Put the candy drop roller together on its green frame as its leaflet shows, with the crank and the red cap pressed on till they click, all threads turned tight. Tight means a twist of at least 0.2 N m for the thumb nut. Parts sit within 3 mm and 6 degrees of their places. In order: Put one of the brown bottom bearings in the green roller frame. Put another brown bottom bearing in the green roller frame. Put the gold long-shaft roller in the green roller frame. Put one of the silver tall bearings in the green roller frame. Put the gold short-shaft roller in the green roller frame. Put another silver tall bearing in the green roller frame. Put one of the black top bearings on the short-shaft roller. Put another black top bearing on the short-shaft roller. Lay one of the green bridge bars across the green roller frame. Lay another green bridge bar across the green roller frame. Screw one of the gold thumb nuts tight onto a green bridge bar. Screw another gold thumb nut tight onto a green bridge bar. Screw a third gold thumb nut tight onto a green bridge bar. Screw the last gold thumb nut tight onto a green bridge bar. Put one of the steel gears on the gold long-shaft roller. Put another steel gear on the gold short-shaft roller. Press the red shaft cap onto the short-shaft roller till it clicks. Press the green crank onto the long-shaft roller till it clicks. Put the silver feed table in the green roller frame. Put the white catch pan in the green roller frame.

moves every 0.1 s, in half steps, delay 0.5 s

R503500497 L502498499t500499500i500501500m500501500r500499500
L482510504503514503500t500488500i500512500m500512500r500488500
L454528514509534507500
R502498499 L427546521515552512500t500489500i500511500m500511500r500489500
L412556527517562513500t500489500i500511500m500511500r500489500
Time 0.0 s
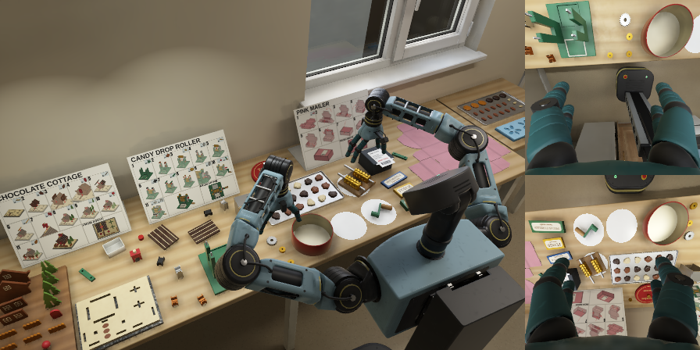C543 R596734524500600500407500463112t519434631i519566631m481566631r481434631e659691481 L513739447500600500593500537112t519566631i519434631m481434631r481566631e487698376

L404560529520566514500t500489500i500511500m500511500r500489500
L402560530520568516500t500489500i500511500m500511500r500489500
L421548523518556515500t500489500i500511500m500511500r500489500
L451530513t500489500i500511500m500511500r500489500
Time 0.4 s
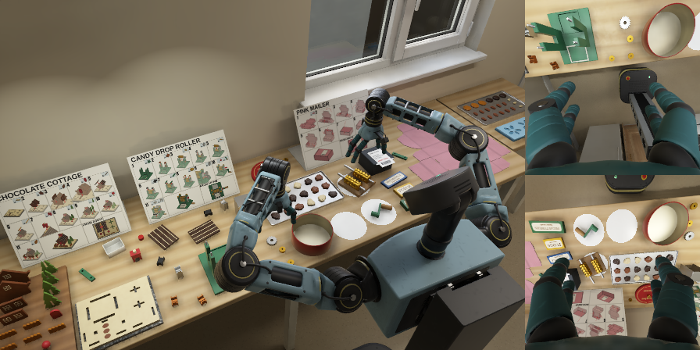C543 R597734524500600500407500463112t519434631i519566631m481566631r481434631e660691481 L507742449498600503597502524093t519554631i519445631m481445631r481555631e486701375

Lt500489500i500511500m500511500r500489500
Lt500488500i500511500m500511500r500489500
Lt500489500i500512500m500512500r500488500
L502498499t500494500i500507500m500507500r500490500
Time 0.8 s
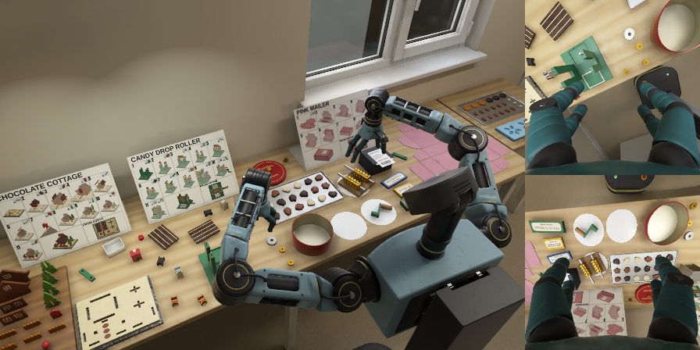C543 R596734524500600500407500463112t519434631i519566631m481566631r481434631e659691481 L492751454494599515599507489068t519541631i519457631m481457631r481543631e484708371

Lt500496499i500506499m500506499r500494499
Lt500497499i500504499m500504499r500496499
Lt500491497i500514496m500514496r500488496 B502500504
Lt500497500i500506499m500506499r500494499 B506499515
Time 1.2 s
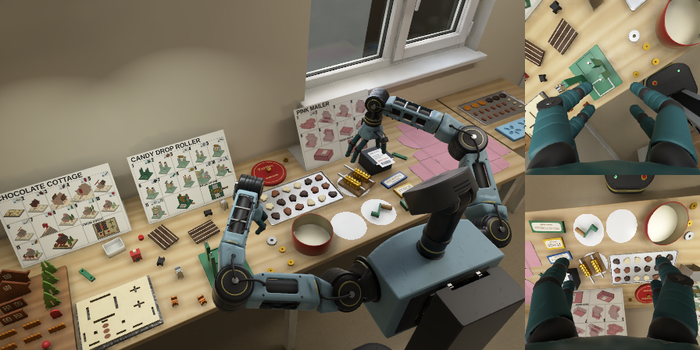C543 R596734524500600500407500463112t519434631i519566631m481566631r481434631e659691481 L489753455493598518598510482042t519527632i519469632m481469632r481531632e484710370

Lt500492498i500514496m500514496r500486496 B511499530
Lt500505502i500495502m500495502r500505502 B516498544
Lt500505501 B521498555
B524498564
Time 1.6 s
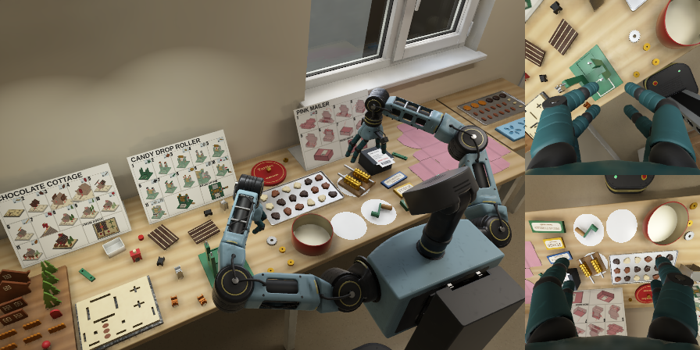C543 R596734524500600500407500463112t519434631i519566631m481566631r481434631e659691482 L489753455493598518598510483029t519522630i519477630m481477630r481523630e484710369

B526498570
B527498573
B527498572
B525498567
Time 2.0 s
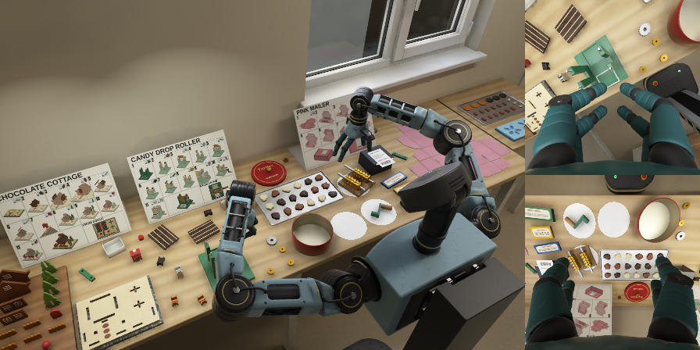C543 R577734527500600500412500452112t519434631i519566631m481566631r481434631e644692493 L479753446491598517599510495024t519521631i519481630m481481630r481519630e484710360

B522498559
B519498549
B514498537
B508499522
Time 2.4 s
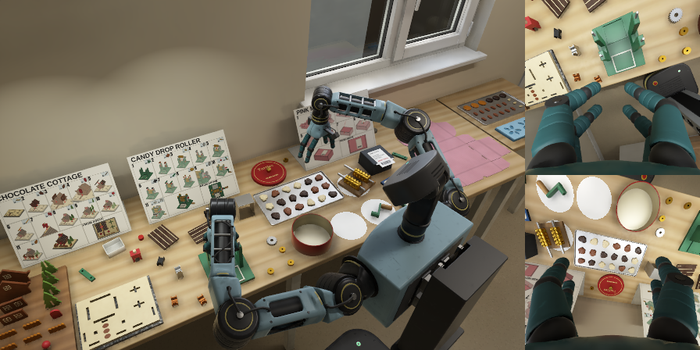C543 R543734527500600500425500434112t519434631i519566631m481566631r481434631e616691508 L465753427487598515598510516031t519523631i519477631m481477631r481523631e488710344

hold
hold
hold
hold
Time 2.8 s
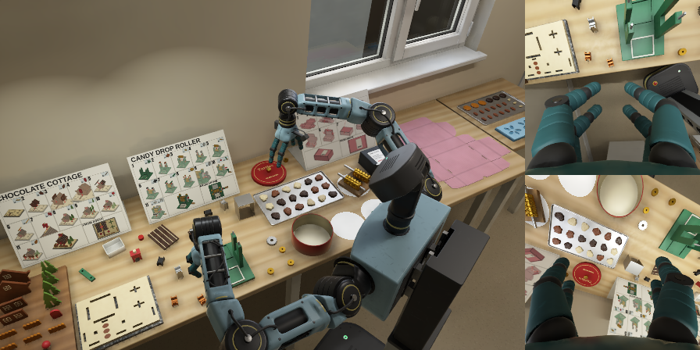C543 R519734523500600500436500424112t519434631i519566631m481566631r481434631e595691515 L457753412485598513595510531031t519523631i519477631m481477631r481523631e493710334

hold
hold
hold
hold
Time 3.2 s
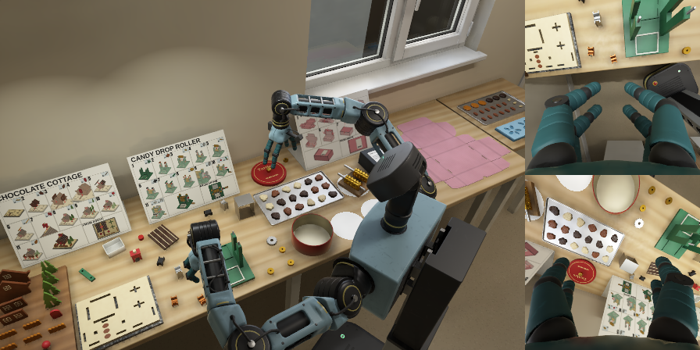C543 R517733522500600500437500423112t519434631i519566631m481566631r481434631e593691516 L457753410485598512594511532031t519523631i519477631m481477631r481523631e493710333

L488520502499500498500
L470546506497500497500
L450578509494500494500
L434600512493500492500
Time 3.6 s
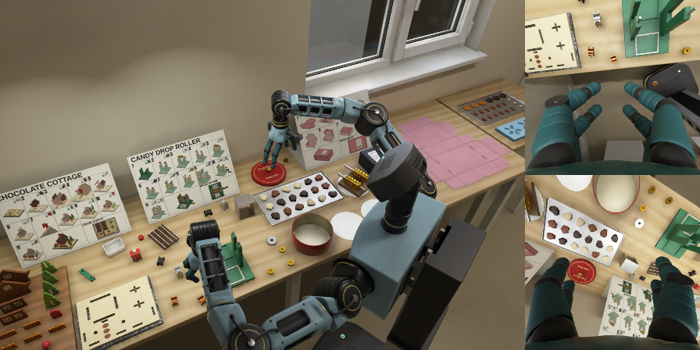C543 R517734522500600500437500423112t519434631i519566631m481566631r481434631e593691516 L456753410485598512594510532031t519523631i519477631m481477631r481523631e493710333

L426612513493500492500
L422618513493500492500
L422620513491500493500
L422620513491500493500
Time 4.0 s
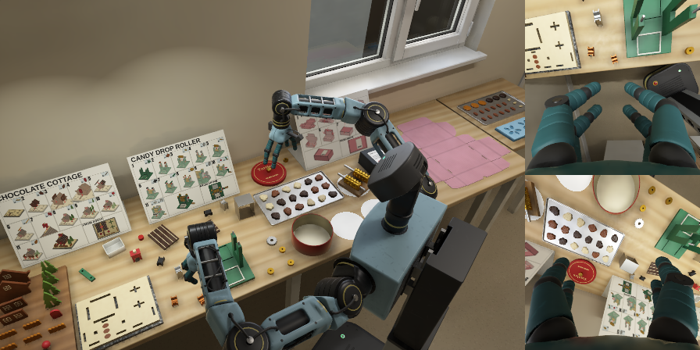C543 R517734522500600500437500423112t519434631i519566631m481566631r481434631e593691516 L453759411487599511594509532031t519523631i519477631m481477631r481523631e492710335

L422620514493500492500
L422618514494500494500
L430606512494502496500
L444588511495502498500
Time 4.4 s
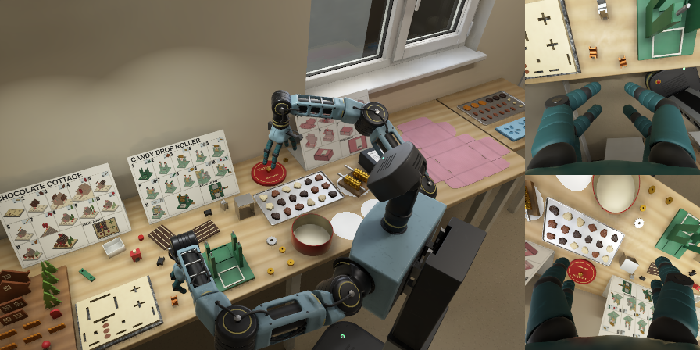C543 R517734522500600500437500423112t519434631i519566631m481566631r481434631e593691516 L440777413493600506595504532031t519523631i519477631m481477631r481523631e486711346

L465558508
hold
hold
hold
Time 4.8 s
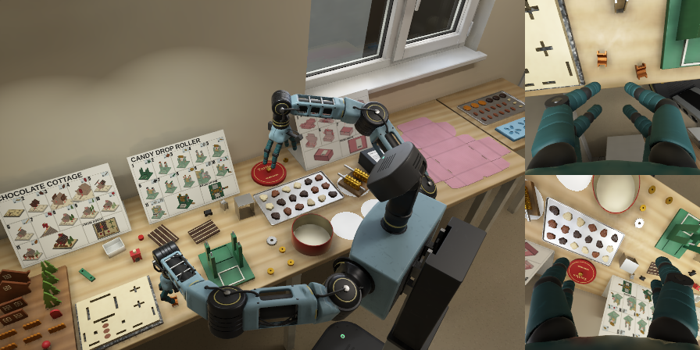C543 R517734522500600500437500423112t519434631i519566631m481566631r481434631e593691516 L428796415499600501595500531031t519523631i519477631m481477631r481523631e481718363

L502500499
L502500499500500500500
hold
hold
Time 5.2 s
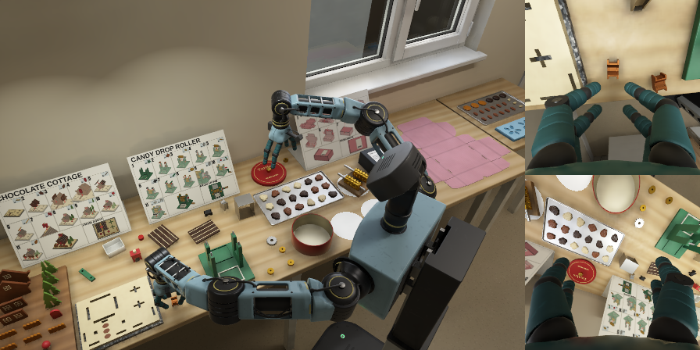C543 R517734522500600500437500423112t519434631i519566631m481566631r481434631e593691516 L423803416500600500595500531031t519523631i519477631m481477631r481523631e480723370

hold
hold
hold
L504496499
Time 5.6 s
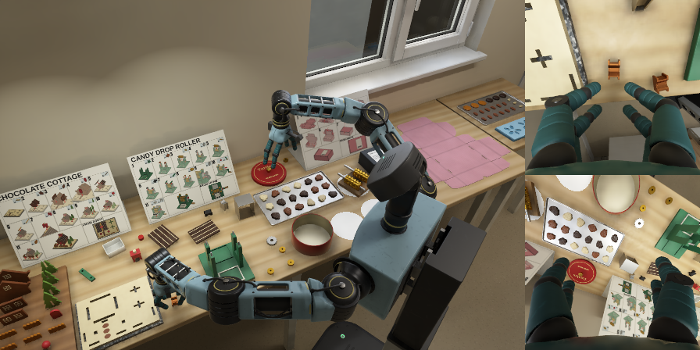C543 R517734522500600500437500423112t519434631i519566631m481566631r481434631e593691516 L423804416500600500595500531031t519523631i519477631m481477631r481523631e480723370

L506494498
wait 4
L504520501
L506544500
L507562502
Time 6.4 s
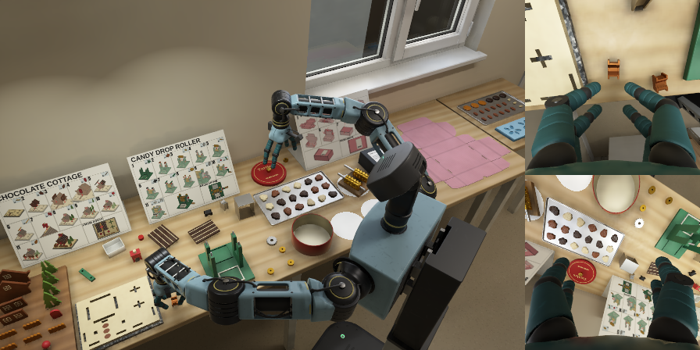C543 R517734522500600500437500423112t519434631i519566631m481566631r481434631e593691516 L423803416500600500595500531031t519523631i519477631m481477631r481523631e480723370

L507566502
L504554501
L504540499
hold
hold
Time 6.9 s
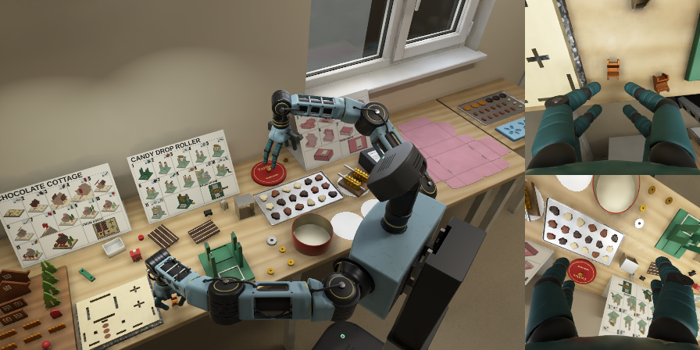C543 R517734522500600500437500423112t519434631i519566631m481566631r481434631e593691516 L424807416500600500595500531031t519523631i519477631m481477631r481523631e480726371

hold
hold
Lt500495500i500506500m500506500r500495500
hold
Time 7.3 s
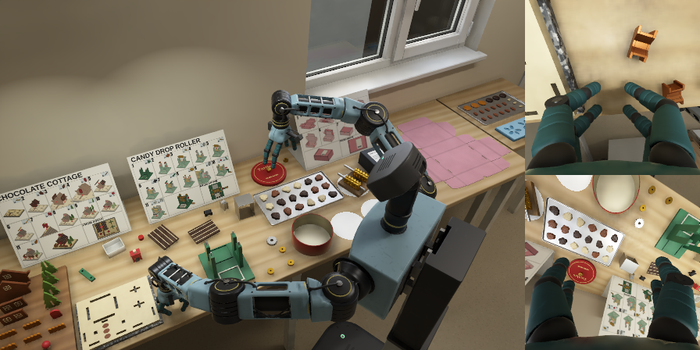C543 R517734522500600500437500423112t519434631i519566631m481566631r481434631e593691516 L424816416500600500595500531031t519523631i519477631m481477631r481523631e480730374

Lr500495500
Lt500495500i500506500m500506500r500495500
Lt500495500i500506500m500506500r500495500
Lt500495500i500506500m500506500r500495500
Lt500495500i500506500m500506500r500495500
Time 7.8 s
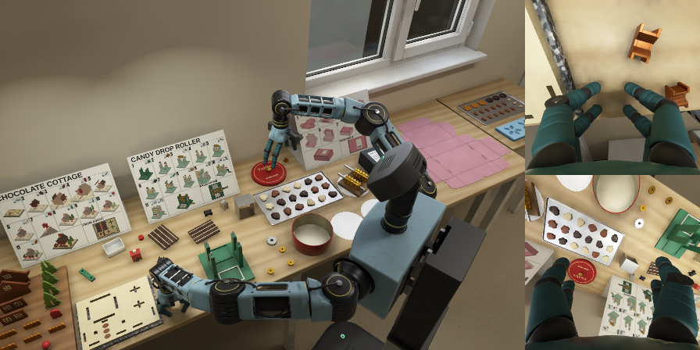C543 R517734522500600500437500423112t519434631i519566631m481566631r481434631e593691516 L424817416500600500595500531027t519521631i519479631m481479631r481522631e480731374

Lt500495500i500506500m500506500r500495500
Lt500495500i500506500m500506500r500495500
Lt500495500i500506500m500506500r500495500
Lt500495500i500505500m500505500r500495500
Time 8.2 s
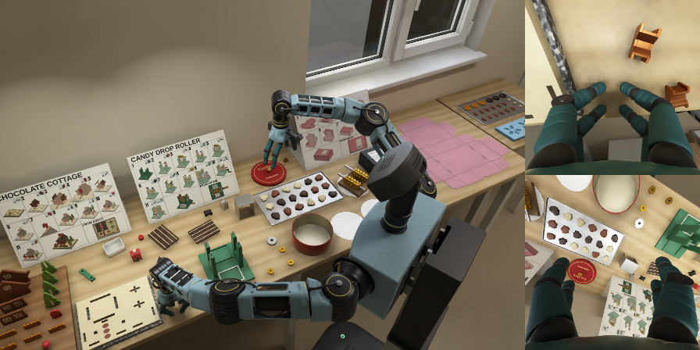C543 R517734522500600500437500423112t519434631i519566631m481566631r481434631e593691516 L424817416500600500595500531014t519515631i519485631m481485631r481516631e480731374

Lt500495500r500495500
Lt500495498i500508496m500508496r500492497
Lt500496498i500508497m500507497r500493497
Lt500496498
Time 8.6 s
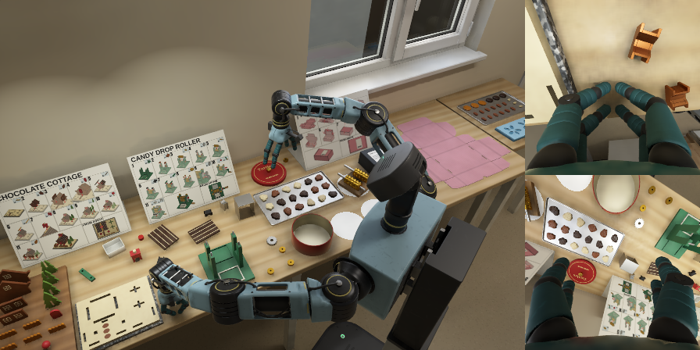C543 R517734522500600500437500423112t519434631i519566631m481566631r481434631e593691516 L424817416500600500595500531001t519509631i519492631m481492631r481510631e480731374

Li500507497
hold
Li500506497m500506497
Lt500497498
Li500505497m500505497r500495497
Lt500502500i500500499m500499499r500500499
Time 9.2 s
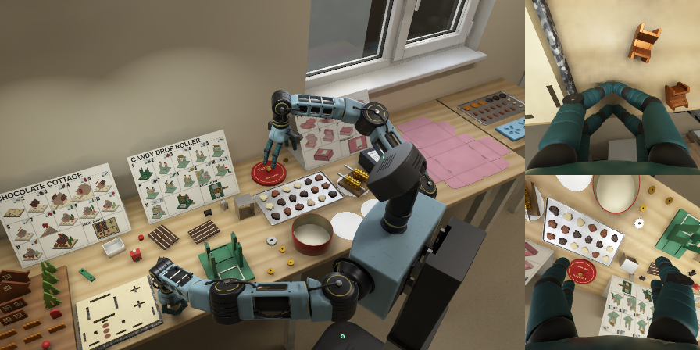C543 R517734522500600500437500423112t519434631i519566631m481566631r481434631e593691516 L424817416500600500595500531000t519507631i519494631m481495631r481507631e480731374

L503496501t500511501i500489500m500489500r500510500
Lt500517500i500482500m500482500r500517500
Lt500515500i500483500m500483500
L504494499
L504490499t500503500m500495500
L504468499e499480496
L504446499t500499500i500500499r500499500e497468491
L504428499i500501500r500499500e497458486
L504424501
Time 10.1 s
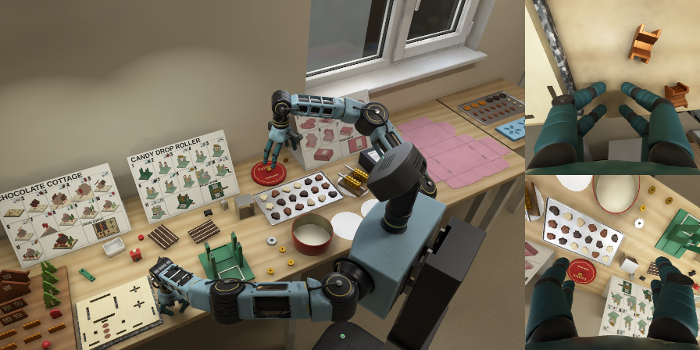C543 R517734522500600500437500423112t519434631i519566631m481566631r481434631e593691516 L424817416500600500595500531028t519523631i519479631m481479631r481522631e480731374

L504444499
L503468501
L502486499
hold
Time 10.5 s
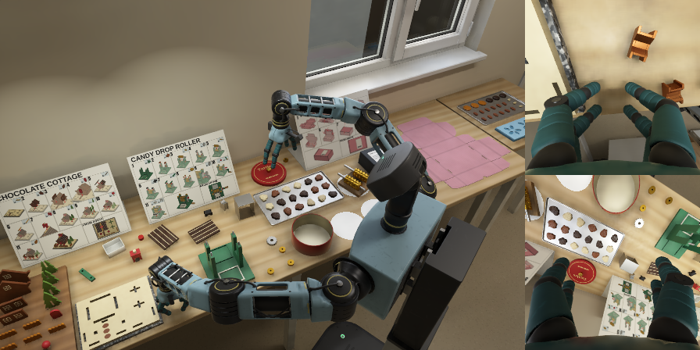C543 R517734522500600500437500423112t519434631i519566631m481566631r481434631e593691516 L424812416500600500595500531032t519524631i519476631m481476631r481524631e480726371

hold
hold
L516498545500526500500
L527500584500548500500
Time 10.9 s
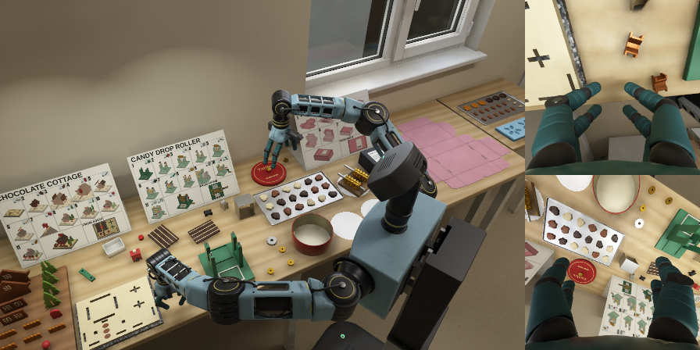C543 R517734522500600500437500423112t519434631i519566631m481566631r481434631e593691516 L424803416500600500595500531030t519523631i519477631m481476631r481523631e480722370

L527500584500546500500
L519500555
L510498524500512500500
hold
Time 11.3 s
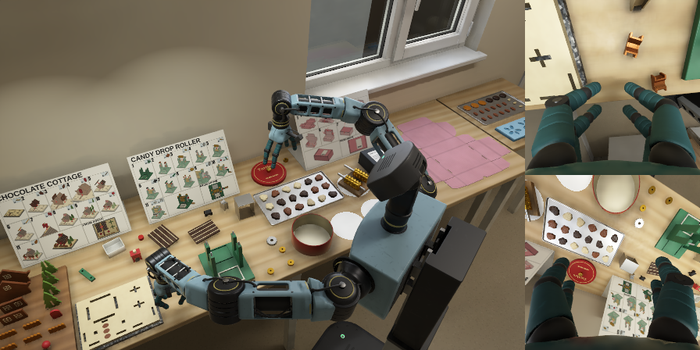C543 R517734522500600500437500423112t519434631i519566631m481566631r481434631e593691516 L424803417500600500596500528030t519523631i519477631m481476631r481523631e480723370

hold
L504498499
L504502499
L502520499
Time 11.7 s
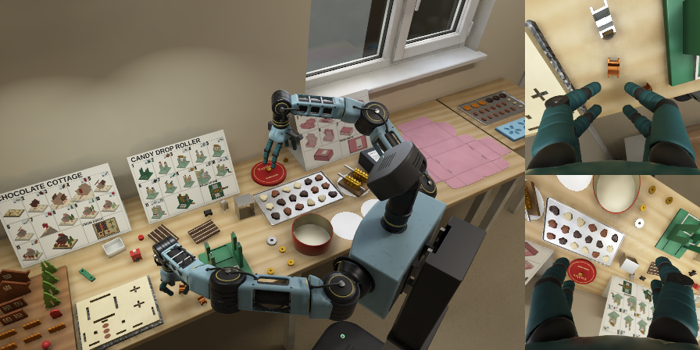C543 R517734523500600500437500423112t519434631i519566631m481566631r481434631e593691516 L427803428500600500600500509030t519523631i519477631m481476631r481523631e480724378

L501542497
L501560497501500502500
L503566497
L504556499
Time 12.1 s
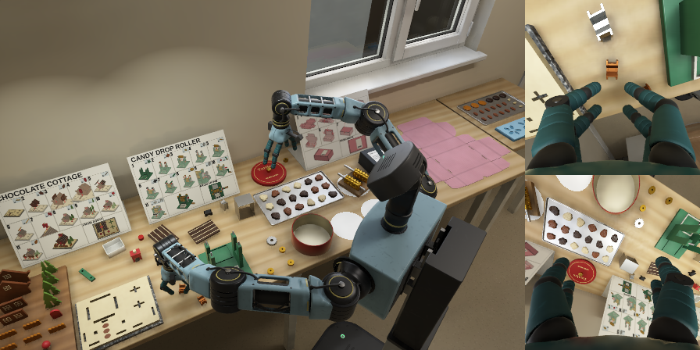C543 R517734522500600500437500423112t519434631i519566631m481566631r481434631e593691516 L427803428500600500600500508030t519523631i519477631m481476631r481523631e480724378

L504540499
L504522499
hold
hold
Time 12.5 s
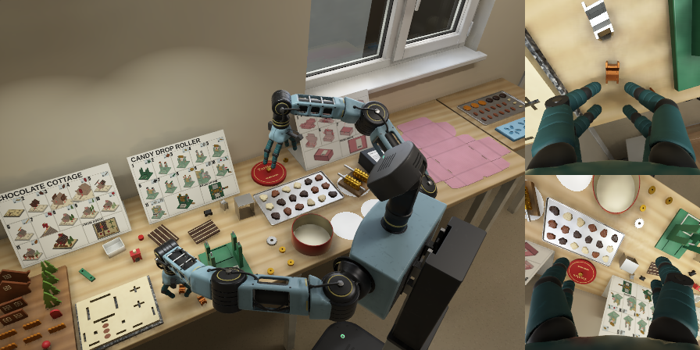C543 R517734522500600500437500423112t519434631i519566631m481566631r481434631e593691516 L427811428500600500600500508030t519523631i519477631m481476631r481523631e481729380

hold
Lt500495500i500505500m500505500r500495500
hold
Lt500495500i500505500m500505500r500495500
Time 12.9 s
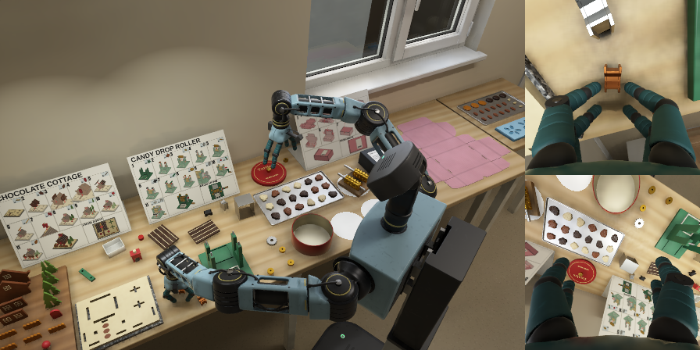C543 R517734522500600500437500423112t519434631i519566631m481566631r481434631e593691516 L427817428500600500600500508030t519523631i519477631m481476631r481523631e481732381

Lt500495500i500505500m500505500r500495500
Lt500495500i500505500m500505500r500495500
Lt500497500i500501500m500505500r500495500
Lt500500499m500505500r500495500
Lm500505500r500495500
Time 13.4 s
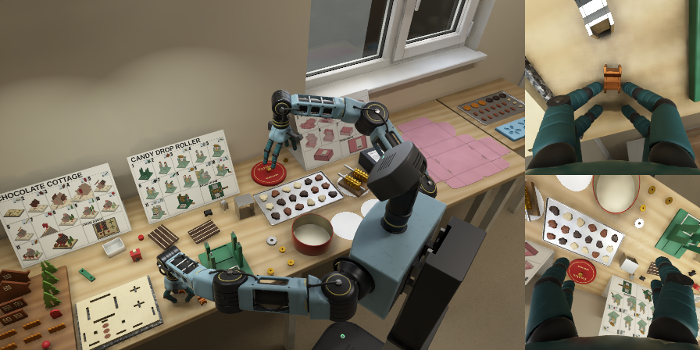C543 R517734522500600500437500423112t519434631i519566631m481566631r481434631e593691516 L427817428500600500600500508022t519519631i519481631m481480631r481520631e481732381

Lm500505500r500495500
Lm500505500r500495500
Lt500501500m500505500r500495500
Lm500505500r500495500
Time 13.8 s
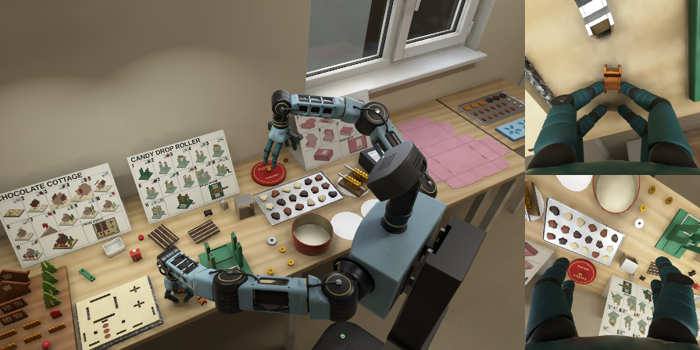C543 R517734522500600500437500423112t519434631i519566631m481566631r481434631e593691516 L427817428500600500600500508018t519517632i519482632m481485631r481514631e481732381

Lt500494498i500511496m500509496r500491496
Lt500479491i500532483m500528481r500472481
Lt500468481i500545465m500541462r500460462
Lt500466478i500548459m500543456r500457456
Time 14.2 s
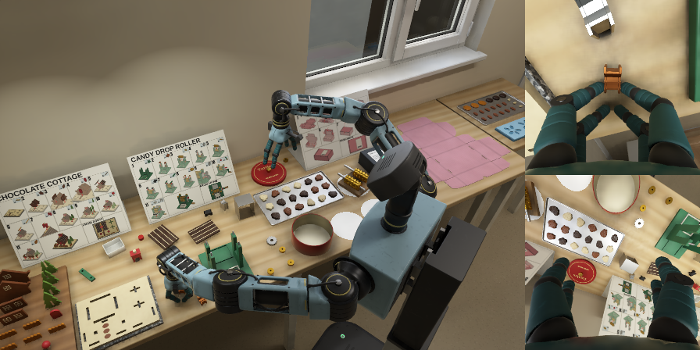C543 R517734522500600500437500423112t519434631i519566631m481566631r481434631e593691516 L427817428500600500600500508019t519517631i519482632m481491631r481509631e481732381

hold
Li500548458
hold
hold
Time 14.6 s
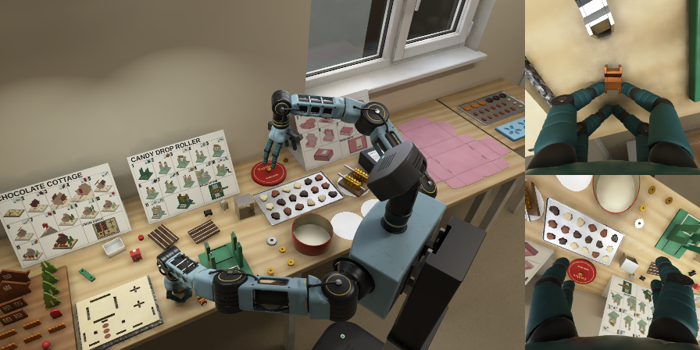C543 R517734522500600500437500423112t519434631i519566631m481566631r481434631e593691516 L427817428500600500600500508015t519516630i519485631m481495630r481505630e481732381

L502474499e498484501
L504446501e495464491
L510412503500498500500
L518386509500492500500
L534370520499484498500
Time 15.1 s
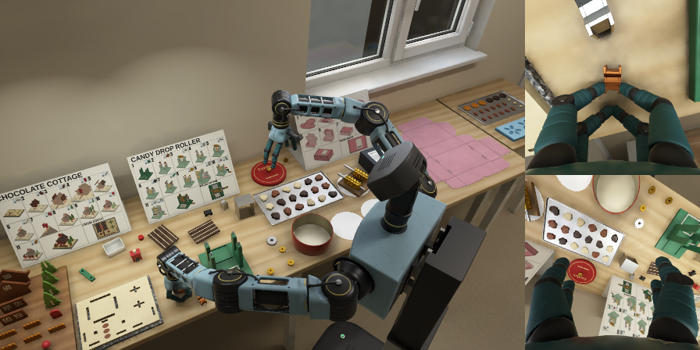C543 R517734522500600500437500423112t519434631i519566631m481566631r481434631e593691516 L427817428500600500600500508013t519515629i519485631m481495630r481504629e481732381

L550360529499476498500
L563356540499470498500e508422480
L573360544499468498500
L589380554499464498500
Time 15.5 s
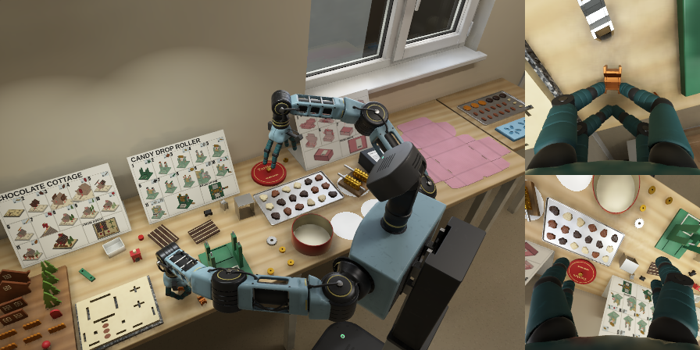C543 R517734522500600500437500423112t519434631i519566631m481566631r481434631e593691516 L427809428499600500600501509013t519515629i519485631m481495630r481504629e480725378

L603408564499464498500
L605442565499468498500
L595470560499474498500e508472529
L568488542499482498500
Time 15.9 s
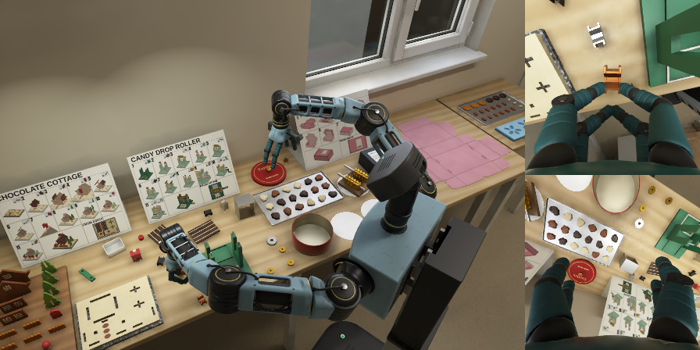C543 R517734522500600500437500423112t519434631i519566631m481566631r481434631e593691516 L435787433499600501598501521013t519515629i519485631m481495630r481504629e481712373

hold
hold
hold
hold
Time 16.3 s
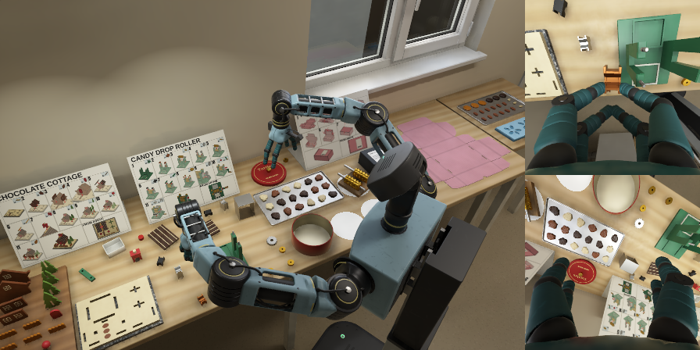C543 R517734522500600500437500423112t519434631i519566631m481566631r481434631e593691516 L449773443499600500592501539013t519515629i519485631m481495630r481504629e482705374

hold
L506516498506500506500
L509534497510500509500
L509546497510500509500
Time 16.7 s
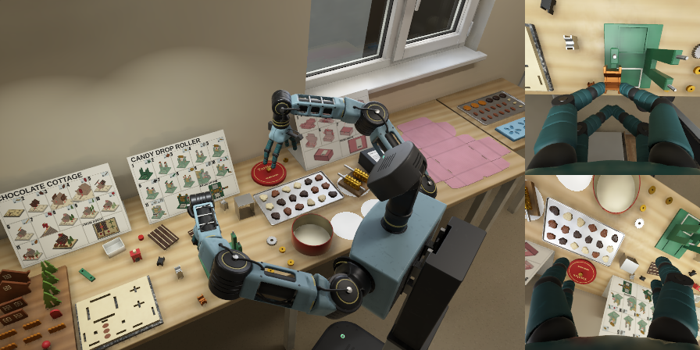C543 R517734522500600500437500423112t519434631i519566631m481566631r481434631e593691516 L456773447500600500590500544013t519515629i519485631m481495630r481504629e483704376

L508548497
L504544499
L504544499
L502552499
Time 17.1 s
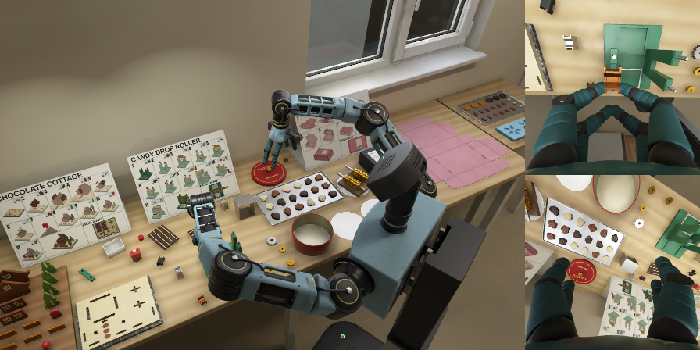C543 R517734522500600500437500423112t519434631i519566631m481566631r481434631e593691516 L456775447498600502590501544013t519515629i519485631m481495630r481504629e483705374

L504564499
L504572499e496528518
L504576499e496528520
L504568499
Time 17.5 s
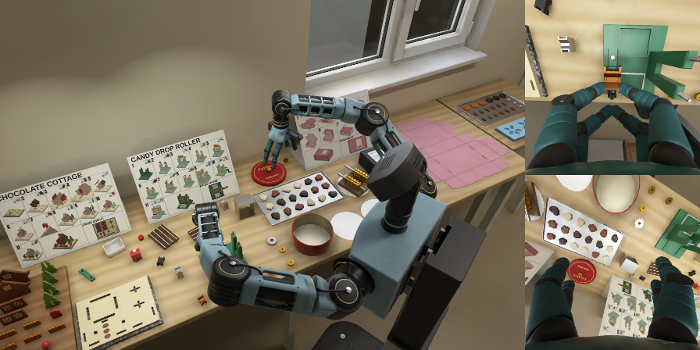C543 R517734522500600500437500423112t519434631i519566631m481566631r481434631e593691516 L456783447496600504590502544013t519514629i519485631m481495630r481504629e482707373

L504554499
L504534499
hold
hold
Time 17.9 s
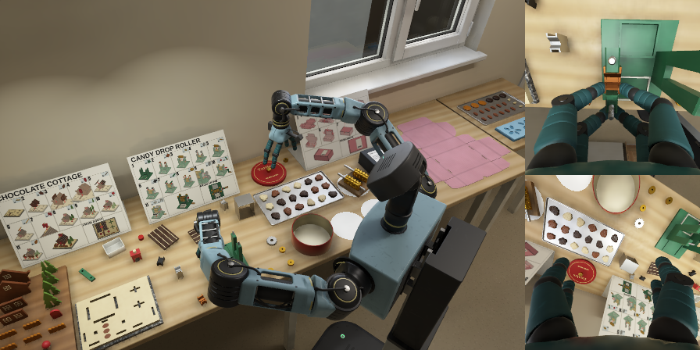C543 R517734522500600500437500423112t519434631i519566631m481566631r481434631e593691516 L456794447496600504590502544013t519514629i519485631m481495630r481504629e481712375

hold
Lt500468480i500548457
hold
Lt500475487i500541471m500536470r500465470
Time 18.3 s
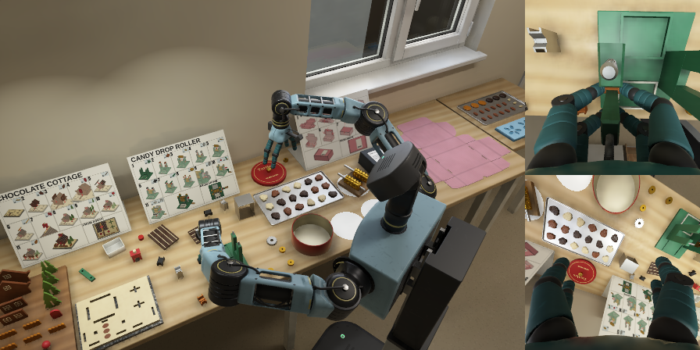C543 R517734522500600500437500423112t519434631i519566631m481566631r481434631e593691516 L456801447496600505590502544013t519514629i519485631m481495630r481504629e481714377

Lt500491496i500516493m500514492r500486492
Lt500501500i500499500m500499500r500501500
Lt500503500i500497500m500497500r500503500
L502496499t500505500i500496500m500495500r500505500
L502494499t500509501i500493500m500486501r500514501
L502490499r500514501
L502472499t500502501i500498500m500489501r500512501
L502448499
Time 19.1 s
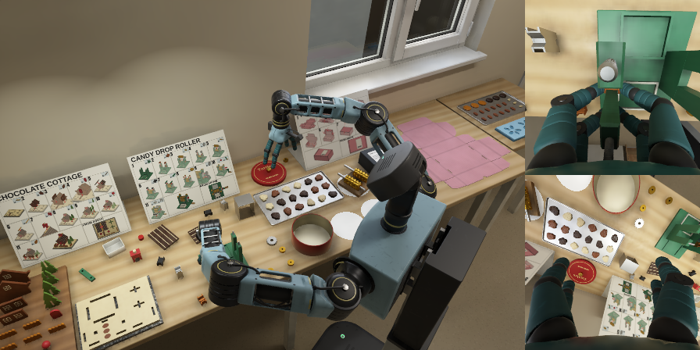C543 R517734522500600500437500423112t519434631i519566631m481566631r481434631e593691516 L456801447496600505590502544017t519516629i519483631m481493630r481506630e481715377

L502418499
L501396497
L501384491e510452480
L499386479498498501500t500501501i500499500m500498500r500502500
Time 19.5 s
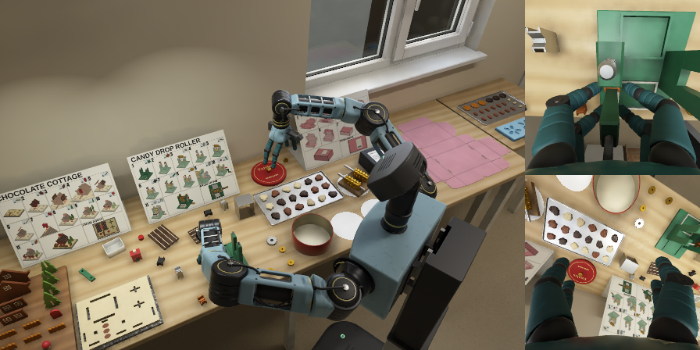C543 R517734522500600500437500423112t519434631i519566631m481566631r481434631e593691516 L457800447496600505590502544032t519524630i519476631m481482631r481518631e481714377

L490414442497494499500
L482456407497490497500r500501500
L477520392496486495500
L478574395494486494500e498548435
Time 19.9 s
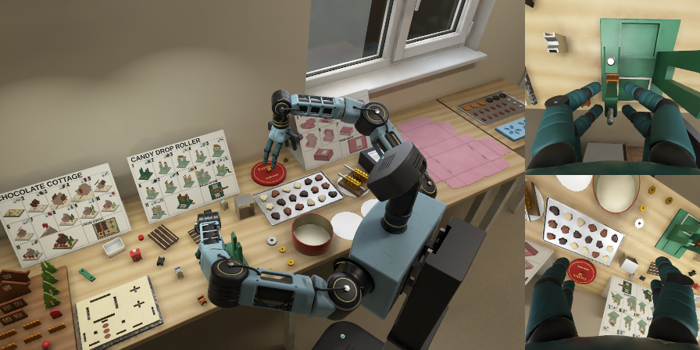C543 R517734522500600500437500423112t519434631i519566631m481566631r481434631e593691516 L456788447495600505590502544029t519522631i519477631m481478631r481522631e482709373

L481612409494484494500e497556455
L486628422494484494500e496562470
L488620436494486496500e497562478
L492602448497490497500e497552486
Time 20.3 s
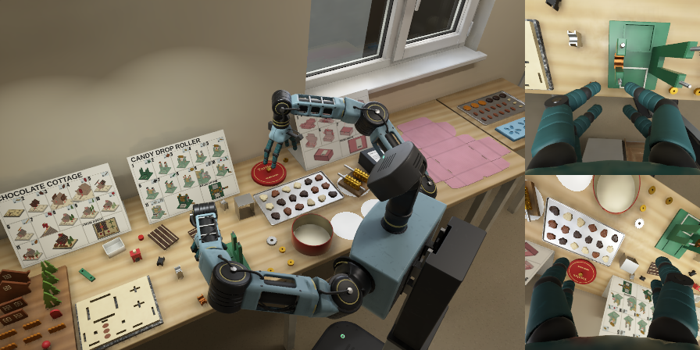C543 R517734523500600500437500423112t519434631i519566631m481566631r481434631e593691516 L454775438495600504588502547031t519524631i519476631m481476631r481524631e483706362

L496566465
L500534481500496500500
L501512491
hold
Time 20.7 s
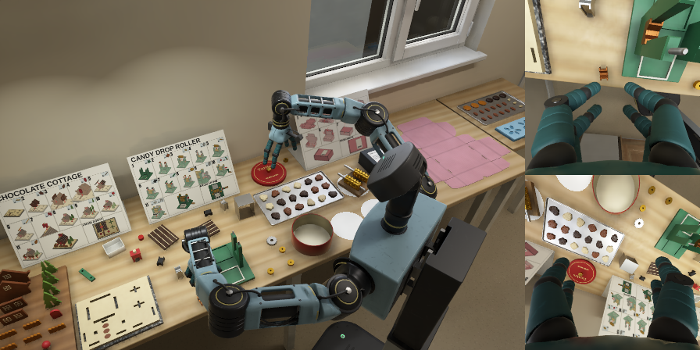C543 R517734522500600500437500423112t519434631i519566631m481566631r481434631e593691516 L451792423499600501584500554031t519524631i519476631m481476631r481524631e482715356

hold
hold
L504520501
L504542501498502501500
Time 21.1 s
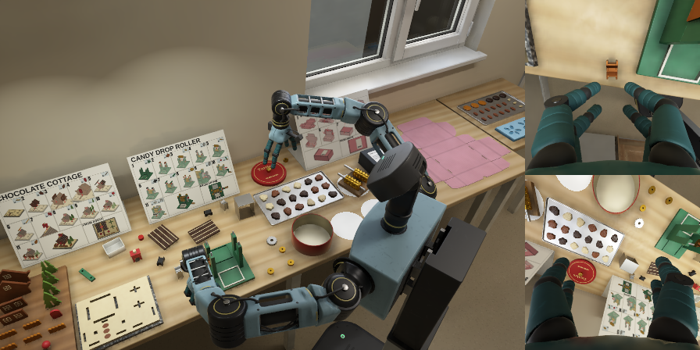C543 R517734522500600500437500423112t519434631i519566631m481566631r481434631e593691516 L450803418500600500582500558031t519524631i519476631m481476631r481524631e482719354

L503562501
L503566501
L503556501
L504540499
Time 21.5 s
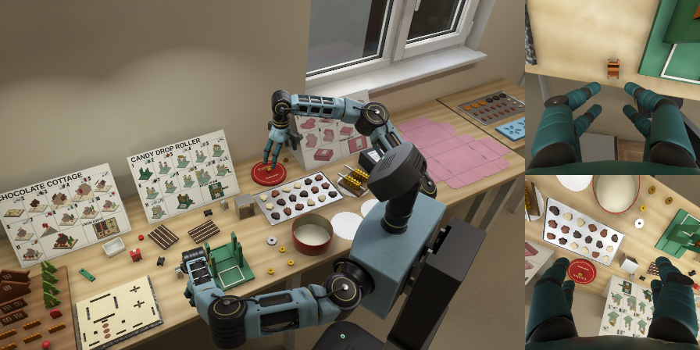C543 R517734522500600500437500423112t519434631i519566631m481566631r481434631e593691516 L450804418500600500582500558031t519524631i519476631m481476631r481524631e482719354

L504522499
hold
L502502499
hold
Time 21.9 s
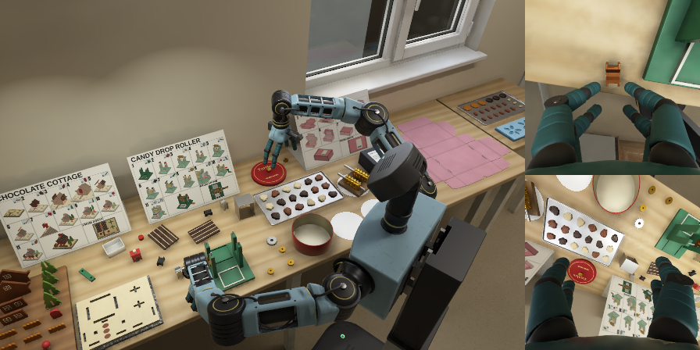C543 R517734522500600500437500423112t519434631i519566631m481566631r481434631e593691516 L450814418500600499582500557031t519524631i519476631m481476631r481524631e481723358

Lt500494500i500505500m500506500r500495500
hold
Lt500494500i500505500m500506500r500495500
Lt500494500i500505500m500506500r500495500
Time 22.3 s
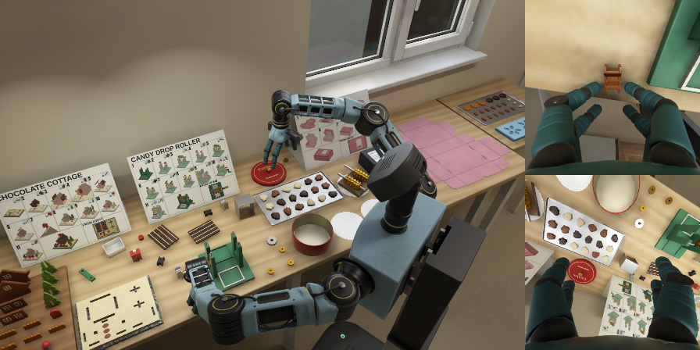C543 R517734522500600500437500423112t519434631i519566631m481566631r481434631e593691516 L450817418500600499582500557031t519524631i519476631m481476631r481524631e481724358

Lt500494500i500505500m500506500r500495500
Lt500499500i500502500m500506500r500495500
Lt500500499i500500499m500506500r500495500
Lm500506500r500495500
Lm500506500r500495500
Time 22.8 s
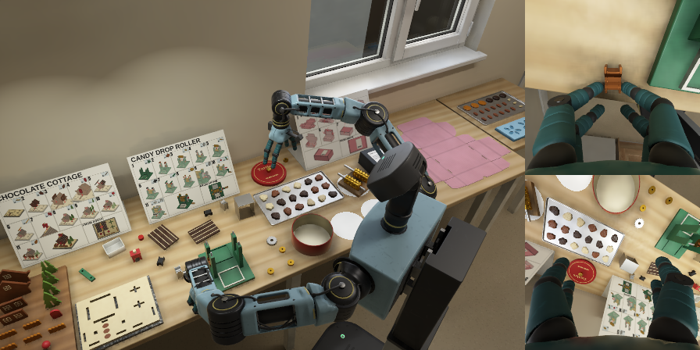C543 R517734522500600500437500423112t519434631i519566631m481566631r481434631e593691516 L450817418500600499582500557020t519518632i519481631m481482631r481519631e481724358

Lm500506500r500495500
Li500499500r500495500
Lr500495500
Lt500492497i500511497m500511494r500490495
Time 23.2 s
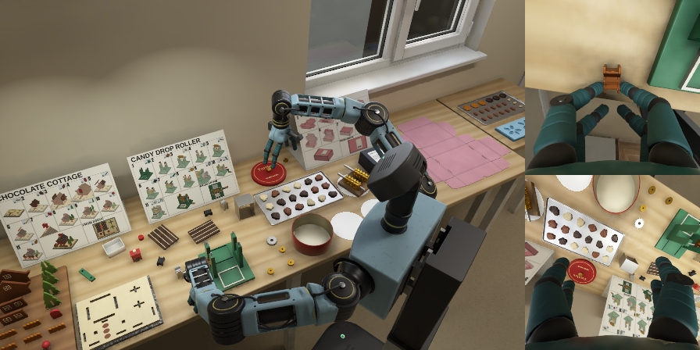C543 R517734522500600500437500423112t519434631i519566631m481566631r481434631e593691516 L450817418500600499582500557019t519517632i519481631m481489632r481513631e481724358

Lt500478489i500532484m500531478r500470480
Lt500468480i500546467m500543459r500458461
Lt500467477i500548460m500544453r500457455
Lr500457456
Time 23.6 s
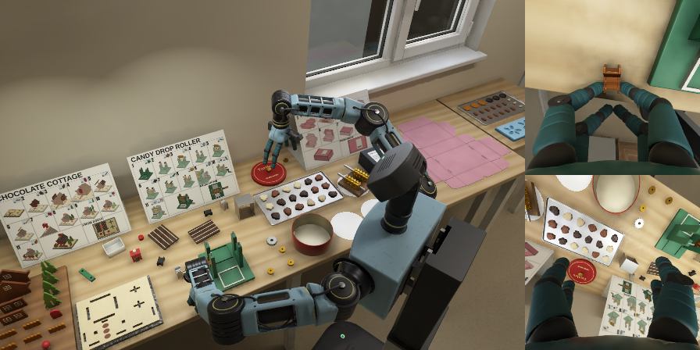C543 R517734522500600500437500423112t519434631i519566631m481566631r481434631e593691516 L450817418500600499582500557020t519516631i519480631m481494632r481508632e481724358

Lt500469479
Lt500469480i500548459
hold
hold
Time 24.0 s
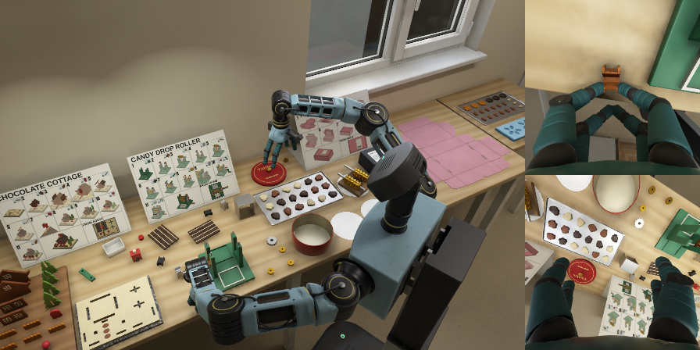C543 R517734522500600500437500423112t519434631i519566631m481566631r481434631e593691516 L450817418500600499582500557014t519512629i519482631m481496630r481505630e481724358

L502474499
L504448501e503478490
L506414504e505464483
L510390511500502500500
L519370523500504500500
L527356535500506500500
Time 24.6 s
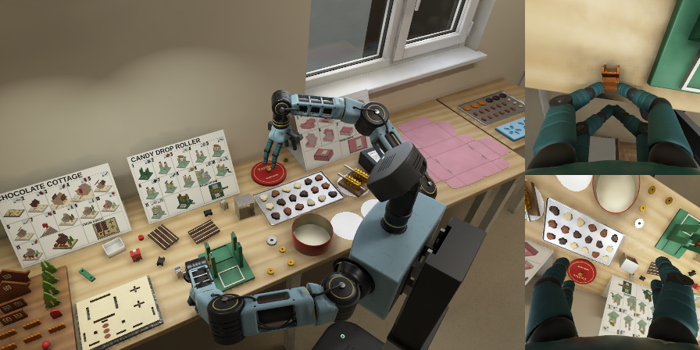C543 R517734522500600500437500423112t519434631i519566631m481566631r481434631e593691516 L450816418500600499582500557013t519512629i519482631m481496630r481505630e481724358

L533350541500508500500
L537348546500510500500e503448516
L545354556499510498500e502446529
L553368568499510498500e499448547
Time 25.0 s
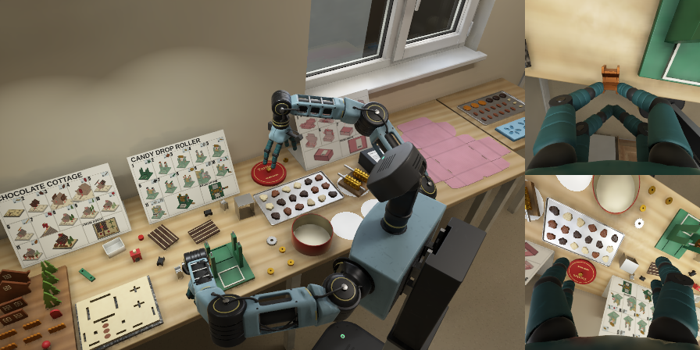C543 R517734522500600500437500423112t519434631i519566631m481566631r481434631e593692516 L451801419499600500582501557013t519512629i519482631m481496630r481505630e482718355

L568402591499510498500t500470481i500548458e498454566
L582442607500510500500e496464591
L590486619500510500500e496478605
L591516621500510500500e499490613
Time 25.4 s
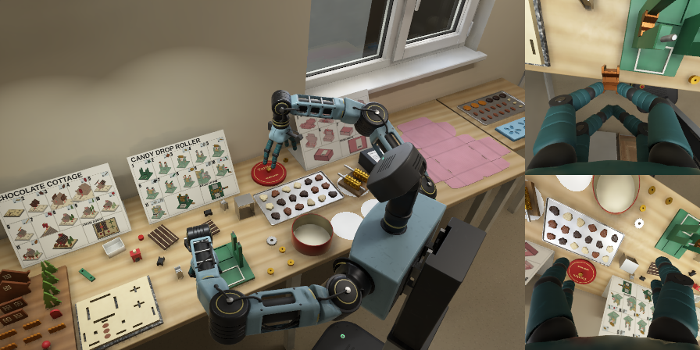C543 R517734522500600500437500423112t519434631i519566631m481566631r481434631e593692516 L456778426499600500585501553013t519512629i519482631m481496630r481505630e483711355

L582534607500510500500
L569538588
L547528556502504499500
L527516529
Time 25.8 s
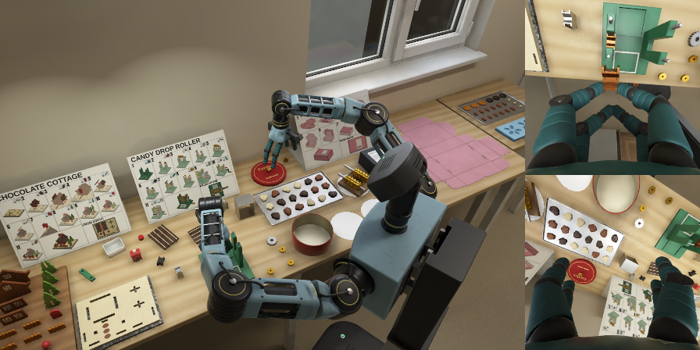C543 R517734522500600500437500423112t519434631i519566631m481566631r481434631e593691516 L467766442499600500588501548013t519512629i519482631m481496630r481505630e483704367

hold
hold
hold
hold
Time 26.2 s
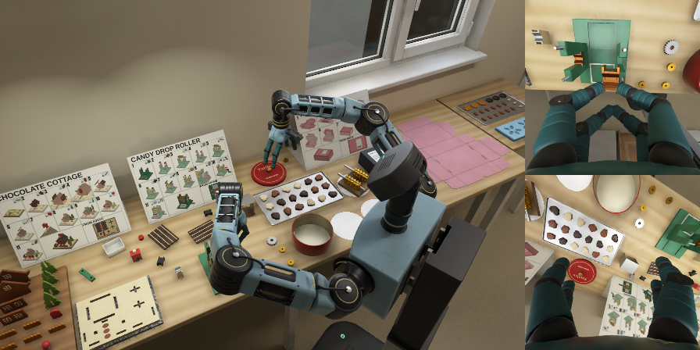C543 R517734523500600500437500423112t519434631i519566631m481566631r481434631e593691516 L479771457499600499590501544013t519512629i519482631m481496630r481505630e483705381

hold
hold
L501500497
hold
L499500498
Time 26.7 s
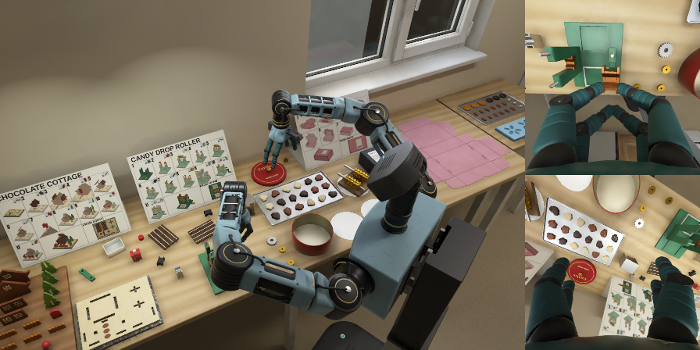C543 R517734522500600500437500423112t519434631i519566631m481566631r481434631e593691516 L480772458500600500590500544013t519512629i519482631m481496630r481505630e483705382

Lt500470482i500548457
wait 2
L506516498504500505500
L508534499510498509500
L508546499
L506548498506498506500
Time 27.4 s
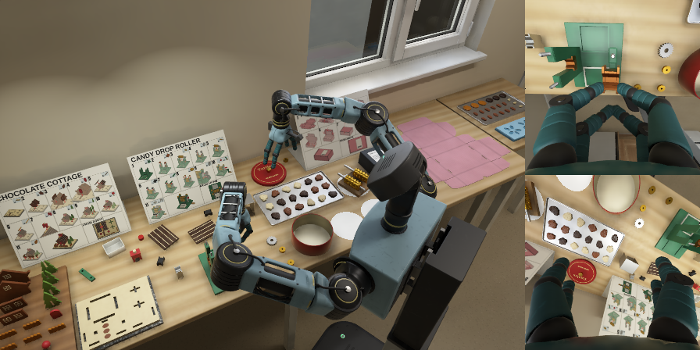C543 R517734522500600500437500423112t519434631i519566631m481566631r481434631e593691516 L479773458500600500590500544013t519513629i519483630m481496630r481505630e483705382

L504546499
L503544497e498514507
L502552499e499516515
L504564499
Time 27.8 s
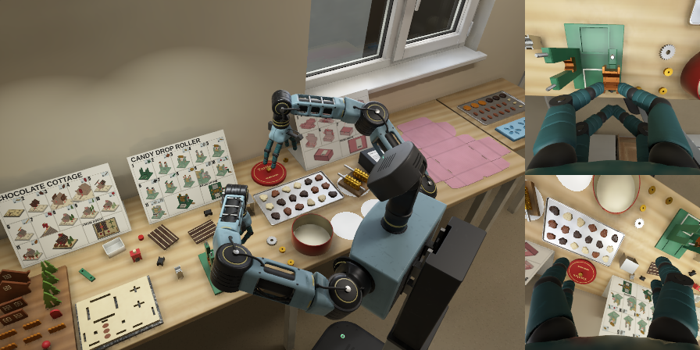C543 R517734522500600500437500423112t519434631i519566631m481566631r481434631e593691516 L480777458496600503589502545013t519513629i519483630m481496630r481505630e483707381

L502574499
L502576499
L503568497
L503554497
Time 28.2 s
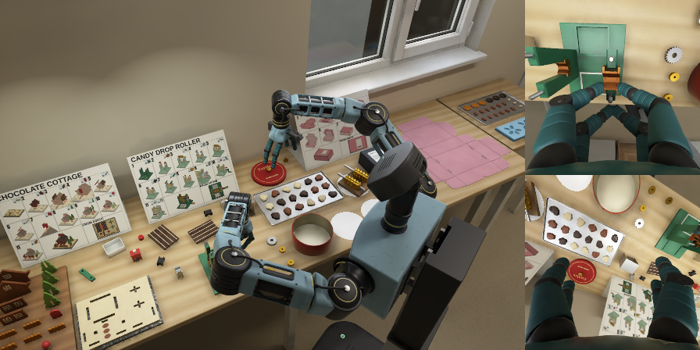C543 R517734522500600500437500423112t519434631i519566631m481566631r481434631e593691516 L480785458495600504589503545013t519513629i519483630m481496630r481505630e482709382

L502534499
hold
hold
hold
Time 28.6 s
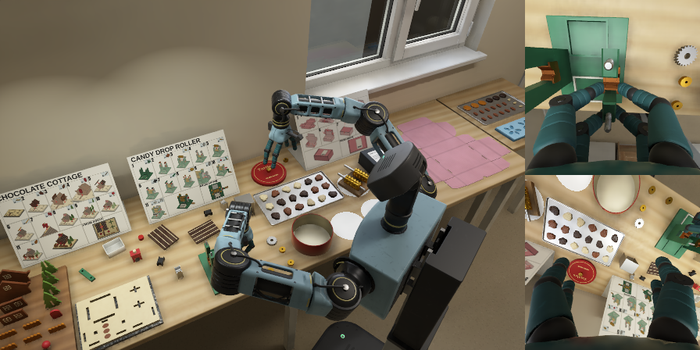C543 R517734522500600500437500423112t519434631i519566631m481566631r481434631e593691516 L480797458495600504589503545013t519513629i519483630m481496630r481505630e482714385

hold
R509512495500480500500t500506500i500494500m500494500r500506500 Lt500476487i500541471m500537468r500464470
R516524492500456500500t500512500i500488500m500488500r500512500 Lt500491497i500516493m500515492r500486492
R528540488500428500500t500512500 L504496499t500501500i500499500m500499500r500501500
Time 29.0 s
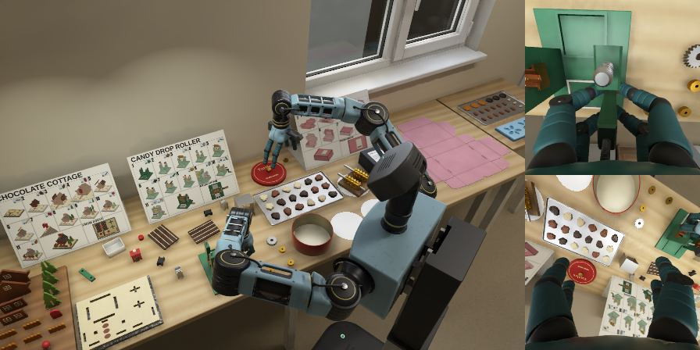C543 R517734522500600500437500423112t519434631i519566631m481566631r481434631e593691516 L480801458495600504589503545013t519513629i519483630m481496630r481505630e482716385

R533550486500410500500t500511500i500489500m500489500r500511500 Lt500503500i500497500m500497500r500503500
R537556485500398500500t500511500i500489500m500489500r500511500 L501494497t500505500i500495500m500495500r500504500
R540560482500392500500t500511500i500489500m500489500r500511500 L501490497t500510500i500492500m500484500r500513500
R540560482500390500500t500511500i500489500m500489500r500511500 L501470497t500508501i500492500r500513500
R540560482499388498500t500511500i500489500m500489500r500511500 L502446499t500503501i500498500
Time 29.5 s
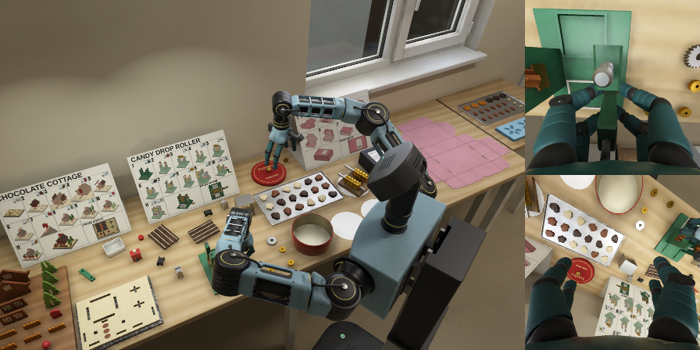C543 R518736522500600500447500415100t519443631i519558632m481558632r481442632e595693518 L480801458495600504589503545015t519514630i519482630m481496631r481506630e482716385

R540560482499388498500t500504500i500489500m500489500r500511500 L502414499i500503500m500494500r500506500e504460488
R540562482499388498500t500505500i500496500m500496500r500504500e530530519 L499390498t500500501i500503500m500496500r500504500e505450485
R540562482500390500500i500496500m500496500r500504500e529528517 L492378490498510501500t500501500e507450477
R538562482498390501500t500511499i500486498m500486498r500514498 L478380478498522501500t500501500e505458466
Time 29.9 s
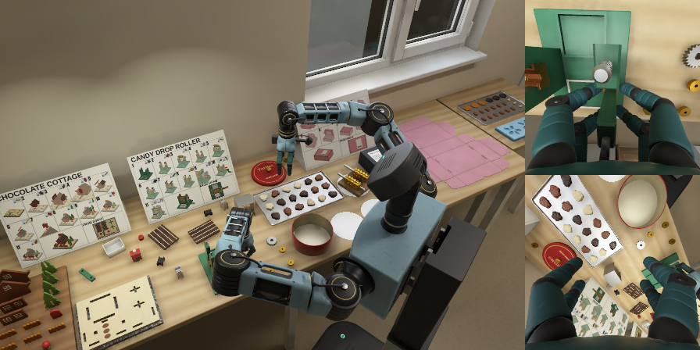C543 R524745520500600500500500400074t519456631i519546632m481546632r481454632e601697523 L480800458495600504589503545029t519521630i519476631m481487631r481514631e482716385

R538562482498388501500t500502500i500498500m500498500r500502500 L449412450496550501500e499480449
R538560482499388498500 L419446425492578501500e497496431
R538562482499388498500t500496500 L397476405492598501500e495512425
R538560480500388500500 L387490395490608501500e498518427
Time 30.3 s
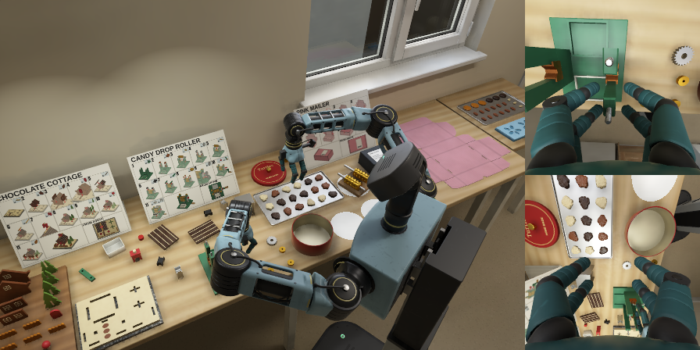C543 R530755517500600500558500419057t519464631i519536632m481537632r481464632e607702526 L480787458495600504589503545031t519523631i519476631m481477631r481522631e482709381

R540562480500388500500 L384498392492612501500e500522432
R540560482500390500500 L384502392492612503500e501522442
R541562484500390500500 L384508392492612501500
R539562484498390501500 L386516392492612501500
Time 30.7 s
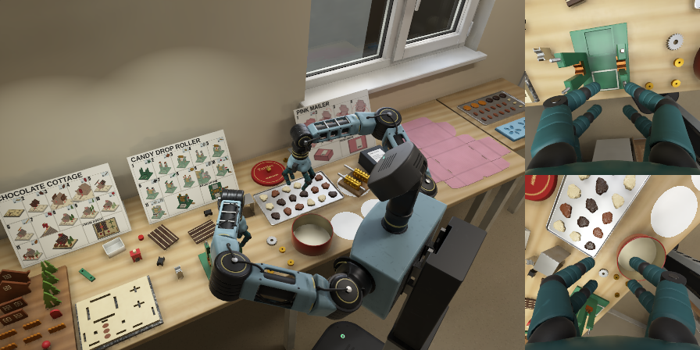C543 R536765514500600500594500467049t519467631i519532631m481532631r481468631e612707529 L472773451495600504598504518031t519524631i519476631m481476631r481523631e482707371

R539562484498388501500 L387528393494612500500
R538560482500390500500 L387538395494612500500
R535554486500402500500 L389544395494612502500e497524497
R530544488500418500500 L390548397496612501500
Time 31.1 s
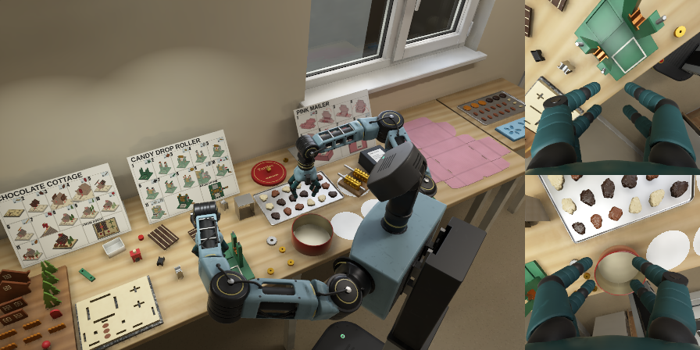C543 R542775512500600500596500527052t519466631i519534632m481534632r481466632e616712530 L453773435497600503591504459031t519524631i519476631m481476631r481523631e482710361

R520528491499446498500 L390550397496612501500
L390548398496610501500
R506506498 L403544409496600501500
L420538424496584501500
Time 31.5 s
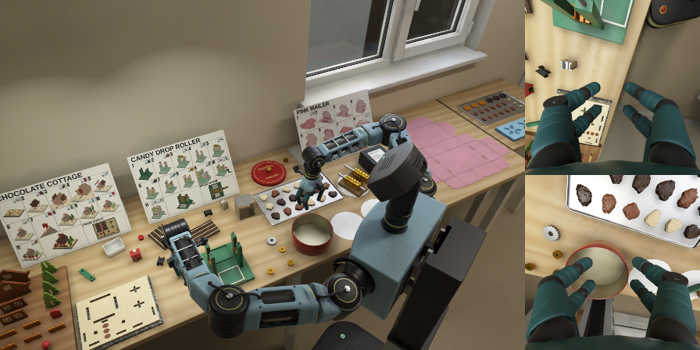C543 R548785509500600500563500578052t519466631i519534632m481534632r481466632e620717531 L435777418499600501550502414031t519524631i519476631m481476631r481523631e482715357

L451524449498556501500
L476512473
hold
hold
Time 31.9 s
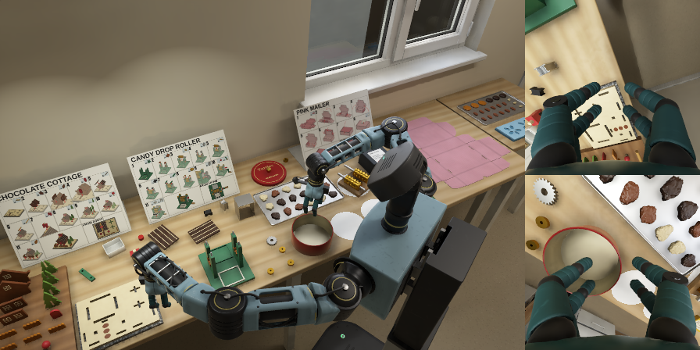C543 R550790508501600500538500593052t519466631i519534632m481534632r481466632e621718531 L417785403500600501492501400031t519524631i519476631m481476631r481523631e481720362

hold
hold
hold
hold
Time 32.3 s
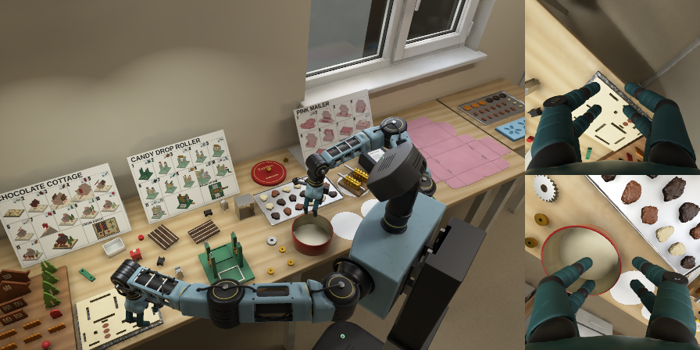C543 R550790508501600500537500593052t519466631i519534632m481534632r481466632e621718531 L408789395501600500463501407031t519524631i519476631m481476631r481523631e480724369

R504498499
L506498500
hold
hold
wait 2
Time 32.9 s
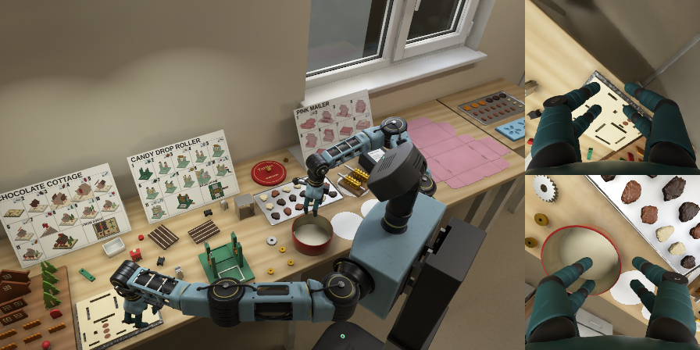C543 R551790508501600500537500593052t519466631i519534632m481534632r481466632e621718531 L408789395501600500462500408031t519524631i519476631m481476631r481523631e480724369

B501497496
B505487483
L505496502 B510473465
R508504510 B515461450
B517453440
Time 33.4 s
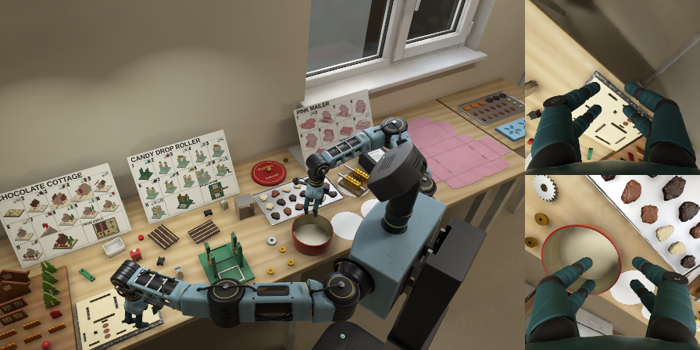C543 R551790508501600500537500593052t519466631i519534632m481534632r481466632e621718531 L408789395500600500462500408031t519524631i519476631m481476631r481523631e480724369

R506502506499500503500 B518449436
B517451438
R501494491 B515459447
B511471461
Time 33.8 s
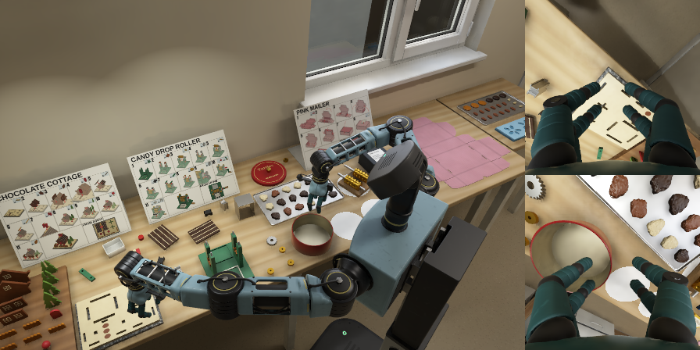C543 R560789517501600501544499590052t519466631i519534632m481534632r481466632e637718539 L410790415501600501455501410031t519524631i519476631m481476631r481523631e481724390

B506485479
B505493491
B514491488
B527483477
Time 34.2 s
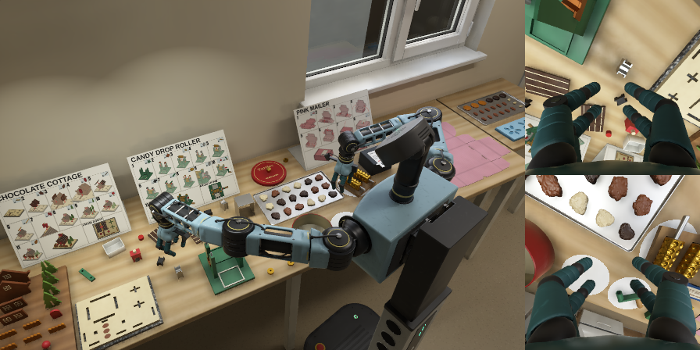C543 R591790546500600499560500580052t519466631i519534632m481534632r481466632e668718550 L424789473500600499440500420031t519524631i519476631m481476631r481523631e488724432

B537476468
B540473466
B536476469
B526482477
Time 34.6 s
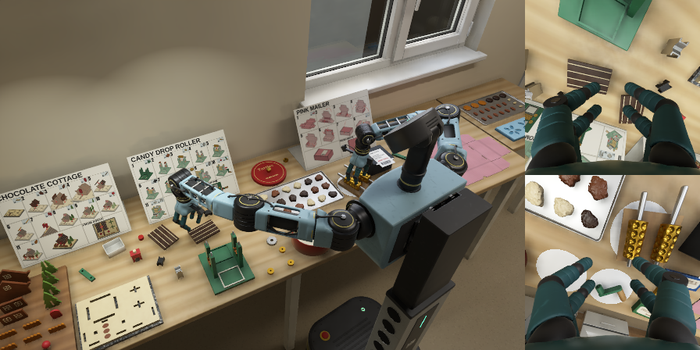C543 R601789552500600500564500576052t519466631i519534632m481534632r481466632e676718554 L430789489500600500435500424031t519524631i519476631m481476631r481523631e490724445

B513492488
hold
hold
hold
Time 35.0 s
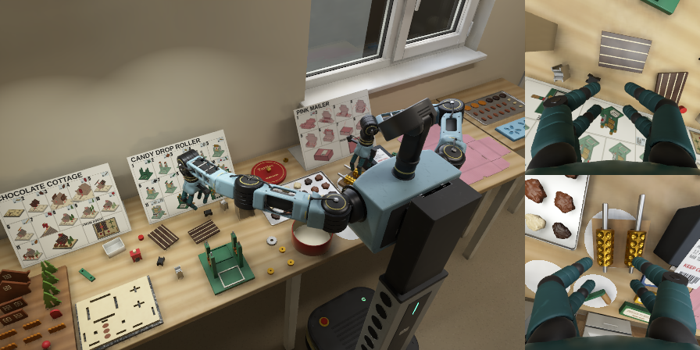C543 R612791573500600499571501570052t519466631i519534632m481534632r481466632e688718566 L436789527500600499428499431031t519524631i519476631m481476631r481523631e492724476

hold
hold
hold
hold
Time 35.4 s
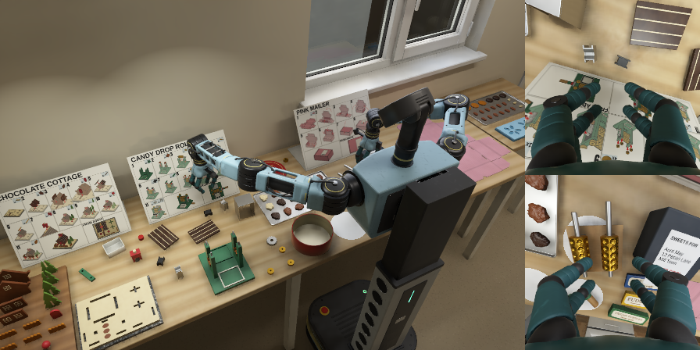C543 R616789577500600500573500568052t519466631i519534632m481534632r481466632e691718568 L439789536500600500426500433031t519524631i519476631m481476631r481523631e492724481

hold
hold
hold
hold
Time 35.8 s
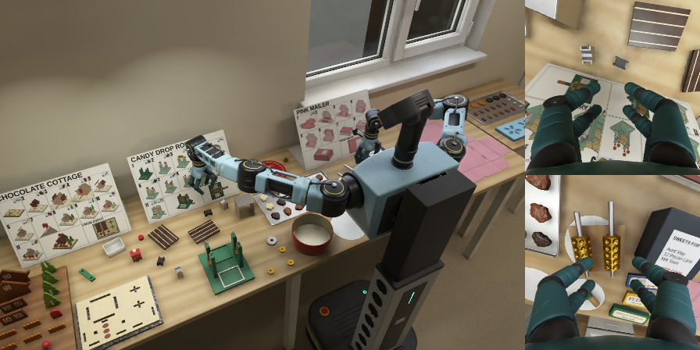C543 R616790578500600500573500568052t519466631i519534632m481534632r481466632e690718569 L439789537500600499426500433031t519524631i519476631m481476631r481523631e492724482

hold
hold
R501536497 L530516507
R501566497 L557534518
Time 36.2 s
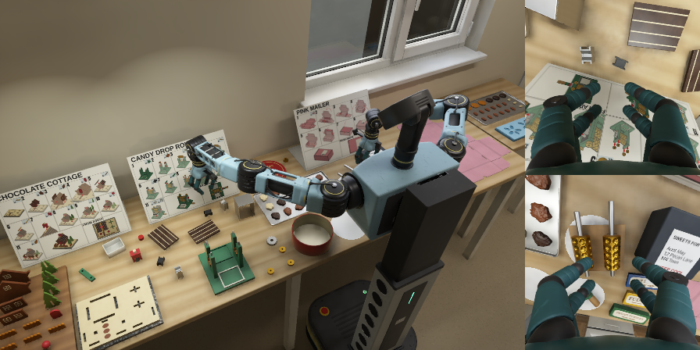C543 R616790578500600500573500568052t519466631i519534632m481534632r481466632e690718569 L439789536500600500426500433031t519524631i519476631m481476631r481523631e492724482

R503566497500498500500 L579548525
L584550528
L564536520502498499500
hold
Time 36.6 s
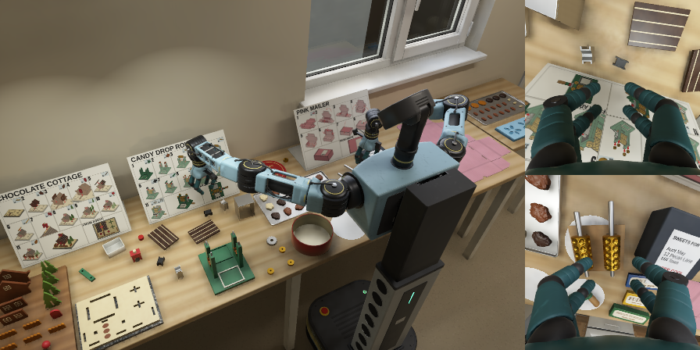C543 R616791578500600500573500568052t519466631i519534632m481534632r481466632e690719569 L439789537500600500426500433031t519524631i519476631m481476631r481523631e492724482

hold
R502500499 L506502500
hold
hold
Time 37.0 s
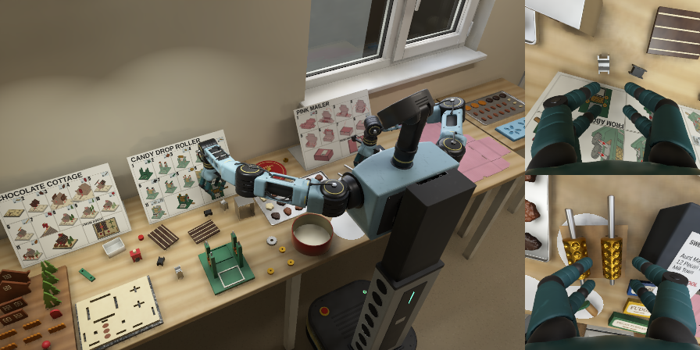C543 R616799577500600500573500568052t519466631i519534632m481534632r481466632e689722569 L451797541500600499426499433031t519524631i519476631m481476631r481523631e490725477

R499522498 L501522497
R497546499 L501544497
R497564499 L501562497
R499570498 L502568499
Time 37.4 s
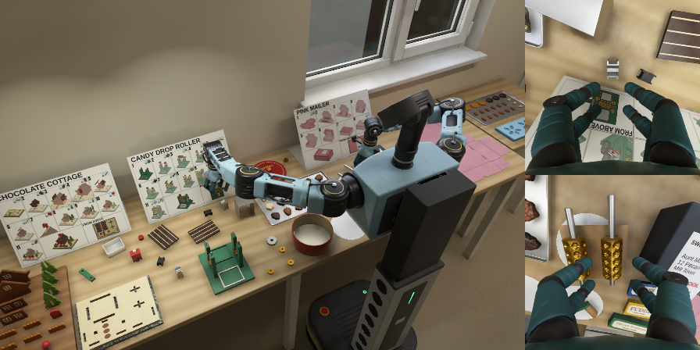C543 R616799577500600500573500569052t519466631i519534632m481534632r481466632e689722569 L453798541500600500427500432031t519524631i519476631m481476631r481523631e490725476

R501558497 L502556499
R501542497 L502540499
R502524499 L501522497
hold
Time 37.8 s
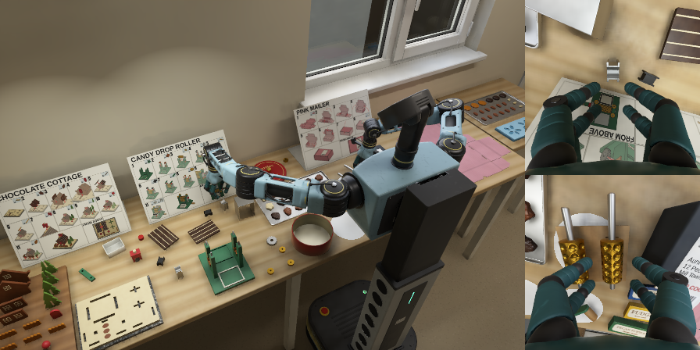C543 R615805577500600500573500568052t519466631i519534632m481534632r481466632e687724570 L453804541500600500427500432031t519524631i519476631m481476631r481523631e491728478

hold
R502502499501500502500m500500499
L504498499
Rt500512500i500488500m500488500r500512500 Lt500495500i500504500m500505500r500496500
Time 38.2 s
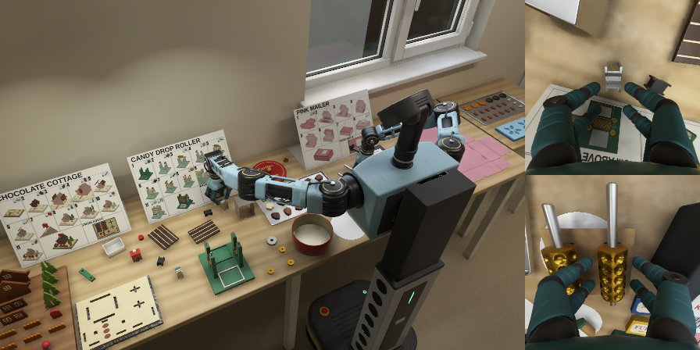C543 R615813577500600500573500568052t519466631i519534632m481534632r481466632e685727571 L453812542501600500427500432031t519524631i519476631m481476631r481523631e492732480

Rm500488500
Rt500512500i500487499m500488500r500513499 Lt500495500m500505500
Rt500503499i500494498m500495499r500506498 Lt500495500i500504500m500505500r500496500
Rt500518493i500473489m500473489r500527489 Lt500495500i500504501m500505500r500496501
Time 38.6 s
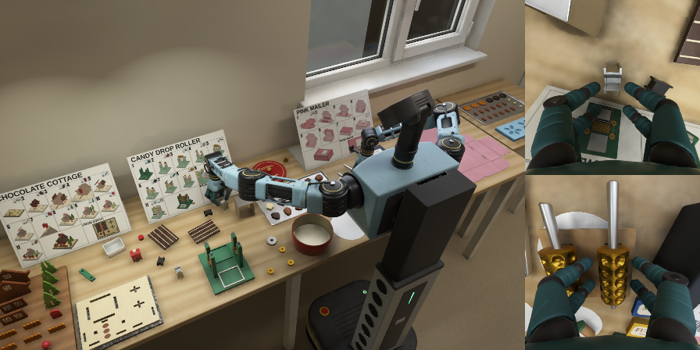C543 R615813577500600500573500568052t519466631i519534632m481534631r481466632e685728571 L452812542500600500427500432031t519524631i519476631m481476631r481523631e492732480

Rt500531484i500455473m500455473r500544473 Lt500501500m500505500
Rt500537479i500448462m500448463r500551463 Lt500502500i500501500m500505500r500496500
Ri500449463r500550464 Li500499500m500505500r500495500
Rt500535481 Lm500505500r500495500
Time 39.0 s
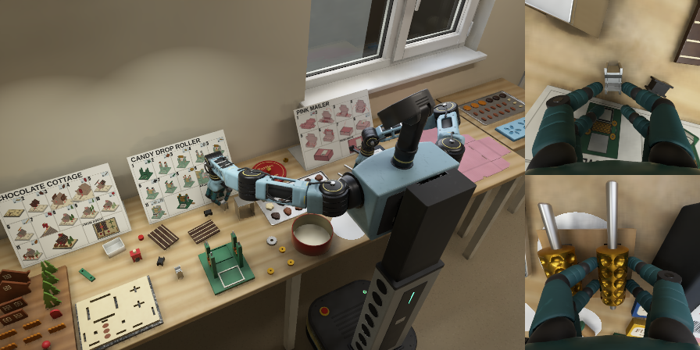C543 R615813578500600500573500568036t519474632i519527632m481527632r481474632e685728571 L453812542500600500427500432022t519518631i519480631m481481631r481519631e492732480

Lm500505500r500495500
Lm500505500r500495500
Lm500505500r500495500
Lm500505500r500495500
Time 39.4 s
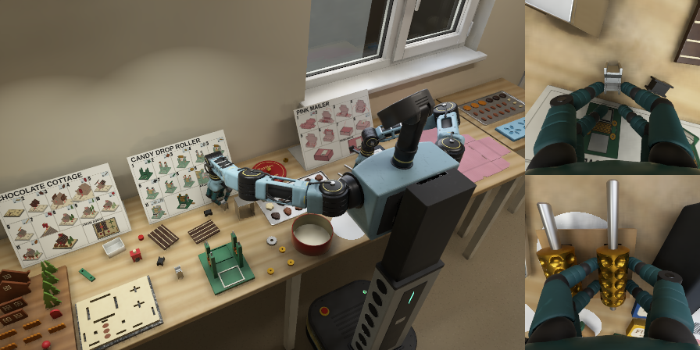C543 R615814577500600500573500568032t519477630i519525631m481525631r481477631e685728571 L453812542500600500427500432021t519518631i519482631m481487631r481515631e492732480

Lr500495500
Lt500486494i500522491m500519489r500480489
Lt500495500i500505500m500502500r500496500
Lt500498500i500504499m500505498r500494498
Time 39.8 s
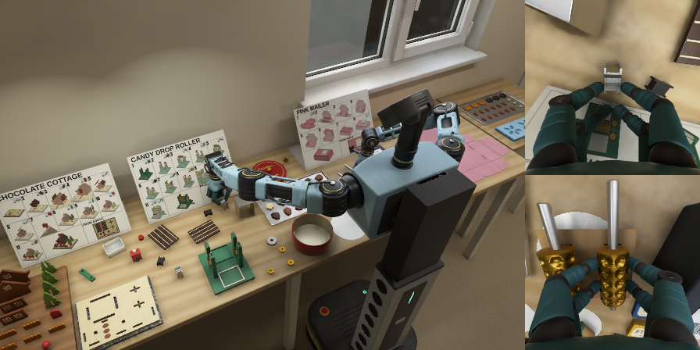C543 R615814577500600500573500568032t519477630i519525631m481525631r481477631e685728571 L453812542500600500427500432022t519519631i519481631m481493631r481509631e492732480

Lt500484493i500525488m500526484r500474484
Lt500471483i500542470m500542464r500459464
Lt500466476i500548458m500546451r500454451
Lt500467478r500455453
Lr500455453
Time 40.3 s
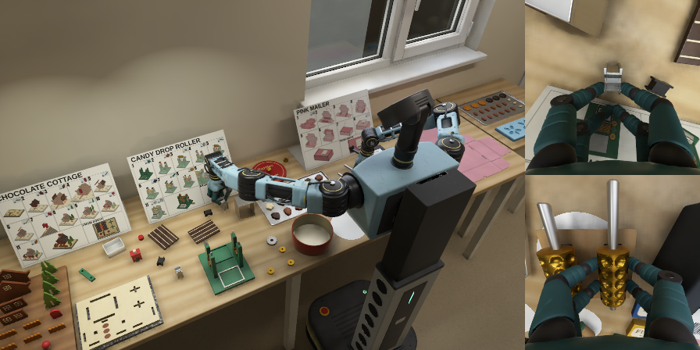C543 R615814577500600500573500568032t519477630i519525631m481525631r481477631e685728571 L453812542500600500427500432017t519516631i519483631m481494632r481507632e492732480

Li500548458
Lm500545452
hold
hold
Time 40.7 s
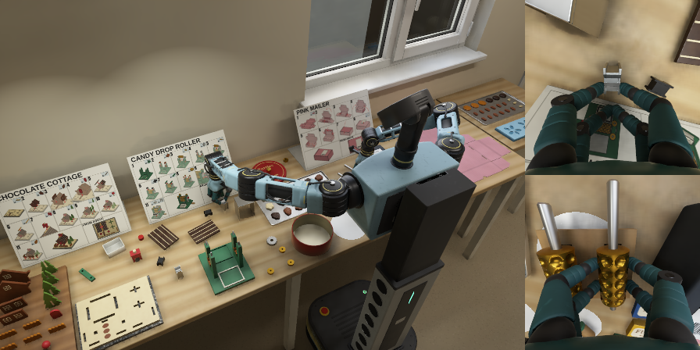C543 R615814578500600500573500568032t519477630i519525631m481525631r481477631e685728571 L453812542500600500427500432013t519514629i519484631m481496631r481505631e492732480

hold
hold
R504492499
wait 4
R501470497 L501462497e497476499
R499446496500502500500 L498428494501500502500t500469480
R488416496500514500500e499464503 L483400487508500504500
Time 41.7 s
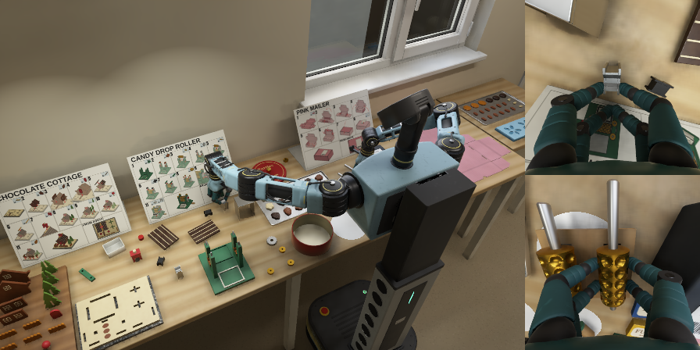C543 R615813578500600500573500568032t519477630i519525631m481525631r481477631e686728570 L453812542500600500427500432013t519514629i519484631m481496631r481505631e492732480

R473394495500532500500 L464392475515500507500
R449394493500558500500 L438398462525500510500
R428406489500580500500 L423412455530500513500
R415422487500594500500 L436440463523500511500
R409432487500600500500 L462466477
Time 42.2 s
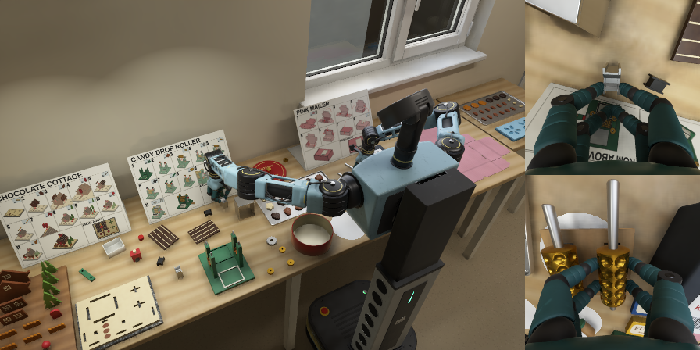C543 R615809578500600500573500568032t519477630i519525631m481525631r481477631e687725570 L452806542499600501427500432013t518514629i519484631m481496631r481505631e490727477

R409436487500602500500t500534482m500449462r500549465e412476514
R409436487500604500500e408472509 L499492496503500501500
R411436487500604500500e410472504
R408434486501604502500e408470498 Li500548457
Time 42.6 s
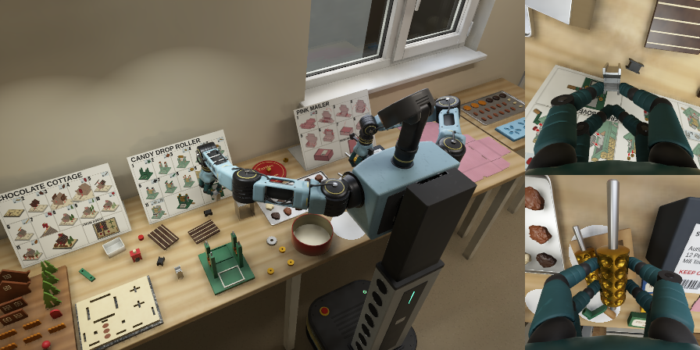C543 R607794577500600500591500542032t519477630i519525631m481525631r481477631e680720572 L442791537494599513426505432013t518514629i519484631m481496631r481505631e488722465

R410436485501604502500e409472494
R408436486501604502500e407470488
R411436487500604500500e409472483
R411436487500604500500e407472477
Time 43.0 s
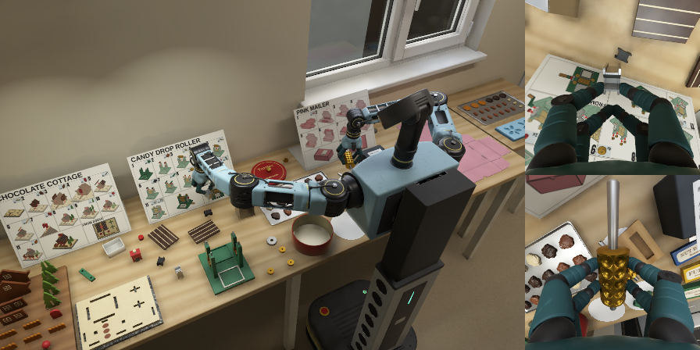C543 R592785575500600500599500486032t519477630i519525631m481525631r481477631e666716574 L439789535492598517426506433013t518514629i519484631m481496631r481505631e487722463

R411436487503604501500e407474471
R413438486503602501500e405474465
R423444487503590501500e420478464
R437452488501576502500e431482467
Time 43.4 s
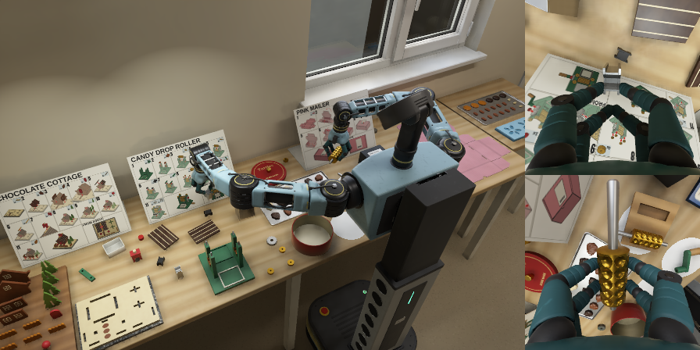C543 R577775573500600499576499435032t519477630i519525631m481525631r481477631e652711573 L439788535492598517426506433013t518514629i519484631m481496631r481505631e487722463

R459466493501550502500e453490476
Re474494486
R497488497
hold
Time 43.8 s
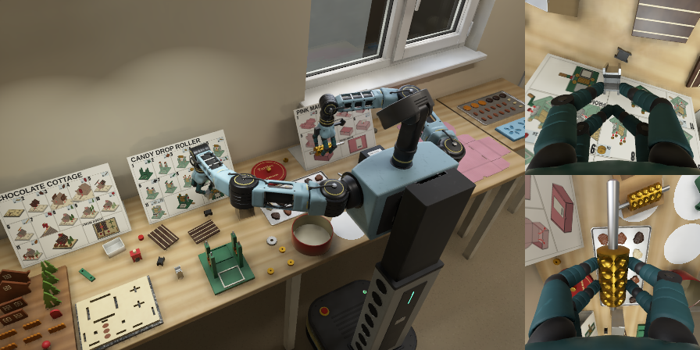C543 R562766572501600500528499404032t519477630i519525631m481525631r481477631e638707568 L439789535492598517426506433013t518514629i519484631m481496631r481505631e487722463

hold
hold
hold
hold
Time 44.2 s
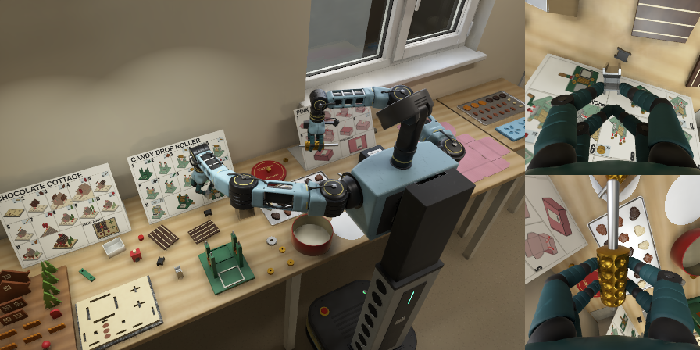C543 R555762571500600500501500400032t519477630i519525631m481525631r481477631e632706565 L439789535492598517426506433013t518514629i519484631m481496631r481505631e487722463

R506494498 Lt500469481i500548456
R506496498
hold
hold
hold
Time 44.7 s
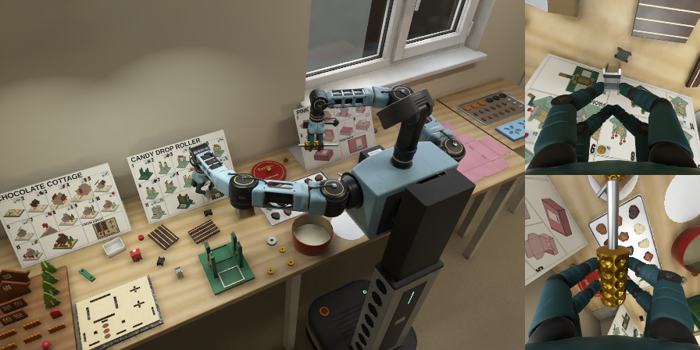C543 R555762571500600500501500400032t519477630i519525631m481525631r481477631e632706565 L439789535492598517426506433013t518514629i519484631m481496631r481505631e487722463

B499500500
B491502502
B477506505
B463511507
B453513509
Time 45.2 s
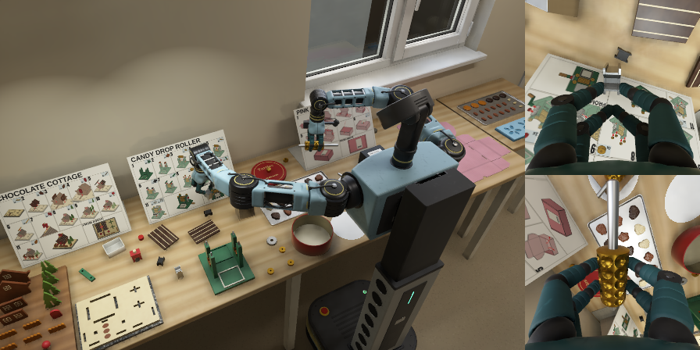C543 R555762571500600500501500400032t519477630i519525631m481525631r481477631e633706566 L439789535492598517426506433013t518514629i519484631m481496631r481505631e487722463

B449514510
B453513510
B463510508
B477506505
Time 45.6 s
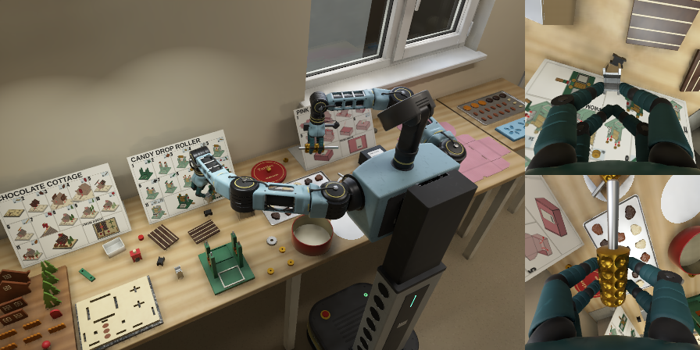C543 R556763562500600499502499400032t519477630i519525631m481525631r481477631e633705557 L439789525492598517427505432013t518514629i519484631m481496631r481505631e489722451

L503500509 B492504502
B500507505
B502515513
B501526521
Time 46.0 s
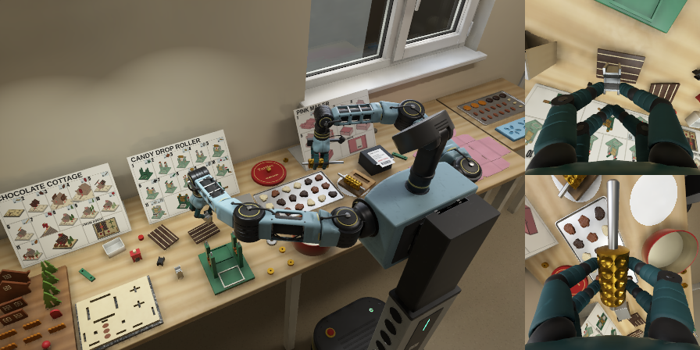C543 R557761538500600500505500400032t519477630i519525631m481525631r481477631e634706537 L442788497491598518429506430013t518514629i519484631m481496631r481505631e493722429

B500535527
Lt500470482i500548455 B500542533
B500548538
B499553542
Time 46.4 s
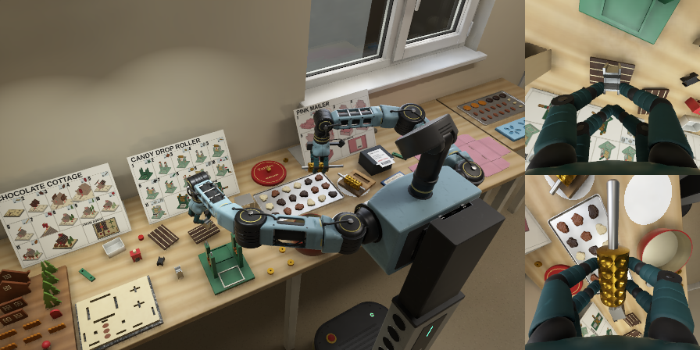C543 R553763536500600499507499400032t519477630i519525631m481525631r481477631e629706534 L439788493491598516431505428013t518514629i519484631m481496631r481505631e491722423

B499556544
B499558546
B500558546
Rt500534483i500449462m500449461r500549466 B500556545
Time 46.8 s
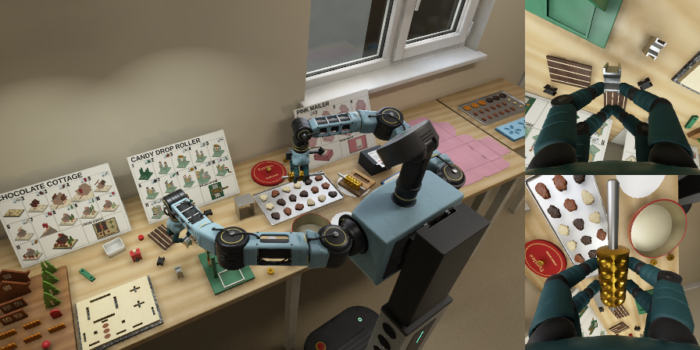C543 R528762518500600500517500401032t519477630i519525631m481525631r481477631e604706526 L418788465489598516438506422013t518514629i519484631m481496631r481505631e477722401

R507494502 B499552542
B499547537
B500540532
B500533526
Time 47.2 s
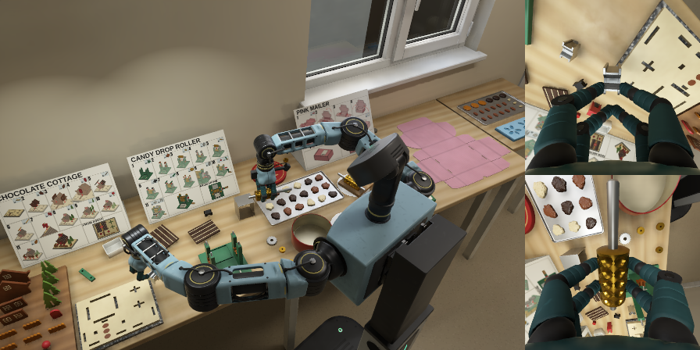C543 R495762492500600500530500405032t519477630i519525631m481525631r481477631e571706510 L394789425487598514449506414013t518514629i519484631m481496631r481505631e462722369

B500524519
B501515512
hold
hold
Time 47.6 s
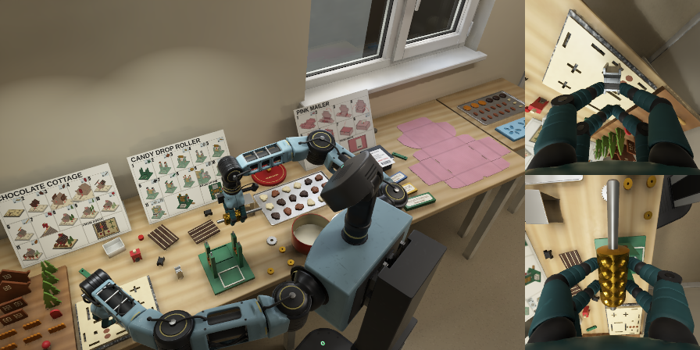C543 R472762467500600500541500409032t519477630i519525631m481525631r481476631e545706494 L379789388486598513459506409013t518514629i519484631m481496631r481505631e452722341

hold
hold
hold
hold
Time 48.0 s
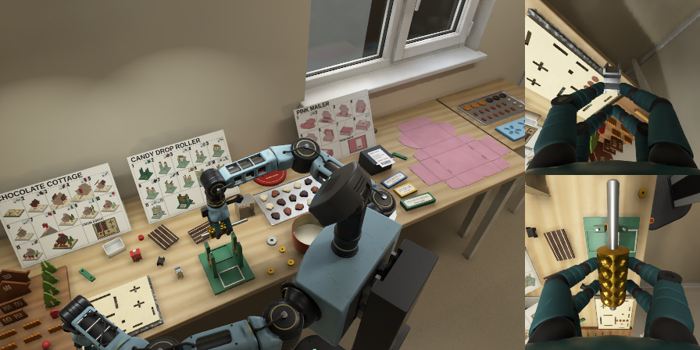C543 R464762458500600500544500410032t519477630i519525631m481525631r481476631e536706488 L374789375485598512463506407013t518514629i519484631m481496631r481505631e449722331

hold
hold
hold
hold
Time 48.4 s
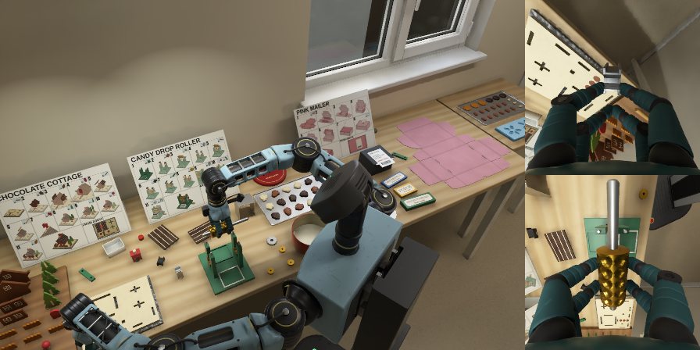C543 R464762459500600500544500410032t519477630i519525631m481525631r481476631e536706487 L375788376485598512463506407013t518514629i519484631m481496631r481505631e450722332

hold
R504498499
R505530502
R506560504
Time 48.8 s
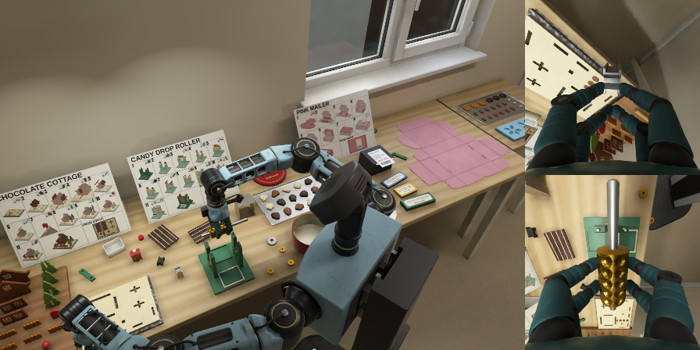C543 R464762459500600500544500410032t519477630i519525631m481525631r481476631e536706487 L375788376485598512463506407013t518514629i519484631m481496631r481505631e450722332

R506558504
Li500548454
hold
hold
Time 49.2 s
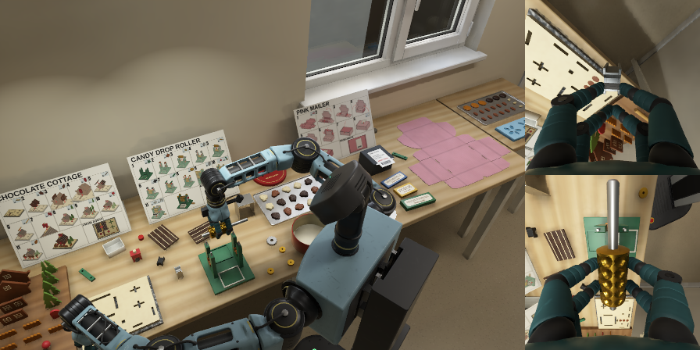C543 R464763459500600500544500410032t519477630i519525631m481525631r481476631e536706487 L374789376485598512463506407013t518514629i519484631m481496631r481505631e450722332

hold
hold
R504514501
R504536501
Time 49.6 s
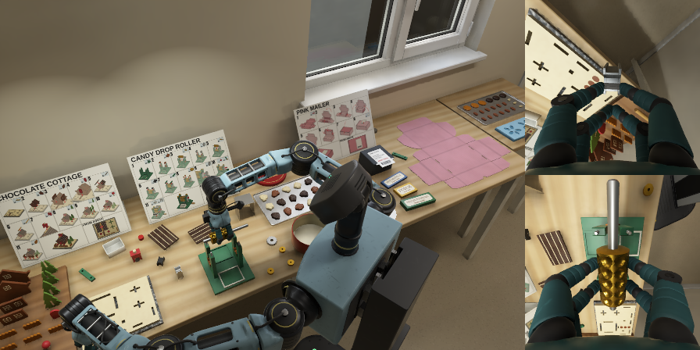C543 R464771459500600500544500410032t519477630i519525631m481525631r481476631e536710488 L374789376485598512463506407013t518514629i519484631m481496631r481505631e450722332

R504566499
R504586499
R504598499
R504602501
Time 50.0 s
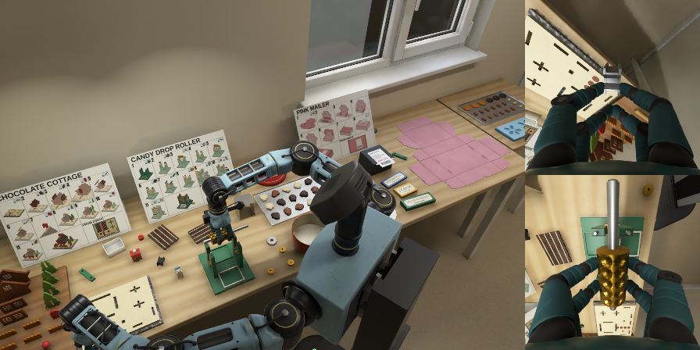C543 R464772459500600500544500410032t519477630i519525631m481525631r481476631e536710488 L375788376485598512463506407013t518514629i519484631m481496631r481505631e450722332

R506590500
R504572501
R506542498
R504518499
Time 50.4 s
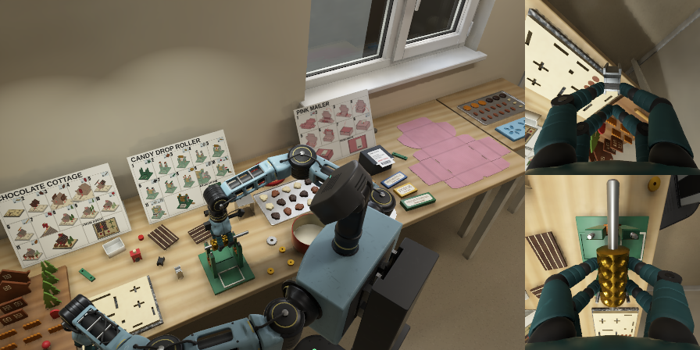C543 R464785459500600500544500410032t519477630i519525631m481525631r481476631e534716488 L374789376485598512463506407013t518514629i519484631m481496631r481505631e450722332

hold
R504496501t500533483m500449460
hold
hold
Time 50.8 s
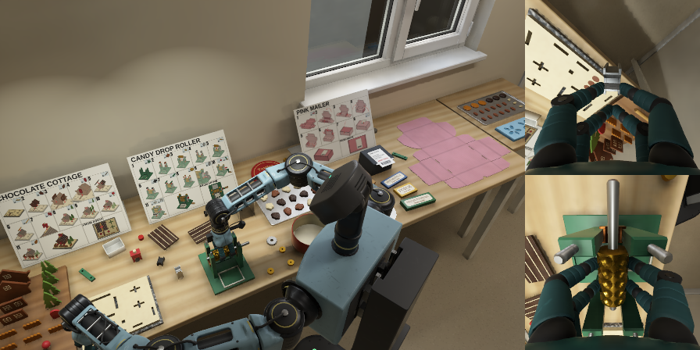C543 R464799459500600500544500410032t519477630i519525631m481525631r481476631e533723487 L374789376485598512463506407013t518514629i519484631m481496631r481505631e450722332

R504498501t500518494i500469487m500469486r500529488 L536490519495510493500
Rt500501500i500501500m500501500r500501500 L571484539492522488500
R504496501t500498500i500502500m500502500r500498500 L596478556488530483500
R504492501t500496500i500504500m500504500r500496500 L608476560485532480500
Rt500493500i500506500m500506500r500493500 L611476563484534478500
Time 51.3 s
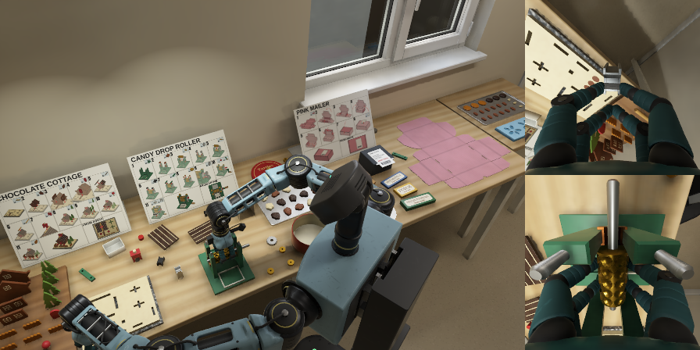C543 R464800459500600500544500410032t519477630i519525631m481525631r481476631e533724487 L374788376485598512463506407013t518514629i519484631m481496631r481505631e450722332

R504490501t500492501i500506500m500506500r500492500 L603478559485532480500
R502470499t500495501i500504500m500504500r500495500 L577484545490524484500e494490519
R502444499 L545490525494514489500e495490517
R504412499 L522494509
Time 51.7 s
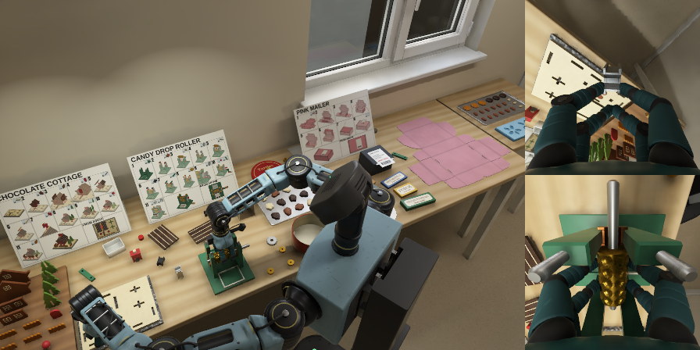C543 R464800459500600500544500410038t519474630i519528631m481528631r481473631e533724487 L386786383493599508451504413013t518514629i519484631m481496631r481505631e450721330

R504388499t500499500i500501500m500501500r500499500
R504372501500496500500
R506370504500488500500m500501500
R517386526500460500500
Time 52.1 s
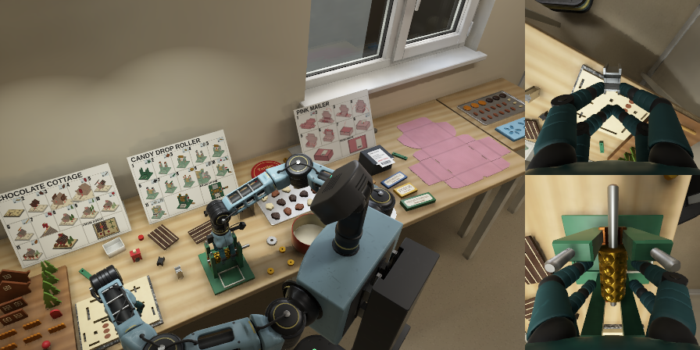C543 R464796459500600500544500410050t519467631i519533631m481533631r481467631e533722488 L399784390502600502440503420013t518514629i519484631m481496631r481505631e449719332

R529416553500432500500 Lt500470483i500548453
R549460591499410498500
R561500621499398498500
R572528640501394497500
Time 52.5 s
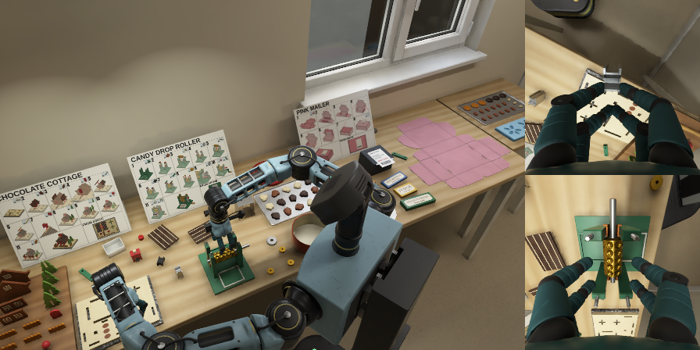C543 R464777459499600500546500411051t519466631i519533631m481533631r481467631e535713489 L400784390504600501439504421013t518514629i519484631m481496631r481505631e449719333

R577540647502392499500
R577542649502392499500
R579544646500392500500e586526553
R577544649500392500500e583524543
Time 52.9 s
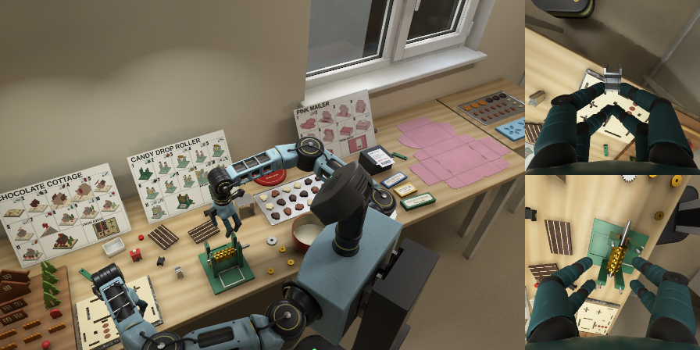C543 R470768471499600500578500438051t519466631i519534631m481534631r481467631e543710496 L400784390504600502439504421013t518515630i519485630m481496631r481505631e449719333

R577546649502390499500e578520534
R577544649502390499500e569522527 Lt500468481i500547454
R579544648502390499500
R577544649502392499500
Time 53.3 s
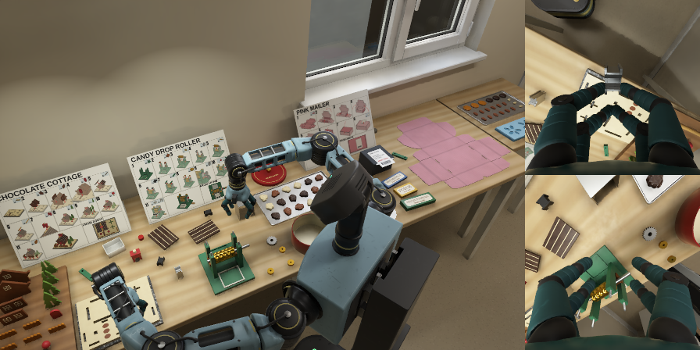C543 R482775494500600500600500492052t519466631i519534631m481534631r481467631e558714507 L400784390504600501439504421013t518515630i519485630m481496631r481505631e449719332

R577542647502394499500
R569538631502404499500
R559532609500420500500
R540520571501448502500
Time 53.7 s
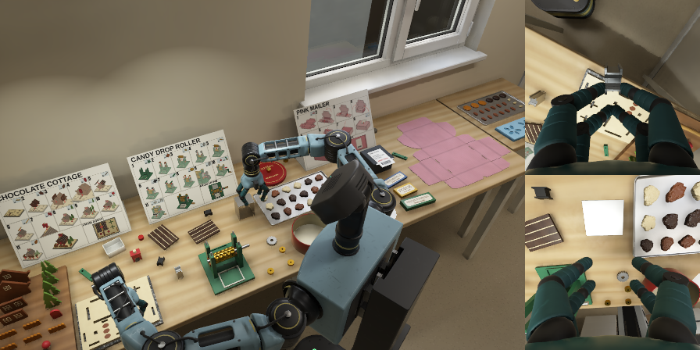C543 R493782518500600499587500550052t519466631i519534631m481534631r481466631e570718512 L400784390504600501439504421013t518515630i519485630m481496631r481505631e449719332

R521510537503472501500
hold
R503500503502496499500
hold
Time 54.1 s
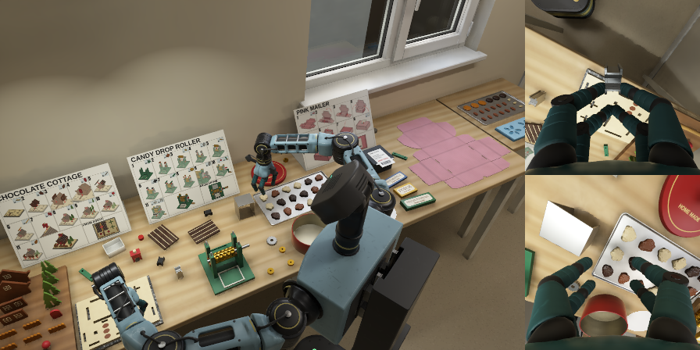C543 R504788539501600499549500587052t519466631i519534631m481534631r481466631e576722514 L401784391504600501439504421013t518515630i519485630m481496631r481505631e449719332

hold
hold
hold
hold
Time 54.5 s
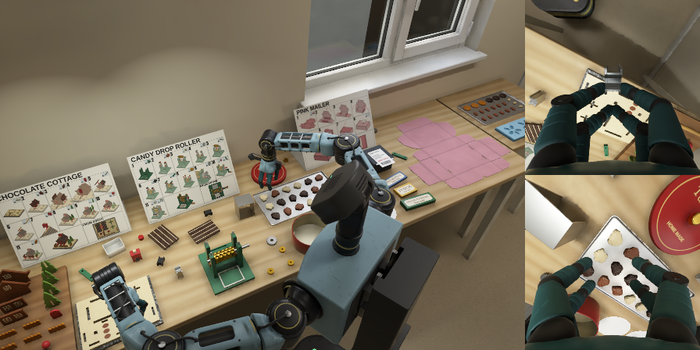C543 R507790544500600500538500592052t519466631i519534631m481534631r481466631e577723514 L401784390504600501439504421013t518515630i519485630m481496631r481505631e449719332

R501498497
R501498496
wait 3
B500500499
B500499492
B499497478
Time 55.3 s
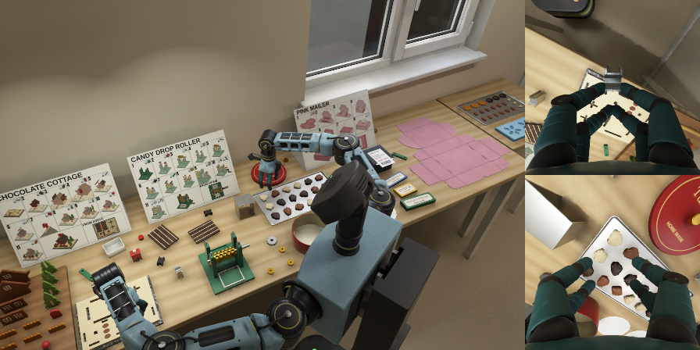C543 R507790544501600500538500593052t519466631i519534631m481534631r481466631e576723514 L401784391504600501439504421013t518515630i519485630m481496631r481505631e449719333

B498495462
B497493449
B497492439
L504496501 B497491432
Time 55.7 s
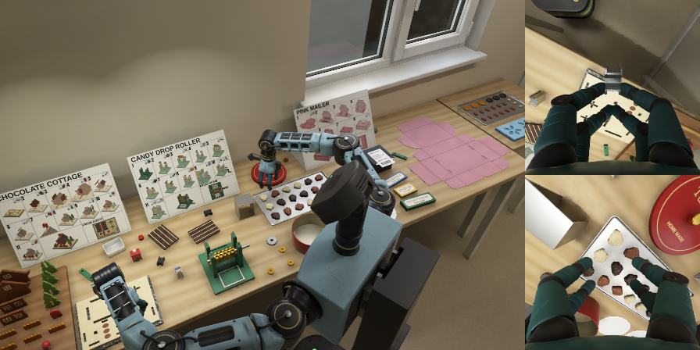C543 R508790544501600500539500592052t519466631i519534631m481534631r481466631e578723514 L400784392504600501439504421013t518515630i519485630m481496631r481505631e449719334

B496491429
B496491431
B497491436
R501498497 B497492445
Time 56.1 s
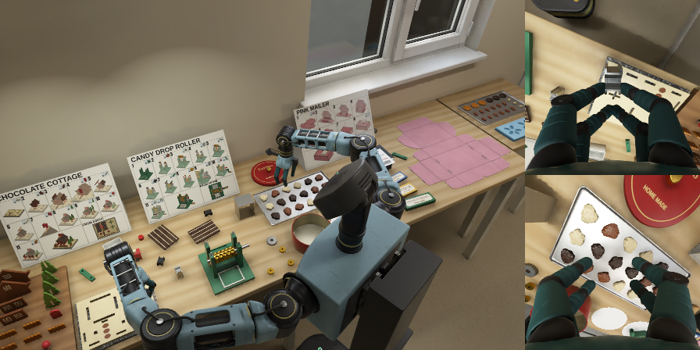C543 R533790552501600500552500586052t519466631i519534631m481534631r481466631e598723512 L405784417504600501428504431013t518515630i519485630m481496631r481505631e445719352

Li499547455 B498494457
B499497471
B499499487
hold
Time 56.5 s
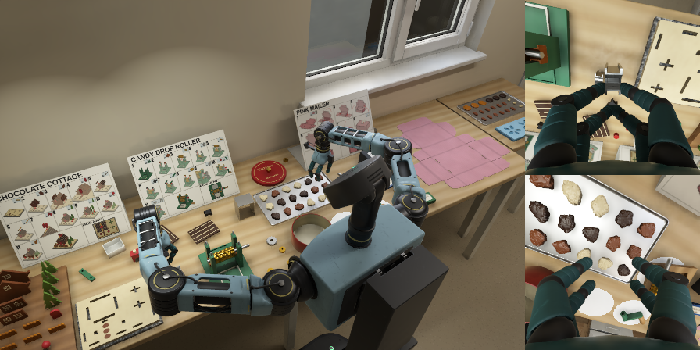C543 R571790557500600500568500573052t519466631i519534631m481534631r481466631e626723505 L418784451504600500415503447013t518515630i519485630m481496631r481505631e443719380

hold
hold
hold
hold
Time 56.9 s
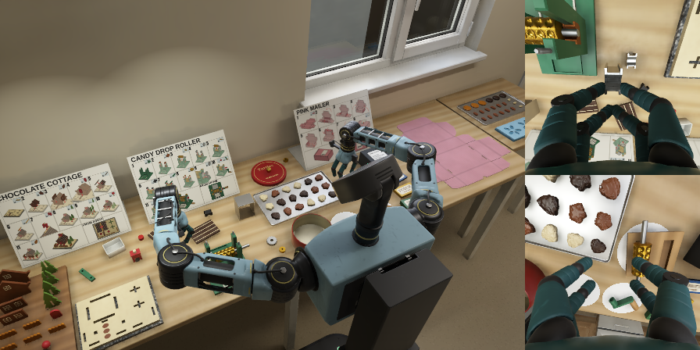C543 R589790557500600500575500567052t519466631i519534631m481534631r481466631e638723500 L426784466504600499411503455013t518515630i519485630m481496631r481505631e445719392

hold
hold
R531516515 L510470499
R562536531500498500500 L520440502
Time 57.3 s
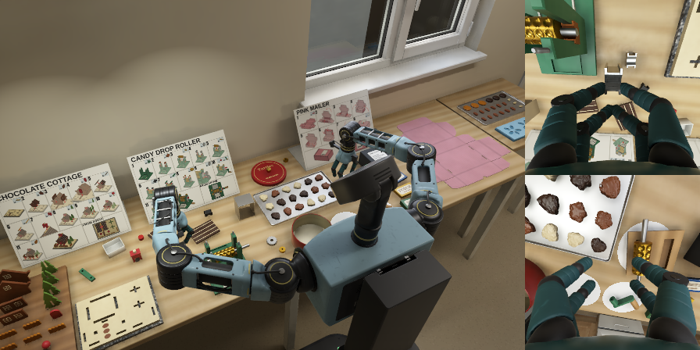C543 R588790557500600500574500567052t519466631i519534631m481534631r481466631e638723500 L426784465504600500411504455013t518515630i519485630m481496631r481505631e445719391

R588550546501496502500 L537404504
R594552550 L554384504
R572540536 L581390508
R543522519502498499500 L606410512e505470509
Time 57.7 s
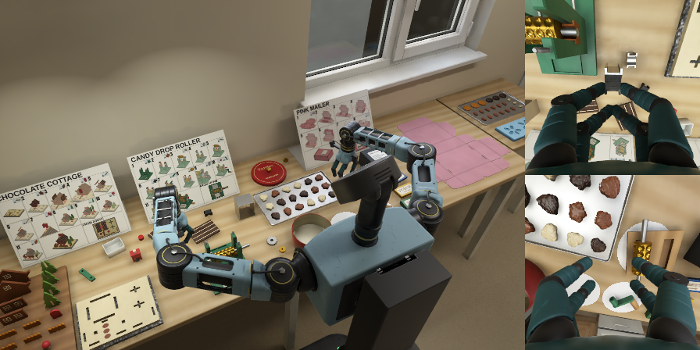C543 R588790557500600500574500567052t519466631i519534631m481534631r481466631e638723500 L426783465504600500411504455013t518515630i519485630m481496631r481505631e445719391

L628442515e505476515
L643470516e506480523
L649494516e507484532
L648514516499500498500e508490540
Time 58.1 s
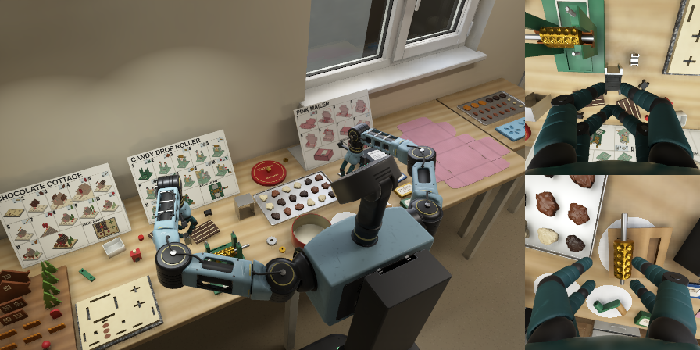C543 R601798565499600499573501568052t519466631i519534631m481534631r481466631e639727499 L433767466504600500411503455013t518515630i519485630m481496631r481505631e445715390

L627534513e507496538
L598546508
L562538502
L532522500
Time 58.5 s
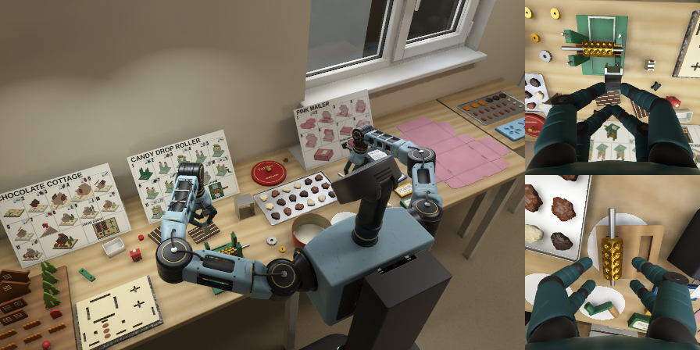C543 R603799566500600500573500569052t519466631i519534631m481534631r481466631e639728499 L454761469503600500411503455013t518515630i519485630m481496631r481505631e446711392

hold
hold
hold
hold
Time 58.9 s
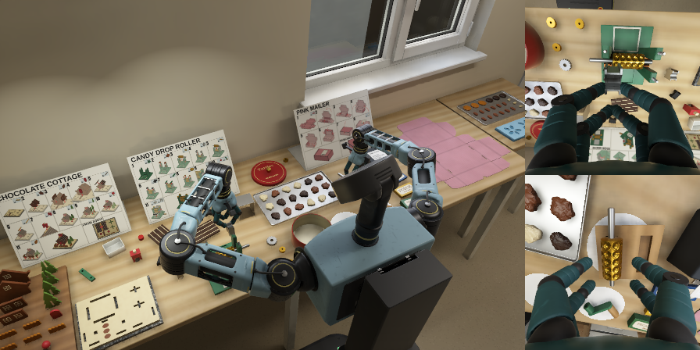C543 R604799566500600500573500569052t519466631i519534631m481534631r481466631e639728499 L471766471503600500411502455013t518515630i519485630m481496631r481505631e446711397

hold
hold
L499500496
Li499547456
hold
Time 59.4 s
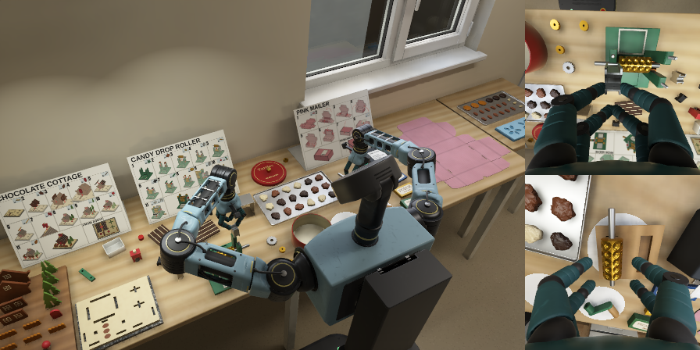C543 R603799566500600500573500569052t519466631i519534631m481534631r481466631e639728499 L472768471504600500411503455013t518515630i519485630m481496631r481505631e447711398

L499498498
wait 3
L502516499498500505500
L504534501494500508500
L504546501
L503548501
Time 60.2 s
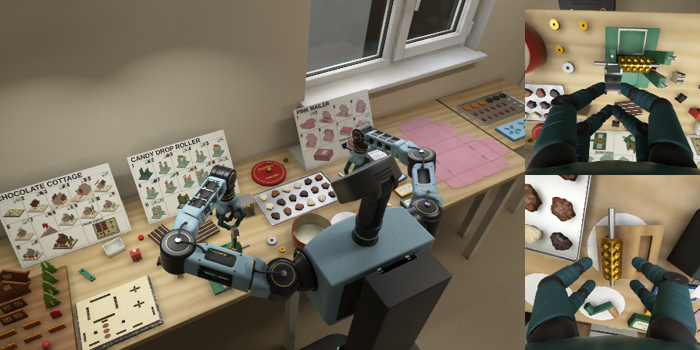C543 R603799566500600500573500569052t519466631i519534631m481534631r481466631e639728499 L472768471504600500411503455013t518515630i519485630m481496631r481505631e446712397

L502548499
L501548497
L501558496
L501568496
L499566496e501518510
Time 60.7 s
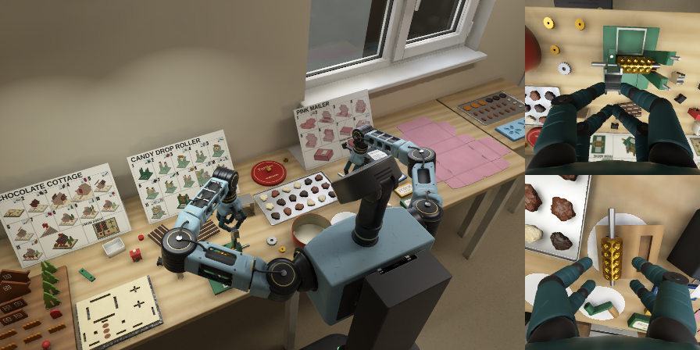C543 R604799566500600500573500569052t519466631i519534631m481534631r481466631e639728499 L472773471501600497411499455013t518515630i519485630m481496631r481505631e447713400

L499556496
L499536496
hold
Lt501468480i499547456
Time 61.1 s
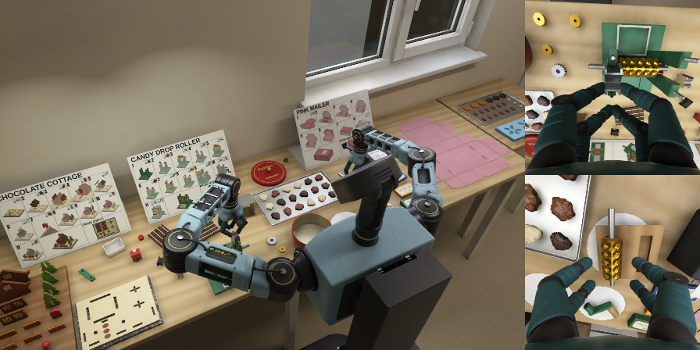C543 R604799566500600500573500569052t519466631i519534631m481534631r481466631e639728499 L473782471500600497411499455013t518515630i519485630m481496631r481505631e447716401

hold
Li499547456
hold
L499500496t499475487i499540470m500539467r500461467
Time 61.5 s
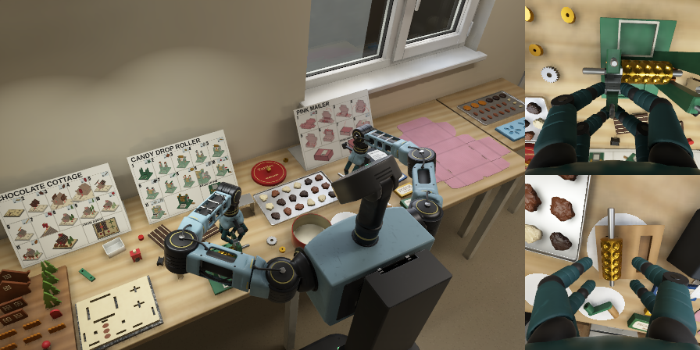C543 R604799566500600500573500569052t519466631i519534631m481534631r481466631e639728499 L473790471500600497411499455013t518515630i519485630m481496631r481505631e447718402

Lt500491497i499516493m500516492r500484492
L499498496t500501500i500499500m500499500r500501500
Lt500503500i500497500m500497500r500503500
L499496498t500505500i500496500m500495500r500505500
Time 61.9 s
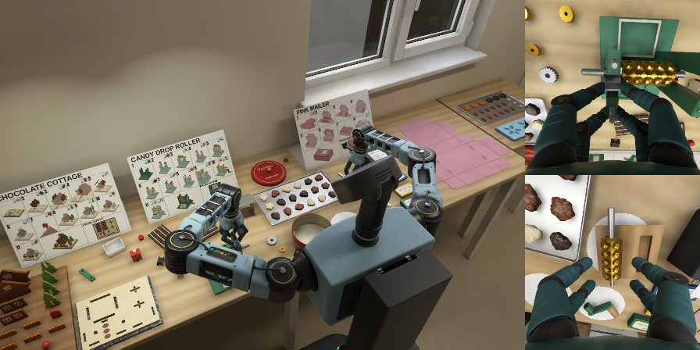C543 R604799566500600500573500569052t519466631i519534631m481534631r481466631e639728499 L473791471500600497411499455013t519515630i519485630m481496631r481505631e447718402

L499494498t500510500i500492500m500484499r500515499
L499486498t500507500i500490500
L501452497t500502501i500495501
L501412497i500501501
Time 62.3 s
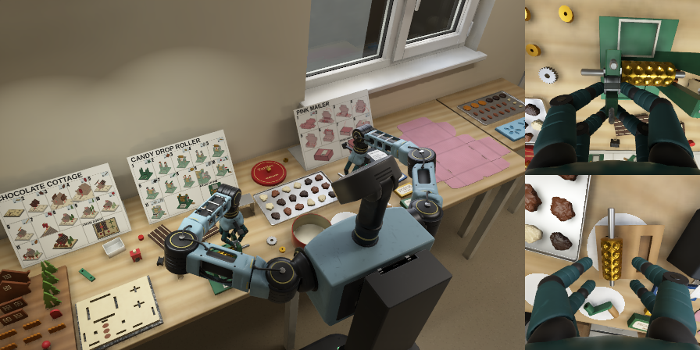C543 R604799566500600500573500569052t519466631i519534631m481534631r481466631e639728499 L473791471500600497411499455019t519517630i519482631m481494632r481507632e447718402

L502380499i500504500
L501372497e504458492
L501404497e506462498
L501444497e505476502
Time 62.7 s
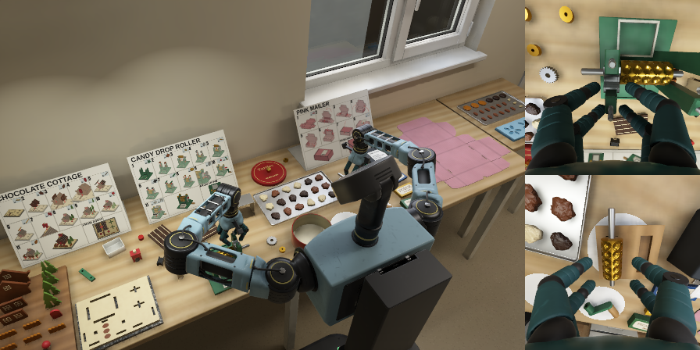C543 R603799566500600500573500569052t519466631i519534631m481534631r481466631e639728499 L472789471500600497411499455035t519525631i519474631m481480631r481520631e447718402

Le502494506
hold
hold
hold
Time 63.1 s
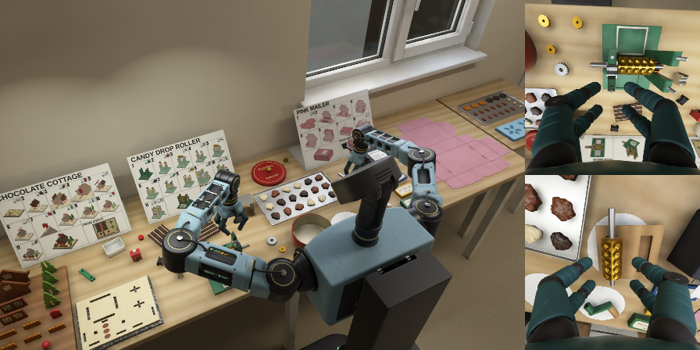C543 R604799566500600500573500569052t519466631i519534631m481534631r481466631e639728499 L473771471500600498411499455030t519523631i519477631m481478631r481522631e447712400

hold
R499522498 L499498498
R499544496
R497564497
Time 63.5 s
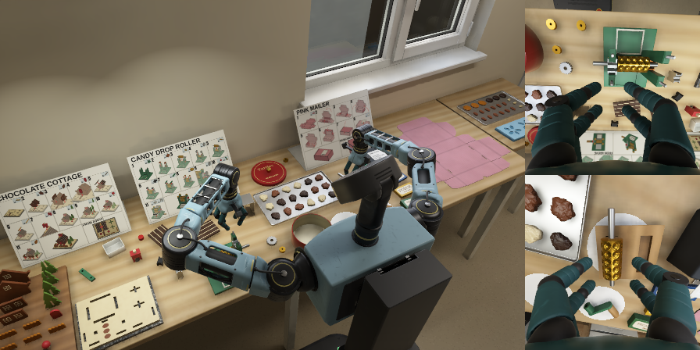C543 R603799566500600500573500569052t519466631i519534631m481534631r481466631e639727499 L473768471500600497411499455029t519523631i519477631m481478631r481522631e447711400

R497568499
R499558498
R501542497
hold
hold
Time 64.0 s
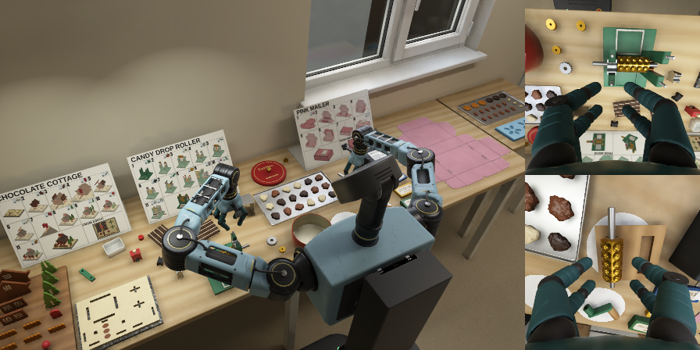C543 R603803566500600500573500568052t519466631i519534631m481534631r481466631e637730499 L473768471500600497411499455029t519523631i519477631m481478631r481522631e447711400

hold
hold
Rt500512500i500488500m500488500r500512500
hold
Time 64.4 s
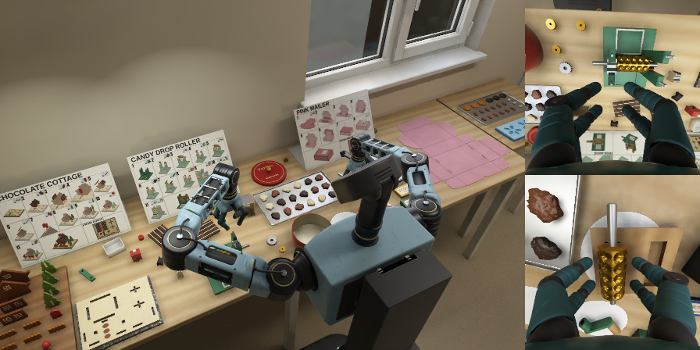C543 R603812566500600500573500568052t519466631i519534631m481534631r481466631e635734500 L473768471500600497411499455029t519523631i519477631m481478631r481522631e447711400

Rt500512500i500488500m500488500r500512500
Rt500506498i500491498m500491498r500509498
Rt500521491i500469486m500469486r500531486
R501500497t500533482i500452469m500452470r500547470
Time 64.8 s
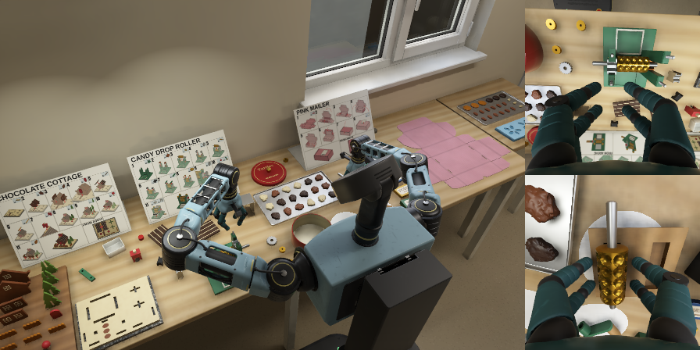C543 R603813566500600500573500569048t519468631i519532631m481532631r481468631e635734500 L473768471500600497411499455029t519523631i519477631m481478631r481522631e447711400

Rt500536479i500449462m500449463r500551463
Rt500535480i500450463m500450464r500550464
Rt500535481
hold
Rt499534482
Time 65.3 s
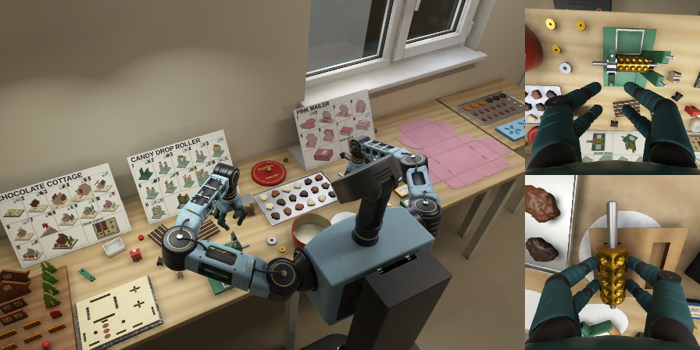C543 R603813566500600500573500569033t519475631i519525631m481525631r481475631e635734500 L473768471500600497411499455029t519523631i519477631m481478631r481522631e447711400

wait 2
R501472497 L525492493503500501500t500501499i500499500m500499500r500501500
R500446494501502502500 L545488490506498500500
R491412480503512501500 L545488490t500501500
R481388458503526501500
R465388423505550502500
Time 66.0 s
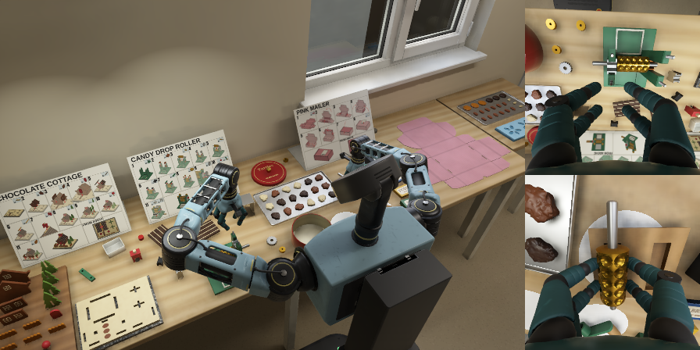C543 R603814566500600500573500568032t518476630i519524631m481525631r481476631e634734500 L473768471500600497411499455029t519523631i519477631m481478631r481522631e447711400

R450400394507572502500 L502498495
R439414373508588504500
R435422362508594506500
R433424358507598508500e539468478
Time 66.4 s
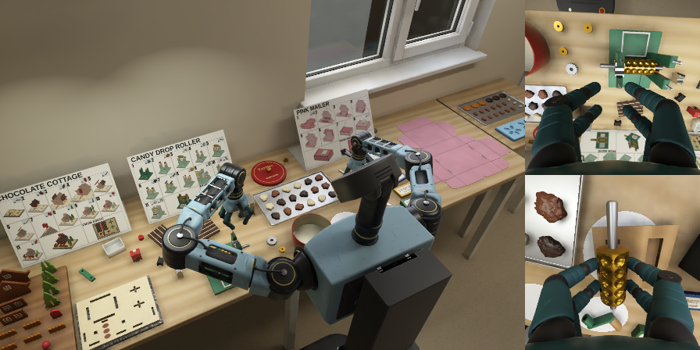C543 R602804564500600501576500565032t518476630i519525631m481525631r481476631e640729499 L479766471500600500411500454031t519524631i519477631m481477631r481523631e447710400

R433426356508598510500
R433426356507598513500
R433426358505596515500
R435426357504596518500
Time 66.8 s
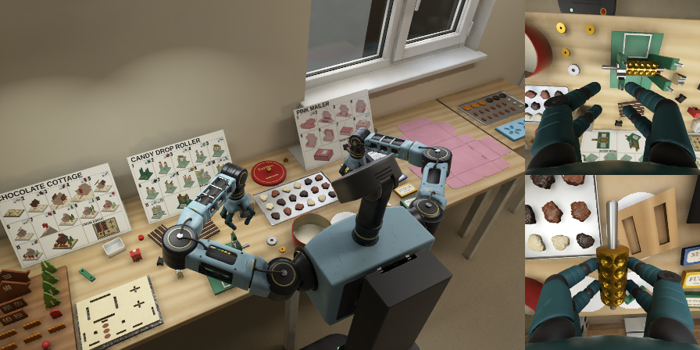C543 R594790547500600506596499527032t518476630i519525631m481525631r481476631e652723494 L479766470500600500411500454031t519524631i519476631m481477631r481523631e447710400

R435428357502596518500
R435426357501596521500
R437430361499594522500e453460518
R444436376498584520500
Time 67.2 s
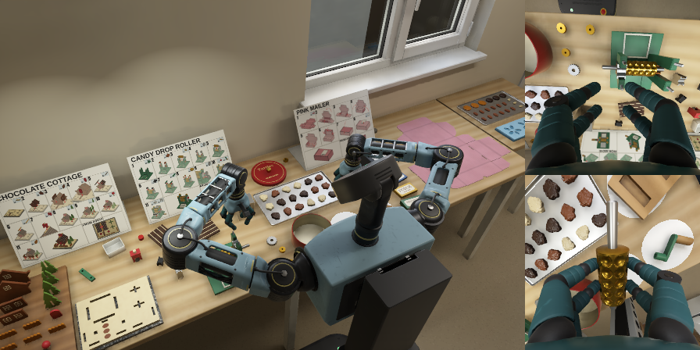C543 R583779525498599512597505475032t518476630i519525631m481525631r481476631e656719492 L479766470500600500411500454031t519524631i519476631m481477631r481523631e447711400

R453446396498570518500
R471464430498546511500
R484478461498526507500
hold
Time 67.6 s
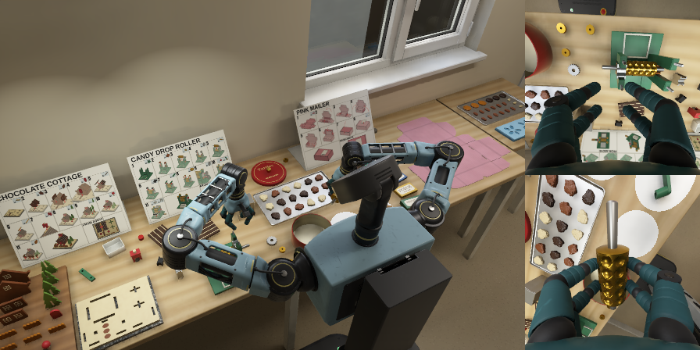C543 R572768503494599516570515430032t518476630i519525631m481525631r481476631e652714493 L479766470500600500411500454031t519524631i519476631m481477631r481523631e447711400

R499494492
Rt501534483m500450463
hold
hold
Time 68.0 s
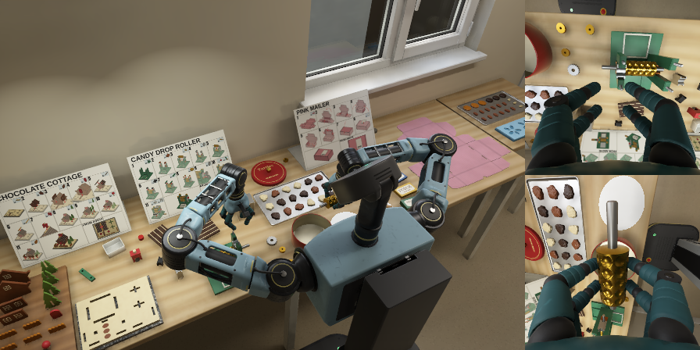C543 R566762491492598518544520412032t518476630i519525631m481525631r481477631e646710495 L479766470500600500411500454031t519524631i519476631m481477631r481523631e447711400

B501506500
B502517500
B504530500
B505540500
B506549500
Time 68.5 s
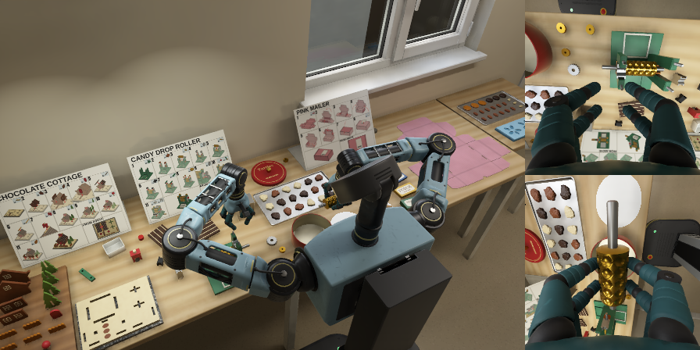C543 R566762490491598517542519411032t519476630i519525631m481525631r481476631e646709495 L479766470500600500411500454031t519524631i519476631m481477631r481523631e447711400

B507556500
B508560500
B508561500
B508561499
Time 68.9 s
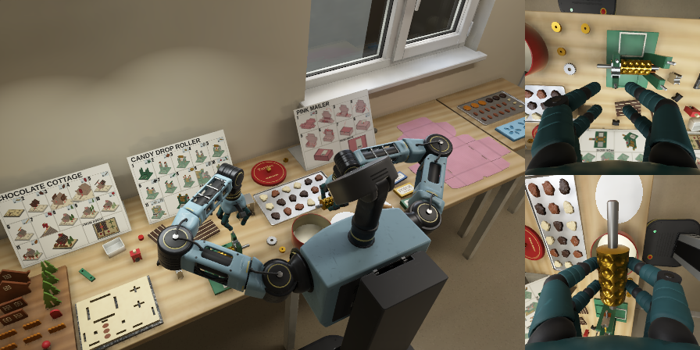C543 R559762488491598517542519411032t519477630i519525631m481525631r481476631e634709492 L471766468500600500411500454031t519524631i519476631m481477631r481523631e436711396

B507557499
B506551500
B505542501
R508494499500500500500 B504532500
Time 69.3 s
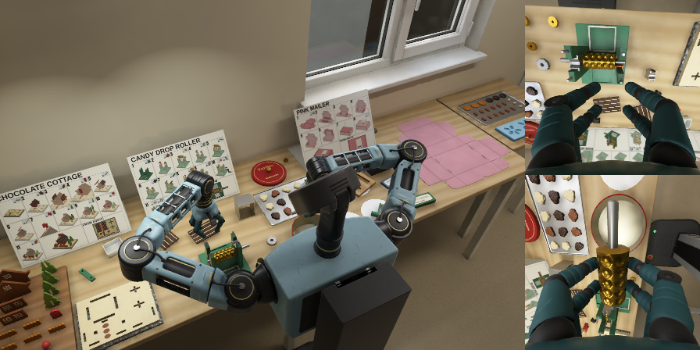C543 R534762480491598517542519411032t519477630i519525631m481525631r481476631e611709484 L447766460500600500411500454031t519524631i519476631m481477631r481523631e412711389

B503520500
Rt499533484i500449462m500450462 B502509500
B506508500
B515517500
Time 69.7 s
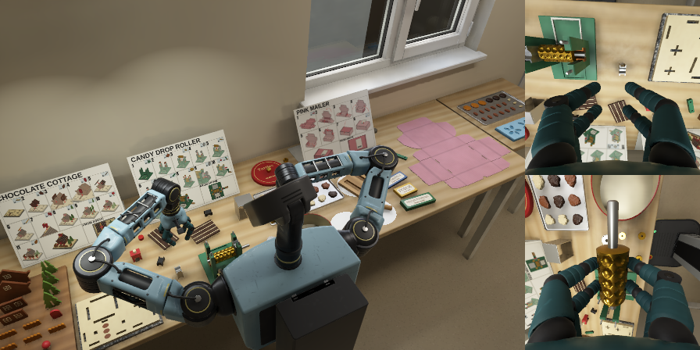C543 R511762472492598517542519411032t519477630i519525631m481525631r481476631e589709477 L424766452501600500411501454031t519524631i519476631m481477631r481523631e391711382

B524529500
B531538501
B535542501
B534541501
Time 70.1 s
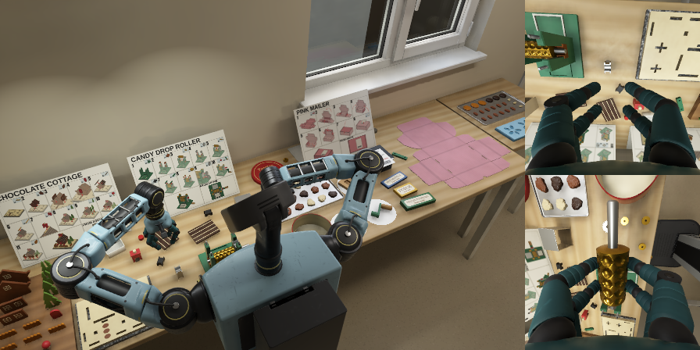C543 R504762470492598517542519411032t519476630i519525631m481525631r481476631e583710476 L417766450500600500411500454031t519524631i519476631m481477631r481523631e385711381

B529535500
B521526500
B511514500
hold
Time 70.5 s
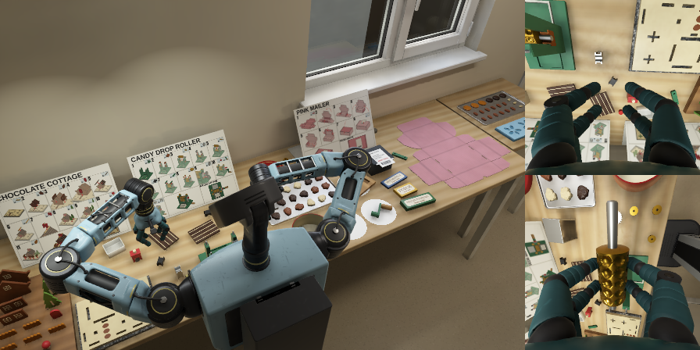C543 R487762475492598517542519411032t518476630i519525631m481525631r481476631e563709481 L400766455500600500411500454031t519524631i519476631m481477631r481523631e366711385

hold
hold
hold
hold
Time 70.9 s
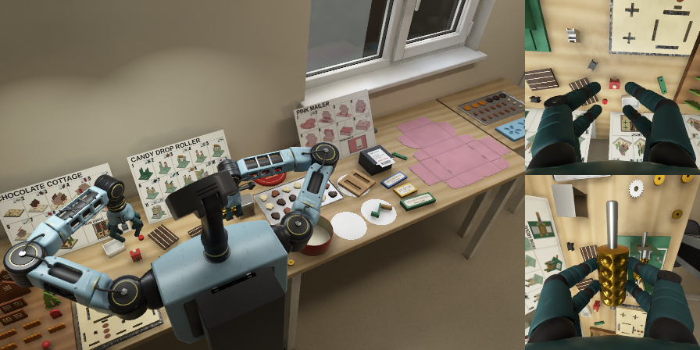C543 R469762479492598517543519411032t518476630i519524631m481525631r481476631e550709484 L382767459501600500411501454031t519524631i519476631m481477631r481523631e351710389

hold
hold
hold
hold
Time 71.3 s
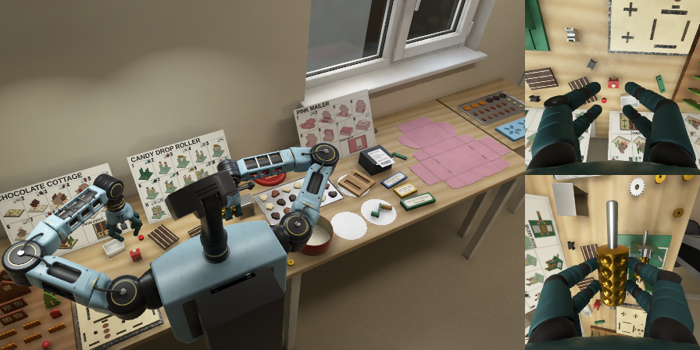C543 R471762479491598517542519411032t518476630i519525631m481525631r481476631e549709484 L383766459500600500411500454031t519524631i519476631m481477631r481523631e351711389

hold
hold
R506494498 L520516497
R510492499 L543536496
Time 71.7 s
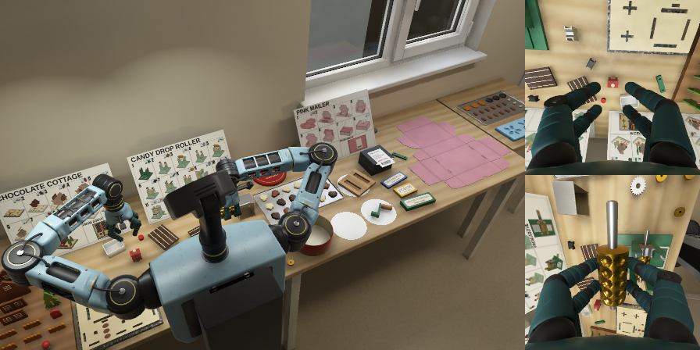C543 R470762479492598517542519411032t518476630i519524631m481525631r481476631e549709484 L383766459500600500411500454031t519524631i519476631m481477631r481523631e351711389

L568560495
L587576495
R503494497 L598588495
L604592495e523524566
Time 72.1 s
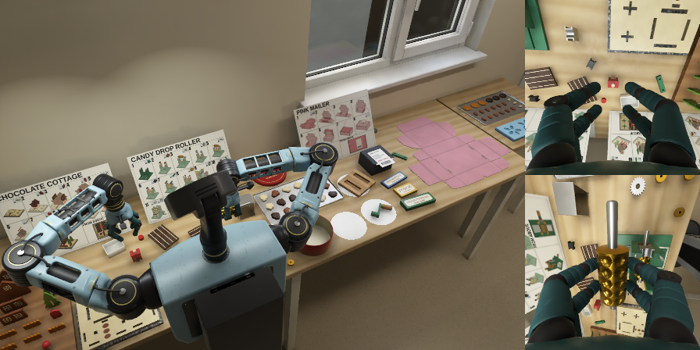C543 R470762479492598517542519411032t518476630i519524631m481525631r481476631e550709484 L383766459500600500411500454031t519524631i519476631m481477631r481523631e351711389

L606594495
L604592493
L593582493
L578568494
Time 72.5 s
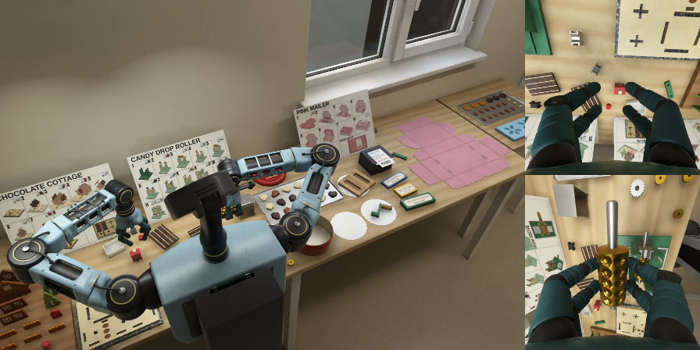C543 R471762479492598517542519411032t518476630i519524631m481525631r481476631e551710484 L393776459500600499411500454031t519524631i519476631m481477631r481523631e353714395

L553546494
hold
hold
Rt500533485
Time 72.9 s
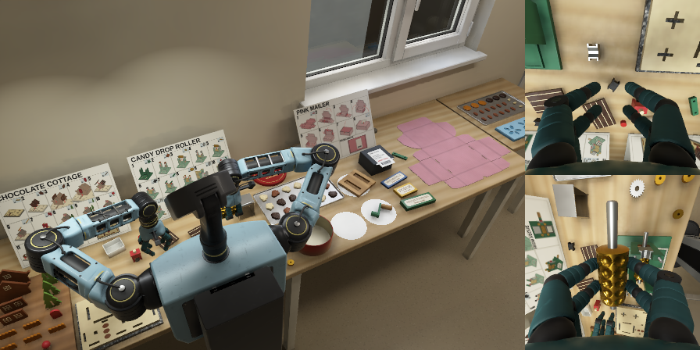C543 R471762479492598517542519411032t518476630i519524631m481525631r481476631e551710484 L409791458500600499411499454031t519524631i519476631m481477631r481523631e358718407

hold
hold
L501522496
L500544494
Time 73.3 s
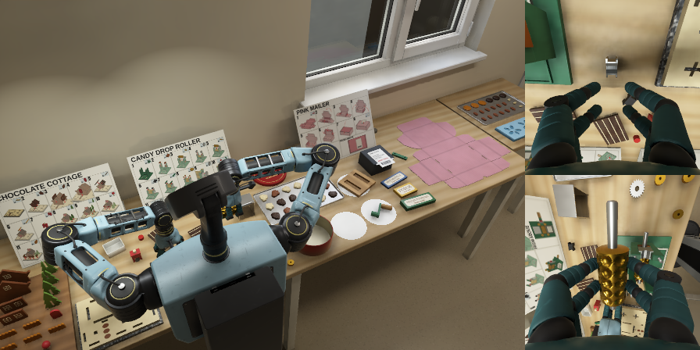C543 R471762479492598517542519411032t518476630i519524631m481525631r481476631e551710484 L418798458500600499411500454031t519524631i519476631m481477631r481523631e361721412

L500564494
L499566496e508528510
L501556496e508520510
L499540496
L501524496
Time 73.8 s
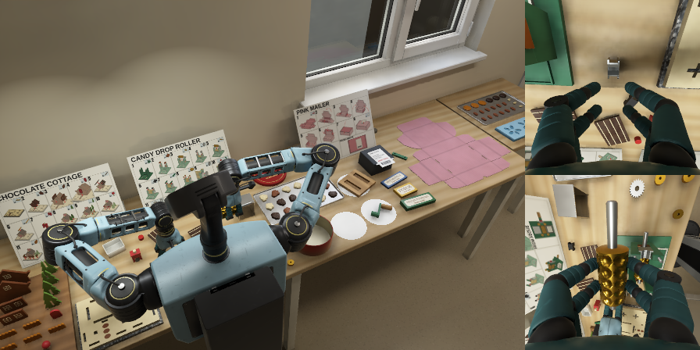C543 R471762479492598517542519411032t518476630i519524631m481525631r481476631e551710484 L418800458500600500411500454031t519524631i519476631m481477631r481523631e361723412

hold
hold
L499500498
Lt500495500i500505500m500505500r500496500
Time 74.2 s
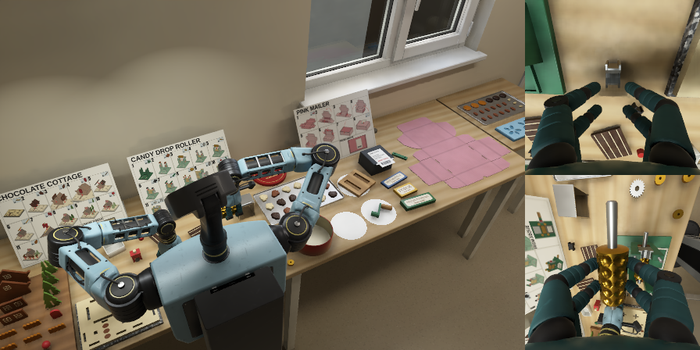C543 R471762479492598517542519411032t518476630i519524631m481525631r481476631e551710484 L418810458500600499411500454031t519524631i519476631m481477631r481523631e362727413

hold
Lt500495500r500496500
Lt500495500i500505500m500504500r500496500
Lt500495500i500505500m500504500r500496500
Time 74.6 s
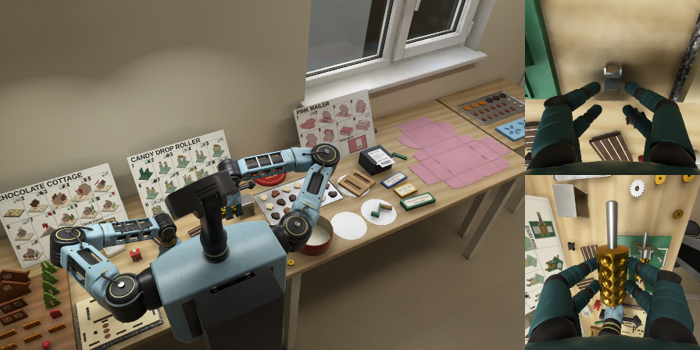C543 R471762479492598517542519411032t518476630i519524631m481525631r481476631e551710484 L418812457500600500411500454031t519524631i519476631m481477631r481523631e362727413

Lt500495500m500504500r500496500
Lt499500500i500499500m500504500r500496500
Lm500504500r500496500
Lm500504500r500496500
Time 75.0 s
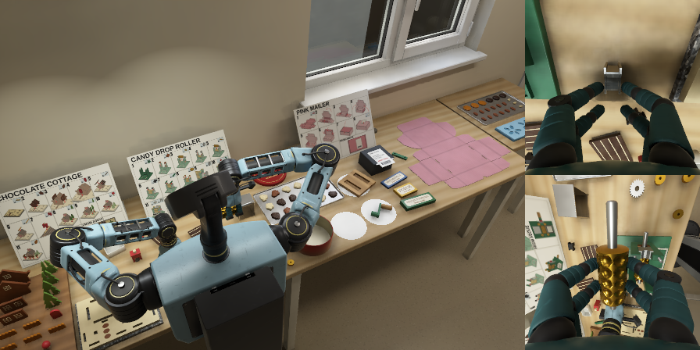C543 R471762479492598517542519411032t518476630i519524631m481525631r481476631e551710484 L418812458500600500411500454021t519518631i519481631m481482631r481519631e362727413

Lt500500499m500504500r500496500
Lm500504500r500496500
Rt500533485i499450461m499450461r499549464 Li500501500m500504501r500496501
Lm500504500r500498500
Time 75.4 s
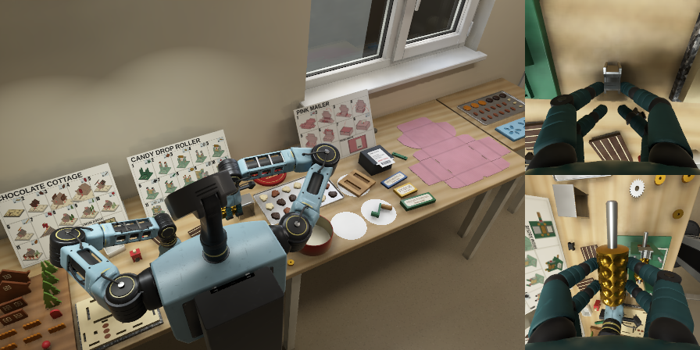C543 R471762479492598517542519411032t518476630i519524631m481525631r481476631e551710484 L418812457500600500411500454020t518517632i519481631m481486631r481514631e362727413

Lm500505500r500502500
Lt500493498i500511496m500510495r500490495
Lt500479490i500532483m500529480r500470481
Lt500468480i500546465m500540462r500457462
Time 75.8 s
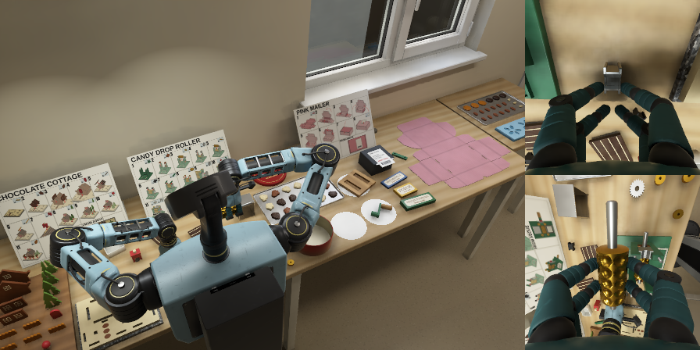C543 R471762479492598517542519411032t518476630i519524631m481525631r481476631e551710484 L418812458500600500411500454020t518518631i519481631m481490631r481510631e362727413

Lt500466477i500547459m500541457r500456457
Lt500467479
Li500547459
Lt501469480r500458458
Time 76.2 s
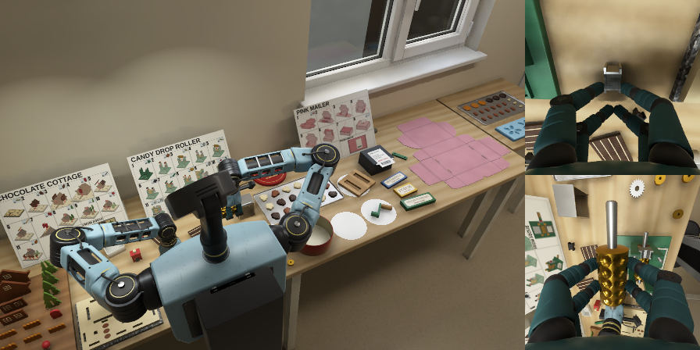C543 R471762479492598517542519411032t519476630i519524631m481524631r481476631e551710484 L418812458500600500411500454016t518516630i519484631m481496630r481507630e362727413

hold
hold
R527494510492498494500 L501474497
R553494524482498490500 L501448497
R574494536473500488500 L508414497
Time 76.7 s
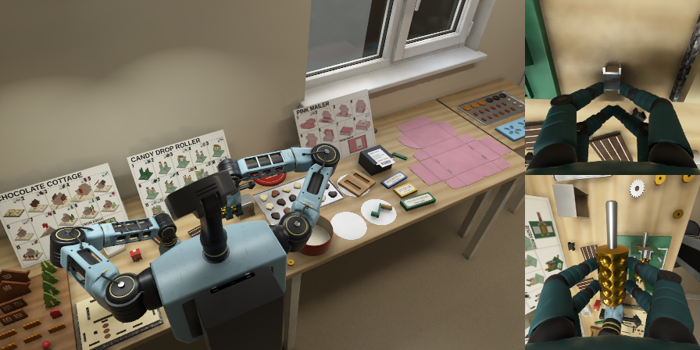C543 R471762479492598517542519411032t519476630i519524631m481524631r481476631e551710484 L418812458500600500411500454013t518514629i519484630m481497629r481506629e362727413

R578494536472500486500 L516390498
R560494526478500491500 L534372501500502500500
L549362502e522436520
L565358503
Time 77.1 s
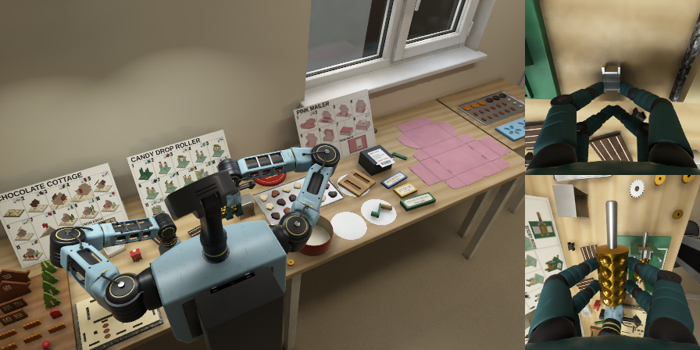C543 R473762480493599515543517411032t519476630i519524631m481524631r481476631e553711483 L417811458500600500411500454014t519514629i519484630m481497629r481506629e362726413

L573360502500502500500
L594380503
L611404503498504501500
L616438504e582466565
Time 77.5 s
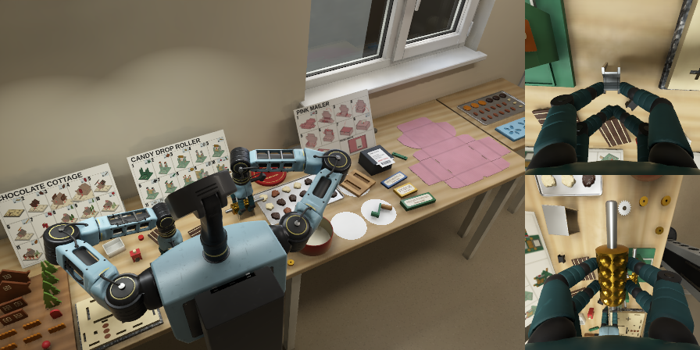C543 R484762485499600501544501410032t519476630i519524631m481524631r481476631e561714479 L421794458500600501411500454013t519514629i519484630m481497629r481506629e362718413

L605468504e577478556
L573486502
L540494499501500497500
hold
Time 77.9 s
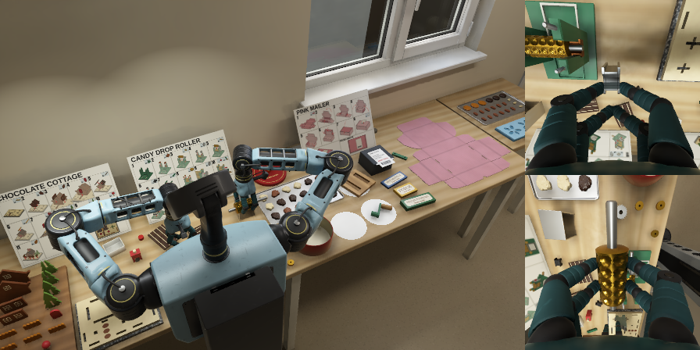C543 R485762485499600499544500410032t519476630i519524631m481524631r481476631e561714479 L433773459500600501411500455013t519514629i519484630m481497629r481506629e370709420

hold
Lt499469480i501548458
hold
L499502496
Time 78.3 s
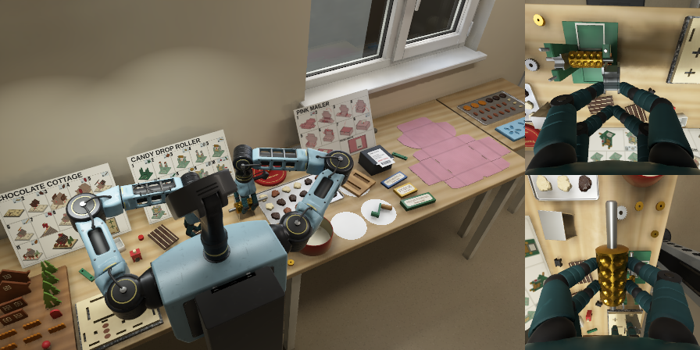C543 R485762485499600499544500410032t519476630i519524631m481524631r481476631e561714479 L448768460499600499410499456013t519514629i519484630m481497629r481506629e380706427

L497518497499504496500
L494536496499508492500
L496548495499508492500
L497550497
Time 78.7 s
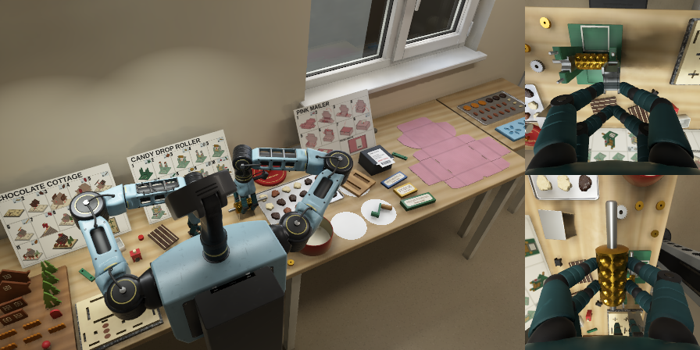C543 R485762485499600500544500410032t519476630i519524631m481524631r481476631e561714479 L449767460500600500410500456013t519514629i519484630m481497629r481506629e380706427

L499548496
L501548496
L501558496
L499568496
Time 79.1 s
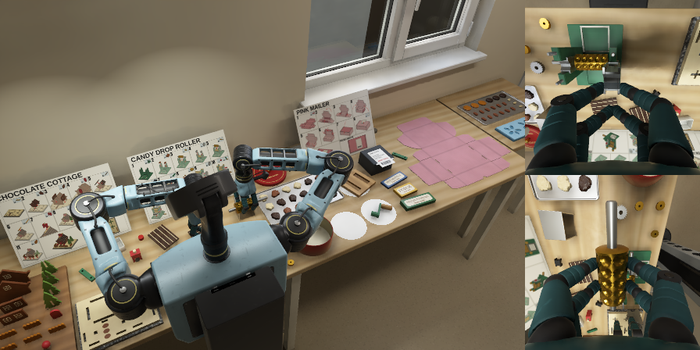C543 R485762485499600500544500410032t519476630i519524631m481524631r481476631e561714479 L449771460502600500409502458013t519514629i519484630m481497629r481506629e379709427

L496566495e505528507
Rt500533486i499450462m499450461r499549464 L497556497t500469481i501548458e504520505
Ri499450462m499450461r499549464 L499538496i501548458
Ri499450462m499450461r499549464 Li501548458
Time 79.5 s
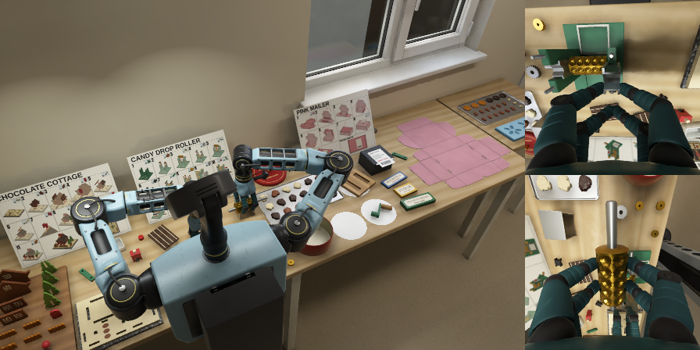C543 R485762485499600500544500410032t519476630i519524631m481524631r481476631e561714479 L449779460504600499409503460013t519514629i519484630m481497629r481506629e379713428

Ri499450461m499450461r499549463 Li501548458
Ri499450461m499450461r499549463 Li501548458
Ri499450461m499450461r499549463 Li501548458
Ri499451461m499451461r499549463 Li501548457
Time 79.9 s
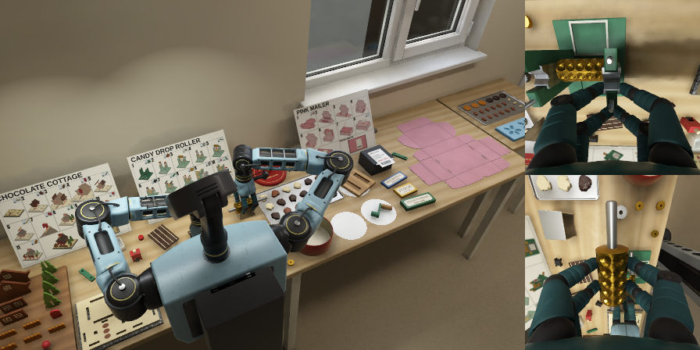C543 R485762485499600500544500410032t519476630i519524631m481524631r481476631e561714479 L449789460504600499409503460014t519514629i519484630m481497629r481506629e379717429

Ri499451461m499451461r499549463 Li501548457
Ri499451462m499451461r499550463 Li501548457
Rt500534485i499451462m499451462r499550463 L496498495i501548457
Ri499451462m499451462r499550463 Li501548457
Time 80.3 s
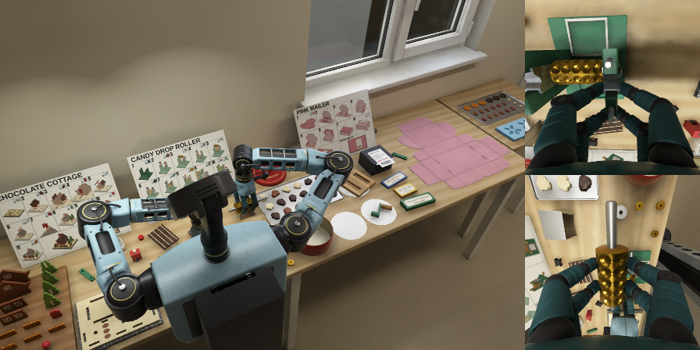C543 R485762485499600500544500410032t519476630i519524631m481524631r481476631e561714479 L449791460504600500409503460014t519514629i519484630m481497629r481506629e379717429

Ri499451462m499451462r499550463 Li501548457
Ri499451462m499451462r499550463 Li501548457
Ri499451462m499451462r499550463 Li501548457
Ri499451462m499451462r499550463 Li501548457
Ri499451462m499451462r499550463 Li502548457
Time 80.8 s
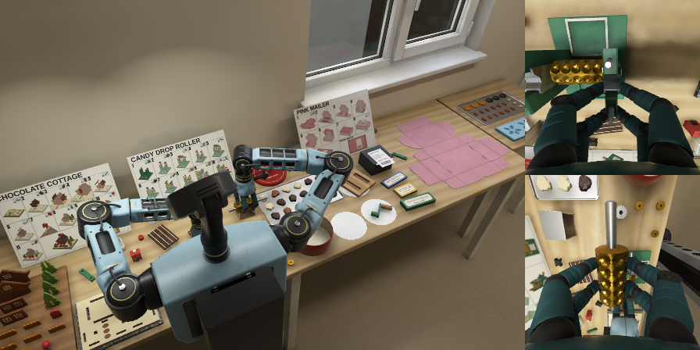C543 R485762485499600500544500410032t519475631i519523630m481524630r481475631e561714479 L449791460504600500409503460013t519514629i519484630m481497629r481506629e379717429

Ri499451463m499451462r499550463 Li502548457
Ri499451463m499451462r499550463 Lt500483493i501530484m500525483r500474483
Ri499451463m499451462r499550463 Lt500499500i500499500m500499500r500499500
Ri499451462m499451462r499550463 L497496497t500502500i500498500m500498500r500502500
Ri499451463m499451462r499550463 Lt500504500i500496500m500496500r500504500
Ri499451463m499451462r499550463 L499496496t500508500i500494499m500488500r500512500
Ri499451463m499451462r499550463 L499494496t500509501i500494500m500486501r500513501
Ri499451463m499451462r499550463 L501482496t500504501m500487501
Ri499451463m499451462r499550463 L499458496i500501500m500492501r500507501
Ri499451463m499451462r499550463 L499428496i500502500
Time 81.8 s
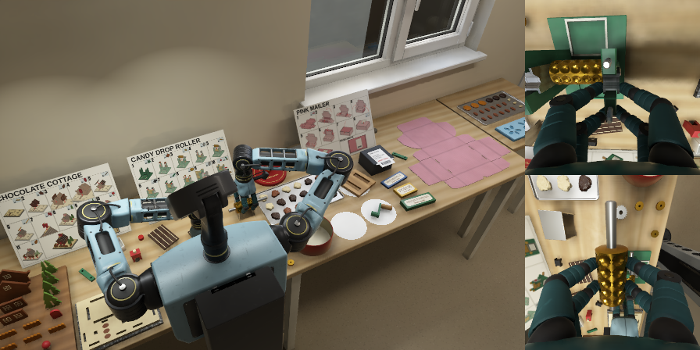C543 R485762485499600500544500410032t519475631i519523630m481524630r481475631e561714479 L449791460504600500409503460019t519516630i519481631m481494630r481508630e379717429

Ri499451463m499451462r499550463 L499400496m500498500
Ri499451463m499451462r499550463 L486392496500484500500t500501500i500500501m500497500r500502500
Ri499451463m499451462r499550463 L465402495498456501500i500499500m500498500e475452471
Ri499451463m499451462r499550463 L440432493496428501500e460460459
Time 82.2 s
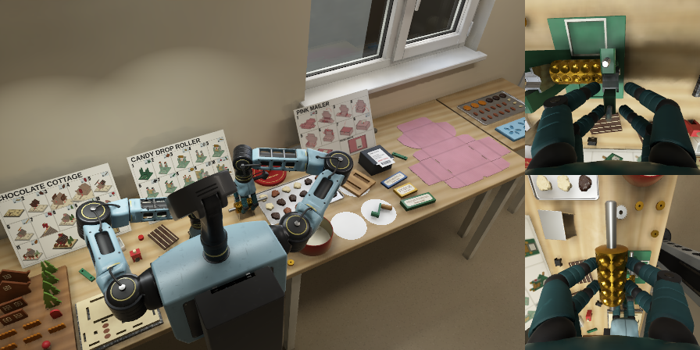C543 R485762485499600500544500410032t519475631i519523630m481524630r481475631e561714479 L449789460504600500409503460032t519523630i519475631m481481631r481520631e379716429

Ri499451463m499451462r499550463 L423468493496406501500
R489498487i499451463m499451462r499550463 L419502492496396501500
R476504468i499451463m499451462r499550463 L421528494496390501500
R457514445i499451463m499451462r499550463 L426546494497388503500e462508463
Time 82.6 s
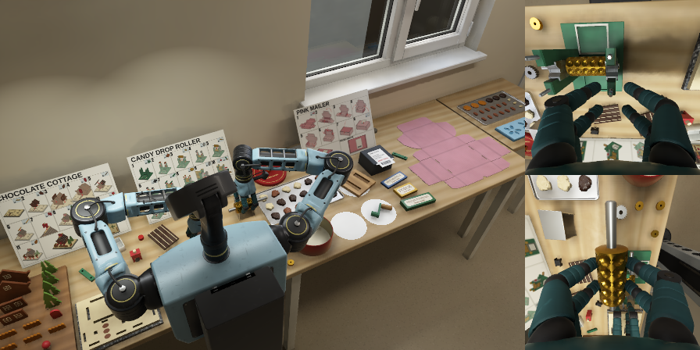C543 R485762485499600499544500410032t519475631i519523630m481524630r481475631e561714479 L448775460504600500410503456030t519523631i519477631m481477631r481522631e376710426

R441522421i499451463m499451462r498550463 L428556493497388503500e467512467
R428528404i499451463m499451462r498550463 L430560493497386503500e467516467
R423530394i498451463m499451462r498550463 L430562493498386501500e469520466
R424530397500500500500i498451463m499451462r498550463e394488535 L432564492499386503500e470522468
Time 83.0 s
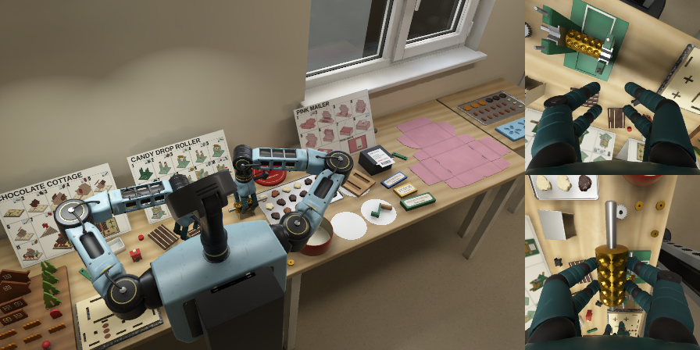C543 R484762485499600500544500410032t519475631i519523630m481524630r481475631e560714480 L437770459503600500442502418031t519524631i519476631m481477631r481523631e369707418

R434526409i498451463m499451462r498550463e399490527 L430564493499388503500e472524469
R453518432i498451463m498451462r498550463e421492517 L432564492499388503500e475524471
R473508459i498451462m498451462r498550462e452496508 L432564494499388503500e477526470
Ri498451462m498451462r498550462e480498503 L434564493499388503500e479526471
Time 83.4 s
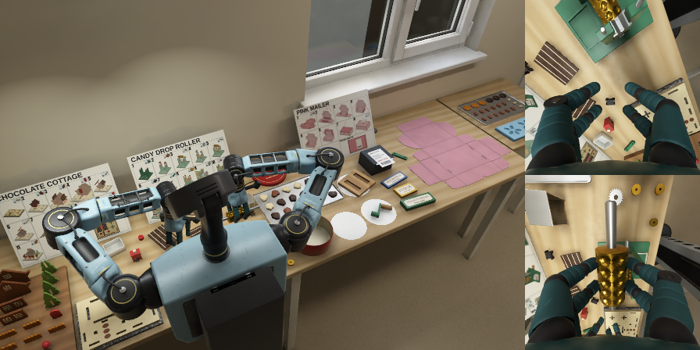C543 R475766473500600500544500410032t519475631i519523630m481524630r481475631e548712485 L425779459502600500501500400032t519524631i519476631m481477631r481523631e363709413

Ri498451463m498451462r498550463 L434564493499386503500e479526471
Ri498451463m498451462r498550463 L439558494501394502500
Ri498451462m498451462r498550462 L446550496501408502500
Ri498451462m498451462r498550462 L458538496501432502500
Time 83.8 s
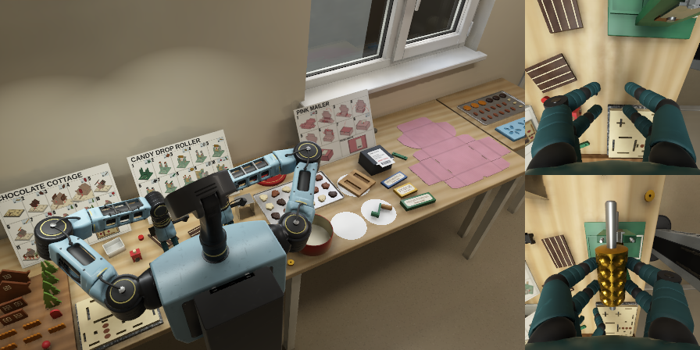C543 R465771460500600500544500410032t519475631i519523630m481524630r481475631e535711489 L414789458502600500559499419032t519524631i519476631m481477631r481523631e359713408

Ri498451462m498451462r498550462 L477522495501458502500
Ri498451462m498451462r498550462
Ri498451462m498451462r498550462
Ri498451462m498451462r498550462
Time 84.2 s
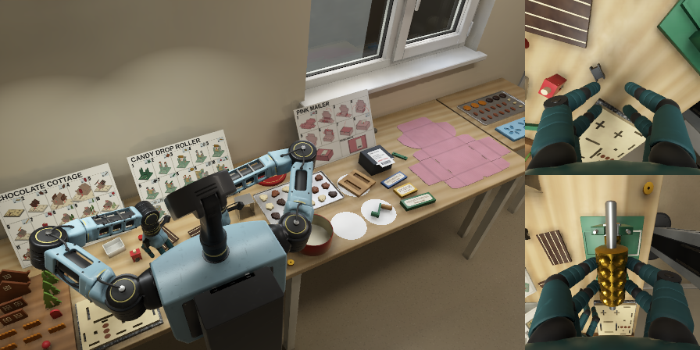C543 R464771459500600500544500410032t519475631i519523630m481524630r481475631e534711489 L404799458501600500595499467032t519524631i519476631m481477631r481523631e356717403

Ri498451462m498451462r498550462
Ri498451462m498451462r498550462
Ri498451462m498451462r498550462
Ri498451462m498451462r498550462
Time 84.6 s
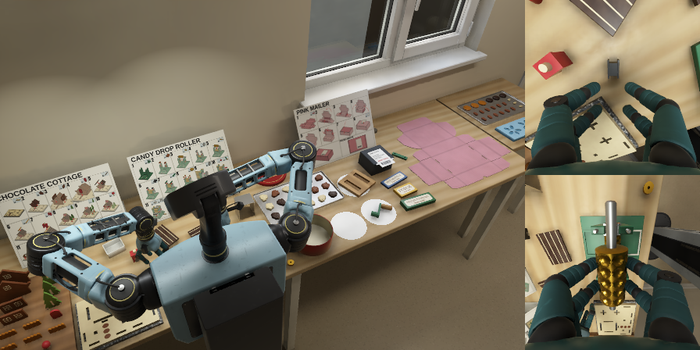C543 R464771459500600500544500410032t519475631i519523630m481524630r481475631e534711489 L399803458500600500600500491032t519524631i519476631m481477631r481523631e355719402

Ri498451462m498451462r498550462 L502498499
Ri498451462m498451462r498550462
Ri498451462m498451462r498550462 L502498499
Ri498451462m498451462r498550462
Ri498451462m498451462r498550462
Ri498451462m498451462r498550462
Ri498451462m498451462r498550462
R501498497i498451462m498451462r498550462
R501514497i498451462m498451462r498550462
R501534497i498451462m498451462r498550462
R501560497i498451462m498451462r498550462
R501578497i498451462m498451462r498550462
R501578497i498451462m498451462r498550462
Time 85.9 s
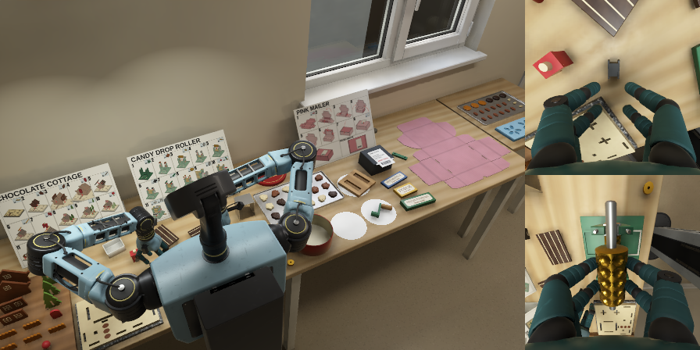C543 R464771459500600500544500410032t519475631i519523630m481524630r481475631e534711489 L400803458500600500600500491032t519524631i519476631m481477631r481523631e355719402

R503566497502500499500i498451462m498451462r498550462
R503542497i498451462m498451462r498550462
Ri498451462m498451462r498550462
Ri498451462m498451462r498550462
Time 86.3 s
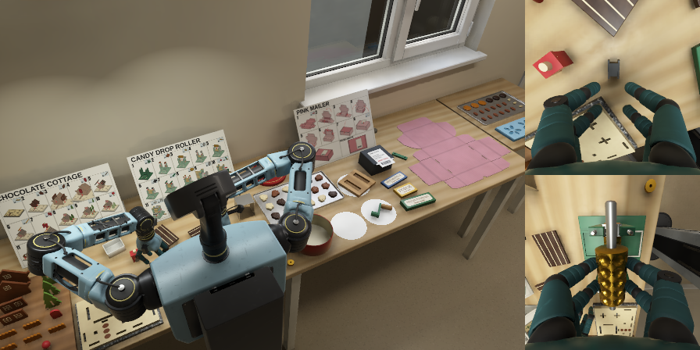C543 R464778459500600500544500410032t519475631i519523630m481524630r481475631e533715490 L400803458500600500600500491032t519524631i519476631m481477631r481523631e355719402

Ri498451462m498451462r498550462
Ri498451462m498451462r498550462
Ri498451463m498451462r498550462
R499498498t500526490i498459475m498459475r498542475
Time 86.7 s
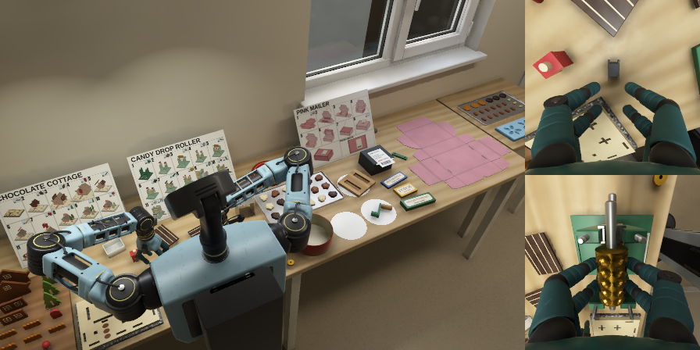C543 R464789459500600500544500410032t519475631i519523630m481524630r481475631e532719490 L400803458500600500600500491032t519524631i519476631m481477631r481523631e355719402

Rt500509498i499484495m499484495r499516495
R501496497t500499500i500501500m500501500r500499500
R501494497t500497500i500503500m500503500r500497500
Rt500495500i500505500m500505500r500496500
R501494497t500494500i500508500m500507500r500494500
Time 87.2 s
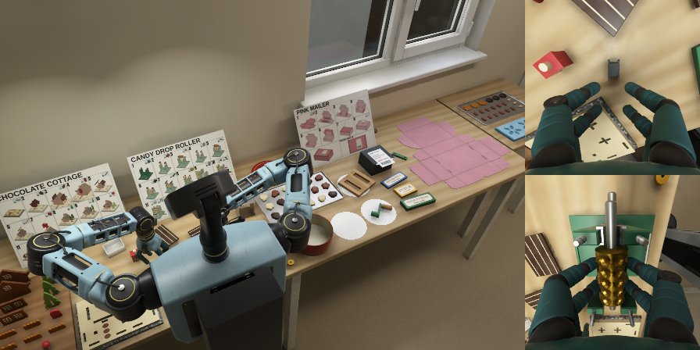C543 R464790459500600500544500410032t519475631i519524630m481524630r481475631e531720490 L400803458500600500600500491032t519524631i519476631m481477631r481523631e355719402

R502490499
R502470499i500504500
R500446500t500505500i500495500m500496500r500505500
R495418510500502500500t500505500i500495500r500505500e509458495
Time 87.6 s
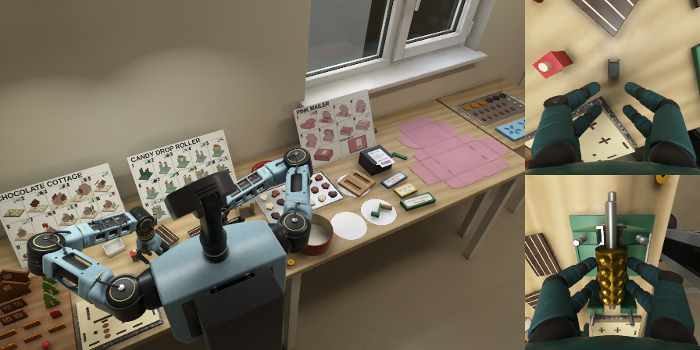C543 R464789459500600500544500410039t519471631i519527631m481527631r481472631e531719490 L400803458500600500600500491032t519524631i519476631m481477631r481523631e355719402

R486402528t500505500
R468422566500504500500t500505500i500495500m500496500r500505500
R450458604499504498500t500505500i500495500m500496500r500505500
R437504630499506498500t500503499i500495499m500495499r500505499
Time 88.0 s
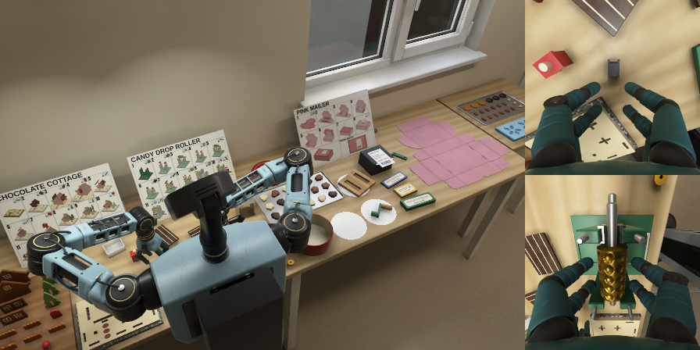C543 R464786459500600500544500410048t519468631i519532631m481532631r481468631e532718490 L400803458500600500600500491032t519524631i519476631m481477631r481523631e355719402

R434538639500506500500t500515495i500477492m500477492r500523492
R434562639501506502500t500506499i500491498m500492499r500509498
R438576638503506501500t500515496i500478492m500479493r500522492
R437584636503506501500t500492503i500511504m500510504r500489504
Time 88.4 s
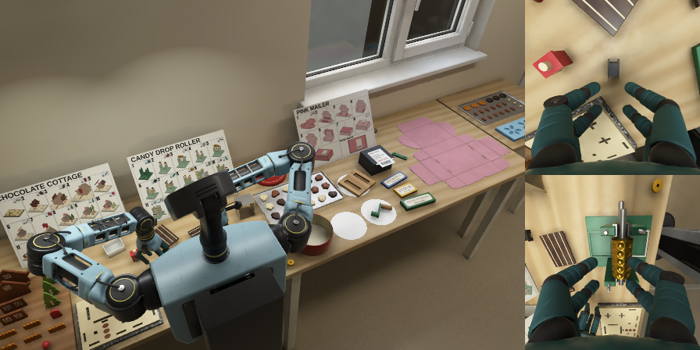C543 R460773467500600500542500409035t519475631i519526631m481526631r481474631e532712490 L400803458500600500600500491032t519524631i519476631m481477631r481523631e355719402

R439588636504506501500
R437588636505506502500
R441586633505506502500m500508502
R446576618505506502500
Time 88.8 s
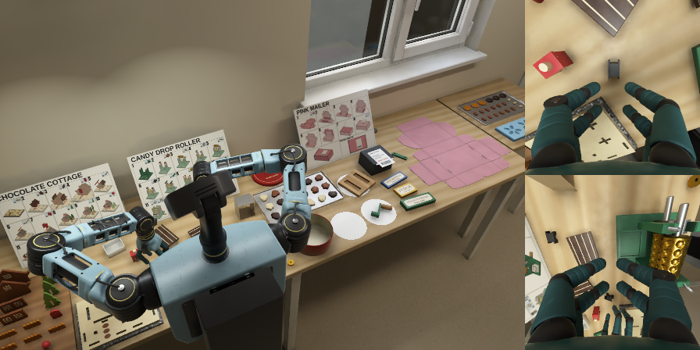C543 R449781489501600498539498408010t519485628i519511627m481512627r481489627e525717491 L400803458500600500600500491032t519524631i519476631m481477631r481523631e355719402

R457564595
R473542562
R486524532
hold
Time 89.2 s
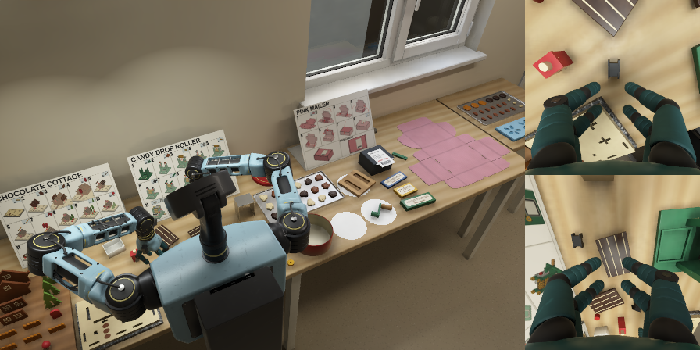C543 R439794511501600498536498407029t519477631i519522631m481522631r481478631e510726490 L400803458500600500600500491032t519524631i519476631m481477631r481523631e355719402

L504498499
hold
hold
R501522497
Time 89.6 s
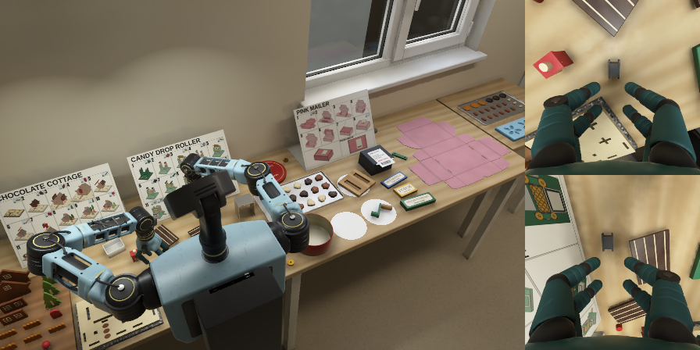C543 R433802523501600499535498406031t519476631i519523631m481523631r481477631e497732485 L399803458500600500600500491032t519524631i519476631m481477631r481523631e355719402

R503544497
R503562497501498502500
R504568499
R501556497
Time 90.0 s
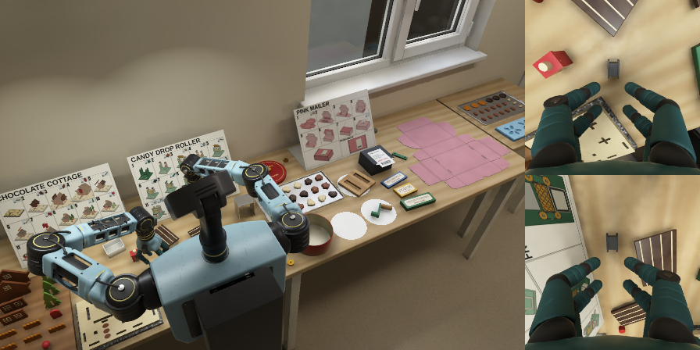C543 R433803524500600500535500406031t519476631i519523631m481523631r481477631e497732485 L400803458500600500600500491032t519524631i519476631m481477631r481523631e355719402

R501542497
R503524497
hold
hold
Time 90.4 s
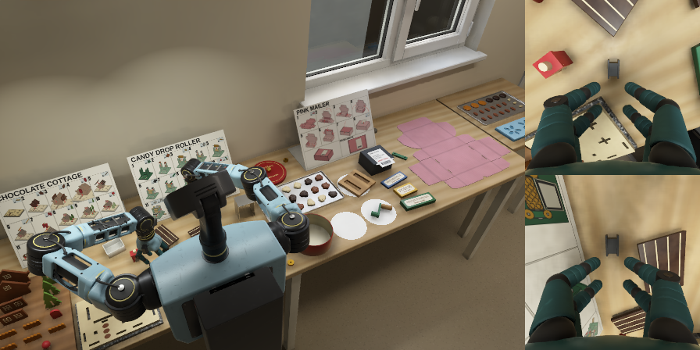C543 R433811524500600500535500406031t519476631i519523631m481523631r481477631e495736484 L400803458500600500600500491032t519524631i519476631m481477631r481523631e355719402

hold
hold
Rt500505500i500495500m500495500r500506500
hold
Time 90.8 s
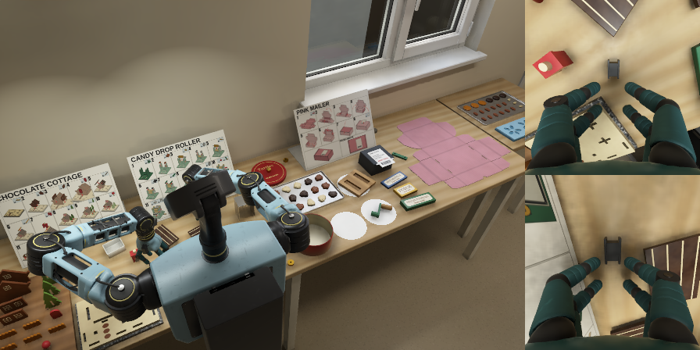C543 R433817524500600500535500406031t519476631i519523631m481523631r481477631e493739482 L400803458500600500600500491032t519524631i519476631m481477631r481523631e355719402

Rt500505500i500495500m500495500
Rt500505500i500495500m500495500r500506500
Rt500505500i500495500m500495500r500506500
Rt500505500i500495500m500495500
Rt500500499i500500499m500495500r500506500
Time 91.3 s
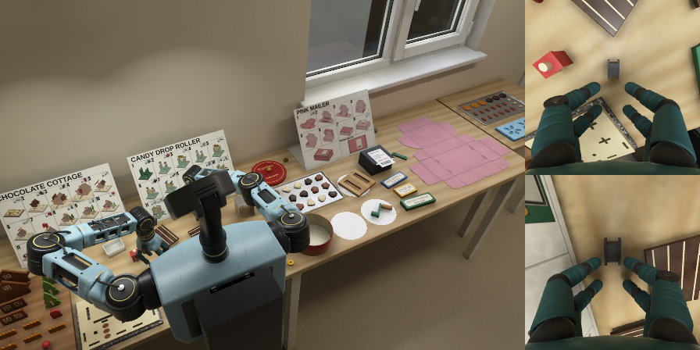C543 R433817524500600500535500406025t519480631i519521631m481521631r481480631e494739482 L400803458500600500600500491032t519524631i519476631m481477631r481523631e355719402

Rm500495500r500506500
Rt500499499i500500499m500495500r500506500
Rm500495500r500506500
Rm500495500
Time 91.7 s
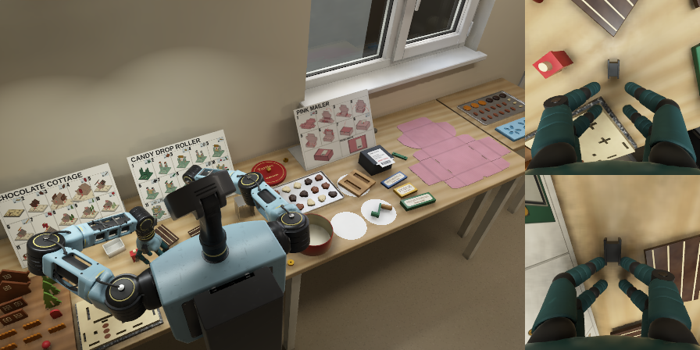C543 R433817524500600500535500406018t519484632i519518632m481515631r481486631e494739482 L400803458500600500600500491032t519524631i519476631m481477631r481523631e355719402

Rt500499500m500495500
Rt500506498i500489496m500490495r500511494
Rt500521490i500468483m500470479r500531478
Rt500533481i500455466m500458461r500543459
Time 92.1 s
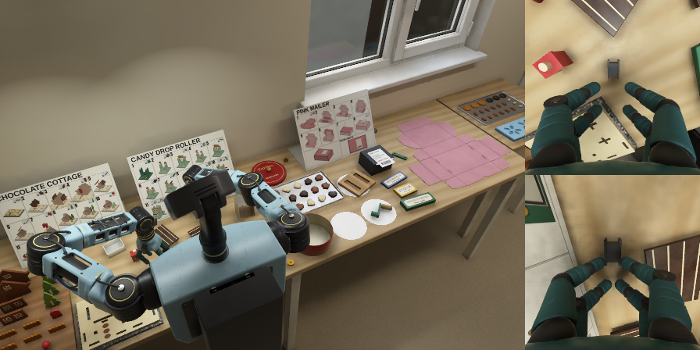C543 R433817524500600500535500406020t519482631i519518631m481510631r481493631e494739482 L400803458500600500600500491032t519524631i519476631m481477631r481523631e355719402

Rt500534477i500453460m500456455r500544453
Rt500533479m500457456r500544454
hold
hold
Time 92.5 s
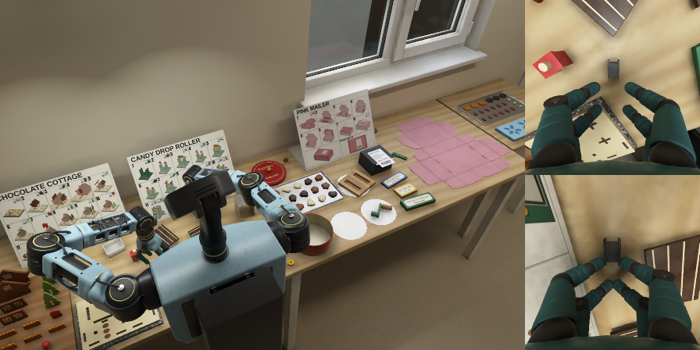C543 R433817524500600500535500406016t519484630i519516630m481506631r481496631e494739482 L400803458500600500600500491032t519524631i519476631m481477631r481523631e355719402

hold
hold
hold
hold
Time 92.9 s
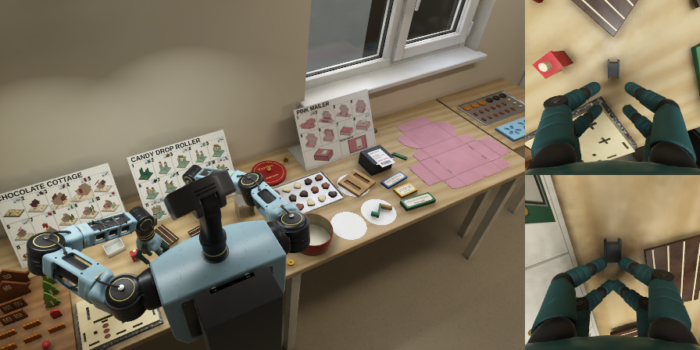C543 R433817524500600500535500406013t519486629i519515630m481505630r481496630e494739482 L400803458500600500600500491032t519524631i519476631m481477631r481523631e355719402

R504474499
R504448494500498500500
R509416482500490500500
R515396463500478500500
R524390430500458500500e576430535
R533396400499438498500e583430530 Le501500504
R539402376497424499500
R544408364497418497500
R545410361497416497500
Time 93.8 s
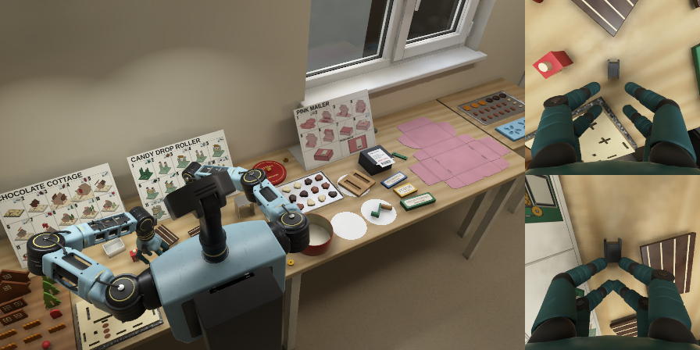C543 R433809523500600501538501407013t519486629i519515630m481505630r481496630e499733486 L400803458500600500600500491032t519524631i519476631m481477631r481523631e355719402

R545410361497414497500
R545410361497414499500
R545412361497414499500
R544418360497412497500
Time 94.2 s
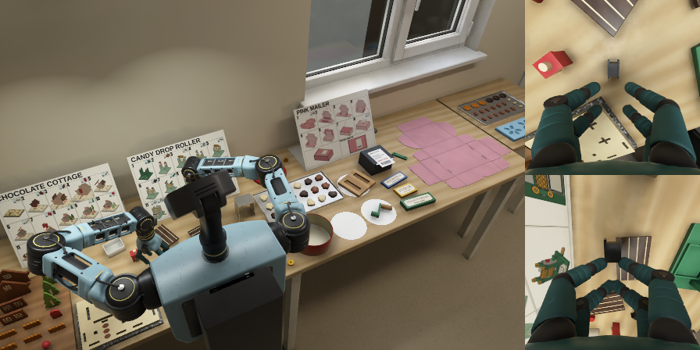C543 R437792508499600502565502424013t519486629i519515630m481505630r481496630e513722490 L400803458500600500600500491032t519524631i519476631m481477631r481523631e355719402

R545432355499410496500
R547462350499410496500e494478496
R547492350499410496500e484486497
R544516364497420497500
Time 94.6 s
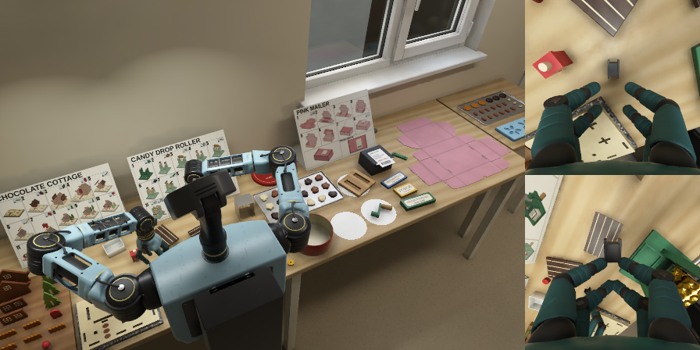C543 R444778486499600501592502461013t519486629i519515630m481505630r481496630e521715491 L400803458500600500600500491032t519524631i519476631m481477631r481523631e355719402

R537526388497434499500
R525522426497458499500
R515512459497476499500
R507504483497490499500t500531481i500453459
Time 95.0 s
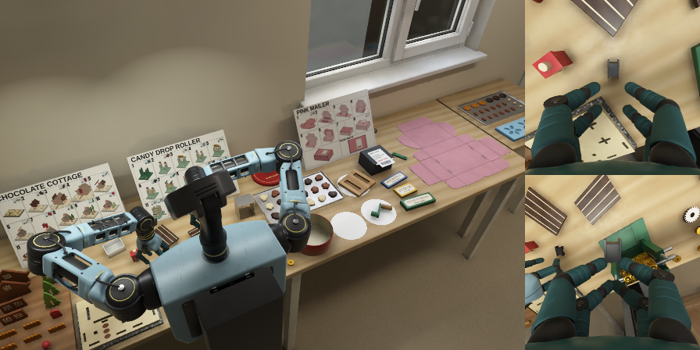C543 R450769464499600502600501509013t519486629i519515630m481505630r481496630e522711490 L400803458500600500600500491032t519524631i519476631m481477631r481523631e355719402

hold
hold
R501500497
hold
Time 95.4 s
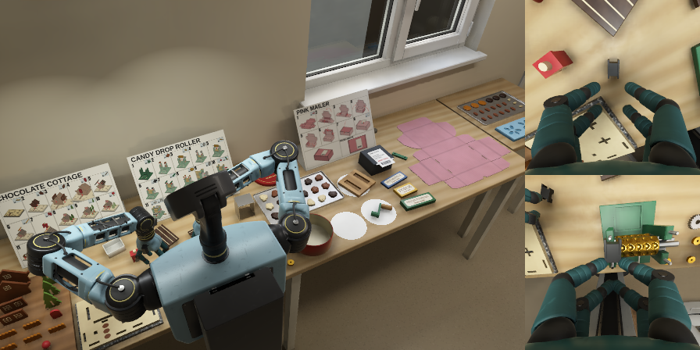C543 R455772447500600501591500541013t519486629i519515630m481505630r481496630e518712490 L400803458500600500600500491032t519524631i519476631m481477631r481523631e355719402

hold
hold
R499500498
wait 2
R502500499
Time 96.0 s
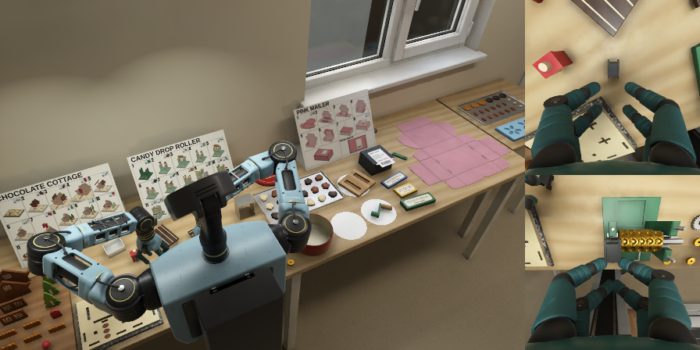C543 R456772446500600500590500544013t519486629i519515630m481505630r481496630e518712490 L400803458500600500600500491032t519524631i519476631m481477631r481523631e355719402

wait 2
R503518497505500502500
R505538496510500505500
R505550496
R503552497
R503544497
R501534497503500501500
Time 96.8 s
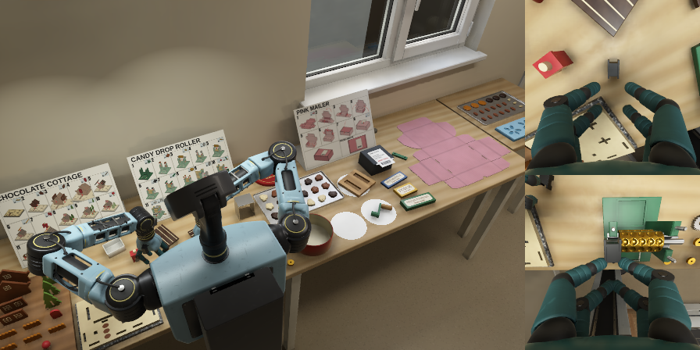C543 R456773446500600500590500543013t519486629i519515630m481505630r481496630e517712490 L400803458500600500600500491032t519524631i519476631m481477631r481523631e355719402

R502520499
hold
hold
hold
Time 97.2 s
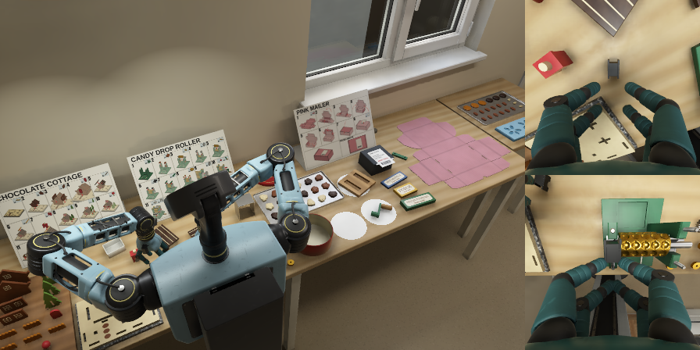C543 R456780446498600504590499543013t519486629i519515630m481505630r481496630e516715490 L400803458500600500600500491032t519524631i519476631m481477631r481523631e355719402

hold
Rt500517492i500471484m500473482r500527481
R502500499t500501500i500501500m500499500r500499500
Rt500498500i500502500m500502500r500498500
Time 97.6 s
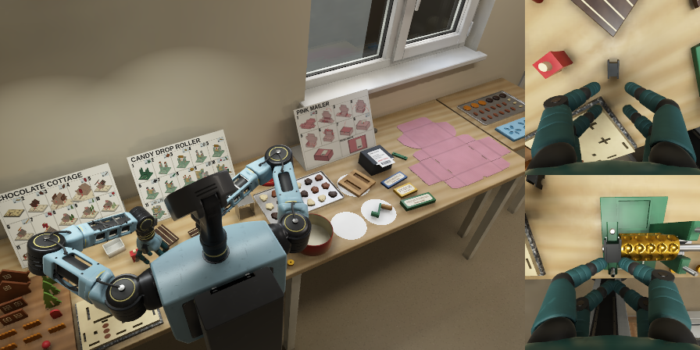C543 R456783446498600505590499543013t519486629i519515630m481505630r481496630e515716490 L400803458500600500600500491032t519524631i519476631m481477631r481523631e355719402

Rt500496500i500504500m500504500r500496500
R502498499t500493500i500507500m500512500r500489500
R502490499t500491501i500508501m500513500r500486500
R502458499t500494501i500509501r500487500
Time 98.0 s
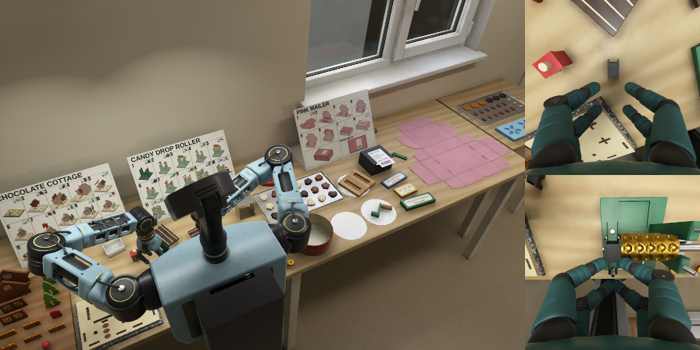C543 R456783446498600506590499543015t519485629i519516630m481506630r481495630e515716490 L400803458500600500600500491032t519524631i519476631m481477631r481523631e355719402

R501430497t500500501i500502501m500507500r500492500
R501434497t500503501i500498500
hold
R501482497
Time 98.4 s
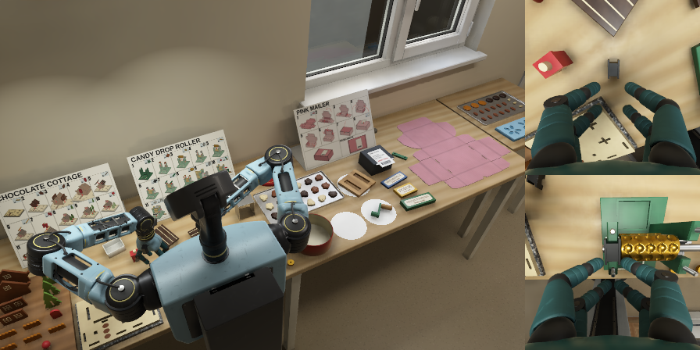C543 R456783446498600505590499543028t519478630i519522630m481515631r481486631e516716490 L400803458500600500600500491032t519524631i519476631m481477631r481523631e355719402

hold
hold
hold
L502522495
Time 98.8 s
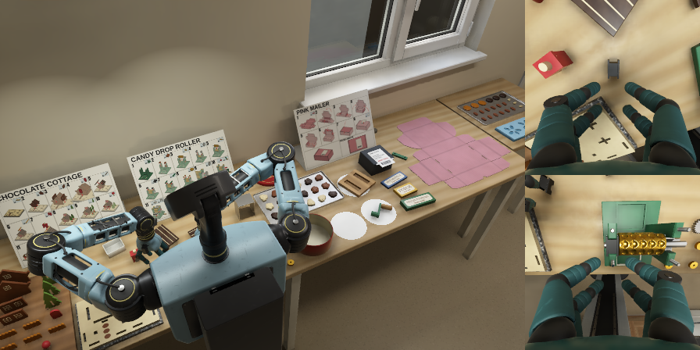C543 R456774446498600505590500543030t519478631i519523631m481522631r481479631e517712490 L400803458500600500600500491032t519524631i519476631m481477631r481523631e355719402

L504546492
L504566492
L502568495e508526516
L501558497
L503542497
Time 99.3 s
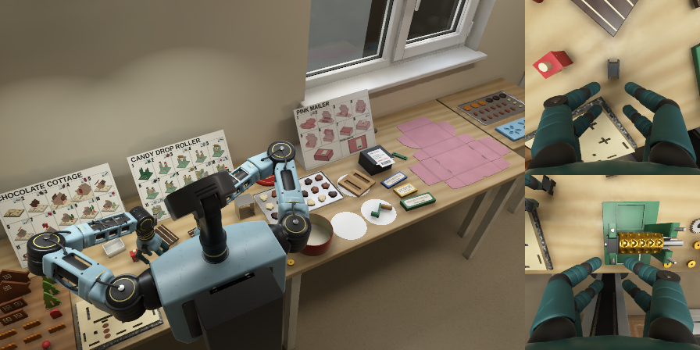C543 R456773446498600505590499543028t519478631i519523631m481522631r481478631e517712490 L400803458500600500600500491032t519524631i519476631m481477631r481523631e355719402

L502524499
hold
hold
L501500497
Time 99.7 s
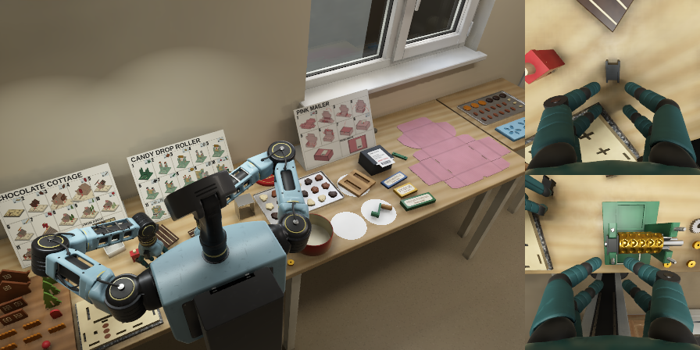C543 R456773446498600505590499543028t519478631i519523631m481522631r481478631e517712490 L400813457500600500600500491032t519524631i519476631m481477631r481523631e356724405

Lt500496500i500505500m500505500r500495500
hold
Lr500495500
Lt500496500i500505500m500505500r500495500
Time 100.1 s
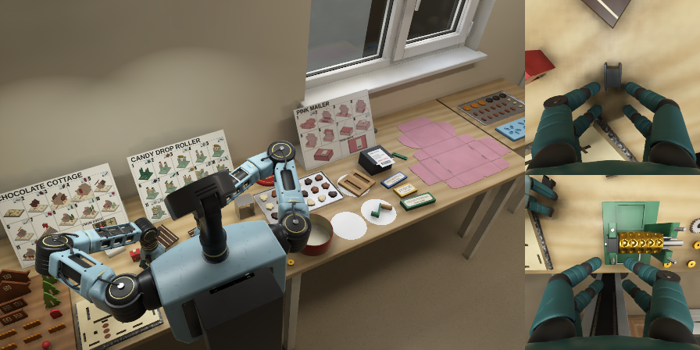C543 R456773446498600505590499543028t519478631i519523631m481522631r481478631e517712490 L400817457500600500600500491032t519524631i519476631m481477631r481523631e357725406

Li500505500m500505500r500495500
Lt500496500r500495500
Lt500499500i500499500m500505500r500495500
Lt500501500i500499500m500505500r500495500
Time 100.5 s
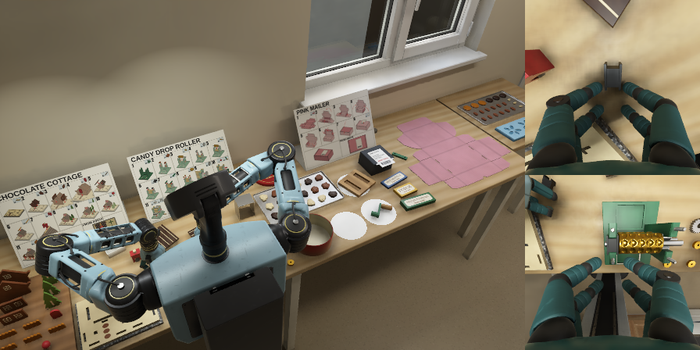C543 R456773446498600505590499543028t519478631i519523631m481522631r481478631e517712490 L400817457500600500600500491024t519520631i519480631m481481631r481519631e357725405

Lr500495500
Lm500505500r500495500
Lm500505500r500495500
Lm500505500r500495500
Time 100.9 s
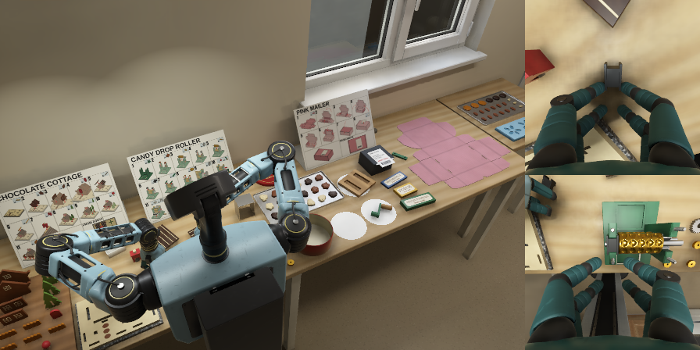C543 R456773446498600505590499543028t519478631i519523631m481522631r481478631e517712490 L400817457500600500600500491019t519518631i519483631m481486631r481514631e357725405

Lm500505500r500496500
Lt500487495i500522491m500519489r500481489
Lt500496501i500505500m500503500r500497500
Lt500497499i500506498m500507497r500492497
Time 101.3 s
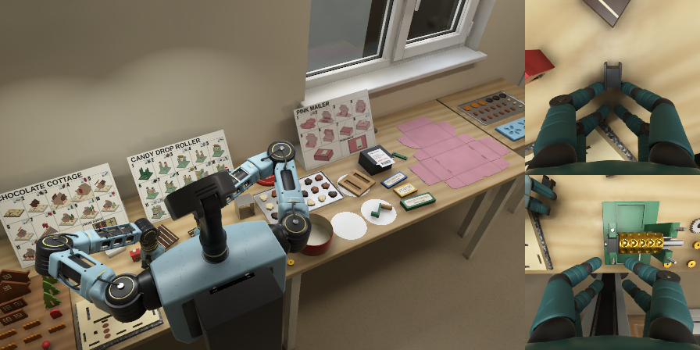C543 R456773446498600505590499543028t519478631i519523631m481522631r481478631e517712490 L400817457500600500600500491021t519519631i519482631m481491631r481508631e357725405

Lt500483493i500526487m500527483r500473483
Lt500470482i500543468m500542463r500458462
Lt500466477i500547458m500546452r500455451
Lt500468479i500547459m500545453r500455453
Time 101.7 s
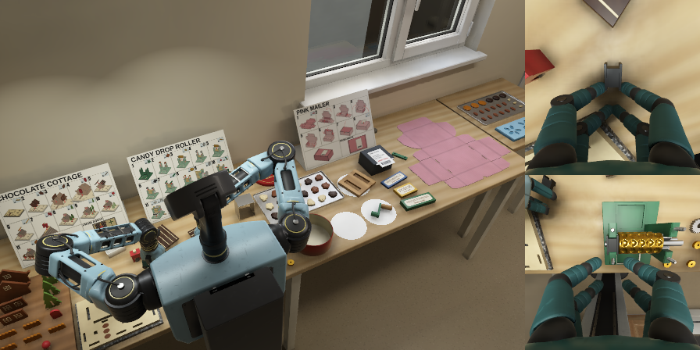C543 R456773446498600505590499543028t519478631i519523631m481522631r481478631e517712490 L400817457500600500600500491016t519517630i519485631m481494631r481506631e357725405

Li500548458m500545453r500455453
hold
Lt499469480
hold
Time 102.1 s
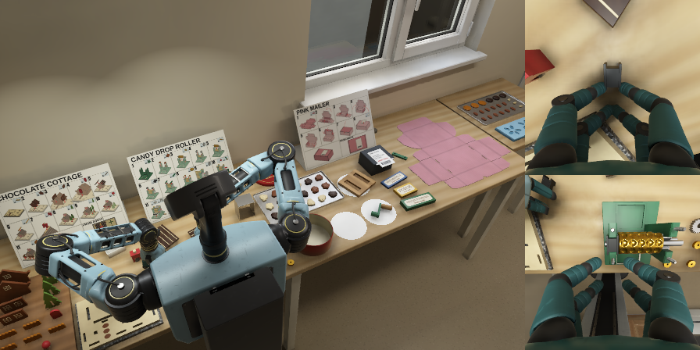C543 R456773446498600505590499543028t519478631i519523631m481522631r481478631e517712490 L400817457500600500600500491014t519515629i519485631m481495631r481504631e357725405

hold
Re503478497
Re502448489
Re502422480
Re498408471
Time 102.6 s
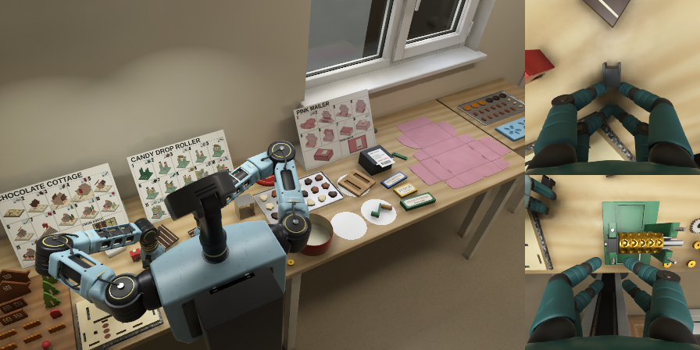C543 R456773446498600505590499543028t519478631i519523631m481522631r481478631e517712490 L400817457500600500600500491013t519514629i519485631m481495631r481504631e357725405

Re498402463
Re496404457
Re498428465
hold
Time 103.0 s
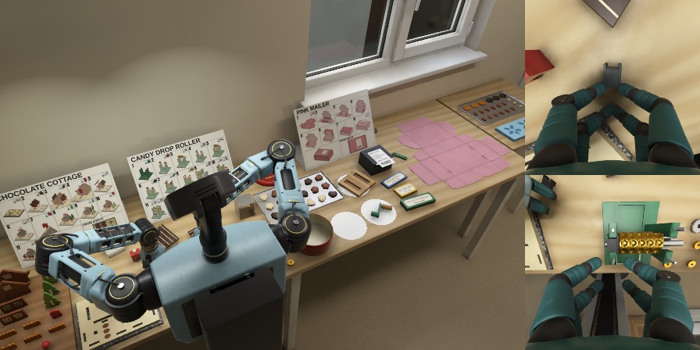C543 R456773446498600505590499543028t519478631i519523631m481522631r481478631e517705488 L400817457500600500600500491013t518514629i519485631m481495631r481504631e357725405

hold
hold
hold
hold
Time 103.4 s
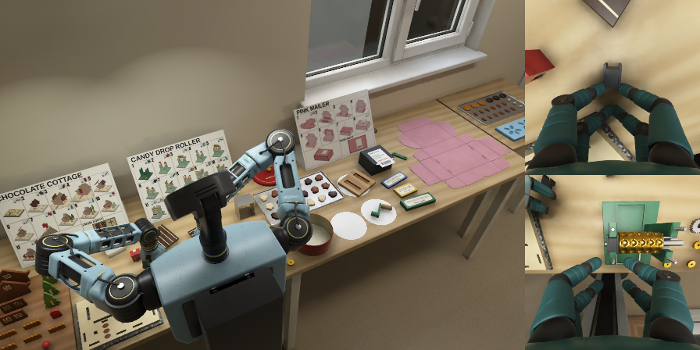C543 R456773446498600505590499544028t519478631i519523631m481522631r481478631e516691482 L400817457500600500600500491013t518514629i519485631m481495631r481504631e357725405

R519484519 L502474499t501469481i500548457
R537468540 L504444501500502500500
R562448567 L518408502500518500500
R580436584 L536386506500538500500
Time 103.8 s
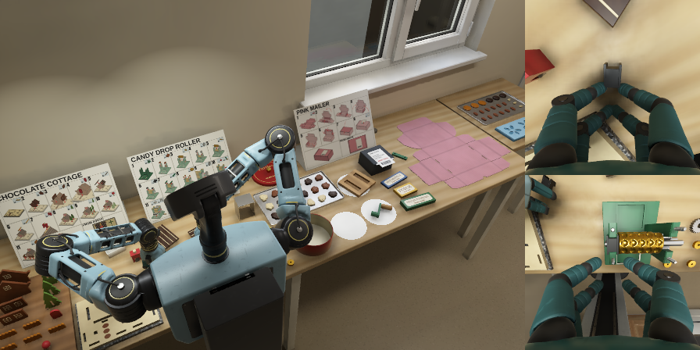C543 R456773446498600505590500543028t519478631i519523631m481522631r481478631e516689481 L400817457500600500600500491013t518514629i519485631m481495631r481504631e357725405

R591426595e657520481 L559380511498566501500e515444520
R596422600e653528470 L577386515498590501500e529446534
R595420602e639534462 L591392519498606501500e539450550
R595420602e621542458 L596396519498614501500e544456554
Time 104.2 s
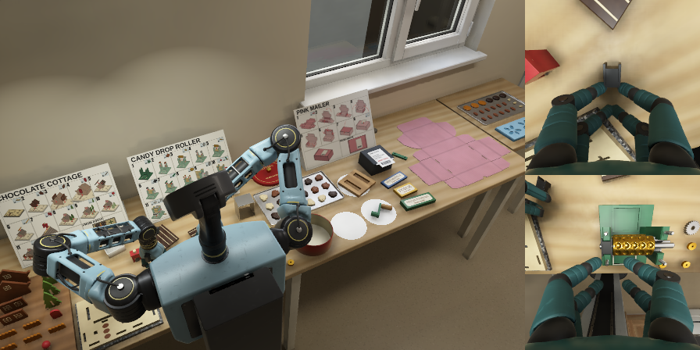C543 R460769451498600505590500543028t519478631i519523631m481522631r481478631e525689482 L400810457500600501599500489013t519514629i519485631m481495631r481504631e356722404

R595420602e602542458 L598396519500616500500e549458555
R596420600 L600398518500618500500e553460554
R596420600 L600402518500618500500
R596420600 L601410518500616500500
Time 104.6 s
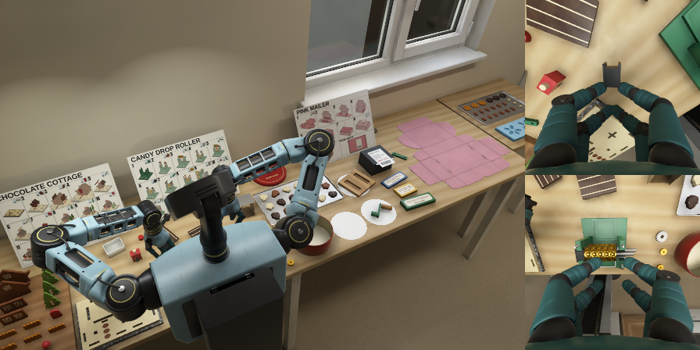C543 R474757467497600505590501543028t519478631i519522631m481522631r481478631e550693478 L411792459500600500586500449013t519514629i519485631m481495631r481504631e359714408

R595420602 L608432519499616498500
R593422601501498496500 L615458521499616498500
R582430590 L624486522499616498500e595508571
R570442573 L629506525500616500500e605514569
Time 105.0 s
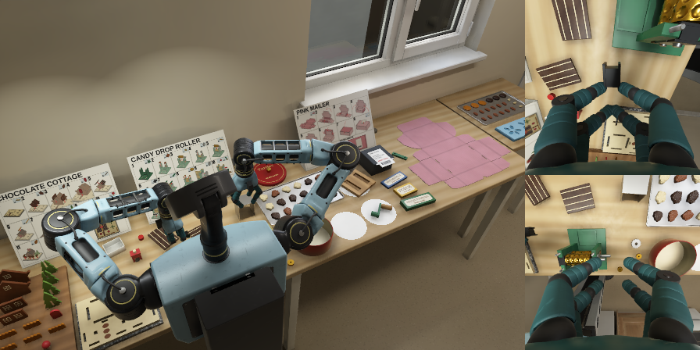C543 R489745483497600505590501544028t519478631i519522631m481522631r481478631e566700471 L426776463499600500539501408013t519514629i519485631m481495631r481504631e367707416

R546460547 L634518525500616500500e614522564
L631524524502614499500e617526557
L617524520501602497500i500548456
L597522517501586497500
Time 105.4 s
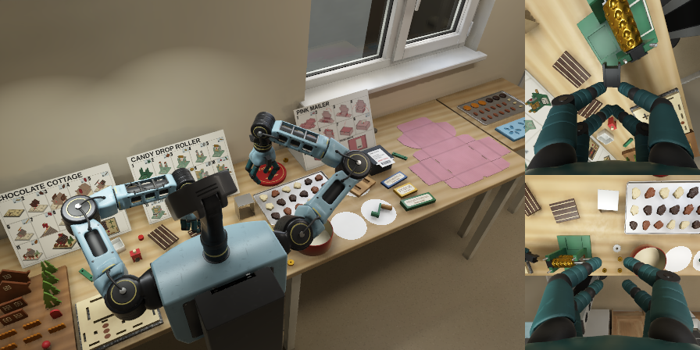C543 R504733499497600504590501544028t519478631i519522631m481522631r481478631e571704468 L444768466500600500476500403013t519514629i519485631m481495631r481504631e379706427

L565514509501556497500
hold
hold
L504500499502504499500
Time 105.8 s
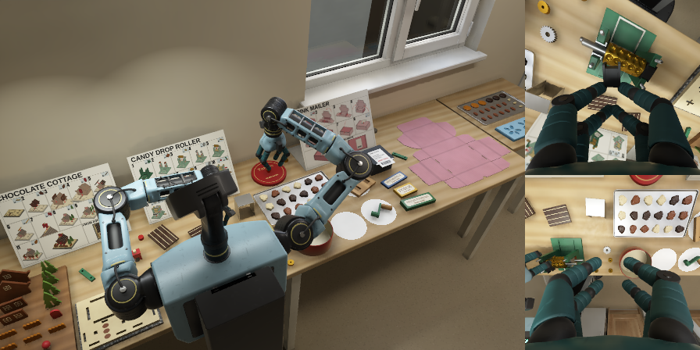C543 R510728506498600504590500544028t519478631i519522631m481522631r481478631e571703468 L465771471499600499424498435013t519514629i519485631m481495631r481504631e397709436

L499500498502502499500
hold
hold
hold
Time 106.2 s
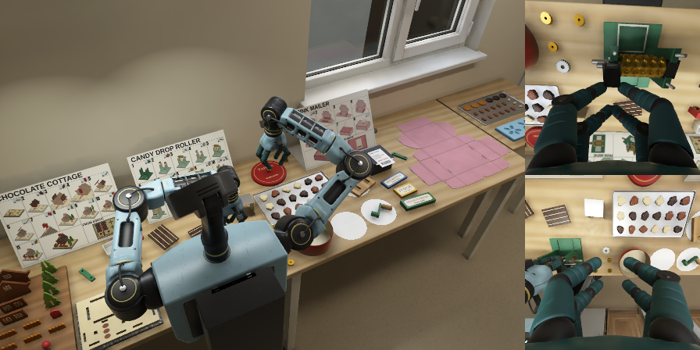C543 R510728506499600505590499544028t519478631i519522631m481522631r481478631e571703468 L473773472499600499411499455013t519514629i519485631m481495631r481504631e405712438

hold
R497496497 L497500497
hold
hold
R499498496
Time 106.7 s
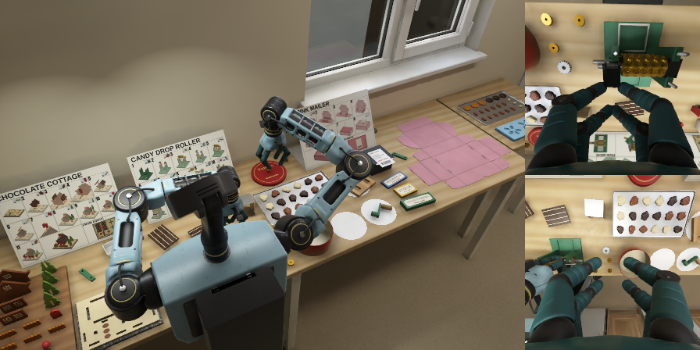C543 R510728506499600505590499544028t519478631i519522631m481522631r481478631e571703468 L473773472500600500410499456013t519514629i519485631m481495631r481504631e405712438

Lt499470482i500548455
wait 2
L495518498497504497500
L492536496494506496500
L492548496
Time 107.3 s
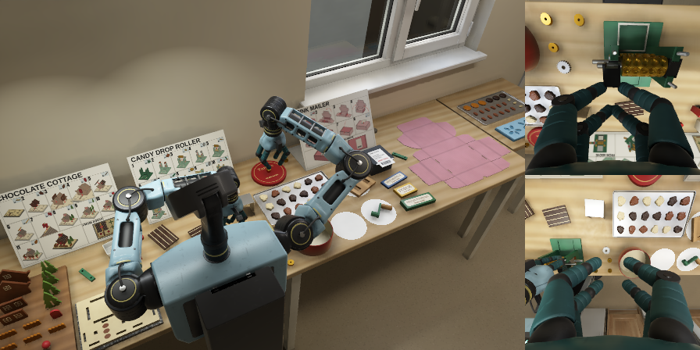C543 R509728506499600505590499544028t519478631i519522631m481522631r481478631e571703468 L473773472500600500410500456013t519514629i519485631m481495631r481504631e404712438

L495550498497504497500
L497542497
L499534496
L499520496
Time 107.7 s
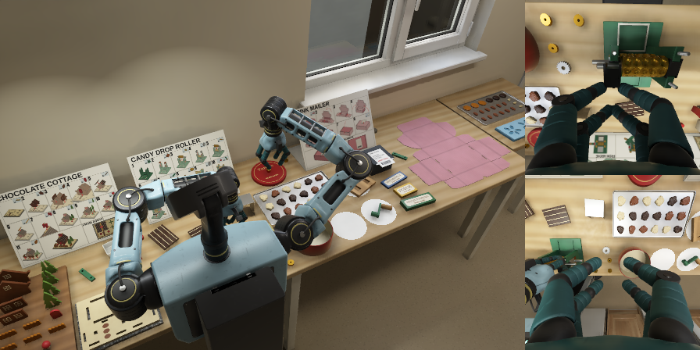C543 R509728506498600505590499544028t519478631i519522631m481522631r481478631e571703468 L473775472501600498410500457013t518514629i519485631m481495631r481504631e404713438

hold
hold
hold
Lt500476488i500541469m500539467r500462467
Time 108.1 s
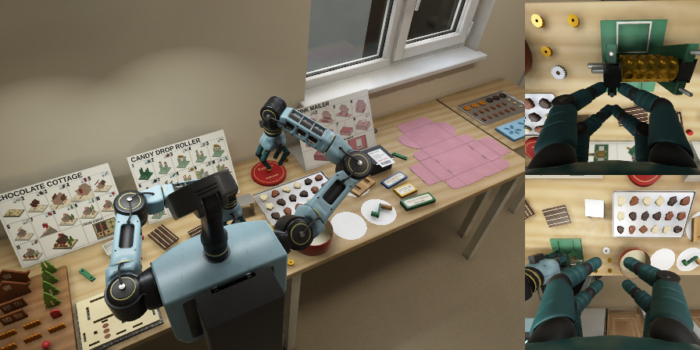C543 R509728506499600505590499544028t519478631i519522631m481522631r481478631e571703468 L472782472502600497409501459013t518514629i519485631m481495631r481504631e403717439

L497498499t500492497i500517493m500516492r500485492
Lt500501500i500499500m500499500r500501500
Lt500503500i500497500m500497500r500503500
L499496496t500505500i500496500m500495500r500504500
L499490496t500510501i500493500m500486500r500515500
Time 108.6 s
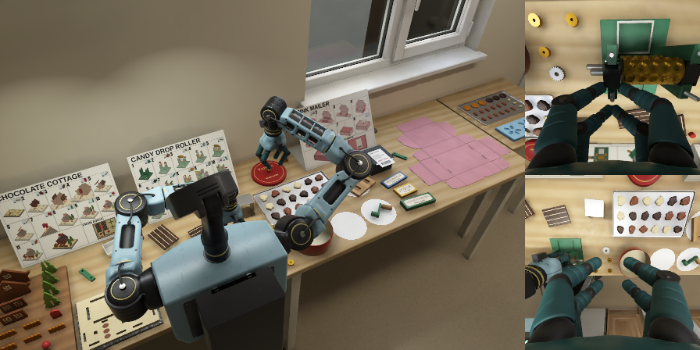C543 R510728506498600505590499544028t519478631i519522631m481522631r481478631e571703468 L472784472502600497409501459014t519514629i519485631m481495631r481504631e403718439

L499470496m500486500r500514500
L490448497500498500500t500503501i500498500e492470494
L452442491500494500500t500498501i500501500
L407448484500490500500
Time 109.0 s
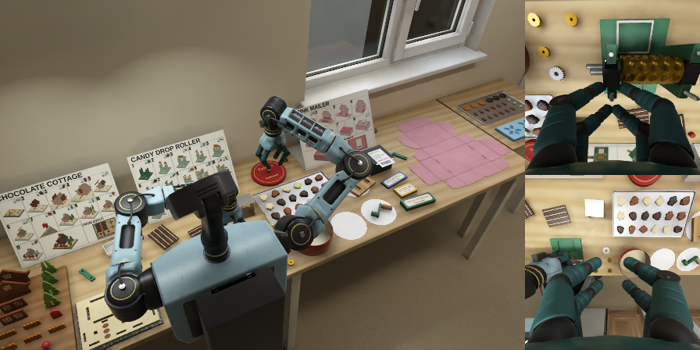C543 R509728506499600505590499544028t519478631i519522631m481522631r481478631e571703468 L472784472502600497409500459021t519518629i519481631m481492631r481508631e403718439

L367468477500486500500
L342486473500484500500r500501500e369490440
L331502470501482502500e368492425
L328514469501482502500
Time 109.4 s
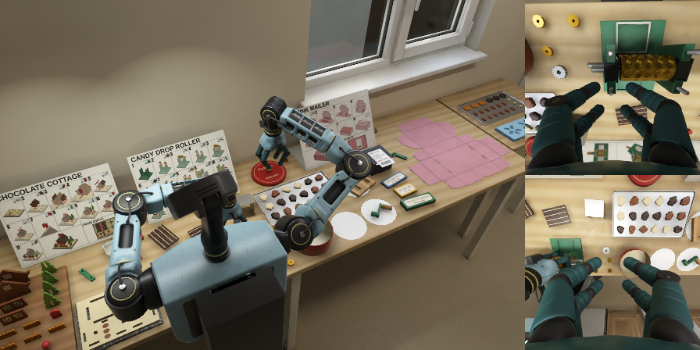C543 R510728506498600505590499544028t519478631i519522631m481522631r481478631e571703468 L470777472502600497409501458031t519524631i519477631m481479631r481521631e401715438

L328524469499480503500
L330534468499480503500
L330542468499480503500
L331548470499482503500e422522398
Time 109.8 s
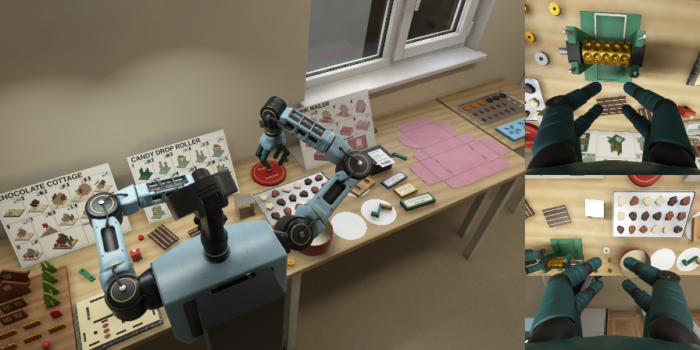C543 R509728506498600505590499544028t519478631i519522631m481522631r481478631e571703468 L448774469503600498413502451028t519522631i519478631m481478631r481522631e381712430

L331550470499482503500e435518398
L333550470499482503500
L333550470499480504500
L333550470499480504500
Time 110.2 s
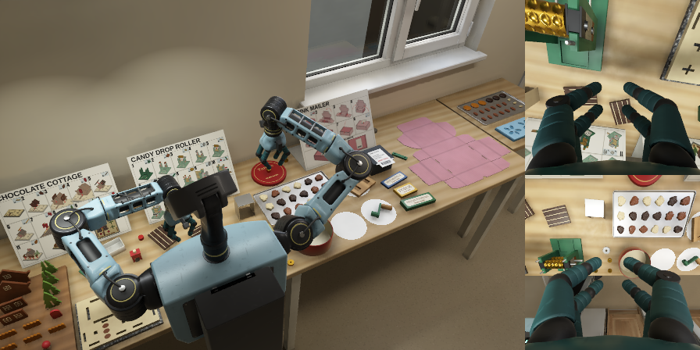C543 R509728506498600505590499544028t519478631i519522631m481522631r481478631e571703468 L421778465503600499419502442028t519522631i519478631m481478631r481522631e363715414

L333552470499480504500
L331552470501482504500
L331552470501482504500e486516437
L332552468501482504500
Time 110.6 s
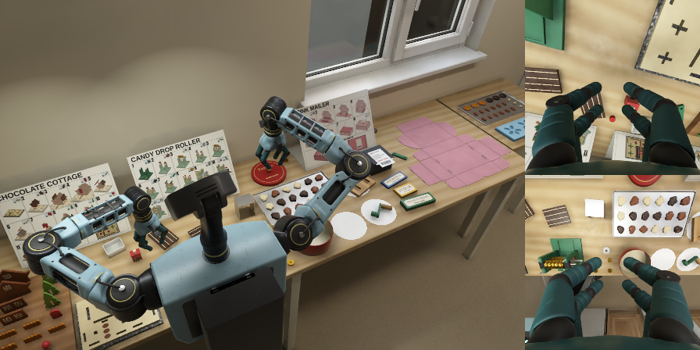C543 R509728506498600505590499544028t519478631i519522631m481522631r481478631e571703468 L395786461502600499425501434028t519522631i519478631m481478631r481522631e353718398

L333550470499480504500
L334550469499480503500
L352544471499484503500
L377536475501486504500
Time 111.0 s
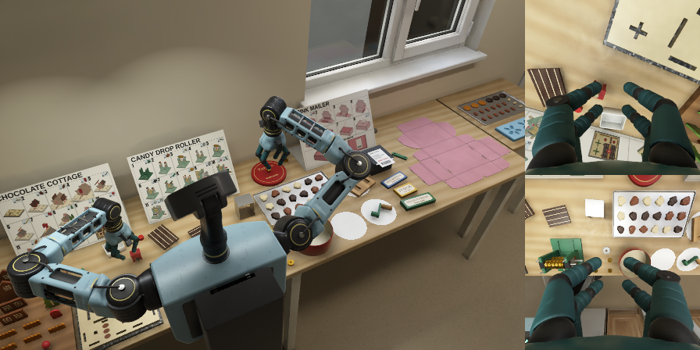C543 R509728506498600505590499544028t519478631i519522631m481522631r481478631e571703468 L369794457502600500432501427028t519522631i519478631m481478631r481522631e349722385

L418524484
hold
hold
hold
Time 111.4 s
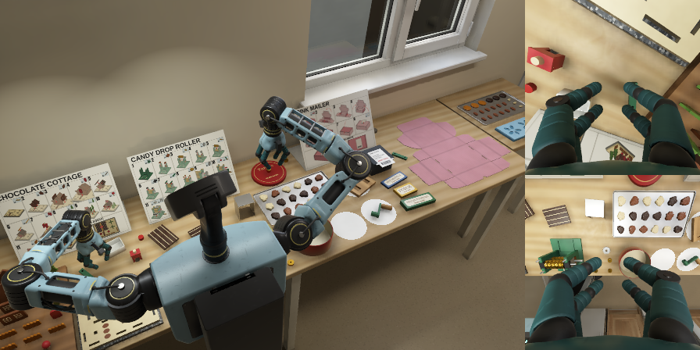C543 R509728506499600505590499544028t519478631i519522631m481522631r481478631e571703468 L343802453502600499440500420028t519522631i519478631m481478631r481522631e348725380

L499500498
hold
hold
hold
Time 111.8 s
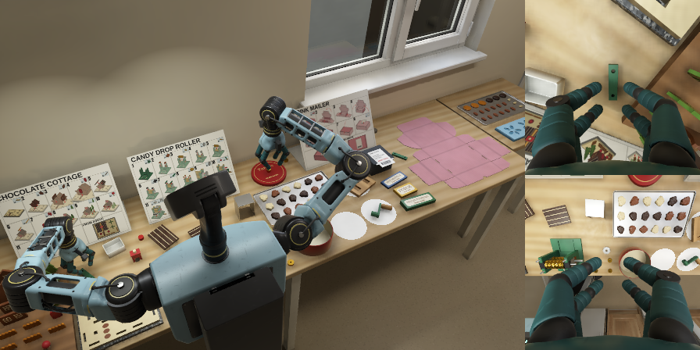C543 R509728505499600505590499544028t519478631i519522631m481522631r481478631e571703468 L333805452500600500443500418028t519522631i519478631m481478631r481522631e349726380

R501500497 L504498499
hold
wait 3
L503522497
L505544496e503506514
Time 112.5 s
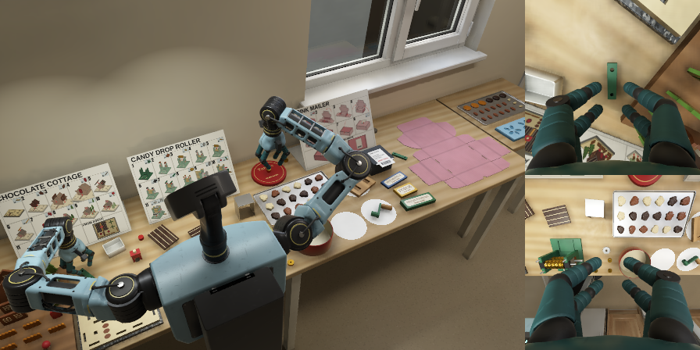C543 R509728505499600505590499544028t519478631i519522631m481522631r481478631e571703468 L333805452500600500443500418028t519522631i519478631m481478631r481522631e349726380

L505564496e503518522
L503566497e505520520
L501556497e504522518
L501540497e503516516
L501524497
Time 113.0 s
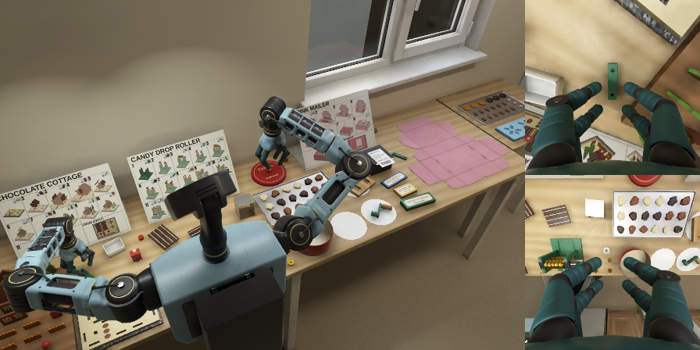C543 R509728505499600505590499544028t519478631i519522631m481522631r481478631e571703468 L333807452500600500443500418028t519522631i519478631m481478631r481522631e349727381

hold
hold
hold
hold
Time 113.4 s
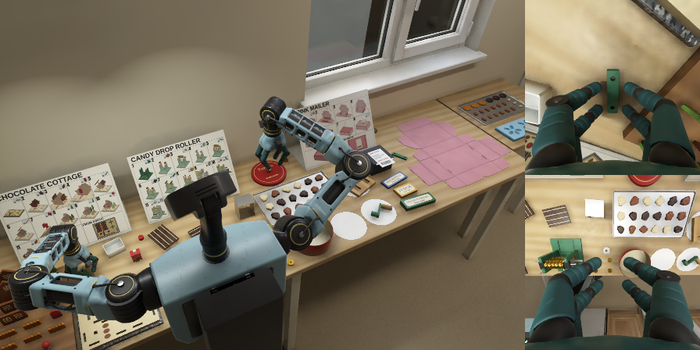C543 R509728506499600505590499544028t519478631i519522631m481522631r481478631e571703468 L333816451500600500443500418028t519522631i519478631m481478631r481522631e349730384

Lt500495500i500505500m500505500r500494500
hold
L501502497t500495500m500505500
Lt500495500i500505500m500505500r500494500
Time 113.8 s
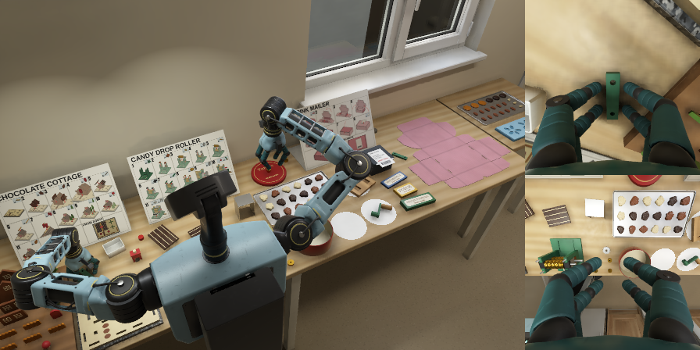C543 R509728505499600505590499544028t519478631i519522631m481522631r481478631e571703468 L333818451500600500443500418028t519522631i519478631m481478631r481522631e349730384

Lt500495500i500505500m500505500r500494500
Lt500495500i500505500m500505500r500494500
Lt500499499i500501499m500502499r500498499
Lt500486493i500522489m500523489r500477489
Lt500473484i500540473m500540472r500460472
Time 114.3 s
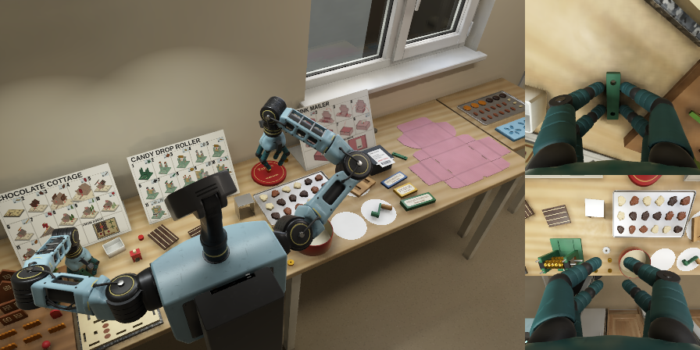C543 R509728505499600505590499544028t519478631i519522631m481522631r481478631e571703468 L333818451500600500443500418019t519517631i519482631m481483631r481517631e349730384

Lt500465476i500548458m500548457r500452457
hold
Lt500467478
Lt500468478r500454459
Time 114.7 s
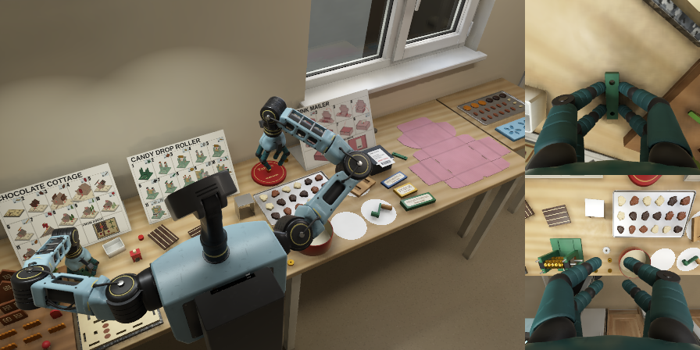C543 R509728505499600505590499544028t519478631i519522631m481522631r481478631e571703468 L333818451500600500443500418014t519514631i519485631m481485631r481515631e349730384

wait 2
L501474497
L506446498
L525414500500502500500
L551396499500506500500
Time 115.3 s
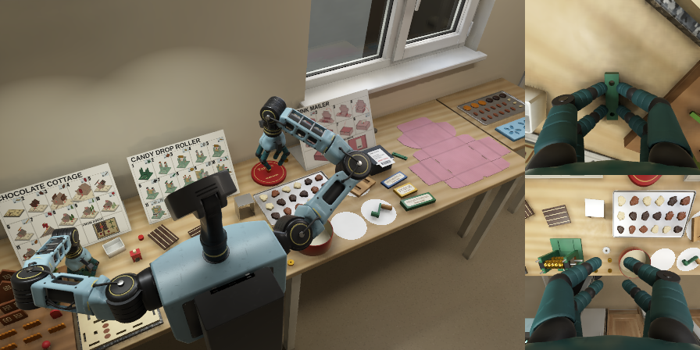C543 R509728505499600505590499544028t519478631i519522631m481522631r481478631e571703468 L333818452500600500443500418011t519512629i519486630m481486630r481513630e349730384

L591398500500510500500
L626410503499516498500e496470482
L649422503499518498500e501472497
L659426501497520499500e501472510
L663428500497520499500e503478527
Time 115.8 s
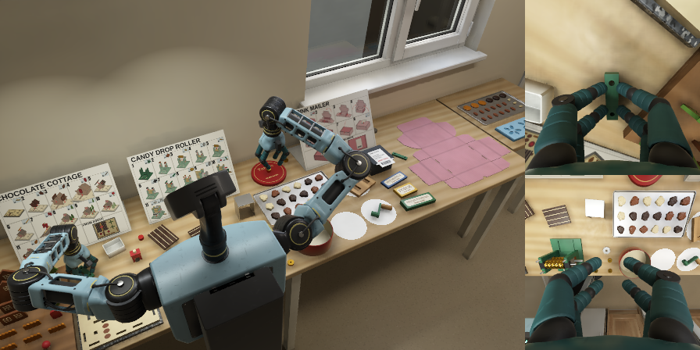C543 R509728506499600505590499544028t519478631i519522631m481522631r481478631e571703468 L335810451500600500442500418011t519512629i519486630m481486630r481513630e349727380

L665430500499520498500e507474538
Re499496498 L666430501499522498500e510472552
L665430500499522498500
L665428500499522498500
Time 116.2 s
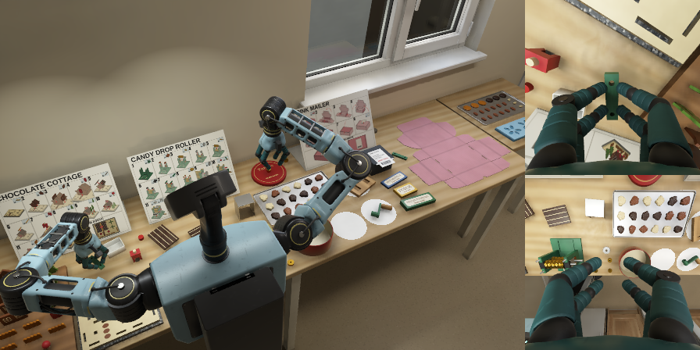C543 R509728505499600505590499544028t519478631i519522631m481522631r481478631e571703468 L354796452500600501436500423010t519512629i519486630m481486630r481513630e348722378

L665430500499520498500
L665434500499520498500e539462601
L667440499499522498500e553456609
L671454499499522498500t500469479i500547458m500547457
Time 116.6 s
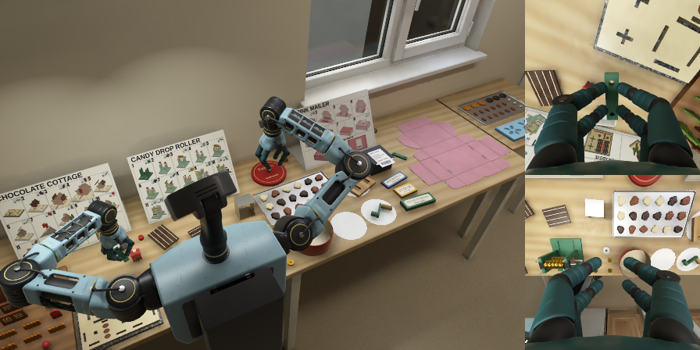C543 R509728505499600505590499544028t519478631i519522631m481522631r481478631e571703467 L380785452499600501428500431010t519512629i519486630m481486630r481513630e349718384

L673472499499522498500
L676494500499522498500
L673514499499520496500
L654524499499518496500e605504601
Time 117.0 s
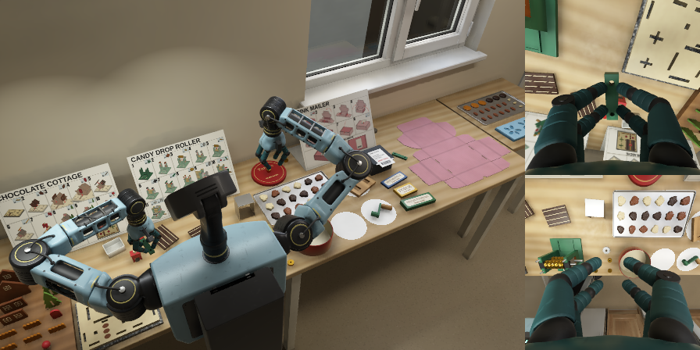C543 R509728506499600505590499544028t519478631i519522631m481522631r481478631e571702467 L405774453499600501421500439010t519512629i519486630m481486630r481513630e355712399

L628524498501516497500e593506578
L585518496e563504548
Le534504524
hold
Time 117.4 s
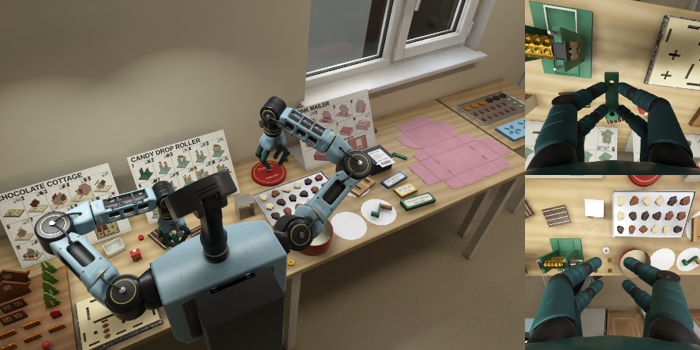C543 R509728506499600505590499544028t519478631i519522631m481522631r481478631e571703467 L432771453499600500414499449010t519512629i519486630m481486630r481513630e369709419

hold
hold
hold
L501510497501504497500
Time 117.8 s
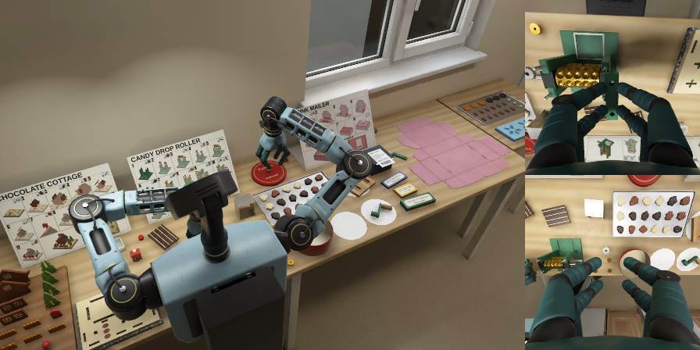C543 R510728506499600505590499544028t519478631i519522631m481522631r481478631e571703467 L452774454499600500410499456010t519512629i519486630m481486630r481513630e381709428

L499522496501506496500
L498528494501506496500
L497530497t499469480
L499530496
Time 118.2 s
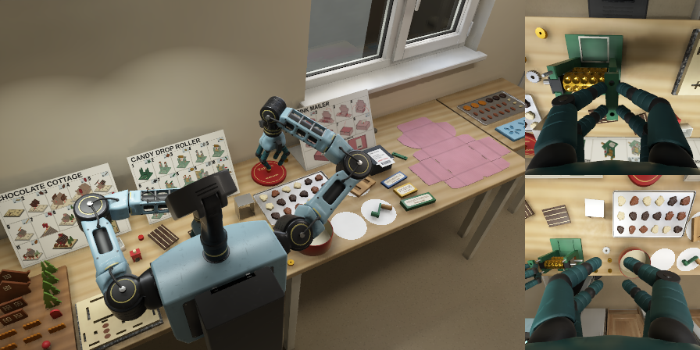C543 R509728506499600505590499544028t519478631i519522631m481522631r481478631e571702467 L453775453500600500410500456010t519512629i519486630m481486630r481513630e381709429

L499528498
L499520498
hold
hold
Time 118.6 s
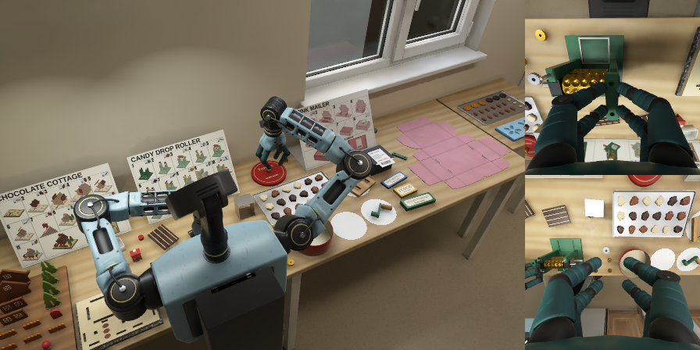C543 R509728506499600505590499544028t519478631i519522631m481522631r481478631e571702467 L453778453501600500409501459010t519512629i519486630m481486630r481513630e380712429

hold
hold
hold
hold
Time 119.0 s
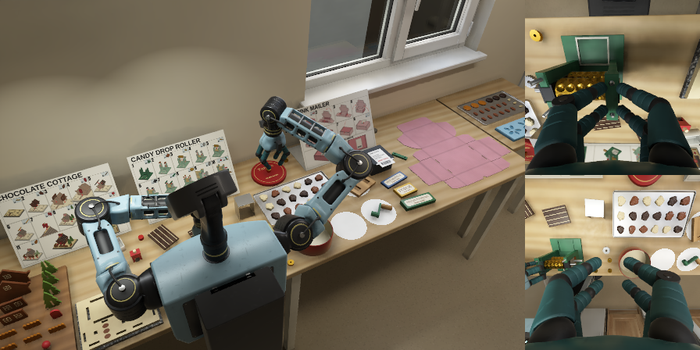C543 R509728506499600505590499544028t519478631i519522631m481522631r481478631e571703467 L453782453502600500409502459011t518512629i519486630m481486630r481513630e380713429

hold
L499498496
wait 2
R505520513500496500500 Lt500476487i500540471m500540470r500461472
R513544531500490500500 Lt500491496i500516493m500516493r500485493
R521574554497482499500 Lt500501500i500499500m500499500r500501500
R529594570497476499500 L499498498t500503500i500497500m500497500r500503500
R532606580499474498500 L499496498t500504500i500496500m500496500r500504500
R534612586499472498500 L499490498
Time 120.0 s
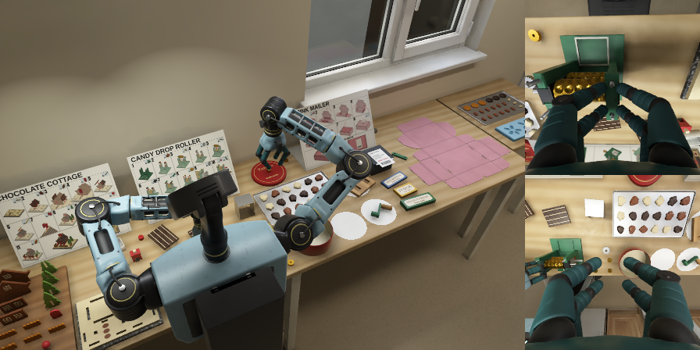C543 R510728506499600505589499545028t519478631i519522631m481522631r481478631e571703467 L453782453502600500409502459011t518512629i519486630m481486631r481513630e380714429

R536614585499472498500 L499464496503500501500
R537616587499470498500 L499438496508500504500t500502501i500498500m500498500r500503500
R536616585501470497500e475512526 L499410496521500512500t500502501m500498500e511436490
R537616587501470497500 L501400496532500519500t500502501
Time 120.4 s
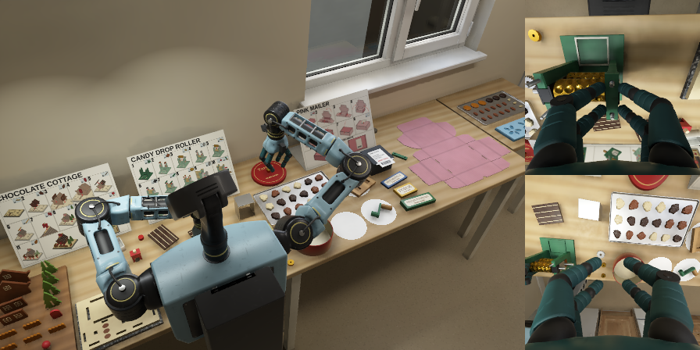C543 R513742516498600503584500554028t519478631i519522631m481522631r481478631e572707469 L453782453502600500409502459017t518516630i519482631m481483631r481516631e380713429

R537616587501470497500 L502422495529500517500t500502500
R536612585502472499500 L502454493t500502500m500499500r500501500
R531600576502474499500
R524584564502478499500
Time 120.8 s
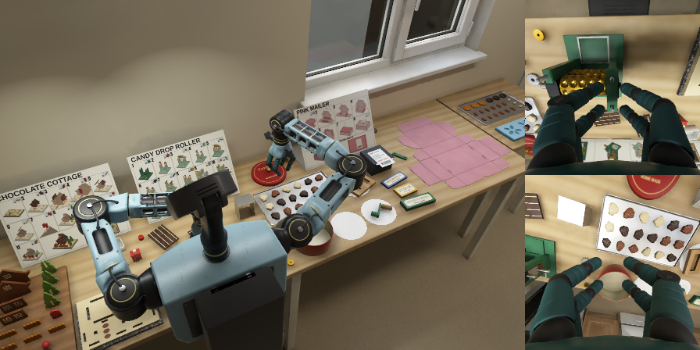C543 R519760530499600500574501567028t519478631i519522631m481522631r481478631e569711472 L452774453500600504409502459022t518519630i519480631m481480631r481519631e380709428

R516554541
R509528520
hold
hold
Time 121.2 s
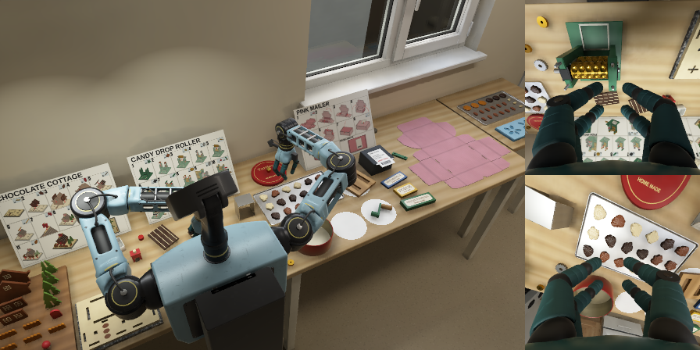C543 R525778544500600499563501577028t519478631i519522631m481522631r481478631e562713478 L453765453492598517409500459025t518521631i519480631m481479631r481521631e383701427

hold
hold
hold
B494494500
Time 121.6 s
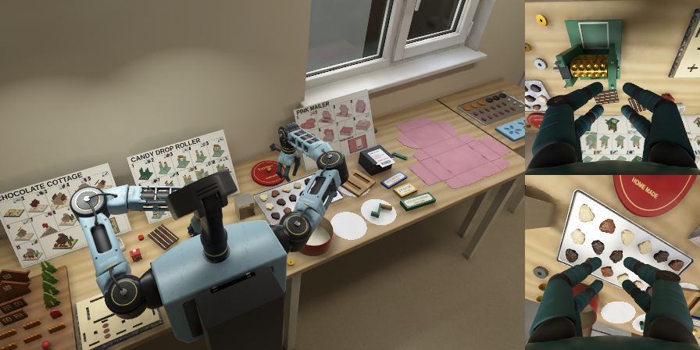C543 R527785549500600499558501581028t519478631i519522631m481522631r481478631e558716481 L453764453492598517409500459025t518521631i519480631m481479631r481521631e383700427

B483483500
L505498496501500502500 B473472500
B466465500
L511498496 B462462499
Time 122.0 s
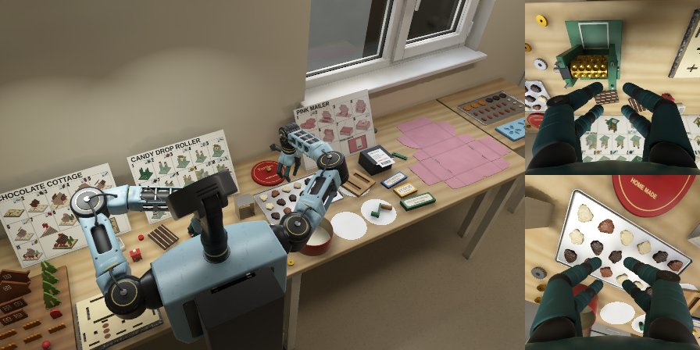C543 R527785550500600500558500581028t519478631i519522631m481522631r481478631e558716481 L453764453492598517409500459025t518521631i519480631m481479631r481521631e383700427

B463464500
B469469500
B478478500
B490489500
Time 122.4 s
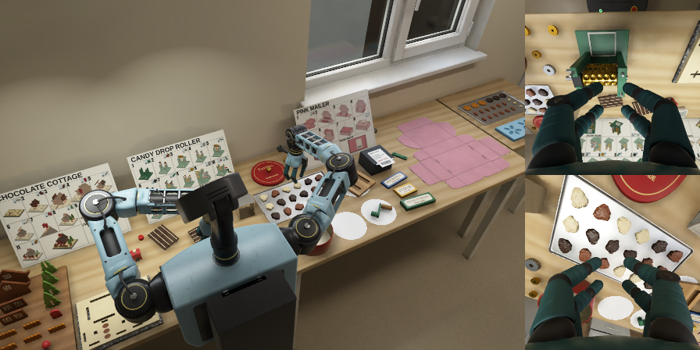C543 R541785545500600500558500581028t519478631i519522631m481522631r481478631e573716476 L466764448492598517409500459025t518521631i519480631m481479631r481521631e397700422

B498495500
B501492500
B501485500
B500477500
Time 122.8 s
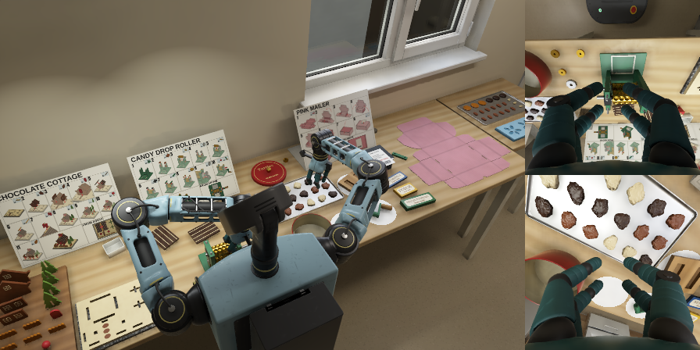C543 R560785538500600500558500581028t519478631i519522631m481522631r481478631e590716470 L485764442491598517409499459025t518521631i519480631m481479631r481521631e414701416

B499470500
B500463500
B500458500
B500453500
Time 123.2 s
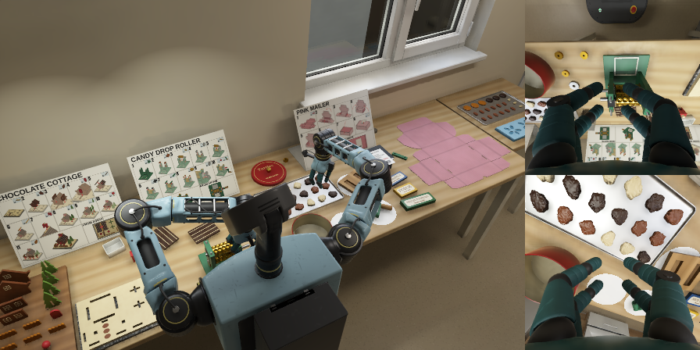C543 R561785540501600500558500581028t519478631i519522631m481522631r481478631e594716471 L486765443492598517409500459025t518521631i519480631m481479631r481521631e418701417

B500449500
B500445500
B500442500
B500439500
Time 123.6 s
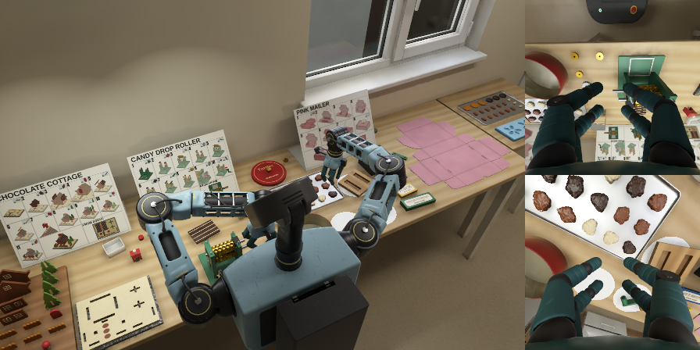C543 R577785546500600500559500581028t519478631i519522631m481522631r481478631e608716477 L502764450492598517409500459025t518521631i519480631m481479631r481521631e432700424

B500438500
B500438500
R497498497 B500439500
B500440500
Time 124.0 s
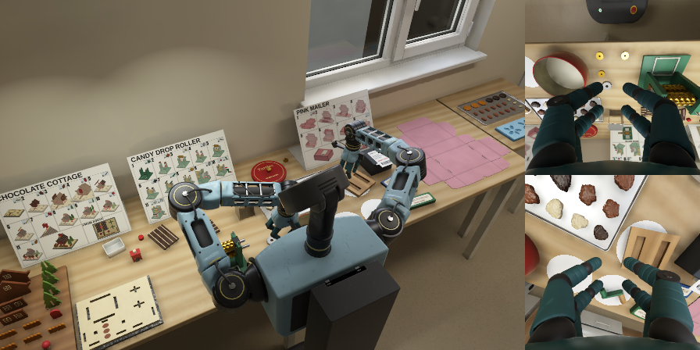C543 R598785556500600500558500581028t519478631i519522631m481522631r481478631e629716487 L523764460492598517409500459025t518521631i519480631m481479631r481521631e454700434

B500443500
B500446500
B500449500
B500454500
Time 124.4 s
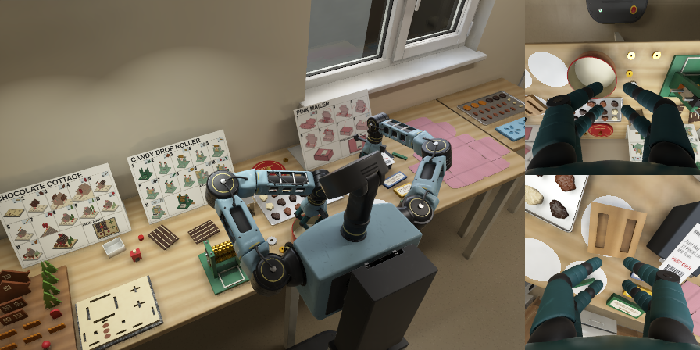C543 R622785568500600500558500581028t519478631i519522631m481522631r481478631e653716499 L547764471492598517409499459025t518521631i519480631m481479631r481521631e478700445

B500460500
B500466500
B500472500
B500479500
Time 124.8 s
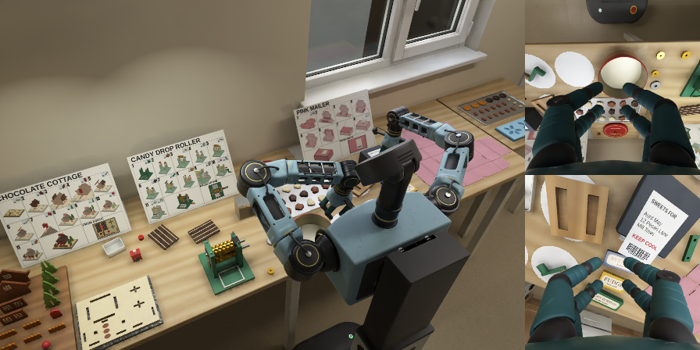C543 R643785578500600500558500581028t519478631i519522631m481522631r481478631e674716509 L569764482492598517409499459025t518521631i519480631m481479631r481521631e499700455

B500486500
B500493500
B504494500
B512486501
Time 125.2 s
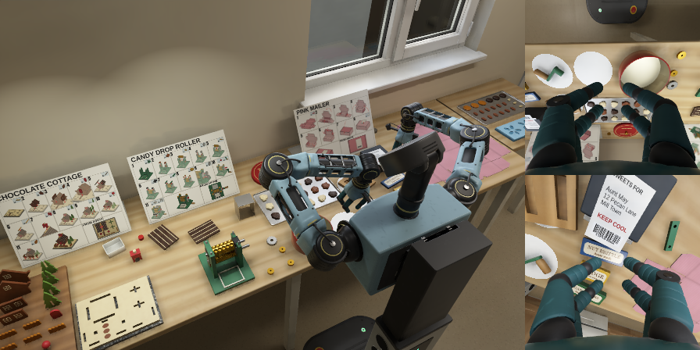C543 R657785585500600500558500581028t519478631i519522631m481522631r481478631e688716516 L583764488492598517409499459025t518521631i519480631m481479631r481521631e513700462

B523475501
B532466500
B536462500
B535462500
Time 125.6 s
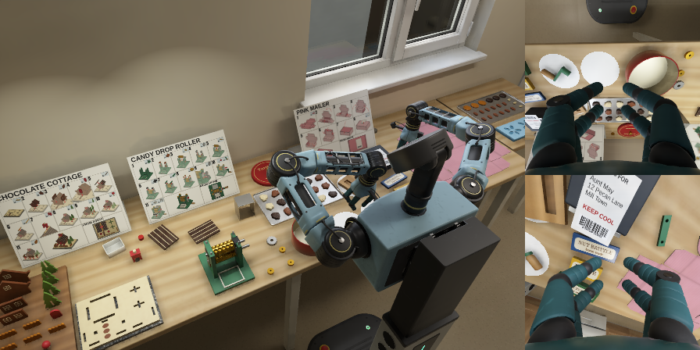C543 R661785586500600500558500581028t519478631i519522631m481522631r481478631e692716518 L586764490492598517409500459025t518521631i519480631m481479631r481521631e516700464

B530467501
B522477501
B510489500
hold
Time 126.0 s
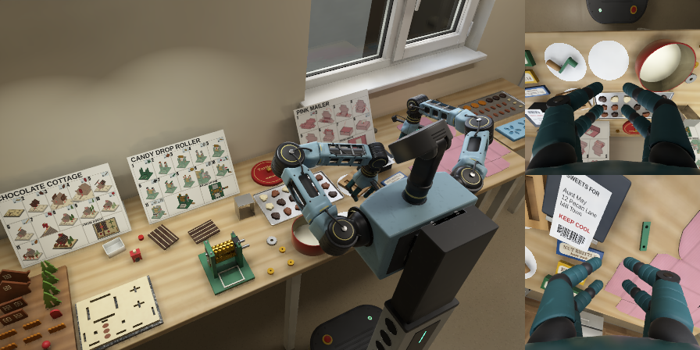C543 R667786604500600500558500581028t519478631i519522631m481522631r481478631e698716535 L593765508492598517409499459025t518521631i519480631m481479631r481521631e523701481

hold
hold
hold
hold
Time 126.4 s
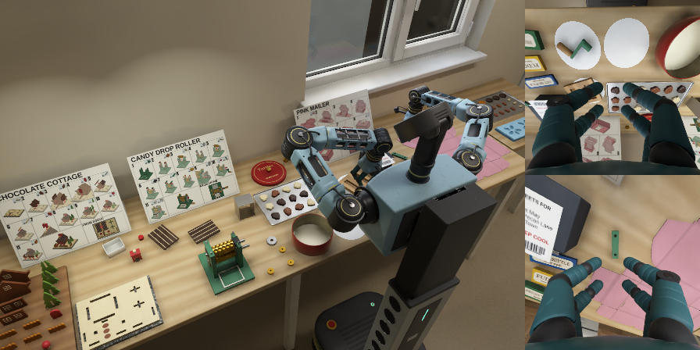C543 R673786618500600499558501581028t519478631i519522631m481522631r481478631e704715548 L598765521492598517409499459025t518521631i519480631m481479631r481521631e528700494

hold
hold
hold
hold
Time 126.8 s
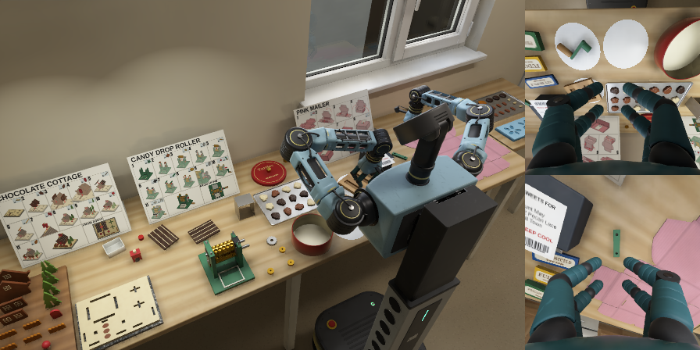C543 R672785616500600500558500581028t519478631i519522631m481522631r481478631e704716548 L598764520492598517409500459025t518521631i519480631m481479631r481521631e529700494

hold
R498536505
R497572510
R496604512
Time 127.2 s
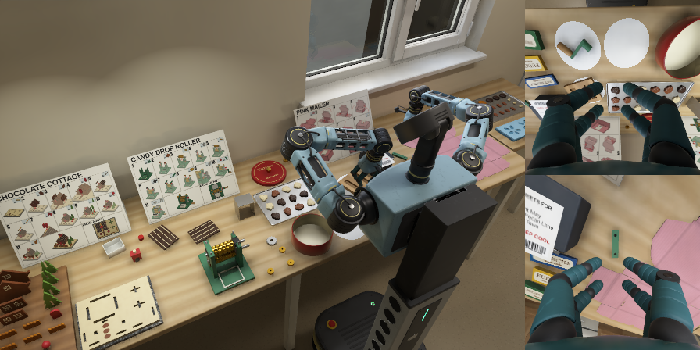C543 R672785616500600500558500581028t519478631i519522631m481522631r481478631e704716548 L598764520492598517409499459025t518521631i519480631m481479631r481521631e529700494

R495608515
R495582510
R497546503
hold
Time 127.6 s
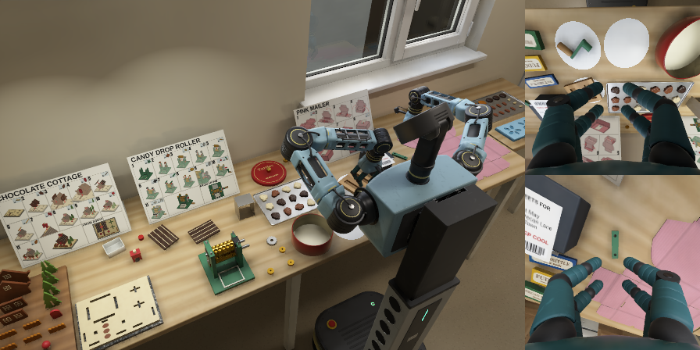C543 R672790617500600499558500581028t519478631i519522631m481522631r481478631e702717549 L598764520492598517409499459025t518521631i519480631m481479631r481521631e529700494

hold
hold
hold
R499522498
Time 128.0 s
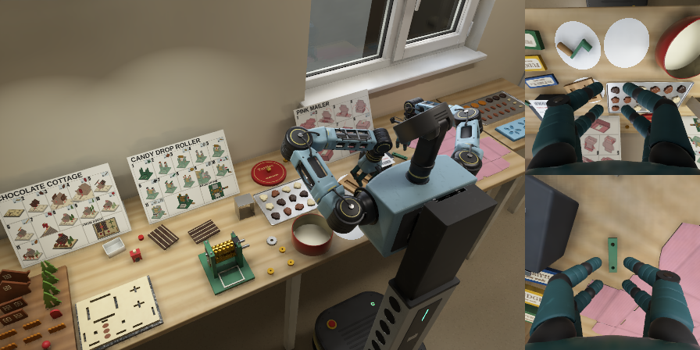C543 R671804620500600499558501581028t519478631i519522631m481522631r481478631e697723552 L598764520492598517409499459025t518521631i519480631m481479631r481521631e529700494

R499544498502498499500
R501562496
R501566496
R499556496
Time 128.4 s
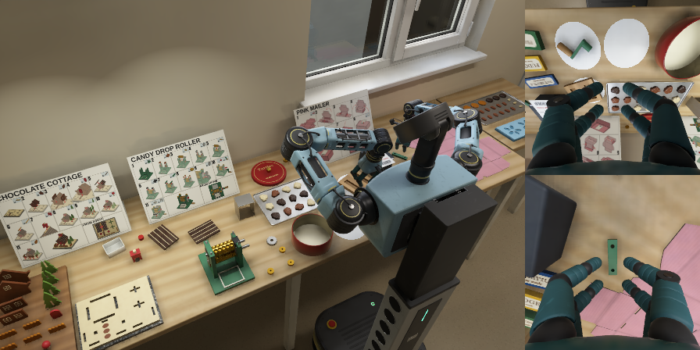C543 R672805620500600500558500581028t519478631i519522631m481522631r481478631e697724552 L598764520492598517409499459025t518521631i519480631m481479631r481521631e529700494

R499540498
R499522496
R499510496
hold
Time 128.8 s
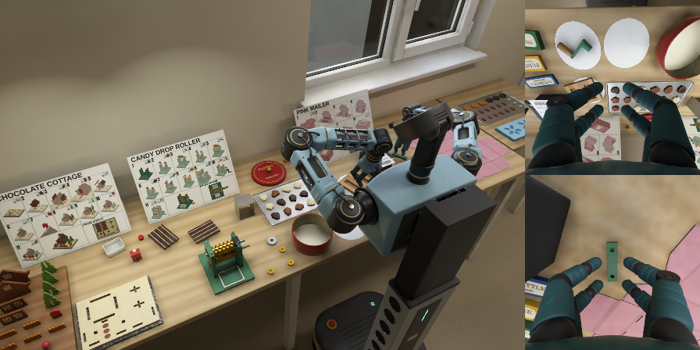C543 R672813620500600500558500582028t519478631i519522631m481522631r481478631e695727553 L598764520492598517409499459025t518521631i519480631m481479631r481521631e529700494

hold
hold
Rt500505500i500496500m500496500r500505500
hold
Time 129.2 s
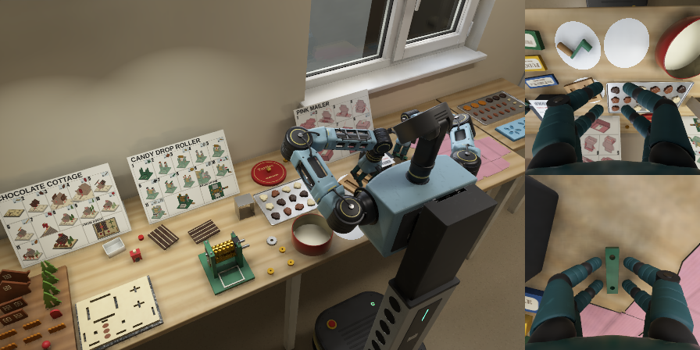C543 R671818620500600500558500582028t519478631i519522631m481522631r481478631e693730553 L598764520492598517409499459025t518521631i519480631m481479631r481521631e529700494

Rt500505500i500496500m500496500
Rt500505500i500496500m500496500r500505500
Rt500505500i500496500m500496500r500505500
Rt500505500i500496500m500496500
Rt500501500i500499500m500499500r500501500
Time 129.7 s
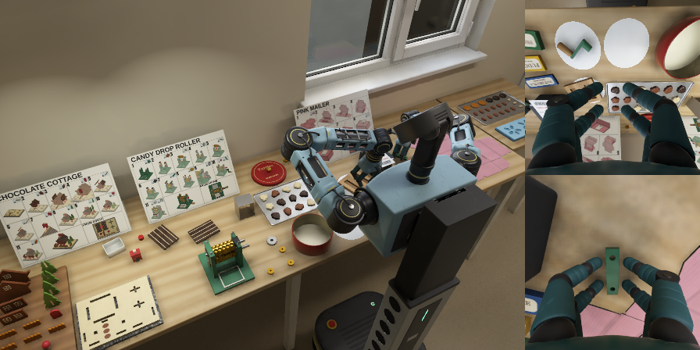C543 R671818620500600500558500582022t519481631i519520631m481520631r481481631e693730553 L598764520492598517409499459025t518521631i519480631m481479631r481521631e529700494

Rt500514493i500479490m500479490r500521489
Rt500527483i500461474m500461474r500539473
Rt500535475i500452459m500453459r500547458
Rt500533477
Rr500545460
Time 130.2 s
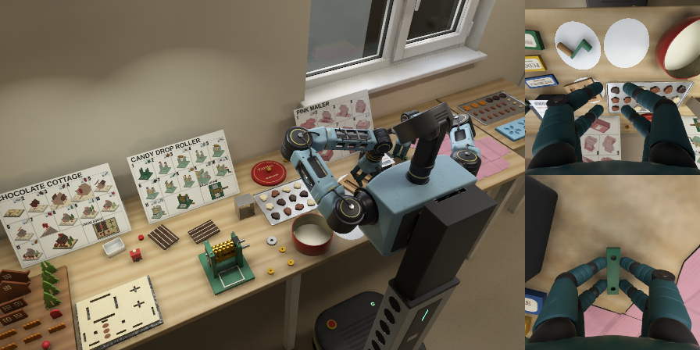C543 R671818620500600500558500582015t519486632i519517631m481517631r481485631e693730553 L598764520492598517409499459025t518521631i519480631m481479631r481521631e529700494

hold
hold
hold
hold
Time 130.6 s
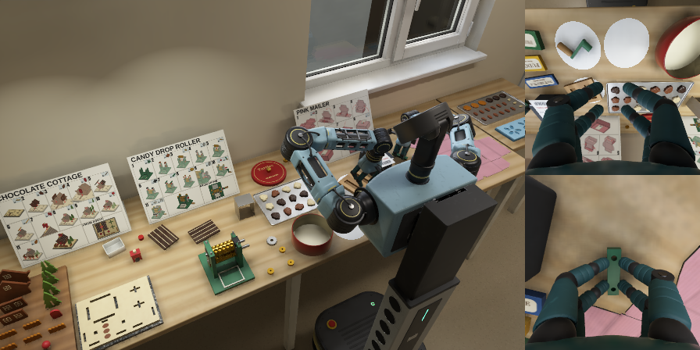C543 R672819620500600500558500582010t519489630i519516630m481515630r481488630e693730553 L598764520492598517409499459025t518521631i519480631m481479631r481521631e529700494

R501496497
hold
hold
R499496496
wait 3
R499472496 L493526505502472495500t500505500i500494500m500495500r500505500
R498446494500502500500 L485554512505444490500
R487412488500506500500t500531479i500453459m500453459e525452493 L479576518508422487500
R471390478500512500500e528444490 L477584519507414485500
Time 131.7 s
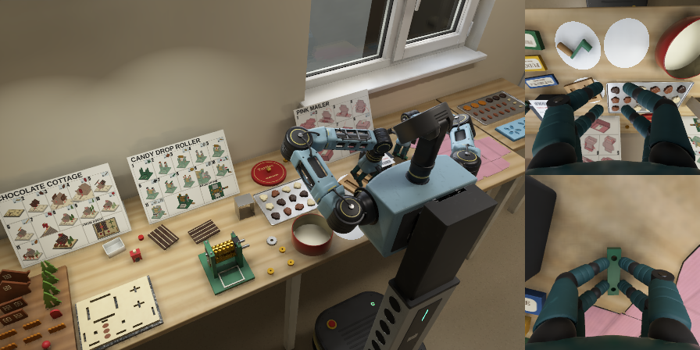C543 R672818620500600500558500582010t519489630i519516630m481515630r481488630e693730553 L598764520492598517409499459025t518521631i519480631m481479631r481521631e529700494

R443382458500520500500e528438488 L477586519509412484500
R418386442498530501500 L477582519510414486500
R401390429498536501500 L483560512507438489500
R393392425498540501500 L489534506504464494500
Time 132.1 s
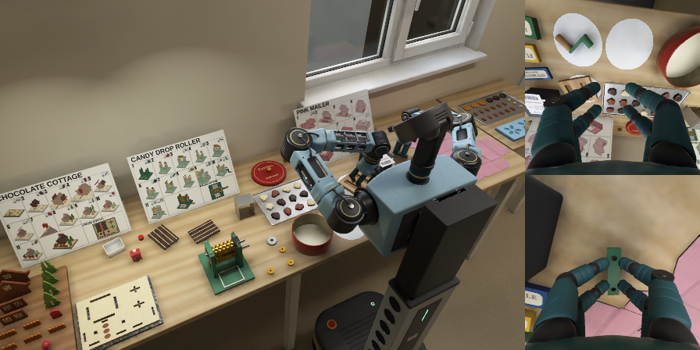C543 R671812619500600501558499581010t519489630i519515630m481515630r481488630e696727552 L597771522492598517421504439035t518526631i519475631m481475631r481525631e528703494

R390394422498542501500
R389394420498544501500
R384402418498544501500e468450505 L499500496
R379414415497544499500
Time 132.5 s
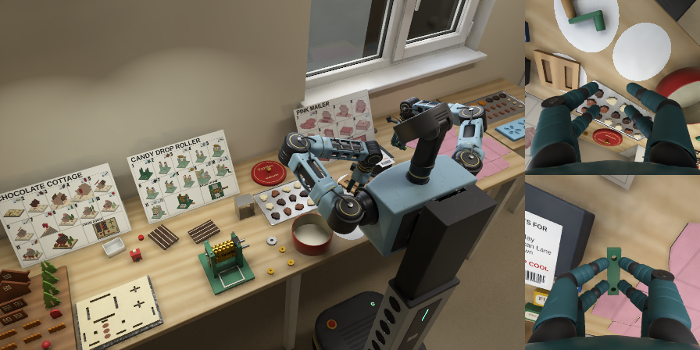C543 R660794612500600501569499572010t519489630i519515630m481515630r481488630e701717550 L593784525491598517456512411036t518526631i519474631m481474631r481526631e527709496

R373436411497544499500
R366460407498544501500
R363486404498544501500
R362506402498544501500
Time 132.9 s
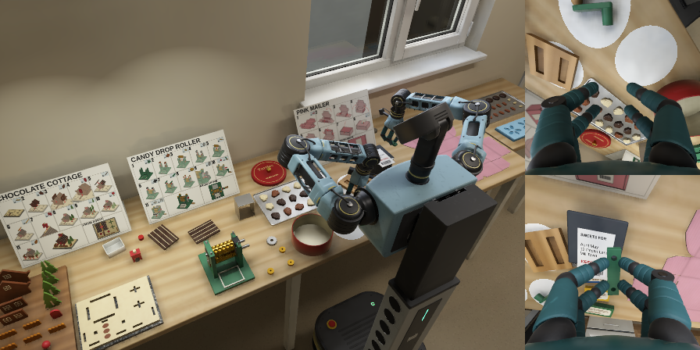C543 R643778601500600501584500554010t519489630i519515630m481515630r481488630e700710549 L593786526491598517462513408036t518526631i519474631m481474631r481526631e527710496

R359518401498544501500e396482517
R362522402498542501500e390486513
R376522412501536502500e394490507
R398518426501530502500e410494502
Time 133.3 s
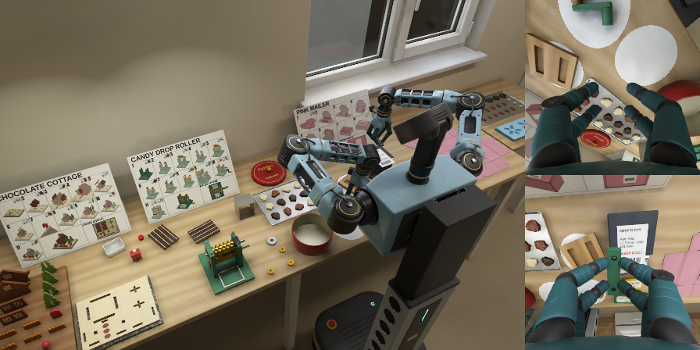C543 R623770587500600501594500533010t519489630i519515630m481515630r481488630e690704552 L593786526491598517462513408036t518526631i519474631m481474631r481526631e527710496

R432512450501520502500
hold
hold
R495500493499502503500
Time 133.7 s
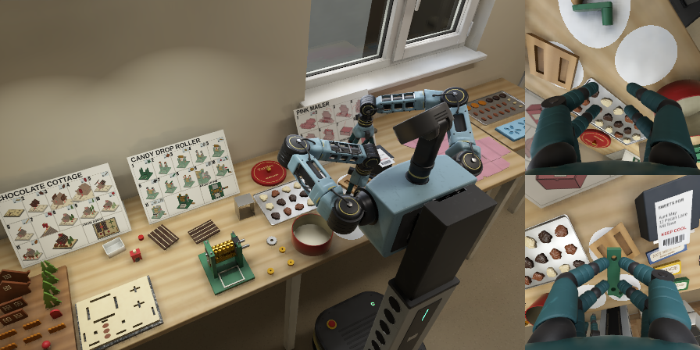C543 R601773573501600500599499511010t519489630i519515630m481515630r481488630e673701554 L593786526491598517462513408036t518526631i519474631m481474631r481526631e527710496

Rt500531480i500453458m500453458r500544461
hold
B500501501
B497509507
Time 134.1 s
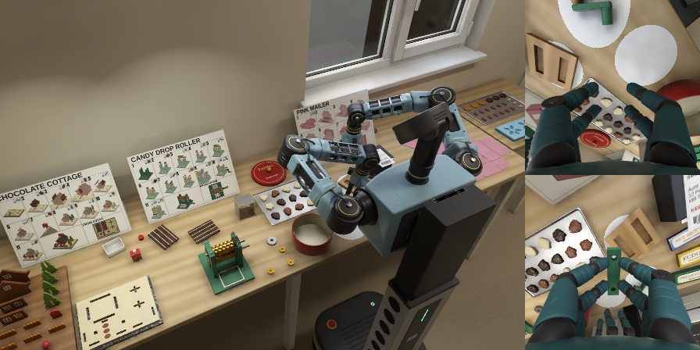C543 R593775567501600500600499502010t519489630i519515630m481515630r481488630e666701554 L593786526491598518462513408036t518526631i519474631m481474631r481526631e527710496

B491522519
B486536531
B482546538
B480549541
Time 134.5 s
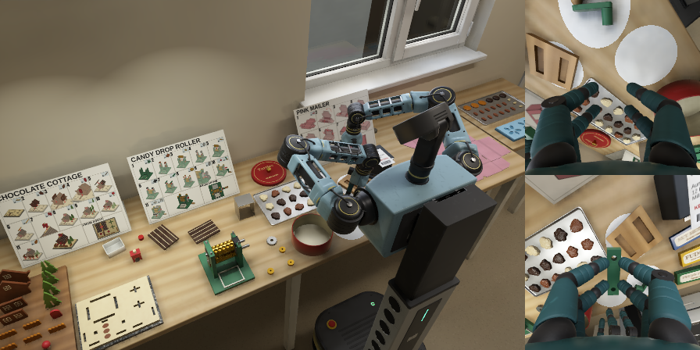C543 R592775567500600500600500502010t519489630i519515630m481515630r481488630e666701554 L593786526491598517462513408036t518526631i519474631m481474631r481526631e527710496

B482545538
B486535530
B492521518
B497510509
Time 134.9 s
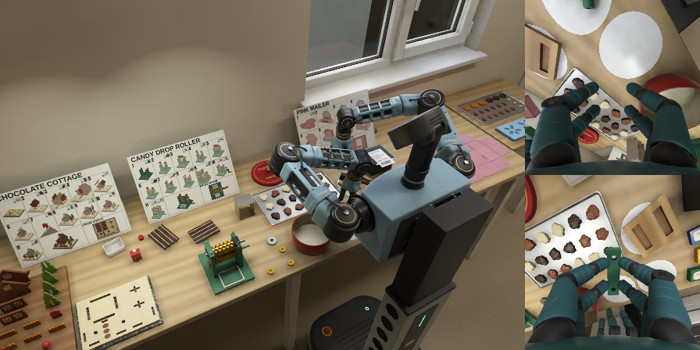C543 R573775553500600500600501510010t519489630i519515630m481515630r481488630e647701546 L576786512490598517470513406036t518526631i519474631m481474631r481526631e513710476

B500512510
B499525520
B498539532
B496550542
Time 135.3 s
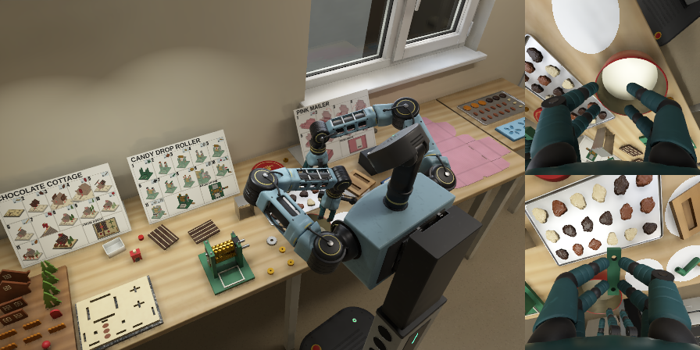C543 R552775534500600500598500519010t519489630i519515630m481515630r481488630e627701536 L559785494489598516478514403036t518526631i519474631m481474631r481526631e500710455

B496557547
B496558548
B496554545
B496547539
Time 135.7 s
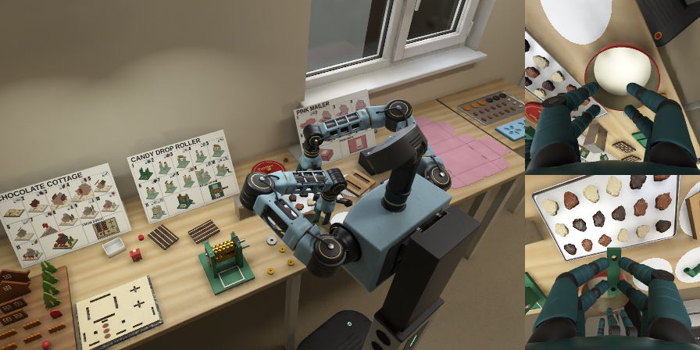C543 R540776527499600499597501524010t519489630i519515630m481515630r481488630e612701531 L549786488487598514484512402036t518526631i519474631m481474631r481526631e490710442

B497537531
B499524520
hold
hold
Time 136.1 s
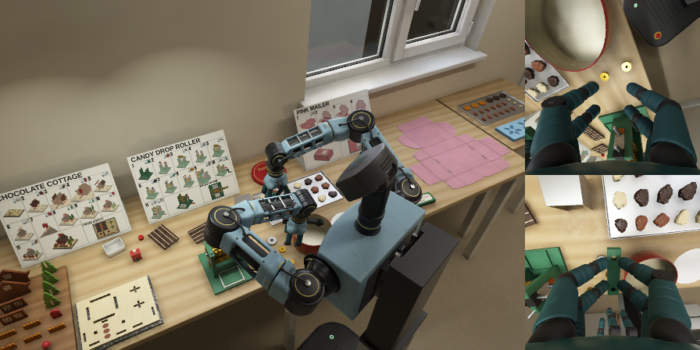C543 R506775499500600500593500538010t519489630i519515630m481515630r481488630e579701515 L521786461486598513498513401036t518526631i519474631m481474631r481526631e471710410

hold
R504498501t500530481i500453457m500453457
hold
hold
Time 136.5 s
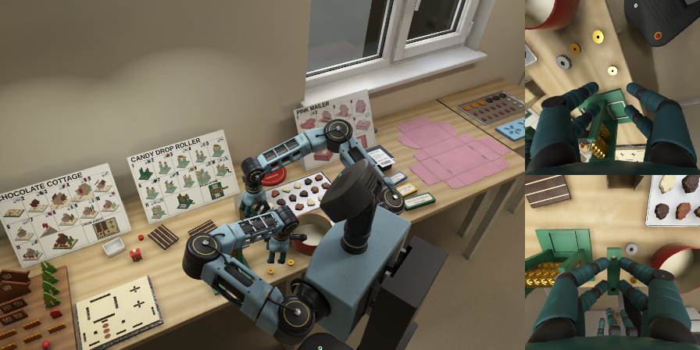C543 R492775485500600500590500544010t519489630i519515630m481515630r481488630e565701506 L510785448485598513504514401036t518526631i519474631m481474631r481526631e464710395

hold
hold
R499496496 L506506504499496498500
R479478471 L524536519495478491500
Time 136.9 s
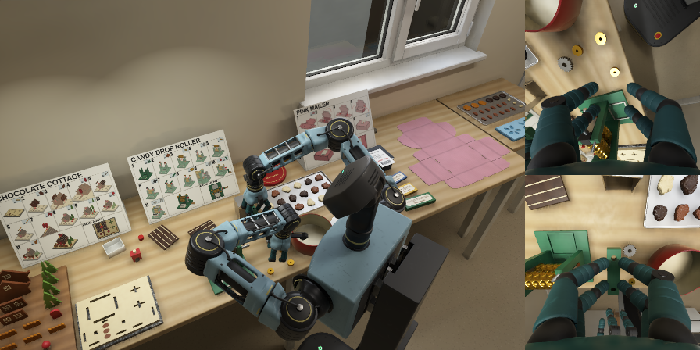C543 R494775487500600500590500543010t519489630i519515630m481515630r481488630e565701506 L511786450485598512504513401036t518526631i519474631m481474631r481526631e464710395

R457462443502498499500 L545572539489458481500
R438462420 L562600555486440473500
R429478406501498497500 L567608559486436471500
R426506403 L551582544490452478500
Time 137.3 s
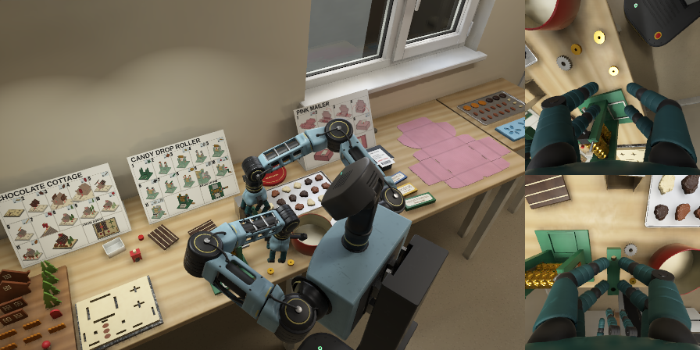C543 R493775487500600500590500543010t519489630i519515630m481515630r481488630e565701506 L511786450485598512504513401036t518526631i519474631m481474631r481526631e464710395

R429526406499498498500 L531546523496472489500
R450528431500498500500 L515518507
hold
R492508482
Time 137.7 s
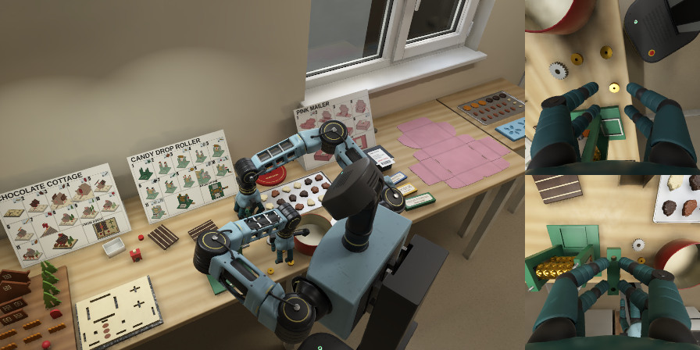C543 R485770477501600500590499544010t519489630i519515630m481515630r481488630e556700500 L519799457495600502531504405036t518526631i519474631m481474631r481526631e470722405

hold
hold
hold
hold
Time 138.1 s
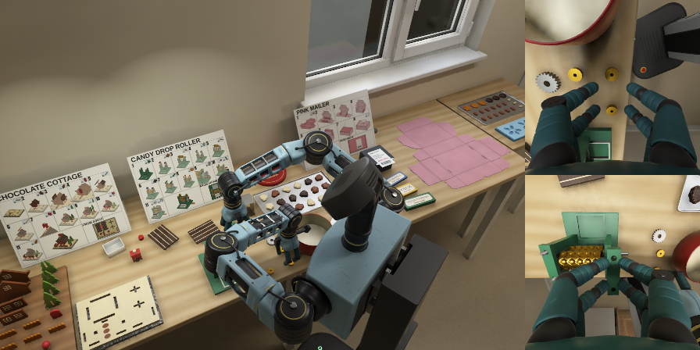C543 R476774465502600501589498545010t519489630i519515630m481515630r481488630e545703491 L523805460500600499543500410036t518526631i519474631m481474631r481526631e473727408

hold
R502498499
hold
hold
R502512499
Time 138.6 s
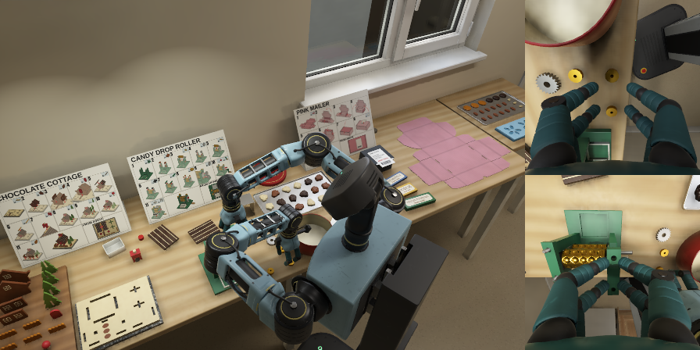C543 R476774465501600500589499545010t519489630i519515630m481515630r481488630e545703491 L523805460500600500543500410036t518526631i519474631m481474631r481526631e473727408

R502522499
R502530499
R502530499
R502530499
R503528497
R503520497
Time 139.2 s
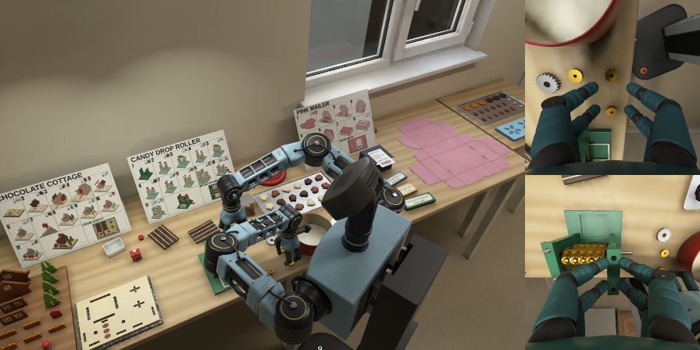C543 R476776465501600500589499545010t519489630i519515630m481515630r481488630e545704491 L523805460500600500543500410036t518526631i519474631m481474631r481526631e473727408

hold
hold
hold
Rt499530482i500453456m500453456
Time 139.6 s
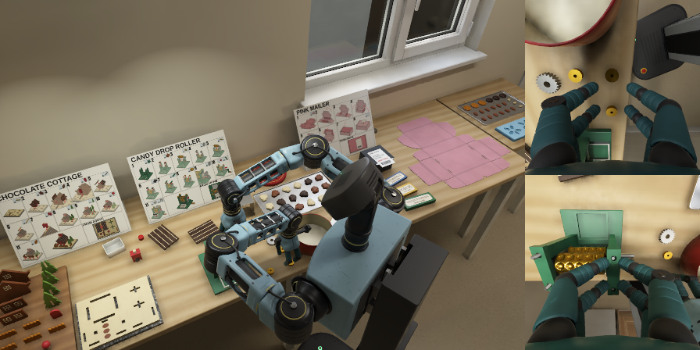C543 R476781465502600500589498545010t519489630i519515630m481515630r481488630e544706491 L523805460500600500543500410036t518526631i519474631m481474631r481526631e473727408

hold
Rt500523487i500460470m500460470r500537474
Rt500509496i500484493m500484493r500514493
Rt501499500i500501500m500501500r500499500
Rt500497500i500504500m500503500r500497500
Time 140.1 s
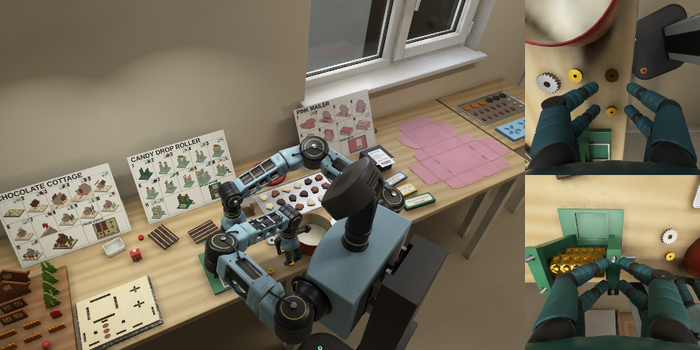C543 R476782465501600500589499545010t519489630i519515630m481514630r481488630e544707491 L523805460500600500543500410036t518526631i519474631m481474631r481526631e473727408

R501496497t500497500i500505500m500505500r500496500
R501494497
R501488497i500501500
R502468499t500497500r500497500
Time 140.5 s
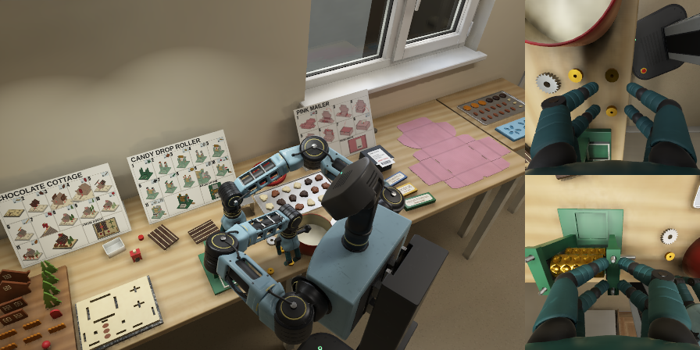C543 R476782465501600500589499545012t518487630i519515630m481515630r481486630e544707491 L523805460500600500543500410036t518526631i519474631m481474631r481526631e473727408

R502448499t500496501i500500501m500501501e504472494
R502450499e502474493
Ri500501501r500498501
Rt500499500
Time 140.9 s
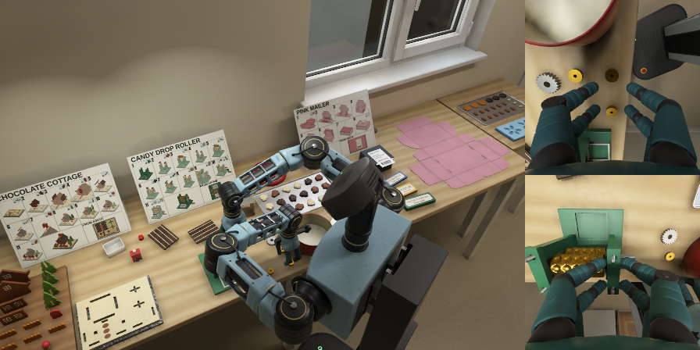C543 R476782465501600500589499545020t519484630i519520630m481519630r481483630e544707491 L523805460500600500543500410036t518526631i519474631m481474631r481526631e473727408

Rt500499500
hold
hold
R501498497 L500522500
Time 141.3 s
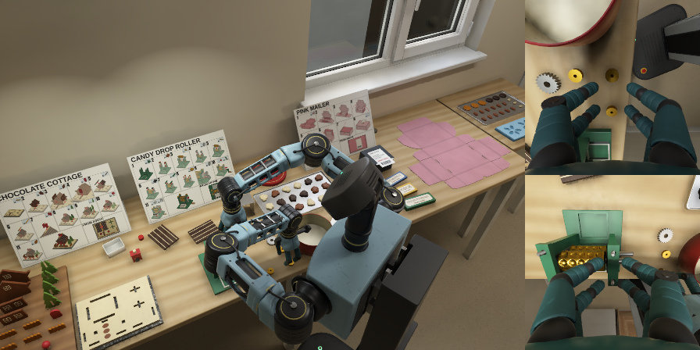C543 R476775465501600501589499545024t519480631i519520631m481521631r481480630e545703491 L523805460500600500543500410036t518526631i519474631m481474631r481526631e473727408

L500544500e505520502
L500562500e511528507
L500566500e510530505
L500556500e510528505
L500540500502500499500
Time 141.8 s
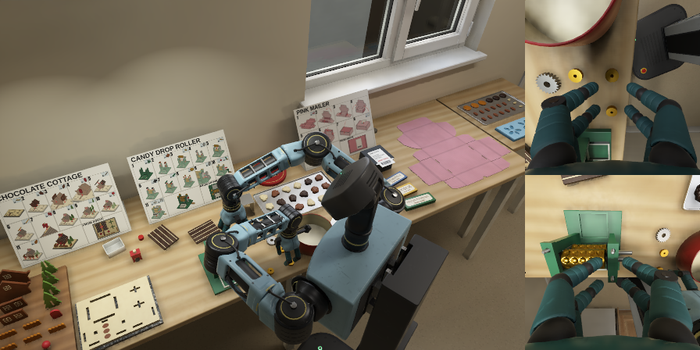C543 R476774465502600500589498545025t519479631i519521631m481521631r481479631e545703491 L523805460500600500543500410036t518526631i519474631m481474631r481526631e473727408

L501524497
hold
hold
hold
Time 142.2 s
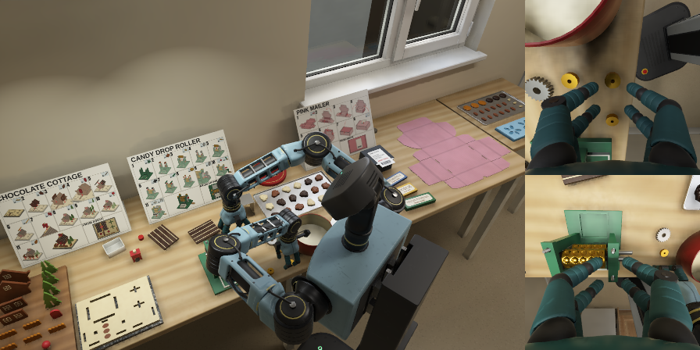C543 R476774465501600500589499545025t519479631i519521631m481521631r481479631e545703491 L523814461500600499543500410036t518526631i519474631m481474631r481526631e475732409

hold
Lt500489500i500511500m500512500r500489500
hold
Lt500490500i500511500r500490500
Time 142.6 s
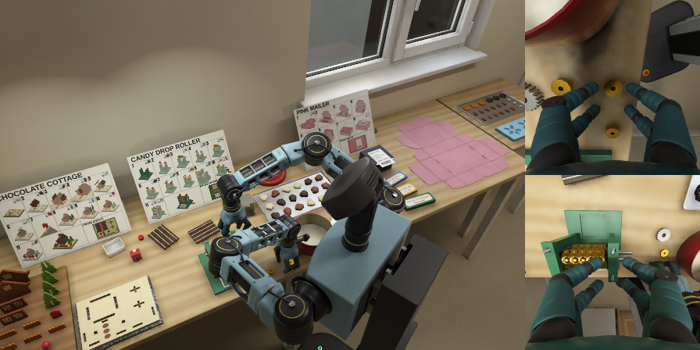C543 R476774465501600500589499545025t519479631i519521631m481521631r481479631e545703491 L523818461500600500543500410036t518526631i519474631m481474631r481526631e475734409

Lt500497499i500506498m500506498r500494498
Lt500492497i500514495m500512495r500488495
Lt500486493i500523489m500519490r500481490
Lm500518491r500482492
Lt500484494i500525489m500513493r500487494
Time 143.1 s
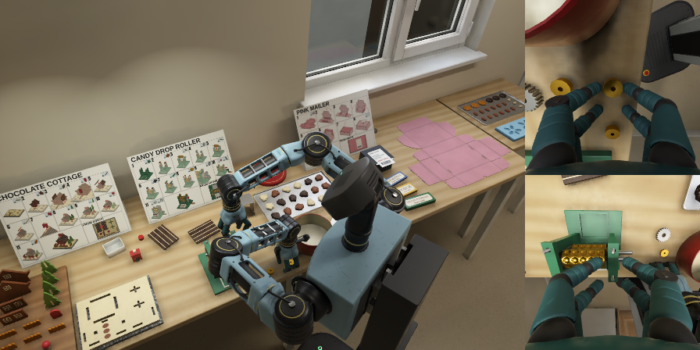C543 R476774465501600500589499545025t519479631i519521631m481521631r481479631e545703491 L523818461500600500543500410021t518518631i519481631m481483631r481518631e475734409

Lm500512494
hold
hold
hold
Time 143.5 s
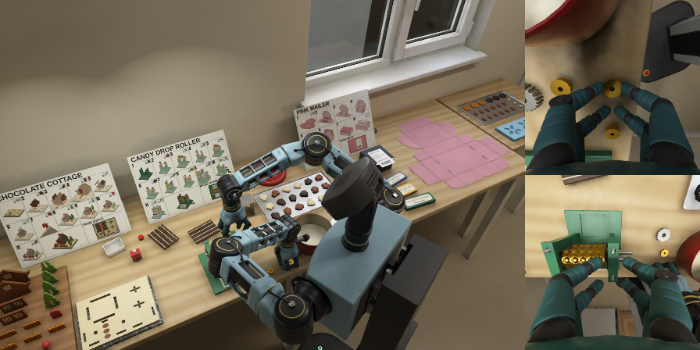C543 R476774465501600500589499545025t519479631i519521631m481521631r481479631e545703491 L523818461500600500543500410018t518517630i519482631m481494627r481506626e475734409

L501476497
L499452496500498500500
L490424489503488501500
L475410477503474501500
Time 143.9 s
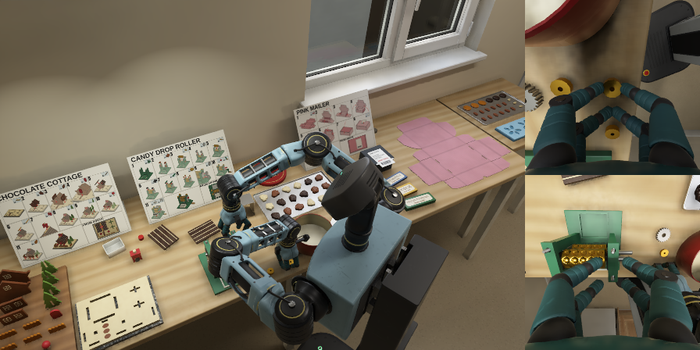C543 R476774465501600500589499545025t519479631i519521631m481521631r481479631e545703491 L523818461500600500543500410018t518516630i519482631m481495627r481506627e475734409

L452416453505450502500e445444445
Re497502499 L428432432508428504500e434446421
L412446418510412505500
L406456412513404506500
L404458408512400504500
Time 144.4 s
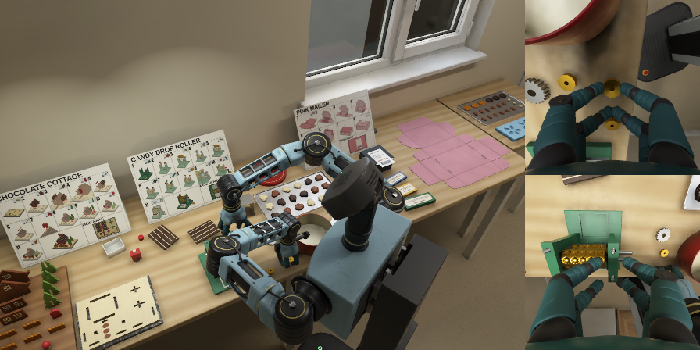C543 R476774465501600500589499545025t519479631i519521631m481521631r481479631e545703491 L522811460500600501546501411018t518516630i519482631m481495627r481506627e472729406

R506498500502502499500t500495500i500505500m500505500r500495500 L404460408514398504500
R529490505502510499500 L403460409514398504500e456476363
R556480510500520500500 L405462410516400503500e471478364
R591474517500534500500t500498500 L417466421513412502500
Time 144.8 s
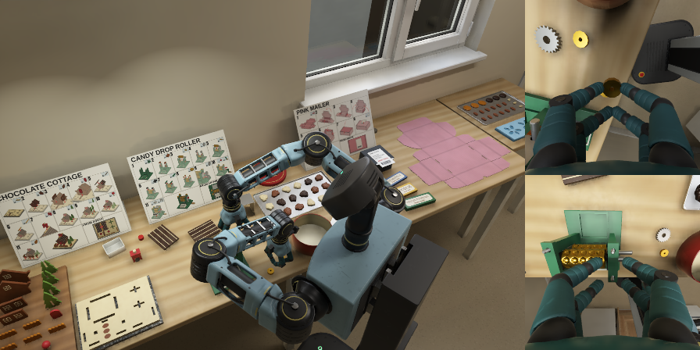C543 R476774465501600500589499545025t519479631i519521631m481521631r481479631e545703491 L510800450497600505575506434018t518516630i519482631m481495627r481506627e461721392

R618478522500546500500 L433472435511426502500
R628508525500556500500 L458480458507452502500
R623546525500560500500 L477490476503472501500
R607584522498560501500
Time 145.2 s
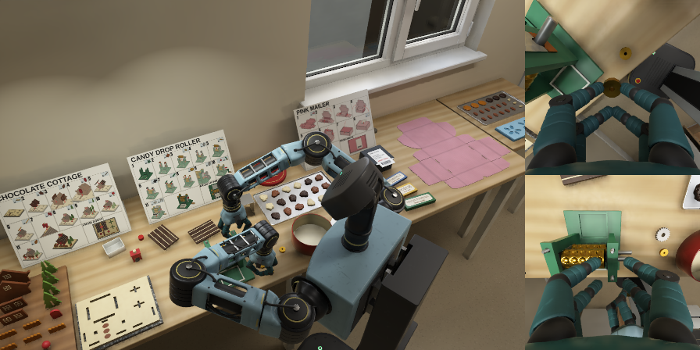C543 R478774465502600501590498543033t519475631i519524631m481524631r481475631e548701493 L494793436491599511598511484018t518516630i519482631m481495627r481506627e453717371

R593610518497558499500e537518532
R584622515497556499500
R579624513499554498500e516542526
R569612510500546500500e520562533
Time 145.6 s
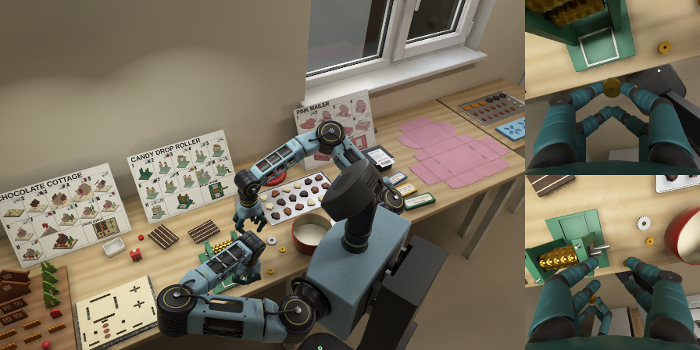C543 R494772468500600501598500519035t519474631i519526631m481526631r481474631e562696502 L484789427486598513597511522018t518516630i519482631m481495627r481506627e452716357

R558592507500538500500e523574534
R539560503500526500500e520560527
R522532501e512536515
hold
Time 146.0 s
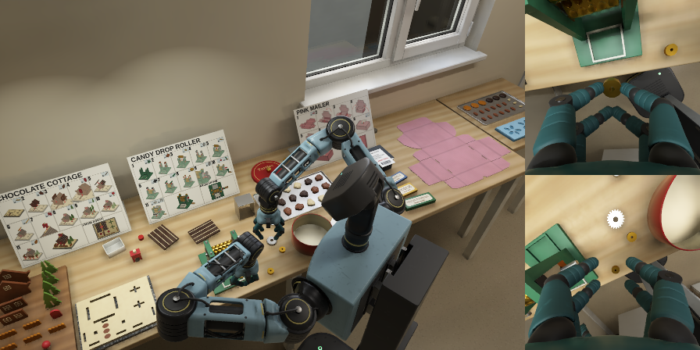C543 R509789472500600500599500487036t519474631i519526631m481526631r481474631e567700507 L483789426485598512596511525018t518516630i519482631m481495627r481506627e452716357

hold
R502500499
hold
hold
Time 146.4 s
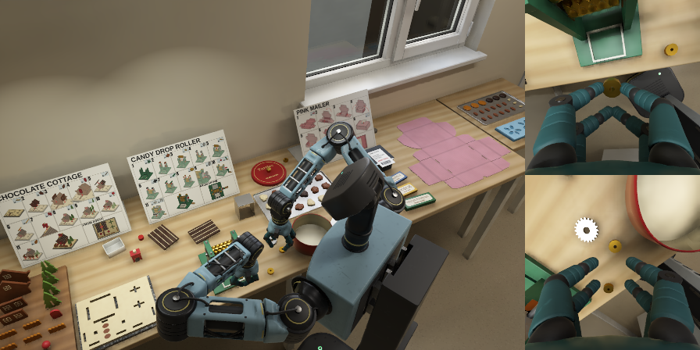C543 R517803473500600500595500468036t519474631i519526631m481526631r481474631e570709511 L483789426485598512596511525018t518516630i519482631m481495627r481506627e452715357

hold
hold
L502498499
hold
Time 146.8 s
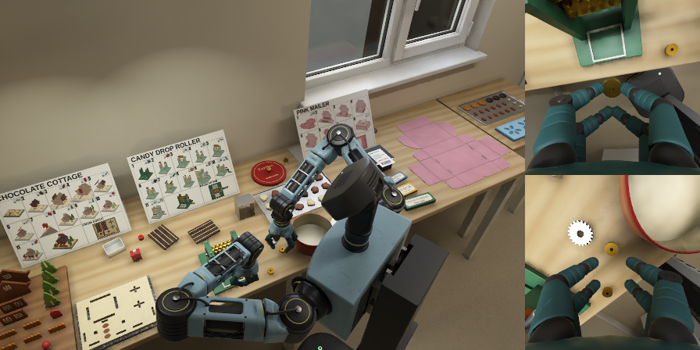C543 R518804473501600500594500466036t519474631i519526631m481526631r481474631e570710511 L483789426485598512596511525018t518516630i519482631m481495627r481506627e452715357

hold
R501522502
R501544502e493534505
R501562502e491554505
R503568501
R502558499501500502500
R502542499
hold
R502510499
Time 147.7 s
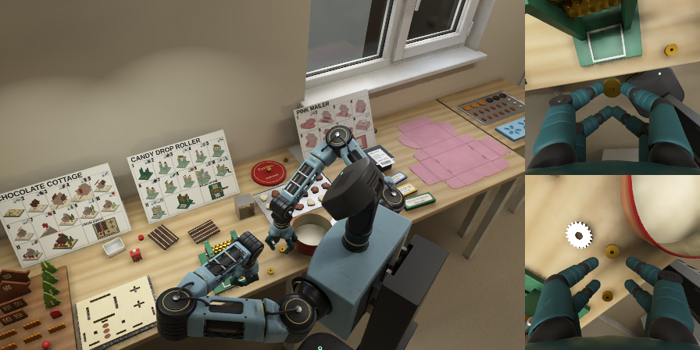C543 R518810473501600500594499466036t519474631i519526631m481526631r481474631e569714512 L483789426485598512596511525018t518516630i519482631m481495627r481506627e452715357

hold
hold
hold
Rt500512500i500488500m500488500r500512500
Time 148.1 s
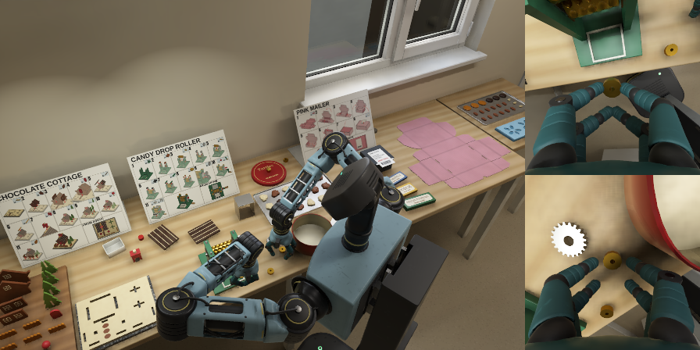C543 R517818474500600500594500466036t519474631i519526631m481526631r481474631e568719512 L483789426485598512596511525018t518516630i519482631m481495627r481506627e452715357

Rt500504499i500494498m500493498r500507498
Rt500504500i500496500m500496500r500504500
Rt500501500i500499500m500495500r500505500
Rt500499500i500501500
Rt500499500i500501500
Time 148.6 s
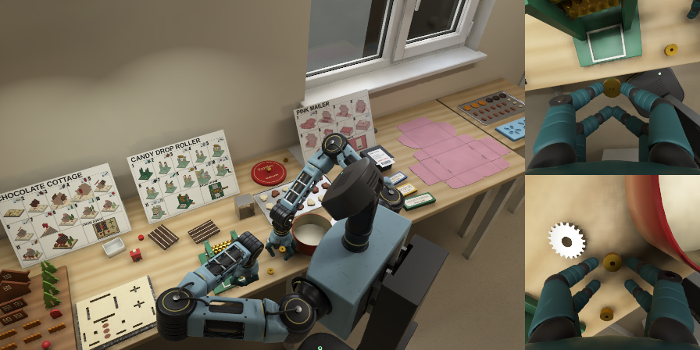C543 R518818474500600500594500466032t519476631i519524631m481524631r481475631e568720512 L483789426485598512596511525018t518516630i519482631m481495627r481506627e452715357

Rt500505499i500493498m500495498r500505498
Rt500512496i500483494m500487494r500514494
Rt500517494i500476490m500479490r500521490
Rt500516494i500476490m500482491r500518491
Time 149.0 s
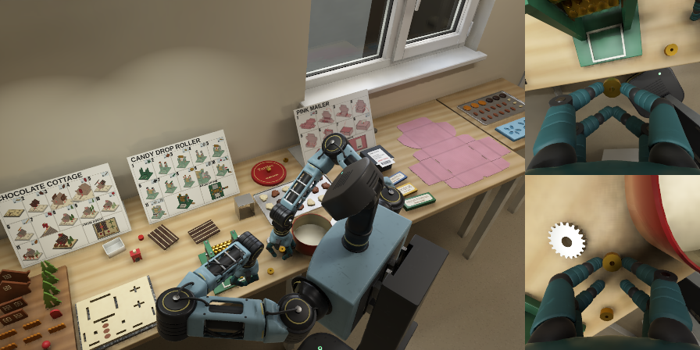C543 R518818474500600500594500466024t519480631i519520631m481517631r481483631e568720512 L483789426485598512596511525018t518516630i519482631m481495627r481506627e452715357

Rt500516494
Ri500476489
hold
hold
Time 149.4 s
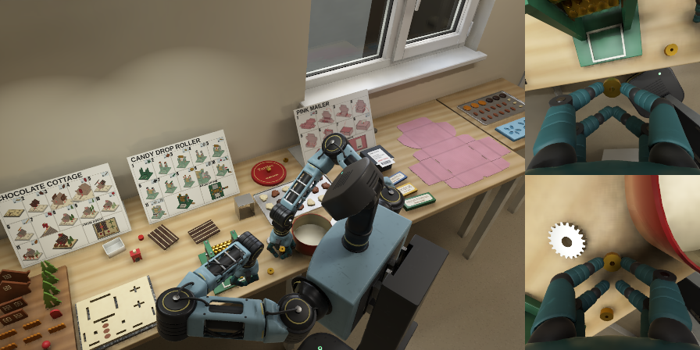C543 R518818474500600500594500466019t519483630i519518630m481506627r481494627e568720512 L483789426485598512596511525018t518516630i519482631m481495627r481506627e452715357

R502474499 L503500501500502500500
R500446500500496500500 L503502501500504500500
R493416498500478500500
R483400500500454500500
R472404499500428500500
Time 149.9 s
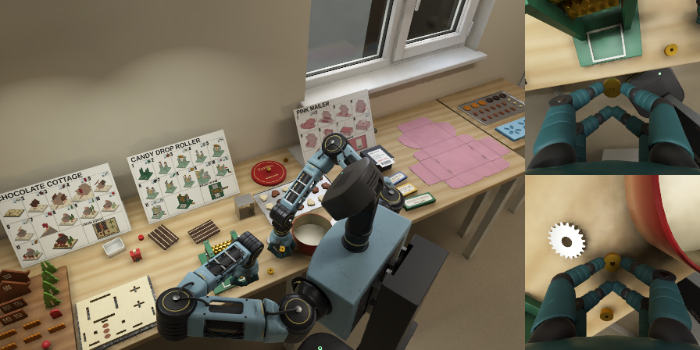C543 R518818474500600500594500466018t518483630i519518630m481506627r481494627e568720512 L483789426485598512596511525018t518516630i519482631m481495627r481506627e452715357

R462418501500406500500
R456434501500394500500e483472487
R455442499500388500500
R453444499500386500500
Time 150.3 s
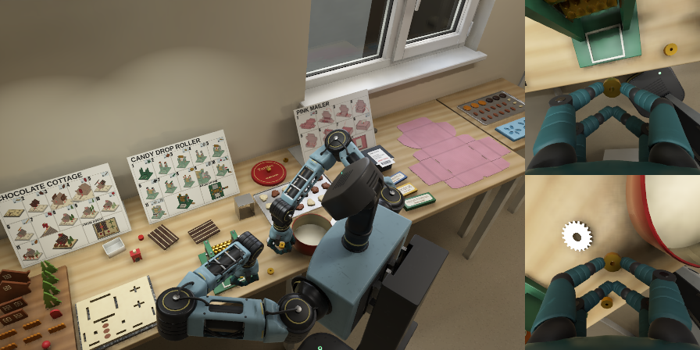C543 R517808474500600500597500475018t518483630i519518630m481506627r481494627e570714512 L483789426486598512597511524018t518516630i519482631m481495627r481506627e452716357

R455444499500386500500 Lt500486495i500526488
R456444501500386500500
R456444501500386500500
R454446501500384500500
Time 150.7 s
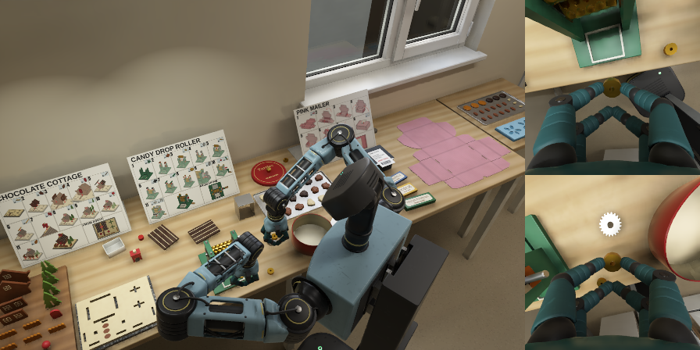C543 R510796474500600500596500528018t518483630i519518630m481506627r481494627e569709511 L483789426486598512597511523018t518516630i519482631m481495627r481506627e452716357

R454446501501384502500
R455446499501384502500e473494484
R455444499501386502500e473490482
R456444501500386500500
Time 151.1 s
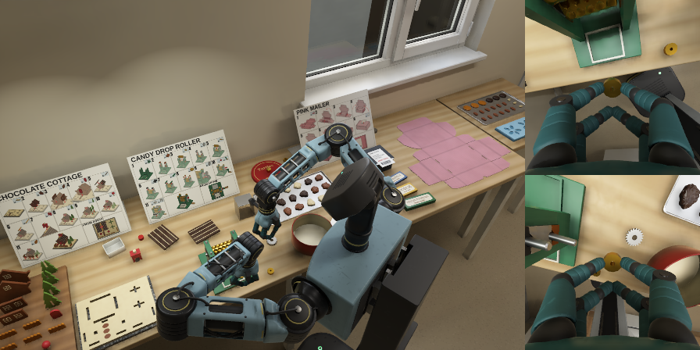C543 R502787474500600500561500579018t518483630i519518630m481506627r481494627e566708509 L483789426486598512597511523018t518517631i519483631m481495627r481506627e452716357

R454446501500386500500
R454450501500384500500
R453458499500384500500
R451472500501386502500
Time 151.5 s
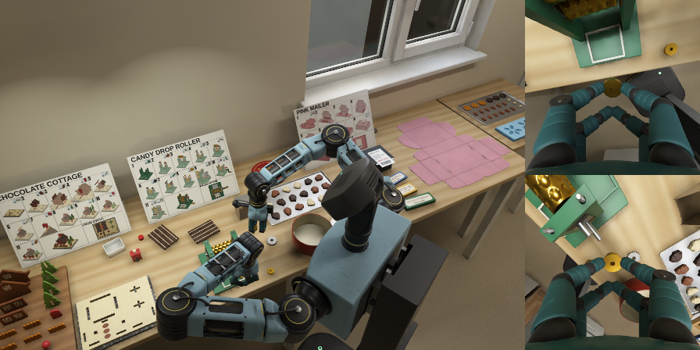C543 R495779474500600500502500600018t518483630i519518630m481506627r481494627e562707507 L483789426486598512597511523018t518517631i519483631m481495627r481506627e452716357

R451488500501386502500
R448506501501386502500
R448520501500388500500
R451526500500398500500
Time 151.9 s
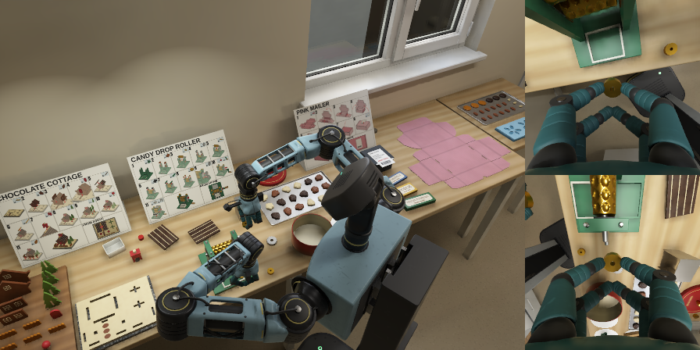C543 R487771475501600500443500582018t518483630i519518630m481506627r481494627e557707504 L483789426486598512597511523018t518517631i519483631m481495627r481506627e452716357

R460526499501416502500e465520472
R475518500501444502500
hold
hold
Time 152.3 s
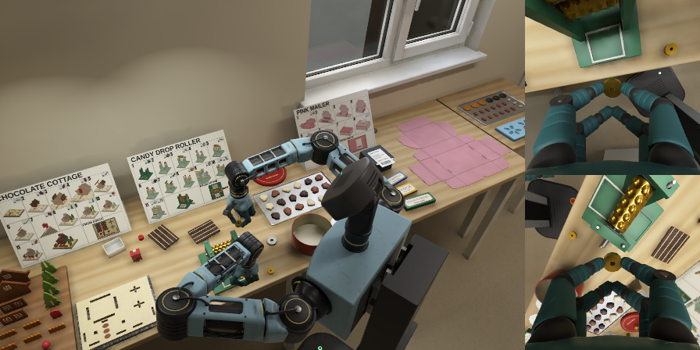C543 R479770475500600500406500533018t518483630i519518630m481506627r481494627e551710500 L483789426486598512597511523018t518517631i519483631m481495627r481506627e452716357

R502500499501496502500
hold
hold
hold
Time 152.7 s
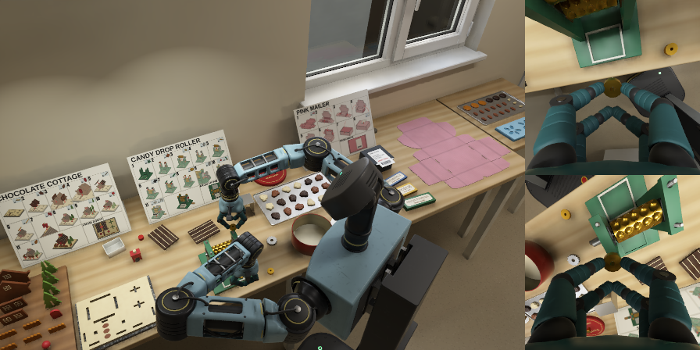C543 R473774475501600500400501496018t518483630i519518630m481506627r481494627e547713496 L483789426486598512597511523018t518517631i519483631m481495627r481506627e452716357

hold
R503498501
R504498501
hold
hold
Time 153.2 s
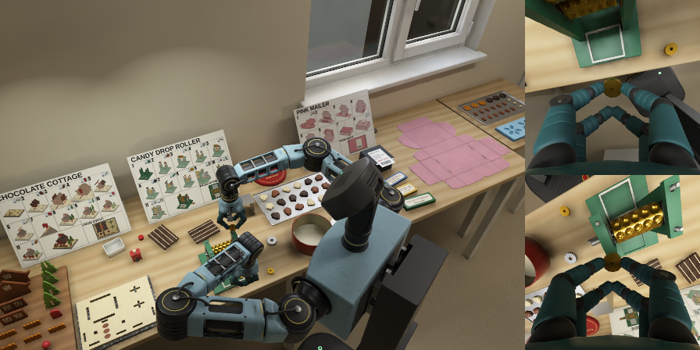C543 R473774475500600500400500494018t518483630i519518630m481506627r481494627e547713496 L483789426486598512597511523018t518517631i519483631m481495627r481506627e452716357

hold
R503510501499500503500
R503522503498500505500
R505528502
R504524501
R504516501
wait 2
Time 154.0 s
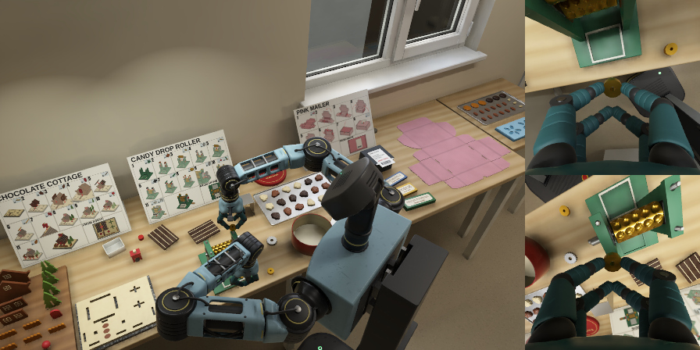C543 R473775475499600500400499494018t518483630i519518630m481506627r481494627e547713497 L483789426486598512597511523018t518517631i519483631m481495627r481506627e452716357

hold
Rt500514495i500475488
hold
R504498501498508501500t500516494i500472486m500486492r500514492
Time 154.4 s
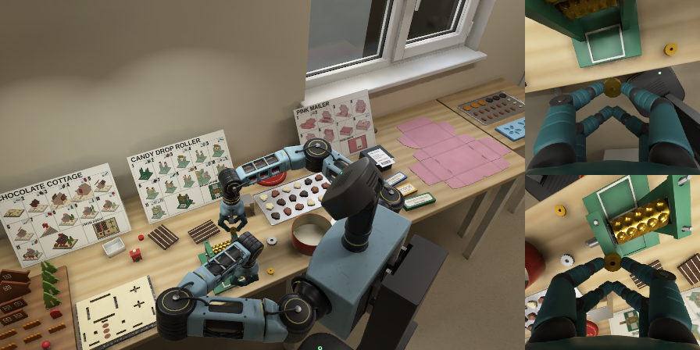C543 R473778475498600499400498494018t518483630i519518630m481506627r481494627e548715498 L483789426486598512597511523018t518517631i519483631m481495627r481506627e452716357

R513498500499548503500t500517493i500471485m500484491r500516491
R520498497499596503500
R523498494499634503500
R526498489500652500500
R522498484500660500500e501478496
R518498479500662500500
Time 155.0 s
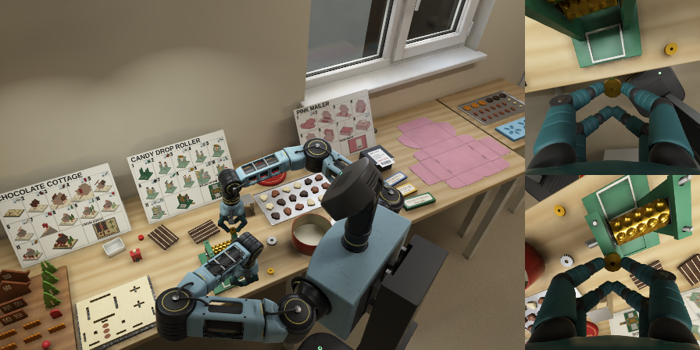C543 R473779475498600499400498497018t518483630i519518630m481505627r481494627e548715498 L483789426486598512597511523018t518517631i519483631m481495627r481506627e452716357

R513498476500662500500
R509498476498662501500
R502498476500662500500
R498498475500662500500
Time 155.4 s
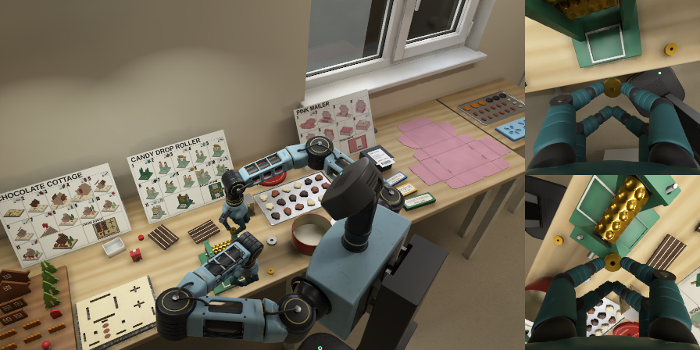C543 R476779474497600501422497562018t518483630i519518630m481505627r481495627e550713499 L483789426486598512597511523018t518517631i519483631m481495627r481506627e452716357

R492498477500662500500e477486472
R487498481501662502500
R482498485501662502500
R480498490500662500500
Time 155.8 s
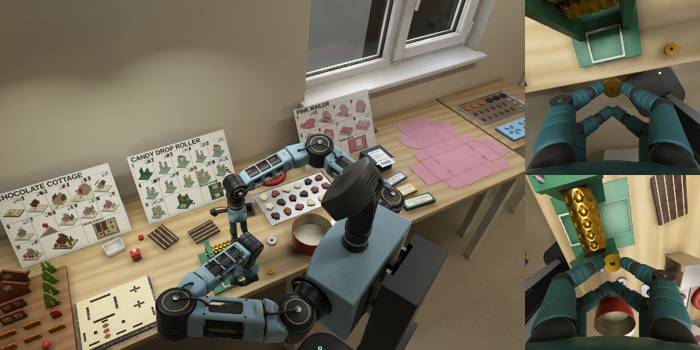C543 R478779471499600503498497600018t518483630i519517630m481505627r481495627e548710497 L483789426486598512597511523018t518517631i519483631m481495627r481506627e452716357

R479498495500662500500
R477498502500662500500
R479498507502662499500
R481498511502662499500e488492477
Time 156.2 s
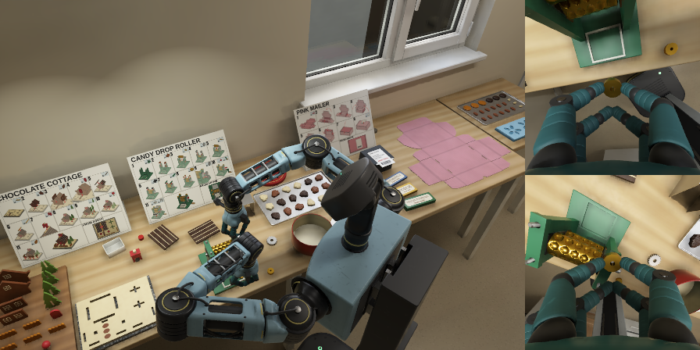C543 R476779467502600503577497564018t518483630i519517630m481505627r481495627e545708493 L483789426486598512597511523018t518517631i519483631m481495627r481506627e452716357

R484498516502662499500
R488498521501662502500
R493498523501662502500
R498498526501662502500
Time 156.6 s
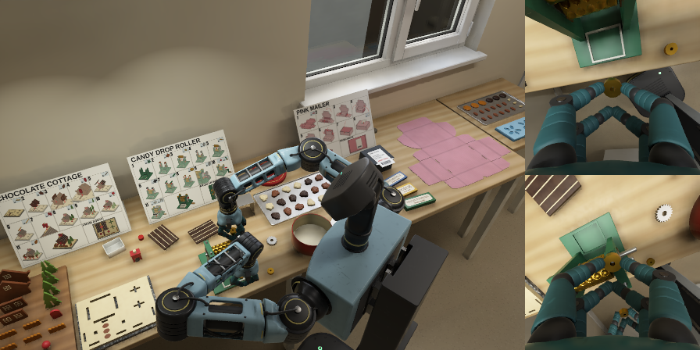C543 R472779466504600500598496481018t518483630i519517630m481505627r481495627e542708489 L483789426486598512597511523018t518517631i519483631m481495627r481506627e452716357

R503498527500662500500
R509498525500656500500t500513495i500477489m500488493r500512493
R509498520500622500500t500504499i500492497m500496498r500504498
R509498514500580500500t500499500i500501500m500501500r500499500
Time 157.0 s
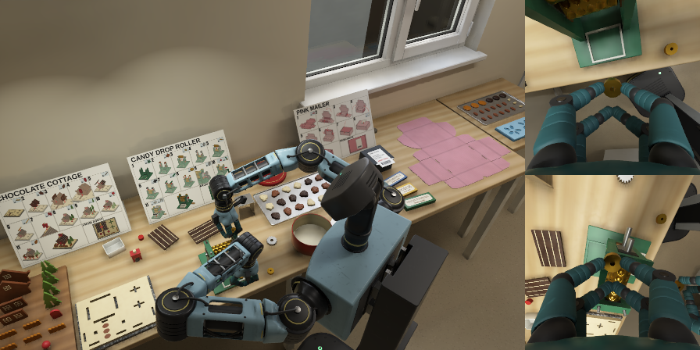C543 R469779469503600498547497412018t518483630i519517630m481505627r481495627e541706487 L483789426486598512597511523018t518517631i519483631m481495627r481506627e452716357

R506498506500542500500t500497500i500503500m500503500r500497500
Rt500495500i500504500m500505500r500495500
Rt500491500i500507500m500513502r500487502
Rt500495500m500514503r500486503
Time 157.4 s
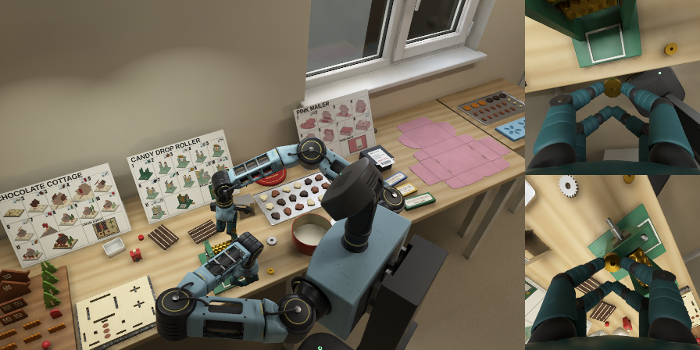C543 R469779472500600497463497407018t518483630i519518631m481505627r481494627e542703487 L483789426486598512597511523018t518517631i519483631m481495627r481506627e452716357

Ri500503500m500513503r500488503
Rr500492502
R502498499500492500500i500499500m500505501
R499498492500452500500t500500501r500497501
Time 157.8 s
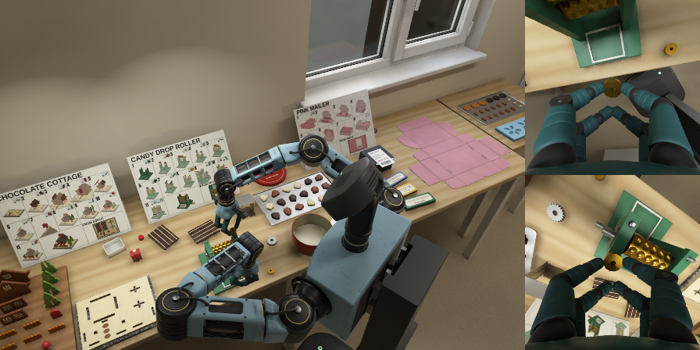C543 R470779474499600497440497420026t518479630i519522631m481509627r481491627e543702488 L483789426486598512597511523018t518517631i519483631m481495627r481506627e452716357

R497498484502404499500
R497498478503366501500
R500496475503348503500
R505488473503342503500e497506499
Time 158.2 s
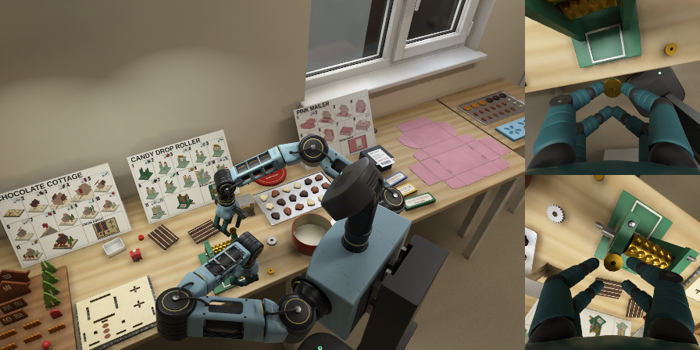C543 R470779474499600497440497420035t518475630i519526631m481523630r481477630e543702488 L483789426486598512597511523018t518517631i519483631m481495627r481506627e452716357

R512478475503338503500e503498503
R515480478503338503500e507498508
R521486480501338502500e509504514
R525494487500338500500
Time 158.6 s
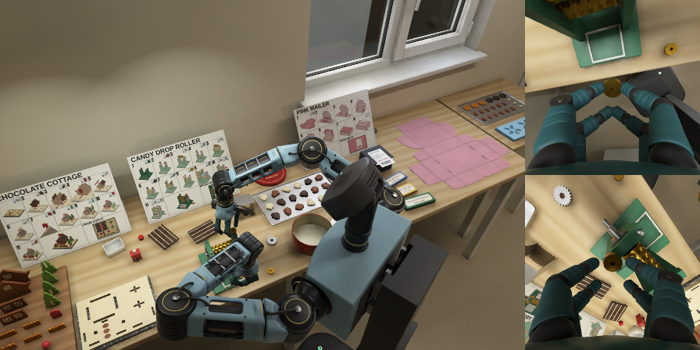C543 R469779471501600498486498401034t518475631i519525631m481524631r481475631e541705487 L483789426486598512597511523018t518517631i519483631m481495627r481506627e452716357

R527498493500338500500
R528498496500338500500
R528500501500338500500
R526498508500338500500
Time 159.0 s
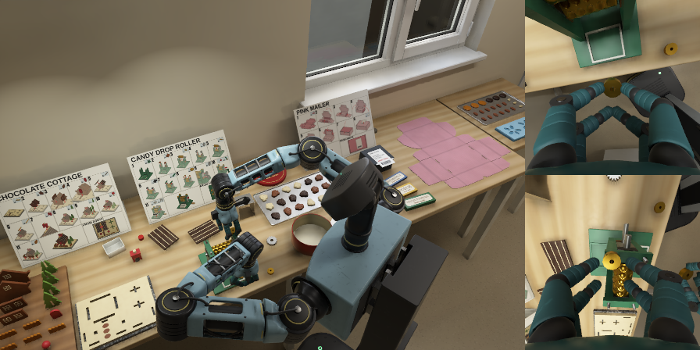C543 R470776467500600500568500427034t518475631i519525631m481525631r481475631e542704488 L483789426486598512597511523018t518517631i519483631m481495627r481506627e452716357

R524500513500338500500
R521500518500338500500e516512522
R517498519500338500500
R512498523500338500500
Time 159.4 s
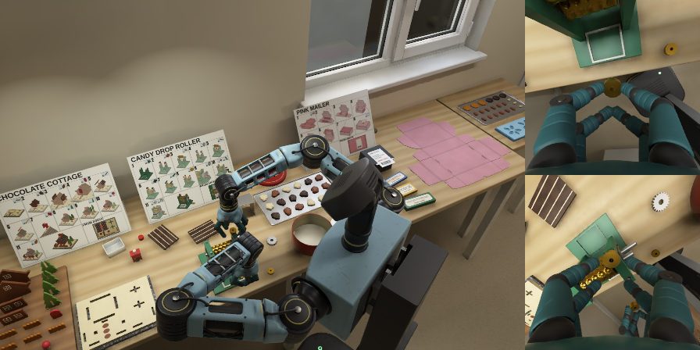C543 R474776466500600500600500507034t518475631i519525631m481525631r481475631e545706492 L483789426486598512597511523018t518517631i519483631m481495627r481506627e452716357

R509500525500338500500
R500510525500340500500
R496518525500338500500t500506500i500495501m500495501r500506500
R491518522500338500500i500489501m500489501r500511500
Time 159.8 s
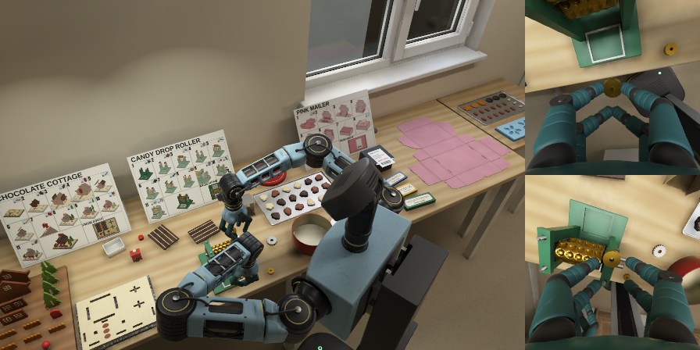C543 R477776468500600500557500582034t518475631i519525631m481525631r481475631e548708496 L483789426486598512597511523018t518517631i519483631m481495627r481506627e452716357

R485512518500338500500t500506500i500490500m500490500r500505500
R482504515500338500500t500506500i500494500m500494500r500506500e488512489
R482500508500354500500t500504498i500494497m500495498r500505498e485508486
R494500502500436500500t500511496i500483493m500486494r500516494e491504493
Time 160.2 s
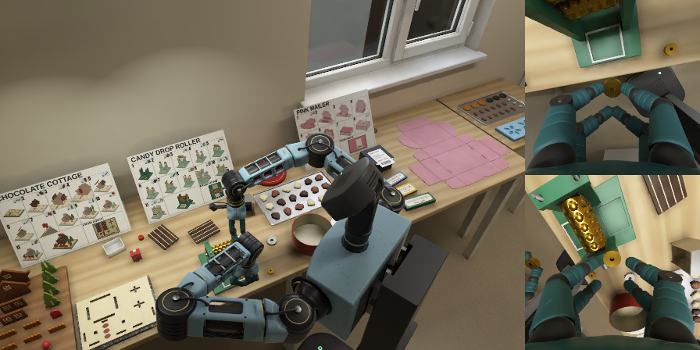C543 R478776472500600500473500596034t518475631i519525631m481525631r481475631e549712498 L483789426486598512597511523018t518517631i519483631m481495627r481506627e452716357

R508500497500532500500t500517492i500472486m500477488r500524488
R518498492500606500500t500518491i500470484m500477487r500523487
R523498488500644500500t501519492i500469485r500517490
R521498482500656500500m500483491
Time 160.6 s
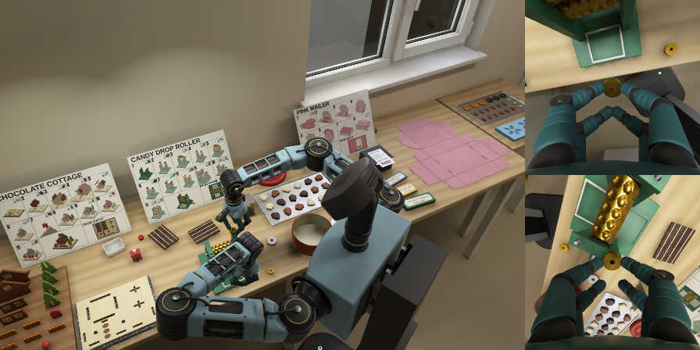C543 R475778475500600500408500540021t518481632i519519632m481515631r481483631e548715498 L483789426486598512597511523018t518517631i519483631m481495627r481506627e452716357

R517498477500660500500e504480499
R512498475500662500500
R506498475500662500500
R500498475500662500500
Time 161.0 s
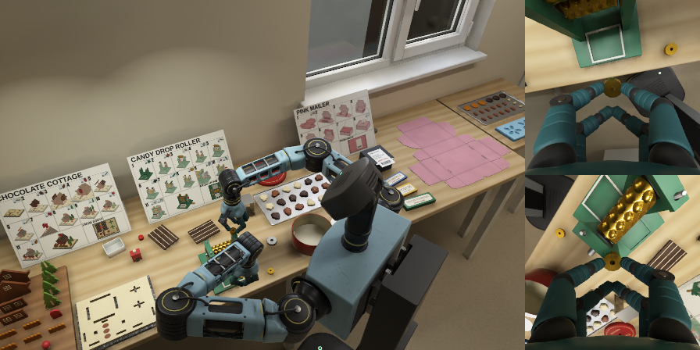C543 R476779475500600500414500551018t518483630i519517631m481505627r481495627e548714498 L483789426486598512597511523018t518517631i519483631m481495627r481506627e452716357

R493498475500662500500
R490498478500664500500
R485498482500664500500
R480498486500662500500e480486473
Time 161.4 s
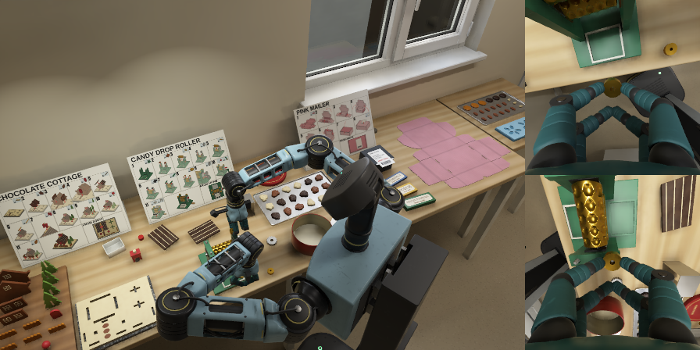C543 R478779471500600500484500599018t519483630i519517631m481505627r481495627e549711498 L483789426486598512597511523018t518517631i519483631m481495627r481506627e452716357

R478498491500662500500
R478498497501662502500
R478498503501662502500
R478498510501662502500
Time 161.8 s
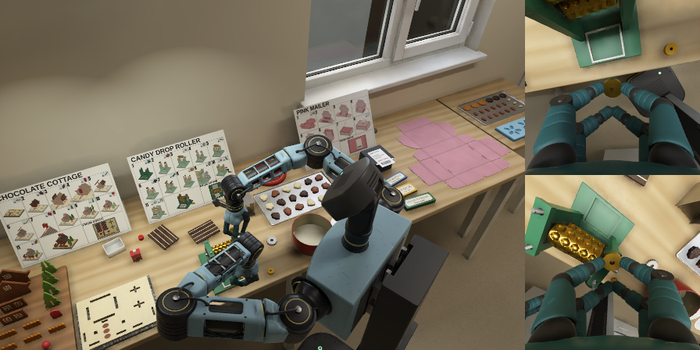C543 R477779467500600500566500575018t519483630i519517631m481505627r481495627e546709495 L483789426486598512597511523018t518517631i519483631m481495627r481506627e452716357

R482498515500662500500
R486498520500662500500
R489498523502662499500
R494498525502662499500e495486485
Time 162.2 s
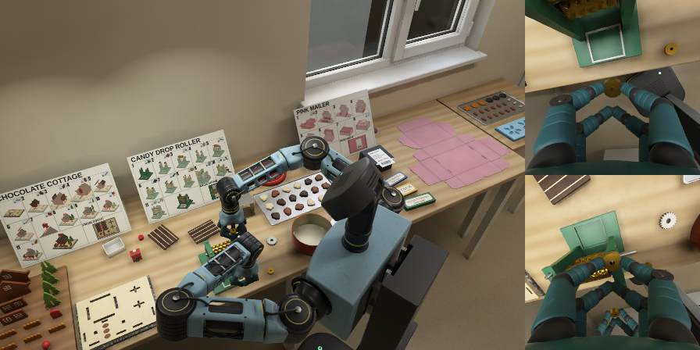C543 R473779466500600500600500495018t519483630i519517631m481505627r481495627e543707491 L483789426486598512597511523018t518517631i519483631m481495627r481506627e452716357

R500498525500656500500t500515494i501477489m500487493r500513493e498482488
R503498522500622500500t500505498i500492497m500496498r500504498
R505498515500582500500t500499500i500501500m500501500r500499500
R505498509502544499500t500497500i500503500m500503500r500497500
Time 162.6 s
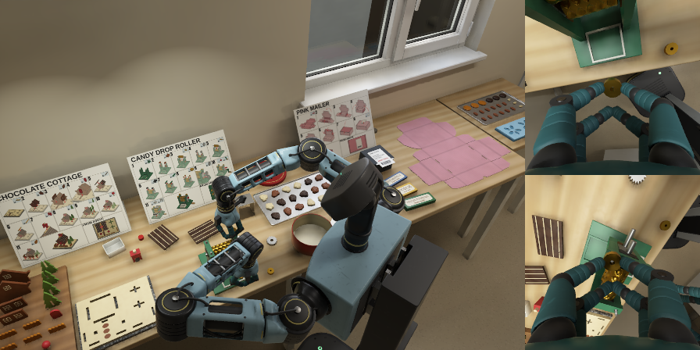C543 R469779468500600499559499420018t519483630i519517631m481505627r481495627e542706488 L483790426486598512597511523018t518517631i519483631m481495627r481506627e452716357

R505498502t500495500i500504500m500505500r500495500
Rt500491500i500507499m500514502r500487502
Rt500495500m500515503r500486503
Ri500503500m500513503r500488503
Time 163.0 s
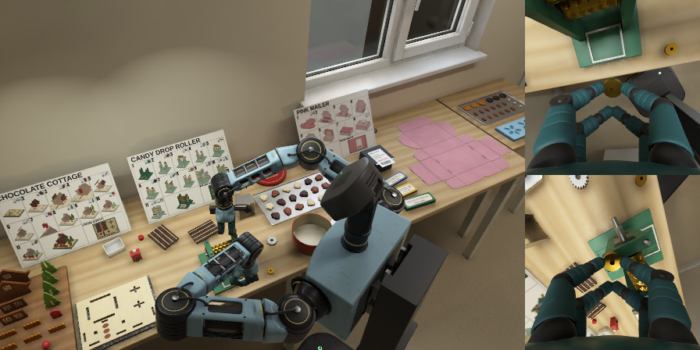C543 R468779471500600499485499401019t519483630i519518632m481506627r481494627e541704487 L483790426486598512597511523018t518517631i519483631m481495627r481506627e452716357

Ri500501500m500508502r500492502
R504500499500492500500
R504500492498452501500
R503500484498408501500
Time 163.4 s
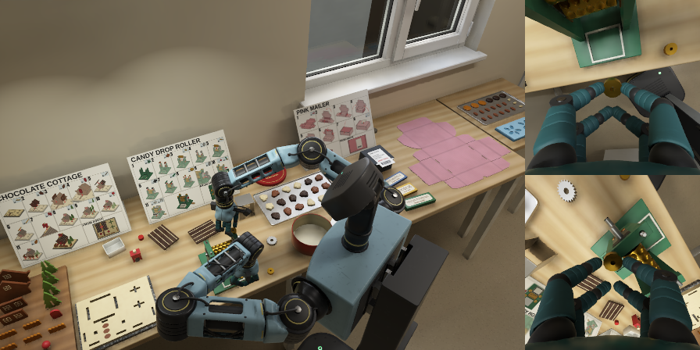C543 R469779472500600500472500404031t519476631i519523631m481514629r481486628e541703486 L483789426486598512597511523018t518517631i519483631m481495627r481506627e452716357

R505500479499372503500m500501500
R507496477501356502500r500499500
R514488478501348502500
R518480479500346500500
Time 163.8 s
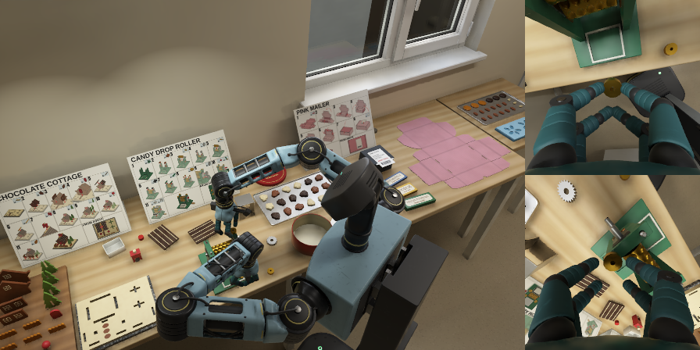C543 R469779472501600500475500403035t519475631i519525631m481524631r481476631e541704486 L483789426486598512597511523018t518517631i519483631m481495627r481506627e452716357

R522480484500346500500
R523486488500346500500
R525494493500346500500
R525498500500346500500
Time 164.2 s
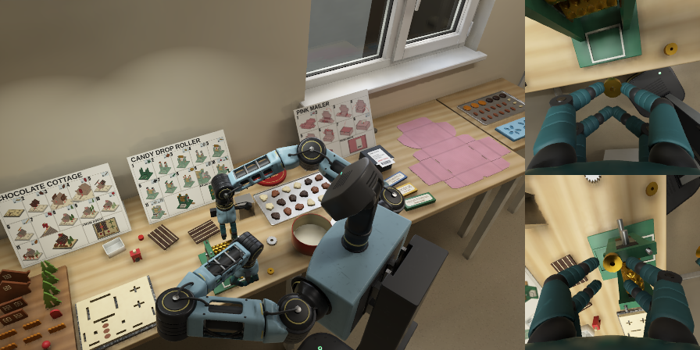C543 R469779469500600500540500408034t519475631i519525631m481525631r481476631e542705488 L483789426486598512597511523018t518517631i519483631m481495627r481506627e452716357

R527498503500348500500e516508522
R526498508500348500500e516508522
R524498513500346500500e515508520
R520500516500346500500
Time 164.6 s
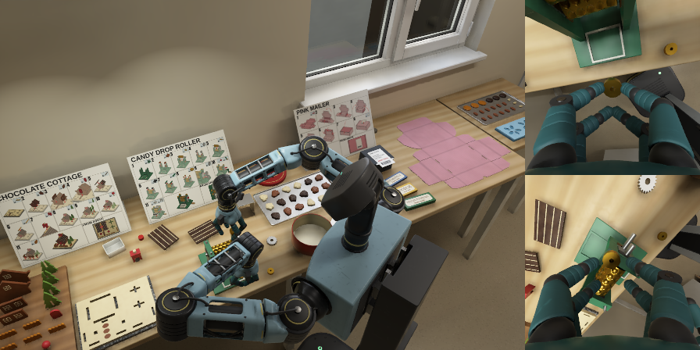C543 R472776466500600500595500469034t519475631i519525631m481525631r481475631e544706491 L483789426486598512597511523018t518517631i519483631m481495627r481506627e452716357

R517500519500346500500
R512502521500346500500
R508510523500346500500
R502518525500346500500
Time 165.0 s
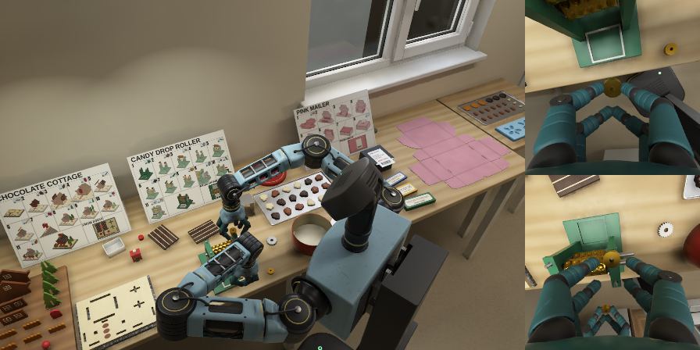C543 R476776467500600500586500550034t519475631i519525631m481525631r481475631e547708495 L483789426486598512597511523018t518517631i519483631m481495627r481506627e452716357

R498518524500346500500
R493510522500346500500t500505500i500494500m500494500r500505500
R488504519500346500500t500511500i500489500m500489500r500511500e494512496
R484500514500346500500t500502500i500497499m500497499r500502499
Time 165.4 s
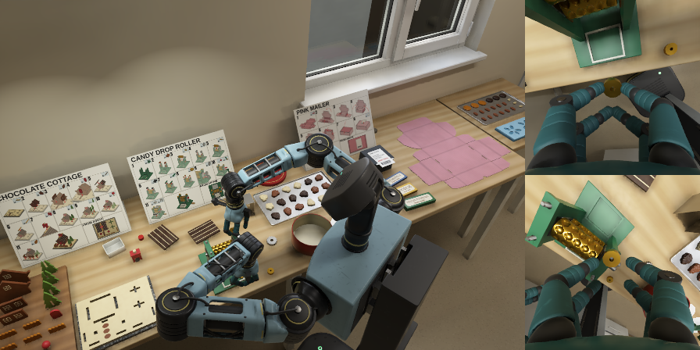C543 R478776470500600500519500598034t519475631i519525631m481525631r481475631e549710498 L483789426486598512597511523018t518517631i519483631m481495627r481506627e452716357

R480500509500346500500t500507498i500488496m500488496r500512496
R480498505500362500500t500512495i500479491m500481492r500519492
R494498502500442500500t500517493i500472487m500474488r500526488
R510498499501536502500r500519491
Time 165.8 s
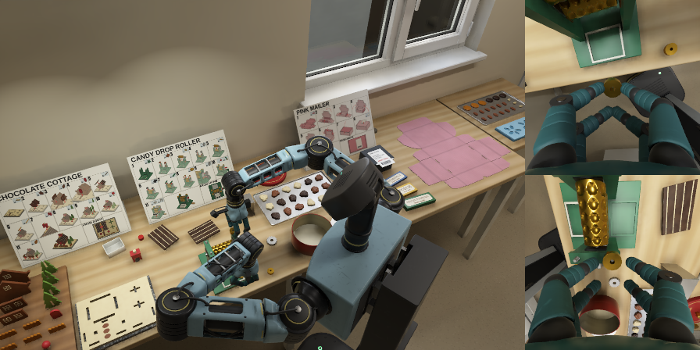C543 R477779474500600500439500579030t519477631i519523631m481523631r481477631e549714499 L483789426486598512597511523018t518517631i519483631m481495627r481506627e452716357

R521498493501608502500t500515495i500476490m500489495r500511496
R524498490501644502500t500516494i500474488m500487494r500513494
R524498483500656500500t500517494i500473487m500486493r500514493e508482504
R521498480500660500500t500517493i500472486
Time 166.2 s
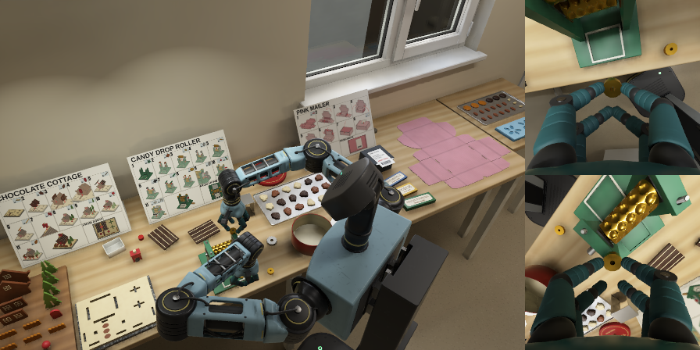C543 R474779475501600500401501513019t519482630i519517630m481507627r481492627e547716497 L483789426486598512597511523018t518517631i519483631m481495627r481506627e452716357

R515498478498662501500r500514492
R510498475498662501500
R504498475498662501500
R498498475498662501500
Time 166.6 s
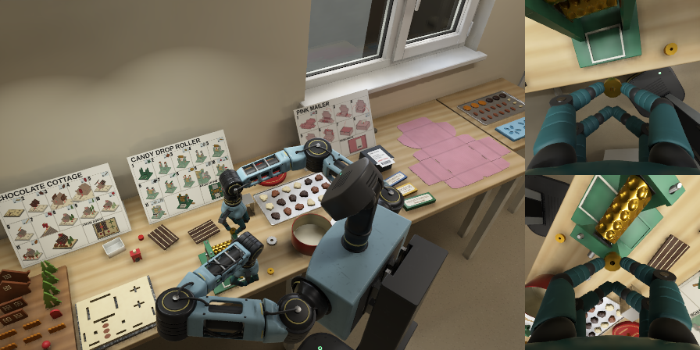C543 R476779474500600500420500560018t519483630i519517630m481505627r481494626e549714498 L483789426486598512597511523018t518517631i519483631m481495627r481506627e452716357

R492498477500662500500
R488498479500662500500e481482475
R484498484500664500500
R481500488500664500500
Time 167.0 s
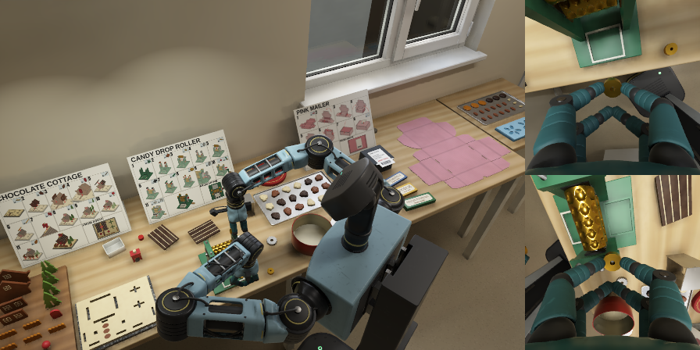C543 R478779471500600500496500600018t519483630i519517630m481505627r481494626e549712498 L483789426486598512597511523018t518517631i519483631m481495627r481506627e452716357

R479498495500662500500
R478498499500662500500
R479498505500662500500
R481500511501662502500
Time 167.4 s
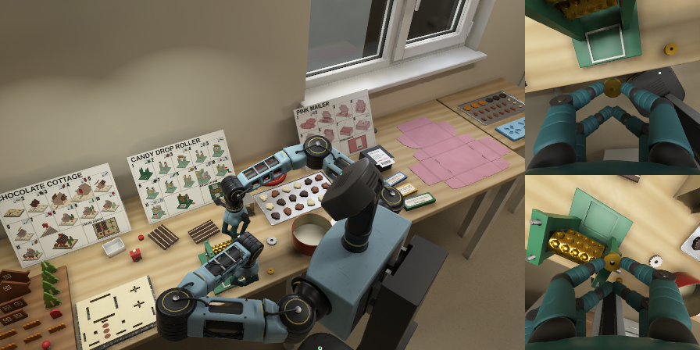C543 R476779467500600500575500566018t519483630i519517630m481505627r481494626e546709494 L483789426486598512597511523018t518517631i519483631m481495627r481506627e452716357

R483498517501662502500
R488498519501662502500
R491498524500662500500e492486484
R496500525500656500500t500513495i500478491m500489494r500511494
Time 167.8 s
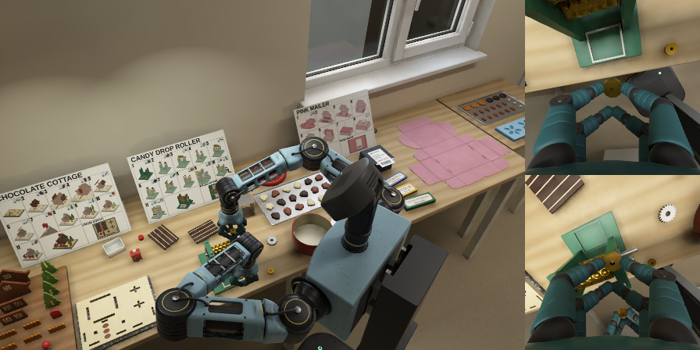C543 R472779466501600500599499483018t518483630i519517630m481505627r481494626e543708490 L483789426486598512597511523018t518517631i519483631m481495627r481506627e452716357

R500498519500622500500t500504498i500492497m500496498r500504498
R503498514500582500500t500499500i500501500m500501500r500499500
R505498507500544500500t500497500i500503500m500503500r500497500
Rt500495500i500505500m500505500r500495500
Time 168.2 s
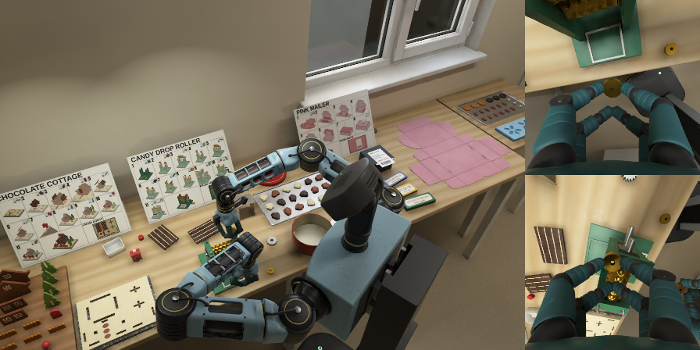C543 R469779468500600500549500413018t518483630i519517630m481505627r481494626e541707488 L483789426486598512597511523018t518517631i519483631m481495627r481506627e452716357

Rt500492501i500507500m500513503r500488503
Rt500494501m500514503r500486503
Rt500498501i500502500m500513503r500488503
Rm500508502r500492502
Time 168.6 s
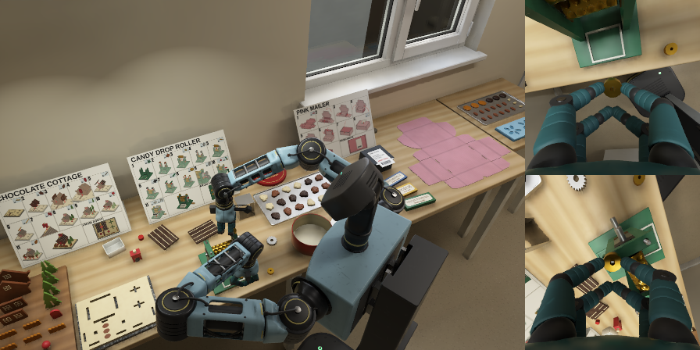C543 R469779471500600500487500401021t518482630i519519631m481507627r481493627e541705487 L483789426486598512597511523018t518517631i519483631m481495627r481506627e452716357

R502500499501492502500m500505501
R502500493501454502500r500497501
R504498486501408502500
R507488478500374500500
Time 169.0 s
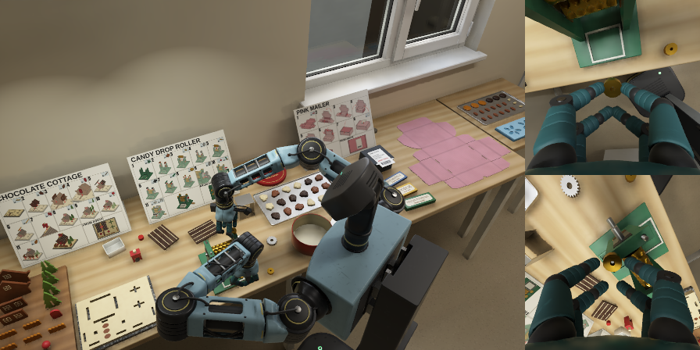C543 R469779471500600500482500402035t518474631i519525631m481518629r481482629e541704487 L483789426486598512597511523018t518517631i519483631m481495627r481506627e452716357

R511480477500358500500
R515480478500352500500
R517486483500350500500
R523494486500350500500
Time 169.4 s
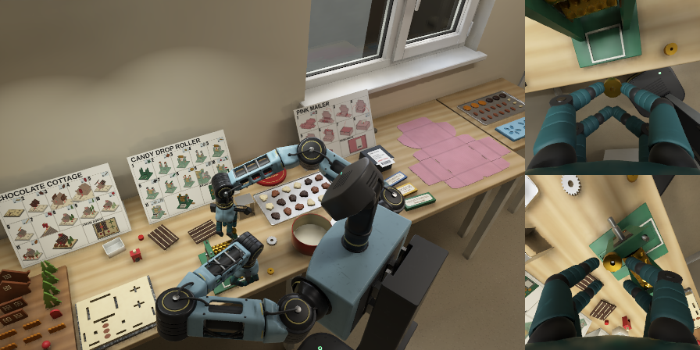C543 R469779471500600500494500400033t518475631i519525631m481524631r481476631e541705487 L483789426486598512597511523018t518517631i519483631m481495627r481506627e452716357

R524498490500350500500
R526500495500350500500
R527500499500348500500
R527498503500348500500e515506520
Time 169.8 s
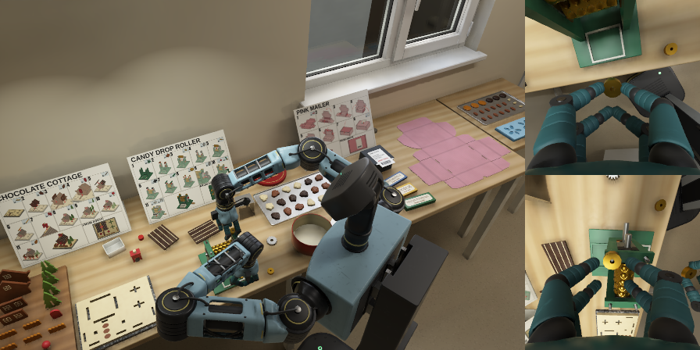C543 R470777468500600500565500424033t518475631i519525631m481524631r481476631e542706489 L483789426486598512597511523018t518517631i519483631m481495627r481506627e452716357

R524498509500350500500
R522498514500350500500
R519500517500350500500
R515500520500350500500
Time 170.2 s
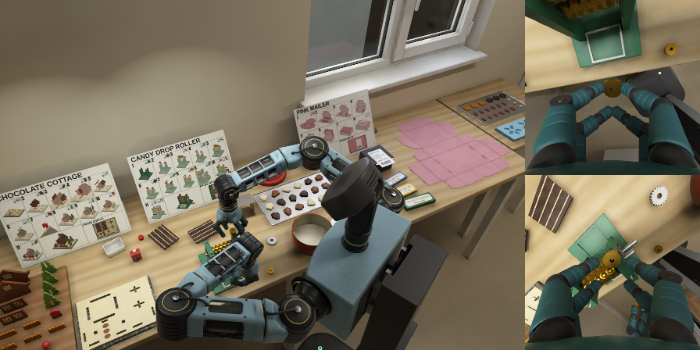C543 R473776466500600500600500496033t518475631i519525631m481524631r481475631e545708492 L483789426486598512597511523018t518517631i519483631m481495627r481506627e452716357

R512500521500348500500
R506510523500348500500
R502518525500348500500
R495518523500350500500e501518504
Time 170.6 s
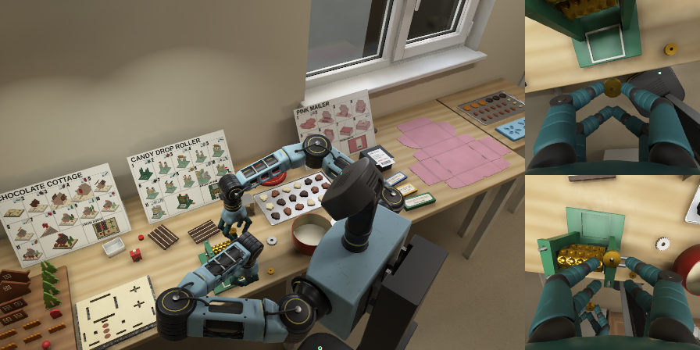C543 R477776467500600500570500571033t518475631i519525631m481524631r481475631e547709496 L483789426486598512597511523018t518517631i519483631m481495627r481506627e452716357

R493512522500350500500t500506500i500495500m500495500r500506500
R487504517501350502500t500502500i500498500m500498500r500502500
R484500514501350502500t500508498i500488497m500489497r500512497
R482498510500348500500t500505500i500496500m500496500r500505500
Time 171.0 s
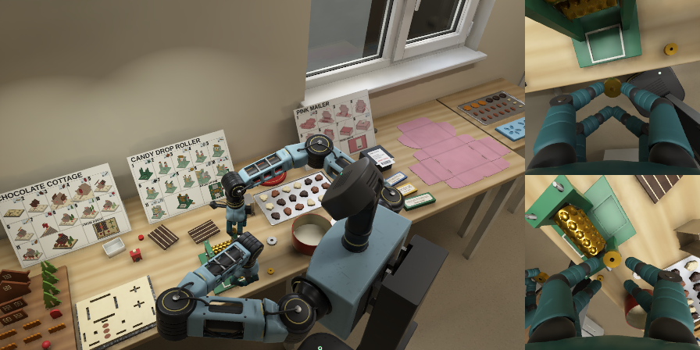C543 R478777471500600500495500600033t518475631i519525631m481524631r481475631e549712498 L483789426486598512597511523018t518517631i519483631m481495627r481506627e452716357

R483498506500364500500i500496501m500497501
R494498502500444500500t500498501i500503501m500499502r500502502
R508500499500536500500m500497501r500502501
R519500493500610500500t500505498i500493498m500496498r500504498
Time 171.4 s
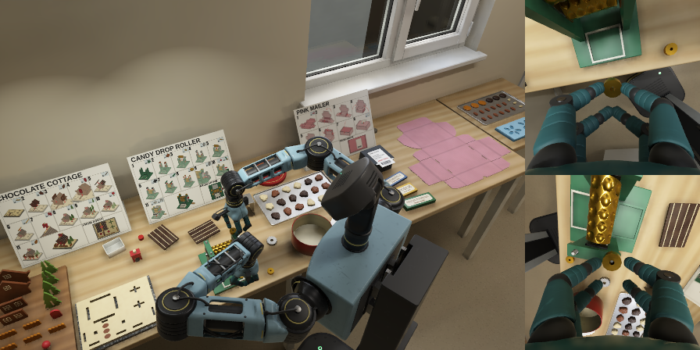C543 R476779474500600500423500564027t518479631i519522631m481522631r481478631e548715498 L483789426486598512597511523018t518517631i519483631m481495627r481506627e452716357

R524500490500644500500t500513496i500482494m500485494r500514494e512486509
R522498484500656500500t500520492i500472488m500477488r500523488e510480505
R519498481500660500500t500519492i500472487m500477488r500523488
R514498478500662500500t500519492i500471486m500484491
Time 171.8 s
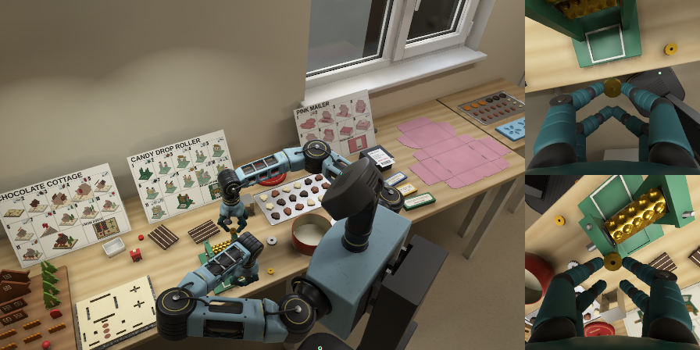C543 R474779475500600500401500511024t518480631i519521631m481517631r481484631e547716497 L483789426486598512597511523018t518517631i519483631m481495627r481506627e452716357

R510498475500662500500
R504498475500662500500
R498498475500662500500i500472486
R492498477500664500500
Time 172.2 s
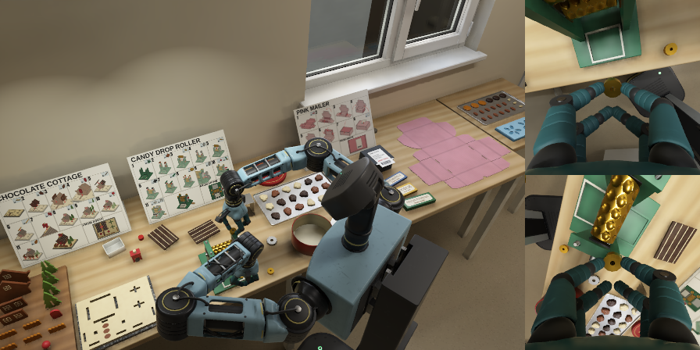C543 R477779474500600500435500576018t518483630i519518631m481506627r481495627e549714498 L483789426486598512597511523018t518517631i519483631m481495627r481506627e452716357

R488498479500664500500e481486477
R484498484500664500500e481486475
R482498490501662502500e481486475
R479498495501662502500e481490475
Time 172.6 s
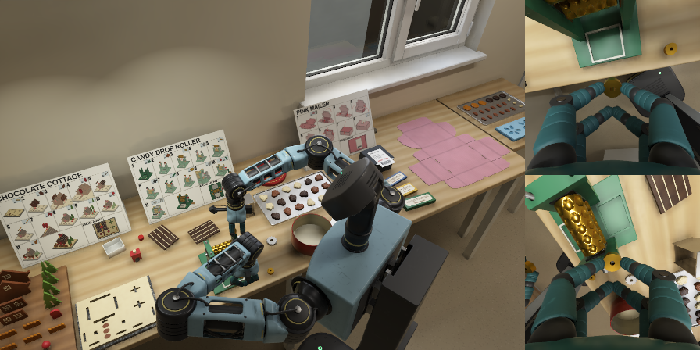C543 R478779470500600500518500598018t518483630i519517631m481506627r481495627e548712497 L483789426486598512597511523018t518517631i519483631m481495627r481506627e452716357

R478498499501662502500e481492475
R479498505500662500500e483492474
R481498511500662500500
R483498517500662500500
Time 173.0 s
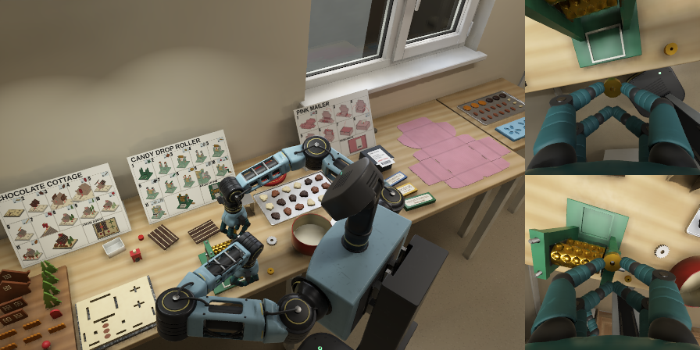C543 R475779466500600500588500548018t518483630i519517631m481506627r481495627e545710494 L483789426486598512597511523018t518517631i519483631m481495627r481506627e452716357

R486498520501662502500
R491498524501662502500 Lt500485494i499524488
R496498525501656502500t501515495i500478491m500488494r500512494
R500498519500622500500t500505498i500492497m500496498r500504498
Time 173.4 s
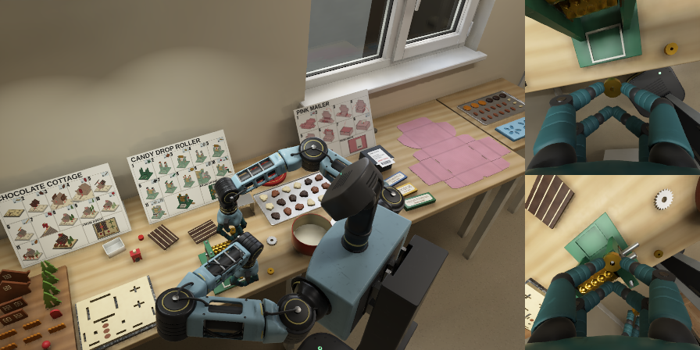C543 R471779466500600500593500462018t518483630i519517631m481506627r481495627e542708490 L483789426486598512597511523018t518517631i519483631m481495627r481506627e452716357

R503498514500582500500t500499500i500501500m500501500r500499500
R505498507500544500500t500497500i500503500m500503500r500497500
Rt500495500i500504500m500505500r500495500
Rt500492500i500507500m500512502r500487502
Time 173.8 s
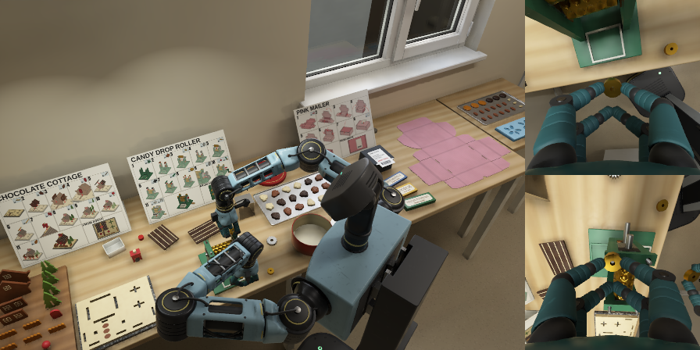C543 R469779469500600500529500404018t518484630i519517631m481506627r481495627e541707488 L483789426486598512597511523018t518517631i519483631m481495627r481506627e452716357

Rt500494500m500513503r500486503
Rt500497500i500503500m500512503r500487503
Rm500508502
R504500499500492500500i500499500r500495501
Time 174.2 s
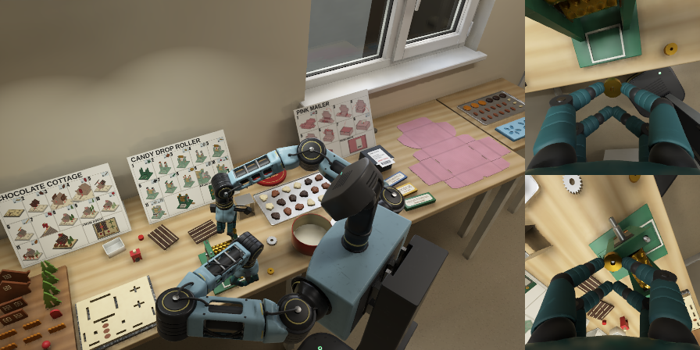C543 R469779472500600500483500401023t518481631i519520631m481508627r481493627e542706488 L483789426486598512597511523018t518517631i519483630m481495627r481506627e452716357

R504500492500454500500m500503501r500497501
R503498484500408500500
R505488479500374500500
R509480478500358500500
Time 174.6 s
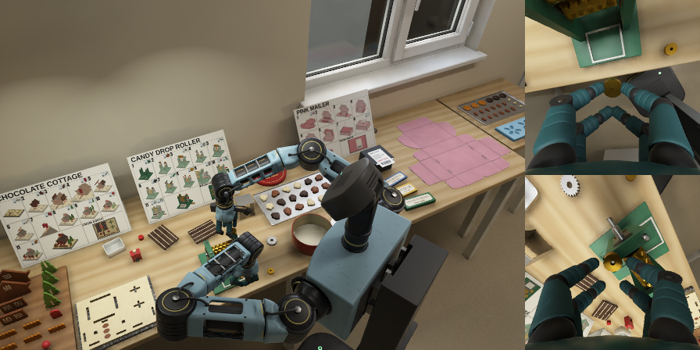C543 R469779472500600500482500402035t518475631i519526631m481521630r481479630e542706488 L483789426486598512597511523018t518517631i519483630m481495627r481506627e452716357

R514480478500352500500
R519488483500350500500e508500510
R523494486500350500500
R524496490500350500500
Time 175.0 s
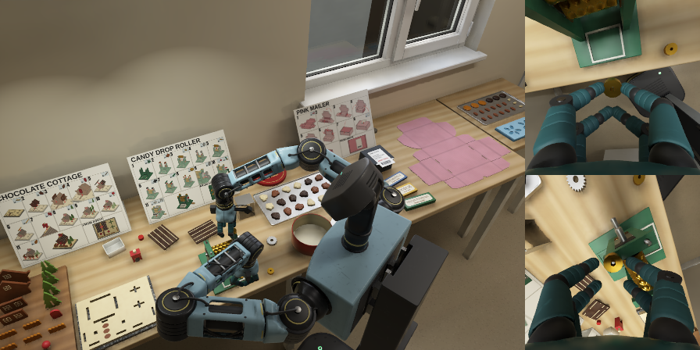C543 R469779470500600500510500401034t518475631i519525631m481524631r481476631e541707488 L483789426486598512597511523018t518517631i519483630m481495627r481506627e452716357

R525498493500350500500
R527498499500348500500
R527498503500348500500
R525500510500350500500
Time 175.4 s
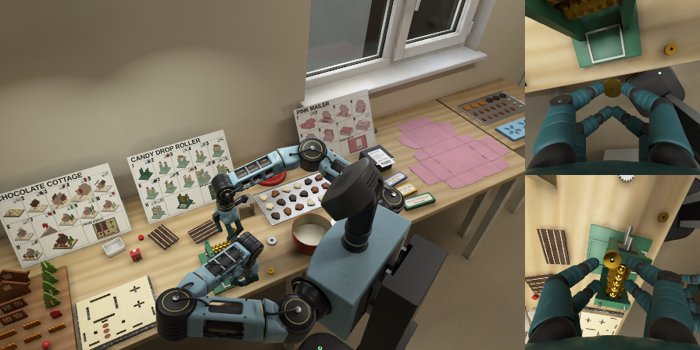C543 R471777467500600500579500439034t518475631i519525631m481525631r481475631e543707490 L483789426486598512597511523018t518517631i519483630m481495627r481506627e452716357

R522500514500350500500
R520500516500350500500
R515498520500350500500
R512502521500348500500e512514515
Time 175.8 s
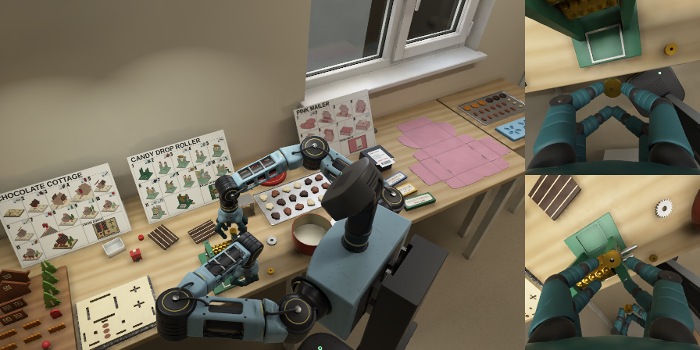C543 R474776466500600500599500517034t518475631i519525631m481525631r481475631e545708493 L483789426486598512597511523018t518517631i519483630m481495627r481506627e452716357

R506510523500348500500e508512510
R502518523500348500500e503520508
R495518523500350500500e499524504
R493510522500350500500t500505500i500494500m500494500r500506500e494522500
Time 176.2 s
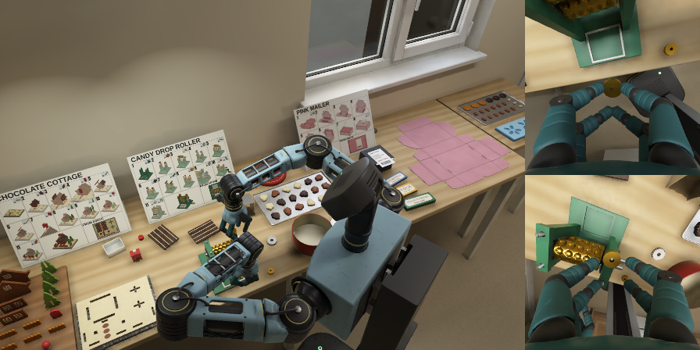C543 R477776468500600500554500584034t518475631i519525631m481525631r481475631e548711497 L483789426486598512597511523018t518517631i519483630m481495627r481506627e452716357

R488504519500350500500t500503500i500497499m500497499r500503499e494514496
R484500516500350500500t500507499i500488497m500488497r500512497e488514491
R482498510500348500500t500504500i500495500m500495500r500505500
R483498506501364502500t500504501m500497501
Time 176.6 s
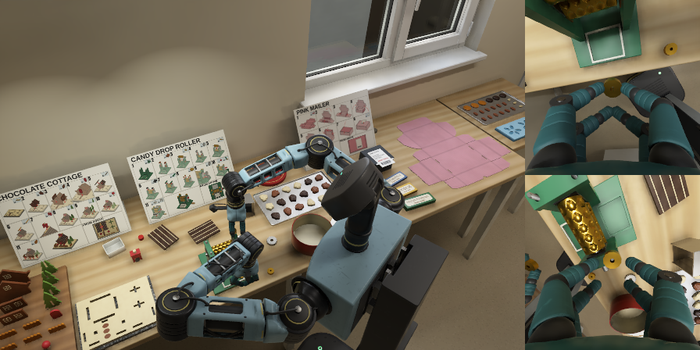C543 R478778472500600500474500597034t518475631i519525631m481525631r481475631e549713499 L483789426486598512597511523018t518517631i519483630m481495627r481506627e452716357

R494500500501444502500t500498501i500503501m500499502r500502502
R509500497501536502500t500502500i500496499m500498500r500502500
R519500493500608500500t501509496i500484494m500486494r500513494
R524498490500644500500t501519493i500473488m500476488r500524488
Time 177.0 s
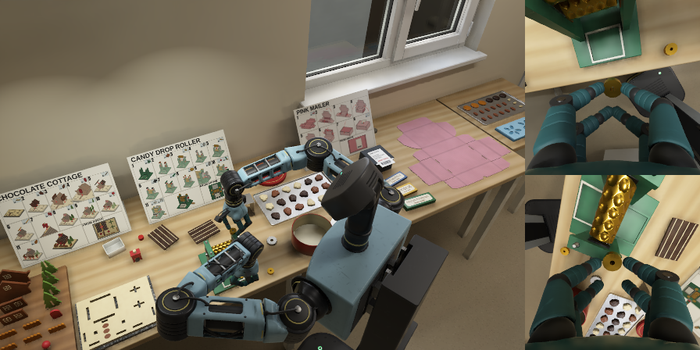C543 R475779475500600500412500547023t518480630i519519630m481518630r481482630e548716498 L483789426486598512597511523018t518517631i519483630m481495627r481506627e452716357

R522498484500656500500t500519492i500470486m500475487r500525487
R521498480500660500500t500519492m500483491r500517491e504480501
R515498478500662500500r500516491
R510498475500664500500
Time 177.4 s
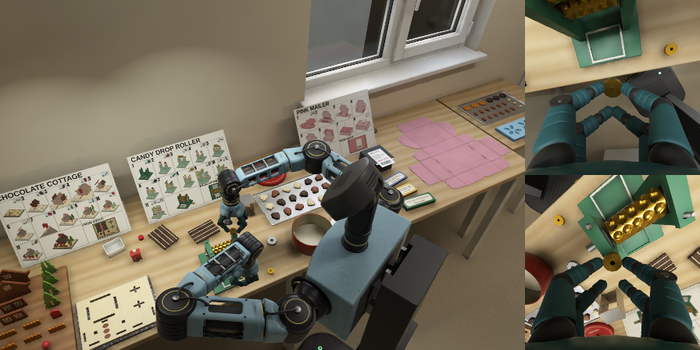C543 R474779475500600500403500524023t518481631i519520631m481515631r481485631e548716498 L483789426486598512597511523018t518517631i519483630m481495627r481506627e452716357

R504498475498664501500
R498498475498662501500
R492498477498662501500
R486498479500662500500
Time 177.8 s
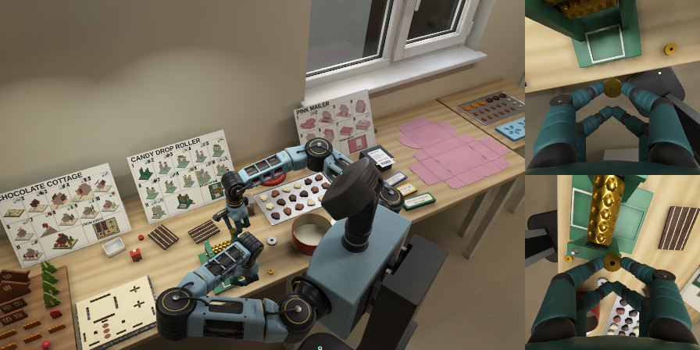C543 R477779473500600500453500588018t518483630i519517631m481505627r481495627e549713499 L483789426486598512597511523018t518517631i519483630m481495627r481506627e452716357

R484498484500662500500
R481498488500662500500e480486473
R479498495500662500500
R477498500501664502500
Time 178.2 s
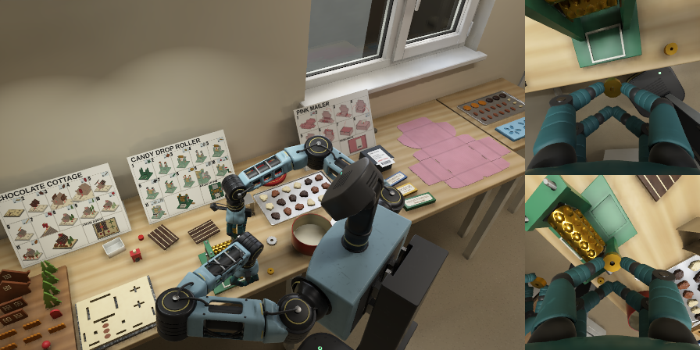C543 R478779469500600500539500592018t519483630i519517631m481505627r481495627e548712497 L483789426486598512597511523018t518517631i519483630m481495627r481506627e452716357

R479498505501664502500
R481498511501662502500
R483498517500662500500
R486498520500662500500
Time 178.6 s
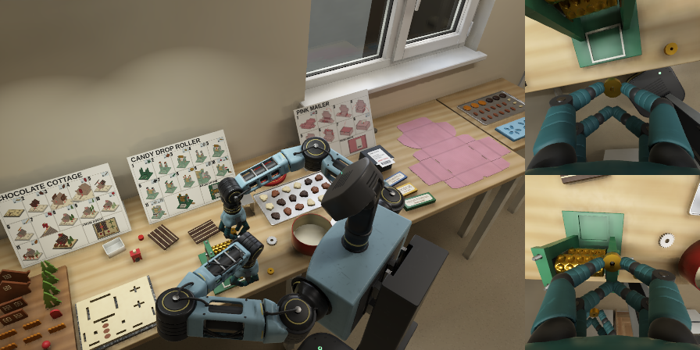C543 R474780466500600500596500528018t519483630i519517631m481505627r481495627e544710493 L483789426486598512597511523018t518517631i519483630m481495627r481506627e452716357

R491498524500662500500
R496498525501656502500t500514494i501478490m500488493r500512493
R500498519501622502500t500505498i500492497m500496498r500504498
R503498514500582500500t500499500i500501500m500501500r500499500
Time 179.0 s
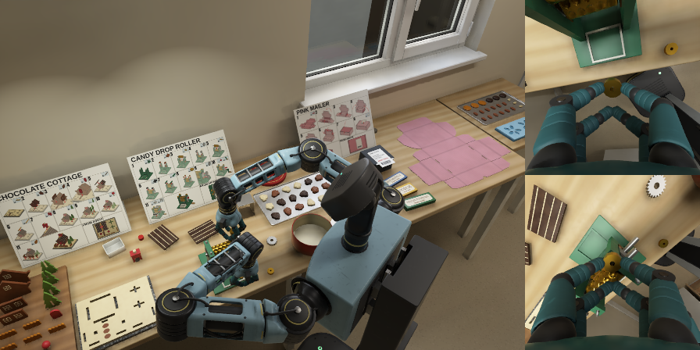C543 R470780467500600500582500442018t519483630i519517631m481505627r481495627e542709490 L483789426486598512597511523018t518517631i519483630m481495627r481506627e452716357

R505498507500542500500t500497500i500503500m500503500r500497500
Rt500495500i500504500m500505500r500495500
Rt500492500i500507500m500513502r500487502
Rt500494500m500514503r500486503
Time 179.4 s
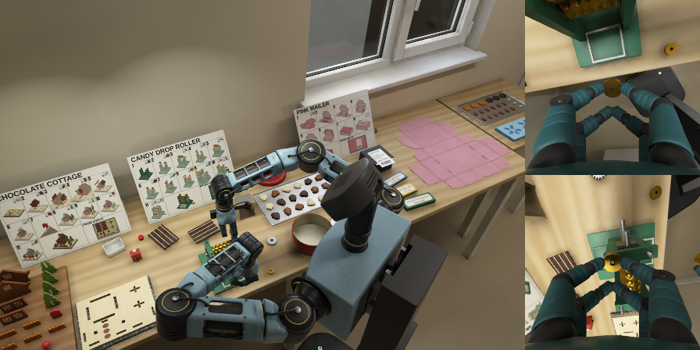C543 R468780470500600500509500400018t519483630i519518631m481505627r481495627e542707488 L483789426486598512597511523018t518517631i519483630m481495627r481506627e452716357

Rt500498500i500503500m500512503r500488503
Rm500508502r500492502
R502498499500492500500i500499500
R502498493500454500500t500500501m500503501r500497501
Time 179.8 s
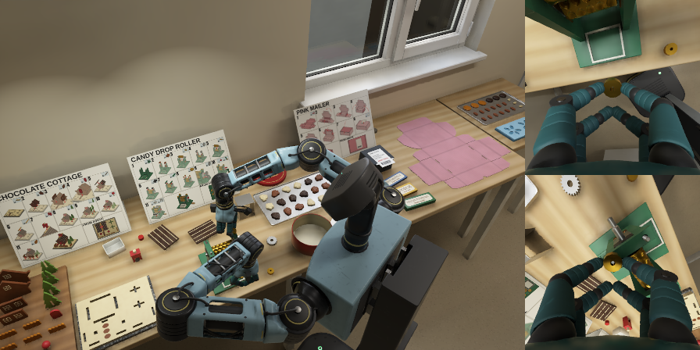C543 R469779472500600500483500402026t518479630i519522631m481509627r481491627e542707488 L483789426486598512597511523018t518517631i519483630m481495627r481506627e452716357

R503496484500408500500e497504497
R507488478500370500500
R510480475500352500500
R515482478500346500500
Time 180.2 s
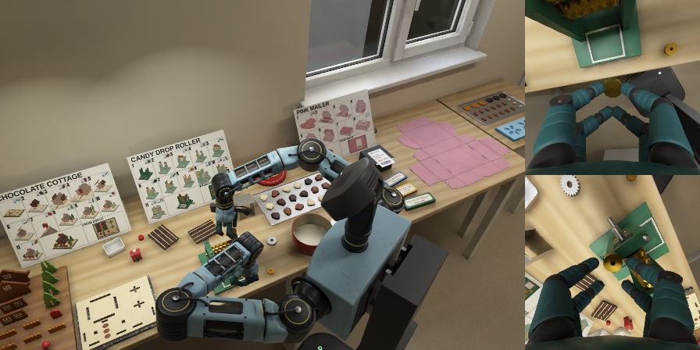C543 R469779472500600500482500402035t518475630i519526631m481523630r481478630e542707488 L483789426486598512597511523018t518517631i519483630m481495627r481506627e452716357

R519488481500346500500
R523494488500346500500
R526496491500344500500
R528498495500344500500
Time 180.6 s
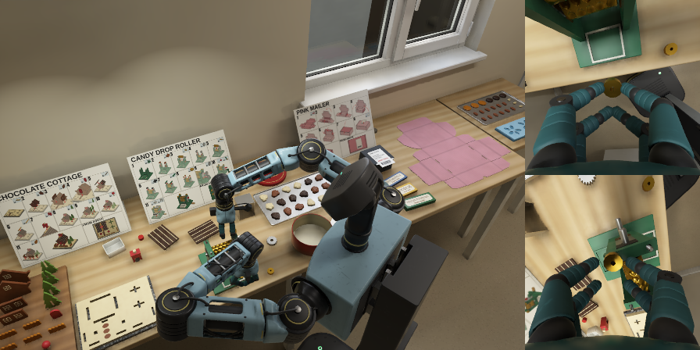C543 R469779469500600500531500405034t518475631i519525631m481524631r481476631e542707489 L483789426486598512597511523018t518517631i519483630m481495627r481506627e452716357

R528500501500344500500t500507500i500494500m500494500r500506500
R525498506500344500500t500503499i500497499m500497499r500503499e518508521
R525500510500344500500t500509498i500488497m500487497r500512497e518508521
R522508515500344500500t500506500i500495500m500495500r500505500e515512520 Lt500484494i499524489
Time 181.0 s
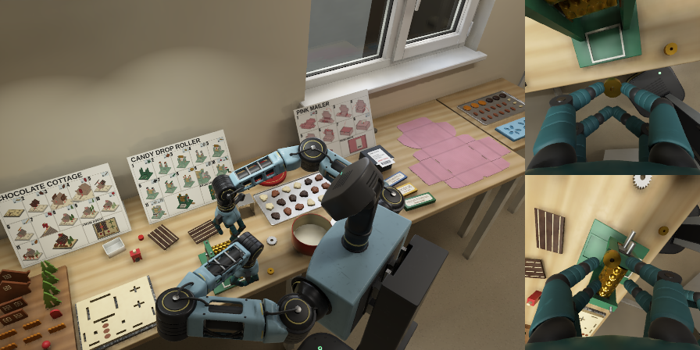C543 R471777466500600500592500460034t518475631i519525631m481525631r481475631e543708491 L483789426486598512597511523018t518517631i519483630m481495627r481506627e452716357

R518518515500358500500t500504501r500503501
R509518507500434500500t500503501i500498502m500498502r500501502
R501512497500518500500t500502500i500499500m500499500r500501500
R494510489500586500500t500506497i500492497m500493497r500507497
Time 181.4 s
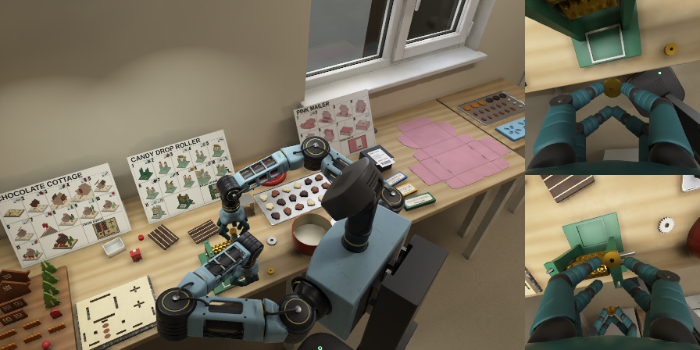C543 R475777467500600500590500543026t518479631i519522631m481521631r481479631e546710495 L483789426486598512597511523018t518517631i519483630m481495627r481506627e452716357

R489510487499620498500t500506498
R486508490499634498500t500505498
R485506493497638499500
R483506495498638501500
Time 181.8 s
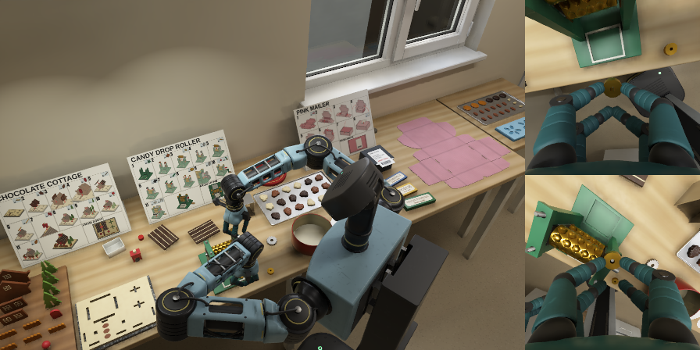C543 R477778468499600500548500588018t519483631i519517631m481516631r481484631e548711497 L483789426486598512597511523018t518517631i519483631m481495627r481506627e452716357

R483506500498638501500e479494478
R482508504500638500500e481494477
R483506506499634498500t500504499i500494498e486492477
R487506507500608500500t500502500i500498500
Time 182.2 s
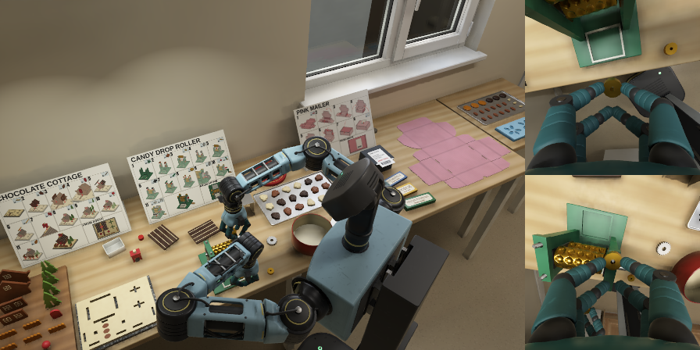C543 R475778466500600501589500545018t518484631i519518630m481510628r481490628e545710494 L483789426486598512597511523018t518517631i519483631m481495627r481506627e452716357

R493506505498574501500t500499500i500501500m500501500r500499500
R499506503498542501500t500497500i500503500m500504500r500496500
R501504502t500495500i500505500m500506501r500494501
Rt500493500i500507500m500511502r500489502
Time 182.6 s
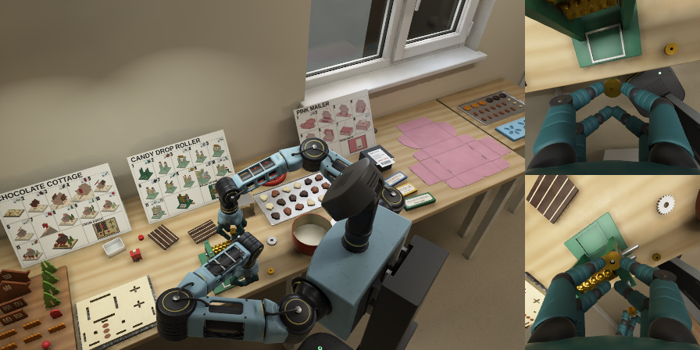C543 R472779466500600501596501473018t518483631i519517630m481510628r481490628e543709491 L483789426486598512597511523018t518517631i519483631m481495627r481506627e452716357

Ri500505500m500511502r500490502
Rt500497500i500502500m500509502r500491502
Rm500506501
R504496499500494500500
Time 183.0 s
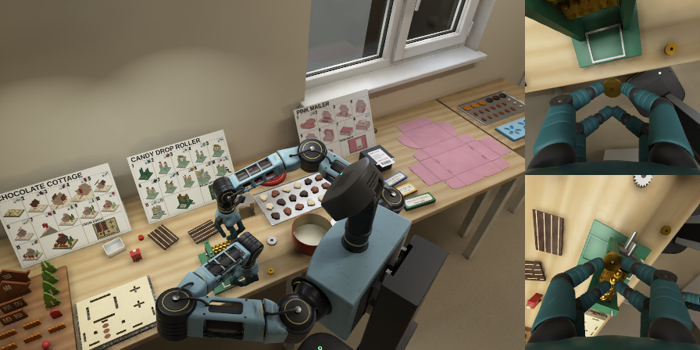C543 R470780467500600500578500437023t518481631i519520631m481511628r481488628e542709490 L483790426486598512597511523018t518517631i519483631m481495627r481506627e452716357

R509488497500458500500r500498500
R514478493500416500500
R521480493500384500500r500499500
R524488496500368500500
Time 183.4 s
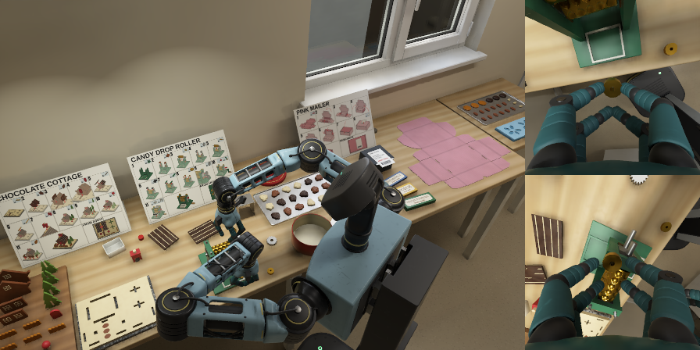C543 R470780467500600500577500436034t518475631i519525631m481522630r481478630e542709490 L483789426486598512597511523018t518517631i519483631m481495627r481506627e452716357

R525494500500364500500
R525498504500362500500
R523498507500362500500
R522498509500360500500
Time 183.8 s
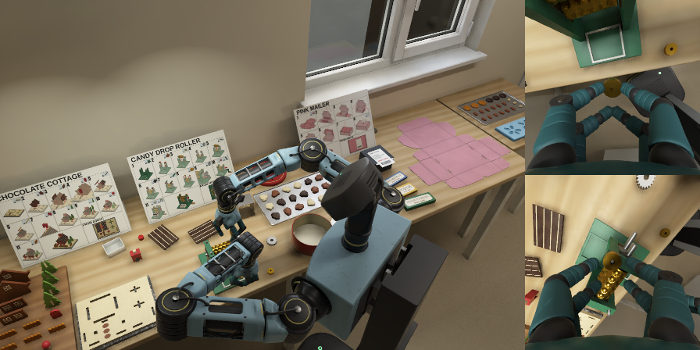C543 R471778466500600500591500458034t518475631i519525631m481524631r481476631e543708491 L483789426486598512597511523018t518517631i519483631m481495627r481506627e452716357

R520498514500360500500
R517502517500360500500t500506500i500495500m500495500r500505500
R513510519500360500500t500503500i500498500m500498500r500502500e511512513
R509518520500368500500t500508498i500488497m500488497r500512497
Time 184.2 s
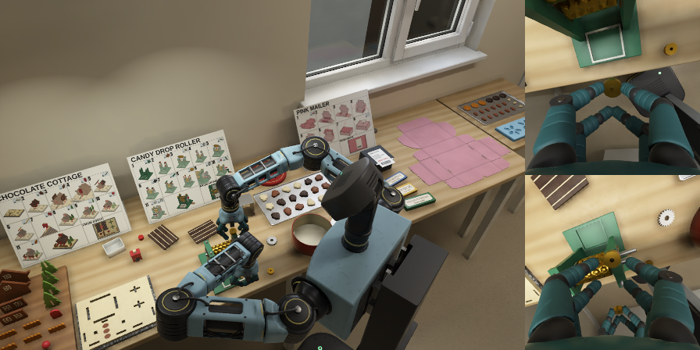C543 R475777466500600500595500531034t518475631i519525631m481524631r481475631e546710494 L483789426486598512597511523018t518517631i519483631m481495627r481506627e452716357

R507518514500404500500t500509500i500492500m500492500r500508500
R505512509500444500500t500505499i500494499m500494499r500506499
R503506503t500503499i500496499m500497499r500503499
Rt500507498i500489497m500494498r500507498
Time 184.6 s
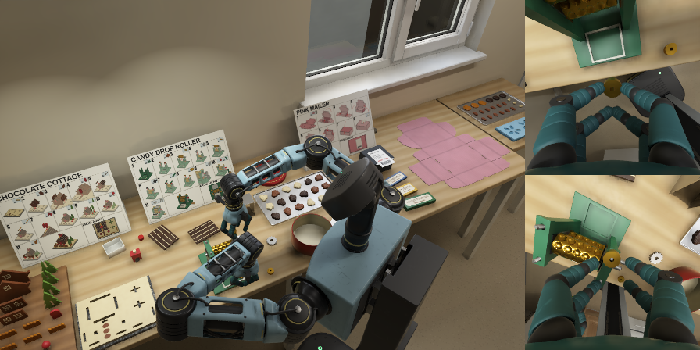C543 R477777469500600500547500588030t518477631i519523631m481523631r481477631e548712497 L483789426486598512597511523018t518517631i519483631m481495627r481506627e452716357

Rt500508498i500488497m500493498r500507498
Ri500487496m500493498r500507498
Rt500509497i500486495m500494498r500506498
Rt500510497i500484494m500495498r500505498
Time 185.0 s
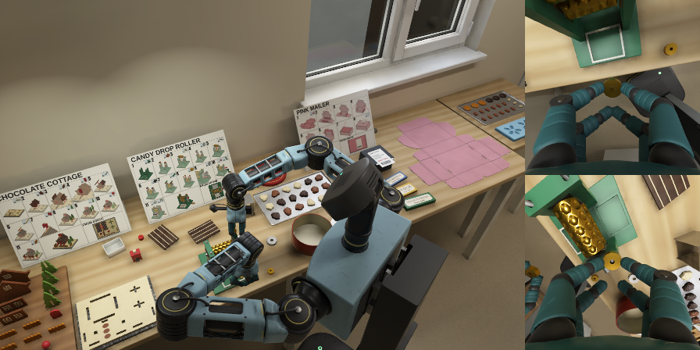C543 R478779471500600500498500600021t518482631i519519631m481515630r481485630e549713498 L483789426486598512597511523018t518517631i519483631m481495627r481506627e452716357

Ri500483494m500495498r500505498
Rt500511496i500482493m500495497r500505497
R502500499500508500500t500512496i500481493m500494497r500506497
R502500495500536500500i500480492m500493497r500507497
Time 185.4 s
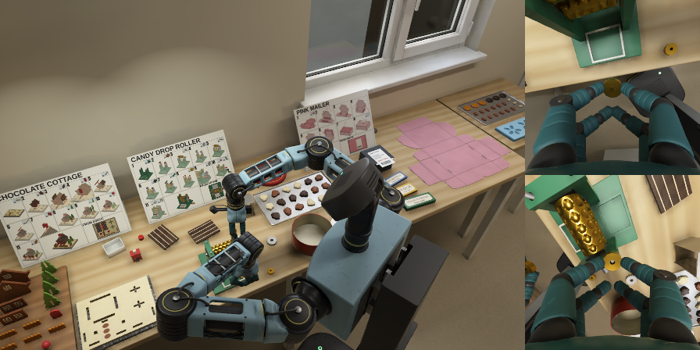C543 R478779471500600500496500600020t518483631i519518631m481508627r481492628e549713498 L483789426486598512597511523018t518517631i519483631m481495627r481506627e452716357

R500500489500570500500t501514495i500479491m500492496r500508496
R499500485500594500500i500478490m500491495r500509495
R497500484500606500500t500515494i500476490m500490495r500510495
R493500486500610500500t500516493i500475489m500489494r500511494
R491500486500612500500t500517493i500474488m500488494r500512494
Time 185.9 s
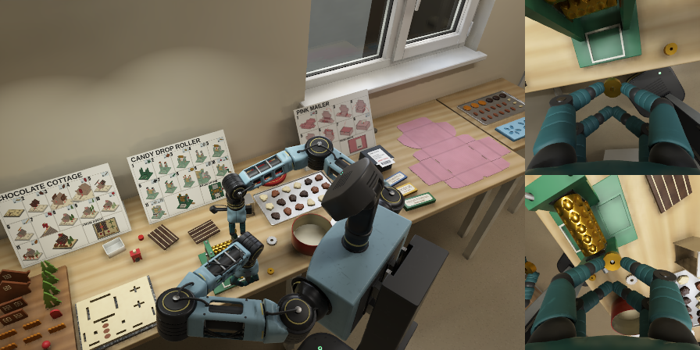C543 R478779471500600500501500600019t518483630i519518630m481506627r481494627e549713498 L483789426486598512597511523018t518517631i519483631m481495627r481506627e452716357

R489500487500612500500t500518493i500474487m500487493r500513493
R488500489500614500500t500518492i500472486m500486492r500514492
R487500492500614500500t500519491i500471485m500485491r500515491e485488480
R485500495500612500500i500470485m500484491r500516491
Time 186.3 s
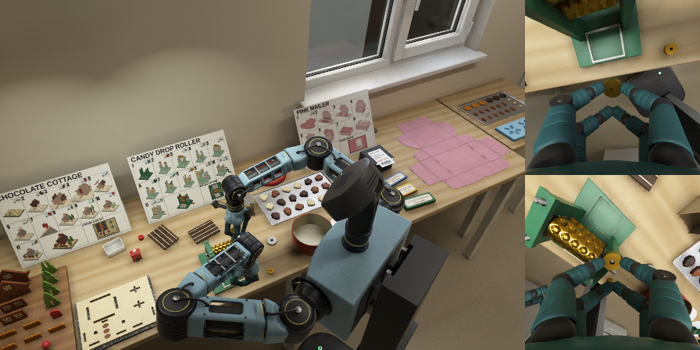C543 R477779468500600500552500586018t518483630i519517630m481506626r481494627e548712497 L483789426486598512597511523018t518517631i519483631m481495627r481506627e452716357

R485500499500612500500t501520491i500469484m500483490r500517490
R485500501500612500500t501521491i500468482m500482489r500518489
R484500503501612502500t501522490i500467481m500481488r500519488
R486500507501612502500
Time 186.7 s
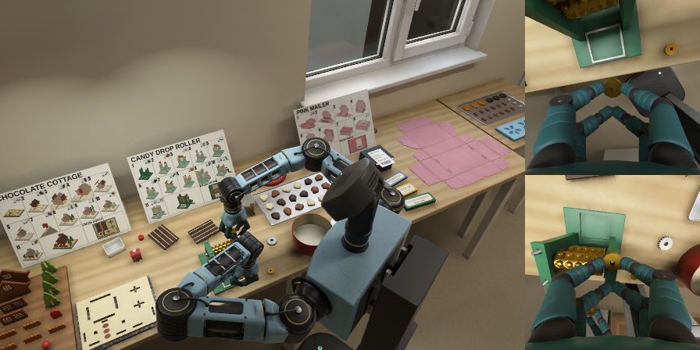C543 R475779466500600500592500539018t518483630i519517630m481505626r481494626e545711494 L483789426486598512597511523018t518517631i519483631m481495627r481506627e452716357

R488500508501612502500
R489500512500612500500
R490500514500614500500
R493500515500614500500
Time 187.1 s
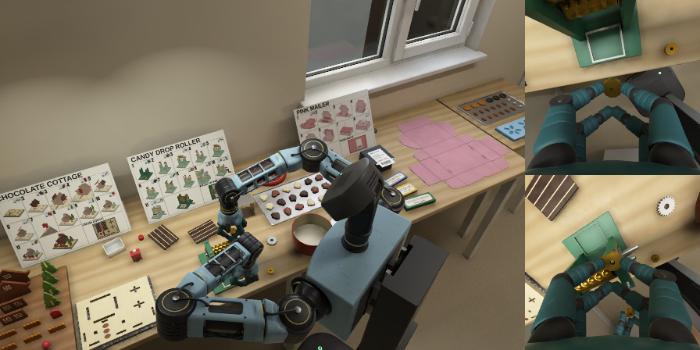C543 R472779466500600500598500479018t519483630i519517630m481505626r481495626e543710491 L483789426486598512597511523018t518517631i519483631m481495627r481506627e452716357

R495500517501614502500
R508498499500482500500
hold
hold
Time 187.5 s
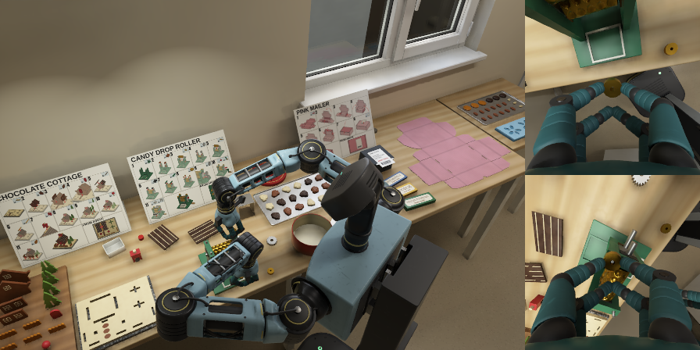C543 R470779467500600500568500427018t518483630i519518630m481505626r481495626e542709489 L483789426486598512597511523018t518517631i519483631m481495627r481506627e452716357

hold
hold
R517498511500502500500t500515494i500477489m500487492r500514492
R520498514502506499500t500504499i500493498m500496498r500504498
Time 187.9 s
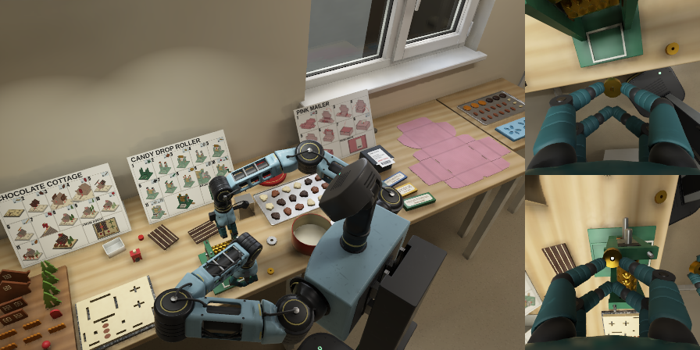C543 R468779467500600500554500416015t518484630i519516630m481505626r481495626e541709489 L483790426486598512597511523018t518517631i519483631m481495627r481506627e452716357

R522498514501500497500t500499500i500501500m500501500r500499500
R520500510501490497500t500497500i500503500m500503500r500497500
R515500507499486498500t501496500i500504500m500506501r500493501
Rt500493500i500507500m500513503r500487503
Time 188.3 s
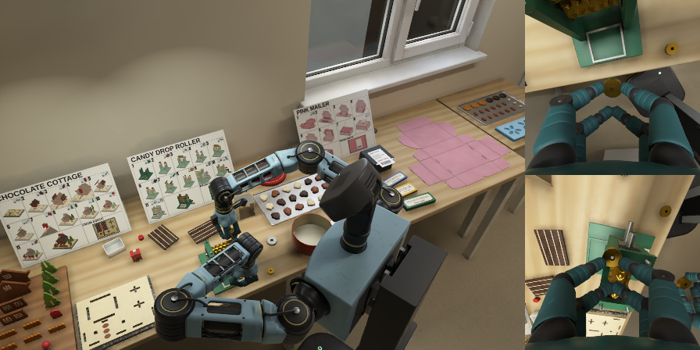C543 R468779467500600500561500421015t519484630i519515630m481505626r481495626e542709489 L483790426486598512597511523018t518517631i519483631m481495627r481506627e452716358

R501500497500494500500t500495500i500505500m500514503r500486503
Rt500497500m500512503r500488503
Ri500501500m500508502
Rr500496501
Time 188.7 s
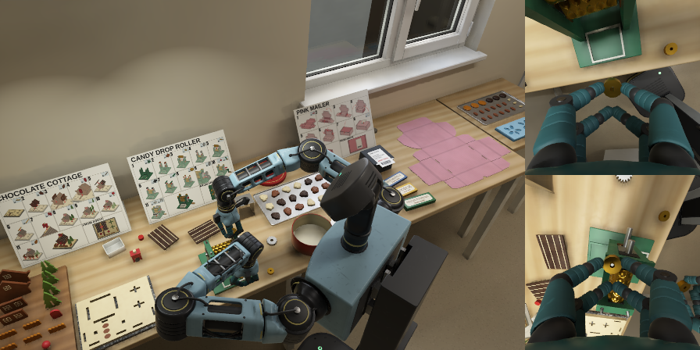C543 R471779469500600500563500422023t519480630i519519631m481508627r481491627e543709491 L484789427485598512597511523018t518517631i519483631m481495627r481506627e452716358

Rm500503501
Rt500500501r500498501
R502492495500476500500
R504482488500434500500
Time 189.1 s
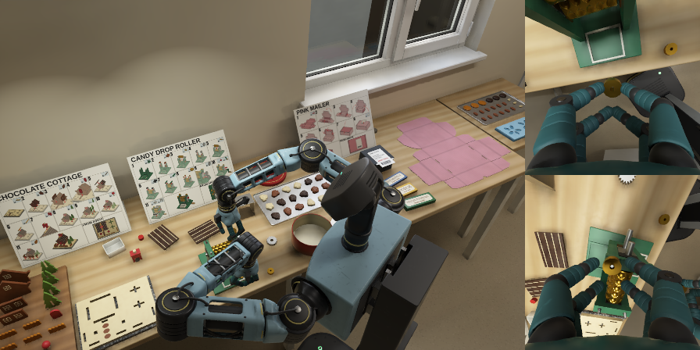C543 R471779468501600500565500424033t519475630i519524631m481522630r481478630e543709491 L483789426486598512597511523018t518517631i519483631m481495627r481506627e452716357

R509478484501392502500
R516484484499364503500
R522492490500352500500
R527496497500346500500
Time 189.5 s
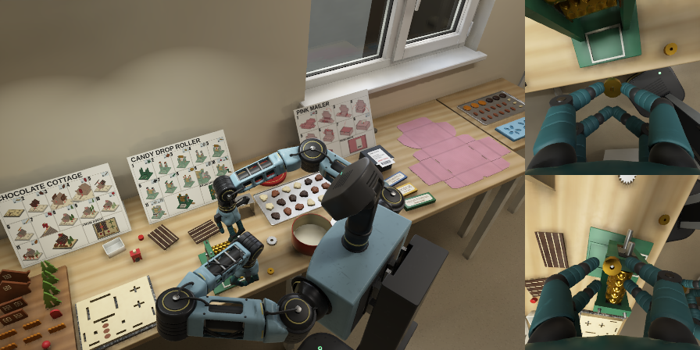C543 R471779468500600500567500425033t519475631i519524631m481524631r481475631e543709491 L483789426486598512597511523018t518517631i519483631m481495627r481506627e452716357

R527498503500344500500
R526498508500344500500e518506521
R524504513500344500500t500506500i500490501m500489500r500511500e515506518
R520514516500344500500e515512518
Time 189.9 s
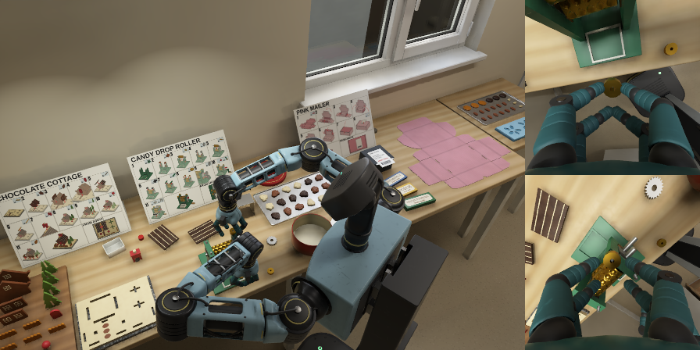C543 R472777466500600500598500481033t519475631i519524631m481525631r481475631e544710492 L483789426486598512597511523018t518517631i519483631m481495627r481506627e452716357

R516518516500370500500t500512500i500489500m500489500r500512500e510522516
R510514511500416500500t500508498i500492497m500492497r500509497e505514509
R506508504500458500500t500507498i500492497m500493497r500508497e501510504
Rt500505497i500492496m500496497r500505497
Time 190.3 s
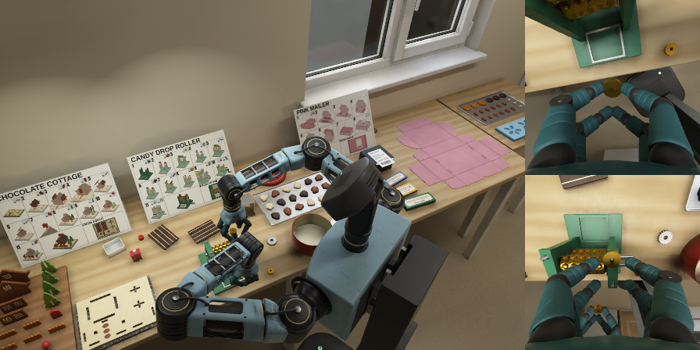C543 R476777467500600500579500562031t519476631i519523631m481523631r481476632e547711496 L483789426486598512597511523018t518517631i519483631m481495627r481506627e452716357

Ri500492497m500498499
R503506501r500500499
hold
hold
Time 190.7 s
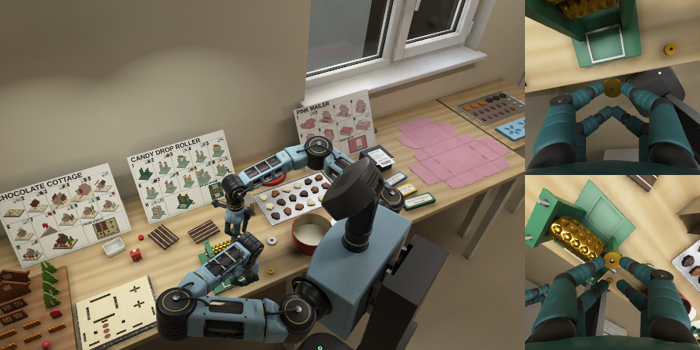C543 R478778469499600500534500594018t519483631i519517631m481511629r481489630e548712498 L483789426486598512597511523018t518517631i519483631m481495627r481506627e452716357

R501506496499534498500
R497506491499568498500
R493504487499596498500
R491504486500608500500
R489504487500612500500
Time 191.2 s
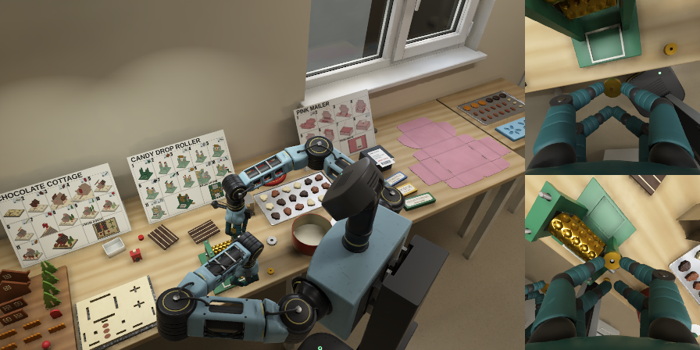C543 R478779469499600500531500595018t519483630i519517630m481509628r481491628e548713498 L483789426486598512597511523018t518517631i519483631m481495627r481506627e452716357

R488504489500612500500
R487506492497614499500
R485506495498614501500
R484506497498614501500e485494482
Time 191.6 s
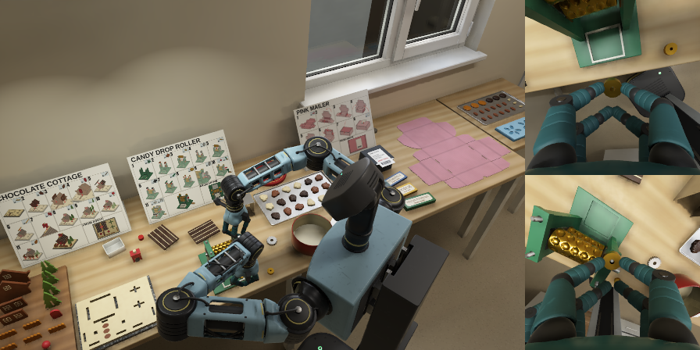C543 R477779468500600500567500574018t519482630i519517630m481509628r481491628e547712496 L483789426486598512597511523018t518517631i519483631m481495627r481506627e452716357

R485504499500614500500
R484504502500614500500
R485504505500614500500 Li499524489
R486506509498614501500
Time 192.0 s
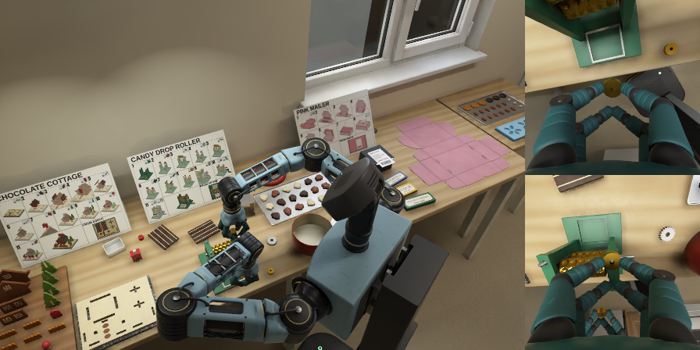C543 R474779466500600500597500523018t519483630i519517630m481509628r481491628e545711494 L483789426486598512597511523018t518517631i519483631m481495627r481506627e452716357

R487504511498614501500
R489504512498614501500
R492504513498614501500
R495504515500614500500 Li499524489
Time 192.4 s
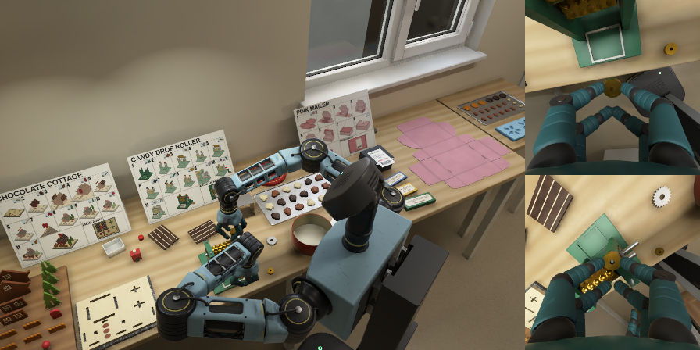C543 R472779466500600501593500463018t519483630i519517630m481509628r481491628e543710491 L483789426486598512597511523018t518517631i519483631m481495627r481506627e452716357

R493502515501614502500t500507498i500489496m500498499r500502499 Li499524489
R493502517500614500500i500487496m500497499r500504499 Li499524489
R498500518500612500500t500508498i500486495m500495498r500505498 Li499524489
R504500518501612502500t500509497i500485494m500495498r500505498 Li499524489
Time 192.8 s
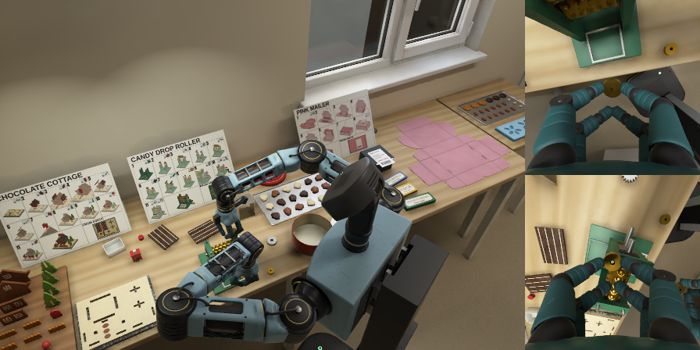C543 R470779468500600500555500417019t519482630i519518631m481509628r481491628e542710490 L483789426486598512597511523018t518517631i519483631m481495627r481506627e452716357

R508500516501606502500t500510497i500483494m500495498r500505498e504484499 Li499524489
R510500511500578500500t501511497i500481493m500494498r500506498 Li499524489
R510500505500546500500t501512496i500481493m500493497r500507497 Li499524489
Rt501513496i500480492m500492496r500508497 Li499524489
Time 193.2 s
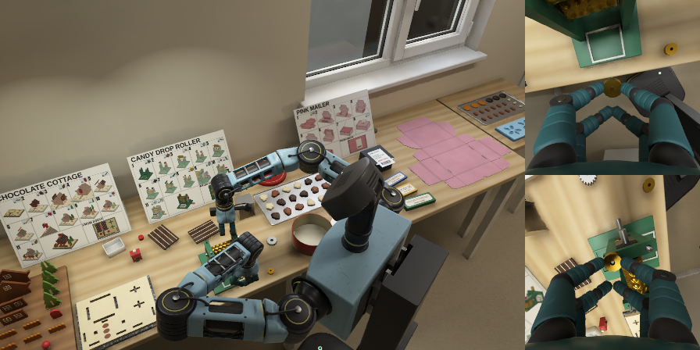C543 R468779471501600500497500400020t518482630i519518631m481508628r481493627e541709489 L483789426486598512597511523018t518517631i519483631m481495627r481506627e452716357

Rt500513495i500479491m500491495r500509496 Li499524489
Rt500514495i500477490m500490495r500510495 Li499524489
Rt500514494i500476489m500489494r500511494 Li499524489
Rt500511496i500481493m500491496r500508496 Li499524489
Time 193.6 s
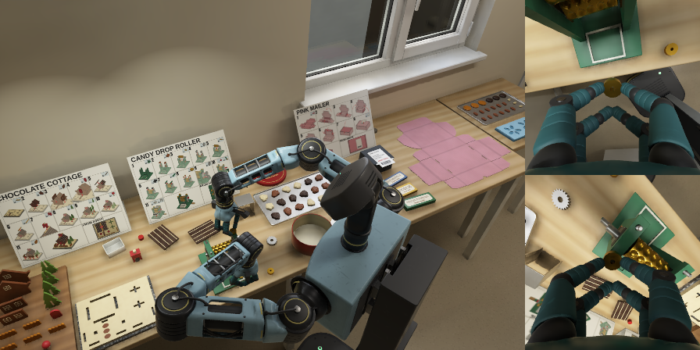C543 R469779473500600500452500412019t518483631i519518631m481506628r481494627e542706489 L483789426486598512597511523018t518517631i519483631m481495627r481506627e452716357

R503500501500506500500t500504499i500494498m500497499r500503499 Li499524489
R504500501500508500500t500499500i500501500m500501500r500499500 Li499524489
R503500501500502500500t500497500i500503500m500503500r500497500 Li499524489
R502500499501490502500t500495500i500505500m500505500r500495500 Li499524489
R501498497501488502500t501491500i500508500m500513502r500486502 Li499524489
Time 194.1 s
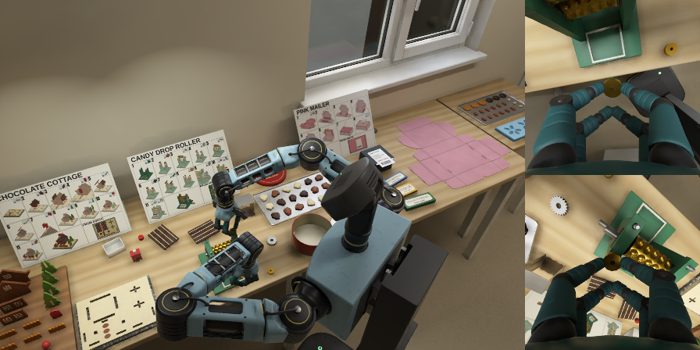C543 R469779473500600500450500414018t518483630i519518631m481506627r481495627e542706489 L483789426486598512597511523018t518517631i519483631m481495627r481506627e452716357

Rt501495500i500506500m500514503r500485503 Li499524489
Ri500502500m500512503r500487503 Li499524489
Rm500508502 Li499524489
Rr500496501 Li499524489
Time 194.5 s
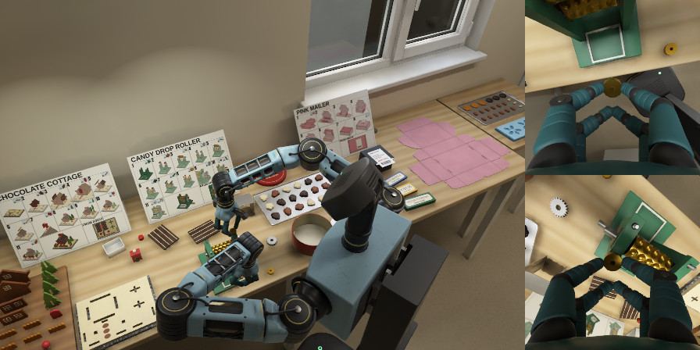C543 R469779473500600500449500414024t518480631i519521631m481509628r481492627e542706489 L483789426486598512597511523018t518517631i519483631m481495627r481506627e452716357

Li499524489
R504500499500492500500r500498500 Li499524489
R502500493498454501500 Li499524489
R499500485497408499500 Li499524489
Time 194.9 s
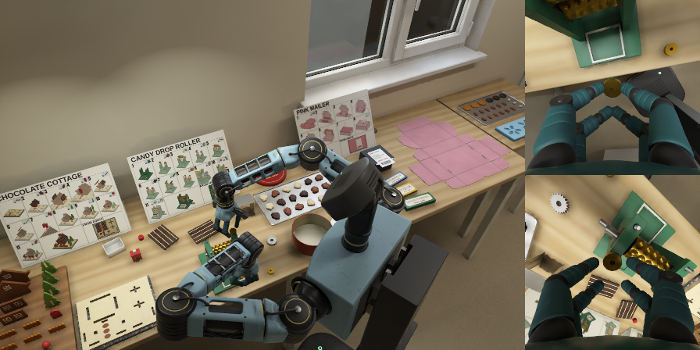C543 R469779473500600500452500412035t519475631i519526631m481522631r481478631e542706489 L483789426486598512597511523018t518517631i519483631m481495627r481506627e452716357

R500500481500374500500 Li499524489
R503498478500358500500 Li499524489
R507488478500352500500 Li499524489
R511480477500350500500 Li499524489
R518482479500350500500 Li499524489
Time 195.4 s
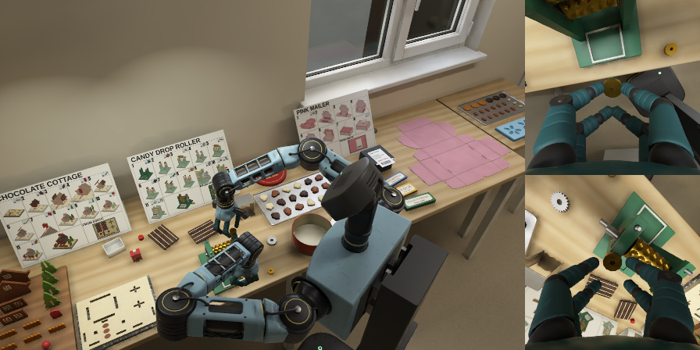C543 R469779472500600500463500407034t519475631i519525631m481524631r481475631e542707489 L483789426486598512597511523018t518517631i519483631m481495627r481506627e452716357

R521488482501350502500 Li499524489
R523494488500350500500 Li499524489
R525496493500350500500 Li499524489
R527498497500350500500 Li499524489
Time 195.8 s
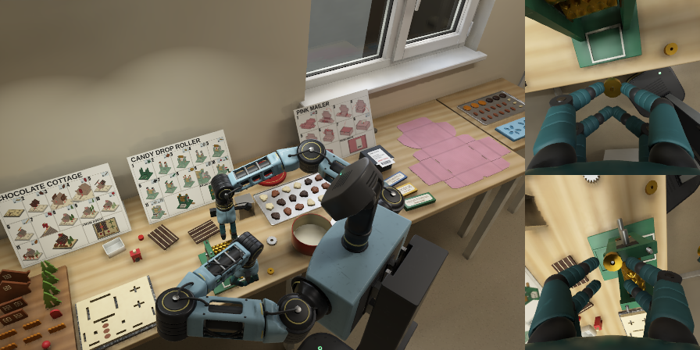C543 R469779469500600500538500407034t519475631i519525631m481525631r481475631e542709489 L483789426486598512597511523018t518517631i519483631m481495627r481506627e452716357

R526498502498348501500e515506520 Li499524489
R525500506500348500500 Li499524489
R525500510500350500500t500505500i500494500m500495500r500505500 Li499524489
R522510514500350500500t500511500i500489500r500511500 Li499524489
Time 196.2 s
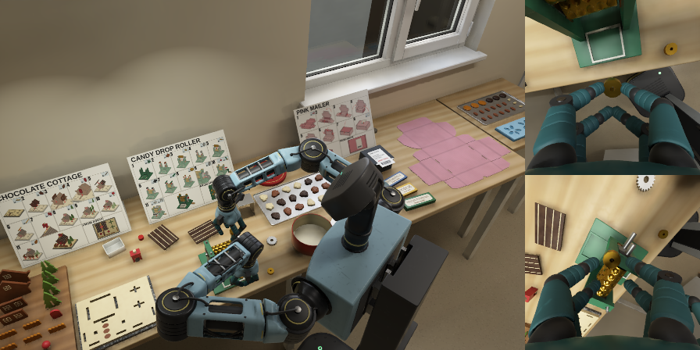C543 R472777466500600500594500465034t519475631i519525631m481525631r481475631e544710492 L483789426486598512597511523018t518517631i519483631m481495627r481506627e452716357

R519518517500358500500t500511500i500488500m500489500r500511500 Li499524489
R512518515500394500500t500502500i500496499m500495499r500503499 Li499524489
Rt500504498i500492497m500489497r500507497 Li499524489
Li499524489
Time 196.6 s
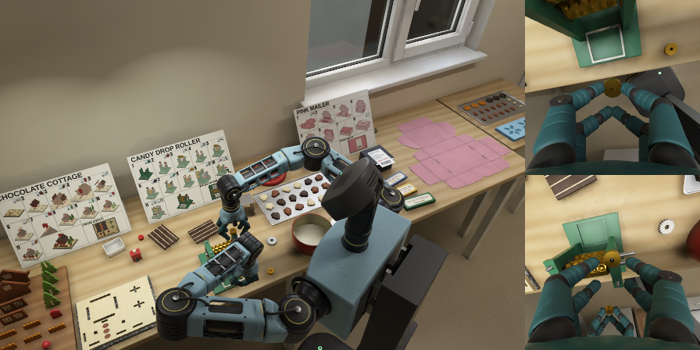C543 R475777467500600500589500546034t519475631i519525631m481524631r481475631e546711495 L483789426486598512597511523018t518517631i519483631m481495627r481506627e452716357

Ri500493498 Li499524489
Li499524489
Rr500501500 Li499524489
Li499524489
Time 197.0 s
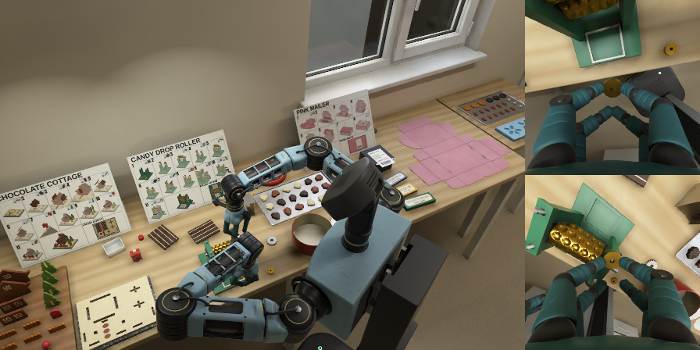C543 R478778469500600500538500593018t519482631i519517631m481516631r481484630e548713498 L483789426486598512597511523018t518517631i519483631m481495627r481506627e452716357

Li499524489
Li499524489
Li499524489
R502506499499506498500 Li499524489
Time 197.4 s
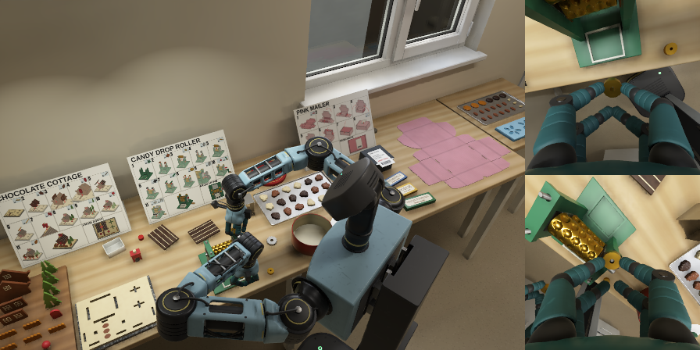C543 R478778469499600500531500595018t519483630i519517631m481509628r481489628e548713498 L483789426486598512597511523018t518517631i519483631m481495627r481506627e452716357

R501506496499534498500 Li499524489
R499506490499566498500 Li499524489
R495506487500592500500 Li499524489
R491506486500606500500 Li499524489
R489504487500612500500e485490482 Li499524489
R488504489499614498500 Li499524489
R485504495499614498500 Li499524489
R483504500498614501500 Li499524489
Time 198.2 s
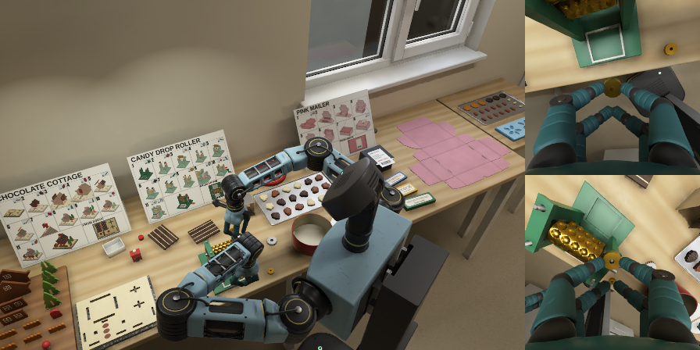C543 R477779468500600500555500583018t518483630i519517631m481509628r481489628e548713497 L483789426486598512597511523018t518517631i519483631m481495627r481506627e452716357

R482504504500614500500i500492497 Li499524489
R484504503500614500500i500491497r500501500 Li499524489
R486502503500614500500t500506498i500489496m500498499r500502499 Li499524489
R486500503500614500500t500508498i500487496m500497499r500504499 Li499523489
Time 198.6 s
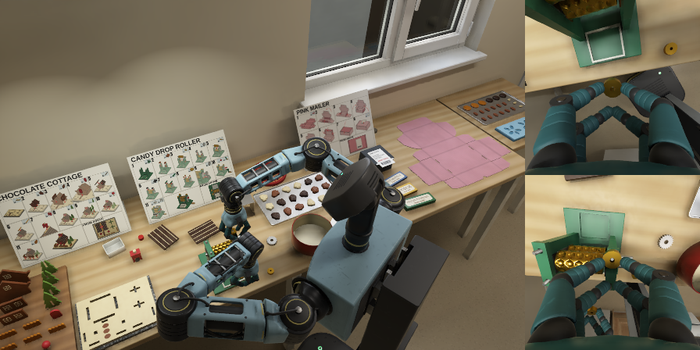C543 R475779465500600500593500538019t518483630i519517631m481509628r481489628e545712494 L483789426486598512597511523018t518517631i519483631m481495627r481506627e452716357

R486500503500614500500t500509497i500486495m500496498r500504498 Li499523489
R485500505500614500500t500509497i500485495m500495498r500505498 Li499524489
R489500510500612500500t501510497i500485494m500495498r500505498 Li499524489
R493498515501612502500t501511497i500483494m500494498r500505498 Li499524489
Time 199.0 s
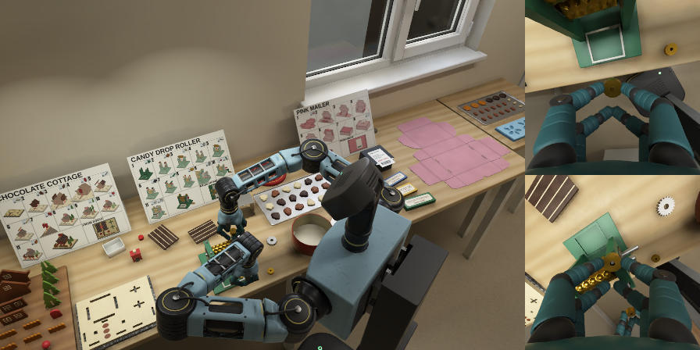C543 R472779467500600500598500478020t518482630i519518631m481509628r481490628e543711492 L483789427486598512597511523018t518517631i519483631m481495627r481506627e452716357

R495498517501612502500t501512496i500481493m500494497r500506498e497490492 Li499523489
R498500518500608500500t501513495i500480492m500493496r500507497e497490492 Li499523489
R501498515500588500500t500514495i500479491m500492496r500508496 Li499524489
R502498512500566500500i500478490m500491495r500509495 Li499524489
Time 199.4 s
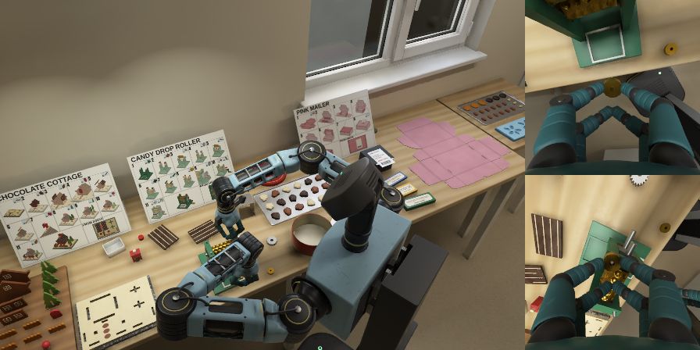C543 R470779467501600500567499426020t518482630i519518631m481506627r481493627e542711490 L483789426486598512597511523018t518517631i519483631m481495627r481506627e452716357

R501498508500550500500t500515495i500477490m500490495r500510495 Li499523489
R503498508500542500500t501515494i499476489m500489494r500511494 Li499523489
R502498499500498500500t501516493i499475488m500488493r500512494 Li499523489
Rt501517493i499473487m500487493r500513493 Li499524489
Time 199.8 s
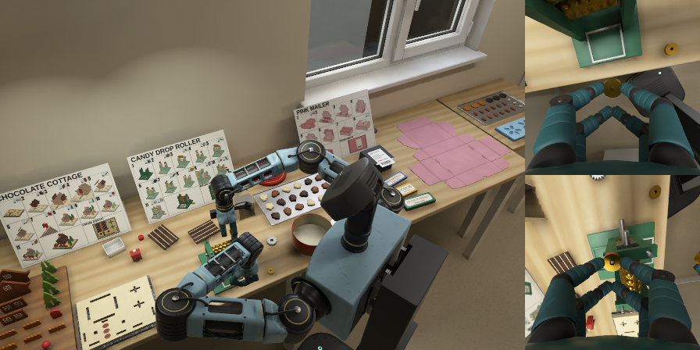C543 R469779470500600500515500401018t518483630i519517631m481505627r481493627e542709489 L483789426486598512597511523018t518517631i519483631m481495627r481506627e452716357

R503500497t501518492i499472486m500486492r500514492 Li499524489
Ri499471485m500485491r500515491 Li499523489
Rt501519491i499470484m500484490r500516490 Li499523489
Rt501520491i499469483m500483489r500517490 Li499523489
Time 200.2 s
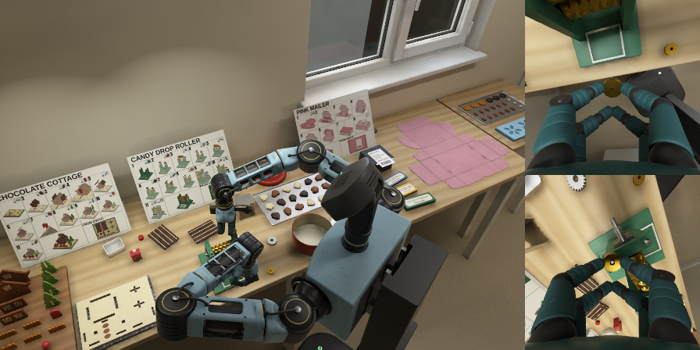C543 R469779471500600500494500400019t517483631i519518631m481505627r481494627e542709489 L483789426486598512597511523018t518517631i519483631m481495627r481506627e452716357

R503498503501518502500i499468483m500482489r500518490 Li499523489
R504498505501538502500t501521490i499467481m500481488r500519489 Li499523489
R505498509501556502500i499466481r500519488 Li499523489
R505498509500564500500i499466481 Li499523489
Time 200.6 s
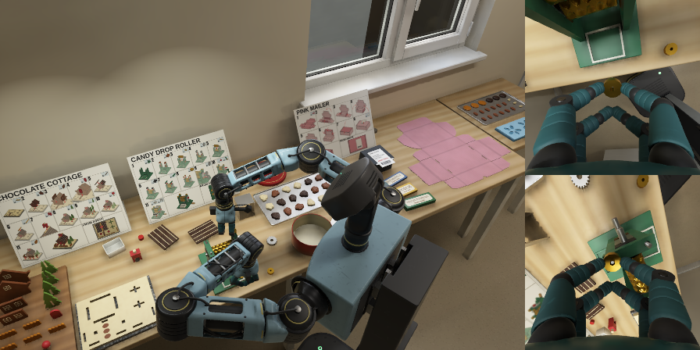C543 R469779471500600500502500400018t518483630i519517631m481505627r481494626e541709489 L483789426486598512597511523018t518517631i519483630m481495627r481506627e452716357

R505500507500552500500i498466481 Li499523489
R504500505i498466481 Li499523489
Ri498466480 Li499523489
Ri498466480 Li499523489
Ri498467481 Li499523489
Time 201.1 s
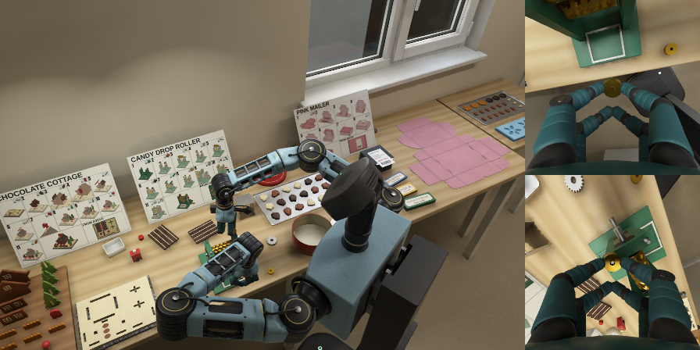C543 R469779471500600500482500402018t517483630i519517631m481504627r481494627e542708490 L483789426486598512597511523018t518517631i519483630m481495627r481506627e452716357

R509498497500502500500i498467481 Li499523489
Ri498467481 Li499523489
Ri498467481 Li499523489
R506498500500500500500i498467481 Li499523489
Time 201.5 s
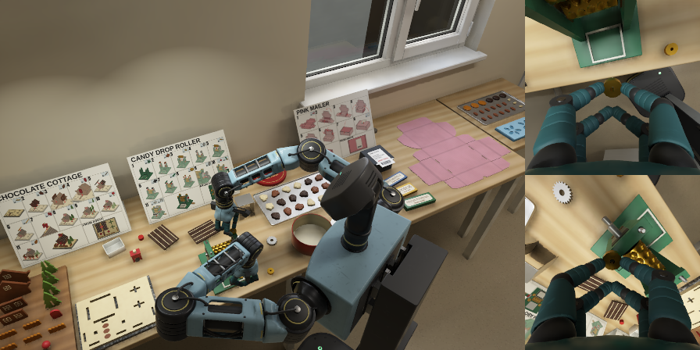C543 R468780472500600500465500406017t518484630i519517631m481504627r481494627e542708489 L483790426486598512597511523018t518517631i519483630m481495627r481506627e452716357

Ri498467481 Li499523489
Ri498467481 Li499523489
R506498498i498467481 Li499523489
Rt501519491i498468482r500518489 Li499523489
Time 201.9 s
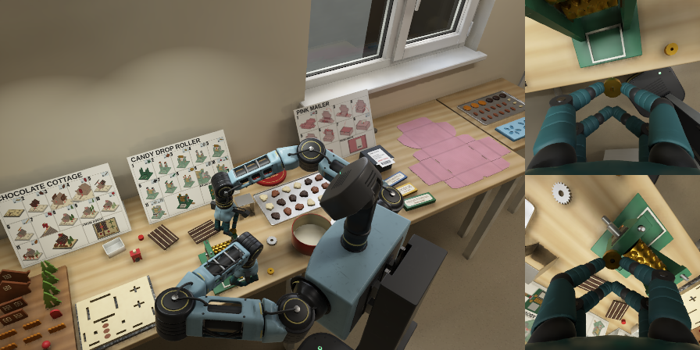C543 R468779473499600500464500407017t518483630i519517631m481504627r481494627e542708490 L483790426486598512597511523018t518517631i519483630m481495627r481506627e452716357

R508498499500502500500t500510496i499484493m500491495r500509495 Li499523489
R510498499500508500500t500499500i500501500m500501500r500499500 Li499523489
R511498496500504500500t500498500i500502500m500503500r500497500 Li499523489
R509498495500492500500t500496500i500504500m500505500r500495500 Li499523489
R507498495499486498500t500493500i500506500m500513502r500488502 Li499523489
Rt501492501i500506500m500515503r500487503 Li499523489
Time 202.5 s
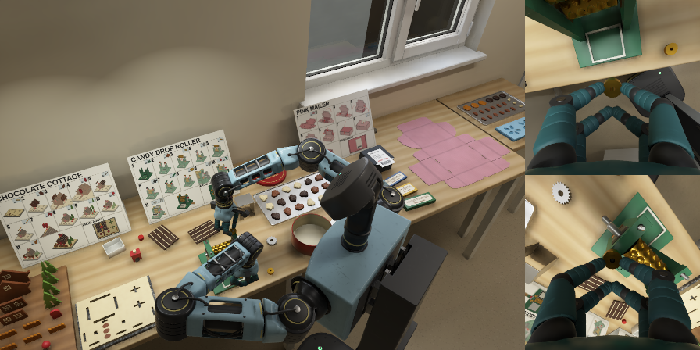C543 R468779473499600500464500407017t518484630i519517631m481504627r481494627e542708489 L483789426486598512597511523018t518517631i519483630m481495627r481506627e452716357

Rt501495501i500504500m500514503r500488503 Li499523490
Rt500499501m500509502r500492502 Li499523490
Rm500505502r500495502 Li498523489
Rt500501500 Li498524489
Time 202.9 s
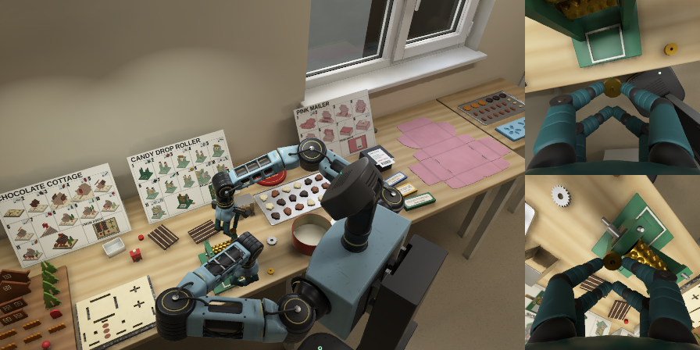C543 R469779472499600500463500407025t518480630i519521631m481508627r481490627e542708490 L483789426486598512597511523018t518517631i519483630m481495627r481506627e452716357

R504498499501498502500 Li498524489
R502500495501476502500m500501500 Li498524489
R501500491501440502500 Li498524489
R501500485502408499500 Li498524489
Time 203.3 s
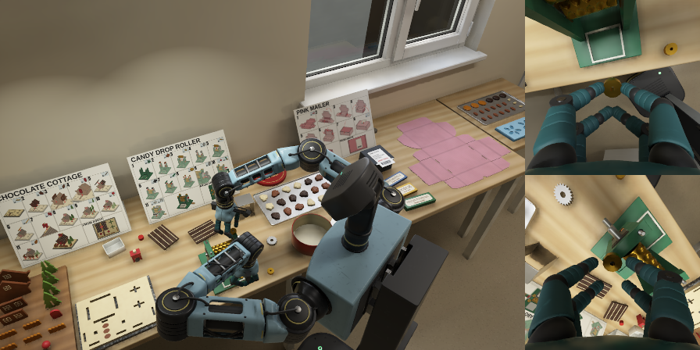C543 R469779472500600500467500406035t518474631i519525631m481523630r481477630e542708489 L483789426486598512597511523018t518517631i519483631m481495627r481506627e452716357

R502498482502390499500t500501500i500499500m500499500r500501500 Li498524489
R506498481500382500500t500511500i500488500m500489500r500511500 Li498524489
R508500480500380500500t500506498i500490497m500490497r500511497 Li498524489
R510498486500402500500t500504500i500495500m500496500r500505500 Li498524489
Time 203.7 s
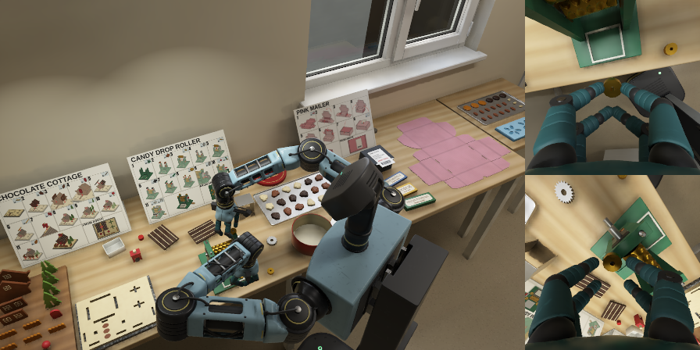C543 R469779472500600500478500403035t519475631i519526631m481525631r481475631e542708490 L483789426486598512597511523018t518517631i519483631m481495627r481506627e452716357

R507498491500438500500t500499500m500496500r500505500 Li498524489
Rt500499500i500501500 Li498524489
Rt500499500i500501500 Li498524489
Rm500496500r500503500 Li498524489
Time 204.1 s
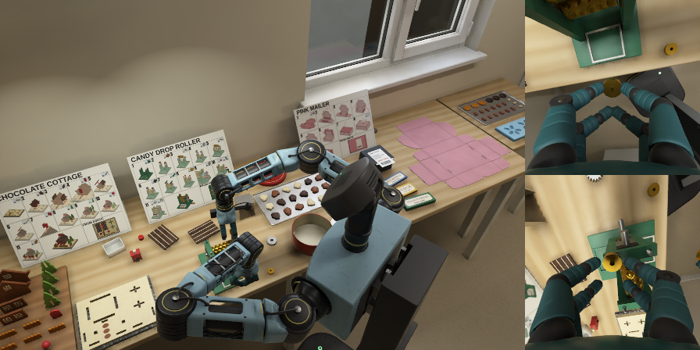C543 R469779469500600500539500408022t519481631i519519631m481518631r481482631e542710490 L483789426486598512597511523018t518517631i519483631m481495627r481506627e452716357

Rt500508498i500488496m500490496r500510496 Li498524489
Rt500517494i500474489m500478489r500523488 Li498524489
Rt500501501i500501501m500500501r500499501 Li498524489
Rt500507498i500488496m500493498r500507498 Li498524489
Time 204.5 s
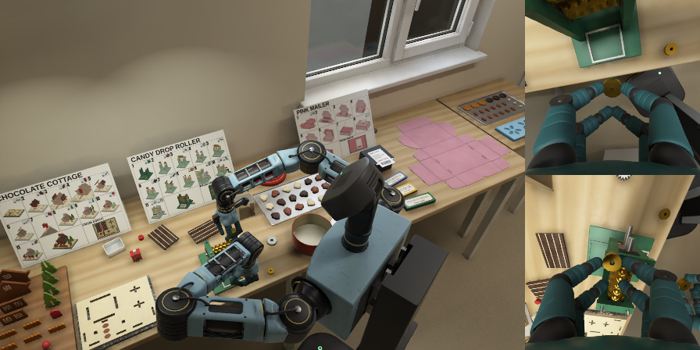C543 R470779468500600500562500421025t519479631i519520631m481515631r481486631e542710490 L483789426486598512597511523018t518517631i519483631m481495627r481506627e452716357

Rt500516493i500475488m500482490r500518489 Li498524489
Rt500523489i500465480m500472481r500529480 Li498524489
Rr500527481 Li498524489
Rt500522490i500465480m500473482 Li498524489
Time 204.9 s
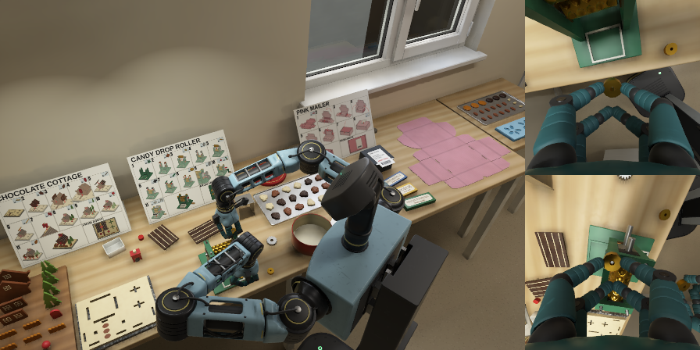C543 R470779468500600500562500421021t519481631i519518631m481508629r481493629e542710490 L483789426486598512597511523018t518517631i519483631m481495627r481506627e452716357

Li498524489
Li498524489
Li498524489
Li498524489
Li498524489
Li498524489
R503500501501514502500 Li498524489
R499500504501534502500 Li498524489
R498498507500554500500 Li498524489
R499498509500564500500 Li498524489
R498500507500556500500 Li498524489
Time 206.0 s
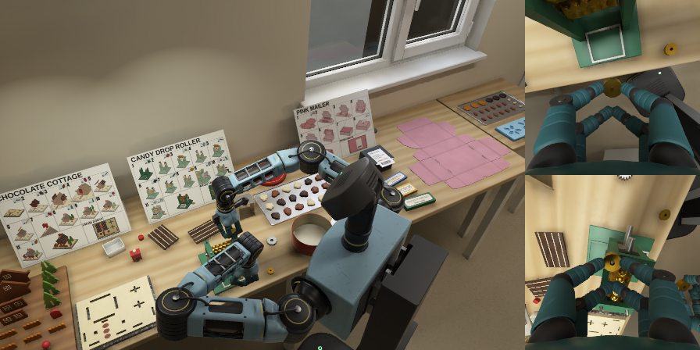C543 R470779468500600500562500422018t518483630i519517630m481505628r481496628e542710490 L483789426486598512597511523018t518517631i519483631m481495627r481506627e452716357

Li498524489
Li498524489
Li498524489
Li498524489
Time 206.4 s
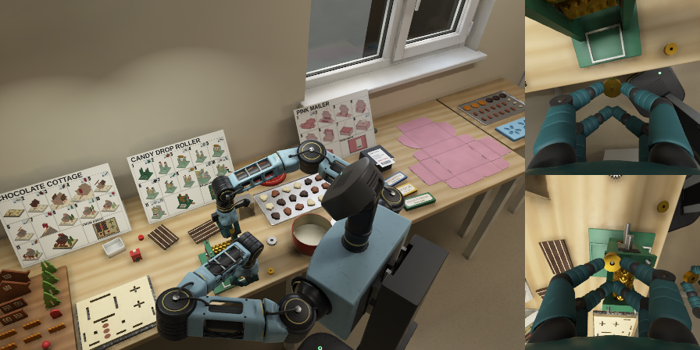C543 R469779469500600500543500410019t517482630i519517631m481505628r481496628e542710490 L483789426486598512597511523018t518517631i519483631m481495627r481506627e452716357

Li498524489
R499500498500500500500 Li498524489
Li498524489
Li498524489
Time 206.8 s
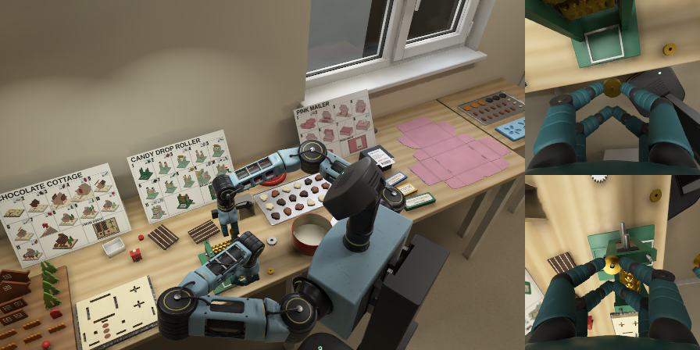C543 R470779470500600500529500404017t518484630i519516630m481505628r481496628e542710490 L484789427485598512597511523018t518517631i519483631m481495627r481506627e452716357

Li498524489
Li498524489
R497500497501504502500t500512495i500480491m500484491r500516491 Li498524489
R493498498501508502500t500501499i500498499m500499499r500501499 Li498524489
Rt500498500i500502500m500503500r500497500 Li498524489
R492498496501496502500t500497500i500504500m500505500r500495500 Li498524489
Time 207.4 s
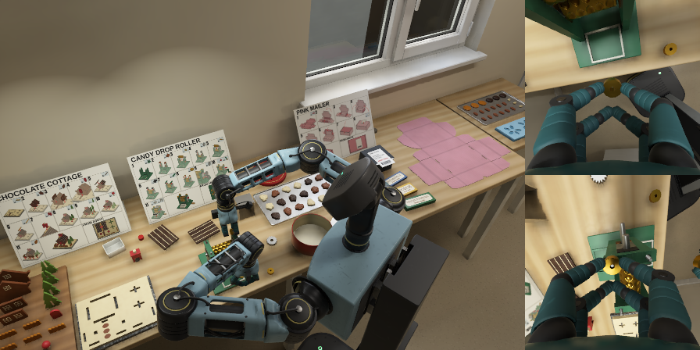C543 R470779470501600500529500404016t518484630i519516630m481505628r481496628e542710490 L483789426486598512597511523018t518517631i519483631m481495627r481506627e452716357

R496500495501488502500t500492500i500507500m500514501r500486501 Li498524489
Rt500491501i500507500m500515502r500484502 Li498524489
Ri500504500m500513502r500486502 Li498524489
Rt500499501m500508501r500491501 Li498524489
Rt500502500m500505501r500495501 Li498524489
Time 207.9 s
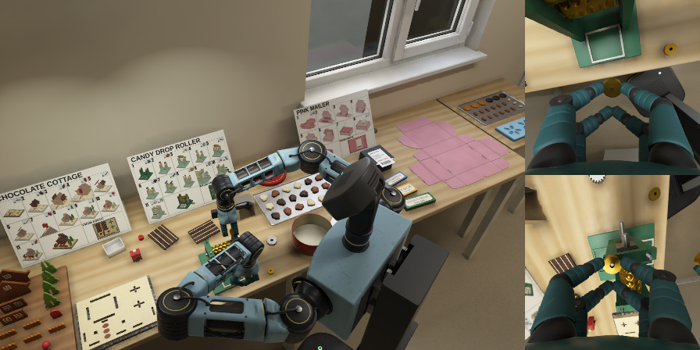C543 R469779469500600500526500403022t519481630i519519631m481508628r481493628e541710489 L483789426486598512597511523018t518517631i519483631m481495627r481506627e452716357

R503498501 Li498524489
Rt500501500m500501501 Li498524489
Li498524489
Li498524489
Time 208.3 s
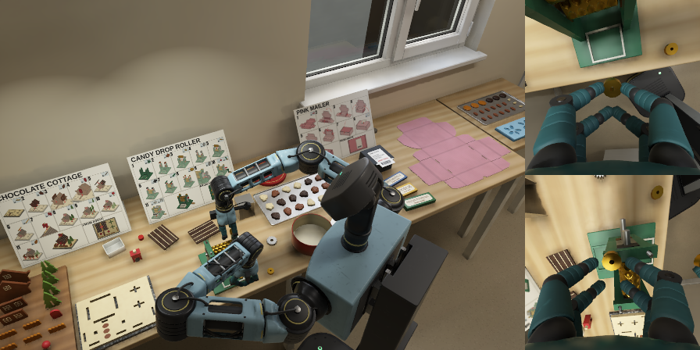C543 R469779469500600501531501405036t519473631i519525631m481522630r481478630e541710489 L483789426486598512597511523018t518517631i519483631m481495627r481506627e452716357

R504498501 Li498524489
Li498524489
Li498524489
Li498524489
Li498524489
Li498524489
Li498524489
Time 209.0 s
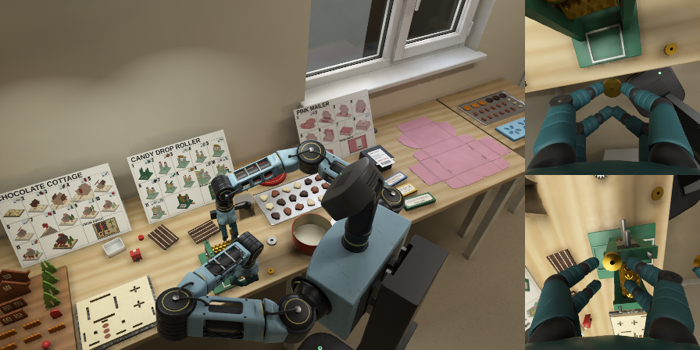C543 R469779469500600501531501405034t519475631i519525631m481525631r481475631e542710490 L483789426486598512597511523018t518517631i519483631m481495627r481506627e452716357

R504498499500494500500 Li498524489
R506490494500458500500 Li498524489
R511480488499414498500 Li498524489
R516480484499378498500 Li498524489
R520486485500358500500 Li498524489
R523494488500352500500 Li498524489
R525498491500348500500 Li498524489
R526498495500348500500 Li498524489
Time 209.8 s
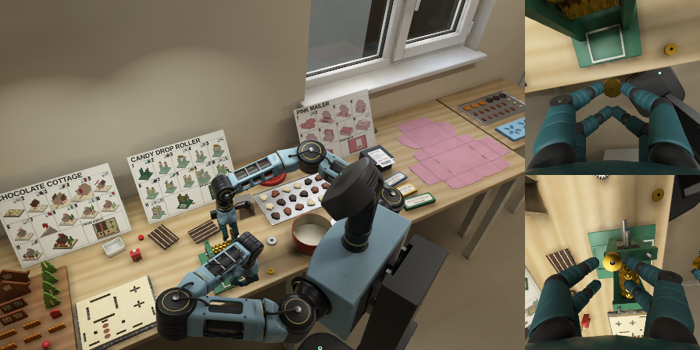C543 R469779469500600500541501409034t519475631i519525631m481525631r481475631e542710490 L483789426486598512597511523018t518517631i519483631m481495627r481506627e452716357

R526498502500348500500 Li498524489
R525498506500348500500 Li498524489
R525500510500348500500t500504500i500496500m500495500r500504500 Li498524489
R522510514500348500500t500506500i500495500m500495499r500505500 Li498524489
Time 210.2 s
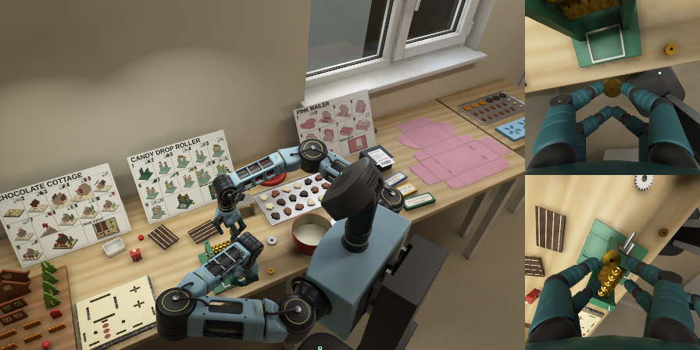C543 R472777466500600500593500462034t519475631i519525631m481525631r481475631e544711492 L483789426486598512597511523018t518517631i519483631m481495627r481506627e452716357

R519518517500354500500t500508498i500487497m500486496r500513497e512512515 Li498524489
R513518514500390500500t500507500i500493500m500495500r500508500e508510510 Li498524489
R510512509500434500500t500504501i500497501m500497501r500504501 Li498524489
Rt500498501i500503501m500499502r500502501 Li498524489
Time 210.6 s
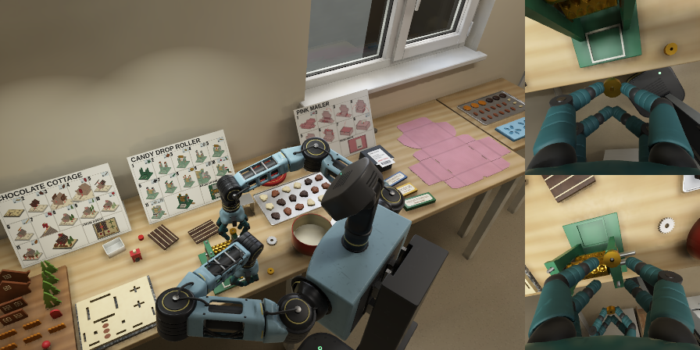C543 R475776467500600500590500543034t519475631i519525631m481525631r481475631e546712496 L483789426486598512597511523018t518517631i519483631m481495627r481506627e452716357

Rt500498500m500497501r500503501 Li498524489
Rt500505499i500495499m500496499r500504499 Li498524489
Rt500516495i500479492m500482492r500518492 Li498524489
R502498499t500525489i500467483m500471482r500529482 Li498524489
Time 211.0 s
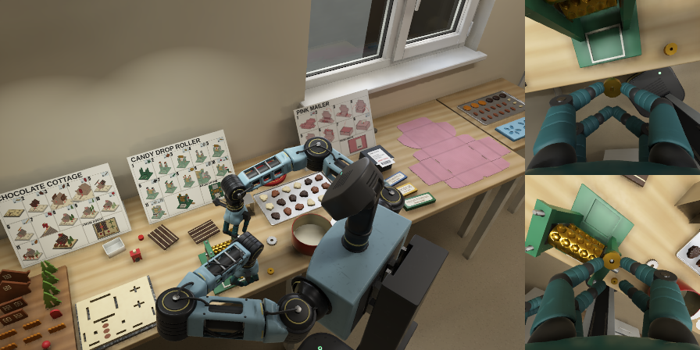C543 R478779469499600500538500592020t519481631i519517630m481516630r481485630e548714498 L483789426486598512597511523018t518517631i519483631m481495627r481506627e452716357

Rt500528486i500462478m500469479r500531479 Li498524489
Rt500526486m500475482r500525482 Li498524489
Rt500526487i500462477m500475483r500525482 Li498524489
Ri500463477 Li498524489
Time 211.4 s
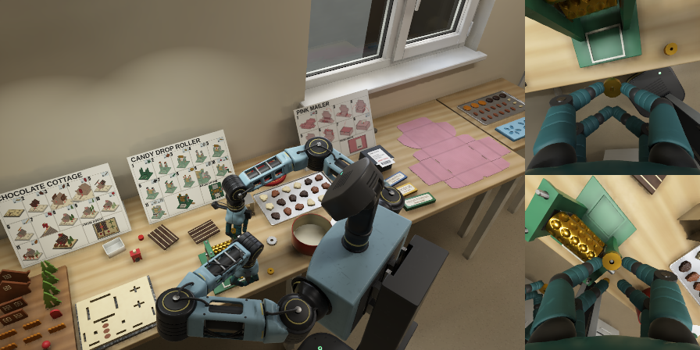C543 R478779469500600500531500595022t519480631i519519631m481513631r481488631e549714498 L483789426486598512597511523018t518517631i519483631m481495627r481506627e452716357

Li498524489
Li498524489
Li498524489
R498498501500504500500 Li498524489
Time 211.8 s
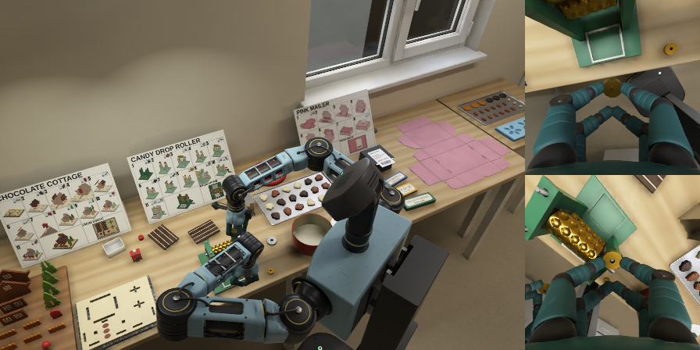C543 R479779469500600500531500595017t518484630i519517631m481505627r481495627e548714498 L483789426486598512597511523018t518517631i519483631m481495627r481506627e452716357

R497498499500520500500 Li498524489
R494498496500540500500 Li498524489
R494498494501558502500 Li498524489
R492498494501564502500 Li498524489
R492498496501550502500 Li498524489
R494498500501532502500 Li498524489
R495498504 Li498524489
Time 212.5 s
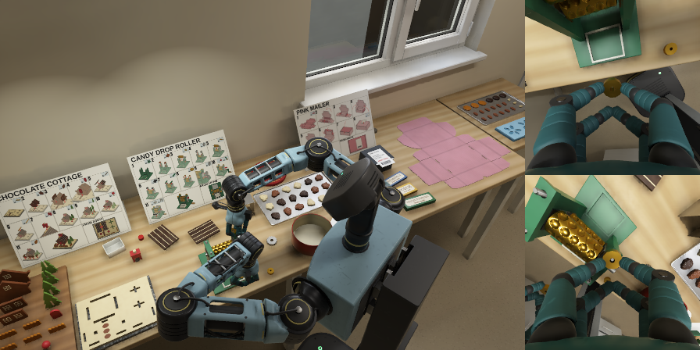C543 R478779468501600500538500592016t518484630i519516631m481505627r481495627e548714498 L483789426486598512597511523018t518517631i519483631m481495627r481506627e452716357

Li498524489
Li498524489
Ri499463477 Li498524489
Rt502519491i499469483m500479487r500521487 L498498501500498500500i498524489
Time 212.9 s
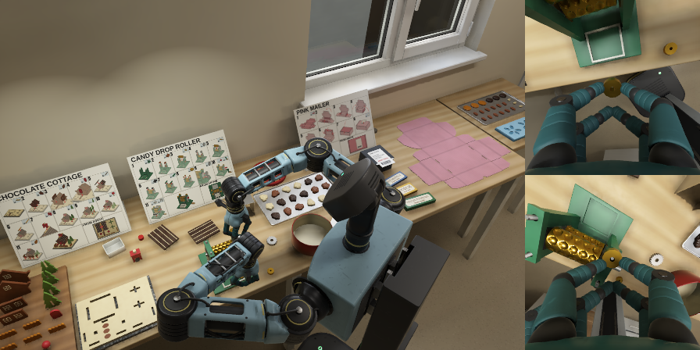C543 R478779467500600500562500579015t516485630i519516631m481505627r481495627e547714497 L483789426485598512597511523018t518517631i519483631m481495627r481506627e452716357

R496496506t501508497i499487495m500492496r500508496 L480484496502484499500i498524489
Rt500499500i500501500m500501500r500499500 L455464492505468496500i498524489
R496496506t500497500i500503500m500503500r500497500 L424442488508444493500i498524489
Rt501496500i500505500m500504500r500495500 L399426489512426492500i498524489
R501494502t501493500i500508500m500512502r500487502 L382428507513414489500i498524489e509484452
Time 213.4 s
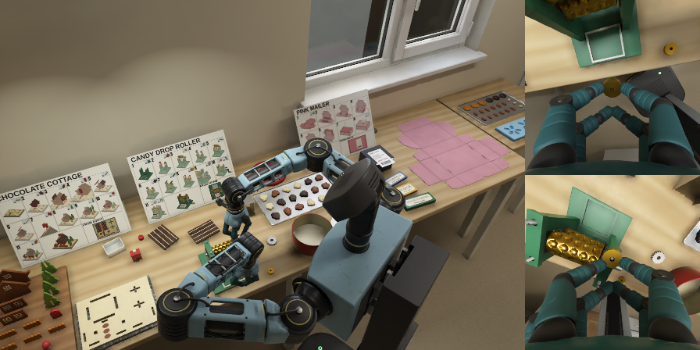C543 R478780467500600500563500577015t516485630i519516631m481505627r481495627e547714497 L483789426486598512597511524018t518517631i519483631m481495627r481506627e452716357

R504490501500500500500t502494500i500506500 L377440530513408489500i498524489e504484486
R511476496500498500500t502495501m500514503r500486503 L388462550512416492500i498524489
R520462495500494500500m500510502r500490502 L407480556511428494500i498524489
R553464482500482500500 L439492545508452497500i498524489
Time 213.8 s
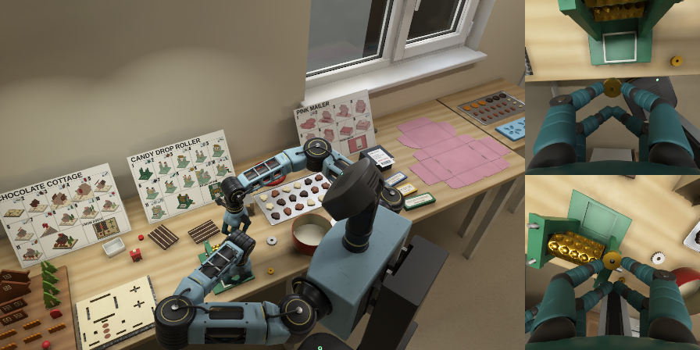C543 R477779468500600500564500577023t516480630i519520631m481508628r481492627e547713497 L473782425486598512588507547018t518517631i519483631m481495627r481506627e452714349

R591476464500466500500r500496501 L469496526i498524489
R621498451500452500500m500502500 Li498524489
R632518447499444498500 Li498524489
R623552451499440498500 Li498524489
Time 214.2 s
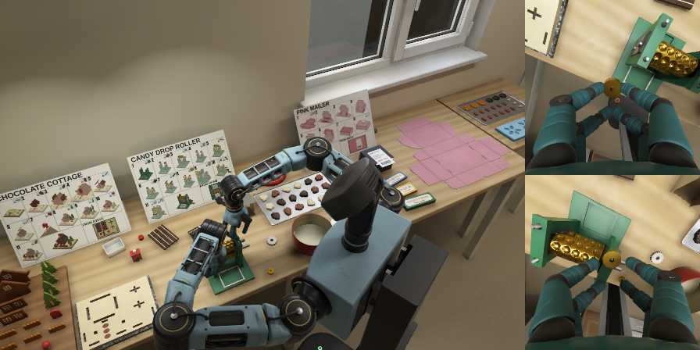C543 R478776467500600500563500577035t518474631i519525631m481522630r481478630e548712497 L455775431486598512558498582018t518517631i519483631m481495627r481506627e453713349

R606584459499438498500 Li498524489
R584614467499440496500e515542518 Li498524489
R565628473499442496500 L500500500i498524489
R548622479499450498500 Li498524489
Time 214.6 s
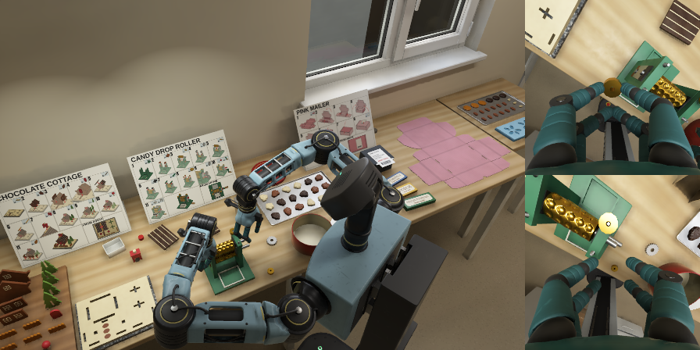C543 R493775461499600501545500589036t519474631i519526631m481525631r481475631e556709504 L450774434485598513548496588018t518517631i519483631m481495627r481506627e452713351

R537604485499458498500 Li498524489
R526570491498472501500 Li498524489
Li498524489
Li498524489
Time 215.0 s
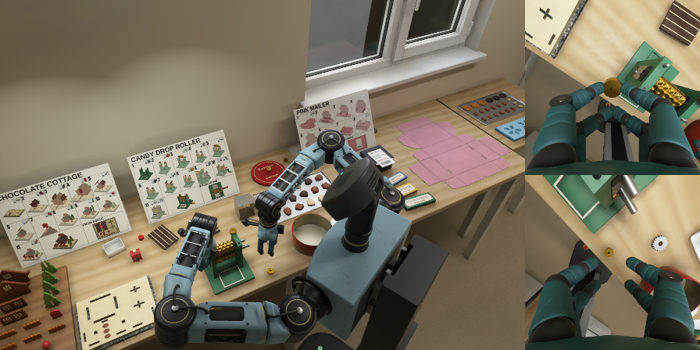C543 R507790455500600501514500599036t519474631i519526631m481526631r481475631e560715507 L450775434485598513548496588018t518517631i519483631m481495627r481506627e452713351

Li498524489
Li498524489
Li498524489
Li498524489
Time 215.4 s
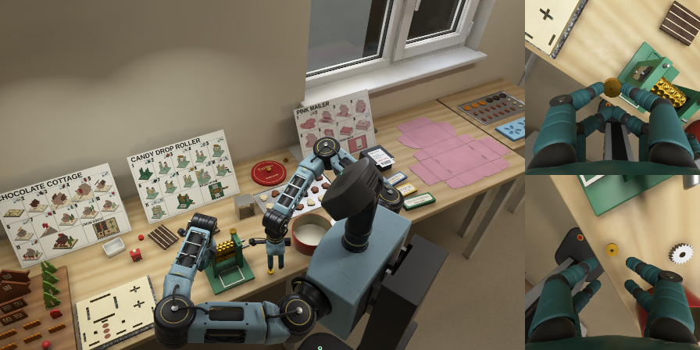C543 R512804453500600500495500600036t519474631i519526631m481526631r481475631e559721507 L450775434485598513548496588018t518517631i519483631m481495627r481506627e452713351

Li498524489
R502500499 L504498501i498524489
R499500498 Li498524489
Li498524489
Li498524489
Li498524489
Li498524489
Li498524489
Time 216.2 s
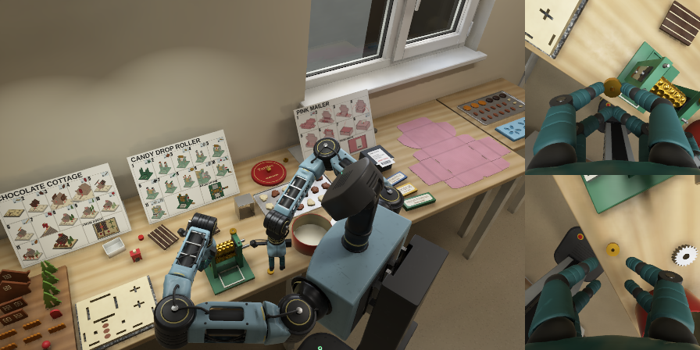C543 R512804453500600500495500600036t519474631i519526631m481526631r481475631e559722507 L450775434485598513548496588018t518517631i519483631m481495627r481506627e452713351

Li498524489
R504510501 Li498524489
R504532501 Li498524489
R504552501 Li498524489
R503566501 Li498524489
R503564501 Li498524489
R503550501 Li498524489
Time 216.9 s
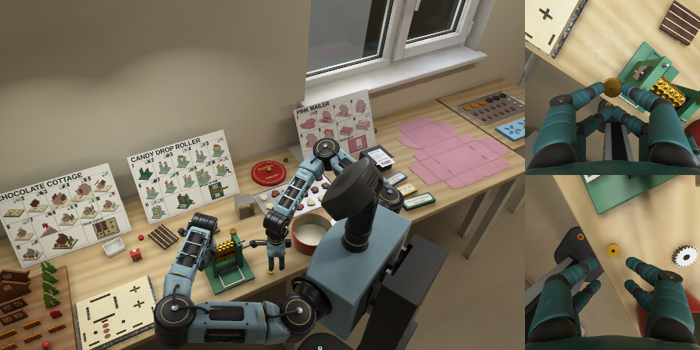C543 R512804453500600500495500600036t519474631i519526631m481526631r481475631e559722507 L450775434485598513548496588018t518517631i519483631m481495627r481506627e452713351

R503534501 Li498524489
Li498524489
Li498524489
R502502499 Li498524489
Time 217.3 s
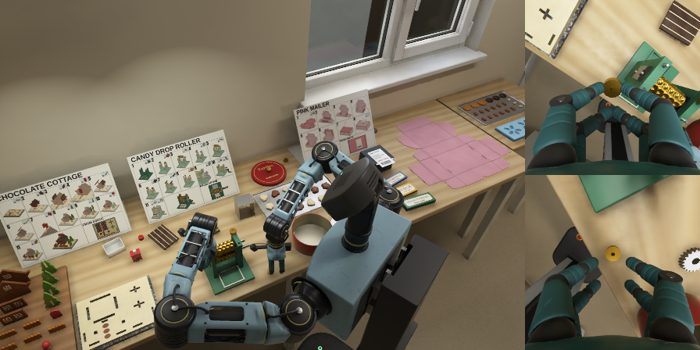C543 R512812453500600500495500600036t519474631i519526631m481526631r481475631e557727506 L450775434485598513548496588018t518517631i519483631m481495627r481506627e452713351

Li498524489
Rt500511500i500490500m500490500r500511500 Li498524489
Rt500512500i500488500m500489500 Li498524489
Rt500502499i500498500m500498500r500503499 Li498524489
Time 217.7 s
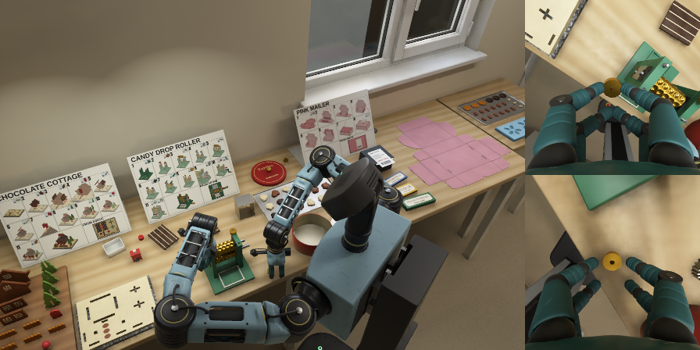C543 R512818454500600500495500600036t519474631i519526631m481526631r481475631e557729506 L450775434485598513548496588018t518517631i519483631m481495627r481506627e452713351

Rt500506497i500490497m500491497r500510496 Li498524489
Rt500512494i500481492m500484493r500517492 Li498524489
Rt500516494i500475489m500477490r500523490 Li498524489
Rm500483492r500517492 Li498524489
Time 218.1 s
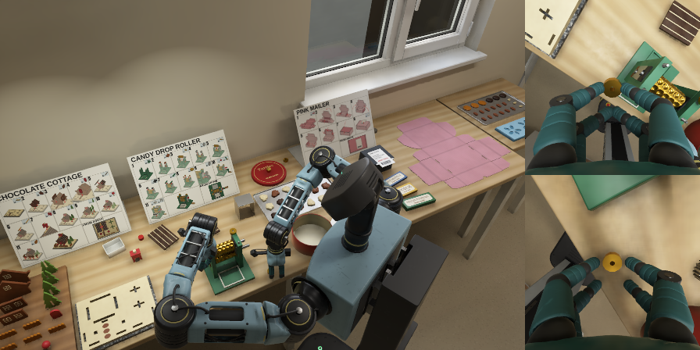C543 R512818453500600500495500600022t519481632i519520631m481520631r481481631e557729505 L450775434485598513548496588018t518517631i519483631m481495627r481506627e452713351

Rt500515494m500489495r500510495 Li498524489
Rt500515495 Li498524489
Li498524489
Ri500476489 Li498524489
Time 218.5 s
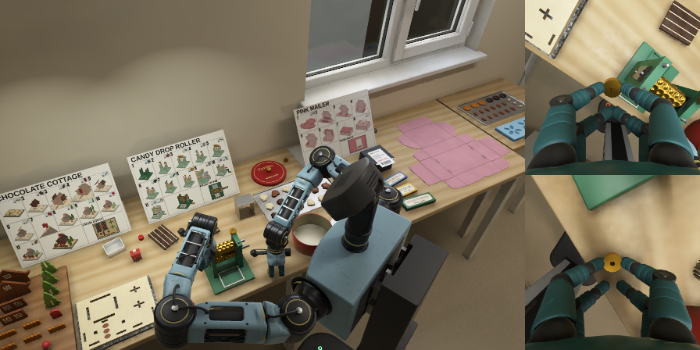C543 R512818453500600500495500600019t519483630i519518631m481507626r481495626e557729505 L450775434485598513548496588018t518517631i519483631m481495627r481506627e452713351

Li498524489
Li498524489
R502488499 L492488507497500497500i498524489
R502468499 L469468526488500489500i498524489
R502440499 L447468544481500483500i498524489
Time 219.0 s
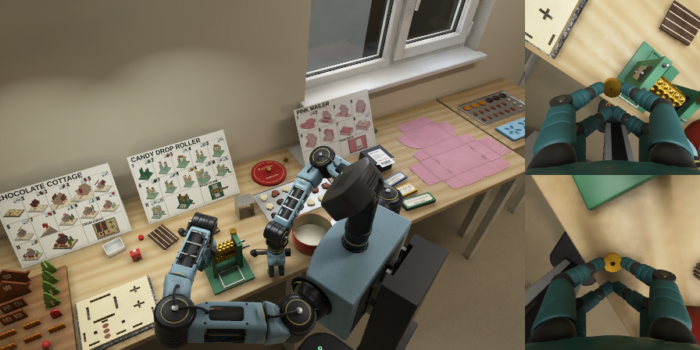C543 R512818453500600500495500600018t519483630i519518631m481506626r481495626e557729505 L450775434485598513548496588018t518517631i519483631m481495627r481506627e452713351

R500412500500494500500 L436496558478500478500i498524489
R495388504502484499500 L444522551481500481500i498524489
R487368505502468499500 L463524534487500488500i498524489
R480356505500456500500e513426502 Li498524489
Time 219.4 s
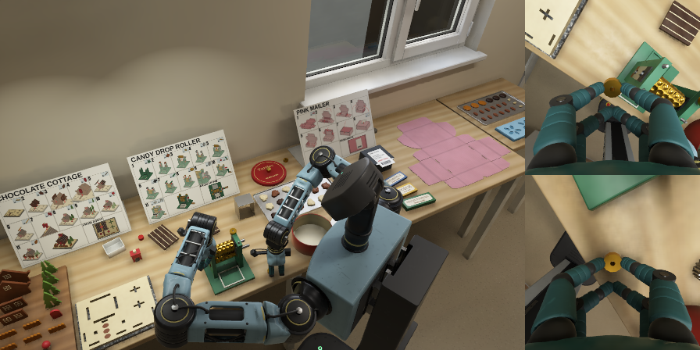C543 R512817453500600500495500600018t518483630i519518631m481506626r481495626e557729506 L449773435487599510548497588018t518517631i519483631m481495627r481506627e452712353

R476350504500446500500 Li498524489
R467352507499438498500 Li498524489
R448364514499432498500 Li498524489
R423394523499428498500 Li498524489
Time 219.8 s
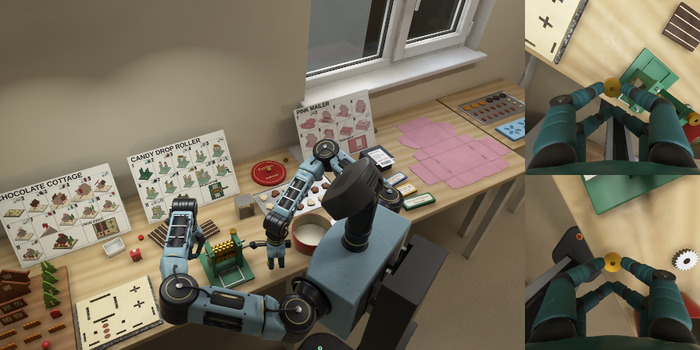C543 R511801454500600500487500599018t518483630i519518631m481506626r481495626e559720507 L440774443498600499548502588018t518517631i519483631m481495627r481506627e453714368

R397442532499426498500 Li498524489
R383484535500432500500 Li498524489
R390512532501444502500 Li498524489
R414518526501458502500 Li498524489
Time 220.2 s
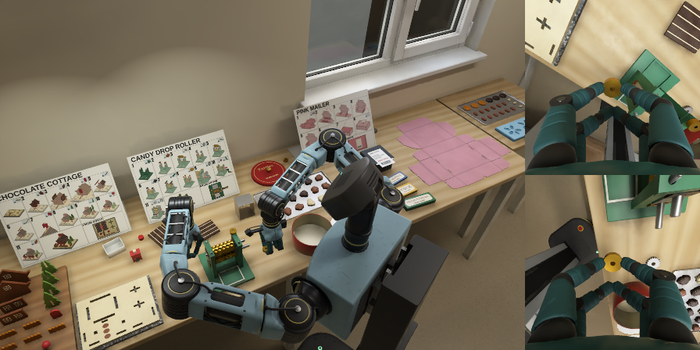C543 R505778455499600500457500590018t518483630i519518631m481506626r481495626e561710507 L439774444498600498548502588018t518517631i519483631m481495627r481506627e453714369

R448514516 Li498524489
L504498501i498524489
Li498524489
Li498524489
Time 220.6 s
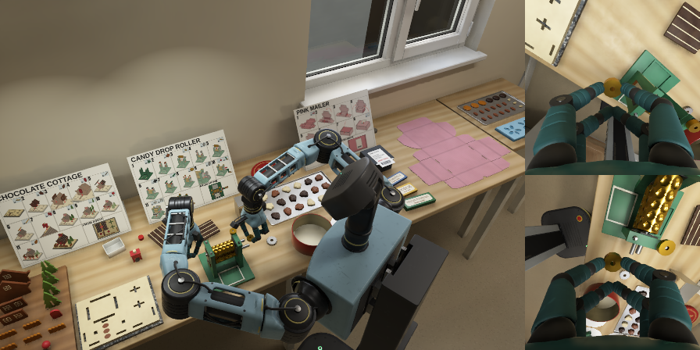C543 R488772461501600499427501569018t518483630i519518631m481506626r481495626e553711501 L439775444498600498548502588018t518517631i519483631m481495627r481506627e453714369

Li498524489
R503500501501500502500 Li498524489
Li498524489
Li498524489
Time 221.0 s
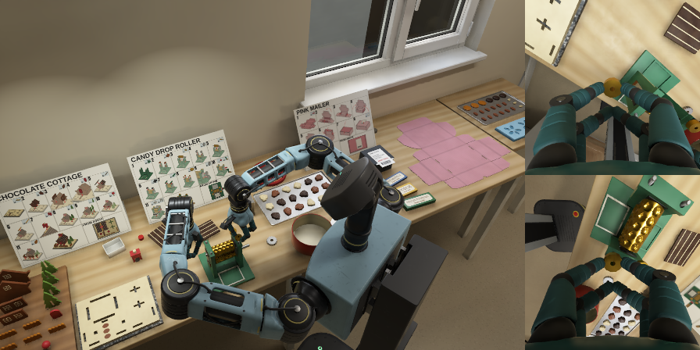C543 R482774463501600500420501560018t518483630i519518631m481506626r481495626e549713499 L439775444498600498548502588018t518517631i519483631m481495627r481506627e453714369

Li498524489
R504504499 Li498524489
R504518499 Li498524489
R504528499499500503500 Li498524489
R504530499 Li498524489
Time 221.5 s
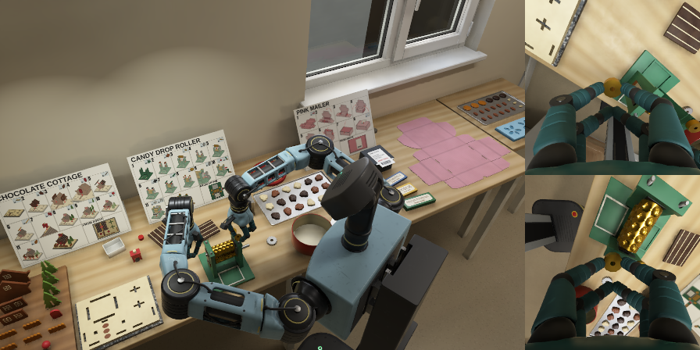C543 R482774463500600500420500560018t518483630i519518631m481506626r481495626e549713499 L439775444498600498548502588018t518517631i519483631m481495627r481506627e453714369

R504522499 Li498524489
R503512501 Li498524489
Li498524489
Li498524489
Li498524489
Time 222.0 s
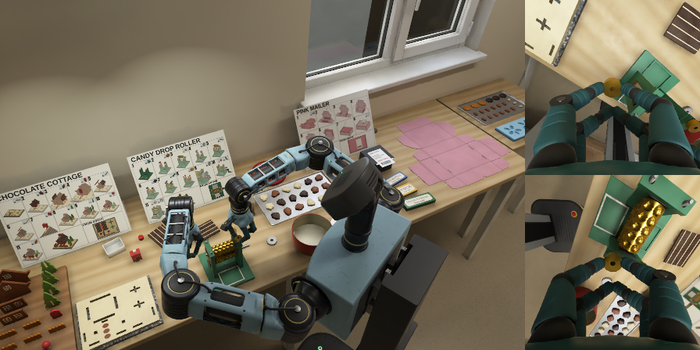C543 R482777463499600500420500560018t518483630i519518631m481506626r481495626e549714499 L439775444498600498548502588018t518517631i519483631m481495627r481506627e453714369

Li498524489
Li498524489
R506500498500522500500t500517493i500473487m500487493r500513493 Li498524489
R510502492501568502500m500486493r500514493e502488499 Li498524489
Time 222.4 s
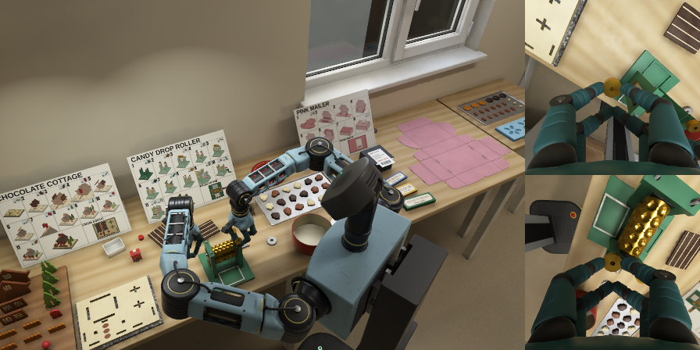C543 R482779463499600499420499560018t519483630i519518631m481506626r481495626e550715499 L439775444498600499548502588018t518517631i519483631m481495627r481506627e453714369

R514502485503614501500i500472486m500486492 Li498524489
R514502480503644501500t500518492 Li498524489
R510502475501656502500 Li498524489
R504502475501660502500 Li498524489
R500500475500662500500 Li498524489
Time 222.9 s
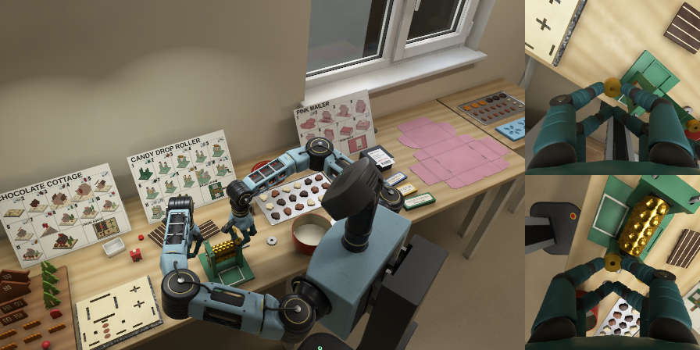C543 R482779462499600500428499569018t518483630i519517631m481506626r481495626e550715499 L439775444498600498548502588018t518517631i519483631m481495627r481506627e453714369

R494500477500662500500 Li498524489
R488500479500662500500e477488472 Li498524489
R483502483500662500500e477486470 Li498524489
R481500488500662500500 Li498524489
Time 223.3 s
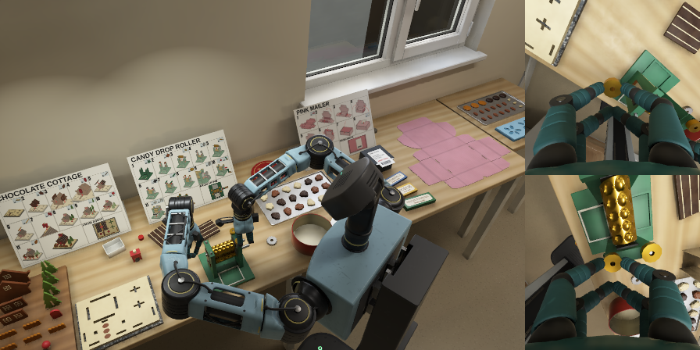C543 R483779459498600502500498600018t518484630i519517631m481506627r481495626e549712498 L439775444498600499548502588018t518517631i519483631m481495627r481506627e453714369

R478500493500664500500 Li498524489
R478500497500664500500 Li498524489
R478500503501662502500 Li498524489
R480500509501662502500 Li498524489
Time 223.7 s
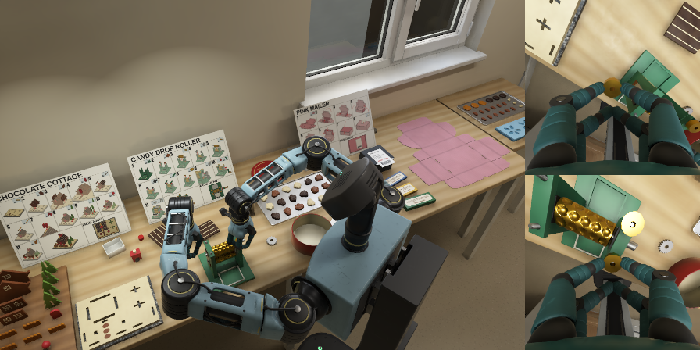C543 R482779455501600503577498563018t518484630i519517631m481506627r481495626e545710494 L439775444498600498548502588018t518517631i519483631m481495627r481506627e453714369

R482500515501662502500 Li498524489
R485500518500662500500 Li498524489
R489500523498662501500 Li498524489
R493500522500644500500t500510497i500484494m500492496r500508496 Li498524489
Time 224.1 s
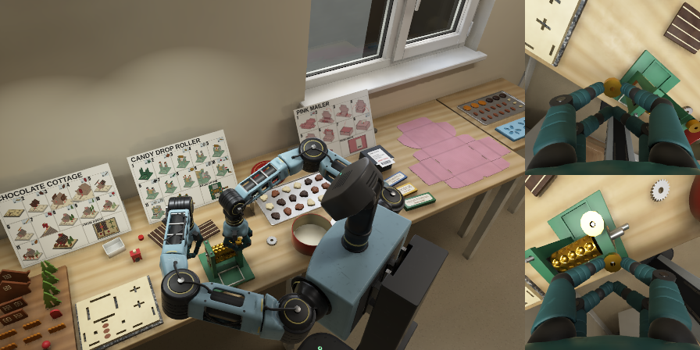C543 R478779454503600501598498479018t518484630i519517631m481506627r481495626e542708490 L439775444498600498548502588018t518517631i519483631m481495627r481506627e453714369

R497500516501606502500t500501500i500498500m500499500r500501500 Li498524489
R501500510501564502500t500498500i500502500m500502500r500498500e501490497 Li498524489
R502500506501532502500t500496500i500504500m500504500r500496500 Li498524489e501496504
Rt500493500i500507499m500510501r500489501 Li498524489
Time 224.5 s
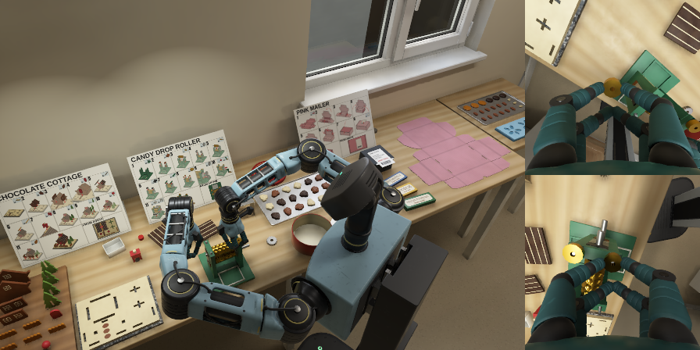C543 R475779457503600499545498411018t518484630i519517631m481506627r481495626e541707488 L439775444498600498548502588018t518517631i519483631m481495627r481506627e453714369

Rt500492501i500507500m500512503r500486503 Li498524489
Rt500496500i500503500m500512503r500486503 Li498524489
Rm500509503r500490503 Li498524489
Rm500506502r500494502 Li498524489
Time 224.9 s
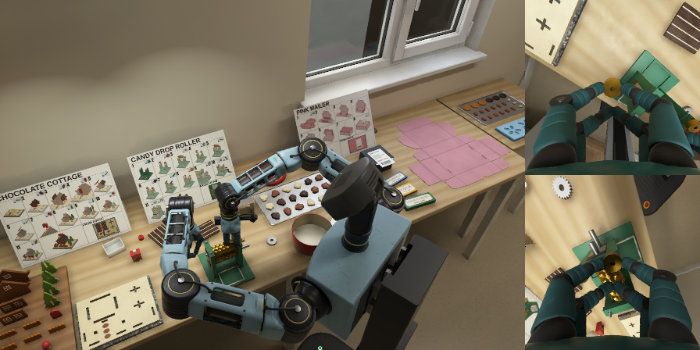C543 R474779459502600498500498400023t518481630i519520631m481509627r481493627e542706488 L439775444498600498548502588018t518517631i519483631m481495627r481506627e453714369

R503498497500478500500m500504501r500496501 Li498524489
R504498488500436500500 Li498524489
R508498480501396502500t500500501 Li498524489
R511498477501368502500 Li498524489
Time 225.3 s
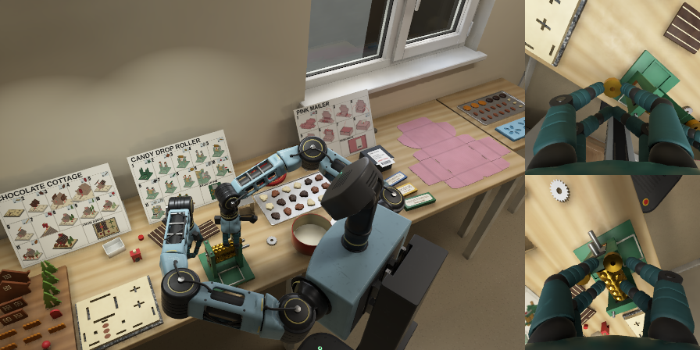C543 R474779459501600498498498400034t518475631i519525631m481521630r481479630e542705488 L439775444498600499548502588018t518517631i519483631m481495627r481506627e453713369

R516498480501358504500 Li498524489
R519498483501354502500 Li498524489
R523498486499352503500 Li498524489
R525498491499352503500 Li498524489
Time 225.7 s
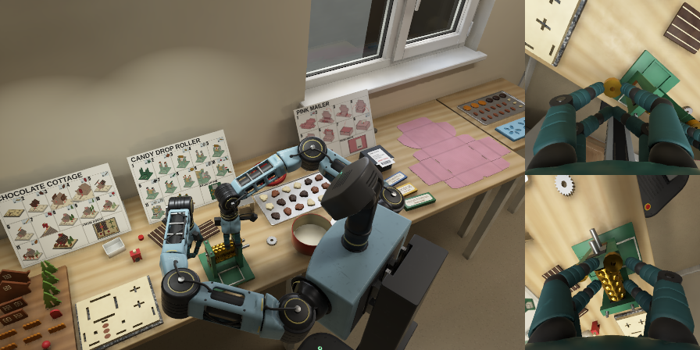C543 R474779458502600499524498403033t518475631i519525631m481524631r481476631e542706488 L439775444498600498548502588018t518517631i519483631m481495627r481506627e453713369

R526498495498352501500 Li498524489
R527498499500352500500 Li498524489
R525498504500352500500 Li498524489
R524500509500352500500 Li498524489
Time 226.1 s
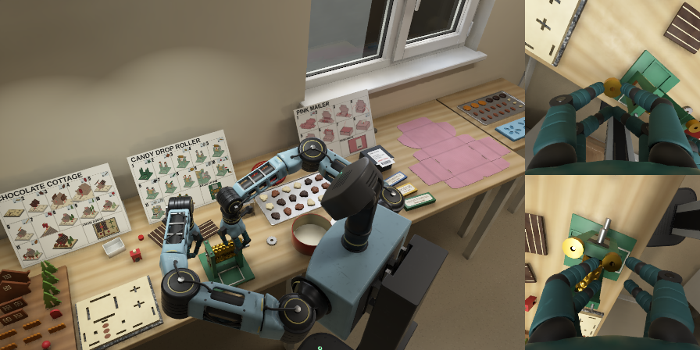C543 R476779455501600500586500449033t518475631i519525631m481525631r481475631e542708490 L439775444498600499548502588018t518517631i519483631m481495627r481506627e453713369

R522500514500350500500e515508518 Li498524489
R519500517500350500500 Li498524489
R515498520500352500500 Li498524489
R512498521500352500500 Li498524489
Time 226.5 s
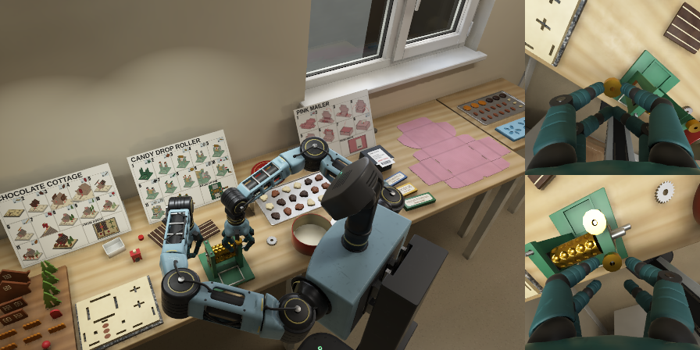C543 R480779454500600500596500528033t518475631i519525631m481525631r481475631e545710493 L439775444498600499548502588018t518517631i519483631m481495627r481506627e453713369

R508500523500352500500t500506500i500490500m500489500r500510500 Li498524489
R502500523500352500500i500489500r500511500 Li498524489
R497500522500352500500t500506500i500493500m500495500 Li498524489
R493498522500352500500t500506500i500501500m500496500 Li498524489
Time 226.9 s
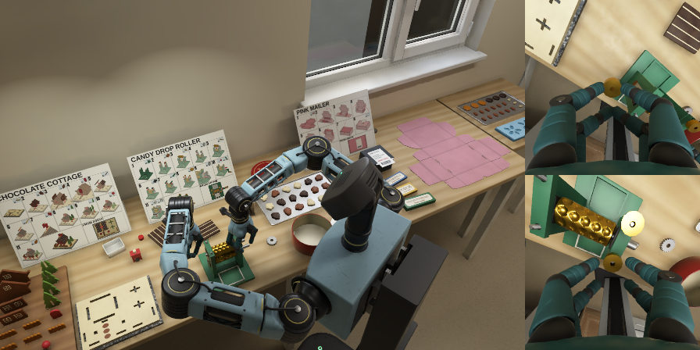C543 R483779457500600500545500589033t518475631i519525631m481525631r481475631e547711496 L439775444498600499548502588018t518517631i519483631m481495627r481506627e453713369

R494498513500394500500t500504499i500494498m500495499r500503499 Li498524489
R501500502500482500500t500510496i500482493m500484494r500513494 Li498524489
R507500491500570500500t500516493i500471487m500476488r500522489e499488496 Li498524489
R510500482500626500500t500519491i500470484m500476486r500523487 Li498524489
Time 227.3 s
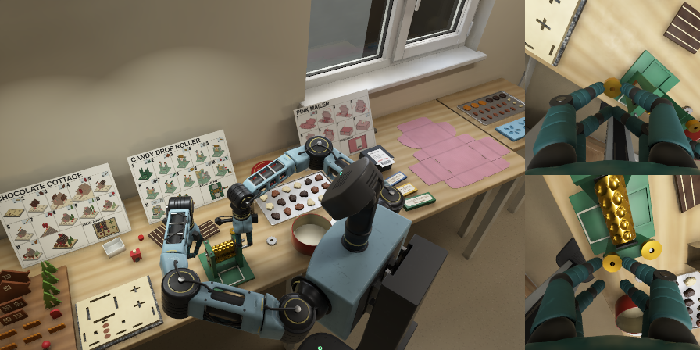C543 R483779460500600500467500594022t518480632i519519632m481516631r481484631e549714499 L439775444498600498548502588018t518517631i519483631m481495627r481506627e453713369

R509498478500650500500t501520491i500469484m500482489r500518490 Li498524489
R505498473500658500500i500470485 Li498524489
R500498475500662500500m500483490 Li498524489
R493498475500662500500t500519492 Li498524489
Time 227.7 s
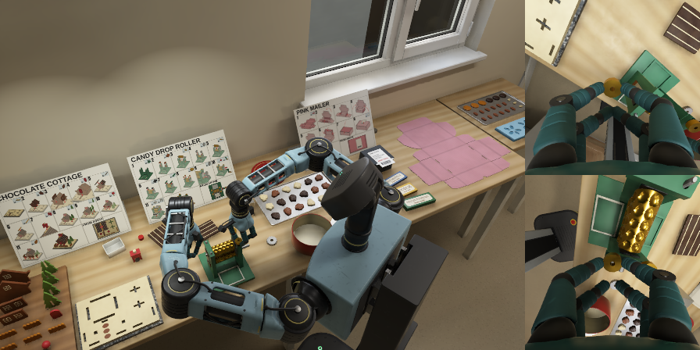C543 R483779461500600500442500582019t518482631i519517631m481506628r481494627e549715499 L439775444498600498548502588018t518517631i519483631m481495627r481506627e453713369

R488498477500662500500 Li498524489
R485498480501662502500 Li498524489
R480498486501662502500 Li498524489
R478498491501662502500e483482474 Li498524489
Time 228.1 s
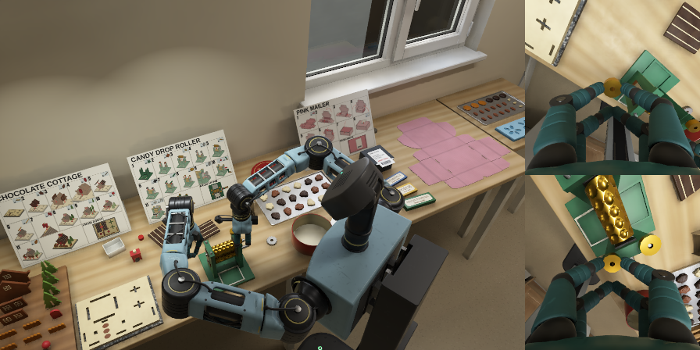C543 R483779458500600500522500598018t519483631i519517631m481505627r481494627e548712497 L439775444498600498548502588018t518517631i519483631m481495627r481506627e453713369

R477498495500662500500e483484474 Li498524489
R477498502500662500500 Li498524489
R477498508501662502500 Li498524489
R481498513501662502500 Li498524489
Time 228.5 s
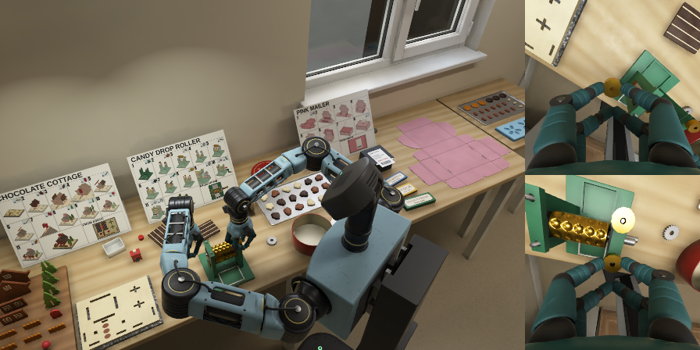C543 R481779455500600500590500544018t518483631i519517631m481505627r481494627e545710494 L439775444498600498548502588018t518517631i519483631m481495627r481506627e453713369

R484498516501662502500 Li498524489
R488498521500662500500 Li498524489
R492498520500644500500t500511496i500482493m500490495r500510495 Li498524489
R497498516500606500500t500501500i500498500m500499500r500501500 Li498524489
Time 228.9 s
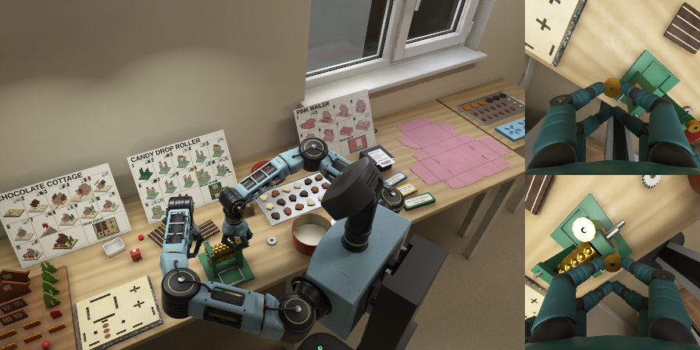C543 R477779455501600500591499458018t518483631i519517631m481505627r481494627e543708490 L439775444498600498548502588018t518517631i519483631m481495627r481506627e453713369

R499498509500564500500t500498500i500502500m500502500r500498500 Li498524489
R501498504500532500500t500496500i500504500m500504500r500496500 Li498524489
Rt500492499i500508499m500512501r500489501 Li498524489
Rt500492499m500514502r500487502 Li498524489
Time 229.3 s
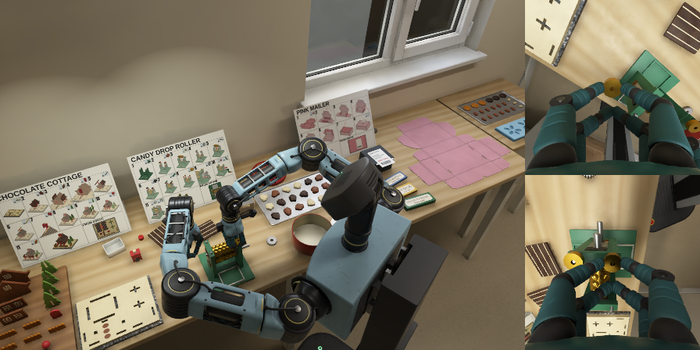C543 R474779458500600500527500404018t518483631i519517631m481505627r481494627e542706489 L439775444498600498548502588018t518517631i519483631m481495627r481506627e453713369

Rt500496500i500504500m500513503r500487503 Li498524489
Rt500500501m500509502r500491502 Li498524489
R503500501r500494502 Li498524489
R503500497501480502500m500504501 Li498524489
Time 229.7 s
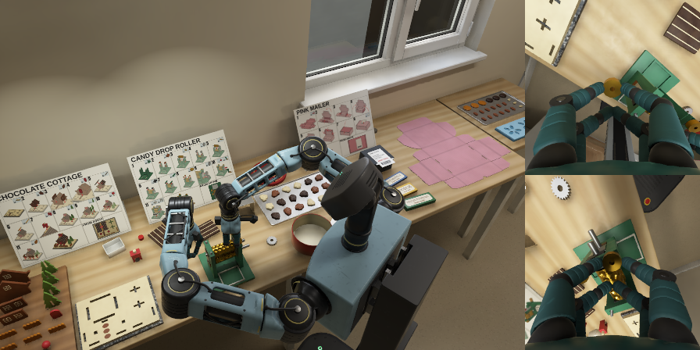C543 R474779459500600500499500400027t518478631i519521631m481510628r481490628e542705489 L439775444498600498548502588018t518517631i519483631m481495627r481506627e453713369

R505500490501436502500 Li498524489
R507498485500394500500 Li498524489
R512498481502368499500r500499500 Li498524489
R515500482500358500500 Li498524489
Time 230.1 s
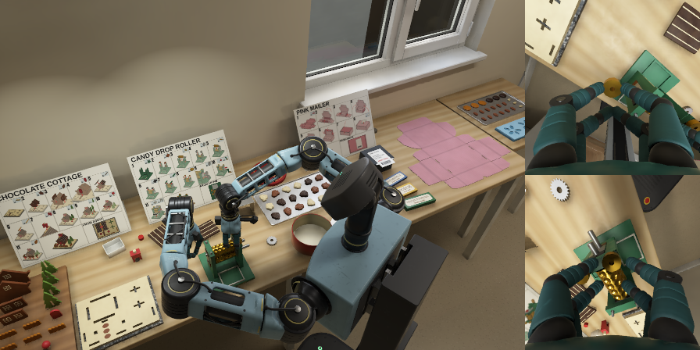C543 R474779459500600500498500400035t518475631i519525631m481523631r481477630e542705489 L439775444498600498548502588018t518517631i519483631m481495627r481506627e453713369

R519500483500354500500 Li498524489
R521500486500352500500e506510511 Li498524489
R524498490500352500500e508506512 Li498524489
R526498495500352500500 Li498524489
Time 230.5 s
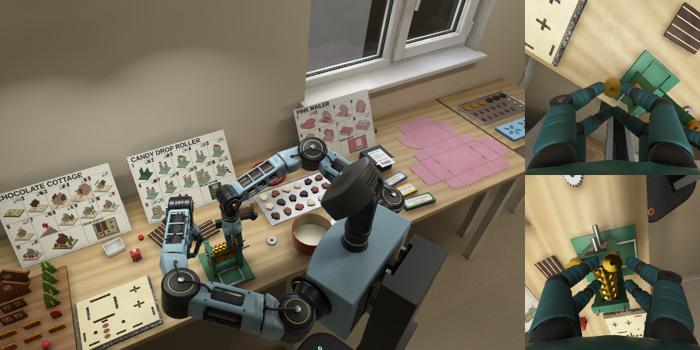C543 R474779457500600500542500409034t518475631i519525631m481525631r481476631e542707489 L439775444498600498548502588018t518517631i519483631m481495627r481506627e453713369

R527498499500352500500 Li498524489
R527500505500352500500 Li498524489
R525498510500352500500 Li498524489
R522500514500350500500 Li498524489
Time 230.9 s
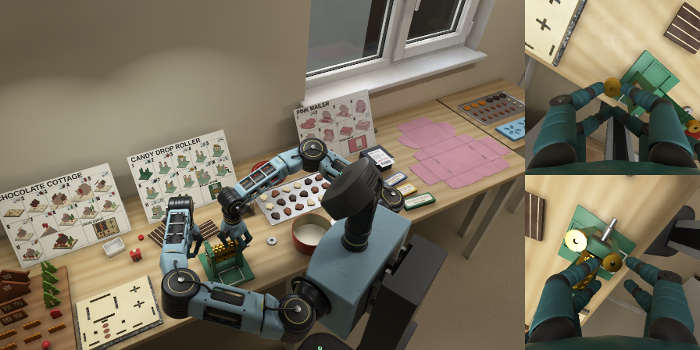C543 R477779455500600500595500468034t518475631i519525631m481525631r481475631e543708491 L439775444498600498548502588018t518517631i519483631m481495627r481506627e453713369

R519500517500350500500 Li498524489
R515500518500352500500 Li498524489
R512498521500352500500 Li498524489
R505498521500352500500t500511500i500489500m500489500r500511500e508508510 Li498524489
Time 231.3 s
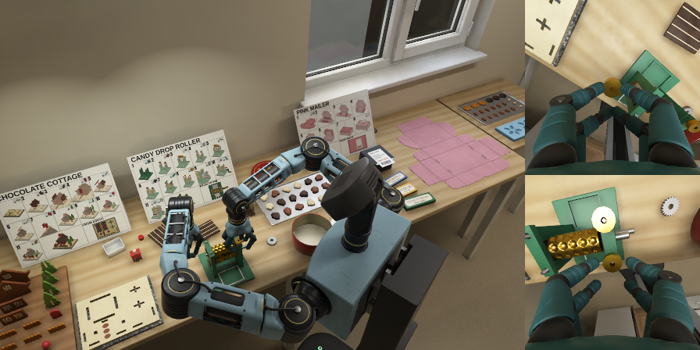C543 R481779455500600500589500546034t518475631i519525631m481525631r481475631e545710494 L439775444498600499548502588018t518517631i519483631m481495627r481506627e453713369

R500498525500352500500t500505499i500493499m500493499r500506499 Li498524489
R497500522502352499500t500503500i500497500m500497500r500503500 Li498524489
R493500522502352499500t500501500i500497500m500495500r500505500 Li498524489
R495500515500394500500t500510497i500488496m500489496r500511496 Li498524489
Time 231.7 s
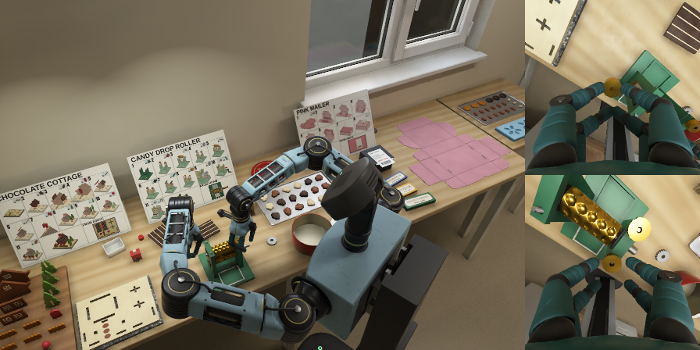C543 R483779458500600500526500596034t518475631i519525631m481525631r481475631e548713497 L439775444498600499548502588018t518517631i519483631m481495627r481506627e453713369

R501498502500482500500t500517494i500477491m500478491r500522491 Li498524489
R509498490500570500500t500520491i500471485m500474486r500526486 Li498524489
R512498481500626500500m500481490r500519490 Li498524489
R509498478500650500500t500520492i500472486 Li498524489
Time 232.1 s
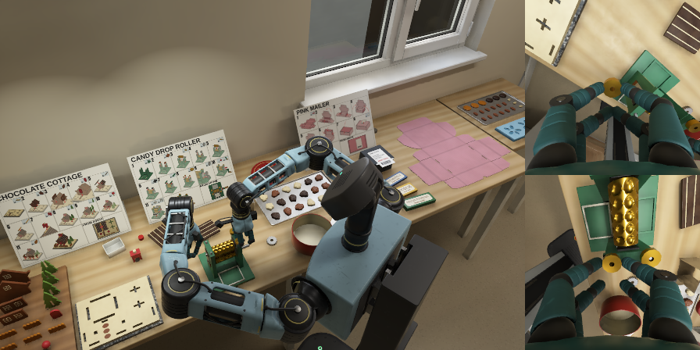C543 R483779461500600500448500585024t518480631i519520631m481519631r481481631e549714499 L439775444498600499548502588018t518517631i519483631m481495627r481506627e453713369

R504498475501658502500e492484488 Li498524489
R500498475501662502500e485482482 Li498524489
R493498475501662502500e485482480 Li498524489
R488498479500662500500e481486477 Lt501485494i498524489
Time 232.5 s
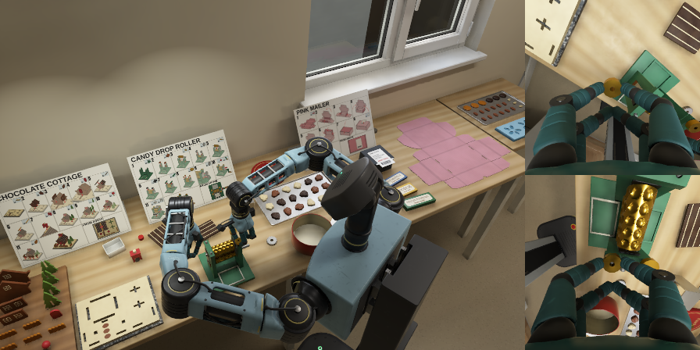C543 R483779461500600500458500591018t518483630i519517631m481505626r481495626e549714499 L439775444498600498548502588018t518517631i519483631m481495627r481506627e453713369

R485498482498662501500 Li498524489
R480498486499664503500 Li498524489
R478498491501662502500 Li498524489
R478498497501662502500 Li498524489
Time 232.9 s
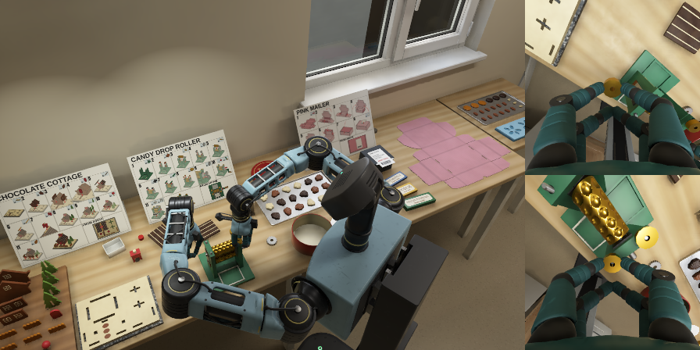C543 R483779457500600501543499590018t518483631i519517631m481505627r481495626e547712496 L439775444498600498548502588018t518517631i519483631m481495627r481506627e453713369

R477498502500662500500 Li498524489
R477498508501662502500 Li498524489
R481498513501662502500 Li498524489
R485498518501662502500 Li498524489
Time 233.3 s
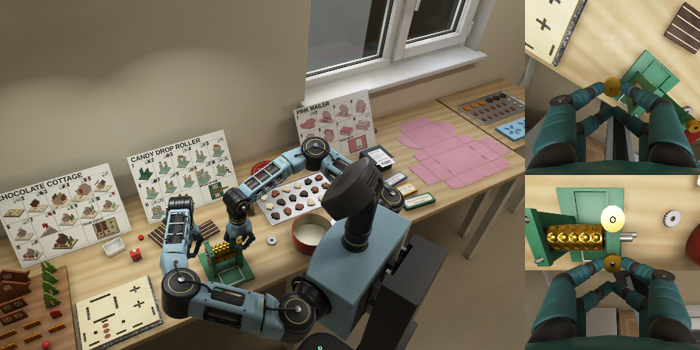C543 R480779454500600500597500523018t518484630i519517631m481505627r481495626e544710493 L439775444498600498548502588018t519517631i519483631m481495627r481506627e453713369

R488498521501662502500e496484489 Li498524489
R492498520500644500500t500510496i500483493m500491496r500509496e496484489 Li498524489
R497498516500606500500t500501500i500498500m500499500r500501500 Li499524489
R499498509500564500500t500498500i500502500m500502500r500498500 Li499524489
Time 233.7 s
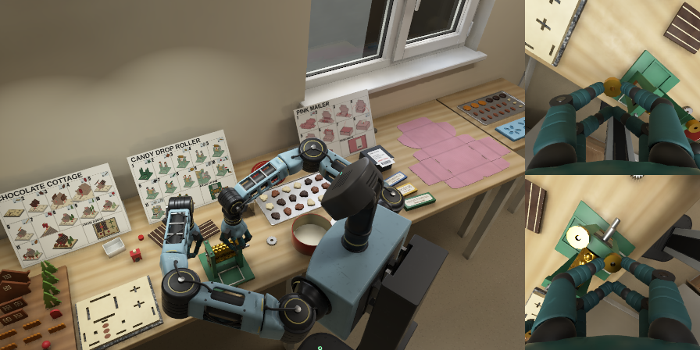C543 R476779455500600500579500439018t518484630i519518631m481505627r481495626e542708490 L439775444498600498548502588018t519517631i519483631m481495627r481506627e453713369

R499498504501532502500t500496500i500504500m500504500r500496500 Li499524489
Rt500493499i500507499m500511501r500489501
Rt500492500i500508500m500513503r500487503
Rt500496500i500504500m500513503r500487503
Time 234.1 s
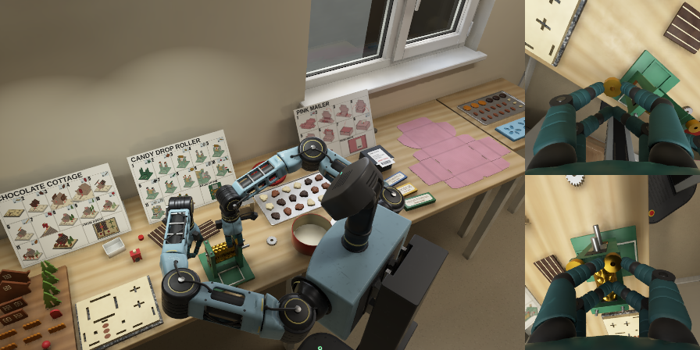C543 R474779458500600500512500401019t518483631i519518631m481506627r481494627e542706489 L439775444498600498548502588018t519517631i519483631m481495627r481506627e453713369

Ri500501500m500510502r500491502
Rr500494502
Rm500504501
R504500501500494500500
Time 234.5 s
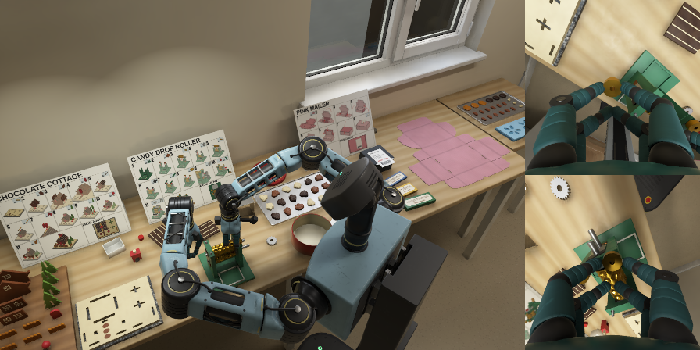C543 R474779459500600500498500400032t518476630i519524631m481514628r481485628e542705488 L439775444498600498548502588018t519517631i519483631m481495627r481506627e453713369

R506498494500458500500r500499500
R508498487499416498500r500499500
R510498482499380498500
R512500479500362500500
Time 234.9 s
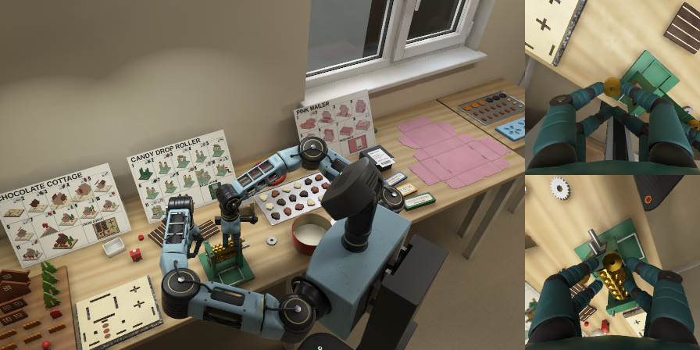C543 R474779459500600500498500400035t518475631i519526631m481524630r481476631e542705489 L439775444498600498548502588018t519517631i519483631m481495627r481506627e453713369

R517500481500354500500
R520500485500352500500
R524498490500352500500
R525498493500352500500
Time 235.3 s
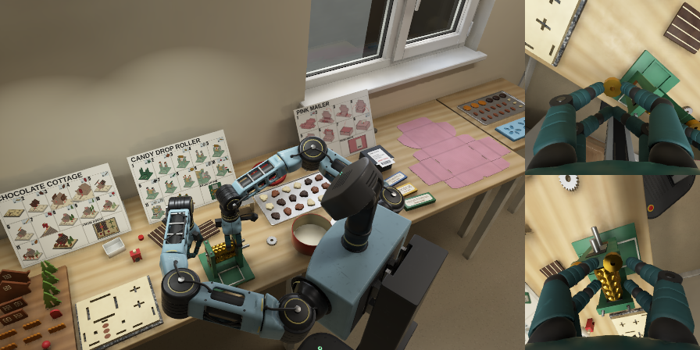C543 R474779457500600500533500406035t518475631i519526631m481525631r481475631e542706489 L439775444498600498548502588018t519517631i519483631m481495627r481506627e453713369

R527498497500352500500
R526498502500352500500
R525500506500352500500e515508520
R523500511500352500500e515506518
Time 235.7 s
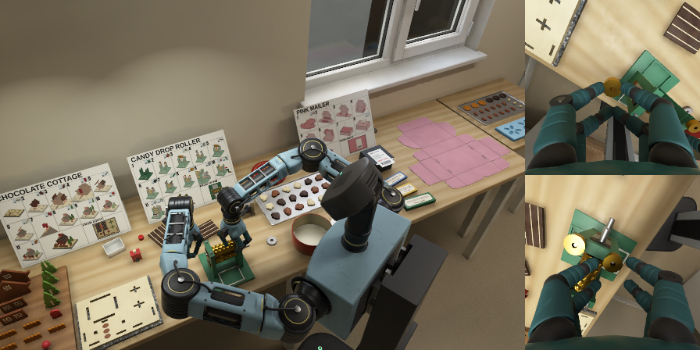C543 R477779455500600500591500458035t518475631i519526631m481525631r481475631e543709491 L439775444498600499548502588018t519517631i519483631m481495627r481506627e453713369

R520498516500352500500
R517498517499350498500
R514498521499350498500
R510500522500350500500t500504500i500495500m500496500r500505500
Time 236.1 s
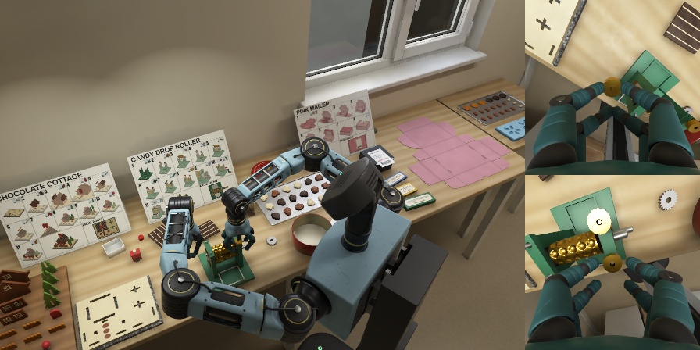C543 R481779455500600500593500537035t518475631i519526631m481525631r481475631e545710494 L439775444498600499548502588018t519517631i519483631m481495627r481506627e453713369

R503500522500352500500t500505500r500504500
R500500523500352500500t500506498i500489497m500489497r500511497 Lt499485494i501524489
R495500521500352500500t500504500i500495500m500495500r500505500 Li501524489
R491500518500362500500t500503501i500496501m500496501r500504501 Li501524489
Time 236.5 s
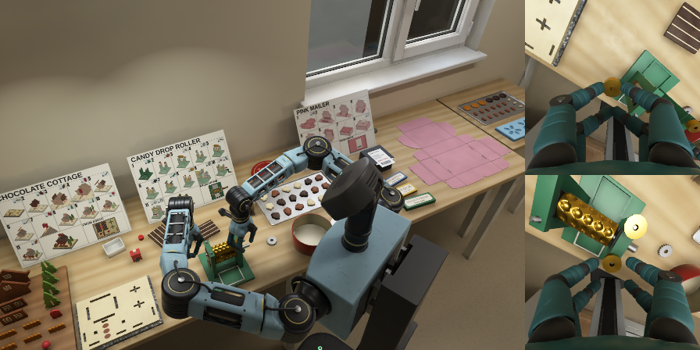C543 R483779457500600500536500593035t518475631i519526631m481525631r481475631e547712497 L439775444498600499548502588018t519517631i519483631m481495627r481506627e453713369

R496498508500436500500t500497501i500502501m500498501r500502501 Li502524489
R505498496500528500500m500497500r500503500e499494498 Li502524489
R512500485500604500500t500508497i500489496m500491496r500510496 Li502524489
R512500479500642500500t500516495i500477491m500481491r500520491 Li502524489
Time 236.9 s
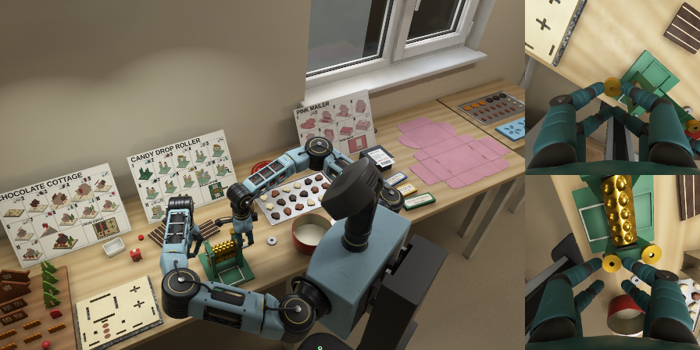C543 R483779461500600500457500590022t518480630i519519630m481517630r481483630e549714499 L439775444498600498548502588018t519517631i519483631m481495627r481506627e453713369

R509498476500656500500t500521492i500470486m500475487r500525486 Li502524489
R503498473500660500500t501518493i500473487m500481490r500519490 Li502524489
R497498473500662500500t501518493i500472486 Li502524489
R491498475500662500500e482486479 Li502524489
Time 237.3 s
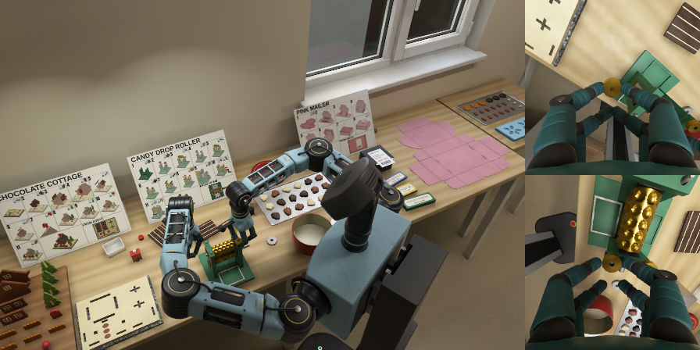C543 R483779461500600500449500586024t518479631i519519631m481514630r481486630e549714499 L439775444498600498548502588018t518517631i519483631m481495627r481506627e453713369

R486498479501662502500e481484477 Li502524489
R481498483501662502500e481484475 Li502524489
R479498488501662502500e481488475 Li502524489
R477498493500662500500e481490475 Li502524489
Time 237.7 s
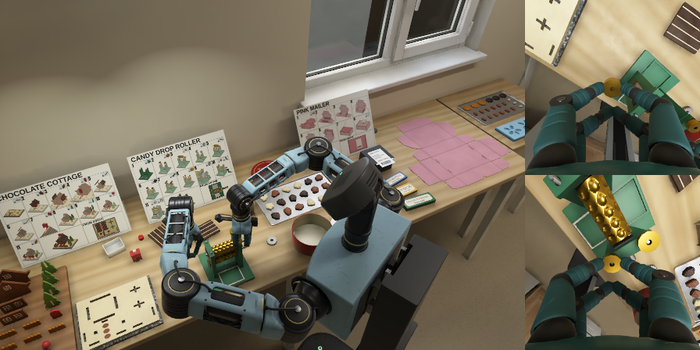C543 R483779457500600500532500595018t519483630i519517630m481506627r481495627e548713497 L439775444498600498548502588018t518517631i519483631m481495627r481506627e453713369

R477498500500662500500 Li502524489
R477498506500662500500 Li502524489
R479498512501662502500 Li502524489
R482498515501662502500 Li502524489
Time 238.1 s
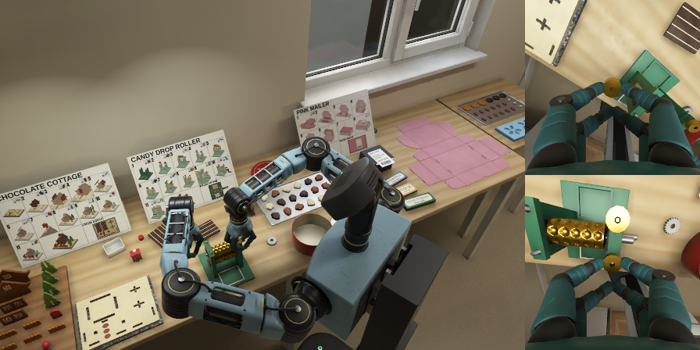C543 R480779455500600500594500534018t519483630i519517631m481506627r481495627e545710493 L439775444498600498548502588018t518517631i519483631m481495627r481506627e453713369

R486498520503662501500 Li502524489
R489500523500658500500t500514495i500477489m500487493r500513493 Li502524489
R494498519500626500500t500505498i500491497m500495498r500505498 Li502524489
R498498513500586500500t500499500i500501500m500501500r500499500 Li502524489
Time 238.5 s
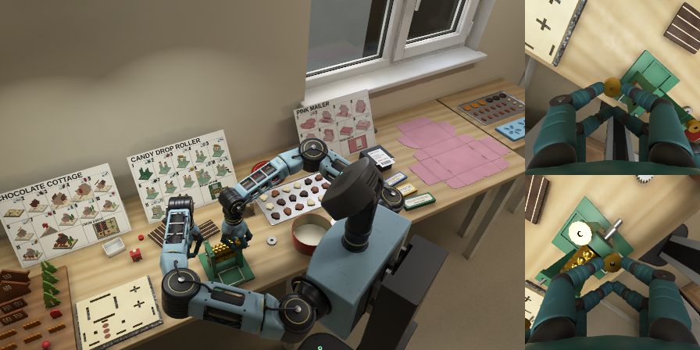C543 R476779455501600500586499449018t519483630i519517631m481506627r481495627e543709490 L439775444498600498548502588018t518517631i519483631m481495627r481506627e453713369

Rt500497500i500503500m500503500r500497500 Li502524489
R501500504500520500500t500495500i500505500m500505500r500495500 Li502524489
Rt500492500i500507500m500512502r500487502 Li502524489
Rt500495501i500505500m500513503r500486503 Li502524489
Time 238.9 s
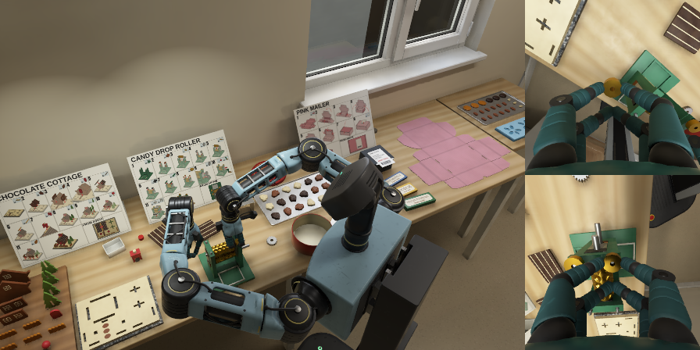C543 R474780458500600500518500402018t519483630i519517631m481506627r481495627e542707489 L439775444498600498548502588018t518517631i519483631m481495627r481506627e453713369

Rm500512503r500487503 Li502524489
Rm500508502 Li502524489
R504498499501496502500m500505501r500495501 Li502524489
R504498492501460502500m500503501 Li502524489
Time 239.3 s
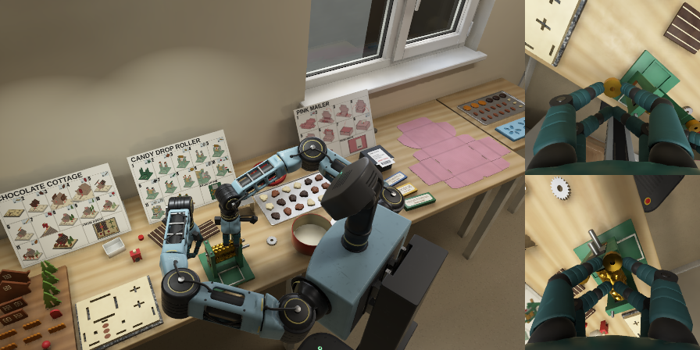C543 R474780459500600500499500400029t519477630i519522631m481511627r481489628e542706489 L439775444498600498548502588018t518517631i519483631m481495627r481506627e453713369

R505498485501416502500 Li502524489
R510498482502378499500 Li502524489
R514498480502360499500e498510501 Li502524489
R519498481500354500500e502508506 Li502524489
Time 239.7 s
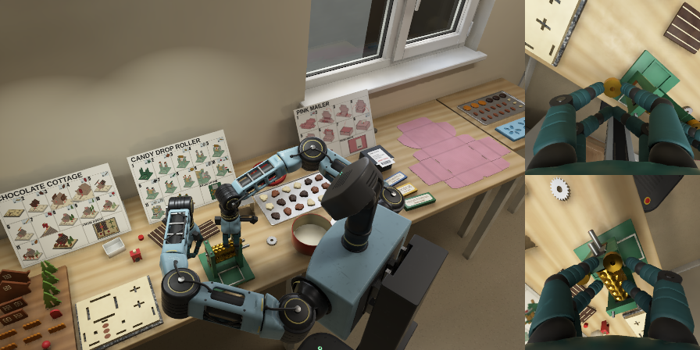C543 R474780459500600500499500400034t519475631i519525631m481523630r481477631e542706489 L439775444498600498548502588018t518517631i519483631m481495627r481506627e453713369

R520498485500352500500r500499500 Li502524488
R524500490500352500500 Li502524488
R525500493500352500500 Li502524489
R527500497500352500500 Li502524489
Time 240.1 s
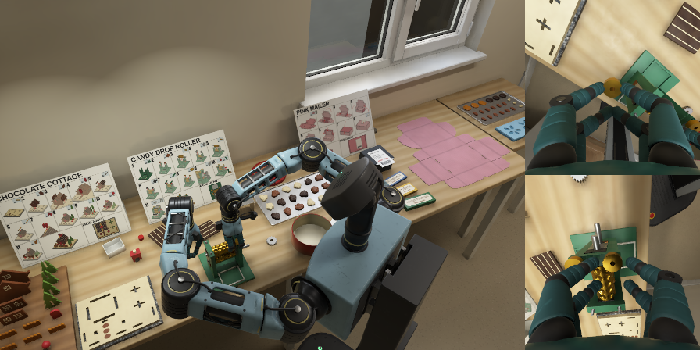C543 R475779457500600500551500414034t519475631i519525631m481525631r481476631e542708489 L439775444498600498548502588018t518517631i519483631m481495627r481506627e453713369

R526498502500352500500 Li502524489
R525498506500352500500 Li502524489
R523500511500352500500 Li502524489
R520498516500352500500 Li502524489
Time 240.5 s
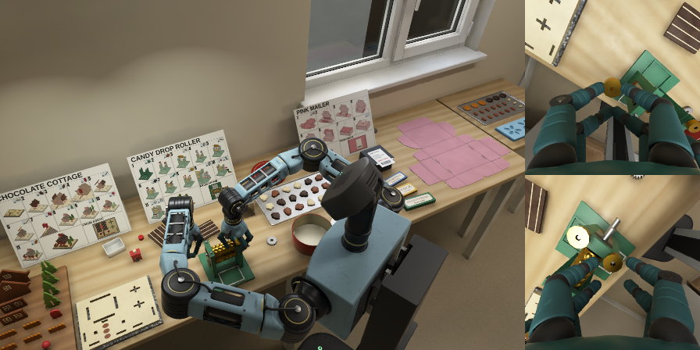C543 R478779454500600500597500478034t519475631i519525631m481525631r481475631e543709491 L439775444498600499548502588018t518517631i519483631m481495627r481506627e453713369

R517498519500352500500 Li502524489
R514500521500352500500 Li502524489
R508500523500352500500t500505500i500495500m500495500r500504500e508508510 Li502524489
R504500524502352499500i500496500m500496500 Li502524489
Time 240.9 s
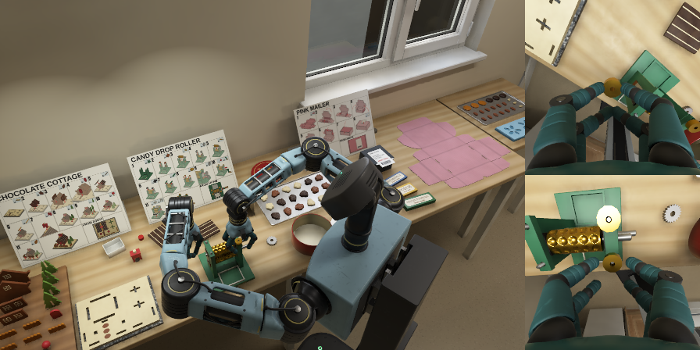C543 R481779455500600500583500555034t519475631i519525631m481525631r481475631e546711495 L439775444498600499548502588018t518517631i519483631m481495627r481506627e453713369

R500498523502352499500t500507498i500489497m500489497r500511497 Li502524489
R495498521500350500500t500505500i500495500m500495500r500504500 Li502524489
R491498518500360500500t499500500i500496500m500496500r500503500 Li502524489
R496500508500436500500i500502501m500498501r500501501 Li502524489
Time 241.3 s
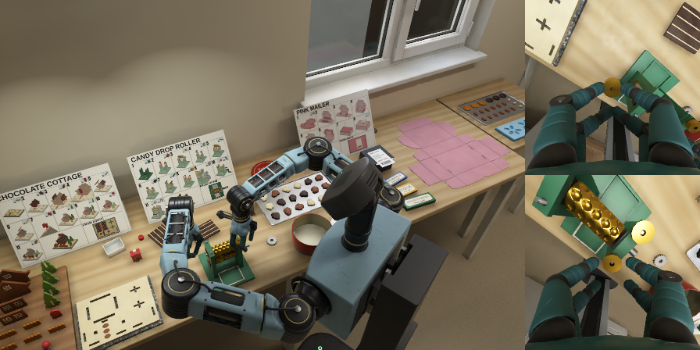C543 R483779458500600500517500599033t519476631i519525631m481524631r481475631e548713498 L439775444498600498548502588018t518517631i519483631m481495627r481506627e453713369

R506500498500530500500t500499500m500497501r500503501 Li502524489
R512500485500604500500 Li502524489
R512498479500642500500t500502499i500496499m500498499 Li502524489
R508498474500656500500t500511497i500484495m500487494r500512495e492486490 Li502524489
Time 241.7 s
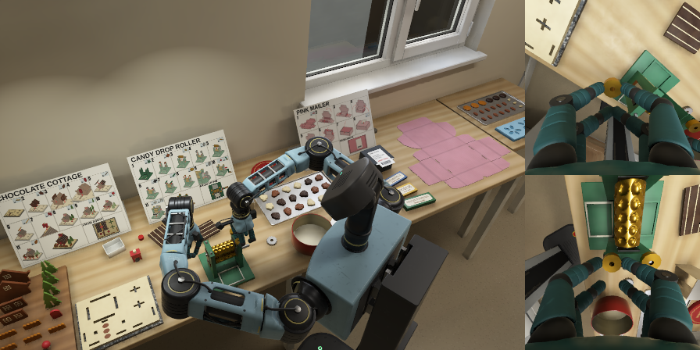C543 R482779462500600500440500580023t519480631i519520631m481517630r481482630e549715499 L439775444498600499548502588018t518517631i519483631m481495627r481506627e453713369

R503498473500660500500t500517493i500474489m500477488r500522489e488482485 Li502524489
R497500473500662500500t500519492i500472486m500475486r500524486 Li502524489
R491500475500662500500m500483491r500517491 Li502524489
R486498479501662502500i500472486m500484491r500517491 Li502524489
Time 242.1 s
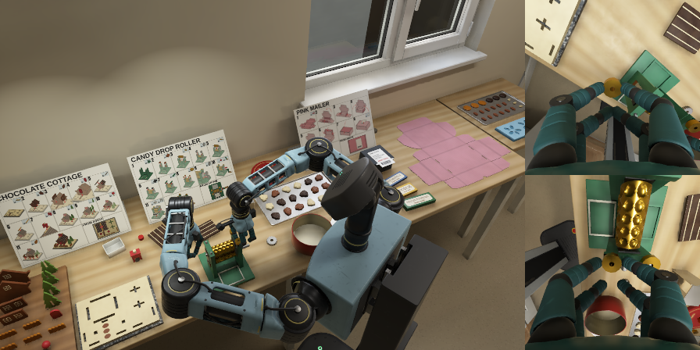C543 R483779460500600500468500595025t519479631i519520631m481514631r481485631e549714499 L439775444498600498548502588018t518517631i519483631m481495627r481506627e453713369

R483498483501662502500t500517493 Li502524489
R479498488501662502500 Li502524489
R477498493500662500500 Li502524489
R477498500500662500500e483488476 Li502524489
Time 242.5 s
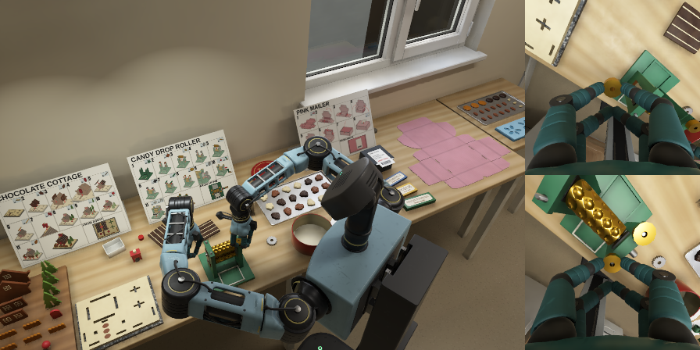C543 R483780457500600500553500585018t518483630i519517630m481504627r481493627e547712496 L439775444498600498548502588018t518517631i519483631m481495627r481506627e453713369

R476498504501662502500e486486477 Li502524489
R478498510501662502500e490486482 Li502524489
R482498515501662502500e493486486 Li502524489
R486498520501662502500 Li502524489
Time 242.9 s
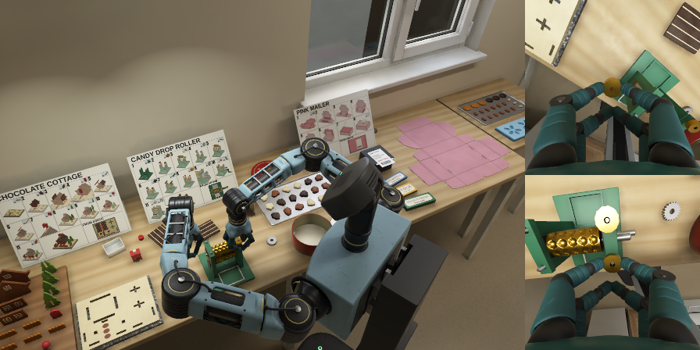C543 R479780454500600500599500513018t518483630i519517630m481504627r481493627e544710493 L439775444498600498548502588018t518517631i519483631m481495627r481506627e453713369

R489498523501658502500t500514495i500477490m500487493r500514493 Li502524489
R494498519501626502500t500505498i500491497m500495497r500505497 Li502524489
R498498513500584500500t500499500i500501500m500501500r500499500 Li502524489
R501498508500546500500t500497500i500503500m500503500r500497500 Li502524489
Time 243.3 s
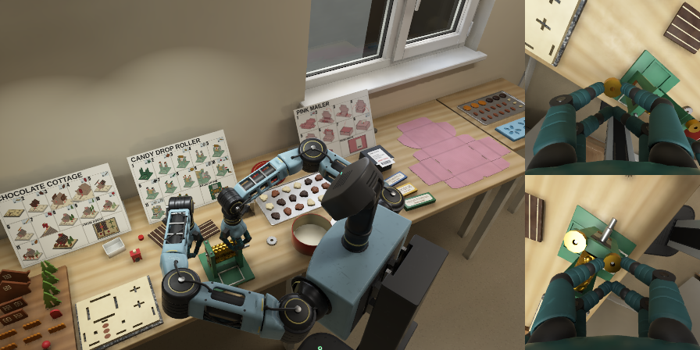C543 R476780456500600500572500431018t518483630i519517630m481504627r481493627e542708490 L439775444498600498548502588018t518517631i519483631m481495627r481506627e453713369

Rt500495500i500505500m500505500r500496500 Li502524489
Rt500492500i500507500m500514502r500488502 Li502524489
Rt500494501i500506500m500515503r500487503 Li502524489
Rt500498501i500503500m500514503r500488503 Li502524489
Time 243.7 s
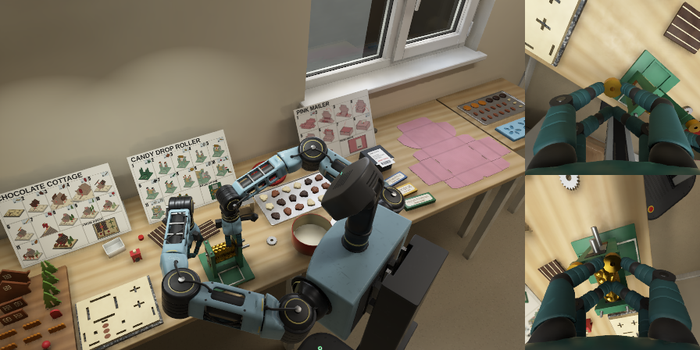C543 R474780459500600500507500400020t518482630i519518631m481505627r481492628e542706489 L439775444498600498548502588018t518517631i519483631m481495627r481506627e453713369

R502500499r500492502 Li502524489
R502500499m500505501 Li502524489
R502500499500494500500m500503501 Li502524489
R504498492500458500500 Li502524489
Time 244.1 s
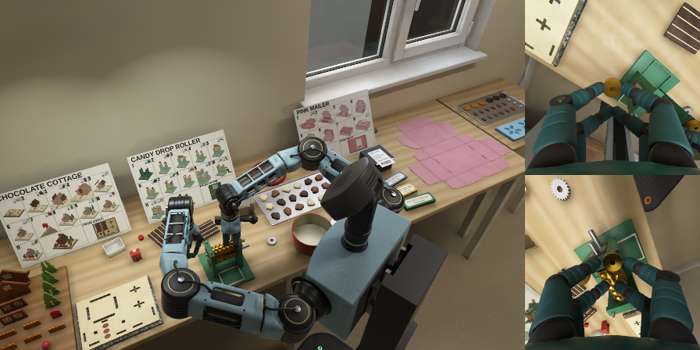C543 R474780459500600500498500400034t518475630i519525631m481515629r481483629e542706489 L439775444498600498548502588018t518517631i519483631m481495627r481506627e453713369

R507498485500414500500r500499500 Li502524489
R510498482500380500500 Li502524489
R514500480500362500500 Li502524489
R517500483500356500500 Li502524489
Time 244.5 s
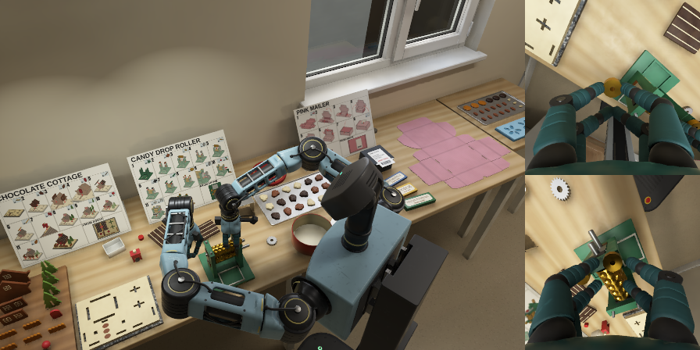C543 R474780459500600500499500400034t518475631i519526631m481524631r481476631e542706489 L439775444498600498548502588018t518517631i519483631m481495627r481506627e453713369

R520500485500352500500 Li502524489
R523500488500352500500 Li502524489
R525498491500352500500 Li502524489
R527498497500352500500 Li502524489
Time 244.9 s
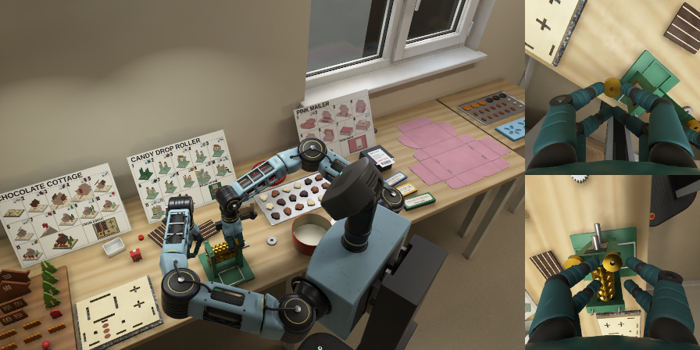C543 R475780457500600500550500414034t518475631i519526631m481525631r481475631e542708489 L439775444498600498548502588018t518517631i519483631m481495627r481506627e453713369

R526498502500352500500 Li502524489
R526500508500352500500e515508520 Li502524489
R523498511500350500500e515506518 Li502524489
R520498516500350500500 Li502524489
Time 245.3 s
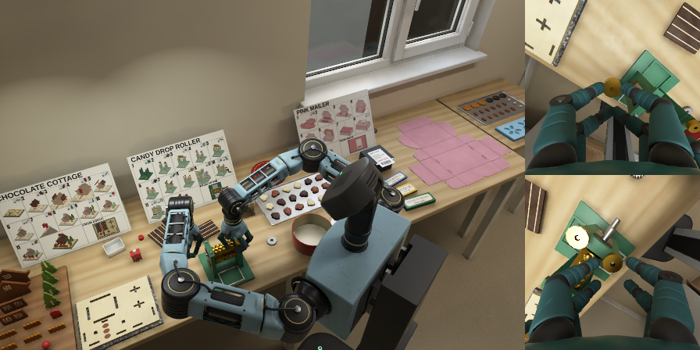C543 R478780455500600501597500477034t518475631i519526631m481525631r481475631e543710491 L439775444498600499548502588018t518517631i519483631m481495627r481506627e453713369

R517498517500350500500 Li502524489
R514500521499352498500 Li502524489
R510500522499352498500t500504500i500496500m500495500r500505500 Li502524489
R504500524500352500500m500496500r500504500 Li503524489
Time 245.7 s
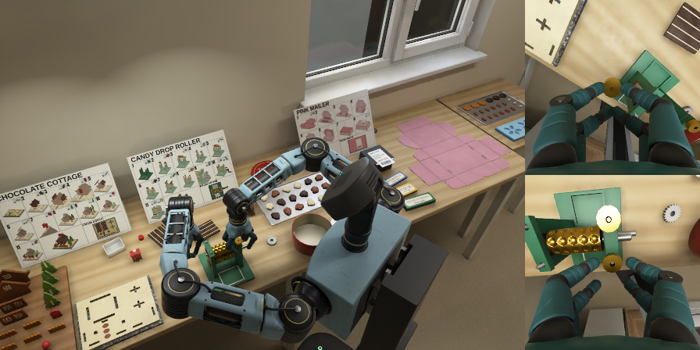C543 R481780455500600500583500555034t518475631i519526631m481525631r481475631e546711495 L439775444498600499548502588018t518517631i519483631m481495627r481506627e453713369

R498498524500352500500t500507498i500489497m500489497r500511497 Li503524489
R495500521500352500500t500505500i500496500m500495500r500505500 Li503524489
R491498518500362500500i500496500m500496500r500504500 Li503524489
R497498510500436500500t500498501i500503501m500498501r500502501e500502500 Li503524489
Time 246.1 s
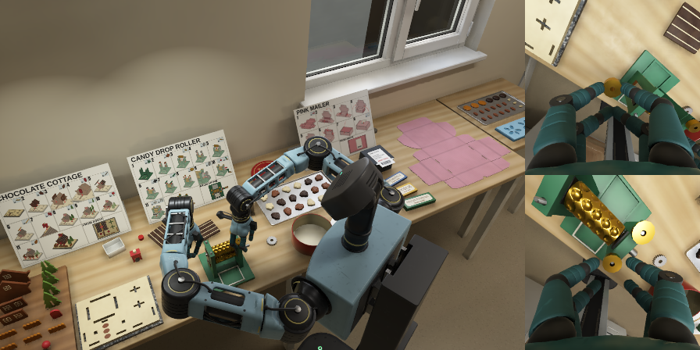C543 R483780458500600500516500599033t518476631i519525631m481524631r481476631e548713498 L439775444498600499548502588018t518517631i519483631m481495627r481506627e453713369

R506500498500528500500t500502500i500498500r500502500e499492498 Li503524489
R512500485500604500500t500510496i500487495m500488495r500512495 Li503524489
R512500479501642502500t500517493i500476490m500478489r500522489 Li503524489
R506498475501656502500t500519492i500474488m500476487r500524487 Li503524489
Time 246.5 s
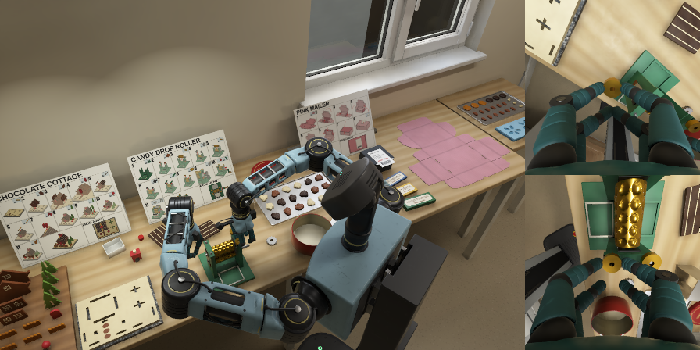C543 R482780462500600500440500580023t518481631i519520630m481517630r481483630e549715499 L439775444498600499548502588018t518517631i519483631m481495627r481506627e453713369

R502498474500660500500m500484491r500516491 Li503524489
R496498476500662500500t500518493i500474488m500485492r500516492 Li503524489
R490498478500662500500 Li503524489
R486498479501662502500 Li503524489
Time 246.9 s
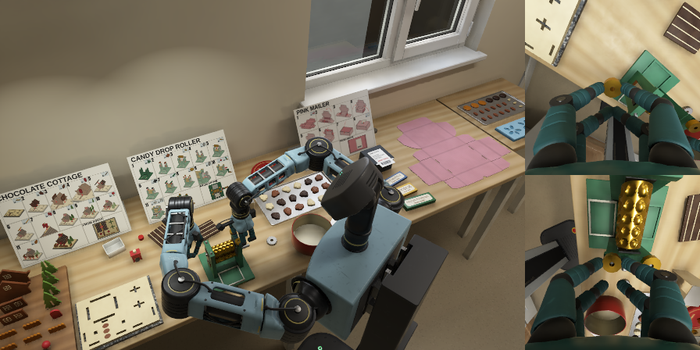C543 R483780460500600500468500595019t518482630i519517630m481507627r481493627e549714498 L439775444498600498548502588018t518517631i519483631m481495627r481506627e453713369

R481498483501662502500e481486475 Li503524489
R479498488501664502500e480484473 Li503524489
R477498493500662500500 Li503524489
R477498500501662502500t501517493i500473486m500484491 Li503524489
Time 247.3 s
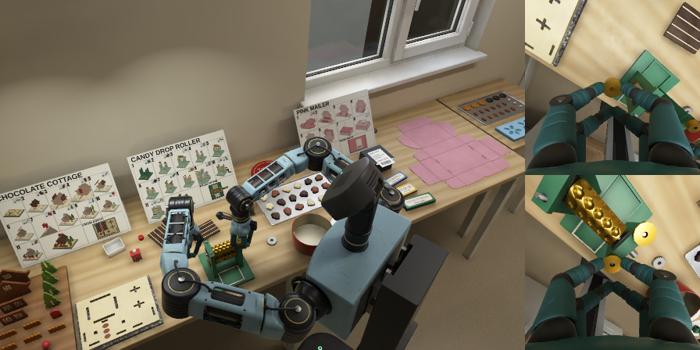C543 R483780457500600500552500585018t518483630i519517630m481506627r481495627e547712496 L439775444498600498548502588018t518517631i519483631m481495627r481506627e453713369

R477498506501662502500 Li503524489
R481498511501662502500 Li503524489
R483498517501662502500 Li503524489
R486498520501662502500 Li503524489
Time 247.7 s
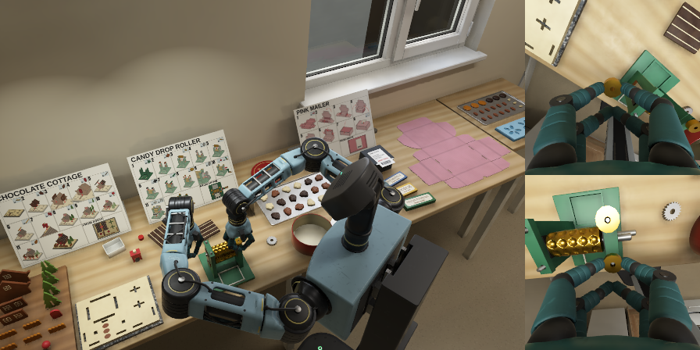C543 R479780454500600500599499513018t518484630i519518630m481506627r481495627e544710492 L439775444498600498548502588018t518517631i519483631m481495627r481506627e453713369

R491498522501658502500t500514495i500478490m500487493r500512493 Li503524489
R496498518501626502500t500505498i500491497m500495498r500505498 Li503524489
R498498513500584500500t500499500i500501500m500501500r500499500 Li503524489
R500498506500546500500t500497500i500503500m500503500r500497500 Li503524489
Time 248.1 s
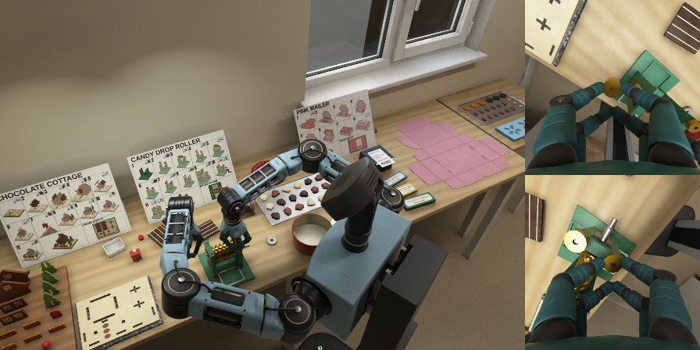C543 R476780456500600500572500431018t519484630i519518630m481506627r481495627e542709490 L439775444498600498548502588018t518517631i519483631m481495627r481506627e453713369

Rt500496500i500505500m500505500r500495500 Li503524489
Rt500492500i500508500m500512502r500487502 Li503524489
Rt500494500i500506500m500513503r500486503 Li503524489
Rt500497500i500502500m500512503r500487503 Li503524489
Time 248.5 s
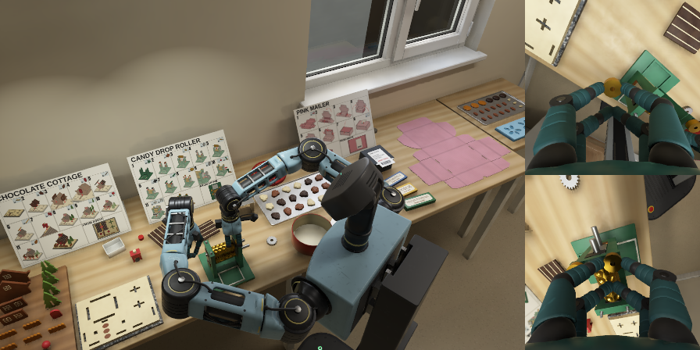C543 R474780459500600500507500400020t519483630i519519630m481507627r481494627e542707489 L439775444498600498548502588018t518517631i519483631m481495627r481506627e453713369

Rm500508502 Li503524489
R504500501500494500500m500505501r500495501 Li503524489
R504500494500458500500t500500501m500503501e499500498 Li503524489
R506498487500414500500 Li503524489
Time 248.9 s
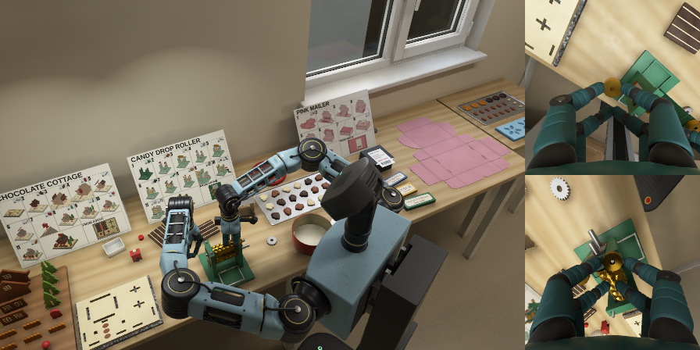C543 R474780459500600500498500400034t519475630i519525631m481516629r481484629e542707489 L439775444498600498548502588018t518517631i519483631m481495627r481506627e453713369

R510498482500378500500 Li503524489
R514498478500360500500m500501500 Li503524489
R517500481500352500500 Li503524489
R520500485500350500500 Li503524489
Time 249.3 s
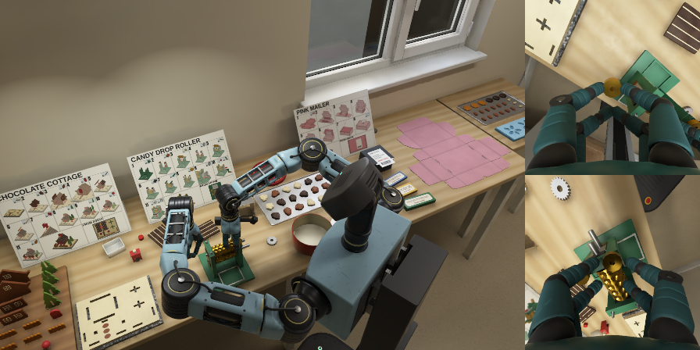C543 R474780459500600500504500400034t519475631i519525631m481524631r481476631e542707489 L439775444498600498548502588018t518517631i519483631m481495627r481506627e453713369

R524500490500350500500r500499500 Li503524489
R527498493500350500500 Li503524489
R527498499500350500500 Li503524489
R526498502500350500500t500506499i500496500m500495500r500504500 Li503524489
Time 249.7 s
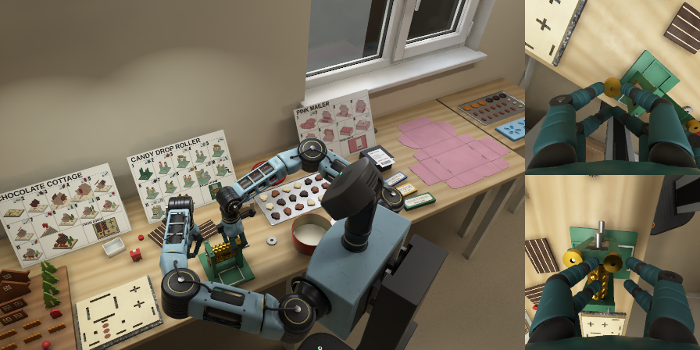C543 R475780456500600500568500426034t519475631i519525631m481525631r481476631e542708490 L439775444498600498548502588018t518517631i519483631m481495627r481506627e453713369

R524500509500350500500t500505499m500496500r500504500 Li503524489
R523498511500350500500t500508498i500490498m500489498r500511498 Li503524489
R520498516500350500500t500504500i500496500m500495500r500504500e515508518 Li503524489
R517500517500360500500t500499501i500497501m500496501r500504501e514506516 Li503524489
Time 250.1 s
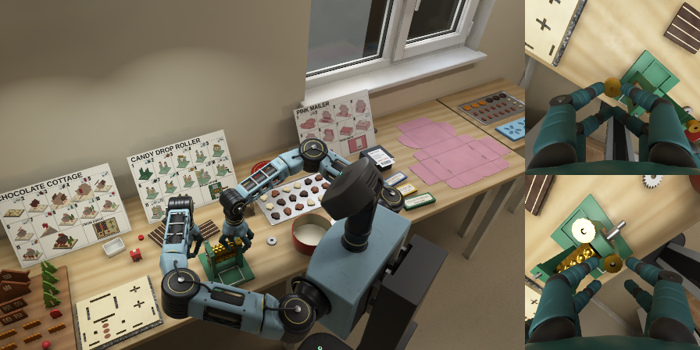C543 R479780454500600501600500500034t519475631i519525631m481525631r481475631e544710492 L439775444498600499548502588018t518517631i519483631m481495627r481506627e453713369

R510500509500430500500i500503501m500497501r500502501 Li503524489
R502500495500518500500r500503500 Li503524489
R493498487500590500500t500507498i500491497m500492497r500507497 Li503524489
R488498483500628500500t500514495i500480493m500483492r500517493 Li503524489
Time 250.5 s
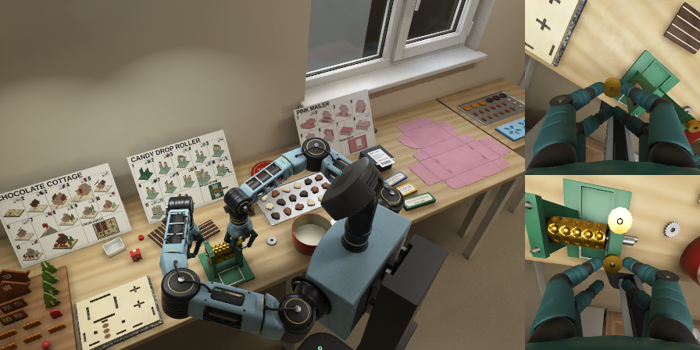C543 R482780456500600500568500573022t519481630i519519630m481517630r481482630e546712496 L439775444498600499548502588018t518517631i519483631m481495627r481506627e453713369

R485500486500642500500t500520491i500472487m500475486r500524487 Li503524489
R483500489498646501500i500472487r500521489 Li503524489
R481498494500646500500t500518493m500484491 Li503524489
R480498498500646500500i500472486 Li503524489
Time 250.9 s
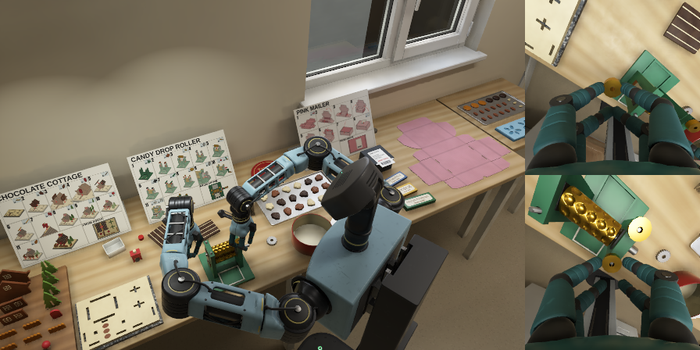C543 R482780456500600500558500581024t519480631i519520631m481514631r481485630e547712496 L439775444498600498548502588018t518517631i519483631m481495627r481506627e453713369

R480498503500646500500e486488479 Li503524489
R481498507501646502500 Li503524489
R482498510501646502500 Li503524489
R486498513501646502500 Li503524489
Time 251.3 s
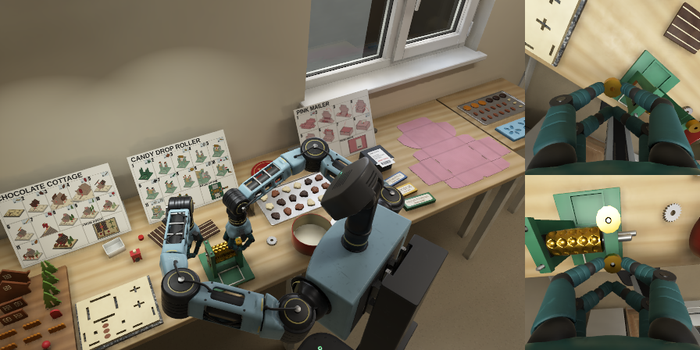C543 R479780455500600500599500517018t519484630i519518630m481505626r481494627e544711493 L439775444498600498548502588018t518517631i519483631m481495627r481506627e453713369

R489498517501646502500 Li503524489
R492498520501642502500t500514494i500477490m500487493r500513493 Li503524489
R495498517500614500500t500506498i500491497m500495498r500505498 Li503524489
R498498511500580500500t500499500i500501500m500501500r500499500 Li503524489
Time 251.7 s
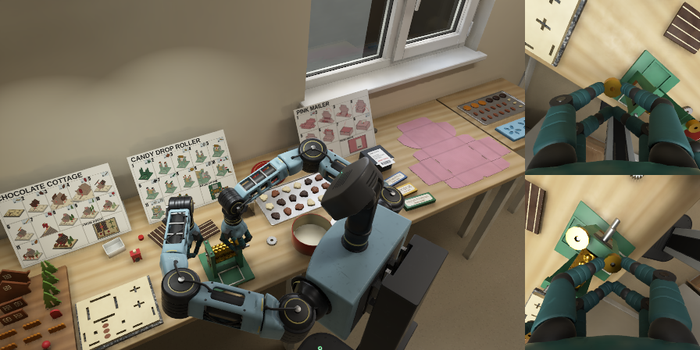C543 R476780455500600500581500441018t519484630i519518630m481505627r481494627e542709490 L439775444498600498548502588018t518517631i519483631m481495627r481506627e453713369

R500498506500544500500t500497500i500503500m500503500r500497500 Li503524489
Rt500495500i500505500m500505500r500495500 Li503524489
Rt500492500i500507500m500513502r500488502 Li503524489
Rm500514503r500487503 Li503524489
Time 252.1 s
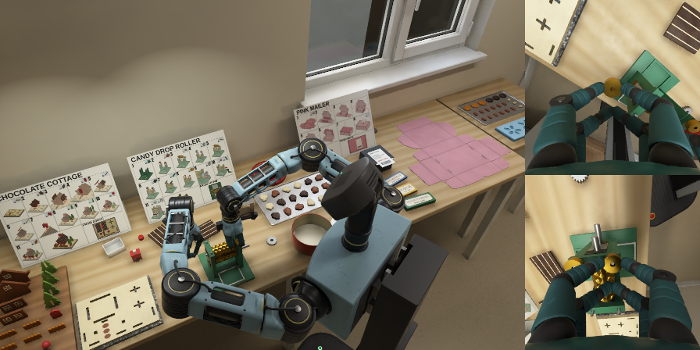C543 R474780458500600500517500402018t519483630i519518630m481505627r481494627e542707489 L439775444498600498548502588018t518517631i519483631m481495627r481506627e453713369

Rt500497500i500502500m500513503r500488503 Li503524489
Rr500492502 Li503524489
Rm500505501r500495501 Li503524489
Rt500501501m500503501r500497501 Li503524489
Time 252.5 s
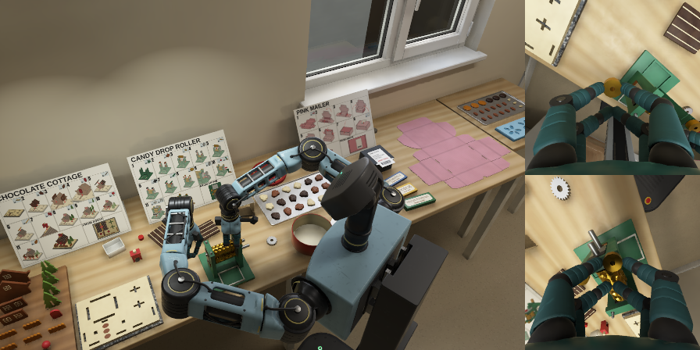C543 R474780459500600500498500400029t519478630i519523631m481511627r481489628e542707489 L439775444498600498548502588018t518517631i519483631m481495627r481506627e453713369

R503500497500480500500 Li503524489
R505500490500436500500 Li503524489
R507500483500396500500r500499500 Li503524489
R512498481500368500500 Li503524489
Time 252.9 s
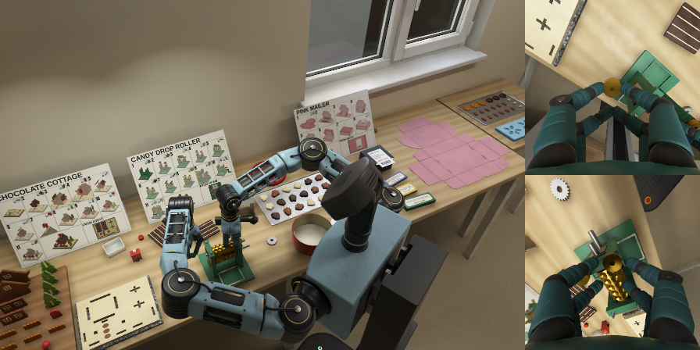C543 R474780459500600500498500400034t519475630i519525631m481523630r481477630e542707489 L439775444498600498548502588018t518517631i519483631m481495627r481506627e453713369

R514498480500358500500 Li503524489
R519500483500354500500 Li503524489
R521500486500352500500e505508509 Li503524489
R525500491500352500500 Li503524489
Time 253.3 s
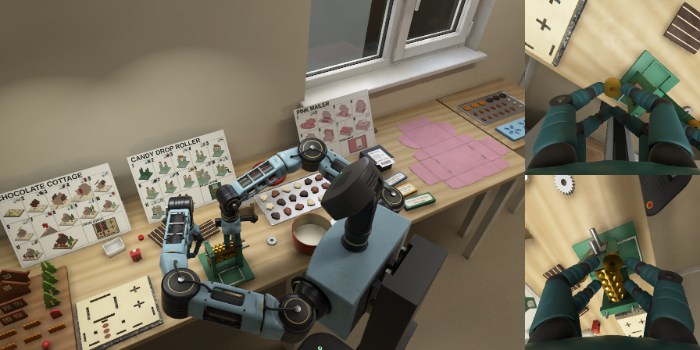C543 R474780458500600500524500403033t519475631i519525631m481525631r481475631e542708489 L439775444498600498548502588018t518517631i519483631m481495627r481506627e453713369

R526498495500352500500 Li503524489
R527498499500352500500 Li503524489
R527498503500352500500 Li503524489
R525500510500352500500 Li503524489
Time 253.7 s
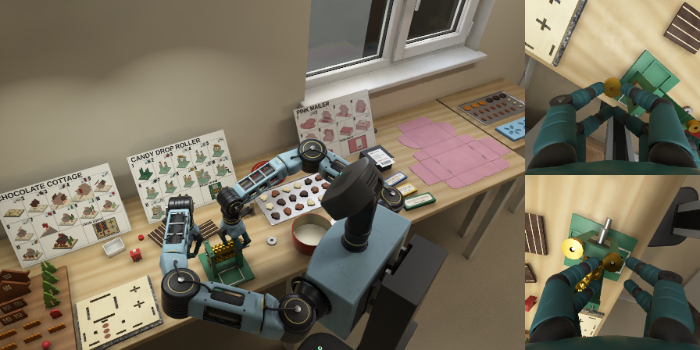C543 R476780455500600500586500449033t519475631i519525631m481525631r481475631e543710491 L439775444498600498548502588018t518517631i519483631m481495627r481506627e453713369

R522500514500350500500 Li503524489
R519500517500350500500 Li503524489
R515500520500352500500 Li503524489
R510498522500352500500 Li503524489
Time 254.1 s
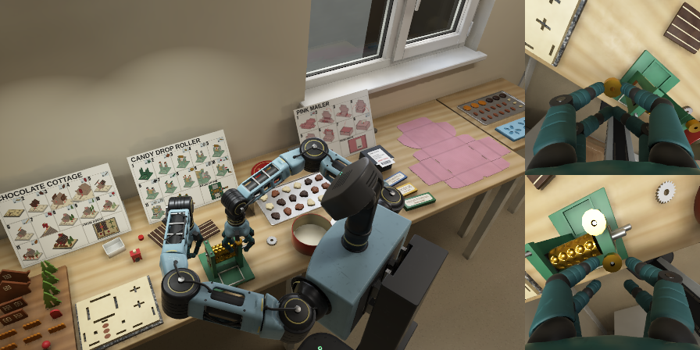C543 R480780455500600500596500528033t519475631i519525631m481525631r481475631e545711494 L439775444498600499548502588018t518517631i519483631m481495627r481506627e453713369

R506498523500352500500e510506511 Li503524489
R502498523500352500500 Li503524489
R497500522500352500500t500506499i500490500m500489500r500510500 Li503524489
R493500522500352500500i500489500r500511500 Li503524489
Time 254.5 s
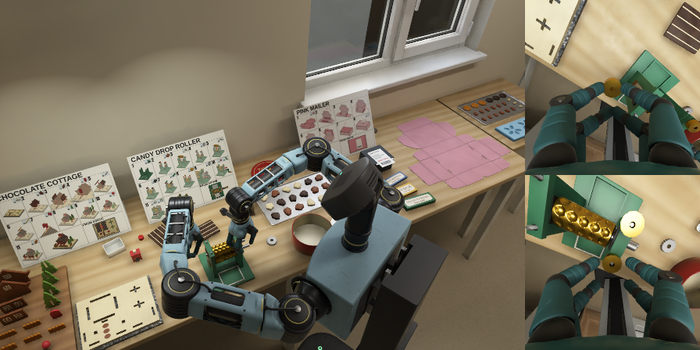C543 R483780457500600500545500589033t519475631i519525631m481525631r481475631e547713497 L439775444498600499548502588018t518517631i519483631m481495627r481506627e453713369

R491500518500372500500t500512500i500489500m500489500r500512500 Li503524489
R493498511500414500500t500505499i500494498m500494498r500506498 Li503524489
Rt500513495i500482492m500484492r500516492 Li503524489
Rt500520489i500471483m500474484r500525484 Li503524489
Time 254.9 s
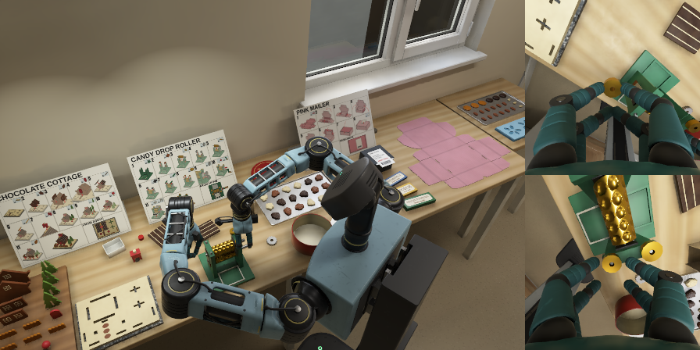C543 R483780461500600500466500594031t519476631i519524631m481523631r481476631e549714499 L439775444498600498548502588018t518517631i519483631m481495627r481506627e453713369

Rt500521489i500469482m500475484r500524485 Li503524489
Rt500524489i500468482m500479487r500520488 Li504524489
Rm500480488 Li504524489
Li504524489
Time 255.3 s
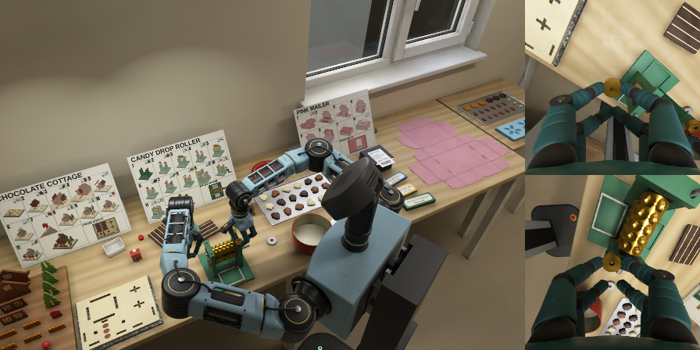C543 R482780463500600500422500562019t519482631i519517631m481511629r481489629e549716499 L439775444498600499548502588018t518517631i519483631m481495627r481506627e453713369

Rt499523490 Li504524489
Li504524489
Li504524489
R506498498500514500500 Li504524489
R509498495500546500500 Li504524489
R512498492500578500500 Li504524489
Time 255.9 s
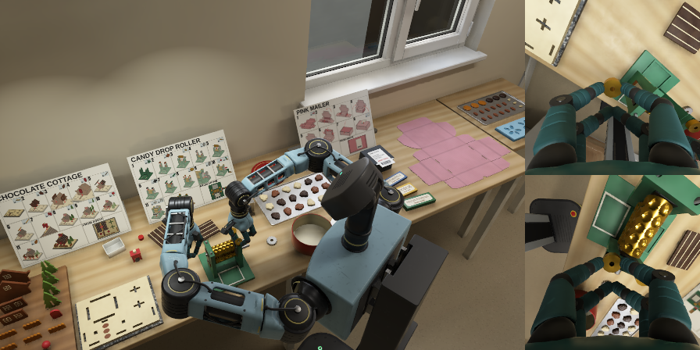C543 R482780463500600500420500560017t519483630i519516630m481505626r481494626e549716499 L439775444498600498548502588018t518517631i519483631m481495627r481506627e453713369

R512498487500598500500 Li504524489
R512498485500606500500 Li504524489
R509498484501610502500 Li504524489
R507498483501610502500e495488493 Li504524489
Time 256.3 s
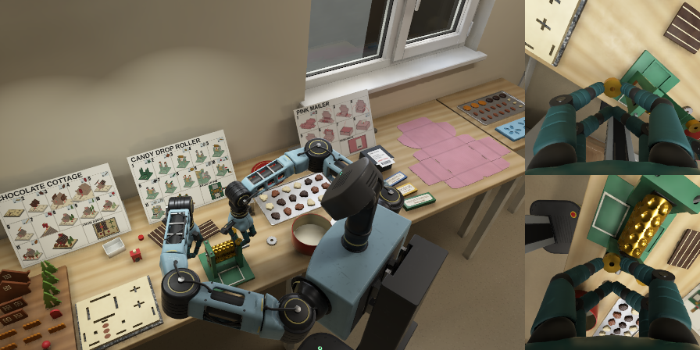C543 R482780462500600500425500566017t518483630i519516630m481505626r481494626e549716499 L439775444498600498548502588018t518517631i519483631m481495627r481506627e453713369

R504498482500612500500e492486490 Li504524489
R500498481498612501500 Li504524489
R498498482498612501500 Li504524489
R496498482500610500500 Li504524489
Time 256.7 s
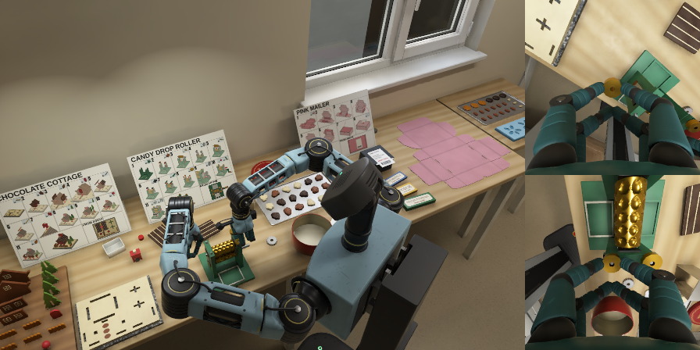C543 R483780460500600500471500596017t518483630i519516630m481505626r481494626e549715499 L439775444498600498548502588018t518517631i519483631m481495627r481506627e453713369

R492498484500610500500 Li504524489
R491496486500610500500 Li504524489
R489498487501610502500 Li504524489
R488498489501612502500 Li504524489
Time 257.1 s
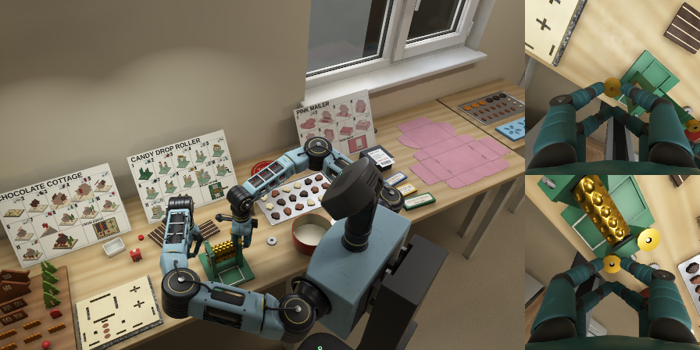C543 R483780458500600500532500595017t518483630i519516630m481505626r481494626e548713497 L439775444498600498548502588018t518517631i519483631m481495627r481506627e453713369

R487498492501612502500 Li504524489
R485498495500610500500 Li504524489
R485496499500610500500 Li504524489
R484496502500610500500t501522490i499467481e490488482 Li504524489
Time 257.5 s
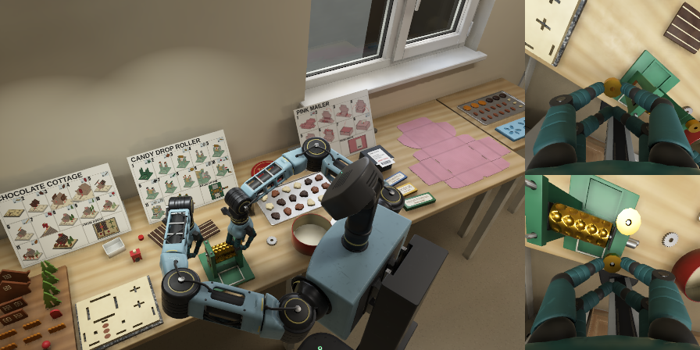C543 R482780455500600500580500560017t518483630i519517631m481505626r481494626e546712495 L439775444498600498548502588018t518517631i519483631m481495627r481506627e453713369

R484496503501612502500 Li504524489
R485498505501610502500 Li504524489
R486496509501610502500 Li504524489
R488496513501610502500 Li504524489
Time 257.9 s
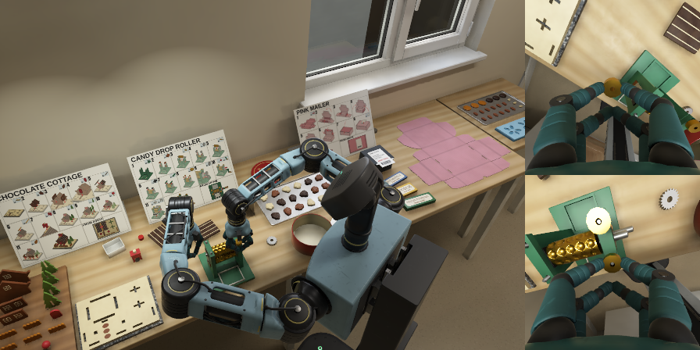C543 R479780454500600500600500503017t518483630i519517631m481505626r481494626e544711493 L439775444498600498548502588018t518517631i519483631m481495627r481506627e453713369

R490496514500612500500 Li504524489
R491496516500612500500 Li504524489
R493498517500610500500 Li504524489
R497498516501594502500 Li504524489
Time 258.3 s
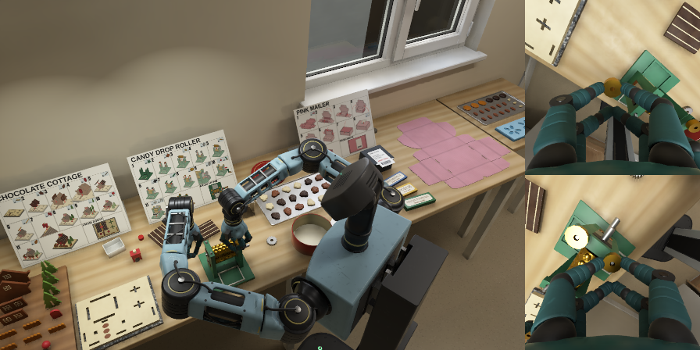C543 R476780455500600500584500445017t519483630i519517631m481505626r481494626e542709490 L439775444498600498548502588018t518517631i519483631m481495627r481506627e453714369

R500496511501564502500 Li504524489
Li504524489
Li504524489
R502500499500494500500 Li504524489
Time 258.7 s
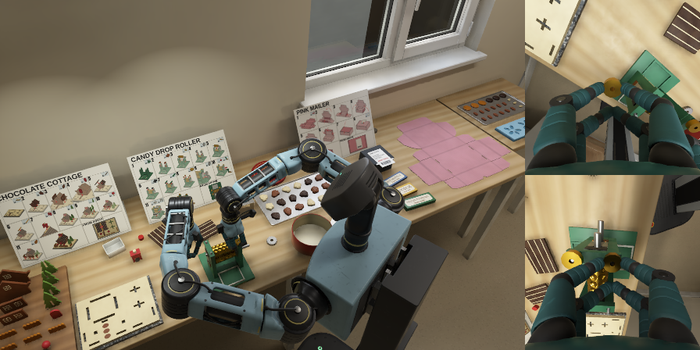C543 R474780457500600500537499407018t519483630i519517631m481505626r481494626e542708489 L439775444498600498548502588018t518517631i519483631m481495627r481506627e453714369

Ri499466480 Li504524489
Ri499466480 Li504524489
Ri499466480 Li504524489
Ri499466481 Li504524489
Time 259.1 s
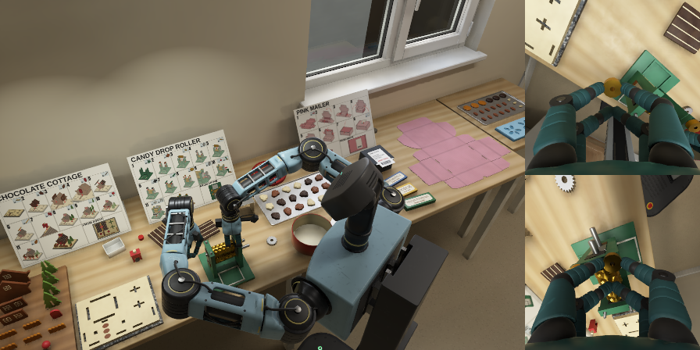C543 R474780458499600500511500401018t518483630i519517631m481505626r481494626e542707490 L439775444498600498548502588018t518517631i519483631m481495627r481506627e453714369

R503498501500508500500i499466481 Li504524489
R502496506502528499500i498466480 Li504524489
R503496508502548499500i498466480 Li504524489
R503496509502562499500i498466480 Li504524489
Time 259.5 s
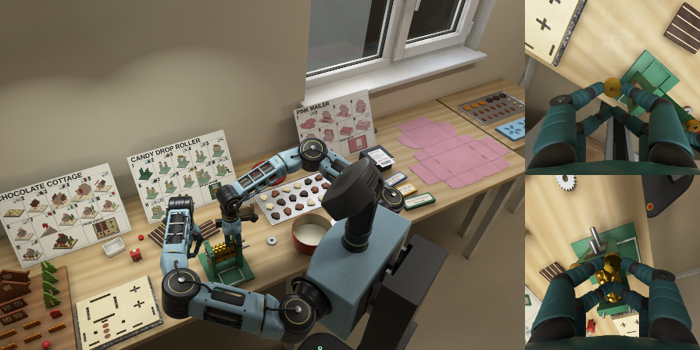C543 R474780458500600499514500401018t518483630i519517631m481505626r481494626e542708490 L439775444498600498548502588018t518517631i519483631m481495627r481506627e453714369

R503496509500558500500i498466480 Li504524489
R503496508500540500500i498466480 Li504524489
Ri498466480 Li504524489
Ri498466480 Li504524489
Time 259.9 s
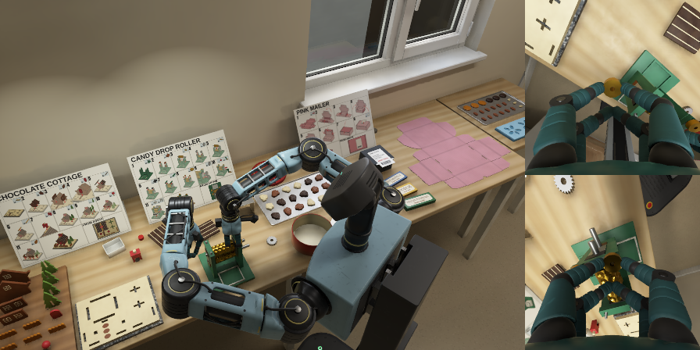C543 R474780459500600500503500400018t518483630i519517631m481505626r481494626e542707489 L439775444498600498548502588018t518517631i519483631m481495627r481506627e453714369

Ri498466480 Li504524489
Ri498466480 Li504524489
Ri498466480 Li504524489
R508496499500504500500t500512496i499480491m500488494r500511494 Li504524489
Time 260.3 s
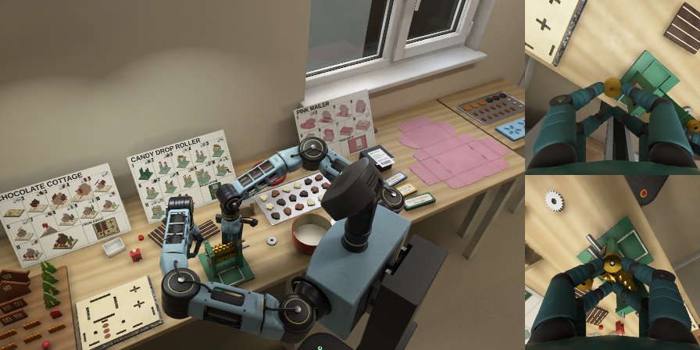C543 R474780460500600500479500402018t518483630i519517631m481505626r481494626e543706490 L439775444498600498548502588018t518517631i519483631m481495627r481506627e453714369

R508496499500508500500t499500500i500498500m500499500r500501500 Li504524489
Rt499497500i500502500m500502500r500498500 Li504524489
R508498497500494500500t500496500i500504500m500504500r500496500 Li504524489
R506498498500488500500t501493500i500507500m500511501r500490501 Li504524489
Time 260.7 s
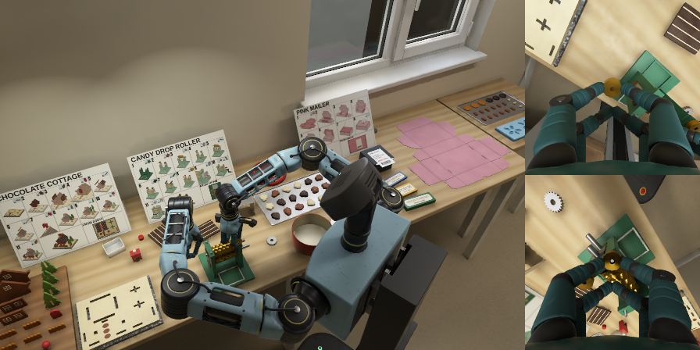C543 R473780460500600500477500403017t519484630i519517630m481505626r481494626e543706489 L438775444498600498548502588018t518517631i519483631m481495627r481506627e453713369

R504500499500488500500t501492500i500507500m500514503r500487503 Li504524489
Rt501496500i500504500m500513503r500487503 Li504524489
Rm500510503r500491503 Li504524489
Rr500494502 Li504524489
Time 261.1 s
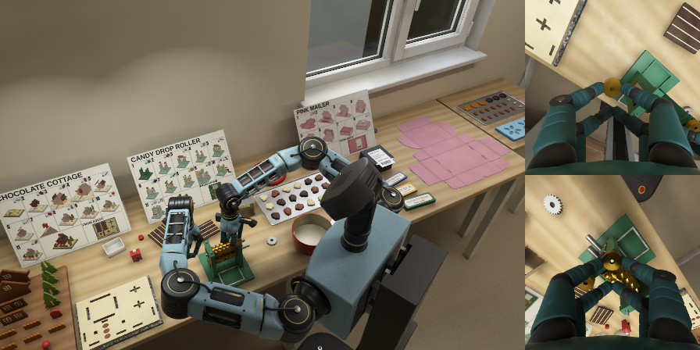C543 R474780460500600500475500403024t518480631i519520631m481507627r481492627e543706490 L439775444498600499548502588018t518517631i519483631m481495627r481506627e453713369

Rm500504501r500494502 Li504524489
Rr500494502 Li504524489
R504500499500482500500r500493501 Li504524489
R504500492500446500500r500493501 Li504524489
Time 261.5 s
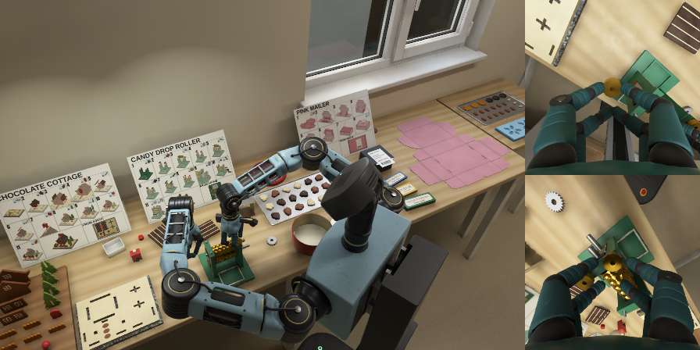C543 R474780460500600500480500402035t519474631i519525631m481521630r481480629e543706490 L439775444498600498548502588018t518517631i519483631m481495627r481506627e453714369

R506500487500410500500r500493501 Li504524489
R506498481500388500500 Li504524489
R510498480500380500500r500501500 Li504524489
R512498481500376500500 Li504524489
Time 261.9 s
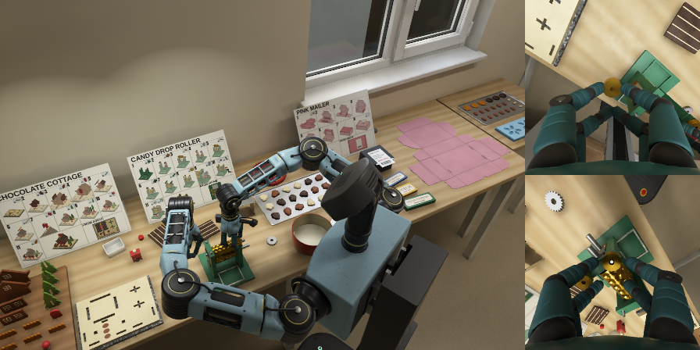C543 R474780460500600500482500402035t519474631i519525631m481524631r481478630e543706489 L439775444498600499548502588018t518517631i519483631m481495627r481506627e453714369

R515500482500374500500t500510501i500489500m500490500r500511500 Li504524489
R516500486500374500500t500511500r500512500 Li504524489
R516498490500392500500t500512500i500488500m500489500r500512500 Li504524489
R513498493500428500500t500505498i500492497m500492497r500509497 Li504524489
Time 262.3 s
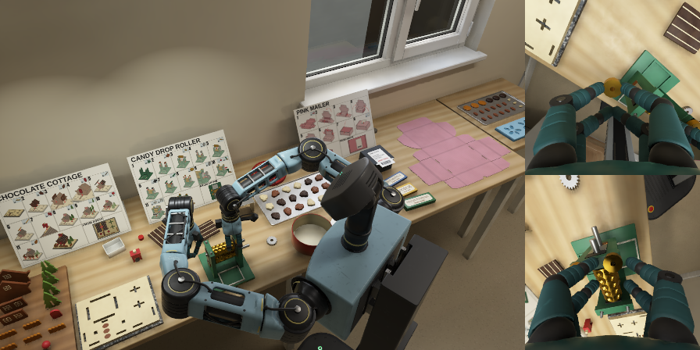C543 R474780457500600500534500406035t519474631i519525631m481524631r481472631e542708490 L439775444498600498548502588018t518517631i519483631m481495627r481506627e453714369

Rt500513494i500478490m500481491r500519491 Li504524489
Rt499521489i500466480m500472483r500528483 Li504524489
Rt499523488i500465478m500474483r500526483 Li504524489
Rt499525488i500463478m500477486r500523486 Li504524489
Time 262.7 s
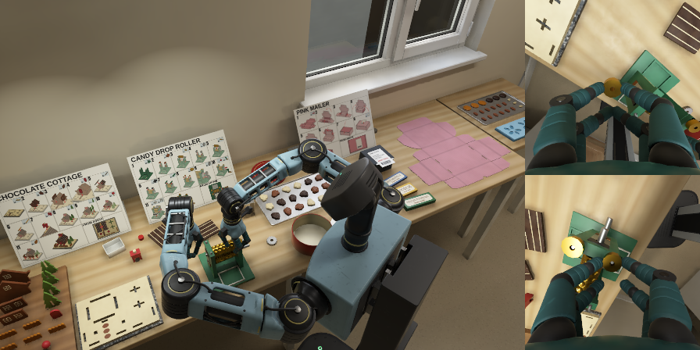C543 R476780455500600500585500448020t519482632i519519632m481516631r481483631e543710491 L439775444498600498548502588018t518517631i519483631m481495627r481506627e453714369

Rm500478486r500522486 Li504524489
Li504524489
Li504524489
Li504524489
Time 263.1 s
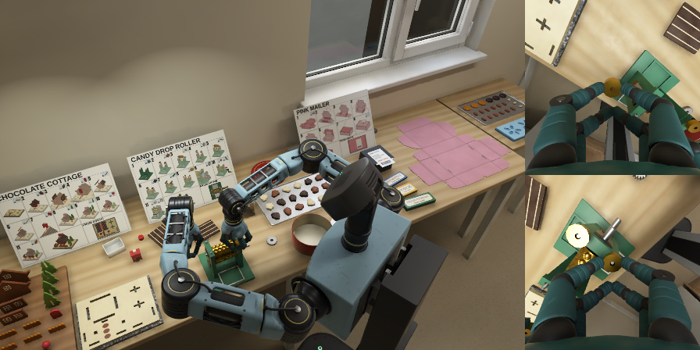C543 R477780455500600500592500462018t519483630i519517631m481504626r481494626e543710491 L439775444498600498548502588018t518517631i519483631m481495627r481506627e453714369

Li504524489
R502498499500508500500 Li504524489
R498498501500528500500 Li504524489
R497498503500546500500 Li504524489
R495498504500560500500 Li504524489
R495498504500556500500 Li504524489
R497498503502538499500 Li504524489
R501498502503520501500 Li504524489
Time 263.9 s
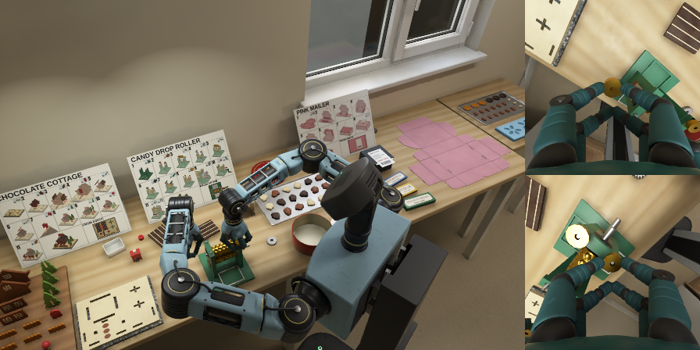C543 R477780455500600500590500457018t519483630i519517631m481504626r481494626e543710491 L439775444498600498548502588018t518517631i519483631m481495627r481506627e453713369

Li504524489
Li504524489
R503498501500502500500 Li504524489
Li504524489
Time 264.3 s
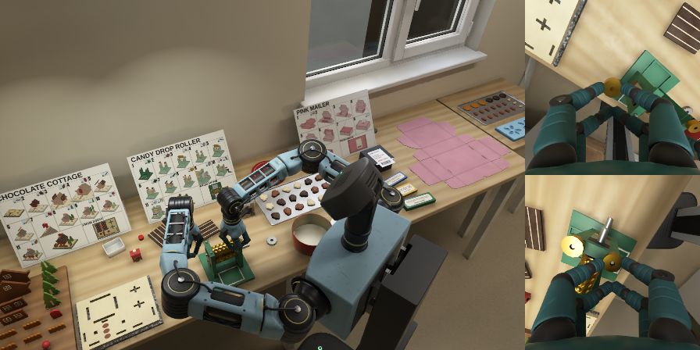C543 R476780455500600500575499433017t518483630i519517631m481504626r481494626e542710490 L439775444498600498548502588018t518517631i519483631m481495627r481506627e453713369

Li505524489
Li505524489
R503498501500508500500 Li505524489
R501498502500520500500 Li505524489
R499498504500534500500 Li505524489
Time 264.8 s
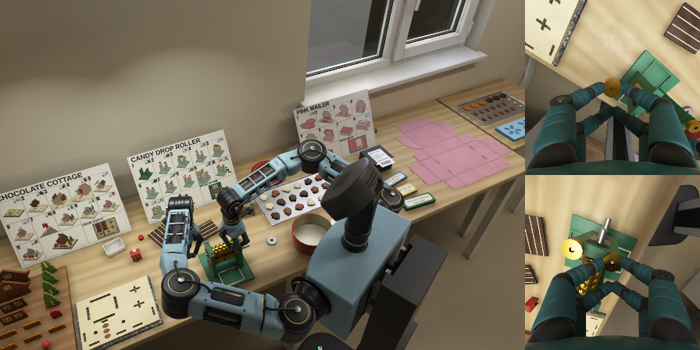C543 R476780455500600500573500431017t518483630i519517631m481504626r481494626e542710490 L439775444498600498548502588018t518517631i519483631m481495627r481506627e453714369

R499498504501542502500e498490494 Li505524489
R499498504501540502500 Li505524489
Li505524489
R501498502500516500500 Li505524489
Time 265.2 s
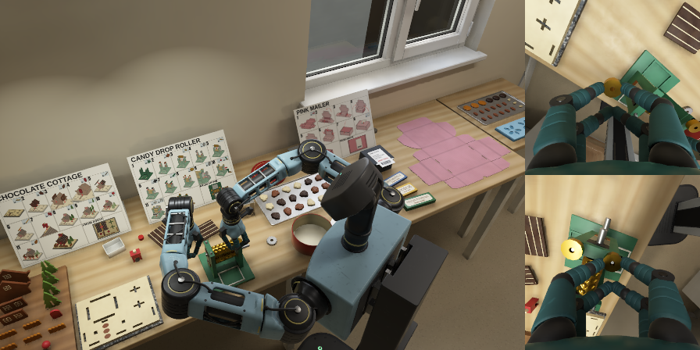C543 R475780456501600500570500429017t518483630i519517631m481504626r481494626e542710490 L439775444498600498548502588018t518517631i519483631m481495627r481506627e453714369

Rt502524489i499463477 Li505524489
R503498501i499463477 Li505524489
Ri499463477 Li505524489
Ri498463477 Li505524489
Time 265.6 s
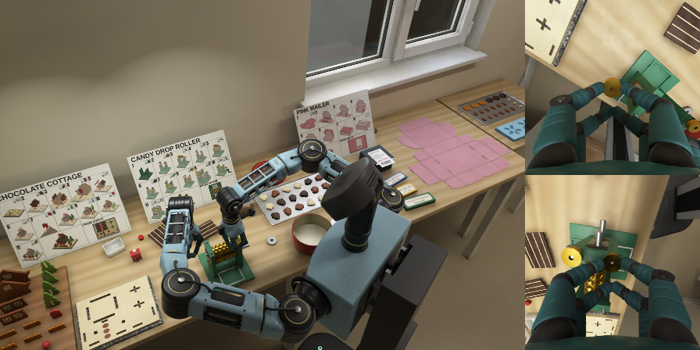C543 R475780456500600500555500417018t517483630i519517631m481504626r481494626e542709490 L439775444498600498548502588018t518517631i519483631m481495627r481506627e453714369

R507498502t501523489i498464478 Li505524489
Ri498464478 Li505524489
R507498502500498500500i498464478 Li505524489
R507498502i498464478 Li505524489
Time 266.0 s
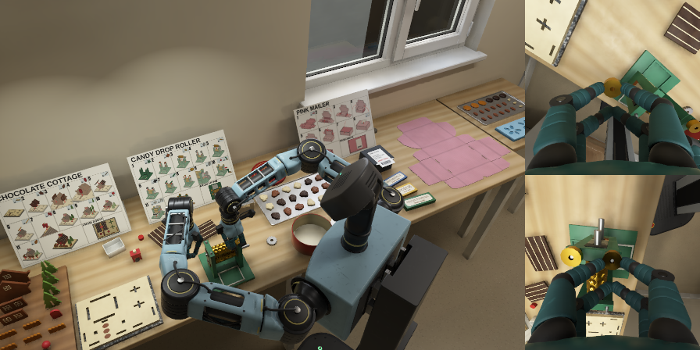C543 R474780456500600500552500415016t518484630i519516631m481504626r481494626e542708489 L438775444498600499548502588018t518517631i519483631m481495627r481506627e453714369

R508498504500500500500t500515494i499475488m500485492r500515492 Li505524489
R510498505500506500500t500504499i500494498m500496498r500504498 Li505524489
R510498505500508500500t500498500i500502500m500502500r500498500 Li505524489
R510498505502498499500t500497500i500503500m500504500r500496500 Li505524489
R509498501502490499500t500494500i500506500m500510501r500490501 Li505524489
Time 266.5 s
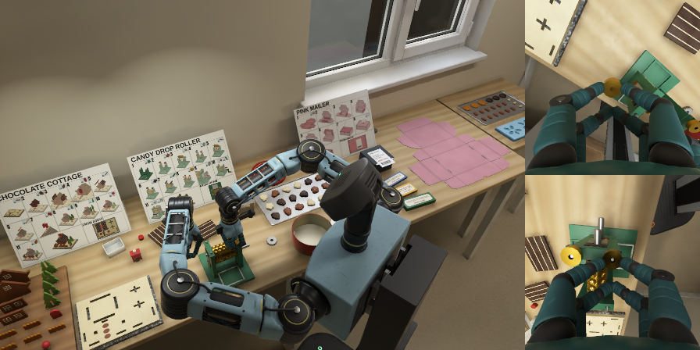C543 R474780456500600500552500415016t519484630i519516631m481504626r481494626e542709489 L439775444498600499548502588018t518517631i519483631m481495627r481506627e453713369

R508498499500488500500t500492500i500507500m500514503r500487503 Li505524489
R504500499500492500500t500493500i500506499m500514503r500487503 Li505524489
Rt500498500i500503500m500511503r500490503 Li505524489
R502500499i500501500 Li505524489
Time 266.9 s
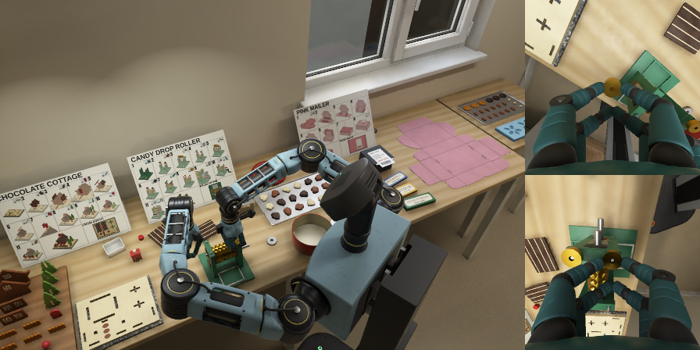C543 R474780456500600500550500414022t518481631i519520631m481507627r481492627e542708490 L439775444498600499548502588018t518517631i519483631m481495627r481506627e453713369

Ri500499500m500504501 Li505524489
Li505524489
Rr500499500 Li505524489
Rr500499500 Li505524489
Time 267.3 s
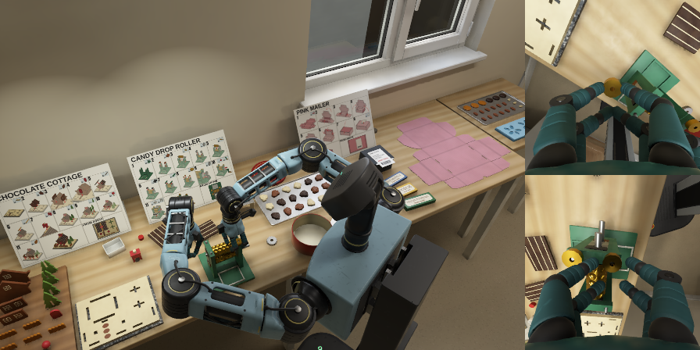C543 R475780456500600500555500416036t518474631i519526631m481521630r481479630e542708490 L439775444498600498548502588018t518517631i519483631m481495627r481506627e453714369

R506498498500474500500 Li505524489
R510498492500438500500 Li505524489
R516498490500406500500 Li505524489
R518498490500388500500t500502500i500498500m500499500r500502500 Li505524489
R520498491500382500500t500509500i500491500m500492500r500509500 Li505524489
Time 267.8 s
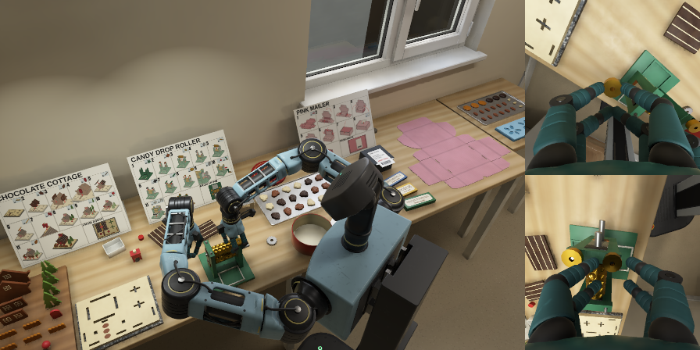C543 R475780456500600500555500416034t518475631i519525631m481524631r481476631e542708490 L439775444498600498548502588018t518517631i519483631m481495627r481506627e453714369

R521500495500382500500t500507498i500489497m500489497r500511497 Li505524489
R518500496500406500500t500505500i500495500m500495500r500505500 Li505524489
R512500498500442500500t500499500i500501500m500497500r500504500 Li505524489
Rt500498501m500499502 Li505524489
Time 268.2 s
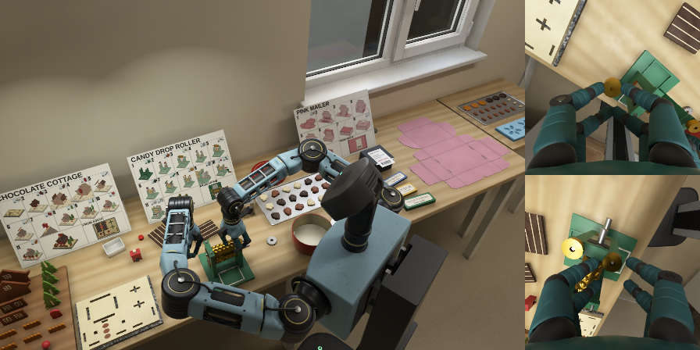C543 R476780455500600500584500446034t518475631i519525631m481524631r481475631e543709491 L439775444498600499548502588018t518517631i519483631m481495627r481506627e453714369

Rm500498501r500503501 Li505524489
Rm500497500r500504500 Li505524489
Rt500504499i500495499m500495499r500504499 Li505524489
Rt500514495i500480492m500481491r500518491 Li505524489
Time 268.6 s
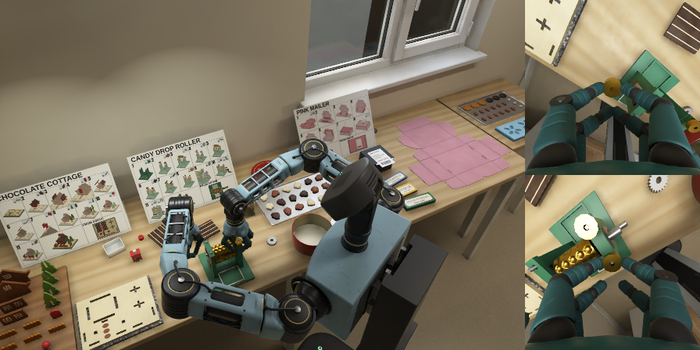C543 R479780454500600500600500497023t518480631i519519631m481517630r481483630e544711492 L439775444498600498548502588018t518517631i519483631m481495627r481506627e453714369

Rt500505500i500496500m500498500r500501500 Li505524489
Rt500504499i500493498m500495498r500505498 Li505524489
Rt500513495i500479491m500486493r500515493 Li505524489
Rt500523489i500466481m500472482r500528482 Li505524489
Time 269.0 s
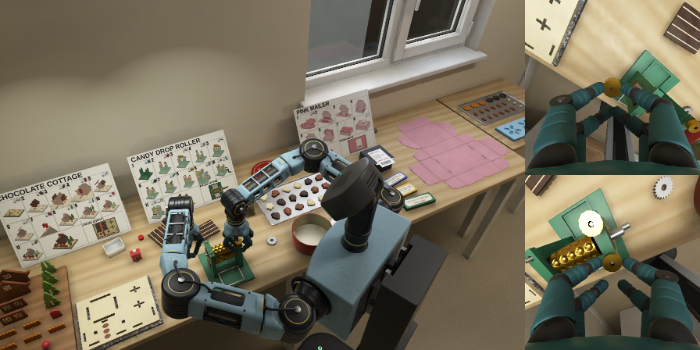C543 R479780454500600500600500501024t518479631i519520631m481514631r481487631e544711493 L439775444498600498548502588018t518517631i519483631m481495627r481506627e453714369

Rt500524488i500464479m500472481r500528481 Li505524489
Rt500524488i500464478m500472480r500528480 Li505524489
Li505524489
Li505524489
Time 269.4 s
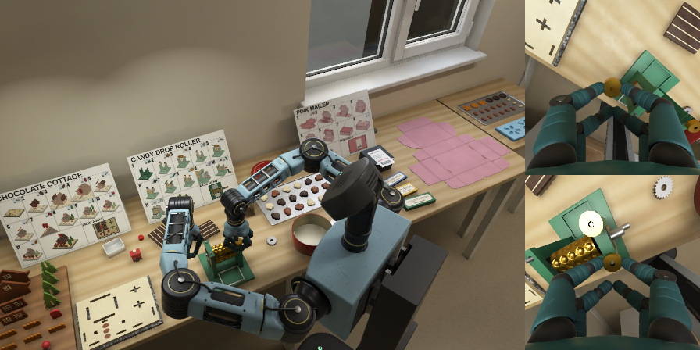C543 R479780454500600500600500501019t518482631i519518630m481507628r481494628e544711493 L439775444498600498548502588018t518517631i519483631m481495627r481506627e453714369

Li505524489
Li505524489
Li505524489
Li505524489
R502498499500514500500 Li505524489
R498498501500536500500 Li505524489
R494498500500554500500 Li505524489
R494498500500564500500 Li505524489
R496498501500552500500 Li505524489
R498498501501534502500 Li505524489
Li505524489
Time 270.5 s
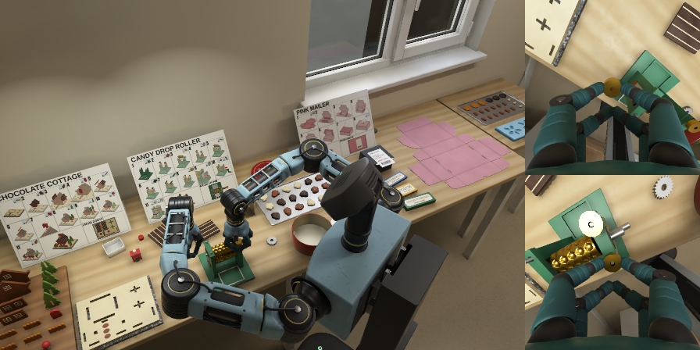C543 R479780454500600500600500497017t518483630i519517630m481505628r481496628e544711492 L439775444498600498548502588018t518517631i519483631m481495627r481506627e453713369

Li505524489
Li505524489
Li505524489
R505498502500500500500 Li505524489
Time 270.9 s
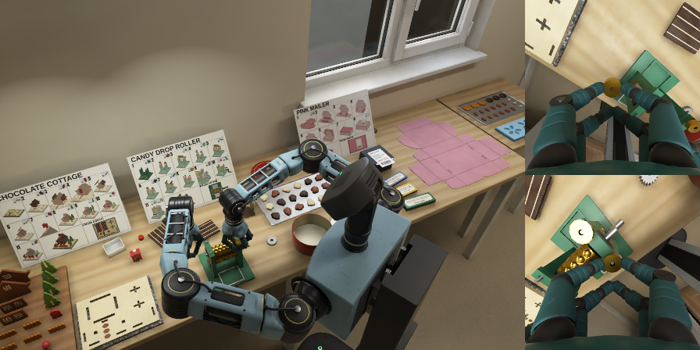C543 R477780454501600500595499469018t517483630i519517630m481505628r481496628e543711491 L439775444498600498548502588018t518517631i519483631m481495627r481506627e453713369

Li505524489
Li505524489
Li505524489
Li505524489
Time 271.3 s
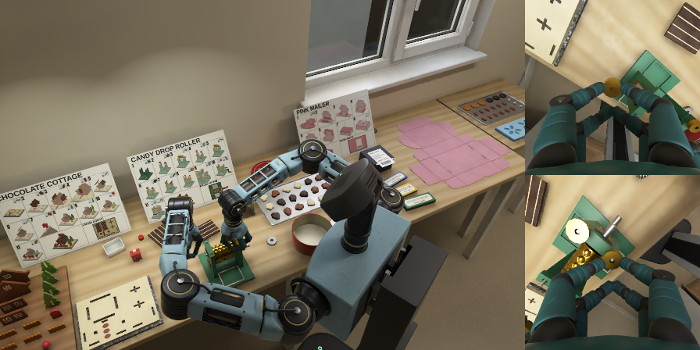C543 R477780454500600500593500464016t518484630i519516630m481505628r481496628e543710491 L439775444498600499548502588018t518517631i519483631m481495627r481506627e453713369

R504498505500502500500t501512496i499481492m500485492r500515492 Li505524489
R505498507500508500500t499500500i500501500m500501500r500499500 Li505524489
R505498509500506500500t500498500i500502500m500504500r500497500 Li505524489
R506498506500496500500t500496500i500504500m500506500r500494500 Li505524489
R506500504502488499500t501493500i500507500m500514501r500485501 Li505524489
Rt501491500i500508500m500514502r500484502 Li505524489
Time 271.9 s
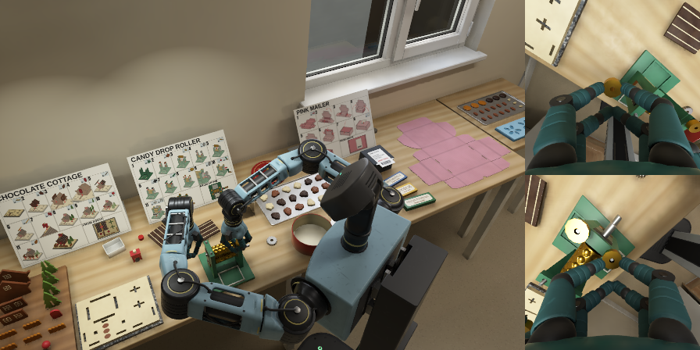C543 R477780453500600500593500464016t518484630i519516630m481506628r481496628e543710491 L439775444498600499548502588018t518517631i519483631m481495627r481506627e453713369

Rt501494500i500506500m500513502r500486502 Li505524489
R504498499t501499501i500502501r500492502 Li505524489
Ri500499500 Li505524489
Rm500502501 Li505524489
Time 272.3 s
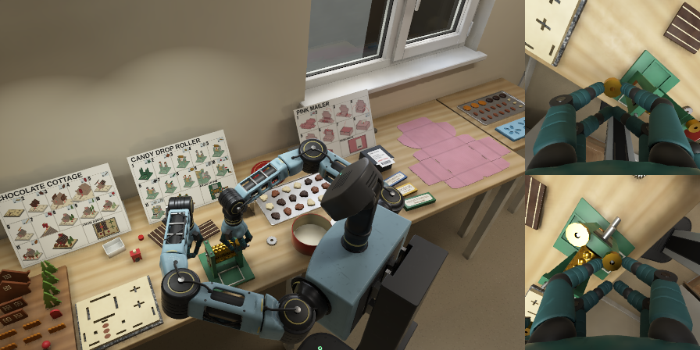C543 R477780455500600500593500464026t517479630i519521631m481512628r481489628e543710491 L439775444498600498548502588018t518517631i519483631m481495627r481506627e453713369

Rt500501500i500499500 Li505524489
R506500500498480501500 Li505524489
R512500498498444501500 Li505524489
R516500498498410501500 Li505524489
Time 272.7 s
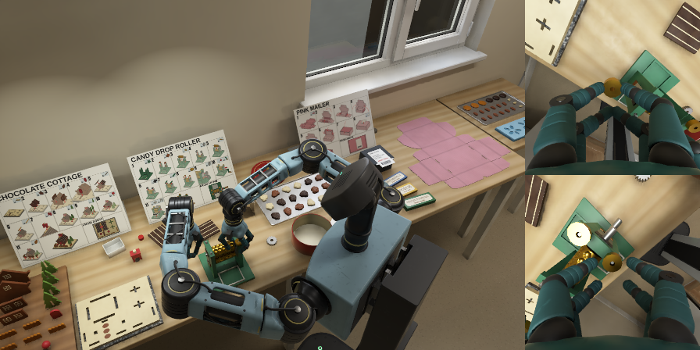C543 R477780454500600500594500466035t519474631i519526631m481524630r481476631e543710491 L439775444498600499548502588018t518517631i519483631m481495627r481506627e453714369

R522498501501390502500 Li505524489
R522498503501382502500t500511500i500489500m500489500r500511500 Li505524489
R521498505500380500500t500507498i500490497m500490497r500510497 Li505524489
R517500507500400500500t500504500i500496500m500496500r500504500 Li505524489
R512500504500436500500m500496500r500504500 Li505524489
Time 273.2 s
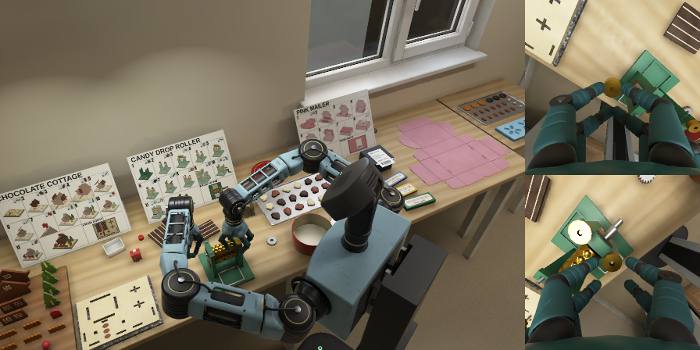C543 R478780454500600500598500482034t519475631i519525631m481525631r481475631e544711492 L439775444498600499548502588018t518517631i519483631m481495627r481506627e453714369

R507498502500468500500t500499500i500501500 Li505524489
R504498501t500499500i500501500 Li505524489
Rm500496500r500504500 Li505524489
Rt500510497i500485495m500487495r500513495 Li505524489
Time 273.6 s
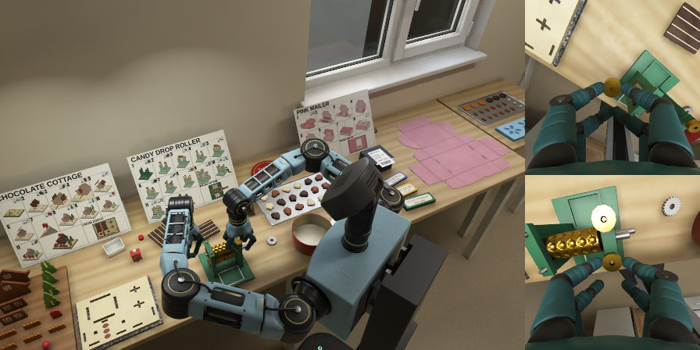C543 R481780455500600500590500544023t519480631i519519631m481517630r481483630e546713495 L439775444498600499548502588018t518517631i519483631m481495627r481506627e453714369

Rt500520492i500470487m500473486r500527486 Li505524489
Rt500500501i500500501m500500501r500499500 Li506524489
Rt500509497i500485494m500491496r500509496 Li506524489
Rt500519492i500471485m500478487r500522487 Li506524489
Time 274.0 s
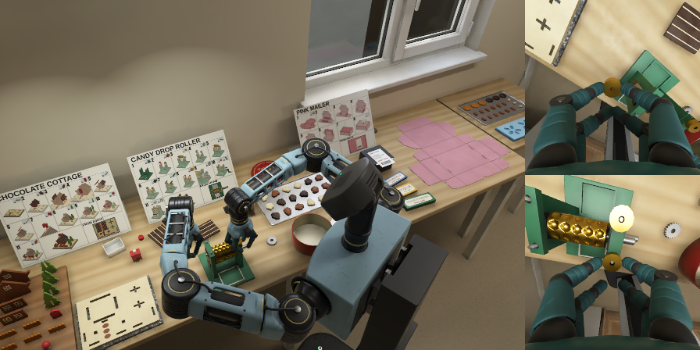C543 R482780455500600500579500561025t519479631i519520631m481515631r481485631e546713495 L439775444498600498548502588018t518517631i519483631m481495627r481506627e453714369

Rt500526486i500462476m500469477r500531478 Li506524489
Rt500525487i500463477m500471479 Li506524489
Rt500525487i500462476m500470478 Li506524489
Li506524489
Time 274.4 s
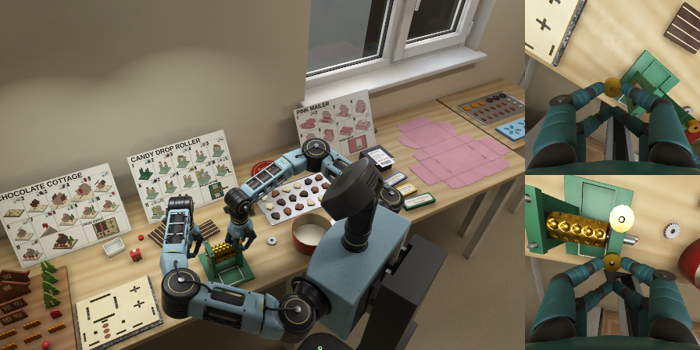C543 R482780455500600500579500561021t519481631i519518631m481507629r481493628e546713495 L439775444498600498548502588018t518517631i519483631m481495627r481506627e453714369

Rt500524488r500529479 Li506524489
Li506524489
Li506524489
Li506524489
Li506524489
R502498499500512500500 Li506524489
R499498498500532500500 Li506524489
R496498495500552500500 Li506524489
R494498496501562502500 Li506524489
R494498496501556502500 Li506524489
R496498501501538502500 Li506524489
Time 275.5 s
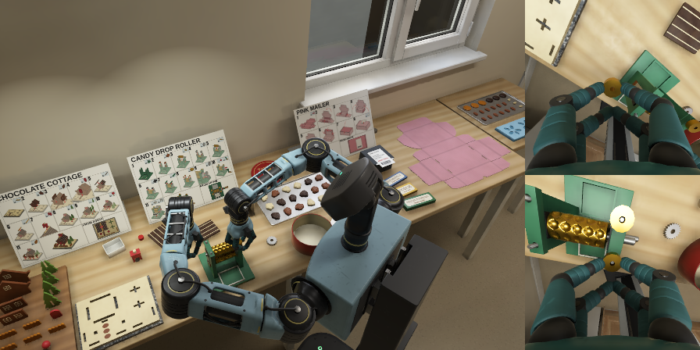C543 R482780455500600500579500561018t518483630i519517630m481505628r481495628e546713495 L439775444498600498548502588018t518517631i519483631m481495627r481506627e453713369

Li506524489
Li506524489
Li506524489
R500498506t502524488i499464476 Li506524489
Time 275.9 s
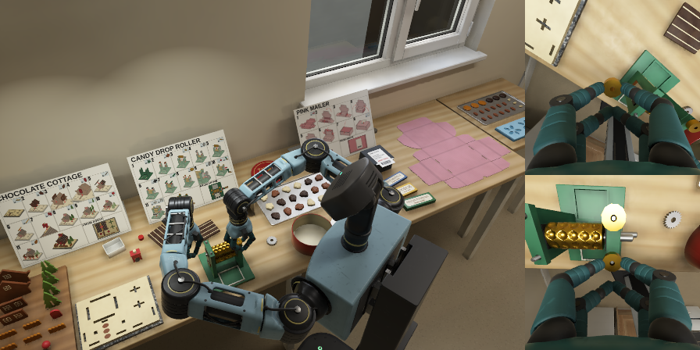C543 R481780454500600500592500539017t517483630i519516630m481505628r481495628e545713494 L439774444498600499548502588018t518517631i519483631m481495627r481506627e453714369

Ri499464476 Li506524489
R503500501500500500500i499464476 Li506524489
Ri499464476 Li506524489
Ri498464477 Li506524489
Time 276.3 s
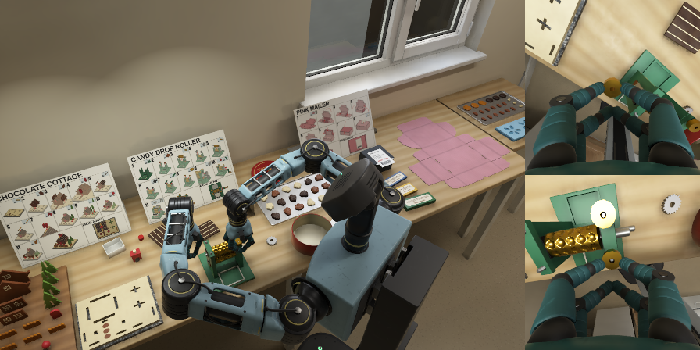C543 R481780453500600500596500528016t517484629i519516630m481505628r481495628e545712494 L439775444498600499548502588018t518517631i519483631m481495627r481506627e453714369

Ri498464477 Li506524489
Rt500522490i498467480m500473481r500527481 Li506524489
Rt500510496i499484493m500487493r500513493 Li506524489
Rt500499500i500501500m500501500r500499500 Li506524489
Rt500497500i500503500m500504500r500496500 Li506524489
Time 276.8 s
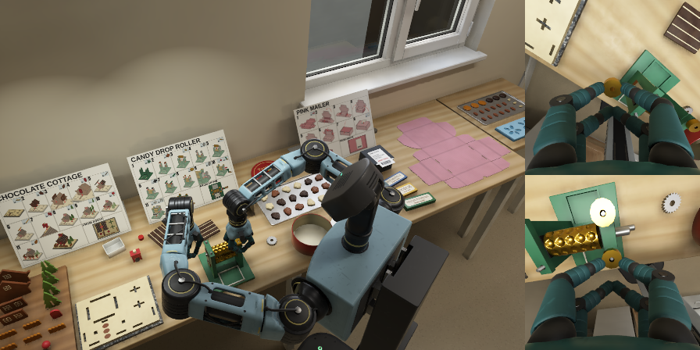C543 R481780453501600500596500528015t518484629i519515630m481505628r481495628e544713494 L439775444498600499548502588018t518517631i519483631m481495627r481506627e453714369

Rt500496500i500504500m500506500r500494500 Li506524489
Rt501492500i500508500m500515501r500485501 Li506524489
Rt501491501i500509500m500515502r500485502 Li506524489
Rt501494501i500505501m500513502r500487502 Li506524489
Rt500500501r500492502 Li506524489
Rm500504501 Li506524489
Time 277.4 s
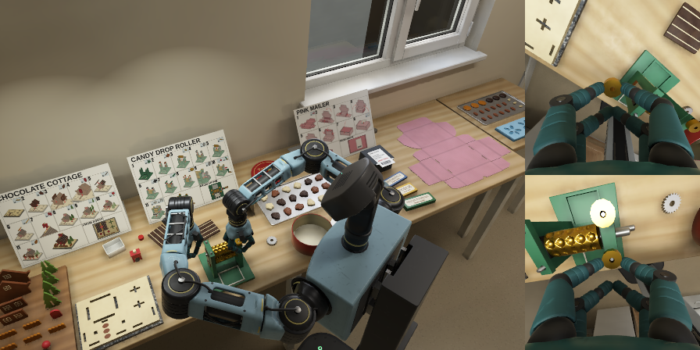C543 R481780453500600500596500528022t518480630i519519630m481509628r481492628e545712494 L439775444498600498548502588018t518517631i519483631m481495627r481506627e453714369

Li506524489
Li506524489
Li506524489
Li506524489
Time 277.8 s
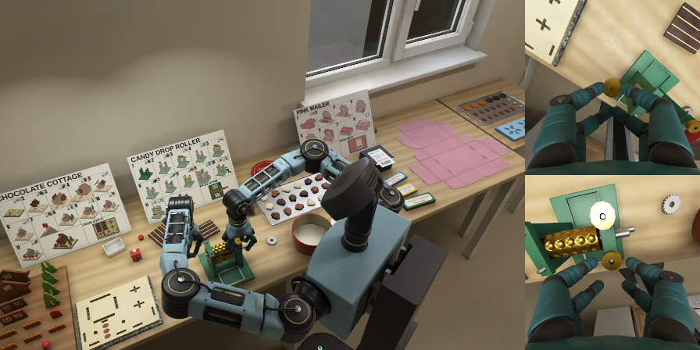C543 R481780454500600500596500528037t519473631i519526631m481523630r481477630e545712494 L439775444498600498548502588018t518517631i519483631m481495627r481506627e453714369

Li506524489
Li506524489
R503496503501488502500 Li506524489
R505496509501470502500 Li506524489
R505494509501466502500 Li506524489
R505496507t500502500i500498500m500498500r500502500 Li506524489
R503498503500488500500t500511500i500488500m500488500r500512500 Li506524489
Rt500511500 Li506524489
Rt500506500i500493500m500494500r500506500 Li506524489
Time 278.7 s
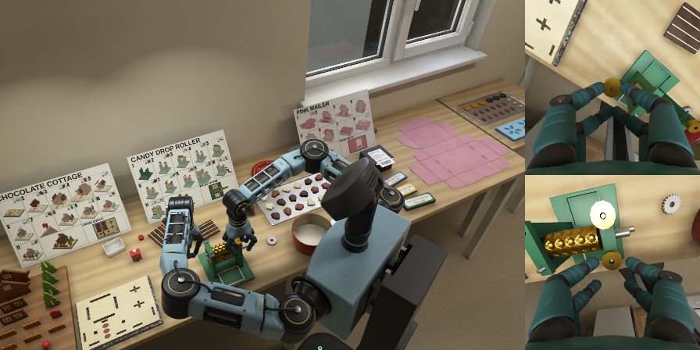C543 R481780454500600500595500531034t519475631i519525631m481525631r481475631e545712494 L439775444498600498548502588018t518517631i519483631m481495627r481506627e453714369

Rt500510495i500484493m500486493r500514493 Li506524489
Rt500522488i500466480m500471482r500529482 Li506524489
Rt500531481i500455466m500461469r500539469 Li506524489
Ri500457468m500471477r500530477 Li506524489
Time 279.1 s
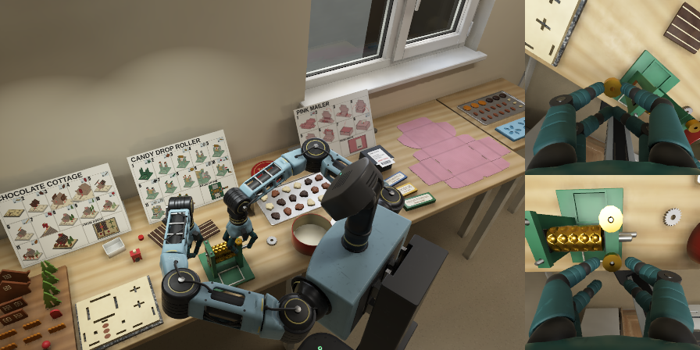C543 R481779455500600500590500543024t519480631i519520631m481520631r481480631e545713495 L439775444498600498548502588018t518517631i519483631m481495627r481506627e453714369

Rt500531483i500456468m500470477r500530477 Li506524489
Rt499529484 Li506524489
Li506524489
Li506524489
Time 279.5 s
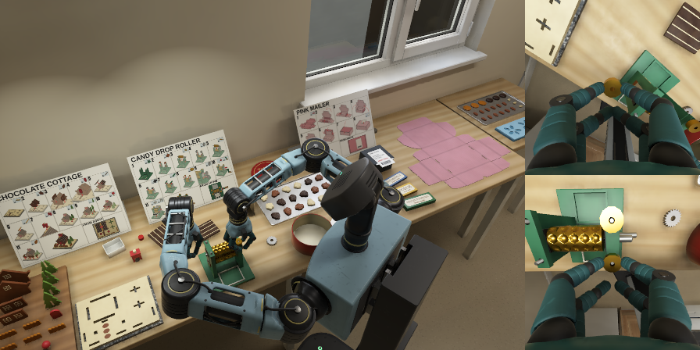C543 R481780455500600500590500543018t519483630i519517631m481505626r481495626e545713495 L439775444498600498548502588018t518517631i519483631m481495627r481506627e453714369

Li506524489
R504498499 Li506524489
Li506524489
Li506524489
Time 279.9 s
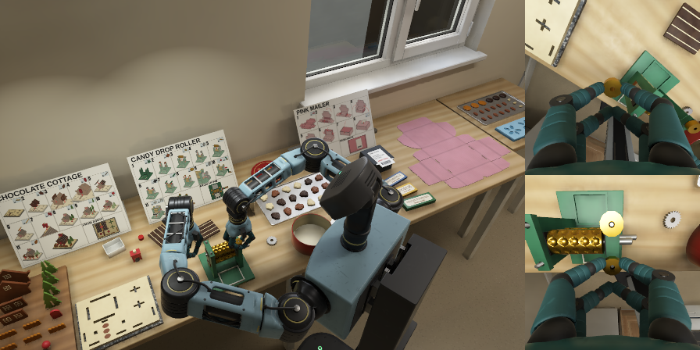C543 R480780456500600500590500543015t519484629i519515630m481505626r481495626e545713495 L439775444498600498548502588018t518517631i519483631m481495627r481506627e453713369

Li506524489
R504498494 Li506524489
Rt500516494i500476488m500483490r500517490 Li506524489
Rt500499500i500501500m500501500r500499500 Li506524489
Rt500498500i500502500m500503500r500497500 Li506524489
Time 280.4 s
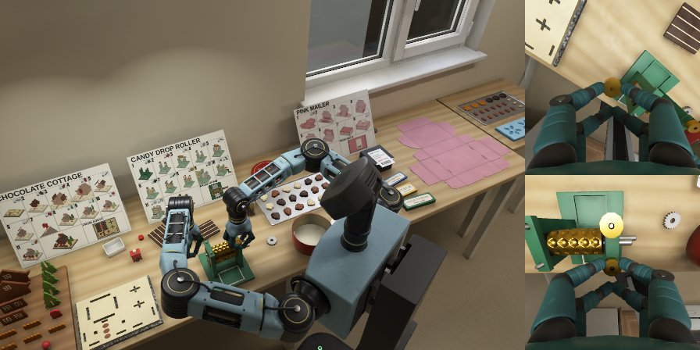C543 R480780456500600500590500543014t518485629i519514630m481505626r481495626e546713495 L439775444498600498548502588018t518517631i519483631m481495627r481506627e453713369

Rt500496500i500504500m500506500r500494500 Li506524489
Rt500494500i500506500m500512502r500488502 Li506524489
Rt500492501i500507500m500514503r500486503 Li506524489
Ri500507501m500513504r500487504 Li506524489
Rt500498501i500504501m500509503r500491503 Li506524489
R504498499i500501501r500494502 Li506524489
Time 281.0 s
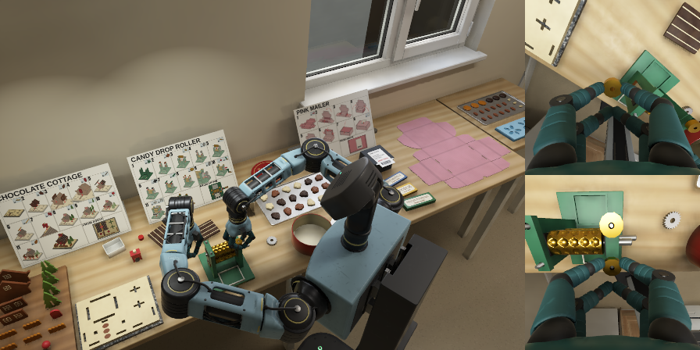C543 R480780456500600500590500543020t518482629i519518630m481507626r481493626e545713495 L439775444498600498548502588018t518517631i519483631m481495627r481506627e453713369

R506496494m500503501 Li506524489
R506496492 Li506524489
Li506524489
Li506524489
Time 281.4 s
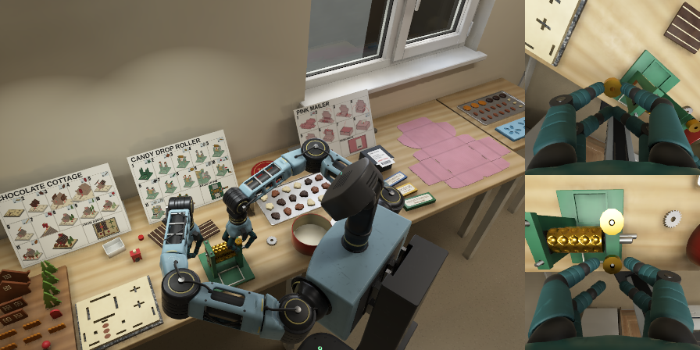C543 R480780455500600500590500543034t518474630i519525631m481521629r481479630e545713495 L439775444498600498548502588018t518517631i519483631m481495627r481506627e453714369

Li506524489
R504500499 Li506524489
Li506524489
Li506524489
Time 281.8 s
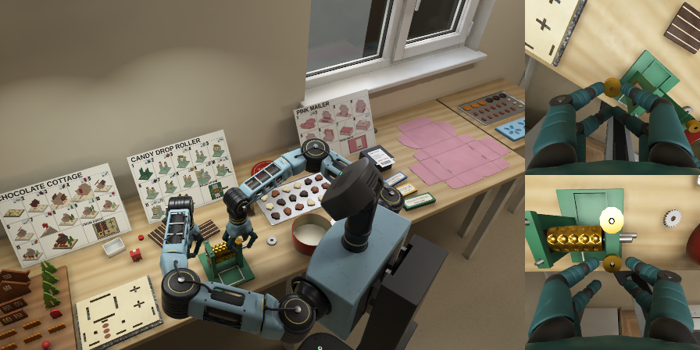C543 R481779455500600500590500543034t518475631i519525631m481524631r481475631e545713495 L439775444498600498548502588018t518517631i519483631m481495627r481506627e453714369

Li506524489
Li506524489
R503498501 Li506524489
Li506524489
Rt500511500i500487499m500489500r500511500 Li506524489
Rr500512500 Li506524489
Rt500511500i500489500m500489500r500512500 Li506524489
Rt500504498i500489496m500492497r500508497 Li506524489
Rt500515493i500474487m500480489r500520489 Li506524489
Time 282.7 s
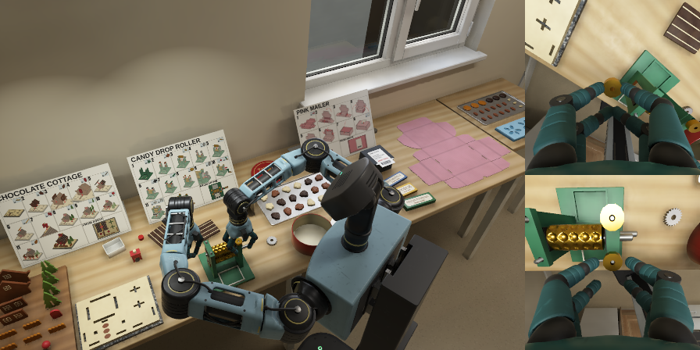C543 R481780455500600500590500543034t518475631i519525631m481525631r481475631e545713495 L439775444498600498548502588018t518517631i519483631m481495627r481506627e453714369

Rt500524486i500461474m500469478r500530478 Li506524489
Rt500525486i500461474m500473481r500527481 Li506524489
Rt500528486i500459473m500475483r500525483 Li506524489
Ri500460474 Li507524489
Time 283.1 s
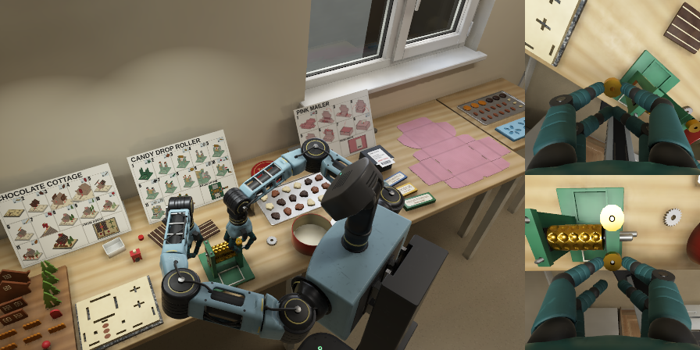C543 R481779455500600500590500543022t518482632i519519632m481513631r481487631e545713495 L439775444498600499548502588018t518517631i519483631m481495627r481506627e453714369

Rt501526488 Li507524489
Rt501525488i500460474 Li507524489
Li507524489
Li507524489
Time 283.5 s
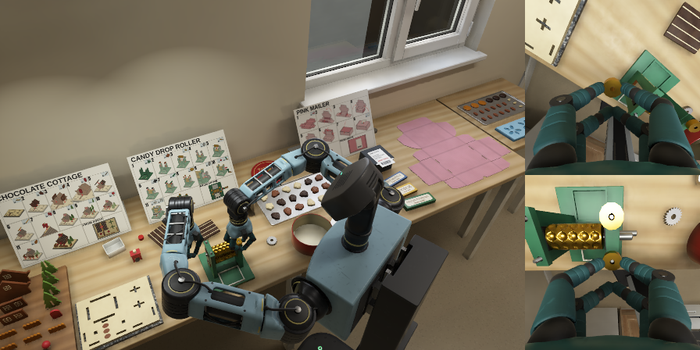C543 R481780454500600500590500543017t518484629i519517631m481505626r481495626e545713495 L439774444498600499548502588018t518517631i519483631m481495627r481506627e453714369

R498498507501508502500 Li507524488
R496498506500522500500 Li507524488
R494498506500534500500 Li507524489
R493498505500542500500 Li507524489
R494498506501540502500 Li507524489
Li507524489
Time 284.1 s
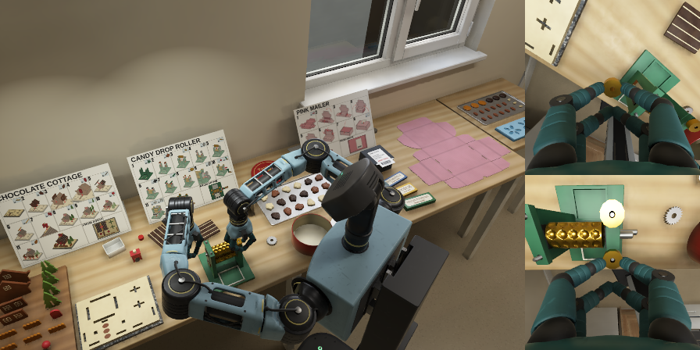C543 R481780454500600500590500543016t518484629i519517631m481505626r481495626e545713495 L439775444498600499548502588018t518517631i519483631m481495627r481506627e453714369

Li507524489
Li507524489
Li507524489
Li507524489
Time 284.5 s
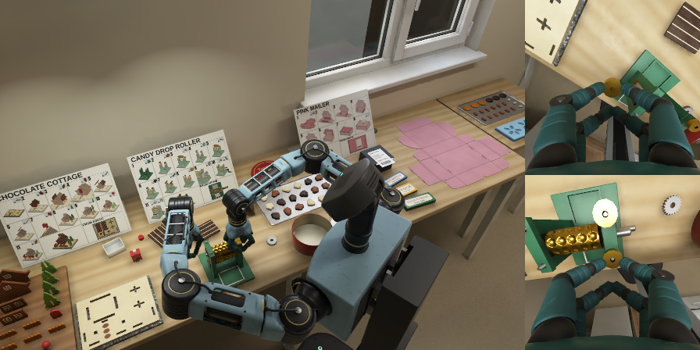C543 R480780453500600499597500525015t518485629i519516631m481505626r481495626e544713494 L439774444498600499548502588018t518517631i519483631m481495627r481506627e453714369

Li507524489
R500498511502508499500 Li507524489
R497498510502520499500 Li507524489
R495498510501530502500 Li507524489
R493498511501536502500 Li507524489
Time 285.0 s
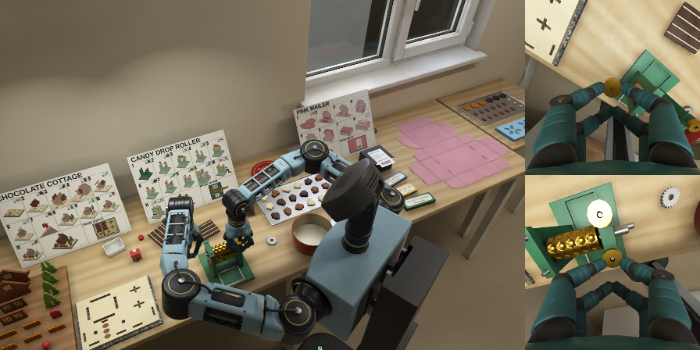C543 R480780453500600499598500520015t517485629i519516631m481505626r481495626e544713494 L439775444498600499548502588018t518517631i519483631m481495627r481506627e453714370

R496498512501532502500 Li507524489
Rt502524488i499460473 Li507524489
Rt502523488i500462475 Li507524489
Li507524489
Rt501516491i500471480 Li507524489
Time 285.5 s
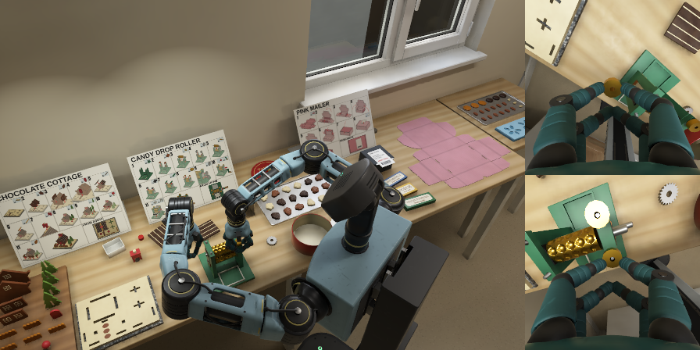C543 R480780453500600500599500511015t517485629i519516631m481505626r481495626e544712493 L439775444498600499548502588018t518517631i519483631m481495627r481506627e453714370

Li507524489
Li507524489
R502500506500500500500 Li507524489
Li507524489
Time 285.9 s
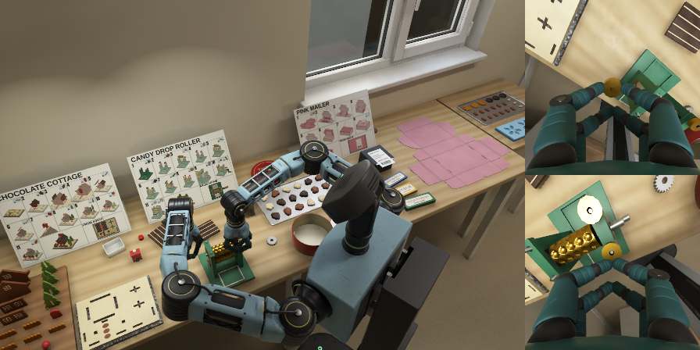C543 R479779451500600499600500500000t517492627i519507627m481505626r481495626e544712493 L439774443498600499548502588018t518517631i519483631m481495627r481506627e453714370

Li507524489
Li507524489
R503500501500500500500 Li507524489
Li507524489
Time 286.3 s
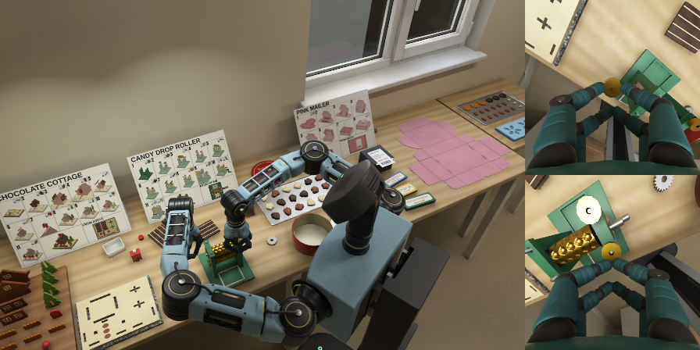C543 R479779451500600499600500500000t517492627i519507628m481505626r481495626e544712493 L439774443498600499548502588018t518517631i519483631m481495627r481506627e453714370

Rm500476483r500524483 Li507524489
Rm500477483r500523483 Lm500511494r500489494
Rt501514491 Lr500490494
R503500501i500474480m500478483r500522483 Lm500510494
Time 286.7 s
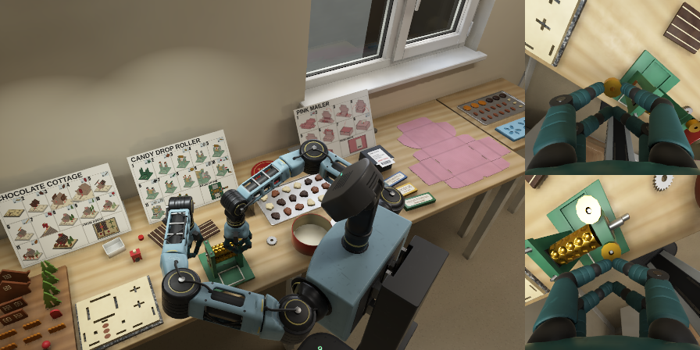C543 R479779451500600498600500500000t517493627i519506627m481505626r481495626e544712493 L439775444498600499548502588018t518517631i519483631m481495627r481506627e453714370

Ri500475481
Rt501512492m500479483r500521483 Lr500491495
Rt500513492i500475481m500478483r500522483 Lm500509494
Rt500511493i500478483m500481485r500519485
Rt500500499i500492494m500495495r500505495 Lm500510495r500490495
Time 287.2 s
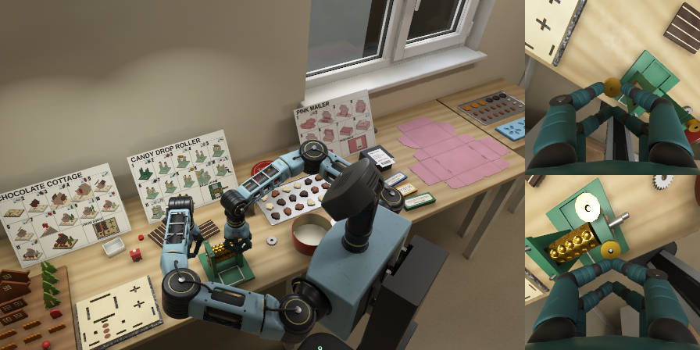C543 R479778450500600498600500500000t518493626i519505627m481505626r481495626e543712492 L439775444498600499548502588018t518517631i519483631m481494627r481506627e453714369

Rt500484504i500515503m500516504r500484504
Rt500477506i500527506m500528507r500473507 Lm500511495
Rt500479505i500528506
Rt500489502i500518503m500516503r500484503 Lr500489495
Ri500506501m500505501r500495501
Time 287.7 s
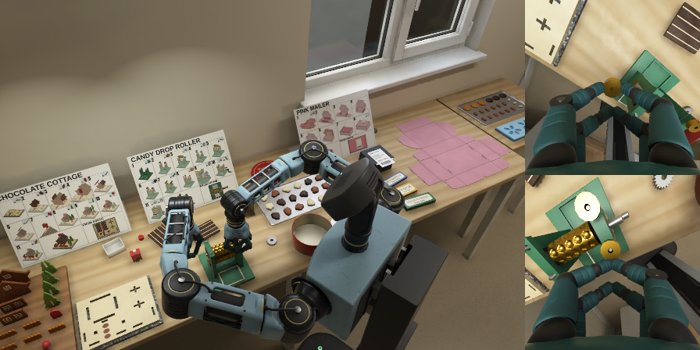C543 R479779450500600498600500500000t518494625i519504626m481505625r481495625e543712492 L439775444498600499548502588018t518517631i519483631m481494626r481506626e453714369

Rt501501500 Li507524489m500512495
Ri500498500m500498500r500502500 Li507524488m500512494
Rt500502500 Li507524489
Rm500498500r500502500 Li507524489r500488494
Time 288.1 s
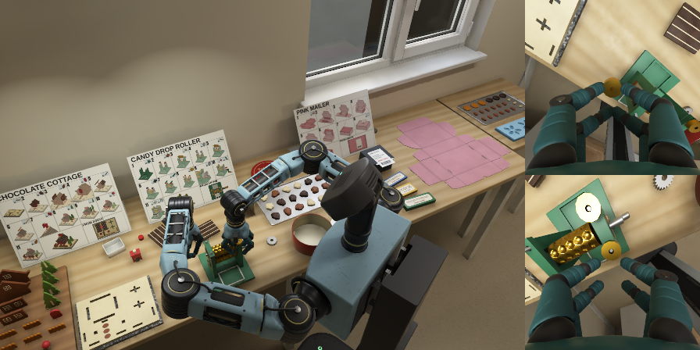C543 R479779451500600498600500500038t518472631i519526631m481528631r481472631e543712492 L439775444498600498548502588018t518517631i519483631m481494627r481506626e453714369

Rm500498500r500502500 Li507524489
Rt500501500i500499500m500498500 Lt499484494i507524489
Li507524489
R501500504i500499500r500501500 Li507524489
R500502517503502501500t500501500m500499500 Lt500485494i507524489
R498504526504502501500i500499500m500498500r500502500 Li507524489
Li507524489
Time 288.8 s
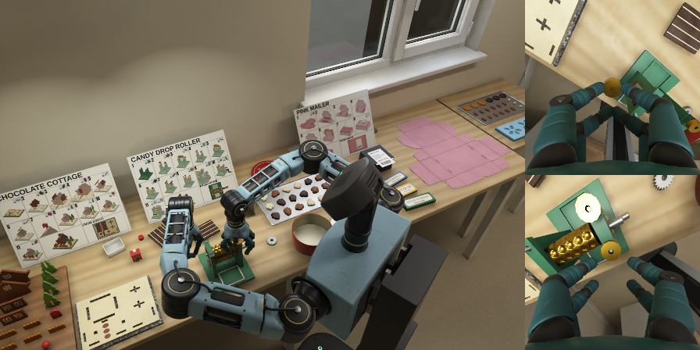C543 R479779451500600498600500500039t518472631i519528631m481528631r481472631e543712492 L439775444498600498548502588018t518517631i519483631m481495627r481506627e453714369

R500500513m500499500r500501500 Li507524489
R502496506 Li507524489
R503490501 Li507524489
R502482499 Li507524489
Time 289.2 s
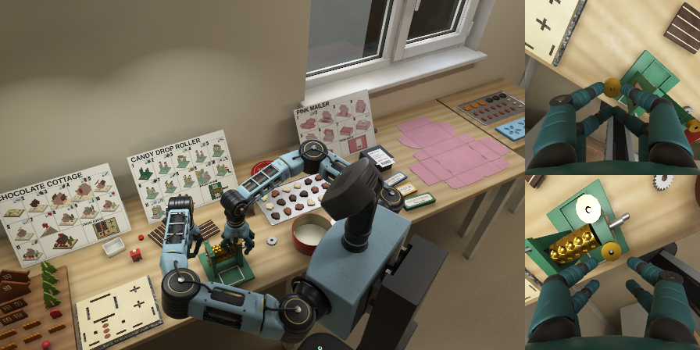C543 R479779452500600499600500499038t518473631i519527631m481527631r481473631e544712493 L439775444498600499548502588018t517517631i519483631m481495627r481506627e453714369

R504474499 Li506524489
R504470499 Li506524489
R504470501 Li506524489
Li506524489
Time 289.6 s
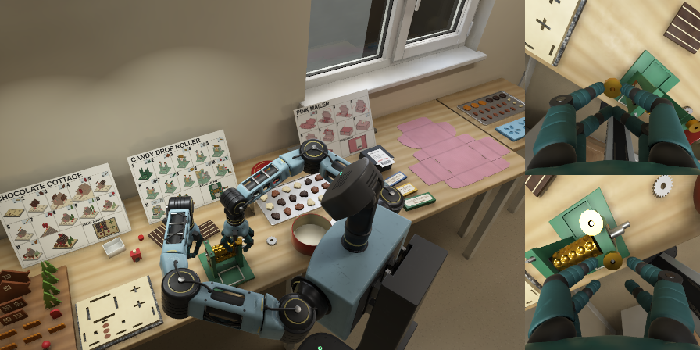C543 R479779454500600500600500499037t518474631i519527631m481526631r481474631e544712493 L439775444498600498548502588018t517517631i519483631m481495627r481506627e453714369

Li506524489
Li506524489
Li506524489
Li506524489
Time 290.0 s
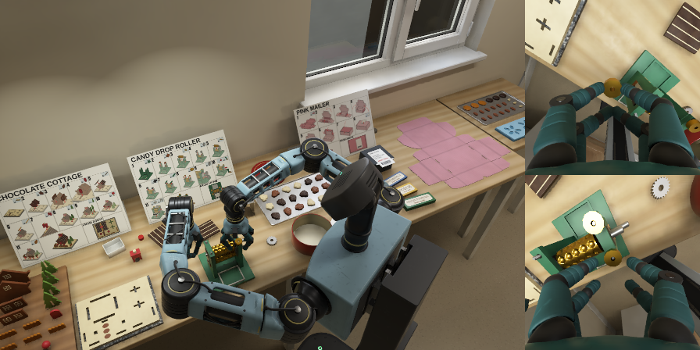C543 R479775454500600500600500499037t518474631i519527631m481526631r481474631e544710493 L439775444498600498548502588018t517517631i519483631m481495627r481506627e453714369

Li506524489
R517490500 Li506524489
R554470504 Li506524489
R592466510 L519490500i506524489
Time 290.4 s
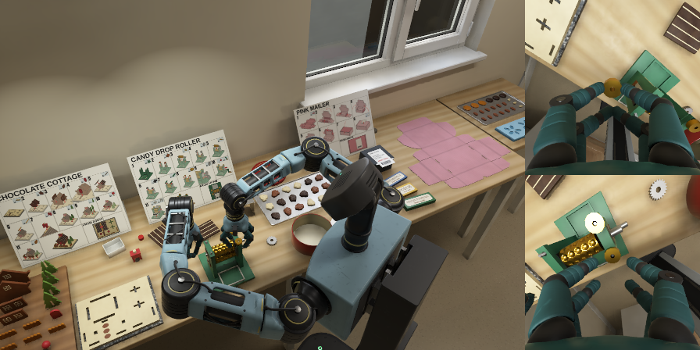C543 R479773454500600500600500499037t518474631i519527631m481526631r481474631e544710493 L439775444498600498548502588018t517517631i519483631m481495627r481506627e453714369

R621492513 L557468506i505524489
R618520512 L596464509i505524489
R586526508 L620492511i505524489
L616520510i505524489
L580526506i505524489
Li505524489
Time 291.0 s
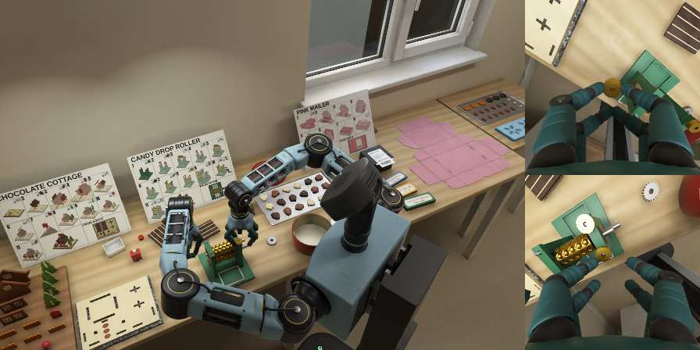C543 R487770455499600500600501499037t518474631i519526631m481526631r481474631e552706499 L440774444498600499548502588018t517517631i519483631m481495627r481506627e453713369

Li505524489
L508500499i505524489
R504498499 Li505524489
Li505524489
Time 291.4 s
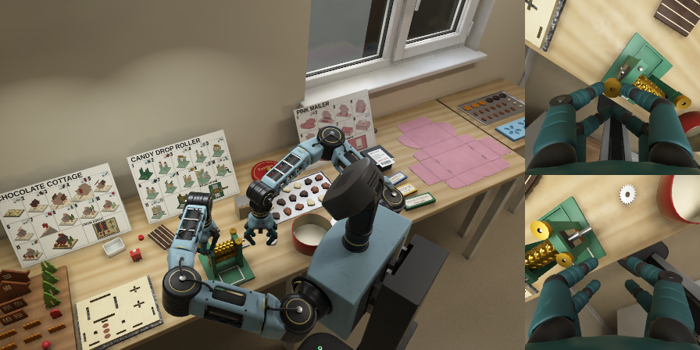C543 R500773456499600500600501499037t518474631i519526631m481526631r481474631e558707504 L457773446497600498548503588018t517517631i519483631m481495627r481506627e453712370

L502504499502500499500i505524489
L501516497504498499500i505524489
L501524496506498500500i504524489
L502528495i504524489
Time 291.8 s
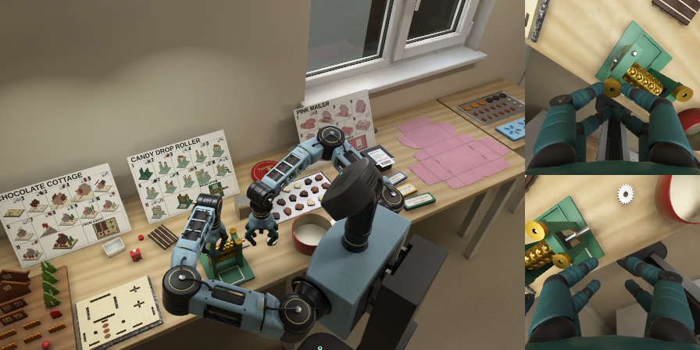C543 R500773456500600500600500499037t518474631i519526631m481526631r481474631e558707504 L460774446498600498548502588018t517517631i519483631m481495627r481506627e453712371

L501522497i504524489e499504498
L502514499i504524489
Li504524489
L504502499i504524489
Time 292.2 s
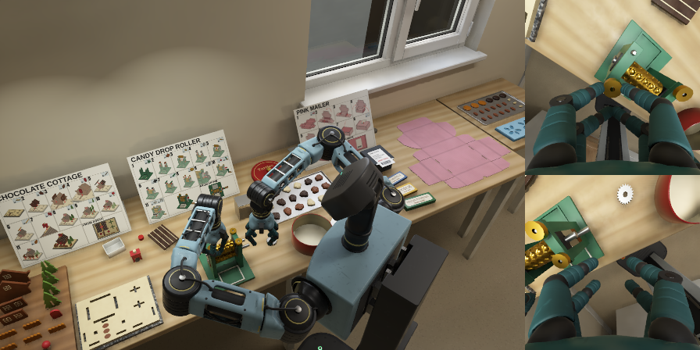C543 R500773456500600500600500499037t518474631i519526631m481526631r481474631e558707504 L460776446498600500547501588018t517517631i519483631m481495627r481506627e453713370

Li504524489
Lt501485494i504524489
Li504524489
L501502497500520500500t501482493i504527487m500515492r500485492
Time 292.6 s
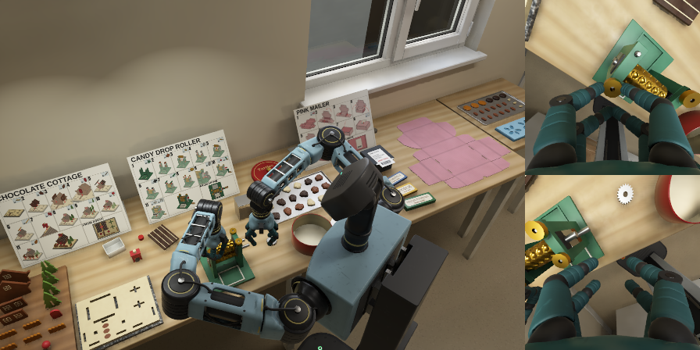C543 R500773456500600500600500499037t518474631i519526631m481526631r481474631e558707504 L460779445498600501547500588018t517517631i519483631m481495627r481506627e453714369

L497502491500564500500t500482492i504528486m500516491r500485491
L491502486502610499500i504528486
L486502484502642499500i504528485r500485491e495512480
L480502486502656499500i504529485e497508484
L478502491500662500500i504529486e498508488
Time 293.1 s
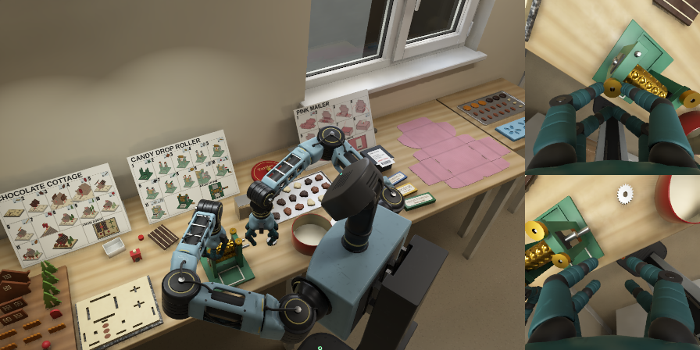C543 R500773456500600500600500499037t518474631i519526631m481526631r481474631e558707504 L460779445498600501547500588018t518517631i519483631m481495627r481506627e453714369

L478502497500664500500i504529486e499512496
L478502503500664500500i504529486e500510506
L479502507500664500500i504529485
L481502513500664500500i504529485
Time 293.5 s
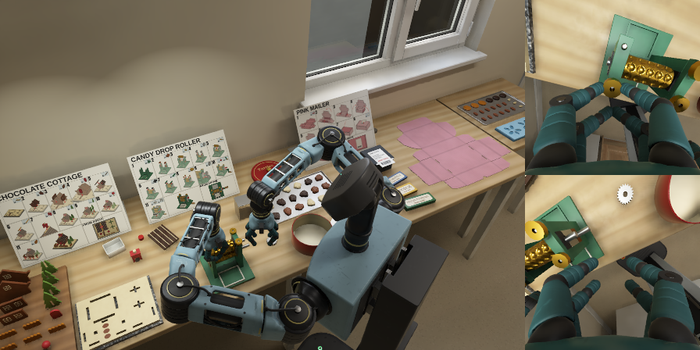C543 R500773456500600500600500499037t518474631i519526631m481526631r481474631e558707504 L458779444499600503587499549018t518516630i519483631m481495627r481505627e452715366

L485502518500664500500i504529485
L491502522500664500500i503529485e505508532
L495502523501664502500i503529485e506504534
L502502525501664502500i503529485e507502538
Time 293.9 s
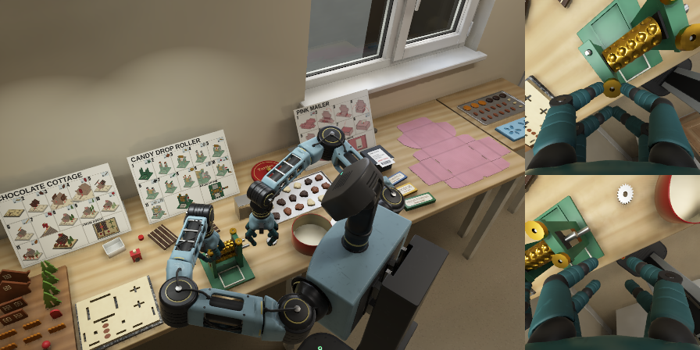C543 R500773456500600500600500499037t518474631i519526631m481526631r481474631e558707504 L454779443502600503593499463018t518516630i519483631m481495627r481505627e452717366

L507502525501662502500i503529485e508504540
L512502523500664500500i503529485
L517502519500664500500i503529485
L522502515500664500500i503529485
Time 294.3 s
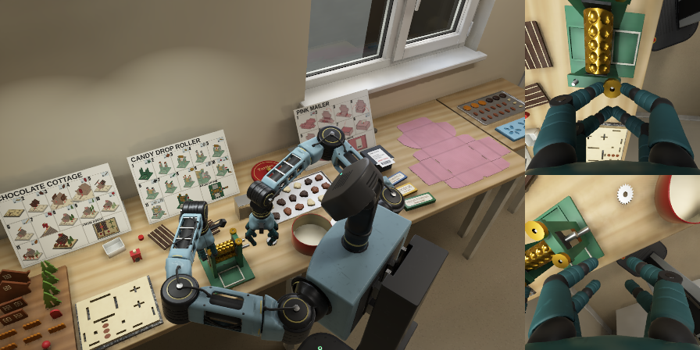C543 R500773456500600500600500499037t518474631i519526631m481526631r481474631e558707504 L451779446504600500530499405018t518516630i519483631m481495627r481505627e453718370

L525502512501664502500i503529485e505506520
L528502507501664502500i503529485e504498511
L530502500501664502500i503528486e501498504
L530502494500662500500i503528486e499502498
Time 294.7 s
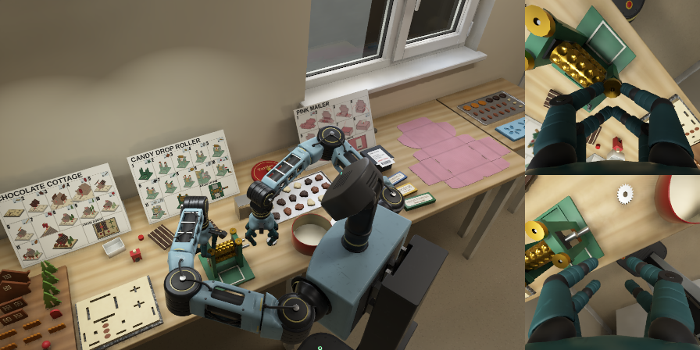C543 R500773456500600500600500499037t518474631i519526631m481526631r481474631e558707504 L452779450503600498445500417018t518517630i519483631m481495627r481505627e454719375

L528502490500662500500i503528486e497504492
L524502485500662500500i503528486e496506489
L521502482500648500500t500489496i502518493m500510495r500490495e495502480
L516502484500612500500t500498499i500503499m500502499r500498499
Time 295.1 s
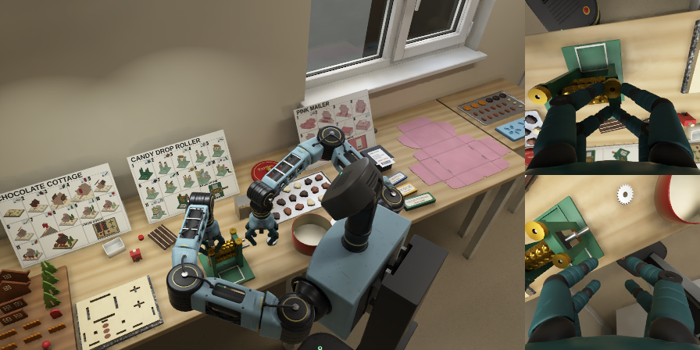C543 R500773456500600500600500499037t518474631i519526631m481526631r481474631e558707504 L455779452500600497400500490018t518517630i519483630m481495627r481505627e454719377

L509502488500570500500t500502500i500498500m500498500r500502500
L506502494500536500500t500503500i500496500m500496500r500504500
Lt500507500i500492500m500489501r500511501
Lt500508500i500492500m500487502r500513502
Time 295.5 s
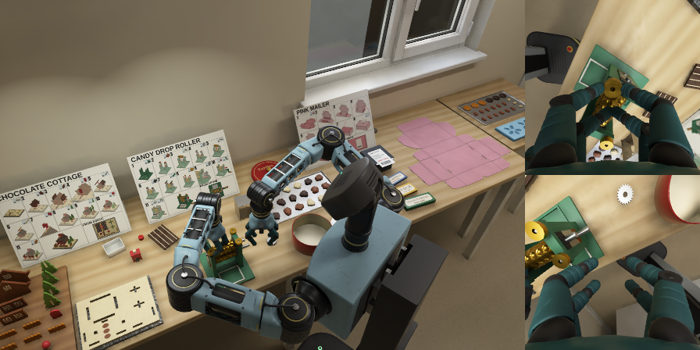C543 R500773456500600500600500499037t518474631i519526631m481526631r481474631e558707504 L459779451497600498429499571018t518517630i519483630m481495627r481505627e454719375

Lt500505500i500496500m500487503r500513503
Lt500501500m500490502r500509502
Lm500494502r500506502
L499494503500482500500m500496501r500504501
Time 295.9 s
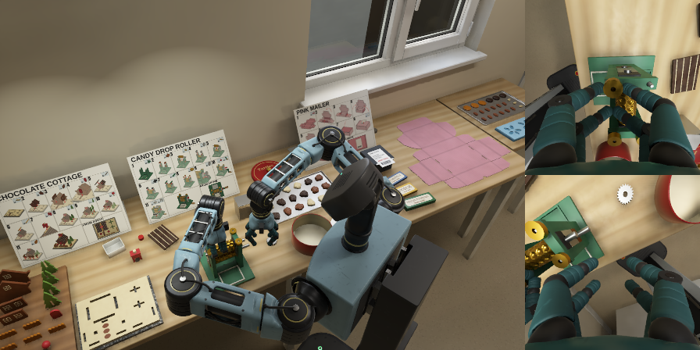C543 R500773456500600500600500499037t518474631i519526631m481526631r481474631e558707504 L460780449497600499462499593024t518520631i519480631m481492627r481508627e453719373

L494482508501436497500
L490476514501390497500
L484478516501360497500e505490515
L481488513501346497500e505490513
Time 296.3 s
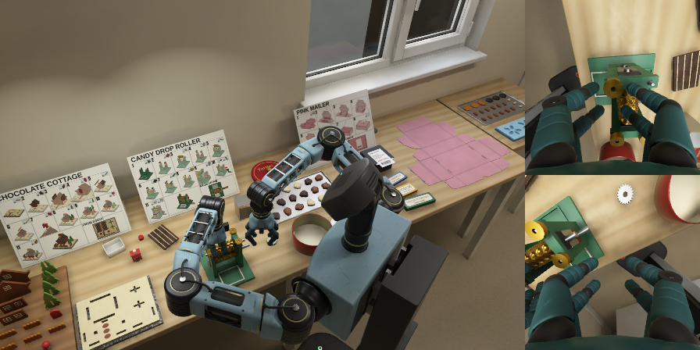C543 R500773456500600500600500499037t518474631i519526631m481526631r481474631e558707504 L460780449497600499464499593035t518526631i519475631m481478630r481522630e453719373

L480492509504340499500e502494506
L478496503502338499500e501496504
L476496498502338499500e499498498
L478498491500338500500e499500496
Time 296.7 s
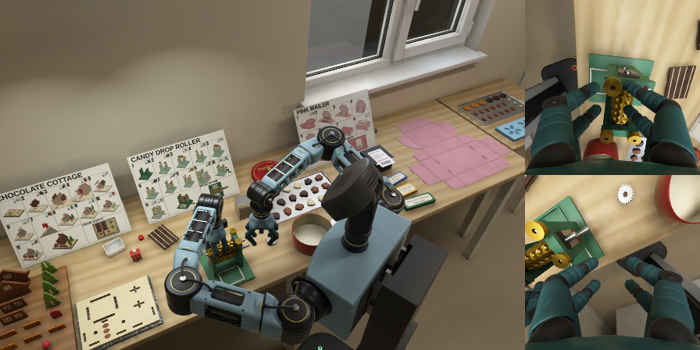C543 R500773456500600500600500499037t518474631i519526631m481526631r481474631e558707504 L459777451498600499433500574034t518526631i519475631m481476631r481524631e454719375

L480498486500338500500e498494488
L483500483500338500500
L486500479500338500500
L491504475500338500500
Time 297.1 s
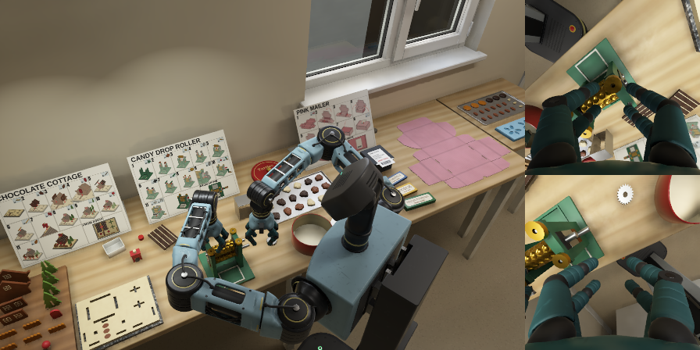C543 R500773456500600500600500499037t518474631i519526631m481526631r481474631e558707504 L456776452500600500400500496034t518526631i519475631m481475631r481525631e454718376

L497512473500338500500e495500480
L503518473500338500500e496498476
L508514474500338500500e497496478
L515508476500338500500e497496480
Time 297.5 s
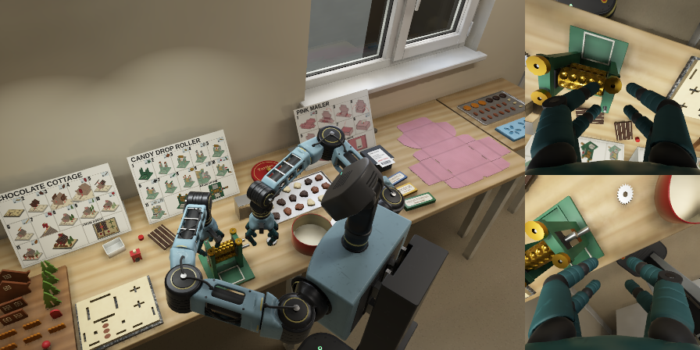C543 R500773456500600500600500499037t518474631i519526631m481526631r481474631e558707504 L452776450500600500440500420034t518526631i519475631m481475631r481525631e453717373

L519502481500338500500e498492484
L522500484500338500500
L526500489500338500500
L528498495499338498500t500492500i500508500m500509500r500491500
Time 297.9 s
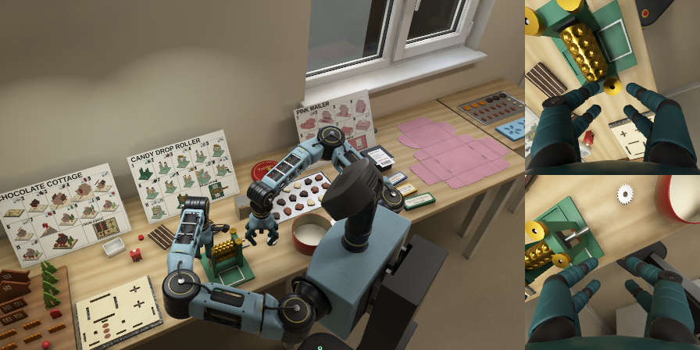C543 R500773456500600500600500499037t518474631i519526631m481526631r481474631e558707504 L451778446500600500525500403034t518526631i519475631m481475631r481525631e453717369

L528498501499338498500t500489500i500511500m500511500r500489500e502490506
L527498505499338498500t500494500i500505500m500505500r500495500
L525498510500338500500t500496498i500509497m500508497r500492497
L518500510500374500500t500491496i500519492m500516492r500484493
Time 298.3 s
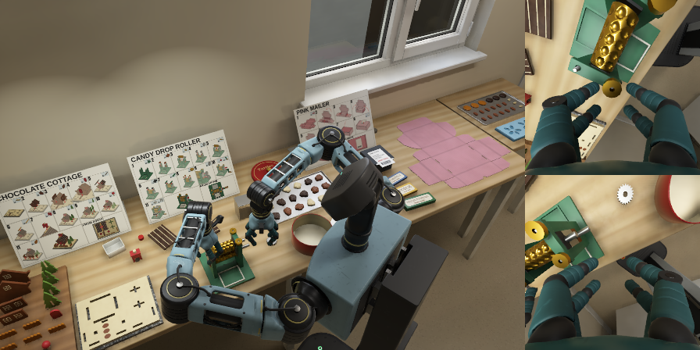C543 R500773456500600500600500499037t518474631i519526631m481526631r481474631e558707504 L454779443500600500591500458034t518526631i519475631m481475631r481525631e452716367

L507500502500466500500t501484493i500527487m500525487r500476488
L495498493500558500500m500520490r500481490e499502498
L488498489500622500500t500483493i500528487m500515493r500485492e499502490
L482498490500648500500e499504490
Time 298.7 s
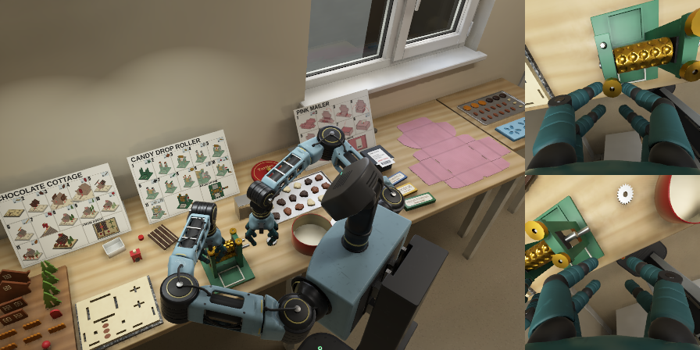C543 R500773456500600500600500499037t518474631i519526631m481526631r481474631e558707504 L458779444500600500590500544022t518518631i519480631m481483631r481517631e453714368

L477498495500658500500e499508496
L477498500500662500500e499512503
L479498505501662502500e499510504
L481498511501662502500e501508515
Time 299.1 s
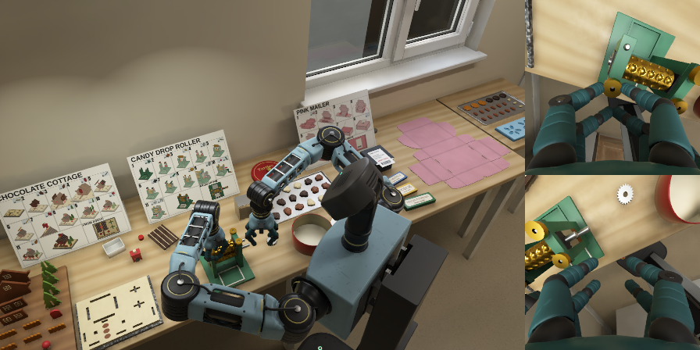C543 R500773456500600500600500499037t518474631i519526631m481526631r481474631e558707504 L459779444500600500581500558018t519517630i519483630m481495626r481506626e452715368

L483498517501662502500e502508518
L488498519500662500500e503508520
L493498523500662500500e503510522
L498498524500662500500e504508524
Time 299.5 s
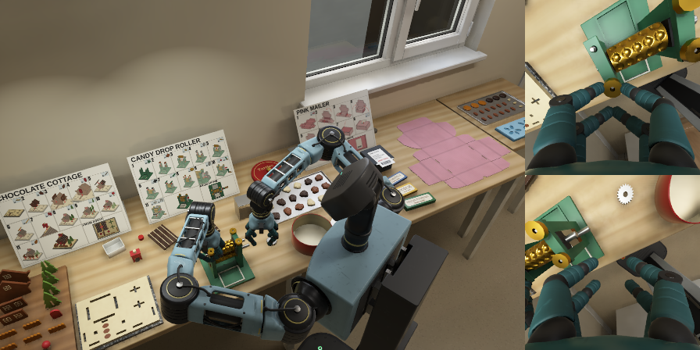C543 R500773456500600500600500499037t518474631i519526631m481526631r481474631e558707504 L455779443501600500597499477018t518517630i519483630m481495626r481506626e452716367

L503498527500664500500e505506528
L509498525500664500500e505506528
L514498523500662500500e505506528
L520498521500662500500e505504521
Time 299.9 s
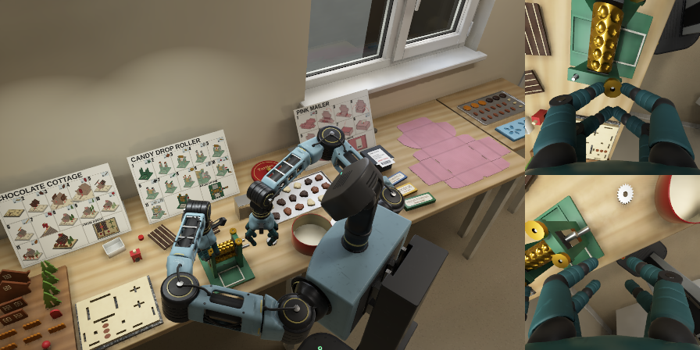C543 R500773456500600500600500499037t518474631i519526631m481526631r481474631e558707504 L452779446500600500543500410018t518517630i519483630m481495626r481506626e453717370

L524498515500662500500e504506518
L527498510502662499500e503504514
L529498505500662500500
L530498500500662500500
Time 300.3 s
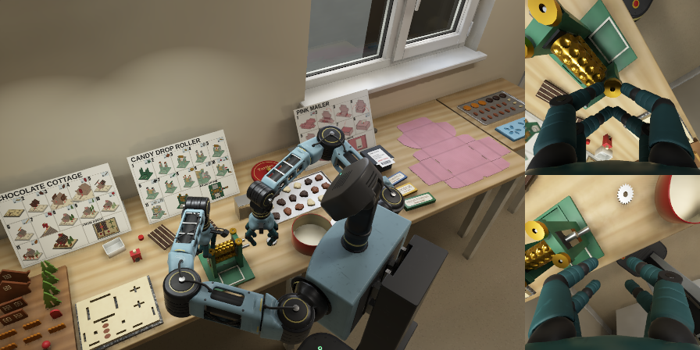C543 R500773456500600500600500499037t518474631i519526631m481526631r481474631e558707504 L452779450500600500457500410018t518517630i519483630m481495626r481506626e453718374

L528498495500662500500
L525498491500648500500t500490496i500517493m500509495r500491495e499502498
L518498492500610500500t500498499i500503499m500502499r500498499
L513498493500568500500t500502500i500498500m500498500r500502500
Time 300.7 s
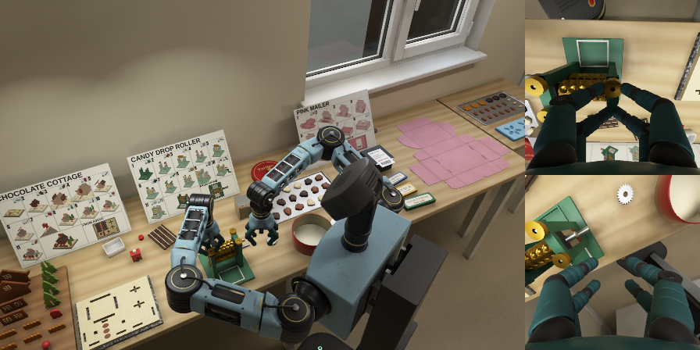C543 R500773456500600500600500499037t518474631i519526631m481526631r481474631e558707504 L455779452500600500403500477018t518517630i519483630m481495626r481506626e454719375

L507498495500534500500t500503500i500496500m500496500r500504500
Lt500506500i500494500m500489501r500510501
Lt500508501i500494500m500486503r500512503
Lt500504501m500486503r500512503
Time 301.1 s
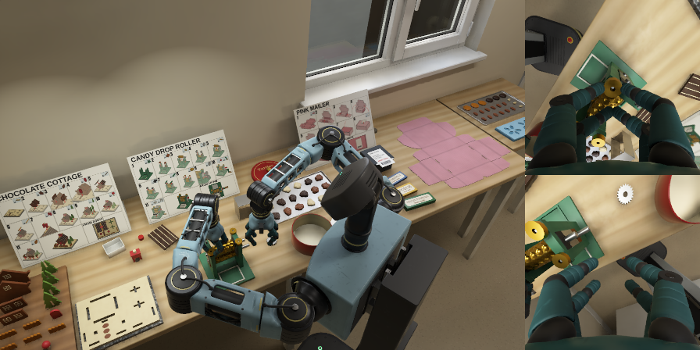C543 R500773456500600500600500499037t518474631i519526631m481526631r481474631e558707504 L458779451500600500418500558018t518518630i519483631m481495627r481506627e454719375

L502500499m500490503r500509503
Lm500494502r500506502
Lm500496501r500504501
L502498499500498500500
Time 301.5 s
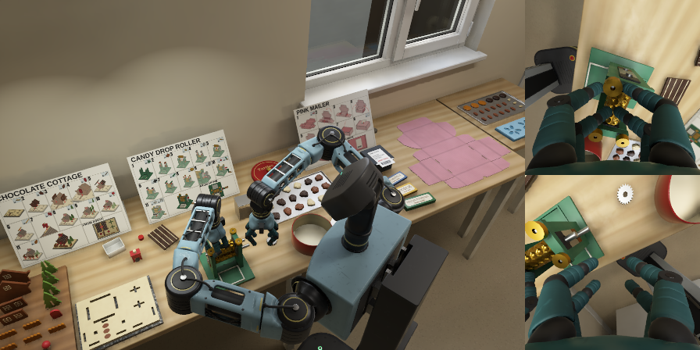C543 R500773456500600500600500499037t518474631i519526631m481526631r481474631e558707504 L459779451500600500433500574028t518522630i519478631m481489627r481512627e453719375

L497490503500462500500
L492480507500416500500
L486478507500378500500e503492508
L481484507500358500500e503490508
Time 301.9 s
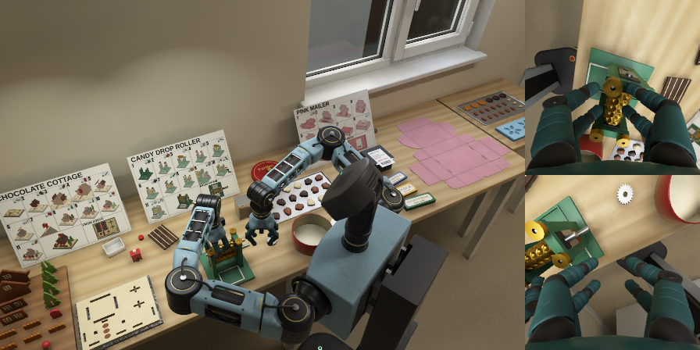C543 R500773456500600500600500499037t518474631i519526631m481526631r481474631e558707504 L459779451500600500433500574034t518525631i519475631m481477631r481523631e453719375

L478492503500352500500e502492506
L476498498500348500500e501494502
L478500493500348500500e499496498
L481498488500346500500e498496494
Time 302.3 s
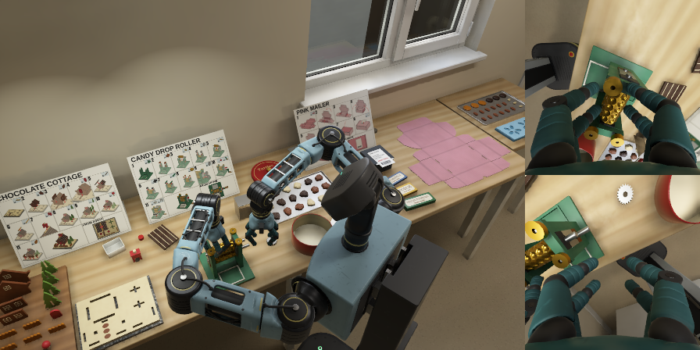C543 R500773456500600500600500499037t518474631i519526631m481526631r481474631e558707504 L458778452500600500417500555034t518525631i519475631m481475631r481524631e454719375

L484498484500348500500e497496486
L486498479500348500500e497494484
L490498478500348500500
L494500477498346501500r500501500
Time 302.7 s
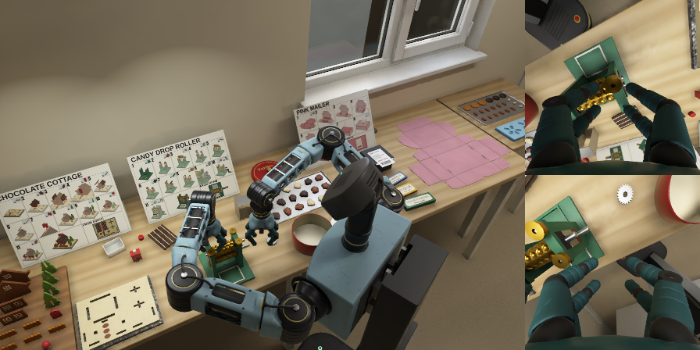C543 R500773456500600500600500499037t518474631i519526631m481526631r481474631e558707504 L455777452501600500403501477034t518525631i519475631m481475631r481524631e454717375

L500508475498346501500
L506518475500346500500e497500478
L510518475500348500500e497496480
L515512478500348500500
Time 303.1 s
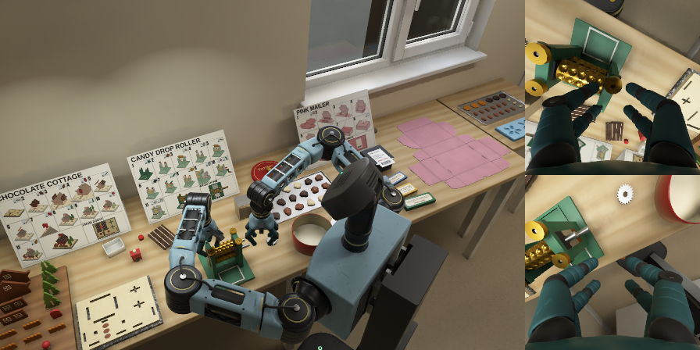C543 R500773456500600500600500499037t518474631i519526631m481526631r481474631e558707504 L452776450500600500452501412034t518525631i519475631m481475631r481524631e453716372

L519504483500348500500
L523500486500346500500
L525498491500346500500e501492496
L526498495499346498500t500497500i500503500m500503500r500497500e501490497
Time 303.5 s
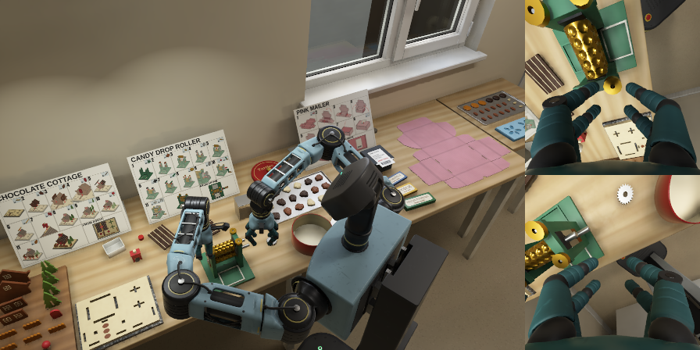C543 R500773456500600500600500499037t518474631i519526631m481526631r481474631e558707504 L452778446500600500533500406034t518525631i519475631m481475631r481525631e453716369

L526498502500346500500t500493500i500506500m500506500r500493500e502490506
L527500505500348500500t500494499i500510498m500509498r500490498e502494512
L525500510500348500500t500496500i500504500m500504500r500496500e503492516
L521498512500354500500t500496501i500499501m500503501r500496501e504492518
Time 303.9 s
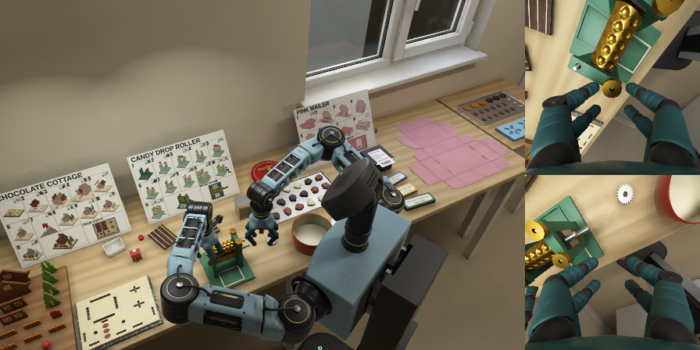C543 R500773456500600500600500499037t518474631i519526631m481526631r481474631e558707504 L454779443500600500592500462034t518525631i519475631m481475631r481525631e452716367

L511498507500424500500t500501501m500502501e502498512
L501498496500518500500m500503500r500497500e499502498
L490500489500596500500t500496499i500505499m500504499r500496499
L483500487500638500500t500487496i500517494m500514495r500486494
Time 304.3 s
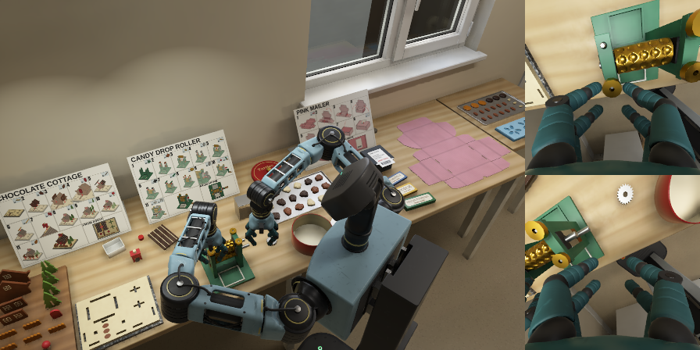C543 R500773456500600500600500499037t518474631i519526631m481526631r481474631e558707504 L458779444500600500590500543024t518519630i519480631m481481630r481519630e453714368

L480500490500654500500t500497500i500503500m500501501r500498501e498508494
L477498493500660500500t500496499i500508498m500504499r500495499e499506496
L475498500500662500500t500489495i500519493m500510495r500489495e499506498
L477500506500662500500t500482491i500529486m500522488r500478487e500510506
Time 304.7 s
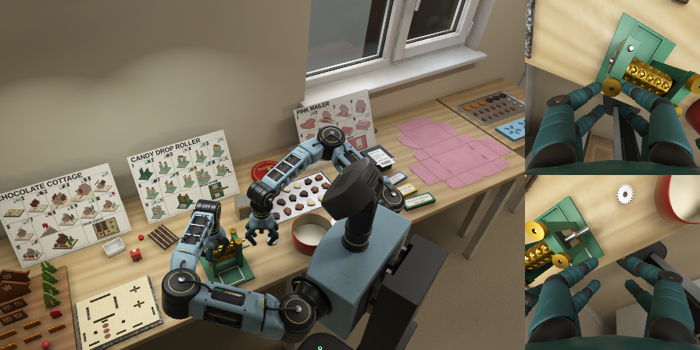C543 R500773456500600500600500499037t518474631i519526631m481526631r481474631e558707504 L459779444500600500571500570025t518520631i519478631m481484631r481516631e453714368

L479500514500662500500t500481491e501512515
L483498517502662499500t500480492i500529486m500518490r500482490e502510516
L488498521502662499500t500481492e503506520
L491498524501664502500
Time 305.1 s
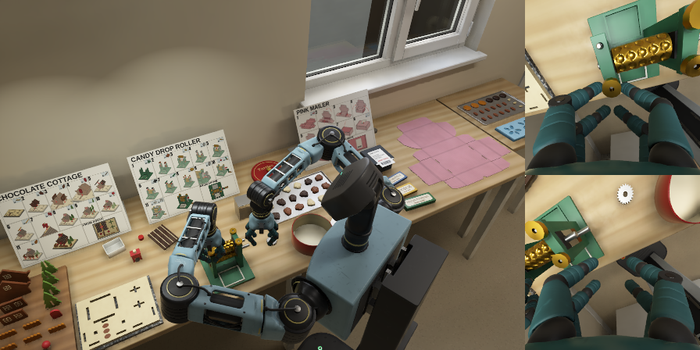C543 R500773456500600500600500499037t518474631i519526631m481526631r481474631e558707504 L456779443500600500600500495021t518517631i519481631m481489630r481510630e452715367

L498498526501664502500
L505498526501662502500
L511498526500662500500e505508528
L517498524500662500500e506504523
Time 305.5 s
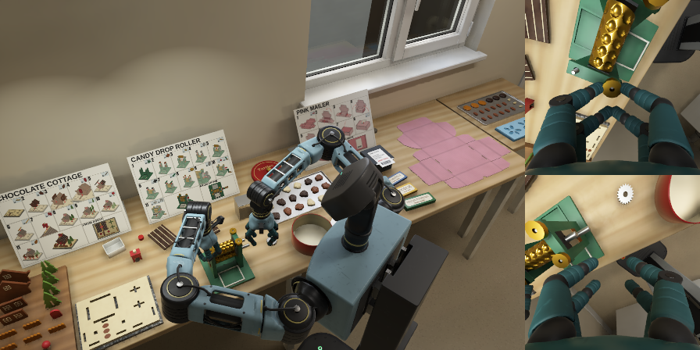C543 R500773456500600500600500499037t518474631i519526631m481526631r481474631e558707504 L452779445501600500559500419018t518516630i519482631m481494627r481505627e452717369

L522498520500662500500e505502521
L525498517500662500500e505506520
L529498511500662500500e503504509
L531498504502662499500e501504510
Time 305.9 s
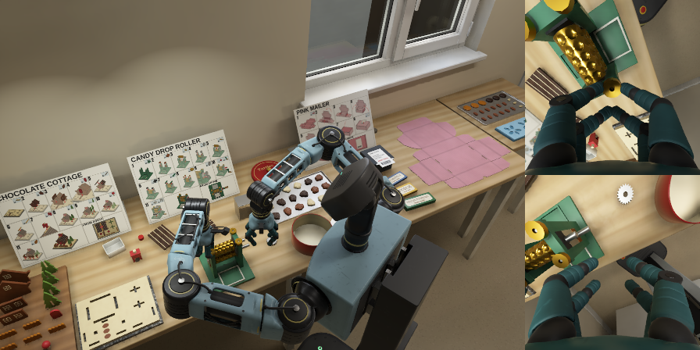C543 R500773456500600500600500499037t518474631i519526631m481526631r481474631e558707504 L451779449500600500474500403018t518516630i519482631m481494627r481505627e453718373

L531498498502662499500e500502500
L530498494500660500500t500483494i500525489m500515492r500485492e499504498
L525498491501630502500t500493498i500511496m500507497r500494497e499504496
L518498492500590500500t500501500i500499500m500499500r500501500
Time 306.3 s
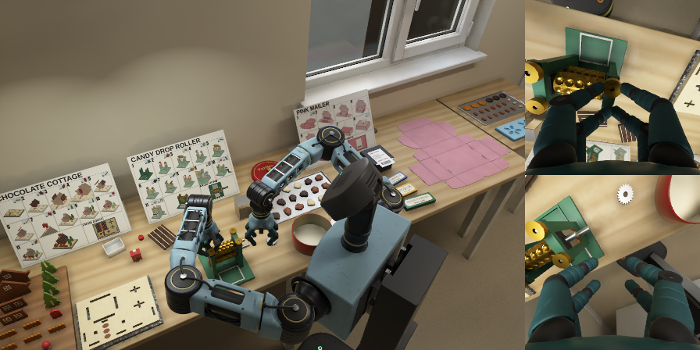C543 R500773456500600500600500499037t518474631i519526631m481526631r481474631e558707504 L454779452500600500409500459018t518516630i519482631m481494627r481505627e454719375

L511498494500550500500t500503500i500497500m500497500r500503500
Lt500504500i500495500m500495500r500504500
Lt500507500i500492500m500488502r500514502
L504500499t500508500i500494500m500487503r500515503
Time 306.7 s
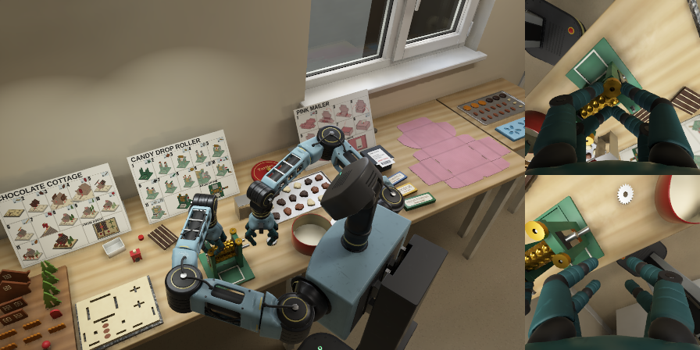C543 R500773456500600500600500499037t518474631i519526631m481526631r481474631e558707504 L458779452500600500410500545018t518517631i519482631m481494628r481505628e454719375

Lt500503500i500497500m500488502r500514502
Lm500492501
L502498499500496500500m500495501r500505501
L496490501500462500500
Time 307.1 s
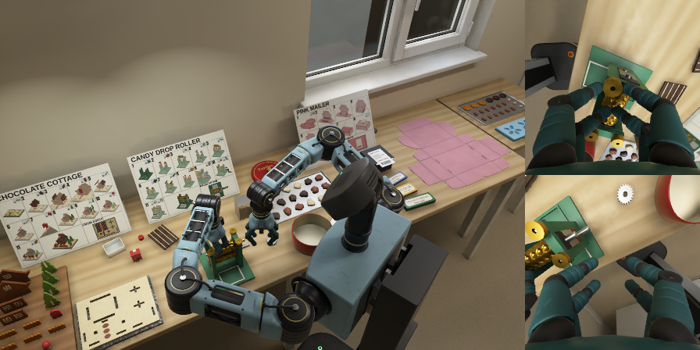C543 R500773456500600500600500499037t518474631i519526631m481526631r481474631e558707504 L459779451500600500428500569026t518521631i519479631m481490628r481508628e453719375

L489480506500418500500
L484478508500380500500m500499500e504486511
L481484507500360500500
L479492501500354500500
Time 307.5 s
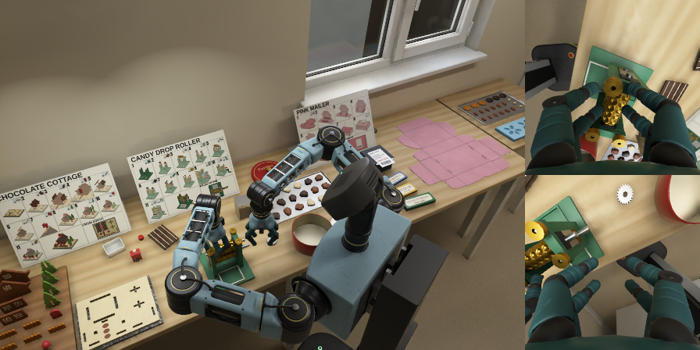C543 R500773456500600500600500499037t518474631i519526631m481526631r481474631e558707504 L459780451500600500428500569035t518526631i519474631m481477630r481523630e453719375

L478496497500350500500
L478498493500350500500e499496498
L481500488500350500500e499492496
L484500484500350500500e498492488
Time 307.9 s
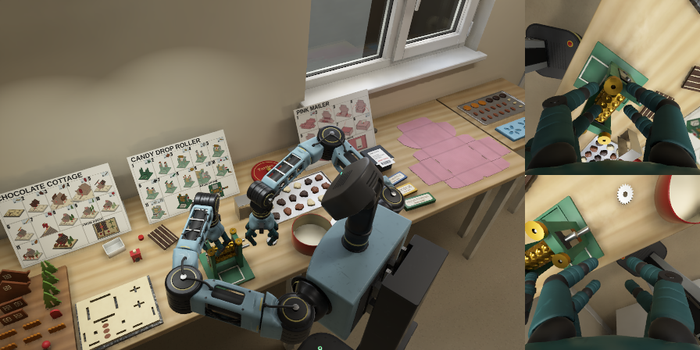C543 R500773456500600500600500499037t518474631i519526631m481526631r481474631e558707504 L457777452500600500405500532035t518525631i519474631m481476631r481525631e454718375

L486500479500350500500e497496484
L492498477500348500500e497496484
L496498476500348500500e497494478
L502506474500348500500e497494478
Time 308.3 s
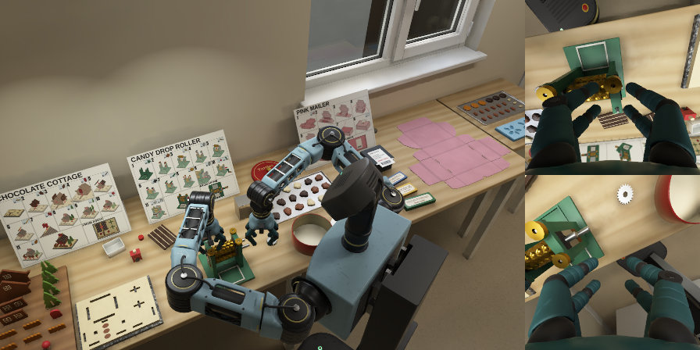C543 R500773456500600500600500499037t518474631i519526631m481526631r481474631e558707504 L454777452500600500412500453035t518525631i519474631m481475631r481525631e454717375

L506516475500350500500
L511518477500350500500
L514512478499350498500
L519506483499350498500e499498490
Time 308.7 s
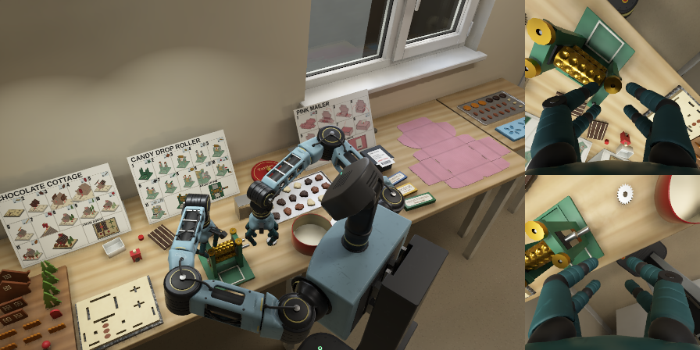C543 R500773456500600500600500499037t518474631i519526631m481526631r481474631e558707504 L451777449500600500475500403035t518525631i519474631m481475631r481525631e453716372

L523502486500348500500e500492494
L525500491500348500500e501488497
L526498495500348500500t500496500i500504500m500503500r500496500e502488499
L525498500500350500500t500493500i500507500m500506500r500494500
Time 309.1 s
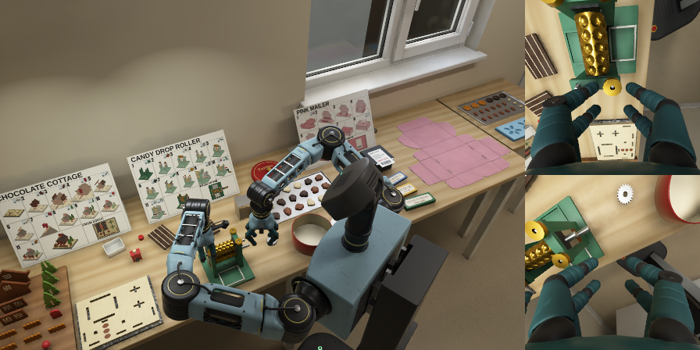C543 R500773456500600500600500499037t518474631i519526631m481526631r481474631e558707504 L452779445500600500555500416035t518525631i519474631m481475631r481525631e452716368

L525498506500350500500t500493498i500510497m500510497r500489497
L525498510500350500500t500495500i500505500m500504500r500495500
L522498514500356500500t500496500i500504500m500504500r500495500e504490518
L513498506500426500500t500501501i500498501
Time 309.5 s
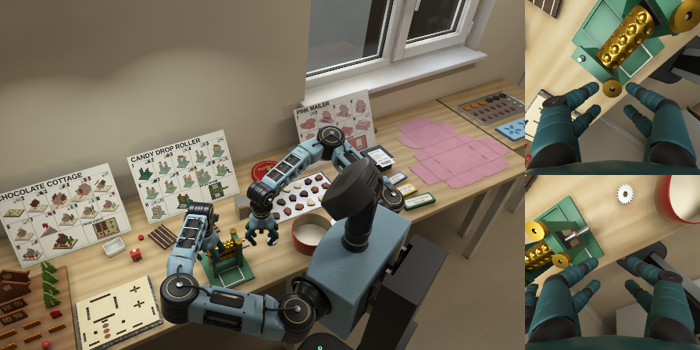C543 R500773456500600500600500499037t518474631i519526631m481526631r481474631e558707504 L455780443500600500599500484035t518525631i519474631m481475631r481525631e452715367

L501500496500518500500m500503501
L490500489500598500500t500496499i500505499m500502500r500497499
L483500487500638500500t500488496i500517494m500513495r500486494e497512491
L478500491500654500500t500481492i500527488m500522489r500477488e498508494
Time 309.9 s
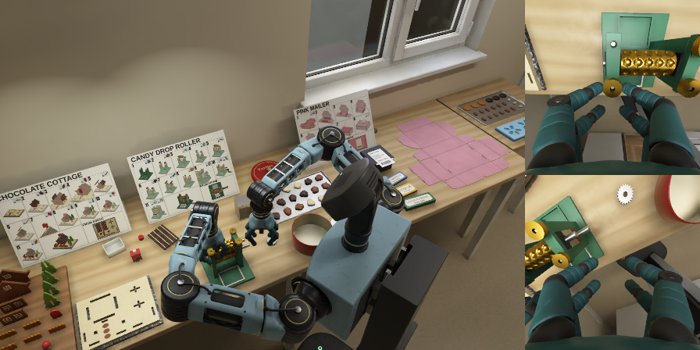C543 R500773456500600500600500499037t518474631i519526631m481526631r481474631e558707504 L459779444500600500579500561022t518519631i519480631m481482630r481517630e453714368

L475498496500660500500t500481491i500529486m500524487r500476487e499508496
L475498500500662500500t500481492i500529486m500517491r500483491e499510503
L477498506500662500500e499512504
L479498512500662500500e501510515
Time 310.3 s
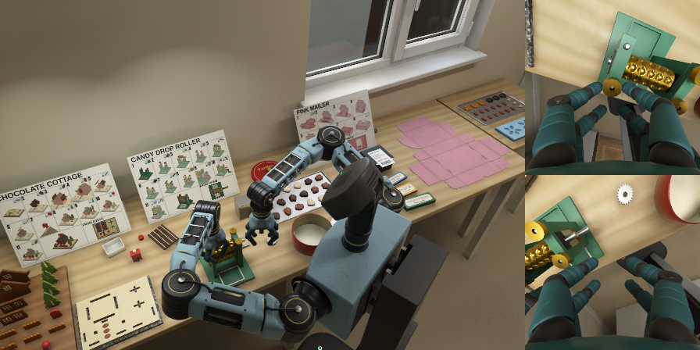C543 R500773456500600500600500499037t518474631i519526631m481526631r481474631e558707504 L459779444500600500583500556021t518518631i519480631m481485631r481514630e453714368

L483498517500662500500e502508518
L488498521500662500500e503506522
L493498523503662501500e503504522
L498498526503662501500
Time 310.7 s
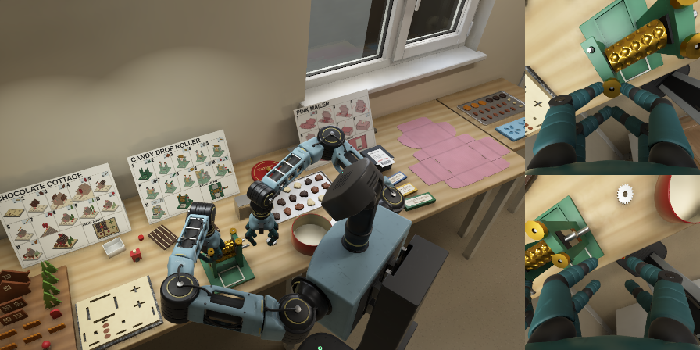C543 R500773456500600500600500499037t518474631i519526631m481526631r481474631e558707504 L455780443500600500596500472018t518516630i519482631m481493627r481504626e452716367

L505498526500662500500
L511498526500664500500
L517498524500664500500e505508528
L522498520500662500500e505504521
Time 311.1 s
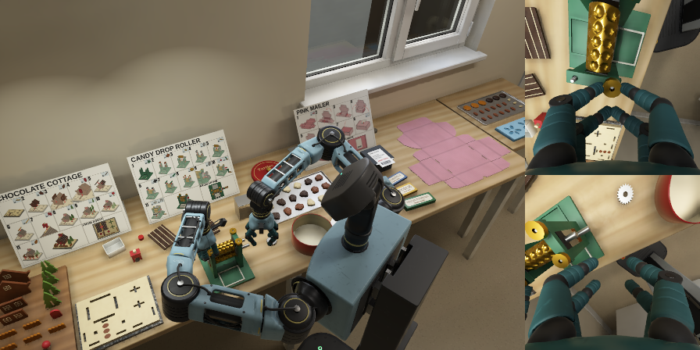C543 R500773456500600500600500499037t518474631i519526631m481526631r481474631e558707504 L452780446500600500539499408018t518516630i519482631m481493627r481504627e453717370

L524498515500662500500e505502520
L529498509500662500500e503506514
L531498504502662499500e501502504
L531498498502662499500
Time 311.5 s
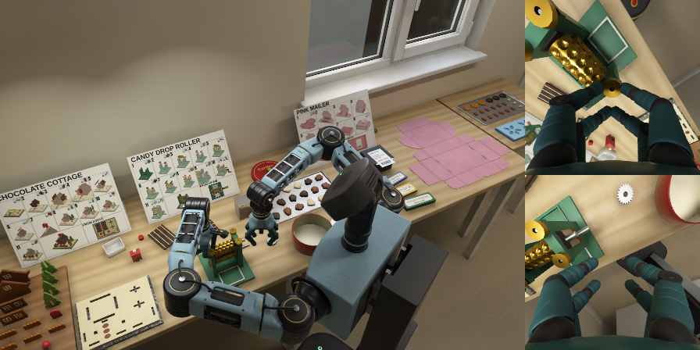C543 R500773456500600500600500499037t518474631i519526631m481526631r481474631e558707504 L452780450500600500453500412018t518516630i519482631m481493627r481504627e453718374

L529498492500660500500t500483493i500524489m500514492r500487492
L525498491500630500500t500493497i500511496m500506497r500494497
L516498492500590500500t500501500i500499500m500499500r500501500
L511498494500548500500t500503500i500497500m500497500r500503500
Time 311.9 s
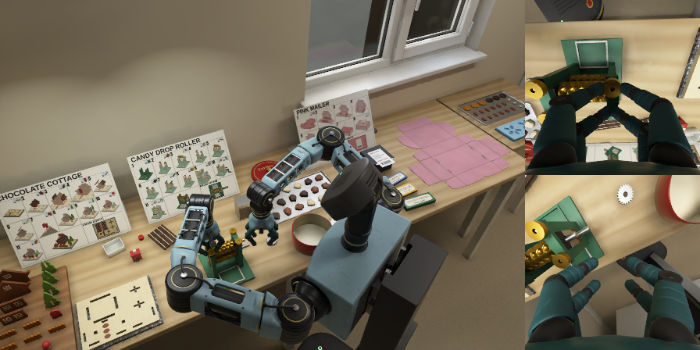C543 R500773456500600500600500499037t518474631i519526631m481526631r481474631e558707504 L455780452500600500402500481018t518516631i519483631m481493627r481504627e454719376

L505498496500522500500t500504500i500495500m500496500r500505500
Lt500508500i500492500m500489502r500514502
L504500499t500508500i500494500m500487503r500515503
Lt500503500i500497500m500488502r500514503
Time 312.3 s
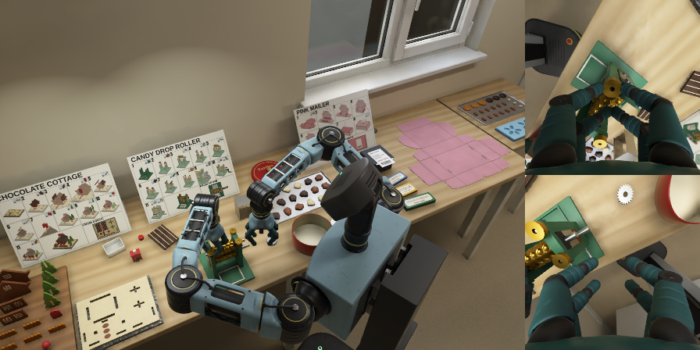C543 R500773456500600500600500499037t518474631i519526631m481526631r481474631e558707504 L458780451500600500419500558019t518517631i519482631m481493628r481504627e454719375

Lm500492502r500509502
L502498499500496500500
L496490501500462500500m500497501r500503501e502490506
L489480506500418500500e503484509
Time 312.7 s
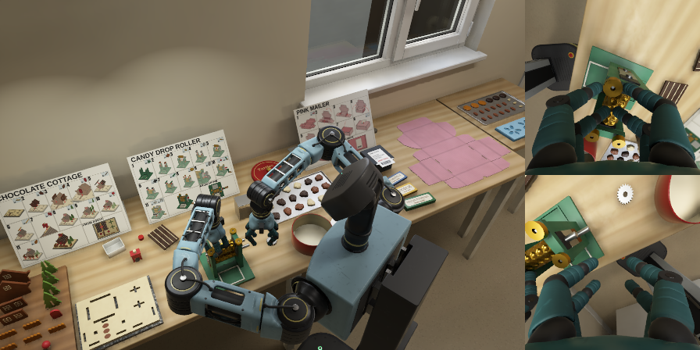C543 R500773456500600500600500499037t518474631i519526631m481526631r481474631e558707504 L459780451500600500428500569031t518524631i519476631m481486629r481513628e453720375

L484478508500380500500e503486509
L479484507500360500500e503488509
L479494501500354500500
L478498497500350500500
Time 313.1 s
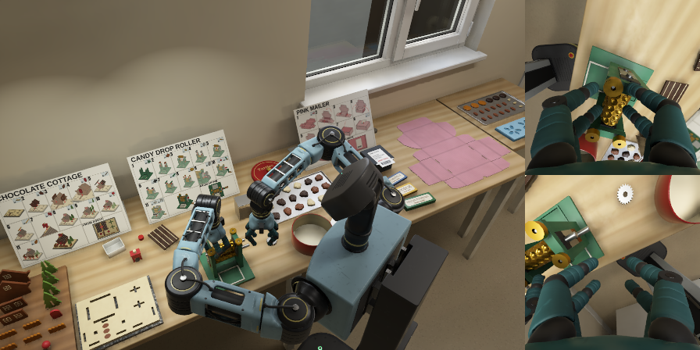C543 R500773456500600500600500499037t518474631i519526631m481526631r481474631e558707504 L459780451500600500427500568035t518525631i519475631m481476631r481523630e453719375

L480498490500350500500
L481498488500350500500e499494490
L483498483500350500500
L486498479500350500500
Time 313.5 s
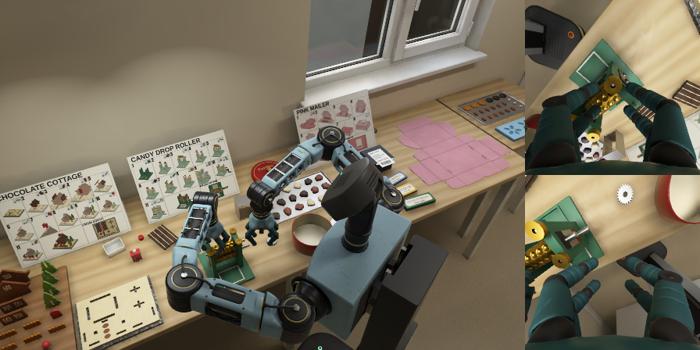C543 R500773456500600500600500499037t518474631i519526631m481526631r481474631e558707504 L456777452500600500401500513035t518525631i519475631m481475631r481525631e454717376

L492498477500348500500
L496500476500348500500e497494484
L500508477500348500500e497494486
L504518475500350500500e497496486
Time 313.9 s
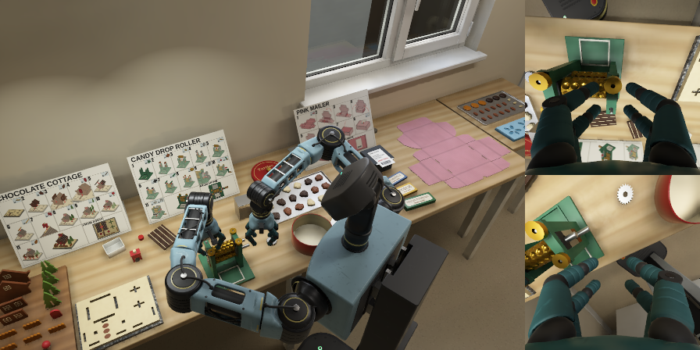C543 R500773456500600500600500499037t518474631i519526631m481526631r481474631e558707504 L453777451500600500423500436035t518525631i519475631m481475631r481525631e453717374

L511518477500350500500e497500486
L515512478499350498500e497500486
L519504483499350498500e499498490
L523500486500348500500e499494492
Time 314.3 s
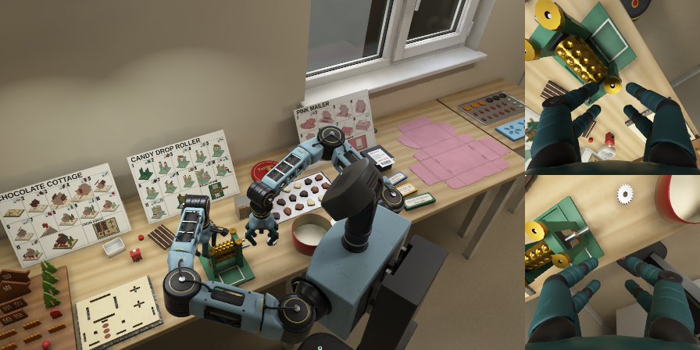C543 R500773456500600500600500499037t518474631i519526631m481526631r481474631e558707504 L451777448500600500496500400035t518525631i519475631m481475631r481525631e453716370

L525498491500348500500e501492496
L526498495500348500500t500497500i500503500m500504500r500497500e501490497
L526498502500350500500t500493500i500507500m500506500r500494500e502492506
L527498505500350500500t500494499i500510498m500510498r500490498e503490508
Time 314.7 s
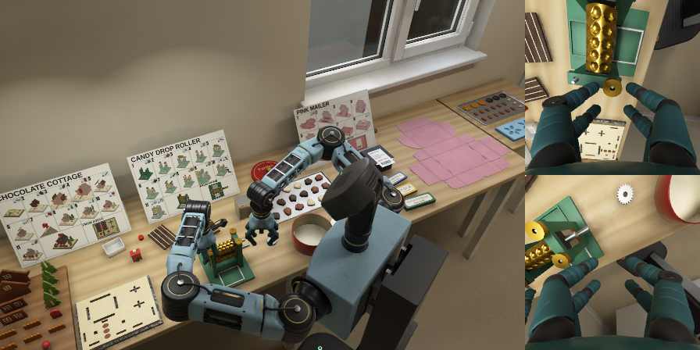C543 R500773456500600500600500499037t518474631i519526631m481526631r481474631e558707504 L452780444500600500570500429035t518525631i519475631m481475631r481525631e452715368

L525500510500350500500t500496500i500504500m500505500r500495500e503492516
L521500512500354500500t500496500i500504500m500505500r500496500e504494518
L511498507500426500500t500501501i500499501m500503501r500497501e502500512
L499498496500518500500t500496499i500507498m500506498r500494498e499504498
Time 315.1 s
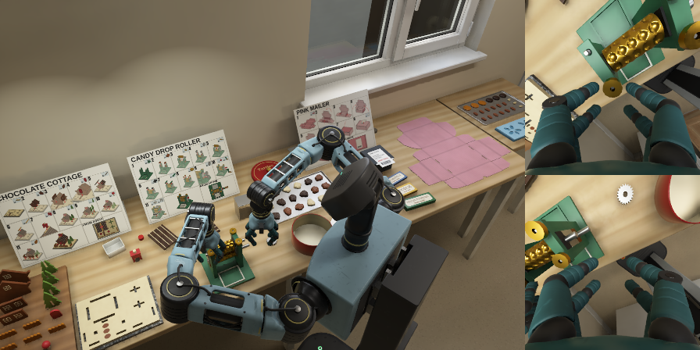C543 R500773456500600500600500499037t518474631i519526631m481526631r481474631e558707504 L456780443500600500600500504032t518524631i519476631m481477631r481524631e453714367

L490498489500598500500t500490496i500518493m500516493r500484493
L483500487500640500500t500482492i500527487m500524487r500476487
L480498490500656500500i500526487e497510492
L477498495500660500500t500481492i500528487m500517491r500483491e499506496
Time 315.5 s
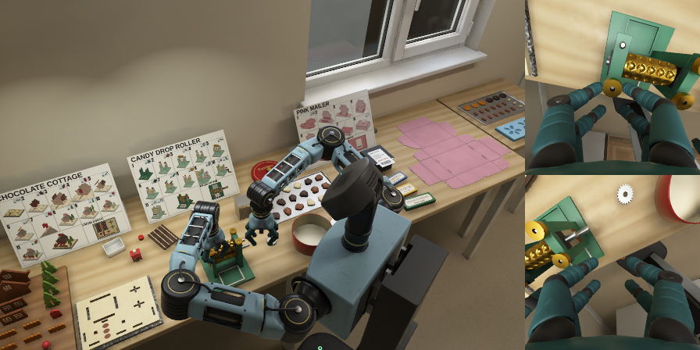C543 R500773456500600500600500499037t518474631i519526631m481526631r481474631e558707504 L459780444500600500566500575022t518519631i519481631m481484631r481517631e453713369

L477498502500662500500t500482493e499508504
L477498506500662500500e500508506
L481498511500662500500m500516491e501510515
L483498517500662500500e502506518
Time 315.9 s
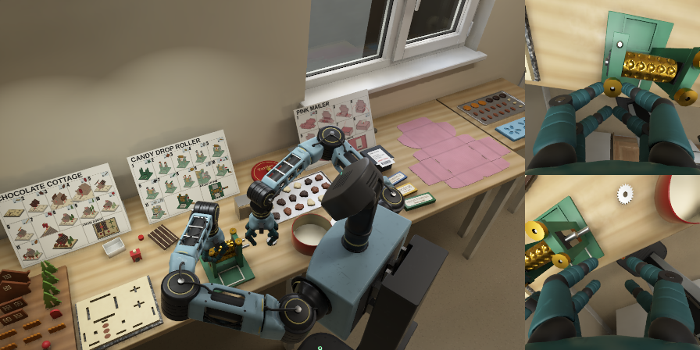C543 R500773456500600500600500499037t518474631i519526631m481526631r481474631e558707504 L457780443500600500593500537018t518517630i519483630m481495627r481506626e452714367

L488498521500662500500
L493498523502662499500
L500498523502662499500
L504498524503662501500e504506524
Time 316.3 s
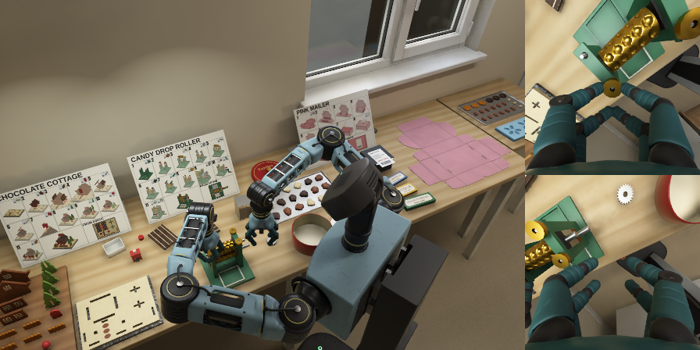C543 R500773456500600500600500499037t518474631i519526631m481526631r481474631e558707504 L453780443500600500588500452018t518517630i519483630m481495627r481505627e452715368

L510498524501664502500e505504528
L516498522501664502500e505504528
L521498518501662502500e505506526
L524498515500662500500e504508518
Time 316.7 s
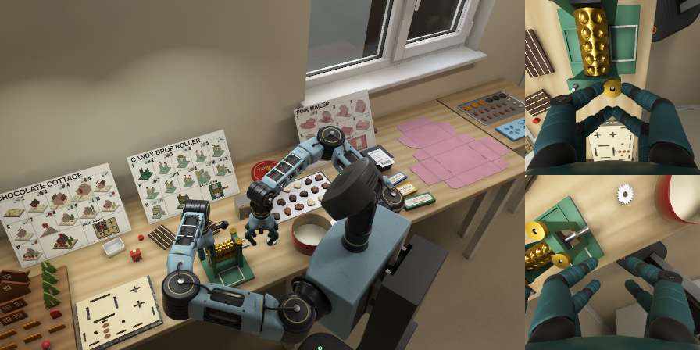C543 R500773456500600500600500499037t518474631i519526631m481526631r481474631e558707504 L451780447500600500518500402018t518517630i519483631m481495627r481505627e453717371

L526498508500662500500e503508514
L529498503500662500500e502506512
L529498498500662500500e501504502
L529498492500660500500t500485494i500524489m500514492r500486492e499504498
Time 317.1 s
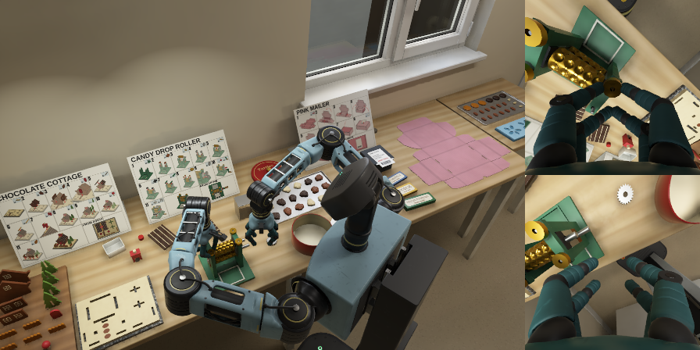C543 R500773456500600500600500499037t518474631i519526631m481526631r481474631e558707504 L452780451500600500435500424018t518517630i519483631m481495627r481505627e453718374

L522498490500630500500t500493498i500510496m500506497r500494497e499500498
L516498492500590500500t500501500i500499500m500499500r500501500e499502498
L509498495500550500500t500502500i500497500m500497500r500503500
Lt500504500i500495500m500496500r500504500
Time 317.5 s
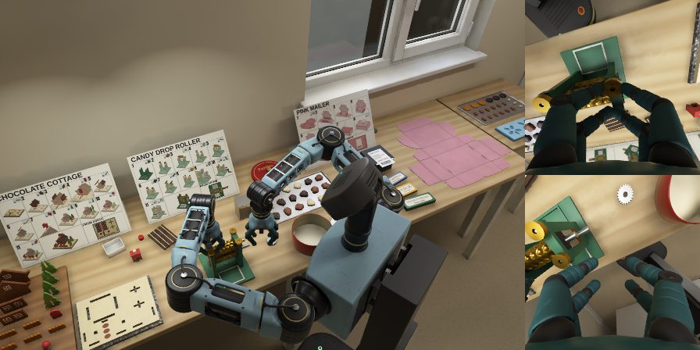C543 R500773456500600500600500499037t518474631i519526631m481526631r481474631e558707504 L456780452500600500400500503018t518517630i519483631m481495627r481505627e454719376

Lt500507500i500492500m500487502r500512502
Lt500508500i500494500m500486503r500514503
Lt500503500i500497500m500487503r500513503
Lm500492502r500509502
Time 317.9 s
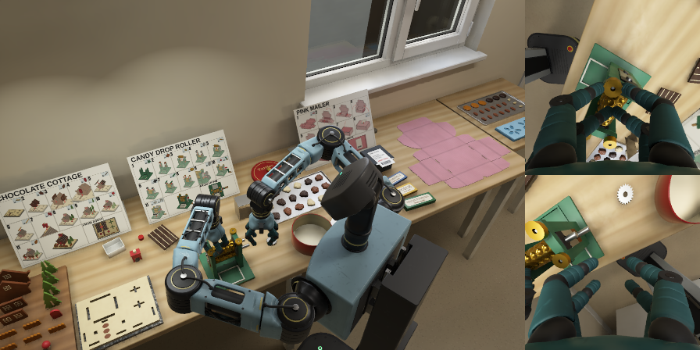C543 R500773456500600500600500499037t518474631i519526631m481526631r481474631e558707504 L459780451500600500424500565021t518519631i519482631m481493627r481507627e454719375

L502498499501496502500m500495501
L498490501501462502500
L491480505500420500500
L486480507500382500500e503492509
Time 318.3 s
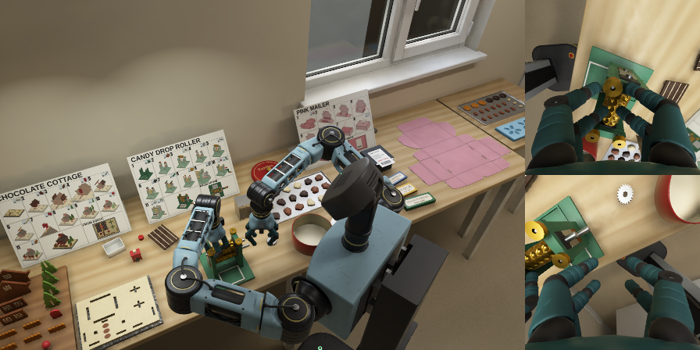C543 R500773456500600500600500499037t518474631i519526631m481526631r481474631e558707504 L459780451500600500428500570035t518527631i519475631m481482629r481518629e453719375

L481486507500364500500m500499500e503492509
L480494503500356500500e503490508
L478496497500354500500
L480498492500354500500
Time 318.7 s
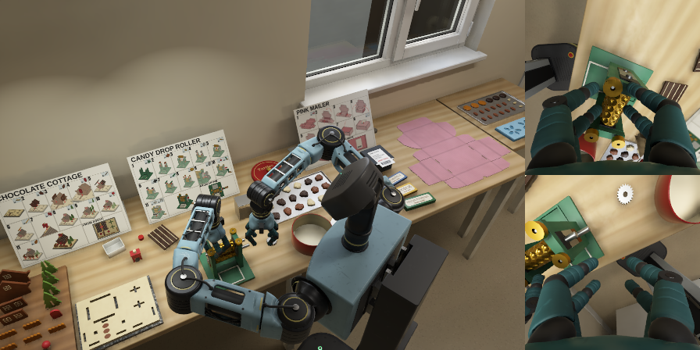C543 R500773456500600500600500499037t518474631i519526631m481526631r481474631e558707504 L459779451500600500422500562035t518526631i519475631m481476631r481524631e454719375

L481498488500354500500
L484508484500354500500e497500486
L485518482500356500500e497498486
L490518484500388500500
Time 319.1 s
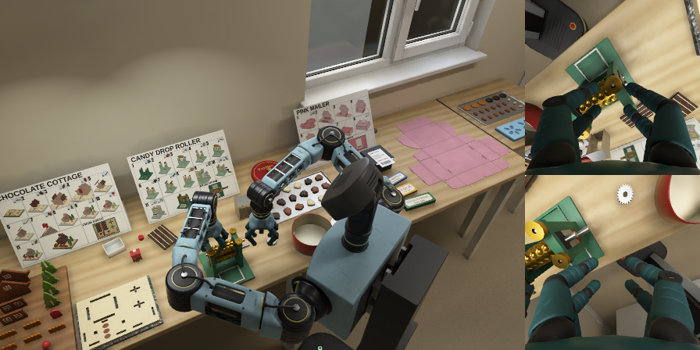C543 R500773456500600500600500499037t518474631i519526631m481526631r481474631e558707504 L456777452500600500400500494035t518526631i519475631m481475631r481524631e454717375

Lt500497500i500503500m500503500r500497500
L496506501501500502500t500491500i500509500m500509500r500492500
L495506510500560500500t500496500i500507499m500509499r500494499
L499506515498602501500t500490497i500516495m500520494r500484495
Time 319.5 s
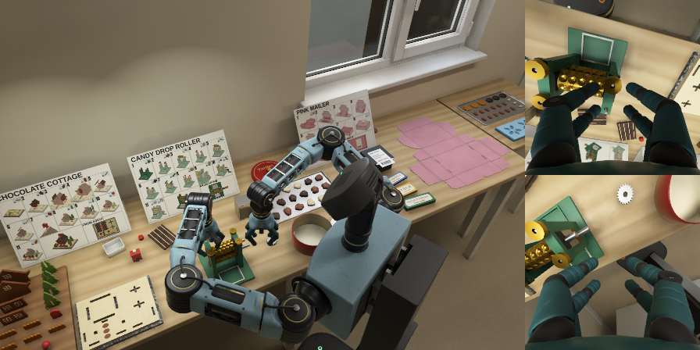C543 R500773456500600500600500499037t518474631i519526631m481526631r481474631e558707504 L452778450500600500435500424035t518526631i519475631m481475631r481524631e453717374

L512502515500624500500t500485493i500524489m500526489r500476489e504504518
L521498512501632502500t500484493i500525488m500523489r500476489e503502516
L523498507501634502500t500484494i500527487m500517492r500482491e503502514
L525498504501634502500t500484494r500487494e502504512
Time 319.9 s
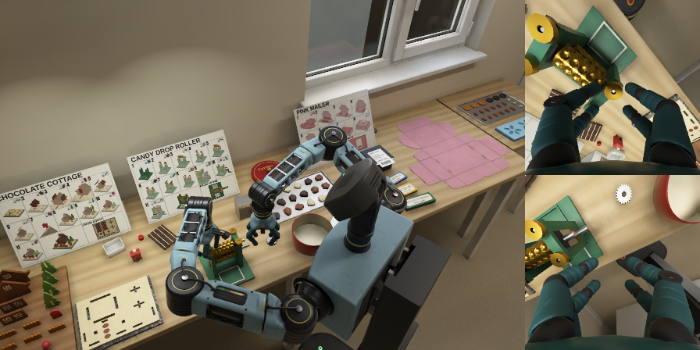C543 R501773456500600500600500499037t518474631i519526631m481526631r481474631e558707504 L453779449500600500460500408025t518521631i519479631m481475631r481520631e453717373

L525498500500636500500e501502504
L524498496500636500500
L523498492500634500500t500486495i500523490m500511494r500489494
L518498492500610500500t500494498i500510497m500505498r500495498
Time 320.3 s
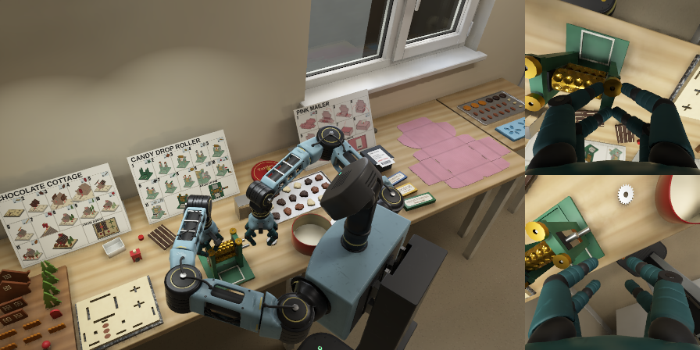C543 R500773456500600500600500499037t518474631i519526631m481526631r481474631e558707504 L453780452500600500413500451018t518517629i519483630m481494625r481505625e454718375

L514498491500576500500t500501500i500499500m500499500r500501500
L509498495500544500500t500503500i500497500m500497500r500503500
Lt500504500i500495500m500496500r500504500
Lt500503500m500496500r500504500
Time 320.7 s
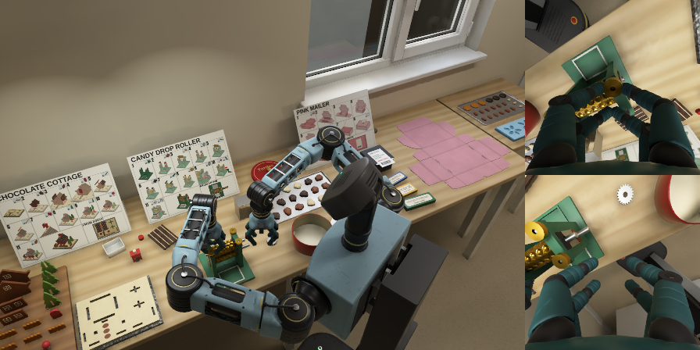C543 R500773456500600500600500499037t518474631i519526631m481526631r481474631e558707504 L457780452500600500403500523018t518517629i519483630m481494626r481505626e454718375

hold
Lm500491503r500510503
Lt500501501i500498501m500489504r500512504
L501498497501496502500t500502501i500498501m500489504r500512504
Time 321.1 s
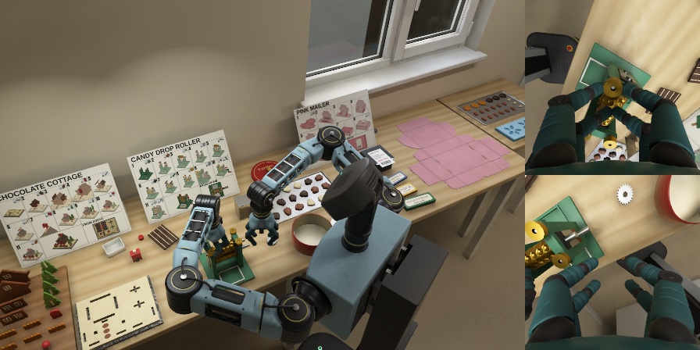C543 R500773456500600500600500499037t518474631i519526631m481526631r481474631e558707504 L459780451500600500421500561023t518520630i519481630m481492626r481507627e453719375

L496490501501462502500i500498501m500492502r500508502
L489480504500420500500r500505501e503488508
L483478506500382500500i500499500e504482511
L480486503500362500500
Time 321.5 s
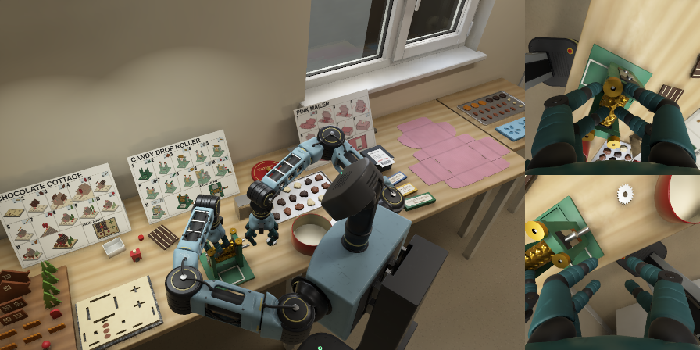C543 R500773456500600500600500499037t518474631i519526631m481526631r481474631e558707504 L459780451500600500422500563029t518523630i519478630m481486628r481513628e454719375

L478494499500356500500m500499500
L479496495500352500500r500501500
L480498490500352500500e499498498
L483498487500352500500e499492492
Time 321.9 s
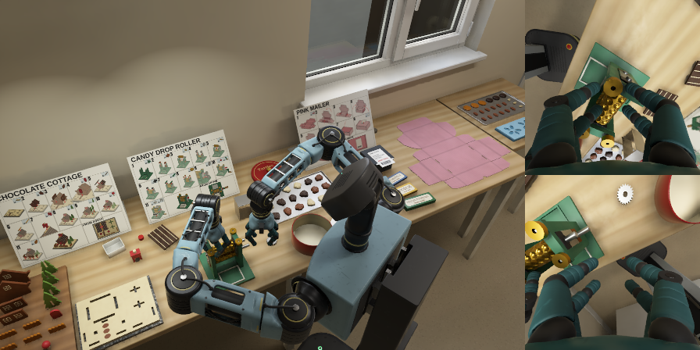C543 R500773456500600500600500499037t518474631i519526631m481526631r481474631e558707504 L458778452500600500409500542032t518524631i519476631m481477631r481523631e454718375

L486498484500352500500e499490490
L489498481500352500500e497494486
L494498477500352500500e497494484
L498500475502352499500e497492478
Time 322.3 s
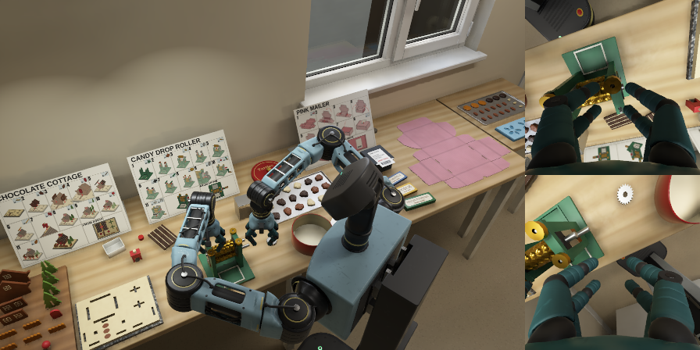C543 R500773456500600500600500499037t518474631i519526631m481526631r481474631e558707504 L454777452500600500406500465033t518524631i519475631m481476631r481524631e454717375

L502508476502352499500
L507518477500350500500
L514518478500352500500
L516512480500354500500e498498488
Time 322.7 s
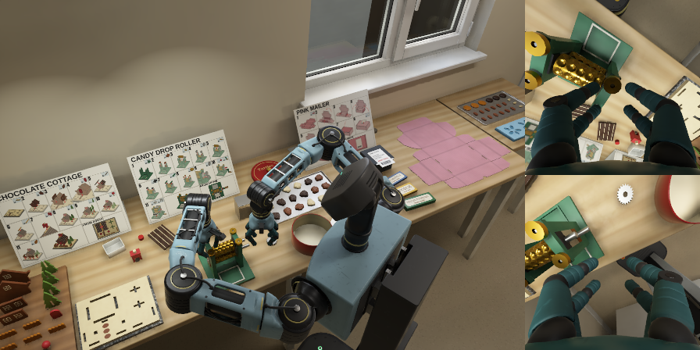C543 R500773456500600500600500499037t518474631i519526631m481526631r481474631e558707504 L451777449500600500461500408033t518524631i519475631m481476631r481525631e453716372

L514504485500388500500
L509500490500430500500t500497500i500504500m500502500r500497500
Lt500489500i500512500m500511500r500488500
Lt500489500
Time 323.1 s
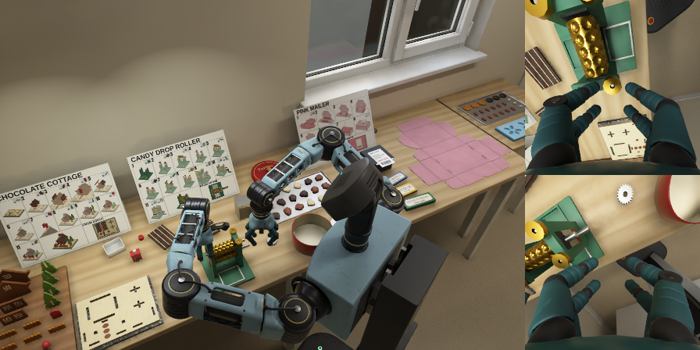C543 R500773456500600500600500499037t518474631i519526631m481526631r481474631e558707504 L452779446500600500541500409033t518524631i519475631m481476631r481525631e453715369

Lt500495500i500504500m500508500r500493500
Lt500495497i500510495m500507497r500493496
Lt500489494i500520490m500514493r500486492
Lt500491496i500516493m500509495r500490495
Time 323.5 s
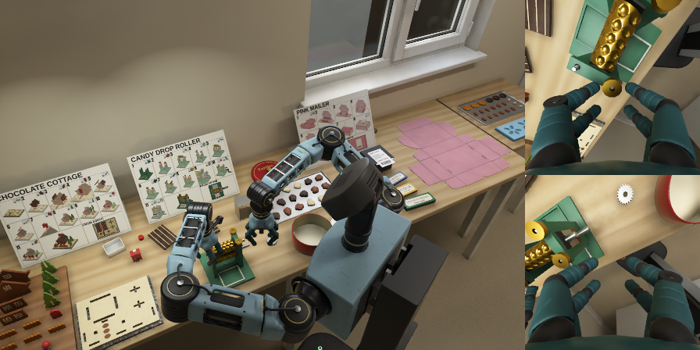C543 R500773456500600500600500499037t518474631i519526631m481526631r481474631e558707504 L453780443499600500584500446030t518523631i519477631m481476631r481524631e452715367

Lt500489496i500518493m500508496r500491496
Lt500487495i500521491m500507497r500493497
Lt500485494i500525489m500510495r500489495
Lt500483493i500528486m500513493r500487493
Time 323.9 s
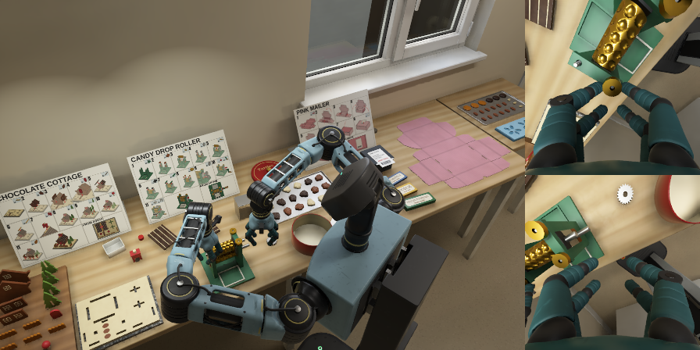C543 R500773456500600500600500499037t518474631i519526631m481526631r481474631e558707504 L453780443500600500586500448020t518518631i519481631m481487629r481513629e452715367

Lt500481491i500530484m500516491r500485491
Lt500480491i500532483m500517490r500484490
hold
L501498504500528500500
L496498508500562500500
L494498513499592498500
L495498517501606497500e502506516
L511498500500474500500
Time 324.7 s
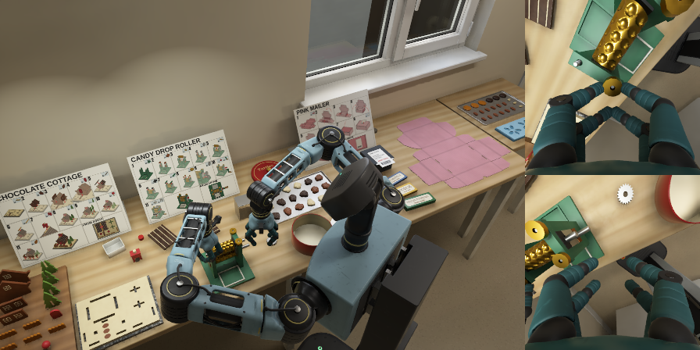C543 R500773456500600500600500499037t518474631i519526631m481526631r481474631e558707504 L453780443499600500586501449018t519517630i519483631m481494626r481505626e452715367

Lt500480491i500532482m500519489r500481489
hold
hold
hold
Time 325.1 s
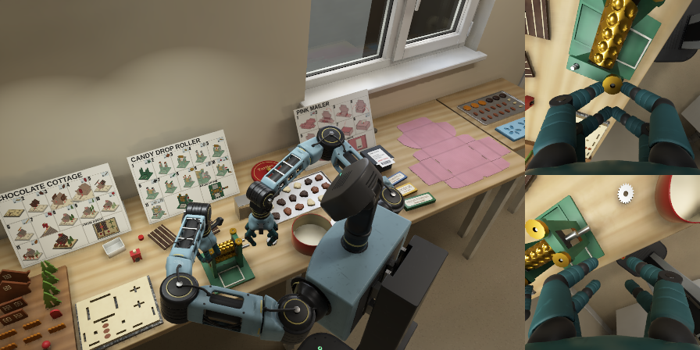C543 R499773456500600500600500499037t518474631i519526631m481526631r481474631e558707504 L451780443499600499566500425015t519515629i519484630m481494626r481505626e452716368

L513496514501500497500t501490496i500517493m500510495r500490495
L520496521503502497500t500500499i500499500m500500499r500500499
L520496521503498497500t500502500i500498500m500498500r500502500
L519496517501494497500t500503500i500497500m500496500r500504500
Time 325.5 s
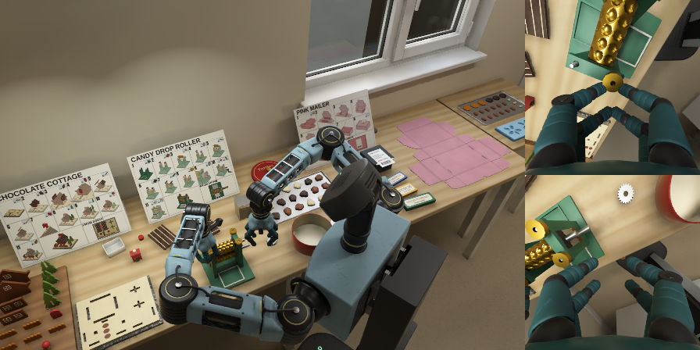C543 R500773456500600500600500499037t518474631i519526631m481526631r481474631e558707504 L451780442498600499578501437012t518514629i519485630m481494626r481504626e452715367

L515498512502494499500t501506500i500495499m500490502r500511502
L512498511502496499500t501508501i500495499m500488503r500514503
Lt501508501i500496499m500488503r500514504
Lt501503501m500491503r500510503
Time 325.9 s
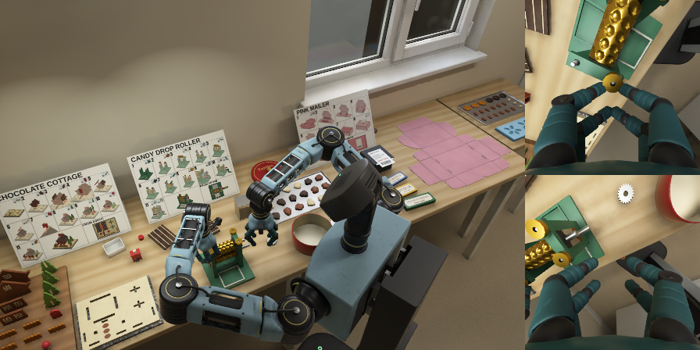C543 R499773456500600500600500499037t518474631i519526631m481526631r481474631e558707504 L452780443500600500578500438018t517517630i519482631m481493627r481505626e452715368

Lt500500501i500500501m500494502r500507502
Lt500498500i500501500
hold
hold
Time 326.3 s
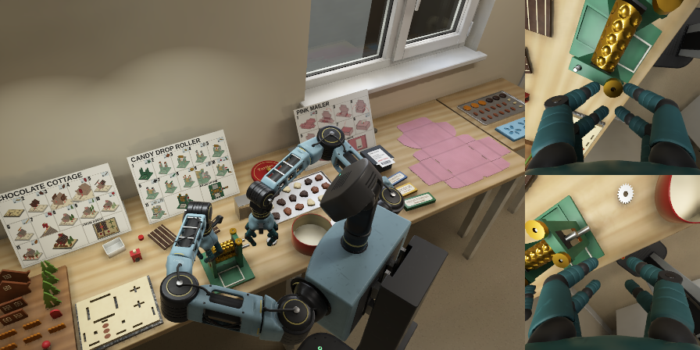C543 R500773456500600500600500499037t518474631i519526631m481526631r481474631e559707504 L454780445500600500581500441033t518524630i519475631m481483629r481516628e453715369

Lm500499500
L501498497
hold
hold
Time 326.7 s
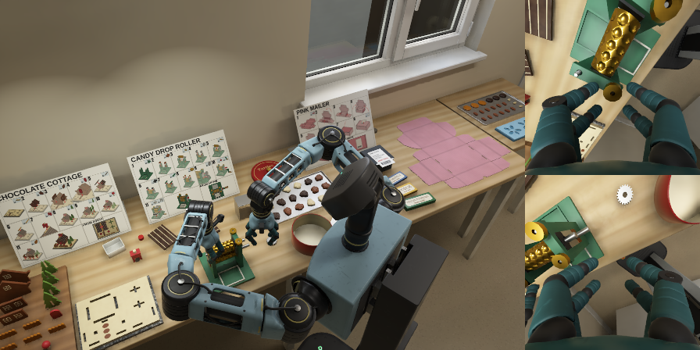C543 R500773456500600500600500499037t518474631i519526631m481526631r481474631e558707504 L454780445500600500581500441035t518526631i519475631m481476631r481524631e453715369

hold
hold
L504500494500476500500
L505500490498452501500
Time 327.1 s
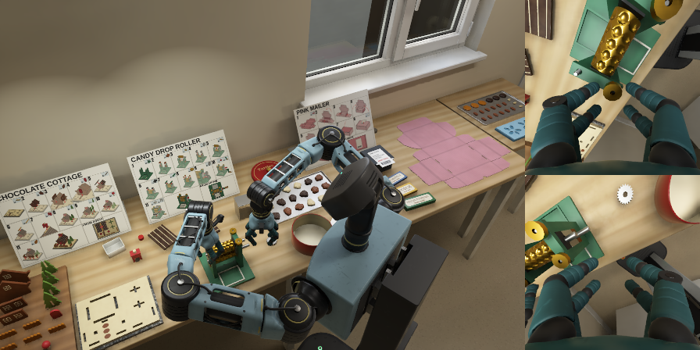C543 R500773456500600500600500499037t518474631i519526631m481526631r481474631e558707504 L454780445500600500581500441034t518525631i519475631m481476631r481524631e452715368

L508500487498430501500
L511500490498424501500t500495500i500505500m500506500r500494500e501492496
L511498494500440500500t500489500i500511500m500512500r500488500
L508498497t500489500i500511500m500512500
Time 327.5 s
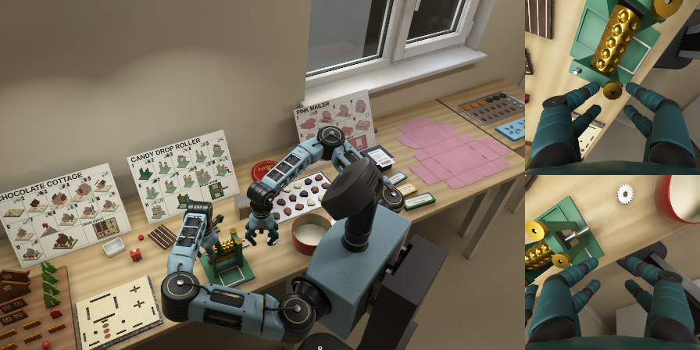C543 R500773456500600500600500499037t518474631i519526631m481526631r481474631e558707504 L454780445500600500582500443034t518525631i519475631m481475631r481524631e452715368

Lt500498499i500504499m500505499r500496499
Lt500491496i500516494m500514494r500486494
Lt500481491i500530484m500526485r500474485
Lt500475487i500537477m500532478r500468478
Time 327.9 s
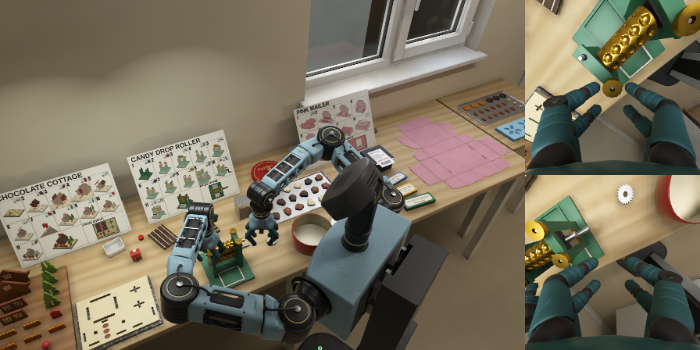C543 R500773456500600500600500499037t518474631i519526631m481526631r481474631e558707504 L455780443500600500597500477026t518521631i519479631m481480631r481520631e452715367

Lm500524483r500476484
Lt500474487i500538477m500525483r500475483
hold
hold
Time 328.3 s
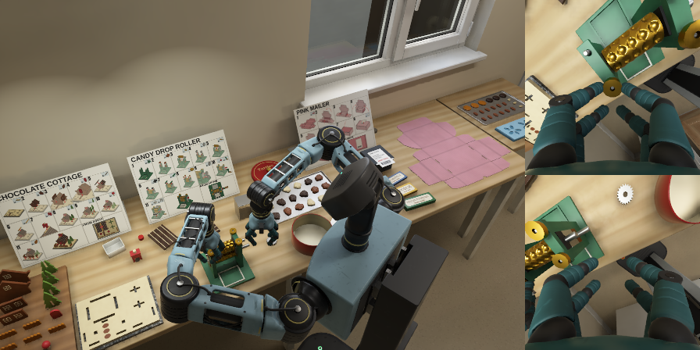C543 R500773456500600500600500499037t518474631i519526631m481526631r481474631e558707504 L455780443500600500599500483019t518517630i519483631m481494627r481506627e452714367

hold
hold
L502496499
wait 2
L500496500500514500500
L498496501500530500500
L496496501500542500500
L496496501500544500500
L496496501500534500500
hold
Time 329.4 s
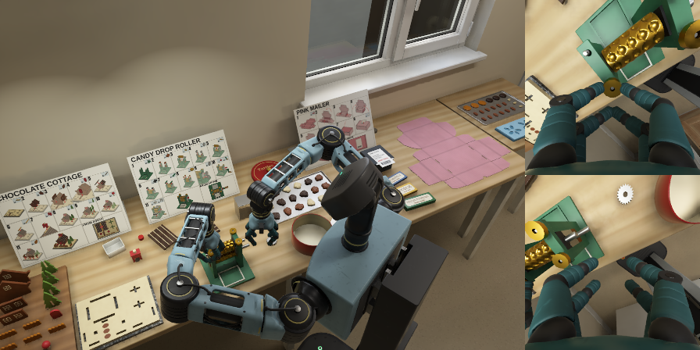C543 R500773456500600500600500499037t518474631i519526631m481526631r481474631e558707504 L455780443500600500598500482017t518516630i519483630m481495626r481505626e452714367

hold
L503496501
hold
hold
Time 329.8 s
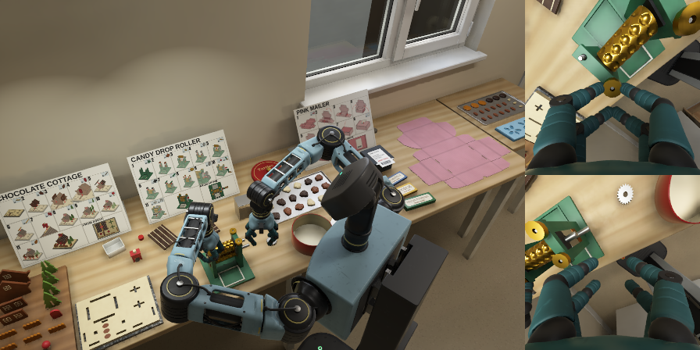C543 R500773456500600500600500499037t518474631i519526631m481526631r481474631e558707504 L454780443500600499593500463017t518516630i519483630m481495626r481505626e452715367

L503496501502502499500t500487495i500521491m500514493r500487493
L503496501502504499500t500499500i500499500m500501500r500501500
L503496501502498499500t500502500i500498500m500498500r500502500
L504496499500492500500t500504500i500496500m500496500r500504500
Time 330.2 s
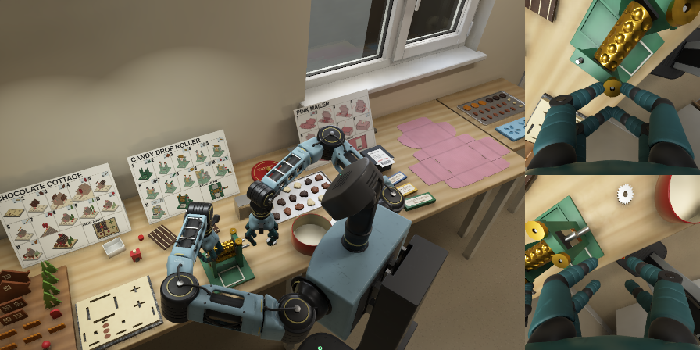C543 R500773456500600500600500499037t518474631i519526631m481526631r481474631e558707504 L454780443500600499590500457017t518516630i519483630m481495626r481505626e452715368

Lt500507500i500494500m500488502r500510502
Lt500508500i500493500m500486503r500513503
Lt500504500i500496500m500487503r500513503
Lm500491502r500510502
Lm500494501
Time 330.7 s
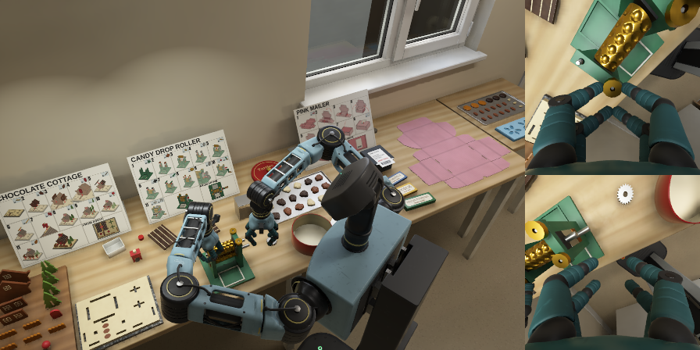C543 R500773456500600500600500499037t518474631i519526631m481526631r481474631e558707504 L454779444500600500591500458023t519519630i519480631m481493627r481508627e452715367

Lt500499501r500504501
hold
hold
L502500499
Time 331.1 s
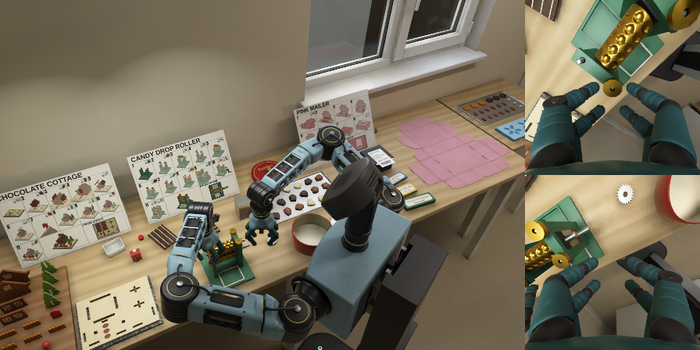C543 R500773456500600500600500499037t518474631i519526631m481526631r481474631e558707504 L454779443500600500592500460035t519526630i519475631m481479630r481521630e452715367

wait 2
L504500499500492500500
L506500498500484500500t500494499i500505500m500505500r500495500
Lt500487499i500511500m500511500r500489500
L504500499t500488500i500511500r500489500
Lt500498499i500504499m500503499r500496499
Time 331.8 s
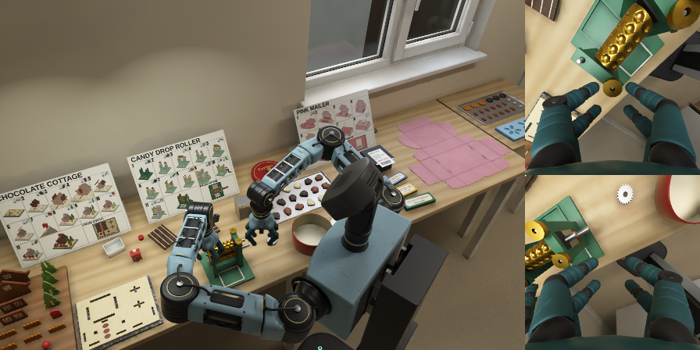C543 R500773456500600500600500499037t518474631i519526631m481526631r481474631e558707504 L454780443500600500592500460034t519525631i519475631m481476631r481524631e452715367

Lt500490495i500517492m500514493r500485493
Lt500481489i500531482m500526484r500474484
Lt500476487i500537478m500532480r500469480
Li500535479m500522486r500478486
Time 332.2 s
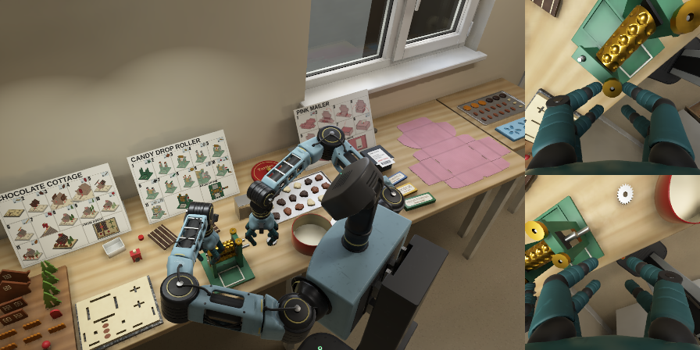C543 R500773456500600500600500499037t518474631i519526631m481526631r481474631e558707504 L454780443500600500594500466021t518517631i519481631m481483631r481517631e452715367

Lt500475488i500537479m500523486r500477486
Li500537478
Lr500477485
hold
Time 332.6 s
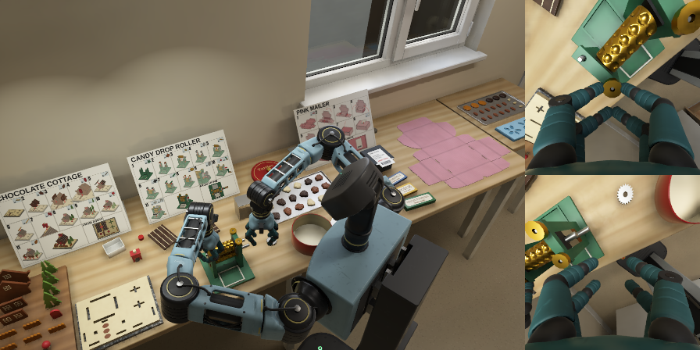C543 R500773456500600500600500499037t518474631i519526631m481526631r481474631e558707504 L454780443500600499594500466018t518517630i519483630m481495625r481505625e452715367

hold
L500498500502514499500
L496498501502528499500
L494498502500540500500
L495498504500544500500e501498510
L498498505500534500500
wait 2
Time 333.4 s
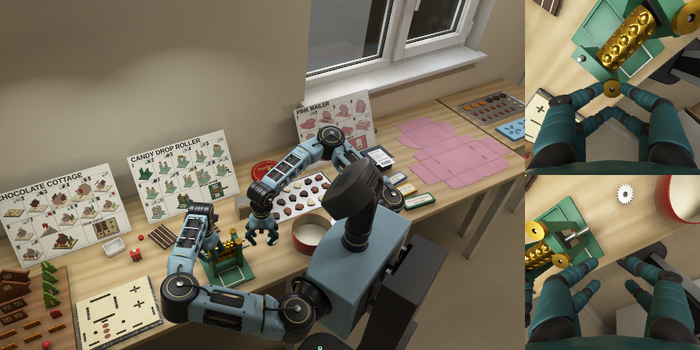C543 R500773456500600500600500499037t518474631i519526631m481526631r481474631e558707504 L454780443500600500593500463017t518516630i519483630m481495626r481505626e452716367

L504498505
hold
hold
R511502530501516502500t500492500i500508500m500508500r500492500 L506496504t500487495i500521491m500512493r500488493
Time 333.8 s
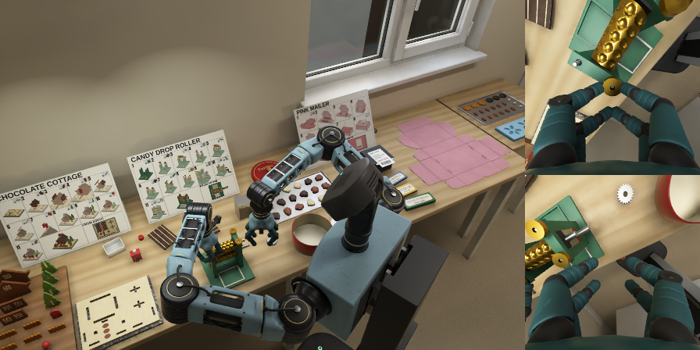C543 R500773456500600500600500499037t518474631i519526631m481526631r481474631e558707504 L453780443500600500584500445018t519516630i519482630m481495626r481505626e452715368

R519506561499534504500 Lt500499500i500499500m500501500r500500499
R531512599501556508500 Lt500502500i500498500m500498500r500502500
R539516624501572510500 L504496505t500504500i500496500m500496500r500504500
R544518639502582512500 L503494501t500506500i500494500m500489502r500510502
R544518644502588512500 L502490499500502500500t500503500i500497500m500492502r500508502
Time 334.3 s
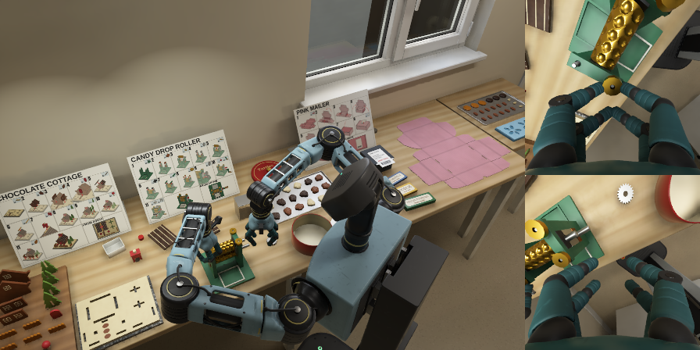C543 R500773456500600500600500499037t518474631i519527631m481526631r481474631e559707505 L453780443500600499583500444018t519516630i519482630m481495626r481505626e452715368

R544518645502588512500 L497476499501510502500t500505500i500496500m500487503r500513503
R545518647500588513500 L489460500501522502500t500503501m500489503r500511503
R546518649500588513500e594518514 L472462499501548504500m500491502r500509502
R546518649500588513500e586518508 L456474501504576505500m500494502r500506502
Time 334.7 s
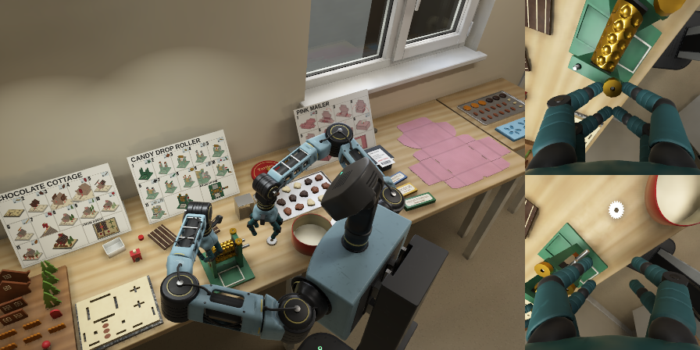C543 R504775472496600501595504469052t518466631i519534631m481533631r481467631e573708512 L453780444500600500582500443024t519520630i519480630m481492626r481508627e452715368

R546518649500590513500e575518503 L443486501503596508500i500499500
R544518645500588513500e564518501 L437494501503606509500
R539516630500578511500 L435496502501610510500
R534514609500564511500 L435496502502610512500m500499500r500501500
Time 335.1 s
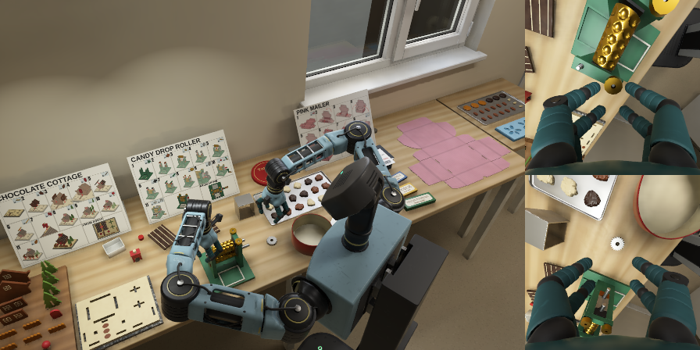C543 R510778495490599504569510428052t518466631i519534631m481534631r481466631e590712516 L452776444500600500578500437034t519525631i519475631m481479630r481521630e453714367

R523510572500544506500 L435496502500612513500
L435496502500612513500e500506506
R505500513 L434496500499612515500e500504506
L434496500497610516500e501500510
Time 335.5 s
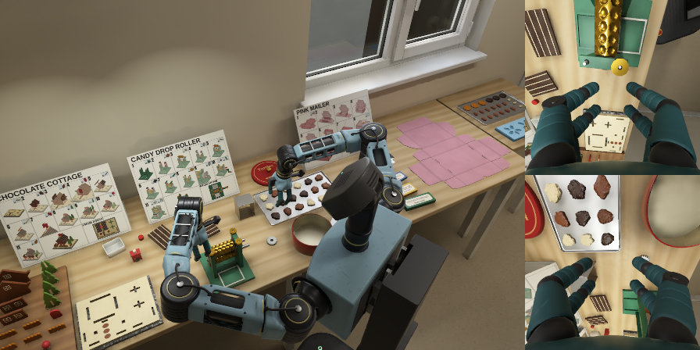C543 R517781519486599509527512405052t518466631i519534631m481534631r481466631e601715517 L443773445497600503537504407035t519526631i519474631m481475631r481525631e452714366

L435496502496610518500e502500512
L435496502494610519500
L435494502492610520500
L437494501492608520500
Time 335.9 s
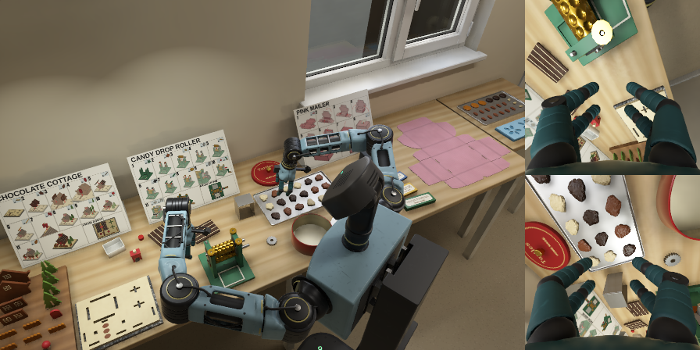C543 R521783530485598512504512401052t518466631i519534631m481534631r481466631e604716516 L433773446494600506477505403035t519526631i519474631m481474631r481526631e452716367

L443496501493596517500
L453496499495580515500
L470498500496552512500
L485498499498528507500
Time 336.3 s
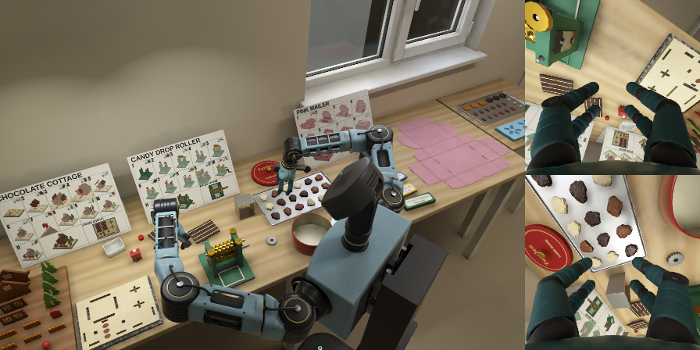C543 R521783530485598512503513401052t518466631i519534631m481534631r481466631e604716516 L422772446490599509426498433035t519526631i519474631m481474631r481526631e452716368

L495498498499512504500
hold
hold
hold
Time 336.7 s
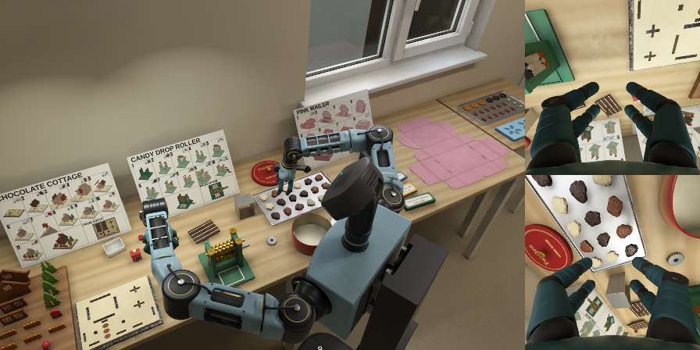C543 R521783530485598512503513401052t518466631i519534631m481534631r481466631e604716516 L413772447487598512403489478035t519526631i519474631m481474631r481526631e453717370

hold
hold
R499498498
R499498496
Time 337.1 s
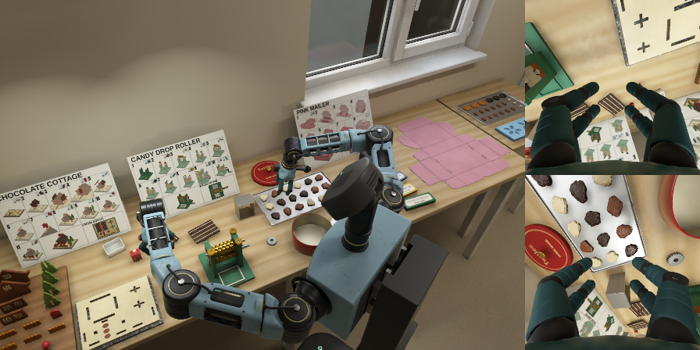C543 R521783530485598512503513401052t518466631i519534631m481534631r481466631e604716516 L411772447485598512402487487035t519526631i519474631m481474631r481526631e453717370

hold
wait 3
B500497499
B500489494
B501478488
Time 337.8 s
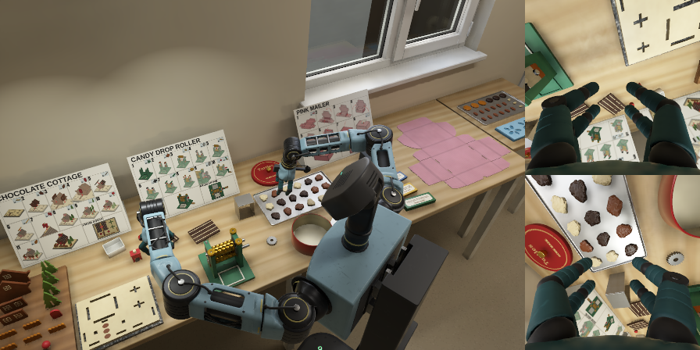C543 R520783530485598512503513401052t518466631i519534631m481534631r481466631e604716516 L411772447485598512402487487035t519526631i519474631m481474631r481526631e453717370

B501466481
B500456476
B500448472
B500442468
B500439466
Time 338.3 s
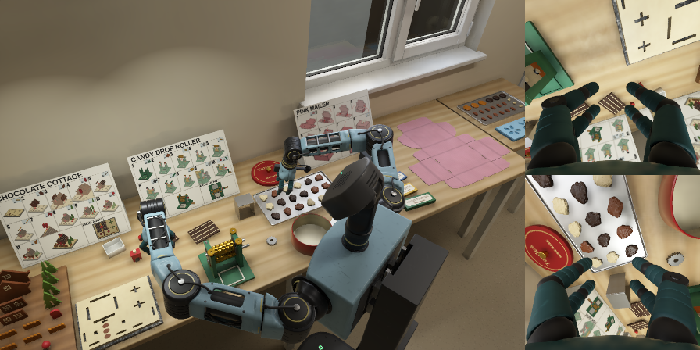C543 R523782532486598513502513401052t518466631i519534631m481534631r481466631e609716520 L413772450486598513402487488035t519526631i519474631m481474631r481526631e455717376

B500438466
B500440467
B500445469
B501451473
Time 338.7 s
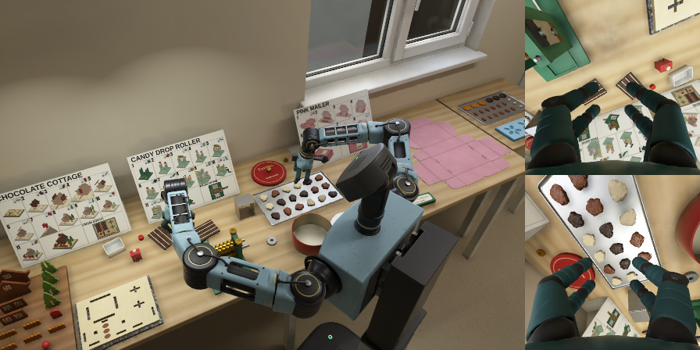C543 R547783552487598513494513401052t518466631i519534631m481534631r481466631e633716532 L431772478486598514401487495035t519526631i519474631m481474631r481526631e468717402

B501459478
R495496493502500499500 B500470484
B500482490
R495496493 B501492495
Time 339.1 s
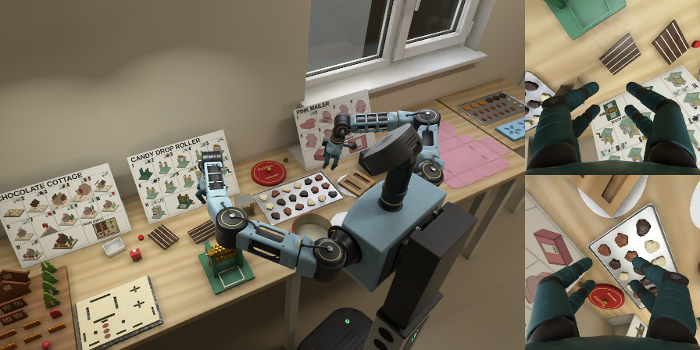C543 R581783573488598515484513402052t518466631i519534631m481534631r481466631e664716545 L458772512488598515401487505035t519526631i519474631m481474631r481526631e486717432

B505492495
B512484492
B521473486
B528463481
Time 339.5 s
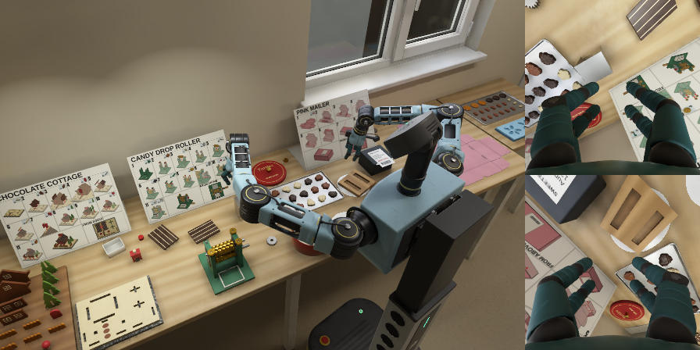C543 R602783585488598515478513403052t518466631i519534631m481534631r481466631e680716551 L476772531488598515402487511035t519526631i519474631m481474631r481526631e497717446

B532456477
B535452475
B536450474
B535452474
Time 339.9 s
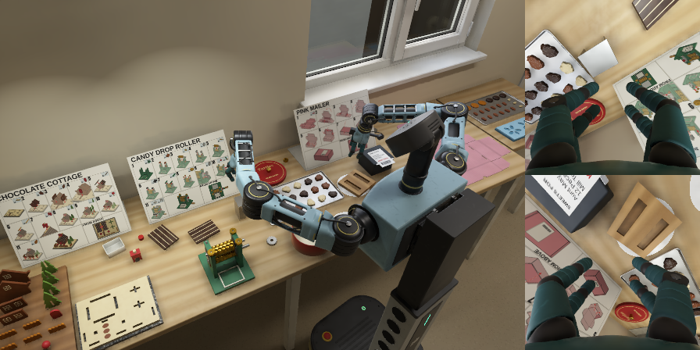C543 R606782589490598517476514404052t518466631i519534631m481534631r481466631e685716557 L479772538490598517402487513035t519526631i519474631m481474631r481526631e500717458

B532456476
B527463480
B521472485
B513482491
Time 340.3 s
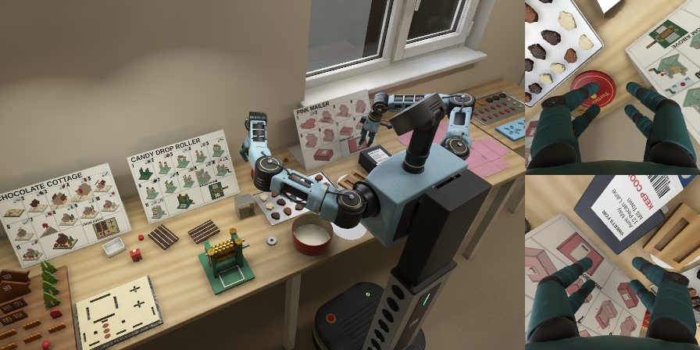C543 R626783614490598517470513406052t518466631i519534631m481534631r481466631e702716575 L495772572490598516403487520035t519526631i519474631m481474631r481526631e510717490

hold
hold
hold
hold
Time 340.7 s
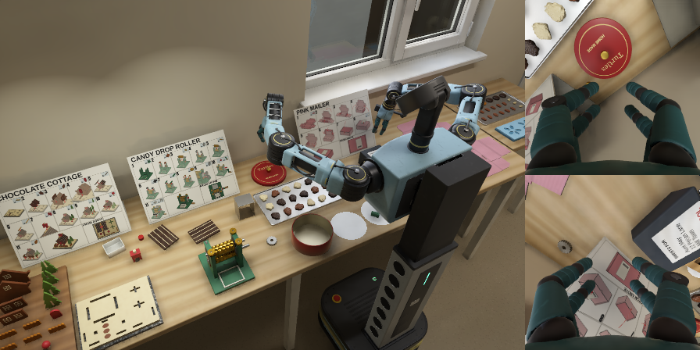C543 R645783635491598517463513408052t518466631i519534631m481534631r481466631e717716589 L512772601491598517405487527035t519526631i519474631m481474631r481526631e519717515

hold
hold
hold
hold
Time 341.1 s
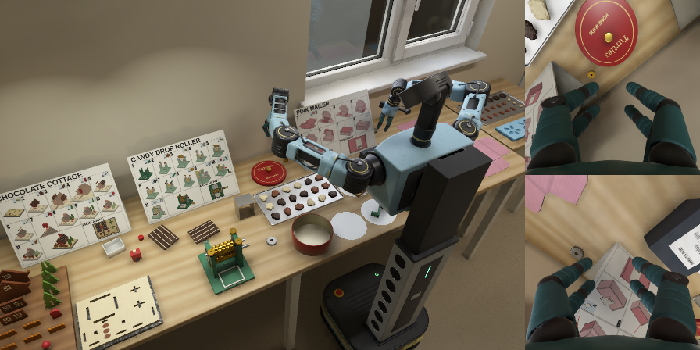C543 R647782636492598518463513408052t518466631i519534631m481534631r481466631e719716590 L514771604491598517405487528035t519526631i519474631m481474631r481526631e521717518

hold
hold
hold
hold
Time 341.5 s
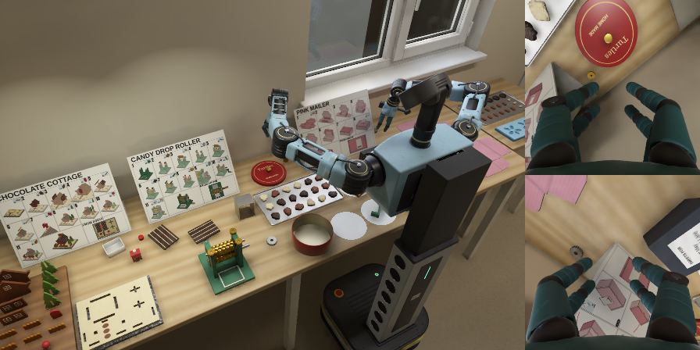C543 R648783637492598517462513408052t518466631i519534631m481534631r481466631e718716591 L514772605491598517405487528035t519526631i519474631m481474631r481526631e521717518

hold
R502500499501500502500 L501502497
R514510516500498511500 L510522503505502496500
R530522536499496522500 L523546511511504490500
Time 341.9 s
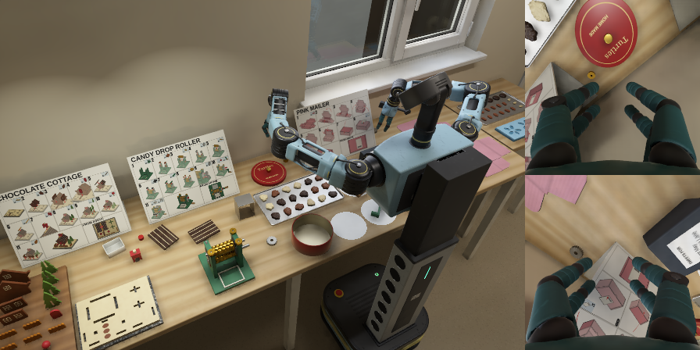C543 R647783637492598518463513408052t518466631i519534631m481534631r481466631e718716591 L514772605491598517405487528035t519526631i519474631m481474631r481526631e521717518

R550538559497492535500 L536576519518506485500
R563550578497490546500 L547600524522506479500
R563558595500490553500 L554614528526508478500
R550560606505492557500 L555618530527508476500e503566501
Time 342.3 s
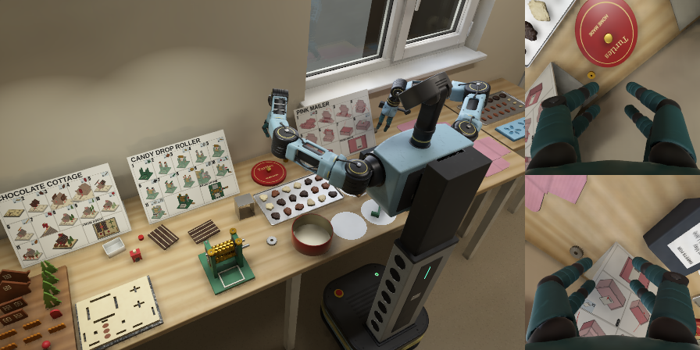C543 R648783638490598517463513408052t518466631i519534631m481534631r481466631e719717590 L514773605492598518405487528035t519526631i519474631m481474631r481526631e521718518

R522560611512496557500 L550608527524506479500
R493556613520500557500 L541590522521506482500
R474548600522504550500 L527558512515504488500
R469538581520506540500 L514530504
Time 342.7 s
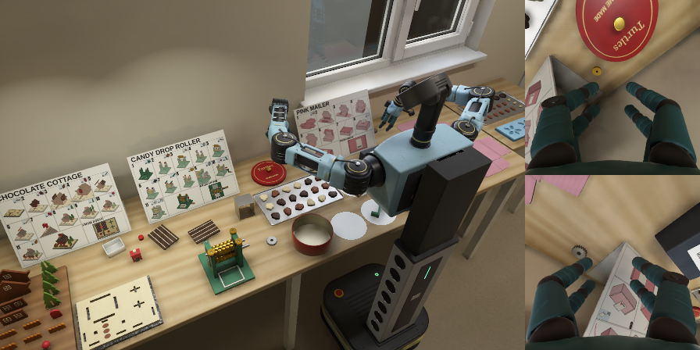C543 R655790648468594513466502406052t518466631i519534631m481534631r481466631e725722587 L521786609502596528405493530035t519526631i519474631m481474631r481526631e520726517

R477524550516504526500
L501502497
R494504508
hold
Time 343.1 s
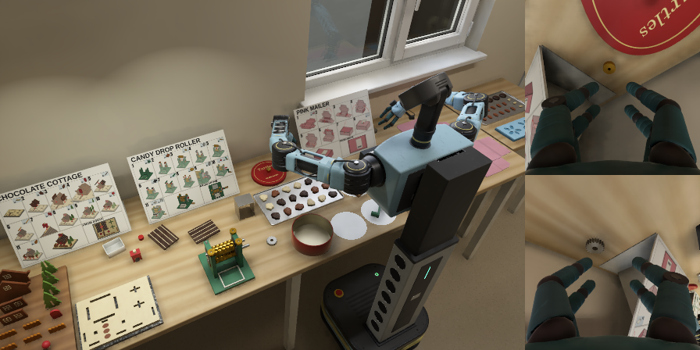C543 R655799666441579517469497405052t518466631i519534631m481534631r481466631e719731590 L528802614512592538406499533035t519526631i519474631m481474631r481526631e521734517

hold
hold
hold
hold
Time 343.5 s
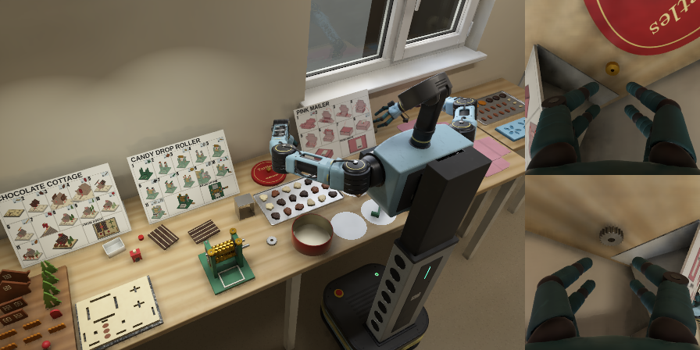C543 R652802672433571523468500405052t518466631i519534631m481534631r481466631e714736592 L529803614514591540406500533035t519526631i519474631m481474631r481526631e521735517

R499496496
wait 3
L503520501
L504544505
L505562509
L506564511
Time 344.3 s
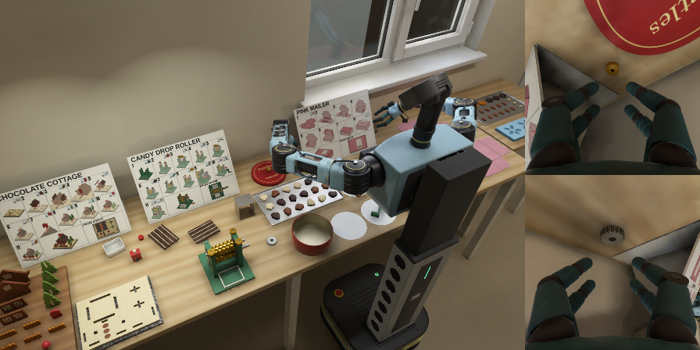C543 R652802673433571523467500406052t518466631i519534631m481534631r481466631e714736592 L529803614514591540406500533035t519526631i519474631m481474631r481526631e521735517

L503554508
L504540505
hold
hold
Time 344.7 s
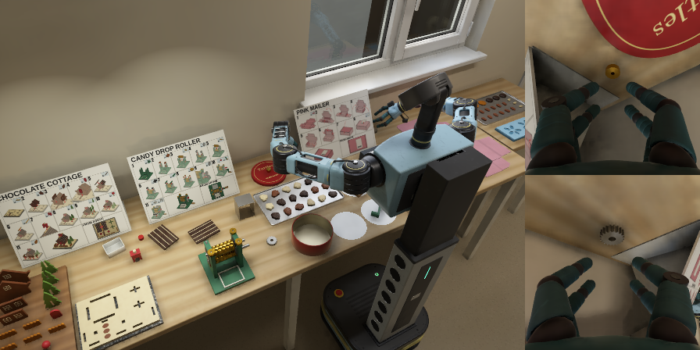C543 R652802673433571523467500406052t518466631i519534631m481534631r481466631e714736592 L529808615514591540406500533035t519526631i519474631m481474631r481526631e523738519

hold
L499500498
hold
Lt500488500i500511501m500512500r500488500
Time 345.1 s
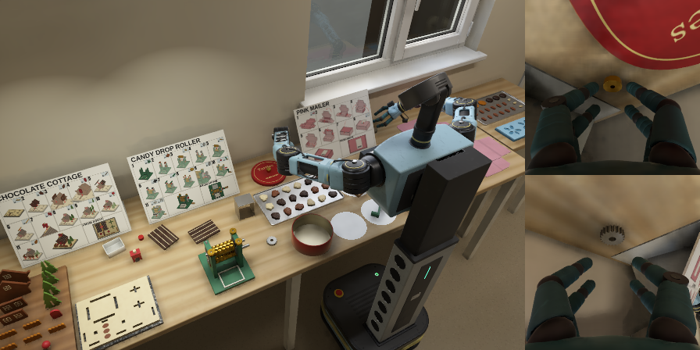C543 R652802673433571523467500406052t518466631i519534631m481534631r481466631e714736592 L530816617514591540406500533035t519526631i519474631m481474631r481526631e526742521

hold
Lt500494500i500505500m500506500r500494500
Lt500495498i500508497m500508497r500492497
Lt500490495i500517493m500515493r500485493
Lt500484493i500524489m500522489r500478489
Lt500488495i500520492m500514494r500486494
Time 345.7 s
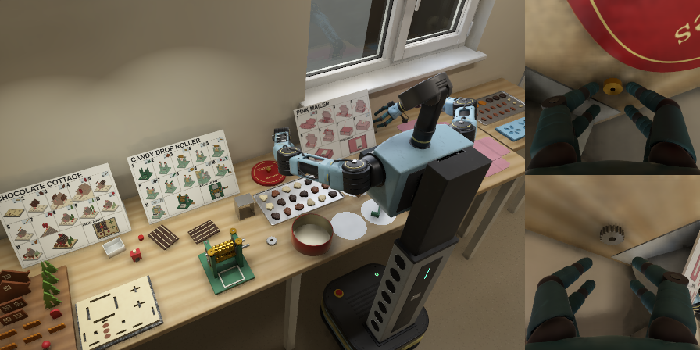C543 R652802673433571523467500406052t518466631i519534631m481534631r481466631e714736592 L530816617514591540406500533027t519521631i519478631m481478631r481522631e526742521

Lt500490496i500517493m500505498r500495498
Lt500495498i500510496m500497501r500502501
Lt500495499i500510497m500498501
hold
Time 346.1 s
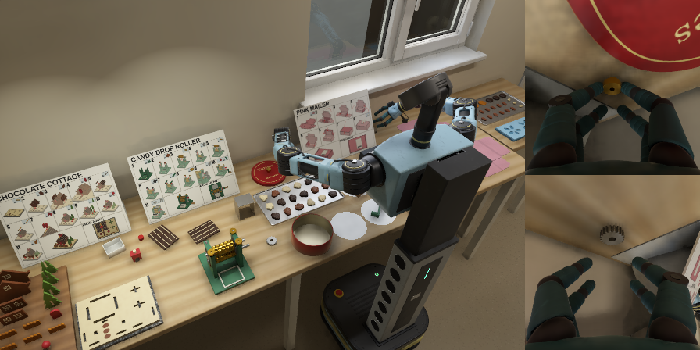C543 R652802673433571523467500406052t518466631i519534631m481534631r481466631e714736592 L530816617514591540406500533019t519517630i519482631m481491628r481509628e526742521

hold
L497474492
L495448487
L494424483e473460478
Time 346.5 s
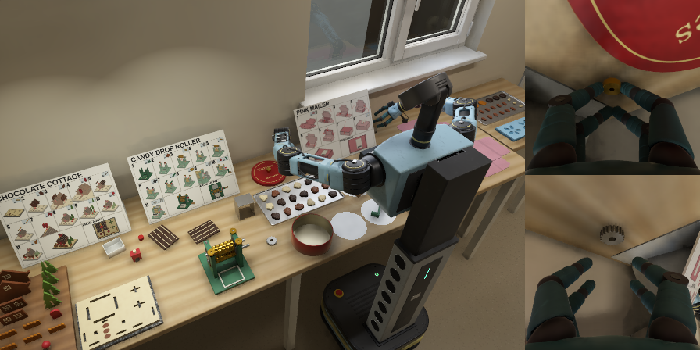C543 R652802673433571523467500406052t518466631i519534631m481534631r481466631e714736592 L530816617514591540406500533019t519517630i519482631m481492627r481507627e526742521

L495420480t500493497i500511496m500501499r500499499e474458475
L497440484t500491497i500513495m500504498r500497499
Lt500490496i500516494m500506497r500495498
R499498498 L500486494499500498500t500489496i500518493m500508497r500493497
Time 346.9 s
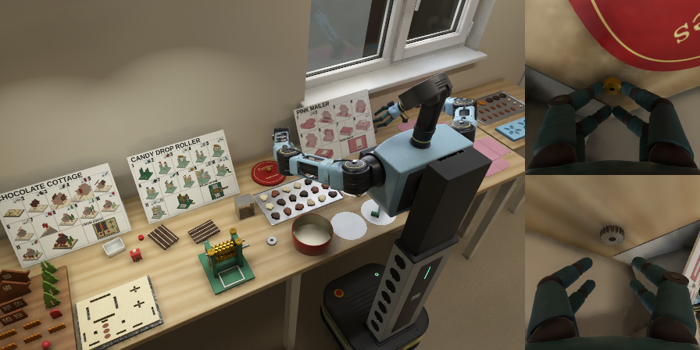C543 R652802673433571523467500406052t518466631i519534631m481534631r481466631e714736592 L530813616514591540406500533020t519517631i519482631m481492628r481508627e525741520

Lt500494498i500511496m500500501r500501500
Li500510497m500498501r500502501
hold
R499500496
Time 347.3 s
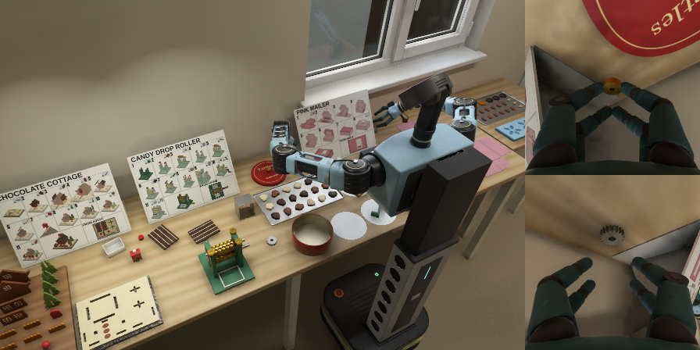C543 R652802672433571523467500406052t518466631i519534631m481534631r481466631e714736592 L529803614513591540406499533019t519517630i519482631m481493627r481507627e521735517

R493518498
R486540503
R479558505
R475564507
R478554503
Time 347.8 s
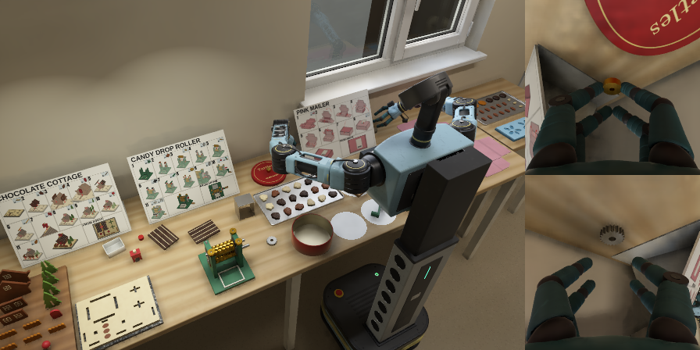C543 R652802673433571523467500406052t518466631i519534631m481534631r481466631e714736592 L529803614514591540406500533019t519517630i519481631m481492628r481508628e521735517

R484538502
hold
hold
R499502496
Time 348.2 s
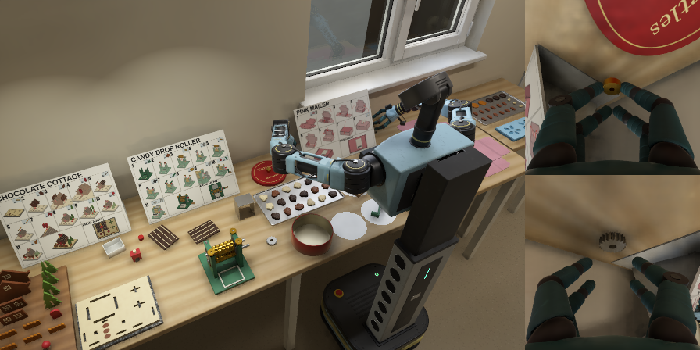C543 R649810674433571523468500405052t518466631i519534631m481534631r481466631e708741594 L529803614514591540406500533019t519517630i519481631m481492628r481508628e521735517

hold
Rt500506500i500494500m500494500r500506500
Rt500512500i500488500m500488500r500512500
Rt500512500i500488500m500488500r500512500
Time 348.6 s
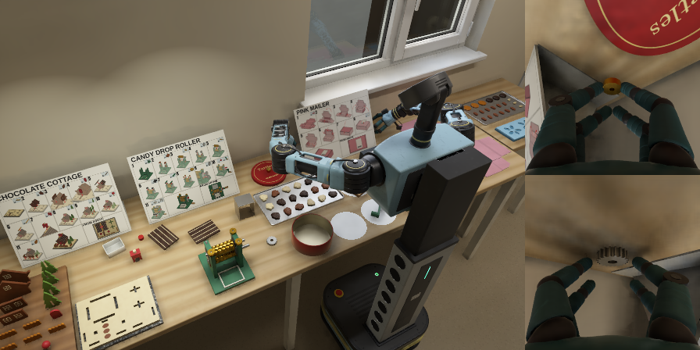C543 R647815674433571523467500405052t518466631i519534631m481534631r481466631e704744594 L529803614514591540406500533019t519517630i519481631m481492628r481508628e521735517

Rt500512500i500487500m500488500r500512500
Rt500506498i500489496m500491497r500509497 L499498498
Rt500520492i500466485m500472487r500528487
Rt500533482i500450467m500459471r500542471
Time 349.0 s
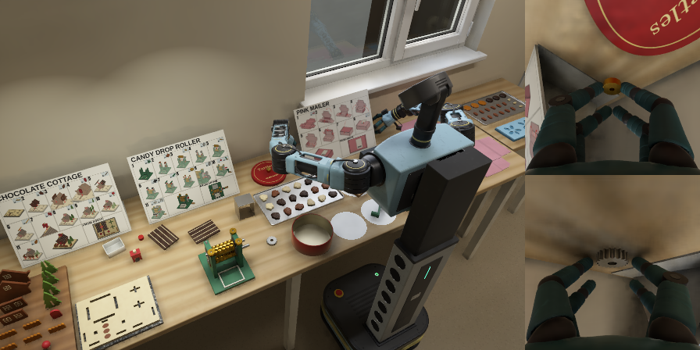C543 R647815674433571523467500406043t518471631i519530632m481530631r481470631e704744594 L529803614514591540406500533019t519517630i519481631m481492628r481508628e521735517

Rt500536479i500448461m500460468r500540468
Rt500538479i500446459m500469475r500531474
Rr500531475
Rt500536480
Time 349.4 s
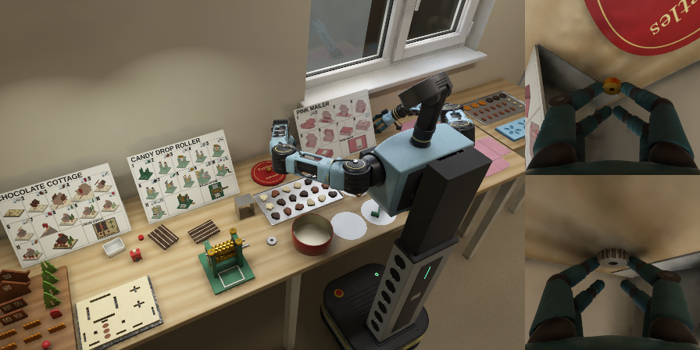C543 R647815674433571523467500406034t518476631i519526632m481514628r481486629e704744594 L529803614514591540406500533019t519517630i519481631m481492628r481508628e521735517

hold
hold
R509474495 L500476477500512500500
R520446491 L499452456500526500500
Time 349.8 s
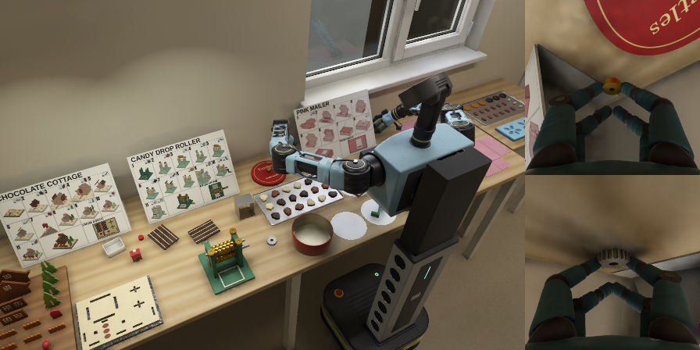C543 R647815674433571523467500406031t518478629i519526631m481505624r481495625e704744594 L529803614514591540406500533019t519517630i519481631m481492628r481508628e521735517

R540414480 L498422429500542500500
R558392465 L498400410499554498500t500493498i500513495m500503499r500497499
R572382445504496499500 L497386399499562498500t500492497i500516494m500505498r500495498
R576384427510486499500 L497382395497566499500t500490497i500518493m500507497r500493497e470460432
R547402411527464497500 L497380395497566499500t500488496i500520492m500508496r500492496e476460438
R508428402544438493500 L497382395497566499500t500487495i500522490m500510495r500490495e482462443
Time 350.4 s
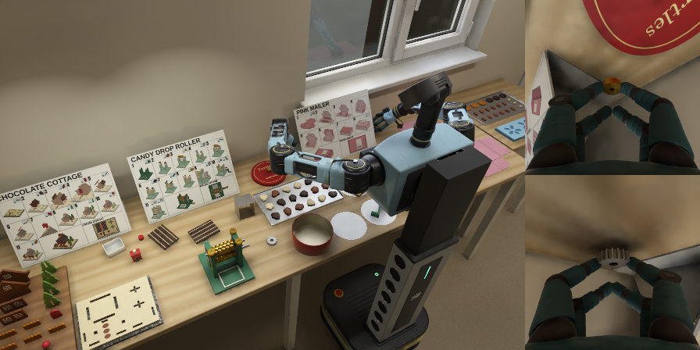C543 R650809674433571524467500406031t518478629i519526631m481505624r481495625e710740593 L529797609518591538410500543019t519517630i519481631m481492628r481508628e517733512

R468454403558420490500 L499394405497560497500t500486494m500510494r500489494e488468453
R440476407564410488500 L498412420497550497500
R427488411568408489500 L499442448497534497500i500522490
R422494415569406491500 L501468472499520498500
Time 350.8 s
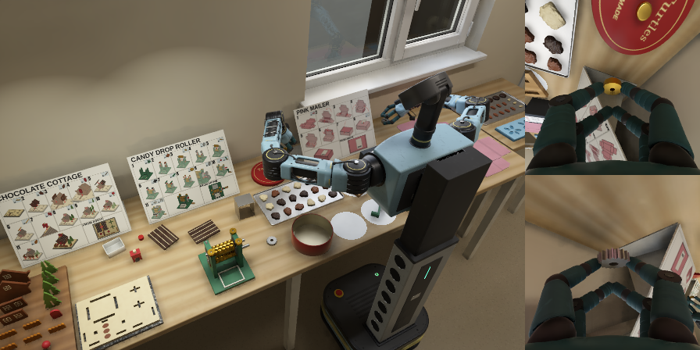C543 R661792664433570524473506404031t518478629i519525631m481505624r481495625e728730584 L528780593529591530429500570019t519517631i519482631m481494627r481506627e512727499

R420494416571408492500
R420494416572408494500e489500512 Lt500489496i500519492m500507497r500493497
R420494416571408496500 L501496496t500494498i500512495m500500501r500501500
R420494416571408498500 Lt500495499i500509497m500498501r500503501
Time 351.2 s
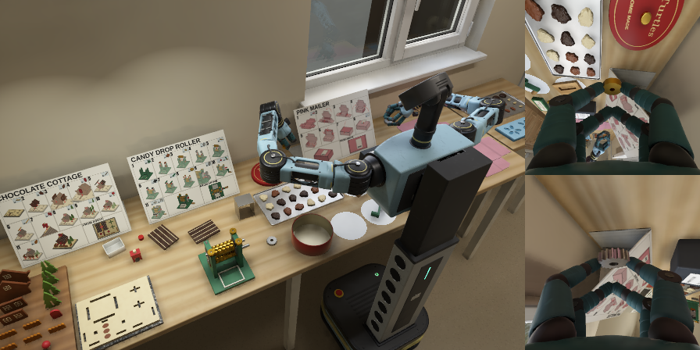C543 R654786649429568515517538409031t518478629i519526631m481505624r481495625e733729579 L528765580537591520451500587018t519517630i519482630m481494626r481506627e510723492

R420496418570410501500
R420496418572410505500 Lr500501500
R420496418570410507500
R420494416571410509500
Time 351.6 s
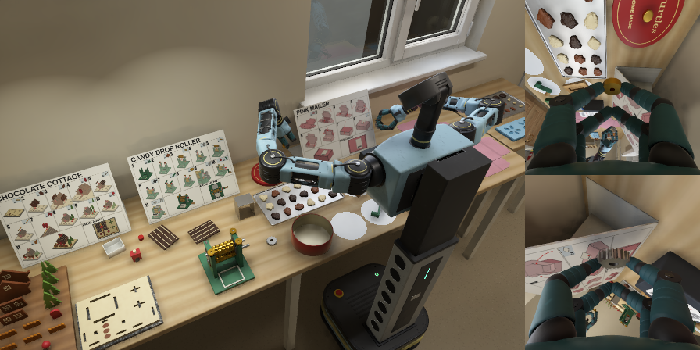C543 R641786636426568505557565450031t518478629i519526631m481505624r481495625e732729580 L528763579538591518454501589019t519517630i519482630m481494627r481506627e510722492

R420494416571410509500
R420494416572410511500t501536481i500445458r500531474
R420494418570410514500e451510534
R420496418569410516500
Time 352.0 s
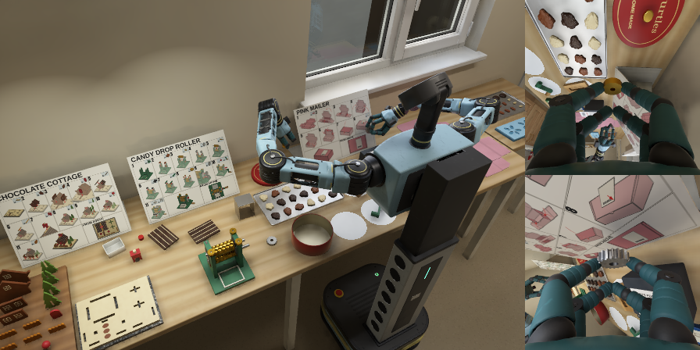C543 R628785623426567494567574510031t518478629i519526631m481505624r481495625e729730583 L528763578538591518455501589020t519518631i519482630m481492628r481508627e510722492

R420496418568410519500
R420494418569408521500
R420494418567408523500
R423494419565410522500
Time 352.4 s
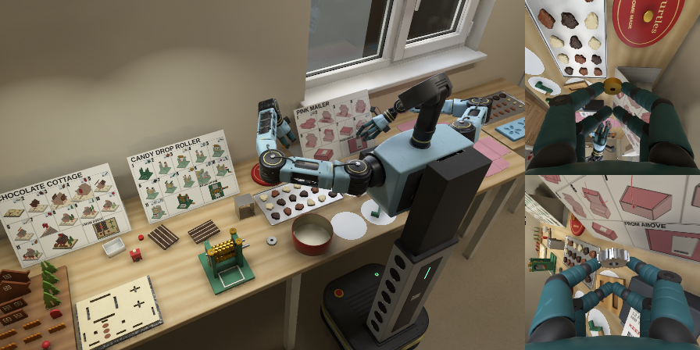C543 R615785610428568484544562566031t519478630i519525632m481505624r481495625e723732587 L528763578538591518455501589020t519518631i519482630m481492628r481508627e510722492

R432496426558420520500
R445496439548434517500e436504522
R465496459532456512500
R481496477
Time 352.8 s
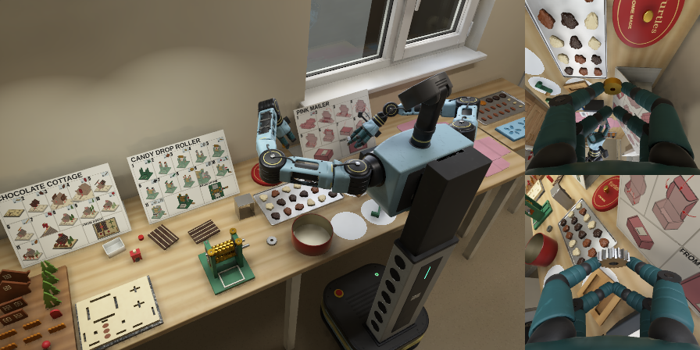C543 R602784597432569474497532595031t519478630i519525631m481505624r481495625e713735593 L528763578538591518454501589020t519518631i519482630m481492628r481508627e510722492

hold
hold
hold
hold
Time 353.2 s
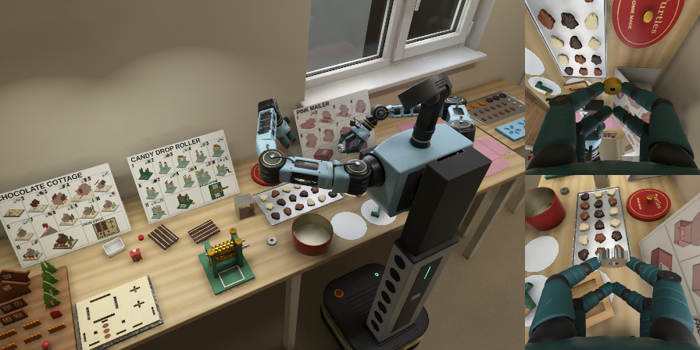C543 R592784587437571468458503591031t519478630i519525631m481505624r481495625e703736597 L528763578538591518455501589020t519518631i519482630m481492628r481508627e510722492

hold
R504500499
R504500501 L504498499
hold
hold
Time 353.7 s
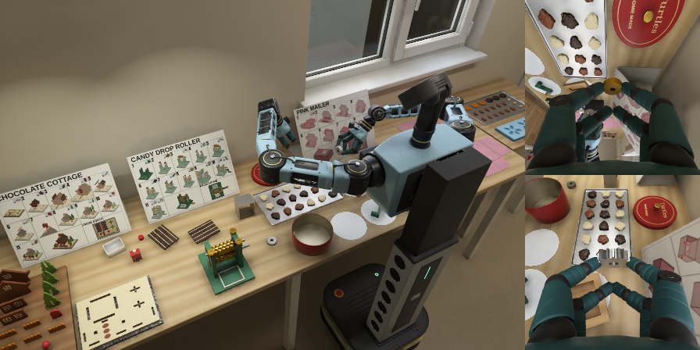C543 R591784586437571467454501589031t519478630i519525631m481505624r481495625e701736597 L528763578538591518454501589020t519518631i519482630m481492628r481508627e510722492

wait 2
B496505500
Rt499535482i500446457 B490513500
R500498494 L500498494 B482521500
B475529500
B469537499
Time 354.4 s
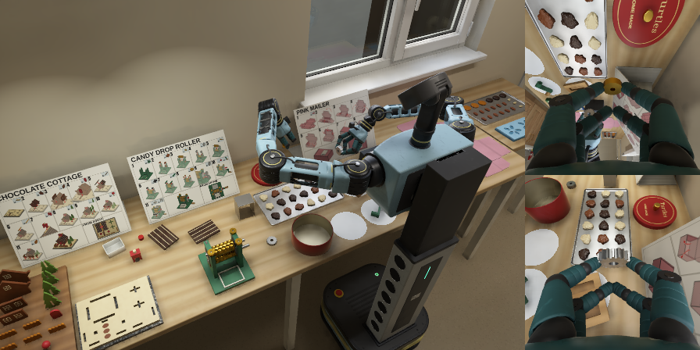C543 R591784586437571467454501589031t519478630i519525631m481505624r481495625e702736597 L528763578538591518455501589020t519518631i519482630m481492628r481508627e510722492

B465543499
B462547500
B459550500
B458552499
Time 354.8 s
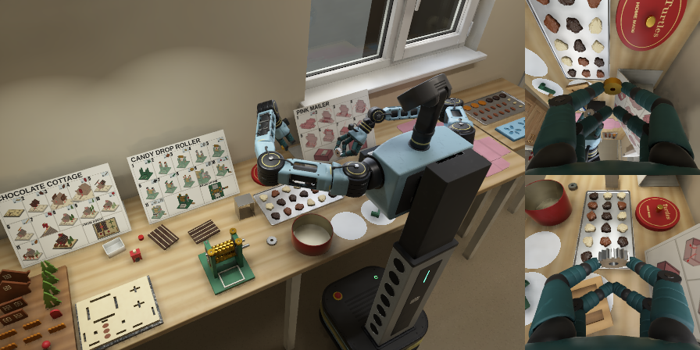C543 R588784579437570467454501589031t518478630i519525631m481505624r481495625e697736587 L525763571538591518455501589020t519518631i519482630m481492628r481508627e505722481

B458551499
B460548500
B463544500
B468540499
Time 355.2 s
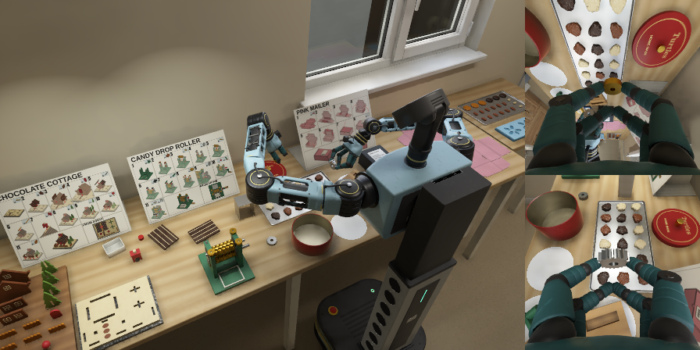C543 R578784556437571467455501589031t518478630i519525631m481505624r481495625e687736564 L515763549538591518455501589020t519518631i519482630m481492628r481508627e495722459

B473533499
B479525500
B486517500
B494508500
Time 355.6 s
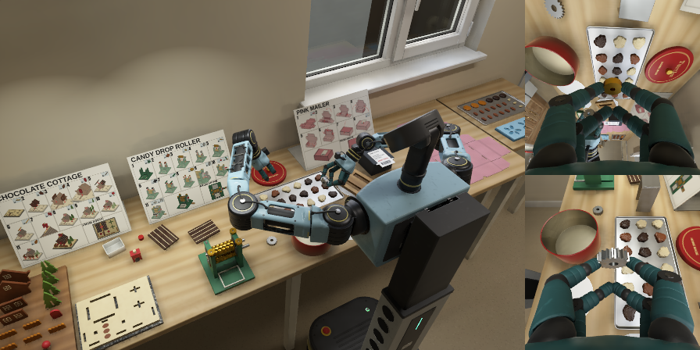C543 R566784530437571468455500589031t518478630i519525631m481505624r481495625e676736539 L503763523538591518455501589020t519518631i519482630m481492628r481508627e484722434

B498506500
B499514500
B497527499
B495538499
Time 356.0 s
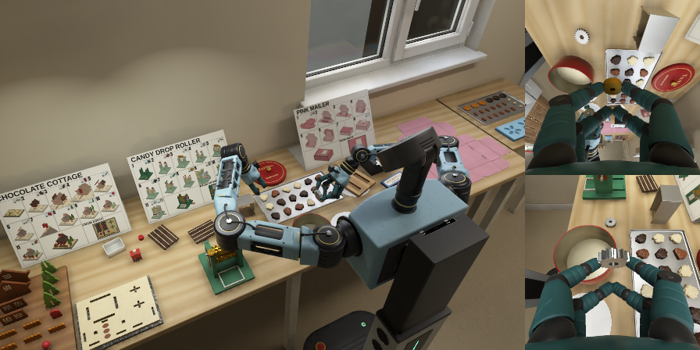C543 R559784515437571468455500589031t518478630i519525631m481505624r481495625e670736525 L496763507538591518455501589020t519518631i519482630m481492628r481508627e478722421

B494547499
B493554499
B493559499
B493560499
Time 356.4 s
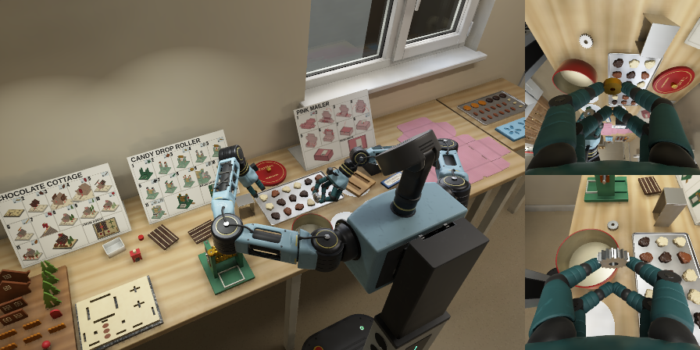C543 R557784513437570467455501589031t518478630i519525631m481505624r481495625e665736521 L494763506538591518455501589020t519518631i519482630m481492628r481508627e472722417

B493558499
B493554499
B494548499
R506498500 B495539499
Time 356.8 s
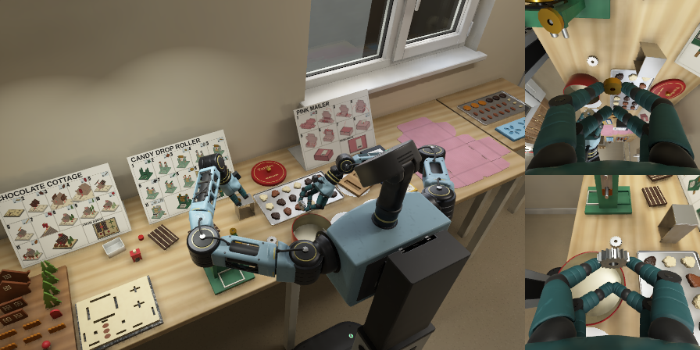C543 R538784500437571468455501589031t518478630i519525631m481505624r481495625e646736508 L475763493538591518455501589020t519518631i519482630m481492628r481508627e453722405

Rt501535483i500446456 B497527499
B498515500
hold
hold
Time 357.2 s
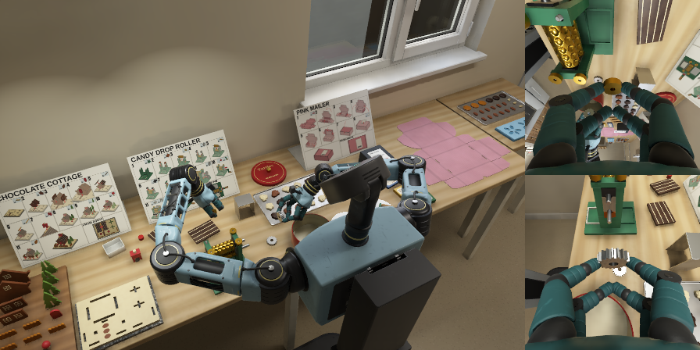C543 R517784487437571468455501590031t518478630i519525631m481505624r481495625e627736495 L454763480538591518456501590020t519518631i519482630m481492628r481508627e433722392

hold
hold
hold
R499534490475504488500 L513516470
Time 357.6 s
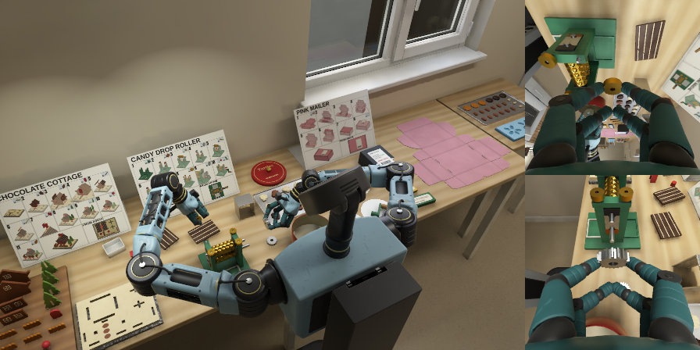C543 R509784481437571468456501590031t519477630i519525631m481505624r481495625e620736491 L446764475538591518456501590020t519518631i519482630m481492628r481508627e427722389

R499564485452506479500 L529532443
R499562485453504480500 L539548423
R499538490 L539550418500502500500t500492498i500510497m500501500r500499500
R500514494488502496500 L529536437t500491497i500512496m500503499r500496499
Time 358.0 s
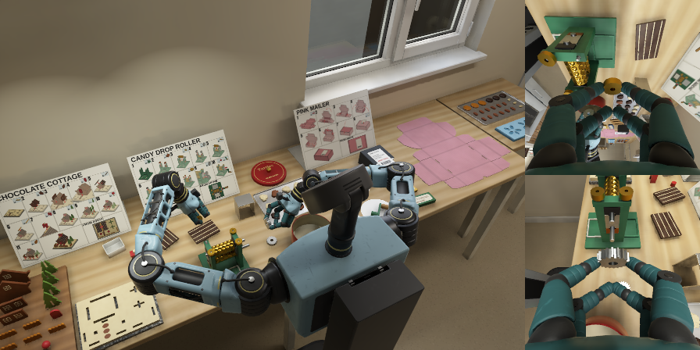C543 R510784482437571468456501590031t519477630i519525631m481505624r481495625e620736491 L447763475538591518456501590020t519518631i519482630m481492628r481508627e427722388

Lt500489496i500515495m500506498r500494498
L511508483t500488495i500518493m500507496r500492496
Lt500490496i500515494m500504498r500496498
L504500499t500495498i500509496m500498500r500502500
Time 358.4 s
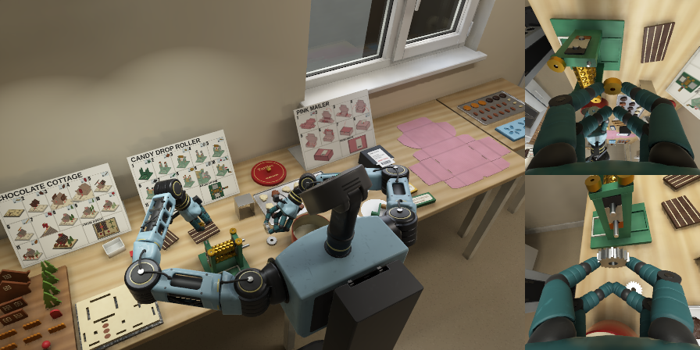C543 R509792480442568455459523588031t519477630i519525631m481505624r481495625e615742491 L450769467538591518455501590020t519518631i519482630m481492628r481508627e426724378

Li500510497r500502501
L501500497
L502510499i500510497
Rt499536482i501446455 L502522499
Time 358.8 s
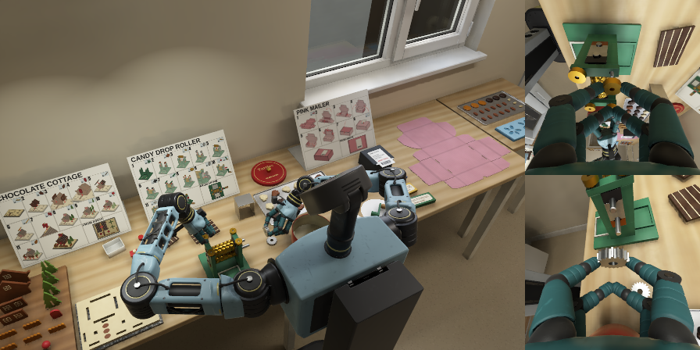C543 R509793479443568454459526588031t519477630i519525631m481505624r481495625e615742491 L453772461538591518456501590019t519517630i519482631m481494627r481506627e426725374

L502526499
L502524499
L501516497
hold
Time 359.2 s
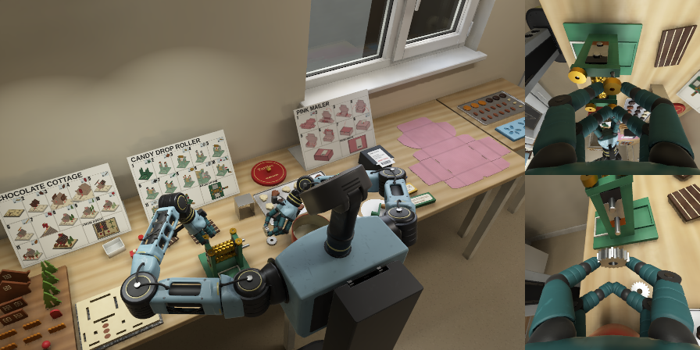C543 R509793479443568454459526588031t519477630i519525631m481505624r481495625e615742491 L453773461538591518456501590020t519517630i519482631m481492627r481508628e426725374

hold
Lt500493498i500512496m500502500r500497499
Lt500491497i500515495m500505498r500495498
Lt500489496i500517493m500507497r500493496
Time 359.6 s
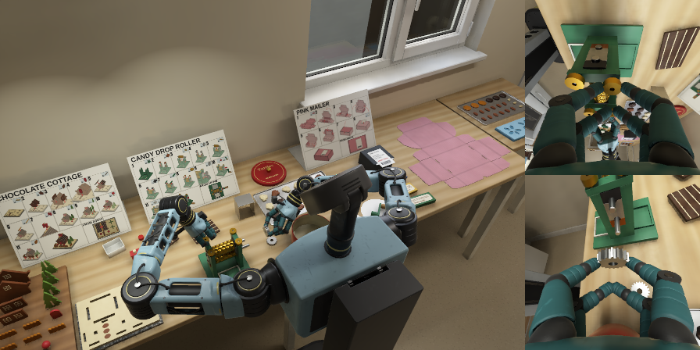C543 R509793479443568454459526588031t518477630i519525631m481505624r481495625e615742491 L453776461538591518456501590020t519517630i519482631m481492627r481508628e426726375

L501500497498504501500t500486494i500522490m500511494r500489494
L501502496501532502500t500483493i500526487m500514492r500486492
L501502491501562502500t500487495i500520491m500511494r500489494e501498538
L501502491502568499500t500496499i500507498m500503499r500497499
L501502491500554500500t500502500i500499500m500498500r500502500
L500502494500532500500t500504500i500496500m500496500r500504500
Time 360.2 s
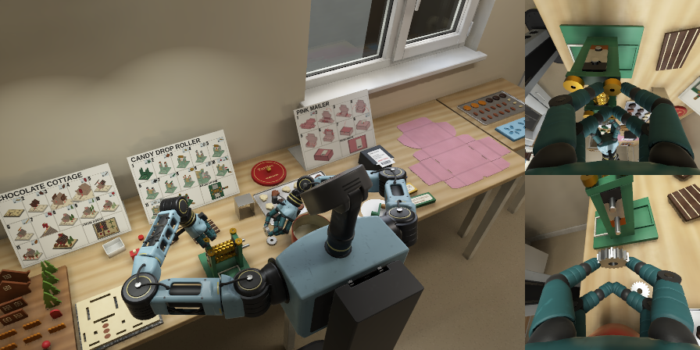C543 R509793479443568454459526588031t518477630i519525631m481505624r481495625e615742491 L453777461538591518456501590019t519517630i519482631m481494627r481506627e426726375

L501502496500516500500t500505500i500495500m500495500r500505500
Lt500507501i500493501m500488503r500512503
Lt500505501i500496501m500487504r500513504
Li500498500m500488503r500512503
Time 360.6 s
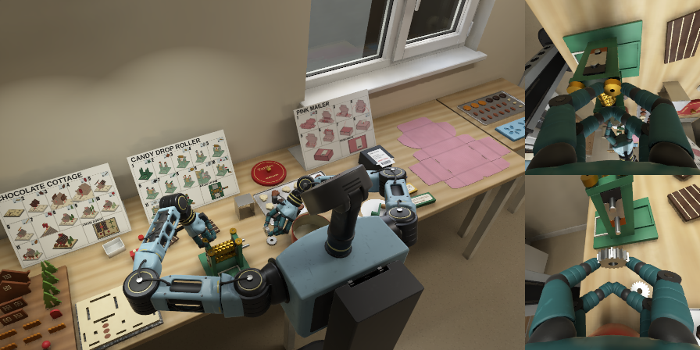C543 R509793479443568454459526588031t518477630i519525631m481505624r481495625e615742491 L453777460541591507483500598019t519517630i519482630m481494627r481506627e426726380

Lm500492502r500508502
L502498499499494503500m500495501r500505501
L503498503497460516500
L505500507492422530500
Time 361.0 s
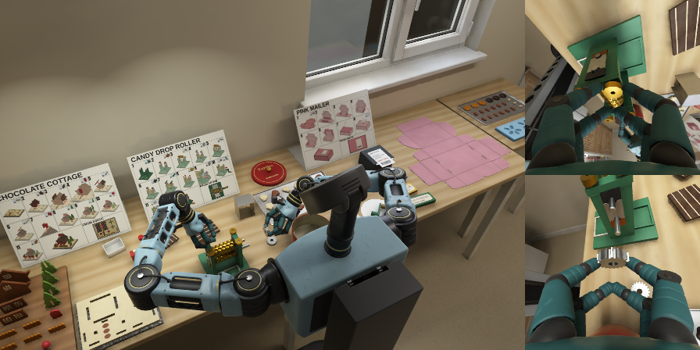C543 R509793479443568454459526588031t518477630i519525631m481505624r481495625e615742491 L453778459542591503493501600031t519524631i519476631m481486628r481514628e426726381

L506502511485392541500
L505500513477376544500r500501500
Re498500501 L500500519470372540500e506480559
L494502519466368535500m500499500
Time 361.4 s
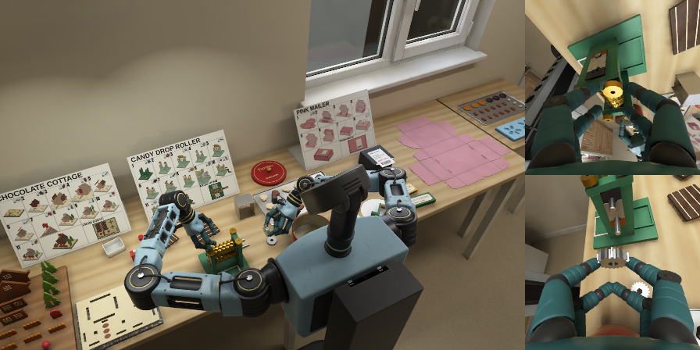C543 R509793479443568454459526588031t518477630i519525631m481505624r481495625e615742491 L453778460541591503491501600034t519525631i519475631m481477631r481523631e426726381

L488502515472368523500
L484500510483368512500
L482498502493368505500
L480498496498368501500e501498504
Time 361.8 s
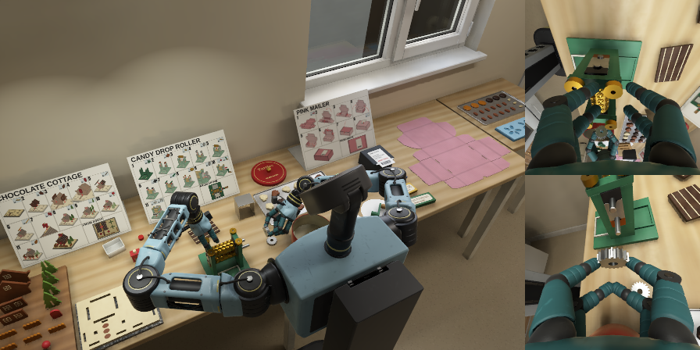C543 R509793479443568454459526588031t518477630i519525631m481505624r481495625e615742491 L453778461516598510439502579034t519525631i519475631m481476631r481525631e426724383

L481498494500368500500e499498498
L482498491500368500500e499496492
L485500488500368500500e498496488
L486498484500368500500
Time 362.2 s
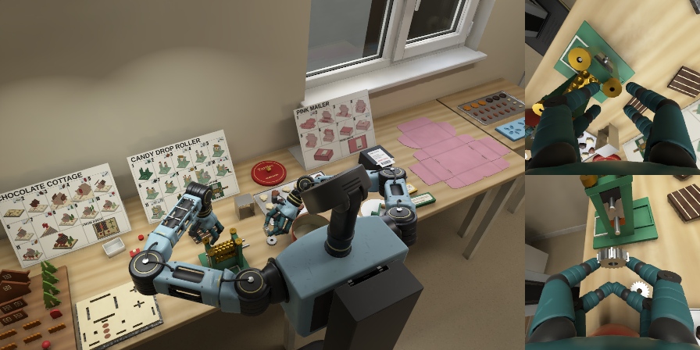C543 R509793480443568454459526588031t518477630i519525631m481505624r481495625e615742491 L451779464500600501402500518034t519525631i519475631m481475631r481525631e427723390

L489498481500368500500
L491498480500368500500
L495500479500368500500
L498500477500368500500t500494500i500505500m500505500r500494500
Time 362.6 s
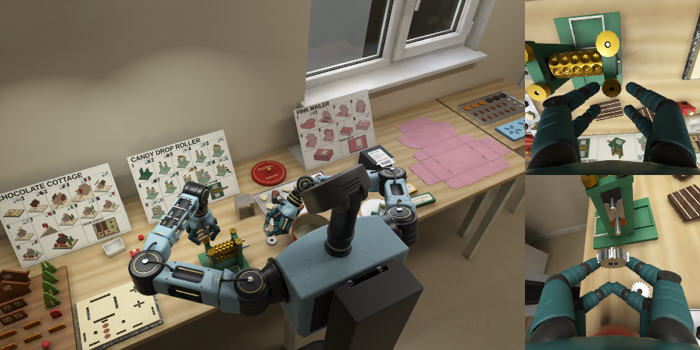C543 R509793479443568454459526588031t518477630i519525631m481505624r481495625e615742491 L447779463500600500414500448034t519525631i519475631m481475631r481525631e427722389

L503500478499368498500t500497500i500502500m500502500r500498500e498498484
L507498477500368500500t500492498i500512497m500512497r500488497e498494484
L512498479500368500500t500495500i500504500m500504500r500495500
L513498483500382500500i500504501m500504501
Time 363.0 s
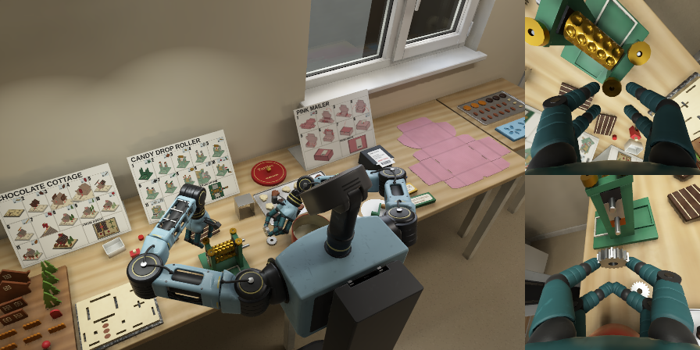C543 R509793479443568454459526588031t518477630i519525631m481505624r481495625e615742491 L445779460500600500470500404034t519525631i519475631m481475631r481525631e426723385

L506498492500456500500t500502501i500497501m500502502r500498502
L497498503500542500500m500503501r500497501
L493500515500608500500t500495499i500507498m500504499r500496499
L493500522500642500500t500487496i500519494m500515494r500485494e503498520
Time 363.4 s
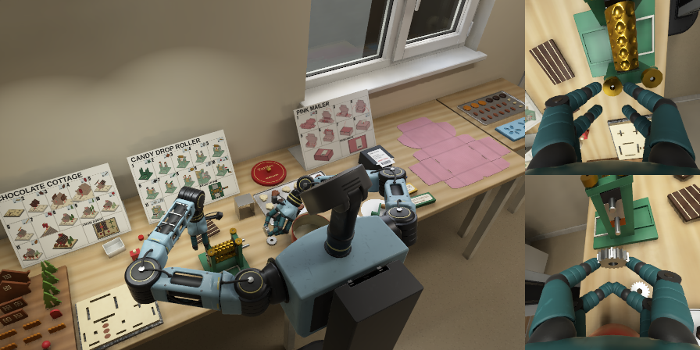C543 R509793479443568454459526588031t518477630i519525631m481505624r481495625e615742491 L445779457500600500541500409023t519520630i519481630m481481630r481519630e426722382

L497500522500654500500t500480493i500528488m500524488r500477488e504496524
L502498523500656500500t500480491i500528486m500523487r500477487e504492524
L508498523500658500500t500479491i500529486m500517490r500483490
L514498521500658500500
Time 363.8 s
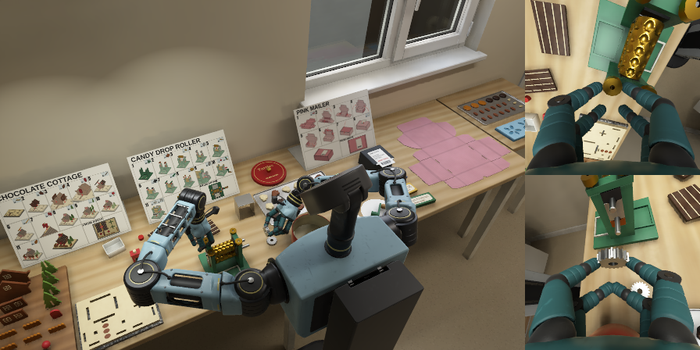C543 R509793479443568454459526588031t518477630i519525631m481505624r481495625e615742491 L446779456500600500557500418025t519520631i519479631m481484631r481515631e426723382

L519498517500660500500t500481492
L522498514500658500500
L526498508500658500500e503496516
L527498503502658499500
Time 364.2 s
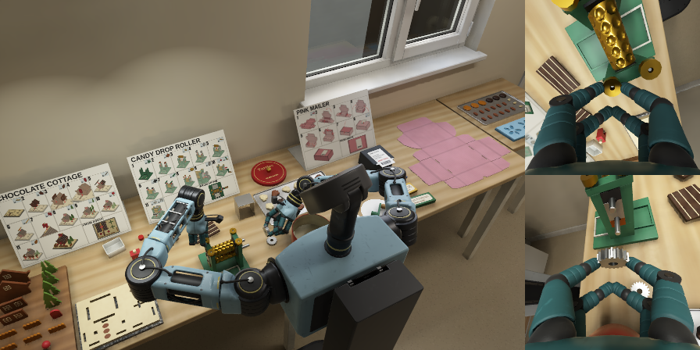C543 R509793479443568454459526588031t518477630i519525631m481505624r481495625e615742491 L445779460500600500479500402018t519516631i519482631m481495627r481505627e427722386

L528498496502660499500
L526498491500660500500
L524498485501660502500
L523498481501658502500e499502496
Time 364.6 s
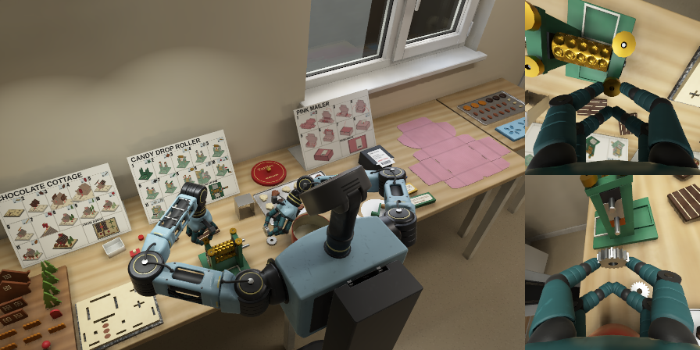C543 R509793479443568454459526588031t518477630i519525631m481505624r481495625e615742491 L447779463500600500412500453018t519516631i519482631m481495627r481505627e427723390

L517498477500658500500e499496490
L512498475500652500500t500485494i500523490m500512493r500488493
L507500478500620500500t500495498i500508497m500504498r500496498
L503498484500580500500t500501500i500499500m500499500r500501500
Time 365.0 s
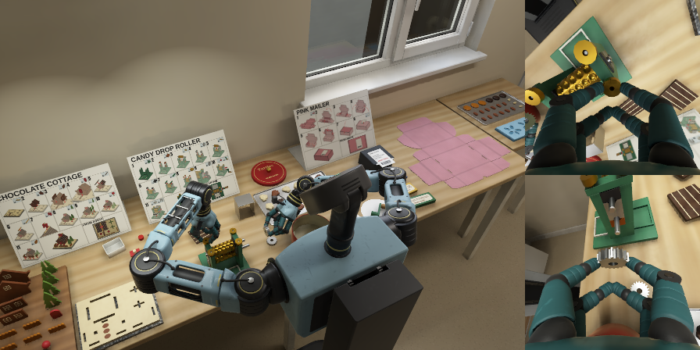C543 R509793480443568454459526588031t518477630i519525631m481505624r481495625e615742491 L452779464500600500407500538018t519516631i519482631m481495627r481505627e427723390

L500498489500542500500t500503500i500496500m500497500r500503500
Lt500504500i500495500m500495500r500505500
L501500496t500508500i500491500m500487502r500513502
Li500495500m500486503r500514503
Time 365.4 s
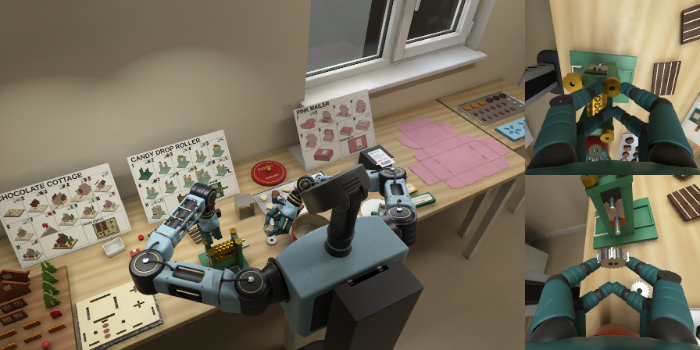C543 R509793479443568454459526588031t518477630i519525631m481505624r481495625e615742491 L454779461500600500467500595018t518517631i519482631m481494627r481505627e427723388

Rt500535483i501446454 Lt500503500i500498500m500488503r500513503
Lm500492502
L502498499500492500500r500505501
L500498506500450500500m500497501
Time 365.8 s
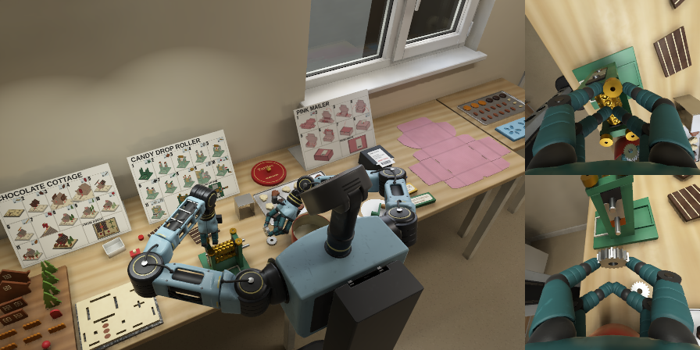C543 R509793479443568454459526588031t518477630i519525631m481505624r481495625e615742491 L454779459500600500493500600026t518521631i519478631m481491627r481509627e427723388

L498498513500402500500
L494498519500366500500e505498520
L488498519500348500500e504496518
L483498517500342500500e503496516
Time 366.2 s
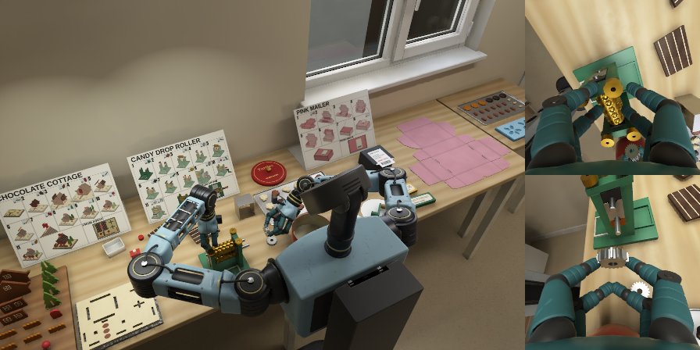C543 R509793479443568454459526588031t518477630i519524631m481505624r481495625e615742491 L454779459500600500493500600035t518525631i519475631m481477630r481523630e427723388

L481500511500340500500e501500510
Re498498501 L479500505500338500500e501498504
L477500502500338500500
L477498495500338500500
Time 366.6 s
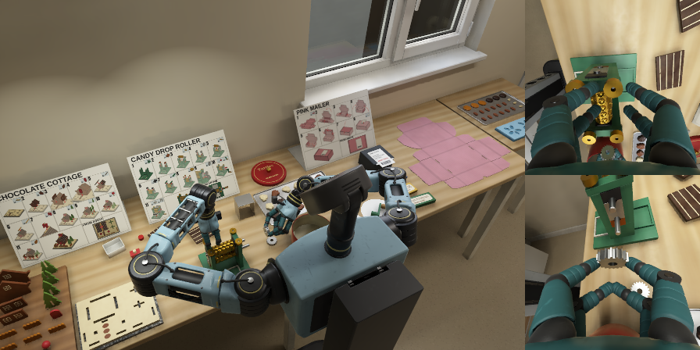C543 R509793479443568454459526588031t518477630i519524631m481505624r481495625e615742491 L454779462500600500445500584034t518525631i519475631m481475631r481524631e427723390

L478498491500338500500
L480498484500338500500
L483498481500338500500e498498484
L488498477500338500500e497494480
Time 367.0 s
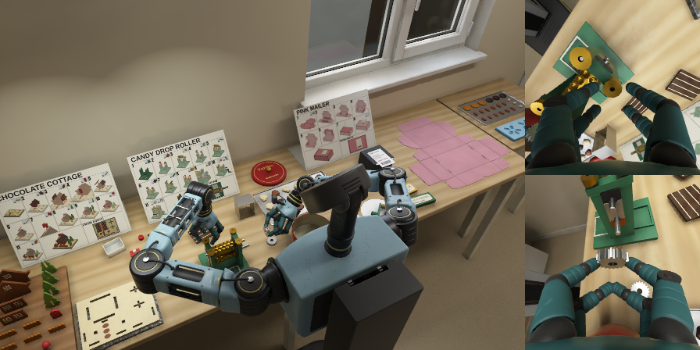C543 R509793479443568454459526588031t518477630i519524631m481505624r481495625e615742491 L450779464500600500401500511034t518525631i519475631m481475631r481524631e427722390

L493498475500340500500t500494500i500506500m500506500r500495501
L499500473500340500500t500497500i500503500m500503500r500498500
L503498473500338500500t500492498i500512497m500513497r500488497
L510498475500338500500t500495500i500505500m500505500r500495500
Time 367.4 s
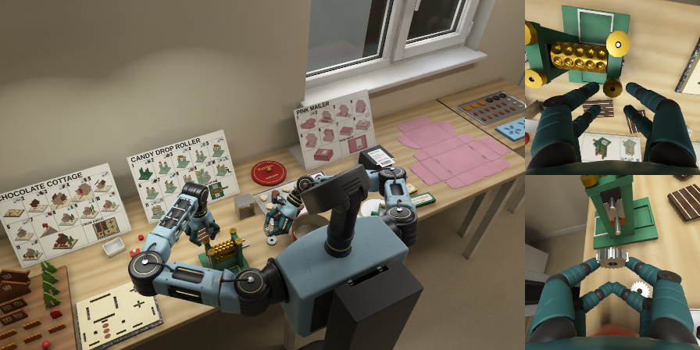C543 R509793479443568454459526588031t518477630i519524631m481505624r481495625e615742491 L447779462500600500429500430034t518525631i519475631m481475631r481524631e427723387

L514498478499354498500m500505500e500498487
L507500489500436500500t500502501i500498501m500502501r500498501e501494496
L497500503500530500500t500498500i500503500m500502500r500499500
L492500513500604500500t500491496i500515494m500512495r500488495
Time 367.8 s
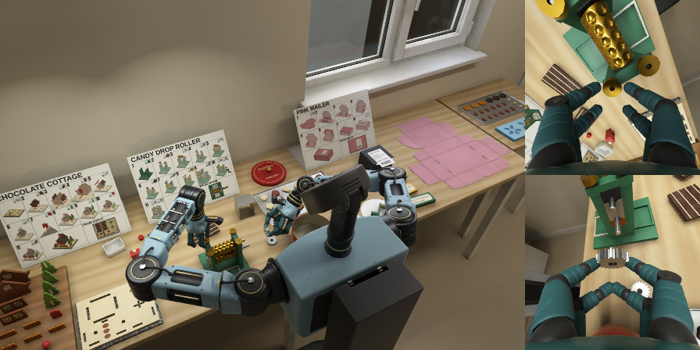C543 R509793479443568454459526588031t518477630i519524631m481505624r481495625e615742491 L445779459500600500509500400027t518522631i519478631m481479631r481522631e426723384

L492498520500640500500t500483493i500525489m500522489r500478490
L497498522500652500500t500481491i500528486m500524486r500475487
L502498523500656500500i500527487m500516491r500483491e504500530
L508498523500658500500t500481492i500528486m500516491r500484491e504498530
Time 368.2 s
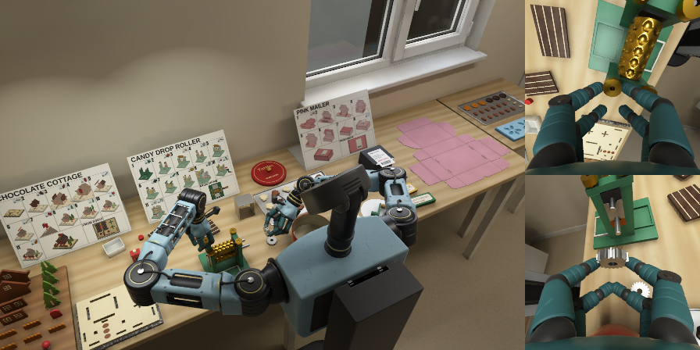C543 R509793479443568454459526588031t518477630i519524631m481505624r481495625e615742491 L446779456500600500567500425023t518520631i519480631m481485631r481516631e426722382

L512498521500658500500e506496530
L519498517501660502500t500482493e505498526
L522498514501660502500e504500524
L524498509500660500500e505500521
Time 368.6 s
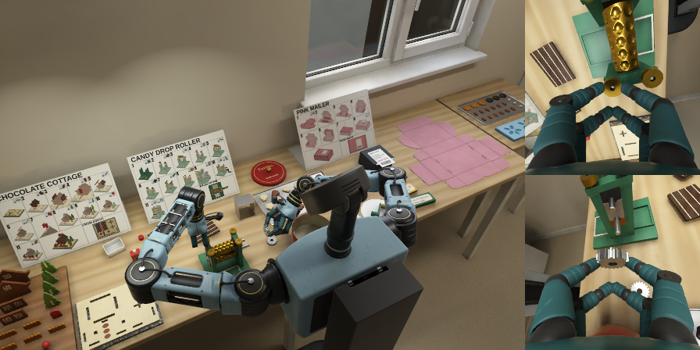C543 R509793479443568454459526588031t518477630i519524631m481505624r481495625e615742491 L445779459500600500500500400018t518517630i519483631m481495626r481506627e426723385

L527498503500658500500e504500518
L527498499500658500500e501502510
L527498493500658500500e503502508
L525498487500658500500
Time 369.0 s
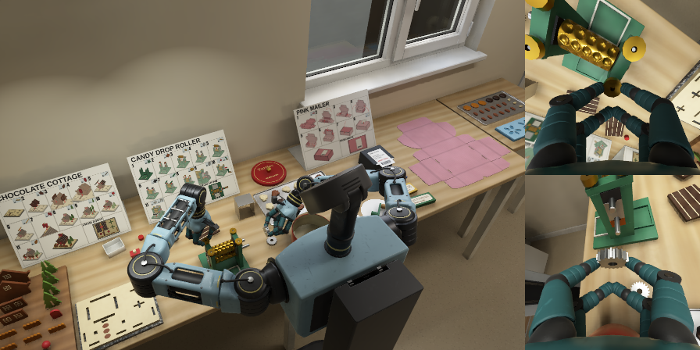C543 R509793479443568454459526588031t518477630i519524631m481505624r481495625e615742491 L447779463500600500424500435018t519517630i519483631m481495627r481506627e427723389

L521498482500658500500
L518498479500658500500e499500490
L513498476500652500500t500486495i500522491m500512494r500488494e498496488
L508498480500620500500t500495498i500508497m500504498r500496498
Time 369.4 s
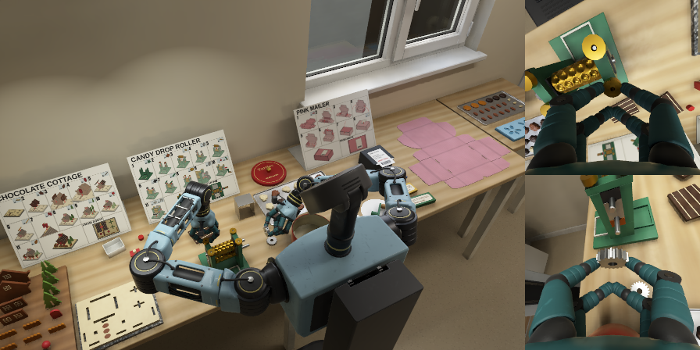C543 R509793479443568454459526588031t518477630i519524631m481505624r481495625e615741491 L451779464500600500401500517018t519517630i519483631m481495627r481506627e427723391

L505498485500580500500t500501500i500499500m500499500r500501500
L501498491500542500500t500503500i500497500m500497500r500503500
Lt500505500i500495500m500495500r500505500
Lt500508500i500492500m500487502r500512502
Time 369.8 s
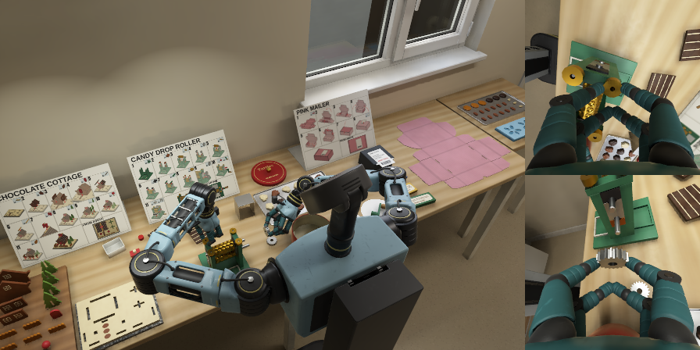C543 R509793479443568454459526588031t518477630i519524631m481505624r481495625e615742491 L454779462500600500449500586018t519517630i519483631m481495627r481506627e427723389

Lt500506500i500494500m500486503r500513503
Lt500502500i500497500m500487503r500512503
Lm500491502r500508502
L502498499500492500500
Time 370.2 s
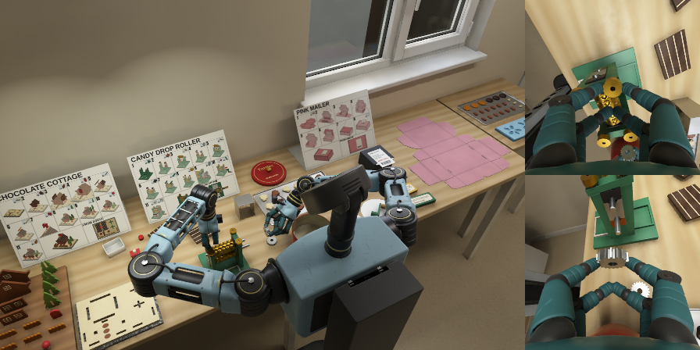C543 R509793479443568454459526588031t518477630i519524631m481505624r481495625e615742491 L454779460500600500491500600023t519520631i519480631m481493627r481508627e427723388

L500498506500452500500m500497501r500503501
L498498513500404500500
L493500517500366500500
L488500519500348500500e504500518
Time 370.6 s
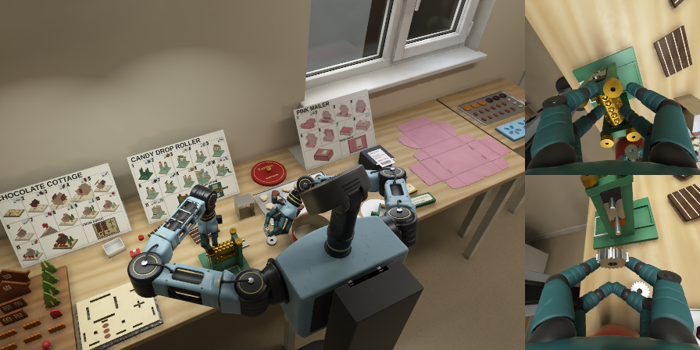C543 R509793479443568454459526588031t518477630i519524631m481505624r481495625e615742491 L454779459500600500493500600035t519526631i519475631m481479630r481521630e427723388

L484498516500342500500e503496514
L481498511500340500500e503494509
L479498505500338500500e501494504
L477498502500338500500
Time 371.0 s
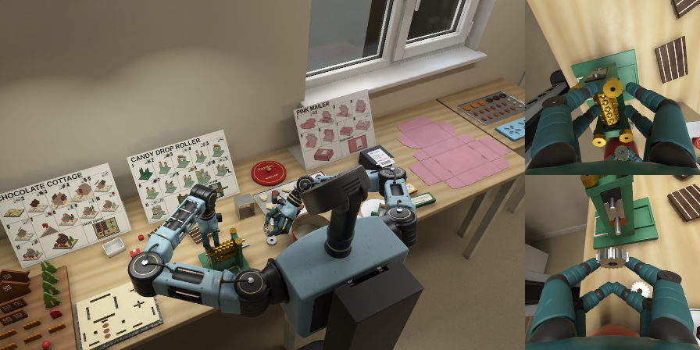C543 R509793479443568454459526588031t518477630i519524631m481505624r481495625e615742491 L454779461500600500464500593034t519525631i519475631m481475631r481524631e427723389

L475498496500338500500
L478498491500338500500
L480500484500338500500
L483500481500338500500e497498480
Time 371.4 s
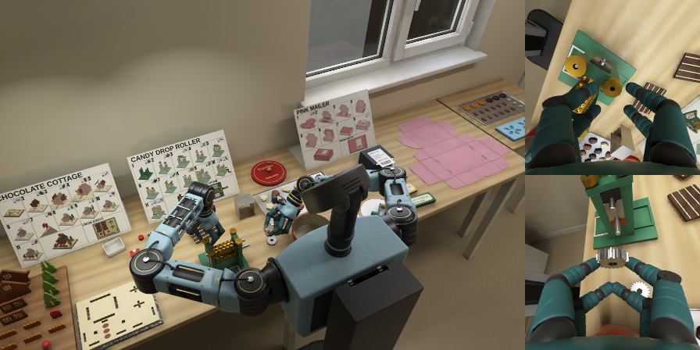C543 R509793479443568454459526588031t518477630i519524631m481505624r481495625e615742491 L451779464500600500406500533034t519525631i519475631m481475631r481525631e427722390

L488500477500338500500
L493498475500338500500t500495500i500505500m500506500r500494500
L499498473500338500500t500497500i500502499m500503499r500497499
L503498473500340500500t500493498i500512497m500512496r500488496
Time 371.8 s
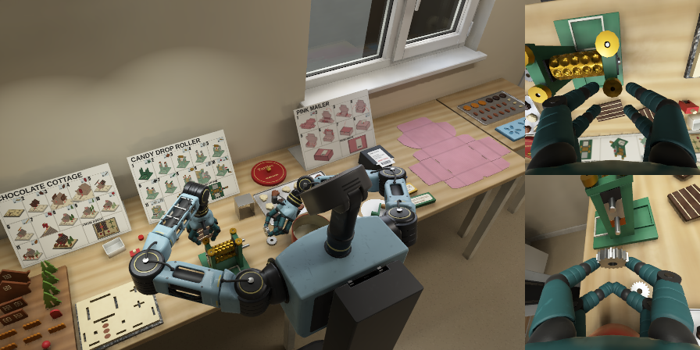C543 R509793479443568454459526588031t518477630i519524631m481505624r481495625e615742491 L448779463500600500415500447034t519525631i519475631m481475631r481525631e427723389

L510498473500340500500t500496500i500504500m500505500r500495500e498498484
L514498478500354500500t500497501m500503501r500497501e500496487
L507498489500436500500t500503501i500497501m500501502r500499502e500496500
L499500503500530500500m500503501r500498501e502496506
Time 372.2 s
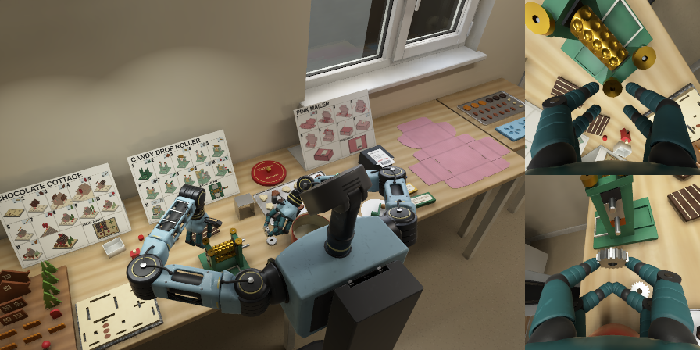C543 R509793479443568454459526588031t518477630i519524631m481505624r481495625e615742491 L445779460500600500488500401030t519523631i519476631m481477631r481523631e426723385

L492500513500604500500t500493498i500511497m500509497r500490497
L492500520500640500500t500484495i500522492m500519491r500480491
L497498522500652500500t500479492i500529487m500525486r500475486
L502498523500656500500m500519489r500481489
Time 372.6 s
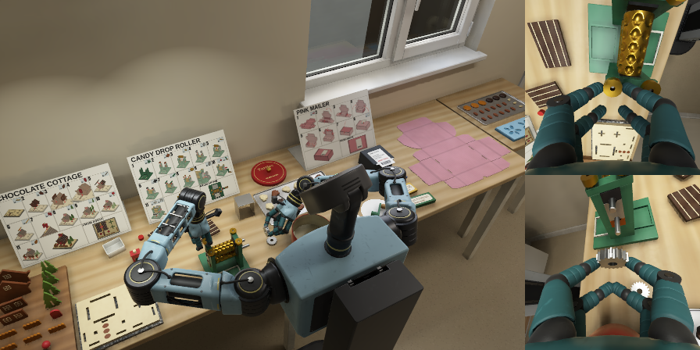C543 R509793479443568454459526588031t518477630i519524631m481505624r481495625e615742491 L446779456500600500565501424024t519520631i519480631m481483631r481517631e426723382

L508498523500658500500i500527487m500517491r500484491e505500532
L514498521500658500500t500482493e505496528
L519498519501660502500i500528487e505494526
L522498514501658502500
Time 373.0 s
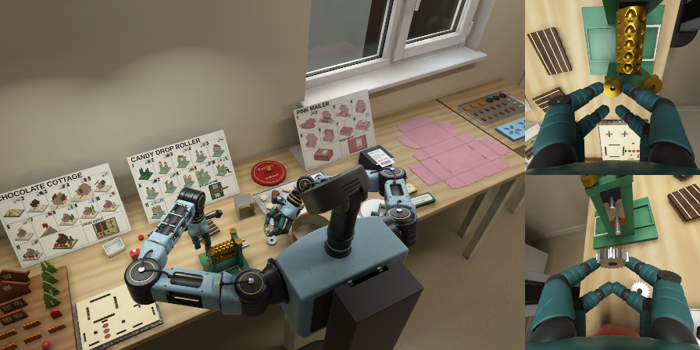C543 R509793479443568454459526588031t518477630i519524631m481505624r481495625e615742491 L445779458500600500521500402019t519517630i519483630m481494627r481506627e426723384

L525498510501658502500
L527498503500658500500
L527498499500660500500
L527498493500660500500e503500508
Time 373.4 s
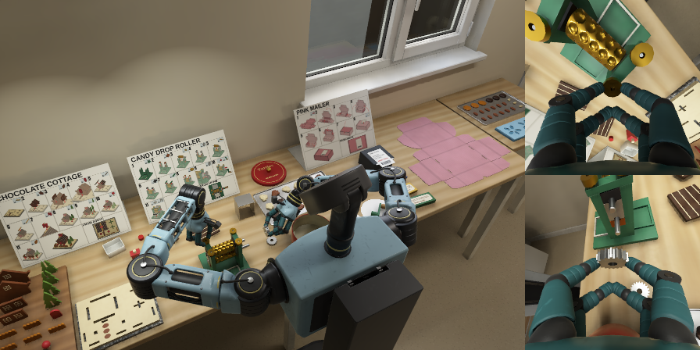C543 R509793479443568454459526588031t518477630i519524631m481505624r481495625e615742491 L446779462500600500439500420018t519517630i519483630m481495627r481505627e427722388

L525498487500658500500e501496502
L521498482500658500500e499498496
L518498479500658500500e499496492
L513498476500652500500t500486494i500521490m500512493r500487493
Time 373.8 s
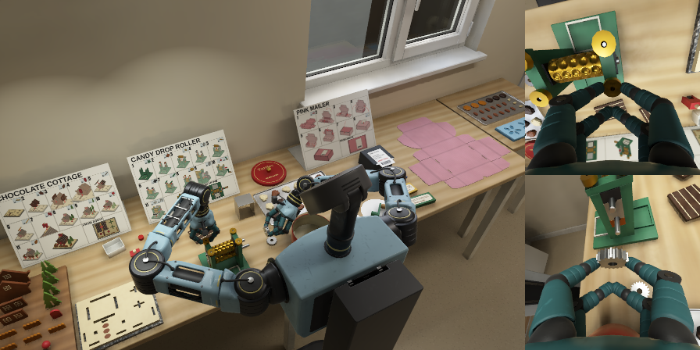C543 R509793479443568454459526588031t518477630i519524631m481505624r481495625e615742491 L450779464500600500400500495018t519517630i519483630m481495627r481505627e427723390

L508498480500620500500t500495499i500507498m500504498r500496498
L505498485500580500500t500501500i500499500m500499500r500501500
L501498491500542500500t500503500i500497500m500497500r500503500
Lt500505500i500495500m500495500r500505500
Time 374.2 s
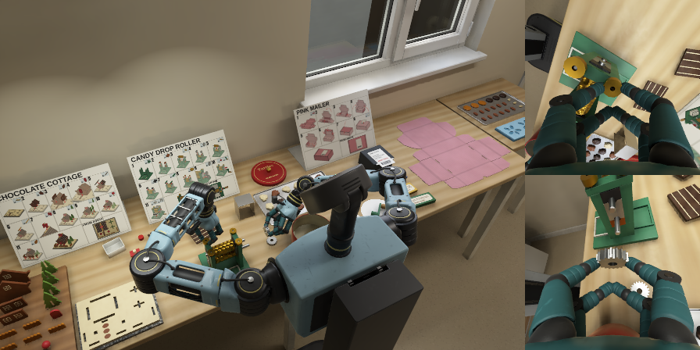C543 R509793479443568454459526588031t518477630i519524631m481505624r481495625e615741491 L453779462500600500432500573018t519517630i519483630m481495627r481505627e427723390

L501500497t500508500i500492500m500487502r500513502
Lt500506500i500495500m500486503r500514503
Lt500502500m500487503r500513503
hold
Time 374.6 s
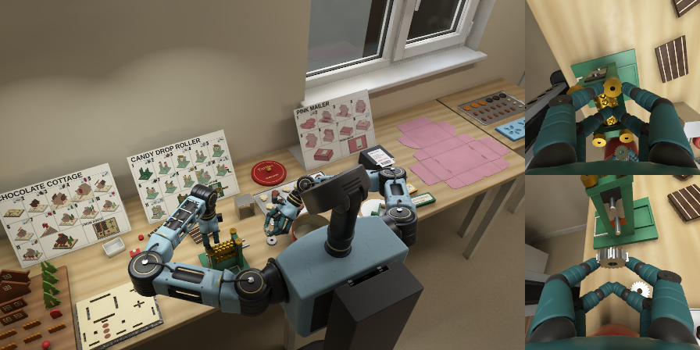C543 R509793479443568454459526588031t518477630i519524631m481505624r481495625e615742491 L455779460500600500488500599021t519519631i519481631m481493627r481507628e427723388

L502498499500492500500m500495501r500505501
L500498506500450500500
L498498513500404500500
L493498517500366500500
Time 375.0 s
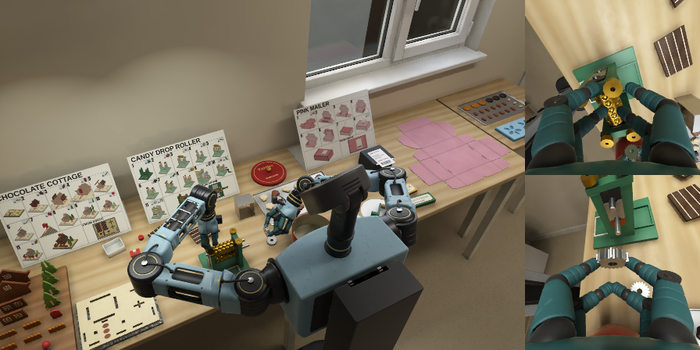C543 R509793479443568454459526588031t518477630i519524631m481505624r481495625e615742491 L454779460500600500493500600035t519526631i519475631m481482629r481518629e427723388

L488498519500348500500e505496515
L484498516500342500500e503496514
L481498511500340500500e502492506
L477498506501338502500
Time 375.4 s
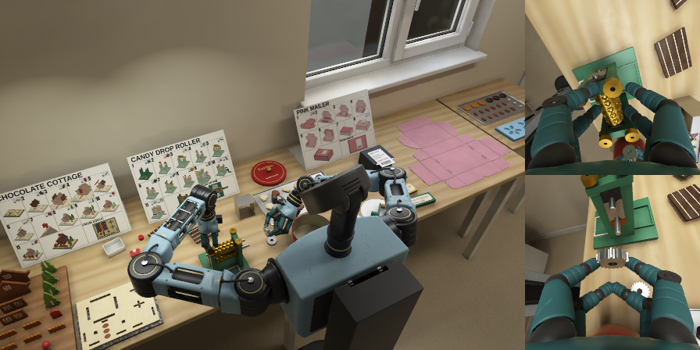C543 R509793479443568454459526588031t518477630i519524631m481505624r481495625e615742491 L454779460500600500480500598034t519525631i519475631m481476631r481524631e427723389

L475498500501338502500
L475498496500338500500
L478500491500338500500
L480500486500338500500e498502488
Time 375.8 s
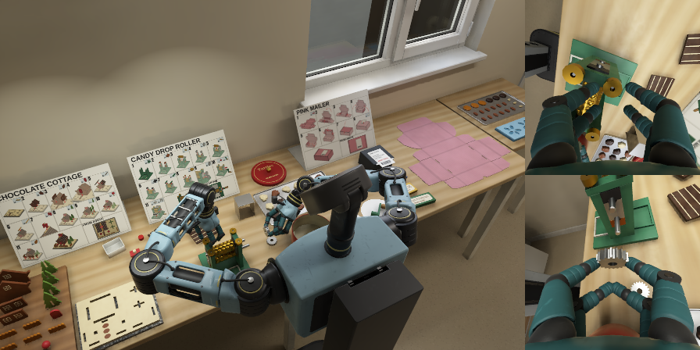C543 R509793479443568454459526588031t518477630i519524631m481505624r481495625e615742491 L452779463500600500415500553034t519525631i519475631m481475631r481525631e427722391

L485500480500338500500e497498484
L488498477500338500500e497496478
L493498473500338500500t500495500i500505500m500505500r500495500e497498478
L499498473500340500500t500498500i500502500m500502500r500498500e497500478
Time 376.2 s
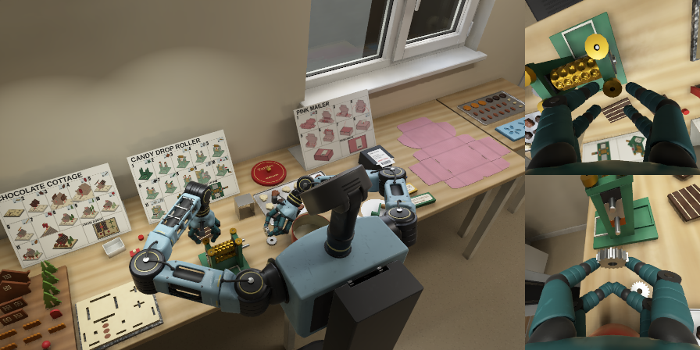C543 R509793479443568454459526588031t518477630i519524631m481505624r481495625e615742491 L448779464500600500406500467034t519525631i519475631m481475631r481525631e427723389

L505498473500340500500t500493498i500512497m500512497r500488497e497502480
L510498475500338500500t500496500i500504500m500504500r500496500e498500482
L514498478500354500500i500503501m500504501r500496501e497502486
L507498489500436500500t500503501i500497501m500502501r500498501e501500496
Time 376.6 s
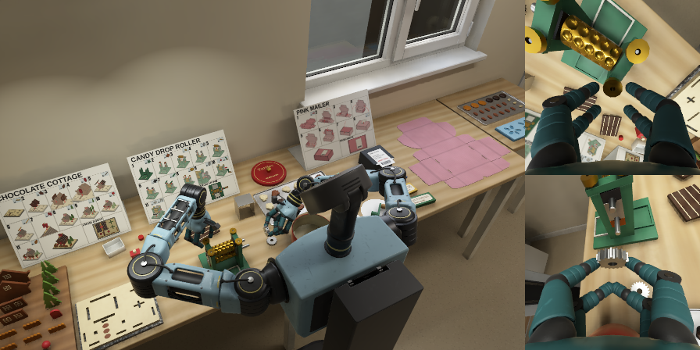C543 R509793479443568454459526588031t518477630i519524631m481505624r481495625e615742491 L446779461500600500466500406034t519525631i519475631m481475631r481525631e426722386

L497500503500530500500m500503501r500497501e501502508
L492500513500604500500t500494498i500509497m500507497r500493497
Rt501536483i499447455 L492500520500640500500t500486495i500521492m500517492r500483492
Ri499447455 L497500522500652500500t500480492i500529486m500525486r500475486e504498524
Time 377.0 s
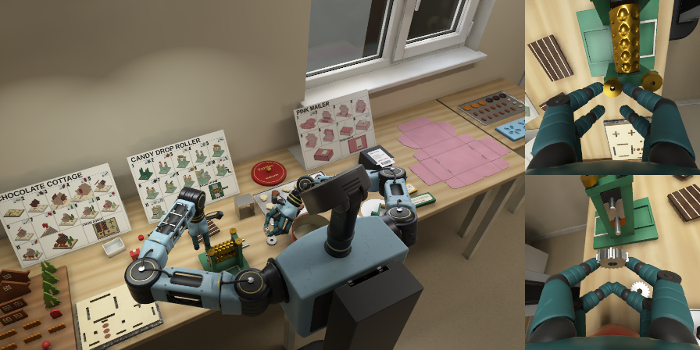C543 R509793479443568454459526588031t518477630i519524631m481505624r481495625e615742491 L446779457500600500551500414023t519519630i519481630m481483630r481517630e426723382

Ri499447454 L502498523500656500500i500526487m500520489r500480489e504496524
Rt500537482i499447455 L508498523500658500500t500482493i500527487m500515492e503498527
Ri499448455 L514498521500660500500r500485492e505500528
L517498517500660500500e505500528
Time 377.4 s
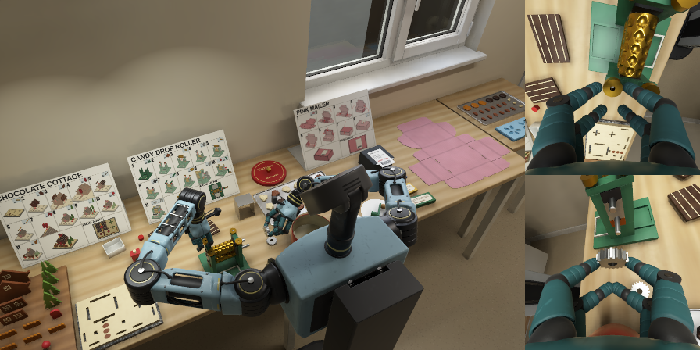C543 R509793479443568454459526588031t518477630i519524631m481505624r481495625e615742491 L446779457500600500541500409021t519519630i519482630m481487630r481513630e426723383

L522498514500658500500e504500524
L524498509500658500500e505500520
L527498503502658499500e503500516
L527498499502658499500e503498509
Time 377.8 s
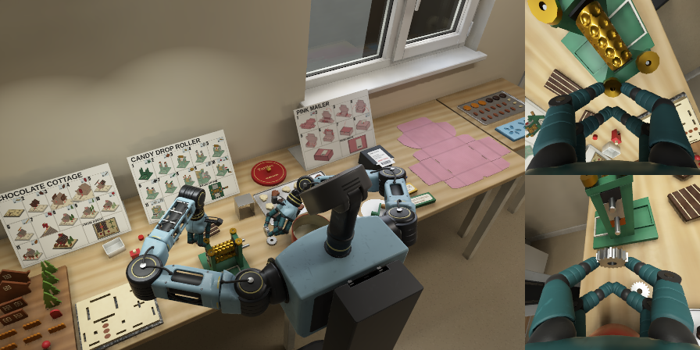C543 R509793479443568454459526588031t519476631i519524631m481505624r481495625e615741491 L446779461500600500458500409018t519517630i519483630m481495626r481505626e427723387

L527498493502658499500
L525498487501658502500
L522498484501660502500
L518498479500660500500e497502492
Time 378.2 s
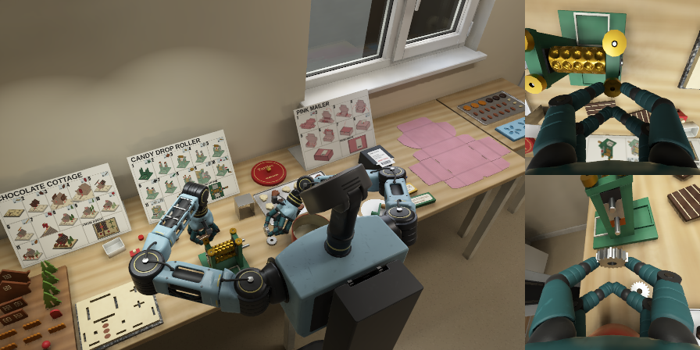C543 R509793479443568454459526588031t519476631i519524631m481505624r481495625e615741491 L449779464500600500404500474018t519517630i519483630m481495626r481505627e427723390

L513498476500652500500t500487495i500521491m500511494r500488494e498500488
L508498480500618500500t500496498i500507497m500504498r500496498e499496490
L505498485500580500500t500501500i500499500m500499500r500501500
L504498492500542500500t500503500i500497500m500497500r500503500
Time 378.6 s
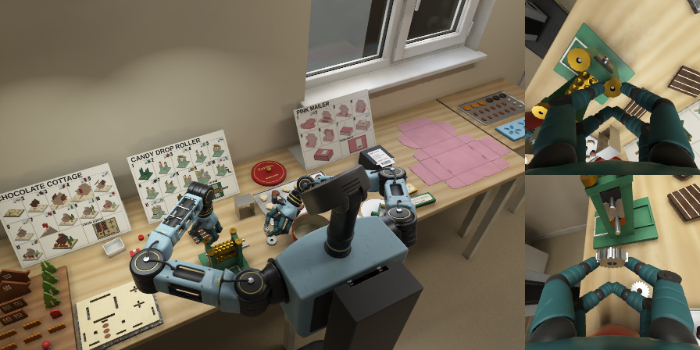C543 R509793479443568454459526588031t519476631i519524631m481505624r481495625e615742491 L453779463500600500418500557018t519517630i519483630m481495626r481505627e427723390

R502498499 Lt500504500i500495500m500495500r500505500
Lt500507500i500493500m500488502r500513502
Lt500506501i500494501m500486504r500514504
Lt500502501i500497501m500488504r500512504
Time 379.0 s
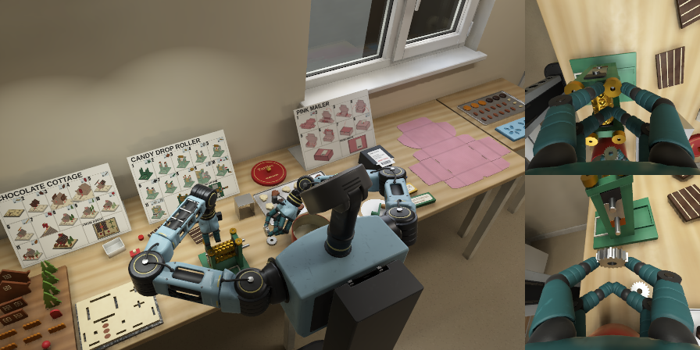C543 R509793479443568454459526588031t519476631i519524631m481505624r481495625e615742491 L455779460500600500480500598019t519518630i519482630m481494627r481506627e427723388

Lt500500501m500492502r500508502
L500500500500492500500m500495501
L498500505500452500500r500503500
L496498512500404500500
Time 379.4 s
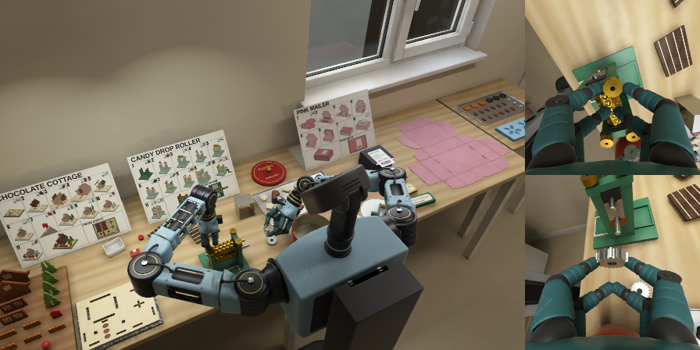C543 R509793479443568454459526588031t519476631i519524631m481505624r481495625e615742491 L455779460500600500493500600031t519524630i519477630m481487628r481514628e427723388

L493498517500366500500
L488498519500348500500e504500518
L484498516500342500500e503498514
L481498511500340500500m500499500e503496509
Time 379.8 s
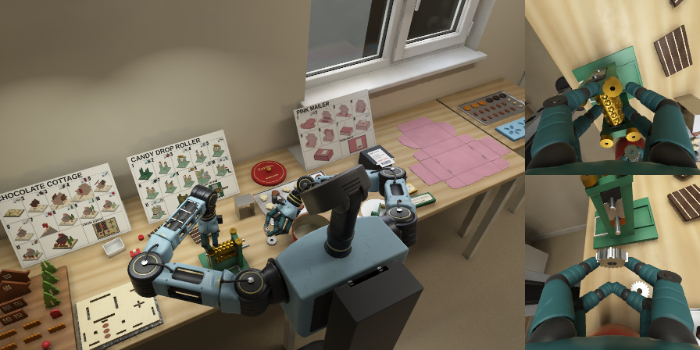C543 R509793479443568454459526588031t519476631i519524631m481505624r481495625e615742491 L455779460500600500490500600034t519525631i519475631m481477631r481524631e427723388

L479500505500338500500e501496504
L475500500500338500500
L475498496500338500500
L478498491500338500500
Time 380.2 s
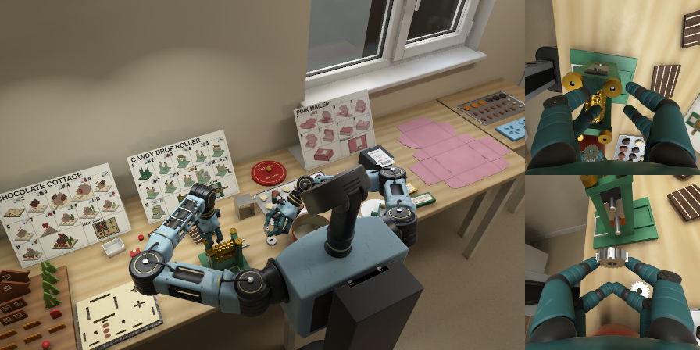C543 R509793479443568454459526588031t519476631i519524631m481505624r481495625e615741491 L453779463500600500429500570034t519525631i519475631m481476631r481525631e427723390

L480498486500338500500e499496485
L483498481500338500500
L488498477500338500500
L493498475500338500500t500494500i500506500m500505500r500495500
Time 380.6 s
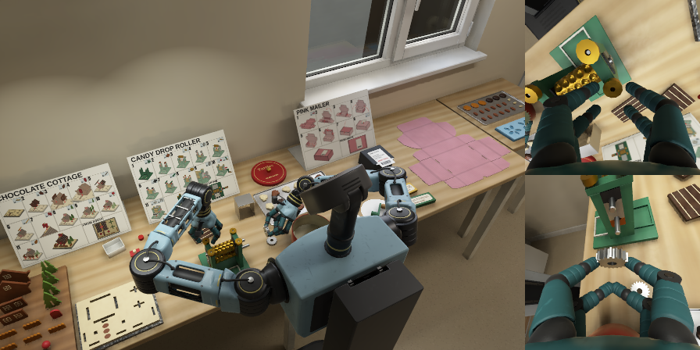C543 R509793479443568454459526588031t519476631i519524631m481505624r481495625e615742491 L449779464500600500401500489034t519525631i519475631m481475631r481525631e427723390

L499500473500338500500t500497500i500503500m500502500r500498500
L503500473500340500500t500492498i500512497m500512497r500488497e498500482
L510498473500338500500t500495500i500505500m500504500r500496500e498496484
L514498478500354500500i500504500m500504500r500496500
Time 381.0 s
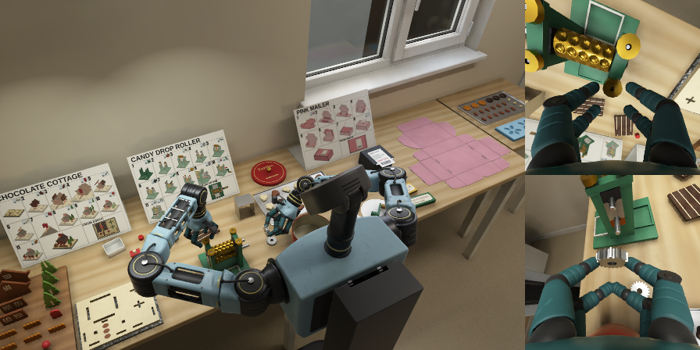C543 R509793479443568454459526588031t519476631i519524631m481505624r481495625e615742491 L446779462500600500446500416034t519525631i519475631m481475631r481525631e427722387

L507498489500436500500t500502501i500498501m500502502r500498502
L499500503500530500500m500503501
L492500513500604500500t500498499i500502499m500502500r500499500
L492500520500640500500t500489497i500514496m500510496r500490496e504500524
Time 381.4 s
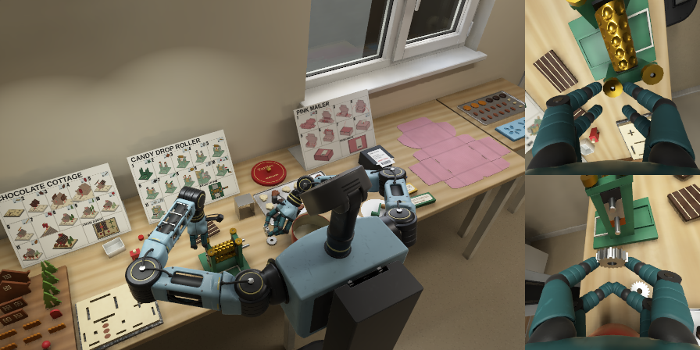C543 R509793479443568454459526588031t519476631i519524631m481505624r481495625e615742491 L445779458500600500531500405022t519519630i519481630m481481630r481519630e426723383

L497498522500652500500t500482493i500524490m500520490r500480490e504498528
L502498523500656500500t500479491i500529486m500525487r500475487e504498530
L508498523500658500500m500518490r500482490e505498526
L512498521500660500500i500529486e505496526
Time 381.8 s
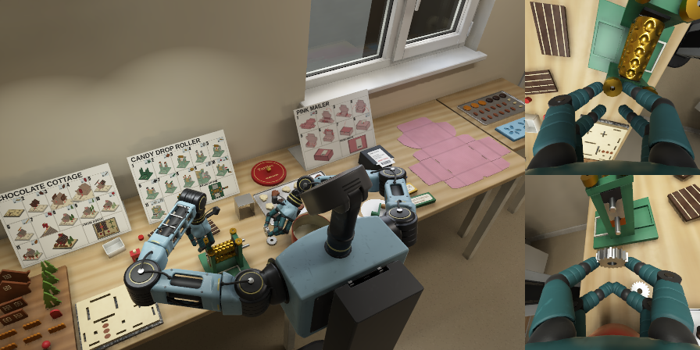C543 R509793479443568454459526588031t519476631i519524631m481505624r481495625e615742491 L446779457500600500557500418024t519521632i519480631m481484631r481516631e426723383

L517498519501660502500
Rt499538481i501448456 L522498514501658502500i500529485
L524498509500658500500
L527498503500658500500
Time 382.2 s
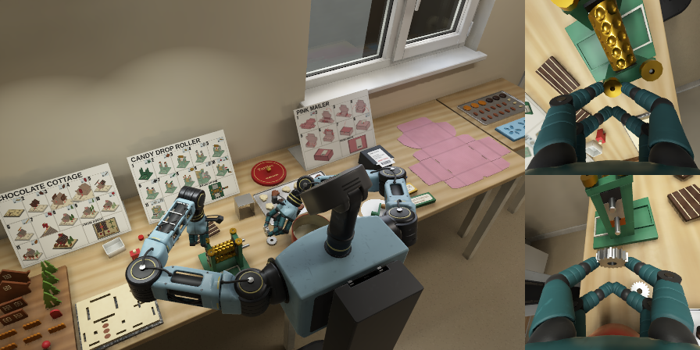C543 R509793479443568454459526588031t519476631i519524631m481505624r481495625e615741491 L445779460500600500479500402018t519517630i519483631m481495627r481505627e427723386

L527498499500658500500e504496511
L527498493500660500500
L525498487500660500500
L522498484500658500500
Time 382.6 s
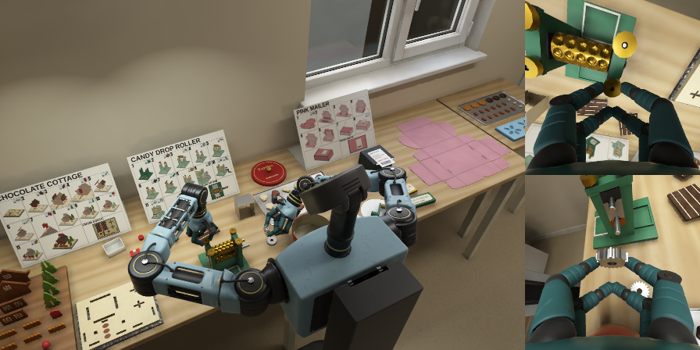C543 R509793479443568454459526588031t519476631i519524631m481505624r481495625e615742491 L448780463500600500411500454018t519517630i519483631m481495627r481505627e427723389

L518498479500658500500
L513498476500652500500t500485495i500523490m500511494r500488494e498496488
L510498480500620500500t500495498i500508497m500504498r500496498e497498491
L505498485500580500500t500501500i500499500m500499500r500501500e499496492
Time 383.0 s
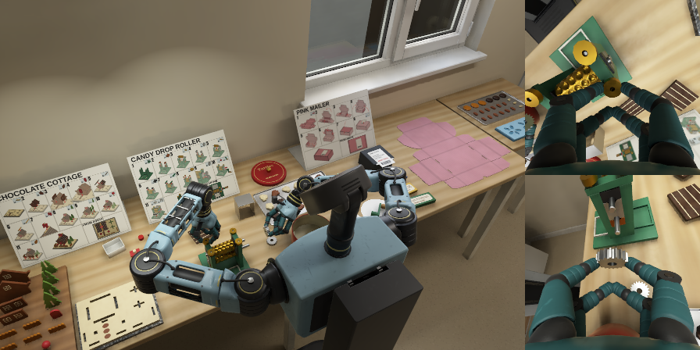C543 R509793479443568454459526588031t518476631i519524631m481505624r481495625e615742491 L452780464500600500407500538018t519517630i519483631m481495627r481505627e427723390

L503498490500542500500t500503500i500497500m500497500r500503500
Lt500504500i500495500m500495500r500505500
L501498497t500507500i500492500m500487502r500513502
Lt500507500i500494500m500486503r500514503
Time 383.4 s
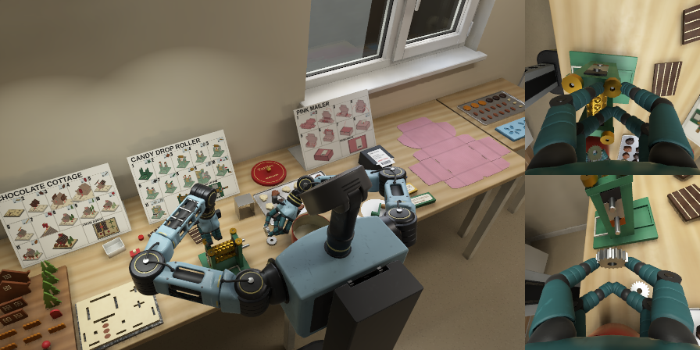C543 R509793479443568454459526588031t518476631i519524631m481505624r481495625e615742491 L454780461500600500468500595018t519517631i519483631m481495627r481506627e427723389

Lt500503500i500497500m500488503r500512503
Lm500492502r500508502
L502498499500492500500
L500498506500450500500m500497501r500503501
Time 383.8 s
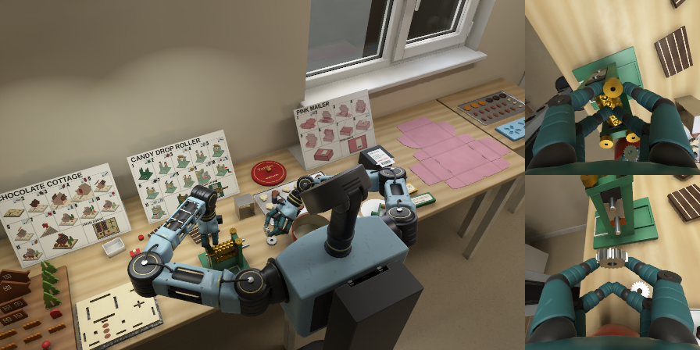C543 R509793479443568454459526588031t518476631i519524631m481505624r481495625e615742491 L455779459500600500493500600026t519521631i519479631m481491627r481509627e427723388

L498498513500402500500
L491500518500366500500
L488500519500348500500e506500517
L484500516501342502500e502498512
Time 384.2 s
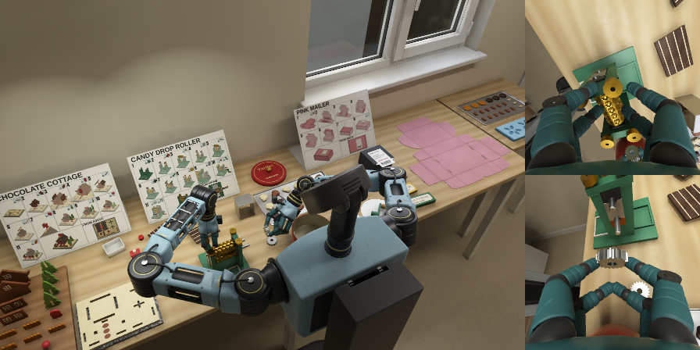C543 R509793479443568454459526588031t518476631i519524631m481505624r481495625e615742491 L455779459500600500493500600035t519526631i519474631m481478630r481523630e427723388

L481498511501340502500e502494506
L479498505501338502500
L475498502500338500500
L475498496500338500500
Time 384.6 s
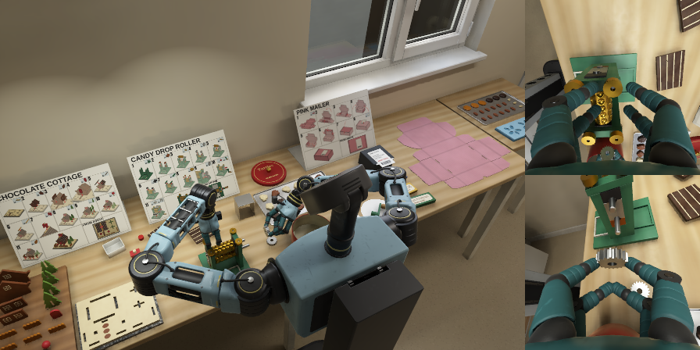C543 R509793479443568454459526588031t518476631i519524631m481505624r481495625e615742491 L454779462500600500445500584035t519526631i519474631m481476631r481525631e427723390

L478498491500338500500e498500488
L480498484500338500500e497500484
L485498480500338500500e497496478
L488500477500338500500e496496476
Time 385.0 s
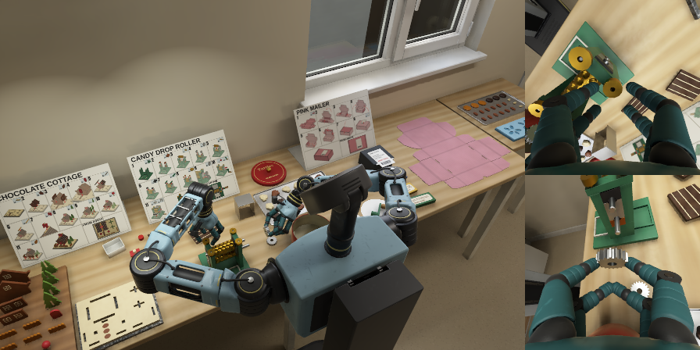C543 R509793479443568454459526588031t518476631i519524631m481505624r481495625e615742491 L450779464500600500401500511035t519526631i519474631m481476631r481525631e427723390

L493500475500338500500t500494500i500506500m500505500r500494500
L499498473500340500500t500497500i500503500m500502500r500497500
L503498473500340500500t500493498i500512497m500512497r500488497
L510498475500338500500t500495500i500505500m500504500r500495500
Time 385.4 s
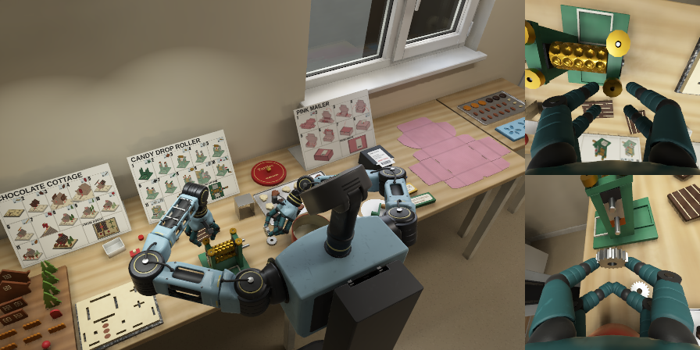C543 R509793479443568454459526588031t518476631i519524631m481505624r481495625e615742491 L447779463500600500429500430035t519526631i519474631m481476631r481525631e427723388

L512498479500354500500m500504500r500496500
L507498489500436500500t500503501i500497501m500502501r500498501e501494496
L499500503500530500500m500503501r500498501
L492500513500604500500t500495498i500508497m500506498r500494498
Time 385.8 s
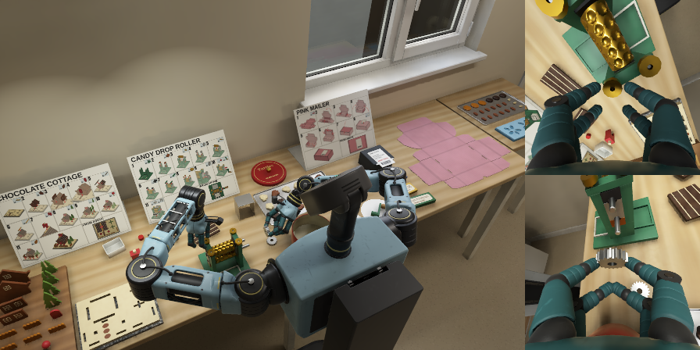C543 R509793479443568454459526588031t518476631i519524631m481505624r481495625e615742491 L445779459500600500509500400028t519522631i519478631m481478631r481521631e426723384

L492500520500640500500t500486496i500520493m500515494r500484493
L497498522500652500500t500479492i500529487m500524487r500476487
L502498523501656502500i500527487r500479488e504498524
L508498523501658502500t499481492i500528487m500516491r500484491e504498528
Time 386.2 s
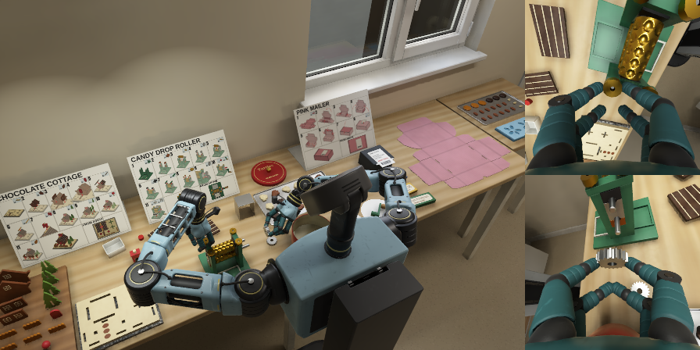C543 R509793479443568454459526588031t518476631i519524631m481505624r481495625e615742491 L446779456500600500566500425024t519520631i519480631m481484631r481516631e426723382

L514498521500658500500e505496528
L517498517500660500500e505498526
L520498514500660500500i500528486e505502526
L525498510500660500500e505500520
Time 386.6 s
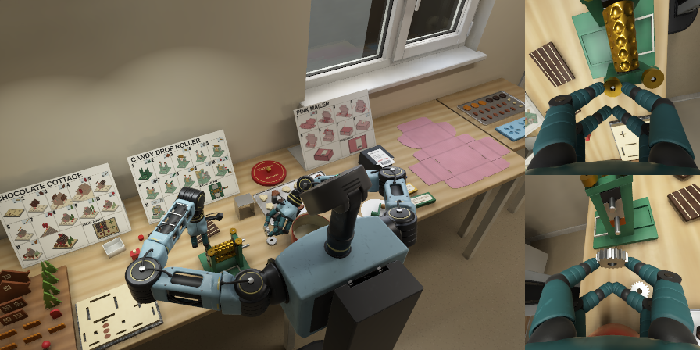C543 R509793479443568454459526588031t518476631i519524631m481505624r481495625e615742491 L445780459500600500500500400018t519517630i519483630m481494627r481505627e426723385

L527498505500658500500e503500516
L527498499500658500500e502502512
L525498493500658500500e502500506
L526498489500658500500
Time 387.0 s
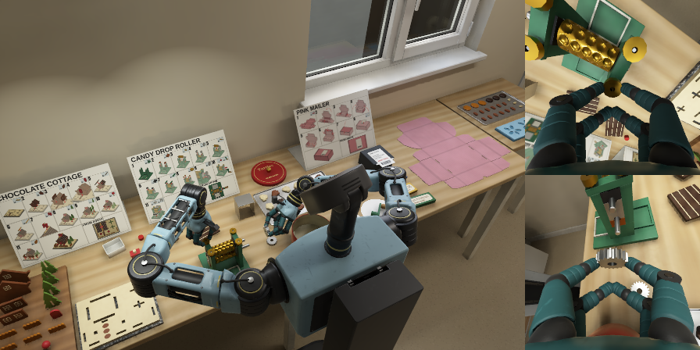C543 R509793479443568454459526588031t518476631i519524631m481505624r481495625e615742491 L447780463500600500424500435018t518517630i519483631m481494627r481505627e427723389

L522498484500658500500
L518498479500658500500
L515498478500652500500t501486495i500522490m500512494r500488494e497500486
L510500480500620500500t500495498i500508497m500504498r500496498e498496488
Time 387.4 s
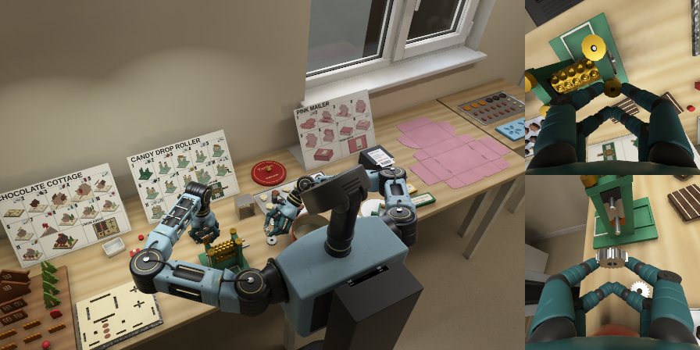C543 R509793479443568454459526588031t518476631i519524631m481505624r481495625e615742491 L451780464500600500401500517018t518517630i519483631m481494627r481505627e427723391

Ri500448457 L505498485500580500500t500501500i500499500m500499500r500501500
L503498490500542500500t499503500i500497500m500497500r500503500
Lt500504500i500495500m500495500r500505500
L501500497t500507500i500492500m500488502r500513502
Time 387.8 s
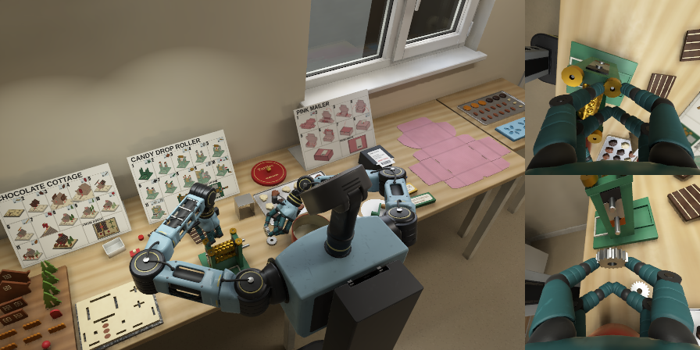C543 R509793479443568454459526588031t518476631i519524631m481505624r481495625e615742491 L454780462500600500449500586018t518517630i519483631m481494627r481505627e427723389

Lt500507500i500495500m500487503r500514503
Lt500503500m500488503r500513503
Lm500492502
L502498499500492500500r500505501
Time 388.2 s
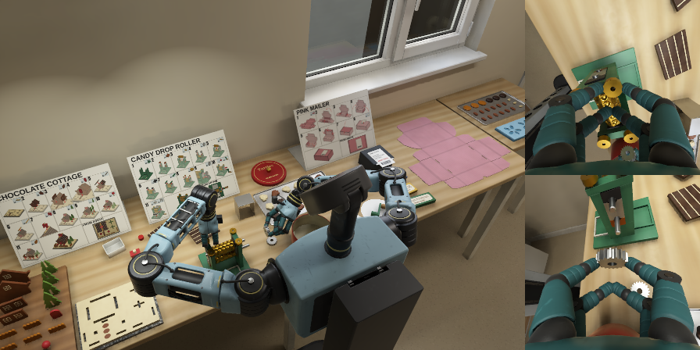C543 R509793479443568454459526588031t518476631i519524631m481505624r481495625e615742491 L455780460500600500491500600023t518520631i519481631m481492627r481507627e427723388

L500498506500452500500m500497501r500503501
L498498513500404500500t500499501
L494498519500368500500
L488498519500350500500e504500518
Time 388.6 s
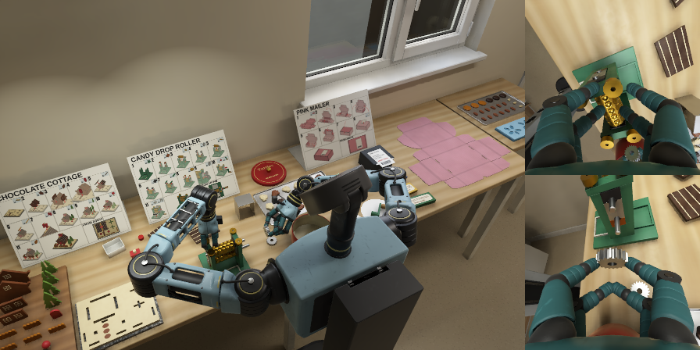C543 R509793479443568454459526588031t518476631i519524631m481505624r481495625e615742491 L455780459500600500493500600035t518526631i519475631m481479630r481521630e427723388

L484498516500344500500e502498512
L481498511500340500500e502496506
L479500505501340502500e500496500
L475498502501340502500
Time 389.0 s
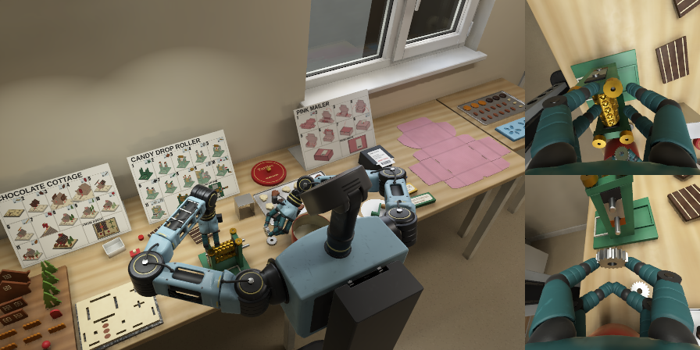C543 R509793479443568454459526588031t518476631i519524631m481505624r481495625e615742491 L454780461500600500464500593034t518525631i519475631m481476631r481524631e427723389

L475498496500340500500
L478498491500340500500
L480500486500340500500
L483500481500340500500t500494499i500505500m500506500r500494500e498498484
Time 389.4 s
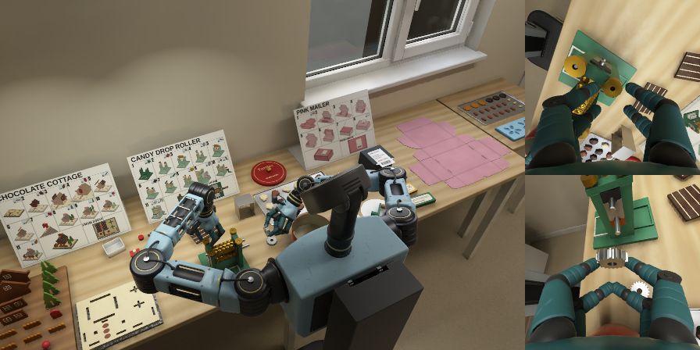C543 R509793479443568454459526588031t518476631i519524631m481505624r481495625e615742491 L452780464500600500406500534033t518525631i519475631m481475631r481525631e427723391

L488498477500340500500i500511500m500511500r500489500e496494476
L493498475500340500500t500494500m500505500r500490500
L499498473500340500500t500496500i500504500m500505500r500495500
L502498476500356500500i500504499m500505499r500496499
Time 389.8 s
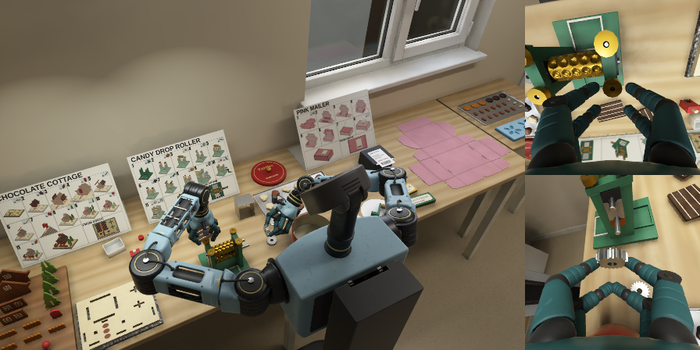C543 R509793479443568454459526588031t518476631i519524631m481505624r481495625e615742491 L448780463500600500414500449033t518525631i519475631m481475631r481525631e427723389

L502500489500436500500t501490496i500515494m500516494r500487494
L499500504500530500500t501484493i500526488m500524488r500477488
L501500515500604500500t500482492i500529485m500524487r500477487e503496516
L503498520500638500500t500485494i500525488m500514493r500486493
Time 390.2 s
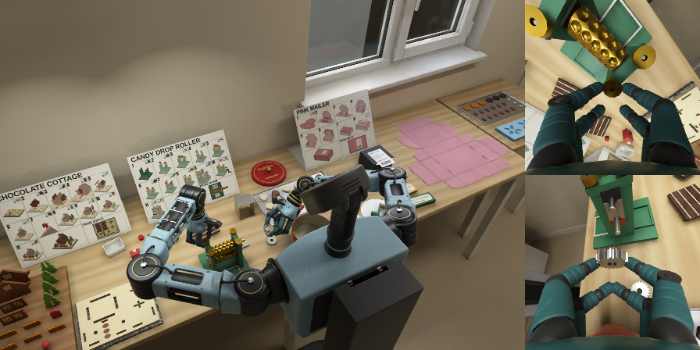C543 R509793479443568454459526588031t518476631i519524631m481505624r481495625e615742491 L446779460500600500484500401022t518520631i519481631m481483631r481516631e426723385

L507498521500650500500t500484493i500527486m500515491r500485492
Rt501538480i499448458 L514498521501654502500t500484493
L517498517501656502500
L522498514500656500500e506498523
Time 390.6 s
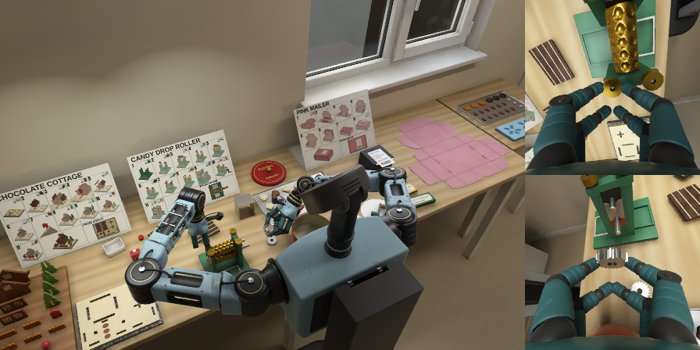C543 R509793479443568454459526588031t518476631i519524631m481505624r481495625e615742491 L445780459500600500513500401019t519517630i519483631m481495627r481506627e426723385

L524498509500658500500e505496520
L525498504500658500500e503496514
L527498499500656500500e501500510
L525498493500656500500e502500506
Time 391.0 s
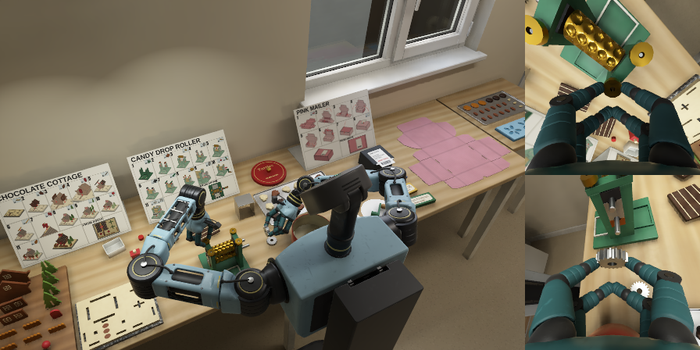C543 R509793479443568454459526588031t518476631i519524631m481505624r481495625e615742491 L446780462500600500437500422018t519517630i519483631m481495627r481505627e427723388

L523498488500656500500
L522498484500656500500
L519498481500656500500
Re496500501 L514498478500650500500t500488495i501521491m500512494r500488494e498498488
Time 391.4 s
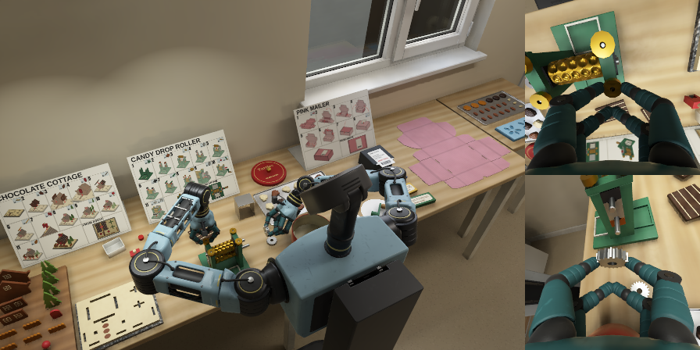C543 R509793479443568454459526588031t519476631i519524631m481505624r481495625e615742491 L450780464500600500400500497018t519517630i519483631m481495627r481505627e427723390

L509498482500618500500t500496499i500507498m500504498r500496498
L505498485500580500500t500501500i500499500m500499500r500501500
L504498492500542500500t500503500i500497500m500497500r500503500
Lt500505500i500495500m500495500r500505500
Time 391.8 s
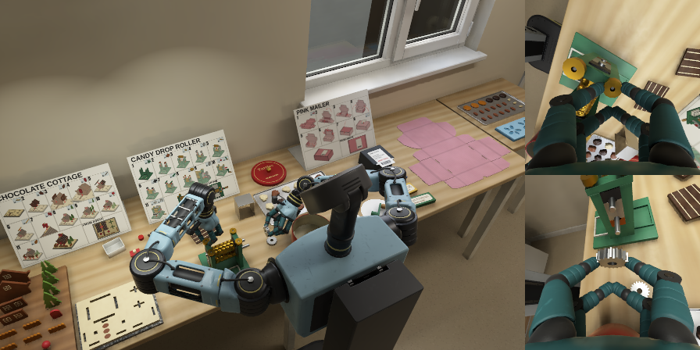C543 R509793479443568454459526588031t519476631i519524631m481505624r481495625e615742491 L453780462500600500432500574018t519517630i519483631m481495627r481505627e427723390

Lt500508500i500493500m500487502r500513502
Lt500505501m500486503r500514503
Lt500502501i500497500m500487503r500512503
Lr500508502
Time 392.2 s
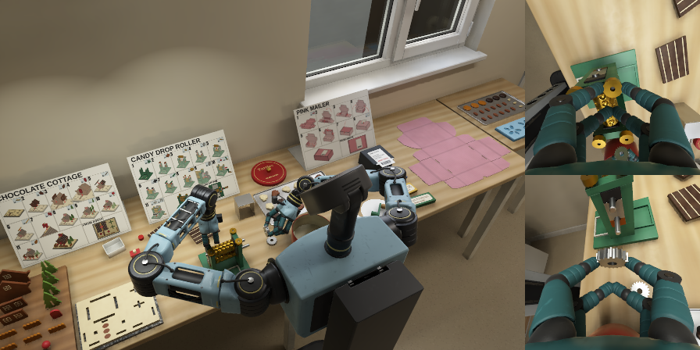C543 R509793479443568454459526588031t519476631i519524631m481505624r481495625e615741491 L455780460500600500488500599021t519519630i519481631m481493627r481507627e427723388

L500500500500492500500m500495501
L498498505500450500500r500503501
L496498512500404500500
L493498517500366500500e503500516
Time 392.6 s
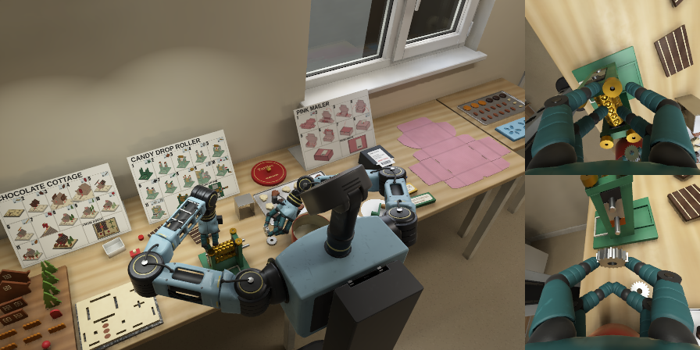C543 R509793479443568454459526588031t519476631i519524631m481505624r481495625e615741491 L455780460500600500493500600035t519526631i519475631m481482629r481518629e427723388

L488500519500348500500e503498516
L484500516500342500500e502498512
L481498511500340500500e503498508
L479498505500338500500e501498502
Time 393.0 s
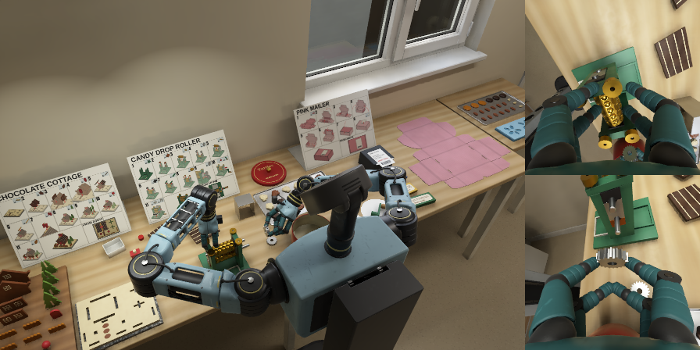C543 R509793479443568454459526588031t519476631i519524631m481505624r481495625e615741491 L454780460500600500480500598034t519525631i519475631m481476631r481524631e427723389

L477498500500338500500e500500500
L475498496501338502500e498502494
L478498491500338500500e499502490
L480498486500338500500e497502486
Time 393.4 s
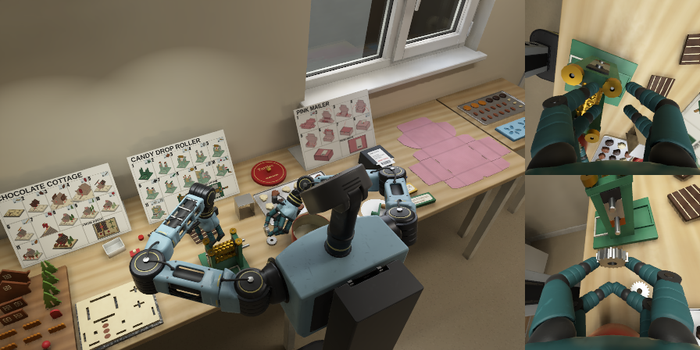C543 R509793479443568454459526588031t519476631i519524631m481505624r481495625e615741491 L452780463500600500415500553034t519525631i519475631m481475631r481525631e427723391

L483500481500338500500e497498480
L488498477500338500500
L493498475500340500500
L499498473500340500500
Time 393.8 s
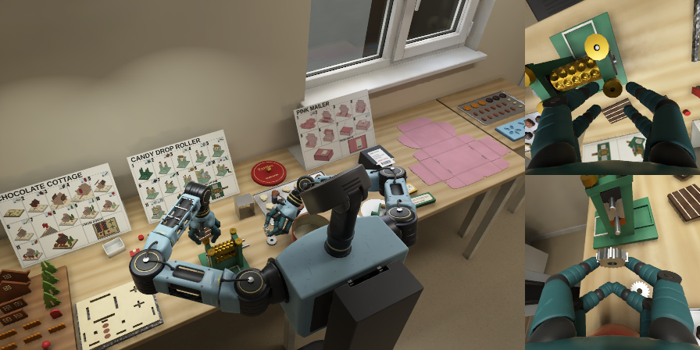C543 R509793479443568454459526588031t519476631i519524631m481505624r481495625e615741491 L448780464500600500406500467034t519525631i519475631m481475631r481525631e427723389

L503500473500338500500t499493500i500506500m500505500r500494500
L510500473500338500500t499497499i500503499m500503499r500496499e498500484
L513500476500346500500t500491497i500513496m500513496r500487496e499494485
L511498483500388500500t500485494i500523491m500523491r500477490
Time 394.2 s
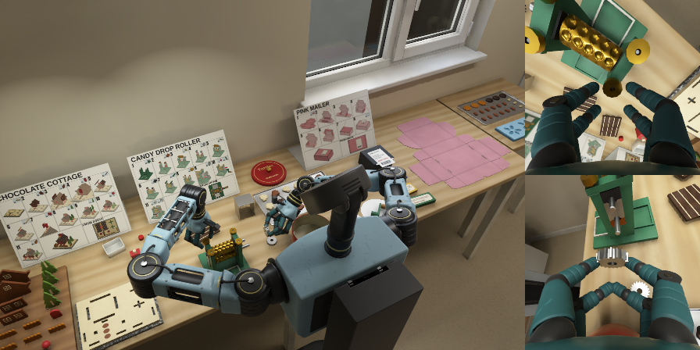C543 R509793479443568454459526588031t519476631i519524631m481505624r481495625e615742491 L446780461500600500466500406034t519525631i519475631m481475631r481525631e426723386

L507498491500434500500t500478491i500532485m500532485r500468484
Lt500479491i500529485
Lt500478491i500530485m500518491r500482491
hold
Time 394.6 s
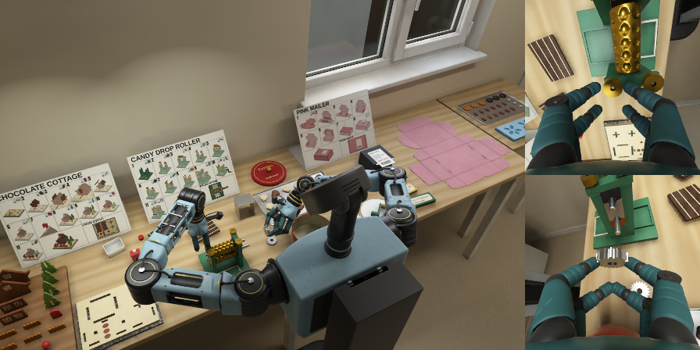C543 R509793479443568454459526588031t519476631i519524631m481505624r481495625e615741491 L446780457500600500551500414027t518521631i519478631m481478630r481521631e426723382

hold
Li500530484m500518489r500482489
hold
hold
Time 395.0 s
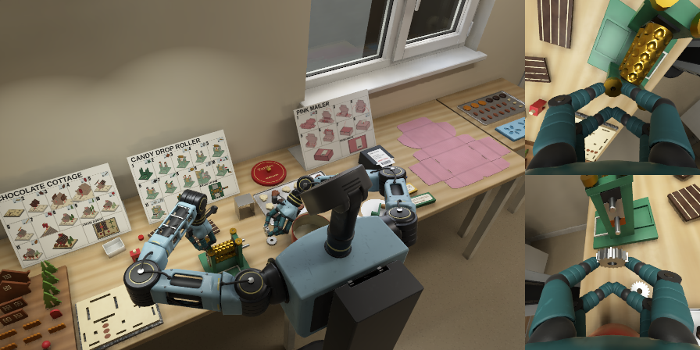C543 R509793479443568454459526588031t519476631i519524631m481505624r481495625e615741491 L447780455500600500580500440018t518517630i519484629m481495625r481505625e426722382

L497498503500536500500
L494498506500572500500
L491498512500600500500
L493500515500612500500
L495498517500616500500
Rt499538480i501448459 L498498518500618500500e504496518
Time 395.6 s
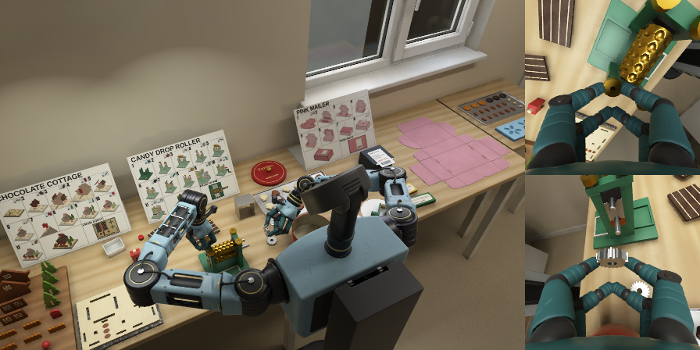C543 R509793479443568454459526588031t519476631i519524631m481505624r481495625e615741491 L447780455500600500578500437018t518517630i519483630m481494626r481505626e426722382

Ri501448459 L500498517500618500500
Ri501448459 L504498518500618500500
Ri501448459 L508500516500616500500
Ri501448459 L510498516500616500500
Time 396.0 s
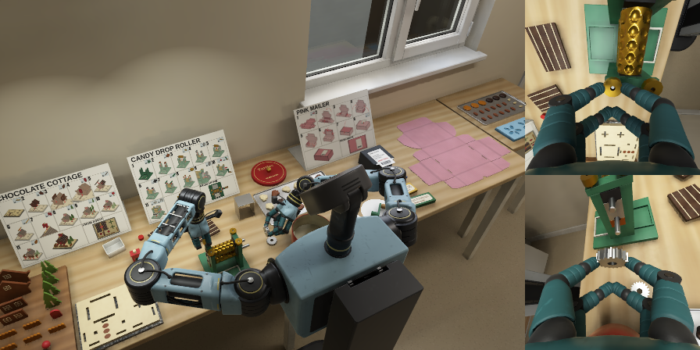C543 R509793479443568454459526588031t519476631i519524631m481505624r481495625e615741491 L445780458500600500531500405018t518517630i519483630m481494626r481505626e426723383

Ri501448459 L513498512502618499500
Ri501448459 L515498512502618499500e504498518
Ri501448459 L518498509501618502500e505498520
Ri501448459 L519498506501618502500e504496518
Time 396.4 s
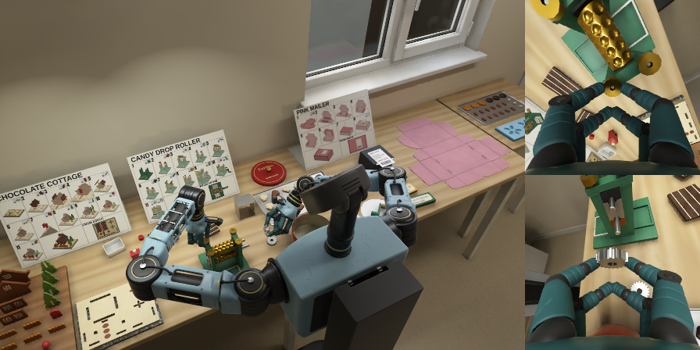C543 R509793479443568454459526588031t518476631i519524631m481505624r481495625e615741491 L445780461500600500468500405017t518517630i519483630m481494626r481505626e427723386

L520498504501618502500e503500514
L520498502500618500500e503500514
L520498497500618500500e503498508
L520498495500616500500
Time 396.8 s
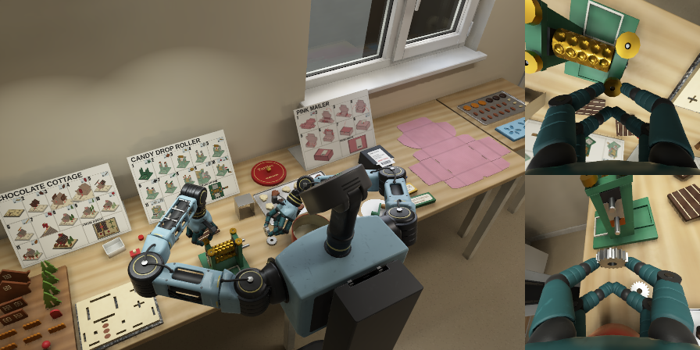C543 R509793479443568454459526588031t518476631i519524631m481505624r481495625e615741491 L447780463500600500417500444018t518517630i519483630m481494626r481505626e427723389

L518498492500616500500
L518498490500616500500
L516498486500618500500
L514498485500618500500
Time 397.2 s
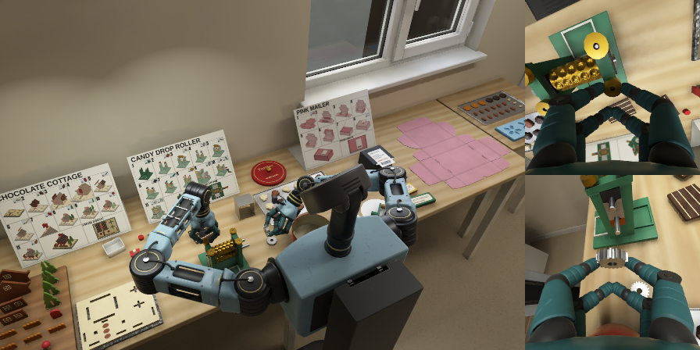C543 R509793480443568454459526588031t518476631i519524631m481505624r481495625e615741491 L450780464500600500400500505017t518517630i519483630m481494626r481505626e427723390

L512498481500618500500e499498492
L509498482500612500500e499492490
L505498485500582500500e497496492
Le499500496
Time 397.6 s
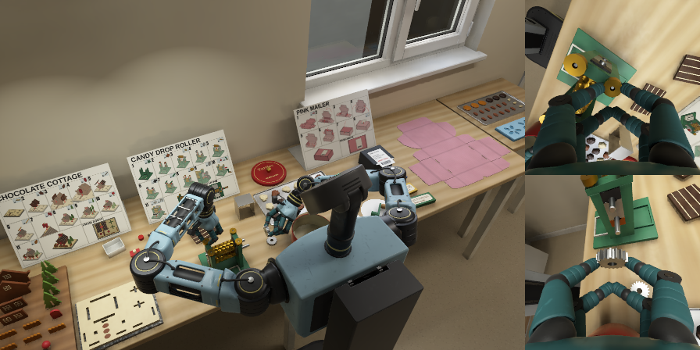C543 R509793479443568454459526588031t518476631i519524631m481505624r481495625e615741491 L453780463500600500423500564018t518517630i519483630m481494626r481505626e427723390

hold
hold
hold
hold
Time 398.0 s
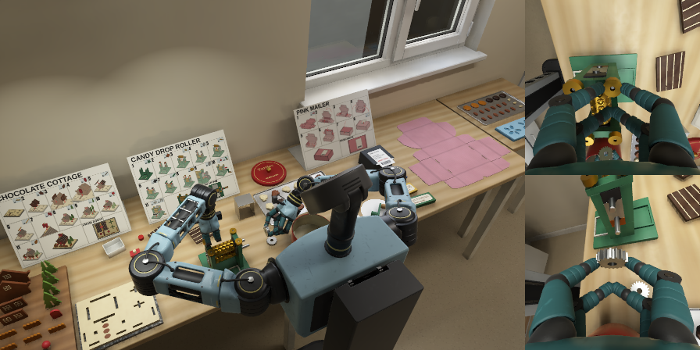C543 R509793479443568454459526588031t518476631i519524631m481505624r481495625e615741491 L455780461500600500473500596018t518517630i519483630m481494626r481505626e427723389

L501498497501502502500t500484493i500524488m500514492r500486492
L501498497501504502500t500495498i500509497m500505498r500495498
L501498497500500500500t500501500i500499500m500499500r500501500
L499498498502494499500t500503500i500497500m500497500r500503500
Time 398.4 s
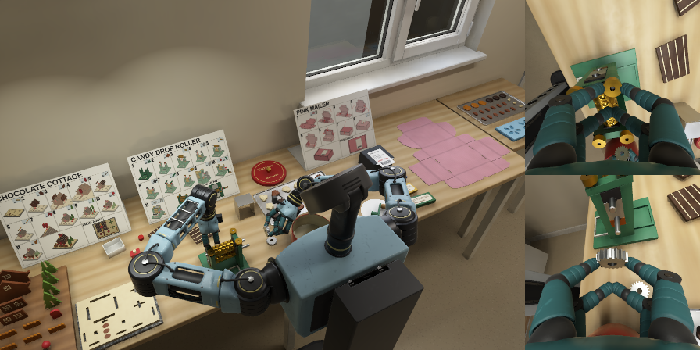C543 R509793479443568454459526588031t518476631i519524631m481505624r481495625e615741491 L455780460500600500481500598018t518517630i519483630m481494626r481505626e427723389

L500498500502492499500t500505500i500495500m500495500r500505500
Lt500507500i500493500m500488502r500513502
Lt500505501i500494501m500487504r500514504
Lt500502501i500497501m500488504r500513504
Lm500492503
Lm500495501r500505501
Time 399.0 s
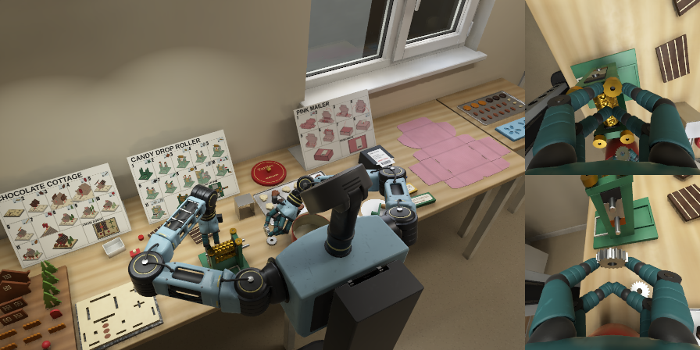C543 R509793479443568454459526588031t518476631i519524631m481505624r481495625e615741491 L455780460500600500480500598023t518520630i519480630m481492627r481507627e427723388

L502500499500492500500
L499500504498450501500m500498500
L495500510498404501500r500501500
Re498502501 L488498515500368500500e503496516
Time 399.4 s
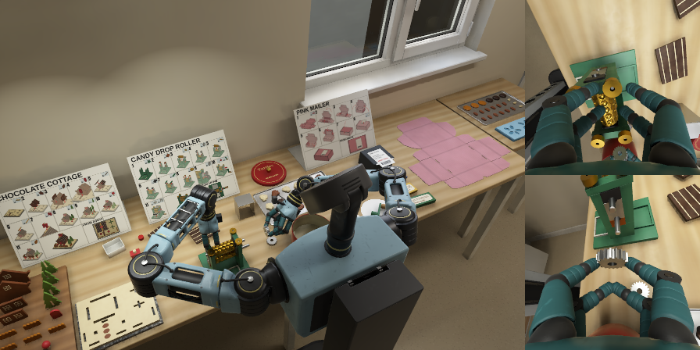C543 R509793479443568454459526588031t518476631i519524631m481505624r481495625e615741491 L454780460500600501478499598034t518525631i519475631m481479630r481521630e427723388

L484498516500350500500e503498514
L481498513500344500500e503494509
L480498509500342500500t500494500i500506500m500506500r500495500
L478498503500340500500t500497500i500503500m500503500r500497500
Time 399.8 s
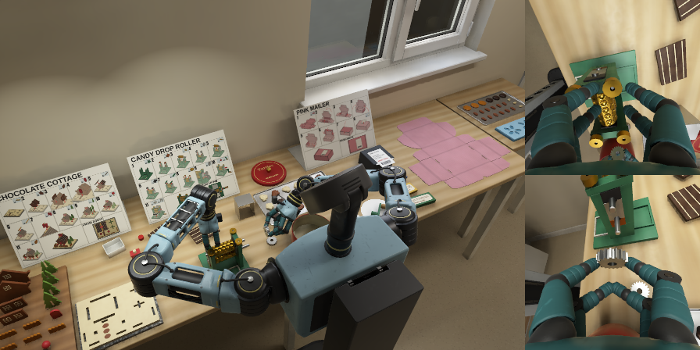C543 R509793479443568454459526588031t518476631i519524631m481505624r481495625e615741491 L454780461500600500466500594034t518525631i519475631m481476631r481524631e427723389

L478498499500348500500t500492498i500513497m500513497r500487497
L484500497500390500500t500496500i500504500m500504500r500496500
L490500497501436502500t500496500i500504500m500504500r500496500
Lt500502501i500498501m500502502r500498502
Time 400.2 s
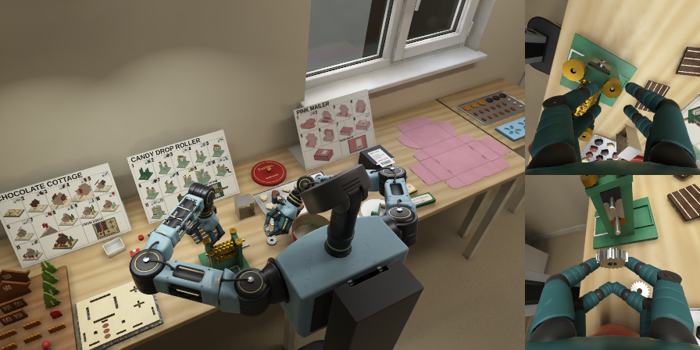C543 R509793479443568454459526588031t518476631i519524631m481505624r481495625e615741491 L452780463500600500409500541033t518525631i519475631m481475631r481525631e427723390

Lm500503501r500497501
L501498497500498500500m500504500r500496500
Lt500493498i500510497m500508497r500492497
Lt500483494i500524490m500520490r500480490
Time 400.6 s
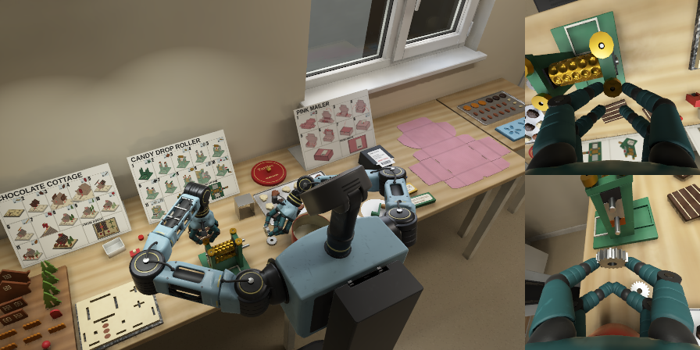C543 R509793479443568454459526588031t518476631i519524631m481505624r481495625e615742491 L448780464500600500405500468021t518519631i519481631m481484630r481516630e427723390

Lt500477489i500534482m500529482r500471482
Lt500478489i500534481
Lt500478490i500535481m500523485r500478486
hold
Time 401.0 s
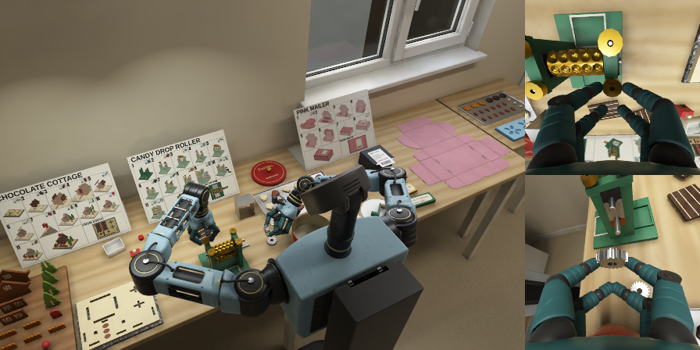C543 R509793479443568454459526588031t518476631i519524631m481505624r481495625e615742491 L448780464500600500408500461024t518520631i519480631m481487631r481514631e427723389

hold
hold
L508498499500532500500
L513498502500566500500e501496510
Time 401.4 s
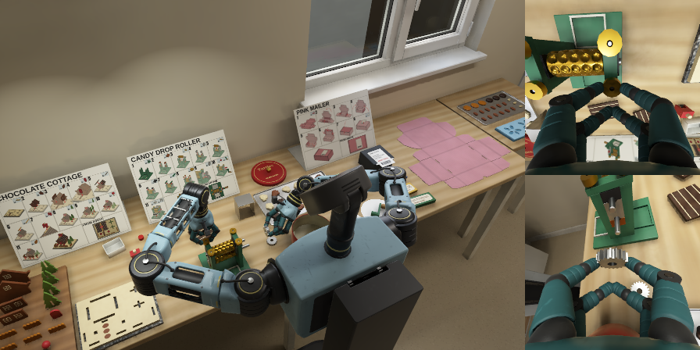C543 R509793479443568454459526588031t518476631i519524631m481505624r481495625e615742491 L448780463500600500408500461018t518516630i519482631m481495627r481505627e427723389

Re497504499 L517498500500592500500e502494512
L519498500500602500500
L520498497500606500500
L519498493500608500500
L518498492500608500500
L518498490501608502500
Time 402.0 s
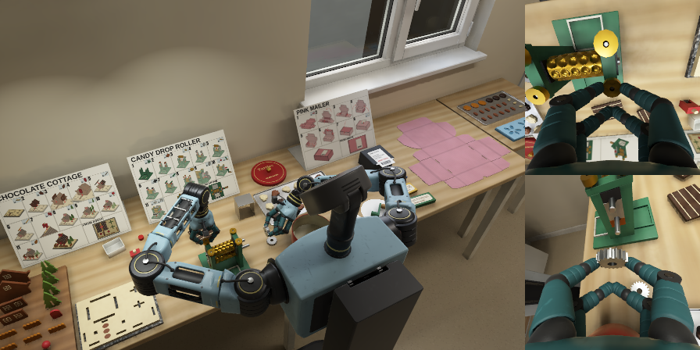C543 R509793479443568454459526588031t518476631i519524631m481505624r481495625e615741491 L449780464500600500402500480017t518516630i519482631m481495627r481505627e427723390

L516498486501608502500e501494497
L514498485500606500500
Rt501539479 L500498500500480500500
hold
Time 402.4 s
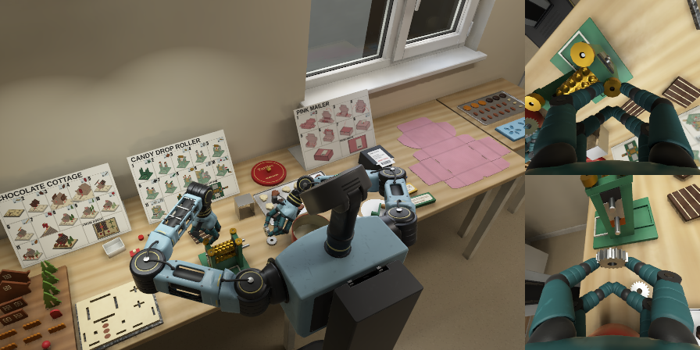C543 R509793479443568454459526588031t518476631i519524631m481505624r481495625e615742491 L452780464500600500407500537017t519516630i519483631m481495627r481505627e427723391

hold
hold
hold
L504498501500510500500t501476488i500536478m500525483r500476484
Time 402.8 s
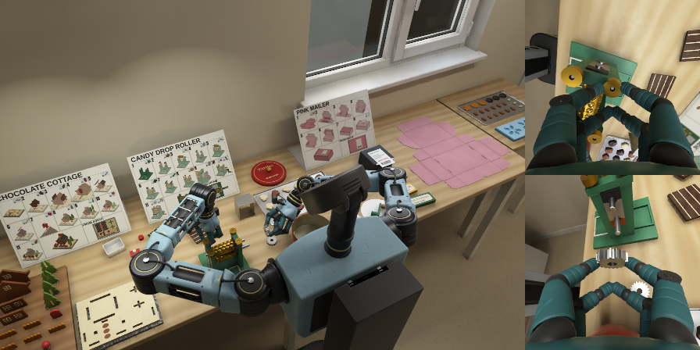C543 R509793479443568454459526588031t518476631i519524631m481505624r481495625e615742491 L454780462500600500441500580018t520517630i519482631m481495627r481505627e427723390

L508498499500524500500t501475487i500538476m500526481r500474482
L509498497500532500500t501474487m500527481
L509498497500536500500
L509498495500538500500
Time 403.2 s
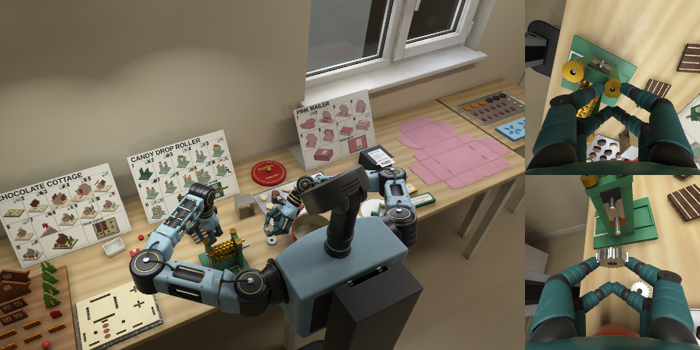C543 R509793479443568454459526588031t519476631i519524631m481505624r481495625e615742491 L453780463500600500421500561017t518517630i519483631m481495627r481505627e427723390

L509498495500538500500
L507498495502528499500
L505498496500518500500
hold
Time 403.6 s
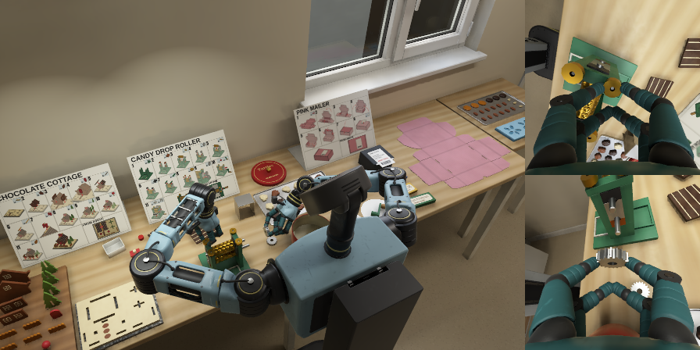C543 R509793479443568454459526588031t519476631i519524631m481505624r481495625e615742491 L453780463500600500429500570017t519516630i519483631m481495627r481505627e427723390

L504498499
hold
Lt497474487i501539475
R499502496 Lt498480491i501531483m500521486r500479487
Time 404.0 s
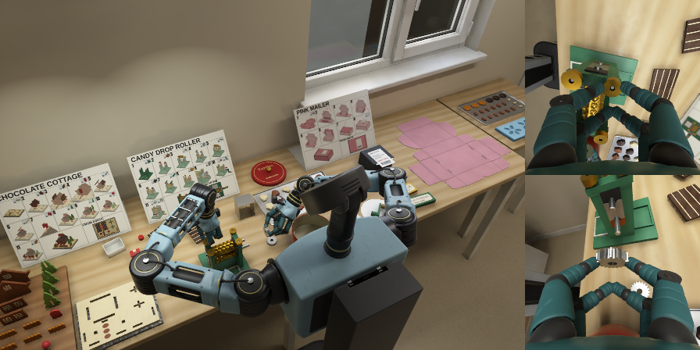C543 R509793479443568454459526588031t519476631i519524631m481505624r481495625e615742491 L454780462500600500442500581018t521517630i519483631m481495627r481505627e427723390

R476518487 L504496499t500493498i500511496m500508496r500493496
R451536475 Lt501501500i500499500m500499500r500501500
R432550464 Lt501503500i500497500m500497500r500503500
R427554462 L502496499t500505500i500495500m500495500r500504500
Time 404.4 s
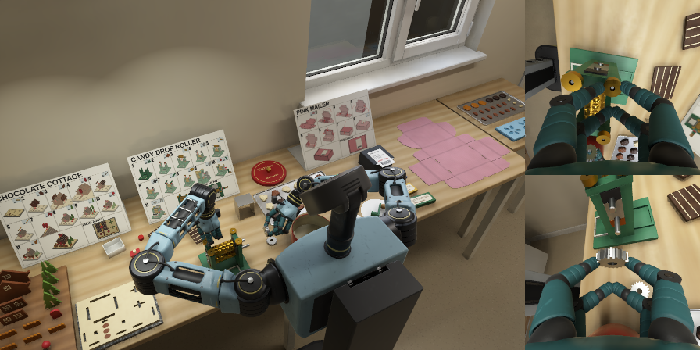C543 R509793479443568454459526588031t519476631i519524631m481505624r481495625e615742491 L454780462500600500444500583018t521517630i519483631m481495627r481505627e427723390

R445540469 L502494499t499508500i500492500m500486502r500513502
L501490497t498507500i500494500m500485503r500514503
L501474497t498502500i500497500m500487503r500513503
Ri501448460 L504460499m500492502r500508502
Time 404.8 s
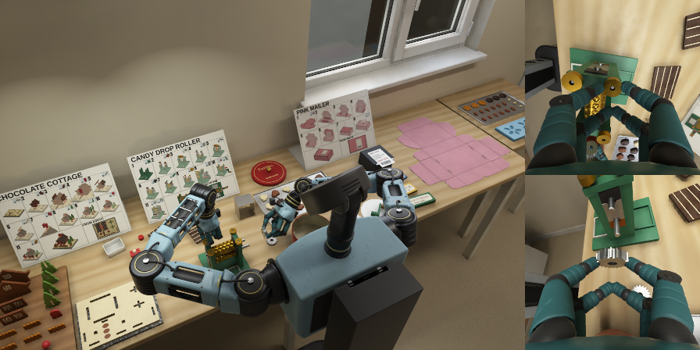C543 R504797477443568453459526588031t519476631i519524631m481505624r481495625e609745491 L454780462500600500444500583021t521518631i519481631m481494628r481507628e427723390

L504464499i500501500m500495501r500505501
L504476499
hold
hold
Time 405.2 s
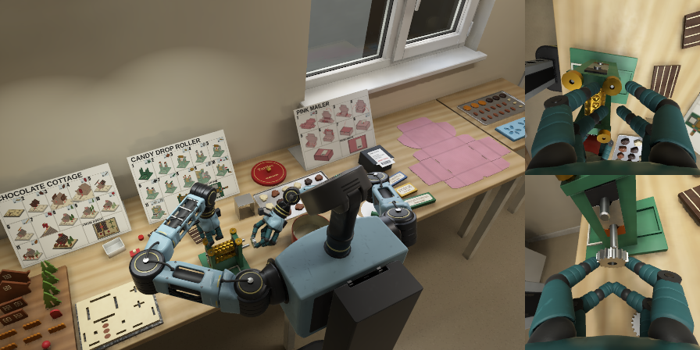C543 R496803473443568453459526588031t519476631i519524631m481505624r481495625e602748491 L454779462500600500444500583036t520526631i519474631m481482630r481518630e427723390

hold
Ri501448460
R499498498i501448460
R490502497500494500500i501448460
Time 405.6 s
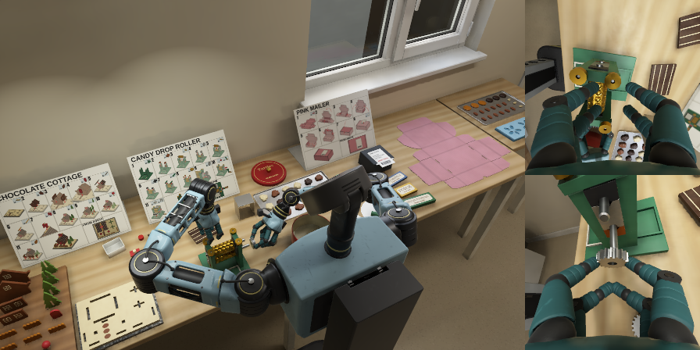C543 R496803473443568454459526588031t519476631i519524631m481505624r481495625e602748491 L454774462500600500444500583034t519525631i519475631m481476631r481524631e427722390

R478504493499490503500i501448460
R466504487t499539479i501448460
R457502479i501448460
R453500476500498500500i502447460
R458498477i502447460
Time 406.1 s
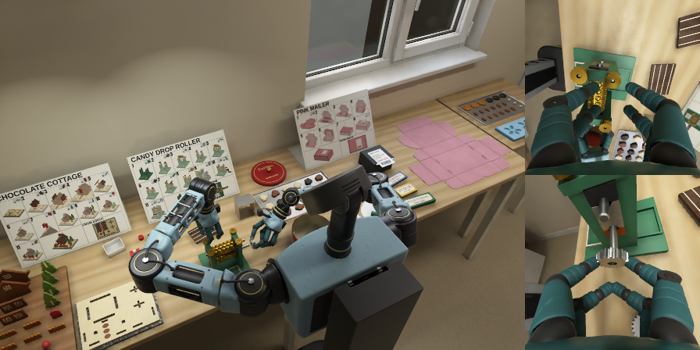C543 R495803473443568453459526587031t519476631i519524631m481505624r481495625e601748491 L454774462500600500444500583034t519525631i519475631m481475631r481525631e427722390

R471498483i502448460
Ri502447460
Ri502447460
Ri501447460
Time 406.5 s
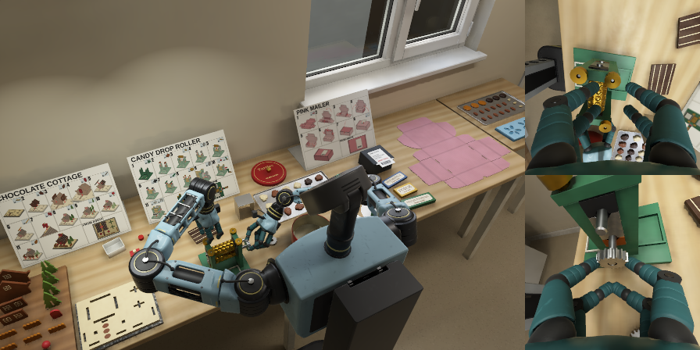C543 R489804470444567451455526586031t518476631i519524631m481505624r481495625e594750490 L454774462500600500444500583034t519525631i519475631m481475631r481525631e427722390

Ri501447460
Ri501447460
Rt500531486i501456474m500475482r500525482
Rt500511497i501483495m500491495r500509495
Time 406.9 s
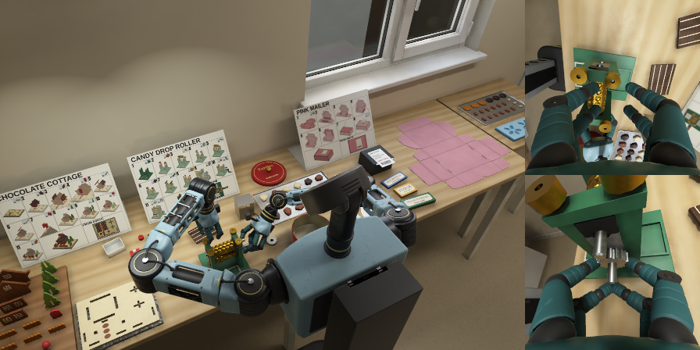C543 R485804468445567451455526585031t518476631i519524631m481505624r481495625e590750489 L454774462500600500444500583034t519525631i519475631m481475631r481525631e427722390

R502496499t500499500i500501500m500501500r500499500
Rt500497500i500503500m500503500r500497500
Rt500495500i500504499m500504500r500496500
R504496501t500490500i500509500m500518504r500482504
R508494504i500508500m500520505r500480505
R519480512502498499500t501497500i500503500m500519504r500481504
R531468523508494497500t501499500i500501500m500514503r500486502
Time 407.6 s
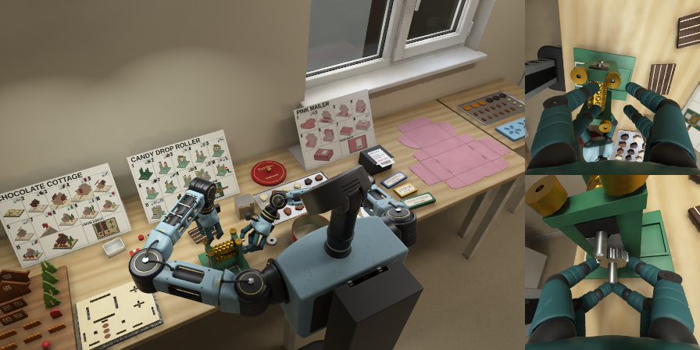C543 R485804468445567451455526586037t518474631i519527631m481507625r481493626e590750489 L454774462500600500444500583034t519525631i519475631m481475631r481525631e427722390

R540468530530480489500r500491501e507444519
R543476532555466481500m500506501r500494501
R542488528576452474500
R538496525584446468500
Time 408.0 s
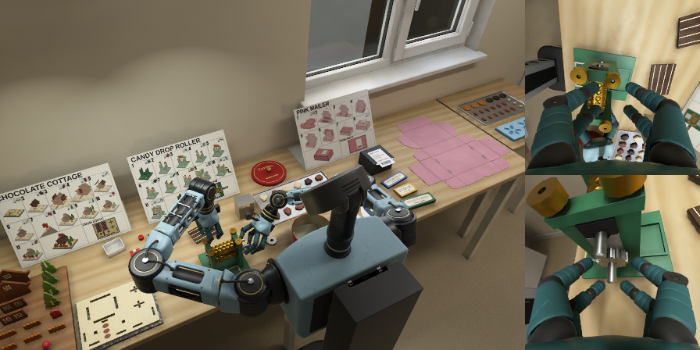C543 R486803469445567451455526586052t518465631i519534631m481524629r481476630e591749490 L454774462500600500444500583034t519525631i519475631m481475631r481525631e427722390

R535502522588444467500
R535502522589444465500
R535504522589442465500 L502498499
R537504521589442463500
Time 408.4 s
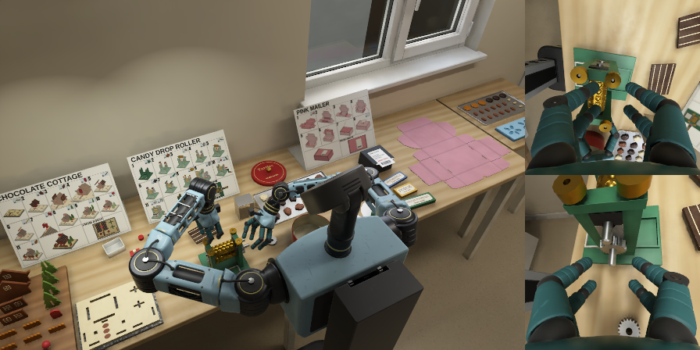C543 R492799474457581461444510582052t519466631i519534631m481533631r481467631e591739493 L454774462500600500444500583034t519525631i519475631m481475631r481525631e427721390

R537506521589442463500
R536506519589442463500
R537508521588442461500
R536508519586444461500
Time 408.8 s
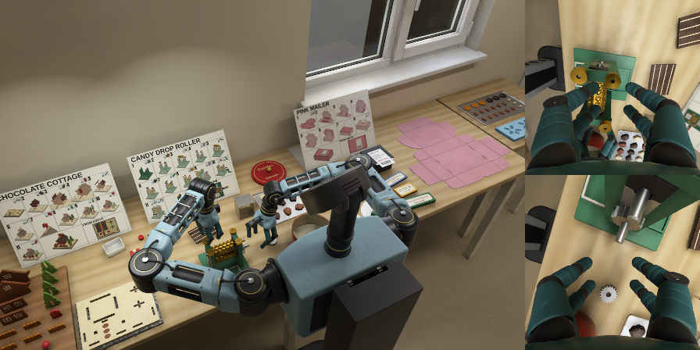C543 R498800478480598494421488560052t519466631i519534631m481534631r481467631e582727493 L454774462500600500444500583034t519525631i519475631m481475631r481525631e427721390

R534506518579450464500
R528506514566458471500
R520502508544472480500
hold
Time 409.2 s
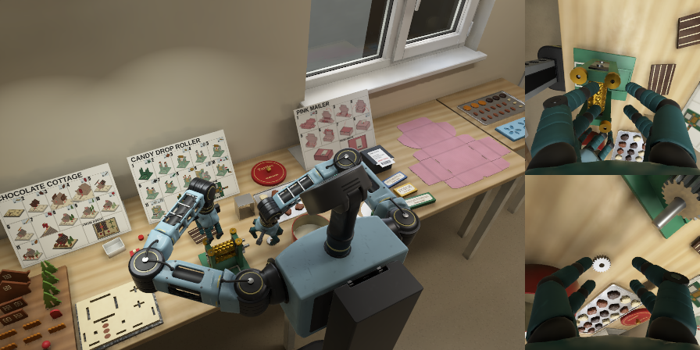C543 R504802482495593537404485525052t519466631i519534631m481534631r481467631e571718488 L454774462500600500444500583034t519525631i519475631m481475631r481525631e427721390

hold
hold
hold
R503522508
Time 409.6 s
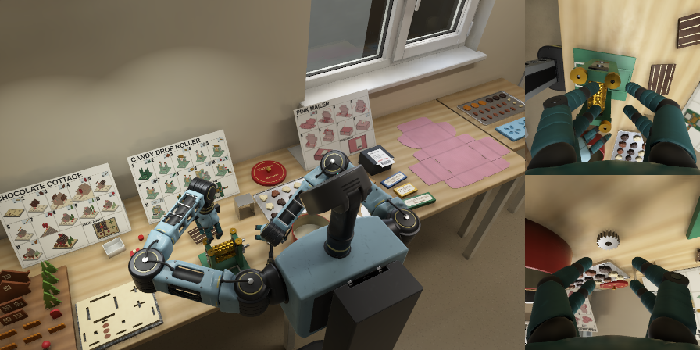C543 R508802486497574568400498497052t519466631i519534631m481534631r481467631e561715482 L454774462500600500444500583034t519525631i519475631m481475631r481525631e427721390

R502544516
R500560523e499548504
R500562525e503560508
R501552521e506552506
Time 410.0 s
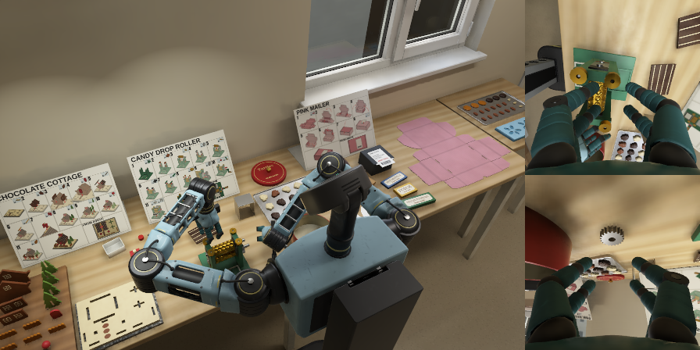C543 R509802486496571570400500495052t519466631i519534631m481534631r481467631e560715481 L454774462500600500444500583034t519525631i519475631m481475631r481525631e427721390

R503538516e503538503
R503522509e500522500
Re500510500
hold
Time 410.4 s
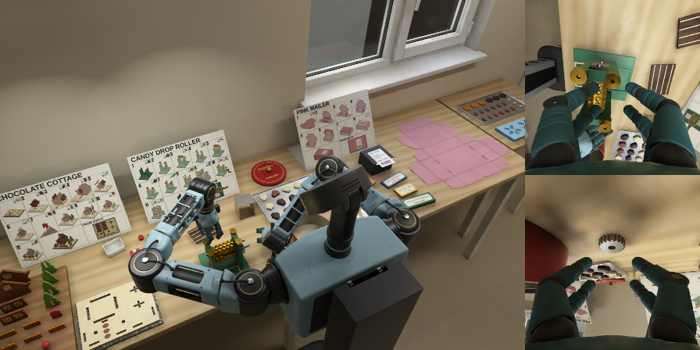C543 R508810489497571571400500495052t519466631i519534631m481534631r481467631e559721481 L454774462500600500444500583034t519525631i519475631m481475631r481525631e427721390

hold
hold
Rt500512500i500488500m500488500r500512500
hold
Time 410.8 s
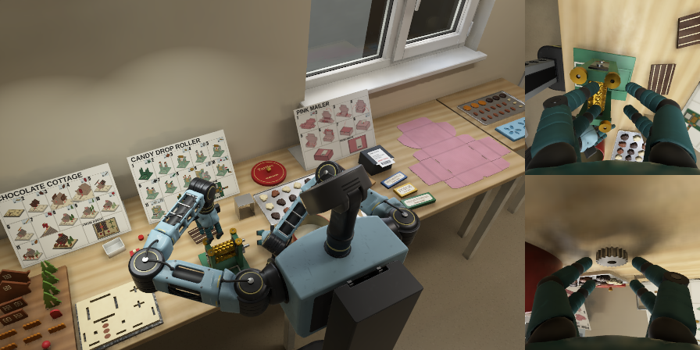C543 R509815491496571571400500495052t519466631i519534631m481534631r481467631e560725482 L454774462500600500444500583034t519525631i519475631m481475631r481525631e427721390

Rt500512500i500488500m500488500r500512500
Rt499500500i500491500m500491500r500508500
Rt500514496i500477492m500481493r500520493
Rt500528487i500458477m500464479r500537478
R504500499t500539478i500449462m500456465r500544464
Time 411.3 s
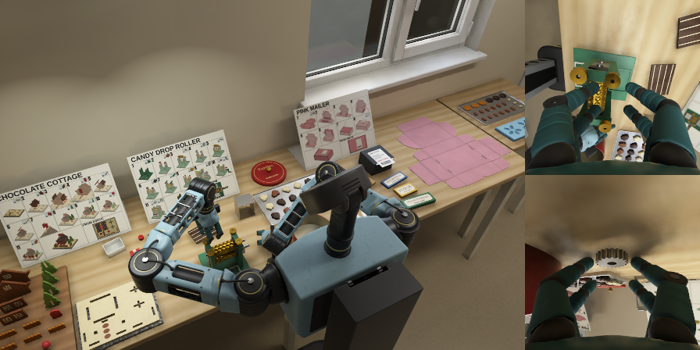C543 R509815491496571570400500495037t519474631i519527631m481527631r481473631e560725482 L454774462500600500444500583034t519525631i519475631m481475631r481525631e427721390

Rm500469474r500531474
Rt500539478i500447459m500469474r500531474
Rt500538480
Rt500537480
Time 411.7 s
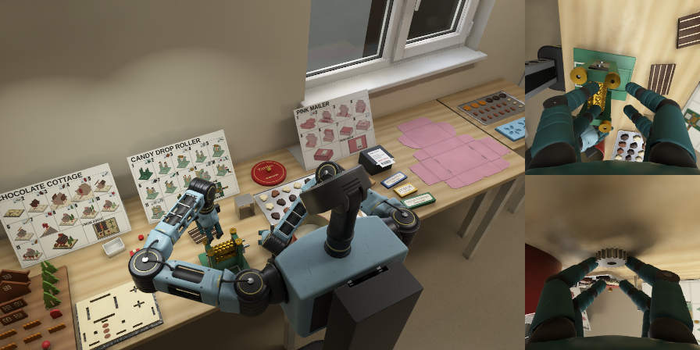C543 R509815491496571570400500495032t519475631i519524631m481507626r481494626e560725482 L454774462500600500444500583034t519525631i519475631m481475631r481525631e427721390

hold
hold
R502476489
R502454480498502501500
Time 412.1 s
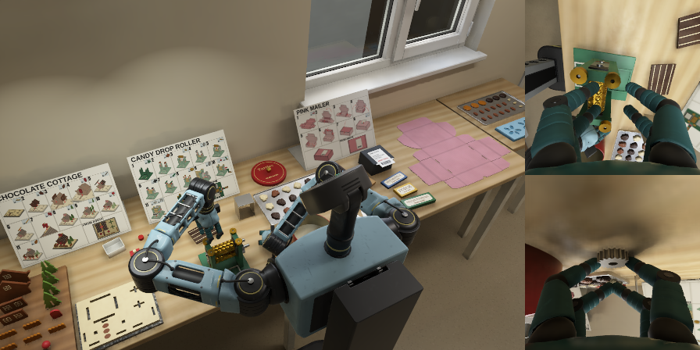C543 R509815491496571570400500495031t519477630i519524632m481505625r481496624e560725482 L454774462500600500444500583034t519525631i519475631m481475631r481525631e427721390

R497428467487508511500
R490418459472518523500
R482426462451528536500
R476444468436538548500
R472460474426544554500
R469468477422546557500
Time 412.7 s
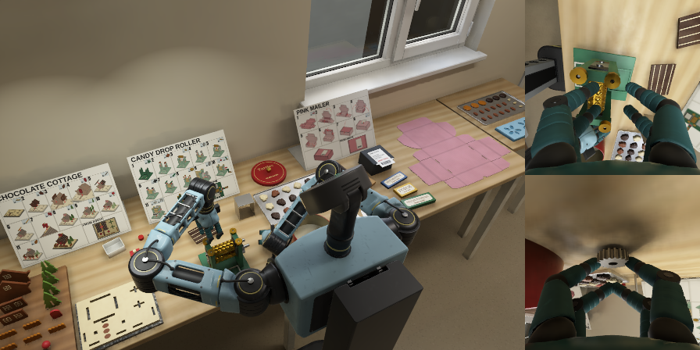C543 R509811490496571570400499495031t519477630i519524632m481505625r481496624e561722482 L454774462500600500444500583034t519525631i519475631m481475631r481525631e427721390

R469474477420548556500
R469476477417548554500
R469478479415548553500
R469478479414548551500
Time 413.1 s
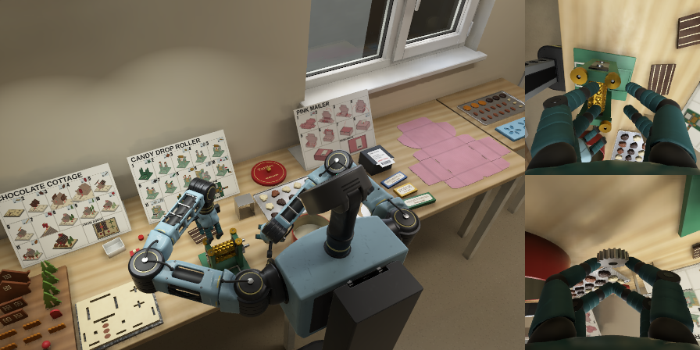C543 R506801483490586551403481513031t519477630i519524632m481505625r481496624e572718489 L454774462500600500444500583034t519525631i519475631m481475631r481525631e427721390

R470478481413548549500
R472480480415548547500
R474482481422544542500
R480486484436536535500
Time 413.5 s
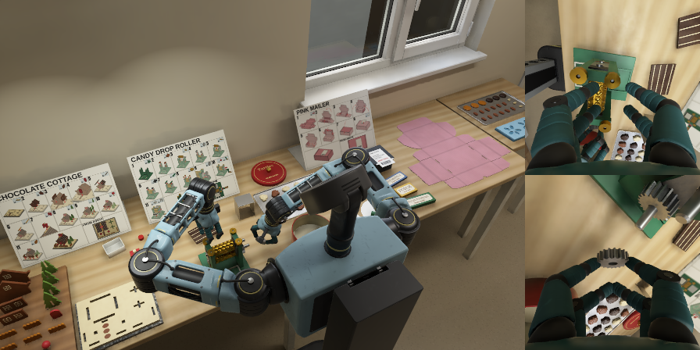C543 R500798478472595515419468549031t519477630i519524632m481505625r481496624e587724494 L454774462500600500444500583034t519525631i519475631m481475631r481525631e427721390

R486490490455524524500
hold
hold
Rt500537481i500446458
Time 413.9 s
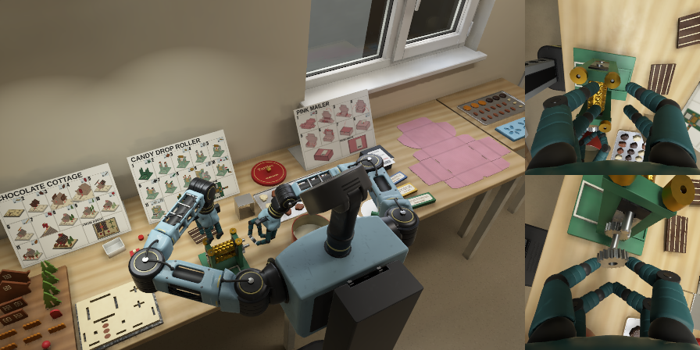C543 R494794474448584483443480579031t519477630i519524632m481505625r481496624e598735494 L454774462500600500444500583034t519525631i519475631m481475631r481525631e427721390

hold
hold
R495502493507504508500
R487504488513508512500
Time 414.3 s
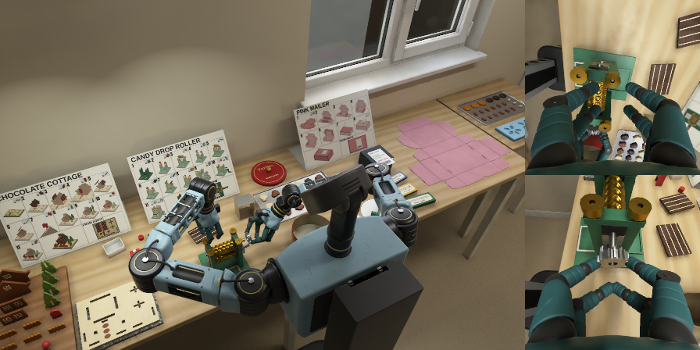C543 R492793473436571472455494589031t519477630i519524632m481505625r481496624e602740493 L454774462500600500444500583034t519525631i519475631m481475631r481525631e427721390

R480504484511508513500
R477500483
R474498481
R476498485
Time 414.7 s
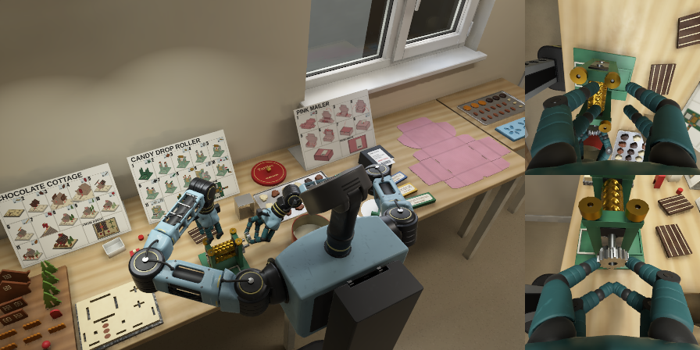C543 R491793473435571472456494589031t519477630i519524632m481505625r481496624e603740493 L454774462500600500444500583034t519525631i519475631m481475631r481525631e427721390

R481498488
hold
hold
hold
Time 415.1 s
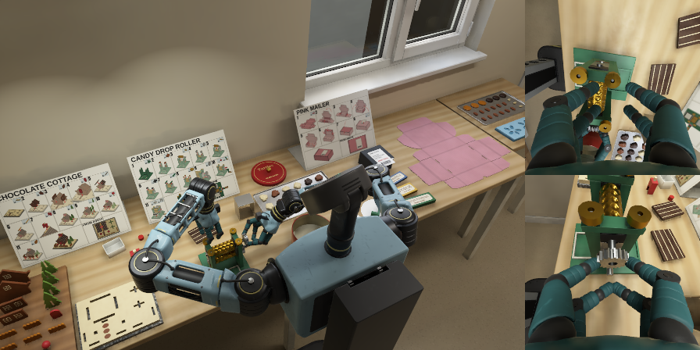C543 R488794471430568478459487591031t519477630i519524632m481505625r481496624e600741493 L454774462500600500444500583034t519525631i519475631m481475631r481525631e427721390

hold
R504498499t500520493i500467485m500482489r500517489 L503460497520500510500
Rt500501500i500501500m500499500r500500501 L504428494536500519500
Rt500498500i500502500m500502500r500498500 L504428494536500517500
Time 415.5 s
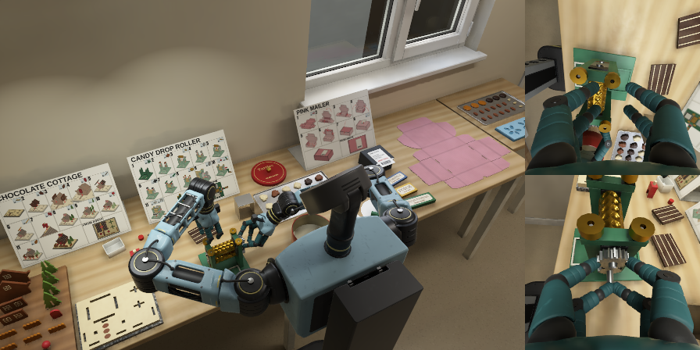C543 R485794469430568478460487591031t519477630i519524632m481505625r481496624e598742493 L454774462500600500444500583034t519525631i519475631m481475631r481525631e427721390

Rt500496500i500504500m500504500r500496500 L504454494523500511500
R504496501t500491500i500507499m500515502r500484502
R508494504t500490500i500507499m500519504r500480504
R522480507t500495501i500504500m500519505r500481505
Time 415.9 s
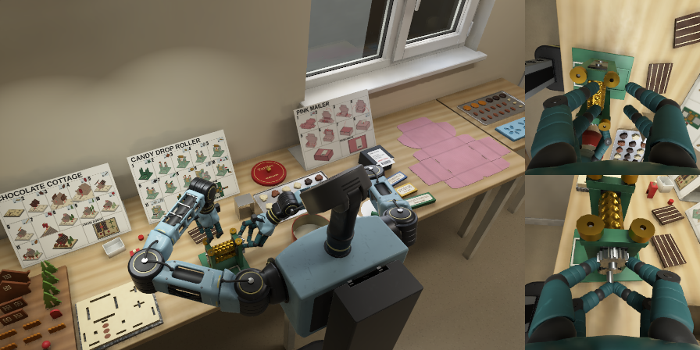C543 R485794469430568478460487591033t519476630i519525632m481506625r481495625e598742493 L454769462496600508445492583034t519525631i519475631m481475631r481525631e427720387

R533464510495506498500t500504501i500495500m500507504r500493504
R529448515475524490500t500505501i500495500
R514440523452544483500t500505500i500495500
R496440525435560478500t500505500i500494500 L502498499
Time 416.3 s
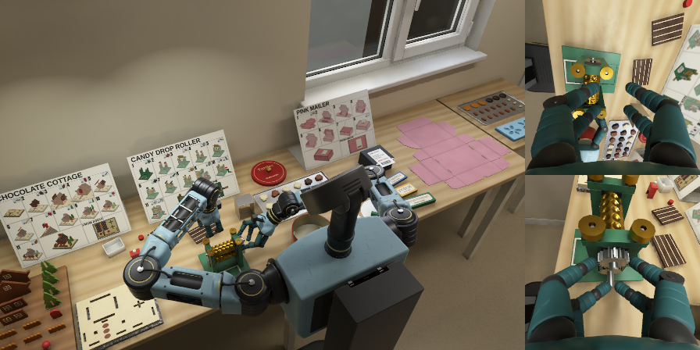C543 R485793469430568478460487591048t519468630i519532631m481517627r481483627e598741493 L454764462492598518445481581034t519525631i519475631m481475631r481525631e426719383

R486444526428568474500t500504499i500493498m500494498r500506498
R481446524425572473500t500516495i500475492m500476491r500524491
R479446524424572471500t500506499i500491498m500491498r500509498
R477450525424574471500t500499501i500503501m500506502r500494502
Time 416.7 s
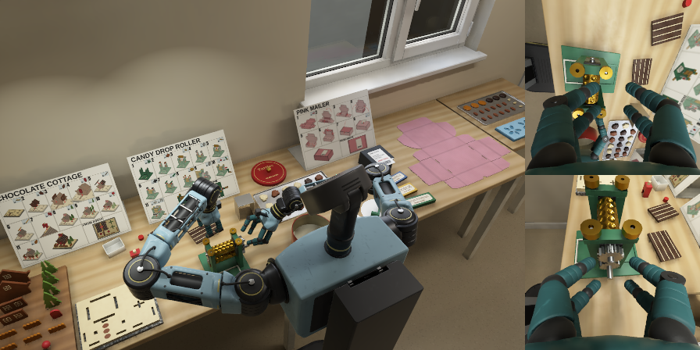C543 R489786472430568478469498595042t519471631i519529631m481525631r481475631e603739493 L454764462492598518445481581034t519525631i519475631m481475631r481525631e426719383

R476456528424574471500
R471466533424574471500e466482501
R468476537426574471500
R465486540426574471500r500498500
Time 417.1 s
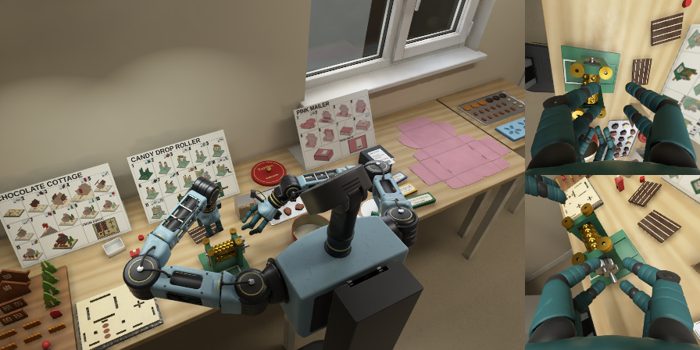C543 R486778476432569477509539592014t519483628i519513627m481510627r481490627e600736494 L454764462492598518445481581034t519525631i519475631m481475631r481525631e426719383

R462492543426574471500
R461496545428576470500
R461498545427576468500
R461498545427576468500
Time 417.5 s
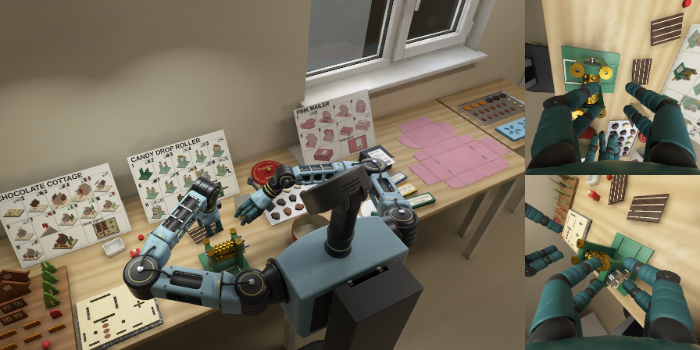C543 R482772481433570475549566557030t519477631i519523631m481523631r481477631e595734494 L454764462492598518445481581034t519525631i519475631m481475631r481525631e426719383

R461498545427576468500
R461498545427576468500
R461498545429576467500
R463498545429576467500
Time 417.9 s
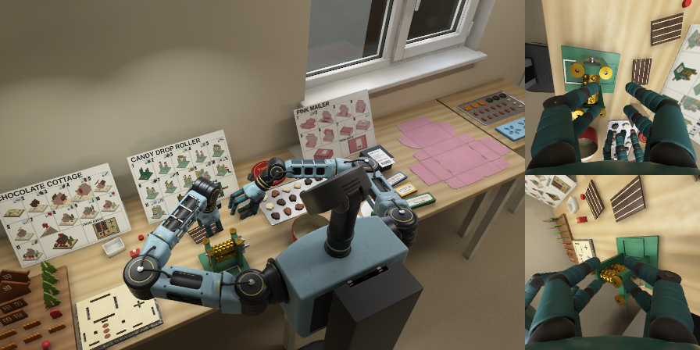C543 R475771488435571473573568502031t519476631i519523631m481524631r481476631e587733493 L454764462492598518445481581034t519525631i519475631m481475631r481525631e426719383

R462498543432574469500
R467498539440566472500
R473498531450556477500
R483498519467538484500
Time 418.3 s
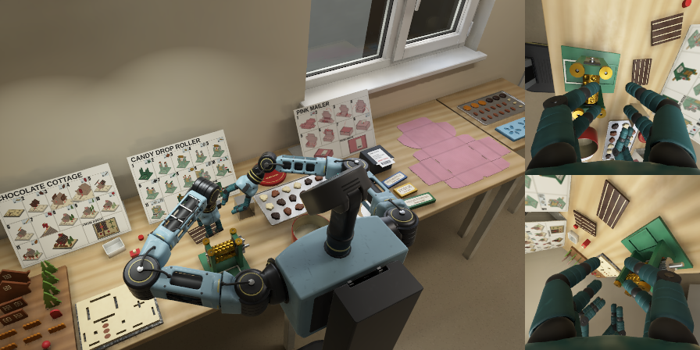C543 R468771496436571471573544448031t519476631i519524631m481524631r481476631e578732491 L454764462492598518445481581034t519525631i519475631m481475631r481525631e426719383

R493498509
hold
R503498501498502501500
R504498499
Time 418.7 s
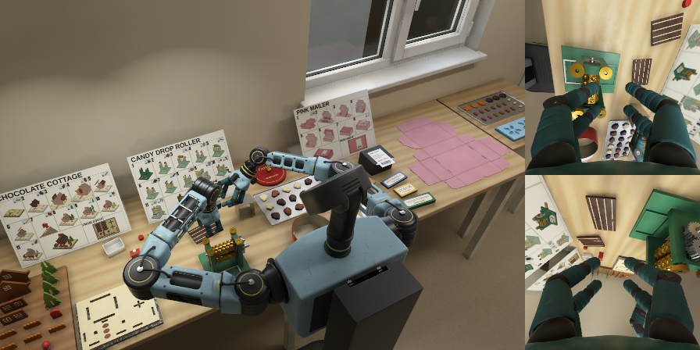C543 R463771502437571469551508414031t519476631i519524631m481524631r481476631e567730486 L454764462492598518445481581034t519525631i519475631m481475631r481525631e426719383

hold
hold
hold
hold
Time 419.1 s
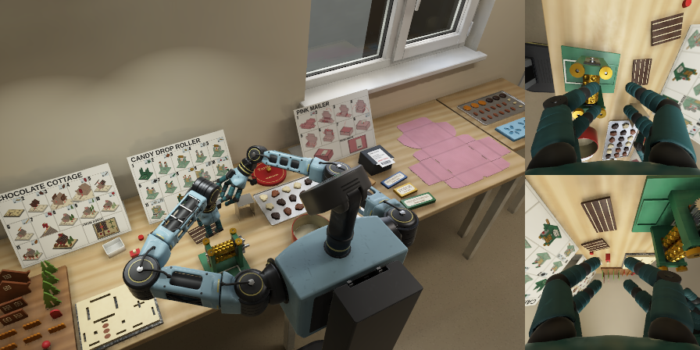C543 R461771504437571469543500410031t519476631i519524631m481524631r481476631e564730484 L454764462492598518445481581034t519525631i519475631m481475631r481525631e426719383

R506498498
hold
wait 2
B500501500
B501507500
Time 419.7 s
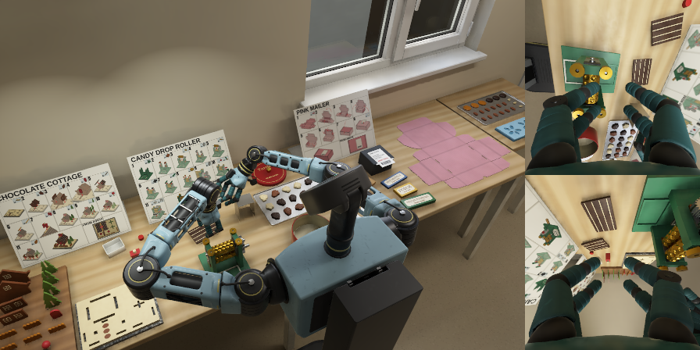C543 R461771504436571469544500410031t519476631i519524631m481524631r481476631e564730484 L454764462492598518445481581034t519525631i519475631m481475631r481525631e426719383

B504519500
B507533499
B509544499
B510551499
B510553499
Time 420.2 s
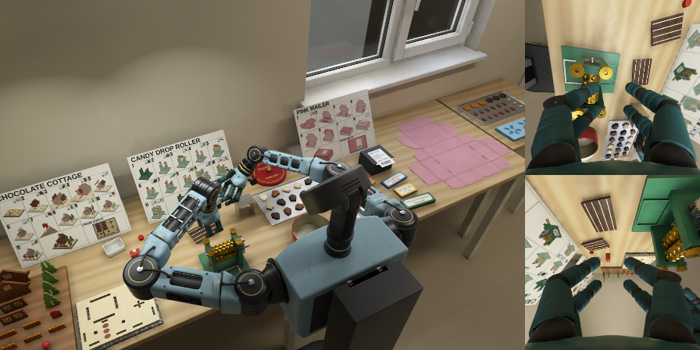C543 R461771504436571469544500410031t519476631i519524631m481524631r481476631e564730484 L454764462492598518445481581034t519525631i519475631m481475631r481525631e425719383

B510550499
B509544499
B507534500
B504521500
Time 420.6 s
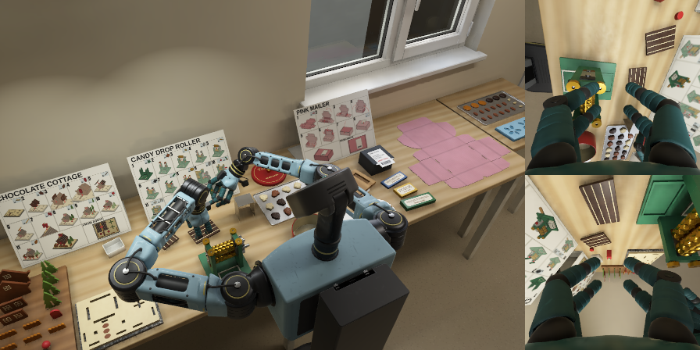C543 R447771500436570469543500410031t519476631i519524631m481524631r481476631e546730480 L439764458491598517445481582034t519525631i519475631m481475631r481525631e408719379

B502509500
B506507500
B515515500
B525526500
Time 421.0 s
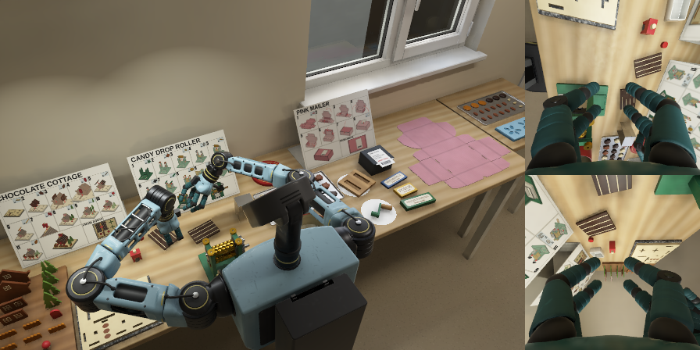C543 R426771495436571470543500410031t519476631i519524631m481524631r481476631e528730475 L418764453492598518446481582034t519525631i519475631m481475631r481525631e389719375

B533534500
B539540500
B542544499
B542545499
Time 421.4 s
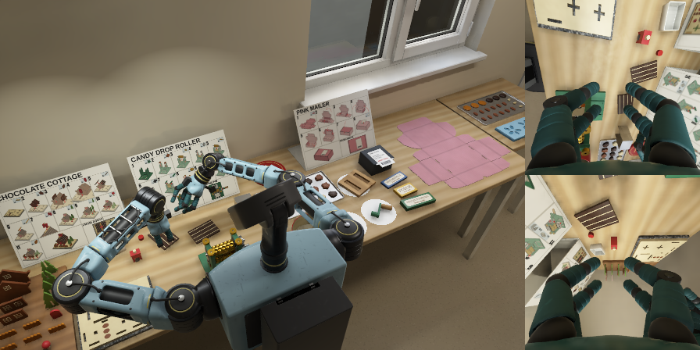C543 R422770495436570470543500410031t519476631i519524631m481524631r481476631e522730476 L415763453491598518446480582034t519525631i519475631m481475631r481525631e383719376

B541543500
B537539500
B531532500
B523524500
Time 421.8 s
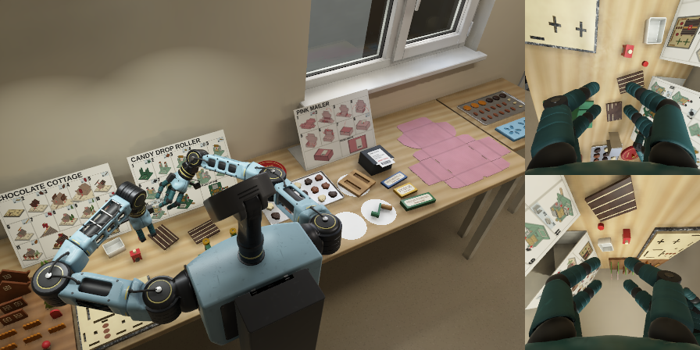C543 R400772502436571469543500410031t519476631i519524631m481524631r481476631e500730483 L392764460492598517446481582034t519525631i519475631m481475631r481525631e361719383

B513514500
hold
hold
hold
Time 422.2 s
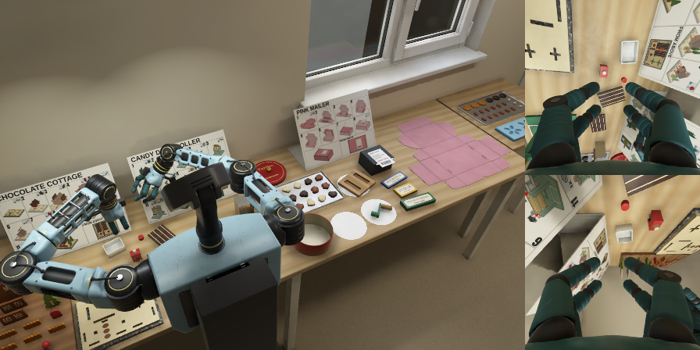C543 R377771509436571470543500410031t519476631i519524631m481524631r481476631e479730490 L369764468492598518446481582034t519525631i519475631m481475631r481525631e339719390

hold
hold
hold
hold
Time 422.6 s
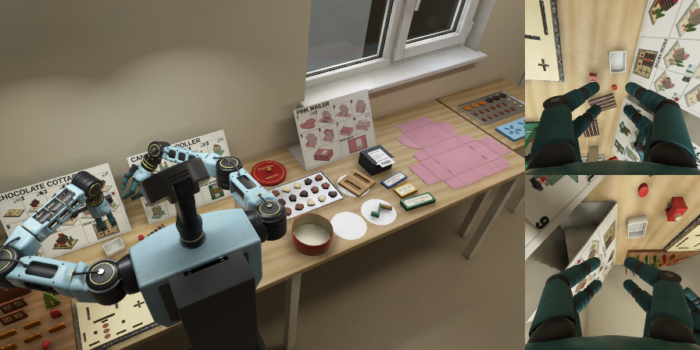C543 R370771512436571469543500410031t519476631i519524631m481524631r481476631e475730492 L363764470492598518446481582034t519525631i519475631m481475631r481525631e335719391

hold
hold
hold
hold
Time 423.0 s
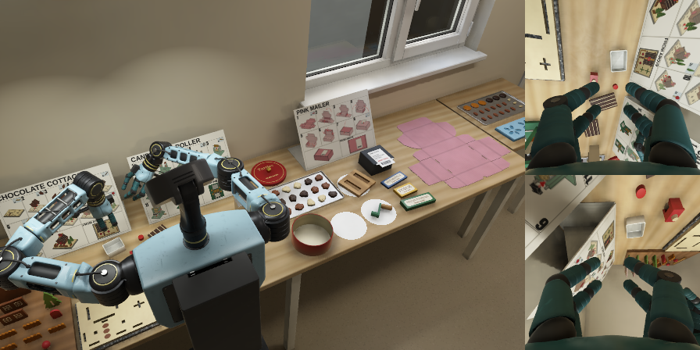C543 R370771511436571469543500410031t519476631i519524631m481524631r481476631e474730491 L363764470492598517446481582034t519525631i519475631m481475631r481525631e335719391

R508522487
R515546476
R522578460
R527600450
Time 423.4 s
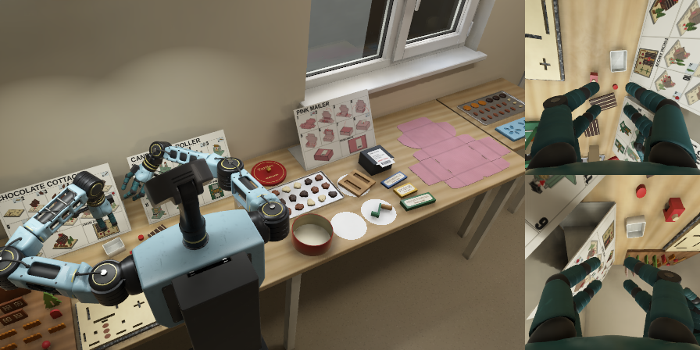C543 R371771511436571470543500410031t519476631i519524631m481524631r481476631e474730492 L363764470492598518446481582034t519525631i519475631m481475631r481525631e335719391

R531612443
R530616441
R528604446
R524588453
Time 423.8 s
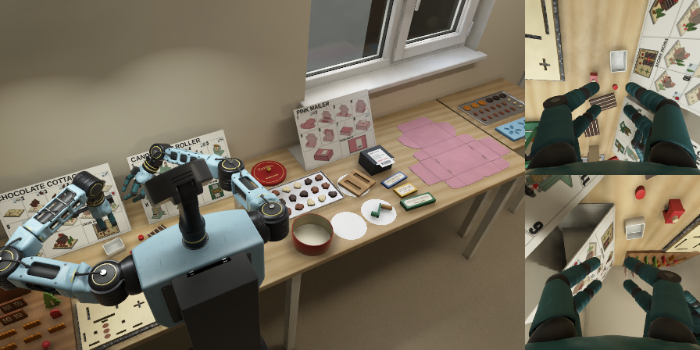C543 R371775509436571470543500410031t519476631i519524631m481524631r481476631e477733493 L363764470492598518446481582034t519525631i519475631m481475631r481525631e335719391

R517558469
hold
hold
R505502496
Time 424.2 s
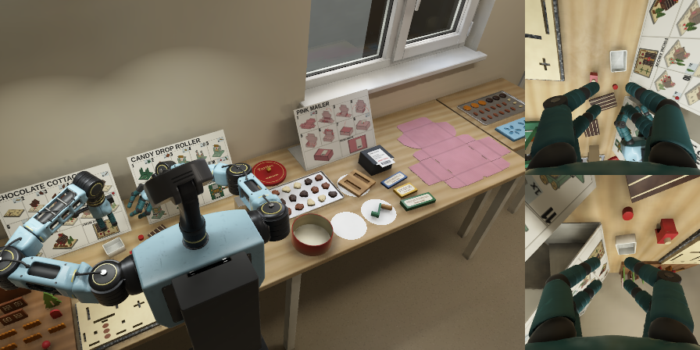C543 R375793501436571470543500410031t519476631i519524631m481524631r481476631e483742494 L363764470492598518446481582034t519525631i519475631m481475631r481525631e335719391

hold
hold
R494520494
R483540489
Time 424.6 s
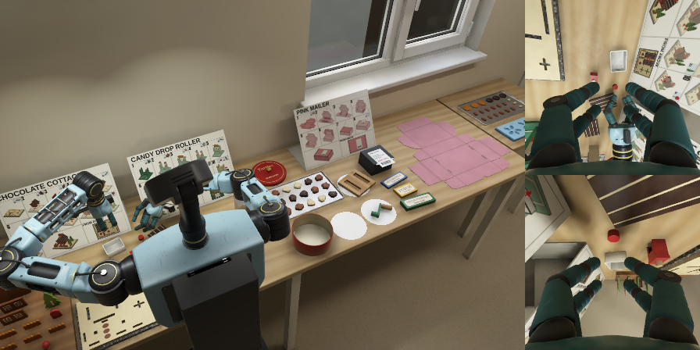C543 R377802496436571470543500410031t519476631i519524631m481524631r481476631e485745494 L363764470492598518446481582034t519525631i519475631m481475631r481525631e335719391

R476558485
R476562487
R482552490
R488538491
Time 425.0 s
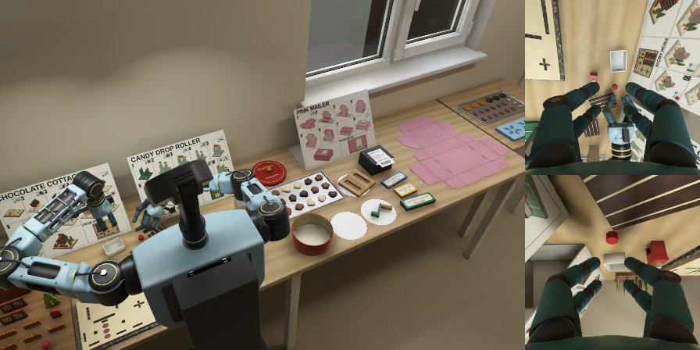C543 R377803496436571470543500410031t519476631i519524631m481524631r481476631e485746494 L363764470492598518446481582034t519525631i519475631m481475631r481525631e335719391

R495522493
R499510496
hold
hold
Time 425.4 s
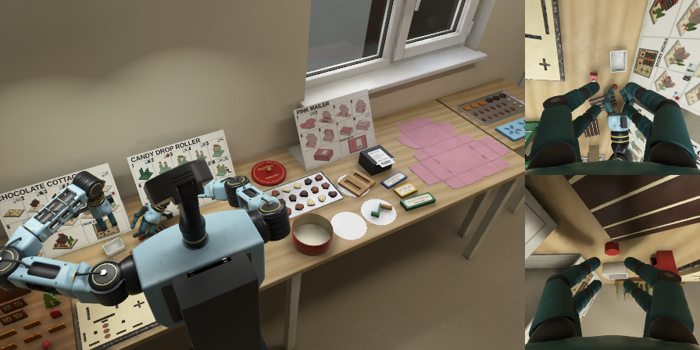C543 R373812494436570469543499410031t519476631i519524631m481524631r481476631e478751488 L363764470492598518446481582034t519525631i519475631m481475631r481525631e335719391

hold
Rt500504500i500496500m500495500r500505500
hold
Rt500504500m500495500r500505500
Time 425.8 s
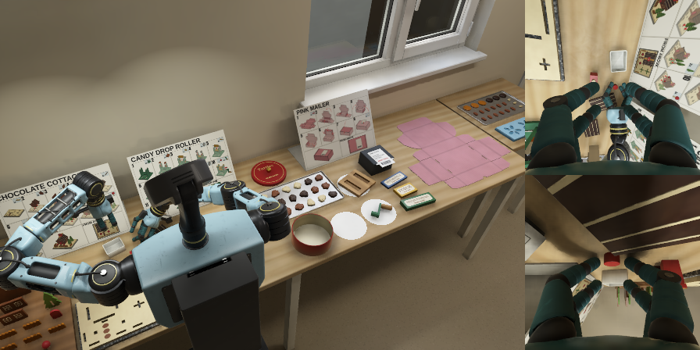C543 R372815494436571469543500410031t519476631i519524631m481524631r481476631e477752486 L363764470492598518446481582034t519525631i519475631m481475631r481525631e335719391

Rt500504500i500496500m500495500r500505500
Rt500504500i500496500m500495500r500505500
Rt500504500m500495500r500505500
Rt500499500i500501500m500495500r500505500
Rt500499500m500495500r500505500
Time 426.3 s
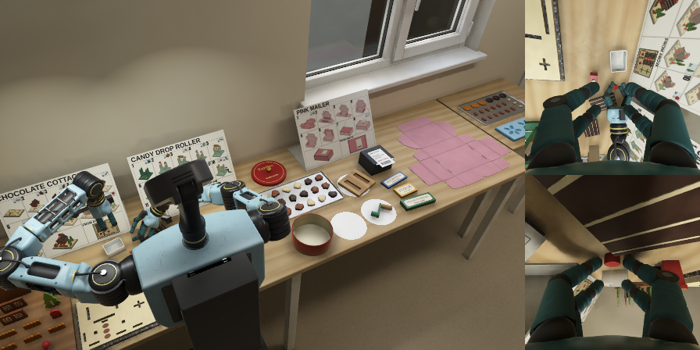C543 R372815494436571470543500410024t519480631i519520631m481520631r481480631e477752486 L363764470492598518446481582034t519525631i519475631m481475631r481525631e335719391

Rm500495500r500505500
Rm500495500r500505500
Rm500495500r500505500
Rm500495500r500505500
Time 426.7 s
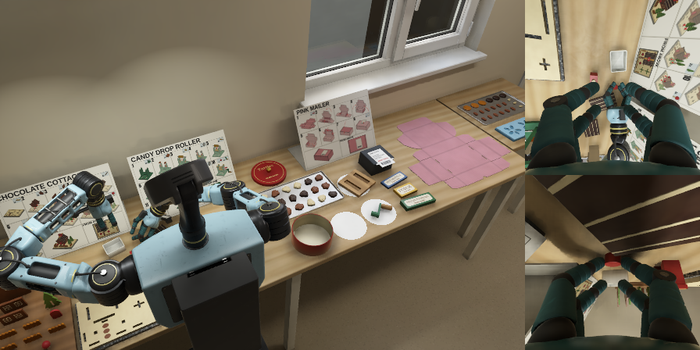C543 R372815494436571470543500410020t519483631i519519631m481514631r481486631e477752486 L363764470492598518446481582034t519525631i519475631m481475631r481525631e335719391

Rm500495500r500505500
Rt500504499i500495499m500496498r500504498
Rt500505500i500496500m500497499r500503499
hold
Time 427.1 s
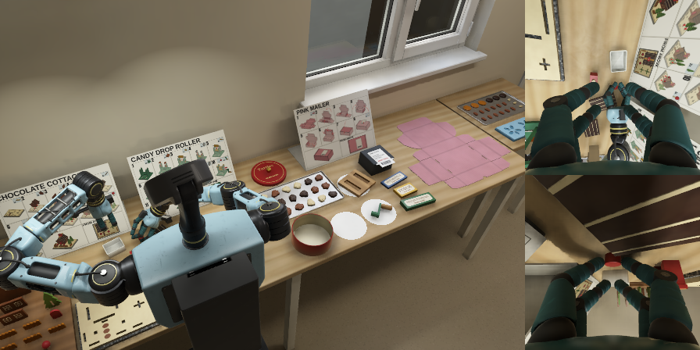C543 R372815494436571470543500410022t519482631i519520631m481509631r481491631e477752486 L363764470492598518446481582034t519525631i519475631m481475631r481525631e335719391

Rt500501499i500497499m500494498r500505498
Rt500504498i500491497m500489496r500510496
Ri500490496m500489495r500511495
Rt500506498i500490497m500489495r500512495
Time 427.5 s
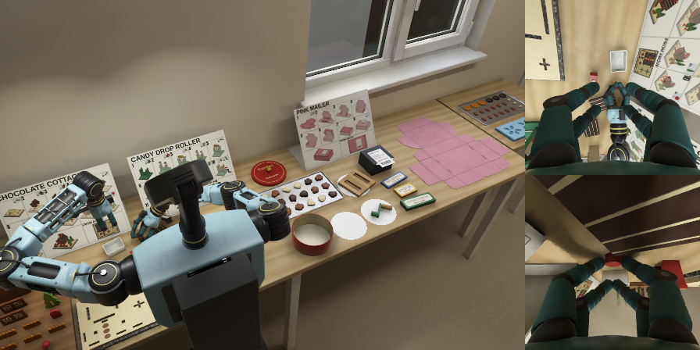C543 R372815494436571470543500410019t519483631i519518631m481507631r481493631e477752486 L363764470492598518446481582034t519525631i519475631m481475631r481525631e335719391

hold
hold
R511476502
R523452507503498501500
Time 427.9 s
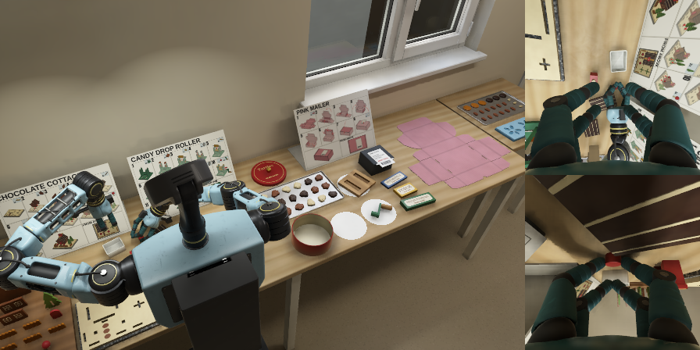C543 R372815494436571470543500410018t519484631i519518631m481505631r481494631e477752486 L363764470492598518446481582034t519525631i519475631m481475631r481525631e335719391

R543426513510482505500
R562416514518464510500
R577426513532440519500
R582444510542422523500
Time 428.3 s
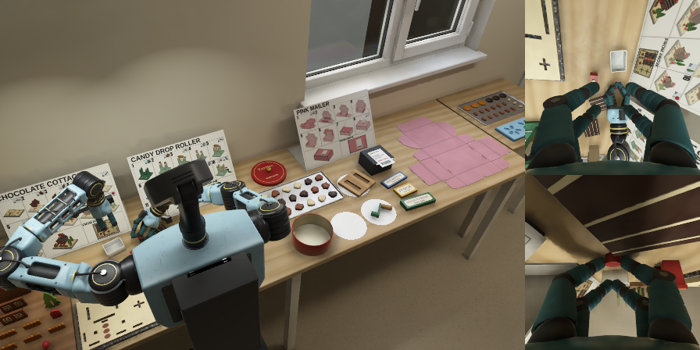C543 R372815494436571469543500410017t519484631i519517631m481505631r481494631e477752487 L363764470492598518446481582034t519525631i519475631m481475631r481525631e335719391

R585462506546410528500
R584470504547406532500
R584474504547404537500
R586476504545402539500
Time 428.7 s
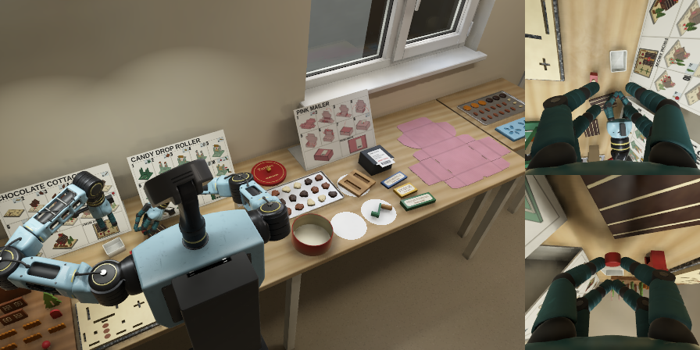C543 R380803496438571467556510417017t519484631i519517631m481505631r481494631e487747494 L363764470492598518446481582034t519525631i519475631m481475631r481525631e335719391

R587476506542402542500
R586476504541402545500
R584476504538402548500
R584476504534404549500
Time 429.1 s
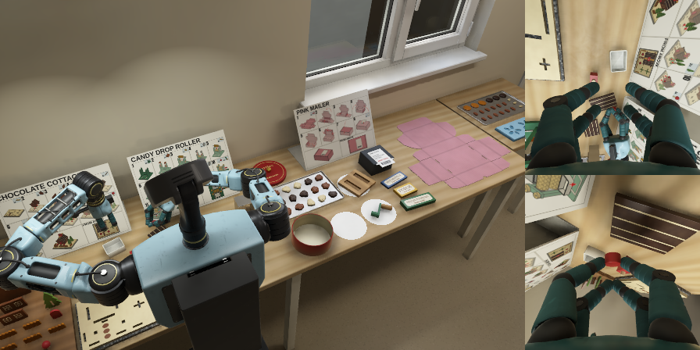C543 R393798497445571457583538459017t519484631i519517631m481505631r481494631e496746497 L363764470492598518446481582034t519525631i519475631m481475631r481525631e335719391

R585476506531404553500
R584476504528404556500
R586478504525404559500
R586476504522406562500
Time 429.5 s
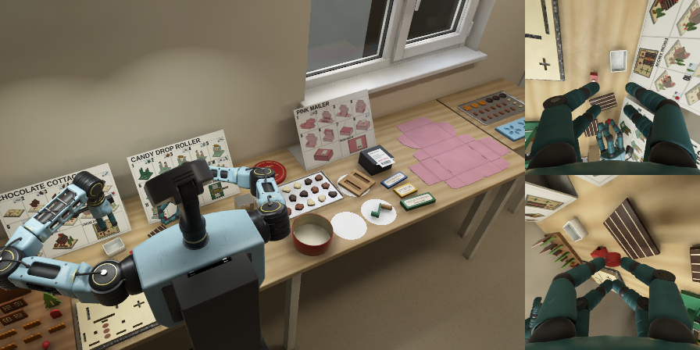C543 R407794497454571447578561515017t519484631i519517631m481505631r481494631e503746498 L363764470492598518446481582034t519525631i519475631m481475631r481525631e335719391

R584478504521408565500
R584478504517408566500
R584476504514410569500
R584476504511412568500
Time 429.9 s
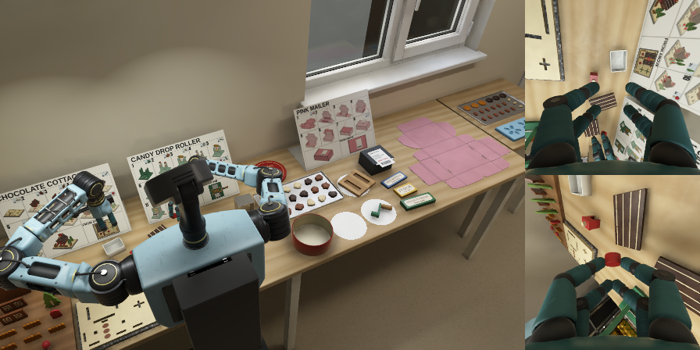C543 R420791498464569437538572557017t519484631i519517631m481505631r481494631e508747498 L363764470492598518446481582034t519525631i519475631m481475631r481525631e335719391

R575480501509420562500
R562484502507434551500
R540490501504456535500
hold
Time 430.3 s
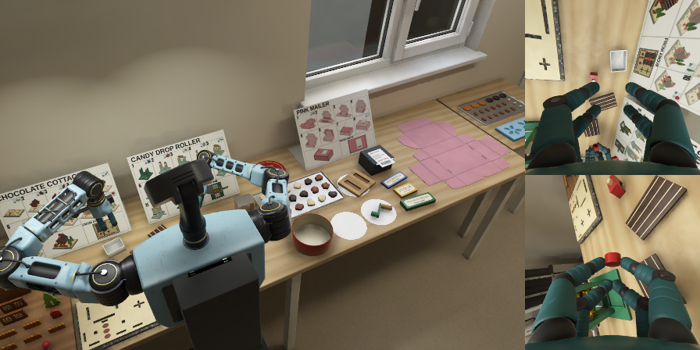C543 R433787499473565429480568570017t519484631i519517631m481505631r481494631e513748498 L363764470492598518446481582034t519525631i519475631m481475631r481525631e335719391

R510496499
hold
hold
R501500497500498500500
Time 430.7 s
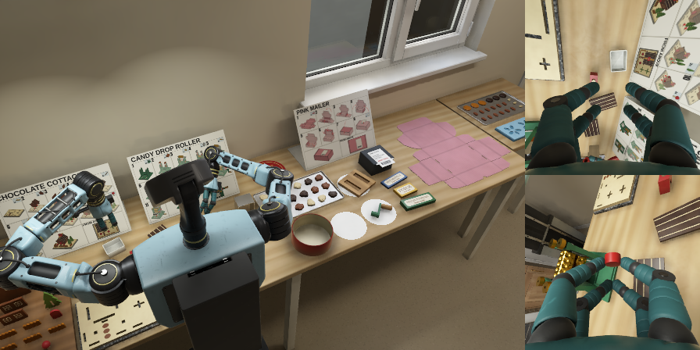C543 R444784500482562424437552557017t519484631i519517631m481505631r481494631e516748497 L363764470492598518446481582034t519525631i519475631m481475631r481525631e335719391

hold
hold
B500500499
B498498492
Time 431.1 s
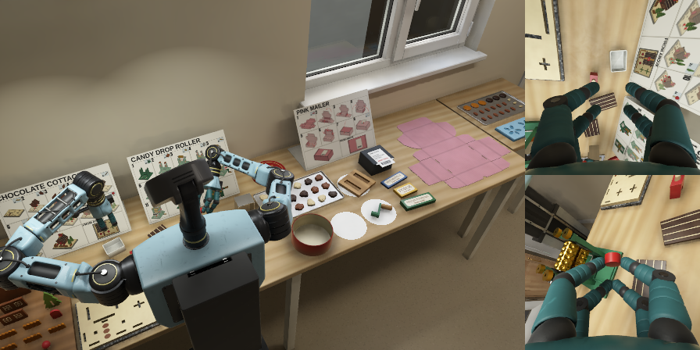C543 R445784500483561423433550555017t519484631i519517631m481505631r481494631e517748497 L363764470492598518446481582034t519525631i519475631m481475631r481525631e335719391

B495495478
R506498498 B491492462
B488489449
B485487439
B483486432
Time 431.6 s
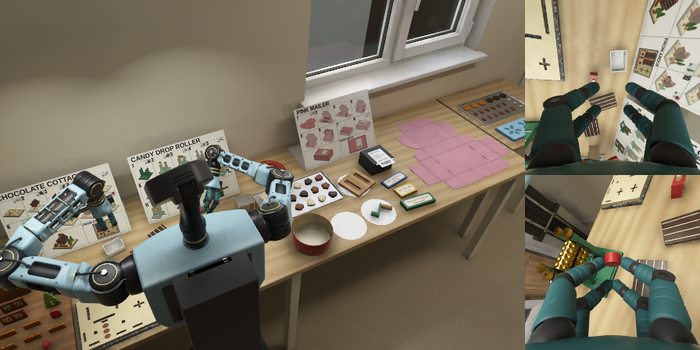C543 R445784500483561423433550554017t519484631i519517631m481505631r481494631e517748497 L363764470492598518446481582034t519525631i519475631m481475631r481525631e335719392

B483486429
B484486432
B485487438
B487489447
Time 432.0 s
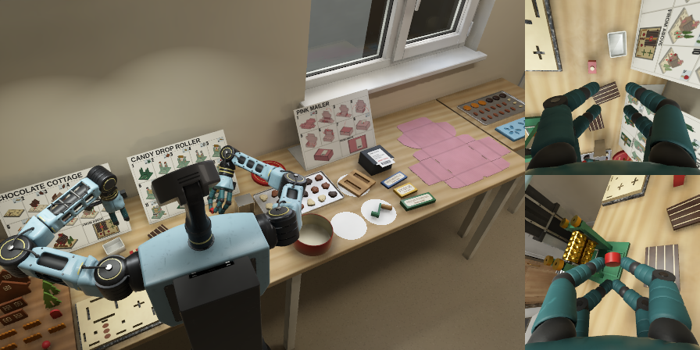C543 R464784499474561425440550562017t519484631i519517631m481505631r481494631e538748485 L379764480494598519456481588034t519525631i519475631m481475631r481525631e342719408

B490491459
B494494474
hold
hold
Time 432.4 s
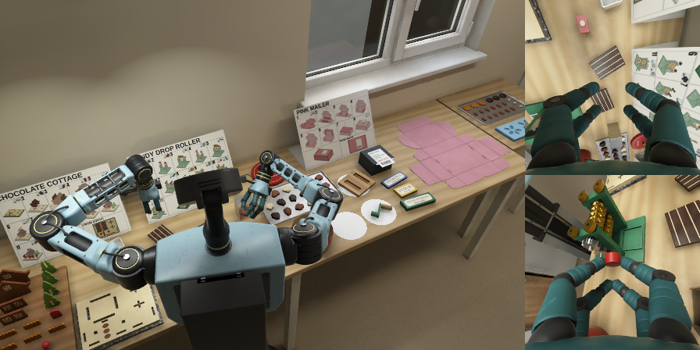C543 R494784492459561432454550573017t519484631i519517631m481505631r481494631e563748464 L407763491498598519475481595034t519525631i519475631m481475631r481525631e356719428

hold
hold
hold
hold
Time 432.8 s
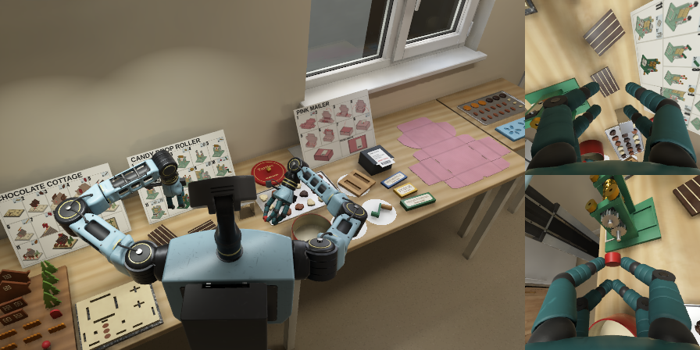C543 R510784486452561437462550578017t519484631i519517631m481505631r481494631e573748454 L423763494500598520486481597034t519525631i519475631m481475631r481525631e364719436

hold
hold
hold
hold
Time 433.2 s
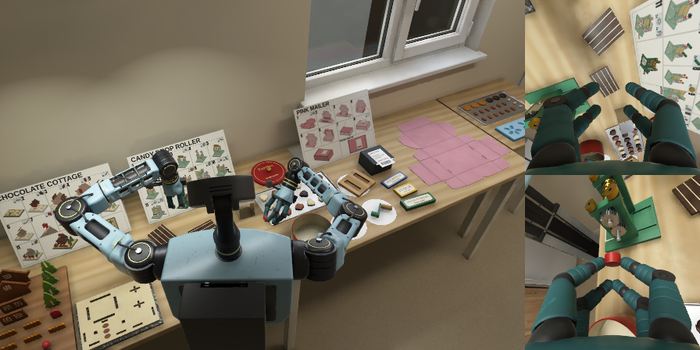C543 R509784487452561437462550578017t519484631i519517631m481505631r481494631e573748454 L422764494500598519486481597034t519525631i519475631m481475631r481525631e363719435

R495502493
R470516468
R438532439499500503500
R413546416
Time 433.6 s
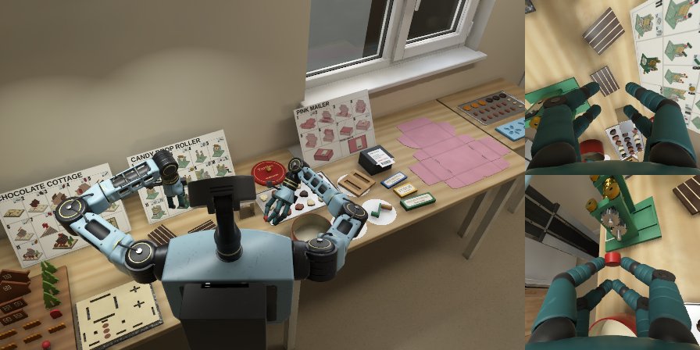C543 R509784487452561437462550578017t519484631i519517631m481505631r481494631e573748454 L422764494500598519486481597034t519525631i519475631m481475631r481525631e363719435

R408548412499500504500
R429534431
R460518459
hold
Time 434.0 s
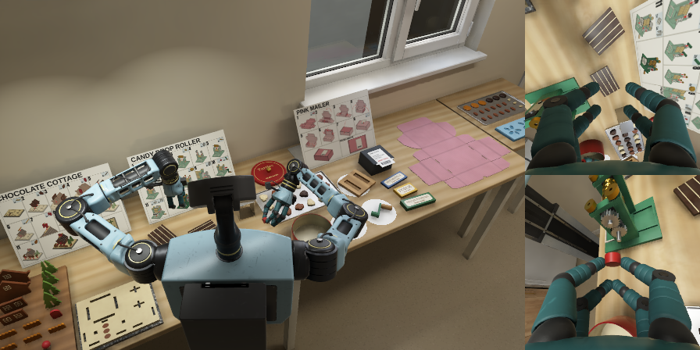C543 R505786483452561437462550578017t519484631i519517631m481505631r481494631e573750453 L422764494500598519486481597034t519525631i519475631m481475631r481525631e363719435

R495502493
hold
hold
hold
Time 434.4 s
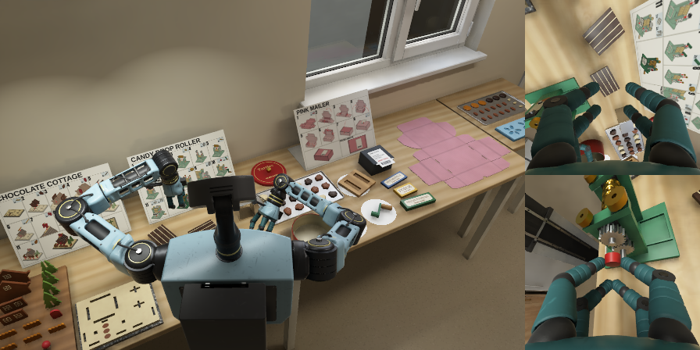C543 R493792472452560437461550577017t519484631i519517631m481505631r481494631e572755451 L422764494500598519486481597034t519525631i519475631m481475631r481525631e363719435

hold
R499500498
R500500500
hold
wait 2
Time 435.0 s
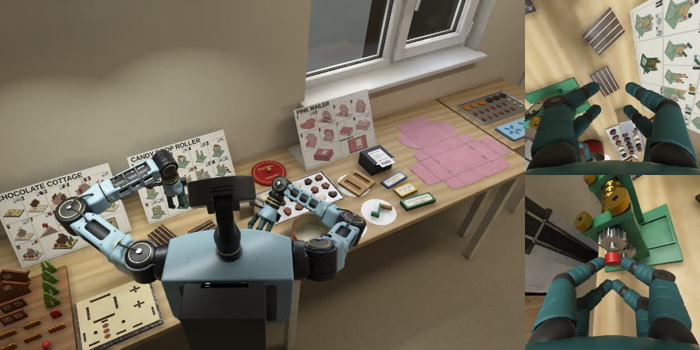C543 R492793471451560437461550577017t519484631i519517631m481505631r481494631e572755451 L422764494500598519486481597034t519525631i519475631m481475631r481525631e363719435

R491500493
R480502486501500497500
R475502483
R476500485
R483500489
hold
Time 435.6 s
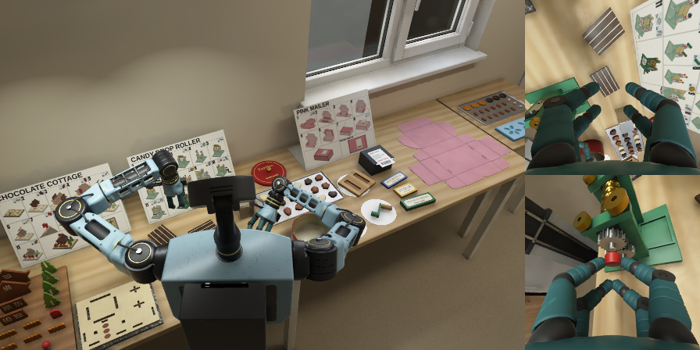C543 R492793471451560437461550577017t519484631i519517631m481505631r481494631e572755451 L422764494500598519486481597034t519525631i519475631m481475631r481525631e363719435

hold
hold
hold
R499498498t500504499i500493497m500492496r500508496
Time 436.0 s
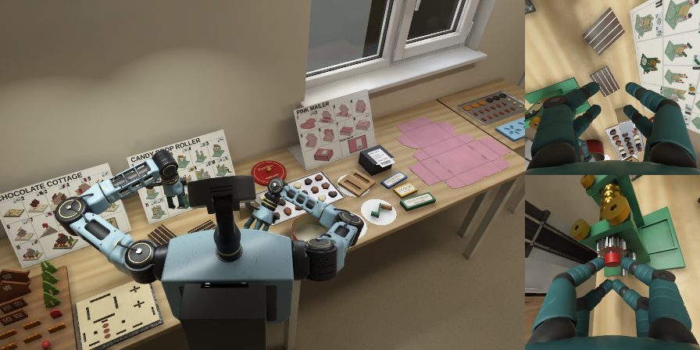C543 R488793469452561437461550577017t519484631i519517631m481505631r481494631e570756451 L422764494500598519486481597034t519525631i519475631m481475631r481525631e363719435

R500498500t500501500i500498499m500497499r500503499
Rt500499500i500501500m500501500r500499500
R502498499t500497500i500503500m500503500r500497500
R502498499t500495500i500505501m500505500r500495500
R505494502t500490499i500510500m500516499r500484499
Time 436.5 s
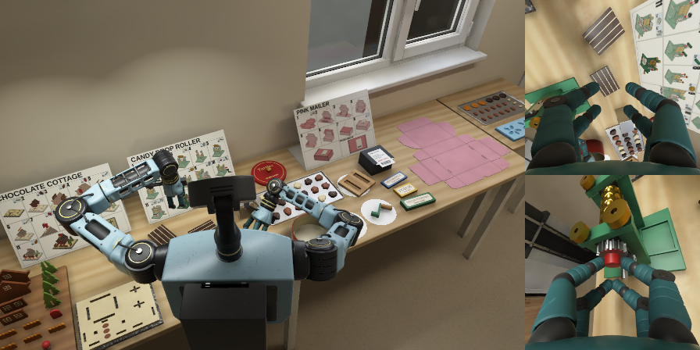C543 R488793469452561437461550578017t519484631i519517631m481506631r481494631e570756451 L422764494500598519486481597034t519525631i519475631m481475631r481525631e363719435

R513484514t500493500i500506501
R526476525498504505500t500505500i500495500m500498500r500502500
R540490522490514520500t500504501i500495500m500494500r500505500
R545510514482524538500t500505500i500494500m500495500r500505500
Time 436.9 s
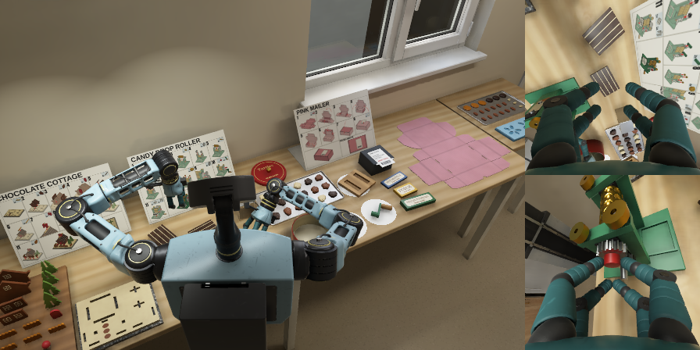C543 R488793469452561437461550578023t519480631i519519631m481508632r481491632e570756451 L422764494500598519486481597034t519525631i519475631m481475631r481525631e363719435

R531524498478526541500t500505500i500495500m500494500r500506500
R510526486483522536500t500506500i500495500m500494500r500506500
R495518485489514523500t500505500i500495500
R492510488t500505500i500495500m500494500r500506500
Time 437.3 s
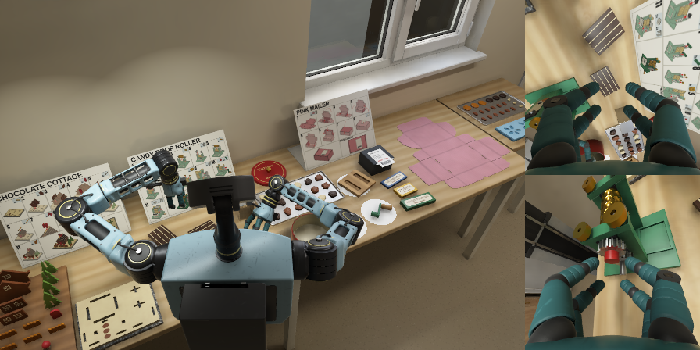C543 R491790472449558437462550578026t519479631i519521631m481515632r481485631e571755451 L422764494500598519486481597034t519525631i519475631m481475631r481525631e363719435

Rt500505500i500495500m500495500r500505500
Rt500505500i500495500
Rt500505500i500495500
Rt500505500i500495500r500503499
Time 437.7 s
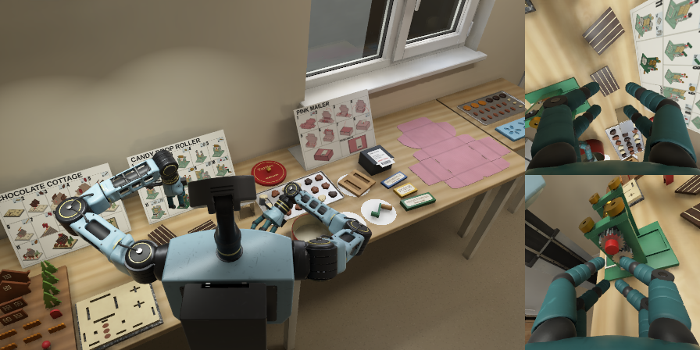C543 R493794472431540440461550578015t519484631i519516631m481509632r481490631e576761444 L422764494500598519486481597034t519525631i519475631m481475631r481525631e363719435

Rt500505500i500495500
R497498497t500501499i500498499m500496498r500505498
R492498494t500510495i500485493m500482491r500518491
R488498491t500522487i500468478m500466476r500535476
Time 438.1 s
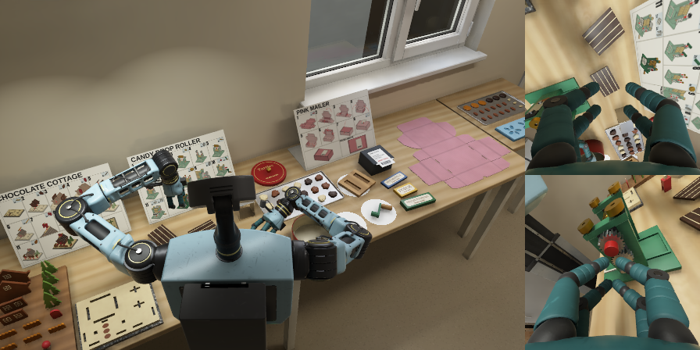C543 R493794471430538440461550577004t519490631i519510631m481506632r481493632e576762443 L422764494500598519486481597034t519525631i519475631m481475631r481525631e363719435

R488500489t500525483i500463471m500461468r500539468
R488500489t500519489i500472480m500469477r500531477
R486500490t500512493i500480487m500477485r500523485
R486498490t500505497i500490494m500487492r500513492
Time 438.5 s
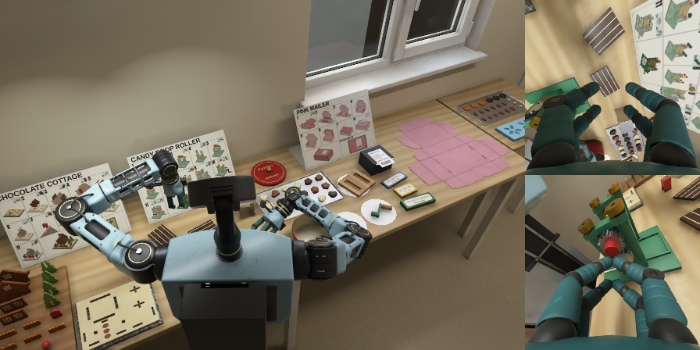C543 R492794471430538440461550577000t519494630i519506631m481506632r481494632e576762443 L422764494500598519486481597034t519525631i519475631m481475631r481525631e363719435

R486498490t500498500i500499499m500497497r500503497
R483498489t500505497i500490494m500487492r500513492
R481498488t500519488i500471479m500468476r500532476
R478498486t500530477i500459460m500456456r500544456
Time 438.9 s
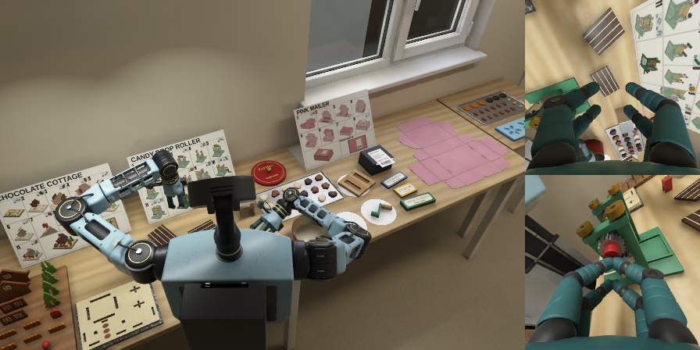C543 R490794470430538440461550577000t519496629i519505630m481505632r481495631e576762443 L422764494500598519486481597034t519525631i519475631m481475631r481525631e363719435

R476498485t500531476i500458458m500455453r500545453
R475498483i500458459r500544454
R477498483500498500500t500497503i500502503m500500501r500499501
R494498496500500500500t500498503
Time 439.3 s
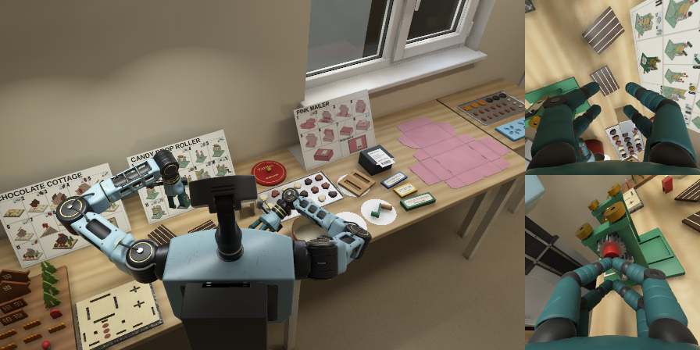C543 R489794470429538440461550578000t519495629i519505629m481505630r481495630e575763443 L423764495500598519486481597034t519525631i519475631m481475631r481525631e363719435

R494498494i500501503m500499501r500500501
R492498494501498497500t500501502i500499502r500502500
Rt501505498i500492496m500487493r500513494
Rt501519489i500472481m500467477r500533478
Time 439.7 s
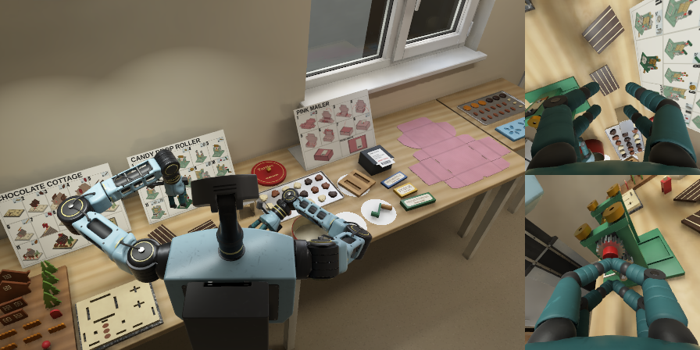C543 R489794470429538441462550578000t518495628i519504628m481505630r481495630e575763443 L423763495500598519486481597034t519525631i519475631m481475631r481525631e363719435

Rt501530477i500459461m500455456r500545457
R491500493t500532475i500456456m500454452r500546452
R504498499
R521496505499500496500i500457457
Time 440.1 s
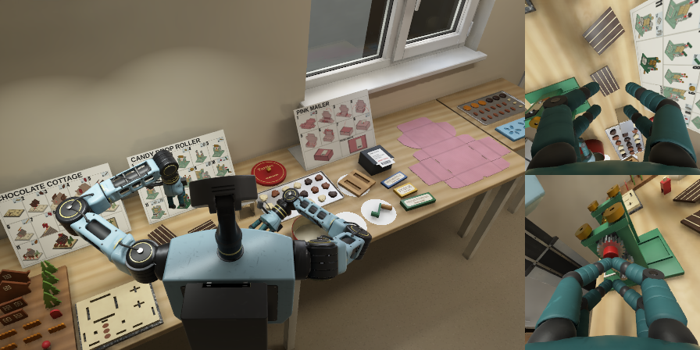C543 R490794470429538441462550578000t518494630i519505630m481506632r481494632e575763443 L423764494500598519486481597034t519525631i519475631m481475631r481525631e363719435

R549492519488514479500t500523483i500464470m500462466r500538466
R577486532477530457500t501505495i500487491m500486489r500514489
R594480539464548440500t501489501i500509500m500509499r500491499
R599476540459558430500t500487502i500513501m500513500r500487500
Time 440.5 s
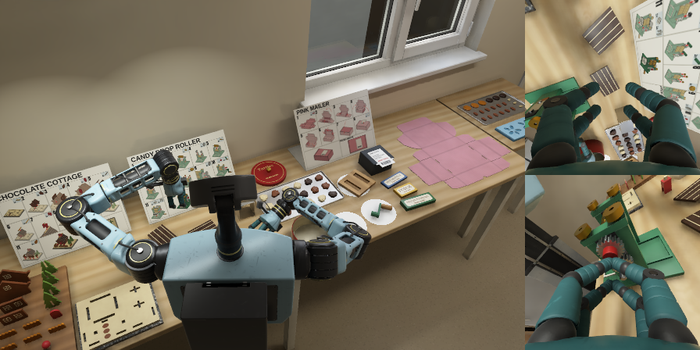C543 R490794470429538440462550577000t518496629i519505629m481504631r481496631e575763443 L423764494500598519486481597034t519525631i519475631m481475631r481525631e363719435

R598474538455564427500i500513503
R596474538455568427500i500509502
R596474538456574429500t500498501
R596476538457580432500
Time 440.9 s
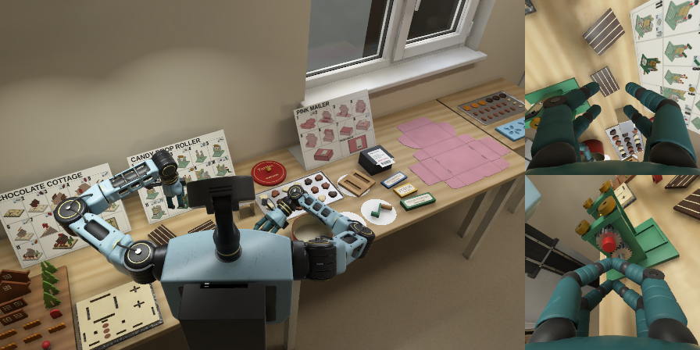C543 R499793474429545445482563575000t519493628i519505629m481506630r481494630e581758442 L422764494500598519486481597034t519525631i519475631m481475631r481525631e363719435

R598482538459584438500
R598490538461588444500
R598498538463592447500
R596504538464594451500
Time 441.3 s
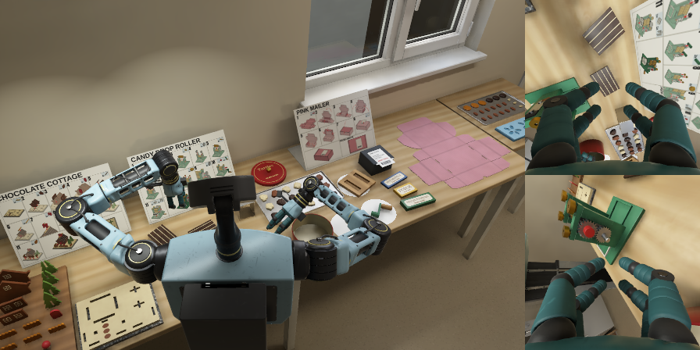C543 R515789481433561458535576554019t518482631i519517631m481517631r481483631e590748438 L422764494500598519486481597034t519525631i519475631m481475631r481525631e363719435

R596508538467598454500
R598512538468600458500
R598514538472602463500
R598514538474604467500
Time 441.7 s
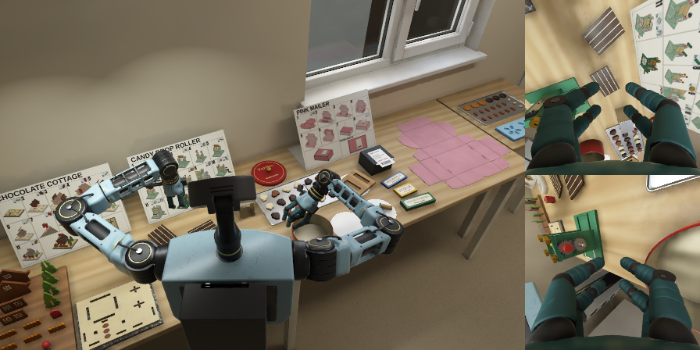C543 R530788488439574473575565511020t518482631i519518631m481518631r481482631e597741433 L422764494500598519486481597034t519525631i519475631m481475631r481525631e363719435

R596514538477606472500
R596514538481608475500
R596514538485610480500
R596514538488610483500
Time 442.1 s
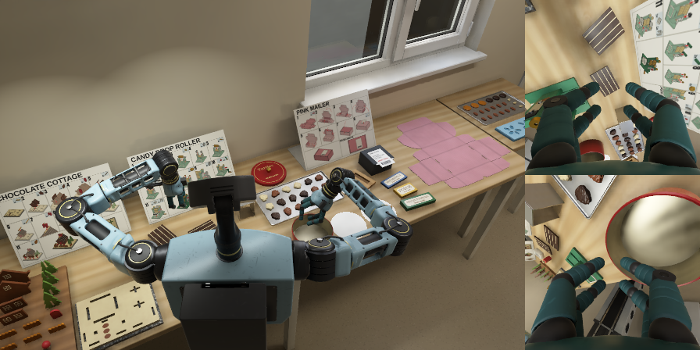C543 R546790494448585490579544457020t518482631i519518631m481518631r481482631e600737428 L422764494500598519486481597034t519525631i519475631m481475631r481525631e363719435

R596514538492612488500
R596514538495612493500
R596514538499612498500
R596514538503612503500e506490487
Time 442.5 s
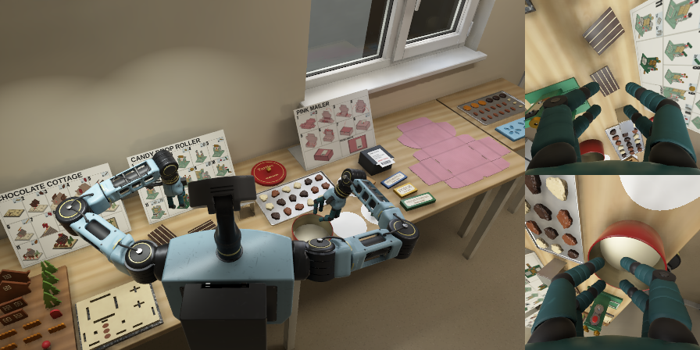C543 R562792501460591507545526415020t518482631i519518631m481518631r481482631e603734423 L422764494500598519486481597034t519525631i519475631m481475631r481525631e363719435

R596514538507612508500
R596514538510612511500
R596514538514610516500
R597516540519610519500
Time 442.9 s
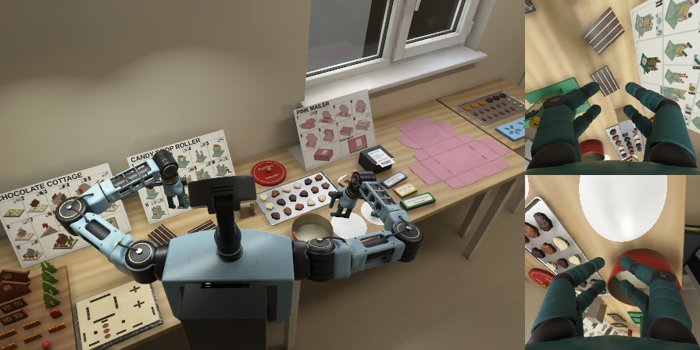C543 R578795508474594524488521403020t518482631i519518631m481518631r481482631e604733420 L422764494500598519486481597034t519525631i519475631m481475631r481525631e363719435

R597516540522608522500
R594516539526606527500
R594516539531604529500
R594516537534602531500
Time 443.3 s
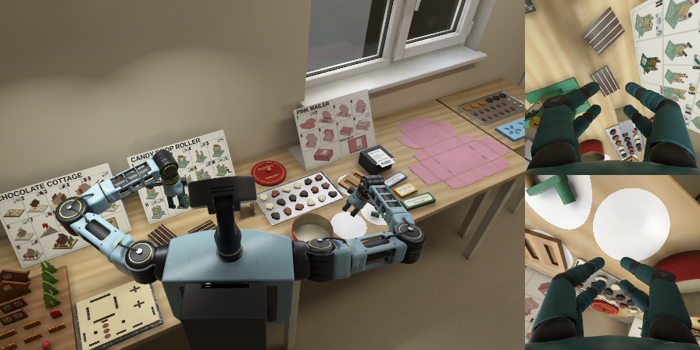C543 R593797515488591539434522428020t518482631i519518631m481518631r481482631e605732418 L422764494500598519486481597034t519525631i519475631m481475631r481525631e363719435

R584514534531592527500
R569512529528576524500
R545506520520552516500
hold
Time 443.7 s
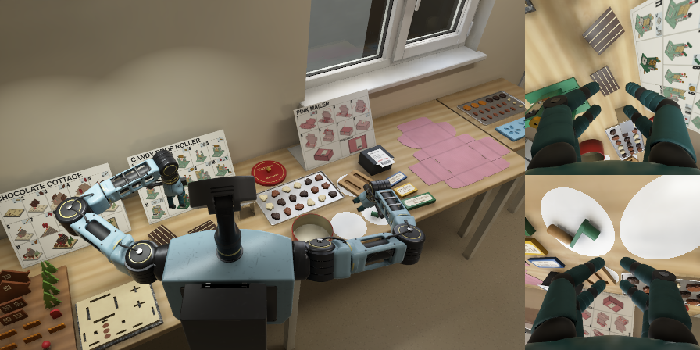C543 R609800522504585553403516481020t518482631i519518631m481518631r481482631e605733418 L422764494500598519486481597034t519525631i519475631m481475631r481525631e363719435

hold
hold
hold
hold
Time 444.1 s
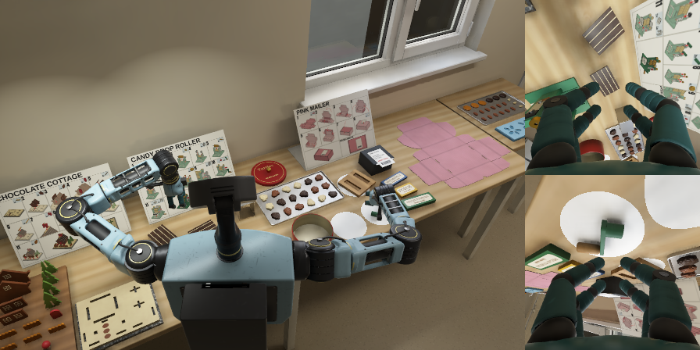C543 R622802527518578561403502526020t518482631i519518631m481518631r481482631e603736421 L422764494500598519486481597034t519525631i519475631m481475631r481525631e363719435

R508520499499504498500
R517542500497506499500
R520560508
R515566514500504500500
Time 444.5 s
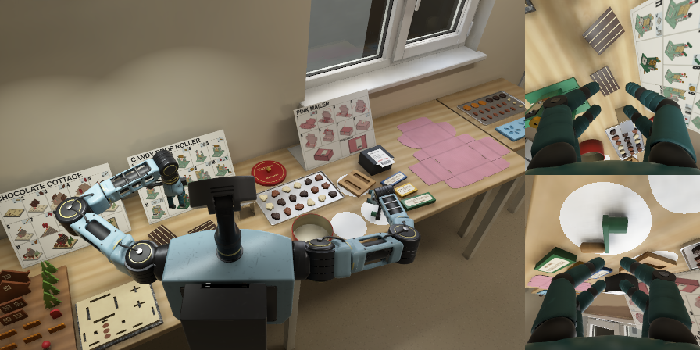C543 R623802528520576561405500531020t518482631i519518631m481518631r481482631e603736421 L422764494500598519486481597034t519525631i519475631m481475631r481525631e363719435

R509556514
R506540511
R502520506
hold
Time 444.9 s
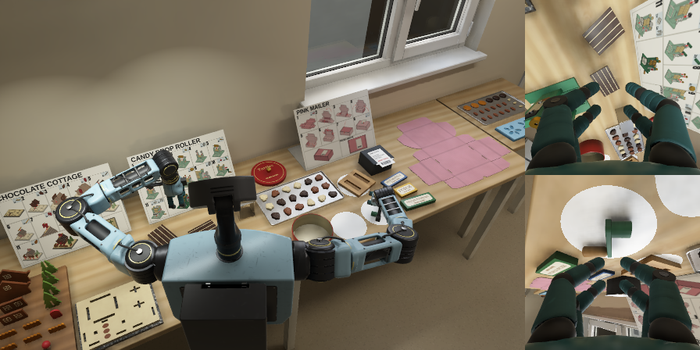C543 R625807528521577560406500533020t518482631i519518631m481518631r481482631e602739424 L422764494500598519486481597034t519525631i519475631m481475631r481525631e363719435

hold
hold
hold
Rt500505500i500495500m500496500r500504500
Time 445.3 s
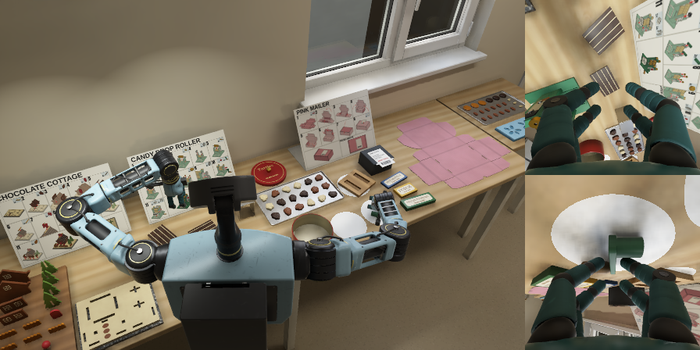C543 R627815531522577560406500534020t518482631i519518631m481518631r481482631e599743428 L422764494500598519486481597034t519525631i519475631m481475631r481525631e363719435

hold
Rt500506500m500496500r500504500
Rt500506500i500495500m500496500r500504500
Rt500505500i500495500m500496500r500504500
Rt500506500i500495500m500496500r500504500
Rt500500499i500499500m500496500r500504500
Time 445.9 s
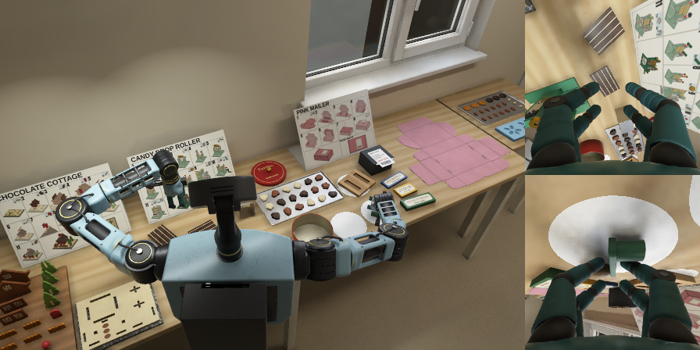C543 R627815531522577560406500534016t518484631i519516631m481516631r481484631e598744428 L422764494500598519486481597034t519525631i519475631m481475631r481525631e363719435

Rt500500499i500500499m500496500r500504500
Ri500500499m500496500r500504500
Rm500496500r500504500
Ri500498500m500499500r500501500
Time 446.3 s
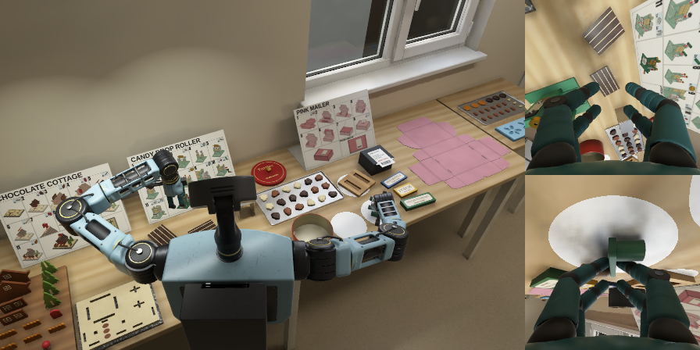C543 R627815531522577560406500534005t518490632i519512631m481512631r481488631e598744428 L422764494500598519486481597034t519525631i519475631m481475631r481525631e363719435

Rt500515493i500478489m500480489r500520489
Rt500527483i500461472m500464471r500536471
Rt500534474i500454456m500457455r500543455
Ri500455457m500458457r500542457
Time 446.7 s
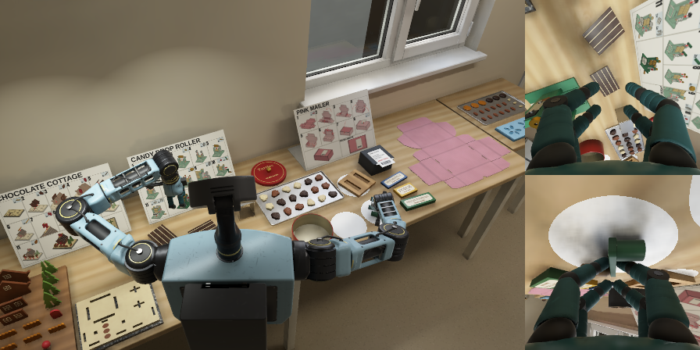C543 R627815531522577560406500534006t518490631i519512631m481507631r481493631e598744428 L422764494500598519486481597034t519525631i519475631m481475631r481525631e363719435

Rt500532476
hold
hold
hold
hold
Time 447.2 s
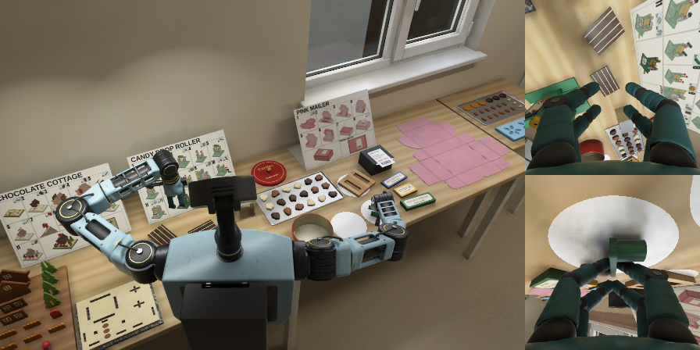C543 R627815531522577560406500534001t518493629i519510630m481504629r481496629e598744428 L423764494500598519486481597034t519525631i519475631m481475631r481525631e363719435

R499496496
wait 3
R494472489
R489446481e522464473
R468420464494498500500
R444410450487494500500
R409418439478488499500
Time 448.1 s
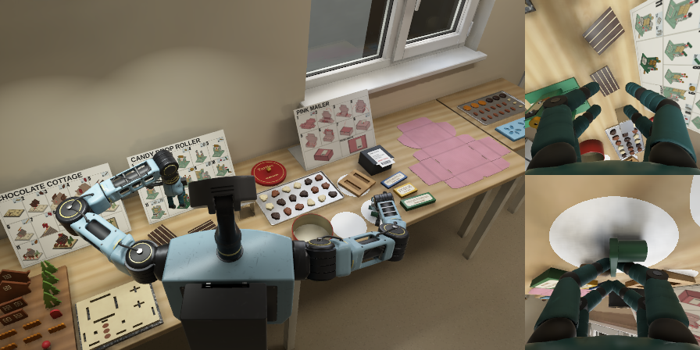C543 R627815530522577560406500534001t518493629i519510630m481504629r481496629e598743428 L423764494500598519486481597034t519525631i519475631m481475631r481525631e363719435

R379434432470482498500
R359448429463478498500
R350456428460476499500
R347460426458476500500t500531477i500455456
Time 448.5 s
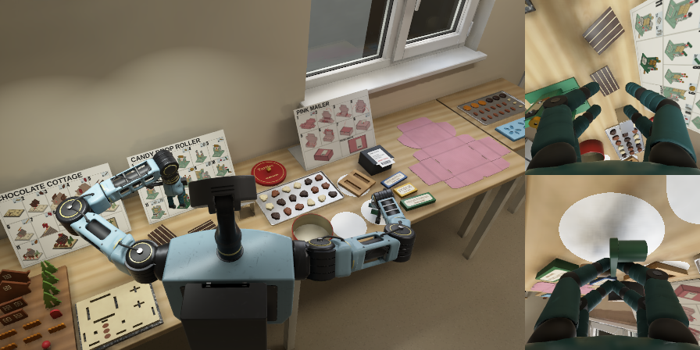C543 R623806526521578559406501533000t518493629i519510630m481504629r481496629e603737422 L423764494500598519486481597034t519525631i519475631m481475631r481525631e363719435

R346460424458476500500
R346458424457476498500
R346460424457476498500
R347460426457476498500
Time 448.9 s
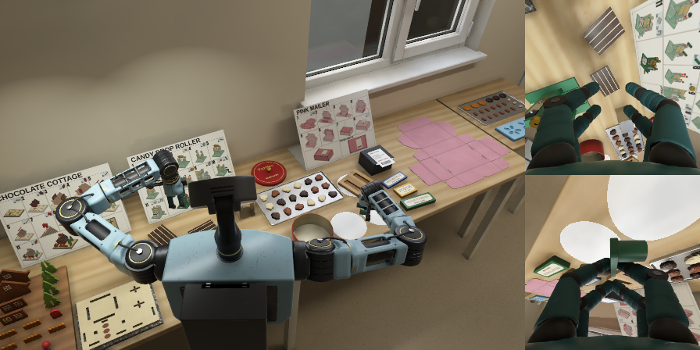C543 R603797516517587547403507523000t518493629i519510630m481504629r481496629e605731416 L422764494500598519486481597034t519525631i519475631m481475631r481525631e363719435

R347462426458476500500e470510572
R347462426458476500500e459510584
R345462427457476498500e450510594
R344470430457476498500
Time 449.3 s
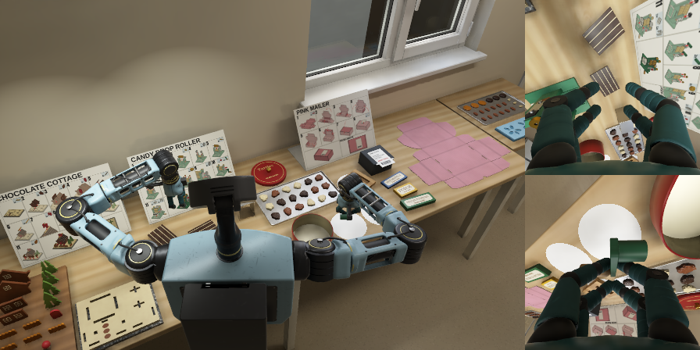C543 R579791504513595528401511508000t518493629i519509630m481504629r481496629e604731419 L422764494500598519486481597034t519525631i519475631m481475631r481525631e363719435

R340484435454474497500
R339510446454474497500e400516615
R337534459454474497500e383508615
R343560474456474496500e368504608
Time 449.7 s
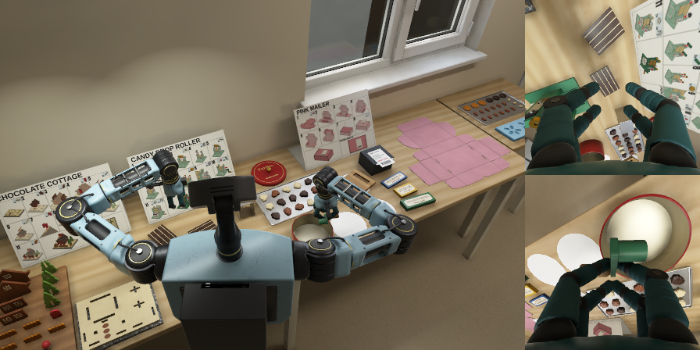C543 R555786492511599508401511493000t518493629i519509630m481504629r481496629e600733431 L422764494500598519486481597034t519525631i519475631m481475631r481525631e363719435

R349578485458474496500e353510596
R353590492458476496500e337522580
R359594496461478497500e326538561
R374586497465480497500e335546537
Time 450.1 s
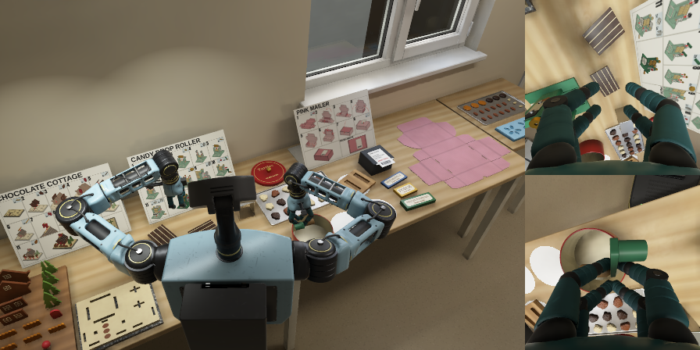C543 R530786483513598486403509477000t518493629i519509630m481504629r481496629e586736448 L422764494500598519486481597034t519525631i519475631m481475631r481525631e363719435

R395572496474482498500
R430548495484488502500
hold
hold
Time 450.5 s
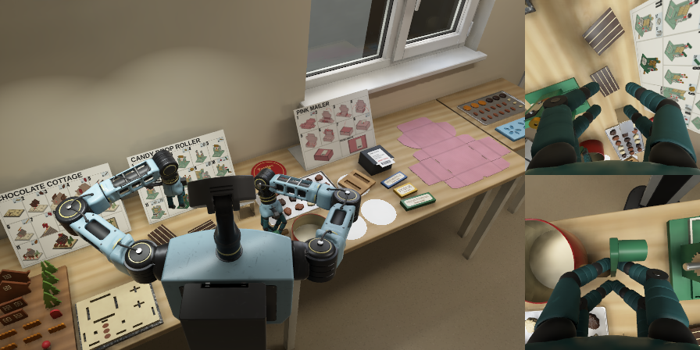C543 R506799482519592465407505463000t518493629i519509630m481504629r481496629e561739462 L422764494500598519486481597034t519525631i519475631m481475631r481525631e363719435

Rt500530478i500455454
hold
R499498498
hold
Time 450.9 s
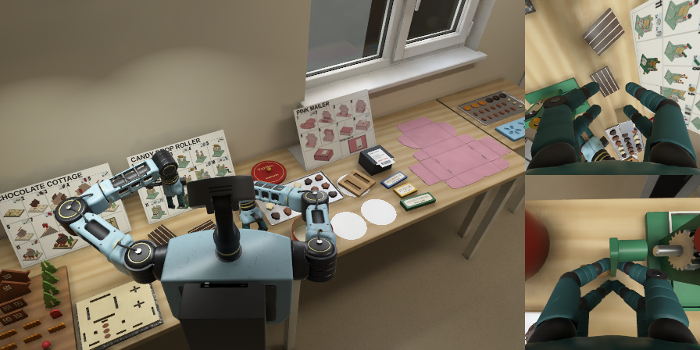C543 R493809482523586455410500455000t518493629i519509630m481504629r481496629e543744465 L422764494500598519486481597034t519525631i519475631m481475631r481525631e363719435

hold
R502498499
R503500501
hold
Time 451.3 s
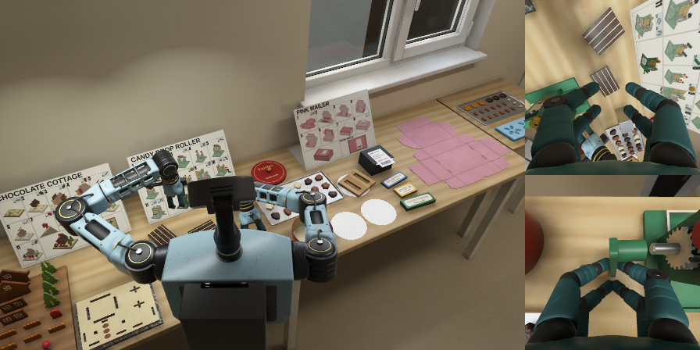C543 R493809482522586455411500455000t518493629i519509630m481504629r481496629e543745465 L422764494500598519486481597034t519525631i519475631m481475631r481525631e363719435

hold
hold
R497500491500504500500
R491502486499508503500
R486502484
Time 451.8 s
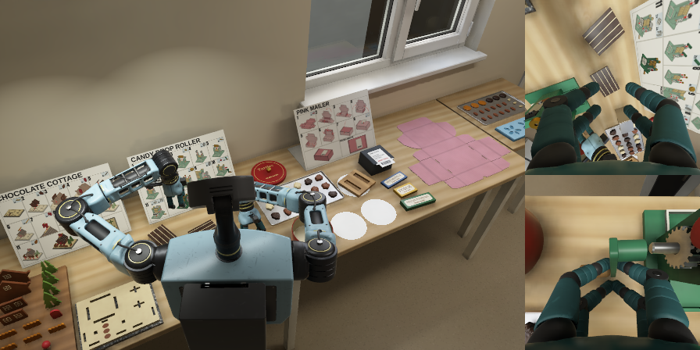C543 R493809482522586455411500455000t518493629i519509630m481504629r481496629e542745465 L422764494500598519486481597034t519525631i519475631m481475631r481525631e363719435

R485502486
hold
hold
hold
R501498497
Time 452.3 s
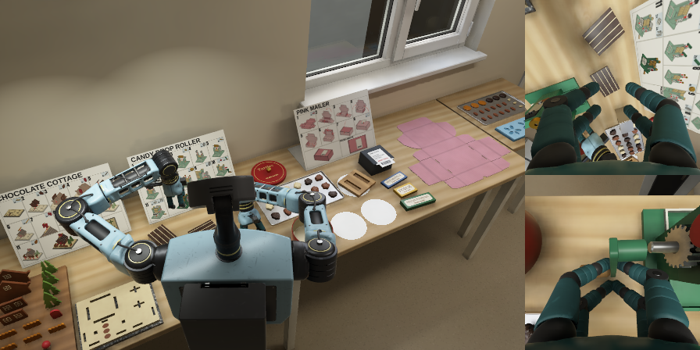C543 R492810481521586454410499457000t518493629i519509630m481504629r481496629e543745464 L422764494500598519486481597034t519525631i519475631m481475631r481525631e363719435

hold
hold
R497498497
R494498494
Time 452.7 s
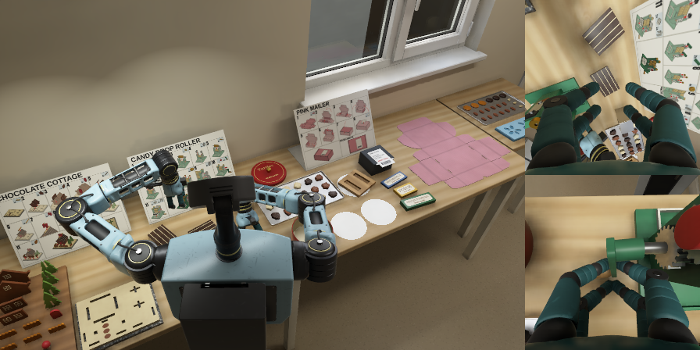C543 R490810480520586454409498458000t518493629i519509630m481504629r481496629e542746464 L422764494500598519486481597034t519525631i519475631m481475631r481525631e363719435

R488498491
R488498489
R491498493
hold
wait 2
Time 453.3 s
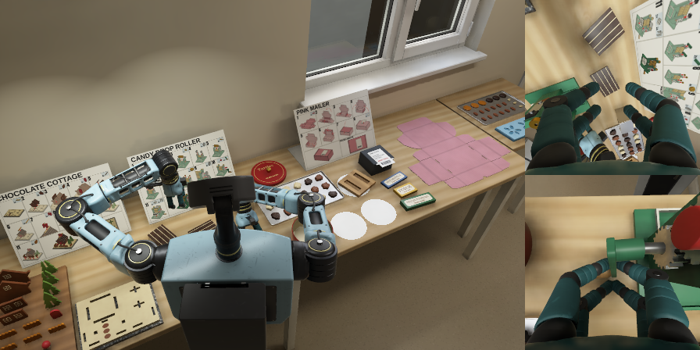C543 R489810479520586454409498458000t518493629i519509630m481504629r481496629e541746464 L422764494500598519486481597034t519525631i519475631m481475631r481525631e363719435

Rt501524486i499461469m500465471r500535471
R499498498t500509496i500484492m500486492r500514492
Rt500499500i500501500m500501500r500499500
Rt500497500i500503500m500503500r500497500
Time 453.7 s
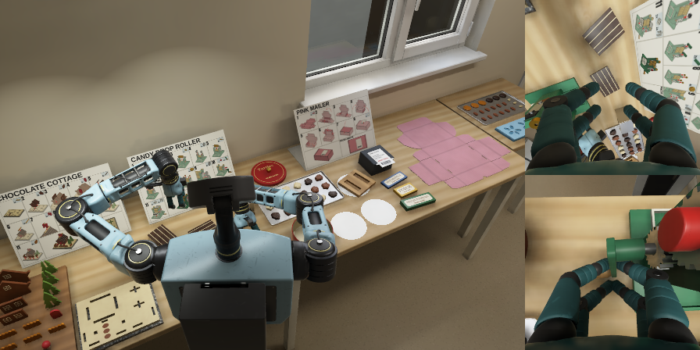C543 R487810478520586454409498458000t518493629i519509630m481504629r481496629e540746464 L422764494500598519486481597034t519525631i519475631m481475631r481525631e363719435

R502496499t500496500i500505500m500505500r500495500
R501492502t500493500i500507500m500508500r500492500
R498482507t500493501m500508501r500492501
R498470513499504503500t501502501i500497501m500498501r500502501
R506464517494522513500t501503501i500496501m500497501r500503501
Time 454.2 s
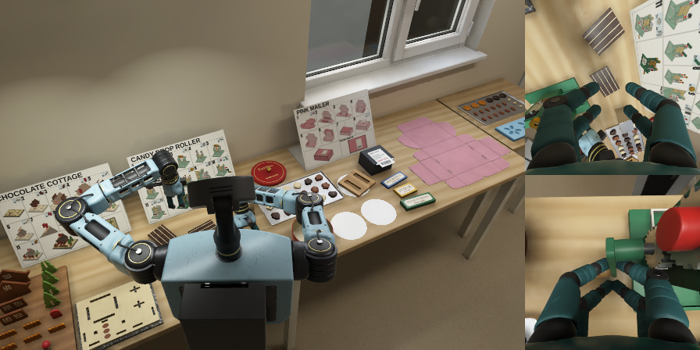C543 R487810478520586454409498458004t518490630i519511630m481506630r481494630e540746464 L422764494500598519486481597034t519525631i519475631m481475631r481525631e363719435

R516464516488544525500t501504500
R529476509479568537500t500505500i500495500m500495500r500505500
R540490501473584545500t500505500i500494500m500495500r500505500
R547500496469594551500t500505500i500494500m500495500r500505500
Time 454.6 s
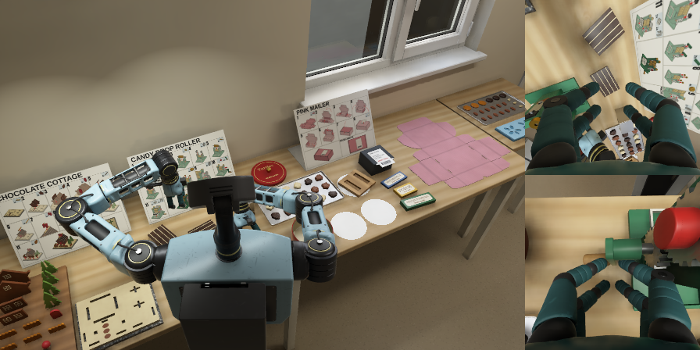C543 R487808479520586454409498458018t518483631i519517631m481514630r481486630e539745465 L422764494500598519486481597034t519525631i519475631m481475631r481525631e363719435

R551504493468598554500t500505500i500494500m500496500
R550504491468598554500t500504498i500494497m500494497r500506497
R551506489468598554500t500515492i500477487m500476486r500524486
R548508485468598554500t500526482i500461469m500460468r500540468
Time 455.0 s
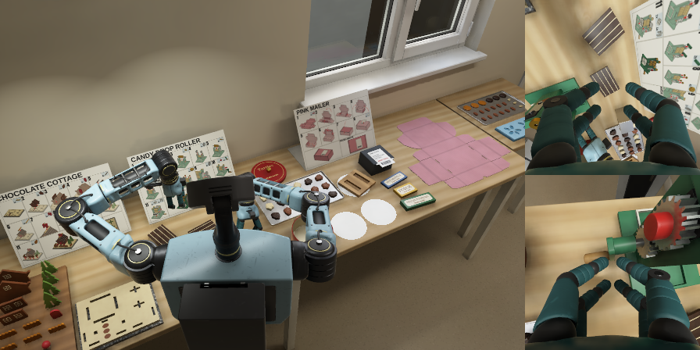C543 R488803481496584446403484482006t519489631i519512631m481509631r481492631e553747462 L422764494500598519486481597034t519525631i519475631m481475631r481525631e363719435

R543508483469594551500t500522486i500467476m500466475r500534475
R521506482475572538500t500514492i500476485m500475484r500525484
R498504482485546524500t500508496i500485492m500484491r500516491
R487502486t500501499i500495497m500494496r500506496
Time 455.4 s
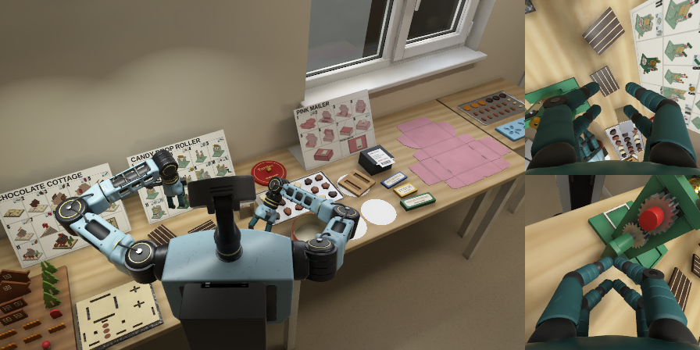C543 R494804481445566449416458536000t519494631i519507631m481506631r481494631e576755448 L422764494500598519486481597034t519525631i519475631m481475631r481525631e363719435

Rt500499500i500499499m500497498r500503498
Rt500499500m500497498r500503498
hold
hold
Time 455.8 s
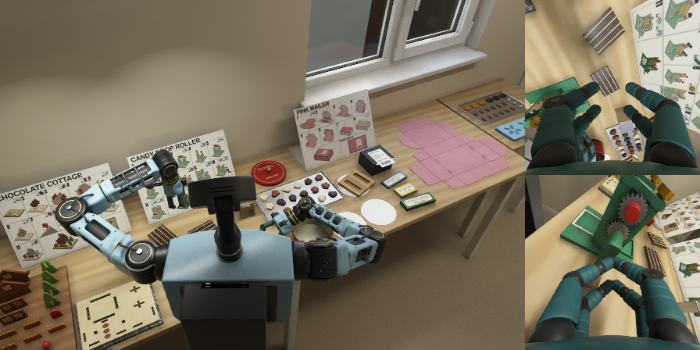C543 R499804479413542475454450574000t519496629i519506630m481505631r481495631e589758432 L422763494500598520486481597034t519525631i519475631m481475631r481525631e363719435

R501500496
R496500495
R491500493m500497498
R488500491r500503498
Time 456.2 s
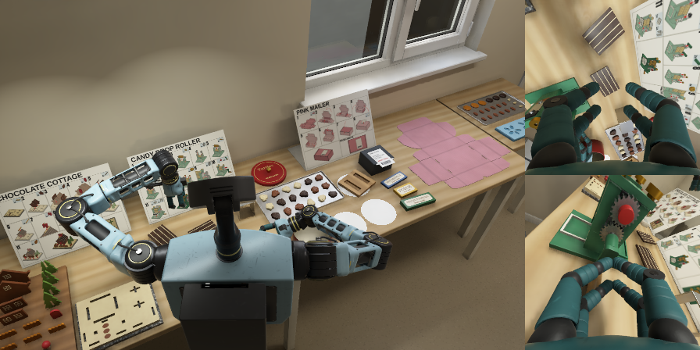C543 R497804478410539479461450577000t519493630i519507631m481506631r481494631e590759430 L422764494500598519486481597034t519525631i519475631m481475631r481525631e363719435

R487500492t500502499i500497498
R486498490i500497499
R483498489t500502500i500497499
R483498487
R481500488
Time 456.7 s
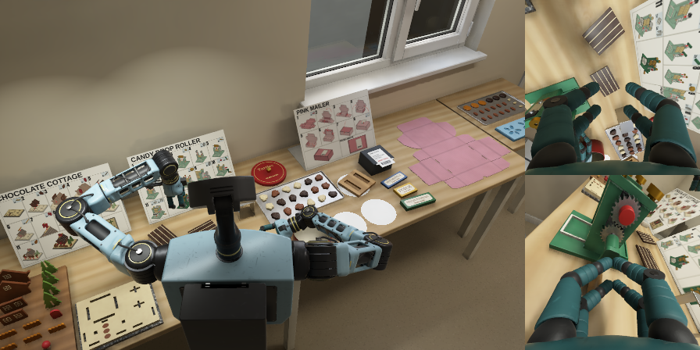C543 R496804477410539479461450577000t519493630i519507630m481507630r481494631e590759430 L422764494500598519486481597034t519525631i519475631m481475631r481525631e363719435

R483500489
R484500491t500508496i500487494m500487494r500513494
R481500488t500520488i500469479m500469479r500531479
R478500486t500531477i500457460m500457459r500543459
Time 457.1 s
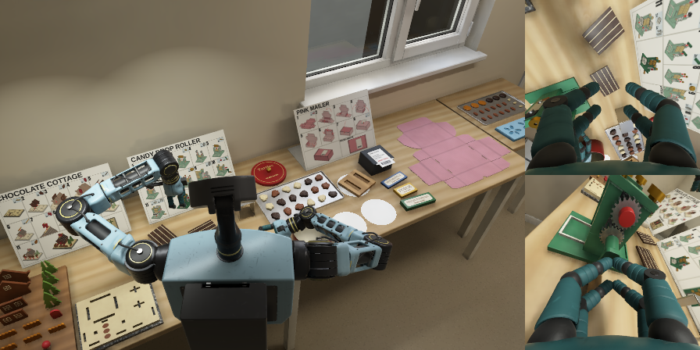C543 R495804476410538480461450577000t519493630i519507630m481507630r481493630e589759430 L423764494500598519486481597034t519525631i519475631m481475631r481525631e363719435

R477500483t500531475i500456456m500456455r500544455
R474500481500498500500
R474500481i500457457m500456455r500544455
hold
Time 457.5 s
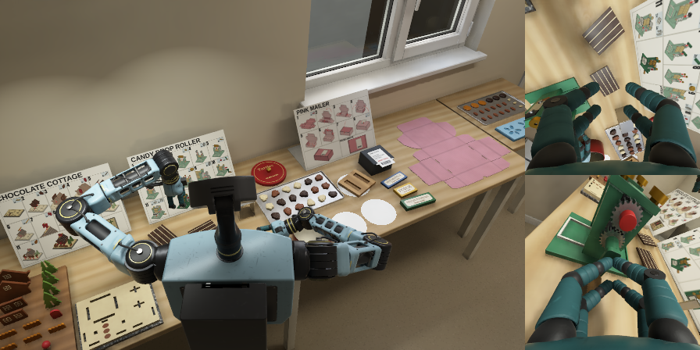C543 R493804475410538480461450578000t519495630i519506630m481506630r481494630e589760430 L423764494500598519486481597034t519525631i519475631m481475631r481525631e363719435

R496500495501500497500
hold
R496500495501500497500t500531477m500455455r500545455
hold
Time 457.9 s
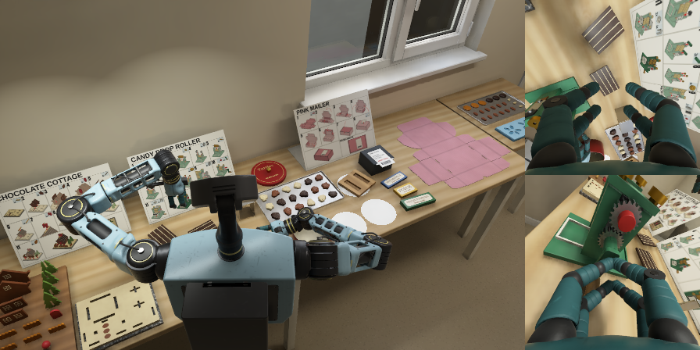C543 R493804476410538480462450578000t519496628i519505629m481504629r481496629e589760430 L423764495500598519486481597034t519525631i519475631m481475631r481525631e363719435

hold
Ri500456457m500455454
R501500497r500545454
R516500503502498499500
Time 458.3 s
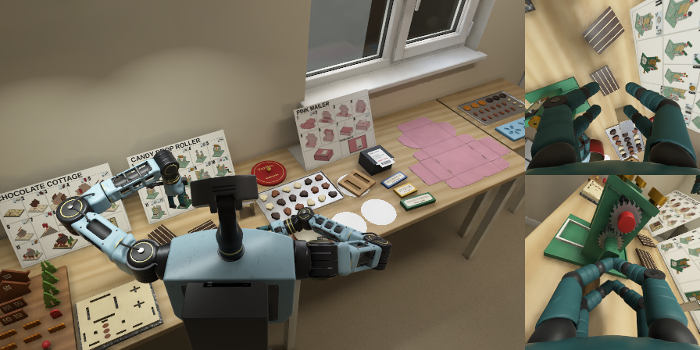C543 R493804475410538480462450578000t519496628i519505629m481505630r481496629e589760430 L422764494500598519486481597034t519525631i519475631m481475631r481525631e363719435

R527486503515488499500t499527480i500459463m500458460r500542460
R528458496542472498500t499504497i500482489m500481487r500519487
R523432486567456498500t500470504i500522503m500520502r500480502
R512414473584444498500t500458503i500544502m500544501r500456501
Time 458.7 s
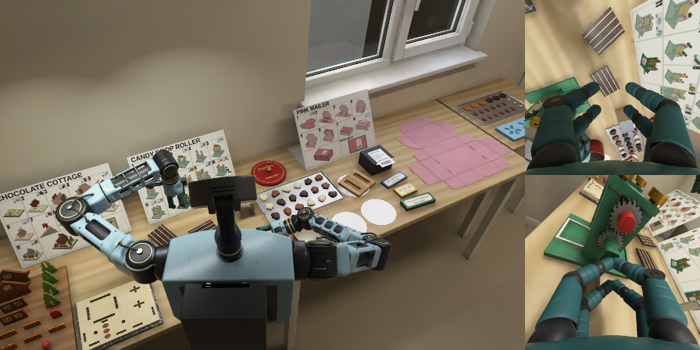C543 R493804475410538480462450578000t519496629i519505629m481505630r481496630e589760430 L422764494500598519486481597034t519525631i519475631m481475631r481525631e363719435

R505408465591438500500i500544502r500457501
R501404460593432499500t500477498
R499404460593430499500
R495406461589426501500t500496499r500494499
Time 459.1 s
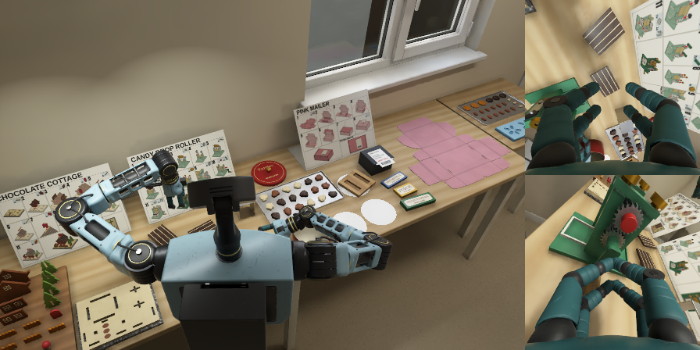C543 R496801475412541477455442568000t518494629i519505629m481505630r481495630e591757430 L422764494500598519486481597034t519525631i519475631m481475631r481525631e363719435

R486416465587422501500
R468430469584420503500
R450450477581416501500
R433470490577414501500
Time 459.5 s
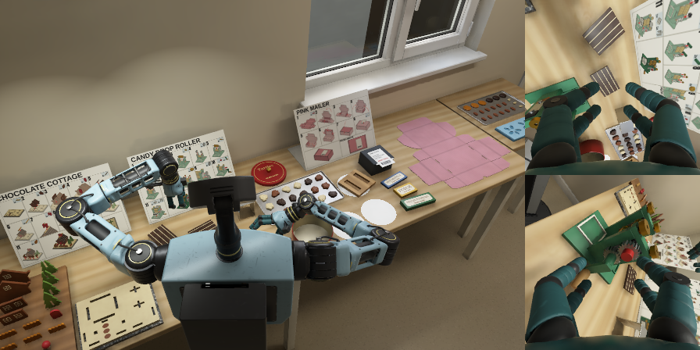C543 R497787470421555473440421515076t519454631i519546632m481546632r481455632e595750431 L422764494500598519486481597034t519525631i519475631m481475631r481525631e363719435

R429486508573412502500
R436500529568408502500
R451508549566406500500
R471516567561404500500
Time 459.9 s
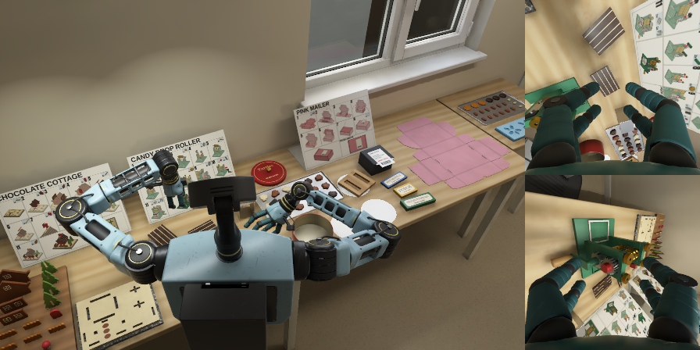C543 R495774465433568471448429453081t519451631i519548631m481548631r481451631e592747437 L422764494500598519486481597034t519525631i519475631m481475631r481525631e363719435

R484520582559402500500
R493522589557400499500
R497522594554400498500
R498524596552398497500
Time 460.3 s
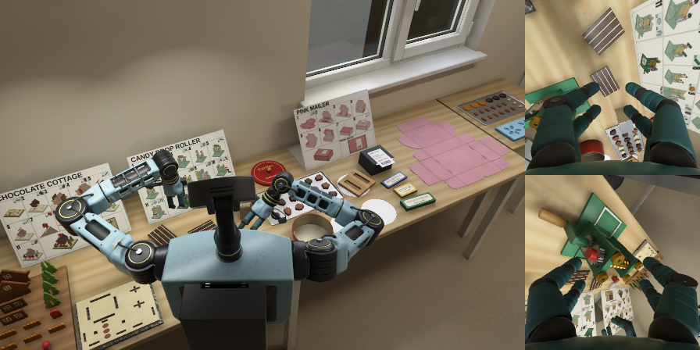C543 R484773467447579471483456412081t519451631i519549631m481549631r481451631e578748451 L422764494500598519486481597034t519525631i519475631m481475631r481525631e363719435

R498524596549396495500
R498524596547394494500
R499524596542394494500
R499524596539394491500
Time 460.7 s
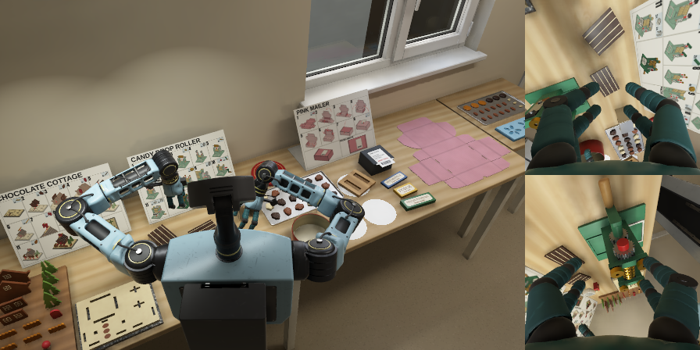C543 R482776480462589473535486407081t519451631i519549631m481549631r481451631e566745459 L422764494500598519486481597034t519525631i519475631m481475631r481525631e363719435

R499524596537392489500
R499524596536392487500
R502522590531396487500
R502520580528410488500
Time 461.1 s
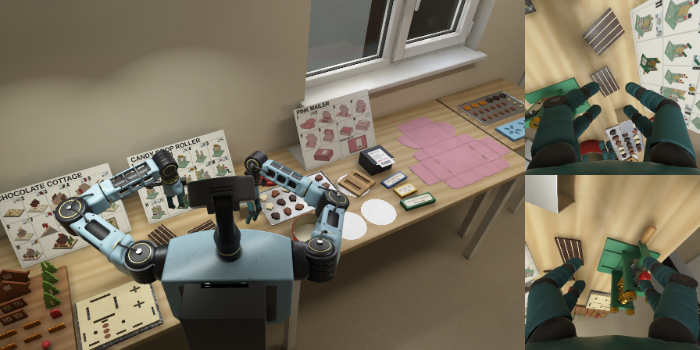C543 R481780496478595479581506441081t519451631i519549631m481549631r481451631e554740464 L422764494500598519486481597034t519525631i519475631m481475631r481525631e363719435

R502516561523430492500
R504510535515458495500
R504504518
hold
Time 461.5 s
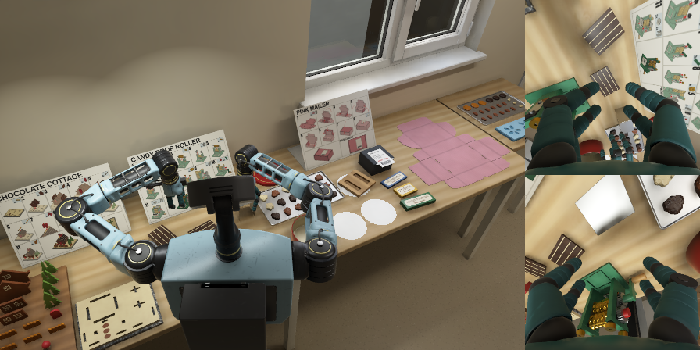C543 R481784511493599489600506498081t519451631i519549631m481549631r481451631e541734467 L422764494500598519486481597034t519525631i519475631m481475631r481525631e363719435

hold
hold
hold
hold
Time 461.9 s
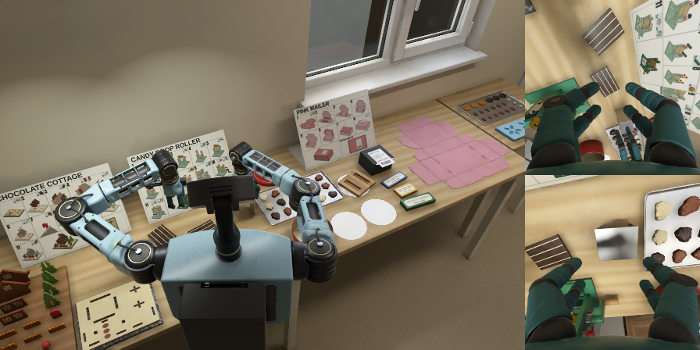C543 R481787521501600498594500535081t519451631i519549631m481549631r481451631e535733467 L422764494500598519486481597034t519525631i519475631m481475631r481525631e363719435

hold
R503500497
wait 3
R508520499501498502500
R511542500
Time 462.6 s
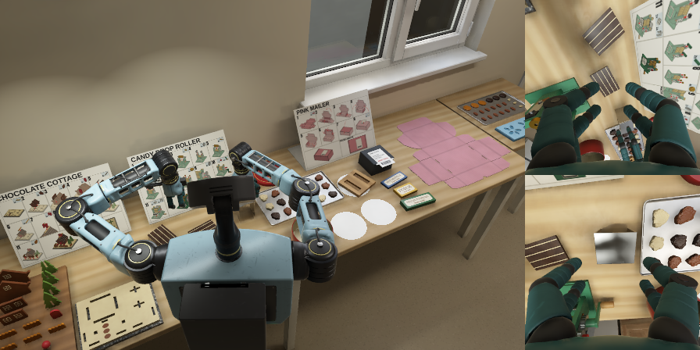C543 R481787521501600500593499536081t519451631i519549631m481549631r481451631e535732467 L422764494500598519486481597034t519525631i519475631m481475631r481525631e363719435

R511562500
R508566499
R504556499
R503542497
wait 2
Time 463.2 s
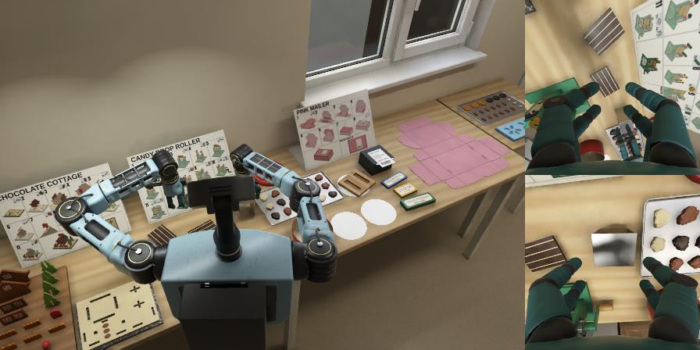C543 R482792522500600500593500537081t519451631i519549631m481549631r481451631e536735467 L422764494500598519486481597034t519525631i519475631m481475631r481525631e363719435

hold
hold
R502500499t500507500i500494500m500494500r500506500
Rt500513500i500488500m500488500r500512500
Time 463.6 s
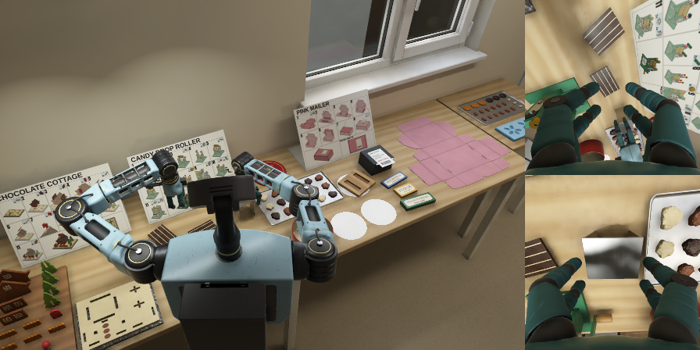C543 R482800522500600500593500537081t519451631i519549631m481549631r481451631e535738466 L422764494500598519486481597034t519525631i519475631m481475631r481525631e363719435

Rt500513500i500488500r500512500
Rt500503500i500488500m500489500r500512500
Rt500498500i500501500m500488500r500512500
Rm500488500r500512500
Ri500501500m500488500r500511500
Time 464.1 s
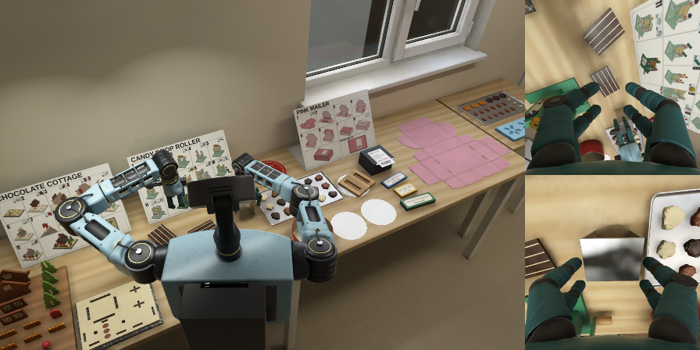C543 R482800522500600500593500537076t519454631i519546631m481546631r481453631e535738466 L422764494500598519486481597034t519525631i519475631m481475631r481525631e363719435

Rt500517499i500475497m500481495r500519495
Rt500533493i500452486m500463482r500537482
Rt500543485i500439471m500455468r500546468
Rm500466475r500534475
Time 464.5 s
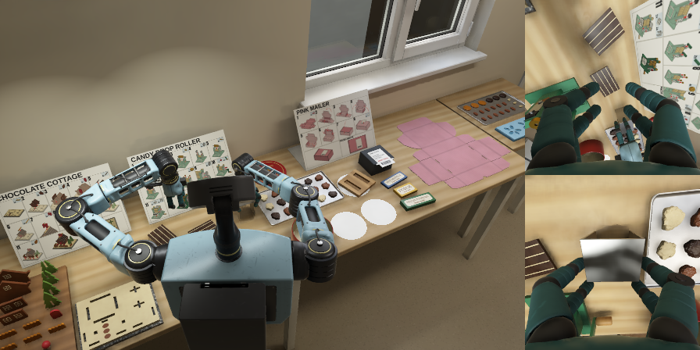C543 R482800522500600500593500537070t519457631i519543631m481533631r481467631e535738466 L422764494500598519486481597034t519525631i519475631m481475631r481525631e363719435

Rt500545483i500436466m500473480r500527480
hold
hold
R503474497 L477510506497492499500t500496500i500505500m500505500r500496500
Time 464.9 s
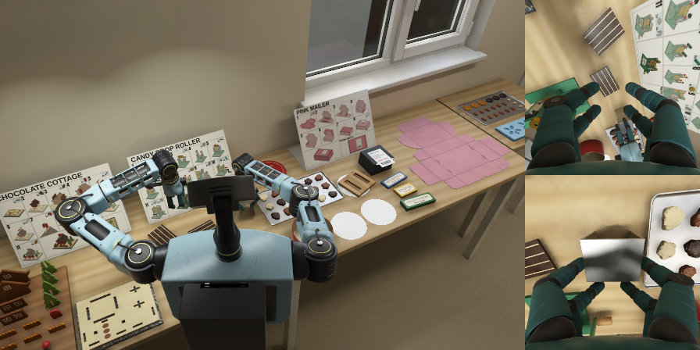C543 R482800522500600500593500537065t519460631i519542631m481506624r481494624e535738466 L422764494500598519486481597034t519525631i519475631m481475631r481525631e363719435

R502450495503502501500 L450522515493484498500
R498424494503520501500 L416536527489474498500t500496500i500505500r500495500
R493416492503542501500 L394548535487468498500t500496500i500505500m500505500r500496500
R490432489504568501500 L379554540486462496500t500496500i500504500r500496500
R487456488505588502500 L371556543484460497500t500499500i500504499m500503499r500497499
R485478486508600504500 L369558544484460497500t500490497i500517494m500516494r500484494
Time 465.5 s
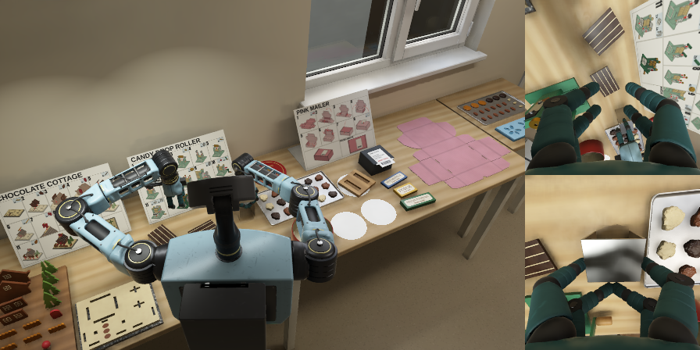C543 R482799522500600500593500537064t518462630i519542631m481505624r481495624e536737466 L420764495500598519484482597030t519523631i519477631m481477631r481523631e363720434

R485490486506604504500 L370558541485460499500t500496499i500508498m500507498r500493498
R484494484506606506500 L384552536487464500500t500488495i500519492m500519492r500481492e508508518
R484494484506606506500 L404542529489470500500t500504502i500492503m500493503r500507503
R483494483507606508500 L436526518494480500500
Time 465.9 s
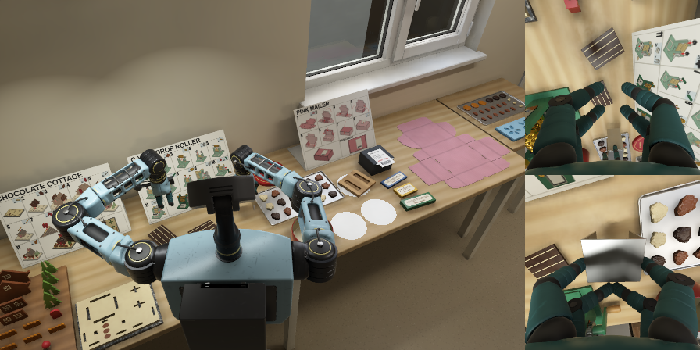C543 R481787521500600502599500513064t518462630i519542631m481505624r481495624e538733467 L404772501500599511467490594020t519518631i519482631m481482631r481518631e361723431

R484494484507606508500
R484494484508606510500e491514499
R484492484506606511500e490514497
R484494484507606513500e490516497
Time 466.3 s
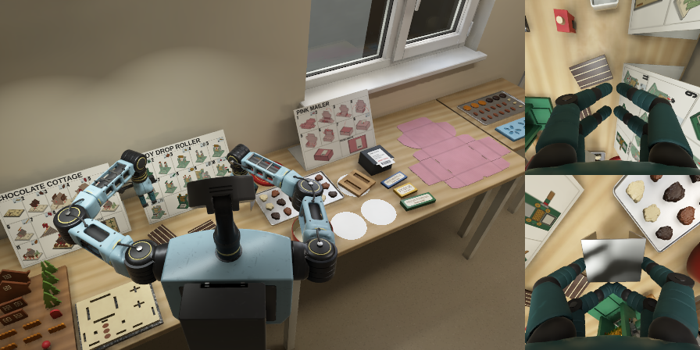C543 R478786519500600506591503458064t518462630i519542631m481505624r481495624e538734467 L384781508501600501448499585000t519510628i519496627m481494627r481507627e362725433

R483494487507606514500
R483494487507606514500
R483494487508604516500
R484494484506604517500
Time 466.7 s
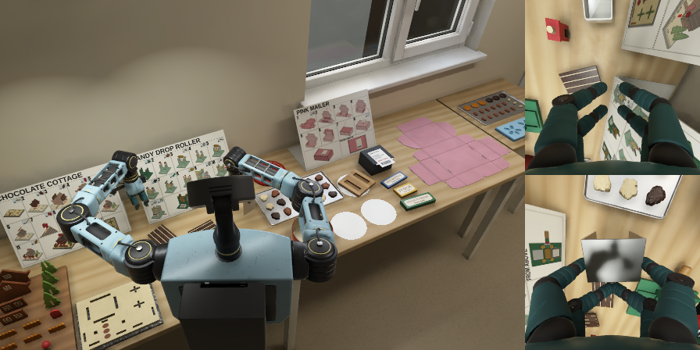C543 R475785517500599510552509415064t518462630i519542631m481505624r481495624e538735467 L378784509501600499442501582016t519516631i519484631m481485631r481516631e362725434

R484494484506602517500
R487494486506592517500
R488494489505578515500
R493496492503550509500
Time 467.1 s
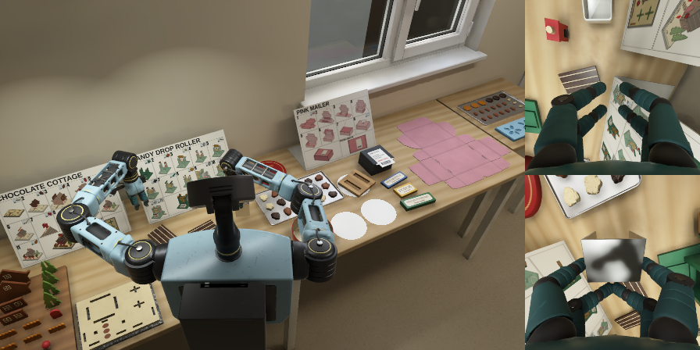C543 R472784516500599514496514401064t518462630i519542631m481505624r481495624e537737466 L378784509500600500442501582016t519516631i519484631m481484631r481516631e362725434

hold
R501498496501510502500
hold
R503498497500502500500
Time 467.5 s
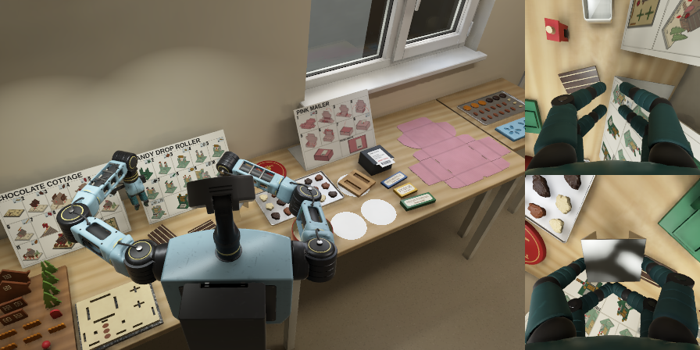C543 R470784514500598518444515418064t518462630i519542631m481505624r481495624e536739466 L378784509500600500442501582016t519516631i519484631m481484631r481516631e362725434

hold
hold
hold
hold
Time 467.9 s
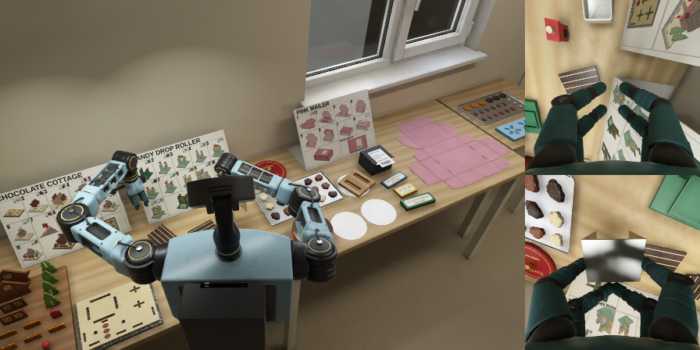C543 R469783513500598519431514429064t518462630i519542631m481505624r481495624e536740466 L378784509500600500442501582016t519516631i519484631m481484631r481516631e362725434

L504498499
hold
hold
L504496499
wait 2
L501498497 B496502500
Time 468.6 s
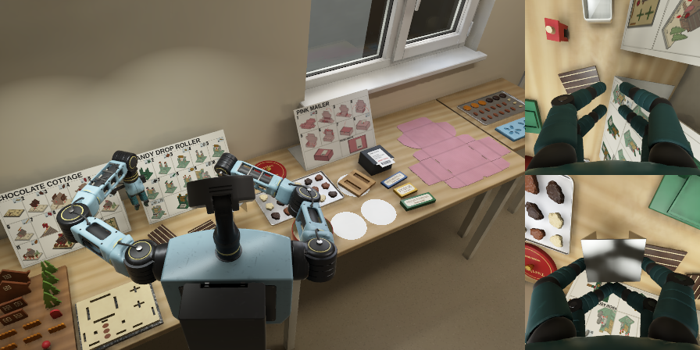C543 R469783513500598519431514429064t518462630i519542631m481505624r481495624e535740466 L378784510500600500442501582016t519516631i519484631m481484631r481516631e362725434

B486508501
B473516501
B463523502
B459525503
R498496494502500499500 B462522503
B472516502
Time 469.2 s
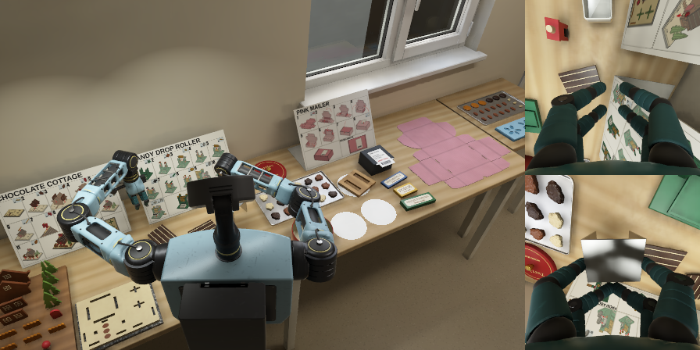C543 R468784513500598519431513429064t518462630i519542631m481505624r481495624e534740463 L378784509500600499442501582016t519516631i519484631m481484631r481516631e361725432

B487508501
R510504509
hold
hold
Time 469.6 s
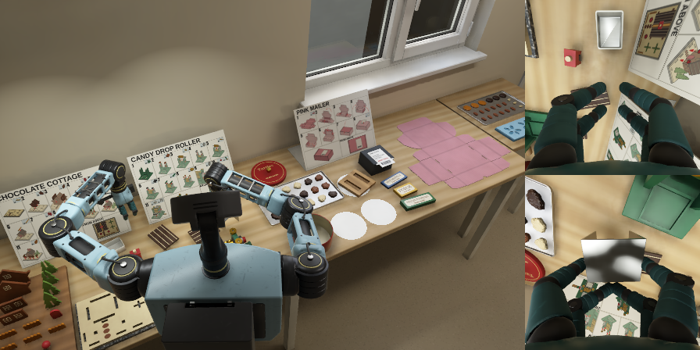C543 R457783495500598520431514429064t518462630i519542631m481505624r481495624e524740447 L367783491501600500442500581016t519516631i519484631m481484631r481516631e351725414

hold
hold
hold
hold
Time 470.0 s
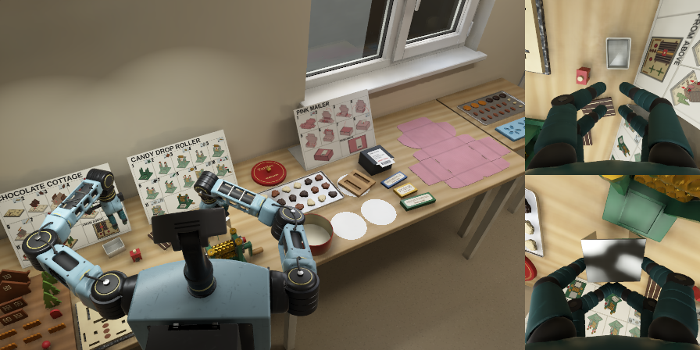C543 R455784491500598520431514429064t518462630i519542631m481505624r481495624e522740444 L364784487500600499442501581016t519516631i519484631m481484631r481516631e349725412

hold
hold
hold
R515490495500504500500 L468532494
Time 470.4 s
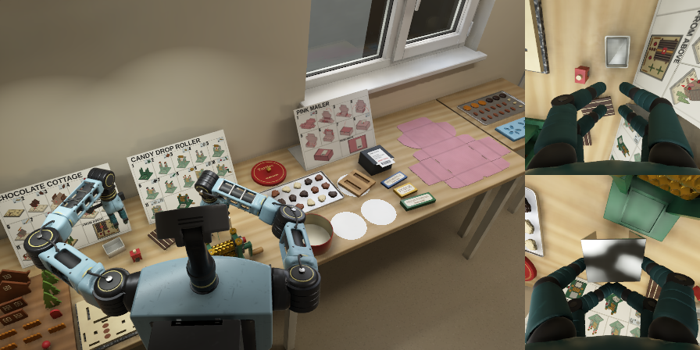C543 R454783491500598520431514429064t518462630i519542631m481505624r481495624e522740444 L364783486501600500441500581016t519516631i519484631m481484631r481516631e349725411

R526486495500508500500 L437568495
R527488497 L411598495
L407602494503500501500
R508496497 L430576493
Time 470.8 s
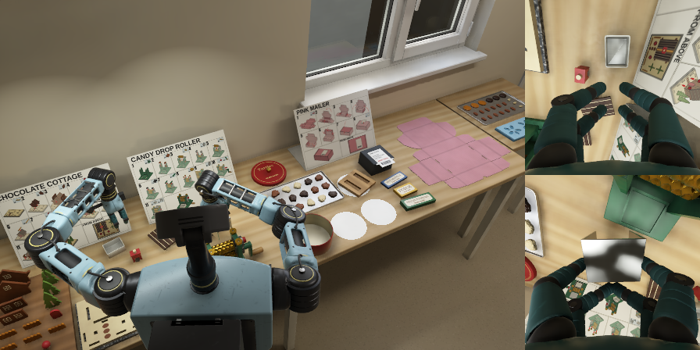C543 R454783491500598520431514429064t518462630i519542631m481505624r481495624e522740444 L364784487500600500442501581016t519516631i519484631m481484631r481516631e349725411

L459544493
L483516495
hold
L499498498501500502500
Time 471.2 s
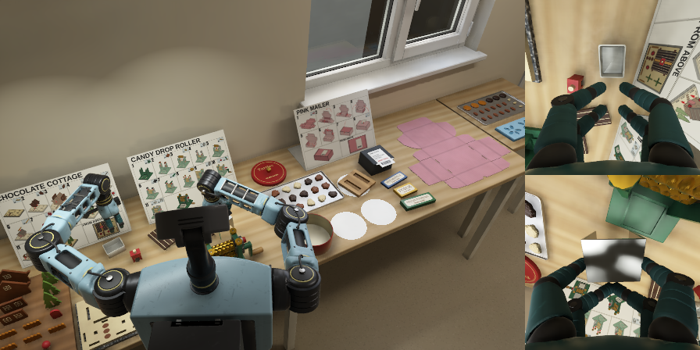C543 R457782491500598520429514431064t518462630i519542631m481505624r481495624e525740444 L355794486501600499442501581017t519516631i519484631m481484631r481516631e349729411

L501498497
hold
hold
hold
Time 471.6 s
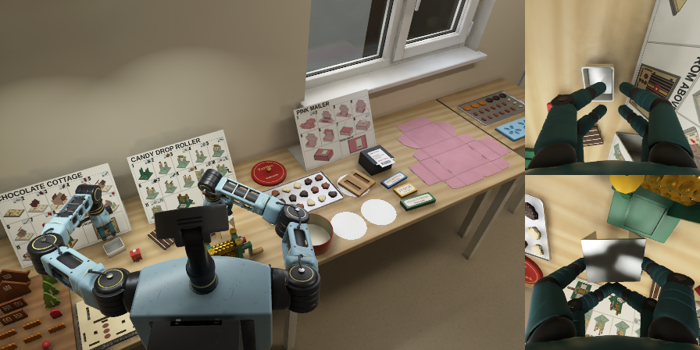C543 R458782491500598520429514431064t518462630i519542631m481505624r481495624e525740444 L348802486501600500442500581017t519516631i519484631m481484631r481517631e349731410

R501496496
hold
hold
R501498497
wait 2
L502520499500498500500
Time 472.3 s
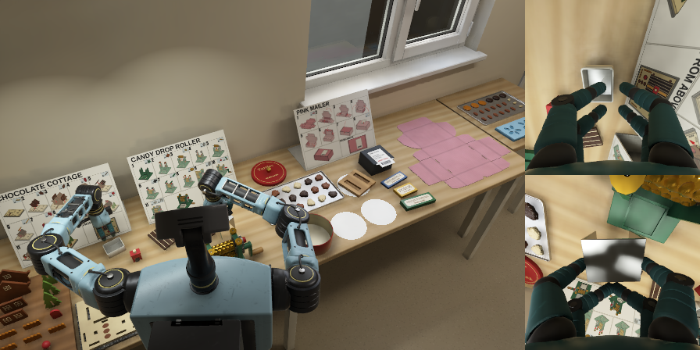C543 R458782491500598520429514431064t518462630i519542631m481505624r481495624e525740444 L347802486500600500442500581017t519516631i519484631m481484631r481517631e349731410

L502542499
L502562499
L502564499
L504554499
L503538497
Rt500544484i500437466m500473478r500527479 L503522497
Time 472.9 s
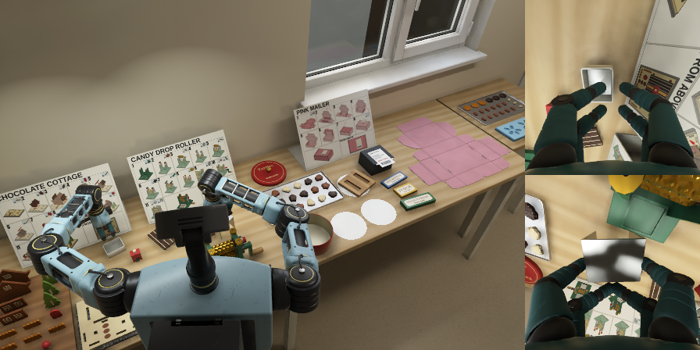C543 R458782491500598520429514431064t518462630i519542631m481505624r481495624e524740444 L347803486500600500441500581017t519516631i519484631m481484631r481517631e349731411

hold
hold
hold
Lt500495500i500505500m500505500r500496500
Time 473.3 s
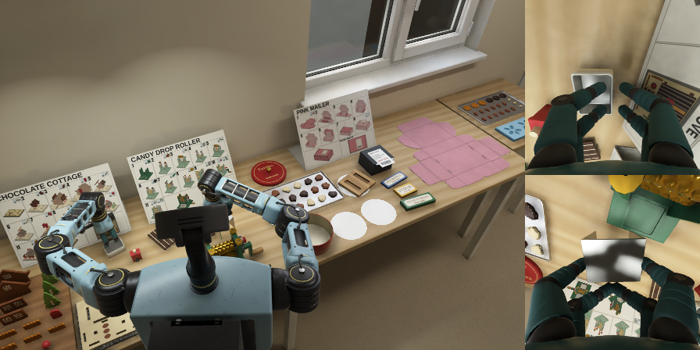C543 R457782491500598520429514431064t518462630i519542631m481505624r481495624e524740444 L347813486500600500441500581017t519516631i519484631m481484631r481517631e351735413

hold
Lt500495500i500505500r500496500
Lt500495500i500505500m500505500r500496500
Lt500495500i500505500m500505500r500496500
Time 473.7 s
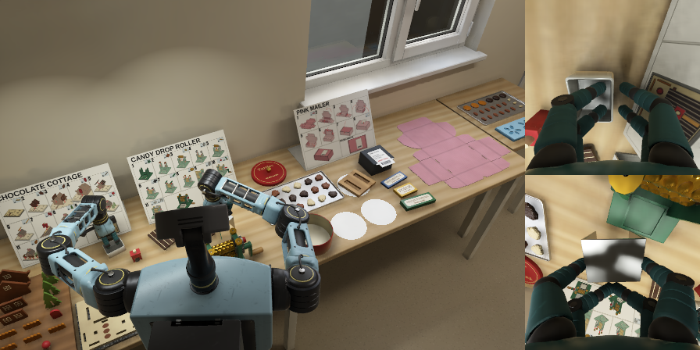C543 R458782491500598520429514431064t518462630i519542631m481505624r481495624e524740444 L347815486500600500441500581017t519516631i519484631m481484631r481517631e351736413

Lt500495500i500505500r500496500
Lt500495500i500505500m500505500r500496500
Lt500500499i500500499r500496500
Lt500498499i500502499m500501499r500499500
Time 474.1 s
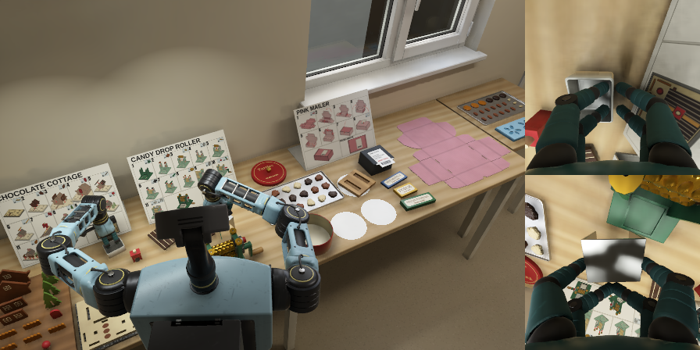C543 R457782491500598520429514431064t518462630i519542631m481505624r481495624e524740444 L347815486500600500441500581006t519511631i519489631m481489631r481512631e351736413

Lt500485492i500523487m500521488r500480489
Lt500472482i500540470m500537470r500463472
Lt500465473i500547453m500545454r500455455
Lm500544455r500456456
Lt500467474r500457457
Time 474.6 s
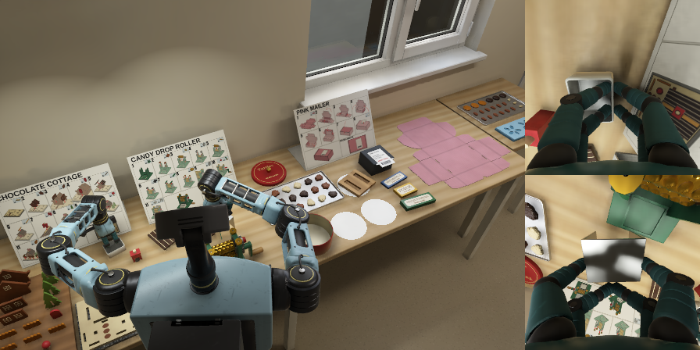C543 R458782491500598520429514431064t518462630i519542631m481505624r481495624e524740444 L347815486500600500441500581001t519508631i519491631m481492632r481509631e351736413

hold
hold
hold
hold
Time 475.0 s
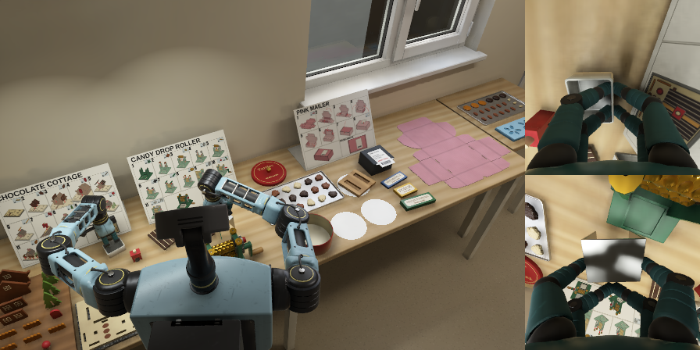C543 R457782491500598520429514431064t518462630i519542631m481505624r481495624e524740444 L347815486500600500441500581000t519505630i519494631m481495630r481507630e351736413

L501496497
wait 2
R502478499489518504500 L501474497
R503458501477538506500 L505446496e492476496
R503442501467552507500 L515414495495506498500
R503442501467554507500 L533392491490514495500
R504456499474540505500 L566392481482516491500
L598404466476512491500
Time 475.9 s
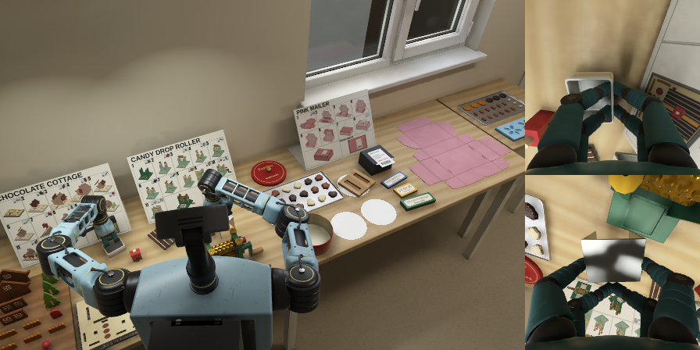C543 R458782491500598519429514431064t518462630i519542631m481505624r481495624e524739445 L347815486500600500441500581000t519505630i519494631m481495630r481507630e351735413

R503488497494510502500 L623434444473486497500
L632460424473458503500
L636482410475436509500e495494491
L638490403476424510500e495496493
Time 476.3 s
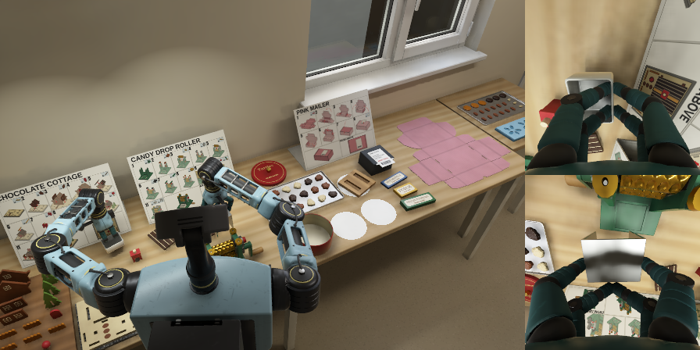C543 R457774491499600503413501451064t518462630i519542631m481505624r481495624e518735445 L350802486501600498444503583000t519505630i519494631m481495630r481506630e350730411

L639494401479418512500t500468475e496496495
L639496401477416512500
L637496401477416512500
L637496401477416512500
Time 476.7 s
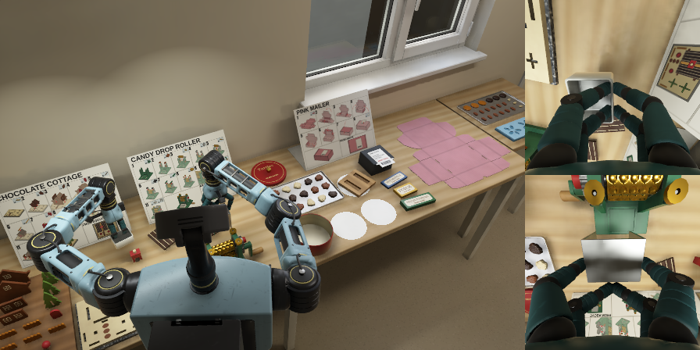C543 R458772491498600499410498457064t518462630i519542631m481505624r481495624e517734445 L368792477503599485437513576000t519505630i519494631m481495630r481506630e349728410

L639496401477414514500
L639494401477410514500
L639490407478404516500
L637488412481398519500e526500538
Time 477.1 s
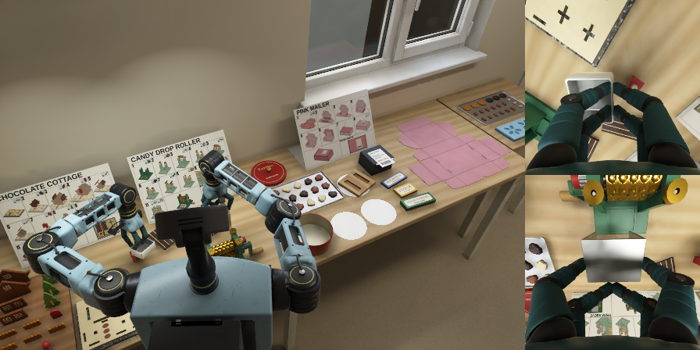C543 R458772491498600499410498457064t518462630i519542631m481505624r481495624e517734445 L390792462505597477410514540000t519505630i519494631m481495630r481506630e348728409

L633486420482396521500
L627486426483394523500
L624486431483394523500
L621486434485394524500
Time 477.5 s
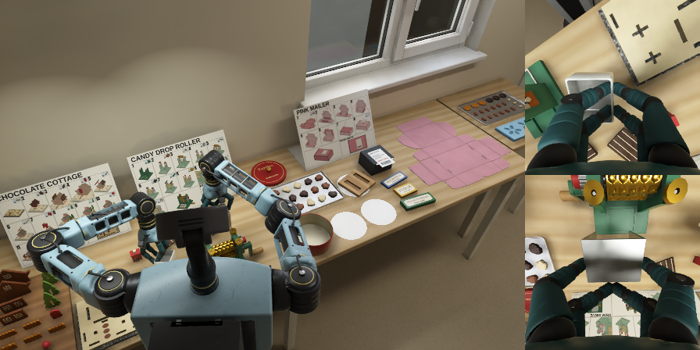C543 R458772491498600499410498457064t518462630i519542631m481505624r481495624e517734445 L411791447509595470401508493000t519505630i519494631m481495630r481506630e350729413

L619488441487392524500e564496562
L619490448490392525500e574492567
L619496458490392527500e586488571
L618502469495394527500
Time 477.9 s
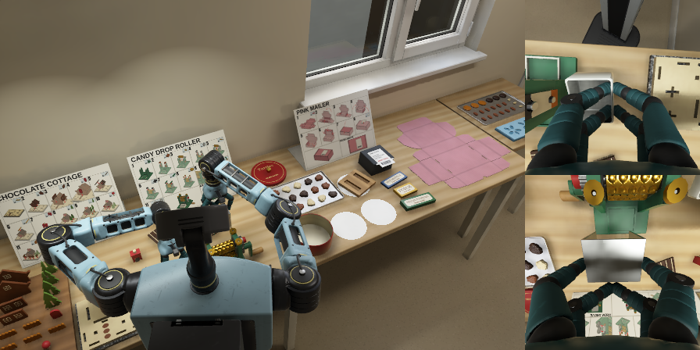C543 R458772491498600499410498457064t518462630i519542631m481505624r481495624e517734445 L431789435515594469420493441000t519505630i519494631m481495630r481506630e356729420

L618516486500394530500
L613534507507400532500t499468476r500457456
L594562539518422532500
Ri499437466 L570584567525448529500
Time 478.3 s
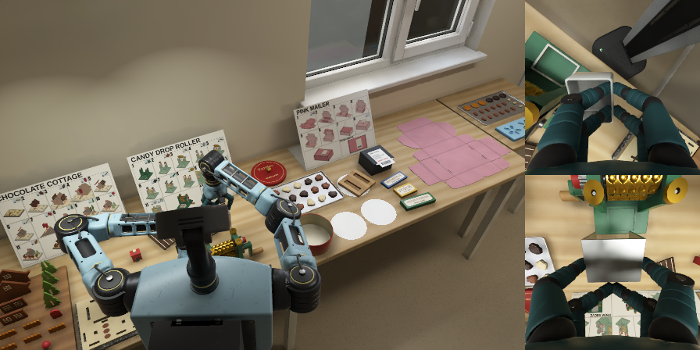C543 R458772491498600499410498457064t518462630i519542631m481505624r481495624e517734445 L450788426518594473467480408000t519505630i519494631m481495630r481506630e367728431

Ri499437466 L546590577528472526500
Ri499437466 L528580573526486520500
Ri499437466 L513554550
Ri499437466
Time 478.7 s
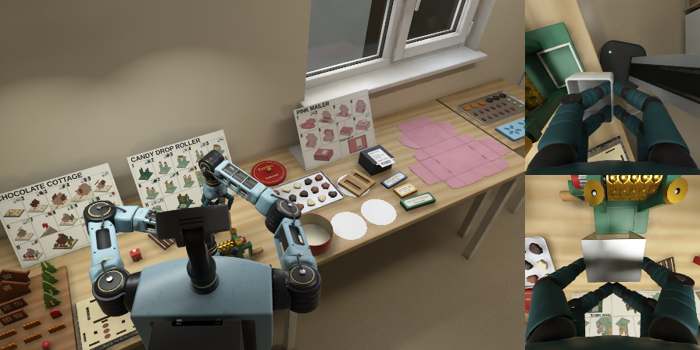C543 R458772491498600499410498457064t518462630i519542631m481505624r481495624e517734445 L468791425514597482525479405000t519505630i519494631m481495630r481506630e387727441

Ri499437466
Ri499437466
Ri499437466 L502500499
Ri499437466
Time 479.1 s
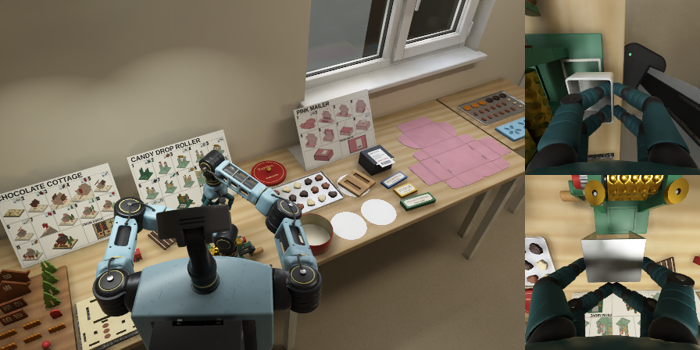C543 R458772491498600499410498457064t518462630i519542631m481505624r481495624e517734445 L475804437501600497542496410000t518505630i519494631m481495630r481506630e401730444

Ri499437466 L500500500
Ri499437466 L494506502498504505500
Ri499437466 L487510505494508506500e504498501
Ri499437466 L489512504492508507500
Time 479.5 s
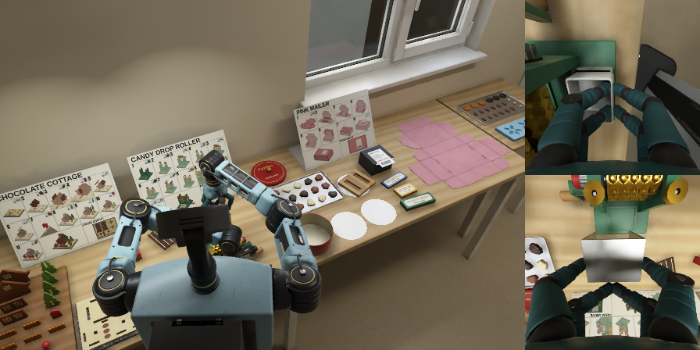C543 R458772491498600499410498457064t518462630i519542631m481505624r481495624e517734445 L475807439500600500543500410000t518505630i519494631m481495630r481506630e402730444

Ri499437466 L493512505491506505500t500469477i500546452
Ri499437466 L496510501
Ri498437466 L498508501
Ri498437466 L501506504
Ri498437466 L505502507
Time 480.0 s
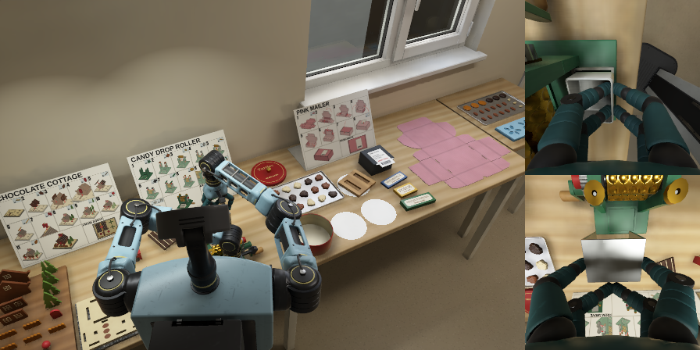C543 R458772491498600499410498457064t518462630i519542631m481505624r481495624e517734445 L474808440498600498541499409000t518505630i519494631m481495630r481506630e402730444

Ri498437466 L504502505504500499500
Ri498437466 L501502504508500499500
Ri498438466 L499506498512500498500
Ri498438466 L499508496518500496500
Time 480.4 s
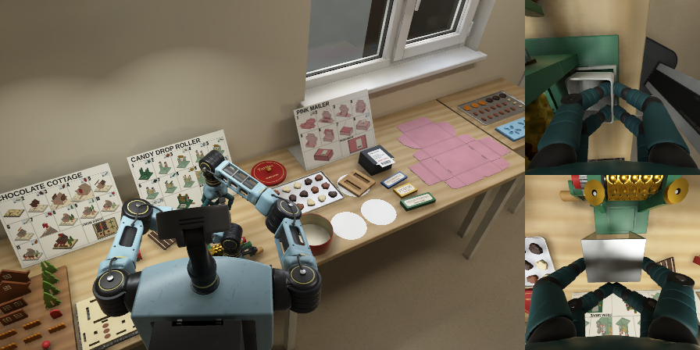C543 R458772491498600499410498457064t518462630i519542631m481505624r481495624e517734445 L473810441496600494539496408000t518505630i519494631m481495630r481506630e403731444

Ri498438466 L499510496518500496500
Ri498438466 L497510497515502495500
Ri498438466 L497508497511502496500
Ri498438466 L497506497
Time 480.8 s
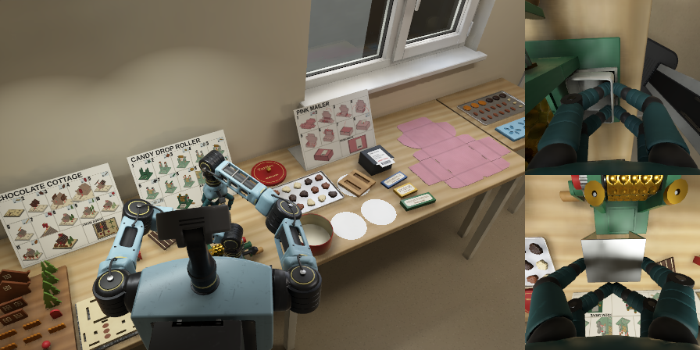C543 R458772491498600499410498457064t518462630i519542631m481505624r481495624e517734445 L474810441496600496539498408000t518505630i519494631m481495630r481507630e403731444

Ri498438466
Ri498438466
Ri498438466
Ri498438466
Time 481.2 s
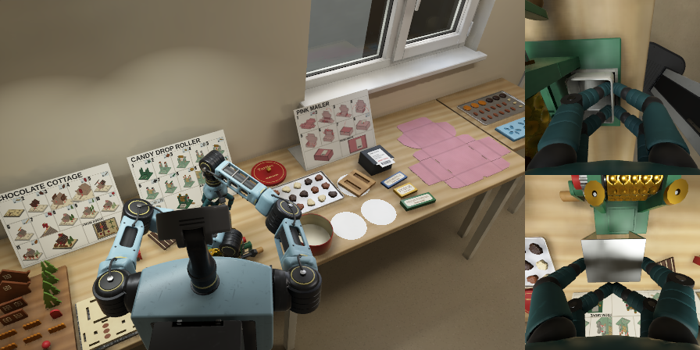C543 R458772491498600499410498457064t518462630i519542631m481505624r481495624e517734445 L474812441498600504540505408000t519505630i519494631m481495630r481507630e403731444

Ri498438466
Ri498438466
Ri498438466
Ri498438466 L499494498
Ri498438466 L499484498
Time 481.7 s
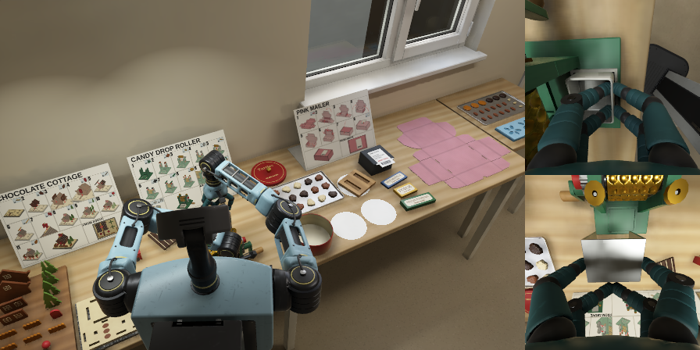C543 R458772491498600499410498457064t518462630i519542631m481505624r481495624e517734445 L474812440499600506539506408000t519505630i519494631m481495630r481507630e403731444

Ri498438466 L501474497
Ri498438466 L501470497
Ri498438466 L501476497501500502500
Ri498438466
Ri498438466
Ri498438466
Ri498438466
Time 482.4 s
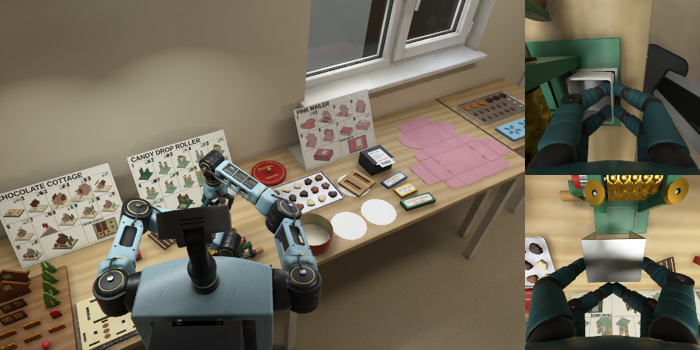C543 R458772491498600499410498457064t518462630i519542631m481505624r481495624e517734445 L474810440499600507539506408000t519505630i519494631m481495630r481506630e402730444

Ri498438466
Ri498438466
Ri498438466
Ri498438466
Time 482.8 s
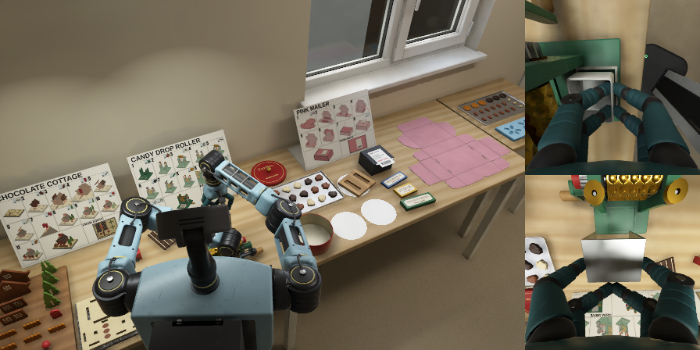C543 R458772491498600499410498457064t518462630i519542631m481505624r481495624e517734445 L474808440499600507539507408000t519505630i519494631m481495630r481506630e402729444

Ri498438466 L499500498
Ri498438466
Ri498438466 Lt500469478i500546451
Ri498438466
Ri498438466
Ri498438466
Ri498438466
Ri498438466 L499500498494498502500
Ri498438466 L499502498484498503500
Ri498438466 L499504498480496505500
Ri498438466 L500506500482498504500
Ri498438466 L500508500488498502500
Ri498438466 L502508499
Ri498438466 L503508501
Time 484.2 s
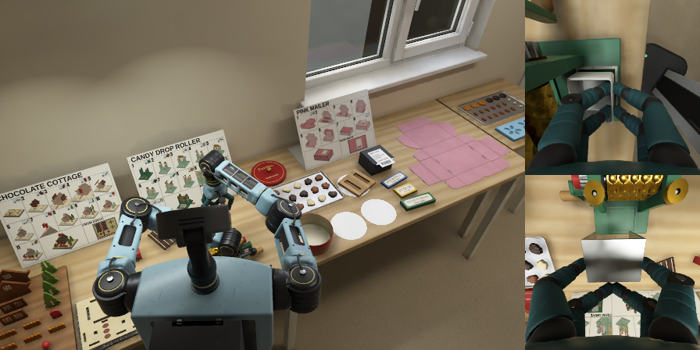C543 R458772491498600499410498457064t518462630i519542631m481505624r481495624e517734445 L474808440498600504540504408000t519505630i519494631m481495630r481506630e402730444

Ri498438466 L504504505
Ri498438466 L503502508
Rt500544485i498438466 L501502504504500501500
Ri498438466 L500504500510500499500e504494501
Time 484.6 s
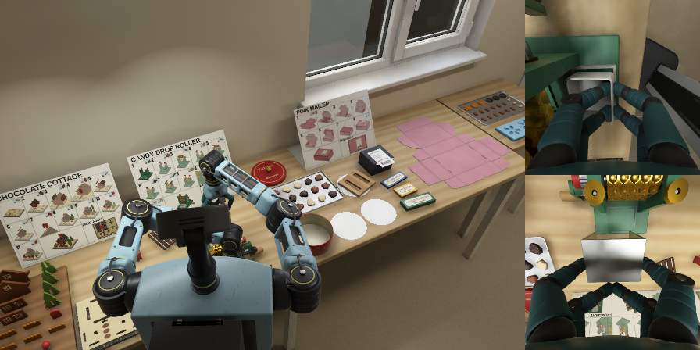C543 R458772491498600499410498457064t518462630i519542631m481505624r481495624e517734445 L473809440496600495541497409000t519505630i519494631m481495630r481506630e403731444

Ri498438466 L499508496516500497500
Ri498438466 L498510494518500496500
Ri498438466 L498510494518500496500
Ri498438466 L498508494
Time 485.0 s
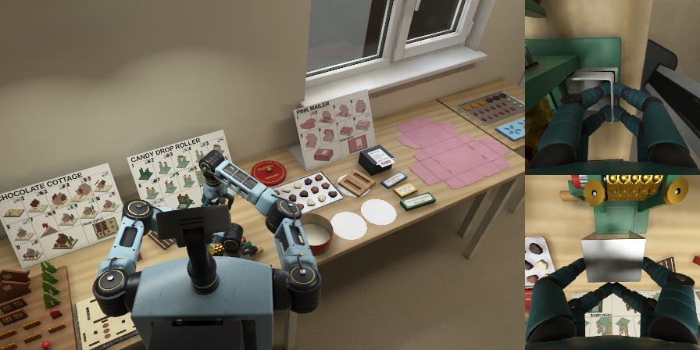C543 R458772491498600499410498457064t518462630i519542631m481505624r481495624e517734445 L474810441496600495541497409000t519505630i519494631m481495630r481506630e403732444

Ri498438466 L498506494508500499500
Ri498438466 L499504496
Ri498438466
Ri497438466
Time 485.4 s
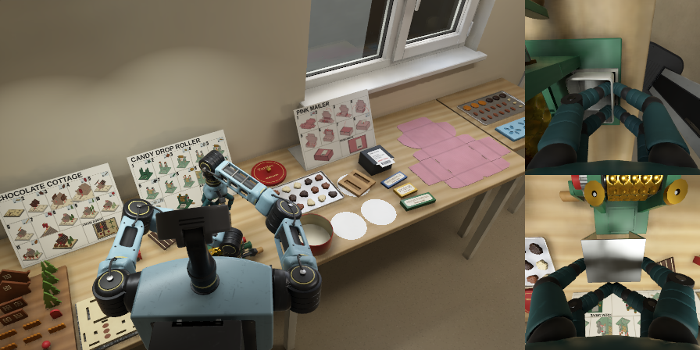C543 R458772491498600499410498457064t518462630i519542631m481505624r481495624e517734445 L474811441498600504541504409000t519505630i519494631m481495630r481507630e403731444

Ri497438466
Ri497438466
Ri497438466
Ri497438466
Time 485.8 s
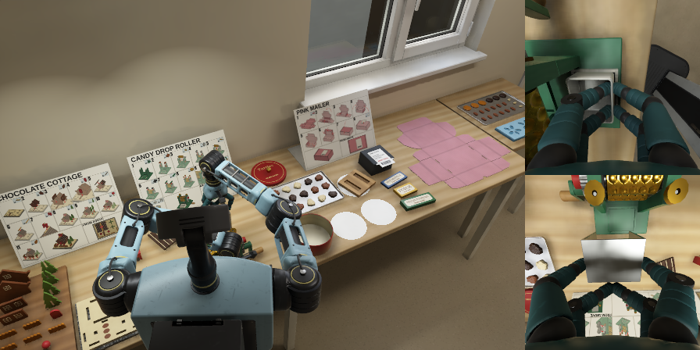C543 R458772491498600499410498457064t518462630i519542631m481505624r481495624e517734445 L474812440498600507541507409000t519505630i519494631m481495630r481506630e403731444

Ri497438466 L499498498t500470479i500546450r500457455
Ri497438466
Ri497438466
Ri497438466
Ri497438466 L499500498t500480489i500534475m500532477r500469477
Ri497438466 L499502498t500496498i500507497m500506497r500494497
Ri497438466 Lt500502500i500498500m500498500r500502500
Ri497438466 Lt500504500i500496500m500496500r500504500
Ri497438466 Lt500506500i500494500m500494500r500506500
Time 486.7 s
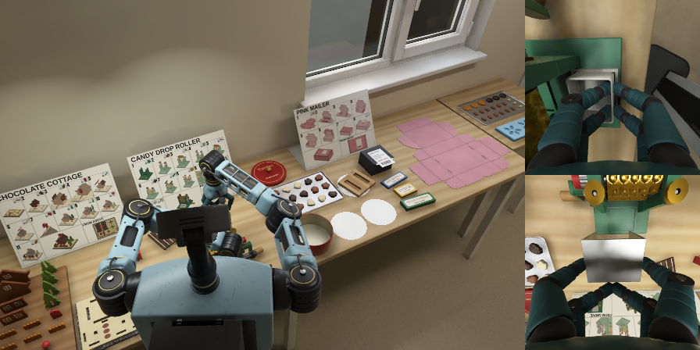C543 R458772491498600499410498457064t518462630i519542631m481505624r481495624e517734445 L474812440498600507541507409000t519506630i519494631m481495630r481506630e403731444

Ri497438466 Lt500507500i500494499m500493500r500507500
Ri497438466 Lt500505501i500495500r500504501
Ri497438466 Li500498500
Ri497438466 Lm500499500
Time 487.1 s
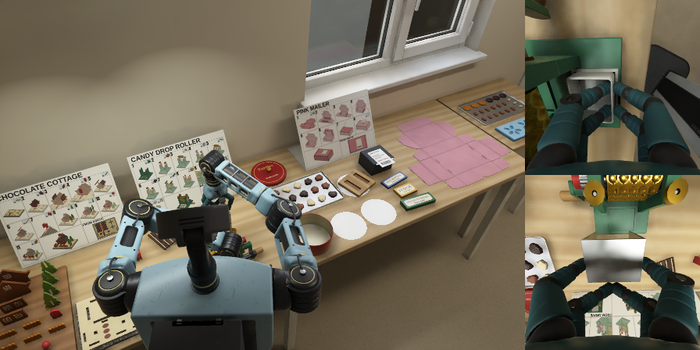C543 R458772491498600499410498457064t518462630i519542631m481505624r481495624e517734445 L474812440498600507541507409001t519508630i519491631m481492631r481509630e403731444

Ri497438466
Ri497438466
Ri497438466
Ri497438466 L501496497
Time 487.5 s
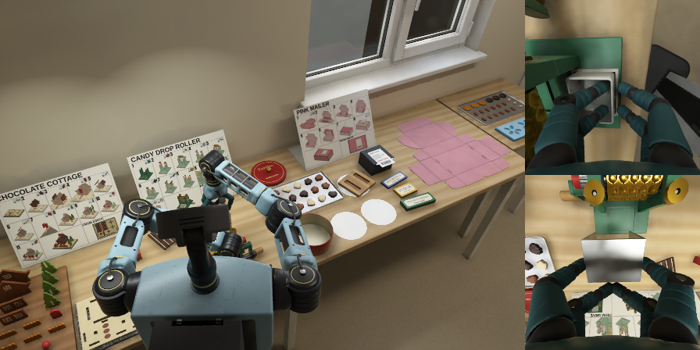C543 R458772491498600499410498457064t518462630i519542631m481505624r481495624e517734445 L474812440498600507541507409013t519515631i519486631m481485631r481515631e403731444

Ri497438466 L501492497
Ri497438466 L501476497
Ri497438466 L499442498
Ri497438466 L499424498
Ri497438466 L499438496
Ri497438466
Ri497438466
Ri497438466
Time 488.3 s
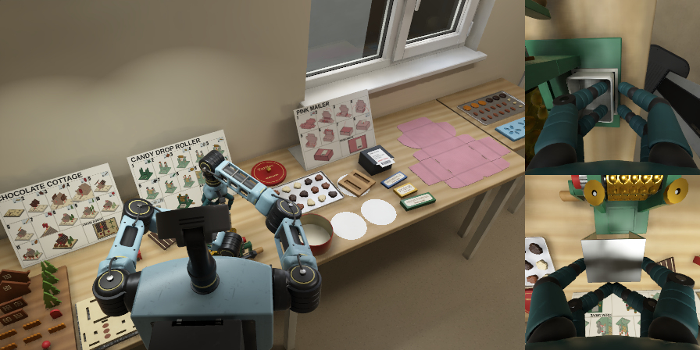C543 R458772491498600499410498457064t518462630i519542631m481505624r481495624e517734445 L474810440498600507541507409013t519515631i519486631m481485631r481515631e403730444

Ri497438466
Ri496438466
Ri496438466 L501490497
Rt501544485i496438466 L501466497
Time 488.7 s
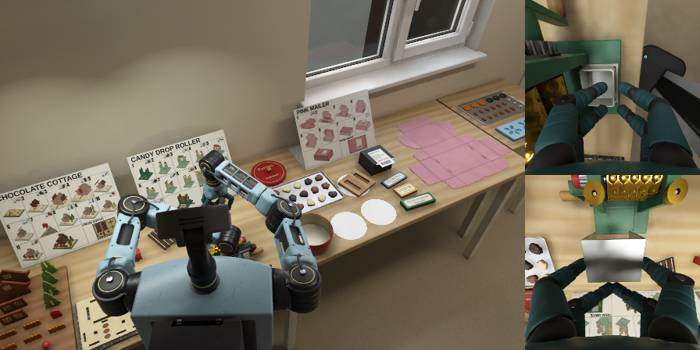C543 R458772491498600499410498457064t518462630i519542631m481505624r481495624e517734445 L474801440499600507541507409013t519515631i519486631m481485631r481515631e401726444

Ri496438466 L501436497e493466498
Ri496438466 L501406497e489450498
Ri496438466 L501406485
Ri496438466 L502444453
R496514489i496438466 L501496423
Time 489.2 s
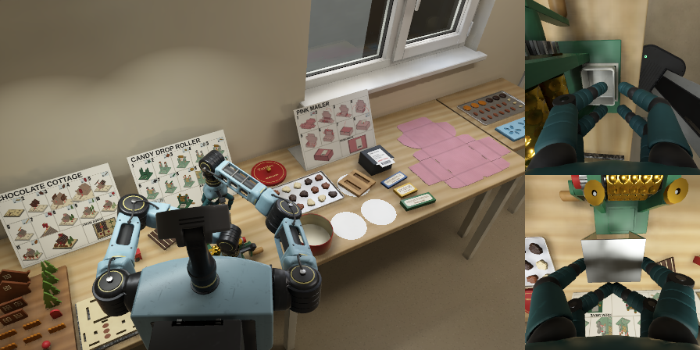C543 R458772491498600499410498457064t518462630i519542631m481505624r481495624e517734445 L474801440498600507541507409013t519515631i519486631m481485631r481515631e401725444

R486550467i497438466 L501536413
R481586441500498500500i497438466 L501550423
R490608417i497438466 L501538449
R499602413i497438466
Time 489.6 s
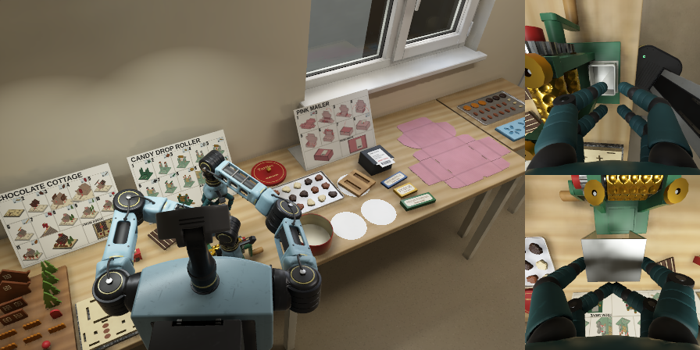C543 R458772491498600499410498457064t519462630i519542631m481505624r481495624e517734445 L474788439499600508541507409013t519515631i519486631m481485631r481515631e400718444

R505568435i497438466
R502534463i497438466 L501502496
R501512485i497438466
Ri497438466
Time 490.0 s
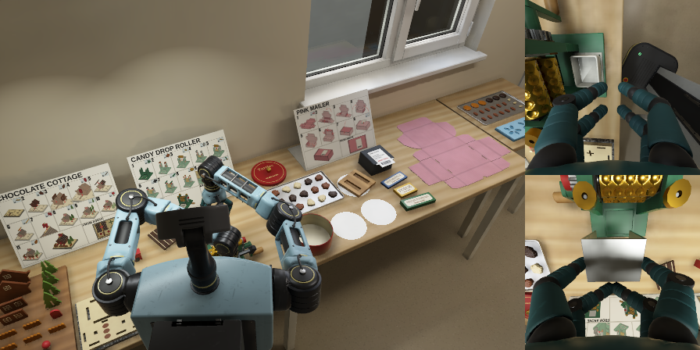C543 R456780486499600499410498457064t519462630i519542631m481505624r481495624e520741444 L474792427498600508541508409013t519515631i519486631m481485631r481515631e404721444

Ri497438466
Ri497438466
R502500499496498499500t499544485i497438466
R503508508486498503500i497438466
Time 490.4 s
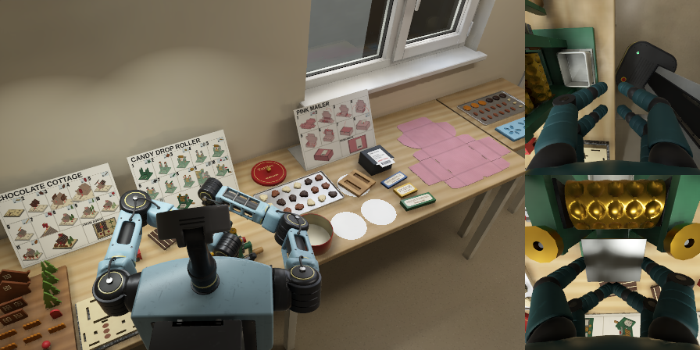C543 R456791477498600499410498456064t519462630i519542631m481505624r481495624e524748442 L474794425498600507541507409013t519515631i519486631m481485631r481515631e404722444

R502514512479498505500i497438466
R503516514479498505500i497438466
R503514509484498503500i497438466
R501510504i497438466
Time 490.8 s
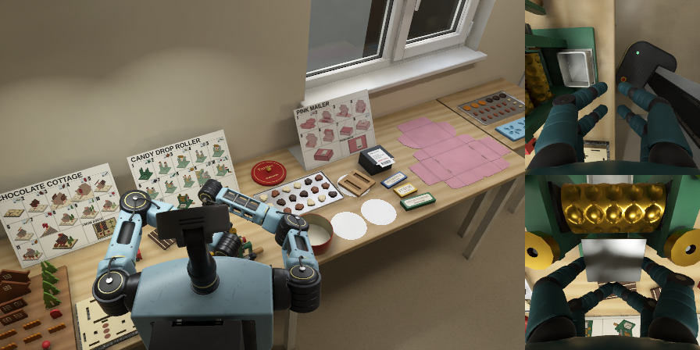C543 R456792476498600498410498456064t519462630i519542631m481505624r481495624e524748442 L474794425498600507541507409013t519515631i519486631m481485631r481515631e404722444

R503508501i497438466
R504504501499500498500i497438466
R504502501503500497500i497438466
R499500498506500492500i497438466
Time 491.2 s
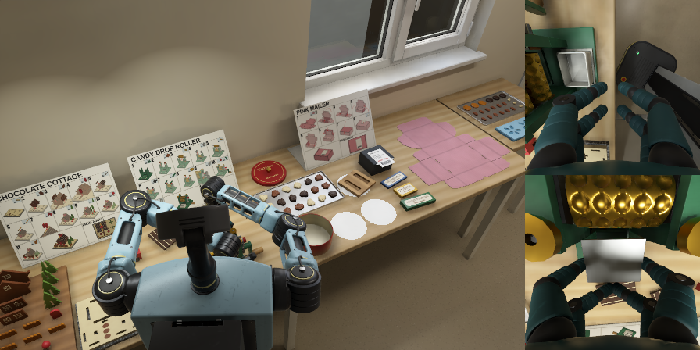C543 R456794478496599487411491456064t518462630i519542631m481505624r481495624e521748442 L474794425498600507541507409013t519515631i519486631m481485631r481515631e404722444

R494500496507500489500i497438466
R491502493505500490500i497438466
R492502494504500492500i497438466
R492500501502500495500i497438466
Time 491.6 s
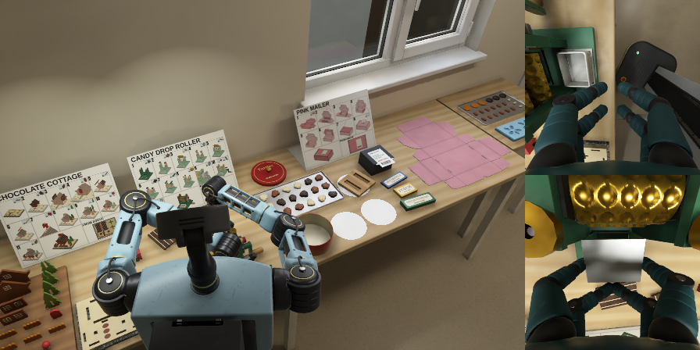C543 R457795479497599486411491456064t518462630i519542631m481505624r481495624e521748442 L474794425498600507541507409013t519515631i519486631m481485631r481515631e404722444

R492498503504500499500i497438466
R497498499509500501500i497438466
R501498491513500506500i497438466
R505500485515500507500i497438466
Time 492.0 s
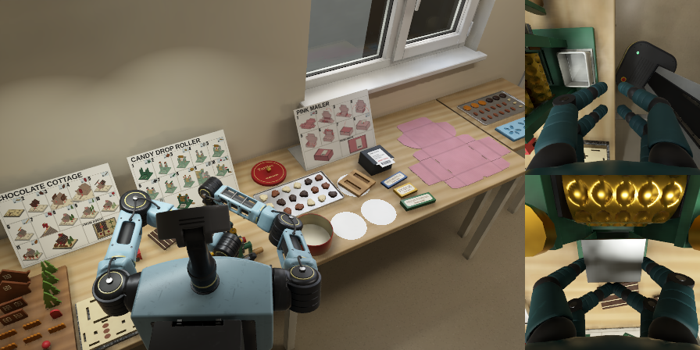C543 R456796478502599489411497455064t518462630i519542631m481505624r481495624e518747442 L474794425498600507541507409013t519515631i519486631m481485631r481515631e404722444

R507500483515500507500i497438466
R506502487i497438466
R503502490i497438466
R502502495501500502500i497438466
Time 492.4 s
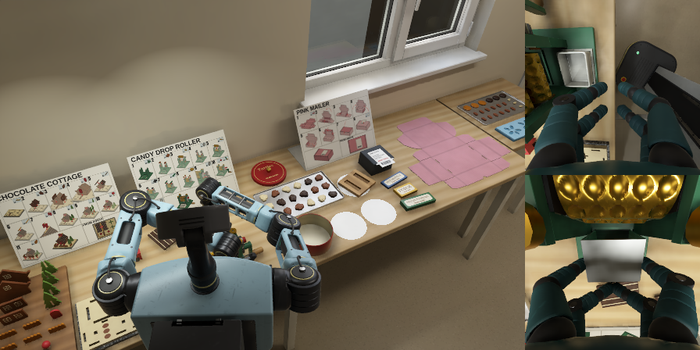C543 R455796479502600493411499455064t518462630i519542631m481505624r481495624e519747442 L474794425498600507541507409013t519515631i519486631m481485631r481515631e404722444

R501500497i497438466
Ri497438466
Ri497438466
Ri497438466
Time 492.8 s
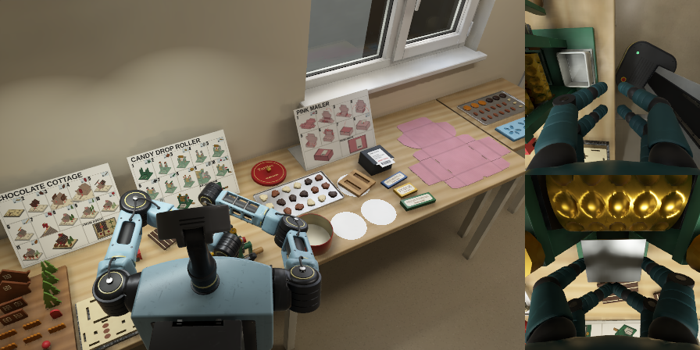C543 R456796477499600500411499455064t518462630i519542631m481505624r481495624e524749442 L474794425498600507541507409013t519515631i519486631m481485631r481515631e404722444

Ri497438466
Rt500528494i498457486m500482488r500518488
Rt500505500i499492500m500497499r500503499
Rt500498500i500502500m500502500r500498500
Rt500496500i500503500m500503500r500497500
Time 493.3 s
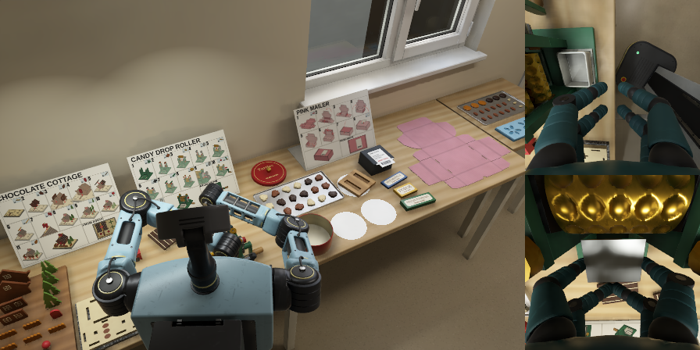C543 R456797477498600499411498455066t518461630i519543631m481506624r481495624e524749441 L474794425498600507541507409013t519515631i519486631m481485631r481515631e404722444

Rt500493500i500507500m500512502r500488502
Rt500484500i500516500m500534506r500466506
Rt500489500i500513500m500535506r500465506
Rt500497500i500504500m500529504r500471504
Rt500505500i500495500m500516501r500483501
Ri500491500m500508500
Rm500504500
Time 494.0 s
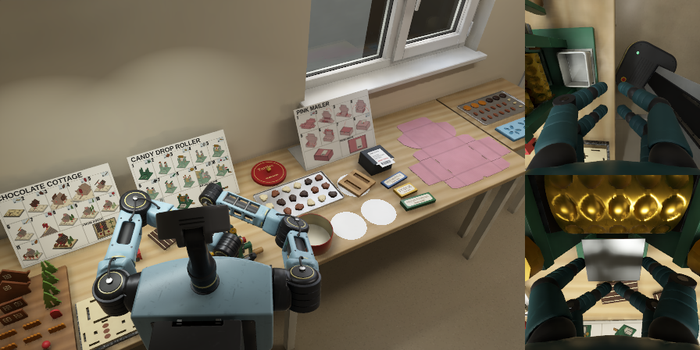C543 R456796477498600499411498455081t518453631i519550631m481517627r481483627e524749442 L474794425498600507541507409013t519515631i519486631m481485631r481515631e404722444

hold
hold
Rm500501500r500499500
R499496498
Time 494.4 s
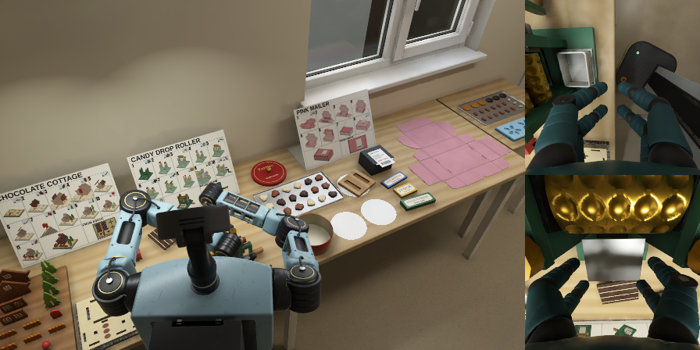C543 R456796477498600499411498455086t518451631i519553631m481545631r481454631e524749442 L474794425498600507541507409013t519515631i519486631m481485631r481515631e404722444

R499492498
R499474498
R501442497
R501424497
R501438497
hold
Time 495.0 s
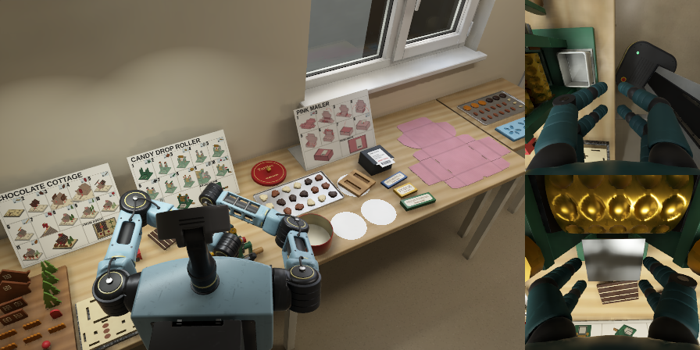C543 R456796477498600499411498455081t518452631i519549631m481547631r481453631e524749442 L474794425498600507541507409013t519515631i519486631m481485631r481515631e404722444

R499486498
hold
hold
hold
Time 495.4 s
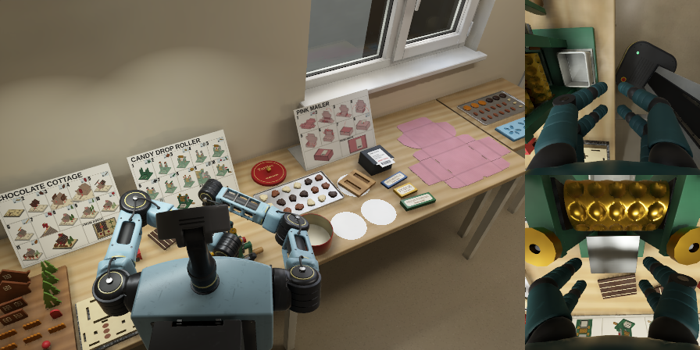C543 R456788477498600500411498455081t518452631i519549631m481547631r481453631e524745443 L474794425498600507541507409013t519515631i519486631m481485631r481515631e404722444

R501476497
R501450497e501462510
R499420498e506426517
R504400499e511400519 L501496497
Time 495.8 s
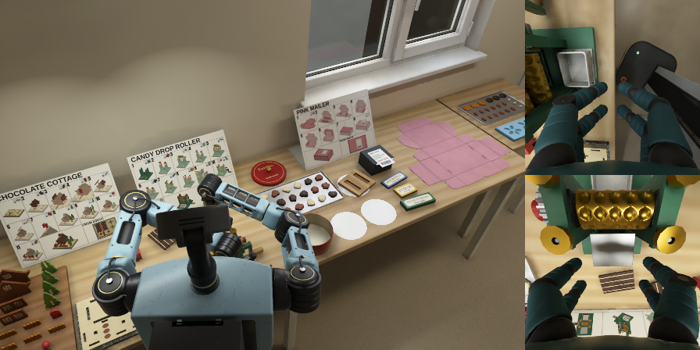C543 R456785477498600499411498455081t518452631i519549631m481547631r481453631e524745443 L474794425498600507541507409013t519515631i519486631m481485631r481515631e404722444

R525396504502496499500e528398514 L512476498
R555404511506492498500e549414508 L527450499
R594434520508486497500 L544418499e529462498
R624464527510482499500 L559396499e541456496
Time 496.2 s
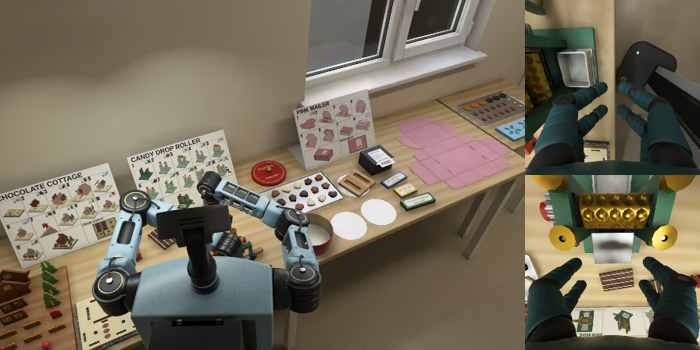C543 R456779477498600500411498455081t518452631i519549631m481547631r481453631e524740444 L474794425498600507541507409013t519515631i519486631m481485631r481515631e404722444

R643484533512480498500 L566380500e551448493
R650494535513478495500 L568378500e552448490
R652498534513478495500 L561388498
R652500534513478495500 L549406495
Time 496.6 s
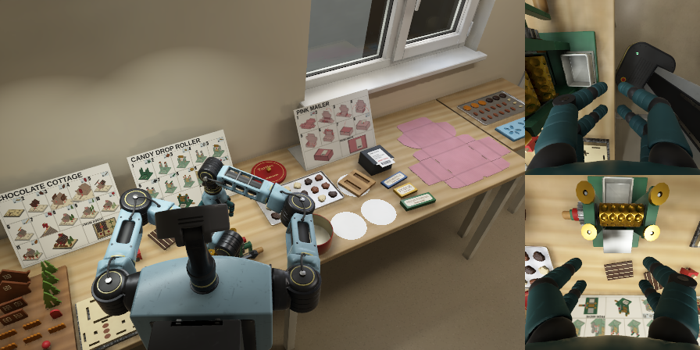C543 R463765479499600502412500452081t518452631i519549631m481548631r481453631e531726446 L477788425498600507541507409013t519515631i519486631m481485631r481515631e407719444

R652500536513478495500 L531438498
R648500535513478495500 L516466497
R631498530513480495500 L506486498499500498500
R608498524511484494500
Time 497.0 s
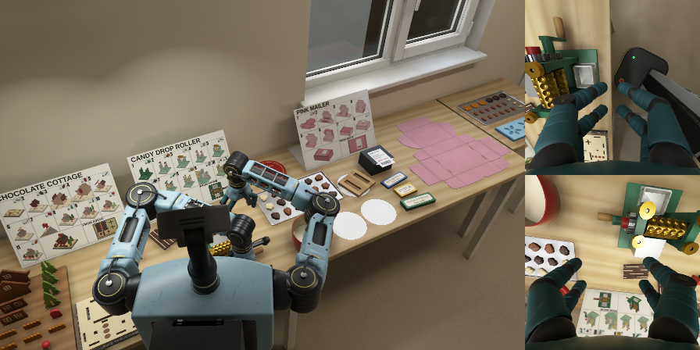C543 R486763484499600509418505442081t518452631i519549631m481548631r481453631e550725442 L487769426498600507541508409013t519515631i519486631m481485631r481515631e415711443

R571498515507490495500
hold
hold
hold
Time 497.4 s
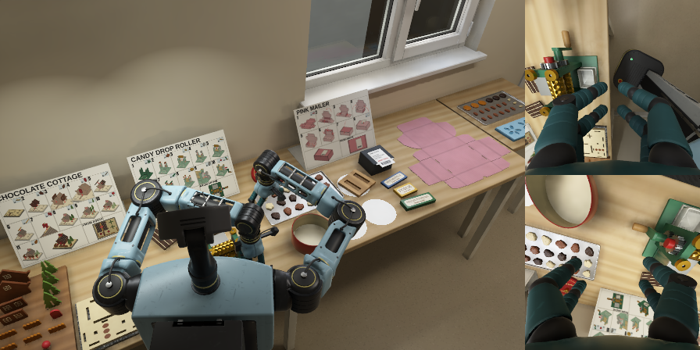C543 R509763490499599516426510433081t518452631i519549631m481548631r481453631e566726433 L492761425498600507541507409013t519515631i519486631m481485631r481515631e419708442

hold
hold
hold
hold
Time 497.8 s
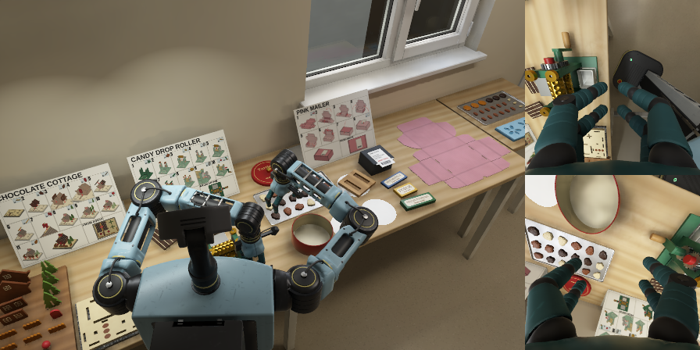C543 R518763493500598519429513430081t518452631i519549631m481548631r481453631e571726429 L492761426499600507541507409013t519515631i519486631m481485631r481515631e418708442

R495498498 L495500498
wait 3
R497498499
hold
hold
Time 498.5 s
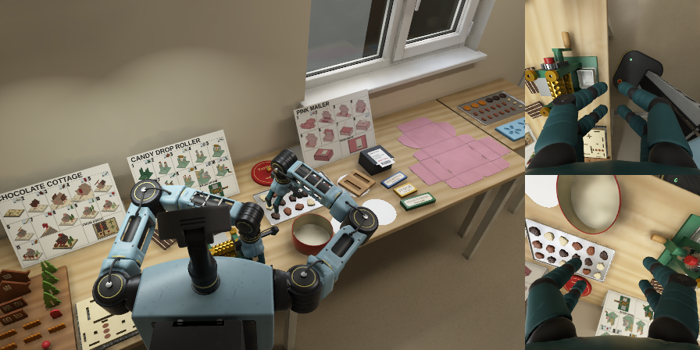C543 R518763493500598519429513431081t518452631i519549631m481548631r481453631e571726430 L491761426499600507541507409013t519515631i519486631m481485631r481515631e418708442

hold
hold
hold
hold
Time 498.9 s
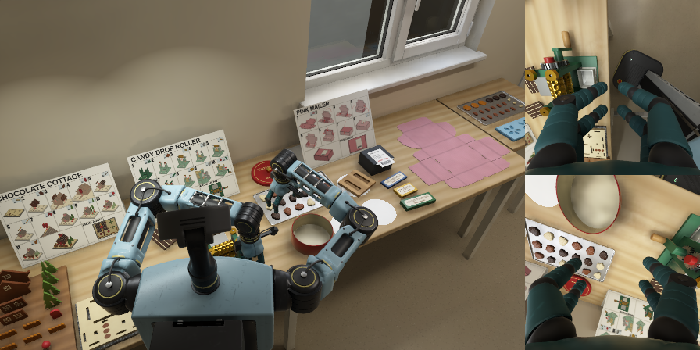C543 R518763493500598519429513431081t518452631i519549631m481548631r481453631e571726430 L491761426499600507541507409013t519515631i519486631m481485631r481515631e418708442

hold
hold
hold
hold
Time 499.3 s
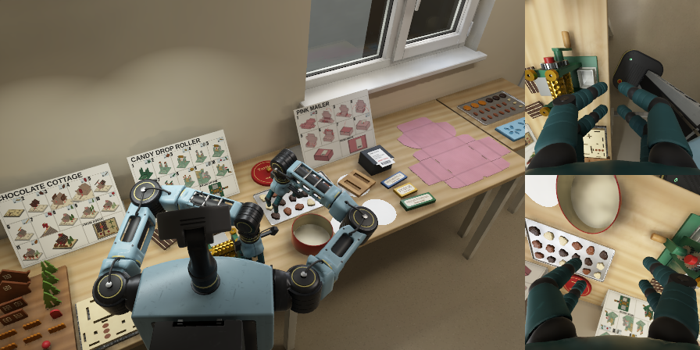C543 R518763493500598519429513431081t518452631i519549631m481548631r481453631e571726430 L491761426499600507541507409013t519515631i519486631m481485631r481515631e418708442

done
